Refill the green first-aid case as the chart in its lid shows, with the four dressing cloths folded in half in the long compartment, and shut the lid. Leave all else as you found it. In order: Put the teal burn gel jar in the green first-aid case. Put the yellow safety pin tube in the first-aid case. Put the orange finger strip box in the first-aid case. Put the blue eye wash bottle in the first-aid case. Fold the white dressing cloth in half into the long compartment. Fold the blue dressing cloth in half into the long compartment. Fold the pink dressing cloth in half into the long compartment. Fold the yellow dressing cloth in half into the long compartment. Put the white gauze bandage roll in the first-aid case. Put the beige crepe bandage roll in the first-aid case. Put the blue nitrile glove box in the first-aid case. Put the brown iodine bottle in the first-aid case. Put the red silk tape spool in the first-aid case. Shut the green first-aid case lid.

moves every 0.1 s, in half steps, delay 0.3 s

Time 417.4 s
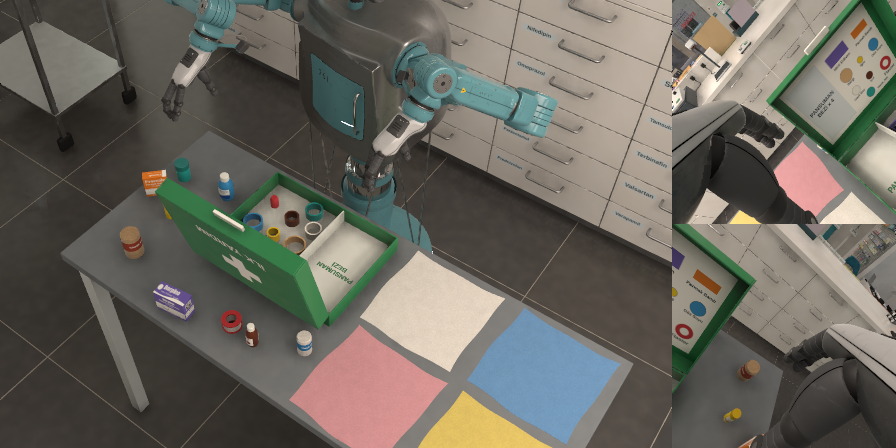C549 R418819616500600500427500432096t515488623i521606624m504606625e407794696 L526808551500600500573500568096t515512623i521394624m504394625e604798583

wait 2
R504502499499498496500
R511506496500496490500
R519510493499494484500
R528514488495492479500
R534514487495490471500e491516503
R543512487494488465500e493516503
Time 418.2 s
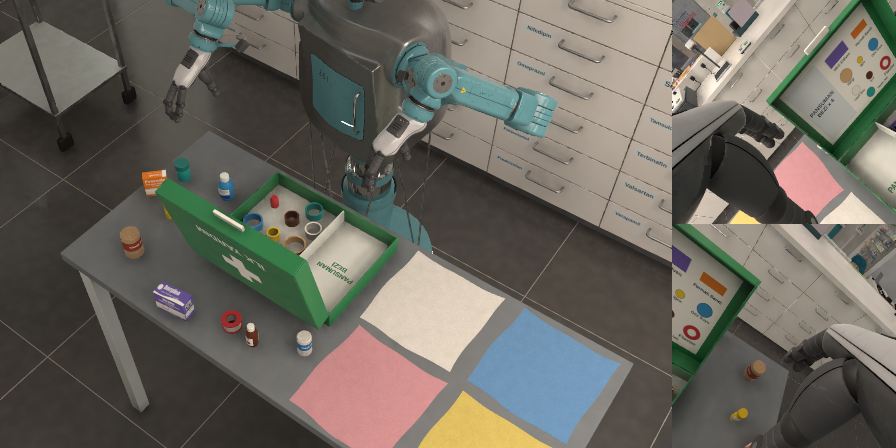C549 R420820616505600500428503430096t515488623i521606624m504606625e407795696 L526808551500600500573500568096t515512623i521394624m504394625e604798583

R549508484491488458500e494520501
R555502483490488450500e491528503
R559492483487488443500e489536506
R561484484484488437500e489540504
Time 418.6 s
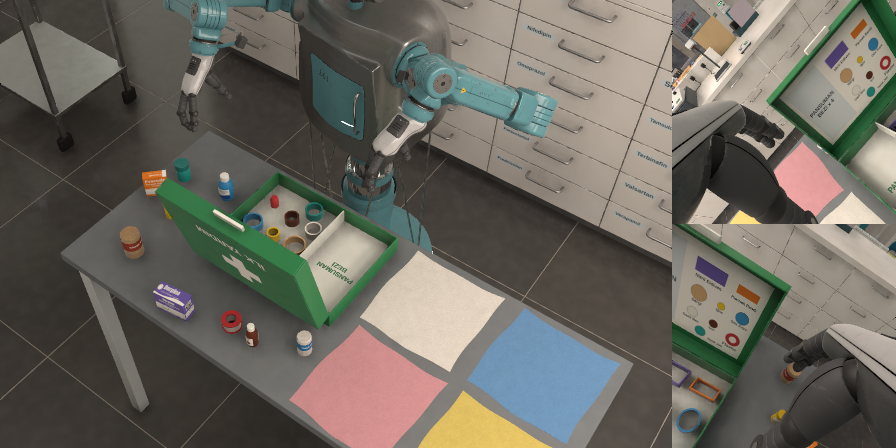C549 R429822613527596497436515425096t515488623i521606624m504606625e405798696 L526808551500600500573500568096t515512623i521394624m504394625e604798583

R559466483483490430500e491538505
R555450485482494424500e491546509
R543436487483498418500e490548511
R524424488484502412500e492548511
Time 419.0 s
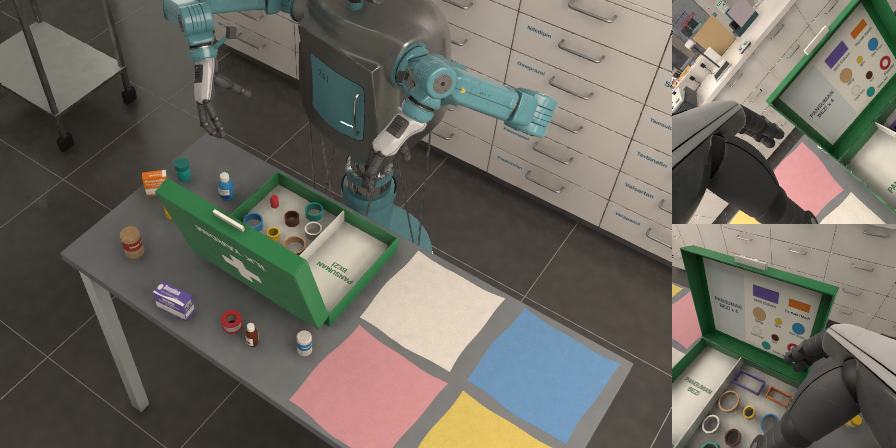C549 R443819609565576492453531417096t515488623i521606624m504606625e403805697 L526808551500600500573500568096t515512623i521394624m504394625e604798583

R506412489489506407500e494550511
R487408492494510402500e496552512
R465412492502510397500e496550514
R446418493511510392500e498544514
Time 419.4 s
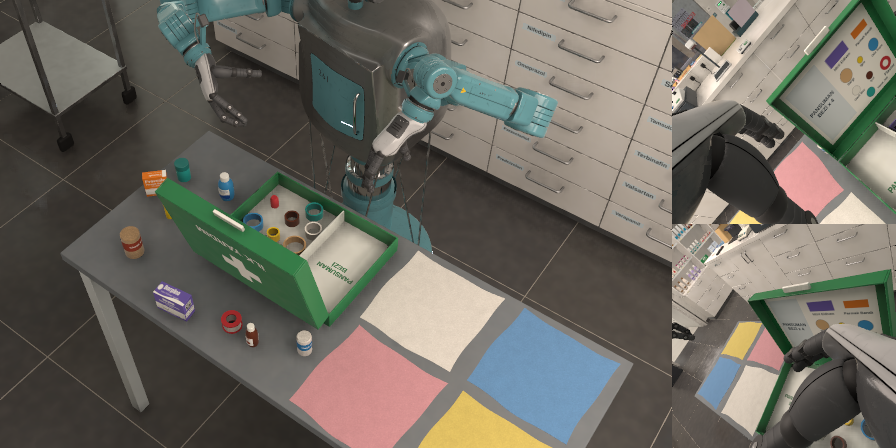C549 R452803605596524486476542413096t515488623i521606624m504606625e402814698 L526808551500600500573500568096t515512623i521394624m504394625e604798583

R431432491520506388500e500544512
R423448488529500385500e500538510
R416472482537492382500e503538509
R412494478545486382500e503536509
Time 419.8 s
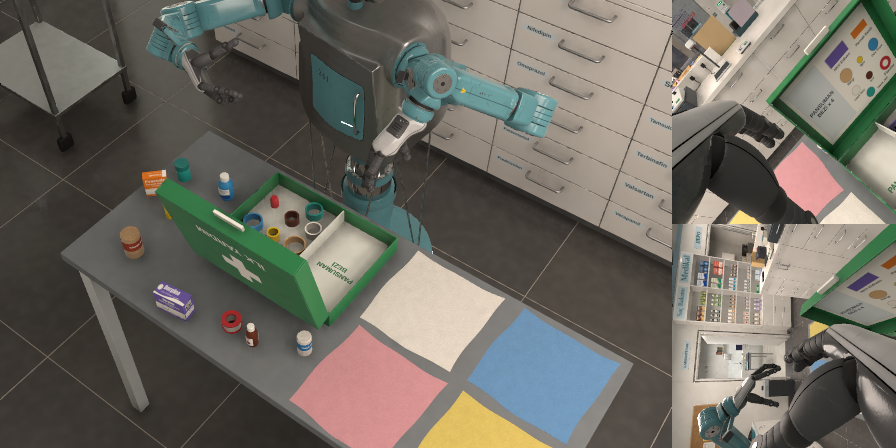C549 R445784604590461479502551414096t515488623i521606624m504606625e401824701 L526808551500600500573500568096t515512623i521394624m504394625e604798583

R413514474548480380500e505536509
R418536470550474378500e505532509
R423558465550470376500e505528509
R431578464551470374500e504528511
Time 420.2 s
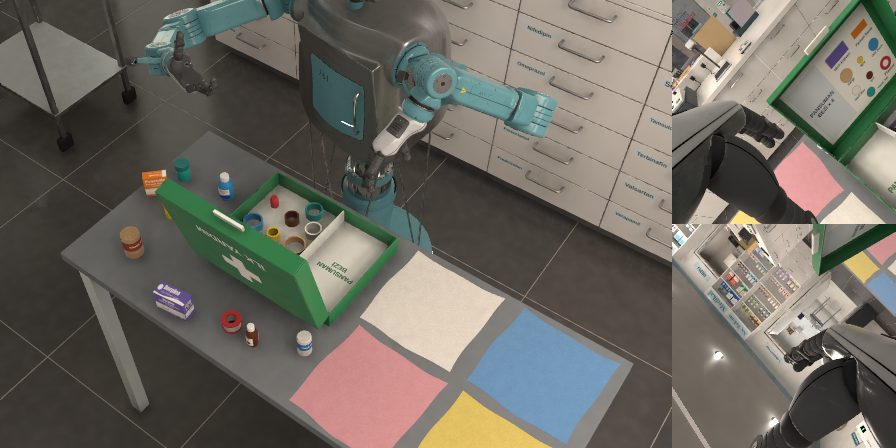C549 R423775599526412460557547433096t515488623i521606624m504606625e401831703 L526808551500600500573500568096t515512623i521394624m504394625e604798583

R441596466551468374500e504530511
R454610468549468374500e506530511
R466622472550470376500
R479628480552474379500
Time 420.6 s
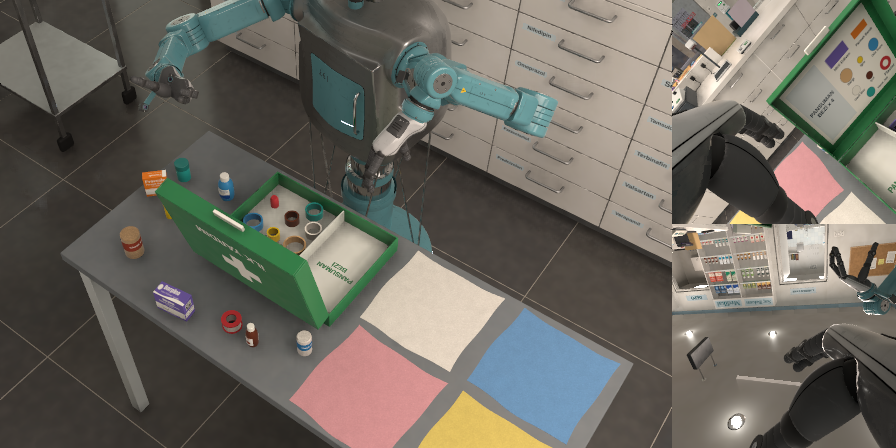C549 R405790591465440429591495459096t515488623i521606624m504606625e402837705 L526808551500600500573500568096t515512623i521394624m504394625e604798583

R487636492555480383500
R493640505560486392500e503522519
R495632521565492413500e501516520
R498612538564492441500e497506520
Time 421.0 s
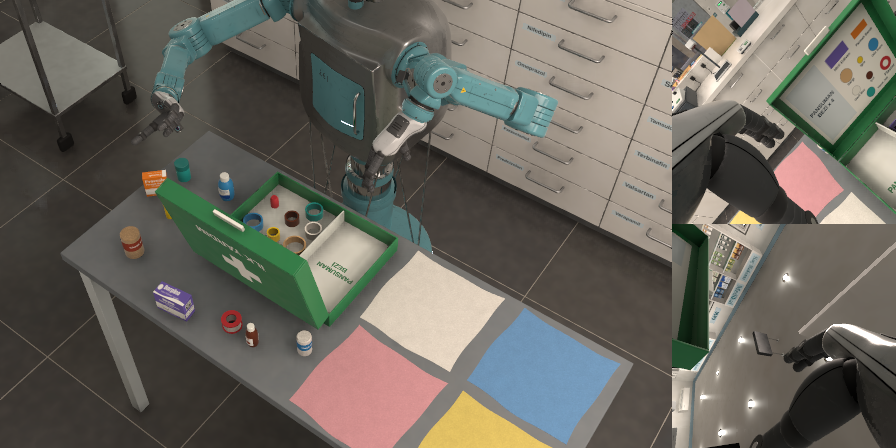C549 R398815585455501411571439464096t515488623i521606624m504606625e403843707 L526808551500600500573500568096t515512623i521394624m504394625e604798583

R494590550560492467500e495496521
R490570559555490485500e493492519
R489556565551488496500e493490517
R489546569547486499500e493490517
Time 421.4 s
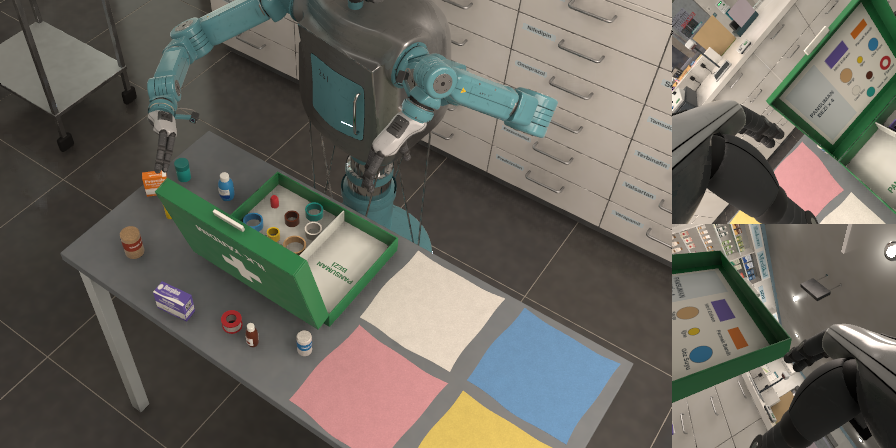C549 R398847591484566427528432432096t515488623i521606624m504606625e404846711 L526808551500600500573500568096t515512623i521394624m504394625e604798583

R490536571542484503500e493488515
R494528574540482502500e493488515
R496520574536480502500e496490514
R496516572532480501500e496492512
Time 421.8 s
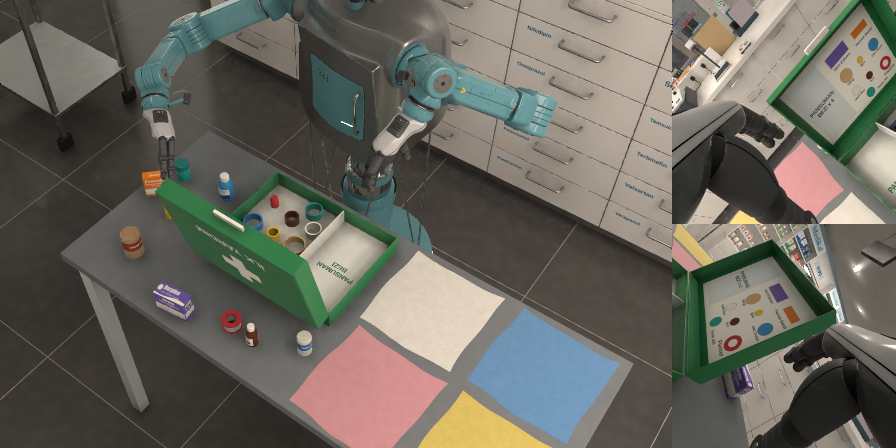C549 R396860606493588453533458415096t515488623i521606624m504606625e402844716 L526808551500600500573500568096t515512623i521394624m504394625e604798583

R499512569530482501500e496492512
R500508563526482500500e496492510
R501504559522482500500e496492510
R499502555521484497500e497492508
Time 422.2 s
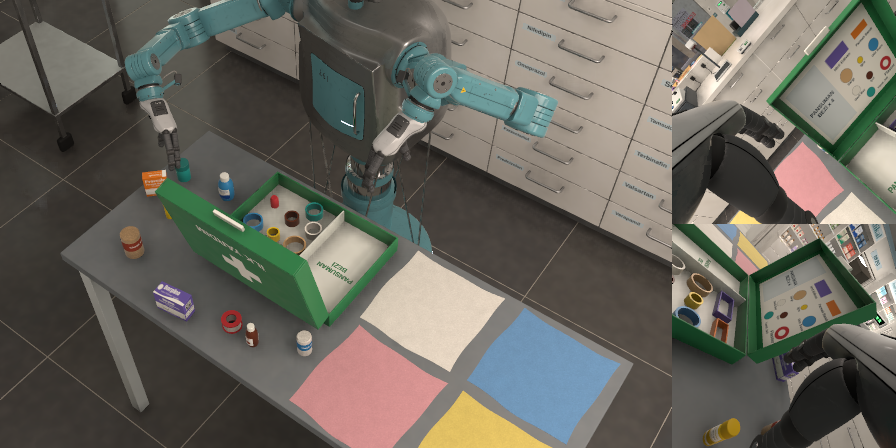C549 R396864623496597476545480413096t515488623i521606624m504606625e401842719 L526808551500600500573500568096t515512623i521394624m504394625e604798583

R501500547518486499500e497494506
R500498540514488498500e499496506
R501498533512490498500
R500498526510492500500
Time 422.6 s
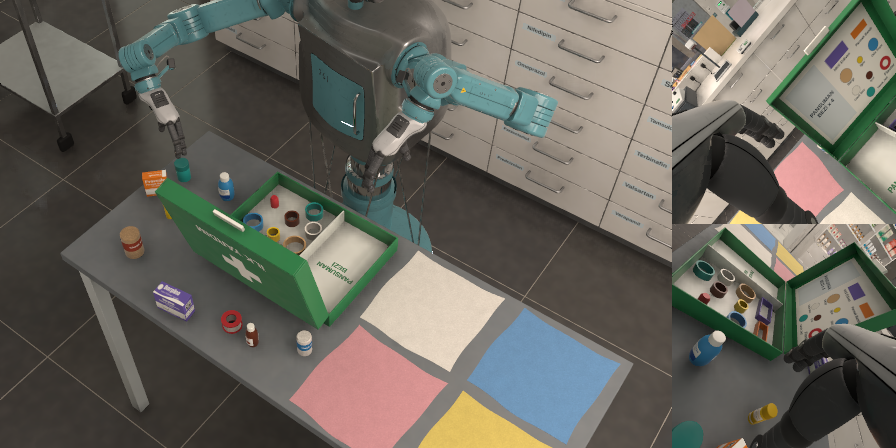C549 R396865635499600491556493417096t515488623i521606624m504606625e400841722 L526808551500600500573500568096t515512623i521394624m504394625e604798583

R499500518
R500500510504498499500
R501500504502498498500
hold
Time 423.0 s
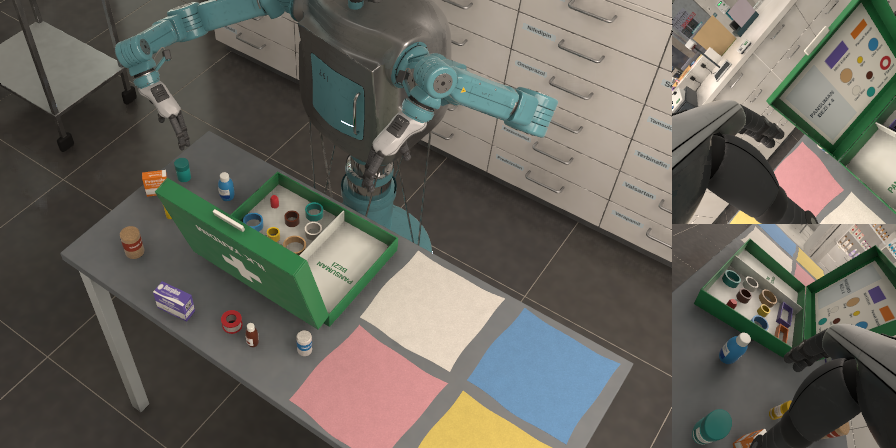C549 R396865642500600499561499421096t515488623i521606624m504606625e400840723 L526808551500600500573500568096t515512623i521394624m504394625e604798583

hold
R500504498t500505501i500495501m500494500
R500512500t500511501i500489501m500489500
R500524500t500511501i500488501m500488500
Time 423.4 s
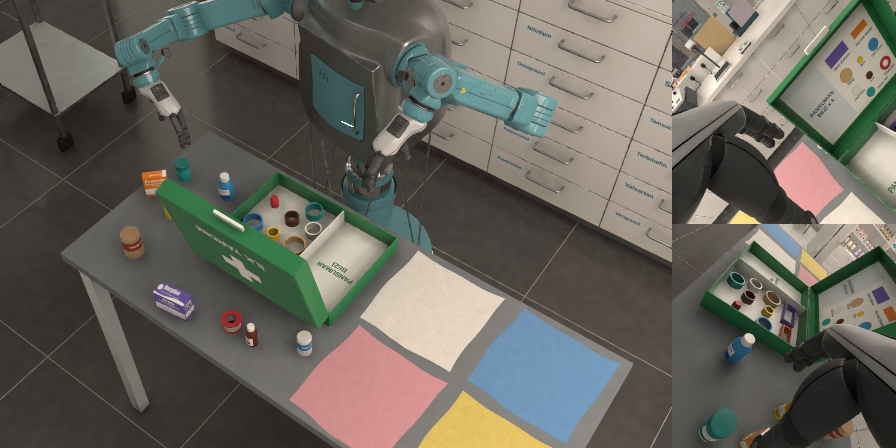C549 R396865643500600500562500421096t515488623i521606624m504606625e400840723 L526808551500600500573500568096t515512623i521394624m504394625e604798583

R500534502t500512500i500488500m500488500
R500542502t500504500i500498500m500499500
R500546502t500515500i500492500m500495500
R502550502t500503500i500497500
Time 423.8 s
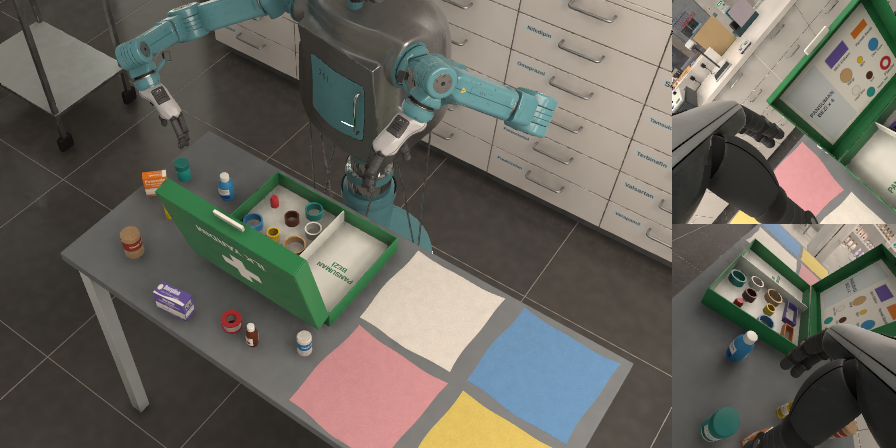C549 R396868643500600500562500422080t515499624i521593626m504594625e400841723 L526808551500600500573500568096t515512623i521394624m504394625e604798583

R502550502t500510500i500494500m500495500
R501550504t500497500i500501500m500498500
R500550502
R500550502t500495500
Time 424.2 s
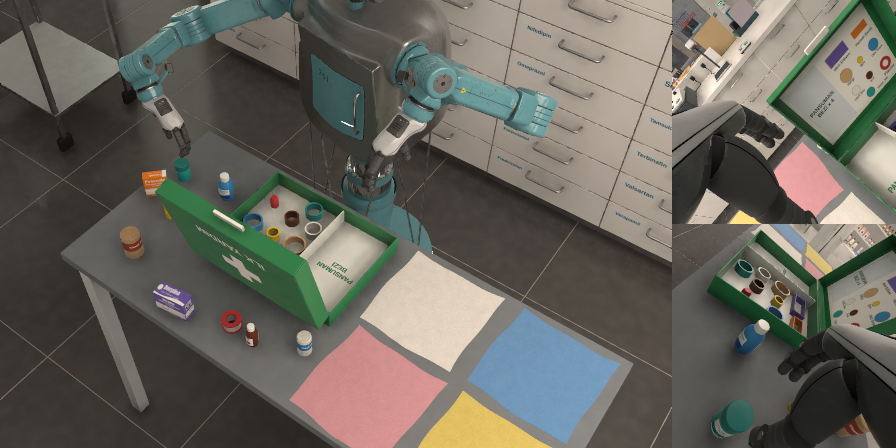C549 R396878644500600500562500421063t515509625i521586626m504589625e402845725 L526808551500600500573500568096t515512623i521394624m504394625e604798583

R502548502
R502544502
R500538502
R500528502
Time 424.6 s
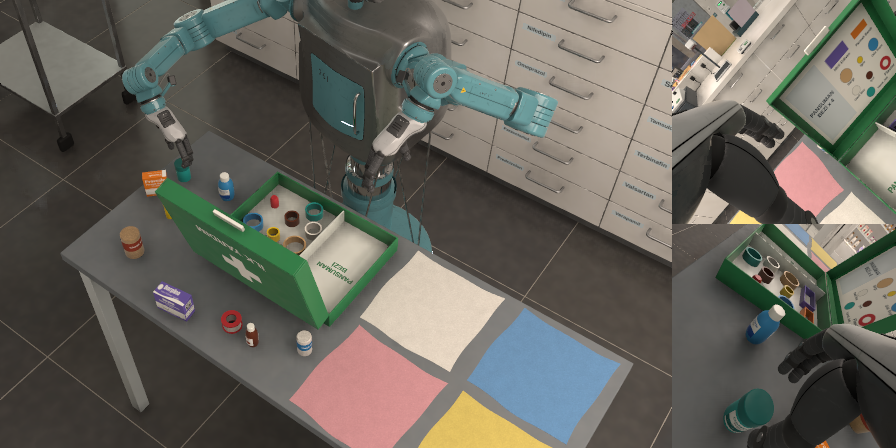C549 R396889644500600500562500421065t515507625i521587626m504587625e404849726 L526808551500600500573500568096t515512623i521394624m504394625e604798583

R500516500
R500508500
hold
hold
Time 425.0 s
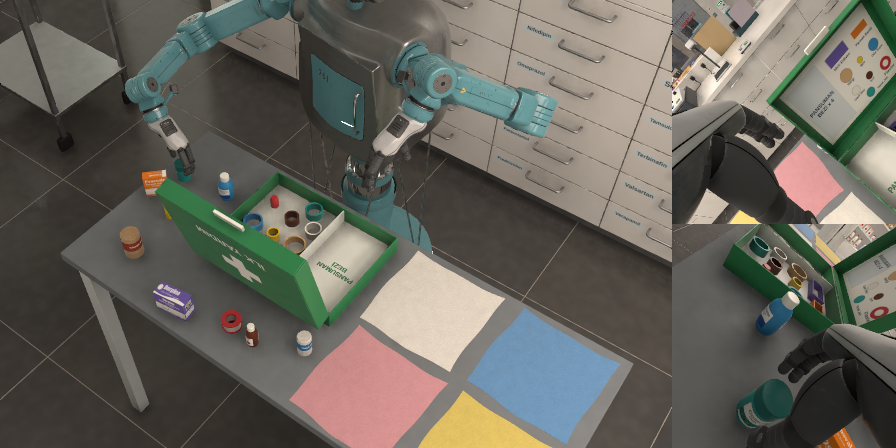C549 R396896645500600500562500421066t515507625i521587626m504587625e405852727 L526808551500600500573500568096t515512623i521394624m504394625e604798583

hold
Rt500504500i500496500m500495500
hold
Rt500504500i500496500m500495500
Rt500504500i500496500m500495500
Ri500496500m500495500
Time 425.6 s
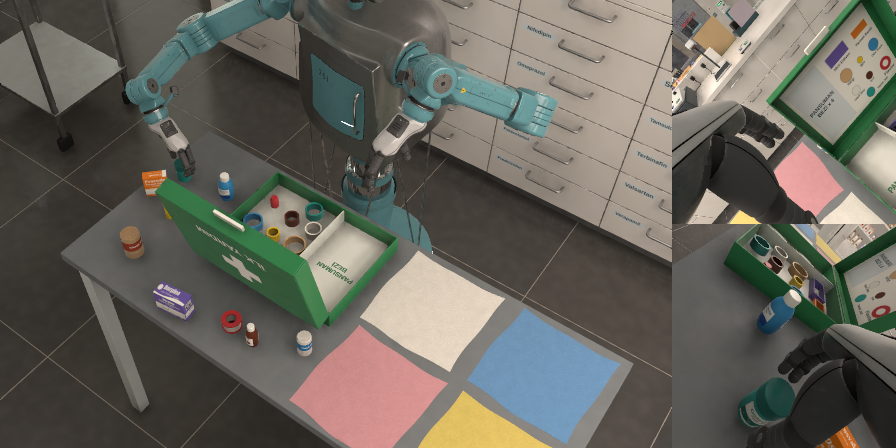C549 R396896645500600500562500421064t515507625i521586626m504586625e405853727 L526808551500600500573500568096t515512623i521394624m504394625e604798583

Rt500504500i500496500m500495500
Rt500504500i500495500m500495500
Rt500504500i500495500m500495500
Rt500504500i500494500m500495500
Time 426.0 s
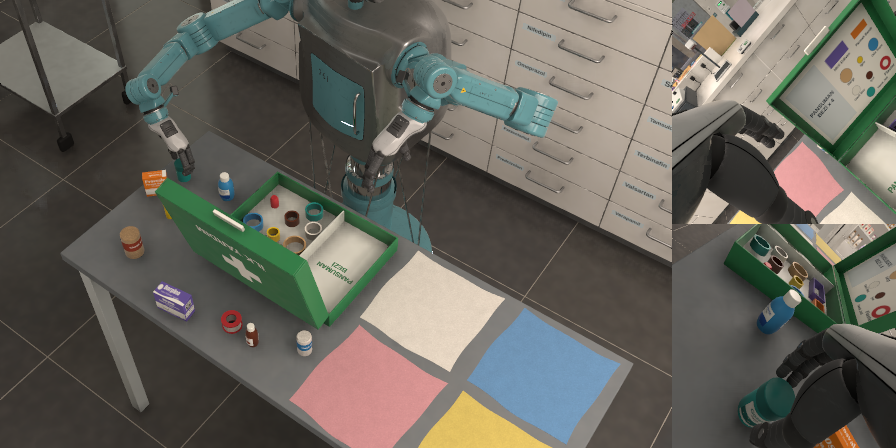C549 R396896645500600500562500421053t515512625i521581626m504579625e405853727 L526808551500600500573500568096t515512623i521394624m504394625e604798583

Rt500504500i500494500m500495500
Rt500505500i500494500m500495500
Rt500505500i500494500m500495500
Rt500505500i500493500m500495500
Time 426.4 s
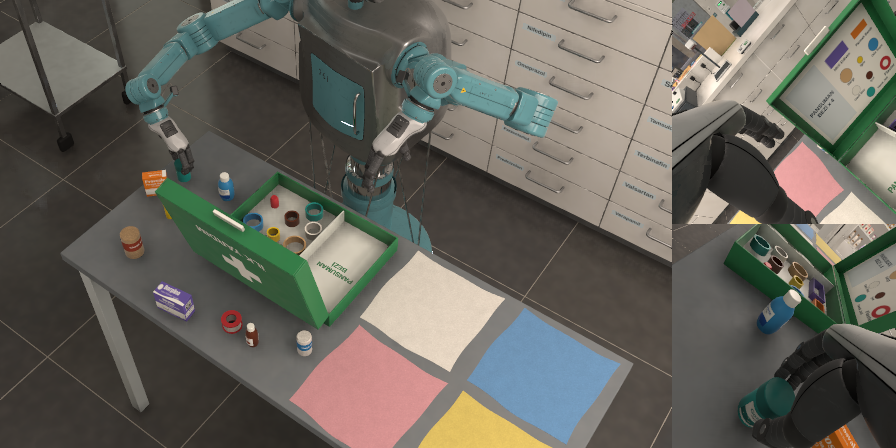C549 R396896645500600500562500421043t515516625i521575626m504574625e405853727 L526808551500600500573500568096t515512623i521394624m504394625e604798583

Rt500503499i500497499m500499499
Rt500509498i500495498m500498499
Rt501514497i500492497m500497498
Rt501514497
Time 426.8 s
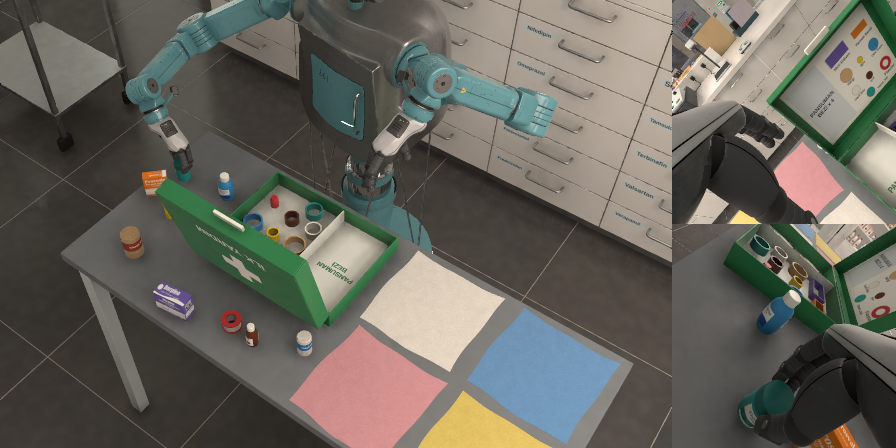C549 R396896645500600500562500421033t515520625i521569626m504568626e405853727 L526808551500600500573500568096t515512623i521394624m504394625e604798583

Rt501514497i499490498m500495499
hold
hold
hold
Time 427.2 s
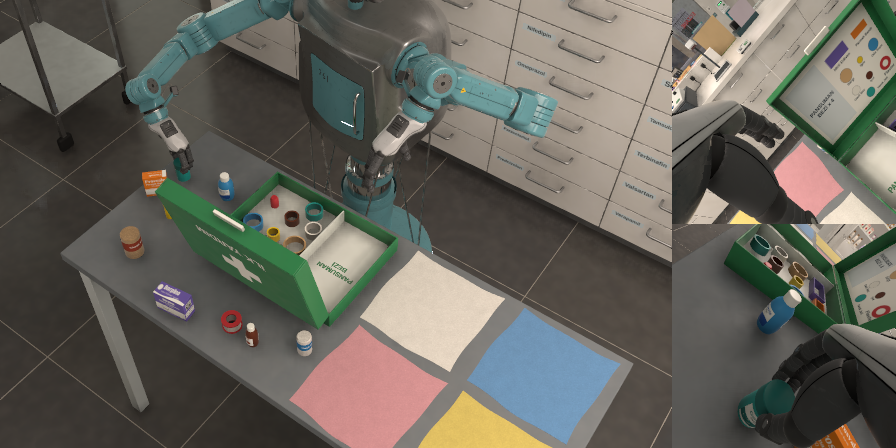C549 R396897645500600500562500421032t515521624i521568625m504568625e405853727 L526808551500600500573500568096t515512623i521394624m504394625e604798583

R500490500
R500478500
R500458500
R502440500
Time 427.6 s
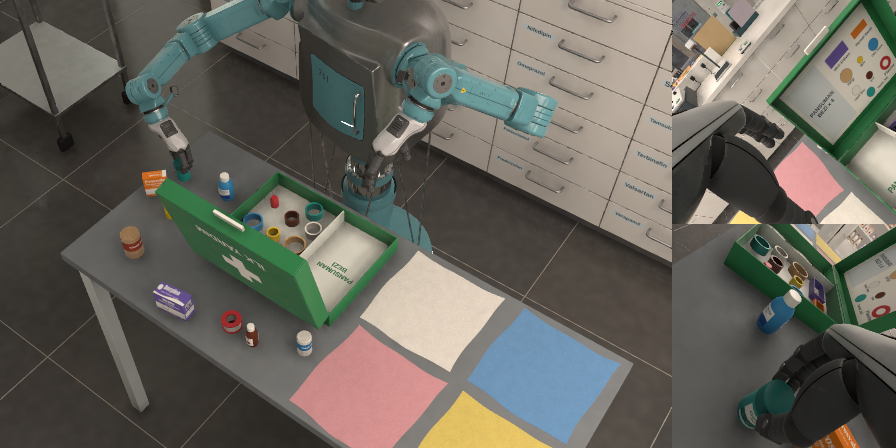C549 R396896645500600500562500421032t515521624i521568626m504568626e405853727 L526808551500600500573500568096t515512623i521394624m504394625e604798583

R512426498
R525426496
R550442494
R572462491
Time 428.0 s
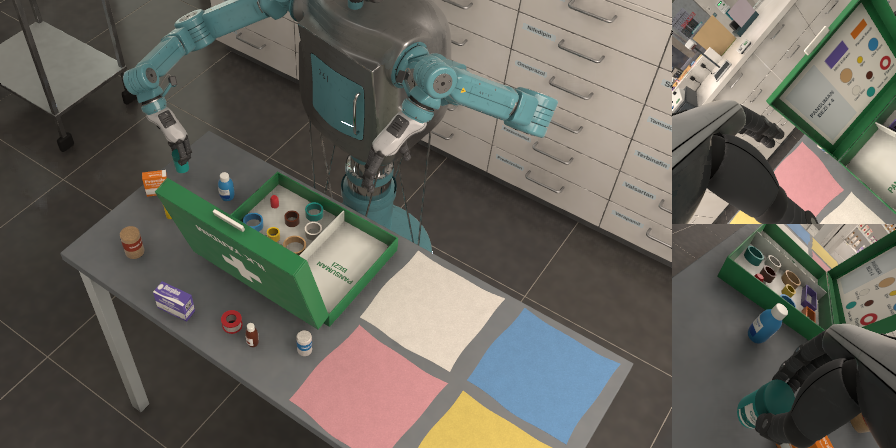C549 R396888645500600500562500421032t515521624i521568626m504568626e404850727 L526808551500600500573500568096t515512623i521394624m504394625e604798583

R584476491
R587478490
R587478488e500500488
R588482484e499500480
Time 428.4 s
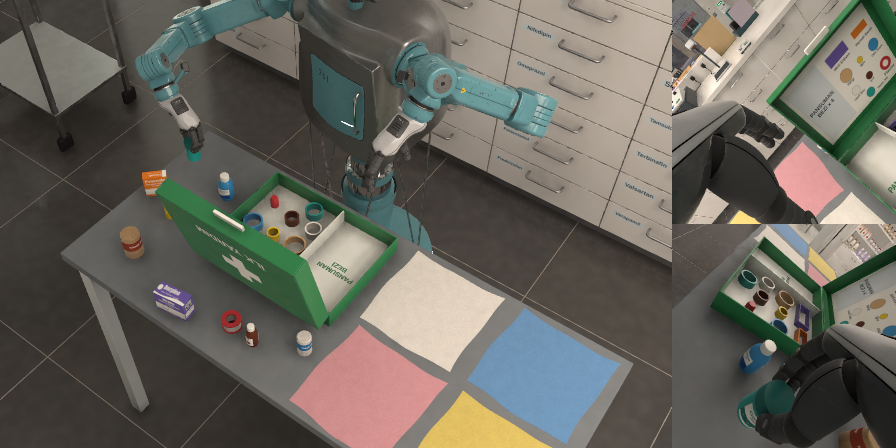C549 R409875643500600500562500421032t515521624i521568626m504568626e403847727 L526808551500600500573500568096t515512623i521394624m504394625e604798583

R585490475
R582498467
R579502460
R580504458
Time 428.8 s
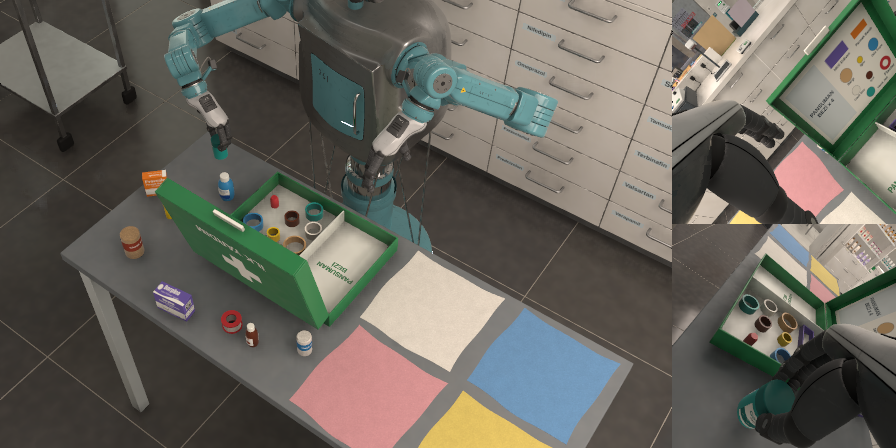C549 R427872640500600500562500421032t515521624i521568626m504568626e403847724 L526808551500600500573500568096t515512623i521394624m504394625e604798583

R580504458
R580504458
R580506458
R580506458
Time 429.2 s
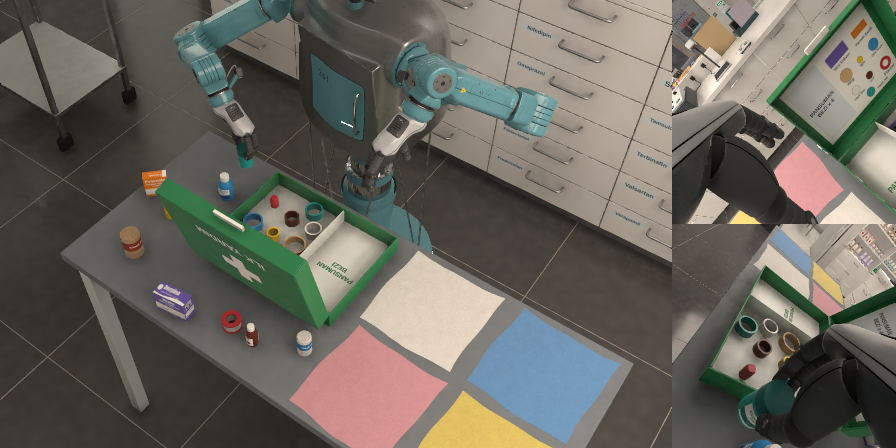C549 R444872632500600500562500421032t515521624i521568626m504568626e405850713 L526808551500600500573500568096t515512623i521394624m504394625e604798583

R580504458
R580504458
R577506460
R577508460
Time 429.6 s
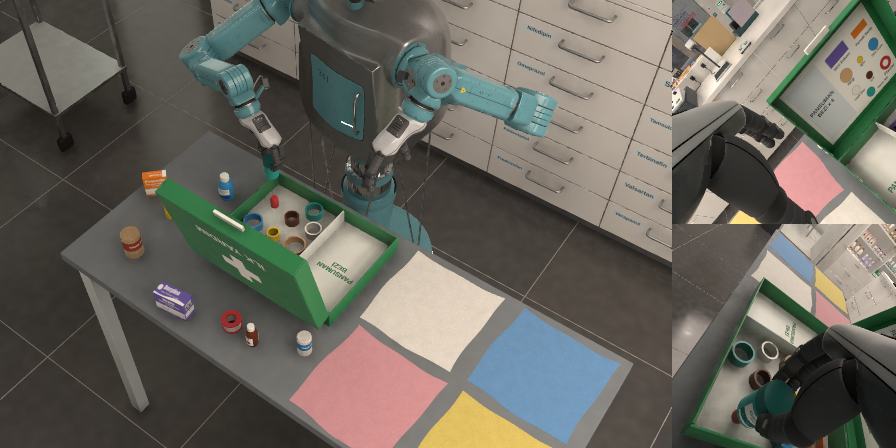C549 R461873623500600500562500421032t515521624i521568626m504568626e410852699 L526808551500600500573500568096t515512623i521394624m504394625e604798583

R571522461
R562538466
R543554474
R525558484
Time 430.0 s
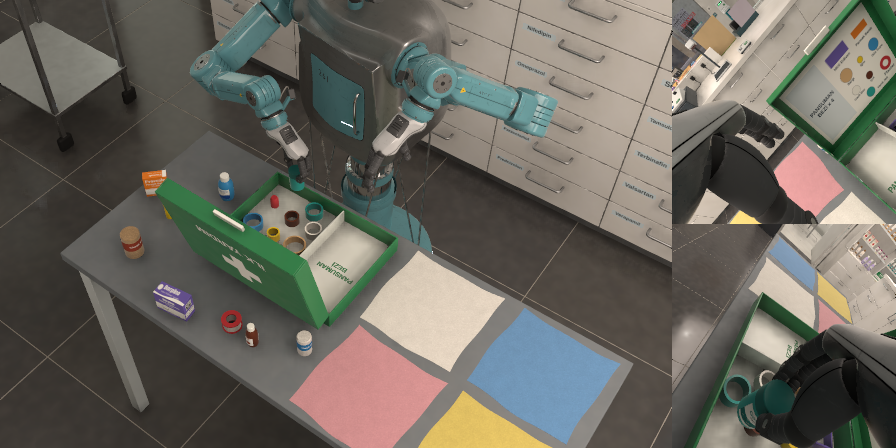C549 R477875614500600500562500422032t515521624i521568626m504568626e419853685 L526808551500600500573500568096t515512623i521394624m504394625e604798583

R509546491
R502528498
R500514500
hold
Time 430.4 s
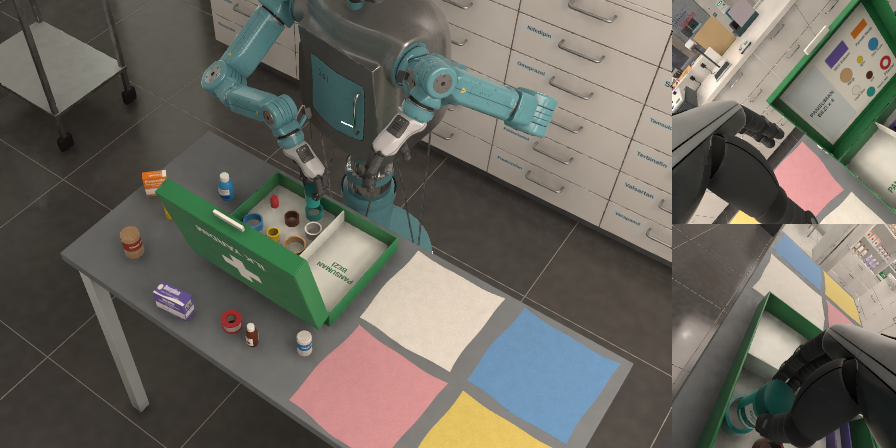C549 R485886609500600501562500421032t515521624i521568626m504568626e426858681 L526808551500600500573500568096t515512623i521394624m504394625e604798583

hold
hold
R500500500
R500502500
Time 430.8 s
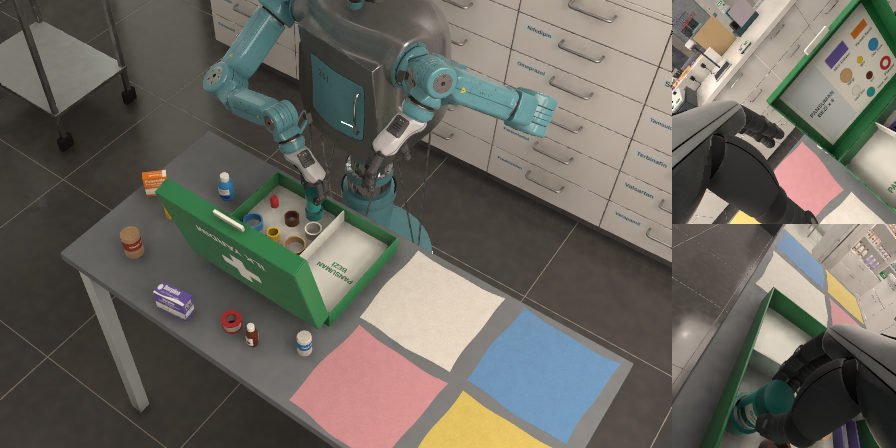C549 R486889609500600500562500421032t515521624i521568626m504568626e427860681 L526808551500600500573500568096t515512623i521394624m504394625e604798583

R502502500
R502502500
hold
R500502500
R500504500
R500504500
R500504500
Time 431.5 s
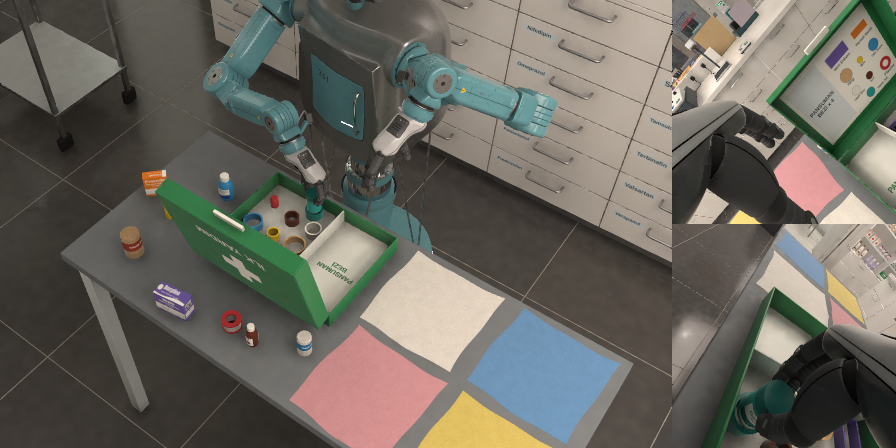C549 R486889609500600500562500421032t515521624i521568626m504568626e427860682 L526808551500600500573500568096t515512623i521394624m504394625e604798583

R500506500
R498506500
R498506500
R500508500
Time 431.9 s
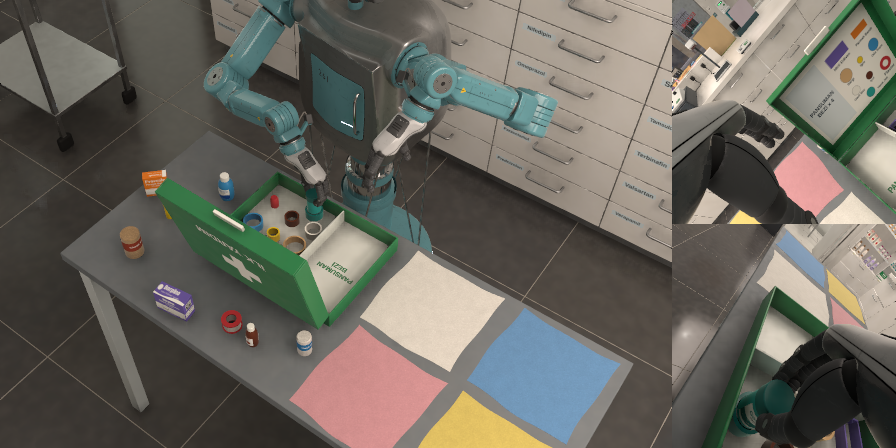C549 R486890609500600500562500421032t515521624i521568626m504568626e428860682 L526808551500600500573500568096t515512623i521394624m504394625e604798583

R502508500
R500508500
R500508500
R500510500
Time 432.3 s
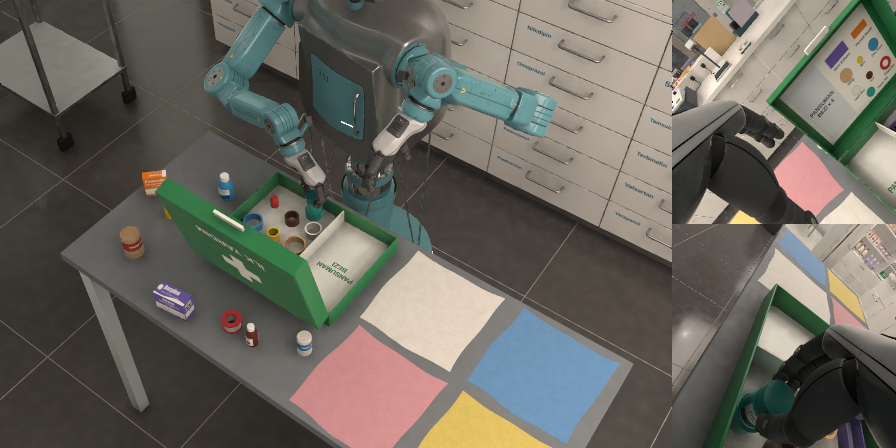C549 R486892609500600500562500421032t515521624i521568626m504568626e428861682 L526808551500600500573500568096t515512623i521394624m504394625e604798583

R500510500
R500508500
R500508500
R500506500
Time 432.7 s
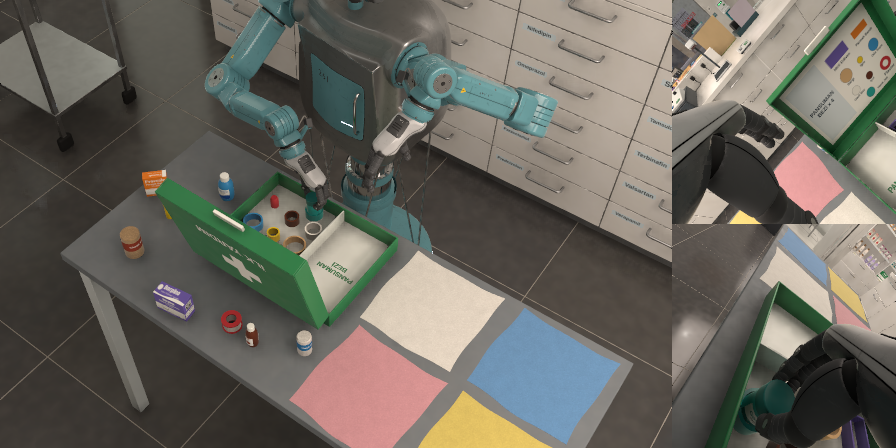C549 R486894609500600500562500421032t515521624i521568626m504568626e428862683 L526808551500600500573500568096t515512623i521394624m504394625e604798583

hold
hold
R500500500t500510498i500493498m500496498
Rt500503500i500497500m500499500
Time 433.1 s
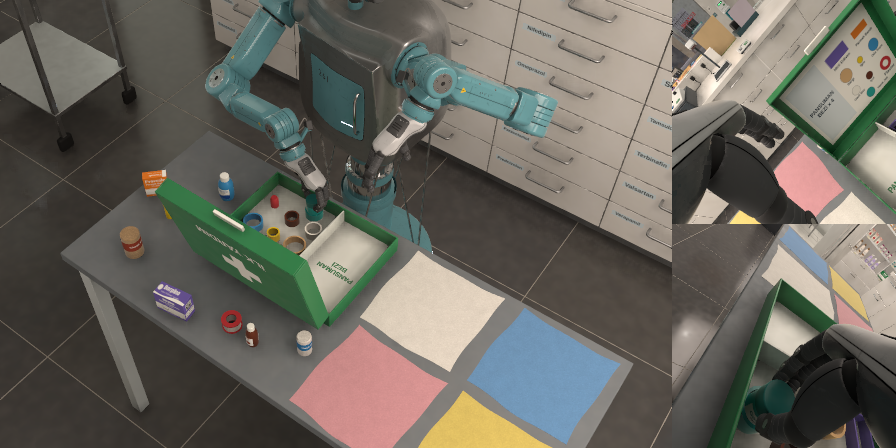C549 R486895609500600500562500421032t515521624i521568626m504568626e428863683 L526808551500600500573500568096t515512623i521394624m504394625e604798583

Rt500499500i500501500m500501500
R500500500t500499500i500502500m500502500
Rt500499500i500502500m500502500
Rt500498500i500502500m500503500
Rt500495500i500507500m500507500
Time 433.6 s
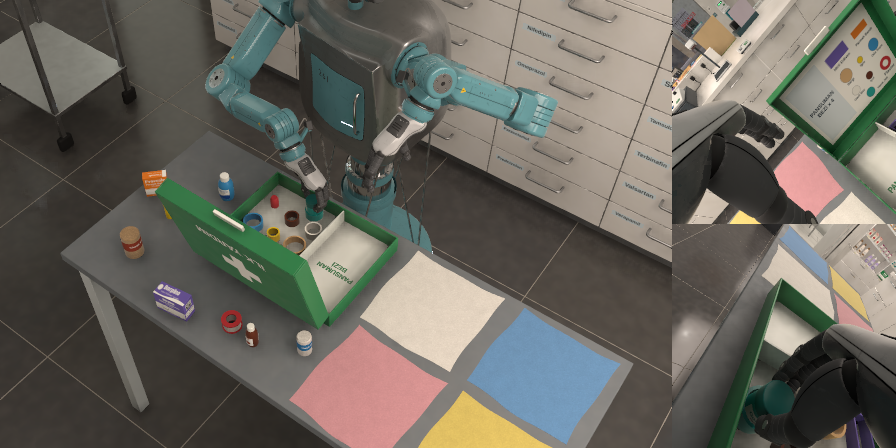C549 R486895609500600500562500421034t515520625i521569626m504568626e428863683 L526808551500600500573500568096t515512623i521394624m504394625e604798583

Rt500494500i500509500m500509500
Rt500497500
Ri500503500
hold
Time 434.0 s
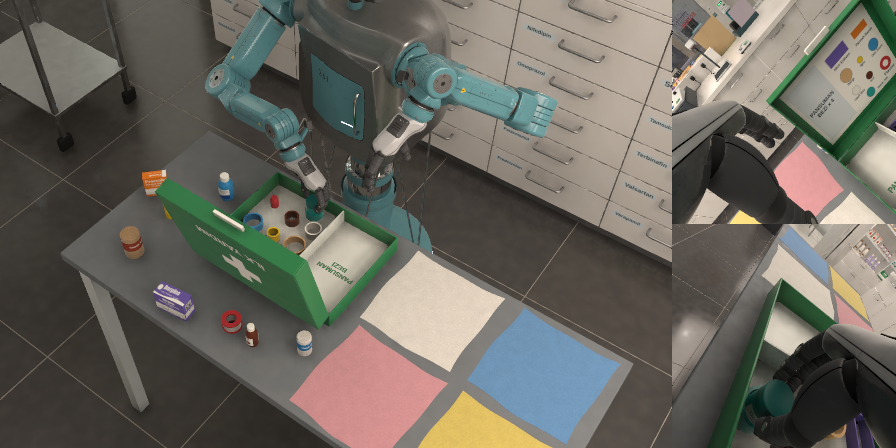C549 R486895609500600500562500421038t515518624i521572626m504571626e428863683 L526808551500600500573500568096t515512623i521394624m504394625e604798583

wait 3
R500490500
R500478500
R500460500
R498442500
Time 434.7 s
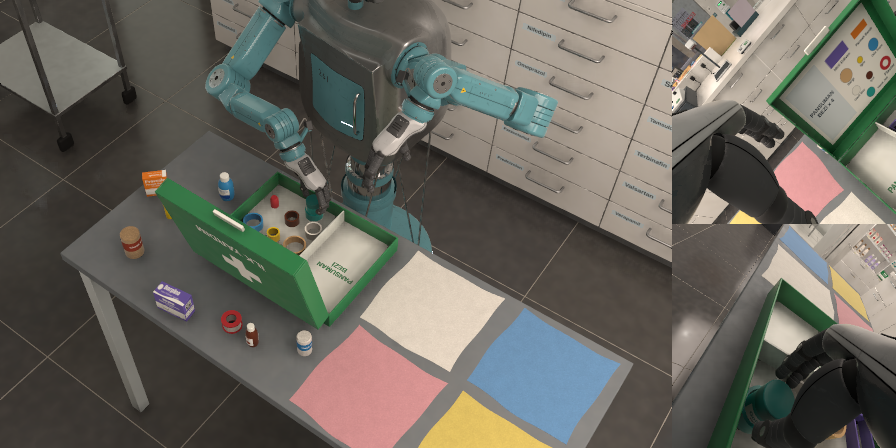C549 R486895609500600500562500421050t515514624i521580626m504580626e428863683 L526808551500600500573500568096t515512623i521394624m504394625e604798583

R484434499500504500500
R465436500500510500500
R439458502500516500500
R421480501500520500500
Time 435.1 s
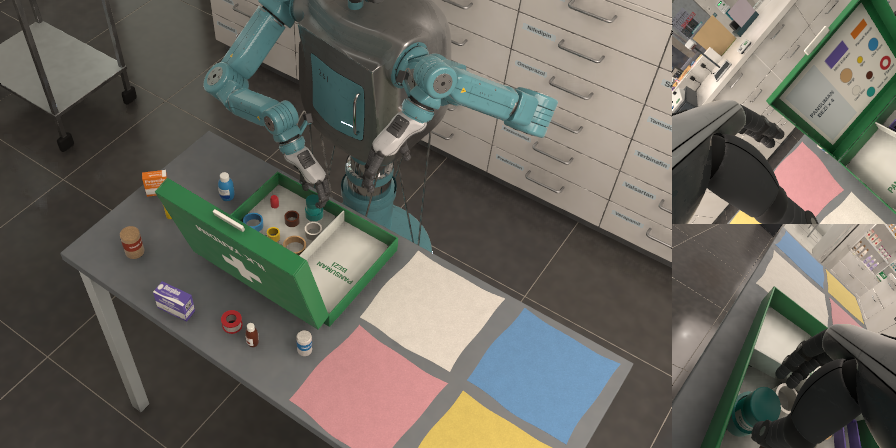C549 R486887609500600500562500421050t515514624i521580626m504580626e427859681 L526808551500600500573500568096t515512623i521394624m504394625e604798583

R411490502500520500500
R411492502500522500500
R411494502502522500500
R411494502502522500500
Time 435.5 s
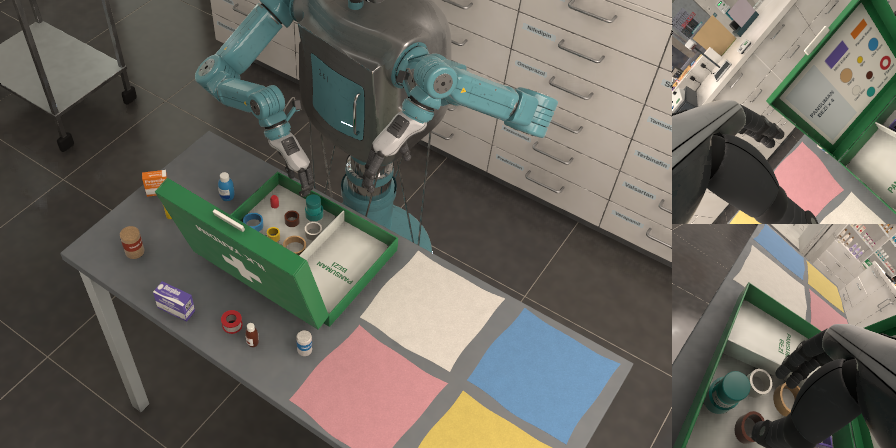C549 R474878609500600500553500415050t515514624i521580626m504580626e421855684 L526808551500600500573500568096t515512623i521394624m504394625e604798583

R411492502500522502500
R411492502500522502500
R411494502500522500500
R413496502500522500500
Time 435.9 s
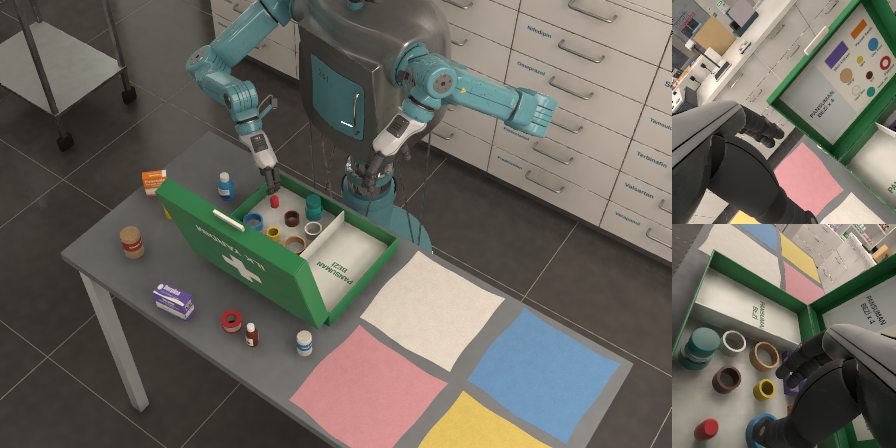C549 R457877610500600500541500409050t515514624i521580626m504580626e415853692 L526808551500600500573500568096t515512623i521394624m504394625e604798583

R413502500500520500500
R411508498500520500500
R411510498500522502500
R413512498500522502500
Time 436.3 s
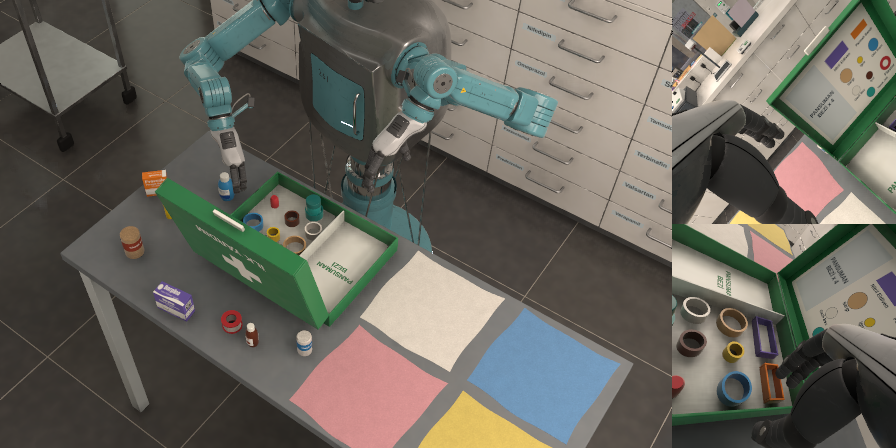C549 R439875610500600500526500403050t515514624i521580626m504580626e410851698 L526808551500600500573500568096t515512623i521394624m504394625e604798583

R411512500500520500500
R411512498500520500500e490486511
R411512498500520502500
R415516498500520502500
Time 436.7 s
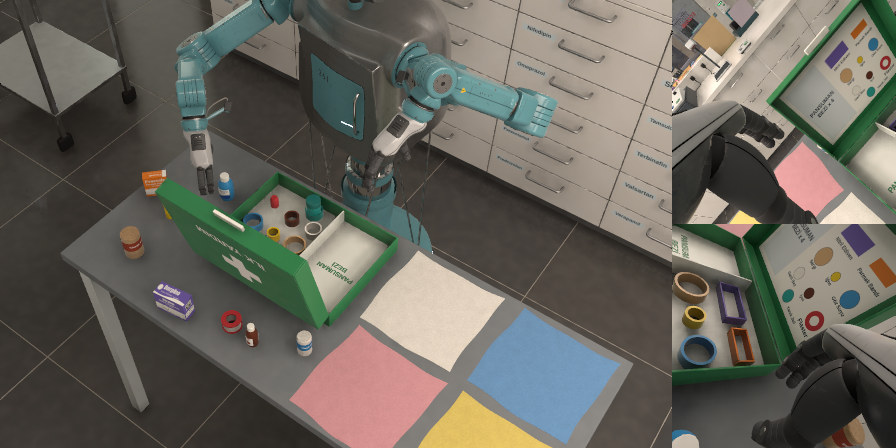C549 R418877610500600500509500400050t515514624i521580626m504580626e408850702 L526808551500600500573500568096t515512623i521394624m504394625e604798583

R429534501500518500500
R445550499500514500500
R470562499
R490562500500502502500
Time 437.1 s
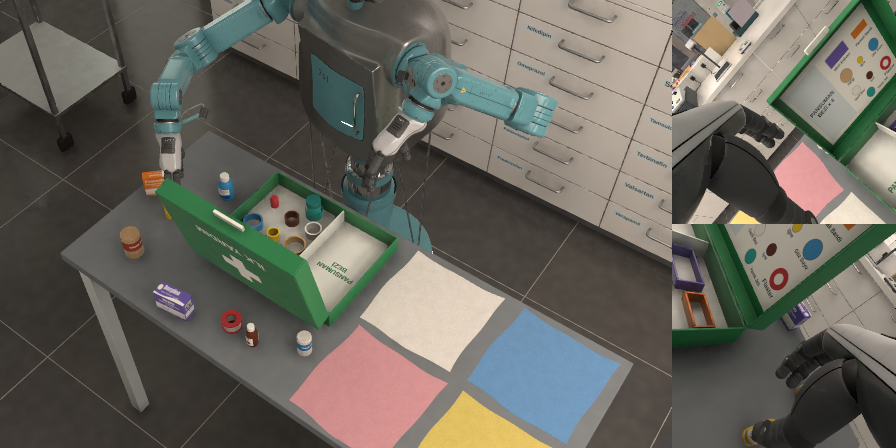C549 R399880610500600500494500400050t515514624i521580626m504580626e407848703 L526808551500600500573500568096t515512623i521394624m504394625e604798583

R500548500
R500532500
hold
hold
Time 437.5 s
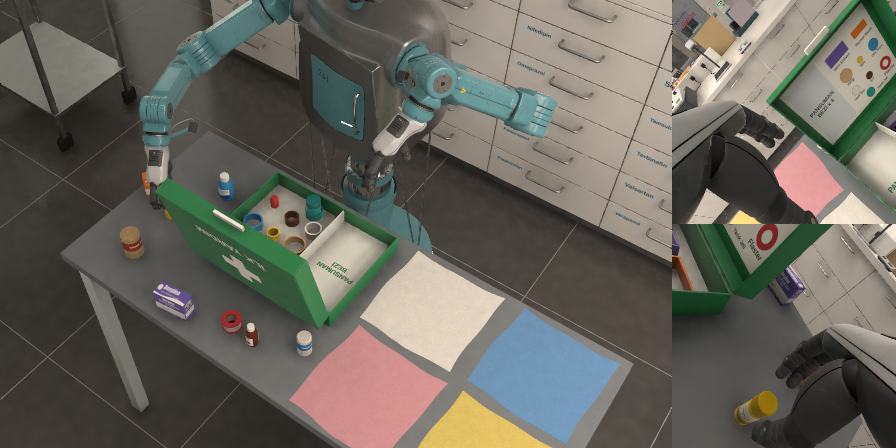C549 R391892610501600500488501401050t515514624i521580626m504580626e408851703 L526808551500600500573500568096t515512623i521394624m504394625e604798583

hold
R500500500
Rt500504500i500497500m500497500
Rt500506500i500494500m500494500
hold
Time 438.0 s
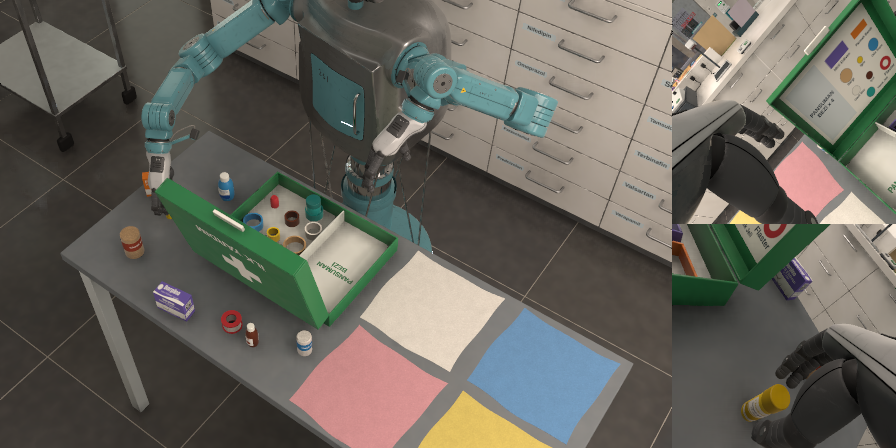C549 R391896610500600500488500401050t515514624i521580626m504580626e409853703 L526808551500600500573500568096t515512623i521394624m504394625e604798583

Rt500505500i500493500m500494500
Rt500504500i500493500m500494500
Rt500504500i500493500m500494500
Rt500504500i500492500m500494500
Rt500505500i500493500m500494500
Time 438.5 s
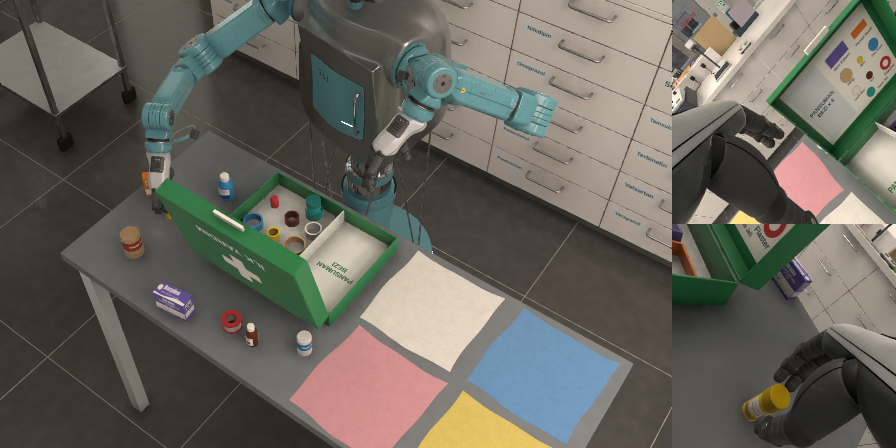C549 R391896610500600500488500401038t515520625i521573626m504573626e409853703 L526808551500600500573500568096t515512623i521394624m504394625e604798583

Rt500505500i500492500m500494500
Rt500505500i500492500m500494500
Rt500500499i500498499m500494500
Rt500500499m500494499
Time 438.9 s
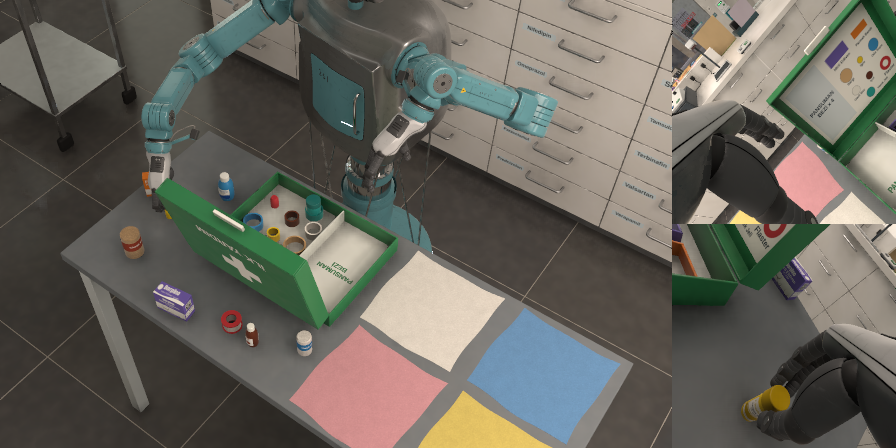C549 R391896610500600500488500401024t515525625i521564626m504565626e409853703 L526808551500600500573500568096t515512623i521394624m504394625e604798583

R500502500m500494499
Rt500507499i500493499m500499499
Rt501512498i500491498m500499499
Rt501513498i499491498
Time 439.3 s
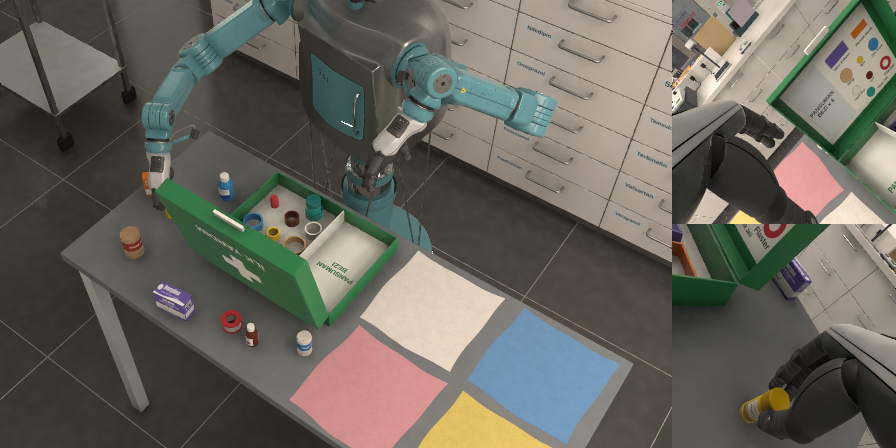C549 R391896610500600500488500401020t515525624i521561626m504559626e409853703 L526808551500600500573500568096t515512623i521394624m504394625e604798583

Rm501497498
Ri499491497
hold
hold
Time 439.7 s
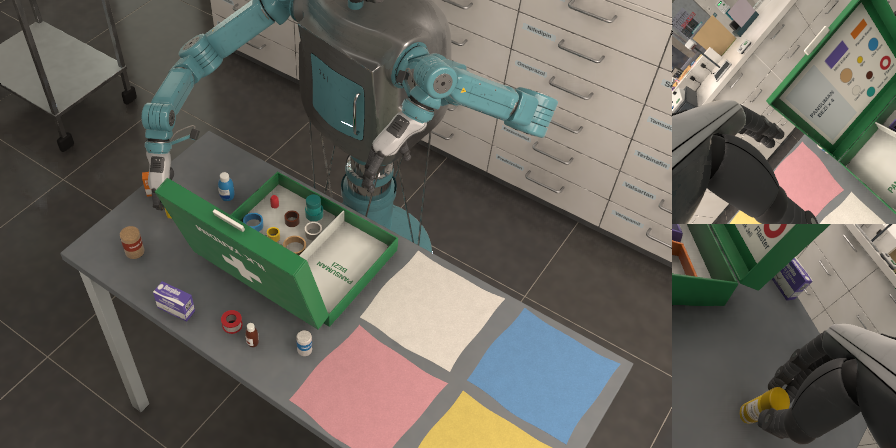C549 R391896609500600500488500401018t515526624i522559626m504558626e409853703 L526808551500600500573500568096t515512623i521394624m504394625e604798583

R500492500
R500480500
R500460500
R504444499
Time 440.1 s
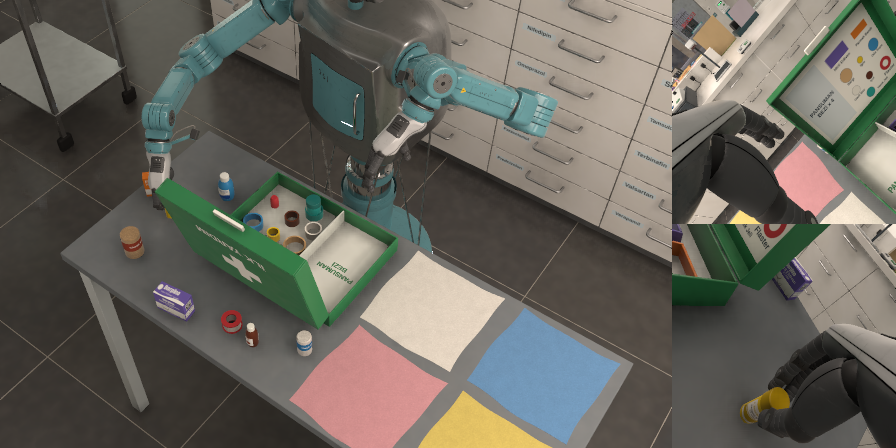C549 R391896609500600500488500401018t515526625i521559626m504558625e409853703 L526808551500600500573500568096t515512623i521394624m504394625e604798583

R524442492
R549450486
R568464483
R576474480t501513497i499491497m500497499
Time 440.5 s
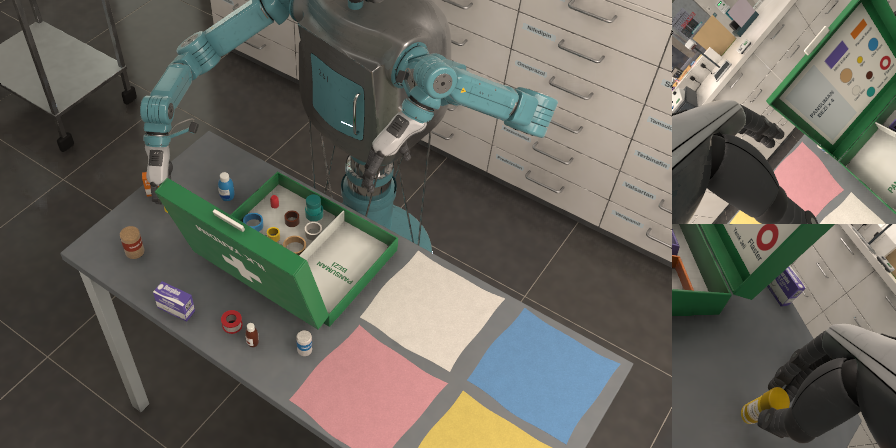C549 R392888609500600500488500401018t515526625i521559626m504558625e408850703 L526808551500600500573500568096t515512623i521394624m504394625e604798583

R580480479t501514496i499490496
R581480477t501516496i499489496m500496499
R581482477e513496470
R583486477
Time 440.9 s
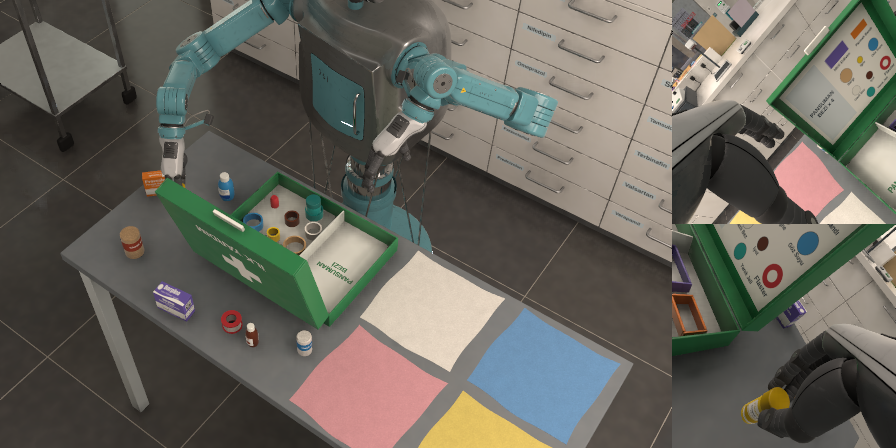C549 R404880606500600500488500401018t515526625i521559626m504558625e409849700 L526808551500600500573500568096t515512623i521394624m504394625e604798583

R582494479
R583500477
R583504477
R583506477
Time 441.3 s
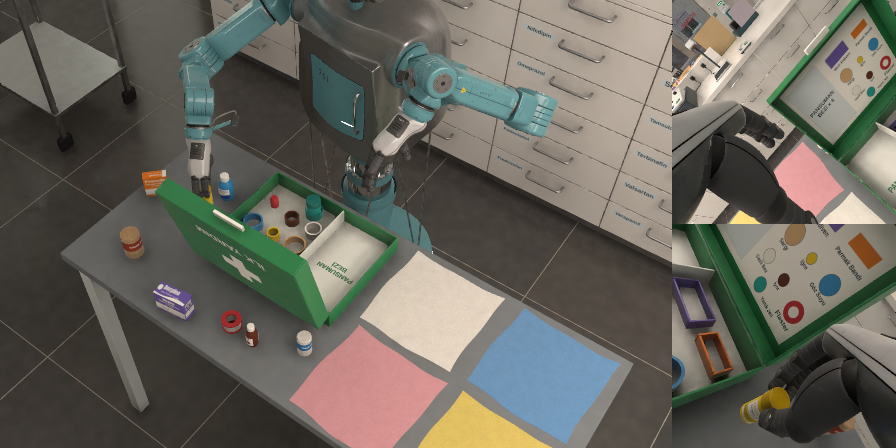C549 R419877602500600500488500401017t515527625i521559626m504558626e412849693 L526808551500600500573500568096t515512623i521394624m504394625e604798583

R582506479
R583506477
R581510477
R575520476
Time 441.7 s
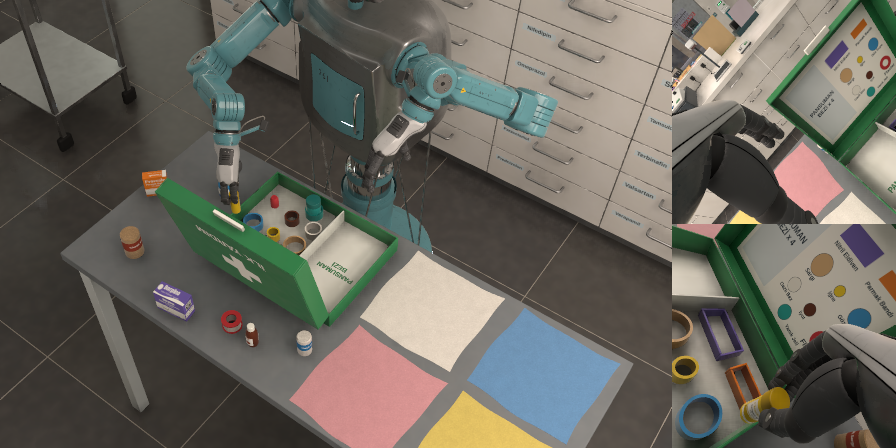C549 R439877596500600500488500401017t515527625i521559626m504558626e418851685 L526808551500600500573500568096t515512623i521394624m504394625e604798583

R554536478
R531546485
R511540492
R503528496
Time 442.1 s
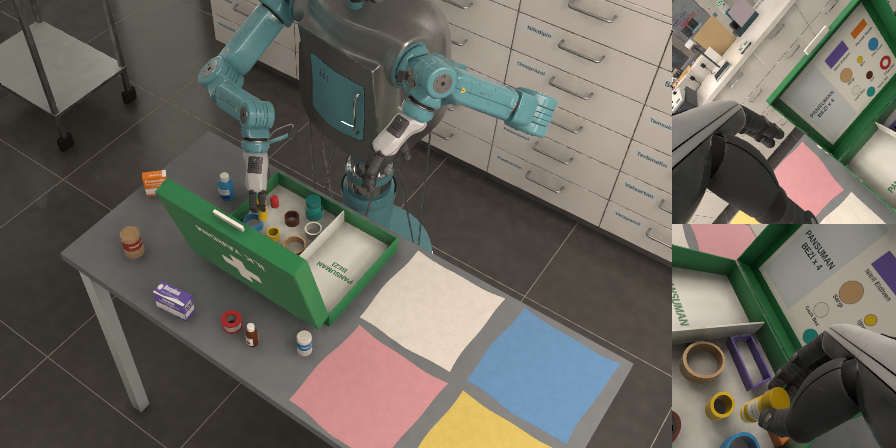C549 R456880591500600500488500401017t515527625i521559626m504558626e426853677 L526808551500600500573500568096t515512623i521394624m504394625e604798583

R500514500
hold
R500500500
hold
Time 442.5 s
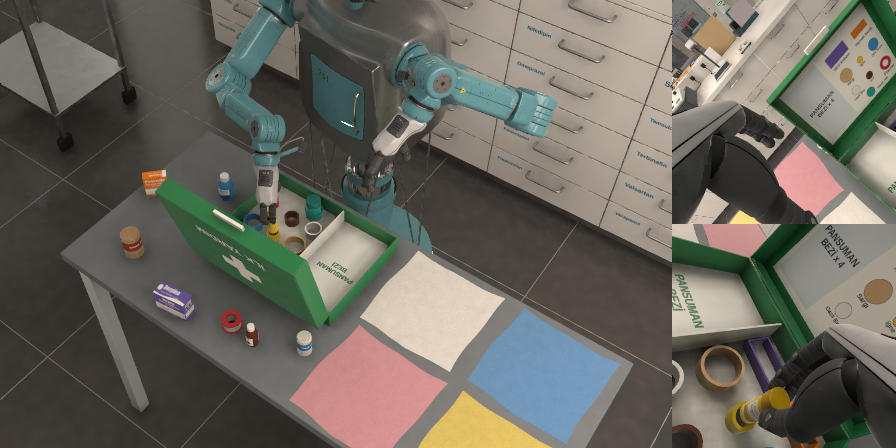C549 R460888589500600500488500401017t515527625i521559626m504558626e430856676 L526808551500600500573500568096t515512623i521394624m504394625e604798583

hold
hold
R498500500
hold
R498502502
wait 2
R500502500t503515496
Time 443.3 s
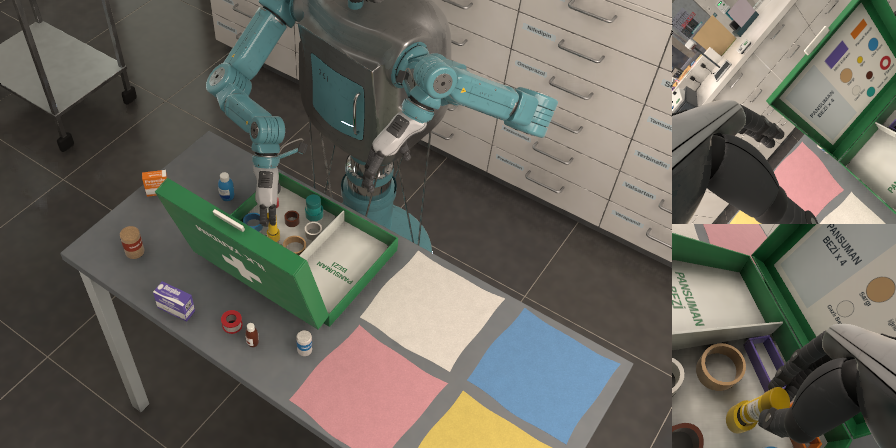C549 R460888589500600500488500401017t515527625i521559626m504558626e430857676 L526808551500600500573500568096t515512623i521394624m504394625e604798583

R500504500
R500506500
R500506500
R500506500
R500508500
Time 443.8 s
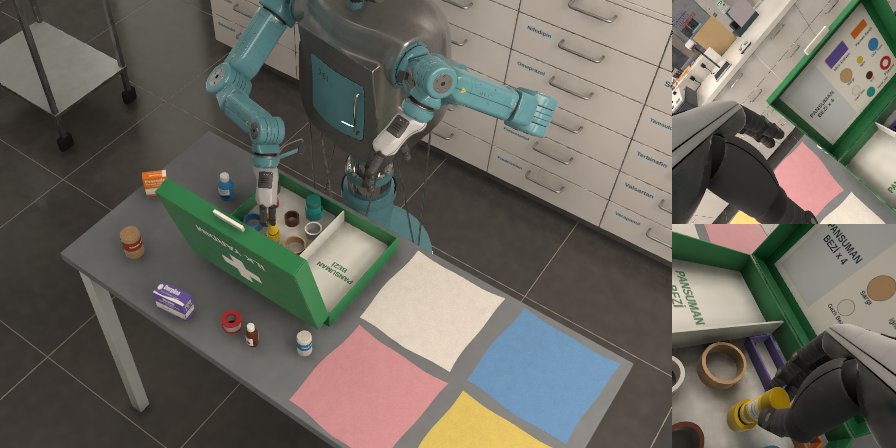C549 R460889589500600500488500401017t516527625i521559626m504558626e430857677 L526808551500600500573500568096t515512623i521394624m504394625e604798583

R500508500e496498501
R500508500
R500508500
R500508500
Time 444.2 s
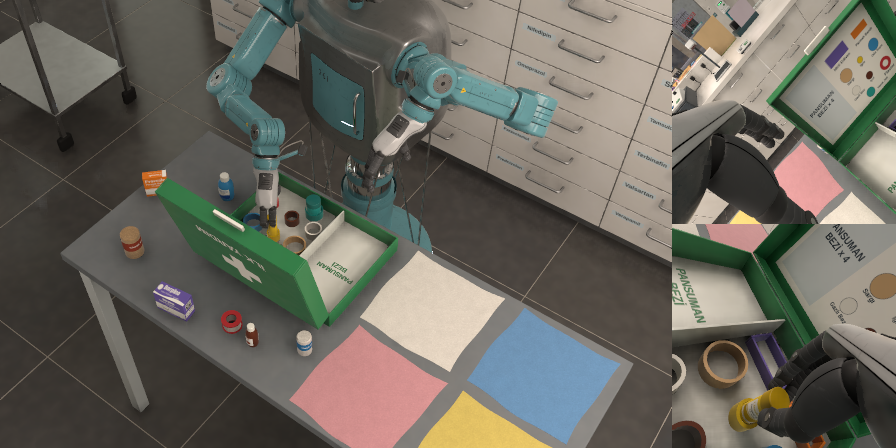C549 R460890589500600500488500401017t516527625i521560626m504558626e430858677 L526808551500600500573500568096t515512623i521394624m504394625e604798583

R500508500
R500510500
R500510500
R500508500
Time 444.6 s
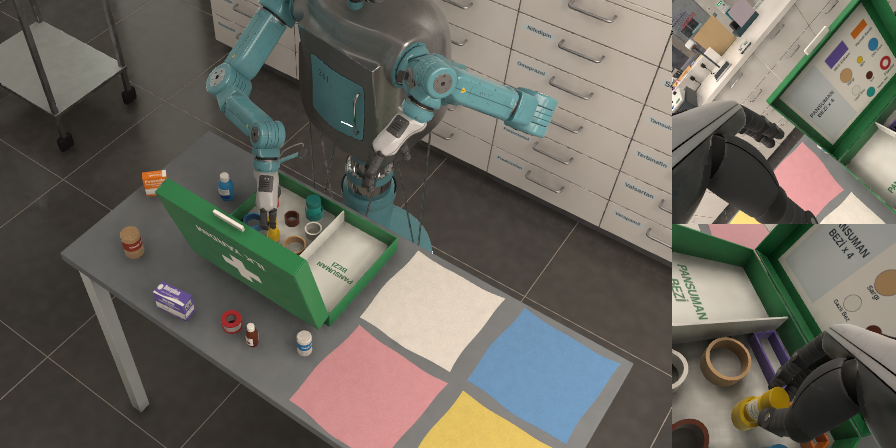C549 R460892589500600500488500401017t516527625i521560626m504558626e430858677 L526808551500600500573500568096t515512623i521394624m504394625e604798583

R500506500
Rt501515496
hold
hold
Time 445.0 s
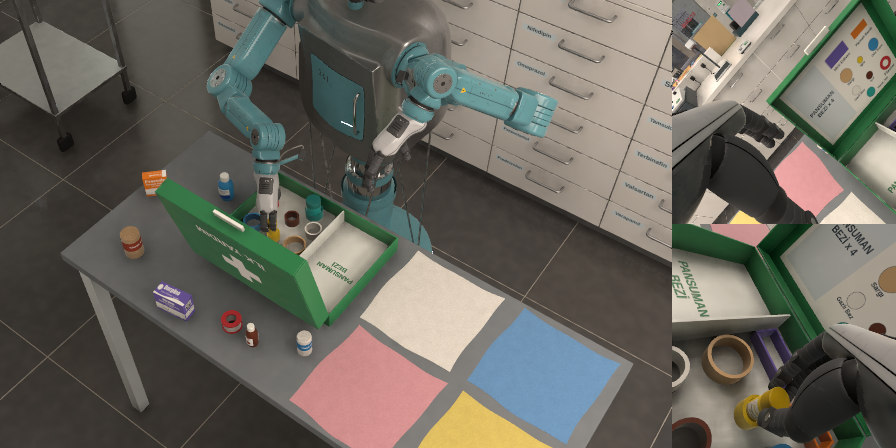C549 R460894589500600500488500401017t516527625i521560626m504558626e430859678 L526808551500600500573500568096t515512623i521394624m504394625e604798583

Rt500508498i500494498m500498499
Rt501500500i500499500m500499500
Rt500499500i500501500m500501500
Rt500499500i500502500m500502500
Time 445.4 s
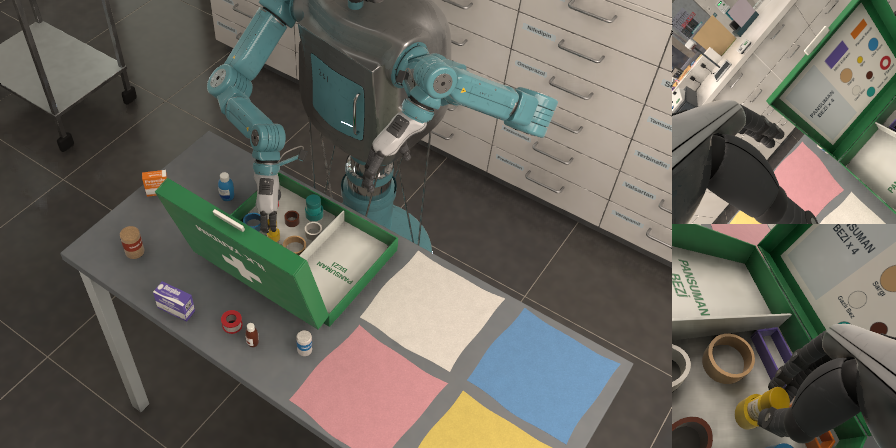C549 R460894589500600500488500401017t516527625i521560626m504558626e430859678 L526808551500600500573500568096t515512623i521394624m504394625e604798583

Rt500499500i500502500m500503500
Rt500498500i500503500m500503500
Rt500493500i499510500m500511500
Rt500489499i499515499m500514499
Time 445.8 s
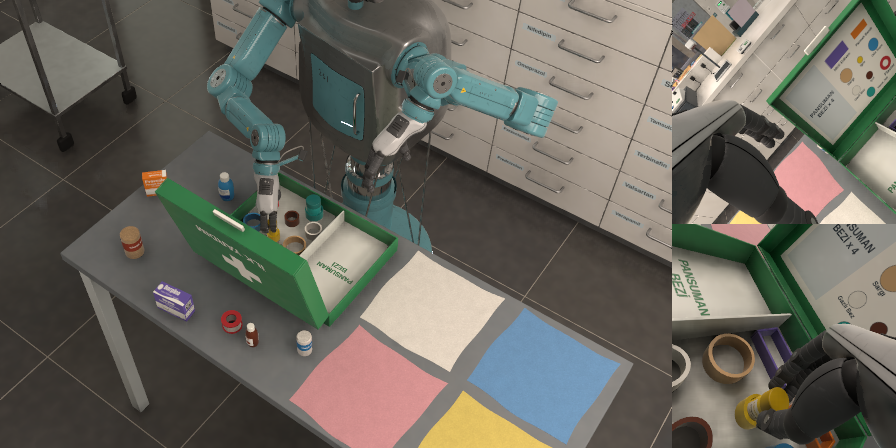C549 R460894589500600500488500401021t516524625i522561626m504559626e430859678 L526808551500600500573500568096t515512623i521394624m504394625e604798583

Rt500489500i500514499m500515500
Rt500495500m500510500
Rt499500500m500505500
Rt500502500i500501500
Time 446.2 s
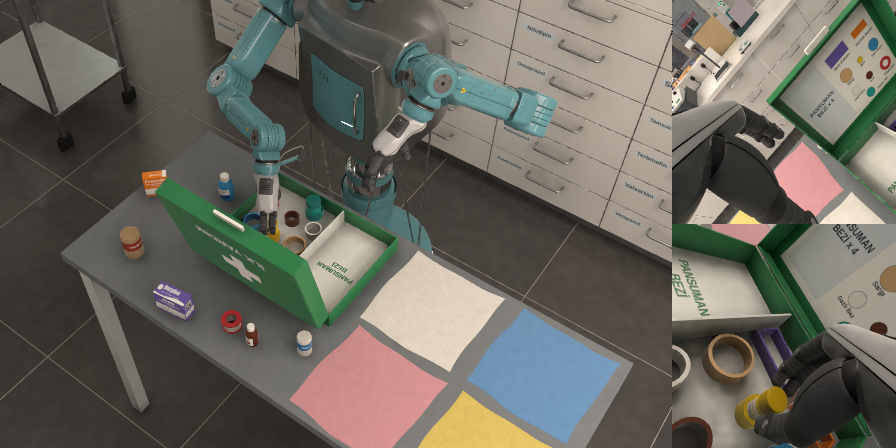C549 R460894589500600500488500401037t516518625i521571626m504570625e430859678 L526808551500600500573500568096t515512623i521394624m504394625e604798583

Rt500501500
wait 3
R500492500
R500478500
R500458500
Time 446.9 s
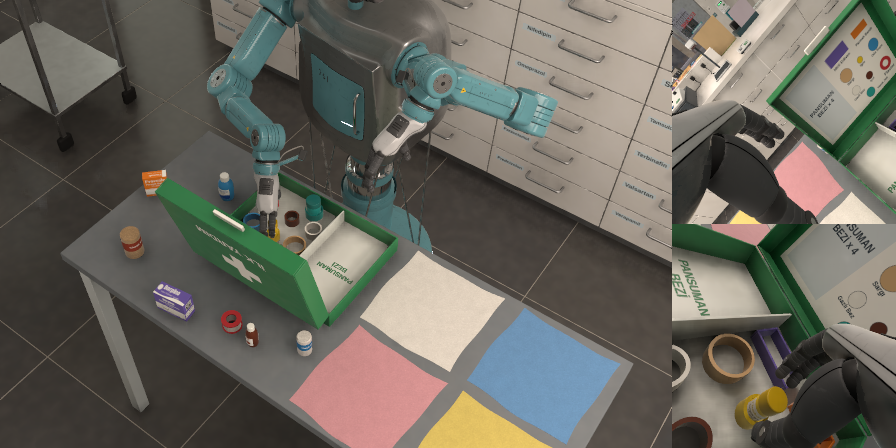C549 R460894589500600500488500401050t515514624i521579625m504579625e430859678 L526808551500600500573500568096t515512623i521394624m504394625e604798583

R498442502
R478436509500498500500
R456444519500496500500
R433464528500494500500
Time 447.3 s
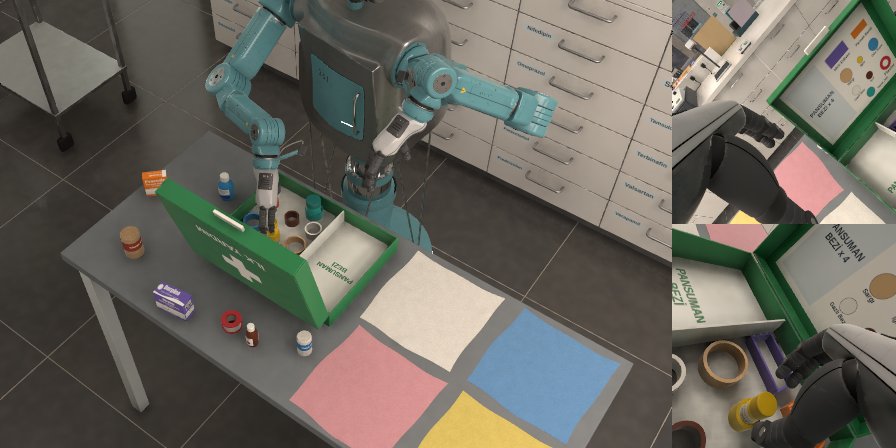C549 R460888589500600500488500401050t515514624i521579625m504579625e430857677 L526808551500600500573500568096t515512623i521394624m504394625e604798583

R422484532500492500500
R416492533500492500500
R415494535500492500500e455488552
R415492535500492500500
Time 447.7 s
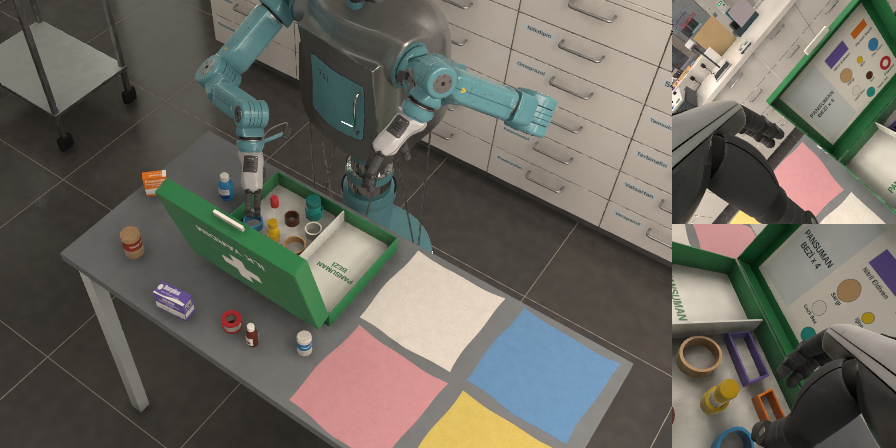C549 R449878593500600500491500400050t515514624i521579625m504579625e423853680 L526808551500600500573500568096t515512623i521394624m504394625e604798583

R415492535500492500500
R415494537502492500500
R417496537502492500500
R418500541500492500500
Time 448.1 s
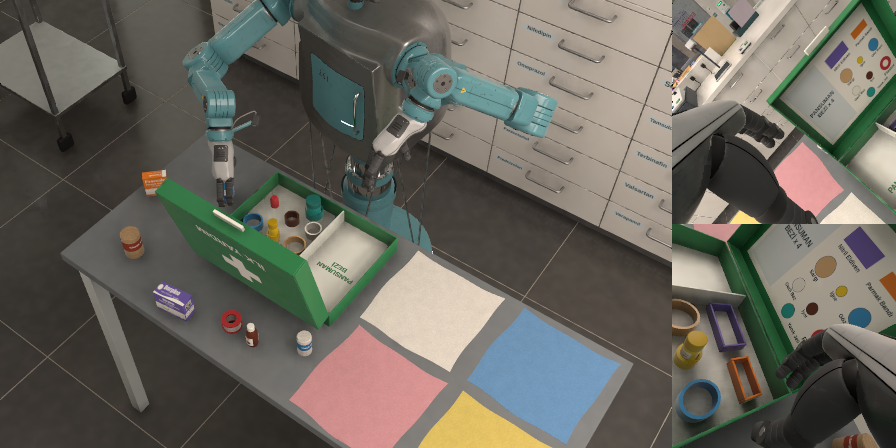C549 R431877601500600500497500400050t515514624i521579625m504579625e414851691 L526808551500600500573500568096t515512623i521394624m504394625e604798583

R422504546500492500500
R423508548500492500500
R423510548500492500500
R423510548500492500500
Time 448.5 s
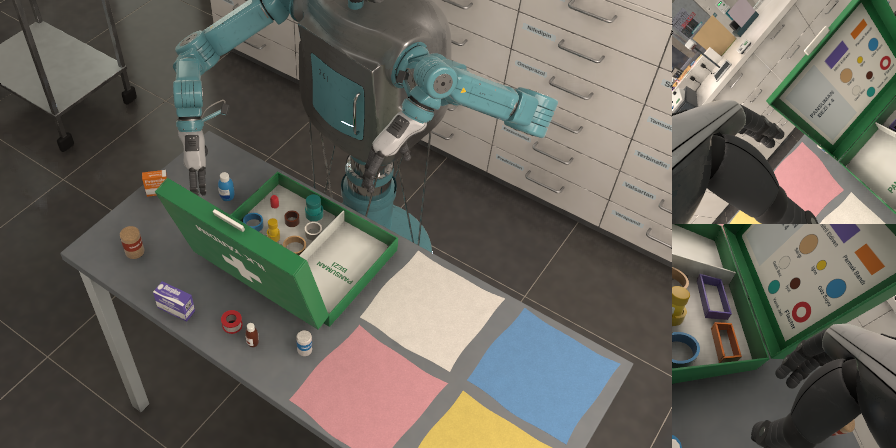C549 R414876609500600500504500400050t515514624i521579625m504579625e408849701 L526808551500600500573500568096t515512623i521394624m504394625e604798583

R423508548500494500500
R423508548502494500500
R425512549502492500500
R434528542500494500500
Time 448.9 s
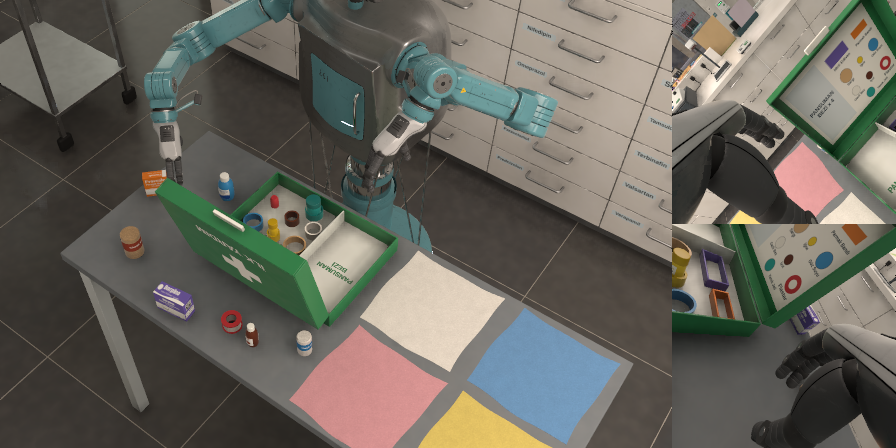C549 R398878620500600500509500400050t515514624i521579625m504579625e405848711 L526808551500600500573500568096t515512623i521394624m504394625e604798583

R448546532500496500500
R471560518
R491562505
R500550500
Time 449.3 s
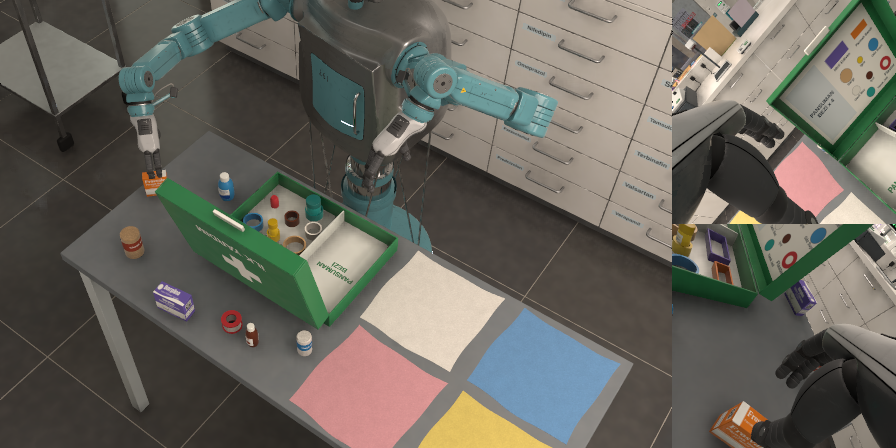C549 R383883629500600500514500401050t515514624i521579625m504579625e403847717 L526808551500600500573500568096t515512623i521394624m504394625e604798583

R500532500
R500514500
hold
hold
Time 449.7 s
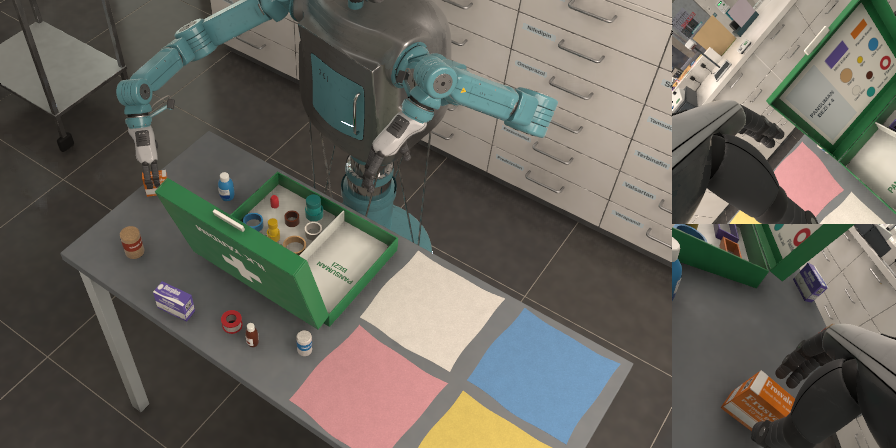C549 R381894631500600500515500401050t515514624i521579625m504579625e405851718 L526808551500600500573500568096t515512623i521394624m504394625e604798583

Rt500503500i500497500m500497500
Rt500505500i500495500m500495500
Rt500505500i500495500m500495500
Rt500505500i500495500m500495500
Rt500504500i500495500m500495500
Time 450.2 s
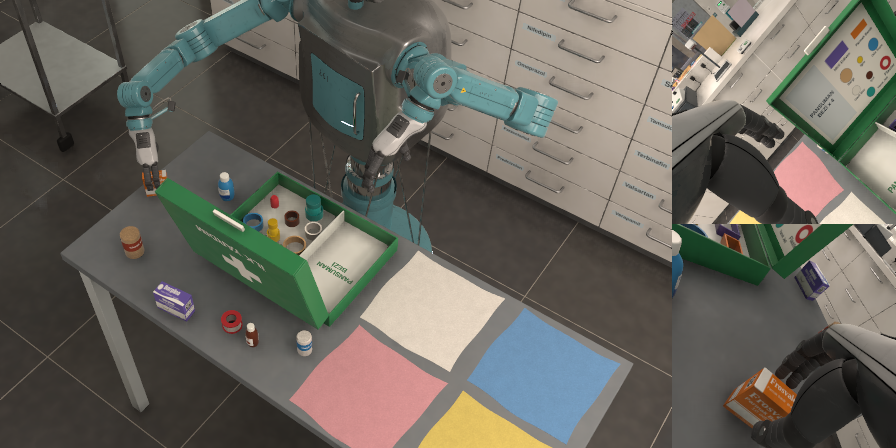C549 R381895631500600500515500401047t515515624i521578625m504578625e405852718 L526808551500600500573500568096t515512623i521394624m504394625e604798583

Rt500504500i500495500m500495500
Rt500504500i500495500m500495500
Rt500504500i500495500m500495500
Rt500505500i500495500m500495500
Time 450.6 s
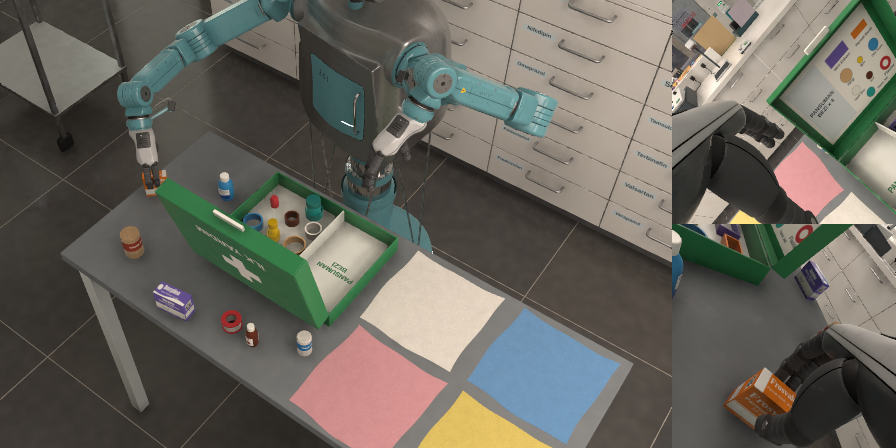C549 R381895631500600500515500401035t515521625i521571625m504571625e405852718 L526808551500600500573500568096t515512623i521394624m504394625e604798583

Rt500505500i500495500m500495500
Rt499505500i500495500m500495500
Rt499500500i500495500m500499500
Rt500504499i500498499m500499499
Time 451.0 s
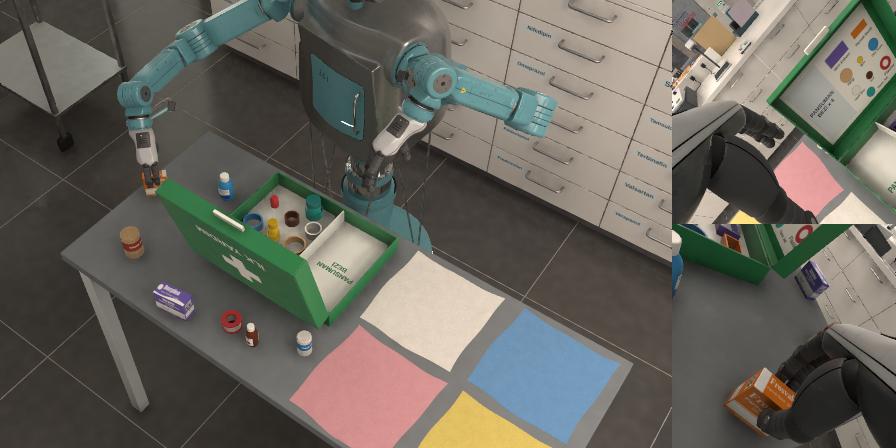C549 R381895631500600500515500401024t516526625i521565625m504565625e405852718 L526808551500600500573500568096t515512623i521394624m504394625e604798583

R500502500t501510497i499496498m500498498
Rt501515496i499494497m500496498
Ri499492497
Rm500495499
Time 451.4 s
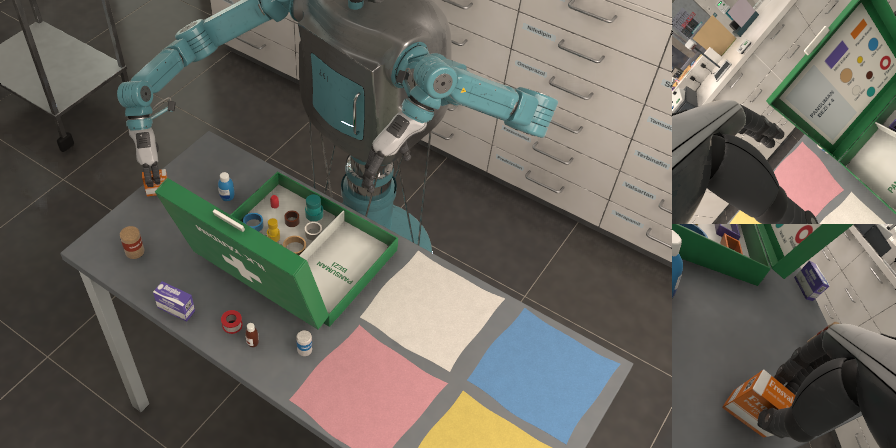C549 R381895631500600500515500401021t515527625i521562625m504563625e405852718 L526808551500600500573500568096t515512623i521394624m504394625e604798583

hold
Ri500492498
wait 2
R500490500
R500478500
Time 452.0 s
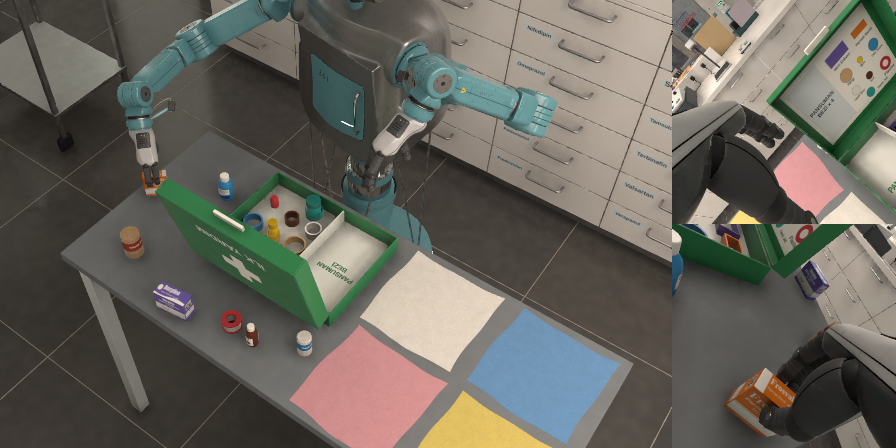C549 R381895631500600500515500401019t515529624i521563625m504563625e405852718 L526808551500600500573500568096t515512623i521394624m504394625e604798583

R500458500e489478502
R502444498e488472502
R516440488500508500500
R532448477500516500500
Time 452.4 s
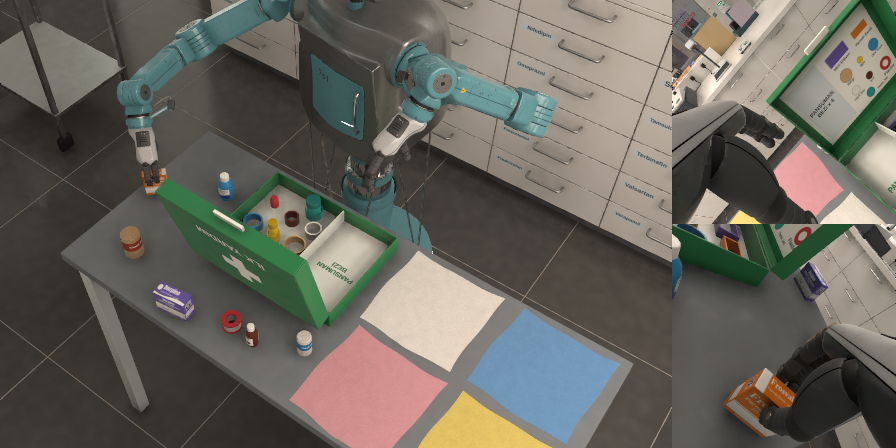C549 R381893631500600500515500401019t515529624i521562625m504563625e405851718 L526808551500600500573500568096t515512623i521394624m504394625e604798583

R548464465500524500500
R557478459500528500500
R560484457500530498500
R560486457500530498500
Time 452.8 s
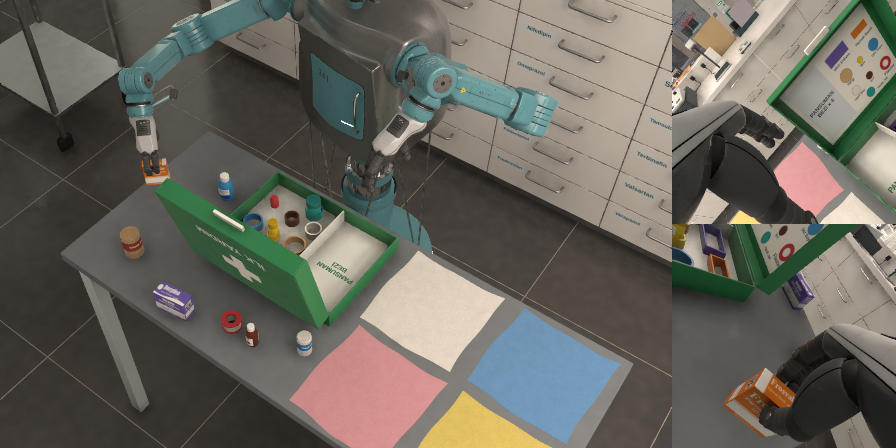C549 R384882628500600500509500400019t515529624i521562625m504563625e403847718 L526808551500600500573500568096t515512623i521394624m504394625e604798583

R560486457498532500500
R562486457500532500500
R562484457500530500500
R560486455500530500500
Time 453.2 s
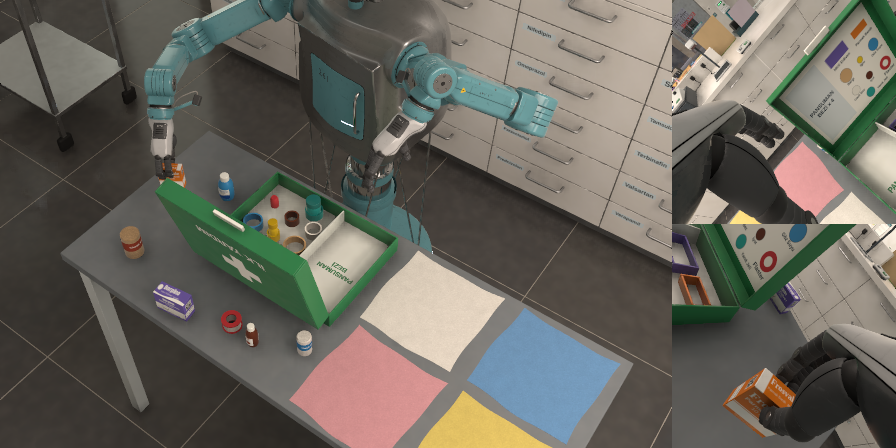C549 R396877619500600500488500401019t515529624i521562625m504563625e404848712 L526808551500600500573500568096t515512623i521394624m504394625e604798583

R561490451500528500500
R561496447500526500500
R562502441500522500500
R561504437500520500500e540494427
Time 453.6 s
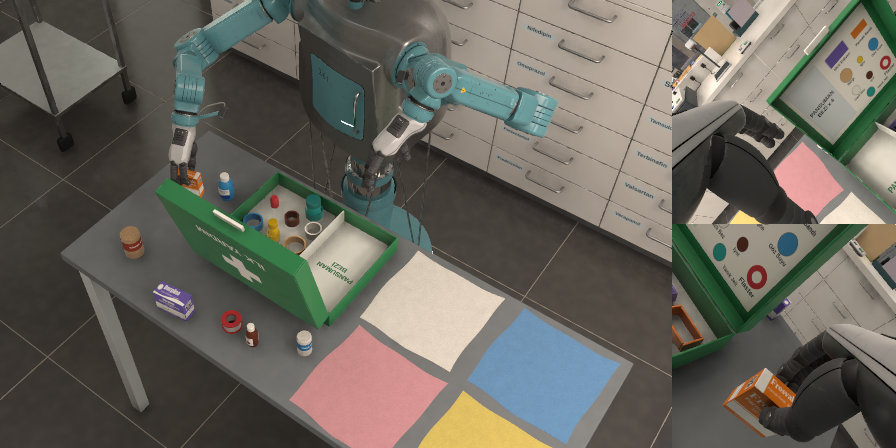C549 R407875611500600500468500405019t515529624i521562625m504563625e408849702 L526808551500600500573500568096t515512623i521394624m504394625e604798583

R561506437500518500500e544490428
R559510437500516502500
R558516441498516502500
R555526446498514500500e549490447
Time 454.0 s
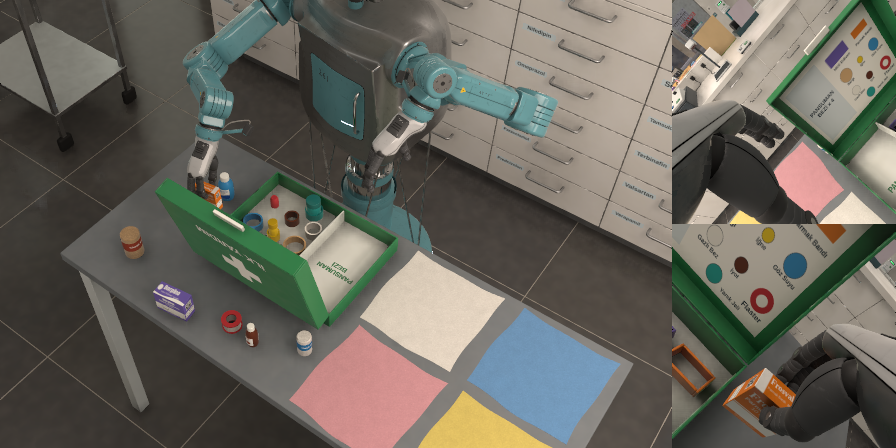C549 R422874598500600500450501413019t515529624i521562625m504563625e415848686 L526808551500600500573500568096t515512623i521394624m504394625e604798583

R541542462e528484466
R524550478e508486485
R509544493500500500500e501500496
R502528498e502506500
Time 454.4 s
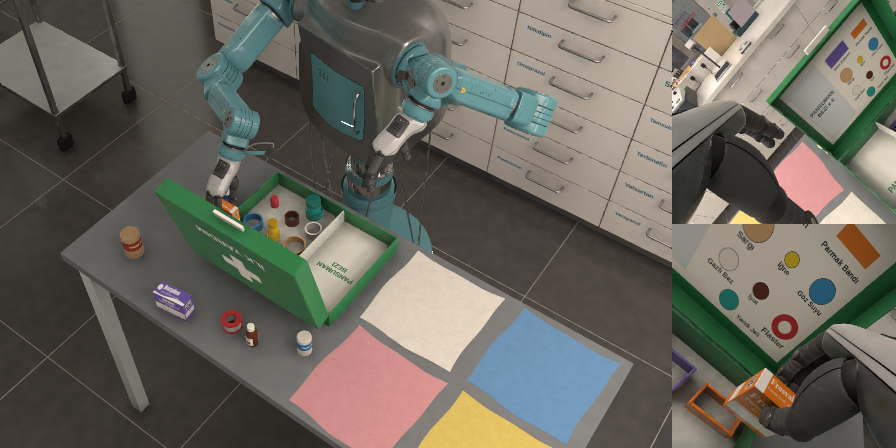C549 R433877587500600500441500419019t515529624i521562625m504563625e426847673 L526808551500600500573500568096t515512623i521394624m504394625e604798583

R500514500
hold
hold
hold
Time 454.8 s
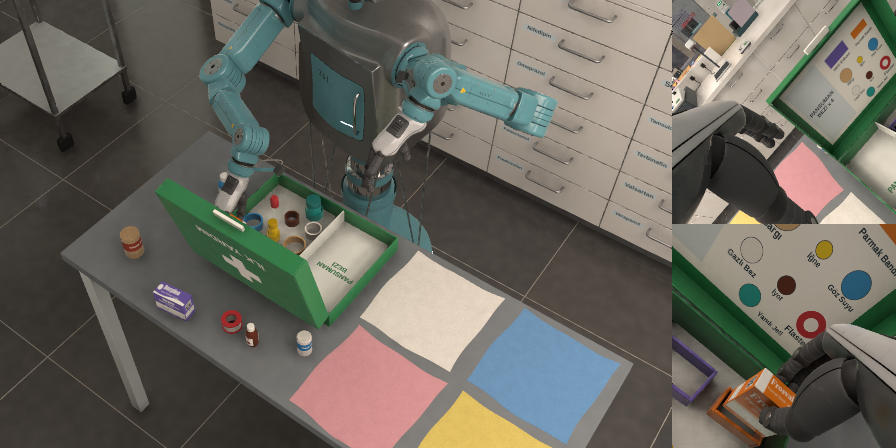C549 R437887582500600500439500421019t515529624i521562625m504563625e428846671 L526808551500600500573500568096t515512623i521394624m504394625e604798583

R500502500500500502500
R502502500502500502500e499488496
R502502500504500503500e497482493
Re497484493
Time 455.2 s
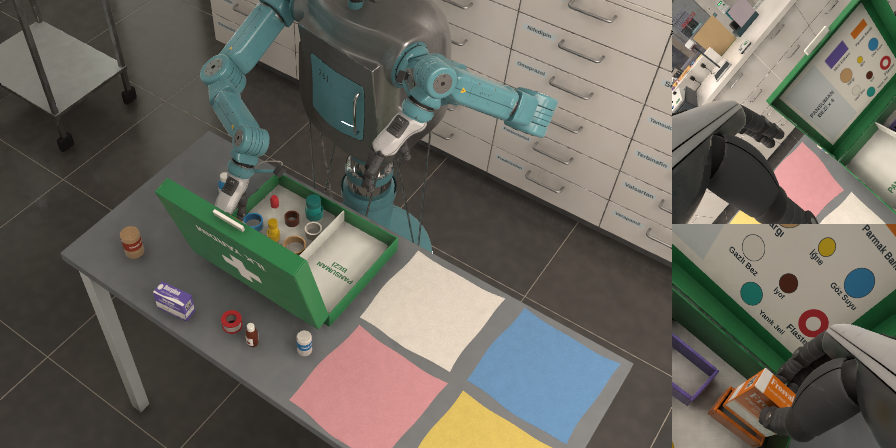C549 R437887582500600500439500420019t515529624i521562625m504563625e428846671 L526808551500600500573500568096t515512623i521394624m504394625e604798583

R502502500
R500502500e496488497
R500504500e494484497
R498504500e494486497
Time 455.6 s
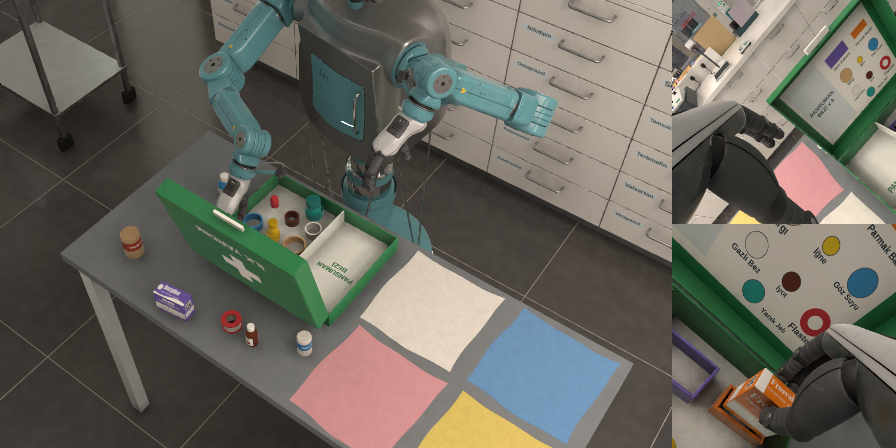C549 R437888582498600502439500421019t515529624i521562625m504563625e427844670 L526808551500600500573500568096t515512623i521394624m504394625e604798583

R500506500
R500504500
R500506500
R500506500
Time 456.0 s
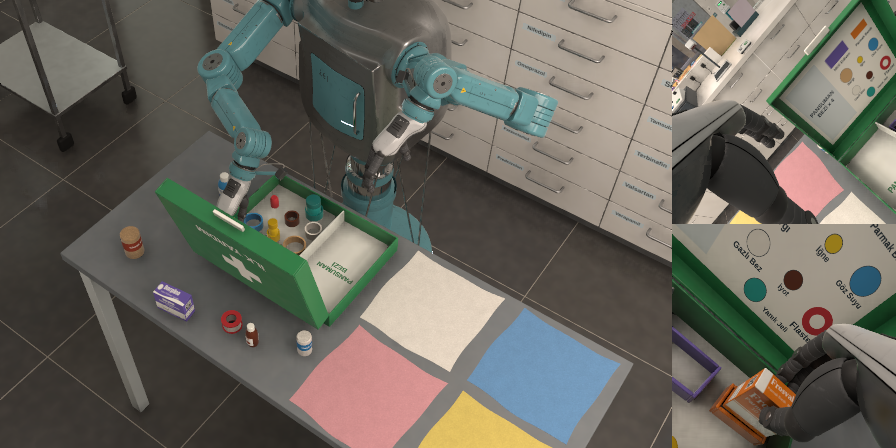C549 R438889582498600502439500420019t515529624i521562625m504563625e426841670 L526808551500600500573500568096t515512623i521394624m504394625e604798583

R500508500
R500508500
R500508500
R500508500
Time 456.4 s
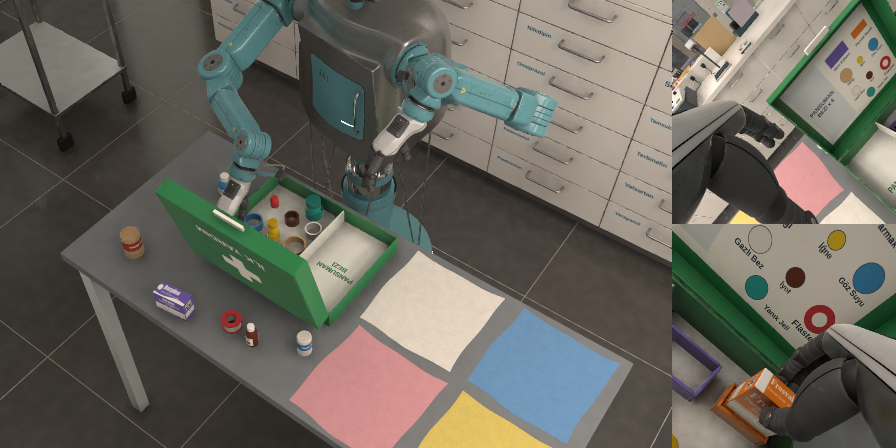C549 R437890582498600502439500420019t515529624i521562625m504563625e427841670 L526808551500600500573500568096t515512623i521394624m504394625e604798583

R500510500
R500510500e498494498
R502510500e497488495
R500508500500500502500e498490498
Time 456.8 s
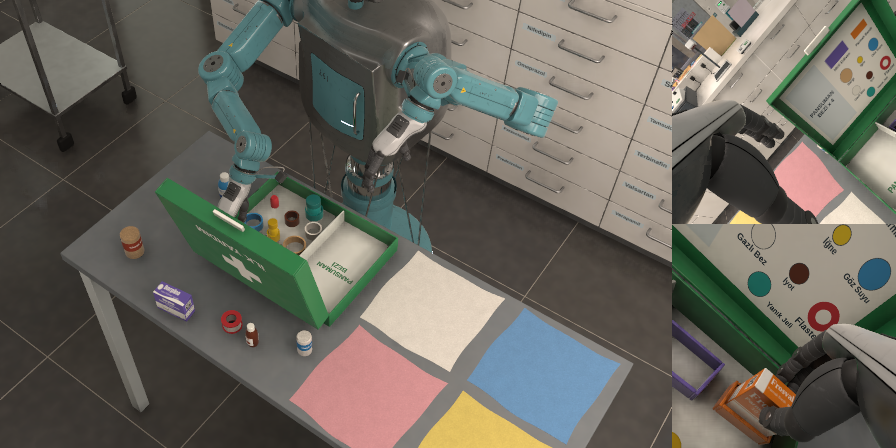C549 R437892582498600502439500420019t515529624i521562625m504563625e427842670 L526808551500600500573500568096t515512623i521394624m504394625e604798583

Re500496498
R500502500
hold
hold
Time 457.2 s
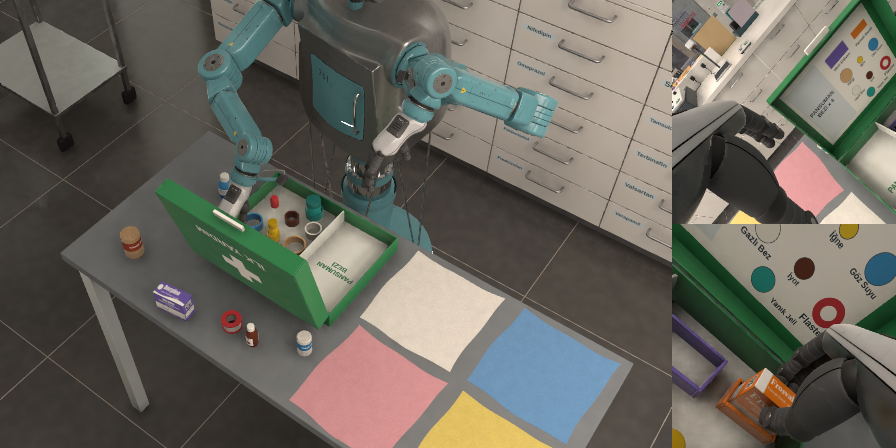C549 R437894582498600502439500421019t515529624i521562625m504563625e427841670 L526808551500600500573500568096t515512623i521394624m504394625e604798583

hold
Rt500506499i500496499m500497499
Rt499500500i500499500m500499500
Rt500499500i500501500m500501500
Rt500499500i500502500m500502500
Rt500499500i500503500m500503500
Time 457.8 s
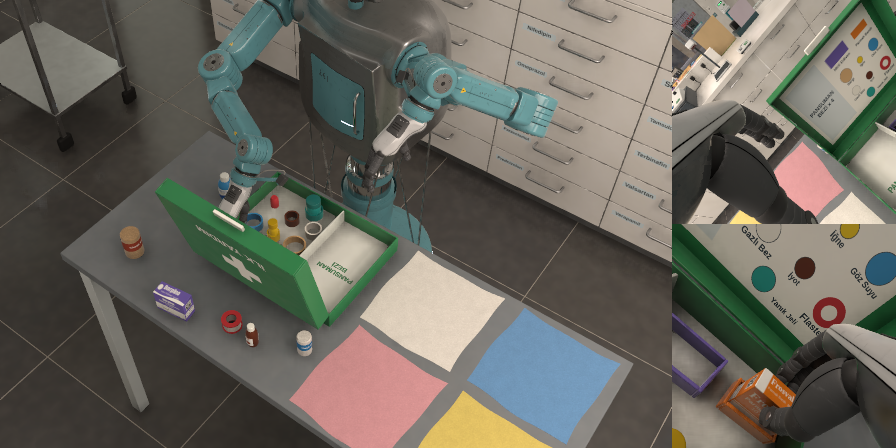C549 R437894582498600502439500421019t515528624i521563625m504563625e427841670 L526808551500600500573500568096t515512623i521394624m504394625e604798583

Rt500498500i500503500m500503500
Rt500492500i500509500m500509500
Rt500491500i500510500m500510500
hold
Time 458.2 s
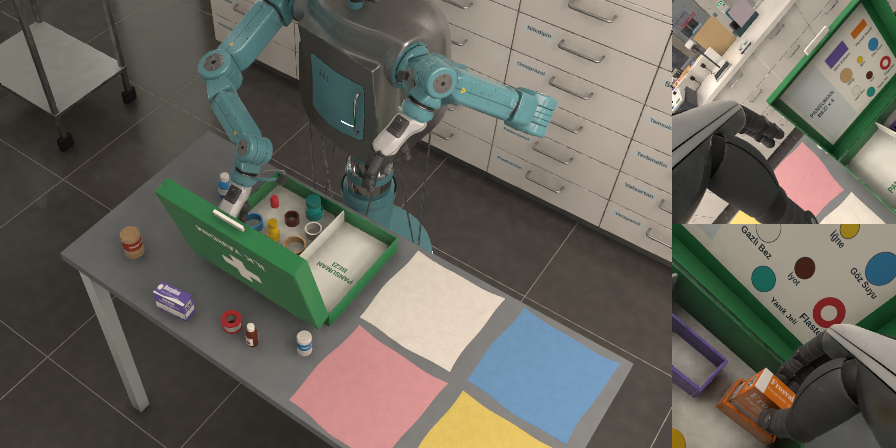C549 R437894582498600502439500421024t515526625i521565625m504566626e427841670 L526808551500600500573500568096t515512623i521394624m504394625e604798583

Rt500497500
hold
hold
hold
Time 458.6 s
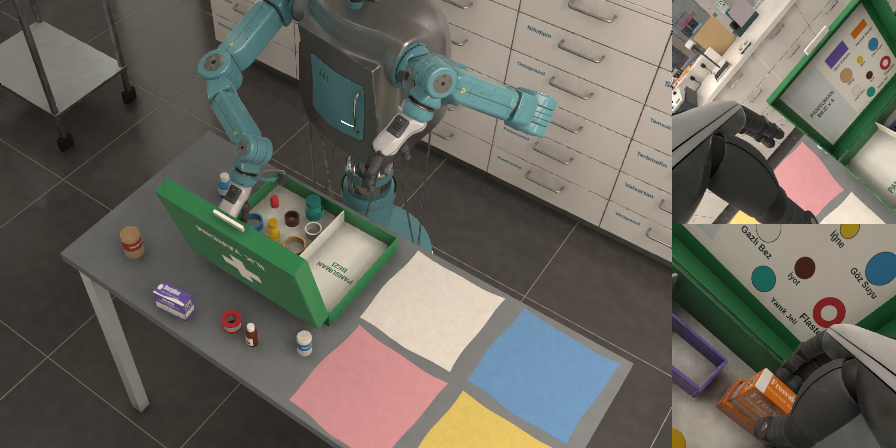C549 R437894582498600502439500421043t515517625i521576625m504576626e427841670 L526808551500600500573500568096t515512623i521394624m504394625e604798583

hold
R500490500
R500478500
R500456500
R497440504500498500500
R492438527500490498500
R485448552500480498500
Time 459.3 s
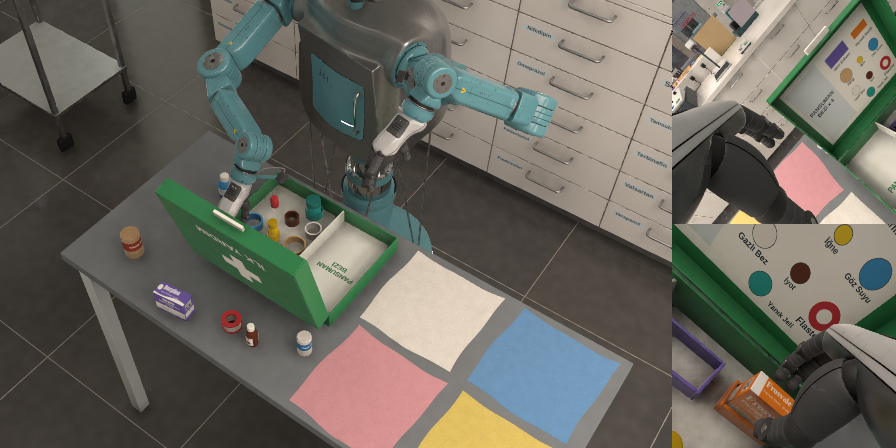C549 R438891582498600502439500420044t515517625i521576625m504576626e426840670 L526808551500600500573500568096t515512623i521394624m504394625e604798583

R478464573498474498500e430486572
R477476581498470498500e429490586
R478488588501468496500e436496593
R479494590501468496500
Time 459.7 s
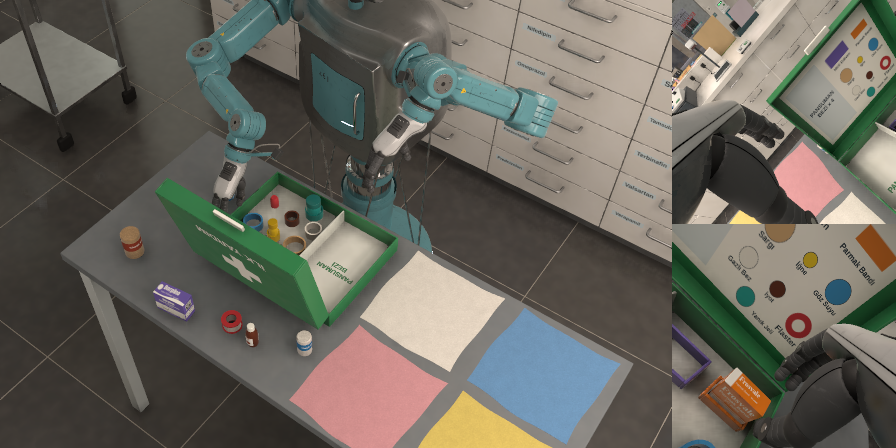C549 R436879590498600501447500415044t515517625i521576625m504576626e419836675 L526808551500600500573500568096t515512623i521394624m504394625e604798583

R479502592500468498500
R481508592502470500500
R484518589502472498500
R485530579502474498500
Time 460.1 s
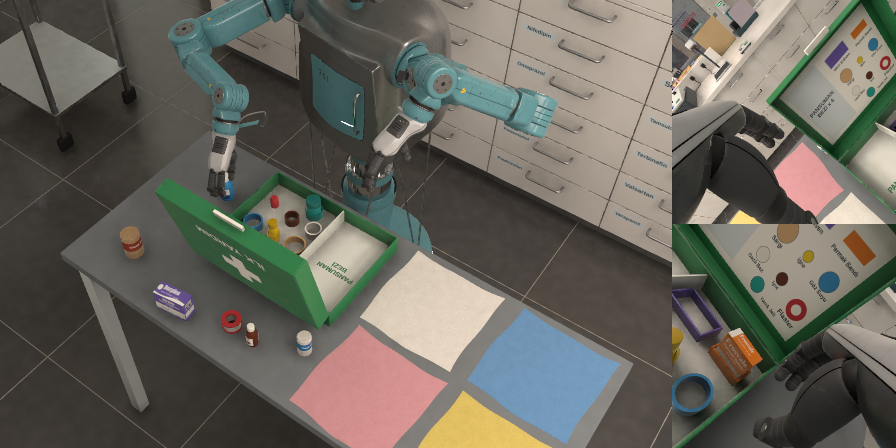C549 R431876608500600499468499405044t515517625i521576625m504576626e406835694 L526808551500600500573500568096t515512623i521394624m504394625e604798583

R490548551502484498500
R497560520
R502552502500498500500e505518507
R500534500
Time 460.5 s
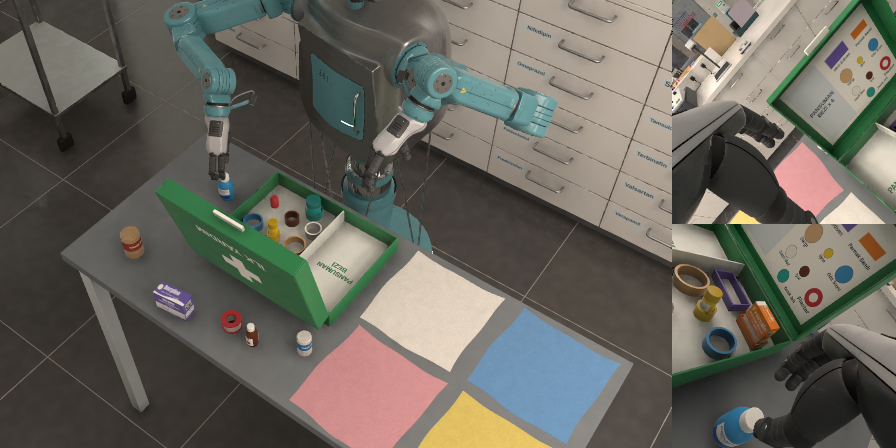C549 R428880624500600500485500401044t515517625i521576625m504576626e400836714 L526808551500600500573500568096t515512623i521394624m504394625e604798583

hold
R500506500
hold
hold
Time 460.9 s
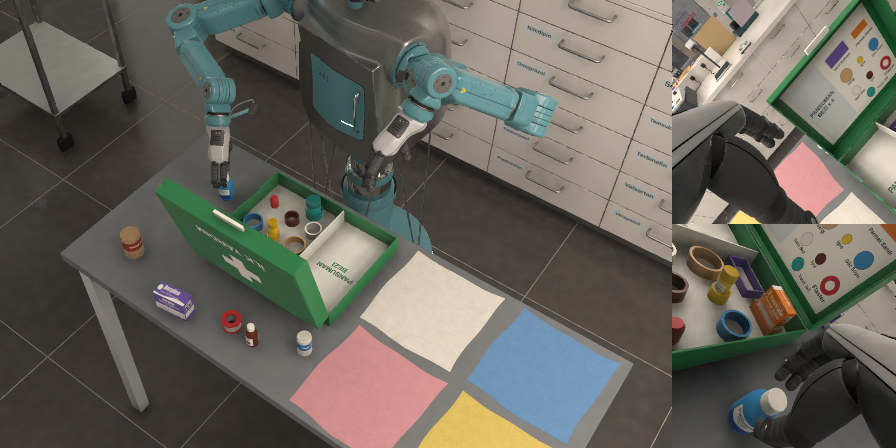C549 R427890626500600500488500401044t515517625i521576625m504576626e401840718 L526808551500600500573500568096t515512623i521394624m504394625e604798583

Rt500504500i500497500m501496500
Rt500507500i500495500m501494500
Ri500495500m500494500
Rt500505500i500495500m500494500
Rt500505500i500495500m500494500
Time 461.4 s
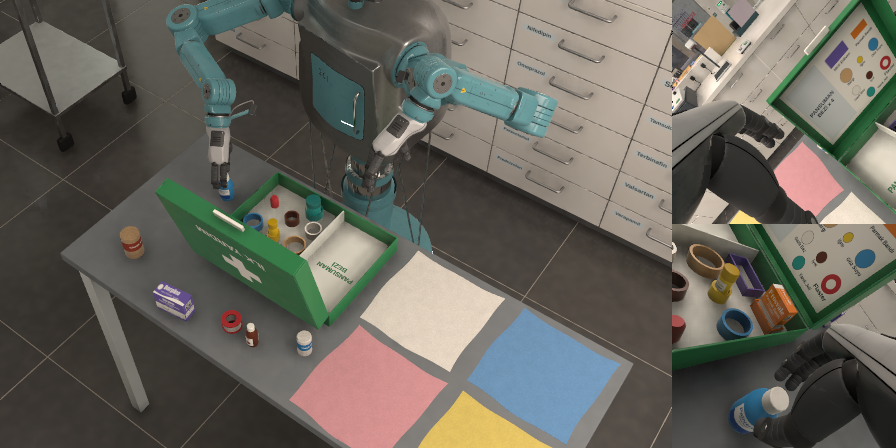C549 R428890626500600500488500401042t515518625i521575625m504575626e401840717 L526808551500600500573500568096t515512623i521394624m504394625e604798583

Rt500505500i500495500m500494500
Rt500505500i500495500m500494500
Rt500505500i500495500m500494500
Rt500505500i500495500m500494500
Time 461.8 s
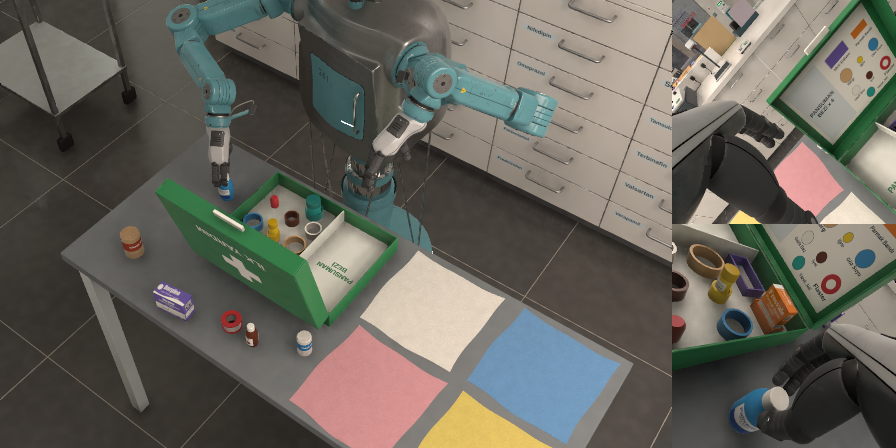C549 R428890626500600500488500401027t515525625i521569625m504567626e401840717 L526808551500600500573500568096t515512623i521394624m504394625e604798583

Rt500500499i500494500m500499500
Rt500506498i500497499m500498498
Rt501513497i500495498m500496498
Rt501517496i499493497m500495498
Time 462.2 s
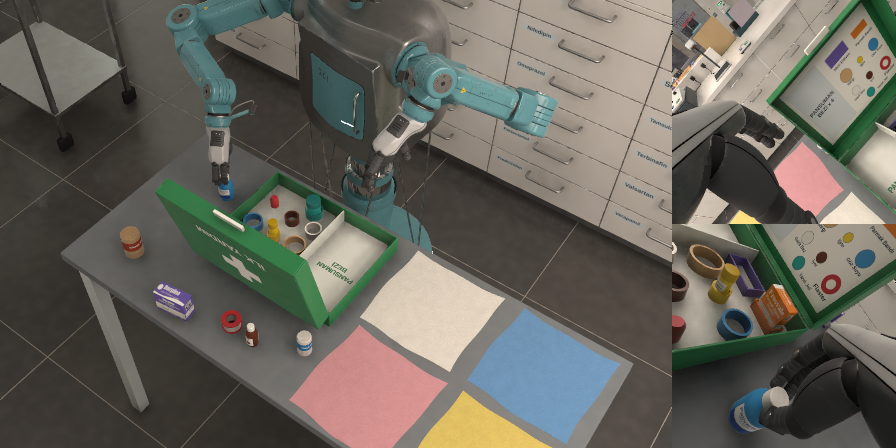C549 R428890626500600500488500401018t515529625i521563626m504561626e401840717 L526808551500600500573500568096t515512623i521394624m504394625e604798583

Rt501513497i499494498
hold
Rt501511497
hold
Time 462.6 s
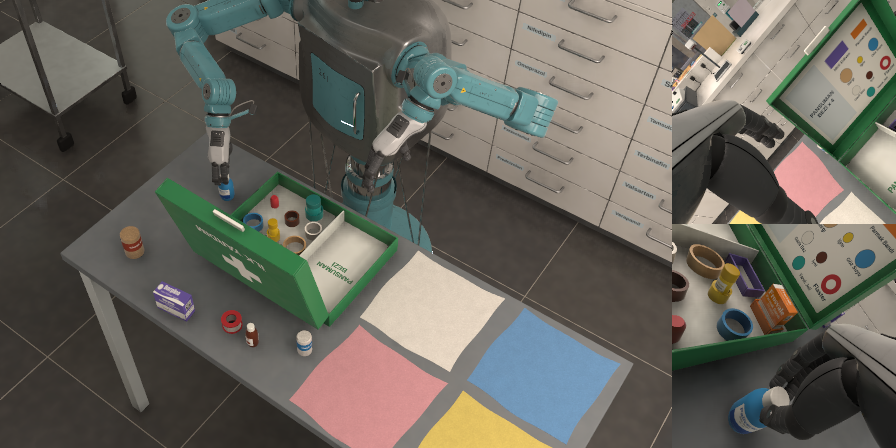C549 R428890626500600500488500401017t515530625i521562626m504561626e401840717 L526808551500600500573500568096t515512623i521394624m504394625e604798583

hold
R500492500
R500482500t501512497i500492498
R500464500t501513496i500492497
R500450500
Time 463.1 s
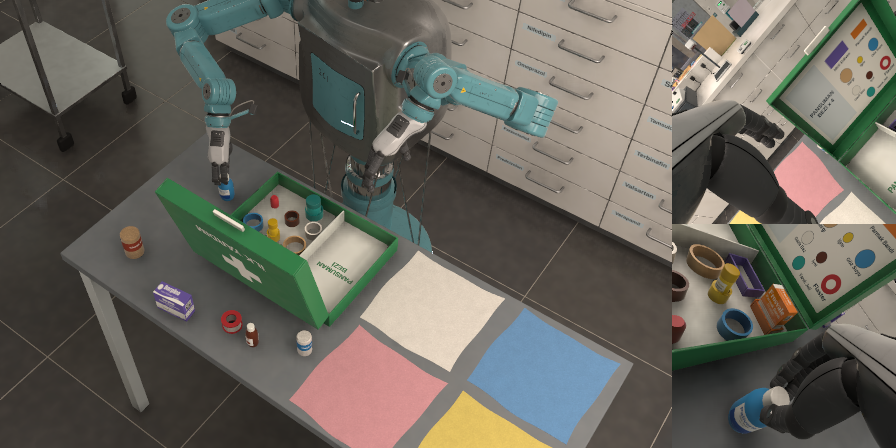C549 R428890626500600500488500401016t515530625i521562626m504561626e401840717 L526808551500600500573500568096t515512623i521394624m504394625e604798583

R503438494t501514496i499492497m501494498
R508436487t501515495i499491497m501494497
R520450467t501516495i499490497m501493497
R530470450
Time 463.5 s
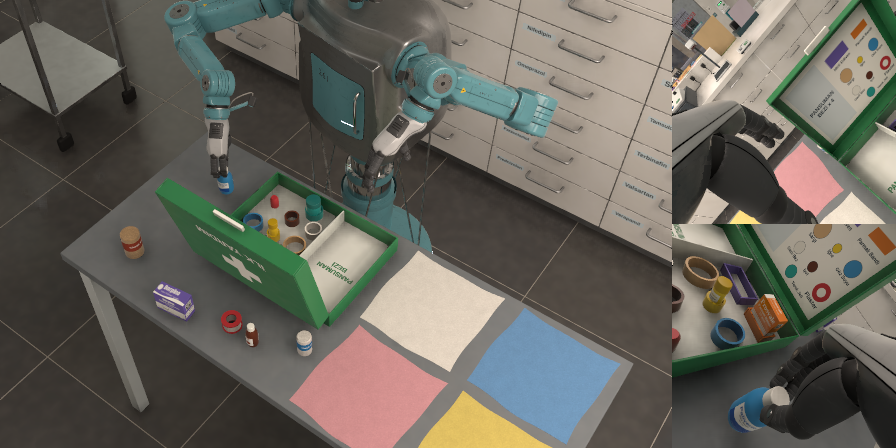C549 R428882626500600500488500401016t515530624i521562625m504561626e400837717 L526808551500600500573500568096t515512623i521394624m504394625e604798583

R538482439
R542486440e520492426
R544492442e521490431
R545500445
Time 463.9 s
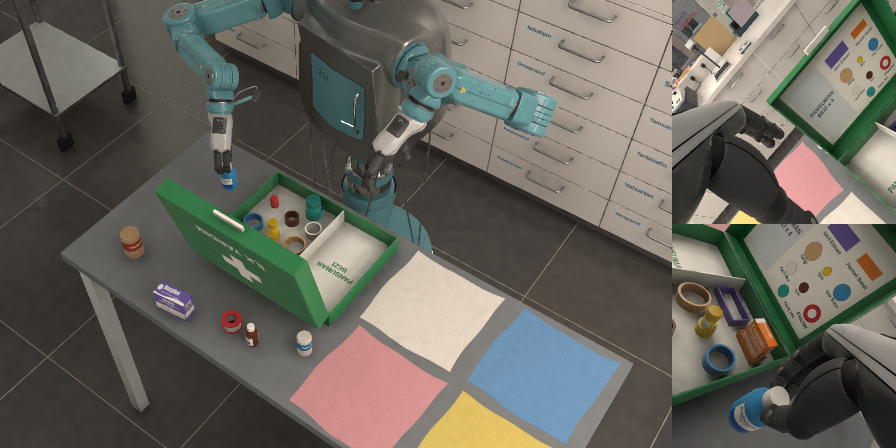C549 R432873618500600500488500401016t515531624i521562625m504561626e400833709 L526808551500600500573500568096t515512623i521394624m504394625e604798583

R545514448
R540526454
R527538468
R513546482
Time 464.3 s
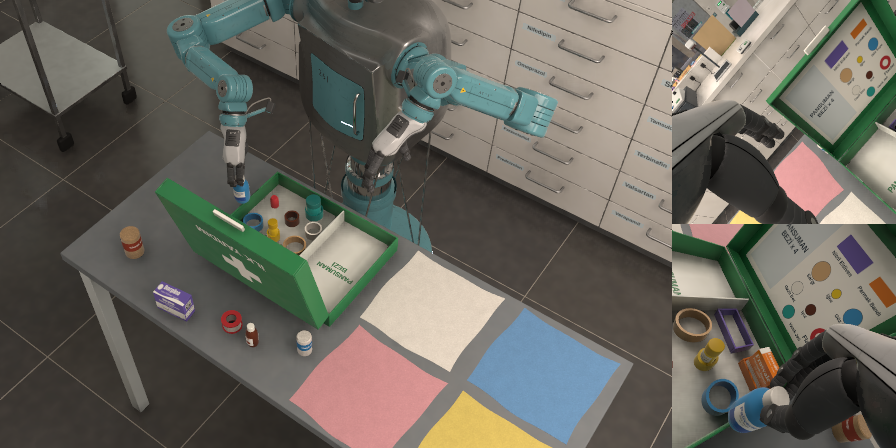C549 R442872606500600500488500401016t515531624i521562625m504561626e405832694 L526808551500600500573500568096t515512623i521394624m504394625e604798583

R505538495
R502524500
R500512500
R500504500
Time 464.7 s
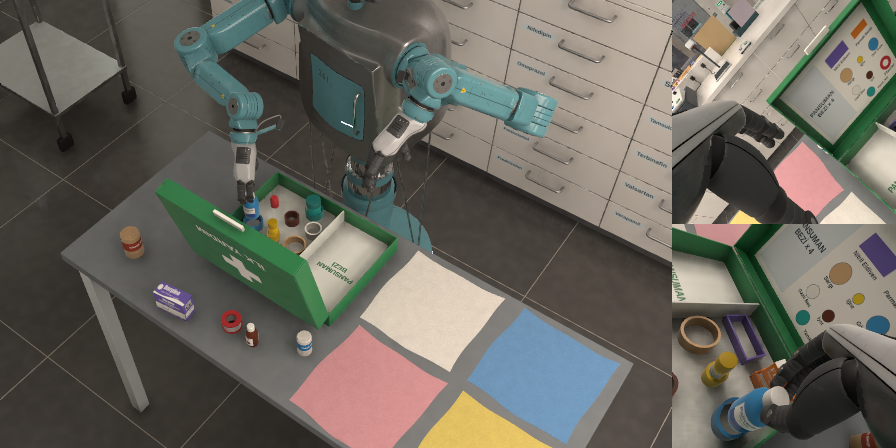C549 R446880600500600500488500401016t515531624i521562625m504561626e410836687 L526808551500600500573500568096t515512623i521394624m504394625e604798583

hold
hold
hold
R502500500498500502500
hold
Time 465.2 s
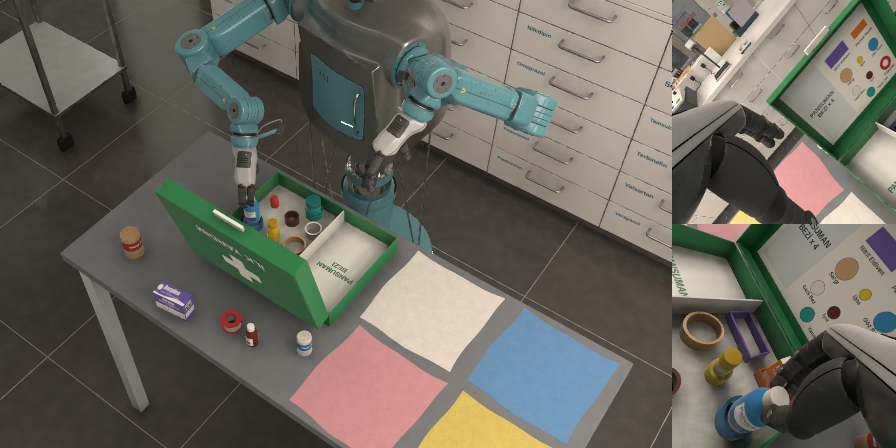C549 R447883600500600500488500401016t515531624i521562625m504561626e411838687 L526808551500600500573500568096t515512623i521394624m504394625e604798583

R502500498498500502500
R500500498
R500502500
R500504500
R500504500
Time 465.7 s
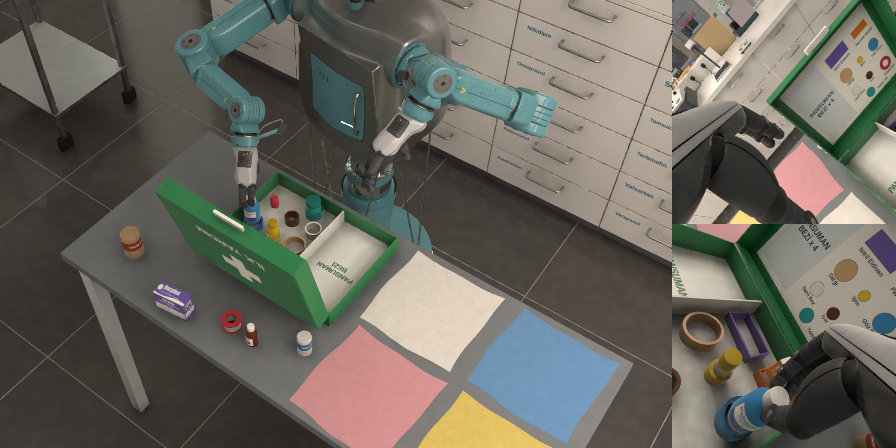C549 R447883600499600499488499401016t515531624i521562625m504561626e411838687 L526808551500600500573500568096t515512623i521394624m504394625e604798583

R500504500
R500504500
R500506500
R500506500
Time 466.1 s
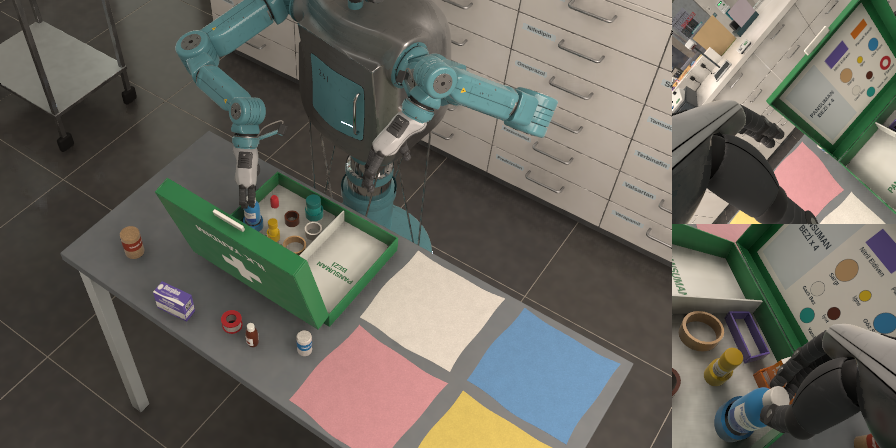C549 R447883600499600498488498401016t515531624i521562625m504561626e411839687 L526808551500600500573500568096t515512623i521394624m504394625e604798583

R500506500
R500508500
R500508500
R500508500
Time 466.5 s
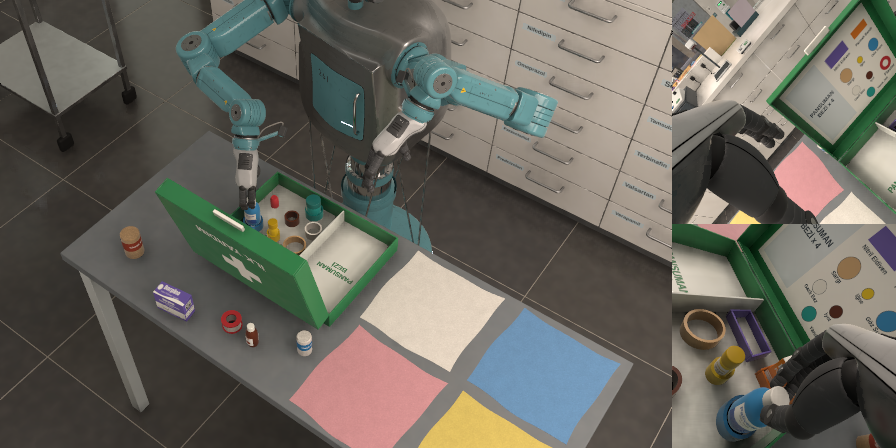C549 R447885600499600498488498401016t515531624i521562625m504561626e411840687 L526808551500600500573500568096t515512623i521394624m504394625e604798583

R500508500
R500510500
R500510500
R500508500
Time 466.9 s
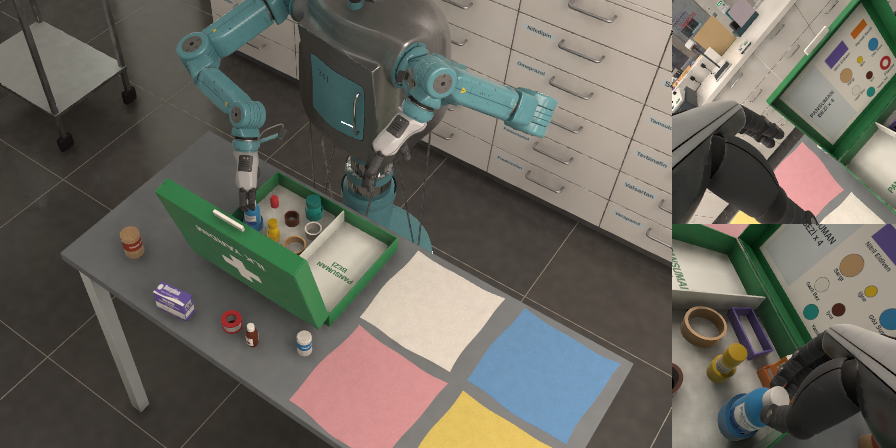C549 R447887600499600498488498401016t515531624i521562625m504561626e411841687 L526808551500600500573500568096t515512623i521394624m504394625e604798583

R500506500
hold
hold
hold
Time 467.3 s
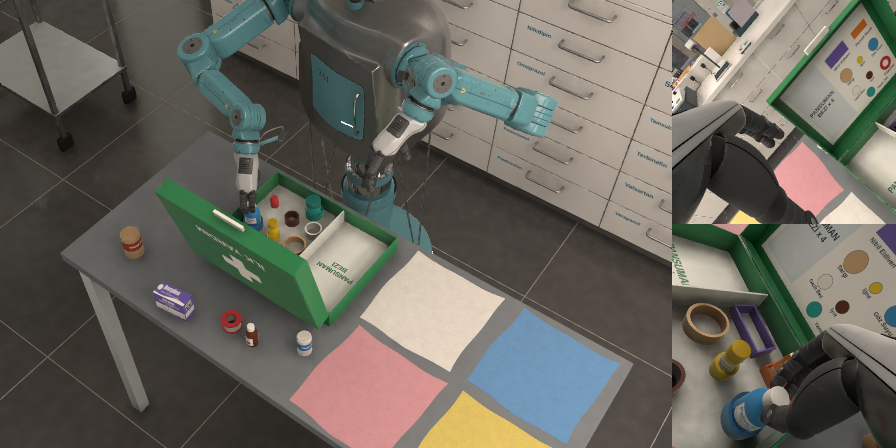C549 R447889600499600498488498401016t515531624i521562625m504561626e411842688 L526808551500600500573500568096t515512623i521394624m504394625e604798583

Rt500508498i500495499m500497499
Rt499500500i500499500m500499500
Rt500499500i500501500m500501500
Rt500499500i500502500m500502500
Rt500499500i500502500m500502500
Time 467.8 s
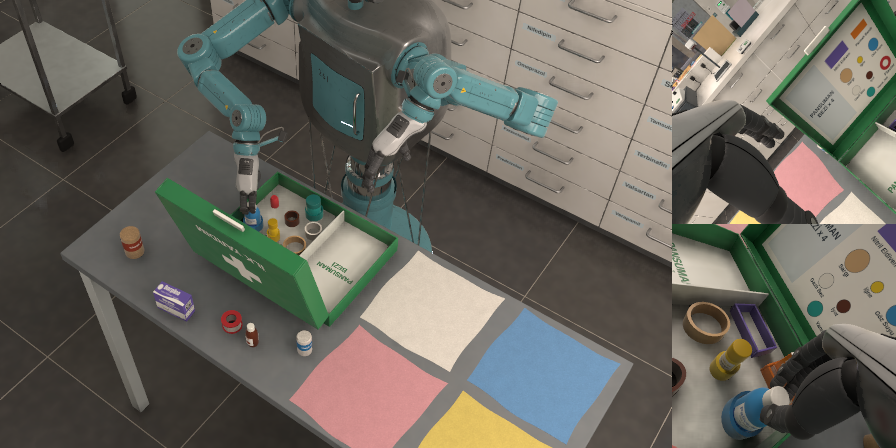C549 R447889600499600498488498401016t515530624i521562625m504561626e411842688 L526808551500600500573500568096t515512623i521394624m504394625e604798583

Rt500498500i500503500m500503500
Rt500492500i500508500m500509500
Rt500491500i500509500m500511500
Rt500494500m500508499
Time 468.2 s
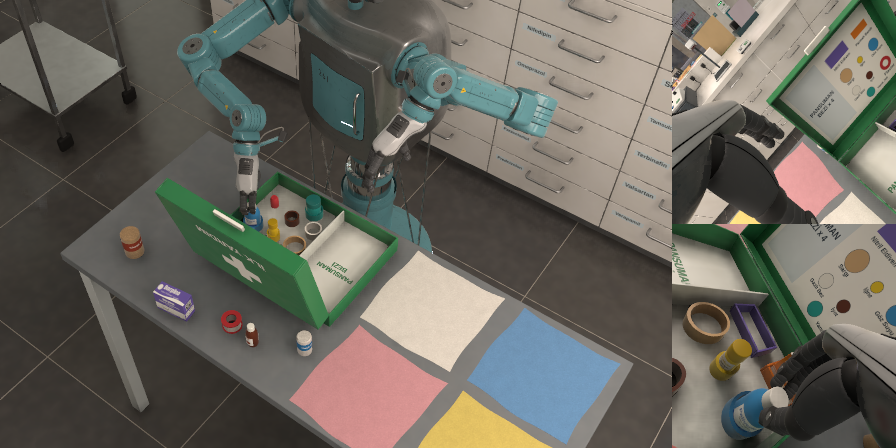C549 R447889600499600498488498401021t515528625i521565626m504563626e411842688 L526808551500600500573500568096t515512623i521394624m504394625e604798583

hold
hold
hold
hold
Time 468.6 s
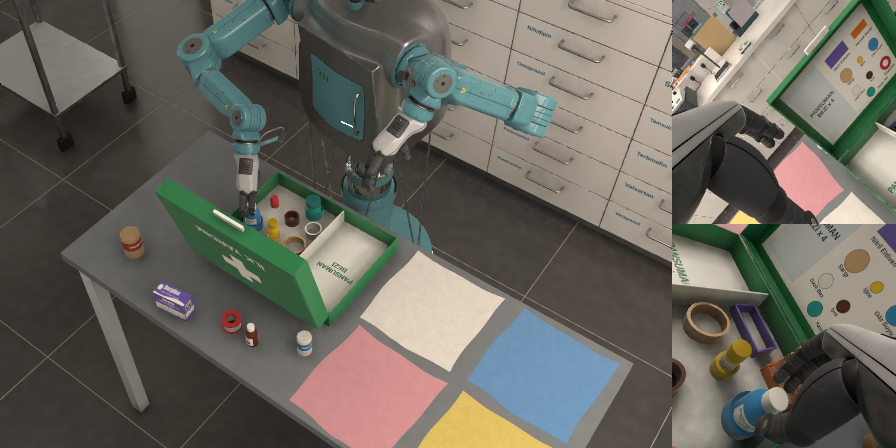C549 R447889600499600498488498401038t515520625i521573626m504574626e411842688 L526808551500600500573500568096t515512623i521394624m504394625e604798583

hold
R500492500e498488498
R500480500
R500462500
R499448504500498500500
R491442519500490500500
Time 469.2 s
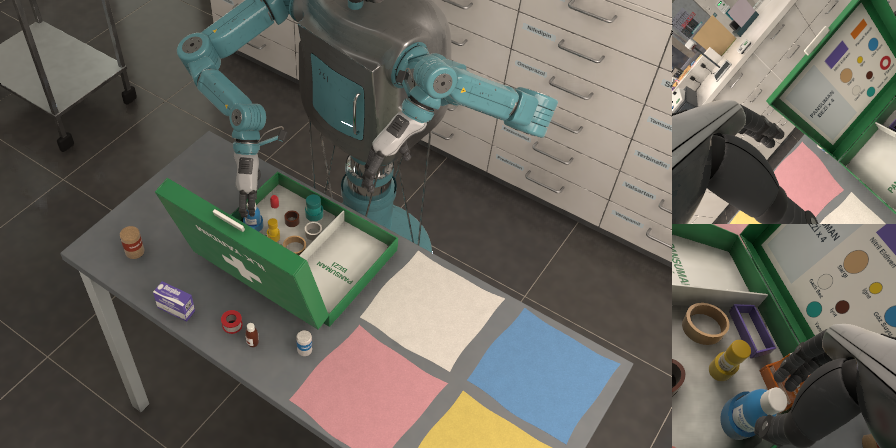C549 R447888600499600498488498401040t515519625i521574626m504575625e411841687 L526808551500600500573500568096t515512623i521394624m504394625e604798583

R480450537502482500500
R472464548502476500500
R469474554502472498500
R469480556502470498500
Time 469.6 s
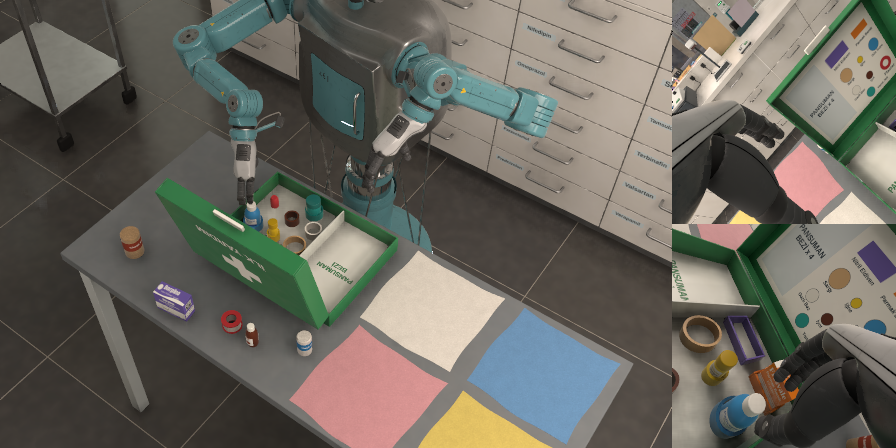C549 R446877603499600498493498400040t515519625i521574626m504575625e409836688 L526808551500600500573500568096t515512623i521394624m504394625e604798583

R469482556500470498500
R469484554500470498500e478482561
R469484554502470498500
R472482550502474500500
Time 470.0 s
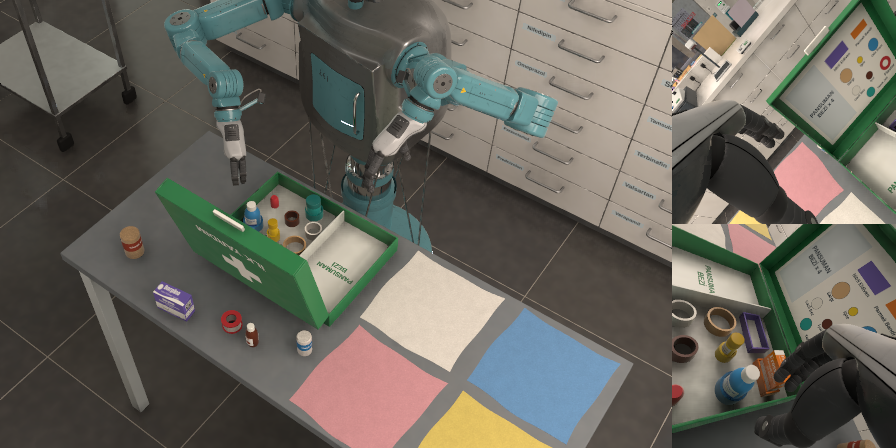C549 R439872614499600499513499401040t515519625i521574626m504575625e402832701 L526808551500600500573500568096t515512623i521394624m504394625e604798583

R477484543502478500500
R483490530502484500500
R489496518502490498500
hold
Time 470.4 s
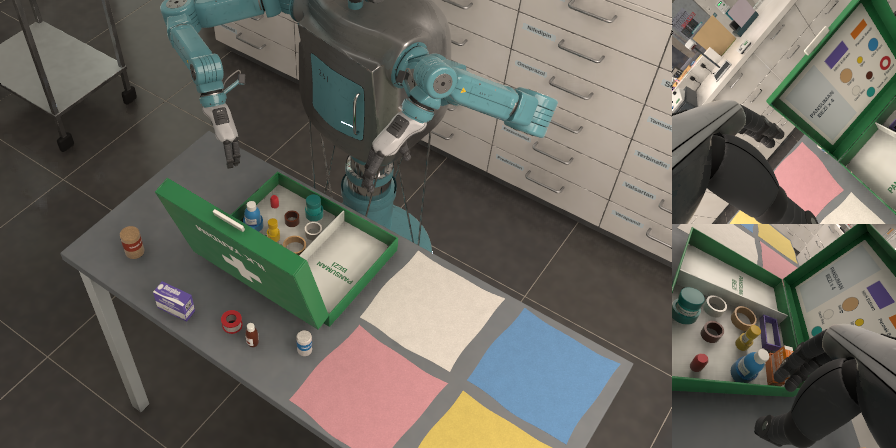C549 R433868625500600499533499406040t515519625i521574626m504575625e399829713 L526808551500600500573500568096t515512623i521394624m504394625e604798583

R498500502
hold
hold
B500503502
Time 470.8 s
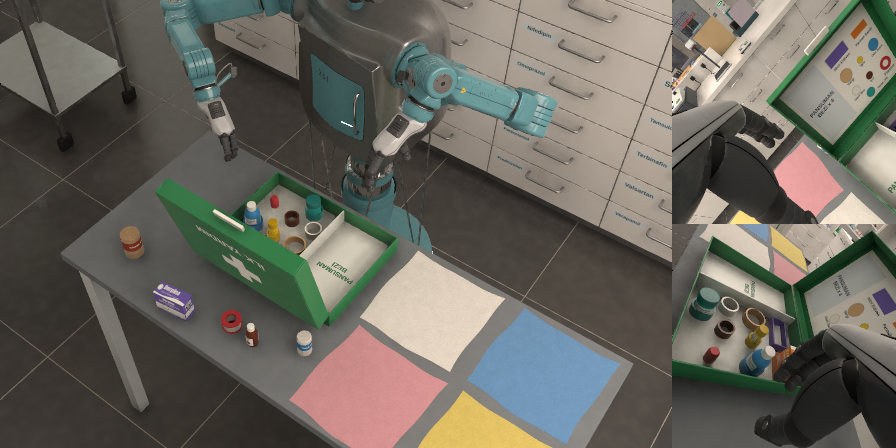C549 R431867628500600500539500408040t515519625i521574626m504575625e398828718 L526808551500600500573500568096t515512623i521394624m504394625e604798583

B502511508
B504523516
B505535525
B506545532
B507553538
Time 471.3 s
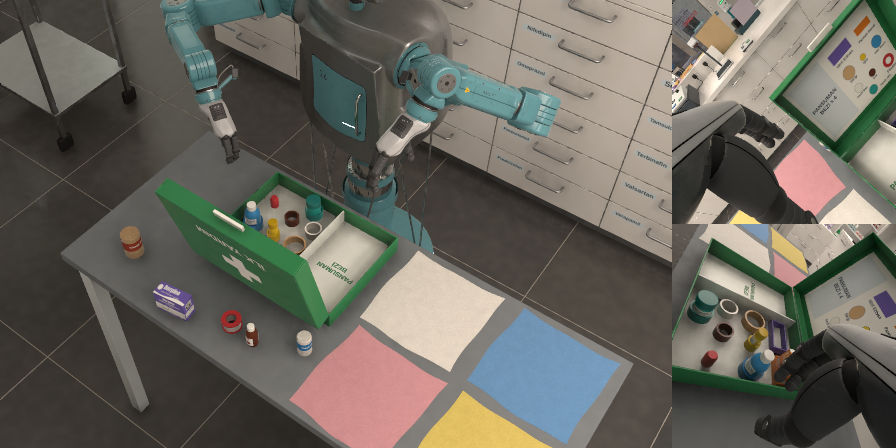C549 R433867625501600500540499408040t515519625i521574626m504575625e399828715 L530808550500600500572500569096t515512623i521394624m504394625e606798583

B507559542
B507563545
B508565545
B508563544
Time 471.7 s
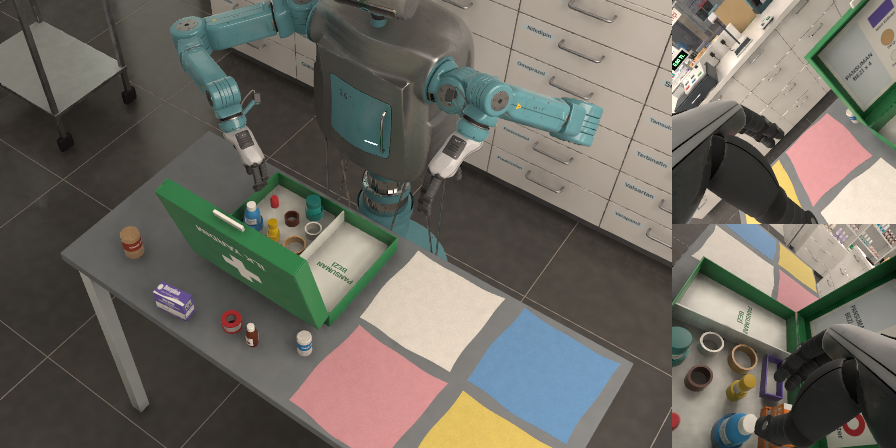C549 R453867599501600500549500413040t515519625i521574626m504575625e408828688 L557808534500600500565500576096t515512623i521394624m504394625e627798575

B507559542
B506553539
B506545533
B505535525
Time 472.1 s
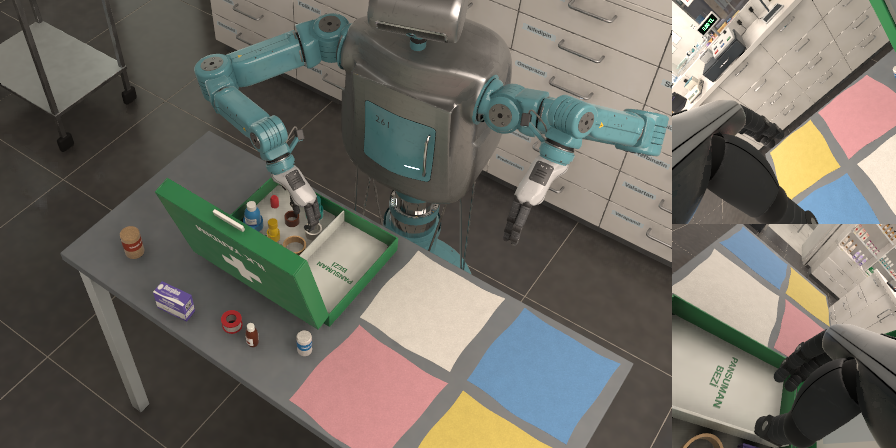C549 R485867567500600500561500421040t515519625i521574626m504575625e427828650 L596809517500600500554500584096t515512623i521394624m504394625e659798568

B503524517
B501512509
hold
hold
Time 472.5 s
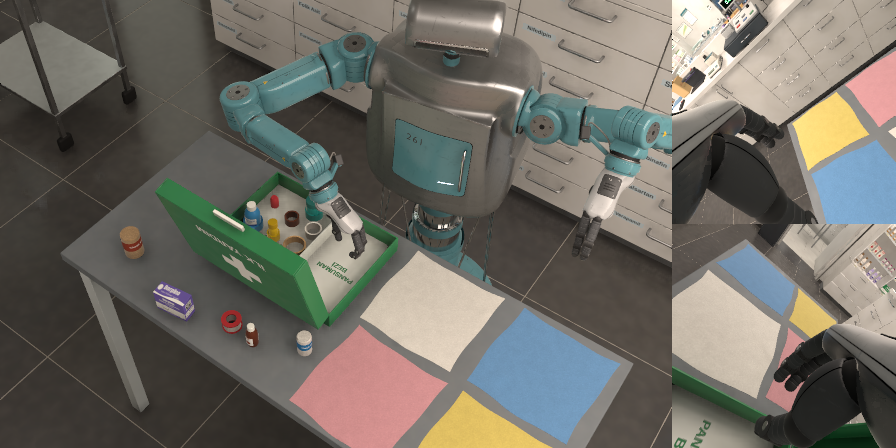C549 R508867549500600500568500426040t515519625i521574626m504575625e444828623 L623809509500600500546500589096t515512623i521394624m504394625e683798566

hold
hold
hold
hold
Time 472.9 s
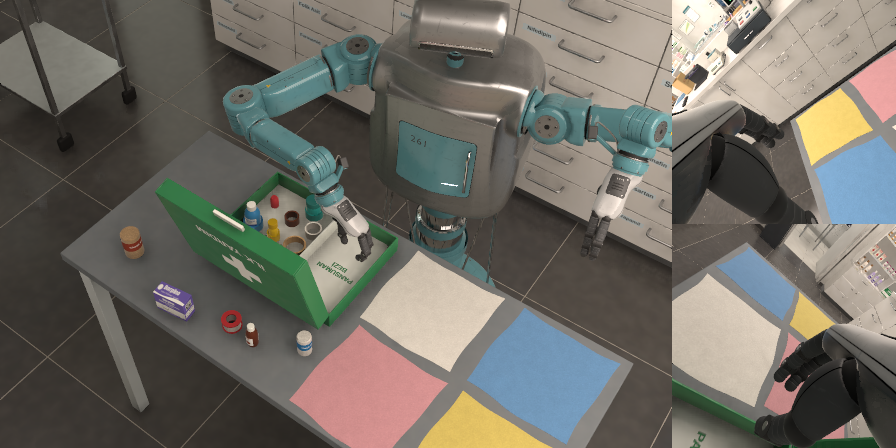C549 R509867548500600500568500427040t515519625i521574626m504575625e447828620 L625808509500600500545500589096t515512623i521394624m504394625e687798566

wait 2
Rt500501500i500499500m500499500
R503500496t500498500i500502500m500502500 L495504503500504500500t500494501i500506501m500506500
R507502493500498500500 L491510507500508500500t500489501i500511501m500512500
R512504488500496500500 L484520512500514500500t500489501i500512501m500512500
R519506483500496500500 L477530515500522500500t500488500i500512500m500512500
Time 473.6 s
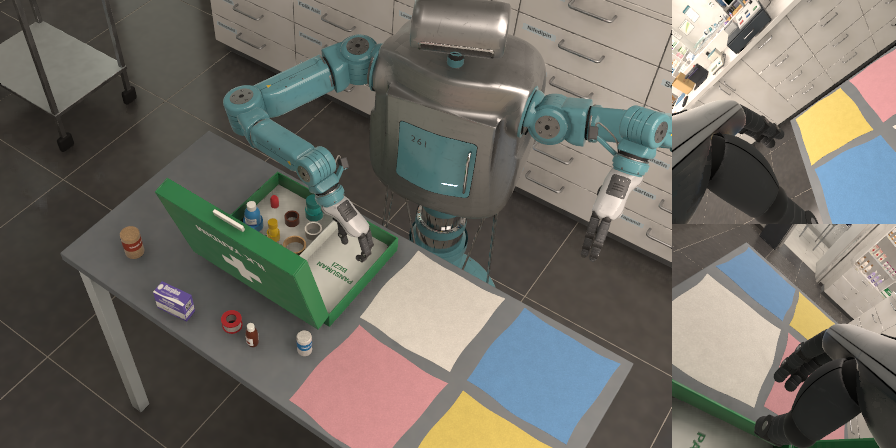C549 R510867548500600500568500427040t515520625i521574626m504574625e447828620 L625808509500600500545500589096t515512623i521394624m504394625e687798566

R522508477500496500500 L471538520500528500500t500488500i500511500m500512500
R524508476500494500500 L466542523500532500500t500488500i500510500m500512500
R525508474500494500500 L464544525500532500500t500488500i500511500m500512500
R527508474500494500500 L464544525502532500500t500493500i500504500m500502500
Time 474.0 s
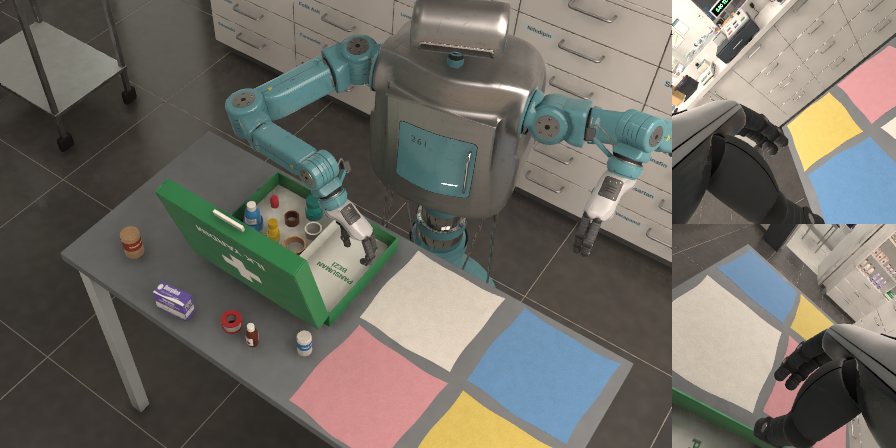C549 R511868546500600500570500428043t515518625i521576626m504576625e449829617 L623811511500600500552500586079t515501624i521407626m504406625e687802564

R527508474498494500500 L466544525502534500500t500501500m500501500
R527508474498494500500 L466544525500534502500t500498500i500502500m500503500
R527508474500492500500 L466544525500534502500t500492499i500508499m500505499
R527508472500492500500 L464544525500532500500t500499500i500502500m500502500
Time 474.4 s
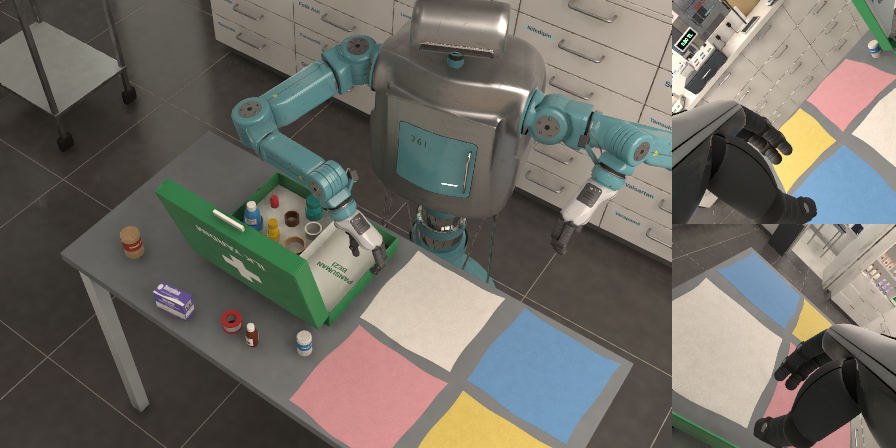C549 R517870540500600501573500431044t515518625i521576626m504577625e453830610 L615821516501600500572500570049t515485624i521421626m504421625e687810562

R527508474500494500500 L464544525502532500500t500496500i500503500m500502500
R525510474498496500500 L464544525500532500500t500502500i500498500m500500501
R525512474498496500500 L466544525500534500500
R524514476500496500500 L466544525500534500500m500499500
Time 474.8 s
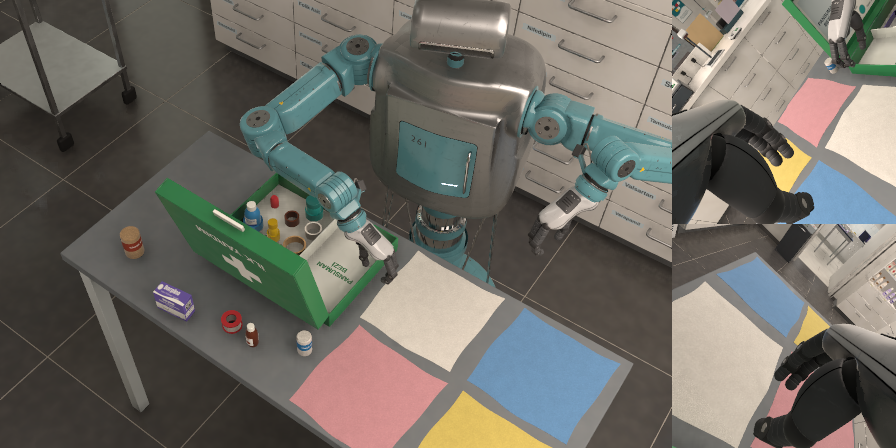C549 R523871534500600501576500436044t515518625i521576626m504577625e459831604 L607831521500600500587500550042t515481624i521426625m504424625e687815560

R524516478500496500500 L464544525502532502500
R522518477 L464544525500532502500
R522520479500498500500 L464544525500534502500
R522522479e523502481 L464544525500534500500
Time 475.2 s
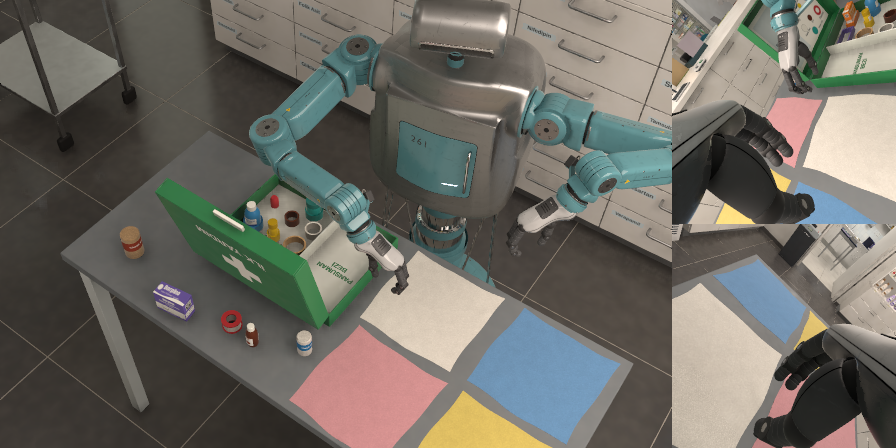C549 R528874529501600500579500438044t515518625i521576626m504577625e464833598 L600840527501600500596499527044t515483624i521424625m504424626e686809561

R522524479 L464548525500532500500
R521524481 L465554527500532502500
R521526481 L465558529500534502500
R519526481 L467560531500534502500
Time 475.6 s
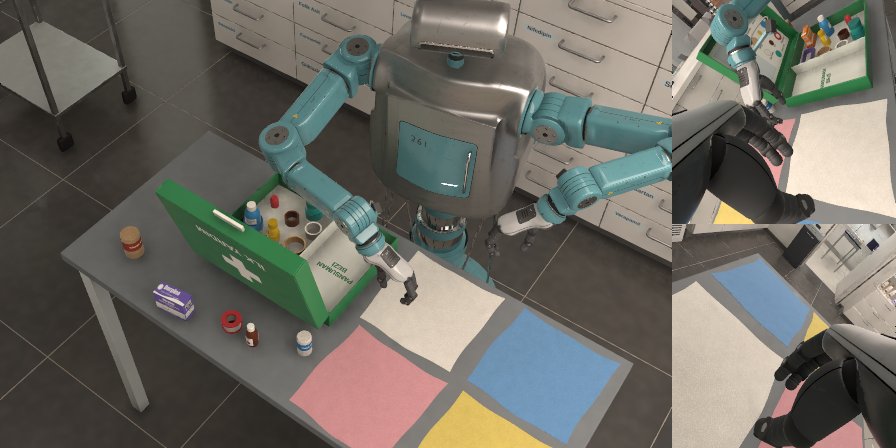C549 R533878524501600501580500439044t515518625i521576626m504577625e470834594 L592850532501600500600499503045t515483624i521424625m504423625e682798558

R519526483 L465562531502532500500
R517528484 L465564531502532500500
R514530486 L465564529500532502500
R514532488 L467564529500532502500
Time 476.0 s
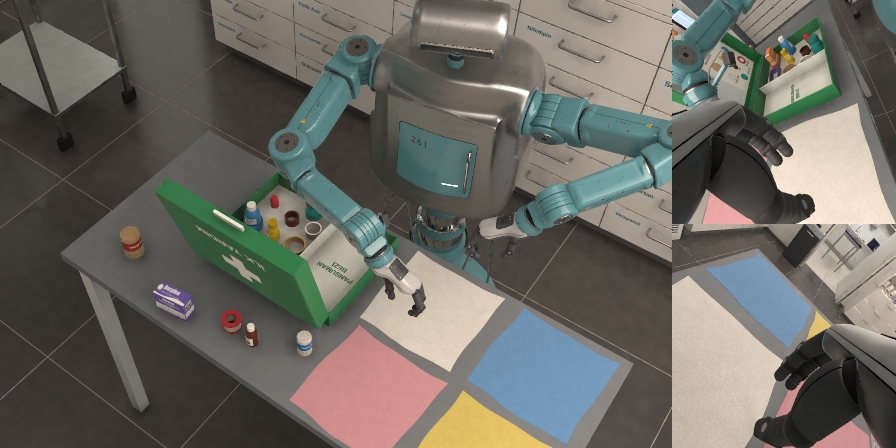C549 R537883521501600501580500439044t515518625i521576626m504577625e475836591 L586860537500600499598499482045t515483624i521424625m504423625e673793550

R511534492 L467564529500532500500
R507536493 L467568529500532500500
R503538494 L472578526500524502500
R505542497 L478584521500516502500
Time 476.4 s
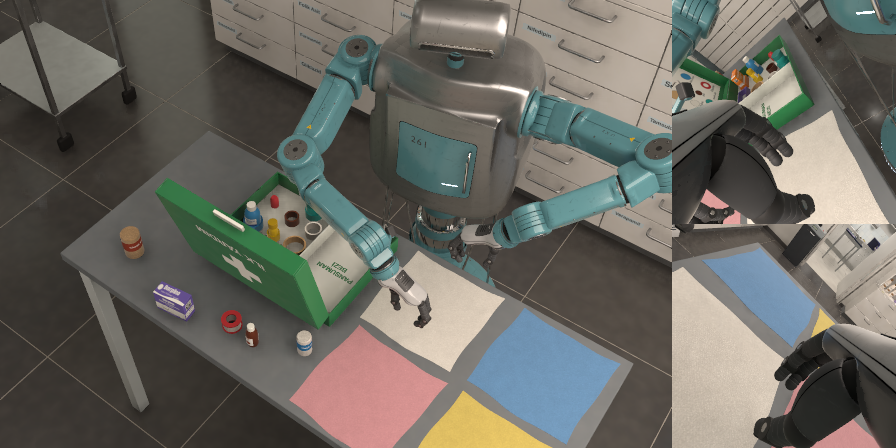C549 R541890517501600501580500439044t515518625i521576626m504577625e480839589 L577875545500600500590500456045t515483624i521424625m504423625e660794539

R504538499 L486580514500508500500
R502532498 L491570509
R502522498 L493550505
R502514498 L498530502
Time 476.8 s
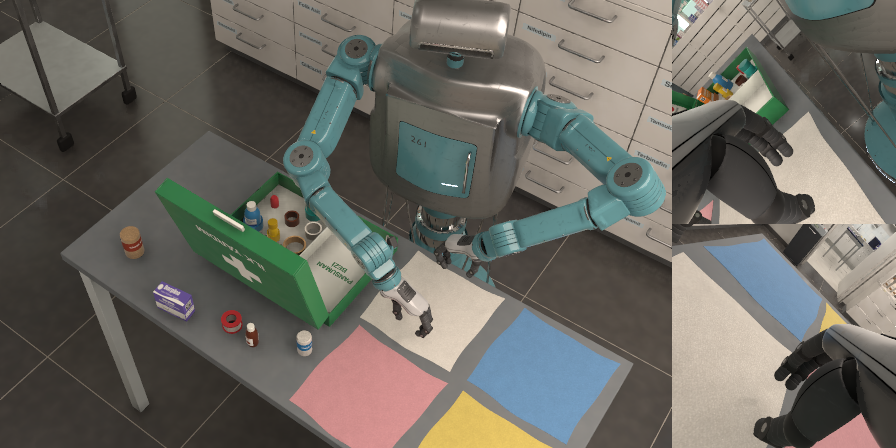C549 R542897516501600501579500439044t515518625i521576626m504577625e484844589 L572889550500600500581500442045t515483624i521424625m504423625e646801529

R502506500 L500514500
hold
hold
hold
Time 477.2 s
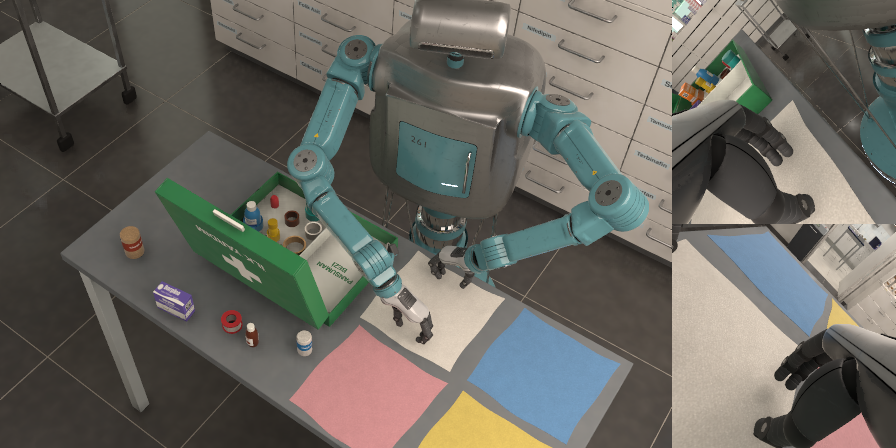C549 R542903516501600501580500439044t515518625i521576626m504577625e486846589 L570903551500600500580500440045t515483624i521424625m504423625e640808526

L502492498
L505482497
L509464493e523476510
L514450490e534468514
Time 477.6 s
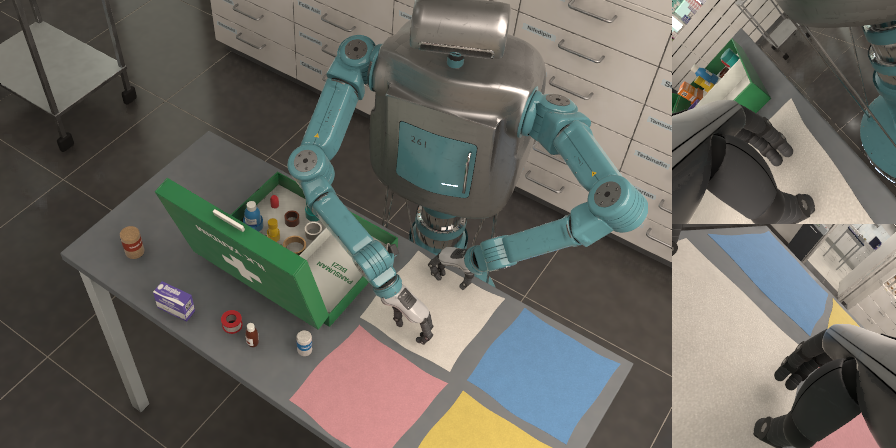C549 R542903516501600501580500439044t515518625i521576626m504577625e486846589 L570904551500600500580500440045t515483624i521424625m504423625e640808526

R500500500e498494500 L516444488e542472519
L516446488e543480519
L511456492e532484515
Re498504500 L507474495e517490509
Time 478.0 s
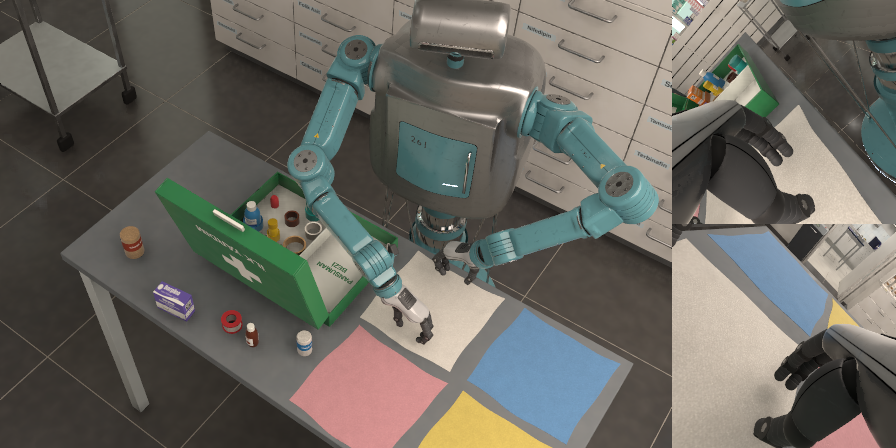C549 R542903516501600501579500439044t515518625i521576626m504577625e485846589 L572895550500600500580500440045t515483624i521424625m504423625e644804528

L503490496e503492505
hold
hold
hold
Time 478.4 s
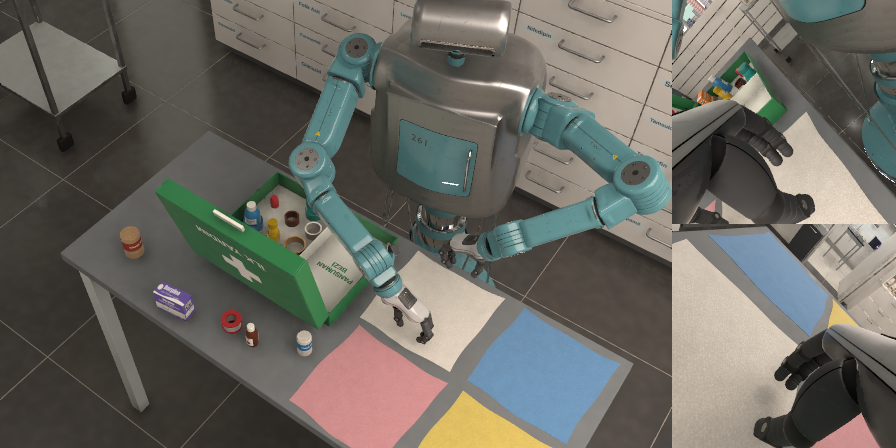C549 R543903516501600501580500439044t515518625i521576626m504577625e486845589 L574887548500600500580500440045t515483624i521424625m504423625e651800532

hold
hold
hold
L498502500
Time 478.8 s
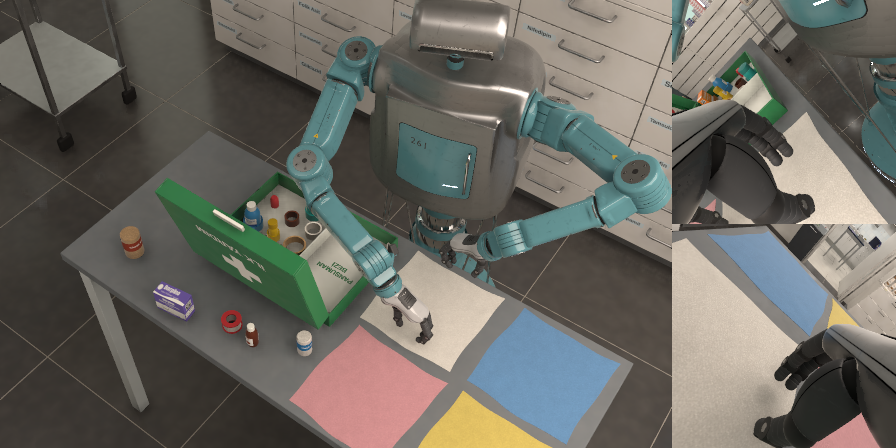C549 R542903516501600501579500439044t515518625i521576626m504577625e485846589 L574887548500600500580500440045t515483624i521424625m504423625e651800532

hold
hold
hold
hold
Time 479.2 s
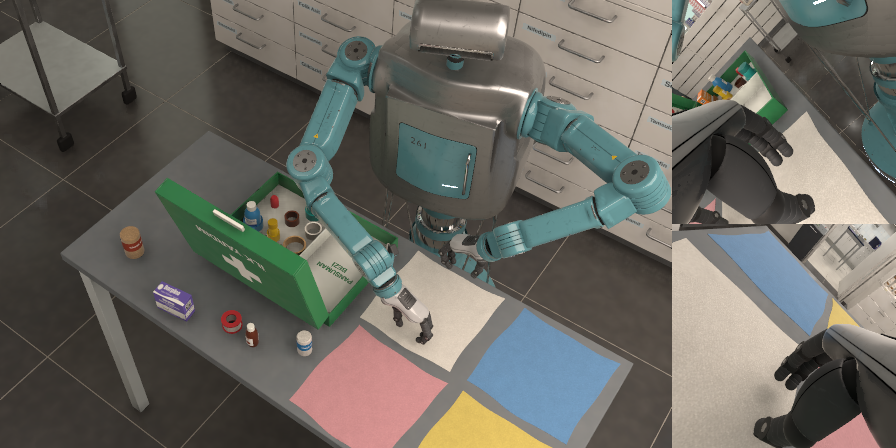C549 R542903516501600501579500439044t515518625i521576626m504577625e485846589 L574887548500600500580500440045t515483624i521424625m504423625e651800532

L502500498
L505498495
L512498490498496500500
L519496481496494497500
L528496474495492495500
L535494469493488495500e527486519
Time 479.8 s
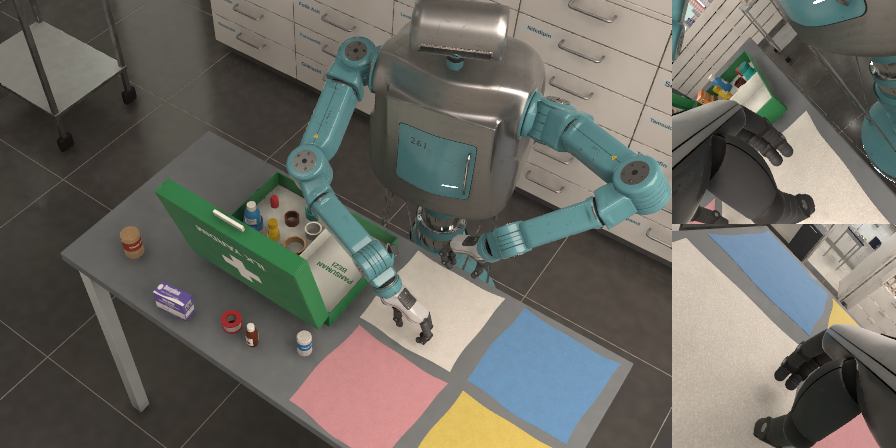C549 R542903516501600501579500439044t515518625i521576626m504577625e485846589 L575887547500600500580500440045t515483624i521424625m504423625e651800532

L542492464493486495500e533484524
L548490463493484495500e538488528
L555492462495482493500e547490534
L558490465495480493500e550492539
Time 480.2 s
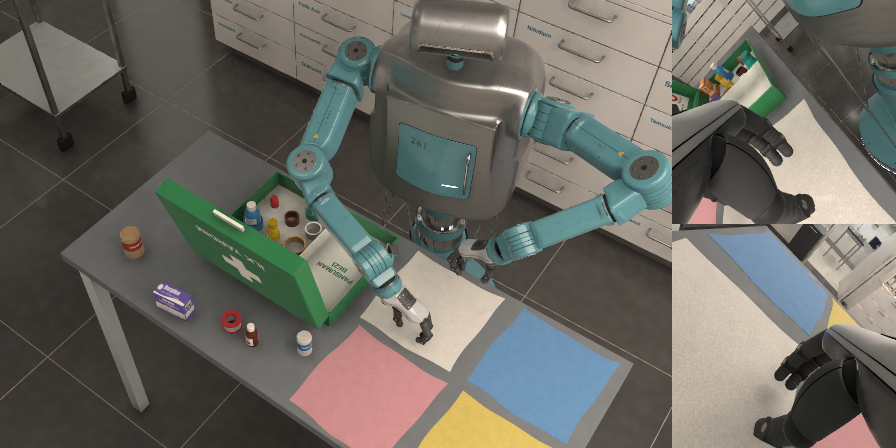C549 R542903516501600501579500439044t515518625i521576626m504577625e485846589 L580887542503600496583496445045t515483624i521424625m504423625e657799535

L560490467495478495500e550502541
L559494475496478497500e554510543
L556498481498478500500e552516545
L549500488502480500500e548528542
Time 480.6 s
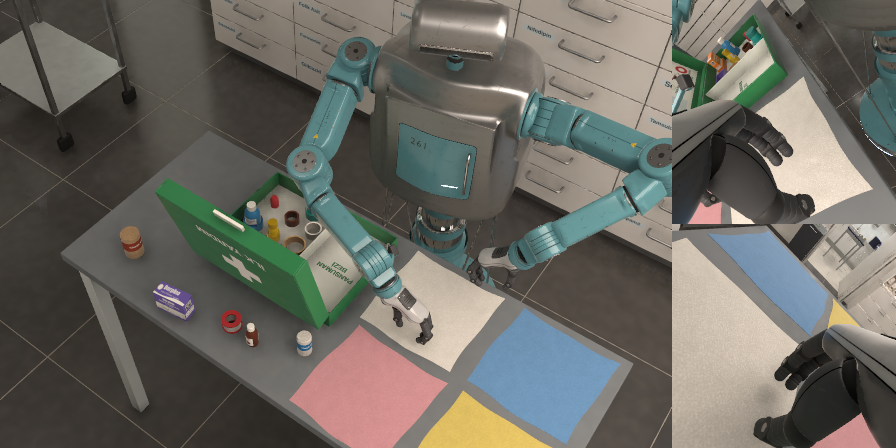C549 R542903516501600501579500439044t515518625i521576626m504577625e485846589 L592885534507599493590490457045t515483624i521424625m504423625e666797542

L537504494504482503500e544538540
L528510501505484505500e541548537
L515514508507486507500e533558532
L502516514507490507500e524562526
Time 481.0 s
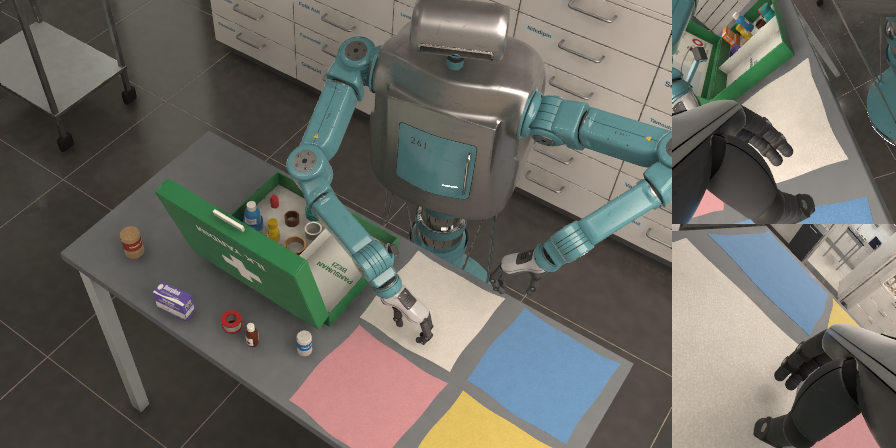C549 R542903516501600501579500439044t515518625i521576626m504577625e485846589 L603884530508599494595490471045t515483624i521424625m504423625e678801551

L487518518509494508500e516568517
L472520522509500509500e505576509
L462518524509504509500e496576499
L451514527509508509500e487570490
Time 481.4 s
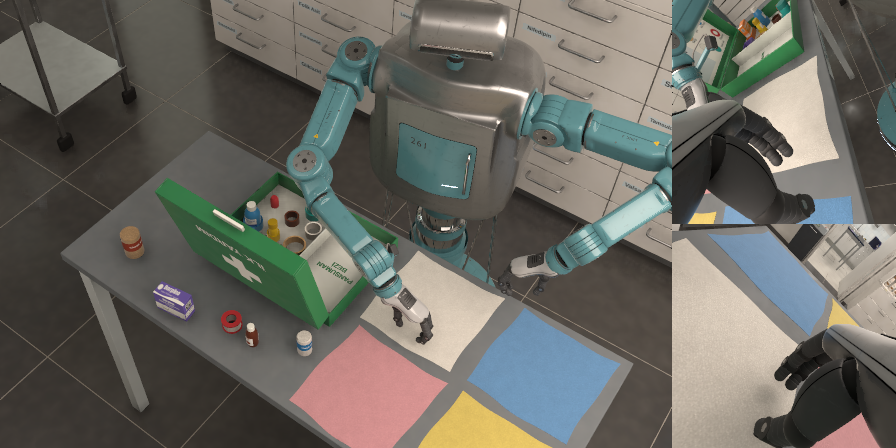C549 R542903516501600501580500439044t515518625i521576626m504577625e485846589 L607886531504600499598496481045t515483624i521424625m504423625e685813558

L443510527507514509500e477564480
L439510529505516507500e468560473
L437504528503518507500e461552467
L439500529501520504500e457542465
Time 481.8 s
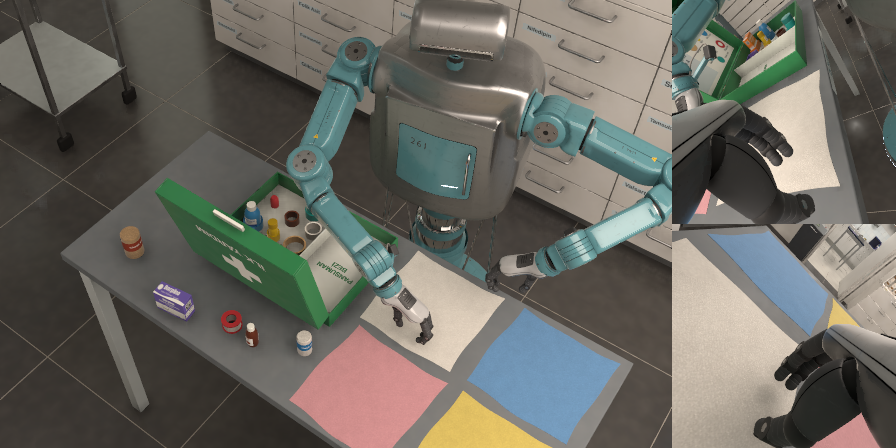C549 R542903516501600501579500439044t515518625i521576626m504577625e485846589 L599890537497600505598504479045t515483624i521424625m504423625e685829558

L443498527500522502500e454530460
L447498526496522499500e454524460
L453496525496522499500e453518462
L460496522494520497500e455510466
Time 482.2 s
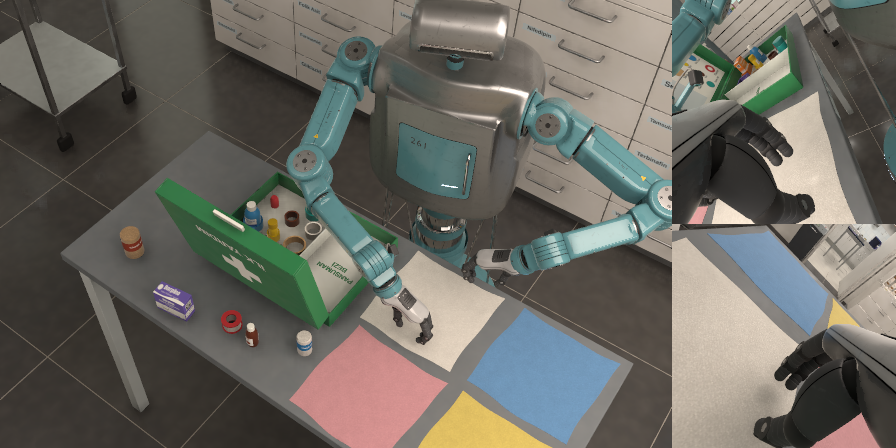C549 R542903516501600501579500439044t515518625i521576626m504577625e485846589 L586891543494599509594509466045t515483624i521424625m504423625e677840552

L465496519492518497500e458504469
L471496516492516497500e462500472
L478498513494514497500e467498476
L482498509494512497500e473496481
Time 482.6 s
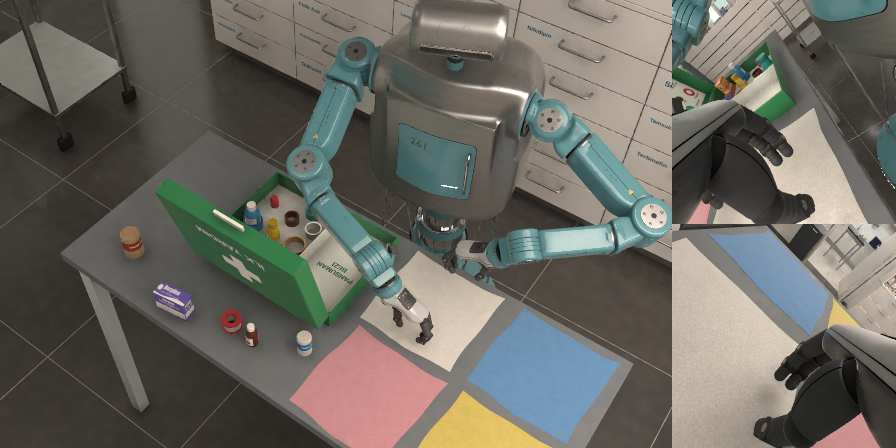C549 R542903516501600501579500439044t515518625i521576626m504577625e485846589 L576891548496600506587507452045t515483624i521424625m504423625e667844543

L489498506496510497500e480498487
L493498505496506497500e485496490
L495498503
hold
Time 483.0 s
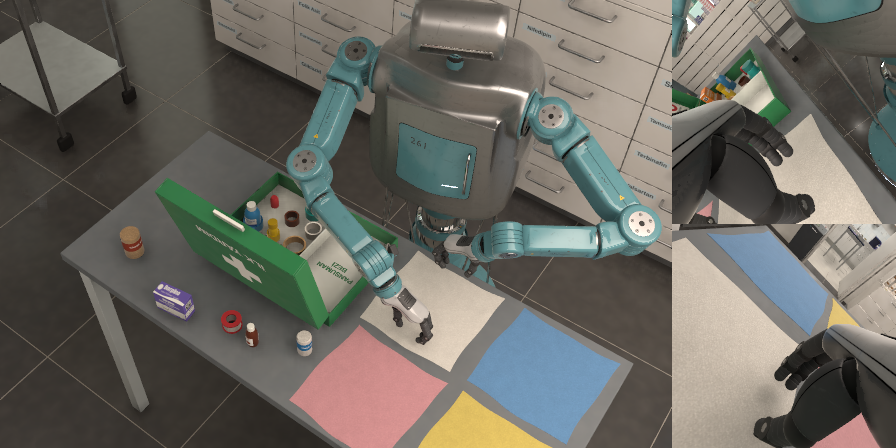C549 R542903516501600501579500439044t515518625i521576626m504577625e485846589 L571890551499600502582502442045t515483624i521424625m504423625e660844538

L500500500
hold
hold
hold
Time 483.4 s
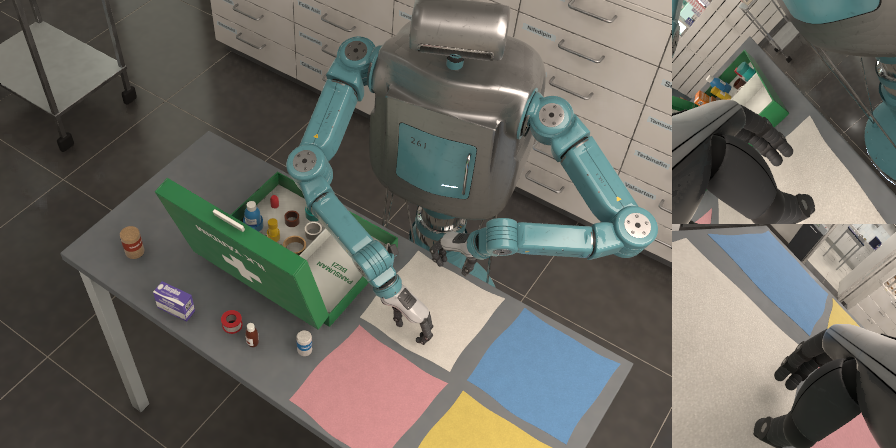C549 R542903516501600501580500439044t515518625i521576626m504577625e485846589 L569890551500600500580500440045t515483624i521424625m504423625e658843537

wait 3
R500502500498500500500 L502510502502500502500
R498502502496500497500 L502520500
R498502502 L500530500502500502500
R498502500 L498538500
R500504500 L500542500
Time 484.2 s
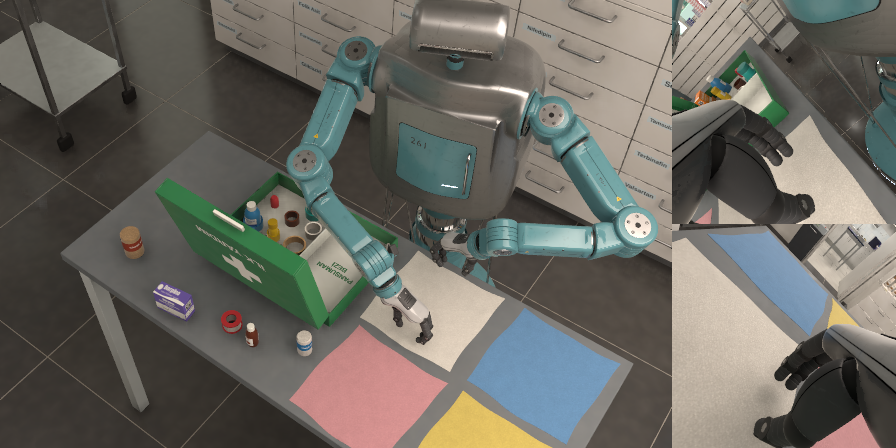C549 R542903516501600500579499439044t515518625i521576626m504577625e485846589 L570890551500600500580501440045t515483624i521424625m504423625e658843537

R502506500 L500542500
R500506500 L502536500
R500506500 L500530500
R500508500 L500522500
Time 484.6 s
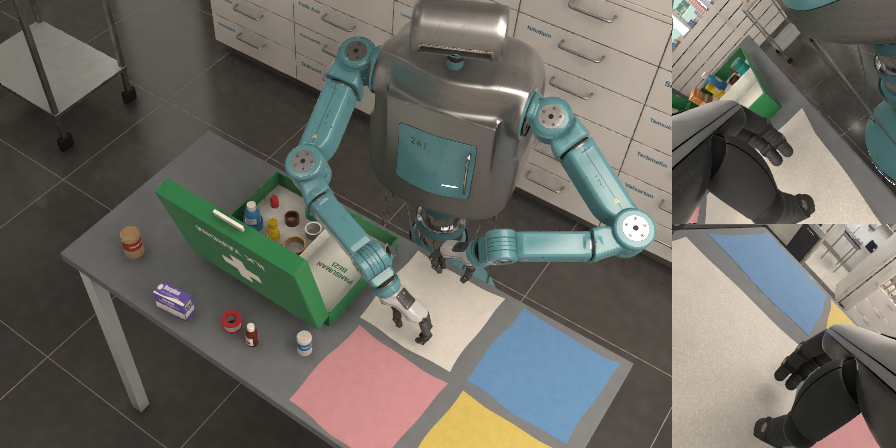C549 R542904516502600499579498439044t515518625i521576626m504577625e484847589 L570898551499600501580502440045t515483624i521424625m504423625e658846539

R500508500 L500516500
R500506500 L500512500
R500506500 L500508500
L500506500
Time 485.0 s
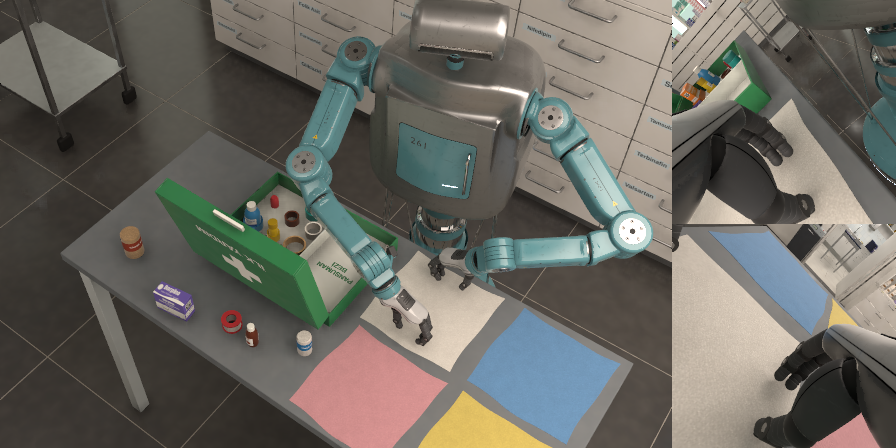C549 R542905516502600499579498439044t515518625i521576626m504577625e484848590 L570905551499600501580502440045t515483624i521424625m504423625e658849540

R500504500 L500504500
hold
hold
Rt501504500i500496500m500497500 Lt500497500i500502500m500503500
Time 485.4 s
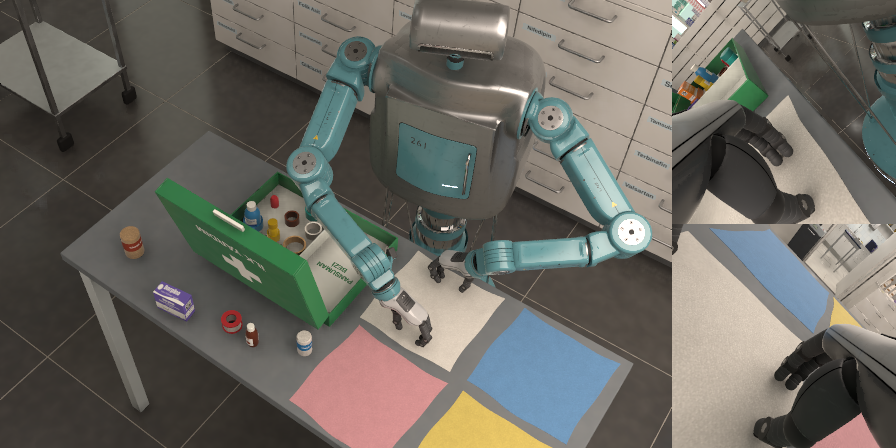C549 R542906516502600499579498439044t515518625i521576626m504577625e485848590 L570907551499600501580502440045t515483624i521424625m504423625e658850540

Rt500506500i500494500m500495500 Lt500495500i500505500m500505500
Ri500494500m500495500 Lm500505500
Rt500506500i500494500m500495500 Li500505500m500505500
Rt500502499i500494500m500495500 Lt500495500i500504500m500505500
Ri500494500m500495500 Li500504500m500505500
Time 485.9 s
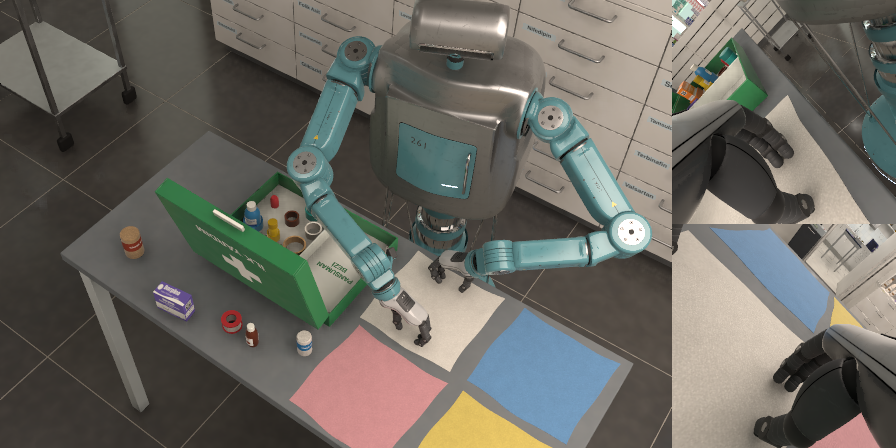C549 R542906516501600499579498439039t515519625i521572626m504573625e485848590 L570907551499600501580501440041t515482624i521427625m504427625e658850540

Ri500494500m500495500 Lt500494500i500504500m500505500
Ri500494500m500495500 Lt500494500i500504500m500505500
Rt500501500i500494500m500495500 L498504502t500493500i500504500m500505500
Ri500493500m500495500 Lt500492500i500505500m500505500
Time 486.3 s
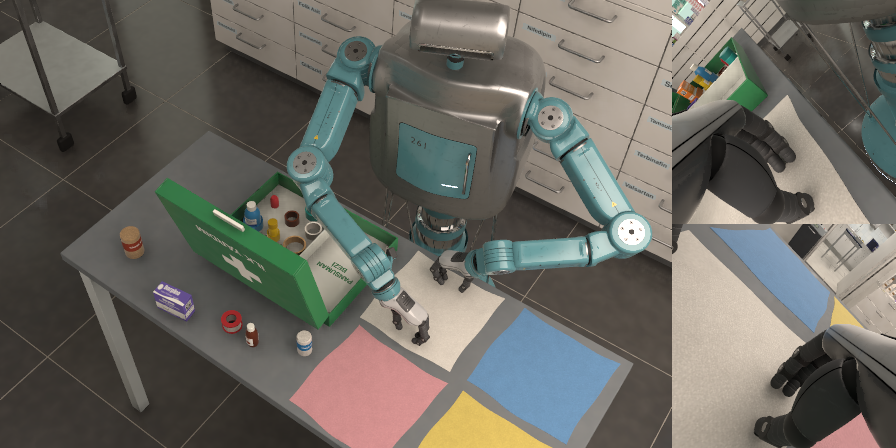C549 R542907516501600499579498439033t515519625i521565626m504567625e485848590 L570906551499600501580501440035t515482625i521432625m504432625e658850540

Ri500493499m500495500 Lt500496499i500505500m500505500
Ri500492499m500495500 Li500505500m500505500
Ri500493499m500495500 Li500505500m500506500
Ri500495500m500495500 Li500505500m500506500
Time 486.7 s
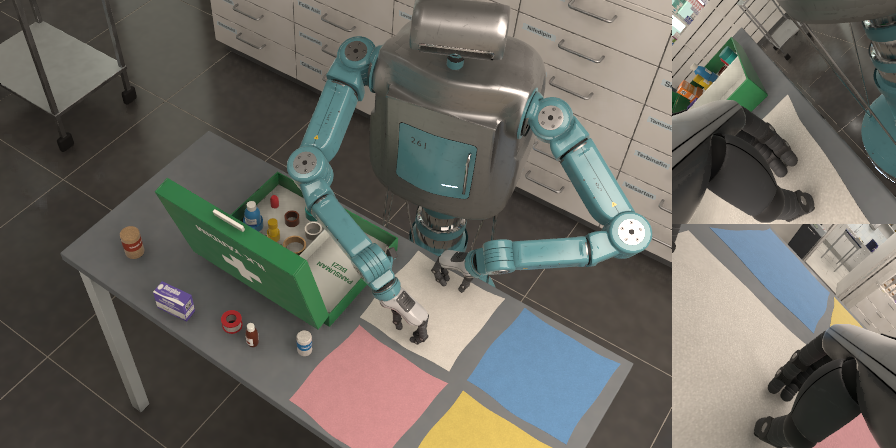C549 R542906516502600499579498439026t515518624i521558626m504560625e485848590 L570906551499600501580501440028t515481625i521438625m504439626e658850540

Ri500495499m500495500 Li500505500m500506500
Rm500495500 L502504498i500505500m500504500
Rm500495500 Li500506500m500500499
Rm500494500 Li500506499
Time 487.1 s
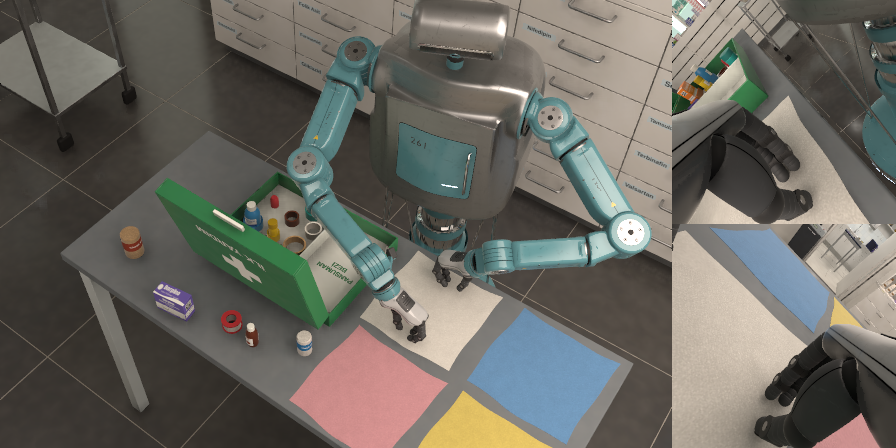C549 R542907516502600499579498439019t515519624i522550625m504555626e485848590 L569906552499600501580502440021t515479624i521443626m504445626e658850540

Rt501508499i499497499m500499499 Lt500498500i500505499m500502499
Rt501513499i499495498m500498498 Lt500494499m500503499
Rt501514498i499494498m500498498 Lt500490499i499505498m500505499
Lt501489498i499505498m500504499
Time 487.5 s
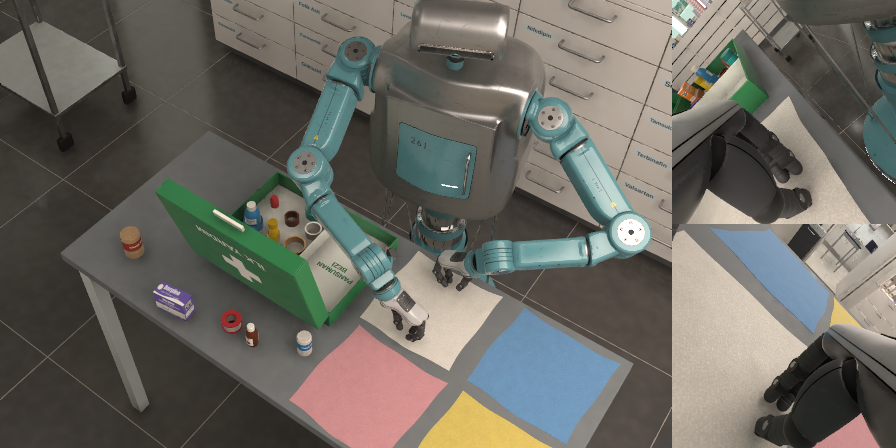C549 R542906516502600499579498439014t515519624i522547625m504550626e485848590 L569907552498600501580502440016t515477624i521448626m504446625e658850540

Rt500508498m500497499 Lm500504499
Lt500493499i500503499m500503500
Lt500495499
Rt501506499 Li500503499m500502500
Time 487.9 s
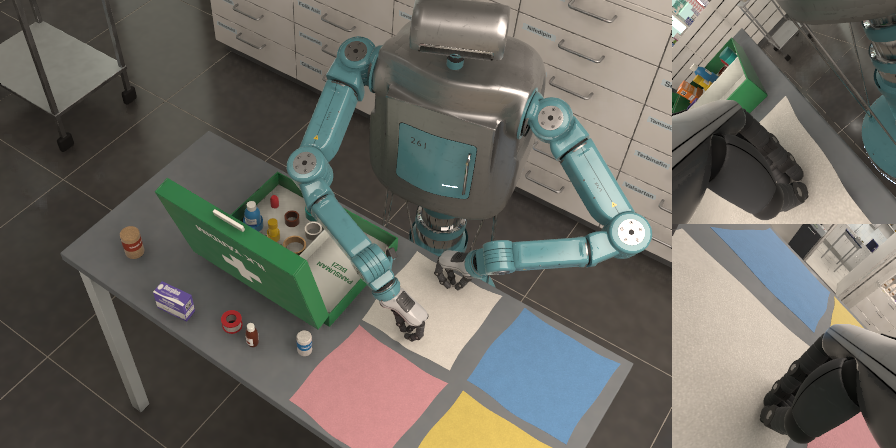C549 R542907516502600499579498439000t515530623i520541622m504547624e485848590 L570907551499600501580502440003t515471623i520455624m504450624e658850540

Lt500494499i500504498m500503499
hold
Rt501506499m500499501 Lm500502500
Lt501494499i499503499
Rm500499500
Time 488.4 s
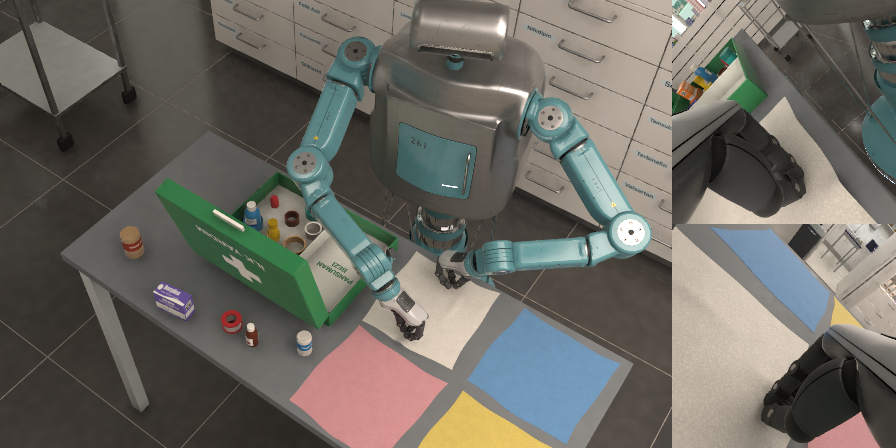C549 R542907516502600499579498439000t515531623i520541622m504545623e485848590 L570907552499600501580502440000t515467623i521456623m504454624e658850540

Rt501507499
Lt501494499
R500500500 L500500500
Rt501507498
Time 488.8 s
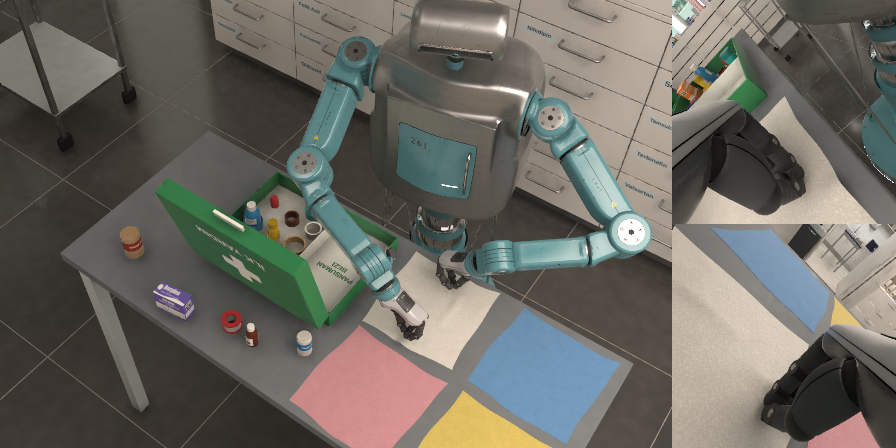C549 R542907516502600499579498439000t515531624i520541622m504544624e485848590 L570907551499600501580502440000t515466623i521455624m504456624e658850540

Lt501494498
hold
Lt501494498
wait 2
R503494496 L496494501
R507488495 L493488505
R507486495 L493486503
R502486498 L498488502
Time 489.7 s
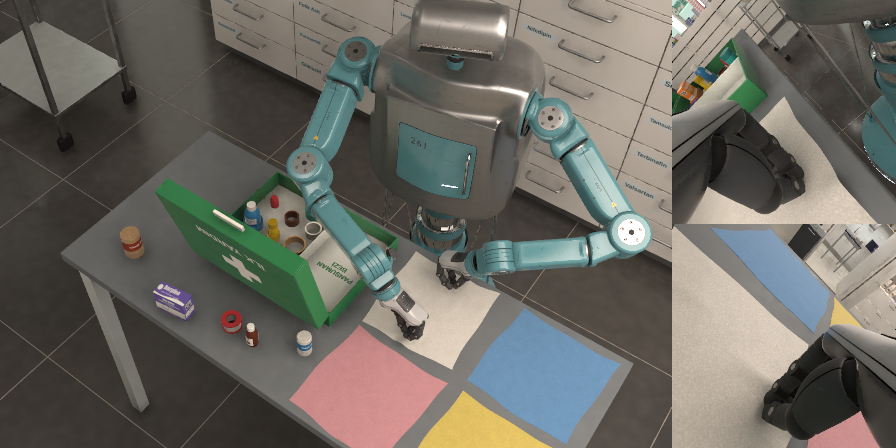C549 R542907516502600499579498439000t515533624i521542623m504544624e485848590 L570907551499600501580502440000t515465623i521455624m504456624e658850540

R500490500 L500490500
R500494500i500501500m500504500 L500494500t500497499i500498500m500496500
R500498500500498500500i500502500 Lt500499500i500497501m500495501
hold
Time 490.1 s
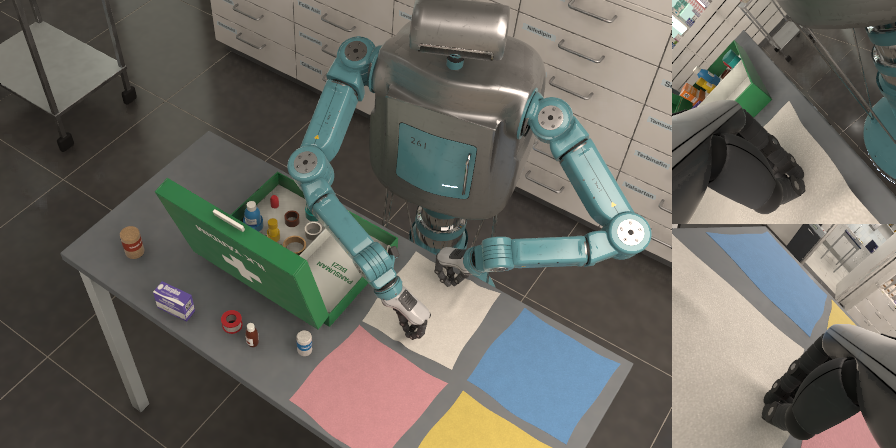C549 R543904515502600499580498439000t515533624i521542623m504544624e485847589 L569904552499600501580502440000t515465623i521455624m504456624e657849539

Rt501500500i500505502m500503501
Rm500502501
Ri500505501m500502501
Rt500489502i501516504m499514504 Lt500509502i501487503m500486503
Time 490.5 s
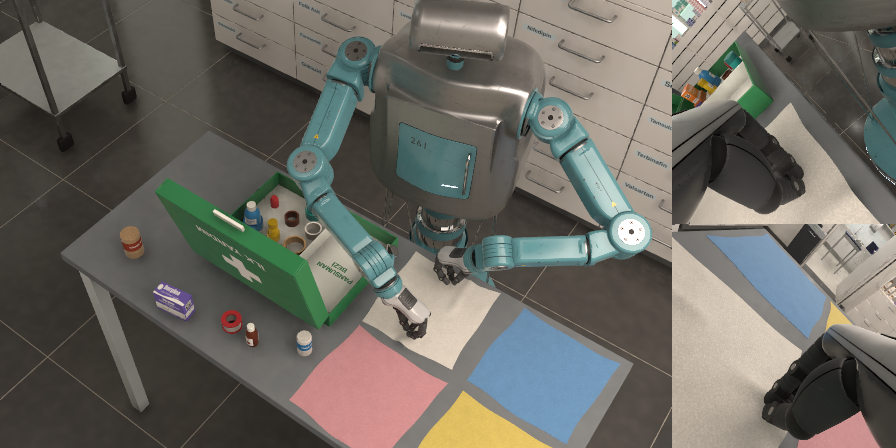C549 R543903515502600499580498440000t515533623i521543623m504547623e485847589 L569903552499600501580502440000t515466624i521454624m504452624e657849539

Rt499471503i502540504m499539505 Lt500529503i502463505m499466505
Rt499459499i501555500m500549501 Lt500544500i500449502m500450501
Rt500468497 Lt501535497i500453496m500463498
Rt500481497i499525495m501518497 Lt501520496
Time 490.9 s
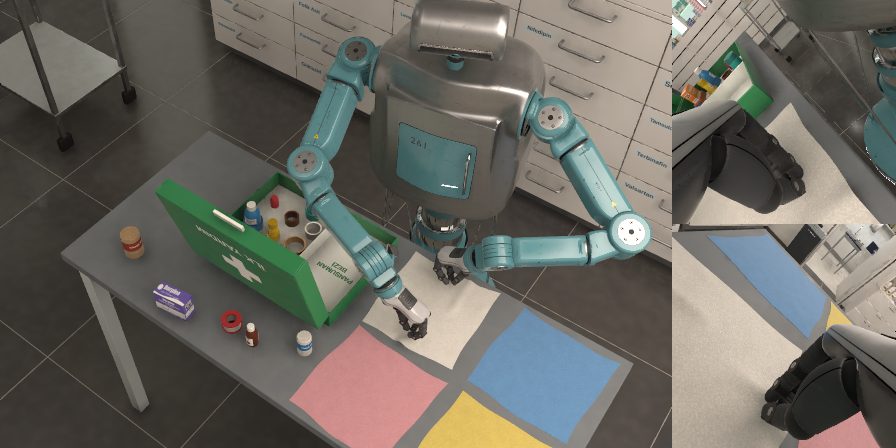C549 R543903515502600499580498440005t516531624i521549625m504553626e485847589 L569903552499600501580502440002t515467624i521452625m504448626e657849539

Rm500510497 Lt500507498m500490497
hold
hold
Rm500501500
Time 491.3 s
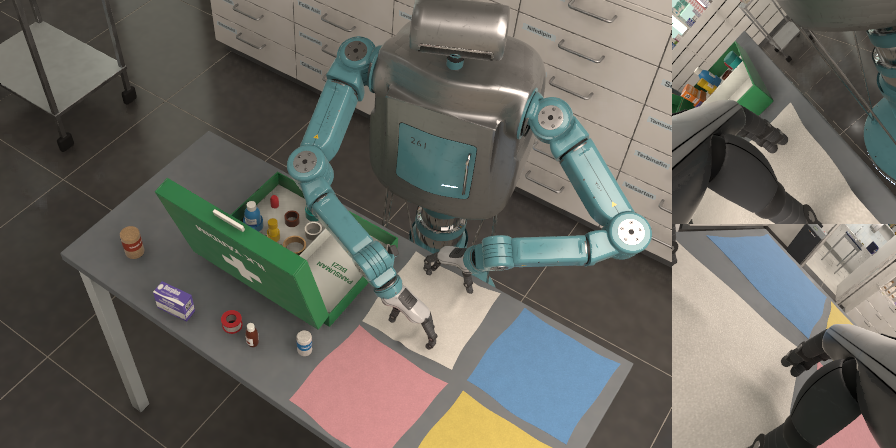C549 R543903515502600499580498440096t515491624i521602625m504601627e485847589 L569903552499600501580502440094t516510624i521401626m504400627e657849539

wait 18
R500502500
R500504500 L500504500
R500508500 L500506500
R500508500 L500508500
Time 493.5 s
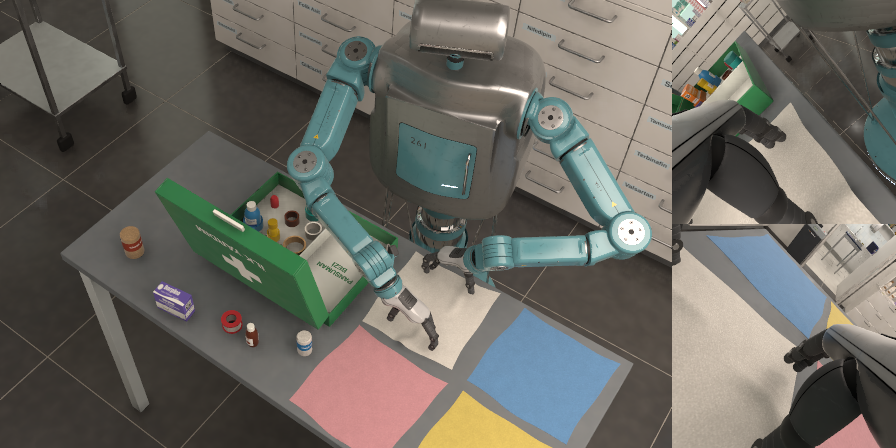C549 R543903515502600499580498440096t515488623i521606624m504607625e485847589 L569903552499600501580502440096t515512623i521399626m504394625e657849539

R500510500 L500510500
R500510500 L500510500
R500508500 L500508500
R500506500 L500508500
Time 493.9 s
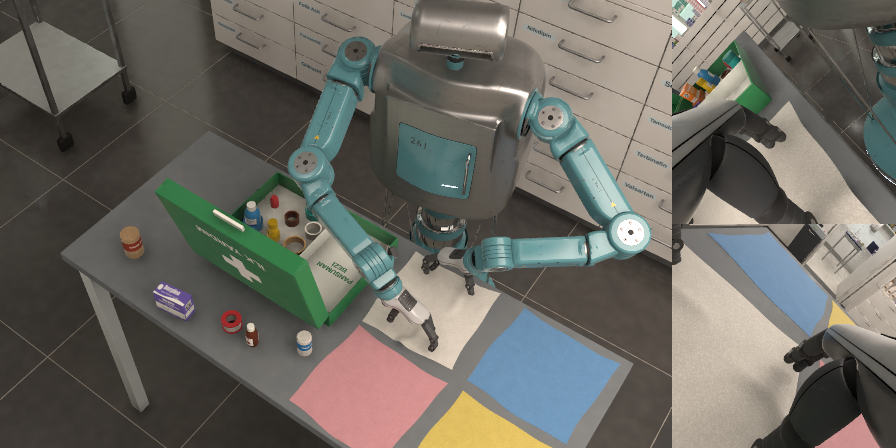C549 R543905515502600499580498440096t515488623i521606624m504607625e485848589 L569904552499600501580502440096t515512623i521399626m504394625e657850539

R500506500 L500506500
R500506500 L500504500
L500504500
R500502500
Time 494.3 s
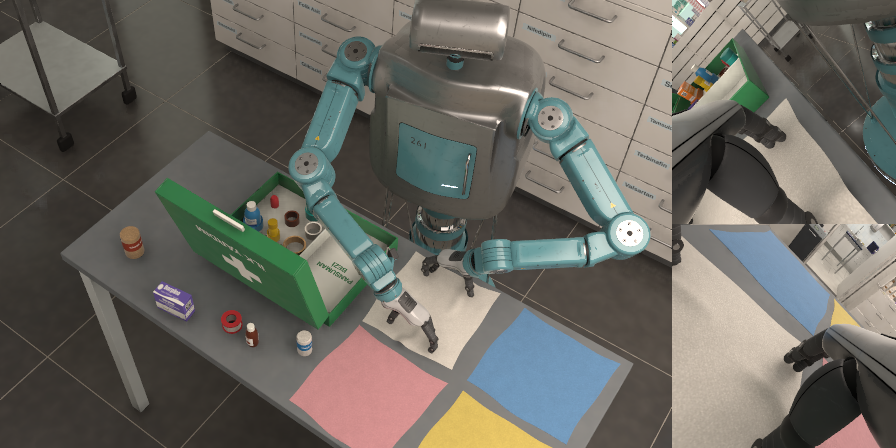C549 R543906515502600499580498440096t515488623i521606624m504607625e486848589 L569907552499600501580502440096t515512623i521399626m504394625e657850540

hold
Li500495498m501499500
Li500494498
hold
Li500496499
Rt501500500m501500500 Li500499500
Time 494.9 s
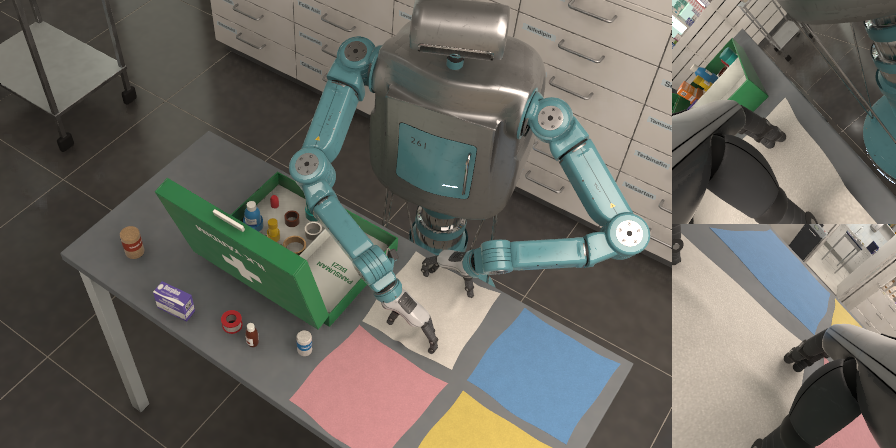C549 R543907515502600499580498440096t515488623i521606624m504607625e486849589 L569907552498600501580502440096t515512623i521398625m504394625e657851540

L502502500
hold
R500502500 Lm500499500
Rt500509502i500497501m500496500 Lt500497501i500503501m500503500
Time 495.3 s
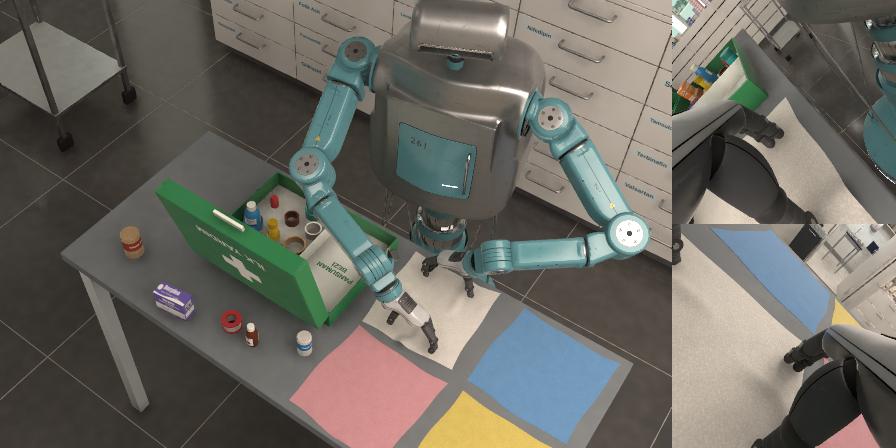C549 R543907515502600499580498440096t515488623i521606624m504607625e486849589 L569907552498600501580502440096t515512623i521394624m504394625e657851540

Rt500515502i500491501m500491500 Lt500492501i500509501m500509500
Rt500517502i500489501m500488500 Lt500489501i500511500m500512500
Rt500515501i500488500m500488500 Lt500488501i500511500m500513501
Rt500510500i500489499m500488500 Lt500486500i500510499m500513500
Rt500499500i500489500m500488500 Lt500486500i500511500m500512500
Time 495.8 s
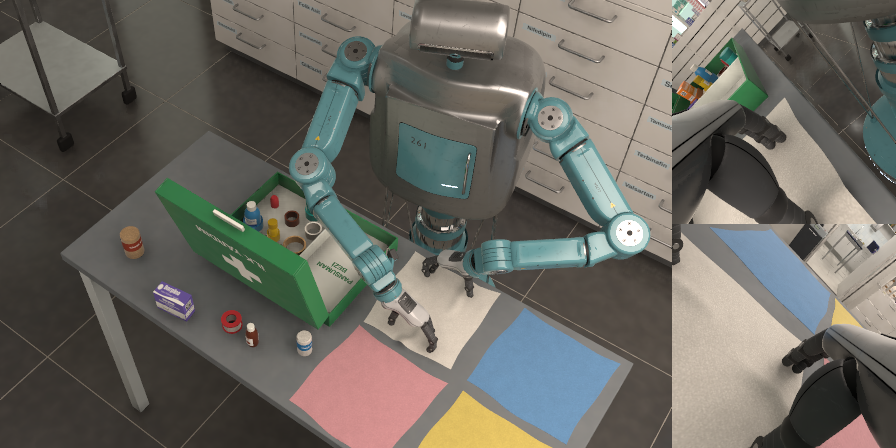C549 R543907515502600499580498440090t515494624i521598626m504601625e486849589 L569907552499600501580502440094t515509624i521402626m504399625e657850540

Rt500505500i500499500m500499500 Lt500487500i500505500m500512500
Rt501520500i500493500m500496500 Lt500499500i500504500m500505500
Rt502533497i500486499m500493499 Lm500505500
Rt502539495i500480498m500489499 Lt501491501i500504500m500502500
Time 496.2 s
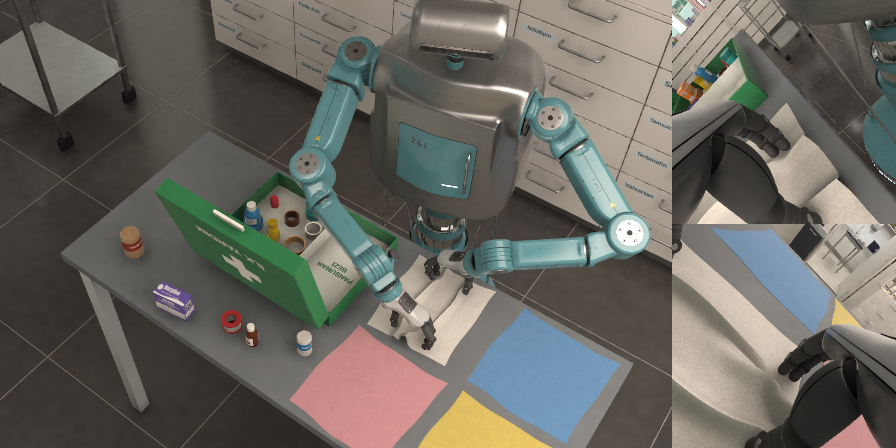C549 R543907515501600499580498440071t515500624i521584625m504588625e486849589 L569907552499600501580502440069t515497624i521416625m504412625e657850540

Rt502534493i500482497m500488499 Lt502477499i500511499m500505499
Rt501517496m500488499 Lt502466496i500518498m500509499
Rt500501501i500496500 Lt502467494i500516497m500510498
Rt499494503i500500501m500494500 Lt502479496i500511498m500510499
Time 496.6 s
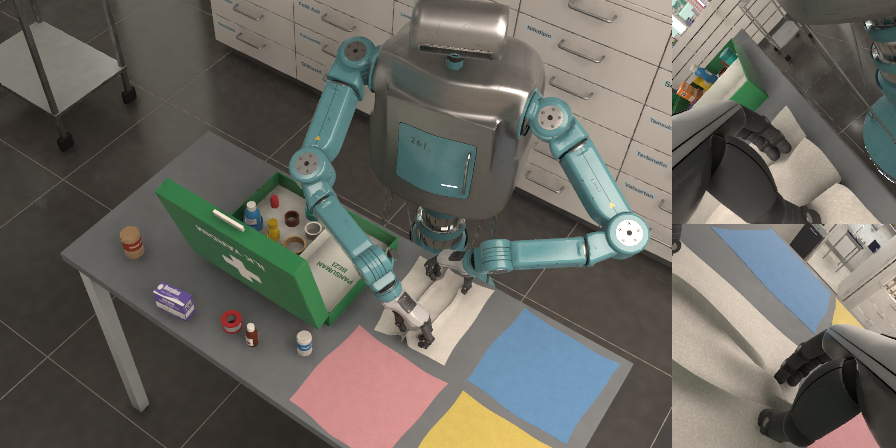C549 R543907515501600499580498440027t516532622i521568624m504580624e486849589 L569907552499600501580501440063t515495624i521420625m504415625e657850540

Rt499492503i500502501 Lt500495500i500505500m500508500
Rt499494502m500497501 Lt499504502i500501501
Rt499495502i500502501m500498501 Lt499506502i500499501m500504501
Rt500495502i500502501 Lt500506502
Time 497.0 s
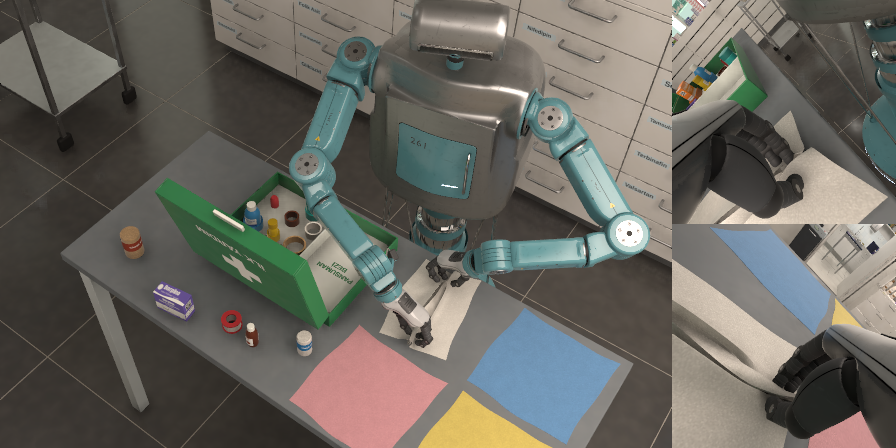C549 R543907515502600499580498440014t516538621i521562624m504571624e486849589 L569907552499600501580502440016t517463620i521438623m504427624e657851540

Li500499501
Rt500497501m500498500 Lt500503501
Rt500496501m500499500 Lt500503501i500499501
Rt499487503i500510503m500508502 Lt499512503i500489503m500493502
Rt499469503i500525503m500522502 Lt499530503i500473503m500477502
Rt500460501i500537499m500529502 L500506498t500537501i500460500m500471502
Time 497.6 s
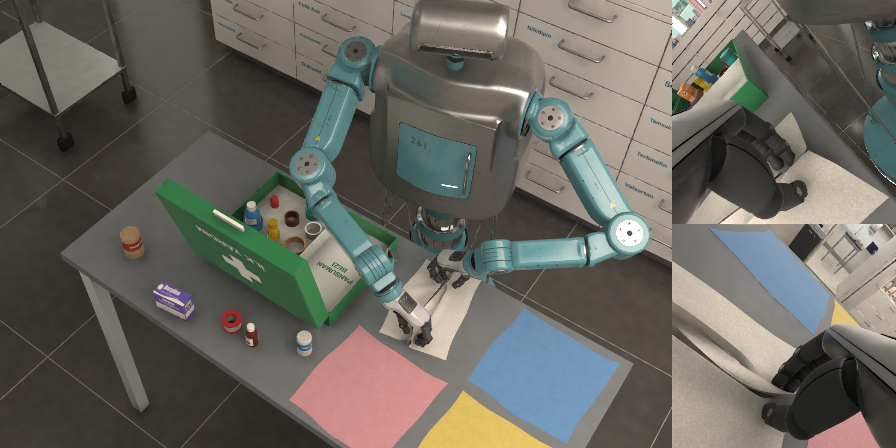C549 R543907515502600499580498440019t516533623i521565625m504569625e486849589 L569907552498600501580502440021t516469623i521437624m504430625e657851540

Rt501462498i500529497m500528499 Lt501534498i500467497m500472499
Rt501464492i500516496m500517497 Lt501534493i500482496m500484498
Rt501474491 Lt501528491i500495498m500491498
Rt500483492m500506498 Lt501522491m500495498
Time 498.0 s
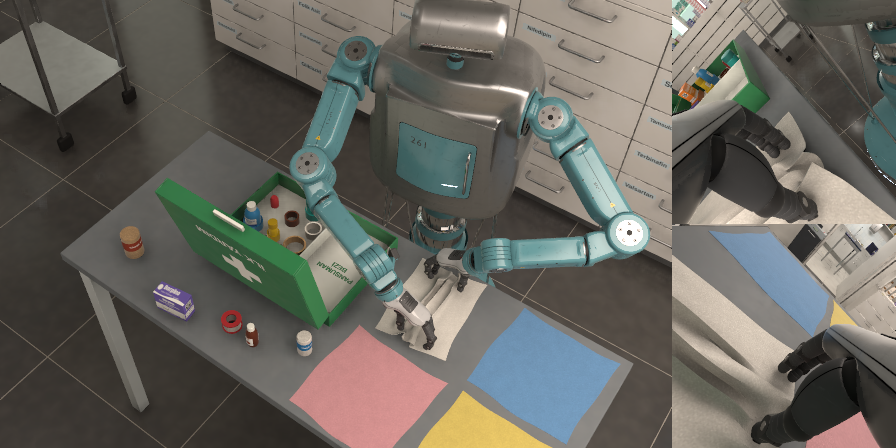C549 R544906515502600499580498440073t515508627i521597627m504594628e487848589 L568906553498600501580502440073t515492627i521404627m504405628e657850540

Rt499501500m499505499 Lt500502499
Rt501509504m499504500 Lt499492503m500496499
Rt501510505 Lt501490505
Lt500493503
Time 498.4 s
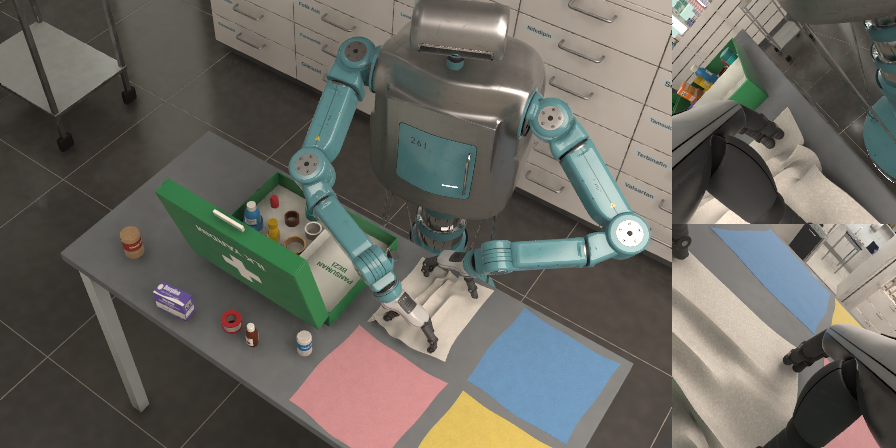C549 R543907515502600499580498440096t516478618i521603625m505605625e486849589 L569907552498600501580502440096t516522619i521395624m504395625e657851540

Rt499503501
Rt498504501 Lt499497501m500498500
Lt499497501m501499501
Rm501500500 Lt499497501
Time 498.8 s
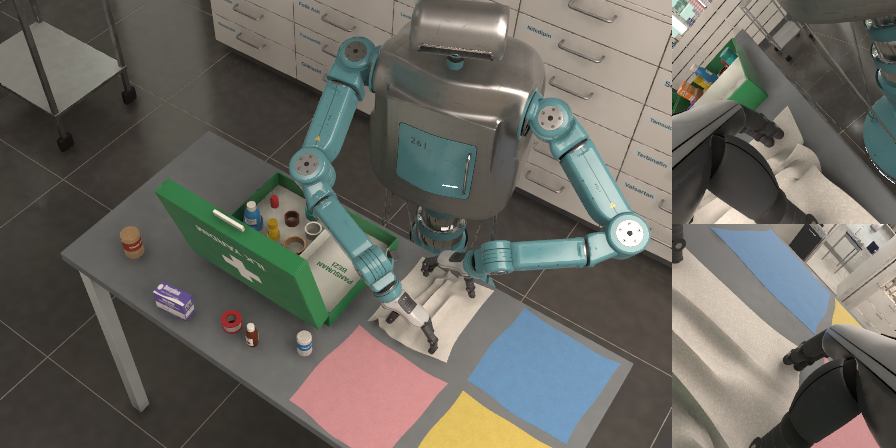C549 R543907515502600499580498440096t516485622i521603625m504608625e486849589 L569907552498600501580502440096t516514622i521394624m504393624e657851540

Rt499503501m501499500 Lt499497501
Lt499497501m500499500
hold
Rt499503501m500499501 Lt499497501
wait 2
Rm500498500
hold
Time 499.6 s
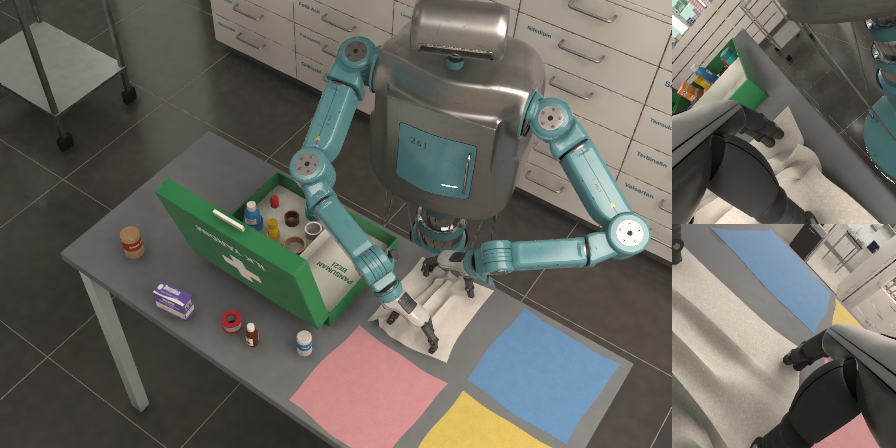C549 R543907515502600499580498440096t515487623i521603625m504608625e486849589 L569907552498600501580502440096t515513623i521394624m504393625e657851540

hold
Lm500500501
Rt500501500
hold
Lt500497501m500500499
Lm500500499
Rm499499500
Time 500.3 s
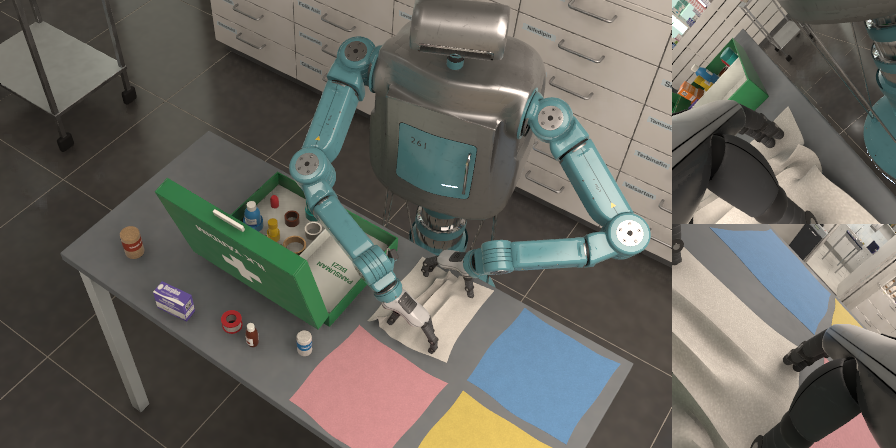C549 R543907515502600499580498440096t515488623i521603625m504607625e486849589 L569907552498600501580502440096t515512623i521394624m504393626e657850540

Rt501501500
hold
Rm500499500
Lt500498501
Rt501502500i500502499
Lm500500501
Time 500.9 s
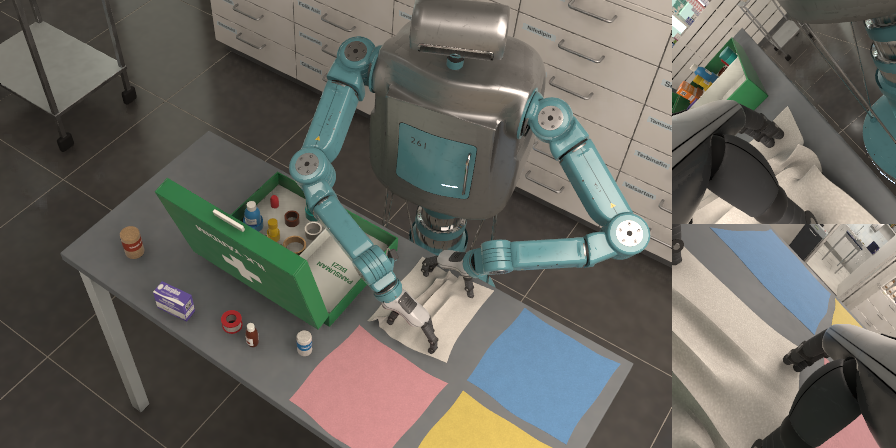C549 R543907515502600499580498440096t515488623i521604625m504606625e486849589 L569907552499600501580502440096t515512623i521394624m504393625e657851540

Rt501503500 Lt501498501
Rt500503500
hold
Lm500501500
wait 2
Lt501498500
hold
Rm500499501
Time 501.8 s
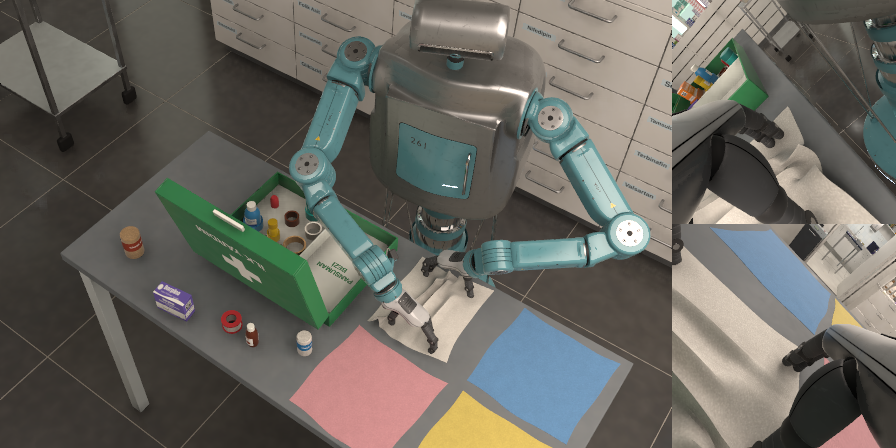C549 R543907515502600499580498440096t516492623i521601626m504606625e486849589 L569907552498600501580502440096t515512623i521394624m504394625e657851540

hold
Lt500499501m501500500
Rt500498501
Rt500496501
Rt500496500
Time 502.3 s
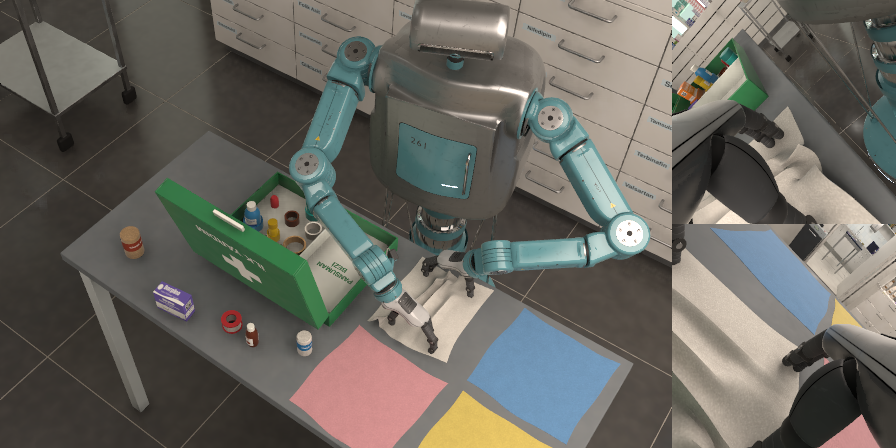C549 R543907515502600499580498440096t516492623i521601626m504606626e486849589 L569907552498600501580502440096t515511623i521394624m504394625e657851540

Rt500496499
Lt500501500
Rm500500499
R500500500505500507500t500498499 L502500500503502505500
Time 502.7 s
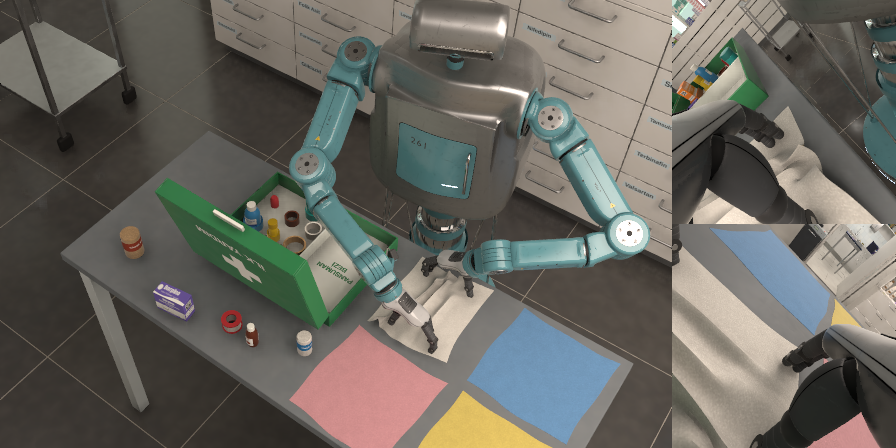C549 R543907515502600499580498440096t515490624i521601626m504606626e486849589 L569907552499600501580502440096t515511623i521394624m504394625e657851540

R500496500510500514500 L504498499507502509500
R502492498512500516500t500499500 L505494497510500514500t500501499m499500500
R505490497513500518500t500501501 L505492495513498518500
R505490497515502521500 L505490495515500519500
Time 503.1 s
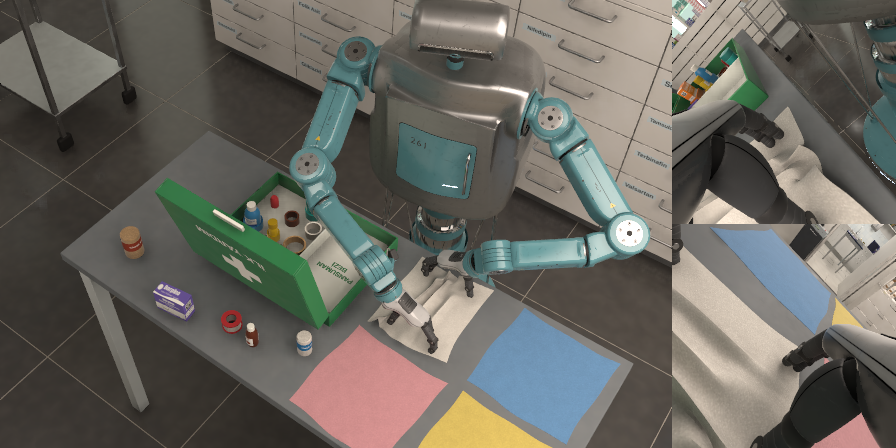C549 R543907515500600500580500440096t515488623i521601626m504607625e487848589 L569907552498600502580503440096t515512623i521394624m505394625e657851540

R507490497515502521500m501498501 L505490495515500519500
R507494495510500514500 L507494493510500514500
R507500495m500497502 L509498493
R507502495 L509502491
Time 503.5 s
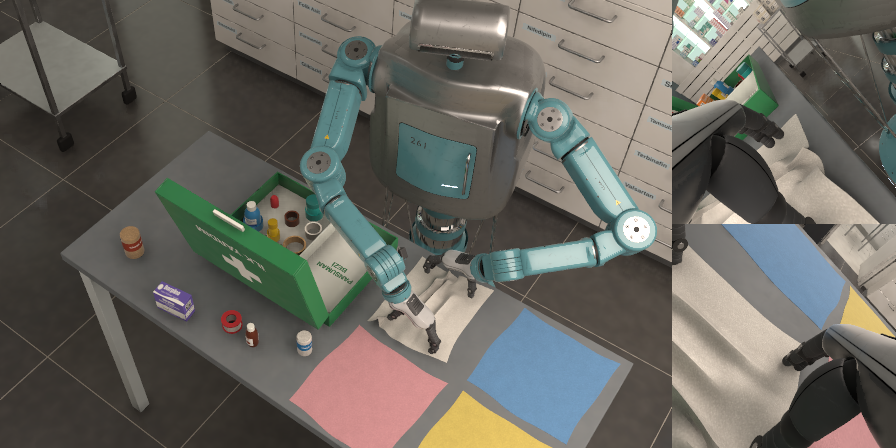C549 R543905515488599509579515440096t515487623i521602626m504608624e494843584 L569905552487599510579517441096t515512622i521394624m504394625e662850543

R509504493 L511502492t501500500
R509504493 L514502490t501499500
R511504494 L514502490t501499501
R509504491m500505499 L512502490
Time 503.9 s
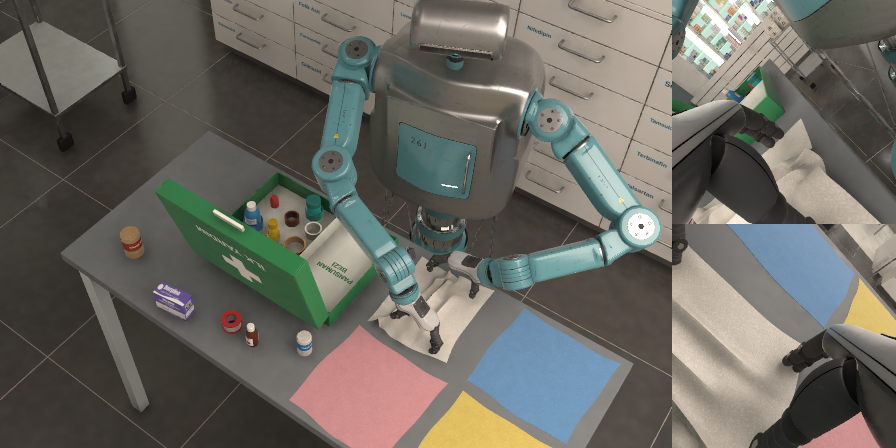C549 R544903514482598513578522441096t516488623i521602626m504605626e499841582 L570904551481597514577524441096t515511623i521394624m504394625e664850544

R511504492m500508499 L512502490t501501500
R511504492m500510499 L512502490t501503498
R511502494m500511498 L514502490t501504498
R513502492m500512498 L514502490t500505498
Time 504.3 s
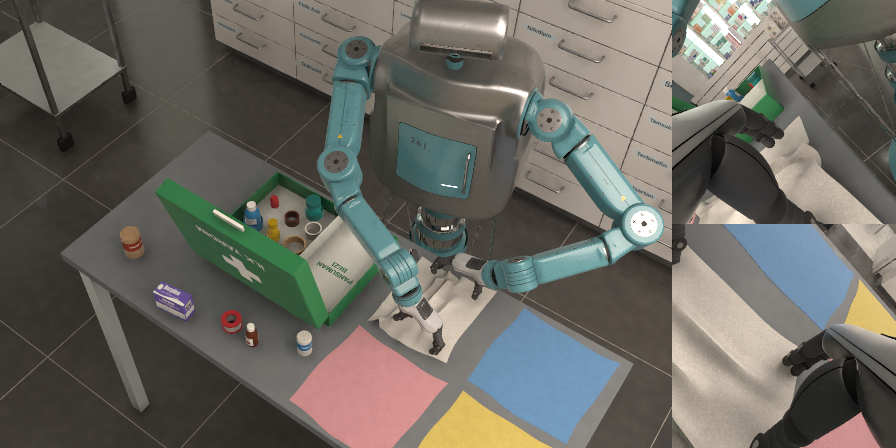C549 R546903513482597513578522441096t516488623i521602626m504599627e503840581 L573904549481597514577524441096t515507624i521394624m504394625e666849545

R513504492m500512498 L512502490t500503499
R511504494m500510498 L512502490t500501500
R511504494 L512502490t501499500
R511504492m500509498 L512502490
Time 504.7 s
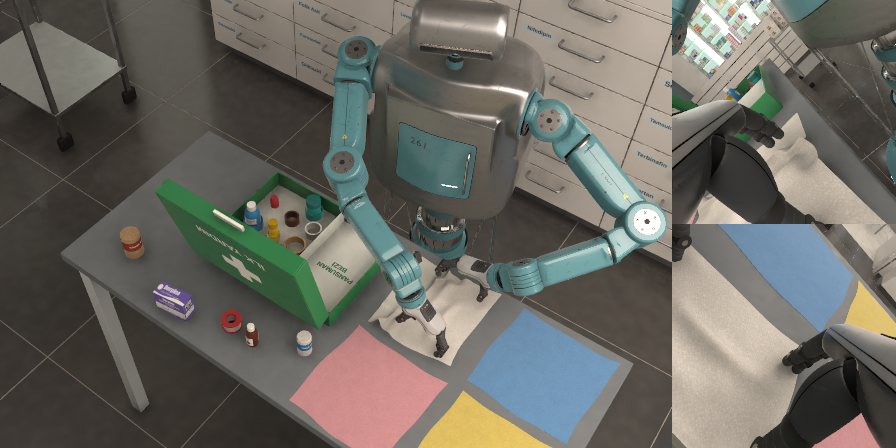C549 R548903511482597513578522441096t515488623i521602626m504604626e506840581 L576904547481597514577524441096t516507623i521394624m504394625e667848545

R513504492 L512502490
R513502494 L512502490t500502500
R513502494m500507499 L511502492
R511504492 L511502492
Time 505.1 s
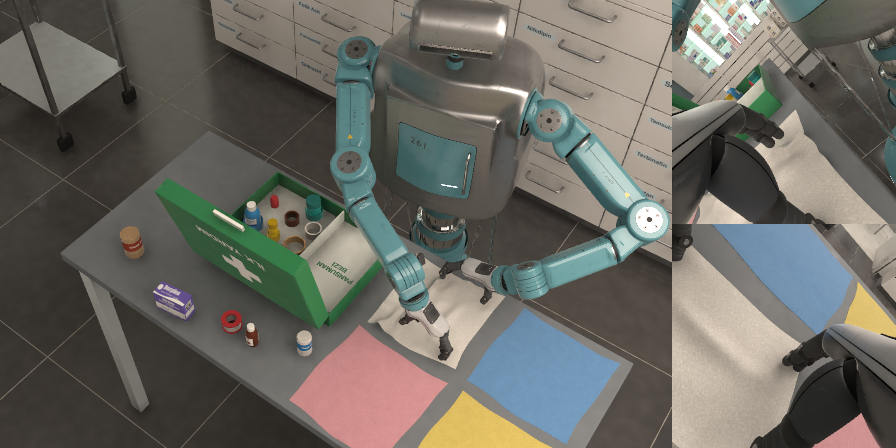C549 R550903510482597513578522441096t515488623i521602626m504607625e510839580 L578904545481597514577524441096t516505623i521394624m504394625e668847546

R511504494 L511502492
R509504495m500505500 L509502493
Rm500505500
hold
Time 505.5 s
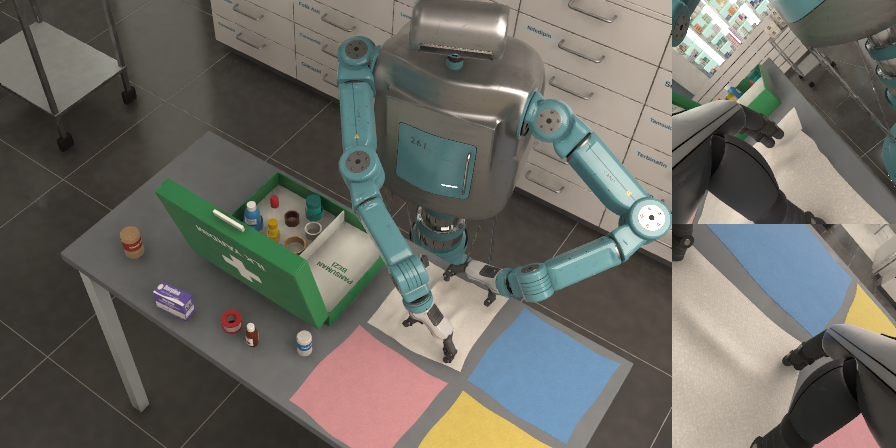C549 R551903509482597513578522441096t515488623i521602626m504609624e516838580 L580904544481597514578524442095t516504624i521394624m504394625e669846546

R502504500
hold
hold
hold
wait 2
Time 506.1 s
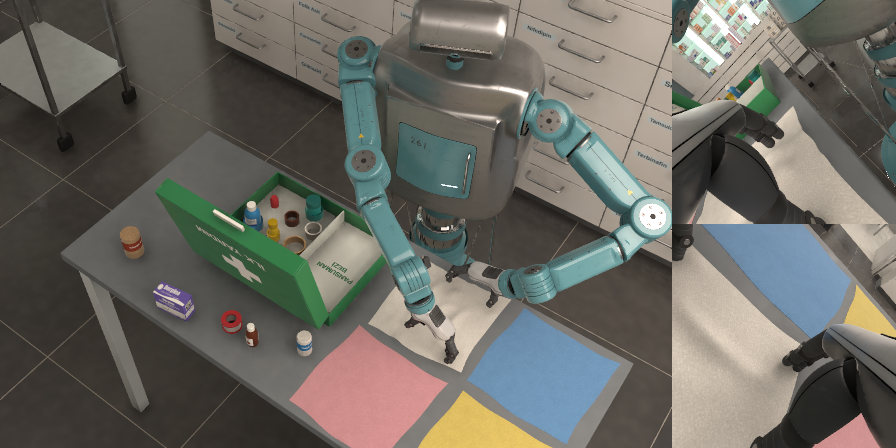C549 R552903508482598513578522441096t515488623i521602625m504607625e518838580 L581904543481597514578524441095t516504624i521394624m504394625e670846547

hold
hold
hold
hold
hold
Rm499506498
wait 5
Rm500504500
hold
R502502500
R502498500 L500496498
R502492500 L500490498
R498488502m500502500 L496486501t500504500
R495486503m500497501 L493486505t499505500
R495490503m500496501 L493490505t499505499
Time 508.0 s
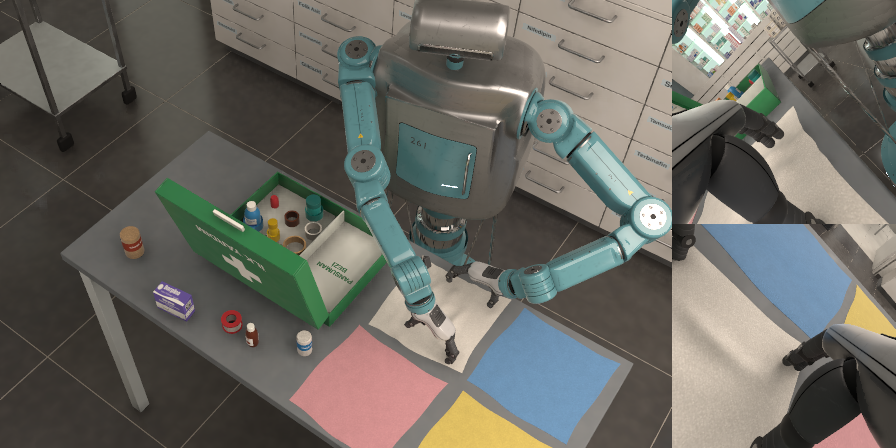C549 R553903508482597513578522441096t515488623i521602625m504610625e518838580 L581903543481597514578524441096t516506624i521394624m504394625e670845547

R498496502
Rm500498500
Lt500501500
hold
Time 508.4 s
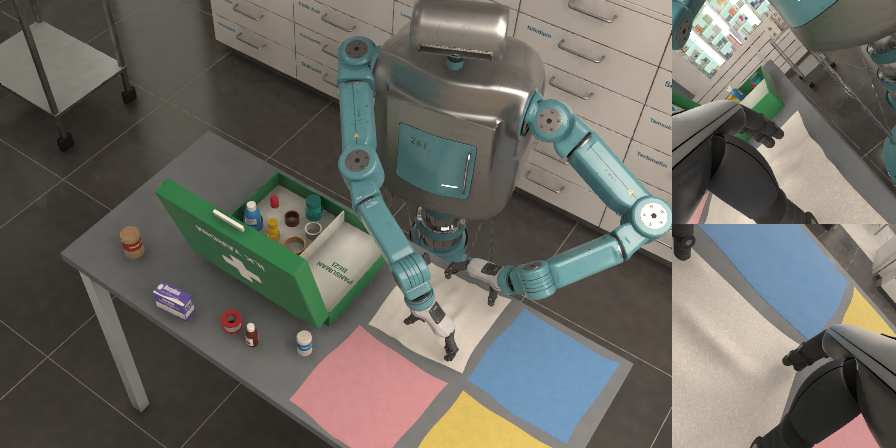C549 R552901509482597513578523441096t515488623i521602625m504608626e514837579 L580901543481597514577524441096t515511623i521394624m504394625e670845546

Rt500507501i500499500m500497500 Lt500491501i500508501m500503500
R500500502500500498500t500513501i500494500m500492500 L500502502t500485501i500513501m500509500
R498502502498500498500t500515501i500492500m500488500 L497502504498500498500t500485501i500515501m500512500
R495502503497500495500t500512500i501493499m500488500 L493502505497500495500t500492500i500506500m500512500
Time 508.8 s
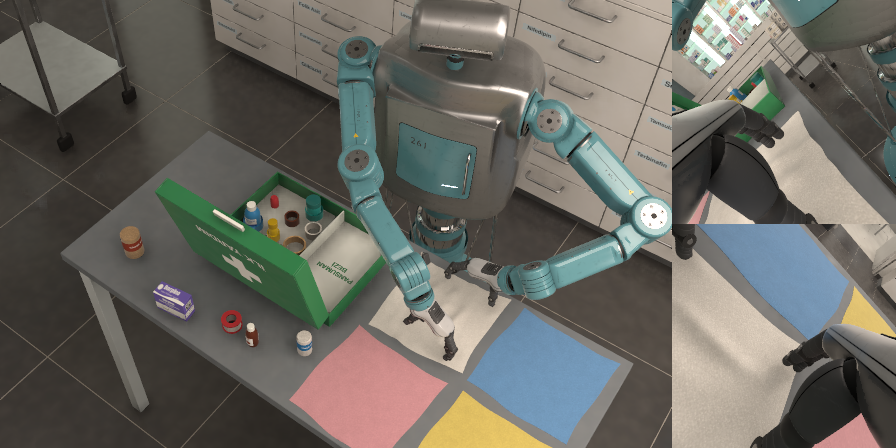C549 R552901509482597513578523441096t515489623i521602625m504606625e514837579 L580901543481597514577524441096t515512623i521395624m504394625e670845546

R493504505495500493500t499506500i501492499m500488500e457508505 L489502506495500493500t500494500i500506500m500512500
R491504507493500491500t500505500i500499500m500499500 L486502510493500491500t500491500i500506500m500502500
R491504509492500489500t500514499i500493500m500496499 L486504512493500491500t500497500i500503500m500501500e486498488
R490504511492500489500t500501500i499500500m500499500 L484504512493500491500t500496500i500503500m500502500
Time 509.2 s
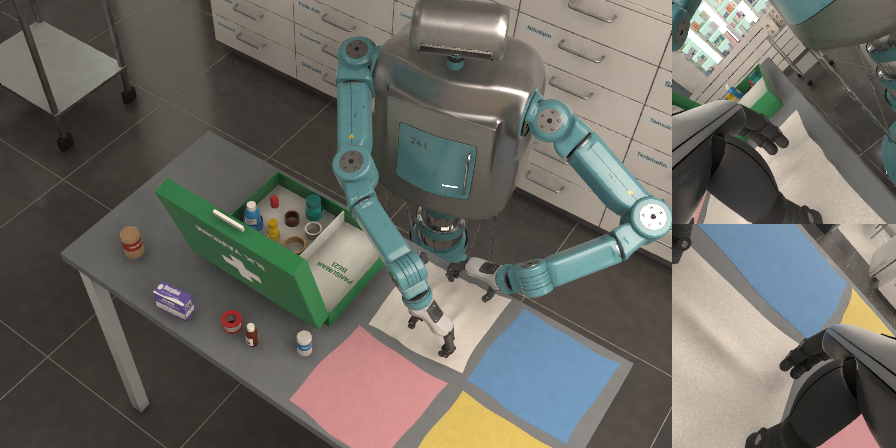C549 R551901509484598512578520441072t516505624i521592626m504593625e511838580 L580901544483598513578521441073t515496624i521410625m504408625e669845546

R490504511492500489500t500505500i500495500m500496500 L484504512493500491500t500502500i500499500m500504500
R491504509492500489500t500493500i500500499 L486504512493500491500
R491506509494500489500t500495500 L486504512491500491500i500499500
R491504509493500491500i500501500 L486502510491500491500
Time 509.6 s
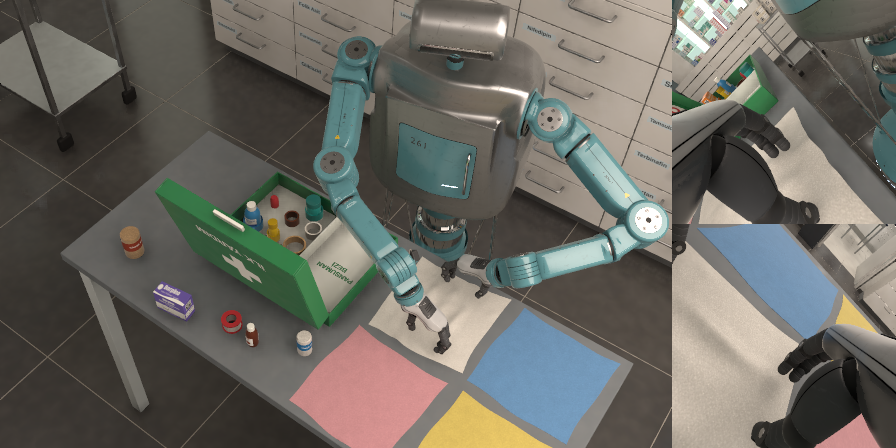C549 R550902511491599506579510440060t515512624i521587626m504588625e500841582 L577902546490599508579513440062t515490624i521415625m504412625e667845544

R492502509493500491500 L487502508495500493500
R495502507 L491502505497500495500
R497504504499500496500 L495502503499500496500
R498506500 L497504504498500498500
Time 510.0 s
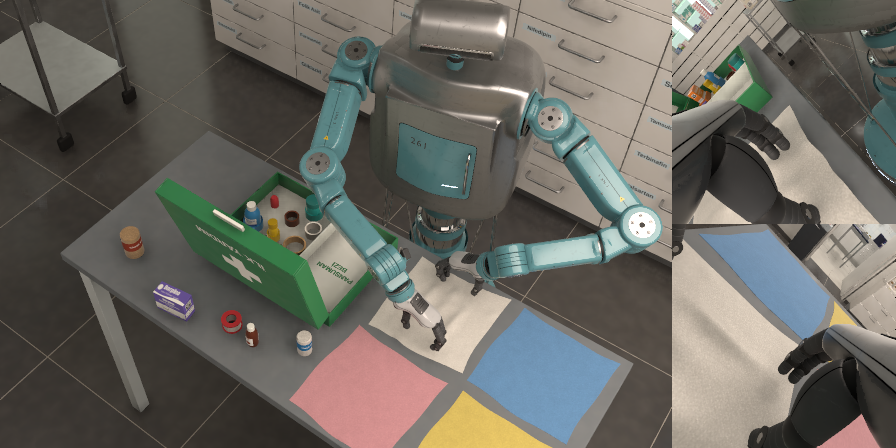C549 R548903512498600501580502440063t515508624i521586625m504587625e492845585 L574903548496600503580505440064t515492624i521414625m504414625e663846542

R500508500 L500508502
R500510500 L502510500
R500512500 L502512500
R500512500 L500512500
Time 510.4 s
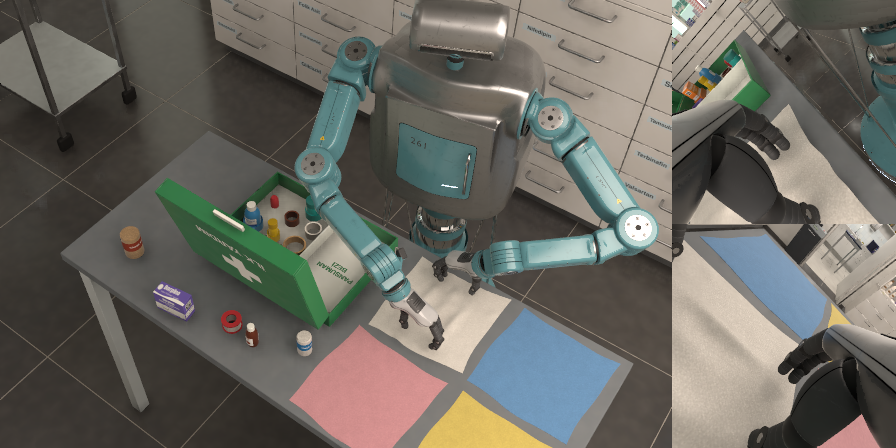C549 R547904513501600499580498440064t515507624i521586625m504587625e490846587 L573904549499600501580502440064t515492624i521414625m504414625e661847541

R500510500 L498510500
R500508500 L500508500
L500506500
R500504500
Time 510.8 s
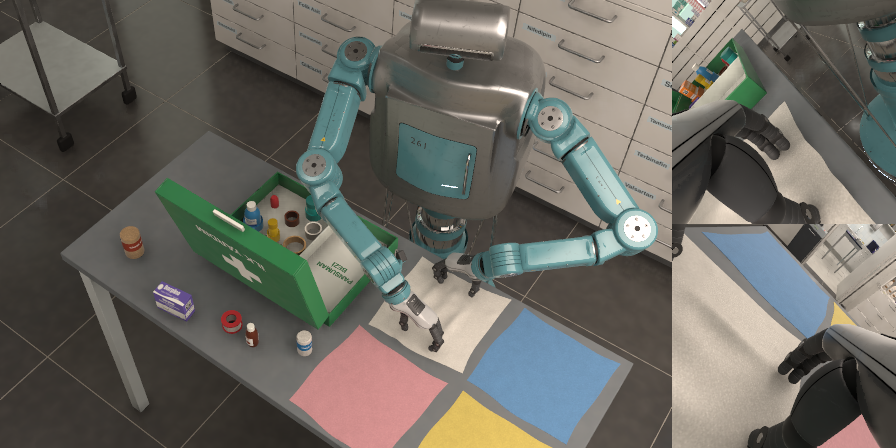C549 R547906513502600499580498440064t515507624i521586625m504587625e490848587 L573906549499600501580502440064t515492624i521414625m504414625e661848541

L500504500
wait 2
Rt500506500i500495500m500495500 Lt500494500i500506500m500505500
hold
Ri500495500m500495500 Li500506500m500505500
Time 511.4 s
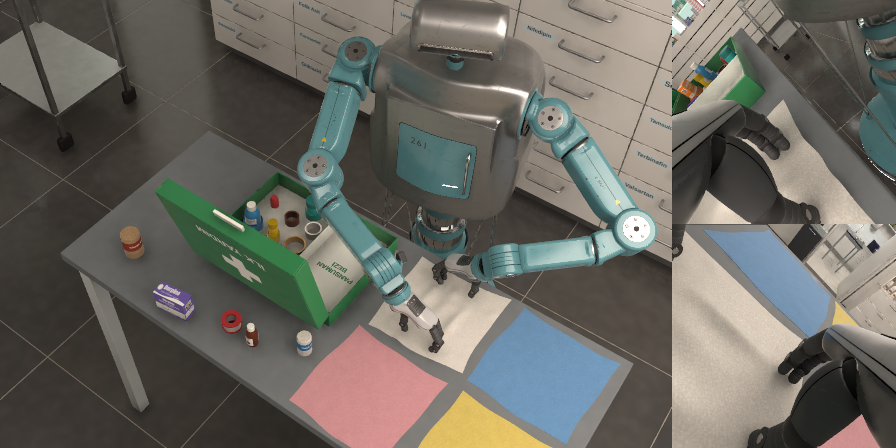C549 R548907513501600499580498440064t515507624i521586625m504586625e491848587 L573907549499600500580501440064t515493624i521414625m504414625e661849541

Rt500506500i500496500m500495500 Lt500494500i500504500m500505500
hold
Lt500499500
Rt500506500 Lt501487499i500507499m500503499
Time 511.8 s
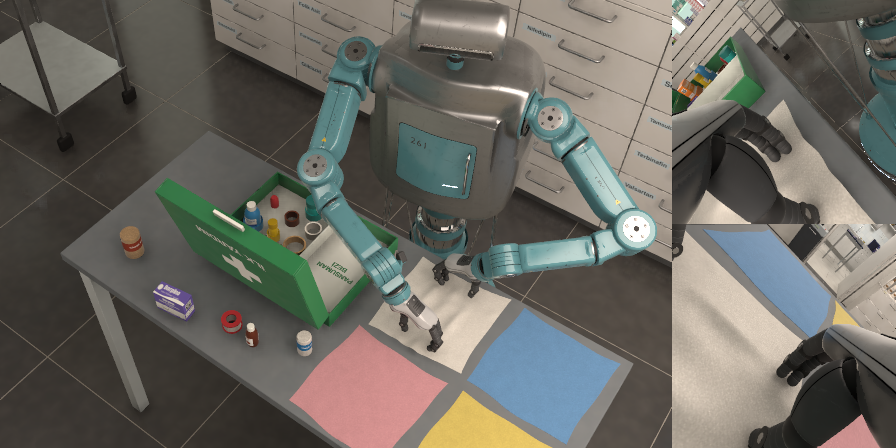C549 R547907513501600499580499440058t515508624i521581625m504582625e491848587 L573907549499600500580501440058t515492624i521420625m504418625e661849541

Lt501475497i500514498m500507498
L500504500t502469495i500517497m500509498
Rt501507500i500496500m500498500 Lt501478496m500508499
Rt501518499i500489499m500494499 Lt500494499i500505500m500506500
Rt502528496i500483497m500491498 Lt499504502i500500501m500504501
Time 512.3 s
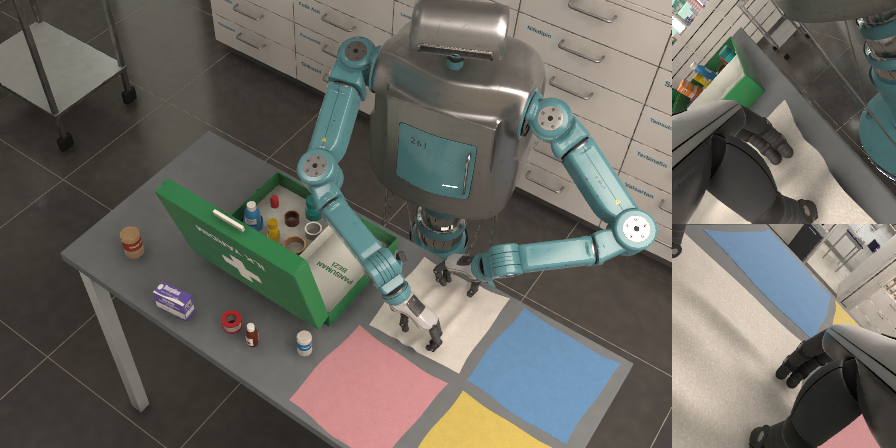C549 R547907513501600499580499440055t515509624i521579625m504579625e491848587 L573907549499600500580501440043t515484624i521429624m504423624e661849541

Rt502523496i500488497m500492498 Lt499519504i500484503m500493502
Rt501511498i500494499m500493499 Lt499520503i500482502m500488502
Rt499498501i500500501m500495501 Lt499518502i500484501m500487501
Rt498485503i500513503m500506502 Lt499515501i500490500m500491500
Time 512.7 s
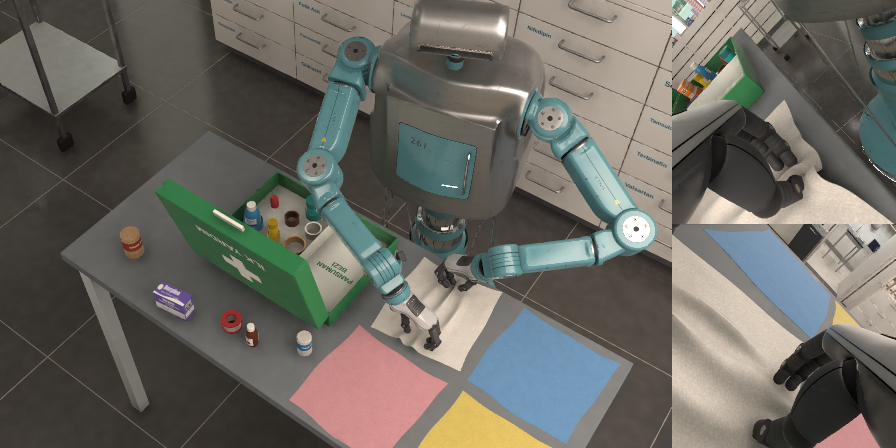C549 R547907513501600499580499440034t515522624i521568624m504574624e491848587 L573907549499600501580502440015t516465621i521439623m504431624e661849541

Rt499482503i500516502m500511502 L500500500t500513501m500495500
Rt499484502m500513501 Lt500512500i500500501m500501500
Rt500486501m500507500 Lt500508500i500502500m500504500
Rt500488501m500501500 Lt500504500i500503500m500504500
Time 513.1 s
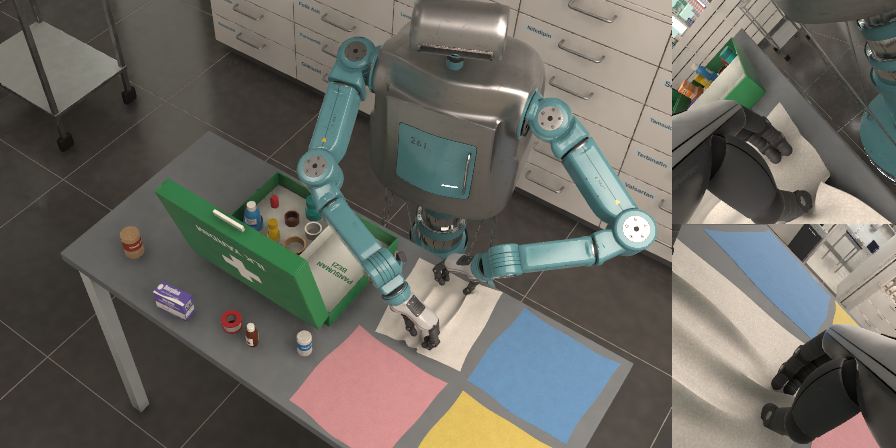C549 R548907513502600499580498440023t516530623i521566624m504568625e491848587 L573907549498600501580502440046t515480624i521421625m504418625e661849541

Rt500490500 Lt500501501m500503500
Rt500491500 Lt500499501
Lt500498500
Lt500497500
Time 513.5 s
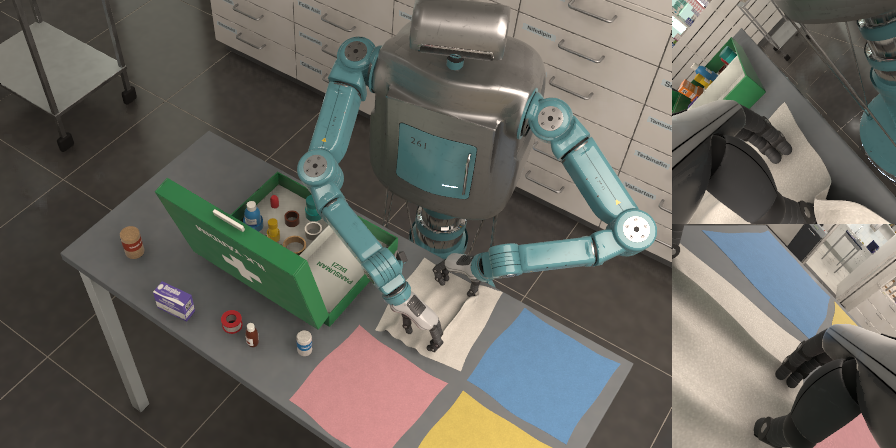C549 R548907513502600499580498440047t515517624i521578625m504580625e491848587 L573907549499600501580502440056t515491624i521421625m504420625e661849541

Rt500496500 Lt500496500
R498504502502500502500 L500500500502500502500t500496500
R500502500507500509500t500497500 L500500498505500507500t501495500
R502500498512500516500 L503498496510500514500t501495500
R505498497515500521500t500503500 L505496497513500518500
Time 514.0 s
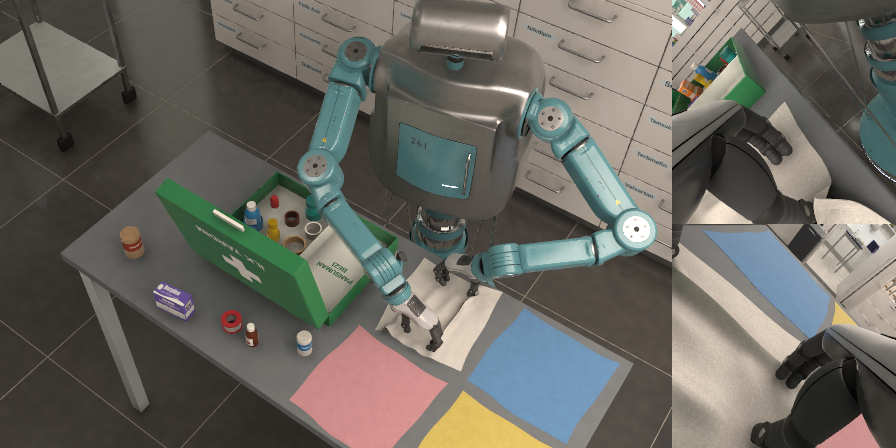C549 R548907513502600499580498440051t515513624i521578625m504579626e491848587 L573906549499600501580501440053t515489625i521422625m504421625e661849541

R502498498517500521500t500505500m500499500 L502496498513500518500t500495499
R498500502510500514500m500499500 L498500502t500495499
R491504505 L493502505503500505500
R487504508502500502500m500498500 L489502508
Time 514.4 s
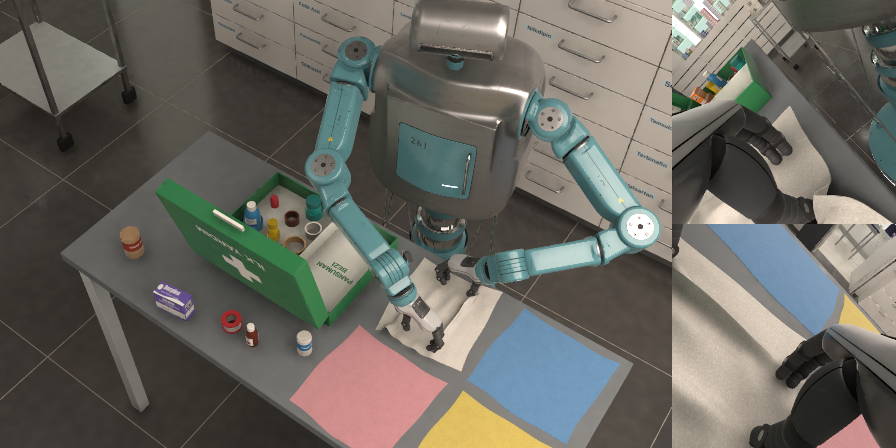C549 R548906513494600504580507440053t515510624i521578625m504579625e497844584 L573906549492600505580509440051t515487625i521422625m504422625e663848543

R487506508m500499500 L489502508
R489506508i500496500 L491502507
R487506508m500501500 L491500507
R486506510i500495500 L489500508t500498500
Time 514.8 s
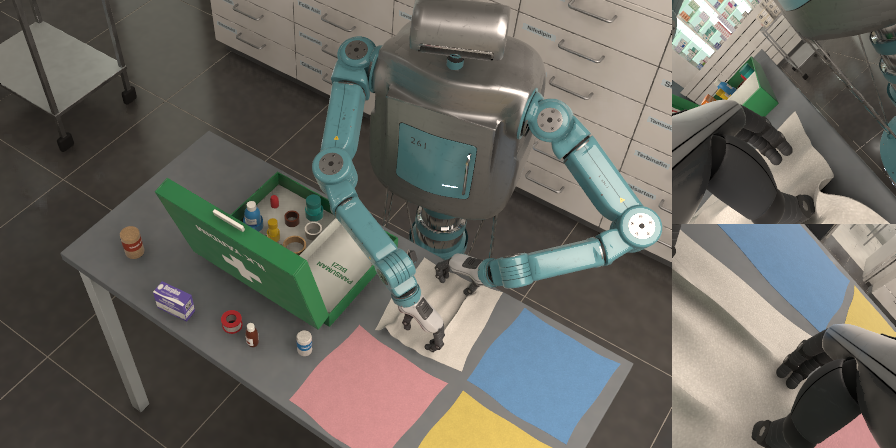C549 R547905513487599510579517441050t515515624i521581625m504578625e499843583 L572905550486598510579517441047t515484624i521422625m504422625e664849544

R486506510i500494500 L489502508t500499500
R489506508 L491500507t500501500
R489506508i500494500 L491500507t499501501
R487506508 L491502507
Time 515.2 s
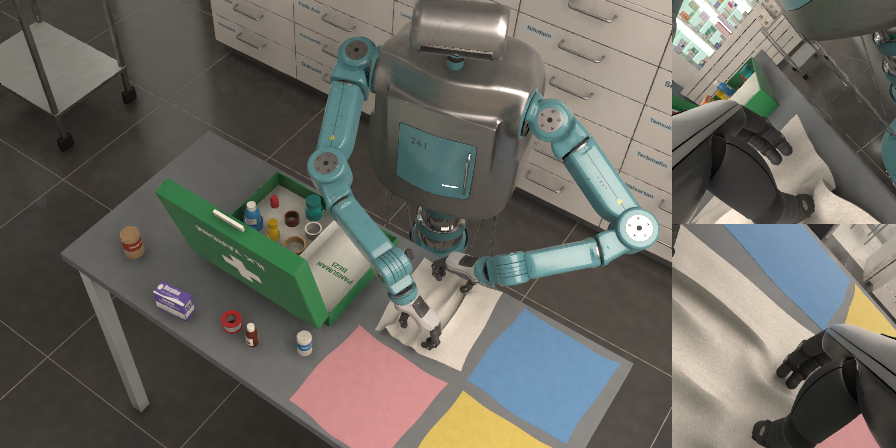C549 R545905515487599510579517441050t515515624i521581625m504578625e496843583 L570905551486598510579517441046t515483624i521422625m504422625e662850543

R487506508 L491502507t500501500
Ri500496499 Lt500499500
Lt500497500
hold
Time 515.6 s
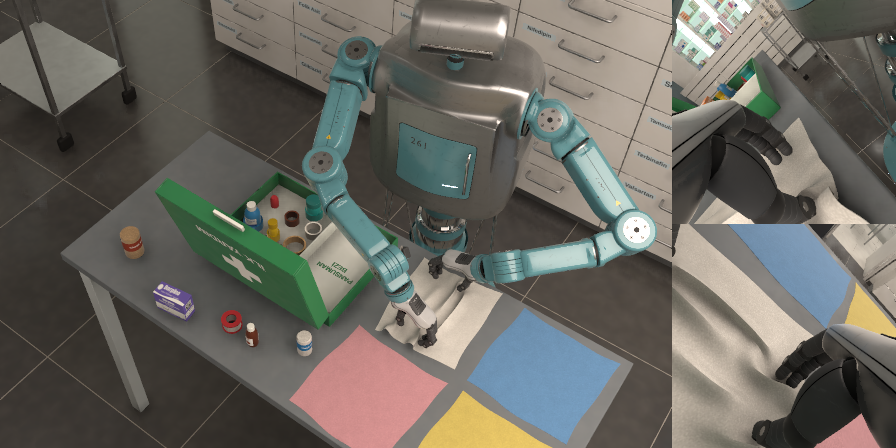C549 R543905516487599510579517440048t515515624i521578626m504579625e493843584 L568905552486598510579517441050t515486625i521422625m504422625e661851543

Ri500502500m500499500 Lt499495500
Ri500503500
R498504502500500500500t500505500i500496500m500495500 L498502498t500494500i500505500m500505500
R498500500498500498500i500496500 L499500494498500498500
R500500498497500495500t500505500 L499500492497500495500t500494500i500505500m500505500
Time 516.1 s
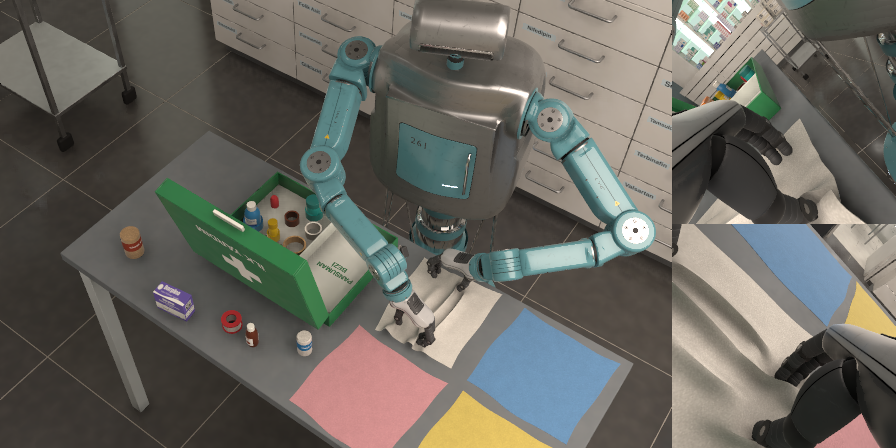C549 R543905517486599510579517441047t515515624i521575625m504579625e492843585 L568905553486599510579517441052t515488625i521422625m504422625e661851542

R502500498495500493500t500504500i500497500m500495500 L503500492497500493500t500495500i500505500m500505500
R504500499495500493500t500504500m500496500 L505500493497500495500t500495500i500505500m500505500
R503500496495500493500t500504500i500497500m500496500 L507502495497500495500t500495500i500505500m500505500
R503502496495500493500t500504500i500497500m500496500 L507502497497500495500t500494500i500505500m500505500
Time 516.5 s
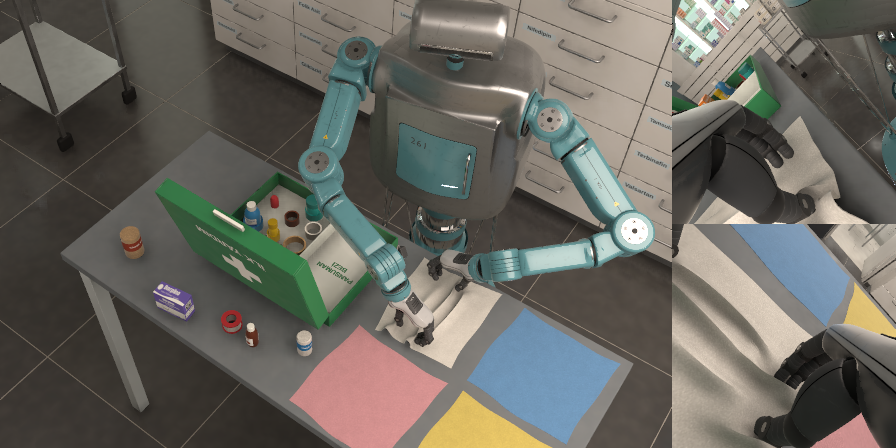C549 R542906517488599509579515440039t515519624i521572625m504575625e491844585 L568905552488599509579515441041t515482625i521427625m504426625e660851542

R504504499495500493500t500504500m500496500 L507502495495500493500t500494500i500505500m500505500
R504502499495500493500t500504500i500497500m500496500 L507502495495500493500t500494500i500505500m500505500
R502502498495500493500t500504500m500496500 L505502495497500495500t500494500i500505500m500505500
R503502496495500493500t500504500i500497500m500496500 L505502495497500495500t499494500i500505500m500505500
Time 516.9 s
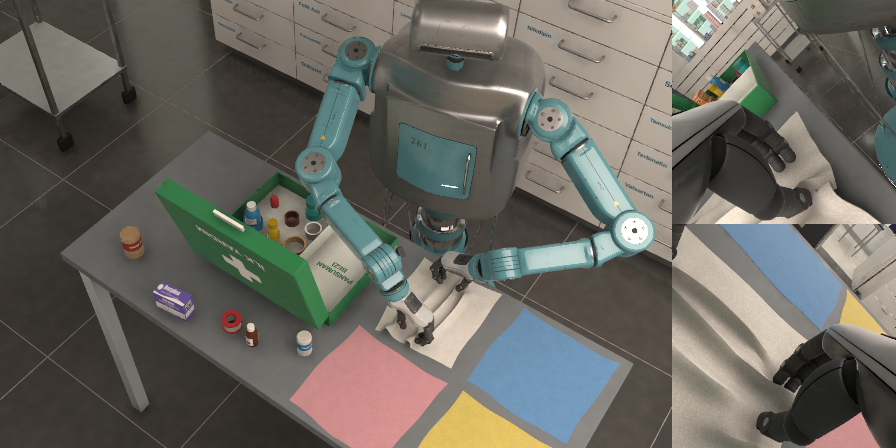C549 R543906516493600505580509440030t515524624i521569625m504570625e490846586 L569905551491599506580511440029t516476625i521433625m504433625e660850541

R503502496495500493500t500504500i500497500m500496500 L505502495495500495500t499494500i500505500m500505500
R502502498497500495500t500504500m500496500 L504502499497502495500t500494500i500505500m500505500
R502504500498500498500t500504500i500497500m500496500 Lt500494500i500505500m500505500
Rt499504500i500497501m500495500 L500502500t500494500i500505500m500506500
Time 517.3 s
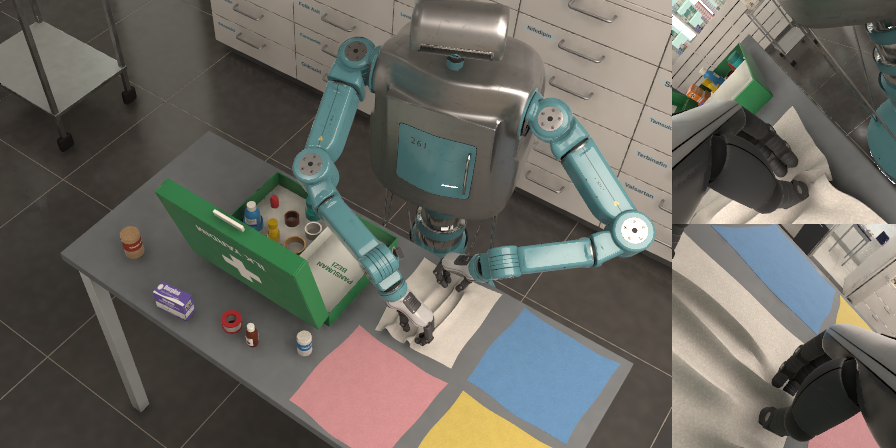C549 R544906515498600501580502440021t516529624i521566625m504565625e488848588 L571906549496600503580506440015t515469625i521439625m504439625e660850541

R500504500t499504500i500497500m500495500 L500504500t500493500i500506500m500506500
Rt500505500i500496500m500495500 Lt500493499i500506499m500506499
Rt500506500i500495500m500495500 Lt500492499i500507498m500506499
Rt500507499m500495500 Lt501491497m500503498
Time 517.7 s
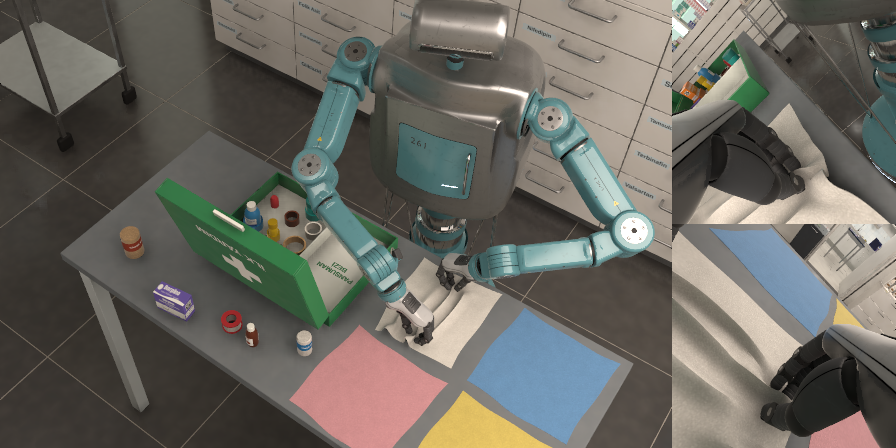C549 R545907515500600500580500440013t515533625i521562625m504559625e488849588 L571906549498600502580503440002t515462625i521445626m504446626e659849541

Rt500502499i500495500m500495500 Lt501483494i499511496m501506497
Ri500494500m500495500 L502504498t502476490i498516494m501508495
Ri500494500m500495500 Lt502474490m501509496
Ri500493499 Li498515494
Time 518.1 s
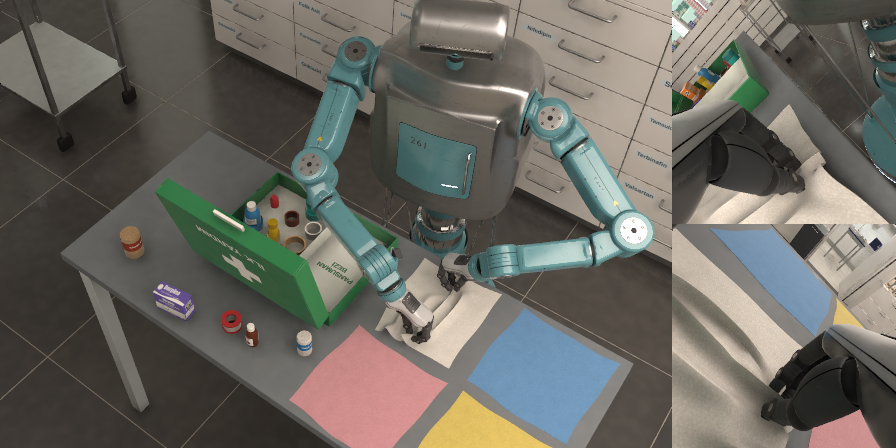C549 R545906515500600500580500440006t516534626i521558626m504554625e488849588 L571906549497600502580503439000t515462626i521447626m504448627e659850541

Rt499502499m500498499 Lm500509496
Rt500510498i499494498m501496498 Li499514494
Rt501517495i499490496m501494497
Rt502522492i499487494m501493496
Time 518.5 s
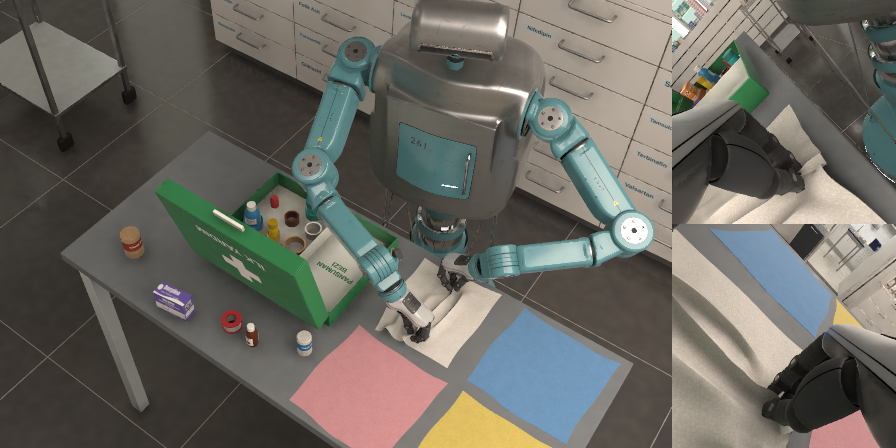C549 R545906515500600499580499440000t516536625i521551626m504549626e488849588 L571906549497600502580503440000t515461626i521450626m505448626e659850541

Ri499486494m500493497 Lt501474490m501509495
Rt501521492
Rt500521492 Lt500474490
Rt500522492
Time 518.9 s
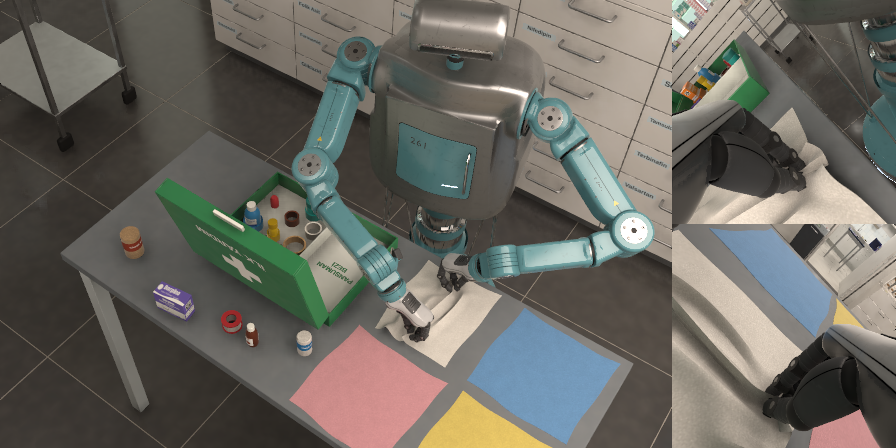C549 R545907515500600500580499440000t516537625i522550626m505547625e488849588 L571906549497600502580503440000t517461626i525450626m503449626e659850541

Ri493489495 Lm502508496
hold
Ri494487495
Ri496485494
hold
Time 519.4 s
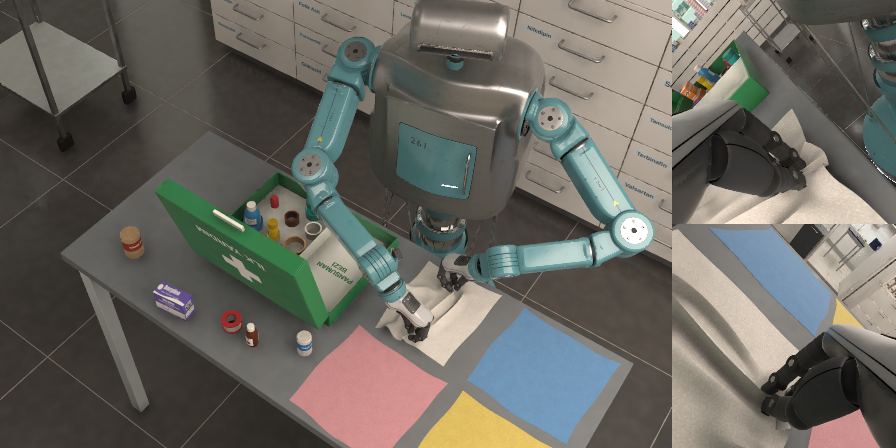C549 R545906515500600500580500440000t517538625i526549625m503545625e488849588 L571906549497600502580503440000t517460626i526450626m503450626e659850541

hold
Rt499522491i493488495
hold
L500502500
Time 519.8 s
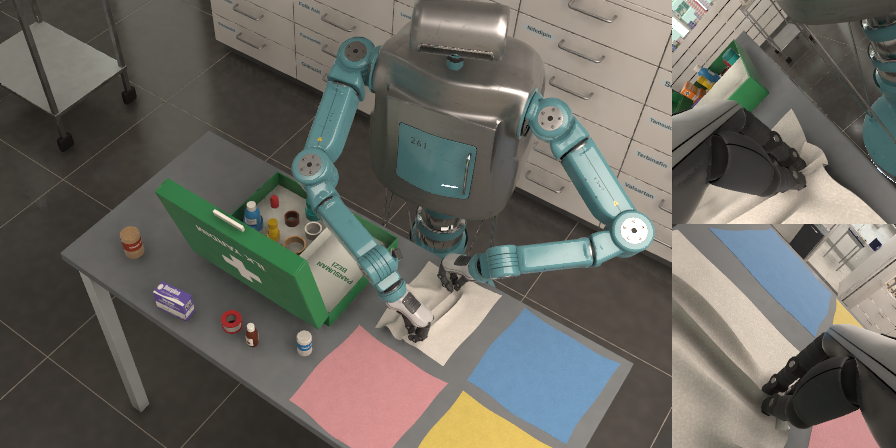C549 R545906515500600499580499440000t518538625i526549625m503545625e488849588 L571906549497600502580503440000t517460626i526450626m504449626e659850541

R500500500 L500498500
R500496500i494487494 L502494500
R500492500 L502490500
R500488500 L500488500
R500484500i494489495 L500484500
R498480500e490484496 L500480500
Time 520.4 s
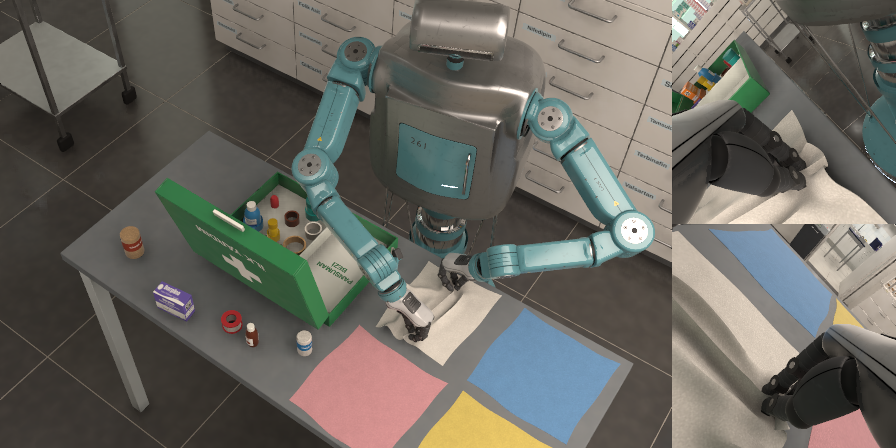C549 R545906515500600500580500440000t518537625i526548625m503545625e488848588 L571905549498600502580503439000t517460626i526450626m505450626e659849541

R498476500 L500478500
R500476500 L500476500
R500474500 L500474502
R500474500 L500474500
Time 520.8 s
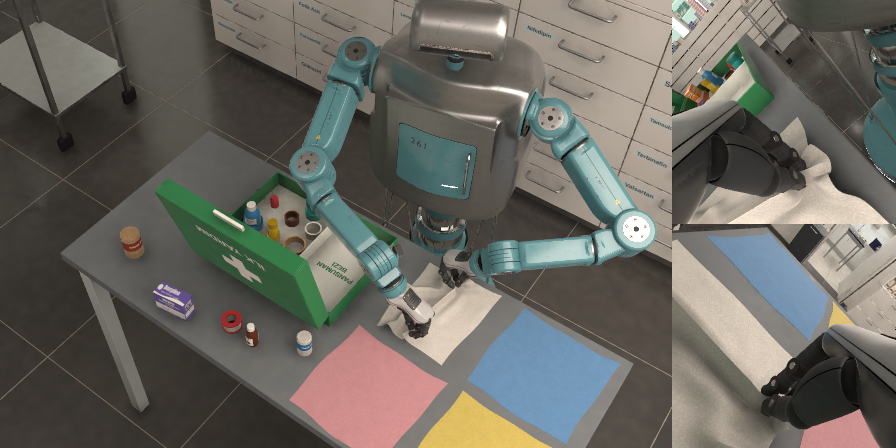C549 R545903515500600500580500440000t518537625i526547625m504545625e487846588 L571902549498600502580503440000t517460626i526450626m505450625e660848540

R498474500 L500474500
R498478498 L500478500
R500482500 L502482500
R502488500 L502488500
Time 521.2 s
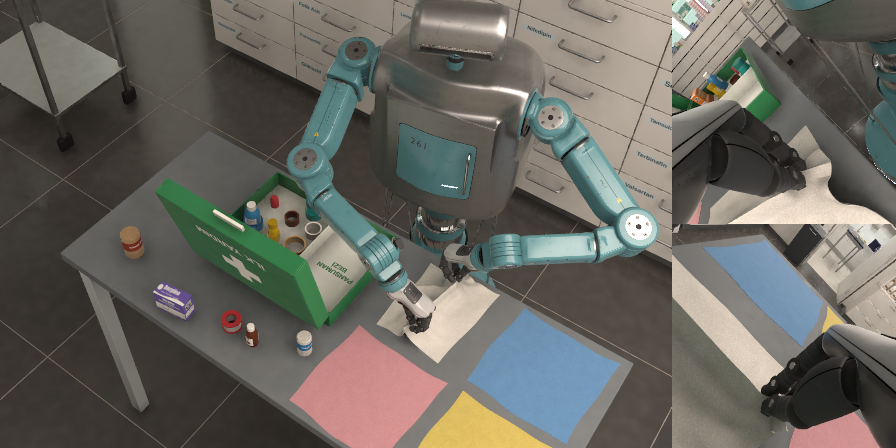C549 R545898515500600500580500440000t518537625i526547625m504545625e485844587 L571897549498600502580503439000t517460626i526450626m505450625e660846539

R500494500
hold
hold
R498496500 L500496500
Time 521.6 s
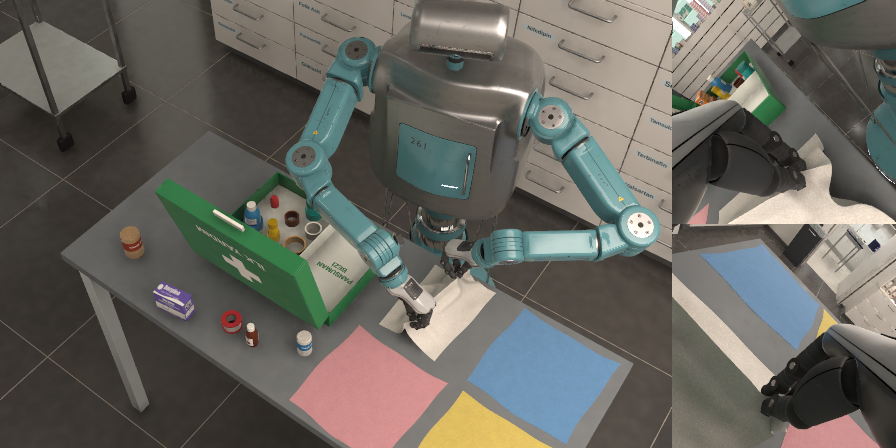C549 R545894515500600500580500440000t518537625i526547625m504545625e484842587 L571893549498600502580503439000t517460626i526450626m505450625e660845539

R500490500 L500490500
R500480498 L500480500
R500472498 L500472500
R500464500 L500464500e501480494
R498460502 L500460500
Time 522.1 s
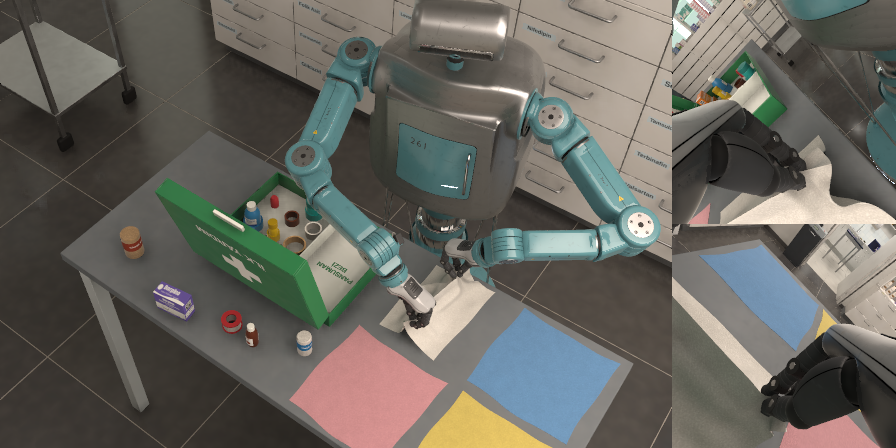C549 R545892515500600500580500440000t518537625i526547625m504545625e484841587 L571892549498600502580503439000t517460626i526450626m505450625e660844539

R496458501 L498460502
R494460501 L493460503
R484466501 L483466503
R471472503 L471472505
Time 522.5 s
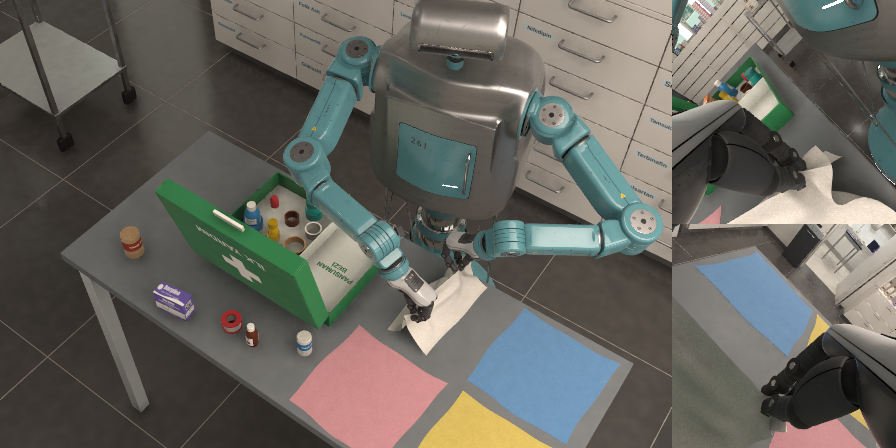C549 R545885515500600500580500440000t518537625i526547625m504545625e483838587 L571885549497600502580503439000t517460626i526450626m505450625e660841538

R463482504 L465482506
R461488504 L461488506
R459490505e471492514 L461490506
R458490507e471490514 L460490508
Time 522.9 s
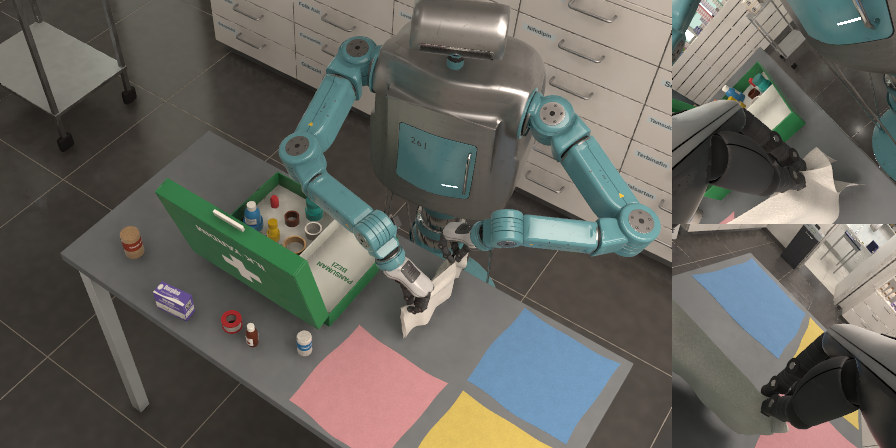C549 R542879515500600500580500440000t518537625i526547625m504545625e480834587 L569878549498600502580503439000t517460626i526450626m505450625e656840535

R458490507 L458490507
R459490505 L458490507
R459492505 L460492508
R461492506 L460492508
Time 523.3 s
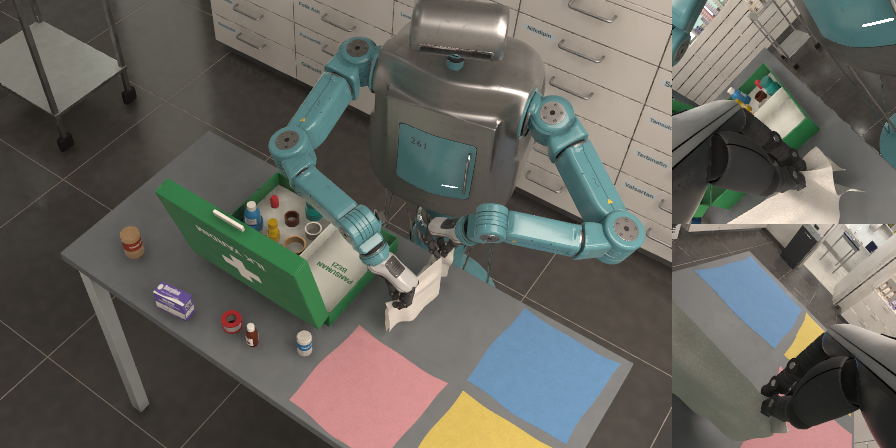C549 R533875517500600500580499440000t518537625i526547625m504545625e475833590 L559875551498600502580503439000t517460626i526450626m505450625e648841531

R463492506 L465492506
R469492505 L468492507
R477494502 L477494504
R486496500 L488498502
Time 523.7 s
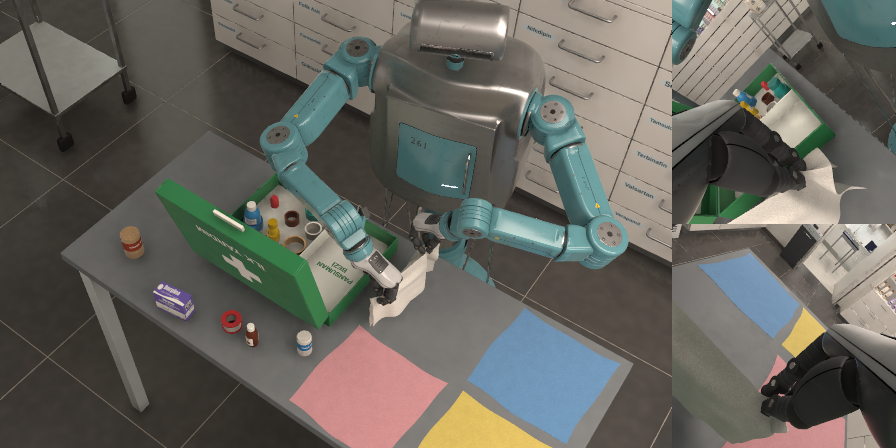C549 R525873518500600499580499440000t518537625i526547625m504545625e470833593 L551873552498600502580503439000t517460626i526450626m505450625e638842529

L496500499
R498500500
hold
L500500502
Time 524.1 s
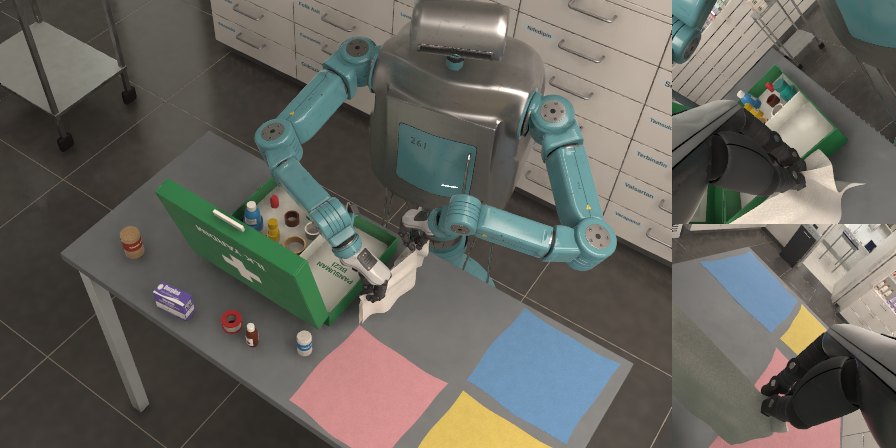C549 R519872519500600500580499440000t518537625i526547625m504545625e467832595 L546872553498600502580503439000t517460626i526450626m505450625e633842528

hold
hold
hold
hold
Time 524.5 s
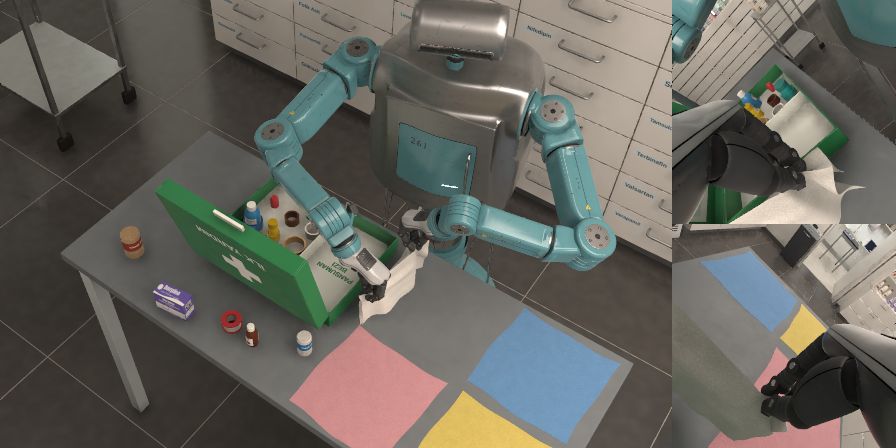C549 R519872519500600500580500440000t518537625i526547625m504545625e467832595 L545872553498600502580503439000t517460626i526450626m505450625e633842528

hold
hold
hold
hold
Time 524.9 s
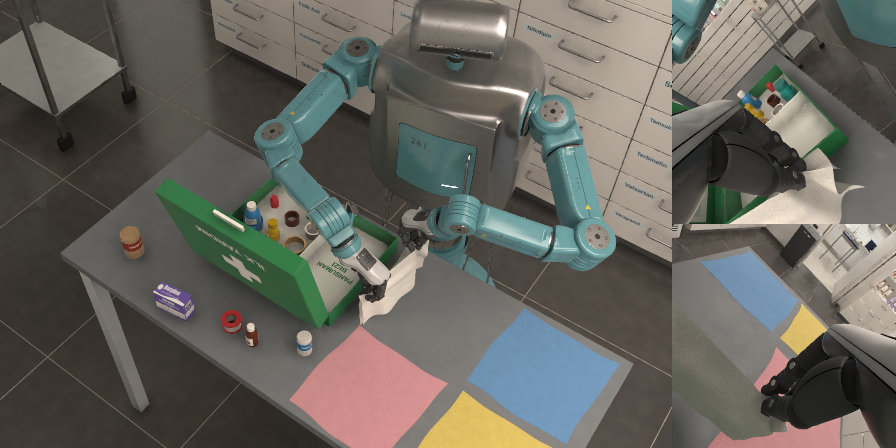C549 R519872519500600500580500440000t518537625i526547625m504545625e467832595 L545872553498600502580503439000t517460626i526450626m505450625e633842528

hold
hold
hold
hold
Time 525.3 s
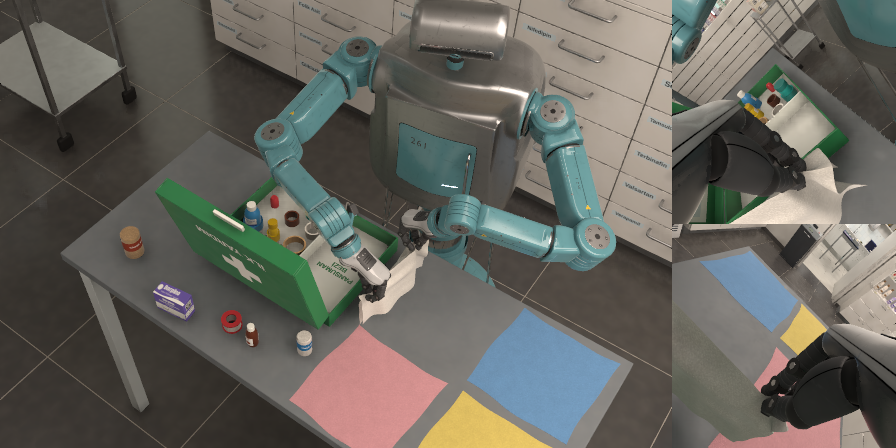C549 R519872519500600500580500440000t518537625i526547625m504545625e467832595 L545872553498600502580503439000t517460626i526450626m505450625e633842528

hold
hold
hold
R496500501 L498500502
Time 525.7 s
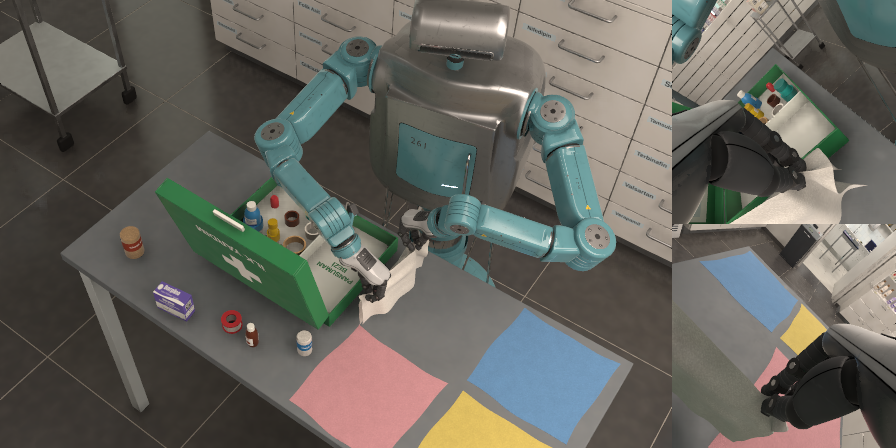C549 R519872519500600500580500440000t518537625i526547625m504545625e467832595 L545872553498600502580503439000t517460626i526450626m505450625e633842528

R491500505 L493500505
R484500512 L486500512
R479502517 L479502517e478496496
R472502520 L472502522
R468502521 L468502523
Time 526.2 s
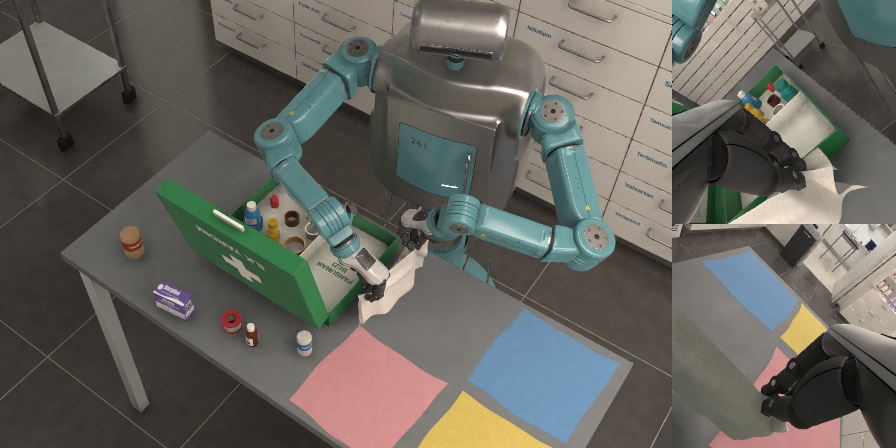C549 R518872519500600500580500440000t518537625i526547625m504545625e467832596 L545872554498600502580503439000t517460626i526450626m505450625e632842528

R466502523 L468502525
R466502525 L468502525
R468500525e473496526 L468500525498498500500
R468502523 L468500525
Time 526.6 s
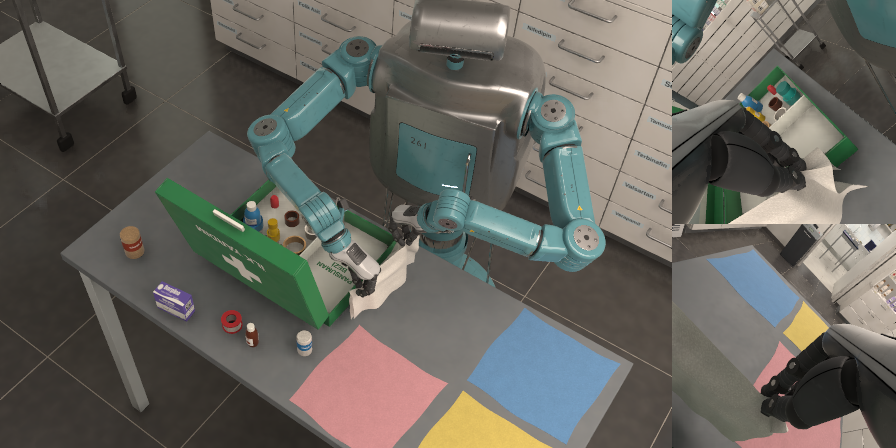C549 R514872523500600499580500440000t518537625i526547625m504545625e462833600 L540872557498600502580503439000t517460626i526450626m505450625e626842527

R466502523 L468502525
R466504523502500500500 L468504525500500500500
R468506523 L470506525
R468510523 L470510525
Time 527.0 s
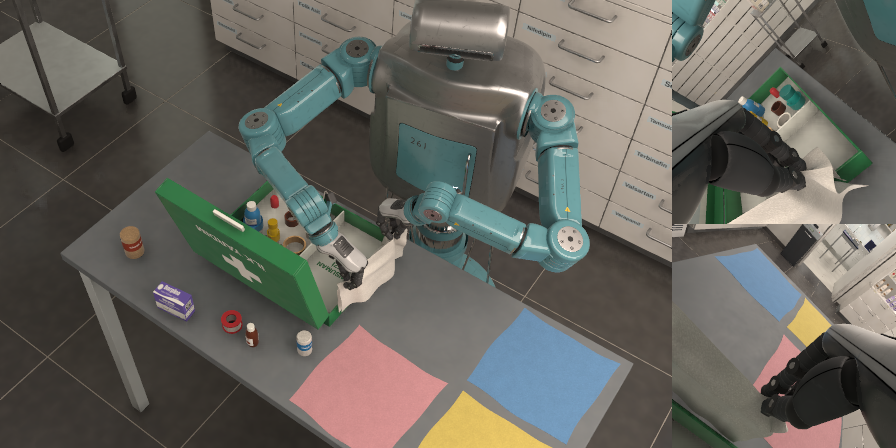C549 R506873528500600499580500440000t518537625i526547625m504545625e457833606 L533872563498600501580502440000t517460626i526450626m505450625e618842527

R468514523 L470514523
R470518522 L472518524
R470518522 L472518524
R470518522 L472518524
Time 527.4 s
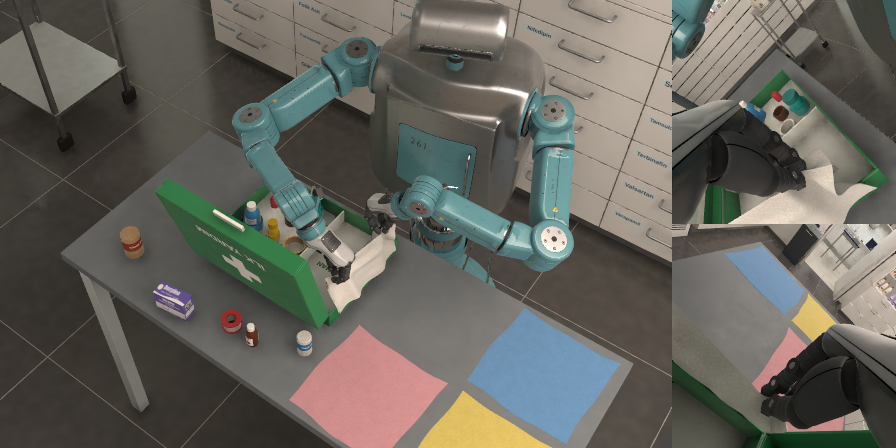C549 R501874533500600500580500440000t518537625i526547625m504545625e453834611 L527873567498600501580502440000t517460626i526450626m505450625e610843528

R471520520 L472520522
R472522520 L472522520
R475526518 L477526519
R477530517 L479530519
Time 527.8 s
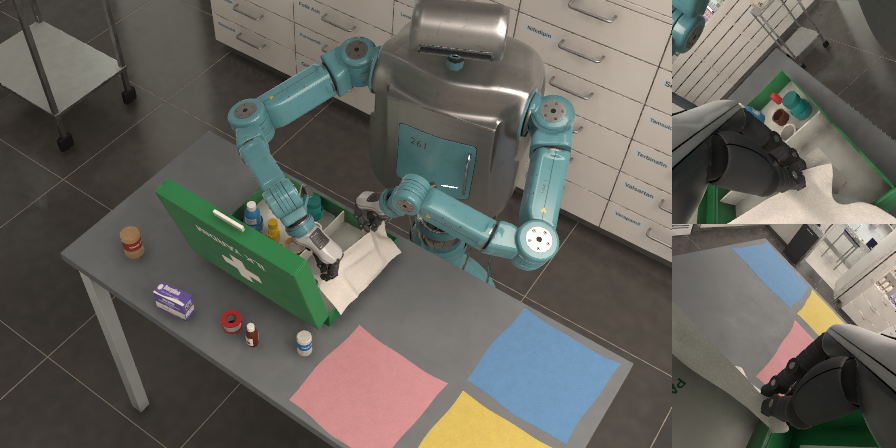C549 R494878538500600500580500440000t518537625i526547625m504545625e450836617 L520877572498600501580502440000t517460626i526450626m505450625e604845530

R480532513e493504517 L479532517
R480532513 L481534515
R482532513 L481534515
R481532515 L481532517
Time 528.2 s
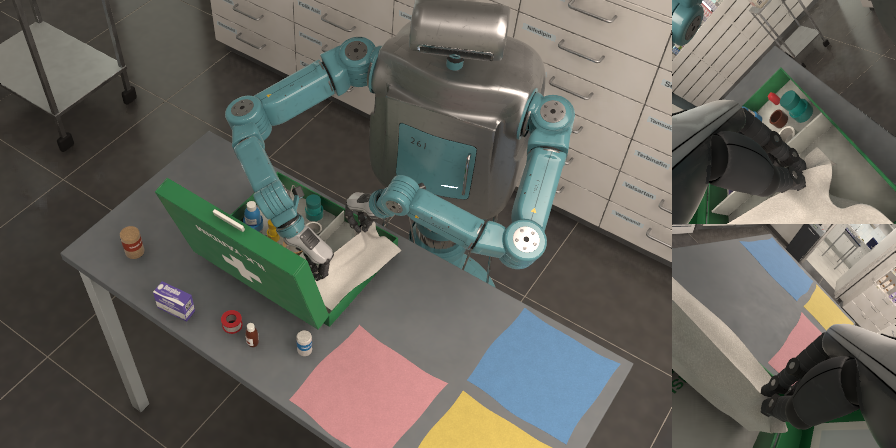C549 R489883542500600500580500440000t518537625i526547625m504545625e448838622 L515882576498600501580502440000t517460626i526450626m505450625e599848533

R479532515 L481532517
R479530515 L481532517
R477528515 L479530517
R475526516 L477526519e477506515
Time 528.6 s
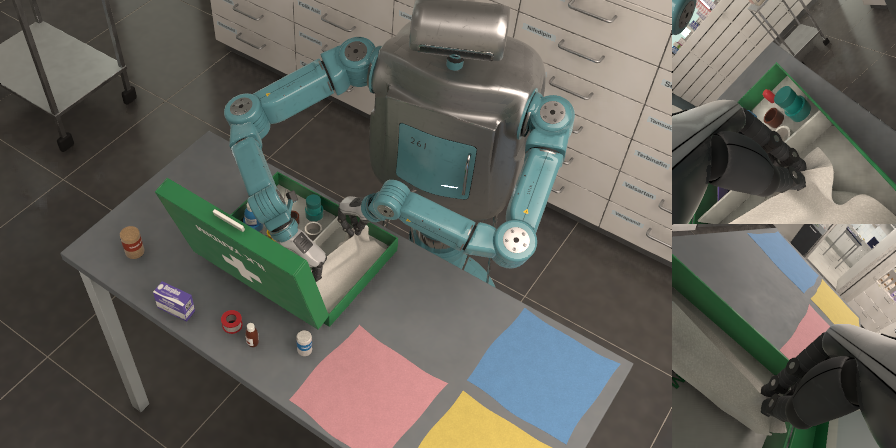C549 R484890545500600500580500440000t518537625i526547625m504545625e447840626 L511889579498600501580502440000t517460626i526450626m505450625e595851536

R475518516 L477520519
R477512517 L477512519
R484506512 L483508516
R491502507 L490504511
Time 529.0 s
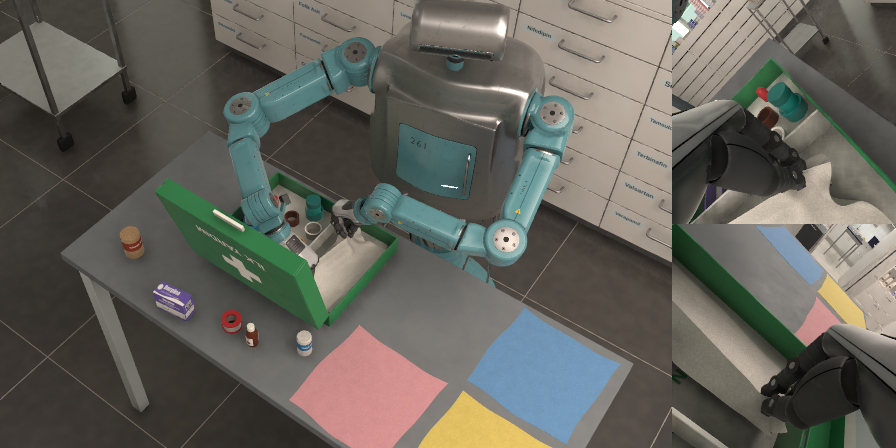C549 R480896548500600500580500440000t518537625i526547625m504545625e446842630 L507895582498600501580502440000t517460626i526450626m505450625e591854539

R495500503
hold
hold
hold
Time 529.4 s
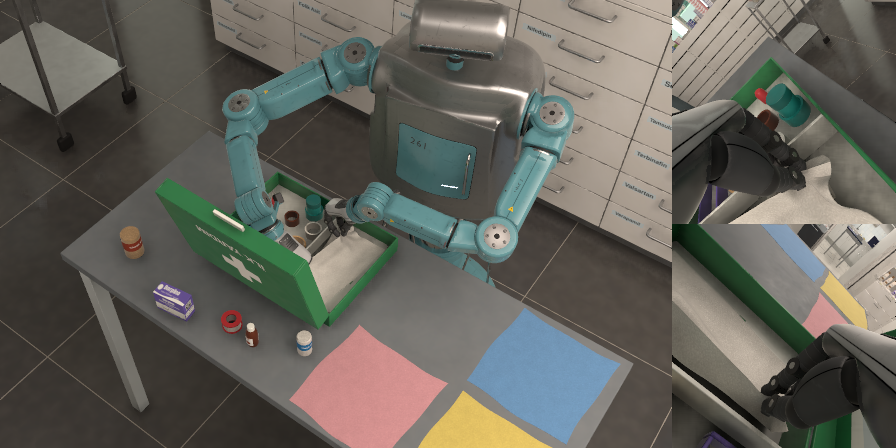C549 R476898551500600500580500440000t518537625i526547625m504545625e445842633 L503898585498600501580502440000t517460626i526450626m505450625e587854541

Rt500519493i494492497m501499498 Lt500479492i494510495m500504497
Rt498503498i495506501m500512501 Lt499497497i496498499m499490500
Rt498483500i498522502m499531503 Lt499519500i497479501m500480501
Rt500476500i499530500m500530501 Lt501523500i499477500m500478500
Rt500478500i499525499m501519499 Lt500525499i499482499
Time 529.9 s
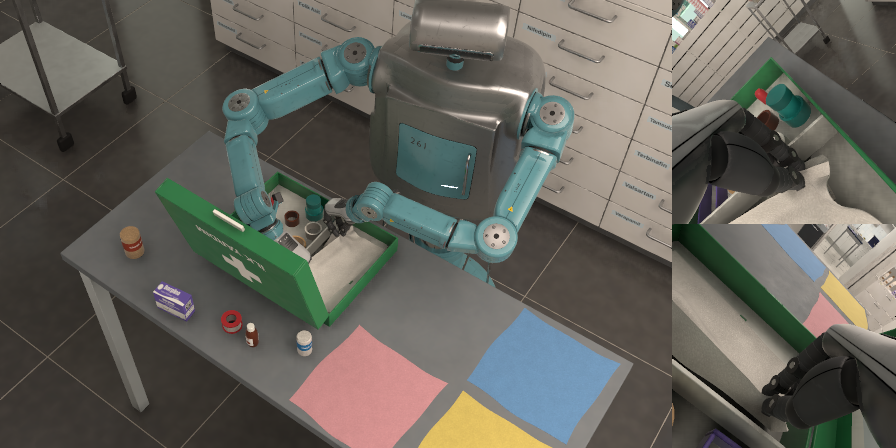C549 R476898551500600500580500440000t516538625i524549625m504546625e445842633 L503898586498600501580502440000t515459626i523448626m504449625e587854542

Rm501509498 Lt500513499i499487499m500488499
Rt500489499 L498500500i500493500m500490500
Rt500489500m500502500 Li500495500m500491500
Rt500488500 Li500495500m500491501
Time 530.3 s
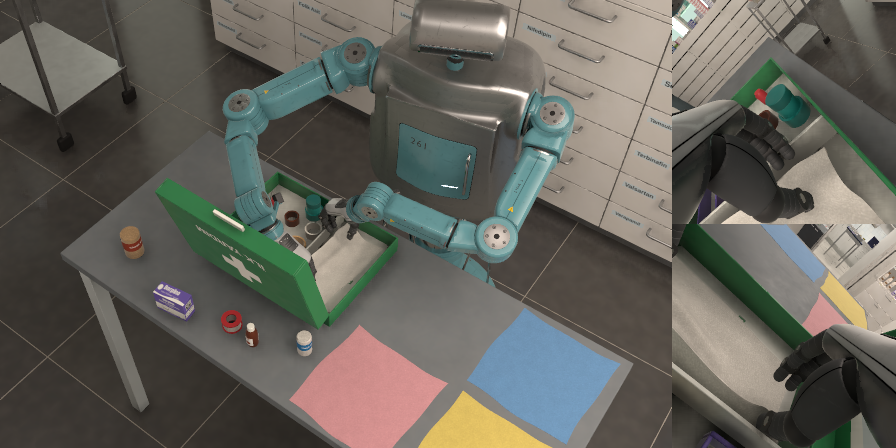C549 R476898551500600500580500440040t515522624i521577626m504577626e445842633 L503898586498600501580502440041t515483625i521426625m504428625e587855542

Rt500488501
Rt500488501 Lm500493501
R495502503t500488501 Li500497500
Rt500487501 Lm500493502
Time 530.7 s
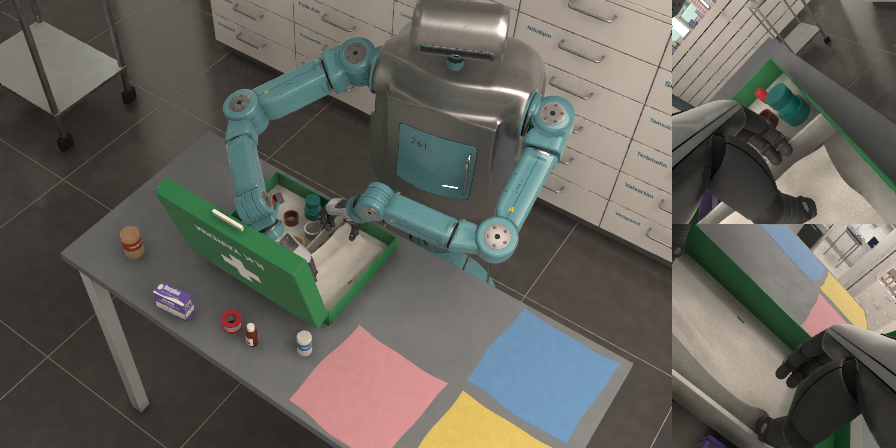C549 R477898551500600500580500440046t515518623i521579626m504580625e445842633 L503897585498600501580502440050t515486624i521422625m504422624e588854541

L498500502i500499500
R495500503t499488500
Rt499488500 L495500503i500501500m500495501
R495498505 L497498504m500496501
R495496505t499489500 L498496502
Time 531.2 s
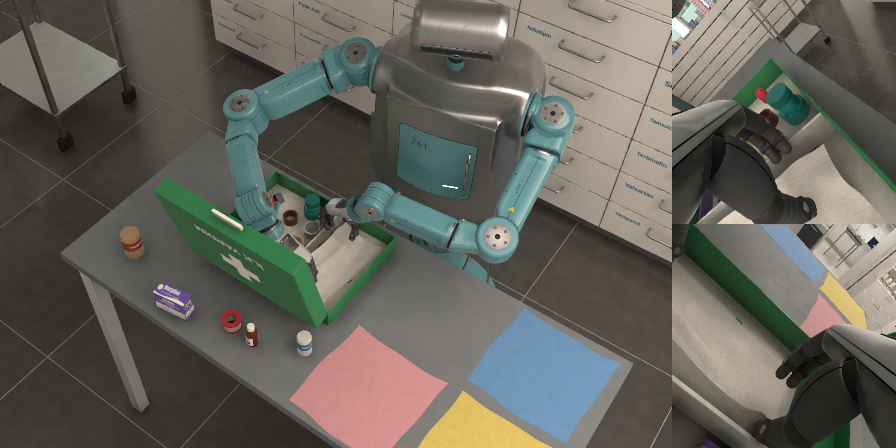C549 R477898551500600500580500440049t516516625i521579626m504580625e445842633 L503897585498600501580502440052t515486625i521419625m504419625e588854541

R495494503t499489499 L498494500
R495494503 L498492502m500499500
R498490502 L502490500m500501500
R502484500t500493500 L505482497m500504499
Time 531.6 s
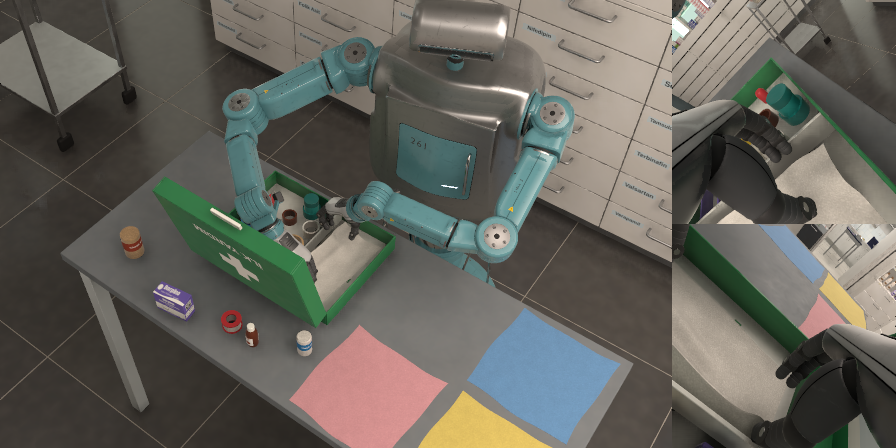C549 R477897551500600500580500440052t515513625i521579626m504580625e445842633 L503897586498600501580502440053t515486625i521420625m504417626e587854541

R511476498t500499500 L509474491
R517466497t501507501 L514466490
R523460496t501509500 L516460488m500501500
R523454494 L518456487
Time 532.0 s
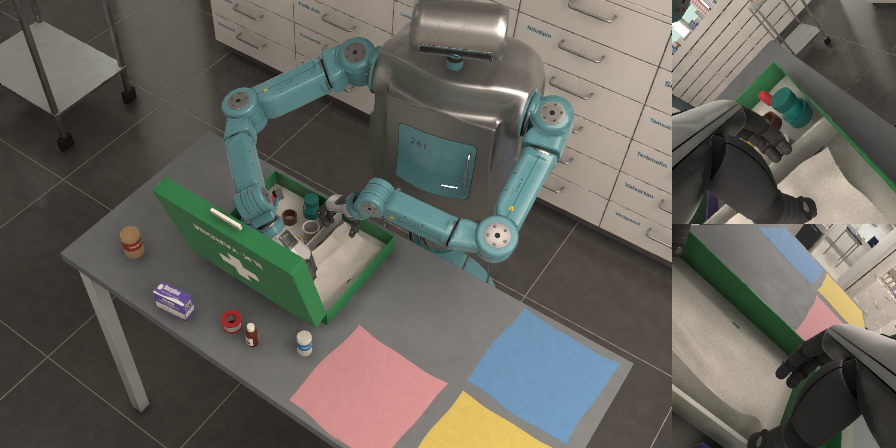C549 R477894551500600500580500440060t514505624i521579626m504580625e445841633 L503893585498600501580502440052t515486625i521420625m504419626e587853541

R523456494 L518458487
R521460493 L516460488
R517468495 L512468490
R513476496e499484492 L509474491
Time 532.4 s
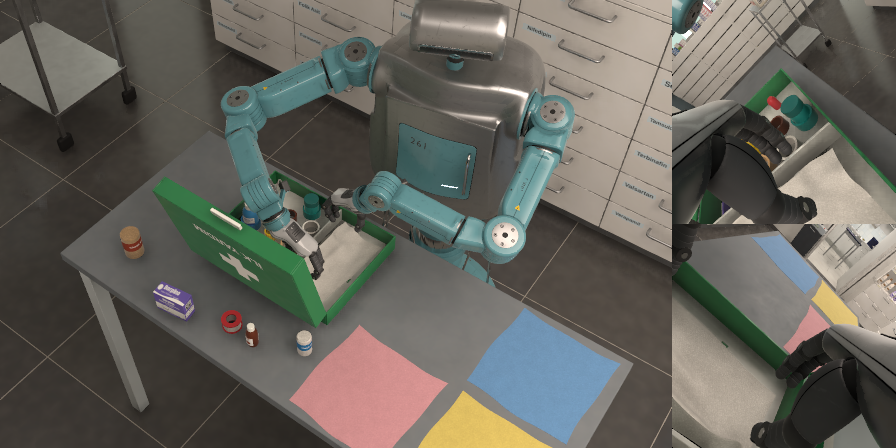C549 R481885550500600500580500440051t516513624i521579626m504580625e444839631 L507885583498600501580502440051t515486625i521420625m504420625e590849537

R509484497 L507484495
hold
R502498500
hold
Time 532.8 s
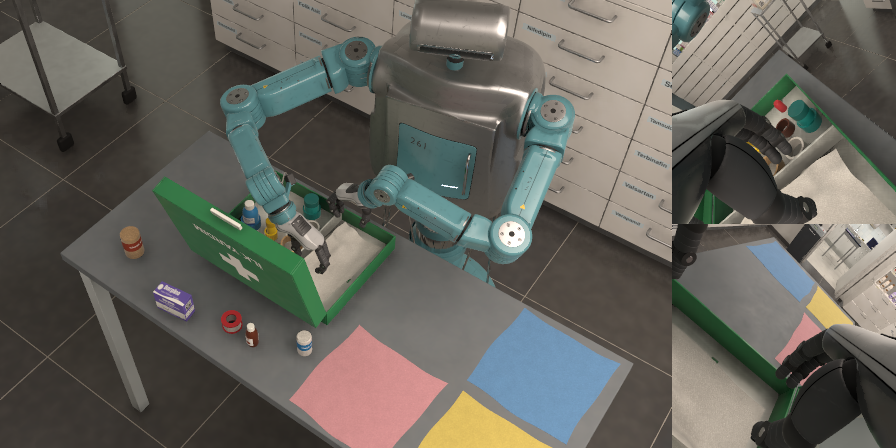C549 R484879549500600500580500440051t516514624i521579626m504580625e444836629 L509878581498600501580502440051t515486625i521420625m504420625e592846535

hold
R498502502502500502500t499494500i500506499m500506500 L498502502502500500500t500506500i500494500m500494500
R493504505501500504500t499489500i500512499m500511500 L493504503504500503500t500511500i500489500m500489500
R489508508505500507500t500484500i500516500m500516500 L489506504505500507500t500516500i500485500m500484500
R484510514509500509500t500483500i500517500m500517500 L485508506508500511500t500516500i500483500m500483500
R481514517510500512500t500484499m500516500 L483512507510500516500t500516499m500484500
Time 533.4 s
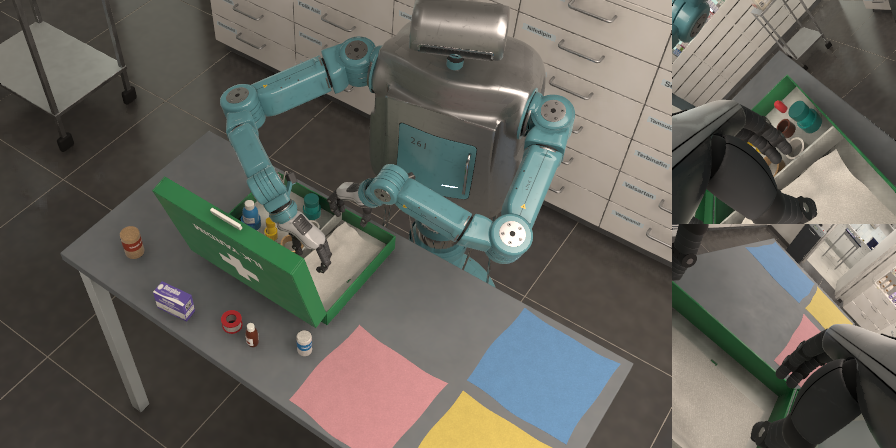C549 R485879549499600501580501440053t515513624i521581626m504581625e444835629 L509878581498600501580502440054t515487625i521419625m504419626e592846535

R477516519510500514500i500507499 L480514511512500516500i500493499
R476516521510500516500i500504499 L478516513512500516500i500496499
R474514520512500516500 L476516510514500516500
R474516520512500514500 L478516511513500518500
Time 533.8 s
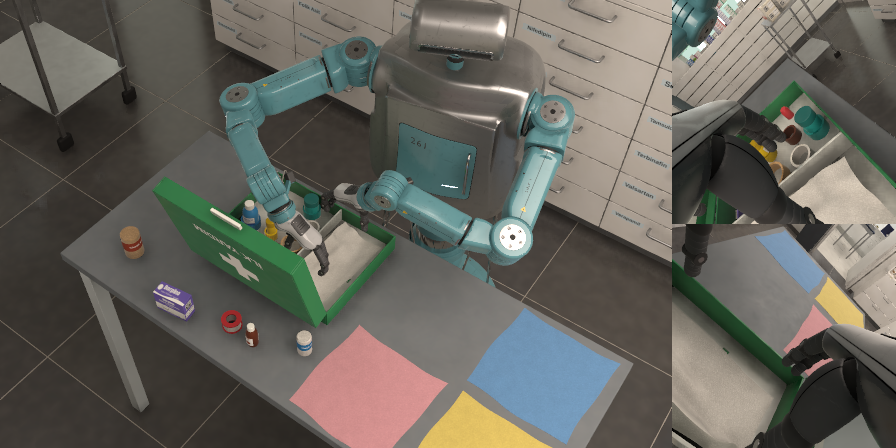C549 R481881552493600506579509440095t515492624i521602625m504602626e444834629 L506880582490599507579512440095t515508624i521398625m504398626e593850536

R476516521512500514500 L478514511511500518500
R476516521512500516500 L476514510512500516500
R476516521512500516500 L476514512514500516500
R477518519510500514500 L478516511513500518500
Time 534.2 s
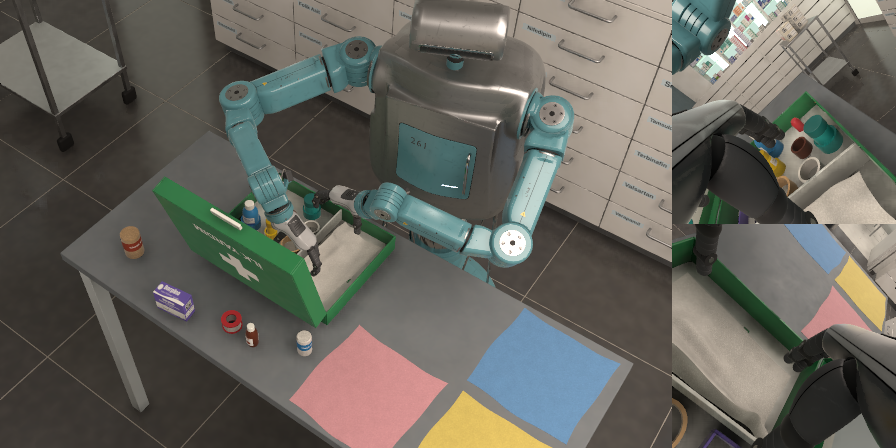C549 R476884556483598513578521441096t515488623i521605624m504606626e444833630 L501883585480597515577525442096t515512623i521395625m504393626e595857539

R479522519510500514500 L478518511511500518500
R481530517508500511500 L480530509510500514500
R484538514507500509500 L482540509509500509500
R489540508 L489542508
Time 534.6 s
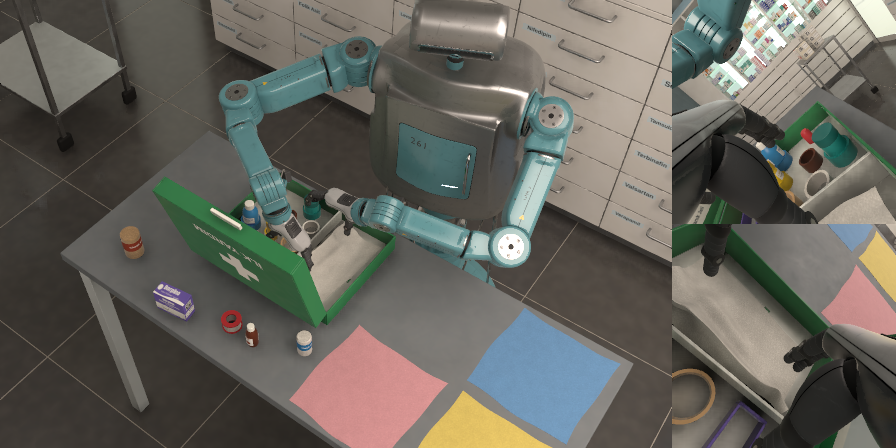C549 R470888561472594521575535444096t515488623i521606624m504606626e444833630 L495886588467591525573541445096t515512623i521395625m504393626e596863544

R495536503 L493536505502500502500
R498526502 L498528502
R500516502 L500518500
L500508500
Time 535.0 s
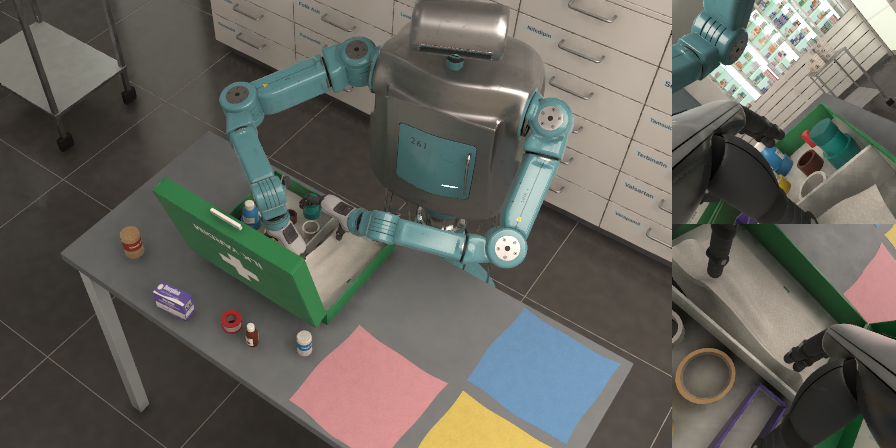C549 R467895564466590526572543445096t515488623i521606624m504606626e444835630 L491893590460587530569550448096t515512623i521395625m504393626e596870549

R500502500
hold
hold
hold
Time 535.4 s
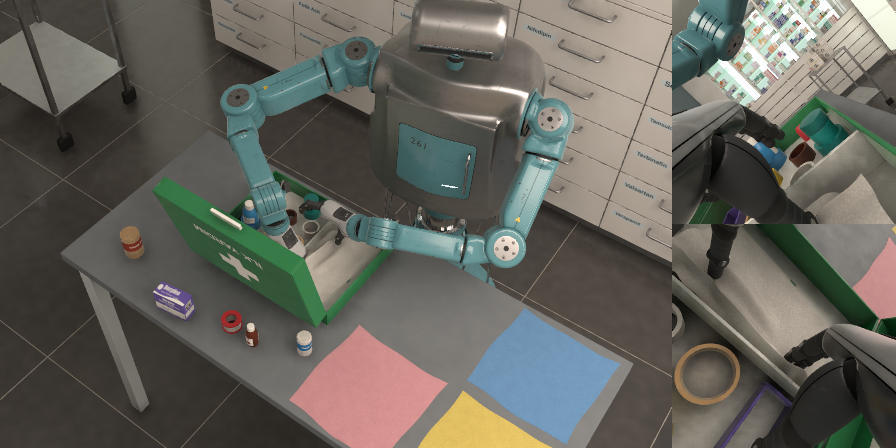C549 R466899564466590526572543445096t515488623i521606624m504606626e444836630 L491897590460587530569550448096t515512623i521395625m504393626e596871551

L500502500
R500502500 L500506502
R498502500 L498508502
R496502501 L495506503e496498499
R495500503 L493502505e494496499
R495500505 L491502507
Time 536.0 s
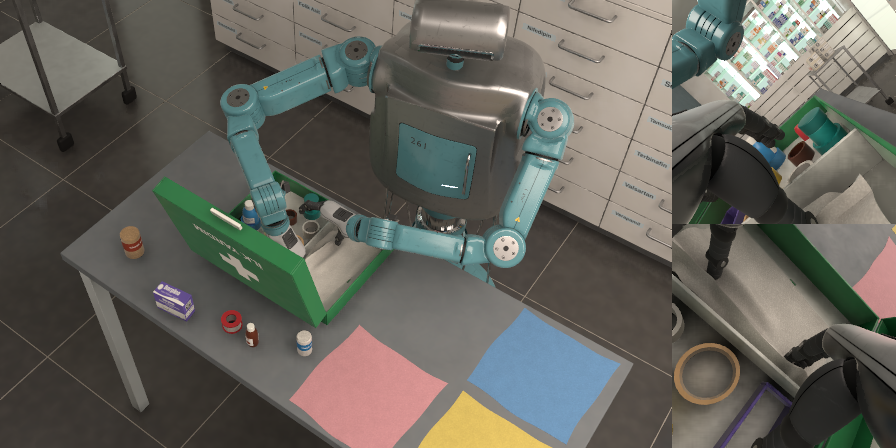C549 R466899564466590526572543445096t515488623i521606624m504606626e444836630 L491898590460587530569550448096t515512623i521395625m504393626e596871551

R495500505 L491502507
R495500503 L491502505
R496500501 L493500505
L495500505
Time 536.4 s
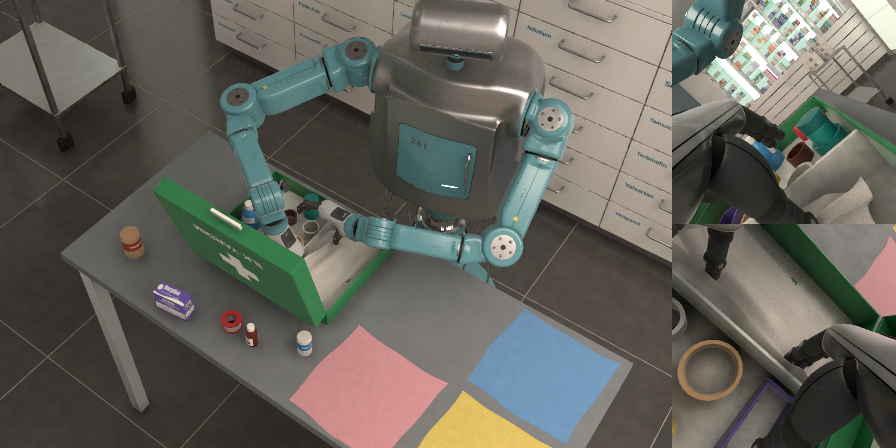C549 R465899565466590526572543445096t515488623i521606624m504606626e444836631 L489898591460587530569550448096t515512623i521395625m504393626e594871551

R498500502
hold
hold
hold
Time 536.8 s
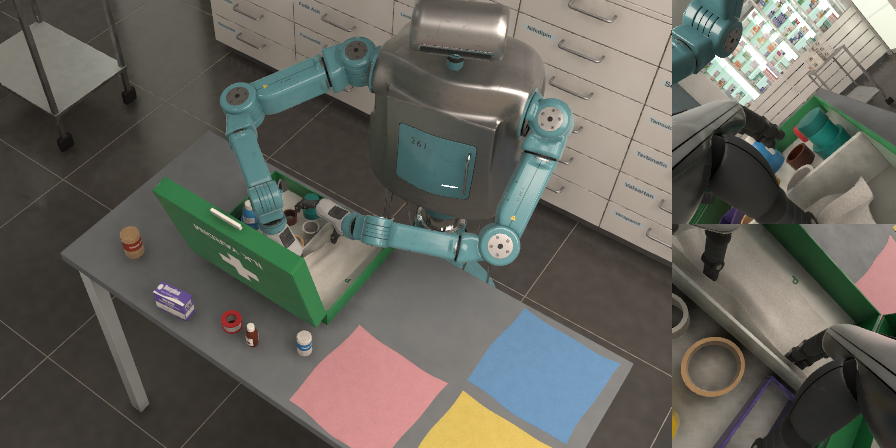C549 R465899565466591526572543445096t515488623i521606624m504606626e444836632 L488898592460587530569550448096t515512623i521395625m504393626e593871552

L498502500
L496502501
R498500502 L495500503
L495500505
R497500504 L493500505
R495500503 L491502507
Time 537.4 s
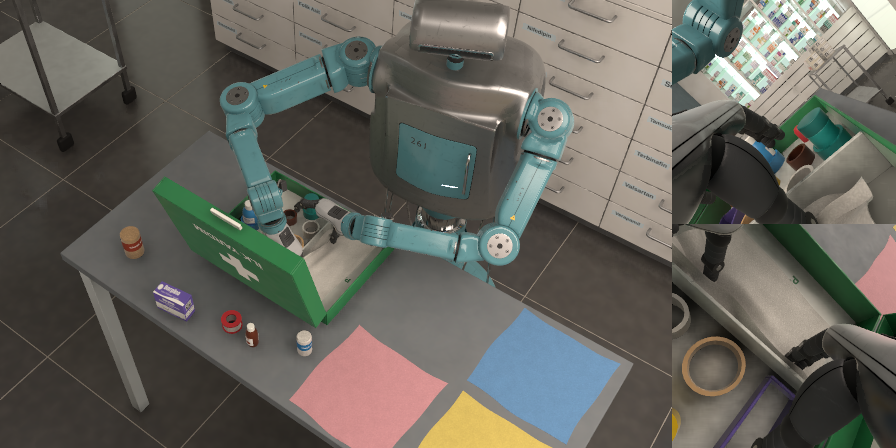C549 R465899566466590526572543445096t515488623i521606624m504606626e444836632 L488898592460587530569550448096t515512623i521395625m504393626e592871552

L491500507
R496502501 L493500507
L495502503
R498500502 L498502502
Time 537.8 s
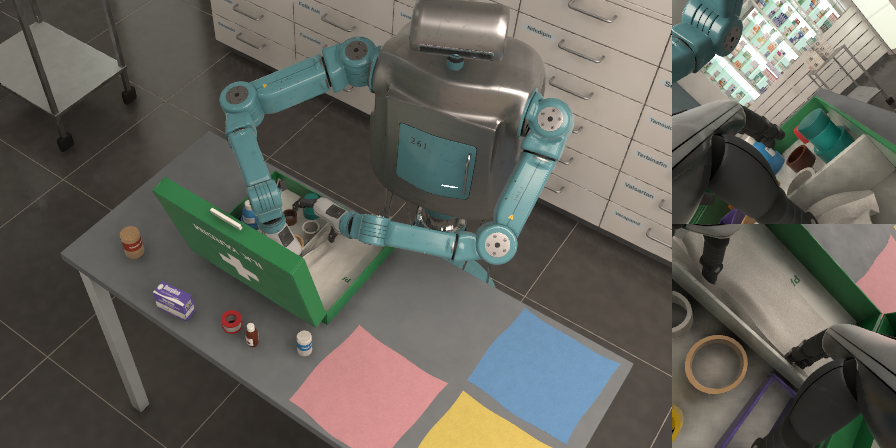C549 R464899566466590526572543445096t515488623i521606624m504606626e443836633 L487898593460587530569550448096t515513623i521395625m504393626e591871553

hold
hold
hold
R502500498 Lt501499500
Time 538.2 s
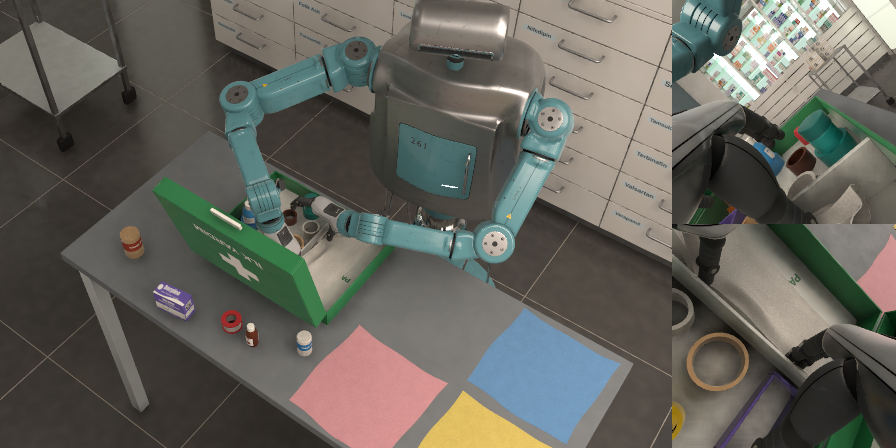C549 R463899566466591526572543445096t515488623i521606624m504607625e443836633 L486898594460587530569550448096t515513623i521395625m504393626e590871554

L500502498
R505502497e501494494 L505502497
R507502495 L507502495t500499500
R509500491 L509502495
R511502492 L509502493
R511500492 L509500493
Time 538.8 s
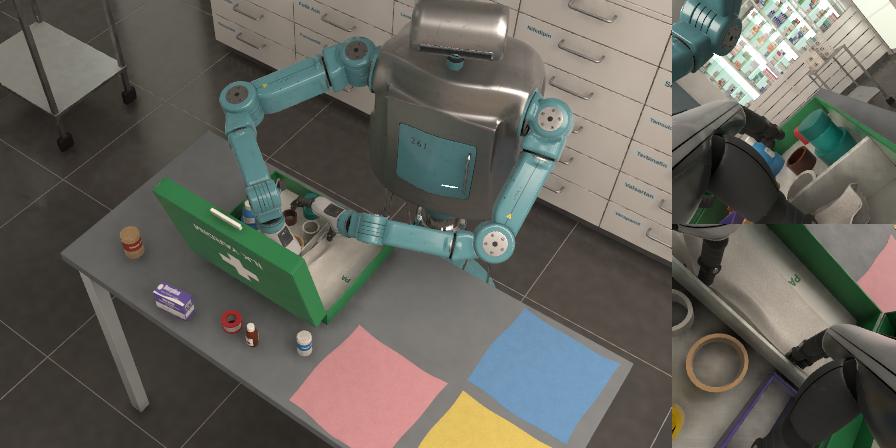C549 R464899566466590526572543445096t515488623i521606624m504607625e443836632 L486898594460587530569550448096t516512623i521395625m504393626e590871553

R511500492 L509500493
R512500490 L509502491t500501499
R511500492 L509502491
R511500492 L509500493t500500499
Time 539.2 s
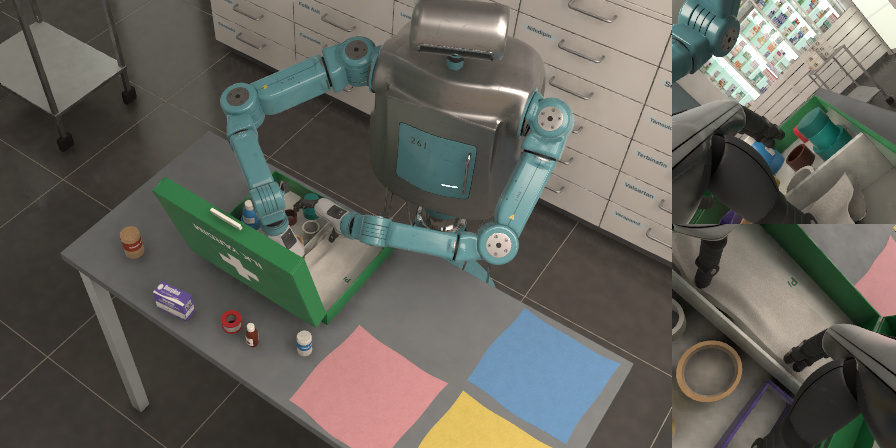C549 R466899565466590526572543445096t515488623i521606624m504606626e444836630 L487899593460587530569550448096t515510623i521395625m504393626e592871553

R509500493 L509500495t501499500
R505500495 L507500497
R502500498
L500500498t500499500
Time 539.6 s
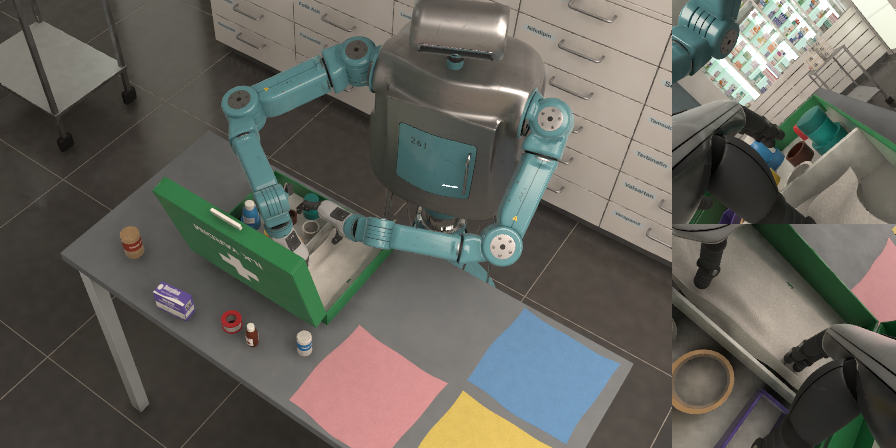C549 R469899563466590526572543445096t515488623i521606624m504606626e445836628 L490899591460587530569550448096t515509623i521395625m504393626e594871552

hold
Lt499503501
Lt499504500
Lt499504500
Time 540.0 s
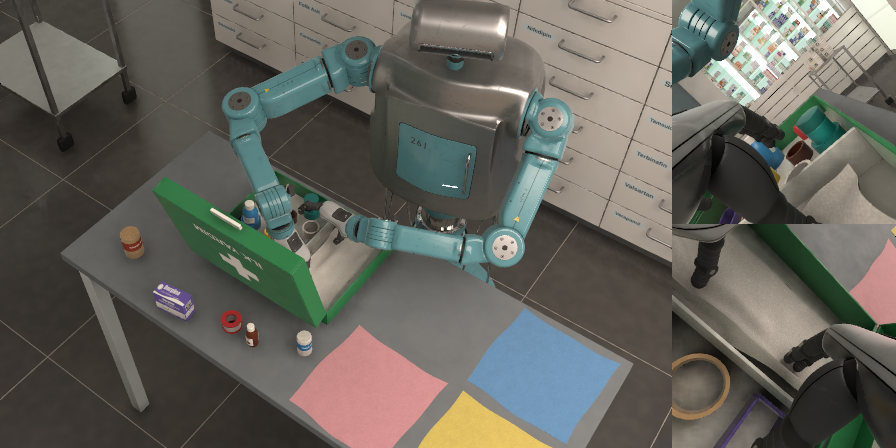C549 R469899562466590526572543445096t515488623i521606624m504606626e445836627 L491899590460587530569550448096t516508623i521395625m504393626e595871551

Lt499504499
hold
hold
Lt500502499
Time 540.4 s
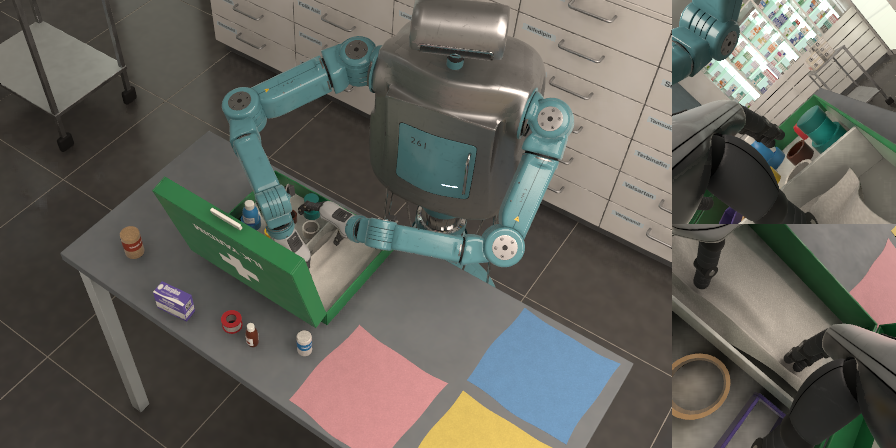C549 R469899562466590526572543445096t515488623i521606624m504606626e445836627 L491898590460587530569550448096t515510623i521395625m504393626e595871551

hold
R502500498 L502502500
L502502498
R505500497 L505502497
R505500495 L507502495t501502499
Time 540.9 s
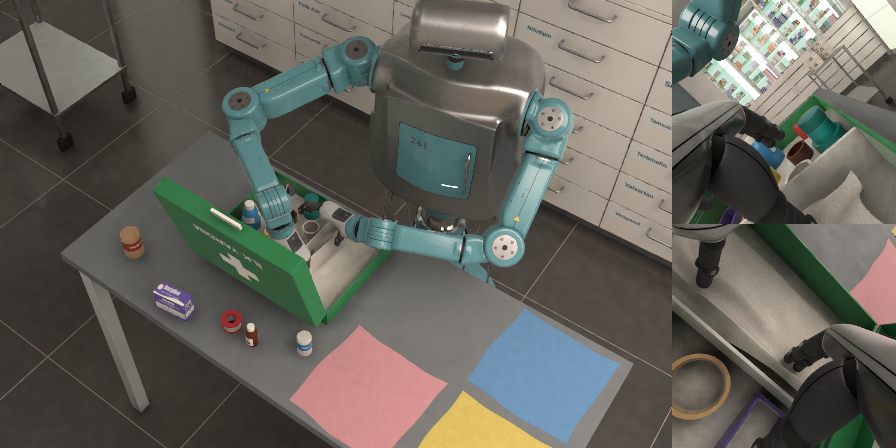C549 R469899562466590526572543445096t515488623i521606624m504606626e445836628 L491898590460587530569550448096t515512623i521395625m504393626e595871551

R507500495 L509502493t501501499
R507500493 L511502492
R509500493 L511502492t501500500
R509500493 L511500492t501499501
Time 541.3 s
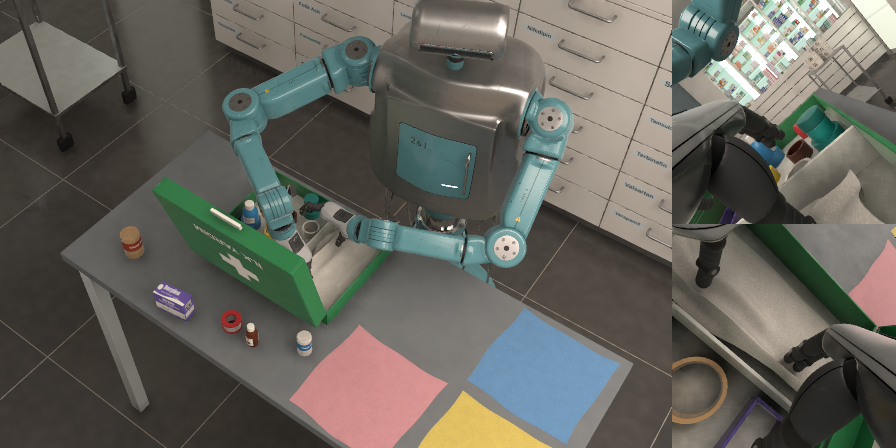C549 R470899561466590526572543445096t515488623i521606624m504606626e445836627 L492898589460587530569550448096t515511623i521395625m504393626e596871551

R507500495 L511500492t501498501
R507500495 L509500493t500498501
L507500495t500499500
R503500496 Lt500499500
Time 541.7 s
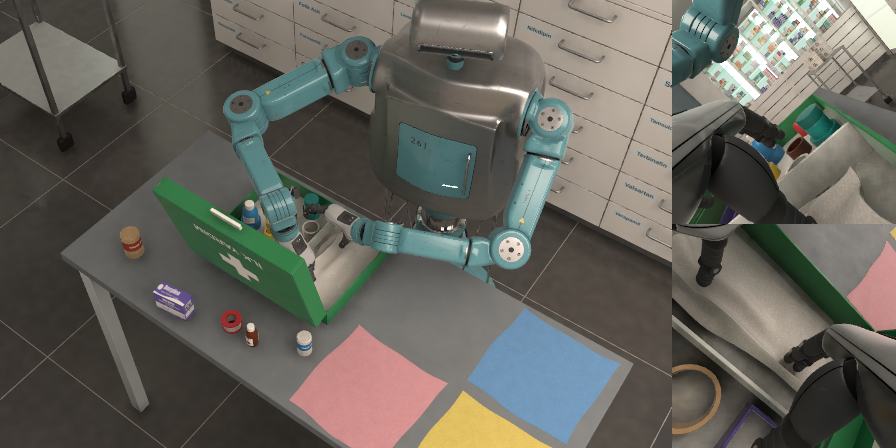C549 R472899560466590526572543445096t515488623i521606624m504606626e446837625 L494898588460587530569550448096t516510623i521395625m504393626e598871550

L502500498t500500499
hold
L500500500
Lt499503501
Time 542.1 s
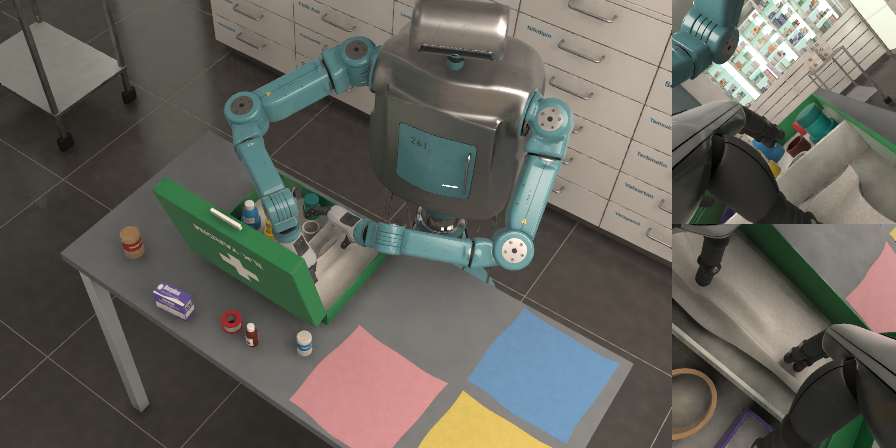C549 R473899559466590526572543445096t515488623i521606624m504606626e447837624 L495899587460587530569550448096t516507624i521395625m504393626e600872549

Lt499504501
Lt499504500
Lt500503499
Lt500502499
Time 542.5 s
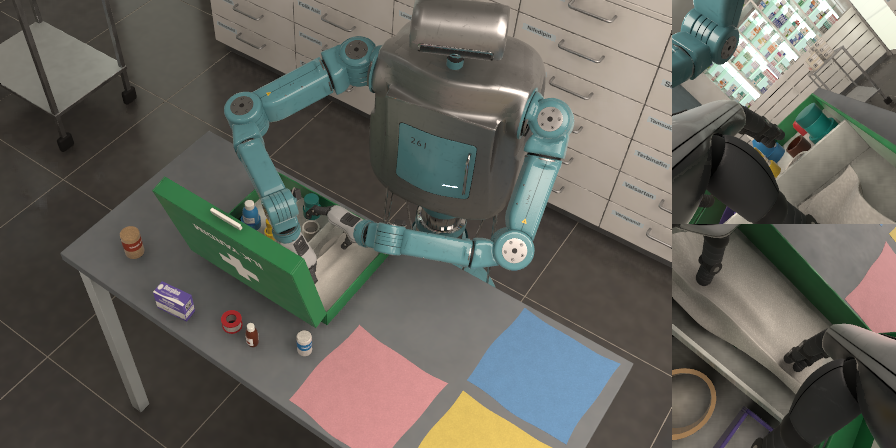C549 R473899559466590526572543445096t515488623i521606624m504606626e447837624 L495899587460587530569550448096t516509624i521395625m504393626e600872549

Lt500502499
hold
hold
R500498500t500510502i500496501m500495500 L500498500t500494502i500505501m500505500
R500496500t500515502i500490501m500490500 L500494500t500487502i500510501m500510500
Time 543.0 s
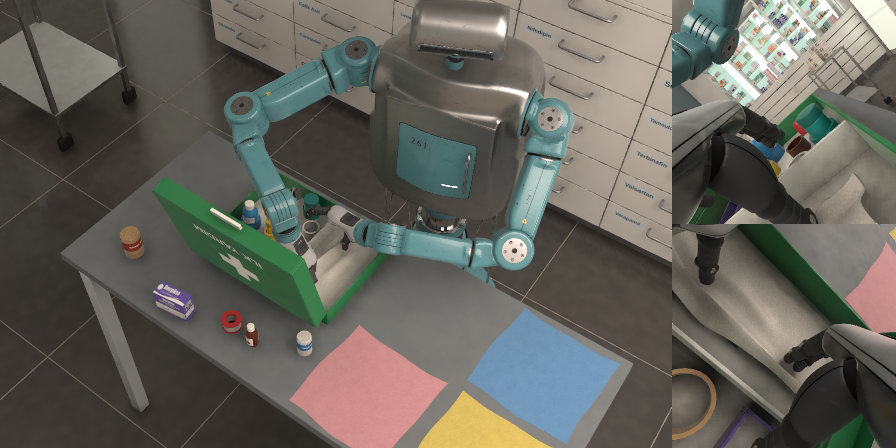C549 R473899559466590526572543445096t515488623i521606624m504606626e447837624 L495898587460587530569550448096t515512623i521395625m504393626e600872549

R502490500t500515501i500487501m500489500 L500488502t500485501i500510500m500511499
R502484498498500498500t500511500i500489500m500489500 L500482502498500498500i500507499m500511500
R503482496497500495500t500510500i500489500m500488500 L504482501495500495500i500508499m500512500
R505484495495500493500t500512500i500489500m500488500 L508486499493498493500t500499498i500511500m500512500
R505488493495500493500t500512500i500489500m500488500 L512490498493498491500t500499498i500511500m500512500
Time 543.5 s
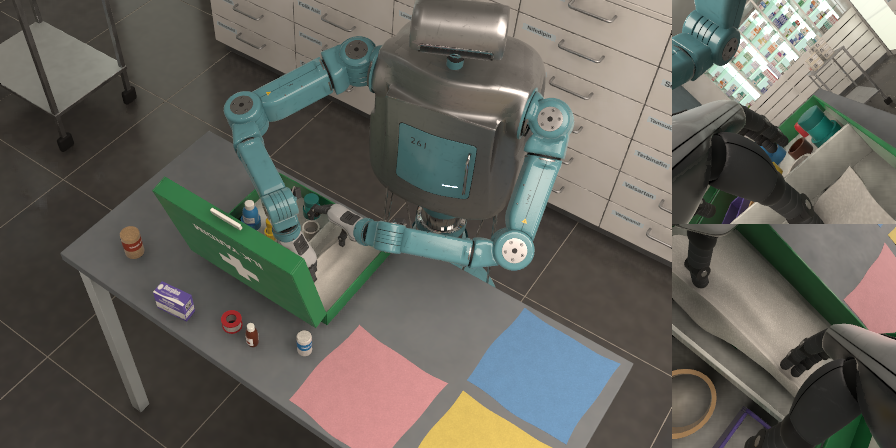C549 R473898559466590526572543445080t515501625i521595626m504597625e447837624 L495897587460587530569550448083t515502624i521406626m504403625e600871549

R506490491495500493500t500510500i500489500m500488500 L512492498493500491500t500493500i500512500m500512500e497478479
R506492491495500493500t500509500i500488500m500488500 L512492498493500491500t500488500i500512500m500512500e495478481
R505492493493500491500t500500499i500498500m500499500 L511492498494500489500t500489500i500507500m500507500
R505492493493500491500t501507498i500494499m500497499 L510490500494500489500t500490500i500506500m500505500
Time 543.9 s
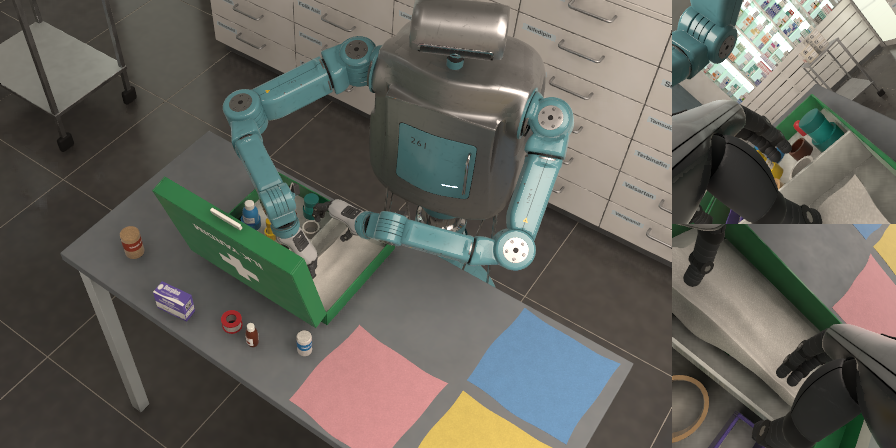C549 R474895558470593523574538444052t515515625i521581626m504582626e446836625 L497894587464590526572544446063t515496624i521418626m504418625e600868546

R505492493493500493500t500503500i500496500m500495500 L510490500491500491500t500490500m500504500
R505494493495500493500i500496500m500495500 L510494500491502491500t500498499i500504499m500502499
R505496493495500491500t500499501i500499500m500499500 L510496500493502491500t501492499i500507499m500504499
R505500495493500491500t501508498i500494498m500497499 L508500501493500491500t500497500i501500500m500501500
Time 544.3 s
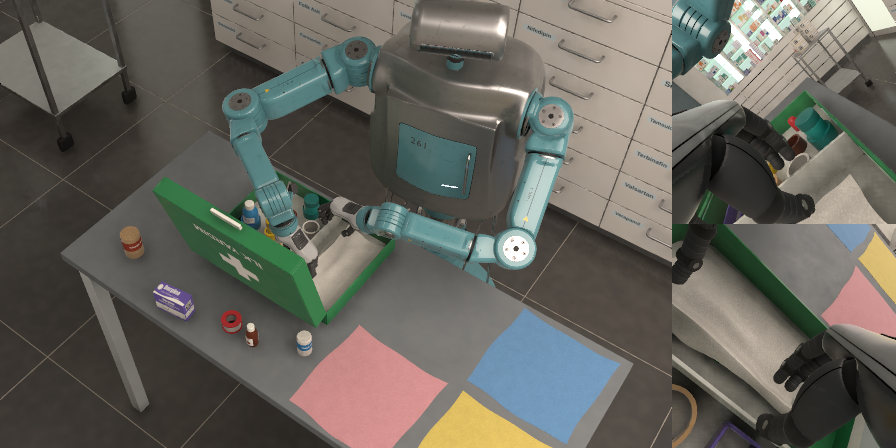C549 R475893556475595519576531443037t515522624i521572626m504575625e446836626 L500893586471593522575536444039t515483625i521429626m504429625e599864542

R505500495493500493500t500501500i501500500m500499500 L506502499493500491500t500495500i500502500m500501500
R505502495493500493500i500502500m500499500 L506502501493500491500t499500500i500497500m500499500
R505504497495500491500i500503501 L506502499493500491500m500499500
R505504497495500491500 L506502499492500489500
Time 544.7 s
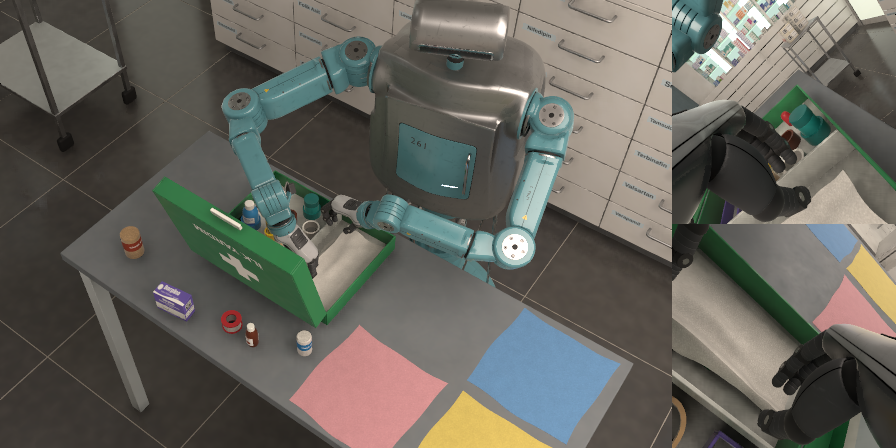C549 R477893554482597514578523441024t516528624i521565624m504569625e445837627 L502892586478596516577527442027t516475624i521434625m504433625e598861541

R503502494493500493500 L506504501492500489500
R503504494493500493500 L506504501493500491500
R503504496493500493500 L506502499493500491500
R503504496495500493500 L504502499493500491500
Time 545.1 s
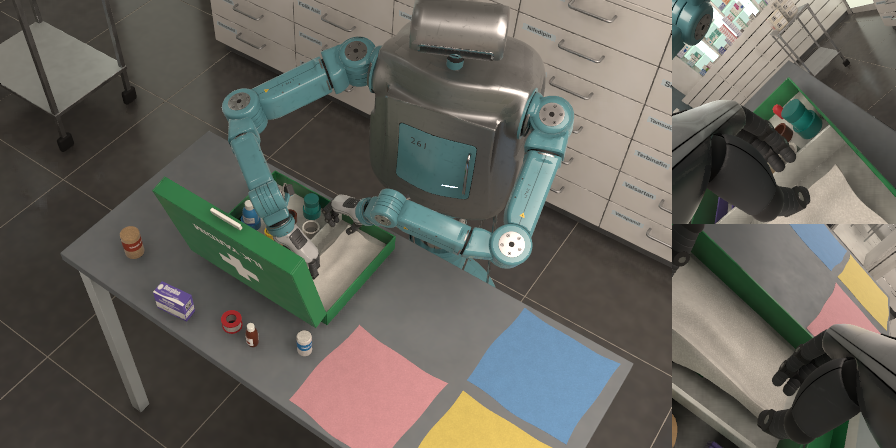C549 R478893553487599510579516441028t515525624i521569625m504569625e445838629 L504893585486598510579518441028t515475624i521432625m504432625e595858540

R503502496495500493500 L504502501495500493500
R505502497 L504502501497500495500
R502502498498500498500
L500500500498500498500
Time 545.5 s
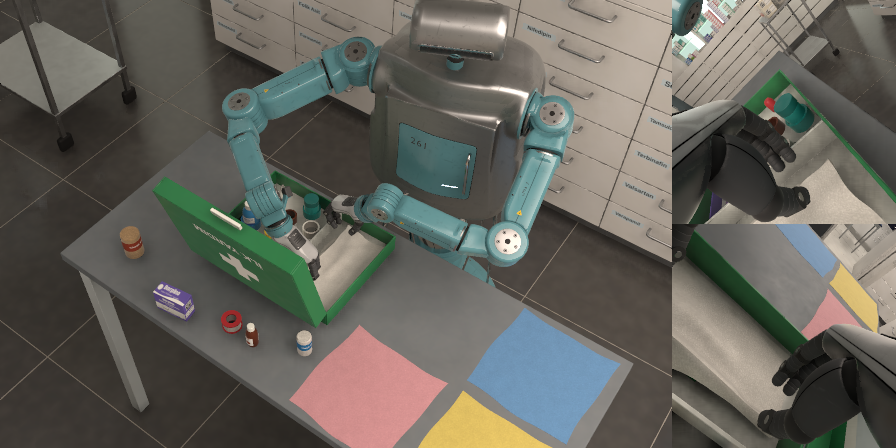C549 R479894552492600506579510440028t515525624i521568625m504569625e445840630 L505893585492600506580510440028t515475624i521432625m504432625e593856540

hold
hold
hold
Rt500505500i500495500m500495500 L500502500t500496500i500503500m500504500
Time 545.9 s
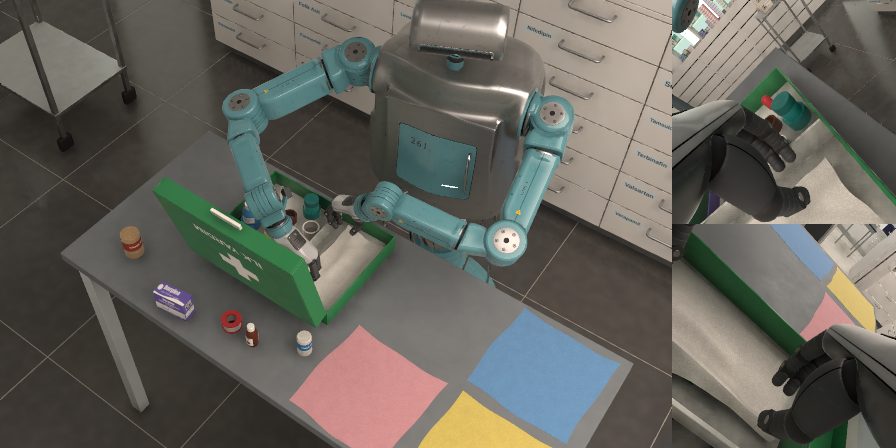C549 R479894552494600504580507440028t515525624i521568625m504569625e445840631 L506893585494600504580507440028t515475624i521432625m504432625e592855540

R500504500 L500506500
R500508500m500495500 L500510502t500496500i500503500m500504500
R500512500t500505499i500497499m500499500 L500512502t500501500i500499500m500499500
R500516500t500501500i500499500m500499500e500500500 L498514502t501496499i500502500m500501500
R500518500 L498516500t500499500i500501500
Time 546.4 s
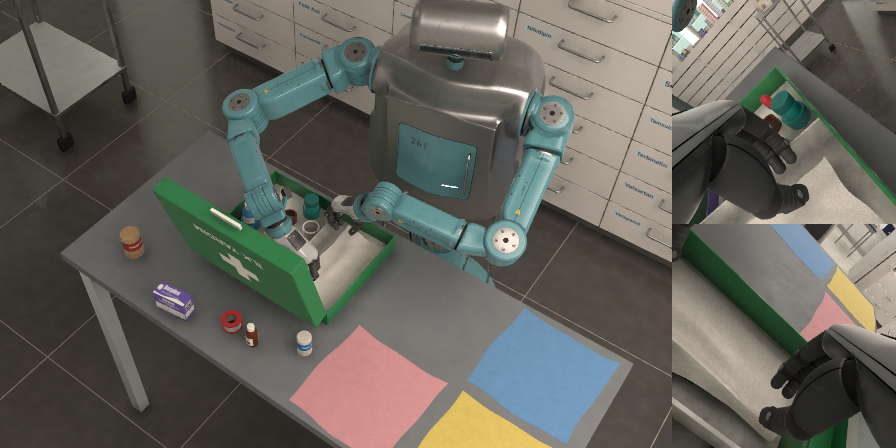C549 R479895552494600504580507440020t515529624i521564626m504564625e445841631 L506894585494600504580507440022t515472624i521435625m504435625e592855540

R498516500 L498516502t500498500m500501500
R498516502 L498516502t501491498i500505498m500503499
R498518502 L497518504t500500501i500501500m500501500
R498518502 L497518504t500498500i500501500
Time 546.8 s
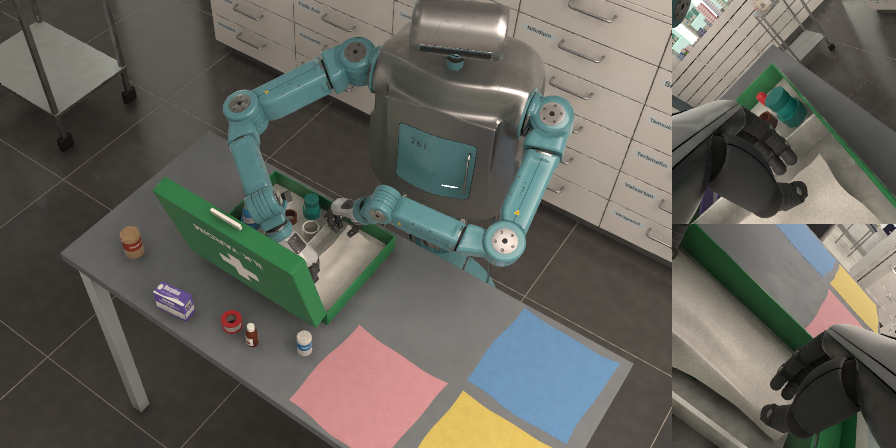C549 R479898552494600504580507440017t515531624i521563625m504563625e445841631 L505897585494600504580507440019t515470624i521436625m504436625e592857541

R498518502 L497518504t500493498i499504499m500503499
R498516502 L498516502t500501500i500498500m500499500
R498516500 L498514502t499504501i500498501m500499501
R500514500 L500512500
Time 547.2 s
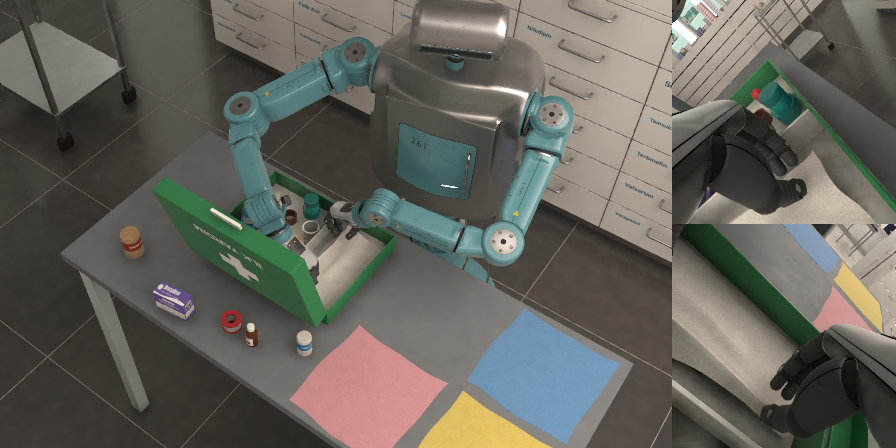C549 R479902552494600504580508440017t515531624i521563626m504563625e446843631 L505901586494600504580507440014t516467624i521438624m504437625e592859542

R500510500 L500510500t500503501
R500506500 L500508500
hold
Lt500501500
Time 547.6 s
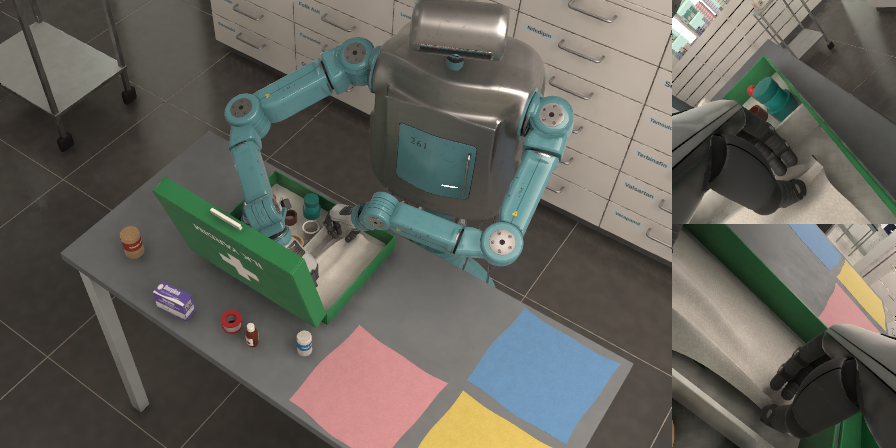C549 R478905552494600504580507440017t515531624i521563626m504563625e446844631 L504904586494600504580507440016t515468624i521437625m504437625e592860543

hold
Lt500502500
Rt500503500i500497500m500498500 Lt500499500i500502500m500503500
R498502502497500495500t500505500i500495500m500495500 L500502500498500498500t500496500i500504500m500505500
R495502503493500491500i500494500 L500504500497500495500i500504500m500505500
R495502503492500489500t500505500i500494500m500495500 L498504500495500493500t500497500i500505500m500505500
R495502503493500491500t500505500i500494500m500495500 Lt500497500i500505500m500505500
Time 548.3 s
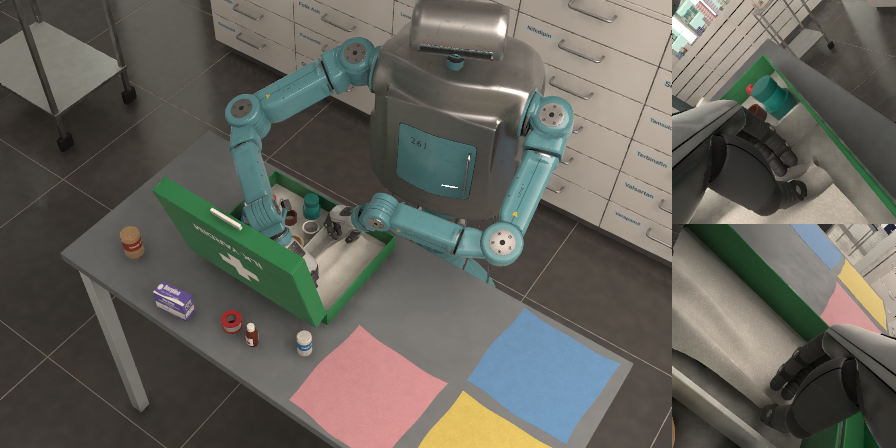C549 R479905552494600504580507440016t515531624i521562626m504562625e446844631 L504904586494600504580507440016t515469624i521437625m504438625e592860543

Rt500505500i500494500m500495500 L500502500498500498500t500497500i500505500m500505500
Rt500505500i500493499m500495500 Lt500497500i500505500m500506500
R500502502t500507500i500492498m500495500 Lt500496501i500505500m500506500
Rt500509499m500495500 Lt500496500i500505499m500506499
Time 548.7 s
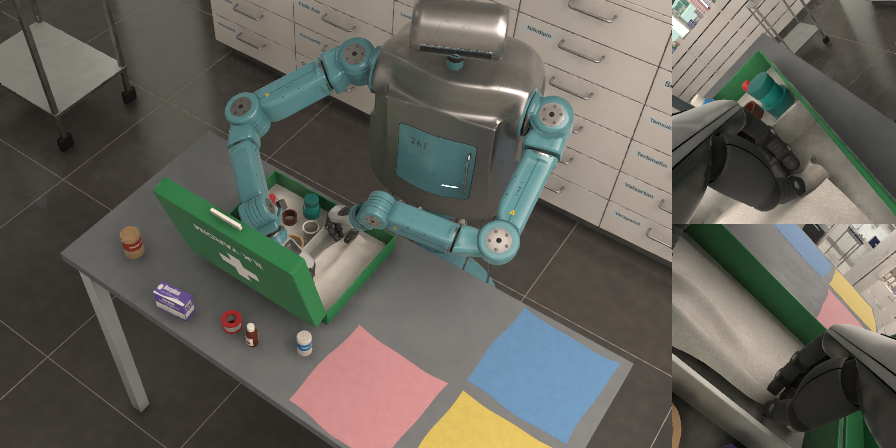C549 R478905553501600499580499440004t515537625i521555626m504556625e446846634 L504905586498600502580503440006t515464624i521443625m504445626e590859543

Rt501504499i499496499 Lt500494500i500506499
Rt501513496i498491497m500496498 Li500502499m500502498
Rt502521492i498486494m501494496 Lt501488496i499507497m500505497
Rt503526490i498483493m501492496 Lt502481493i498512495m501508496
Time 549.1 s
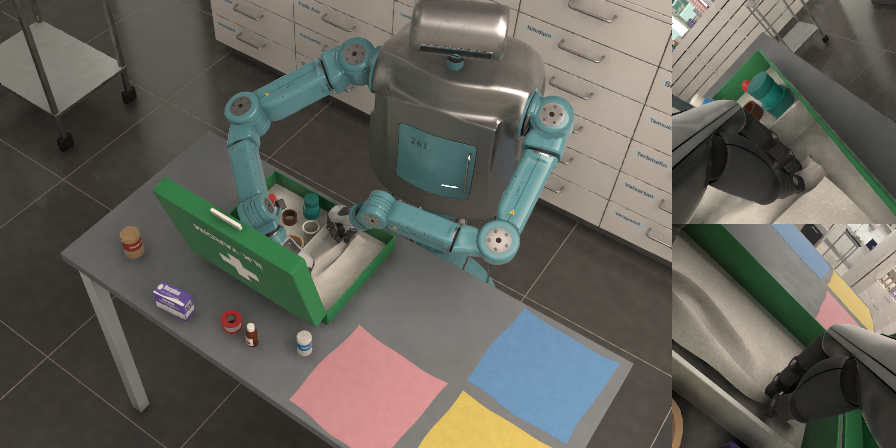C549 R478905553501600499580498440000t514538626i522552626m504552626e446846634 L504905586498600501580503440000t515462625i521448626m504450626e590859543

Lt502477490i498516493m501510495
Rm500492496
hold
Rt503526490
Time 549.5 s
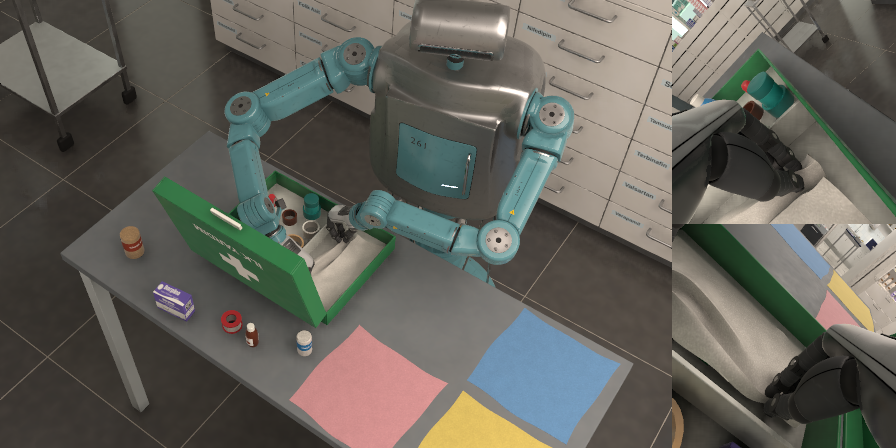C549 R478905553501600499580498440000t515539626i522552626m505551626e446846634 L504905586498600501580503440000t515461625i521447626m504450626e590859543

Lm501509496
hold
R500500500 L502500500
R500496500 L502496498
R500490498 L502490498
R503484496 L502484498
R505482495 L504482499
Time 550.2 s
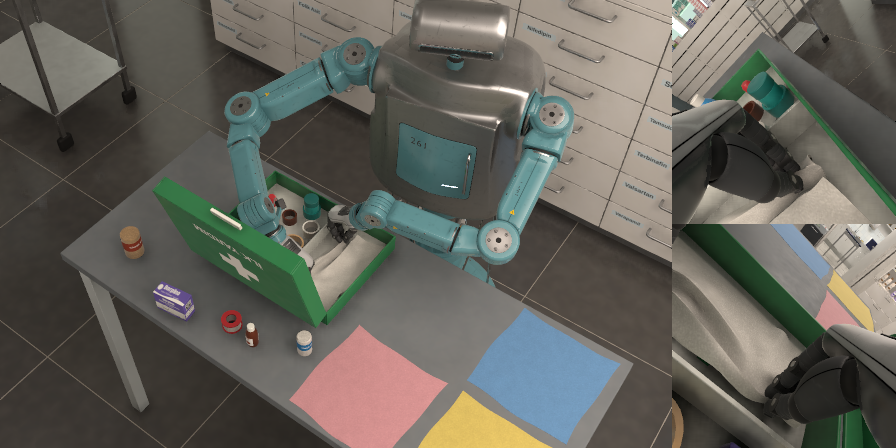C549 R478905553501600499580499440000t514538626i522551626m504551626e446846634 L504905586498600501580503440000t514461625i519448626m505451626e590859543

R505480495 L505480497
R507478495 L505480495
R507478495 L507480495
R507480493 L507480495
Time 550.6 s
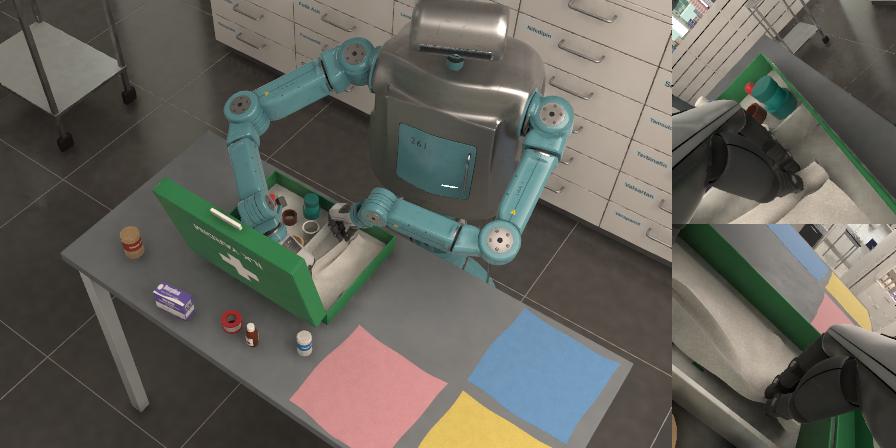C549 R478902552501600499580499440000t514538626i522551626m504550626e446845634 L505902586498600501580503440000t514461625i519448626m505451626e590858542

R507482493 L507480495
R507482495 L507484497
R505486495 L505488497
R505490497 L502490498
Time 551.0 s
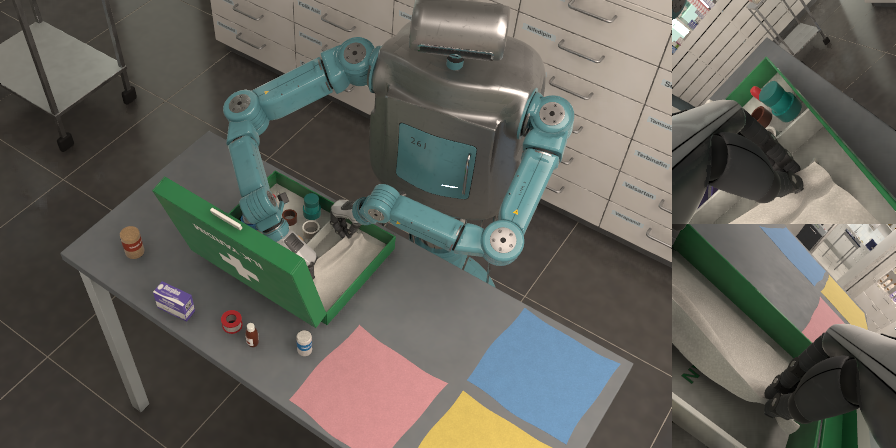C549 R480898551501600499580499440000t514538626i522550626m504550626e445843633 L506898585498600501580503440000t514461625i519448626m505451626e591856541

R502494498 L502494498
hold
hold
hold
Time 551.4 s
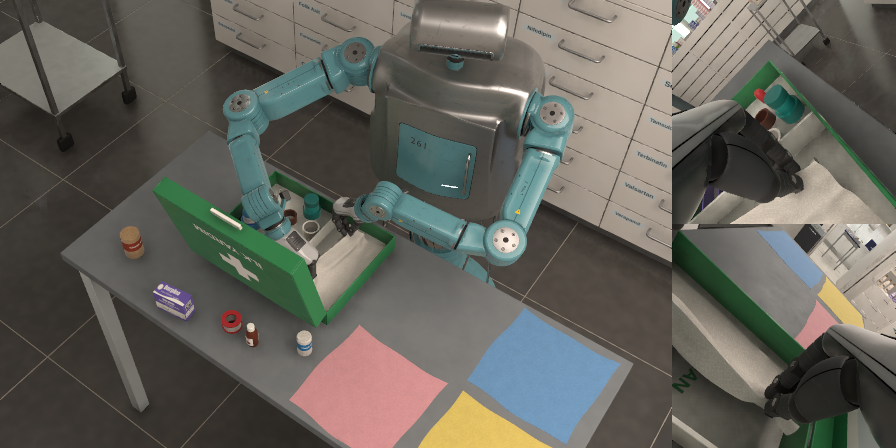C549 R481895550501600499580499440000t514538626i522550626m504550626e445842632 L507895584498600501580503440000t514461625i519448626m505451626e592855539

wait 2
R502496498 L502494498
R505490495 L505488497
R512478490e500486488 L511478492
R516468486 L516468488
R521460483 L521458485
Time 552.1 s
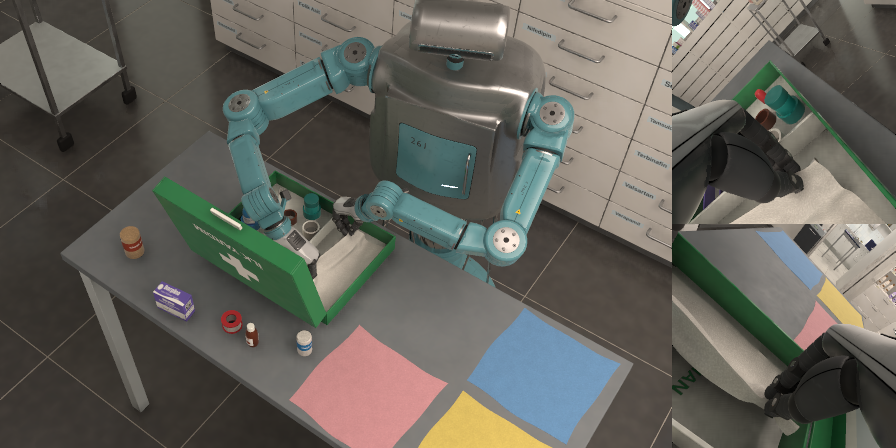C549 R481894550501600499580499440000t514538626i522550626m504550626e445842632 L508894584498600501580503440000t514461625i519448626m505451626e592855539

R523456483 L523454483
R525454482 L525454482
R526452480 L525452482
R525452482 L525454482
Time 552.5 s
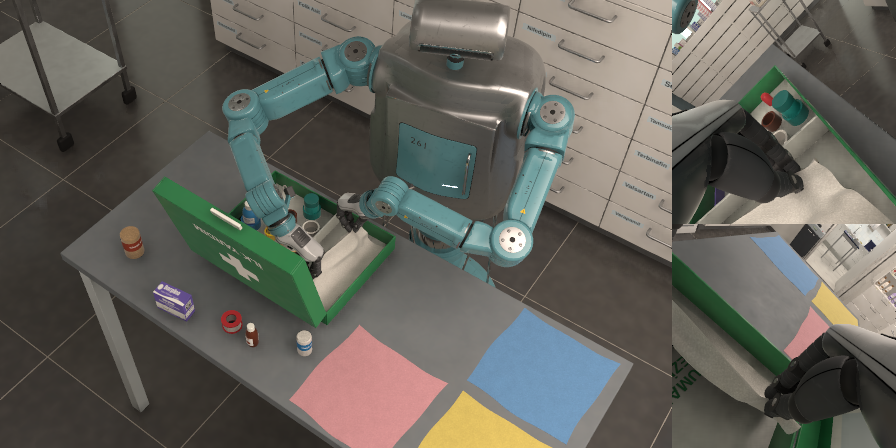C549 R484889548501600499580499440000t514538626i522550626m504550626e446839629 L510889582498600501580503440000t514461625i519448626m505451626e594852537

R525454482 L525454482
R526454480 L525454482e517468481
R528454478 L526454480
R530460478e511476469 L530458477
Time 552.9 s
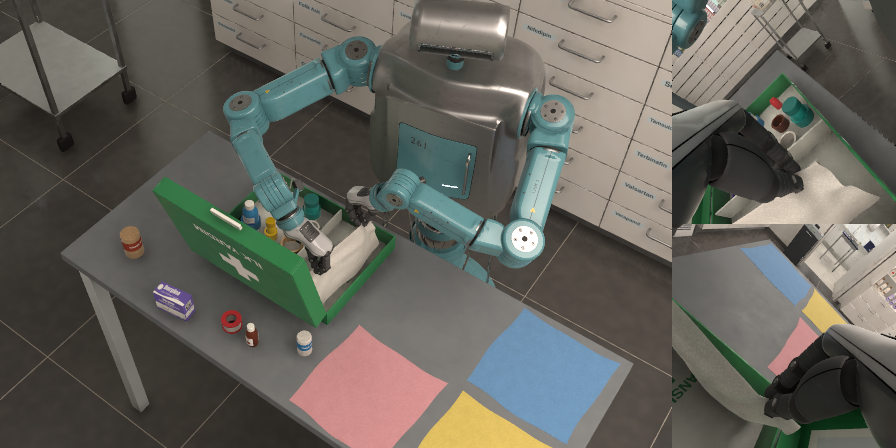C549 R490878544501600499580499440000t514538626i522550626m504550626e447836624 L516878578498600501580503440000t514461625i519448626m505451626e599847533

R532466475 L534466475t503477491
R539478472 L539478472
R542490466 L544490469
R544498467 L544498467
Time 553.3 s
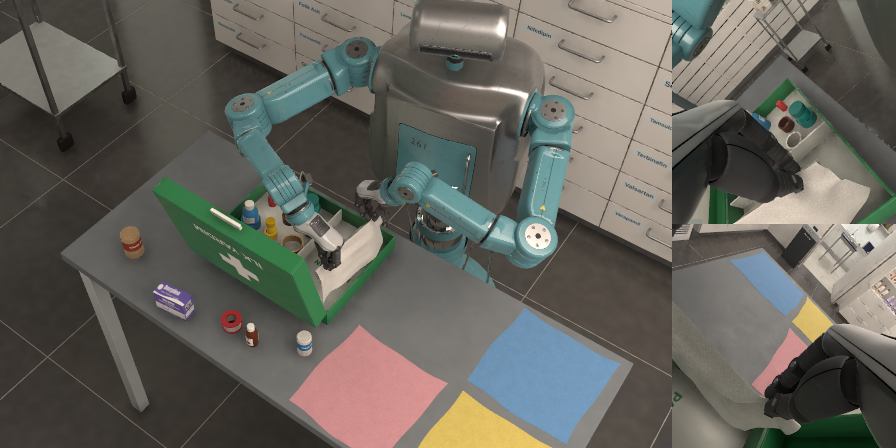C549 R496869539501600499580499440000t514538626i522550626m504550626e449832617 L522868573498600501580503440000t514461625i519448626m505451626e603841529

R542504468 L542504468
R530518477 L532516477
R519528485 L521528485
R509528493 L509528493
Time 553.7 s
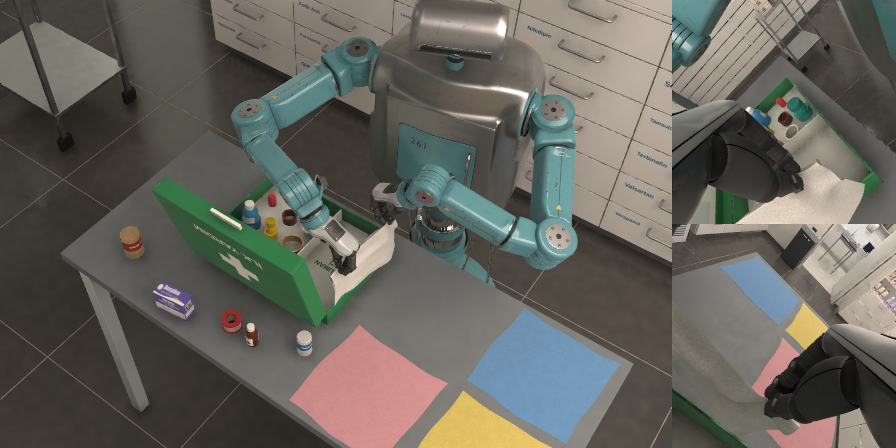C549 R504866533501600499580499440000t514538626i522550626m504550626e454830609 L530865567498600501580503440000t514461625i519448626m505451626e613840527

R505518497 L503518496
L502510500
hold
L500500500
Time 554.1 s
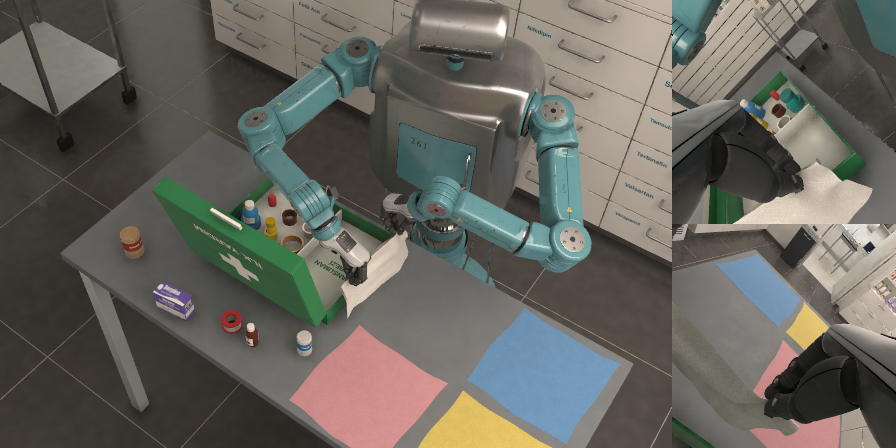C549 R509870529501600499580499440000t514538626i522550626m504550626e457832605 L535870563498600501580503440000t514461625i519448626m505451626e620843527

hold
hold
R500502500
hold
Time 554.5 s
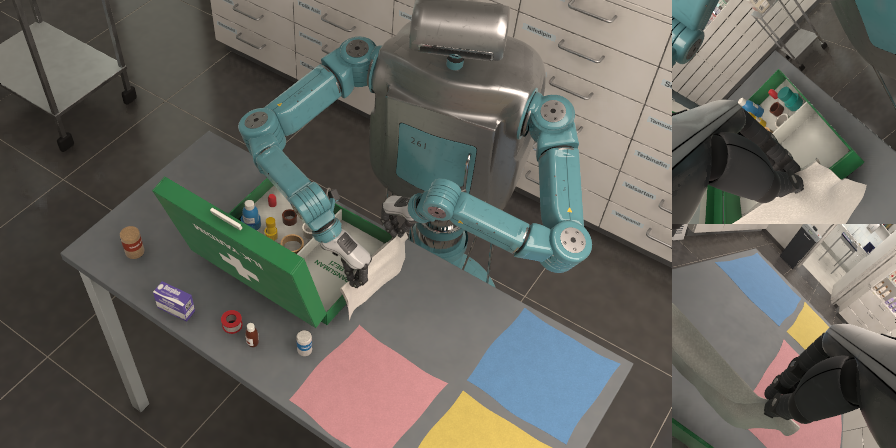C549 R509871529501600499580499440000t514538626i522550626m504550626e457833605 L536871563498600501580503440000t514461625i519448626m505451626e620843527

R500502500
hold
hold
hold
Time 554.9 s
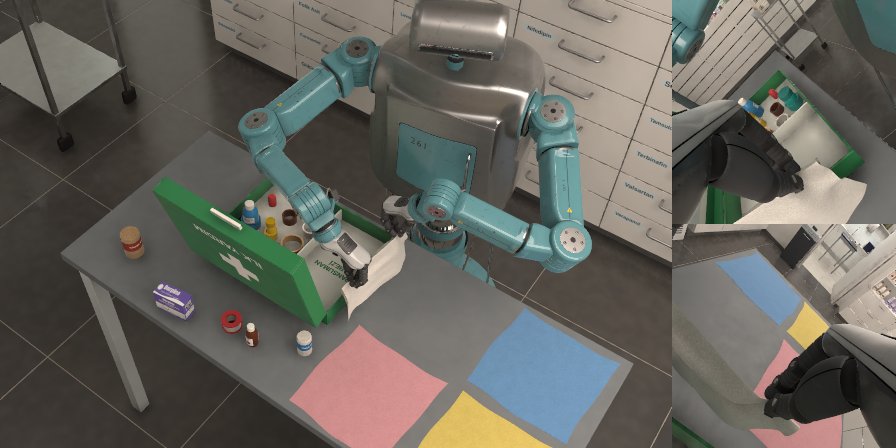C549 R509872529501600499580499440000t514538626i522550626m504550626e457833605 L535871563498600501580503440000t514461625i519448626m505451626e620843527

hold
R498494500 L500494502
R495486503 L495486503
R489472506 L491474507
R484464512 L484466512
R470470522 L470468523
R456482531e472486534 L458480534
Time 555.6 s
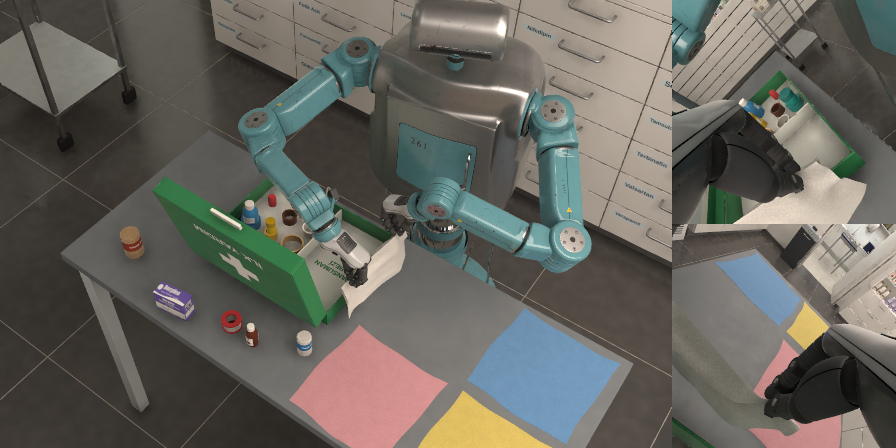C549 R509870529501600499580499440000t514538626i522550626m504550626e457833605 L535870563498600501580503440000t514461625i519448626m505451626e619842527

R449492538 L452490537
R449494538 L449496538
R449498538 L449498538
R447498538 L449498538
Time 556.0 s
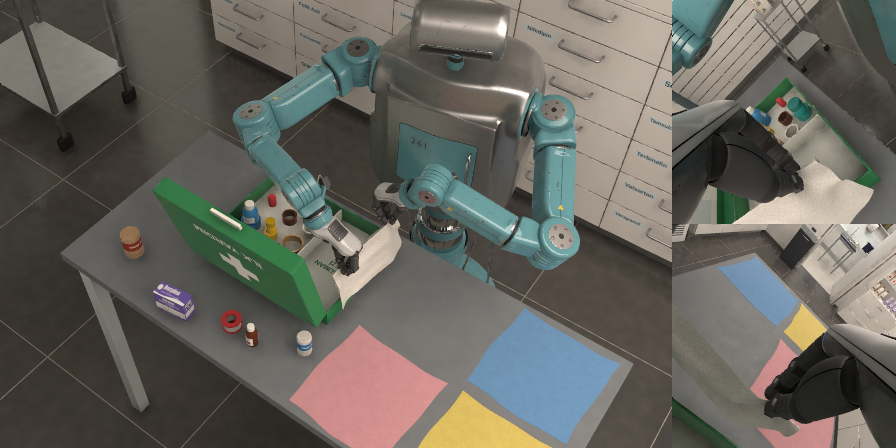C549 R505865532501600499580499440000t514538626i522550626m504550626e453830610 L531864567498600501580503440000t514461625i519448626m505451626e611839527

R447498538 L449498538500500500500
R449498538 L449498538
R449500538 L449498538
R450500536 L449500538
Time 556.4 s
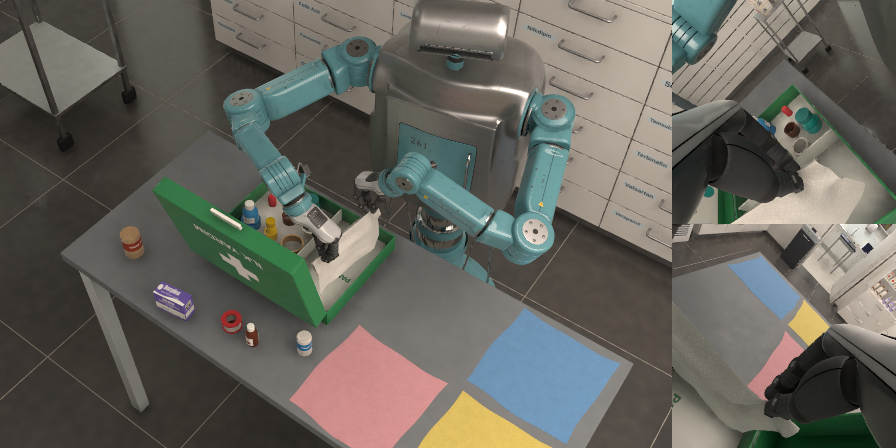C549 R492864542501600499580498440000t514538626i522550626m504550626e447830620 L519863576498600501580502440000t514461625i519448626m505451626e598838530

R450500536 L449502538
R449502538e486492546 L449502540e452474523
R447502538e486490546 L449500540e454454519
R447502538 L449500538e456446521
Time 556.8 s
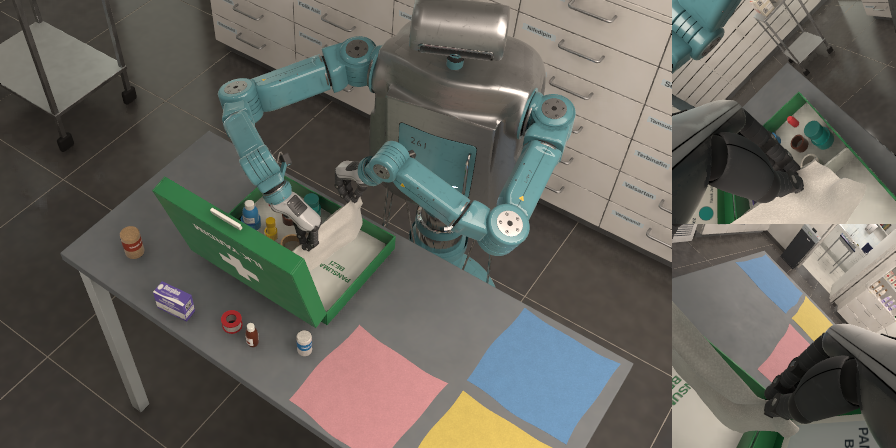C549 R482863550501600499580498440000t514538626i522550626m504550626e443830630 L508863584499600501580502440000t514461625i519448626m505451626e586837535

R450508536 L450506536e457450526
R452514535 L452514535e459454528
R463524526 L463526526e470472523
R477532517 L477532517e483498516
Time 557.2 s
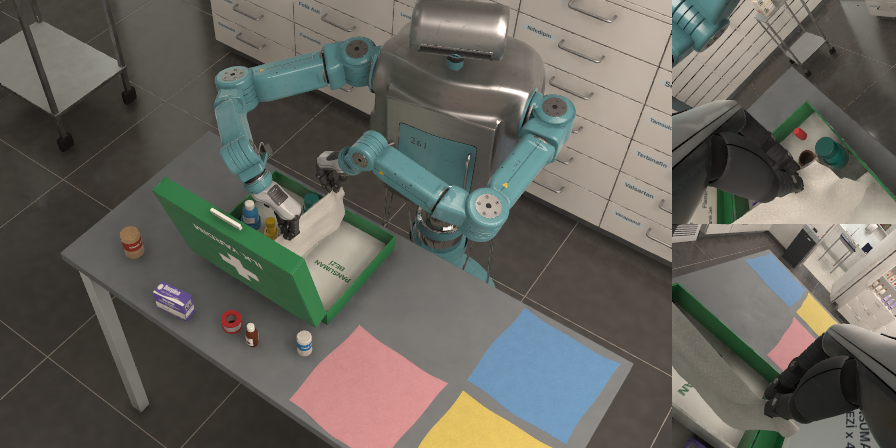C549 R471864558501600499580498440000t514538626i522550626m504550626e440828640 L497863592499600501580502440000t514461625i519448626m505451626e576829540

R489530506 L491528509e493510507
R496522501 L498522502
R500510500
L500504500
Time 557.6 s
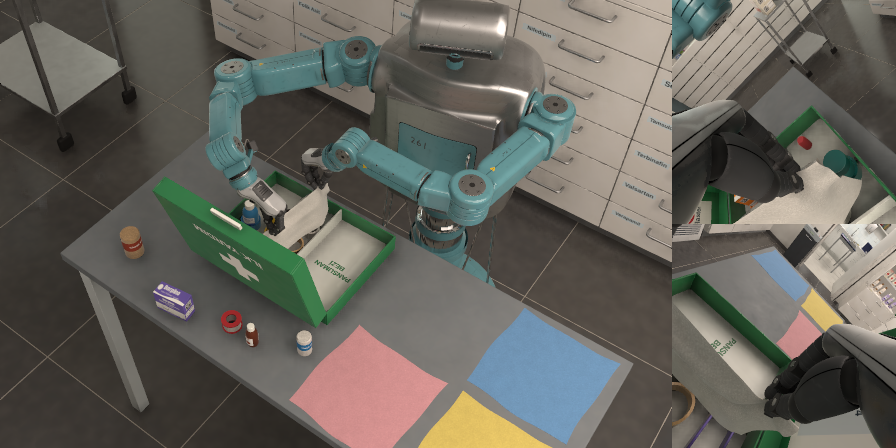C549 R463868564501600499580498440000t514538626i522550626m504550626e440829646 L489868598499600501580502440000t514461625i519448626m505451626e569823545

hold
hold
hold
hold
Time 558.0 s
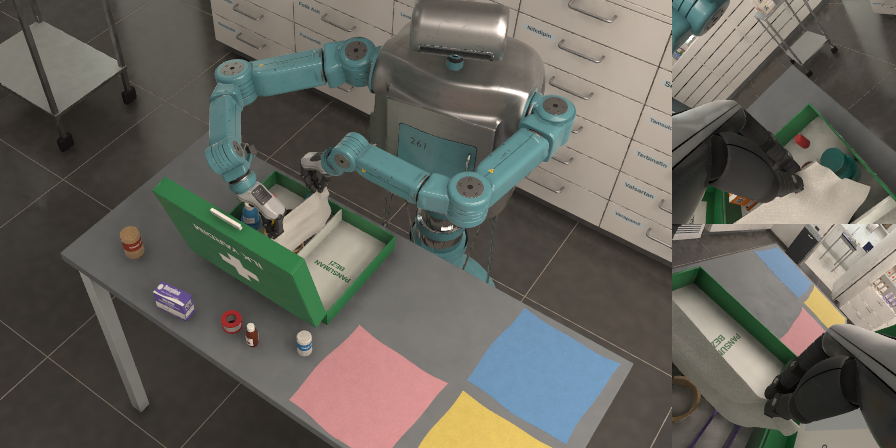C549 R462871564501600499580499440000t514538626i522550626m504550626e440830647 L489870598498600501580502440000t514461625i519448626m505451626e569825545

R500498498
hold
hold
hold
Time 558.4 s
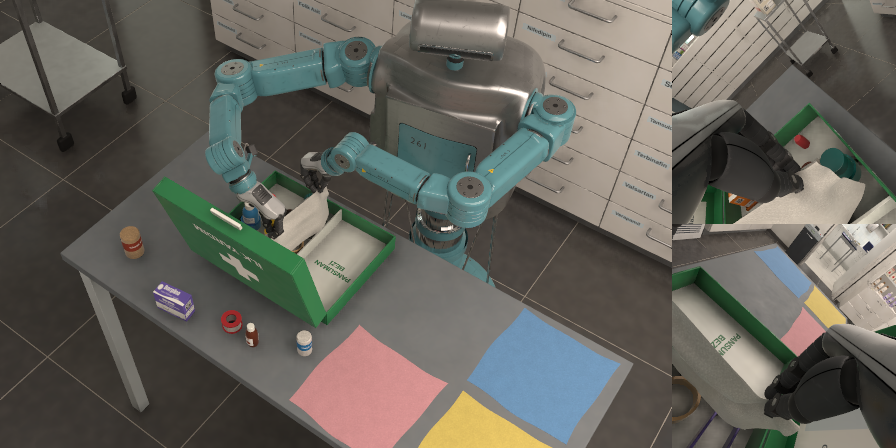C549 R462871564501600499580499440000t514538626i522550626m504550626e440830647 L489871598498600501580502440000t514461625i519448626m505451626e569825545

hold
hold
hold
R502500498 L504502499
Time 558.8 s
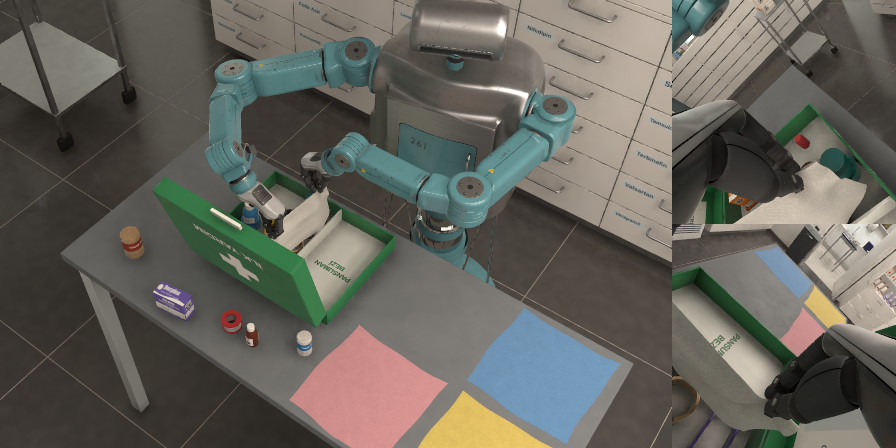C549 R463871564501600499580499440000t514538626i522550626m504550626e440830647 L489871598498600501580502440000t514461625i519448626m505451626e569825545

R507502495 L507504495
R512508490 L511508492
R516512486 L518510489
R521516485 L521516485
R523520483 L523520483
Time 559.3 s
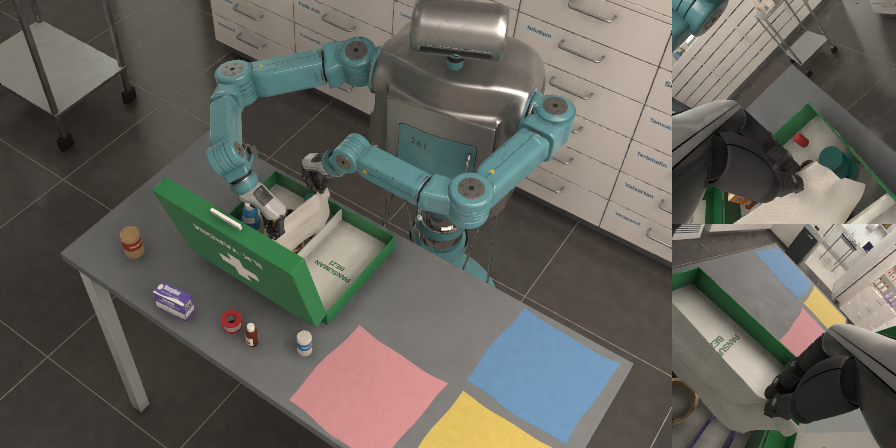C549 R463871563501600499580499440000t514538626i522550626m504550626e440830646 L489871598498600501580502440000t514461625i519448626m505451626e570825544

R521526483 L523524483
R519526485 L521526485
R519526485 L518528487
R518528487 L519528485
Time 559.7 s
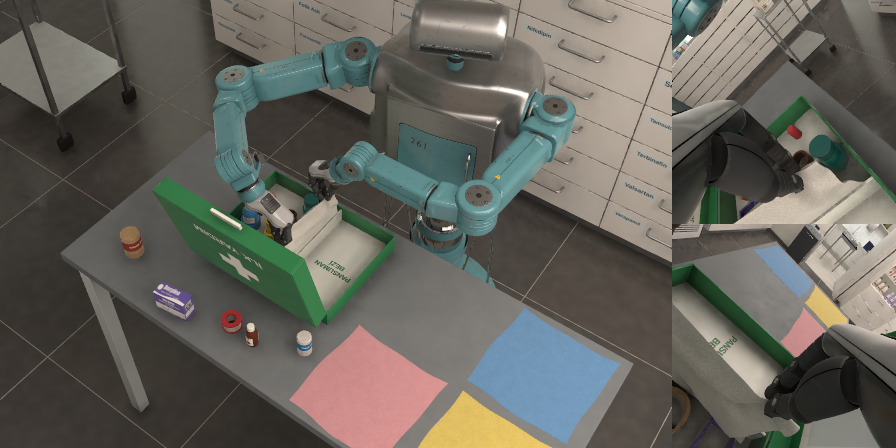C549 R468875560501600499580499440000t514538626i522550626m504550626e440832643 L494875594498600501580502440000t514461625i519448626m505451626e574827541

R518530487 L518528487
R518528487 L518528487
R518528487 L518528487
R518528487 L518528487
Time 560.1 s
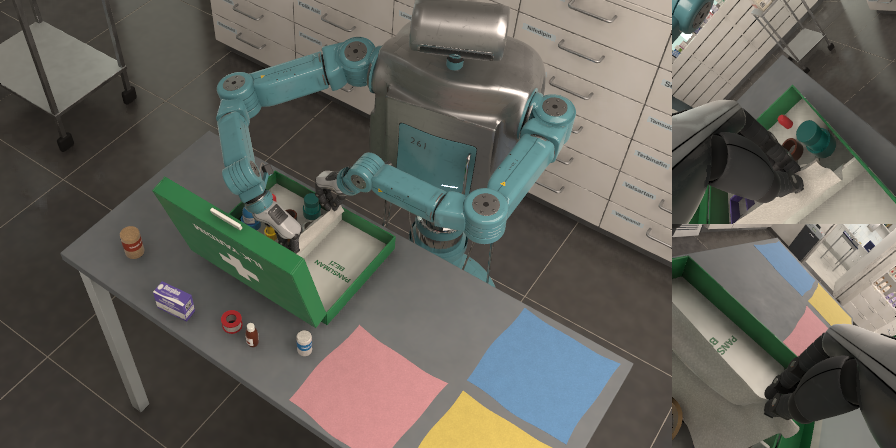C549 R472881557501600499580499440000t514538626i522550626m504550626e441835640 L498881591498600502580502440000t514461625i519448626m505451626e578830538

R519526485 L521526485e520506489
R521524483 L523526483
R523524483 L523524483
R523522483 L523522483
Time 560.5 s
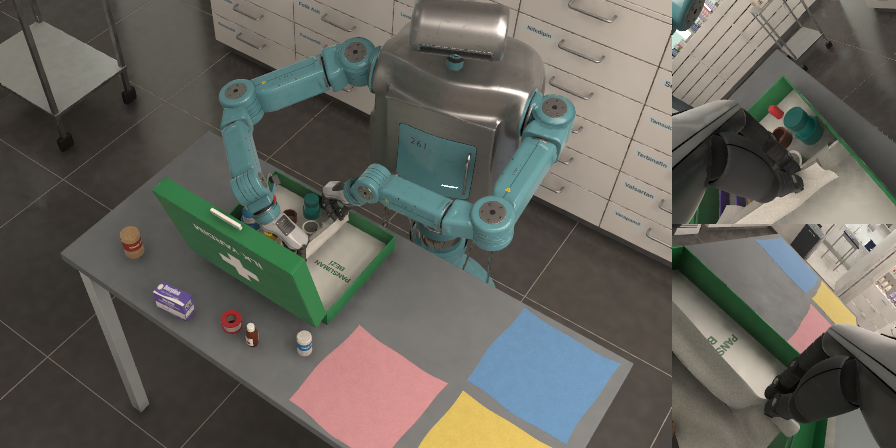C549 R476887554501600499580499440000t514538626i522550626m504550626e443838637 L502886588498600502580502440000t514461625i519448626m505451626e582834536

R523518481 L525518482
R526516480 L526516480
R528512480e510502475 L528512478
R528508478 L528510480
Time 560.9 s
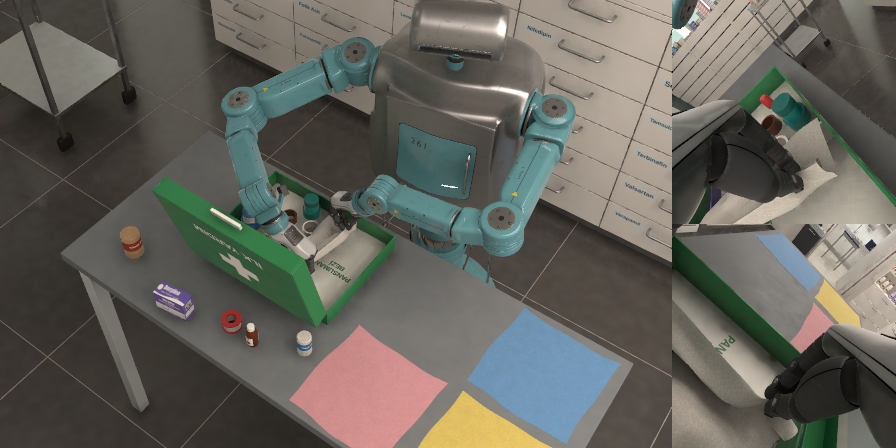C549 R480892551501600499580499440000t514538626i522550626m504550626e444841633 L507891585498600501580502440000t514461625i519448626m505451626e587836534

R528506478 L528508480
R528508478 L530508478
R530504478 L530504478
R530502478 L530502478
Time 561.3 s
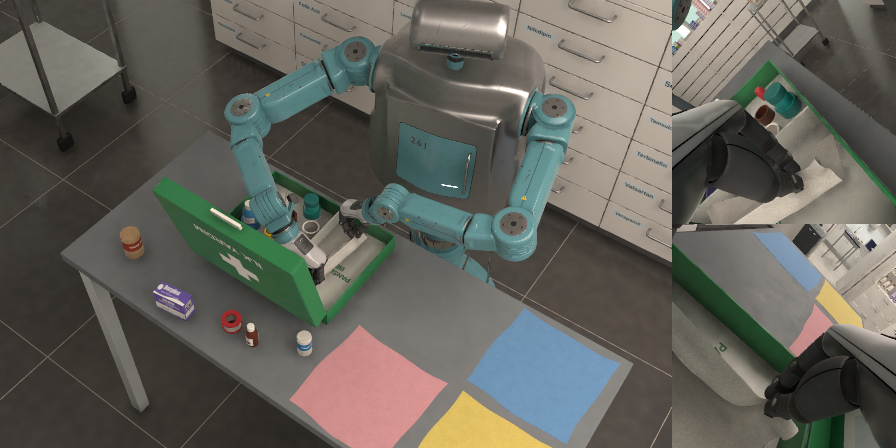C549 R486894546501600499580499440000t514538626i522550626m504550626e447842628 L512894580498600501580502440000t514461625i519448626m505451626e594837531

R526502480 L525502482
R521502483 L523502483
R514500488 L516500488
R509500491 L509500493
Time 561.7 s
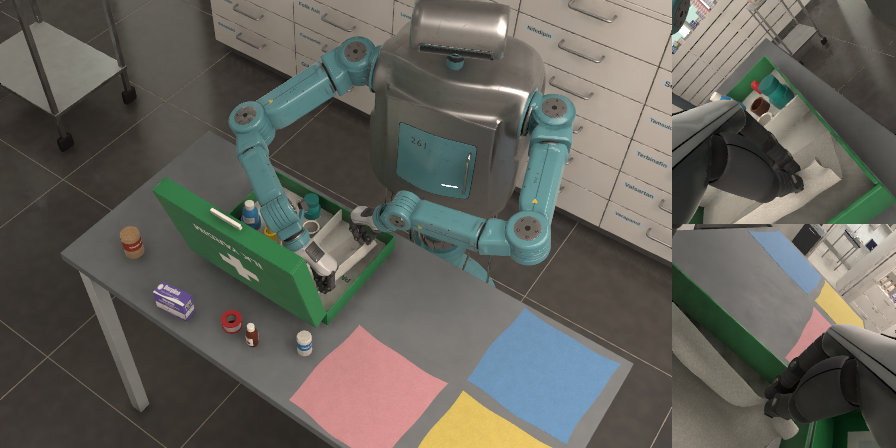C549 R492895542501600499580499440000t514538626i522550626m504550626e449843623 L519895576498600501580502440000t514461625i519448626m505451626e601837529

R505500497 L505500497
hold
hold
hold
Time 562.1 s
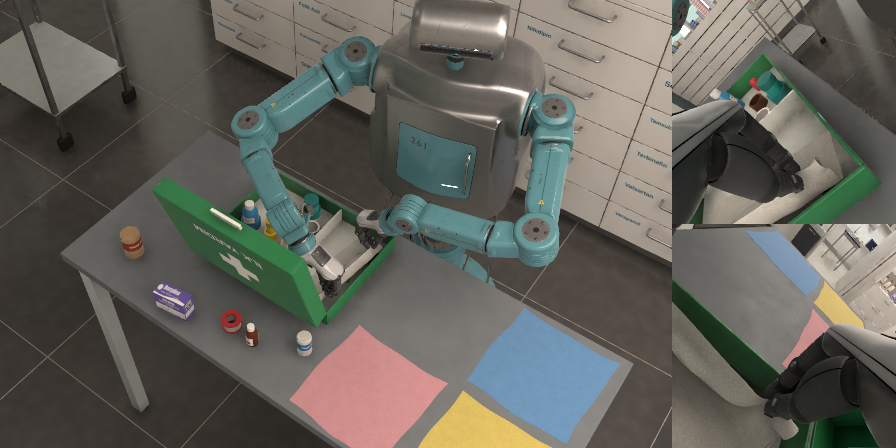C549 R495895539501600499580499440000t514538626i522550626m504550626e451844619 L521895574498600501580502440000t514461625i519448626m505451626e605837528

R500498500t503523491i498487494m501495496 Lt503480492i501513495m500506496
R500496500t502510496i499498499m500503499 L500498500t502492496i502503498m499497498
R498494500t501495498i499511500m500512500 Lt501505499i502491500m499487499
R498494500t501490499i500515500m500513500 L500496500t500510500i501484501m499486500
R500496500t501487499i499516499m500512500 L498496500t500513500i500486500m500487500
R500496502t500492500i500508500m500506500 L498496502t500508500i500494500m500494500
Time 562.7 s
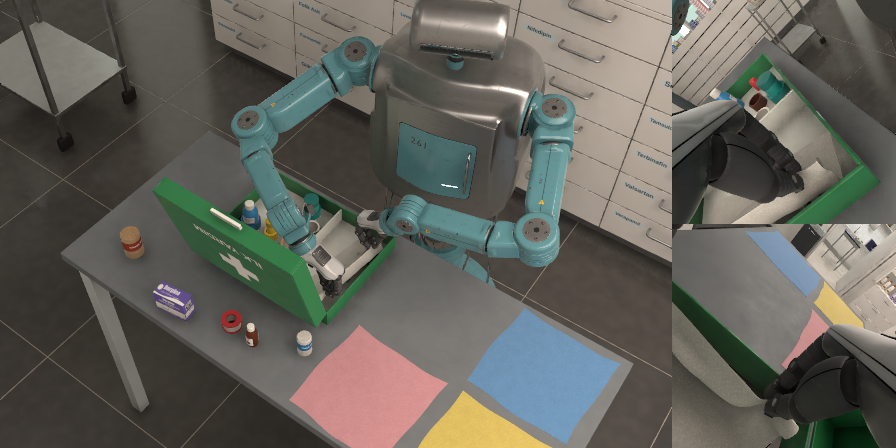C549 R496895539501600499580499440000t514539626i522550626m504551625e451844619 L522895573498600501580502440000t515461625i521448626m505450626e605837528

R498494502t500497500m500502500 L498494502t500503500
R498492502i500499500 L498492502i500501500
R498490502 L498488502t500499500
R497486504 L497486504
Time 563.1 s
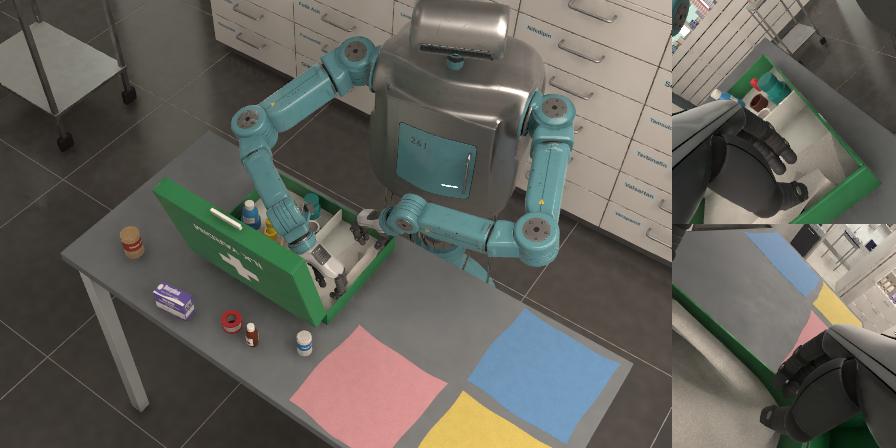C549 R495894539501600499580499440022t515528624i521566625m504566625e451843619 L521894574498600502580502440023t515472624i521434625m504435625e605837528

R495482503 L495482503
R495480503 L493478505
R495478503 L493476505
R495480503 L495480503e492482497
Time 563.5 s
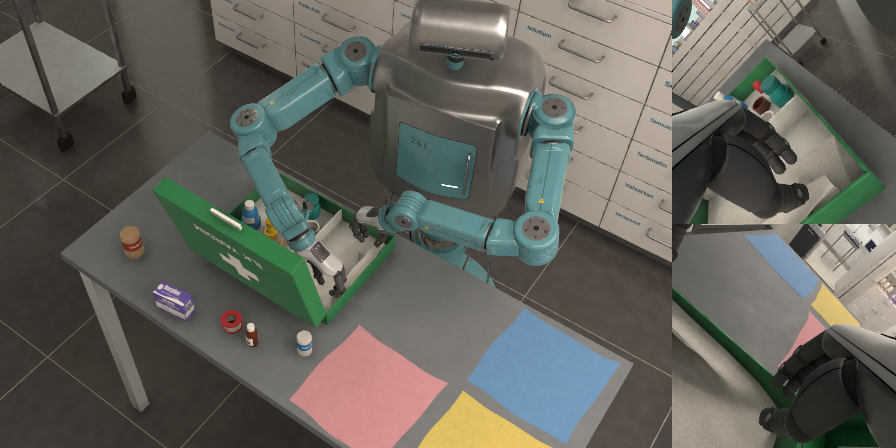C549 R495892540501600499580499440023t515528624i521566625m504566625e450842620 L521892574498600501580502440023t515472624i521434626m504434625e604836527

R495488503e494488501 L498488502
R498496502
hold
hold
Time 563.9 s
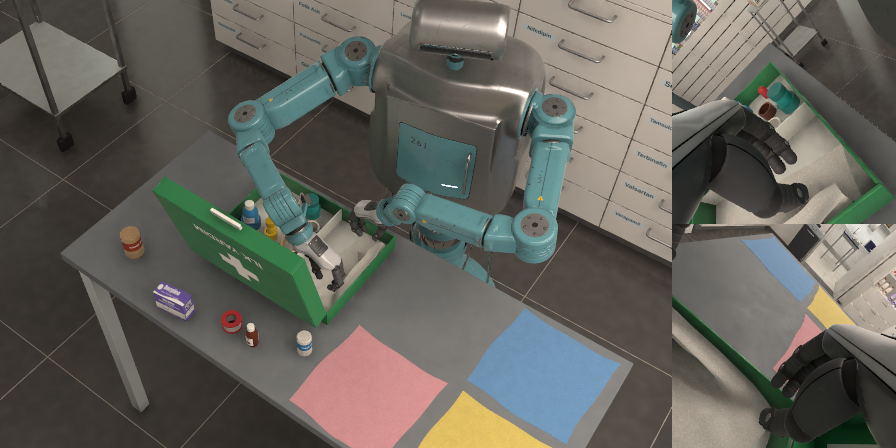C549 R494887541501600499580499440023t515528624i521565625m504566625e449841621 L520887575498600501580502440022t515472624i521434626m504434625e603833527

R498500502t500497500i500504500m500503500 L498500502t500503500i500497500m500497500
R497500504502500502500t500491500i500509500m500509500 L497500504502500502500t500509500i500491500m500491500
R492500509503500505500t500486500i500514500m500514500 L495500505503500505500t500514500i500486500m500486500
R492500513505500507500t500483500i500516500m500517500 L492500509505500507500t500517500i500484500m500484500
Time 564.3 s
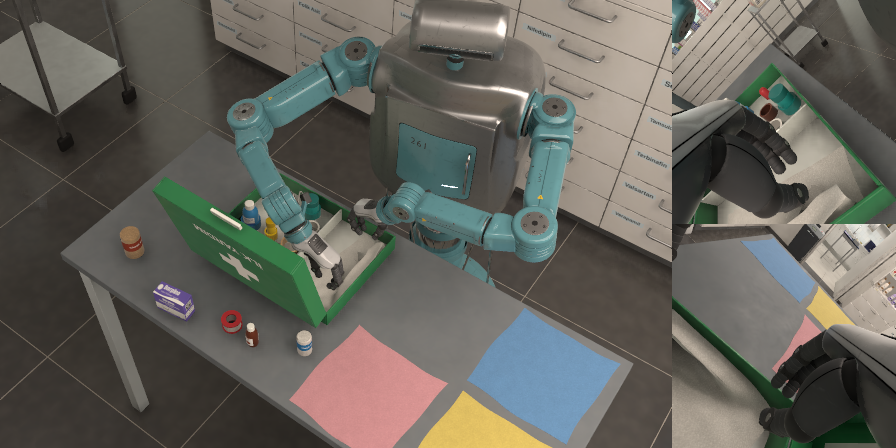C549 R493887541501600499580499440023t515528624i521566625m504566625e449839621 L520887575498600501580502440023t515472624i521434626m504434625e602832527

R487500516507500507500t500482500i500517500m500517500 L490500513507500509500t500518500i500483500m500483500
R487500520507500507500t500482500i500517500m500517500 L488500514508500511500t500518500i500483500m500483500
R485500520507500509500t500482500i500514501m500517500 L488500514508500511500t500516500i500483500m500483500
R485500520507500509500t500485499i500514499m500515500 L490500515508500511500t500515499i500485499m500484500
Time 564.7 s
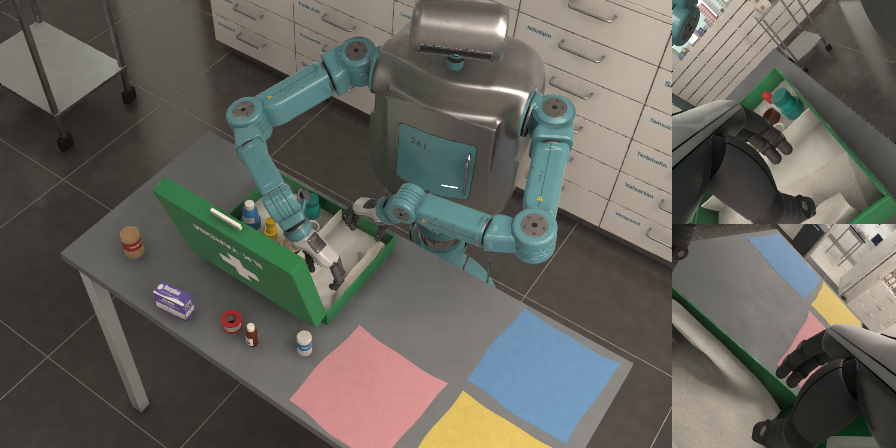C549 R492887543497600502580503440056t515511624i521583625m504583625e448839621 L518887577495600504580507440055t515488624i521418626m504418625e603834527

R485500520507500509500i500509498 L490500515508500511500t500510498
R487500520507500509500 L490500515508500511500
R487500520507500509500 L488500514506500511500
R485500520507500509500 L488500514506500511500
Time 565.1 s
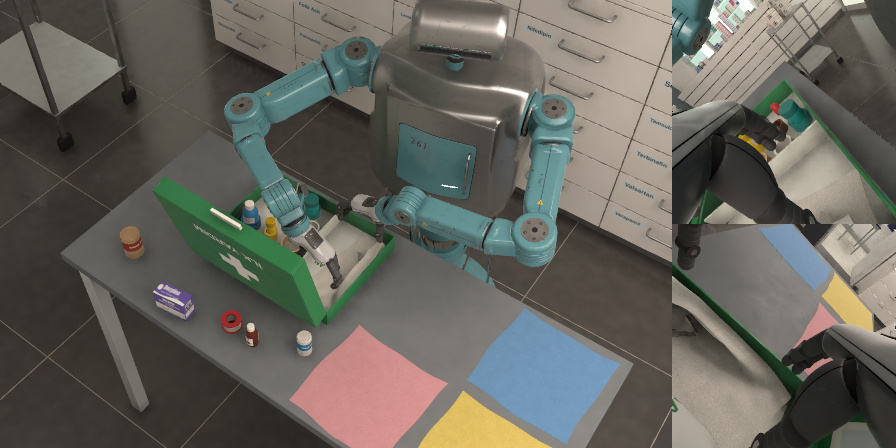C549 R488887548491599507579511440096t515490624i521603625m504604625e447837623 L515887580486599510579517441096t515509624i521397625m504396626e604837528

R485500520509500509500 L488500514509500509500t501500500
R487500520509500509500 L488500514509500509500
R487500520507500509500 L488500514508500511500
R485500520507500509500 L490502515508500511500t501500500
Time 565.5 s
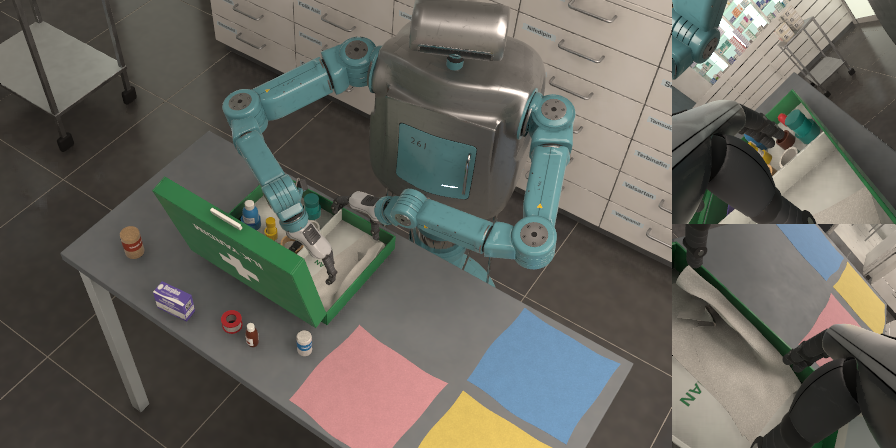C549 R485887552484598511578519441096t515488623i521603625m504606625e446835625 L512886583479596515577526442096t515512623i521394624m504394625e604841529

R485500520507500509500 L490502515508500511500
R485500518507500509500 L488502514508500511500t499500500
R487504518507500509500 L488502512508500511500
R489508516507500509500 L492506511508500511500
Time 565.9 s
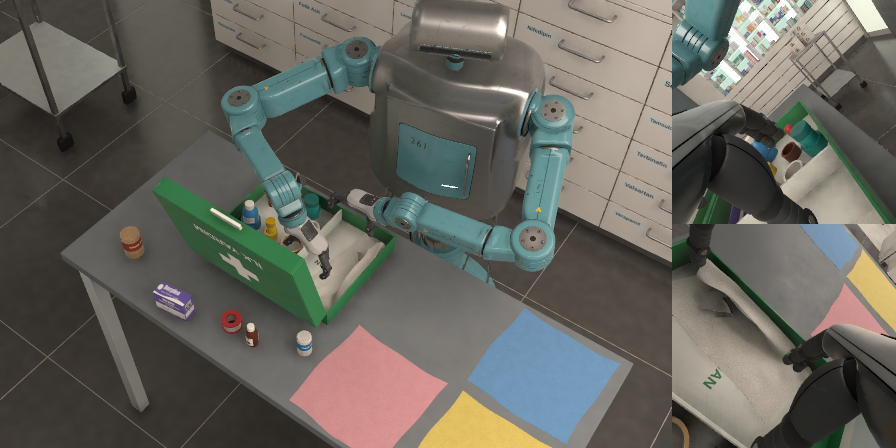C549 R482887556478596516577528442096t515488623i521603625m504606625e445834626 L510886587471593521574536444096t516512623i521394624m504393625e605846530

R492516515507500507500 L494512509508500511500
R492522511507500507500 L497520506509500509500
R494528509507500507500 L499524504509500509500
R495528507505500507500 L500524502506500511500
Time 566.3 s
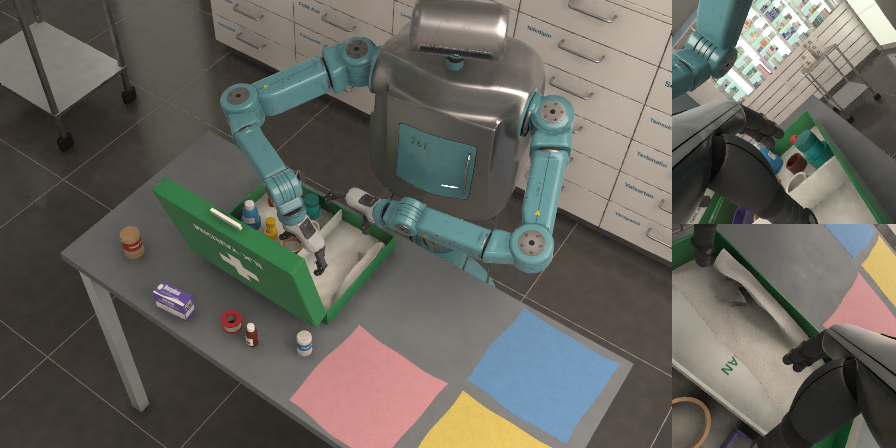C549 R479888560472594521575535443096t515488623i521603625m504606625e445833627 L507887590464589527571545446096t515512623i521394624m504393625e605850532

R497528508503500505500 L500526502507500509500
R497528506501500504500 L500530502505500507500e512528516
R499526504502500502500 L500528502503500505500
R500522500 L500524500
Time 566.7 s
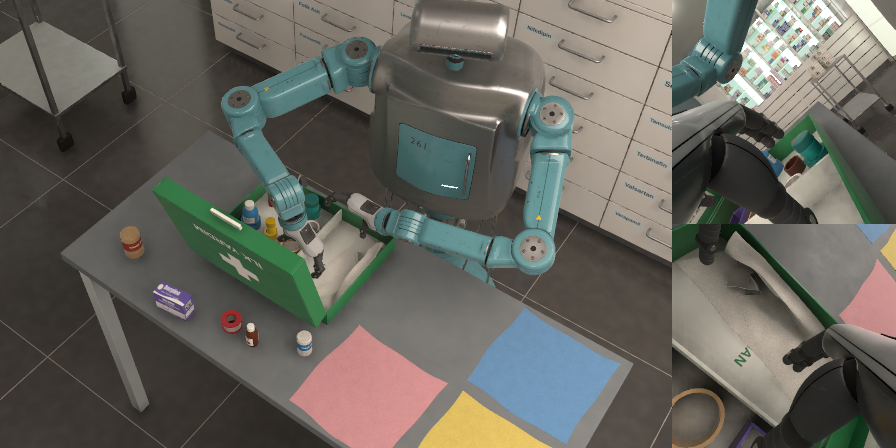C549 R477893562467591525573541445096t515488623i521603625m504606625e445834626 L507892590457585532567553449096t515512623i521394624m504393625e608857535

R500516500 L500516500
R500510500 L500510500
hold
L500502500
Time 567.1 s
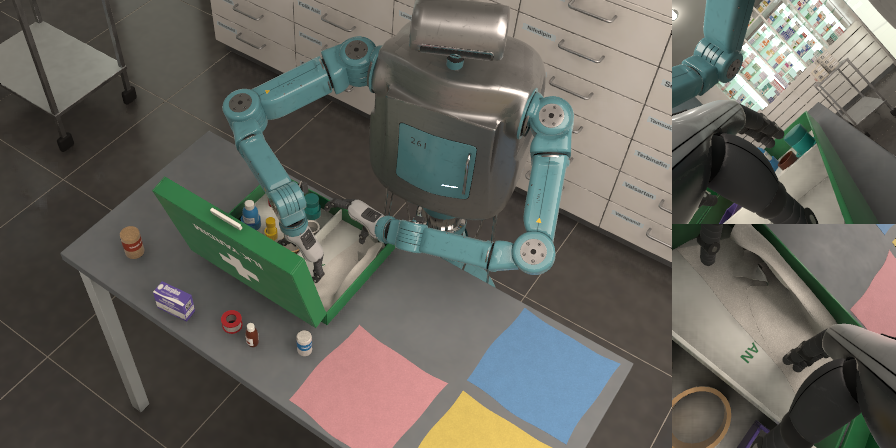C549 R477898563466590526572543445096t515488623i521603625m504606625e446836626 L507897591455583534566556450096t515512623i521394624m504393625e610862538

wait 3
L498500502t501500500
R498500502 L495500503
R496500501 L491500505
R495500503 L489500506
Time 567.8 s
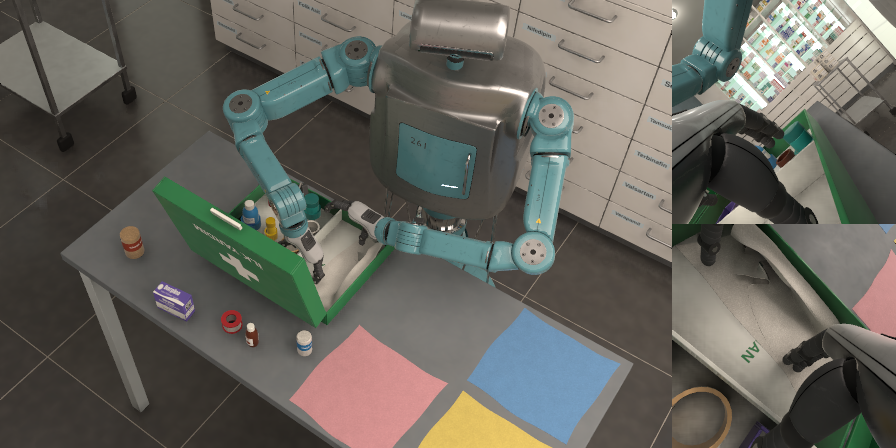C549 R477899563466591526572542445096t515488623i521603625m504606625e446837626 L507898591455583534566556450096t515512623i521394624m504393625e610863539

R493500503 L487500508
R493500503 L486500510t500500499
R493500503 L484500510t499501499
R493500505 L484500510t499501500
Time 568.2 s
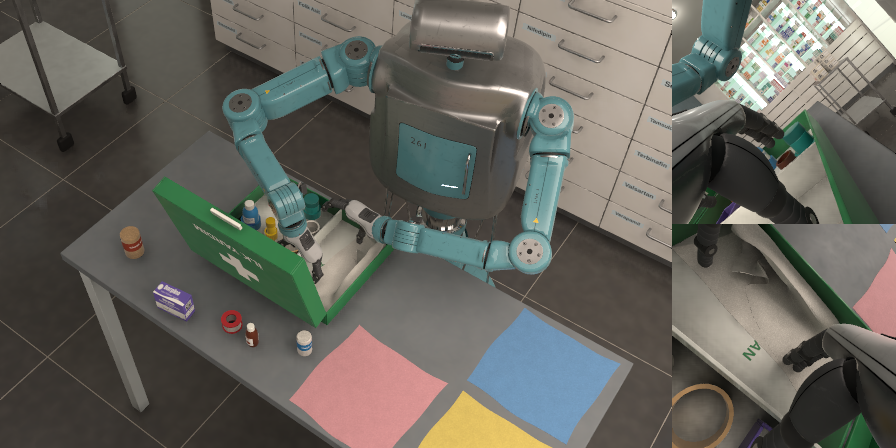C549 R476899564466591526572543445096t515488623i521603625m504606625e446837627 L505898592455583534566556450096t516512623i521394624m504393625e608863539

R493500505 L484500510t500500501
R491500505 L484500510
R491500503 L484500510
R491500503 L484502510
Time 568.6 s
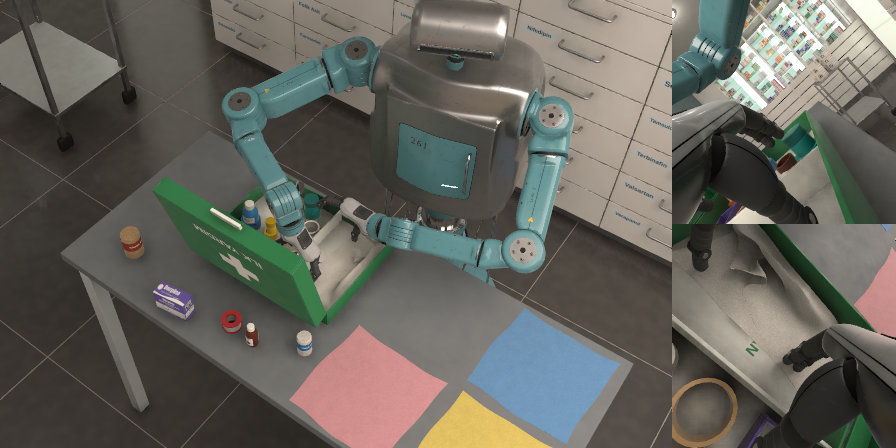C549 R475899564466591526572542445096t515488623i521603625m504606625e445837628 L501898594455583534566556450096t515513622i521394624m504393625e605863540

R493500503 L487502508t500499500
R495500503e497492504 L489502508
R496500501 L491502507
R498500502 L493502505e494498501
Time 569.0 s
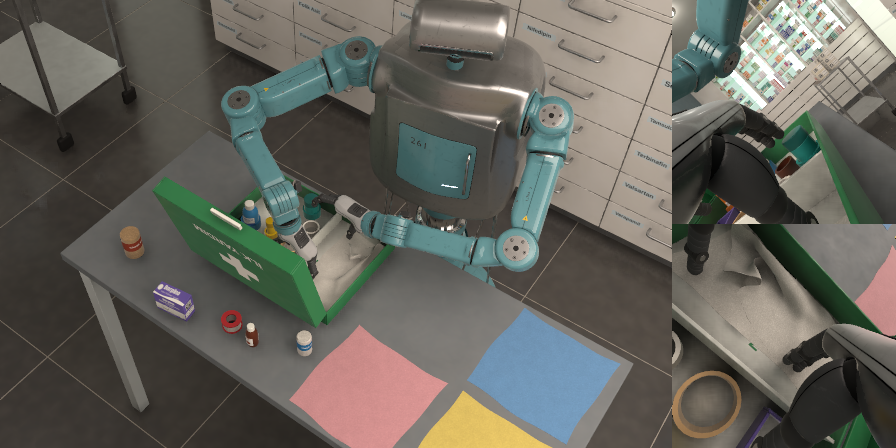C549 R473899565466591526572543445096t515488623i521603625m504606625e445837629 L498898596456583534566556450096t515513623i521394624m504393625e601863541

hold
hold
hold
hold
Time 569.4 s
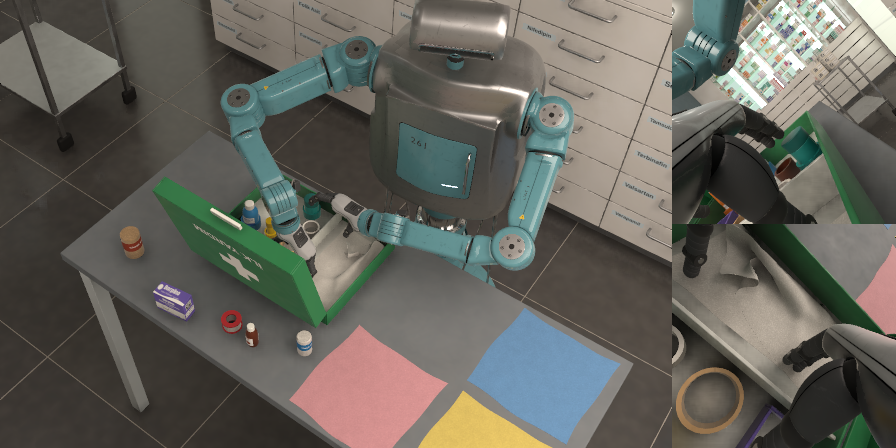C549 R473899566466591526572543445096t515488623i521603625m504606625e444836630 L497898597456583533566556450096t515512623i521394624m504393625e599863542

R498500500 Lt499500500
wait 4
Lt500500499
hold
hold
Lt500498501
Lt500496501
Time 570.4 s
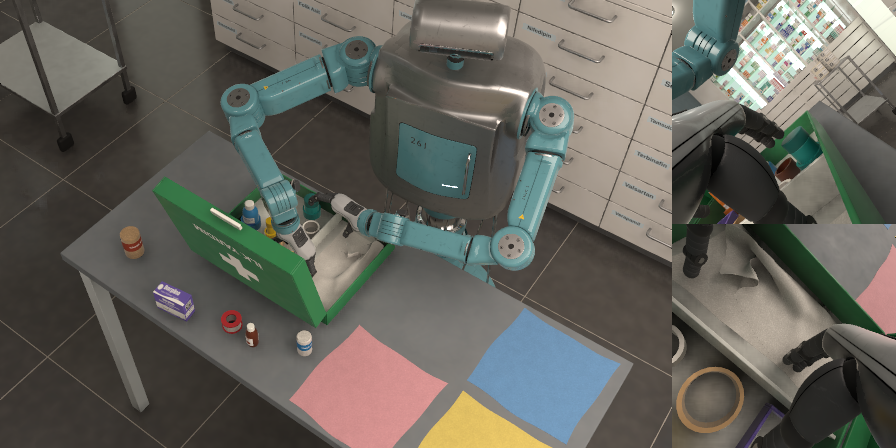C549 R472899566466591526572543445096t515488623i521603625m504606625e444836630 L497898597456583533566556450096t515512622i521394624m504393625e599862542

Lt500495502
Lt501495501
hold
Lt500502500
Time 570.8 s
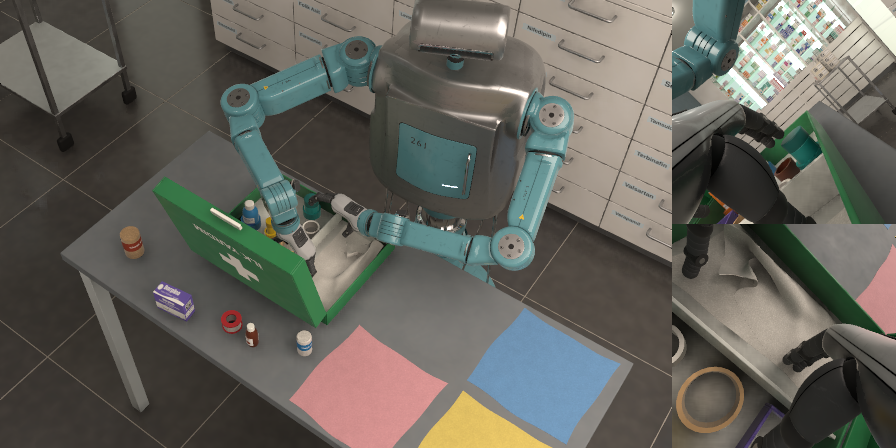C549 R472899566466591526572543445096t515488623i521603625m504606625e444836630 L497898597456583534566556450096t515510623i521394624m504393625e599863542

Lt500506499
hold
Lt500504499
Lt500504499
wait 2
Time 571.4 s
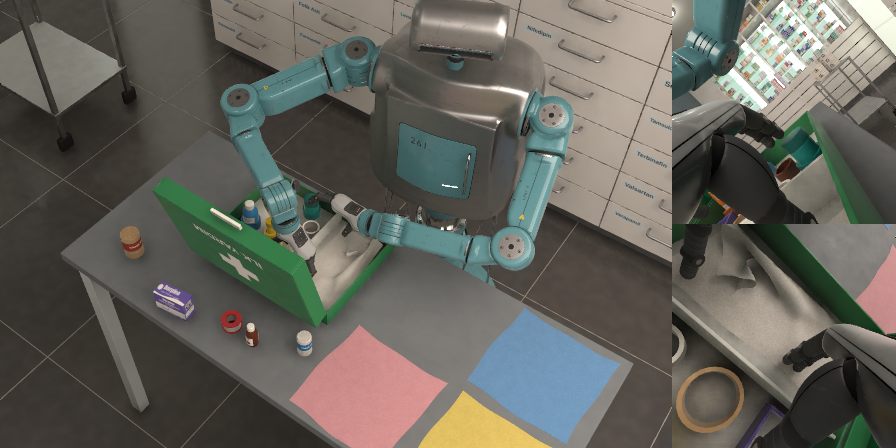C549 R472899566466591526572543445096t515488623i521603625m504606625e444836630 L496898597455583534566556450096t516509624i521394624m504393625e599863542

Lt499503499
hold
Lt499503498
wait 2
Lt500501500
Lt500499501
Lt500498501
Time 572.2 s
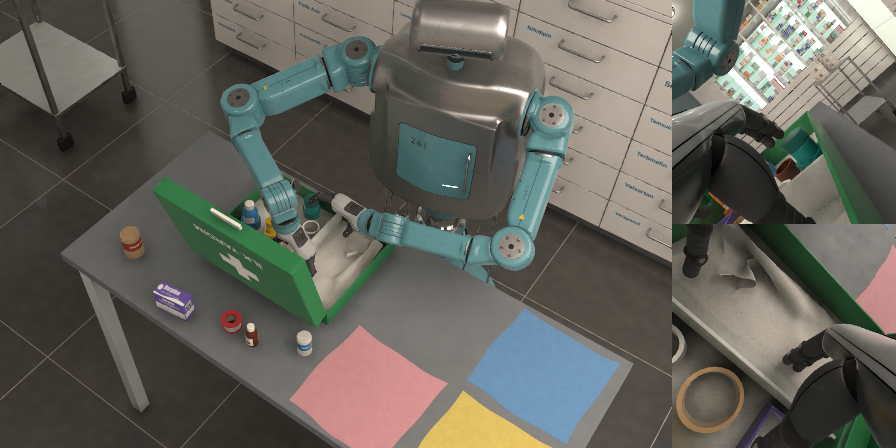C549 R472899566466591526572543445096t515488623i521603625m504606625e444836630 L497898597455583534566556450096t515512622i521394624m504393625e599863542

Lt500497501
hold
Lt500498500
hold
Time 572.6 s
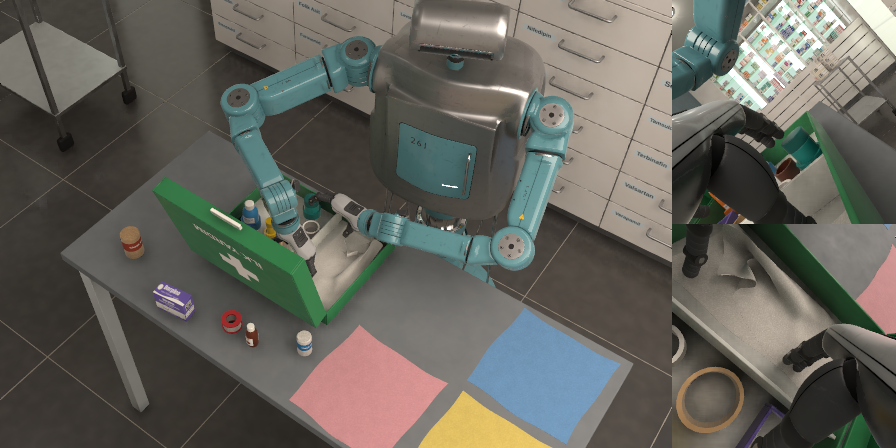C549 R472899566466591526572543445096t515488623i521603625m504606625e444836630 L497898597456583534566556450096t515511623i521394624m504393625e599863542

Lt500499500
hold
Lt500502500
Lt500504500
Lt500503500
Lt500504499
hold
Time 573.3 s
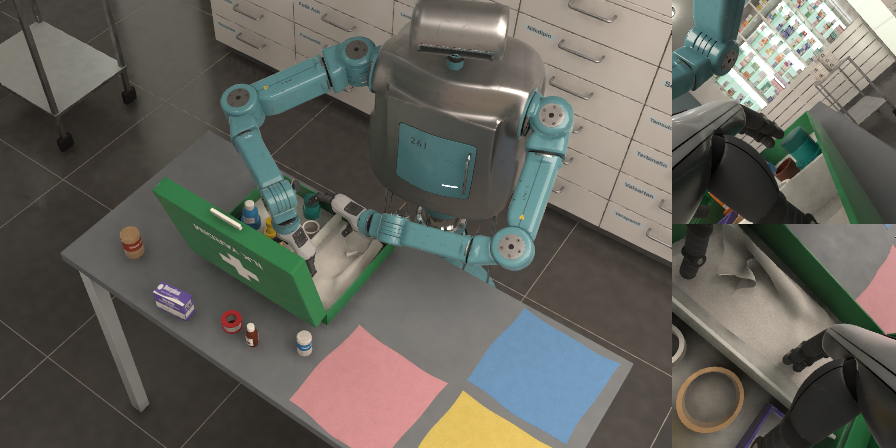C549 R472899566466591526572543445096t515488623i521603625m504606625e444836630 L497898597455583534566556450096t515509623i521394624m504393625e599863542

hold
Lt500504499
hold
Lt500504498
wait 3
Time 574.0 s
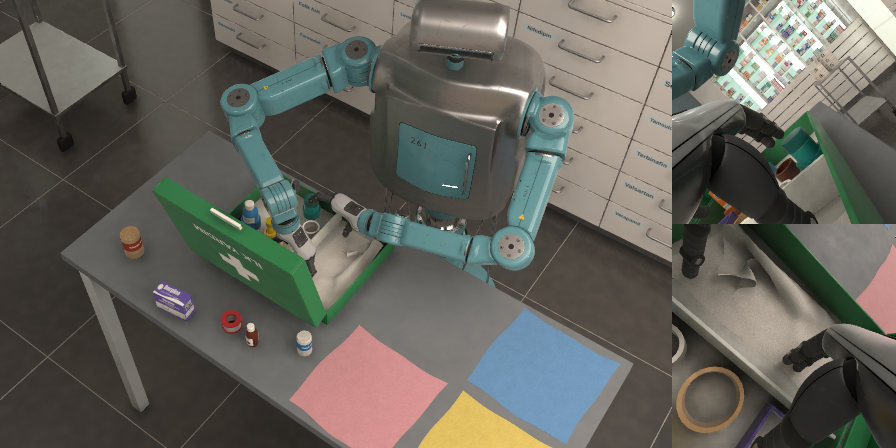C549 R472899566466591526572543445096t515488623i521603625m504606625e444836630 L496898597455583534566556450096t515512623i521394624m504393625e599863542

Lt500501500
Lt500500501
hold
hold
Lt500499500
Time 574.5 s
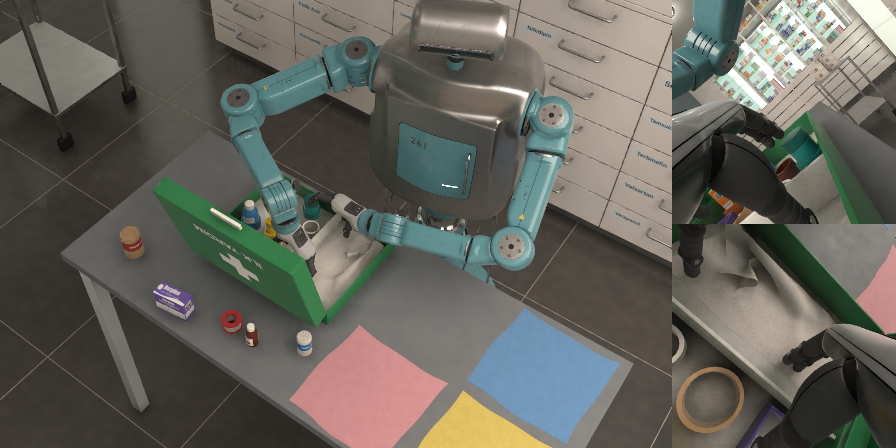C549 R472899566466591526572543445096t515488623i521603625m504606625e444836630 L497898597455583534566556450096t515514622i521394624m504393625e599863542

hold
hold
hold
Lt500499501
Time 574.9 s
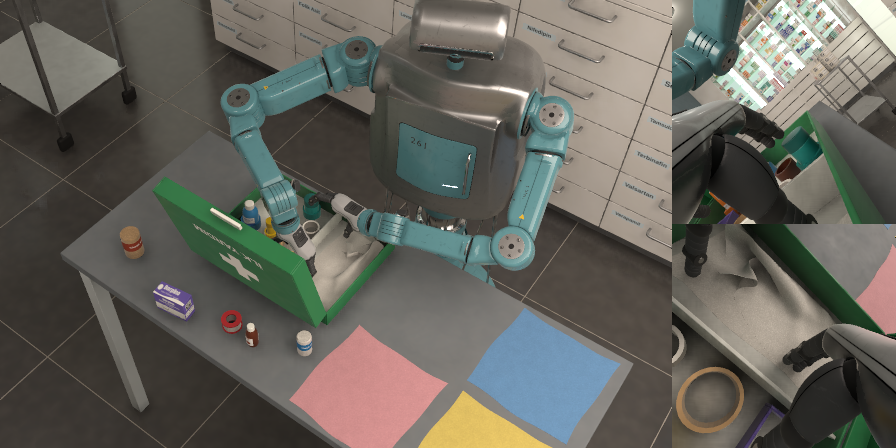C549 R472899566466590526572543445096t515488623i521603625m504606625e444836630 L497898597456583533566556450096t515514622i521394624m504393625e599862541

hold
hold
Lt500498500
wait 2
Lt500499500
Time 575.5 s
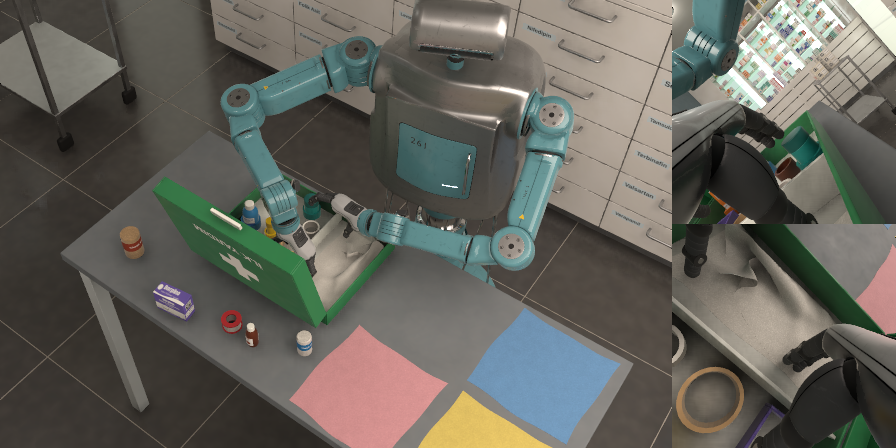C549 R472899566466591526572543445096t515488623i521603625m504606625e444836630 L497898597456583533566555450096t515513623i521394624m504393625e599862541

Lt500498501
hold
hold
Lt500498500
hold
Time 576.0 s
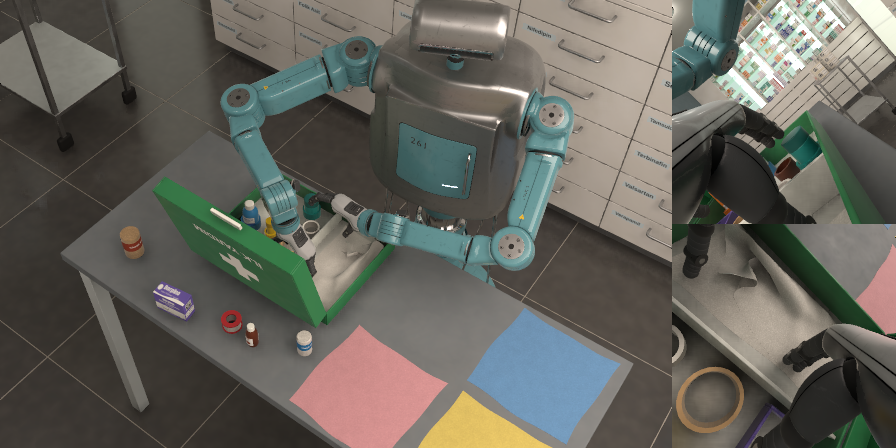C549 R472899566466591526572543445096t515488623i521603625m504606625e444836630 L497898597456583533566556450096t515511623i521394624m504393625e599862542

hold
Lt501500499
Lt501499500
Lt500503500
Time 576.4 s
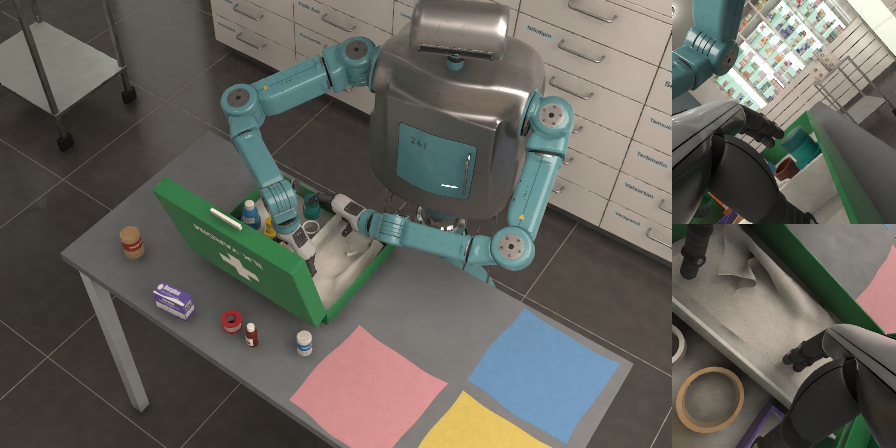C549 R472899566466591526572543445096t515488623i521603625m504606625e444836630 L497898597456583534566556450096t515508623i521394624m504393625e599863542

Lt500504500
hold
Lt500503499
Lt500503499
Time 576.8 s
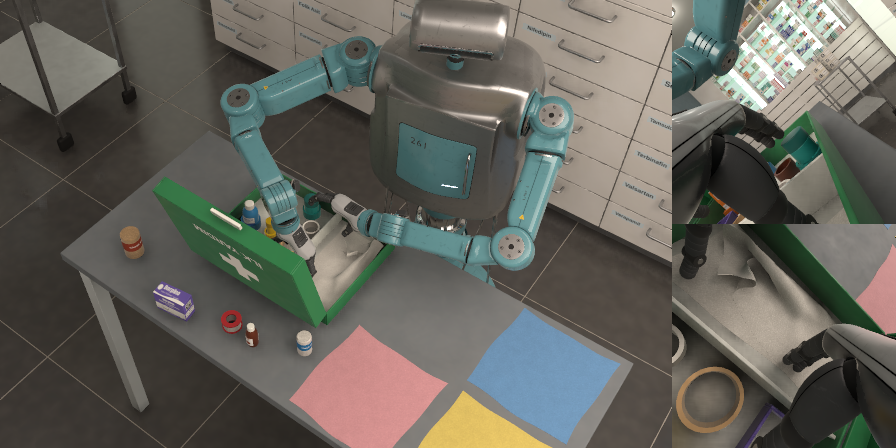C549 R472899566466591526572543445096t515488623i521603625m504606625e444836630 L496898597455583534566556450096t516509623i521394624m504393625e599863542

Lt499504499
hold
hold
Lt500503499
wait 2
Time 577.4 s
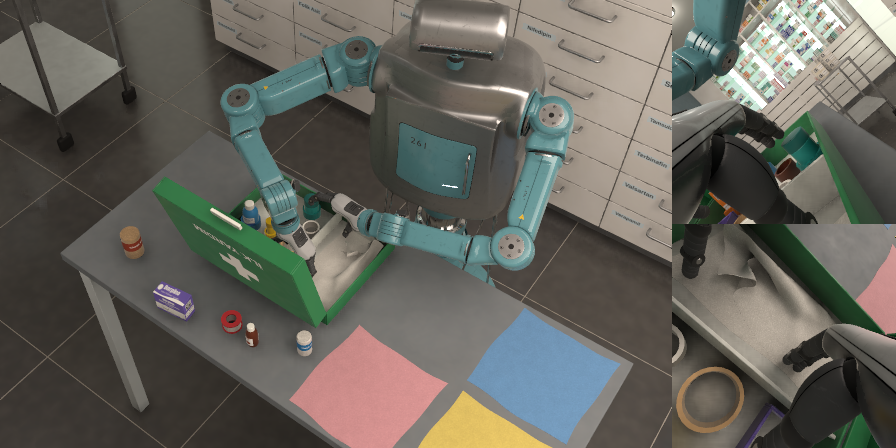C549 R472899566466591526572543445096t515488623i521603625m504606625e444836630 L496898597455583534566556450096t515512623i521394624m504393625e599863542

Lt500502499
hold
hold
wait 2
Lt501502499
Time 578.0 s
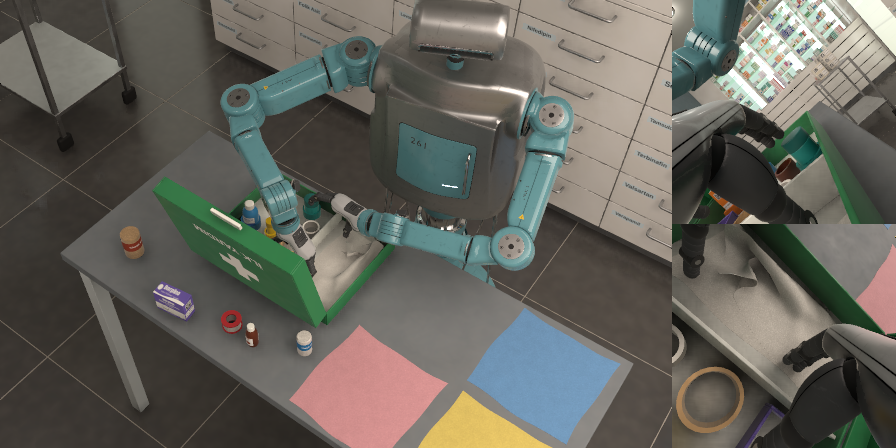C549 R472899566466591526572543445096t515488623i521603625m504606625e444836630 L496898597455583534566556450096t515513623i521394624m504393625e599863542

hold
Lt501501500
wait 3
L500498502
L500496502t500499500
L500488500
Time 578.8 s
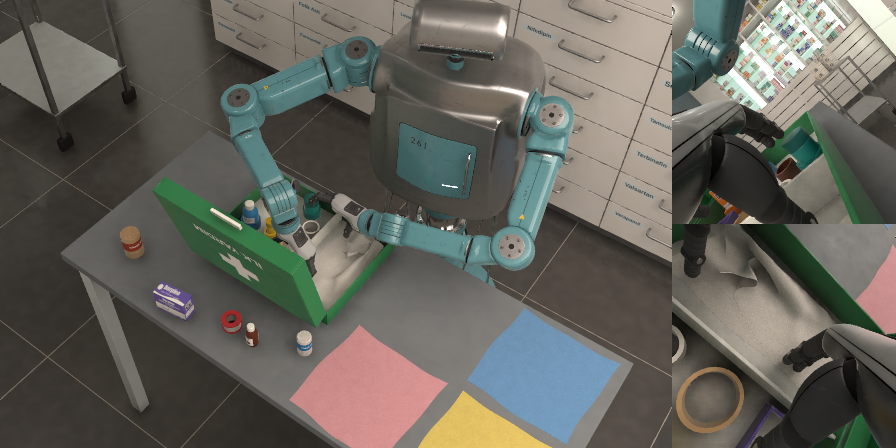C549 R472899566466591526572543445096t515488623i521603625m504606625e444836630 L497898597455583534566556450096t515514623i521394624m504393625e599862542

L501482496
L503478492
L504478488
L507480483
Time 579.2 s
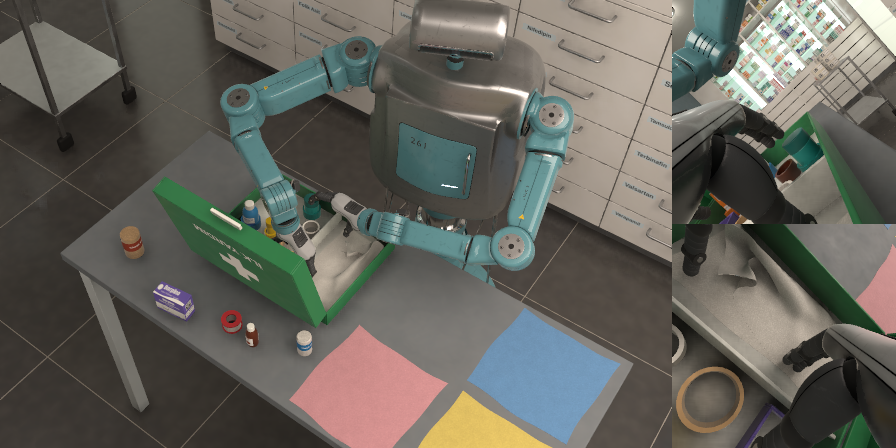C549 R472899566466591526572543445096t515488623i521603625m504606625e444836630 L497897597455583534566556450096t516513623i521394624m504393625e599862541

L507484481502500502500
L505490479
L506498477504500503500
L506502473503500505500
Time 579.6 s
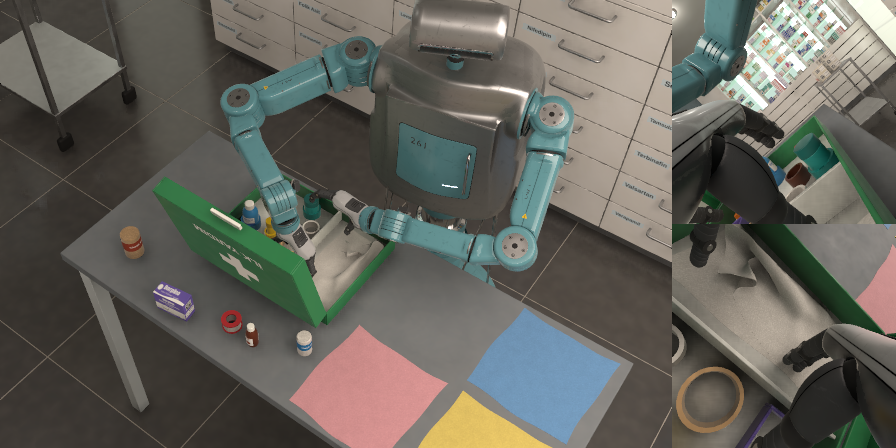C549 R472899566466591526572543445096t515488623i521603625m504606625e444836630 L497893595455583534566556450096t515513623i521394624m504393625e600860539

L508506475503500505500
L505514483
L501520492502500502500
L498522498
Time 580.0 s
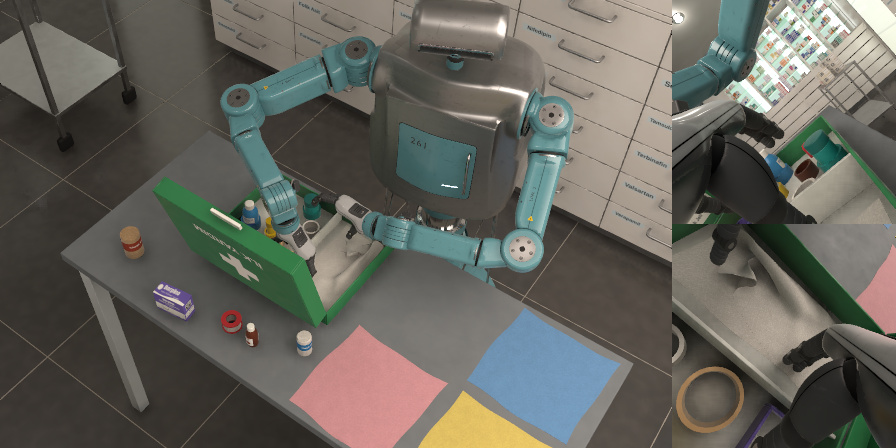C549 R472899566466591526572542445096t515488623i521603625m504606625e444836630 L499891590453581535565559451096t515513623i521394624m504393625e604862540

L500522500
L500514500
L500508500
L500504500
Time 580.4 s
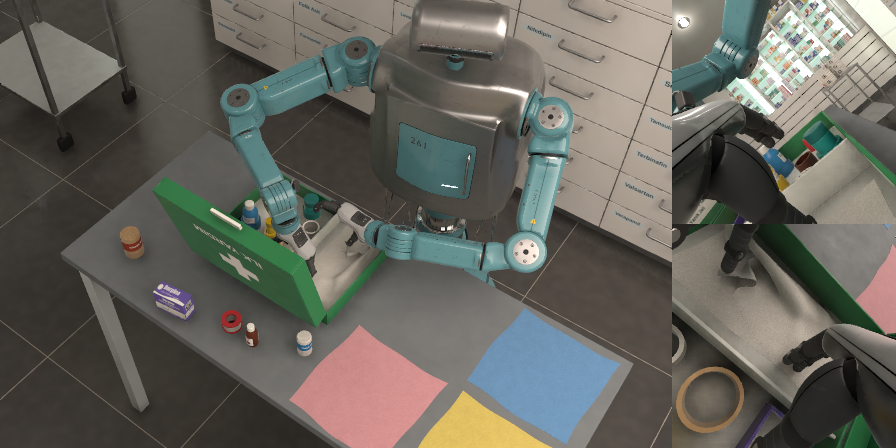C549 R472899566466591526572543445096t515488623i521603625m504606625e444836630 L499895587452580536563560452096t515513623i521394624m504393625e606867542

hold
hold
L500500502
L499500504
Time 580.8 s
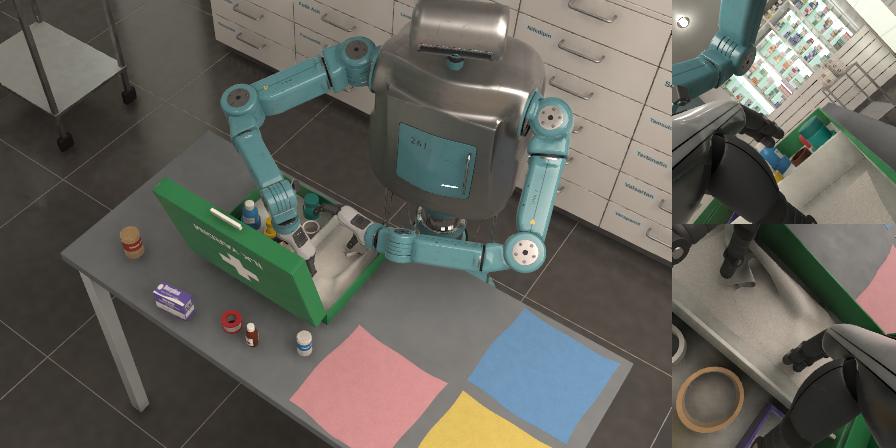C549 R472899566466591526572543445096t515488623i521603625m504606625e444836630 L499897587452580536563560452096t515513623i521394624m504393625e606868544

L501500508e497494495
L500500512t500499500
L502500514
L501500516
L501500516t500501500
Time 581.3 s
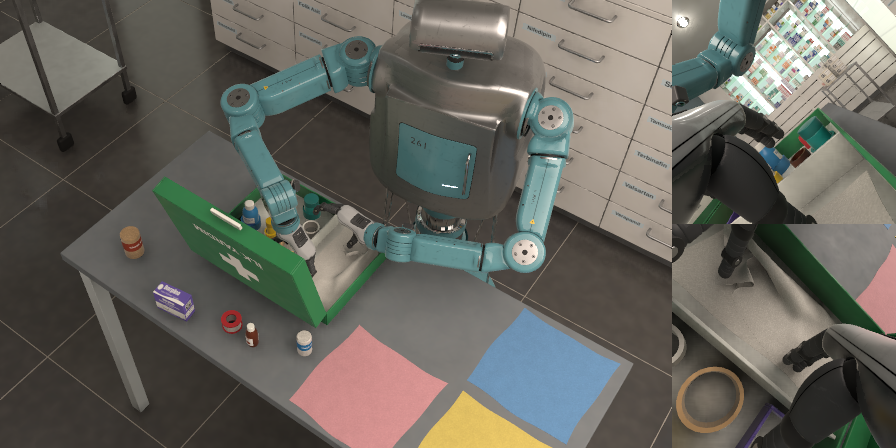C549 R472899566466591526572543445096t515488623i521603625m504606625e444836630 L499897588452580536563560452096t515512623i521394624m504393625e606868543

L501500518
L501500516
L500500514
L500500510
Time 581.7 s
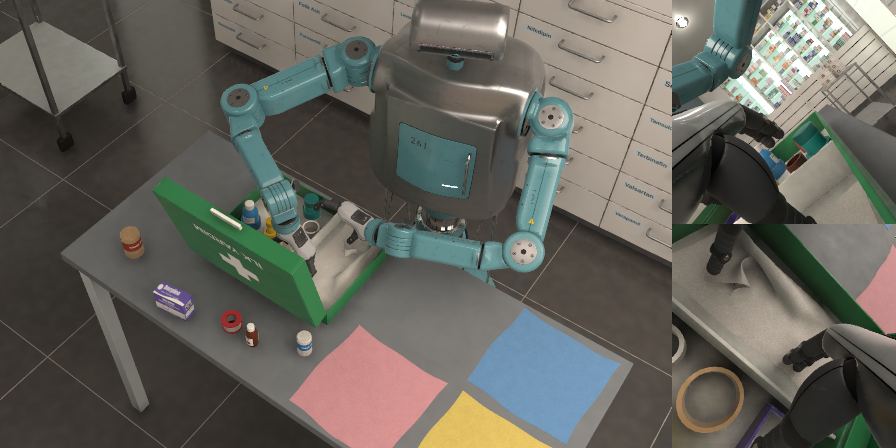C549 R472899566466591526572543445096t515488623i521603625m504606625e444836630 L500897591452580536564560452096t515512623i521394624m504393625e605867543

L501500506
Lt500499501
hold
Lt501499500
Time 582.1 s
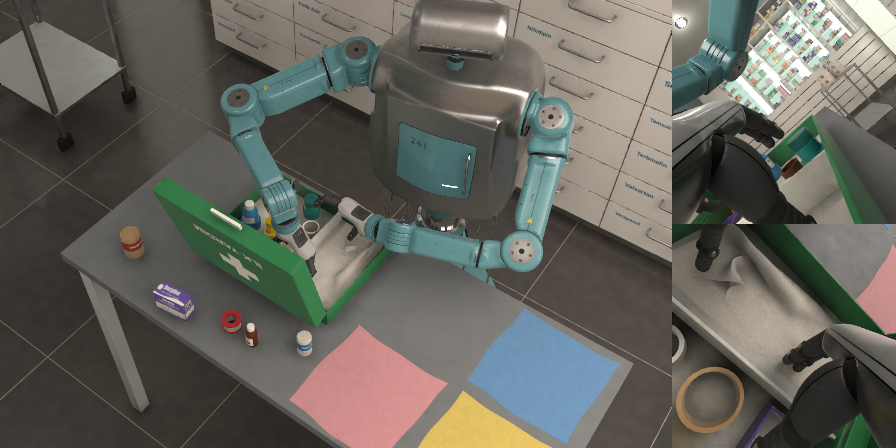C549 R472899566466591526572543445096t515488623i521603625m504606625e444836630 L500897594452580536564560452096t515513623i521394624m504393625e605867543

hold
hold
hold
hold
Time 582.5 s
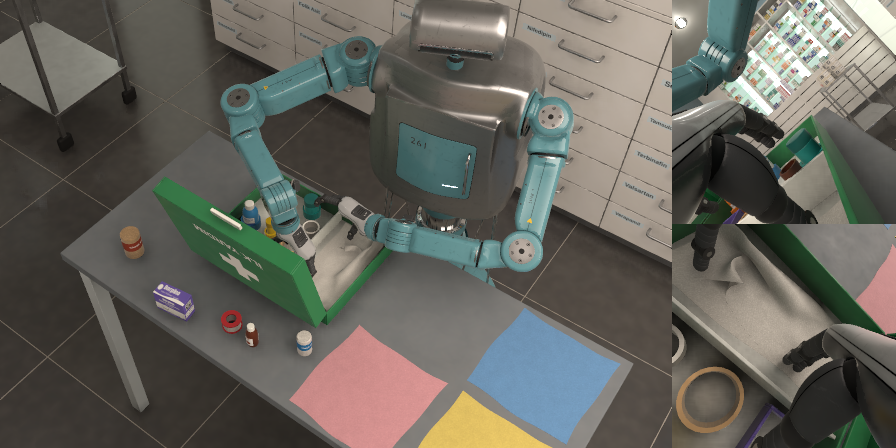C549 R472899566466591526572543445096t515488623i521603625m504606625e444836630 L500897595452580536563560452096t515512623i521394624m504393625e605867543

Lt499500500
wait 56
L500500502
L499500504
L499500508
L500500512
L499500516
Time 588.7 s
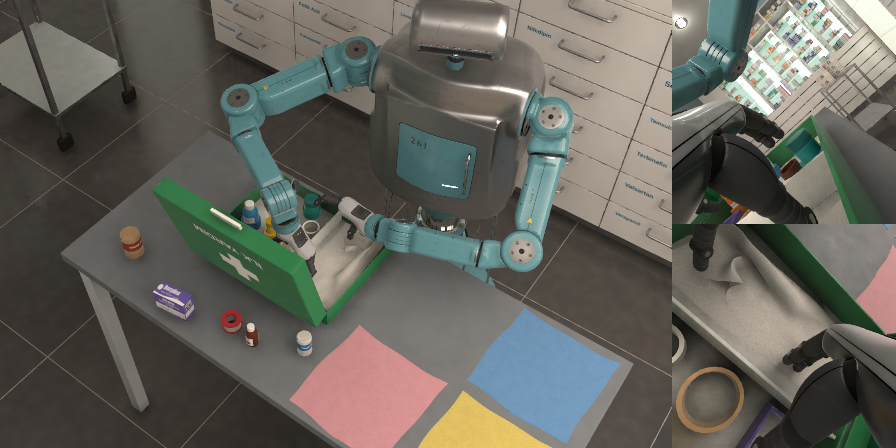C549 R472899566466591526572543445096t515488623i521603625m504606625e444836630 L500897595452580536564560452096t515512623i521394624m504393625e605867543

L499500516
L497500516
L497500516
L493500515e486490496
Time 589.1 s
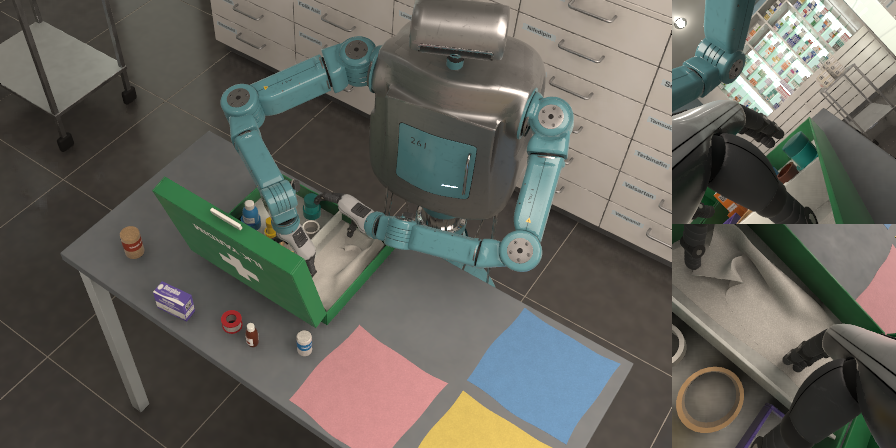C549 R472899566466591526572543445096t515488623i521603625m504606625e444836630 L500897597452580536563560452096t515512623i521394624m504393625e604866543

L492500515e484490497
L492500513
L494500511
L496500510
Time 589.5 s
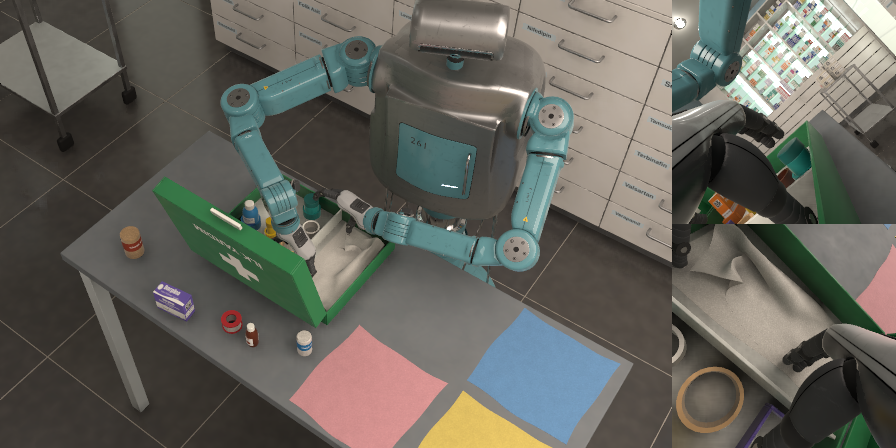C549 R472899566466590526572543445096t515488623i521603625m504606625e444836630 L499897600452580536564560452096t515512623i521394624m504393625e602865542

L497500506
hold
hold
hold
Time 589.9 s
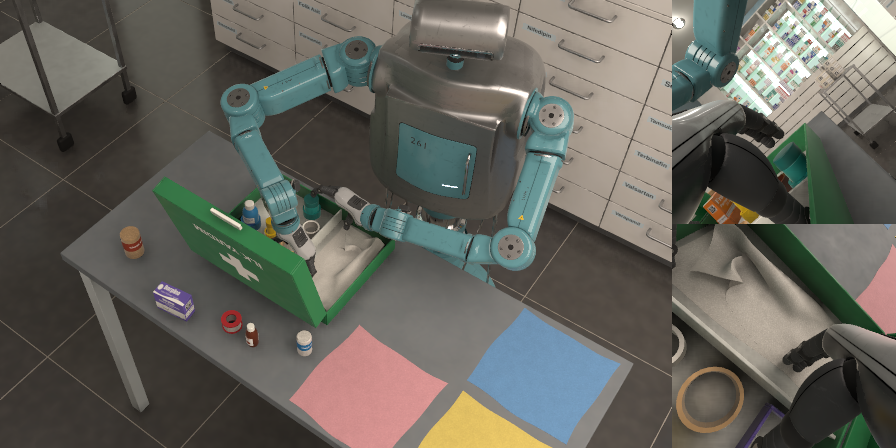C549 R472899566466591526572543445096t515488623i521603625m504606625e444836630 L498897603452580536564560452096t515512623i521394624m504393625e599864543

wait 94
L500498500
L500494500
L501488496
L501484492
L502482486
L503482480
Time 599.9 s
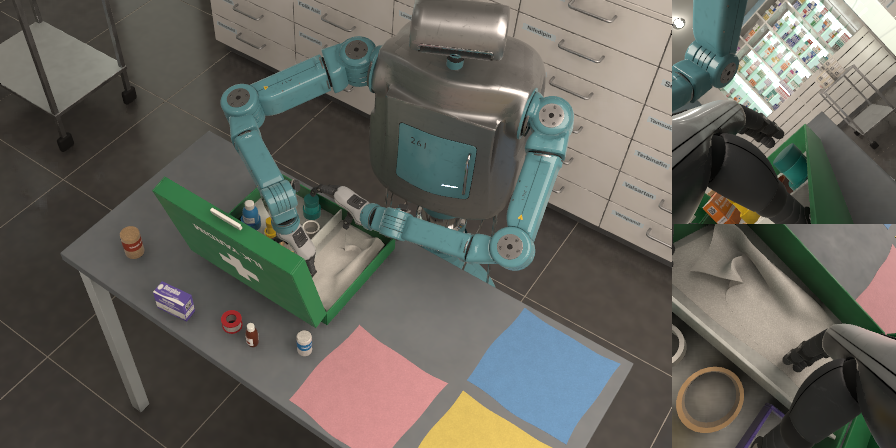C549 R472899566466591526572543445096t515488623i521603625m504606625e444836630 L497896603452580536564560452096t515512623i521394624m504393625e599864542

L504486476
L504490476
L504494476
L504500474
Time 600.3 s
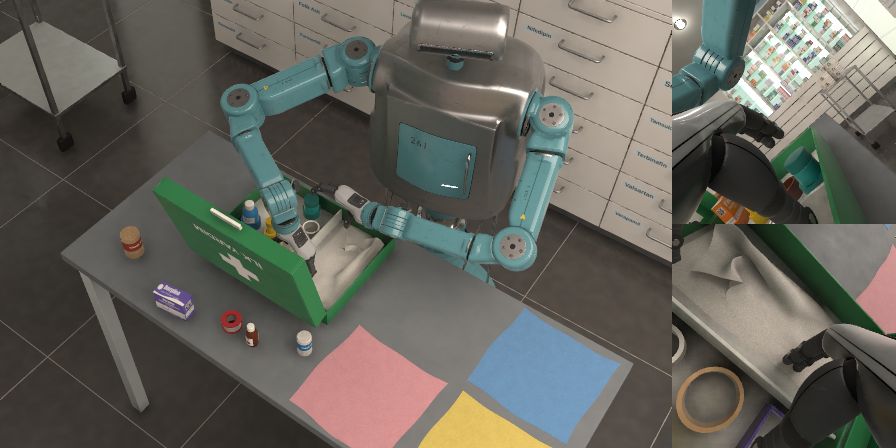C549 R472899566466591526572543445096t515488623i521603625m504606625e444836630 L498893601452580536563560452096t515512623i521394624m504393625e600862540

L504504472
L504506474
L503512480
L500520488
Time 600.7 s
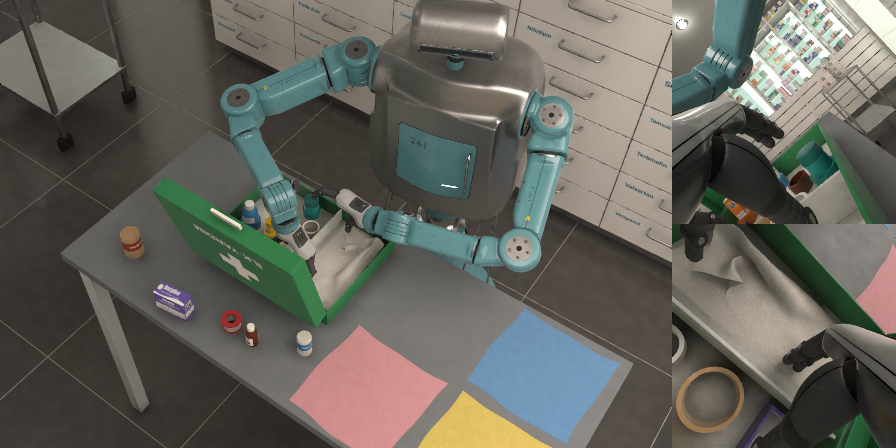C549 R472899566466591526572542445096t515488623i521603625m504606625e444836630 L499891595452580536563560452096t515512623i521394624m504393625e603862540

L499524496
L500520500
L500516500
L500510500
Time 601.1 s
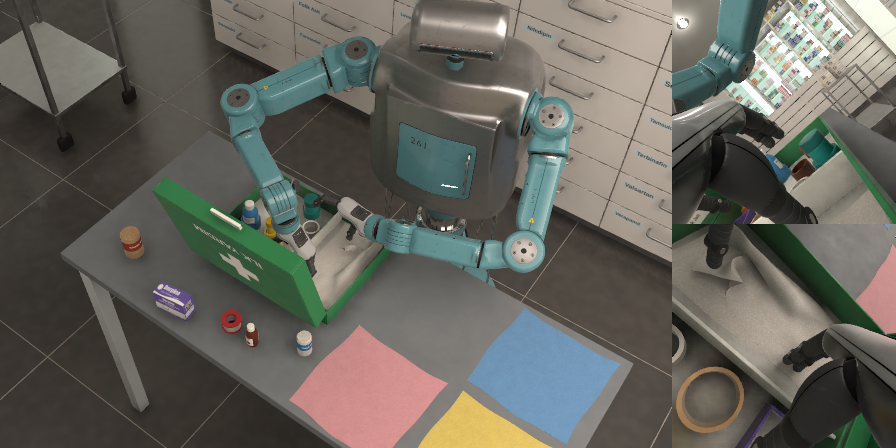C549 R472899566466591526572543445096t515488623i521603625m504606625e444836630 L499893591452580536563560452096t515512623i521394624m504393625e605865542

hold
hold
L500502502t501501500
L499502504
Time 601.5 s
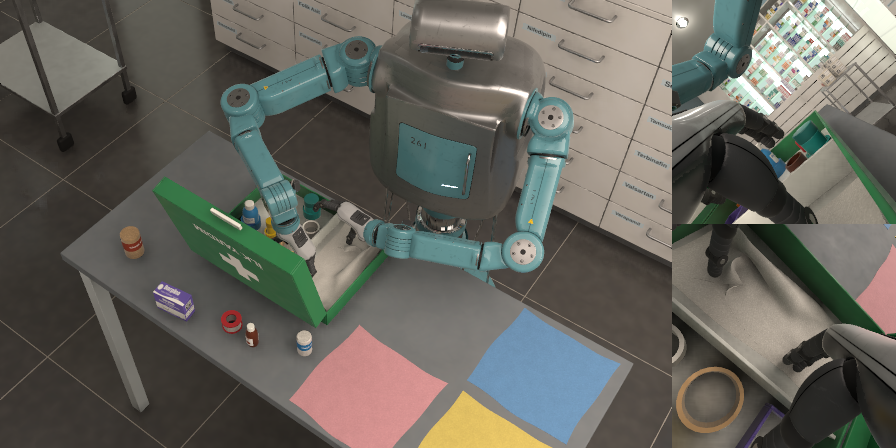C549 R472899566466591526572543445096t515488623i521603625m504606625e444836630 L499897591452580536563560452096t515512623i521394624m504393625e605868544

R500502498 L501502508
R498502498 L502502512
R496502497 L501502516e498496498
R497500495 L501502518e496496497
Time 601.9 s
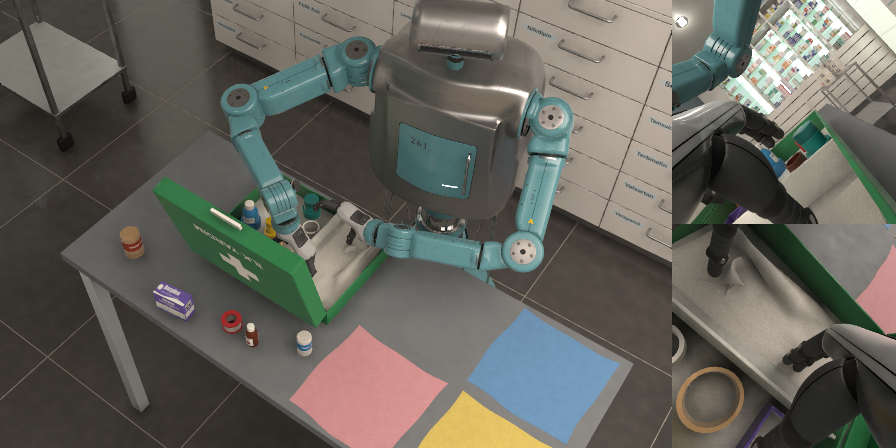C549 R472899566466591526572543445096t515488623i521603625m504606625e444836630 L499897591452580536564560452096t515512623i521394624m504393625e605867543

R497502495m500501500 L501502518t503501499
R497500495 L501502516
R497500495m499501500 L501502518
R497502495 L501502518t502501499
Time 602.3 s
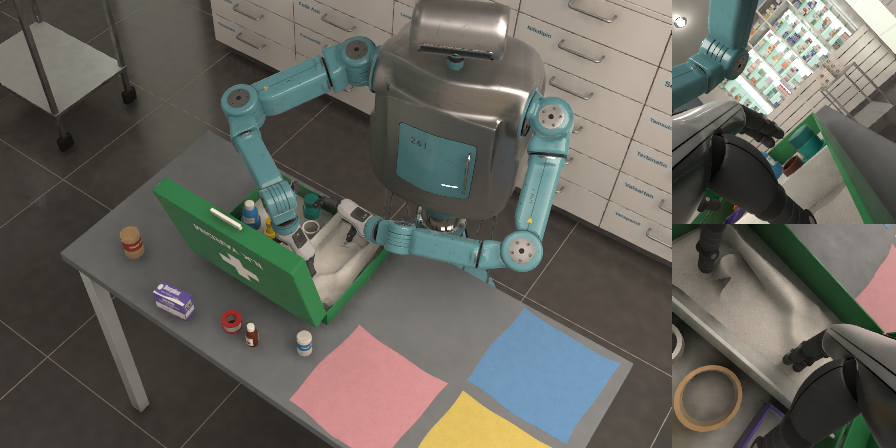C549 R472899565466591526572542446096t515488623i521603625m504606625e444836629 L499897594452580536564560451096t513512623i521394624m504393625e604866543

R496502497m499501500 L501502516t502503499
R496500497 L501502516t502503499
R497500495 L501500516t502503499
R497502495 L502502514
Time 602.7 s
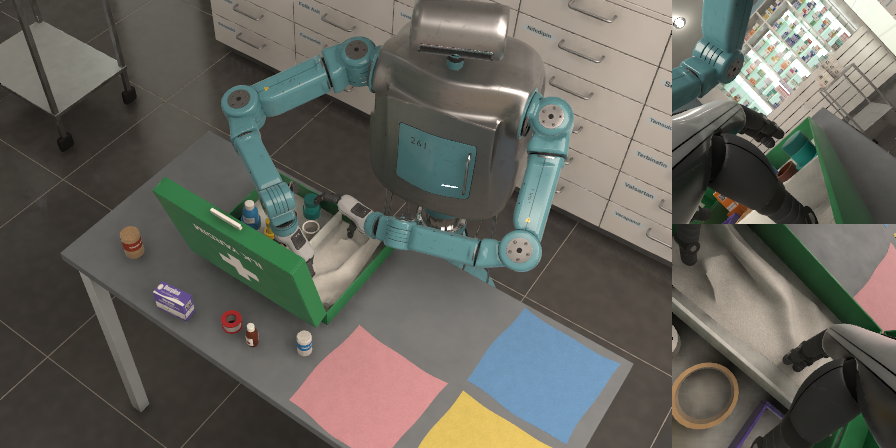C549 R471899564466591526572542445096t515488623i521603625m504606625e445836629 L500897597452580536564560452096t515513622i521394624m504393625e603866542

L502502511
L501502506
L499502504
hold
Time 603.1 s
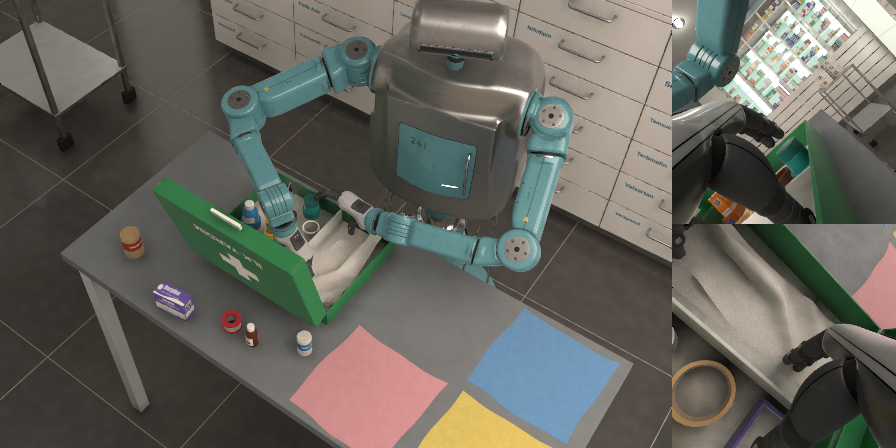C549 R471899563466591526572542446096t515488623i521603625m504606625e445836628 L500897600452580536563560451096t514516620i521394624m504393625e602865542

Lt504500500
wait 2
Rm499502500
Lt503501500
Lt502502500
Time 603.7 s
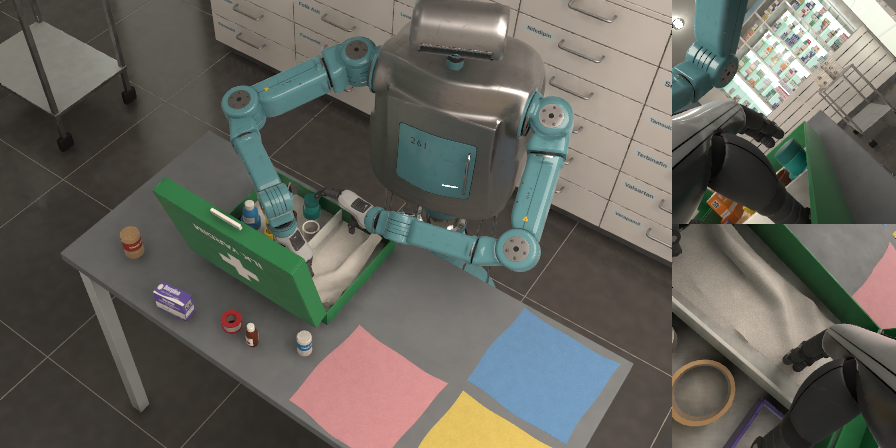C549 R471899563466591525572542446096t515488623i521603625m504606625e445836628 L500897601452580536563560451096t515516620i521394624m504393625e602864542

hold
hold
Rm499501499
Lt503500500
hold
hold
Rm499501500
hold
Rm499501501 Lt502500500
hold
Lt502501500
Lt502500500
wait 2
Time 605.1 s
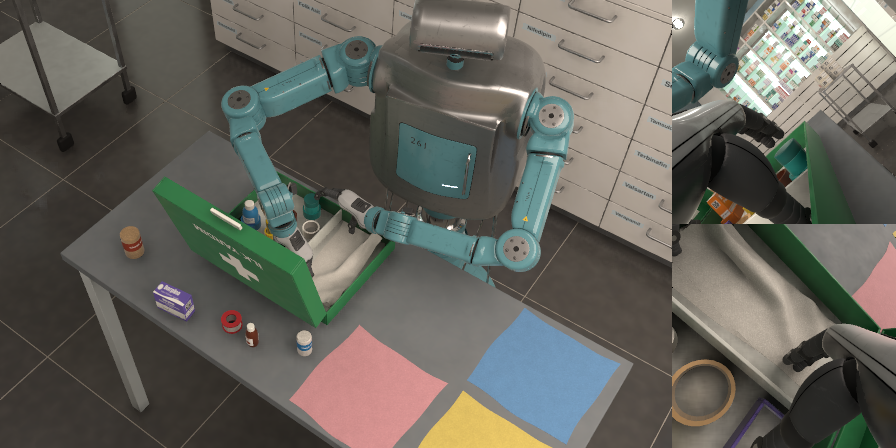C549 R471899563466591525572542446096t515488623i521603625m504606626e445836628 L500897601452580536563560451096t515516620i521394624m504393625e602864542

hold
hold
hold
hold
hold
Rm499502499
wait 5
Rm499501500
hold
hold
hold
Rm499501501
hold
hold
hold
R498502500
hold
Rm499502499 Lt502500499
hold
hold
hold
Rm499501500
hold
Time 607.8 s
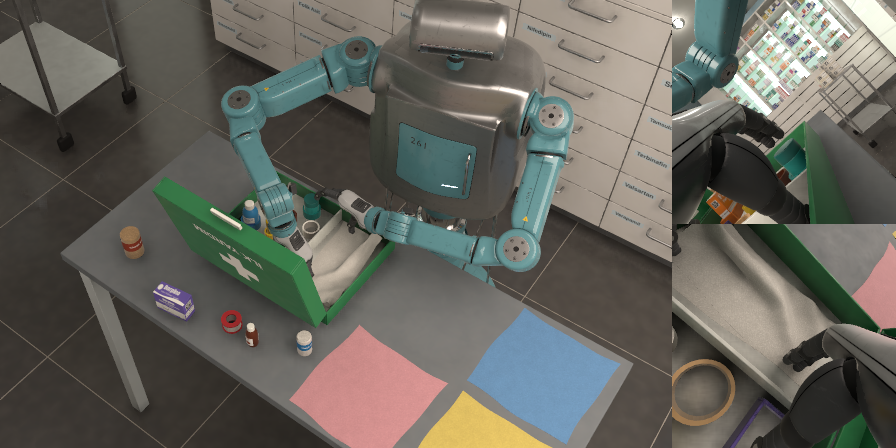C549 R471899563466591525572542446096t515488623i521603625m504607625e445836628 L500898601452580536563560451096t515515620i521394624m504393625e602865542

Lt501501500
hold
hold
hold
hold
hold
hold
hold
Rm499500500
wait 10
Rm500500501
L498498502
L493498503
Rm499501500 L491498505
L489500506t501500500
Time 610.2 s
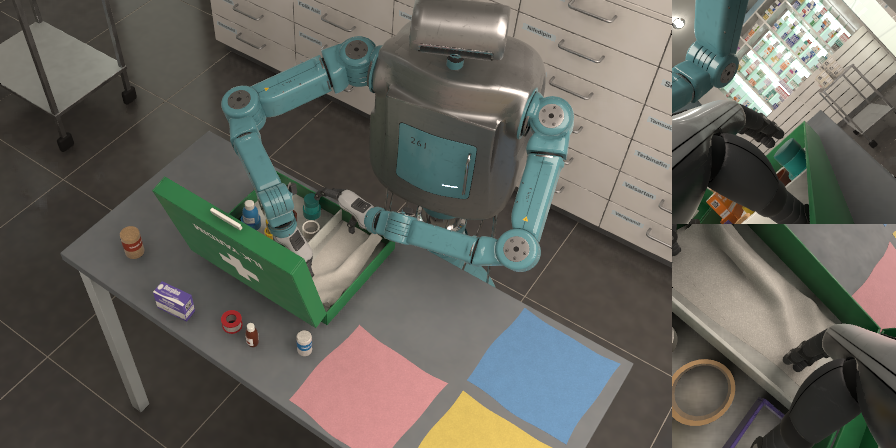C549 R471899563466591525572542446096t515488623i521604625m504606625e445836628 L500897601452580536564560452096t515515620i521394624m504393625e602865542

L489500506
L489500506t500498503
L487500506t499497503
Rm500501499 L487500506t499497501e486494500
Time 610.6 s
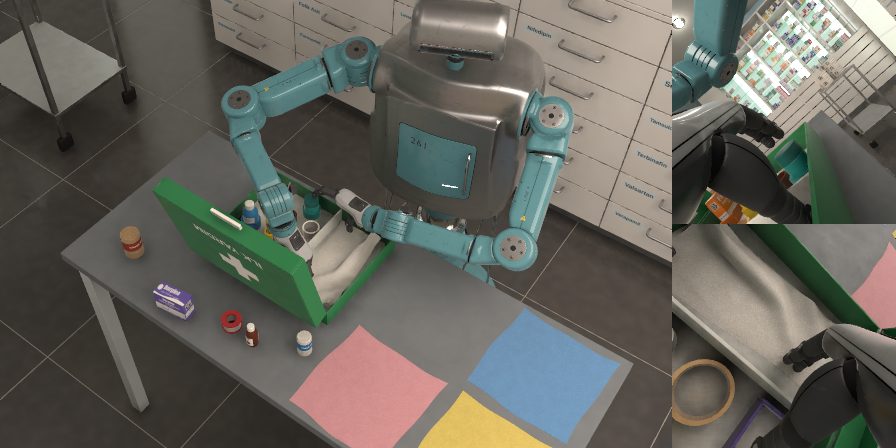C549 R471899563466591525572542445096t515488623i521604625m504606626e445836628 L498897602452580536563560452096t516516619i521394624m504393625e600865543

L491502505
L493502503t500500499
L495500503
hold
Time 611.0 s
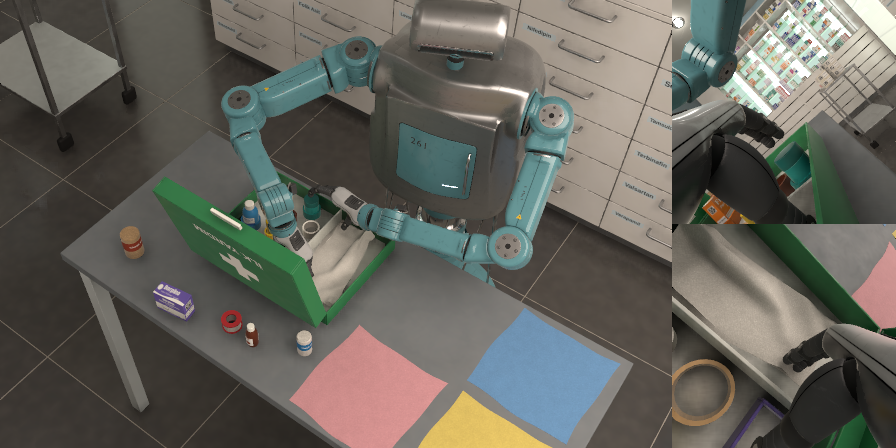C549 R471899563466591525572542445096t515488623i521604625m504606625e445836628 L496897603452580536564560452096t515512622i521394624m504393625e598864543

Lt500500501
Lt501500501
hold
hold
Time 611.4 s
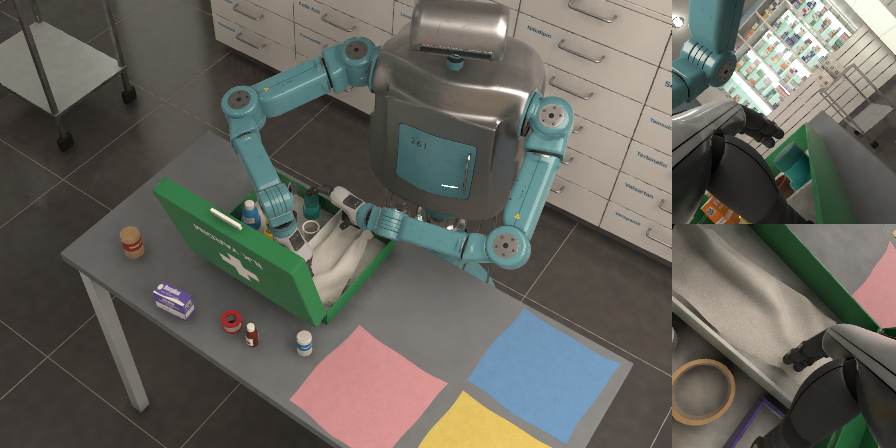C549 R471899563466591525572542445096t515488623i521604625m504607625e445836628 L495897603452580536564560452096t515512622i521394624m504393625e596864543

L500494500
Rm500500501 L500488498
L503476492498500498500
L506464487495500493500
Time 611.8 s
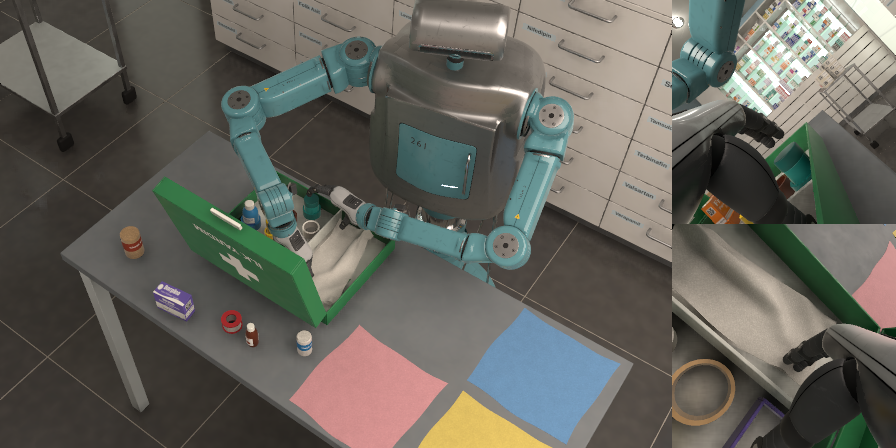C549 R471899563466591526572542445096t515488623i521604625m504607625e445836628 L495897603452580536564560452096t515512623i521394624m504393625e596864543

Rm500501500 L511456482492500489500
L516454478490500486500
L521460471488500486500
L528470466488500486500
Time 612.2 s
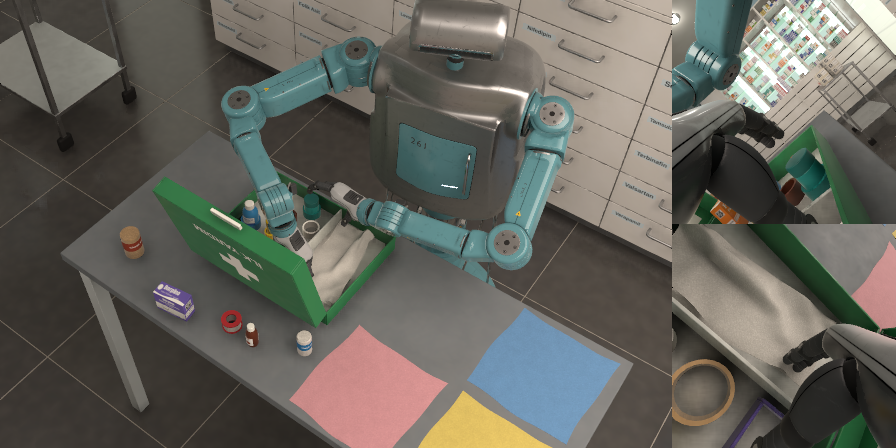C549 R471899563466591525572542445096t515488623i521604625m504606626e445836628 L496891601455582534565557450096t516512623i521394624m504393625e596858540

L534476463490500486500
L536480463492500487500
L532484467492500487500e520456479
L527488472492500489500
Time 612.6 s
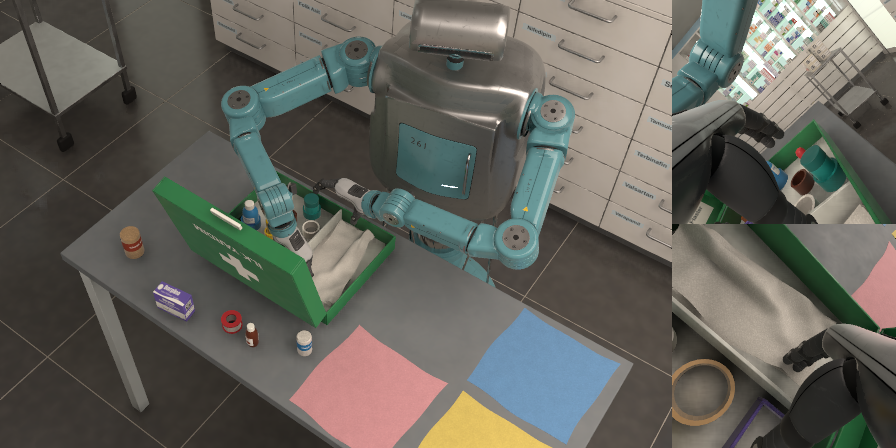C549 R471899563466591525572542445096t515488623i521604625m504606626e445836628 L501884595463589527571546446096t516512623i521394624m504393625e597849534

L520490479493500491500
L512494486
hold
Rm500501499
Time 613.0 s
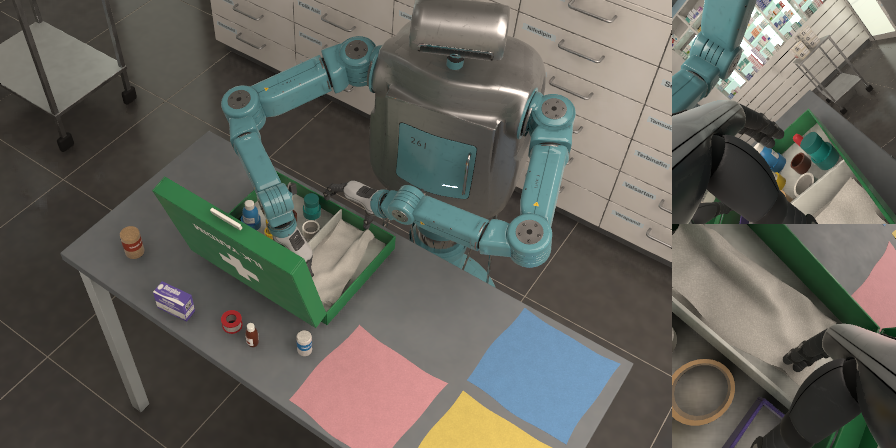C549 R471899563466591525572542445096t515488623i521604625m504606626e445836628 L508881588471593521575536444096t516512623i521394624m504393625e602840529

L500500500
hold
hold
hold
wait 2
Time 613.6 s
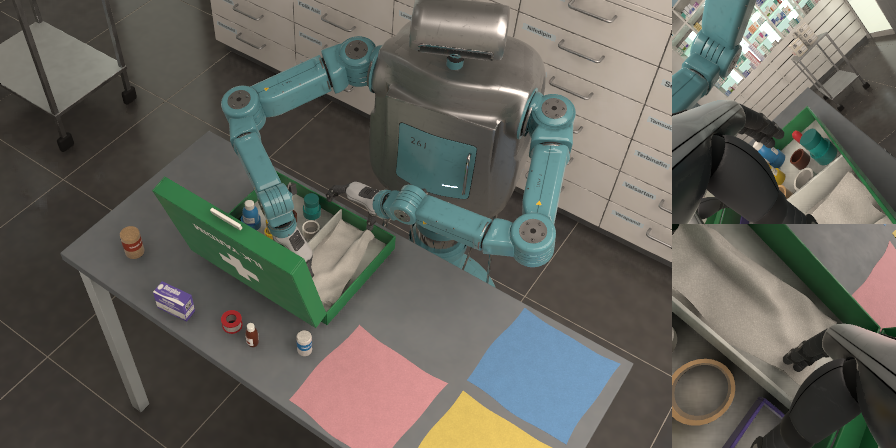C549 R471899563466591526572542445096t515488623i521604625m504607625e445836628 L509880586472594521575535444096t516512623i521394624m504393625e603839528

Rm500501501
hold
hold
Rm500501500
hold
hold
hold
hold
hold
hold
hold
hold
hold
hold
hold
hold
hold
hold
hold
Rm500501499
hold
hold
hold
hold
hold
Rm500500501
hold
hold
hold
hold
Rm500501500
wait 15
Rm500501499
hold
hold
Rm500501500
hold
hold
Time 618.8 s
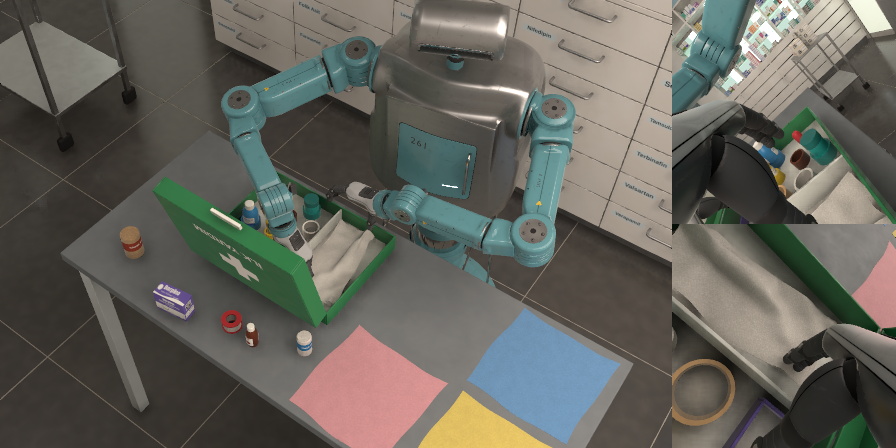C549 R471899563466591525572542445096t515488623i521604625m504606625e445836628 L509880586472594521575535444096t516512623i521394624m504393625e603839528

Rm500501501
hold
hold
Rm500501500
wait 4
L498504502
L496508501502500502500
L493516503505500505500
L491522505507500507500
Rm500501499 L489528506506500511500
L487532508508500511500
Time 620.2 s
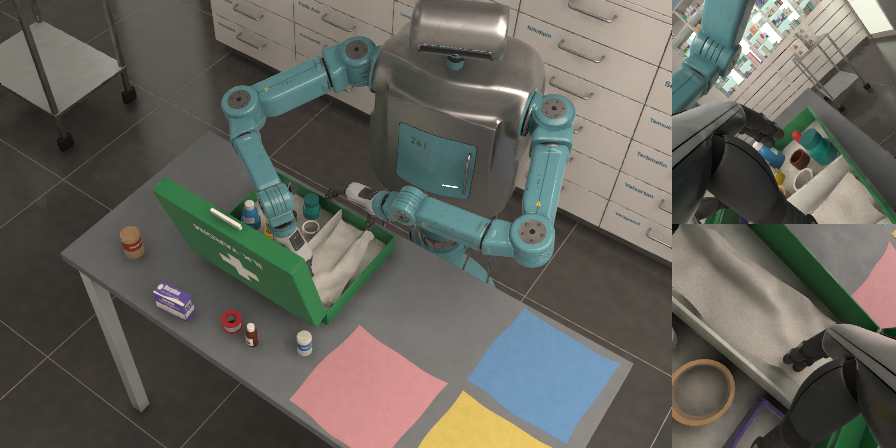C549 R471899563466591525572542445096t515488623i521604625m504606626e445836628 L509881587471593521575536444096t516512623i521394624m504393625e603839529

L485534508508500511500
Rm500501500 L485536508508500511500
L489536506505500509500
L491536505503500505500
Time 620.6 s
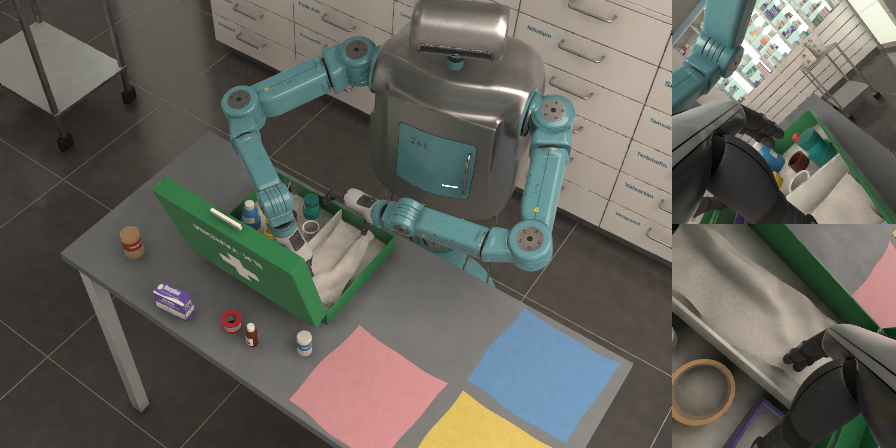C549 R471899563466591525572542445096t515488623i521604625m504607625e445836628 L506887588464589527572545446096t516512623i521394624m504393625e604846531

L493532505
L495530503
Rm500501501 L498522502
L500512502
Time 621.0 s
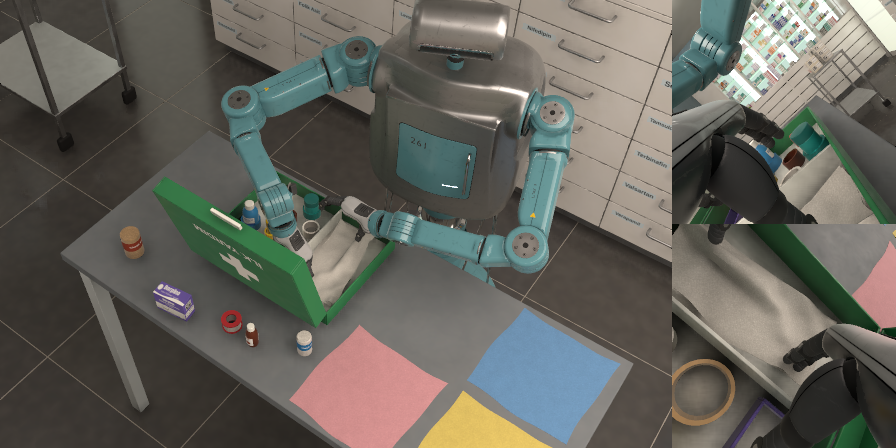C549 R471899563466591526572542445096t515488623i521604625m504607625e445836628 L503895590460586530569550448096t516512623i521394624m504393625e604855535

L500506500
Rm500501500
hold
Lt499500500
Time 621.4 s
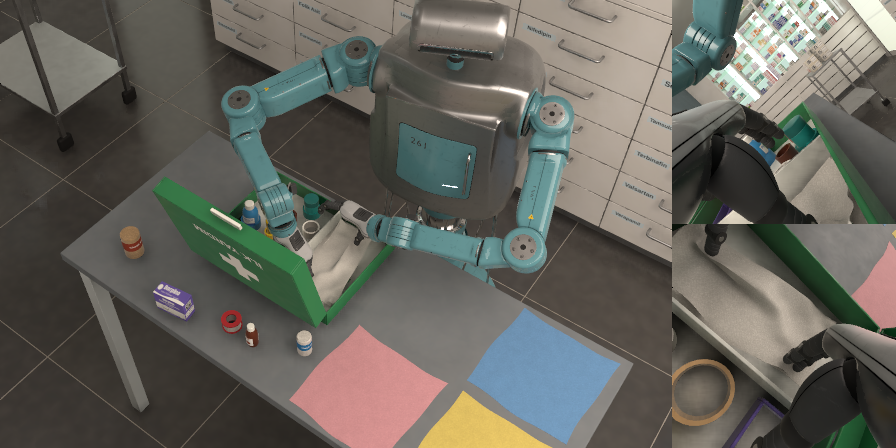C549 R471899563466591525572542445096t515488623i521604625m504606626e445836628 L503898590460586530569550448096t516512623i521394624m504393625e604858537

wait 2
Rm500501499 L500500498
R498502498 L501500496
R496502497 L503500492
R494500497 L504500488
R494500497 L504500486t500501499
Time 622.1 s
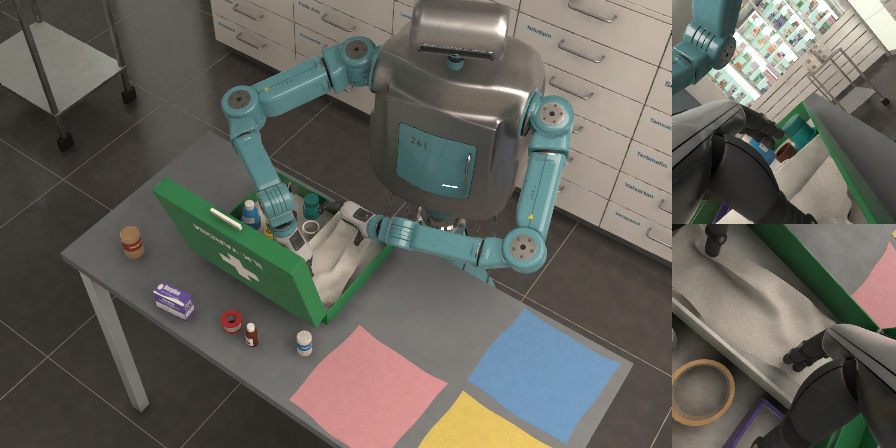C549 R471899563466591525572542445096t515488623i521604625m504606625e445836628 L503899590460587530569550448096t515512623i521394624m504393625e604858537

R495500495 L504500486
R495500495 L505500485
R493500495 L505500485t500500501
R495500495m499500501 L504500486
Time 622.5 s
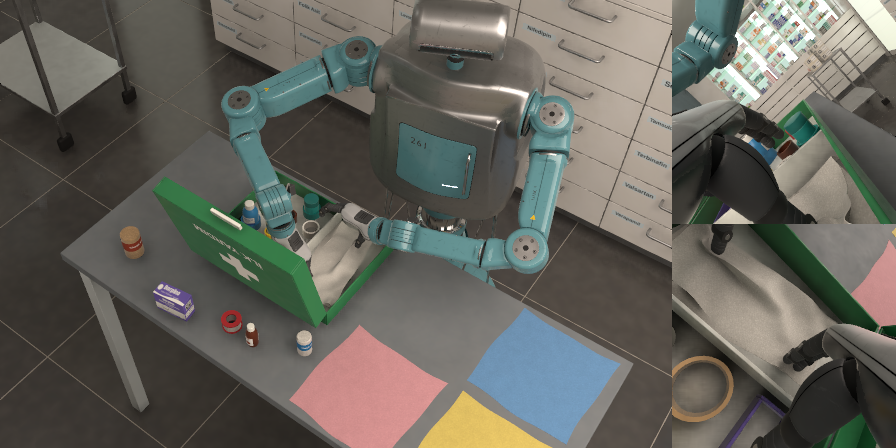C549 R470899563466591526572542445096t515488623i521604625m504607625e445836628 L504899588460586530569550448096t515512623i521394624m504393625e605859537

R495502495 L504500486
R494502497 L504502488
R496502497 L504502490
R496502497 L503500492
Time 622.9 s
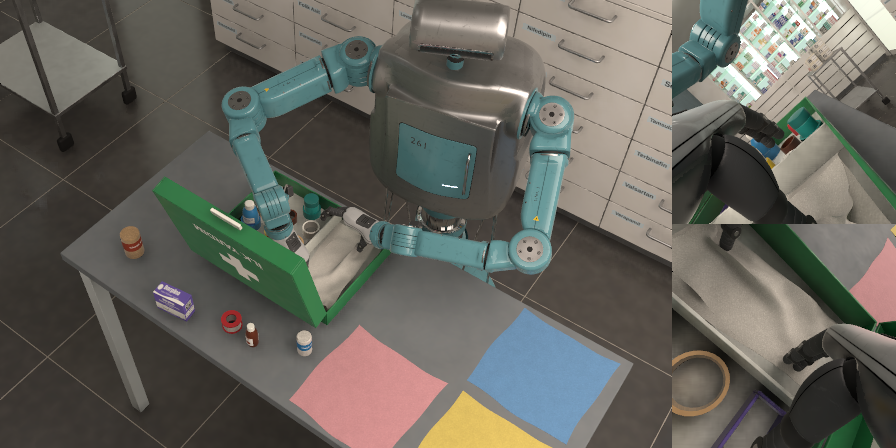C549 R469899562466591526572542445096t515488623i521604625m504607625e445836627 L505899585460586530569550448096t515512623i521394624m504393625e607859537

Rm500501500 Lt500501500
L500500498
Lt500501500
hold
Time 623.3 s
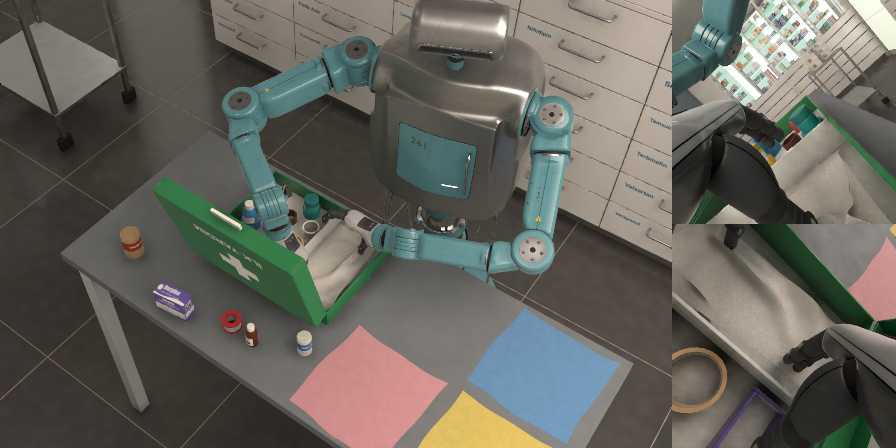C549 R468899561466591525572542445096t515488623i521604625m504606626e445836627 L506899583460587530569550448096t515511623i521394624m504393625e609860537

hold
Rm500501499 L500498500
L498494500
L498488502e495486491
L495482505
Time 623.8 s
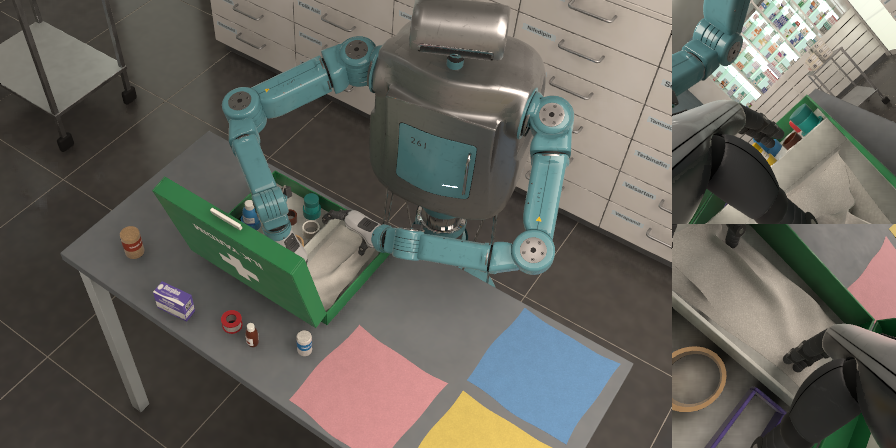C549 R468899561466591525572542445096t515488623i521604625m504606626e445836627 L506899583460586530569550448096t515512623i521394624m504393625e609860537

L491478509
L488478512
L485482516
Rm500501501 L483484518
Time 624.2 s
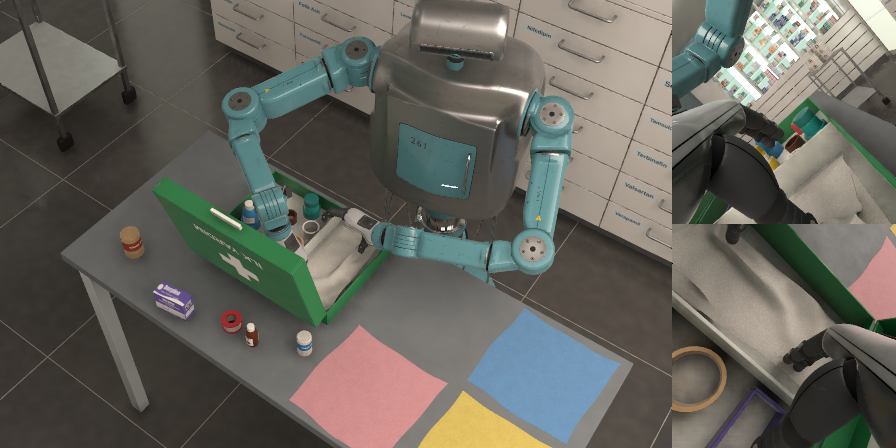C549 R468899561466591525572542445096t515488623i521604625m504606625e445836627 L505896583460587530569550448096t515513623i521394624m504393625e608858535

L483492519
L481500519
L481508519
L481510517
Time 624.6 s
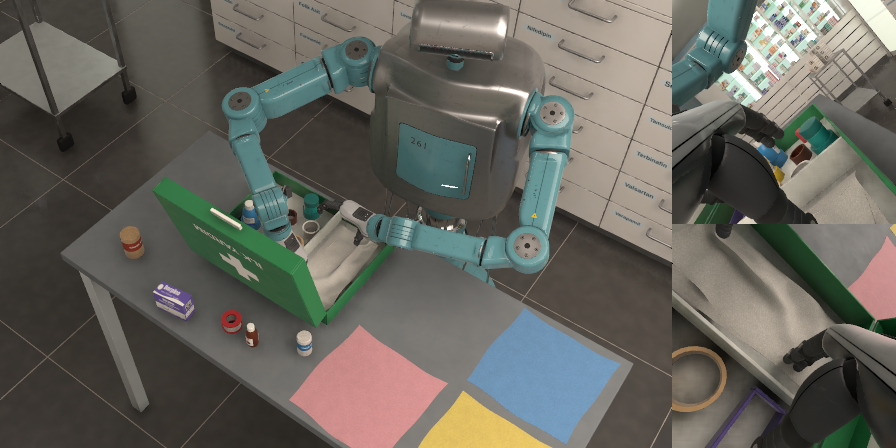C549 R468899561466591526572542445096t515488623i521604625m504606625e445836627 L503893586460587530569550448096t515513623i521394624m504393625e604855535

L483514518
L486518514
Rm500502499 L492520511
L495520505e495508507
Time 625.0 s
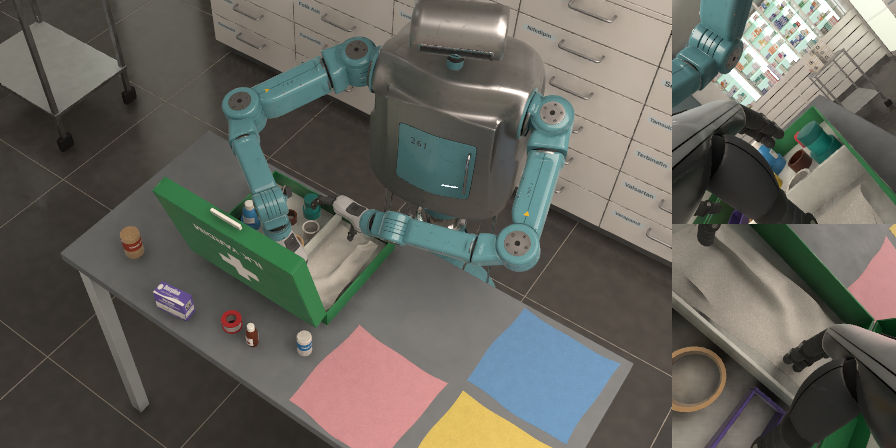C549 R468899561466591525572542445096t515488623i521604625m504606626e445836627 L499893590460587530569550448096t515513623i521394624m504393625e599855536

L497516504e497504506
L500510502e499504504
Le500502502
Rm500501500 L500502498
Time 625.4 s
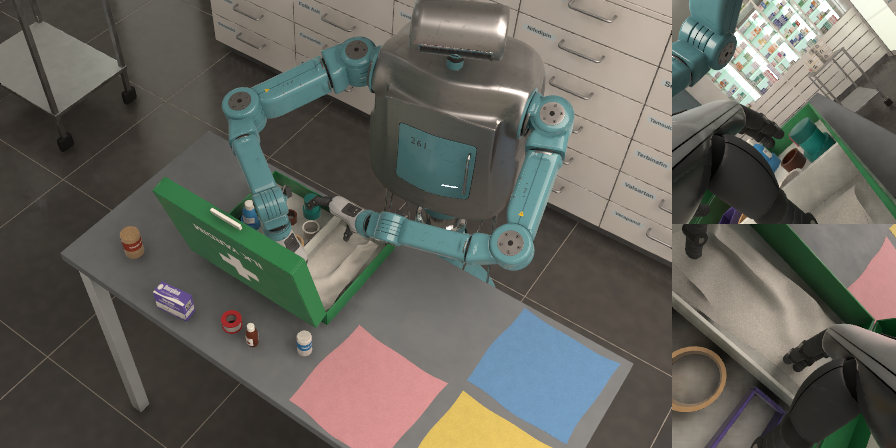C549 R468899561466591525572542445096t515488623i521604625m504606625e445836627 L496897593460586530569550448096t515513623i521394624m504393625e597857539

hold
hold
hold
hold
hold
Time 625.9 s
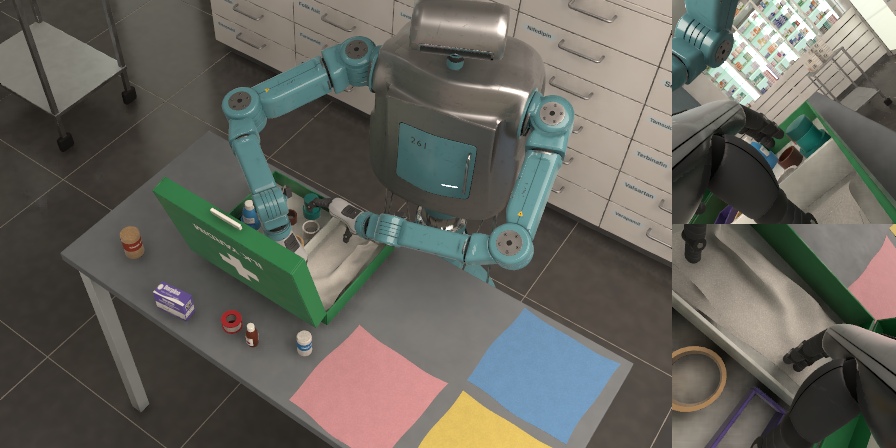C549 R468899561466591525572542445096t515488623i521604625m504607625e445836627 L496899593460586530569550448096t515512623i521394624m504393625e597858539

L498500502
hold
Rm500501501 L495500505
L494500509
L492500511
L490500513
L492500513
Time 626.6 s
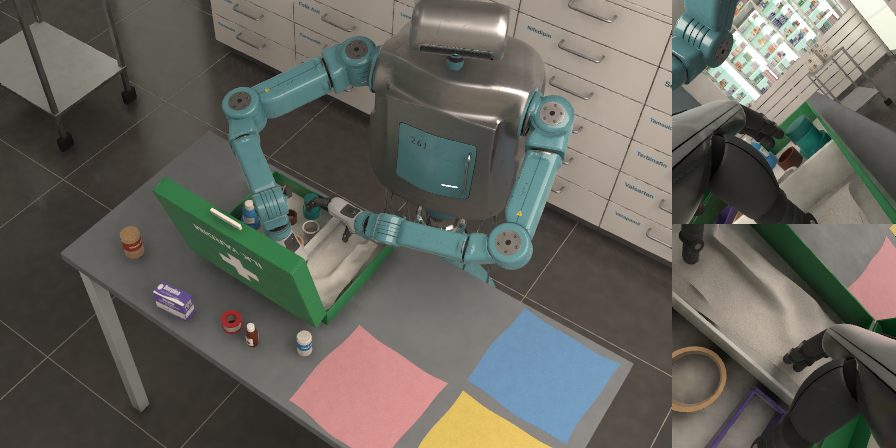C549 R468899561466591525572542445096t515488623i521604625m504606626e445836627 L495898594460586530569550448096t515513623i521394624m504393625e596858539

Rm500502499 L492500509
L495500505
L497500504
hold
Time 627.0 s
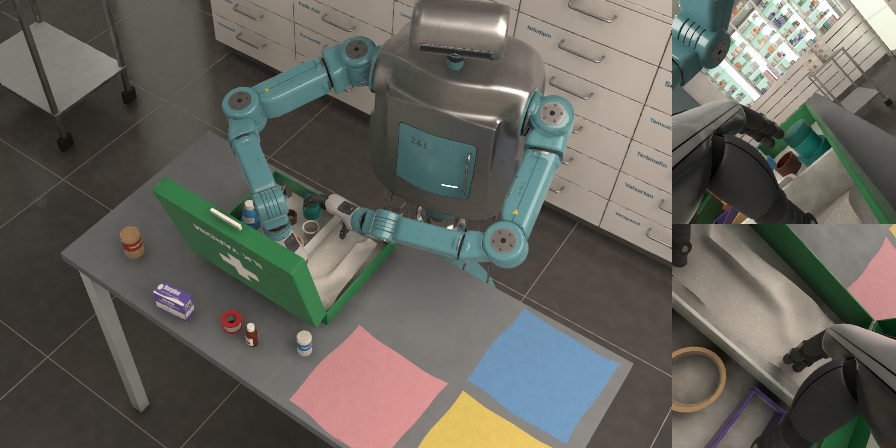C549 R468899561466591525572542445096t515488623i521604625m504606626e445836627 L494898596460586530569550448096t515513623i521394624m504393625e594857540

hold
hold
R500496500 L500494500
R500488500 L500488500
R505476497500500500500 L505478497498500498500
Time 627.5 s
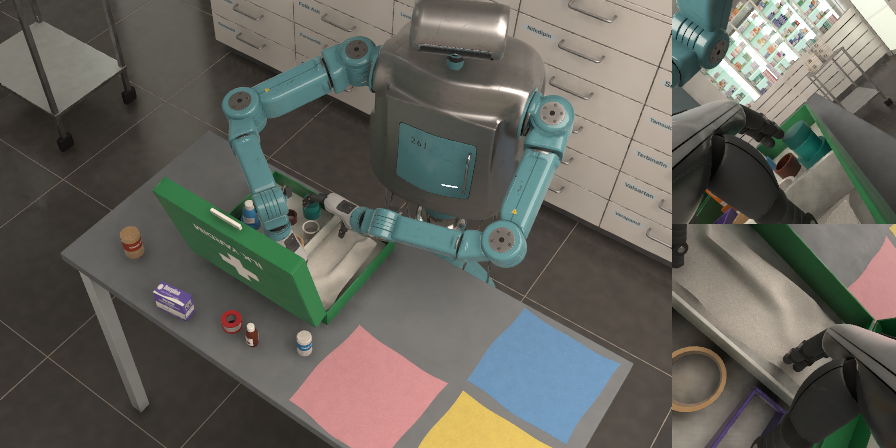C549 R468899561466591525572542445096t515488623i521604625m504606625e445836627 L493898597460586530569550448096t515513623i521394624m504393625e593857541

R511468492498500498500m500499500 L511470492
R523466485495500493500 L519466485495500493500
R529466480493500491500 L526466480493500491500
R532466479493500491500 L528466478491500491500e513452472
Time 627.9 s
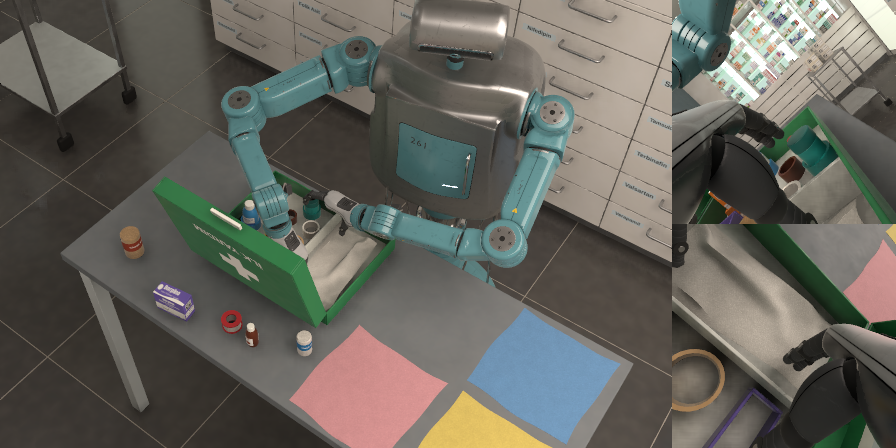C549 R468896561466591525572542445096t515488623i521604625m504608625e445835627 L494895596461587530569549448096t515513623i521394624m504393625e593855539

R534466477493500491500 L530468477492500489500e514454474
R534466477493500493500 L530468478494500489500e516456476
R534466479495500493500 L530466478494500489500e517460481
R529470480495500491500 L528470480493500491500e515464484
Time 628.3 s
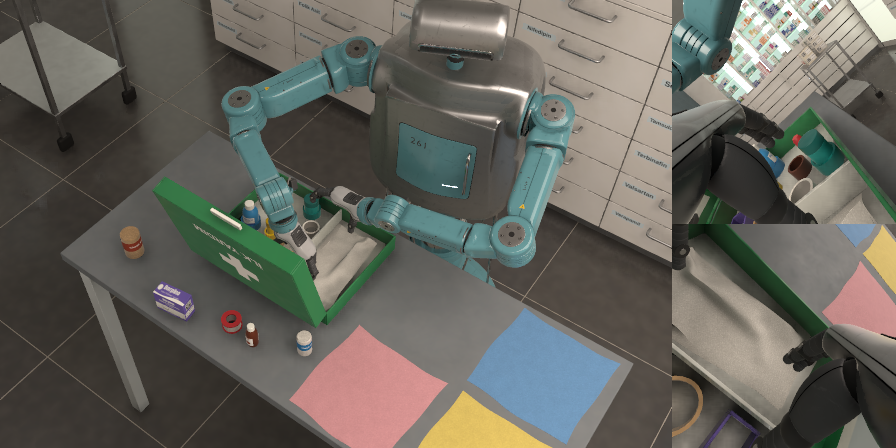C549 R475889556472594521575535444096t515488623i521604625m504607625e445833625 L499888592466591525572542445096t515513623i521394624m504393625e595847534

R525474484495500493500 L523474483493502491500
R518482489497500495500 L516482488
R511488492 L508488491496500497500
R505496497498500498500 L505496497498500498500
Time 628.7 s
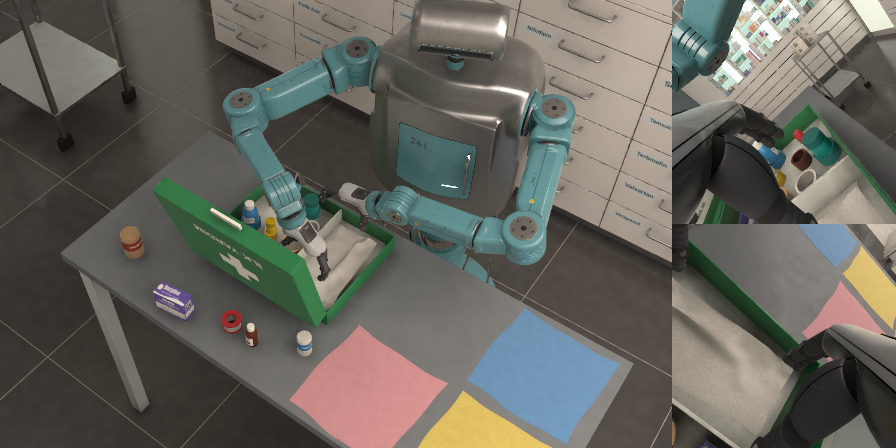C549 R481882552477596517577529442096t515488623i521604625m504607625e447832621 L506882587473594520575534444096t515513623i521394624m504393625e599838530

hold
hold
hold
hold
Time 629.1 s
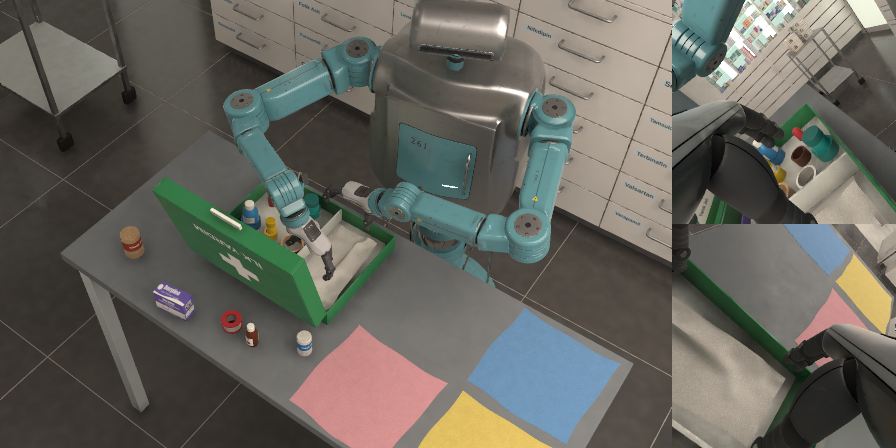C549 R484880550479596516577527442096t515488623i521604625m504607625e447831620 L508880586475595518576531443096t515513623i521394624m504393625e600835528

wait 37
B501505500
B503515500
B505528500
B507539500
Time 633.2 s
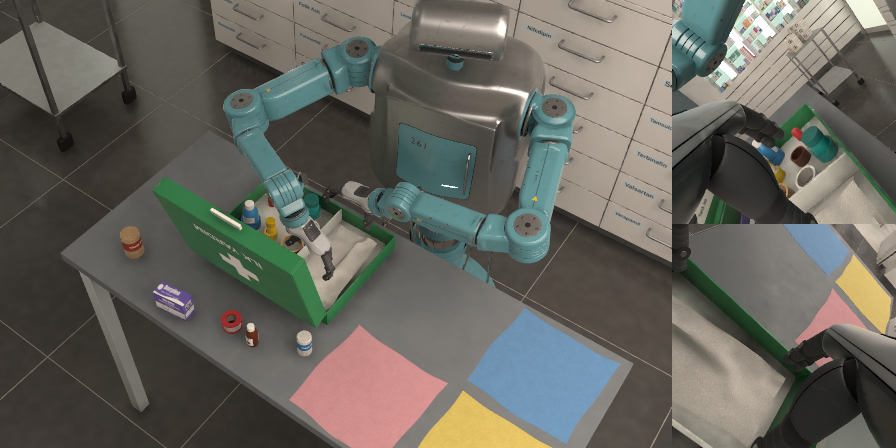C549 R484880550479597516577526442096t515488623i521604625m504607625e447832620 L508880586475595519576531443096t515513623i521394624m504393625e600835528

B509548500
B510555500
B511560500
R502498498 B511563500
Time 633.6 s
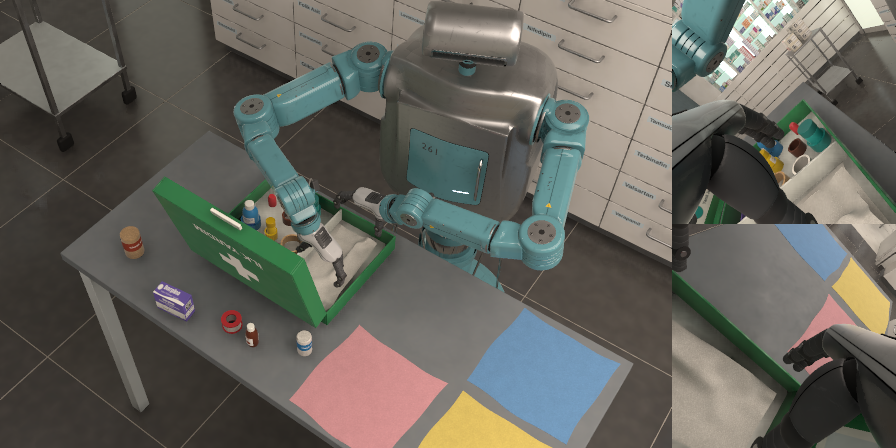C549 R492880544479597516577526442096t515488623i521604625m504607625e456832614 L516880579475595519576531442096t515513623i521394624m504393625e608835522

B511563500
B511561500
B511558500
B509552500
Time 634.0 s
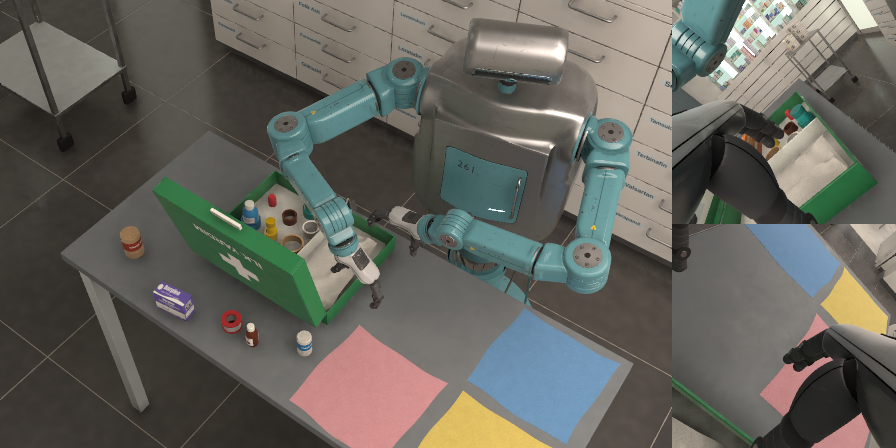C549 R513880528479597516577526442096t515488623i521604625m504607625e477832598 L537880564475595519576531443096t515513623i521394624m504393625e629835506

B508543501
B506533501
B504522500
B502511499
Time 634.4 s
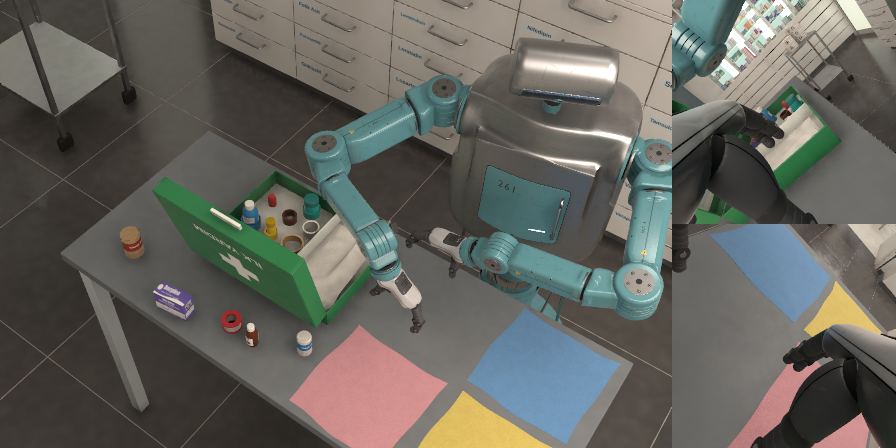C549 R534880512479596516577526442096t515488623i521604625m504607625e497831583 L558880548475595519576531443096t515513623i521394624m504393625e650835491

hold
hold
hold
hold
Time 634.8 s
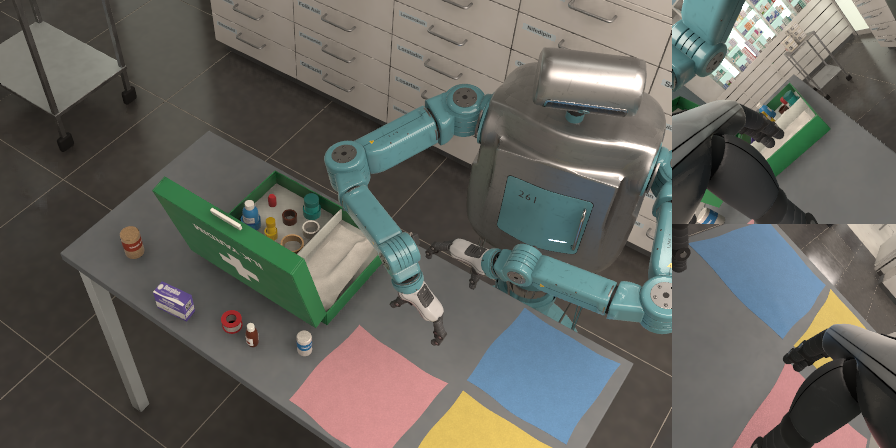C549 R543880506479596516577526442096t515488623i521604625m504607625e506831576 L567880541475595519576531443096t515513623i521394624m504393625e659835484

hold
hold
hold
R507500495t500508501i500497500m500496500 L507500495t500492502i500508502m500504500
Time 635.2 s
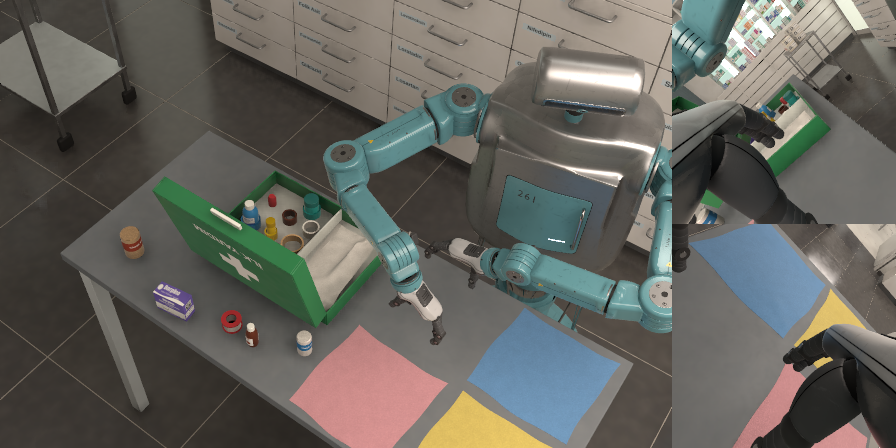C549 R542880506479597516577526442096t515488623i521604625m504607625e506832576 L566880542475595519576531443096t515513623i521394624m504393625e658835484

R516502490t500513501i500491500m500490500 L516502490t500486502i500514502m500509500
R531502483t500515501i500489500m500487500 L531504481498500498500t500485501i500515501m500512500
R545504475498500498500t500513500i500492499m500487500 L545504473t500489500i500511500m500512500
R556506468t500513500i500491499m500487500 L558504465498500498500t500491500i500510500m500512500
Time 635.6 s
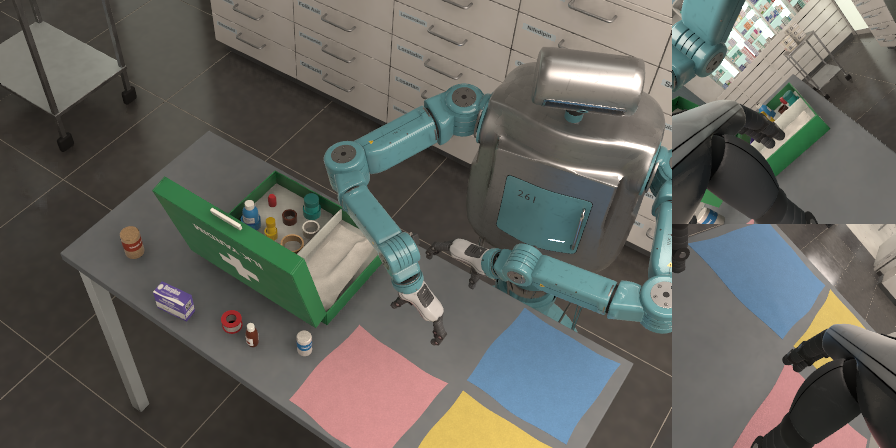C549 R543880506479597516577526442095t515493624i521601626m504604625e506832576 L567880541475595519576531442096t515508624i521399625m504396625e659835484

R562506466498500498500t500507500i500488500m500488500 L567506462499500496500t500489500i500511500m500512500
R565506462t500507500i500489500m500489500 L569506461497500495500t500491500i500504500m500512500
R565506462498500498500i500494500m500495500 L567506460t500498500i500504500m500505500e572490495
R565506462t500501500i500499500m500501500 L568506458499500496500t500498500m500504500
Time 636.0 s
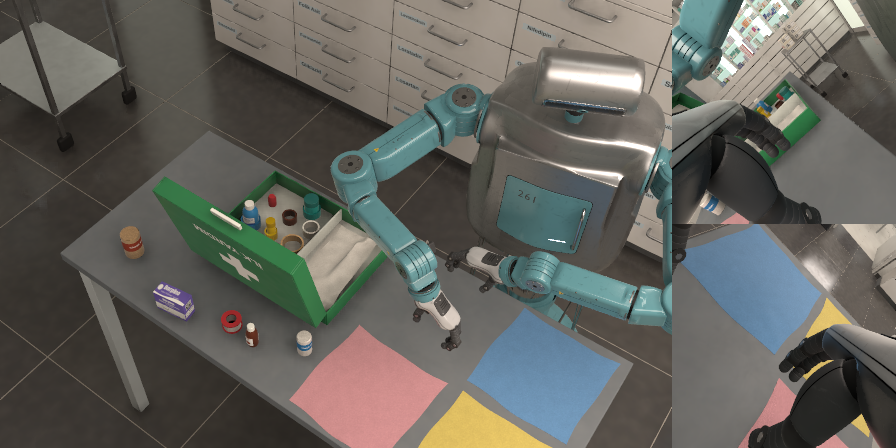C549 R551881501480597515577525442066t515508624i521590625m504589625e510833569 L576880536476596518576530442068t515494625i521414626m504410625e669835482

R565506462496500497500t501507500i500495500m500498500 L568506458499500496500m500501500
R565506462t501500500i500499500m500499500e544498456 L567508460497502495500t500491499i500506499m500503499
R565508464498500498500t500506500i500495500m500496500 L567508460497502495500t500500499i500501500m500501500
R565512464t500498500i500501500m500499500 L567512460497500495500t500501500i500499500
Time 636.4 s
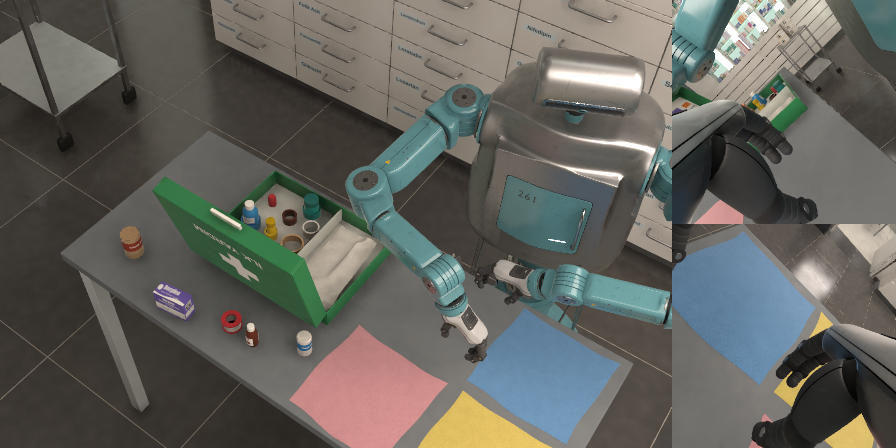C549 R567882492482597514578523442051t515514624i521580625m504581625e518834559 L592882526479596516577526442051t515487625i521421626m504420626e685833481

R564520466498500498500 L567520462499500496500
R562528469496500497500 L566528466499500496500
R559534471496500497500 L564534470497500495500e555500521
R557538473496500497500 L561538471497500495500e551498522
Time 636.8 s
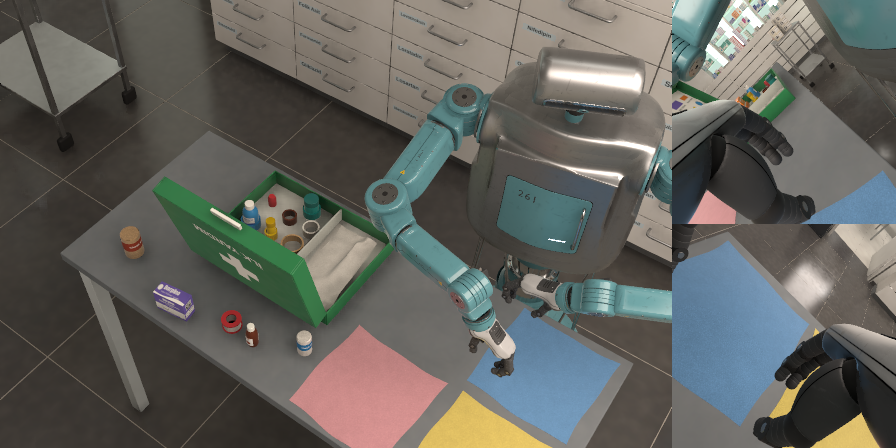C549 R581885484483598514578522441045t515517624i521577625m504578625e528835550 L607884518481597513577523441048t515485624i521423626m504422625e700833483

R557538473 L559540471499500496500e547502524
R552536476496500497500 L555538474499500496500
R546532481 L548534479
R531524487e530504489 L533522485498500498500
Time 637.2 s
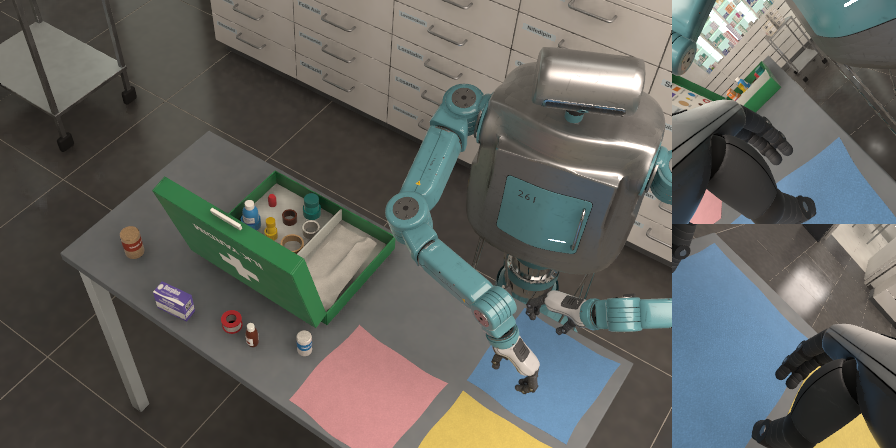C549 R593892478485598512578519441048t515515624i521578625m504578625e539838544 L620891511484598512578520441049t515485625i521422626m504422625e713834488

R518514491e515494492 L520514491498500498500
R507504495 L509506495
hold
L500500500
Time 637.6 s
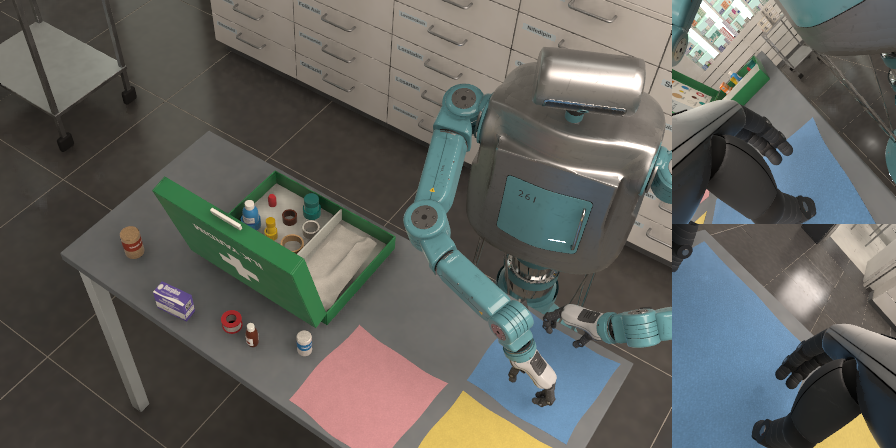C549 R602898474486598511579518441048t515515624i521578625m504578625e549841540 L629897507485598511578518441049t515485625i521422626m504422625e720835492

R500500500 L500500500
hold
R500502500 L500502500
R500504500 L500504500
R500508500 L500508500
R500512500 L498512500
R498516500 L498514500
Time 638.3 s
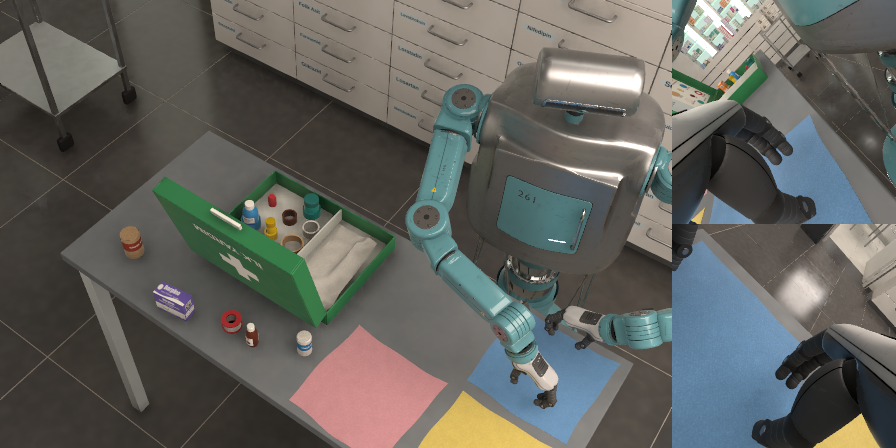C549 R602898474486598511579518441048t515515624i521578625m504578625e549840540 L630898507486598511578518440049t515485625i521422626m504422625e721835493

R498516498 L498516500
R498516498 L500518500
R498516500 L500518500
R496518499 L498518500
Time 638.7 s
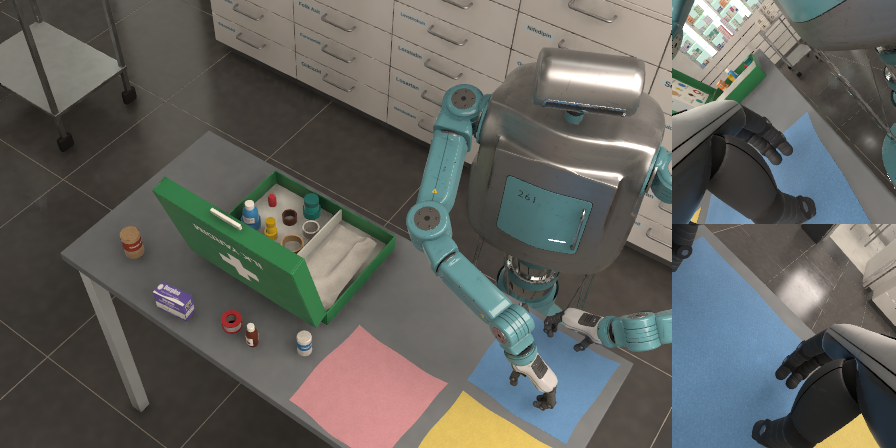C549 R602901474486598511579518441048t515515624i521578625m504578625e550842540 L630900507486598511578518440049t515485625i521422626m504422625e720836492

R496516501 L496516501
R493510505 L493510505
R489502508 L489504508
R486500510 L486504512t500498500
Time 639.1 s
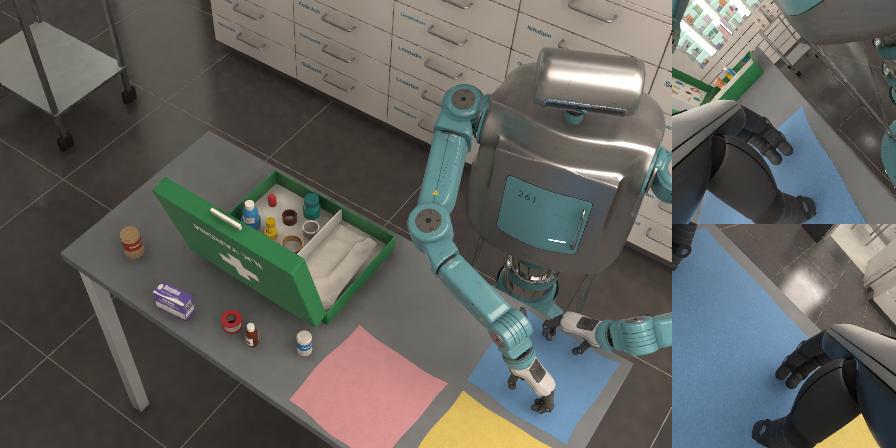C549 R602904473486598511579518441048t515515624i521578625m504578625e551843540 L629904507486598511578518441049t515485625i521422626m504422625e720838492

R484500510 L484504514
R484500510 L484504514t500493500
R486500510 L484504514t500492500e487502494
R487500508 L486504512t500491499e487500494
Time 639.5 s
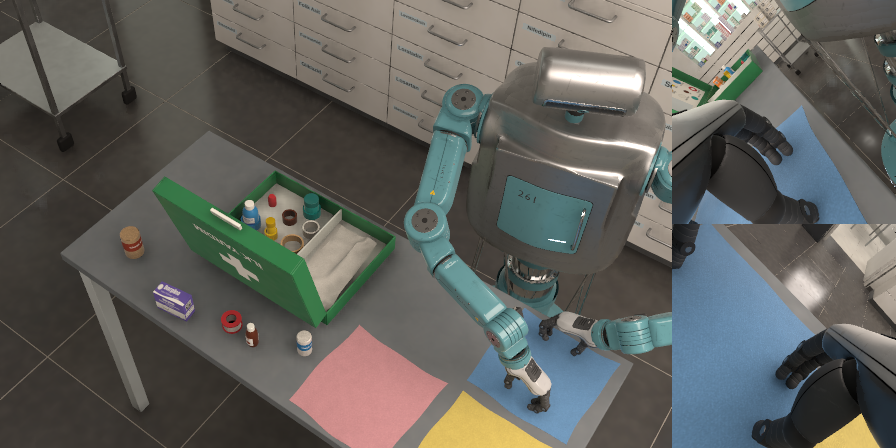C549 R600905475486598510579518441048t515515624i521578625m504578625e548844542 L628905508487599510579517440054t515490625i521422626m504422625e718838492

R489500508 L488504512t500491499
R493502507 L491504509t500492499
R495502503 L493502505
hold
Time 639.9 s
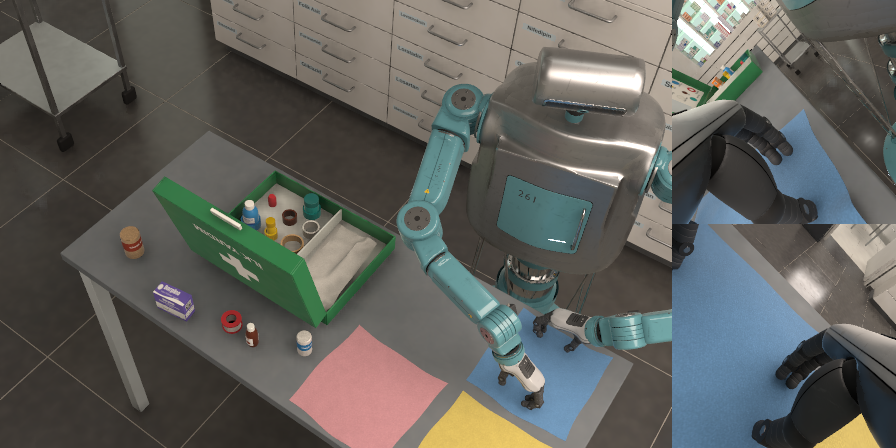C549 R597905477486598510579518441048t515515624i521578625m504578625e545844543 L625905510487599510578517440050t515487625i521422626m504422625e715838490

Lt501498500
Lt501500500
Lt501501501
Lt500502501
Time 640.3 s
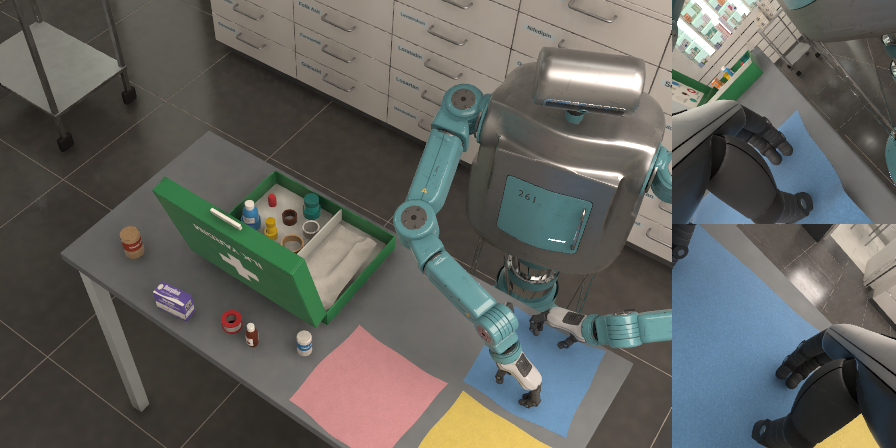C549 R596905478486598510579518441048t515515624i521579625m504578625e543845544 L623905511486598511578518440044t515480624i521422626m504422625e714839490

R500498500 L500498500t500503501
R500494500500500500500 L500496500
R502492498498500498500 L500494500498500498500t501504500
R503494496495500493500 L500494500495500495500t500502500
R505498497493500491500 L500496498493500493500
R505500497493500491500 L500498498493500493500
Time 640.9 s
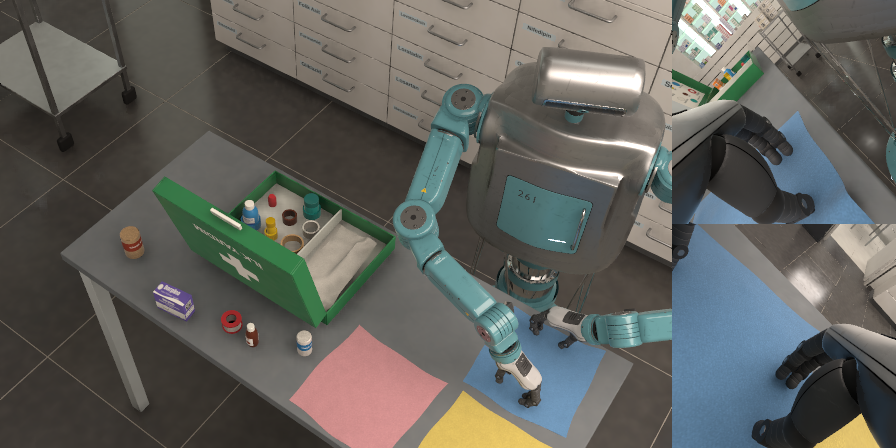C549 R596905478486598510579517441048t515515624i521578625m504578625e543844544 L623905511486598511578517440046t515483625i521422626m504422625e714839490

R507500495493500491500 L500500498493500493500
R507502493493500491500 L500500498493500491500
R507502493493500491500 L502502500495500491500
R505502495493500491500 L500500500495500491500
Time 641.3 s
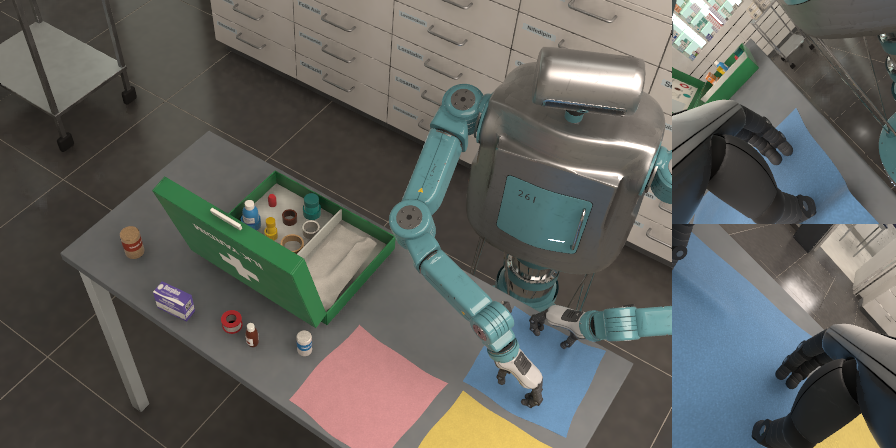C549 R597904477492600506579510440048t515515624i521578625m504578625e542846545 L623904510491599506579511440048t515485625i521422626m504422625e713837489

R505502497493500493500 L500500500495500493500
R502502498495500495500 L500500500495500495500
R502500498
hold
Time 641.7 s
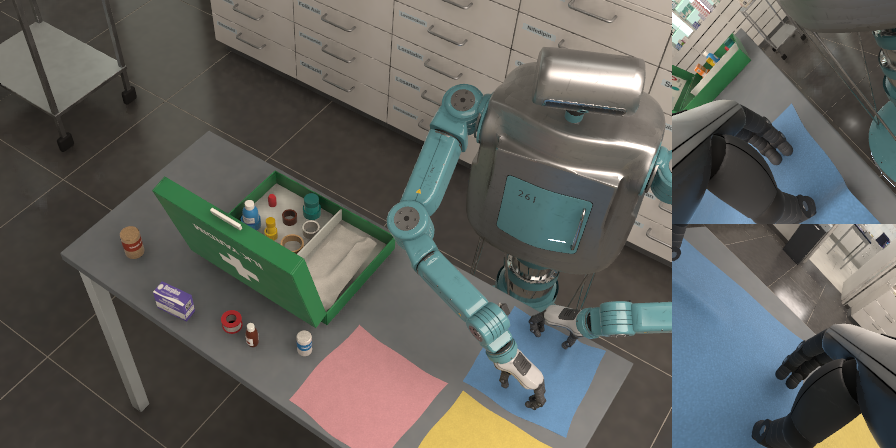C549 R599905475499600501580502440048t515515624i521578625m504578625e541848547 L624904510497600502580503440048t515485625i521422626m504422625e711836487

hold
hold
hold
hold
hold
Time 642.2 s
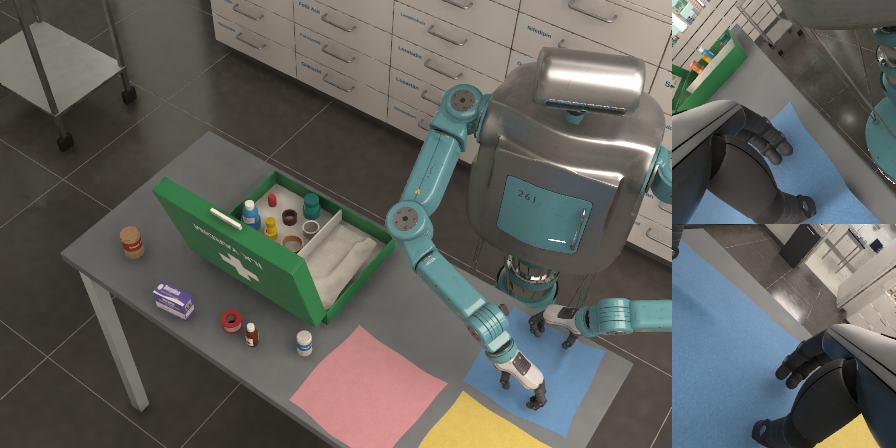C549 R599905475500600499580500440048t515515624i521578625m504578625e540849547 L624904510499600500580501440048t515485625i521422626m504422625e710836487

R500502502
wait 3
Rt500494500i500506500m500506500 L500502498t500505500i500495500m500495500
R500502498t500492500i500508500m500508500 Lt500508500i500492500m500492500
L500504500
R502504500 L500504500
R500504500 L500506500
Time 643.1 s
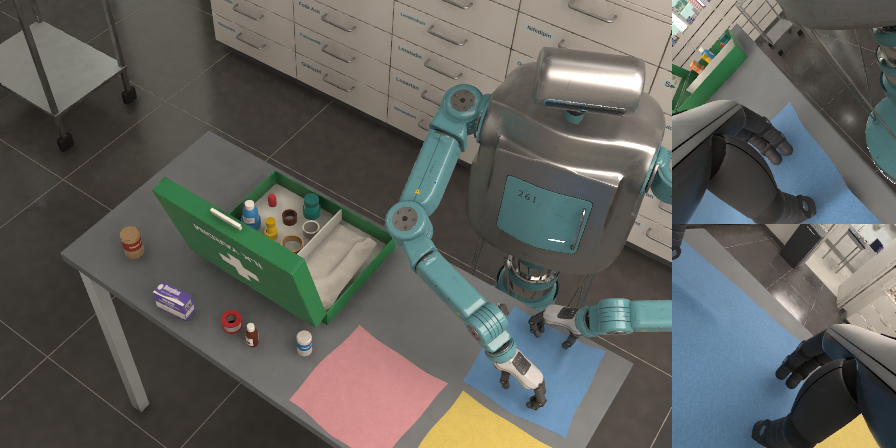C549 R599905475500600499580500440051t515514624i521580625m504580625e540849548 L624905510499600500580501440050t515486625i521421626m504420626e710836487

R500506500
R500504500 L502504500
R500504500 L502506500
R500504500 L500506500
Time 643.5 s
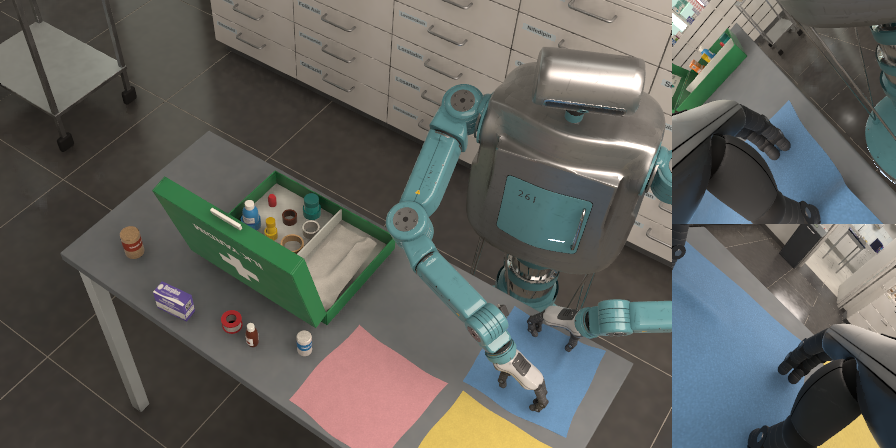C549 R599905475500600500580500440063t515508624i521586625m504586625e540850548 L624905510499600500580501440063t515492625i521414626m504414625e710836487

R500506500 L500504500
L500504500
R500506500 L500504500
hold
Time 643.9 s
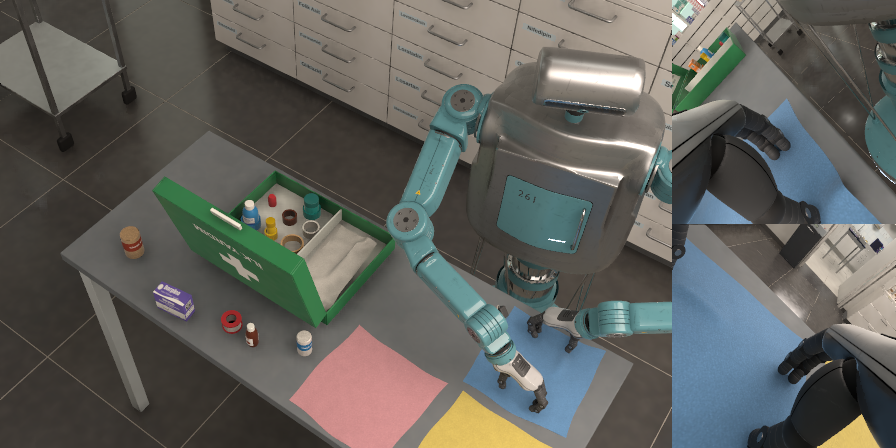C549 R599907475500600500580500440063t515508624i521586625m504586625e541850548 L624906510499600500580501440064t515492625i521414626m504414625e710836487

hold
Rt500504500i500497500m500498500 Lt500498500i500502500m500503500
Rt500506500i500495500m500495500 Lt500496500i500504500m500505500
Ri500495500 Li500505500
Rt500506500i500495500 Li500505500m500505500
Ri500495500m500495500 Li500505500m500505500
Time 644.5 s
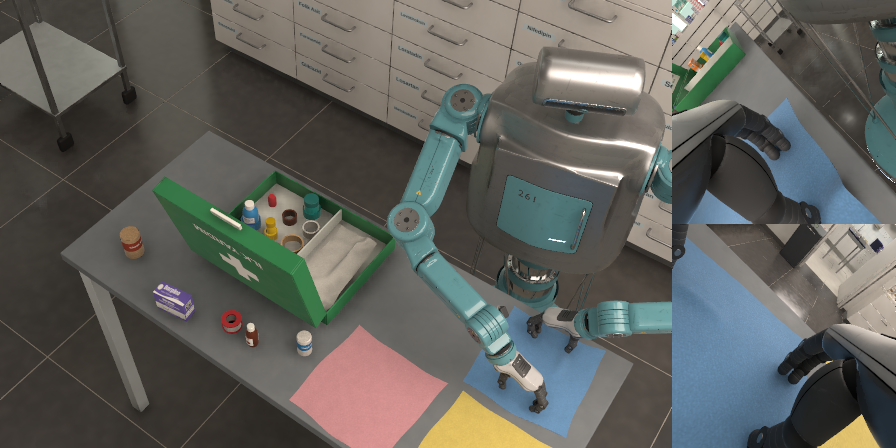C549 R599907475500600499580500440063t515507624i521586625m504585625e541850548 L624907510499600500580501440064t515493625i521414626m504414625e709837487

Ri500495500m500495500 Li500505500m500505500
Rt500501500i500495500m500495500 Lt500501500i500505500m500505500
Ri500495500m500496500 Li500505500m500505500
Ri500495500m500496500 Li500506500m500505500
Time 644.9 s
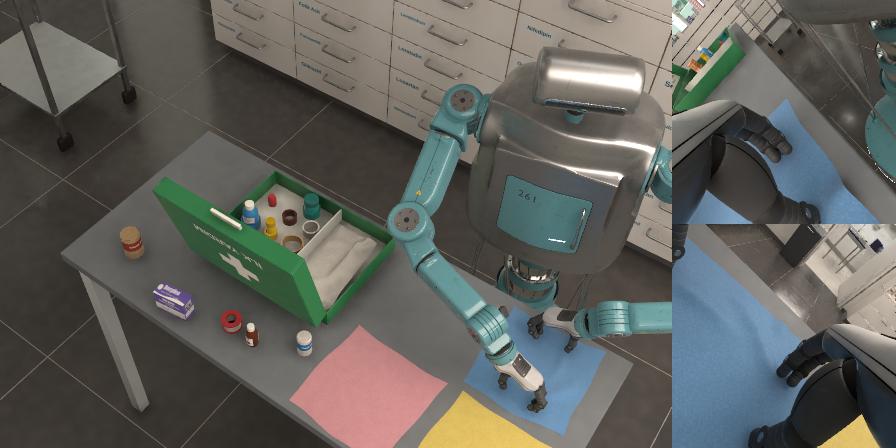C549 R600907475500600499580500440057t515509624i521581625m504580625e541850548 L624907510499600500580501440058t515492625i521421626m504419626e709837487

Ri500495500m500496500 Li500506500m500505500
Ri500495500m500496500 Li500506500m500505500
Ri500495500m500496500 Li500507500m500506500
Ri500495500m500496500 L502506498i500502500m500506500
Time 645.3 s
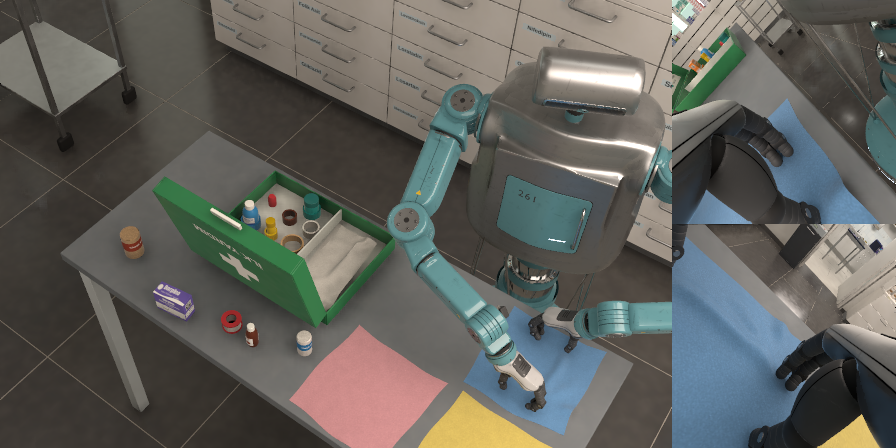C549 R600907475500600499580499440053t515508624i521579626m504574625e541850548 L624907510498600500580501440054t515493625i521424626m504425626e709837487

Ri500499499m500496500 Li500502499m500506500
Rm500496500 Lm500506500
Rm500496500 Lm500506500
Rm500496500 Lm500506500
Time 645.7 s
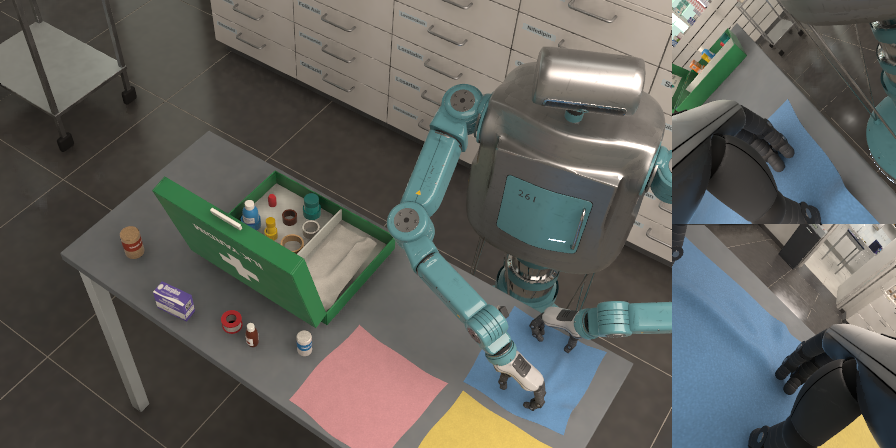C549 R600907475501600499580499440051t515508624i521578626m504570625e541850548 L624906510498600501580502440050t515493625i521425626m504431626e709837487

Rm500496500 Lt500495500i500502500m500502499
Rm500495500 Lt500487499i499507499m500504498
L504506499500500498500t501479498i499512498m500507497
Rt500503500m499500500 Lt501477497i499514497m500508498
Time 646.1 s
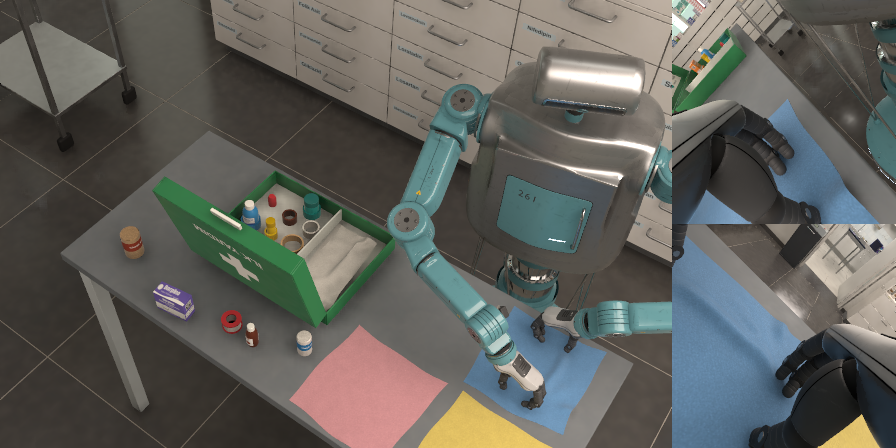C549 R600907475500600499580500440048t515509624i521578625m504566625e541850548 L624906510498600500580502440047t515493625i521427625m504436626e709837487

Rt501511500i500496500m500498499 Lt501479496i500512497m501508498
Rt501518498i500491499m500496498 L498504502t501483497i500509498m501508499
Rt502523497i500487498m500493497 Lt501488498i500507499m500507499
R500506498500500498500t501523496i500489498m500493498 Li500505500m500506500
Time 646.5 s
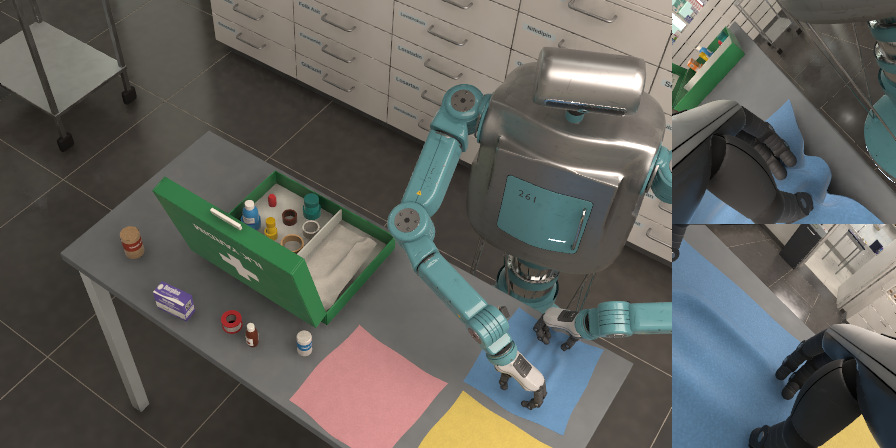C549 R600907475500600499580499440047t515509624i521577625m504564625e541850548 L624907510499600500580501440020t515477623i520440623m504444623e710837487

Rt501518497i500492499m500494499 Lt500492498i500506499m500506499
Rt501512498i500494499m500494500 Lt500493499i500507499m500506500
Rt501508499i500494500m500494500 Lt500492498i500508498m500507499
Rt500506499i500494499m501494500 Lt500490497i500508498m500507498
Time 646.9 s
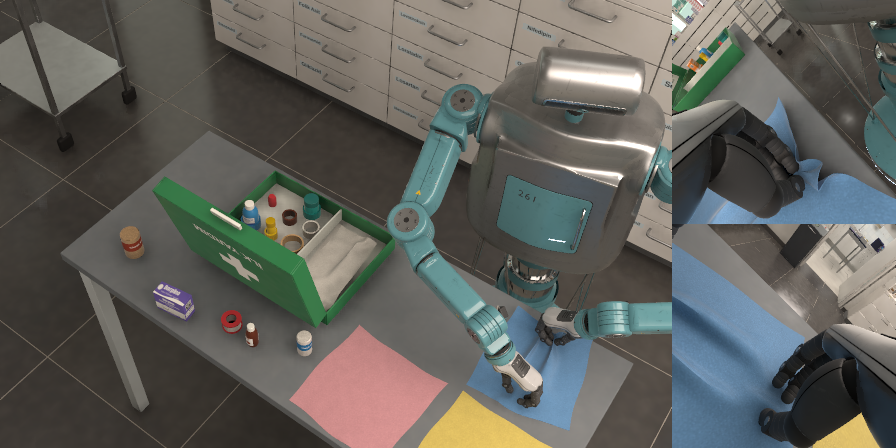C549 R599907475500600500580500440016t516529622i521564623m504556623e541850548 L624907510499600500580501440000t517464621i520447622m504452623e709837487

Rt500506499i500494499m501494499 Lt500488497i499508498
Rt500506499i499494499m500494499 Li499509497
Rt500507498i499495499m500493499 Lt500487496
Rt500508497i500494498m500492498 Li499511496
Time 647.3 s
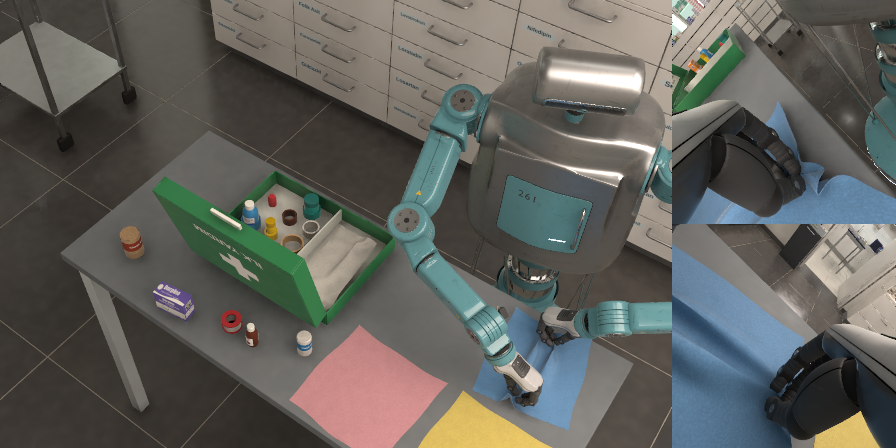C549 R599907475501600500580499440000t517538621i521557622m505550623e541851548 L624907510499600500580501439000t517465622i521450623m503455624e709837487

Rt501510497i500494499m501492498 Lt500486495m502504498
Ri500494498m501492497
Rt501511496i500493498
R498506502t500512496i500493498
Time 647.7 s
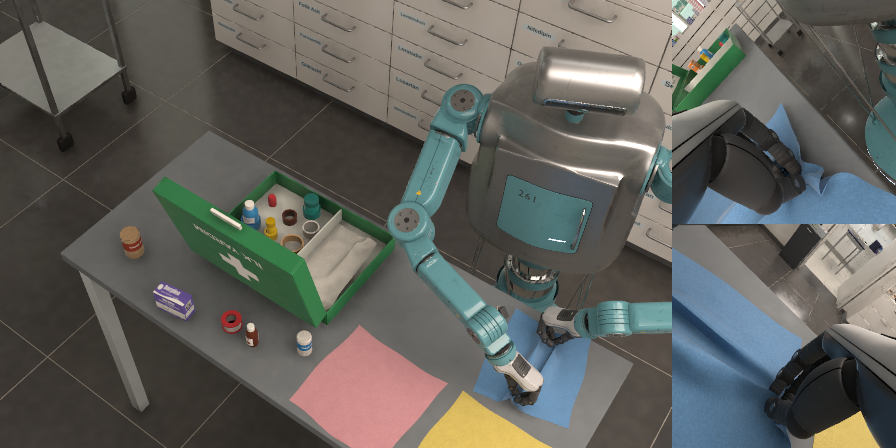C549 R600907475501600499580499440000t516538622i520555623m504548624e541850548 L624906510499600501580501440000t517464623i521450624m503456624e709837487

hold
Rt500513496
Ri499493497
hold
R498504502i499492497m500492496
hold
Rt500513495 L504504499
hold
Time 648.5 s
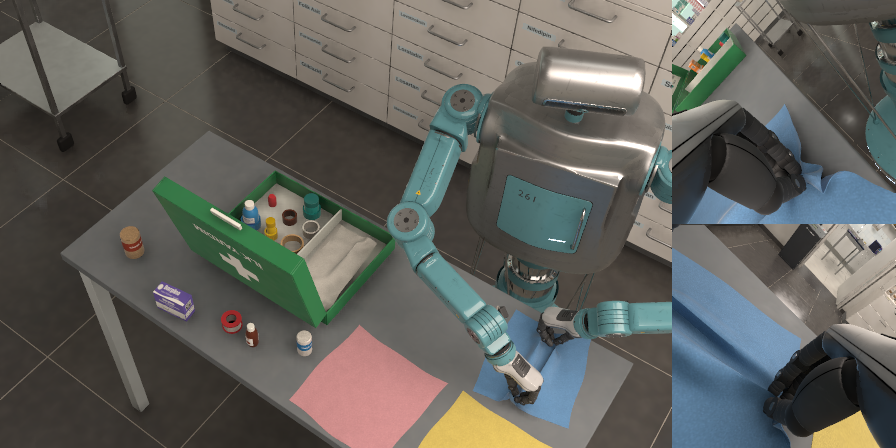C549 R599907475501600499580499440000t517538623i521553624m505548625e541850548 L624906510499600500580501440000t517464623i520450625m505455624e709837487

R500502502
L502504500
hold
hold
Rt500514495
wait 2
R500498500 L502498498
R498492500 L502492498
R496478499e490482496 L498480500
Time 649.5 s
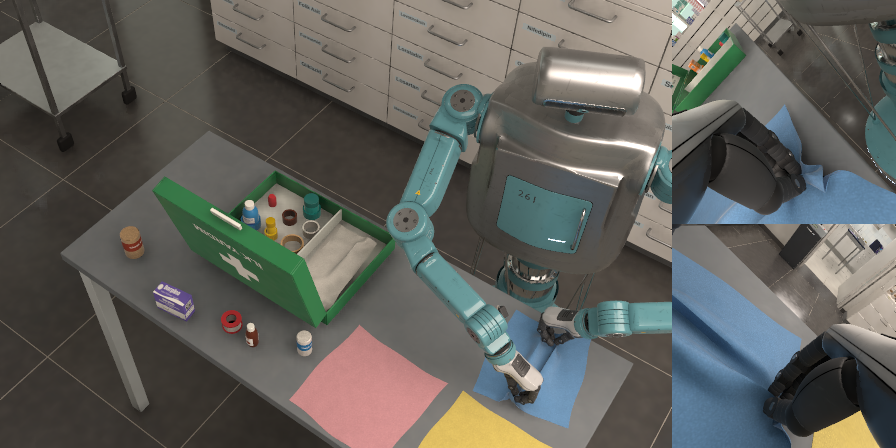C549 R599907475501600500580499440000t517537623i520553624m505548626e541850548 L624906510499600500580501440000t517464623i520450625m505455624e709837487

R496466499 L496470501
R492460501 L492460501
R488456500 L490456500e493476493
R486454500 L488454500
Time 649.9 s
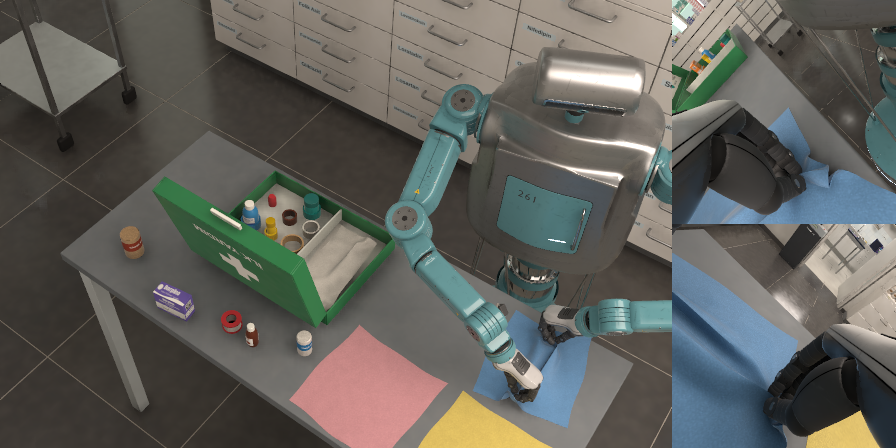C549 R599904475501600500580499440000t517538623i520553624m505548626e540849548 L624903510499600500580501440000t517464623i520450625m505455624e710836487

R486454500 L488456500
R486456502 L488456500
R484454501 L486454500
R484456501 L486456500
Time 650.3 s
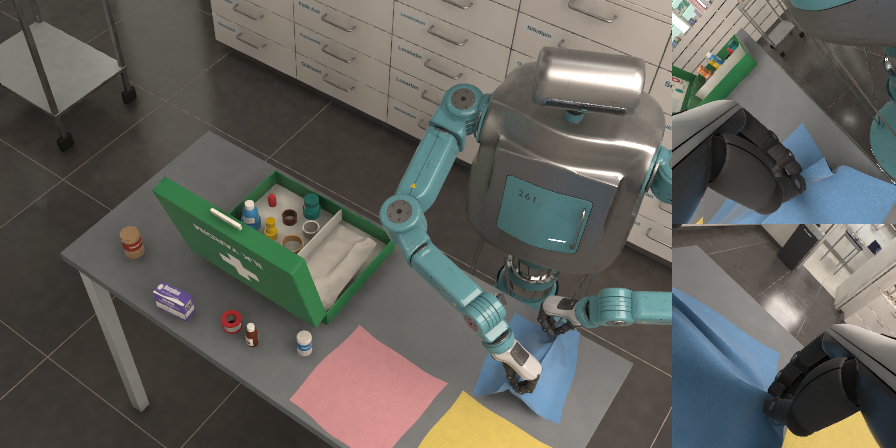C549 R596894475501600500580499440000t517538623i520553624m505548626e537844547 L622894510499600500580501440000t517464623i520450625m505455624e709831486

R484456501 L484456499
R482456499 L484456499
R482456499 L482456499
R482456499 L484456499
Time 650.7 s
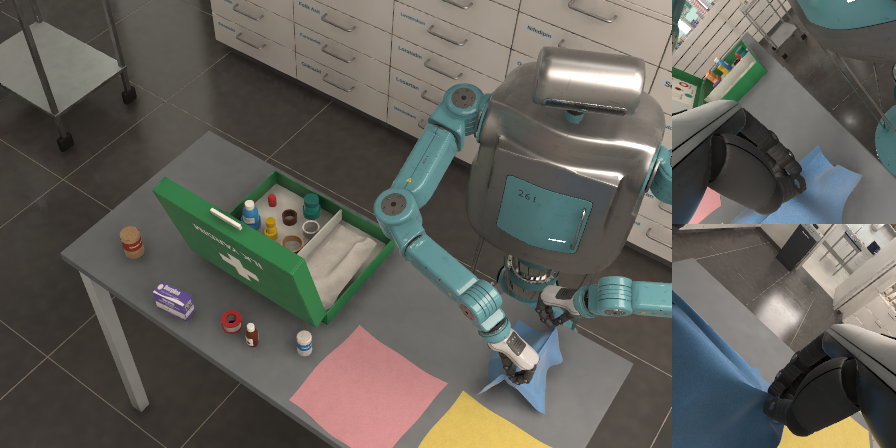C549 R593886475501600500580499440000t517538623i520553624m505548626e533840548 L619886510499600500580501440000t517464623i520450625m505455624e707828484

R482456501 L484456501e483474493
R484460501 L486462500
R486466502 L486468500
R490476498 L490476500
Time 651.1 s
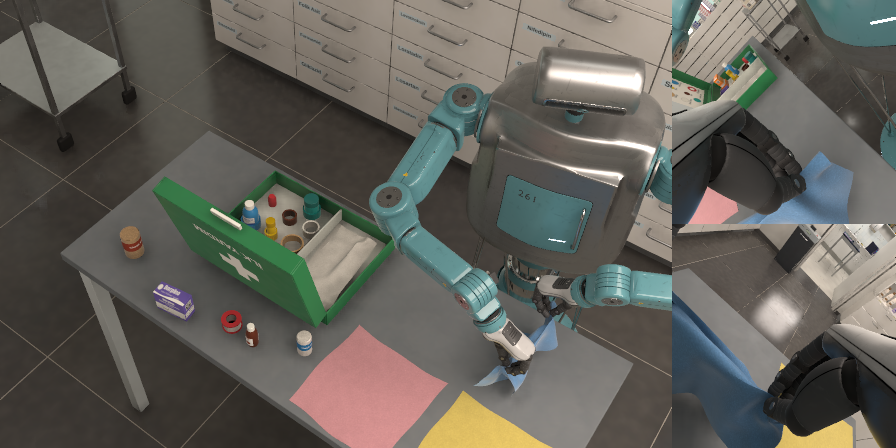C549 R589875475501600500580499440000t517538623i520553624m505548626e531835548 L615875510499600500580501439000t517464623i520450625m505455624e704824483

R494486499 L494484499
R498494500
hold
hold
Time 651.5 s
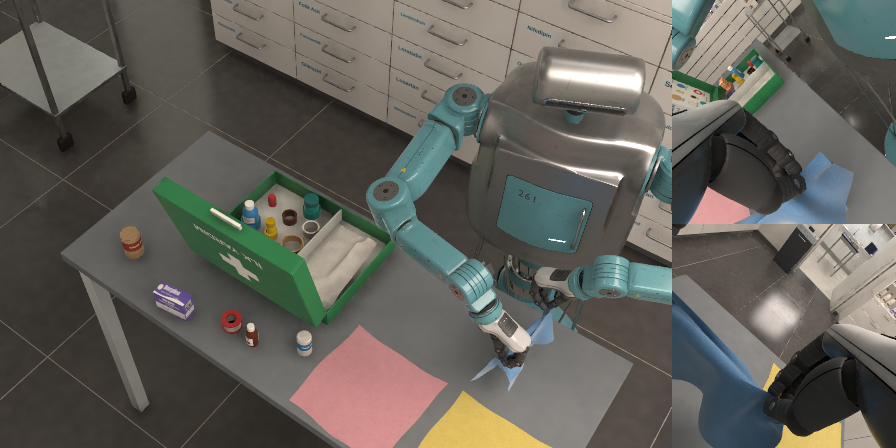C549 R587869475501600500580499440000t517538623i520553624m505548626e529832548 L613869510499600500580501439000t517464623i520450625m505455624e701820482

hold
hold
hold
hold
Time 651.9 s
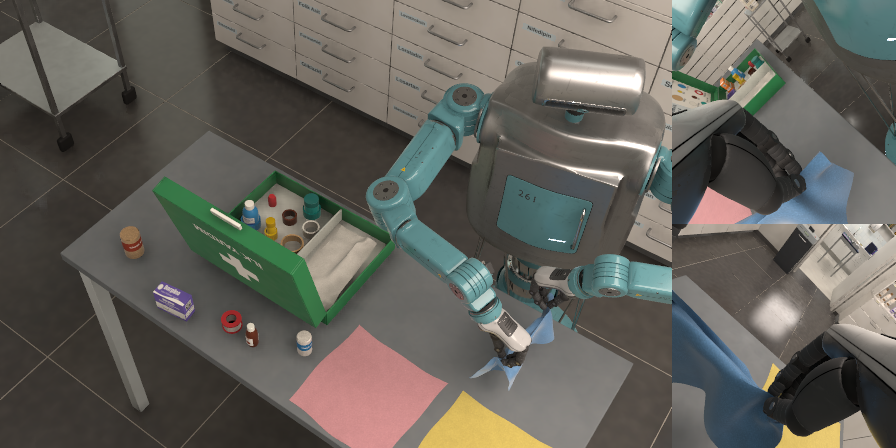C549 R586868475501600500580499440000t517538623i520553624m505548626e529831548 L613868510499600500580501439000t517464623i520450625m505455624e701820482

hold
B500499500
B499493500
B496481499
B494468499
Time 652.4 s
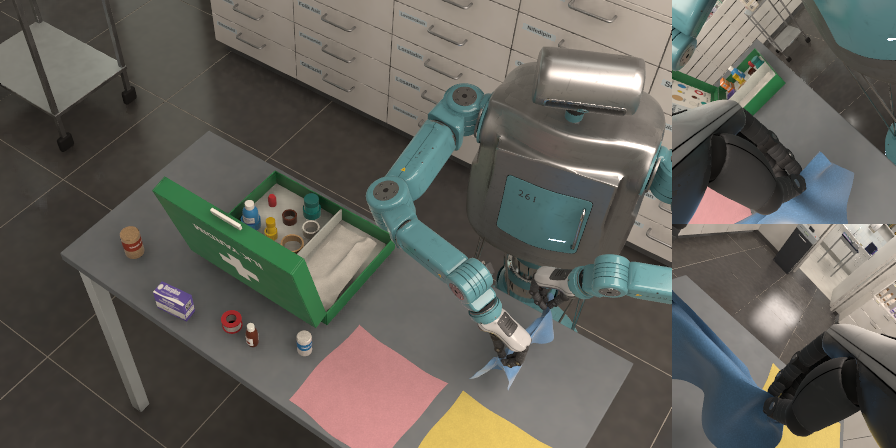C549 R586868475501600500580499440000t517538623i520553624m505548626e529831548 L613869510499600500580501440000t517464623i520450625m505455624e701820482

L495498505 B492456498
B491448498
B489442498
B489439498
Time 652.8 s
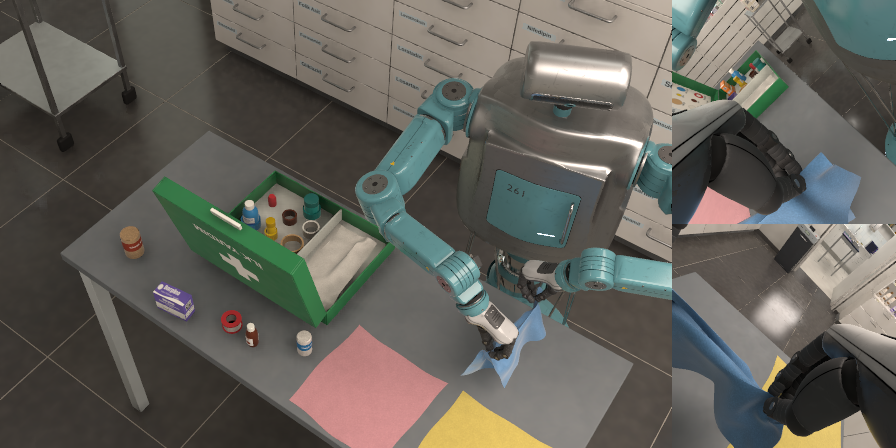C549 R578868482500600500580500440000t517538623i520553624m505548626e523831553 L605869516499600501579501439000t517464623i520450625m505455624e695820486

B489440497
B490444497
B491451498
B493460499
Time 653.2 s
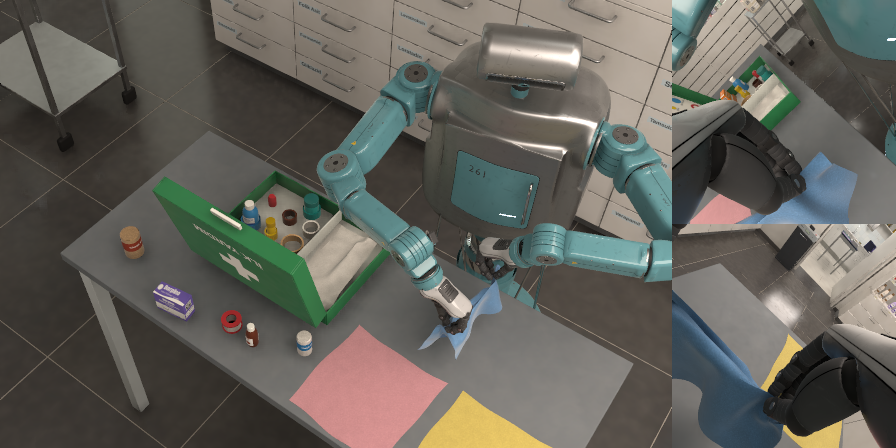C549 R560868496501600500579499439000t517538623i520553624m505548626e503831569 L586868530499600500579501439000t517464623i520450625m505455624e674820501

B495471499
B497484499
hold
hold
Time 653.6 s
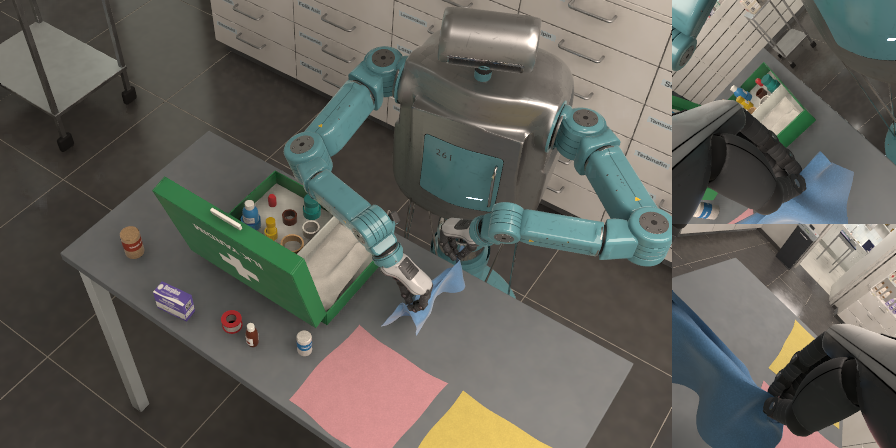C549 R539868511501600500579499439000t517538623i520553624m505548626e485832583 L566868545499600500579501438000t517464623i520450625m505455624e655820514

hold
hold
hold
hold
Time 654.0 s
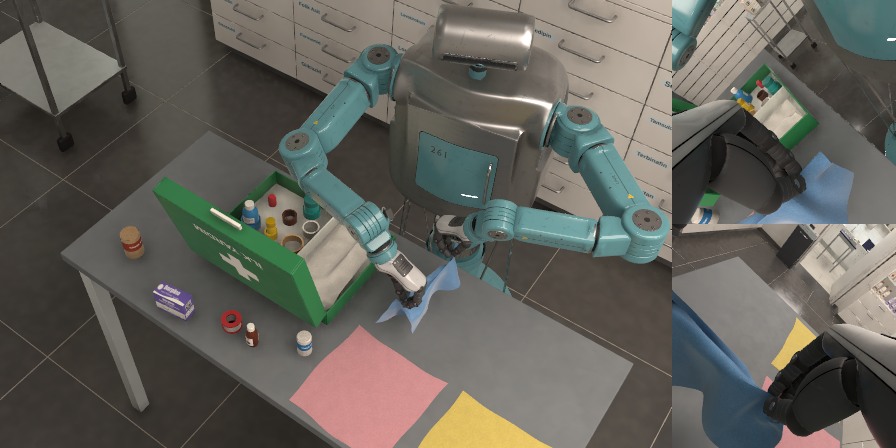C549 R538868512501600500579499439000t517538623i520553624m505548626e481832586 L565868546499600500579501438000t517464623i520450625m505455624e652820517

hold
hold
hold
hold
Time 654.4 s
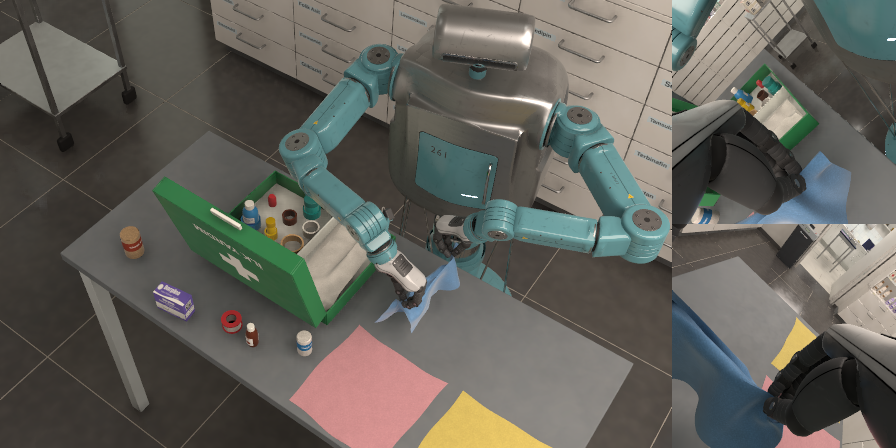C549 R538868512501600500579499438000t517538623i520553624m505548626e481831586 L564868546499600500579501438000t517464623i520450625m505455624e652820516

hold
hold
hold
hold
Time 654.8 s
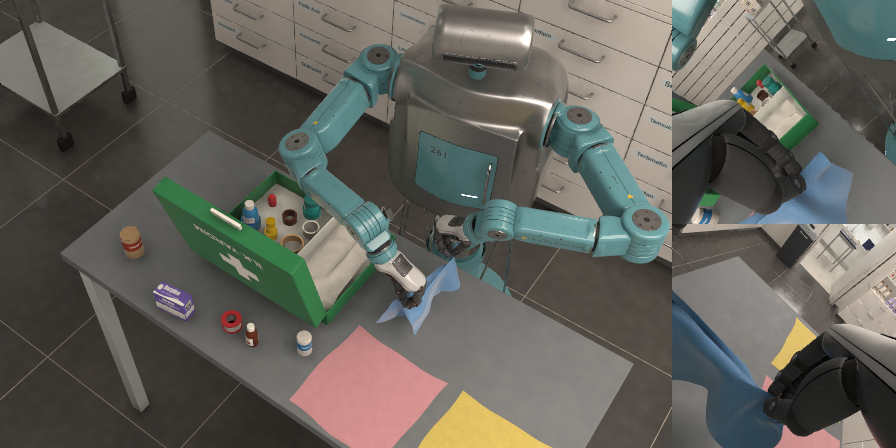C549 R537868512501600500579499438000t517538623i520553624m505548626e481831586 L564868546499600500579501438000t517464623i520450625m505455624e652820517

hold
hold
hold
hold
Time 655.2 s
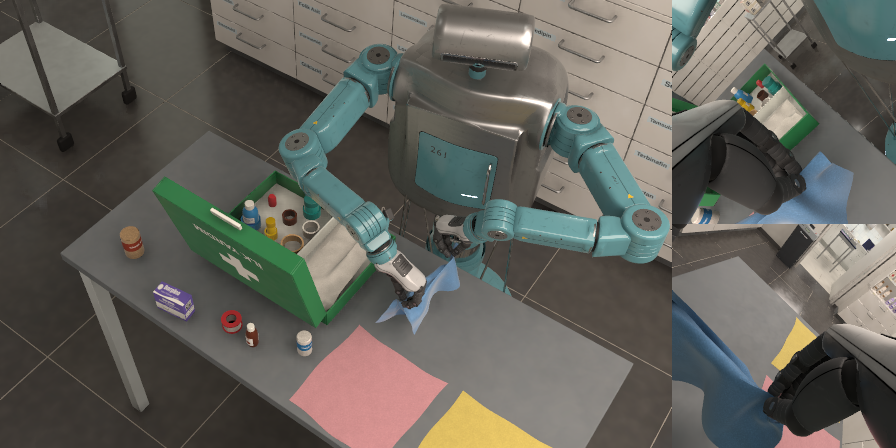C549 R537868512501600500579499438000t517538623i520553624m505548626e481831586 L564868546499600500579501438000t517464623i520450625m505455624e652820517

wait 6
R504500499 L500500502
R508500499 L497498506
R514500498 L496498514
R521502497 L495498517500498500500
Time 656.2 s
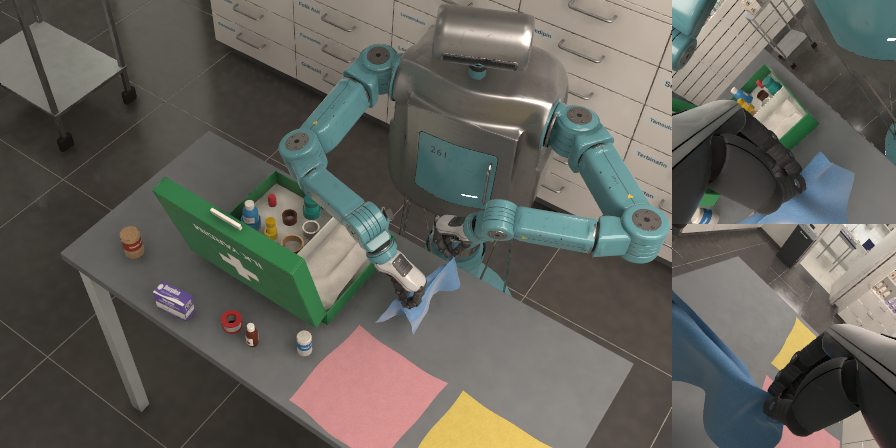C549 R537868512501600500579499438000t517538623i520553624m505548626e481831586 L564868546499600500579501438000t517464623i520450625m505455624e652820517

R527502494500498500500 L497502518
R529502495 L499506516500498500500
R529504495 L506514513
R527508496 L511520508
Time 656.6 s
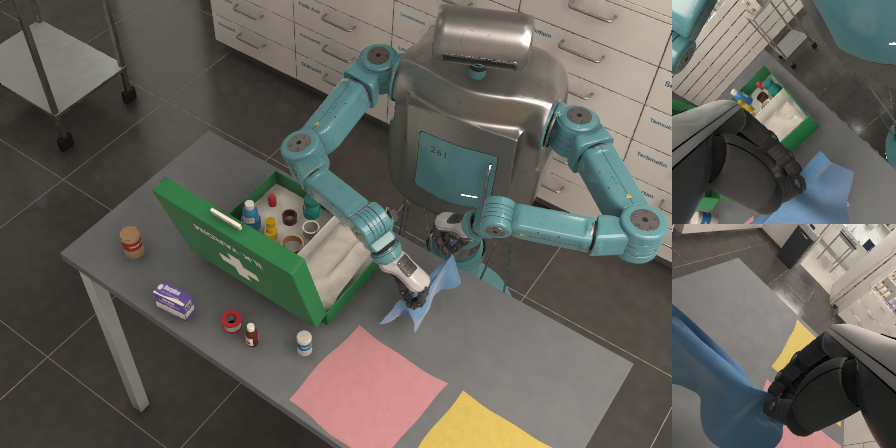C549 R540869512501600500579499439000t517538623i520553624m505548626e483832585 L563868548499600501579501439000t517464623i520450625m505455624e651819516

R524516502 L514524500
R515522505 L515524496
R507528507500498500500 L515524494
R500528510 L516524490
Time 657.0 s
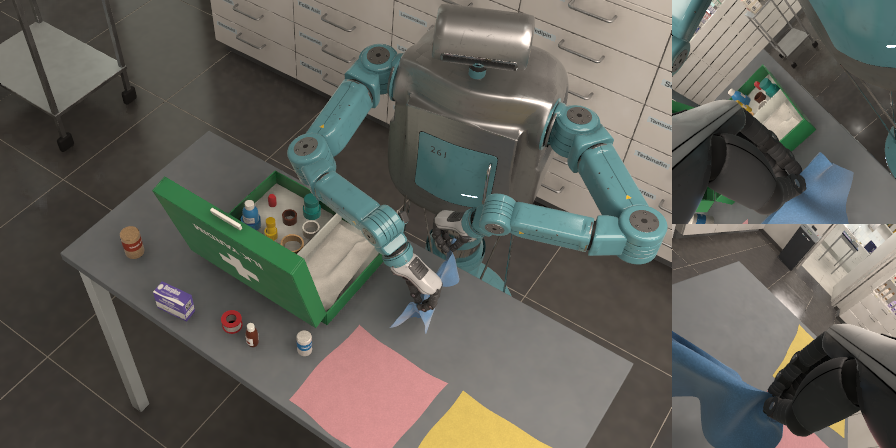C549 R546869511501600500579499439000t517538623i520553624m505548626e487832582 L564871551499600501580501439000t517464623i520450625m505455624e652820516

R492528513 L516524488
R488528512 L516522490
R486526512 L516522490
R486526512 L516522490
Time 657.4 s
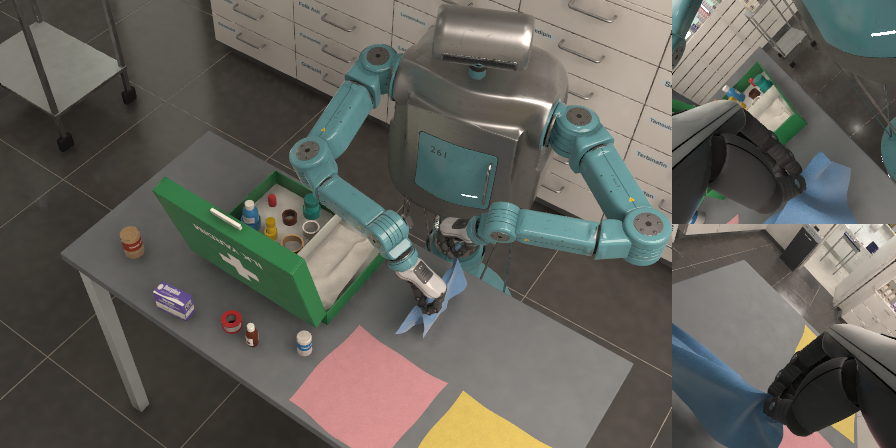C549 R549875512501600500580499440000t517538623i520553624m505548626e487835583 L568876550499600501579501439000t517464623i520450625m505455624e655823518

R484524514 L514522490
R484524514 L514522490
R484526514 L514524490
R486524514 L514524490
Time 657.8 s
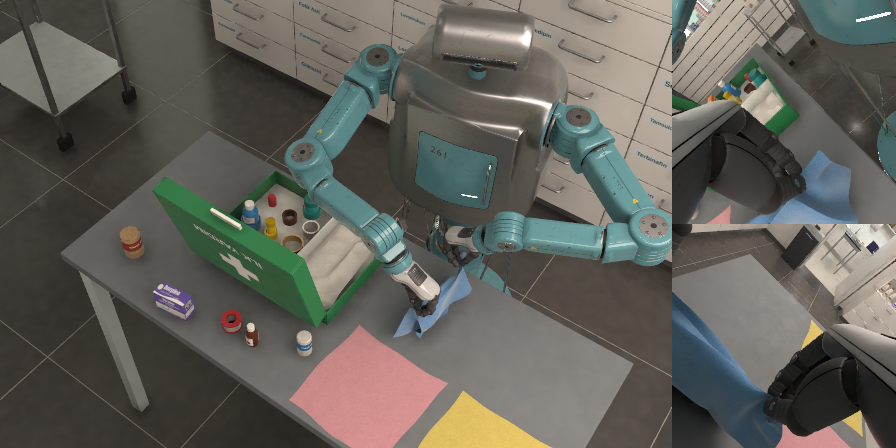C549 R546881515501600500580499440000t517538623i520553624m505548626e484838586 L571881548499600501580501439000t517464623i520450625m505455624e659826519

R484524514e483506516 L512522490
R484524514 L512522490
R486522512 L511520492e510500504
R488518510 L511518494
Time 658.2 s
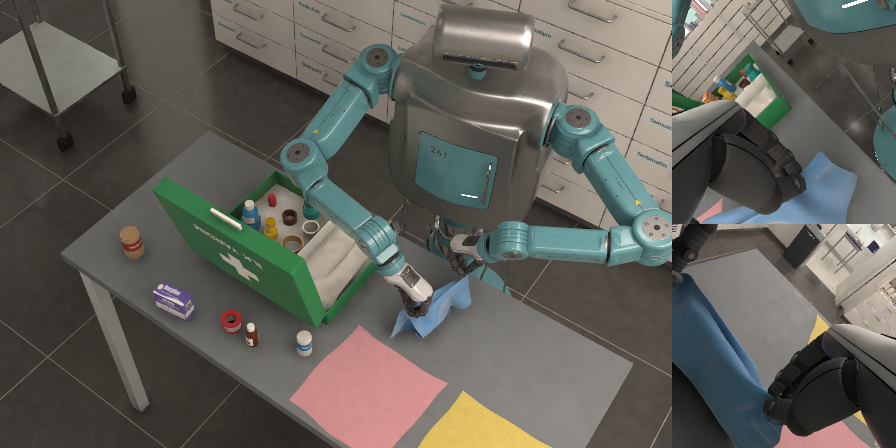C549 R543885517501600500580499440000t517538623i520553624m505548626e481842589 L573885546499600501579501439000t517464623i520450625m505455624e662828520

R491512509 L507512495
R493508505 L505508497
Lm500505497
R498502500 L502502498
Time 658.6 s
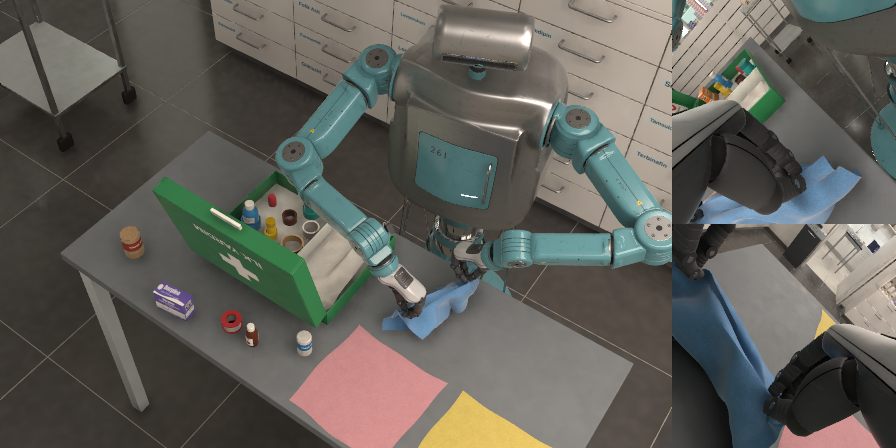C549 R540890520501600500580499440000t517538623i520553624m505548626e479843592 L576890544499600500579501439000t517464623i520450625m505455624e664828521

hold
hold
hold
Rt500512495i500493497m499493496 Lt500487496i499510496m500504498
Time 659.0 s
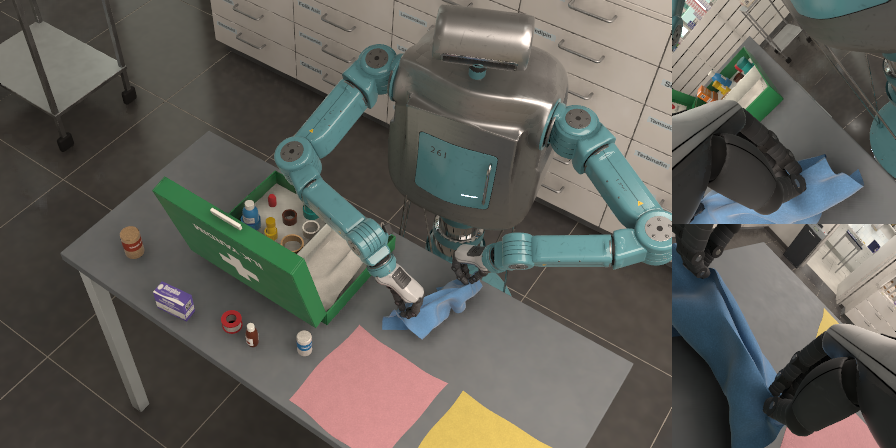C549 R539891521501600500580499440000t517538623i520553624m505548626e478844593 L577891543499600500579501439000t517464623i520451625m505455624e664829521

Rt499502499i500503500m499505499 Lt499497499i500498500m499493501
Rt498486502i501518502m499523502 Lt498512501i501484501m499476502
Rt498476502i500521502m501530501 Lt498521501i501474501m499468500
Ri500521501m500523500 Lm500475500
Rm500512498 Li500484500
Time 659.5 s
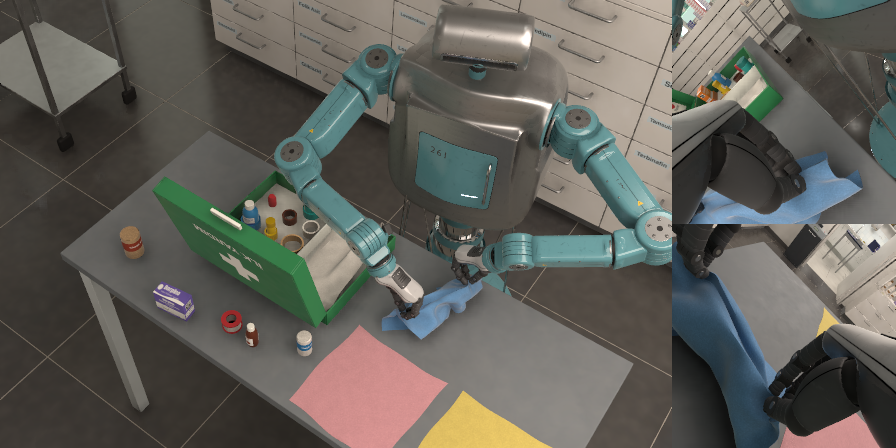C549 R539891521501600500580499440000t517538622i521555624m504551625e478844593 L577891543499600501579501439000t517464623i520449625m505450625e664829521

Rm500504499
hold
hold
hold
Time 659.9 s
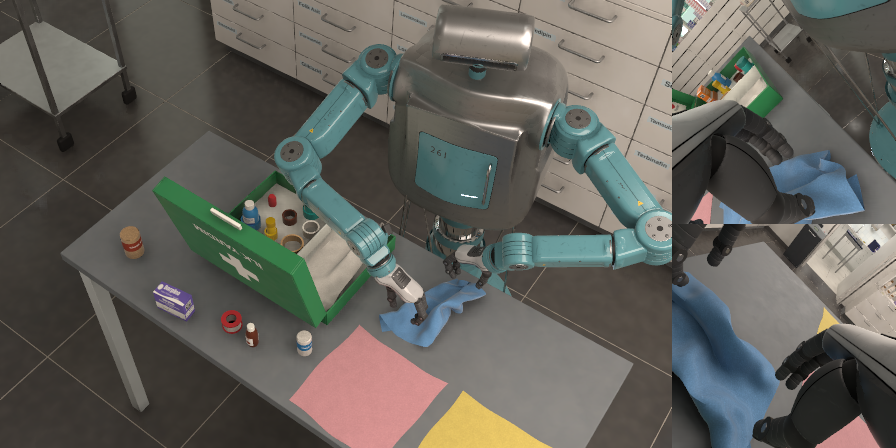C549 R539891521501600500580499440047t515516624i521578626m504578625e478844593 L577891543499600501579501439046t515484624i521424626m504422626e664829521

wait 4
R500498500 L500498500
R500494500 L500494500
R500492500 L500492500
R500490500 L500490500
R500486500 L500486500
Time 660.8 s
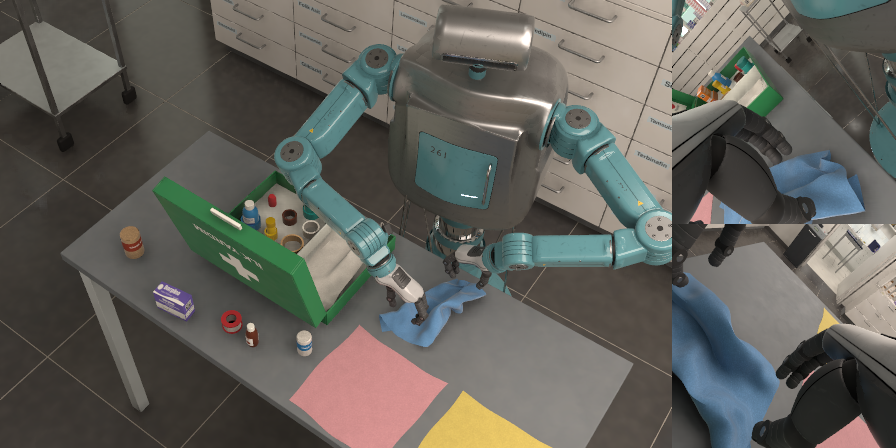C549 R539891521501600500580499440050t515514624i521579625m504579625e478844593 L577891543499600500579501439050t515486624i521421626m504421626e664829521

R500482500 L500482500
R500482500 L500482500
R500480500 L500480500
R500480500 L500480502
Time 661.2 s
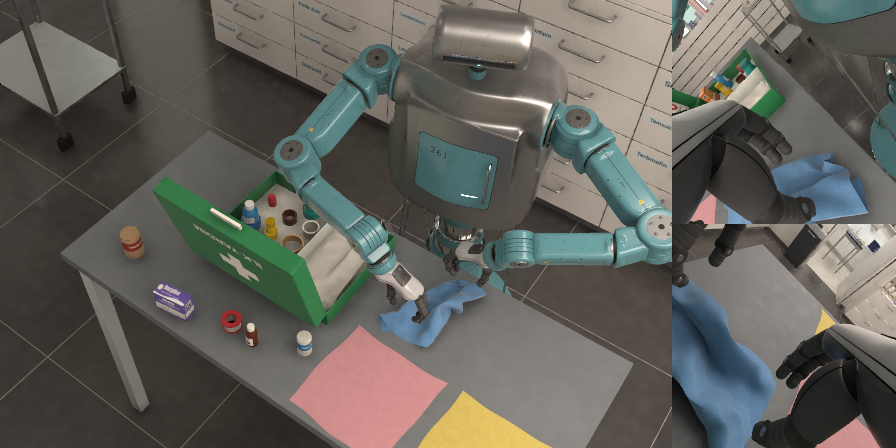C549 R539889521501600500580499440050t515514624i521579625m504579625e478843593 L577888543499600501580501439050t515486624i521421626m504421626e665828521

R500480500 L500480502
R500482500 L500482500
R500484500 L500484498
R500488500 L500488500
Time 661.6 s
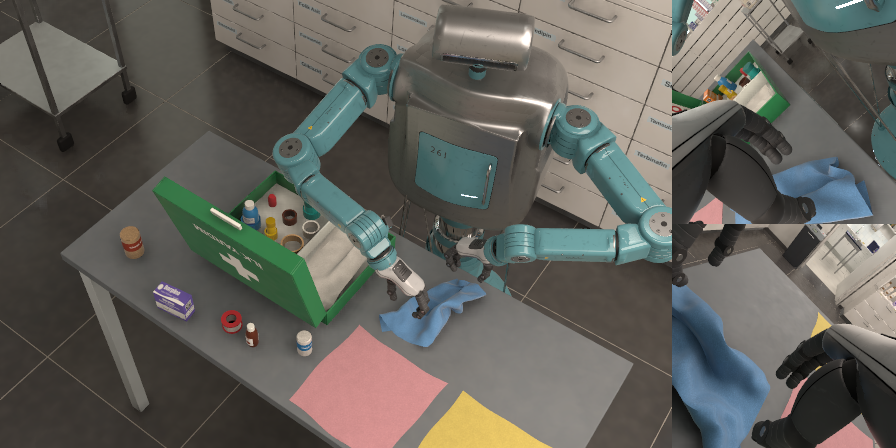C549 R539884521501600500580499440050t515514624i521579625m504579625e477841592 L577884543499600500579501439050t515486624i521421626m504421626e665826522

hold
hold
hold
R500500500
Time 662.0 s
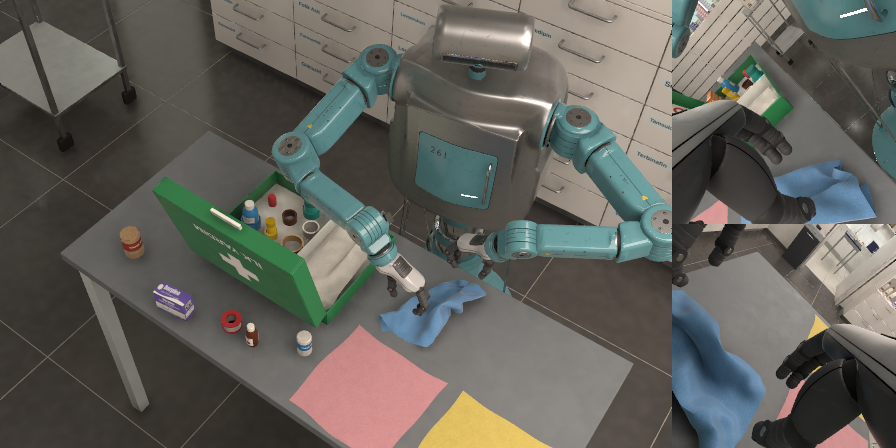C549 R539881521501600500580499440050t515514624i521579625m504579625e477839592 L577881543499600500580501439050t515486624i521421626m504421626e665825522

hold
hold
R500500498
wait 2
R500500502m500501500 L498502502t500501501
R497502504502500502500t500494500i500506500m500506500 L495502503502500502500t500506501i500494500m500494500
R495506507505500507500t500488500i500511500m500512500 L491506507505500507500t500512500i500488500m500488500
R492508511507500509500t500484500i500516500m500516500 L487508508507500509500t500515500i500484500m500484500
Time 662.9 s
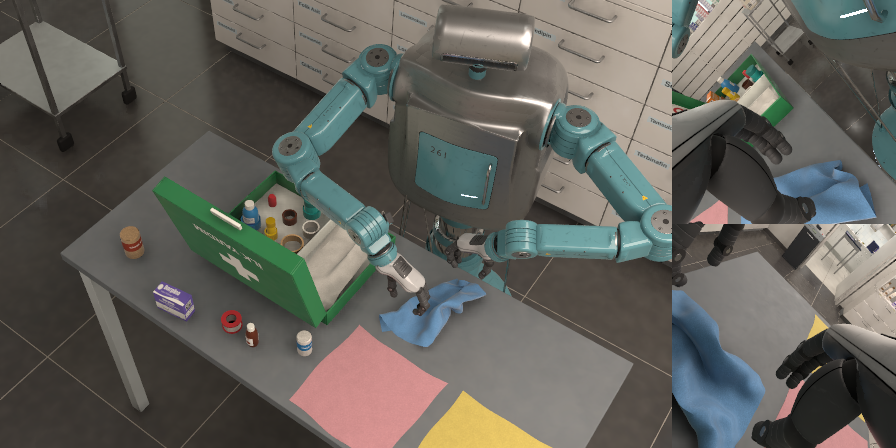C549 R539881521501600500580499440050t515514624i521579625m504579625e477839592 L577881543499600500579501439050t515486624i521421626m504421626e665825521

R490510515507500509500t500483500i500517500m500517500 L484512510508500511500t500516500i500483500m500483500
R487512516508500511500t500484499i500515499m500516500 L480512513508500511500t500516498m500484499
R487514516510500512500m500510500 L479512515508500511500i500492498
R489512516510500512500 L479512515510500512500i500496499
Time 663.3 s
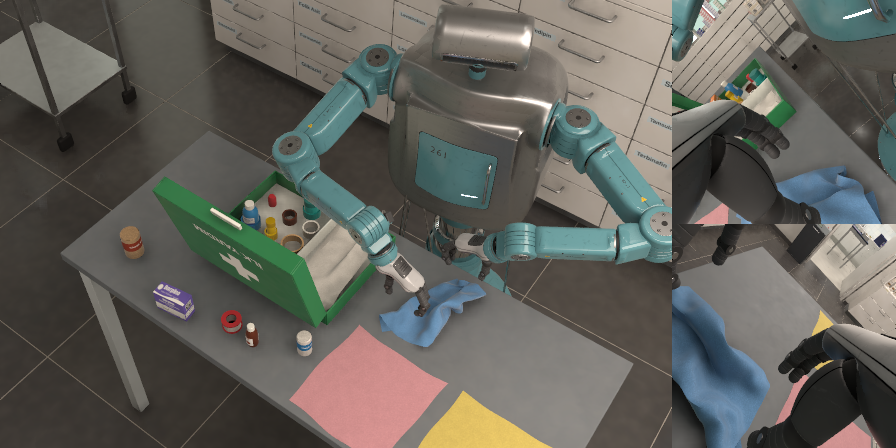C549 R538882522497600502580503440067t515506624i521588626m504588625e477838591 L575882544496600503579505439067t515494625i521412626m504412626e665827522

R489512516510500514500 L480514513510500514500m500499500
R489512516508500513500 L480514513510500514500
R489514516508500511500 L480514513508500513500
R487514516510500512500 L479514515508500511500e492516501
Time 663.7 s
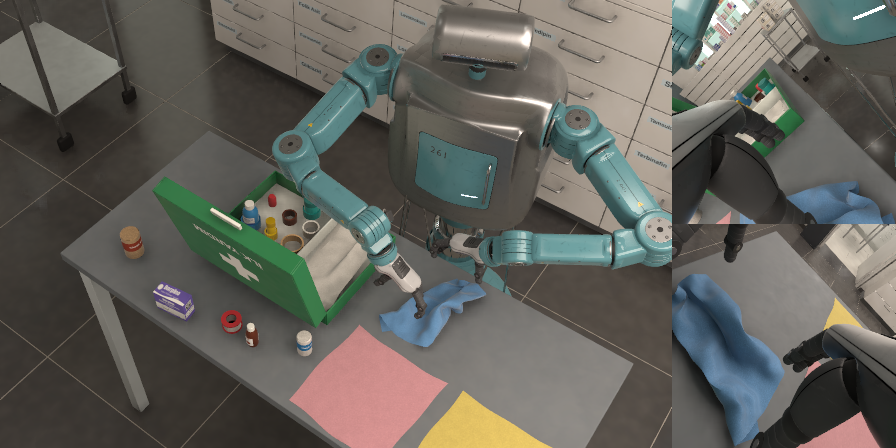C549 R535885526489599509579515440096t515488623i521604625m504606625e477837591 L570885548487599510578517440096t515512623i521395624m504394625e664831522

R487514516510500512500 L479514515510500512500
R488512514508500511500 L480514513510500512500
R490514515508500513500 L482514511508500513500
R490514515510500514500 L482516511508500513500
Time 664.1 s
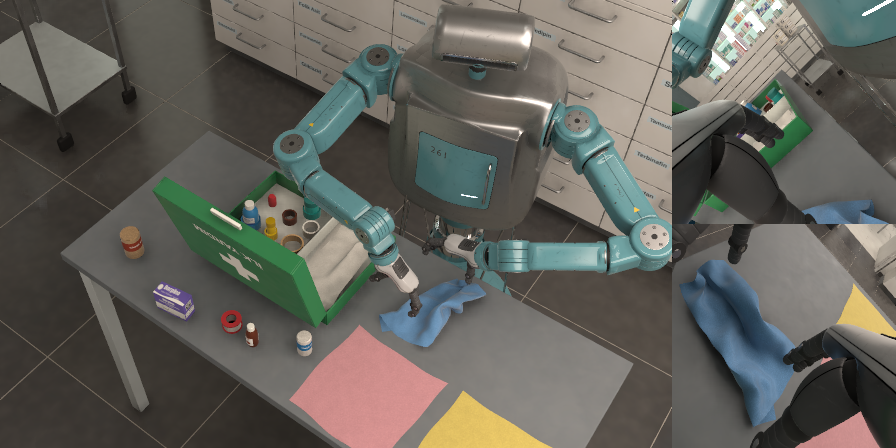C549 R532888530480597516577526442096t515488623i521604625m504606625e478836590 L565887551478596517576528441096t515513623i521394624m504394625e663835522

R492518513510500512500 L486518510510500514500
R494520513510500512500 L489522508510500512500
R496524512508500511500 L491524507508498511500
R494526509507500509500e509500491 L491528505507498509500
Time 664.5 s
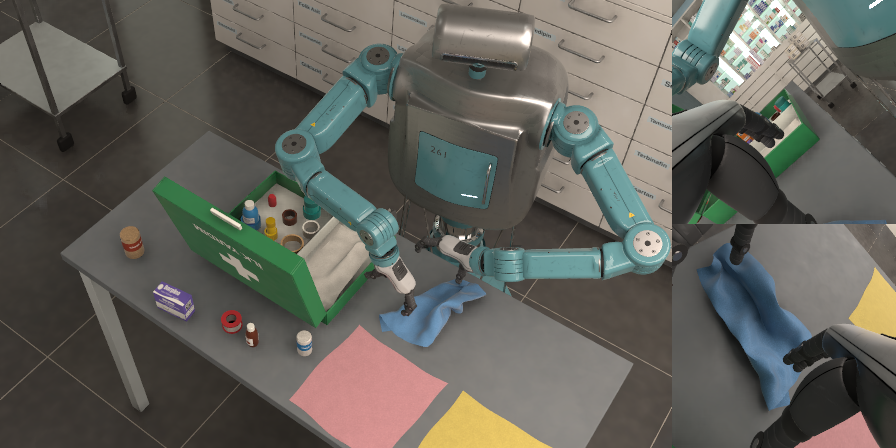C549 R529890533471593522574537444096t515488623i521604625m504606625e479835589 L561890554469592523573539444096t515513623i521394624m504394625e661841523

R497528506505500507500 L493528503
R498524502 L498526502
R500518502 L500518500
R500512502 L500512500
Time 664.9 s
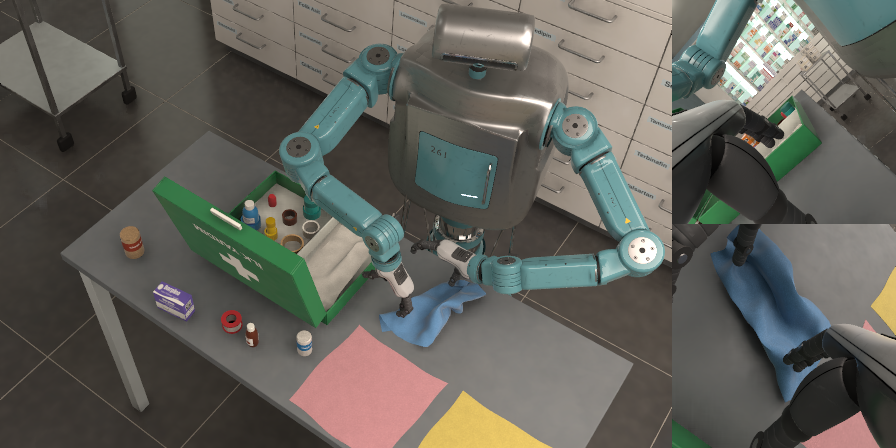C549 R528895536464589527571545446096t515488623i521604625m504606625e481836588 L559895555462588528570547447096t515513623i521394624m504394625e661848526

hold
R498502500
Lt501500500
hold
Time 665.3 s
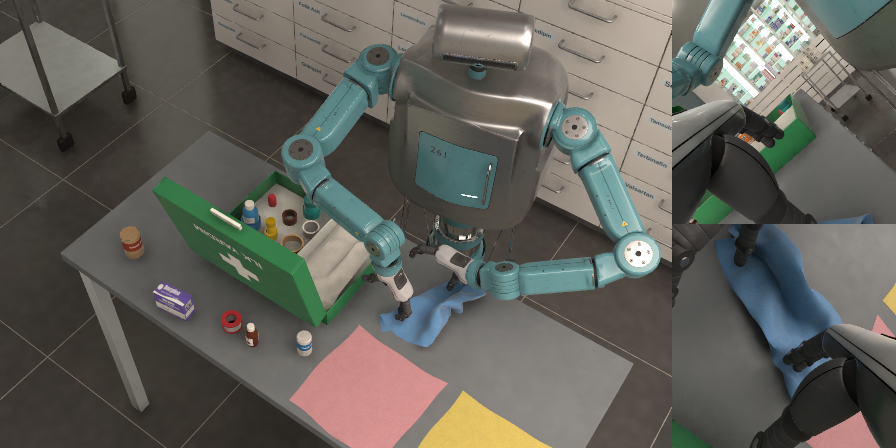C549 R528899536462588529570547447096t515488623i521604625m504606625e481837587 L558900556461588529570548447096t515513623i521394624m504394625e660851527

hold
L498500502
R495500503 L493500505
R491500507 L488500510
R487500508 L483500516t500499500
R484500510 L479502519e479500493
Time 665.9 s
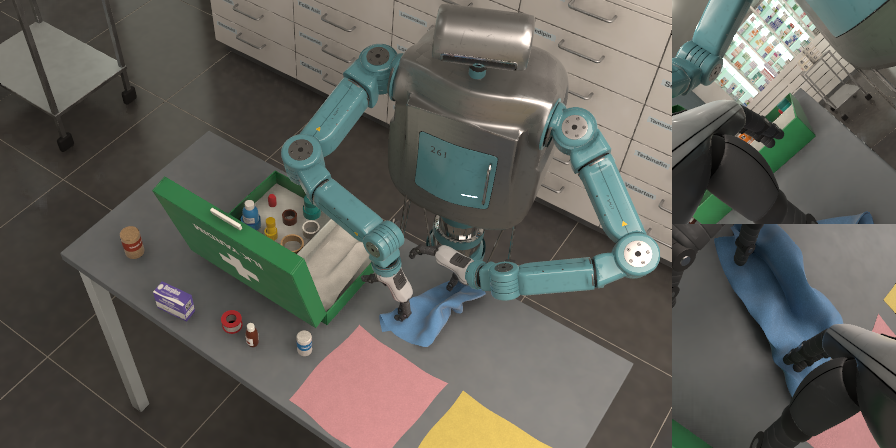C549 R527900536462588529570547447096t515488623i521604625m504606625e481837587 L558900556461588529570548447096t515512623i521394624m504394625e660851527

R482500511 L477500519e475500490
R482500513 L475500518e475502492
R482500511 L474500520e473504494
R482500513i501502499 L474500520t500499500e473502494
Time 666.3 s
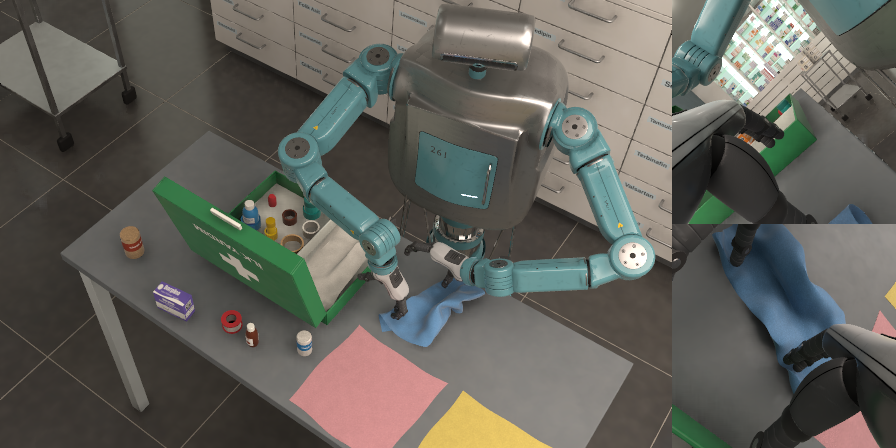C549 R525900538462588528570547447096t515488623i521604625m504606625e479837589 L555900558461588529570548447096t515512623i521394624m504394625e657851526

R482500513 L474500520e473502494
R480500513 L474500520t500500501e473502494
R482500511 L476500521t500501500e473500494
R482500511i500504499 L474500520e471500493
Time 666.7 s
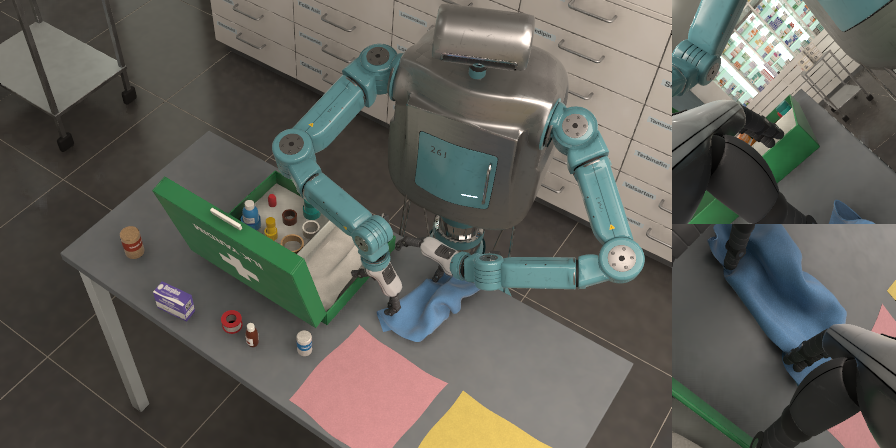C549 R521899540462588528570547447096t515488623i521604625m504606625e476837592 L550900562462588529570548447096t515512623i521394624m504394625e651852524

R482500511 L474500520e470500495
R480500511 L474500520e470498495
R482500511 L476500521e468496495
R482500513 L475500518e469496493
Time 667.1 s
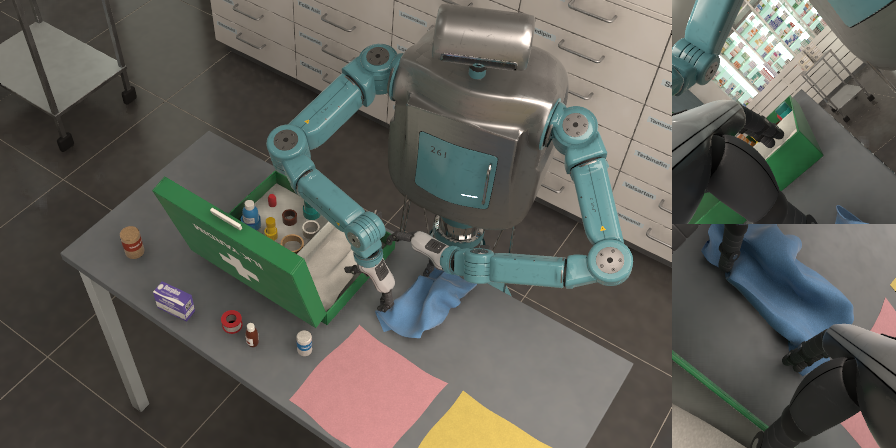C549 R517899543462588528570547447096t515488623i521602625m504606625e472837595 L545900566462588529570548447096t515513623i521394624m504394625e645852523

R482500513 L477500519e468496495
R482500511 L477498519e470494495
R487500508 L481500517e474496498
R489500506 L486500512e480496497
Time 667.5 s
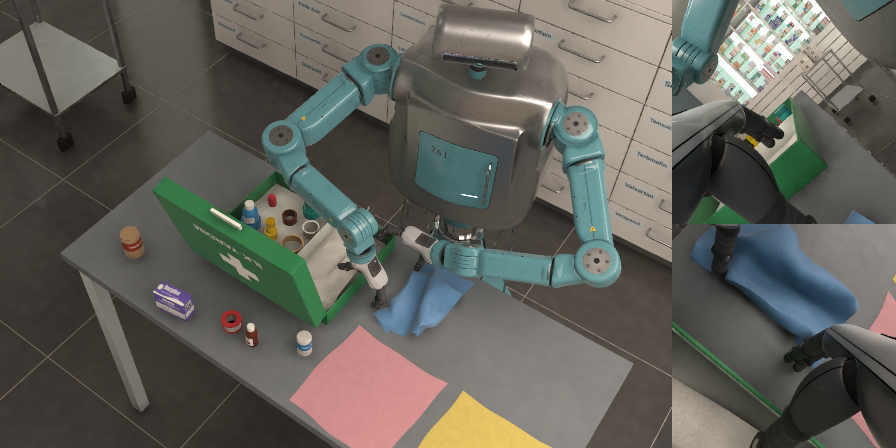C549 R513899546462588528570547447096t515488623i521606624m504606625e469836599 L539900571462588529570548447096t515513622i521394624m504394625e639851522

R493500503 L491500505e488496498
L496500501e496498499
R500500500
hold
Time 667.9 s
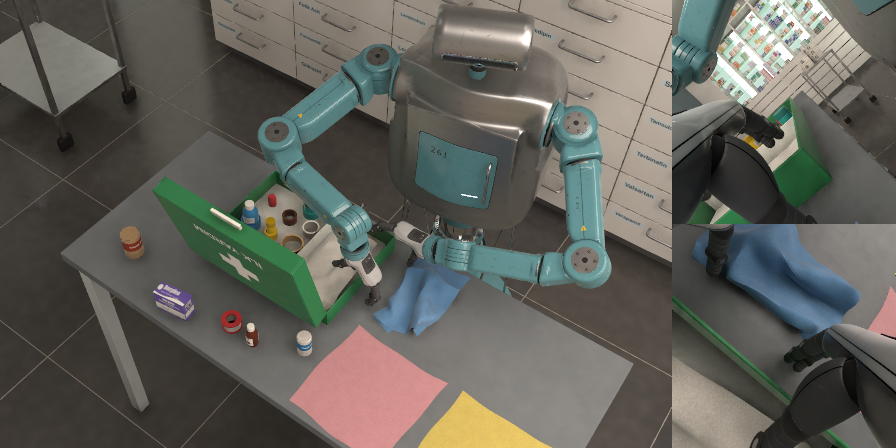C549 R510899548462588529570547447096t515488623i521606624m504606625e467836601 L535900574461588529570548447096t515513623i521394624m504394625e633850521

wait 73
R500494500 L500494500
R500486500 L502488500
R502474498 L504476499
R509466495 L507466497e504470488
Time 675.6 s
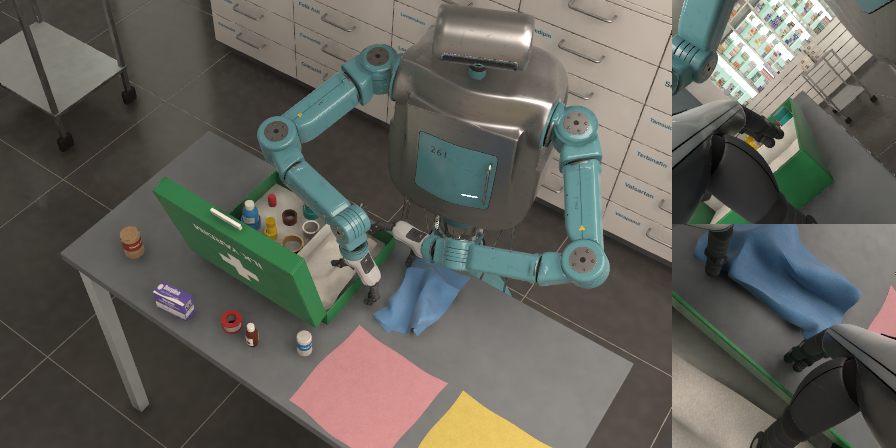C549 R510899548462588529570547447096t515488623i521606624m504606625e467836602 L534900575461588529570548447096t515513623i521394624m504394625e632850521

R522466489499500496500 L517466493e514466486
R535472483497500493500 L528470488498502498500
R544478481495500493500 L539478484497500495500
R548484479495500493500 L543482483497500495500
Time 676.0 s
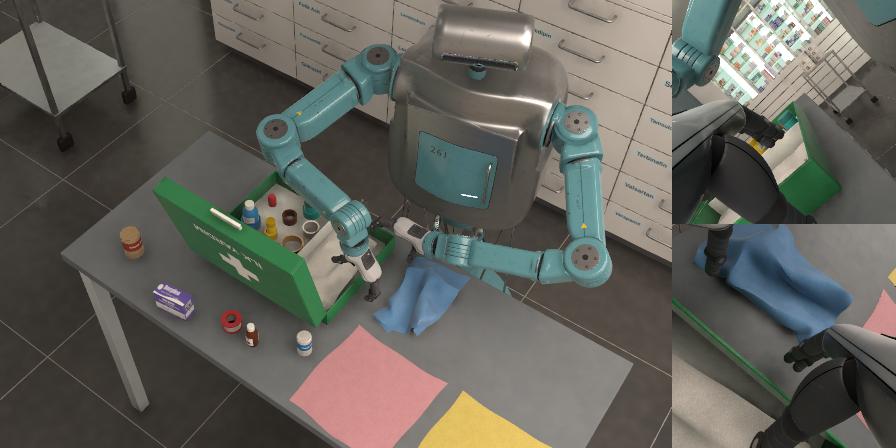C549 R510895547462588528570547447096t515488623i521606624m504606625e467834601 L535895574461588529570548447096t515513623i521394624m504394625e633846519

R550488480495500493500 L545486483497500495500
R550488478493500493500 L545488483497500495500
R548488477493500493500e520494479 L547490483497500493500
R548490479493500493500 L545492483497502493500
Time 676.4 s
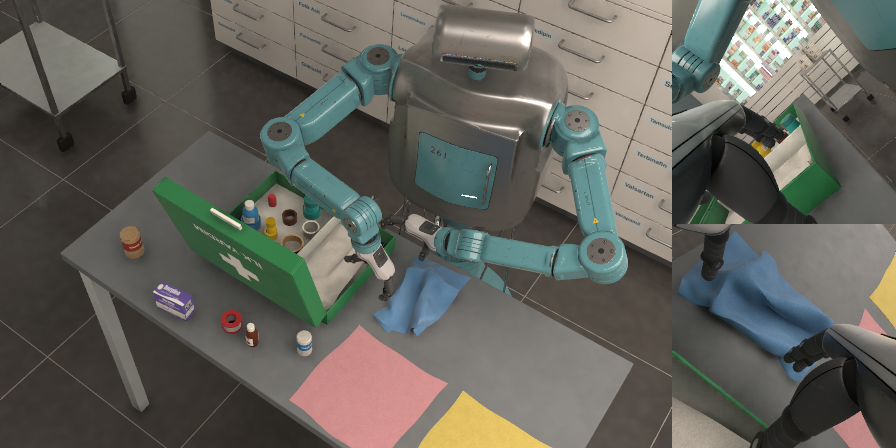C549 R519890543467591526572542445096t515488623i521606624m504606625e470833597 L543890571463589527571546446096t515513623i521394624m504394625e640839517

R548502481493500491500 L545502483495502495500
R547516485494500489500 L545514485495500493500e539490508
R545524487493500491500 L543522487497500493500e535492510
R542528489493500491500 L539526486497500493500e533498511
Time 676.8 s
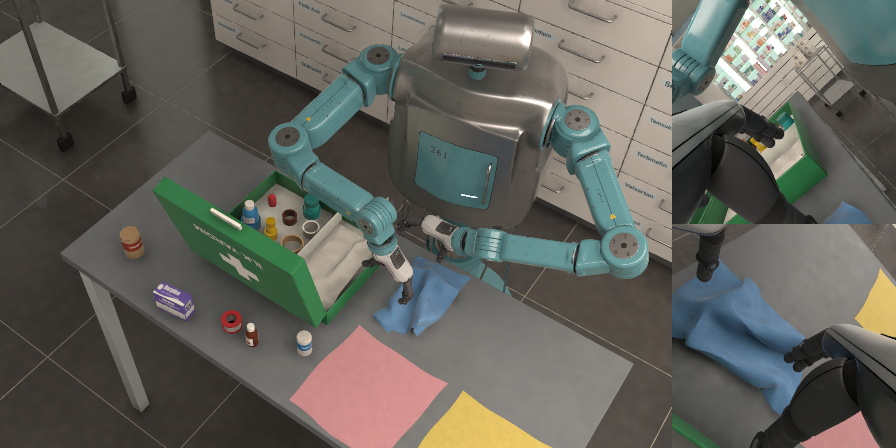C549 R529887539471593521574536444096t515488623i521606624m504606625e475833592 L553888567467591525572541445096t515513623i521394624m504394625e650836518

R534538491493500491500 L534534489497500495500
R525544494495500493500 L526538492497500495500
R512546498496500497500 L515540494
R504542499 L504538499
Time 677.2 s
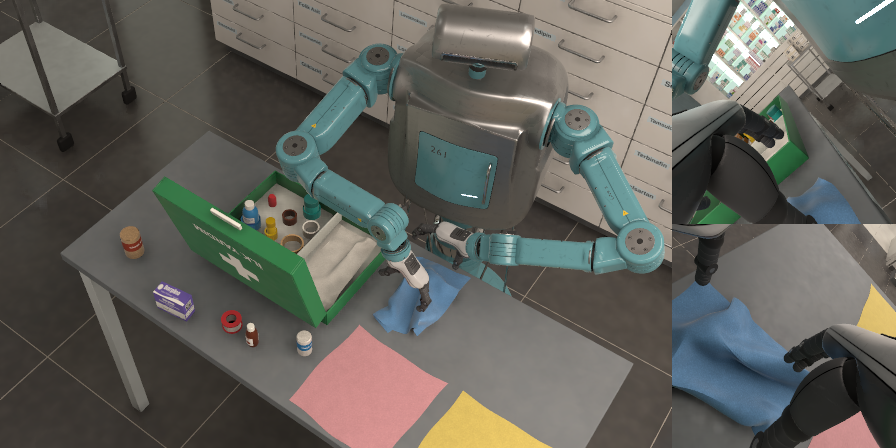C549 R539892536478596517577528442096t515488623i521606624m504606625e479837589 L562892564471593522574537444096t515513623i521394624m504394625e658835520

R500530500 L500528500
R500520500 L500518500
hold
hold
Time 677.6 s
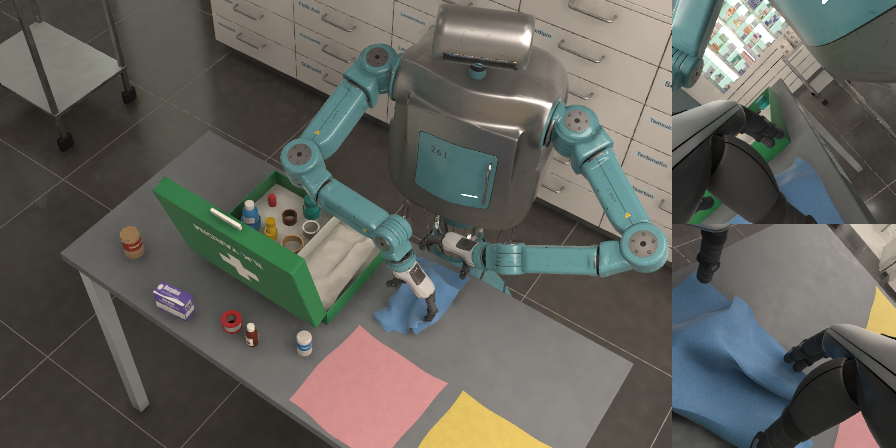C549 R543901535480597515577525442096t515488623i521606624m504606625e481843590 L566900563472594521575535443096t515513623i521394624m504394625e660839522

hold
Rm500502500
hold
R500504498 L500502498
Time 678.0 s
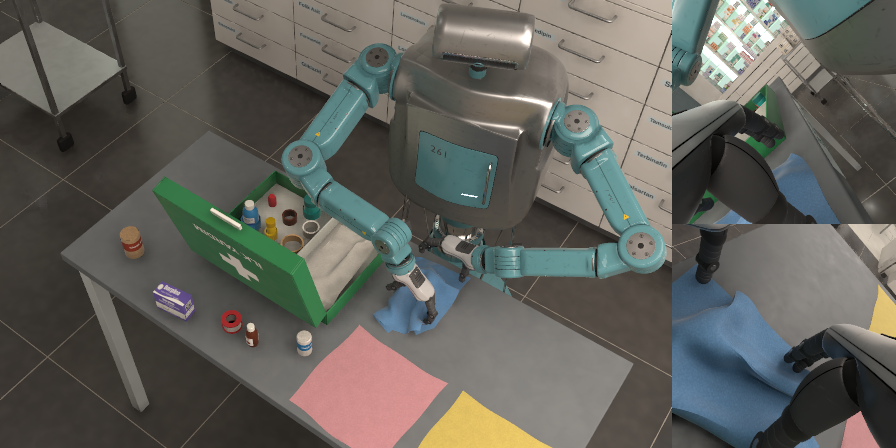C549 R543903534481597514578524442096t515488623i521606624m504605625e482844590 L566902563473594521575534443096t515512623i521394624m504394625e660840522

R503504494m500503500 L505502495
R506504489 L512502490
R511504484 L516502486
R514504478m499507499 L521502483t500502499
R516504474m498509499 L524502479
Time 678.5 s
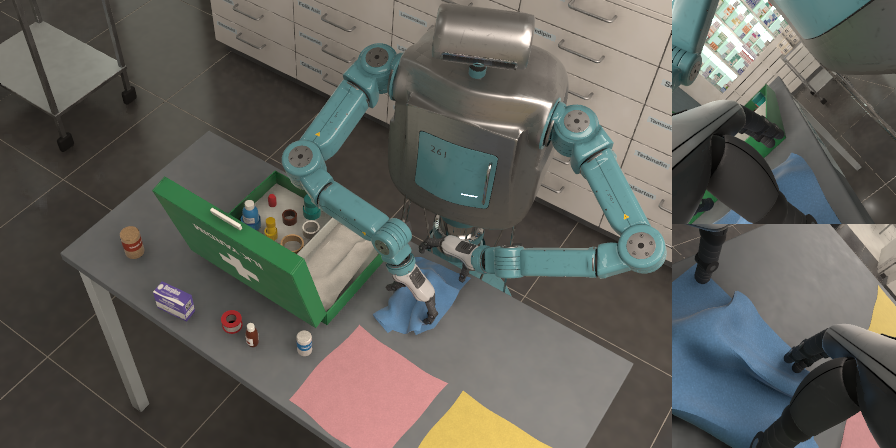C549 R543903534481597514578524442096t515488623i521606624m505604626e482844590 L566902563473594521575534443096t516511623i521394624m504394625e661840523

R517504472m498510498 L526502478t500503498
R517504472m498512498 L526502480t500503498
R517504472m498512498 L526502480t500501499
R517504472m499512498 L524500479t500499500
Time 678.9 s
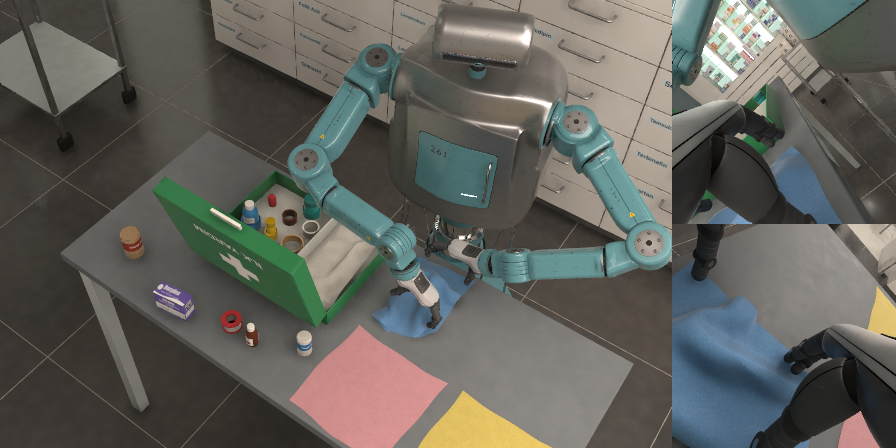C549 R546903530481597514578524442096t515488623i521606624m505601626e486844587 L570902560473594521575534443096t515509623i521394624m504394625e665840525

R516504474 L524500478t501498501
R518504475m499511498 L524502479t500500501
R520504475 L524500479t500503501e517490507
R522504475m499511499 L524502479t500505500e517488507
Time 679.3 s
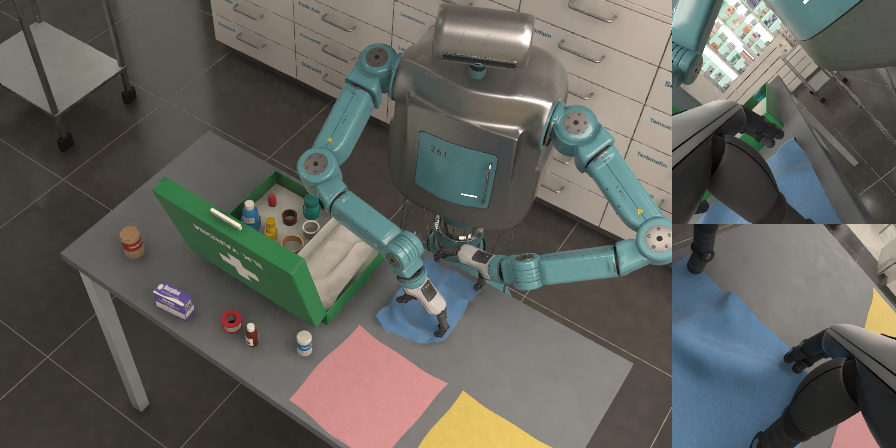C549 R549903525481597514578524442096t515488623i521606624m504604625e491844583 L575902555473594521575534443096t515509622i521394624m504394625e671839527

R522504477m499510499 L524502478t500506498
R522504477 L526502478
R522506477 L526502480
R524506478 L524502479
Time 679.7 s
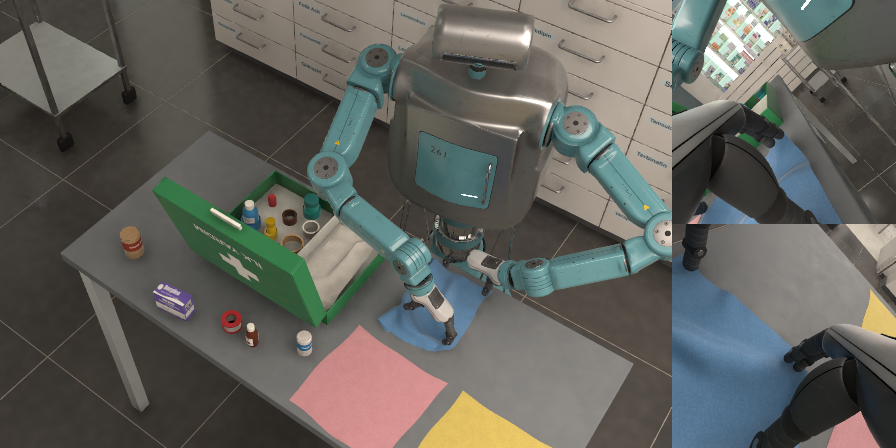C549 R553903520481597514578524441096t515488623i521606624m504606625e497844580 L579902552473594521575534443096t515508624i521394624m504394625e674838529

R524506478m499509498 L524502478t500502499
R524506478 L524502478500500500500t500501500
R524506478m500510498 L524502478t500500501
R524504478 L524502479t501499500
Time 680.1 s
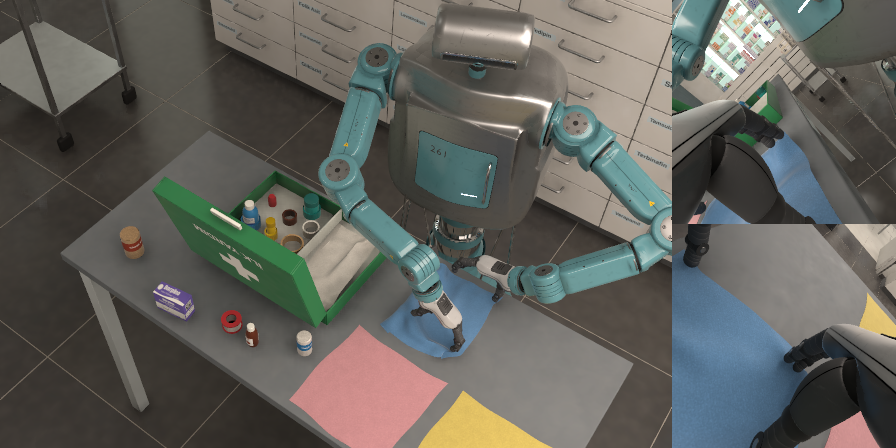C549 R557903515481597514578523441096t515488623i521606624m504606626e504843577 L585902547473594521575534443096t516510623i521394624m504394625e678837532

R522504479 L521502481
R519506483 L519502483
R514506488 L514502488
R509506491 L508502491
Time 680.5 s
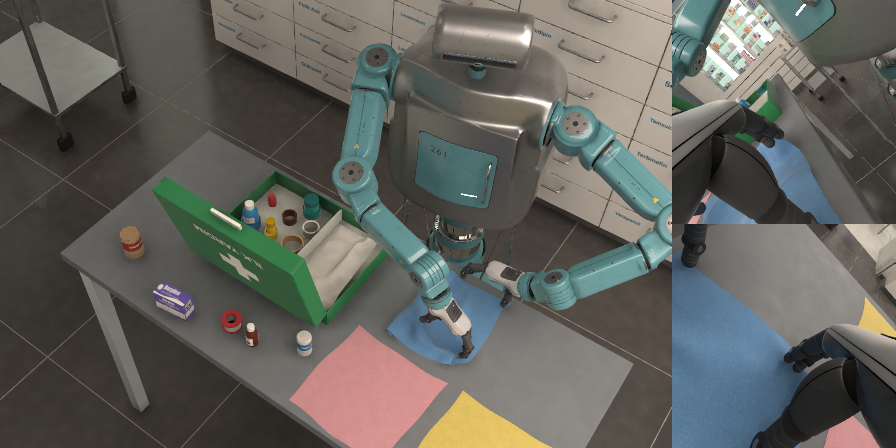C549 R562903511481597514578524441096t515488623i521606624m504606626e512842575 L590902543473594520575534443096t516507624i521394624m504394625e681835534

Rm500511498 Lt500501500
hold
hold
Rm499511497
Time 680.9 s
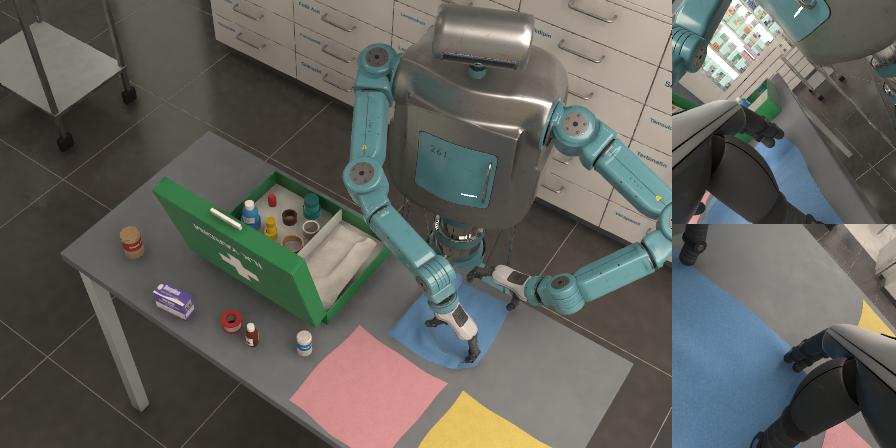C549 R565903508481597514578524441096t515488623i521606624m504606626e517842574 L593902540473594520575534443096t516507623i521394624m504394625e682835534

hold
hold
Lt499501499
hold
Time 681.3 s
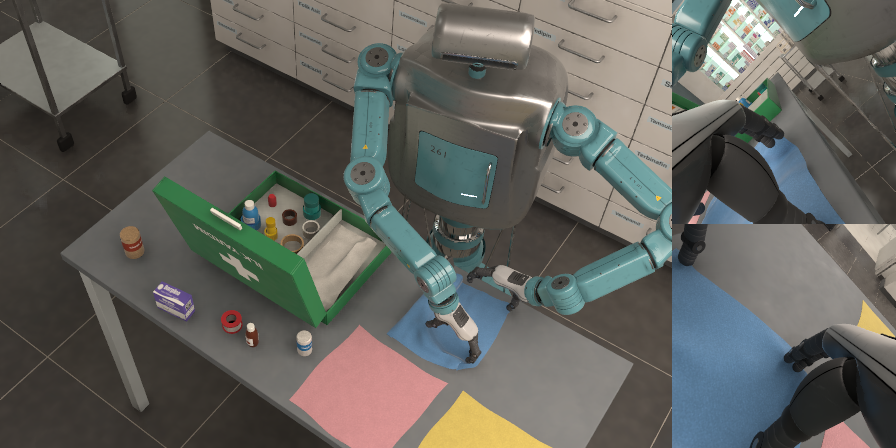C549 R565903508481597514578523441096t515488623i521606624m504606625e518842574 L593902540473594520575534443096t517506623i521394624m504394625e682835534

Rm499509499
Rm499508499 Lt499501500
hold
hold
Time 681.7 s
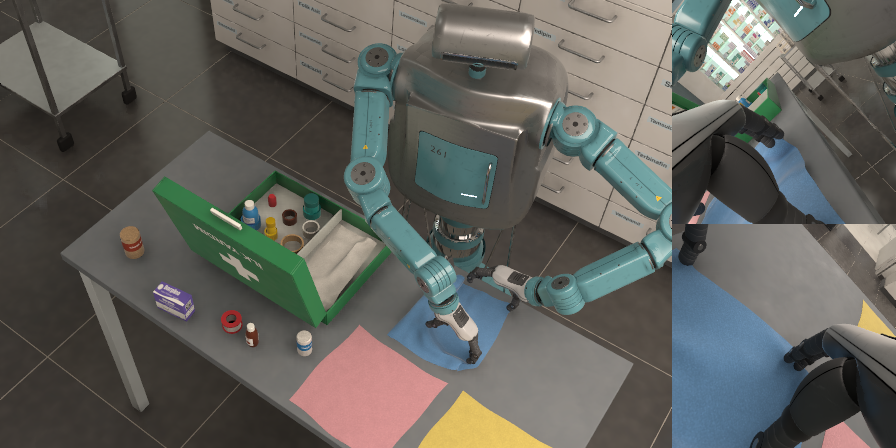C549 R565903508481597514578523441096t515488623i521606624m504608624e518842574 L593902540473594520575534443096t516506623i521394624m504394625e682835534

Rm500508499
Rm500507499
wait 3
Rm500507499
hold
Rm500506499
hold
Lt499501500
hold
hold
Rm499506500
hold
Rm499505500
hold
Rm500506499
Lt498501499
hold
hold
Lt499501500
Rm500506498
hold
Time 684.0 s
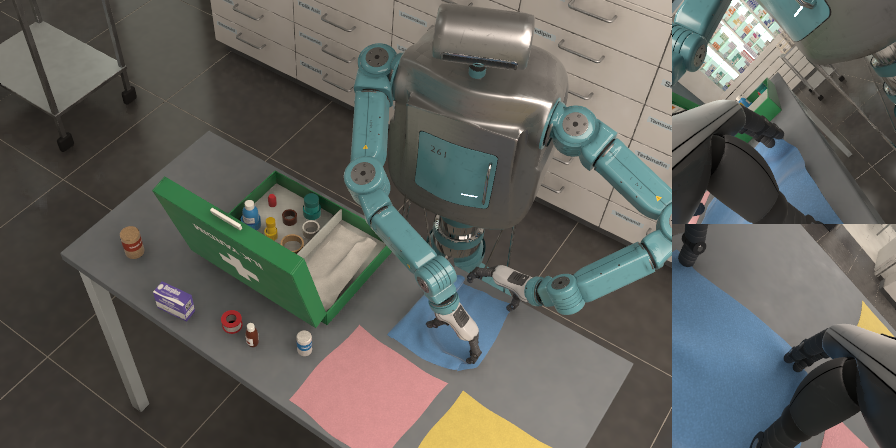C549 R565903508481597514578523441096t515488623i521606624m504607626e518842574 L593902540473594520575534443096t516506623i521394624m504394625e682835534

Lt500501500
R500504500m500505499
hold
hold
hold
Rm500504500
Lt500501500
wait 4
Rm500504500 Lt501501499
hold
hold
hold
L502500500
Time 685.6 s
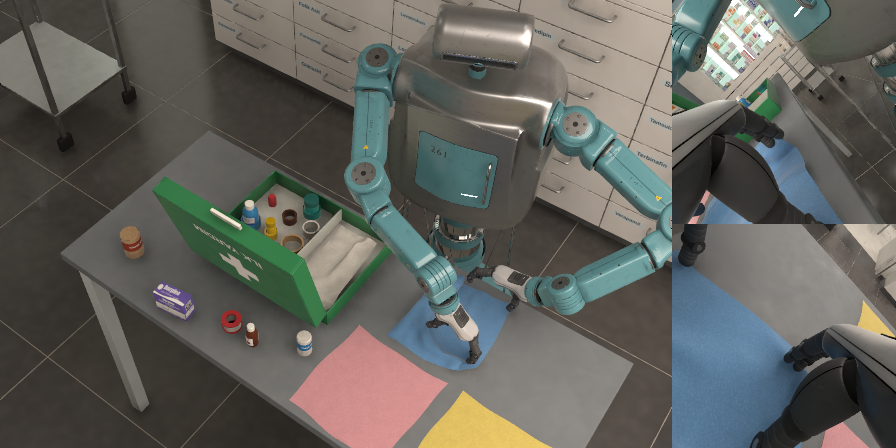C549 R565903508481597514578523441096t515488623i521606624m504607625e518842574 L593902540473594520575534443096t516506623i521394624m504394625e682835534

hold
Lt500502500
Lt499504501
Lt499505501
L500502498
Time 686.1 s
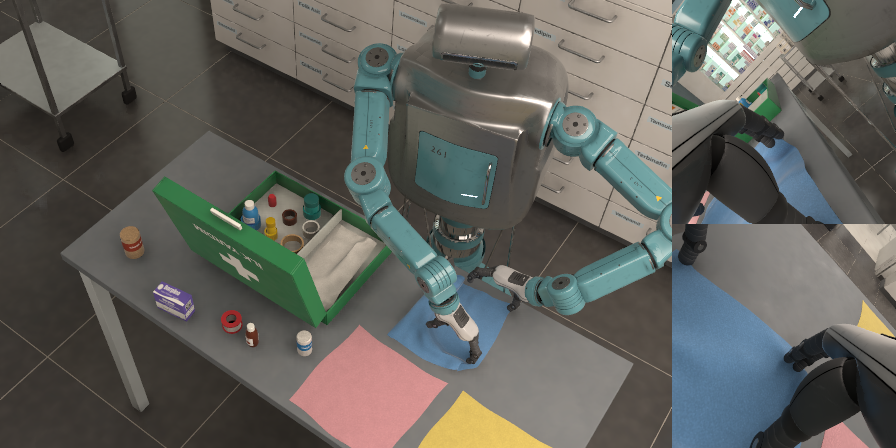C549 R565903508481597514578523441096t515488623i521606624m504607625e518842574 L593902540473594521575534443096t516507623i521394624m504394625e682835535

Rm499504500 Lt499504498
hold
L500500498t500504499
L500494498t500503499
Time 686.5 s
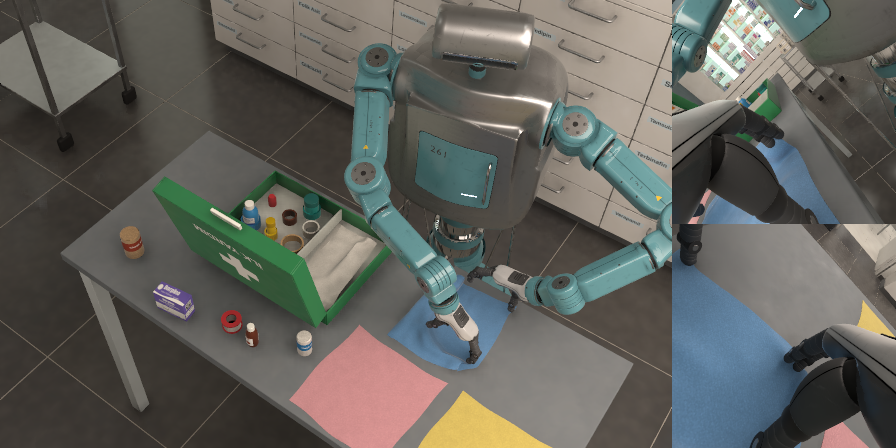C549 R565903508481597514578523441096t515488623i521606624m504607625e518842574 L593902540473594521575534443096t515510624i521394624m504394625e682835535

L498486500
L489474504500500500500t500501500
L478464511498500498500t500498501
Rm500504499 L463466518497500495500
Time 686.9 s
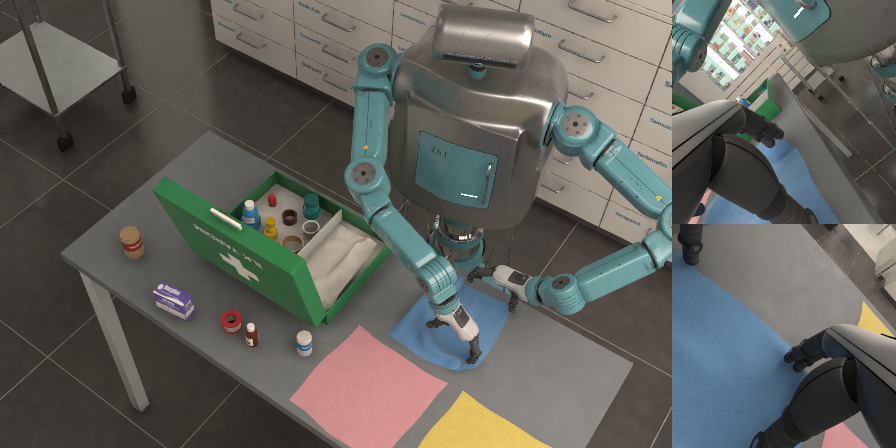C549 R565903508481597514578523441096t515488623i521606624m504606626e518842574 L593902540473594520575534443096t515513623i521394624m504394625e682835535

L447474526495500495500e470494473
L438480531495500495500e457496465
L438482531495500493500
L438482531495500493500
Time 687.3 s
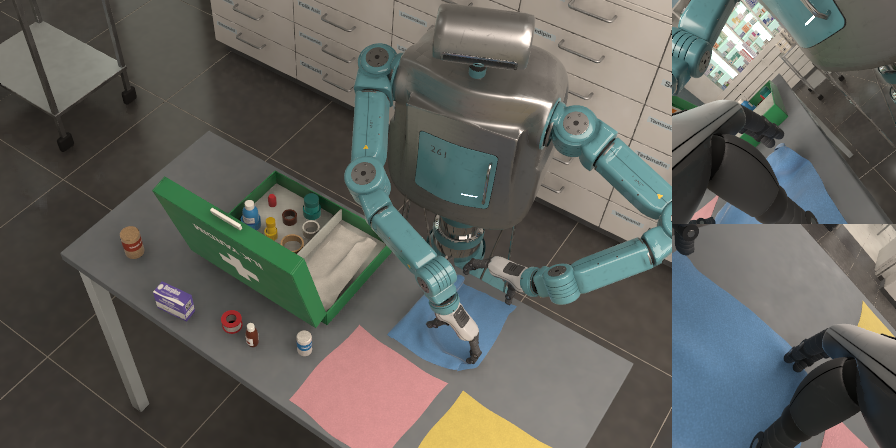C549 R565903508481597514578523441096t515488623i521606624m504606626e518842574 L589895542474595519575532443096t515513623i521394624m504394625e681833533

L438482531495500493500
L445484530497500495500
Rm500504500 L454488523497500495500
L469492517
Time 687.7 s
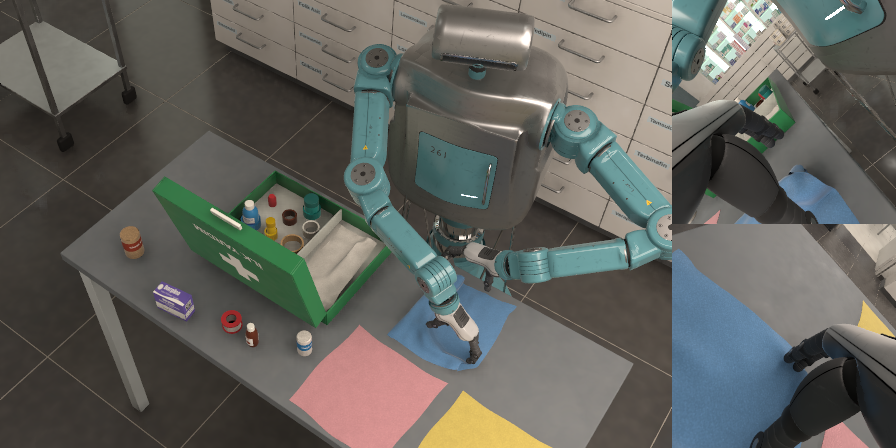C549 R565903508481597514578523441096t515488623i521606624m504606625e518842574 L578892548479596516577527441096t515512623i521394624m504394625e671832526

L480494511498500498500
L491498505e487490494
hold
hold
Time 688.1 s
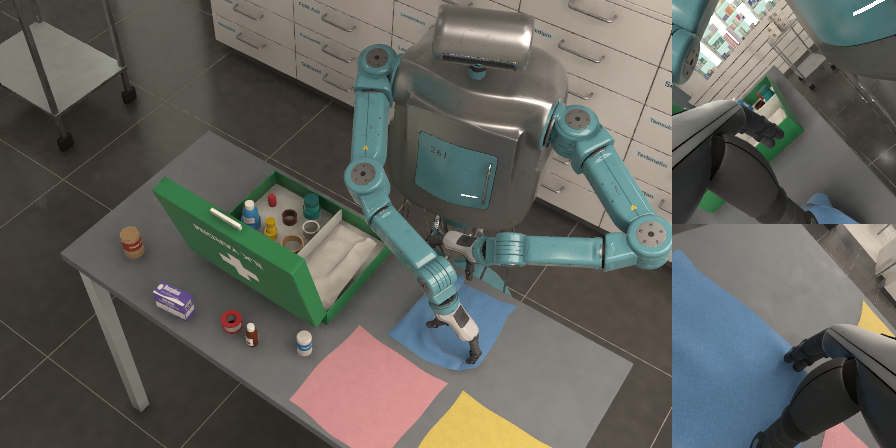C549 R565903508481597514578523441096t515488623i521606624m504607625e518842574 L566889554483598513577521440096t515512623i521394624m504394625e660832520

hold
hold
hold
L500500498
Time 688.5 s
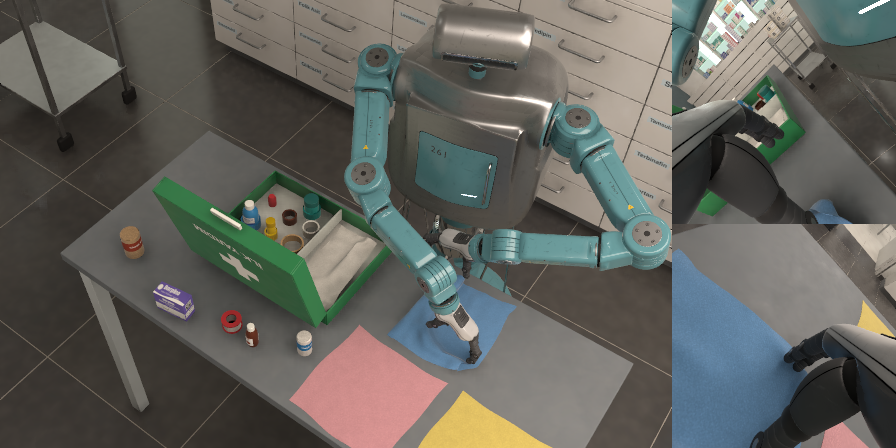C549 R565903508481597514578523441096t515488623i521606624m504606625e518842574 L565889555483598512578521441096t515512623i521394624m504394625e658830519

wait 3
R500502500 L498502500502500502500
R500500500 L496504501
R500494500 L491506505505500507500
R500488498 L487506508507500509500
R499484494m500500499 L484508512508498511500
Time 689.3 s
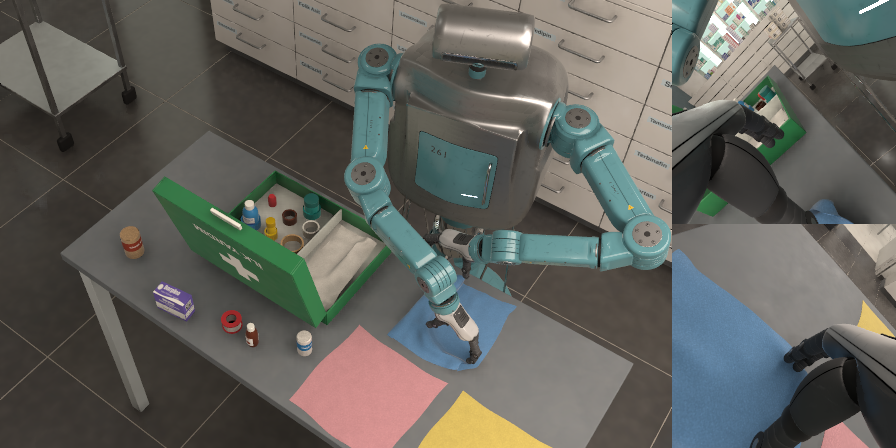C549 R565903508481597514578523441096t515488623i521606624m504607625e518842574 L565889555483598513577522441096t515512623i521394624m504394625e659831519

R495488491m500497500 L481510515510500514500
R490494484 L479512515510500514500
R489498480 L480512513510500514500
R489500480 L484514510510500514500
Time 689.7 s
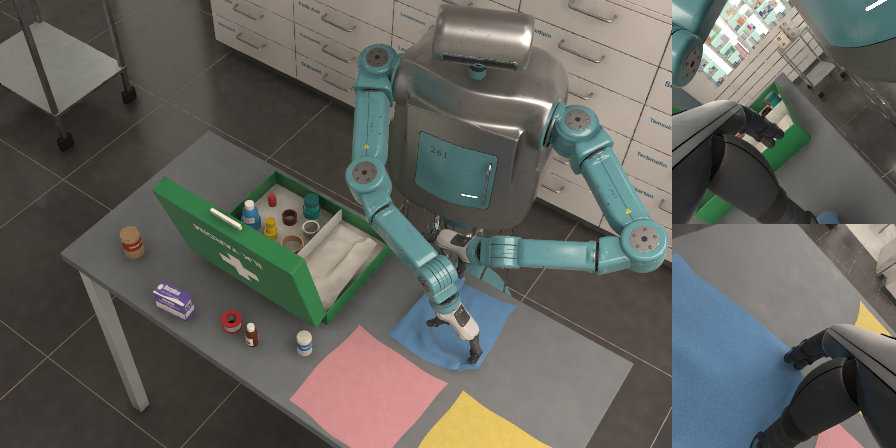C549 R565901507481597515577524442096t515488623i521606624m504610625e518840573 L562890556477596517576529442096t515512623i521394624m504394625e658834520

R489502482 L491520507510500514500
R492506489 L495526503510500512500
R495512493 L500528502509500509500
R496514497 L500528500505500507500
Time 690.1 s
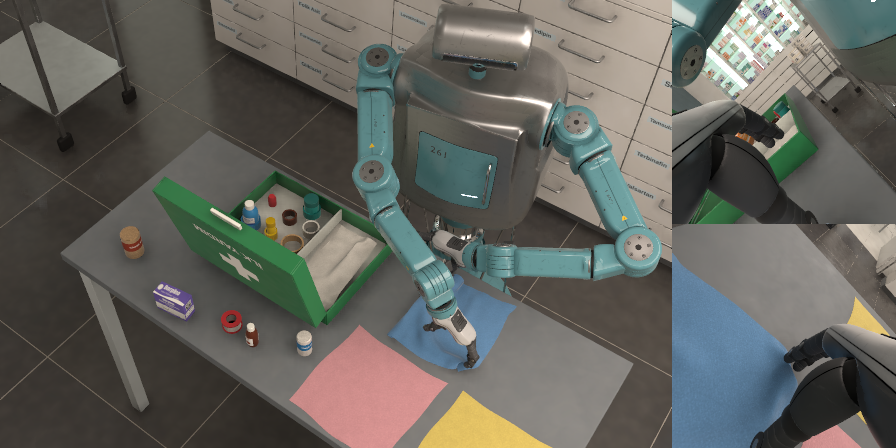C549 R563900504481597515577525442096t515488623i521606624m504607625e522839573 L558892560468592524573540444096t515512623i521394624m504394625e658841522

R498512500 L500524500
R498510500 L500516500
L500510500
R500504500
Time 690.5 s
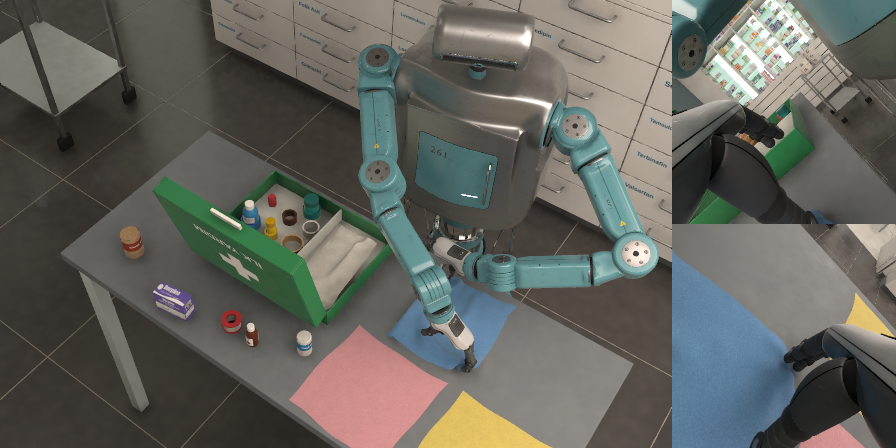C549 R562902502481597515577524442096t515488623i521606624m504607625e526839572 L557898560461587530569549447096t515512623i521394624m504394625e659849526

hold
hold
hold
R498504500 L500502502
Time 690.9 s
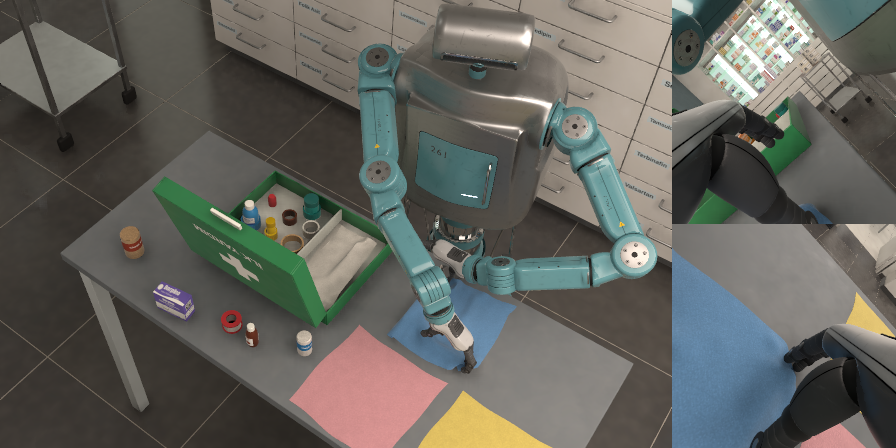C549 R561903502481597514578524442096t515488623i521606624m504606625e526839572 L557900560461587530569549447096t515512623i521394624m504394625e659851526

L497502504
R496504497 L494502509
R495504495m499501500 L492500515
R491504494 L491500521e489496494
R489504494 L491502521
R488504496m498501500 L491502521t502498501
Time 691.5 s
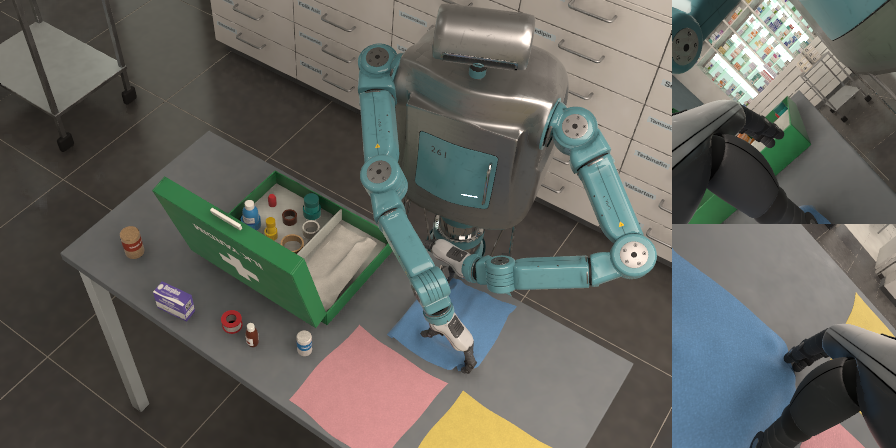C549 R561903502481597514578524442096t515488623i521606624m505606625e527839572 L557900561461588529570548447096t515513623i521394624m504394625e658851526

R490504498m497501501 L491502521
R488504500 L488500522t503496501
R485504504 L488500522t503496502
R485504506m497499501 L487502520t502497501
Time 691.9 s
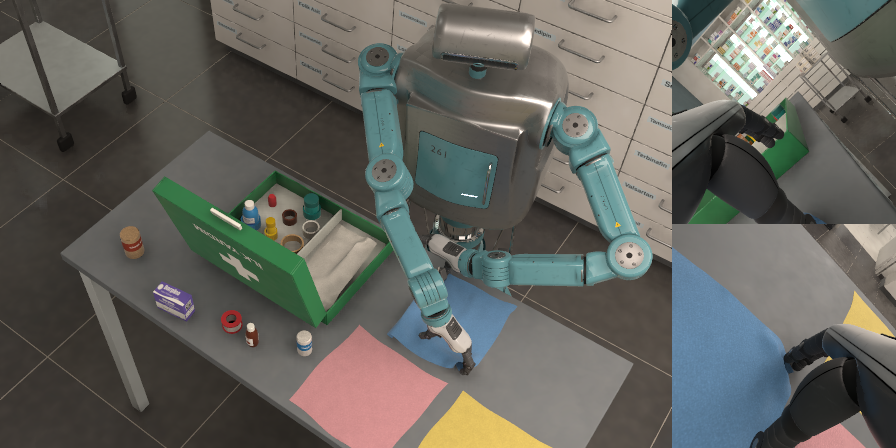C549 R560903500481597514578524442096t515488623i521606624m505607625e530838572 L555900565461588529569548447096t514515622i521394624m504394625e656850525

R485504506m497497501 L487502520
R487506506 L483502519
R487506508m499495501 L481502517t502496502
R485506508m500494501e476500500 L479502515t502495502
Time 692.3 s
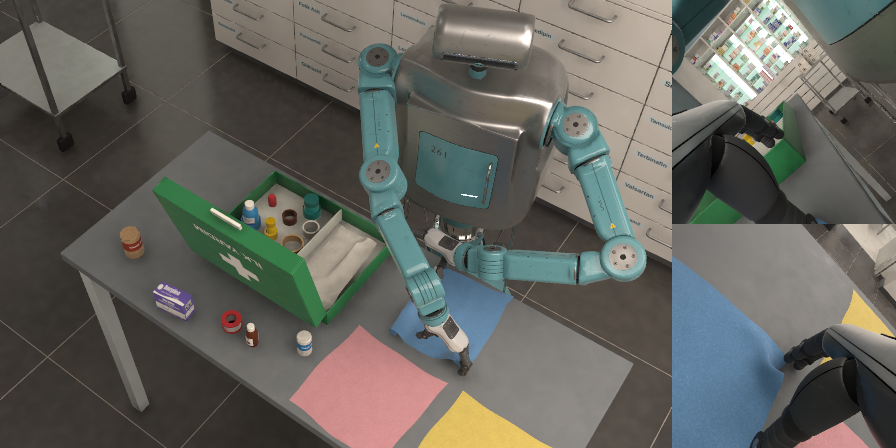C549 R558903501481597514578523442096t515488623i521606624m504610625e526839572 L553900569461588529569548447096t515513623i521394624m504394625e653850524

R485506508 L480502513
R487504508m501493501 L482500513
R489504506 L484500512
R491504505m501494500 L487500508t500496501
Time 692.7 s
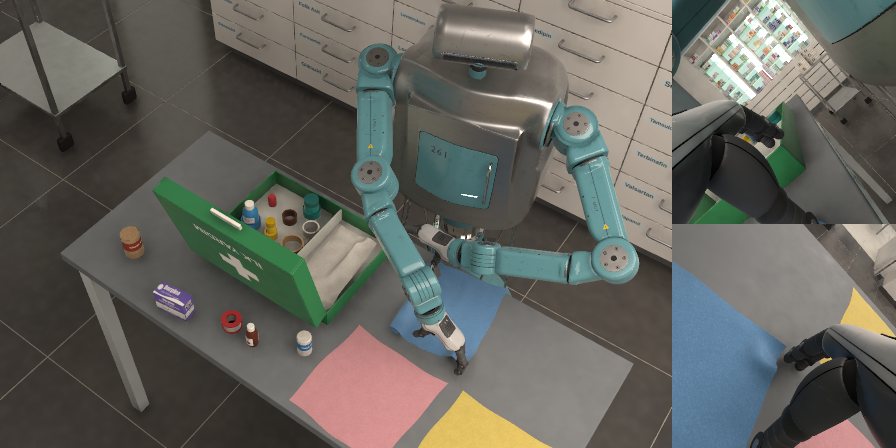C549 R557903502481597514578523442096t515488623i521606624m502610625e521839573 L549900573462588529569548447096t516514623i521394624m504394625e648849522

R495504505 L491502503t499498500
Rm501497500 Lt499500500
hold
Rm501499501 Lt498500500
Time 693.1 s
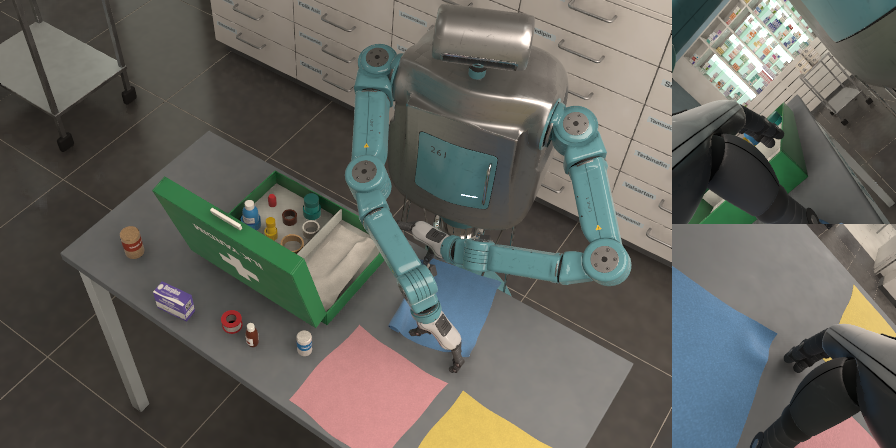C549 R555903503481597514578523442096t515488623i521606624m503605625e518840573 L546900575461587530569549447096t517509624i521394624m504394625e643849521

Rm501500501 Lt498501499
Rm502500501 Lt497501499
Rm502501501 Lt497502499
hold
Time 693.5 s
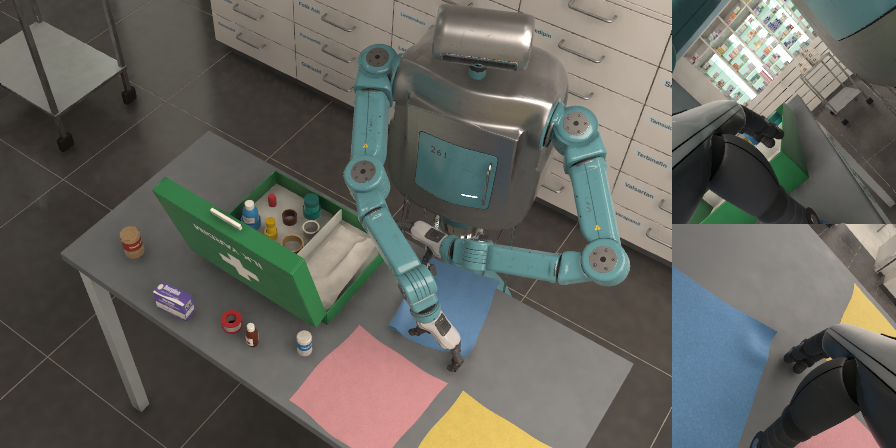C549 R554903503481597514577524441096t515488623i521606624m503604625e517840573 L545900575461587529569549447096t517510624i521394624m504394625e643849521

Rm501501500 Lt497502499
Rm501502500
hold
Rm501503500 Lt497502498
hold
Rm501504500 Lt495500499
L500500500t497499500
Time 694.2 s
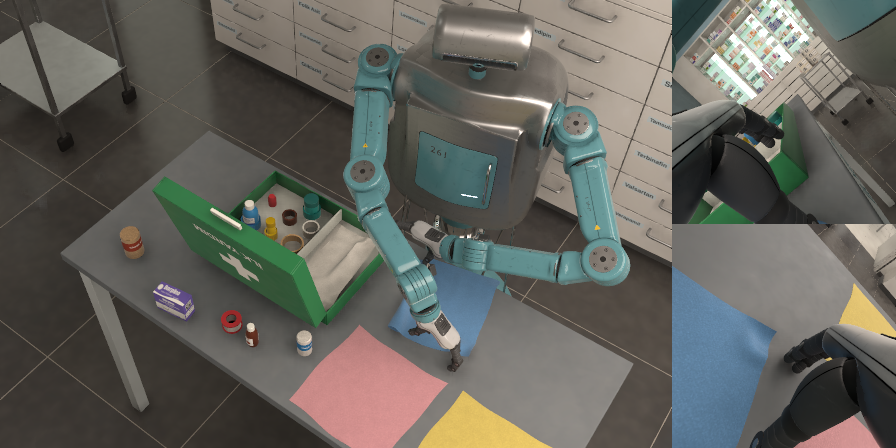C549 R554903503481597514577524441096t515488623i521606624m504604626e517840573 L545900575462587530570548447096t516511623i521394624m504394625e643849521

Lt500498500
Rm501505499 Lt498497501
Lt500500501
Lt501502501
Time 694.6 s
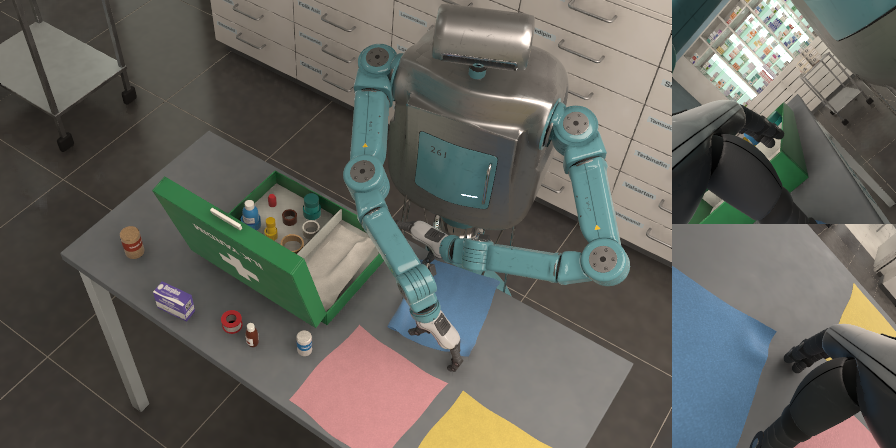C549 R554903503481597514577524441096t515488623i521606624m504604626e517840573 L545900575461587529570549447096t514511622i521394624m504394625e643849521

Rm501505499
Rm501506499 Lt502502500
hold
Rm500506499 Lt502502499
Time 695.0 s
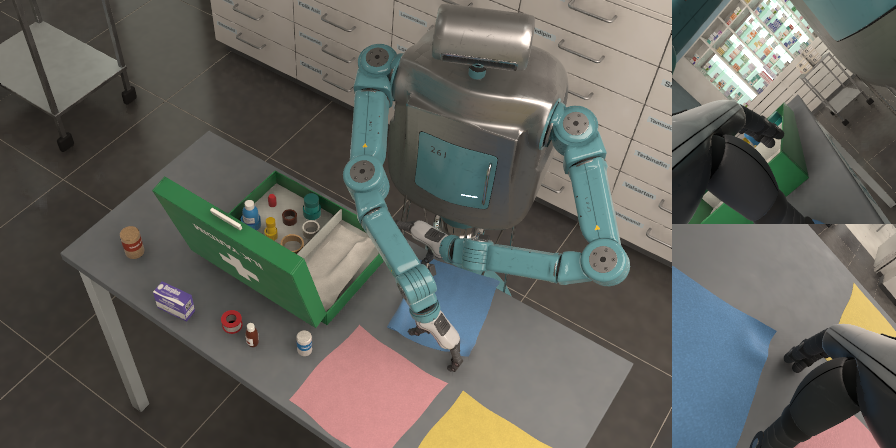C549 R554903503481597514577524441096t515488623i521606624m504605625e517840573 L545900575461587530569549447096t513510623i521394624m504394625e643850521

hold
hold
R502504500m500507499
Lt501502500
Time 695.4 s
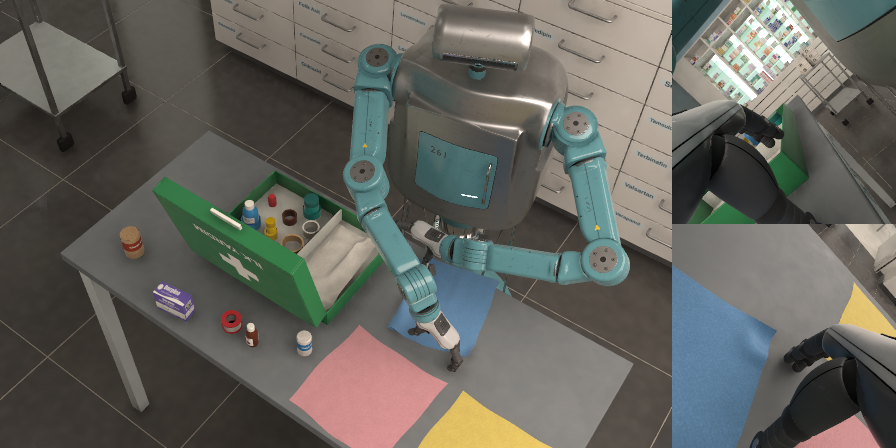C549 R554903503481597514577524441096t515488623i521606624m504605625e517840573 L545900575461587529569549447096t515512623i521394624m504394625e643850521

hold
hold
Lt501501499
Rm500507499
R502500500m500508499 L500498498e497488495
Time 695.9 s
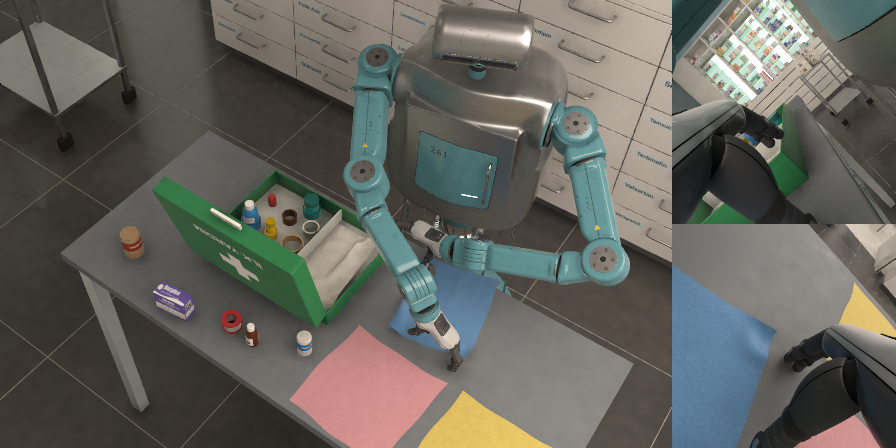C549 R554903503481597514577524441096t515488623i521606624m504605625e517840573 L545900575461587529569549447096t515512623i521394624m504394625e643849521

R502496500 L500492498t501500500e497484493
R501488504 L503480496e499480492
R500480510m500498500 L507470495498500498500t500500501e504472488
R499476520m500495501 L512468486495500495500t499500501e508462487
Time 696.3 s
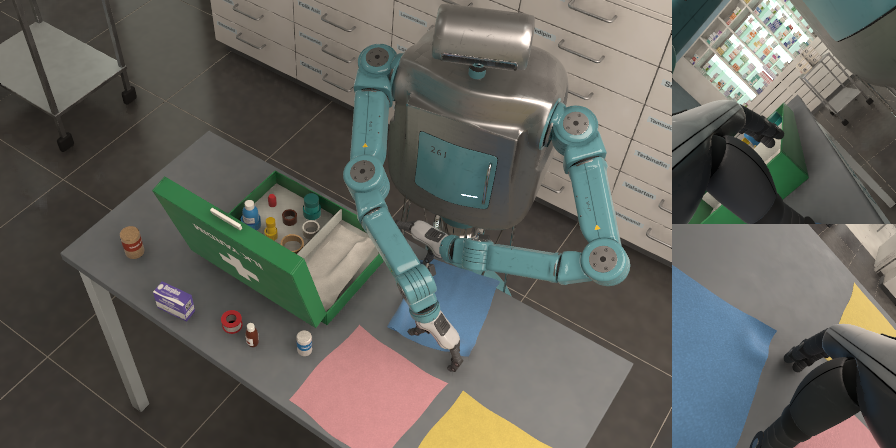C549 R554903503481597514577524441096t515488623i521606624m504607625e517840573 L546900575461587530569549447096t515512622i521394624m504394625e643849521

R499478528m500494501 L520474475493500493500e516458488
R497482534 L527482468494500489500
R498484536 L530488466492500489500
R498484538 L528490464490500488500
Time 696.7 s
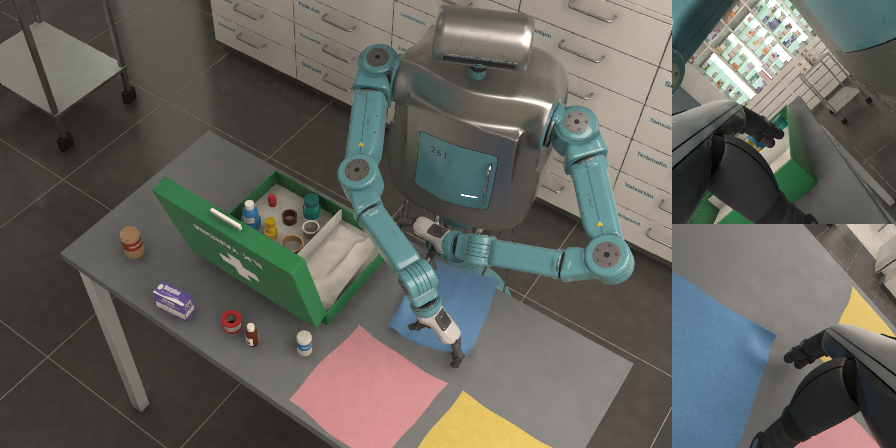C549 R554900505480597515577524442096t515488623i521606624m504610625e513839574 L547895573463588528570547446096t516513623i521394624m504394625e643842519

R498486538 L528490464490500486500
R499488534 L527490468492500487500
R498488528 L525492472493500491500
R498490522 L518494479495500493500
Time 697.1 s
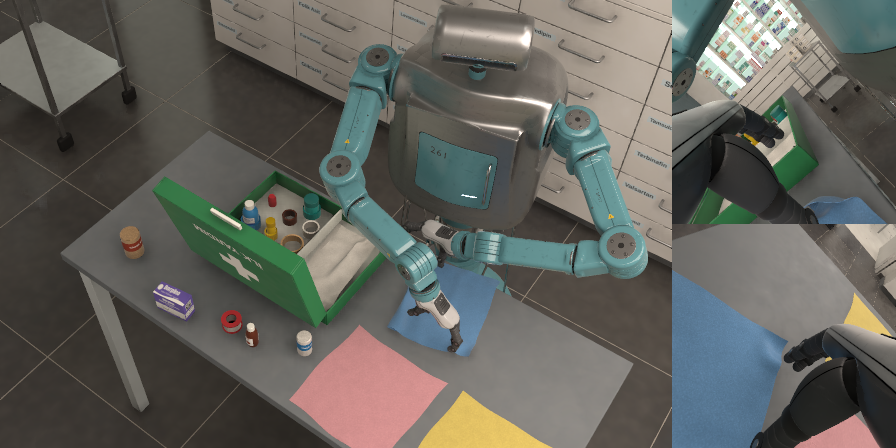C549 R554896513480597514577524441096t515488623i521606624m504607625e502838576 L553892566470593522573538444096t515512623i521394624m504394625e648835517

R500494514 L510496485497500495500
hold
R500500502
L500500498
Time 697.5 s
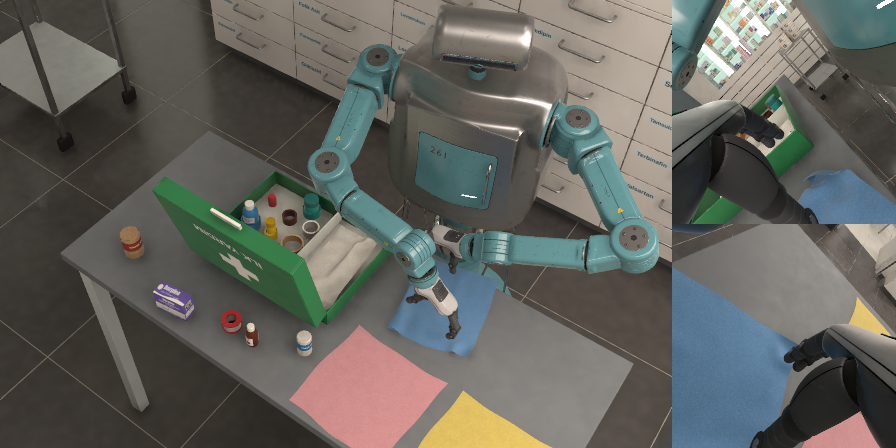C549 R553893519480597514577524441096t515488623i521606624m504607625e496838578 L559890560476596517576529442096t515512623i521394624m504394625e653830517

Le496490499
hold
hold
L502502502500500498500
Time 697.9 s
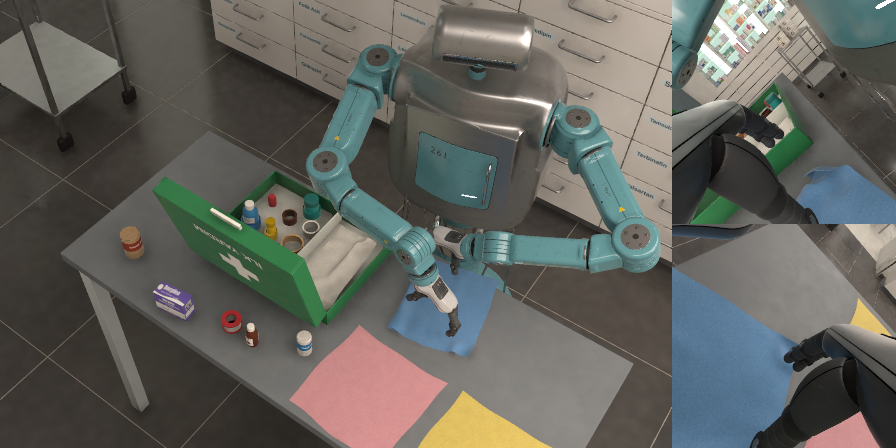C549 R553893520480597515577524442096t515488623i521606624m504607625e496838579 L559890559477596517576528442096t515512623i521394624m504394625e653830517

hold
L500500500
R500502500 L502502498
R500504500 L509504495
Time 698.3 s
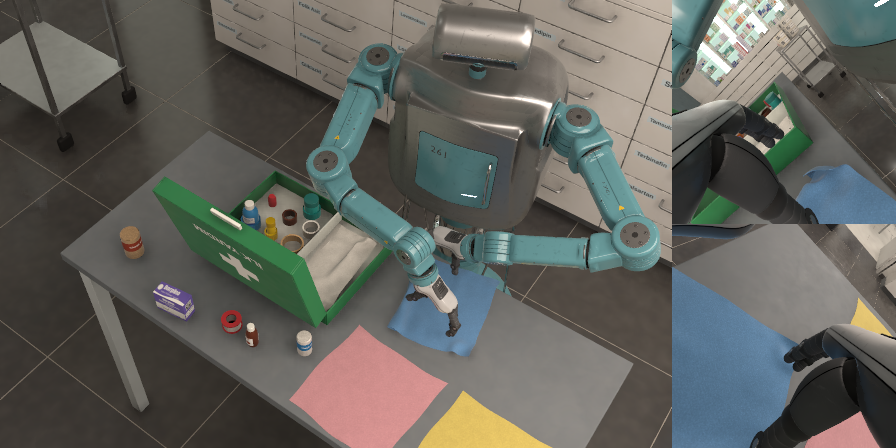C549 R553893520481597515577524442096t515488623i521606624m504607625e496838579 L559890559478596517577528442096t515512623i521394624m504394625e652828517

R500510500 L517506493
R500512500 L522508489
R500514500 L527510486
R500516500 L529512484
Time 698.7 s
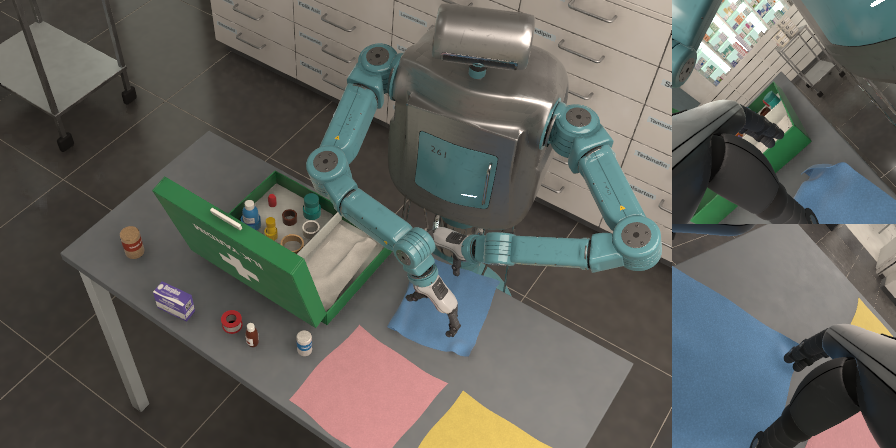C549 R553894520481597515577524442096t515488623i521606624m504607625e496838579 L560890558478596517576528442096t515512623i521394624m504394625e653829518

R500516500 L531512485
R500516500 L529514484
R500518500 L527518486
R500518500 L524524490
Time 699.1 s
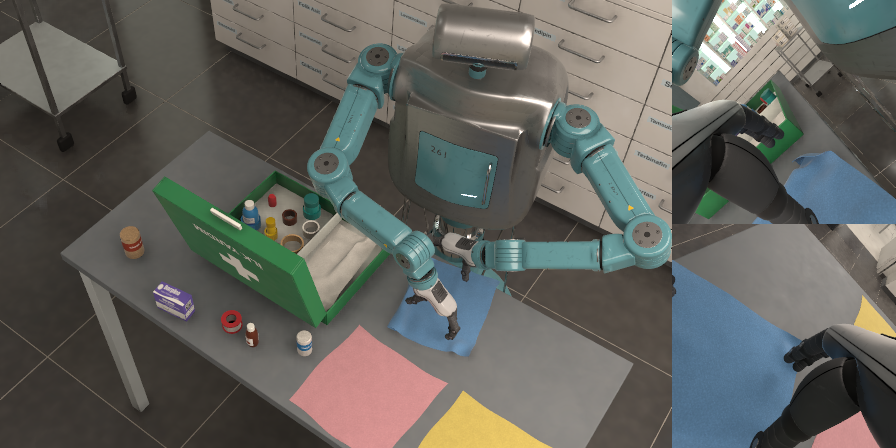C549 R553897520481597515577524442096t515488623i521606624m504607625e497840579 L565892556478596517576528442096t515512623i521394624m504394625e659830520

R500516500 L517528493
R500516500 L511532496
R500516500 L504530499
R500512500 L500526500
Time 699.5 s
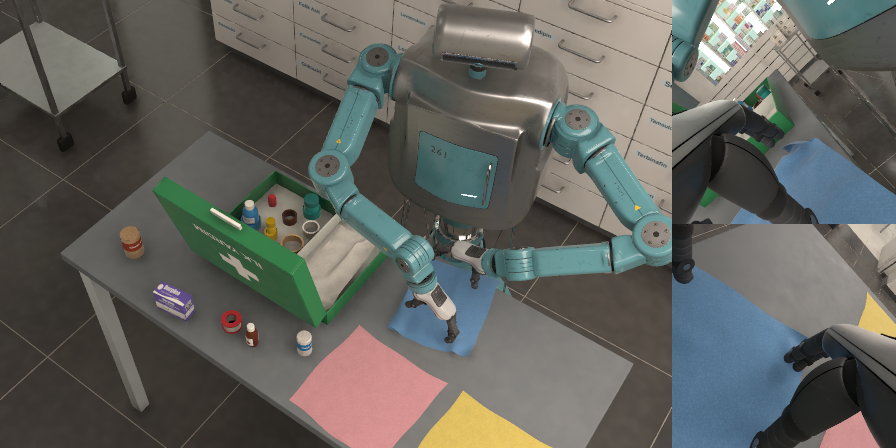C549 R553901520480597515577525442096t515488623i521606624m504607625e497842580 L572897553478596517576528442096t515512623i521394624m504394625e665833523

R500508500 L500518500
L500510500
hold
hold
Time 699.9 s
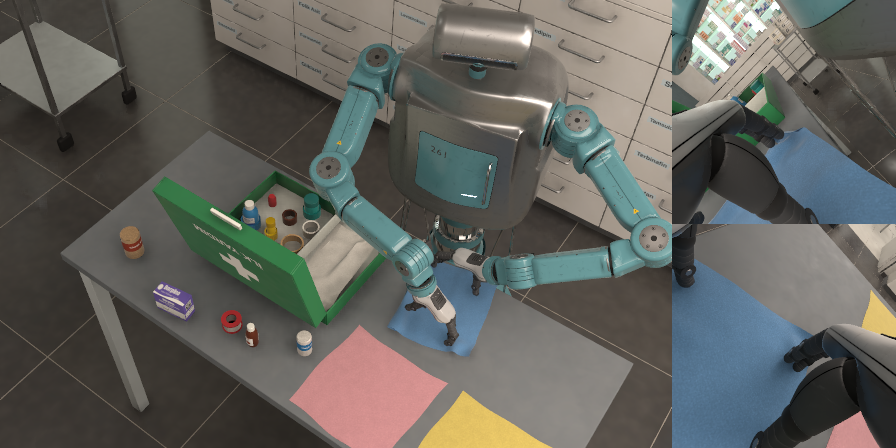C549 R553903520481597515577524442096t515488623i521606624m504606625e498843580 L572902552478596517576528442096t515512623i521394624m504394625e665836524

R500504498 L503502496
R501504494 L503500492
R504504490m499502500 L508500485
R505504485 L511502480
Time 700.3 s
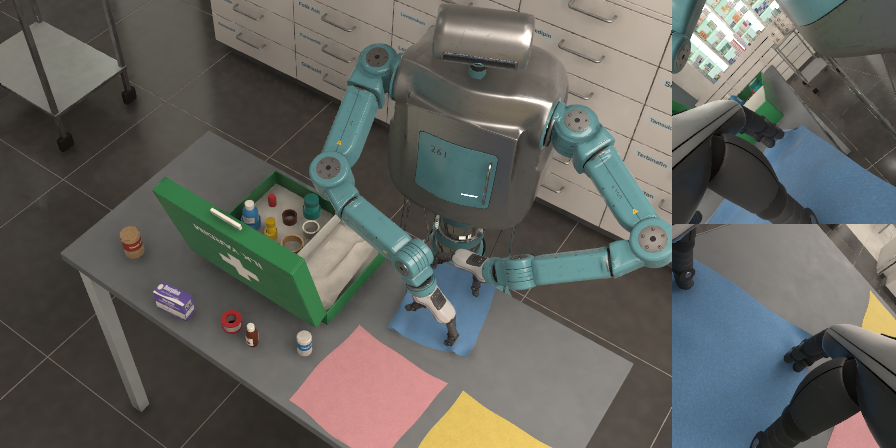C549 R554903520481597514578524441096t515488623i521606624m504606625e498843580 L573903552478596517576527442096t515512623i521394624m504394625e665836524

R507504479 L516502474
R508504475m498506500 L517500472
R508504473m498507499 L517502468
R508504473m498509499 L517502468t500502499e510494504
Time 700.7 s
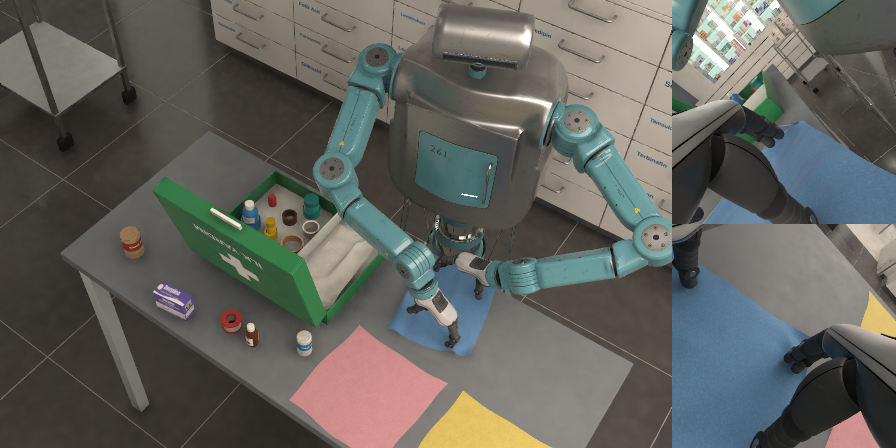C549 R555903517481597514578524442096t515488623i521606624m505602626e500843579 L574903549478596517577528442096t515511623i521394624m504394625e667836525

R508504473m498510499 L517502468
R508504473m498511499 L517502470
R510504473m498511499 L519502471t499502498
R510504473m498511498 L519500469
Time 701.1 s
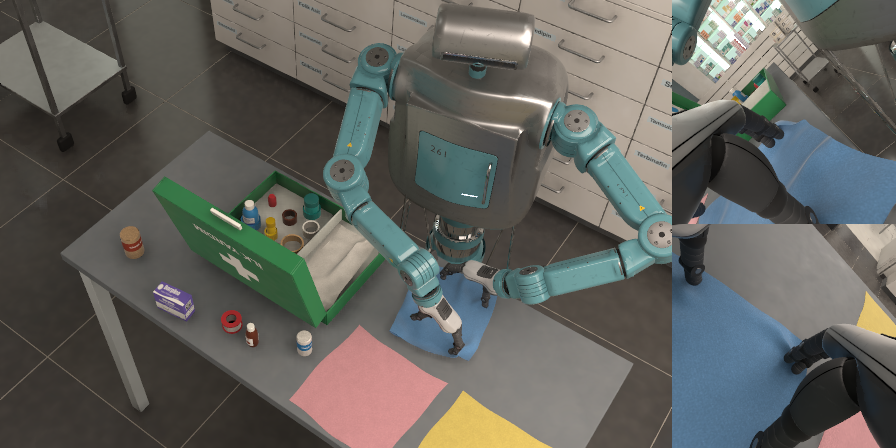C549 R556903513481597514578524442096t515488623i521606624m505602626e506843577 L578903543478596517577528442096t516511623i521394624m504394625e670836526

R508504473m498511498 L517502468t499504498
R508506475 L517502470t500502500
R508506477m498509498 L515500472t500501501
R507506481 L514500476t501500501
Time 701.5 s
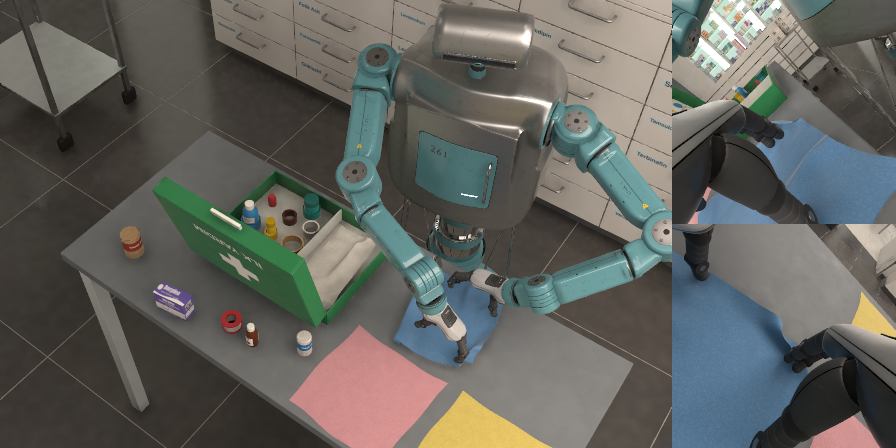C549 R558903507481597514578524442096t515488623i521606624m504605626e513841575 L582903537478596517576528442096t515513621i521394624m504394625e672835527

R505506485 L509500483t501499500
R504504490 L506502489
hold
L501502496
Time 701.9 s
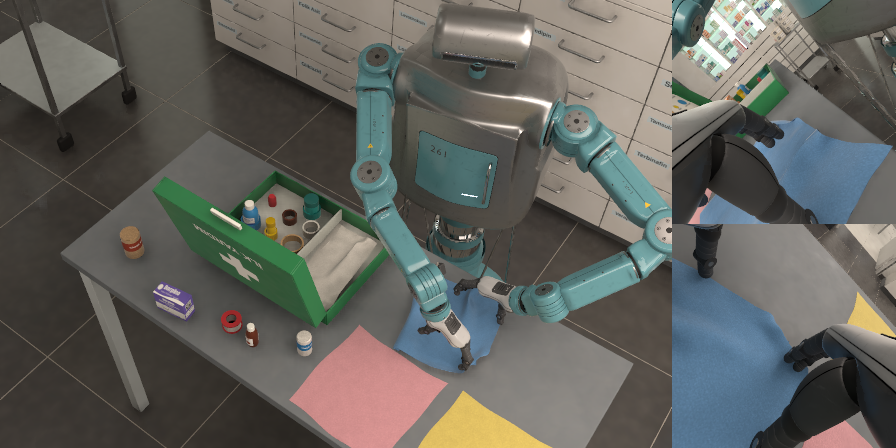C549 R560903503481597514578524442096t515488623i521606624m504606625e521840573 L585903532478596517576528442096t515513623i521394624m504394625e673835528

hold
Lt499501499
Rm499507499 L500500500t499502498
Rm499506499 L500496500t499504498
L500492500t499501500
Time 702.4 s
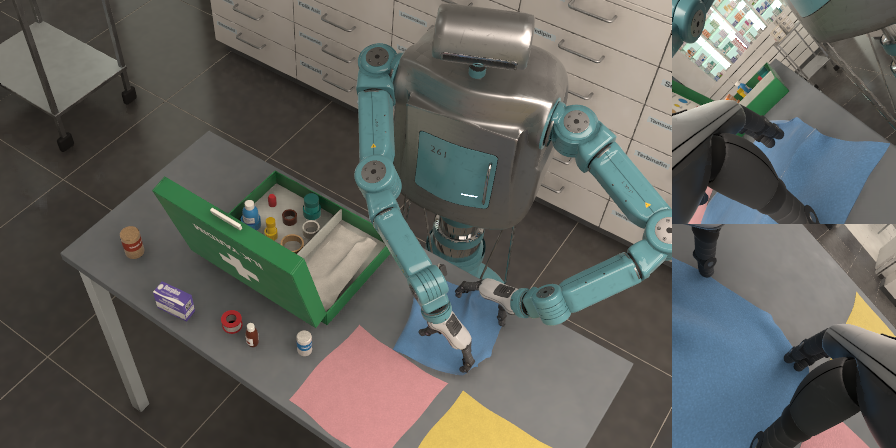C549 R560903503481597514578524442096t515488623i521606624m504608625e524839573 L585903531478596517577527442096t516512622i521394624m504394625e673835528

L501486504t500500502
L502482512t500499502
Rm499505500 L502486525t501498501
Rm500505500 L502494535
L502498539e511492506
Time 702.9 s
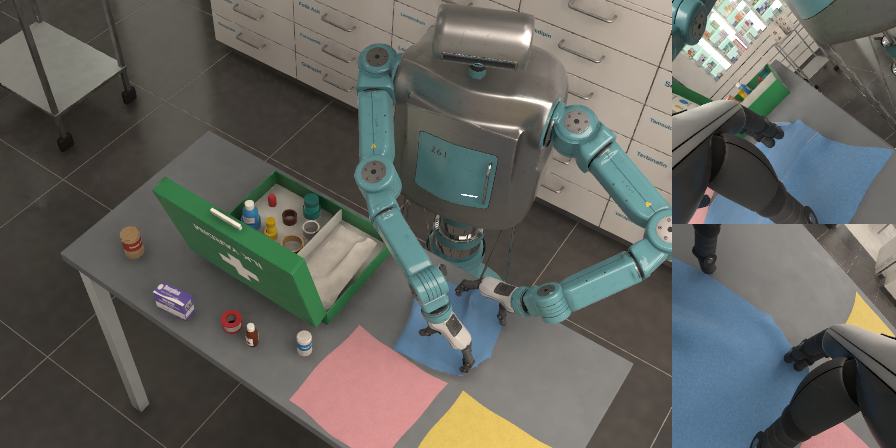C549 R560903502481597514578524442096t515488623i521606624m504608625e524839573 L585902531478596517576528442096t515514622i521394624m504394625e674835528

Rm500505499 L504498539e511492506
L504498539e511494506
L502498539
Rm499504499 L502500539
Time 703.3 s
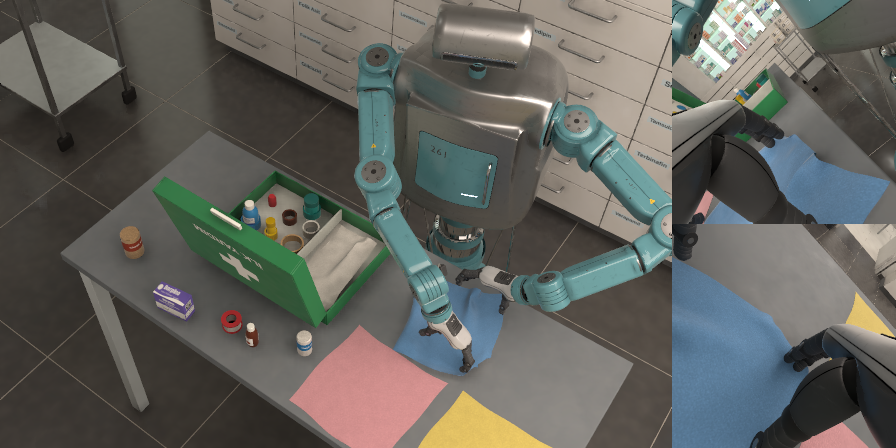C549 R560903502481597514578524442096t515488623i521606624m504607626e524839573 L586900538478596516577527442096t515512623i521394624m504394625e676833529

L502504537
L502516525
L500524510
L500522502
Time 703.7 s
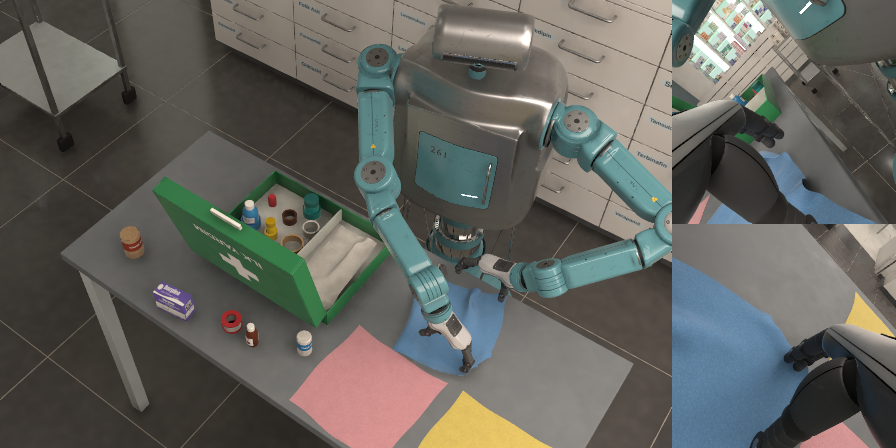C549 R560903502481597514578524442096t515488623i521606624m504607625e523839573 L586899546478596516577527442096t516512623i521394624m504394625e678832531

L500514500
hold
Rm500503500
hold
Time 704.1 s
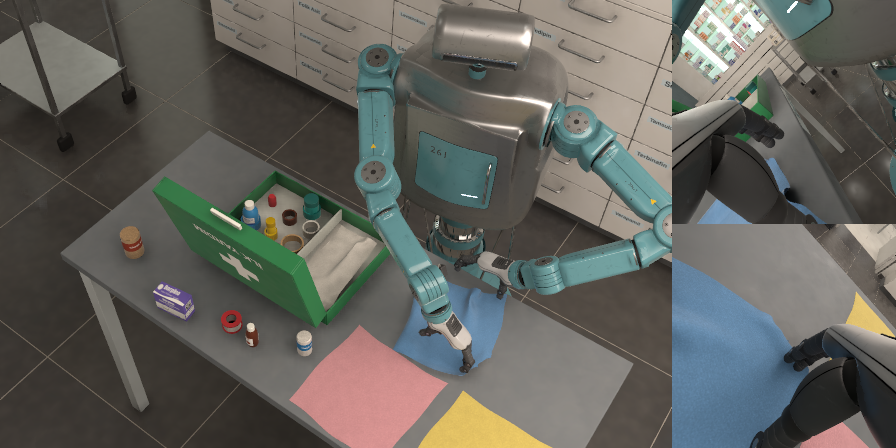C549 R560903502481597514578524442096t515488623i521606624m504607625e523839573 L587903550478596517577528442096t516512623i521394624m504394625e678834531

Lt499501500
hold
L502504498
Rm500502500
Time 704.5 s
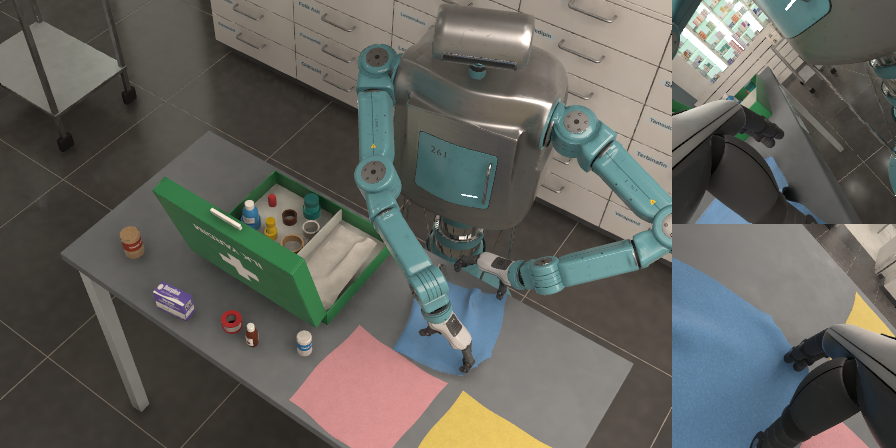C549 R560903502481597514578524442096t515488623i521606624m504607625e523839573 L587903550478596516577527442096t516512623i521394624m504394625e678834531

L507504495t499501499
L511504492
L516504488t500503498
L520504487
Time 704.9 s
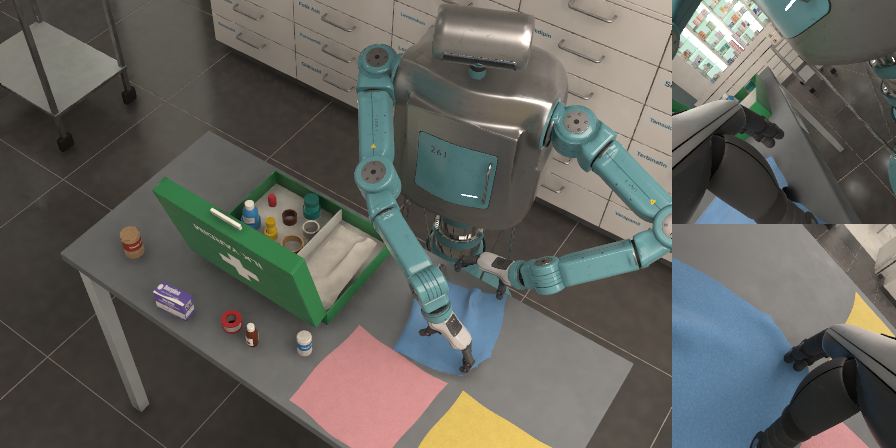C549 R560903502481597514578524442096t515488623i521606624m504607625e523839573 L587903550478596516577527442096t515511623i521394624m504394625e678834531

L523504485
L525504486
Rm500501500 L525504486t501504499
L523504483t502503499
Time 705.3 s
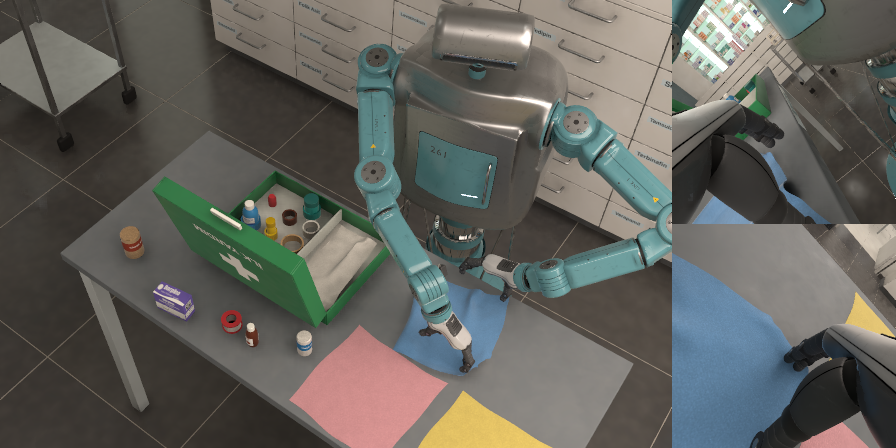C549 R560903502481597514578524442096t515488623i521606624m504607625e523839573 L590903548478596516577527442096t514508623i521394624m504394625e680834532

L523504483t502502499
L523504481t502502500
Rm500501501 L521504481t502502500
L519504485t502502500
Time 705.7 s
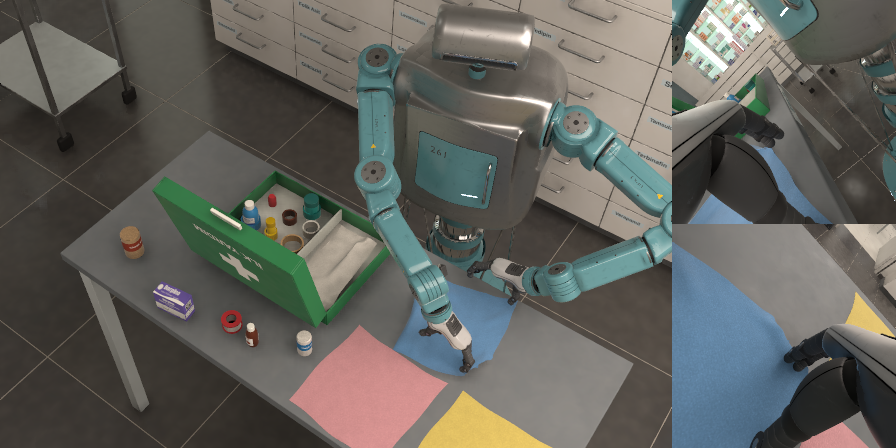C549 R560903502481597514578524442096t515488623i521606624m504607625e523839573 L594903545478596516576527442096t515507623i521394624m504394625e683833535

L516504486t502504500
R498506500m500501500 L514504490
L509504491
hold
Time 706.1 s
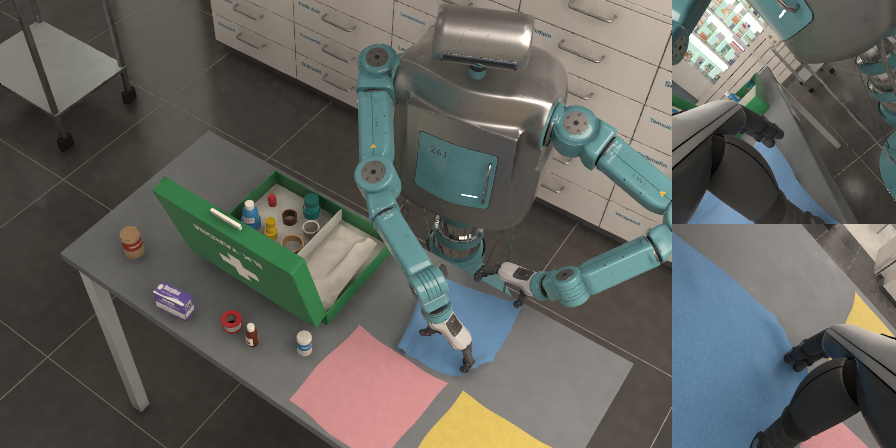C549 R561903502481597514578523442096t515488623i521606624m504607626e523839573 L598903542478596516576527442093t516502624i521394624m504394625e685832536

hold
hold
hold
hold
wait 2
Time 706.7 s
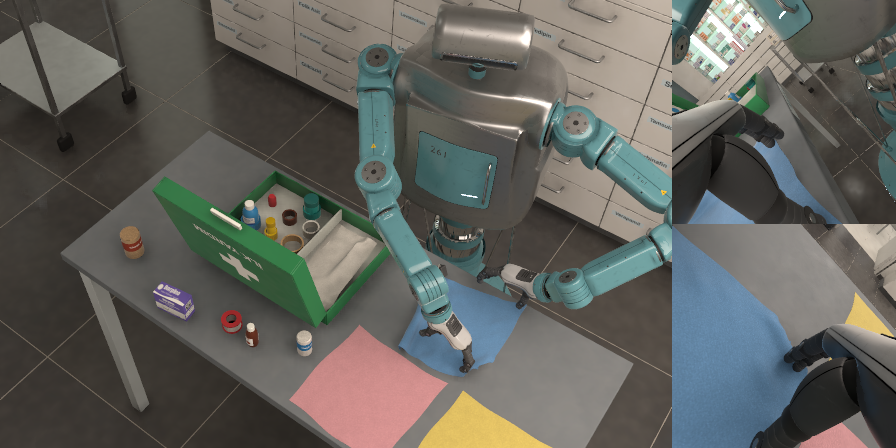C549 R561903502481597514578523442096t515488623i521606624m504606625e524839573 L599903541478596516576527442092t517501625i521394624m504394625e686831537

hold
Rm499502499
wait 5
Rm499501501
hold
hold
Lt500506498
Rm500501500
hold
L502504498t501505499
hold
hold
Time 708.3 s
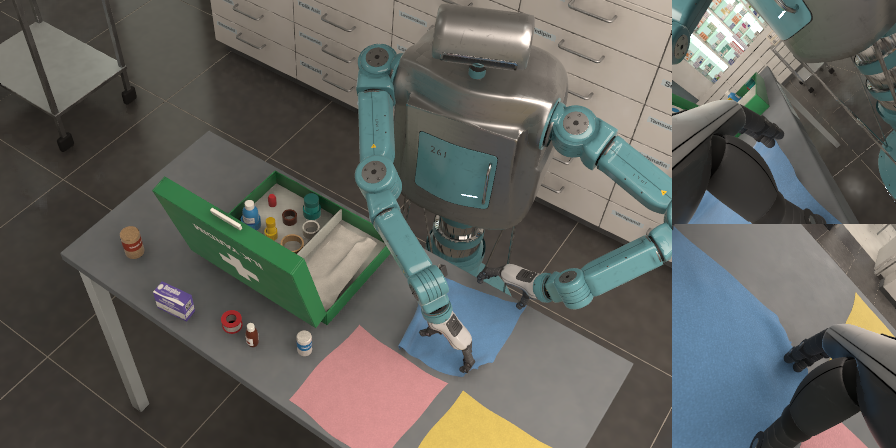C549 R561903502481597514578523442096t515488623i521606624m504606625e524839573 L599903541478596516576527442093t517502624i521394624m504394625e686831537

hold
hold
Rm500502500 Lt500505500
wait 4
Lt500506498
hold
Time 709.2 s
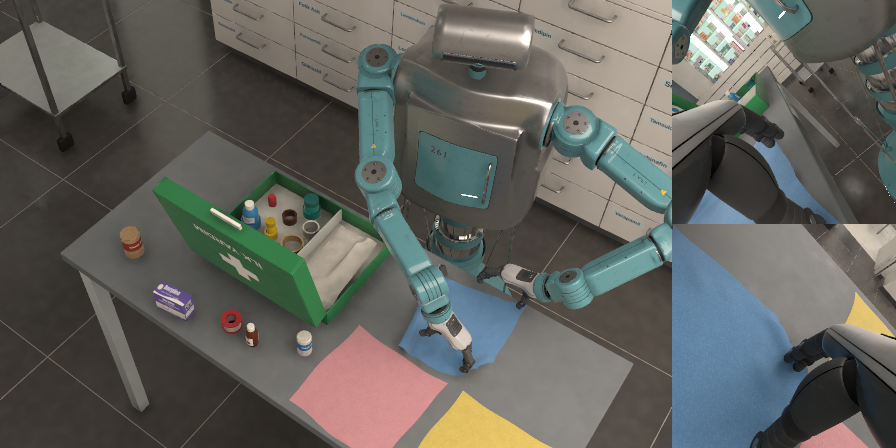C549 R561903502481597514578523442096t515488623i521606624m504606625e524839573 L600903541478596516577527442092t517501625i521394624m504394625e686831537

hold
Rm499501500 Lt501506499
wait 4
Rm499502501
hold
hold
hold
Rm500502500
hold
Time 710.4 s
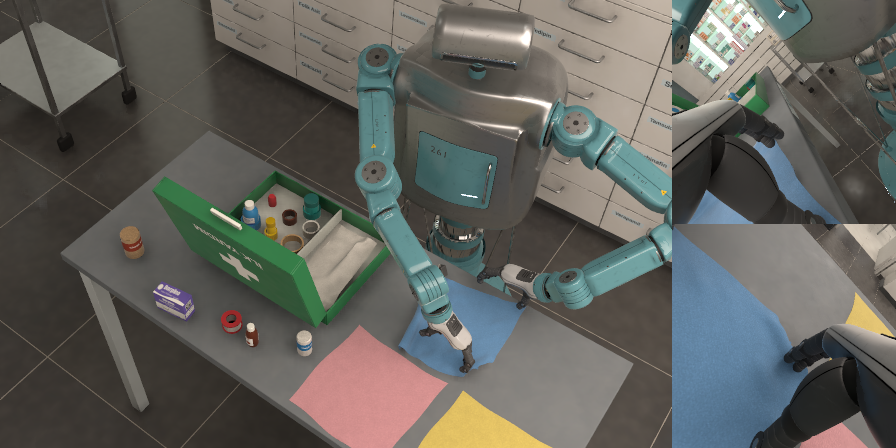C549 R561903502481597514578523442096t515488623i521606624m504606626e524839573 L600903541478596516576527442093t517502624i521394624m504394625e686831537

hold
Rm500502499
hold
hold
Rm499502500
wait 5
Rt500504501i500496501m499500500 Lt500504500m500501500
R498502500t500509502i500491501m500494500 L502502498t499492501i500506501m500507500
R498498500t500514502i500487501m500488501 L502498498t499487501i500511501m500512500
R498492500t500512501i500488500m500487501 L500490500t499488500i500512500m500512500
R498486502i500489500m500488500 L495482503t499491500i500512500m500512500
R498480502500500498500i500489500m500489500 L491478503498500500500t499493499i500512500m500512500
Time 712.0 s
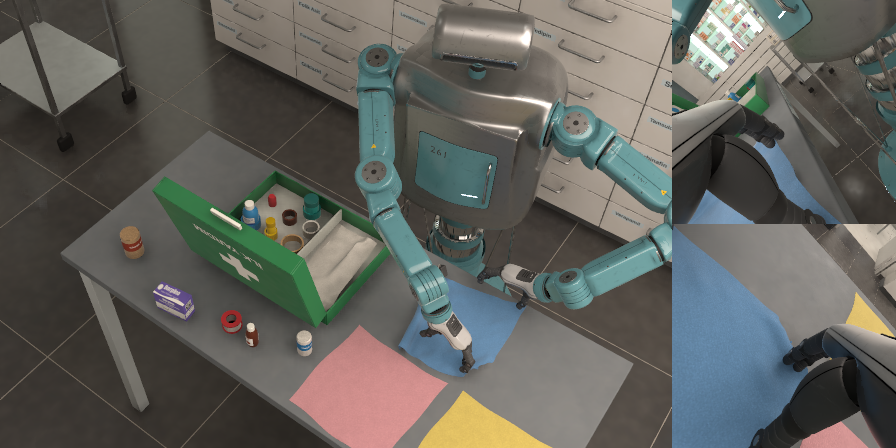C549 R561903502481597514578524442096t515491623i521601625m504606625e524839573 L600903541478596516577527442090t516500624i521396625m504396625e686831537

R498480502498498498500i500488500m500488500 L488480502496498497500t500494500i500513500m500512500
R500482502499498496500t500501498i500495500m500488500 L482482501497498493500t500499500i500511500m500511500
R498486502497498495500t500507499i500495500m500495500 L478486500495496493500t500498500i500505500m500505500e486490486
R496488501497498495500t500510500m500495500 L478488500495496493500t500502500i501500500m499500500
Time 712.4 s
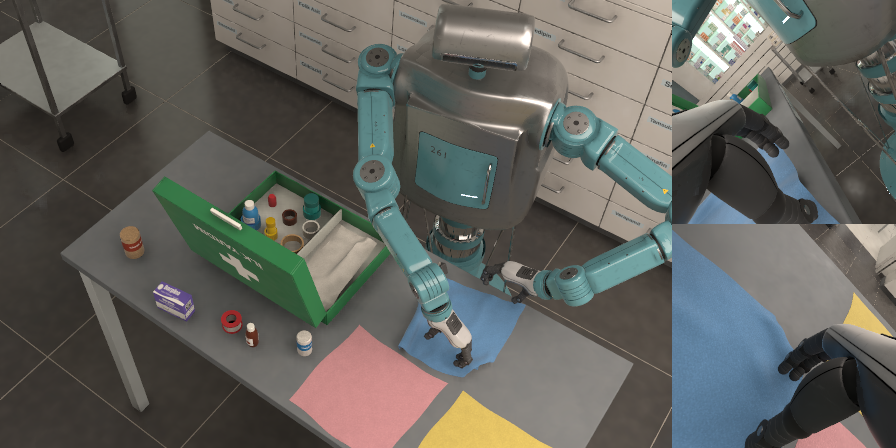C549 R560901502481597515578524442067t515505626i521585626m504589625e522838572 L599900541478596516577527442059t515487625i521413625m504412625e686830537

R495490503497496493500t500506500i500499500m500499500 L478490500495496493500t500495500i500503500m500501500
R497492504497496493500t500504500i500496499m500496499e473496502 L478492500495498493500t500499500i500501500m500502500
R497492504495496493500t500501500i500499500m500499500e469494501 L478492500495496493500t500496500i500503500
R495492503495498493500t500501500m500499500e471494501 L480490501495496491500t500501500i500499500
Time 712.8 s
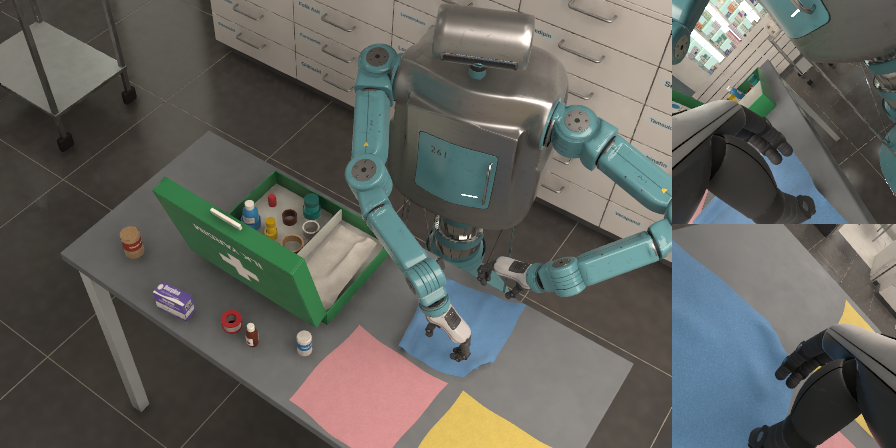C549 R560898502483598512579521442055t515509624i521578626m504579626e518838573 L595897541482598513579522443047t515484624i521423625m504422625e684829535

R495492503497498493500t501508499i500496499m500498499e477496504 L479490503495496491500t500501500m500501500
R495492503497496493500t500502500i500501500m500500499 L478492500495498493500t500501500i500499500
R496492501495496493500t500502500m500501500 L478492500495498493500
R496492501495496493500 L478492500493496493500
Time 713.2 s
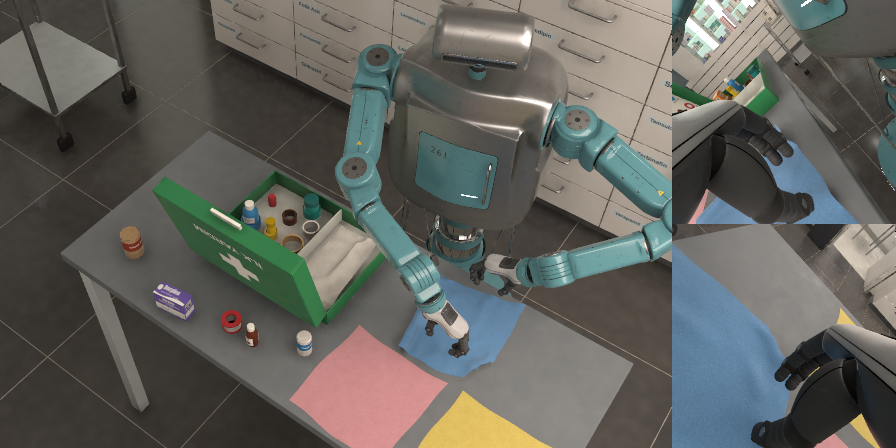C549 R559896503488599509581515444047t515514625i521576625m504576625e512837573 L591895541488599508582515444043t515482625i521424625m504423625e681828532

R495492503497496493500 L478492500493496493500
R497492504497496493500 L478492500495496493500
R495492503497498495500e481496505 L480492501495496493500
R496492501497498495500e483492503 L482492501495498493500
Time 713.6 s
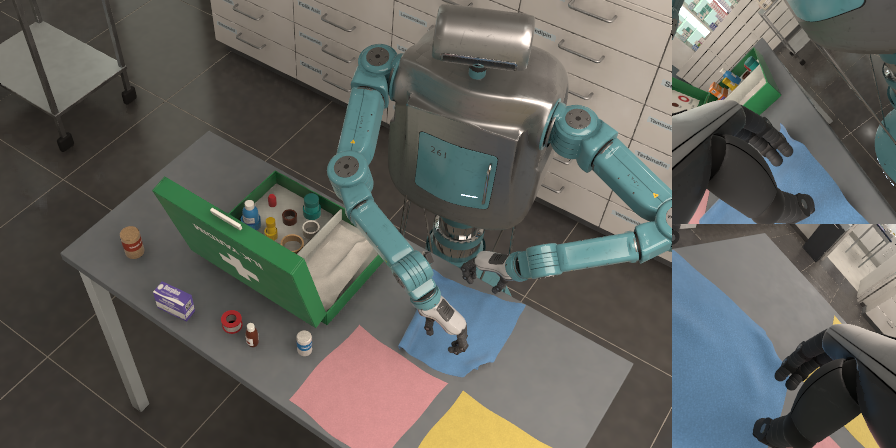C549 R558894503492600505583509446044t515517624i521576625m504576625e507838575 L586893541493600504584508446044t515483625i521423625m504424625e676827528

R496494501497498495500e485492504 L484494501497498493500
R498496502497498495500e488496502 L488496500497498495500
L492498501
hold
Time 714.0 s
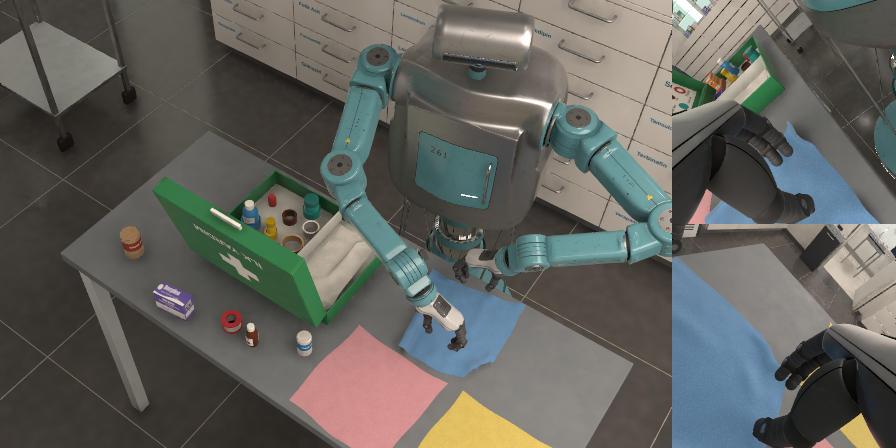C549 R558892504496600503585504447044t515517624i521576625m504577625e504837575 L582892541499600500585501447044t515483625i521423625m504424625e671826525

L500498500
hold
hold
R500502500 L500504500
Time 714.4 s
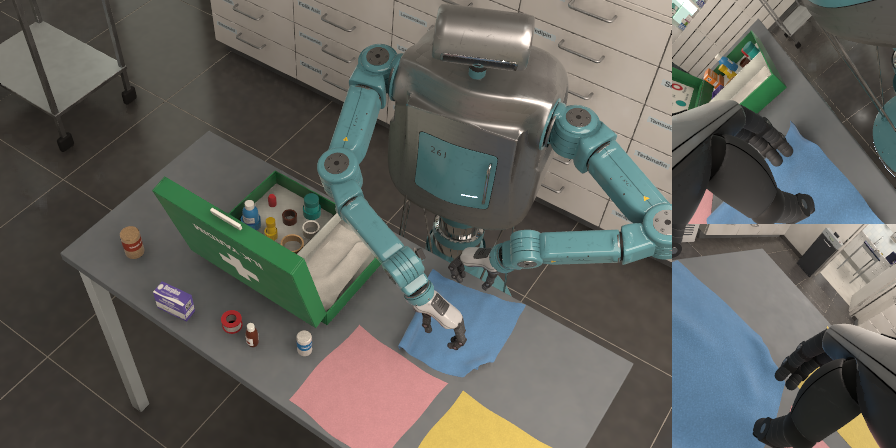C549 R558891504498600501585502448044t515517624i521576625m504577625e502837576 L580891541501600499586499448044t515483625i521423625m504424625e668826523

R502506498500498500500 L500508498
R502514498 L500516498
R503520496500498500500 L498522498500498498500
R501526494500498500500 L498526498500496500500
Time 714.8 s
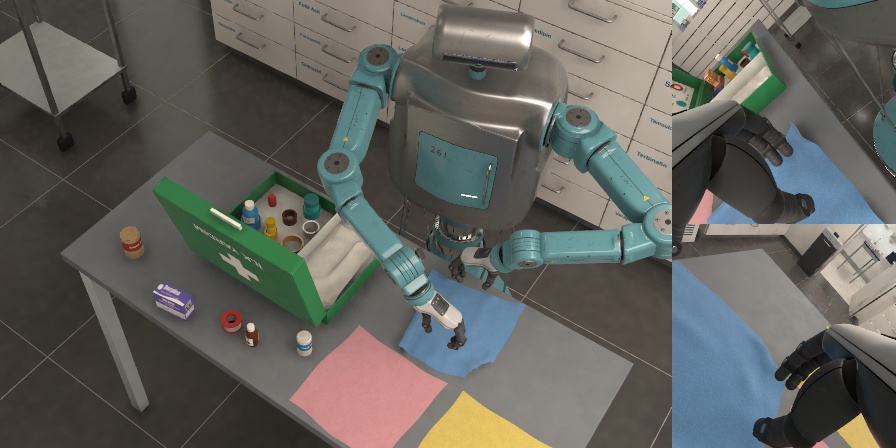C549 R558892504498600501585502448044t515517624i521576625m504577625e502837576 L580891541501600499586499448044t515483625i521423625m504424625e668826523

R503530494500496500500 L499528496500496500500
R503530494 L501532496
R505530495500498500500 L499532496500498500500
R503530494500498500500 L499530496500496500500
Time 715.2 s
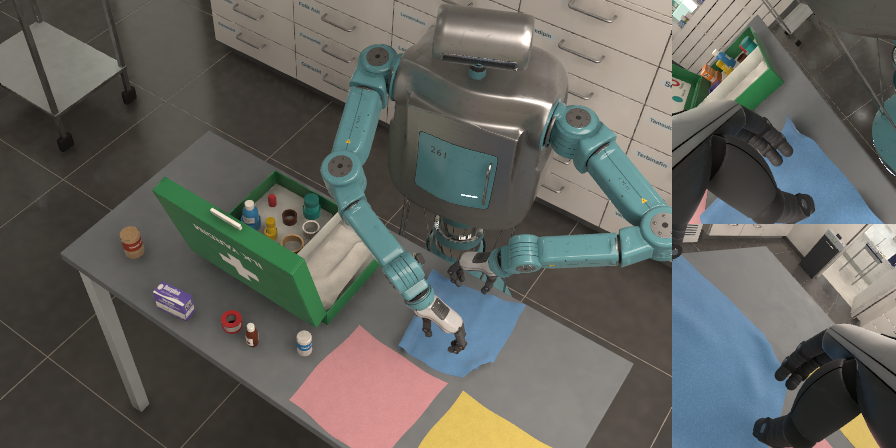C549 R558895503498600501586502449044t515517624i521576625m504577625e505839576 L580895541501600499586498449044t515483625i521423625m504424625e667828523

R503530494500496500500 L501530496
R503528496 L500528498e494508499
R500524498 L500524500e494504497
R498516498 L498516500
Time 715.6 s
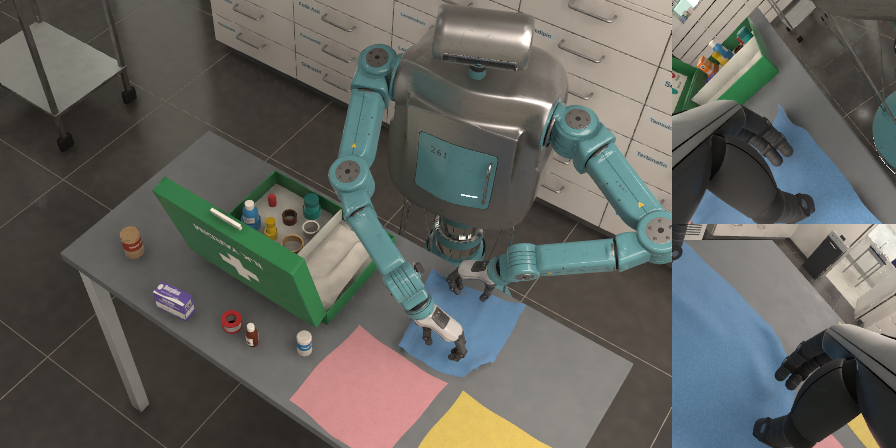C549 R559902502498600501587502451044t515517624i521576625m504577625e510842575 L580902540501600499587498451044t515483625i521423625m504424625e666831523

R500510500 L500510500
R500506500 L502508498
hold
Lm500499501
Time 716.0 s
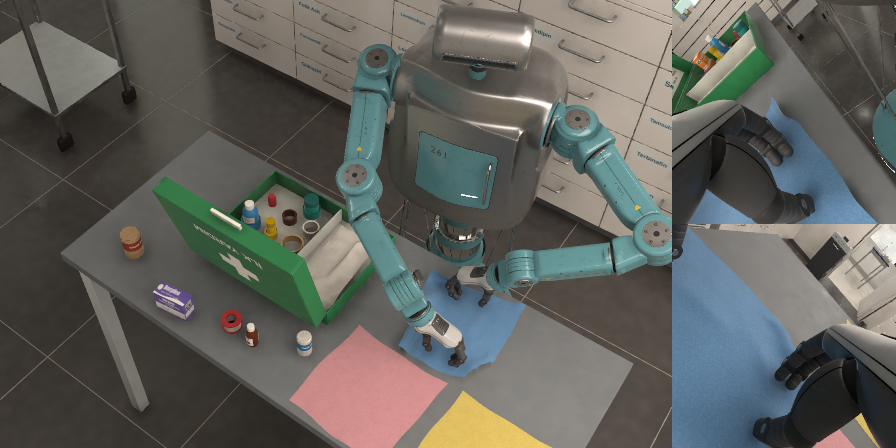C549 R559907502499600501588502452044t515517624i521576625m504577625e513844575 L580907540501600499588499452044t515483625i521424625m504424625e665832523

Lm500498501
Rt500503500i500498500m500498501 Lt500497500i500502501m500502501
Rt500505500i500496500m500496501 Lt500495500i500504500m500504500
Ri500496500m500496500 Lt500495500i500505500m500505500
Rt500504500i500495500m500495500 Lt500495500i500506500m500505500
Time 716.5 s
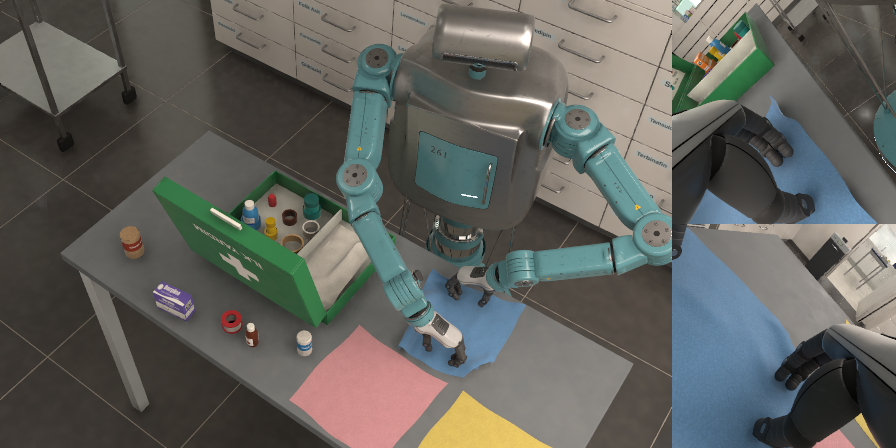C549 R559907502499600501588501452043t515517624i521576625m504576625e513844575 L580907540500600499587499452043t515483625i521425625m504425625e665832523

Rt500504500i500496500m500495500 Lt500495500m500505500
Rt500504500i500495500m500495500 Lt500495500i500501500m500505500
Rt500504500i500495500m500499500 L505508497t500495500m500505500
Rt500504500i500495500 Lt500495500m500505500
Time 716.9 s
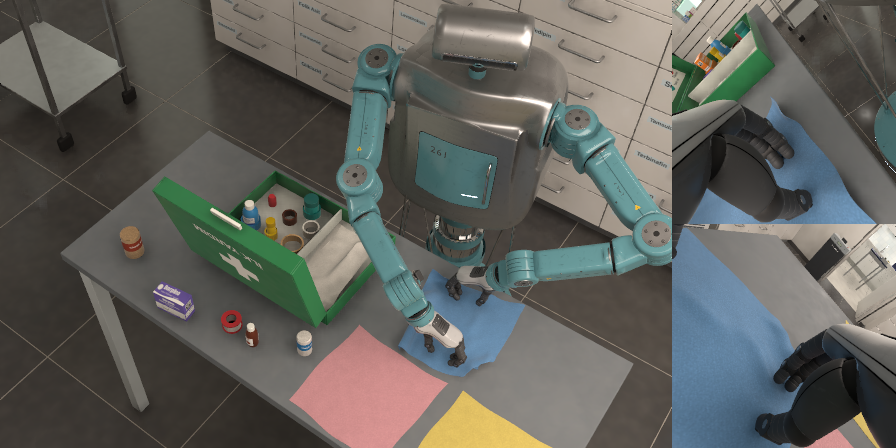C549 R559907501499600501588501452036t515522624i521572625m504574625e513844575 L579906540500600500587500451036t515478625i521426626m504428625e665832523

Rt500504500i500494500 Lt500495500m500505500
Rt499504500i500498500 Lt500495500m500505500
Rt499504500 Lt500495500m500506500
Rt500504500 Lt500495500m500506500
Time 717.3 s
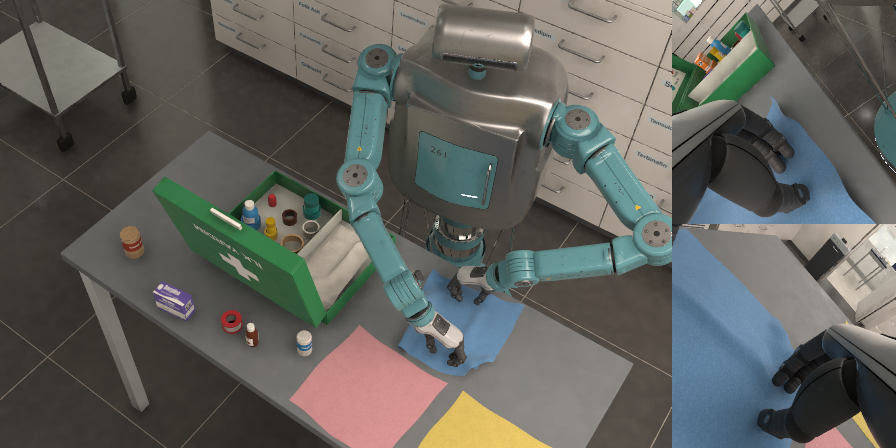C549 R560907501499600501588501452029t516527624i521569626m504572625e513844575 L579906540500600500587500452027t515472625i521426626m504434626e665832523

Rt500504500i500498499 Lt500495500m500501500
R496506499t500504500 L505508497t500495500m500500499
Rt500504500 Lt500495500
Rt500504500i500498500 Lt500495500
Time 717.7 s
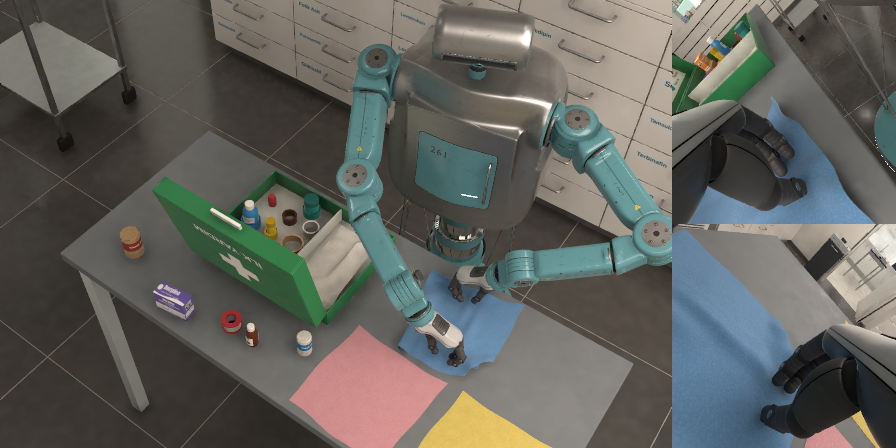C549 R559906501499600501588501452024t515531624i521569626m504572625e513844575 L579906540500600499587500451019t515466625i521427626m504438626e665832523

Rt500504500m500501500 Lt500494500
Rt500504500 Lt499492499
Rt500504500
Rt500504500 Lt500493498i500504499m500501500
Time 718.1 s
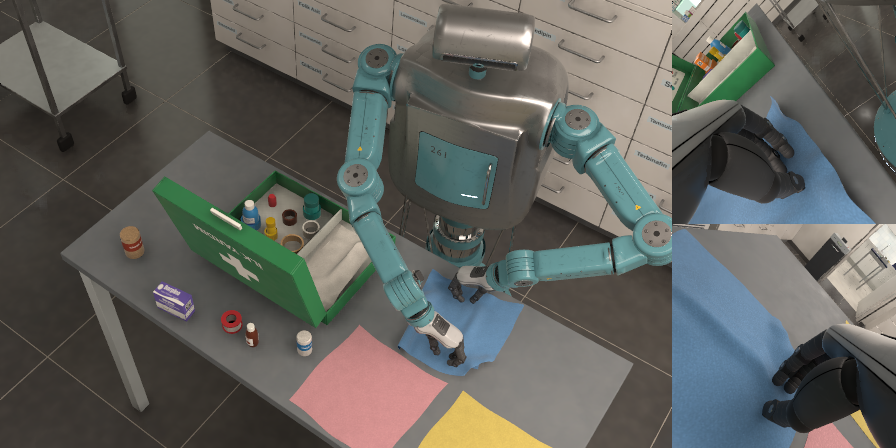C549 R559907501499600501588501452019t515536625i521569626m504572625e514844575 L579906540500600499587499452015t516461625i521426626m504438625e665832523

Rt500506500 Lt501488495i499509498m500503499
Lt502484492i499513497m500505498
Rt500504500 Lt502485493i499514498m500505498
Rt500503499i500495499m500499500 Lt501491496i500511498
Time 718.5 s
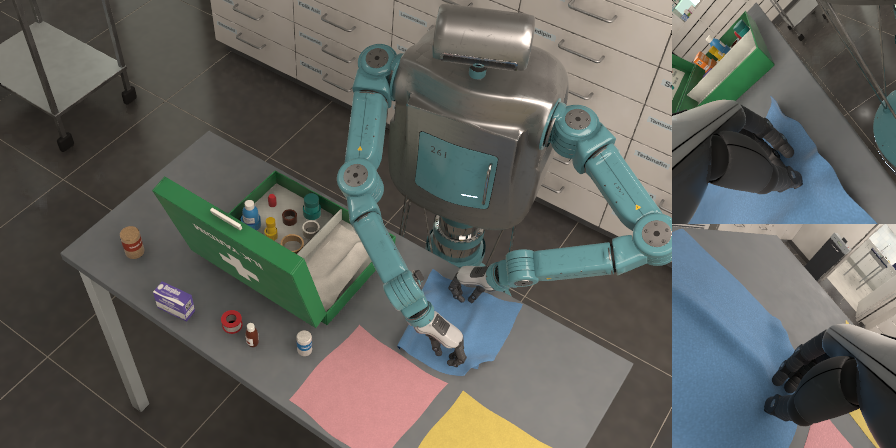C549 R559906501499600501588501452015t515541625i521569626m504573625e514844575 L579906540501600499587499452009t515456625i521426626m504438625e665832523

Rt501510496i500488498m500494499 Lt498511505i500494501m500502501
Rt501517493i499484496m500492498 Lt498516505
Rt501516493i499484495m500492498 Lm500502501
Lm500503501
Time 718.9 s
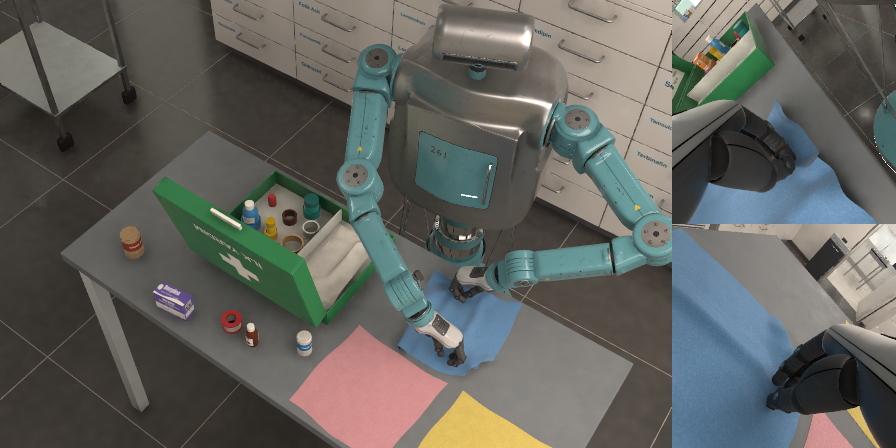C549 R559906501499600501588501452010t515545625i521569626m504573625e514844575 L579907540501600499587499452000t517443619i521433624m504442624e665832523

Ri499490497 Lm500504501
Rt501490504i500500501m500501502 Lt500498500i500500501m500500499
Rt501492504i500497501m500499502 Lt501490496i500506499m500501498
Ri500496500m500497501 Lt500497500i500503500m499500500
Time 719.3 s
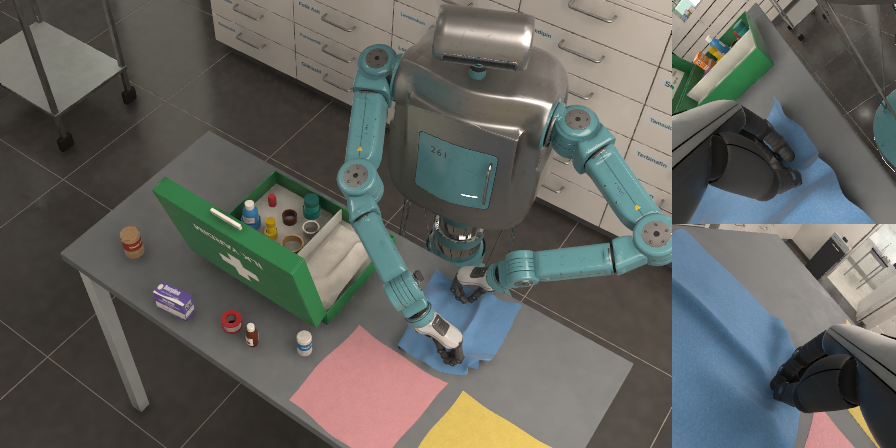C549 R559907501499600501588502452000t514555621i521562625m504564623e514844575 L580907540501600499587499451005t515457624i521430624m504444625e665832523

Ri500494500m500495500 Lt500499501i500499500m500498501
Ri500493500m500495500
R500500500500500500500i500498499m500495500 L500500500500500500500
Rm500495500 Lt500499499i500502500m500501500
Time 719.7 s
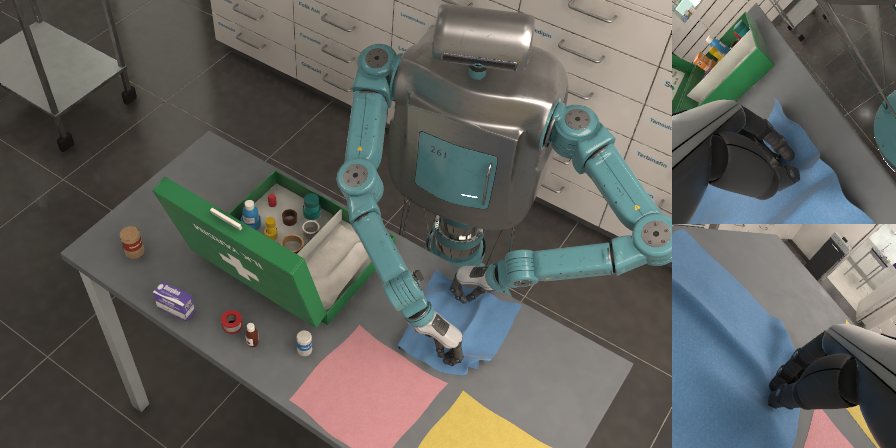C549 R559907501499600501588501452000t515547625i521561626m504563625e514844575 L579907540500600499587499451000t516452622i521429625m504445624e665832523

Rm500495500 Lt501492496i500507499m500504499
R500500500m500495500 Lt502486493i500511498m500506498
Rm500494500 Lt501486493i500510497m500506497
Rm500494499 Lt500491496
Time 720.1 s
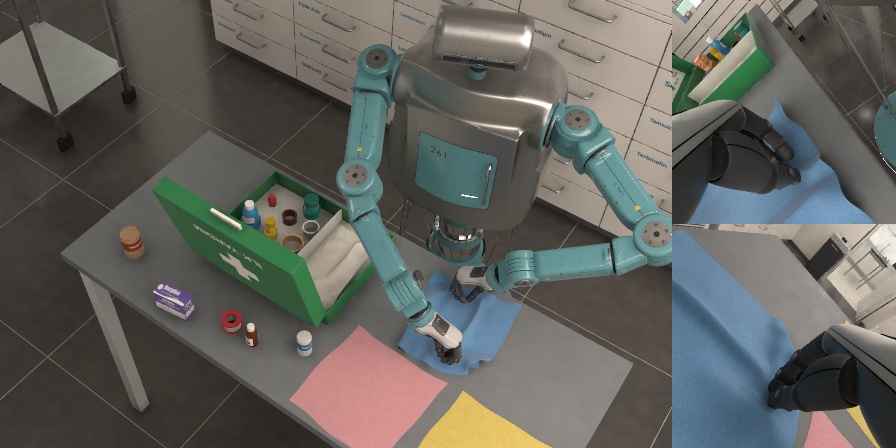C549 R559907501499600501588501452000t515547625i521559626m504557625e513844575 L579907540500600500587500451002t516453624i521429625m504444625e665832523

Rm500493499 Li500505499
Rt501508497i500497499m500497498
Rt501515494i499492497m501495497 Lt498510504i500498501m500500502
Rt502521491i499488496m501494496 Lt498508504i500501501m500501502
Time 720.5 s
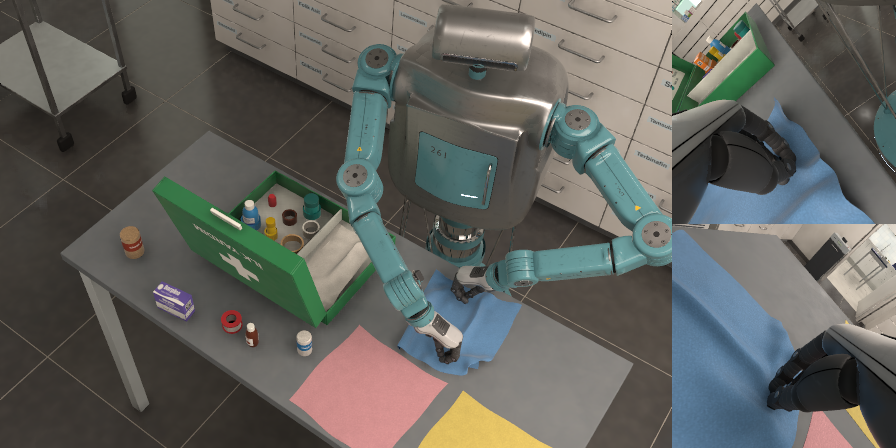C549 R559906501499600501588501452000t515546625i521559625m504552626e513844575 L579907540500600499587499451000t517445620i521435624m504449623e665832523

Lm500502502
Li500503501m500504501
Li500504500
Ri499488495 Li500505500
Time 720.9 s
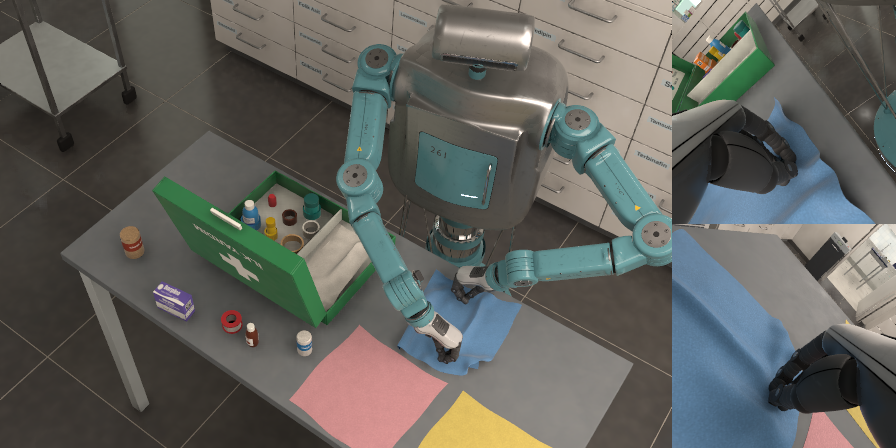C549 R559907501499600501588501452000t516549624i521558625m504550625e513844575 L579907540500600499587499451000t516448621i521434624m504449624e665832523

Lt499502501i500506500
Li500505500
Li500507500
Li500508499
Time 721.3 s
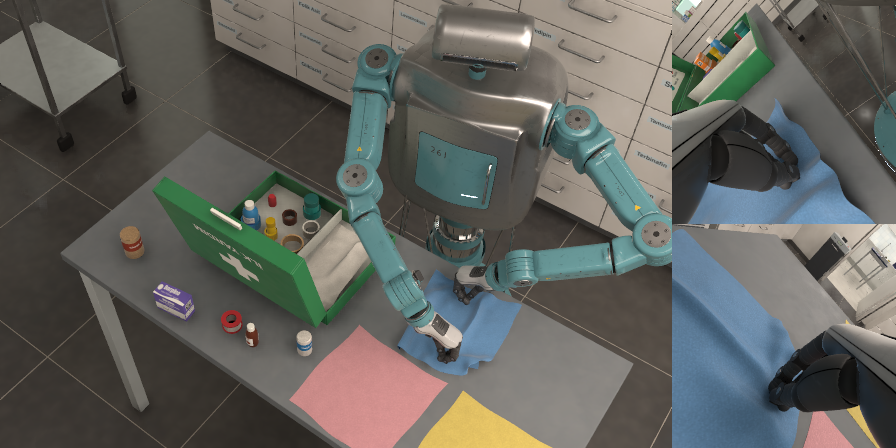C549 R559907501499600501588501452000t516550623i521558625m504549625e513844575 L579906540500600499587499451000t516451624i521438625m504453626e665832523

Li500509499
Li500510498
Rt500502498i500495499m500498499 Li499510498
Rt500496499i500499500m500500499 Lt499496498i499508497m500501499
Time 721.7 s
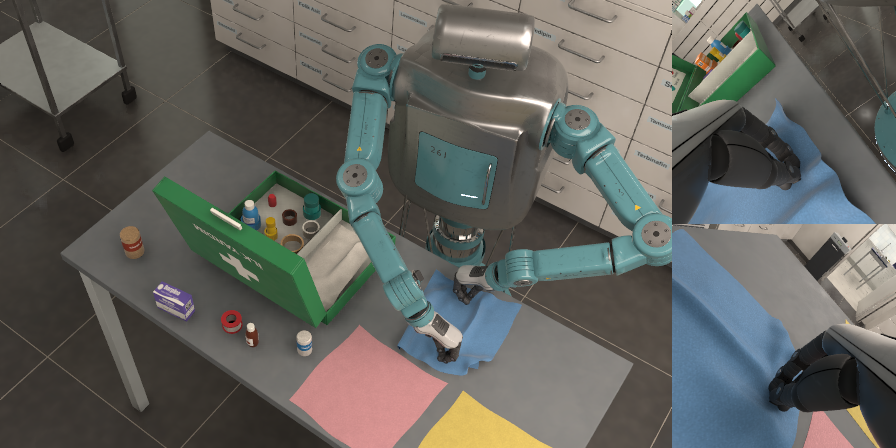C549 R559906501499600501588501452000t515550623i521558625m504549625e513844575 L579906540500600499587500452000t516452624i521442627m504453626e665832523

Rt500500499i500498500m500499500 Lt500488496i498512496m501503498
Rt500511497i499494498m500498499 Lt501480492i498517493m501505497
Rt501519494i499489496m501495498 Lt501479492i498518493m501506497
Rt502520493i499488495m501495497
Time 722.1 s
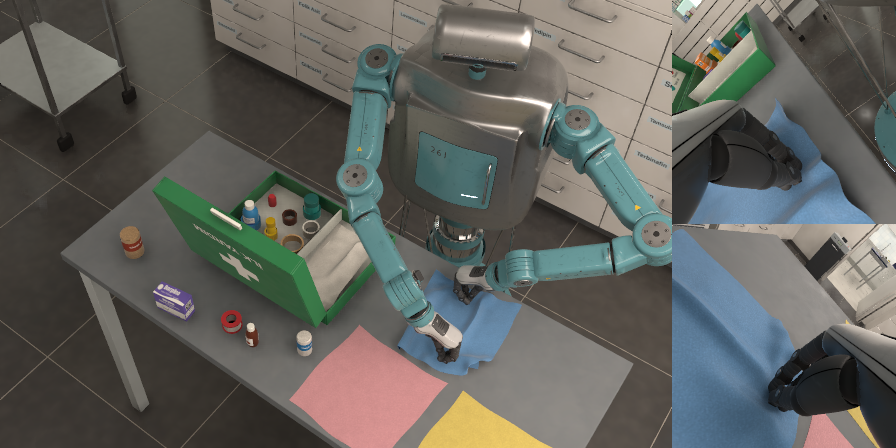C549 R559907501499600501588501452000t516549623i521558625m504549625e513844575 L579906540500600499587500452000t516454625i522444627m504454625e665832523

hold
hold
hold
hold
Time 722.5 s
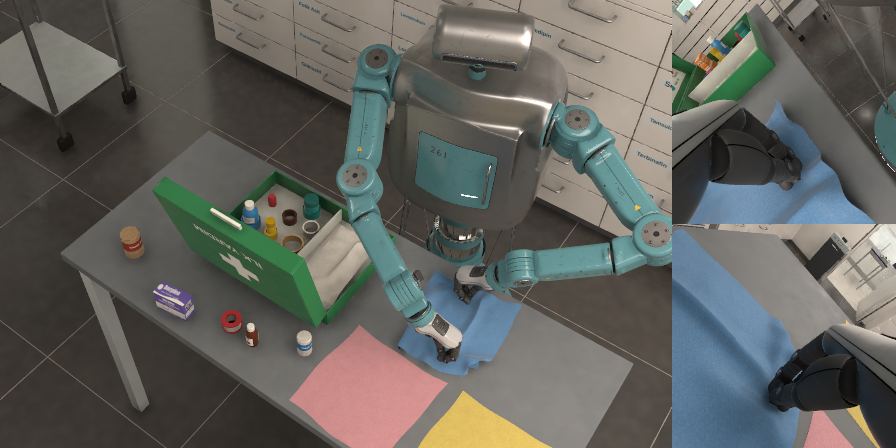C549 R559907501499600501588501452000t516550624i521558625m504549625e513844575 L579906540500600499587500452000t516452624i522445627m505455625e665832523

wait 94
R500498500
R500496500 L502498498
R500490500 L502492498
R500486500 L500486500
R500488500 L498486502
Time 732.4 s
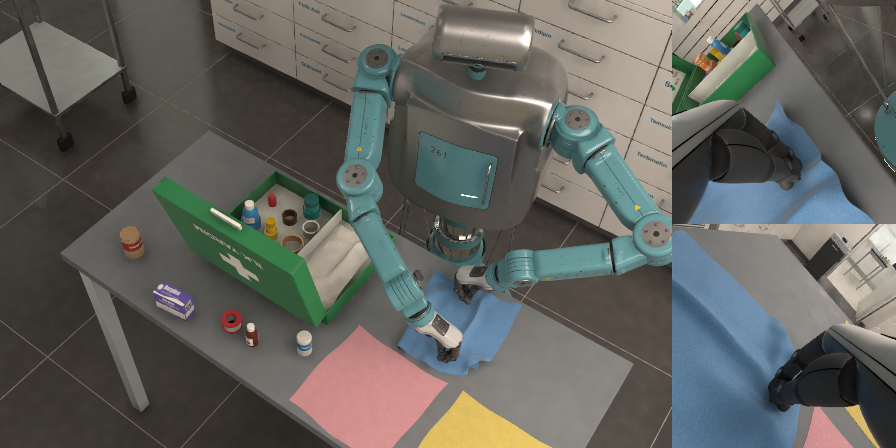C549 R559906501499600501588501452000t516551624i521558625m505549624e513844575 L579906540500600499587499452000t516452624i522445627m506455625e665832523

R498492500t500501498i499495498m500499500
Rt499496499i500498499m499500500 L500496500
Rt499494500i501500500m499501501 Lt499502500i499504498m499496500
Rt499498499i500499500m500501500 Lt498506500i499503499m498494501
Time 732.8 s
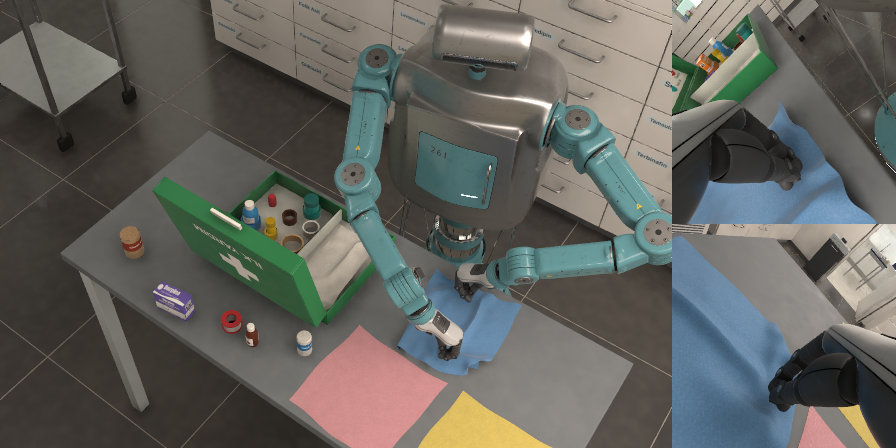C549 R559904501499600501588501452000t516551624i521558625m505549624e512843575 L579904540501600499587499452000t516452624i522445627m506455625e666831523

Rm500501500
Lt498505499i500504499
Rt499499500 Lt499500499i500505499m499498501
Ri500498499 Lt500497499i500504499m500501500
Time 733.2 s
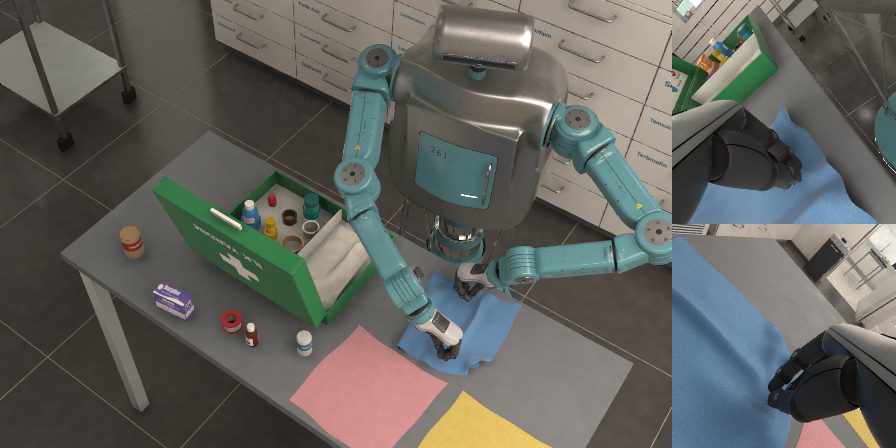C549 R559904501499600501588501452000t516547623i522558625m504549625e512843575 L579904540500600499587499451000t516454624i522444627m504453624e666831523

L498500502t500496499i499504499
Lt500497499
Lt500498499i499503499
Li500502499
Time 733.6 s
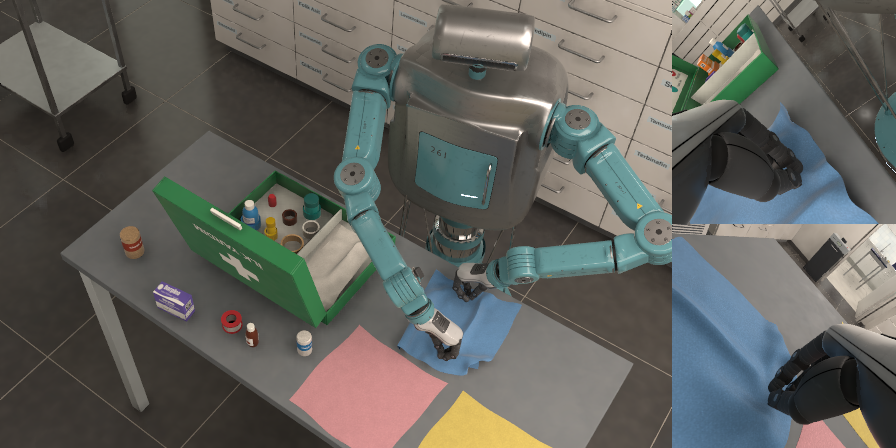C549 R559904501499600501588501452000t516547622i521558625m504549624e512843575 L579904540500600499587499451000t515457624i522448626m503450626e666831523

hold
Li501500500
Rt499494502i500503501m500506502 Lt500502500i500495501m500495501
Rt498478503i500515502m499519503 Lt500517502i501480503m499480502
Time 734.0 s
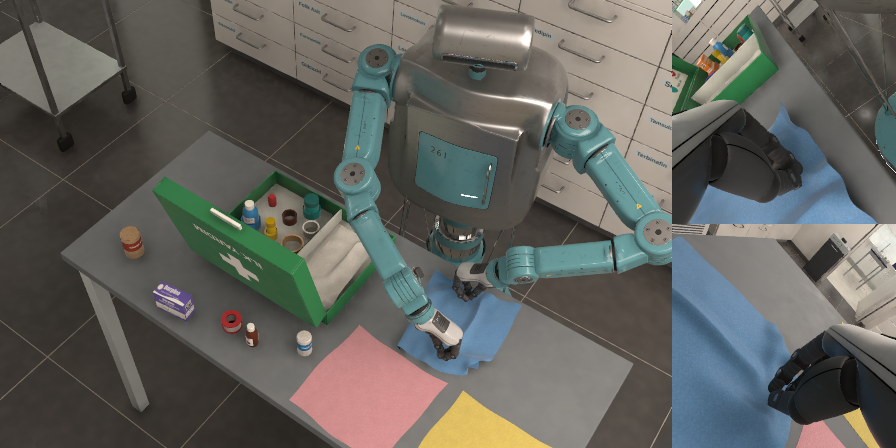C549 R559904501499600501588501452000t516546623i521558625m504549624e512843575 L579904540500600499587499451000t514458624i521450626m504451626e666831523

Rt499467502i500524501m499529502 L500500500502500502500t500531500i501467501m500470501
R498498502502500502500t500469500i500522500m501527500 Lt501531499i500470500m501470499
Rt500479499i500515499m501516499 L498500500502500502500t500519498i499485497m501482498
R498498502501500504500t500490499m501510498 L498498502502500502500t500508499i499491497
R498500502501500504500 L498498502501500504500t500502500m500497499
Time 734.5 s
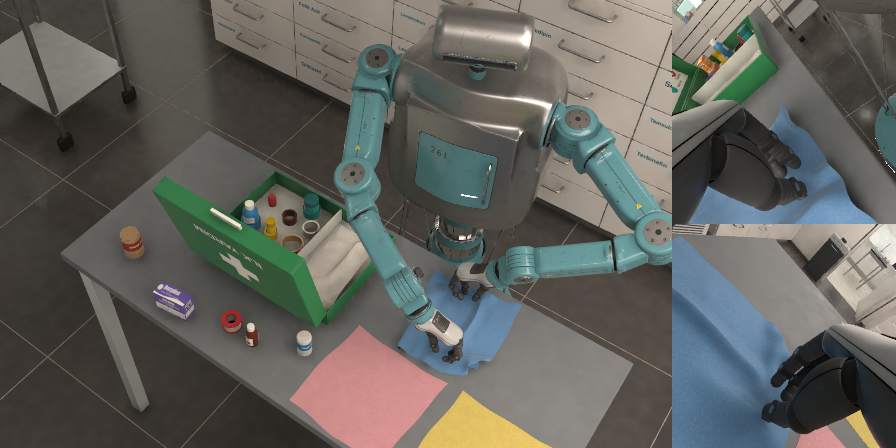C549 R559904501499600501588501452027t514527625i522572627m503567627e512843575 L579904540500600500587500451027t514474626i522433629m503432627e666831523

R498498502 L498498502501500504500
R498498502502500502500 L498500502503500505500
R496500501502500502500
R498500502501500504500 L498498500502500502500
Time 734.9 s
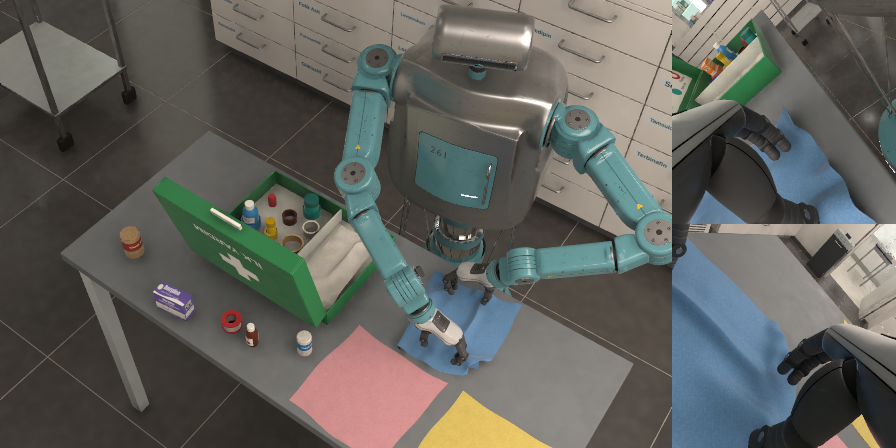C549 R558903502496600502588504452063t515508624i522586626m504585625e512842575 L578903540498600501587502451063t515493624i521415625m504414625e666832523

R498498502 L498498502501500504500
R498498502502500502500 L498498502503500505500
R497500504502500502500
R500500502502500502500
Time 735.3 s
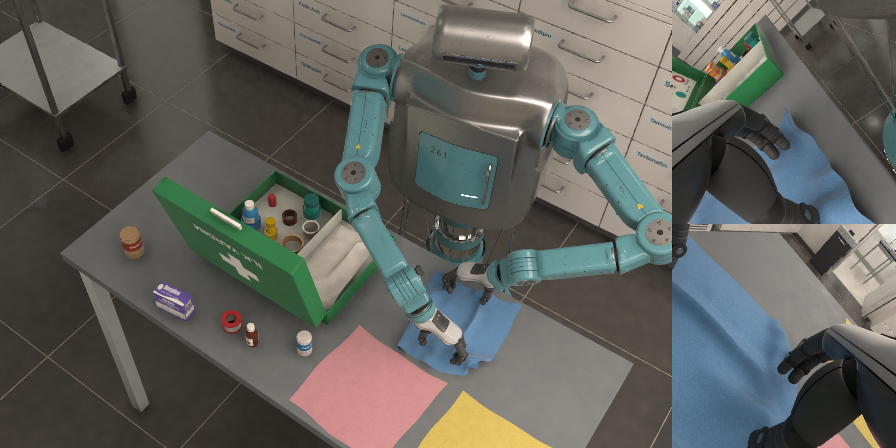C549 R558903502494600503588507452064t515507624i522587626m504586625e512842575 L578903541495600502587505451065t515493624i521413625m504413625e667832523

L500500500500500502500
R500498500
hold
R498500500
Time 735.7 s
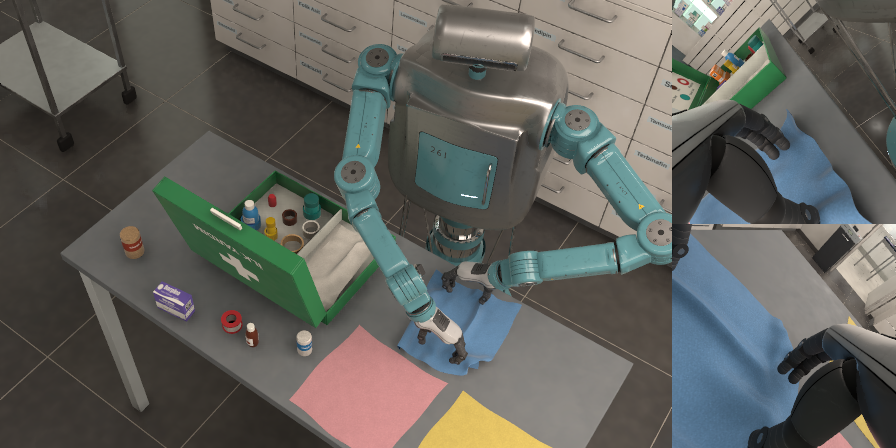C549 R557903503493600504588509452064t515507624i522587626m504586625e512841574 L578903541493600504587508452065t515493624i521413625m504413625e668832524

hold
hold
hold
hold
R500502500 L498502500
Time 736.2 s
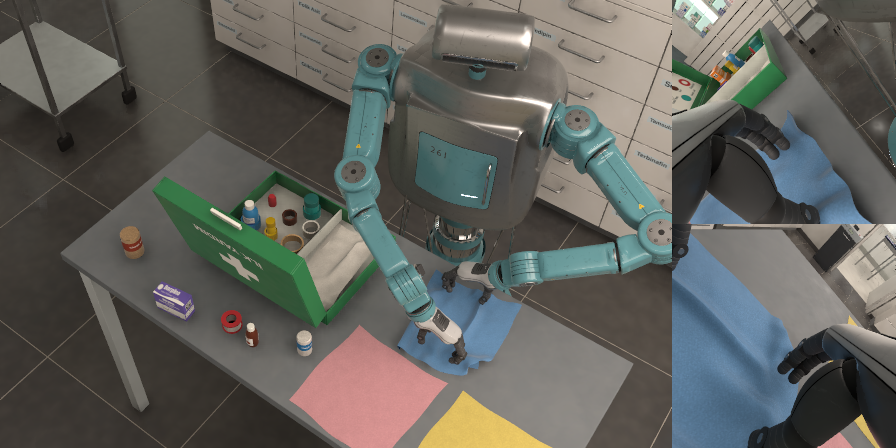C549 R557903503492600504588509452064t515507624i522587626m504586625e512841574 L578903541492600504587508452065t515493624i521413625m504413625e668833524

R500506500 L498506500
R500508502 L500510502
R498510502 L500510500
R498510502 L500510500
R498510502 L500512500
R498508500 L500510502
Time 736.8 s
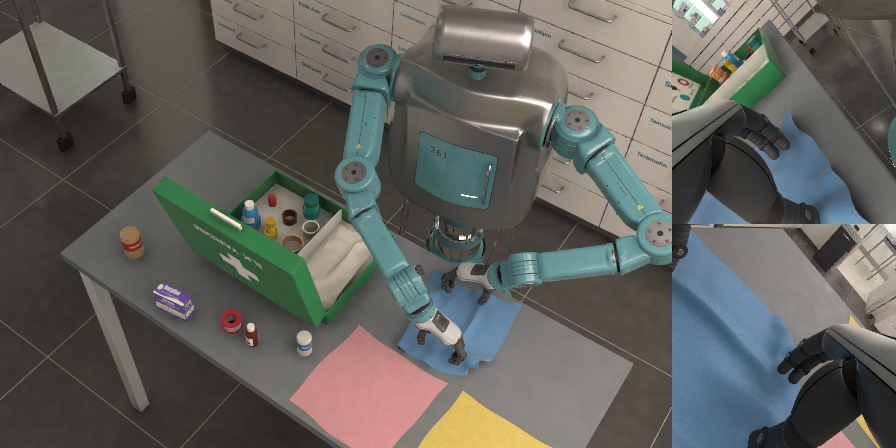C549 R557904503492600504588509452064t515507624i522587626m504586625e512842574 L577904541492600504587509452065t515493624i521413625m504413625e667833524

R498506500 L500506500
L500506500
R500502500
hold
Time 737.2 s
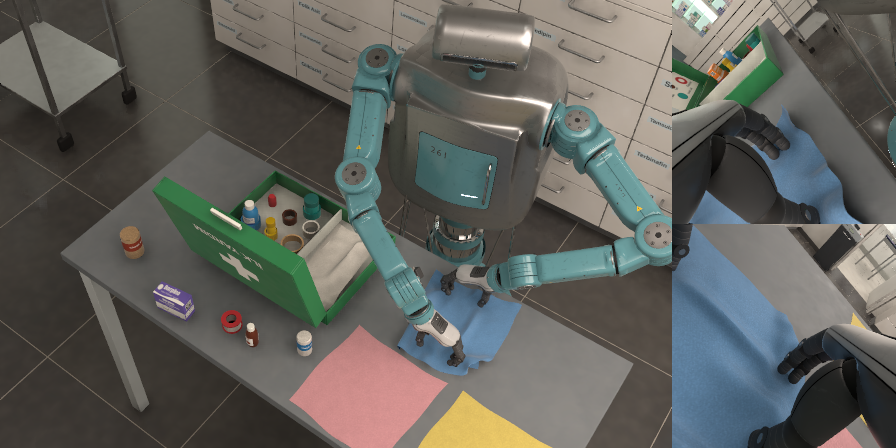C549 R556906503492600504588509452064t515507624i522587626m504586625e512843575 L577906541492600504587508452065t515493624i521413625m504413625e667834524

L502504500502500500500
Ri499500499
hold
Rt500504500i500498500m500498501 Lt501496500i500504500m500503500
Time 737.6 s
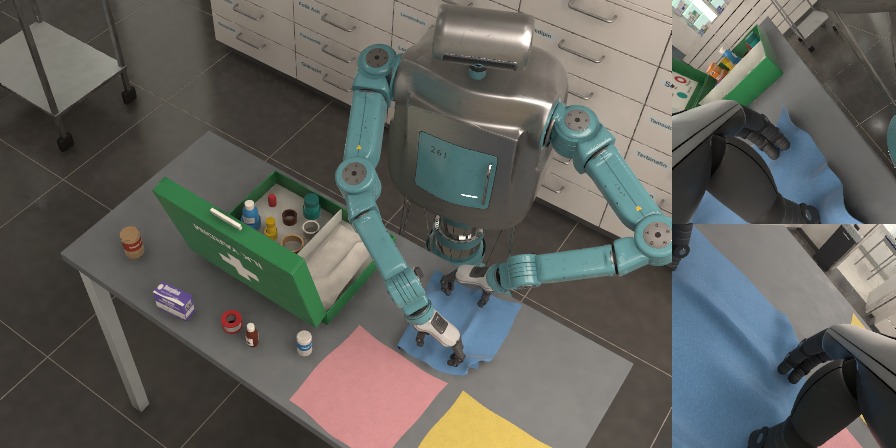C549 R557906503493600504588508452064t515507624i521586626m504586625e513843575 L577906541493600503587508452065t515493624i521413625m504413625e667834524

Rt501509500i500492500m500492500 Lt500490500i500509500m500508500
Rt500512500i500487500m500488500 Lt500487500i500513500m500512500
Rt500511500i500488500m500488500 Lt500487500i500512500m500512500
Rt500510500i500489500m500488500 Lt500488500i500511500m500512500
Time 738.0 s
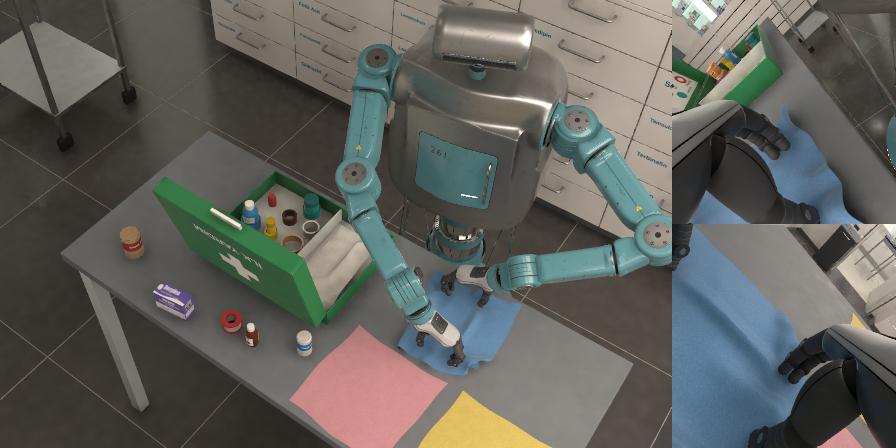C549 R557906503493600504588508452061t515509624i521585625m504585625e513843575 L577906541493600504587508452062t515492624i521416625m504415625e667834524

Rt501500500i500499500m500500501 Lt501489500i500504500m500505500
Rt501506498i500496499m500498499 Lt501489500i500503500m500504500
Rt500502500i500497500m500497500 Lt501499500i499500500m500501500
Rt499503500 L497506504t501493499i500505500m500503500
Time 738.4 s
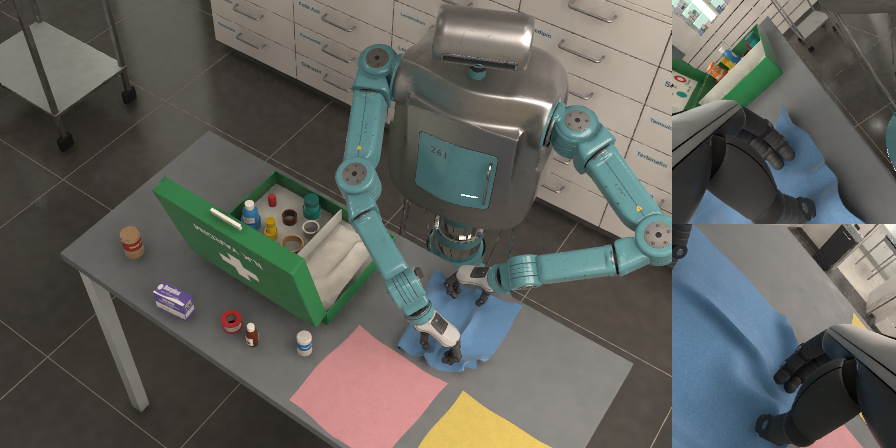C549 R557906503492600504588509452033t515522624i521570625m504571625e513843575 L578906541493600504587508452040t514486625i521431625m504430625e667834524

Rt499502501 Lt501486497i500509498m500505499
Rt500506499i500497499m500498499 Lt502478496i500513497m500507498
Rt500501500i501500500m500499500 Lt502479496i499511497m500507498
Rt500503500i500498500m500498500 Li499507498m500506499
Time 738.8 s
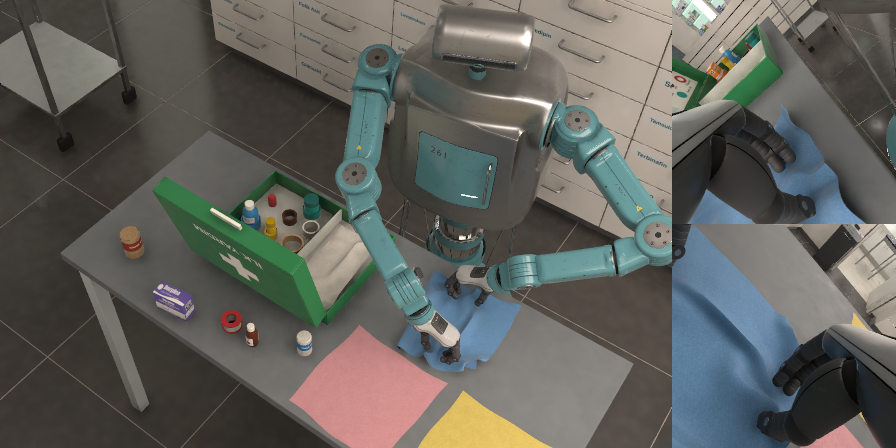C549 R557906503492600504588509452028t515525624i521568625m504568625e513843575 L577906541493600504587508452036t515484625i521434625m504433625e667834524

Rt500505499i500497500m500497500 Lt499508503i500488503m500494502
Rt500499500i500501500m500501500
R500502500
Rt500496501m500502500 Lt499507501
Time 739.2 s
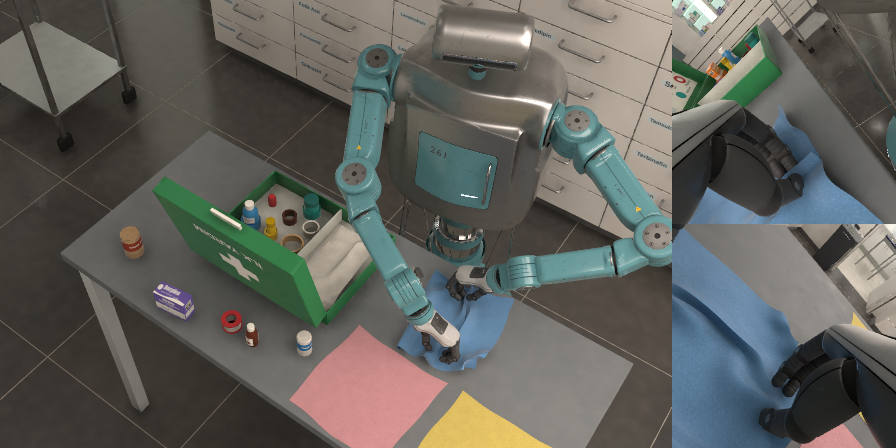C549 R557906503492600504588509452023t515528624i521566625m504566625e513843575 L577907541493600504587508452004t517462621i520446622m504441623e667835524

R500502500 Lt499507501
Lt499507501
Lt499507502
L502504498t499507502
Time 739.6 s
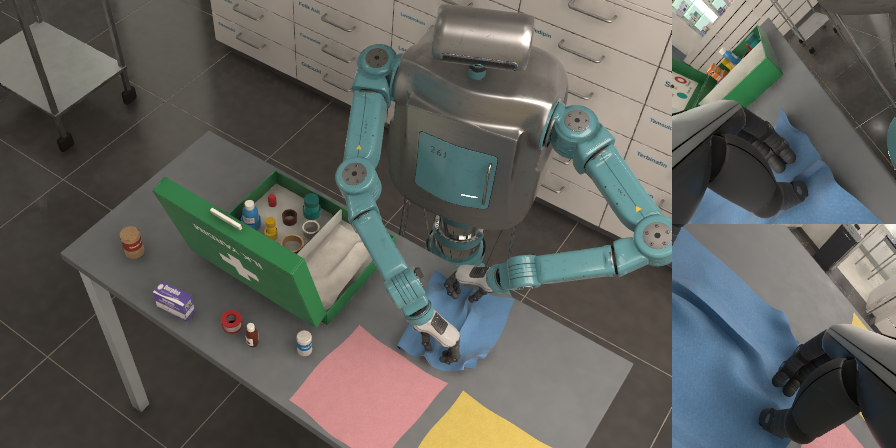C549 R556906503492600504588509452026t515527624i521567625m504567625e513843575 L577906541493600504587509452022t516470623i521433625m504433625e667834524

Lt499507501
R500502500 Lt499508501
L502506498
Lt498508501
Ri500500501 Lt498509501
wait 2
Lt498509501
hold
Lt498510502
Rt500503500i500496500m500498500 Lt499504501i500503500m500503500
Rt500505500i500494500m500496500 Lt500498501i500505500m500505500
Rt500505500i500493500m500496500 Lt500496500i500506500m500505500
R498504500500500500500t500505500i500493499m500496500 L502506498498500498500t500496500i500506500m500505500
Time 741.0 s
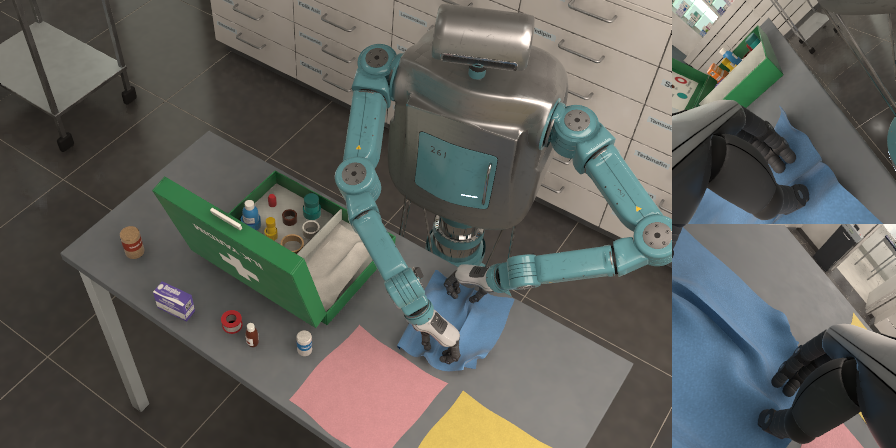C549 R556906503493600504588508452026t515526624i521567626m504567625e512843575 L577906541493600504587509452025t515473624i521433625m504433625e667834524

R496504501498500498500t500504500i500492499m500496500 Lt500496500i500506500m500505500
R496502501499500496500t500504500i500492499m500496500 L498506500498500498500t499496500i500506500m500505500
R496502501499500496500t500504500m500495500 L500506500499500496500t499495500i500506500m500505500
R498500500499500496500t500505500i500494500m500495500 L500506500499500496500t499494500i500506500m500505500
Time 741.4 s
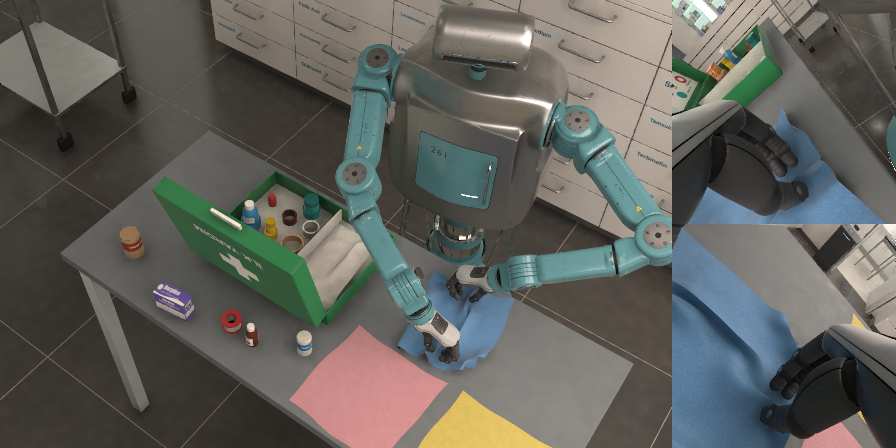C549 R557906503493600504588508452016t515531624i521562626m504563625e513843575 L577906541493600504587508452016t516469624i521439626m504439625e667834524

R500500500497500495500t500505500i500495500m500495500 L498506502499500496500t499494500i500507500m500506500
R498500500497500495500t500505500i500494499m500495500 L498506502497500495500t499493500i500507499m500506500
R498500500499500496500t500505500i500494499m500495500 Lt499491499m500506500
R498502500499500496500t500507499m500495500 L500506500498498498500t499489499i500503499m500505500
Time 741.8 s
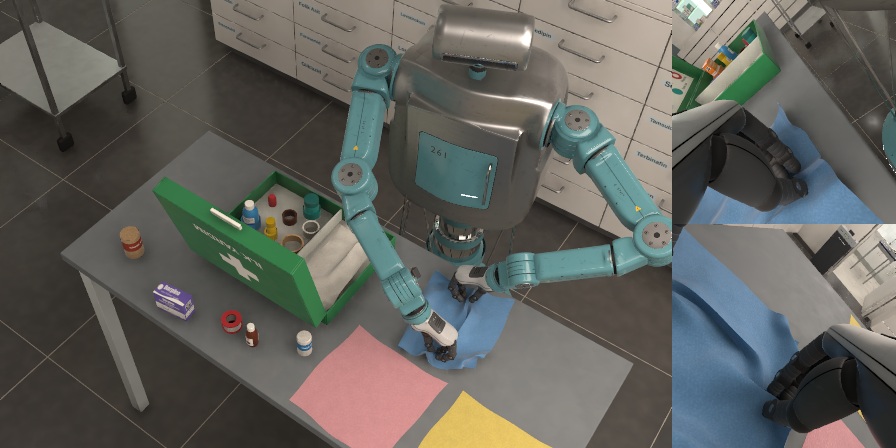C549 R556906503496600503588505452004t515536625i521554626m504557625e510844576 L578906541496600502588504452007t516467625i521446626m504445626e666834523

R500502500t500503499m500495500 L500506500498498498500i500501500m500501499
R498502502498500498500t500505498i499497499m500499499 Lt500485496i500506498m500504498
Rt501513496i499492497m500497498 Lt501478492i499512495m501507496
Rt502521493i498488495m500495497 Lt502472489i498515493m501509495
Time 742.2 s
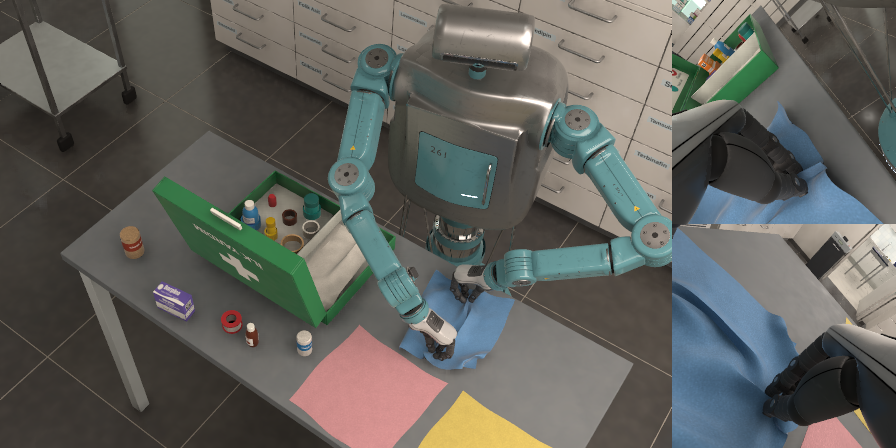C549 R556906503499600501588501452000t515538626i522551626m504552626e508845577 L578906541499600500588501453000t516465626i521451625m504451626e665833522

Rt502526490i498485493m501493496 Lm501508496
Rm501494497
hold
hold
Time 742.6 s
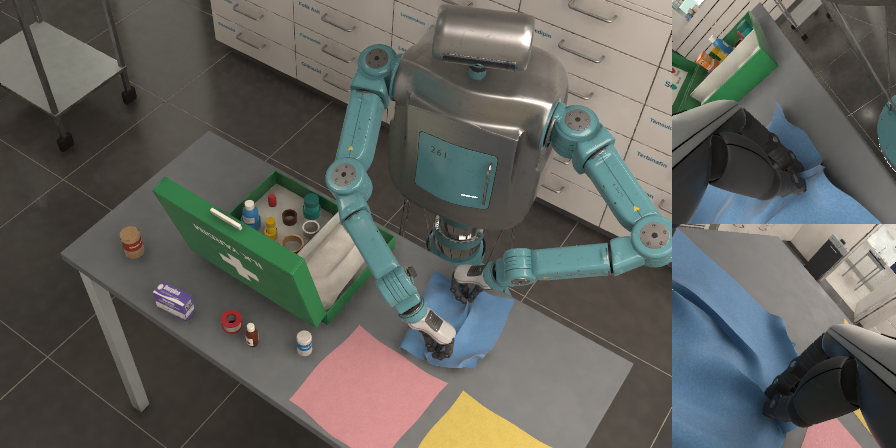C549 R556906503500600500588500452000t515537625i522549625m504551625e507845577 L578906541500600500588500453000t516463626i522451625m504452626e664833522

R500500498 L498502500
R500498498 L498498500
R500490498 L498492500
R500484500 L500484502
R500478500 L502478502
R500476500 L502476500500500498500
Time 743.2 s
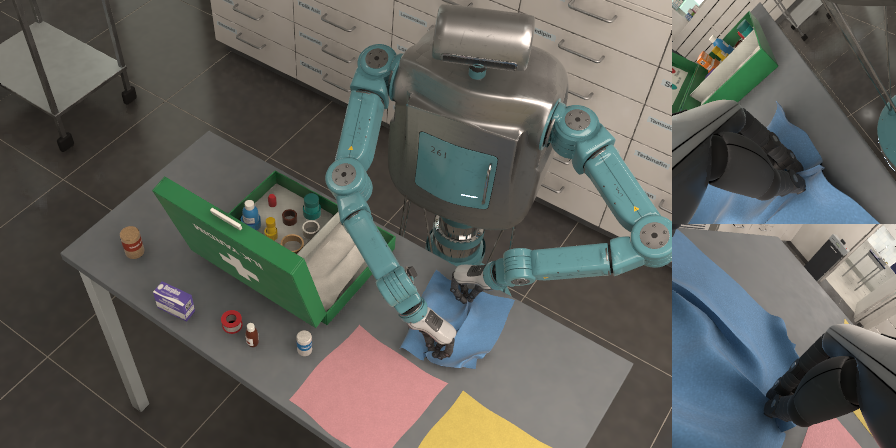C549 R556906503500600500588500452000t514538625i519548625m504550625e507845577 L578906541500600500588500453000t515463626i522450625m504453626e664833522

R500476500 L500476500
R498476500 L500476500e500482498
R498474500 L500476500
R500474500 L500476500
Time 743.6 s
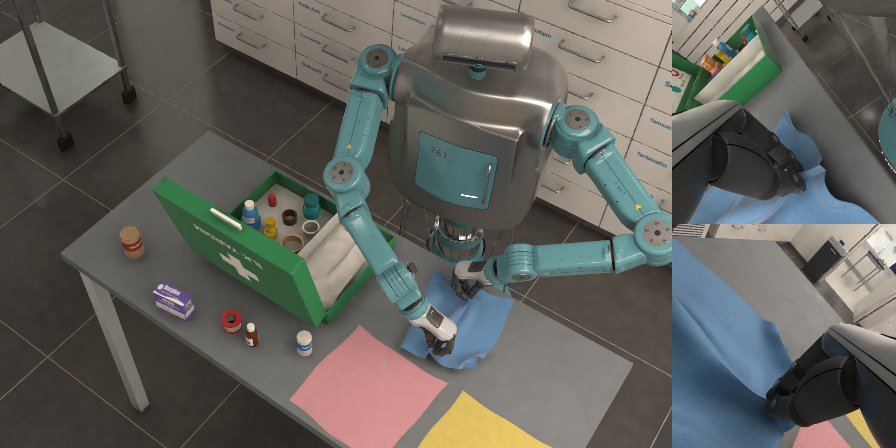C549 R556902503500600500588500452000t514538625i519548625m504550625e506844577 L578902541500600500588500453000t515463626i522450625m504453626e665832522

R500476500 L500476500
R500476498e495482495 L500474500
R500476500e493478495 L500476500
R500476500e493478495 L500476500
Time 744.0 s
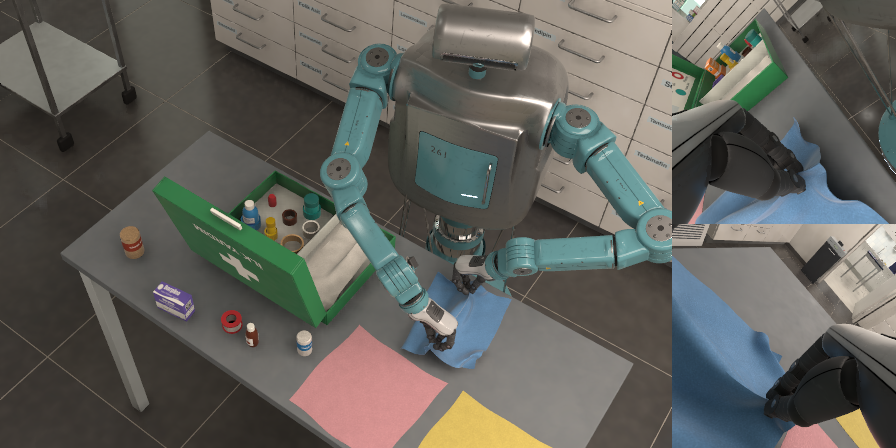C549 R556896503500600500588500452000t514538625i519548625m504550625e504841577 L578897541500600500588500453000t515463626i522450625m504453626e666828522

R500478500e494480497 L500478500
R500482500e494482497 L500482500
R500486500 L500486500
L500492500
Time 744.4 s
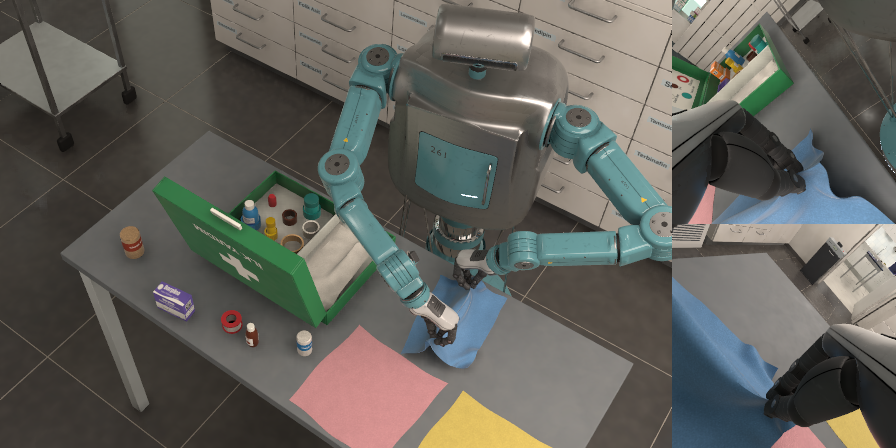C549 R556891503500600500588500452000t514538625i519548625m504550625e503837576 L578892541500600500588500453000t515463626i522450625m504453626e667826522

R500496500
R500498500
hold
hold
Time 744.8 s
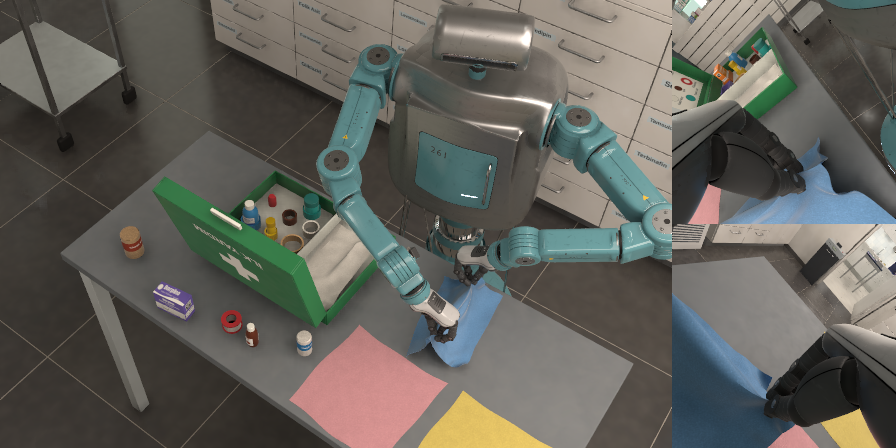C549 R556888503500600500588500452000t514538625i519548625m504550625e502834575 L578889541500600500588500453000t515463626i522450625m504453626e667825522

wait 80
R500496500 L500494500
R498488500 L500490500
R498478500 L498480500500502500500
R496470499500502500500 L498472500
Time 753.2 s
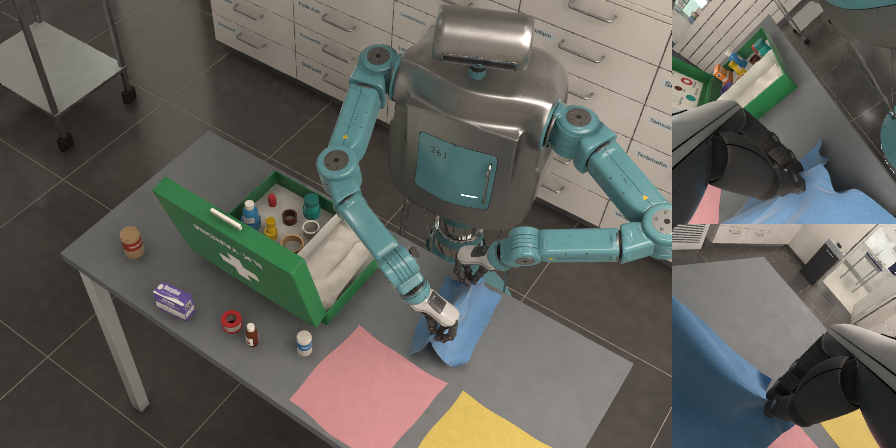C549 R556888503500600500588500452000t514538625i519549625m504550625e502834575 L578889541500600500588500453000t515463626i522450625m504453626e667825522

R494462501500504500500 L496464499500504500500
R489458502500506500500 L492460499500504500500
R481458503500506500500 L488460500500506500500
R473462504500506500500 L482462499500508500500
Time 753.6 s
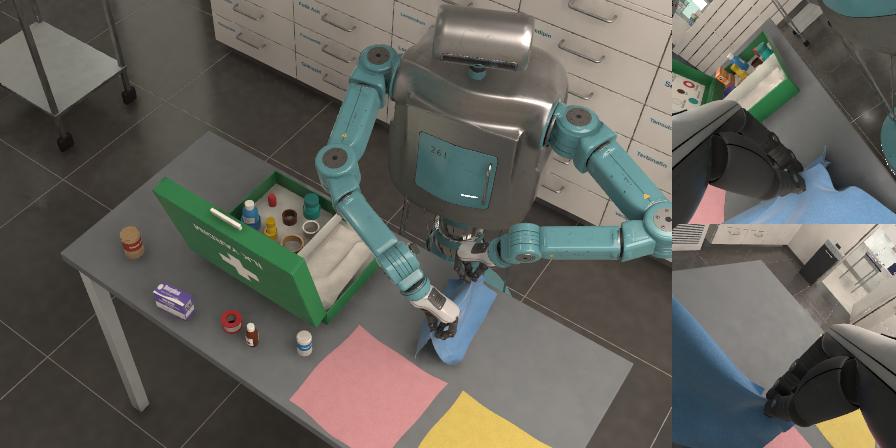C549 R555884503500600500588500452000t514538625i519549625m504550625e501832575 L578885541500600500588500452000t515463626i522450625m504453626e667824522

R466470507502508500500 L476468500500508500500
R462476508502508500500 L469472503500508500500
R460478508500508500500e465482517 L467476505500508500500e462484484
R460482510500508500500 L465480504500510500500e458484485
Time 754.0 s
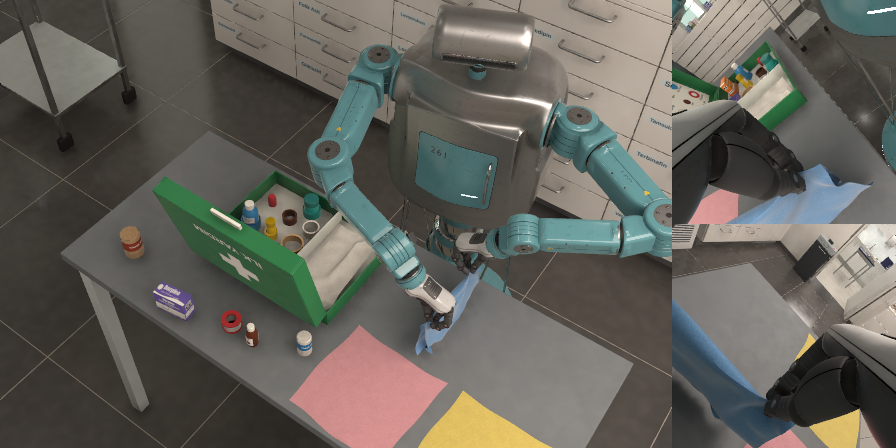C549 R552875504500600500586500448000t514538625i519549625m504550625e496828577 L575876541500600500586500448000t515463626i522450625m504453626e665821521

R459484514500508500500 L462482508500508500500
R459486516500506500500 L464486512500506500500
R459490518500506498500 L463490514500504500500
R460492520 L465492517500504502500
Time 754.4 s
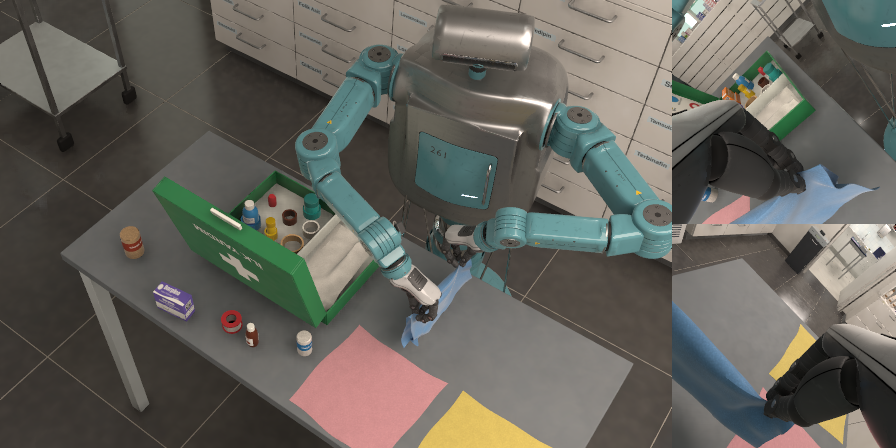C549 R543871506500600500582500443000t514538625i519549625m504550625e489825580 L568871541500600500582500443000t515463626i522450625m504453626e657818518

R464496521 L469496519
R471498520 L475498518
R479500515 L481500515
R488500510 L489500508
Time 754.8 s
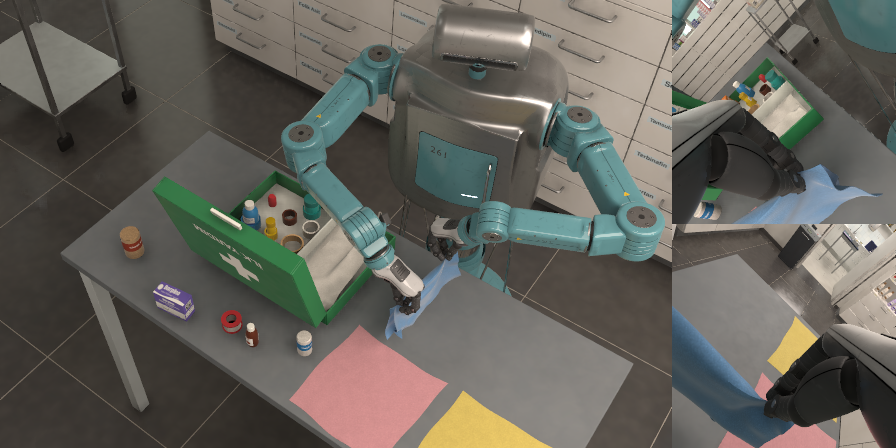C549 R535868509500600500580500440000t514538625i519549625m504550625e481824585 L561869545500600500580500440000t515463626i522450625m504453626e648817516

R495500505
hold
L500500500
hold
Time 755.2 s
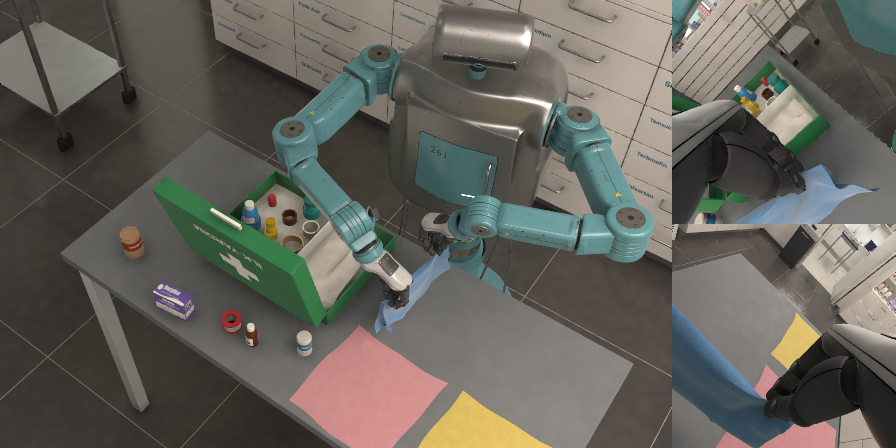C549 R530868513500600500580500440000t514538625i519549625m504550625e477824588 L556868548500600500580500440000t515463626i522450625m504453626e643817515

hold
hold
hold
hold
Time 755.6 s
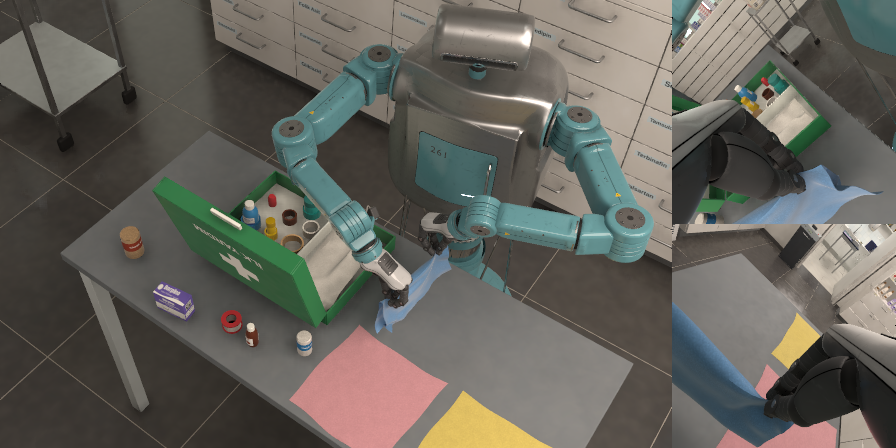C549 R530868513500600500580500440000t514538625i519549625m504550625e477824588 L556868548500600500580500440000t515463626i522450625m504453626e643817515

hold
hold
hold
hold
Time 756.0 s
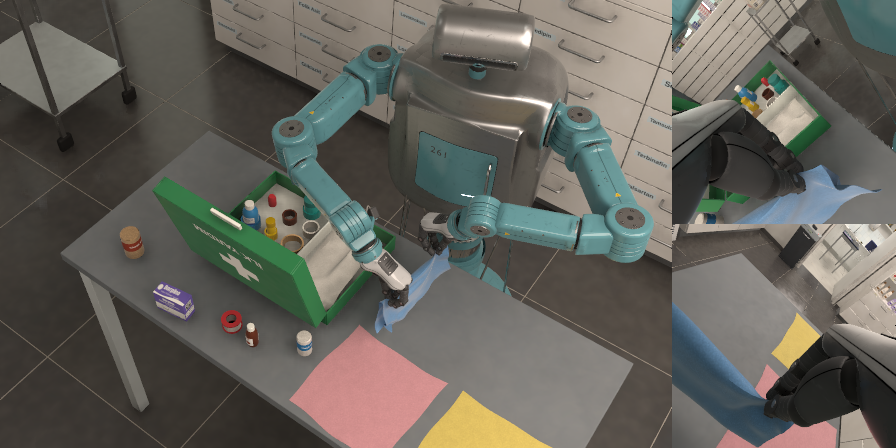C549 R530868513500600500580500440000t514538625i519549625m504550625e477824588 L556868548500600500580500440000t515463626i522450625m504453626e643817515

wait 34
B500498500
B498488501
B496473501
L495500505500500498500 B495462502
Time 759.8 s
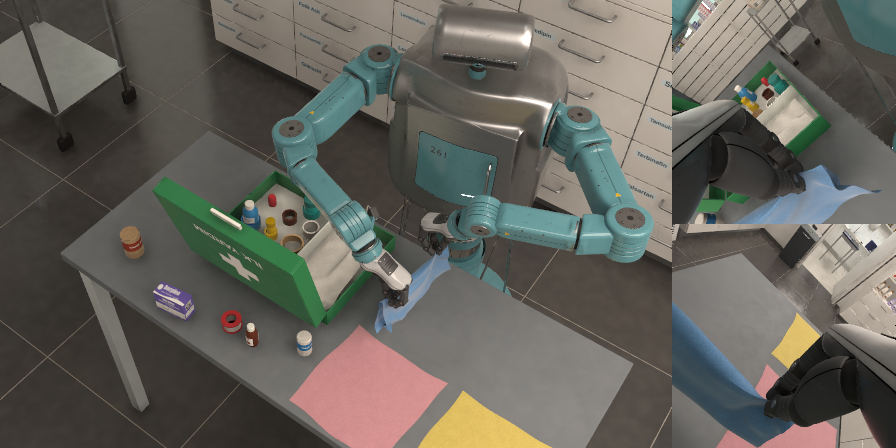C549 R530868513500600500580500440000t514538625i519549625m504550625e477824588 L556868548500600500580500440000t515463626i522450625m504453626e643817515

B495462502
B497474501
hold
hold
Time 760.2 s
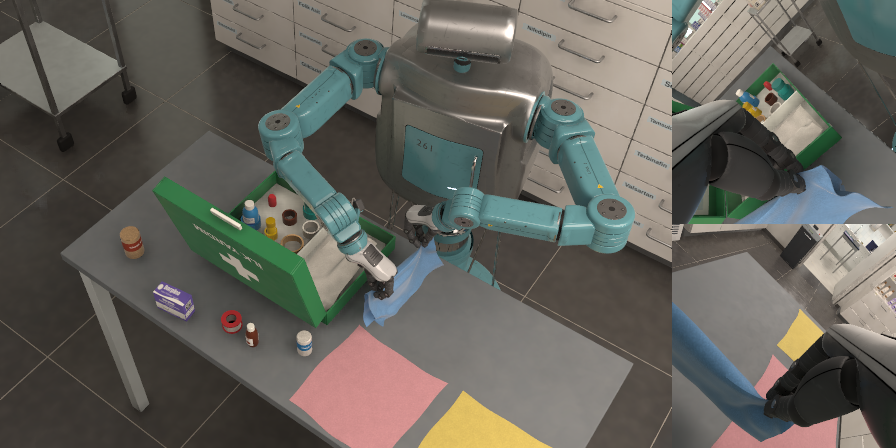C549 R520868520500600500580500440000t514538625i519549625m504550625e469824594 L546868555500600500580500440000t515463626i522450625m504453626e635817521

hold
hold
hold
hold
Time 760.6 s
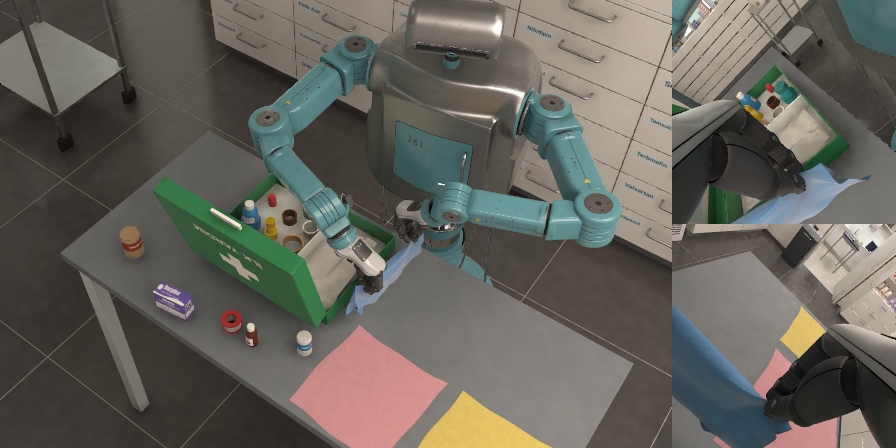C549 R517868522500600500580500440000t514538625i519549625m504550625e463825598 L543869557500600500580500440000t515463626i522450625m504453626e630817525

hold
hold
R495498503 L495498503
R491494507 L491494507
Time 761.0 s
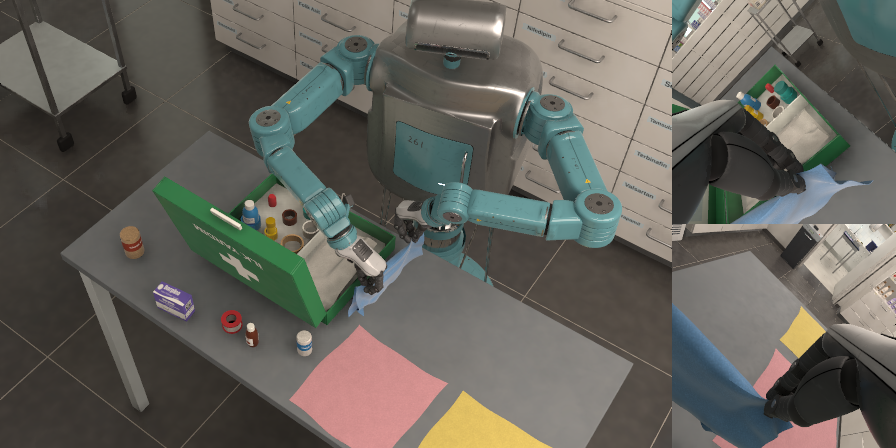C549 R517868522500600500580500440000t514538625i519549625m504550625e464824597 L543869557500600500580500440000t515463626i522450625m504453626e630817524

R481488515 L479488515
R472482522 L472482522
R463480526 L463480526
R458482532 L458480532
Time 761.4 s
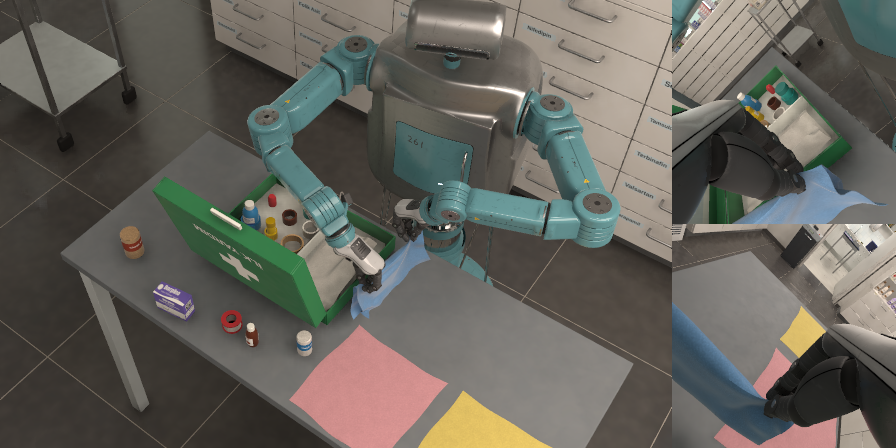C549 R516867523500600500580500440000t514538625i519549625m504550625e463824598 L542868558500600500580500440000t515463626i522450625m504453626e629816524

R454486533 L456486533
R454490533 L454490535e445484503
R454496535 L454494535e444486505
R454498535 L454498535e444490507
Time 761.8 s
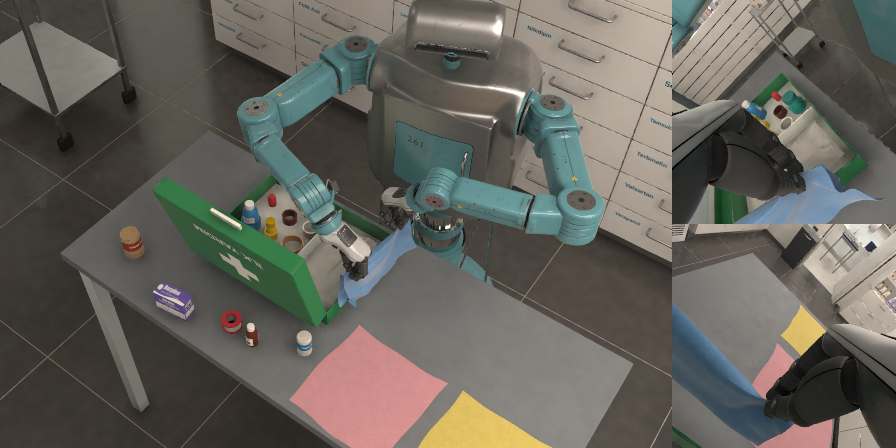C549 R508863529500600500580500440000t514538625i519549625m504550625e457823604 L534864564501600500580500440000t515463626i522450625m504453626e620814524

R454500535 L454500533e442494511
R454500535 L454500535e445494511
R454500535 L454500535e443496515
R454500535 L454500535e447496516
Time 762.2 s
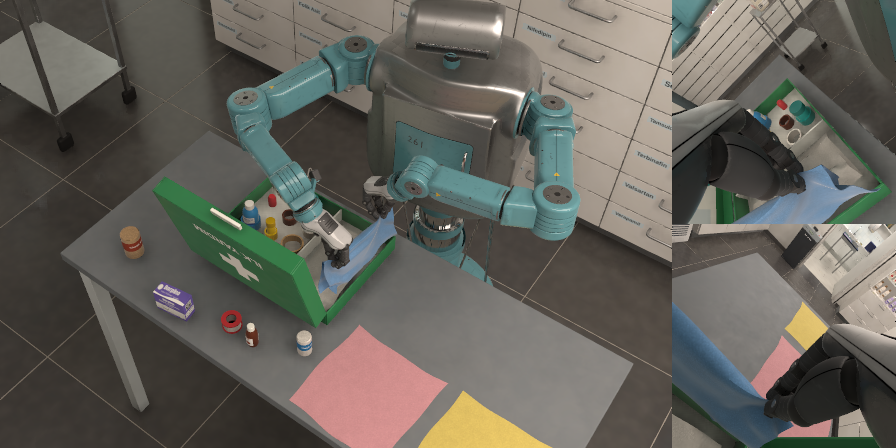C549 R498862536500600500580500440000t514538625i519549625m504550625e450823612 L524863571501600500580499440000t515463626i522450625m504453626e608811525

R454500533 L454500535e451496516
R454500533 L456500535e448498520
R454500535 L454500535e448500522
R454500535 L454500533e449498524
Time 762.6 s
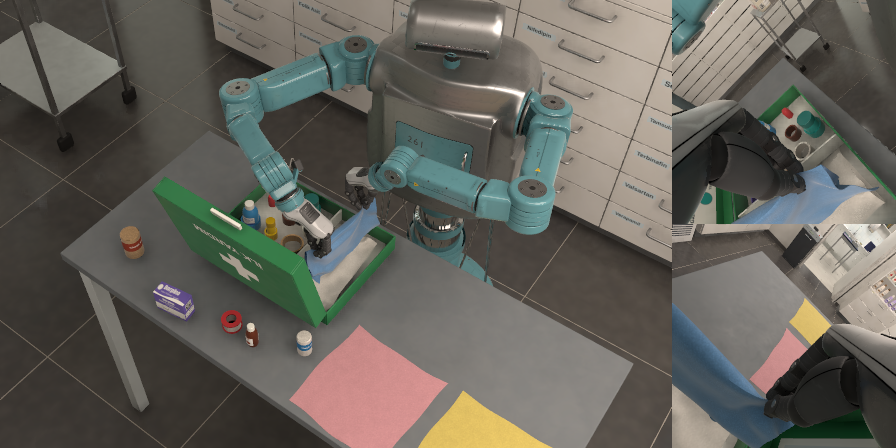C549 R488862544500600500580500440000t514538625i519549625m504550625e445824621 L514863579501600500580500440000t515463626i522450625m504453626e596810528

R454502535 L454500533e451496527
R454502535 L454502535
R454502535 L454502535
R454502533 L454502535
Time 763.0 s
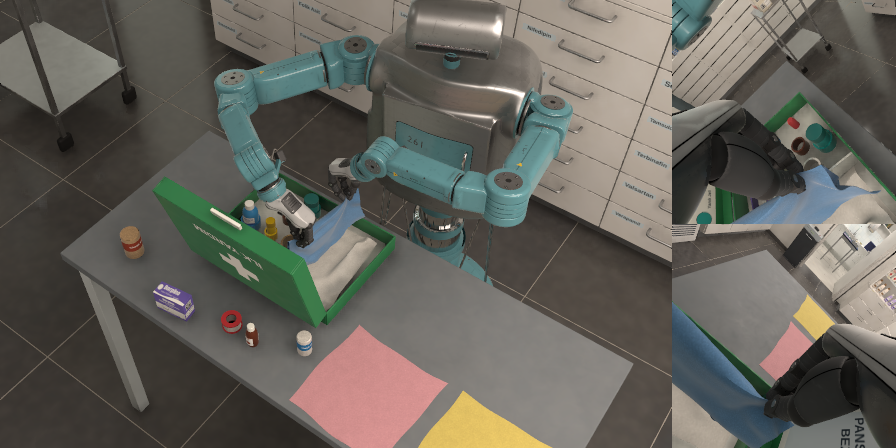C549 R480862550500600500580500440000t514538625i519549625m504550625e441824630 L506863585501600500580499440000t515463626i522450625m504453626e585810533

R459502530 L458500532
R463502526 L465500527
R474500520 L477500519
R484500512e497494516 L486502512
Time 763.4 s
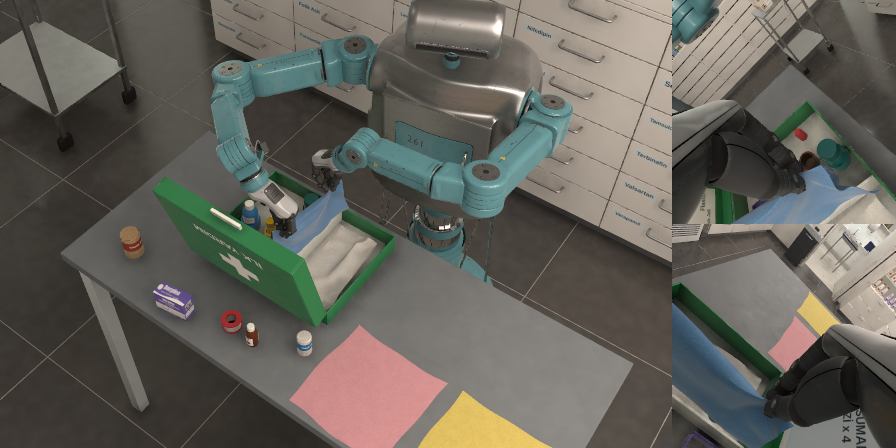C549 R470863558501600500580500440000t514538625i519549625m504550625e439824639 L496863593501600500580499440000t515463626i522450625m504453626e575810539

Re499494508 L493500505
hold
hold
hold
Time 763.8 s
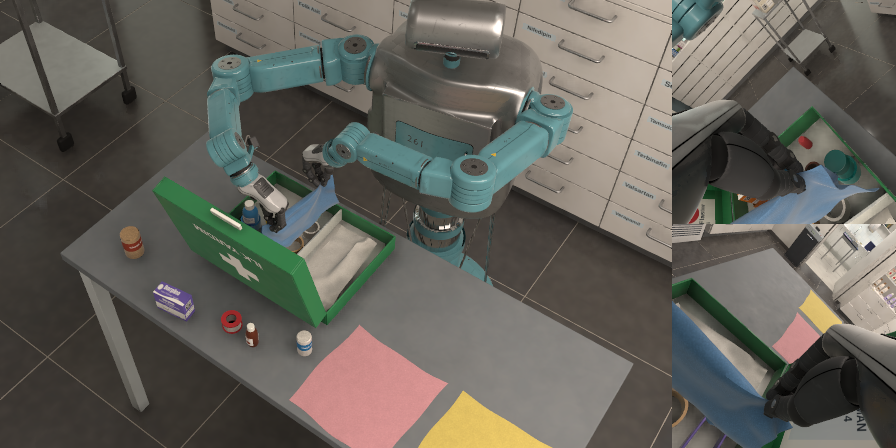C549 R464863562500600500580500440000t514538625i519549625m504550625e438824644 L490863597501600500580500440000t515463626i522450625m504453626e569811544

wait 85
L500502500
R498504500 L498504500
R498508502 L498508502
R495516503 L496514501
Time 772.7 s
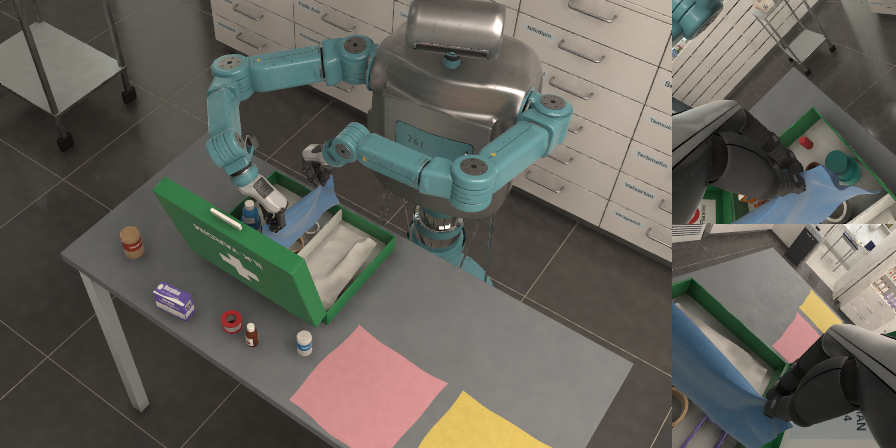C549 R464863562500600500580500440000t514538625i519549625m504550625e438824644 L490863597500600500580500440000t515463626i522450625m504453626e569811544

R493522503 L494522501
R498528498 L498528498e498532498
R503530494500502500500 L505532495e503538494
R510530489 L509530491e508538491
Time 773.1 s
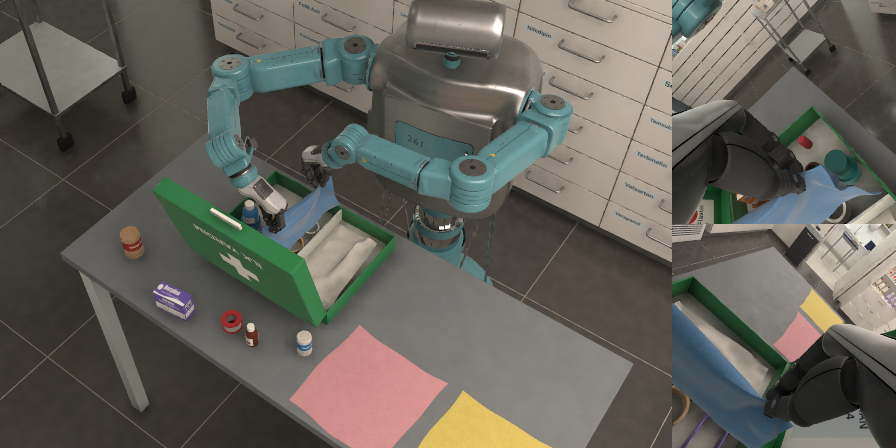C549 R463864562500600500580500440000t514538625i519549625m504550625e438824644 L490865597500600500580500440000t515463626i522450625m504453626e569812544

R514528488 L512528490e512538490
R516528486 L516528486
R519524485 L519524485
R521524485 L521524485
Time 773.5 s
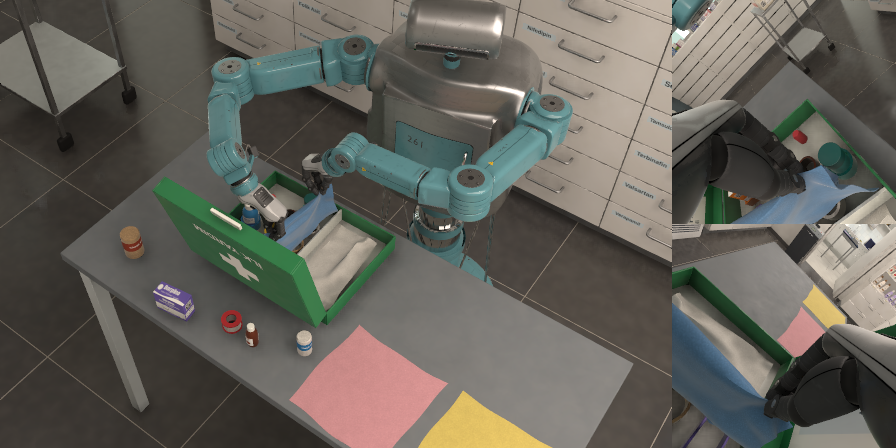C549 R464871561500600500580500440000t514538625i519549625m504550625e438827644 L490871596500600500580500440000t515463626i522450625m504453626e569819543

R523524485 L521524485500502500500e520528487
R521524485 L521524483e524538488
R519524485 L521524485e522532489
R518524487 L521526485
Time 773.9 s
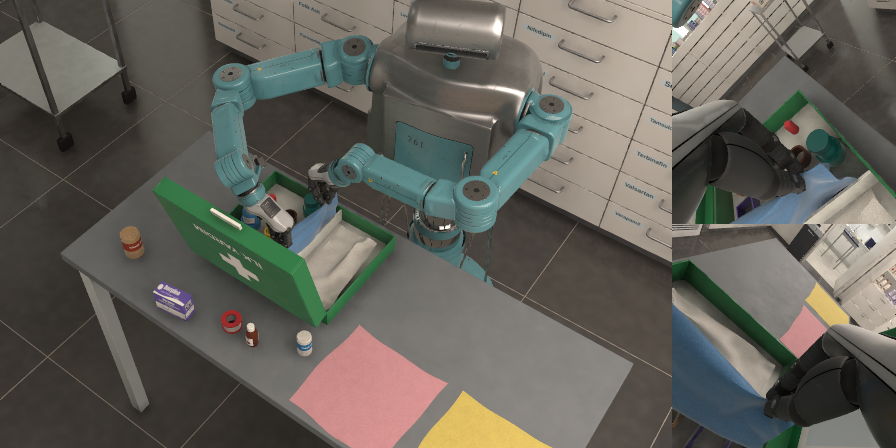C549 R468876558500600500580500440000t514538625i519549625m504550625e439829641 L494877594500600500580500440000t515463626i522450625m504453626e573824540

R518526487 L519526485
R521526485 L518524487
R521524485 L520524487
R521524485 L521526485
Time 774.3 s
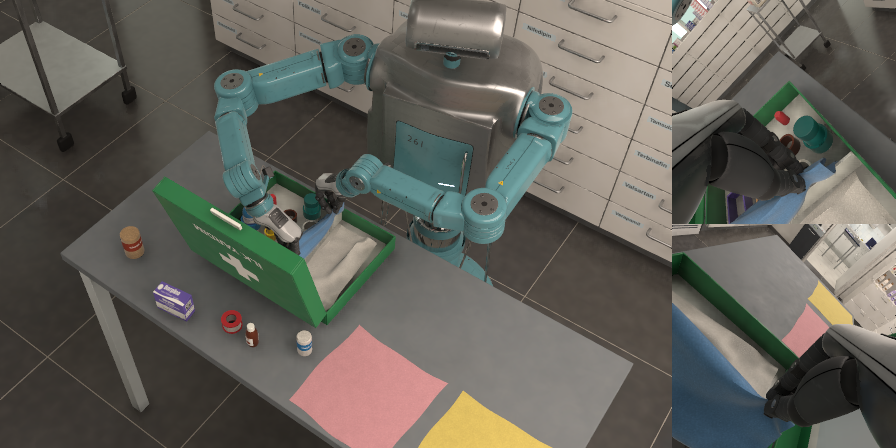C549 R472881555500600500580500440000t514538625i519549625m504550625e440831637 L498882590500600500580500439000t515463626i522450625m504453626e578830538

R519524485 L519524485
R518520487e505504483 L518520487
R516516488 L516518488
R511512492 L511514492
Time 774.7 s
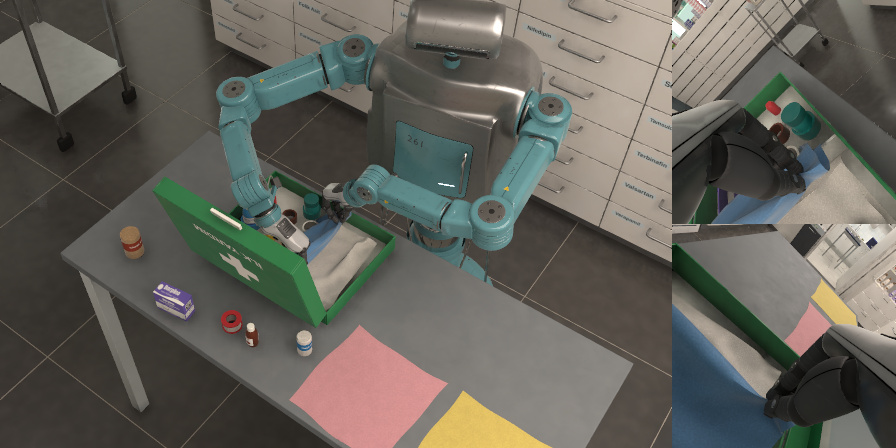C549 R476887552500600500580500440000t514538625i519549625m504550625e442834634 L502887587500600500580500439000t515463626i522450625m504453626e582833535

R507508495 L507508493
R502504498
hold
hold
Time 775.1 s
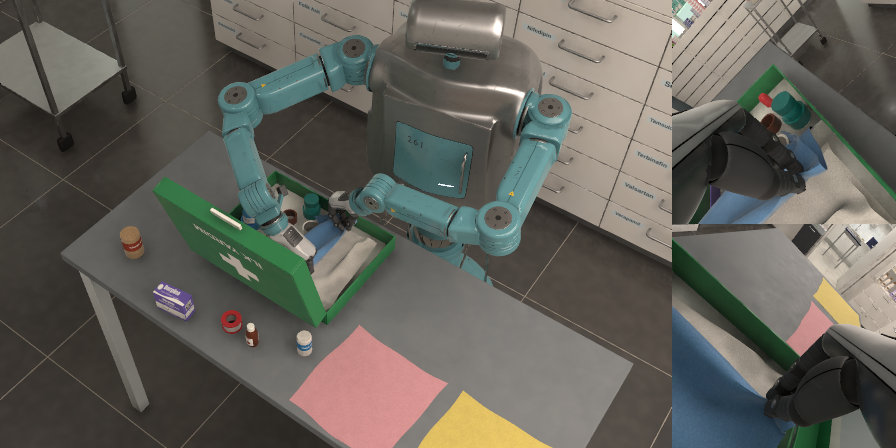C549 R480890549500600500580500440000t514538625i519549625m504550625e443835630 L506891585500600500579500439000t515463626i522450625m504453626e586836534

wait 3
R502500498 L502500498
R505502497 L505502497
R507504493 L509504495
R511506492 L511506492
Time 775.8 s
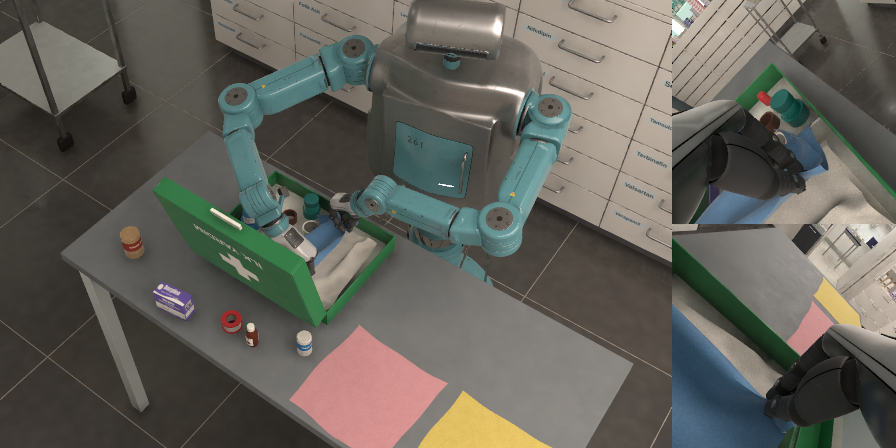C549 R480891549500600500580500440000t514538625i519549625m504550625e443835630 L506891584500600500580500439000t515463626i522450625m504453626e586836534

R516506490 L514508488
R516508488 L516508488
R516508486 L516508488
R516508486 L516508486
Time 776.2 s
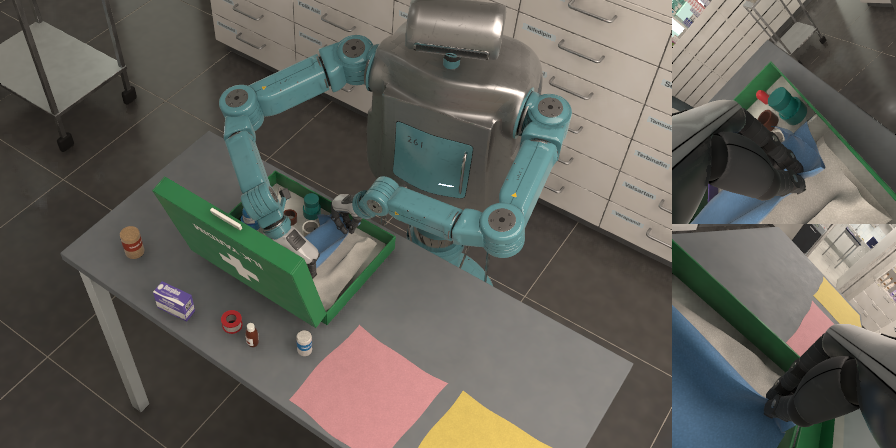C549 R481891548500600500580500440000t514538625i519549625m504550625e444836629 L507892584500600500580500439000t515463626i522450625m504453626e588836533

R516506488 L516506488
R514506490 L514504490
R509504493 L509504493
R505502497 L507504495
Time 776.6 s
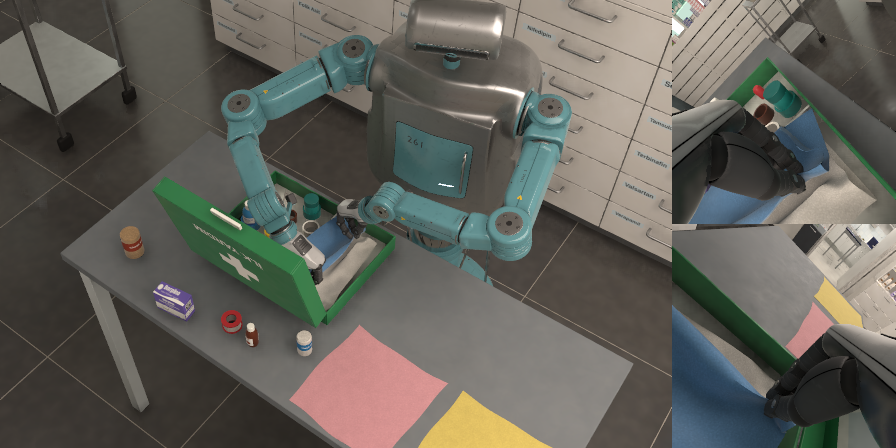C549 R485893545500600500580500440000t514538625i519549625m504550625e445837626 L511894580500600500579500439000t515463626i522450625m504453626e592837531

hold
hold
hold
R500500500
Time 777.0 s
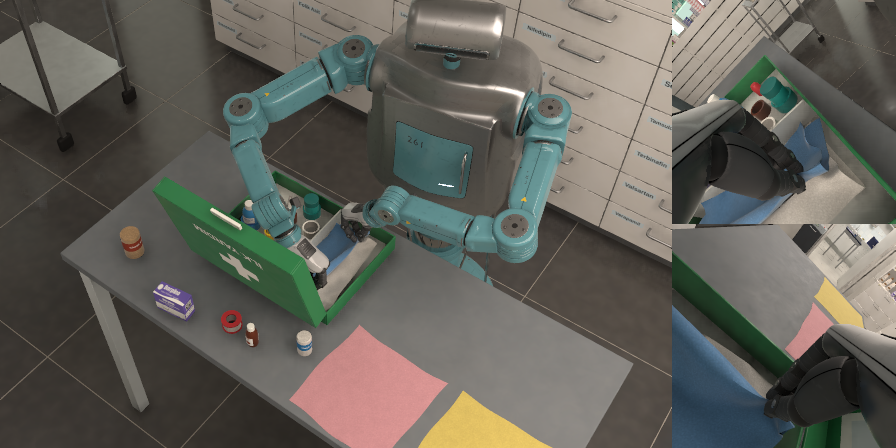C549 R487894544500600500580500440000t514538625i519549625m504550625e446838624 L513895579500600500580500439000t515463626i522450625m504453626e594837530

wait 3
R502502498
R505502497 L502502498
R507504495 L507504495
R509506493 L509508493
R511510492 L511510492
R512512490 L511512492e513498496
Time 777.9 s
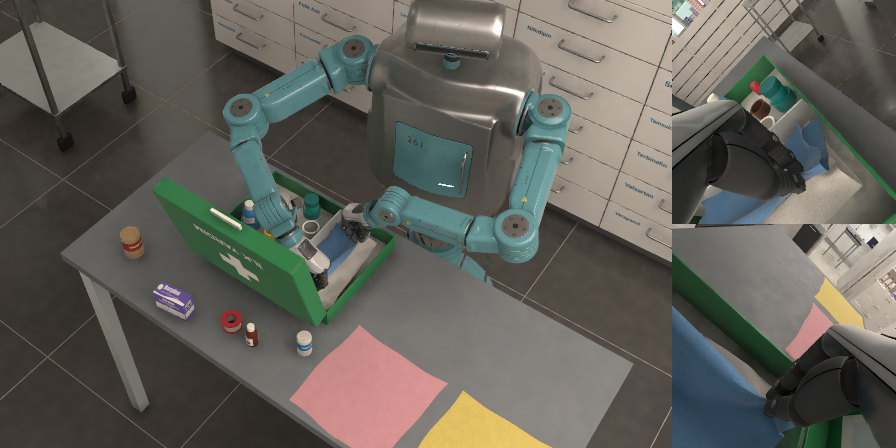C549 R488894543500600500580500440000t514538625i519549625m504550625e446838623 L514895579500600500580500439000t515463626i522450625m504453626e595838530

R512514490 L512512490
R514512490 L511512492
R511512492 L511514494
R509512493 L509512493
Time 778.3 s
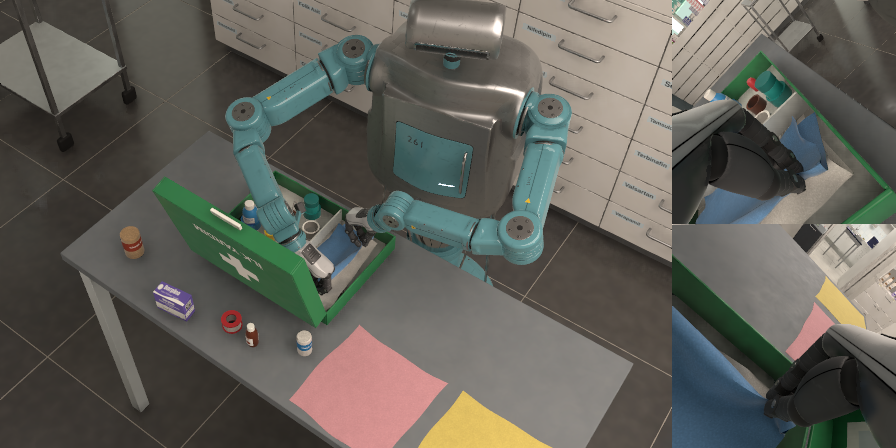C549 R490896541500600500580500440000t514538625i519549625m504550625e448839621 L516897577500600500580500439000t515463626i522450625m504453626e597838530

R507510497 L505508495
R504506499 L502504498
hold
L500502500
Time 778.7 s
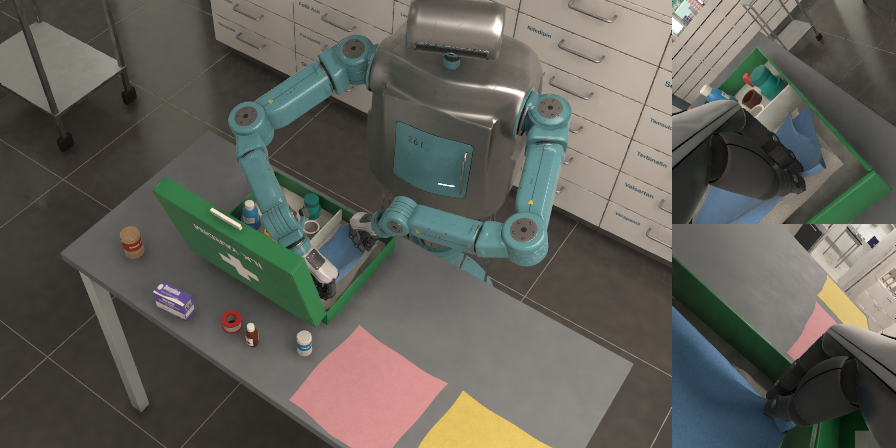C549 R492899540500600500580500440000t514538625i519549625m504550625e449840619 L518899575500600500579500439000t515463626i522450625m504453626e600839529

hold
hold
Rt503525491 Lt502474490
Rt503517494i501493497m500499498 Lt501482493i498508496m500502497
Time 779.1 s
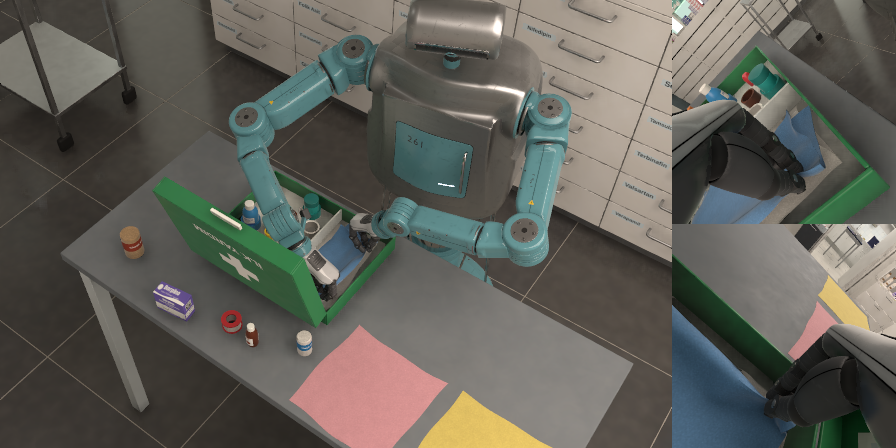C549 R492899540500600500580500440000t514538625i519549625m504550625e450841619 L518900575500600500580500439000t515463626i522450625m504453626e600839529

Rt502503498i502506501m500508500 Lt500497497i499494501m500491500
Rt501492499i501513500m500513500 Lt500507498i500486501m501490498
Rt501489499i500512499m500513501 Lt500510499i500486500m501486500
Ri500511500m500508501 Lm500489500
Rt500496500i500505500m500503500 Lt500504500i500497499m500494501
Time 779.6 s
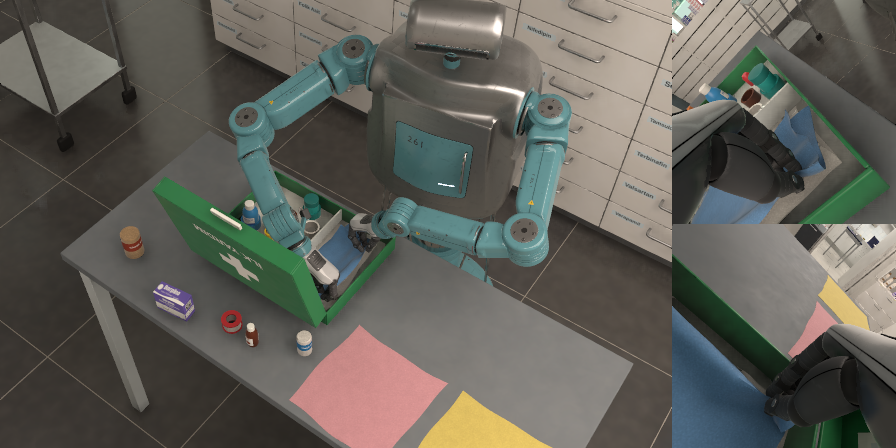C549 R492899540500600500580500440000t515539624i521553626m504554624e450841619 L518900575500600500580500439000t515461624i521446626m504448625e600839529

hold
hold
hold
hold
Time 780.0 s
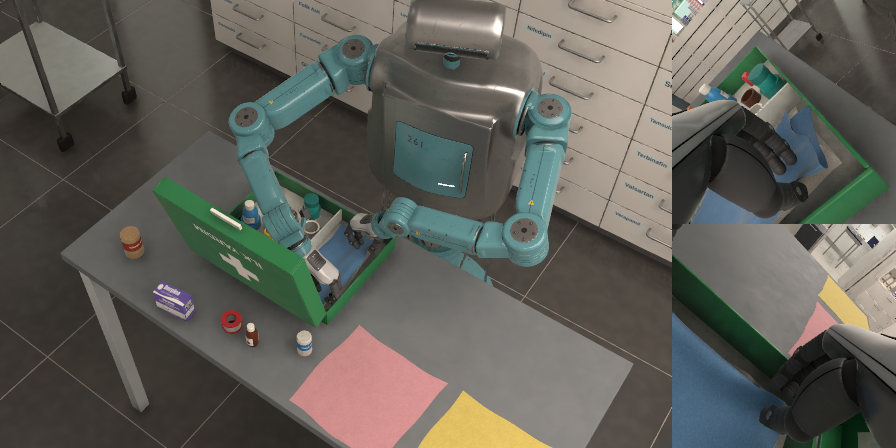C549 R492899540500600500580500440020t515529624i521565625m504564625e450841619 L518900575500600500579500439020t515471624i521436625m504436625e600839529

Rm499501501
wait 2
R500496500 L500496500
R500492500 L500492500
R498484500 L500484500
R496476501m501500500 L498478502
R495468505 L498472502
R493466507e489476506 L498468502
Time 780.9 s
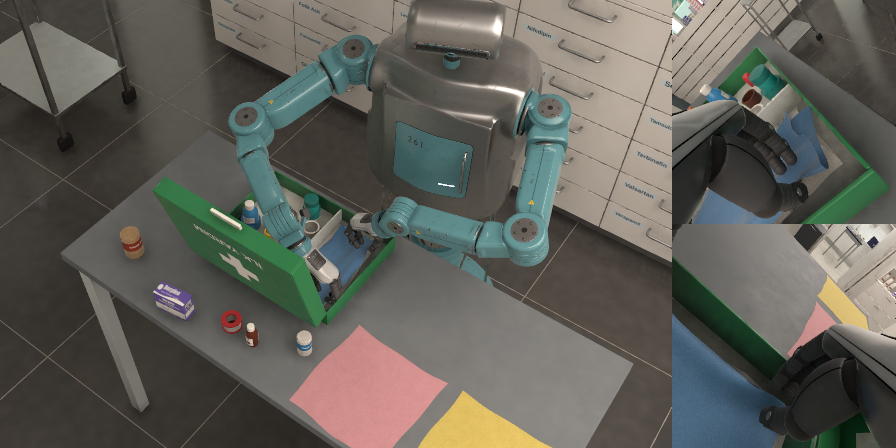C549 R492899540500600500580500440020t515529624i521565625m503565626e449840619 L518899575500600500579500439020t515471624i521436625m504436625e600839529

R492464509 L500466500
R491466509 L500466500
R492466511 L498466500
R490466511 L498468502
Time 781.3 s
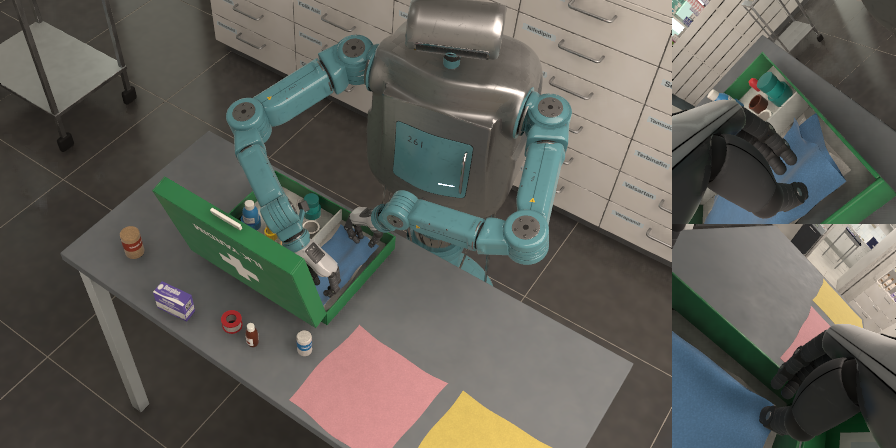C549 R492894541500600500580500440020t515529624i521565625m504565626e448837620 L518895575500600500580500439020t515471624i521436625m504436625e600836528

R490470511 L500470502
R492474509 L500474500
R493482507 L500482498
R497488504 L500490500
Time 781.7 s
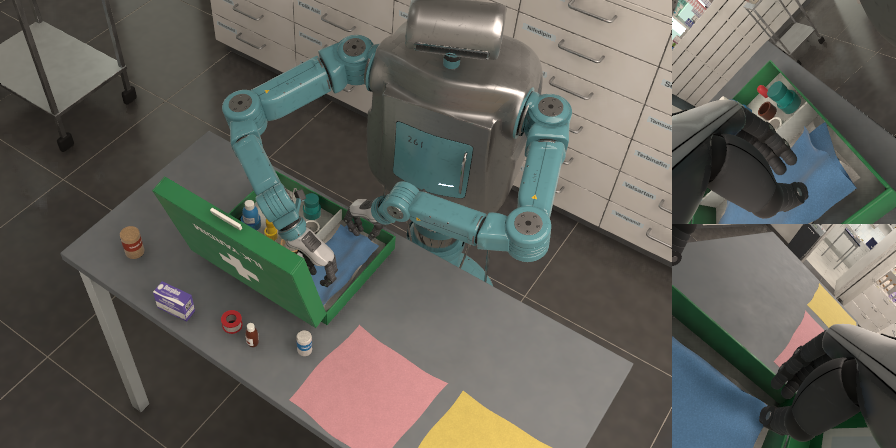C549 R490885543500600500580500439020t515529624i521565625m504565626e446834622 L517887575500600500580500439020t515471624i521436625m504436625e599832528

L500496500
R500498500
hold
hold
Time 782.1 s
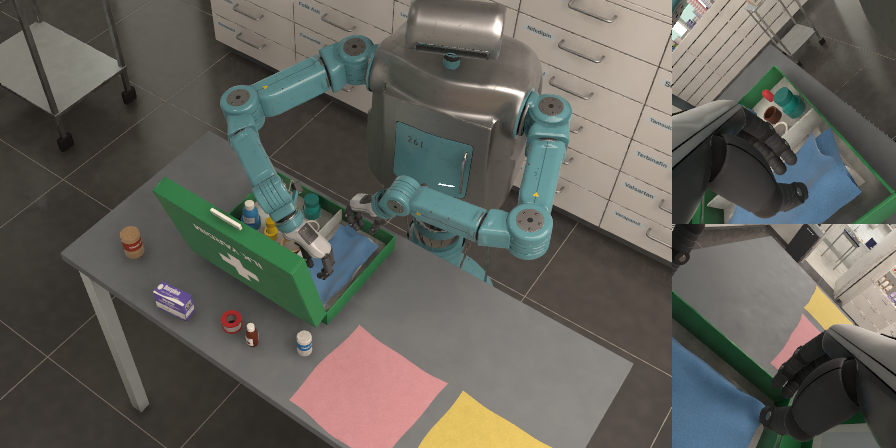C549 R488881544500600500580500439020t515529624i521565625m504565626e445832624 L518883576500600500580500439020t515471624i521436625m504436625e599830527

R498502502502500502500t500494500i500506500m500506499 L498500502502500502500t500506500i500494500m500493500
R495502503t500488500i500511500m500511499 L495500505t500512500i500488500m500488500
R491504505505500505500t500484500i500516500m500516500 L491502509505500507500t500517500i500484500m500484500
R487506508507500509500t500483500i500517500m500517500 L484504514509500509500t500518500i500483500m500483500e500512502
R484508510508500511500t500482500i500517500m500517500 L479508517510498512500t500518500i500483500m500483500
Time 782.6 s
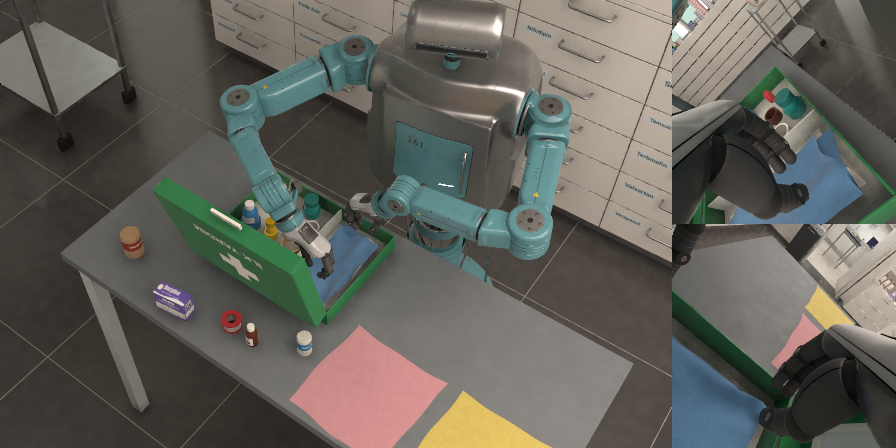C549 R488881545499600501580501440027t515526624i521568625m504568625e445832624 L517882576499600501580501439027t515474624i521432625m504432625e599830527

R482508509508500513500t500482500i500516500m500517500 L479508519510500514500t500518500i500482500m500482500
R482508511510500514500t500485500i500517499m500517500 L478508521510500516500t500517499i500486500m500482500
R482508511510500514500t500486498i500513499m500514500 L476506521512500516500t500513499i500490500m500486500
R480508511510500514500 L476506521512500516500i500494499
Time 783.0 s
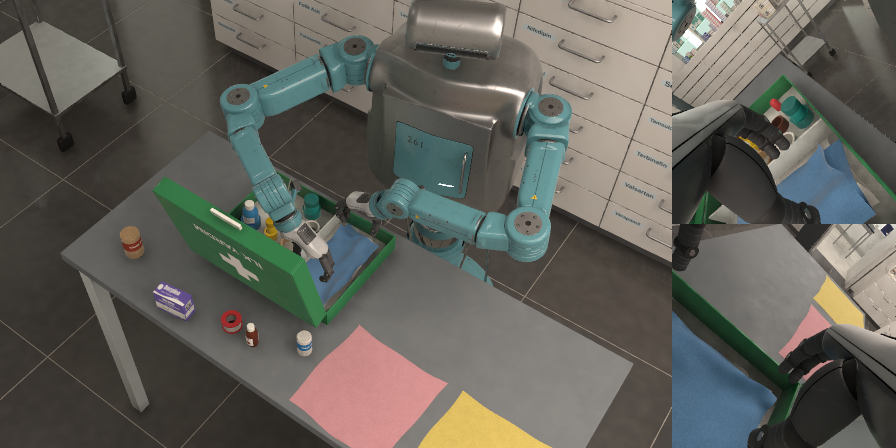C549 R485882546494600505579508440064t515508624i521587625m504587625e445830624 L514883578494600505579508440065t515493624i521413625m504413625e599833528

R480508511510500512500 L476508521512500514500i500496499
R482510511510500512500 L479508519512500514500
R482510511510500514500 L479508519510500516500
R482508511510500514500 L478508521510500516500
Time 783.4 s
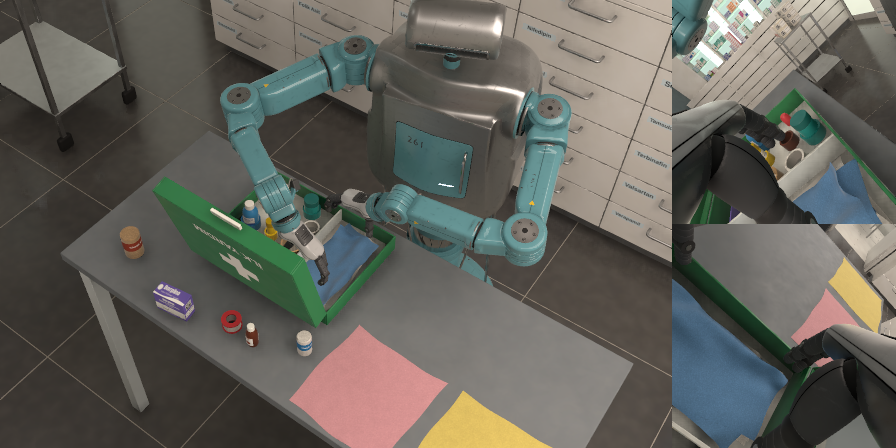C549 R481884549484598512578519441096t515490623i521605624m504605625e445829622 L509885583483598513578522441096t515512623i521397625m504394625e599839529

R480508511510500514500 L476508521512500514500
R480510511510500514500 L476508521512500514500
R482510511510500514500e504488490 L476508521512498516500
R482510511510500512500 L477508519512498516500
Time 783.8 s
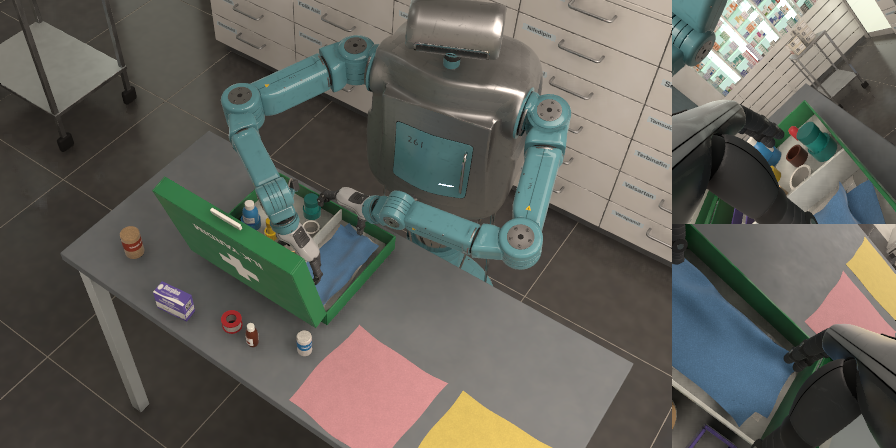C549 R476886552474595520575532443096t515488623i521605624m504606625e445828621 L503886588471593522574536443096t515512623i521394624m504393625e598846532

R482512509508500511500 L477512519510500514500
R486526510507500509500 L479522519506500511500
R491534509 L483532516505500507500
R493536505 L488536510
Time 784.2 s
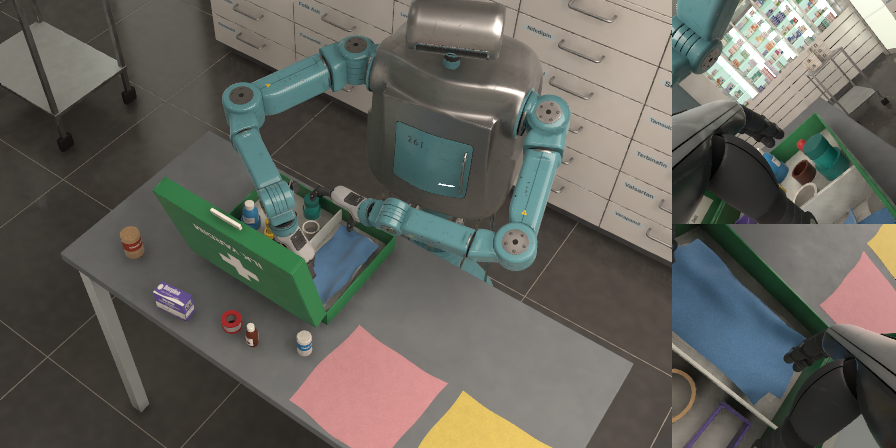C549 R472888554466590526572543445096t515488623i521605624m504606625e446826619 L498888593461587530570549448096t515512623i521394624m504393625e598853536

R495530503 L491534507
R498524502 L495526503
R500514500 L500516502
hold
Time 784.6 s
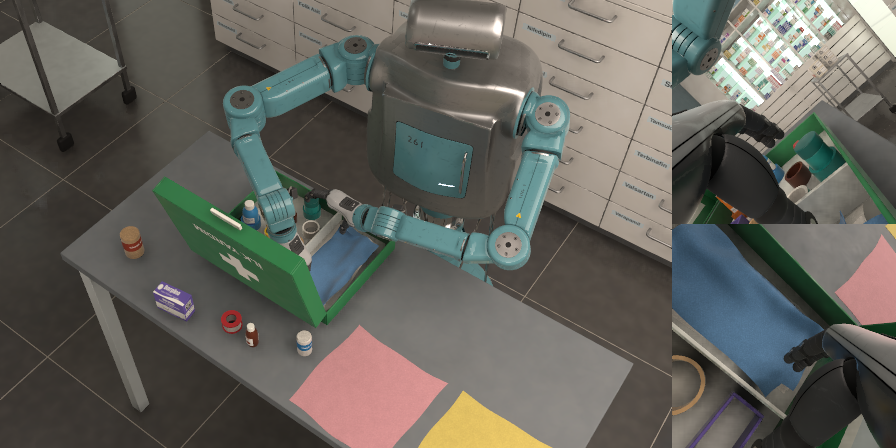C549 R469894556463588529570547447096t515488623i521605624m504606625e446828619 L494894596458585532568553449096t515512623i521394624m504393625e596860540

R500502500
hold
hold
hold
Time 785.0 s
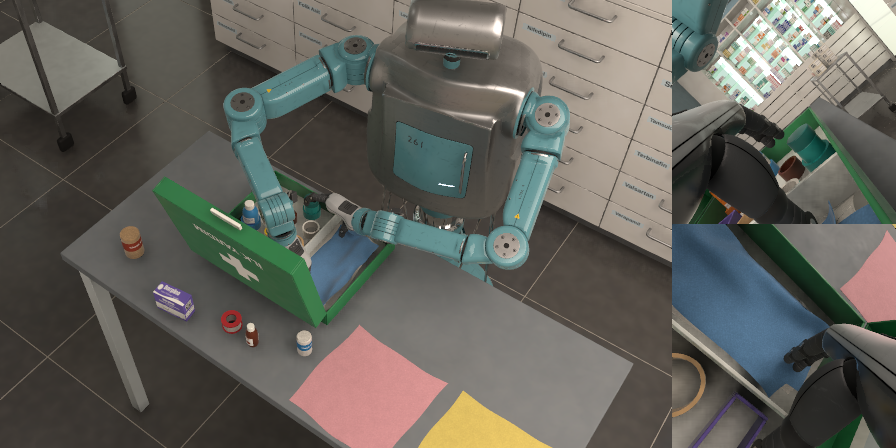C549 R469897556463588528570547447096t515488623i521605624m504606625e447830619 L494897596458585532568553449096t515512623i521394624m504393625e596862542

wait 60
R500502500 L500502500
R500504500
R500504502 L500504502
R499502506 L501502504
R501502508 L503502505e499492496
R501500508 L505500505e501492494
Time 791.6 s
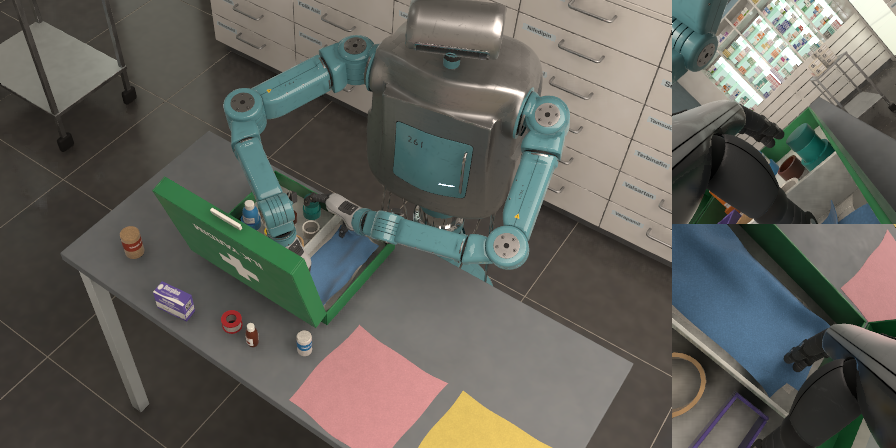C549 R469898556463588528570547446096t515488623i521605624m504606625e447830619 L494897596458585532568553449096t515512623i521394624m504393625e596862542

R499500508 L503500505
R499500508 L503500505
R499500508 L503500505
R499500508 L503500505
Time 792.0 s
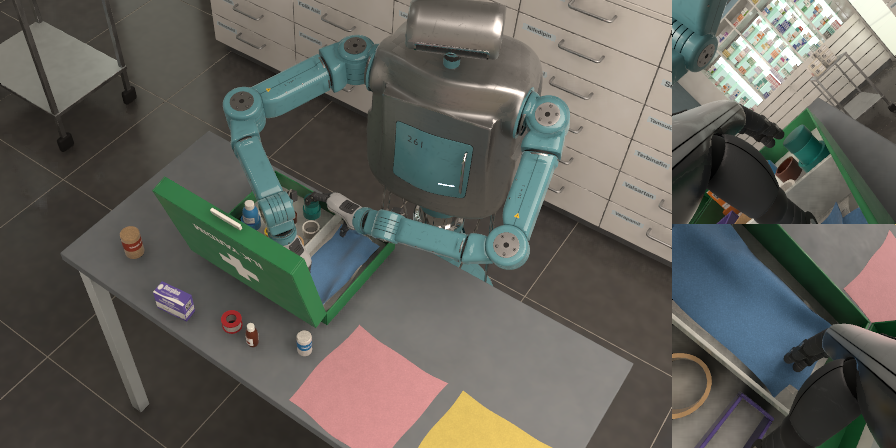C549 R469898558463588528570547446096t515488623i521605624m504606625e446830620 L494898597458585532568553449096t515512623i521394624m504393625e596861542

R499500508 L503500505
hold
R500500502
L500500500
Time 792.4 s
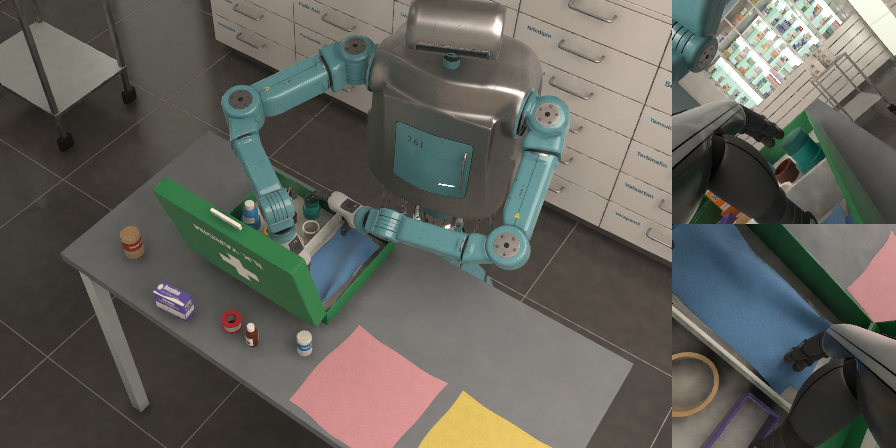C549 R469898559463588528570547446096t515488623i521605624m504606625e445830622 L495898598458585532568553449096t515512623i521394624m504393625e596861541

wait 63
R500500502
hold
R499500504 L502500502
R499500506
R499500508 L502500502
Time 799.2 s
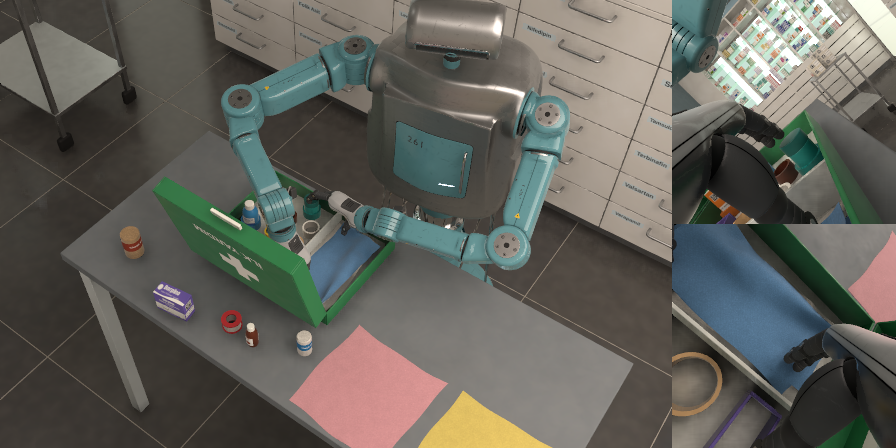C549 R469898560463588528570547446096t515488623i521605624m504606625e445830623 L495898598458585532568553449096t515512623i521394624m504393625e596861541

R499500508 L502500502
R499500508 L502500502
R499500508 L502500502
R499500508 L502500502
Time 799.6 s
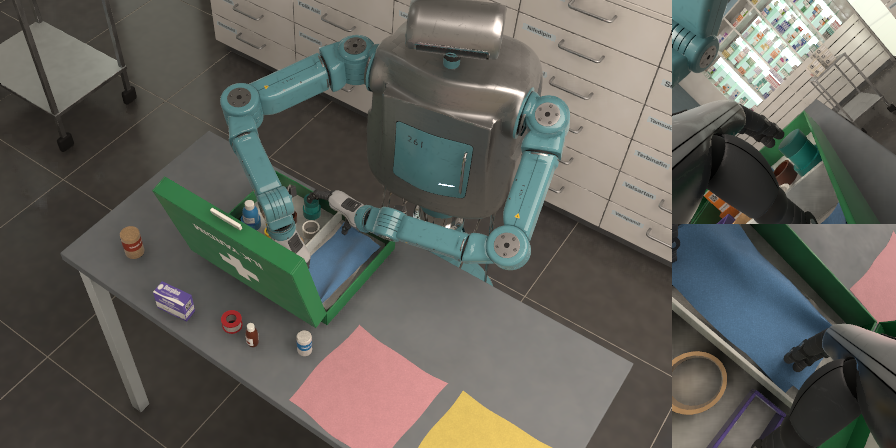C549 R469898561463588528570547446096t515488623i521605624m504606625e445830624 L496898599458585532568553449096t515512623i521394624m504393625e596861541

R499500506 L502500502
R499500504
hold
R500500502
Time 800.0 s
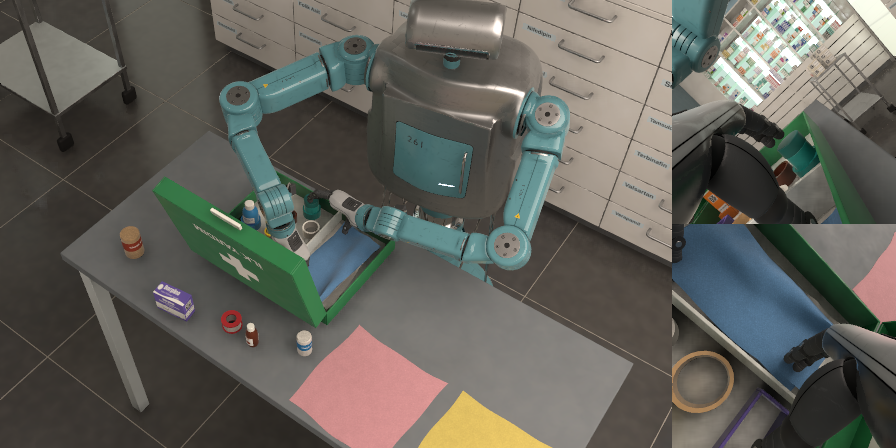C549 R468898563463588528570547446096t515488623i521605624m504606625e444830625 L496898599458585532568553449096t515512623i521394624m504393625e596861541

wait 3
R500496500 L500496500
R500492500 L500490500
R500482500 L502480498
R502474498 L505472497
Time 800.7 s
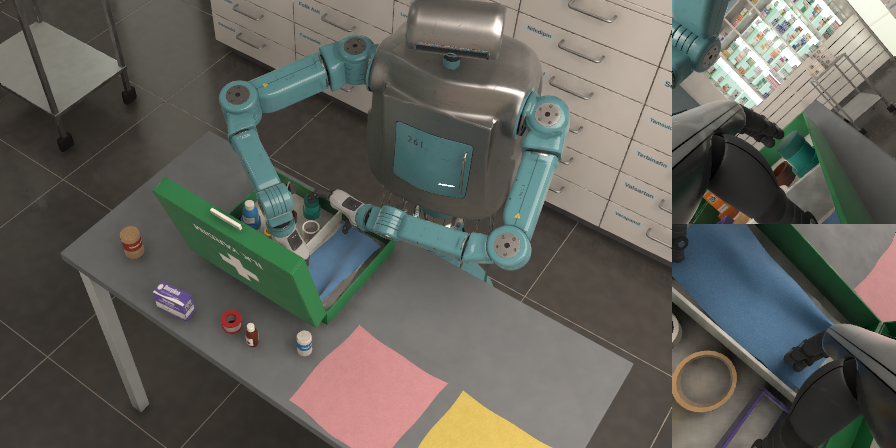C549 R468898564463588528570547446096t515488623i521605624m504606625e444830626 L496898599458585532568553449096t515512623i521394624m504393625e596861541

R506468499 L507466493
R509466497e501482494 L512464490
R511466498e501478494 L514462486
R512466498 L517462484
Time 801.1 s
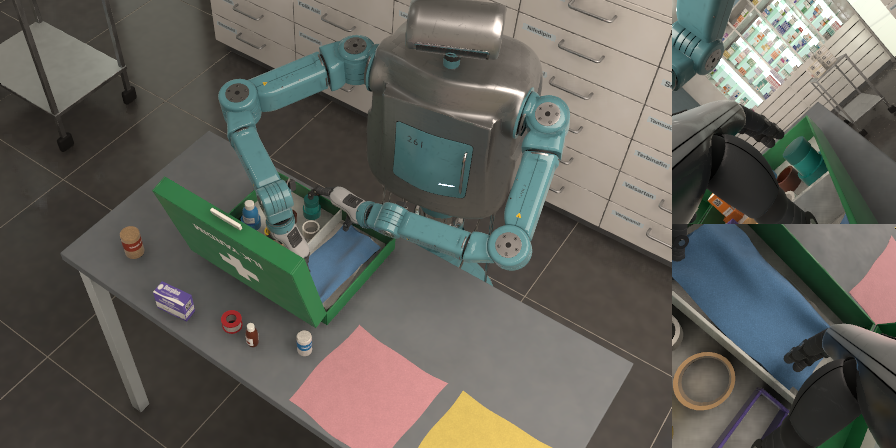C549 R469894563463589528570546446096t515488623i521605624m504606625e443828626 L497894599458585532568553449096t515512623i521394624m504393625e597860540

R512466498 L517464484
R512466498 L517466484
R512468498 L515468484
R511474498 L512472486
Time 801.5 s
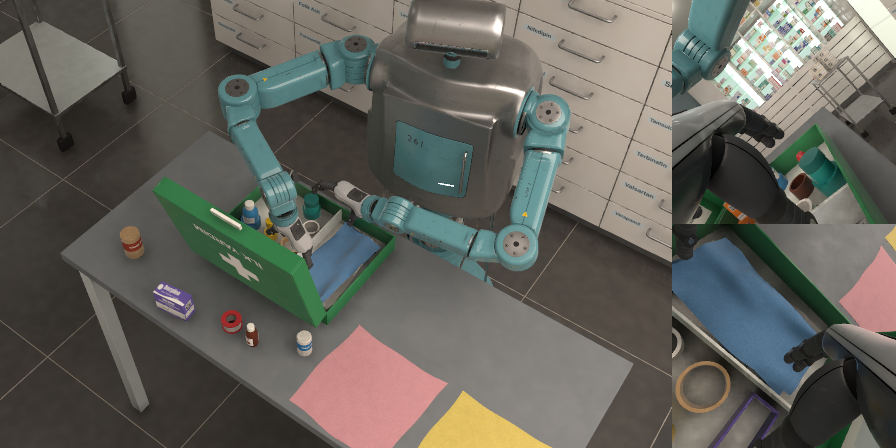C549 R471887563463588528570547446096t515488623i521605624m504606625e443825625 L499886596458585532568553449096t515512623i521394624m504393625e599856537

R506482499 L509480491
R504488499 L505488495
hold
hold
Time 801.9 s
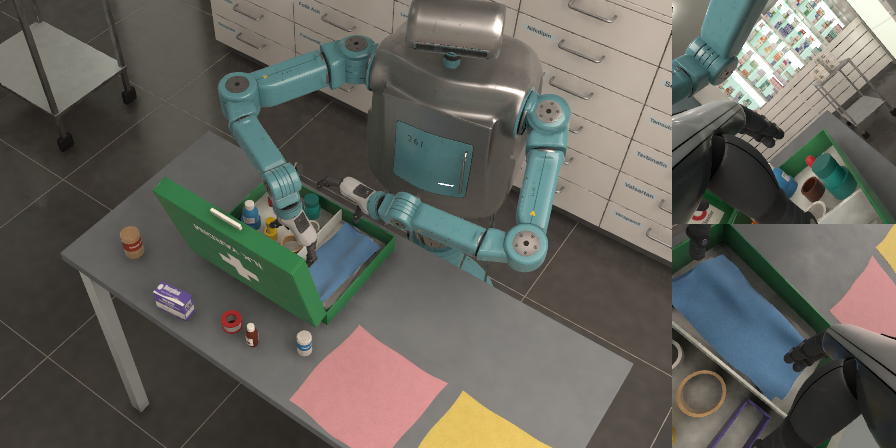C549 R473881563463589528570546446096t515488623i521605624m504606625e444822624 L502880593458585532568553449096t515512623i521394624m504393625e603852534

L500500500
hold
hold
hold
hold
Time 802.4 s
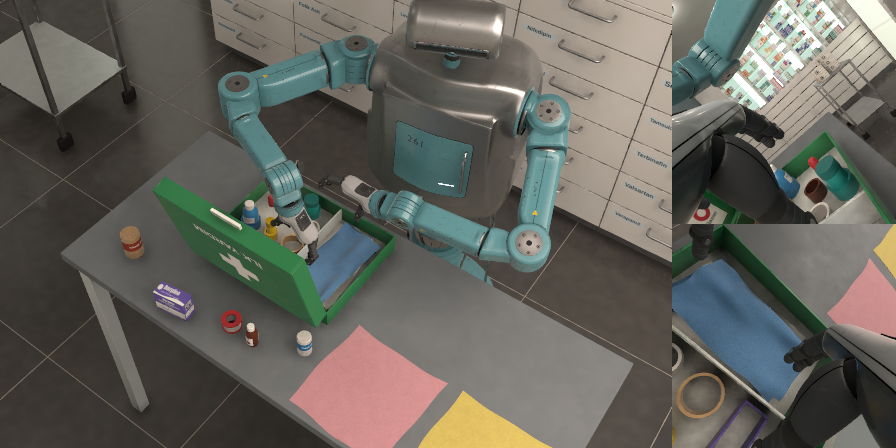C549 R474879562463588528570547446096t515488623i521605624m504606625e444821624 L503878592458585532568553449096t515512623i521394624m504393625e604851533

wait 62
L505500495498500500500
L512500486498500498500
L523498473497500495500
L532498463495500493500
L542500452493500491500e543476483
L547500445493500491500e550474482
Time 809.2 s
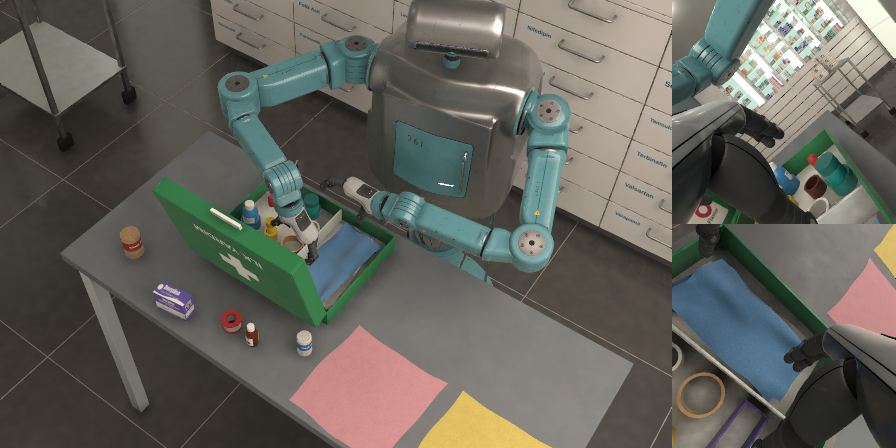C549 R474879562463589528570547446096t515488623i521605624m504606625e444821624 L504878591459585532568552449096t515512623i521394624m504393625e605851532

L548500441493500491500
L548498441493500491500
L550498443494502489500
L550500443494502489500
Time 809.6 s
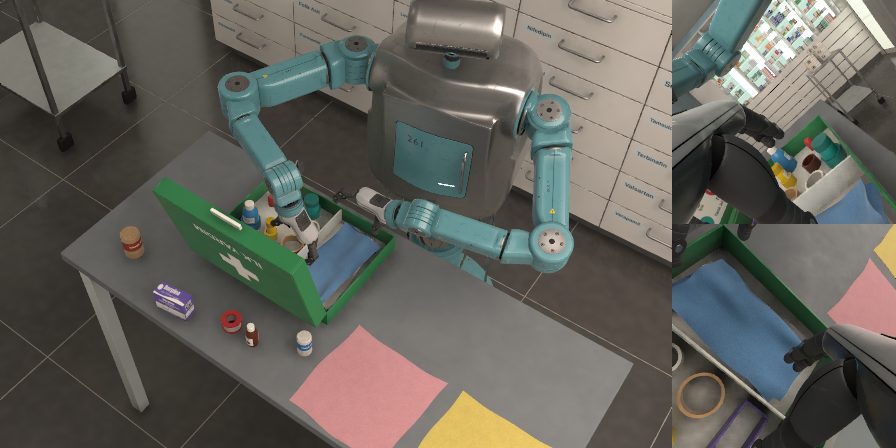C549 R474879562463589528570547446096t515488623i521605624m504606625e444822624 L514878580464589527571545446096t515512623i521394624m504393625e614846529

L548500441491500491500
L546502441491500491500
L540504438492500489500e531478499
L531508432494500489500e521480497
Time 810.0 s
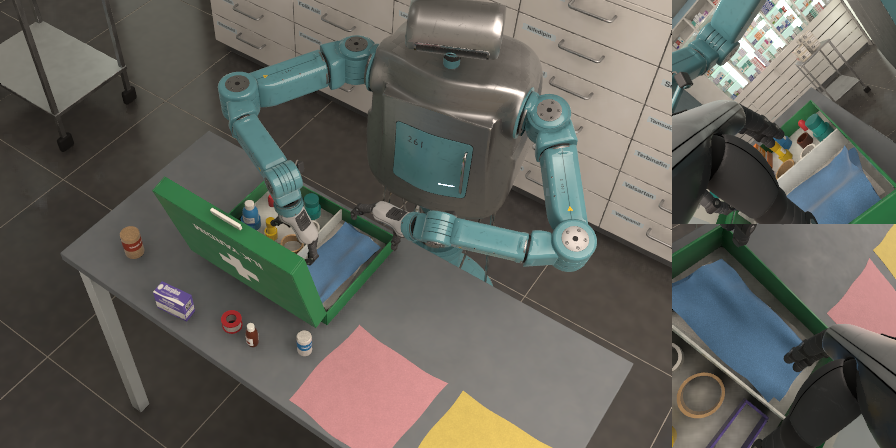C549 R474879562463589528570547446096t515488623i521605624m504606625e444822624 L525877567471593523574537444096t515512623i521394624m504393625e624843528

L520514428494500489500
L512520427494502489500
L508520426491502491500
L508520428491500491500
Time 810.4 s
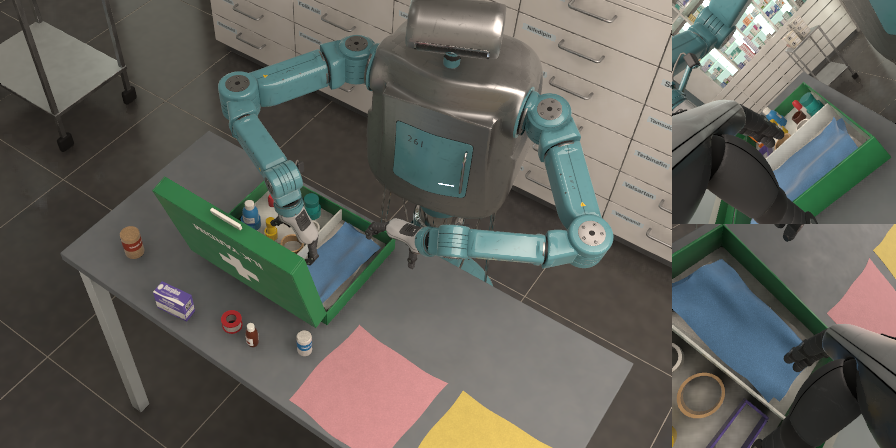C549 R474879562463589528570547446096t515488623i521605624m504606625e444821624 L532878555476595518576530442096t515512623i521394624m504393625e631839527

L508520426491500491500
L508520426491500491500
R500500500 L508520426491500491500
L506520428491500491500e470490495
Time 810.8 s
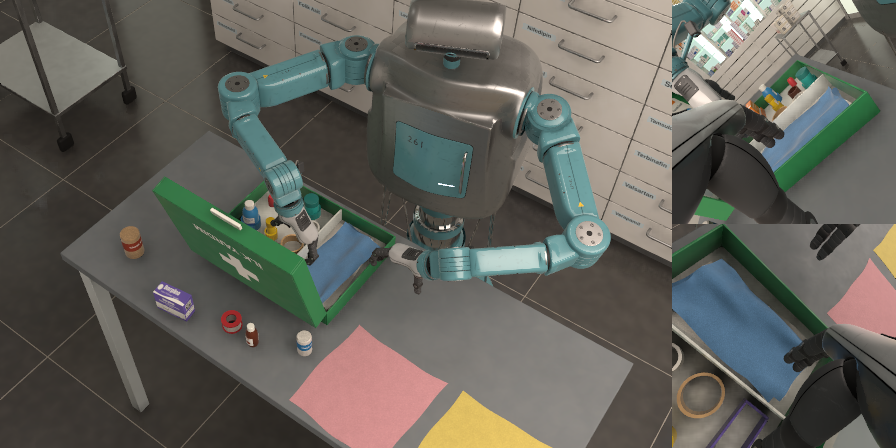C549 R474879562463588528570547446096t515488623i521605624m504606625e444822624 L535883538484598513578520440096t515512623i521394624m504393625e630839527

L504522428493500491500e464490496
L501526429493500491500e458494497
L497534433493500491500
L488540435493500493500
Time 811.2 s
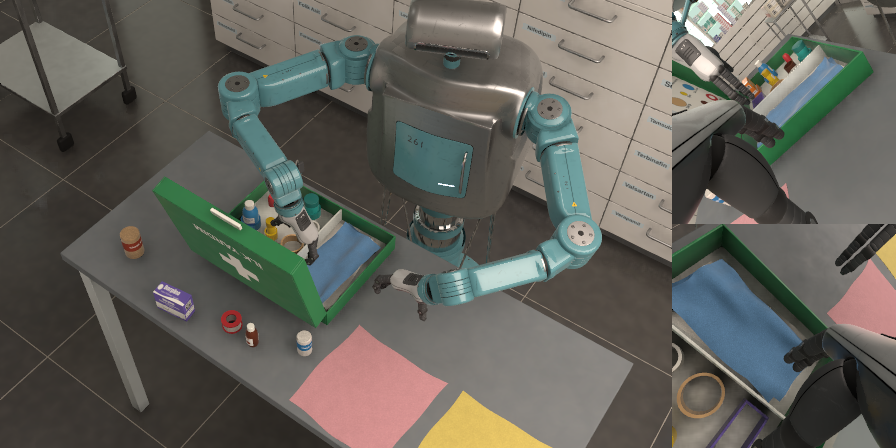C549 R474879562463588528570547446096t515488623i521605624m504606625e444822624 L537887522491599507578512439096t515512623i521394624m504393625e625838526

L483546441493500493500
L480550446493500495500
L483550457495500495500
L489548470
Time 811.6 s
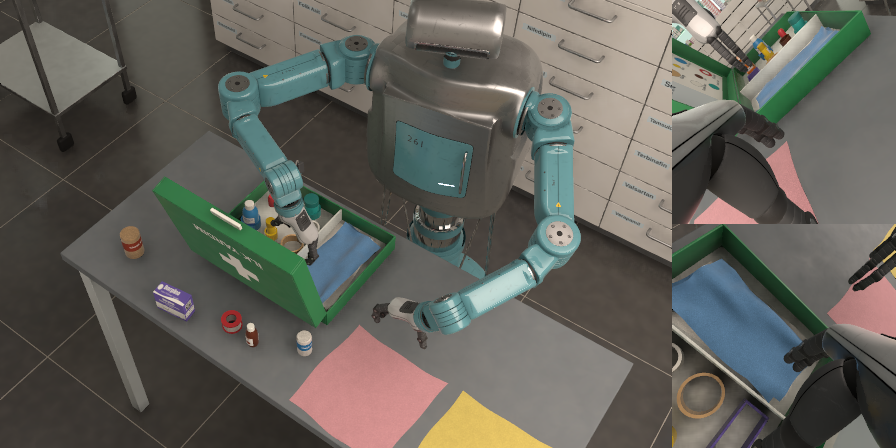C549 R474879562463588528570547446096t515488623i521605624m504606625e444821624 L536895507496600504579505438096t515512623i521394624m504393625e614838527

L494538485
L499526496
L500512498
hold
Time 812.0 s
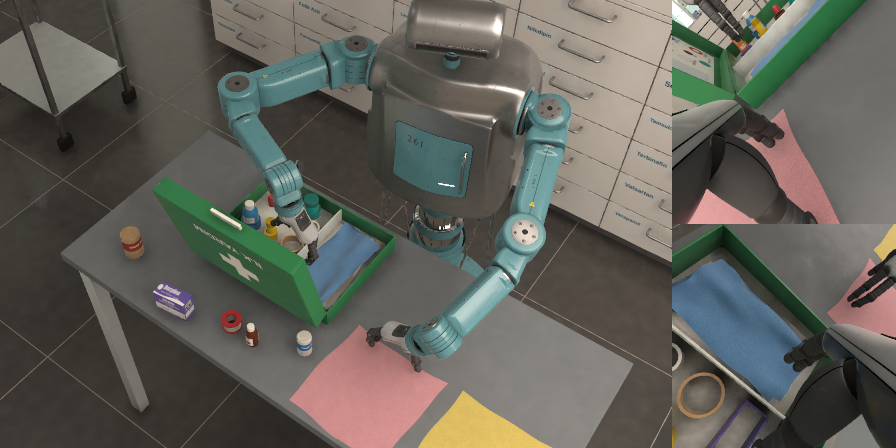C549 R474879562463588528570547446096t515488623i521605624m504606625e444821624 L533905499499600502579502438096t515512623i521394624m504393625e597841531

Lt500501500m500501500
hold
Lm499501500
hold
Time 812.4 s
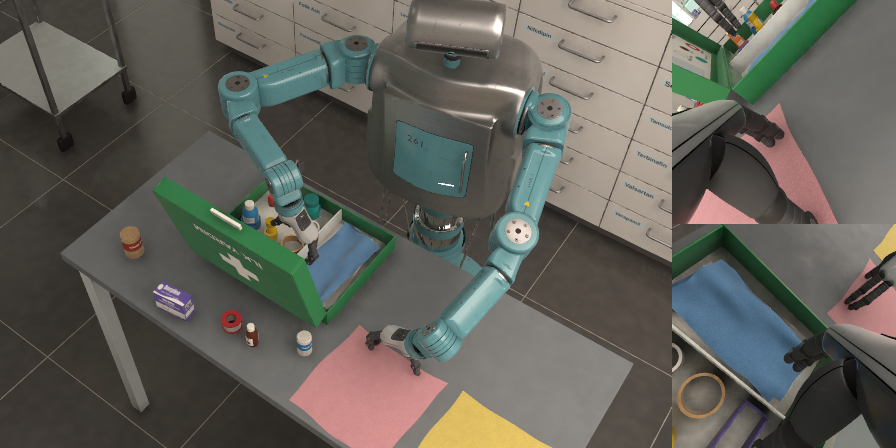C549 R474879563463589528570547446096t515488623i521605624m504606625e444821624 L533907499499600501579502438096t515512623i521394624m505393625e594842532

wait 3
Lt500501500
hold
L502504500
L502504502m498502501
L505504505
L509504508
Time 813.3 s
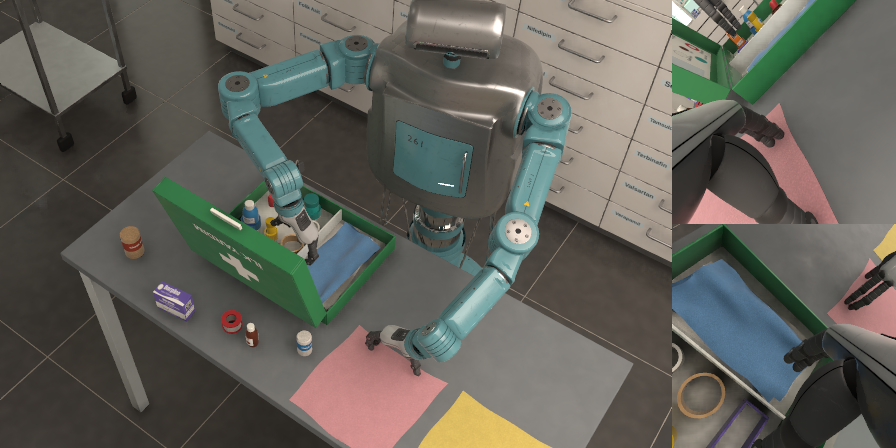C549 R474879562463588528570547446096t515488623i521605624m504606625e444821624 L533907499499600501578501438096t515512623i521394624m505393625e594842532

L510506512
L513504518m502501501
L517504521
L517506521500500498500m503501500
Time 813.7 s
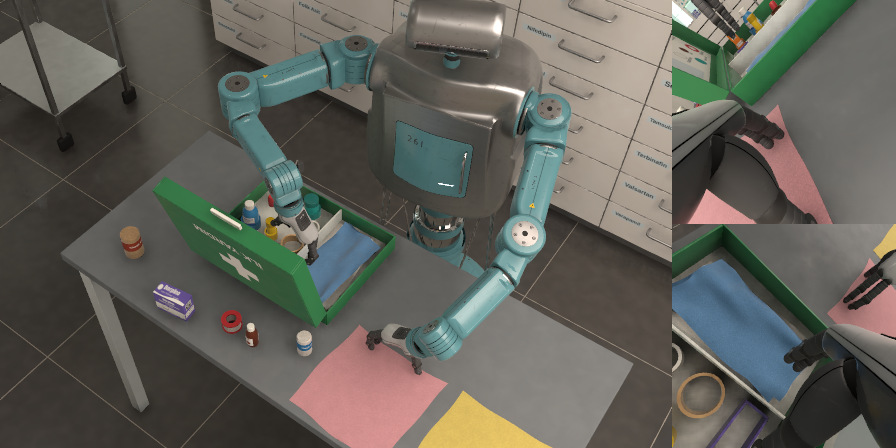C549 R474879562463589528570547446096t515488623i521605624m504606625e444821624 L533907500499600501579502438096t515513623i521394624m502393625e598842531

L517506521t500499500m504502500e538500492
L517506523
L517504523
L517504523500500498500m503502501
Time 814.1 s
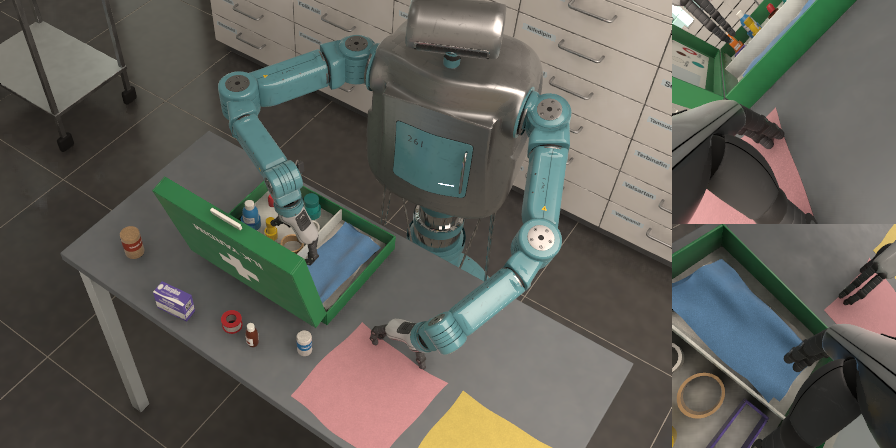C549 R474879562463589528570547446096t515488623i521605624m504606625e444821624 L536907504498600501579502439096t515513623i521394624m502393625e606844529

L517504521
L517504521
L515504521m503502500
L515506521
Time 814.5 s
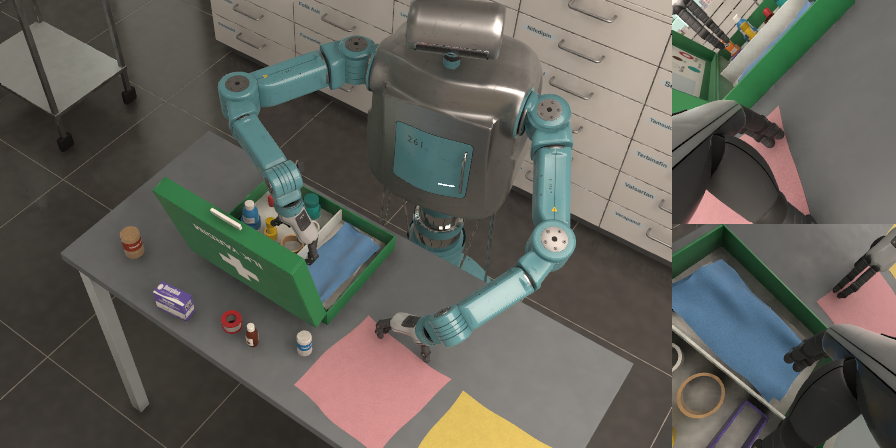C549 R474879562463589528570547446096t515488623i521605624m504606625e444822624 L539907508498600501580502439096t515512623i521394624m504394625e613844528

L513504518
L510504512
L507504509m501501501
hold
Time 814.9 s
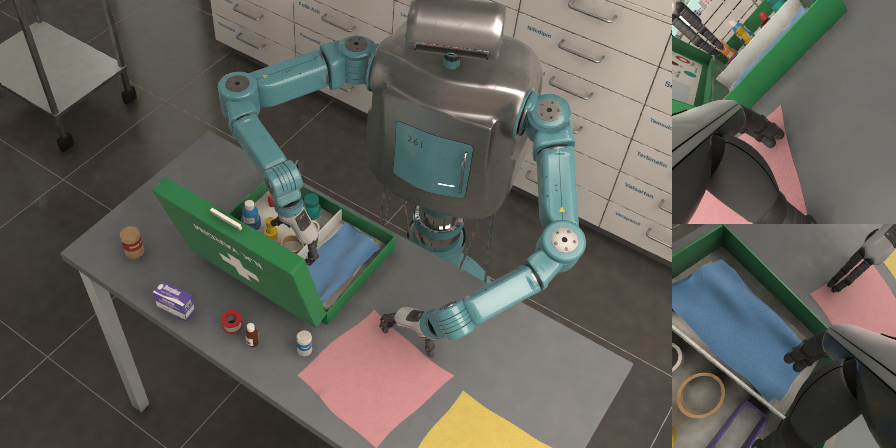C549 R474879562463589528570547446096t515488623i521605624m504606625e444822624 L542907512498600501580502439096t515512623i521394624m505394625e619844528

hold
Lm501500500
hold
Lm500499500
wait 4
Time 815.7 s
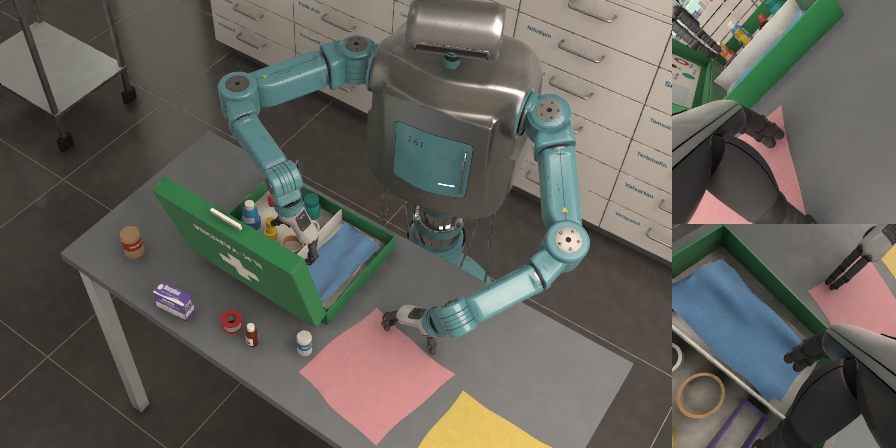C549 R474879562463588528570547446096t515488623i521605624m504606625e444822624 L542907513498600501579502439096t515512623i521394624m504394625e621844528

Lm501499500
hold
hold
hold
Lm501499500
hold
Lm501498500
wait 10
Lm501498500
hold
hold
hold
hold
Lm501497500
hold
hold
hold
hold
L500502502
L500498502
L500490498500502498500
L501484492500504500500m501500500
L503488482500508500500m499502500
L506494477500510500500
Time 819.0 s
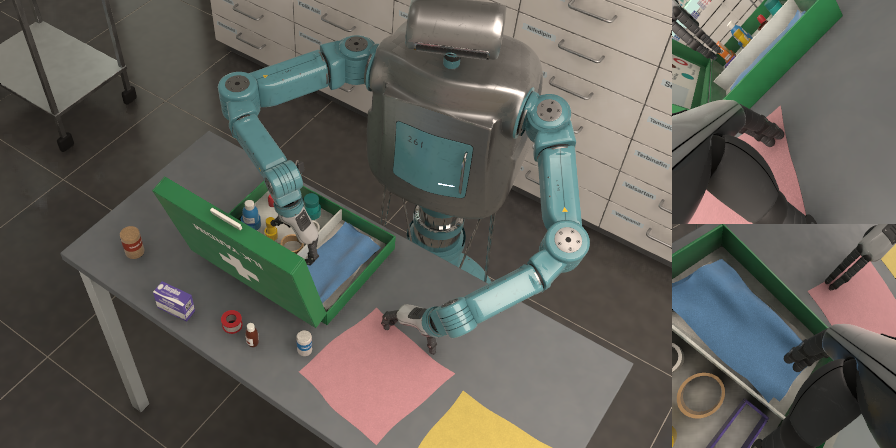C549 R474879562463588528570547446096t515488623i521605624m504606625e444822624 L543907513499600501579502439096t515512623i521394624m505392625e621844528

L506498473502510500500
L507498471502510500500
L505500470500510500500
L504502472500510502500
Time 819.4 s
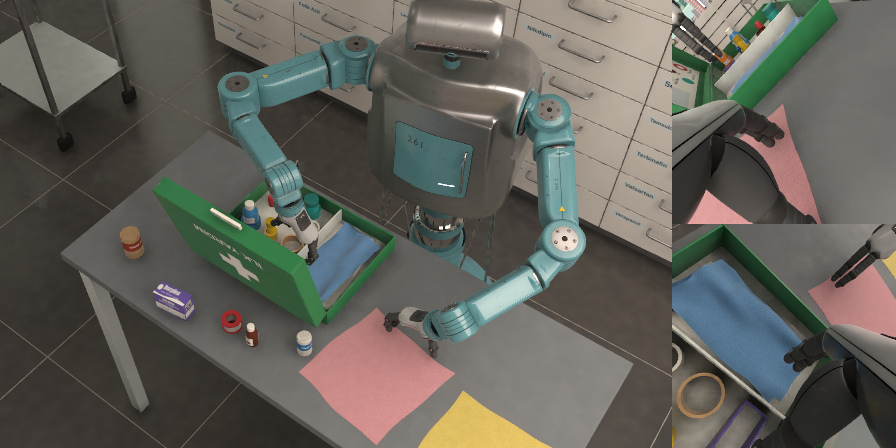C549 R474879562463588528570547446096t515488623i521605624m504606625e444822624 L543904509499600501576502435096t515512623i521394624m504393625e618843528

L505510481
L504516490500504500500
L503516496
L500512500
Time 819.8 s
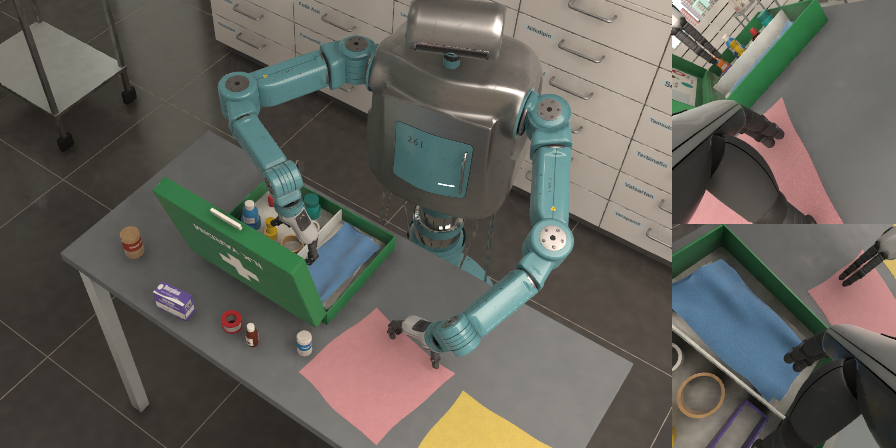C549 R474879562463588528570547446096t515488623i521605624m504606625e444822624 L545905503498600503571504429096t515512623i521394624m504393625e612842528

hold
hold
hold
hold
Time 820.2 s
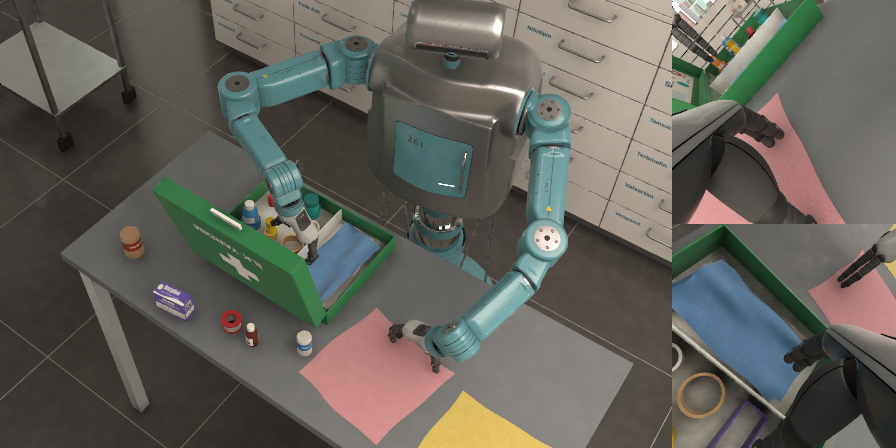C549 R474879563463589528570547446096t515488623i521605624m504606625e444822624 L545907502498600502570503429096t515512623i521394624m504393625e609843529

L504504503500498500500
L507504507
L510506512502498500500
L514504516502496500500t502500500m501501500
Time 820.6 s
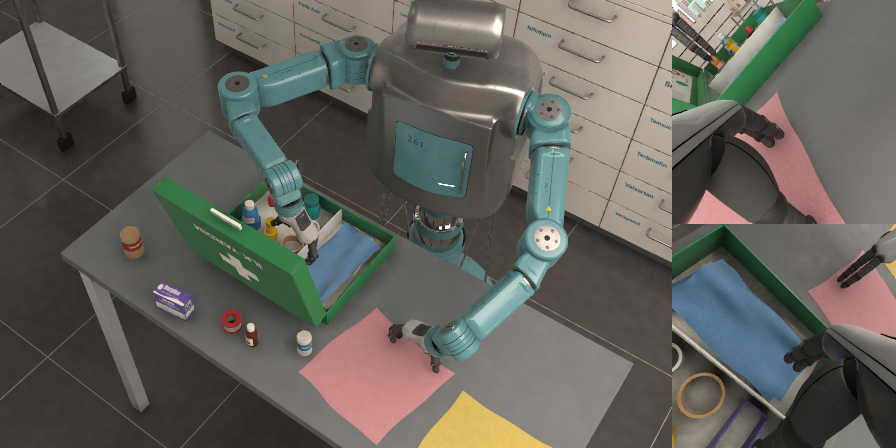C549 R474879563463589528570547446096t515488623i521605624m504606625e444822624 L545907502498600502570502429096t515512623i521394624m504393625e609843529

L515504519t504499500e533498497
L513504518502496500500e531496497
L513504518t503498500
L513504518502496500500t503497500
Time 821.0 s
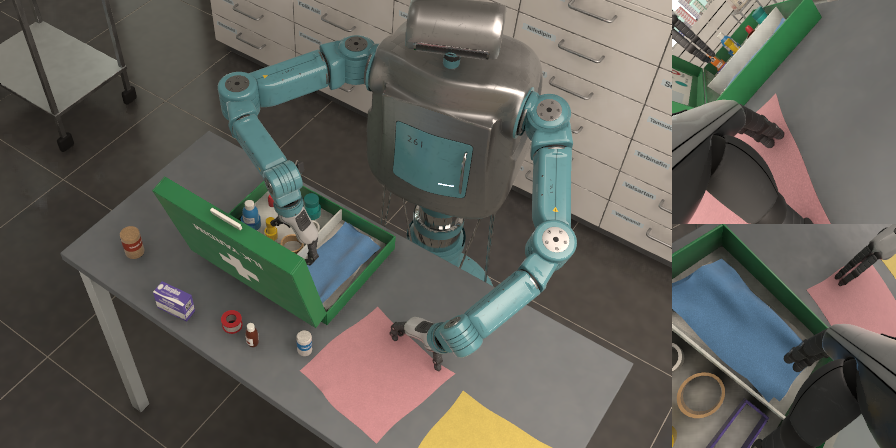C549 R474879562463589528570547446096t515488623i521605624m504606625e444822624 L546907505498600502571502430096t513513622i521394624m503393625e614844528

L515504521t503495502
L515504521
L513504520500496498500
L513504520t505497501
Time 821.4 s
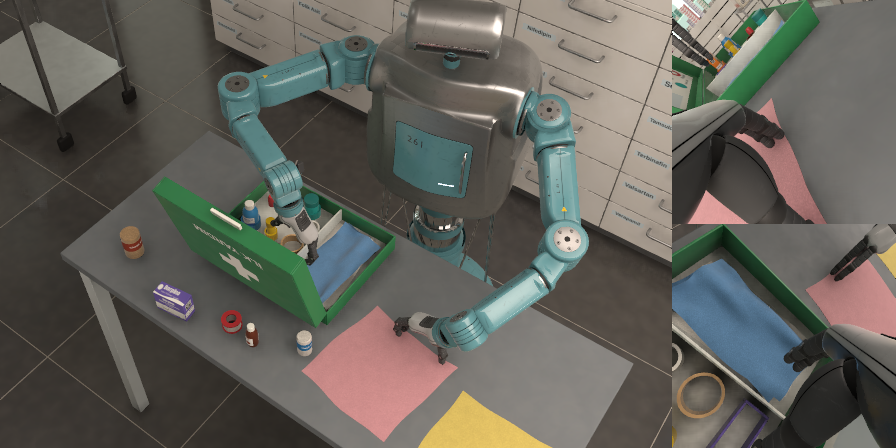C549 R474879562463589528570547446096t515488623i521605624m504606625e444822624 L549907508498600502573503432096t515511622i521394624m504394625e620843528

L515504521502496500500t505498500
L515506521502496500500t505499500
L513504518502496500500
L513504518502496500500
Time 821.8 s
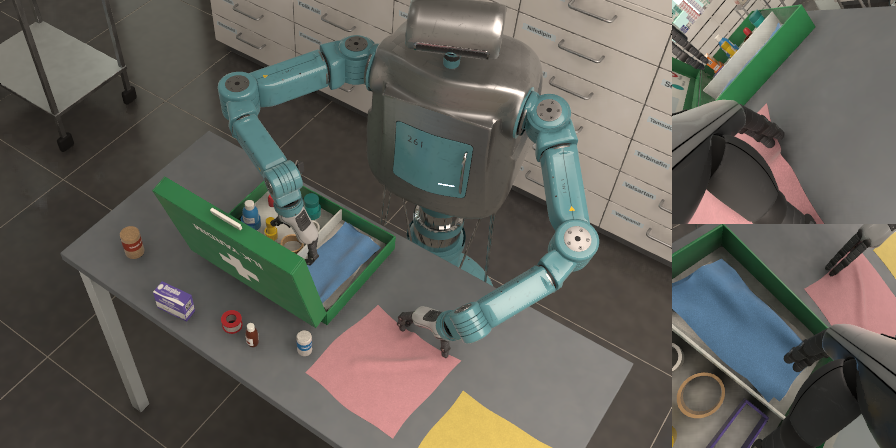C549 R474879562463589528570547446096t515488623i521605624m504606625e444822624 L551907512498600501574502433096t515509623i521394624m504394625e625843528

L512504516
L510504512502498500500
L505504507
L503504505m501500501
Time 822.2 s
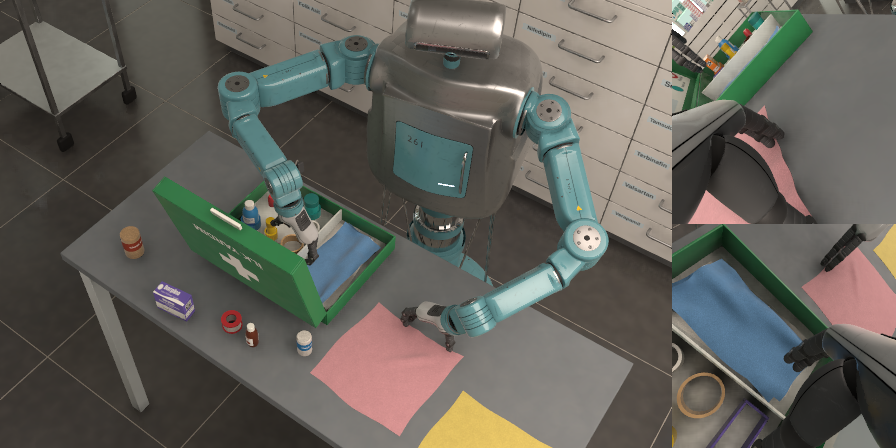C549 R474879562463589528570547446096t515488623i521605624m504606625e444822624 L554907515498600501576502435096t516509623i521394624m504394625e631843529

Lt501499500
hold
hold
Lt500499500m501500500
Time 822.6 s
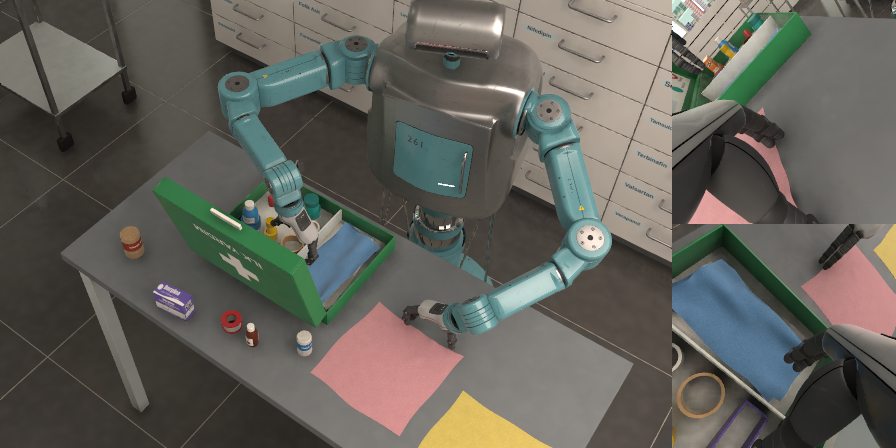C549 R474879562463589528570547446096t515488623i521605624m504606625e444822624 L554907516497600501576503435096t517509623i521394624m504394625e632843529

hold
hold
Lt500498500
hold
Lt499498501
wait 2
Lt499498500
Lm502501500
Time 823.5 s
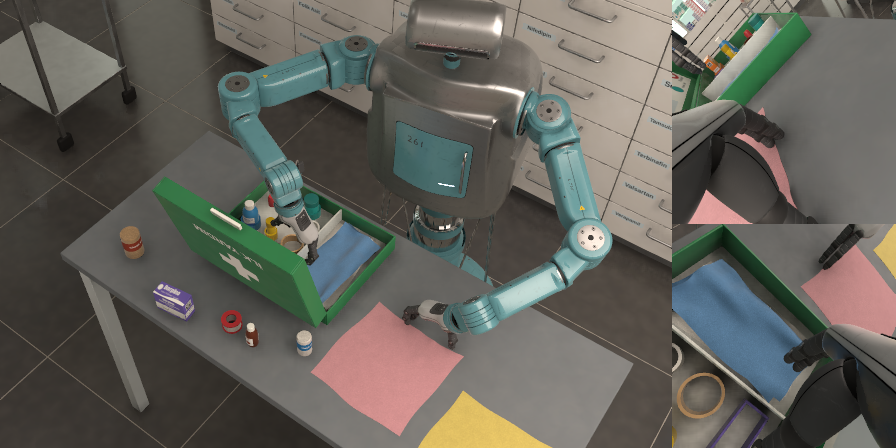C549 R474879562463588528570547446096t515488623i521605624m504606625e444822624 L555907516497600502576503435096t517509623i521394624m504393626e633844529

hold
hold
Lt498498500m501501500
hold
hold
hold
hold
Lm500501500
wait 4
Lt498498501
hold
hold
Lt498498500
Lm500501501
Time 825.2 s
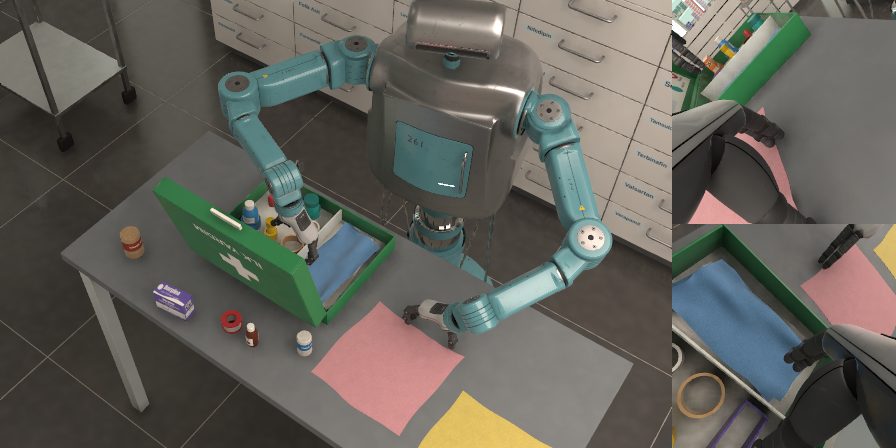C549 R474879562463588528570547446096t515488623i521605624m504606625e444822624 L555907516498600502576503435096t516509622i521394624m504393625e633843529

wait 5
R505500497t500504501i500497501m500499500 L500502500t498495502i500504501m500502500
R511500492498500498500t500513502i500491501m500493500 L500500500t499486503i500510501m500507500
R523500483497500495500t500518502i500486501m500488500 L500496500t500482502i500514501m500512500
R532500479495500493500i500488500m500488500 L498492500t500485501i500512500m500512500
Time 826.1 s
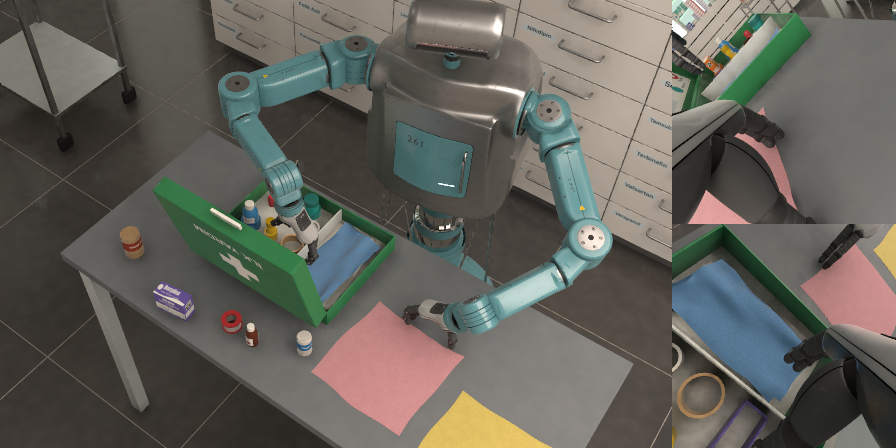C549 R474879562463588528570547446096t515488623i521605624m504606625e444822624 L555907516498600502576503435096t515509623i521394624m504394625e633844529

R541500472493500491500t500511500i500490500m500488500 L498490498t500490500i500511500m500512500
R546500469493500491500t500510500i500489500m500488500 L499486494t500492500i500511500m500512500
R550502468493500491500t500505500i500491500m500488500e514502474 L501488492i500504500m500512500
R550502468493502491500t500504500i500496500m500495500 L504490490500500498500t500499500i500504500m500505500
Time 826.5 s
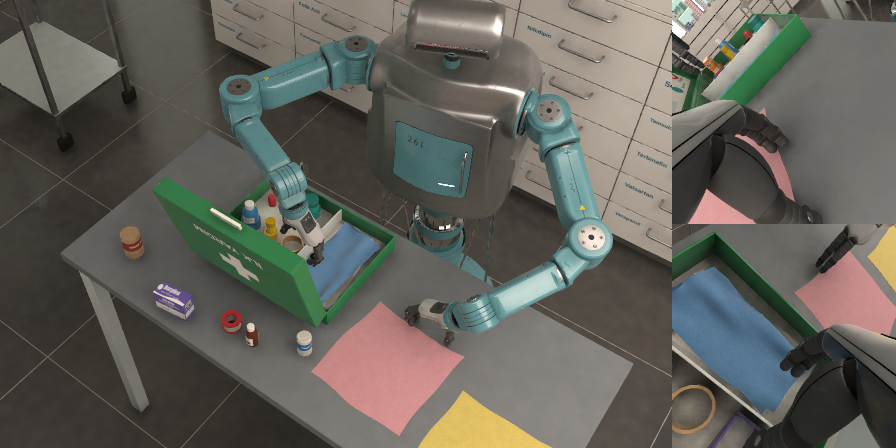C549 R477879560465590527571544446078t515502625i521593626m504597625e445822621 L555906516498600502576503435077t515497625i521407626m504403625e633843529

R548500467491502491500t500498500 L504490488t500499500i500503500m500504500
R548500467491500491500t500504500i500496500m500499500 L502492488t500501500i500501500m500501500
R548502469491500491500t500500499i500499500m500498500 L502494486t500493499i500504499m500503499
R548502467491502491500t500503500i500497500 L503496484t500501500i500501500m500501500
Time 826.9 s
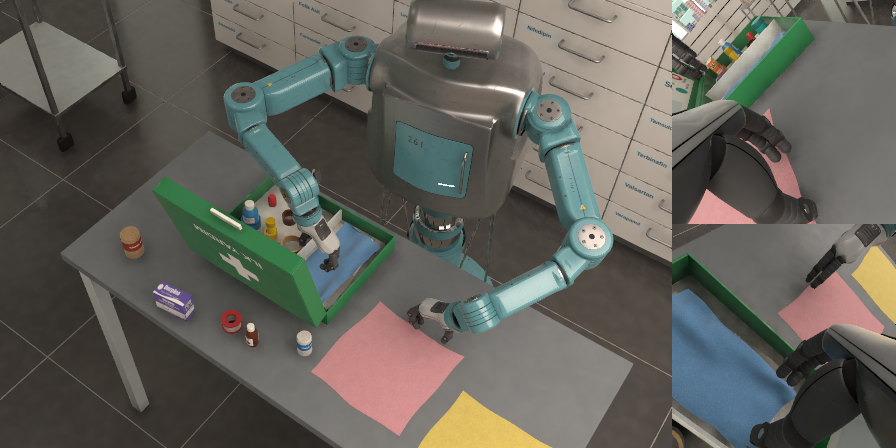C549 R489879553472593523574536443054t515512625i521581626m504582625e448823615 L555904515498600502576503435055t515487625i521418626m504418626e633842528

R548504467492502489500t500501500i500501500 L503496482t500494499i500505499m500503499
R548506467492500489500m500499500 L503498484t500501500i500499500m500500501
R548510469491502491500e520510479 L505498485
R548512469491502491500e520510479 L503498484m500499500
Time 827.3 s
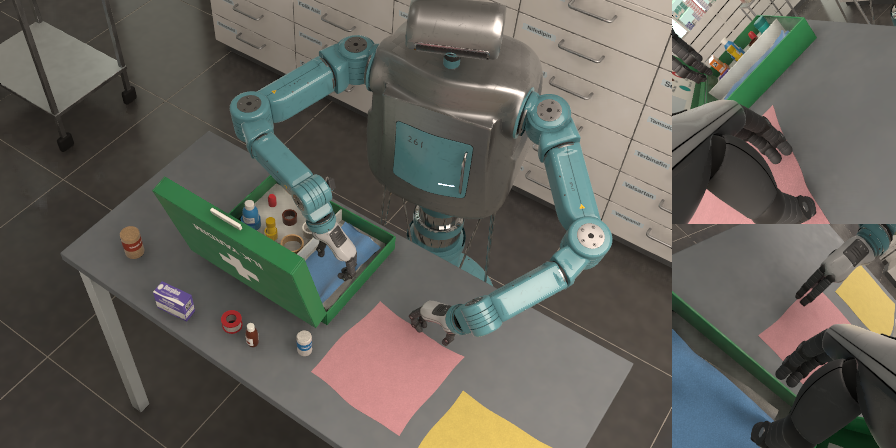C549 R499880545478596517576527441051t515513624i521579626m504580625e452826610 L555902512499600502576502435049t515485625i521422625m504420625e632841528

R546514469490502488500e519516481 L503498484
R546516469490502488500 L503498484
R546514467490502488500 L503498484
R546516469492502489500 L503502484498498500500
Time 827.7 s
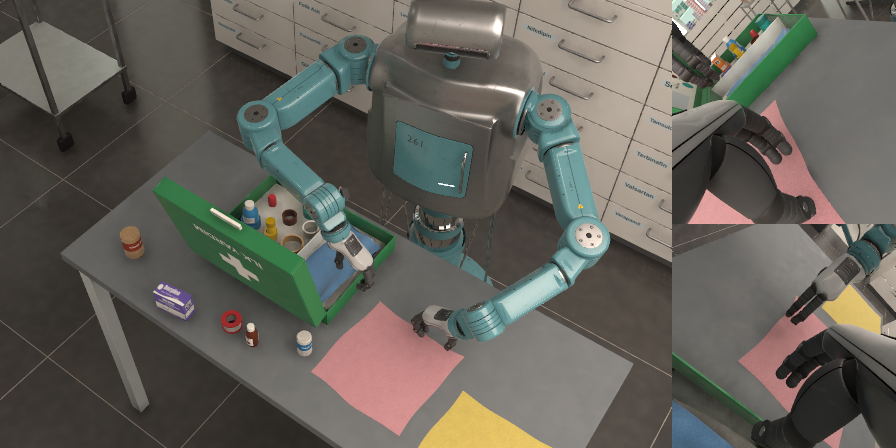C549 R509881538486598512577518439050t515514625i521579626m504580625e456828605 L556902508498600502576502435050t515485624i521421625m504421626e630841528

R543524471491502491500 L500506486
R539532474491502491500 L500508488
R532542479493502493500 L499510492
R525548484495500493500 L501512492
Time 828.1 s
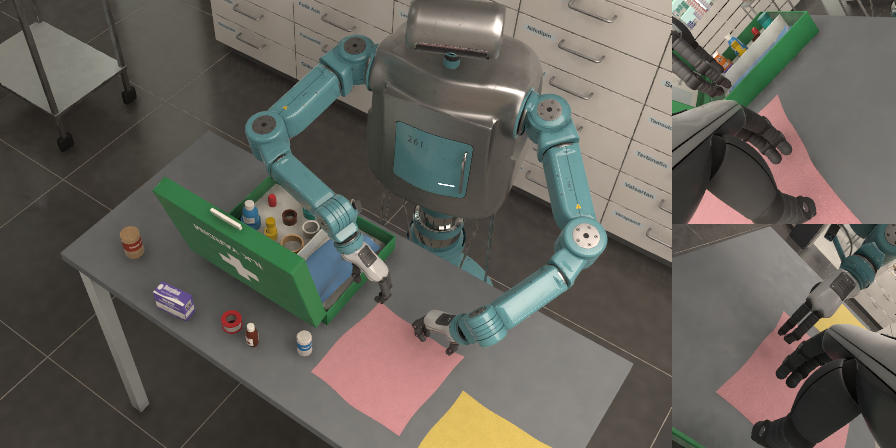C549 R520885531495600505577508437050t515514625i521579626m504580625e461833601 L557902505499600502576502436050t515485624i521421625m504421625e629841528

R520554487495500495500 L501514494
R516556488e519528497 L501516496
R509552493498500498500e514522498 L500514500
R504546499 L500512500
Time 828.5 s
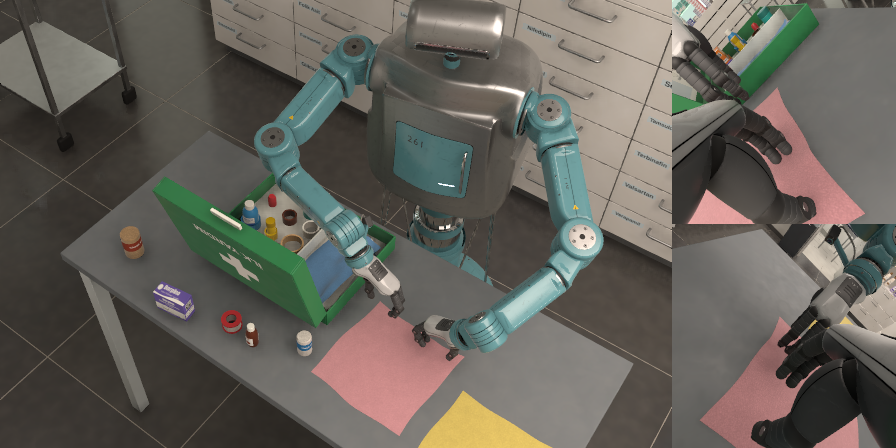C549 R527893526500600501577500436050t515514625i521579626m504580625e466839598 L557904503499600501577502436050t515485624i521421625m504421625e627842528

R500532500498500500500 L500510500
R500520500 L500508500
R500510500
hold
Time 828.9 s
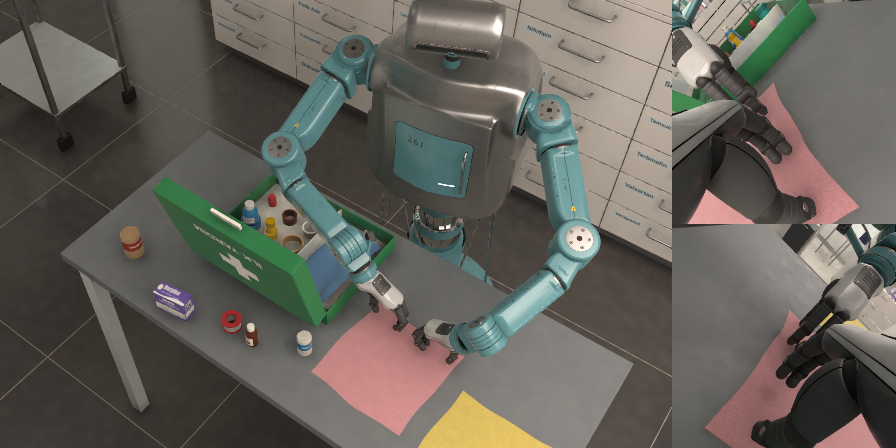C549 R529903525502600500577498436050t515514625i521579626m504580625e470845598 L557906502499600501577502436050t515485624i521421625m504421625e626843528

hold
R500504502 L504508503
R503504505 L505506505
R508504511 L510506512e516496501
R512504516t501500500 L513506518
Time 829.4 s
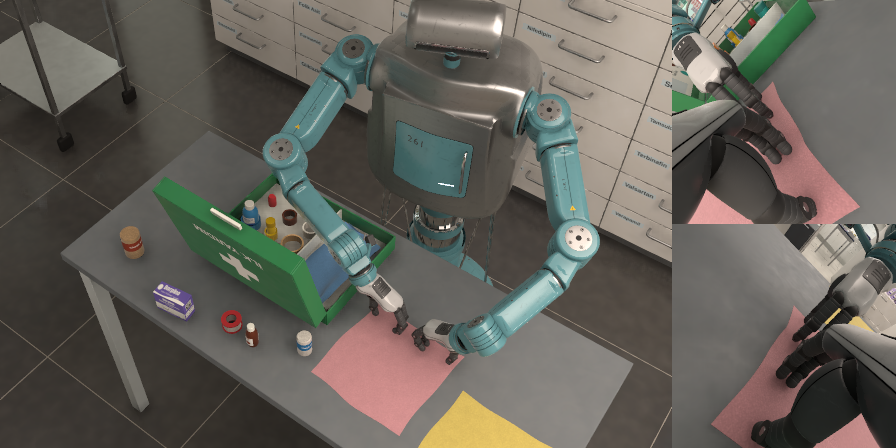C549 R529906525502600499577498436050t515514625i521579626m504580625e470846598 L557907502499600501577501436050t515486624i521421625m504421625e625843528

R515502523 L519506523
R518502525t504500500 L520506526t504500500
R518502525500498498500 L522506528502498500500t506499500
R518502525t504500500 L522506528t507499500
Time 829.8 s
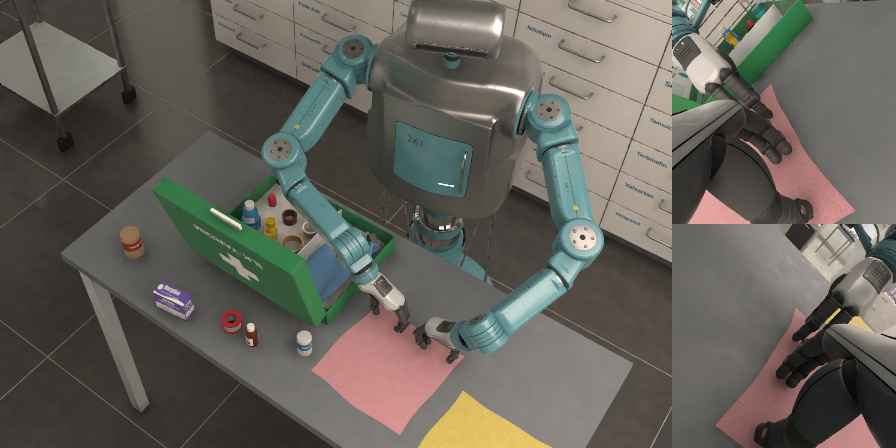C549 R530906526502600498577498436050t512514624i521579626m504580625e470846599 L558907504499600500577501436051t512486624i521421625m504421625e628842528

R518502527t504500500 L522506528t508499500
R518502525t504499500 L522506528
R515502523 L520506526t507499501
R513502518 L517506523
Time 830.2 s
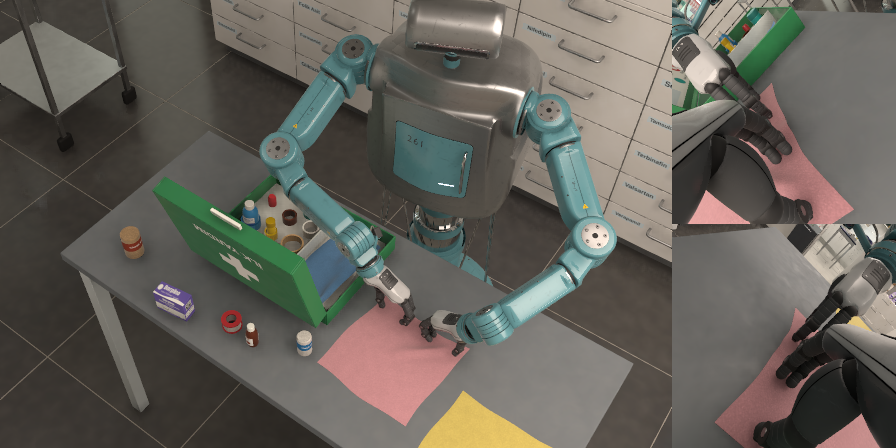C549 R534906531502600498577497437050t514515624i521579626m504580625e468847600 L562907509499600500577501436051t512486624i521421625m504421625e635842529

R510502514 L513506518
R507502509 L510506512504498501500
L507506507t506499500
L505508505
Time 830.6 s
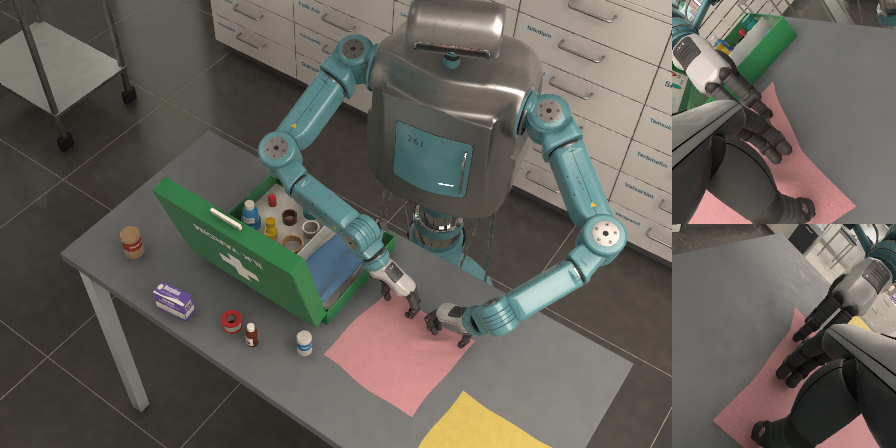C549 R537906536502600498577497437050t515514624i521579626m504580625e467847601 L565907513498600500577501436050t514486624i521421625m504421625e641842531

R502502500500500500500 Lt506500500
Rt502500501
hold
R502502502 L507508507t507499500
R505502507 L508508511502498498500
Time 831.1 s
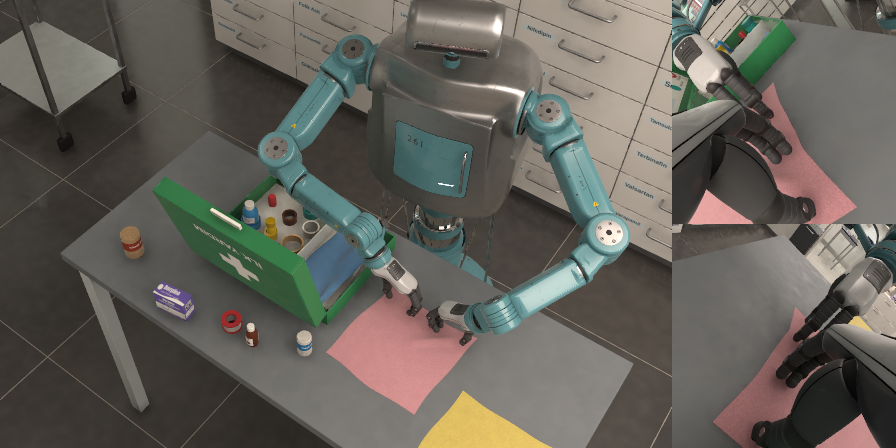C549 R538907537502600499578498437051t515514624i521579626m504580625e467847602 L566906515498600501577502436050t515486624i521421625m504421625e642842531

R510504514 L513506518
R515504521500498500500t503500500e496498501 L518506525t507500501
R520504526 L522506528t505500501
R522502528t505500500 L523506530502498500500e533494511
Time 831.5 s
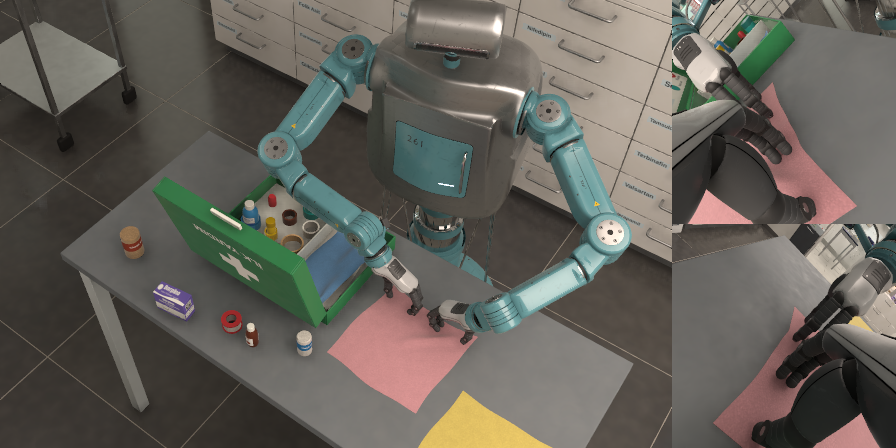C549 R539906538502600499578498437050t515514625i521579626m504580625e467847602 L567907516499600501577501437050t516486624i521421625m504421625e643842531

R522502530 L525506532e533490511
R521502532500500498500 L527506535502498500500t505499500
R522502530 L525506534
R522502530500498500500 L525506532t504499500
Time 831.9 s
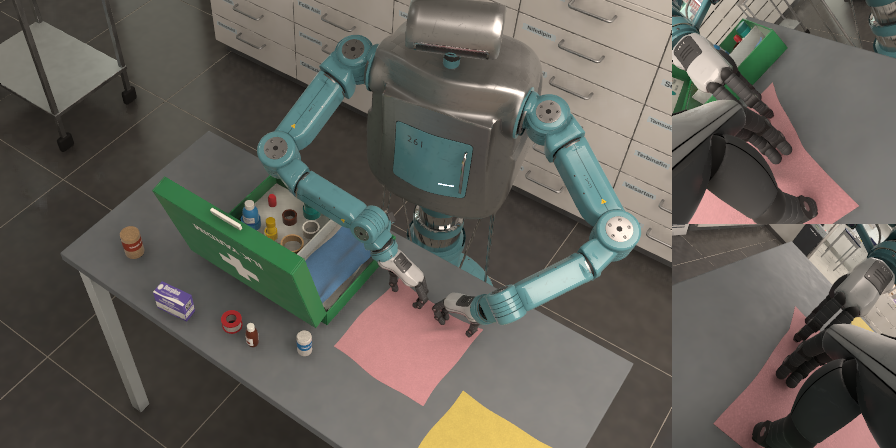C549 R543906543501600499578498438050t515514625i521579626m504580625e467847602 L570906521499600500578501437051t516486625i521421625m504421625e648841533

R522502530 L525506532504498501500
R522502530 L525506532
R520502528 L523506532502498500500t504499500
R519502523 L520506528
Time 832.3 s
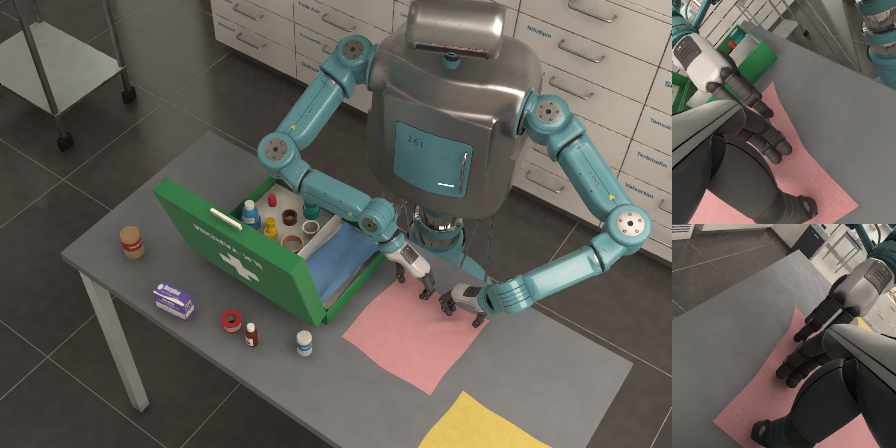C549 R547906549501600499579498439050t516514625i521579626m504580625e466849603 L575906527499600500578501438050t516486625i521421625m504421625e654839535

R514502516500498498500 L515506521
R508502511t502499500 L512506514
hold
hold
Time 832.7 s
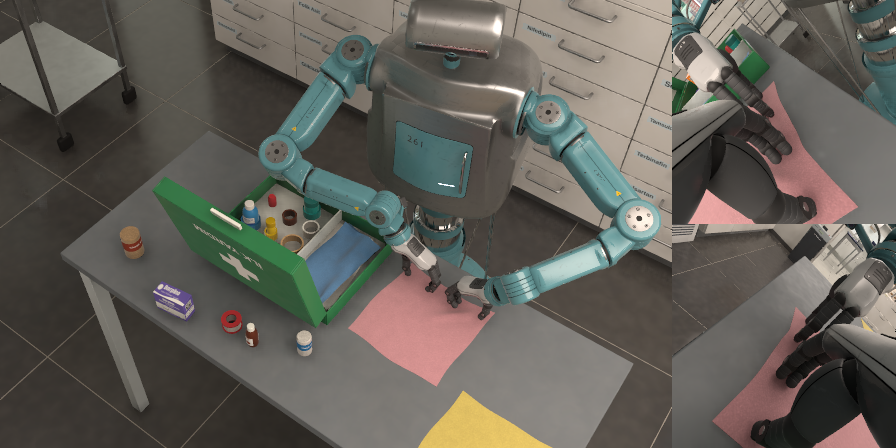C549 R551906555502600499579498439050t516514625i521579626m504580625e467851604 L579906532498600500579501438050t515486625i521421625m504421625e660838538

L503506505502498500500
hold
Lt505500500
Rt501499500
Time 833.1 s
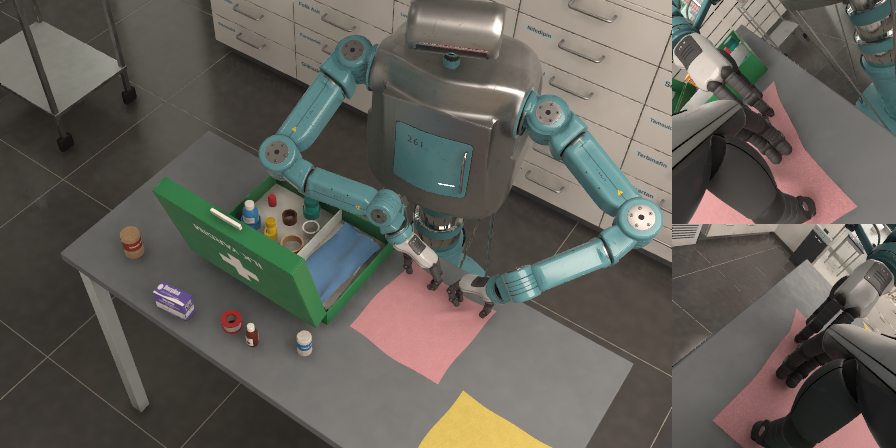C549 R551906556502600499580497439050t516514624i521579626m504580625e467852604 L580906533498600500579501438050t515485624i521421625m504421625e661838539

R500496500 L503502505
R500488498502500502500 L501498504t505500500
R496474489501500504500 L500488502504498501500
R489468480503500505500t499500500 L498478498t501500500
R479472464 L496472497502498502500t497500500
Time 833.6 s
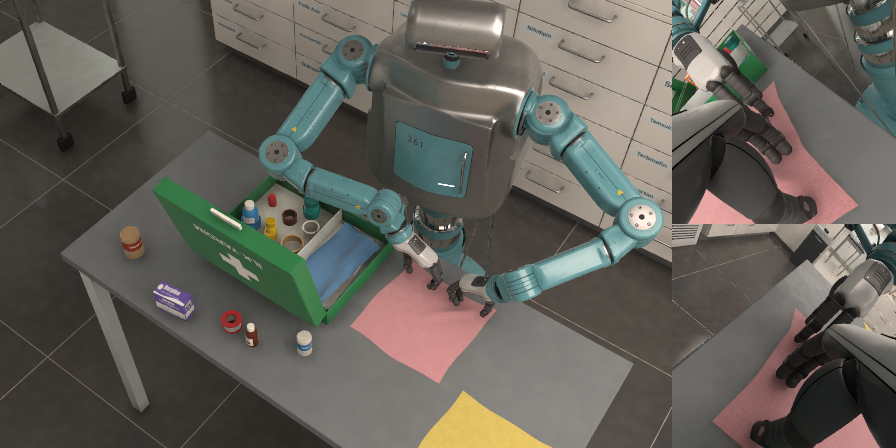C549 R551906556502600499579498439051t516514624i521579626m504580625e467852604 L580906534499600501579501439050t517486624i521421625m504421625e661838539

R473482451504498503500 L494474499t496500500
R470486445503498505500 L488478502502500502500
R471486443501500504500 L481484505502500502500
R473490443502502502500 L476490510502500502500
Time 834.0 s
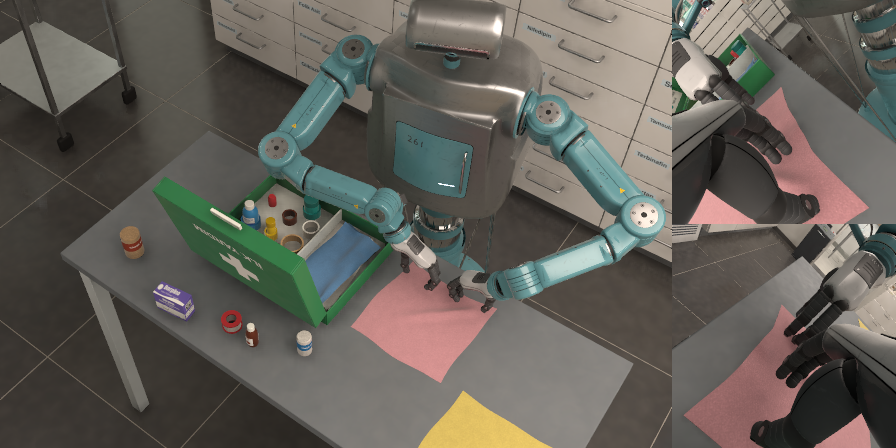C549 R548900550499600501580501439051t516514624i521579626m504580625e467847601 L579902534498600502580503440050t518485624i521421625m504421625e662837539

R475492441502500502500e517482481 L473494514
R479496440e522484477 L473498514
R484498437 L475502514
R486502437 L475504516e484502489
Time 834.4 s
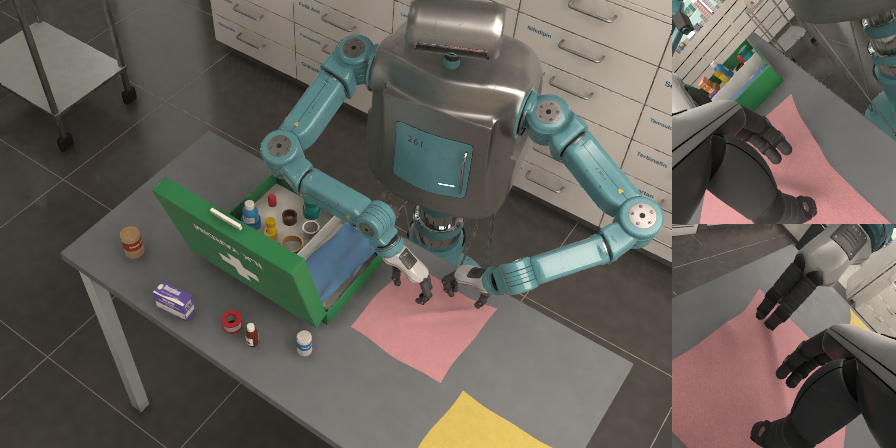C549 R542898539497600503580505440051t516514624i521579626m504580625e469843598 L575899535496600503580505440050t516485624i521421625m504421625e660837538

R486500437 L473502518
R486502439 L473504516
R488504439 L475506516
R491510444 L479506515
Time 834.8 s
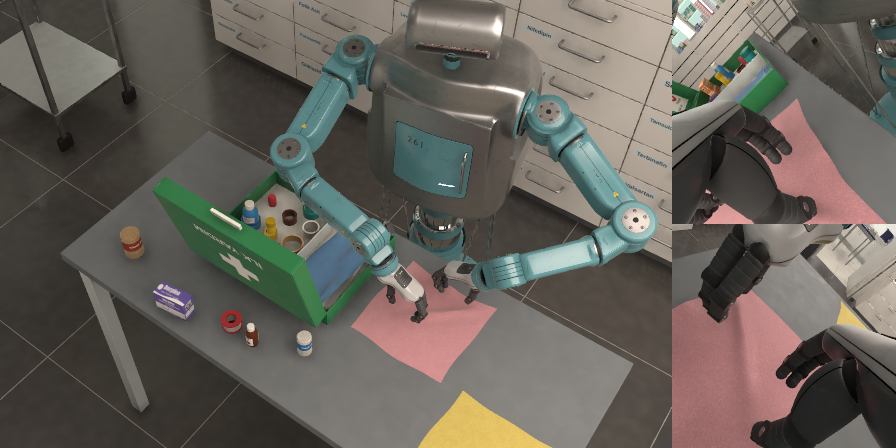C549 R539898527496600504580505440051t516514624i521579626m504580625e475841593 L570899538496600503580505440050t516485624i521421625m504421625e657838536

R494512452 L482504513
R497512467 L486502510
R499506480 L491500507
L495500503
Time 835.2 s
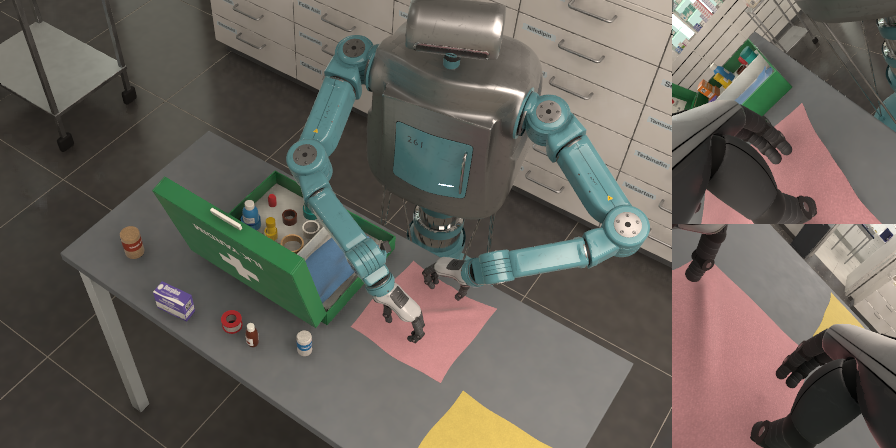C549 R536899513496600504580505440051t516514624i521579626m504580625e485841588 L565900542496600503580505440050t516485624i521421625m504421625e653839534

R498502498
hold
hold
L500502500
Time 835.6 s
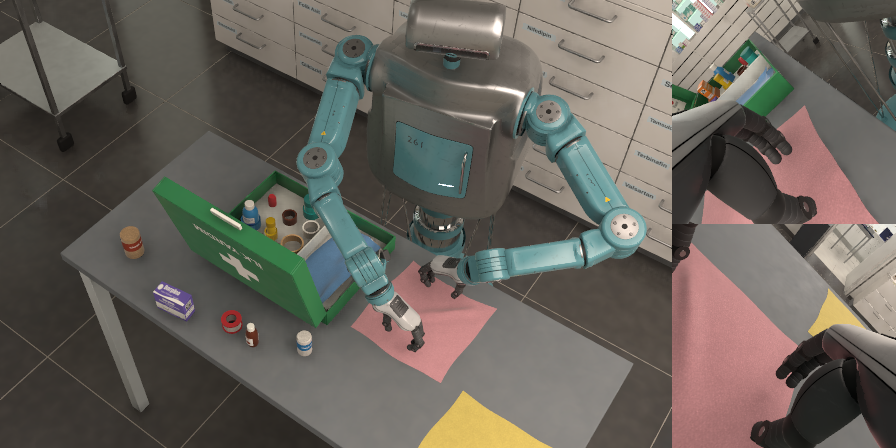C549 R536900509496600504580505440051t516514624i521579626m504580625e491841585 L563900543496600503580505440050t516485624i521421625m504421625e651840534

R500502500500502500500 L502504500
R500506500 L502508498500502500500
R502510502498502498500 L502510498
R502514502496504497500 L500512498500504500500
R502514502498504498500 L501514496
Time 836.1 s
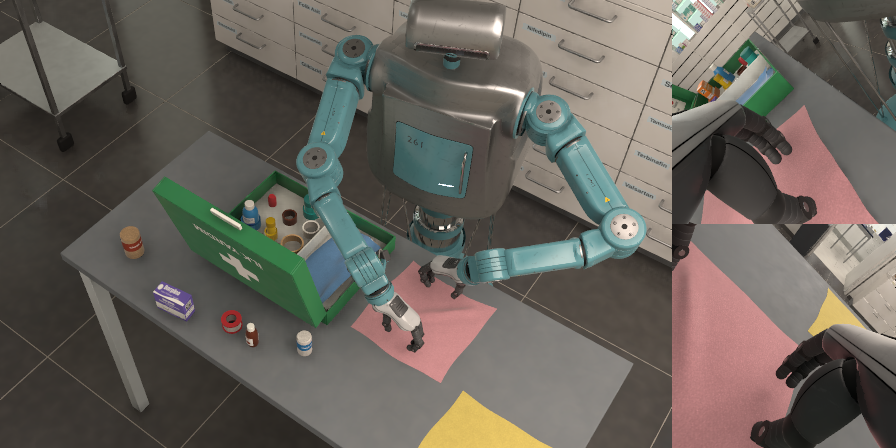C549 R536900509496600503580505440051t516514624i521579626m504580625e491841586 L563901543496600503579505440050t516485624i521421625m504421625e651840534

R502516502498504498500 L503516496500502500500
R502514502 L502516498500502500500
R500514502 L500514500
R500512500 L500512500
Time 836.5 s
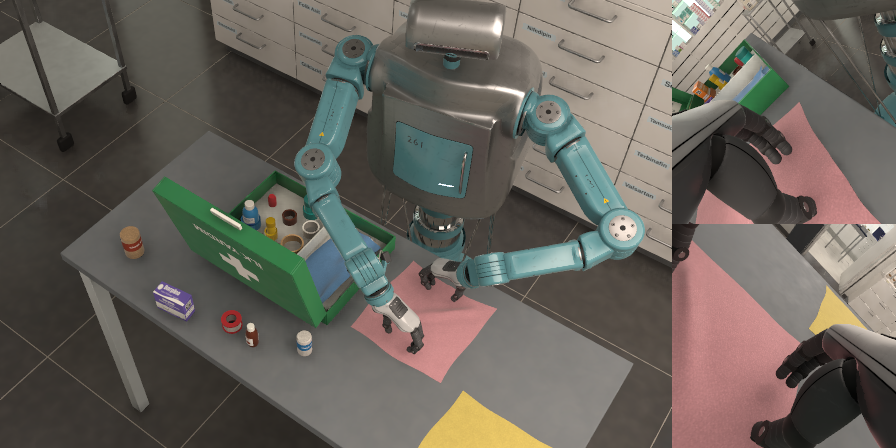C549 R536903510498600502578503438051t516514624i521579626m504580625e490843587 L563903543496600503578505438050t516485624i521421625m504421625e651841534

R500508500 L500508500
R500504500 L500504500
L500504500
Lt499501500
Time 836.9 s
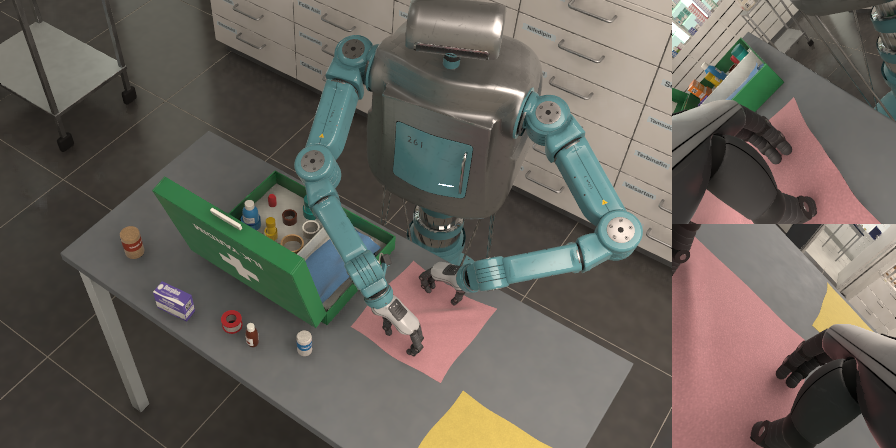C549 R536906510498600501578502437051t516514624i521579626m504580625e490845587 L564906542496600503578505437050t516485624i521421625m504421625e650842534

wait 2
Rt499506500i500494500m500494500 L498504500t499495500i500505500m500505500
R498502500t499511500i500489500m500489500 L498504502t500489500i500511500m500511500
R496502501t500504500i500498500m500499500 L495504503t500496500i500501500m500501500
R493502503t501510499i500494499m500497499 L493504505t500488498i500504499m500501499
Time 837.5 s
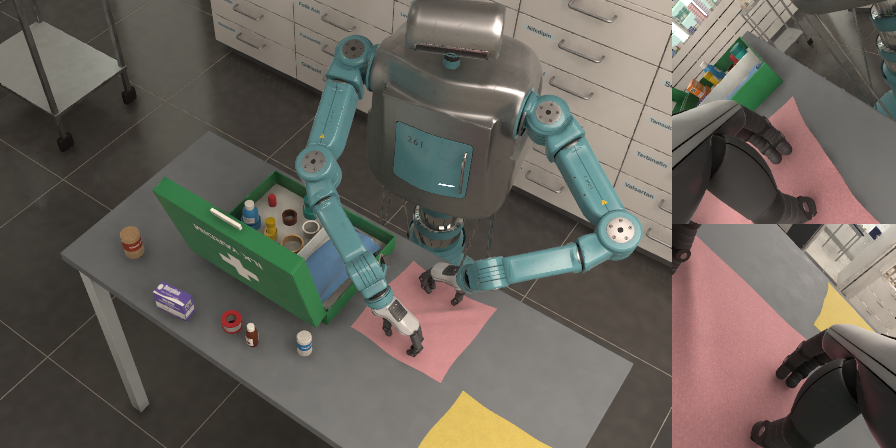C549 R536906510498600501578502437051t516514624i521579626m504580625e490845587 L564906542497600503578505437050t516485624i521421625m504421625e650842534

R493500505t500502500m500496500 L493504507t501480496i500508498m500503499
R495500505t500503500m500495500 L493504507t501476495i500512498m500506499
R495500505t500501500m499500500 L493502505m500506499
R495500503t501510498i500494499m500498499 L495500503t500490498i500507499m500506499
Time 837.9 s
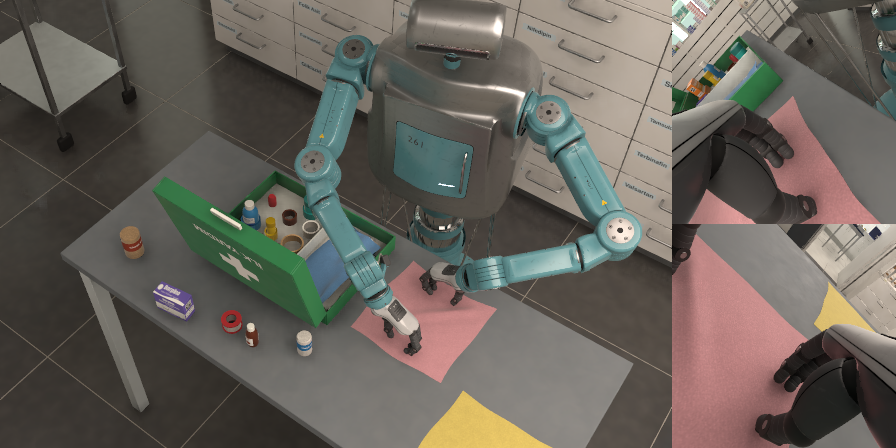C549 R536906510498600501578502437036t515522624i521573626m504574625e489846588 L563906542497600503578504437043t516484624i521427625m504426625e649843534

R495500503t500501500i500501500m500499500 L495500503t498512504i500494502m500499501
Rt500505499i500498500m500496500 Lm500498502
Rt499495501i500503501m500500501
R500500500 Lt500508502
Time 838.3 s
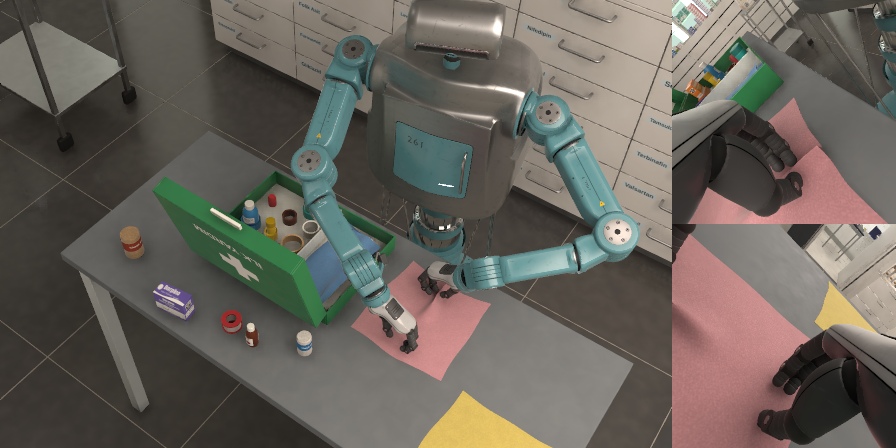C549 R535907511498600501578502437026t516527624i521567625m504570625e487846588 L562907544496600503578505437010t517460620i521439623m504433624e649843534

Rm500501500 Lt500508502
Lt500508502
Lt500508501
Lt500508501
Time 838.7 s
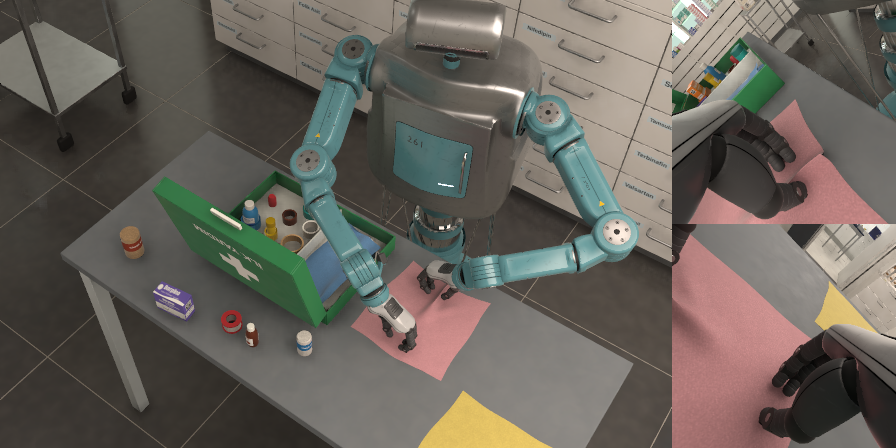C549 R534906512498600501578502437026t515527624i521568625m504568626e487846589 L561907544496600503578505437024t515470623i521432625m504431625e648843534

R500498500500500498500 L502504498t500509501
R500494500
R500492498498500498500
R500490498 L502504498t500508501
hold
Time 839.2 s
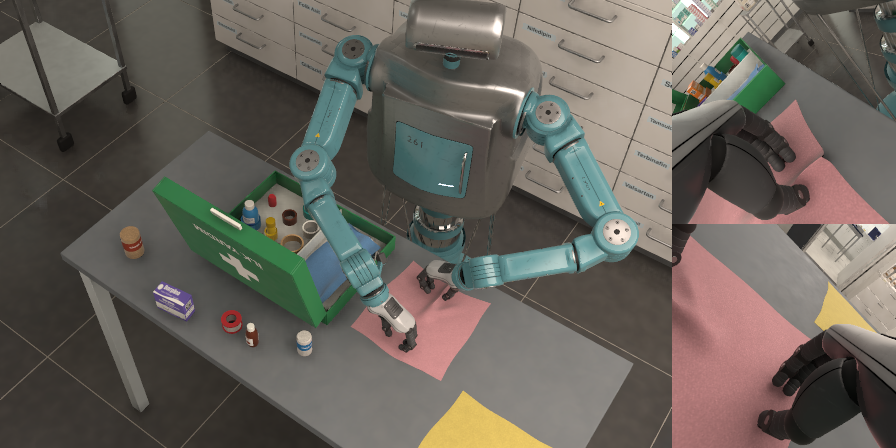C549 R534906512499600501578502437028t515525624i521568625m504568625e487846589 L561906544496600503578505437028t515474624i521432625m504431625e648843534

R500496500
hold
hold
Lt499507501
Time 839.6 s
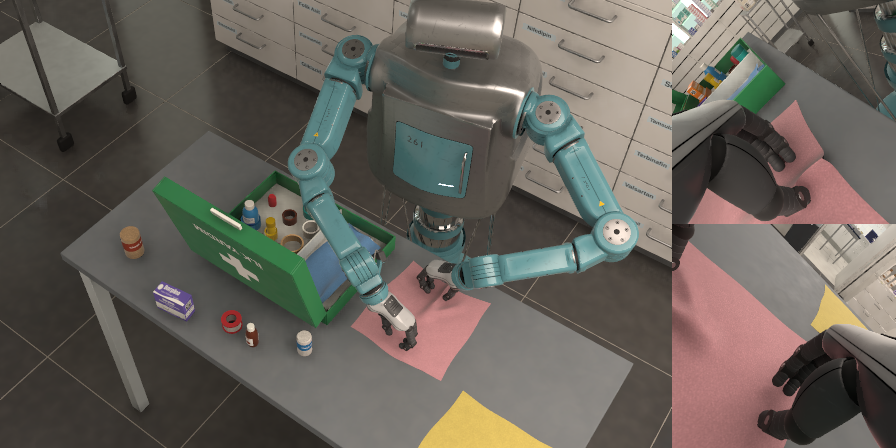C549 R534905512500600501578500437028t515525624i521568625m504568625e486846589 L561906544496600503578505437029t515475624i521432625m504431625e648843533

hold
R500500498498500498500t500495500i500506500m500506500 Lt499506501
R502500498t500489500i500511500m500511500e498494500
R503502496
R505500495498500498500
R507502495
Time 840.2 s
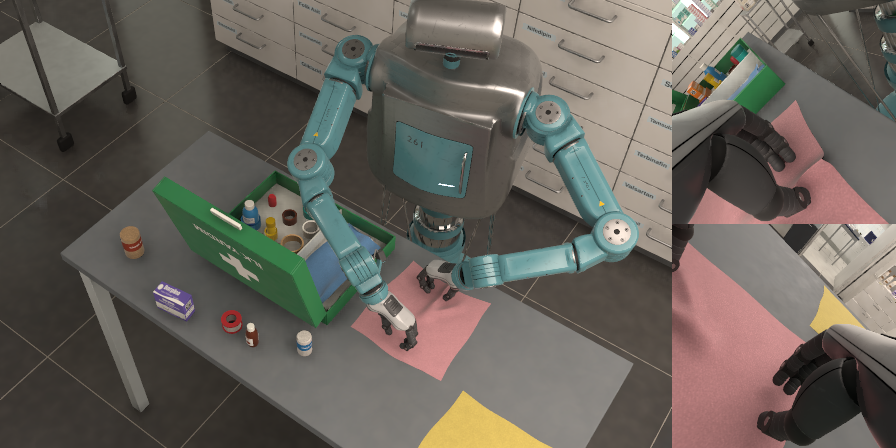C549 R534904512501600500578499437034t515523624i521572625m504572625e485846589 L561906544496600503578505437030t515476624i521432625m504431625e648843533

R507502493496500497500 Lt500505501
R507502493497500495500
R507504495497500495500
R505508497 Lt500504501
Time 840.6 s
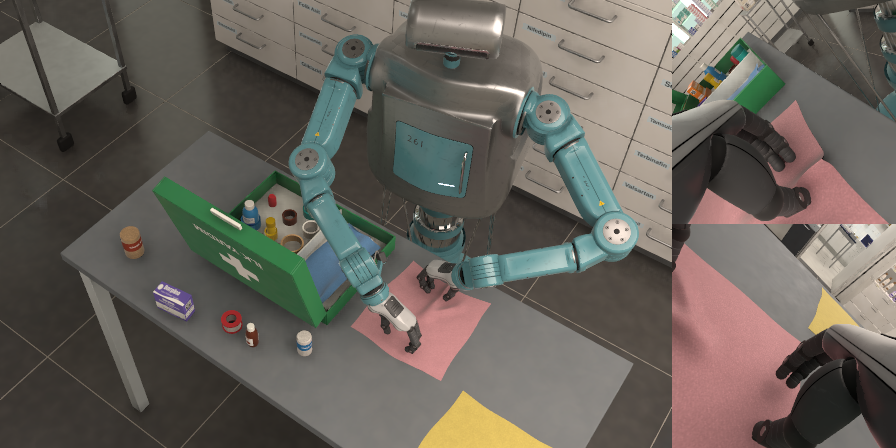C549 R535904511502600499578498437049t515515624i521579625m504579625e486845589 L561906544496600503578505437030t515476624i521432625m504431625e648843534

R502510498
R502508498
hold
R500502500
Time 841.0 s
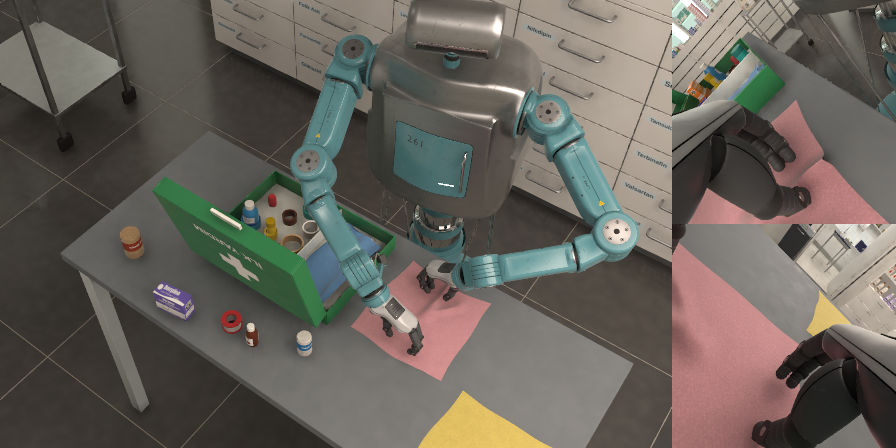C549 R537906510504600497578495437050t515514624i521579625m504579625e487846589 L561906544496600503578505437030t515476625i521432625m504431625e648843534

hold
Lt499504500
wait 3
R500502498t500503500i500497500m500497500 Lt500503500
R502502498t500509500i500492500m500492500
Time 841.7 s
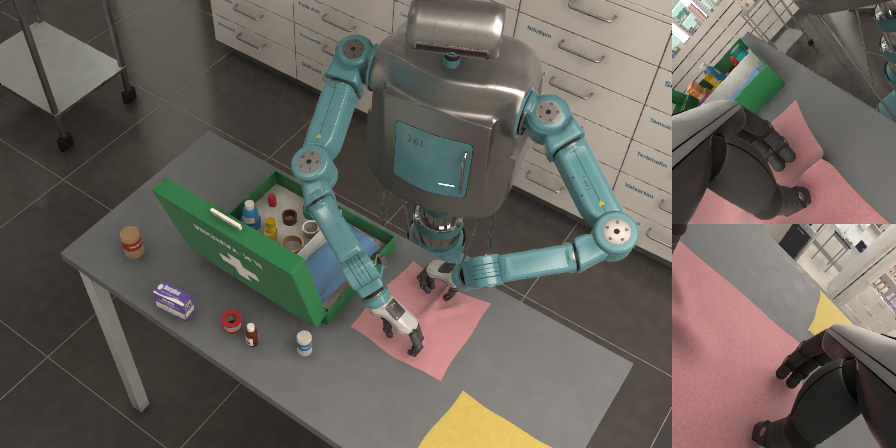C549 R537906510504600497578495437050t515514624i521579625m504579625e488847589 L561906544496600503578505437029t515475624i521432625m504431625e648843534

R505502497t500503500i500499500m500499500
R507502495t501510499i500496499m500498499
R507502495t500504500i500496500m500496500
R505502495t500504500
R505502495t500499500i500496500m500496500
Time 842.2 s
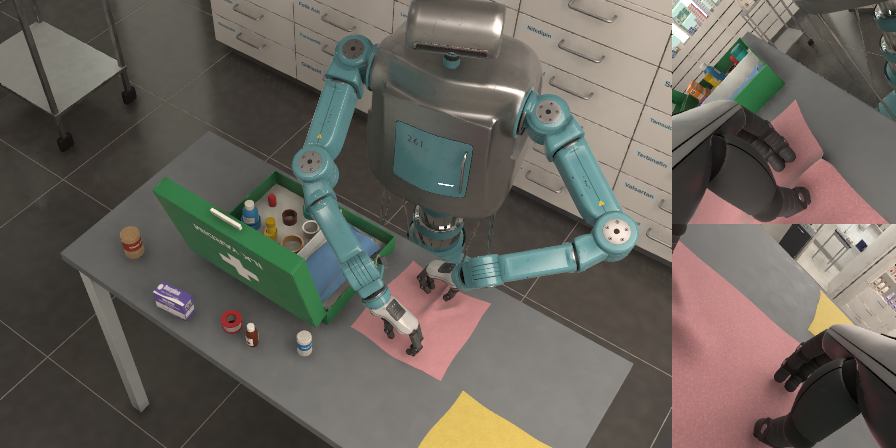C549 R537906509504600497578495437043t515517624i521575625m504575625e488847589 L561906544496600503578505437030t515476624i521432625m504431625e648843534

R507502495t500505500m500499500 Lt500502501
R507504495t500514498i500494499m500498499
Rt500506500i500499500m500498500
Rt500505499i500498500m500498500
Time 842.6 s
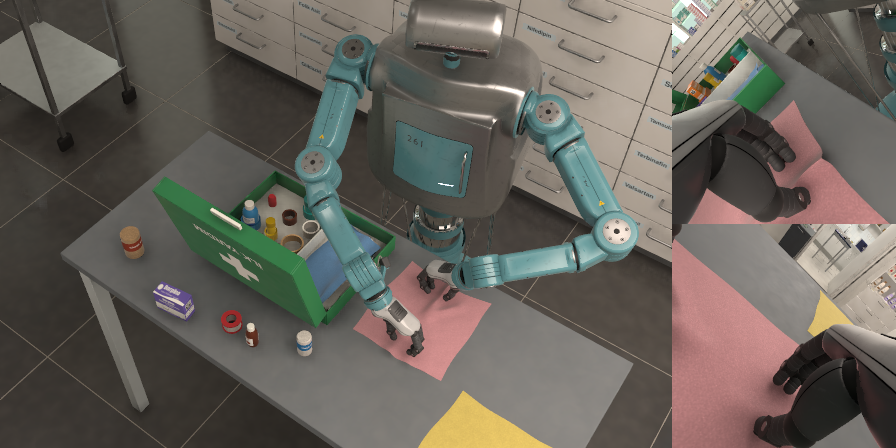C549 R538906508504600497578495437037t515518625i521569625m504570625e490847588 L561906544496600503578505437029t515476624i521432625m504431625e648843534

R502502498t501508498i500495499m500496499
Rt501511497i500493498m500496499
Rt501508498i500495499
Rt500501500i500499500
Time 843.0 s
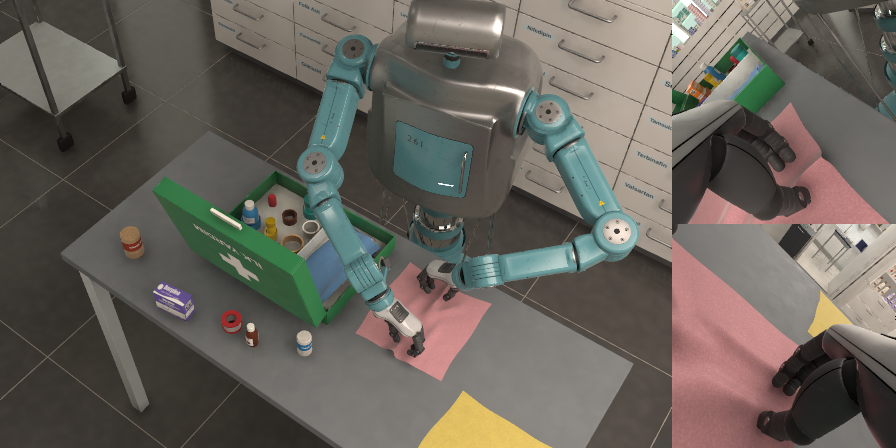C549 R539906508504600497578495437027t515525624i521566625m504568625e491847588 L561906544496600503578505437029t515475624i521432625m504431625e648843534

Rt499491502i500508502m500504501
Rt499490503
Rt499494502m500503501
Rt500498501i500501500 Lt500501501m500501500
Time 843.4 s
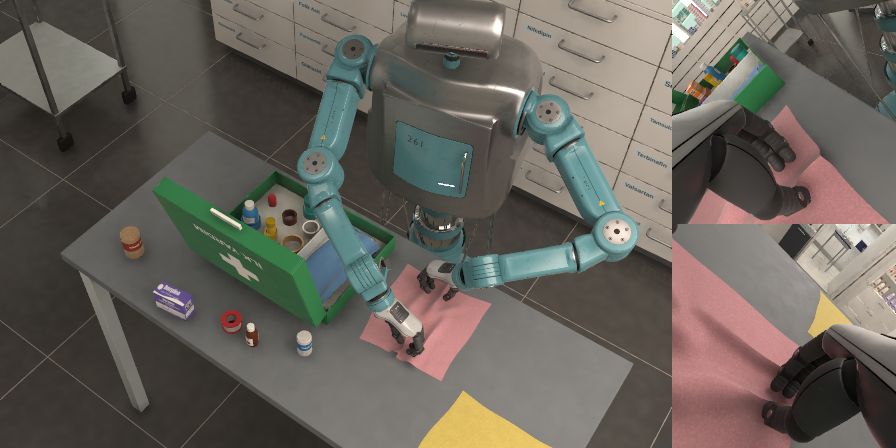C549 R539907508504600497578495437015t516532622i521561624m504565624e491847588 L561906544496600503578505437029t515475624i521432625m504431625e648843534

Rt500505500i500495500m500496500 Lt500496500i500504500m500505500
Rt500505500 Lt500495500m500505500
R498502500500498500500t500505500i500495500m500495500 Lt500494500i500504501m500506500
R500502498500496502500t500505500i500495500m500496500 L500504500500498498500t500493499i500504500m500506499
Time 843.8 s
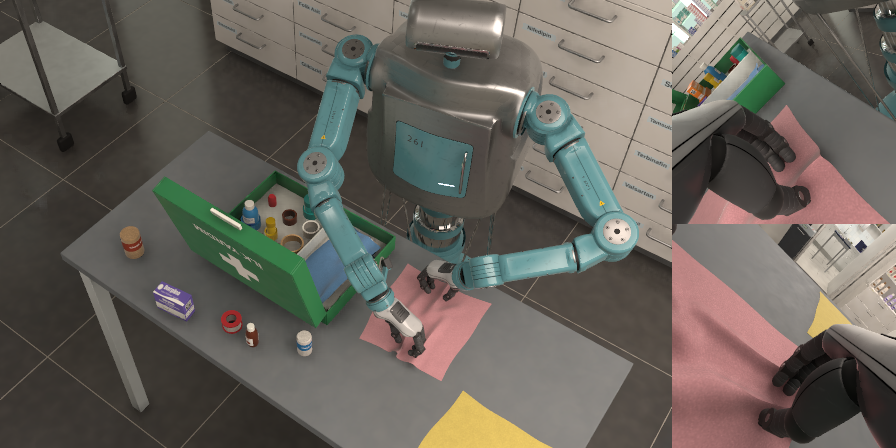C549 R539906508504600497578495437026t515527624i521568625m504568625e491847588 L561906544496600503578505437028t515475625i521432625m504432625e648843534

R502502498502496502500t500505500i500495500m500496500 L500506500498496498500t500493499i500505500m500506500
R502502500502494502500t499506500i500495500m500495500 Lt500492499i500506500m500505500
R500502500502494502500t499507499i500495500m500495500 L500504500500496500500i500505500m500505500
R500502498502494502500t500508499i500495500m500495500 L500504500500496498500t500493500i500506500m500505500
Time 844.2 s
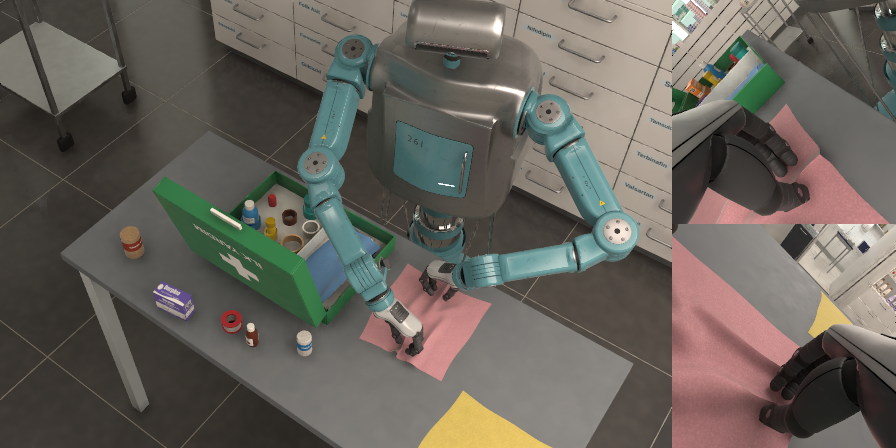C549 R539906508503600497579496438016t516530625i521561625m504562625e491846587 L562906544498600503578504438018t515472625i521437626m504439625e648843534

R500502498502494500500t500507499i500494500m500495500 L500504500498496498500t500493500i500506500m500505500
R502500500502494500500t500505500i500494500m500495500 L500504502498496498500t500493500i500506500m500505500
R502500500502494502500t500505500i500494499m500495500 L500504502498496498500t500491499i500507499m500506500
R500502500t500506500i500493498m500495500 Lt500489499i500507498m500506500
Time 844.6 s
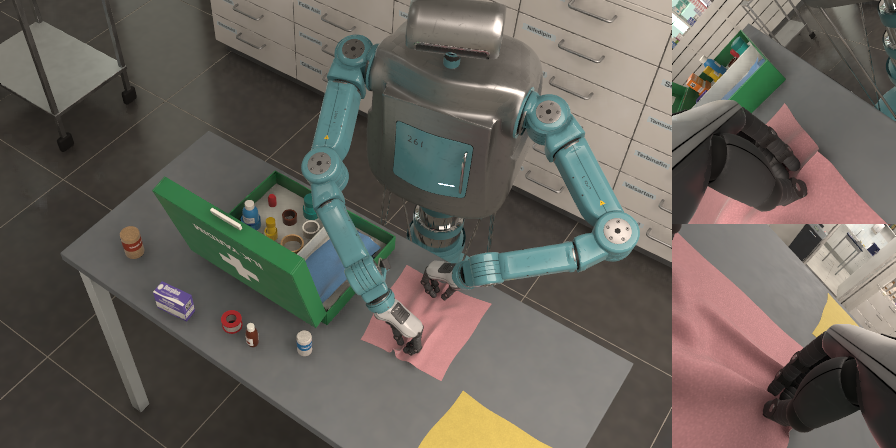C549 R539906508502600499581498442003t515537625i521555626m504556625e494846586 L562906544499600501580502440008t515467625i521444626m504446625e648842533

R500502500502496502500t500504499i500496499m500494500 L500504500500498498500t500490499
Rt501505498i500496498m500498499 Lt501490497i499506498m500502499
Rt501514495i499490496m500496497 Lt502482494i498511496m500504498
R498502500t502522492i498486494m501494496 Lt503476490i498516493m501506496
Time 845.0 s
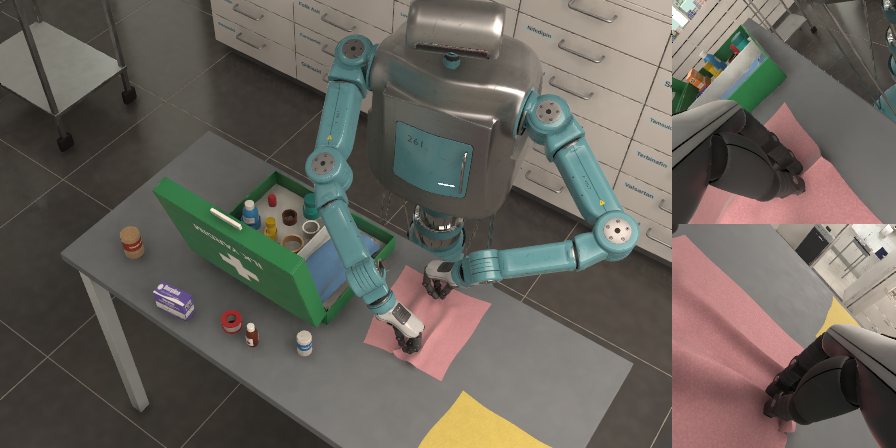C549 R539906508501600500583499445000t515538626i521552626m504552626e496845586 L561906544500600500581500442000t515463626i522449626m504452626e648842533

Rt503525491i498484494m501492496 Lt503478491
hold
hold
Rt502525490
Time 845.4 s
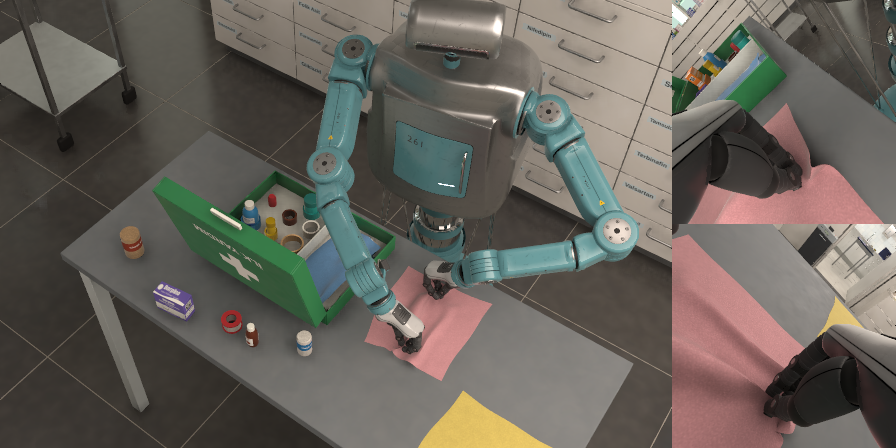C549 R539906508500600500584500445000t515538625i521551626m504552626e497845585 L562907544500600500582500442000t513458625i519451625m505453625e648842533

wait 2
L502500500
L502498500500498500500
L500492500
L498488500
L498486500500498500500i501515494
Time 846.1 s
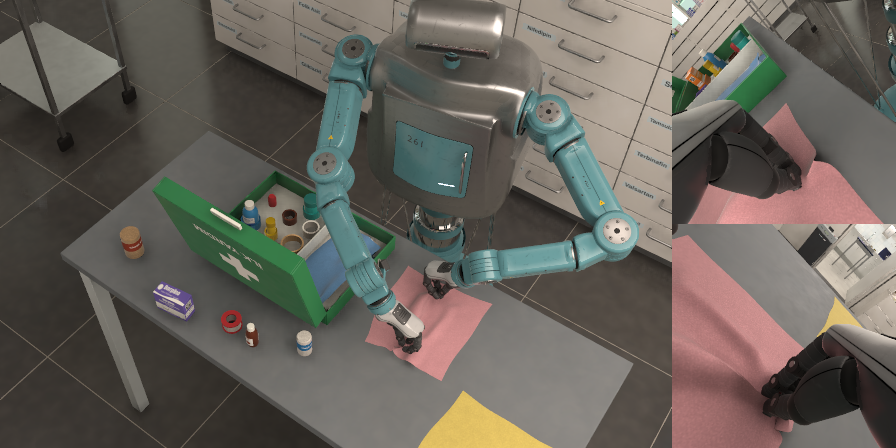C549 R539906508500600500584500445000t515538626i526549625m504553626e497845585 L562906544500600500582500442000t513458625i519451625m505453625e648842533

L500486500
L500488500
Lt502498499i503499500m499497500
Li504499500
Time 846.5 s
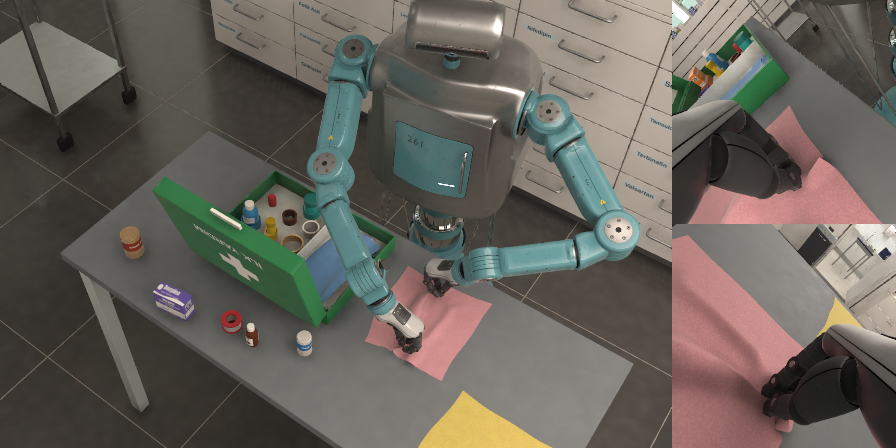C549 R539906508500600500584500445000t515538626i526549625m504553626e497845585 L561904544500600500582500443000t513458625i518451625m505453625e649841533

Lt502494498i503502499m499499499
Lt502485495i500509497m500503498
Lt501490497i499506498m500502499
Lt501497499i499503499m501500500
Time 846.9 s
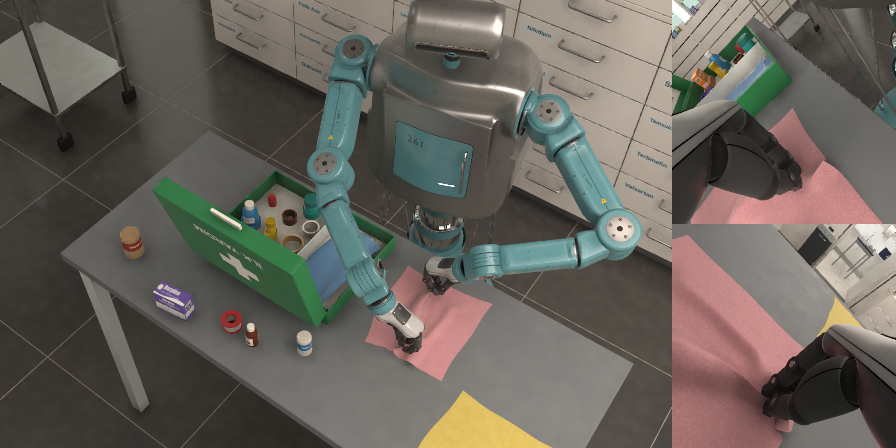C549 R539906508500600500584500445000t515538626i526549625m504553626e497845585 L561903544500600500582500443000t514459625i520449626m504451625e649841533

L500498500500498500500t501500500i500500499m500498501
L498498500t501511501i501489502m500488502
L496500501500498502500t501520500i501480501m499478501
L493500503502496502500t501525500i500475500m500476500
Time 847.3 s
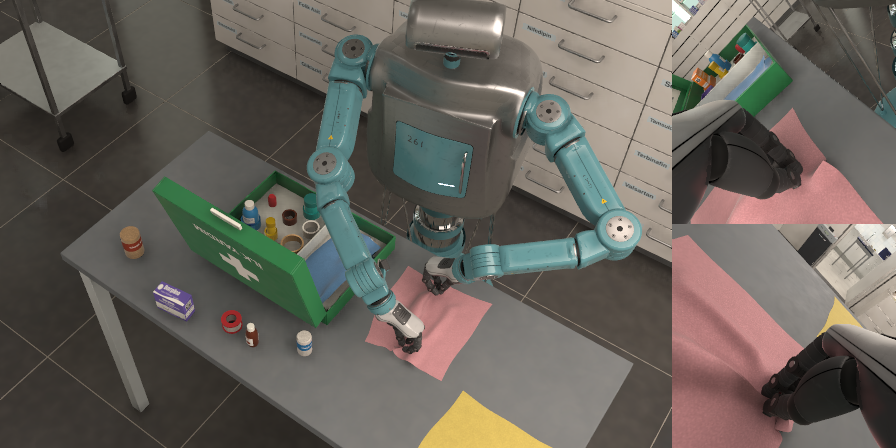C549 R539906508500600500584500445000t515538626i526549625m504553626e497845585 L561903544500600500582500443000t514457624i521449626m504451625e649841533

L491498505502494502500t500520499i499481499m500485499e498496498
L489498506502494502500t500511499i499490498m500490499
L487498506502494502500i500497499
L487498506502494502500
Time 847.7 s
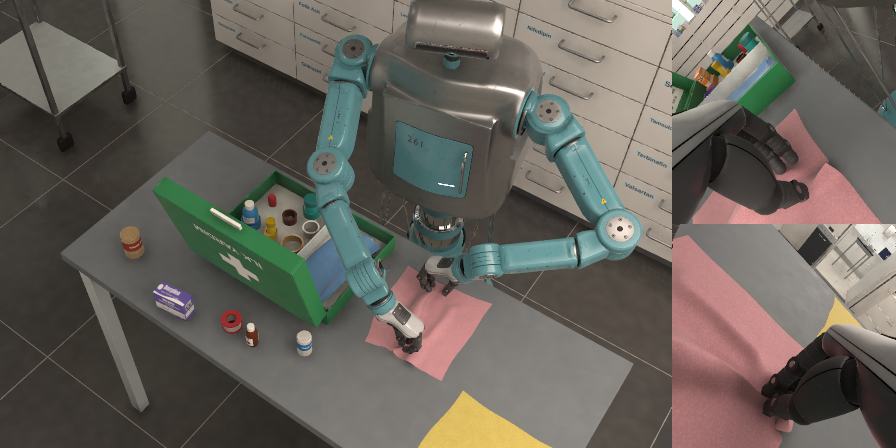C549 R539906508500600500584500445000t515538626i526549625m504553626e497845585 L561903544499600501584501445030t515475625i522430627m504430626e649841533

L489498506501494504500
L489500508501492504500
L491504507502494502500
L493508505
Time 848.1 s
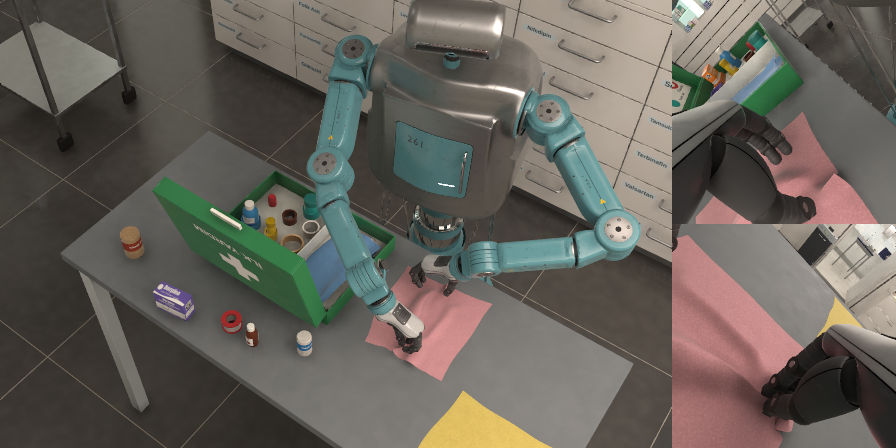C549 R539906508500600500584500445000t515538626i526549625m504553626e497845585 L558902545498600502586503449050t515486624i521421625m504421625e648841533

L496512501
L496514499
L498516500
L500514500
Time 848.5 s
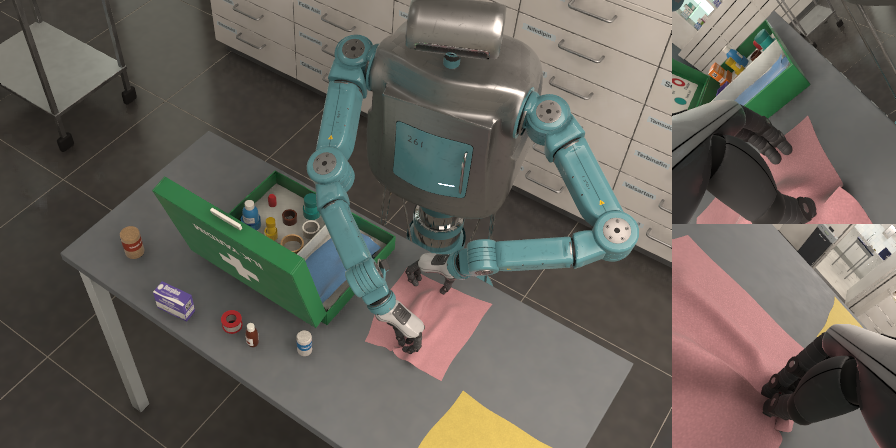C549 R539906508500600500584500445000t515538626i526549625m504553626e497845585 L556903547496600503588505452051t515486624i521421625m504420625e648842533

L500510500
L500506500
L500504500
hold
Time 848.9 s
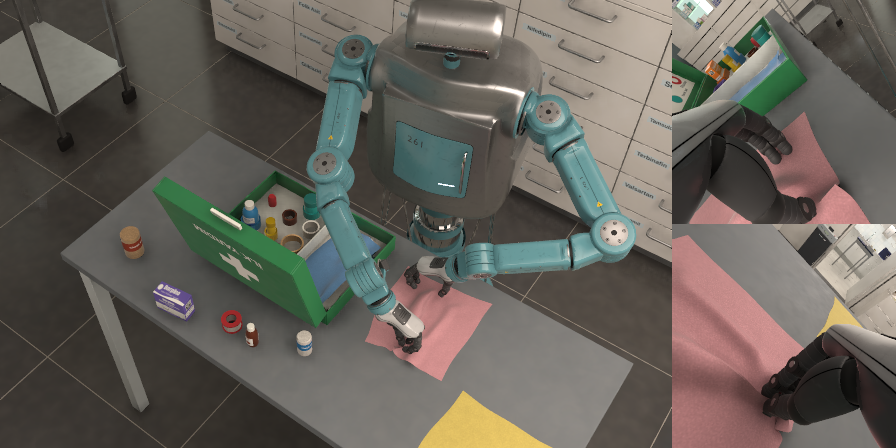C549 R539906508500600500584500445000t515538626i526549625m504553626e497845585 L556906547496600503588505452051t515486624i521421625m504420625e647843533

hold
Lt500494500i500505500m500505500
L498504502t500489500i500511500m500511500
Lt500498500i500502500m500502500
L493504503t500491500i500502500m500500499
L493504505t501484498i499506499m500502499
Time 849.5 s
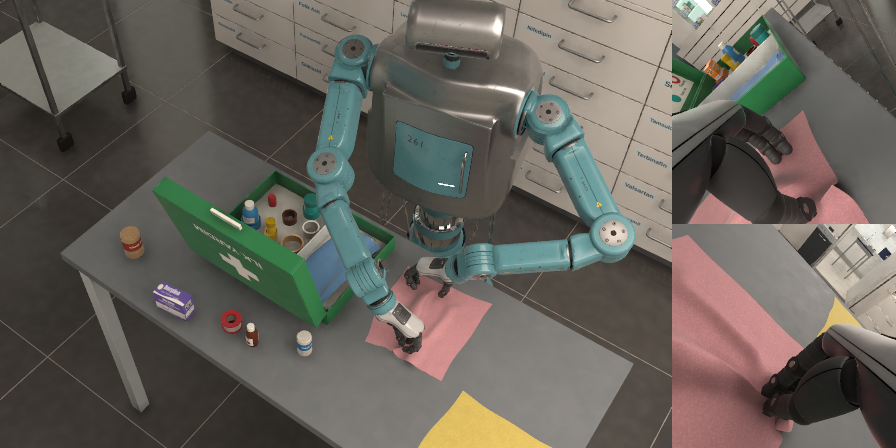C549 R539906508500600500584500445000t515538626i526549625m504553626e497845585 L556906547496600502588504452049t515486624i521422625m504421625e647844533

L493504505t501476496i499512498m500506499
L493504505t501479495i499511497m500506499
L493502503t501486496i500509498m500507499
L496500501i500506499m500506499
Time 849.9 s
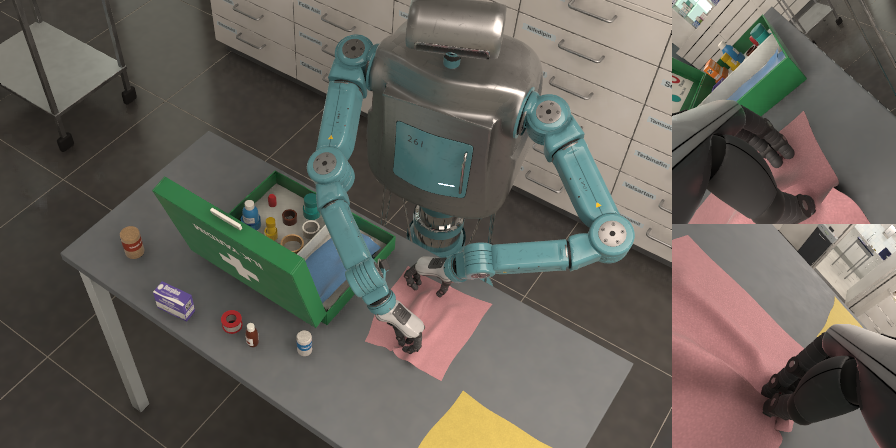C549 R539906508500600500584500445000t515538626i526549625m504553626e497845585 L555906547496600502588504453039t515481624i521429625m504426625e646844533

L496500501t500497500i500503500
L496500501t500500501m500502500
L496500501t499503502i500499501m500501501
L498500500500498500500t499504502
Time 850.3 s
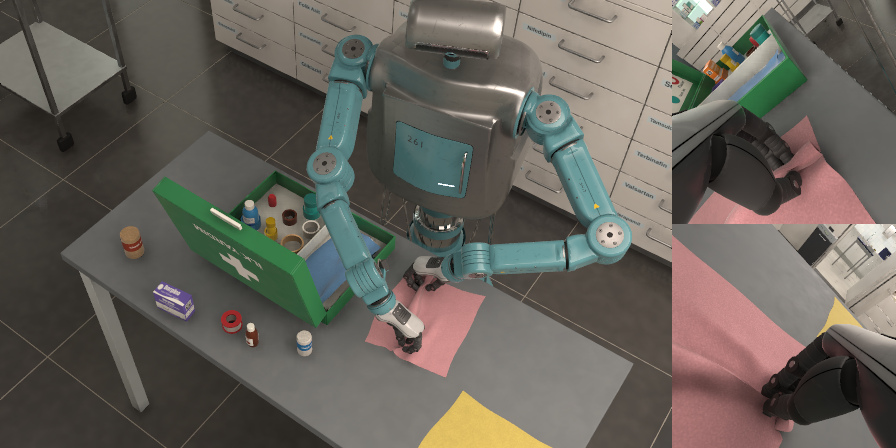C549 R539906508500600500584500445000t515538626i526549625m504553626e497845585 L554907548496600503588505452007t517460620i521441623m504435623e645844533

L500500500t499505502i500498501
Lm500500501
Lt500503501
Lt500511502i501493501m500496501
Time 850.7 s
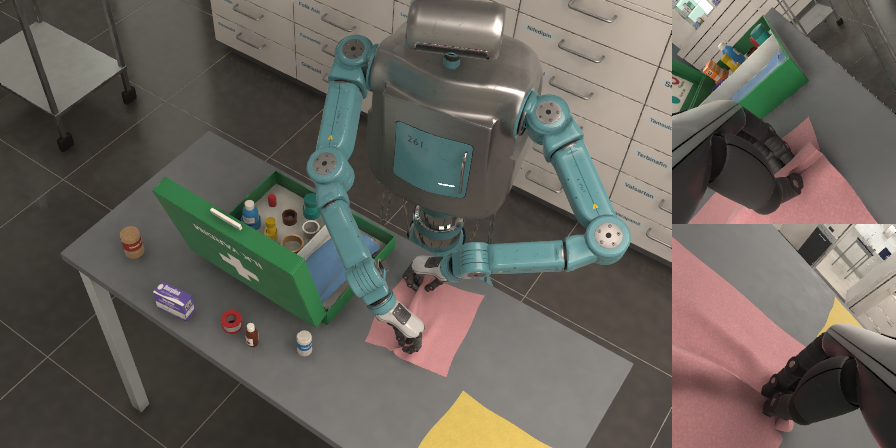C549 R539906508500600500584500445000t515538626i526549625m504553626e497845585 L553907548496600503588505453009t516462622i520440624m504437624e644845533

Lt500512502
Lt499513502
Lt499510501
Lt499509501
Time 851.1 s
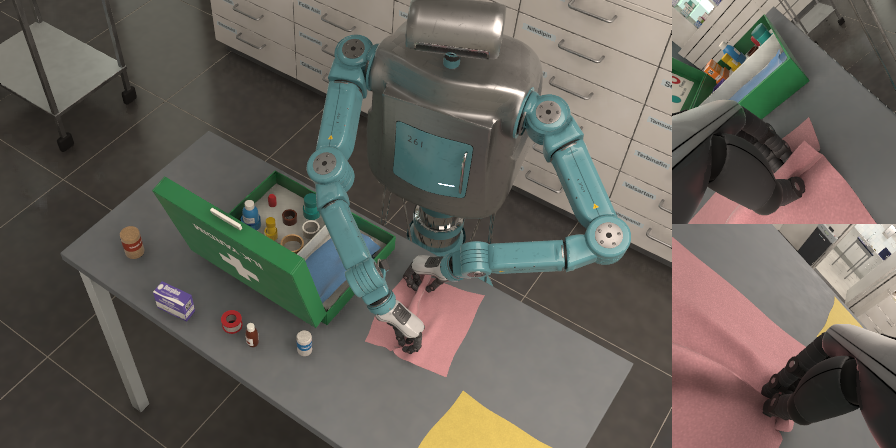C549 R539906508500600500584500445000t515538626i526549625m504553626e497845585 L553907549496600503588505453015t516466623i521437625m504436625e645845533

hold
hold
hold
hold
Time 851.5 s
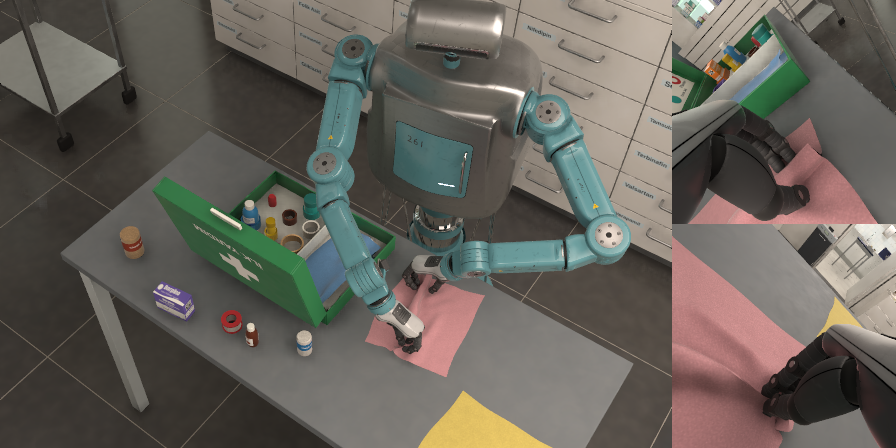C549 R539906508500600500584500445000t515538626i526549625m504553626e497845585 L553906549496600502588505453027t515474624i521432625m504433626e644844533

Lt500502501i500502500m500503500
Lt500497500i500504500m500506500
L502504498500498498500t500496500i500504500
L500504500498496498500t500495500i500505500m500506500
L498502500498496498500i500505500m500506500
L498502502498496498500t500495500i500505500m500506500
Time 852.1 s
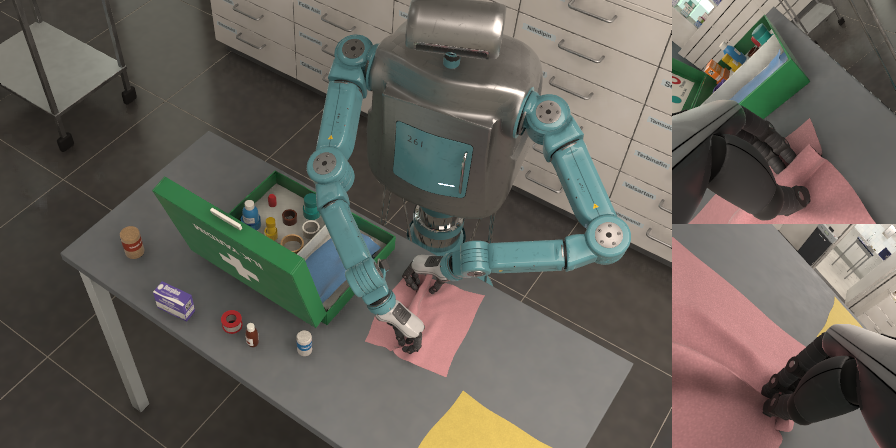C549 R539906508500600500584500445000t515538626i526549625m504553626e497845585 L553906549496600502588505453024t515474624i521434625m504436626e645844533

L500502502498496498500t500494500i500505500m500506500
L500502502498496498500t500494500i500505500m500506500
L500500500500496498500t500493500i500505500m500506500
L500500500500496498500t500492499i500505500m500507499
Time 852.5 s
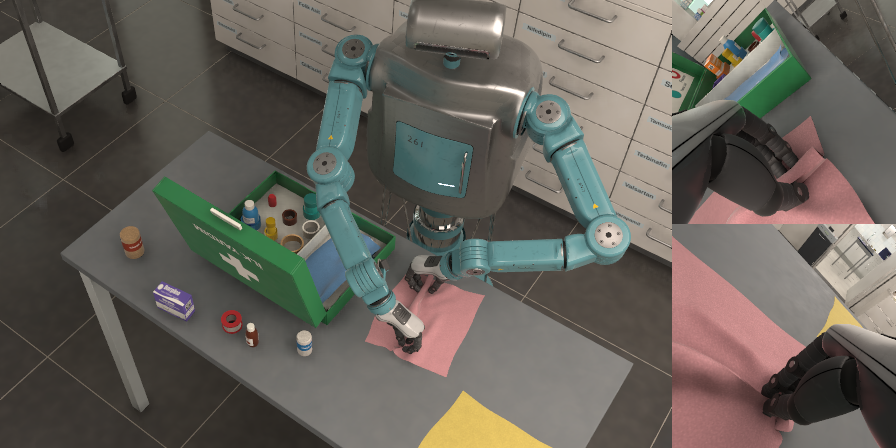C549 R539906508500600500584500445000t515538626i526549625m504553626e497845585 L553906548498600501590502456015t515471625i521440625m504443626e644844532

Lt500491499i500506500m500502499
L500502500498498498500t500496499i500507499
Lt500494498m501504498
Lt501486496i498508497m501508497
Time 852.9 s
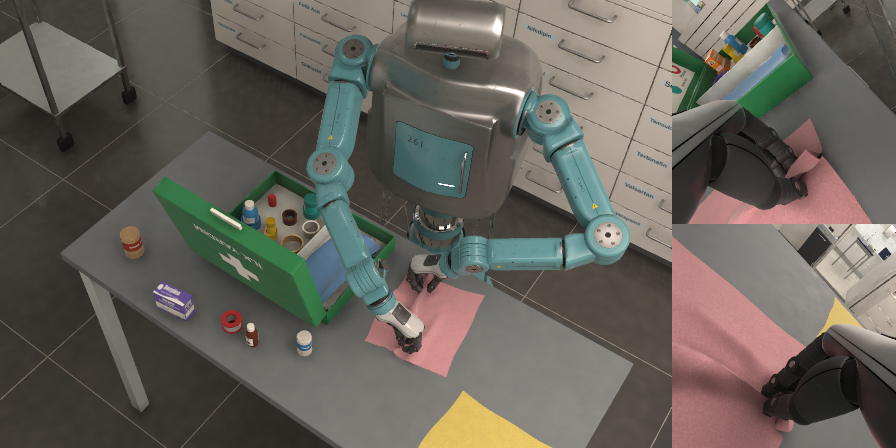C549 R539906508500600500584500445000t515538626i526549625m504553626e497845585 L553906549499600501591501458007t515468626i522445626m503447627e644844532

Lt502478493i498511495m501510496
Lt502473490i498514493m501511495
Lt502477491
hold
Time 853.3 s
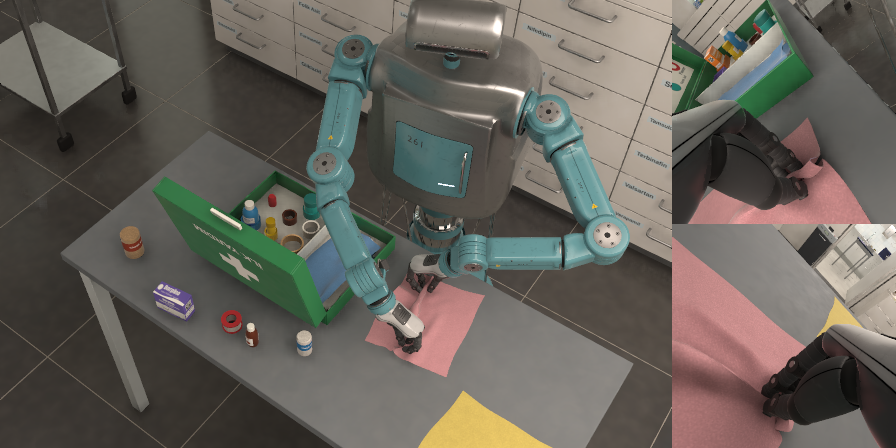C549 R539906508500600500584500445000t515538626i526549625m504553626e497845585 L553906549500600500591500459005t515468626i522448626m504448626e644844532

hold
R500500500 L500500500
R500496500 L500496500
R498490500 L502490500
R498484500498498500500 L502484498
R498478500 L502480498
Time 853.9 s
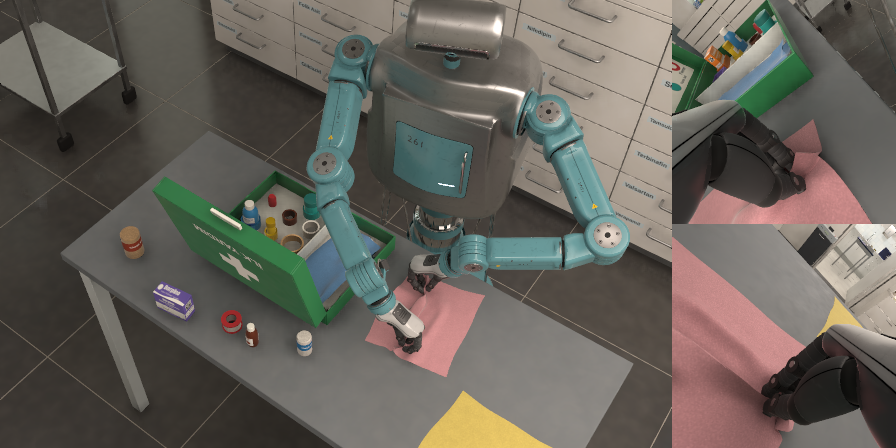C549 R539906508500600501584500445000t515538626i526549625m504553626e497845585 L553906548500600500591500459000t516463625i521449625m504451625e644844532

R500474502500498500500e486482498 L504476499
R498474502e484476497 L504476499500502500500
R496474501e484478497 L504476499500504500500
R495476503 L504476499
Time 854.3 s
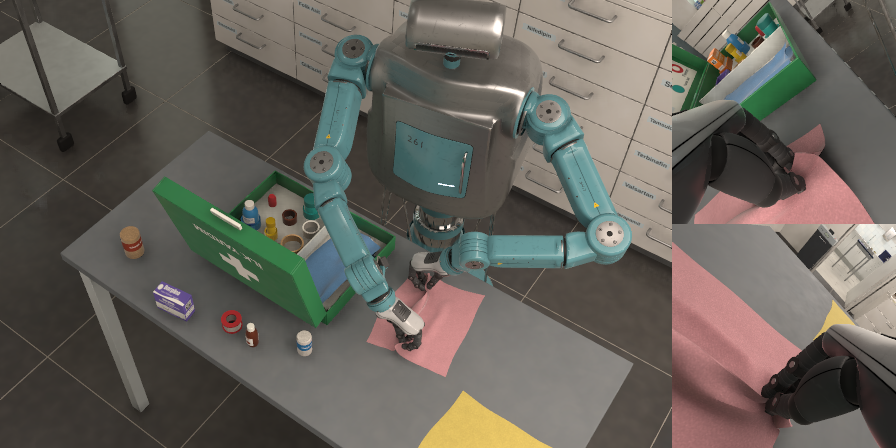C549 R539904508500600500584500446000t514540625i525548625m504551626e495844585 L553904548500600500591500459000t516463625i521449625m504452625e644843532

R495474503 L504476499500502500500
R495476503 L504476501502502500500
R495476503 L504476499500504500500
R495478503 L504478499500504500500e501482496
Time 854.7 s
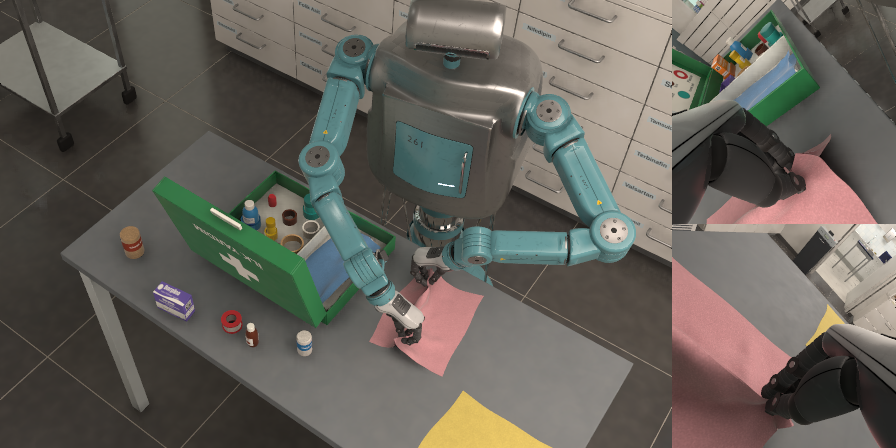C549 R538898508500600500585500447000t514540625i525548625m504551626e491839585 L554898548500600500591500458000t516463625i521449625m504452625e646840531

R495480503 L502482498500504500500
R496486501 L502488500
R498492500 L502492500
R500496500
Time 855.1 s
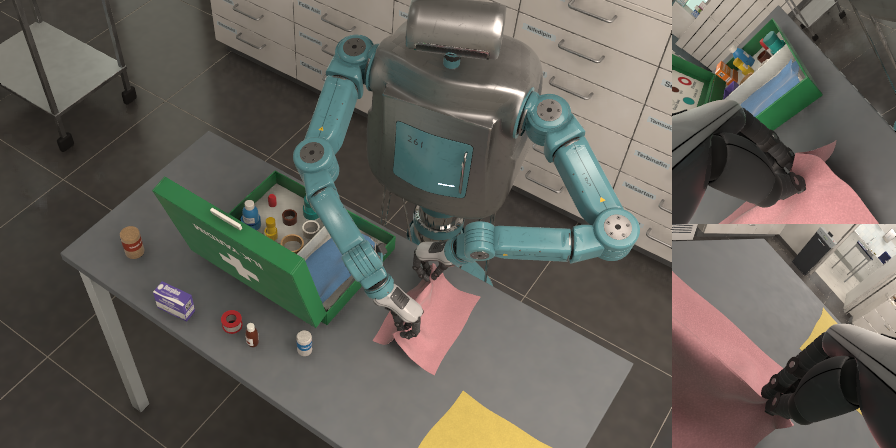C549 R537893509500600500585500447000t514540625i525548625m504551626e488837585 L555893548500600500590500455000t516463625i521449625m504452625e646837531

hold
hold
hold
R498496500 L500496500
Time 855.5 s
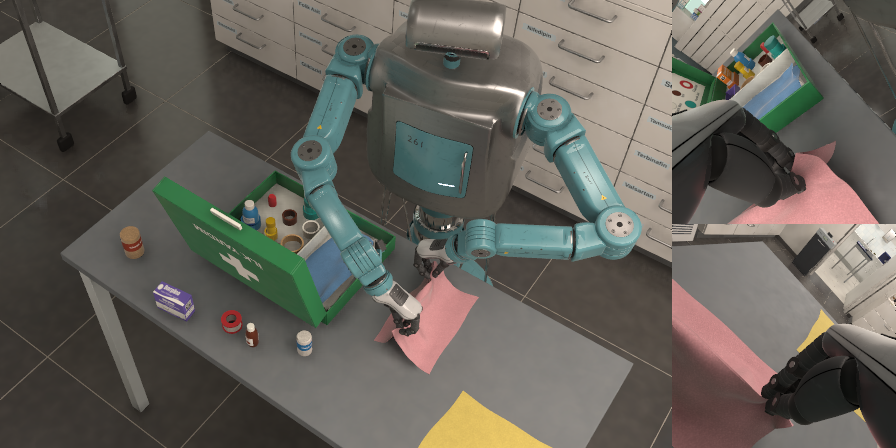C549 R537890509500600500585500447000t514540625i525548625m504551626e487836585 L555891548500600500589500455000t516463625i521449625m504452625e647836531

R498488500 L500488500500502500500
R498476502 L502476498500504500500
R495466503500502500500 L502468498500504500500
R493458503 L502460498500506500500
R491452503500504500500 L502454500500506500500
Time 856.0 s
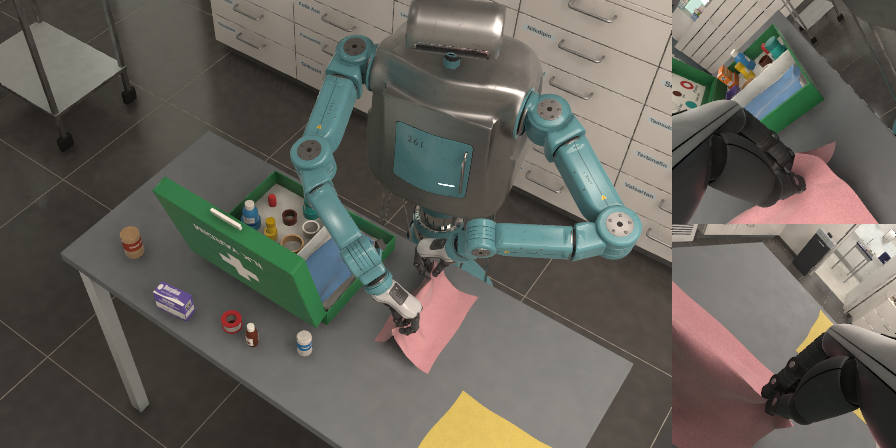C549 R537889510500600500585500447000t514540625i525548625m504551626e487836585 L555890548500600500589500454000t516463625i521449625m504452625e647836531

R491450505 L502450500500506500500
R489450506500504500500 L500450502500508498500
R484452510 L496450501500508498500
R480454511500504500500 L493452505500508500500
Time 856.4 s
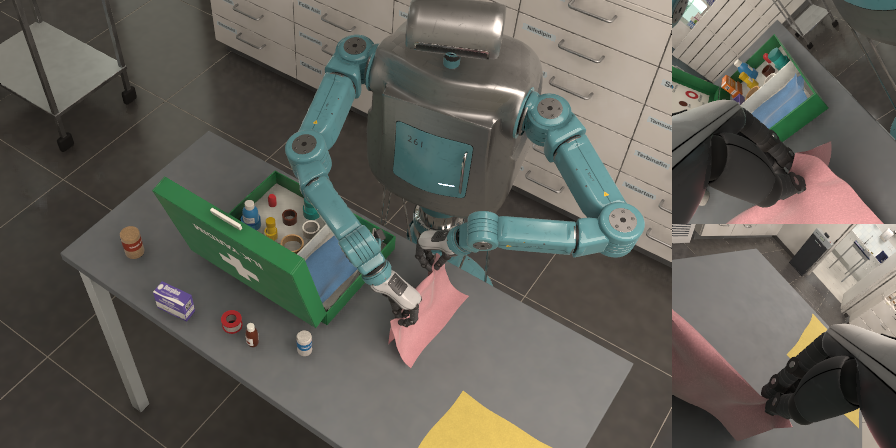C549 R535881510500600500584500445000t514540625i525548625m504551626e484832586 L556882547500600500587500451000t516463625i521449625m504452625e647832530

R480456513502504500500 L491454507500510500500
R477456515500504500500 L488456510500510500500
R475460518500504500500 L482460513502508500500e473478490
R469464519500504500500 L477462517502506500500
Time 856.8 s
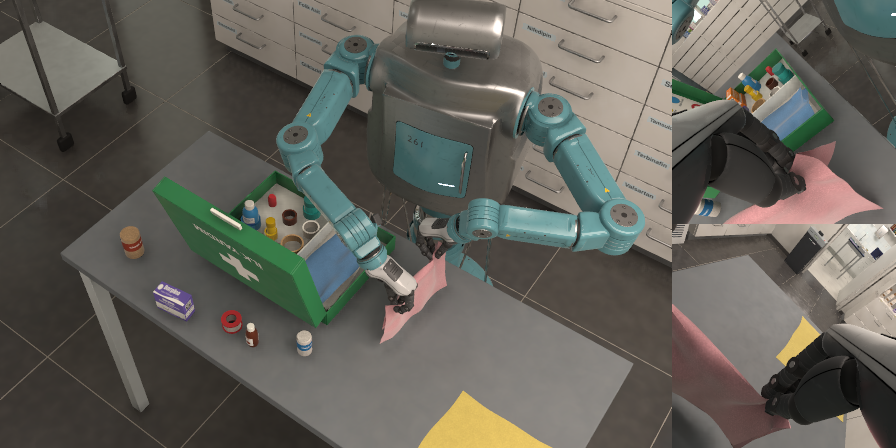C549 R532871512500600500582500443000t514540625i525548625m504551626e479827587 L555871548500600500584500446000t516463625i521449625m504452625e645828529

R466468523 L472468520500504500500
R466474525502502500500 L470474522
R466480525 L468482523500502500500
R470486522 L472488522
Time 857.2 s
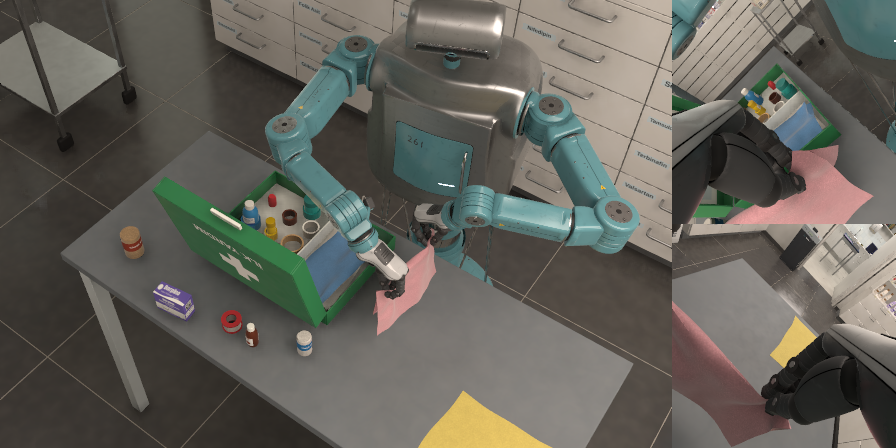C549 R528863515500600500580500441000t514540625i525548625m504551626e473823590 L552863550500600500581500441000t516463625i521449625m504452625e639824527

R479492517 L479492515
R486494510 L489494508
L495496505
hold
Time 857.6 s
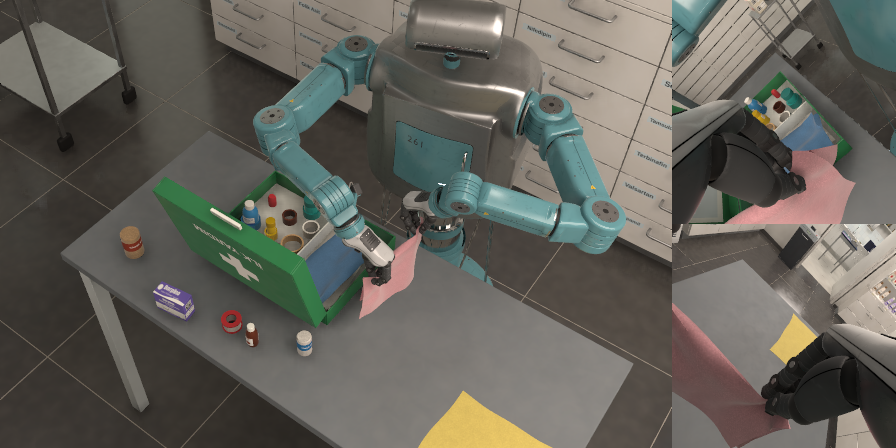C549 R521858520500600500580500439000t514540625i525548625m504551626e466821595 L546858555500600500580500439000t516463625i521449625m504452625e632822525

L500500500
hold
hold
hold
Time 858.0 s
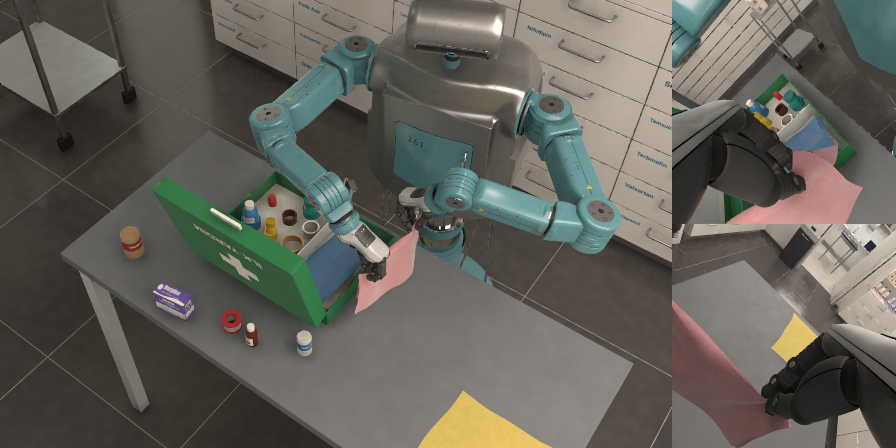C549 R518857522500600500580500440000t514540625i525548625m504551626e465821596 L544857557500600500580500440000t516463625i521449625m504452625e630822524

hold
hold
hold
hold
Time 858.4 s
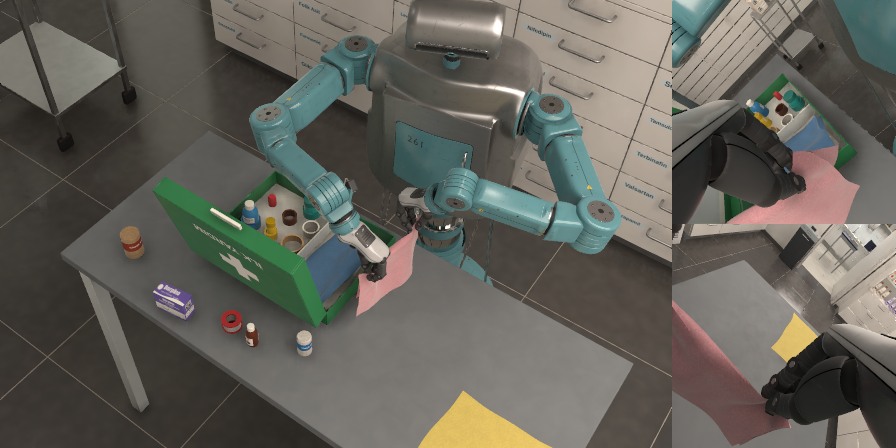C549 R518857522500600500580500440000t514540625i525548625m504551626e465821596 L544857556500600500580500440000t516463625i521449625m504452625e630822524

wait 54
R495500503 L495500503
R489502506e488496510 L489500508
R477502515 L477498515
R469502519 L471496520
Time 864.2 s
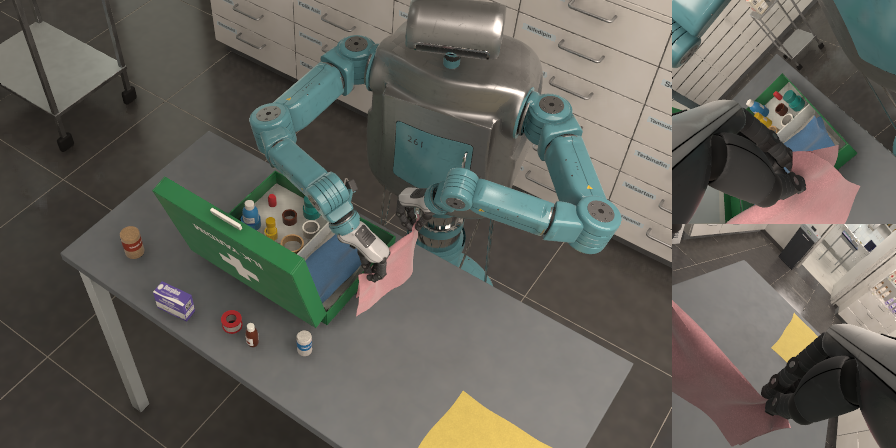C549 R518857522500600500580500440000t514540625i525548625m504551626e465821596 L544857556500600500580500440000t516463625i521449625m504452625e630822524

R461504526 L461494526
R455506529 L457494529
R453504529 L455496529e447486502
R453504529 L454496531
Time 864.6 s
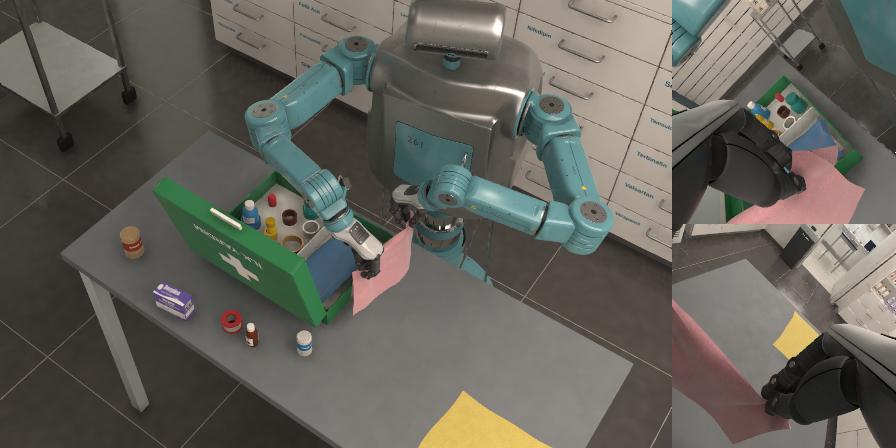C549 R514857525500600500580500440000t514540625i525548625m504551626e461821599 L540857559500600500580500440000t516463625i521449625m504452625e625822524

R454504531 L454496531i498514494
R454504531 L454498531
R454502531 L454498531
R454502531 L456498533
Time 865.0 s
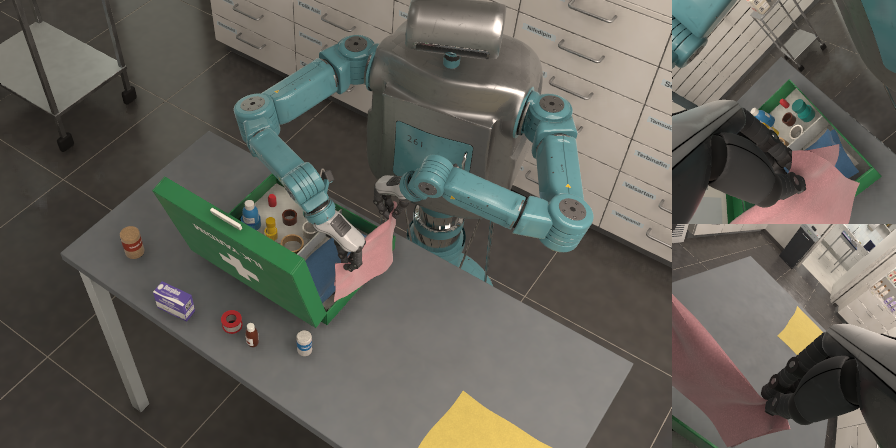C549 R505858531500600500580500440000t514540625i525548625m504551626e454822607 L530856565500600500580500440000t516463625i521449625m504452625e614819524

R454502531e475498541 L456498533
R456502533 L454500533
R456502533 L456500533
R456502531 L456500533e450488518
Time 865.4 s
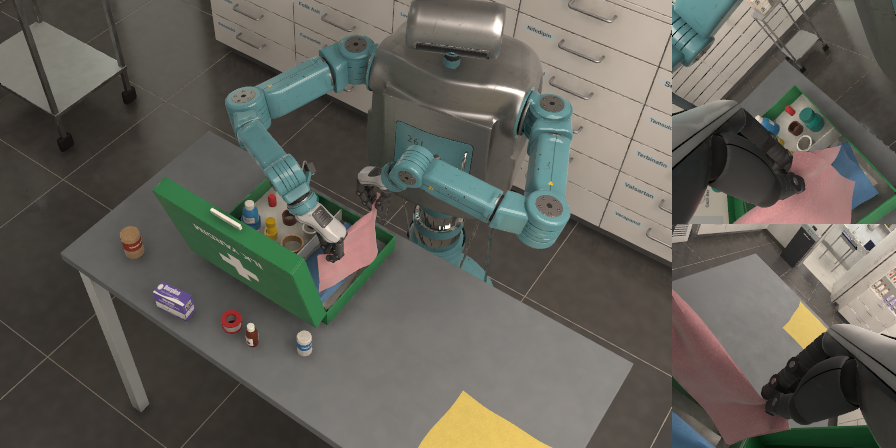C549 R495858538500600500580500440000t514540625i525548625m504551626e449824615 L521855572501600500580500439000t515463625i519449625m504452625e602818526

R454502531 L456500531
R454500531 L456500531
R456502531 L456500533
R456502533 L456500533
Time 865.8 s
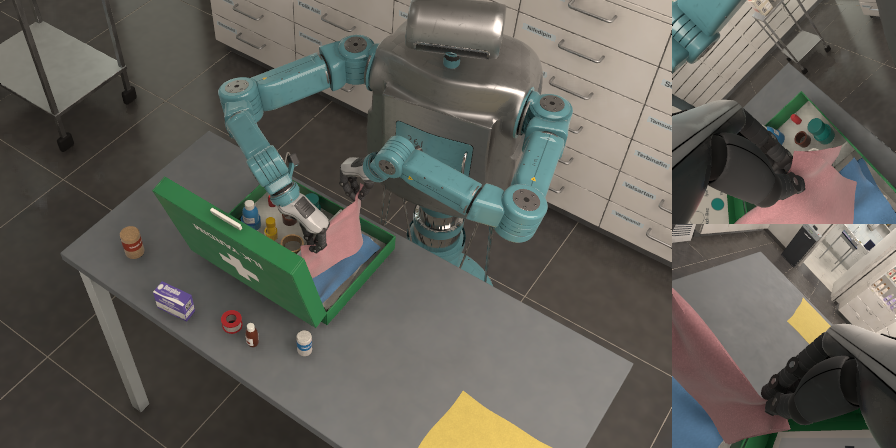C549 R486859545500600500580500440000t514540625i525548625m504551626e444824623 L511855579501600500580500439000t515463625i519449625m504452625e591817529

R454502533 L456500533
R454502531 L456502533e459482528
R456504531 L456502533e461470530
R456504531500500500500 L456502531e460478532
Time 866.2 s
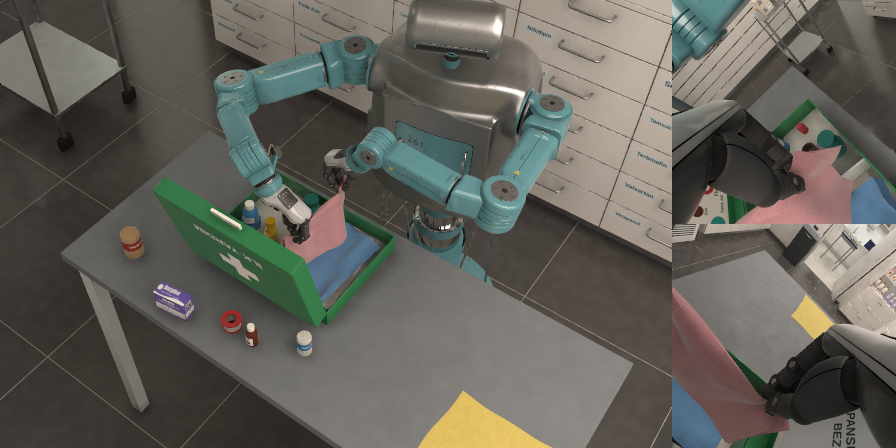C549 R478859551500600500580500440000t514540625i525548625m504551626e441825632 L503855585500600500580500439000t515463625i519449625m504452625e581816534

R461504530 L459502530
R466502525 L466502525
R475502516 L477502519
R486502510 L486502512
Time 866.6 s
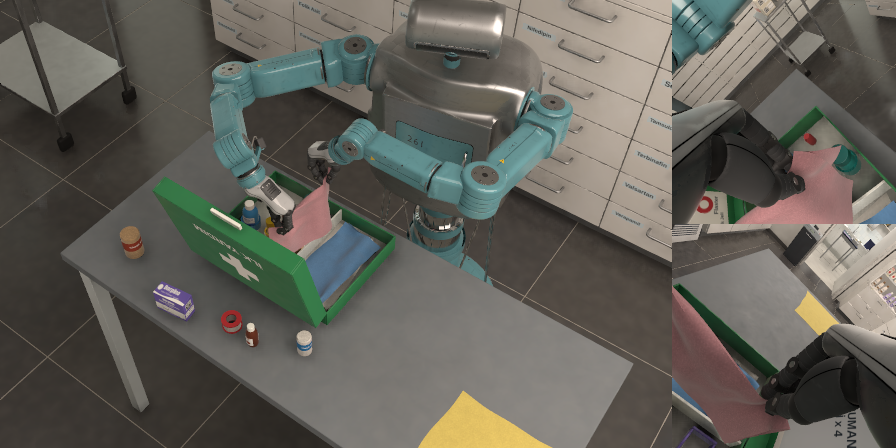C549 R467860559500600500580500440000t514540625i525548625m504551626e439825640 L493856593501600500580500439000t515463625i519449625m504452625e572812541

R495502505
R498500502
hold
hold
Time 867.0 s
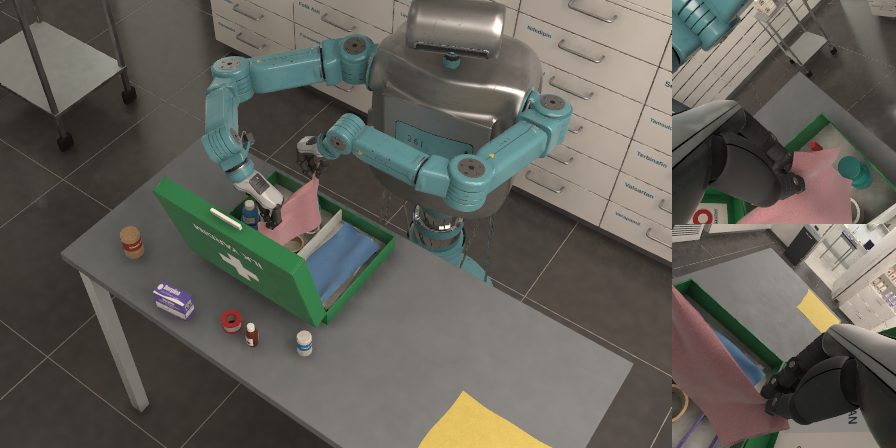C549 R462860563500600500580500440000t514540625i525548625m504551626e438825644 L487856597500600500580500439000t515463625i519449625m504452625e567812546

hold
hold
hold
hold
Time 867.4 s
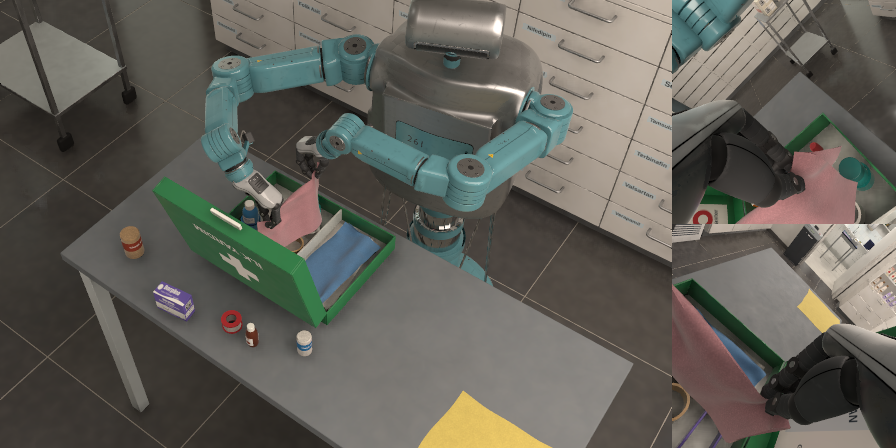C549 R461860563500600500580500440000t514540625i525548625m504551626e438825644 L487856597500600500580500439000t515463625i519449625m504452625e567812546

hold
hold
hold
R500504500 L500504502
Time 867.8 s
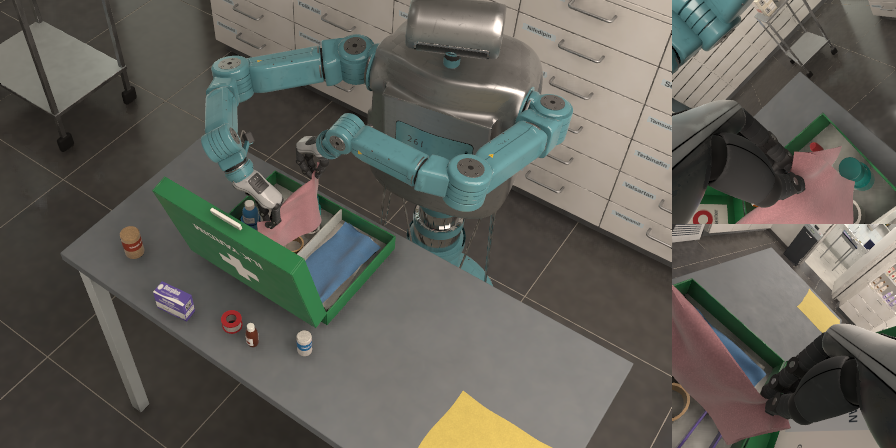C549 R461860563500600500580500440000t514540625i525548625m504551626e438825644 L487856597500600500580500439000t515463625i519449625m504452625e567812546

R500508500 L498508502
R498514502 L498516502
R498520502 L498522502
R502526498e500502502 L502528500
R507530495 L509530495
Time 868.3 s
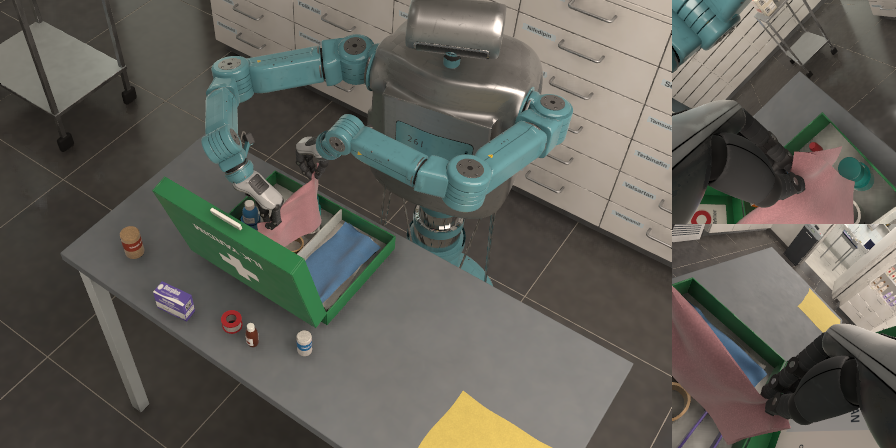C549 R461861563500600500580500440000t514540625i525548625m504551626e438825644 L487858597500600500580500440000t515463625i519449625m504452625e567813546

R509528491 L514530490
R514528488 L516530488
R516526488 L518526487
R516522488 L521524485
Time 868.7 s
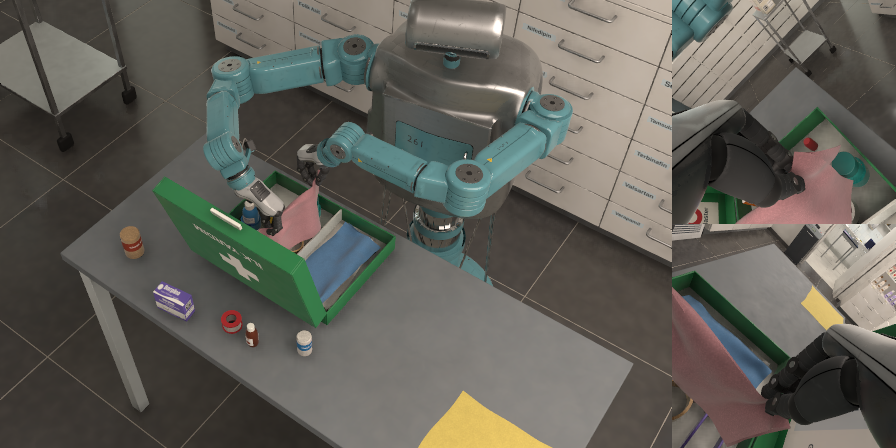C549 R462867563500600500580500440000t514540625i525548625m504551626e438826645 L488864597500600500580500440000t515463625i519449625m504452625e567816545

R516520486 L521524483
R519522485 L523524483e521504483
R519522485 L523524485
R519520485 L521524483
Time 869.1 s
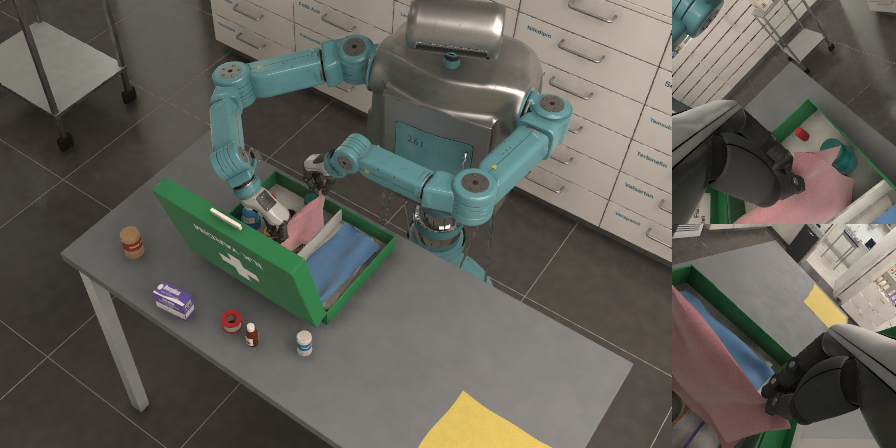C549 R465872560500600500580500440000t514540625i525548625m504551626e439829643 L491869594500600500580500440000t515463625i519449625m504452625e571819542

R518520487 L521524485e518526487
R519522485 L521524485e522540487
R518522487 L521526485
R518522487 L521524485
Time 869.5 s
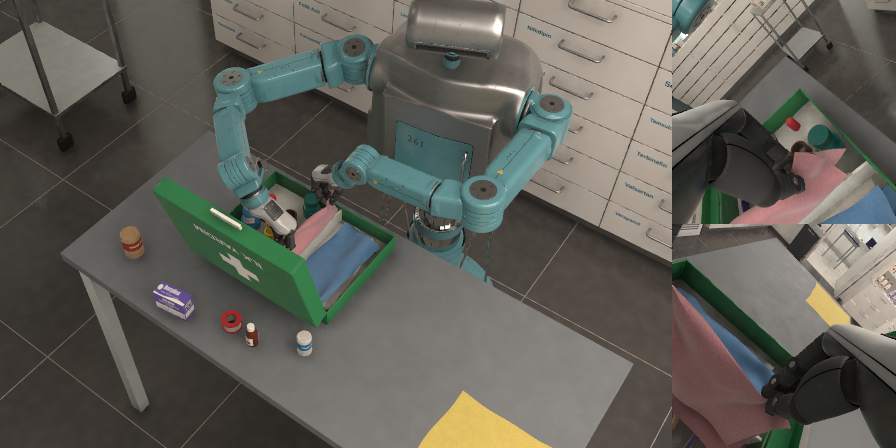C549 R469877557500600500580500440000t514540625i525548625m504551626e440831639 L496874590500600500580500440000t515463625i519449625m504452625e575821538

R518522487 L521526485
R516522486 L521526485
R518522487 L521524485
R518522487 L521524485
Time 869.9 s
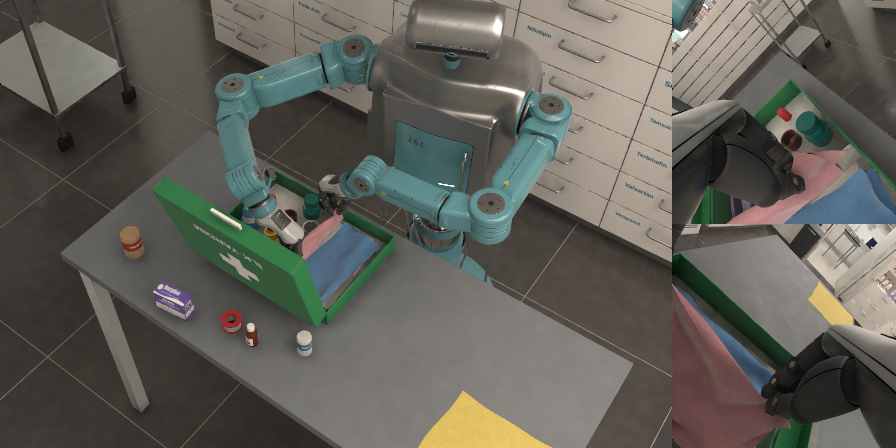C549 R473881554500600500580500440000t514540625i525548625m504551626e441833636 L500880587500600500580500440000t515463625i519449625m504452625e580827536

R519522485 L521524485
R519520485 L523522483
R516518486 L521518485
R514516490 L518516487
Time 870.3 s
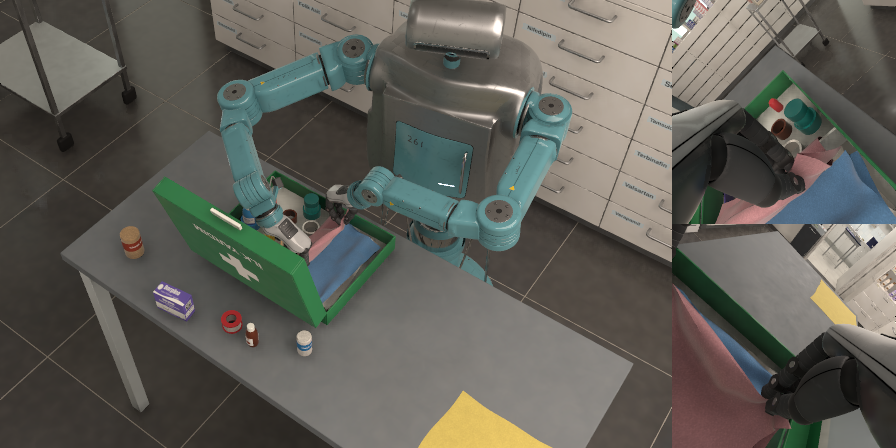C549 R477885552500600500580500440000t514540625i525548625m504551626e442835633 L504884584500600500580500440000t515463625i519449625m504452625e585830533

R509512493 L511512492
R507508495 L507508495
L504504499
hold
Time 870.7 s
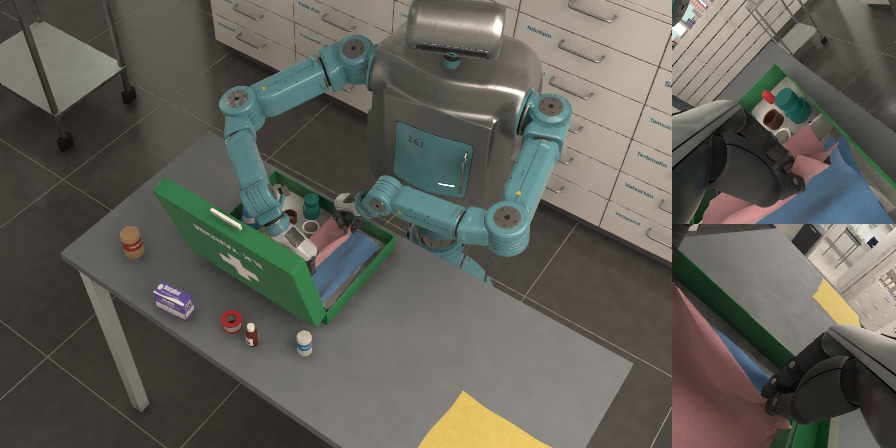C549 R481890549500600500580500440000t514540625i525548625m504551626e444837630 L509889581500600500580500439000t515463625i519449625m504452625e589833532

hold
hold
hold
hold
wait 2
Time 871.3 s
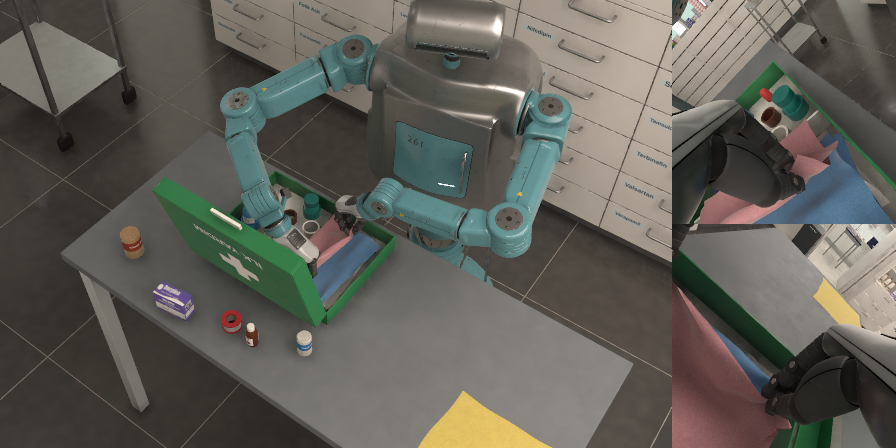C549 R481890548500600500580500440000t514540625i525548625m504551626e444838629 L509889580500600500580500439000t515463625i519449625m504452625e590833531

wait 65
R500500498 L502500498
R503502496e501494494 L505502497
R507504493 L507504493
R509506491 L511506492
R512508490 L514508488
R514510488 L516508486
R514510488 L516508486
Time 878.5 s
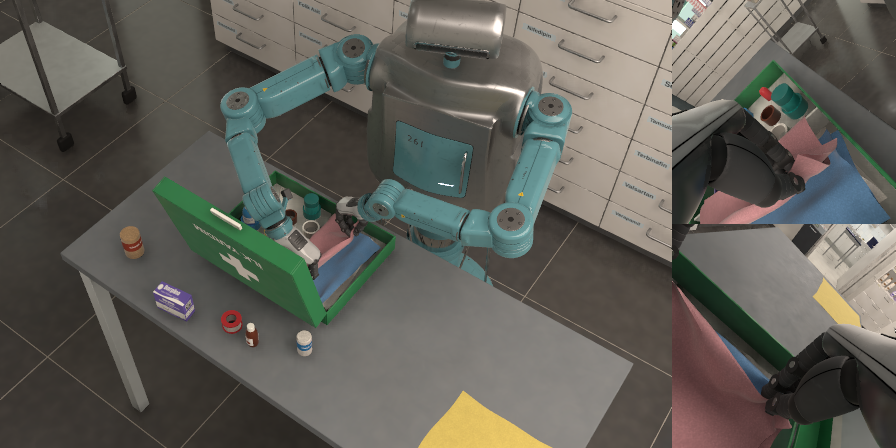C549 R482891547500600500580500440000t514540625i525548625m504551626e444837628 L510890579500600500580500440000t515463625i519449625m504452625e591834531

R514508488 L516508486
R514508488 L516508486
R514508488 L518506487
R512508488 L516506488
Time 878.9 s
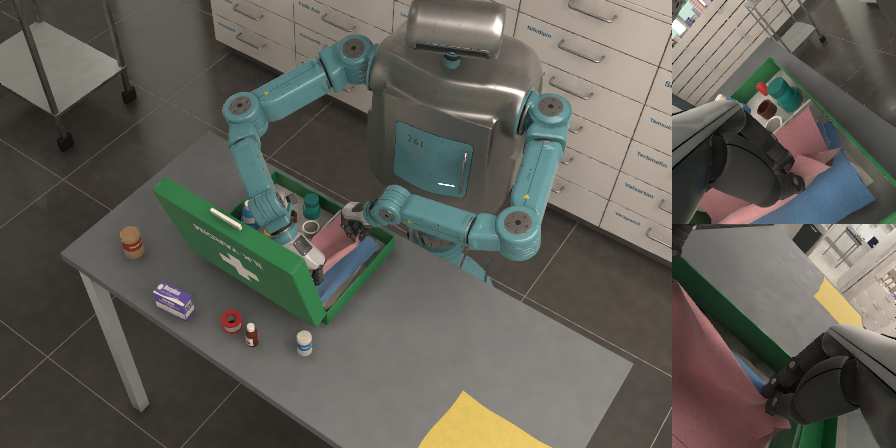C549 R485893545500600500580500440000t514540625i525548625m504551626e446839626 L513892576500600500580500440000t515463625i519449625m504452625e595834530

R512508490 L512504488
R507506493 L509504491
R505502497 L507502495e505492497
R502500498
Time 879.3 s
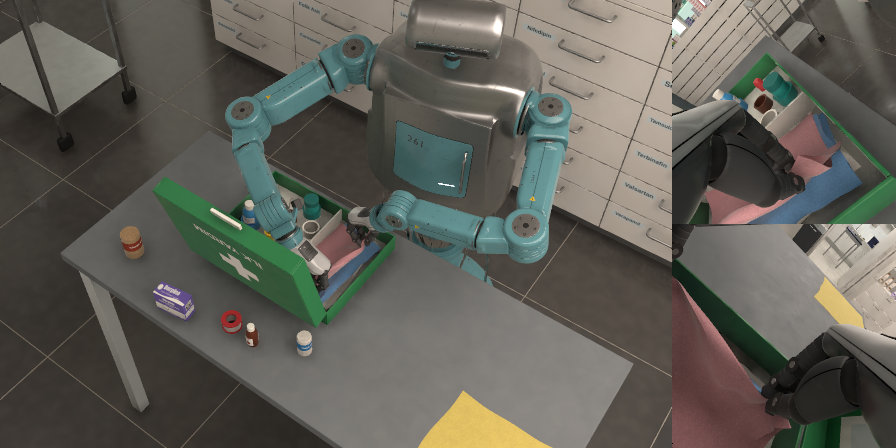C549 R488894542500600500580500440000t514540625i525548625m504551626e447840623 L517893574500600500580500440000t515463625i519449625m504452625e599835529

hold
hold
hold
hold
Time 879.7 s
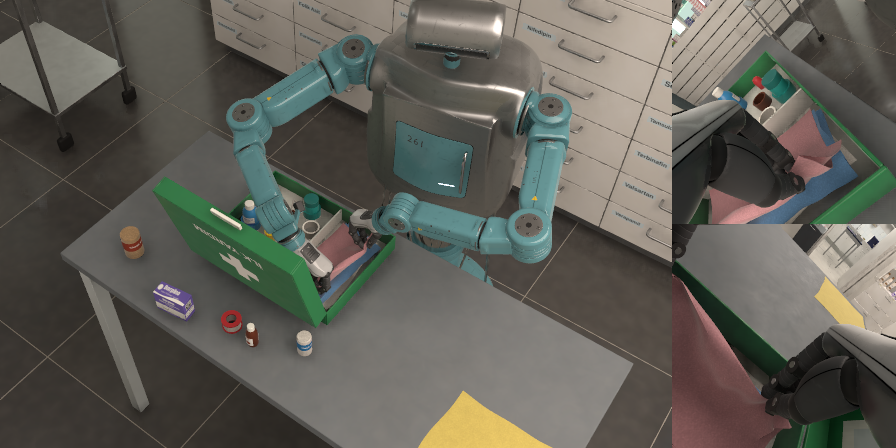C549 R489895542500600500580500440000t514540625i525548625m504551626e448840622 L518893573500600500580500439000t515463625i519449625m504452625e601834528

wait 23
L498498502
L498496502
R498498500 L493494503
R498496502 L491492507
R498496502 L489490508
R498498502 L487488508
L484490510
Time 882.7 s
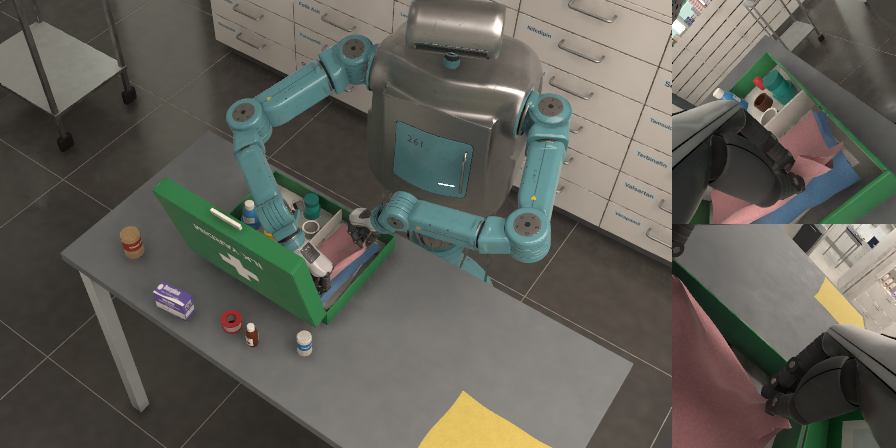C549 R489895542500600500580500440000t514540625i525548625m504551626e448840622 L517893573500600500580500439000t515463625i519449625m504452625e600834528

R500502500 L484492510
R502506498 L482496511
R502508498 L482500509
R502508498 L484506510
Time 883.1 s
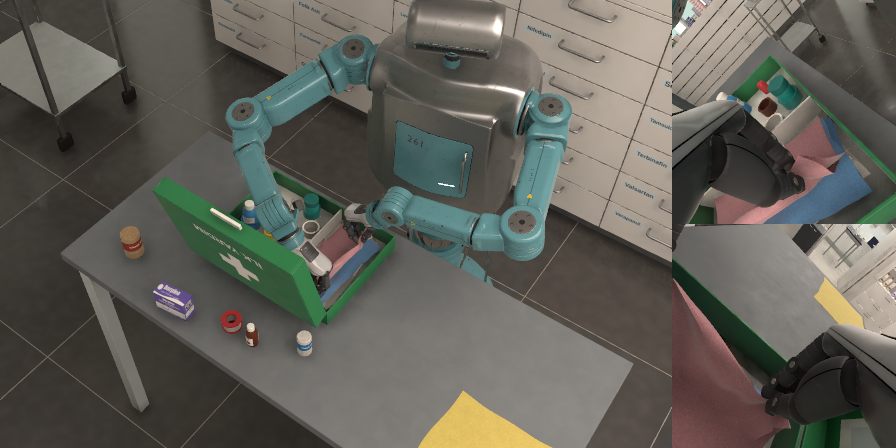C549 R488894542500600500580500440000t514540625i525548625m504551626e448840622 L514891575500600500580500440000t515463625i519449625m504452625e597833529

R502508498 L487512508
R502508498 L491516505
R503510496 L493518503
R505508497 L498518500
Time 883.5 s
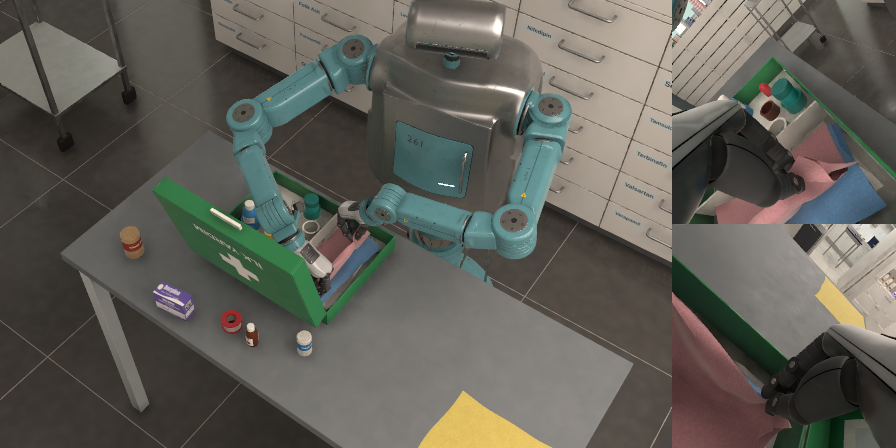C549 R489896542500600500580500440000t514540625i525548625m504551626e448841622 L511891577500600500580500440000t515463625i519449625m504452625e593834530

R504506499 L501518496
R502506500 L505516495
R500506500 L505516497
R500504498 L504512499
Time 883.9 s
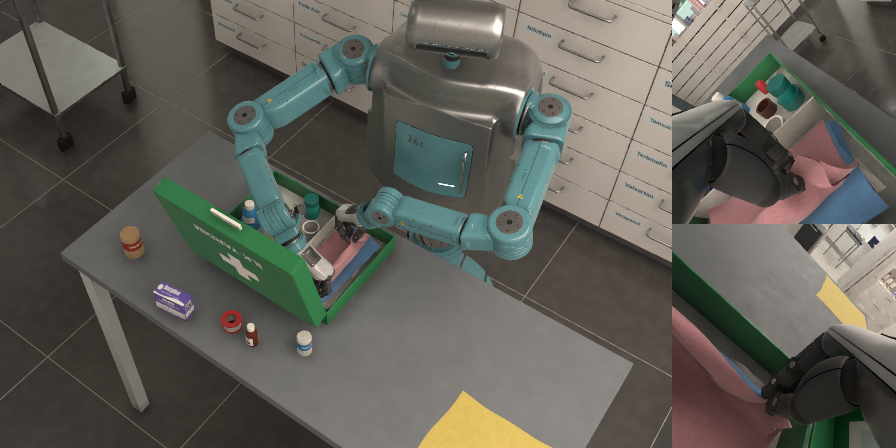C549 R490897541500600500580500440000t514540625i525548625m504551626e449841621 L509895578500600500580500439000t515463625i519449625m504452625e591836531

L502506498
hold
hold
L500500500
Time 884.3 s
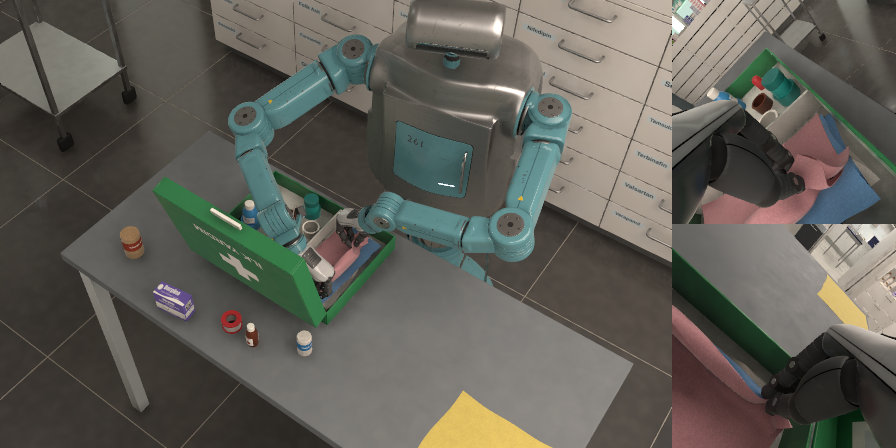C549 R490898541500600500580500440000t514540625i525548625m504551626e449842621 L510897577500600500580500440000t516463625i519449625m504452625e592838531

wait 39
Rt503520492i494490496m500494497 Lt502481493i501512495m500504497
Rt502507497i496499499m500502499 Lt501492497i501502498m500496499
Rt502493499i498511500m500511499 Lt499504499i501488501m500488500
Rt503488500i499512500m500512500 Lt499509500i500484501m500488500
Rt503487500i499518499m500512500 Lt499512501i500487500m500487501
Rt501492500i499511500m500506500 Lt500507501i500495500
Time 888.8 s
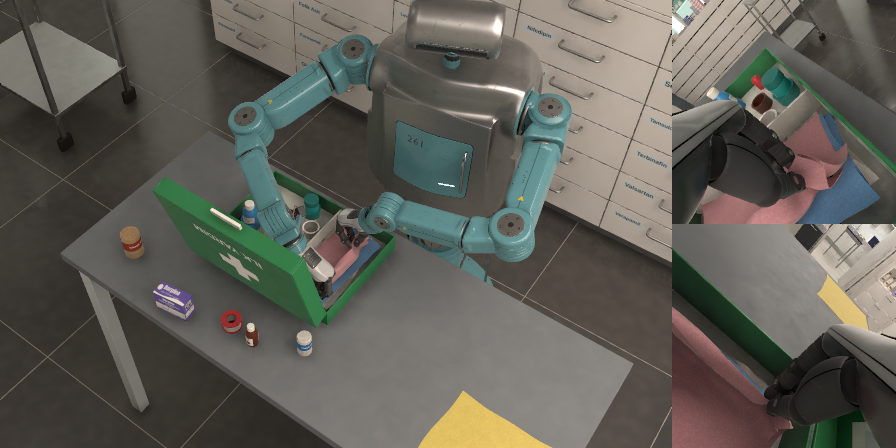C549 R490898541500600500580500440000t512540625i522549625m504553625e449842621 L510898577500600500580500440000t516462624i521447625m504449625e593838531

Rt500498500i500505500m500502500 Li500500499m500496500
hold
hold
Lt500499500
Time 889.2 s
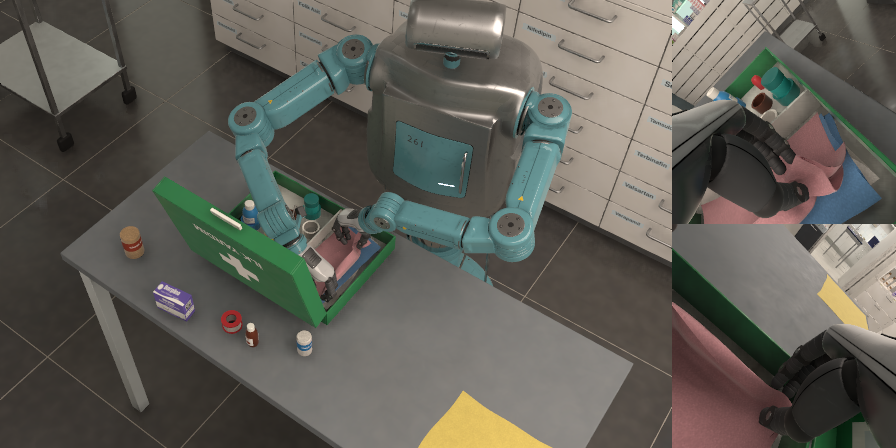C549 R490898541500600500580500440022t515528624i521565625m504565625e449842621 L510898577500600500580500440023t515472624i521434626m504435625e593838531

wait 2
R500498500 L500498500
R500492500 L500494500
R500482500 L500486500
R500476502 L500480500
R497470504502500502500 L500476502
R495468507 L502474502502500502500
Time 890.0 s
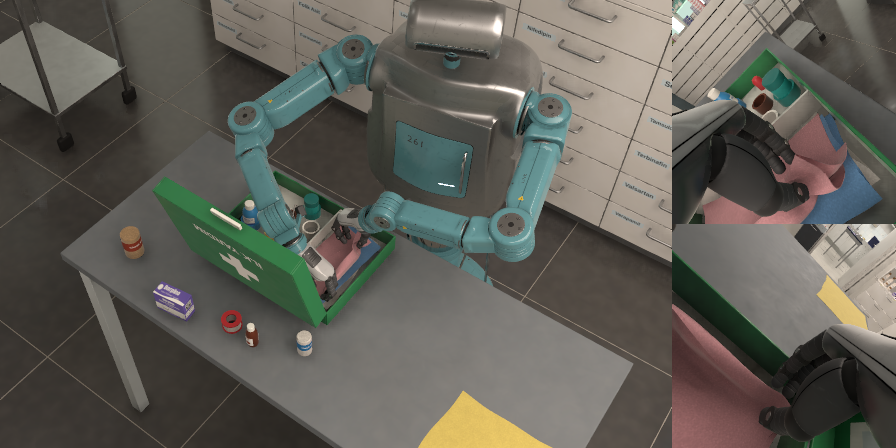C549 R490897541500600500580500440022t515528624i521566625m504565625e449842621 L510897577500600500580500440022t515472625i521435625m504434625e593837531

R494466509503500505500e491474503 L502470502503500505500
R494468511505500505500e492472501 L501470504505500505500
R494466511505500505500 L501472504505500505500
R494470513505500505500 L501472504505500507500
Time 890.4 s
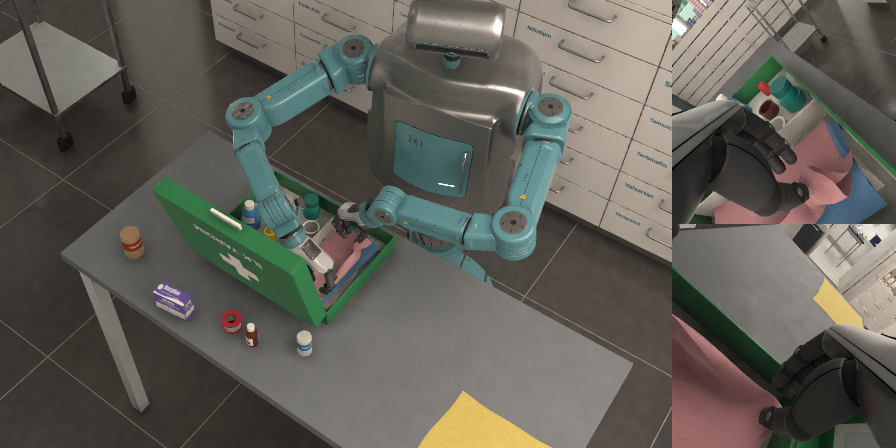C549 R489891542499600501580502440022t515528624i521566625m504565625e448839621 L511891577499600501580501439022t515472625i521435625m504434625e593835531

R492472513505500507500 L501474504505500507500e511488494
R494476511 L503480505503500505500
R494484509503500505500 L502486502504500503500
R497490506 L500490502502500502500
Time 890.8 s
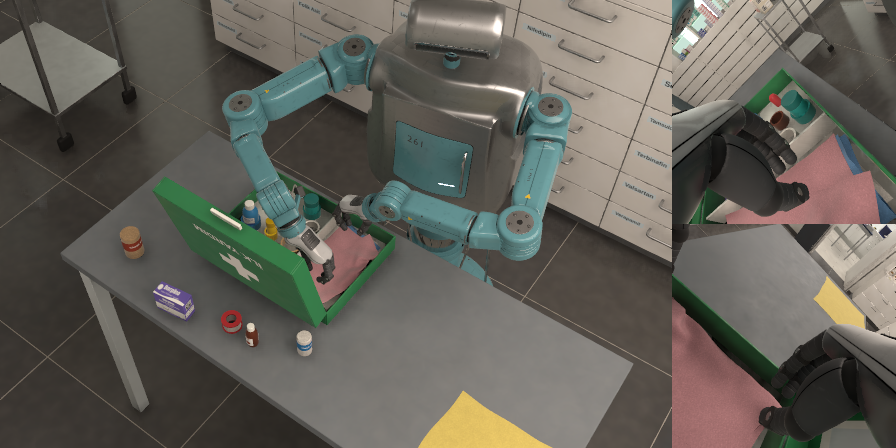C549 R488884545495600505580507440022t515528624i521566625m504565625e446834622 L511885578494600504579507440022t515472625i521435625m504434625e595834529

hold
R500498500
hold
hold
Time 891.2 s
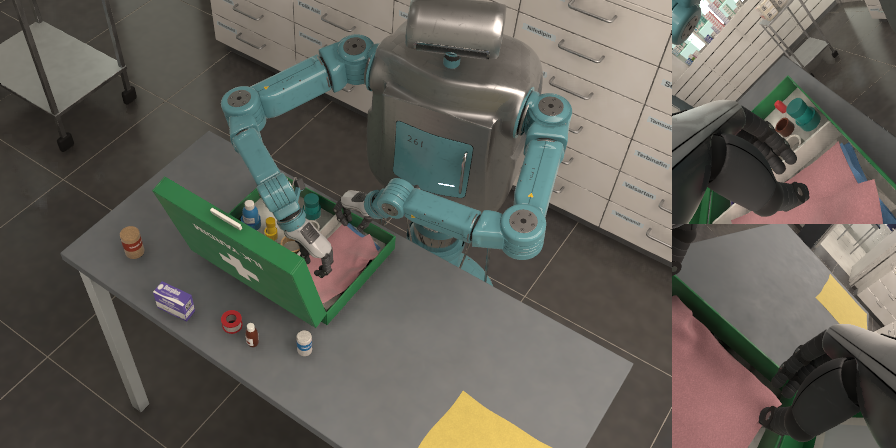C549 R487881546492599506579510440022t515528624i521566625m504565625e445831622 L511882579492600506579510440022t515472625i521435625m504434625e597832529

R498502502t500497500i500502500m500503500 L500500502502500502500t500503499i500497500m500497500
R495502503502500502500t500491500i500508500m500508500 L499502504503500505500t500509499i500492500m500492500
R491504507505500505500t500486500i500513500m500513500 L499502504505500507500t500514500i500487500m500487500
R489506508507500509500t500483500i500516500m500516500 L501504506507500507500t500517500i500484500m500484500
R484506510506500511500t500482500i500517500m500517500 L501504508509500509500t500518500i500483500m500483500
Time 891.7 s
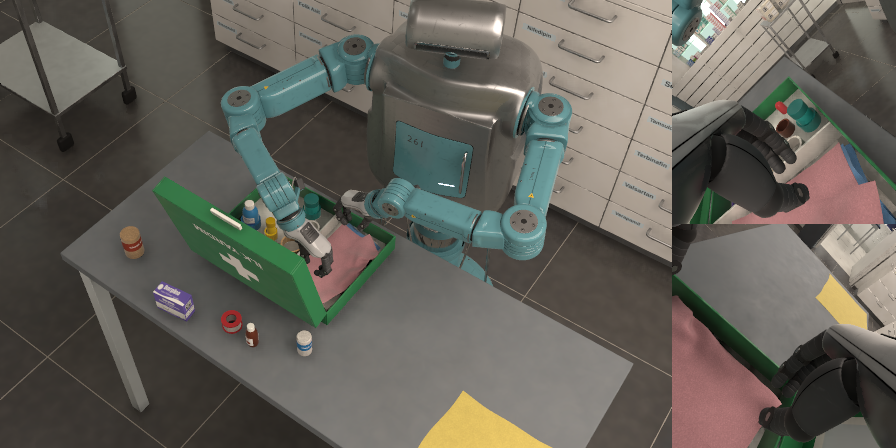C549 R486881547492599506579510440023t515528624i521566625m504566625e445831622 L511882579492599506579510440023t515472624i521434625m504434625e597832529

R482506511508500511500t500482500i500517500m500518500 L498506510508500513500t500518500i500483500m500483500
R481508515508500511500t500485500i500517500m500518500 L498506512510500514500t500516500i500483500m500483500
R481510515508500511500t500484498i500515499m500516500 L500506512510500514500t500515499i500485499m500484500
R481510515510500512500 L500506510510500512500t500510499
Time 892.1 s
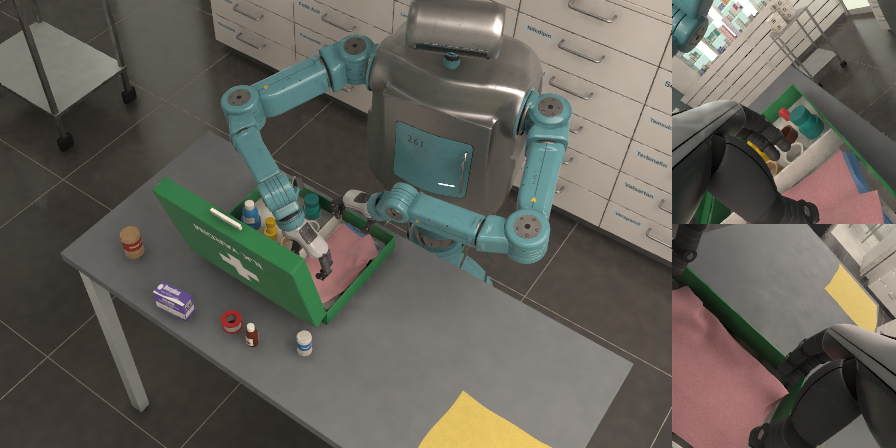C549 R483882549485598511578518441066t515506625i521587625m504587625e445830622 L510883581485598512578519441066t515493624i521413625m504413625e599836529

R480508513510500512500i500504499 L498506510510500512500i500496499
R482508513508500511500 L498506510510498514500
R482508513508500511500 L498506510510500514500t500501500
R482508513508500511500 L500506512510500514500
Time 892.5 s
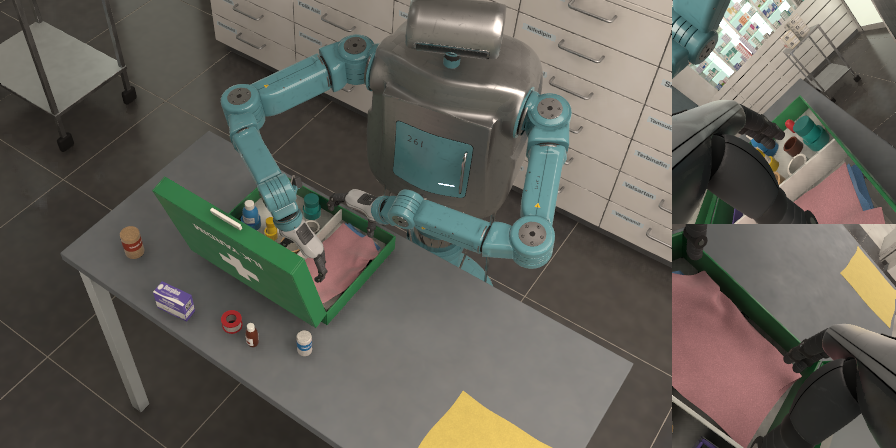C549 R479884552477596518576529442096t515489623i521605624m504605625e445829622 L510884584476595519576531442096t515511623i521395624m504395625e603841529

R482510513508500511500 L498506512510500514500
R482510513508500511500 L498508512510500512500
R482512511509500509500 L498508510510500512500
R486520510507500507500 L501514508508500511500
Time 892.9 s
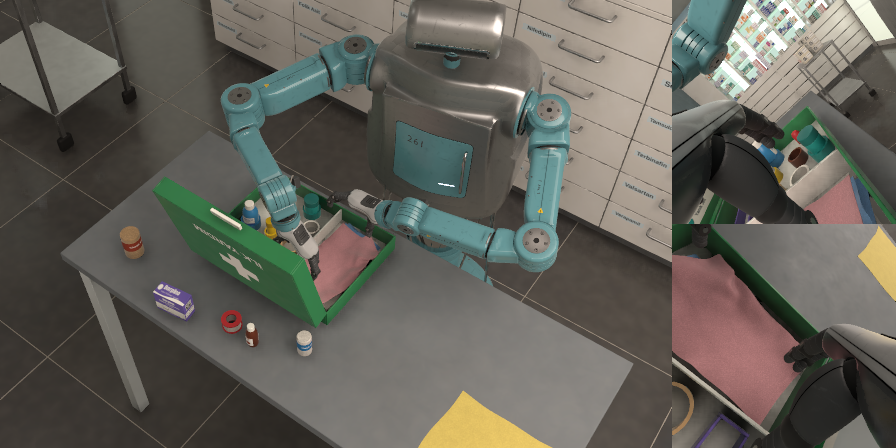C549 R474886555469592523574538444096t515488623i521606624m504606625e445828622 L509885586466591526572542445096t515512623i521394624m504394625e607847531

R491528509505500505500 L501522506505500509500
R493532505e500506500 L499530504503500505500
R495530503 L500534502
R498528502 L500532502
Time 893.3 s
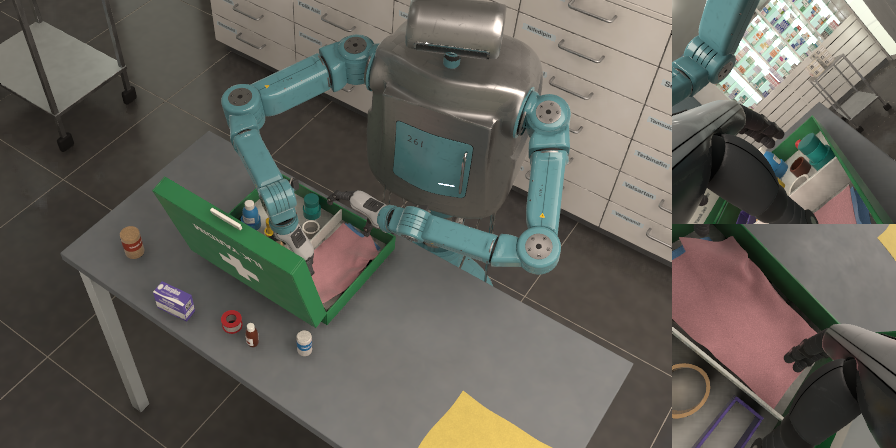C549 R471889558464589528571546447096t515488623i521606624m504606625e446828621 L509888588459586531568552448096t515512623i521394624m504394625e610853533

R498524502 L500528500
R500518502 L500520500
R500510500 L500512500
R500506500 L500506500
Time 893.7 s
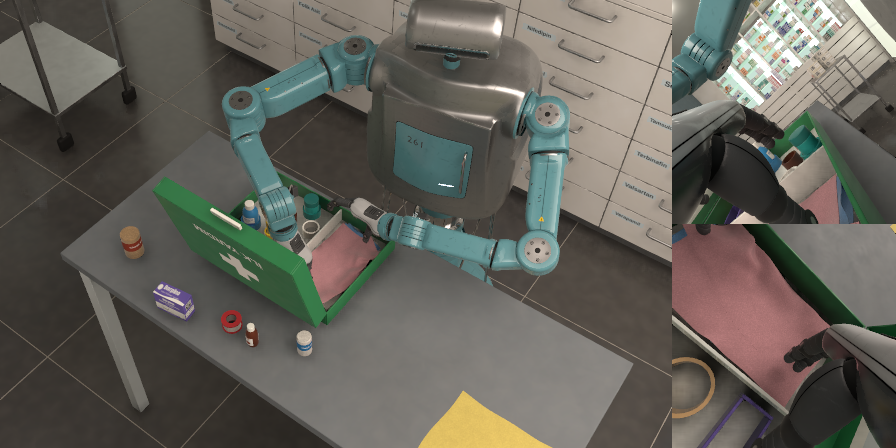C549 R470895558463588529571547447096t515488623i521606624m504606625e446830621 L509893589458585532568553449096t515512623i521394624m504394625e611859536

R500502500
hold
hold
L498500502
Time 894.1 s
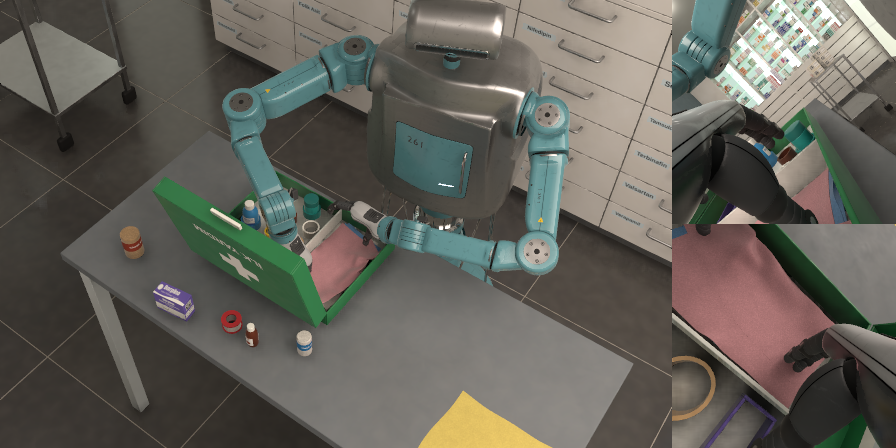C549 R470897559463588529571547447096t515488623i521606624m504606625e446832621 L509897589458585532568553449096t515512623i521394624m504394625e611861537

hold
R498500502 L495500503e492492497
L493500505
R496500501 L491500509
R496500501 L489500508
R496500501 L487500508
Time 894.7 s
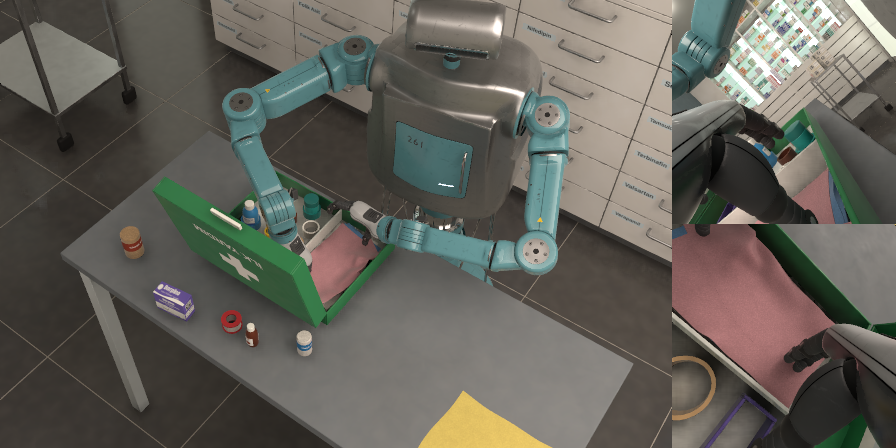C549 R470897559463588529571547447096t515488623i521606624m504606625e446832621 L508896589458585532568553449096t515512623i521394624m504394625e610860537

R498500502 L489500508
R496500501 L489500508
R495500503 L489500508
L489502508
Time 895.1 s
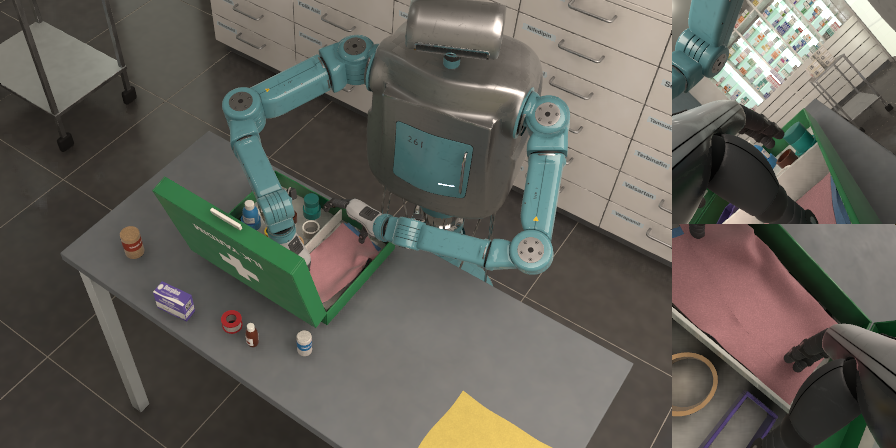C549 R469897559463588529571547447096t515488623i521606624m504606625e446832622 L506897591458585532568553449096t515512623i521394624m504394625e608860537

R498500502 L489502506
R496500501 L491502507
L493500507
R498500502 L495500505
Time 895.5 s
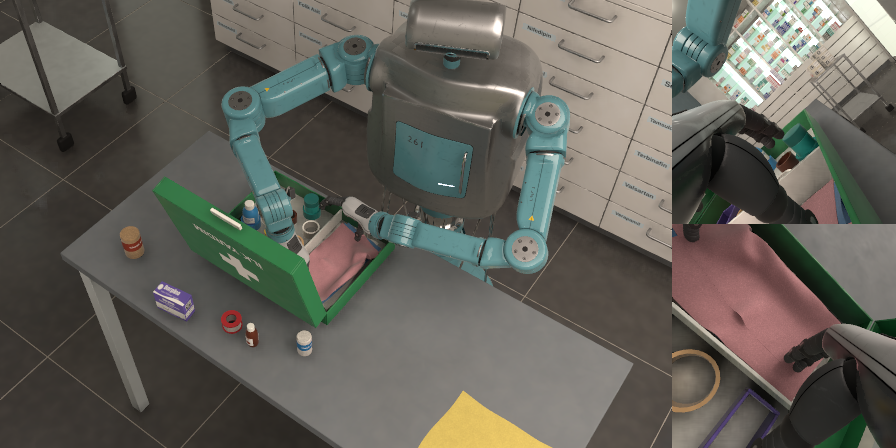C549 R468897559463588529571547447096t515488623i521606624m504606625e445831622 L503897593458585532568553449096t515512623i521394624m504394625e605860538

L495500503
hold
hold
hold
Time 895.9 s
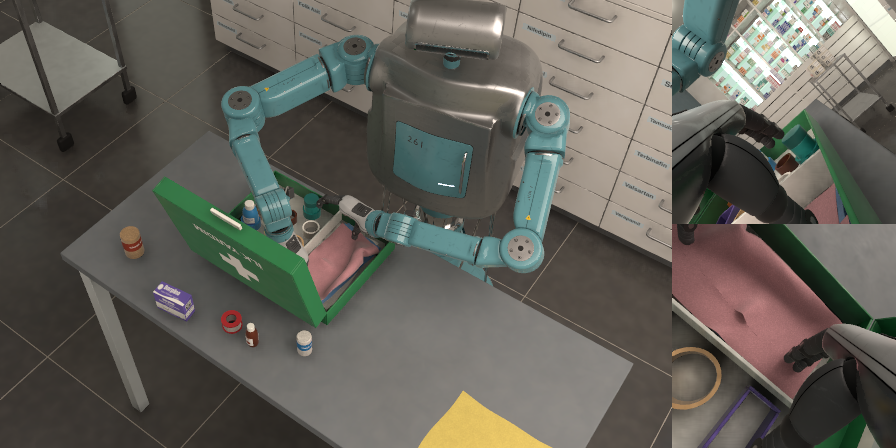C549 R468897560463588529571547447096t515488623i521606624m504606625e445831623 L502897594458585532568553449096t515512623i521394624m504394625e603860538

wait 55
R500498500
R500496500
R500492498
R502490498
R509492495
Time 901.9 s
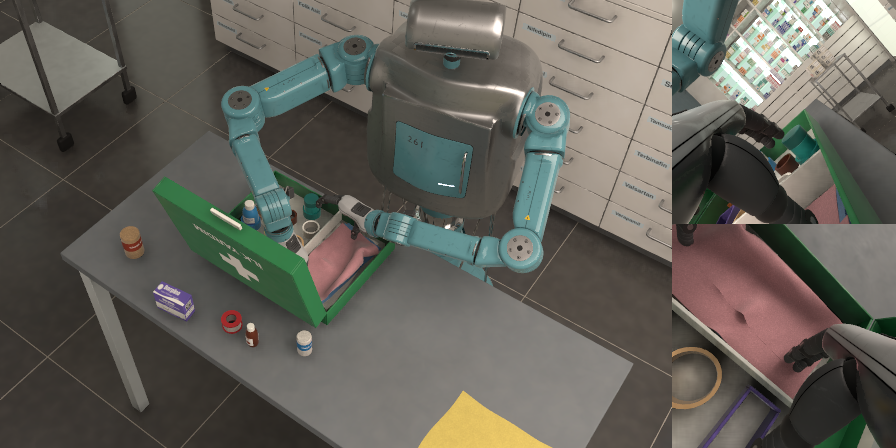C549 R468897560463588529571547447096t515488623i521606624m504606625e445831623 L501897594458585532568553449096t515512623i521394624m504394625e603860538

R513496494
R515502492
R515504492
R511508496
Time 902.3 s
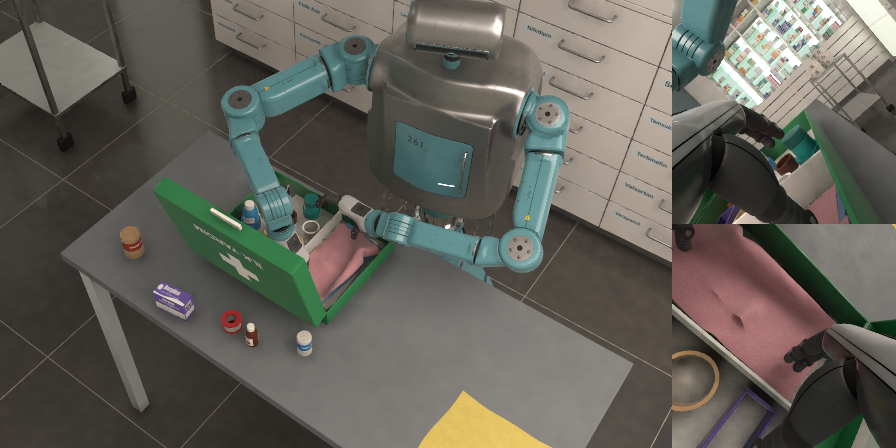C549 R469896559463588529571547447096t515488623i521606624m504606625e445831622 L501897594458585532568553449096t515512623i521394624m504394625e603860538

R504512499
R500510500
R500506500
hold
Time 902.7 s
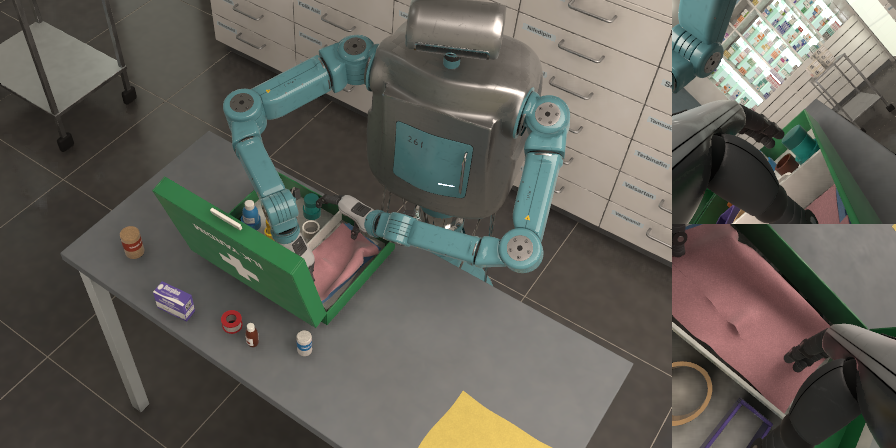C549 R471897558463588529571547447096t515488623i521606624m504606625e446831620 L501897594458585532568553449096t515512623i521394624m504394625e603860538

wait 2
R498500500
L498500502
R494500501 L495500503
R491500503 L493500505
R491500505 L491500507
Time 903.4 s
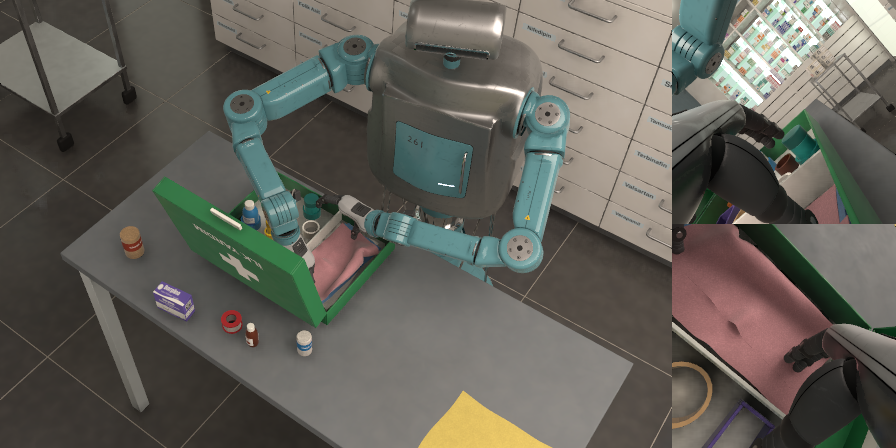C549 R471898558463588529571547447096t515488623i521606624m504606625e447832620 L501897594458585532568553449096t515512623i521394624m504394625e603860538

R491500505 L489500508
R491500505 L489500508
R489502502 L491500509
R489502502 L491502509
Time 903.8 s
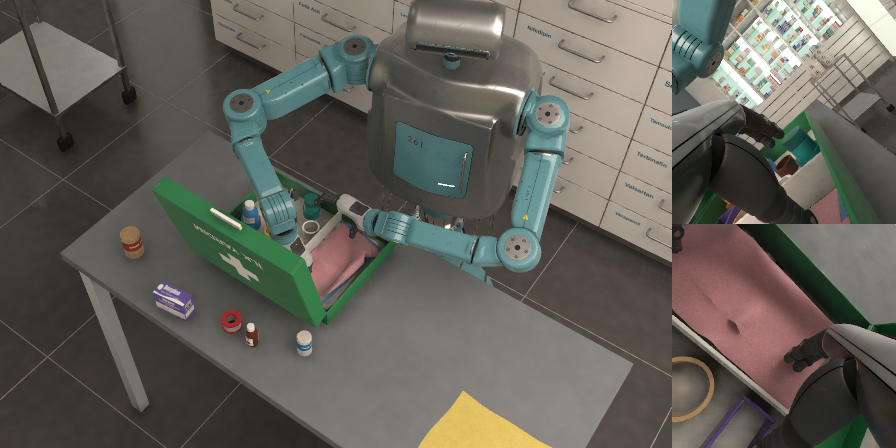C549 R470898558463588529571547447096t515488623i521606624m504606625e446832621 L500897595458585532568553449096t515512623i521394624m504394625e601860539

R489500504 L491502507
R491500505 L489500506
R491500505 L489500508
R491500505 L491500509
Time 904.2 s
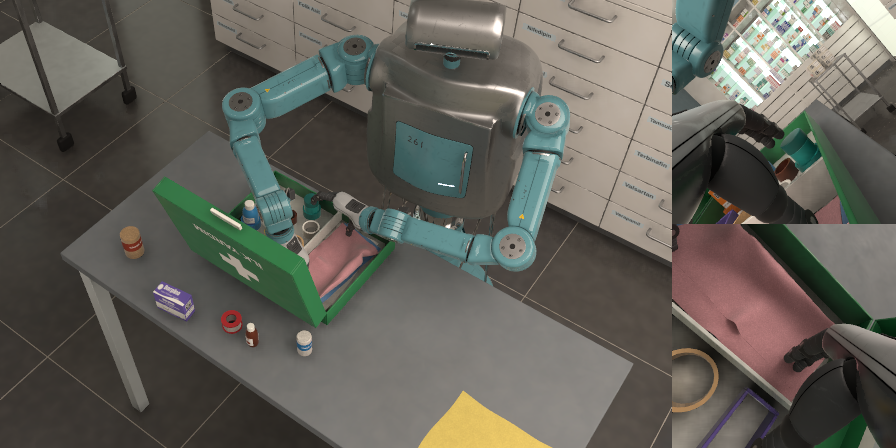C549 R468898559463588529571547447096t515488623i521606624m504606625e446832622 L498897597458585532568553449096t515512623i521394624m504394625e598861540

R491500503m500501500 L493500505
R494500501 L495500503
L496500501
hold
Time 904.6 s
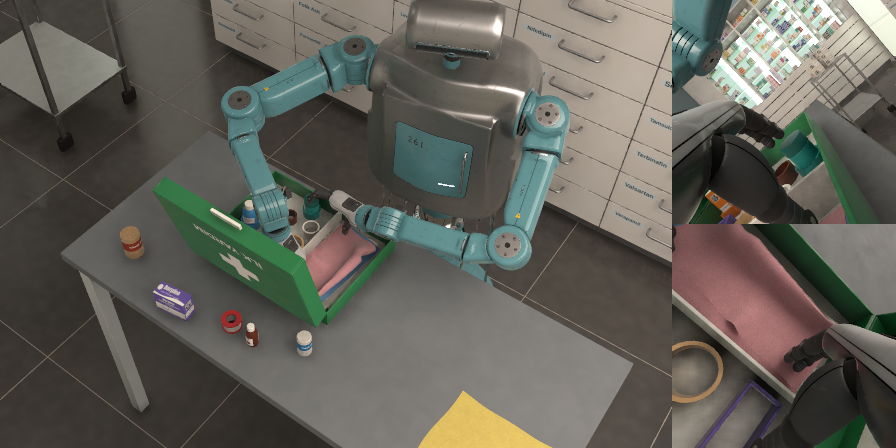C549 R466898560463588529571547447096t515488623i521606624m504606625e445832624 L496897599458585532568553449096t515512623i521394624m504394625e596861541

hold
hold
Rm500499500
hold
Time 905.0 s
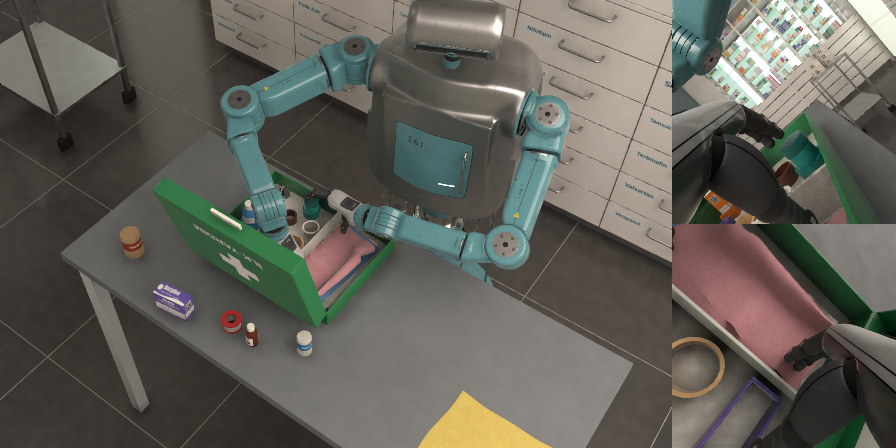C549 R465898560463588529571547447096t515488623i521606624m504607625e445832624 L495897599458585532568553449096t515512623i521394624m504394625e595861541

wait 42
Rm499500500
hold
hold
hold
hold
Rm501500500
hold
hold
hold
hold
hold
hold
hold
hold
L500500502
hold
L498500502
L495500503
L495500503
L495500503
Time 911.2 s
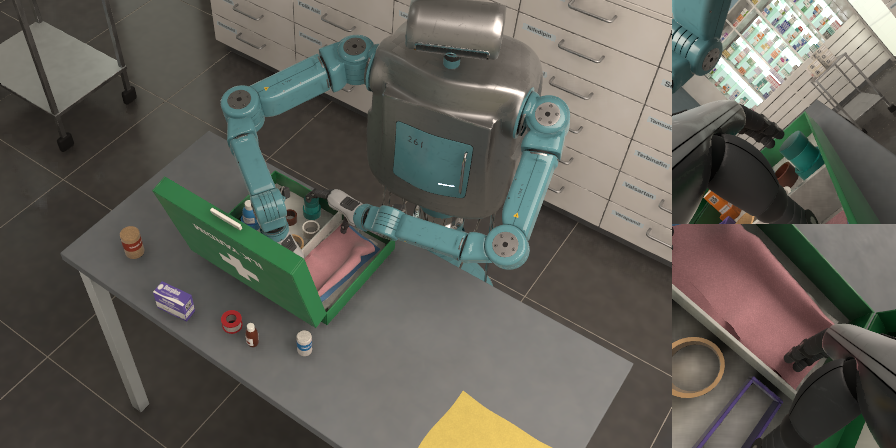C549 R465898560463588529571547447096t515488623i521606624m504606625e445832624 L495897599458585532568553449096t515512623i521394624m504394625e595861541

hold
L498500502
hold
hold
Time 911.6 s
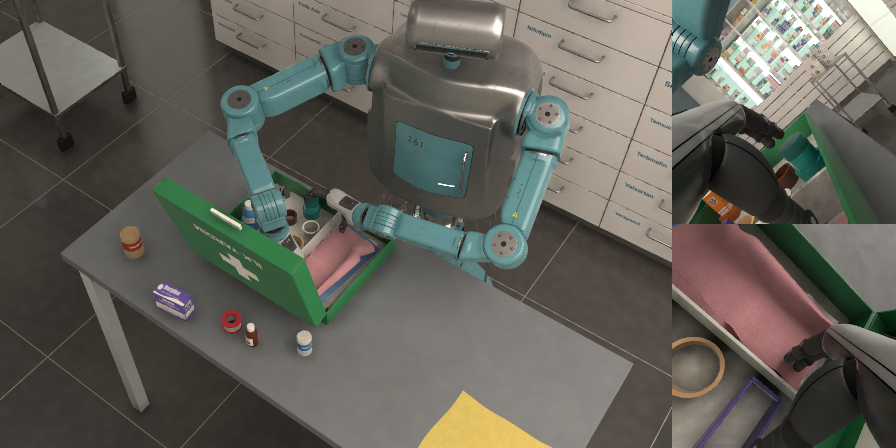C549 R465898560463588529571547447096t515488623i521606624m504606625e445832624 L494897600458585532568553449096t515512623i521394624m504394625e594861542

hold
R500498502m499500500 L500494500
R500492502 L500484498
R500480500 L503470494498500498500e499476484
R502472498498500500500 L510462487497500495500e502466478
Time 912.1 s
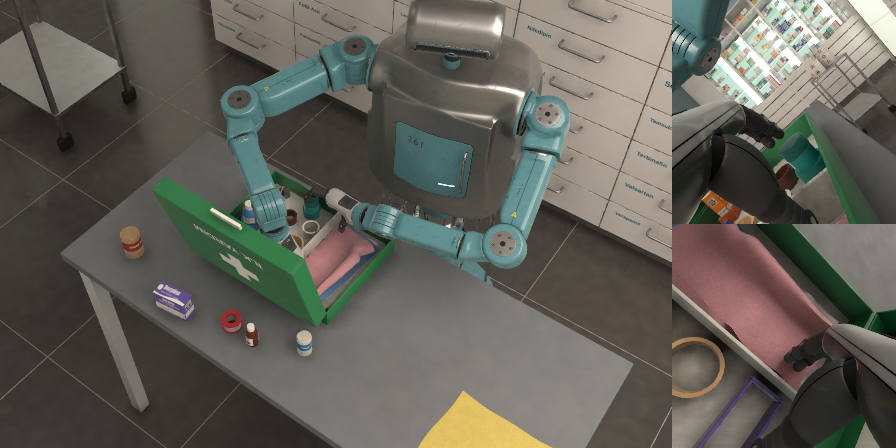C549 R465898560463588529571547447096t515488623i521606624m504606625e445832624 L494897600458585532568553449096t515512623i521394624m504394625e594861542

R506468499496500497500m501500500 L520462475493500493500
R512470500497500495500 L528466462492500489500
R520472499495500493500 L534470455490500486500
R524472500493500491500 L536472453490500484500
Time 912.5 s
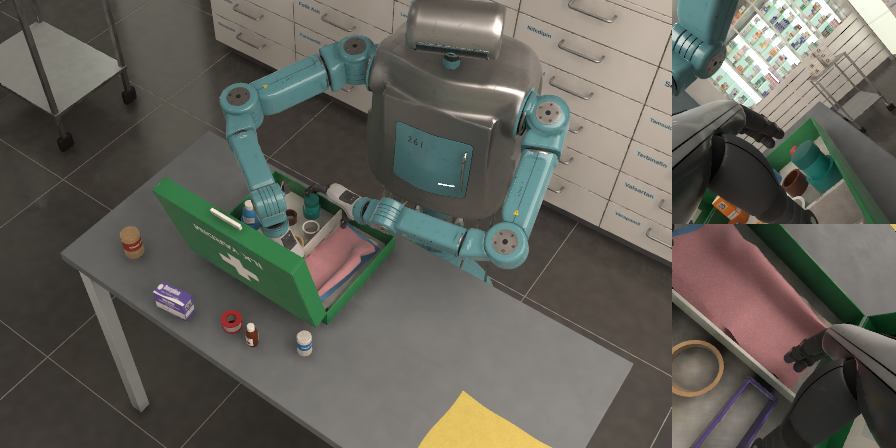C549 R465893560463589528571546446096t515488623i521606624m503606625e444830624 L495891598460586531569551448096t515512623i521394624m504394625e594857539

R528474501494500489500e494488509 L536472453490500484500
R528474501494500489500 L534470453490502486500
R529476499491500491500 L534472451490502486500
R529476499491500491500 L536476451490500486500
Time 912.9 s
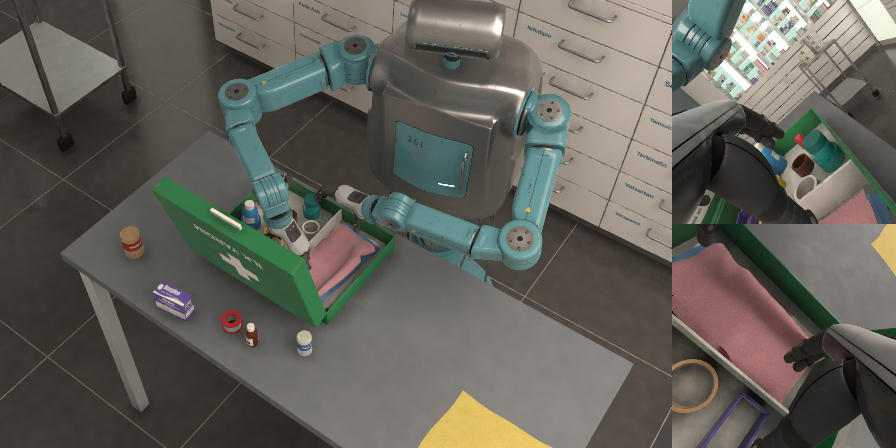C549 R469888560467591525573541445096t515488623i521606624m504606625e443829626 L502885590467591525573541445096t515512623i521394624m504394625e599848533

R528476501492500489500 L535484449490500486500
R526476500494500489500 L535490447492500489500
R526480502492500489500 L533496445493500491500e532476489
R528484504492500489500 L535498445493500491500
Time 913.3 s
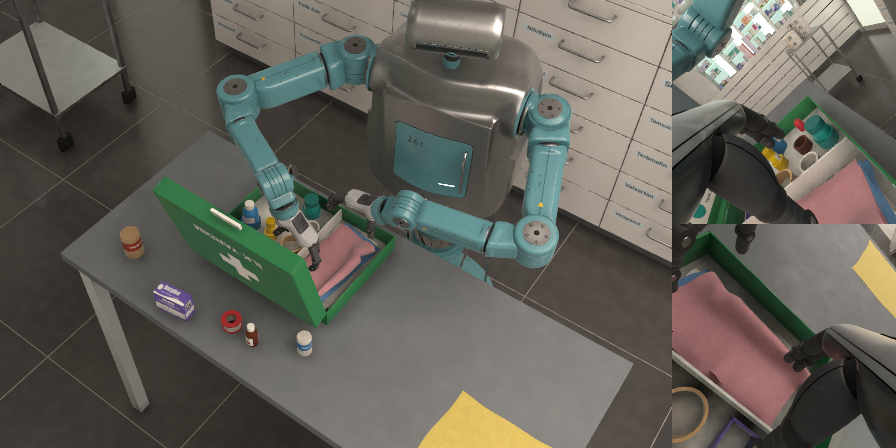C549 R476882560475595519576531443096t515488623i521606624m504606625e442827628 L510879578477596517577528442096t515512623i521394624m504394625e604840528

R527492510492500489500 L535498445493500491500
R526496512492500489500 L533498445493500491500
R526496512492500487500 L533498445493500491500
R526496512492500487500 L533498445493500491500
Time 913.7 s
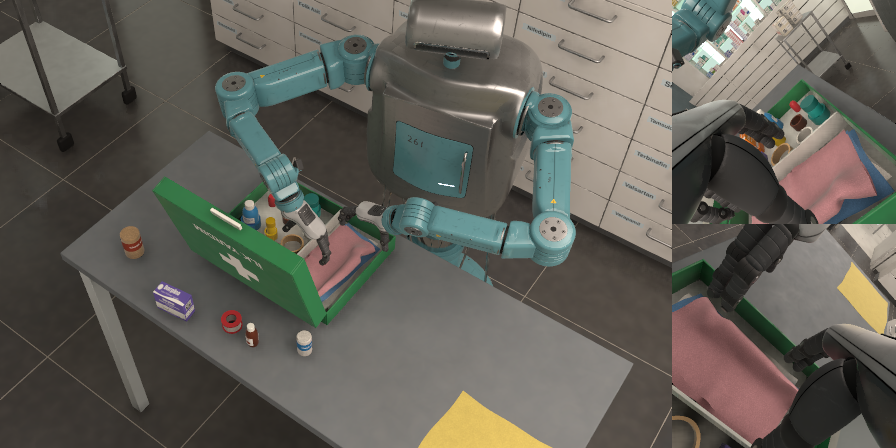C549 R483878560483598513578521441096t515488623i521606624m504606625e442827631 L518878566484598512578520441096t515512623i521394624m504394625e611835526

R526498512492500489500 L535498445493500491500
R526498512492500489500 L533498445493500491500
R522498512492500489500 L530498450493500491500
R520498511493500491500 L525498457493500491500e512482498
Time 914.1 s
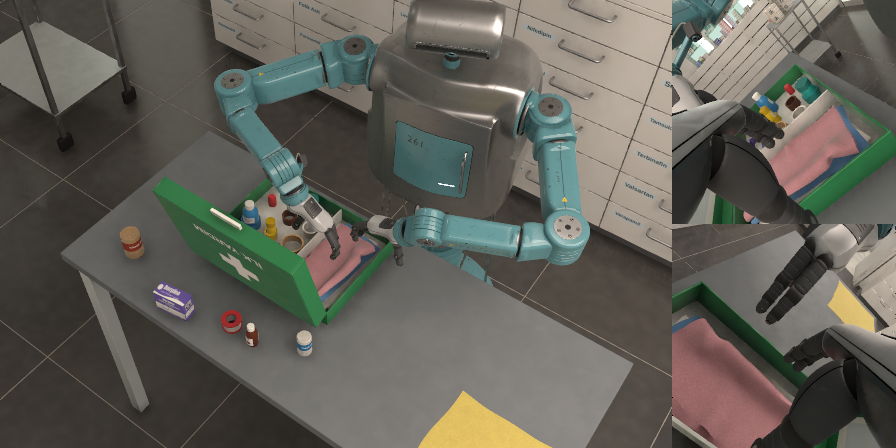C549 R488878563492599507579511440096t515488623i521606624m504606625e440829635 L526878554490599507579512440096t515512623i521394624m504394625e618833525

R515498508495500493500 L519498469e509484497
R510500504497500495500 L511498482496500497500
L506502491498500498500
hold
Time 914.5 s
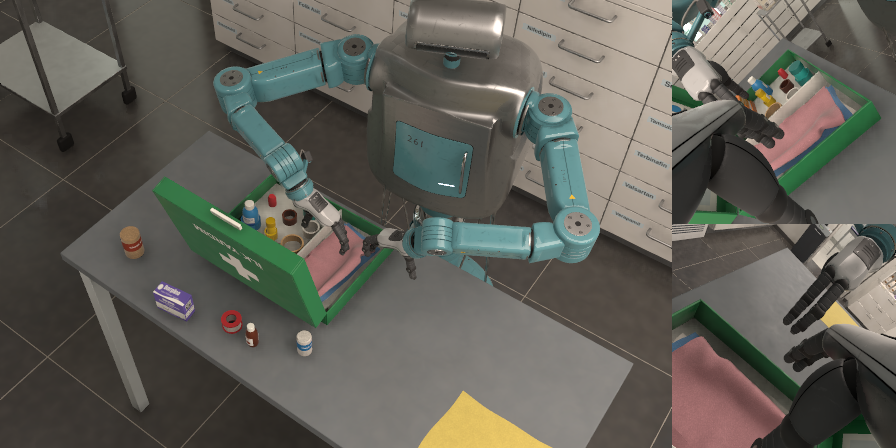C549 R493877565499600501580502440096t515488623i521606624m504606625e440830639 L532877544497600503580505440096t515512623i521394624m504394625e622830525

L500500500
hold
hold
hold
hold
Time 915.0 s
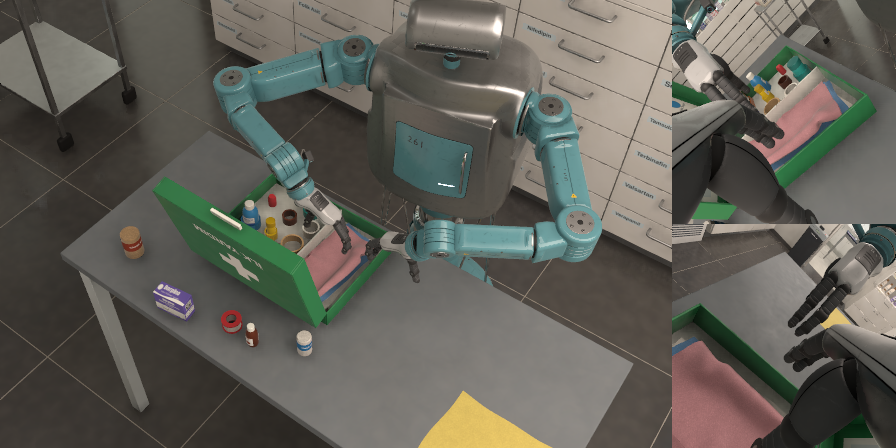C549 R494877565500600500580500440096t515488623i521606624m504606625e439830640 L533877542498600502580503440096t515512623i521394624m504394625e623829524

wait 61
B501504499
B502513498
B503524496
B505534494
B506544491
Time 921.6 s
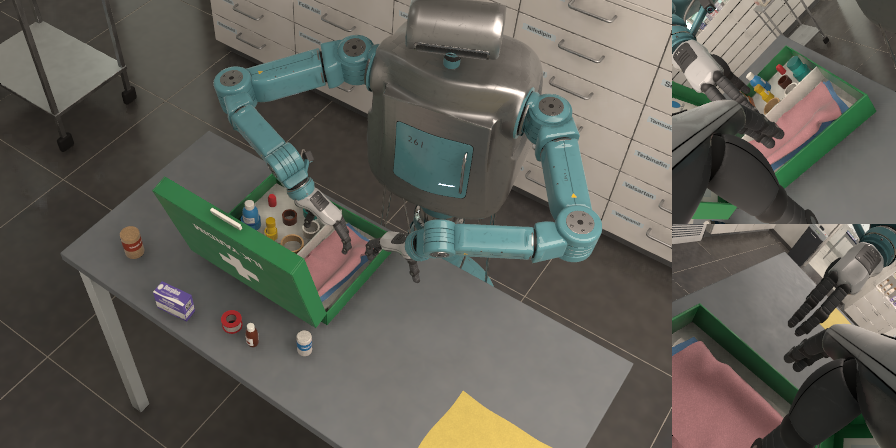C549 R495877565500600500580500439096t515488623i521606624m504606625e440830640 L533877542498600502580503440096t515512623i521394624m504394625e623829524

B508552490
B509558489
B509562488
B509565488
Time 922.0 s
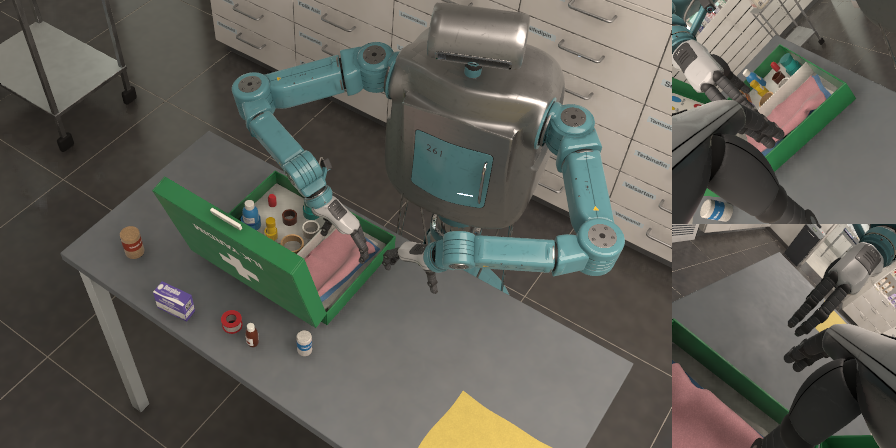C549 R506877557500600500578500438096t515488623i521606624m504606625e451831634 L545877533498600502578503438096t515512623i521394624m504394625e632829515

B510565488
B510563488
B509560488
B508554489
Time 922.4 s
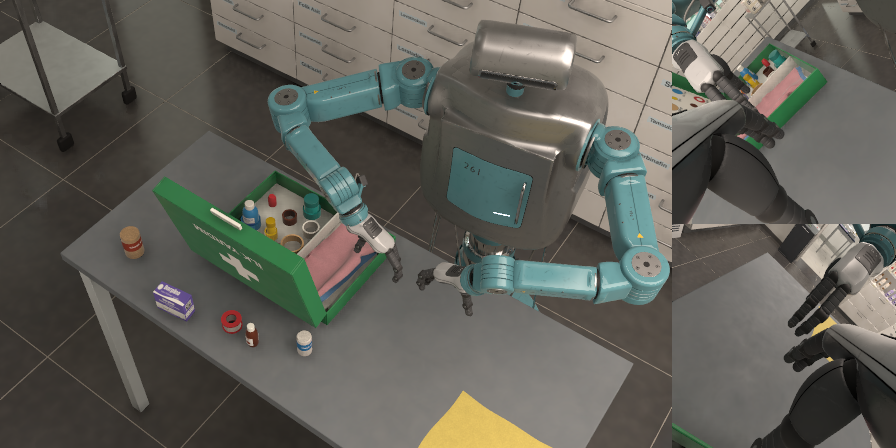C549 R526877543500600500576500435096t515488623i521606624m504606625e473831623 L563877518498600502576503435096t515512623i521394624m504394625e650829497

B507547491
B506539493
R498500502 B504529495
B502518497
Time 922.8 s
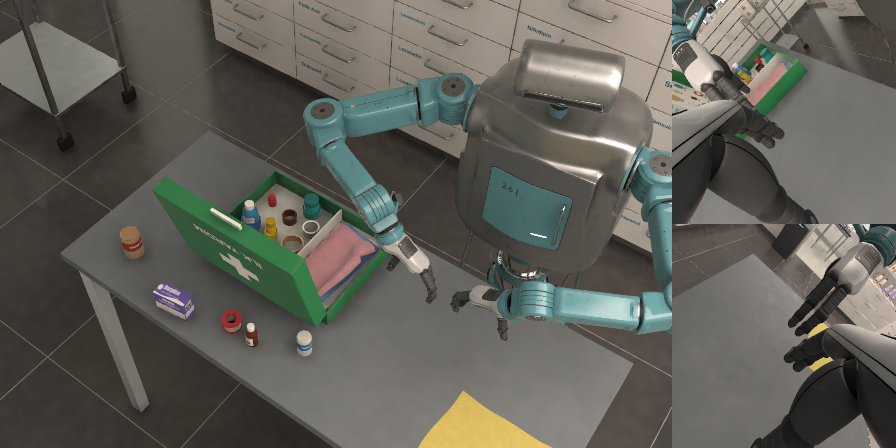C549 R544877529500600500574500432096t515488623i521606624m504606625e494831610 L580877503498600502574503433096t515512623i521394624m504394625e666829479

hold
hold
hold
hold
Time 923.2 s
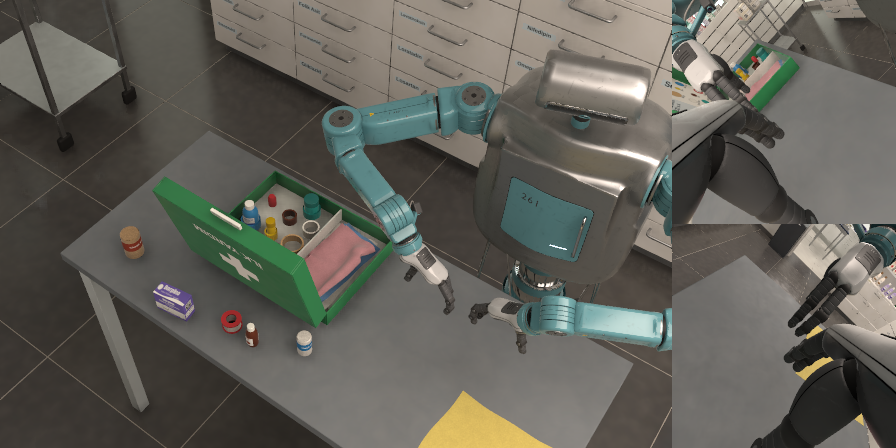C549 R551877523500600500573500432096t515488623i521606624m504606625e504830604 L587877496498600503573503432096t515512623i521394624m504394625e674829469

hold
hold
hold
hold
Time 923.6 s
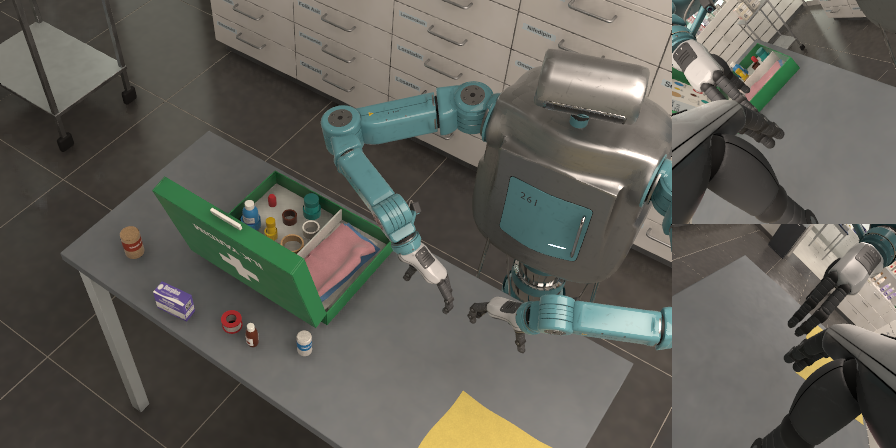C549 R551877523500600500573500432096t515488623i521606624m504606625e504830604 L587877497498600502573503432096t515512623i521394624m504394625e674829469

R503502494t500510501i500491501m500495500 L503502494t500494501i500509501m500505500
R506504487t500516501i500486501m500489500 L504504488t500488501i500515501m500511500
R510506475500498500500t500516501i500486500m500488500 L508506477500498500500t500487501i500514501m500512500
R514510464t500514500i500488500m500488500 L509510467t500489501i500512500m500512500
R518512454500496500500t500507500i500488500m500488500 L513512458500496500500i500511500m500512500
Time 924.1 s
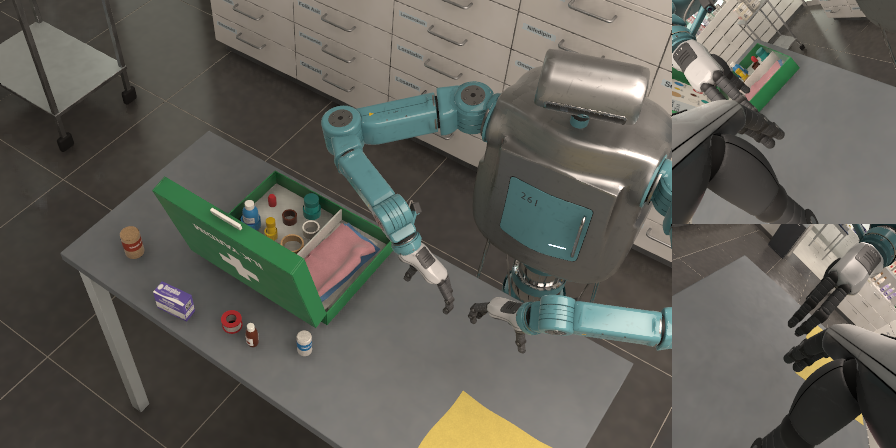C549 R551877523500600500573500432096t515490623i521603625m504605625e504831603 L587877496498600502573503432096t515511623i521397625m504395625e674829469

R518514448498496500500t500506500i500494500m500488500 L514514454500496500500i500504500m500512500
R521514447498496500500t500505500i500496500m500495500 L516514452500496500500t500499498i500504500m500505500
R520514449498496500500i500498500m500495500 L516514452498496500500t500494499m500504500
R521514447t500504500i500496500m500499500 L516514452498496500500t500491500
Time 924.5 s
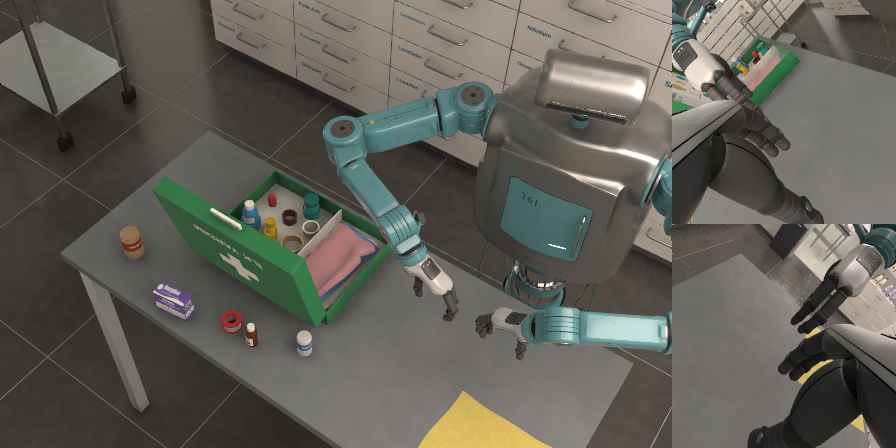C549 R554879516500600500574500433063t515509624i521585625m504589625e506832595 L589879490498600502574503433067t515495626i521416625m504411625e677830469

R521516447500496500500t500501500i500499500m500498500 L514514452500496498500t500497500i500504500m500504500
R523516447 L514514452500496498500i500501500m500501500
R523514447498496500500 L514514452498496500500t500499500i500501500m500501500
R521514447498496500500e528504452 L516516452498496500500t500491499i500504499m500502499
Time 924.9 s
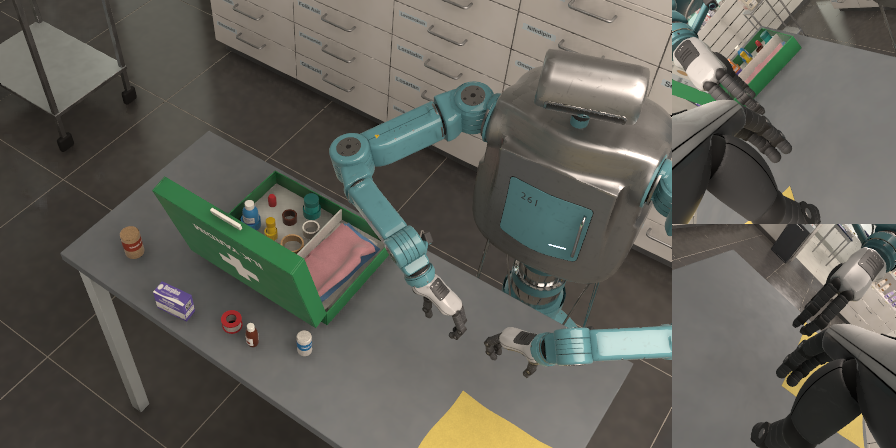C549 R558882505501600500576499435052t515514624i521580625m504582625e510835584 L592882480498600502576503435057t515490625i521419625m504419625e680832470

R521514447498496498500e530502452 L516514450t500498500i500499500m500499500
R521514447 L514514450500496500500t500499500m500499500
R521516447498498500500 L514516452t500502500
R520520449 L514520454498496500500e494500499
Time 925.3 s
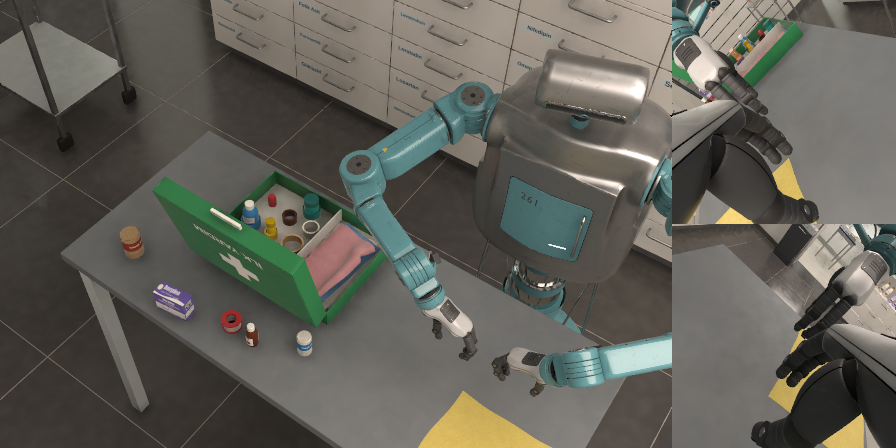C549 R563885493501600500578499437051t515514624i521580625m504581625e516837573 L595885469498600502578502437051t515487625i521422625m504421625e681833470

R520524451498498500500 L513522456
R520526453 L511526457
R520528453 L509530459
R520530453500500502500 L506532461
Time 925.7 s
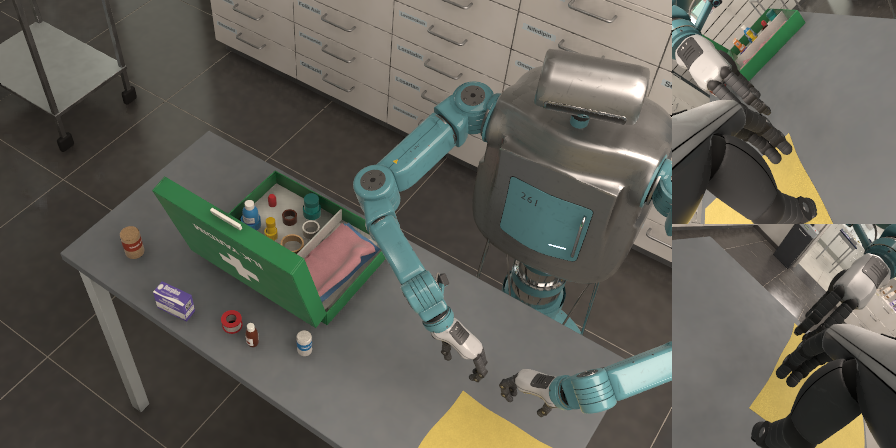C549 R566888483502600499579498439051t515514624i521580625m504581625e524839562 L598888460498600502579502439051t515486624i521420625m504420625e680834470

R520530455 L508532461
R517530460 L507534467
R511530467 L504532474
R507526483 L502524486
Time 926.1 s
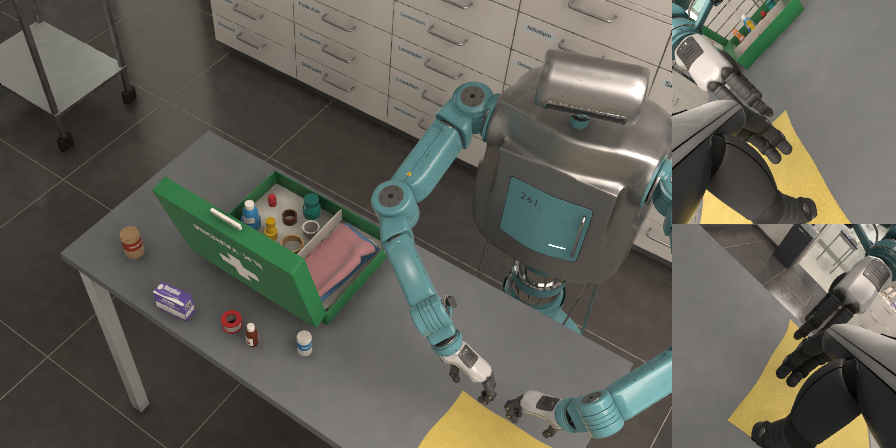C549 R571895472502600499580498439051t515514624i521580625m504581625e534841553 L600895450498600501579502439052t515487624i521420625m504420625e676837471

R503518494 L501516496
hold
hold
hold
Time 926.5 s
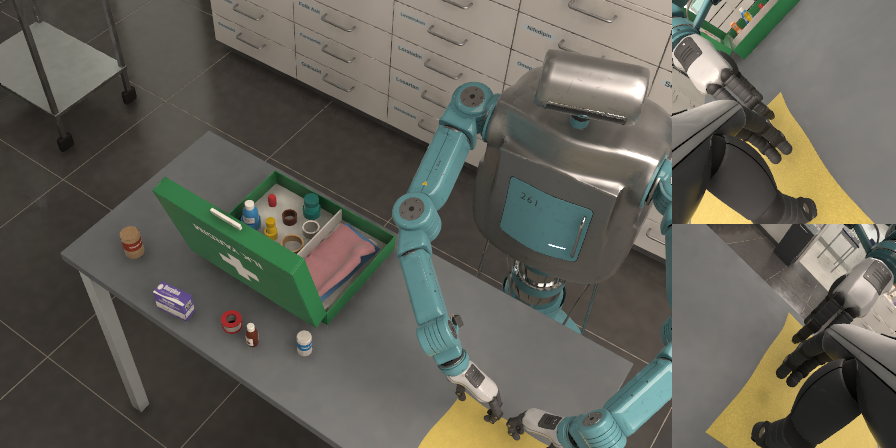C549 R574901465502600500580498439051t515514624i521580625m504581625e544843547 L601901445498600501579502439052t515487624i521420625m504420625e671840472

hold
hold
R498500502
hold
hold
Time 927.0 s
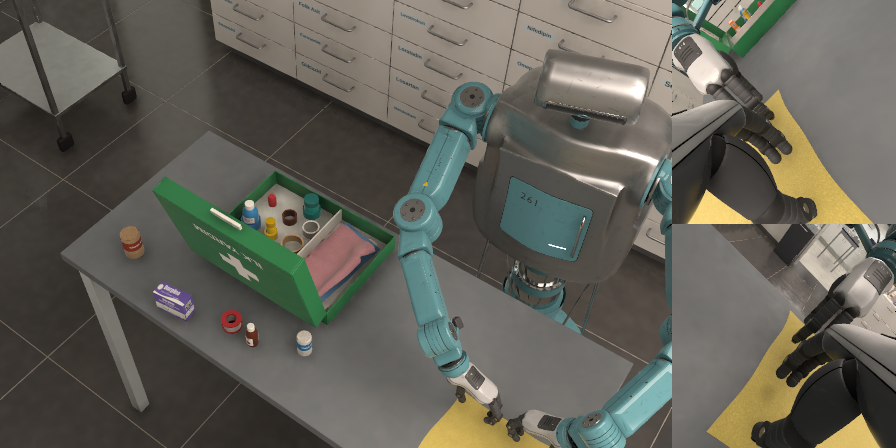C549 R574902465502600499579498439051t515514624i521580625m504581625e544844547 L602902444499600501580502439052t515487624i521420625m504420625e671840472

hold
R500502500 L500502500
R500504498 L500504498
R502506498 L500508498
R502510498 L500510498
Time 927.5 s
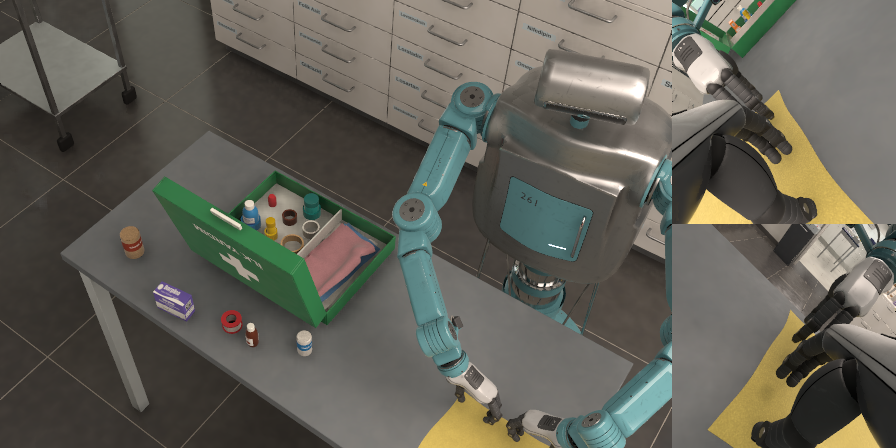C549 R574902465502600499579498439051t515514624i521580625m504581625e544844548 L602902444499600501580502439052t515487624i521420625m504420625e671840472

R500514498 L500514498
R502514498 L500514498
R502512498 L502514498
R502512498 L502512498
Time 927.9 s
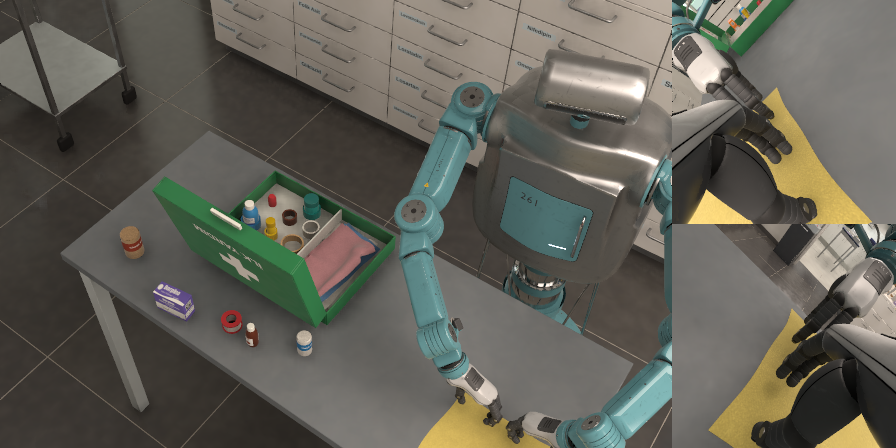C549 R574904465502600499579498439051t515514624i521580625m504581625e545844547 L602904444499600501580502439052t515487624i521420625m504420625e670841472

R500508498 L500508500
R500504498 L500506500
hold
hold
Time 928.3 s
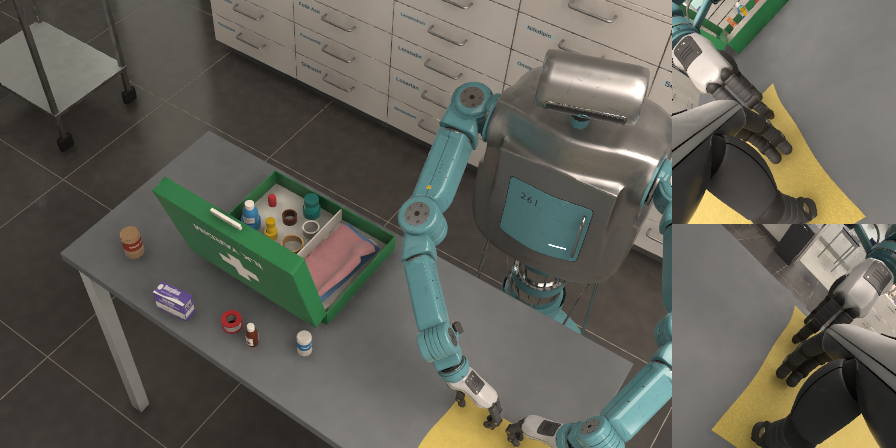C549 R574906465502600499580498439051t515514624i521580625m504581625e547845547 L602906444498600501580502439052t515487624i521420625m504420625e669842473

R501502504 L501506504
R503502509 L505506509t499500500
R505502517 L507504519
R508502526t501499501 L510504528
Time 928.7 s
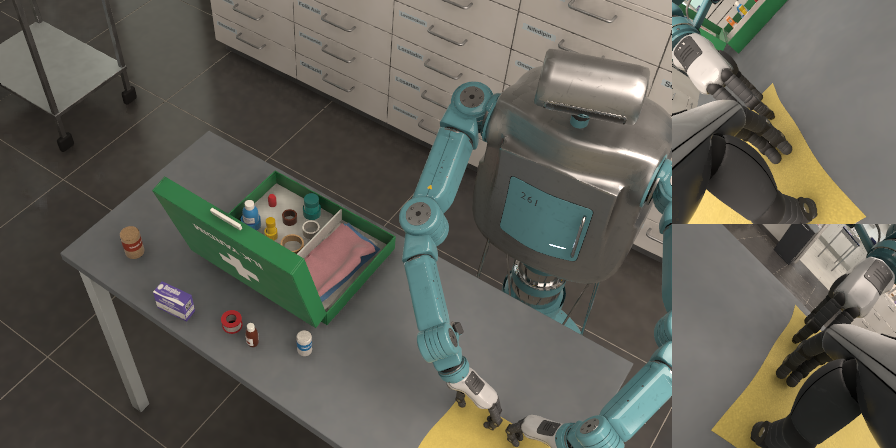C549 R574907465501600499579498439052t515514624i521580625m504581625e548845546 L602907444499600501580501439052t515487624i521420625m504420625e669842473

R509502534e459504528 L512504536t502498500e539498496
R510502538e457502529 L514504541t503498501
R512504540t503498500e461504530 L513504543t504498501
R513504543 L513504543
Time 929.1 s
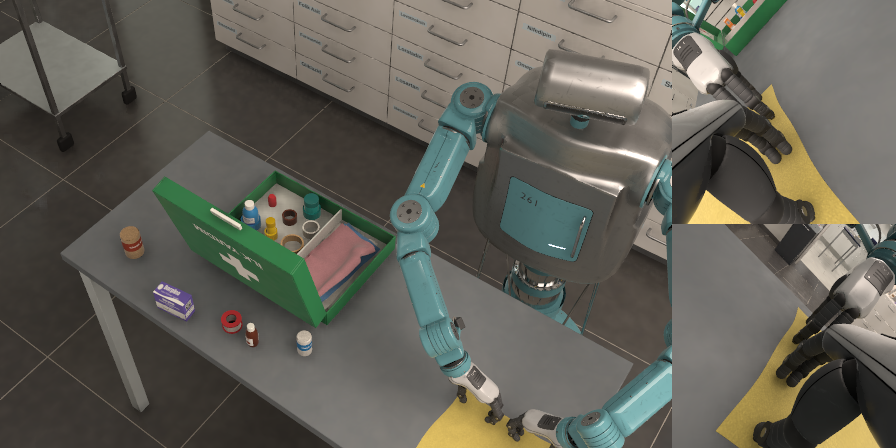C549 R576907469501600499580498439051t513514624i521580625m504581625e543847550 L603907448499600500580501439053t512488624i521420625m504420625e674842472

R513504543t504497500 L515506543t505498500
R514502541 L516506541
R510502536t504497500 L514506539t506498500
R509502532 L513504534t506498500
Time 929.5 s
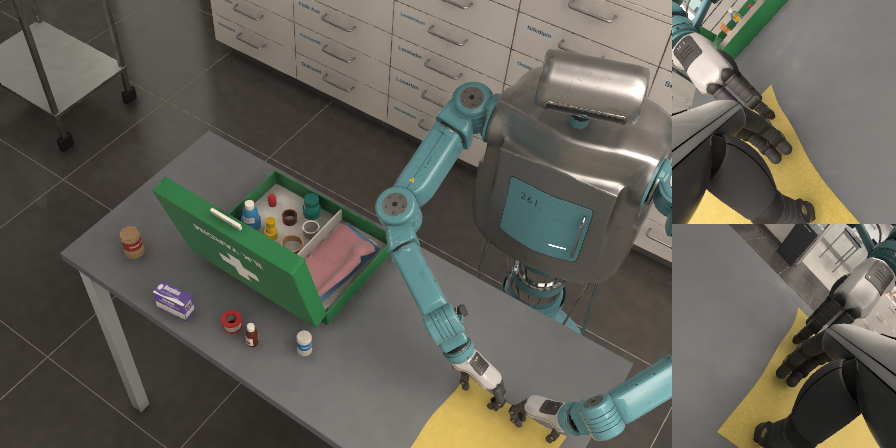C549 R578907476501600499580498439051t513514624i521580625m504581625e535847555 L605906455499600500580501439053t513488625i521420625m504420625e682842472

R506502523t503498500 L510504526
R504502515 L505504517t505498500
hold
hold
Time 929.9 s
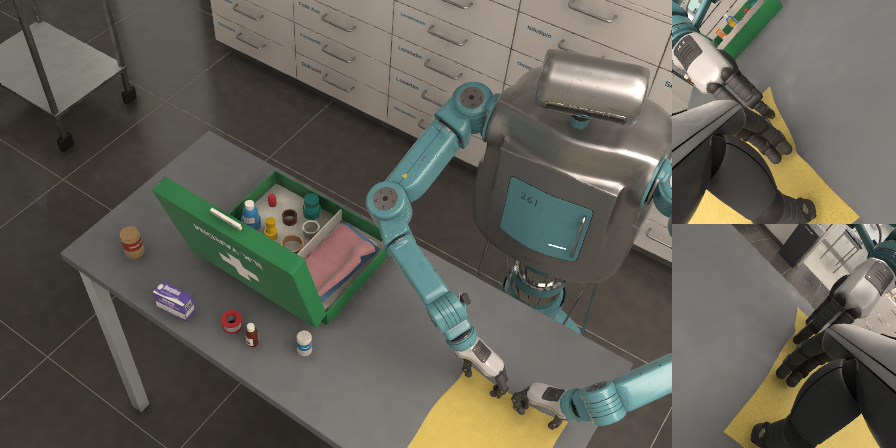C549 R580907484501600499580498439053t515513624i521580625m504581625e530847560 L608907463499600500579501439052t515487624i521420625m504420625e688841473

hold
hold
R503502505t502500501 L505506507
R507502507 L508506511
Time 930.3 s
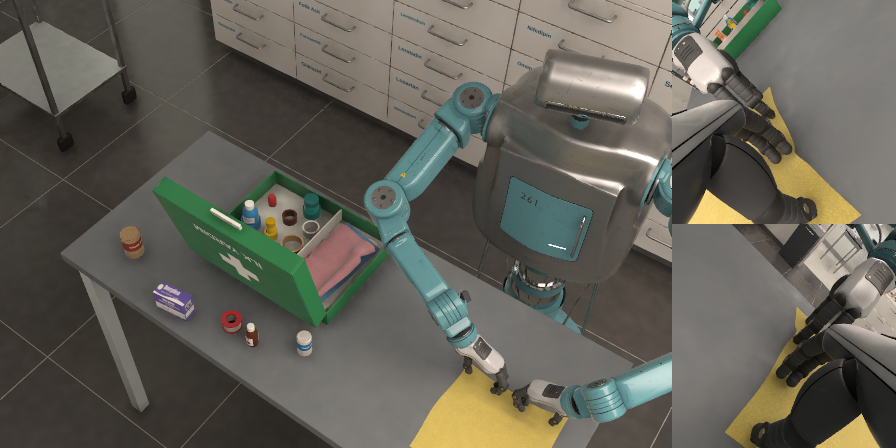C549 R581907485501600499580498439053t515513624i521580625m504581625e528848561 L608907464499600500579501439052t515487624i521420625m504420625e689841473

R510502516 L513504518
R515504523 L518504525
R520504528 L522504530
R523504532t504501500 L525504534t504499500e530492505
R525504534 L526504537
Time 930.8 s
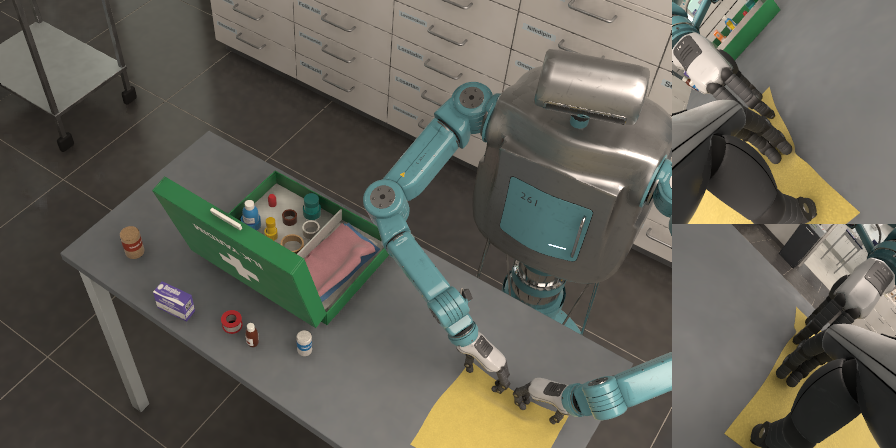C549 R582906487501600499580498439053t515512625i521580625m504581625e528848562 L609907466498600500579501439051t515486624i521420625m504420625e691841473

R525504534t505501499 L525504536
R525504534e488500510 L525504534t503500500
R525502534 L527504535
R525502534 L526504537t502501500
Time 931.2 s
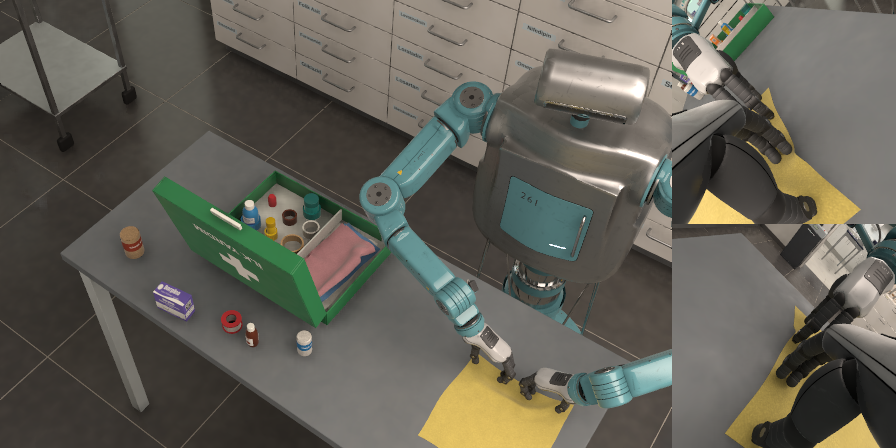C549 R585906492501600499580499439052t514513625i521580625m504581625e526848565 L613907471499600500579501439051t516485624i521420625m504420625e697840474

R525502532 L526504537
R523502532 L525504534
R523502532t502500501 L525504534t502501500
R523502534 L526504537
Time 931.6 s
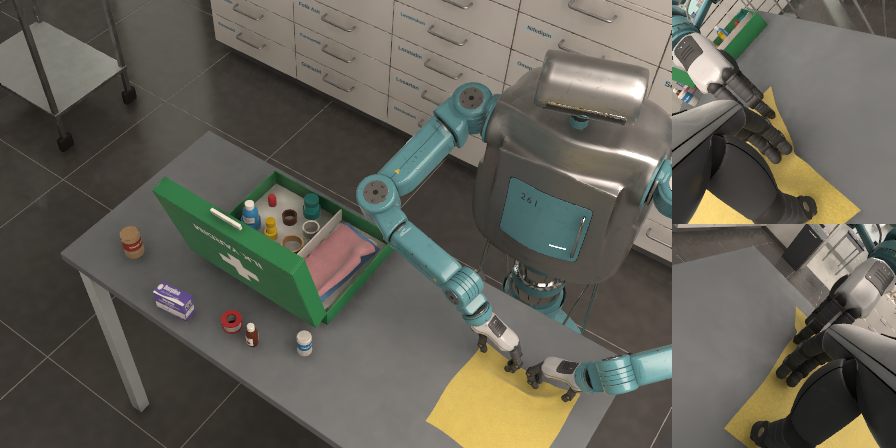C549 R591907500501600499580498439052t516514624i521580625m504581625e524848567 L618907479498600500579501439051t516486624i521420625m504420625e703839475

R523502534t501500501 L526504537
R523502534 L526504537t503500501
R523504532 L525504534t503500501e523492510
R522504530 L523504532e519490507
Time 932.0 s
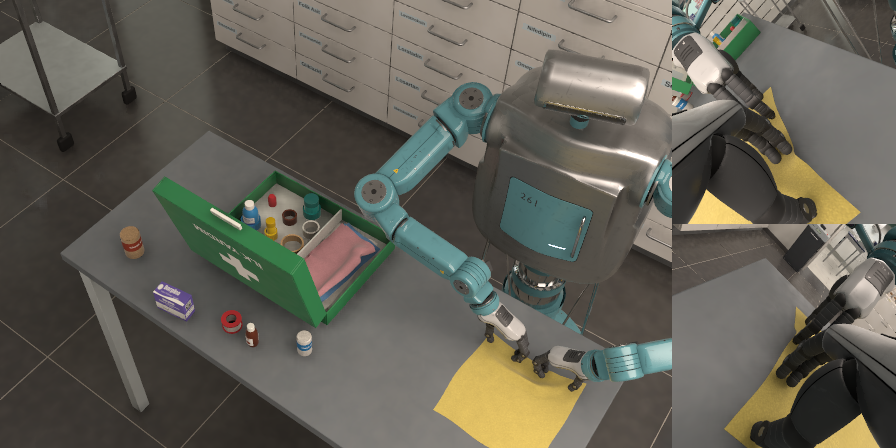C549 R595907506501600499580498439052t516514624i521580625m504581625e523849569 L622907485498600500579501439052t515487624i521420625m504420625e709839477

R520504526t503500500 L522504528
R513504518 L517504523
R508504513 L512504516t505499500
R505502507
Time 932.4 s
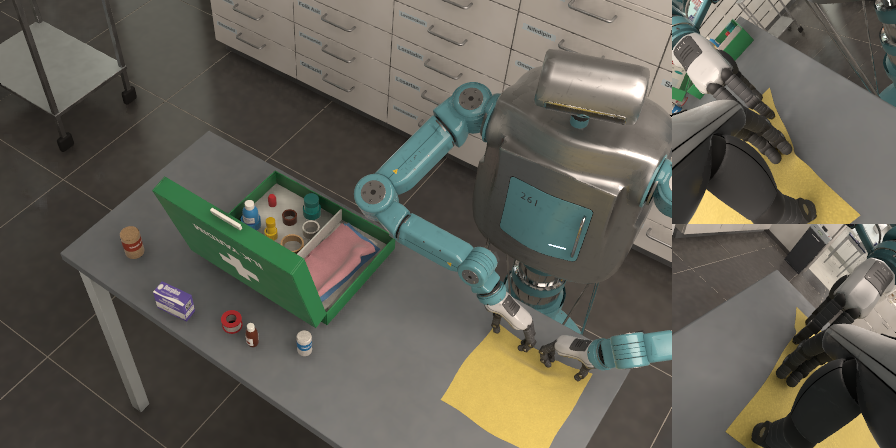C549 R600906513501600499580498439052t514513625i521580625m504581625e523851571 L628906492498600500579501439053t514487625i521420625m504420625e713837479

Rt504500500
Lt505499500
Rt504500500
hold
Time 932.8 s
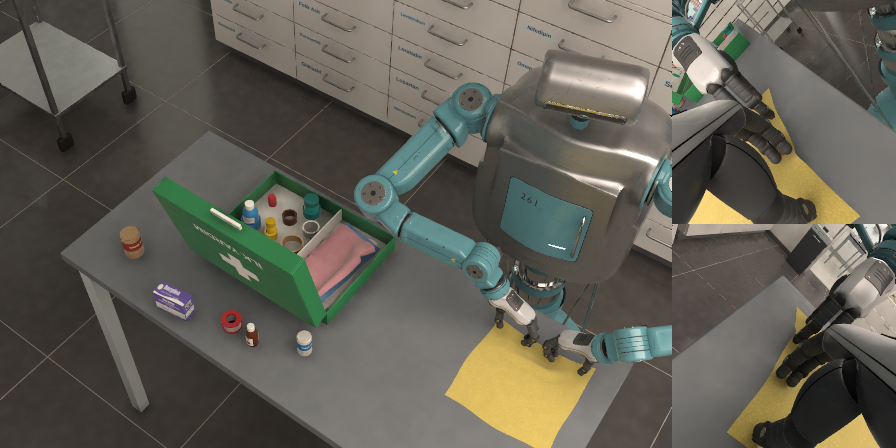C549 R602906516501600499580498440052t514514625i521580625m504581625e523852571 L630906495498600500579501439053t514487625i521420625m504420625e715836480

R500496500 L504500503
R498488500498500498500 L504496503t505498500
R494476489t500500499 L502488502
R487468478499500496500t497500500 L498478500502500502500t499500500
R480472460497500495500 L496474499504500503500t496501500
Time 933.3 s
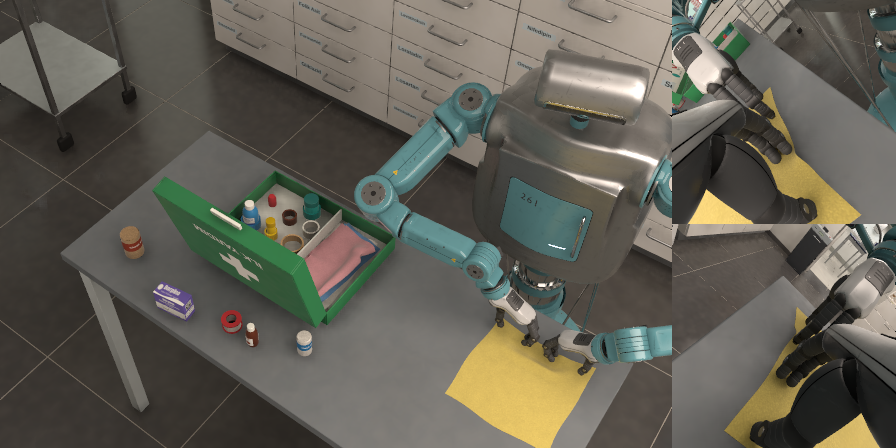C549 R603906516501600499580499440052t517513625i521580625m504581625e523852571 L630906495499600500579501439052t516487624i521420625m504420625e715836480

R472480447 L494474499505500505500
R469486440498500498500e503476482 L488478502
R469486438498500498500e505478481 L481484505502500502500
R473490439e512486478 L476490508502500502500
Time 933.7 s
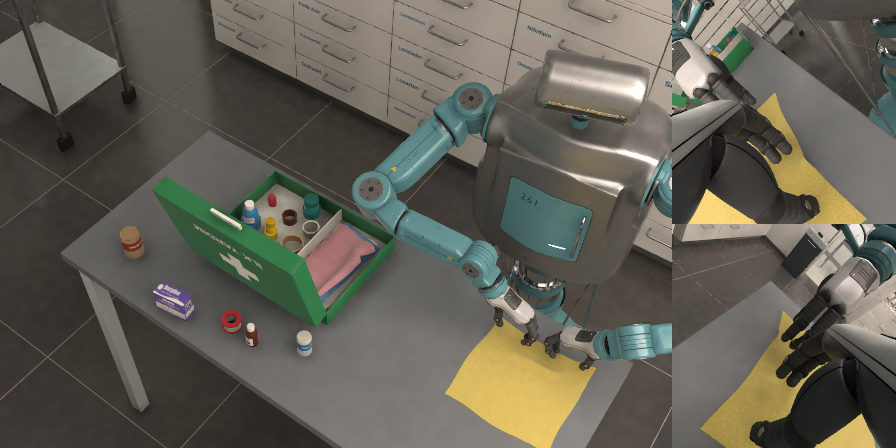C549 R600901512504600498580495440052t516513624i521580625m504581625e522849571 L630903495498600502579503439051t517486624i521420625m504420625e716835480

R480494436e519492473 L474494510
R488496433498500500500e525494468 L474498510
R493498432 L474500512
R495500432 L473502514
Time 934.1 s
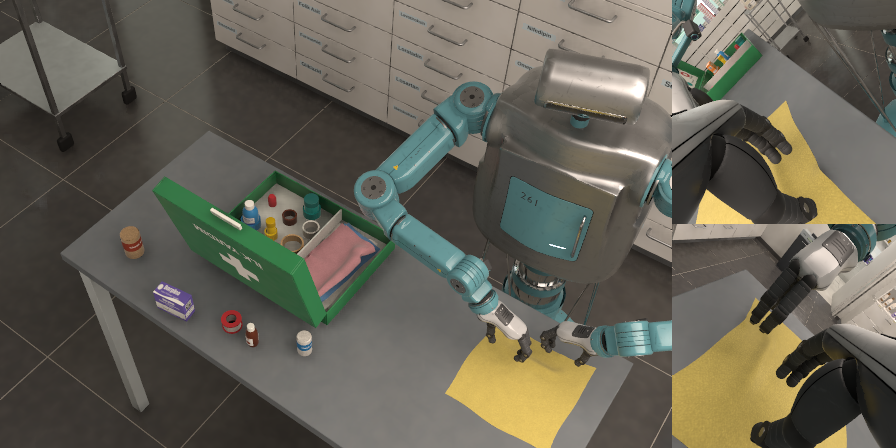C549 R594898499505600497580494440052t515513625i521580625m504581625e523845566 L626899496495600504579506439052t515487624i521420625m504420625e715835479

R495502432 L473502514
R495504432 L473504514
R496504435 L475504514
R497508441 L478504513
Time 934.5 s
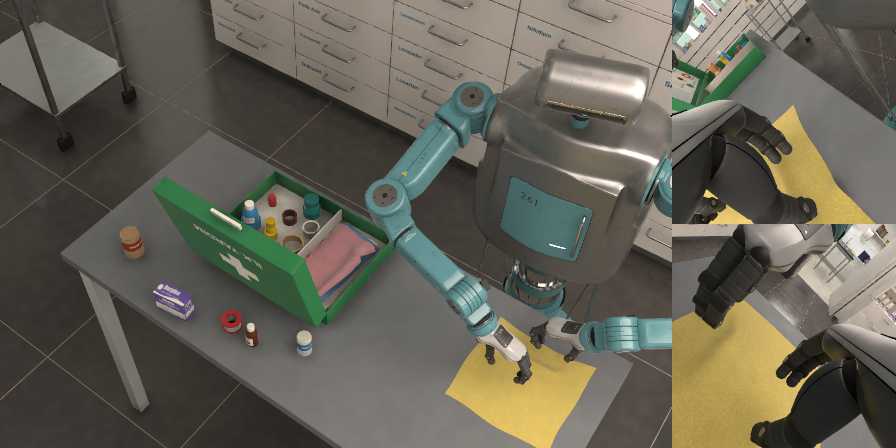C549 R592898484506600496580493440052t515513625i521580625m504581625e530844559 L621899499495600504579506439052t515487624i521420625m504420625e710836477

R500508447 L480502513
R502508464 L487502508
R502504478 L493500505
R500502490 L497500504
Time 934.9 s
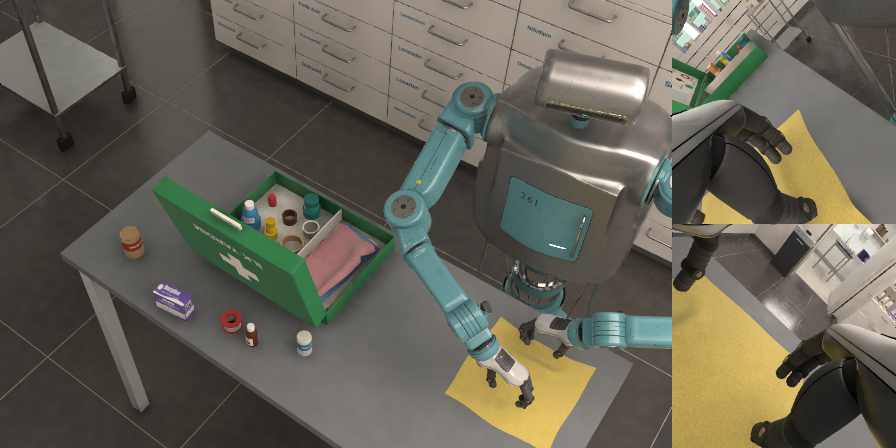C549 R591899471506600496580493440052t515513625i521580625m504581625e541845550 L615899502495600504579506440052t515487624i521420625m504420625e704838476

L498500502
hold
hold
R498502500 L500502500
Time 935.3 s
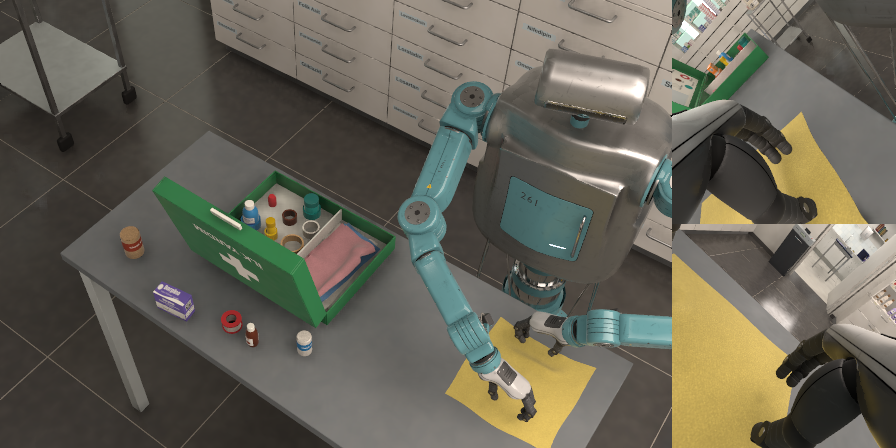C549 R591900465506600496580493440052t515513625i521580625m504581625e547845547 L613900503495600504579506440052t515487624i521420625m504420625e702839475

R498504500 L500504498
R498508498 L498508498
R498512498 L496510497
R498514498 L497512495
R498514498 L497514495
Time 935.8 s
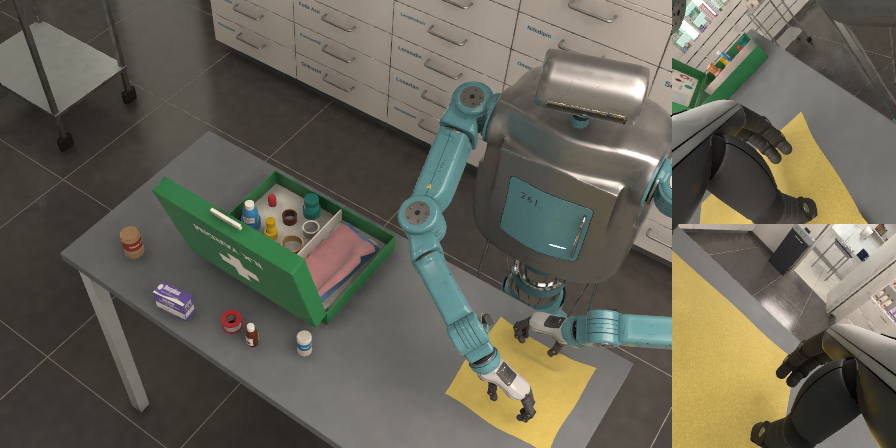C549 R591900465505600496580493440052t515513625i521580625m504581625e547845547 L613900503495600504579506439052t515487624i521420625m504420625e702839475

R498516498e502500498 L497516495
R498516500e502498498 L496518497
R498514500e502498498 L498516498
R500512500e504498499 L500512500
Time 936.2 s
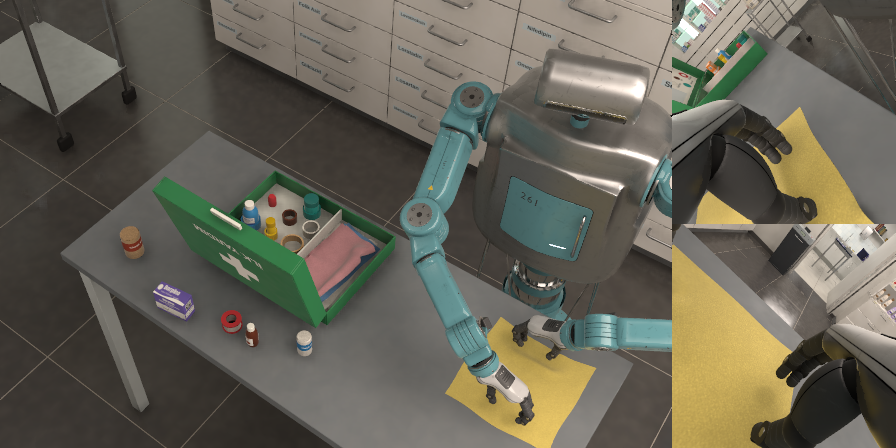C549 R591902465505600496580493440052t515513625i521580625m504581625e548846547 L613902502495600504579506439052t515487624i521420625m504420625e701841475

R500510500 L502510500
L500506500
R500504500
hold
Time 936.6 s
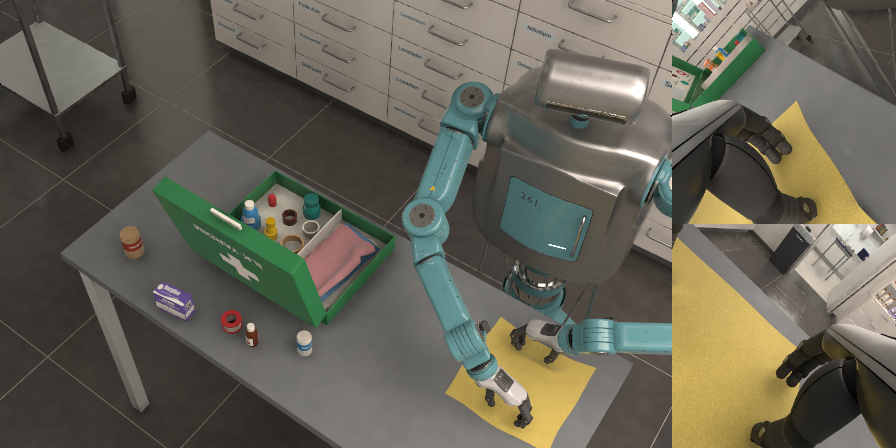C549 R590906465505600496580493440052t515513625i521580625m504581625e549846546 L612906502495600504579507439052t515487624i521420625m504420625e701842475

hold
R500504498t500506500i500495500m500494500 Lt500494500i500506500m500505500
R502504498t500511500i500489500m500489500 L498504500t500489500i500511500m500511500
R505504497t500512500i500489500m500488500 L496504501502498500500t500488500i500511500m500511500
R507504495500498498500t500504500i500499500m500500499 L493504505502496500500t500495500i500501500m500499500
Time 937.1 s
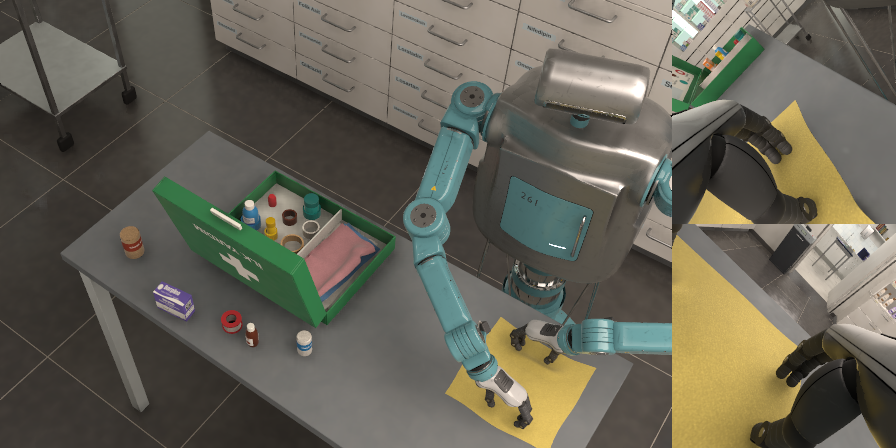C549 R590906465505600496580493440052t515513625i521580625m504581625e549845546 L612906502495600504579506440052t515487624i521420625m504420625e700842475

R507504495500496498500t500511498i500496499m500498499 L493506505t500487498i500505499m500501499
R507504497t500504499i500498500m500498500 L493506505502498502500t501480496i500509498m500504499
R505504497498496500500t500511498i500493499m500494500 L493506505502498502500t502475495i499512497m500507499
R507504495t501516497i500490498m500493499 L493504507500496502500t501480495i499509497m500506498
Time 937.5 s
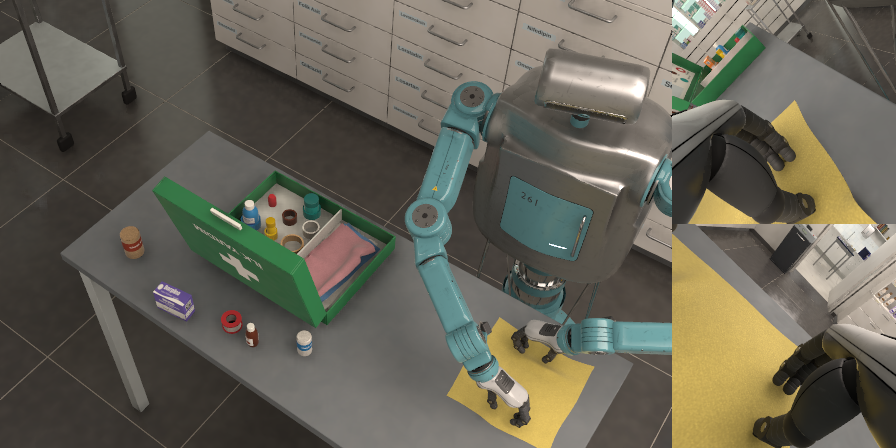C549 R591906464505600496580494440037t515518625i521569625m504570625e551845545 L612906502496600504580506440038t515483625i521431626m504430625e700842475

R507504495t500502500i500500501m499500500 L495500505t500491498i500506499m500505499
R507502497500496498500t500505500i500498500m500498500 L497500504500498500500t498513504i501491503m500498502
R505500497t499497501i500506501m500503501 L498500502502498500500
R502502498t500498501 L496500501
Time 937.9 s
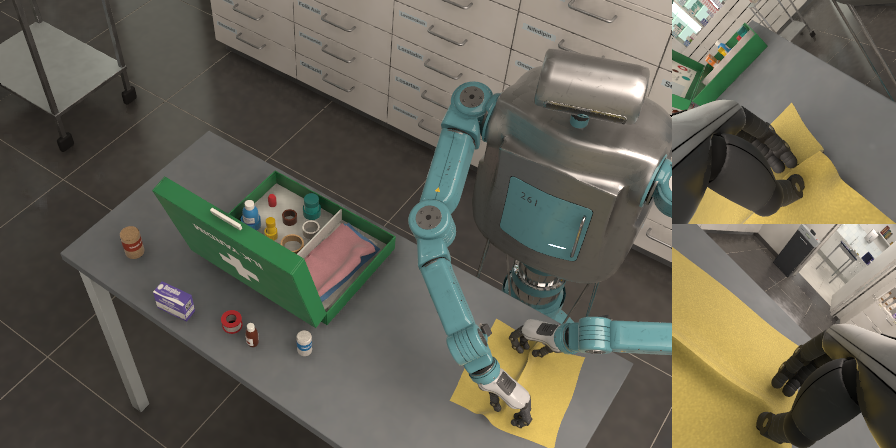C549 R592906463505600496581494442023t516526623i521563624m504566625e553845544 L610907503495600504581506442009t517461621i520441623m504434624e699843475

R502502498t499498501 L498502500500498500500t500508501m500499500
Rt499498501 Lt500507501
Lt500507501
Lt500507501
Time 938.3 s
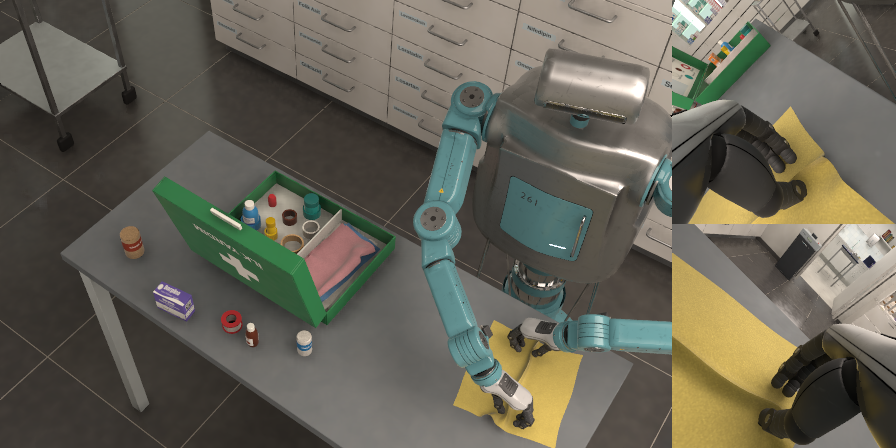C549 R593906463506600496582493444025t515526624i521567625m504567625e555845544 L609906504495600504582507444022t515469624i521433625m504433626e699843475

Rt500503500i500498500m500497500 Lt500502501i500503500m500503500
R500504500500498500500t500506500i500496500m500495500 Lt500498501i500505500m500505500
R500504498i500496500m500495500 L502504498500498500500i500506500m500505500
R505504497500496502500t500507499i500495500m500495500 L500504500500496498500t500497500i500506500m500505500
R505506497500494502500t500502499i500495500m500495500 L500504500498494498500t500496500i500506500m500505500e496494497
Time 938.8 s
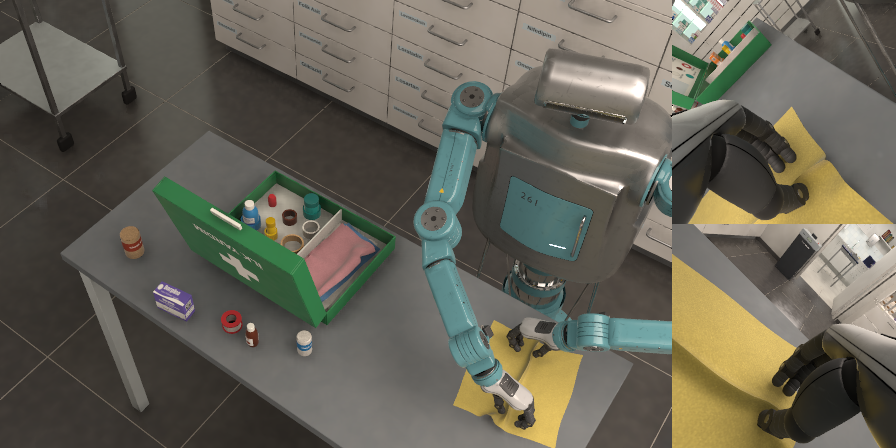C549 R593906463506600496582493444027t515526625i521568625m504567625e555845543 L609906504495600504583507444024t515472624i521433626m504433625e699843475

R505504497500494500500i500495500m500495500 L498504502498492498500t500495500i500506500m500505500
R504504499500494500500i500495500m500495500 L498504502500492500500t500495500i500506500m500505500
R504504499502494502500i500495500m500495500 L498504502500494500500t500493500i500506500m500505500
R505504497502494502500i500495500m500495500 L498504502500494498500t500492499i500507499m500505500
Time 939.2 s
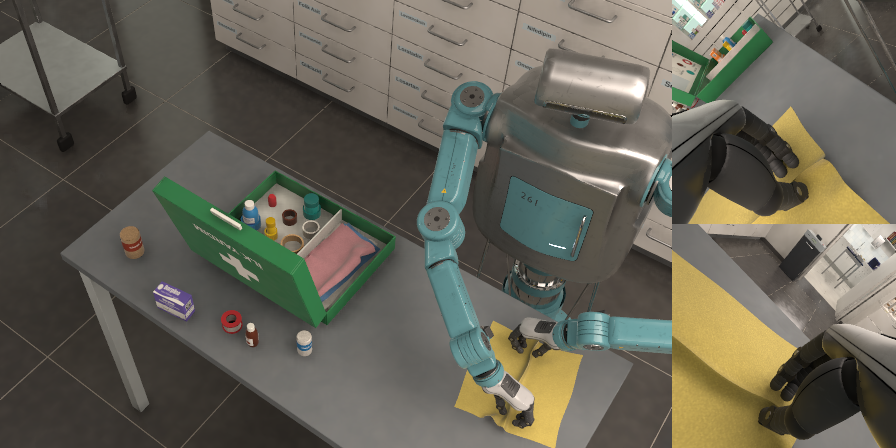C549 R593906462505600497584494446018t516528625i521562625m504561625e557845543 L609906504496600503584505446015t515470625i521441626m504440625e699843475

R505502497500494500500i500495500m500495500 L496504501500494498500t500490499i500507499m500506500
R505502497500494500500i500495500m500494500 L498504502500494500500t501492499i500505499m500506500
Ri500494500m500494500 L498504502500494500500t501492499m500506499
R504502499500496502500t499502500i500494499 Lt501492498i499503499m500502499
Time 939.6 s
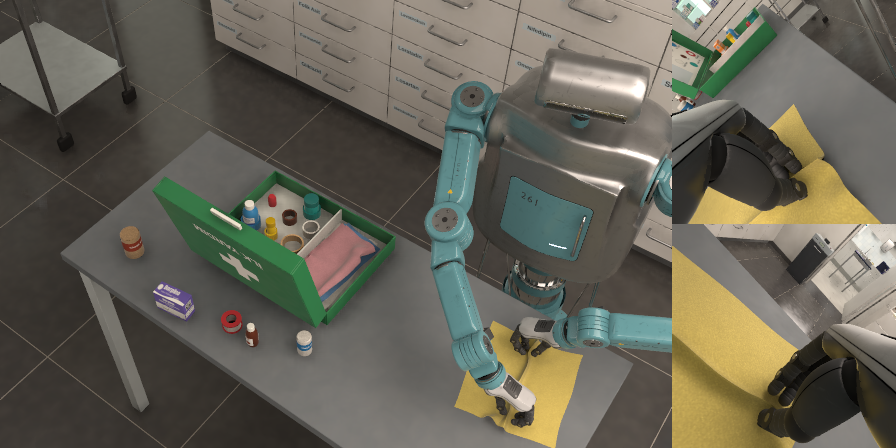C549 R594906462504600498586496449014t516526625i521556626m504554626e562843541 L609906504497600502587504450005t515467625i521448626m504446626e698842475

Rt500506499i500497499m500499499 L498504502500498500500t501483495i498508497m501505498
Rt500514497i499494497m500497498 Lt502476491i498513494m501507496
Rt501521494i499491496m500495497 Lt503474491i498514494m501508496
Rt499501501i500501501m500499501
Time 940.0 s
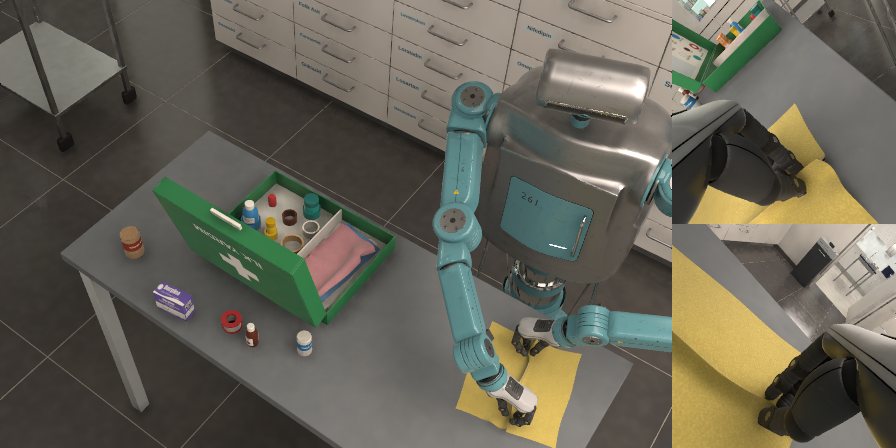C549 R595906462504600498588496452007t516527624i521550626m504548626e565842540 L609906504497600502589503454000t515466626i522450625m504451626e698843475

Rt500504499i500499500m500499500 Lt502475490
Rt501513496i499493497m501496498 Li494511495m500508496
Rt502520493i498487494m501494496 Lt504475491
hold
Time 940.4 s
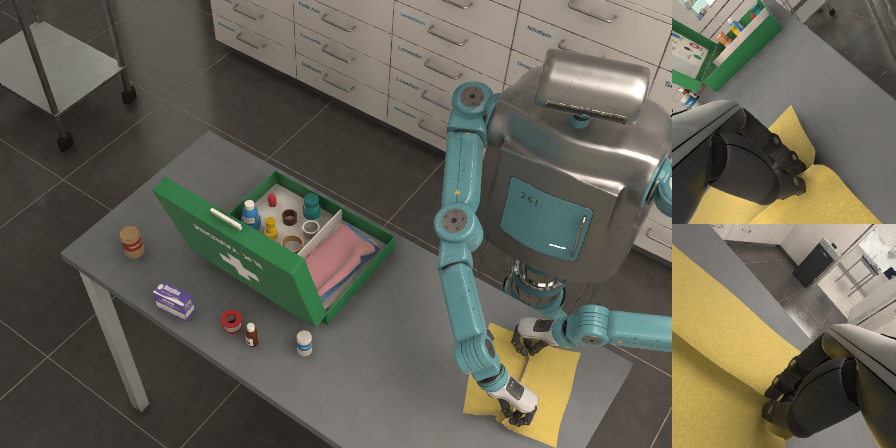C549 R595907462503600498588497453000t516534624i521547624m504546624e566842540 L609906504497600501589503454000t515464626i525453625m505451626e698843475

hold
Rt501519493
hold
R500498500 L500502500
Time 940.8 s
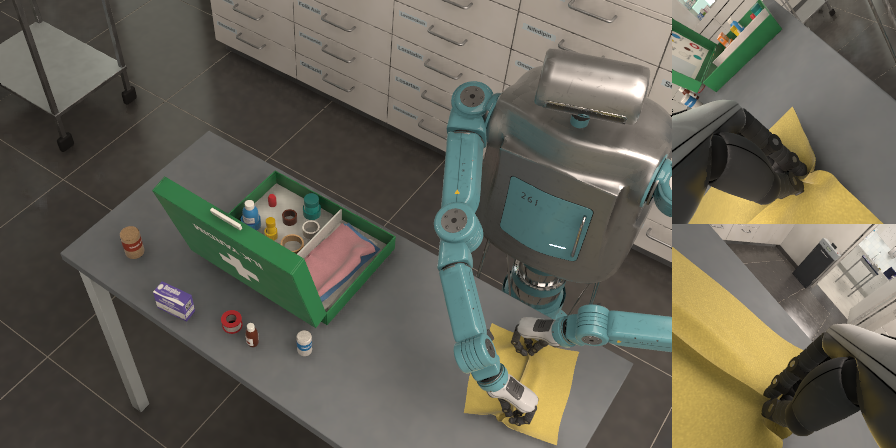C549 R595906462503600498588497453000t516535624i523547625m505545624e566842540 L608906504497600501589503454000t514463625i525455624m504451626e698843475

R500494500 L500498500
R498488502500502500500t501519493 L500490500
R495482503 L500482500500502498500m501509495
R495476505502502500500 L502476500498502498500
R495472505 L502472500
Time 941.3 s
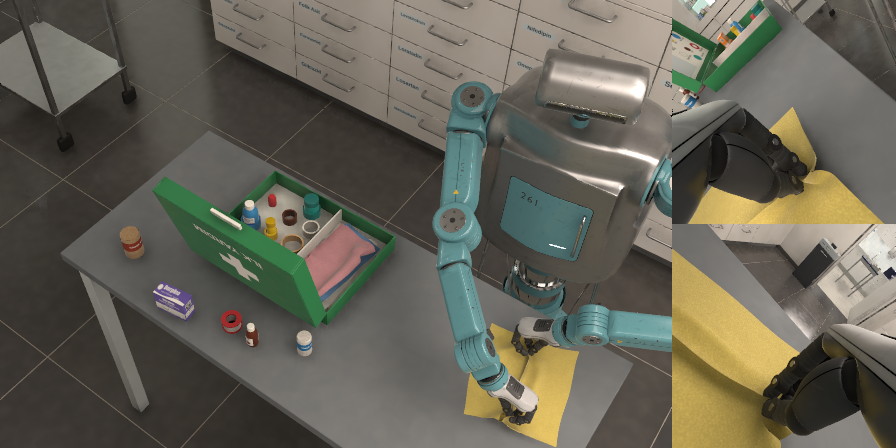C549 R595906462503600498588497453000t516535624i523547625m505545624e565842540 L609906504497600502589503454000t513462625i525455624m504450626e698843475

R495470505 L502472500500502500500
R495470505500502502500 L502472500500502498500
R495470507 L500472500500502498500
R495470507502502500500 L502470500500504498500
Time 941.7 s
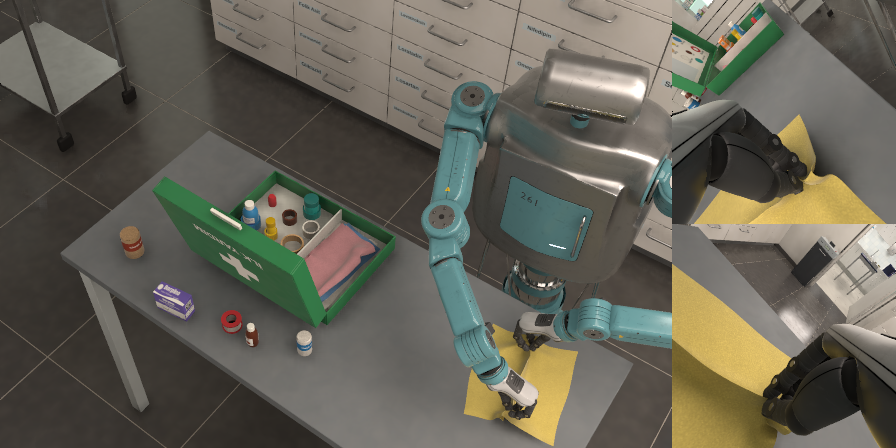C549 R594900463502600499587497452000t516536624i523547625m505545624e559841541 L609901504498600501588502453000t513462625i525455624m505450626e699841474

R493472507502502500500 L502470500
R493472505502504500500e477480502 L502472500498504500500
R491472505 L502472500
R493470505500502500500 L502472502500504498500
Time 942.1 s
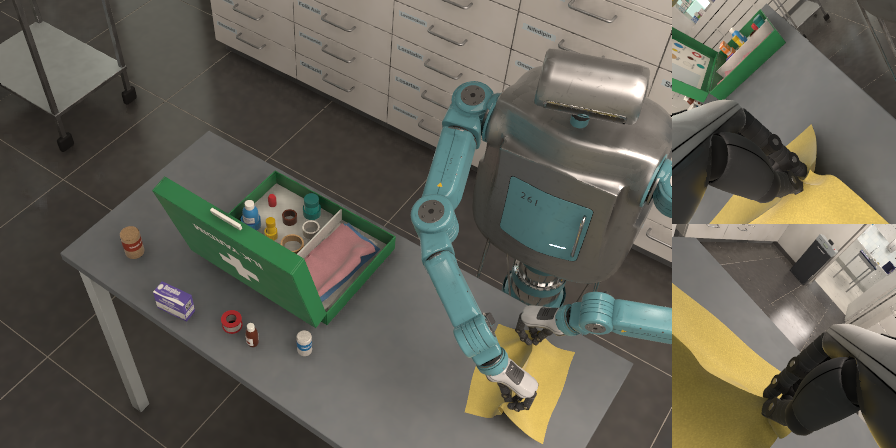C549 R593894464501600499587498450000t516536624i523547625m505545624e553839542 L609894504499600501587501451000t513462625i525455624m505450626e699838474

R493470507500502500500 L502470502500504498500
R493472507502502500500 L502472502500504498500
R493474505502504500500 L504474501
R495476503 L502478500500504500500
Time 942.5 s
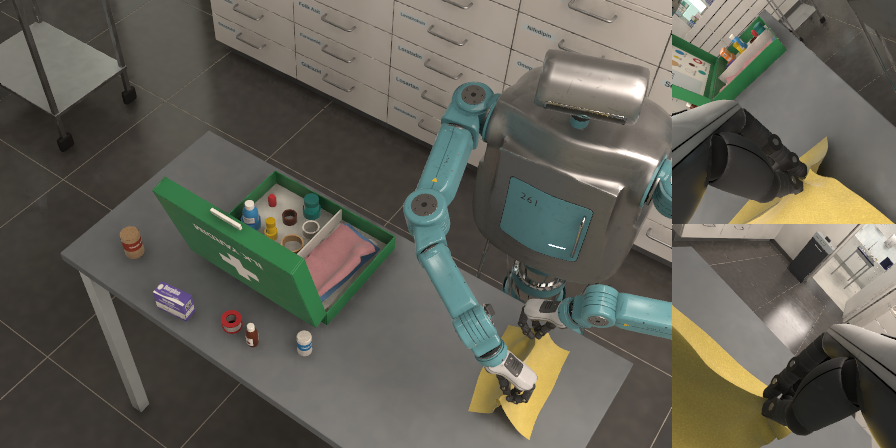C549 R591888465501600500586499449000t516536624i523547625m505545624e548835543 L610888504500600500586500449000t513462625i525455624m505450626e699835473

R497484504 L502484500
R497490504500500502500 L500490500
L500494500e498490498
hold
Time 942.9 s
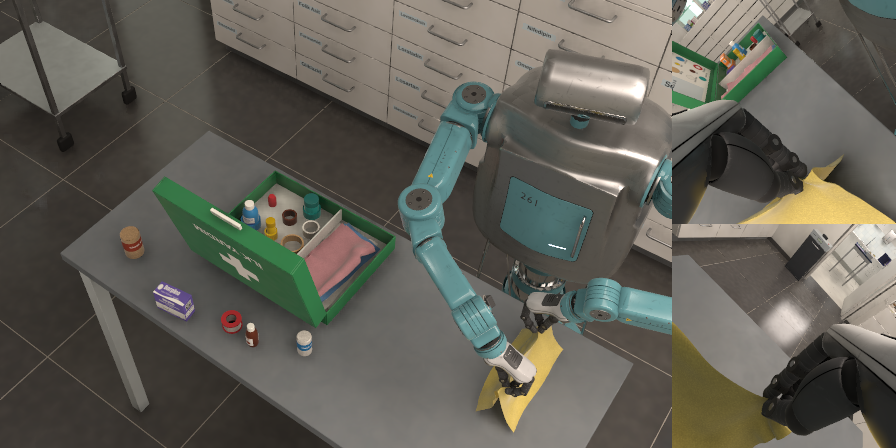C549 R590883467501600500585500447000t516536624i523547625m505545624e545832544 L610883504500600500585500447000t513462625i525455624m505450626e699833472

hold
hold
R498496502500502500500 L500498500
R493490503 L500492502500502500500
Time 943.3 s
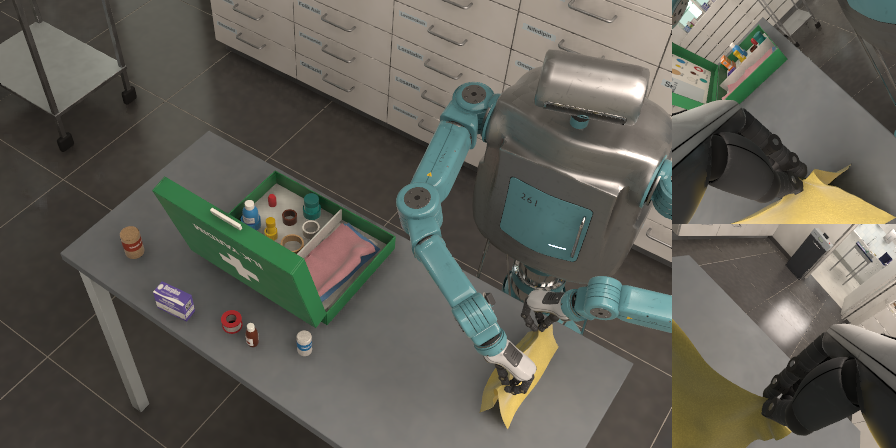C549 R590882467500600500585500447000t516536624i523547625m505545624e544832544 L610882504500600500585500447000t513462625i525455624m505450626e699831472

R487480506500504500500 L497482504500504500500
R482474509500506500500 L495474503500506500500
R478466511500508500500 L493466503500506500500
R476462512500508500500 L491462505500508500500
R473460514500508498500 L491462505500510500500
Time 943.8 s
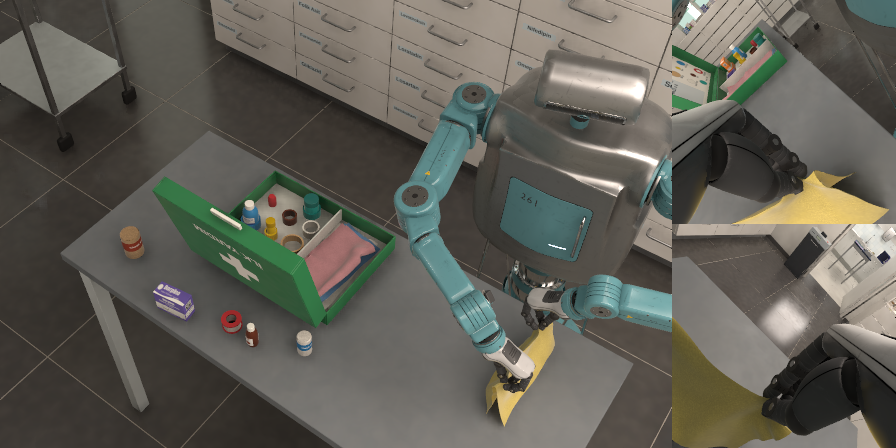C549 R588880468500600500584500445000t516536624i523547625m505545624e542831545 L610880505500600500584500446000t513462625i525455624m505450626e698830472

R471462516500510498500e469474519 L489464504500510500500
R469462515500510500500 L487462504500510500500
R469464515500512500500 L487462506500510500500
R471470514502512500500 L487468506500510498500
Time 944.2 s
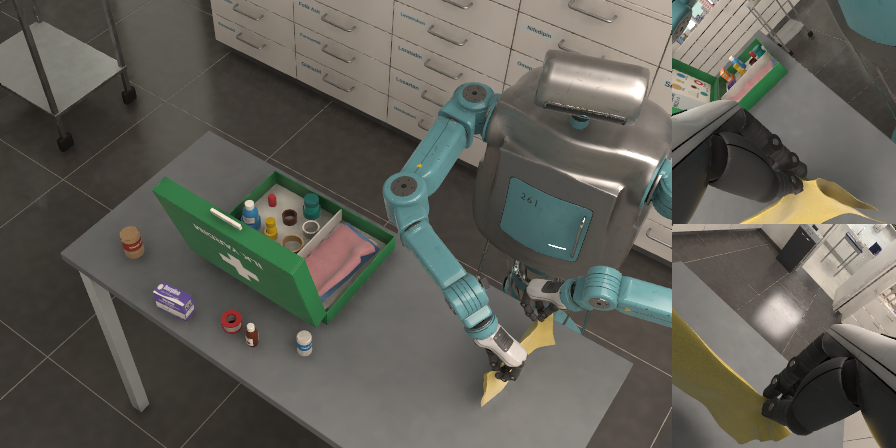C549 R583872470500600500580500441000t516536624i523547625m505545624e536827548 L609873506500600500580500441000t513462625i525455624m505450626e695828471

R476474512502510500500 L487474504500510498500
R482480509500506500500 L489482502500508500500
R489488506500504500500 L494488501500506500500
hold
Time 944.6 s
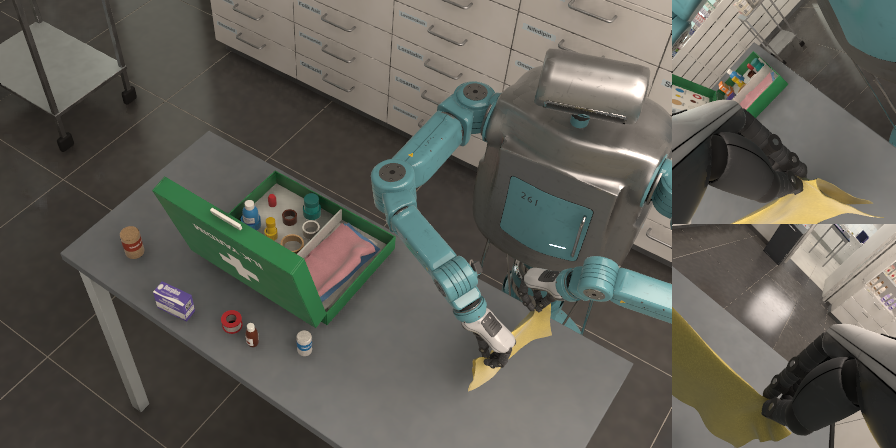C549 R577865473500600500575500434000t516536624i523547625m505545624e530822553 L606865507501600500576500435000t513462625i525455624m505450626e690824470

hold
hold
R500500500
hold
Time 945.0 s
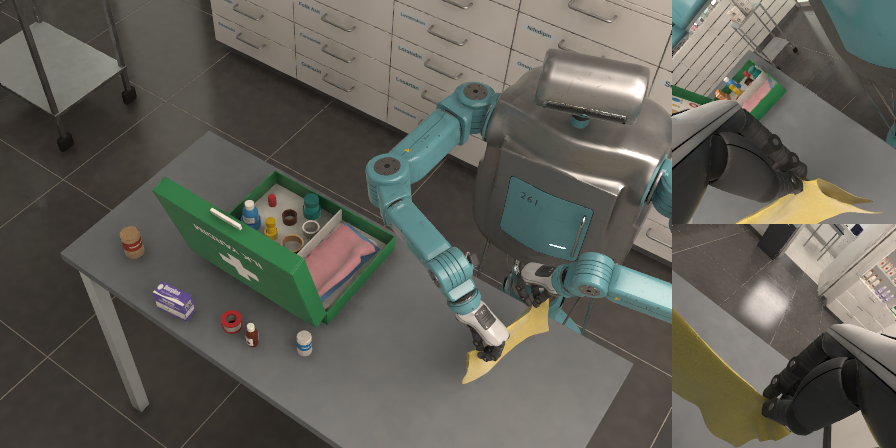C549 R574862475500600500573500431000t516536624i523547625m505545624e528821555 L604862507501600500573499431000t513462625i525455624m505450626e688823469

B500497500
B499491502
B497480504
B495469505
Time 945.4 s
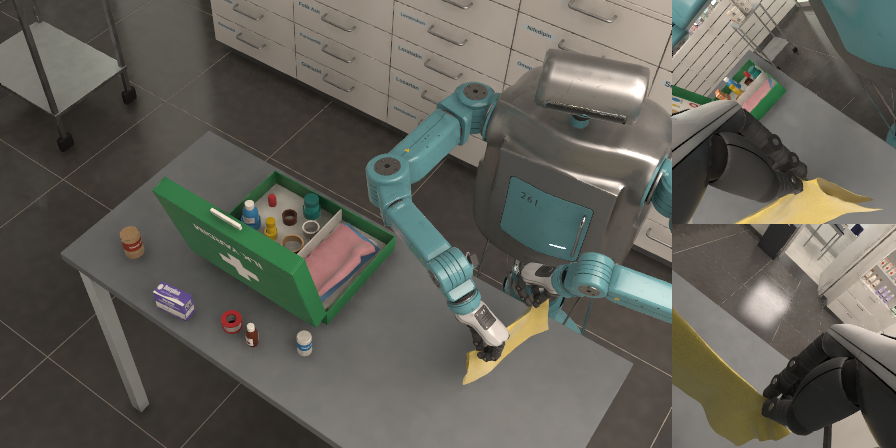C549 R574862475500600500573500431000t516536624i523547625m505545624e528821555 L604862507501600500573499431000t513462625i525455624m505450626e688823469

B494459506
B493451508
B492444510
B492439511
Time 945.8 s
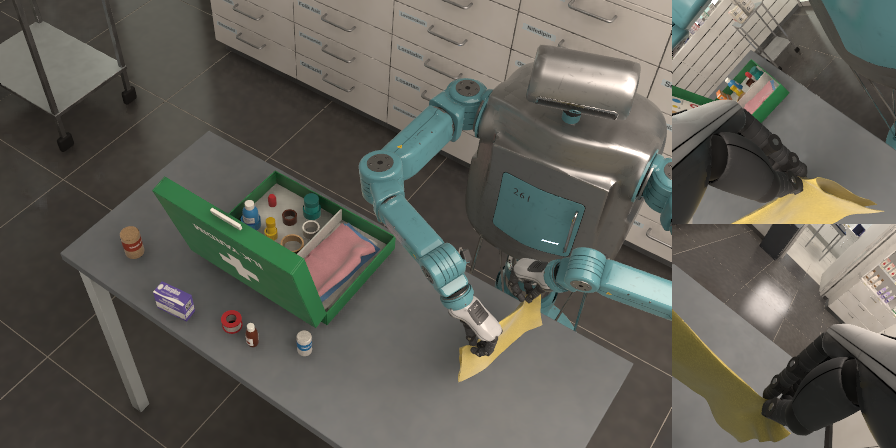C549 R571862478500600501573501432000t516536624i523547625m505545624e522821559 L601862510501600500573500432000t513462625i525455624m505450626e683823475

B491436511
B491435511
B491435511
B492438510
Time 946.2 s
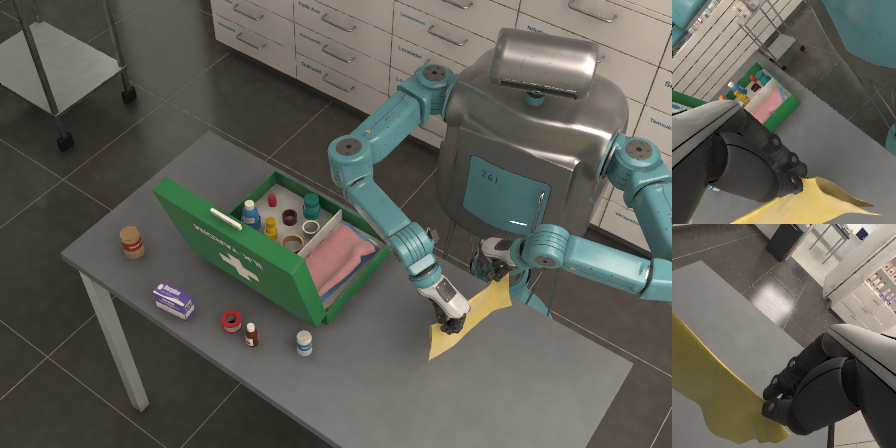C549 R557862491500600501575500434000t516536624i523547625m505545624e505821571 L586862524501600500575500434000t513462625i525455624m505450626e668823492

B492443510
B493450509
B494457507
B495466505
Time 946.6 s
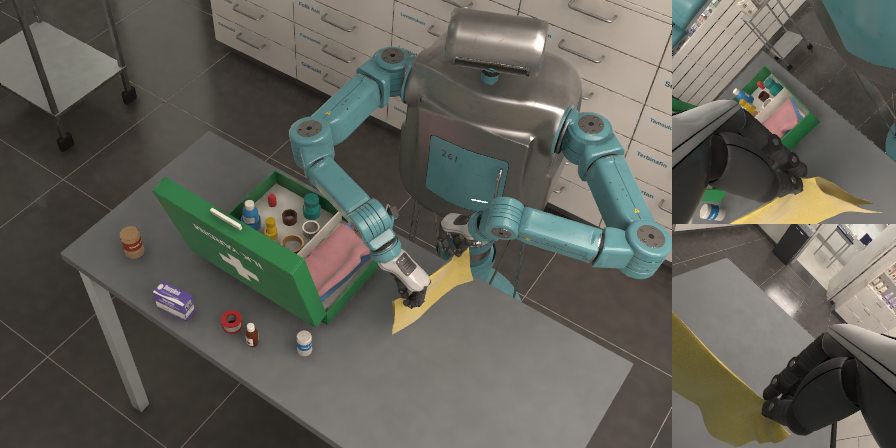C549 R536862509500600500577500437000t516536624i523547625m505545624e484821585 L564862544501600500577499437000t513462625i525455624m505450626e650823512

L500500498 B497477504
B499488502
hold
hold
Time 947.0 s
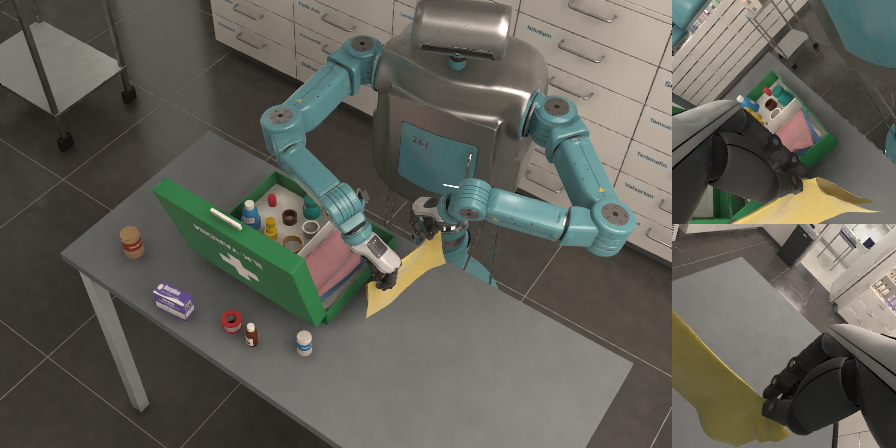C549 R523862520500600500579500439000t516536624i523547625m505545624e470821595 L550862555501600500579499438000t513462625i525455624m505450626e637823525

hold
hold
hold
hold
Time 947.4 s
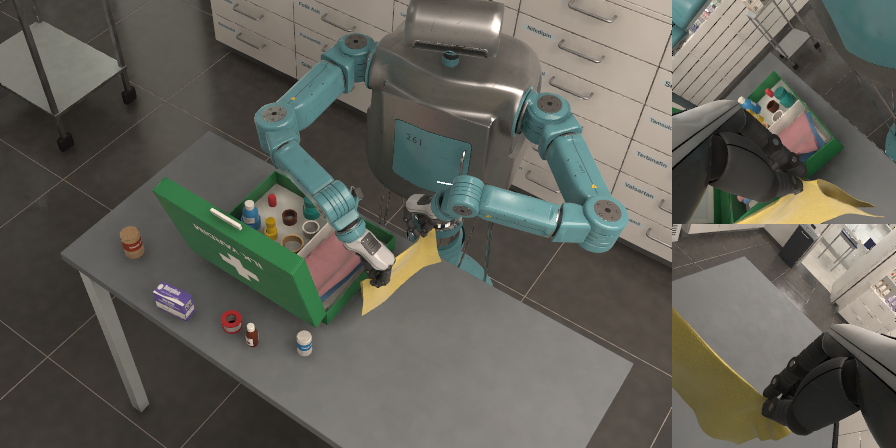C549 R521862521500600500579500439000t516536624i523547625m505545624e467821596 L548862556501600500579499439000t513462625i525455624m505450626e635823526

hold
hold
hold
hold
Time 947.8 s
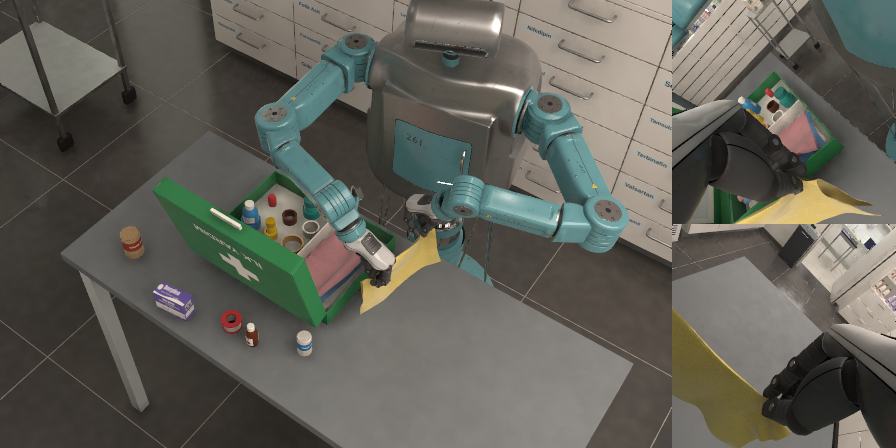C549 R521862521500600500579500439000t516536624i523547625m505545624e467821596 L548862556501600500579499439000t513462625i525455624m505450626e635823526

hold
hold
hold
hold
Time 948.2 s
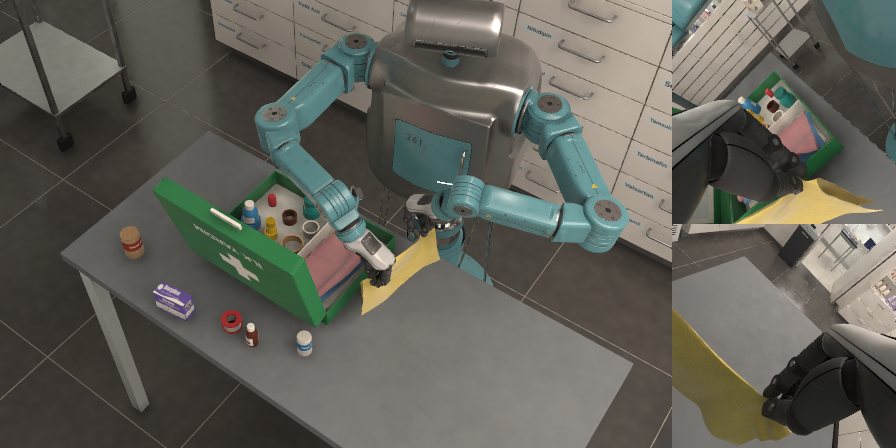C549 R521862521500600500579500439000t516536624i523547625m505545624e467821596 L548862556501600500579499439000t513462625i525455624m505450626e635823526

hold
hold
hold
hold
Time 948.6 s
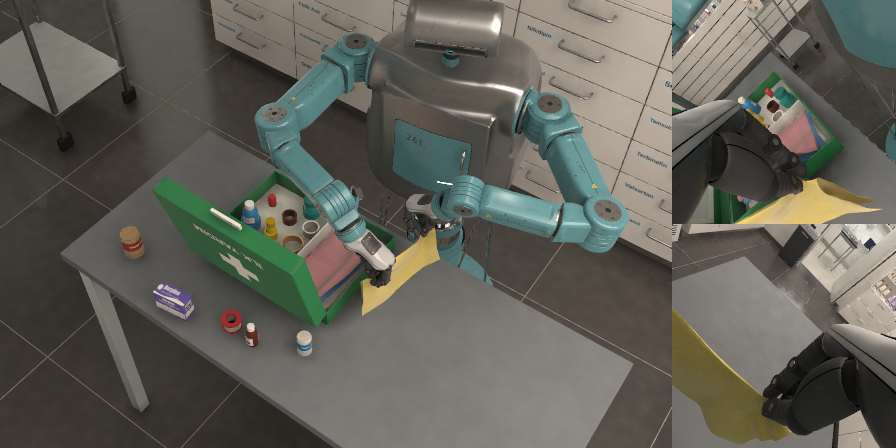C549 R521862521500600500579500439000t516536624i523547625m505545624e467821596 L548862556501600500579499439000t513462625i525455624m505450626e635823526

R498502502 L498502502
R493504505 L493504505
R487508508 L487508508
R480510511 L480510511
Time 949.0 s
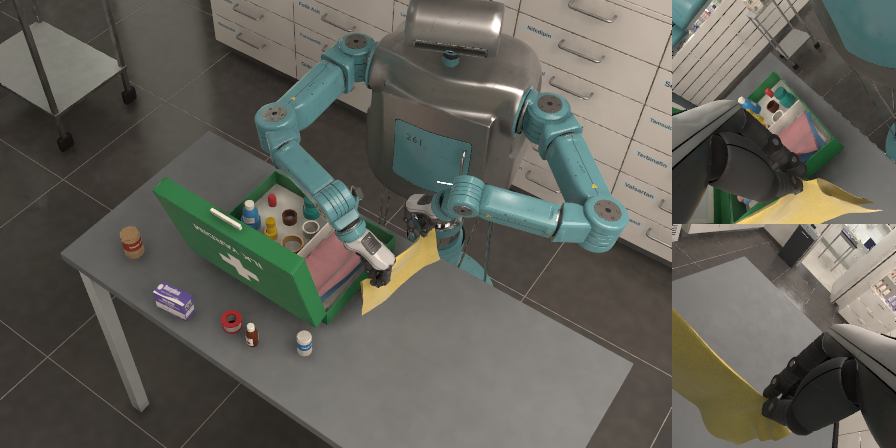C549 R521862521500600500579500439000t516536624i523547625m505545624e467821596 L548862556501600500579499439000t513462625i525455624m505450626e635823526

R475512514 L475512514
R473514516 L473514516
R471514518500498500500 L471514518
R471514520 L471514520500498500500
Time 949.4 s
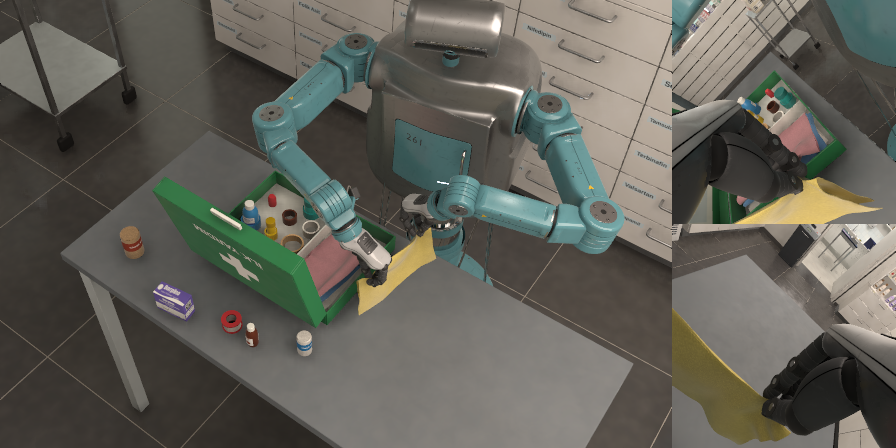C549 R519863523500600500579500439000t516536624i523547625m505545624e465822598 L546864558501600500579499439000t513462625i525455624m505450626e632824526

R472514520 L471514520
R471514518 L472514520
R471516518 L472514520
R472516520 L472516520
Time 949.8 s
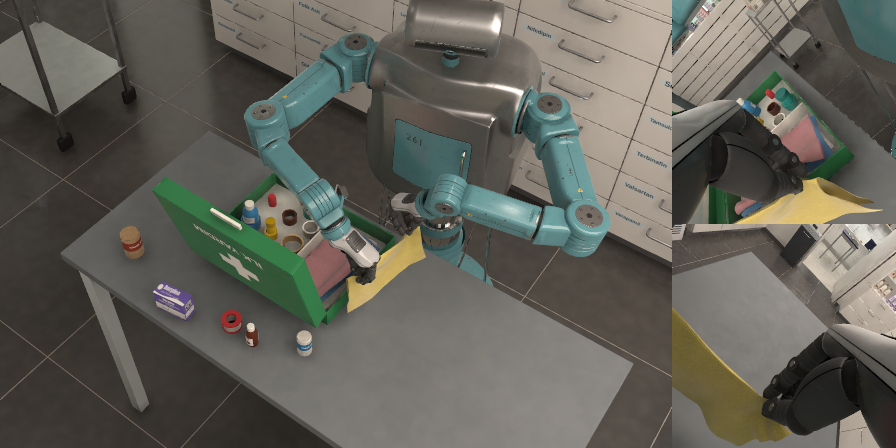C549 R514866526500600500580500439000t516536624i523547625m505545624e460824602 L540866561501600500579499439000t513462625i525455624m505450626e625826525

R474516520 L472518520
R474516520 L475518518
R477520519e482504521 L477520519e473504502
R475522518 L477520519
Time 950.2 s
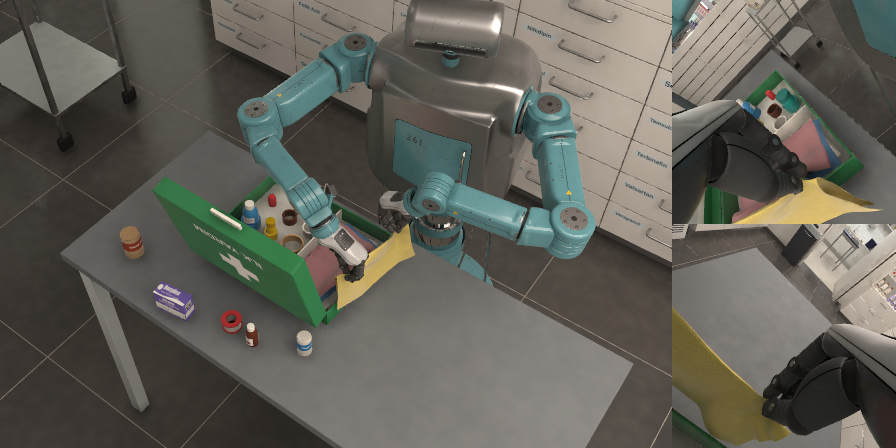C549 R507869531500600500580500439000t516536624i523547625m505545624e456826607 L534870565501600500580499439000t513462625i525455624m505450626e618827525

R477522519 L477522519
R477524517 L477524517
R479524515 L479526517
R479526515 L479526517
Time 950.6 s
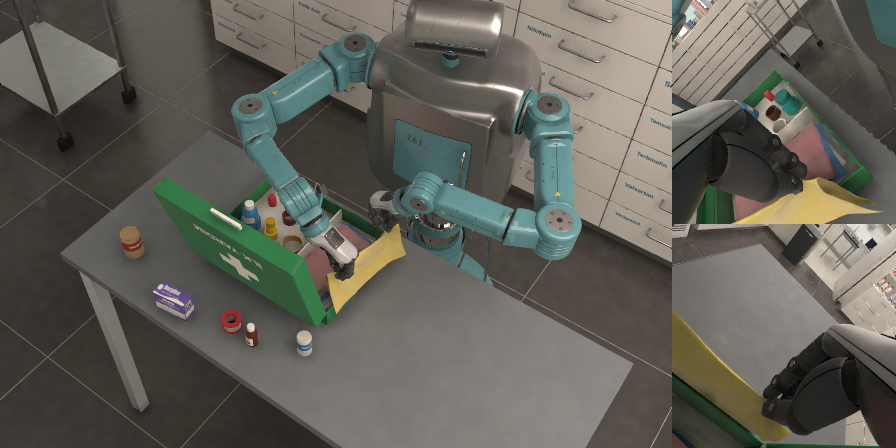C549 R502873534500600500580500439000t516536624i523547625m505545624e452828612 L529874569501600500579499439000t513462625i525455624m505450626e612829526

R479526517 L479526515
R479526517 L479526515
R479526515 L481526515
R479526515 L479526517
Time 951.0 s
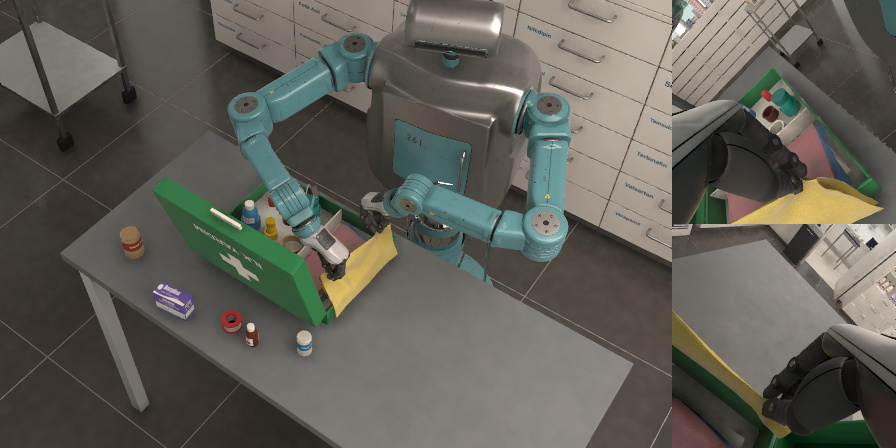C549 R497879538500600500580500439000t516536624i523547625m505545624e450831616 L524879573501600500580499439000t513462625i525455624m505450626e606832527

R477524517 L479524517
R477524519 L477524517
R477522519 L477524519
R477522517 L477522519
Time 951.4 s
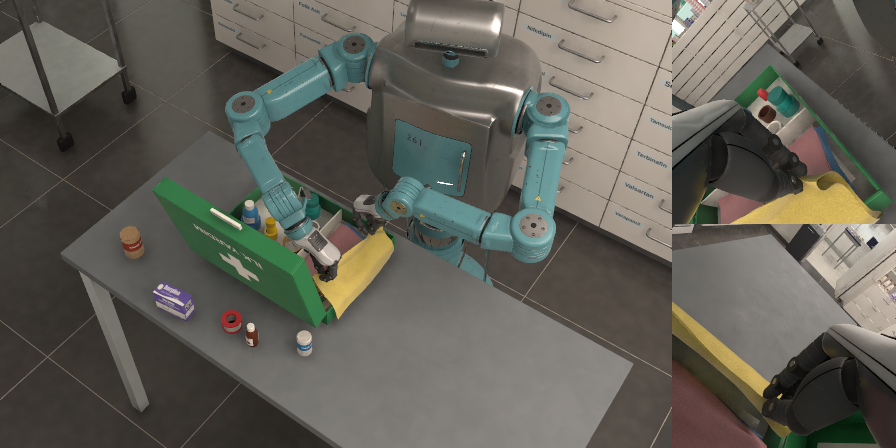C549 R493884541500600500580500439000t516536624i523547625m505545624e448833620 L519885576501600500579499439000t513462625i525455624m505450626e601835529

R477516517 L479516517
R479514515 L481514515
R486510512 L486510512
R491506507 L491506507
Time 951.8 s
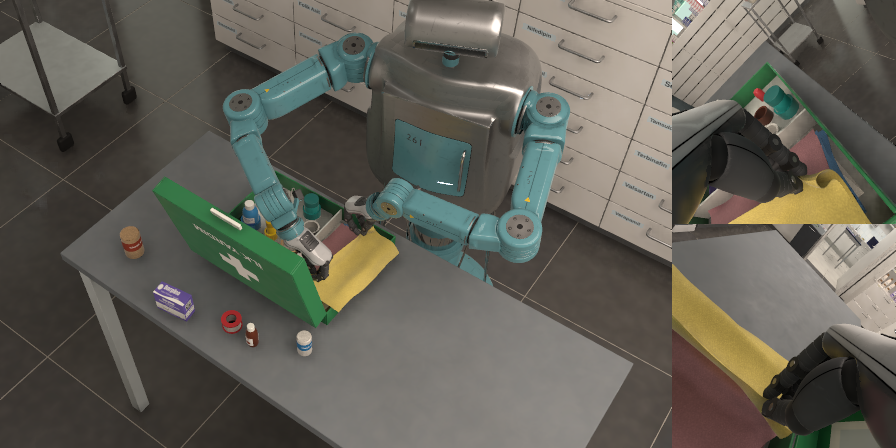C549 R488889545500600500580500439000t516536624i523547625m505545624e446836625 L515890580501600500579499439000t513462625i525455624m505450626e595838531

hold
hold
hold
hold
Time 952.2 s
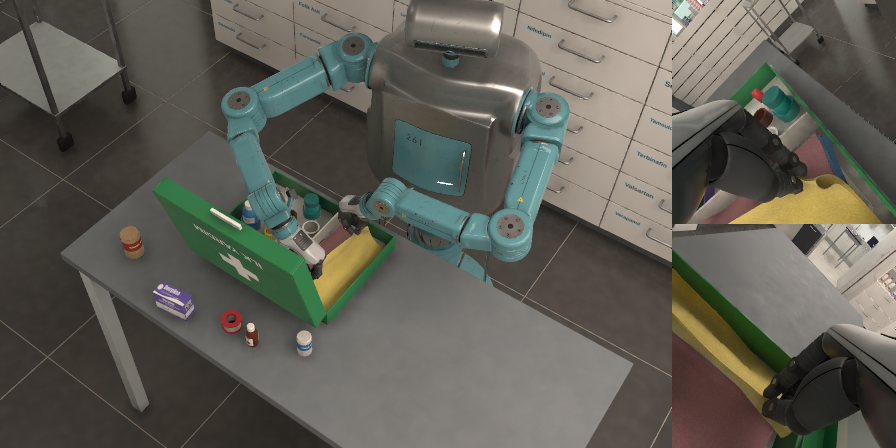C549 R485891548500600500580500439000t516536624i523547625m505545624e445837628 L511892583501600500580499439000t513462625i525455624m505450626e592840533

hold
hold
R502500498
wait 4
R498502502e498492500 L498502502
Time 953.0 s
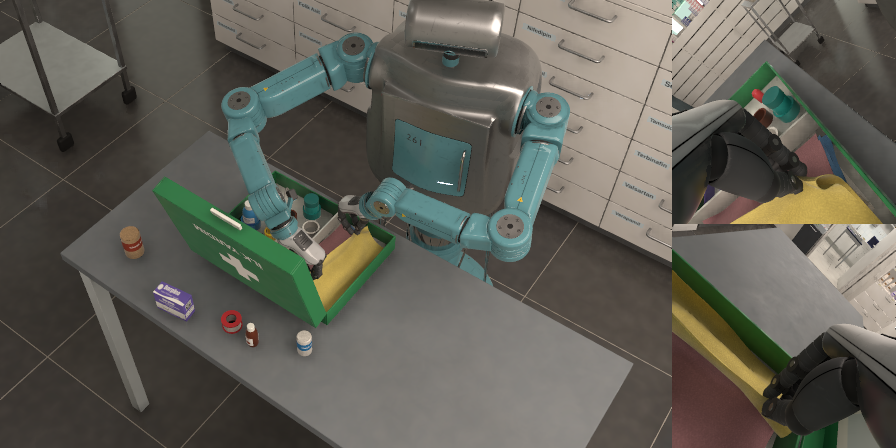C549 R485891548500600500580500439000t516536624i523547625m505545624e445837628 L511892583501600500580499439000t513462625i525455624m505450626e592840533

R495502503 L495504503
R493504505 L493506505
R491510507 L491508507
R489514508 L489512508
R486514510 L488514510
R486514510 L486514510
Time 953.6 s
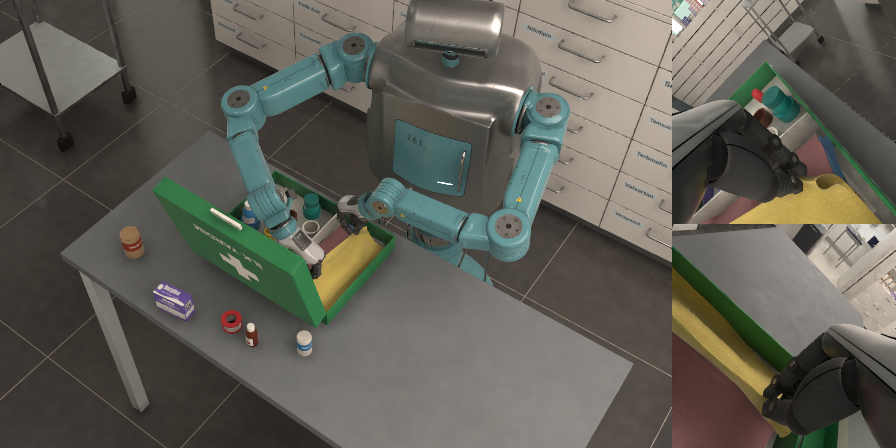C549 R484892548500600500580500439000t516536624i523547625m505545624e444836628 L510893583501600500579499439000t513462625i525455624m505450626e591840533

R488514510 L486514510
R488516510 L488516510e487502508
R486516510 L488516510
R489514508 L489514506
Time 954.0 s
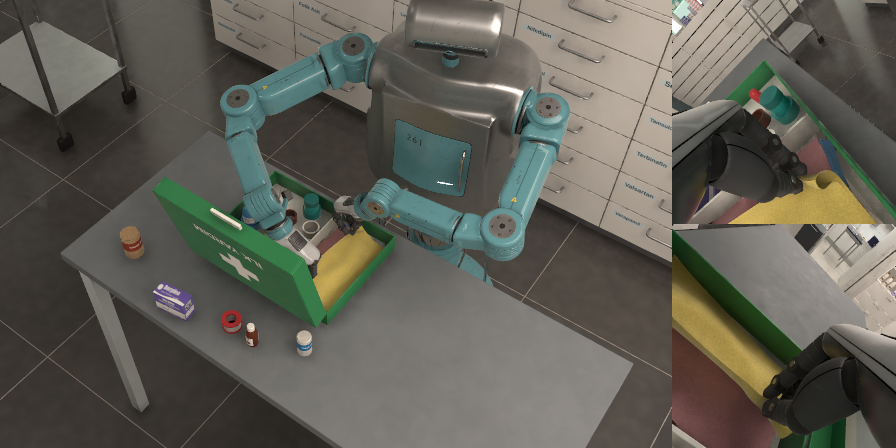C549 R481895550500600500580500439000t516536624i523547625m505545624e444837631 L508895585501600500580499439000t513462625i525455624m505450626e588842535

R491512507 L491512507
R493508503 L493510505
R496504501 L497506504
R500502502
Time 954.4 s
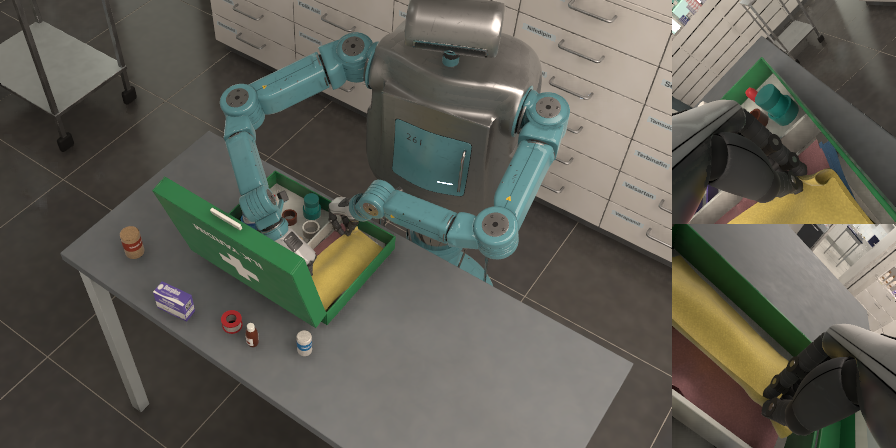C549 R479898552500600500580500439000t516536624i523547625m505545624e444838633 L505899587501600500580499439000t513462625i525455624m505450626e586843537

hold
R500500500
hold
hold
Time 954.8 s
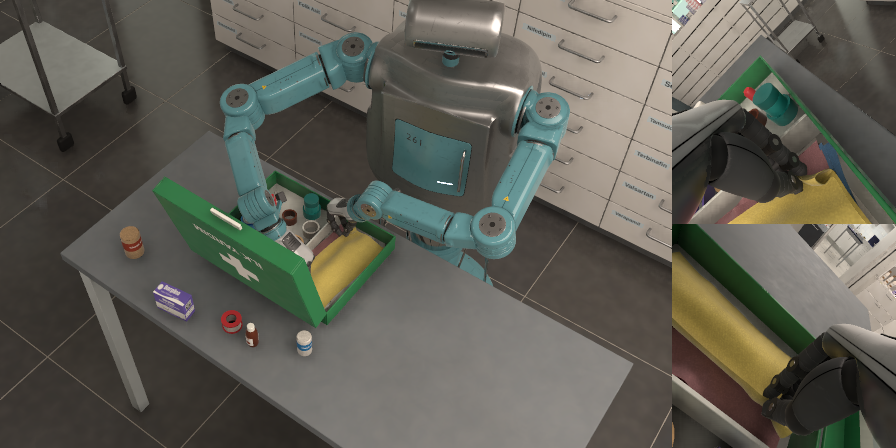C549 R478899553500600500580500439000t516536624i523547625m505545624e443839633 L504900588501600500580499439000t513462625i525455624m505450626e585844538

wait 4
Rt501517494i497490496m500497498 Lt504479492i495508496m500507496
Rt500508497i498500499m499506500 Lt503491496i496499500m499499498
Rt499497500i499511501m499512501 Lt502504499i497487502m499489499
Rt499493501i499515501m499517502 Lt503509499i499485501m499487499
Rt499491501i499517500m500514501 Lt503511500i498483500m500488500
Rt500495501i499509500 Lt501507500i499490500m500494500
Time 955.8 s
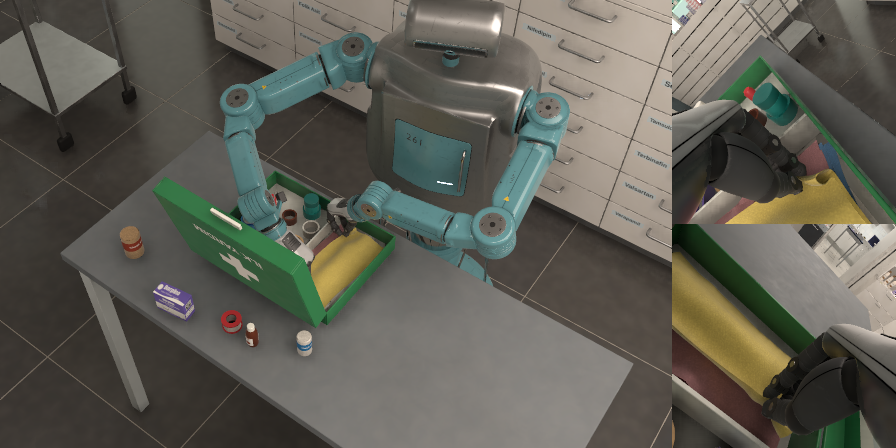C549 R478899553500600500580500439000t516536624i523548625m505547624e443839633 L505900588501600500580499439000t512462625i524454624m505449626e585844538

Ri499503500 Lt500502500m500498500
Ri500499500
Li500501500
hold
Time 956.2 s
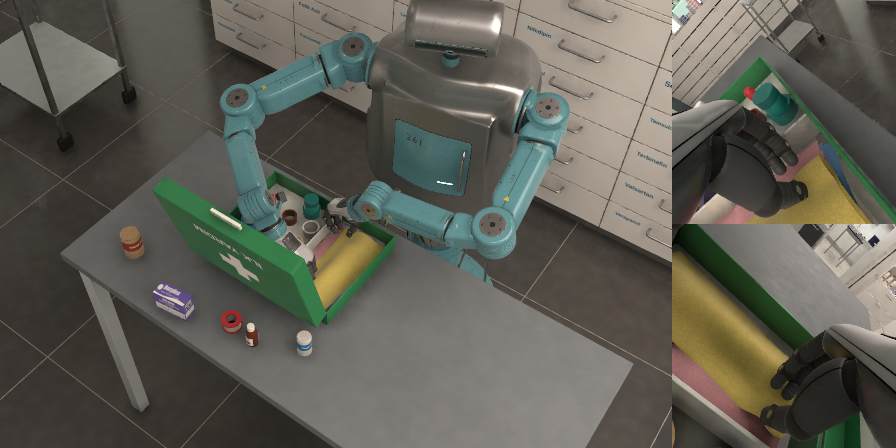C549 R478899553500600500580500439020t515529624i521565625m504564625e443839633 L505900588501600500580499439020t515471624i521436625m504435625e585844538

hold
Lm500501500
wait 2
R500498500 L500496500
R500492500 L500492500
R500484500 L500484498
R500478500 L500478500
R500474500 L500472500
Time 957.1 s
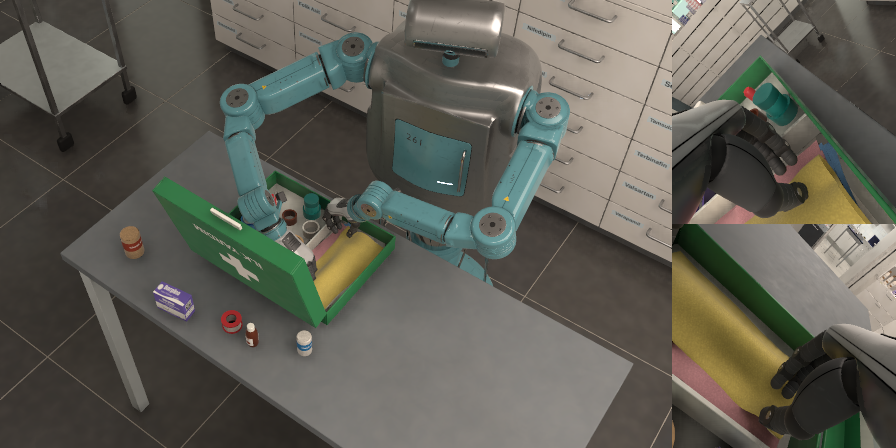C549 R478899553500600500580500439020t515529625i521564625m504565625e443839633 L505900588501600500580499439020t515471624i521436625m504436625e585844538

R500470500 L500470500
R500468500 L500468500
R500468500 L500466500
R500468500 L498466500
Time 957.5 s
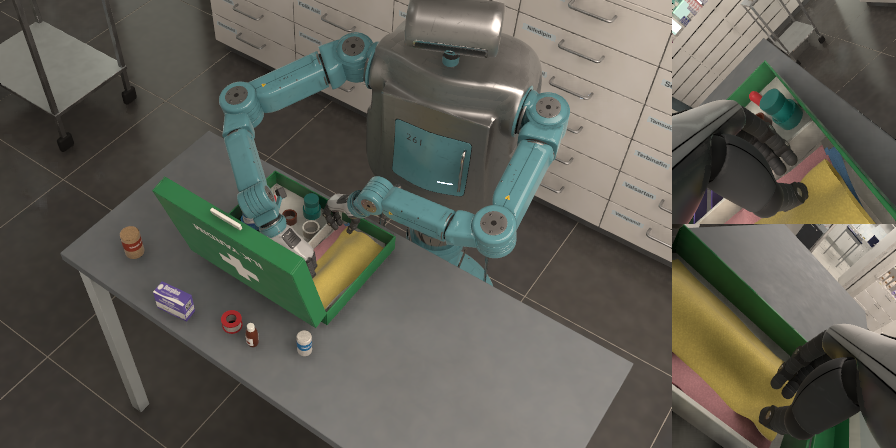C549 R478895553500600500580500439020t515529625i521564625m504565625e443837634 L505896588501600500580499439020t515471624i521436625m504436625e585842537

R500468500 L500468500
R500472500 L500470500
R500476500 L500474500
R500482500 L500484500
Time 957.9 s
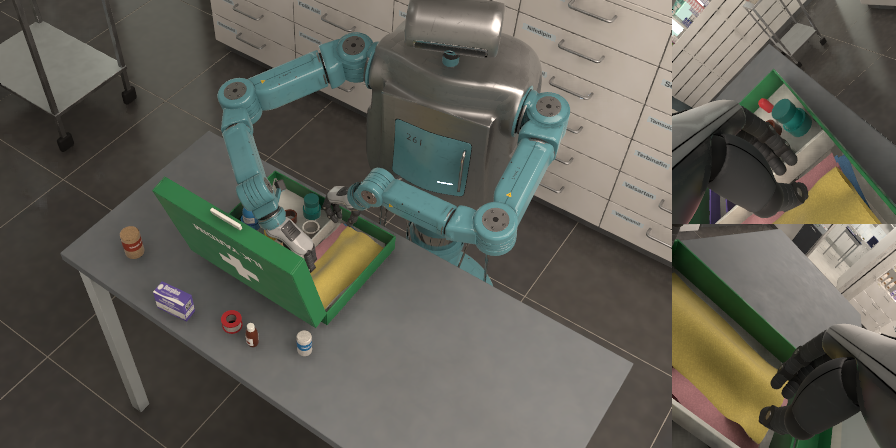C549 R478888553500600500580500439020t515529625i521564625m504565625e442834634 L505888588501600500580499439020t515471624i521436625m504436625e584838536

R500490500 L500490500
R500496500
hold
hold
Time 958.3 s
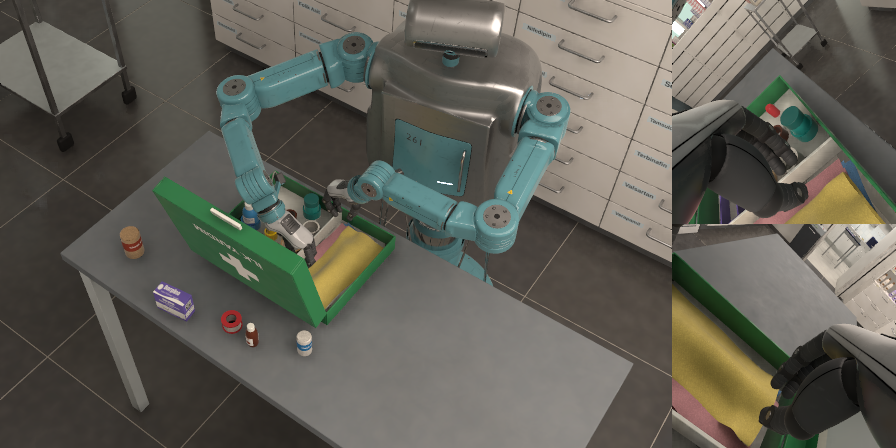C549 R478883553500600500580500439020t515529625i521564625m504565625e442832634 L505883588501600500580499439020t515471624i521436625m504436625e584835535

hold
R500498502 L501498492500498500500t500506500i500494500m500494500
R499496506500502500500 L505496481502496500500t500512500i500488500m500488500
R498492512500504500500 L512494461506490499500t500516500i500484500m500484500
R497490518500506500500 L519492446509486497500t500514500i500486500m500486500
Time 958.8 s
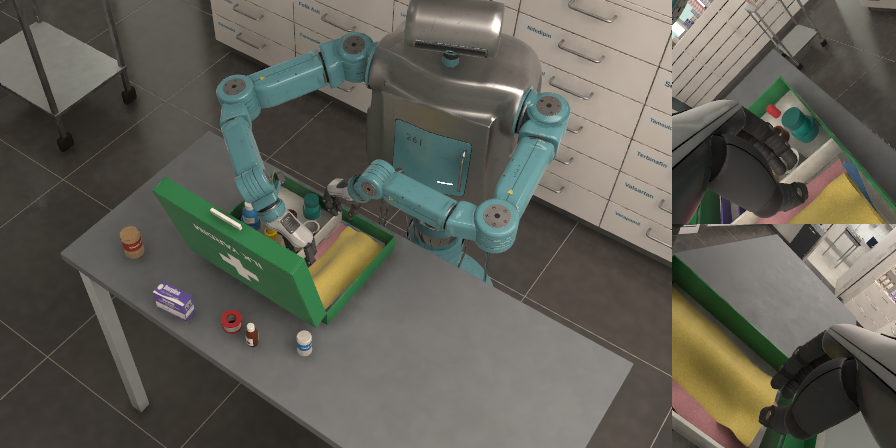C549 R478882553500600500580500439020t515529625i521564625m504565625e442832634 L505883588501600500580499439020t515471624i521436625m504436625e584835535

R496488522500508500500 L523490431511484496500t500509500i500491500m500491500e548494477
R494486525500510500500e489482531 L525490423511482494500
R496486528500510500500 L526488417513480494500
R496486528500508500500 L528488417513480496500
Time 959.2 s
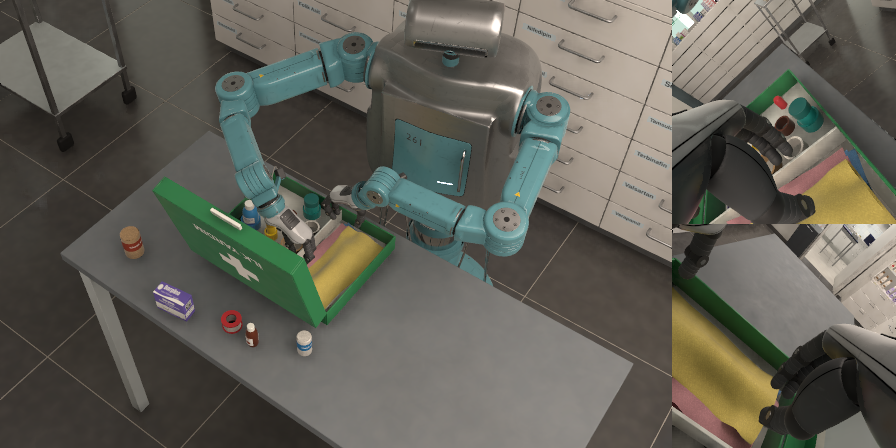C549 R478881555500600500578500438020t515529625i521564625m504565625e441831637 L506882582502600503583500444047t515484624i521422625m504422625e590835533

R496486528500508500500 L528490417511480496500
R494484525500508500500 L527490419511480494500
R494484525500510498500 L528488417513480494500
R496486526502510498500 L528488417513480496500
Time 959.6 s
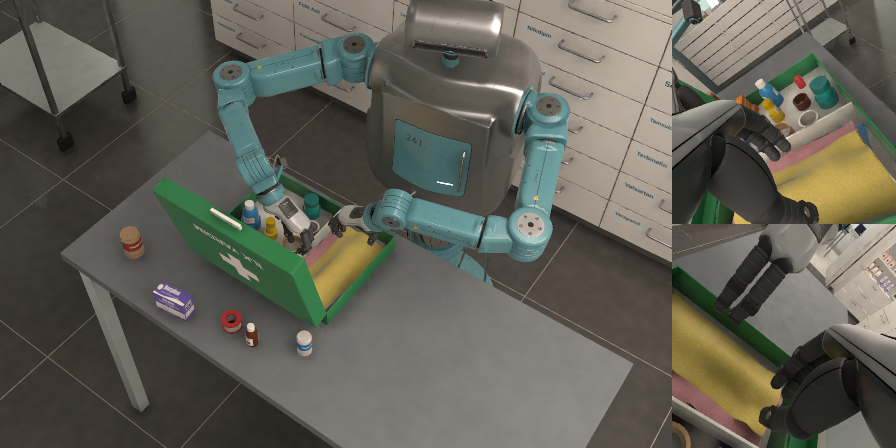C549 R477878560500600500574500433020t515529625i521564625m504565625e439828644 L512879566504599512589502455060t515490624i521416625m504416625e601835529

R496486526502508500500 L528490417511480496500
R496486528500508500500 L528490417511480496500
R496484528500510500500 L528488417511480494500e521488497
R496486526500510500500 L527488421511480494500e517486497
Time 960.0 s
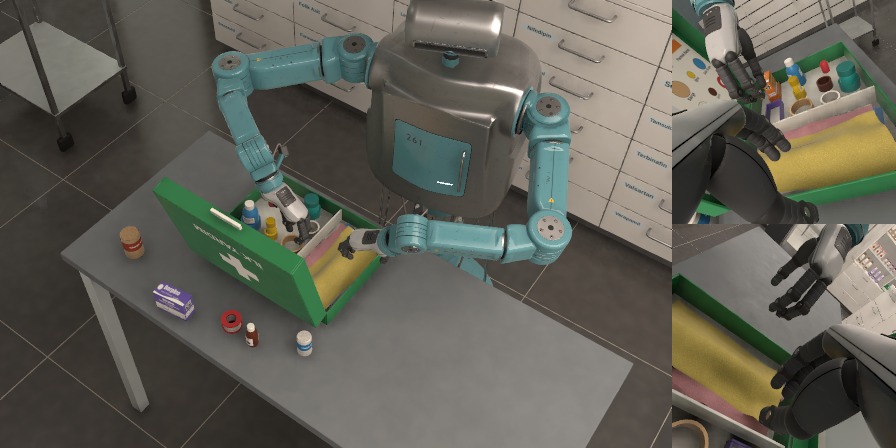C549 R475875566500600500569500427020t515529625i521564625m504565625e438827650 L518876547505597523596502471060t515490624i521416625m504416625e610835527

R494488523500508500500 L524490427511482496500e511490498
R495490521500506500500 L522494437511486498500
R498492514500504500500 L516494454507490497500
R498494510 L508496473502492498500
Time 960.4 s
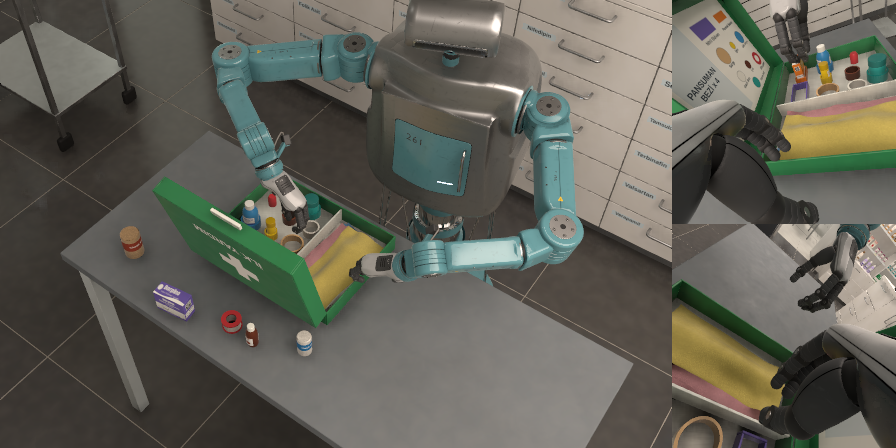C549 R475871572500600500564500423020t515529625i521564625m504565625e437824657 L524874530504595532599500485060t515490624i521416625m504416625e614833526

L504498488
hold
L500500500
hold
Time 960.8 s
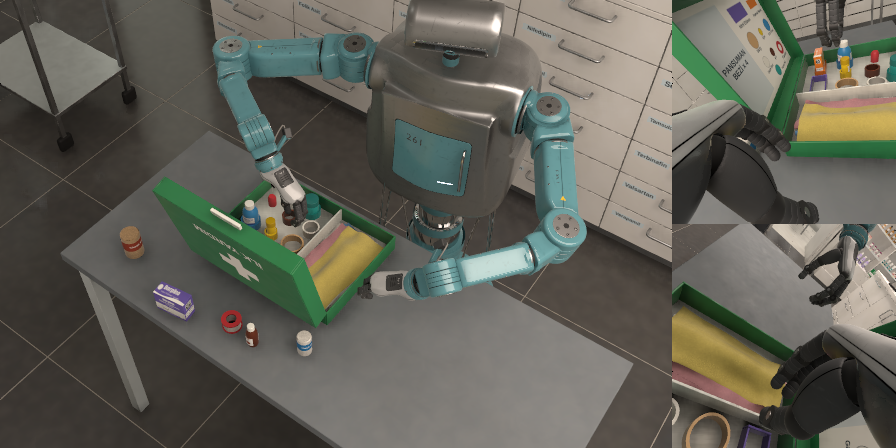C549 R474870575500600500561500421020t515529625i521564625m504565625e437823661 L527872520503593537600499494060t515490624i521416625m504416625e615833526

L500500500
hold
L504500499 B500501498
L507500497500498498500 B500501496
L509500497 B500501495
L511500498500496500500 B500501494
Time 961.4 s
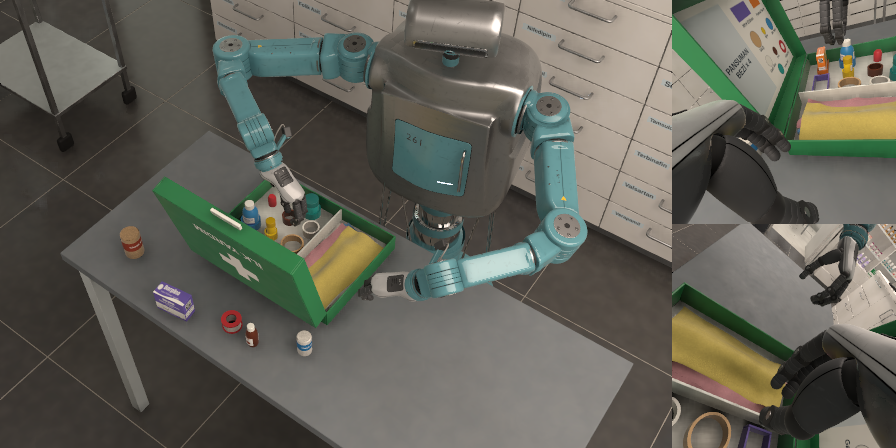C549 R474869575500600500561500421020t515529625i521564625m504565625e437823661 L528872519503593537600499494060t515490624i521416625m504416625e615833526

L513500496 B500501492
L515500494500496500500 B500501491
L517500493500496500500 B500501490
L519500493500494500500 B500501489
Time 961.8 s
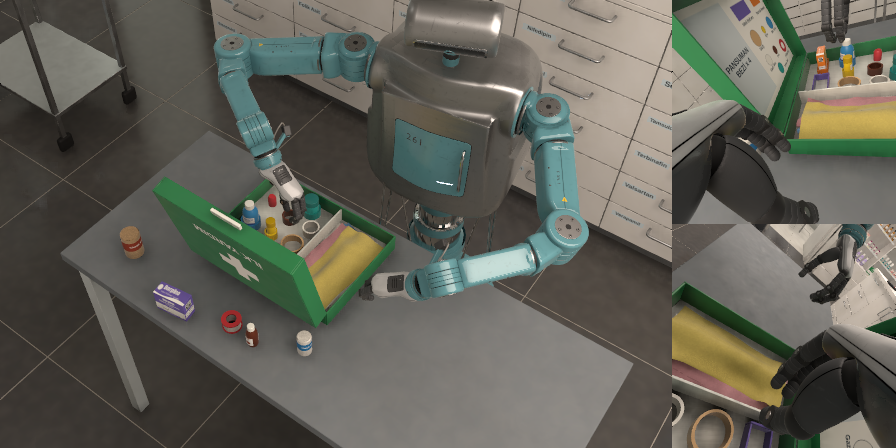C549 R473869577500600500560500420020t515529625i521564625m504565625e438823663 L528872519503593537600499495060t515490624i521416625m504416625e616832525

L522500491500494500500 B499501487
L524500492500494500500 B499502486
L526500492500494500500 B500502485
L528500490500494500500 B500502484
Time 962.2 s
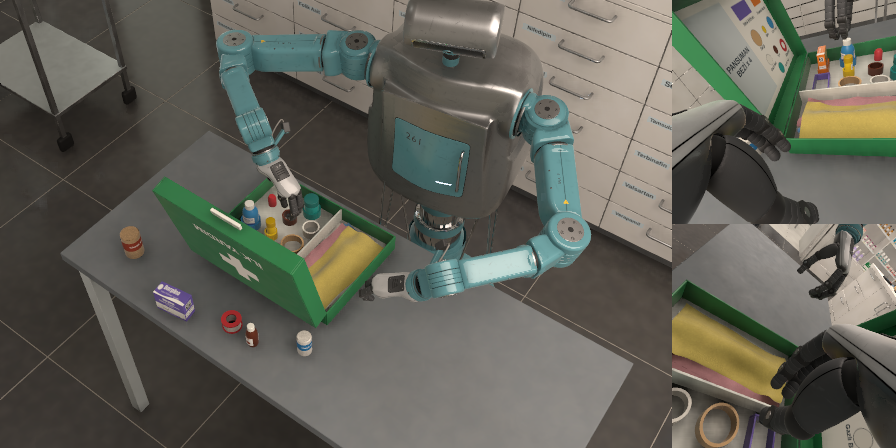C549 R471869580500600500557500418020t515529625i521564625m504565625e439823667 L528872519503593537600499495060t515490624i521416625m504416625e617833524

L528500488502492500500 B500502483
L530500489502492500500 B500502482
L532500489500492500500 B499502481
L534502487500492500500e538492502 B499503480
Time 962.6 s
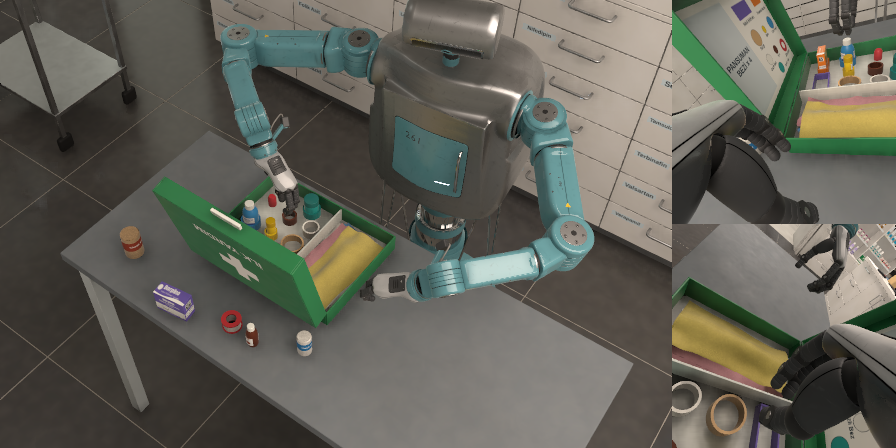C549 R469870585500600500553500415020t515529625i521564625m504565625e441823673 L528872519503593537600499495060t515490624i521416625m504416625e618833522

L536500490500492500500 B500503479
L536500488500490500500 B500502478
L537500486500490500500 B499502478
L538498488500490500500 B499503477
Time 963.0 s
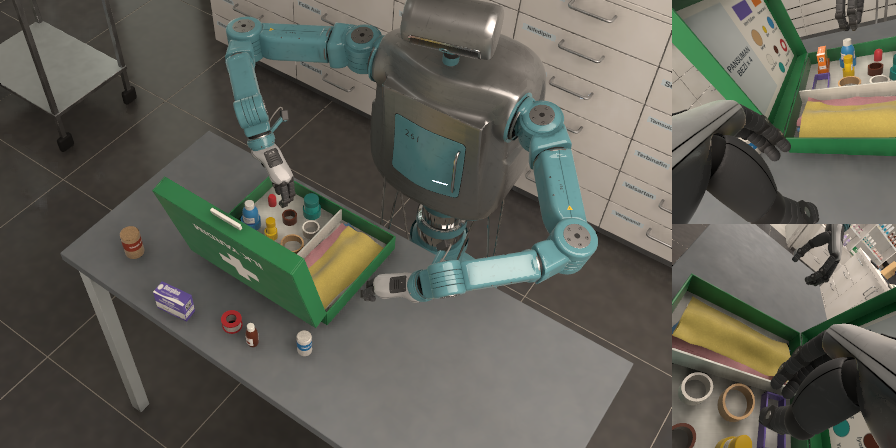C549 R467869591500600500548500412020t515529625i521564625m504565625e444823680 L529872519502593537600499495060t515490624i521416625m504416625e620832519

L540500488500490500500 B500503476
L541502486500490498500 B500503476
L539500486500490498500 B500503476
L541498486500490500500 B499503476
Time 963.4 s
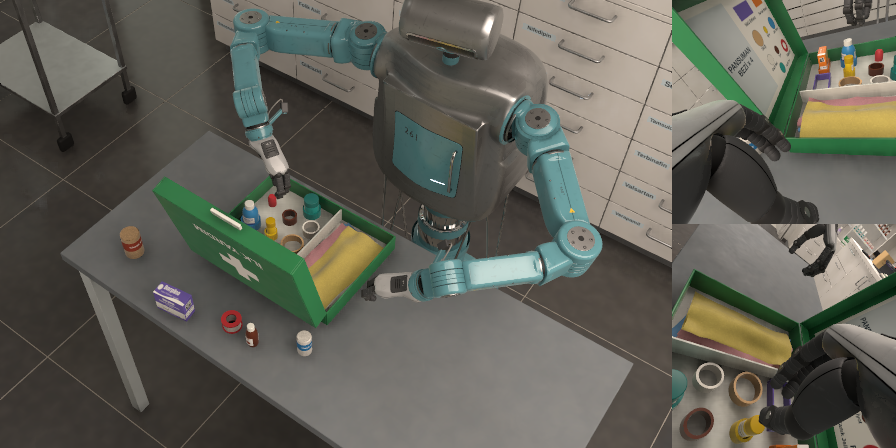C549 R465870597500600500543500410020t515529625i521564625m504565625e448823689 L529872519502593537600500496060t515490624i521416625m504416625e621832516

L543500485500490500500 B499503476
L543500487500490500500 B499503476
L543500487500490500500 B500503475
L541500486500488500500 B500503475
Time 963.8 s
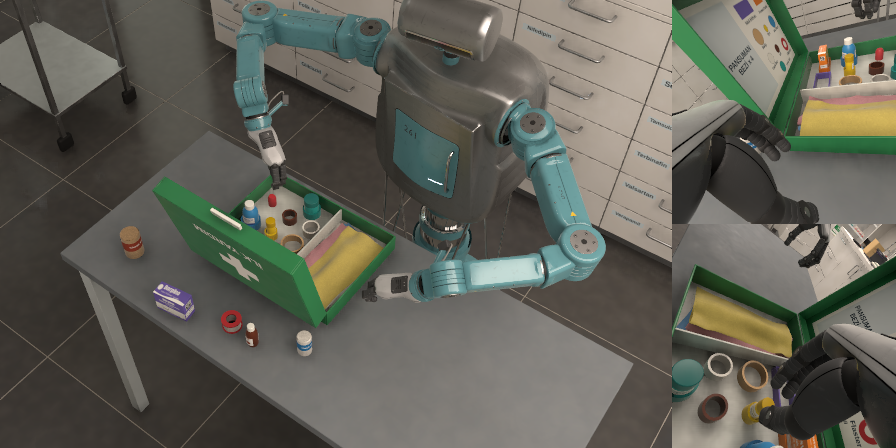C549 R463869606500600500535500406020t515529625i521564625m504565625e453823698 L530872518502593537600499496060t515490624i521416625m504416625e622831514

L541500486500488500500 B500503475
L543500487500490500500 B499503476
L541500486502490500500 B499503476
L541500486502490500500 B500503476
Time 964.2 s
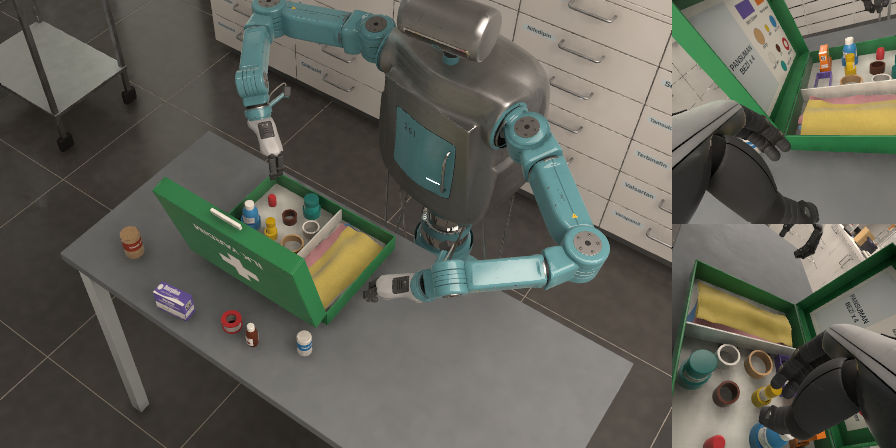C549 R461869613500600500529500404020t515529625i521564625m504565625e458823706 L530872518502593537600499497060t515490624i521416625m504416625e623829511

L538502488500490500500 B500503477
L536500488500490500500 B500502478
L538500488500492498500 B499502478
L538500488500492498500 B499502478
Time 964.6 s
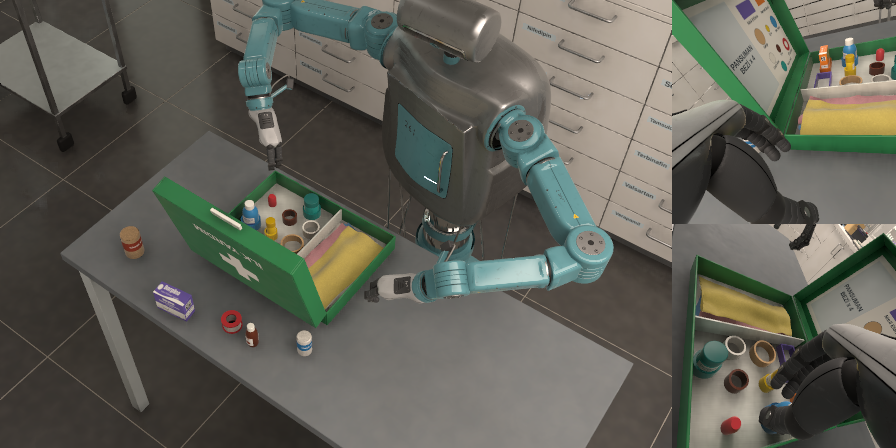C549 R461869621500600500522500402020t515529625i521564625m504565625e464823714 L531872518502593538600500497060t515490624i521416625m504416625e624827509

L534500489500492500500 B500503479
L532500489500492500500 B500503481
L532500489500492500500 B500502482
L532500489500492500500 B499502482
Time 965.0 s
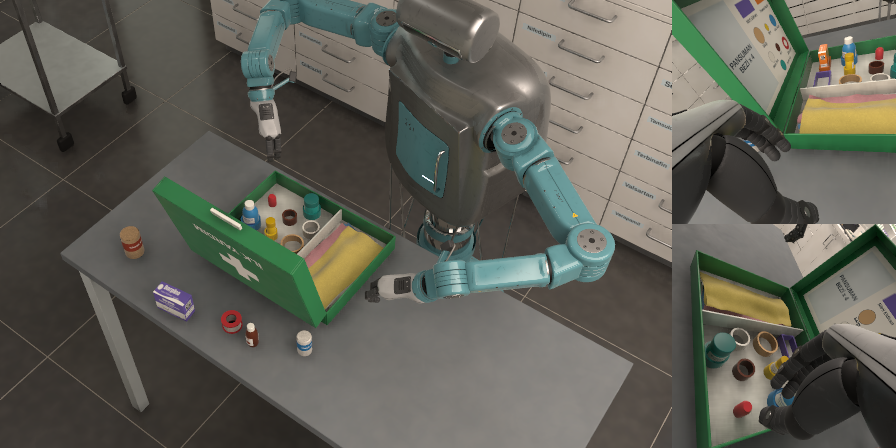C549 R461869629500600500514500401020t515529625i521564625m504565625e470823721 L531872518502593538600499497060t515490624i521416625m504416625e625824508

L530500493500492500500 B499502483
L526500492500492500500 B500502484
L524500490500494500500 B500502485
L522502491500494500500 B500502486
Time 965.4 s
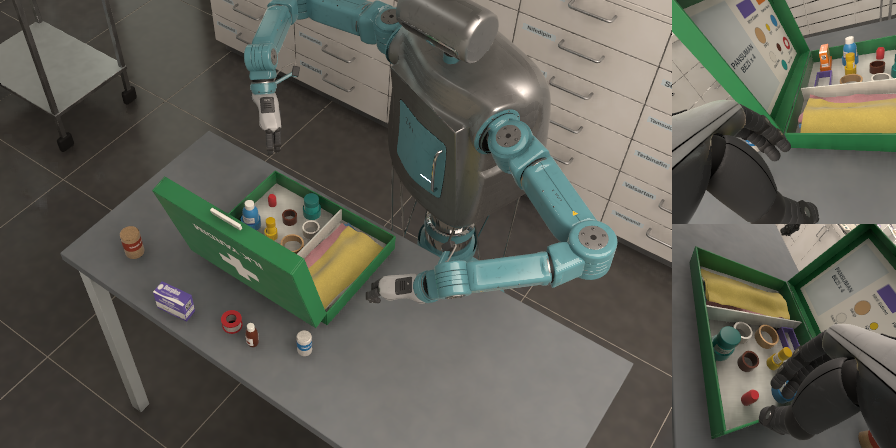C549 R461869634500600500509500400020t515529625i521564625m504565625e476823726 L531872518502593537600499497060t515490624i521416625m504416625e625821508

L521500493500494500500 B500501488
L521500495 B500501489
L517500495500496500500 B499501490
L513500496 B499501491
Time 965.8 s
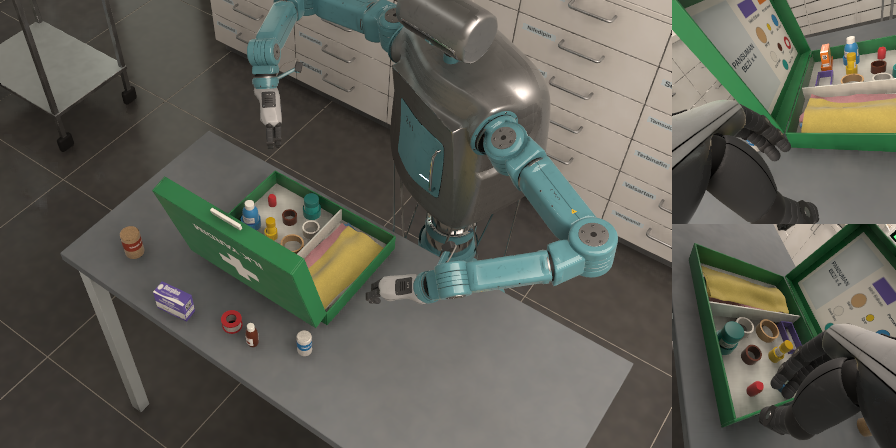C549 R461869640500600500504500400020t515529625i521564625m504565625e481823731 L532872518501593537600500498060t515490624i521416625m504416625e625818507

L513500496500496500500 B500501493
L509500497 B500501494
L507500497 B500501496
B500500497
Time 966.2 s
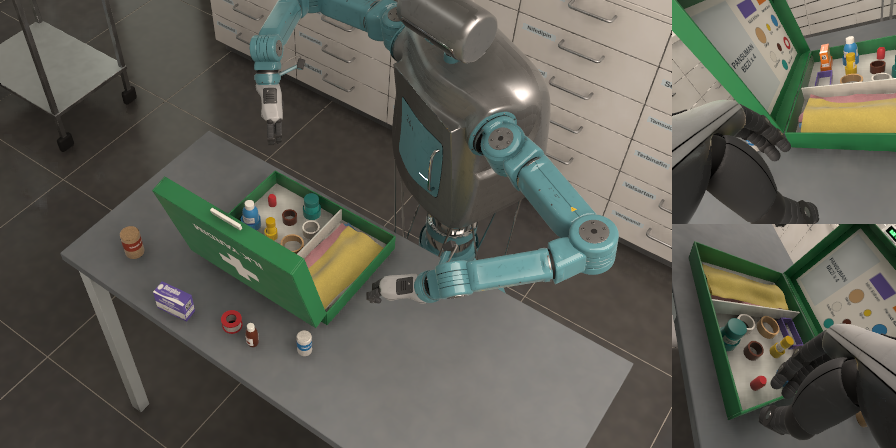C549 R462869643500600500501500400020t515529625i521564625m504565625e484823733 L532872518501593537600500497060t515490624i521416625m504416625e625816507

L504500499
hold
hold
hold
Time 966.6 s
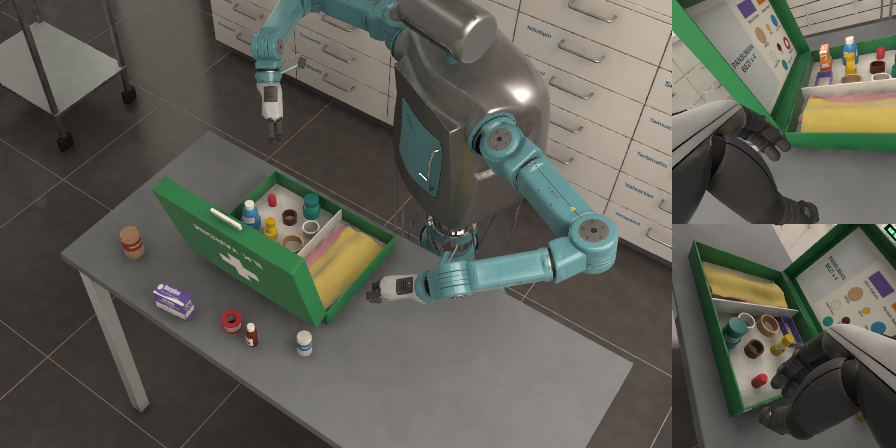C549 R462869644500600500500500400020t515529625i521564625m504565625e485823735 L532872518501593537600500497060t515490624i521416625m504416625e625816507

L493502495
L483502491
L469506481
L456508473
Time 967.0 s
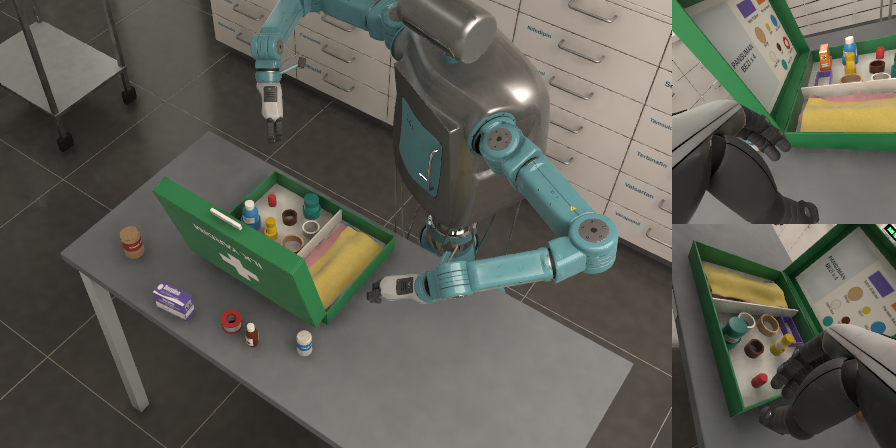C549 R462869644500600500500500400020t515529625i521564625m504565625e485823735 L532872518502593537600499497060t515490624i521416625m504416625e625815507

L445510465500502500500
L438512460
L434514457
L434512457500502502500
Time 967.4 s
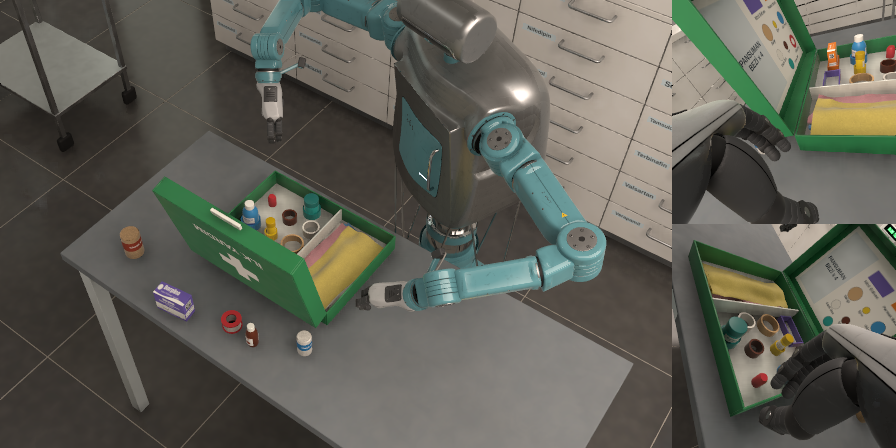C549 R462869644500600500500500400020t515529625i521564625m504565625e485823735 L525874513502593538600499497060t515490624i521416625m504416625e619819505

L434512459
L433514463
L430520472
L428524482
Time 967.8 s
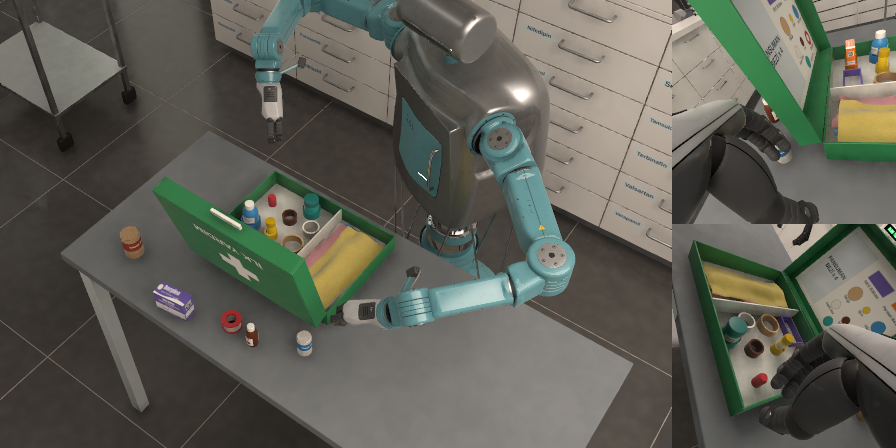C549 R462869644500600500500500400020t515529625i521564625m504565625e485823735 L511876504502592538600500495060t515490624i521416625m504416625e604826501

L430528497498500500500e424516508
L432532509e429514511
L437530514
L445526513
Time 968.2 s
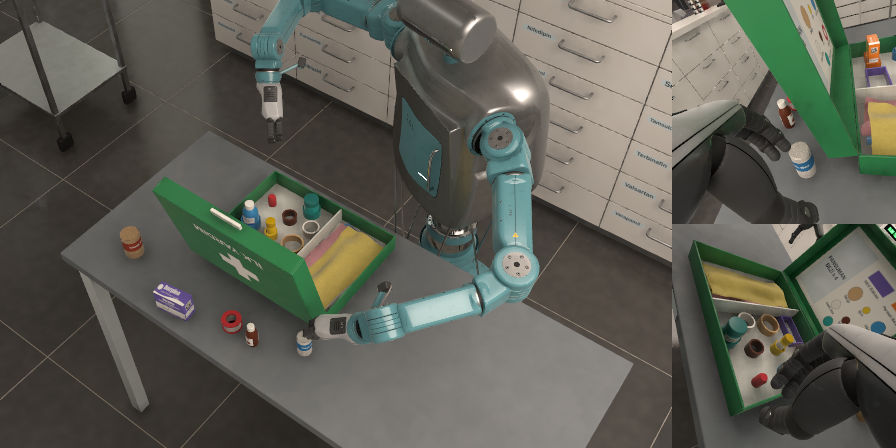C549 R462869644500600500500500400020t515529625i521564625m504565625e485823735 L496881499502592538600500495060t515490624i521416625m504416625e588832501

L462518508
L477512506
hold
L496502501
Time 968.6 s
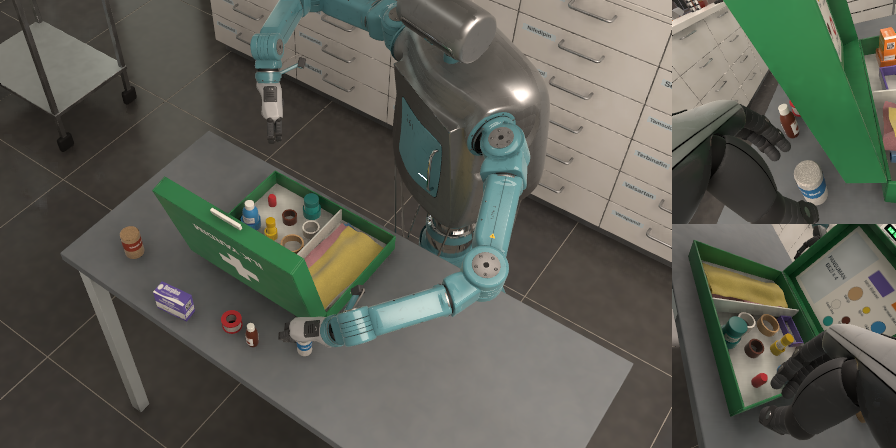C549 R462869644500600500500500400020t515529625i521564625m504565625e485823735 L483887502502592538600499495060t515490624i521416625m504416625e574836504

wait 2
L502502500
L502506502
L499512506
L499518508
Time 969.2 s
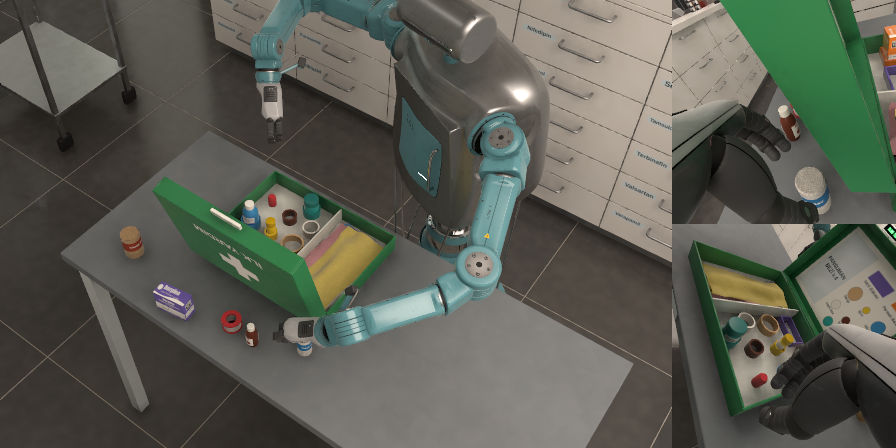C549 R462869644500600500500500400020t515529625i521564625m504565625e485823735 L481888502502593538600500495060t515490624i521416625m504416625e570837505

L500524510
L500526512
L498524512
L498520510
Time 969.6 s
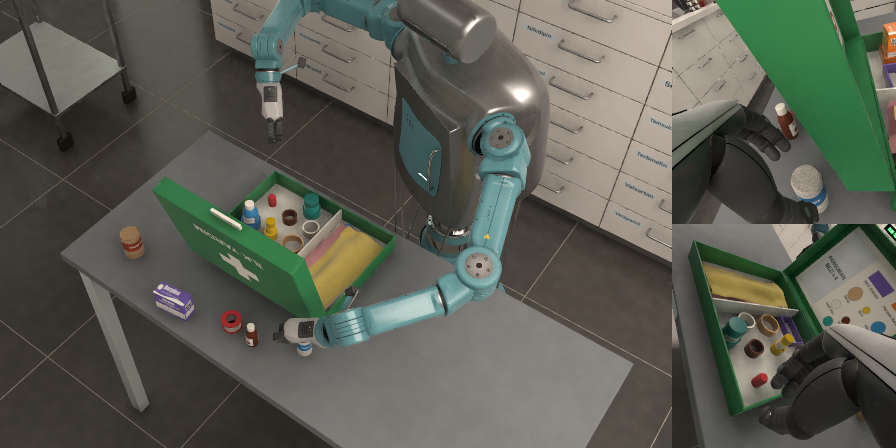C549 R462869644500600500500500400020t515529625i521564625m504565625e485823735 L481890503502593538600500495060t515490624i521416625m504416625e571838506

L501516508
L499510504
L500504502
hold
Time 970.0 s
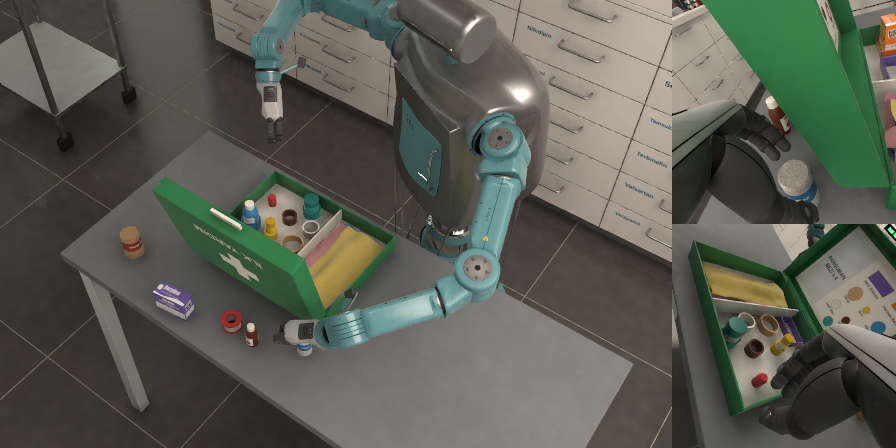C549 R462869644500600500500500400020t515529625i521564625m504565625e485823735 L481895505502593538600500495060t515490624i521416625m504416625e571840506

hold
Lt500496500i500503500m500503500
Lt500493500i500505500m500505500
Lt500494500i500505500m500505500
Lt500495500i500505500m500505500
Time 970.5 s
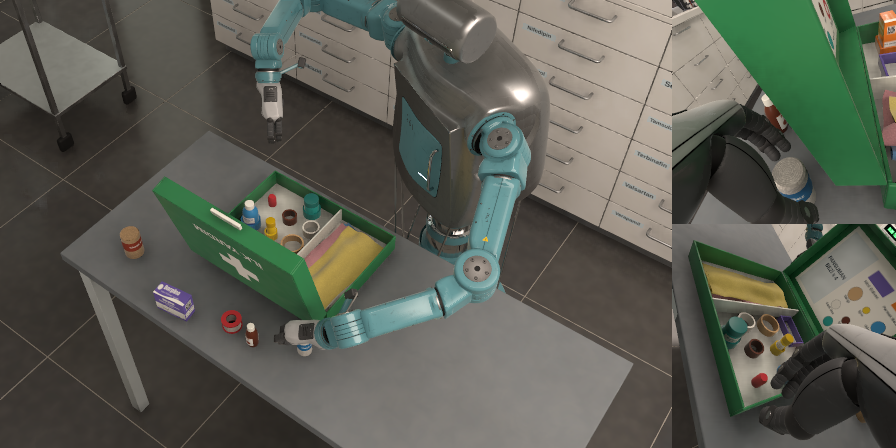C549 R462869644500600500500500400020t515529625i521564625m504565625e485823735 L481896506502593538600500495060t515490624i521416625m504416625e571841506

Lt500496500i500505500m500505500
Li500505500m500505500
Lt500497500i500505500m500505500
Lt500497500i500505500m500505500
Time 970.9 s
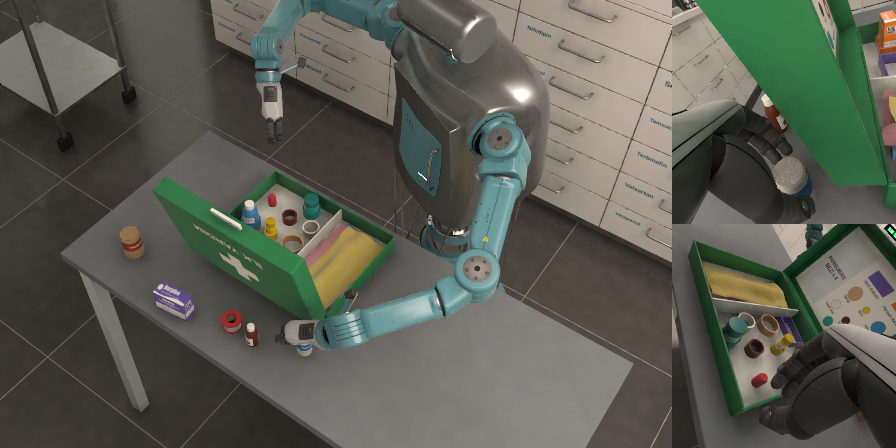C549 R462869644500600500500500400020t515529625i521564625m504565625e485823735 L481896506502593538600500495048t515484624i521421625m504421625e571840506

Lt500496500i500505500m500505500
Lt500496500i500505500m500505500
Lt500496500i500505500m500505500
Lt500496500i500505500m500505500
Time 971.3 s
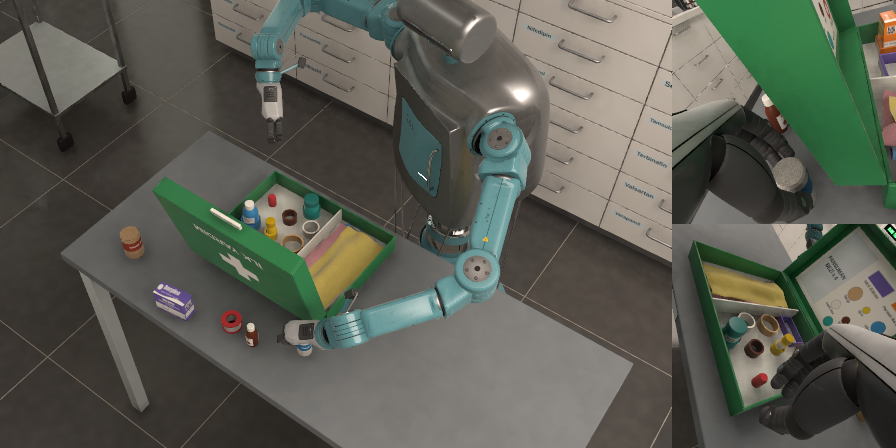C549 R462869644500600500500500400020t515529625i521564625m504565625e485823735 L481896506502593538600500495036t515480624i521429625m504429625e571840506

Lt500499500i500501500m500501500
Lt500494499i500503499m500501499
Lt501489497i500506498m500503498
Lt501486497i500508498
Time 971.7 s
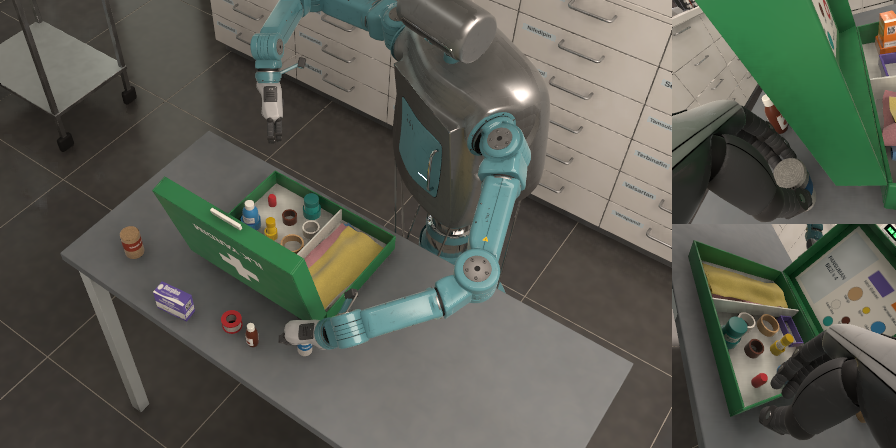C549 R462869644500600500500500400020t515529625i521564625m504565625e485823735 L481896506502593538600500495030t515477625i521433626m504433626e571840506

Lm500504499
Li499509498m500505499
hold
hold
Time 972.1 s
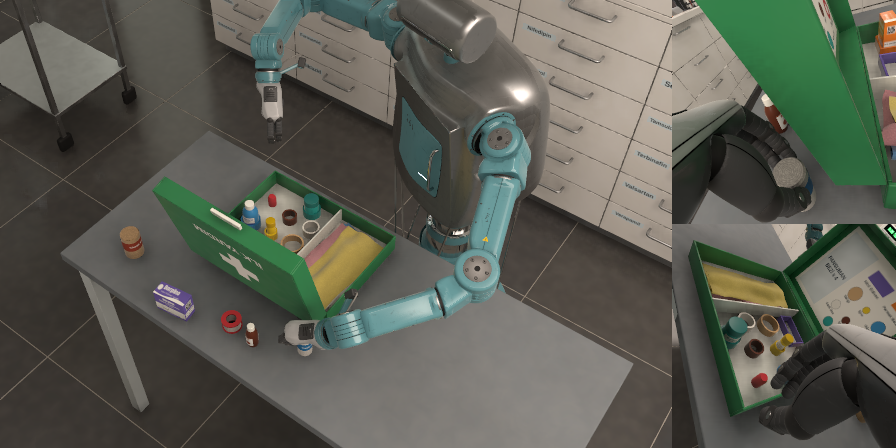C549 R462869644500600500500500400020t515529625i521564625m504565625e485823735 L481896506502593538600500495028t515476624i522433625m504433625e571840506

hold
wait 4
L500494500
L503486496
L508470491
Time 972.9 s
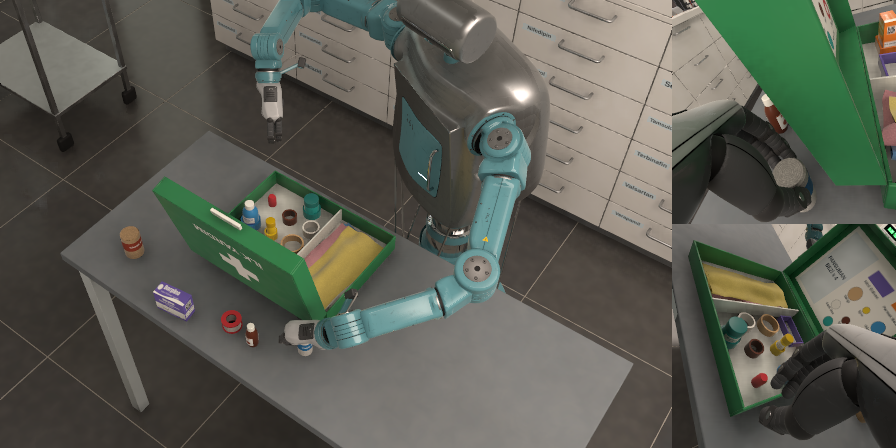C549 R462869644500600500500500400020t515529625i521564625m504565625e485823735 L481896506502593538600500495028t515476624i521434626m504433625e571840506

L514460488
L529456484
L543458485
L552462482e551474484
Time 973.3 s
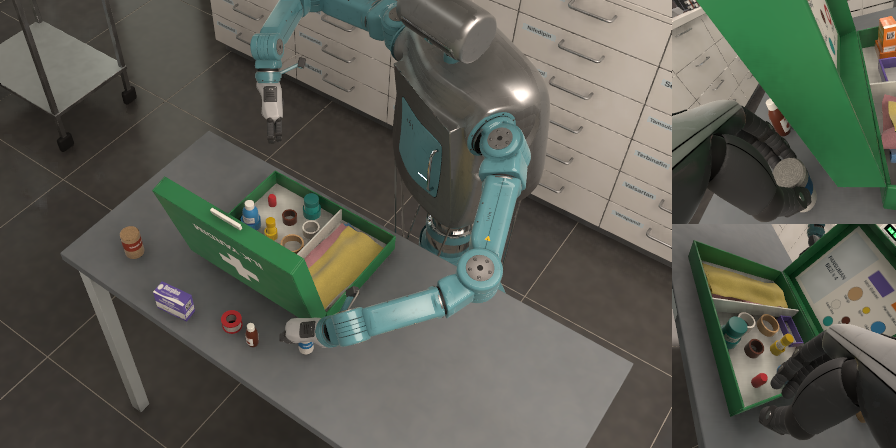C549 R462869644500600500500500400020t515529625i521564625m504565625e485823735 L482892505502593537600500495028t515476624i521434626m504433625e572839506

L555468485e553474486
L557470487
L558470495
L550476516
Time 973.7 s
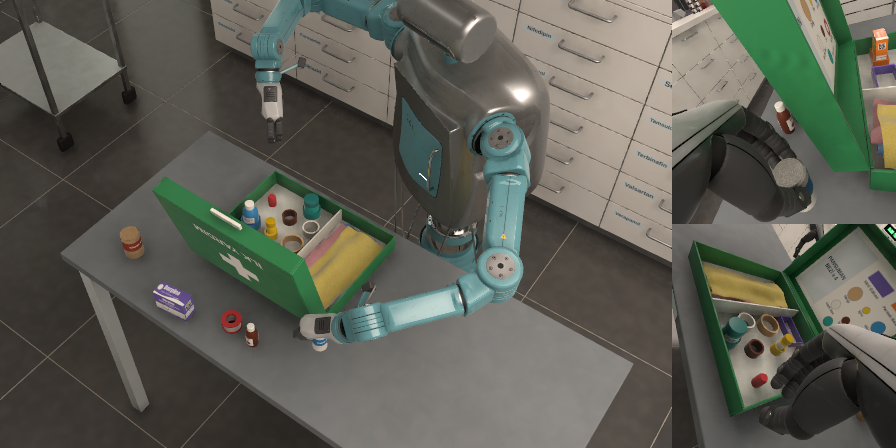C549 R462869644500600500500500400020t515529625i521564625m504565625e485823735 L491884501502593537600500495028t515476624i521434626m504433625e580835502

L543484537
L536488552
L533490558
L533492560
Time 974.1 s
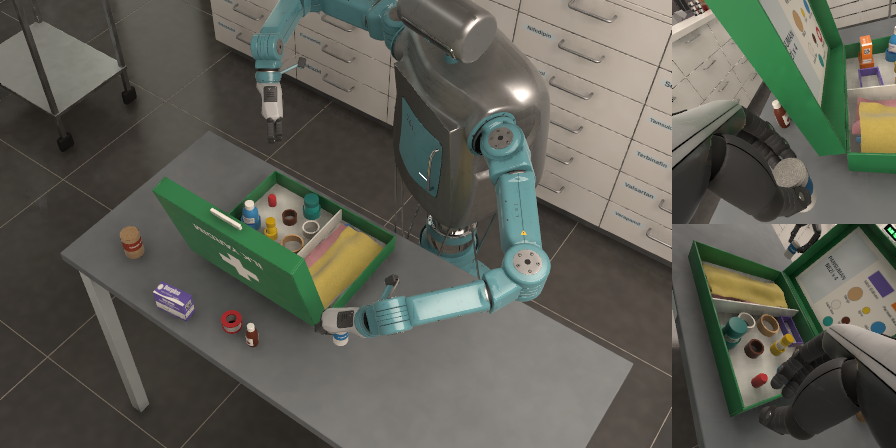C549 R462869644500600500500500400020t515529625i521564625m504565625e485823735 L502878503502593537600500495028t515476624i521434626m504433625e593830501

L531492560
L529492559
L527494559500502500500
L516496561502506500500
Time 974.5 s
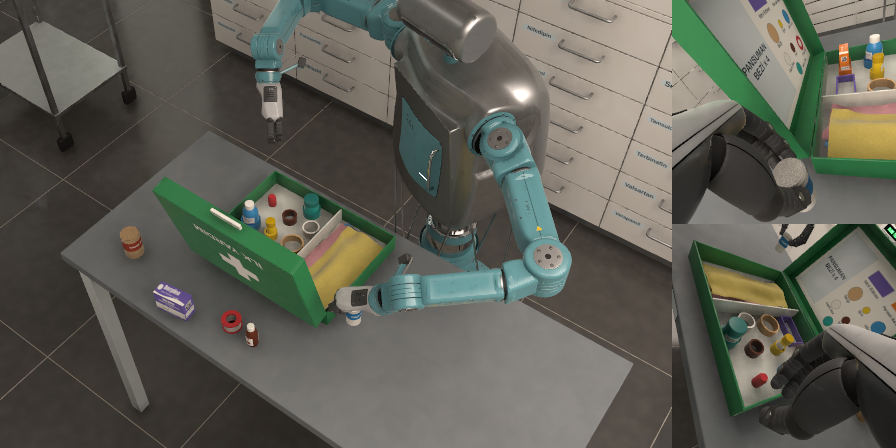C549 R462869644500600500500500400020t515529625i521564625m504565625e485823735 L510876515502593537600500495028t515476624i521434626m504433625e603827501

L502496563502508500500t500487497
L486498563500510500500
L476500563500512500500
L472502562502514500500
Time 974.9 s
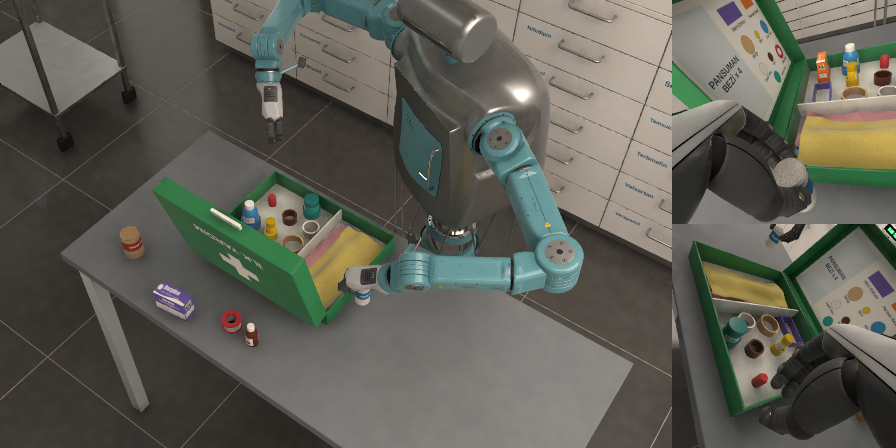C549 R462869644500600500500500400020t515529625i521564625m504565625e485823735 L514875528503593537600500493028t515476624i521434626m504433625e608824502

L474502563500514500500e450512496
L474500563500512500500
L472500562500512500500
L474502563500512500500
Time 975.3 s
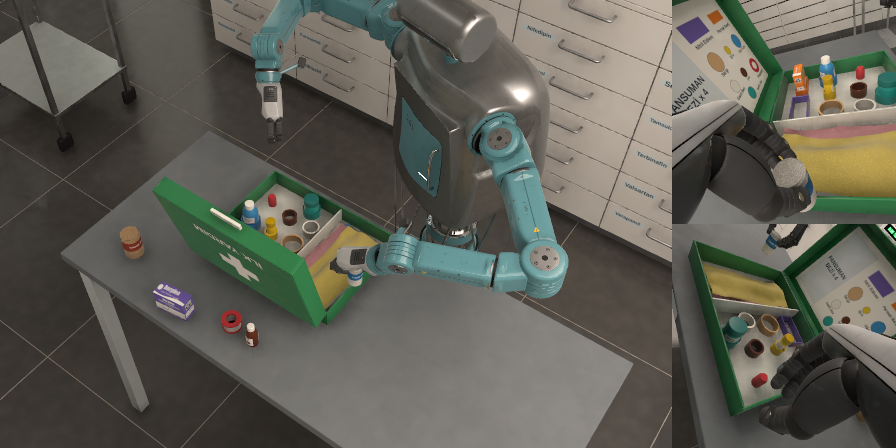C549 R462869644500600500500500400020t515529625i521564625m504565625e485823735 L509875541506593537599500484028t515476624i521434626m504433625e601828501

L474502563500514500500
L474502561500514500500
L472502560500512502500
L472500562502512502500
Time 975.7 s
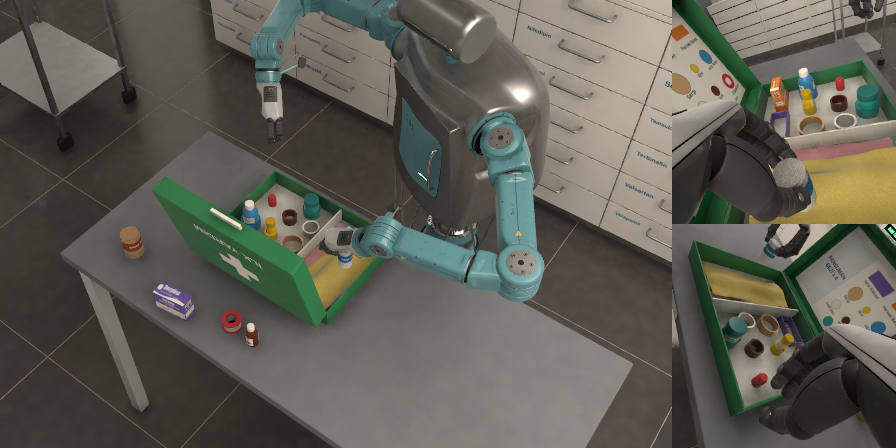C549 R462869644500600500500500400020t515529625i521564625m504565625e485823735 L504875554510593536597500475028t515476624i521434626m504433625e590831501

L472500562502512500500
L474502563500512500500
L474502563500514500500e438506520
L474502563500514500500
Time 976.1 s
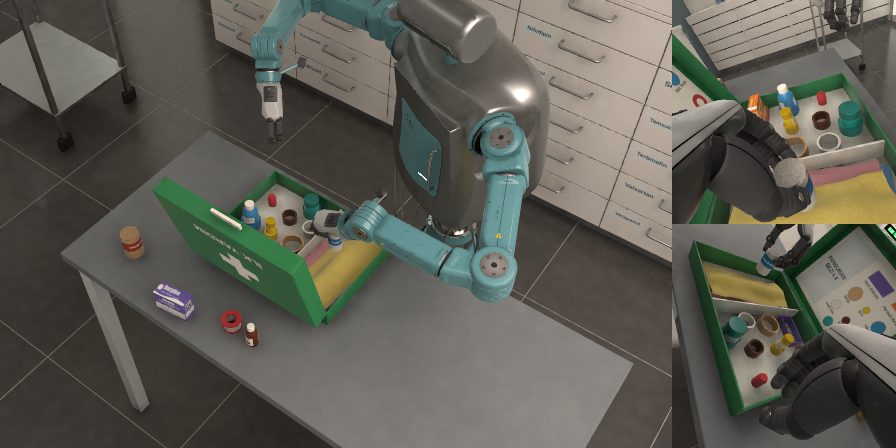C549 R462869644500600500500500400020t515529625i521564625m504565625e485823735 L498876568513593536594500466028t515476624i521434626m504433625e578835503

L472502560500512500500
L470506558500510500500
L467510555500510502500
L464522547
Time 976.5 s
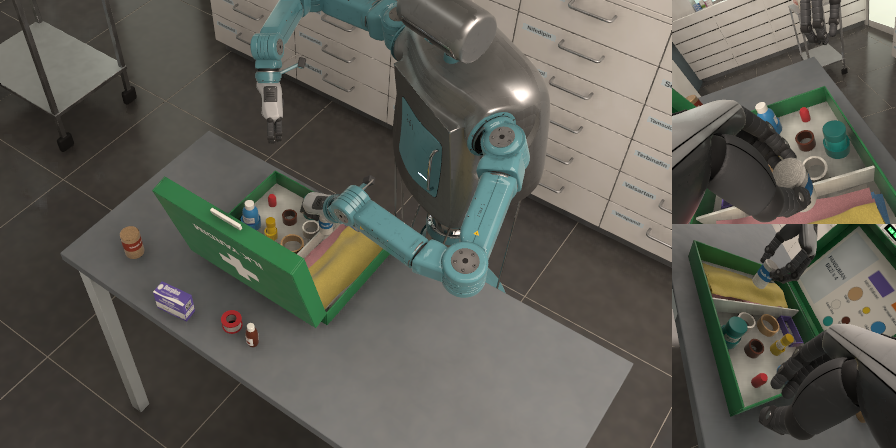C549 R462869644500600500500500400020t515529625i521564625m504565625e485823735 L493876581517593534590500457028t515476624i521434626m504433625e564836507

L464536535
L476544521
L489546508
L496536501
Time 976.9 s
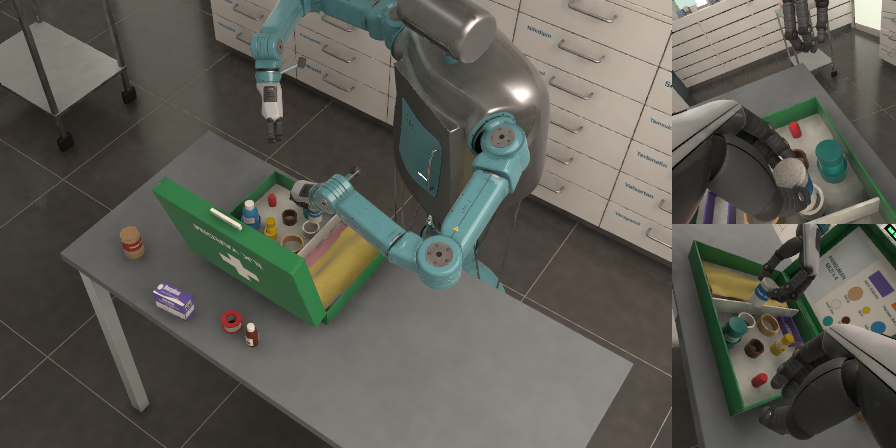C549 R462869644500600500500500400020t515529625i521564625m504565625e485823735 L486880591518593533587500452028t515476624i521434626m504433625e553839514

L500524500
hold
hold
L500500500
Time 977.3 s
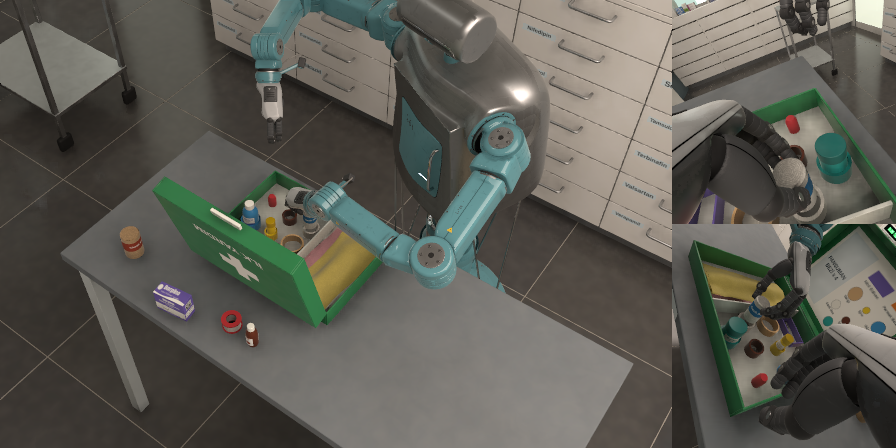C549 R462869644500600500500500400020t515529625i521564625m504565625e485823735 L483888593518593533588500452028t515476624i521434626m504433625e550844518

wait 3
L502502500
hold
L502502500
L502502500
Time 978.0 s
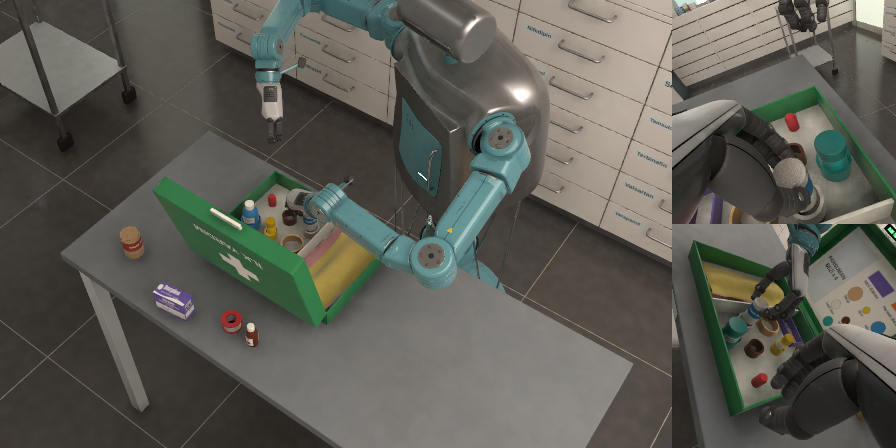C549 R462869644500600500500500400020t515529625i521564625m504565625e485823735 L483889593518593533588500452028t515476624i521434626m504433625e551845518

hold
L500504500
L500504500
L500506500
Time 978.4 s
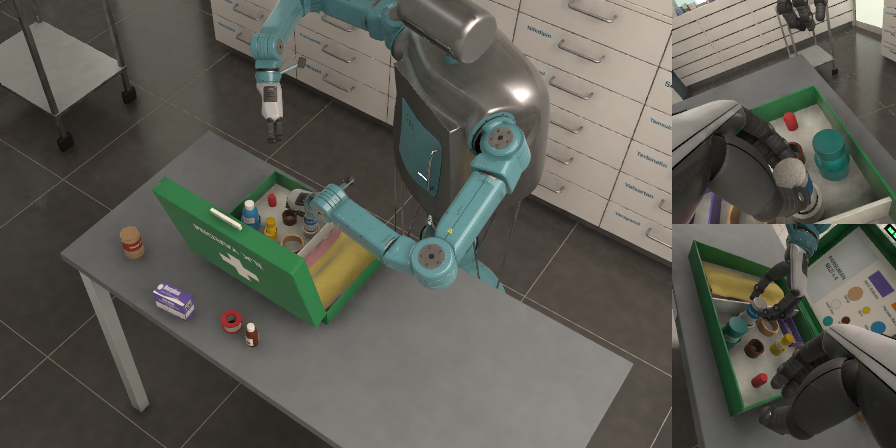C549 R462869644500600500500500400020t515529625i521564625m504565625e485823735 L484889593518593533588500452028t515476624i521434626m504433625e551845518

L500506500
L500506500
L500506500
L500508500
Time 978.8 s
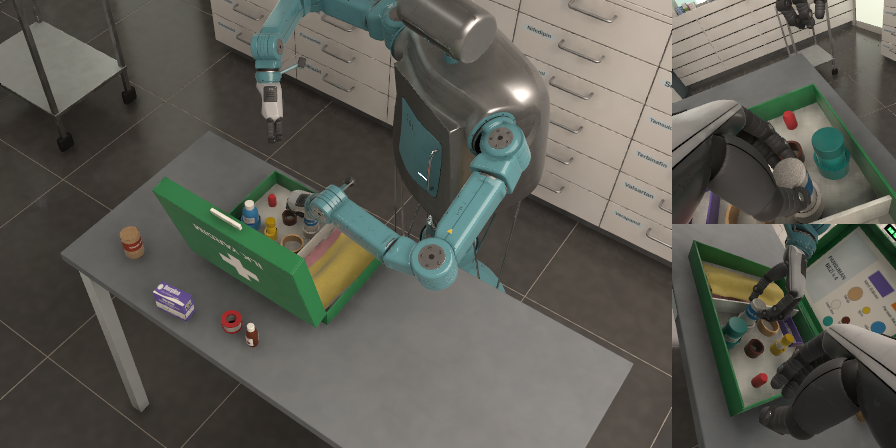C549 R462869644500600500500500400020t515529625i521564625m504565625e485823735 L484890593518593533588500452028t515476624i521434626m504433625e551846518

L500508500
L500508500e498496500
L500510500
L498510500
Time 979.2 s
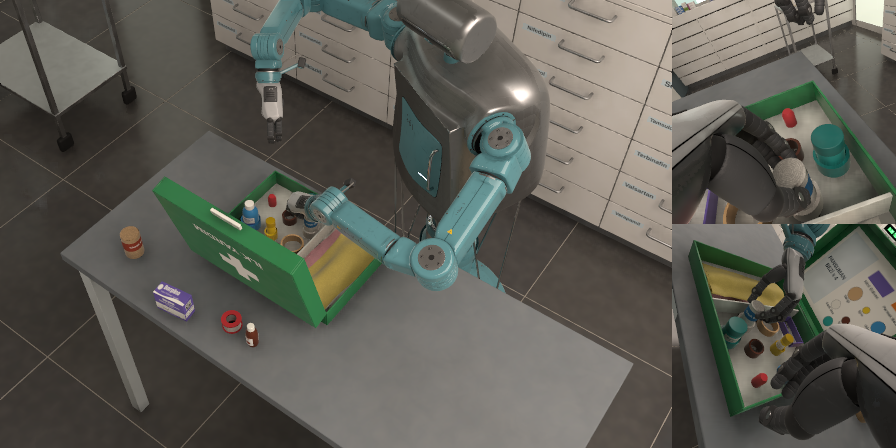C549 R462869644500600500500500400020t515529625i521564625m504565625e485823735 L484892593518593533588500452028t515476624i521434626m504433625e551846518

L500510500
L500508500
L500508500
L500506500
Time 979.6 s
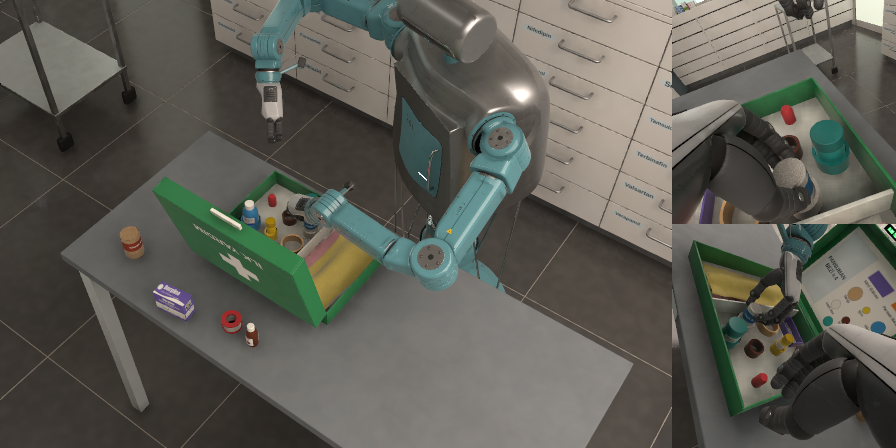C549 R462869644500600500500500400020t515529625i521564625m504565625e485823735 L484894593518593533588500452028t515476624i521434626m504433625e551846518

hold
hold
L500500500
hold
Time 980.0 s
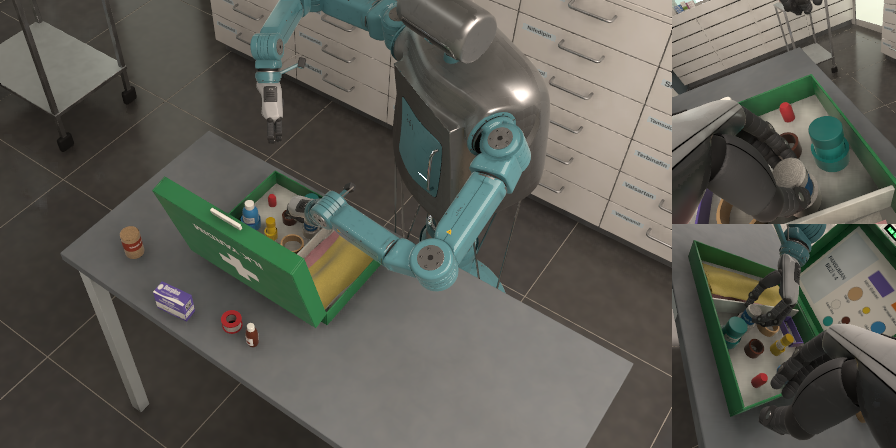C549 R462869644500600500500500400020t515529625i521564625m504565625e485823735 L484895593518593533588500452028t515476624i521434626m504433625e551847519

hold
Lt500494499i500505499m500503499
Lt500499500i500501500m500501500
Lt500501500i500499500m500499500
Lt500501500i500498500m500498500
Lt500502500i500498500m500497500
Lt500502500i500497500m500497500
Lt500504500i500494500m500495500
Lt500502500
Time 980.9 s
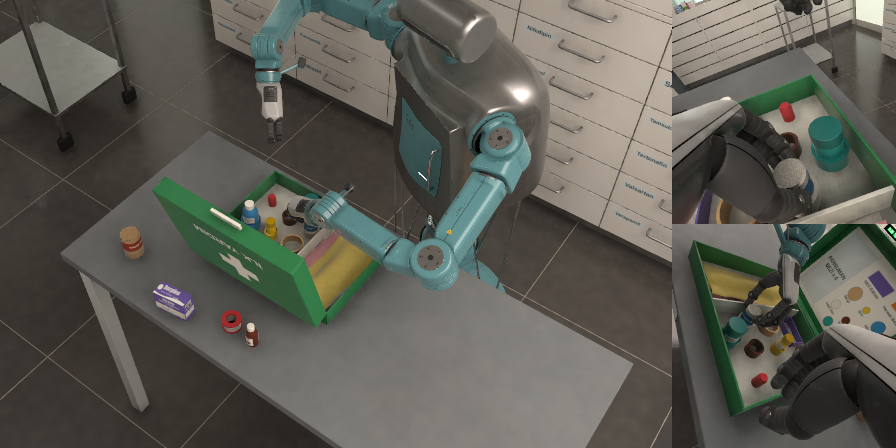C549 R462869644500600500500500400020t515529625i521564625m504565625e485823735 L484895593518593533588500452031t515478624i521432626m504432626e551847519

Li500497500
hold
Lt500499500
Lm501500500
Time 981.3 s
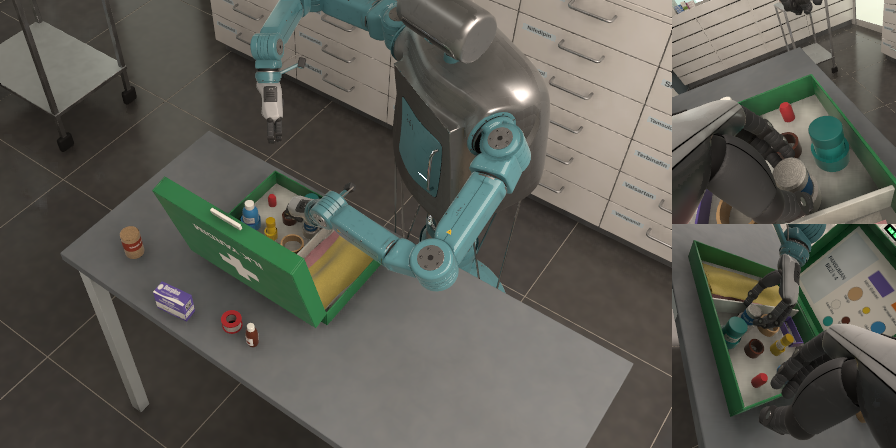C549 R462869644500600500500500400020t515529625i521564625m504565625e485823735 L484895593518593533588500452039t515481624i521426626m503427626e551847519

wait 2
R501500508500504500500t500495500i500505500m500505500 L500494500
R501500520500508500500t500489500i500511500m500511500 L500486500
R500500540500514500500t500485500i500515500m500515500 L500474500
R501500559500520500500t500483500i500517500m500517500 L500464500
R502500575500526500500t500483500i500516500m500516500 L496452497496498501500
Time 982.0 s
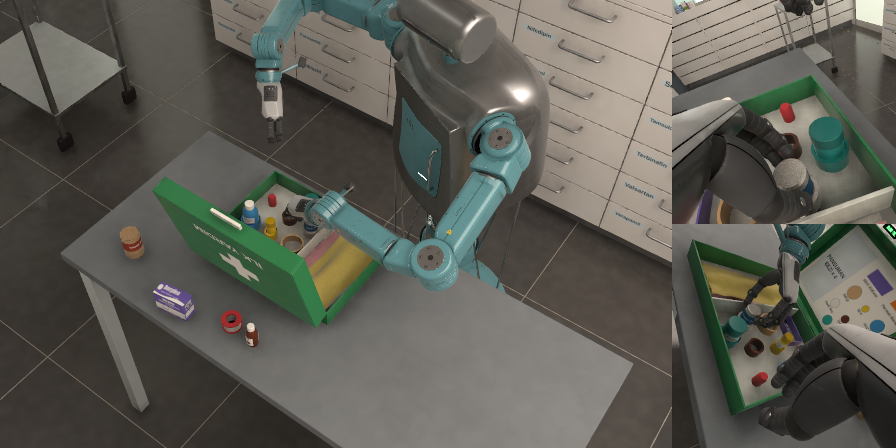C549 R462869645500600500498500400026t515526625i521567625m504568625e486823735 L484895593518593533588500452039t515480624i521426626m504426626e551847519

R501500583500528500500i500511500 L493446493494494501500
R500500587500530500500 L487444490491490505500
R500500587500530500500 L486446488487486506500
R502500587500530500500 L484448485485484506500
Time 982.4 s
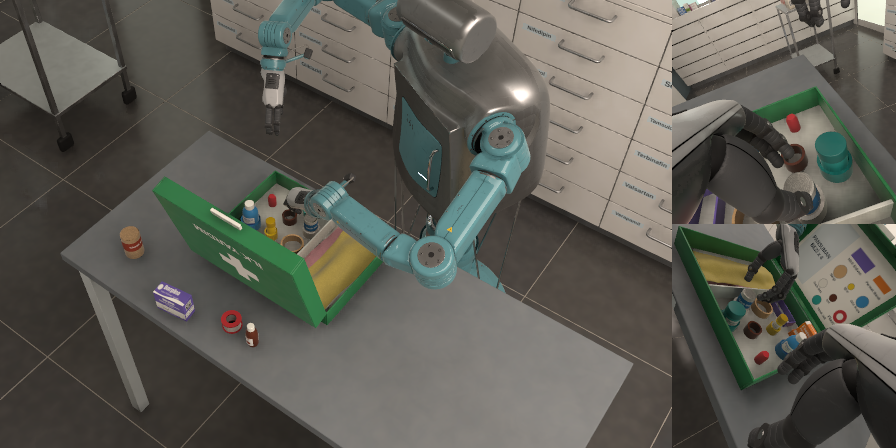C549 R462869659500600500482500402067t515506625i521588626m504588626e495821744 L483886593517593531588500453039t515480624i521426626m504426626e550844518

R502500587500530500500 L484450485485484506500
R500500587500532498500e579484527 L484454487487486506500
R500500587502530498500e577486523 L485460490487488504500
R500502587502530500500e574488516 L489472492491490503500
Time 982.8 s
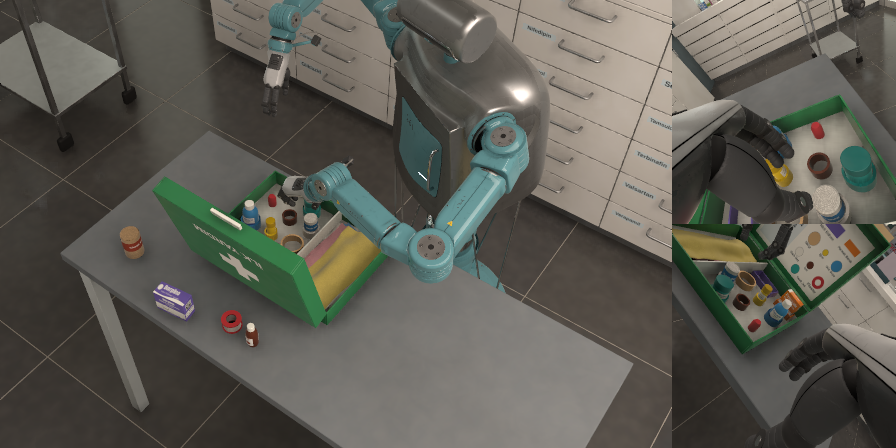C549 R462869677499600500461499408074t515502625i521591626m504591625e513816755 L480875590510597524593500462039t515480624i521426626m504426626e548837517

R500502589500530500500 L495482495493494503500
R500500587500532500500
R500500587500532500500
R502500587500530500500
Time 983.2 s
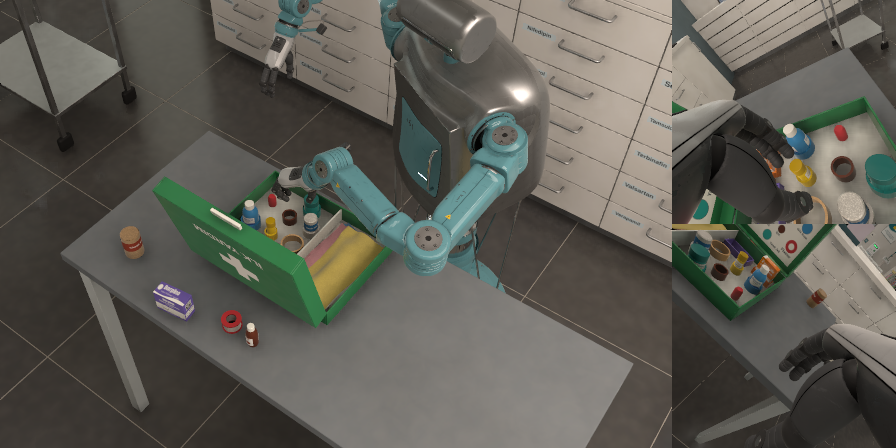C549 R462870696500600500441500419074t515502625i521591625m504591625e529813759 L477868588505598517595500470039t515480624i521426626m504426626e546831517

R502500587502530500500
R500500587502530500500e543496497
R500500587500530498500e539500498 Le500492498
R499500579500528500500e531500497
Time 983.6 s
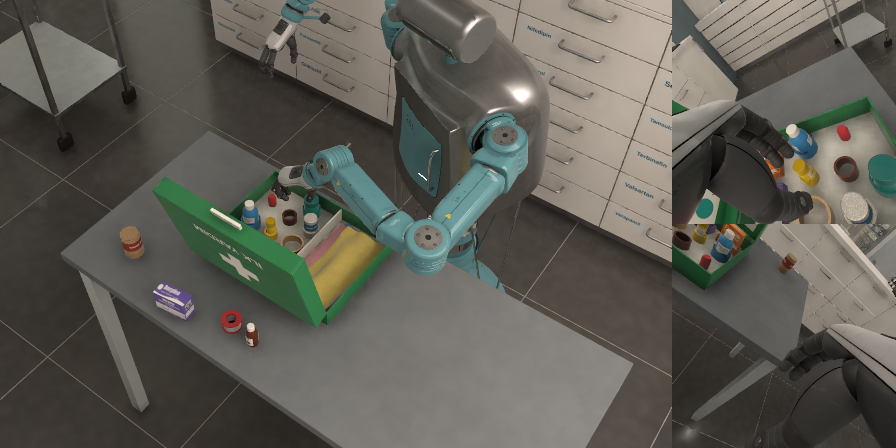C549 R463869714500600499425499434074t515502625i521591626m504591625e543810760 L477867587505599516596500470039t515480624i521426626m504426626e545830517

R501500567500524500500
R500500549502518500500
R499500530502510500500
R500500514
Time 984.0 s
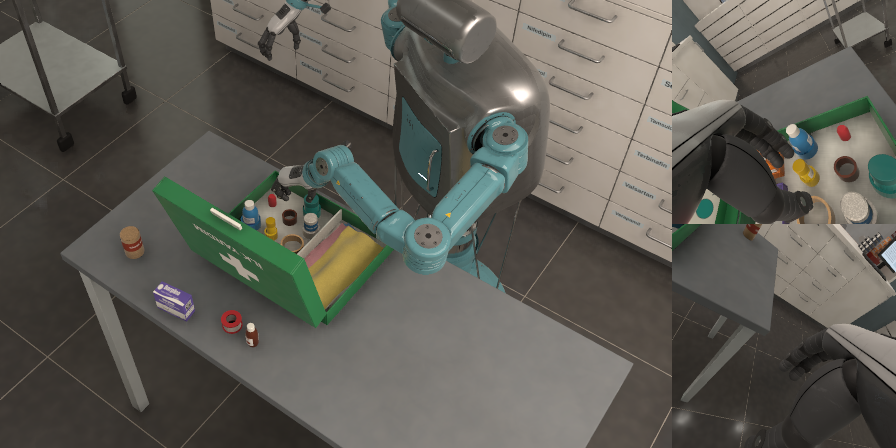C549 R463870732500600500413500452074t515502625i521591625m504591625e551810760 L477867587505599516596500470039t515480624i521426626m504426626e545829517

R501500504500502500500
hold
hold
hold
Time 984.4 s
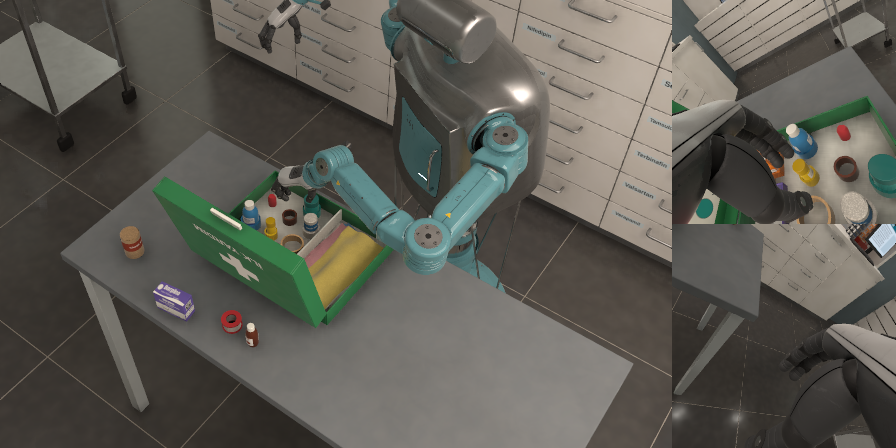C549 R463870737500600500410500457074t515502625i521591626m504591625e554809759 L477867587505599516596500470039t515480624i521426626m504426626e545829517

B499498503
B499494509
R500500500 B498490517
B496486523
B495482530
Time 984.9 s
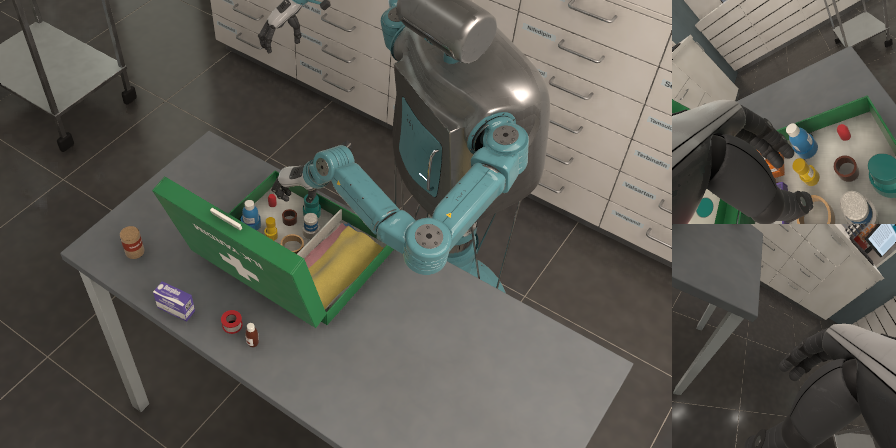C549 R462869737500600500410500457074t515502625i521591625m504591625e553809759 L477867587505599516596500471039t515480624i521426626m504426626e546829517

L500498500 B495478536
B494475542
B493471548
R500500500 B493468553
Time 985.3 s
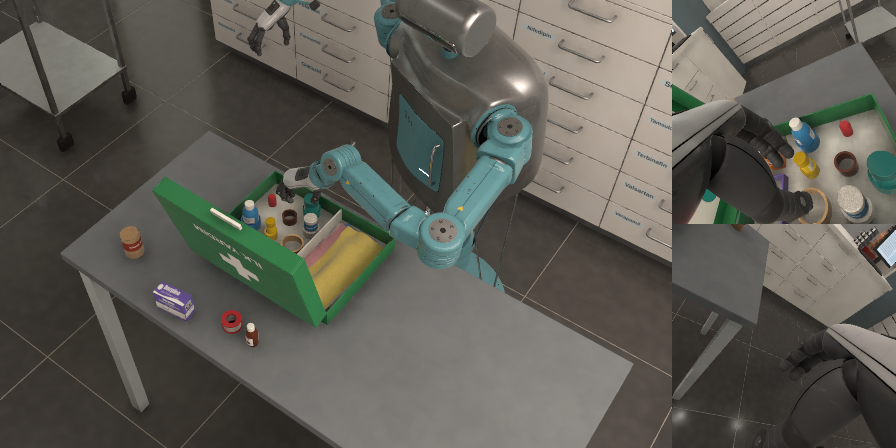C549 R455869735500600500412500452074t515502625i521591625m504591625e544809763 L480867586504599517597500477039t515480624i521426626m504426626e553829521

B493465558
B492462563
B491459568
B491457572
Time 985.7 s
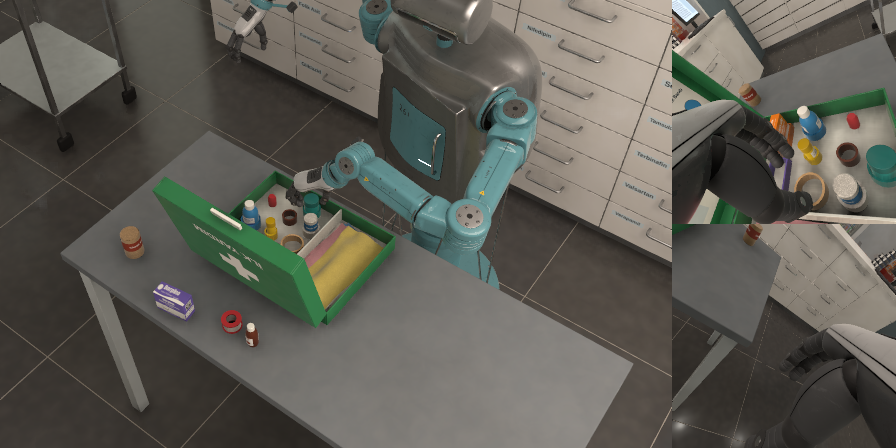C549 R438869727500600500422500438074t515502625i521591626m504591625e524809768 L486867584501599517600500493039t515480624i521426626m504426626e567829530

B491455575
B491453577
B490451580
B490450582
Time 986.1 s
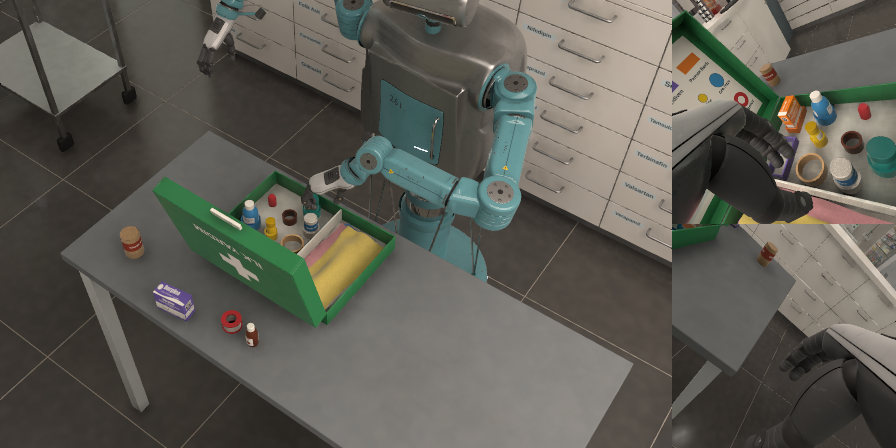C549 R417869712500600500436500423074t515502625i521591625m504591625e494809771 L495867583497599517599500515039t515480624i521426626m504426626e584829546

B490449583
B490449584
B491449584
B491450584
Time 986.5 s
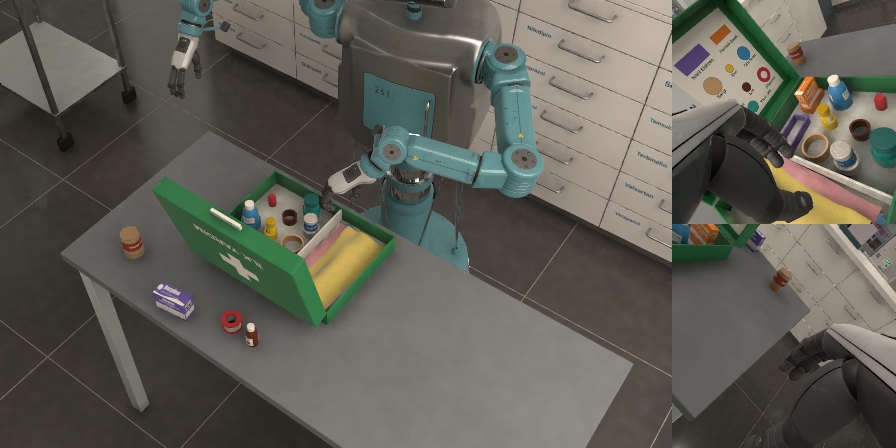C549 R398869690500600500457500410074t515502625i521591626m504591625e458809766 L504867584493599516592500538039t515480624i521426626m504426626e600829570

B490450583
B490451581
B490452579
B491453577
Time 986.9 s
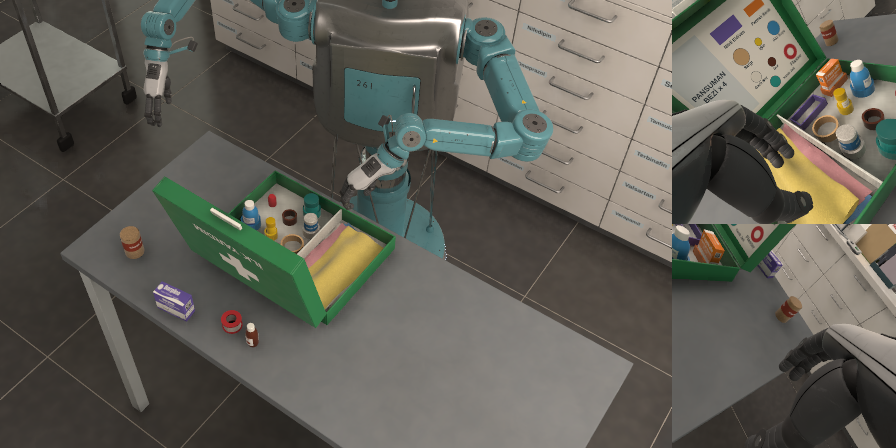C549 R385869667500600500478500402074t515502625i521591625m504591625e423809752 L513867586490599514582500558039t515480624i521426626m504426626e610829598

B491455574
B491458570
B492460566
B492463562
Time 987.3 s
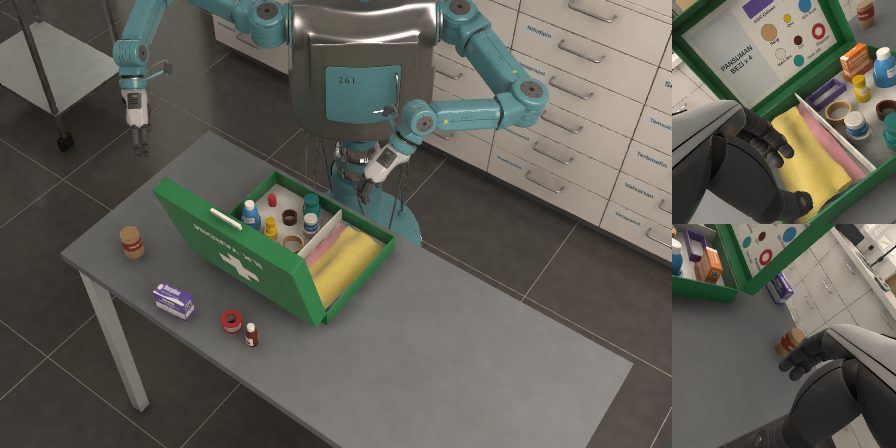C549 R378869635500600500505500400074t515502625i521591625m504591625e394809730 L522867592487599510563500578039t515480624i521426626m504426626e613829626

B492466557
B493469552
B494472546
B494476540
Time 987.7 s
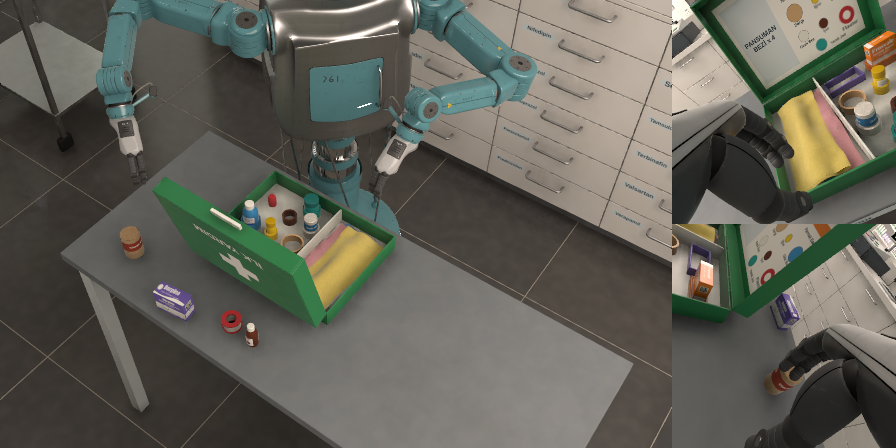C549 R378869614500600500523500403074t515502625i521591626m504591625e375809708 L527867597485599508548500587039t515480624i521426626m504426626e610829650

B495480534
B496483528
B497487521
B498492514
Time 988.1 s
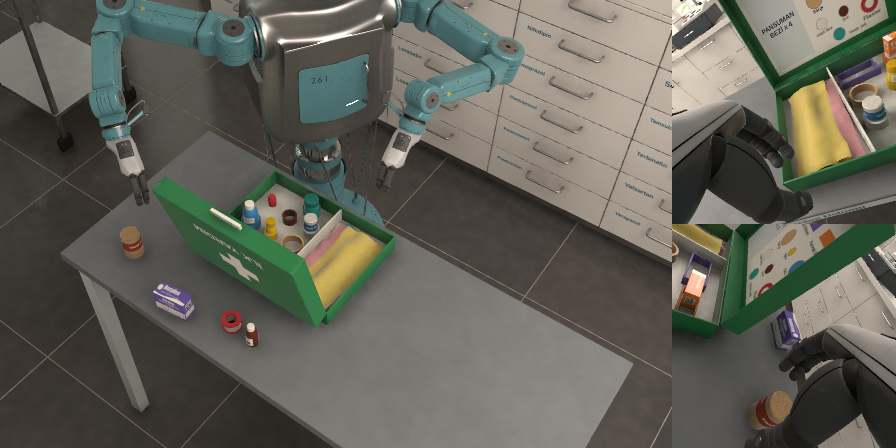C549 R380870596500600500538500407074t515502625i521591625m504591625e364809689 L531867602484599506534500594039t515480624i521426626m504426626e605829666

B499496507
hold
hold
hold
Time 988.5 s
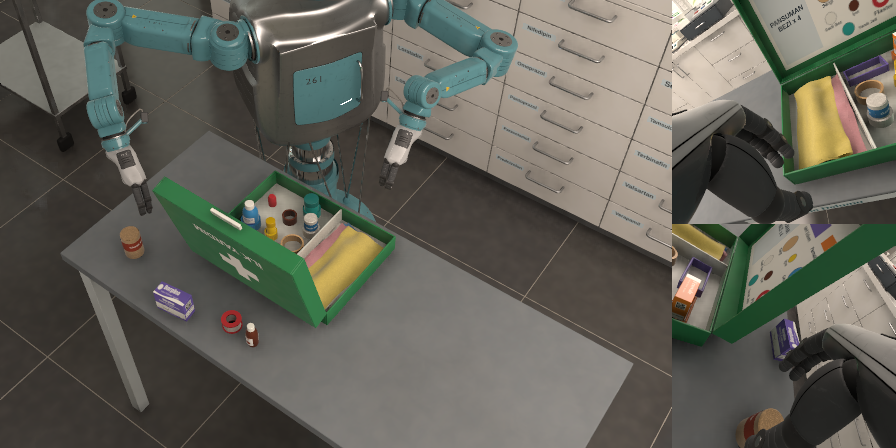C549 R382870589500600500543500410074t515502625i521591625m504591625e360809680 L532867604484599505529500596039t515480624i521426626m504426626e602829673

R496504497
R493510493
R486520484500502500500
R479528478
R474534473500502500500
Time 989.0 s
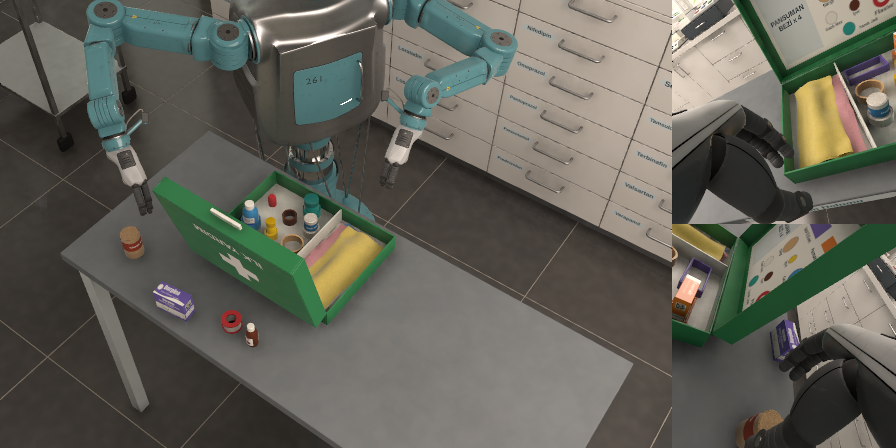C549 R382870589500600500543500410074t515502625i521591625m504591625e360809680 L532867605484599505529500596039t515480624i521426626m504426626e602829674

R473538469500504500500
R475536470
R476532476
R482522483500502502500
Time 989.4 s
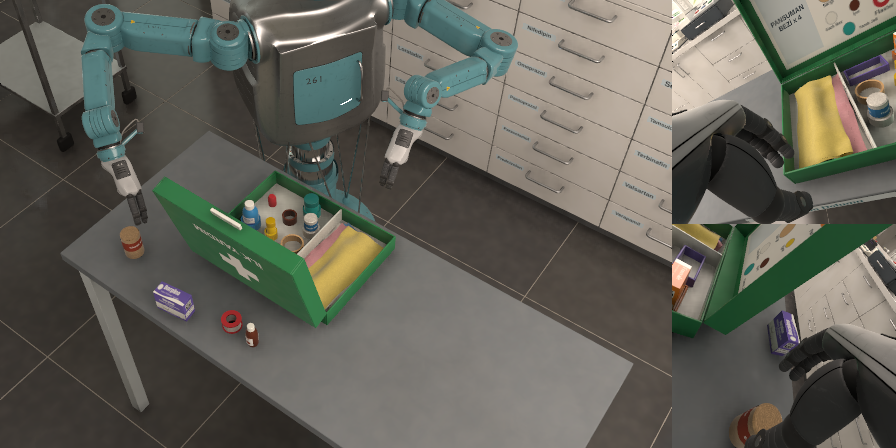C549 R378875585500600500542500409074t515502625i521591625m504591625e359811675 L532867605484599505529500596039t515480624i521426626m504426626e602829674

R489514490
R495506495
hold
hold
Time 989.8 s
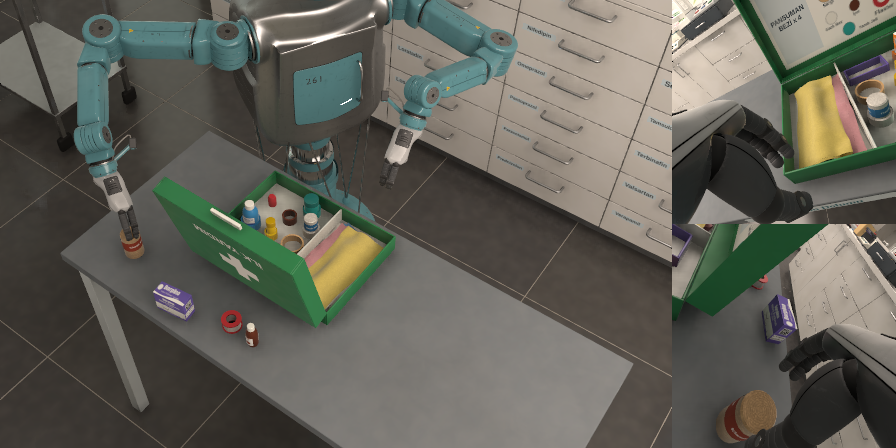C549 R373882580500600500540500408074t515502625i521591625m504591625e358814669 L532867604484599505529500596039t515480624i521426626m504426626e602829674

hold
R500504500
R500508500
R502516502
R502522502500502498500
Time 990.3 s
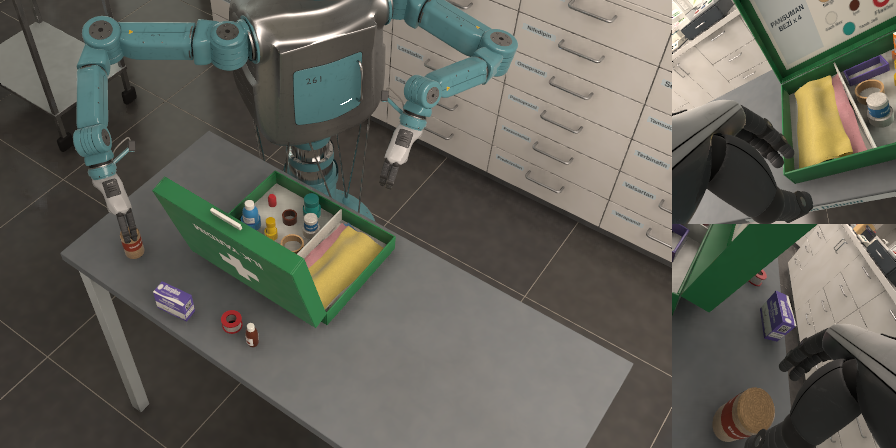C549 R373883579499600500540500408074t515502625i521591625m504591625e358814668 L532867605484599505529500596039t515480624i521426626m504426626e602829674

R500526502
R500530502
R500528502
R500524502
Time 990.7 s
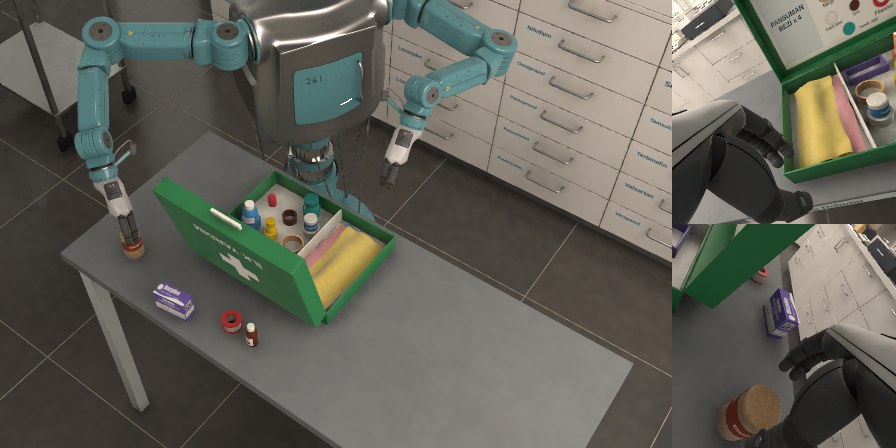C549 R373886579500600500540500408074t515502625i521591625m504591625e358814668 L532867605484599505529500596039t515480624i521426626m504426626e602829674

R500518502
R500512500498500500500
hold
hold
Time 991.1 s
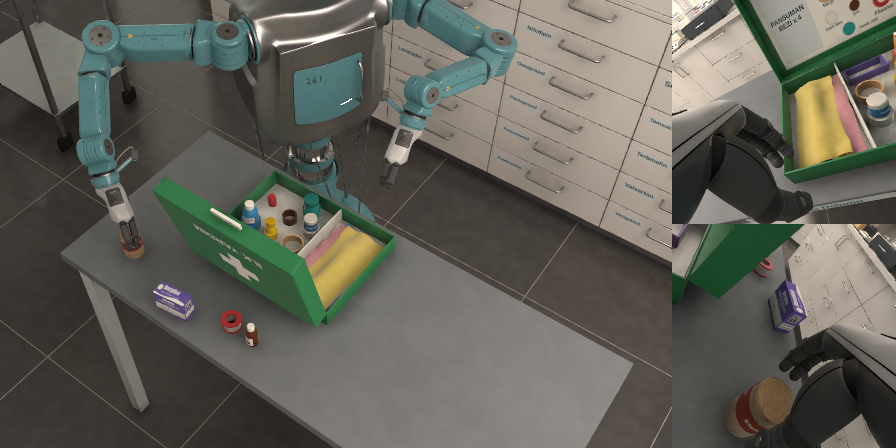C549 R373891580500600500539500408074t515502625i521591625m504591625e358816667 L532867605484599505529500596039t515480624i521426626m504426626e602829674

hold
hold
Rt500501500i500498500m500497500
Rt500503500i500495500m500495500
Rm500495500
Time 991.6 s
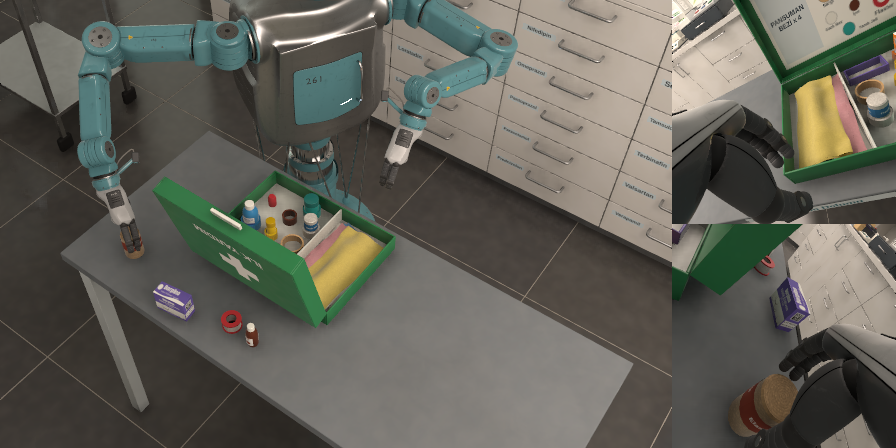C549 R373893580500600499539499408074t515502625i521591625m504591625e358816666 L532867605484599505529500596039t515480624i521426626m504426626e602829674

Rt500503500i500495500m500495500
Rt500503500i500495500m500495500
Ri500495500m500495500
Rt500503500i500495500m500495500
Rt500503500i500495500m500495500
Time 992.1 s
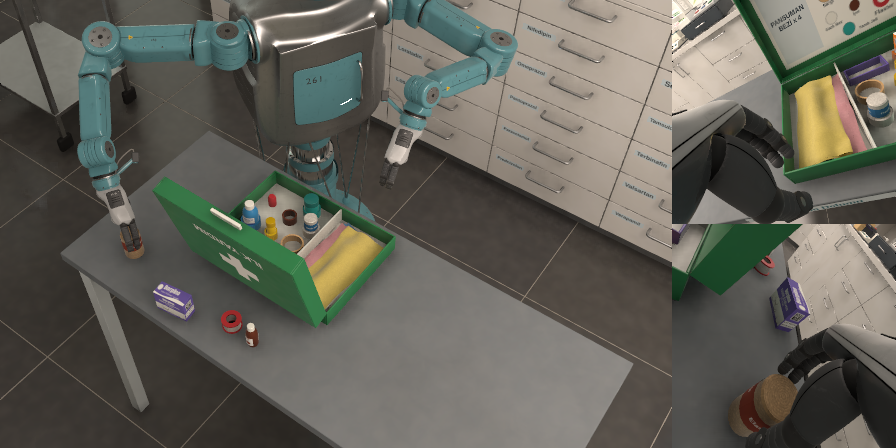C549 R373893580500600499539499408067t515505625i521586625m504586625e358816666 L532867605484599505529500596039t515480624i521426626m504426626e602829674

Rt500503500i500495500m500495500
Rt500503500i500495500m500495500
Rt500504500i500495500m500495500
Rt500504500i500495500m500495500
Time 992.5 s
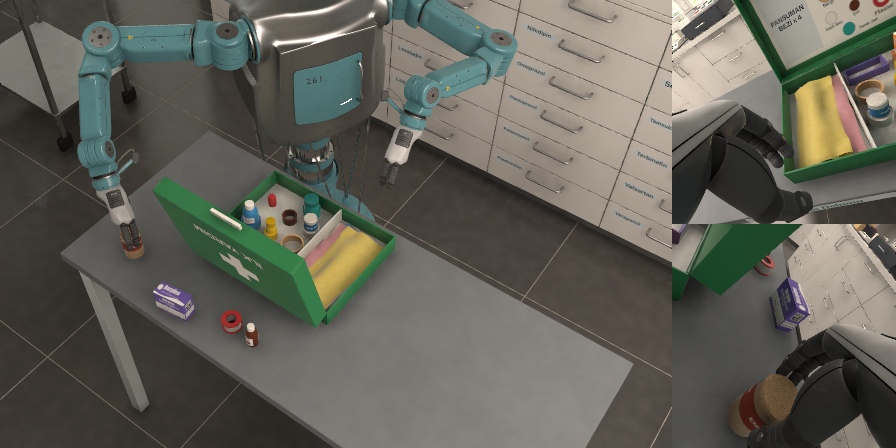C549 R373893580500600499539499408057t515508625i521580625m504580626e358816666 L532867605484599505529500596039t515480624i521426626m504426626e602829674

Rt500504500i500494500m500495500
Rt500505500i500494500m500494500
Rt500504499i500498499m500499499
Rt500510499i500496499m500499499
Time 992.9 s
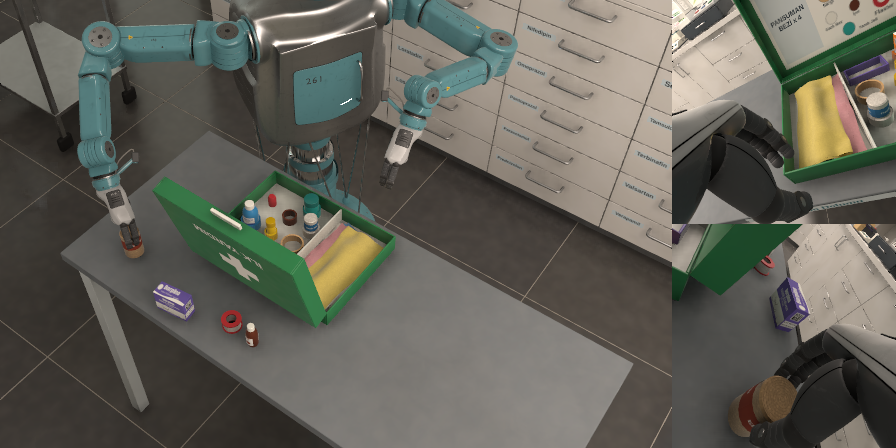C549 R373893580500600499539499408046t515512625i521573626m504573626e358816666 L532867605484599505529500596039t515480624i521426626m504426626e602829674

Rt501516498i499493498m500497498
Ri499491498m500495498
Rt501516498i499489498m500493499
Rm500493499
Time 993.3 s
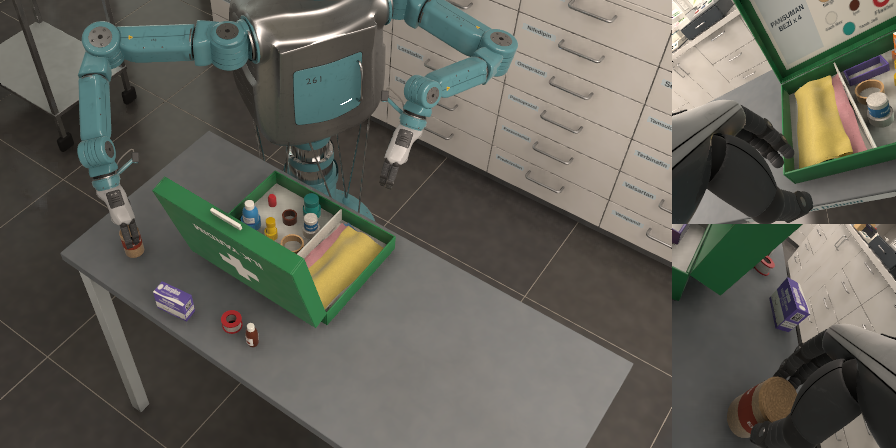C549 R373893580500600500539499408043t515513624i521571625m504571625e358816666 L532867605484599505529500596039t515480624i521426626m504426626e602829674

hold
hold
R502492500
R504484503
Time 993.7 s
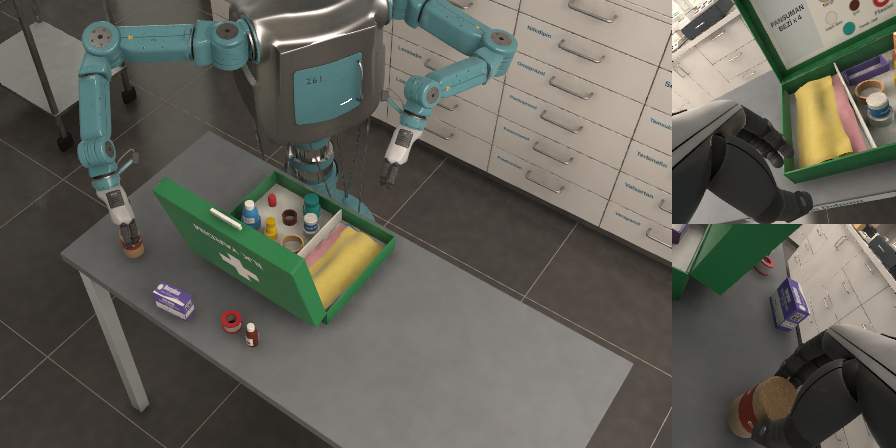C549 R373893580500600500539499408041t515514624i521571625m504571626e358816666 L532867605484599505529500596039t515480624i521426626m504426626e602829674

R505470507
R510458512
R521452520500494500500
R534456528500486500500
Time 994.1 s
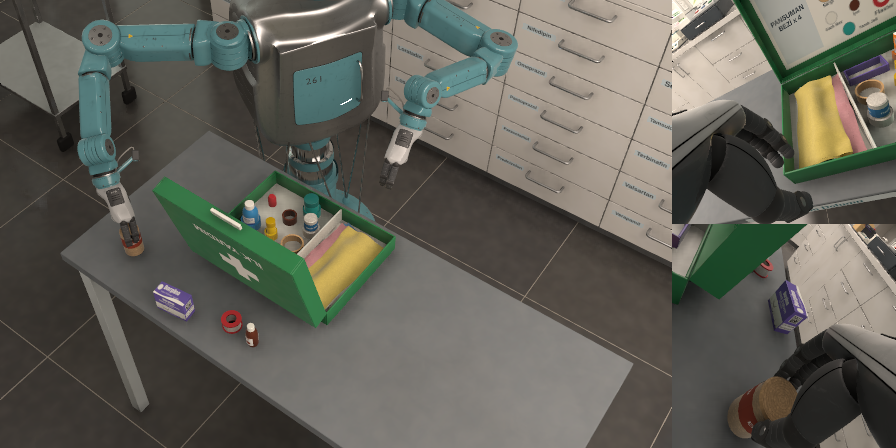C549 R373891580500600499539499408041t515514625i521571626m504570626e358816667 L532867604484599505529500596039t515480624i521426626m504426626e602829674

R543464533500482500500e501498529
R551472537502478500500
R555474537500476500500
R555476537500476498500
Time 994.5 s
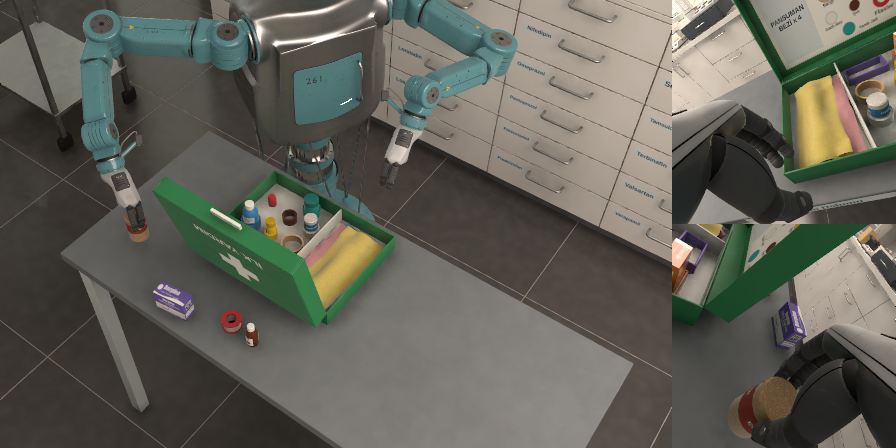C549 R379881585500600499545499411041t515514625i521571626m504570626e359812672 L532867605484599505529500596039t515480624i521426626m504426626e602829674

R553476537500478498500
R553476537500478500500
R553476537502478500500
R555476533502478498500
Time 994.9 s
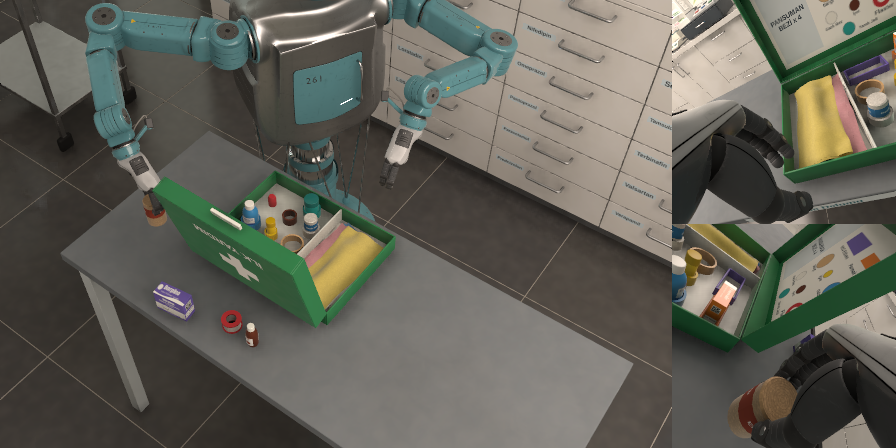C549 R390876592500600499559499419041t515514625i521571626m504570626e359812678 L532867605484599505529500596039t515480624i521426626m504426626e602829674

R560480520500480498500
R562486502500484500500
R561492484500488500500e496504449
R562496469500492498500e496506437
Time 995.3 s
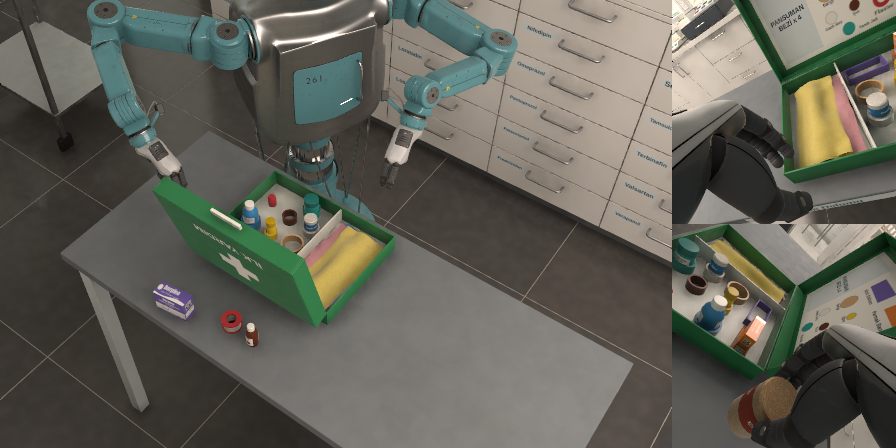C549 R401871600500600500571500430041t515514625i521571626m504570626e360810681 L532867605484599505529500596039t515480624i521426626m504426626e602829674

R560496465500494498500e497508433
R560496465
R560496465500496500500
R560498465500494500500
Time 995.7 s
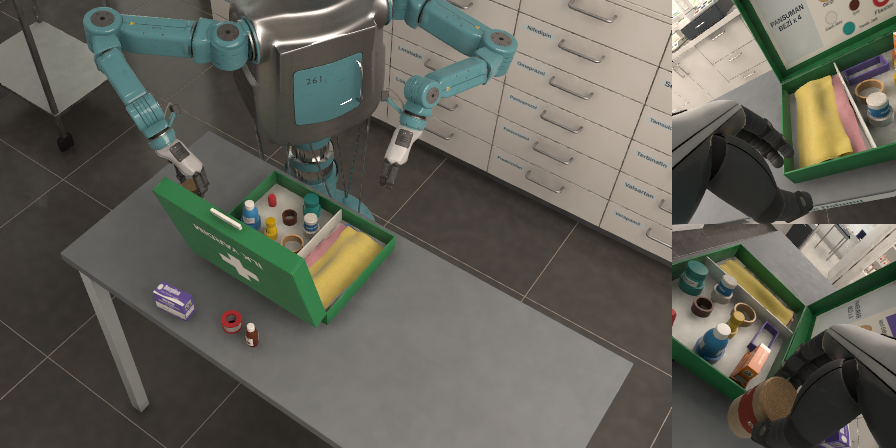C549 R415869596500600500577500436041t515514625i521571626m504570626e359810672 L532867604484599505529500596039t515480624i521426626m504426626e602829674

R560498467
R561498471498498500500
R566500480
R569500485500502500500
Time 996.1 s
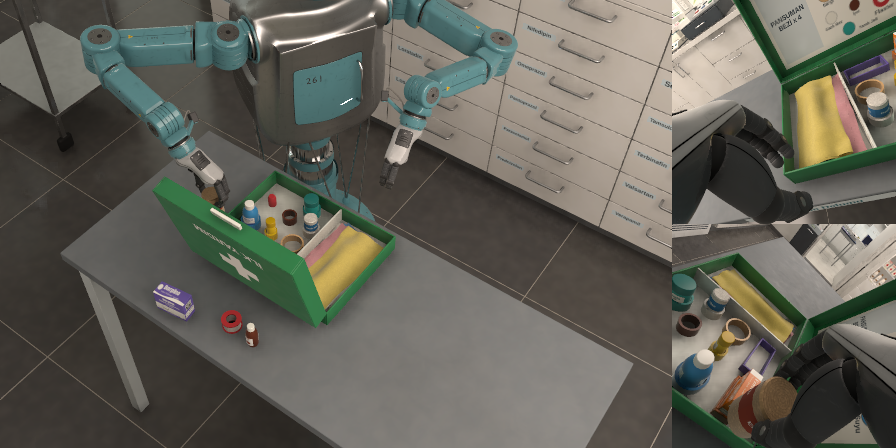C549 R427869588500600500579500439041t515514625i521571626m504570626e360812657 L532867604484599505529500596039t515480624i521426626m504426626e602829674

R569502489500504500500
R568502491498504498500
R568504493498504500500
R568502491500504500500
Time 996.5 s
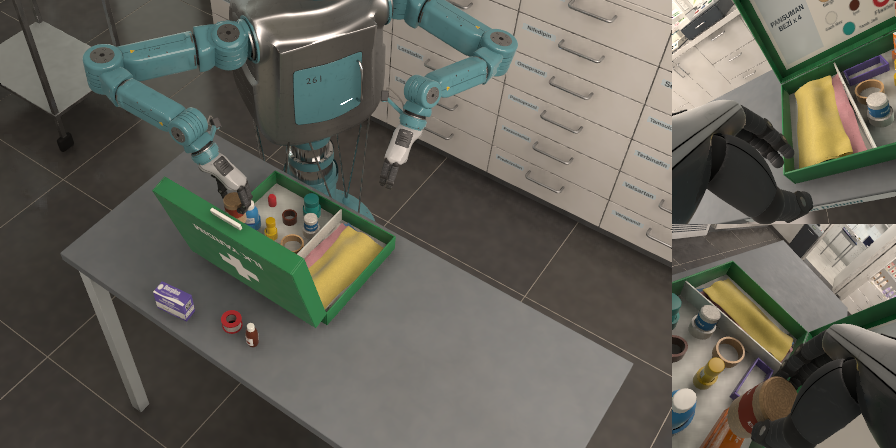C549 R441869584500600500579500438041t515514625i521571626m504570626e363815642 L532867605484599505529500596039t515480624i521426626m504426626e602829674

R568502491500504500500
R568504491500504500500
R568508491500504500500
R564514492498504500500
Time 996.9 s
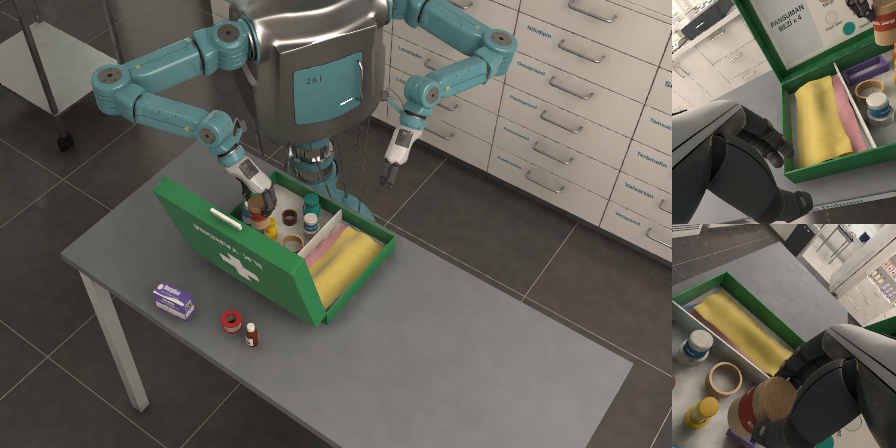C549 R454869582500600500577500436041t515514625i521571626m504570626e370819629 L532867605484599505529500596039t515480624i521426626m504426626e602829674

R549532496498504500500
R533550499e524516478
R516558501
R506552501
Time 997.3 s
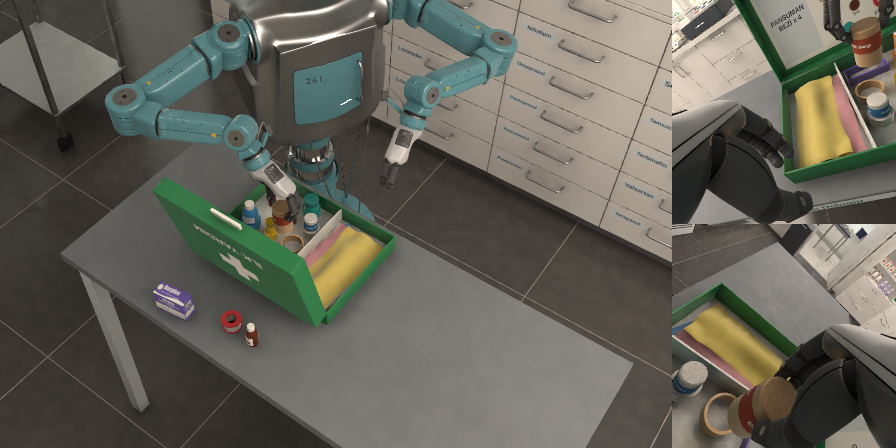C549 R470872580500600500575500434041t515514625i521571626m504570626e380824617 L532867604484599505529500596039t515480624i521426626m504426626e602829674

R502538500
R500522500t500516498m501494498
R498510500
hold
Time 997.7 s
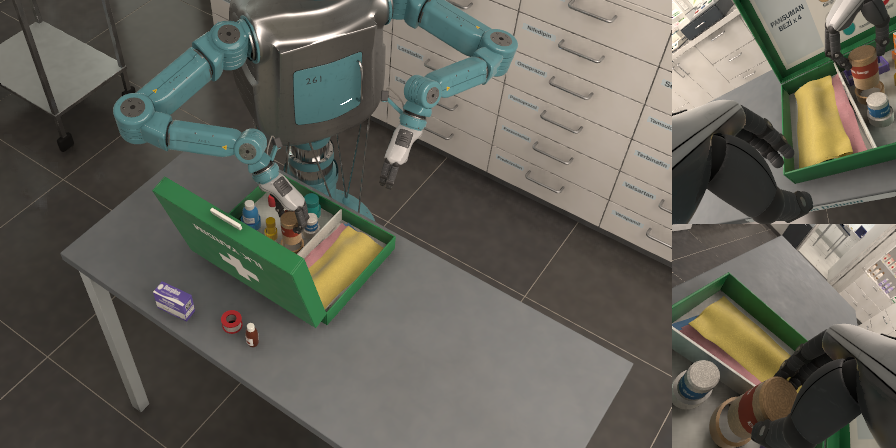C549 R473882580500600500574500433041t515514625i521571626m504570626e384828613 L532867604484599505529500596039t515480624i521426626m504426626e602829674

hold
hold
R502502498502500502500
R504504499506500503500
R504504499506500503500
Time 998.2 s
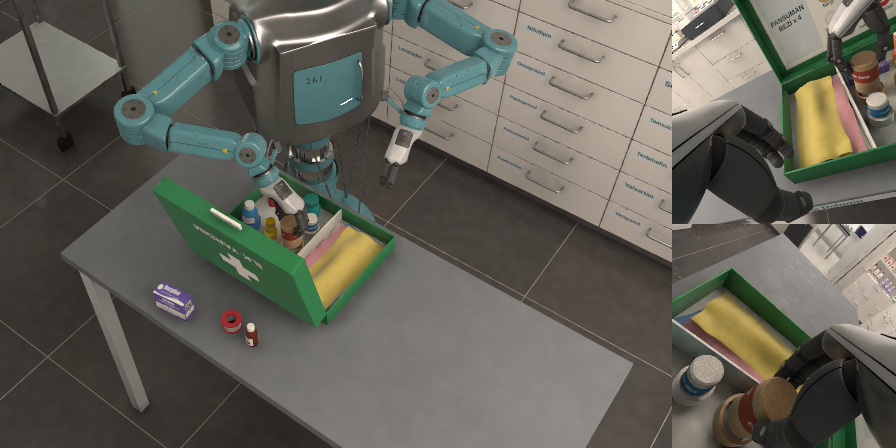C549 R473885580500600499574499433041t515514625i521570626m504570626e384829613 L532867605484599505529500596039t515480624i521426626m504426626e602829674

R502504498504500503500
R500504498502500502500
hold
R500502500
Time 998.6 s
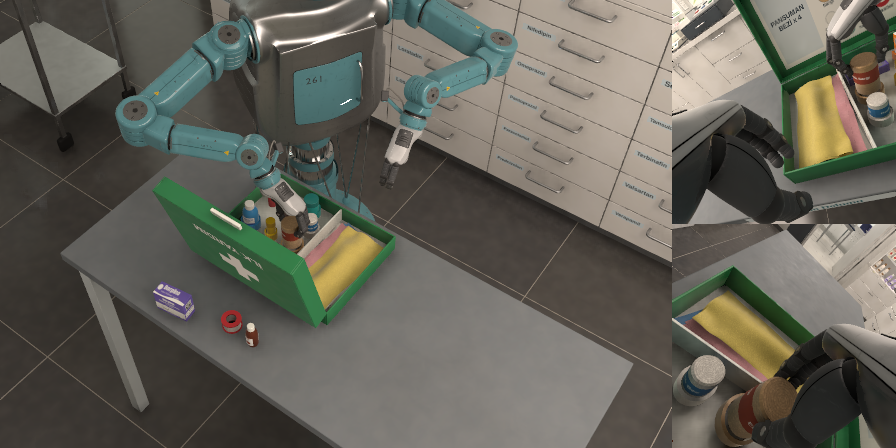C549 R473886580499600502574503433041t515514625i521570626m504570626e385829612 L532867604484599505529500596039t515480624i521426626m504426626e602829674

R500504500
R500506500
R500506500
R500506500
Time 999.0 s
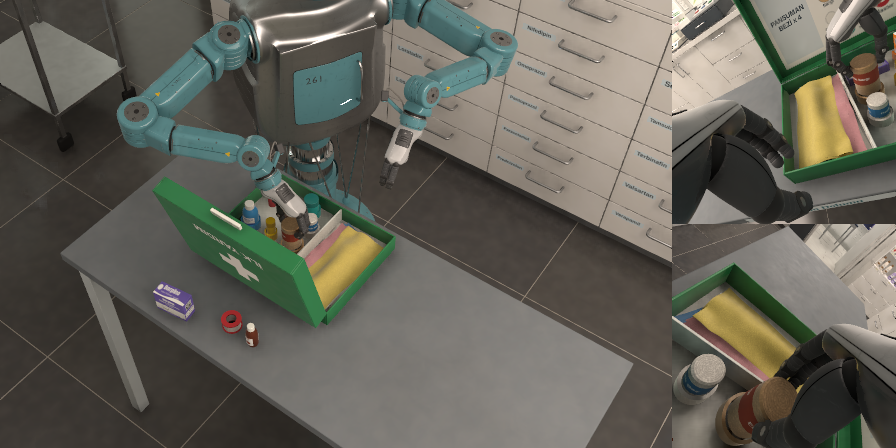C549 R473886580498600503574504433041t515514625i521570626m504570626e385830612 L532867605484599505529500596039t515480624i521426626m504426626e602829674

R500506500
R500508500
R500508500
R500508500
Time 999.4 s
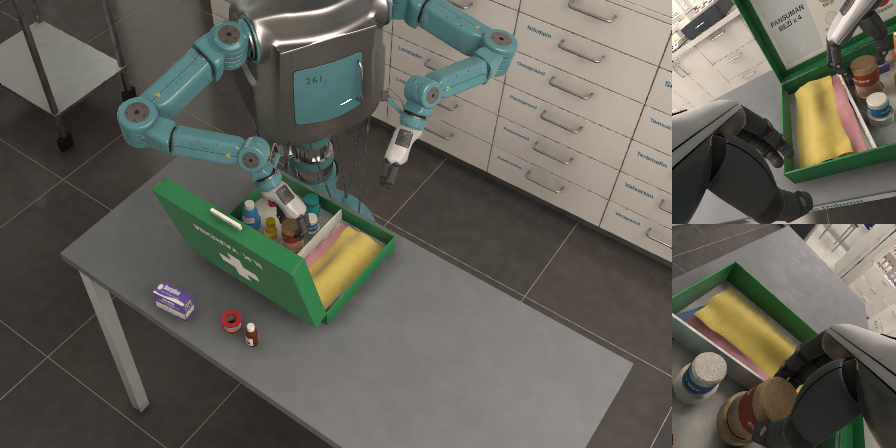C549 R473888580498600503574504433041t515514625i521570626m504570626e386830612 L532867605484599505529500596039t515480624i521426626m504426626e602829674

R500508500
R500510500
R500510500
R500510500
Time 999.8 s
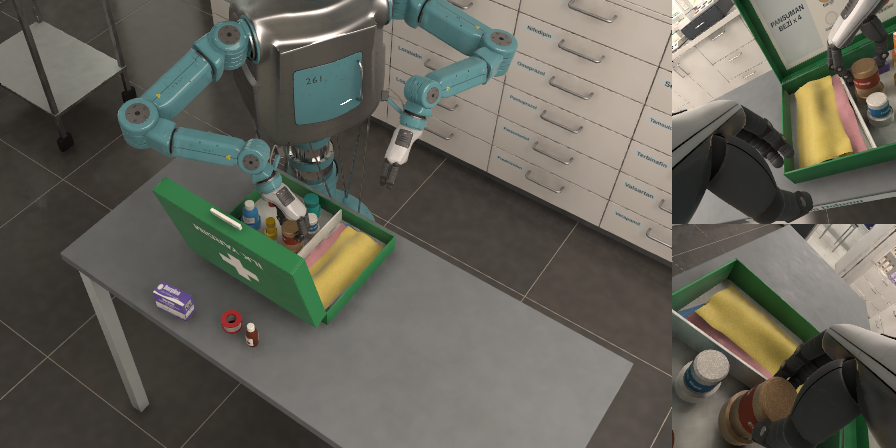C549 R473889580498600503574504433041t515514625i521570626m504570626e386831612 L532867605484599505529500596039t515480624i521426626m504426626e602829674

R500508500
R500506500
Rt502516498
hold
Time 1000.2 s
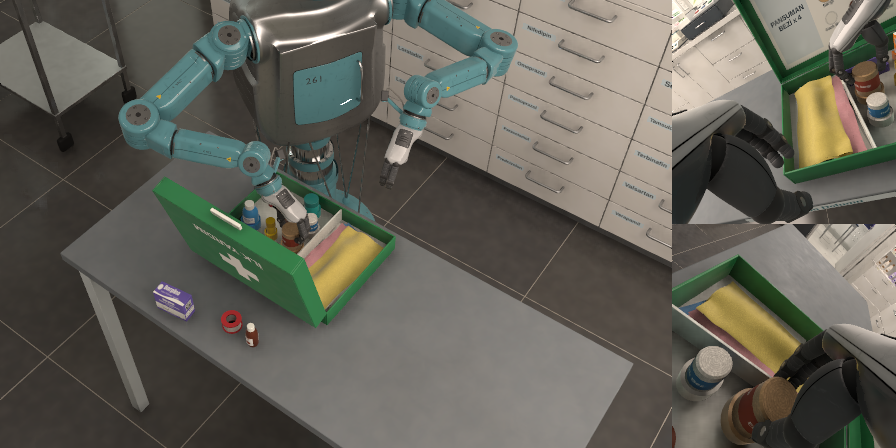C549 R473891580498600503574504433041t515514625i521570626m504570626e386832612 L532867605484599505529500596039t515480624i521426626m504426626e602829674

hold
Rt500508499i500495499m500497499
Rt499500500i500499500m500500501
Rt499499500i500501500m500501500
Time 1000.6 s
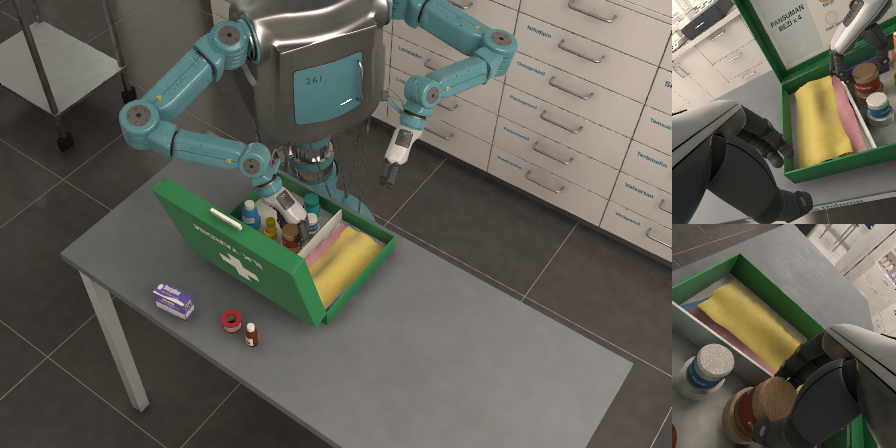C549 R473892580498600503574504433041t515514625i521570626m504570626e386832612 L532867605484599505529500596039t515480624i521426626m504426626e602829674

Rt500499500i500502500m500502500
Rt500499500i500502500m500502500
Rt500498500i500503500m500503500
Rt500494500i500510500m500510500
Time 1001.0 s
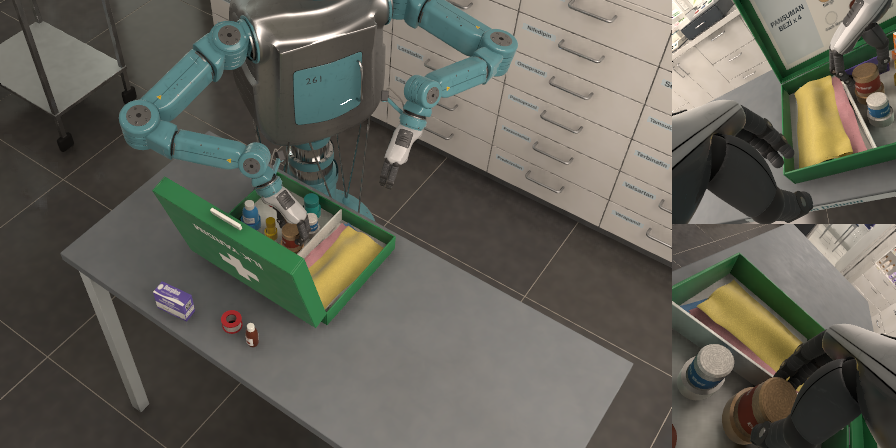C549 R473892580498600503574504433044t515512625i521571626m504571626e386832612 L532867605484599505529500596039t515480624i521426626m504426626e602829674

Rt500496500
Rt500499500m500506499
Rt500503500
Rt500504500
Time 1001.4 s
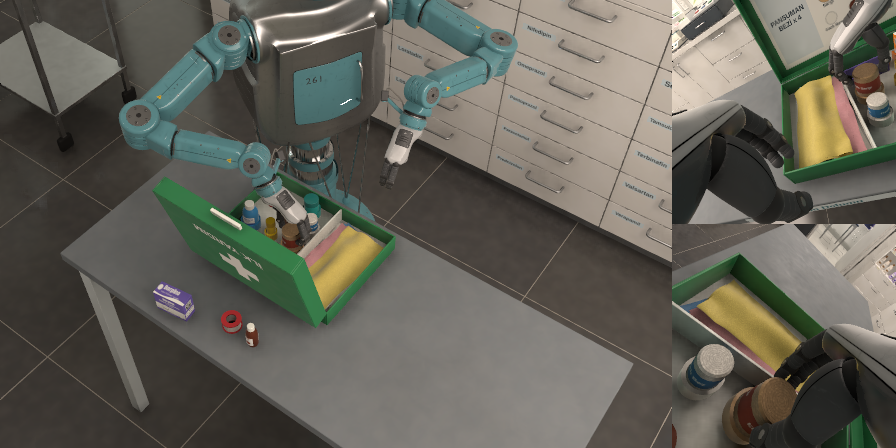C549 R473892580498600503574504433052t515509625i521576626m504576626e386832612 L532867605484599505529500596039t515480624i521426626m504426626e602829674

hold
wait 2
R500492500t500494500i500506500m500507500
R500482500t500489500i500512500m500512500
R500464500t500484500i500516500m500516500
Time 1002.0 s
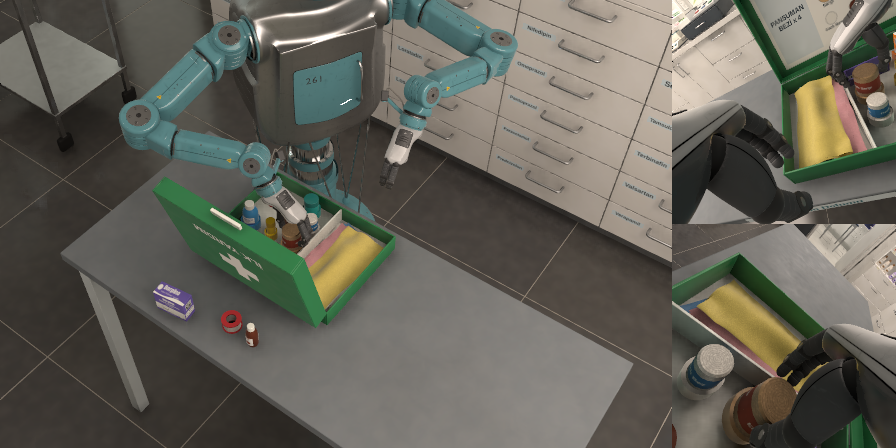C549 R473892580498600503574504433056t515511625i521583626m504582625e386832612 L532867605484599505529500596039t515480624i521426626m504426626e602829674

R496448501t501483499i500516499m500517500
R484438501t501488498i500511498m500512500
R467442505498498502500
R444462507496496501500
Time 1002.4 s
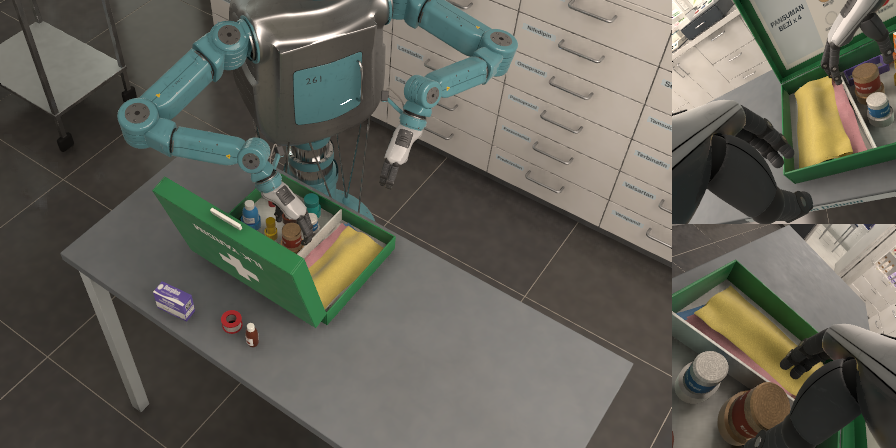C549 R473887580498600503574504433086t515497625i521598626m504597625e386831612 L532867605484599505529500596039t515480624i521426626m504426626e602829674

R428484509496494501500t500499500m500501500
R421496510496494501500
R421498510496496501500
R421498510496496501500
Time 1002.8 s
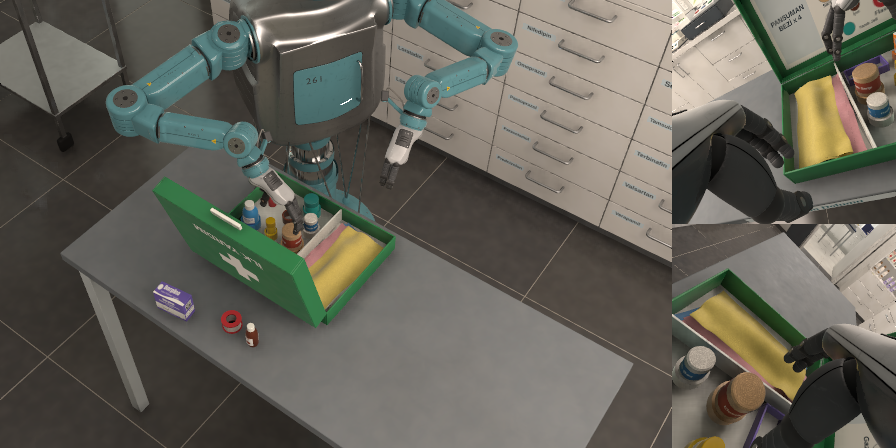C549 R464877581497600501575503434096t516488623i521606624m504606625e379825617 L532867605484599505529500596039t515480624i521426626m504426626e602829674

R421498510496496501500
R419498509495496503500
R419498509495494503500e467476576
R423498514496494501500
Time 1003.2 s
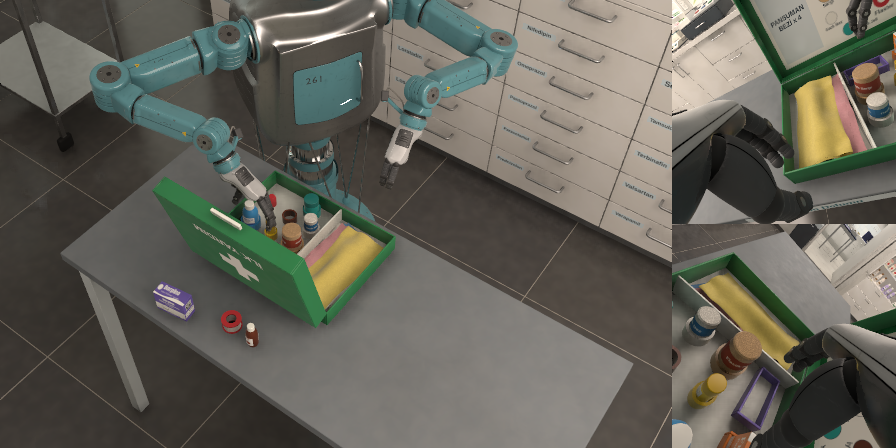C549 R450876583497600497577501437096t515488623i521606624m504606625e368819631 L532867605483599505529500596039t515480624i521426626m504426626e602829674

R424498520498494500500
R425498528498492500500
R428498533500490502500
R429498535500490502500e492488574
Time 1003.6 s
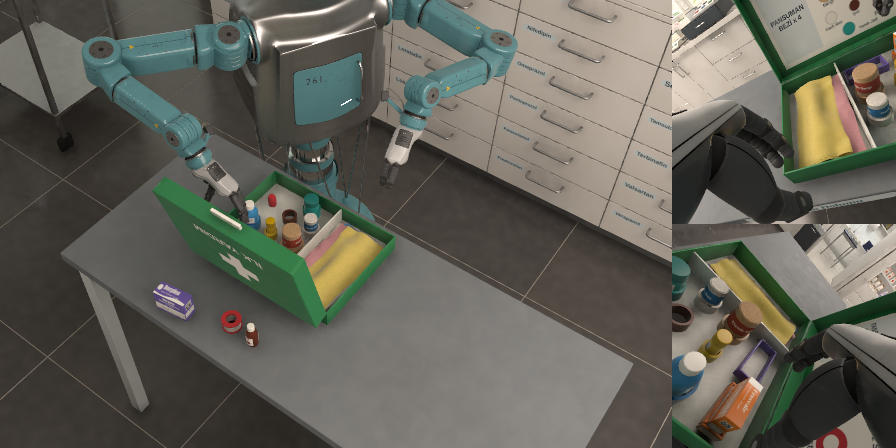C549 R431876585496600493580499440096t515488623i521606624m504606625e362814647 L532867604484599505529500596039t515480624i521426626m504426626e602829674

R429498535500490500500e494498572
R427498537500490500500e499502571
R428498533502490500500e500506561
R428500517502492500500
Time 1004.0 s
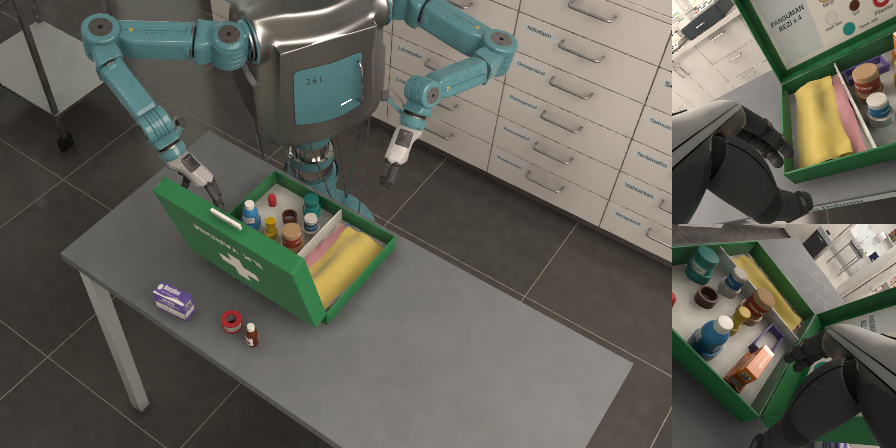C549 R416875592496600492584499446096t515488623i521606624m504606625e359809663 L532867604483599505529500596039t515480624i521426626m504426626e602829674

R428502494500494502500
R434506467
R446506445
R454506436502500500500
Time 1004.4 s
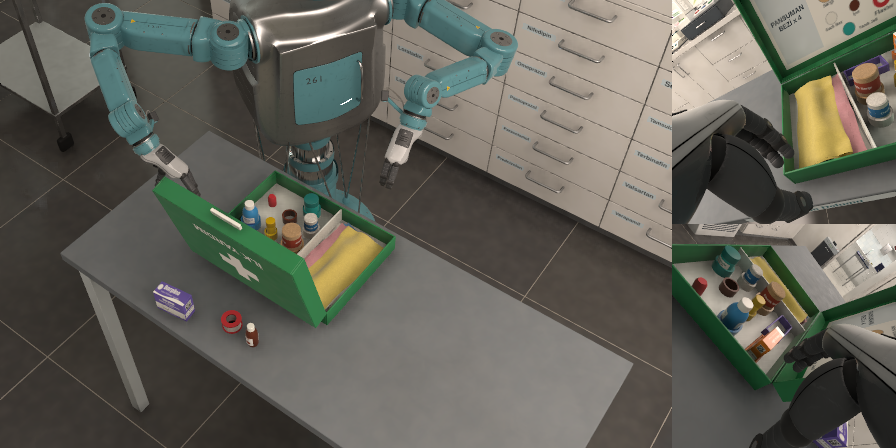C549 R401875598497600492587499451096t515488623i521606624m504606625e359810676 L532867605484599505529500596039t515480624i521426626m504426626e602829674

R454506436
R452506435
R452506435
R452506435
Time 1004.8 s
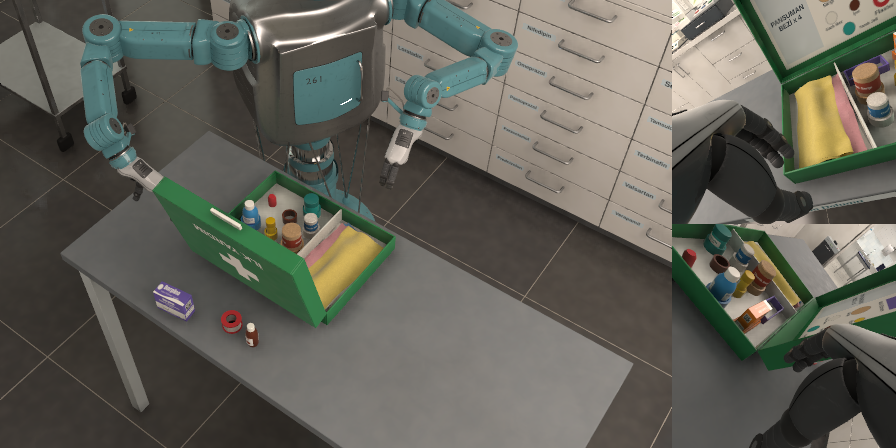C549 R389876586497600492588499452096t515488623i521606624m504606625e358814669 L532867604484599505529500596039t515480624i521426626m504426626e602829674

R454506436
R458508434
R466508434
R496510435
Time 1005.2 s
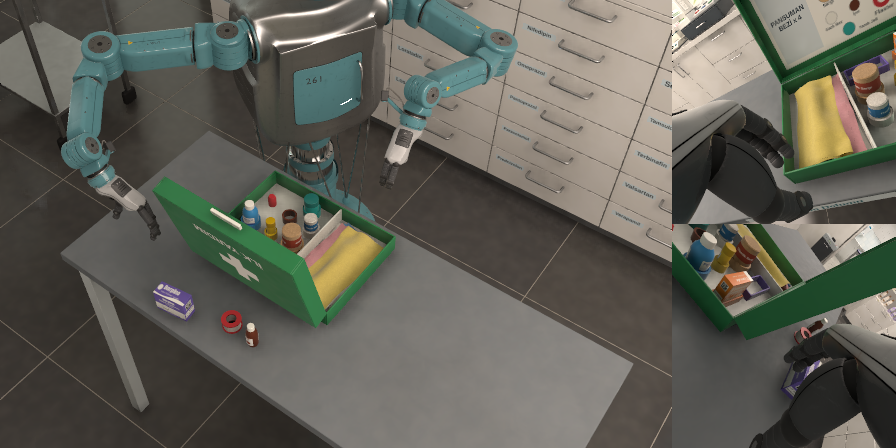C549 R380877575497600492588499452096t515488623i521606624m504606625e359816656 L532867605484599505529500596039t515480624i521426626m504426626e602829674

R530512438
R553512446
R561510449
R563510451
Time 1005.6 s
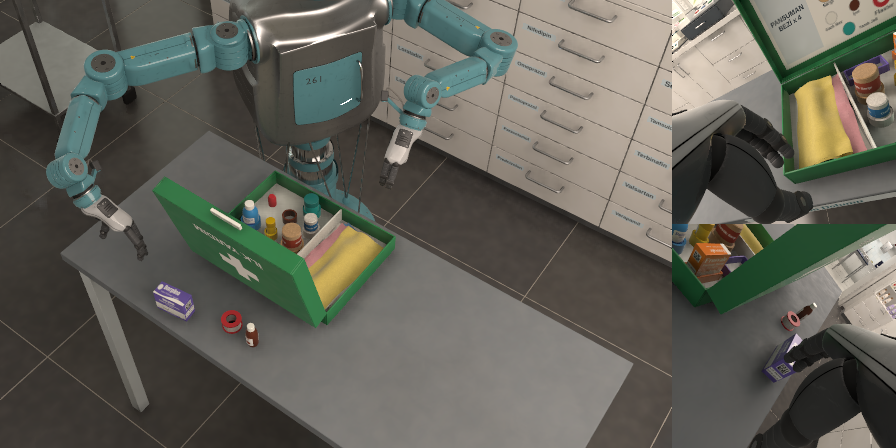C549 R375879559497600493588499452096t515488623i521606624m504606625e363819642 L532867604484599505529500596039t515480624i521426626m504426626e602829674

R562512453
R562512453
R562512453
R556510456
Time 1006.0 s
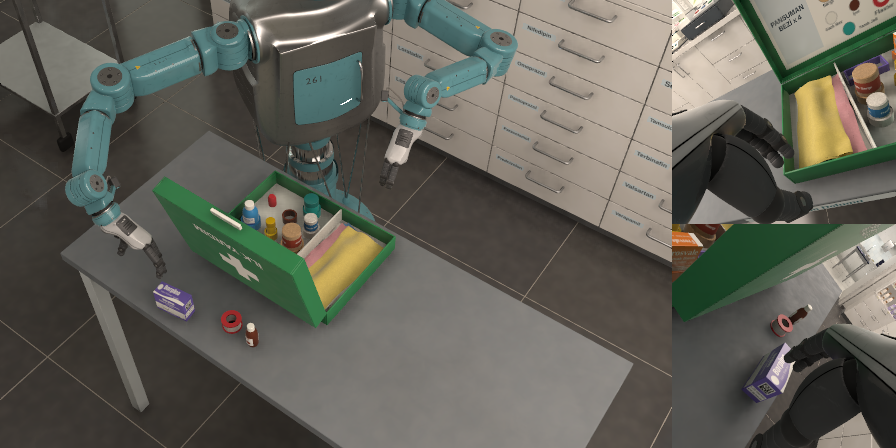C549 R388882548496600493587500452096t515488623i521606624m504606625e368820631 L532867605484599505529500596039t515480624i521426626m504426626e602829674

R548508463
R535506473
R521504483
R509502493
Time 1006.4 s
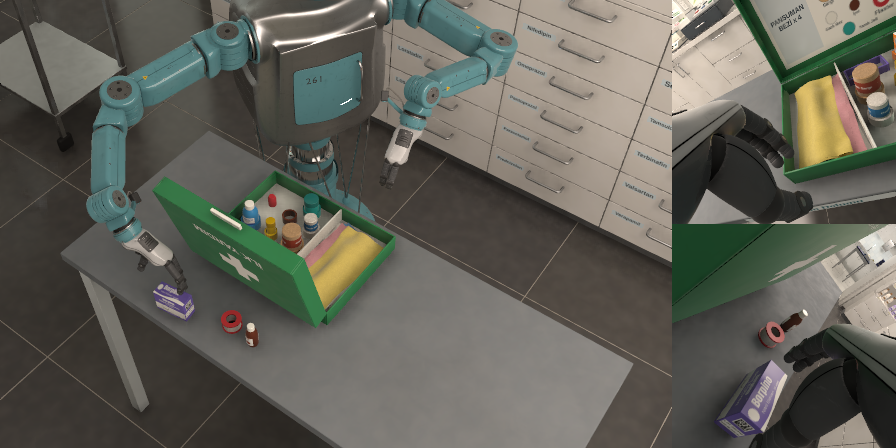C549 R399884540496600493588500452096t515488623i521606624m504606625e375822622 L532867604484599505529500596039t515480624i521426626m504426626e602829674

hold
hold
R500500500
hold
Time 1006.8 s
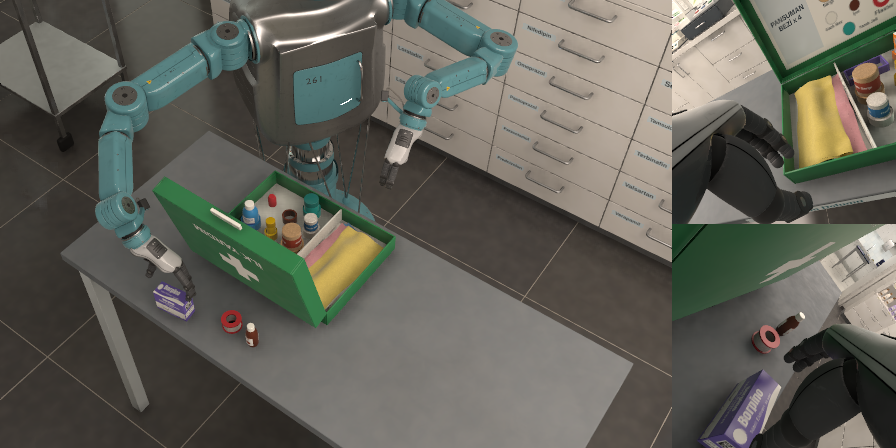C549 R404885536496600492587499452096t515488623i521606624m504606625e379823618 L532867605484599505529500596039t515480624i521426626m504426626e602829674

R500504500
R500508500
R500514500
R502520498
R502528498500498502500
R502530500e508502491
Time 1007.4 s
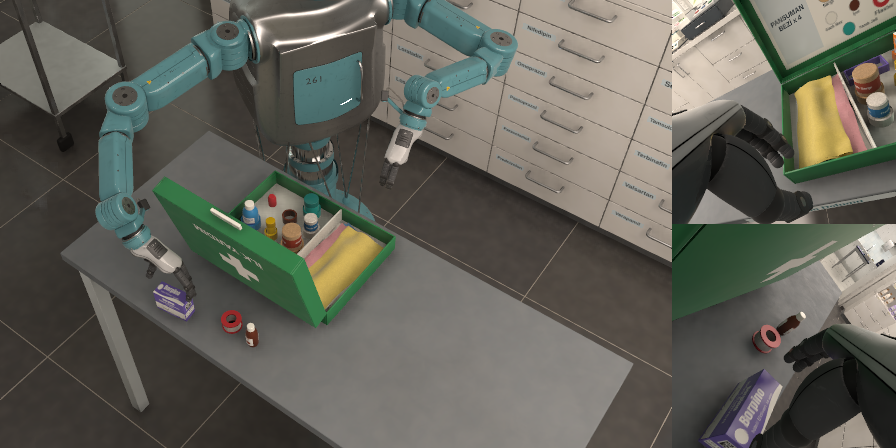C549 R404886536496600492587499451096t515488623i521606624m504606625e379823617 L532867605484599505529500596039t515480624i521426626m504426626e602829674

R500528500
R500524498
R502518500
R500510500
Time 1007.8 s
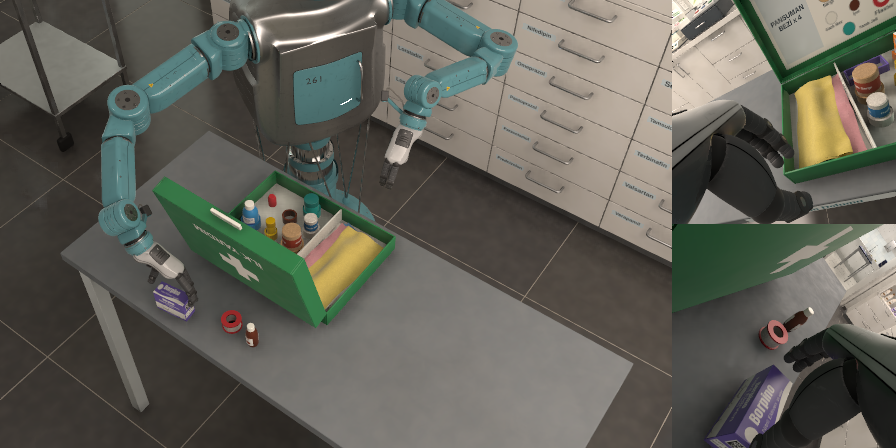C549 R404891536496600492588500452096t515488623i521606624m504606625e380824616 L532867604484599505529500596039t515480624i521426626m504426626e602829674

R500504500
hold
hold
hold
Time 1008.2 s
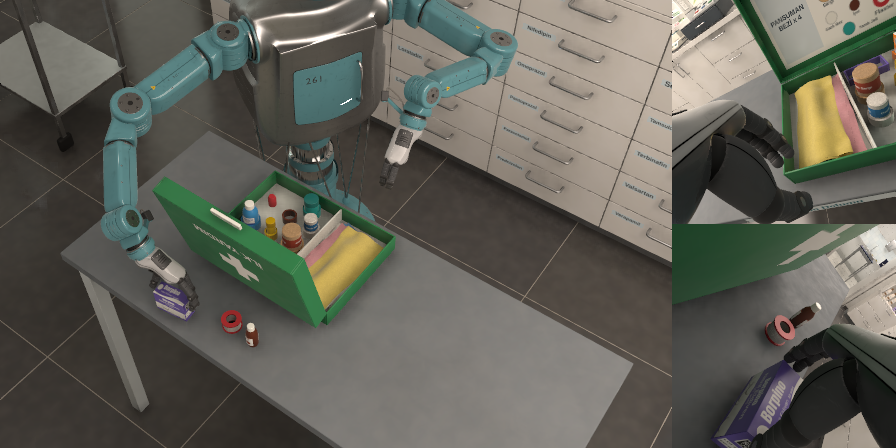C549 R404895536496600492588500452096t515488623i521606624m504606625e381825615 L532867604484599505529500596039t515480624i521426626m504426626e602829674

Rt500506501i500491501m500495500
hold
Rt500506501i500493501m500495500
Rt500500501i500494500m500495500
Rm500495500
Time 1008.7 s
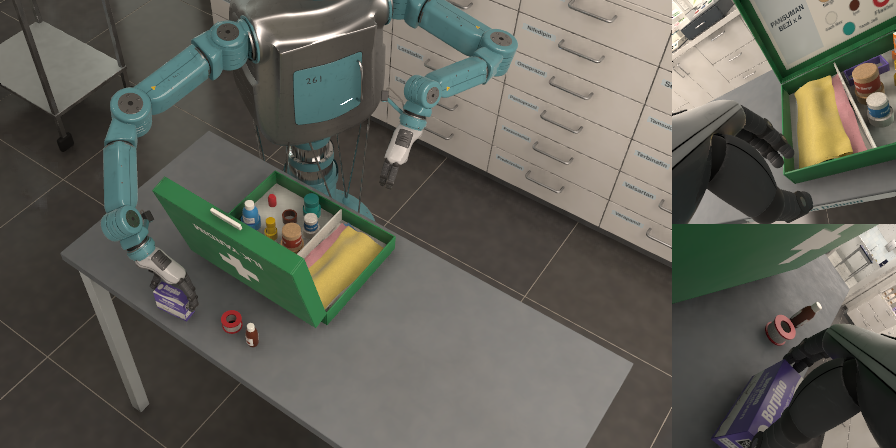C549 R404895536496600492588500452096t515490624i521600625m504603625e381826615 L532867605484599505529500596039t515480624i521426626m504426626e602829674

Ri500501500m500495500
Rm500495500
Ri500502500m500495500
Rm500495500
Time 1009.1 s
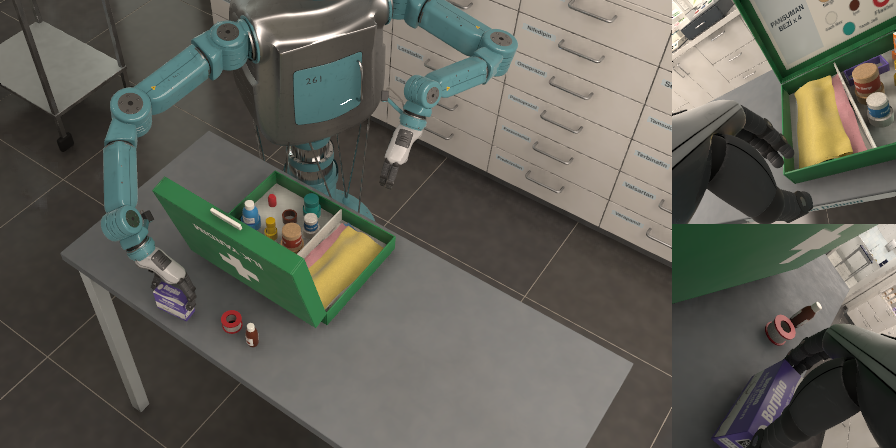C549 R404895536496600492588500452089t515492624i521594625m504598625e381825615 L532867605484599505529500596039t515480624i521426626m504426626e602829674

Rm500495500
Rt500504501i500498500m500499500
Rt500511503i500494501m500499500
Rt500517503i500490501m500497500
Rt500516503i500491501m500494500
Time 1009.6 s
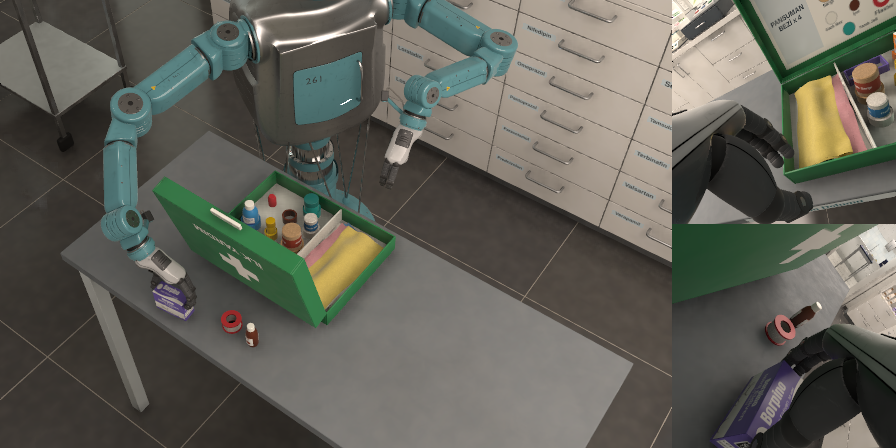C549 R404895535496600492588500452088t516491624i521596625m504592625e381826615 L532867605484599505529500596039t515480624i521426626m504426626e602829674

Rm500493499
hold
hold
R498494500
R496486501
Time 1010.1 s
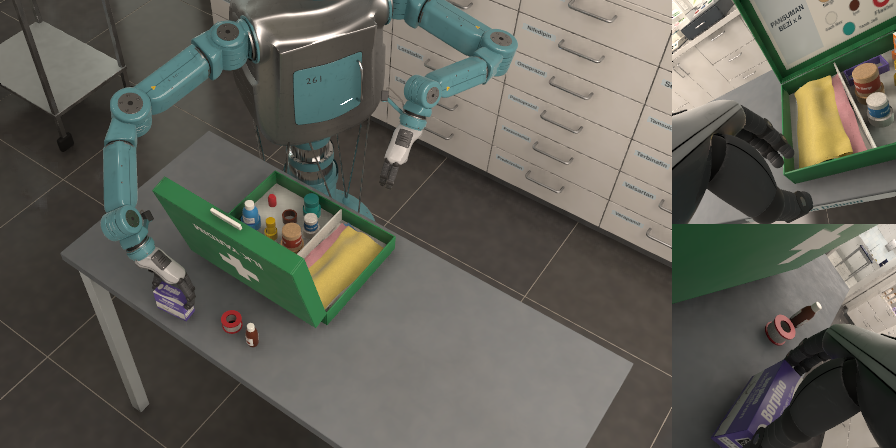C549 R404895536496600492588500452082t516495625i521592626m504592625e381825615 L532867605484599505529500596039t515480624i521426626m504426626e602829674

R491470507
R484460514
R470460522
R459466530
R450476536
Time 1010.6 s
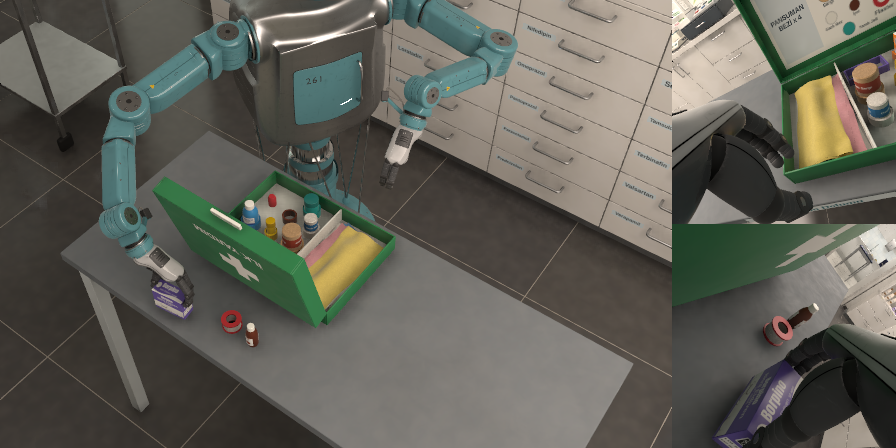C549 R403892536495600492588500452082t516496625i521593626m504593625e380824617 L532867604484599505529500596039t515480624i521426626m504426626e602829674

R445482538t499513502
R445486540
R445488540
R445488540
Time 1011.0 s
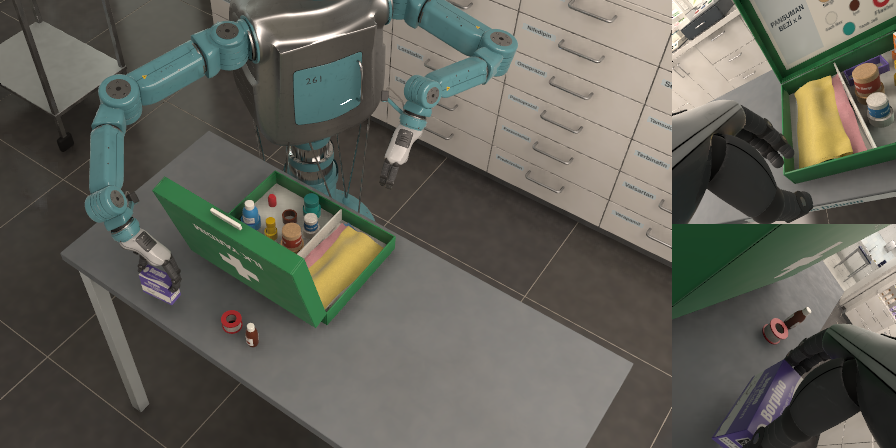C549 R397885541495600492588500452082t516496625i521593626m504593625e373822624 L532867604484599505529500596039t515480624i521426626m504426626e602829674

R445488538
R445486538
R447486540
R460486548
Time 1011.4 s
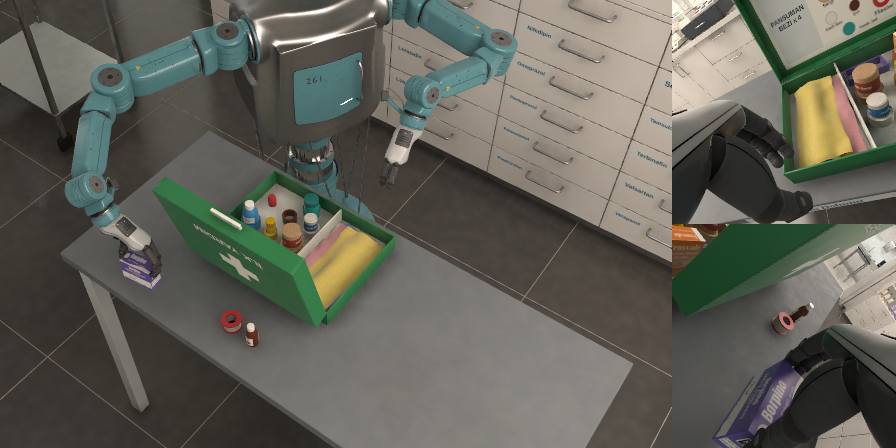C549 R385882549496600492588500452081t515496625i521593626m504593625e368820632 L532867605484599505529500596039t515480624i521426626m504426626e602829674

R479488555500502500500e475500557
R505488556500504500500e478498563
R528490555500506498500
R538492555
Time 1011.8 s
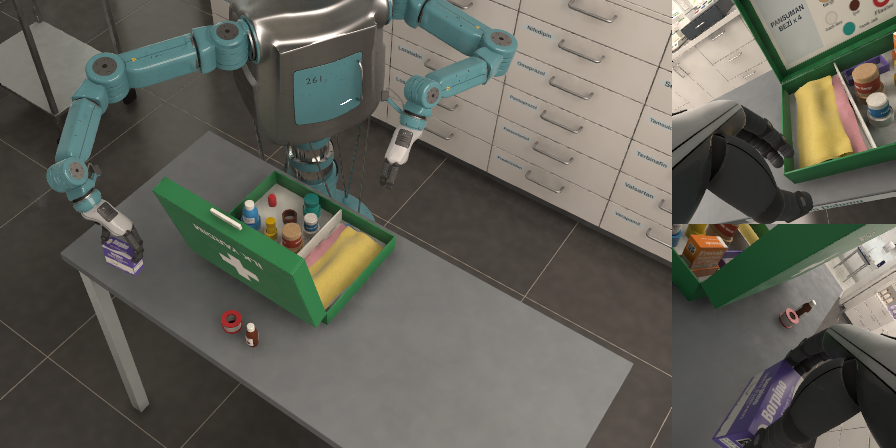C549 R373879559496600492588500452081t515496625i521593626m504593625e364818640 L532867604484599505529500596039t515480624i521426626m504426626e602829674

R540492555502504498500
R540492555502506500500
R540492555t500511502i499491501m500493500
R542490555500504498500
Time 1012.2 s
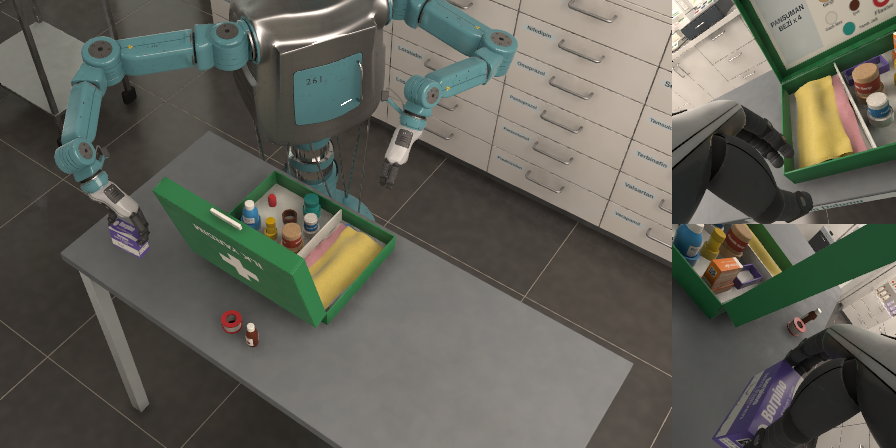C549 R377877571496600492586500449081t515496625i521593626m504593625e360817654 L532867604484599505529500596039t515480624i521426626m504426626e602829674

R542490555500504498500
R540492555500506498500
R540492553
R540492553500504498500e505488547
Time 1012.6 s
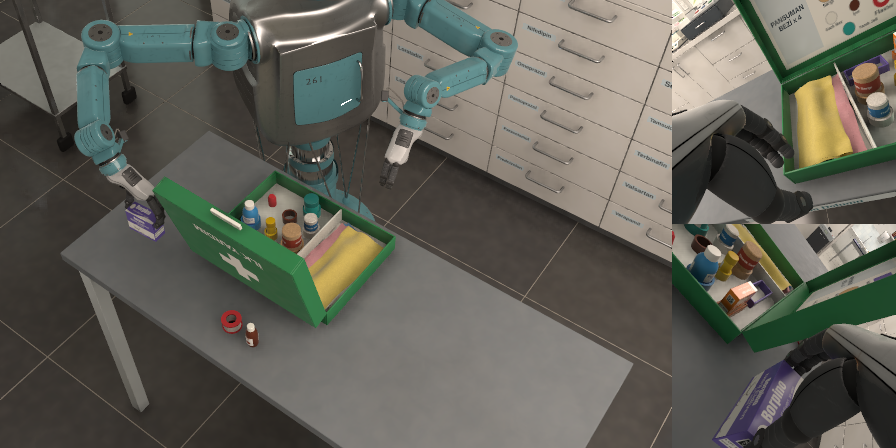C549 R386875583495600493584500446082t515495625i521592626m504592625e359814666 L532867605484599505529500596039t515480624i521426626m504426626e602829674

R542492551500504498500e505490545
R550494541500504500500
R557496523502504500500
R561498498
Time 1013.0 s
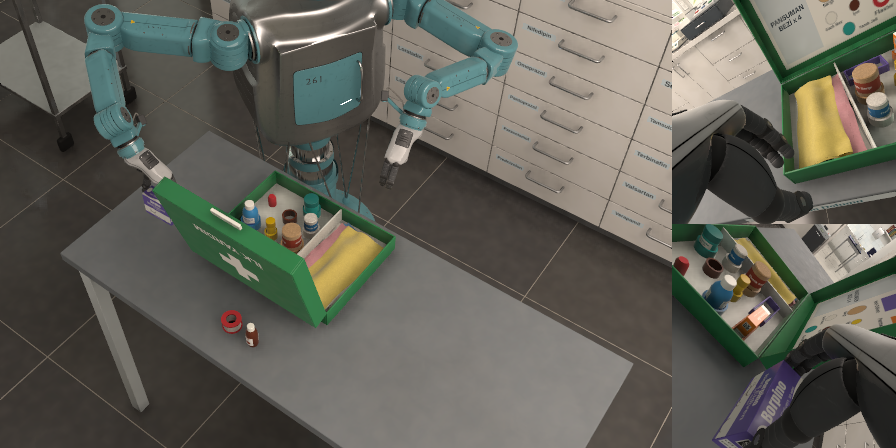C549 R393874593495600493583500444082t515495625i521592626m504592625e359810677 L532867605484599505529500596039t515480624i521426626m504426626e602829674

R560500477
R558500465
R559500463
R558500465
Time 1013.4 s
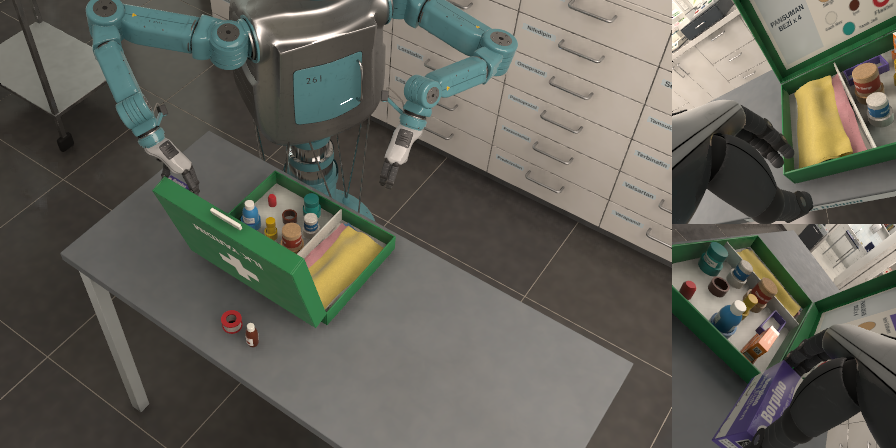C549 R404873600495600493581500441082t515495625i521592626m504592625e360806678 L532867605484599505529500596039t515480624i521426626m504426626e602829674

R558500465
R558500465
R558500465
R558500465
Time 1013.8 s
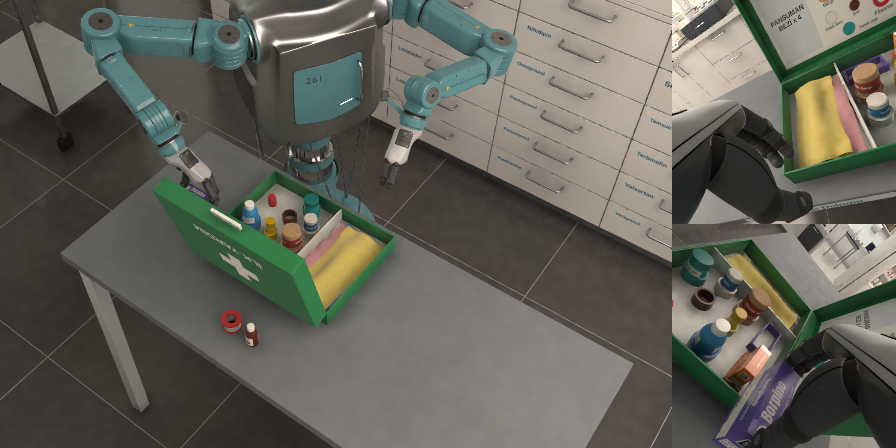C549 R418873592495600494581500441082t515495625i521592626m504592625e359806663 L532867605484599505529500596039t515480624i521426626m504426626e602829674

R558502465
R559500463
R558500465
R558500465
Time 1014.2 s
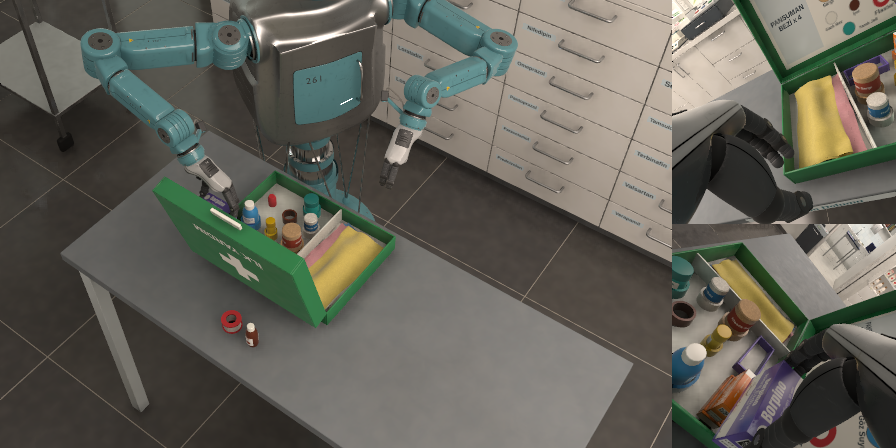C549 R431873584495600494581500441082t515495625i521592626m504592625e361811649 L532867605484599505529500596039t515480624i521426626m504426626e602829674

R558502465
R558504465
R556510467
R549526473
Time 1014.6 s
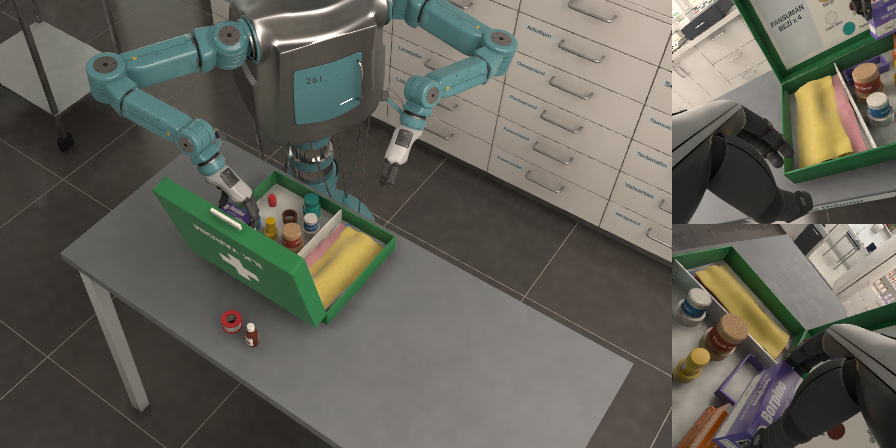C549 R443873577495600494581500441082t515495625i521592626m504592625e367817634 L532867605484599505529500596039t515480624i521426626m504426626e602829674

R537542482
R522550489
R509550495
R502538500
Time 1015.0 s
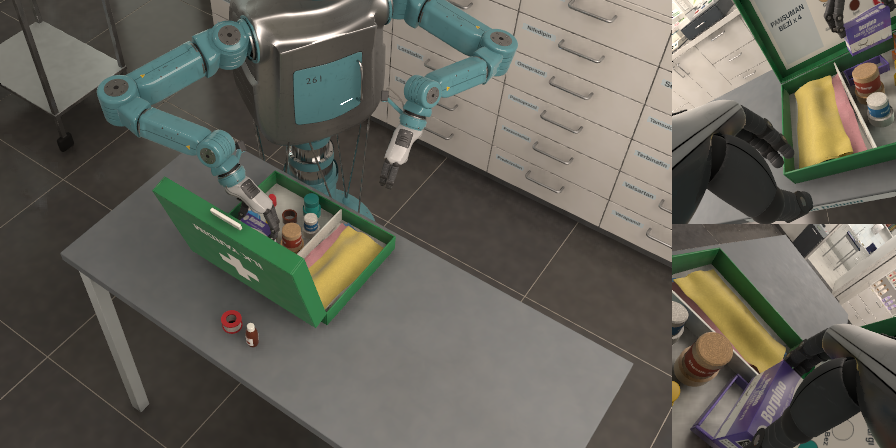C549 R455876570495600494581500441082t515495625i521592626m504592625e375824622 L532867604484599505529500596039t515480624i521426626m504426626e602829674

R500522500
R500510500t501512502i500493500
hold
hold
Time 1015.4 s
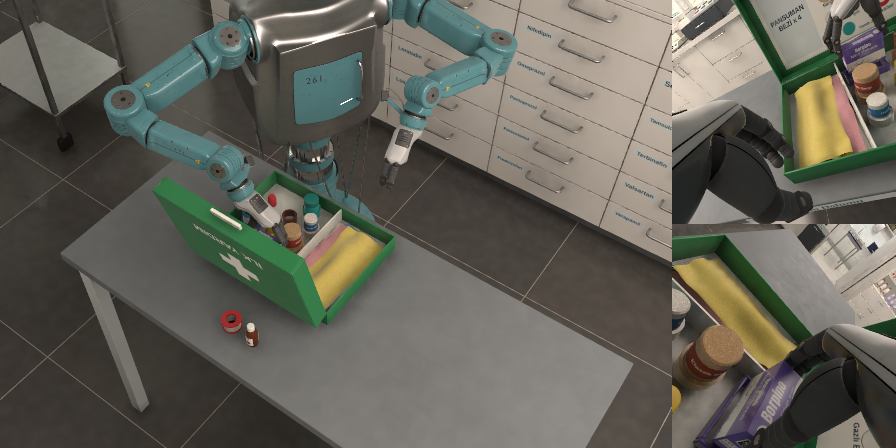C549 R458886568495600494581500441082t515495625i521592626m504592625e377828620 L532867604484599505529500596039t515480624i521426626m504426626e602829674

hold
hold
R500502498
hold
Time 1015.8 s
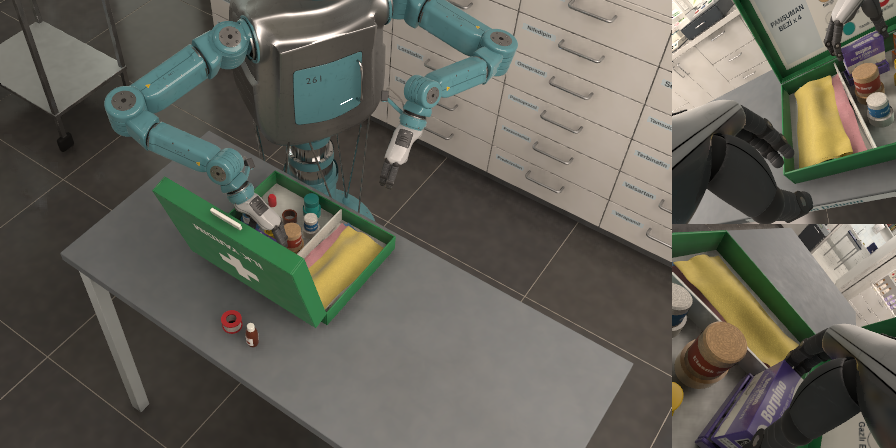C549 R458887568495600493581500441081t516496625i521592626m504592625e377828620 L532867605484599505529500596039t515480624i521426626m504426626e602829674

R502504498
hold
R500502500t499511502
R500502500
R500504500
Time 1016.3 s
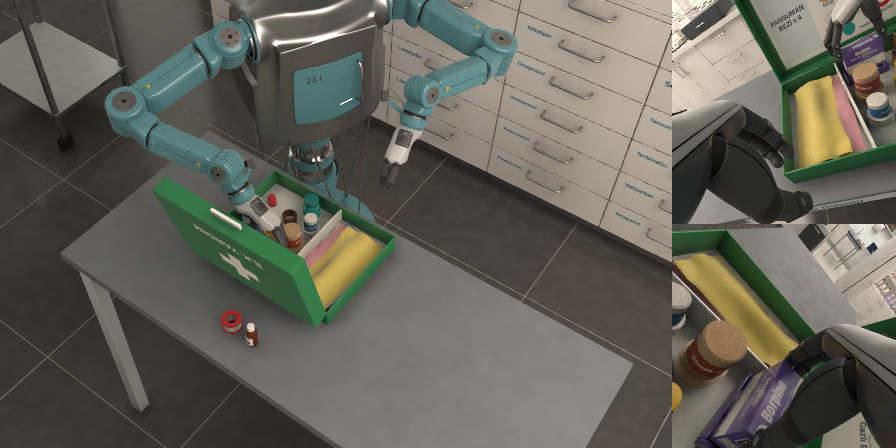C549 R458888568495600493581500441081t516496625i521592626m504592625e378828619 L532867605484599505529500596039t515480624i521426626m504426626e602829674

R500504500
R500504500
R500506500
R500506500
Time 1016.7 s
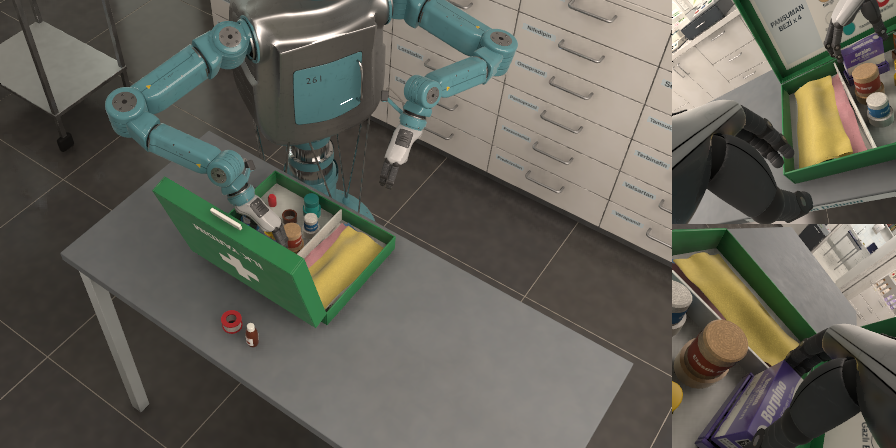C549 R458888568495600493581500441082t515495625i521592626m504592625e378829619 L532867605484599505529500596039t515480624i521426626m504426626e602829674

R500508500
R500508500
R500508500
R500508500
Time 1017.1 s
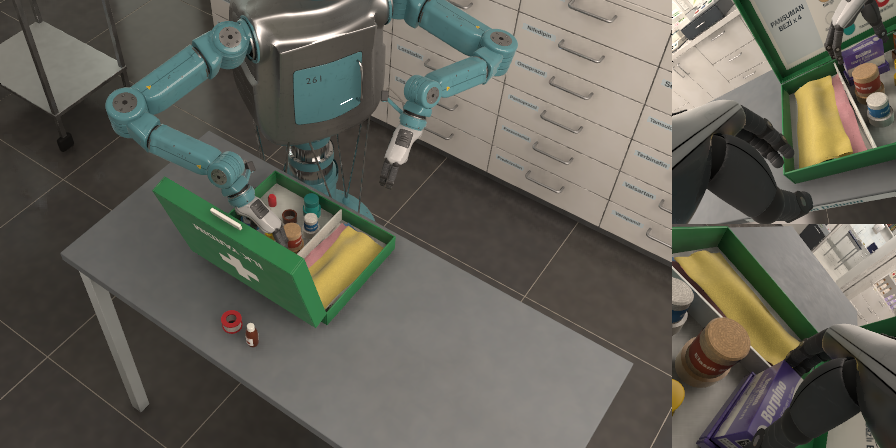C549 R458890568495600493581500441082t515495625i521592626m504592625e378829619 L532867605484599505529500596039t515480624i521426626m504426626e602829674

R500508500
R500508500
R500508500
R500510500e500496498
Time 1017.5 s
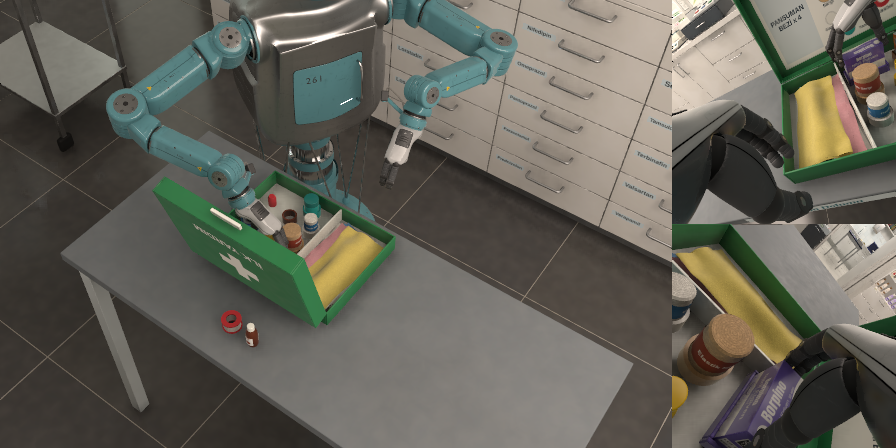C549 R458892568495600493581500441082t515495625i521592626m504592625e378829619 L532867605484599505529500596039t515480624i521426626m504426626e602829674

R500508500
R498504500
R500504500
hold
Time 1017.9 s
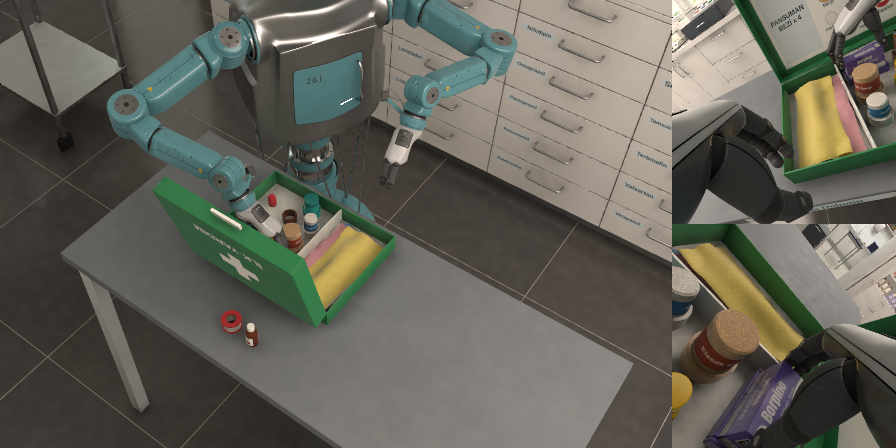C549 R458894568495600493581500441082t515495625i521592626m504592625e378830619 L532867605484599505529500596039t515480624i521426626m504426626e602829674

hold
R500502500t499509502i500495501m501496501
R500504500t500503500i500498500m500499500
Rt501500500i500501500m500501500
Rt500499500i500501500
Rt500498500i500502500m500502500
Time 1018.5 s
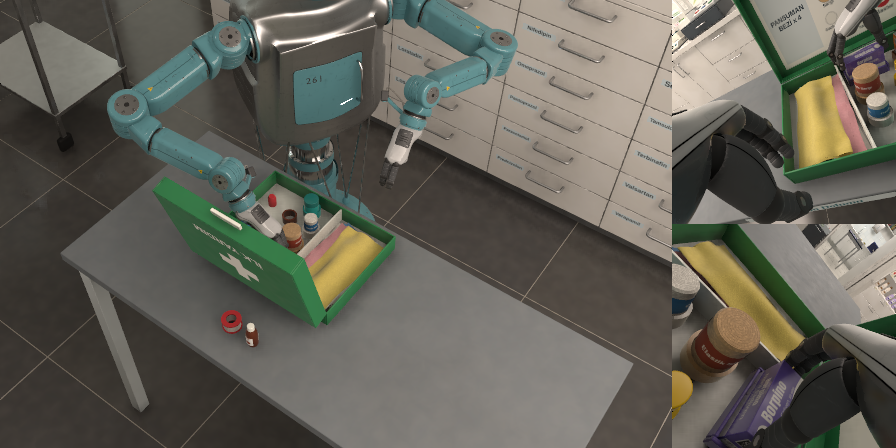C549 R458894568495600493581500441083t515494625i521592626m504592626e379829619 L532867605484599505529500596039t515480624i521426626m504426626e602829674

Rt500499500i500502500m500502500
Rt500499500i500503500m500504500
Rm500503500
hold
R500498500 Lt500504500i500497500m500497500
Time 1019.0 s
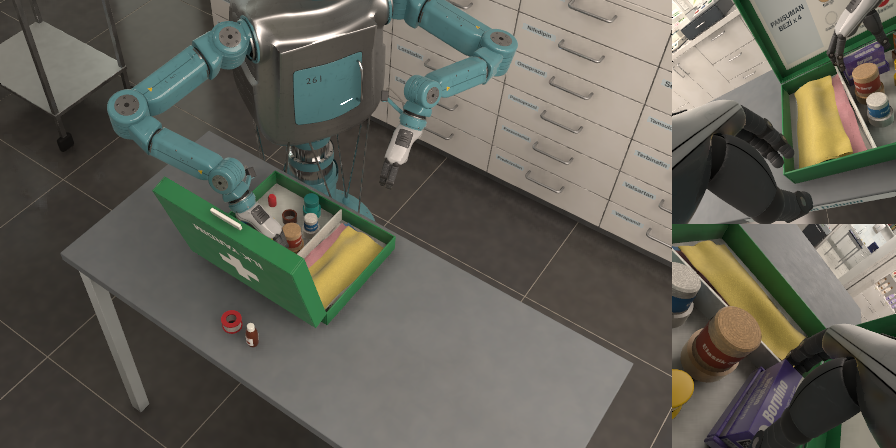C549 R458894568495600493581500441088t515491624i521595626m504594626e379830619 L532867605484599505529500596039t515480624i521426626m504426626e602829674

R500492500t500499500i500505500m500505500 L499500504500502500500t500507500i500494500m500494500
R500482500m500506500 L500502510498504498500
R500468500t500501500 L501504520499506496500
R500456502i500501500 L499506528499510496500
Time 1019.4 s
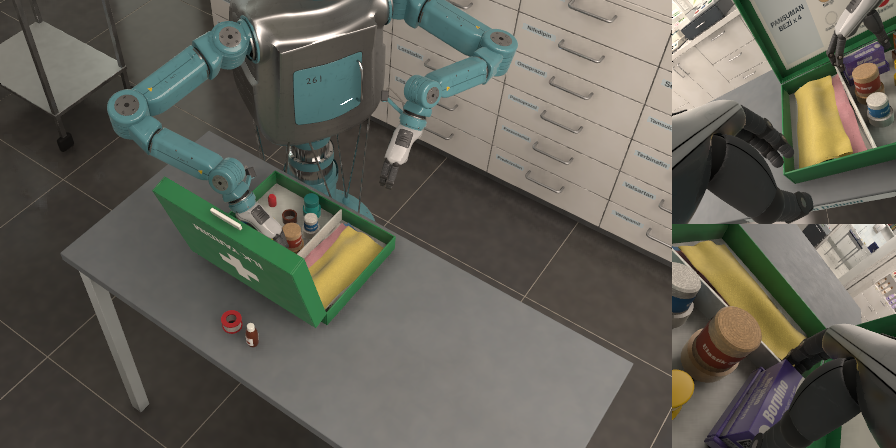C549 R458894568495600493581500441092t515491624i521597626m504597626e379830619 L532867605484599505529500596043t515482624i521424626m504424626e602829674

R503448509500498500500 L498508536497514493500
R507448519502494498500 L499508542497516493500
R513458534502490498500t500499500 L501508543497514493500
R516470549504488499500 L500508540497514493500
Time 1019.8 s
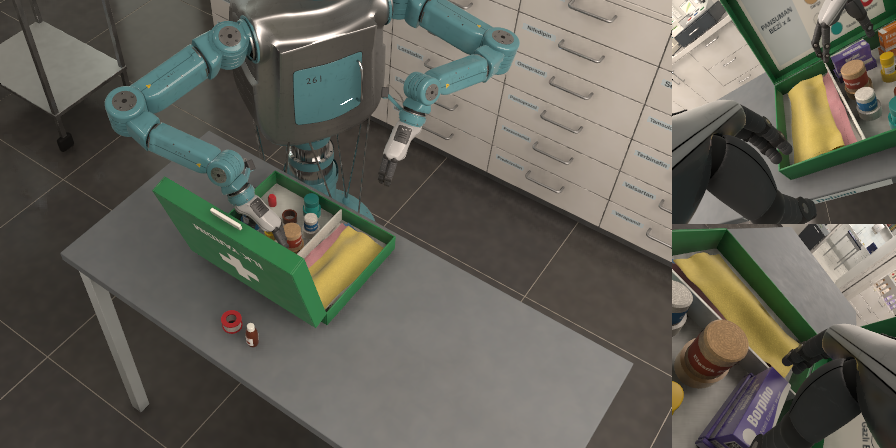C549 R458887568495600493581500441096t515492624i521602626m504603626e378828619 L532868609487599504534501594052t515487624i521420626m504420626e603829676

R517476555504486499500 L500508540497514491500
R519478556505486497500 L500508538497514493500
R520480554507484497500 L500508538497514493500
R520482554506484499500 L500508536499514494500
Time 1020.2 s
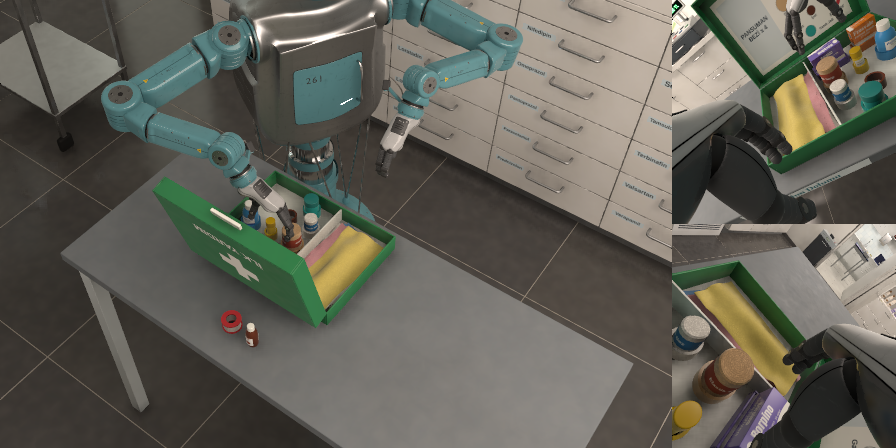C549 R461879577497600495585500447096t515490624i521603625m504603626e376825621 L532870618492600502544501590052t515487624i521420626m504420626e606830680

R516482549504486499500 L499508534499514494500
R514486541504490499500 L499506528499510496500
R510490528504494499500 L499504520499506496500
R506494515502496498500 L500502510498504498500
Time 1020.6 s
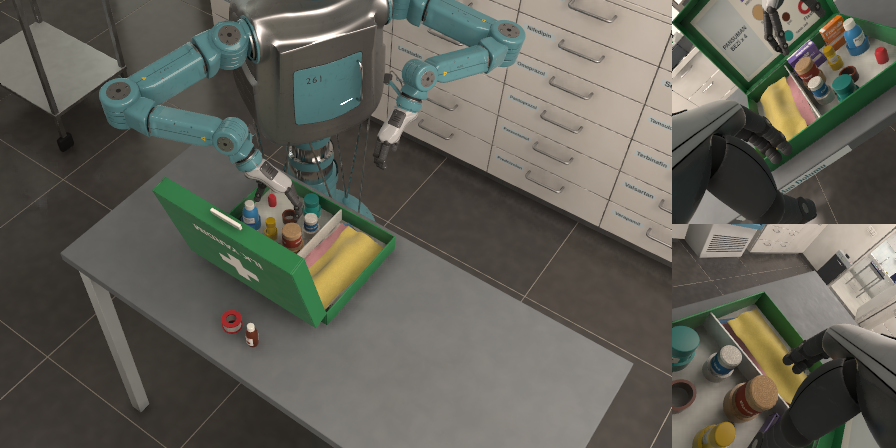C549 R465874588499600498590500457096t515491624i521603625m504603626e375824622 L533871626497600501553501585052t515487624i521420626m504420626e608830684

R503498507
L500500502
hold
L500500500
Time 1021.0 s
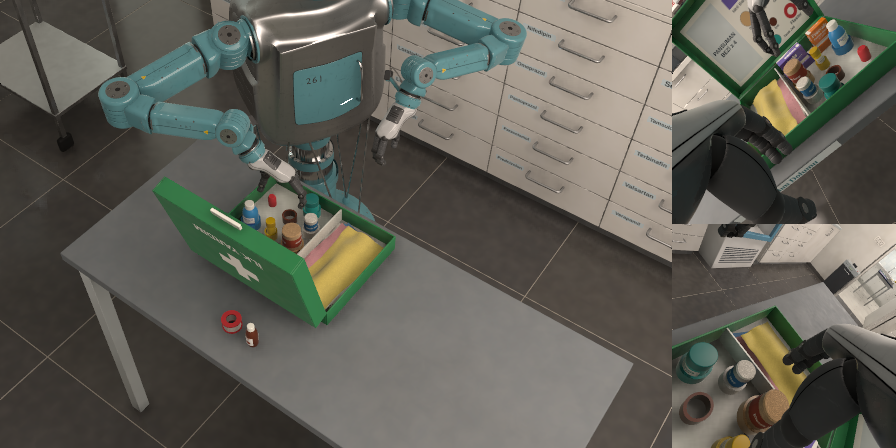C549 R467872593500600500592500461096t515491624i521603625m504603626e375823622 L533872629500600500557500582052t515487624i521420626m504420626e610830686

B499500501
B495498505
B487496510
B478494517
B469492524
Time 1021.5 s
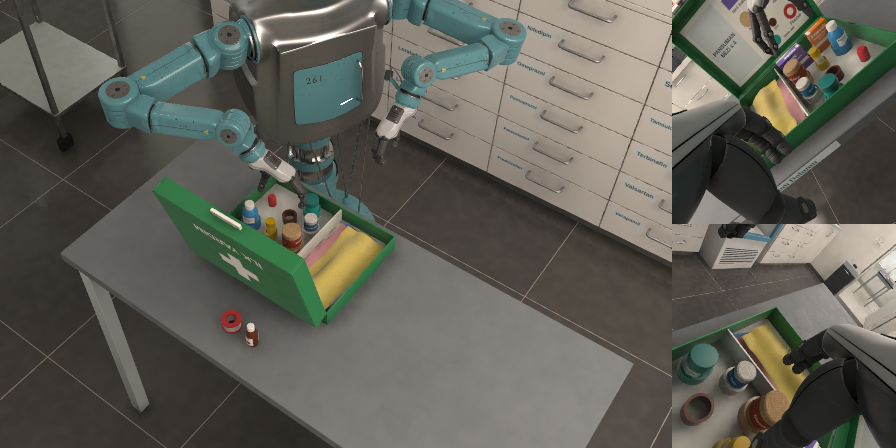C549 R467872594500600500592500461096t515491624i521603625m504603626e375824622 L533872630500600500557500582052t515487624i521420626m504420626e610830687

B462489530
B456487535
B450485539
B445484543
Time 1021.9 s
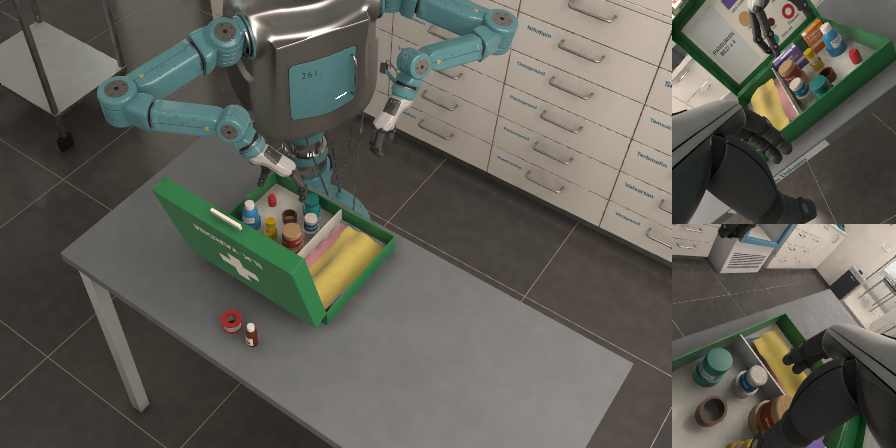C549 R467873600500600500594500466096t515491624i521603625m504603626e373824624 L531872639500600500553500585052t515487624i521420626m504420626e605830700

B440482547
B437481550
B435480552
B434479553
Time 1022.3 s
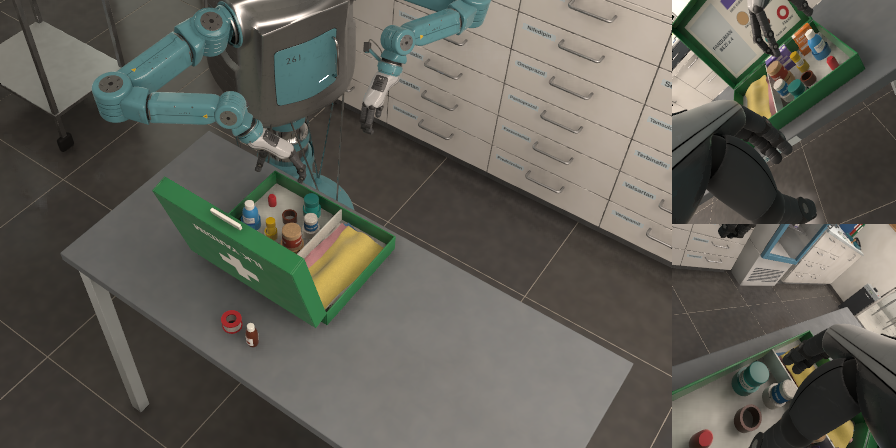C549 R465873613500600500597500475096t515491624i521603625m504603626e369824628 L525872658500600500544501590052t515487624i521420626m504420626e590830731

B433479553
B434480552
B437481550
B440481548
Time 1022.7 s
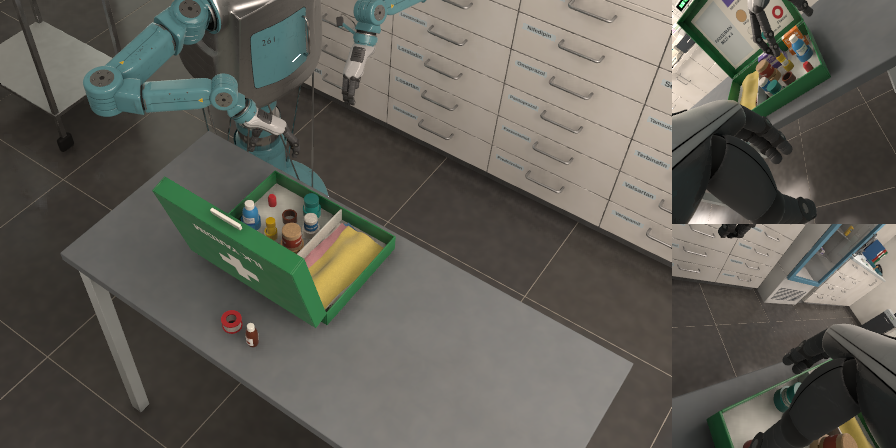C549 R460872633500600500600500490096t515491624i521603625m504603626e363824633 L512872687500600499530501595052t515487624i521420626m504420626e565830769

L502502498502500500500 B443483545
L500500498 B448485541
B454486537
B460488532
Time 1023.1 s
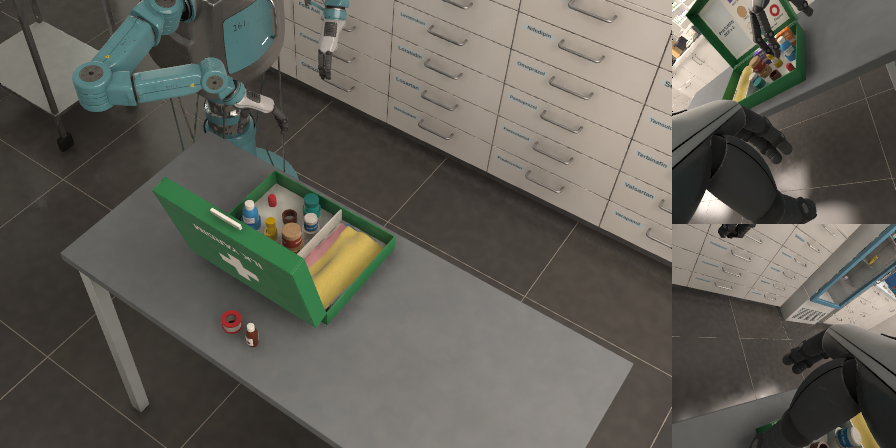C549 R451872654500600500600500508096t515491624i521603625m504603626e356824637 L492872716500600499513501599052t515487624i521420626m504420626e535830802

B467491526
B475493519
B483496513
B492498507
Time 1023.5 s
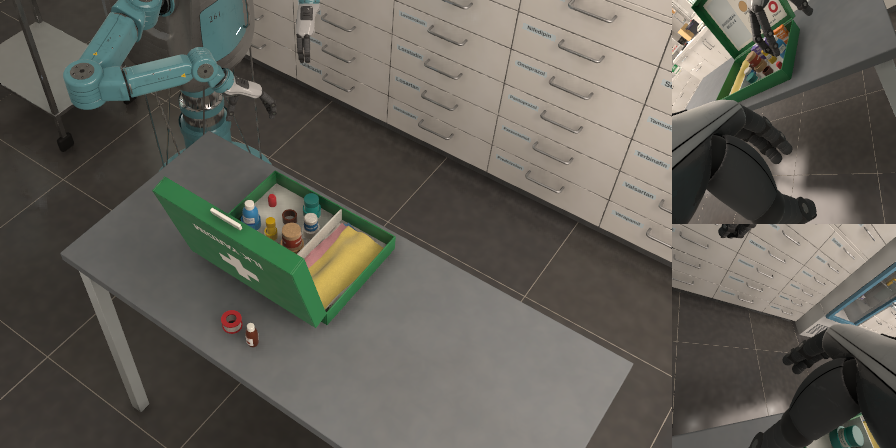C549 R442872666500600500598500519096t515491624i521603625m504603626e350824639 L477872733500600500501500600052t515487624i521420626m504420626e509830823

B498498502
B499495501
B496491503
B493486504
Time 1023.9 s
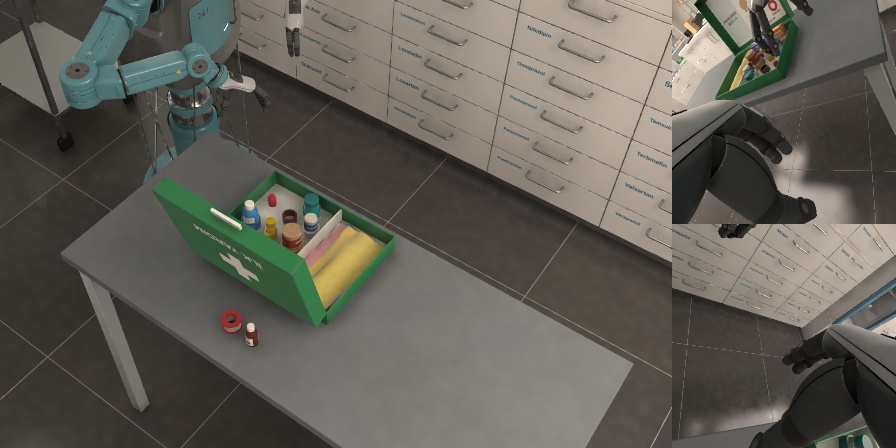C549 R439872671500600500597500523096t515491624i521603625m504603626e348824639 L470872739500600500497500600052t515487624i521420626m504420626e499830831

B491482505
B489477507
B488473509
L498500500 B486468510
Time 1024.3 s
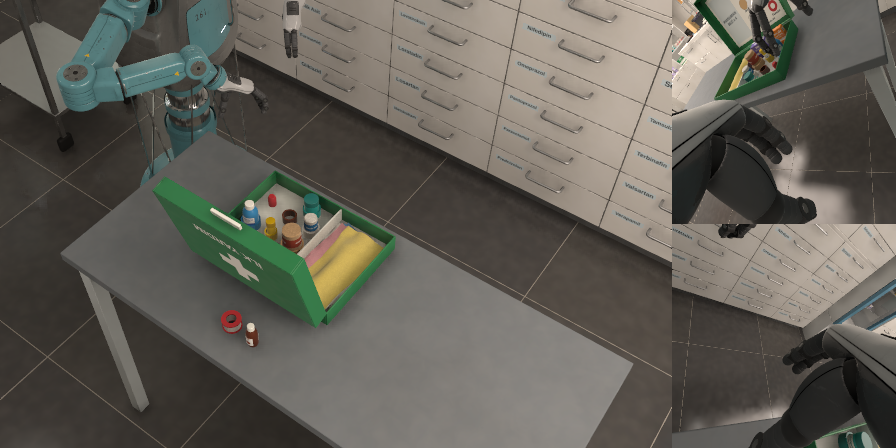C549 R438873669500600500597500524096t515491624i521603625m504603626e346824637 L469872738500600500497500600052t515487624i521420626m504420626e495830829

B484464511
B483461512
B482457513
B480453514
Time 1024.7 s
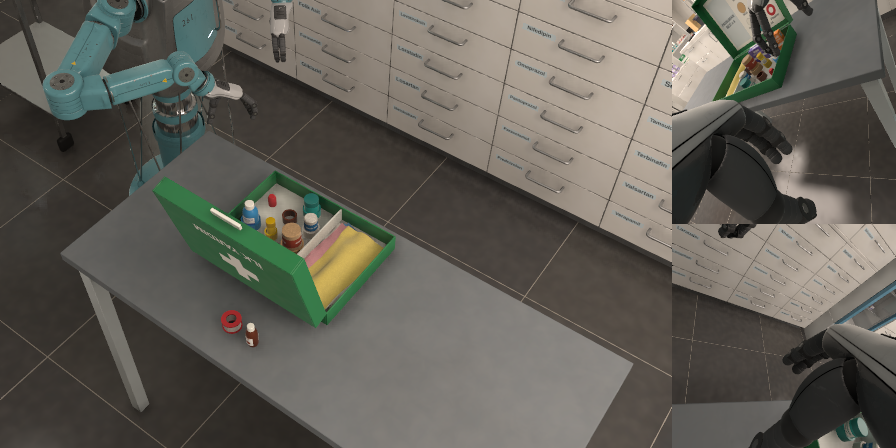C549 R430872663500600500596500527096t515491624i521603625m504603626e340824628 L459872732500600500494500600052t515487624i521420626m504420626e484830824

B478450515
B477447516
B476444517
B475442517
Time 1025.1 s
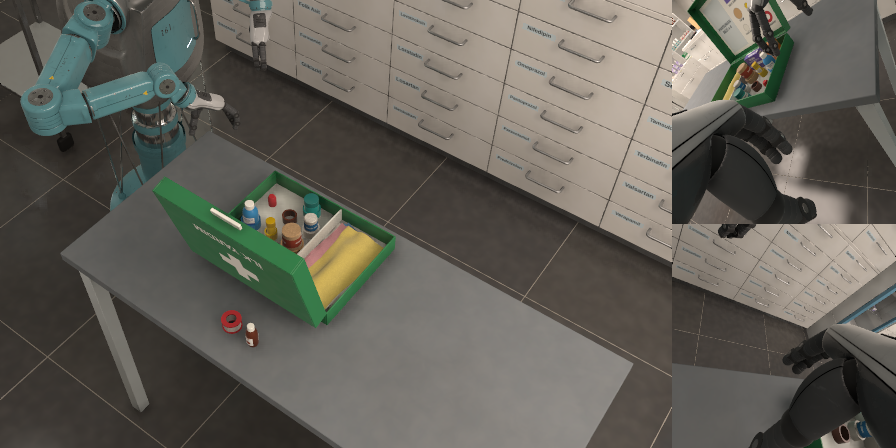C549 R420872654500600500595500530096t515491624i521603625m504603626e330824614 L447872724500600500491500600052t515487624i521420626m504420626e466830815

B474440518
B473437519
B472435520
B472434520
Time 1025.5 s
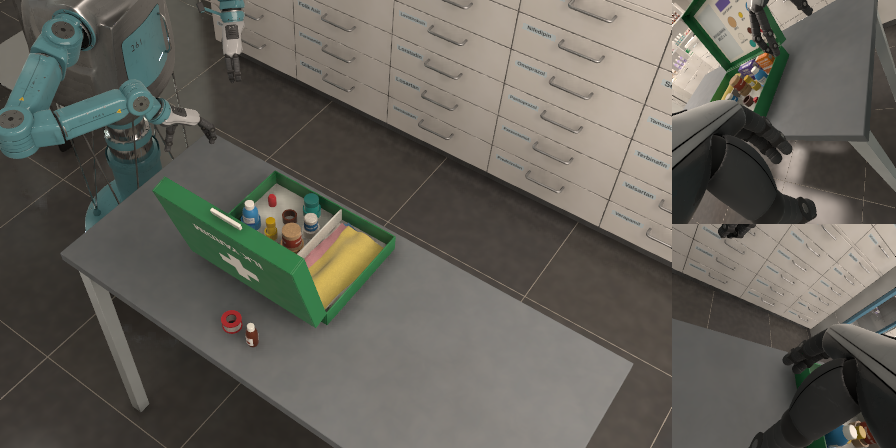C549 R404872637500600500594500535096t515491624i521603625m504603626e317824595 L426872709500600500485500599052t515487624i521420626m504420626e443830803

B472433520
B471432520
B471432520
B471432521
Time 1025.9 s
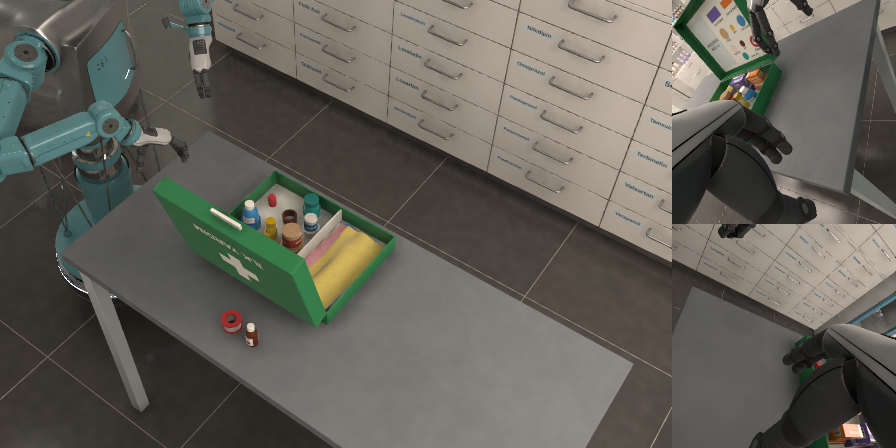C549 R388872620500600500591500541096t515491624i521603625m504603626e304824572 L406872693500600500479500598052t515487624i521420626m504420626e418830787

B471432521
B471432520
B471432520
B472434520
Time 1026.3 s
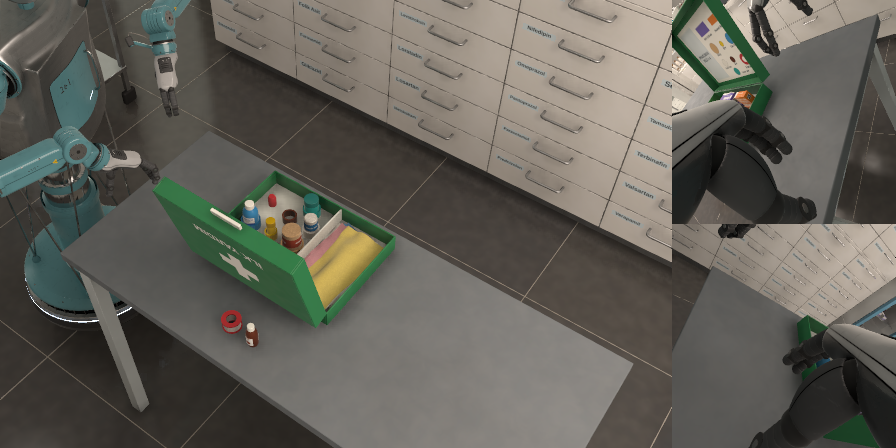C549 R372872600500600500589500546096t515491624i521603625m504603626e292824547 L386872674500600500473500596052t515487624i521420626m504420626e392830769

B472435520
B473437519
B474439518
B475442517
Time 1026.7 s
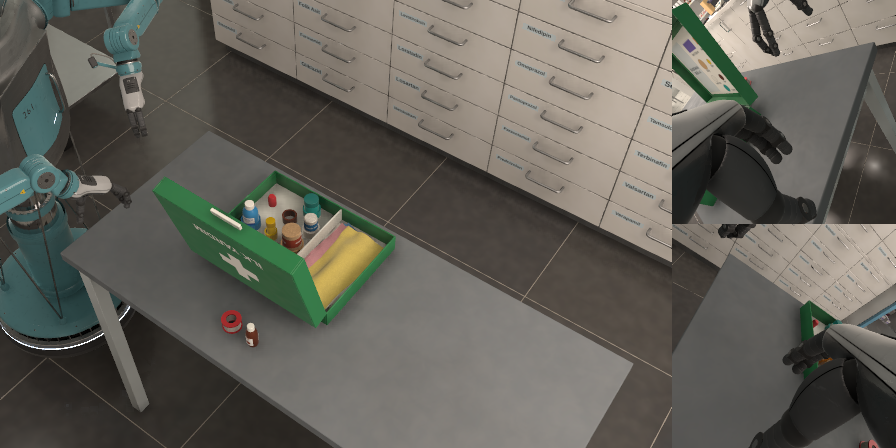C549 R358872579500600500586500552096t515491624i521603625m504603626e281824522 L367872654500600500467500594052t515487624i521420626m504420626e367830749

B476444517
B477447516
B478450515
B480453514
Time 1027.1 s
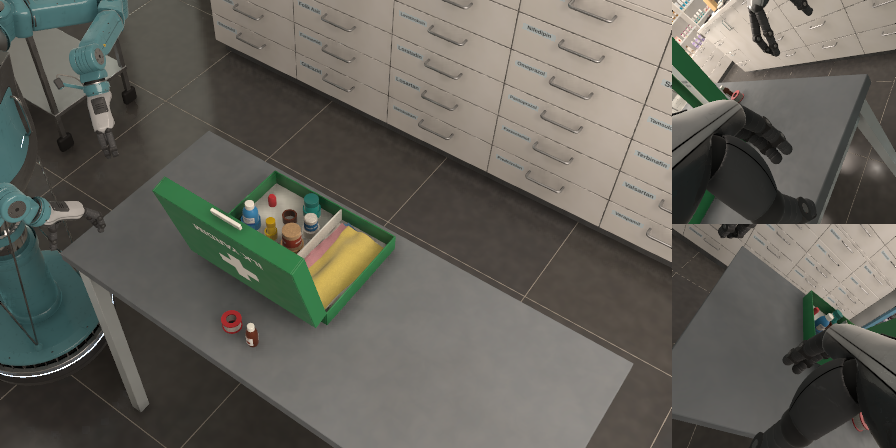C549 R348872562500600500583500556096t515491624i521603625m504603626e273824498 L353872637500600500463500593052t515487624i521420626m504420626e346830730

B481456513
B483460512
B484464511
B486469510
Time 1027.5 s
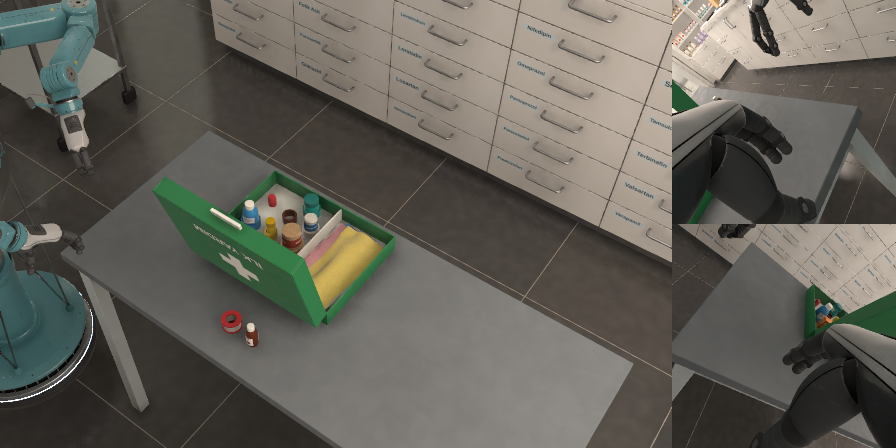C549 R337872543500600500580500560096t515491624i521603625m504603626e267824478 L339872618500600500458500591052t515487624i521420626m504420626e329830713

B488473509
B490477507
B492481505
B494486504
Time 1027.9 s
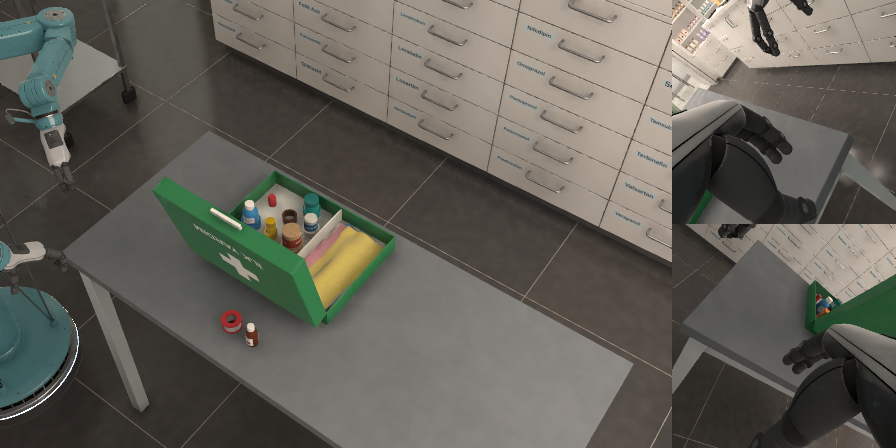C549 R332872532500600500578500563096t515491624i521603625m504603626e263824464 L332872607500600500455500589052t515487624i521420626m504420626e317830701

B496490503
B497495502
hold
hold
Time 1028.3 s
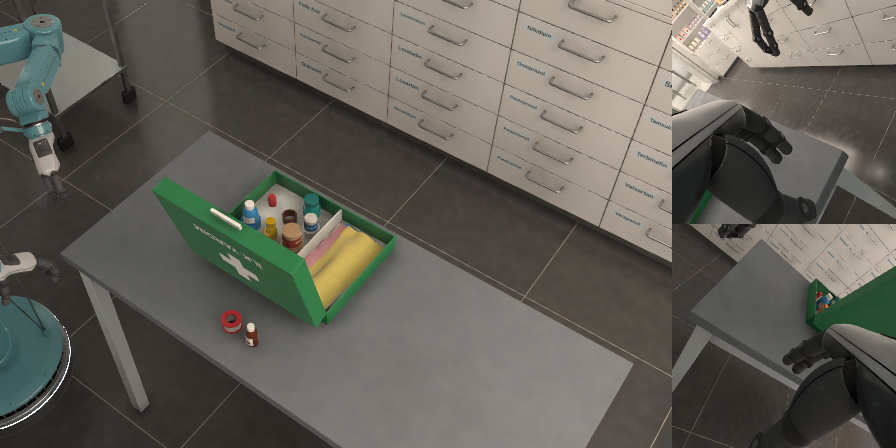C549 R329872524500600500577500564096t515491624i521603625m504603626e261824456 L326872600500600500453500588052t515487624i521420626m504420626e311830694

hold
hold
hold
hold
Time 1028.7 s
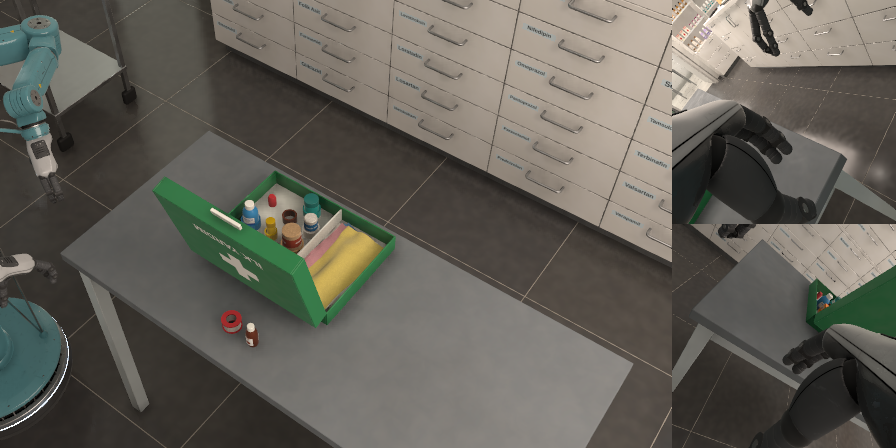C549 R328872524500600500576500564096t515491624i521603625m504603626e261824455 L326872599500600500453500588052t515487624i521420626m504420626e310830693

hold
B500499501
B502495503
B504490506
B505484509
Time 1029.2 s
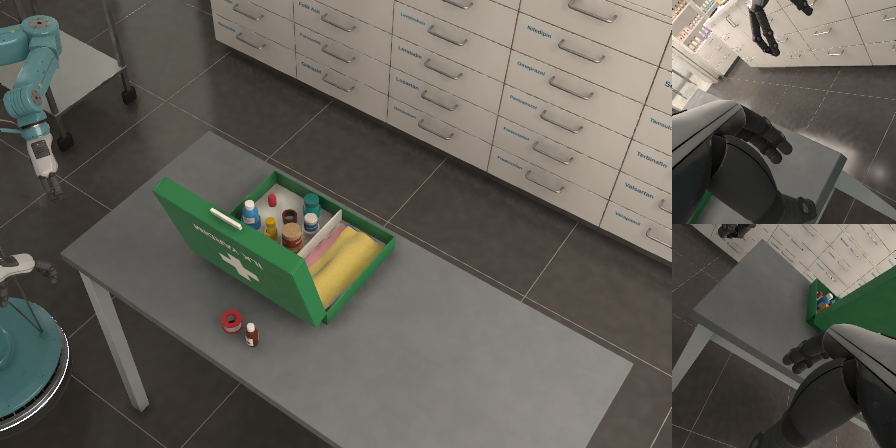C549 R328872524500600500576500564096t515491624i521603625m504603626e261824455 L326872599500600500453500588052t515487624i521420626m504420626e310830693

B507479512
B509474516
B511469519
B513464522
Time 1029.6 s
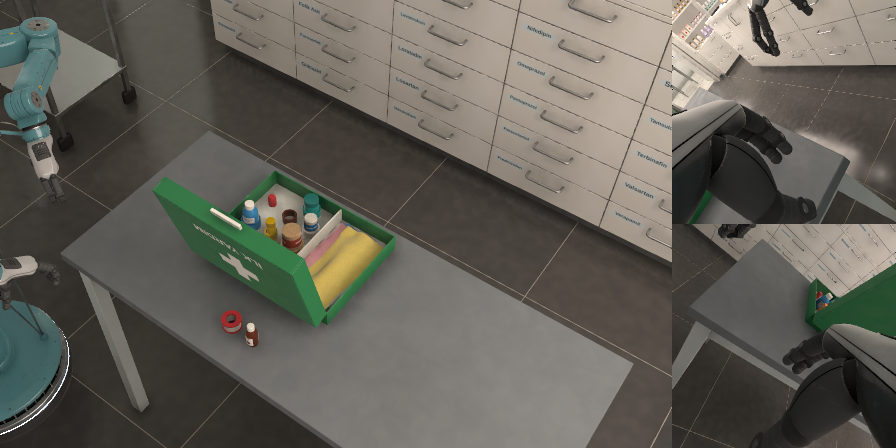C549 R331872522500600500575500566096t515491624i521603625m504603626e264824451 L327872597500600500451500587052t515487624i521420626m504420626e310830690

B514459524
B516455527
B517452529
B519448531
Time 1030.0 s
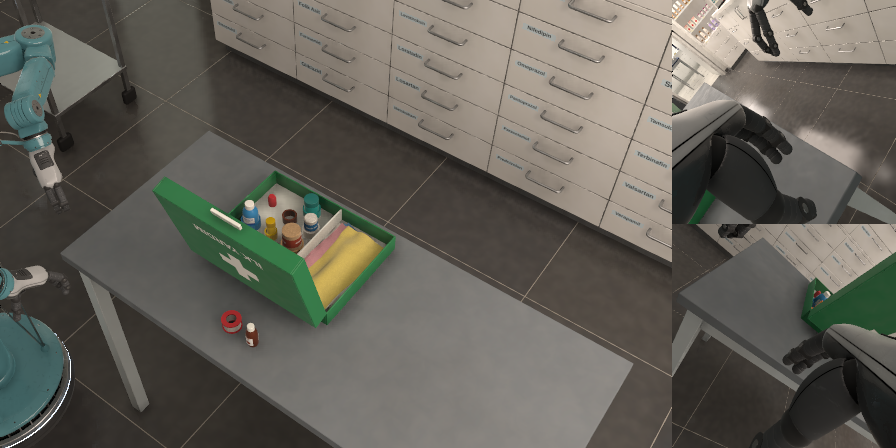C549 R337872515500600500572500569096t515491624i521603625m504603626e277824440 L330872590500600500447500585052t515487624i521420626m504420626e308830681

B520445534
B522442536
B523439537
B523436538
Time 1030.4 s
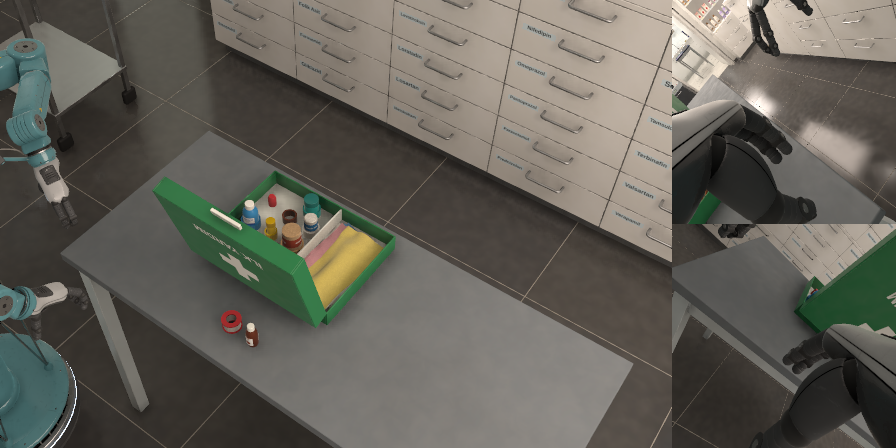C549 R352872503500600500565500576096t515491624i521603625m504603626e296824424 L337872576500600500439500579052t515487624i521420626m504420626e307830667

B524434540
B525433541
B525432541
B525431542
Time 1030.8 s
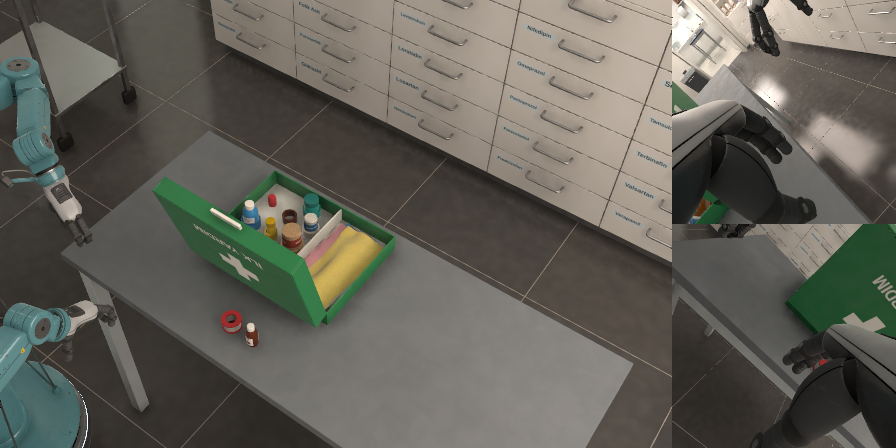C549 R370872490500600500556500583096t515491624i521603625m504603626e324824406 L348872562500600500431500572052t515487624i521420626m504420626e307830648

B526431542
B526431542
B526432541
B525433541
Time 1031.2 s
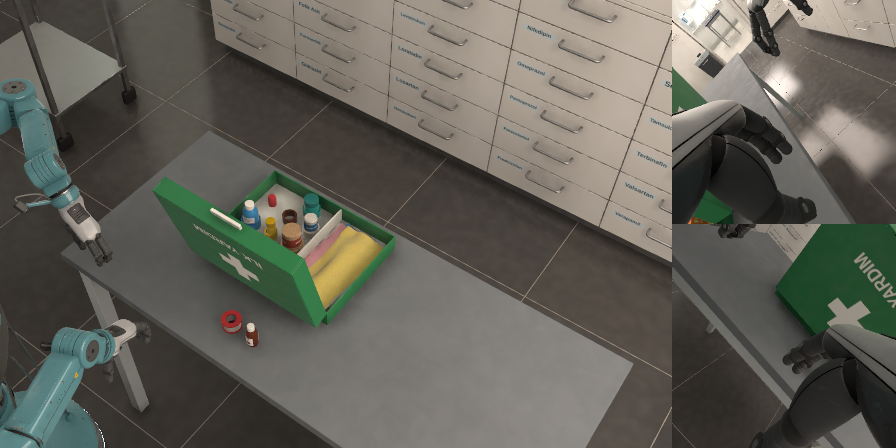C549 R392872479500600500545500589096t515491624i521603625m504603626e357824389 L361872547500600500422500563052t515487624i521420626m504420626e310830628

B524434540
B524435539
B523437538
B522440537
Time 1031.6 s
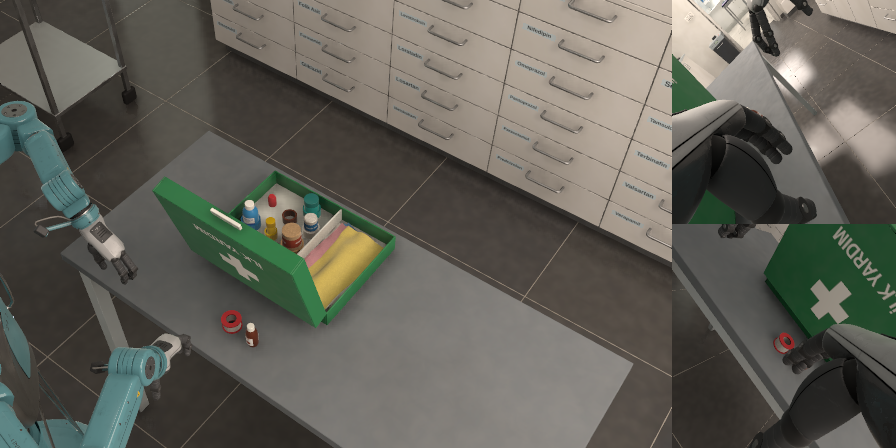C549 R413872471500600500535500594096t515491624i521603625m504603626e393824377 L375872535500600500416500554052t515487624i521420626m504420626e316830608

B521444535
B520447532
B518450530
B516453528
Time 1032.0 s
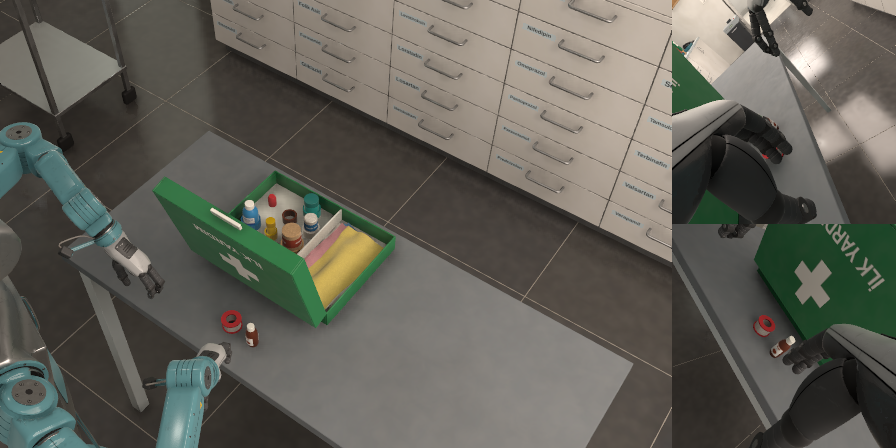C549 R436873465500600500524500597096t515491624i521603625m504603626e426824369 L390872525500600500410500543052t515487624i521420626m504420626e323830590

B515457526
B513462523
B512467520
B510472517
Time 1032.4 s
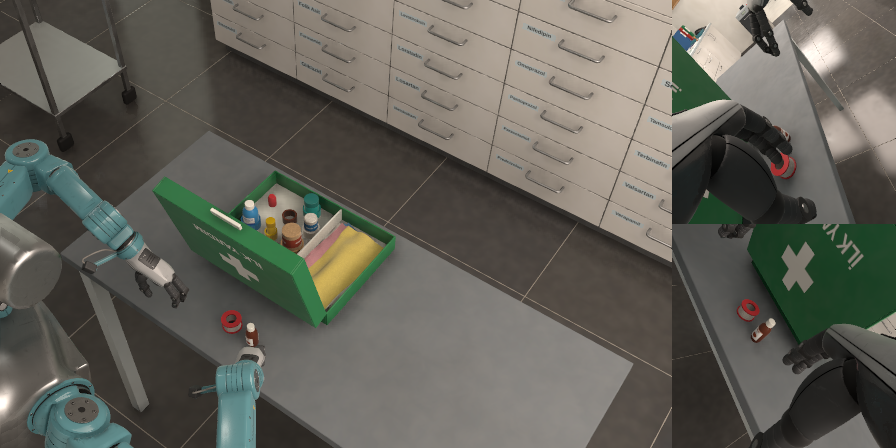C549 R457873463500600500513500599096t515491624i521603625m504603626e454824367 L405872517500600500406500534052t515487624i521420626m504420626e330830576

B508477514
B506482511
B504487508
B502492505
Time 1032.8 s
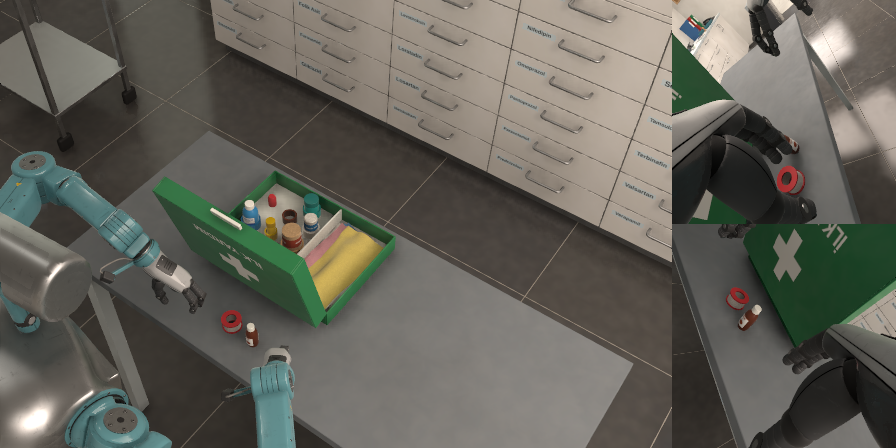C549 R470873462500600500507500600096t515491624i521603625m504603626e473824366 L414872513500600500404500528052t515487624i521420626m504420626e336830567

hold
hold
hold
hold
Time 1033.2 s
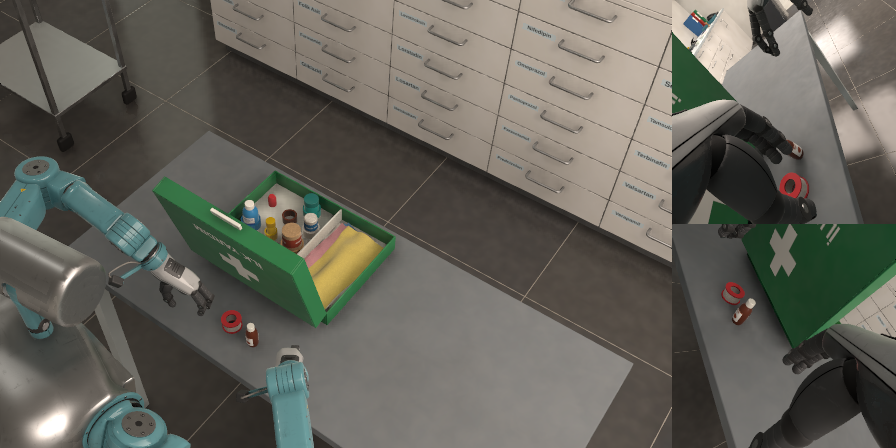C549 R475873462500600500504500600096t515491624i521603625m504603626e480824366 L418872511500600500403500525052t515487624i521420626m504420626e338830564

hold
L506502499500498500500
L512504500500496500500
L524510500500490500500
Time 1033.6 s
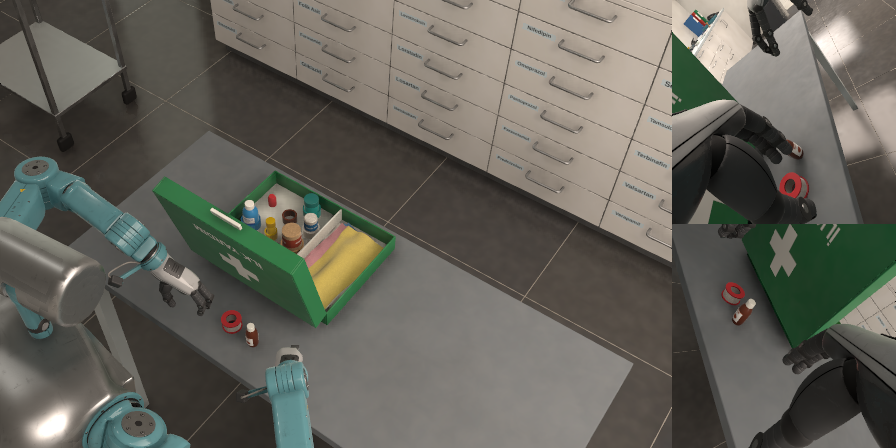C549 R475872462500600500504500600096t515491624i521603625m504603626e480824366 L418872511500600500403500525052t515487624i521420626m504420626e338830564

L536514500500486500500
L545518497500484500500
L551520496500482500500
L553522498500480500500
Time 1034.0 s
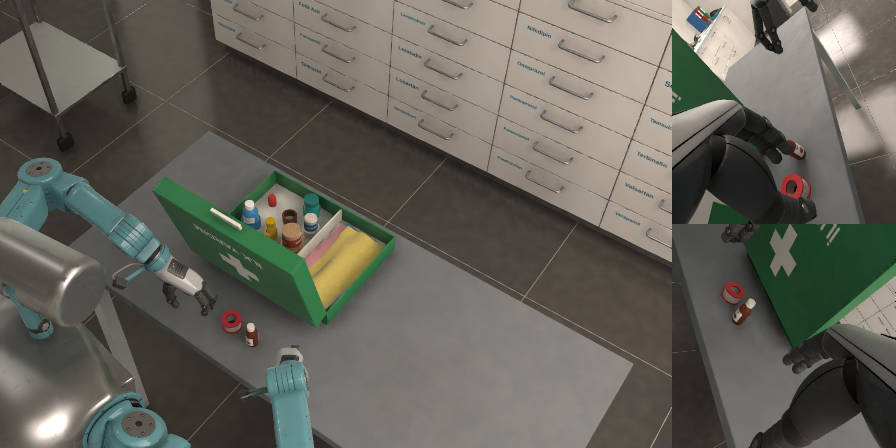C549 R475872462500600500504500600096t515491624i521603625m504603626e480824366 L421873511500600500402500521052t515487624i521420626m504420626e341831563

L553520498500480498500
L553520498502480498500
L553522496502480500500
L553522498500482500500
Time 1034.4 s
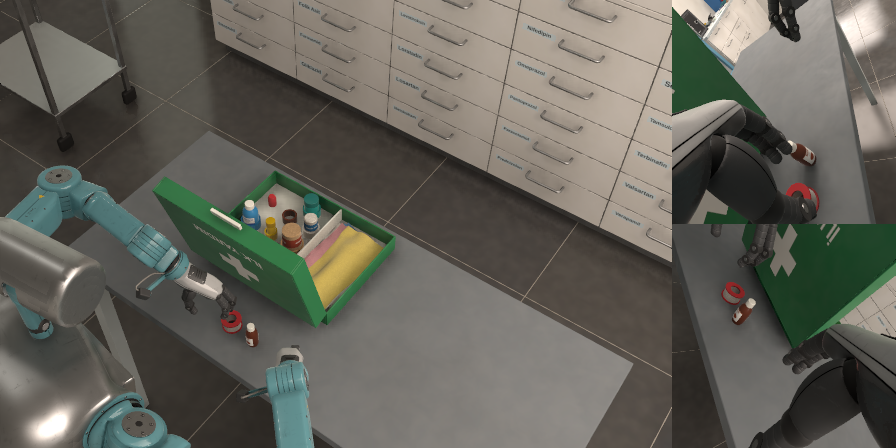C549 R475872462500600500504500600096t515491624i521603625m504603626e480824366 L431877511499600499400499509052t515487624i521420626m504420626e351834560

L553522498500482498500
L546522501500486498500
L536522500500490498500
L524520502
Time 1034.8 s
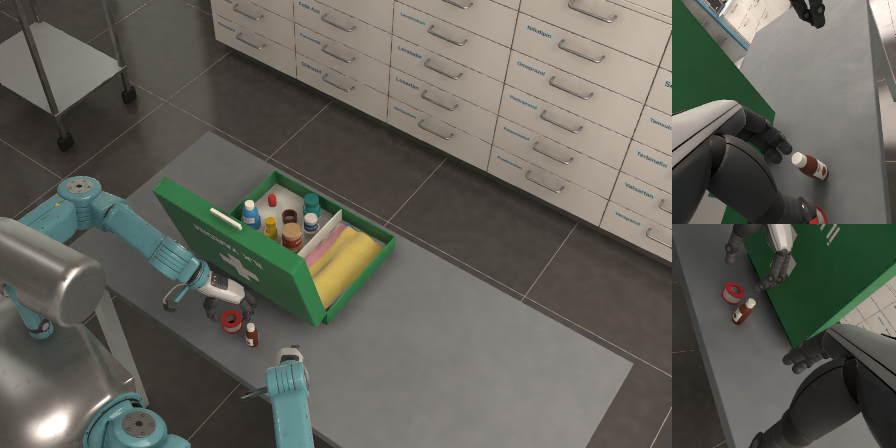C549 R475872462500600500504500600096t515491624i521603625m504603626e480824366 L442882510499600500400499494052t515487624i521420626m504420626e361838556

L514514502
L506506501500500500500
hold
hold
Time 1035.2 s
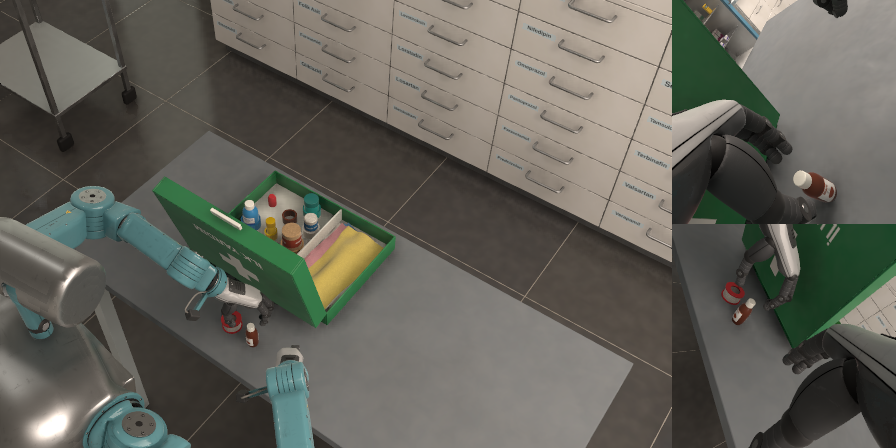C549 R475872462500600500504500600096t515491624i521603625m504603626e480824366 L450886511500600500401500486052t515487624i521420626m504420626e367841551

L500504500
L500508500
L500516500e500502500
L500522500e498504500
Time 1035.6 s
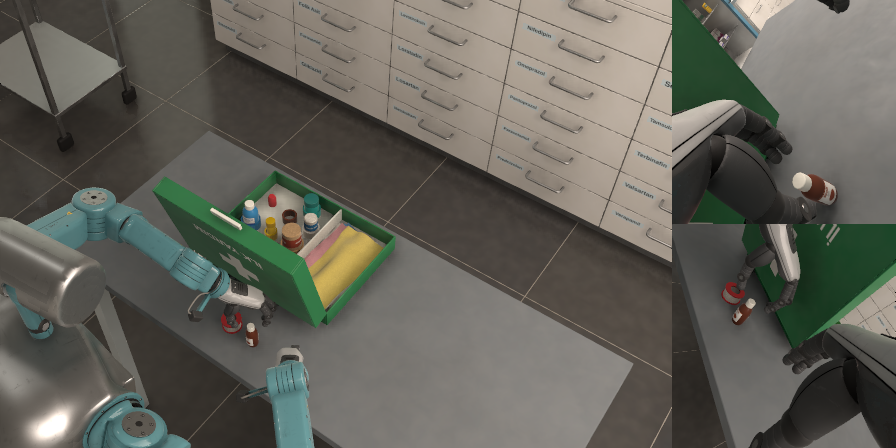C549 R475872462500600500504500600096t515491624i521603625m504603626e480824366 L451887511500600500401500486052t515487624i521420626m504420626e368841551

L500528502
L500534502
L500532502
L500526500
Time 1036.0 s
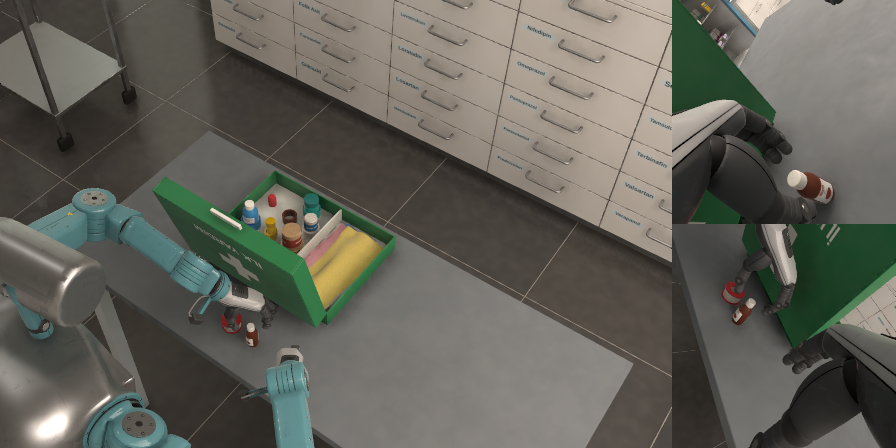C549 R475872462500600500504500600096t515491624i521603625m504603626e480824366 L451890511500600500401500486052t515487624i521420626m504420626e367842551

L500518500
L500512500
L500506500
hold
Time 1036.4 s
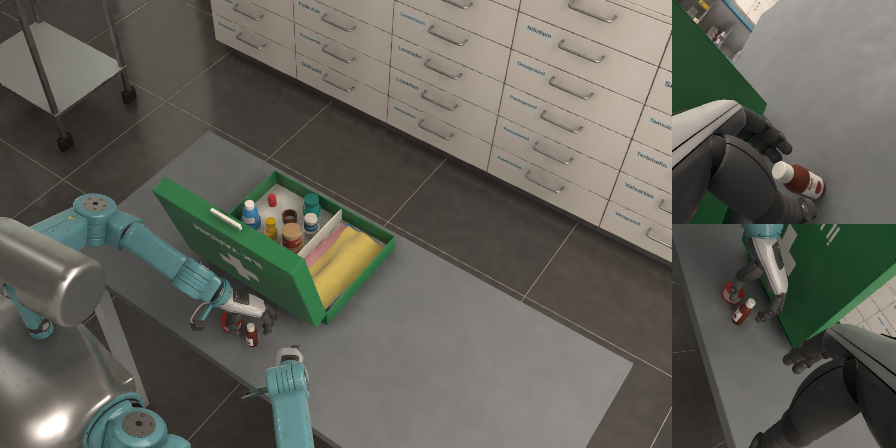C549 R475872462500600500504500600096t515491624i521603625m504603626e480824366 L451896511500600500401500486052t515487624i521420626m504420626e367845550

hold
Lt500493500i500506500m500506500
hold
Lt500494500i500506500m500506500
Lt500495500i500507500m500506500
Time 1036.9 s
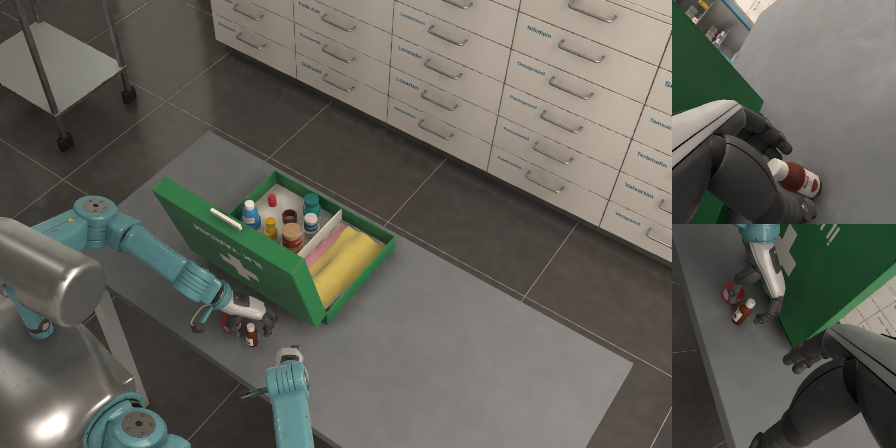C549 R475872462500600500504500600096t515491624i521603625m504603626e480824366 L451898511500600500401500486052t515487624i521420626m504420626e366846550

Li500507500m500506500
Lt500496500i500507500m500506500
Lt500496500i500507500m500506500
Lt500495500i500507500m500506500
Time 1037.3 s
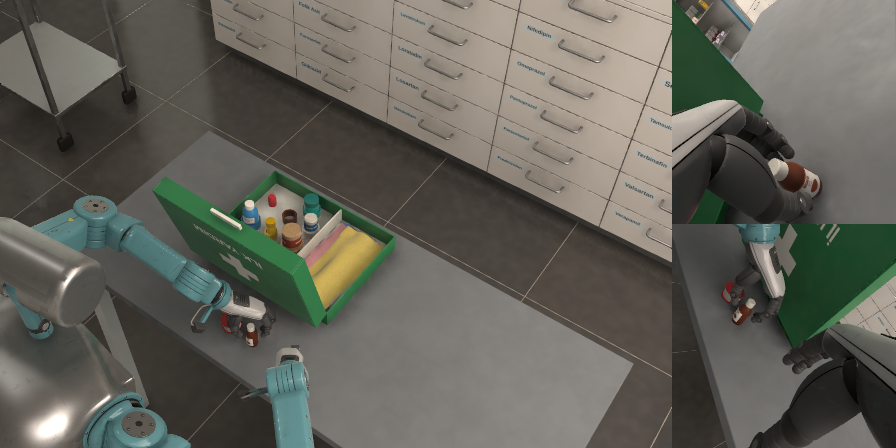C549 R475872462500600500504500600096t515491624i521603625m504603626e480824366 L451898511500600500401500486037t515479624i521428626m504428626e366846550

Lt500495500i500507500m500506500
Lt500500499i500502499m500506500
Lt500496499i500505498m500501499
Lt501490497i499508497m500502498
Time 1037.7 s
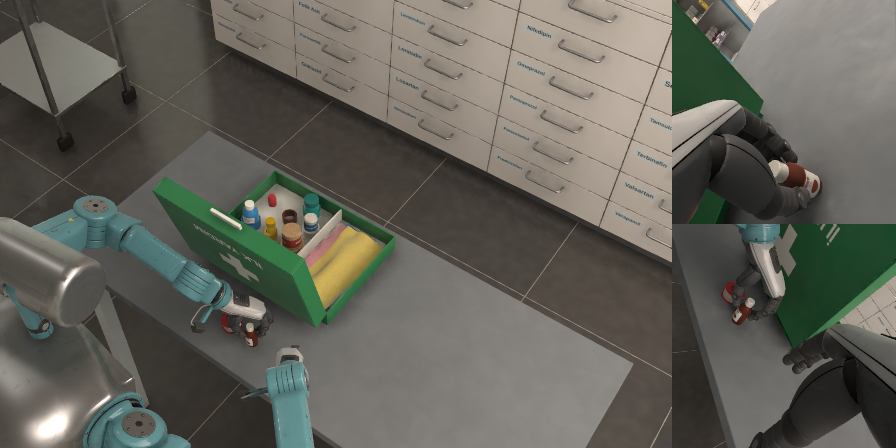C549 R475872462500600500504500600096t515491624i521603625m504603626e480824366 L451898511500600500401500486026t515476625i521435626m504435626e366846550

Lt501487497
hold
Lt501489498i500508498m500503499
Lt501489498
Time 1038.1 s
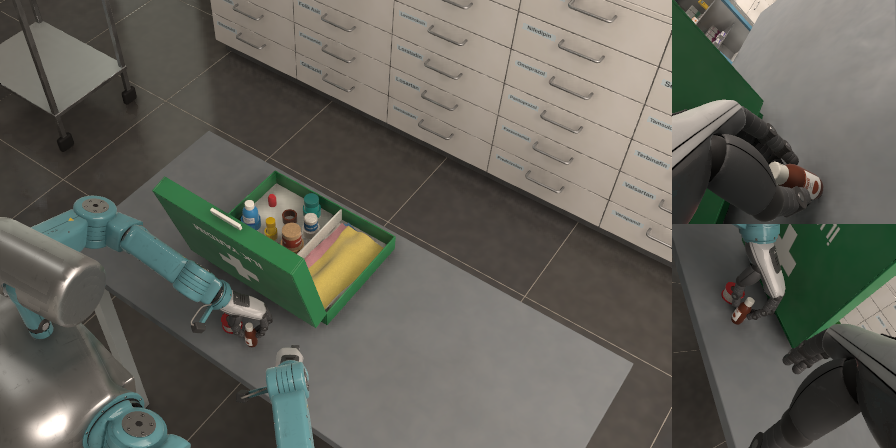C549 R475872462500600500504500600096t515491624i521603625m504603626e480824366 L451898511500600500401500486023t515475624i521438626m504438625e366846550

hold
Lt501488498
Li499509497
Rt500507500i500494500m500495499 L500496500t501488497
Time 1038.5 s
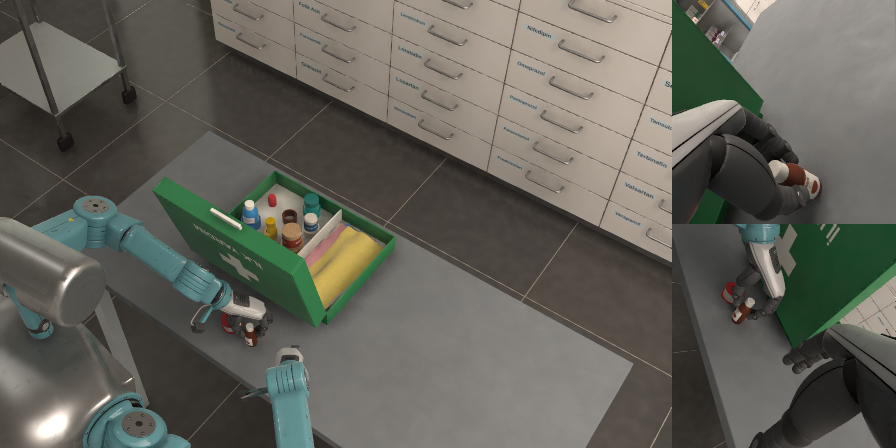C549 R475872462500600500504500600096t515491624i521603625m504603626e480824366 L451898511500600500401500486022t515474624i522438626m504438625e366846550

Rt500512500i500489500m500490499 L498490500
Rt500512500i500489500m500488500 L496476497t501487497m500504498
Rt500503500i500499500m500498500 L494462497
Rt500509500i500494500m500496500 L486450498500502500500i499510497
Rt500502500i501500500m500499500 L473446502500508500500
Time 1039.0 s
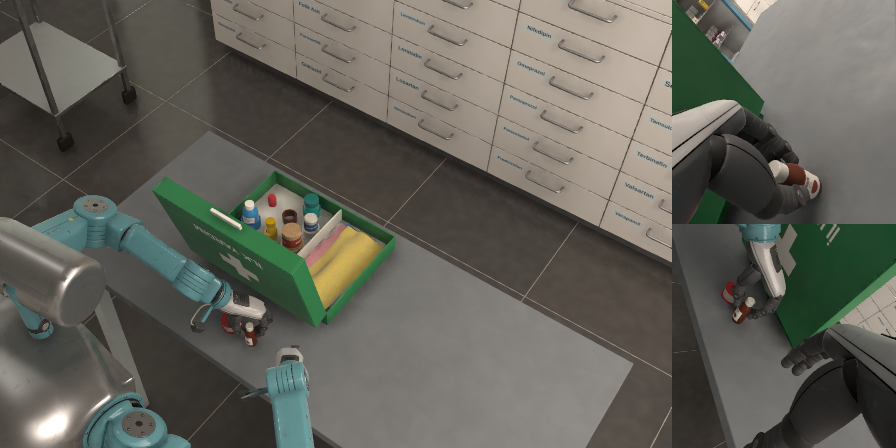C549 R475872462500600500504500600089t515495625i521598626m504600625e480824366 L451898511500600500401500486021t515474624i522438626m504438625e366846550

R497500504t500507500i500496500m500497500 L459452505500514500500t501486497e467466529
R492502511t500498500i500500499 L447460512500520500500
R484504524500502500500 L441468515500522500500
R476506539500504500500i500501500m500499500 L441472517500524500500
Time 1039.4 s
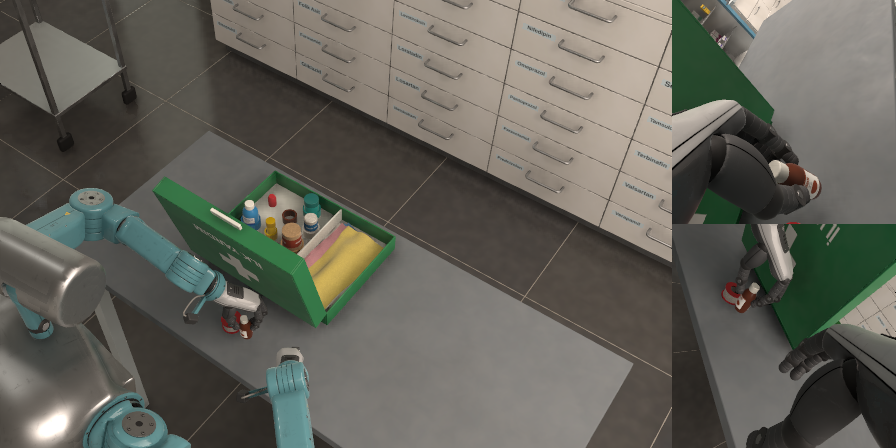C549 R475872462500600500504500600069t516507624i521589626m504591625e480824366 L448888511500600500401500489021t515474624i521438626m504438625e365842553

R467508551500506500500 L441472517500524502500
R462510563500506500500 L439470516500524502500
R457512566500508500500 L438474518500524502500
R457510568500508500500 L439478525500524502500
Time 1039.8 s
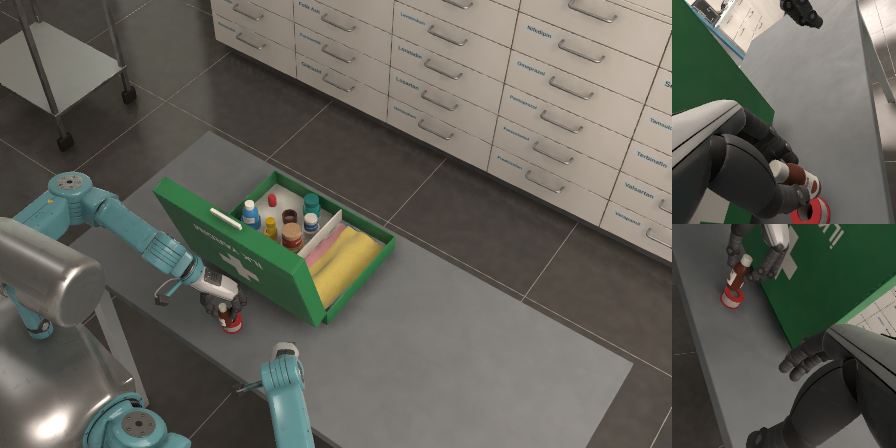C549 R472873467500600500506500600069t515505624i521589625m504590625e483826371 L436881513501600500400501504021t515474625i521438626m504438625e353836559

R457510568500506500500 L443484529500522500500
R457512568500506500500 L442488535500522500500
R457512568500508498500e501524593 L441492537498522502500
R457510568502508498500e495520592 L443492537498520502500
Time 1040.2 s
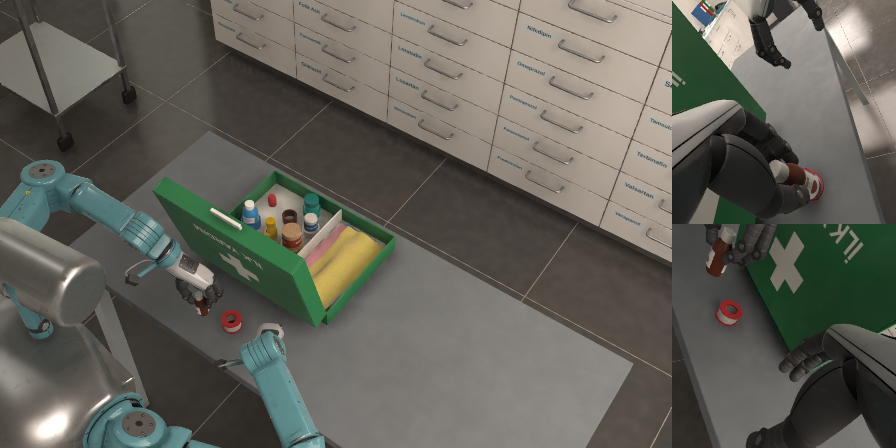C549 R463875481500600500511500599070t515505624i521590625m504590625e488833389 L423875518500600500402500522021t515474625i521438626m504438625e339831563

R457510568502506500500e490518589 L443492537500520500500
R457512568500506500500 L443492537500522500500
R459516566500506500500 L446492536500520502500
R460526562 L450494532500518502500
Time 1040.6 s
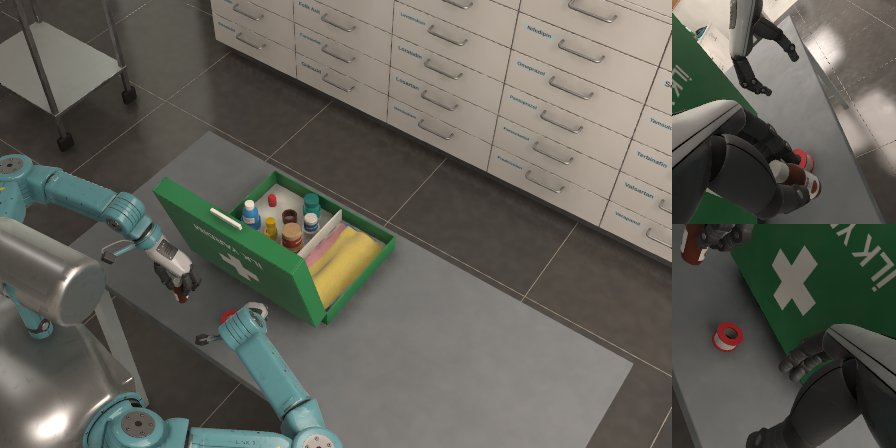C549 R455878493500600499516501599070t515505624i521589625m504590625e488839409 L412873524500600500406500535021t515474625i521438626m504438625e323828564

R464538559502502500500 L462496524500514500500
R469548556 L475498516500510500500
R472550550 L488498510
R475548543
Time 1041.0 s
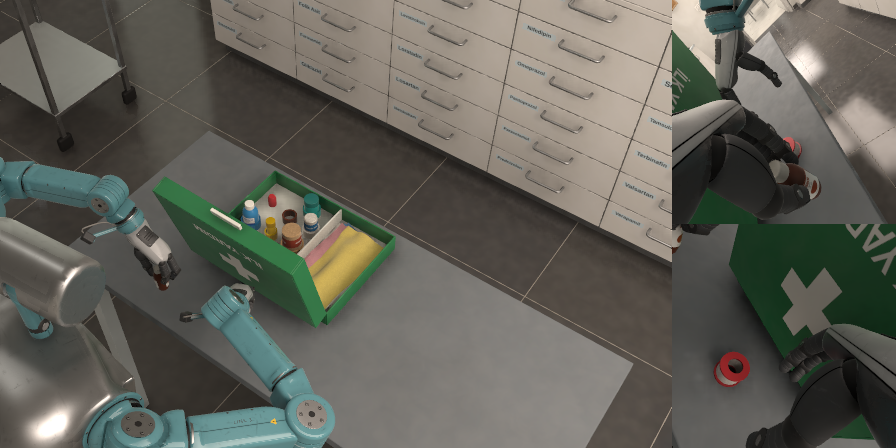C549 R446881508500600499520501598070t515505624i521589625m504590625e484843426 L400871532500600500412500548021t515474625i521438626m504438625e310826562

R480536533
R488524522
R494512511
R497506504 Lt500486496
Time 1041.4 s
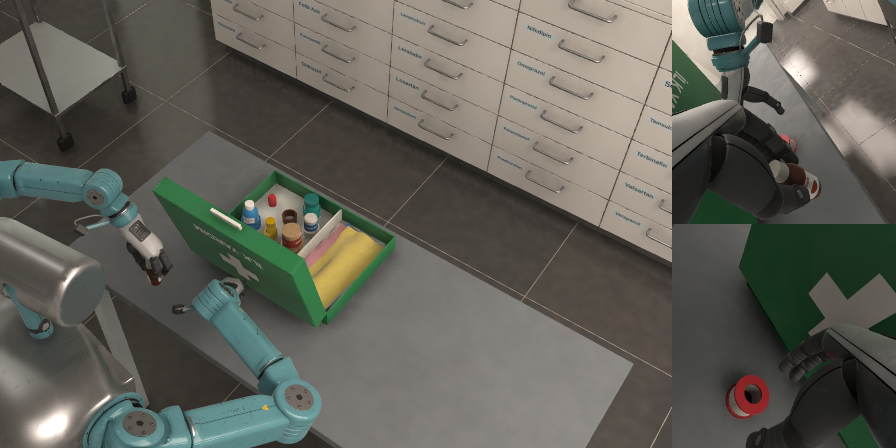C549 R439892520500600500521500598070t515505624i521589625m504590625e477849436 L396871535500600500416500554021t515474625i521438626m504438625e306826561

hold
R500500500 L498500500
hold
R500502500
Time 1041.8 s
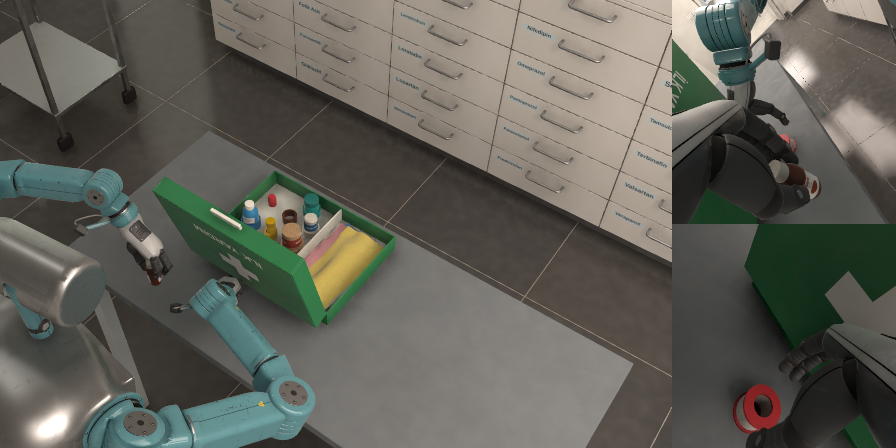C549 R437895523500600500521500598070t515505624i521589625m504590625e475851439 L396871535500600500415500553021t515474625i521438626m504438625e307826561

R500504500
R500510500e500498502
R502518500
R502524502
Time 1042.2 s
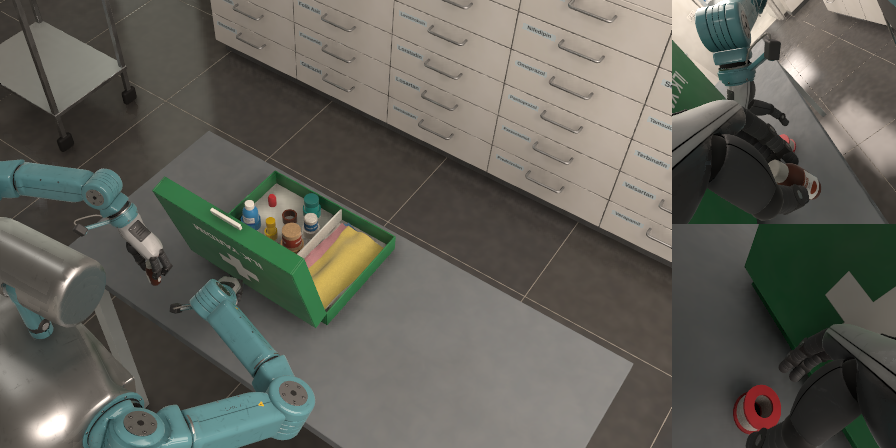C549 R437895523500600500521500598070t515505624i521589625m504590625e475851439 L396871535500600500416500553021t514474624i521438626m504438625e306826561

R502528502
R500528502
R500526502
R500522502
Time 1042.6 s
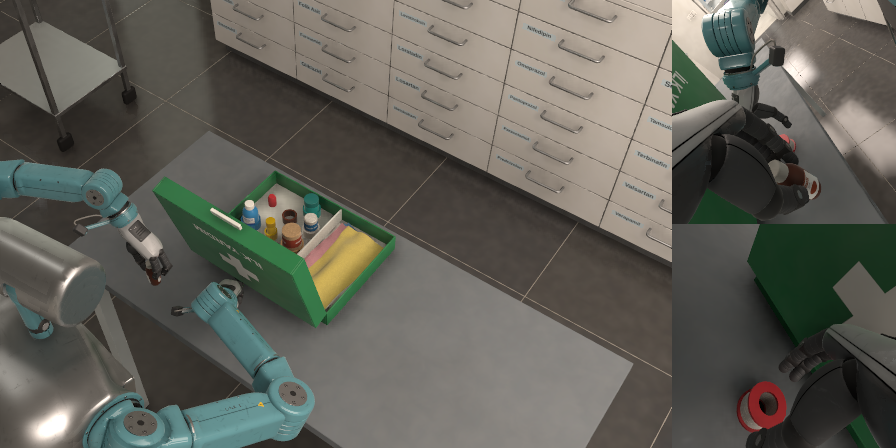C549 R438899523500600500521500598070t515505624i521589625m504590625e475852438 L396871535500600500415500553021t514474624i521438626m504438625e306826561

R500514502
R500506502
R502502500
hold
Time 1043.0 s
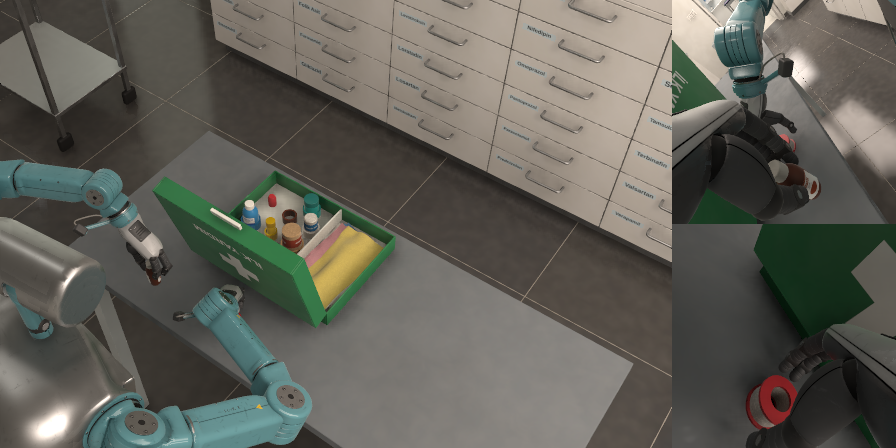C549 R438904524500600500521500598070t515505624i521589625m504590625e473855438 L396871535500600500415500553021t514474624i521438626m504438625e306826561

hold
hold
Rt500505500i500495500m500495500
hold
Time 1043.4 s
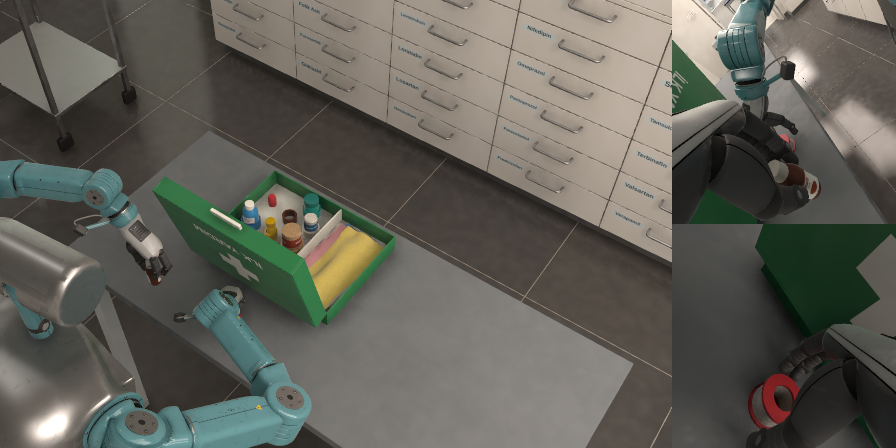C549 R438905524500600500521500598070t515505624i521589625m504590625e473855438 L396871535500600500415500553021t514474624i521438626m504438625e306826561

Ri500495500m500495500
Rt500504500i500495500m500495500
Rt500504500i500495500m500495500
Rt500504500i500495500m500495500
Rt500504500i500495500m500495500
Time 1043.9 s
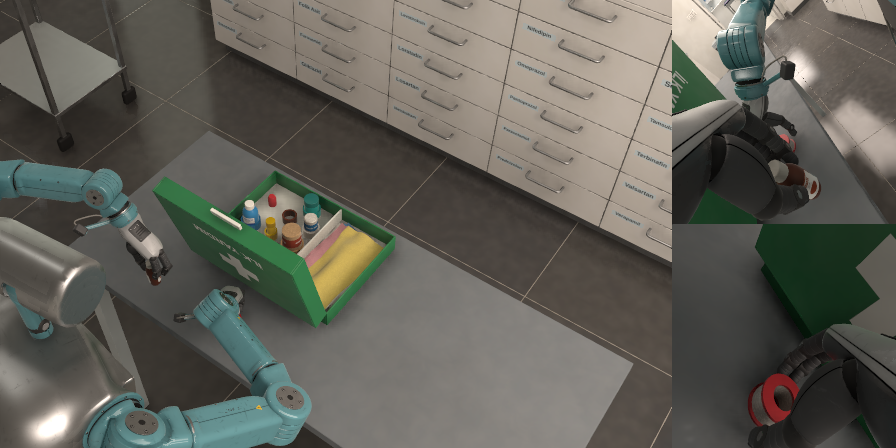C549 R438905524500600500521500598060t516509624i521584625m504584625e473855438 L396871535500600500415500553021t514474624i521438626m504438625e306826561

Rt500504500i500495500m500495500
Rt499504500i500495500m500495500
Rt499504500i500495500m500495500 Lt502486496m501504499
Rt500504500i500495500m500495500
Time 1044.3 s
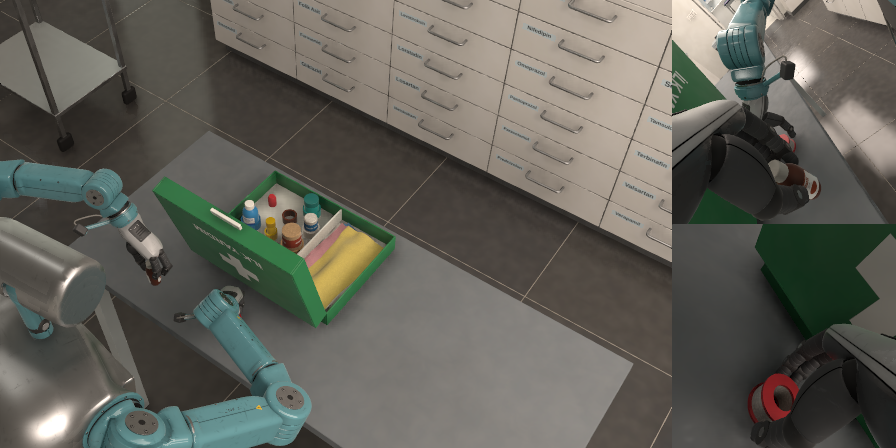C549 R438905524500600500521500598048t516514624i521577625m504578625e473855438 L396871535500600500415500553021t514474624i521438626m504438625e306826561

Rt500499500i500498500m500495500
Rt500502500m501500500
Rt501508499i500496499m500499499
Rt501514498i500493499m500498499
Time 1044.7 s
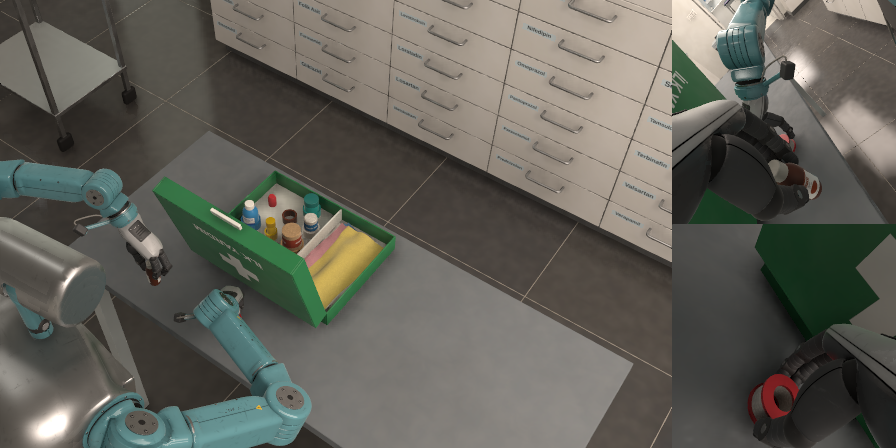C549 R438905524500600500521500598041t515517625i521573626m504573625e473855438 L396871535500600500415500553021t515473624i521438626m505437625e306826561

Rt501514497i500492498m500497499
Rt501514497i499490498m500495499
Rm500494499
hold
Rt500514498
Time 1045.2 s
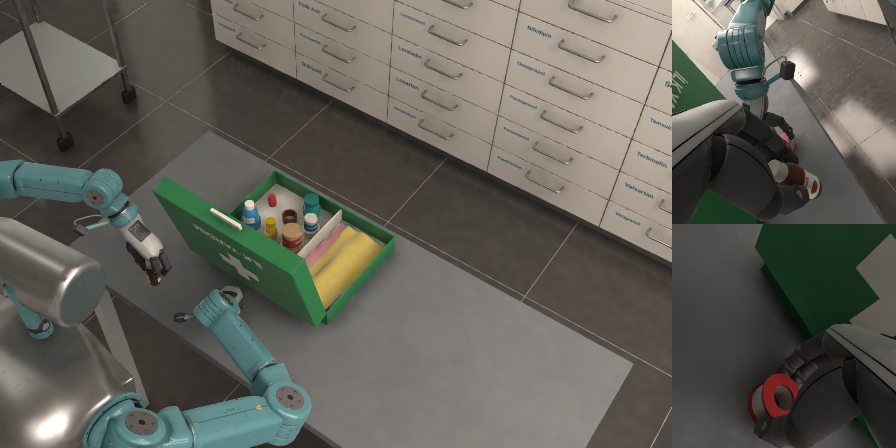C549 R438905524500600500521500598038t515519624i521572625m504572625e473855438 L396871535500600500415500553021t515473624i521438626m505437626e306826561

hold
R500496500
R498490498
R499478496
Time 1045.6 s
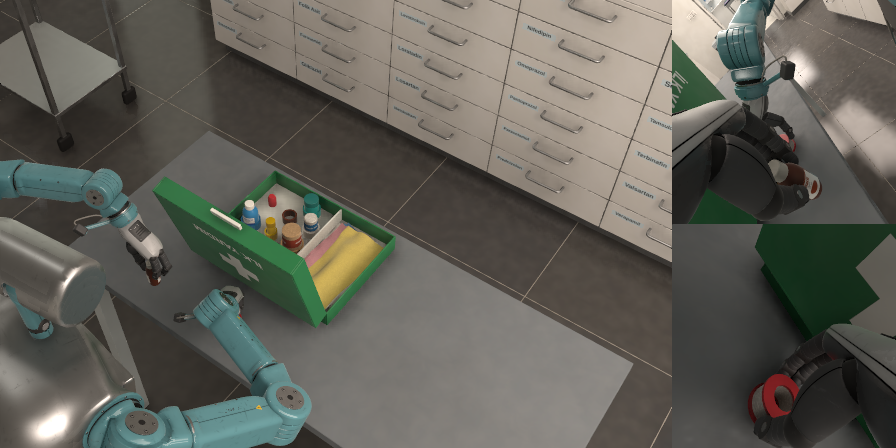C549 R438905524500600500521500598038t515519624i521571625m504571625e473855438 L396871535500600500415500553021t515473624i521438626m505437626e306826561

R497462491
R499452482498498500500
R503450468498492500500e527470482
R511452455500488500500e534468465
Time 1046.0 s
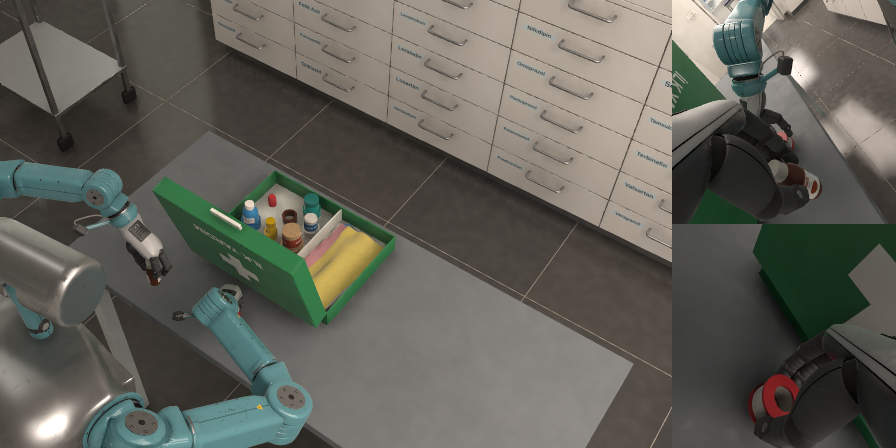C549 R438902523500600501521499598038t515518624i521571625m504571625e473854438 L396871535500600500415500553021t515473624i521438626m505437626e306826561

R515460446500484500500e534472453
R515466442500482500500e531474446
R515468442498480500500
R515466444498480500500
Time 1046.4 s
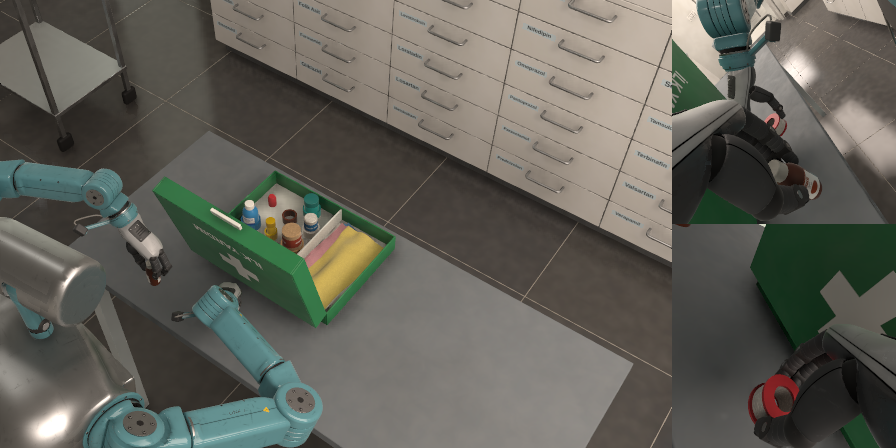C549 R439891516500600500515500599038t515518624i521571625m504571625e479849434 L396871535500600500415500553021t515473624i521438626m505437626e306826561

R515466444500482502500
R515466442500482502500
R515466442498482500500
R515468446498482500500
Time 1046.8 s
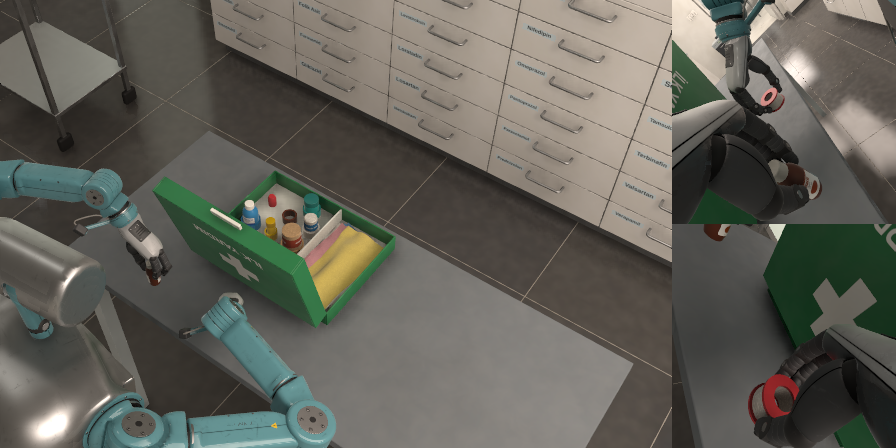C549 R442884504500600500500500600038t515518624i521571625m504571625e485843422 L396871535500600500415500553021t515473624i521438626m505437626e306826561

R514472452500484500500
R512478461500488500500
R508486475498492502500
R502492486
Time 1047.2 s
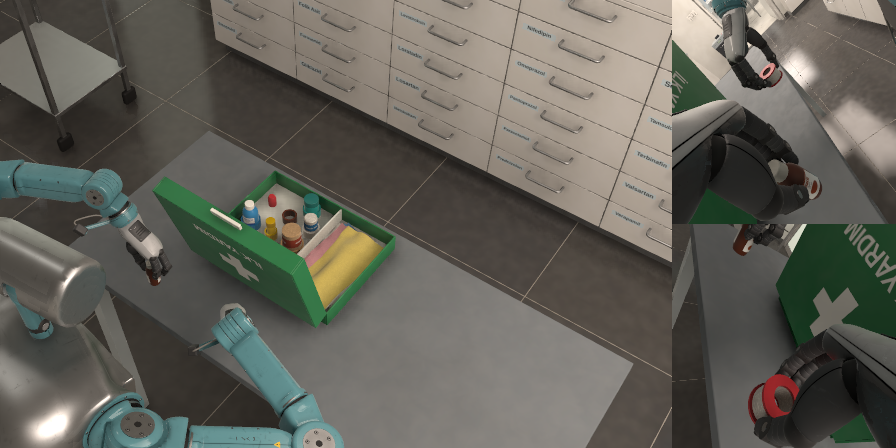C549 R445878493500600500489500599038t515518624i521571625m504571625e489838409 L396871535500600500415500553021t515473624i521438626m505437626e306826561

R501496494500498500500
hold
hold
hold
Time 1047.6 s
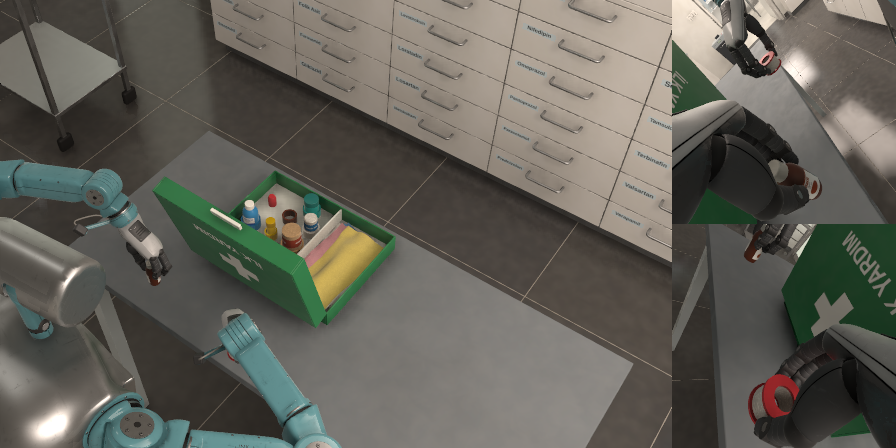C549 R446875487500600500482500598038t515518624i521571625m504571625e489834402 L396871535500600500415500553021t515473624i521438626m505437626e306826561

B500502499
Lt503486497i499511497 B498505497
R500500502 L500500500 B497511494
B495517490
B493522486
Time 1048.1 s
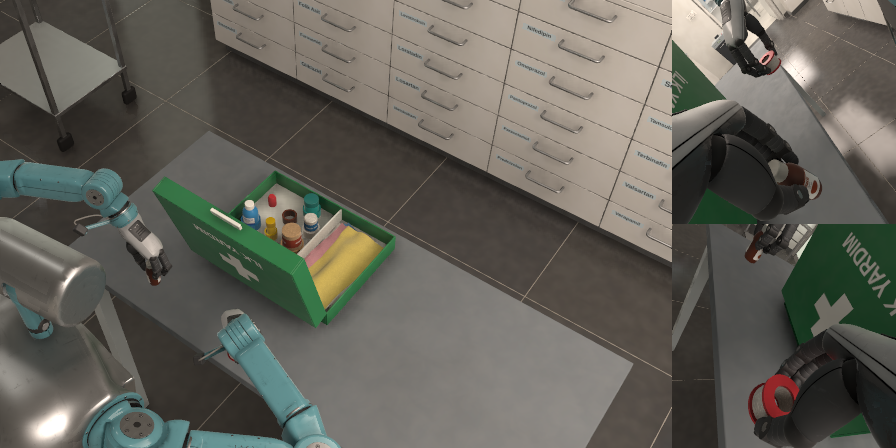C549 R446875487500600500482500598038t515518624i521571625m504571625e489834401 L396871535500600500416500554021t515473624i521438626m505437626e306826561

B492528483
B491533481
B489538478
B488543474
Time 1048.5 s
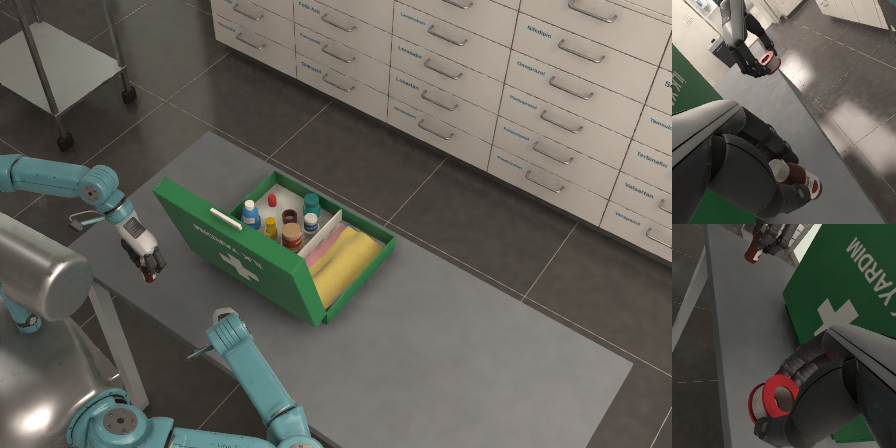C549 R441875488500600500485500599038t515518624i521571625m504571625e482834401 L392871538500600500417500556021t516474624i521438626m505438625e304826566

Lt500486496i499511496 B487547471
B486551469
B485555468
B485559465
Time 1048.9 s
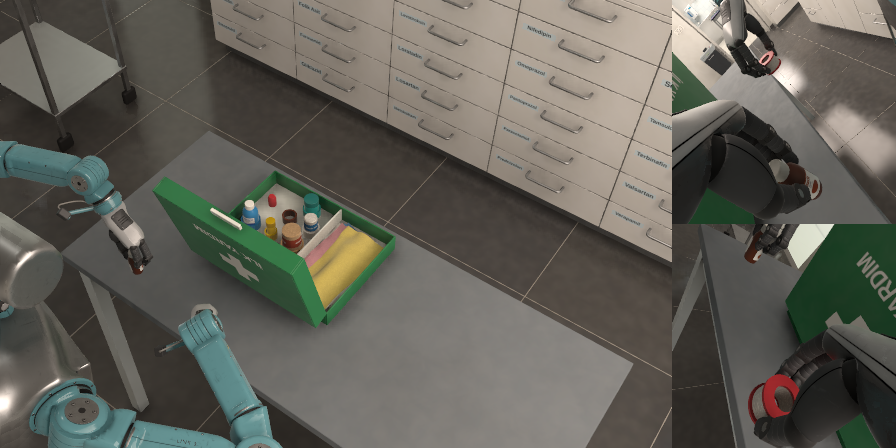C549 R429875491500600501493500600038t515518624i521571625m504571625e465834401 L383871544500600500422500562021t516474624i521438626m505438625e298826578

B484562463
B483564462
B482566460
B482568459
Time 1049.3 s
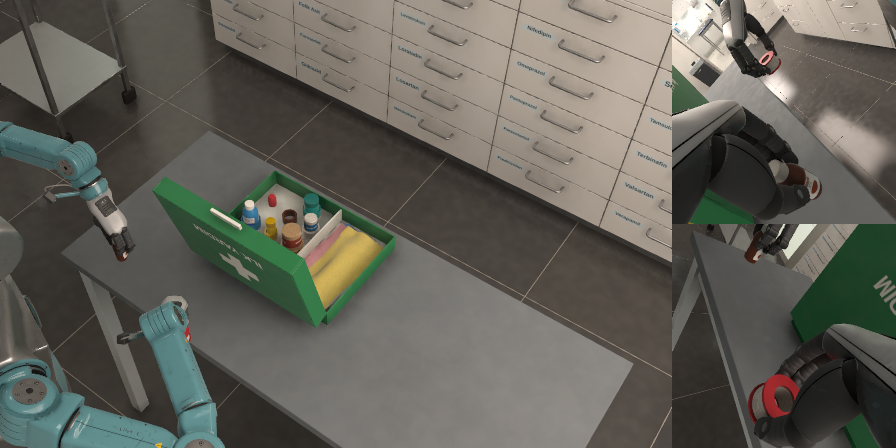C549 R412875497500600500503499600038t515518624i521571625m504571625e440834403 L373871554500600500429500570021t515474624i521438626m505438625e291826596

B482570458
B482571458
B482571458
B481571458
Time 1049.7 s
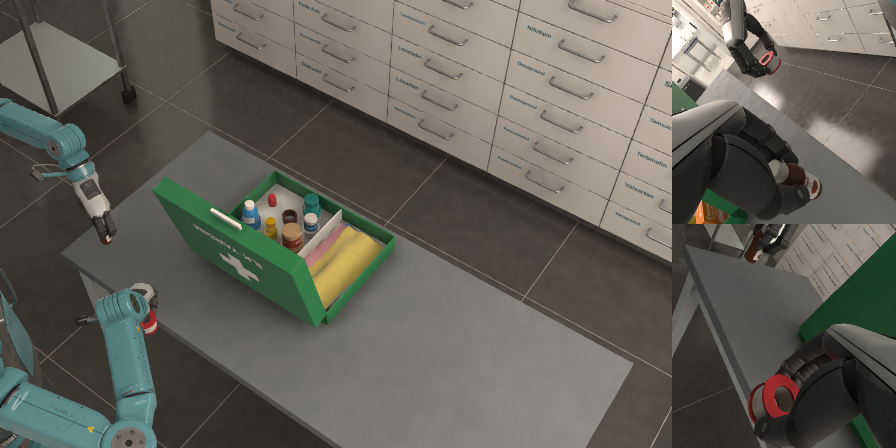C549 R393875505500600500515499599038t515518624i521571625m504571625e410834409 L361871567500600500438500578021t515474624i521438626m505438625e286826618

B481571458
B482570458
B483568459
B483565461
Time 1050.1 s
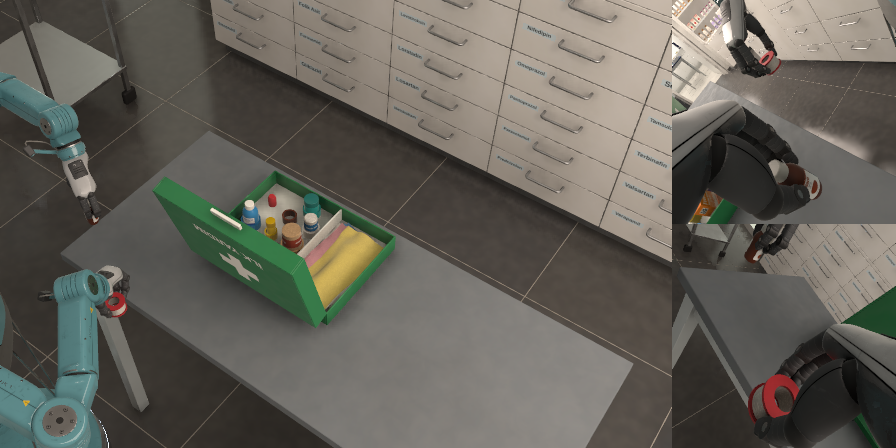C549 R375875517500600500528500596038t515518624i521571625m504571625e379834420 L351871583500600500448500586021t515474624i521438626m505438625e283826643

B483563462
B483561464
B484558466
B486554468
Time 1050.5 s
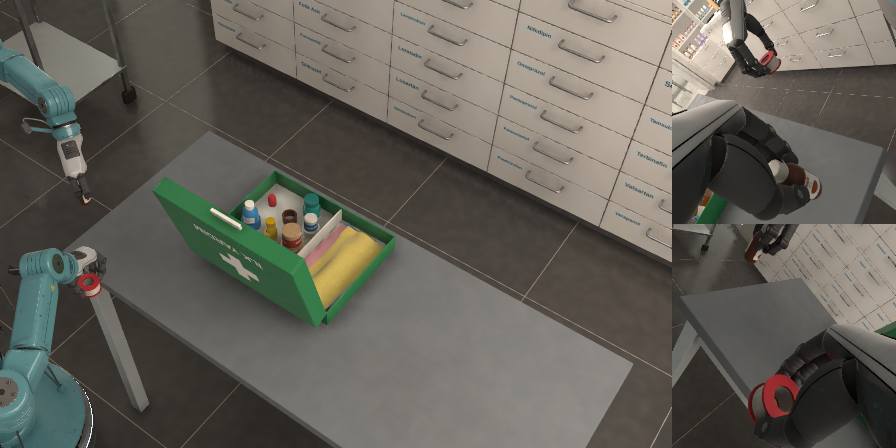C549 R359875531500600500539500592038t515518624i521571625m504571625e350834434 L343871599500600500459500591021t515474624i521438626m505438625e283826667

B487550470
B487545472
B488541475
B490536478
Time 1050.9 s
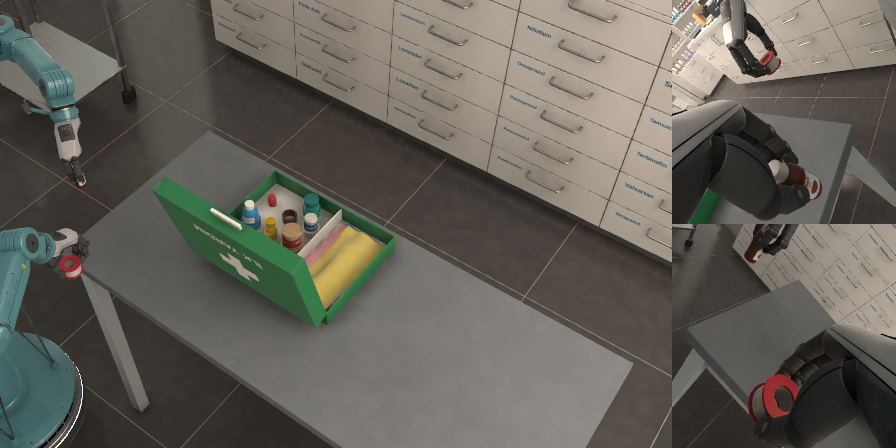C549 R348875542500600500547500588038t515518624i521571625m504571625e328834449 L338871612500600500468500595021t515474624i521438626m505438625e285826688

B492531481
B493526485
B494521488
B495515491
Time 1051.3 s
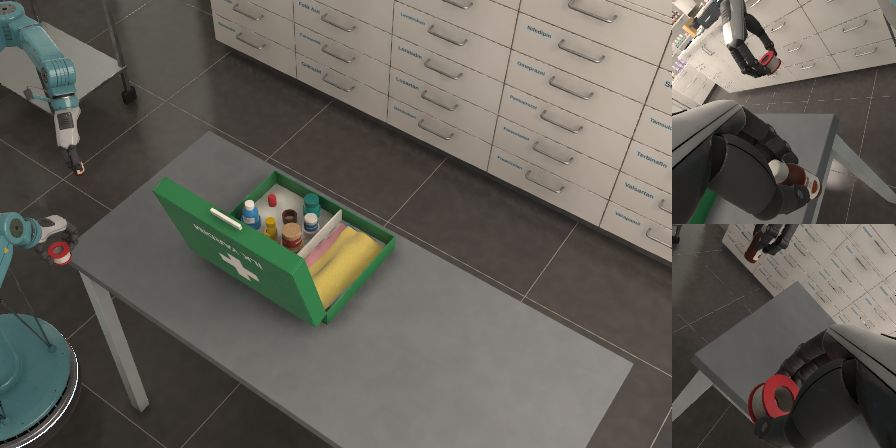C549 R339875552500600500554500584038t515518624i521571625m504571625e312834460 L335871622500600500475500597021t515474624i521438626m505438625e288826702

B497509494
hold
B500503499
B502506497
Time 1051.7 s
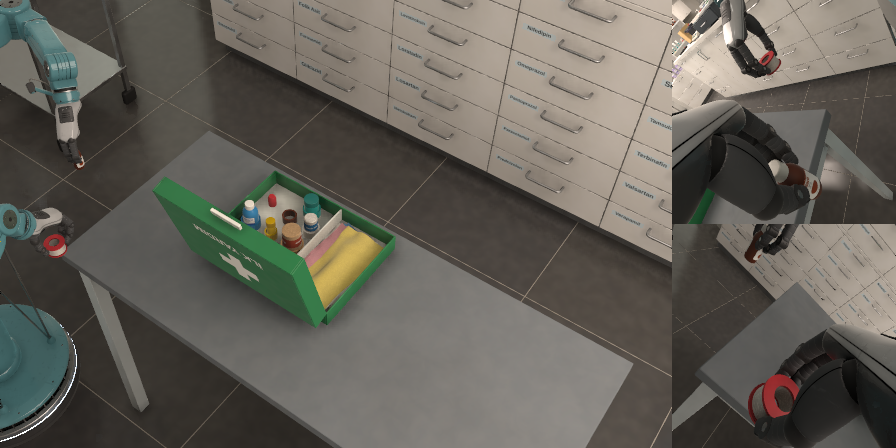C549 R335875558500600500558500582038t515518624i521571625m504571625e305834467 L334871628500600500479500598021t515474624i521438626m505438625e290826710

Lt500486497 B503512494
B504517492
B505521490
B507526487
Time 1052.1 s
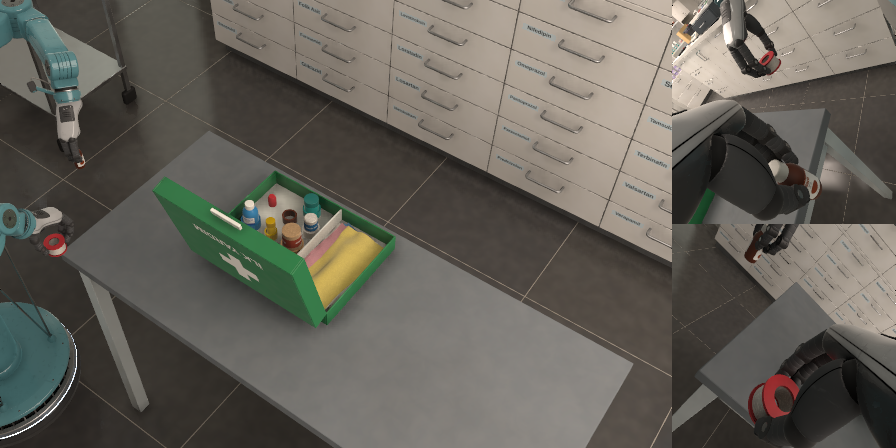C549 R335875559500600500558500581038t515518624i521571625m504571625e304834469 L335871629500600500480500598021t515474624i521438626m505438625e291826711

B508530485
Rt499514498i500492499m501494498 B509535483
B511539481
B512542478
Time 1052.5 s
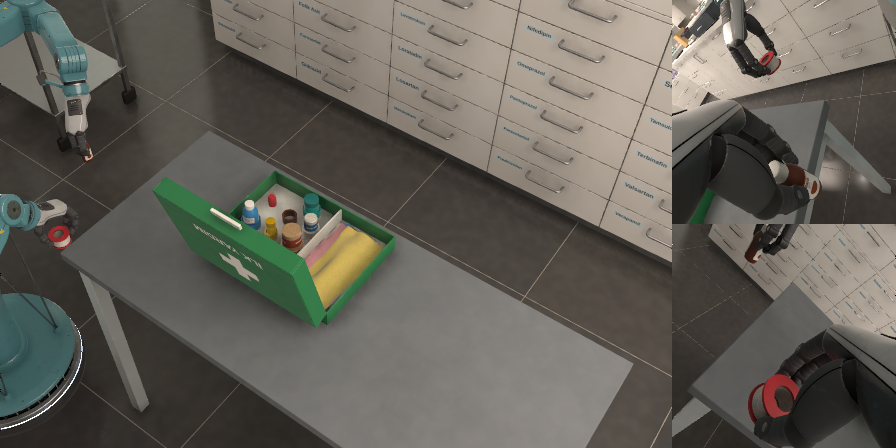C549 R337875565500600500561499579038t515518624i521571625m504571625e303834475 L339871635500600500483500599021t514474624i521438626m505438625e298826718

B513546476
B514550475
Rt502515497i500492498 B515553474
B515556472
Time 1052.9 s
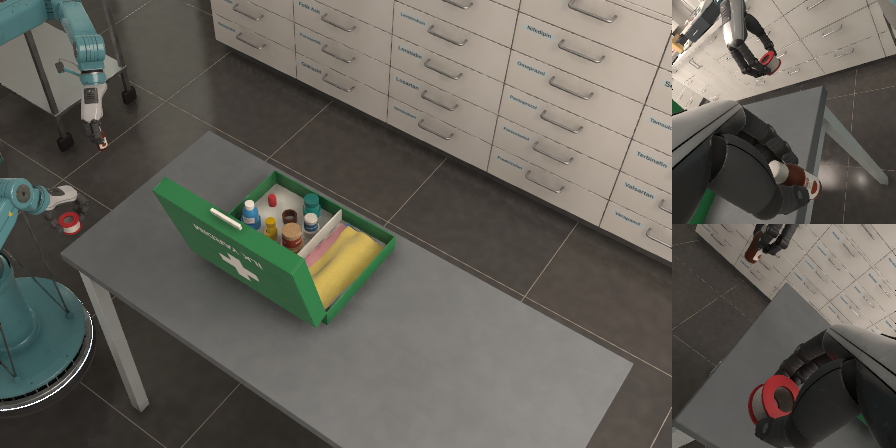C549 R341875577500600500566500575038t513518624i521571626m504571625e301834488 L347871647500600500489500599021t514474624i521438626m505438625e310826731

B516559470
B517561469
B518564468
B519566467
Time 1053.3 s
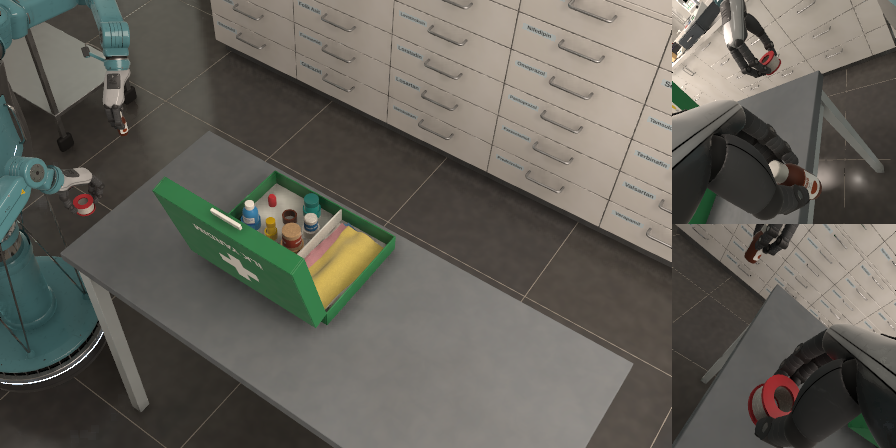C549 R347875592500600500572500570038t514518624i522571626m504571625e300834506 L359871661500600500497500600021t514474624i521438626m505438625e328826748

B520567466
B520569465
B520570464
B520571464
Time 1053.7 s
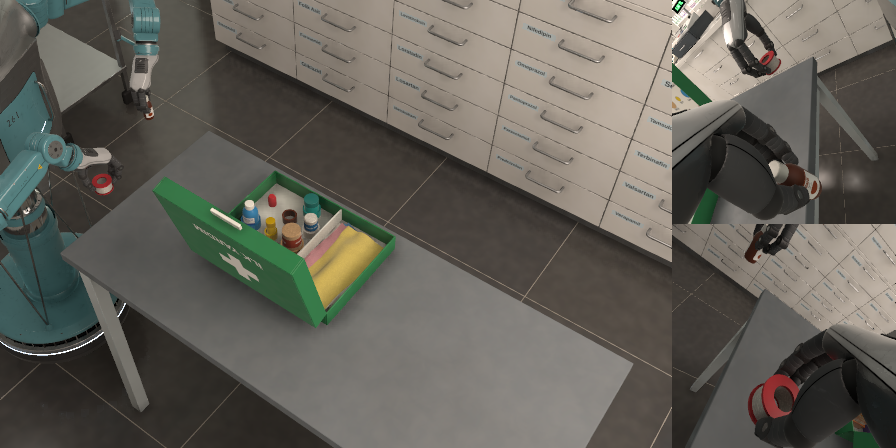C549 R356875609500600500578500562038t514518624i522571625m504571625e300834528 L375871677500600500507500600021t514474624i521438626m505438625e352826766

Rt502514498m500494498 B521572464
B521572464
B521571464
B520571464
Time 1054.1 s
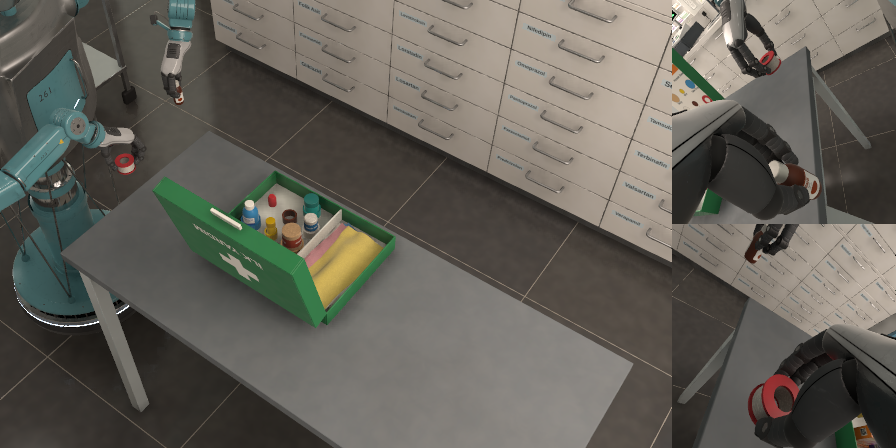C549 R366875625500600500584500555038t514518624i522571625m504571625e304834552 L391871690500600500517500599021t514474624i521438626m505438625e381826782

B520570464
B520569465
B520568466
B519566467
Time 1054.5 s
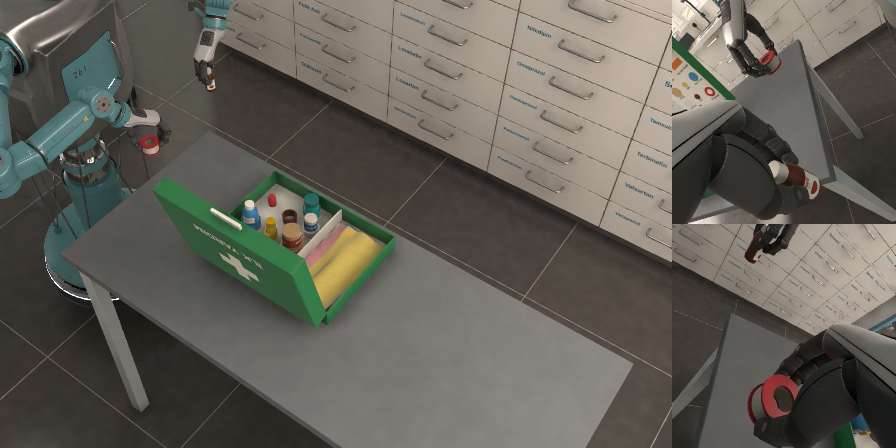C549 R380875641500600500589500545038t515518624i522571625m504571625e310834576 L412871703500600500528500596021t514474624i521438626m505438625e412826797

B518564468
B517562469
B517560470
B516557471
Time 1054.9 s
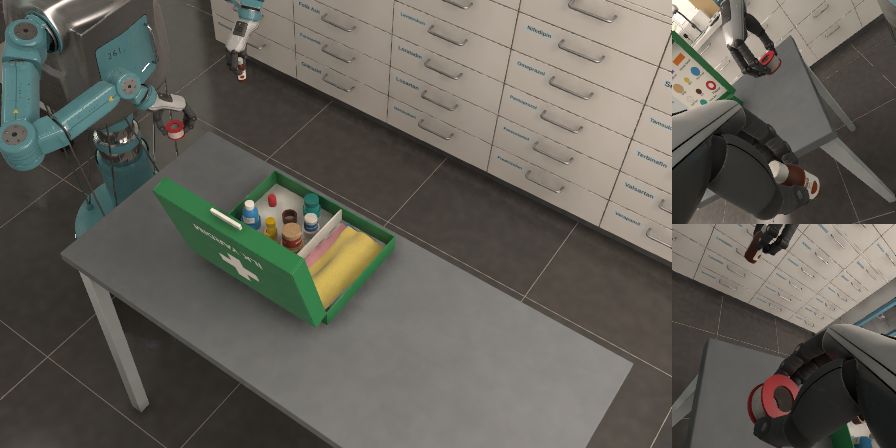C549 R396875657500600500594500534038t515518624i522571625m504571625e318834598 L435871715500600500539500592021t514474624i521438626m505438625e443826807

B515553473
B514550475
Rt502515497m500495498 B513547476
Lt502485496i500510497m499504498 B512543478
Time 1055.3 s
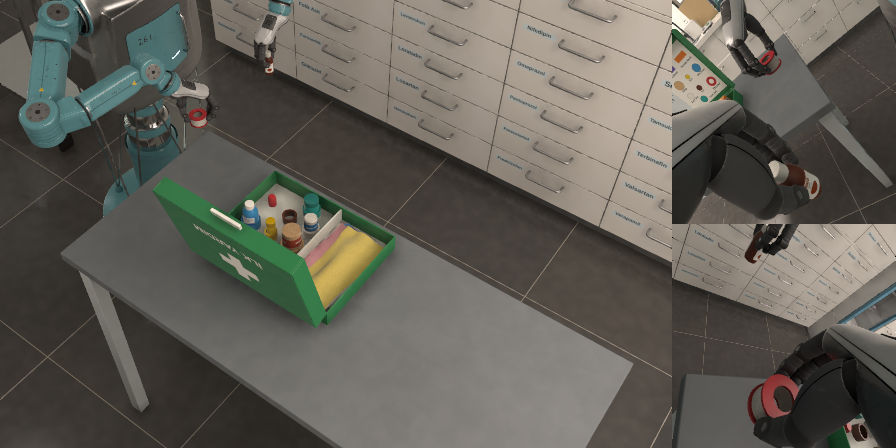C549 R410875668500600500597500526038t515518624i522571625m504571625e327834617 L454871722500600500547500588021t514474624i521438626m505438625e470826813

B510539480
B509535482
B508531485
B507526487
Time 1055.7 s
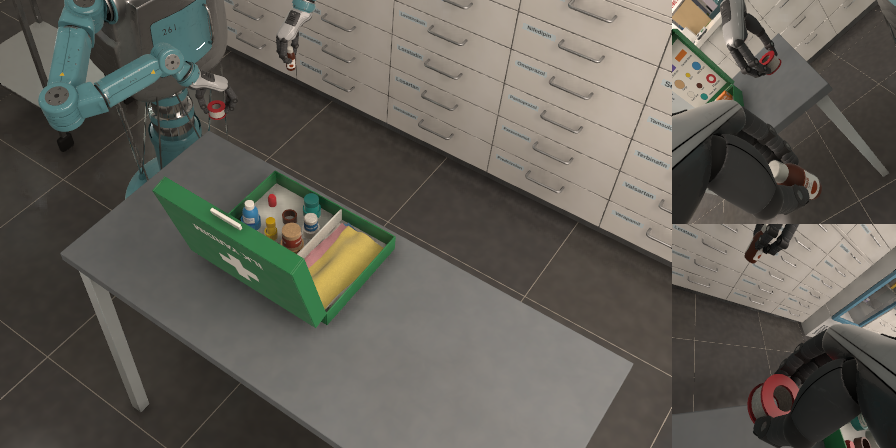C549 R422875676500600500598500519038t516518624i522571625m504571625e335834631 L469871727500600500553500585021t515474624i521438626m504438625e493826816

B506522489
B505517491
B503512494
B502508496
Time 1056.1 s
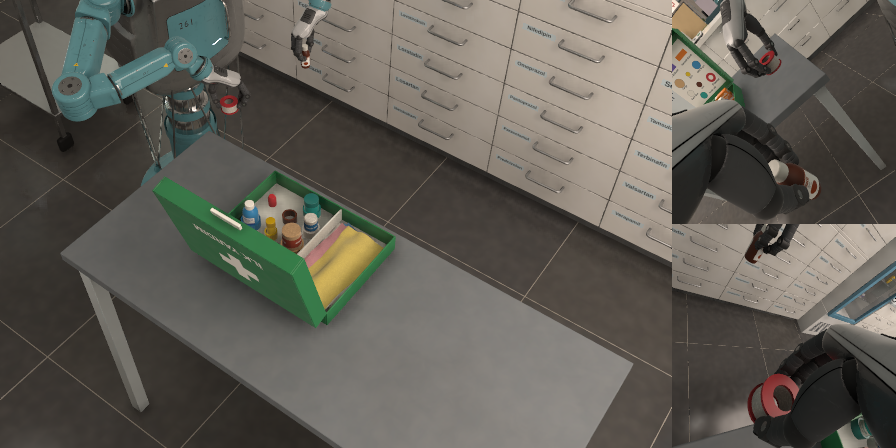C549 R429875680500600500599500514038t516519624i522571625m504571625e341834640 L479871729500600500557500582021t515473624i522438626m503438625e507826817

hold
B501503497
B502506491
B505512484
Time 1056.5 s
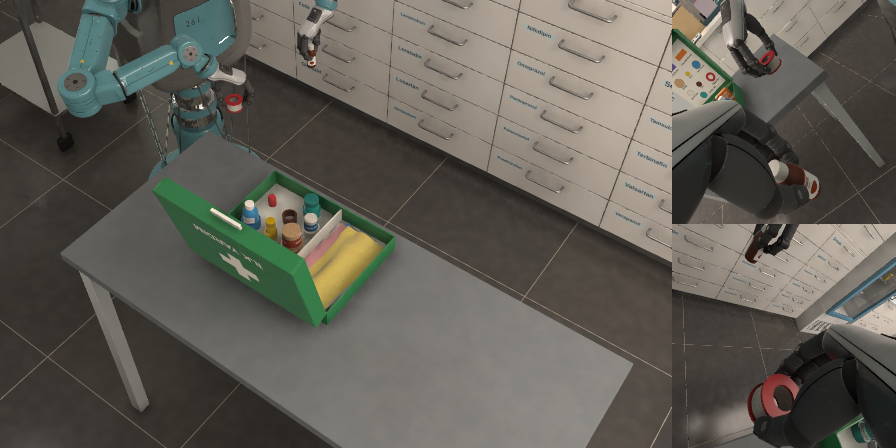C549 R432875682500600500599500513038t516519624i522571625m504571625e344834644 L483871730500600500558500581021t515473624i522438626m503438625e514826817

B508518478
B510523471
B511527465
B513531459
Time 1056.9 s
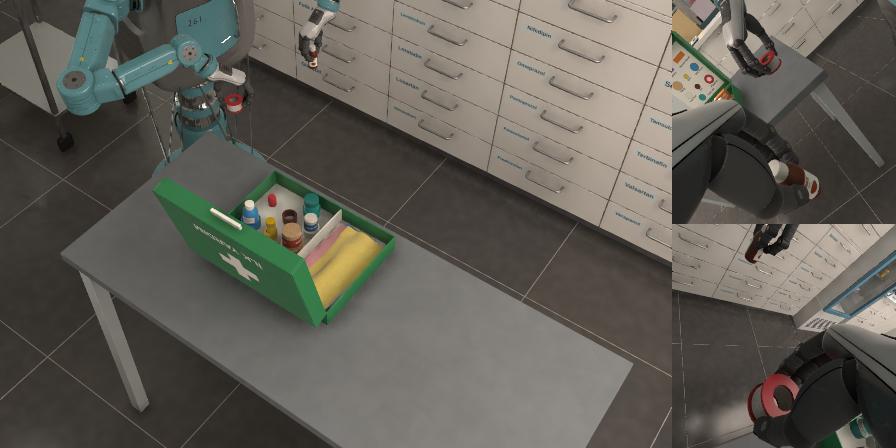C549 R432875681501600500599499510038t516519624i522571625m504571625e343834646 L484871728500600500560500580021t515473624i522438626m503438625e518826815

B516535454
B518539448
B520543443
B521546438
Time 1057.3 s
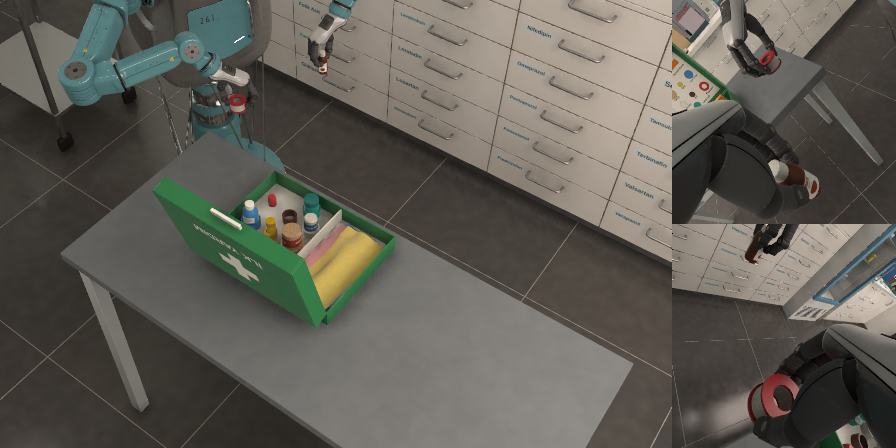C549 R434875681501600500600499498038t516519624i522571625m504571625e342834654 L492871721500600500569500572021t515473624i522438626m503438625e533826805

B523549434
B525552430
B526555427
B527557423
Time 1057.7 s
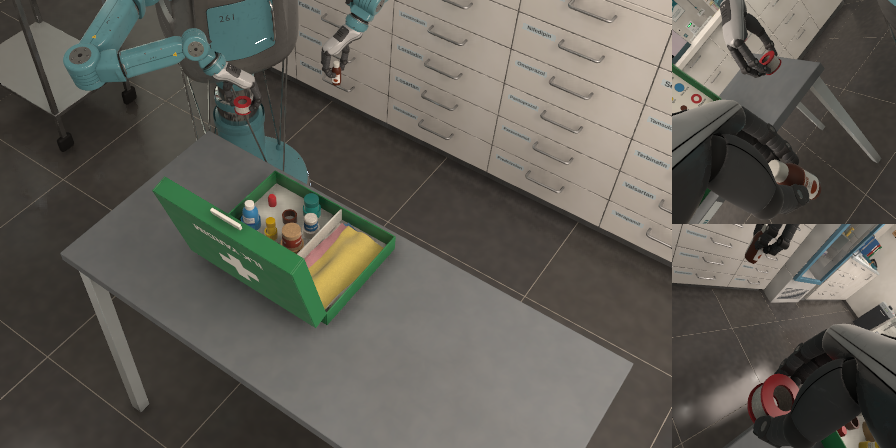C549 R438875679500600500599499483038t516519624i522571625m504571625e343834669 L500871710500600500580500561021t515473624i522438626m503438625e556826785

B529559421
Rt500514498 B530560419
B530561417
B530562416
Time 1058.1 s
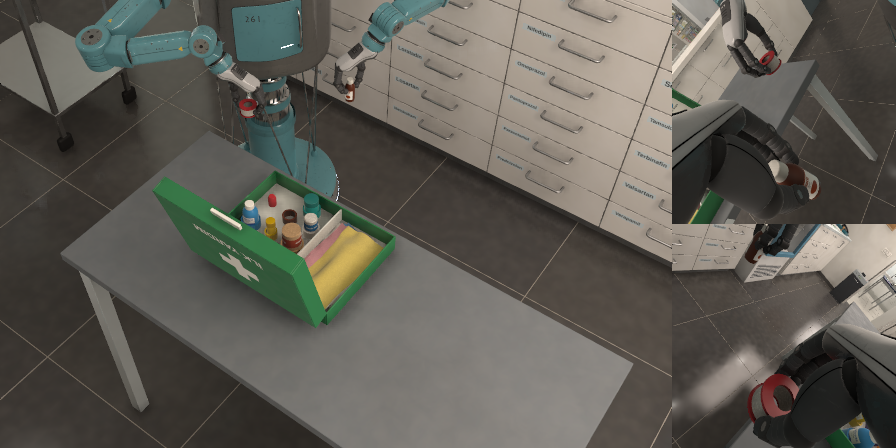C549 R442875676500600500591499459038t516519624i522571625m504571625e347834687 L511871690500600500592500539021t515473624i522438626m503438625e581826753

B531563415
B531563415
B530562416
B530561417
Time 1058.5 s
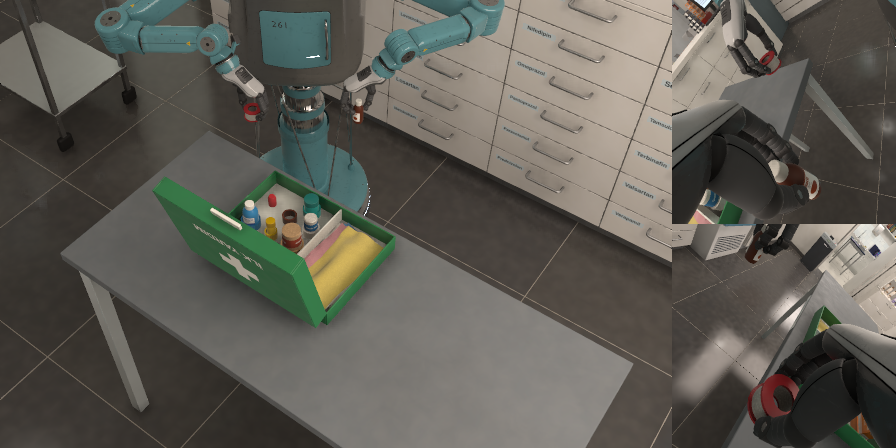C549 R446875671500600499578499437038t515518624i522571625m504571625e356834706 L515871668500600500599500514021t515473624i522438626m503438625e599826711

B530561419
B529559421
B527557423
B526555426
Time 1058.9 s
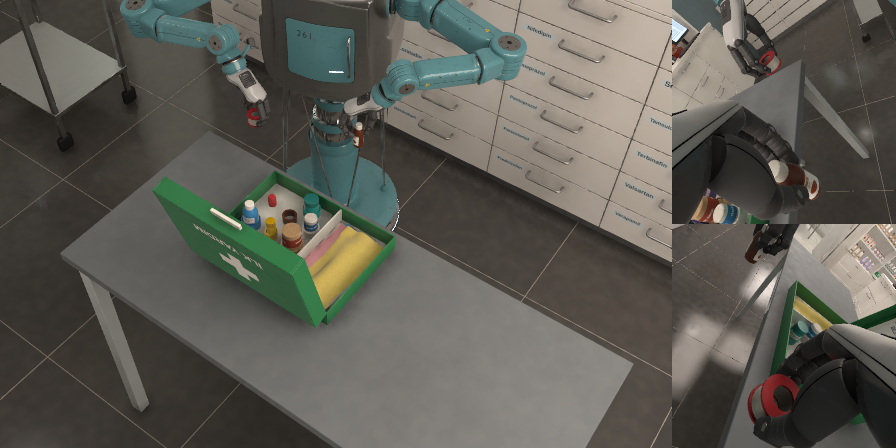C549 R448875666500600499559499419038t515518624i522571625m504571625e370834722 L514871645500600500599500489021t515473624i522438626m503438625e606826666

B525553429
B524550433
B522547437
B520543442
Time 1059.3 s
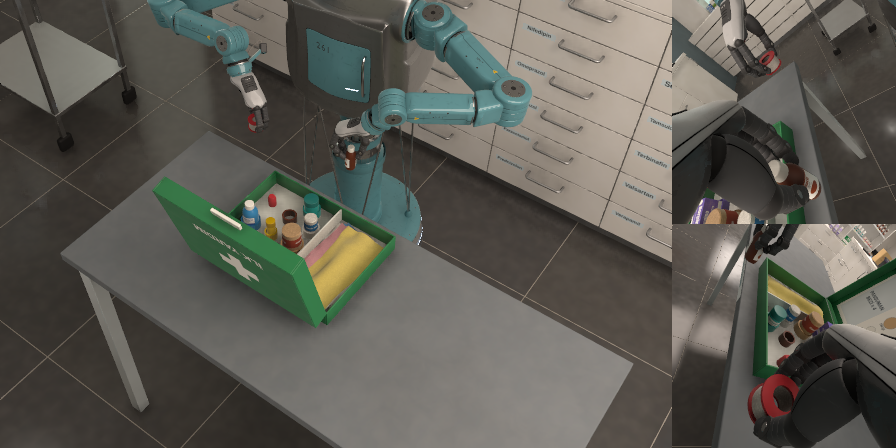C549 R448875661500600499539499408038t515518624i522571625m504571625e386834734 L508871625500600500594500466021t515473624i522438626m503438625e602826623

B518539447
B516536453
B514532458
B511527464
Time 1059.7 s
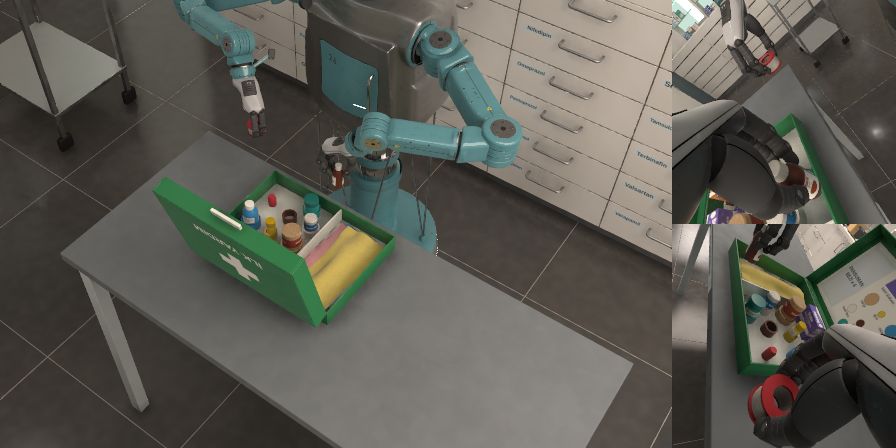C549 R448875657500600500523500403038t515518624i522571625m504571625e401834740 L501871611500600500587500451021t515473624i522438626m503438625e592826590

B509522470
B508518477
B506513483
B503508489
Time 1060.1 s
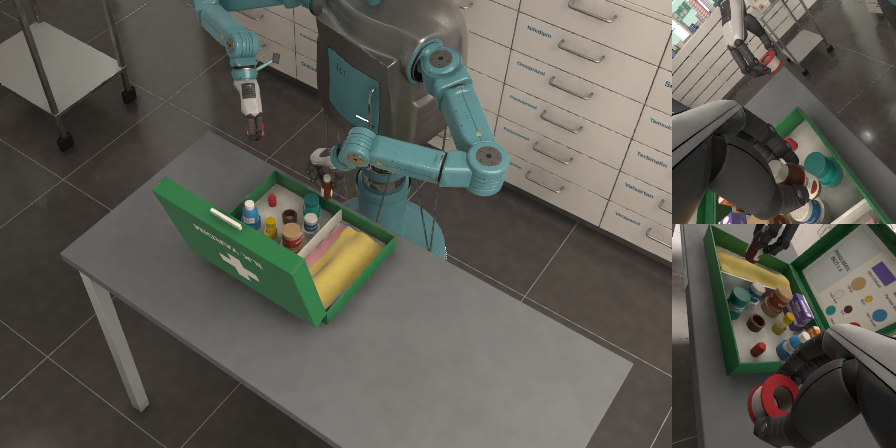C549 R448875654500600500509500400038t515518624i522571625m504571625e412834743 L494871601500600500579500439021t515473624i522438626m503438625e581826569

R500500502
hold
hold
hold
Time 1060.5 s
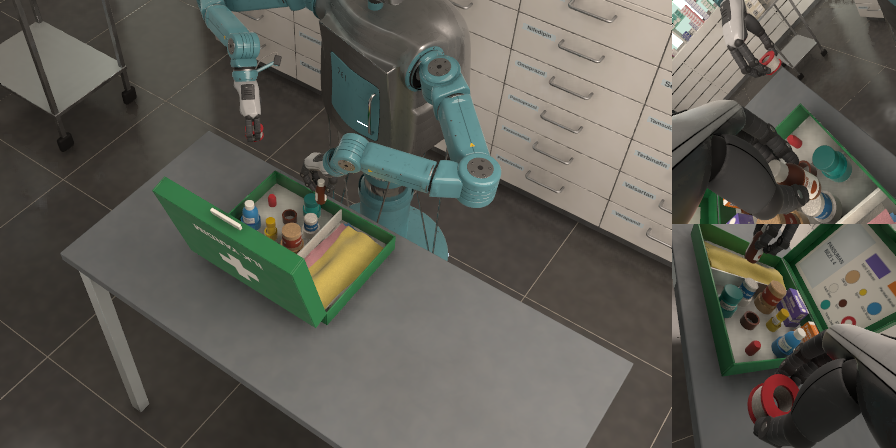C549 R447875653500600500505500400038t515518624i522571625m504571625e416834743 L491871598500600500576500436021t515473624i522438626m503438625e576826560

hold
hold
L496502501
L489504502500498500500
L481506507
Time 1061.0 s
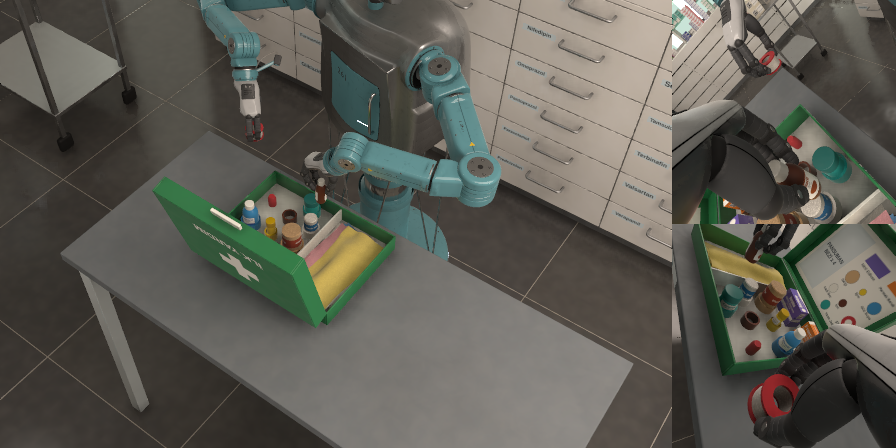C549 R447875653500600500505500400038t515518624i522571625m504571625e416834744 L491871598500600500577500436021t515473624i522438626m503438625e576826560

L472508510500496500500
L466512511500494500500
L462514512500494500500
L459514514500494500500
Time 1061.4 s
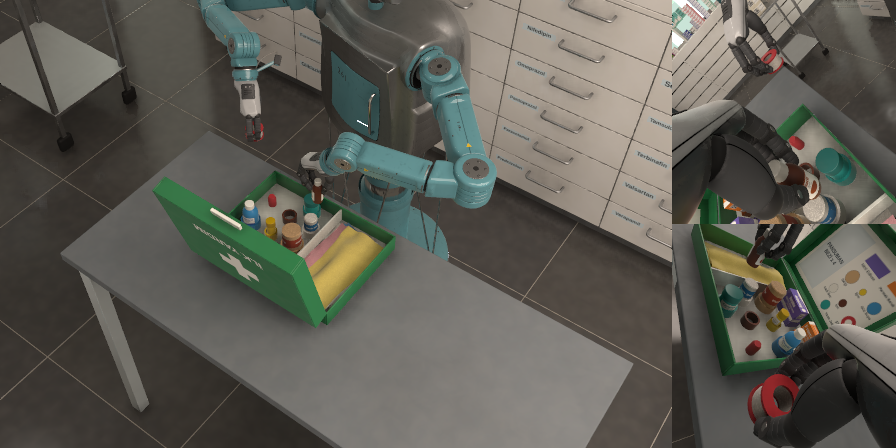C549 R447875653500600500505500400038t515518624i522571625m504571625e416834743 L488872599500600500577500436021t515473624i522438626m503438625e574826560

L460514512500494500500
L460514512500494502500
L460516512500494502500
L464522512500496500500
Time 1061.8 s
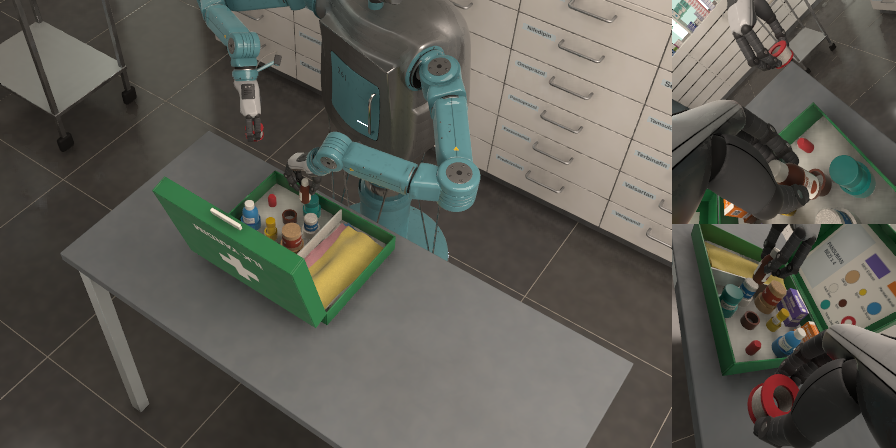C549 R447875653500600500505500400038t515518624i522571625m504571625e416834743 L480875602500600500580500440021t515473624i522438626m503438625e565829559

L470530509500496500500
L481536507
L489540502
L496540501
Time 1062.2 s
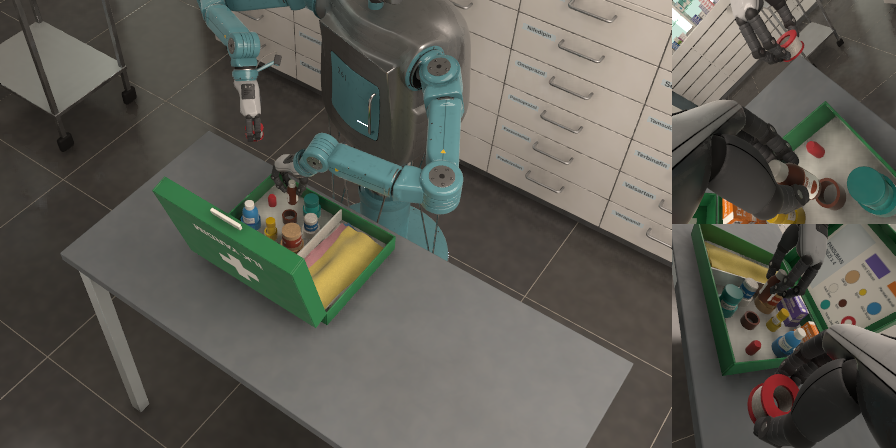C549 R447875653500600500505500400038t515518624i522571625m504571625e416834743 L473878604500600500582500443021t515473624i522438626m503438625e557831560

L498534500
L500524500
L500514500
L500508500
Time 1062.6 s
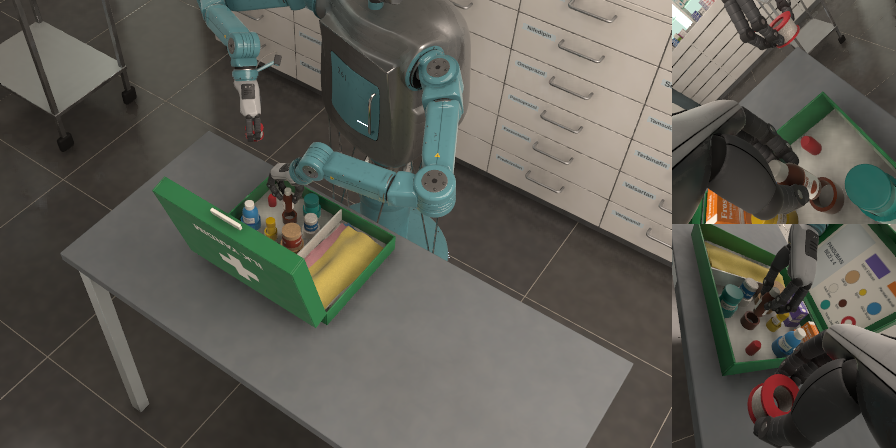C549 R447875653500600500505500400038t515518624i522571625m504571625e416834743 L470887605500600500583500444021t515473624i522438626m503438625e554836561

L500502500
hold
hold
L500500498500500498500
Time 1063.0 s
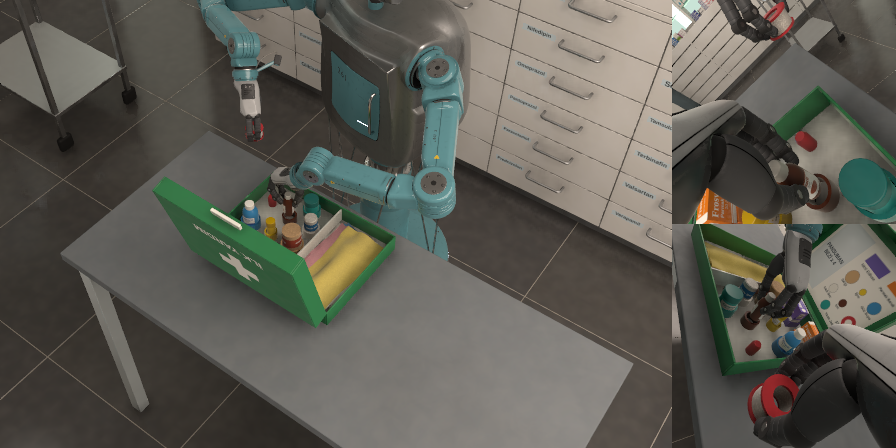C549 R447875653500600500505500400038t515518624i522571625m504571625e416834743 L470890605500600500583500444021t515473624i522438626m503438625e554837562

L500502498501500496500
L500504498e494494499
L500504500502500498500
L500502500502500498500
L500502500
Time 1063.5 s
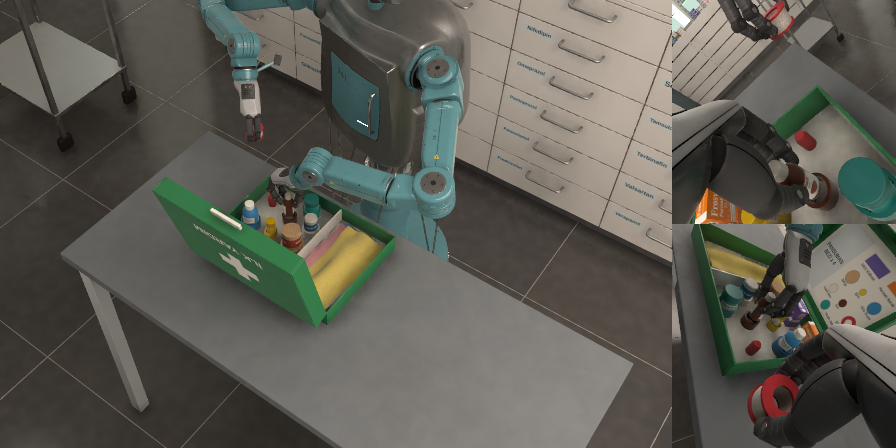C549 R447875653500600500505500400038t515518624i522571625m504571625e416834743 L470890605501600501583499444021t515473624i522438626m503438625e554837562

L500502500
L500504500
L500506500
Rt501515497i499491498m500496499 L500506500
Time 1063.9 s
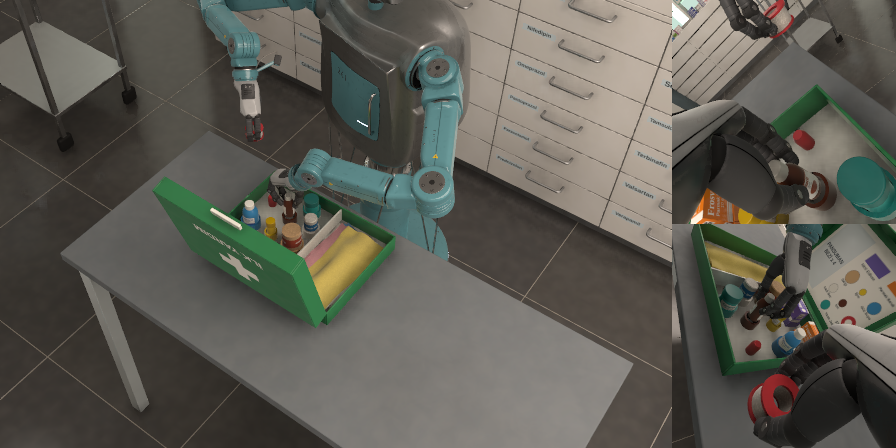C549 R447875653500600500505500400038t515518624i522571625m504571625e416834743 L470891605502600502583499444021t515473624i522438626m503438625e553837562

L500506500
L500506500
L500508500
L500508500
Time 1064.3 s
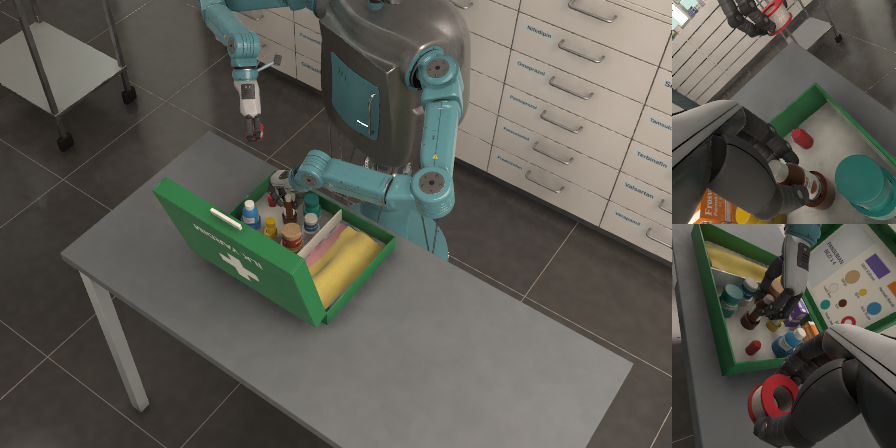C549 R447875653500600500505500400038t515518624i522571625m504571625e416834743 L470892605502600502583499444021t515473624i522438626m503438625e553837562

L500508500
L500508500
L500508500
L500510500
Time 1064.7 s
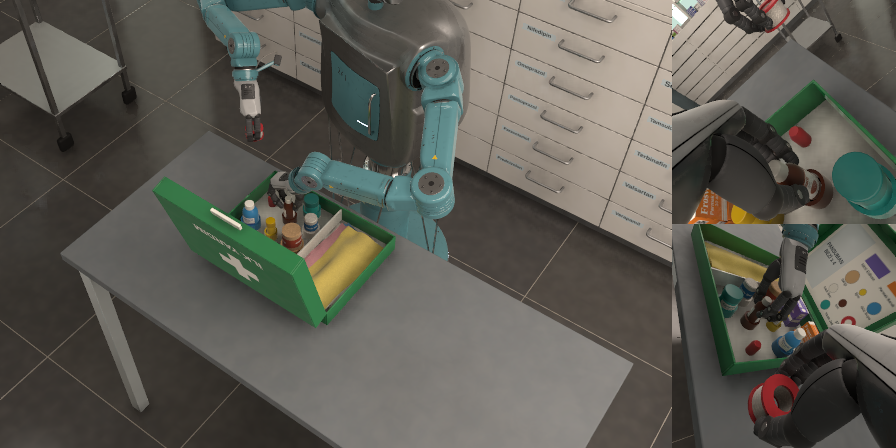C549 R447875653500600500505500400038t515519624i521571625m504572625e416834743 L470894605502600502583499444021t515473624i522438626m503438625e553838562

L500510500
L502510500
hold
L500502500
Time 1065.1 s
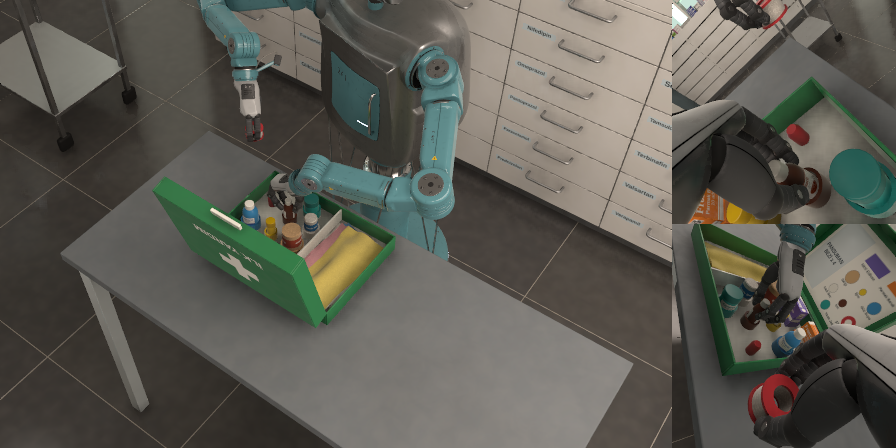C549 R447875653500600500505500400038t515519624i521571625m504572625e416834743 L470896605502600502583499444021t515473624i522438626m503438625e553839562

hold
hold
Lt500486496i498511496m501504498
hold
L500500500t500489497i499508497m501503499
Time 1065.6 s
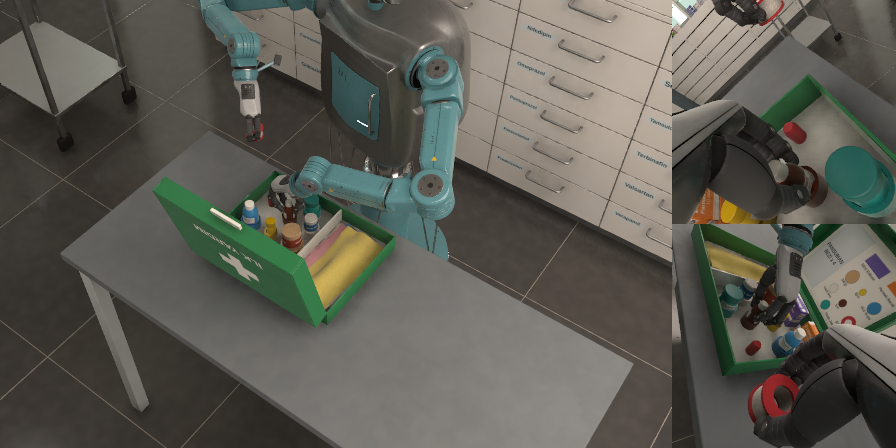C549 R447875653500600500505500400038t515519624i521571625m504572625e416834743 L470897605502600502583499444021t515473624i522438626m503438625e553840562

L500502500t501496499i501503499m500501500
Lt501500500i501499500m499499500
Lt501501500i501498500m499499500
Lt500501500i500498500m500498500
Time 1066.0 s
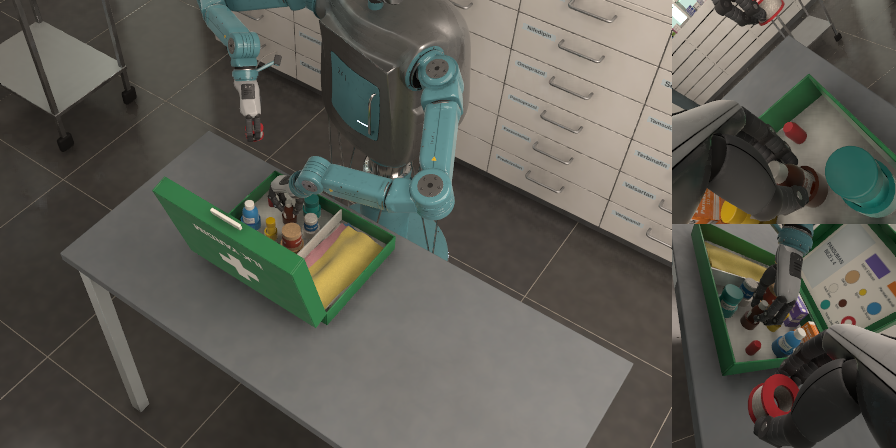C549 R447875653500600500505500400038t515519624i521571625m504572625e416834743 L470897605502600502583499444021t514474624i521438626m504437625e553840562

Lt500502500i500498500m500497500
Lt500505500i500494500m500493500
Li500493500m500494500
Lt501501500m501496500
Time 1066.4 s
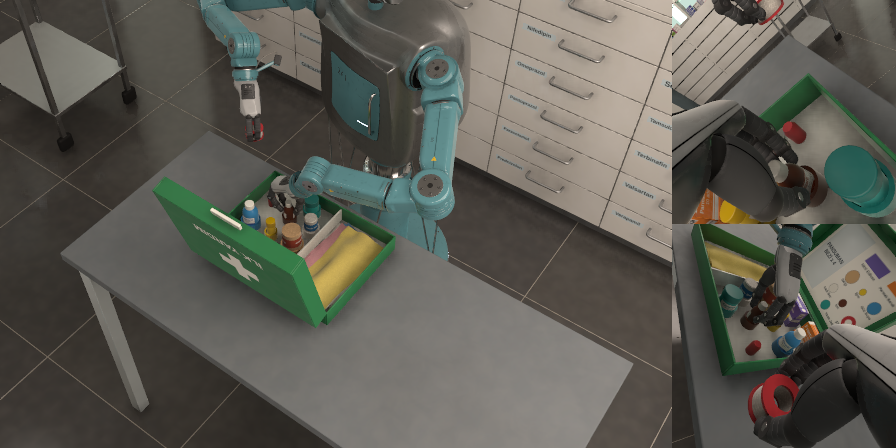C549 R447875653500600500505500400038t515519624i521571625m504572625e416834743 L470897605502600502583499444025t514476624i522436626m503435625e553840562

Li499498500
hold
Lt500499500
hold
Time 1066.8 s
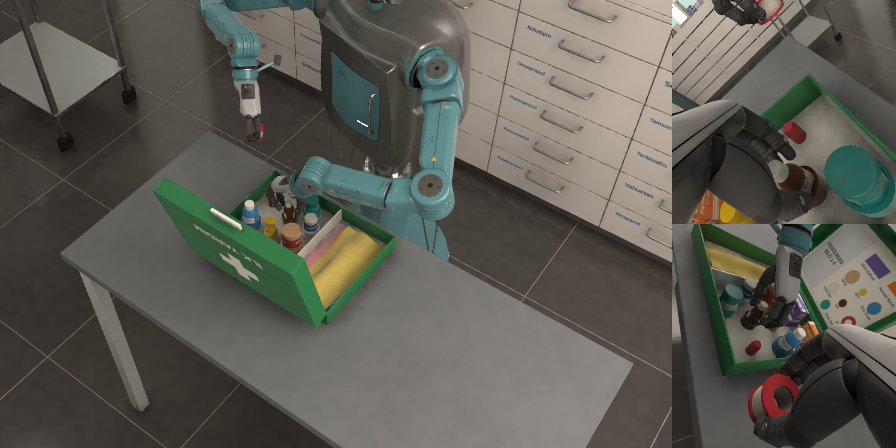C549 R447875653500600500505500400038t515519624i521571625m504572625e416834743 L470897605502600502583499444036t515480624i522429626m504429625e553840562

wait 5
L500494500
L500484500
L500470500
L500458500
L503446496500498500500
L508442491500496500500
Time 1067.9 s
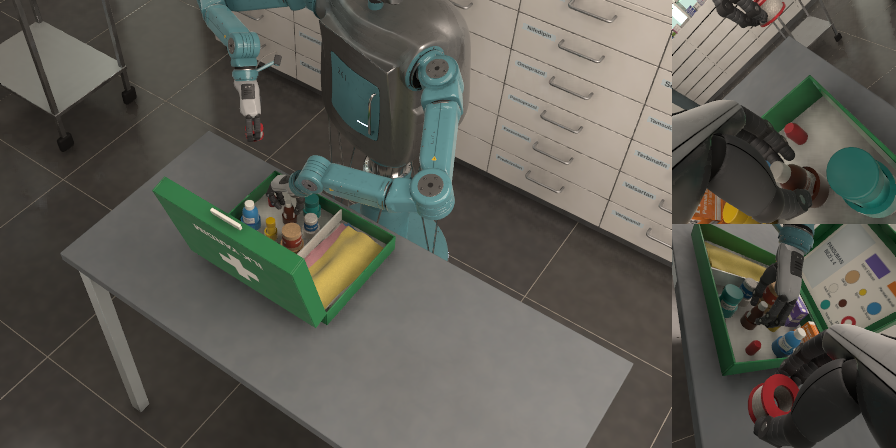C549 R447875653500600500505500400038t515519624i521571625m504572625e416834743 L470896605502600502583499444034t515478624i521429626m504429625e553839562

R501502494500504500500 L518448479500490500500
R504502486500508500500 L526456466500484500500
R508504475500514500500 L533464457498480500500
R512508465500520500500 L536468455498478500500e553472496
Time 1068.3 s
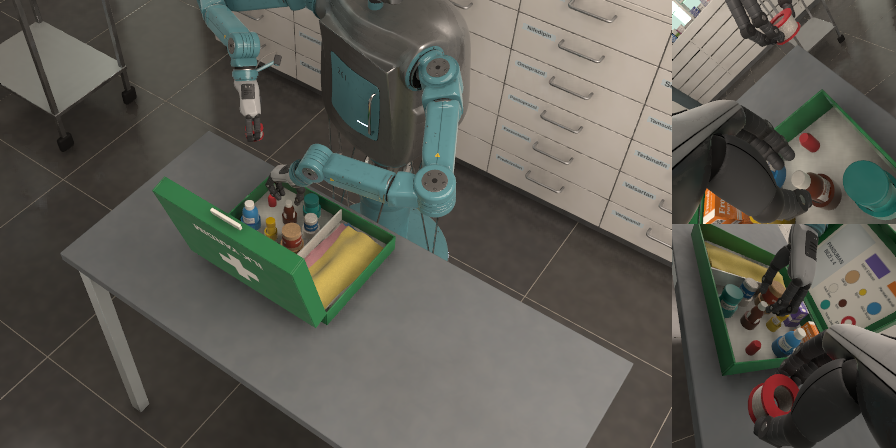C549 R447875653500600500505500400038t515519624i521571625m504572625e416834743 L470885604502600501583499445034t515478624i521429626m504429625e555835561

R513512456500524500500 L536470455500478500500e555472499
R516512450500528500500 L534468455500478500500
R517512446500530500500 L534470455500478500500
R517510446500532500500 L534468455500478502500
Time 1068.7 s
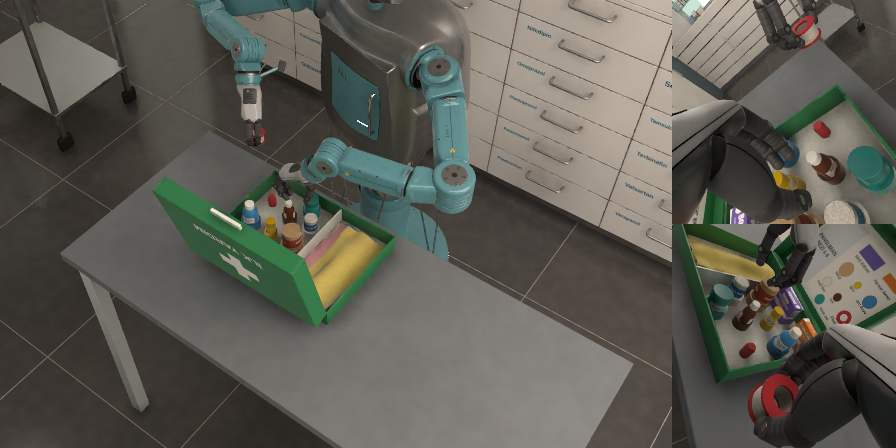C549 R448876648500600500495500400038t515519624i521571625m504572625e416837737 L477877596502600501590499457034t515478624i521429626m504429625e565829560

R517510446500532502500 L536468455500478502500
R519512446500530502500 L536468455498478500500
R517512446500530500500 L536470455498478500500
R515512448500530500500 L534470455500478500500
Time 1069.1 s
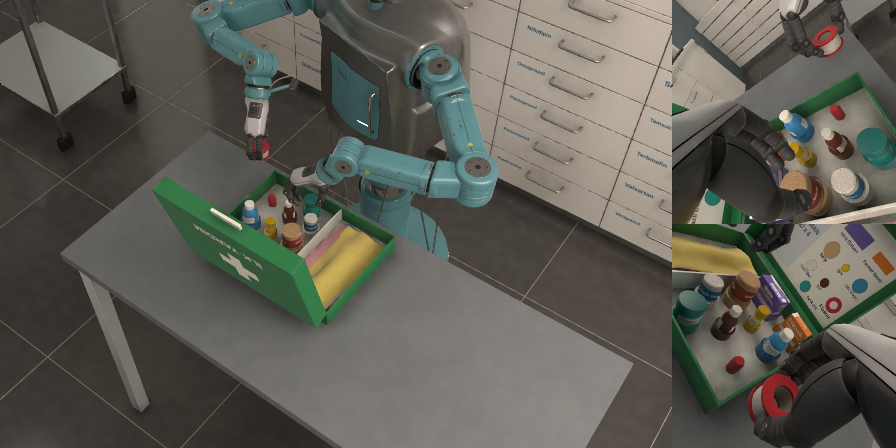C549 R452878637501600500474500404038t515519624i521571625m504572625e417841721 L484870586501600501596500472034t515478624i521429626m504429625e576825560

R514518450500526502500 L531472458500480500500
R514526454498522502500e527512448 L526476466500484500500
R510538465498514500500 L518484477500488500500
R504546478 L510488485500492500500
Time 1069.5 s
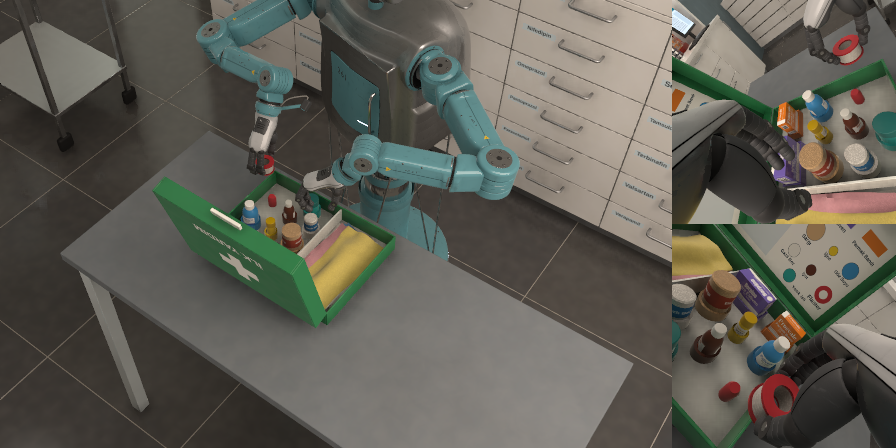C549 R455881626500600500453501412038t515519624i521571625m504572625e423845705 L491864577500600500599500488034t515478624i521429626m504429625e586822563

R502550490 L505494493
R501544496
R502530498
R500518500
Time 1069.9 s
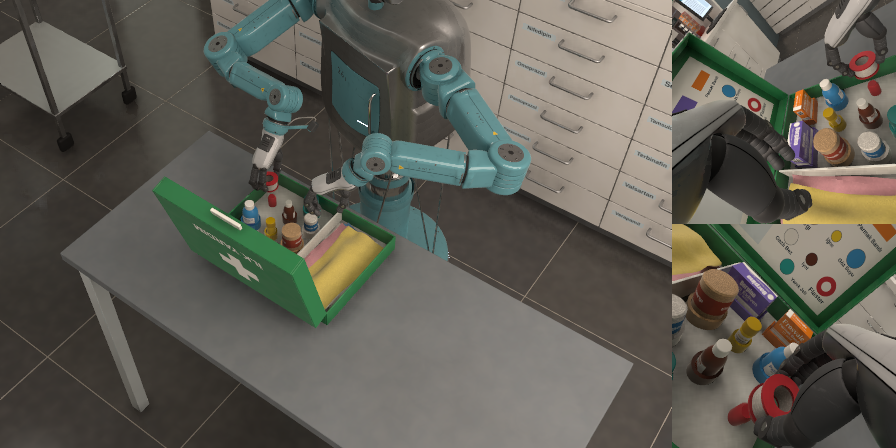C549 R457888618500600500443500418038t515519624i521571625m504572625e427848697 L496860571500600501600500497034t515478624i521429626m504429625e591820564

R500508500t500514497i499491498
hold
hold
hold
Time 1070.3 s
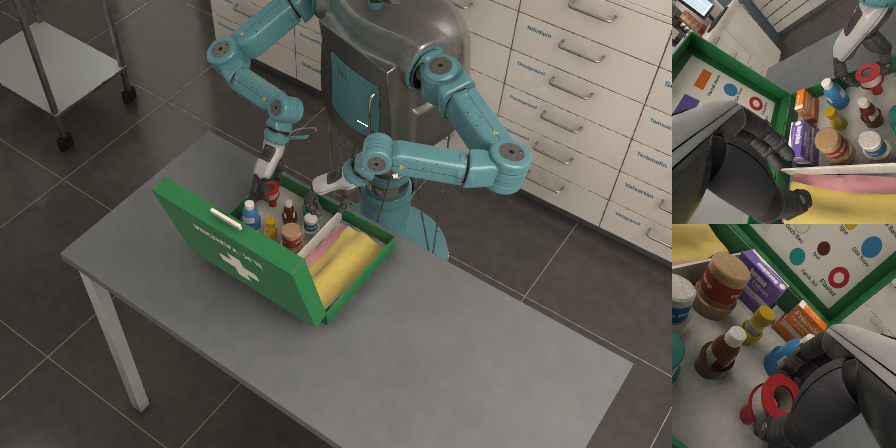C549 R457895617500600500443500418038t515519624i521571625m504572625e429852698 L496860571500600501600500498034t515478624i521429626m504429625e591820564

hold
hold
R500500502
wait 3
R502500500
R504500501
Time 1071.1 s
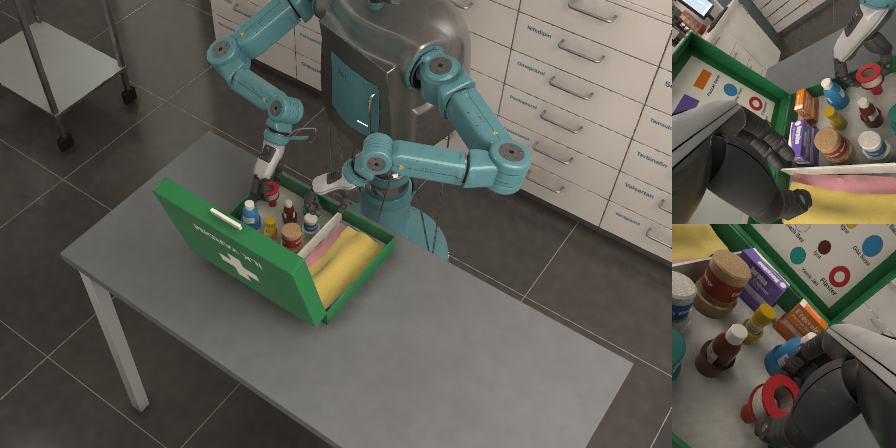C549 R457896618500600500444500417038t515518624i521571625m504572625e429852699 L496860571500600500600500498034t515478624i521429626m504429625e591820564

hold
R504502499
hold
R500502500
R500502500
R500504500
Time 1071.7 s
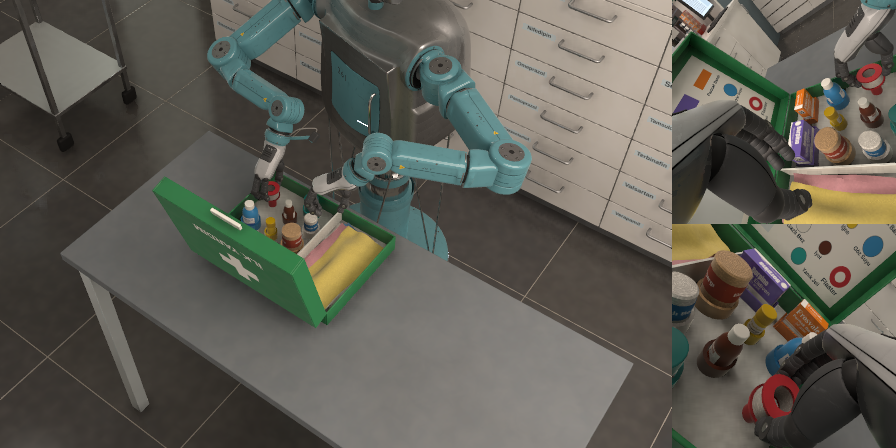C549 R458896618500600500444500417038t515518624i521571625m504572625e429852698 L496860571500600500600500498034t515478624i521429626m504429625e591820564

R500506500
R500506500
R500506500
R500506500
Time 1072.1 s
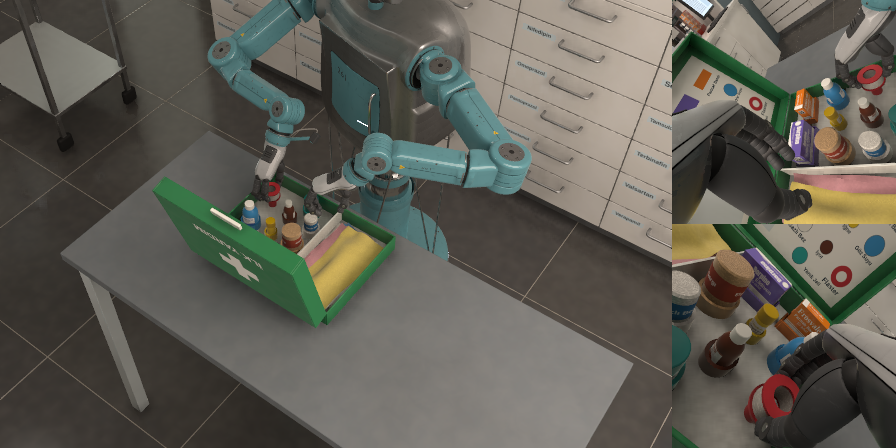C549 R458896618500600500444500417038t515518624i521571625m504572625e429853698 L496860571500600500600500498034t515478624i521429626m504429625e591820564

R500508500
R500508500
R500508500
R500508500
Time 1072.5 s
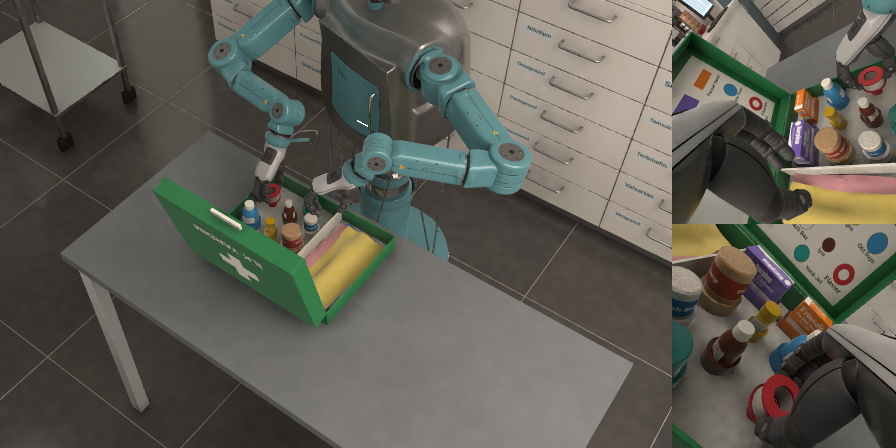C549 R458898618500600500444500417038t515518624i521571625m504572625e429853698 L496860571500600500600500498034t515478624i521429626m504429625e591820564

R500510500
R500510500
R500510500
R500510500e498496500
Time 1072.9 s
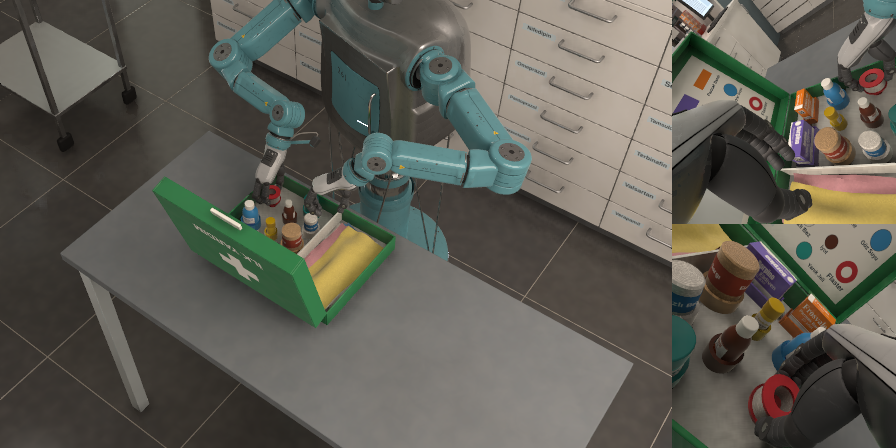C549 R458899618500600500444500417038t515518624i521571625m504572625e430854699 L496860571500600500600500498034t515478624i521429626m504429625e591820564

R500510500e498496500
R498508500
R500508500
R500508500
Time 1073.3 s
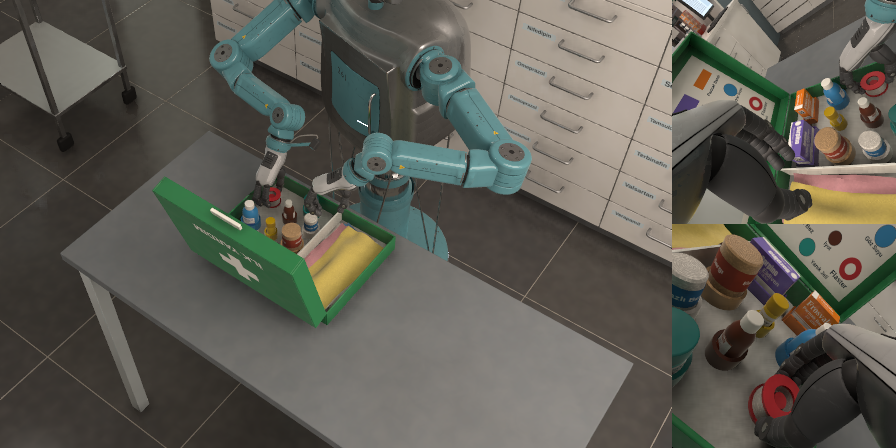C549 R458901618500600500444500417038t515518624i521571625m504572625e430855699 L496860571500600500600500498034t515478624i521429626m504429625e591820564

R500506500
R500504500
hold
hold
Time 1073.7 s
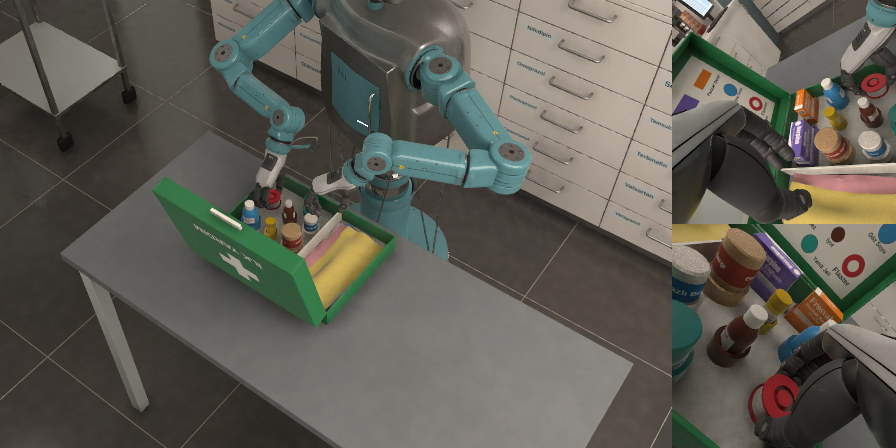C549 R458903618500600500444500417038t515518624i521571625m504572625e430855699 L496860571500600500600500498034t515478624i521429626m504429625e591820564

hold
R500502500t501507499i500495499m500498500
R500504500t500499500i500499500m500499500
Ri500501500m500501500
Rt500499500i500502500m500502500
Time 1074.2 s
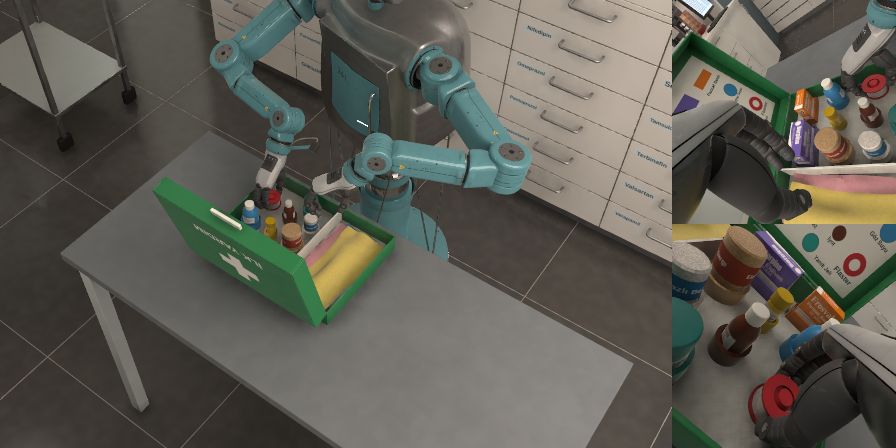C549 R458904618500600500444500417038t515518624i521571625m504572625e430855699 L496860571500600500600500498034t515478624i521429626m504429625e591820564

R502502502t500499500i500503500m500503500
Rt500498500i500503500m500503500
Rt500492500i500510500m500509500
Rt500494500
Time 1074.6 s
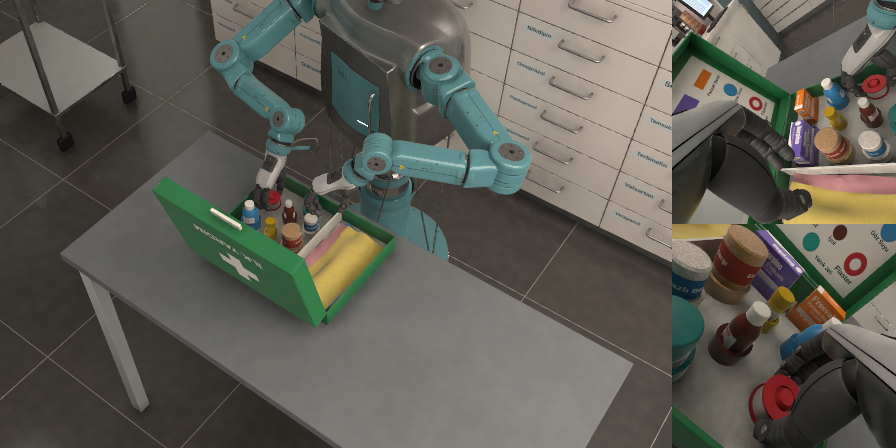C549 R458904618500600500444500417042t515516624i521573626m504573625e430855699 L496860571500600500600500498034t515478624i521429626m504429625e591820564

Rt500497500
Rm500502500
hold
hold
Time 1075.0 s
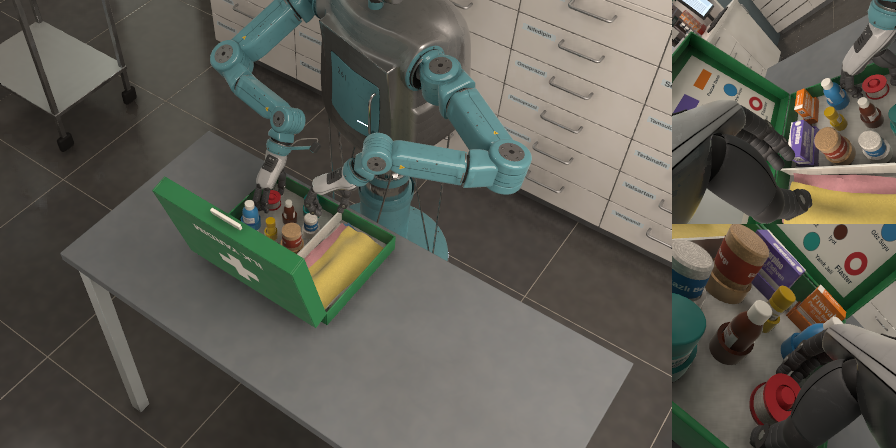C549 R458905618500600500444500417055t515511624i521581626m504581625e430856699 L496860571500600500600500498034t515478624i521429626m504429625e591820564

hold
R500494500
R500486500
R500474500
R500462500
R500452500
R500446500
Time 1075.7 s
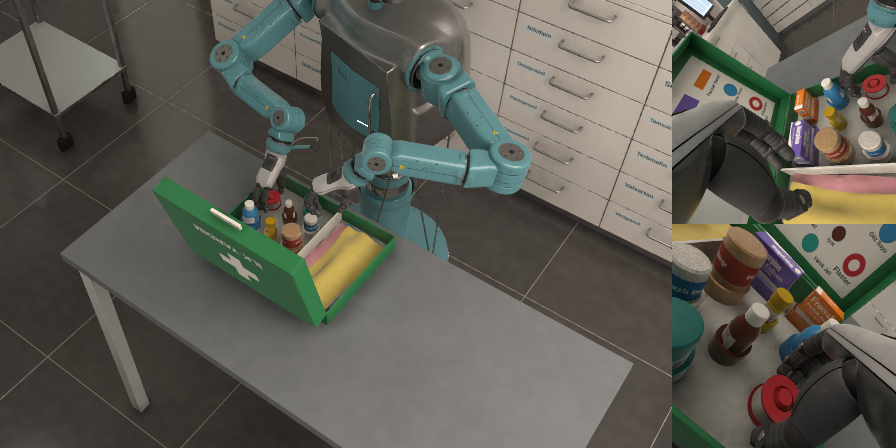C549 R458904618500600500444500417057t514510624i521583626m504583625e430855699 L496860571500600500600500498034t515478624i521429626m504429625e591820564

R500444502
R495446507502496500500e484468497
R486458522502492500500
R476472537500488500500
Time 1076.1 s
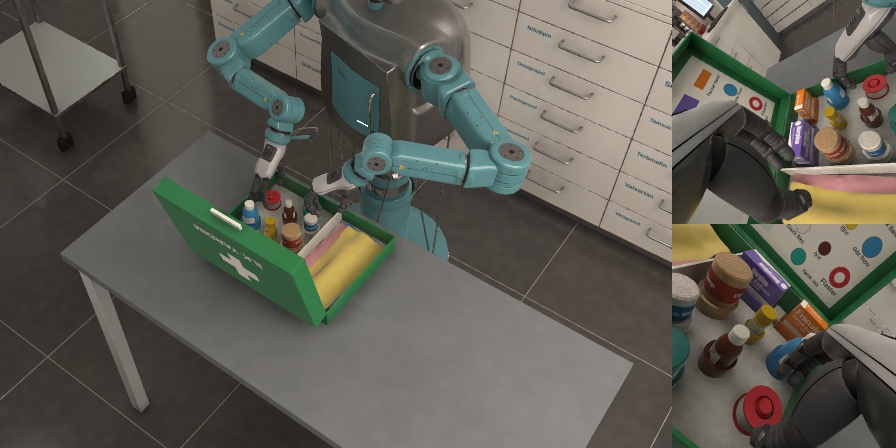C549 R458894618500600499443500418057t514510624i521583626m504583625e429852698 L496860571500600500600500498034t515478624i521429626m504429625e591820564

R471482544500484500500
R470486546500484500500
R470486546500484500500
R470486546500484500500
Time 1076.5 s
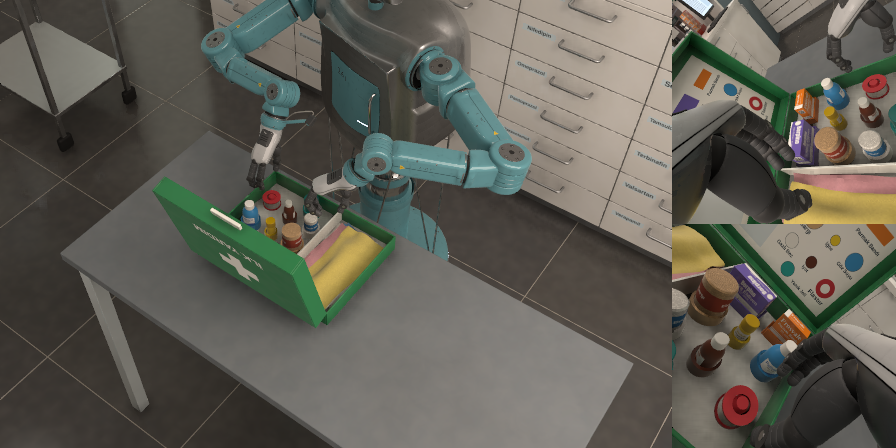C549 R456885622500600500448500415058t515510624i521583626m504583625e424846702 L496860571500600501600500498034t515478624i521429626m504429625e591820564

R470488548500484500500
R470488548500484498500
R470488546502484498500e485474568
R468488546502484500500
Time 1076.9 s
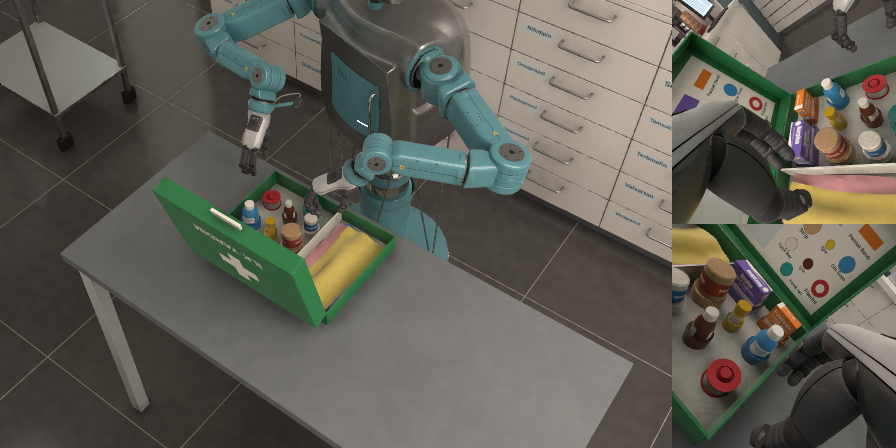C549 R449882632499600500459499409058t515510624i521583626m504583625e419844715 L496860571500600501600500498034t515478624i521429626m504429625e591820564

R468488546500484500500
R468486546500484500500
R470486546500484500500
R470488546500484500500
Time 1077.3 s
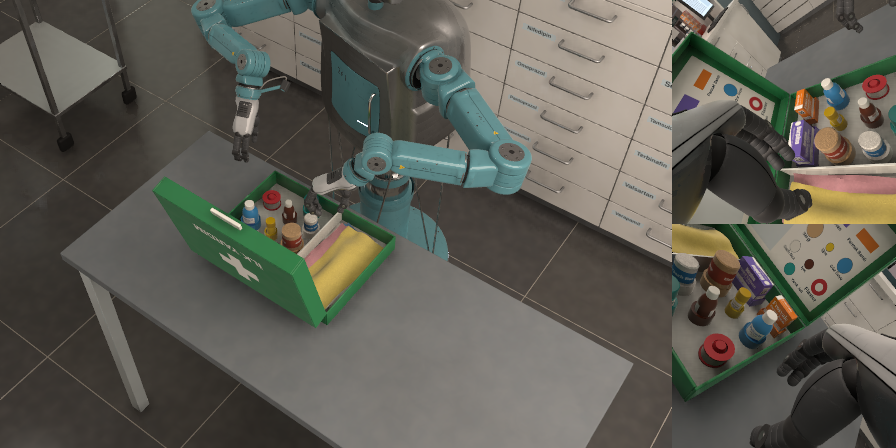C549 R443879642500600500470500405058t515510624i521583626m504583625e416839730 L496860571500600501600500498034t515478624i521429626m504429625e591820564

R473490542500484500500
R476490537500486498500
R484492526502492498500
R490496515502496500500
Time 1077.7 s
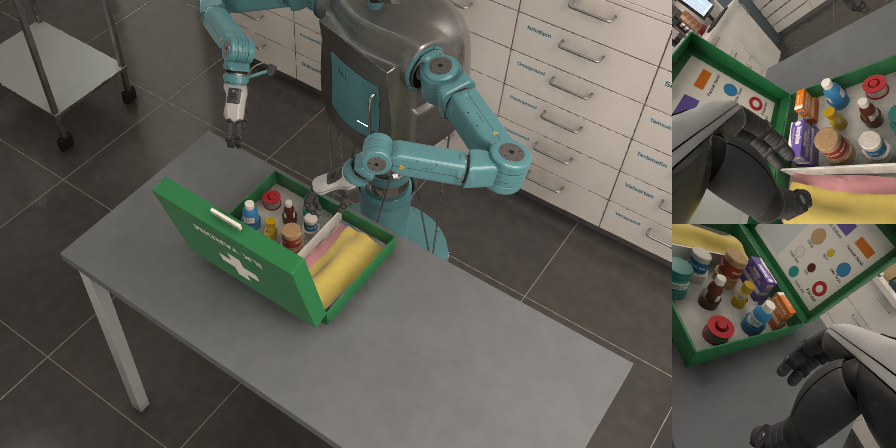C549 R436876652500600500481499402058t515510624i521583626m504583625e417835745 L496860571500600501600500498034t515478624i521429626m504429625e591820564

hold
R498500502
hold
hold
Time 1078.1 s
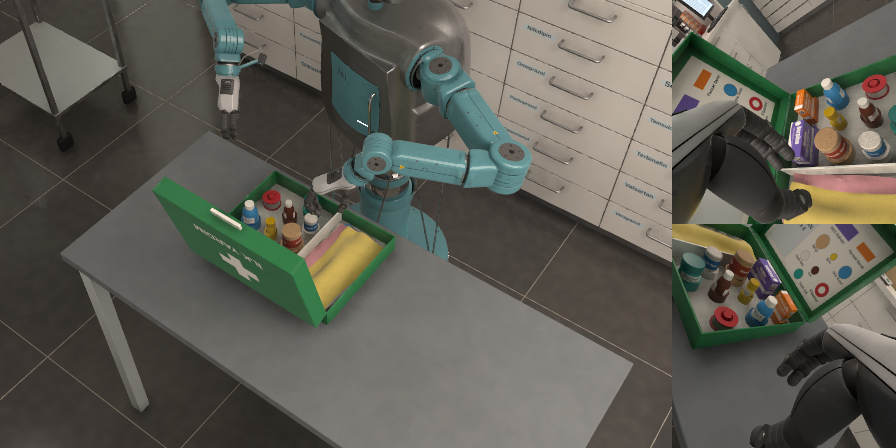C549 R433875657500600500488500401058t515510624i521583626m504583625e418832752 L496860571500600501600500498034t515478624i521429626m504429625e591820564

L496494497498498500500t500495500i500506500m500505500
L492484497498494502500
L483468493499488504500m500505500
L475456490499482504500i500503500m500501500
L470444485499478504500t500494499i500505499m500502499
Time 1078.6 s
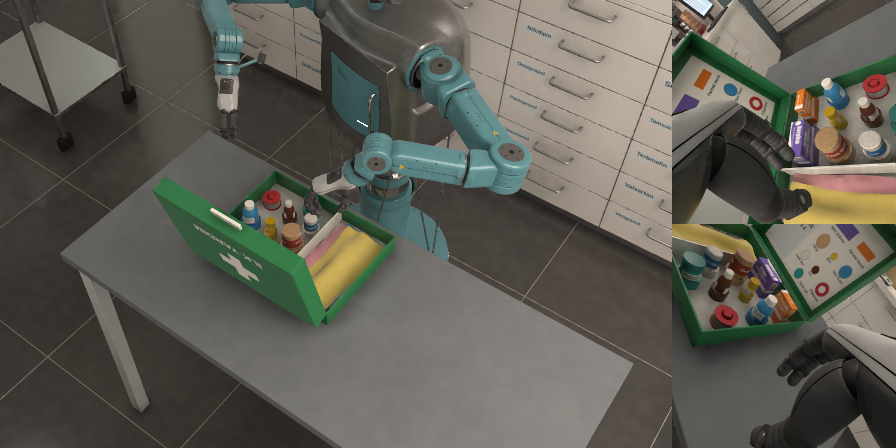C549 R433875658500600500489500401058t515510624i521583626m504583625e418832752 L496859570500600500600500498032t515477624i521430626m504430625e591820564

L466438484499476506500t500499500i500501500m500501500
L466434484497474508500i500498500e459480489
L466434484497474506500e459476489
L464434484497474506500
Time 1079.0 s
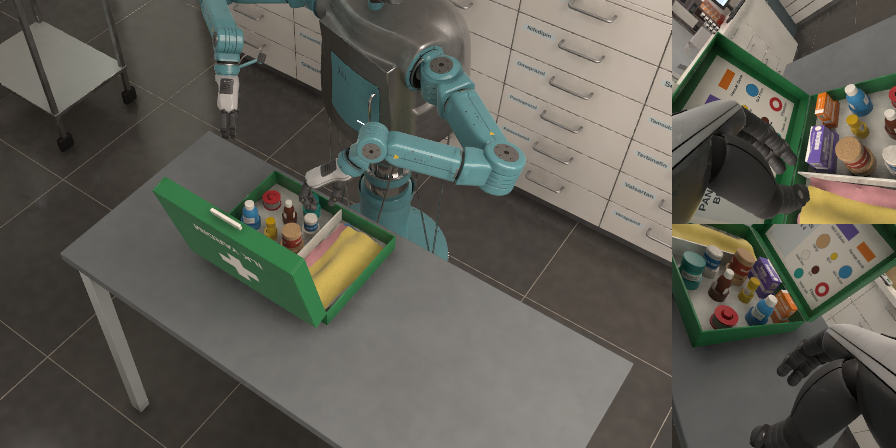C549 R433875658500600500489500401058t515510624i521583626m504583625e418832752 L491851568497600499599503510022t515472624i521437626m504434625e586819563

L464434484497474506500
L464434486497476508500
L464434484497476508500m500499500
L462438482499474506500
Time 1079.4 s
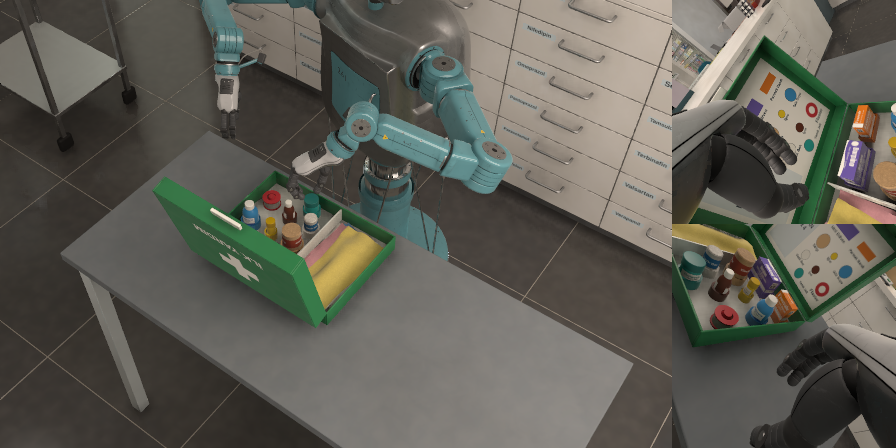C549 R433875658500600500489500401058t515510624i521583626m504583625e418832752 L483837565493600497596507529022t515472624i521435626m504435625e577815560

L459442479499472504500
L450456470498472502500
L444470460498472500500
L440482456500472500500e431476511
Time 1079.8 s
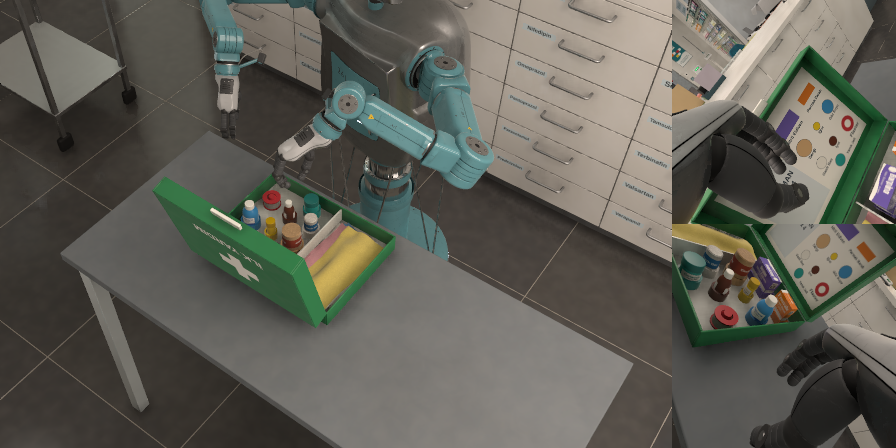C549 R433875658500600500489500401058t515510624i521583626m504583625e418832752 L475823561489599494588512546023t515472624i521435626m504434625e566809559

L441486454502472498500e433474515
L441490452500474498500e430478519
L442496448500476498500e432484521
L442504444502480498500e433488524
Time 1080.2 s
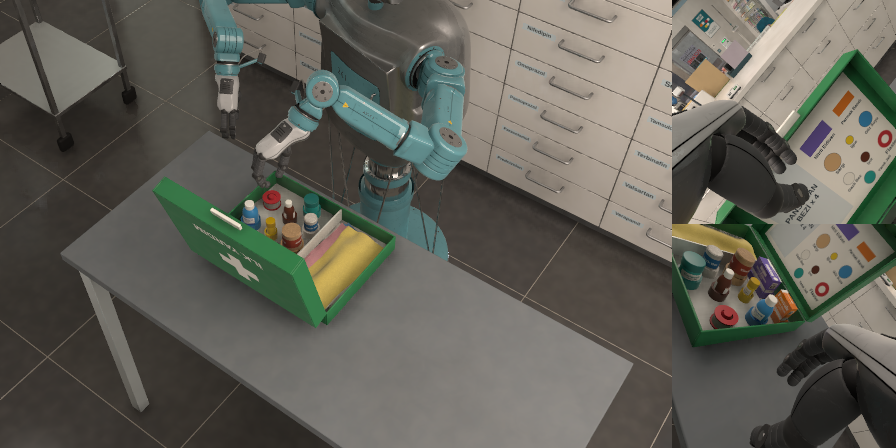C549 R433875658500600500489500401058t515510624i521583626m504583625e418832752 L466816555490599492578512561023t515472624i521435626m504434625e552804561

L446506443503486496500e435490526
L454510448503490496500e439492529
L461510455502492498500e445492530
L471508465500494498500
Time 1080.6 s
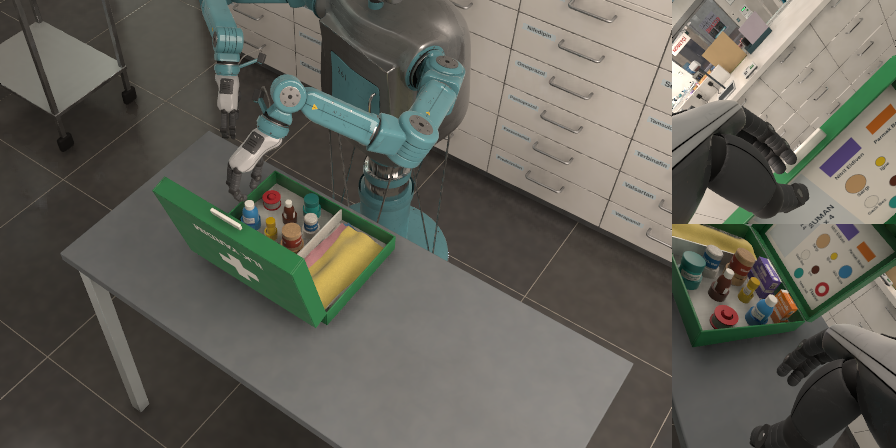C549 R432875658500600500489500401058t515510624i521583626m504583625e418832752 L452814543494600493565509576023t515472624i521435626m504434625e537800566

L483506477500496500500
hold
L499502496
hold
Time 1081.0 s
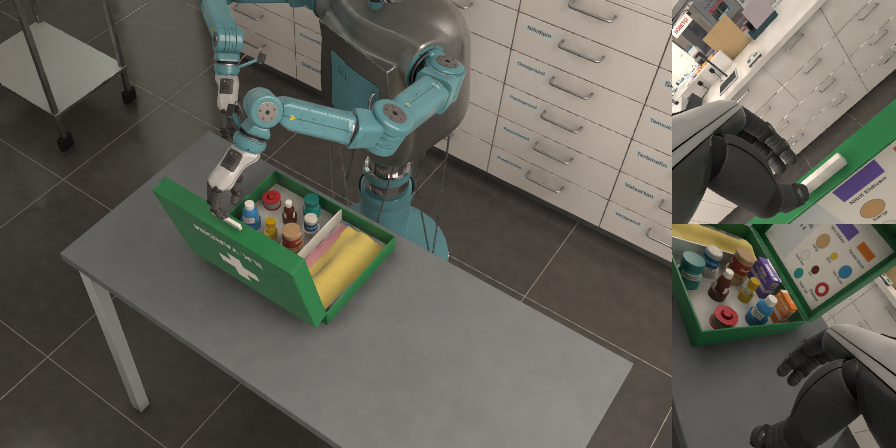C549 R432875658500600500489500401058t515510624i521583626m504583625e418832752 L444816534497600496560505580023t515472624i521435626m504434625e525798572

hold
L498502500500500498500
L500506500
L500512502504500499500
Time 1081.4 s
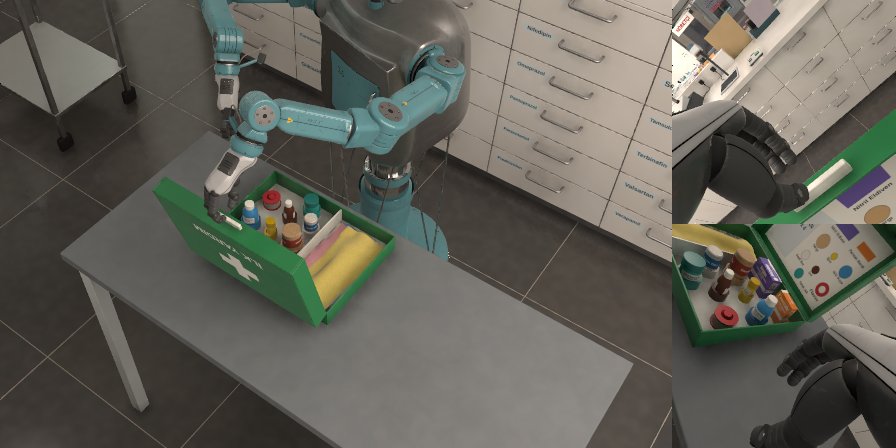C549 R433875658500600500489500401058t515510624i521583626m504583625e418832752 L443816532497600496559505580023t515472624i521435626m504434625e523798573

L500520502507500497500
L497524504507500495500
L497526504507500493500
L500524502507500495500
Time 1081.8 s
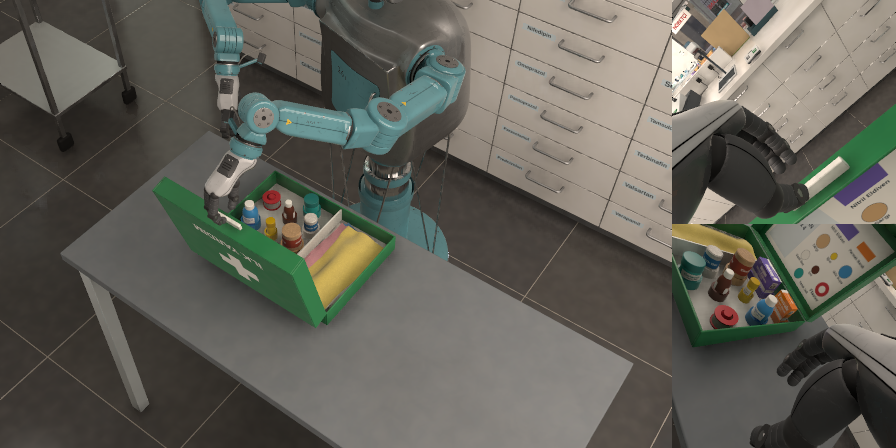C549 R433875658500600500489500401058t515510624i521583626m504583625e418832752 L443818533498600498559503581023t515472624i521435626m504434625e523798573

L500520502505500497500
L500514502505500497500
L500510502
hold
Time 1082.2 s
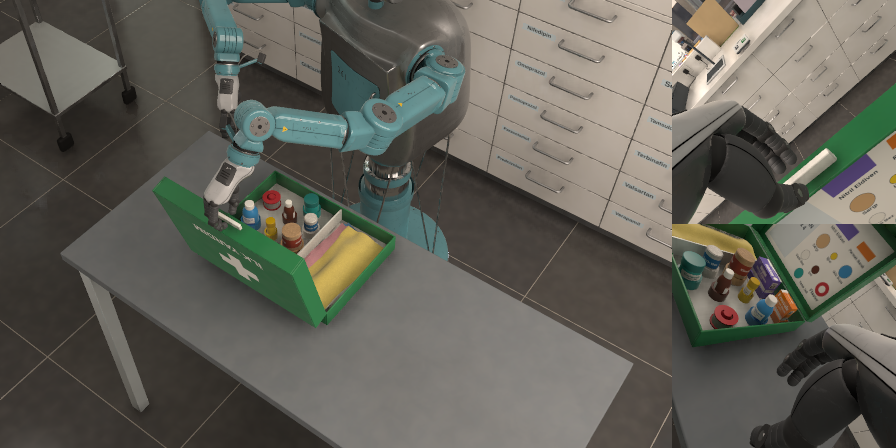C549 R432875658500600500489500401058t515510624i521583626m504583625e418832752 L443823533502600503559497580023t515472624i521435626m504434625e521800574

hold
hold
hold
Lt500498500i500503500m500503500
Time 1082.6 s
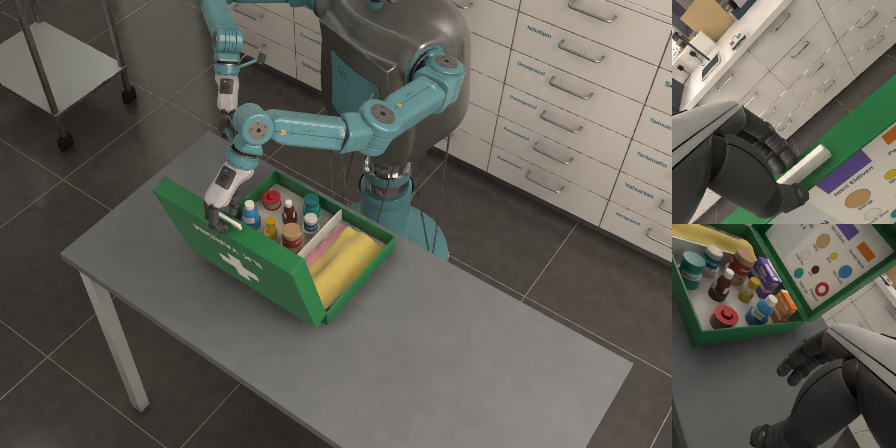C549 R432875658500600500489500401058t515510624i521583626m504583625e418832752 L443825534503600504559495580023t515472624i521435626m504434625e520801575

Li500502500m500501500
Lt500494499i500505499m500502499
Lt501489498i500507498m500503499
Lt501488497i500508498m500504499
Lt501489497i500505498
hold
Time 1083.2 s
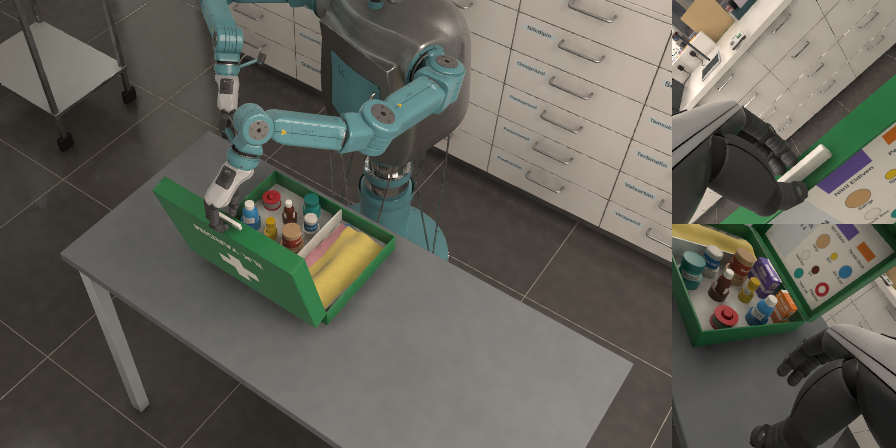C549 R433875658500600500489500401058t515510624i521583626m504583625e418832752 L443825534503600504559495580016t515469624i521439625m504436625e520801575

L500500502t501491497i500502499
L503498505498500502500t501492498
L508496511495500503500t501493498
L512494516495500503500t500495499i500504499m500501500
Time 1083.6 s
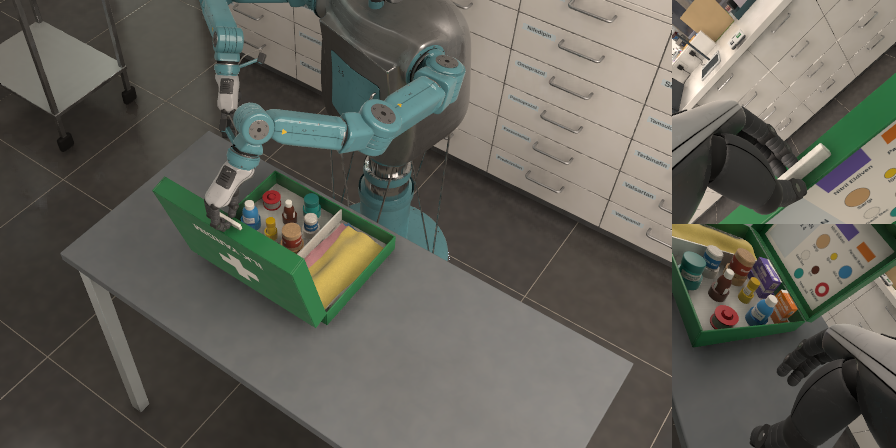C549 R433875658500600500489500401058t515510624i521583626m504583625e418832752 L443825534503600504559494580011t515467624i521442624m504440624e520801575

L515492521495500503500
L517494523495500503500t500498500
L518494525493500505500t500499500i499503500m500501500
L518494525493500505500t500501500i500502500e533498483
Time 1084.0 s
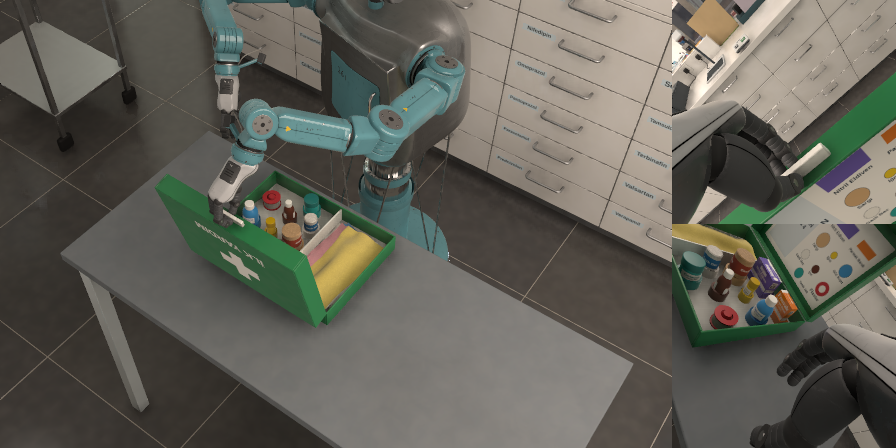C549 R433875658500600500489500401058t515510624i521583626m504583625e418832752 L445824536501600501559498581006t516461623i521441624m504440624e524802572

L518496525495500505500t500502500i500501500
L518496525495502503500t500503501m500500501
L517498523495502503500
L515498519495500503500
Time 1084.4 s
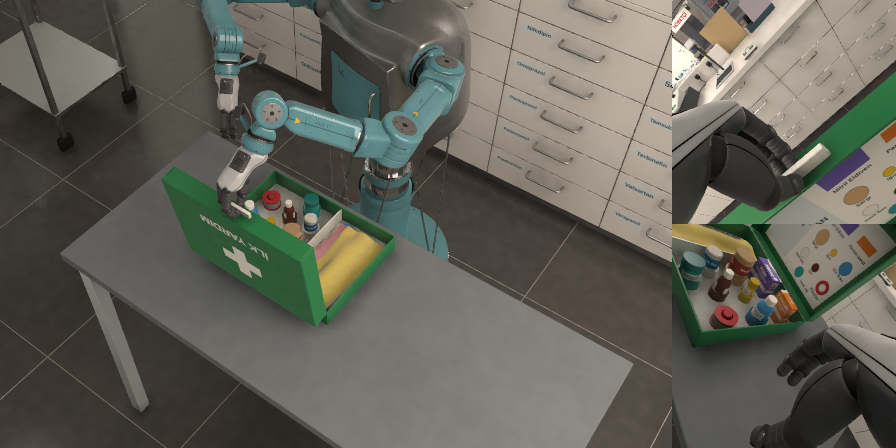C549 R433875658500600500489500401058t515510624i521583626m504583625e418832752 L448822541498600496559504581007t516462623i521442625m504440625e531803568

L512498514
L507500509498500502500
L503500505t499501500i500500501
hold
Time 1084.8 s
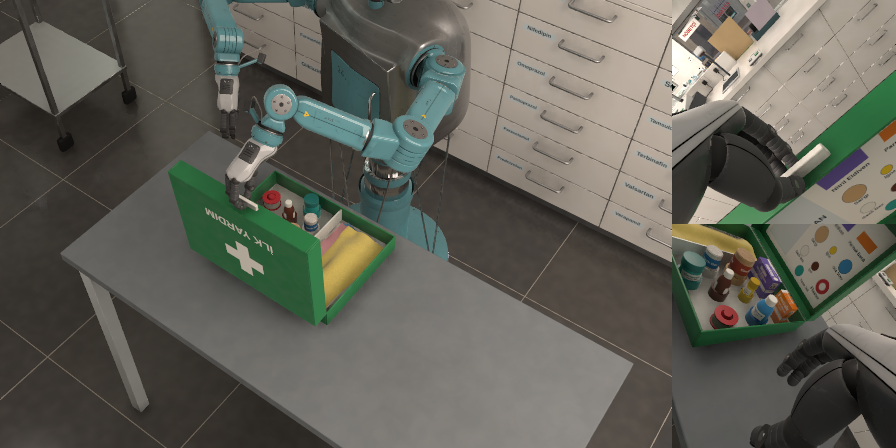C549 R433875658500600500489500401058t515510624i521583626m504583625e418832752 L451822546495600492559509580008t516464624i521442625m504440626e536803565

Lt500502501
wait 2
L501500504t500501500i500498499m500499500
L505498509498500502500t500501500
L510498514495500503500i500498499
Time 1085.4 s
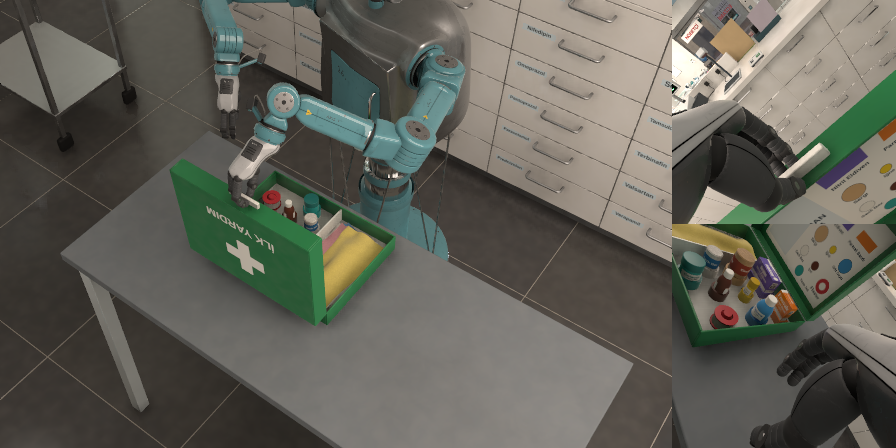C549 R433875658500600500489500401058t515510624i521583626m504583625e418832752 L452822547494599492559510580011t515466624i521441626m504440626e538803565

L514498516495500503500
L517500521495500503500m500500499
L519500523495500503500
L518500525493500505500m500501499
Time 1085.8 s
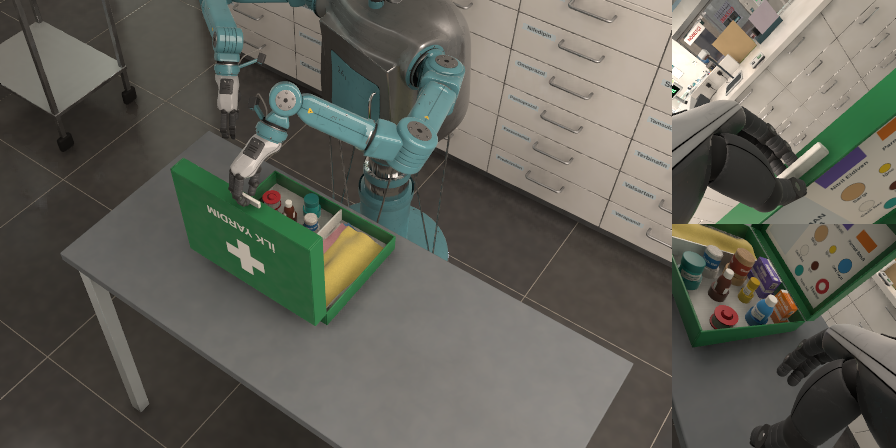C549 R432875658500600500489500401058t515510624i521583626m504583625e418832752 L453822548493599490559512580014t515467625i521438625m504439626e539804564

L518500525493500505500i500501501
L518502525493500505500
L518502525495500503500i500501500
L518502525495500503500e517494497
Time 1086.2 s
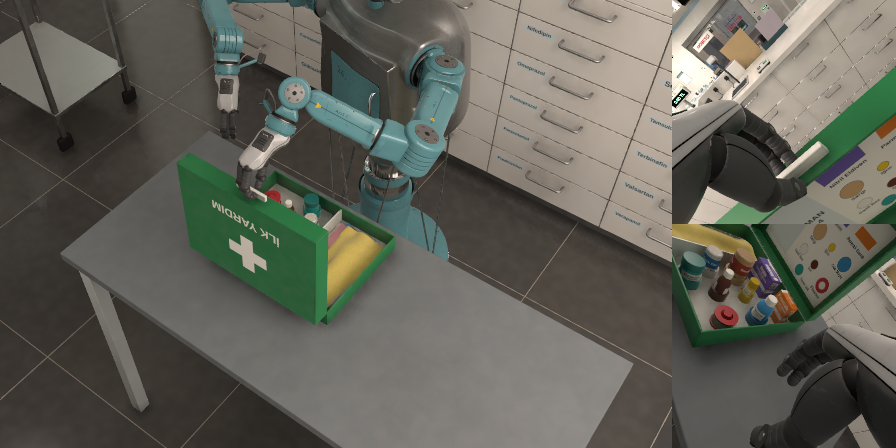C549 R433875658500600500489500401058t515510624i521583626m504583625e418832752 L457822552490598486559517579014t515467625i521438625m504438625e543805563

L516504525493500503500
L517504523493500505500m500501500
L519502523495500505500
L517504523495500503500
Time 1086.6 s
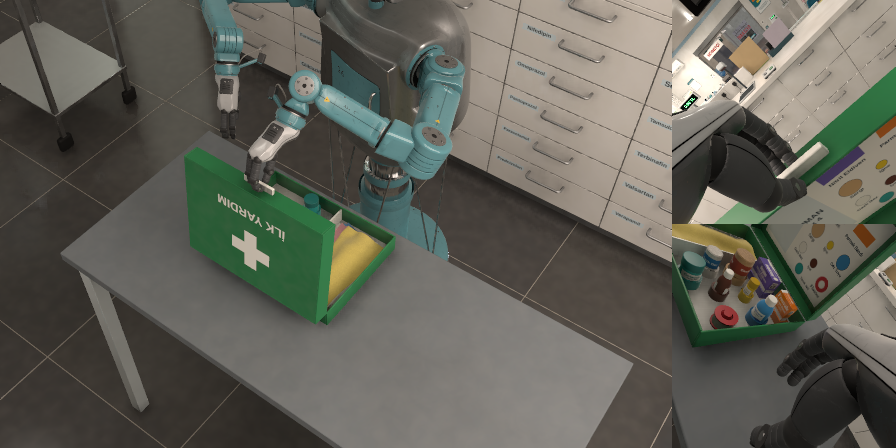C549 R433875658500600500489500401058t515510624i521583626m504583625e418832752 L460822558486597482558523578014t515467625i521439625m504439625e546805562

L513504518495500503500
L510504514496500501500
L507504509498500502500
L503502507
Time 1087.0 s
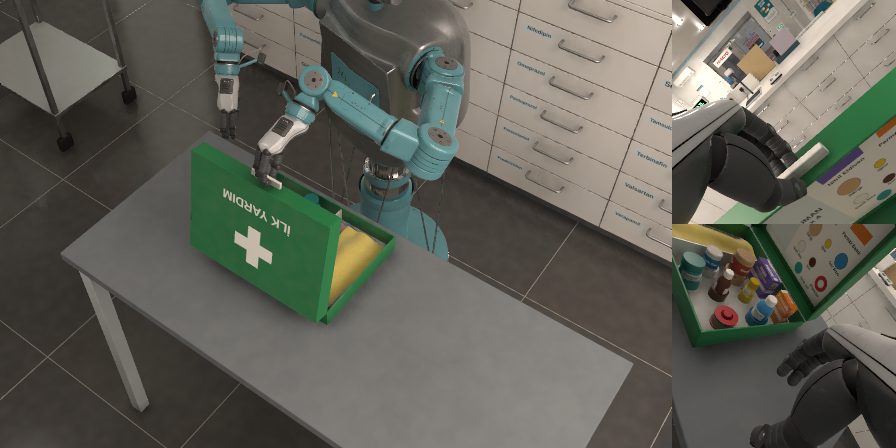C549 R433875658500600500489500401058t515510624i521583626m504583625e418832752 L463823562483596478557528577013t515467625i521439625m504439625e549805561

hold
hold
L500500500
hold
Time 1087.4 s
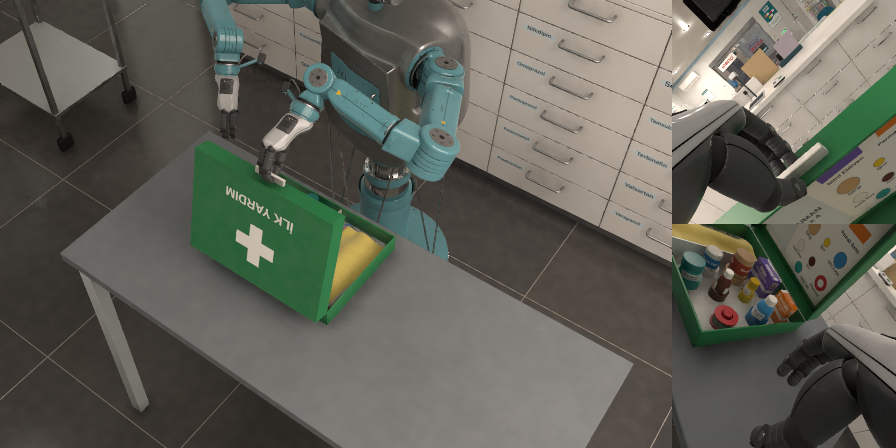C549 R433875658500600500489500401058t515510624i521583626m504583625e418832752 L465823564482595475557531576013t515467625i521439625m504439625e550806561

L500500498
L499500496 B499499500
L499500494 B498498500
L499500494 B497497500
L499500492 B497497500
L498500489 B496496500
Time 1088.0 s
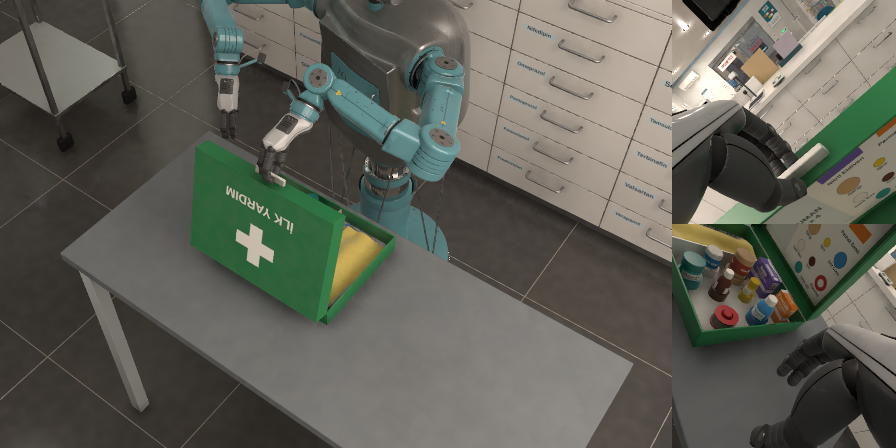C549 R433875658500600500489500401058t515510624i521583626m504583625e418832753 L465823564482595475557531576013t515467625i521439625m504439625e550806561

L498500486 B495495500
L498498486 B494495500
L497498483 B494495500
L497500481 B494494500
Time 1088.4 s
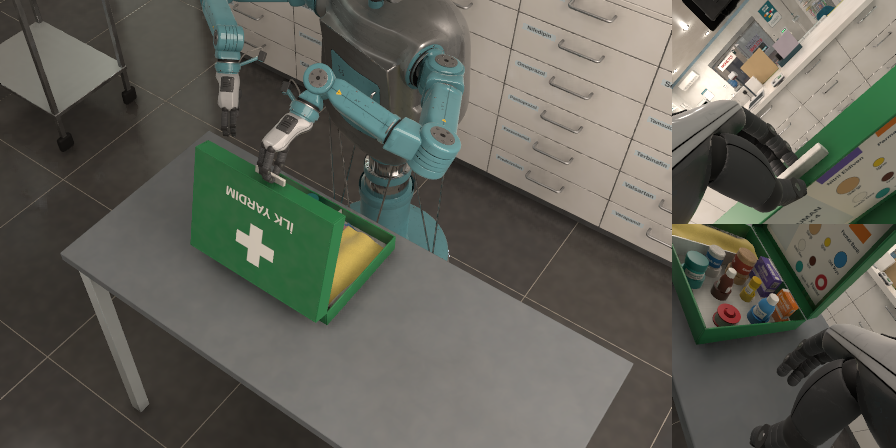C549 R433875660500600500489500401058t515510624i521583626m504583625e418832754 L465823564482595475557531576013t515467625i521439625m504439625e551806563

L495502479 B493493500
L495500479 B492492500
L498498477 B491492500
L496500475 B491491500
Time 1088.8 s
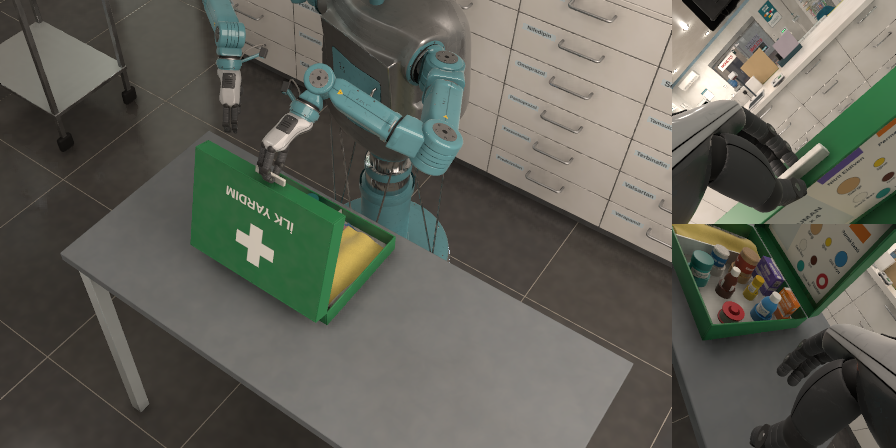C549 R433875664500600500489500401058t515510624i521583626m504583625e419832758 L465823564482595475557531576013t515467625i521439625m504439625e552807566

L494502473 B491491500
L494500473 B490491500
L495500471 B490490500
L497500469 B489490499
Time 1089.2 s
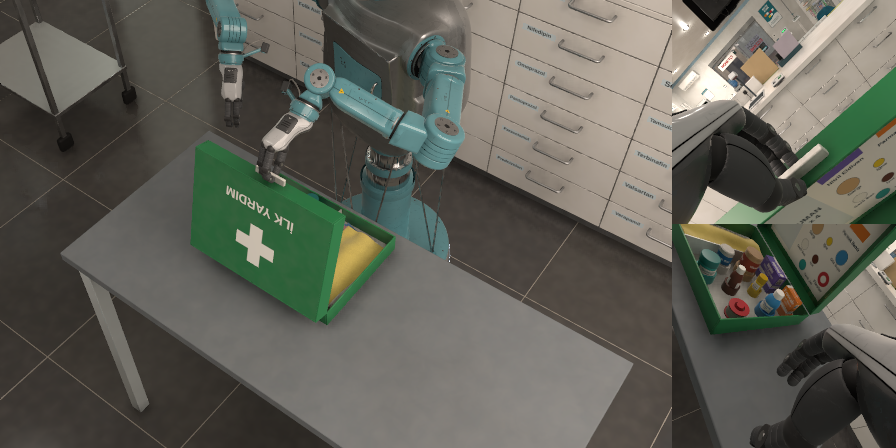C549 R434875669500600500489500401058t515510624i521583626m504583625e420832763 L465823564482595475557531577013t515467625i521439625m504439625e554807571

L495500469 B489490499
L493498468 B489489500
L495498467 B488488500
L493500466 B488488500
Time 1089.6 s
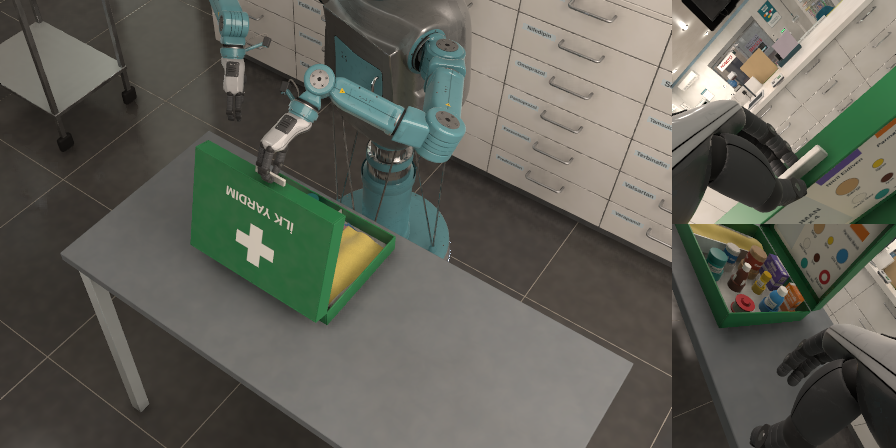C549 R435875676500600500488500401058t515510624i521583626m504583625e421832769 L465823565482595475557531576013t515467625i521439625m504439625e555808577

L495500467e502498500 B488489500
L494500465e498492502 B488489500
L494500465 B487488500
L493500466 B487488500
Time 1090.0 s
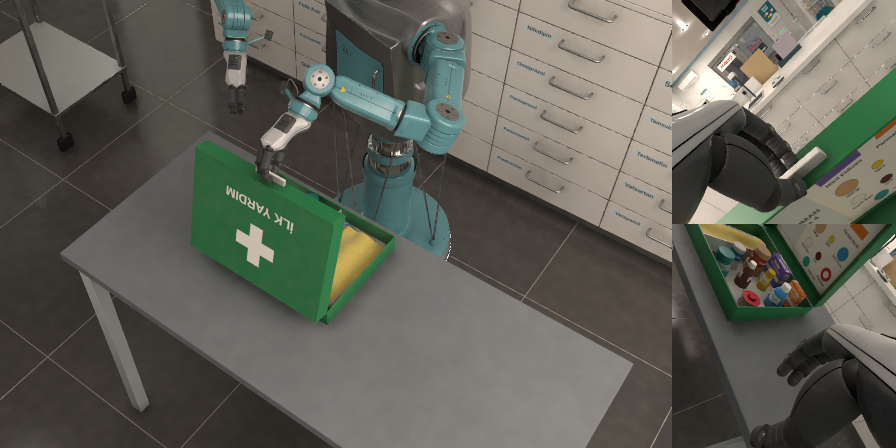C549 R436875683500600500488500401058t515510624i521583626m504583625e422832776 L464823565482595475557531576013t515467625i521439625m504439625e556809584

L493502466 B488488500
L494502465 B488488500
L494502465 B488488500
L493500466 B488489499
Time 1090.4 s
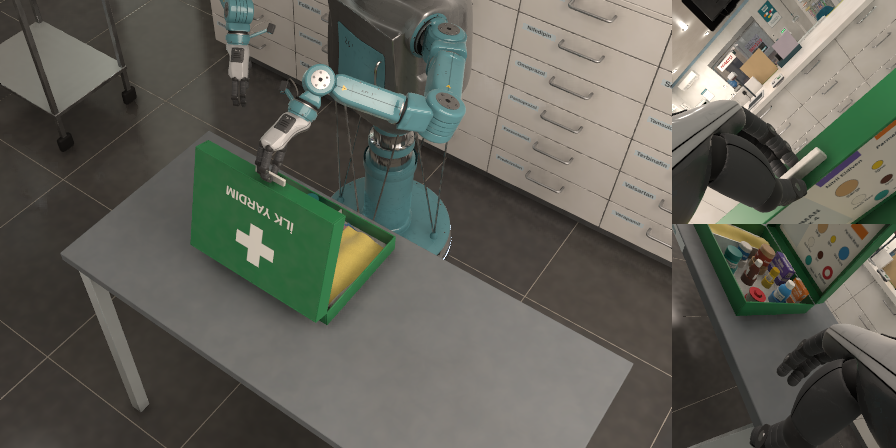C549 R437875689500600500488500401058t515510624i521583626m504583625e423832784 L464823565482595475557531576013t515467625i521439625m504439625e557808592

L493500466 B488489499
L493500466 B488489500
L495500467 B488489500
L495500469 B488489500
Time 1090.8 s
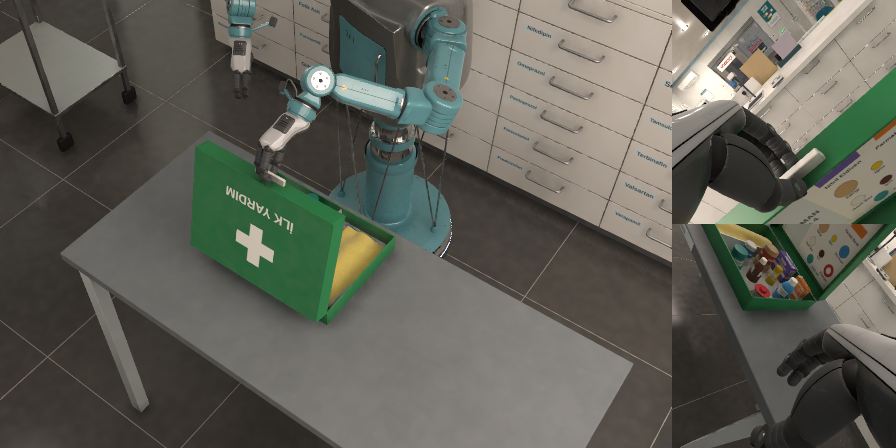C549 R438875698500600500488500401058t515510624i521583626m504583625e424832791 L463823565482595475557531576013t515467625i521439625m504439625e556809599

L495500469 B489489500
L495498471 B490490500
L495500471 B490490500
L495500471 B490491500
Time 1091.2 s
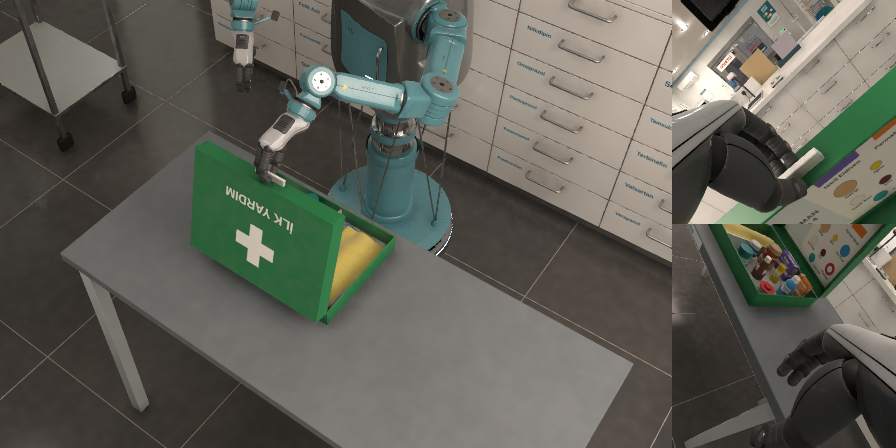C549 R440875705500600500488500401058t515510624i521583626m504583625e426832798 L464823565482595475557531576013t515467625i521439625m504439625e555809606

L496500473 B490491500
L496500475 B491492500
L496500477 B492492500
L495500479 B493493500
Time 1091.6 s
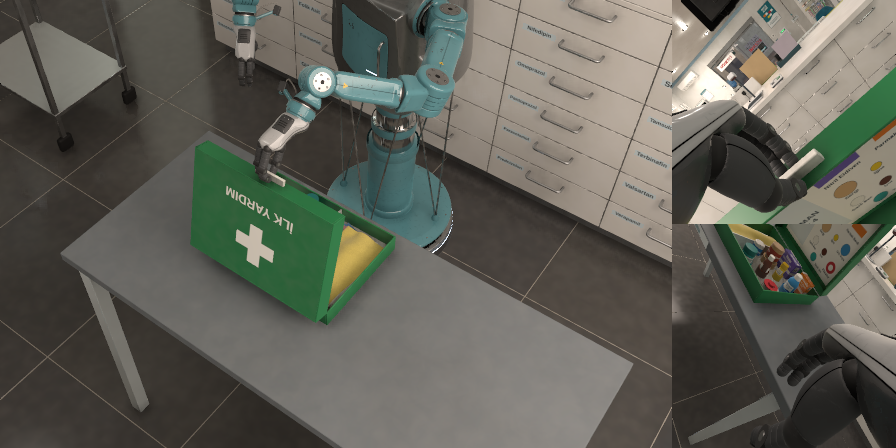C549 R441875711500600500488500401058t515510624i521583626m504583625e426832804 L463823565482595475557531576013t515467625i521439625m504439625e553809613

L495500479 B493493500
L497500481 B493494500
L497500483 B494495500
L498500486 B495495499
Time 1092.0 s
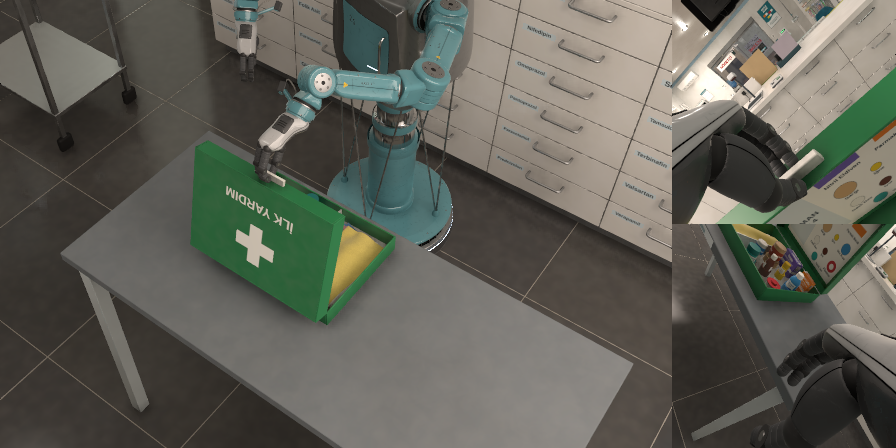C549 R441875715500600500488500401058t515510624i521583626m504583625e427832809 L463823565482595475557531576014t515467625i521439625m504439625e551808619

L498500488 B496495499
L497500491 B496496500
L497500491 B497497500
L499500492 B498498500
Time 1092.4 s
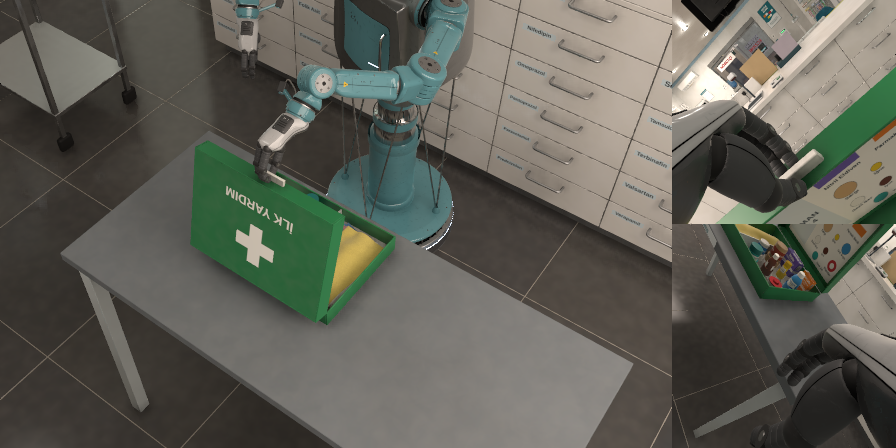C549 R442875719500600500488500401058t515510624i521583626m504583625e428832813 L463823565482595475557531576014t515467625i521439625m504439625e549808623

B499499500
L498500498
hold
hold
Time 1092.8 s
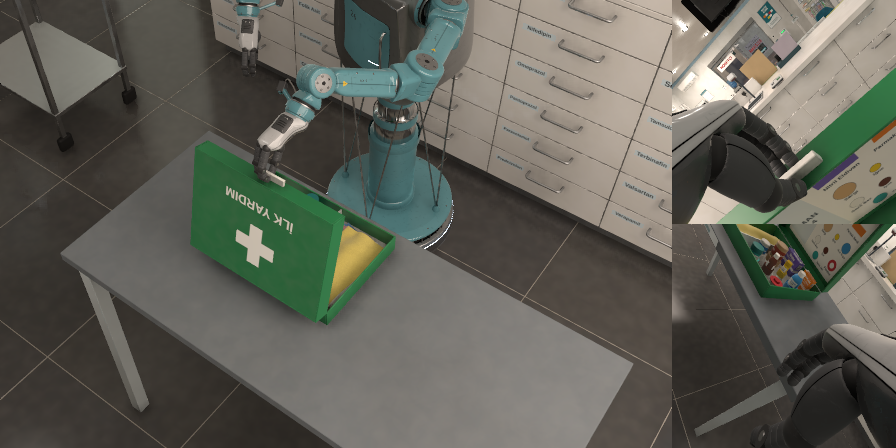C549 R442875721500600500488500401058t515510624i521583626m504583625e428832815 L463823565482595475557531576014t515467625i521439625m504439625e548808626

hold
L503500505
L507502509
L512504514498500502500
L517506521495500505500
L520510526493500507500
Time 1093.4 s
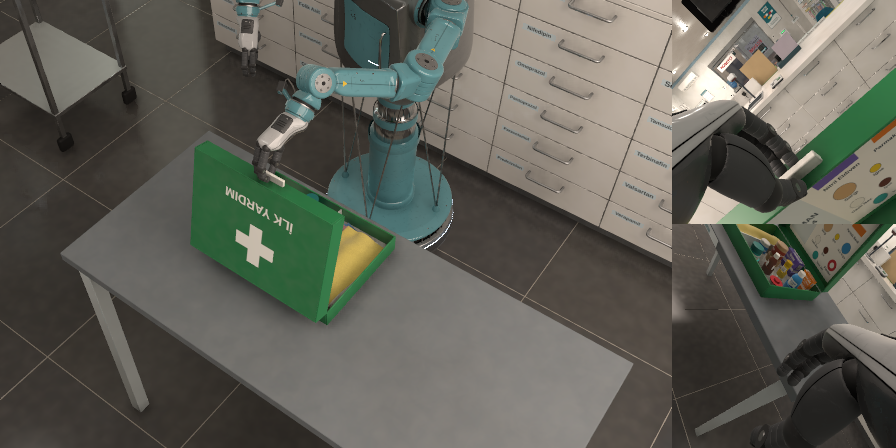C549 R442875721500600500488500401058t515510624i521583626m504583625e428832815 L463823565482595475557531576014t515467625i521439625m504439625e548808626

L522512530491500507500m500499500
L521512532491500507500
L522514530491500507500
L522514530491500507500
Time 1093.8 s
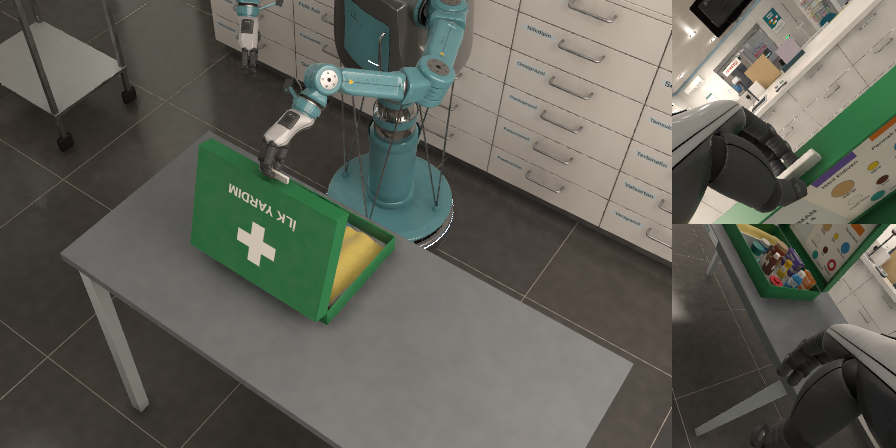C549 R442875721500600500488500401058t515510624i521583626m504583625e428832815 L466824569479594472556535575014t515467625i521439625m504439625e556811623

L522516530491500507500m500501500
L522516530491500507500
L522516528493500507500
L522516528493500507500
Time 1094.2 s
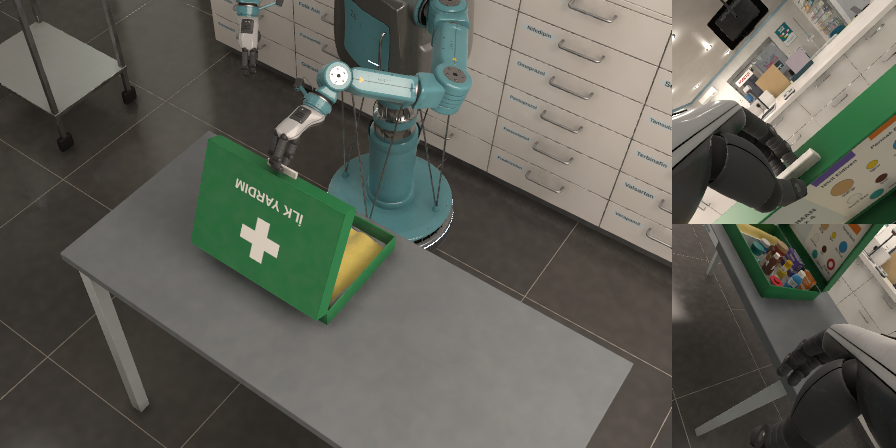C549 R442875721500600500488500401058t515510624i521583626m504583625e428832815 L470827575474590465554544572014t515467625i521439625m504438625e566815621

L520518528491500507500
L520520528491500507500
L520522526491500507500e530506503
L520522526491500507500
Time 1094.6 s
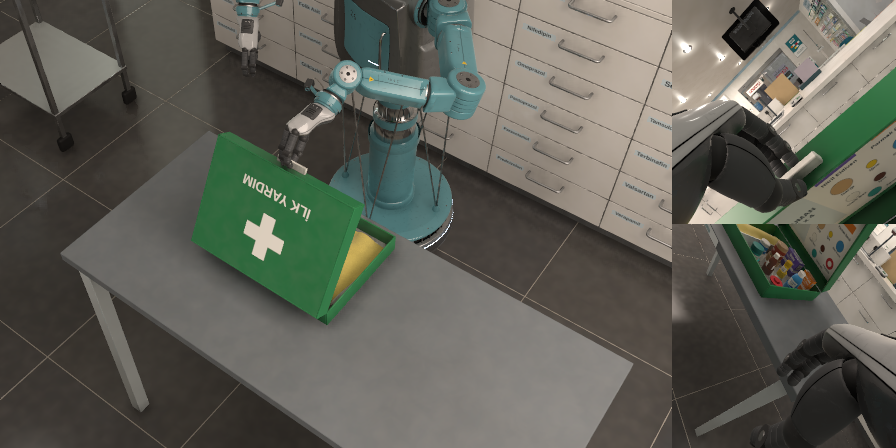C549 R442875721500600500488500401058t515510624i521583626m504583625e428832815 L475830581469586459551551569014t515468625i521439625m504439625e574818621

L520522526491500507500
L518524525491500505500
L518524525491500507500
L518526525491500507500
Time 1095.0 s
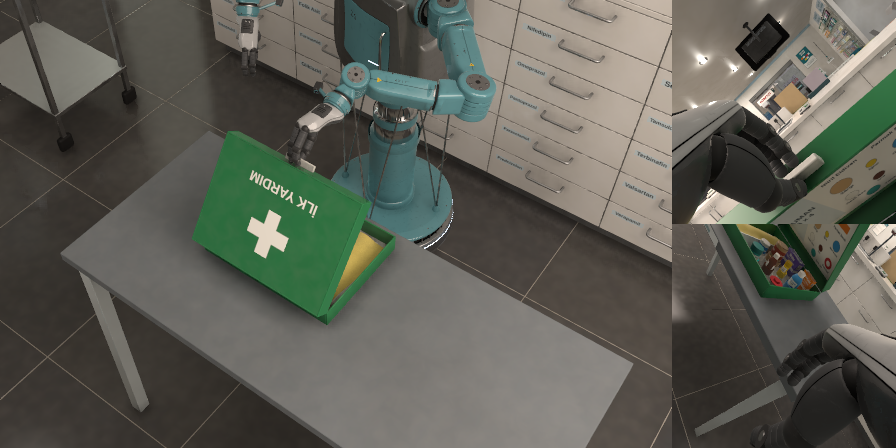C549 R442875721500600500488500401058t515510624i521583626m504583625e428832815 L479834587465581453548559565014t515468625i521439625m504439625e581820622

L518526525491500507500
L517526523491500507500
L515528521489500506500
L517528521489500508500
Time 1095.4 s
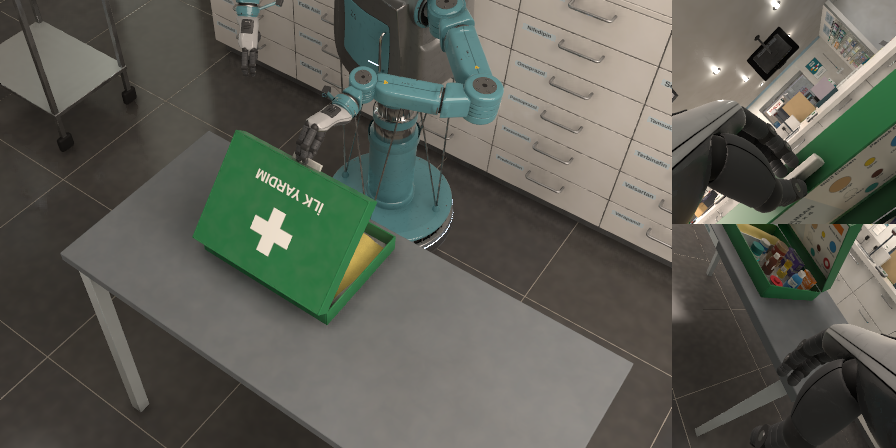C549 R442875721500600500488500401058t515510624i521583626m504583625e428832815 L483839592461576447545566561014t515468625i521439625m504439625e586823622

L517530523489500508500
L515530521491500509500
L515530521491500509500t500499499
L515532521489500506500
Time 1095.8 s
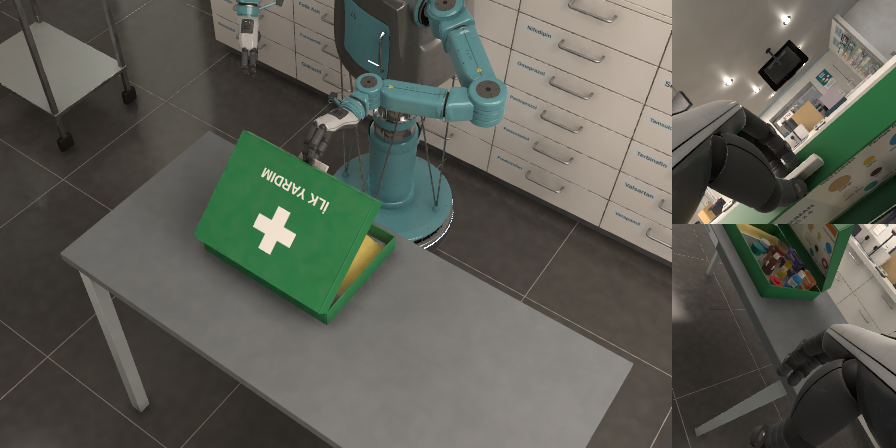C549 R442875721500600500488500401058t515510624i521583626m504583625e428832815 L486844596457569442541572555014t515468625i521439625m504439625e590826624

L513532518489500506500
L512528516491500507500
L510526514491500507500
L506520511493500505500
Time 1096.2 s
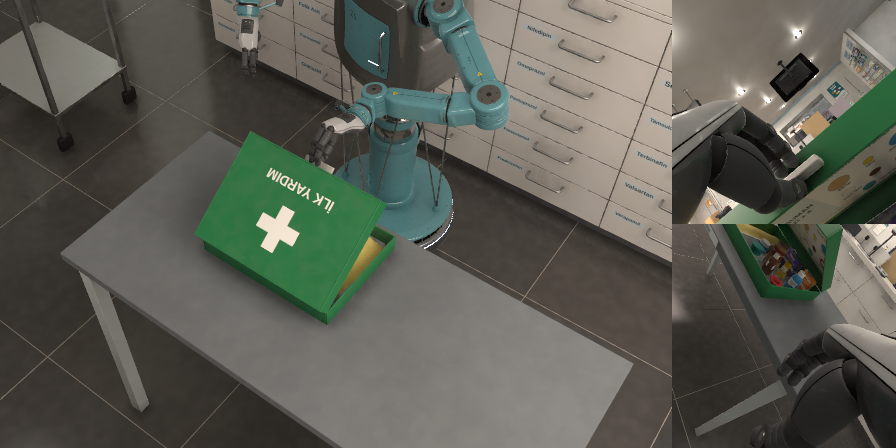C549 R442875721500600500488500401058t515510624i521583626m504583625e428832815 L490850601453561437537579549014t515468624i521439625m504439625e592830625

L505514507495500503500
L502506502
Lt500498500
L500500500
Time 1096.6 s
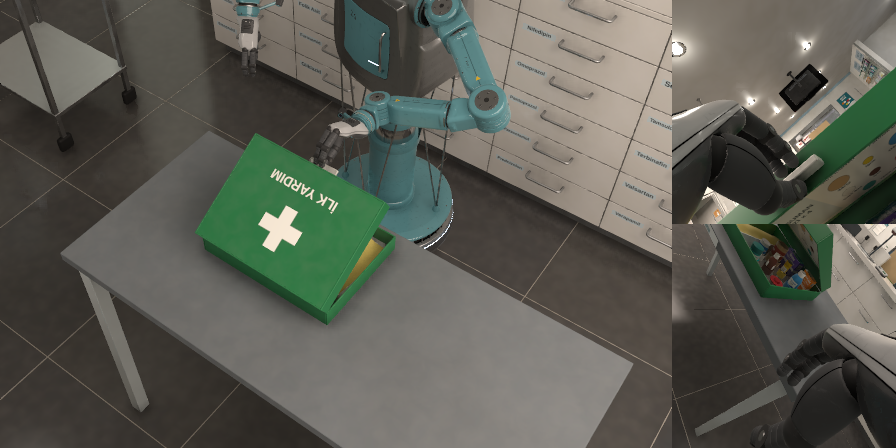C549 R442875721500600500488500401058t515510624i521583626m504583625e428832815 L492856604450555433533584544014t515468624i521439625m504439625e592833625

hold
Lt500498500
L502504502498500502500
L503510505t500498500
L505518507495500503500
L507520509493500505500e494506499
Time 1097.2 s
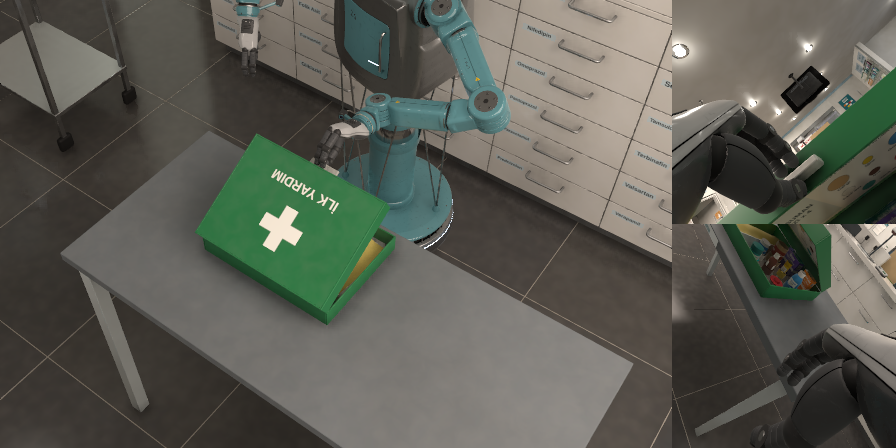C549 R442875721500600500488500401058t515510624i521583626m504583625e428832815 L492856604450554432532584543014t515468624i521439625m504439625e592834625

L510528514491500507500
L510532514491500509500
L510536514489500508500
L510536514489500508500
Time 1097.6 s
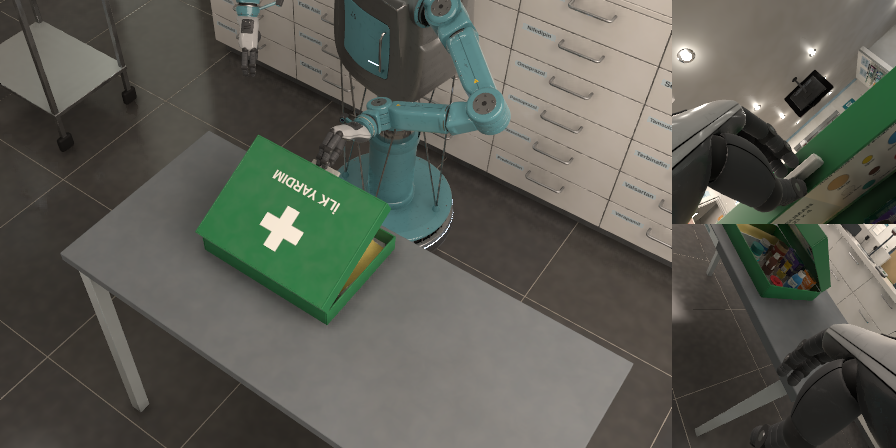C549 R442875721500600500488500401058t515510624i521583626m504583625e428832815 L493859606448550431530586540013t515467625i521439625m504439625e592835626

L510536512489500508500
L508536511491500507500t500499499
L508536511489500506500
L507536509489500508500
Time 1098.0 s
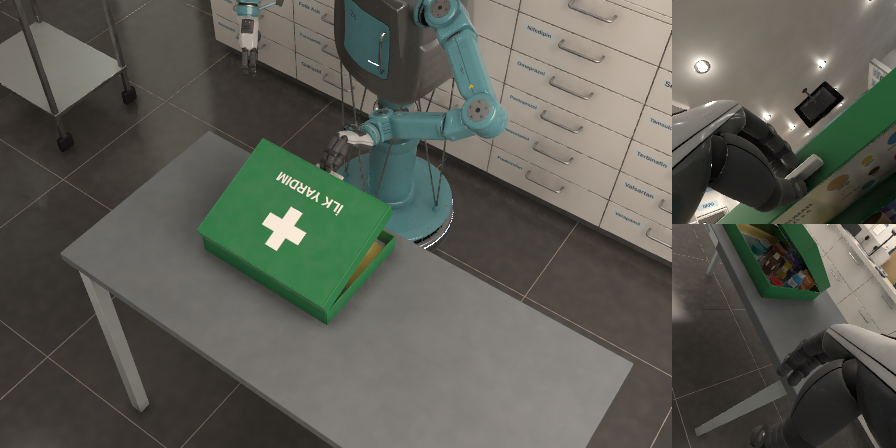C549 R442875721500600500488500401058t515510624i521583626m504583625e428832815 L495866609446541427525591533013t515467625i521439625m504439625e590840627

L507538509489500508500
L507538509491500509500
L507534507491500507500
L505532507491498507500
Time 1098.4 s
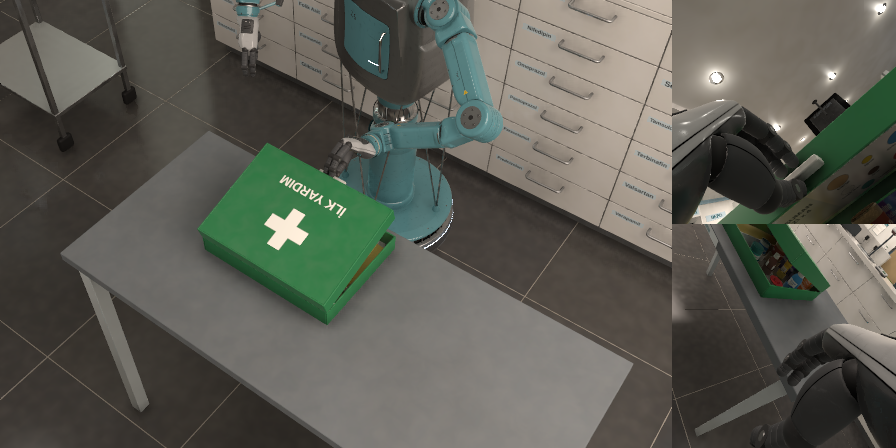C549 R442875721500600500488500401058t515510624i521583626m504583625e428832815 L497873611443532424519595526014t515468624i521439625m504439625e588846628

L503530505491498507500
L503530505491500505500t500497500e481520507
L504528503493500505500
L502526502493500505500
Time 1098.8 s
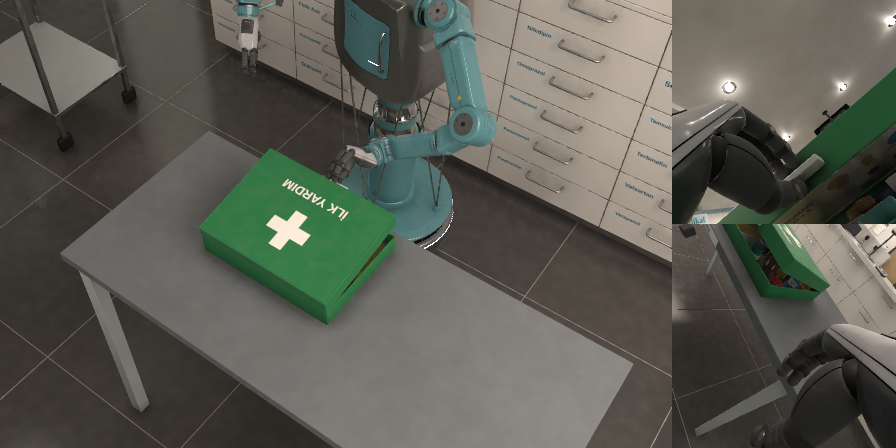C549 R442875721500600500488500401058t515510624i521583626m504583625e428832815 L498881612442523422514597519014t515468624i521439625m504439625e584853630

L502524502493500505500
L502520502495500505500
L502518502495500503500
L500516502495500503500
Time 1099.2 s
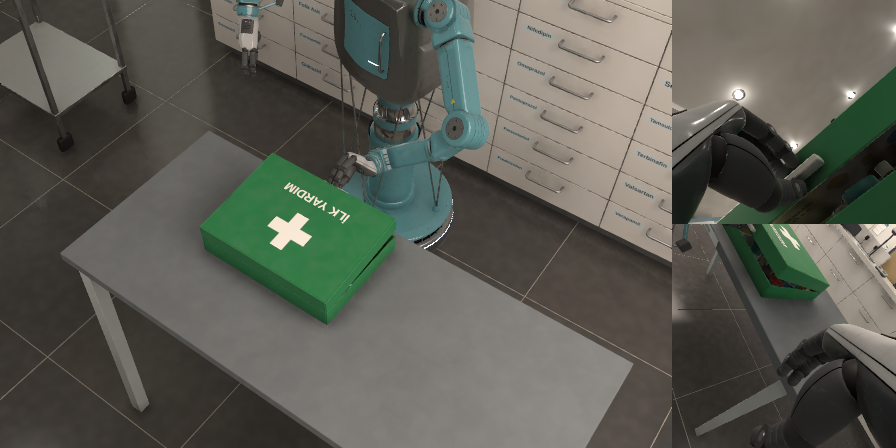C549 R442875721500600500488500401058t515510624i521583626m504583625e428832815 L499886613441516421510599513013t515467625i521439625m504439625e581857632

L500514500495500503500t501498499e498518514
L500510500e502518514
L500508500498498502500t501495498e502514512
L500510500498500502500t501494498e500514510
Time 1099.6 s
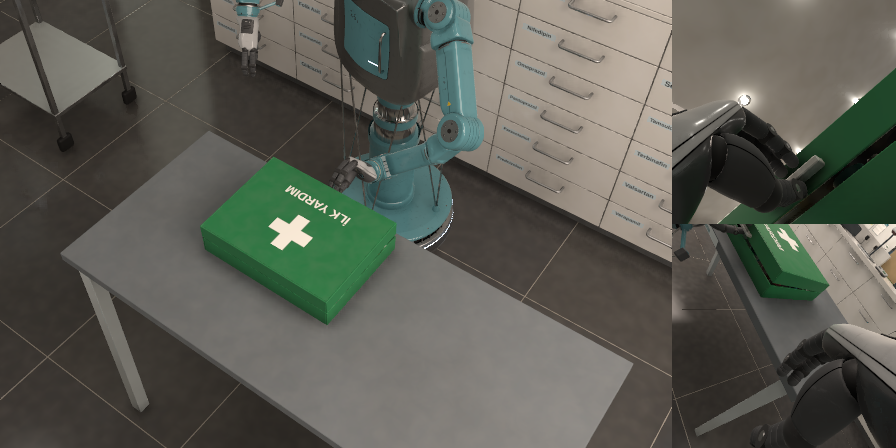C549 R442875720500600500488500401058t515510624i521583626m504583625e428832815 L499890614440511421507599509015t515469625i521439625m504439625e579861634

L500510500498500502500e500514510
L500508500498500502500e501512508
L500506500t500497500e501508506
Lt500500501
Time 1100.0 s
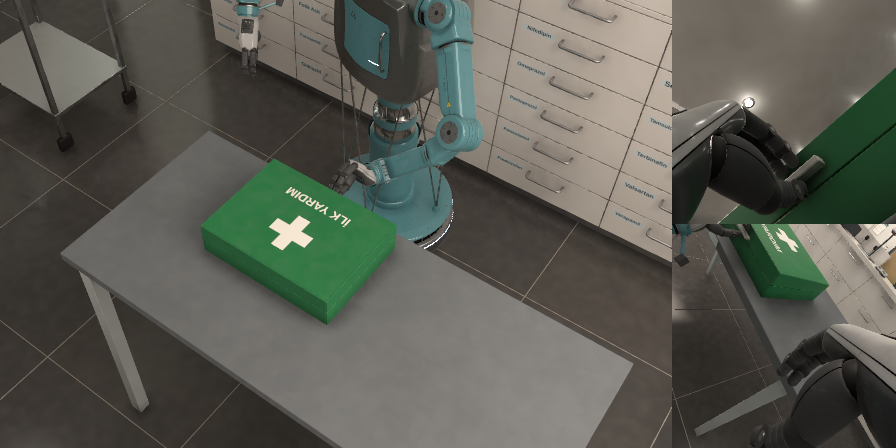C549 R442875721500600500488500401058t515510624i521583626m504583625e428832815 L499892614441509420505600507015t515469624i521439625m504439625e579864637

Lt499502501
hold
Rt501498500i500502500m500503500 Lt499505500i500497500m500497500
Rt501492500i500508500m500508500 Lt500510500i500490500m500491500
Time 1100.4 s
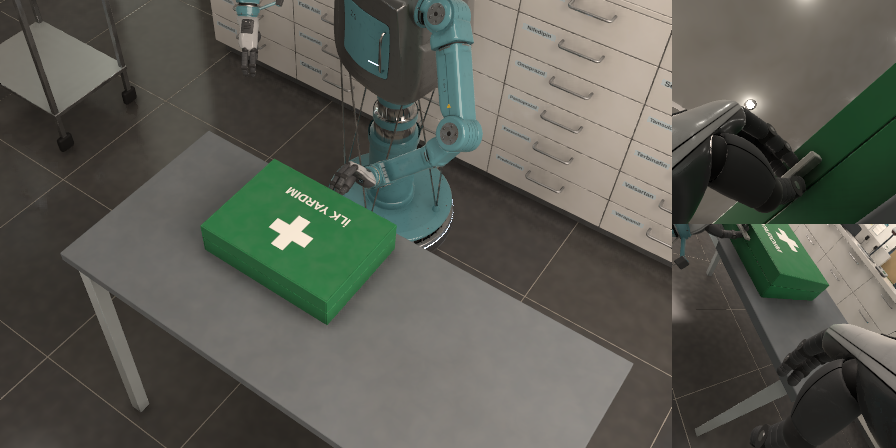C549 R442875721500600500488500401058t515510624i521583626m504583625e428832815 L499894614440507420504600505011t516465624i521439625m504439625e579866639

Rt500487500i500513500m500513500 Lt500514500i500485500m500486500
Rt500483500i500516500m500516500 Lt500517500i500480500m500484500
Rt500485499m500516500 Lt500518500i499476499m500483500
Rt500491498i500508498 Lt500518500i499473498m500483500
Lt500518500i500484499m500482500
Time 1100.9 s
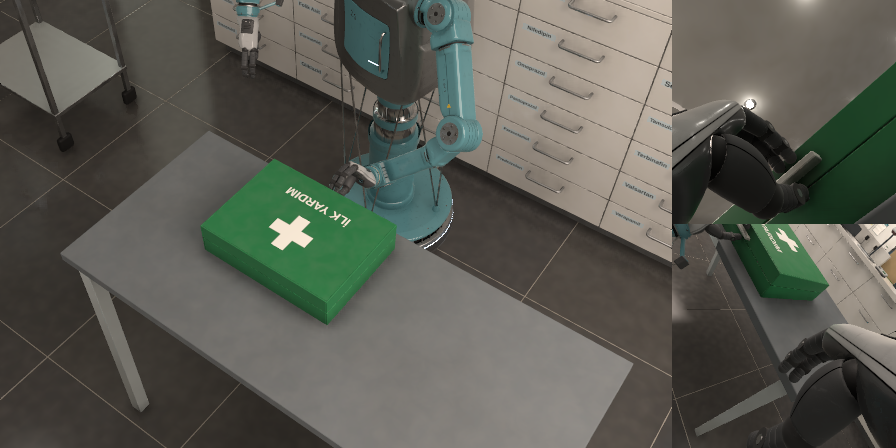C549 R442875721500600500488500401073t515503624i521591626m504591625e428832815 L499894614440507420504600506029t515475624i521431625m504431625e579866639

Lt501515500i500492501m500483500
Lt500515499i501493501m500485500
hold
hold
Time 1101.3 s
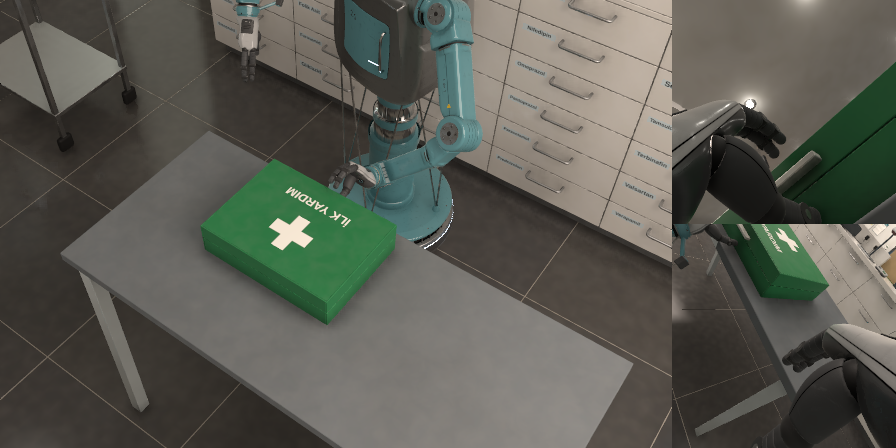C549 R442875721500600500488500401096t515489623i521602625m504606626e428832815 L499894614440507420504600506072t515494625i520403624m504411625e579866638

hold
hold
Lt500503499
hold
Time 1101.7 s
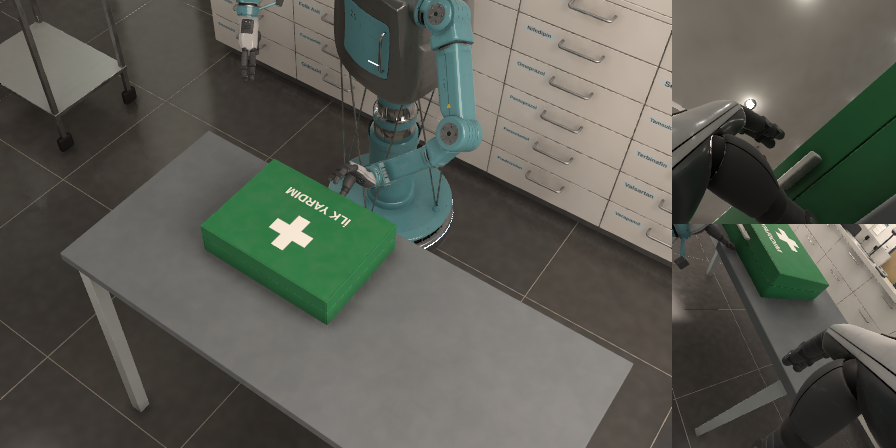C549 R442875721500600500488500401096t515488623i521602625m504607625e428832815 L499894614440507420504600506096t515511623i521396625m504394625e579866638

hold
Lt500503499
Lt500504499
hold
hold
Lt500505498
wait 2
Lt500506498
hold
L503502505
L505502507t501506498
L510502512
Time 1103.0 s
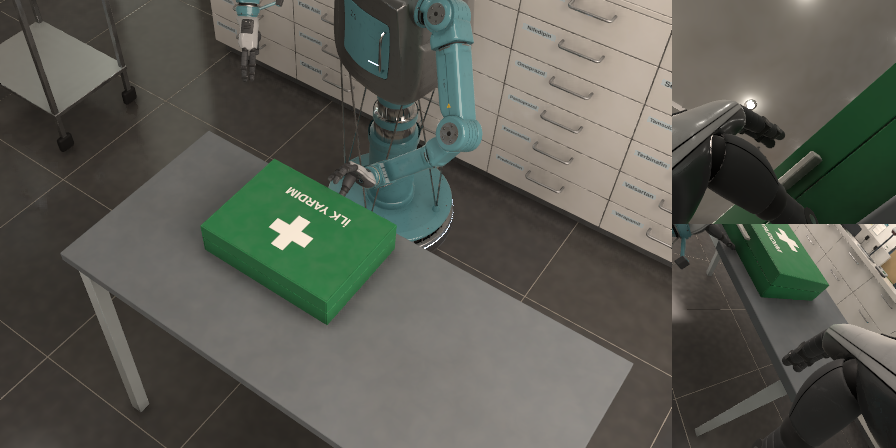C549 R442875721500600500488500401096t515488623i521602625m504607625e428832815 L499894614440507420504600505096t515511623i521396625m504394625e579866638

L513502518t501507498
L517502523e523508510
L521500524502500498500e532510515
L523498522503500496500e537506512
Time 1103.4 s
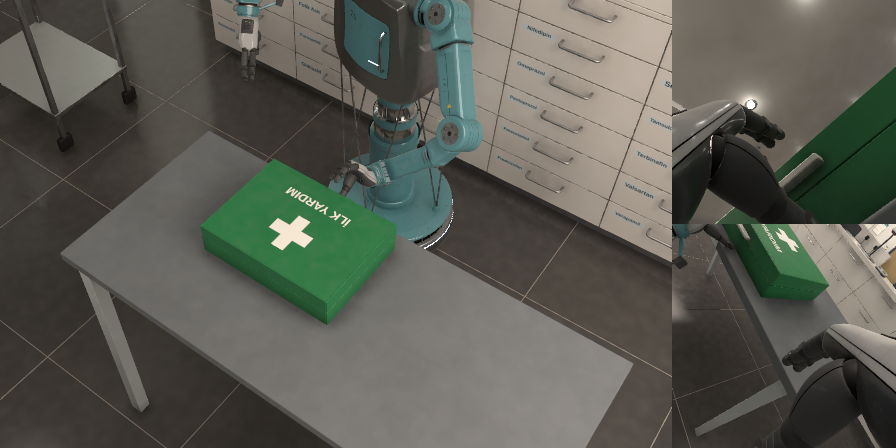C549 R442875721500600500488500401096t515488623i521602625m504607625e428832815 L500893615440507420504600505096t516511623i521396625m504394625e580866639

L525496522505500497500t499507497
L525494520507500495500
L526488514507500493500t499501500
L526486512507500493500t499495502
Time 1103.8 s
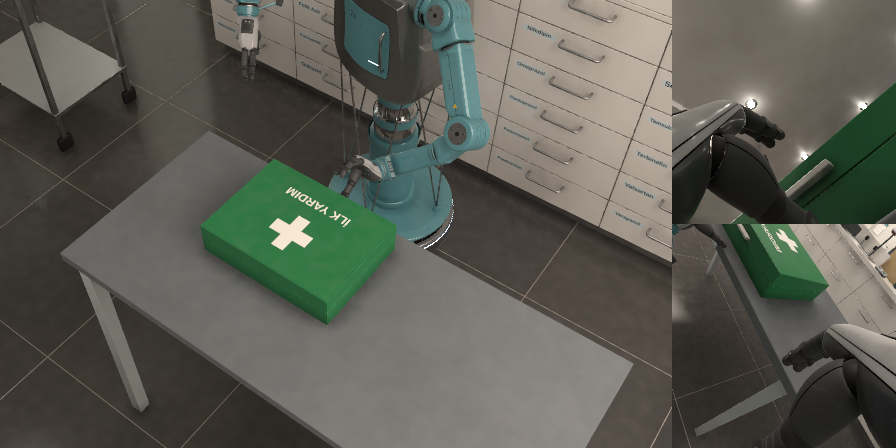C549 R442875721500600500488500401096t515488623i521602625m504607625e428832815 L503893619441508420504600506096t516512623i521396625m504394625e585867641

L526484512509500493500t500495502
L524484512509500493500
L524486512509500493500
L526486512509500493500
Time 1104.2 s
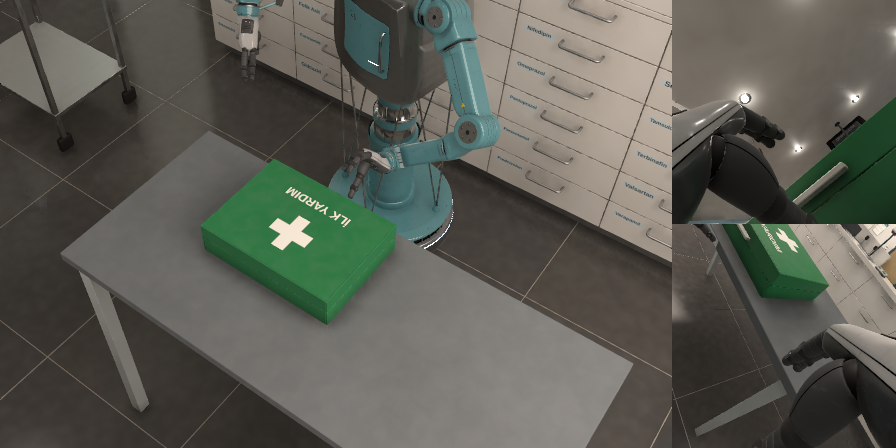C549 R442875721500600500488500401096t515488623i521602625m504607625e428832815 L509892623441514420509599511096t515517621i521396625m504394625e591864640

L526486512509500493500
L523486510509500495500
L519490509507500495500
L515492507505500497500
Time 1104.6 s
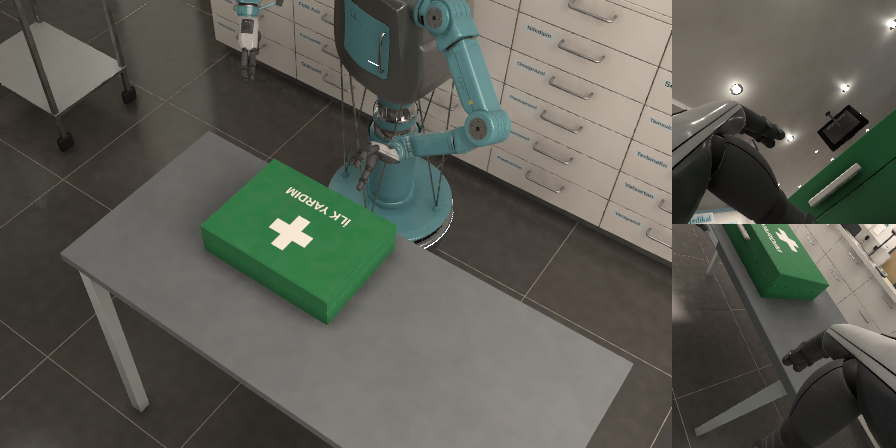C549 R442875721500600500488500401096t515488623i521602625m504607625e428832815 L515889626442524422514597519096t515513623i521396625m504394625e597859638

L510496504502500498500
L504498501
hold
hold
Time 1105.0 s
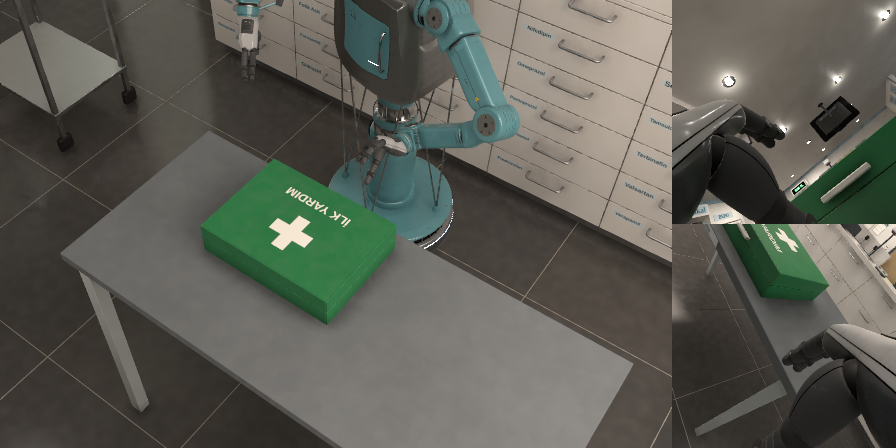C549 R442875721500600500488500401096t515488623i521602625m504607625e428832815 L519887628443530424518595524096t515513623i521396625m504394625e601855638

hold
hold
hold
hold
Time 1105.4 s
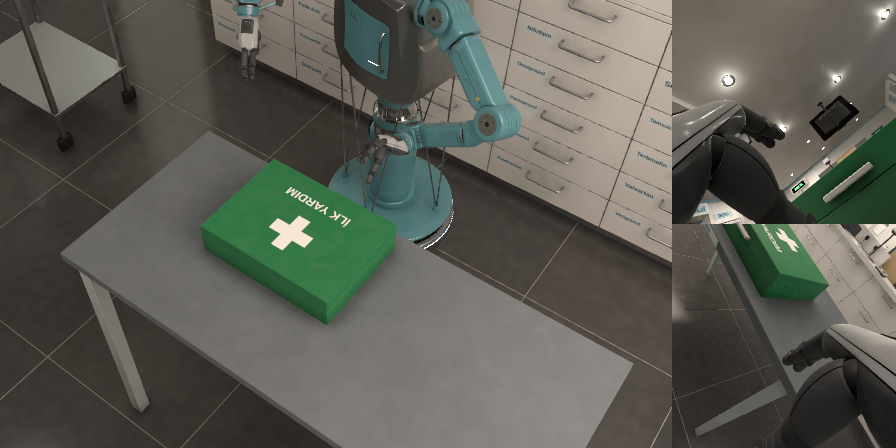C549 R442875721500600500488500401096t515488623i521602625m504607625e428832815 L520886628443531424518595525096t515513623i521396625m504394625e602855638

hold
hold
hold
hold
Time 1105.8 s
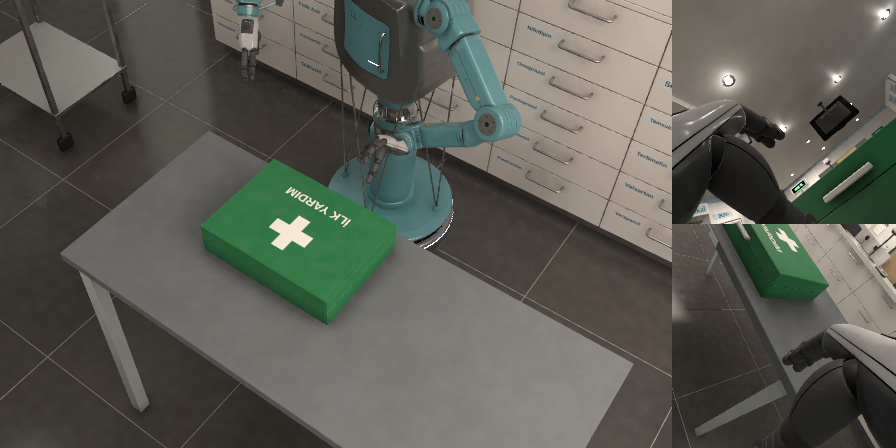C549 R442875721500600500488500401096t515488623i521602625m504607625e428832815 L520886628443531424518595525096t515513623i521396625m504394625e602855638

hold
hold
hold
hold
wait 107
done
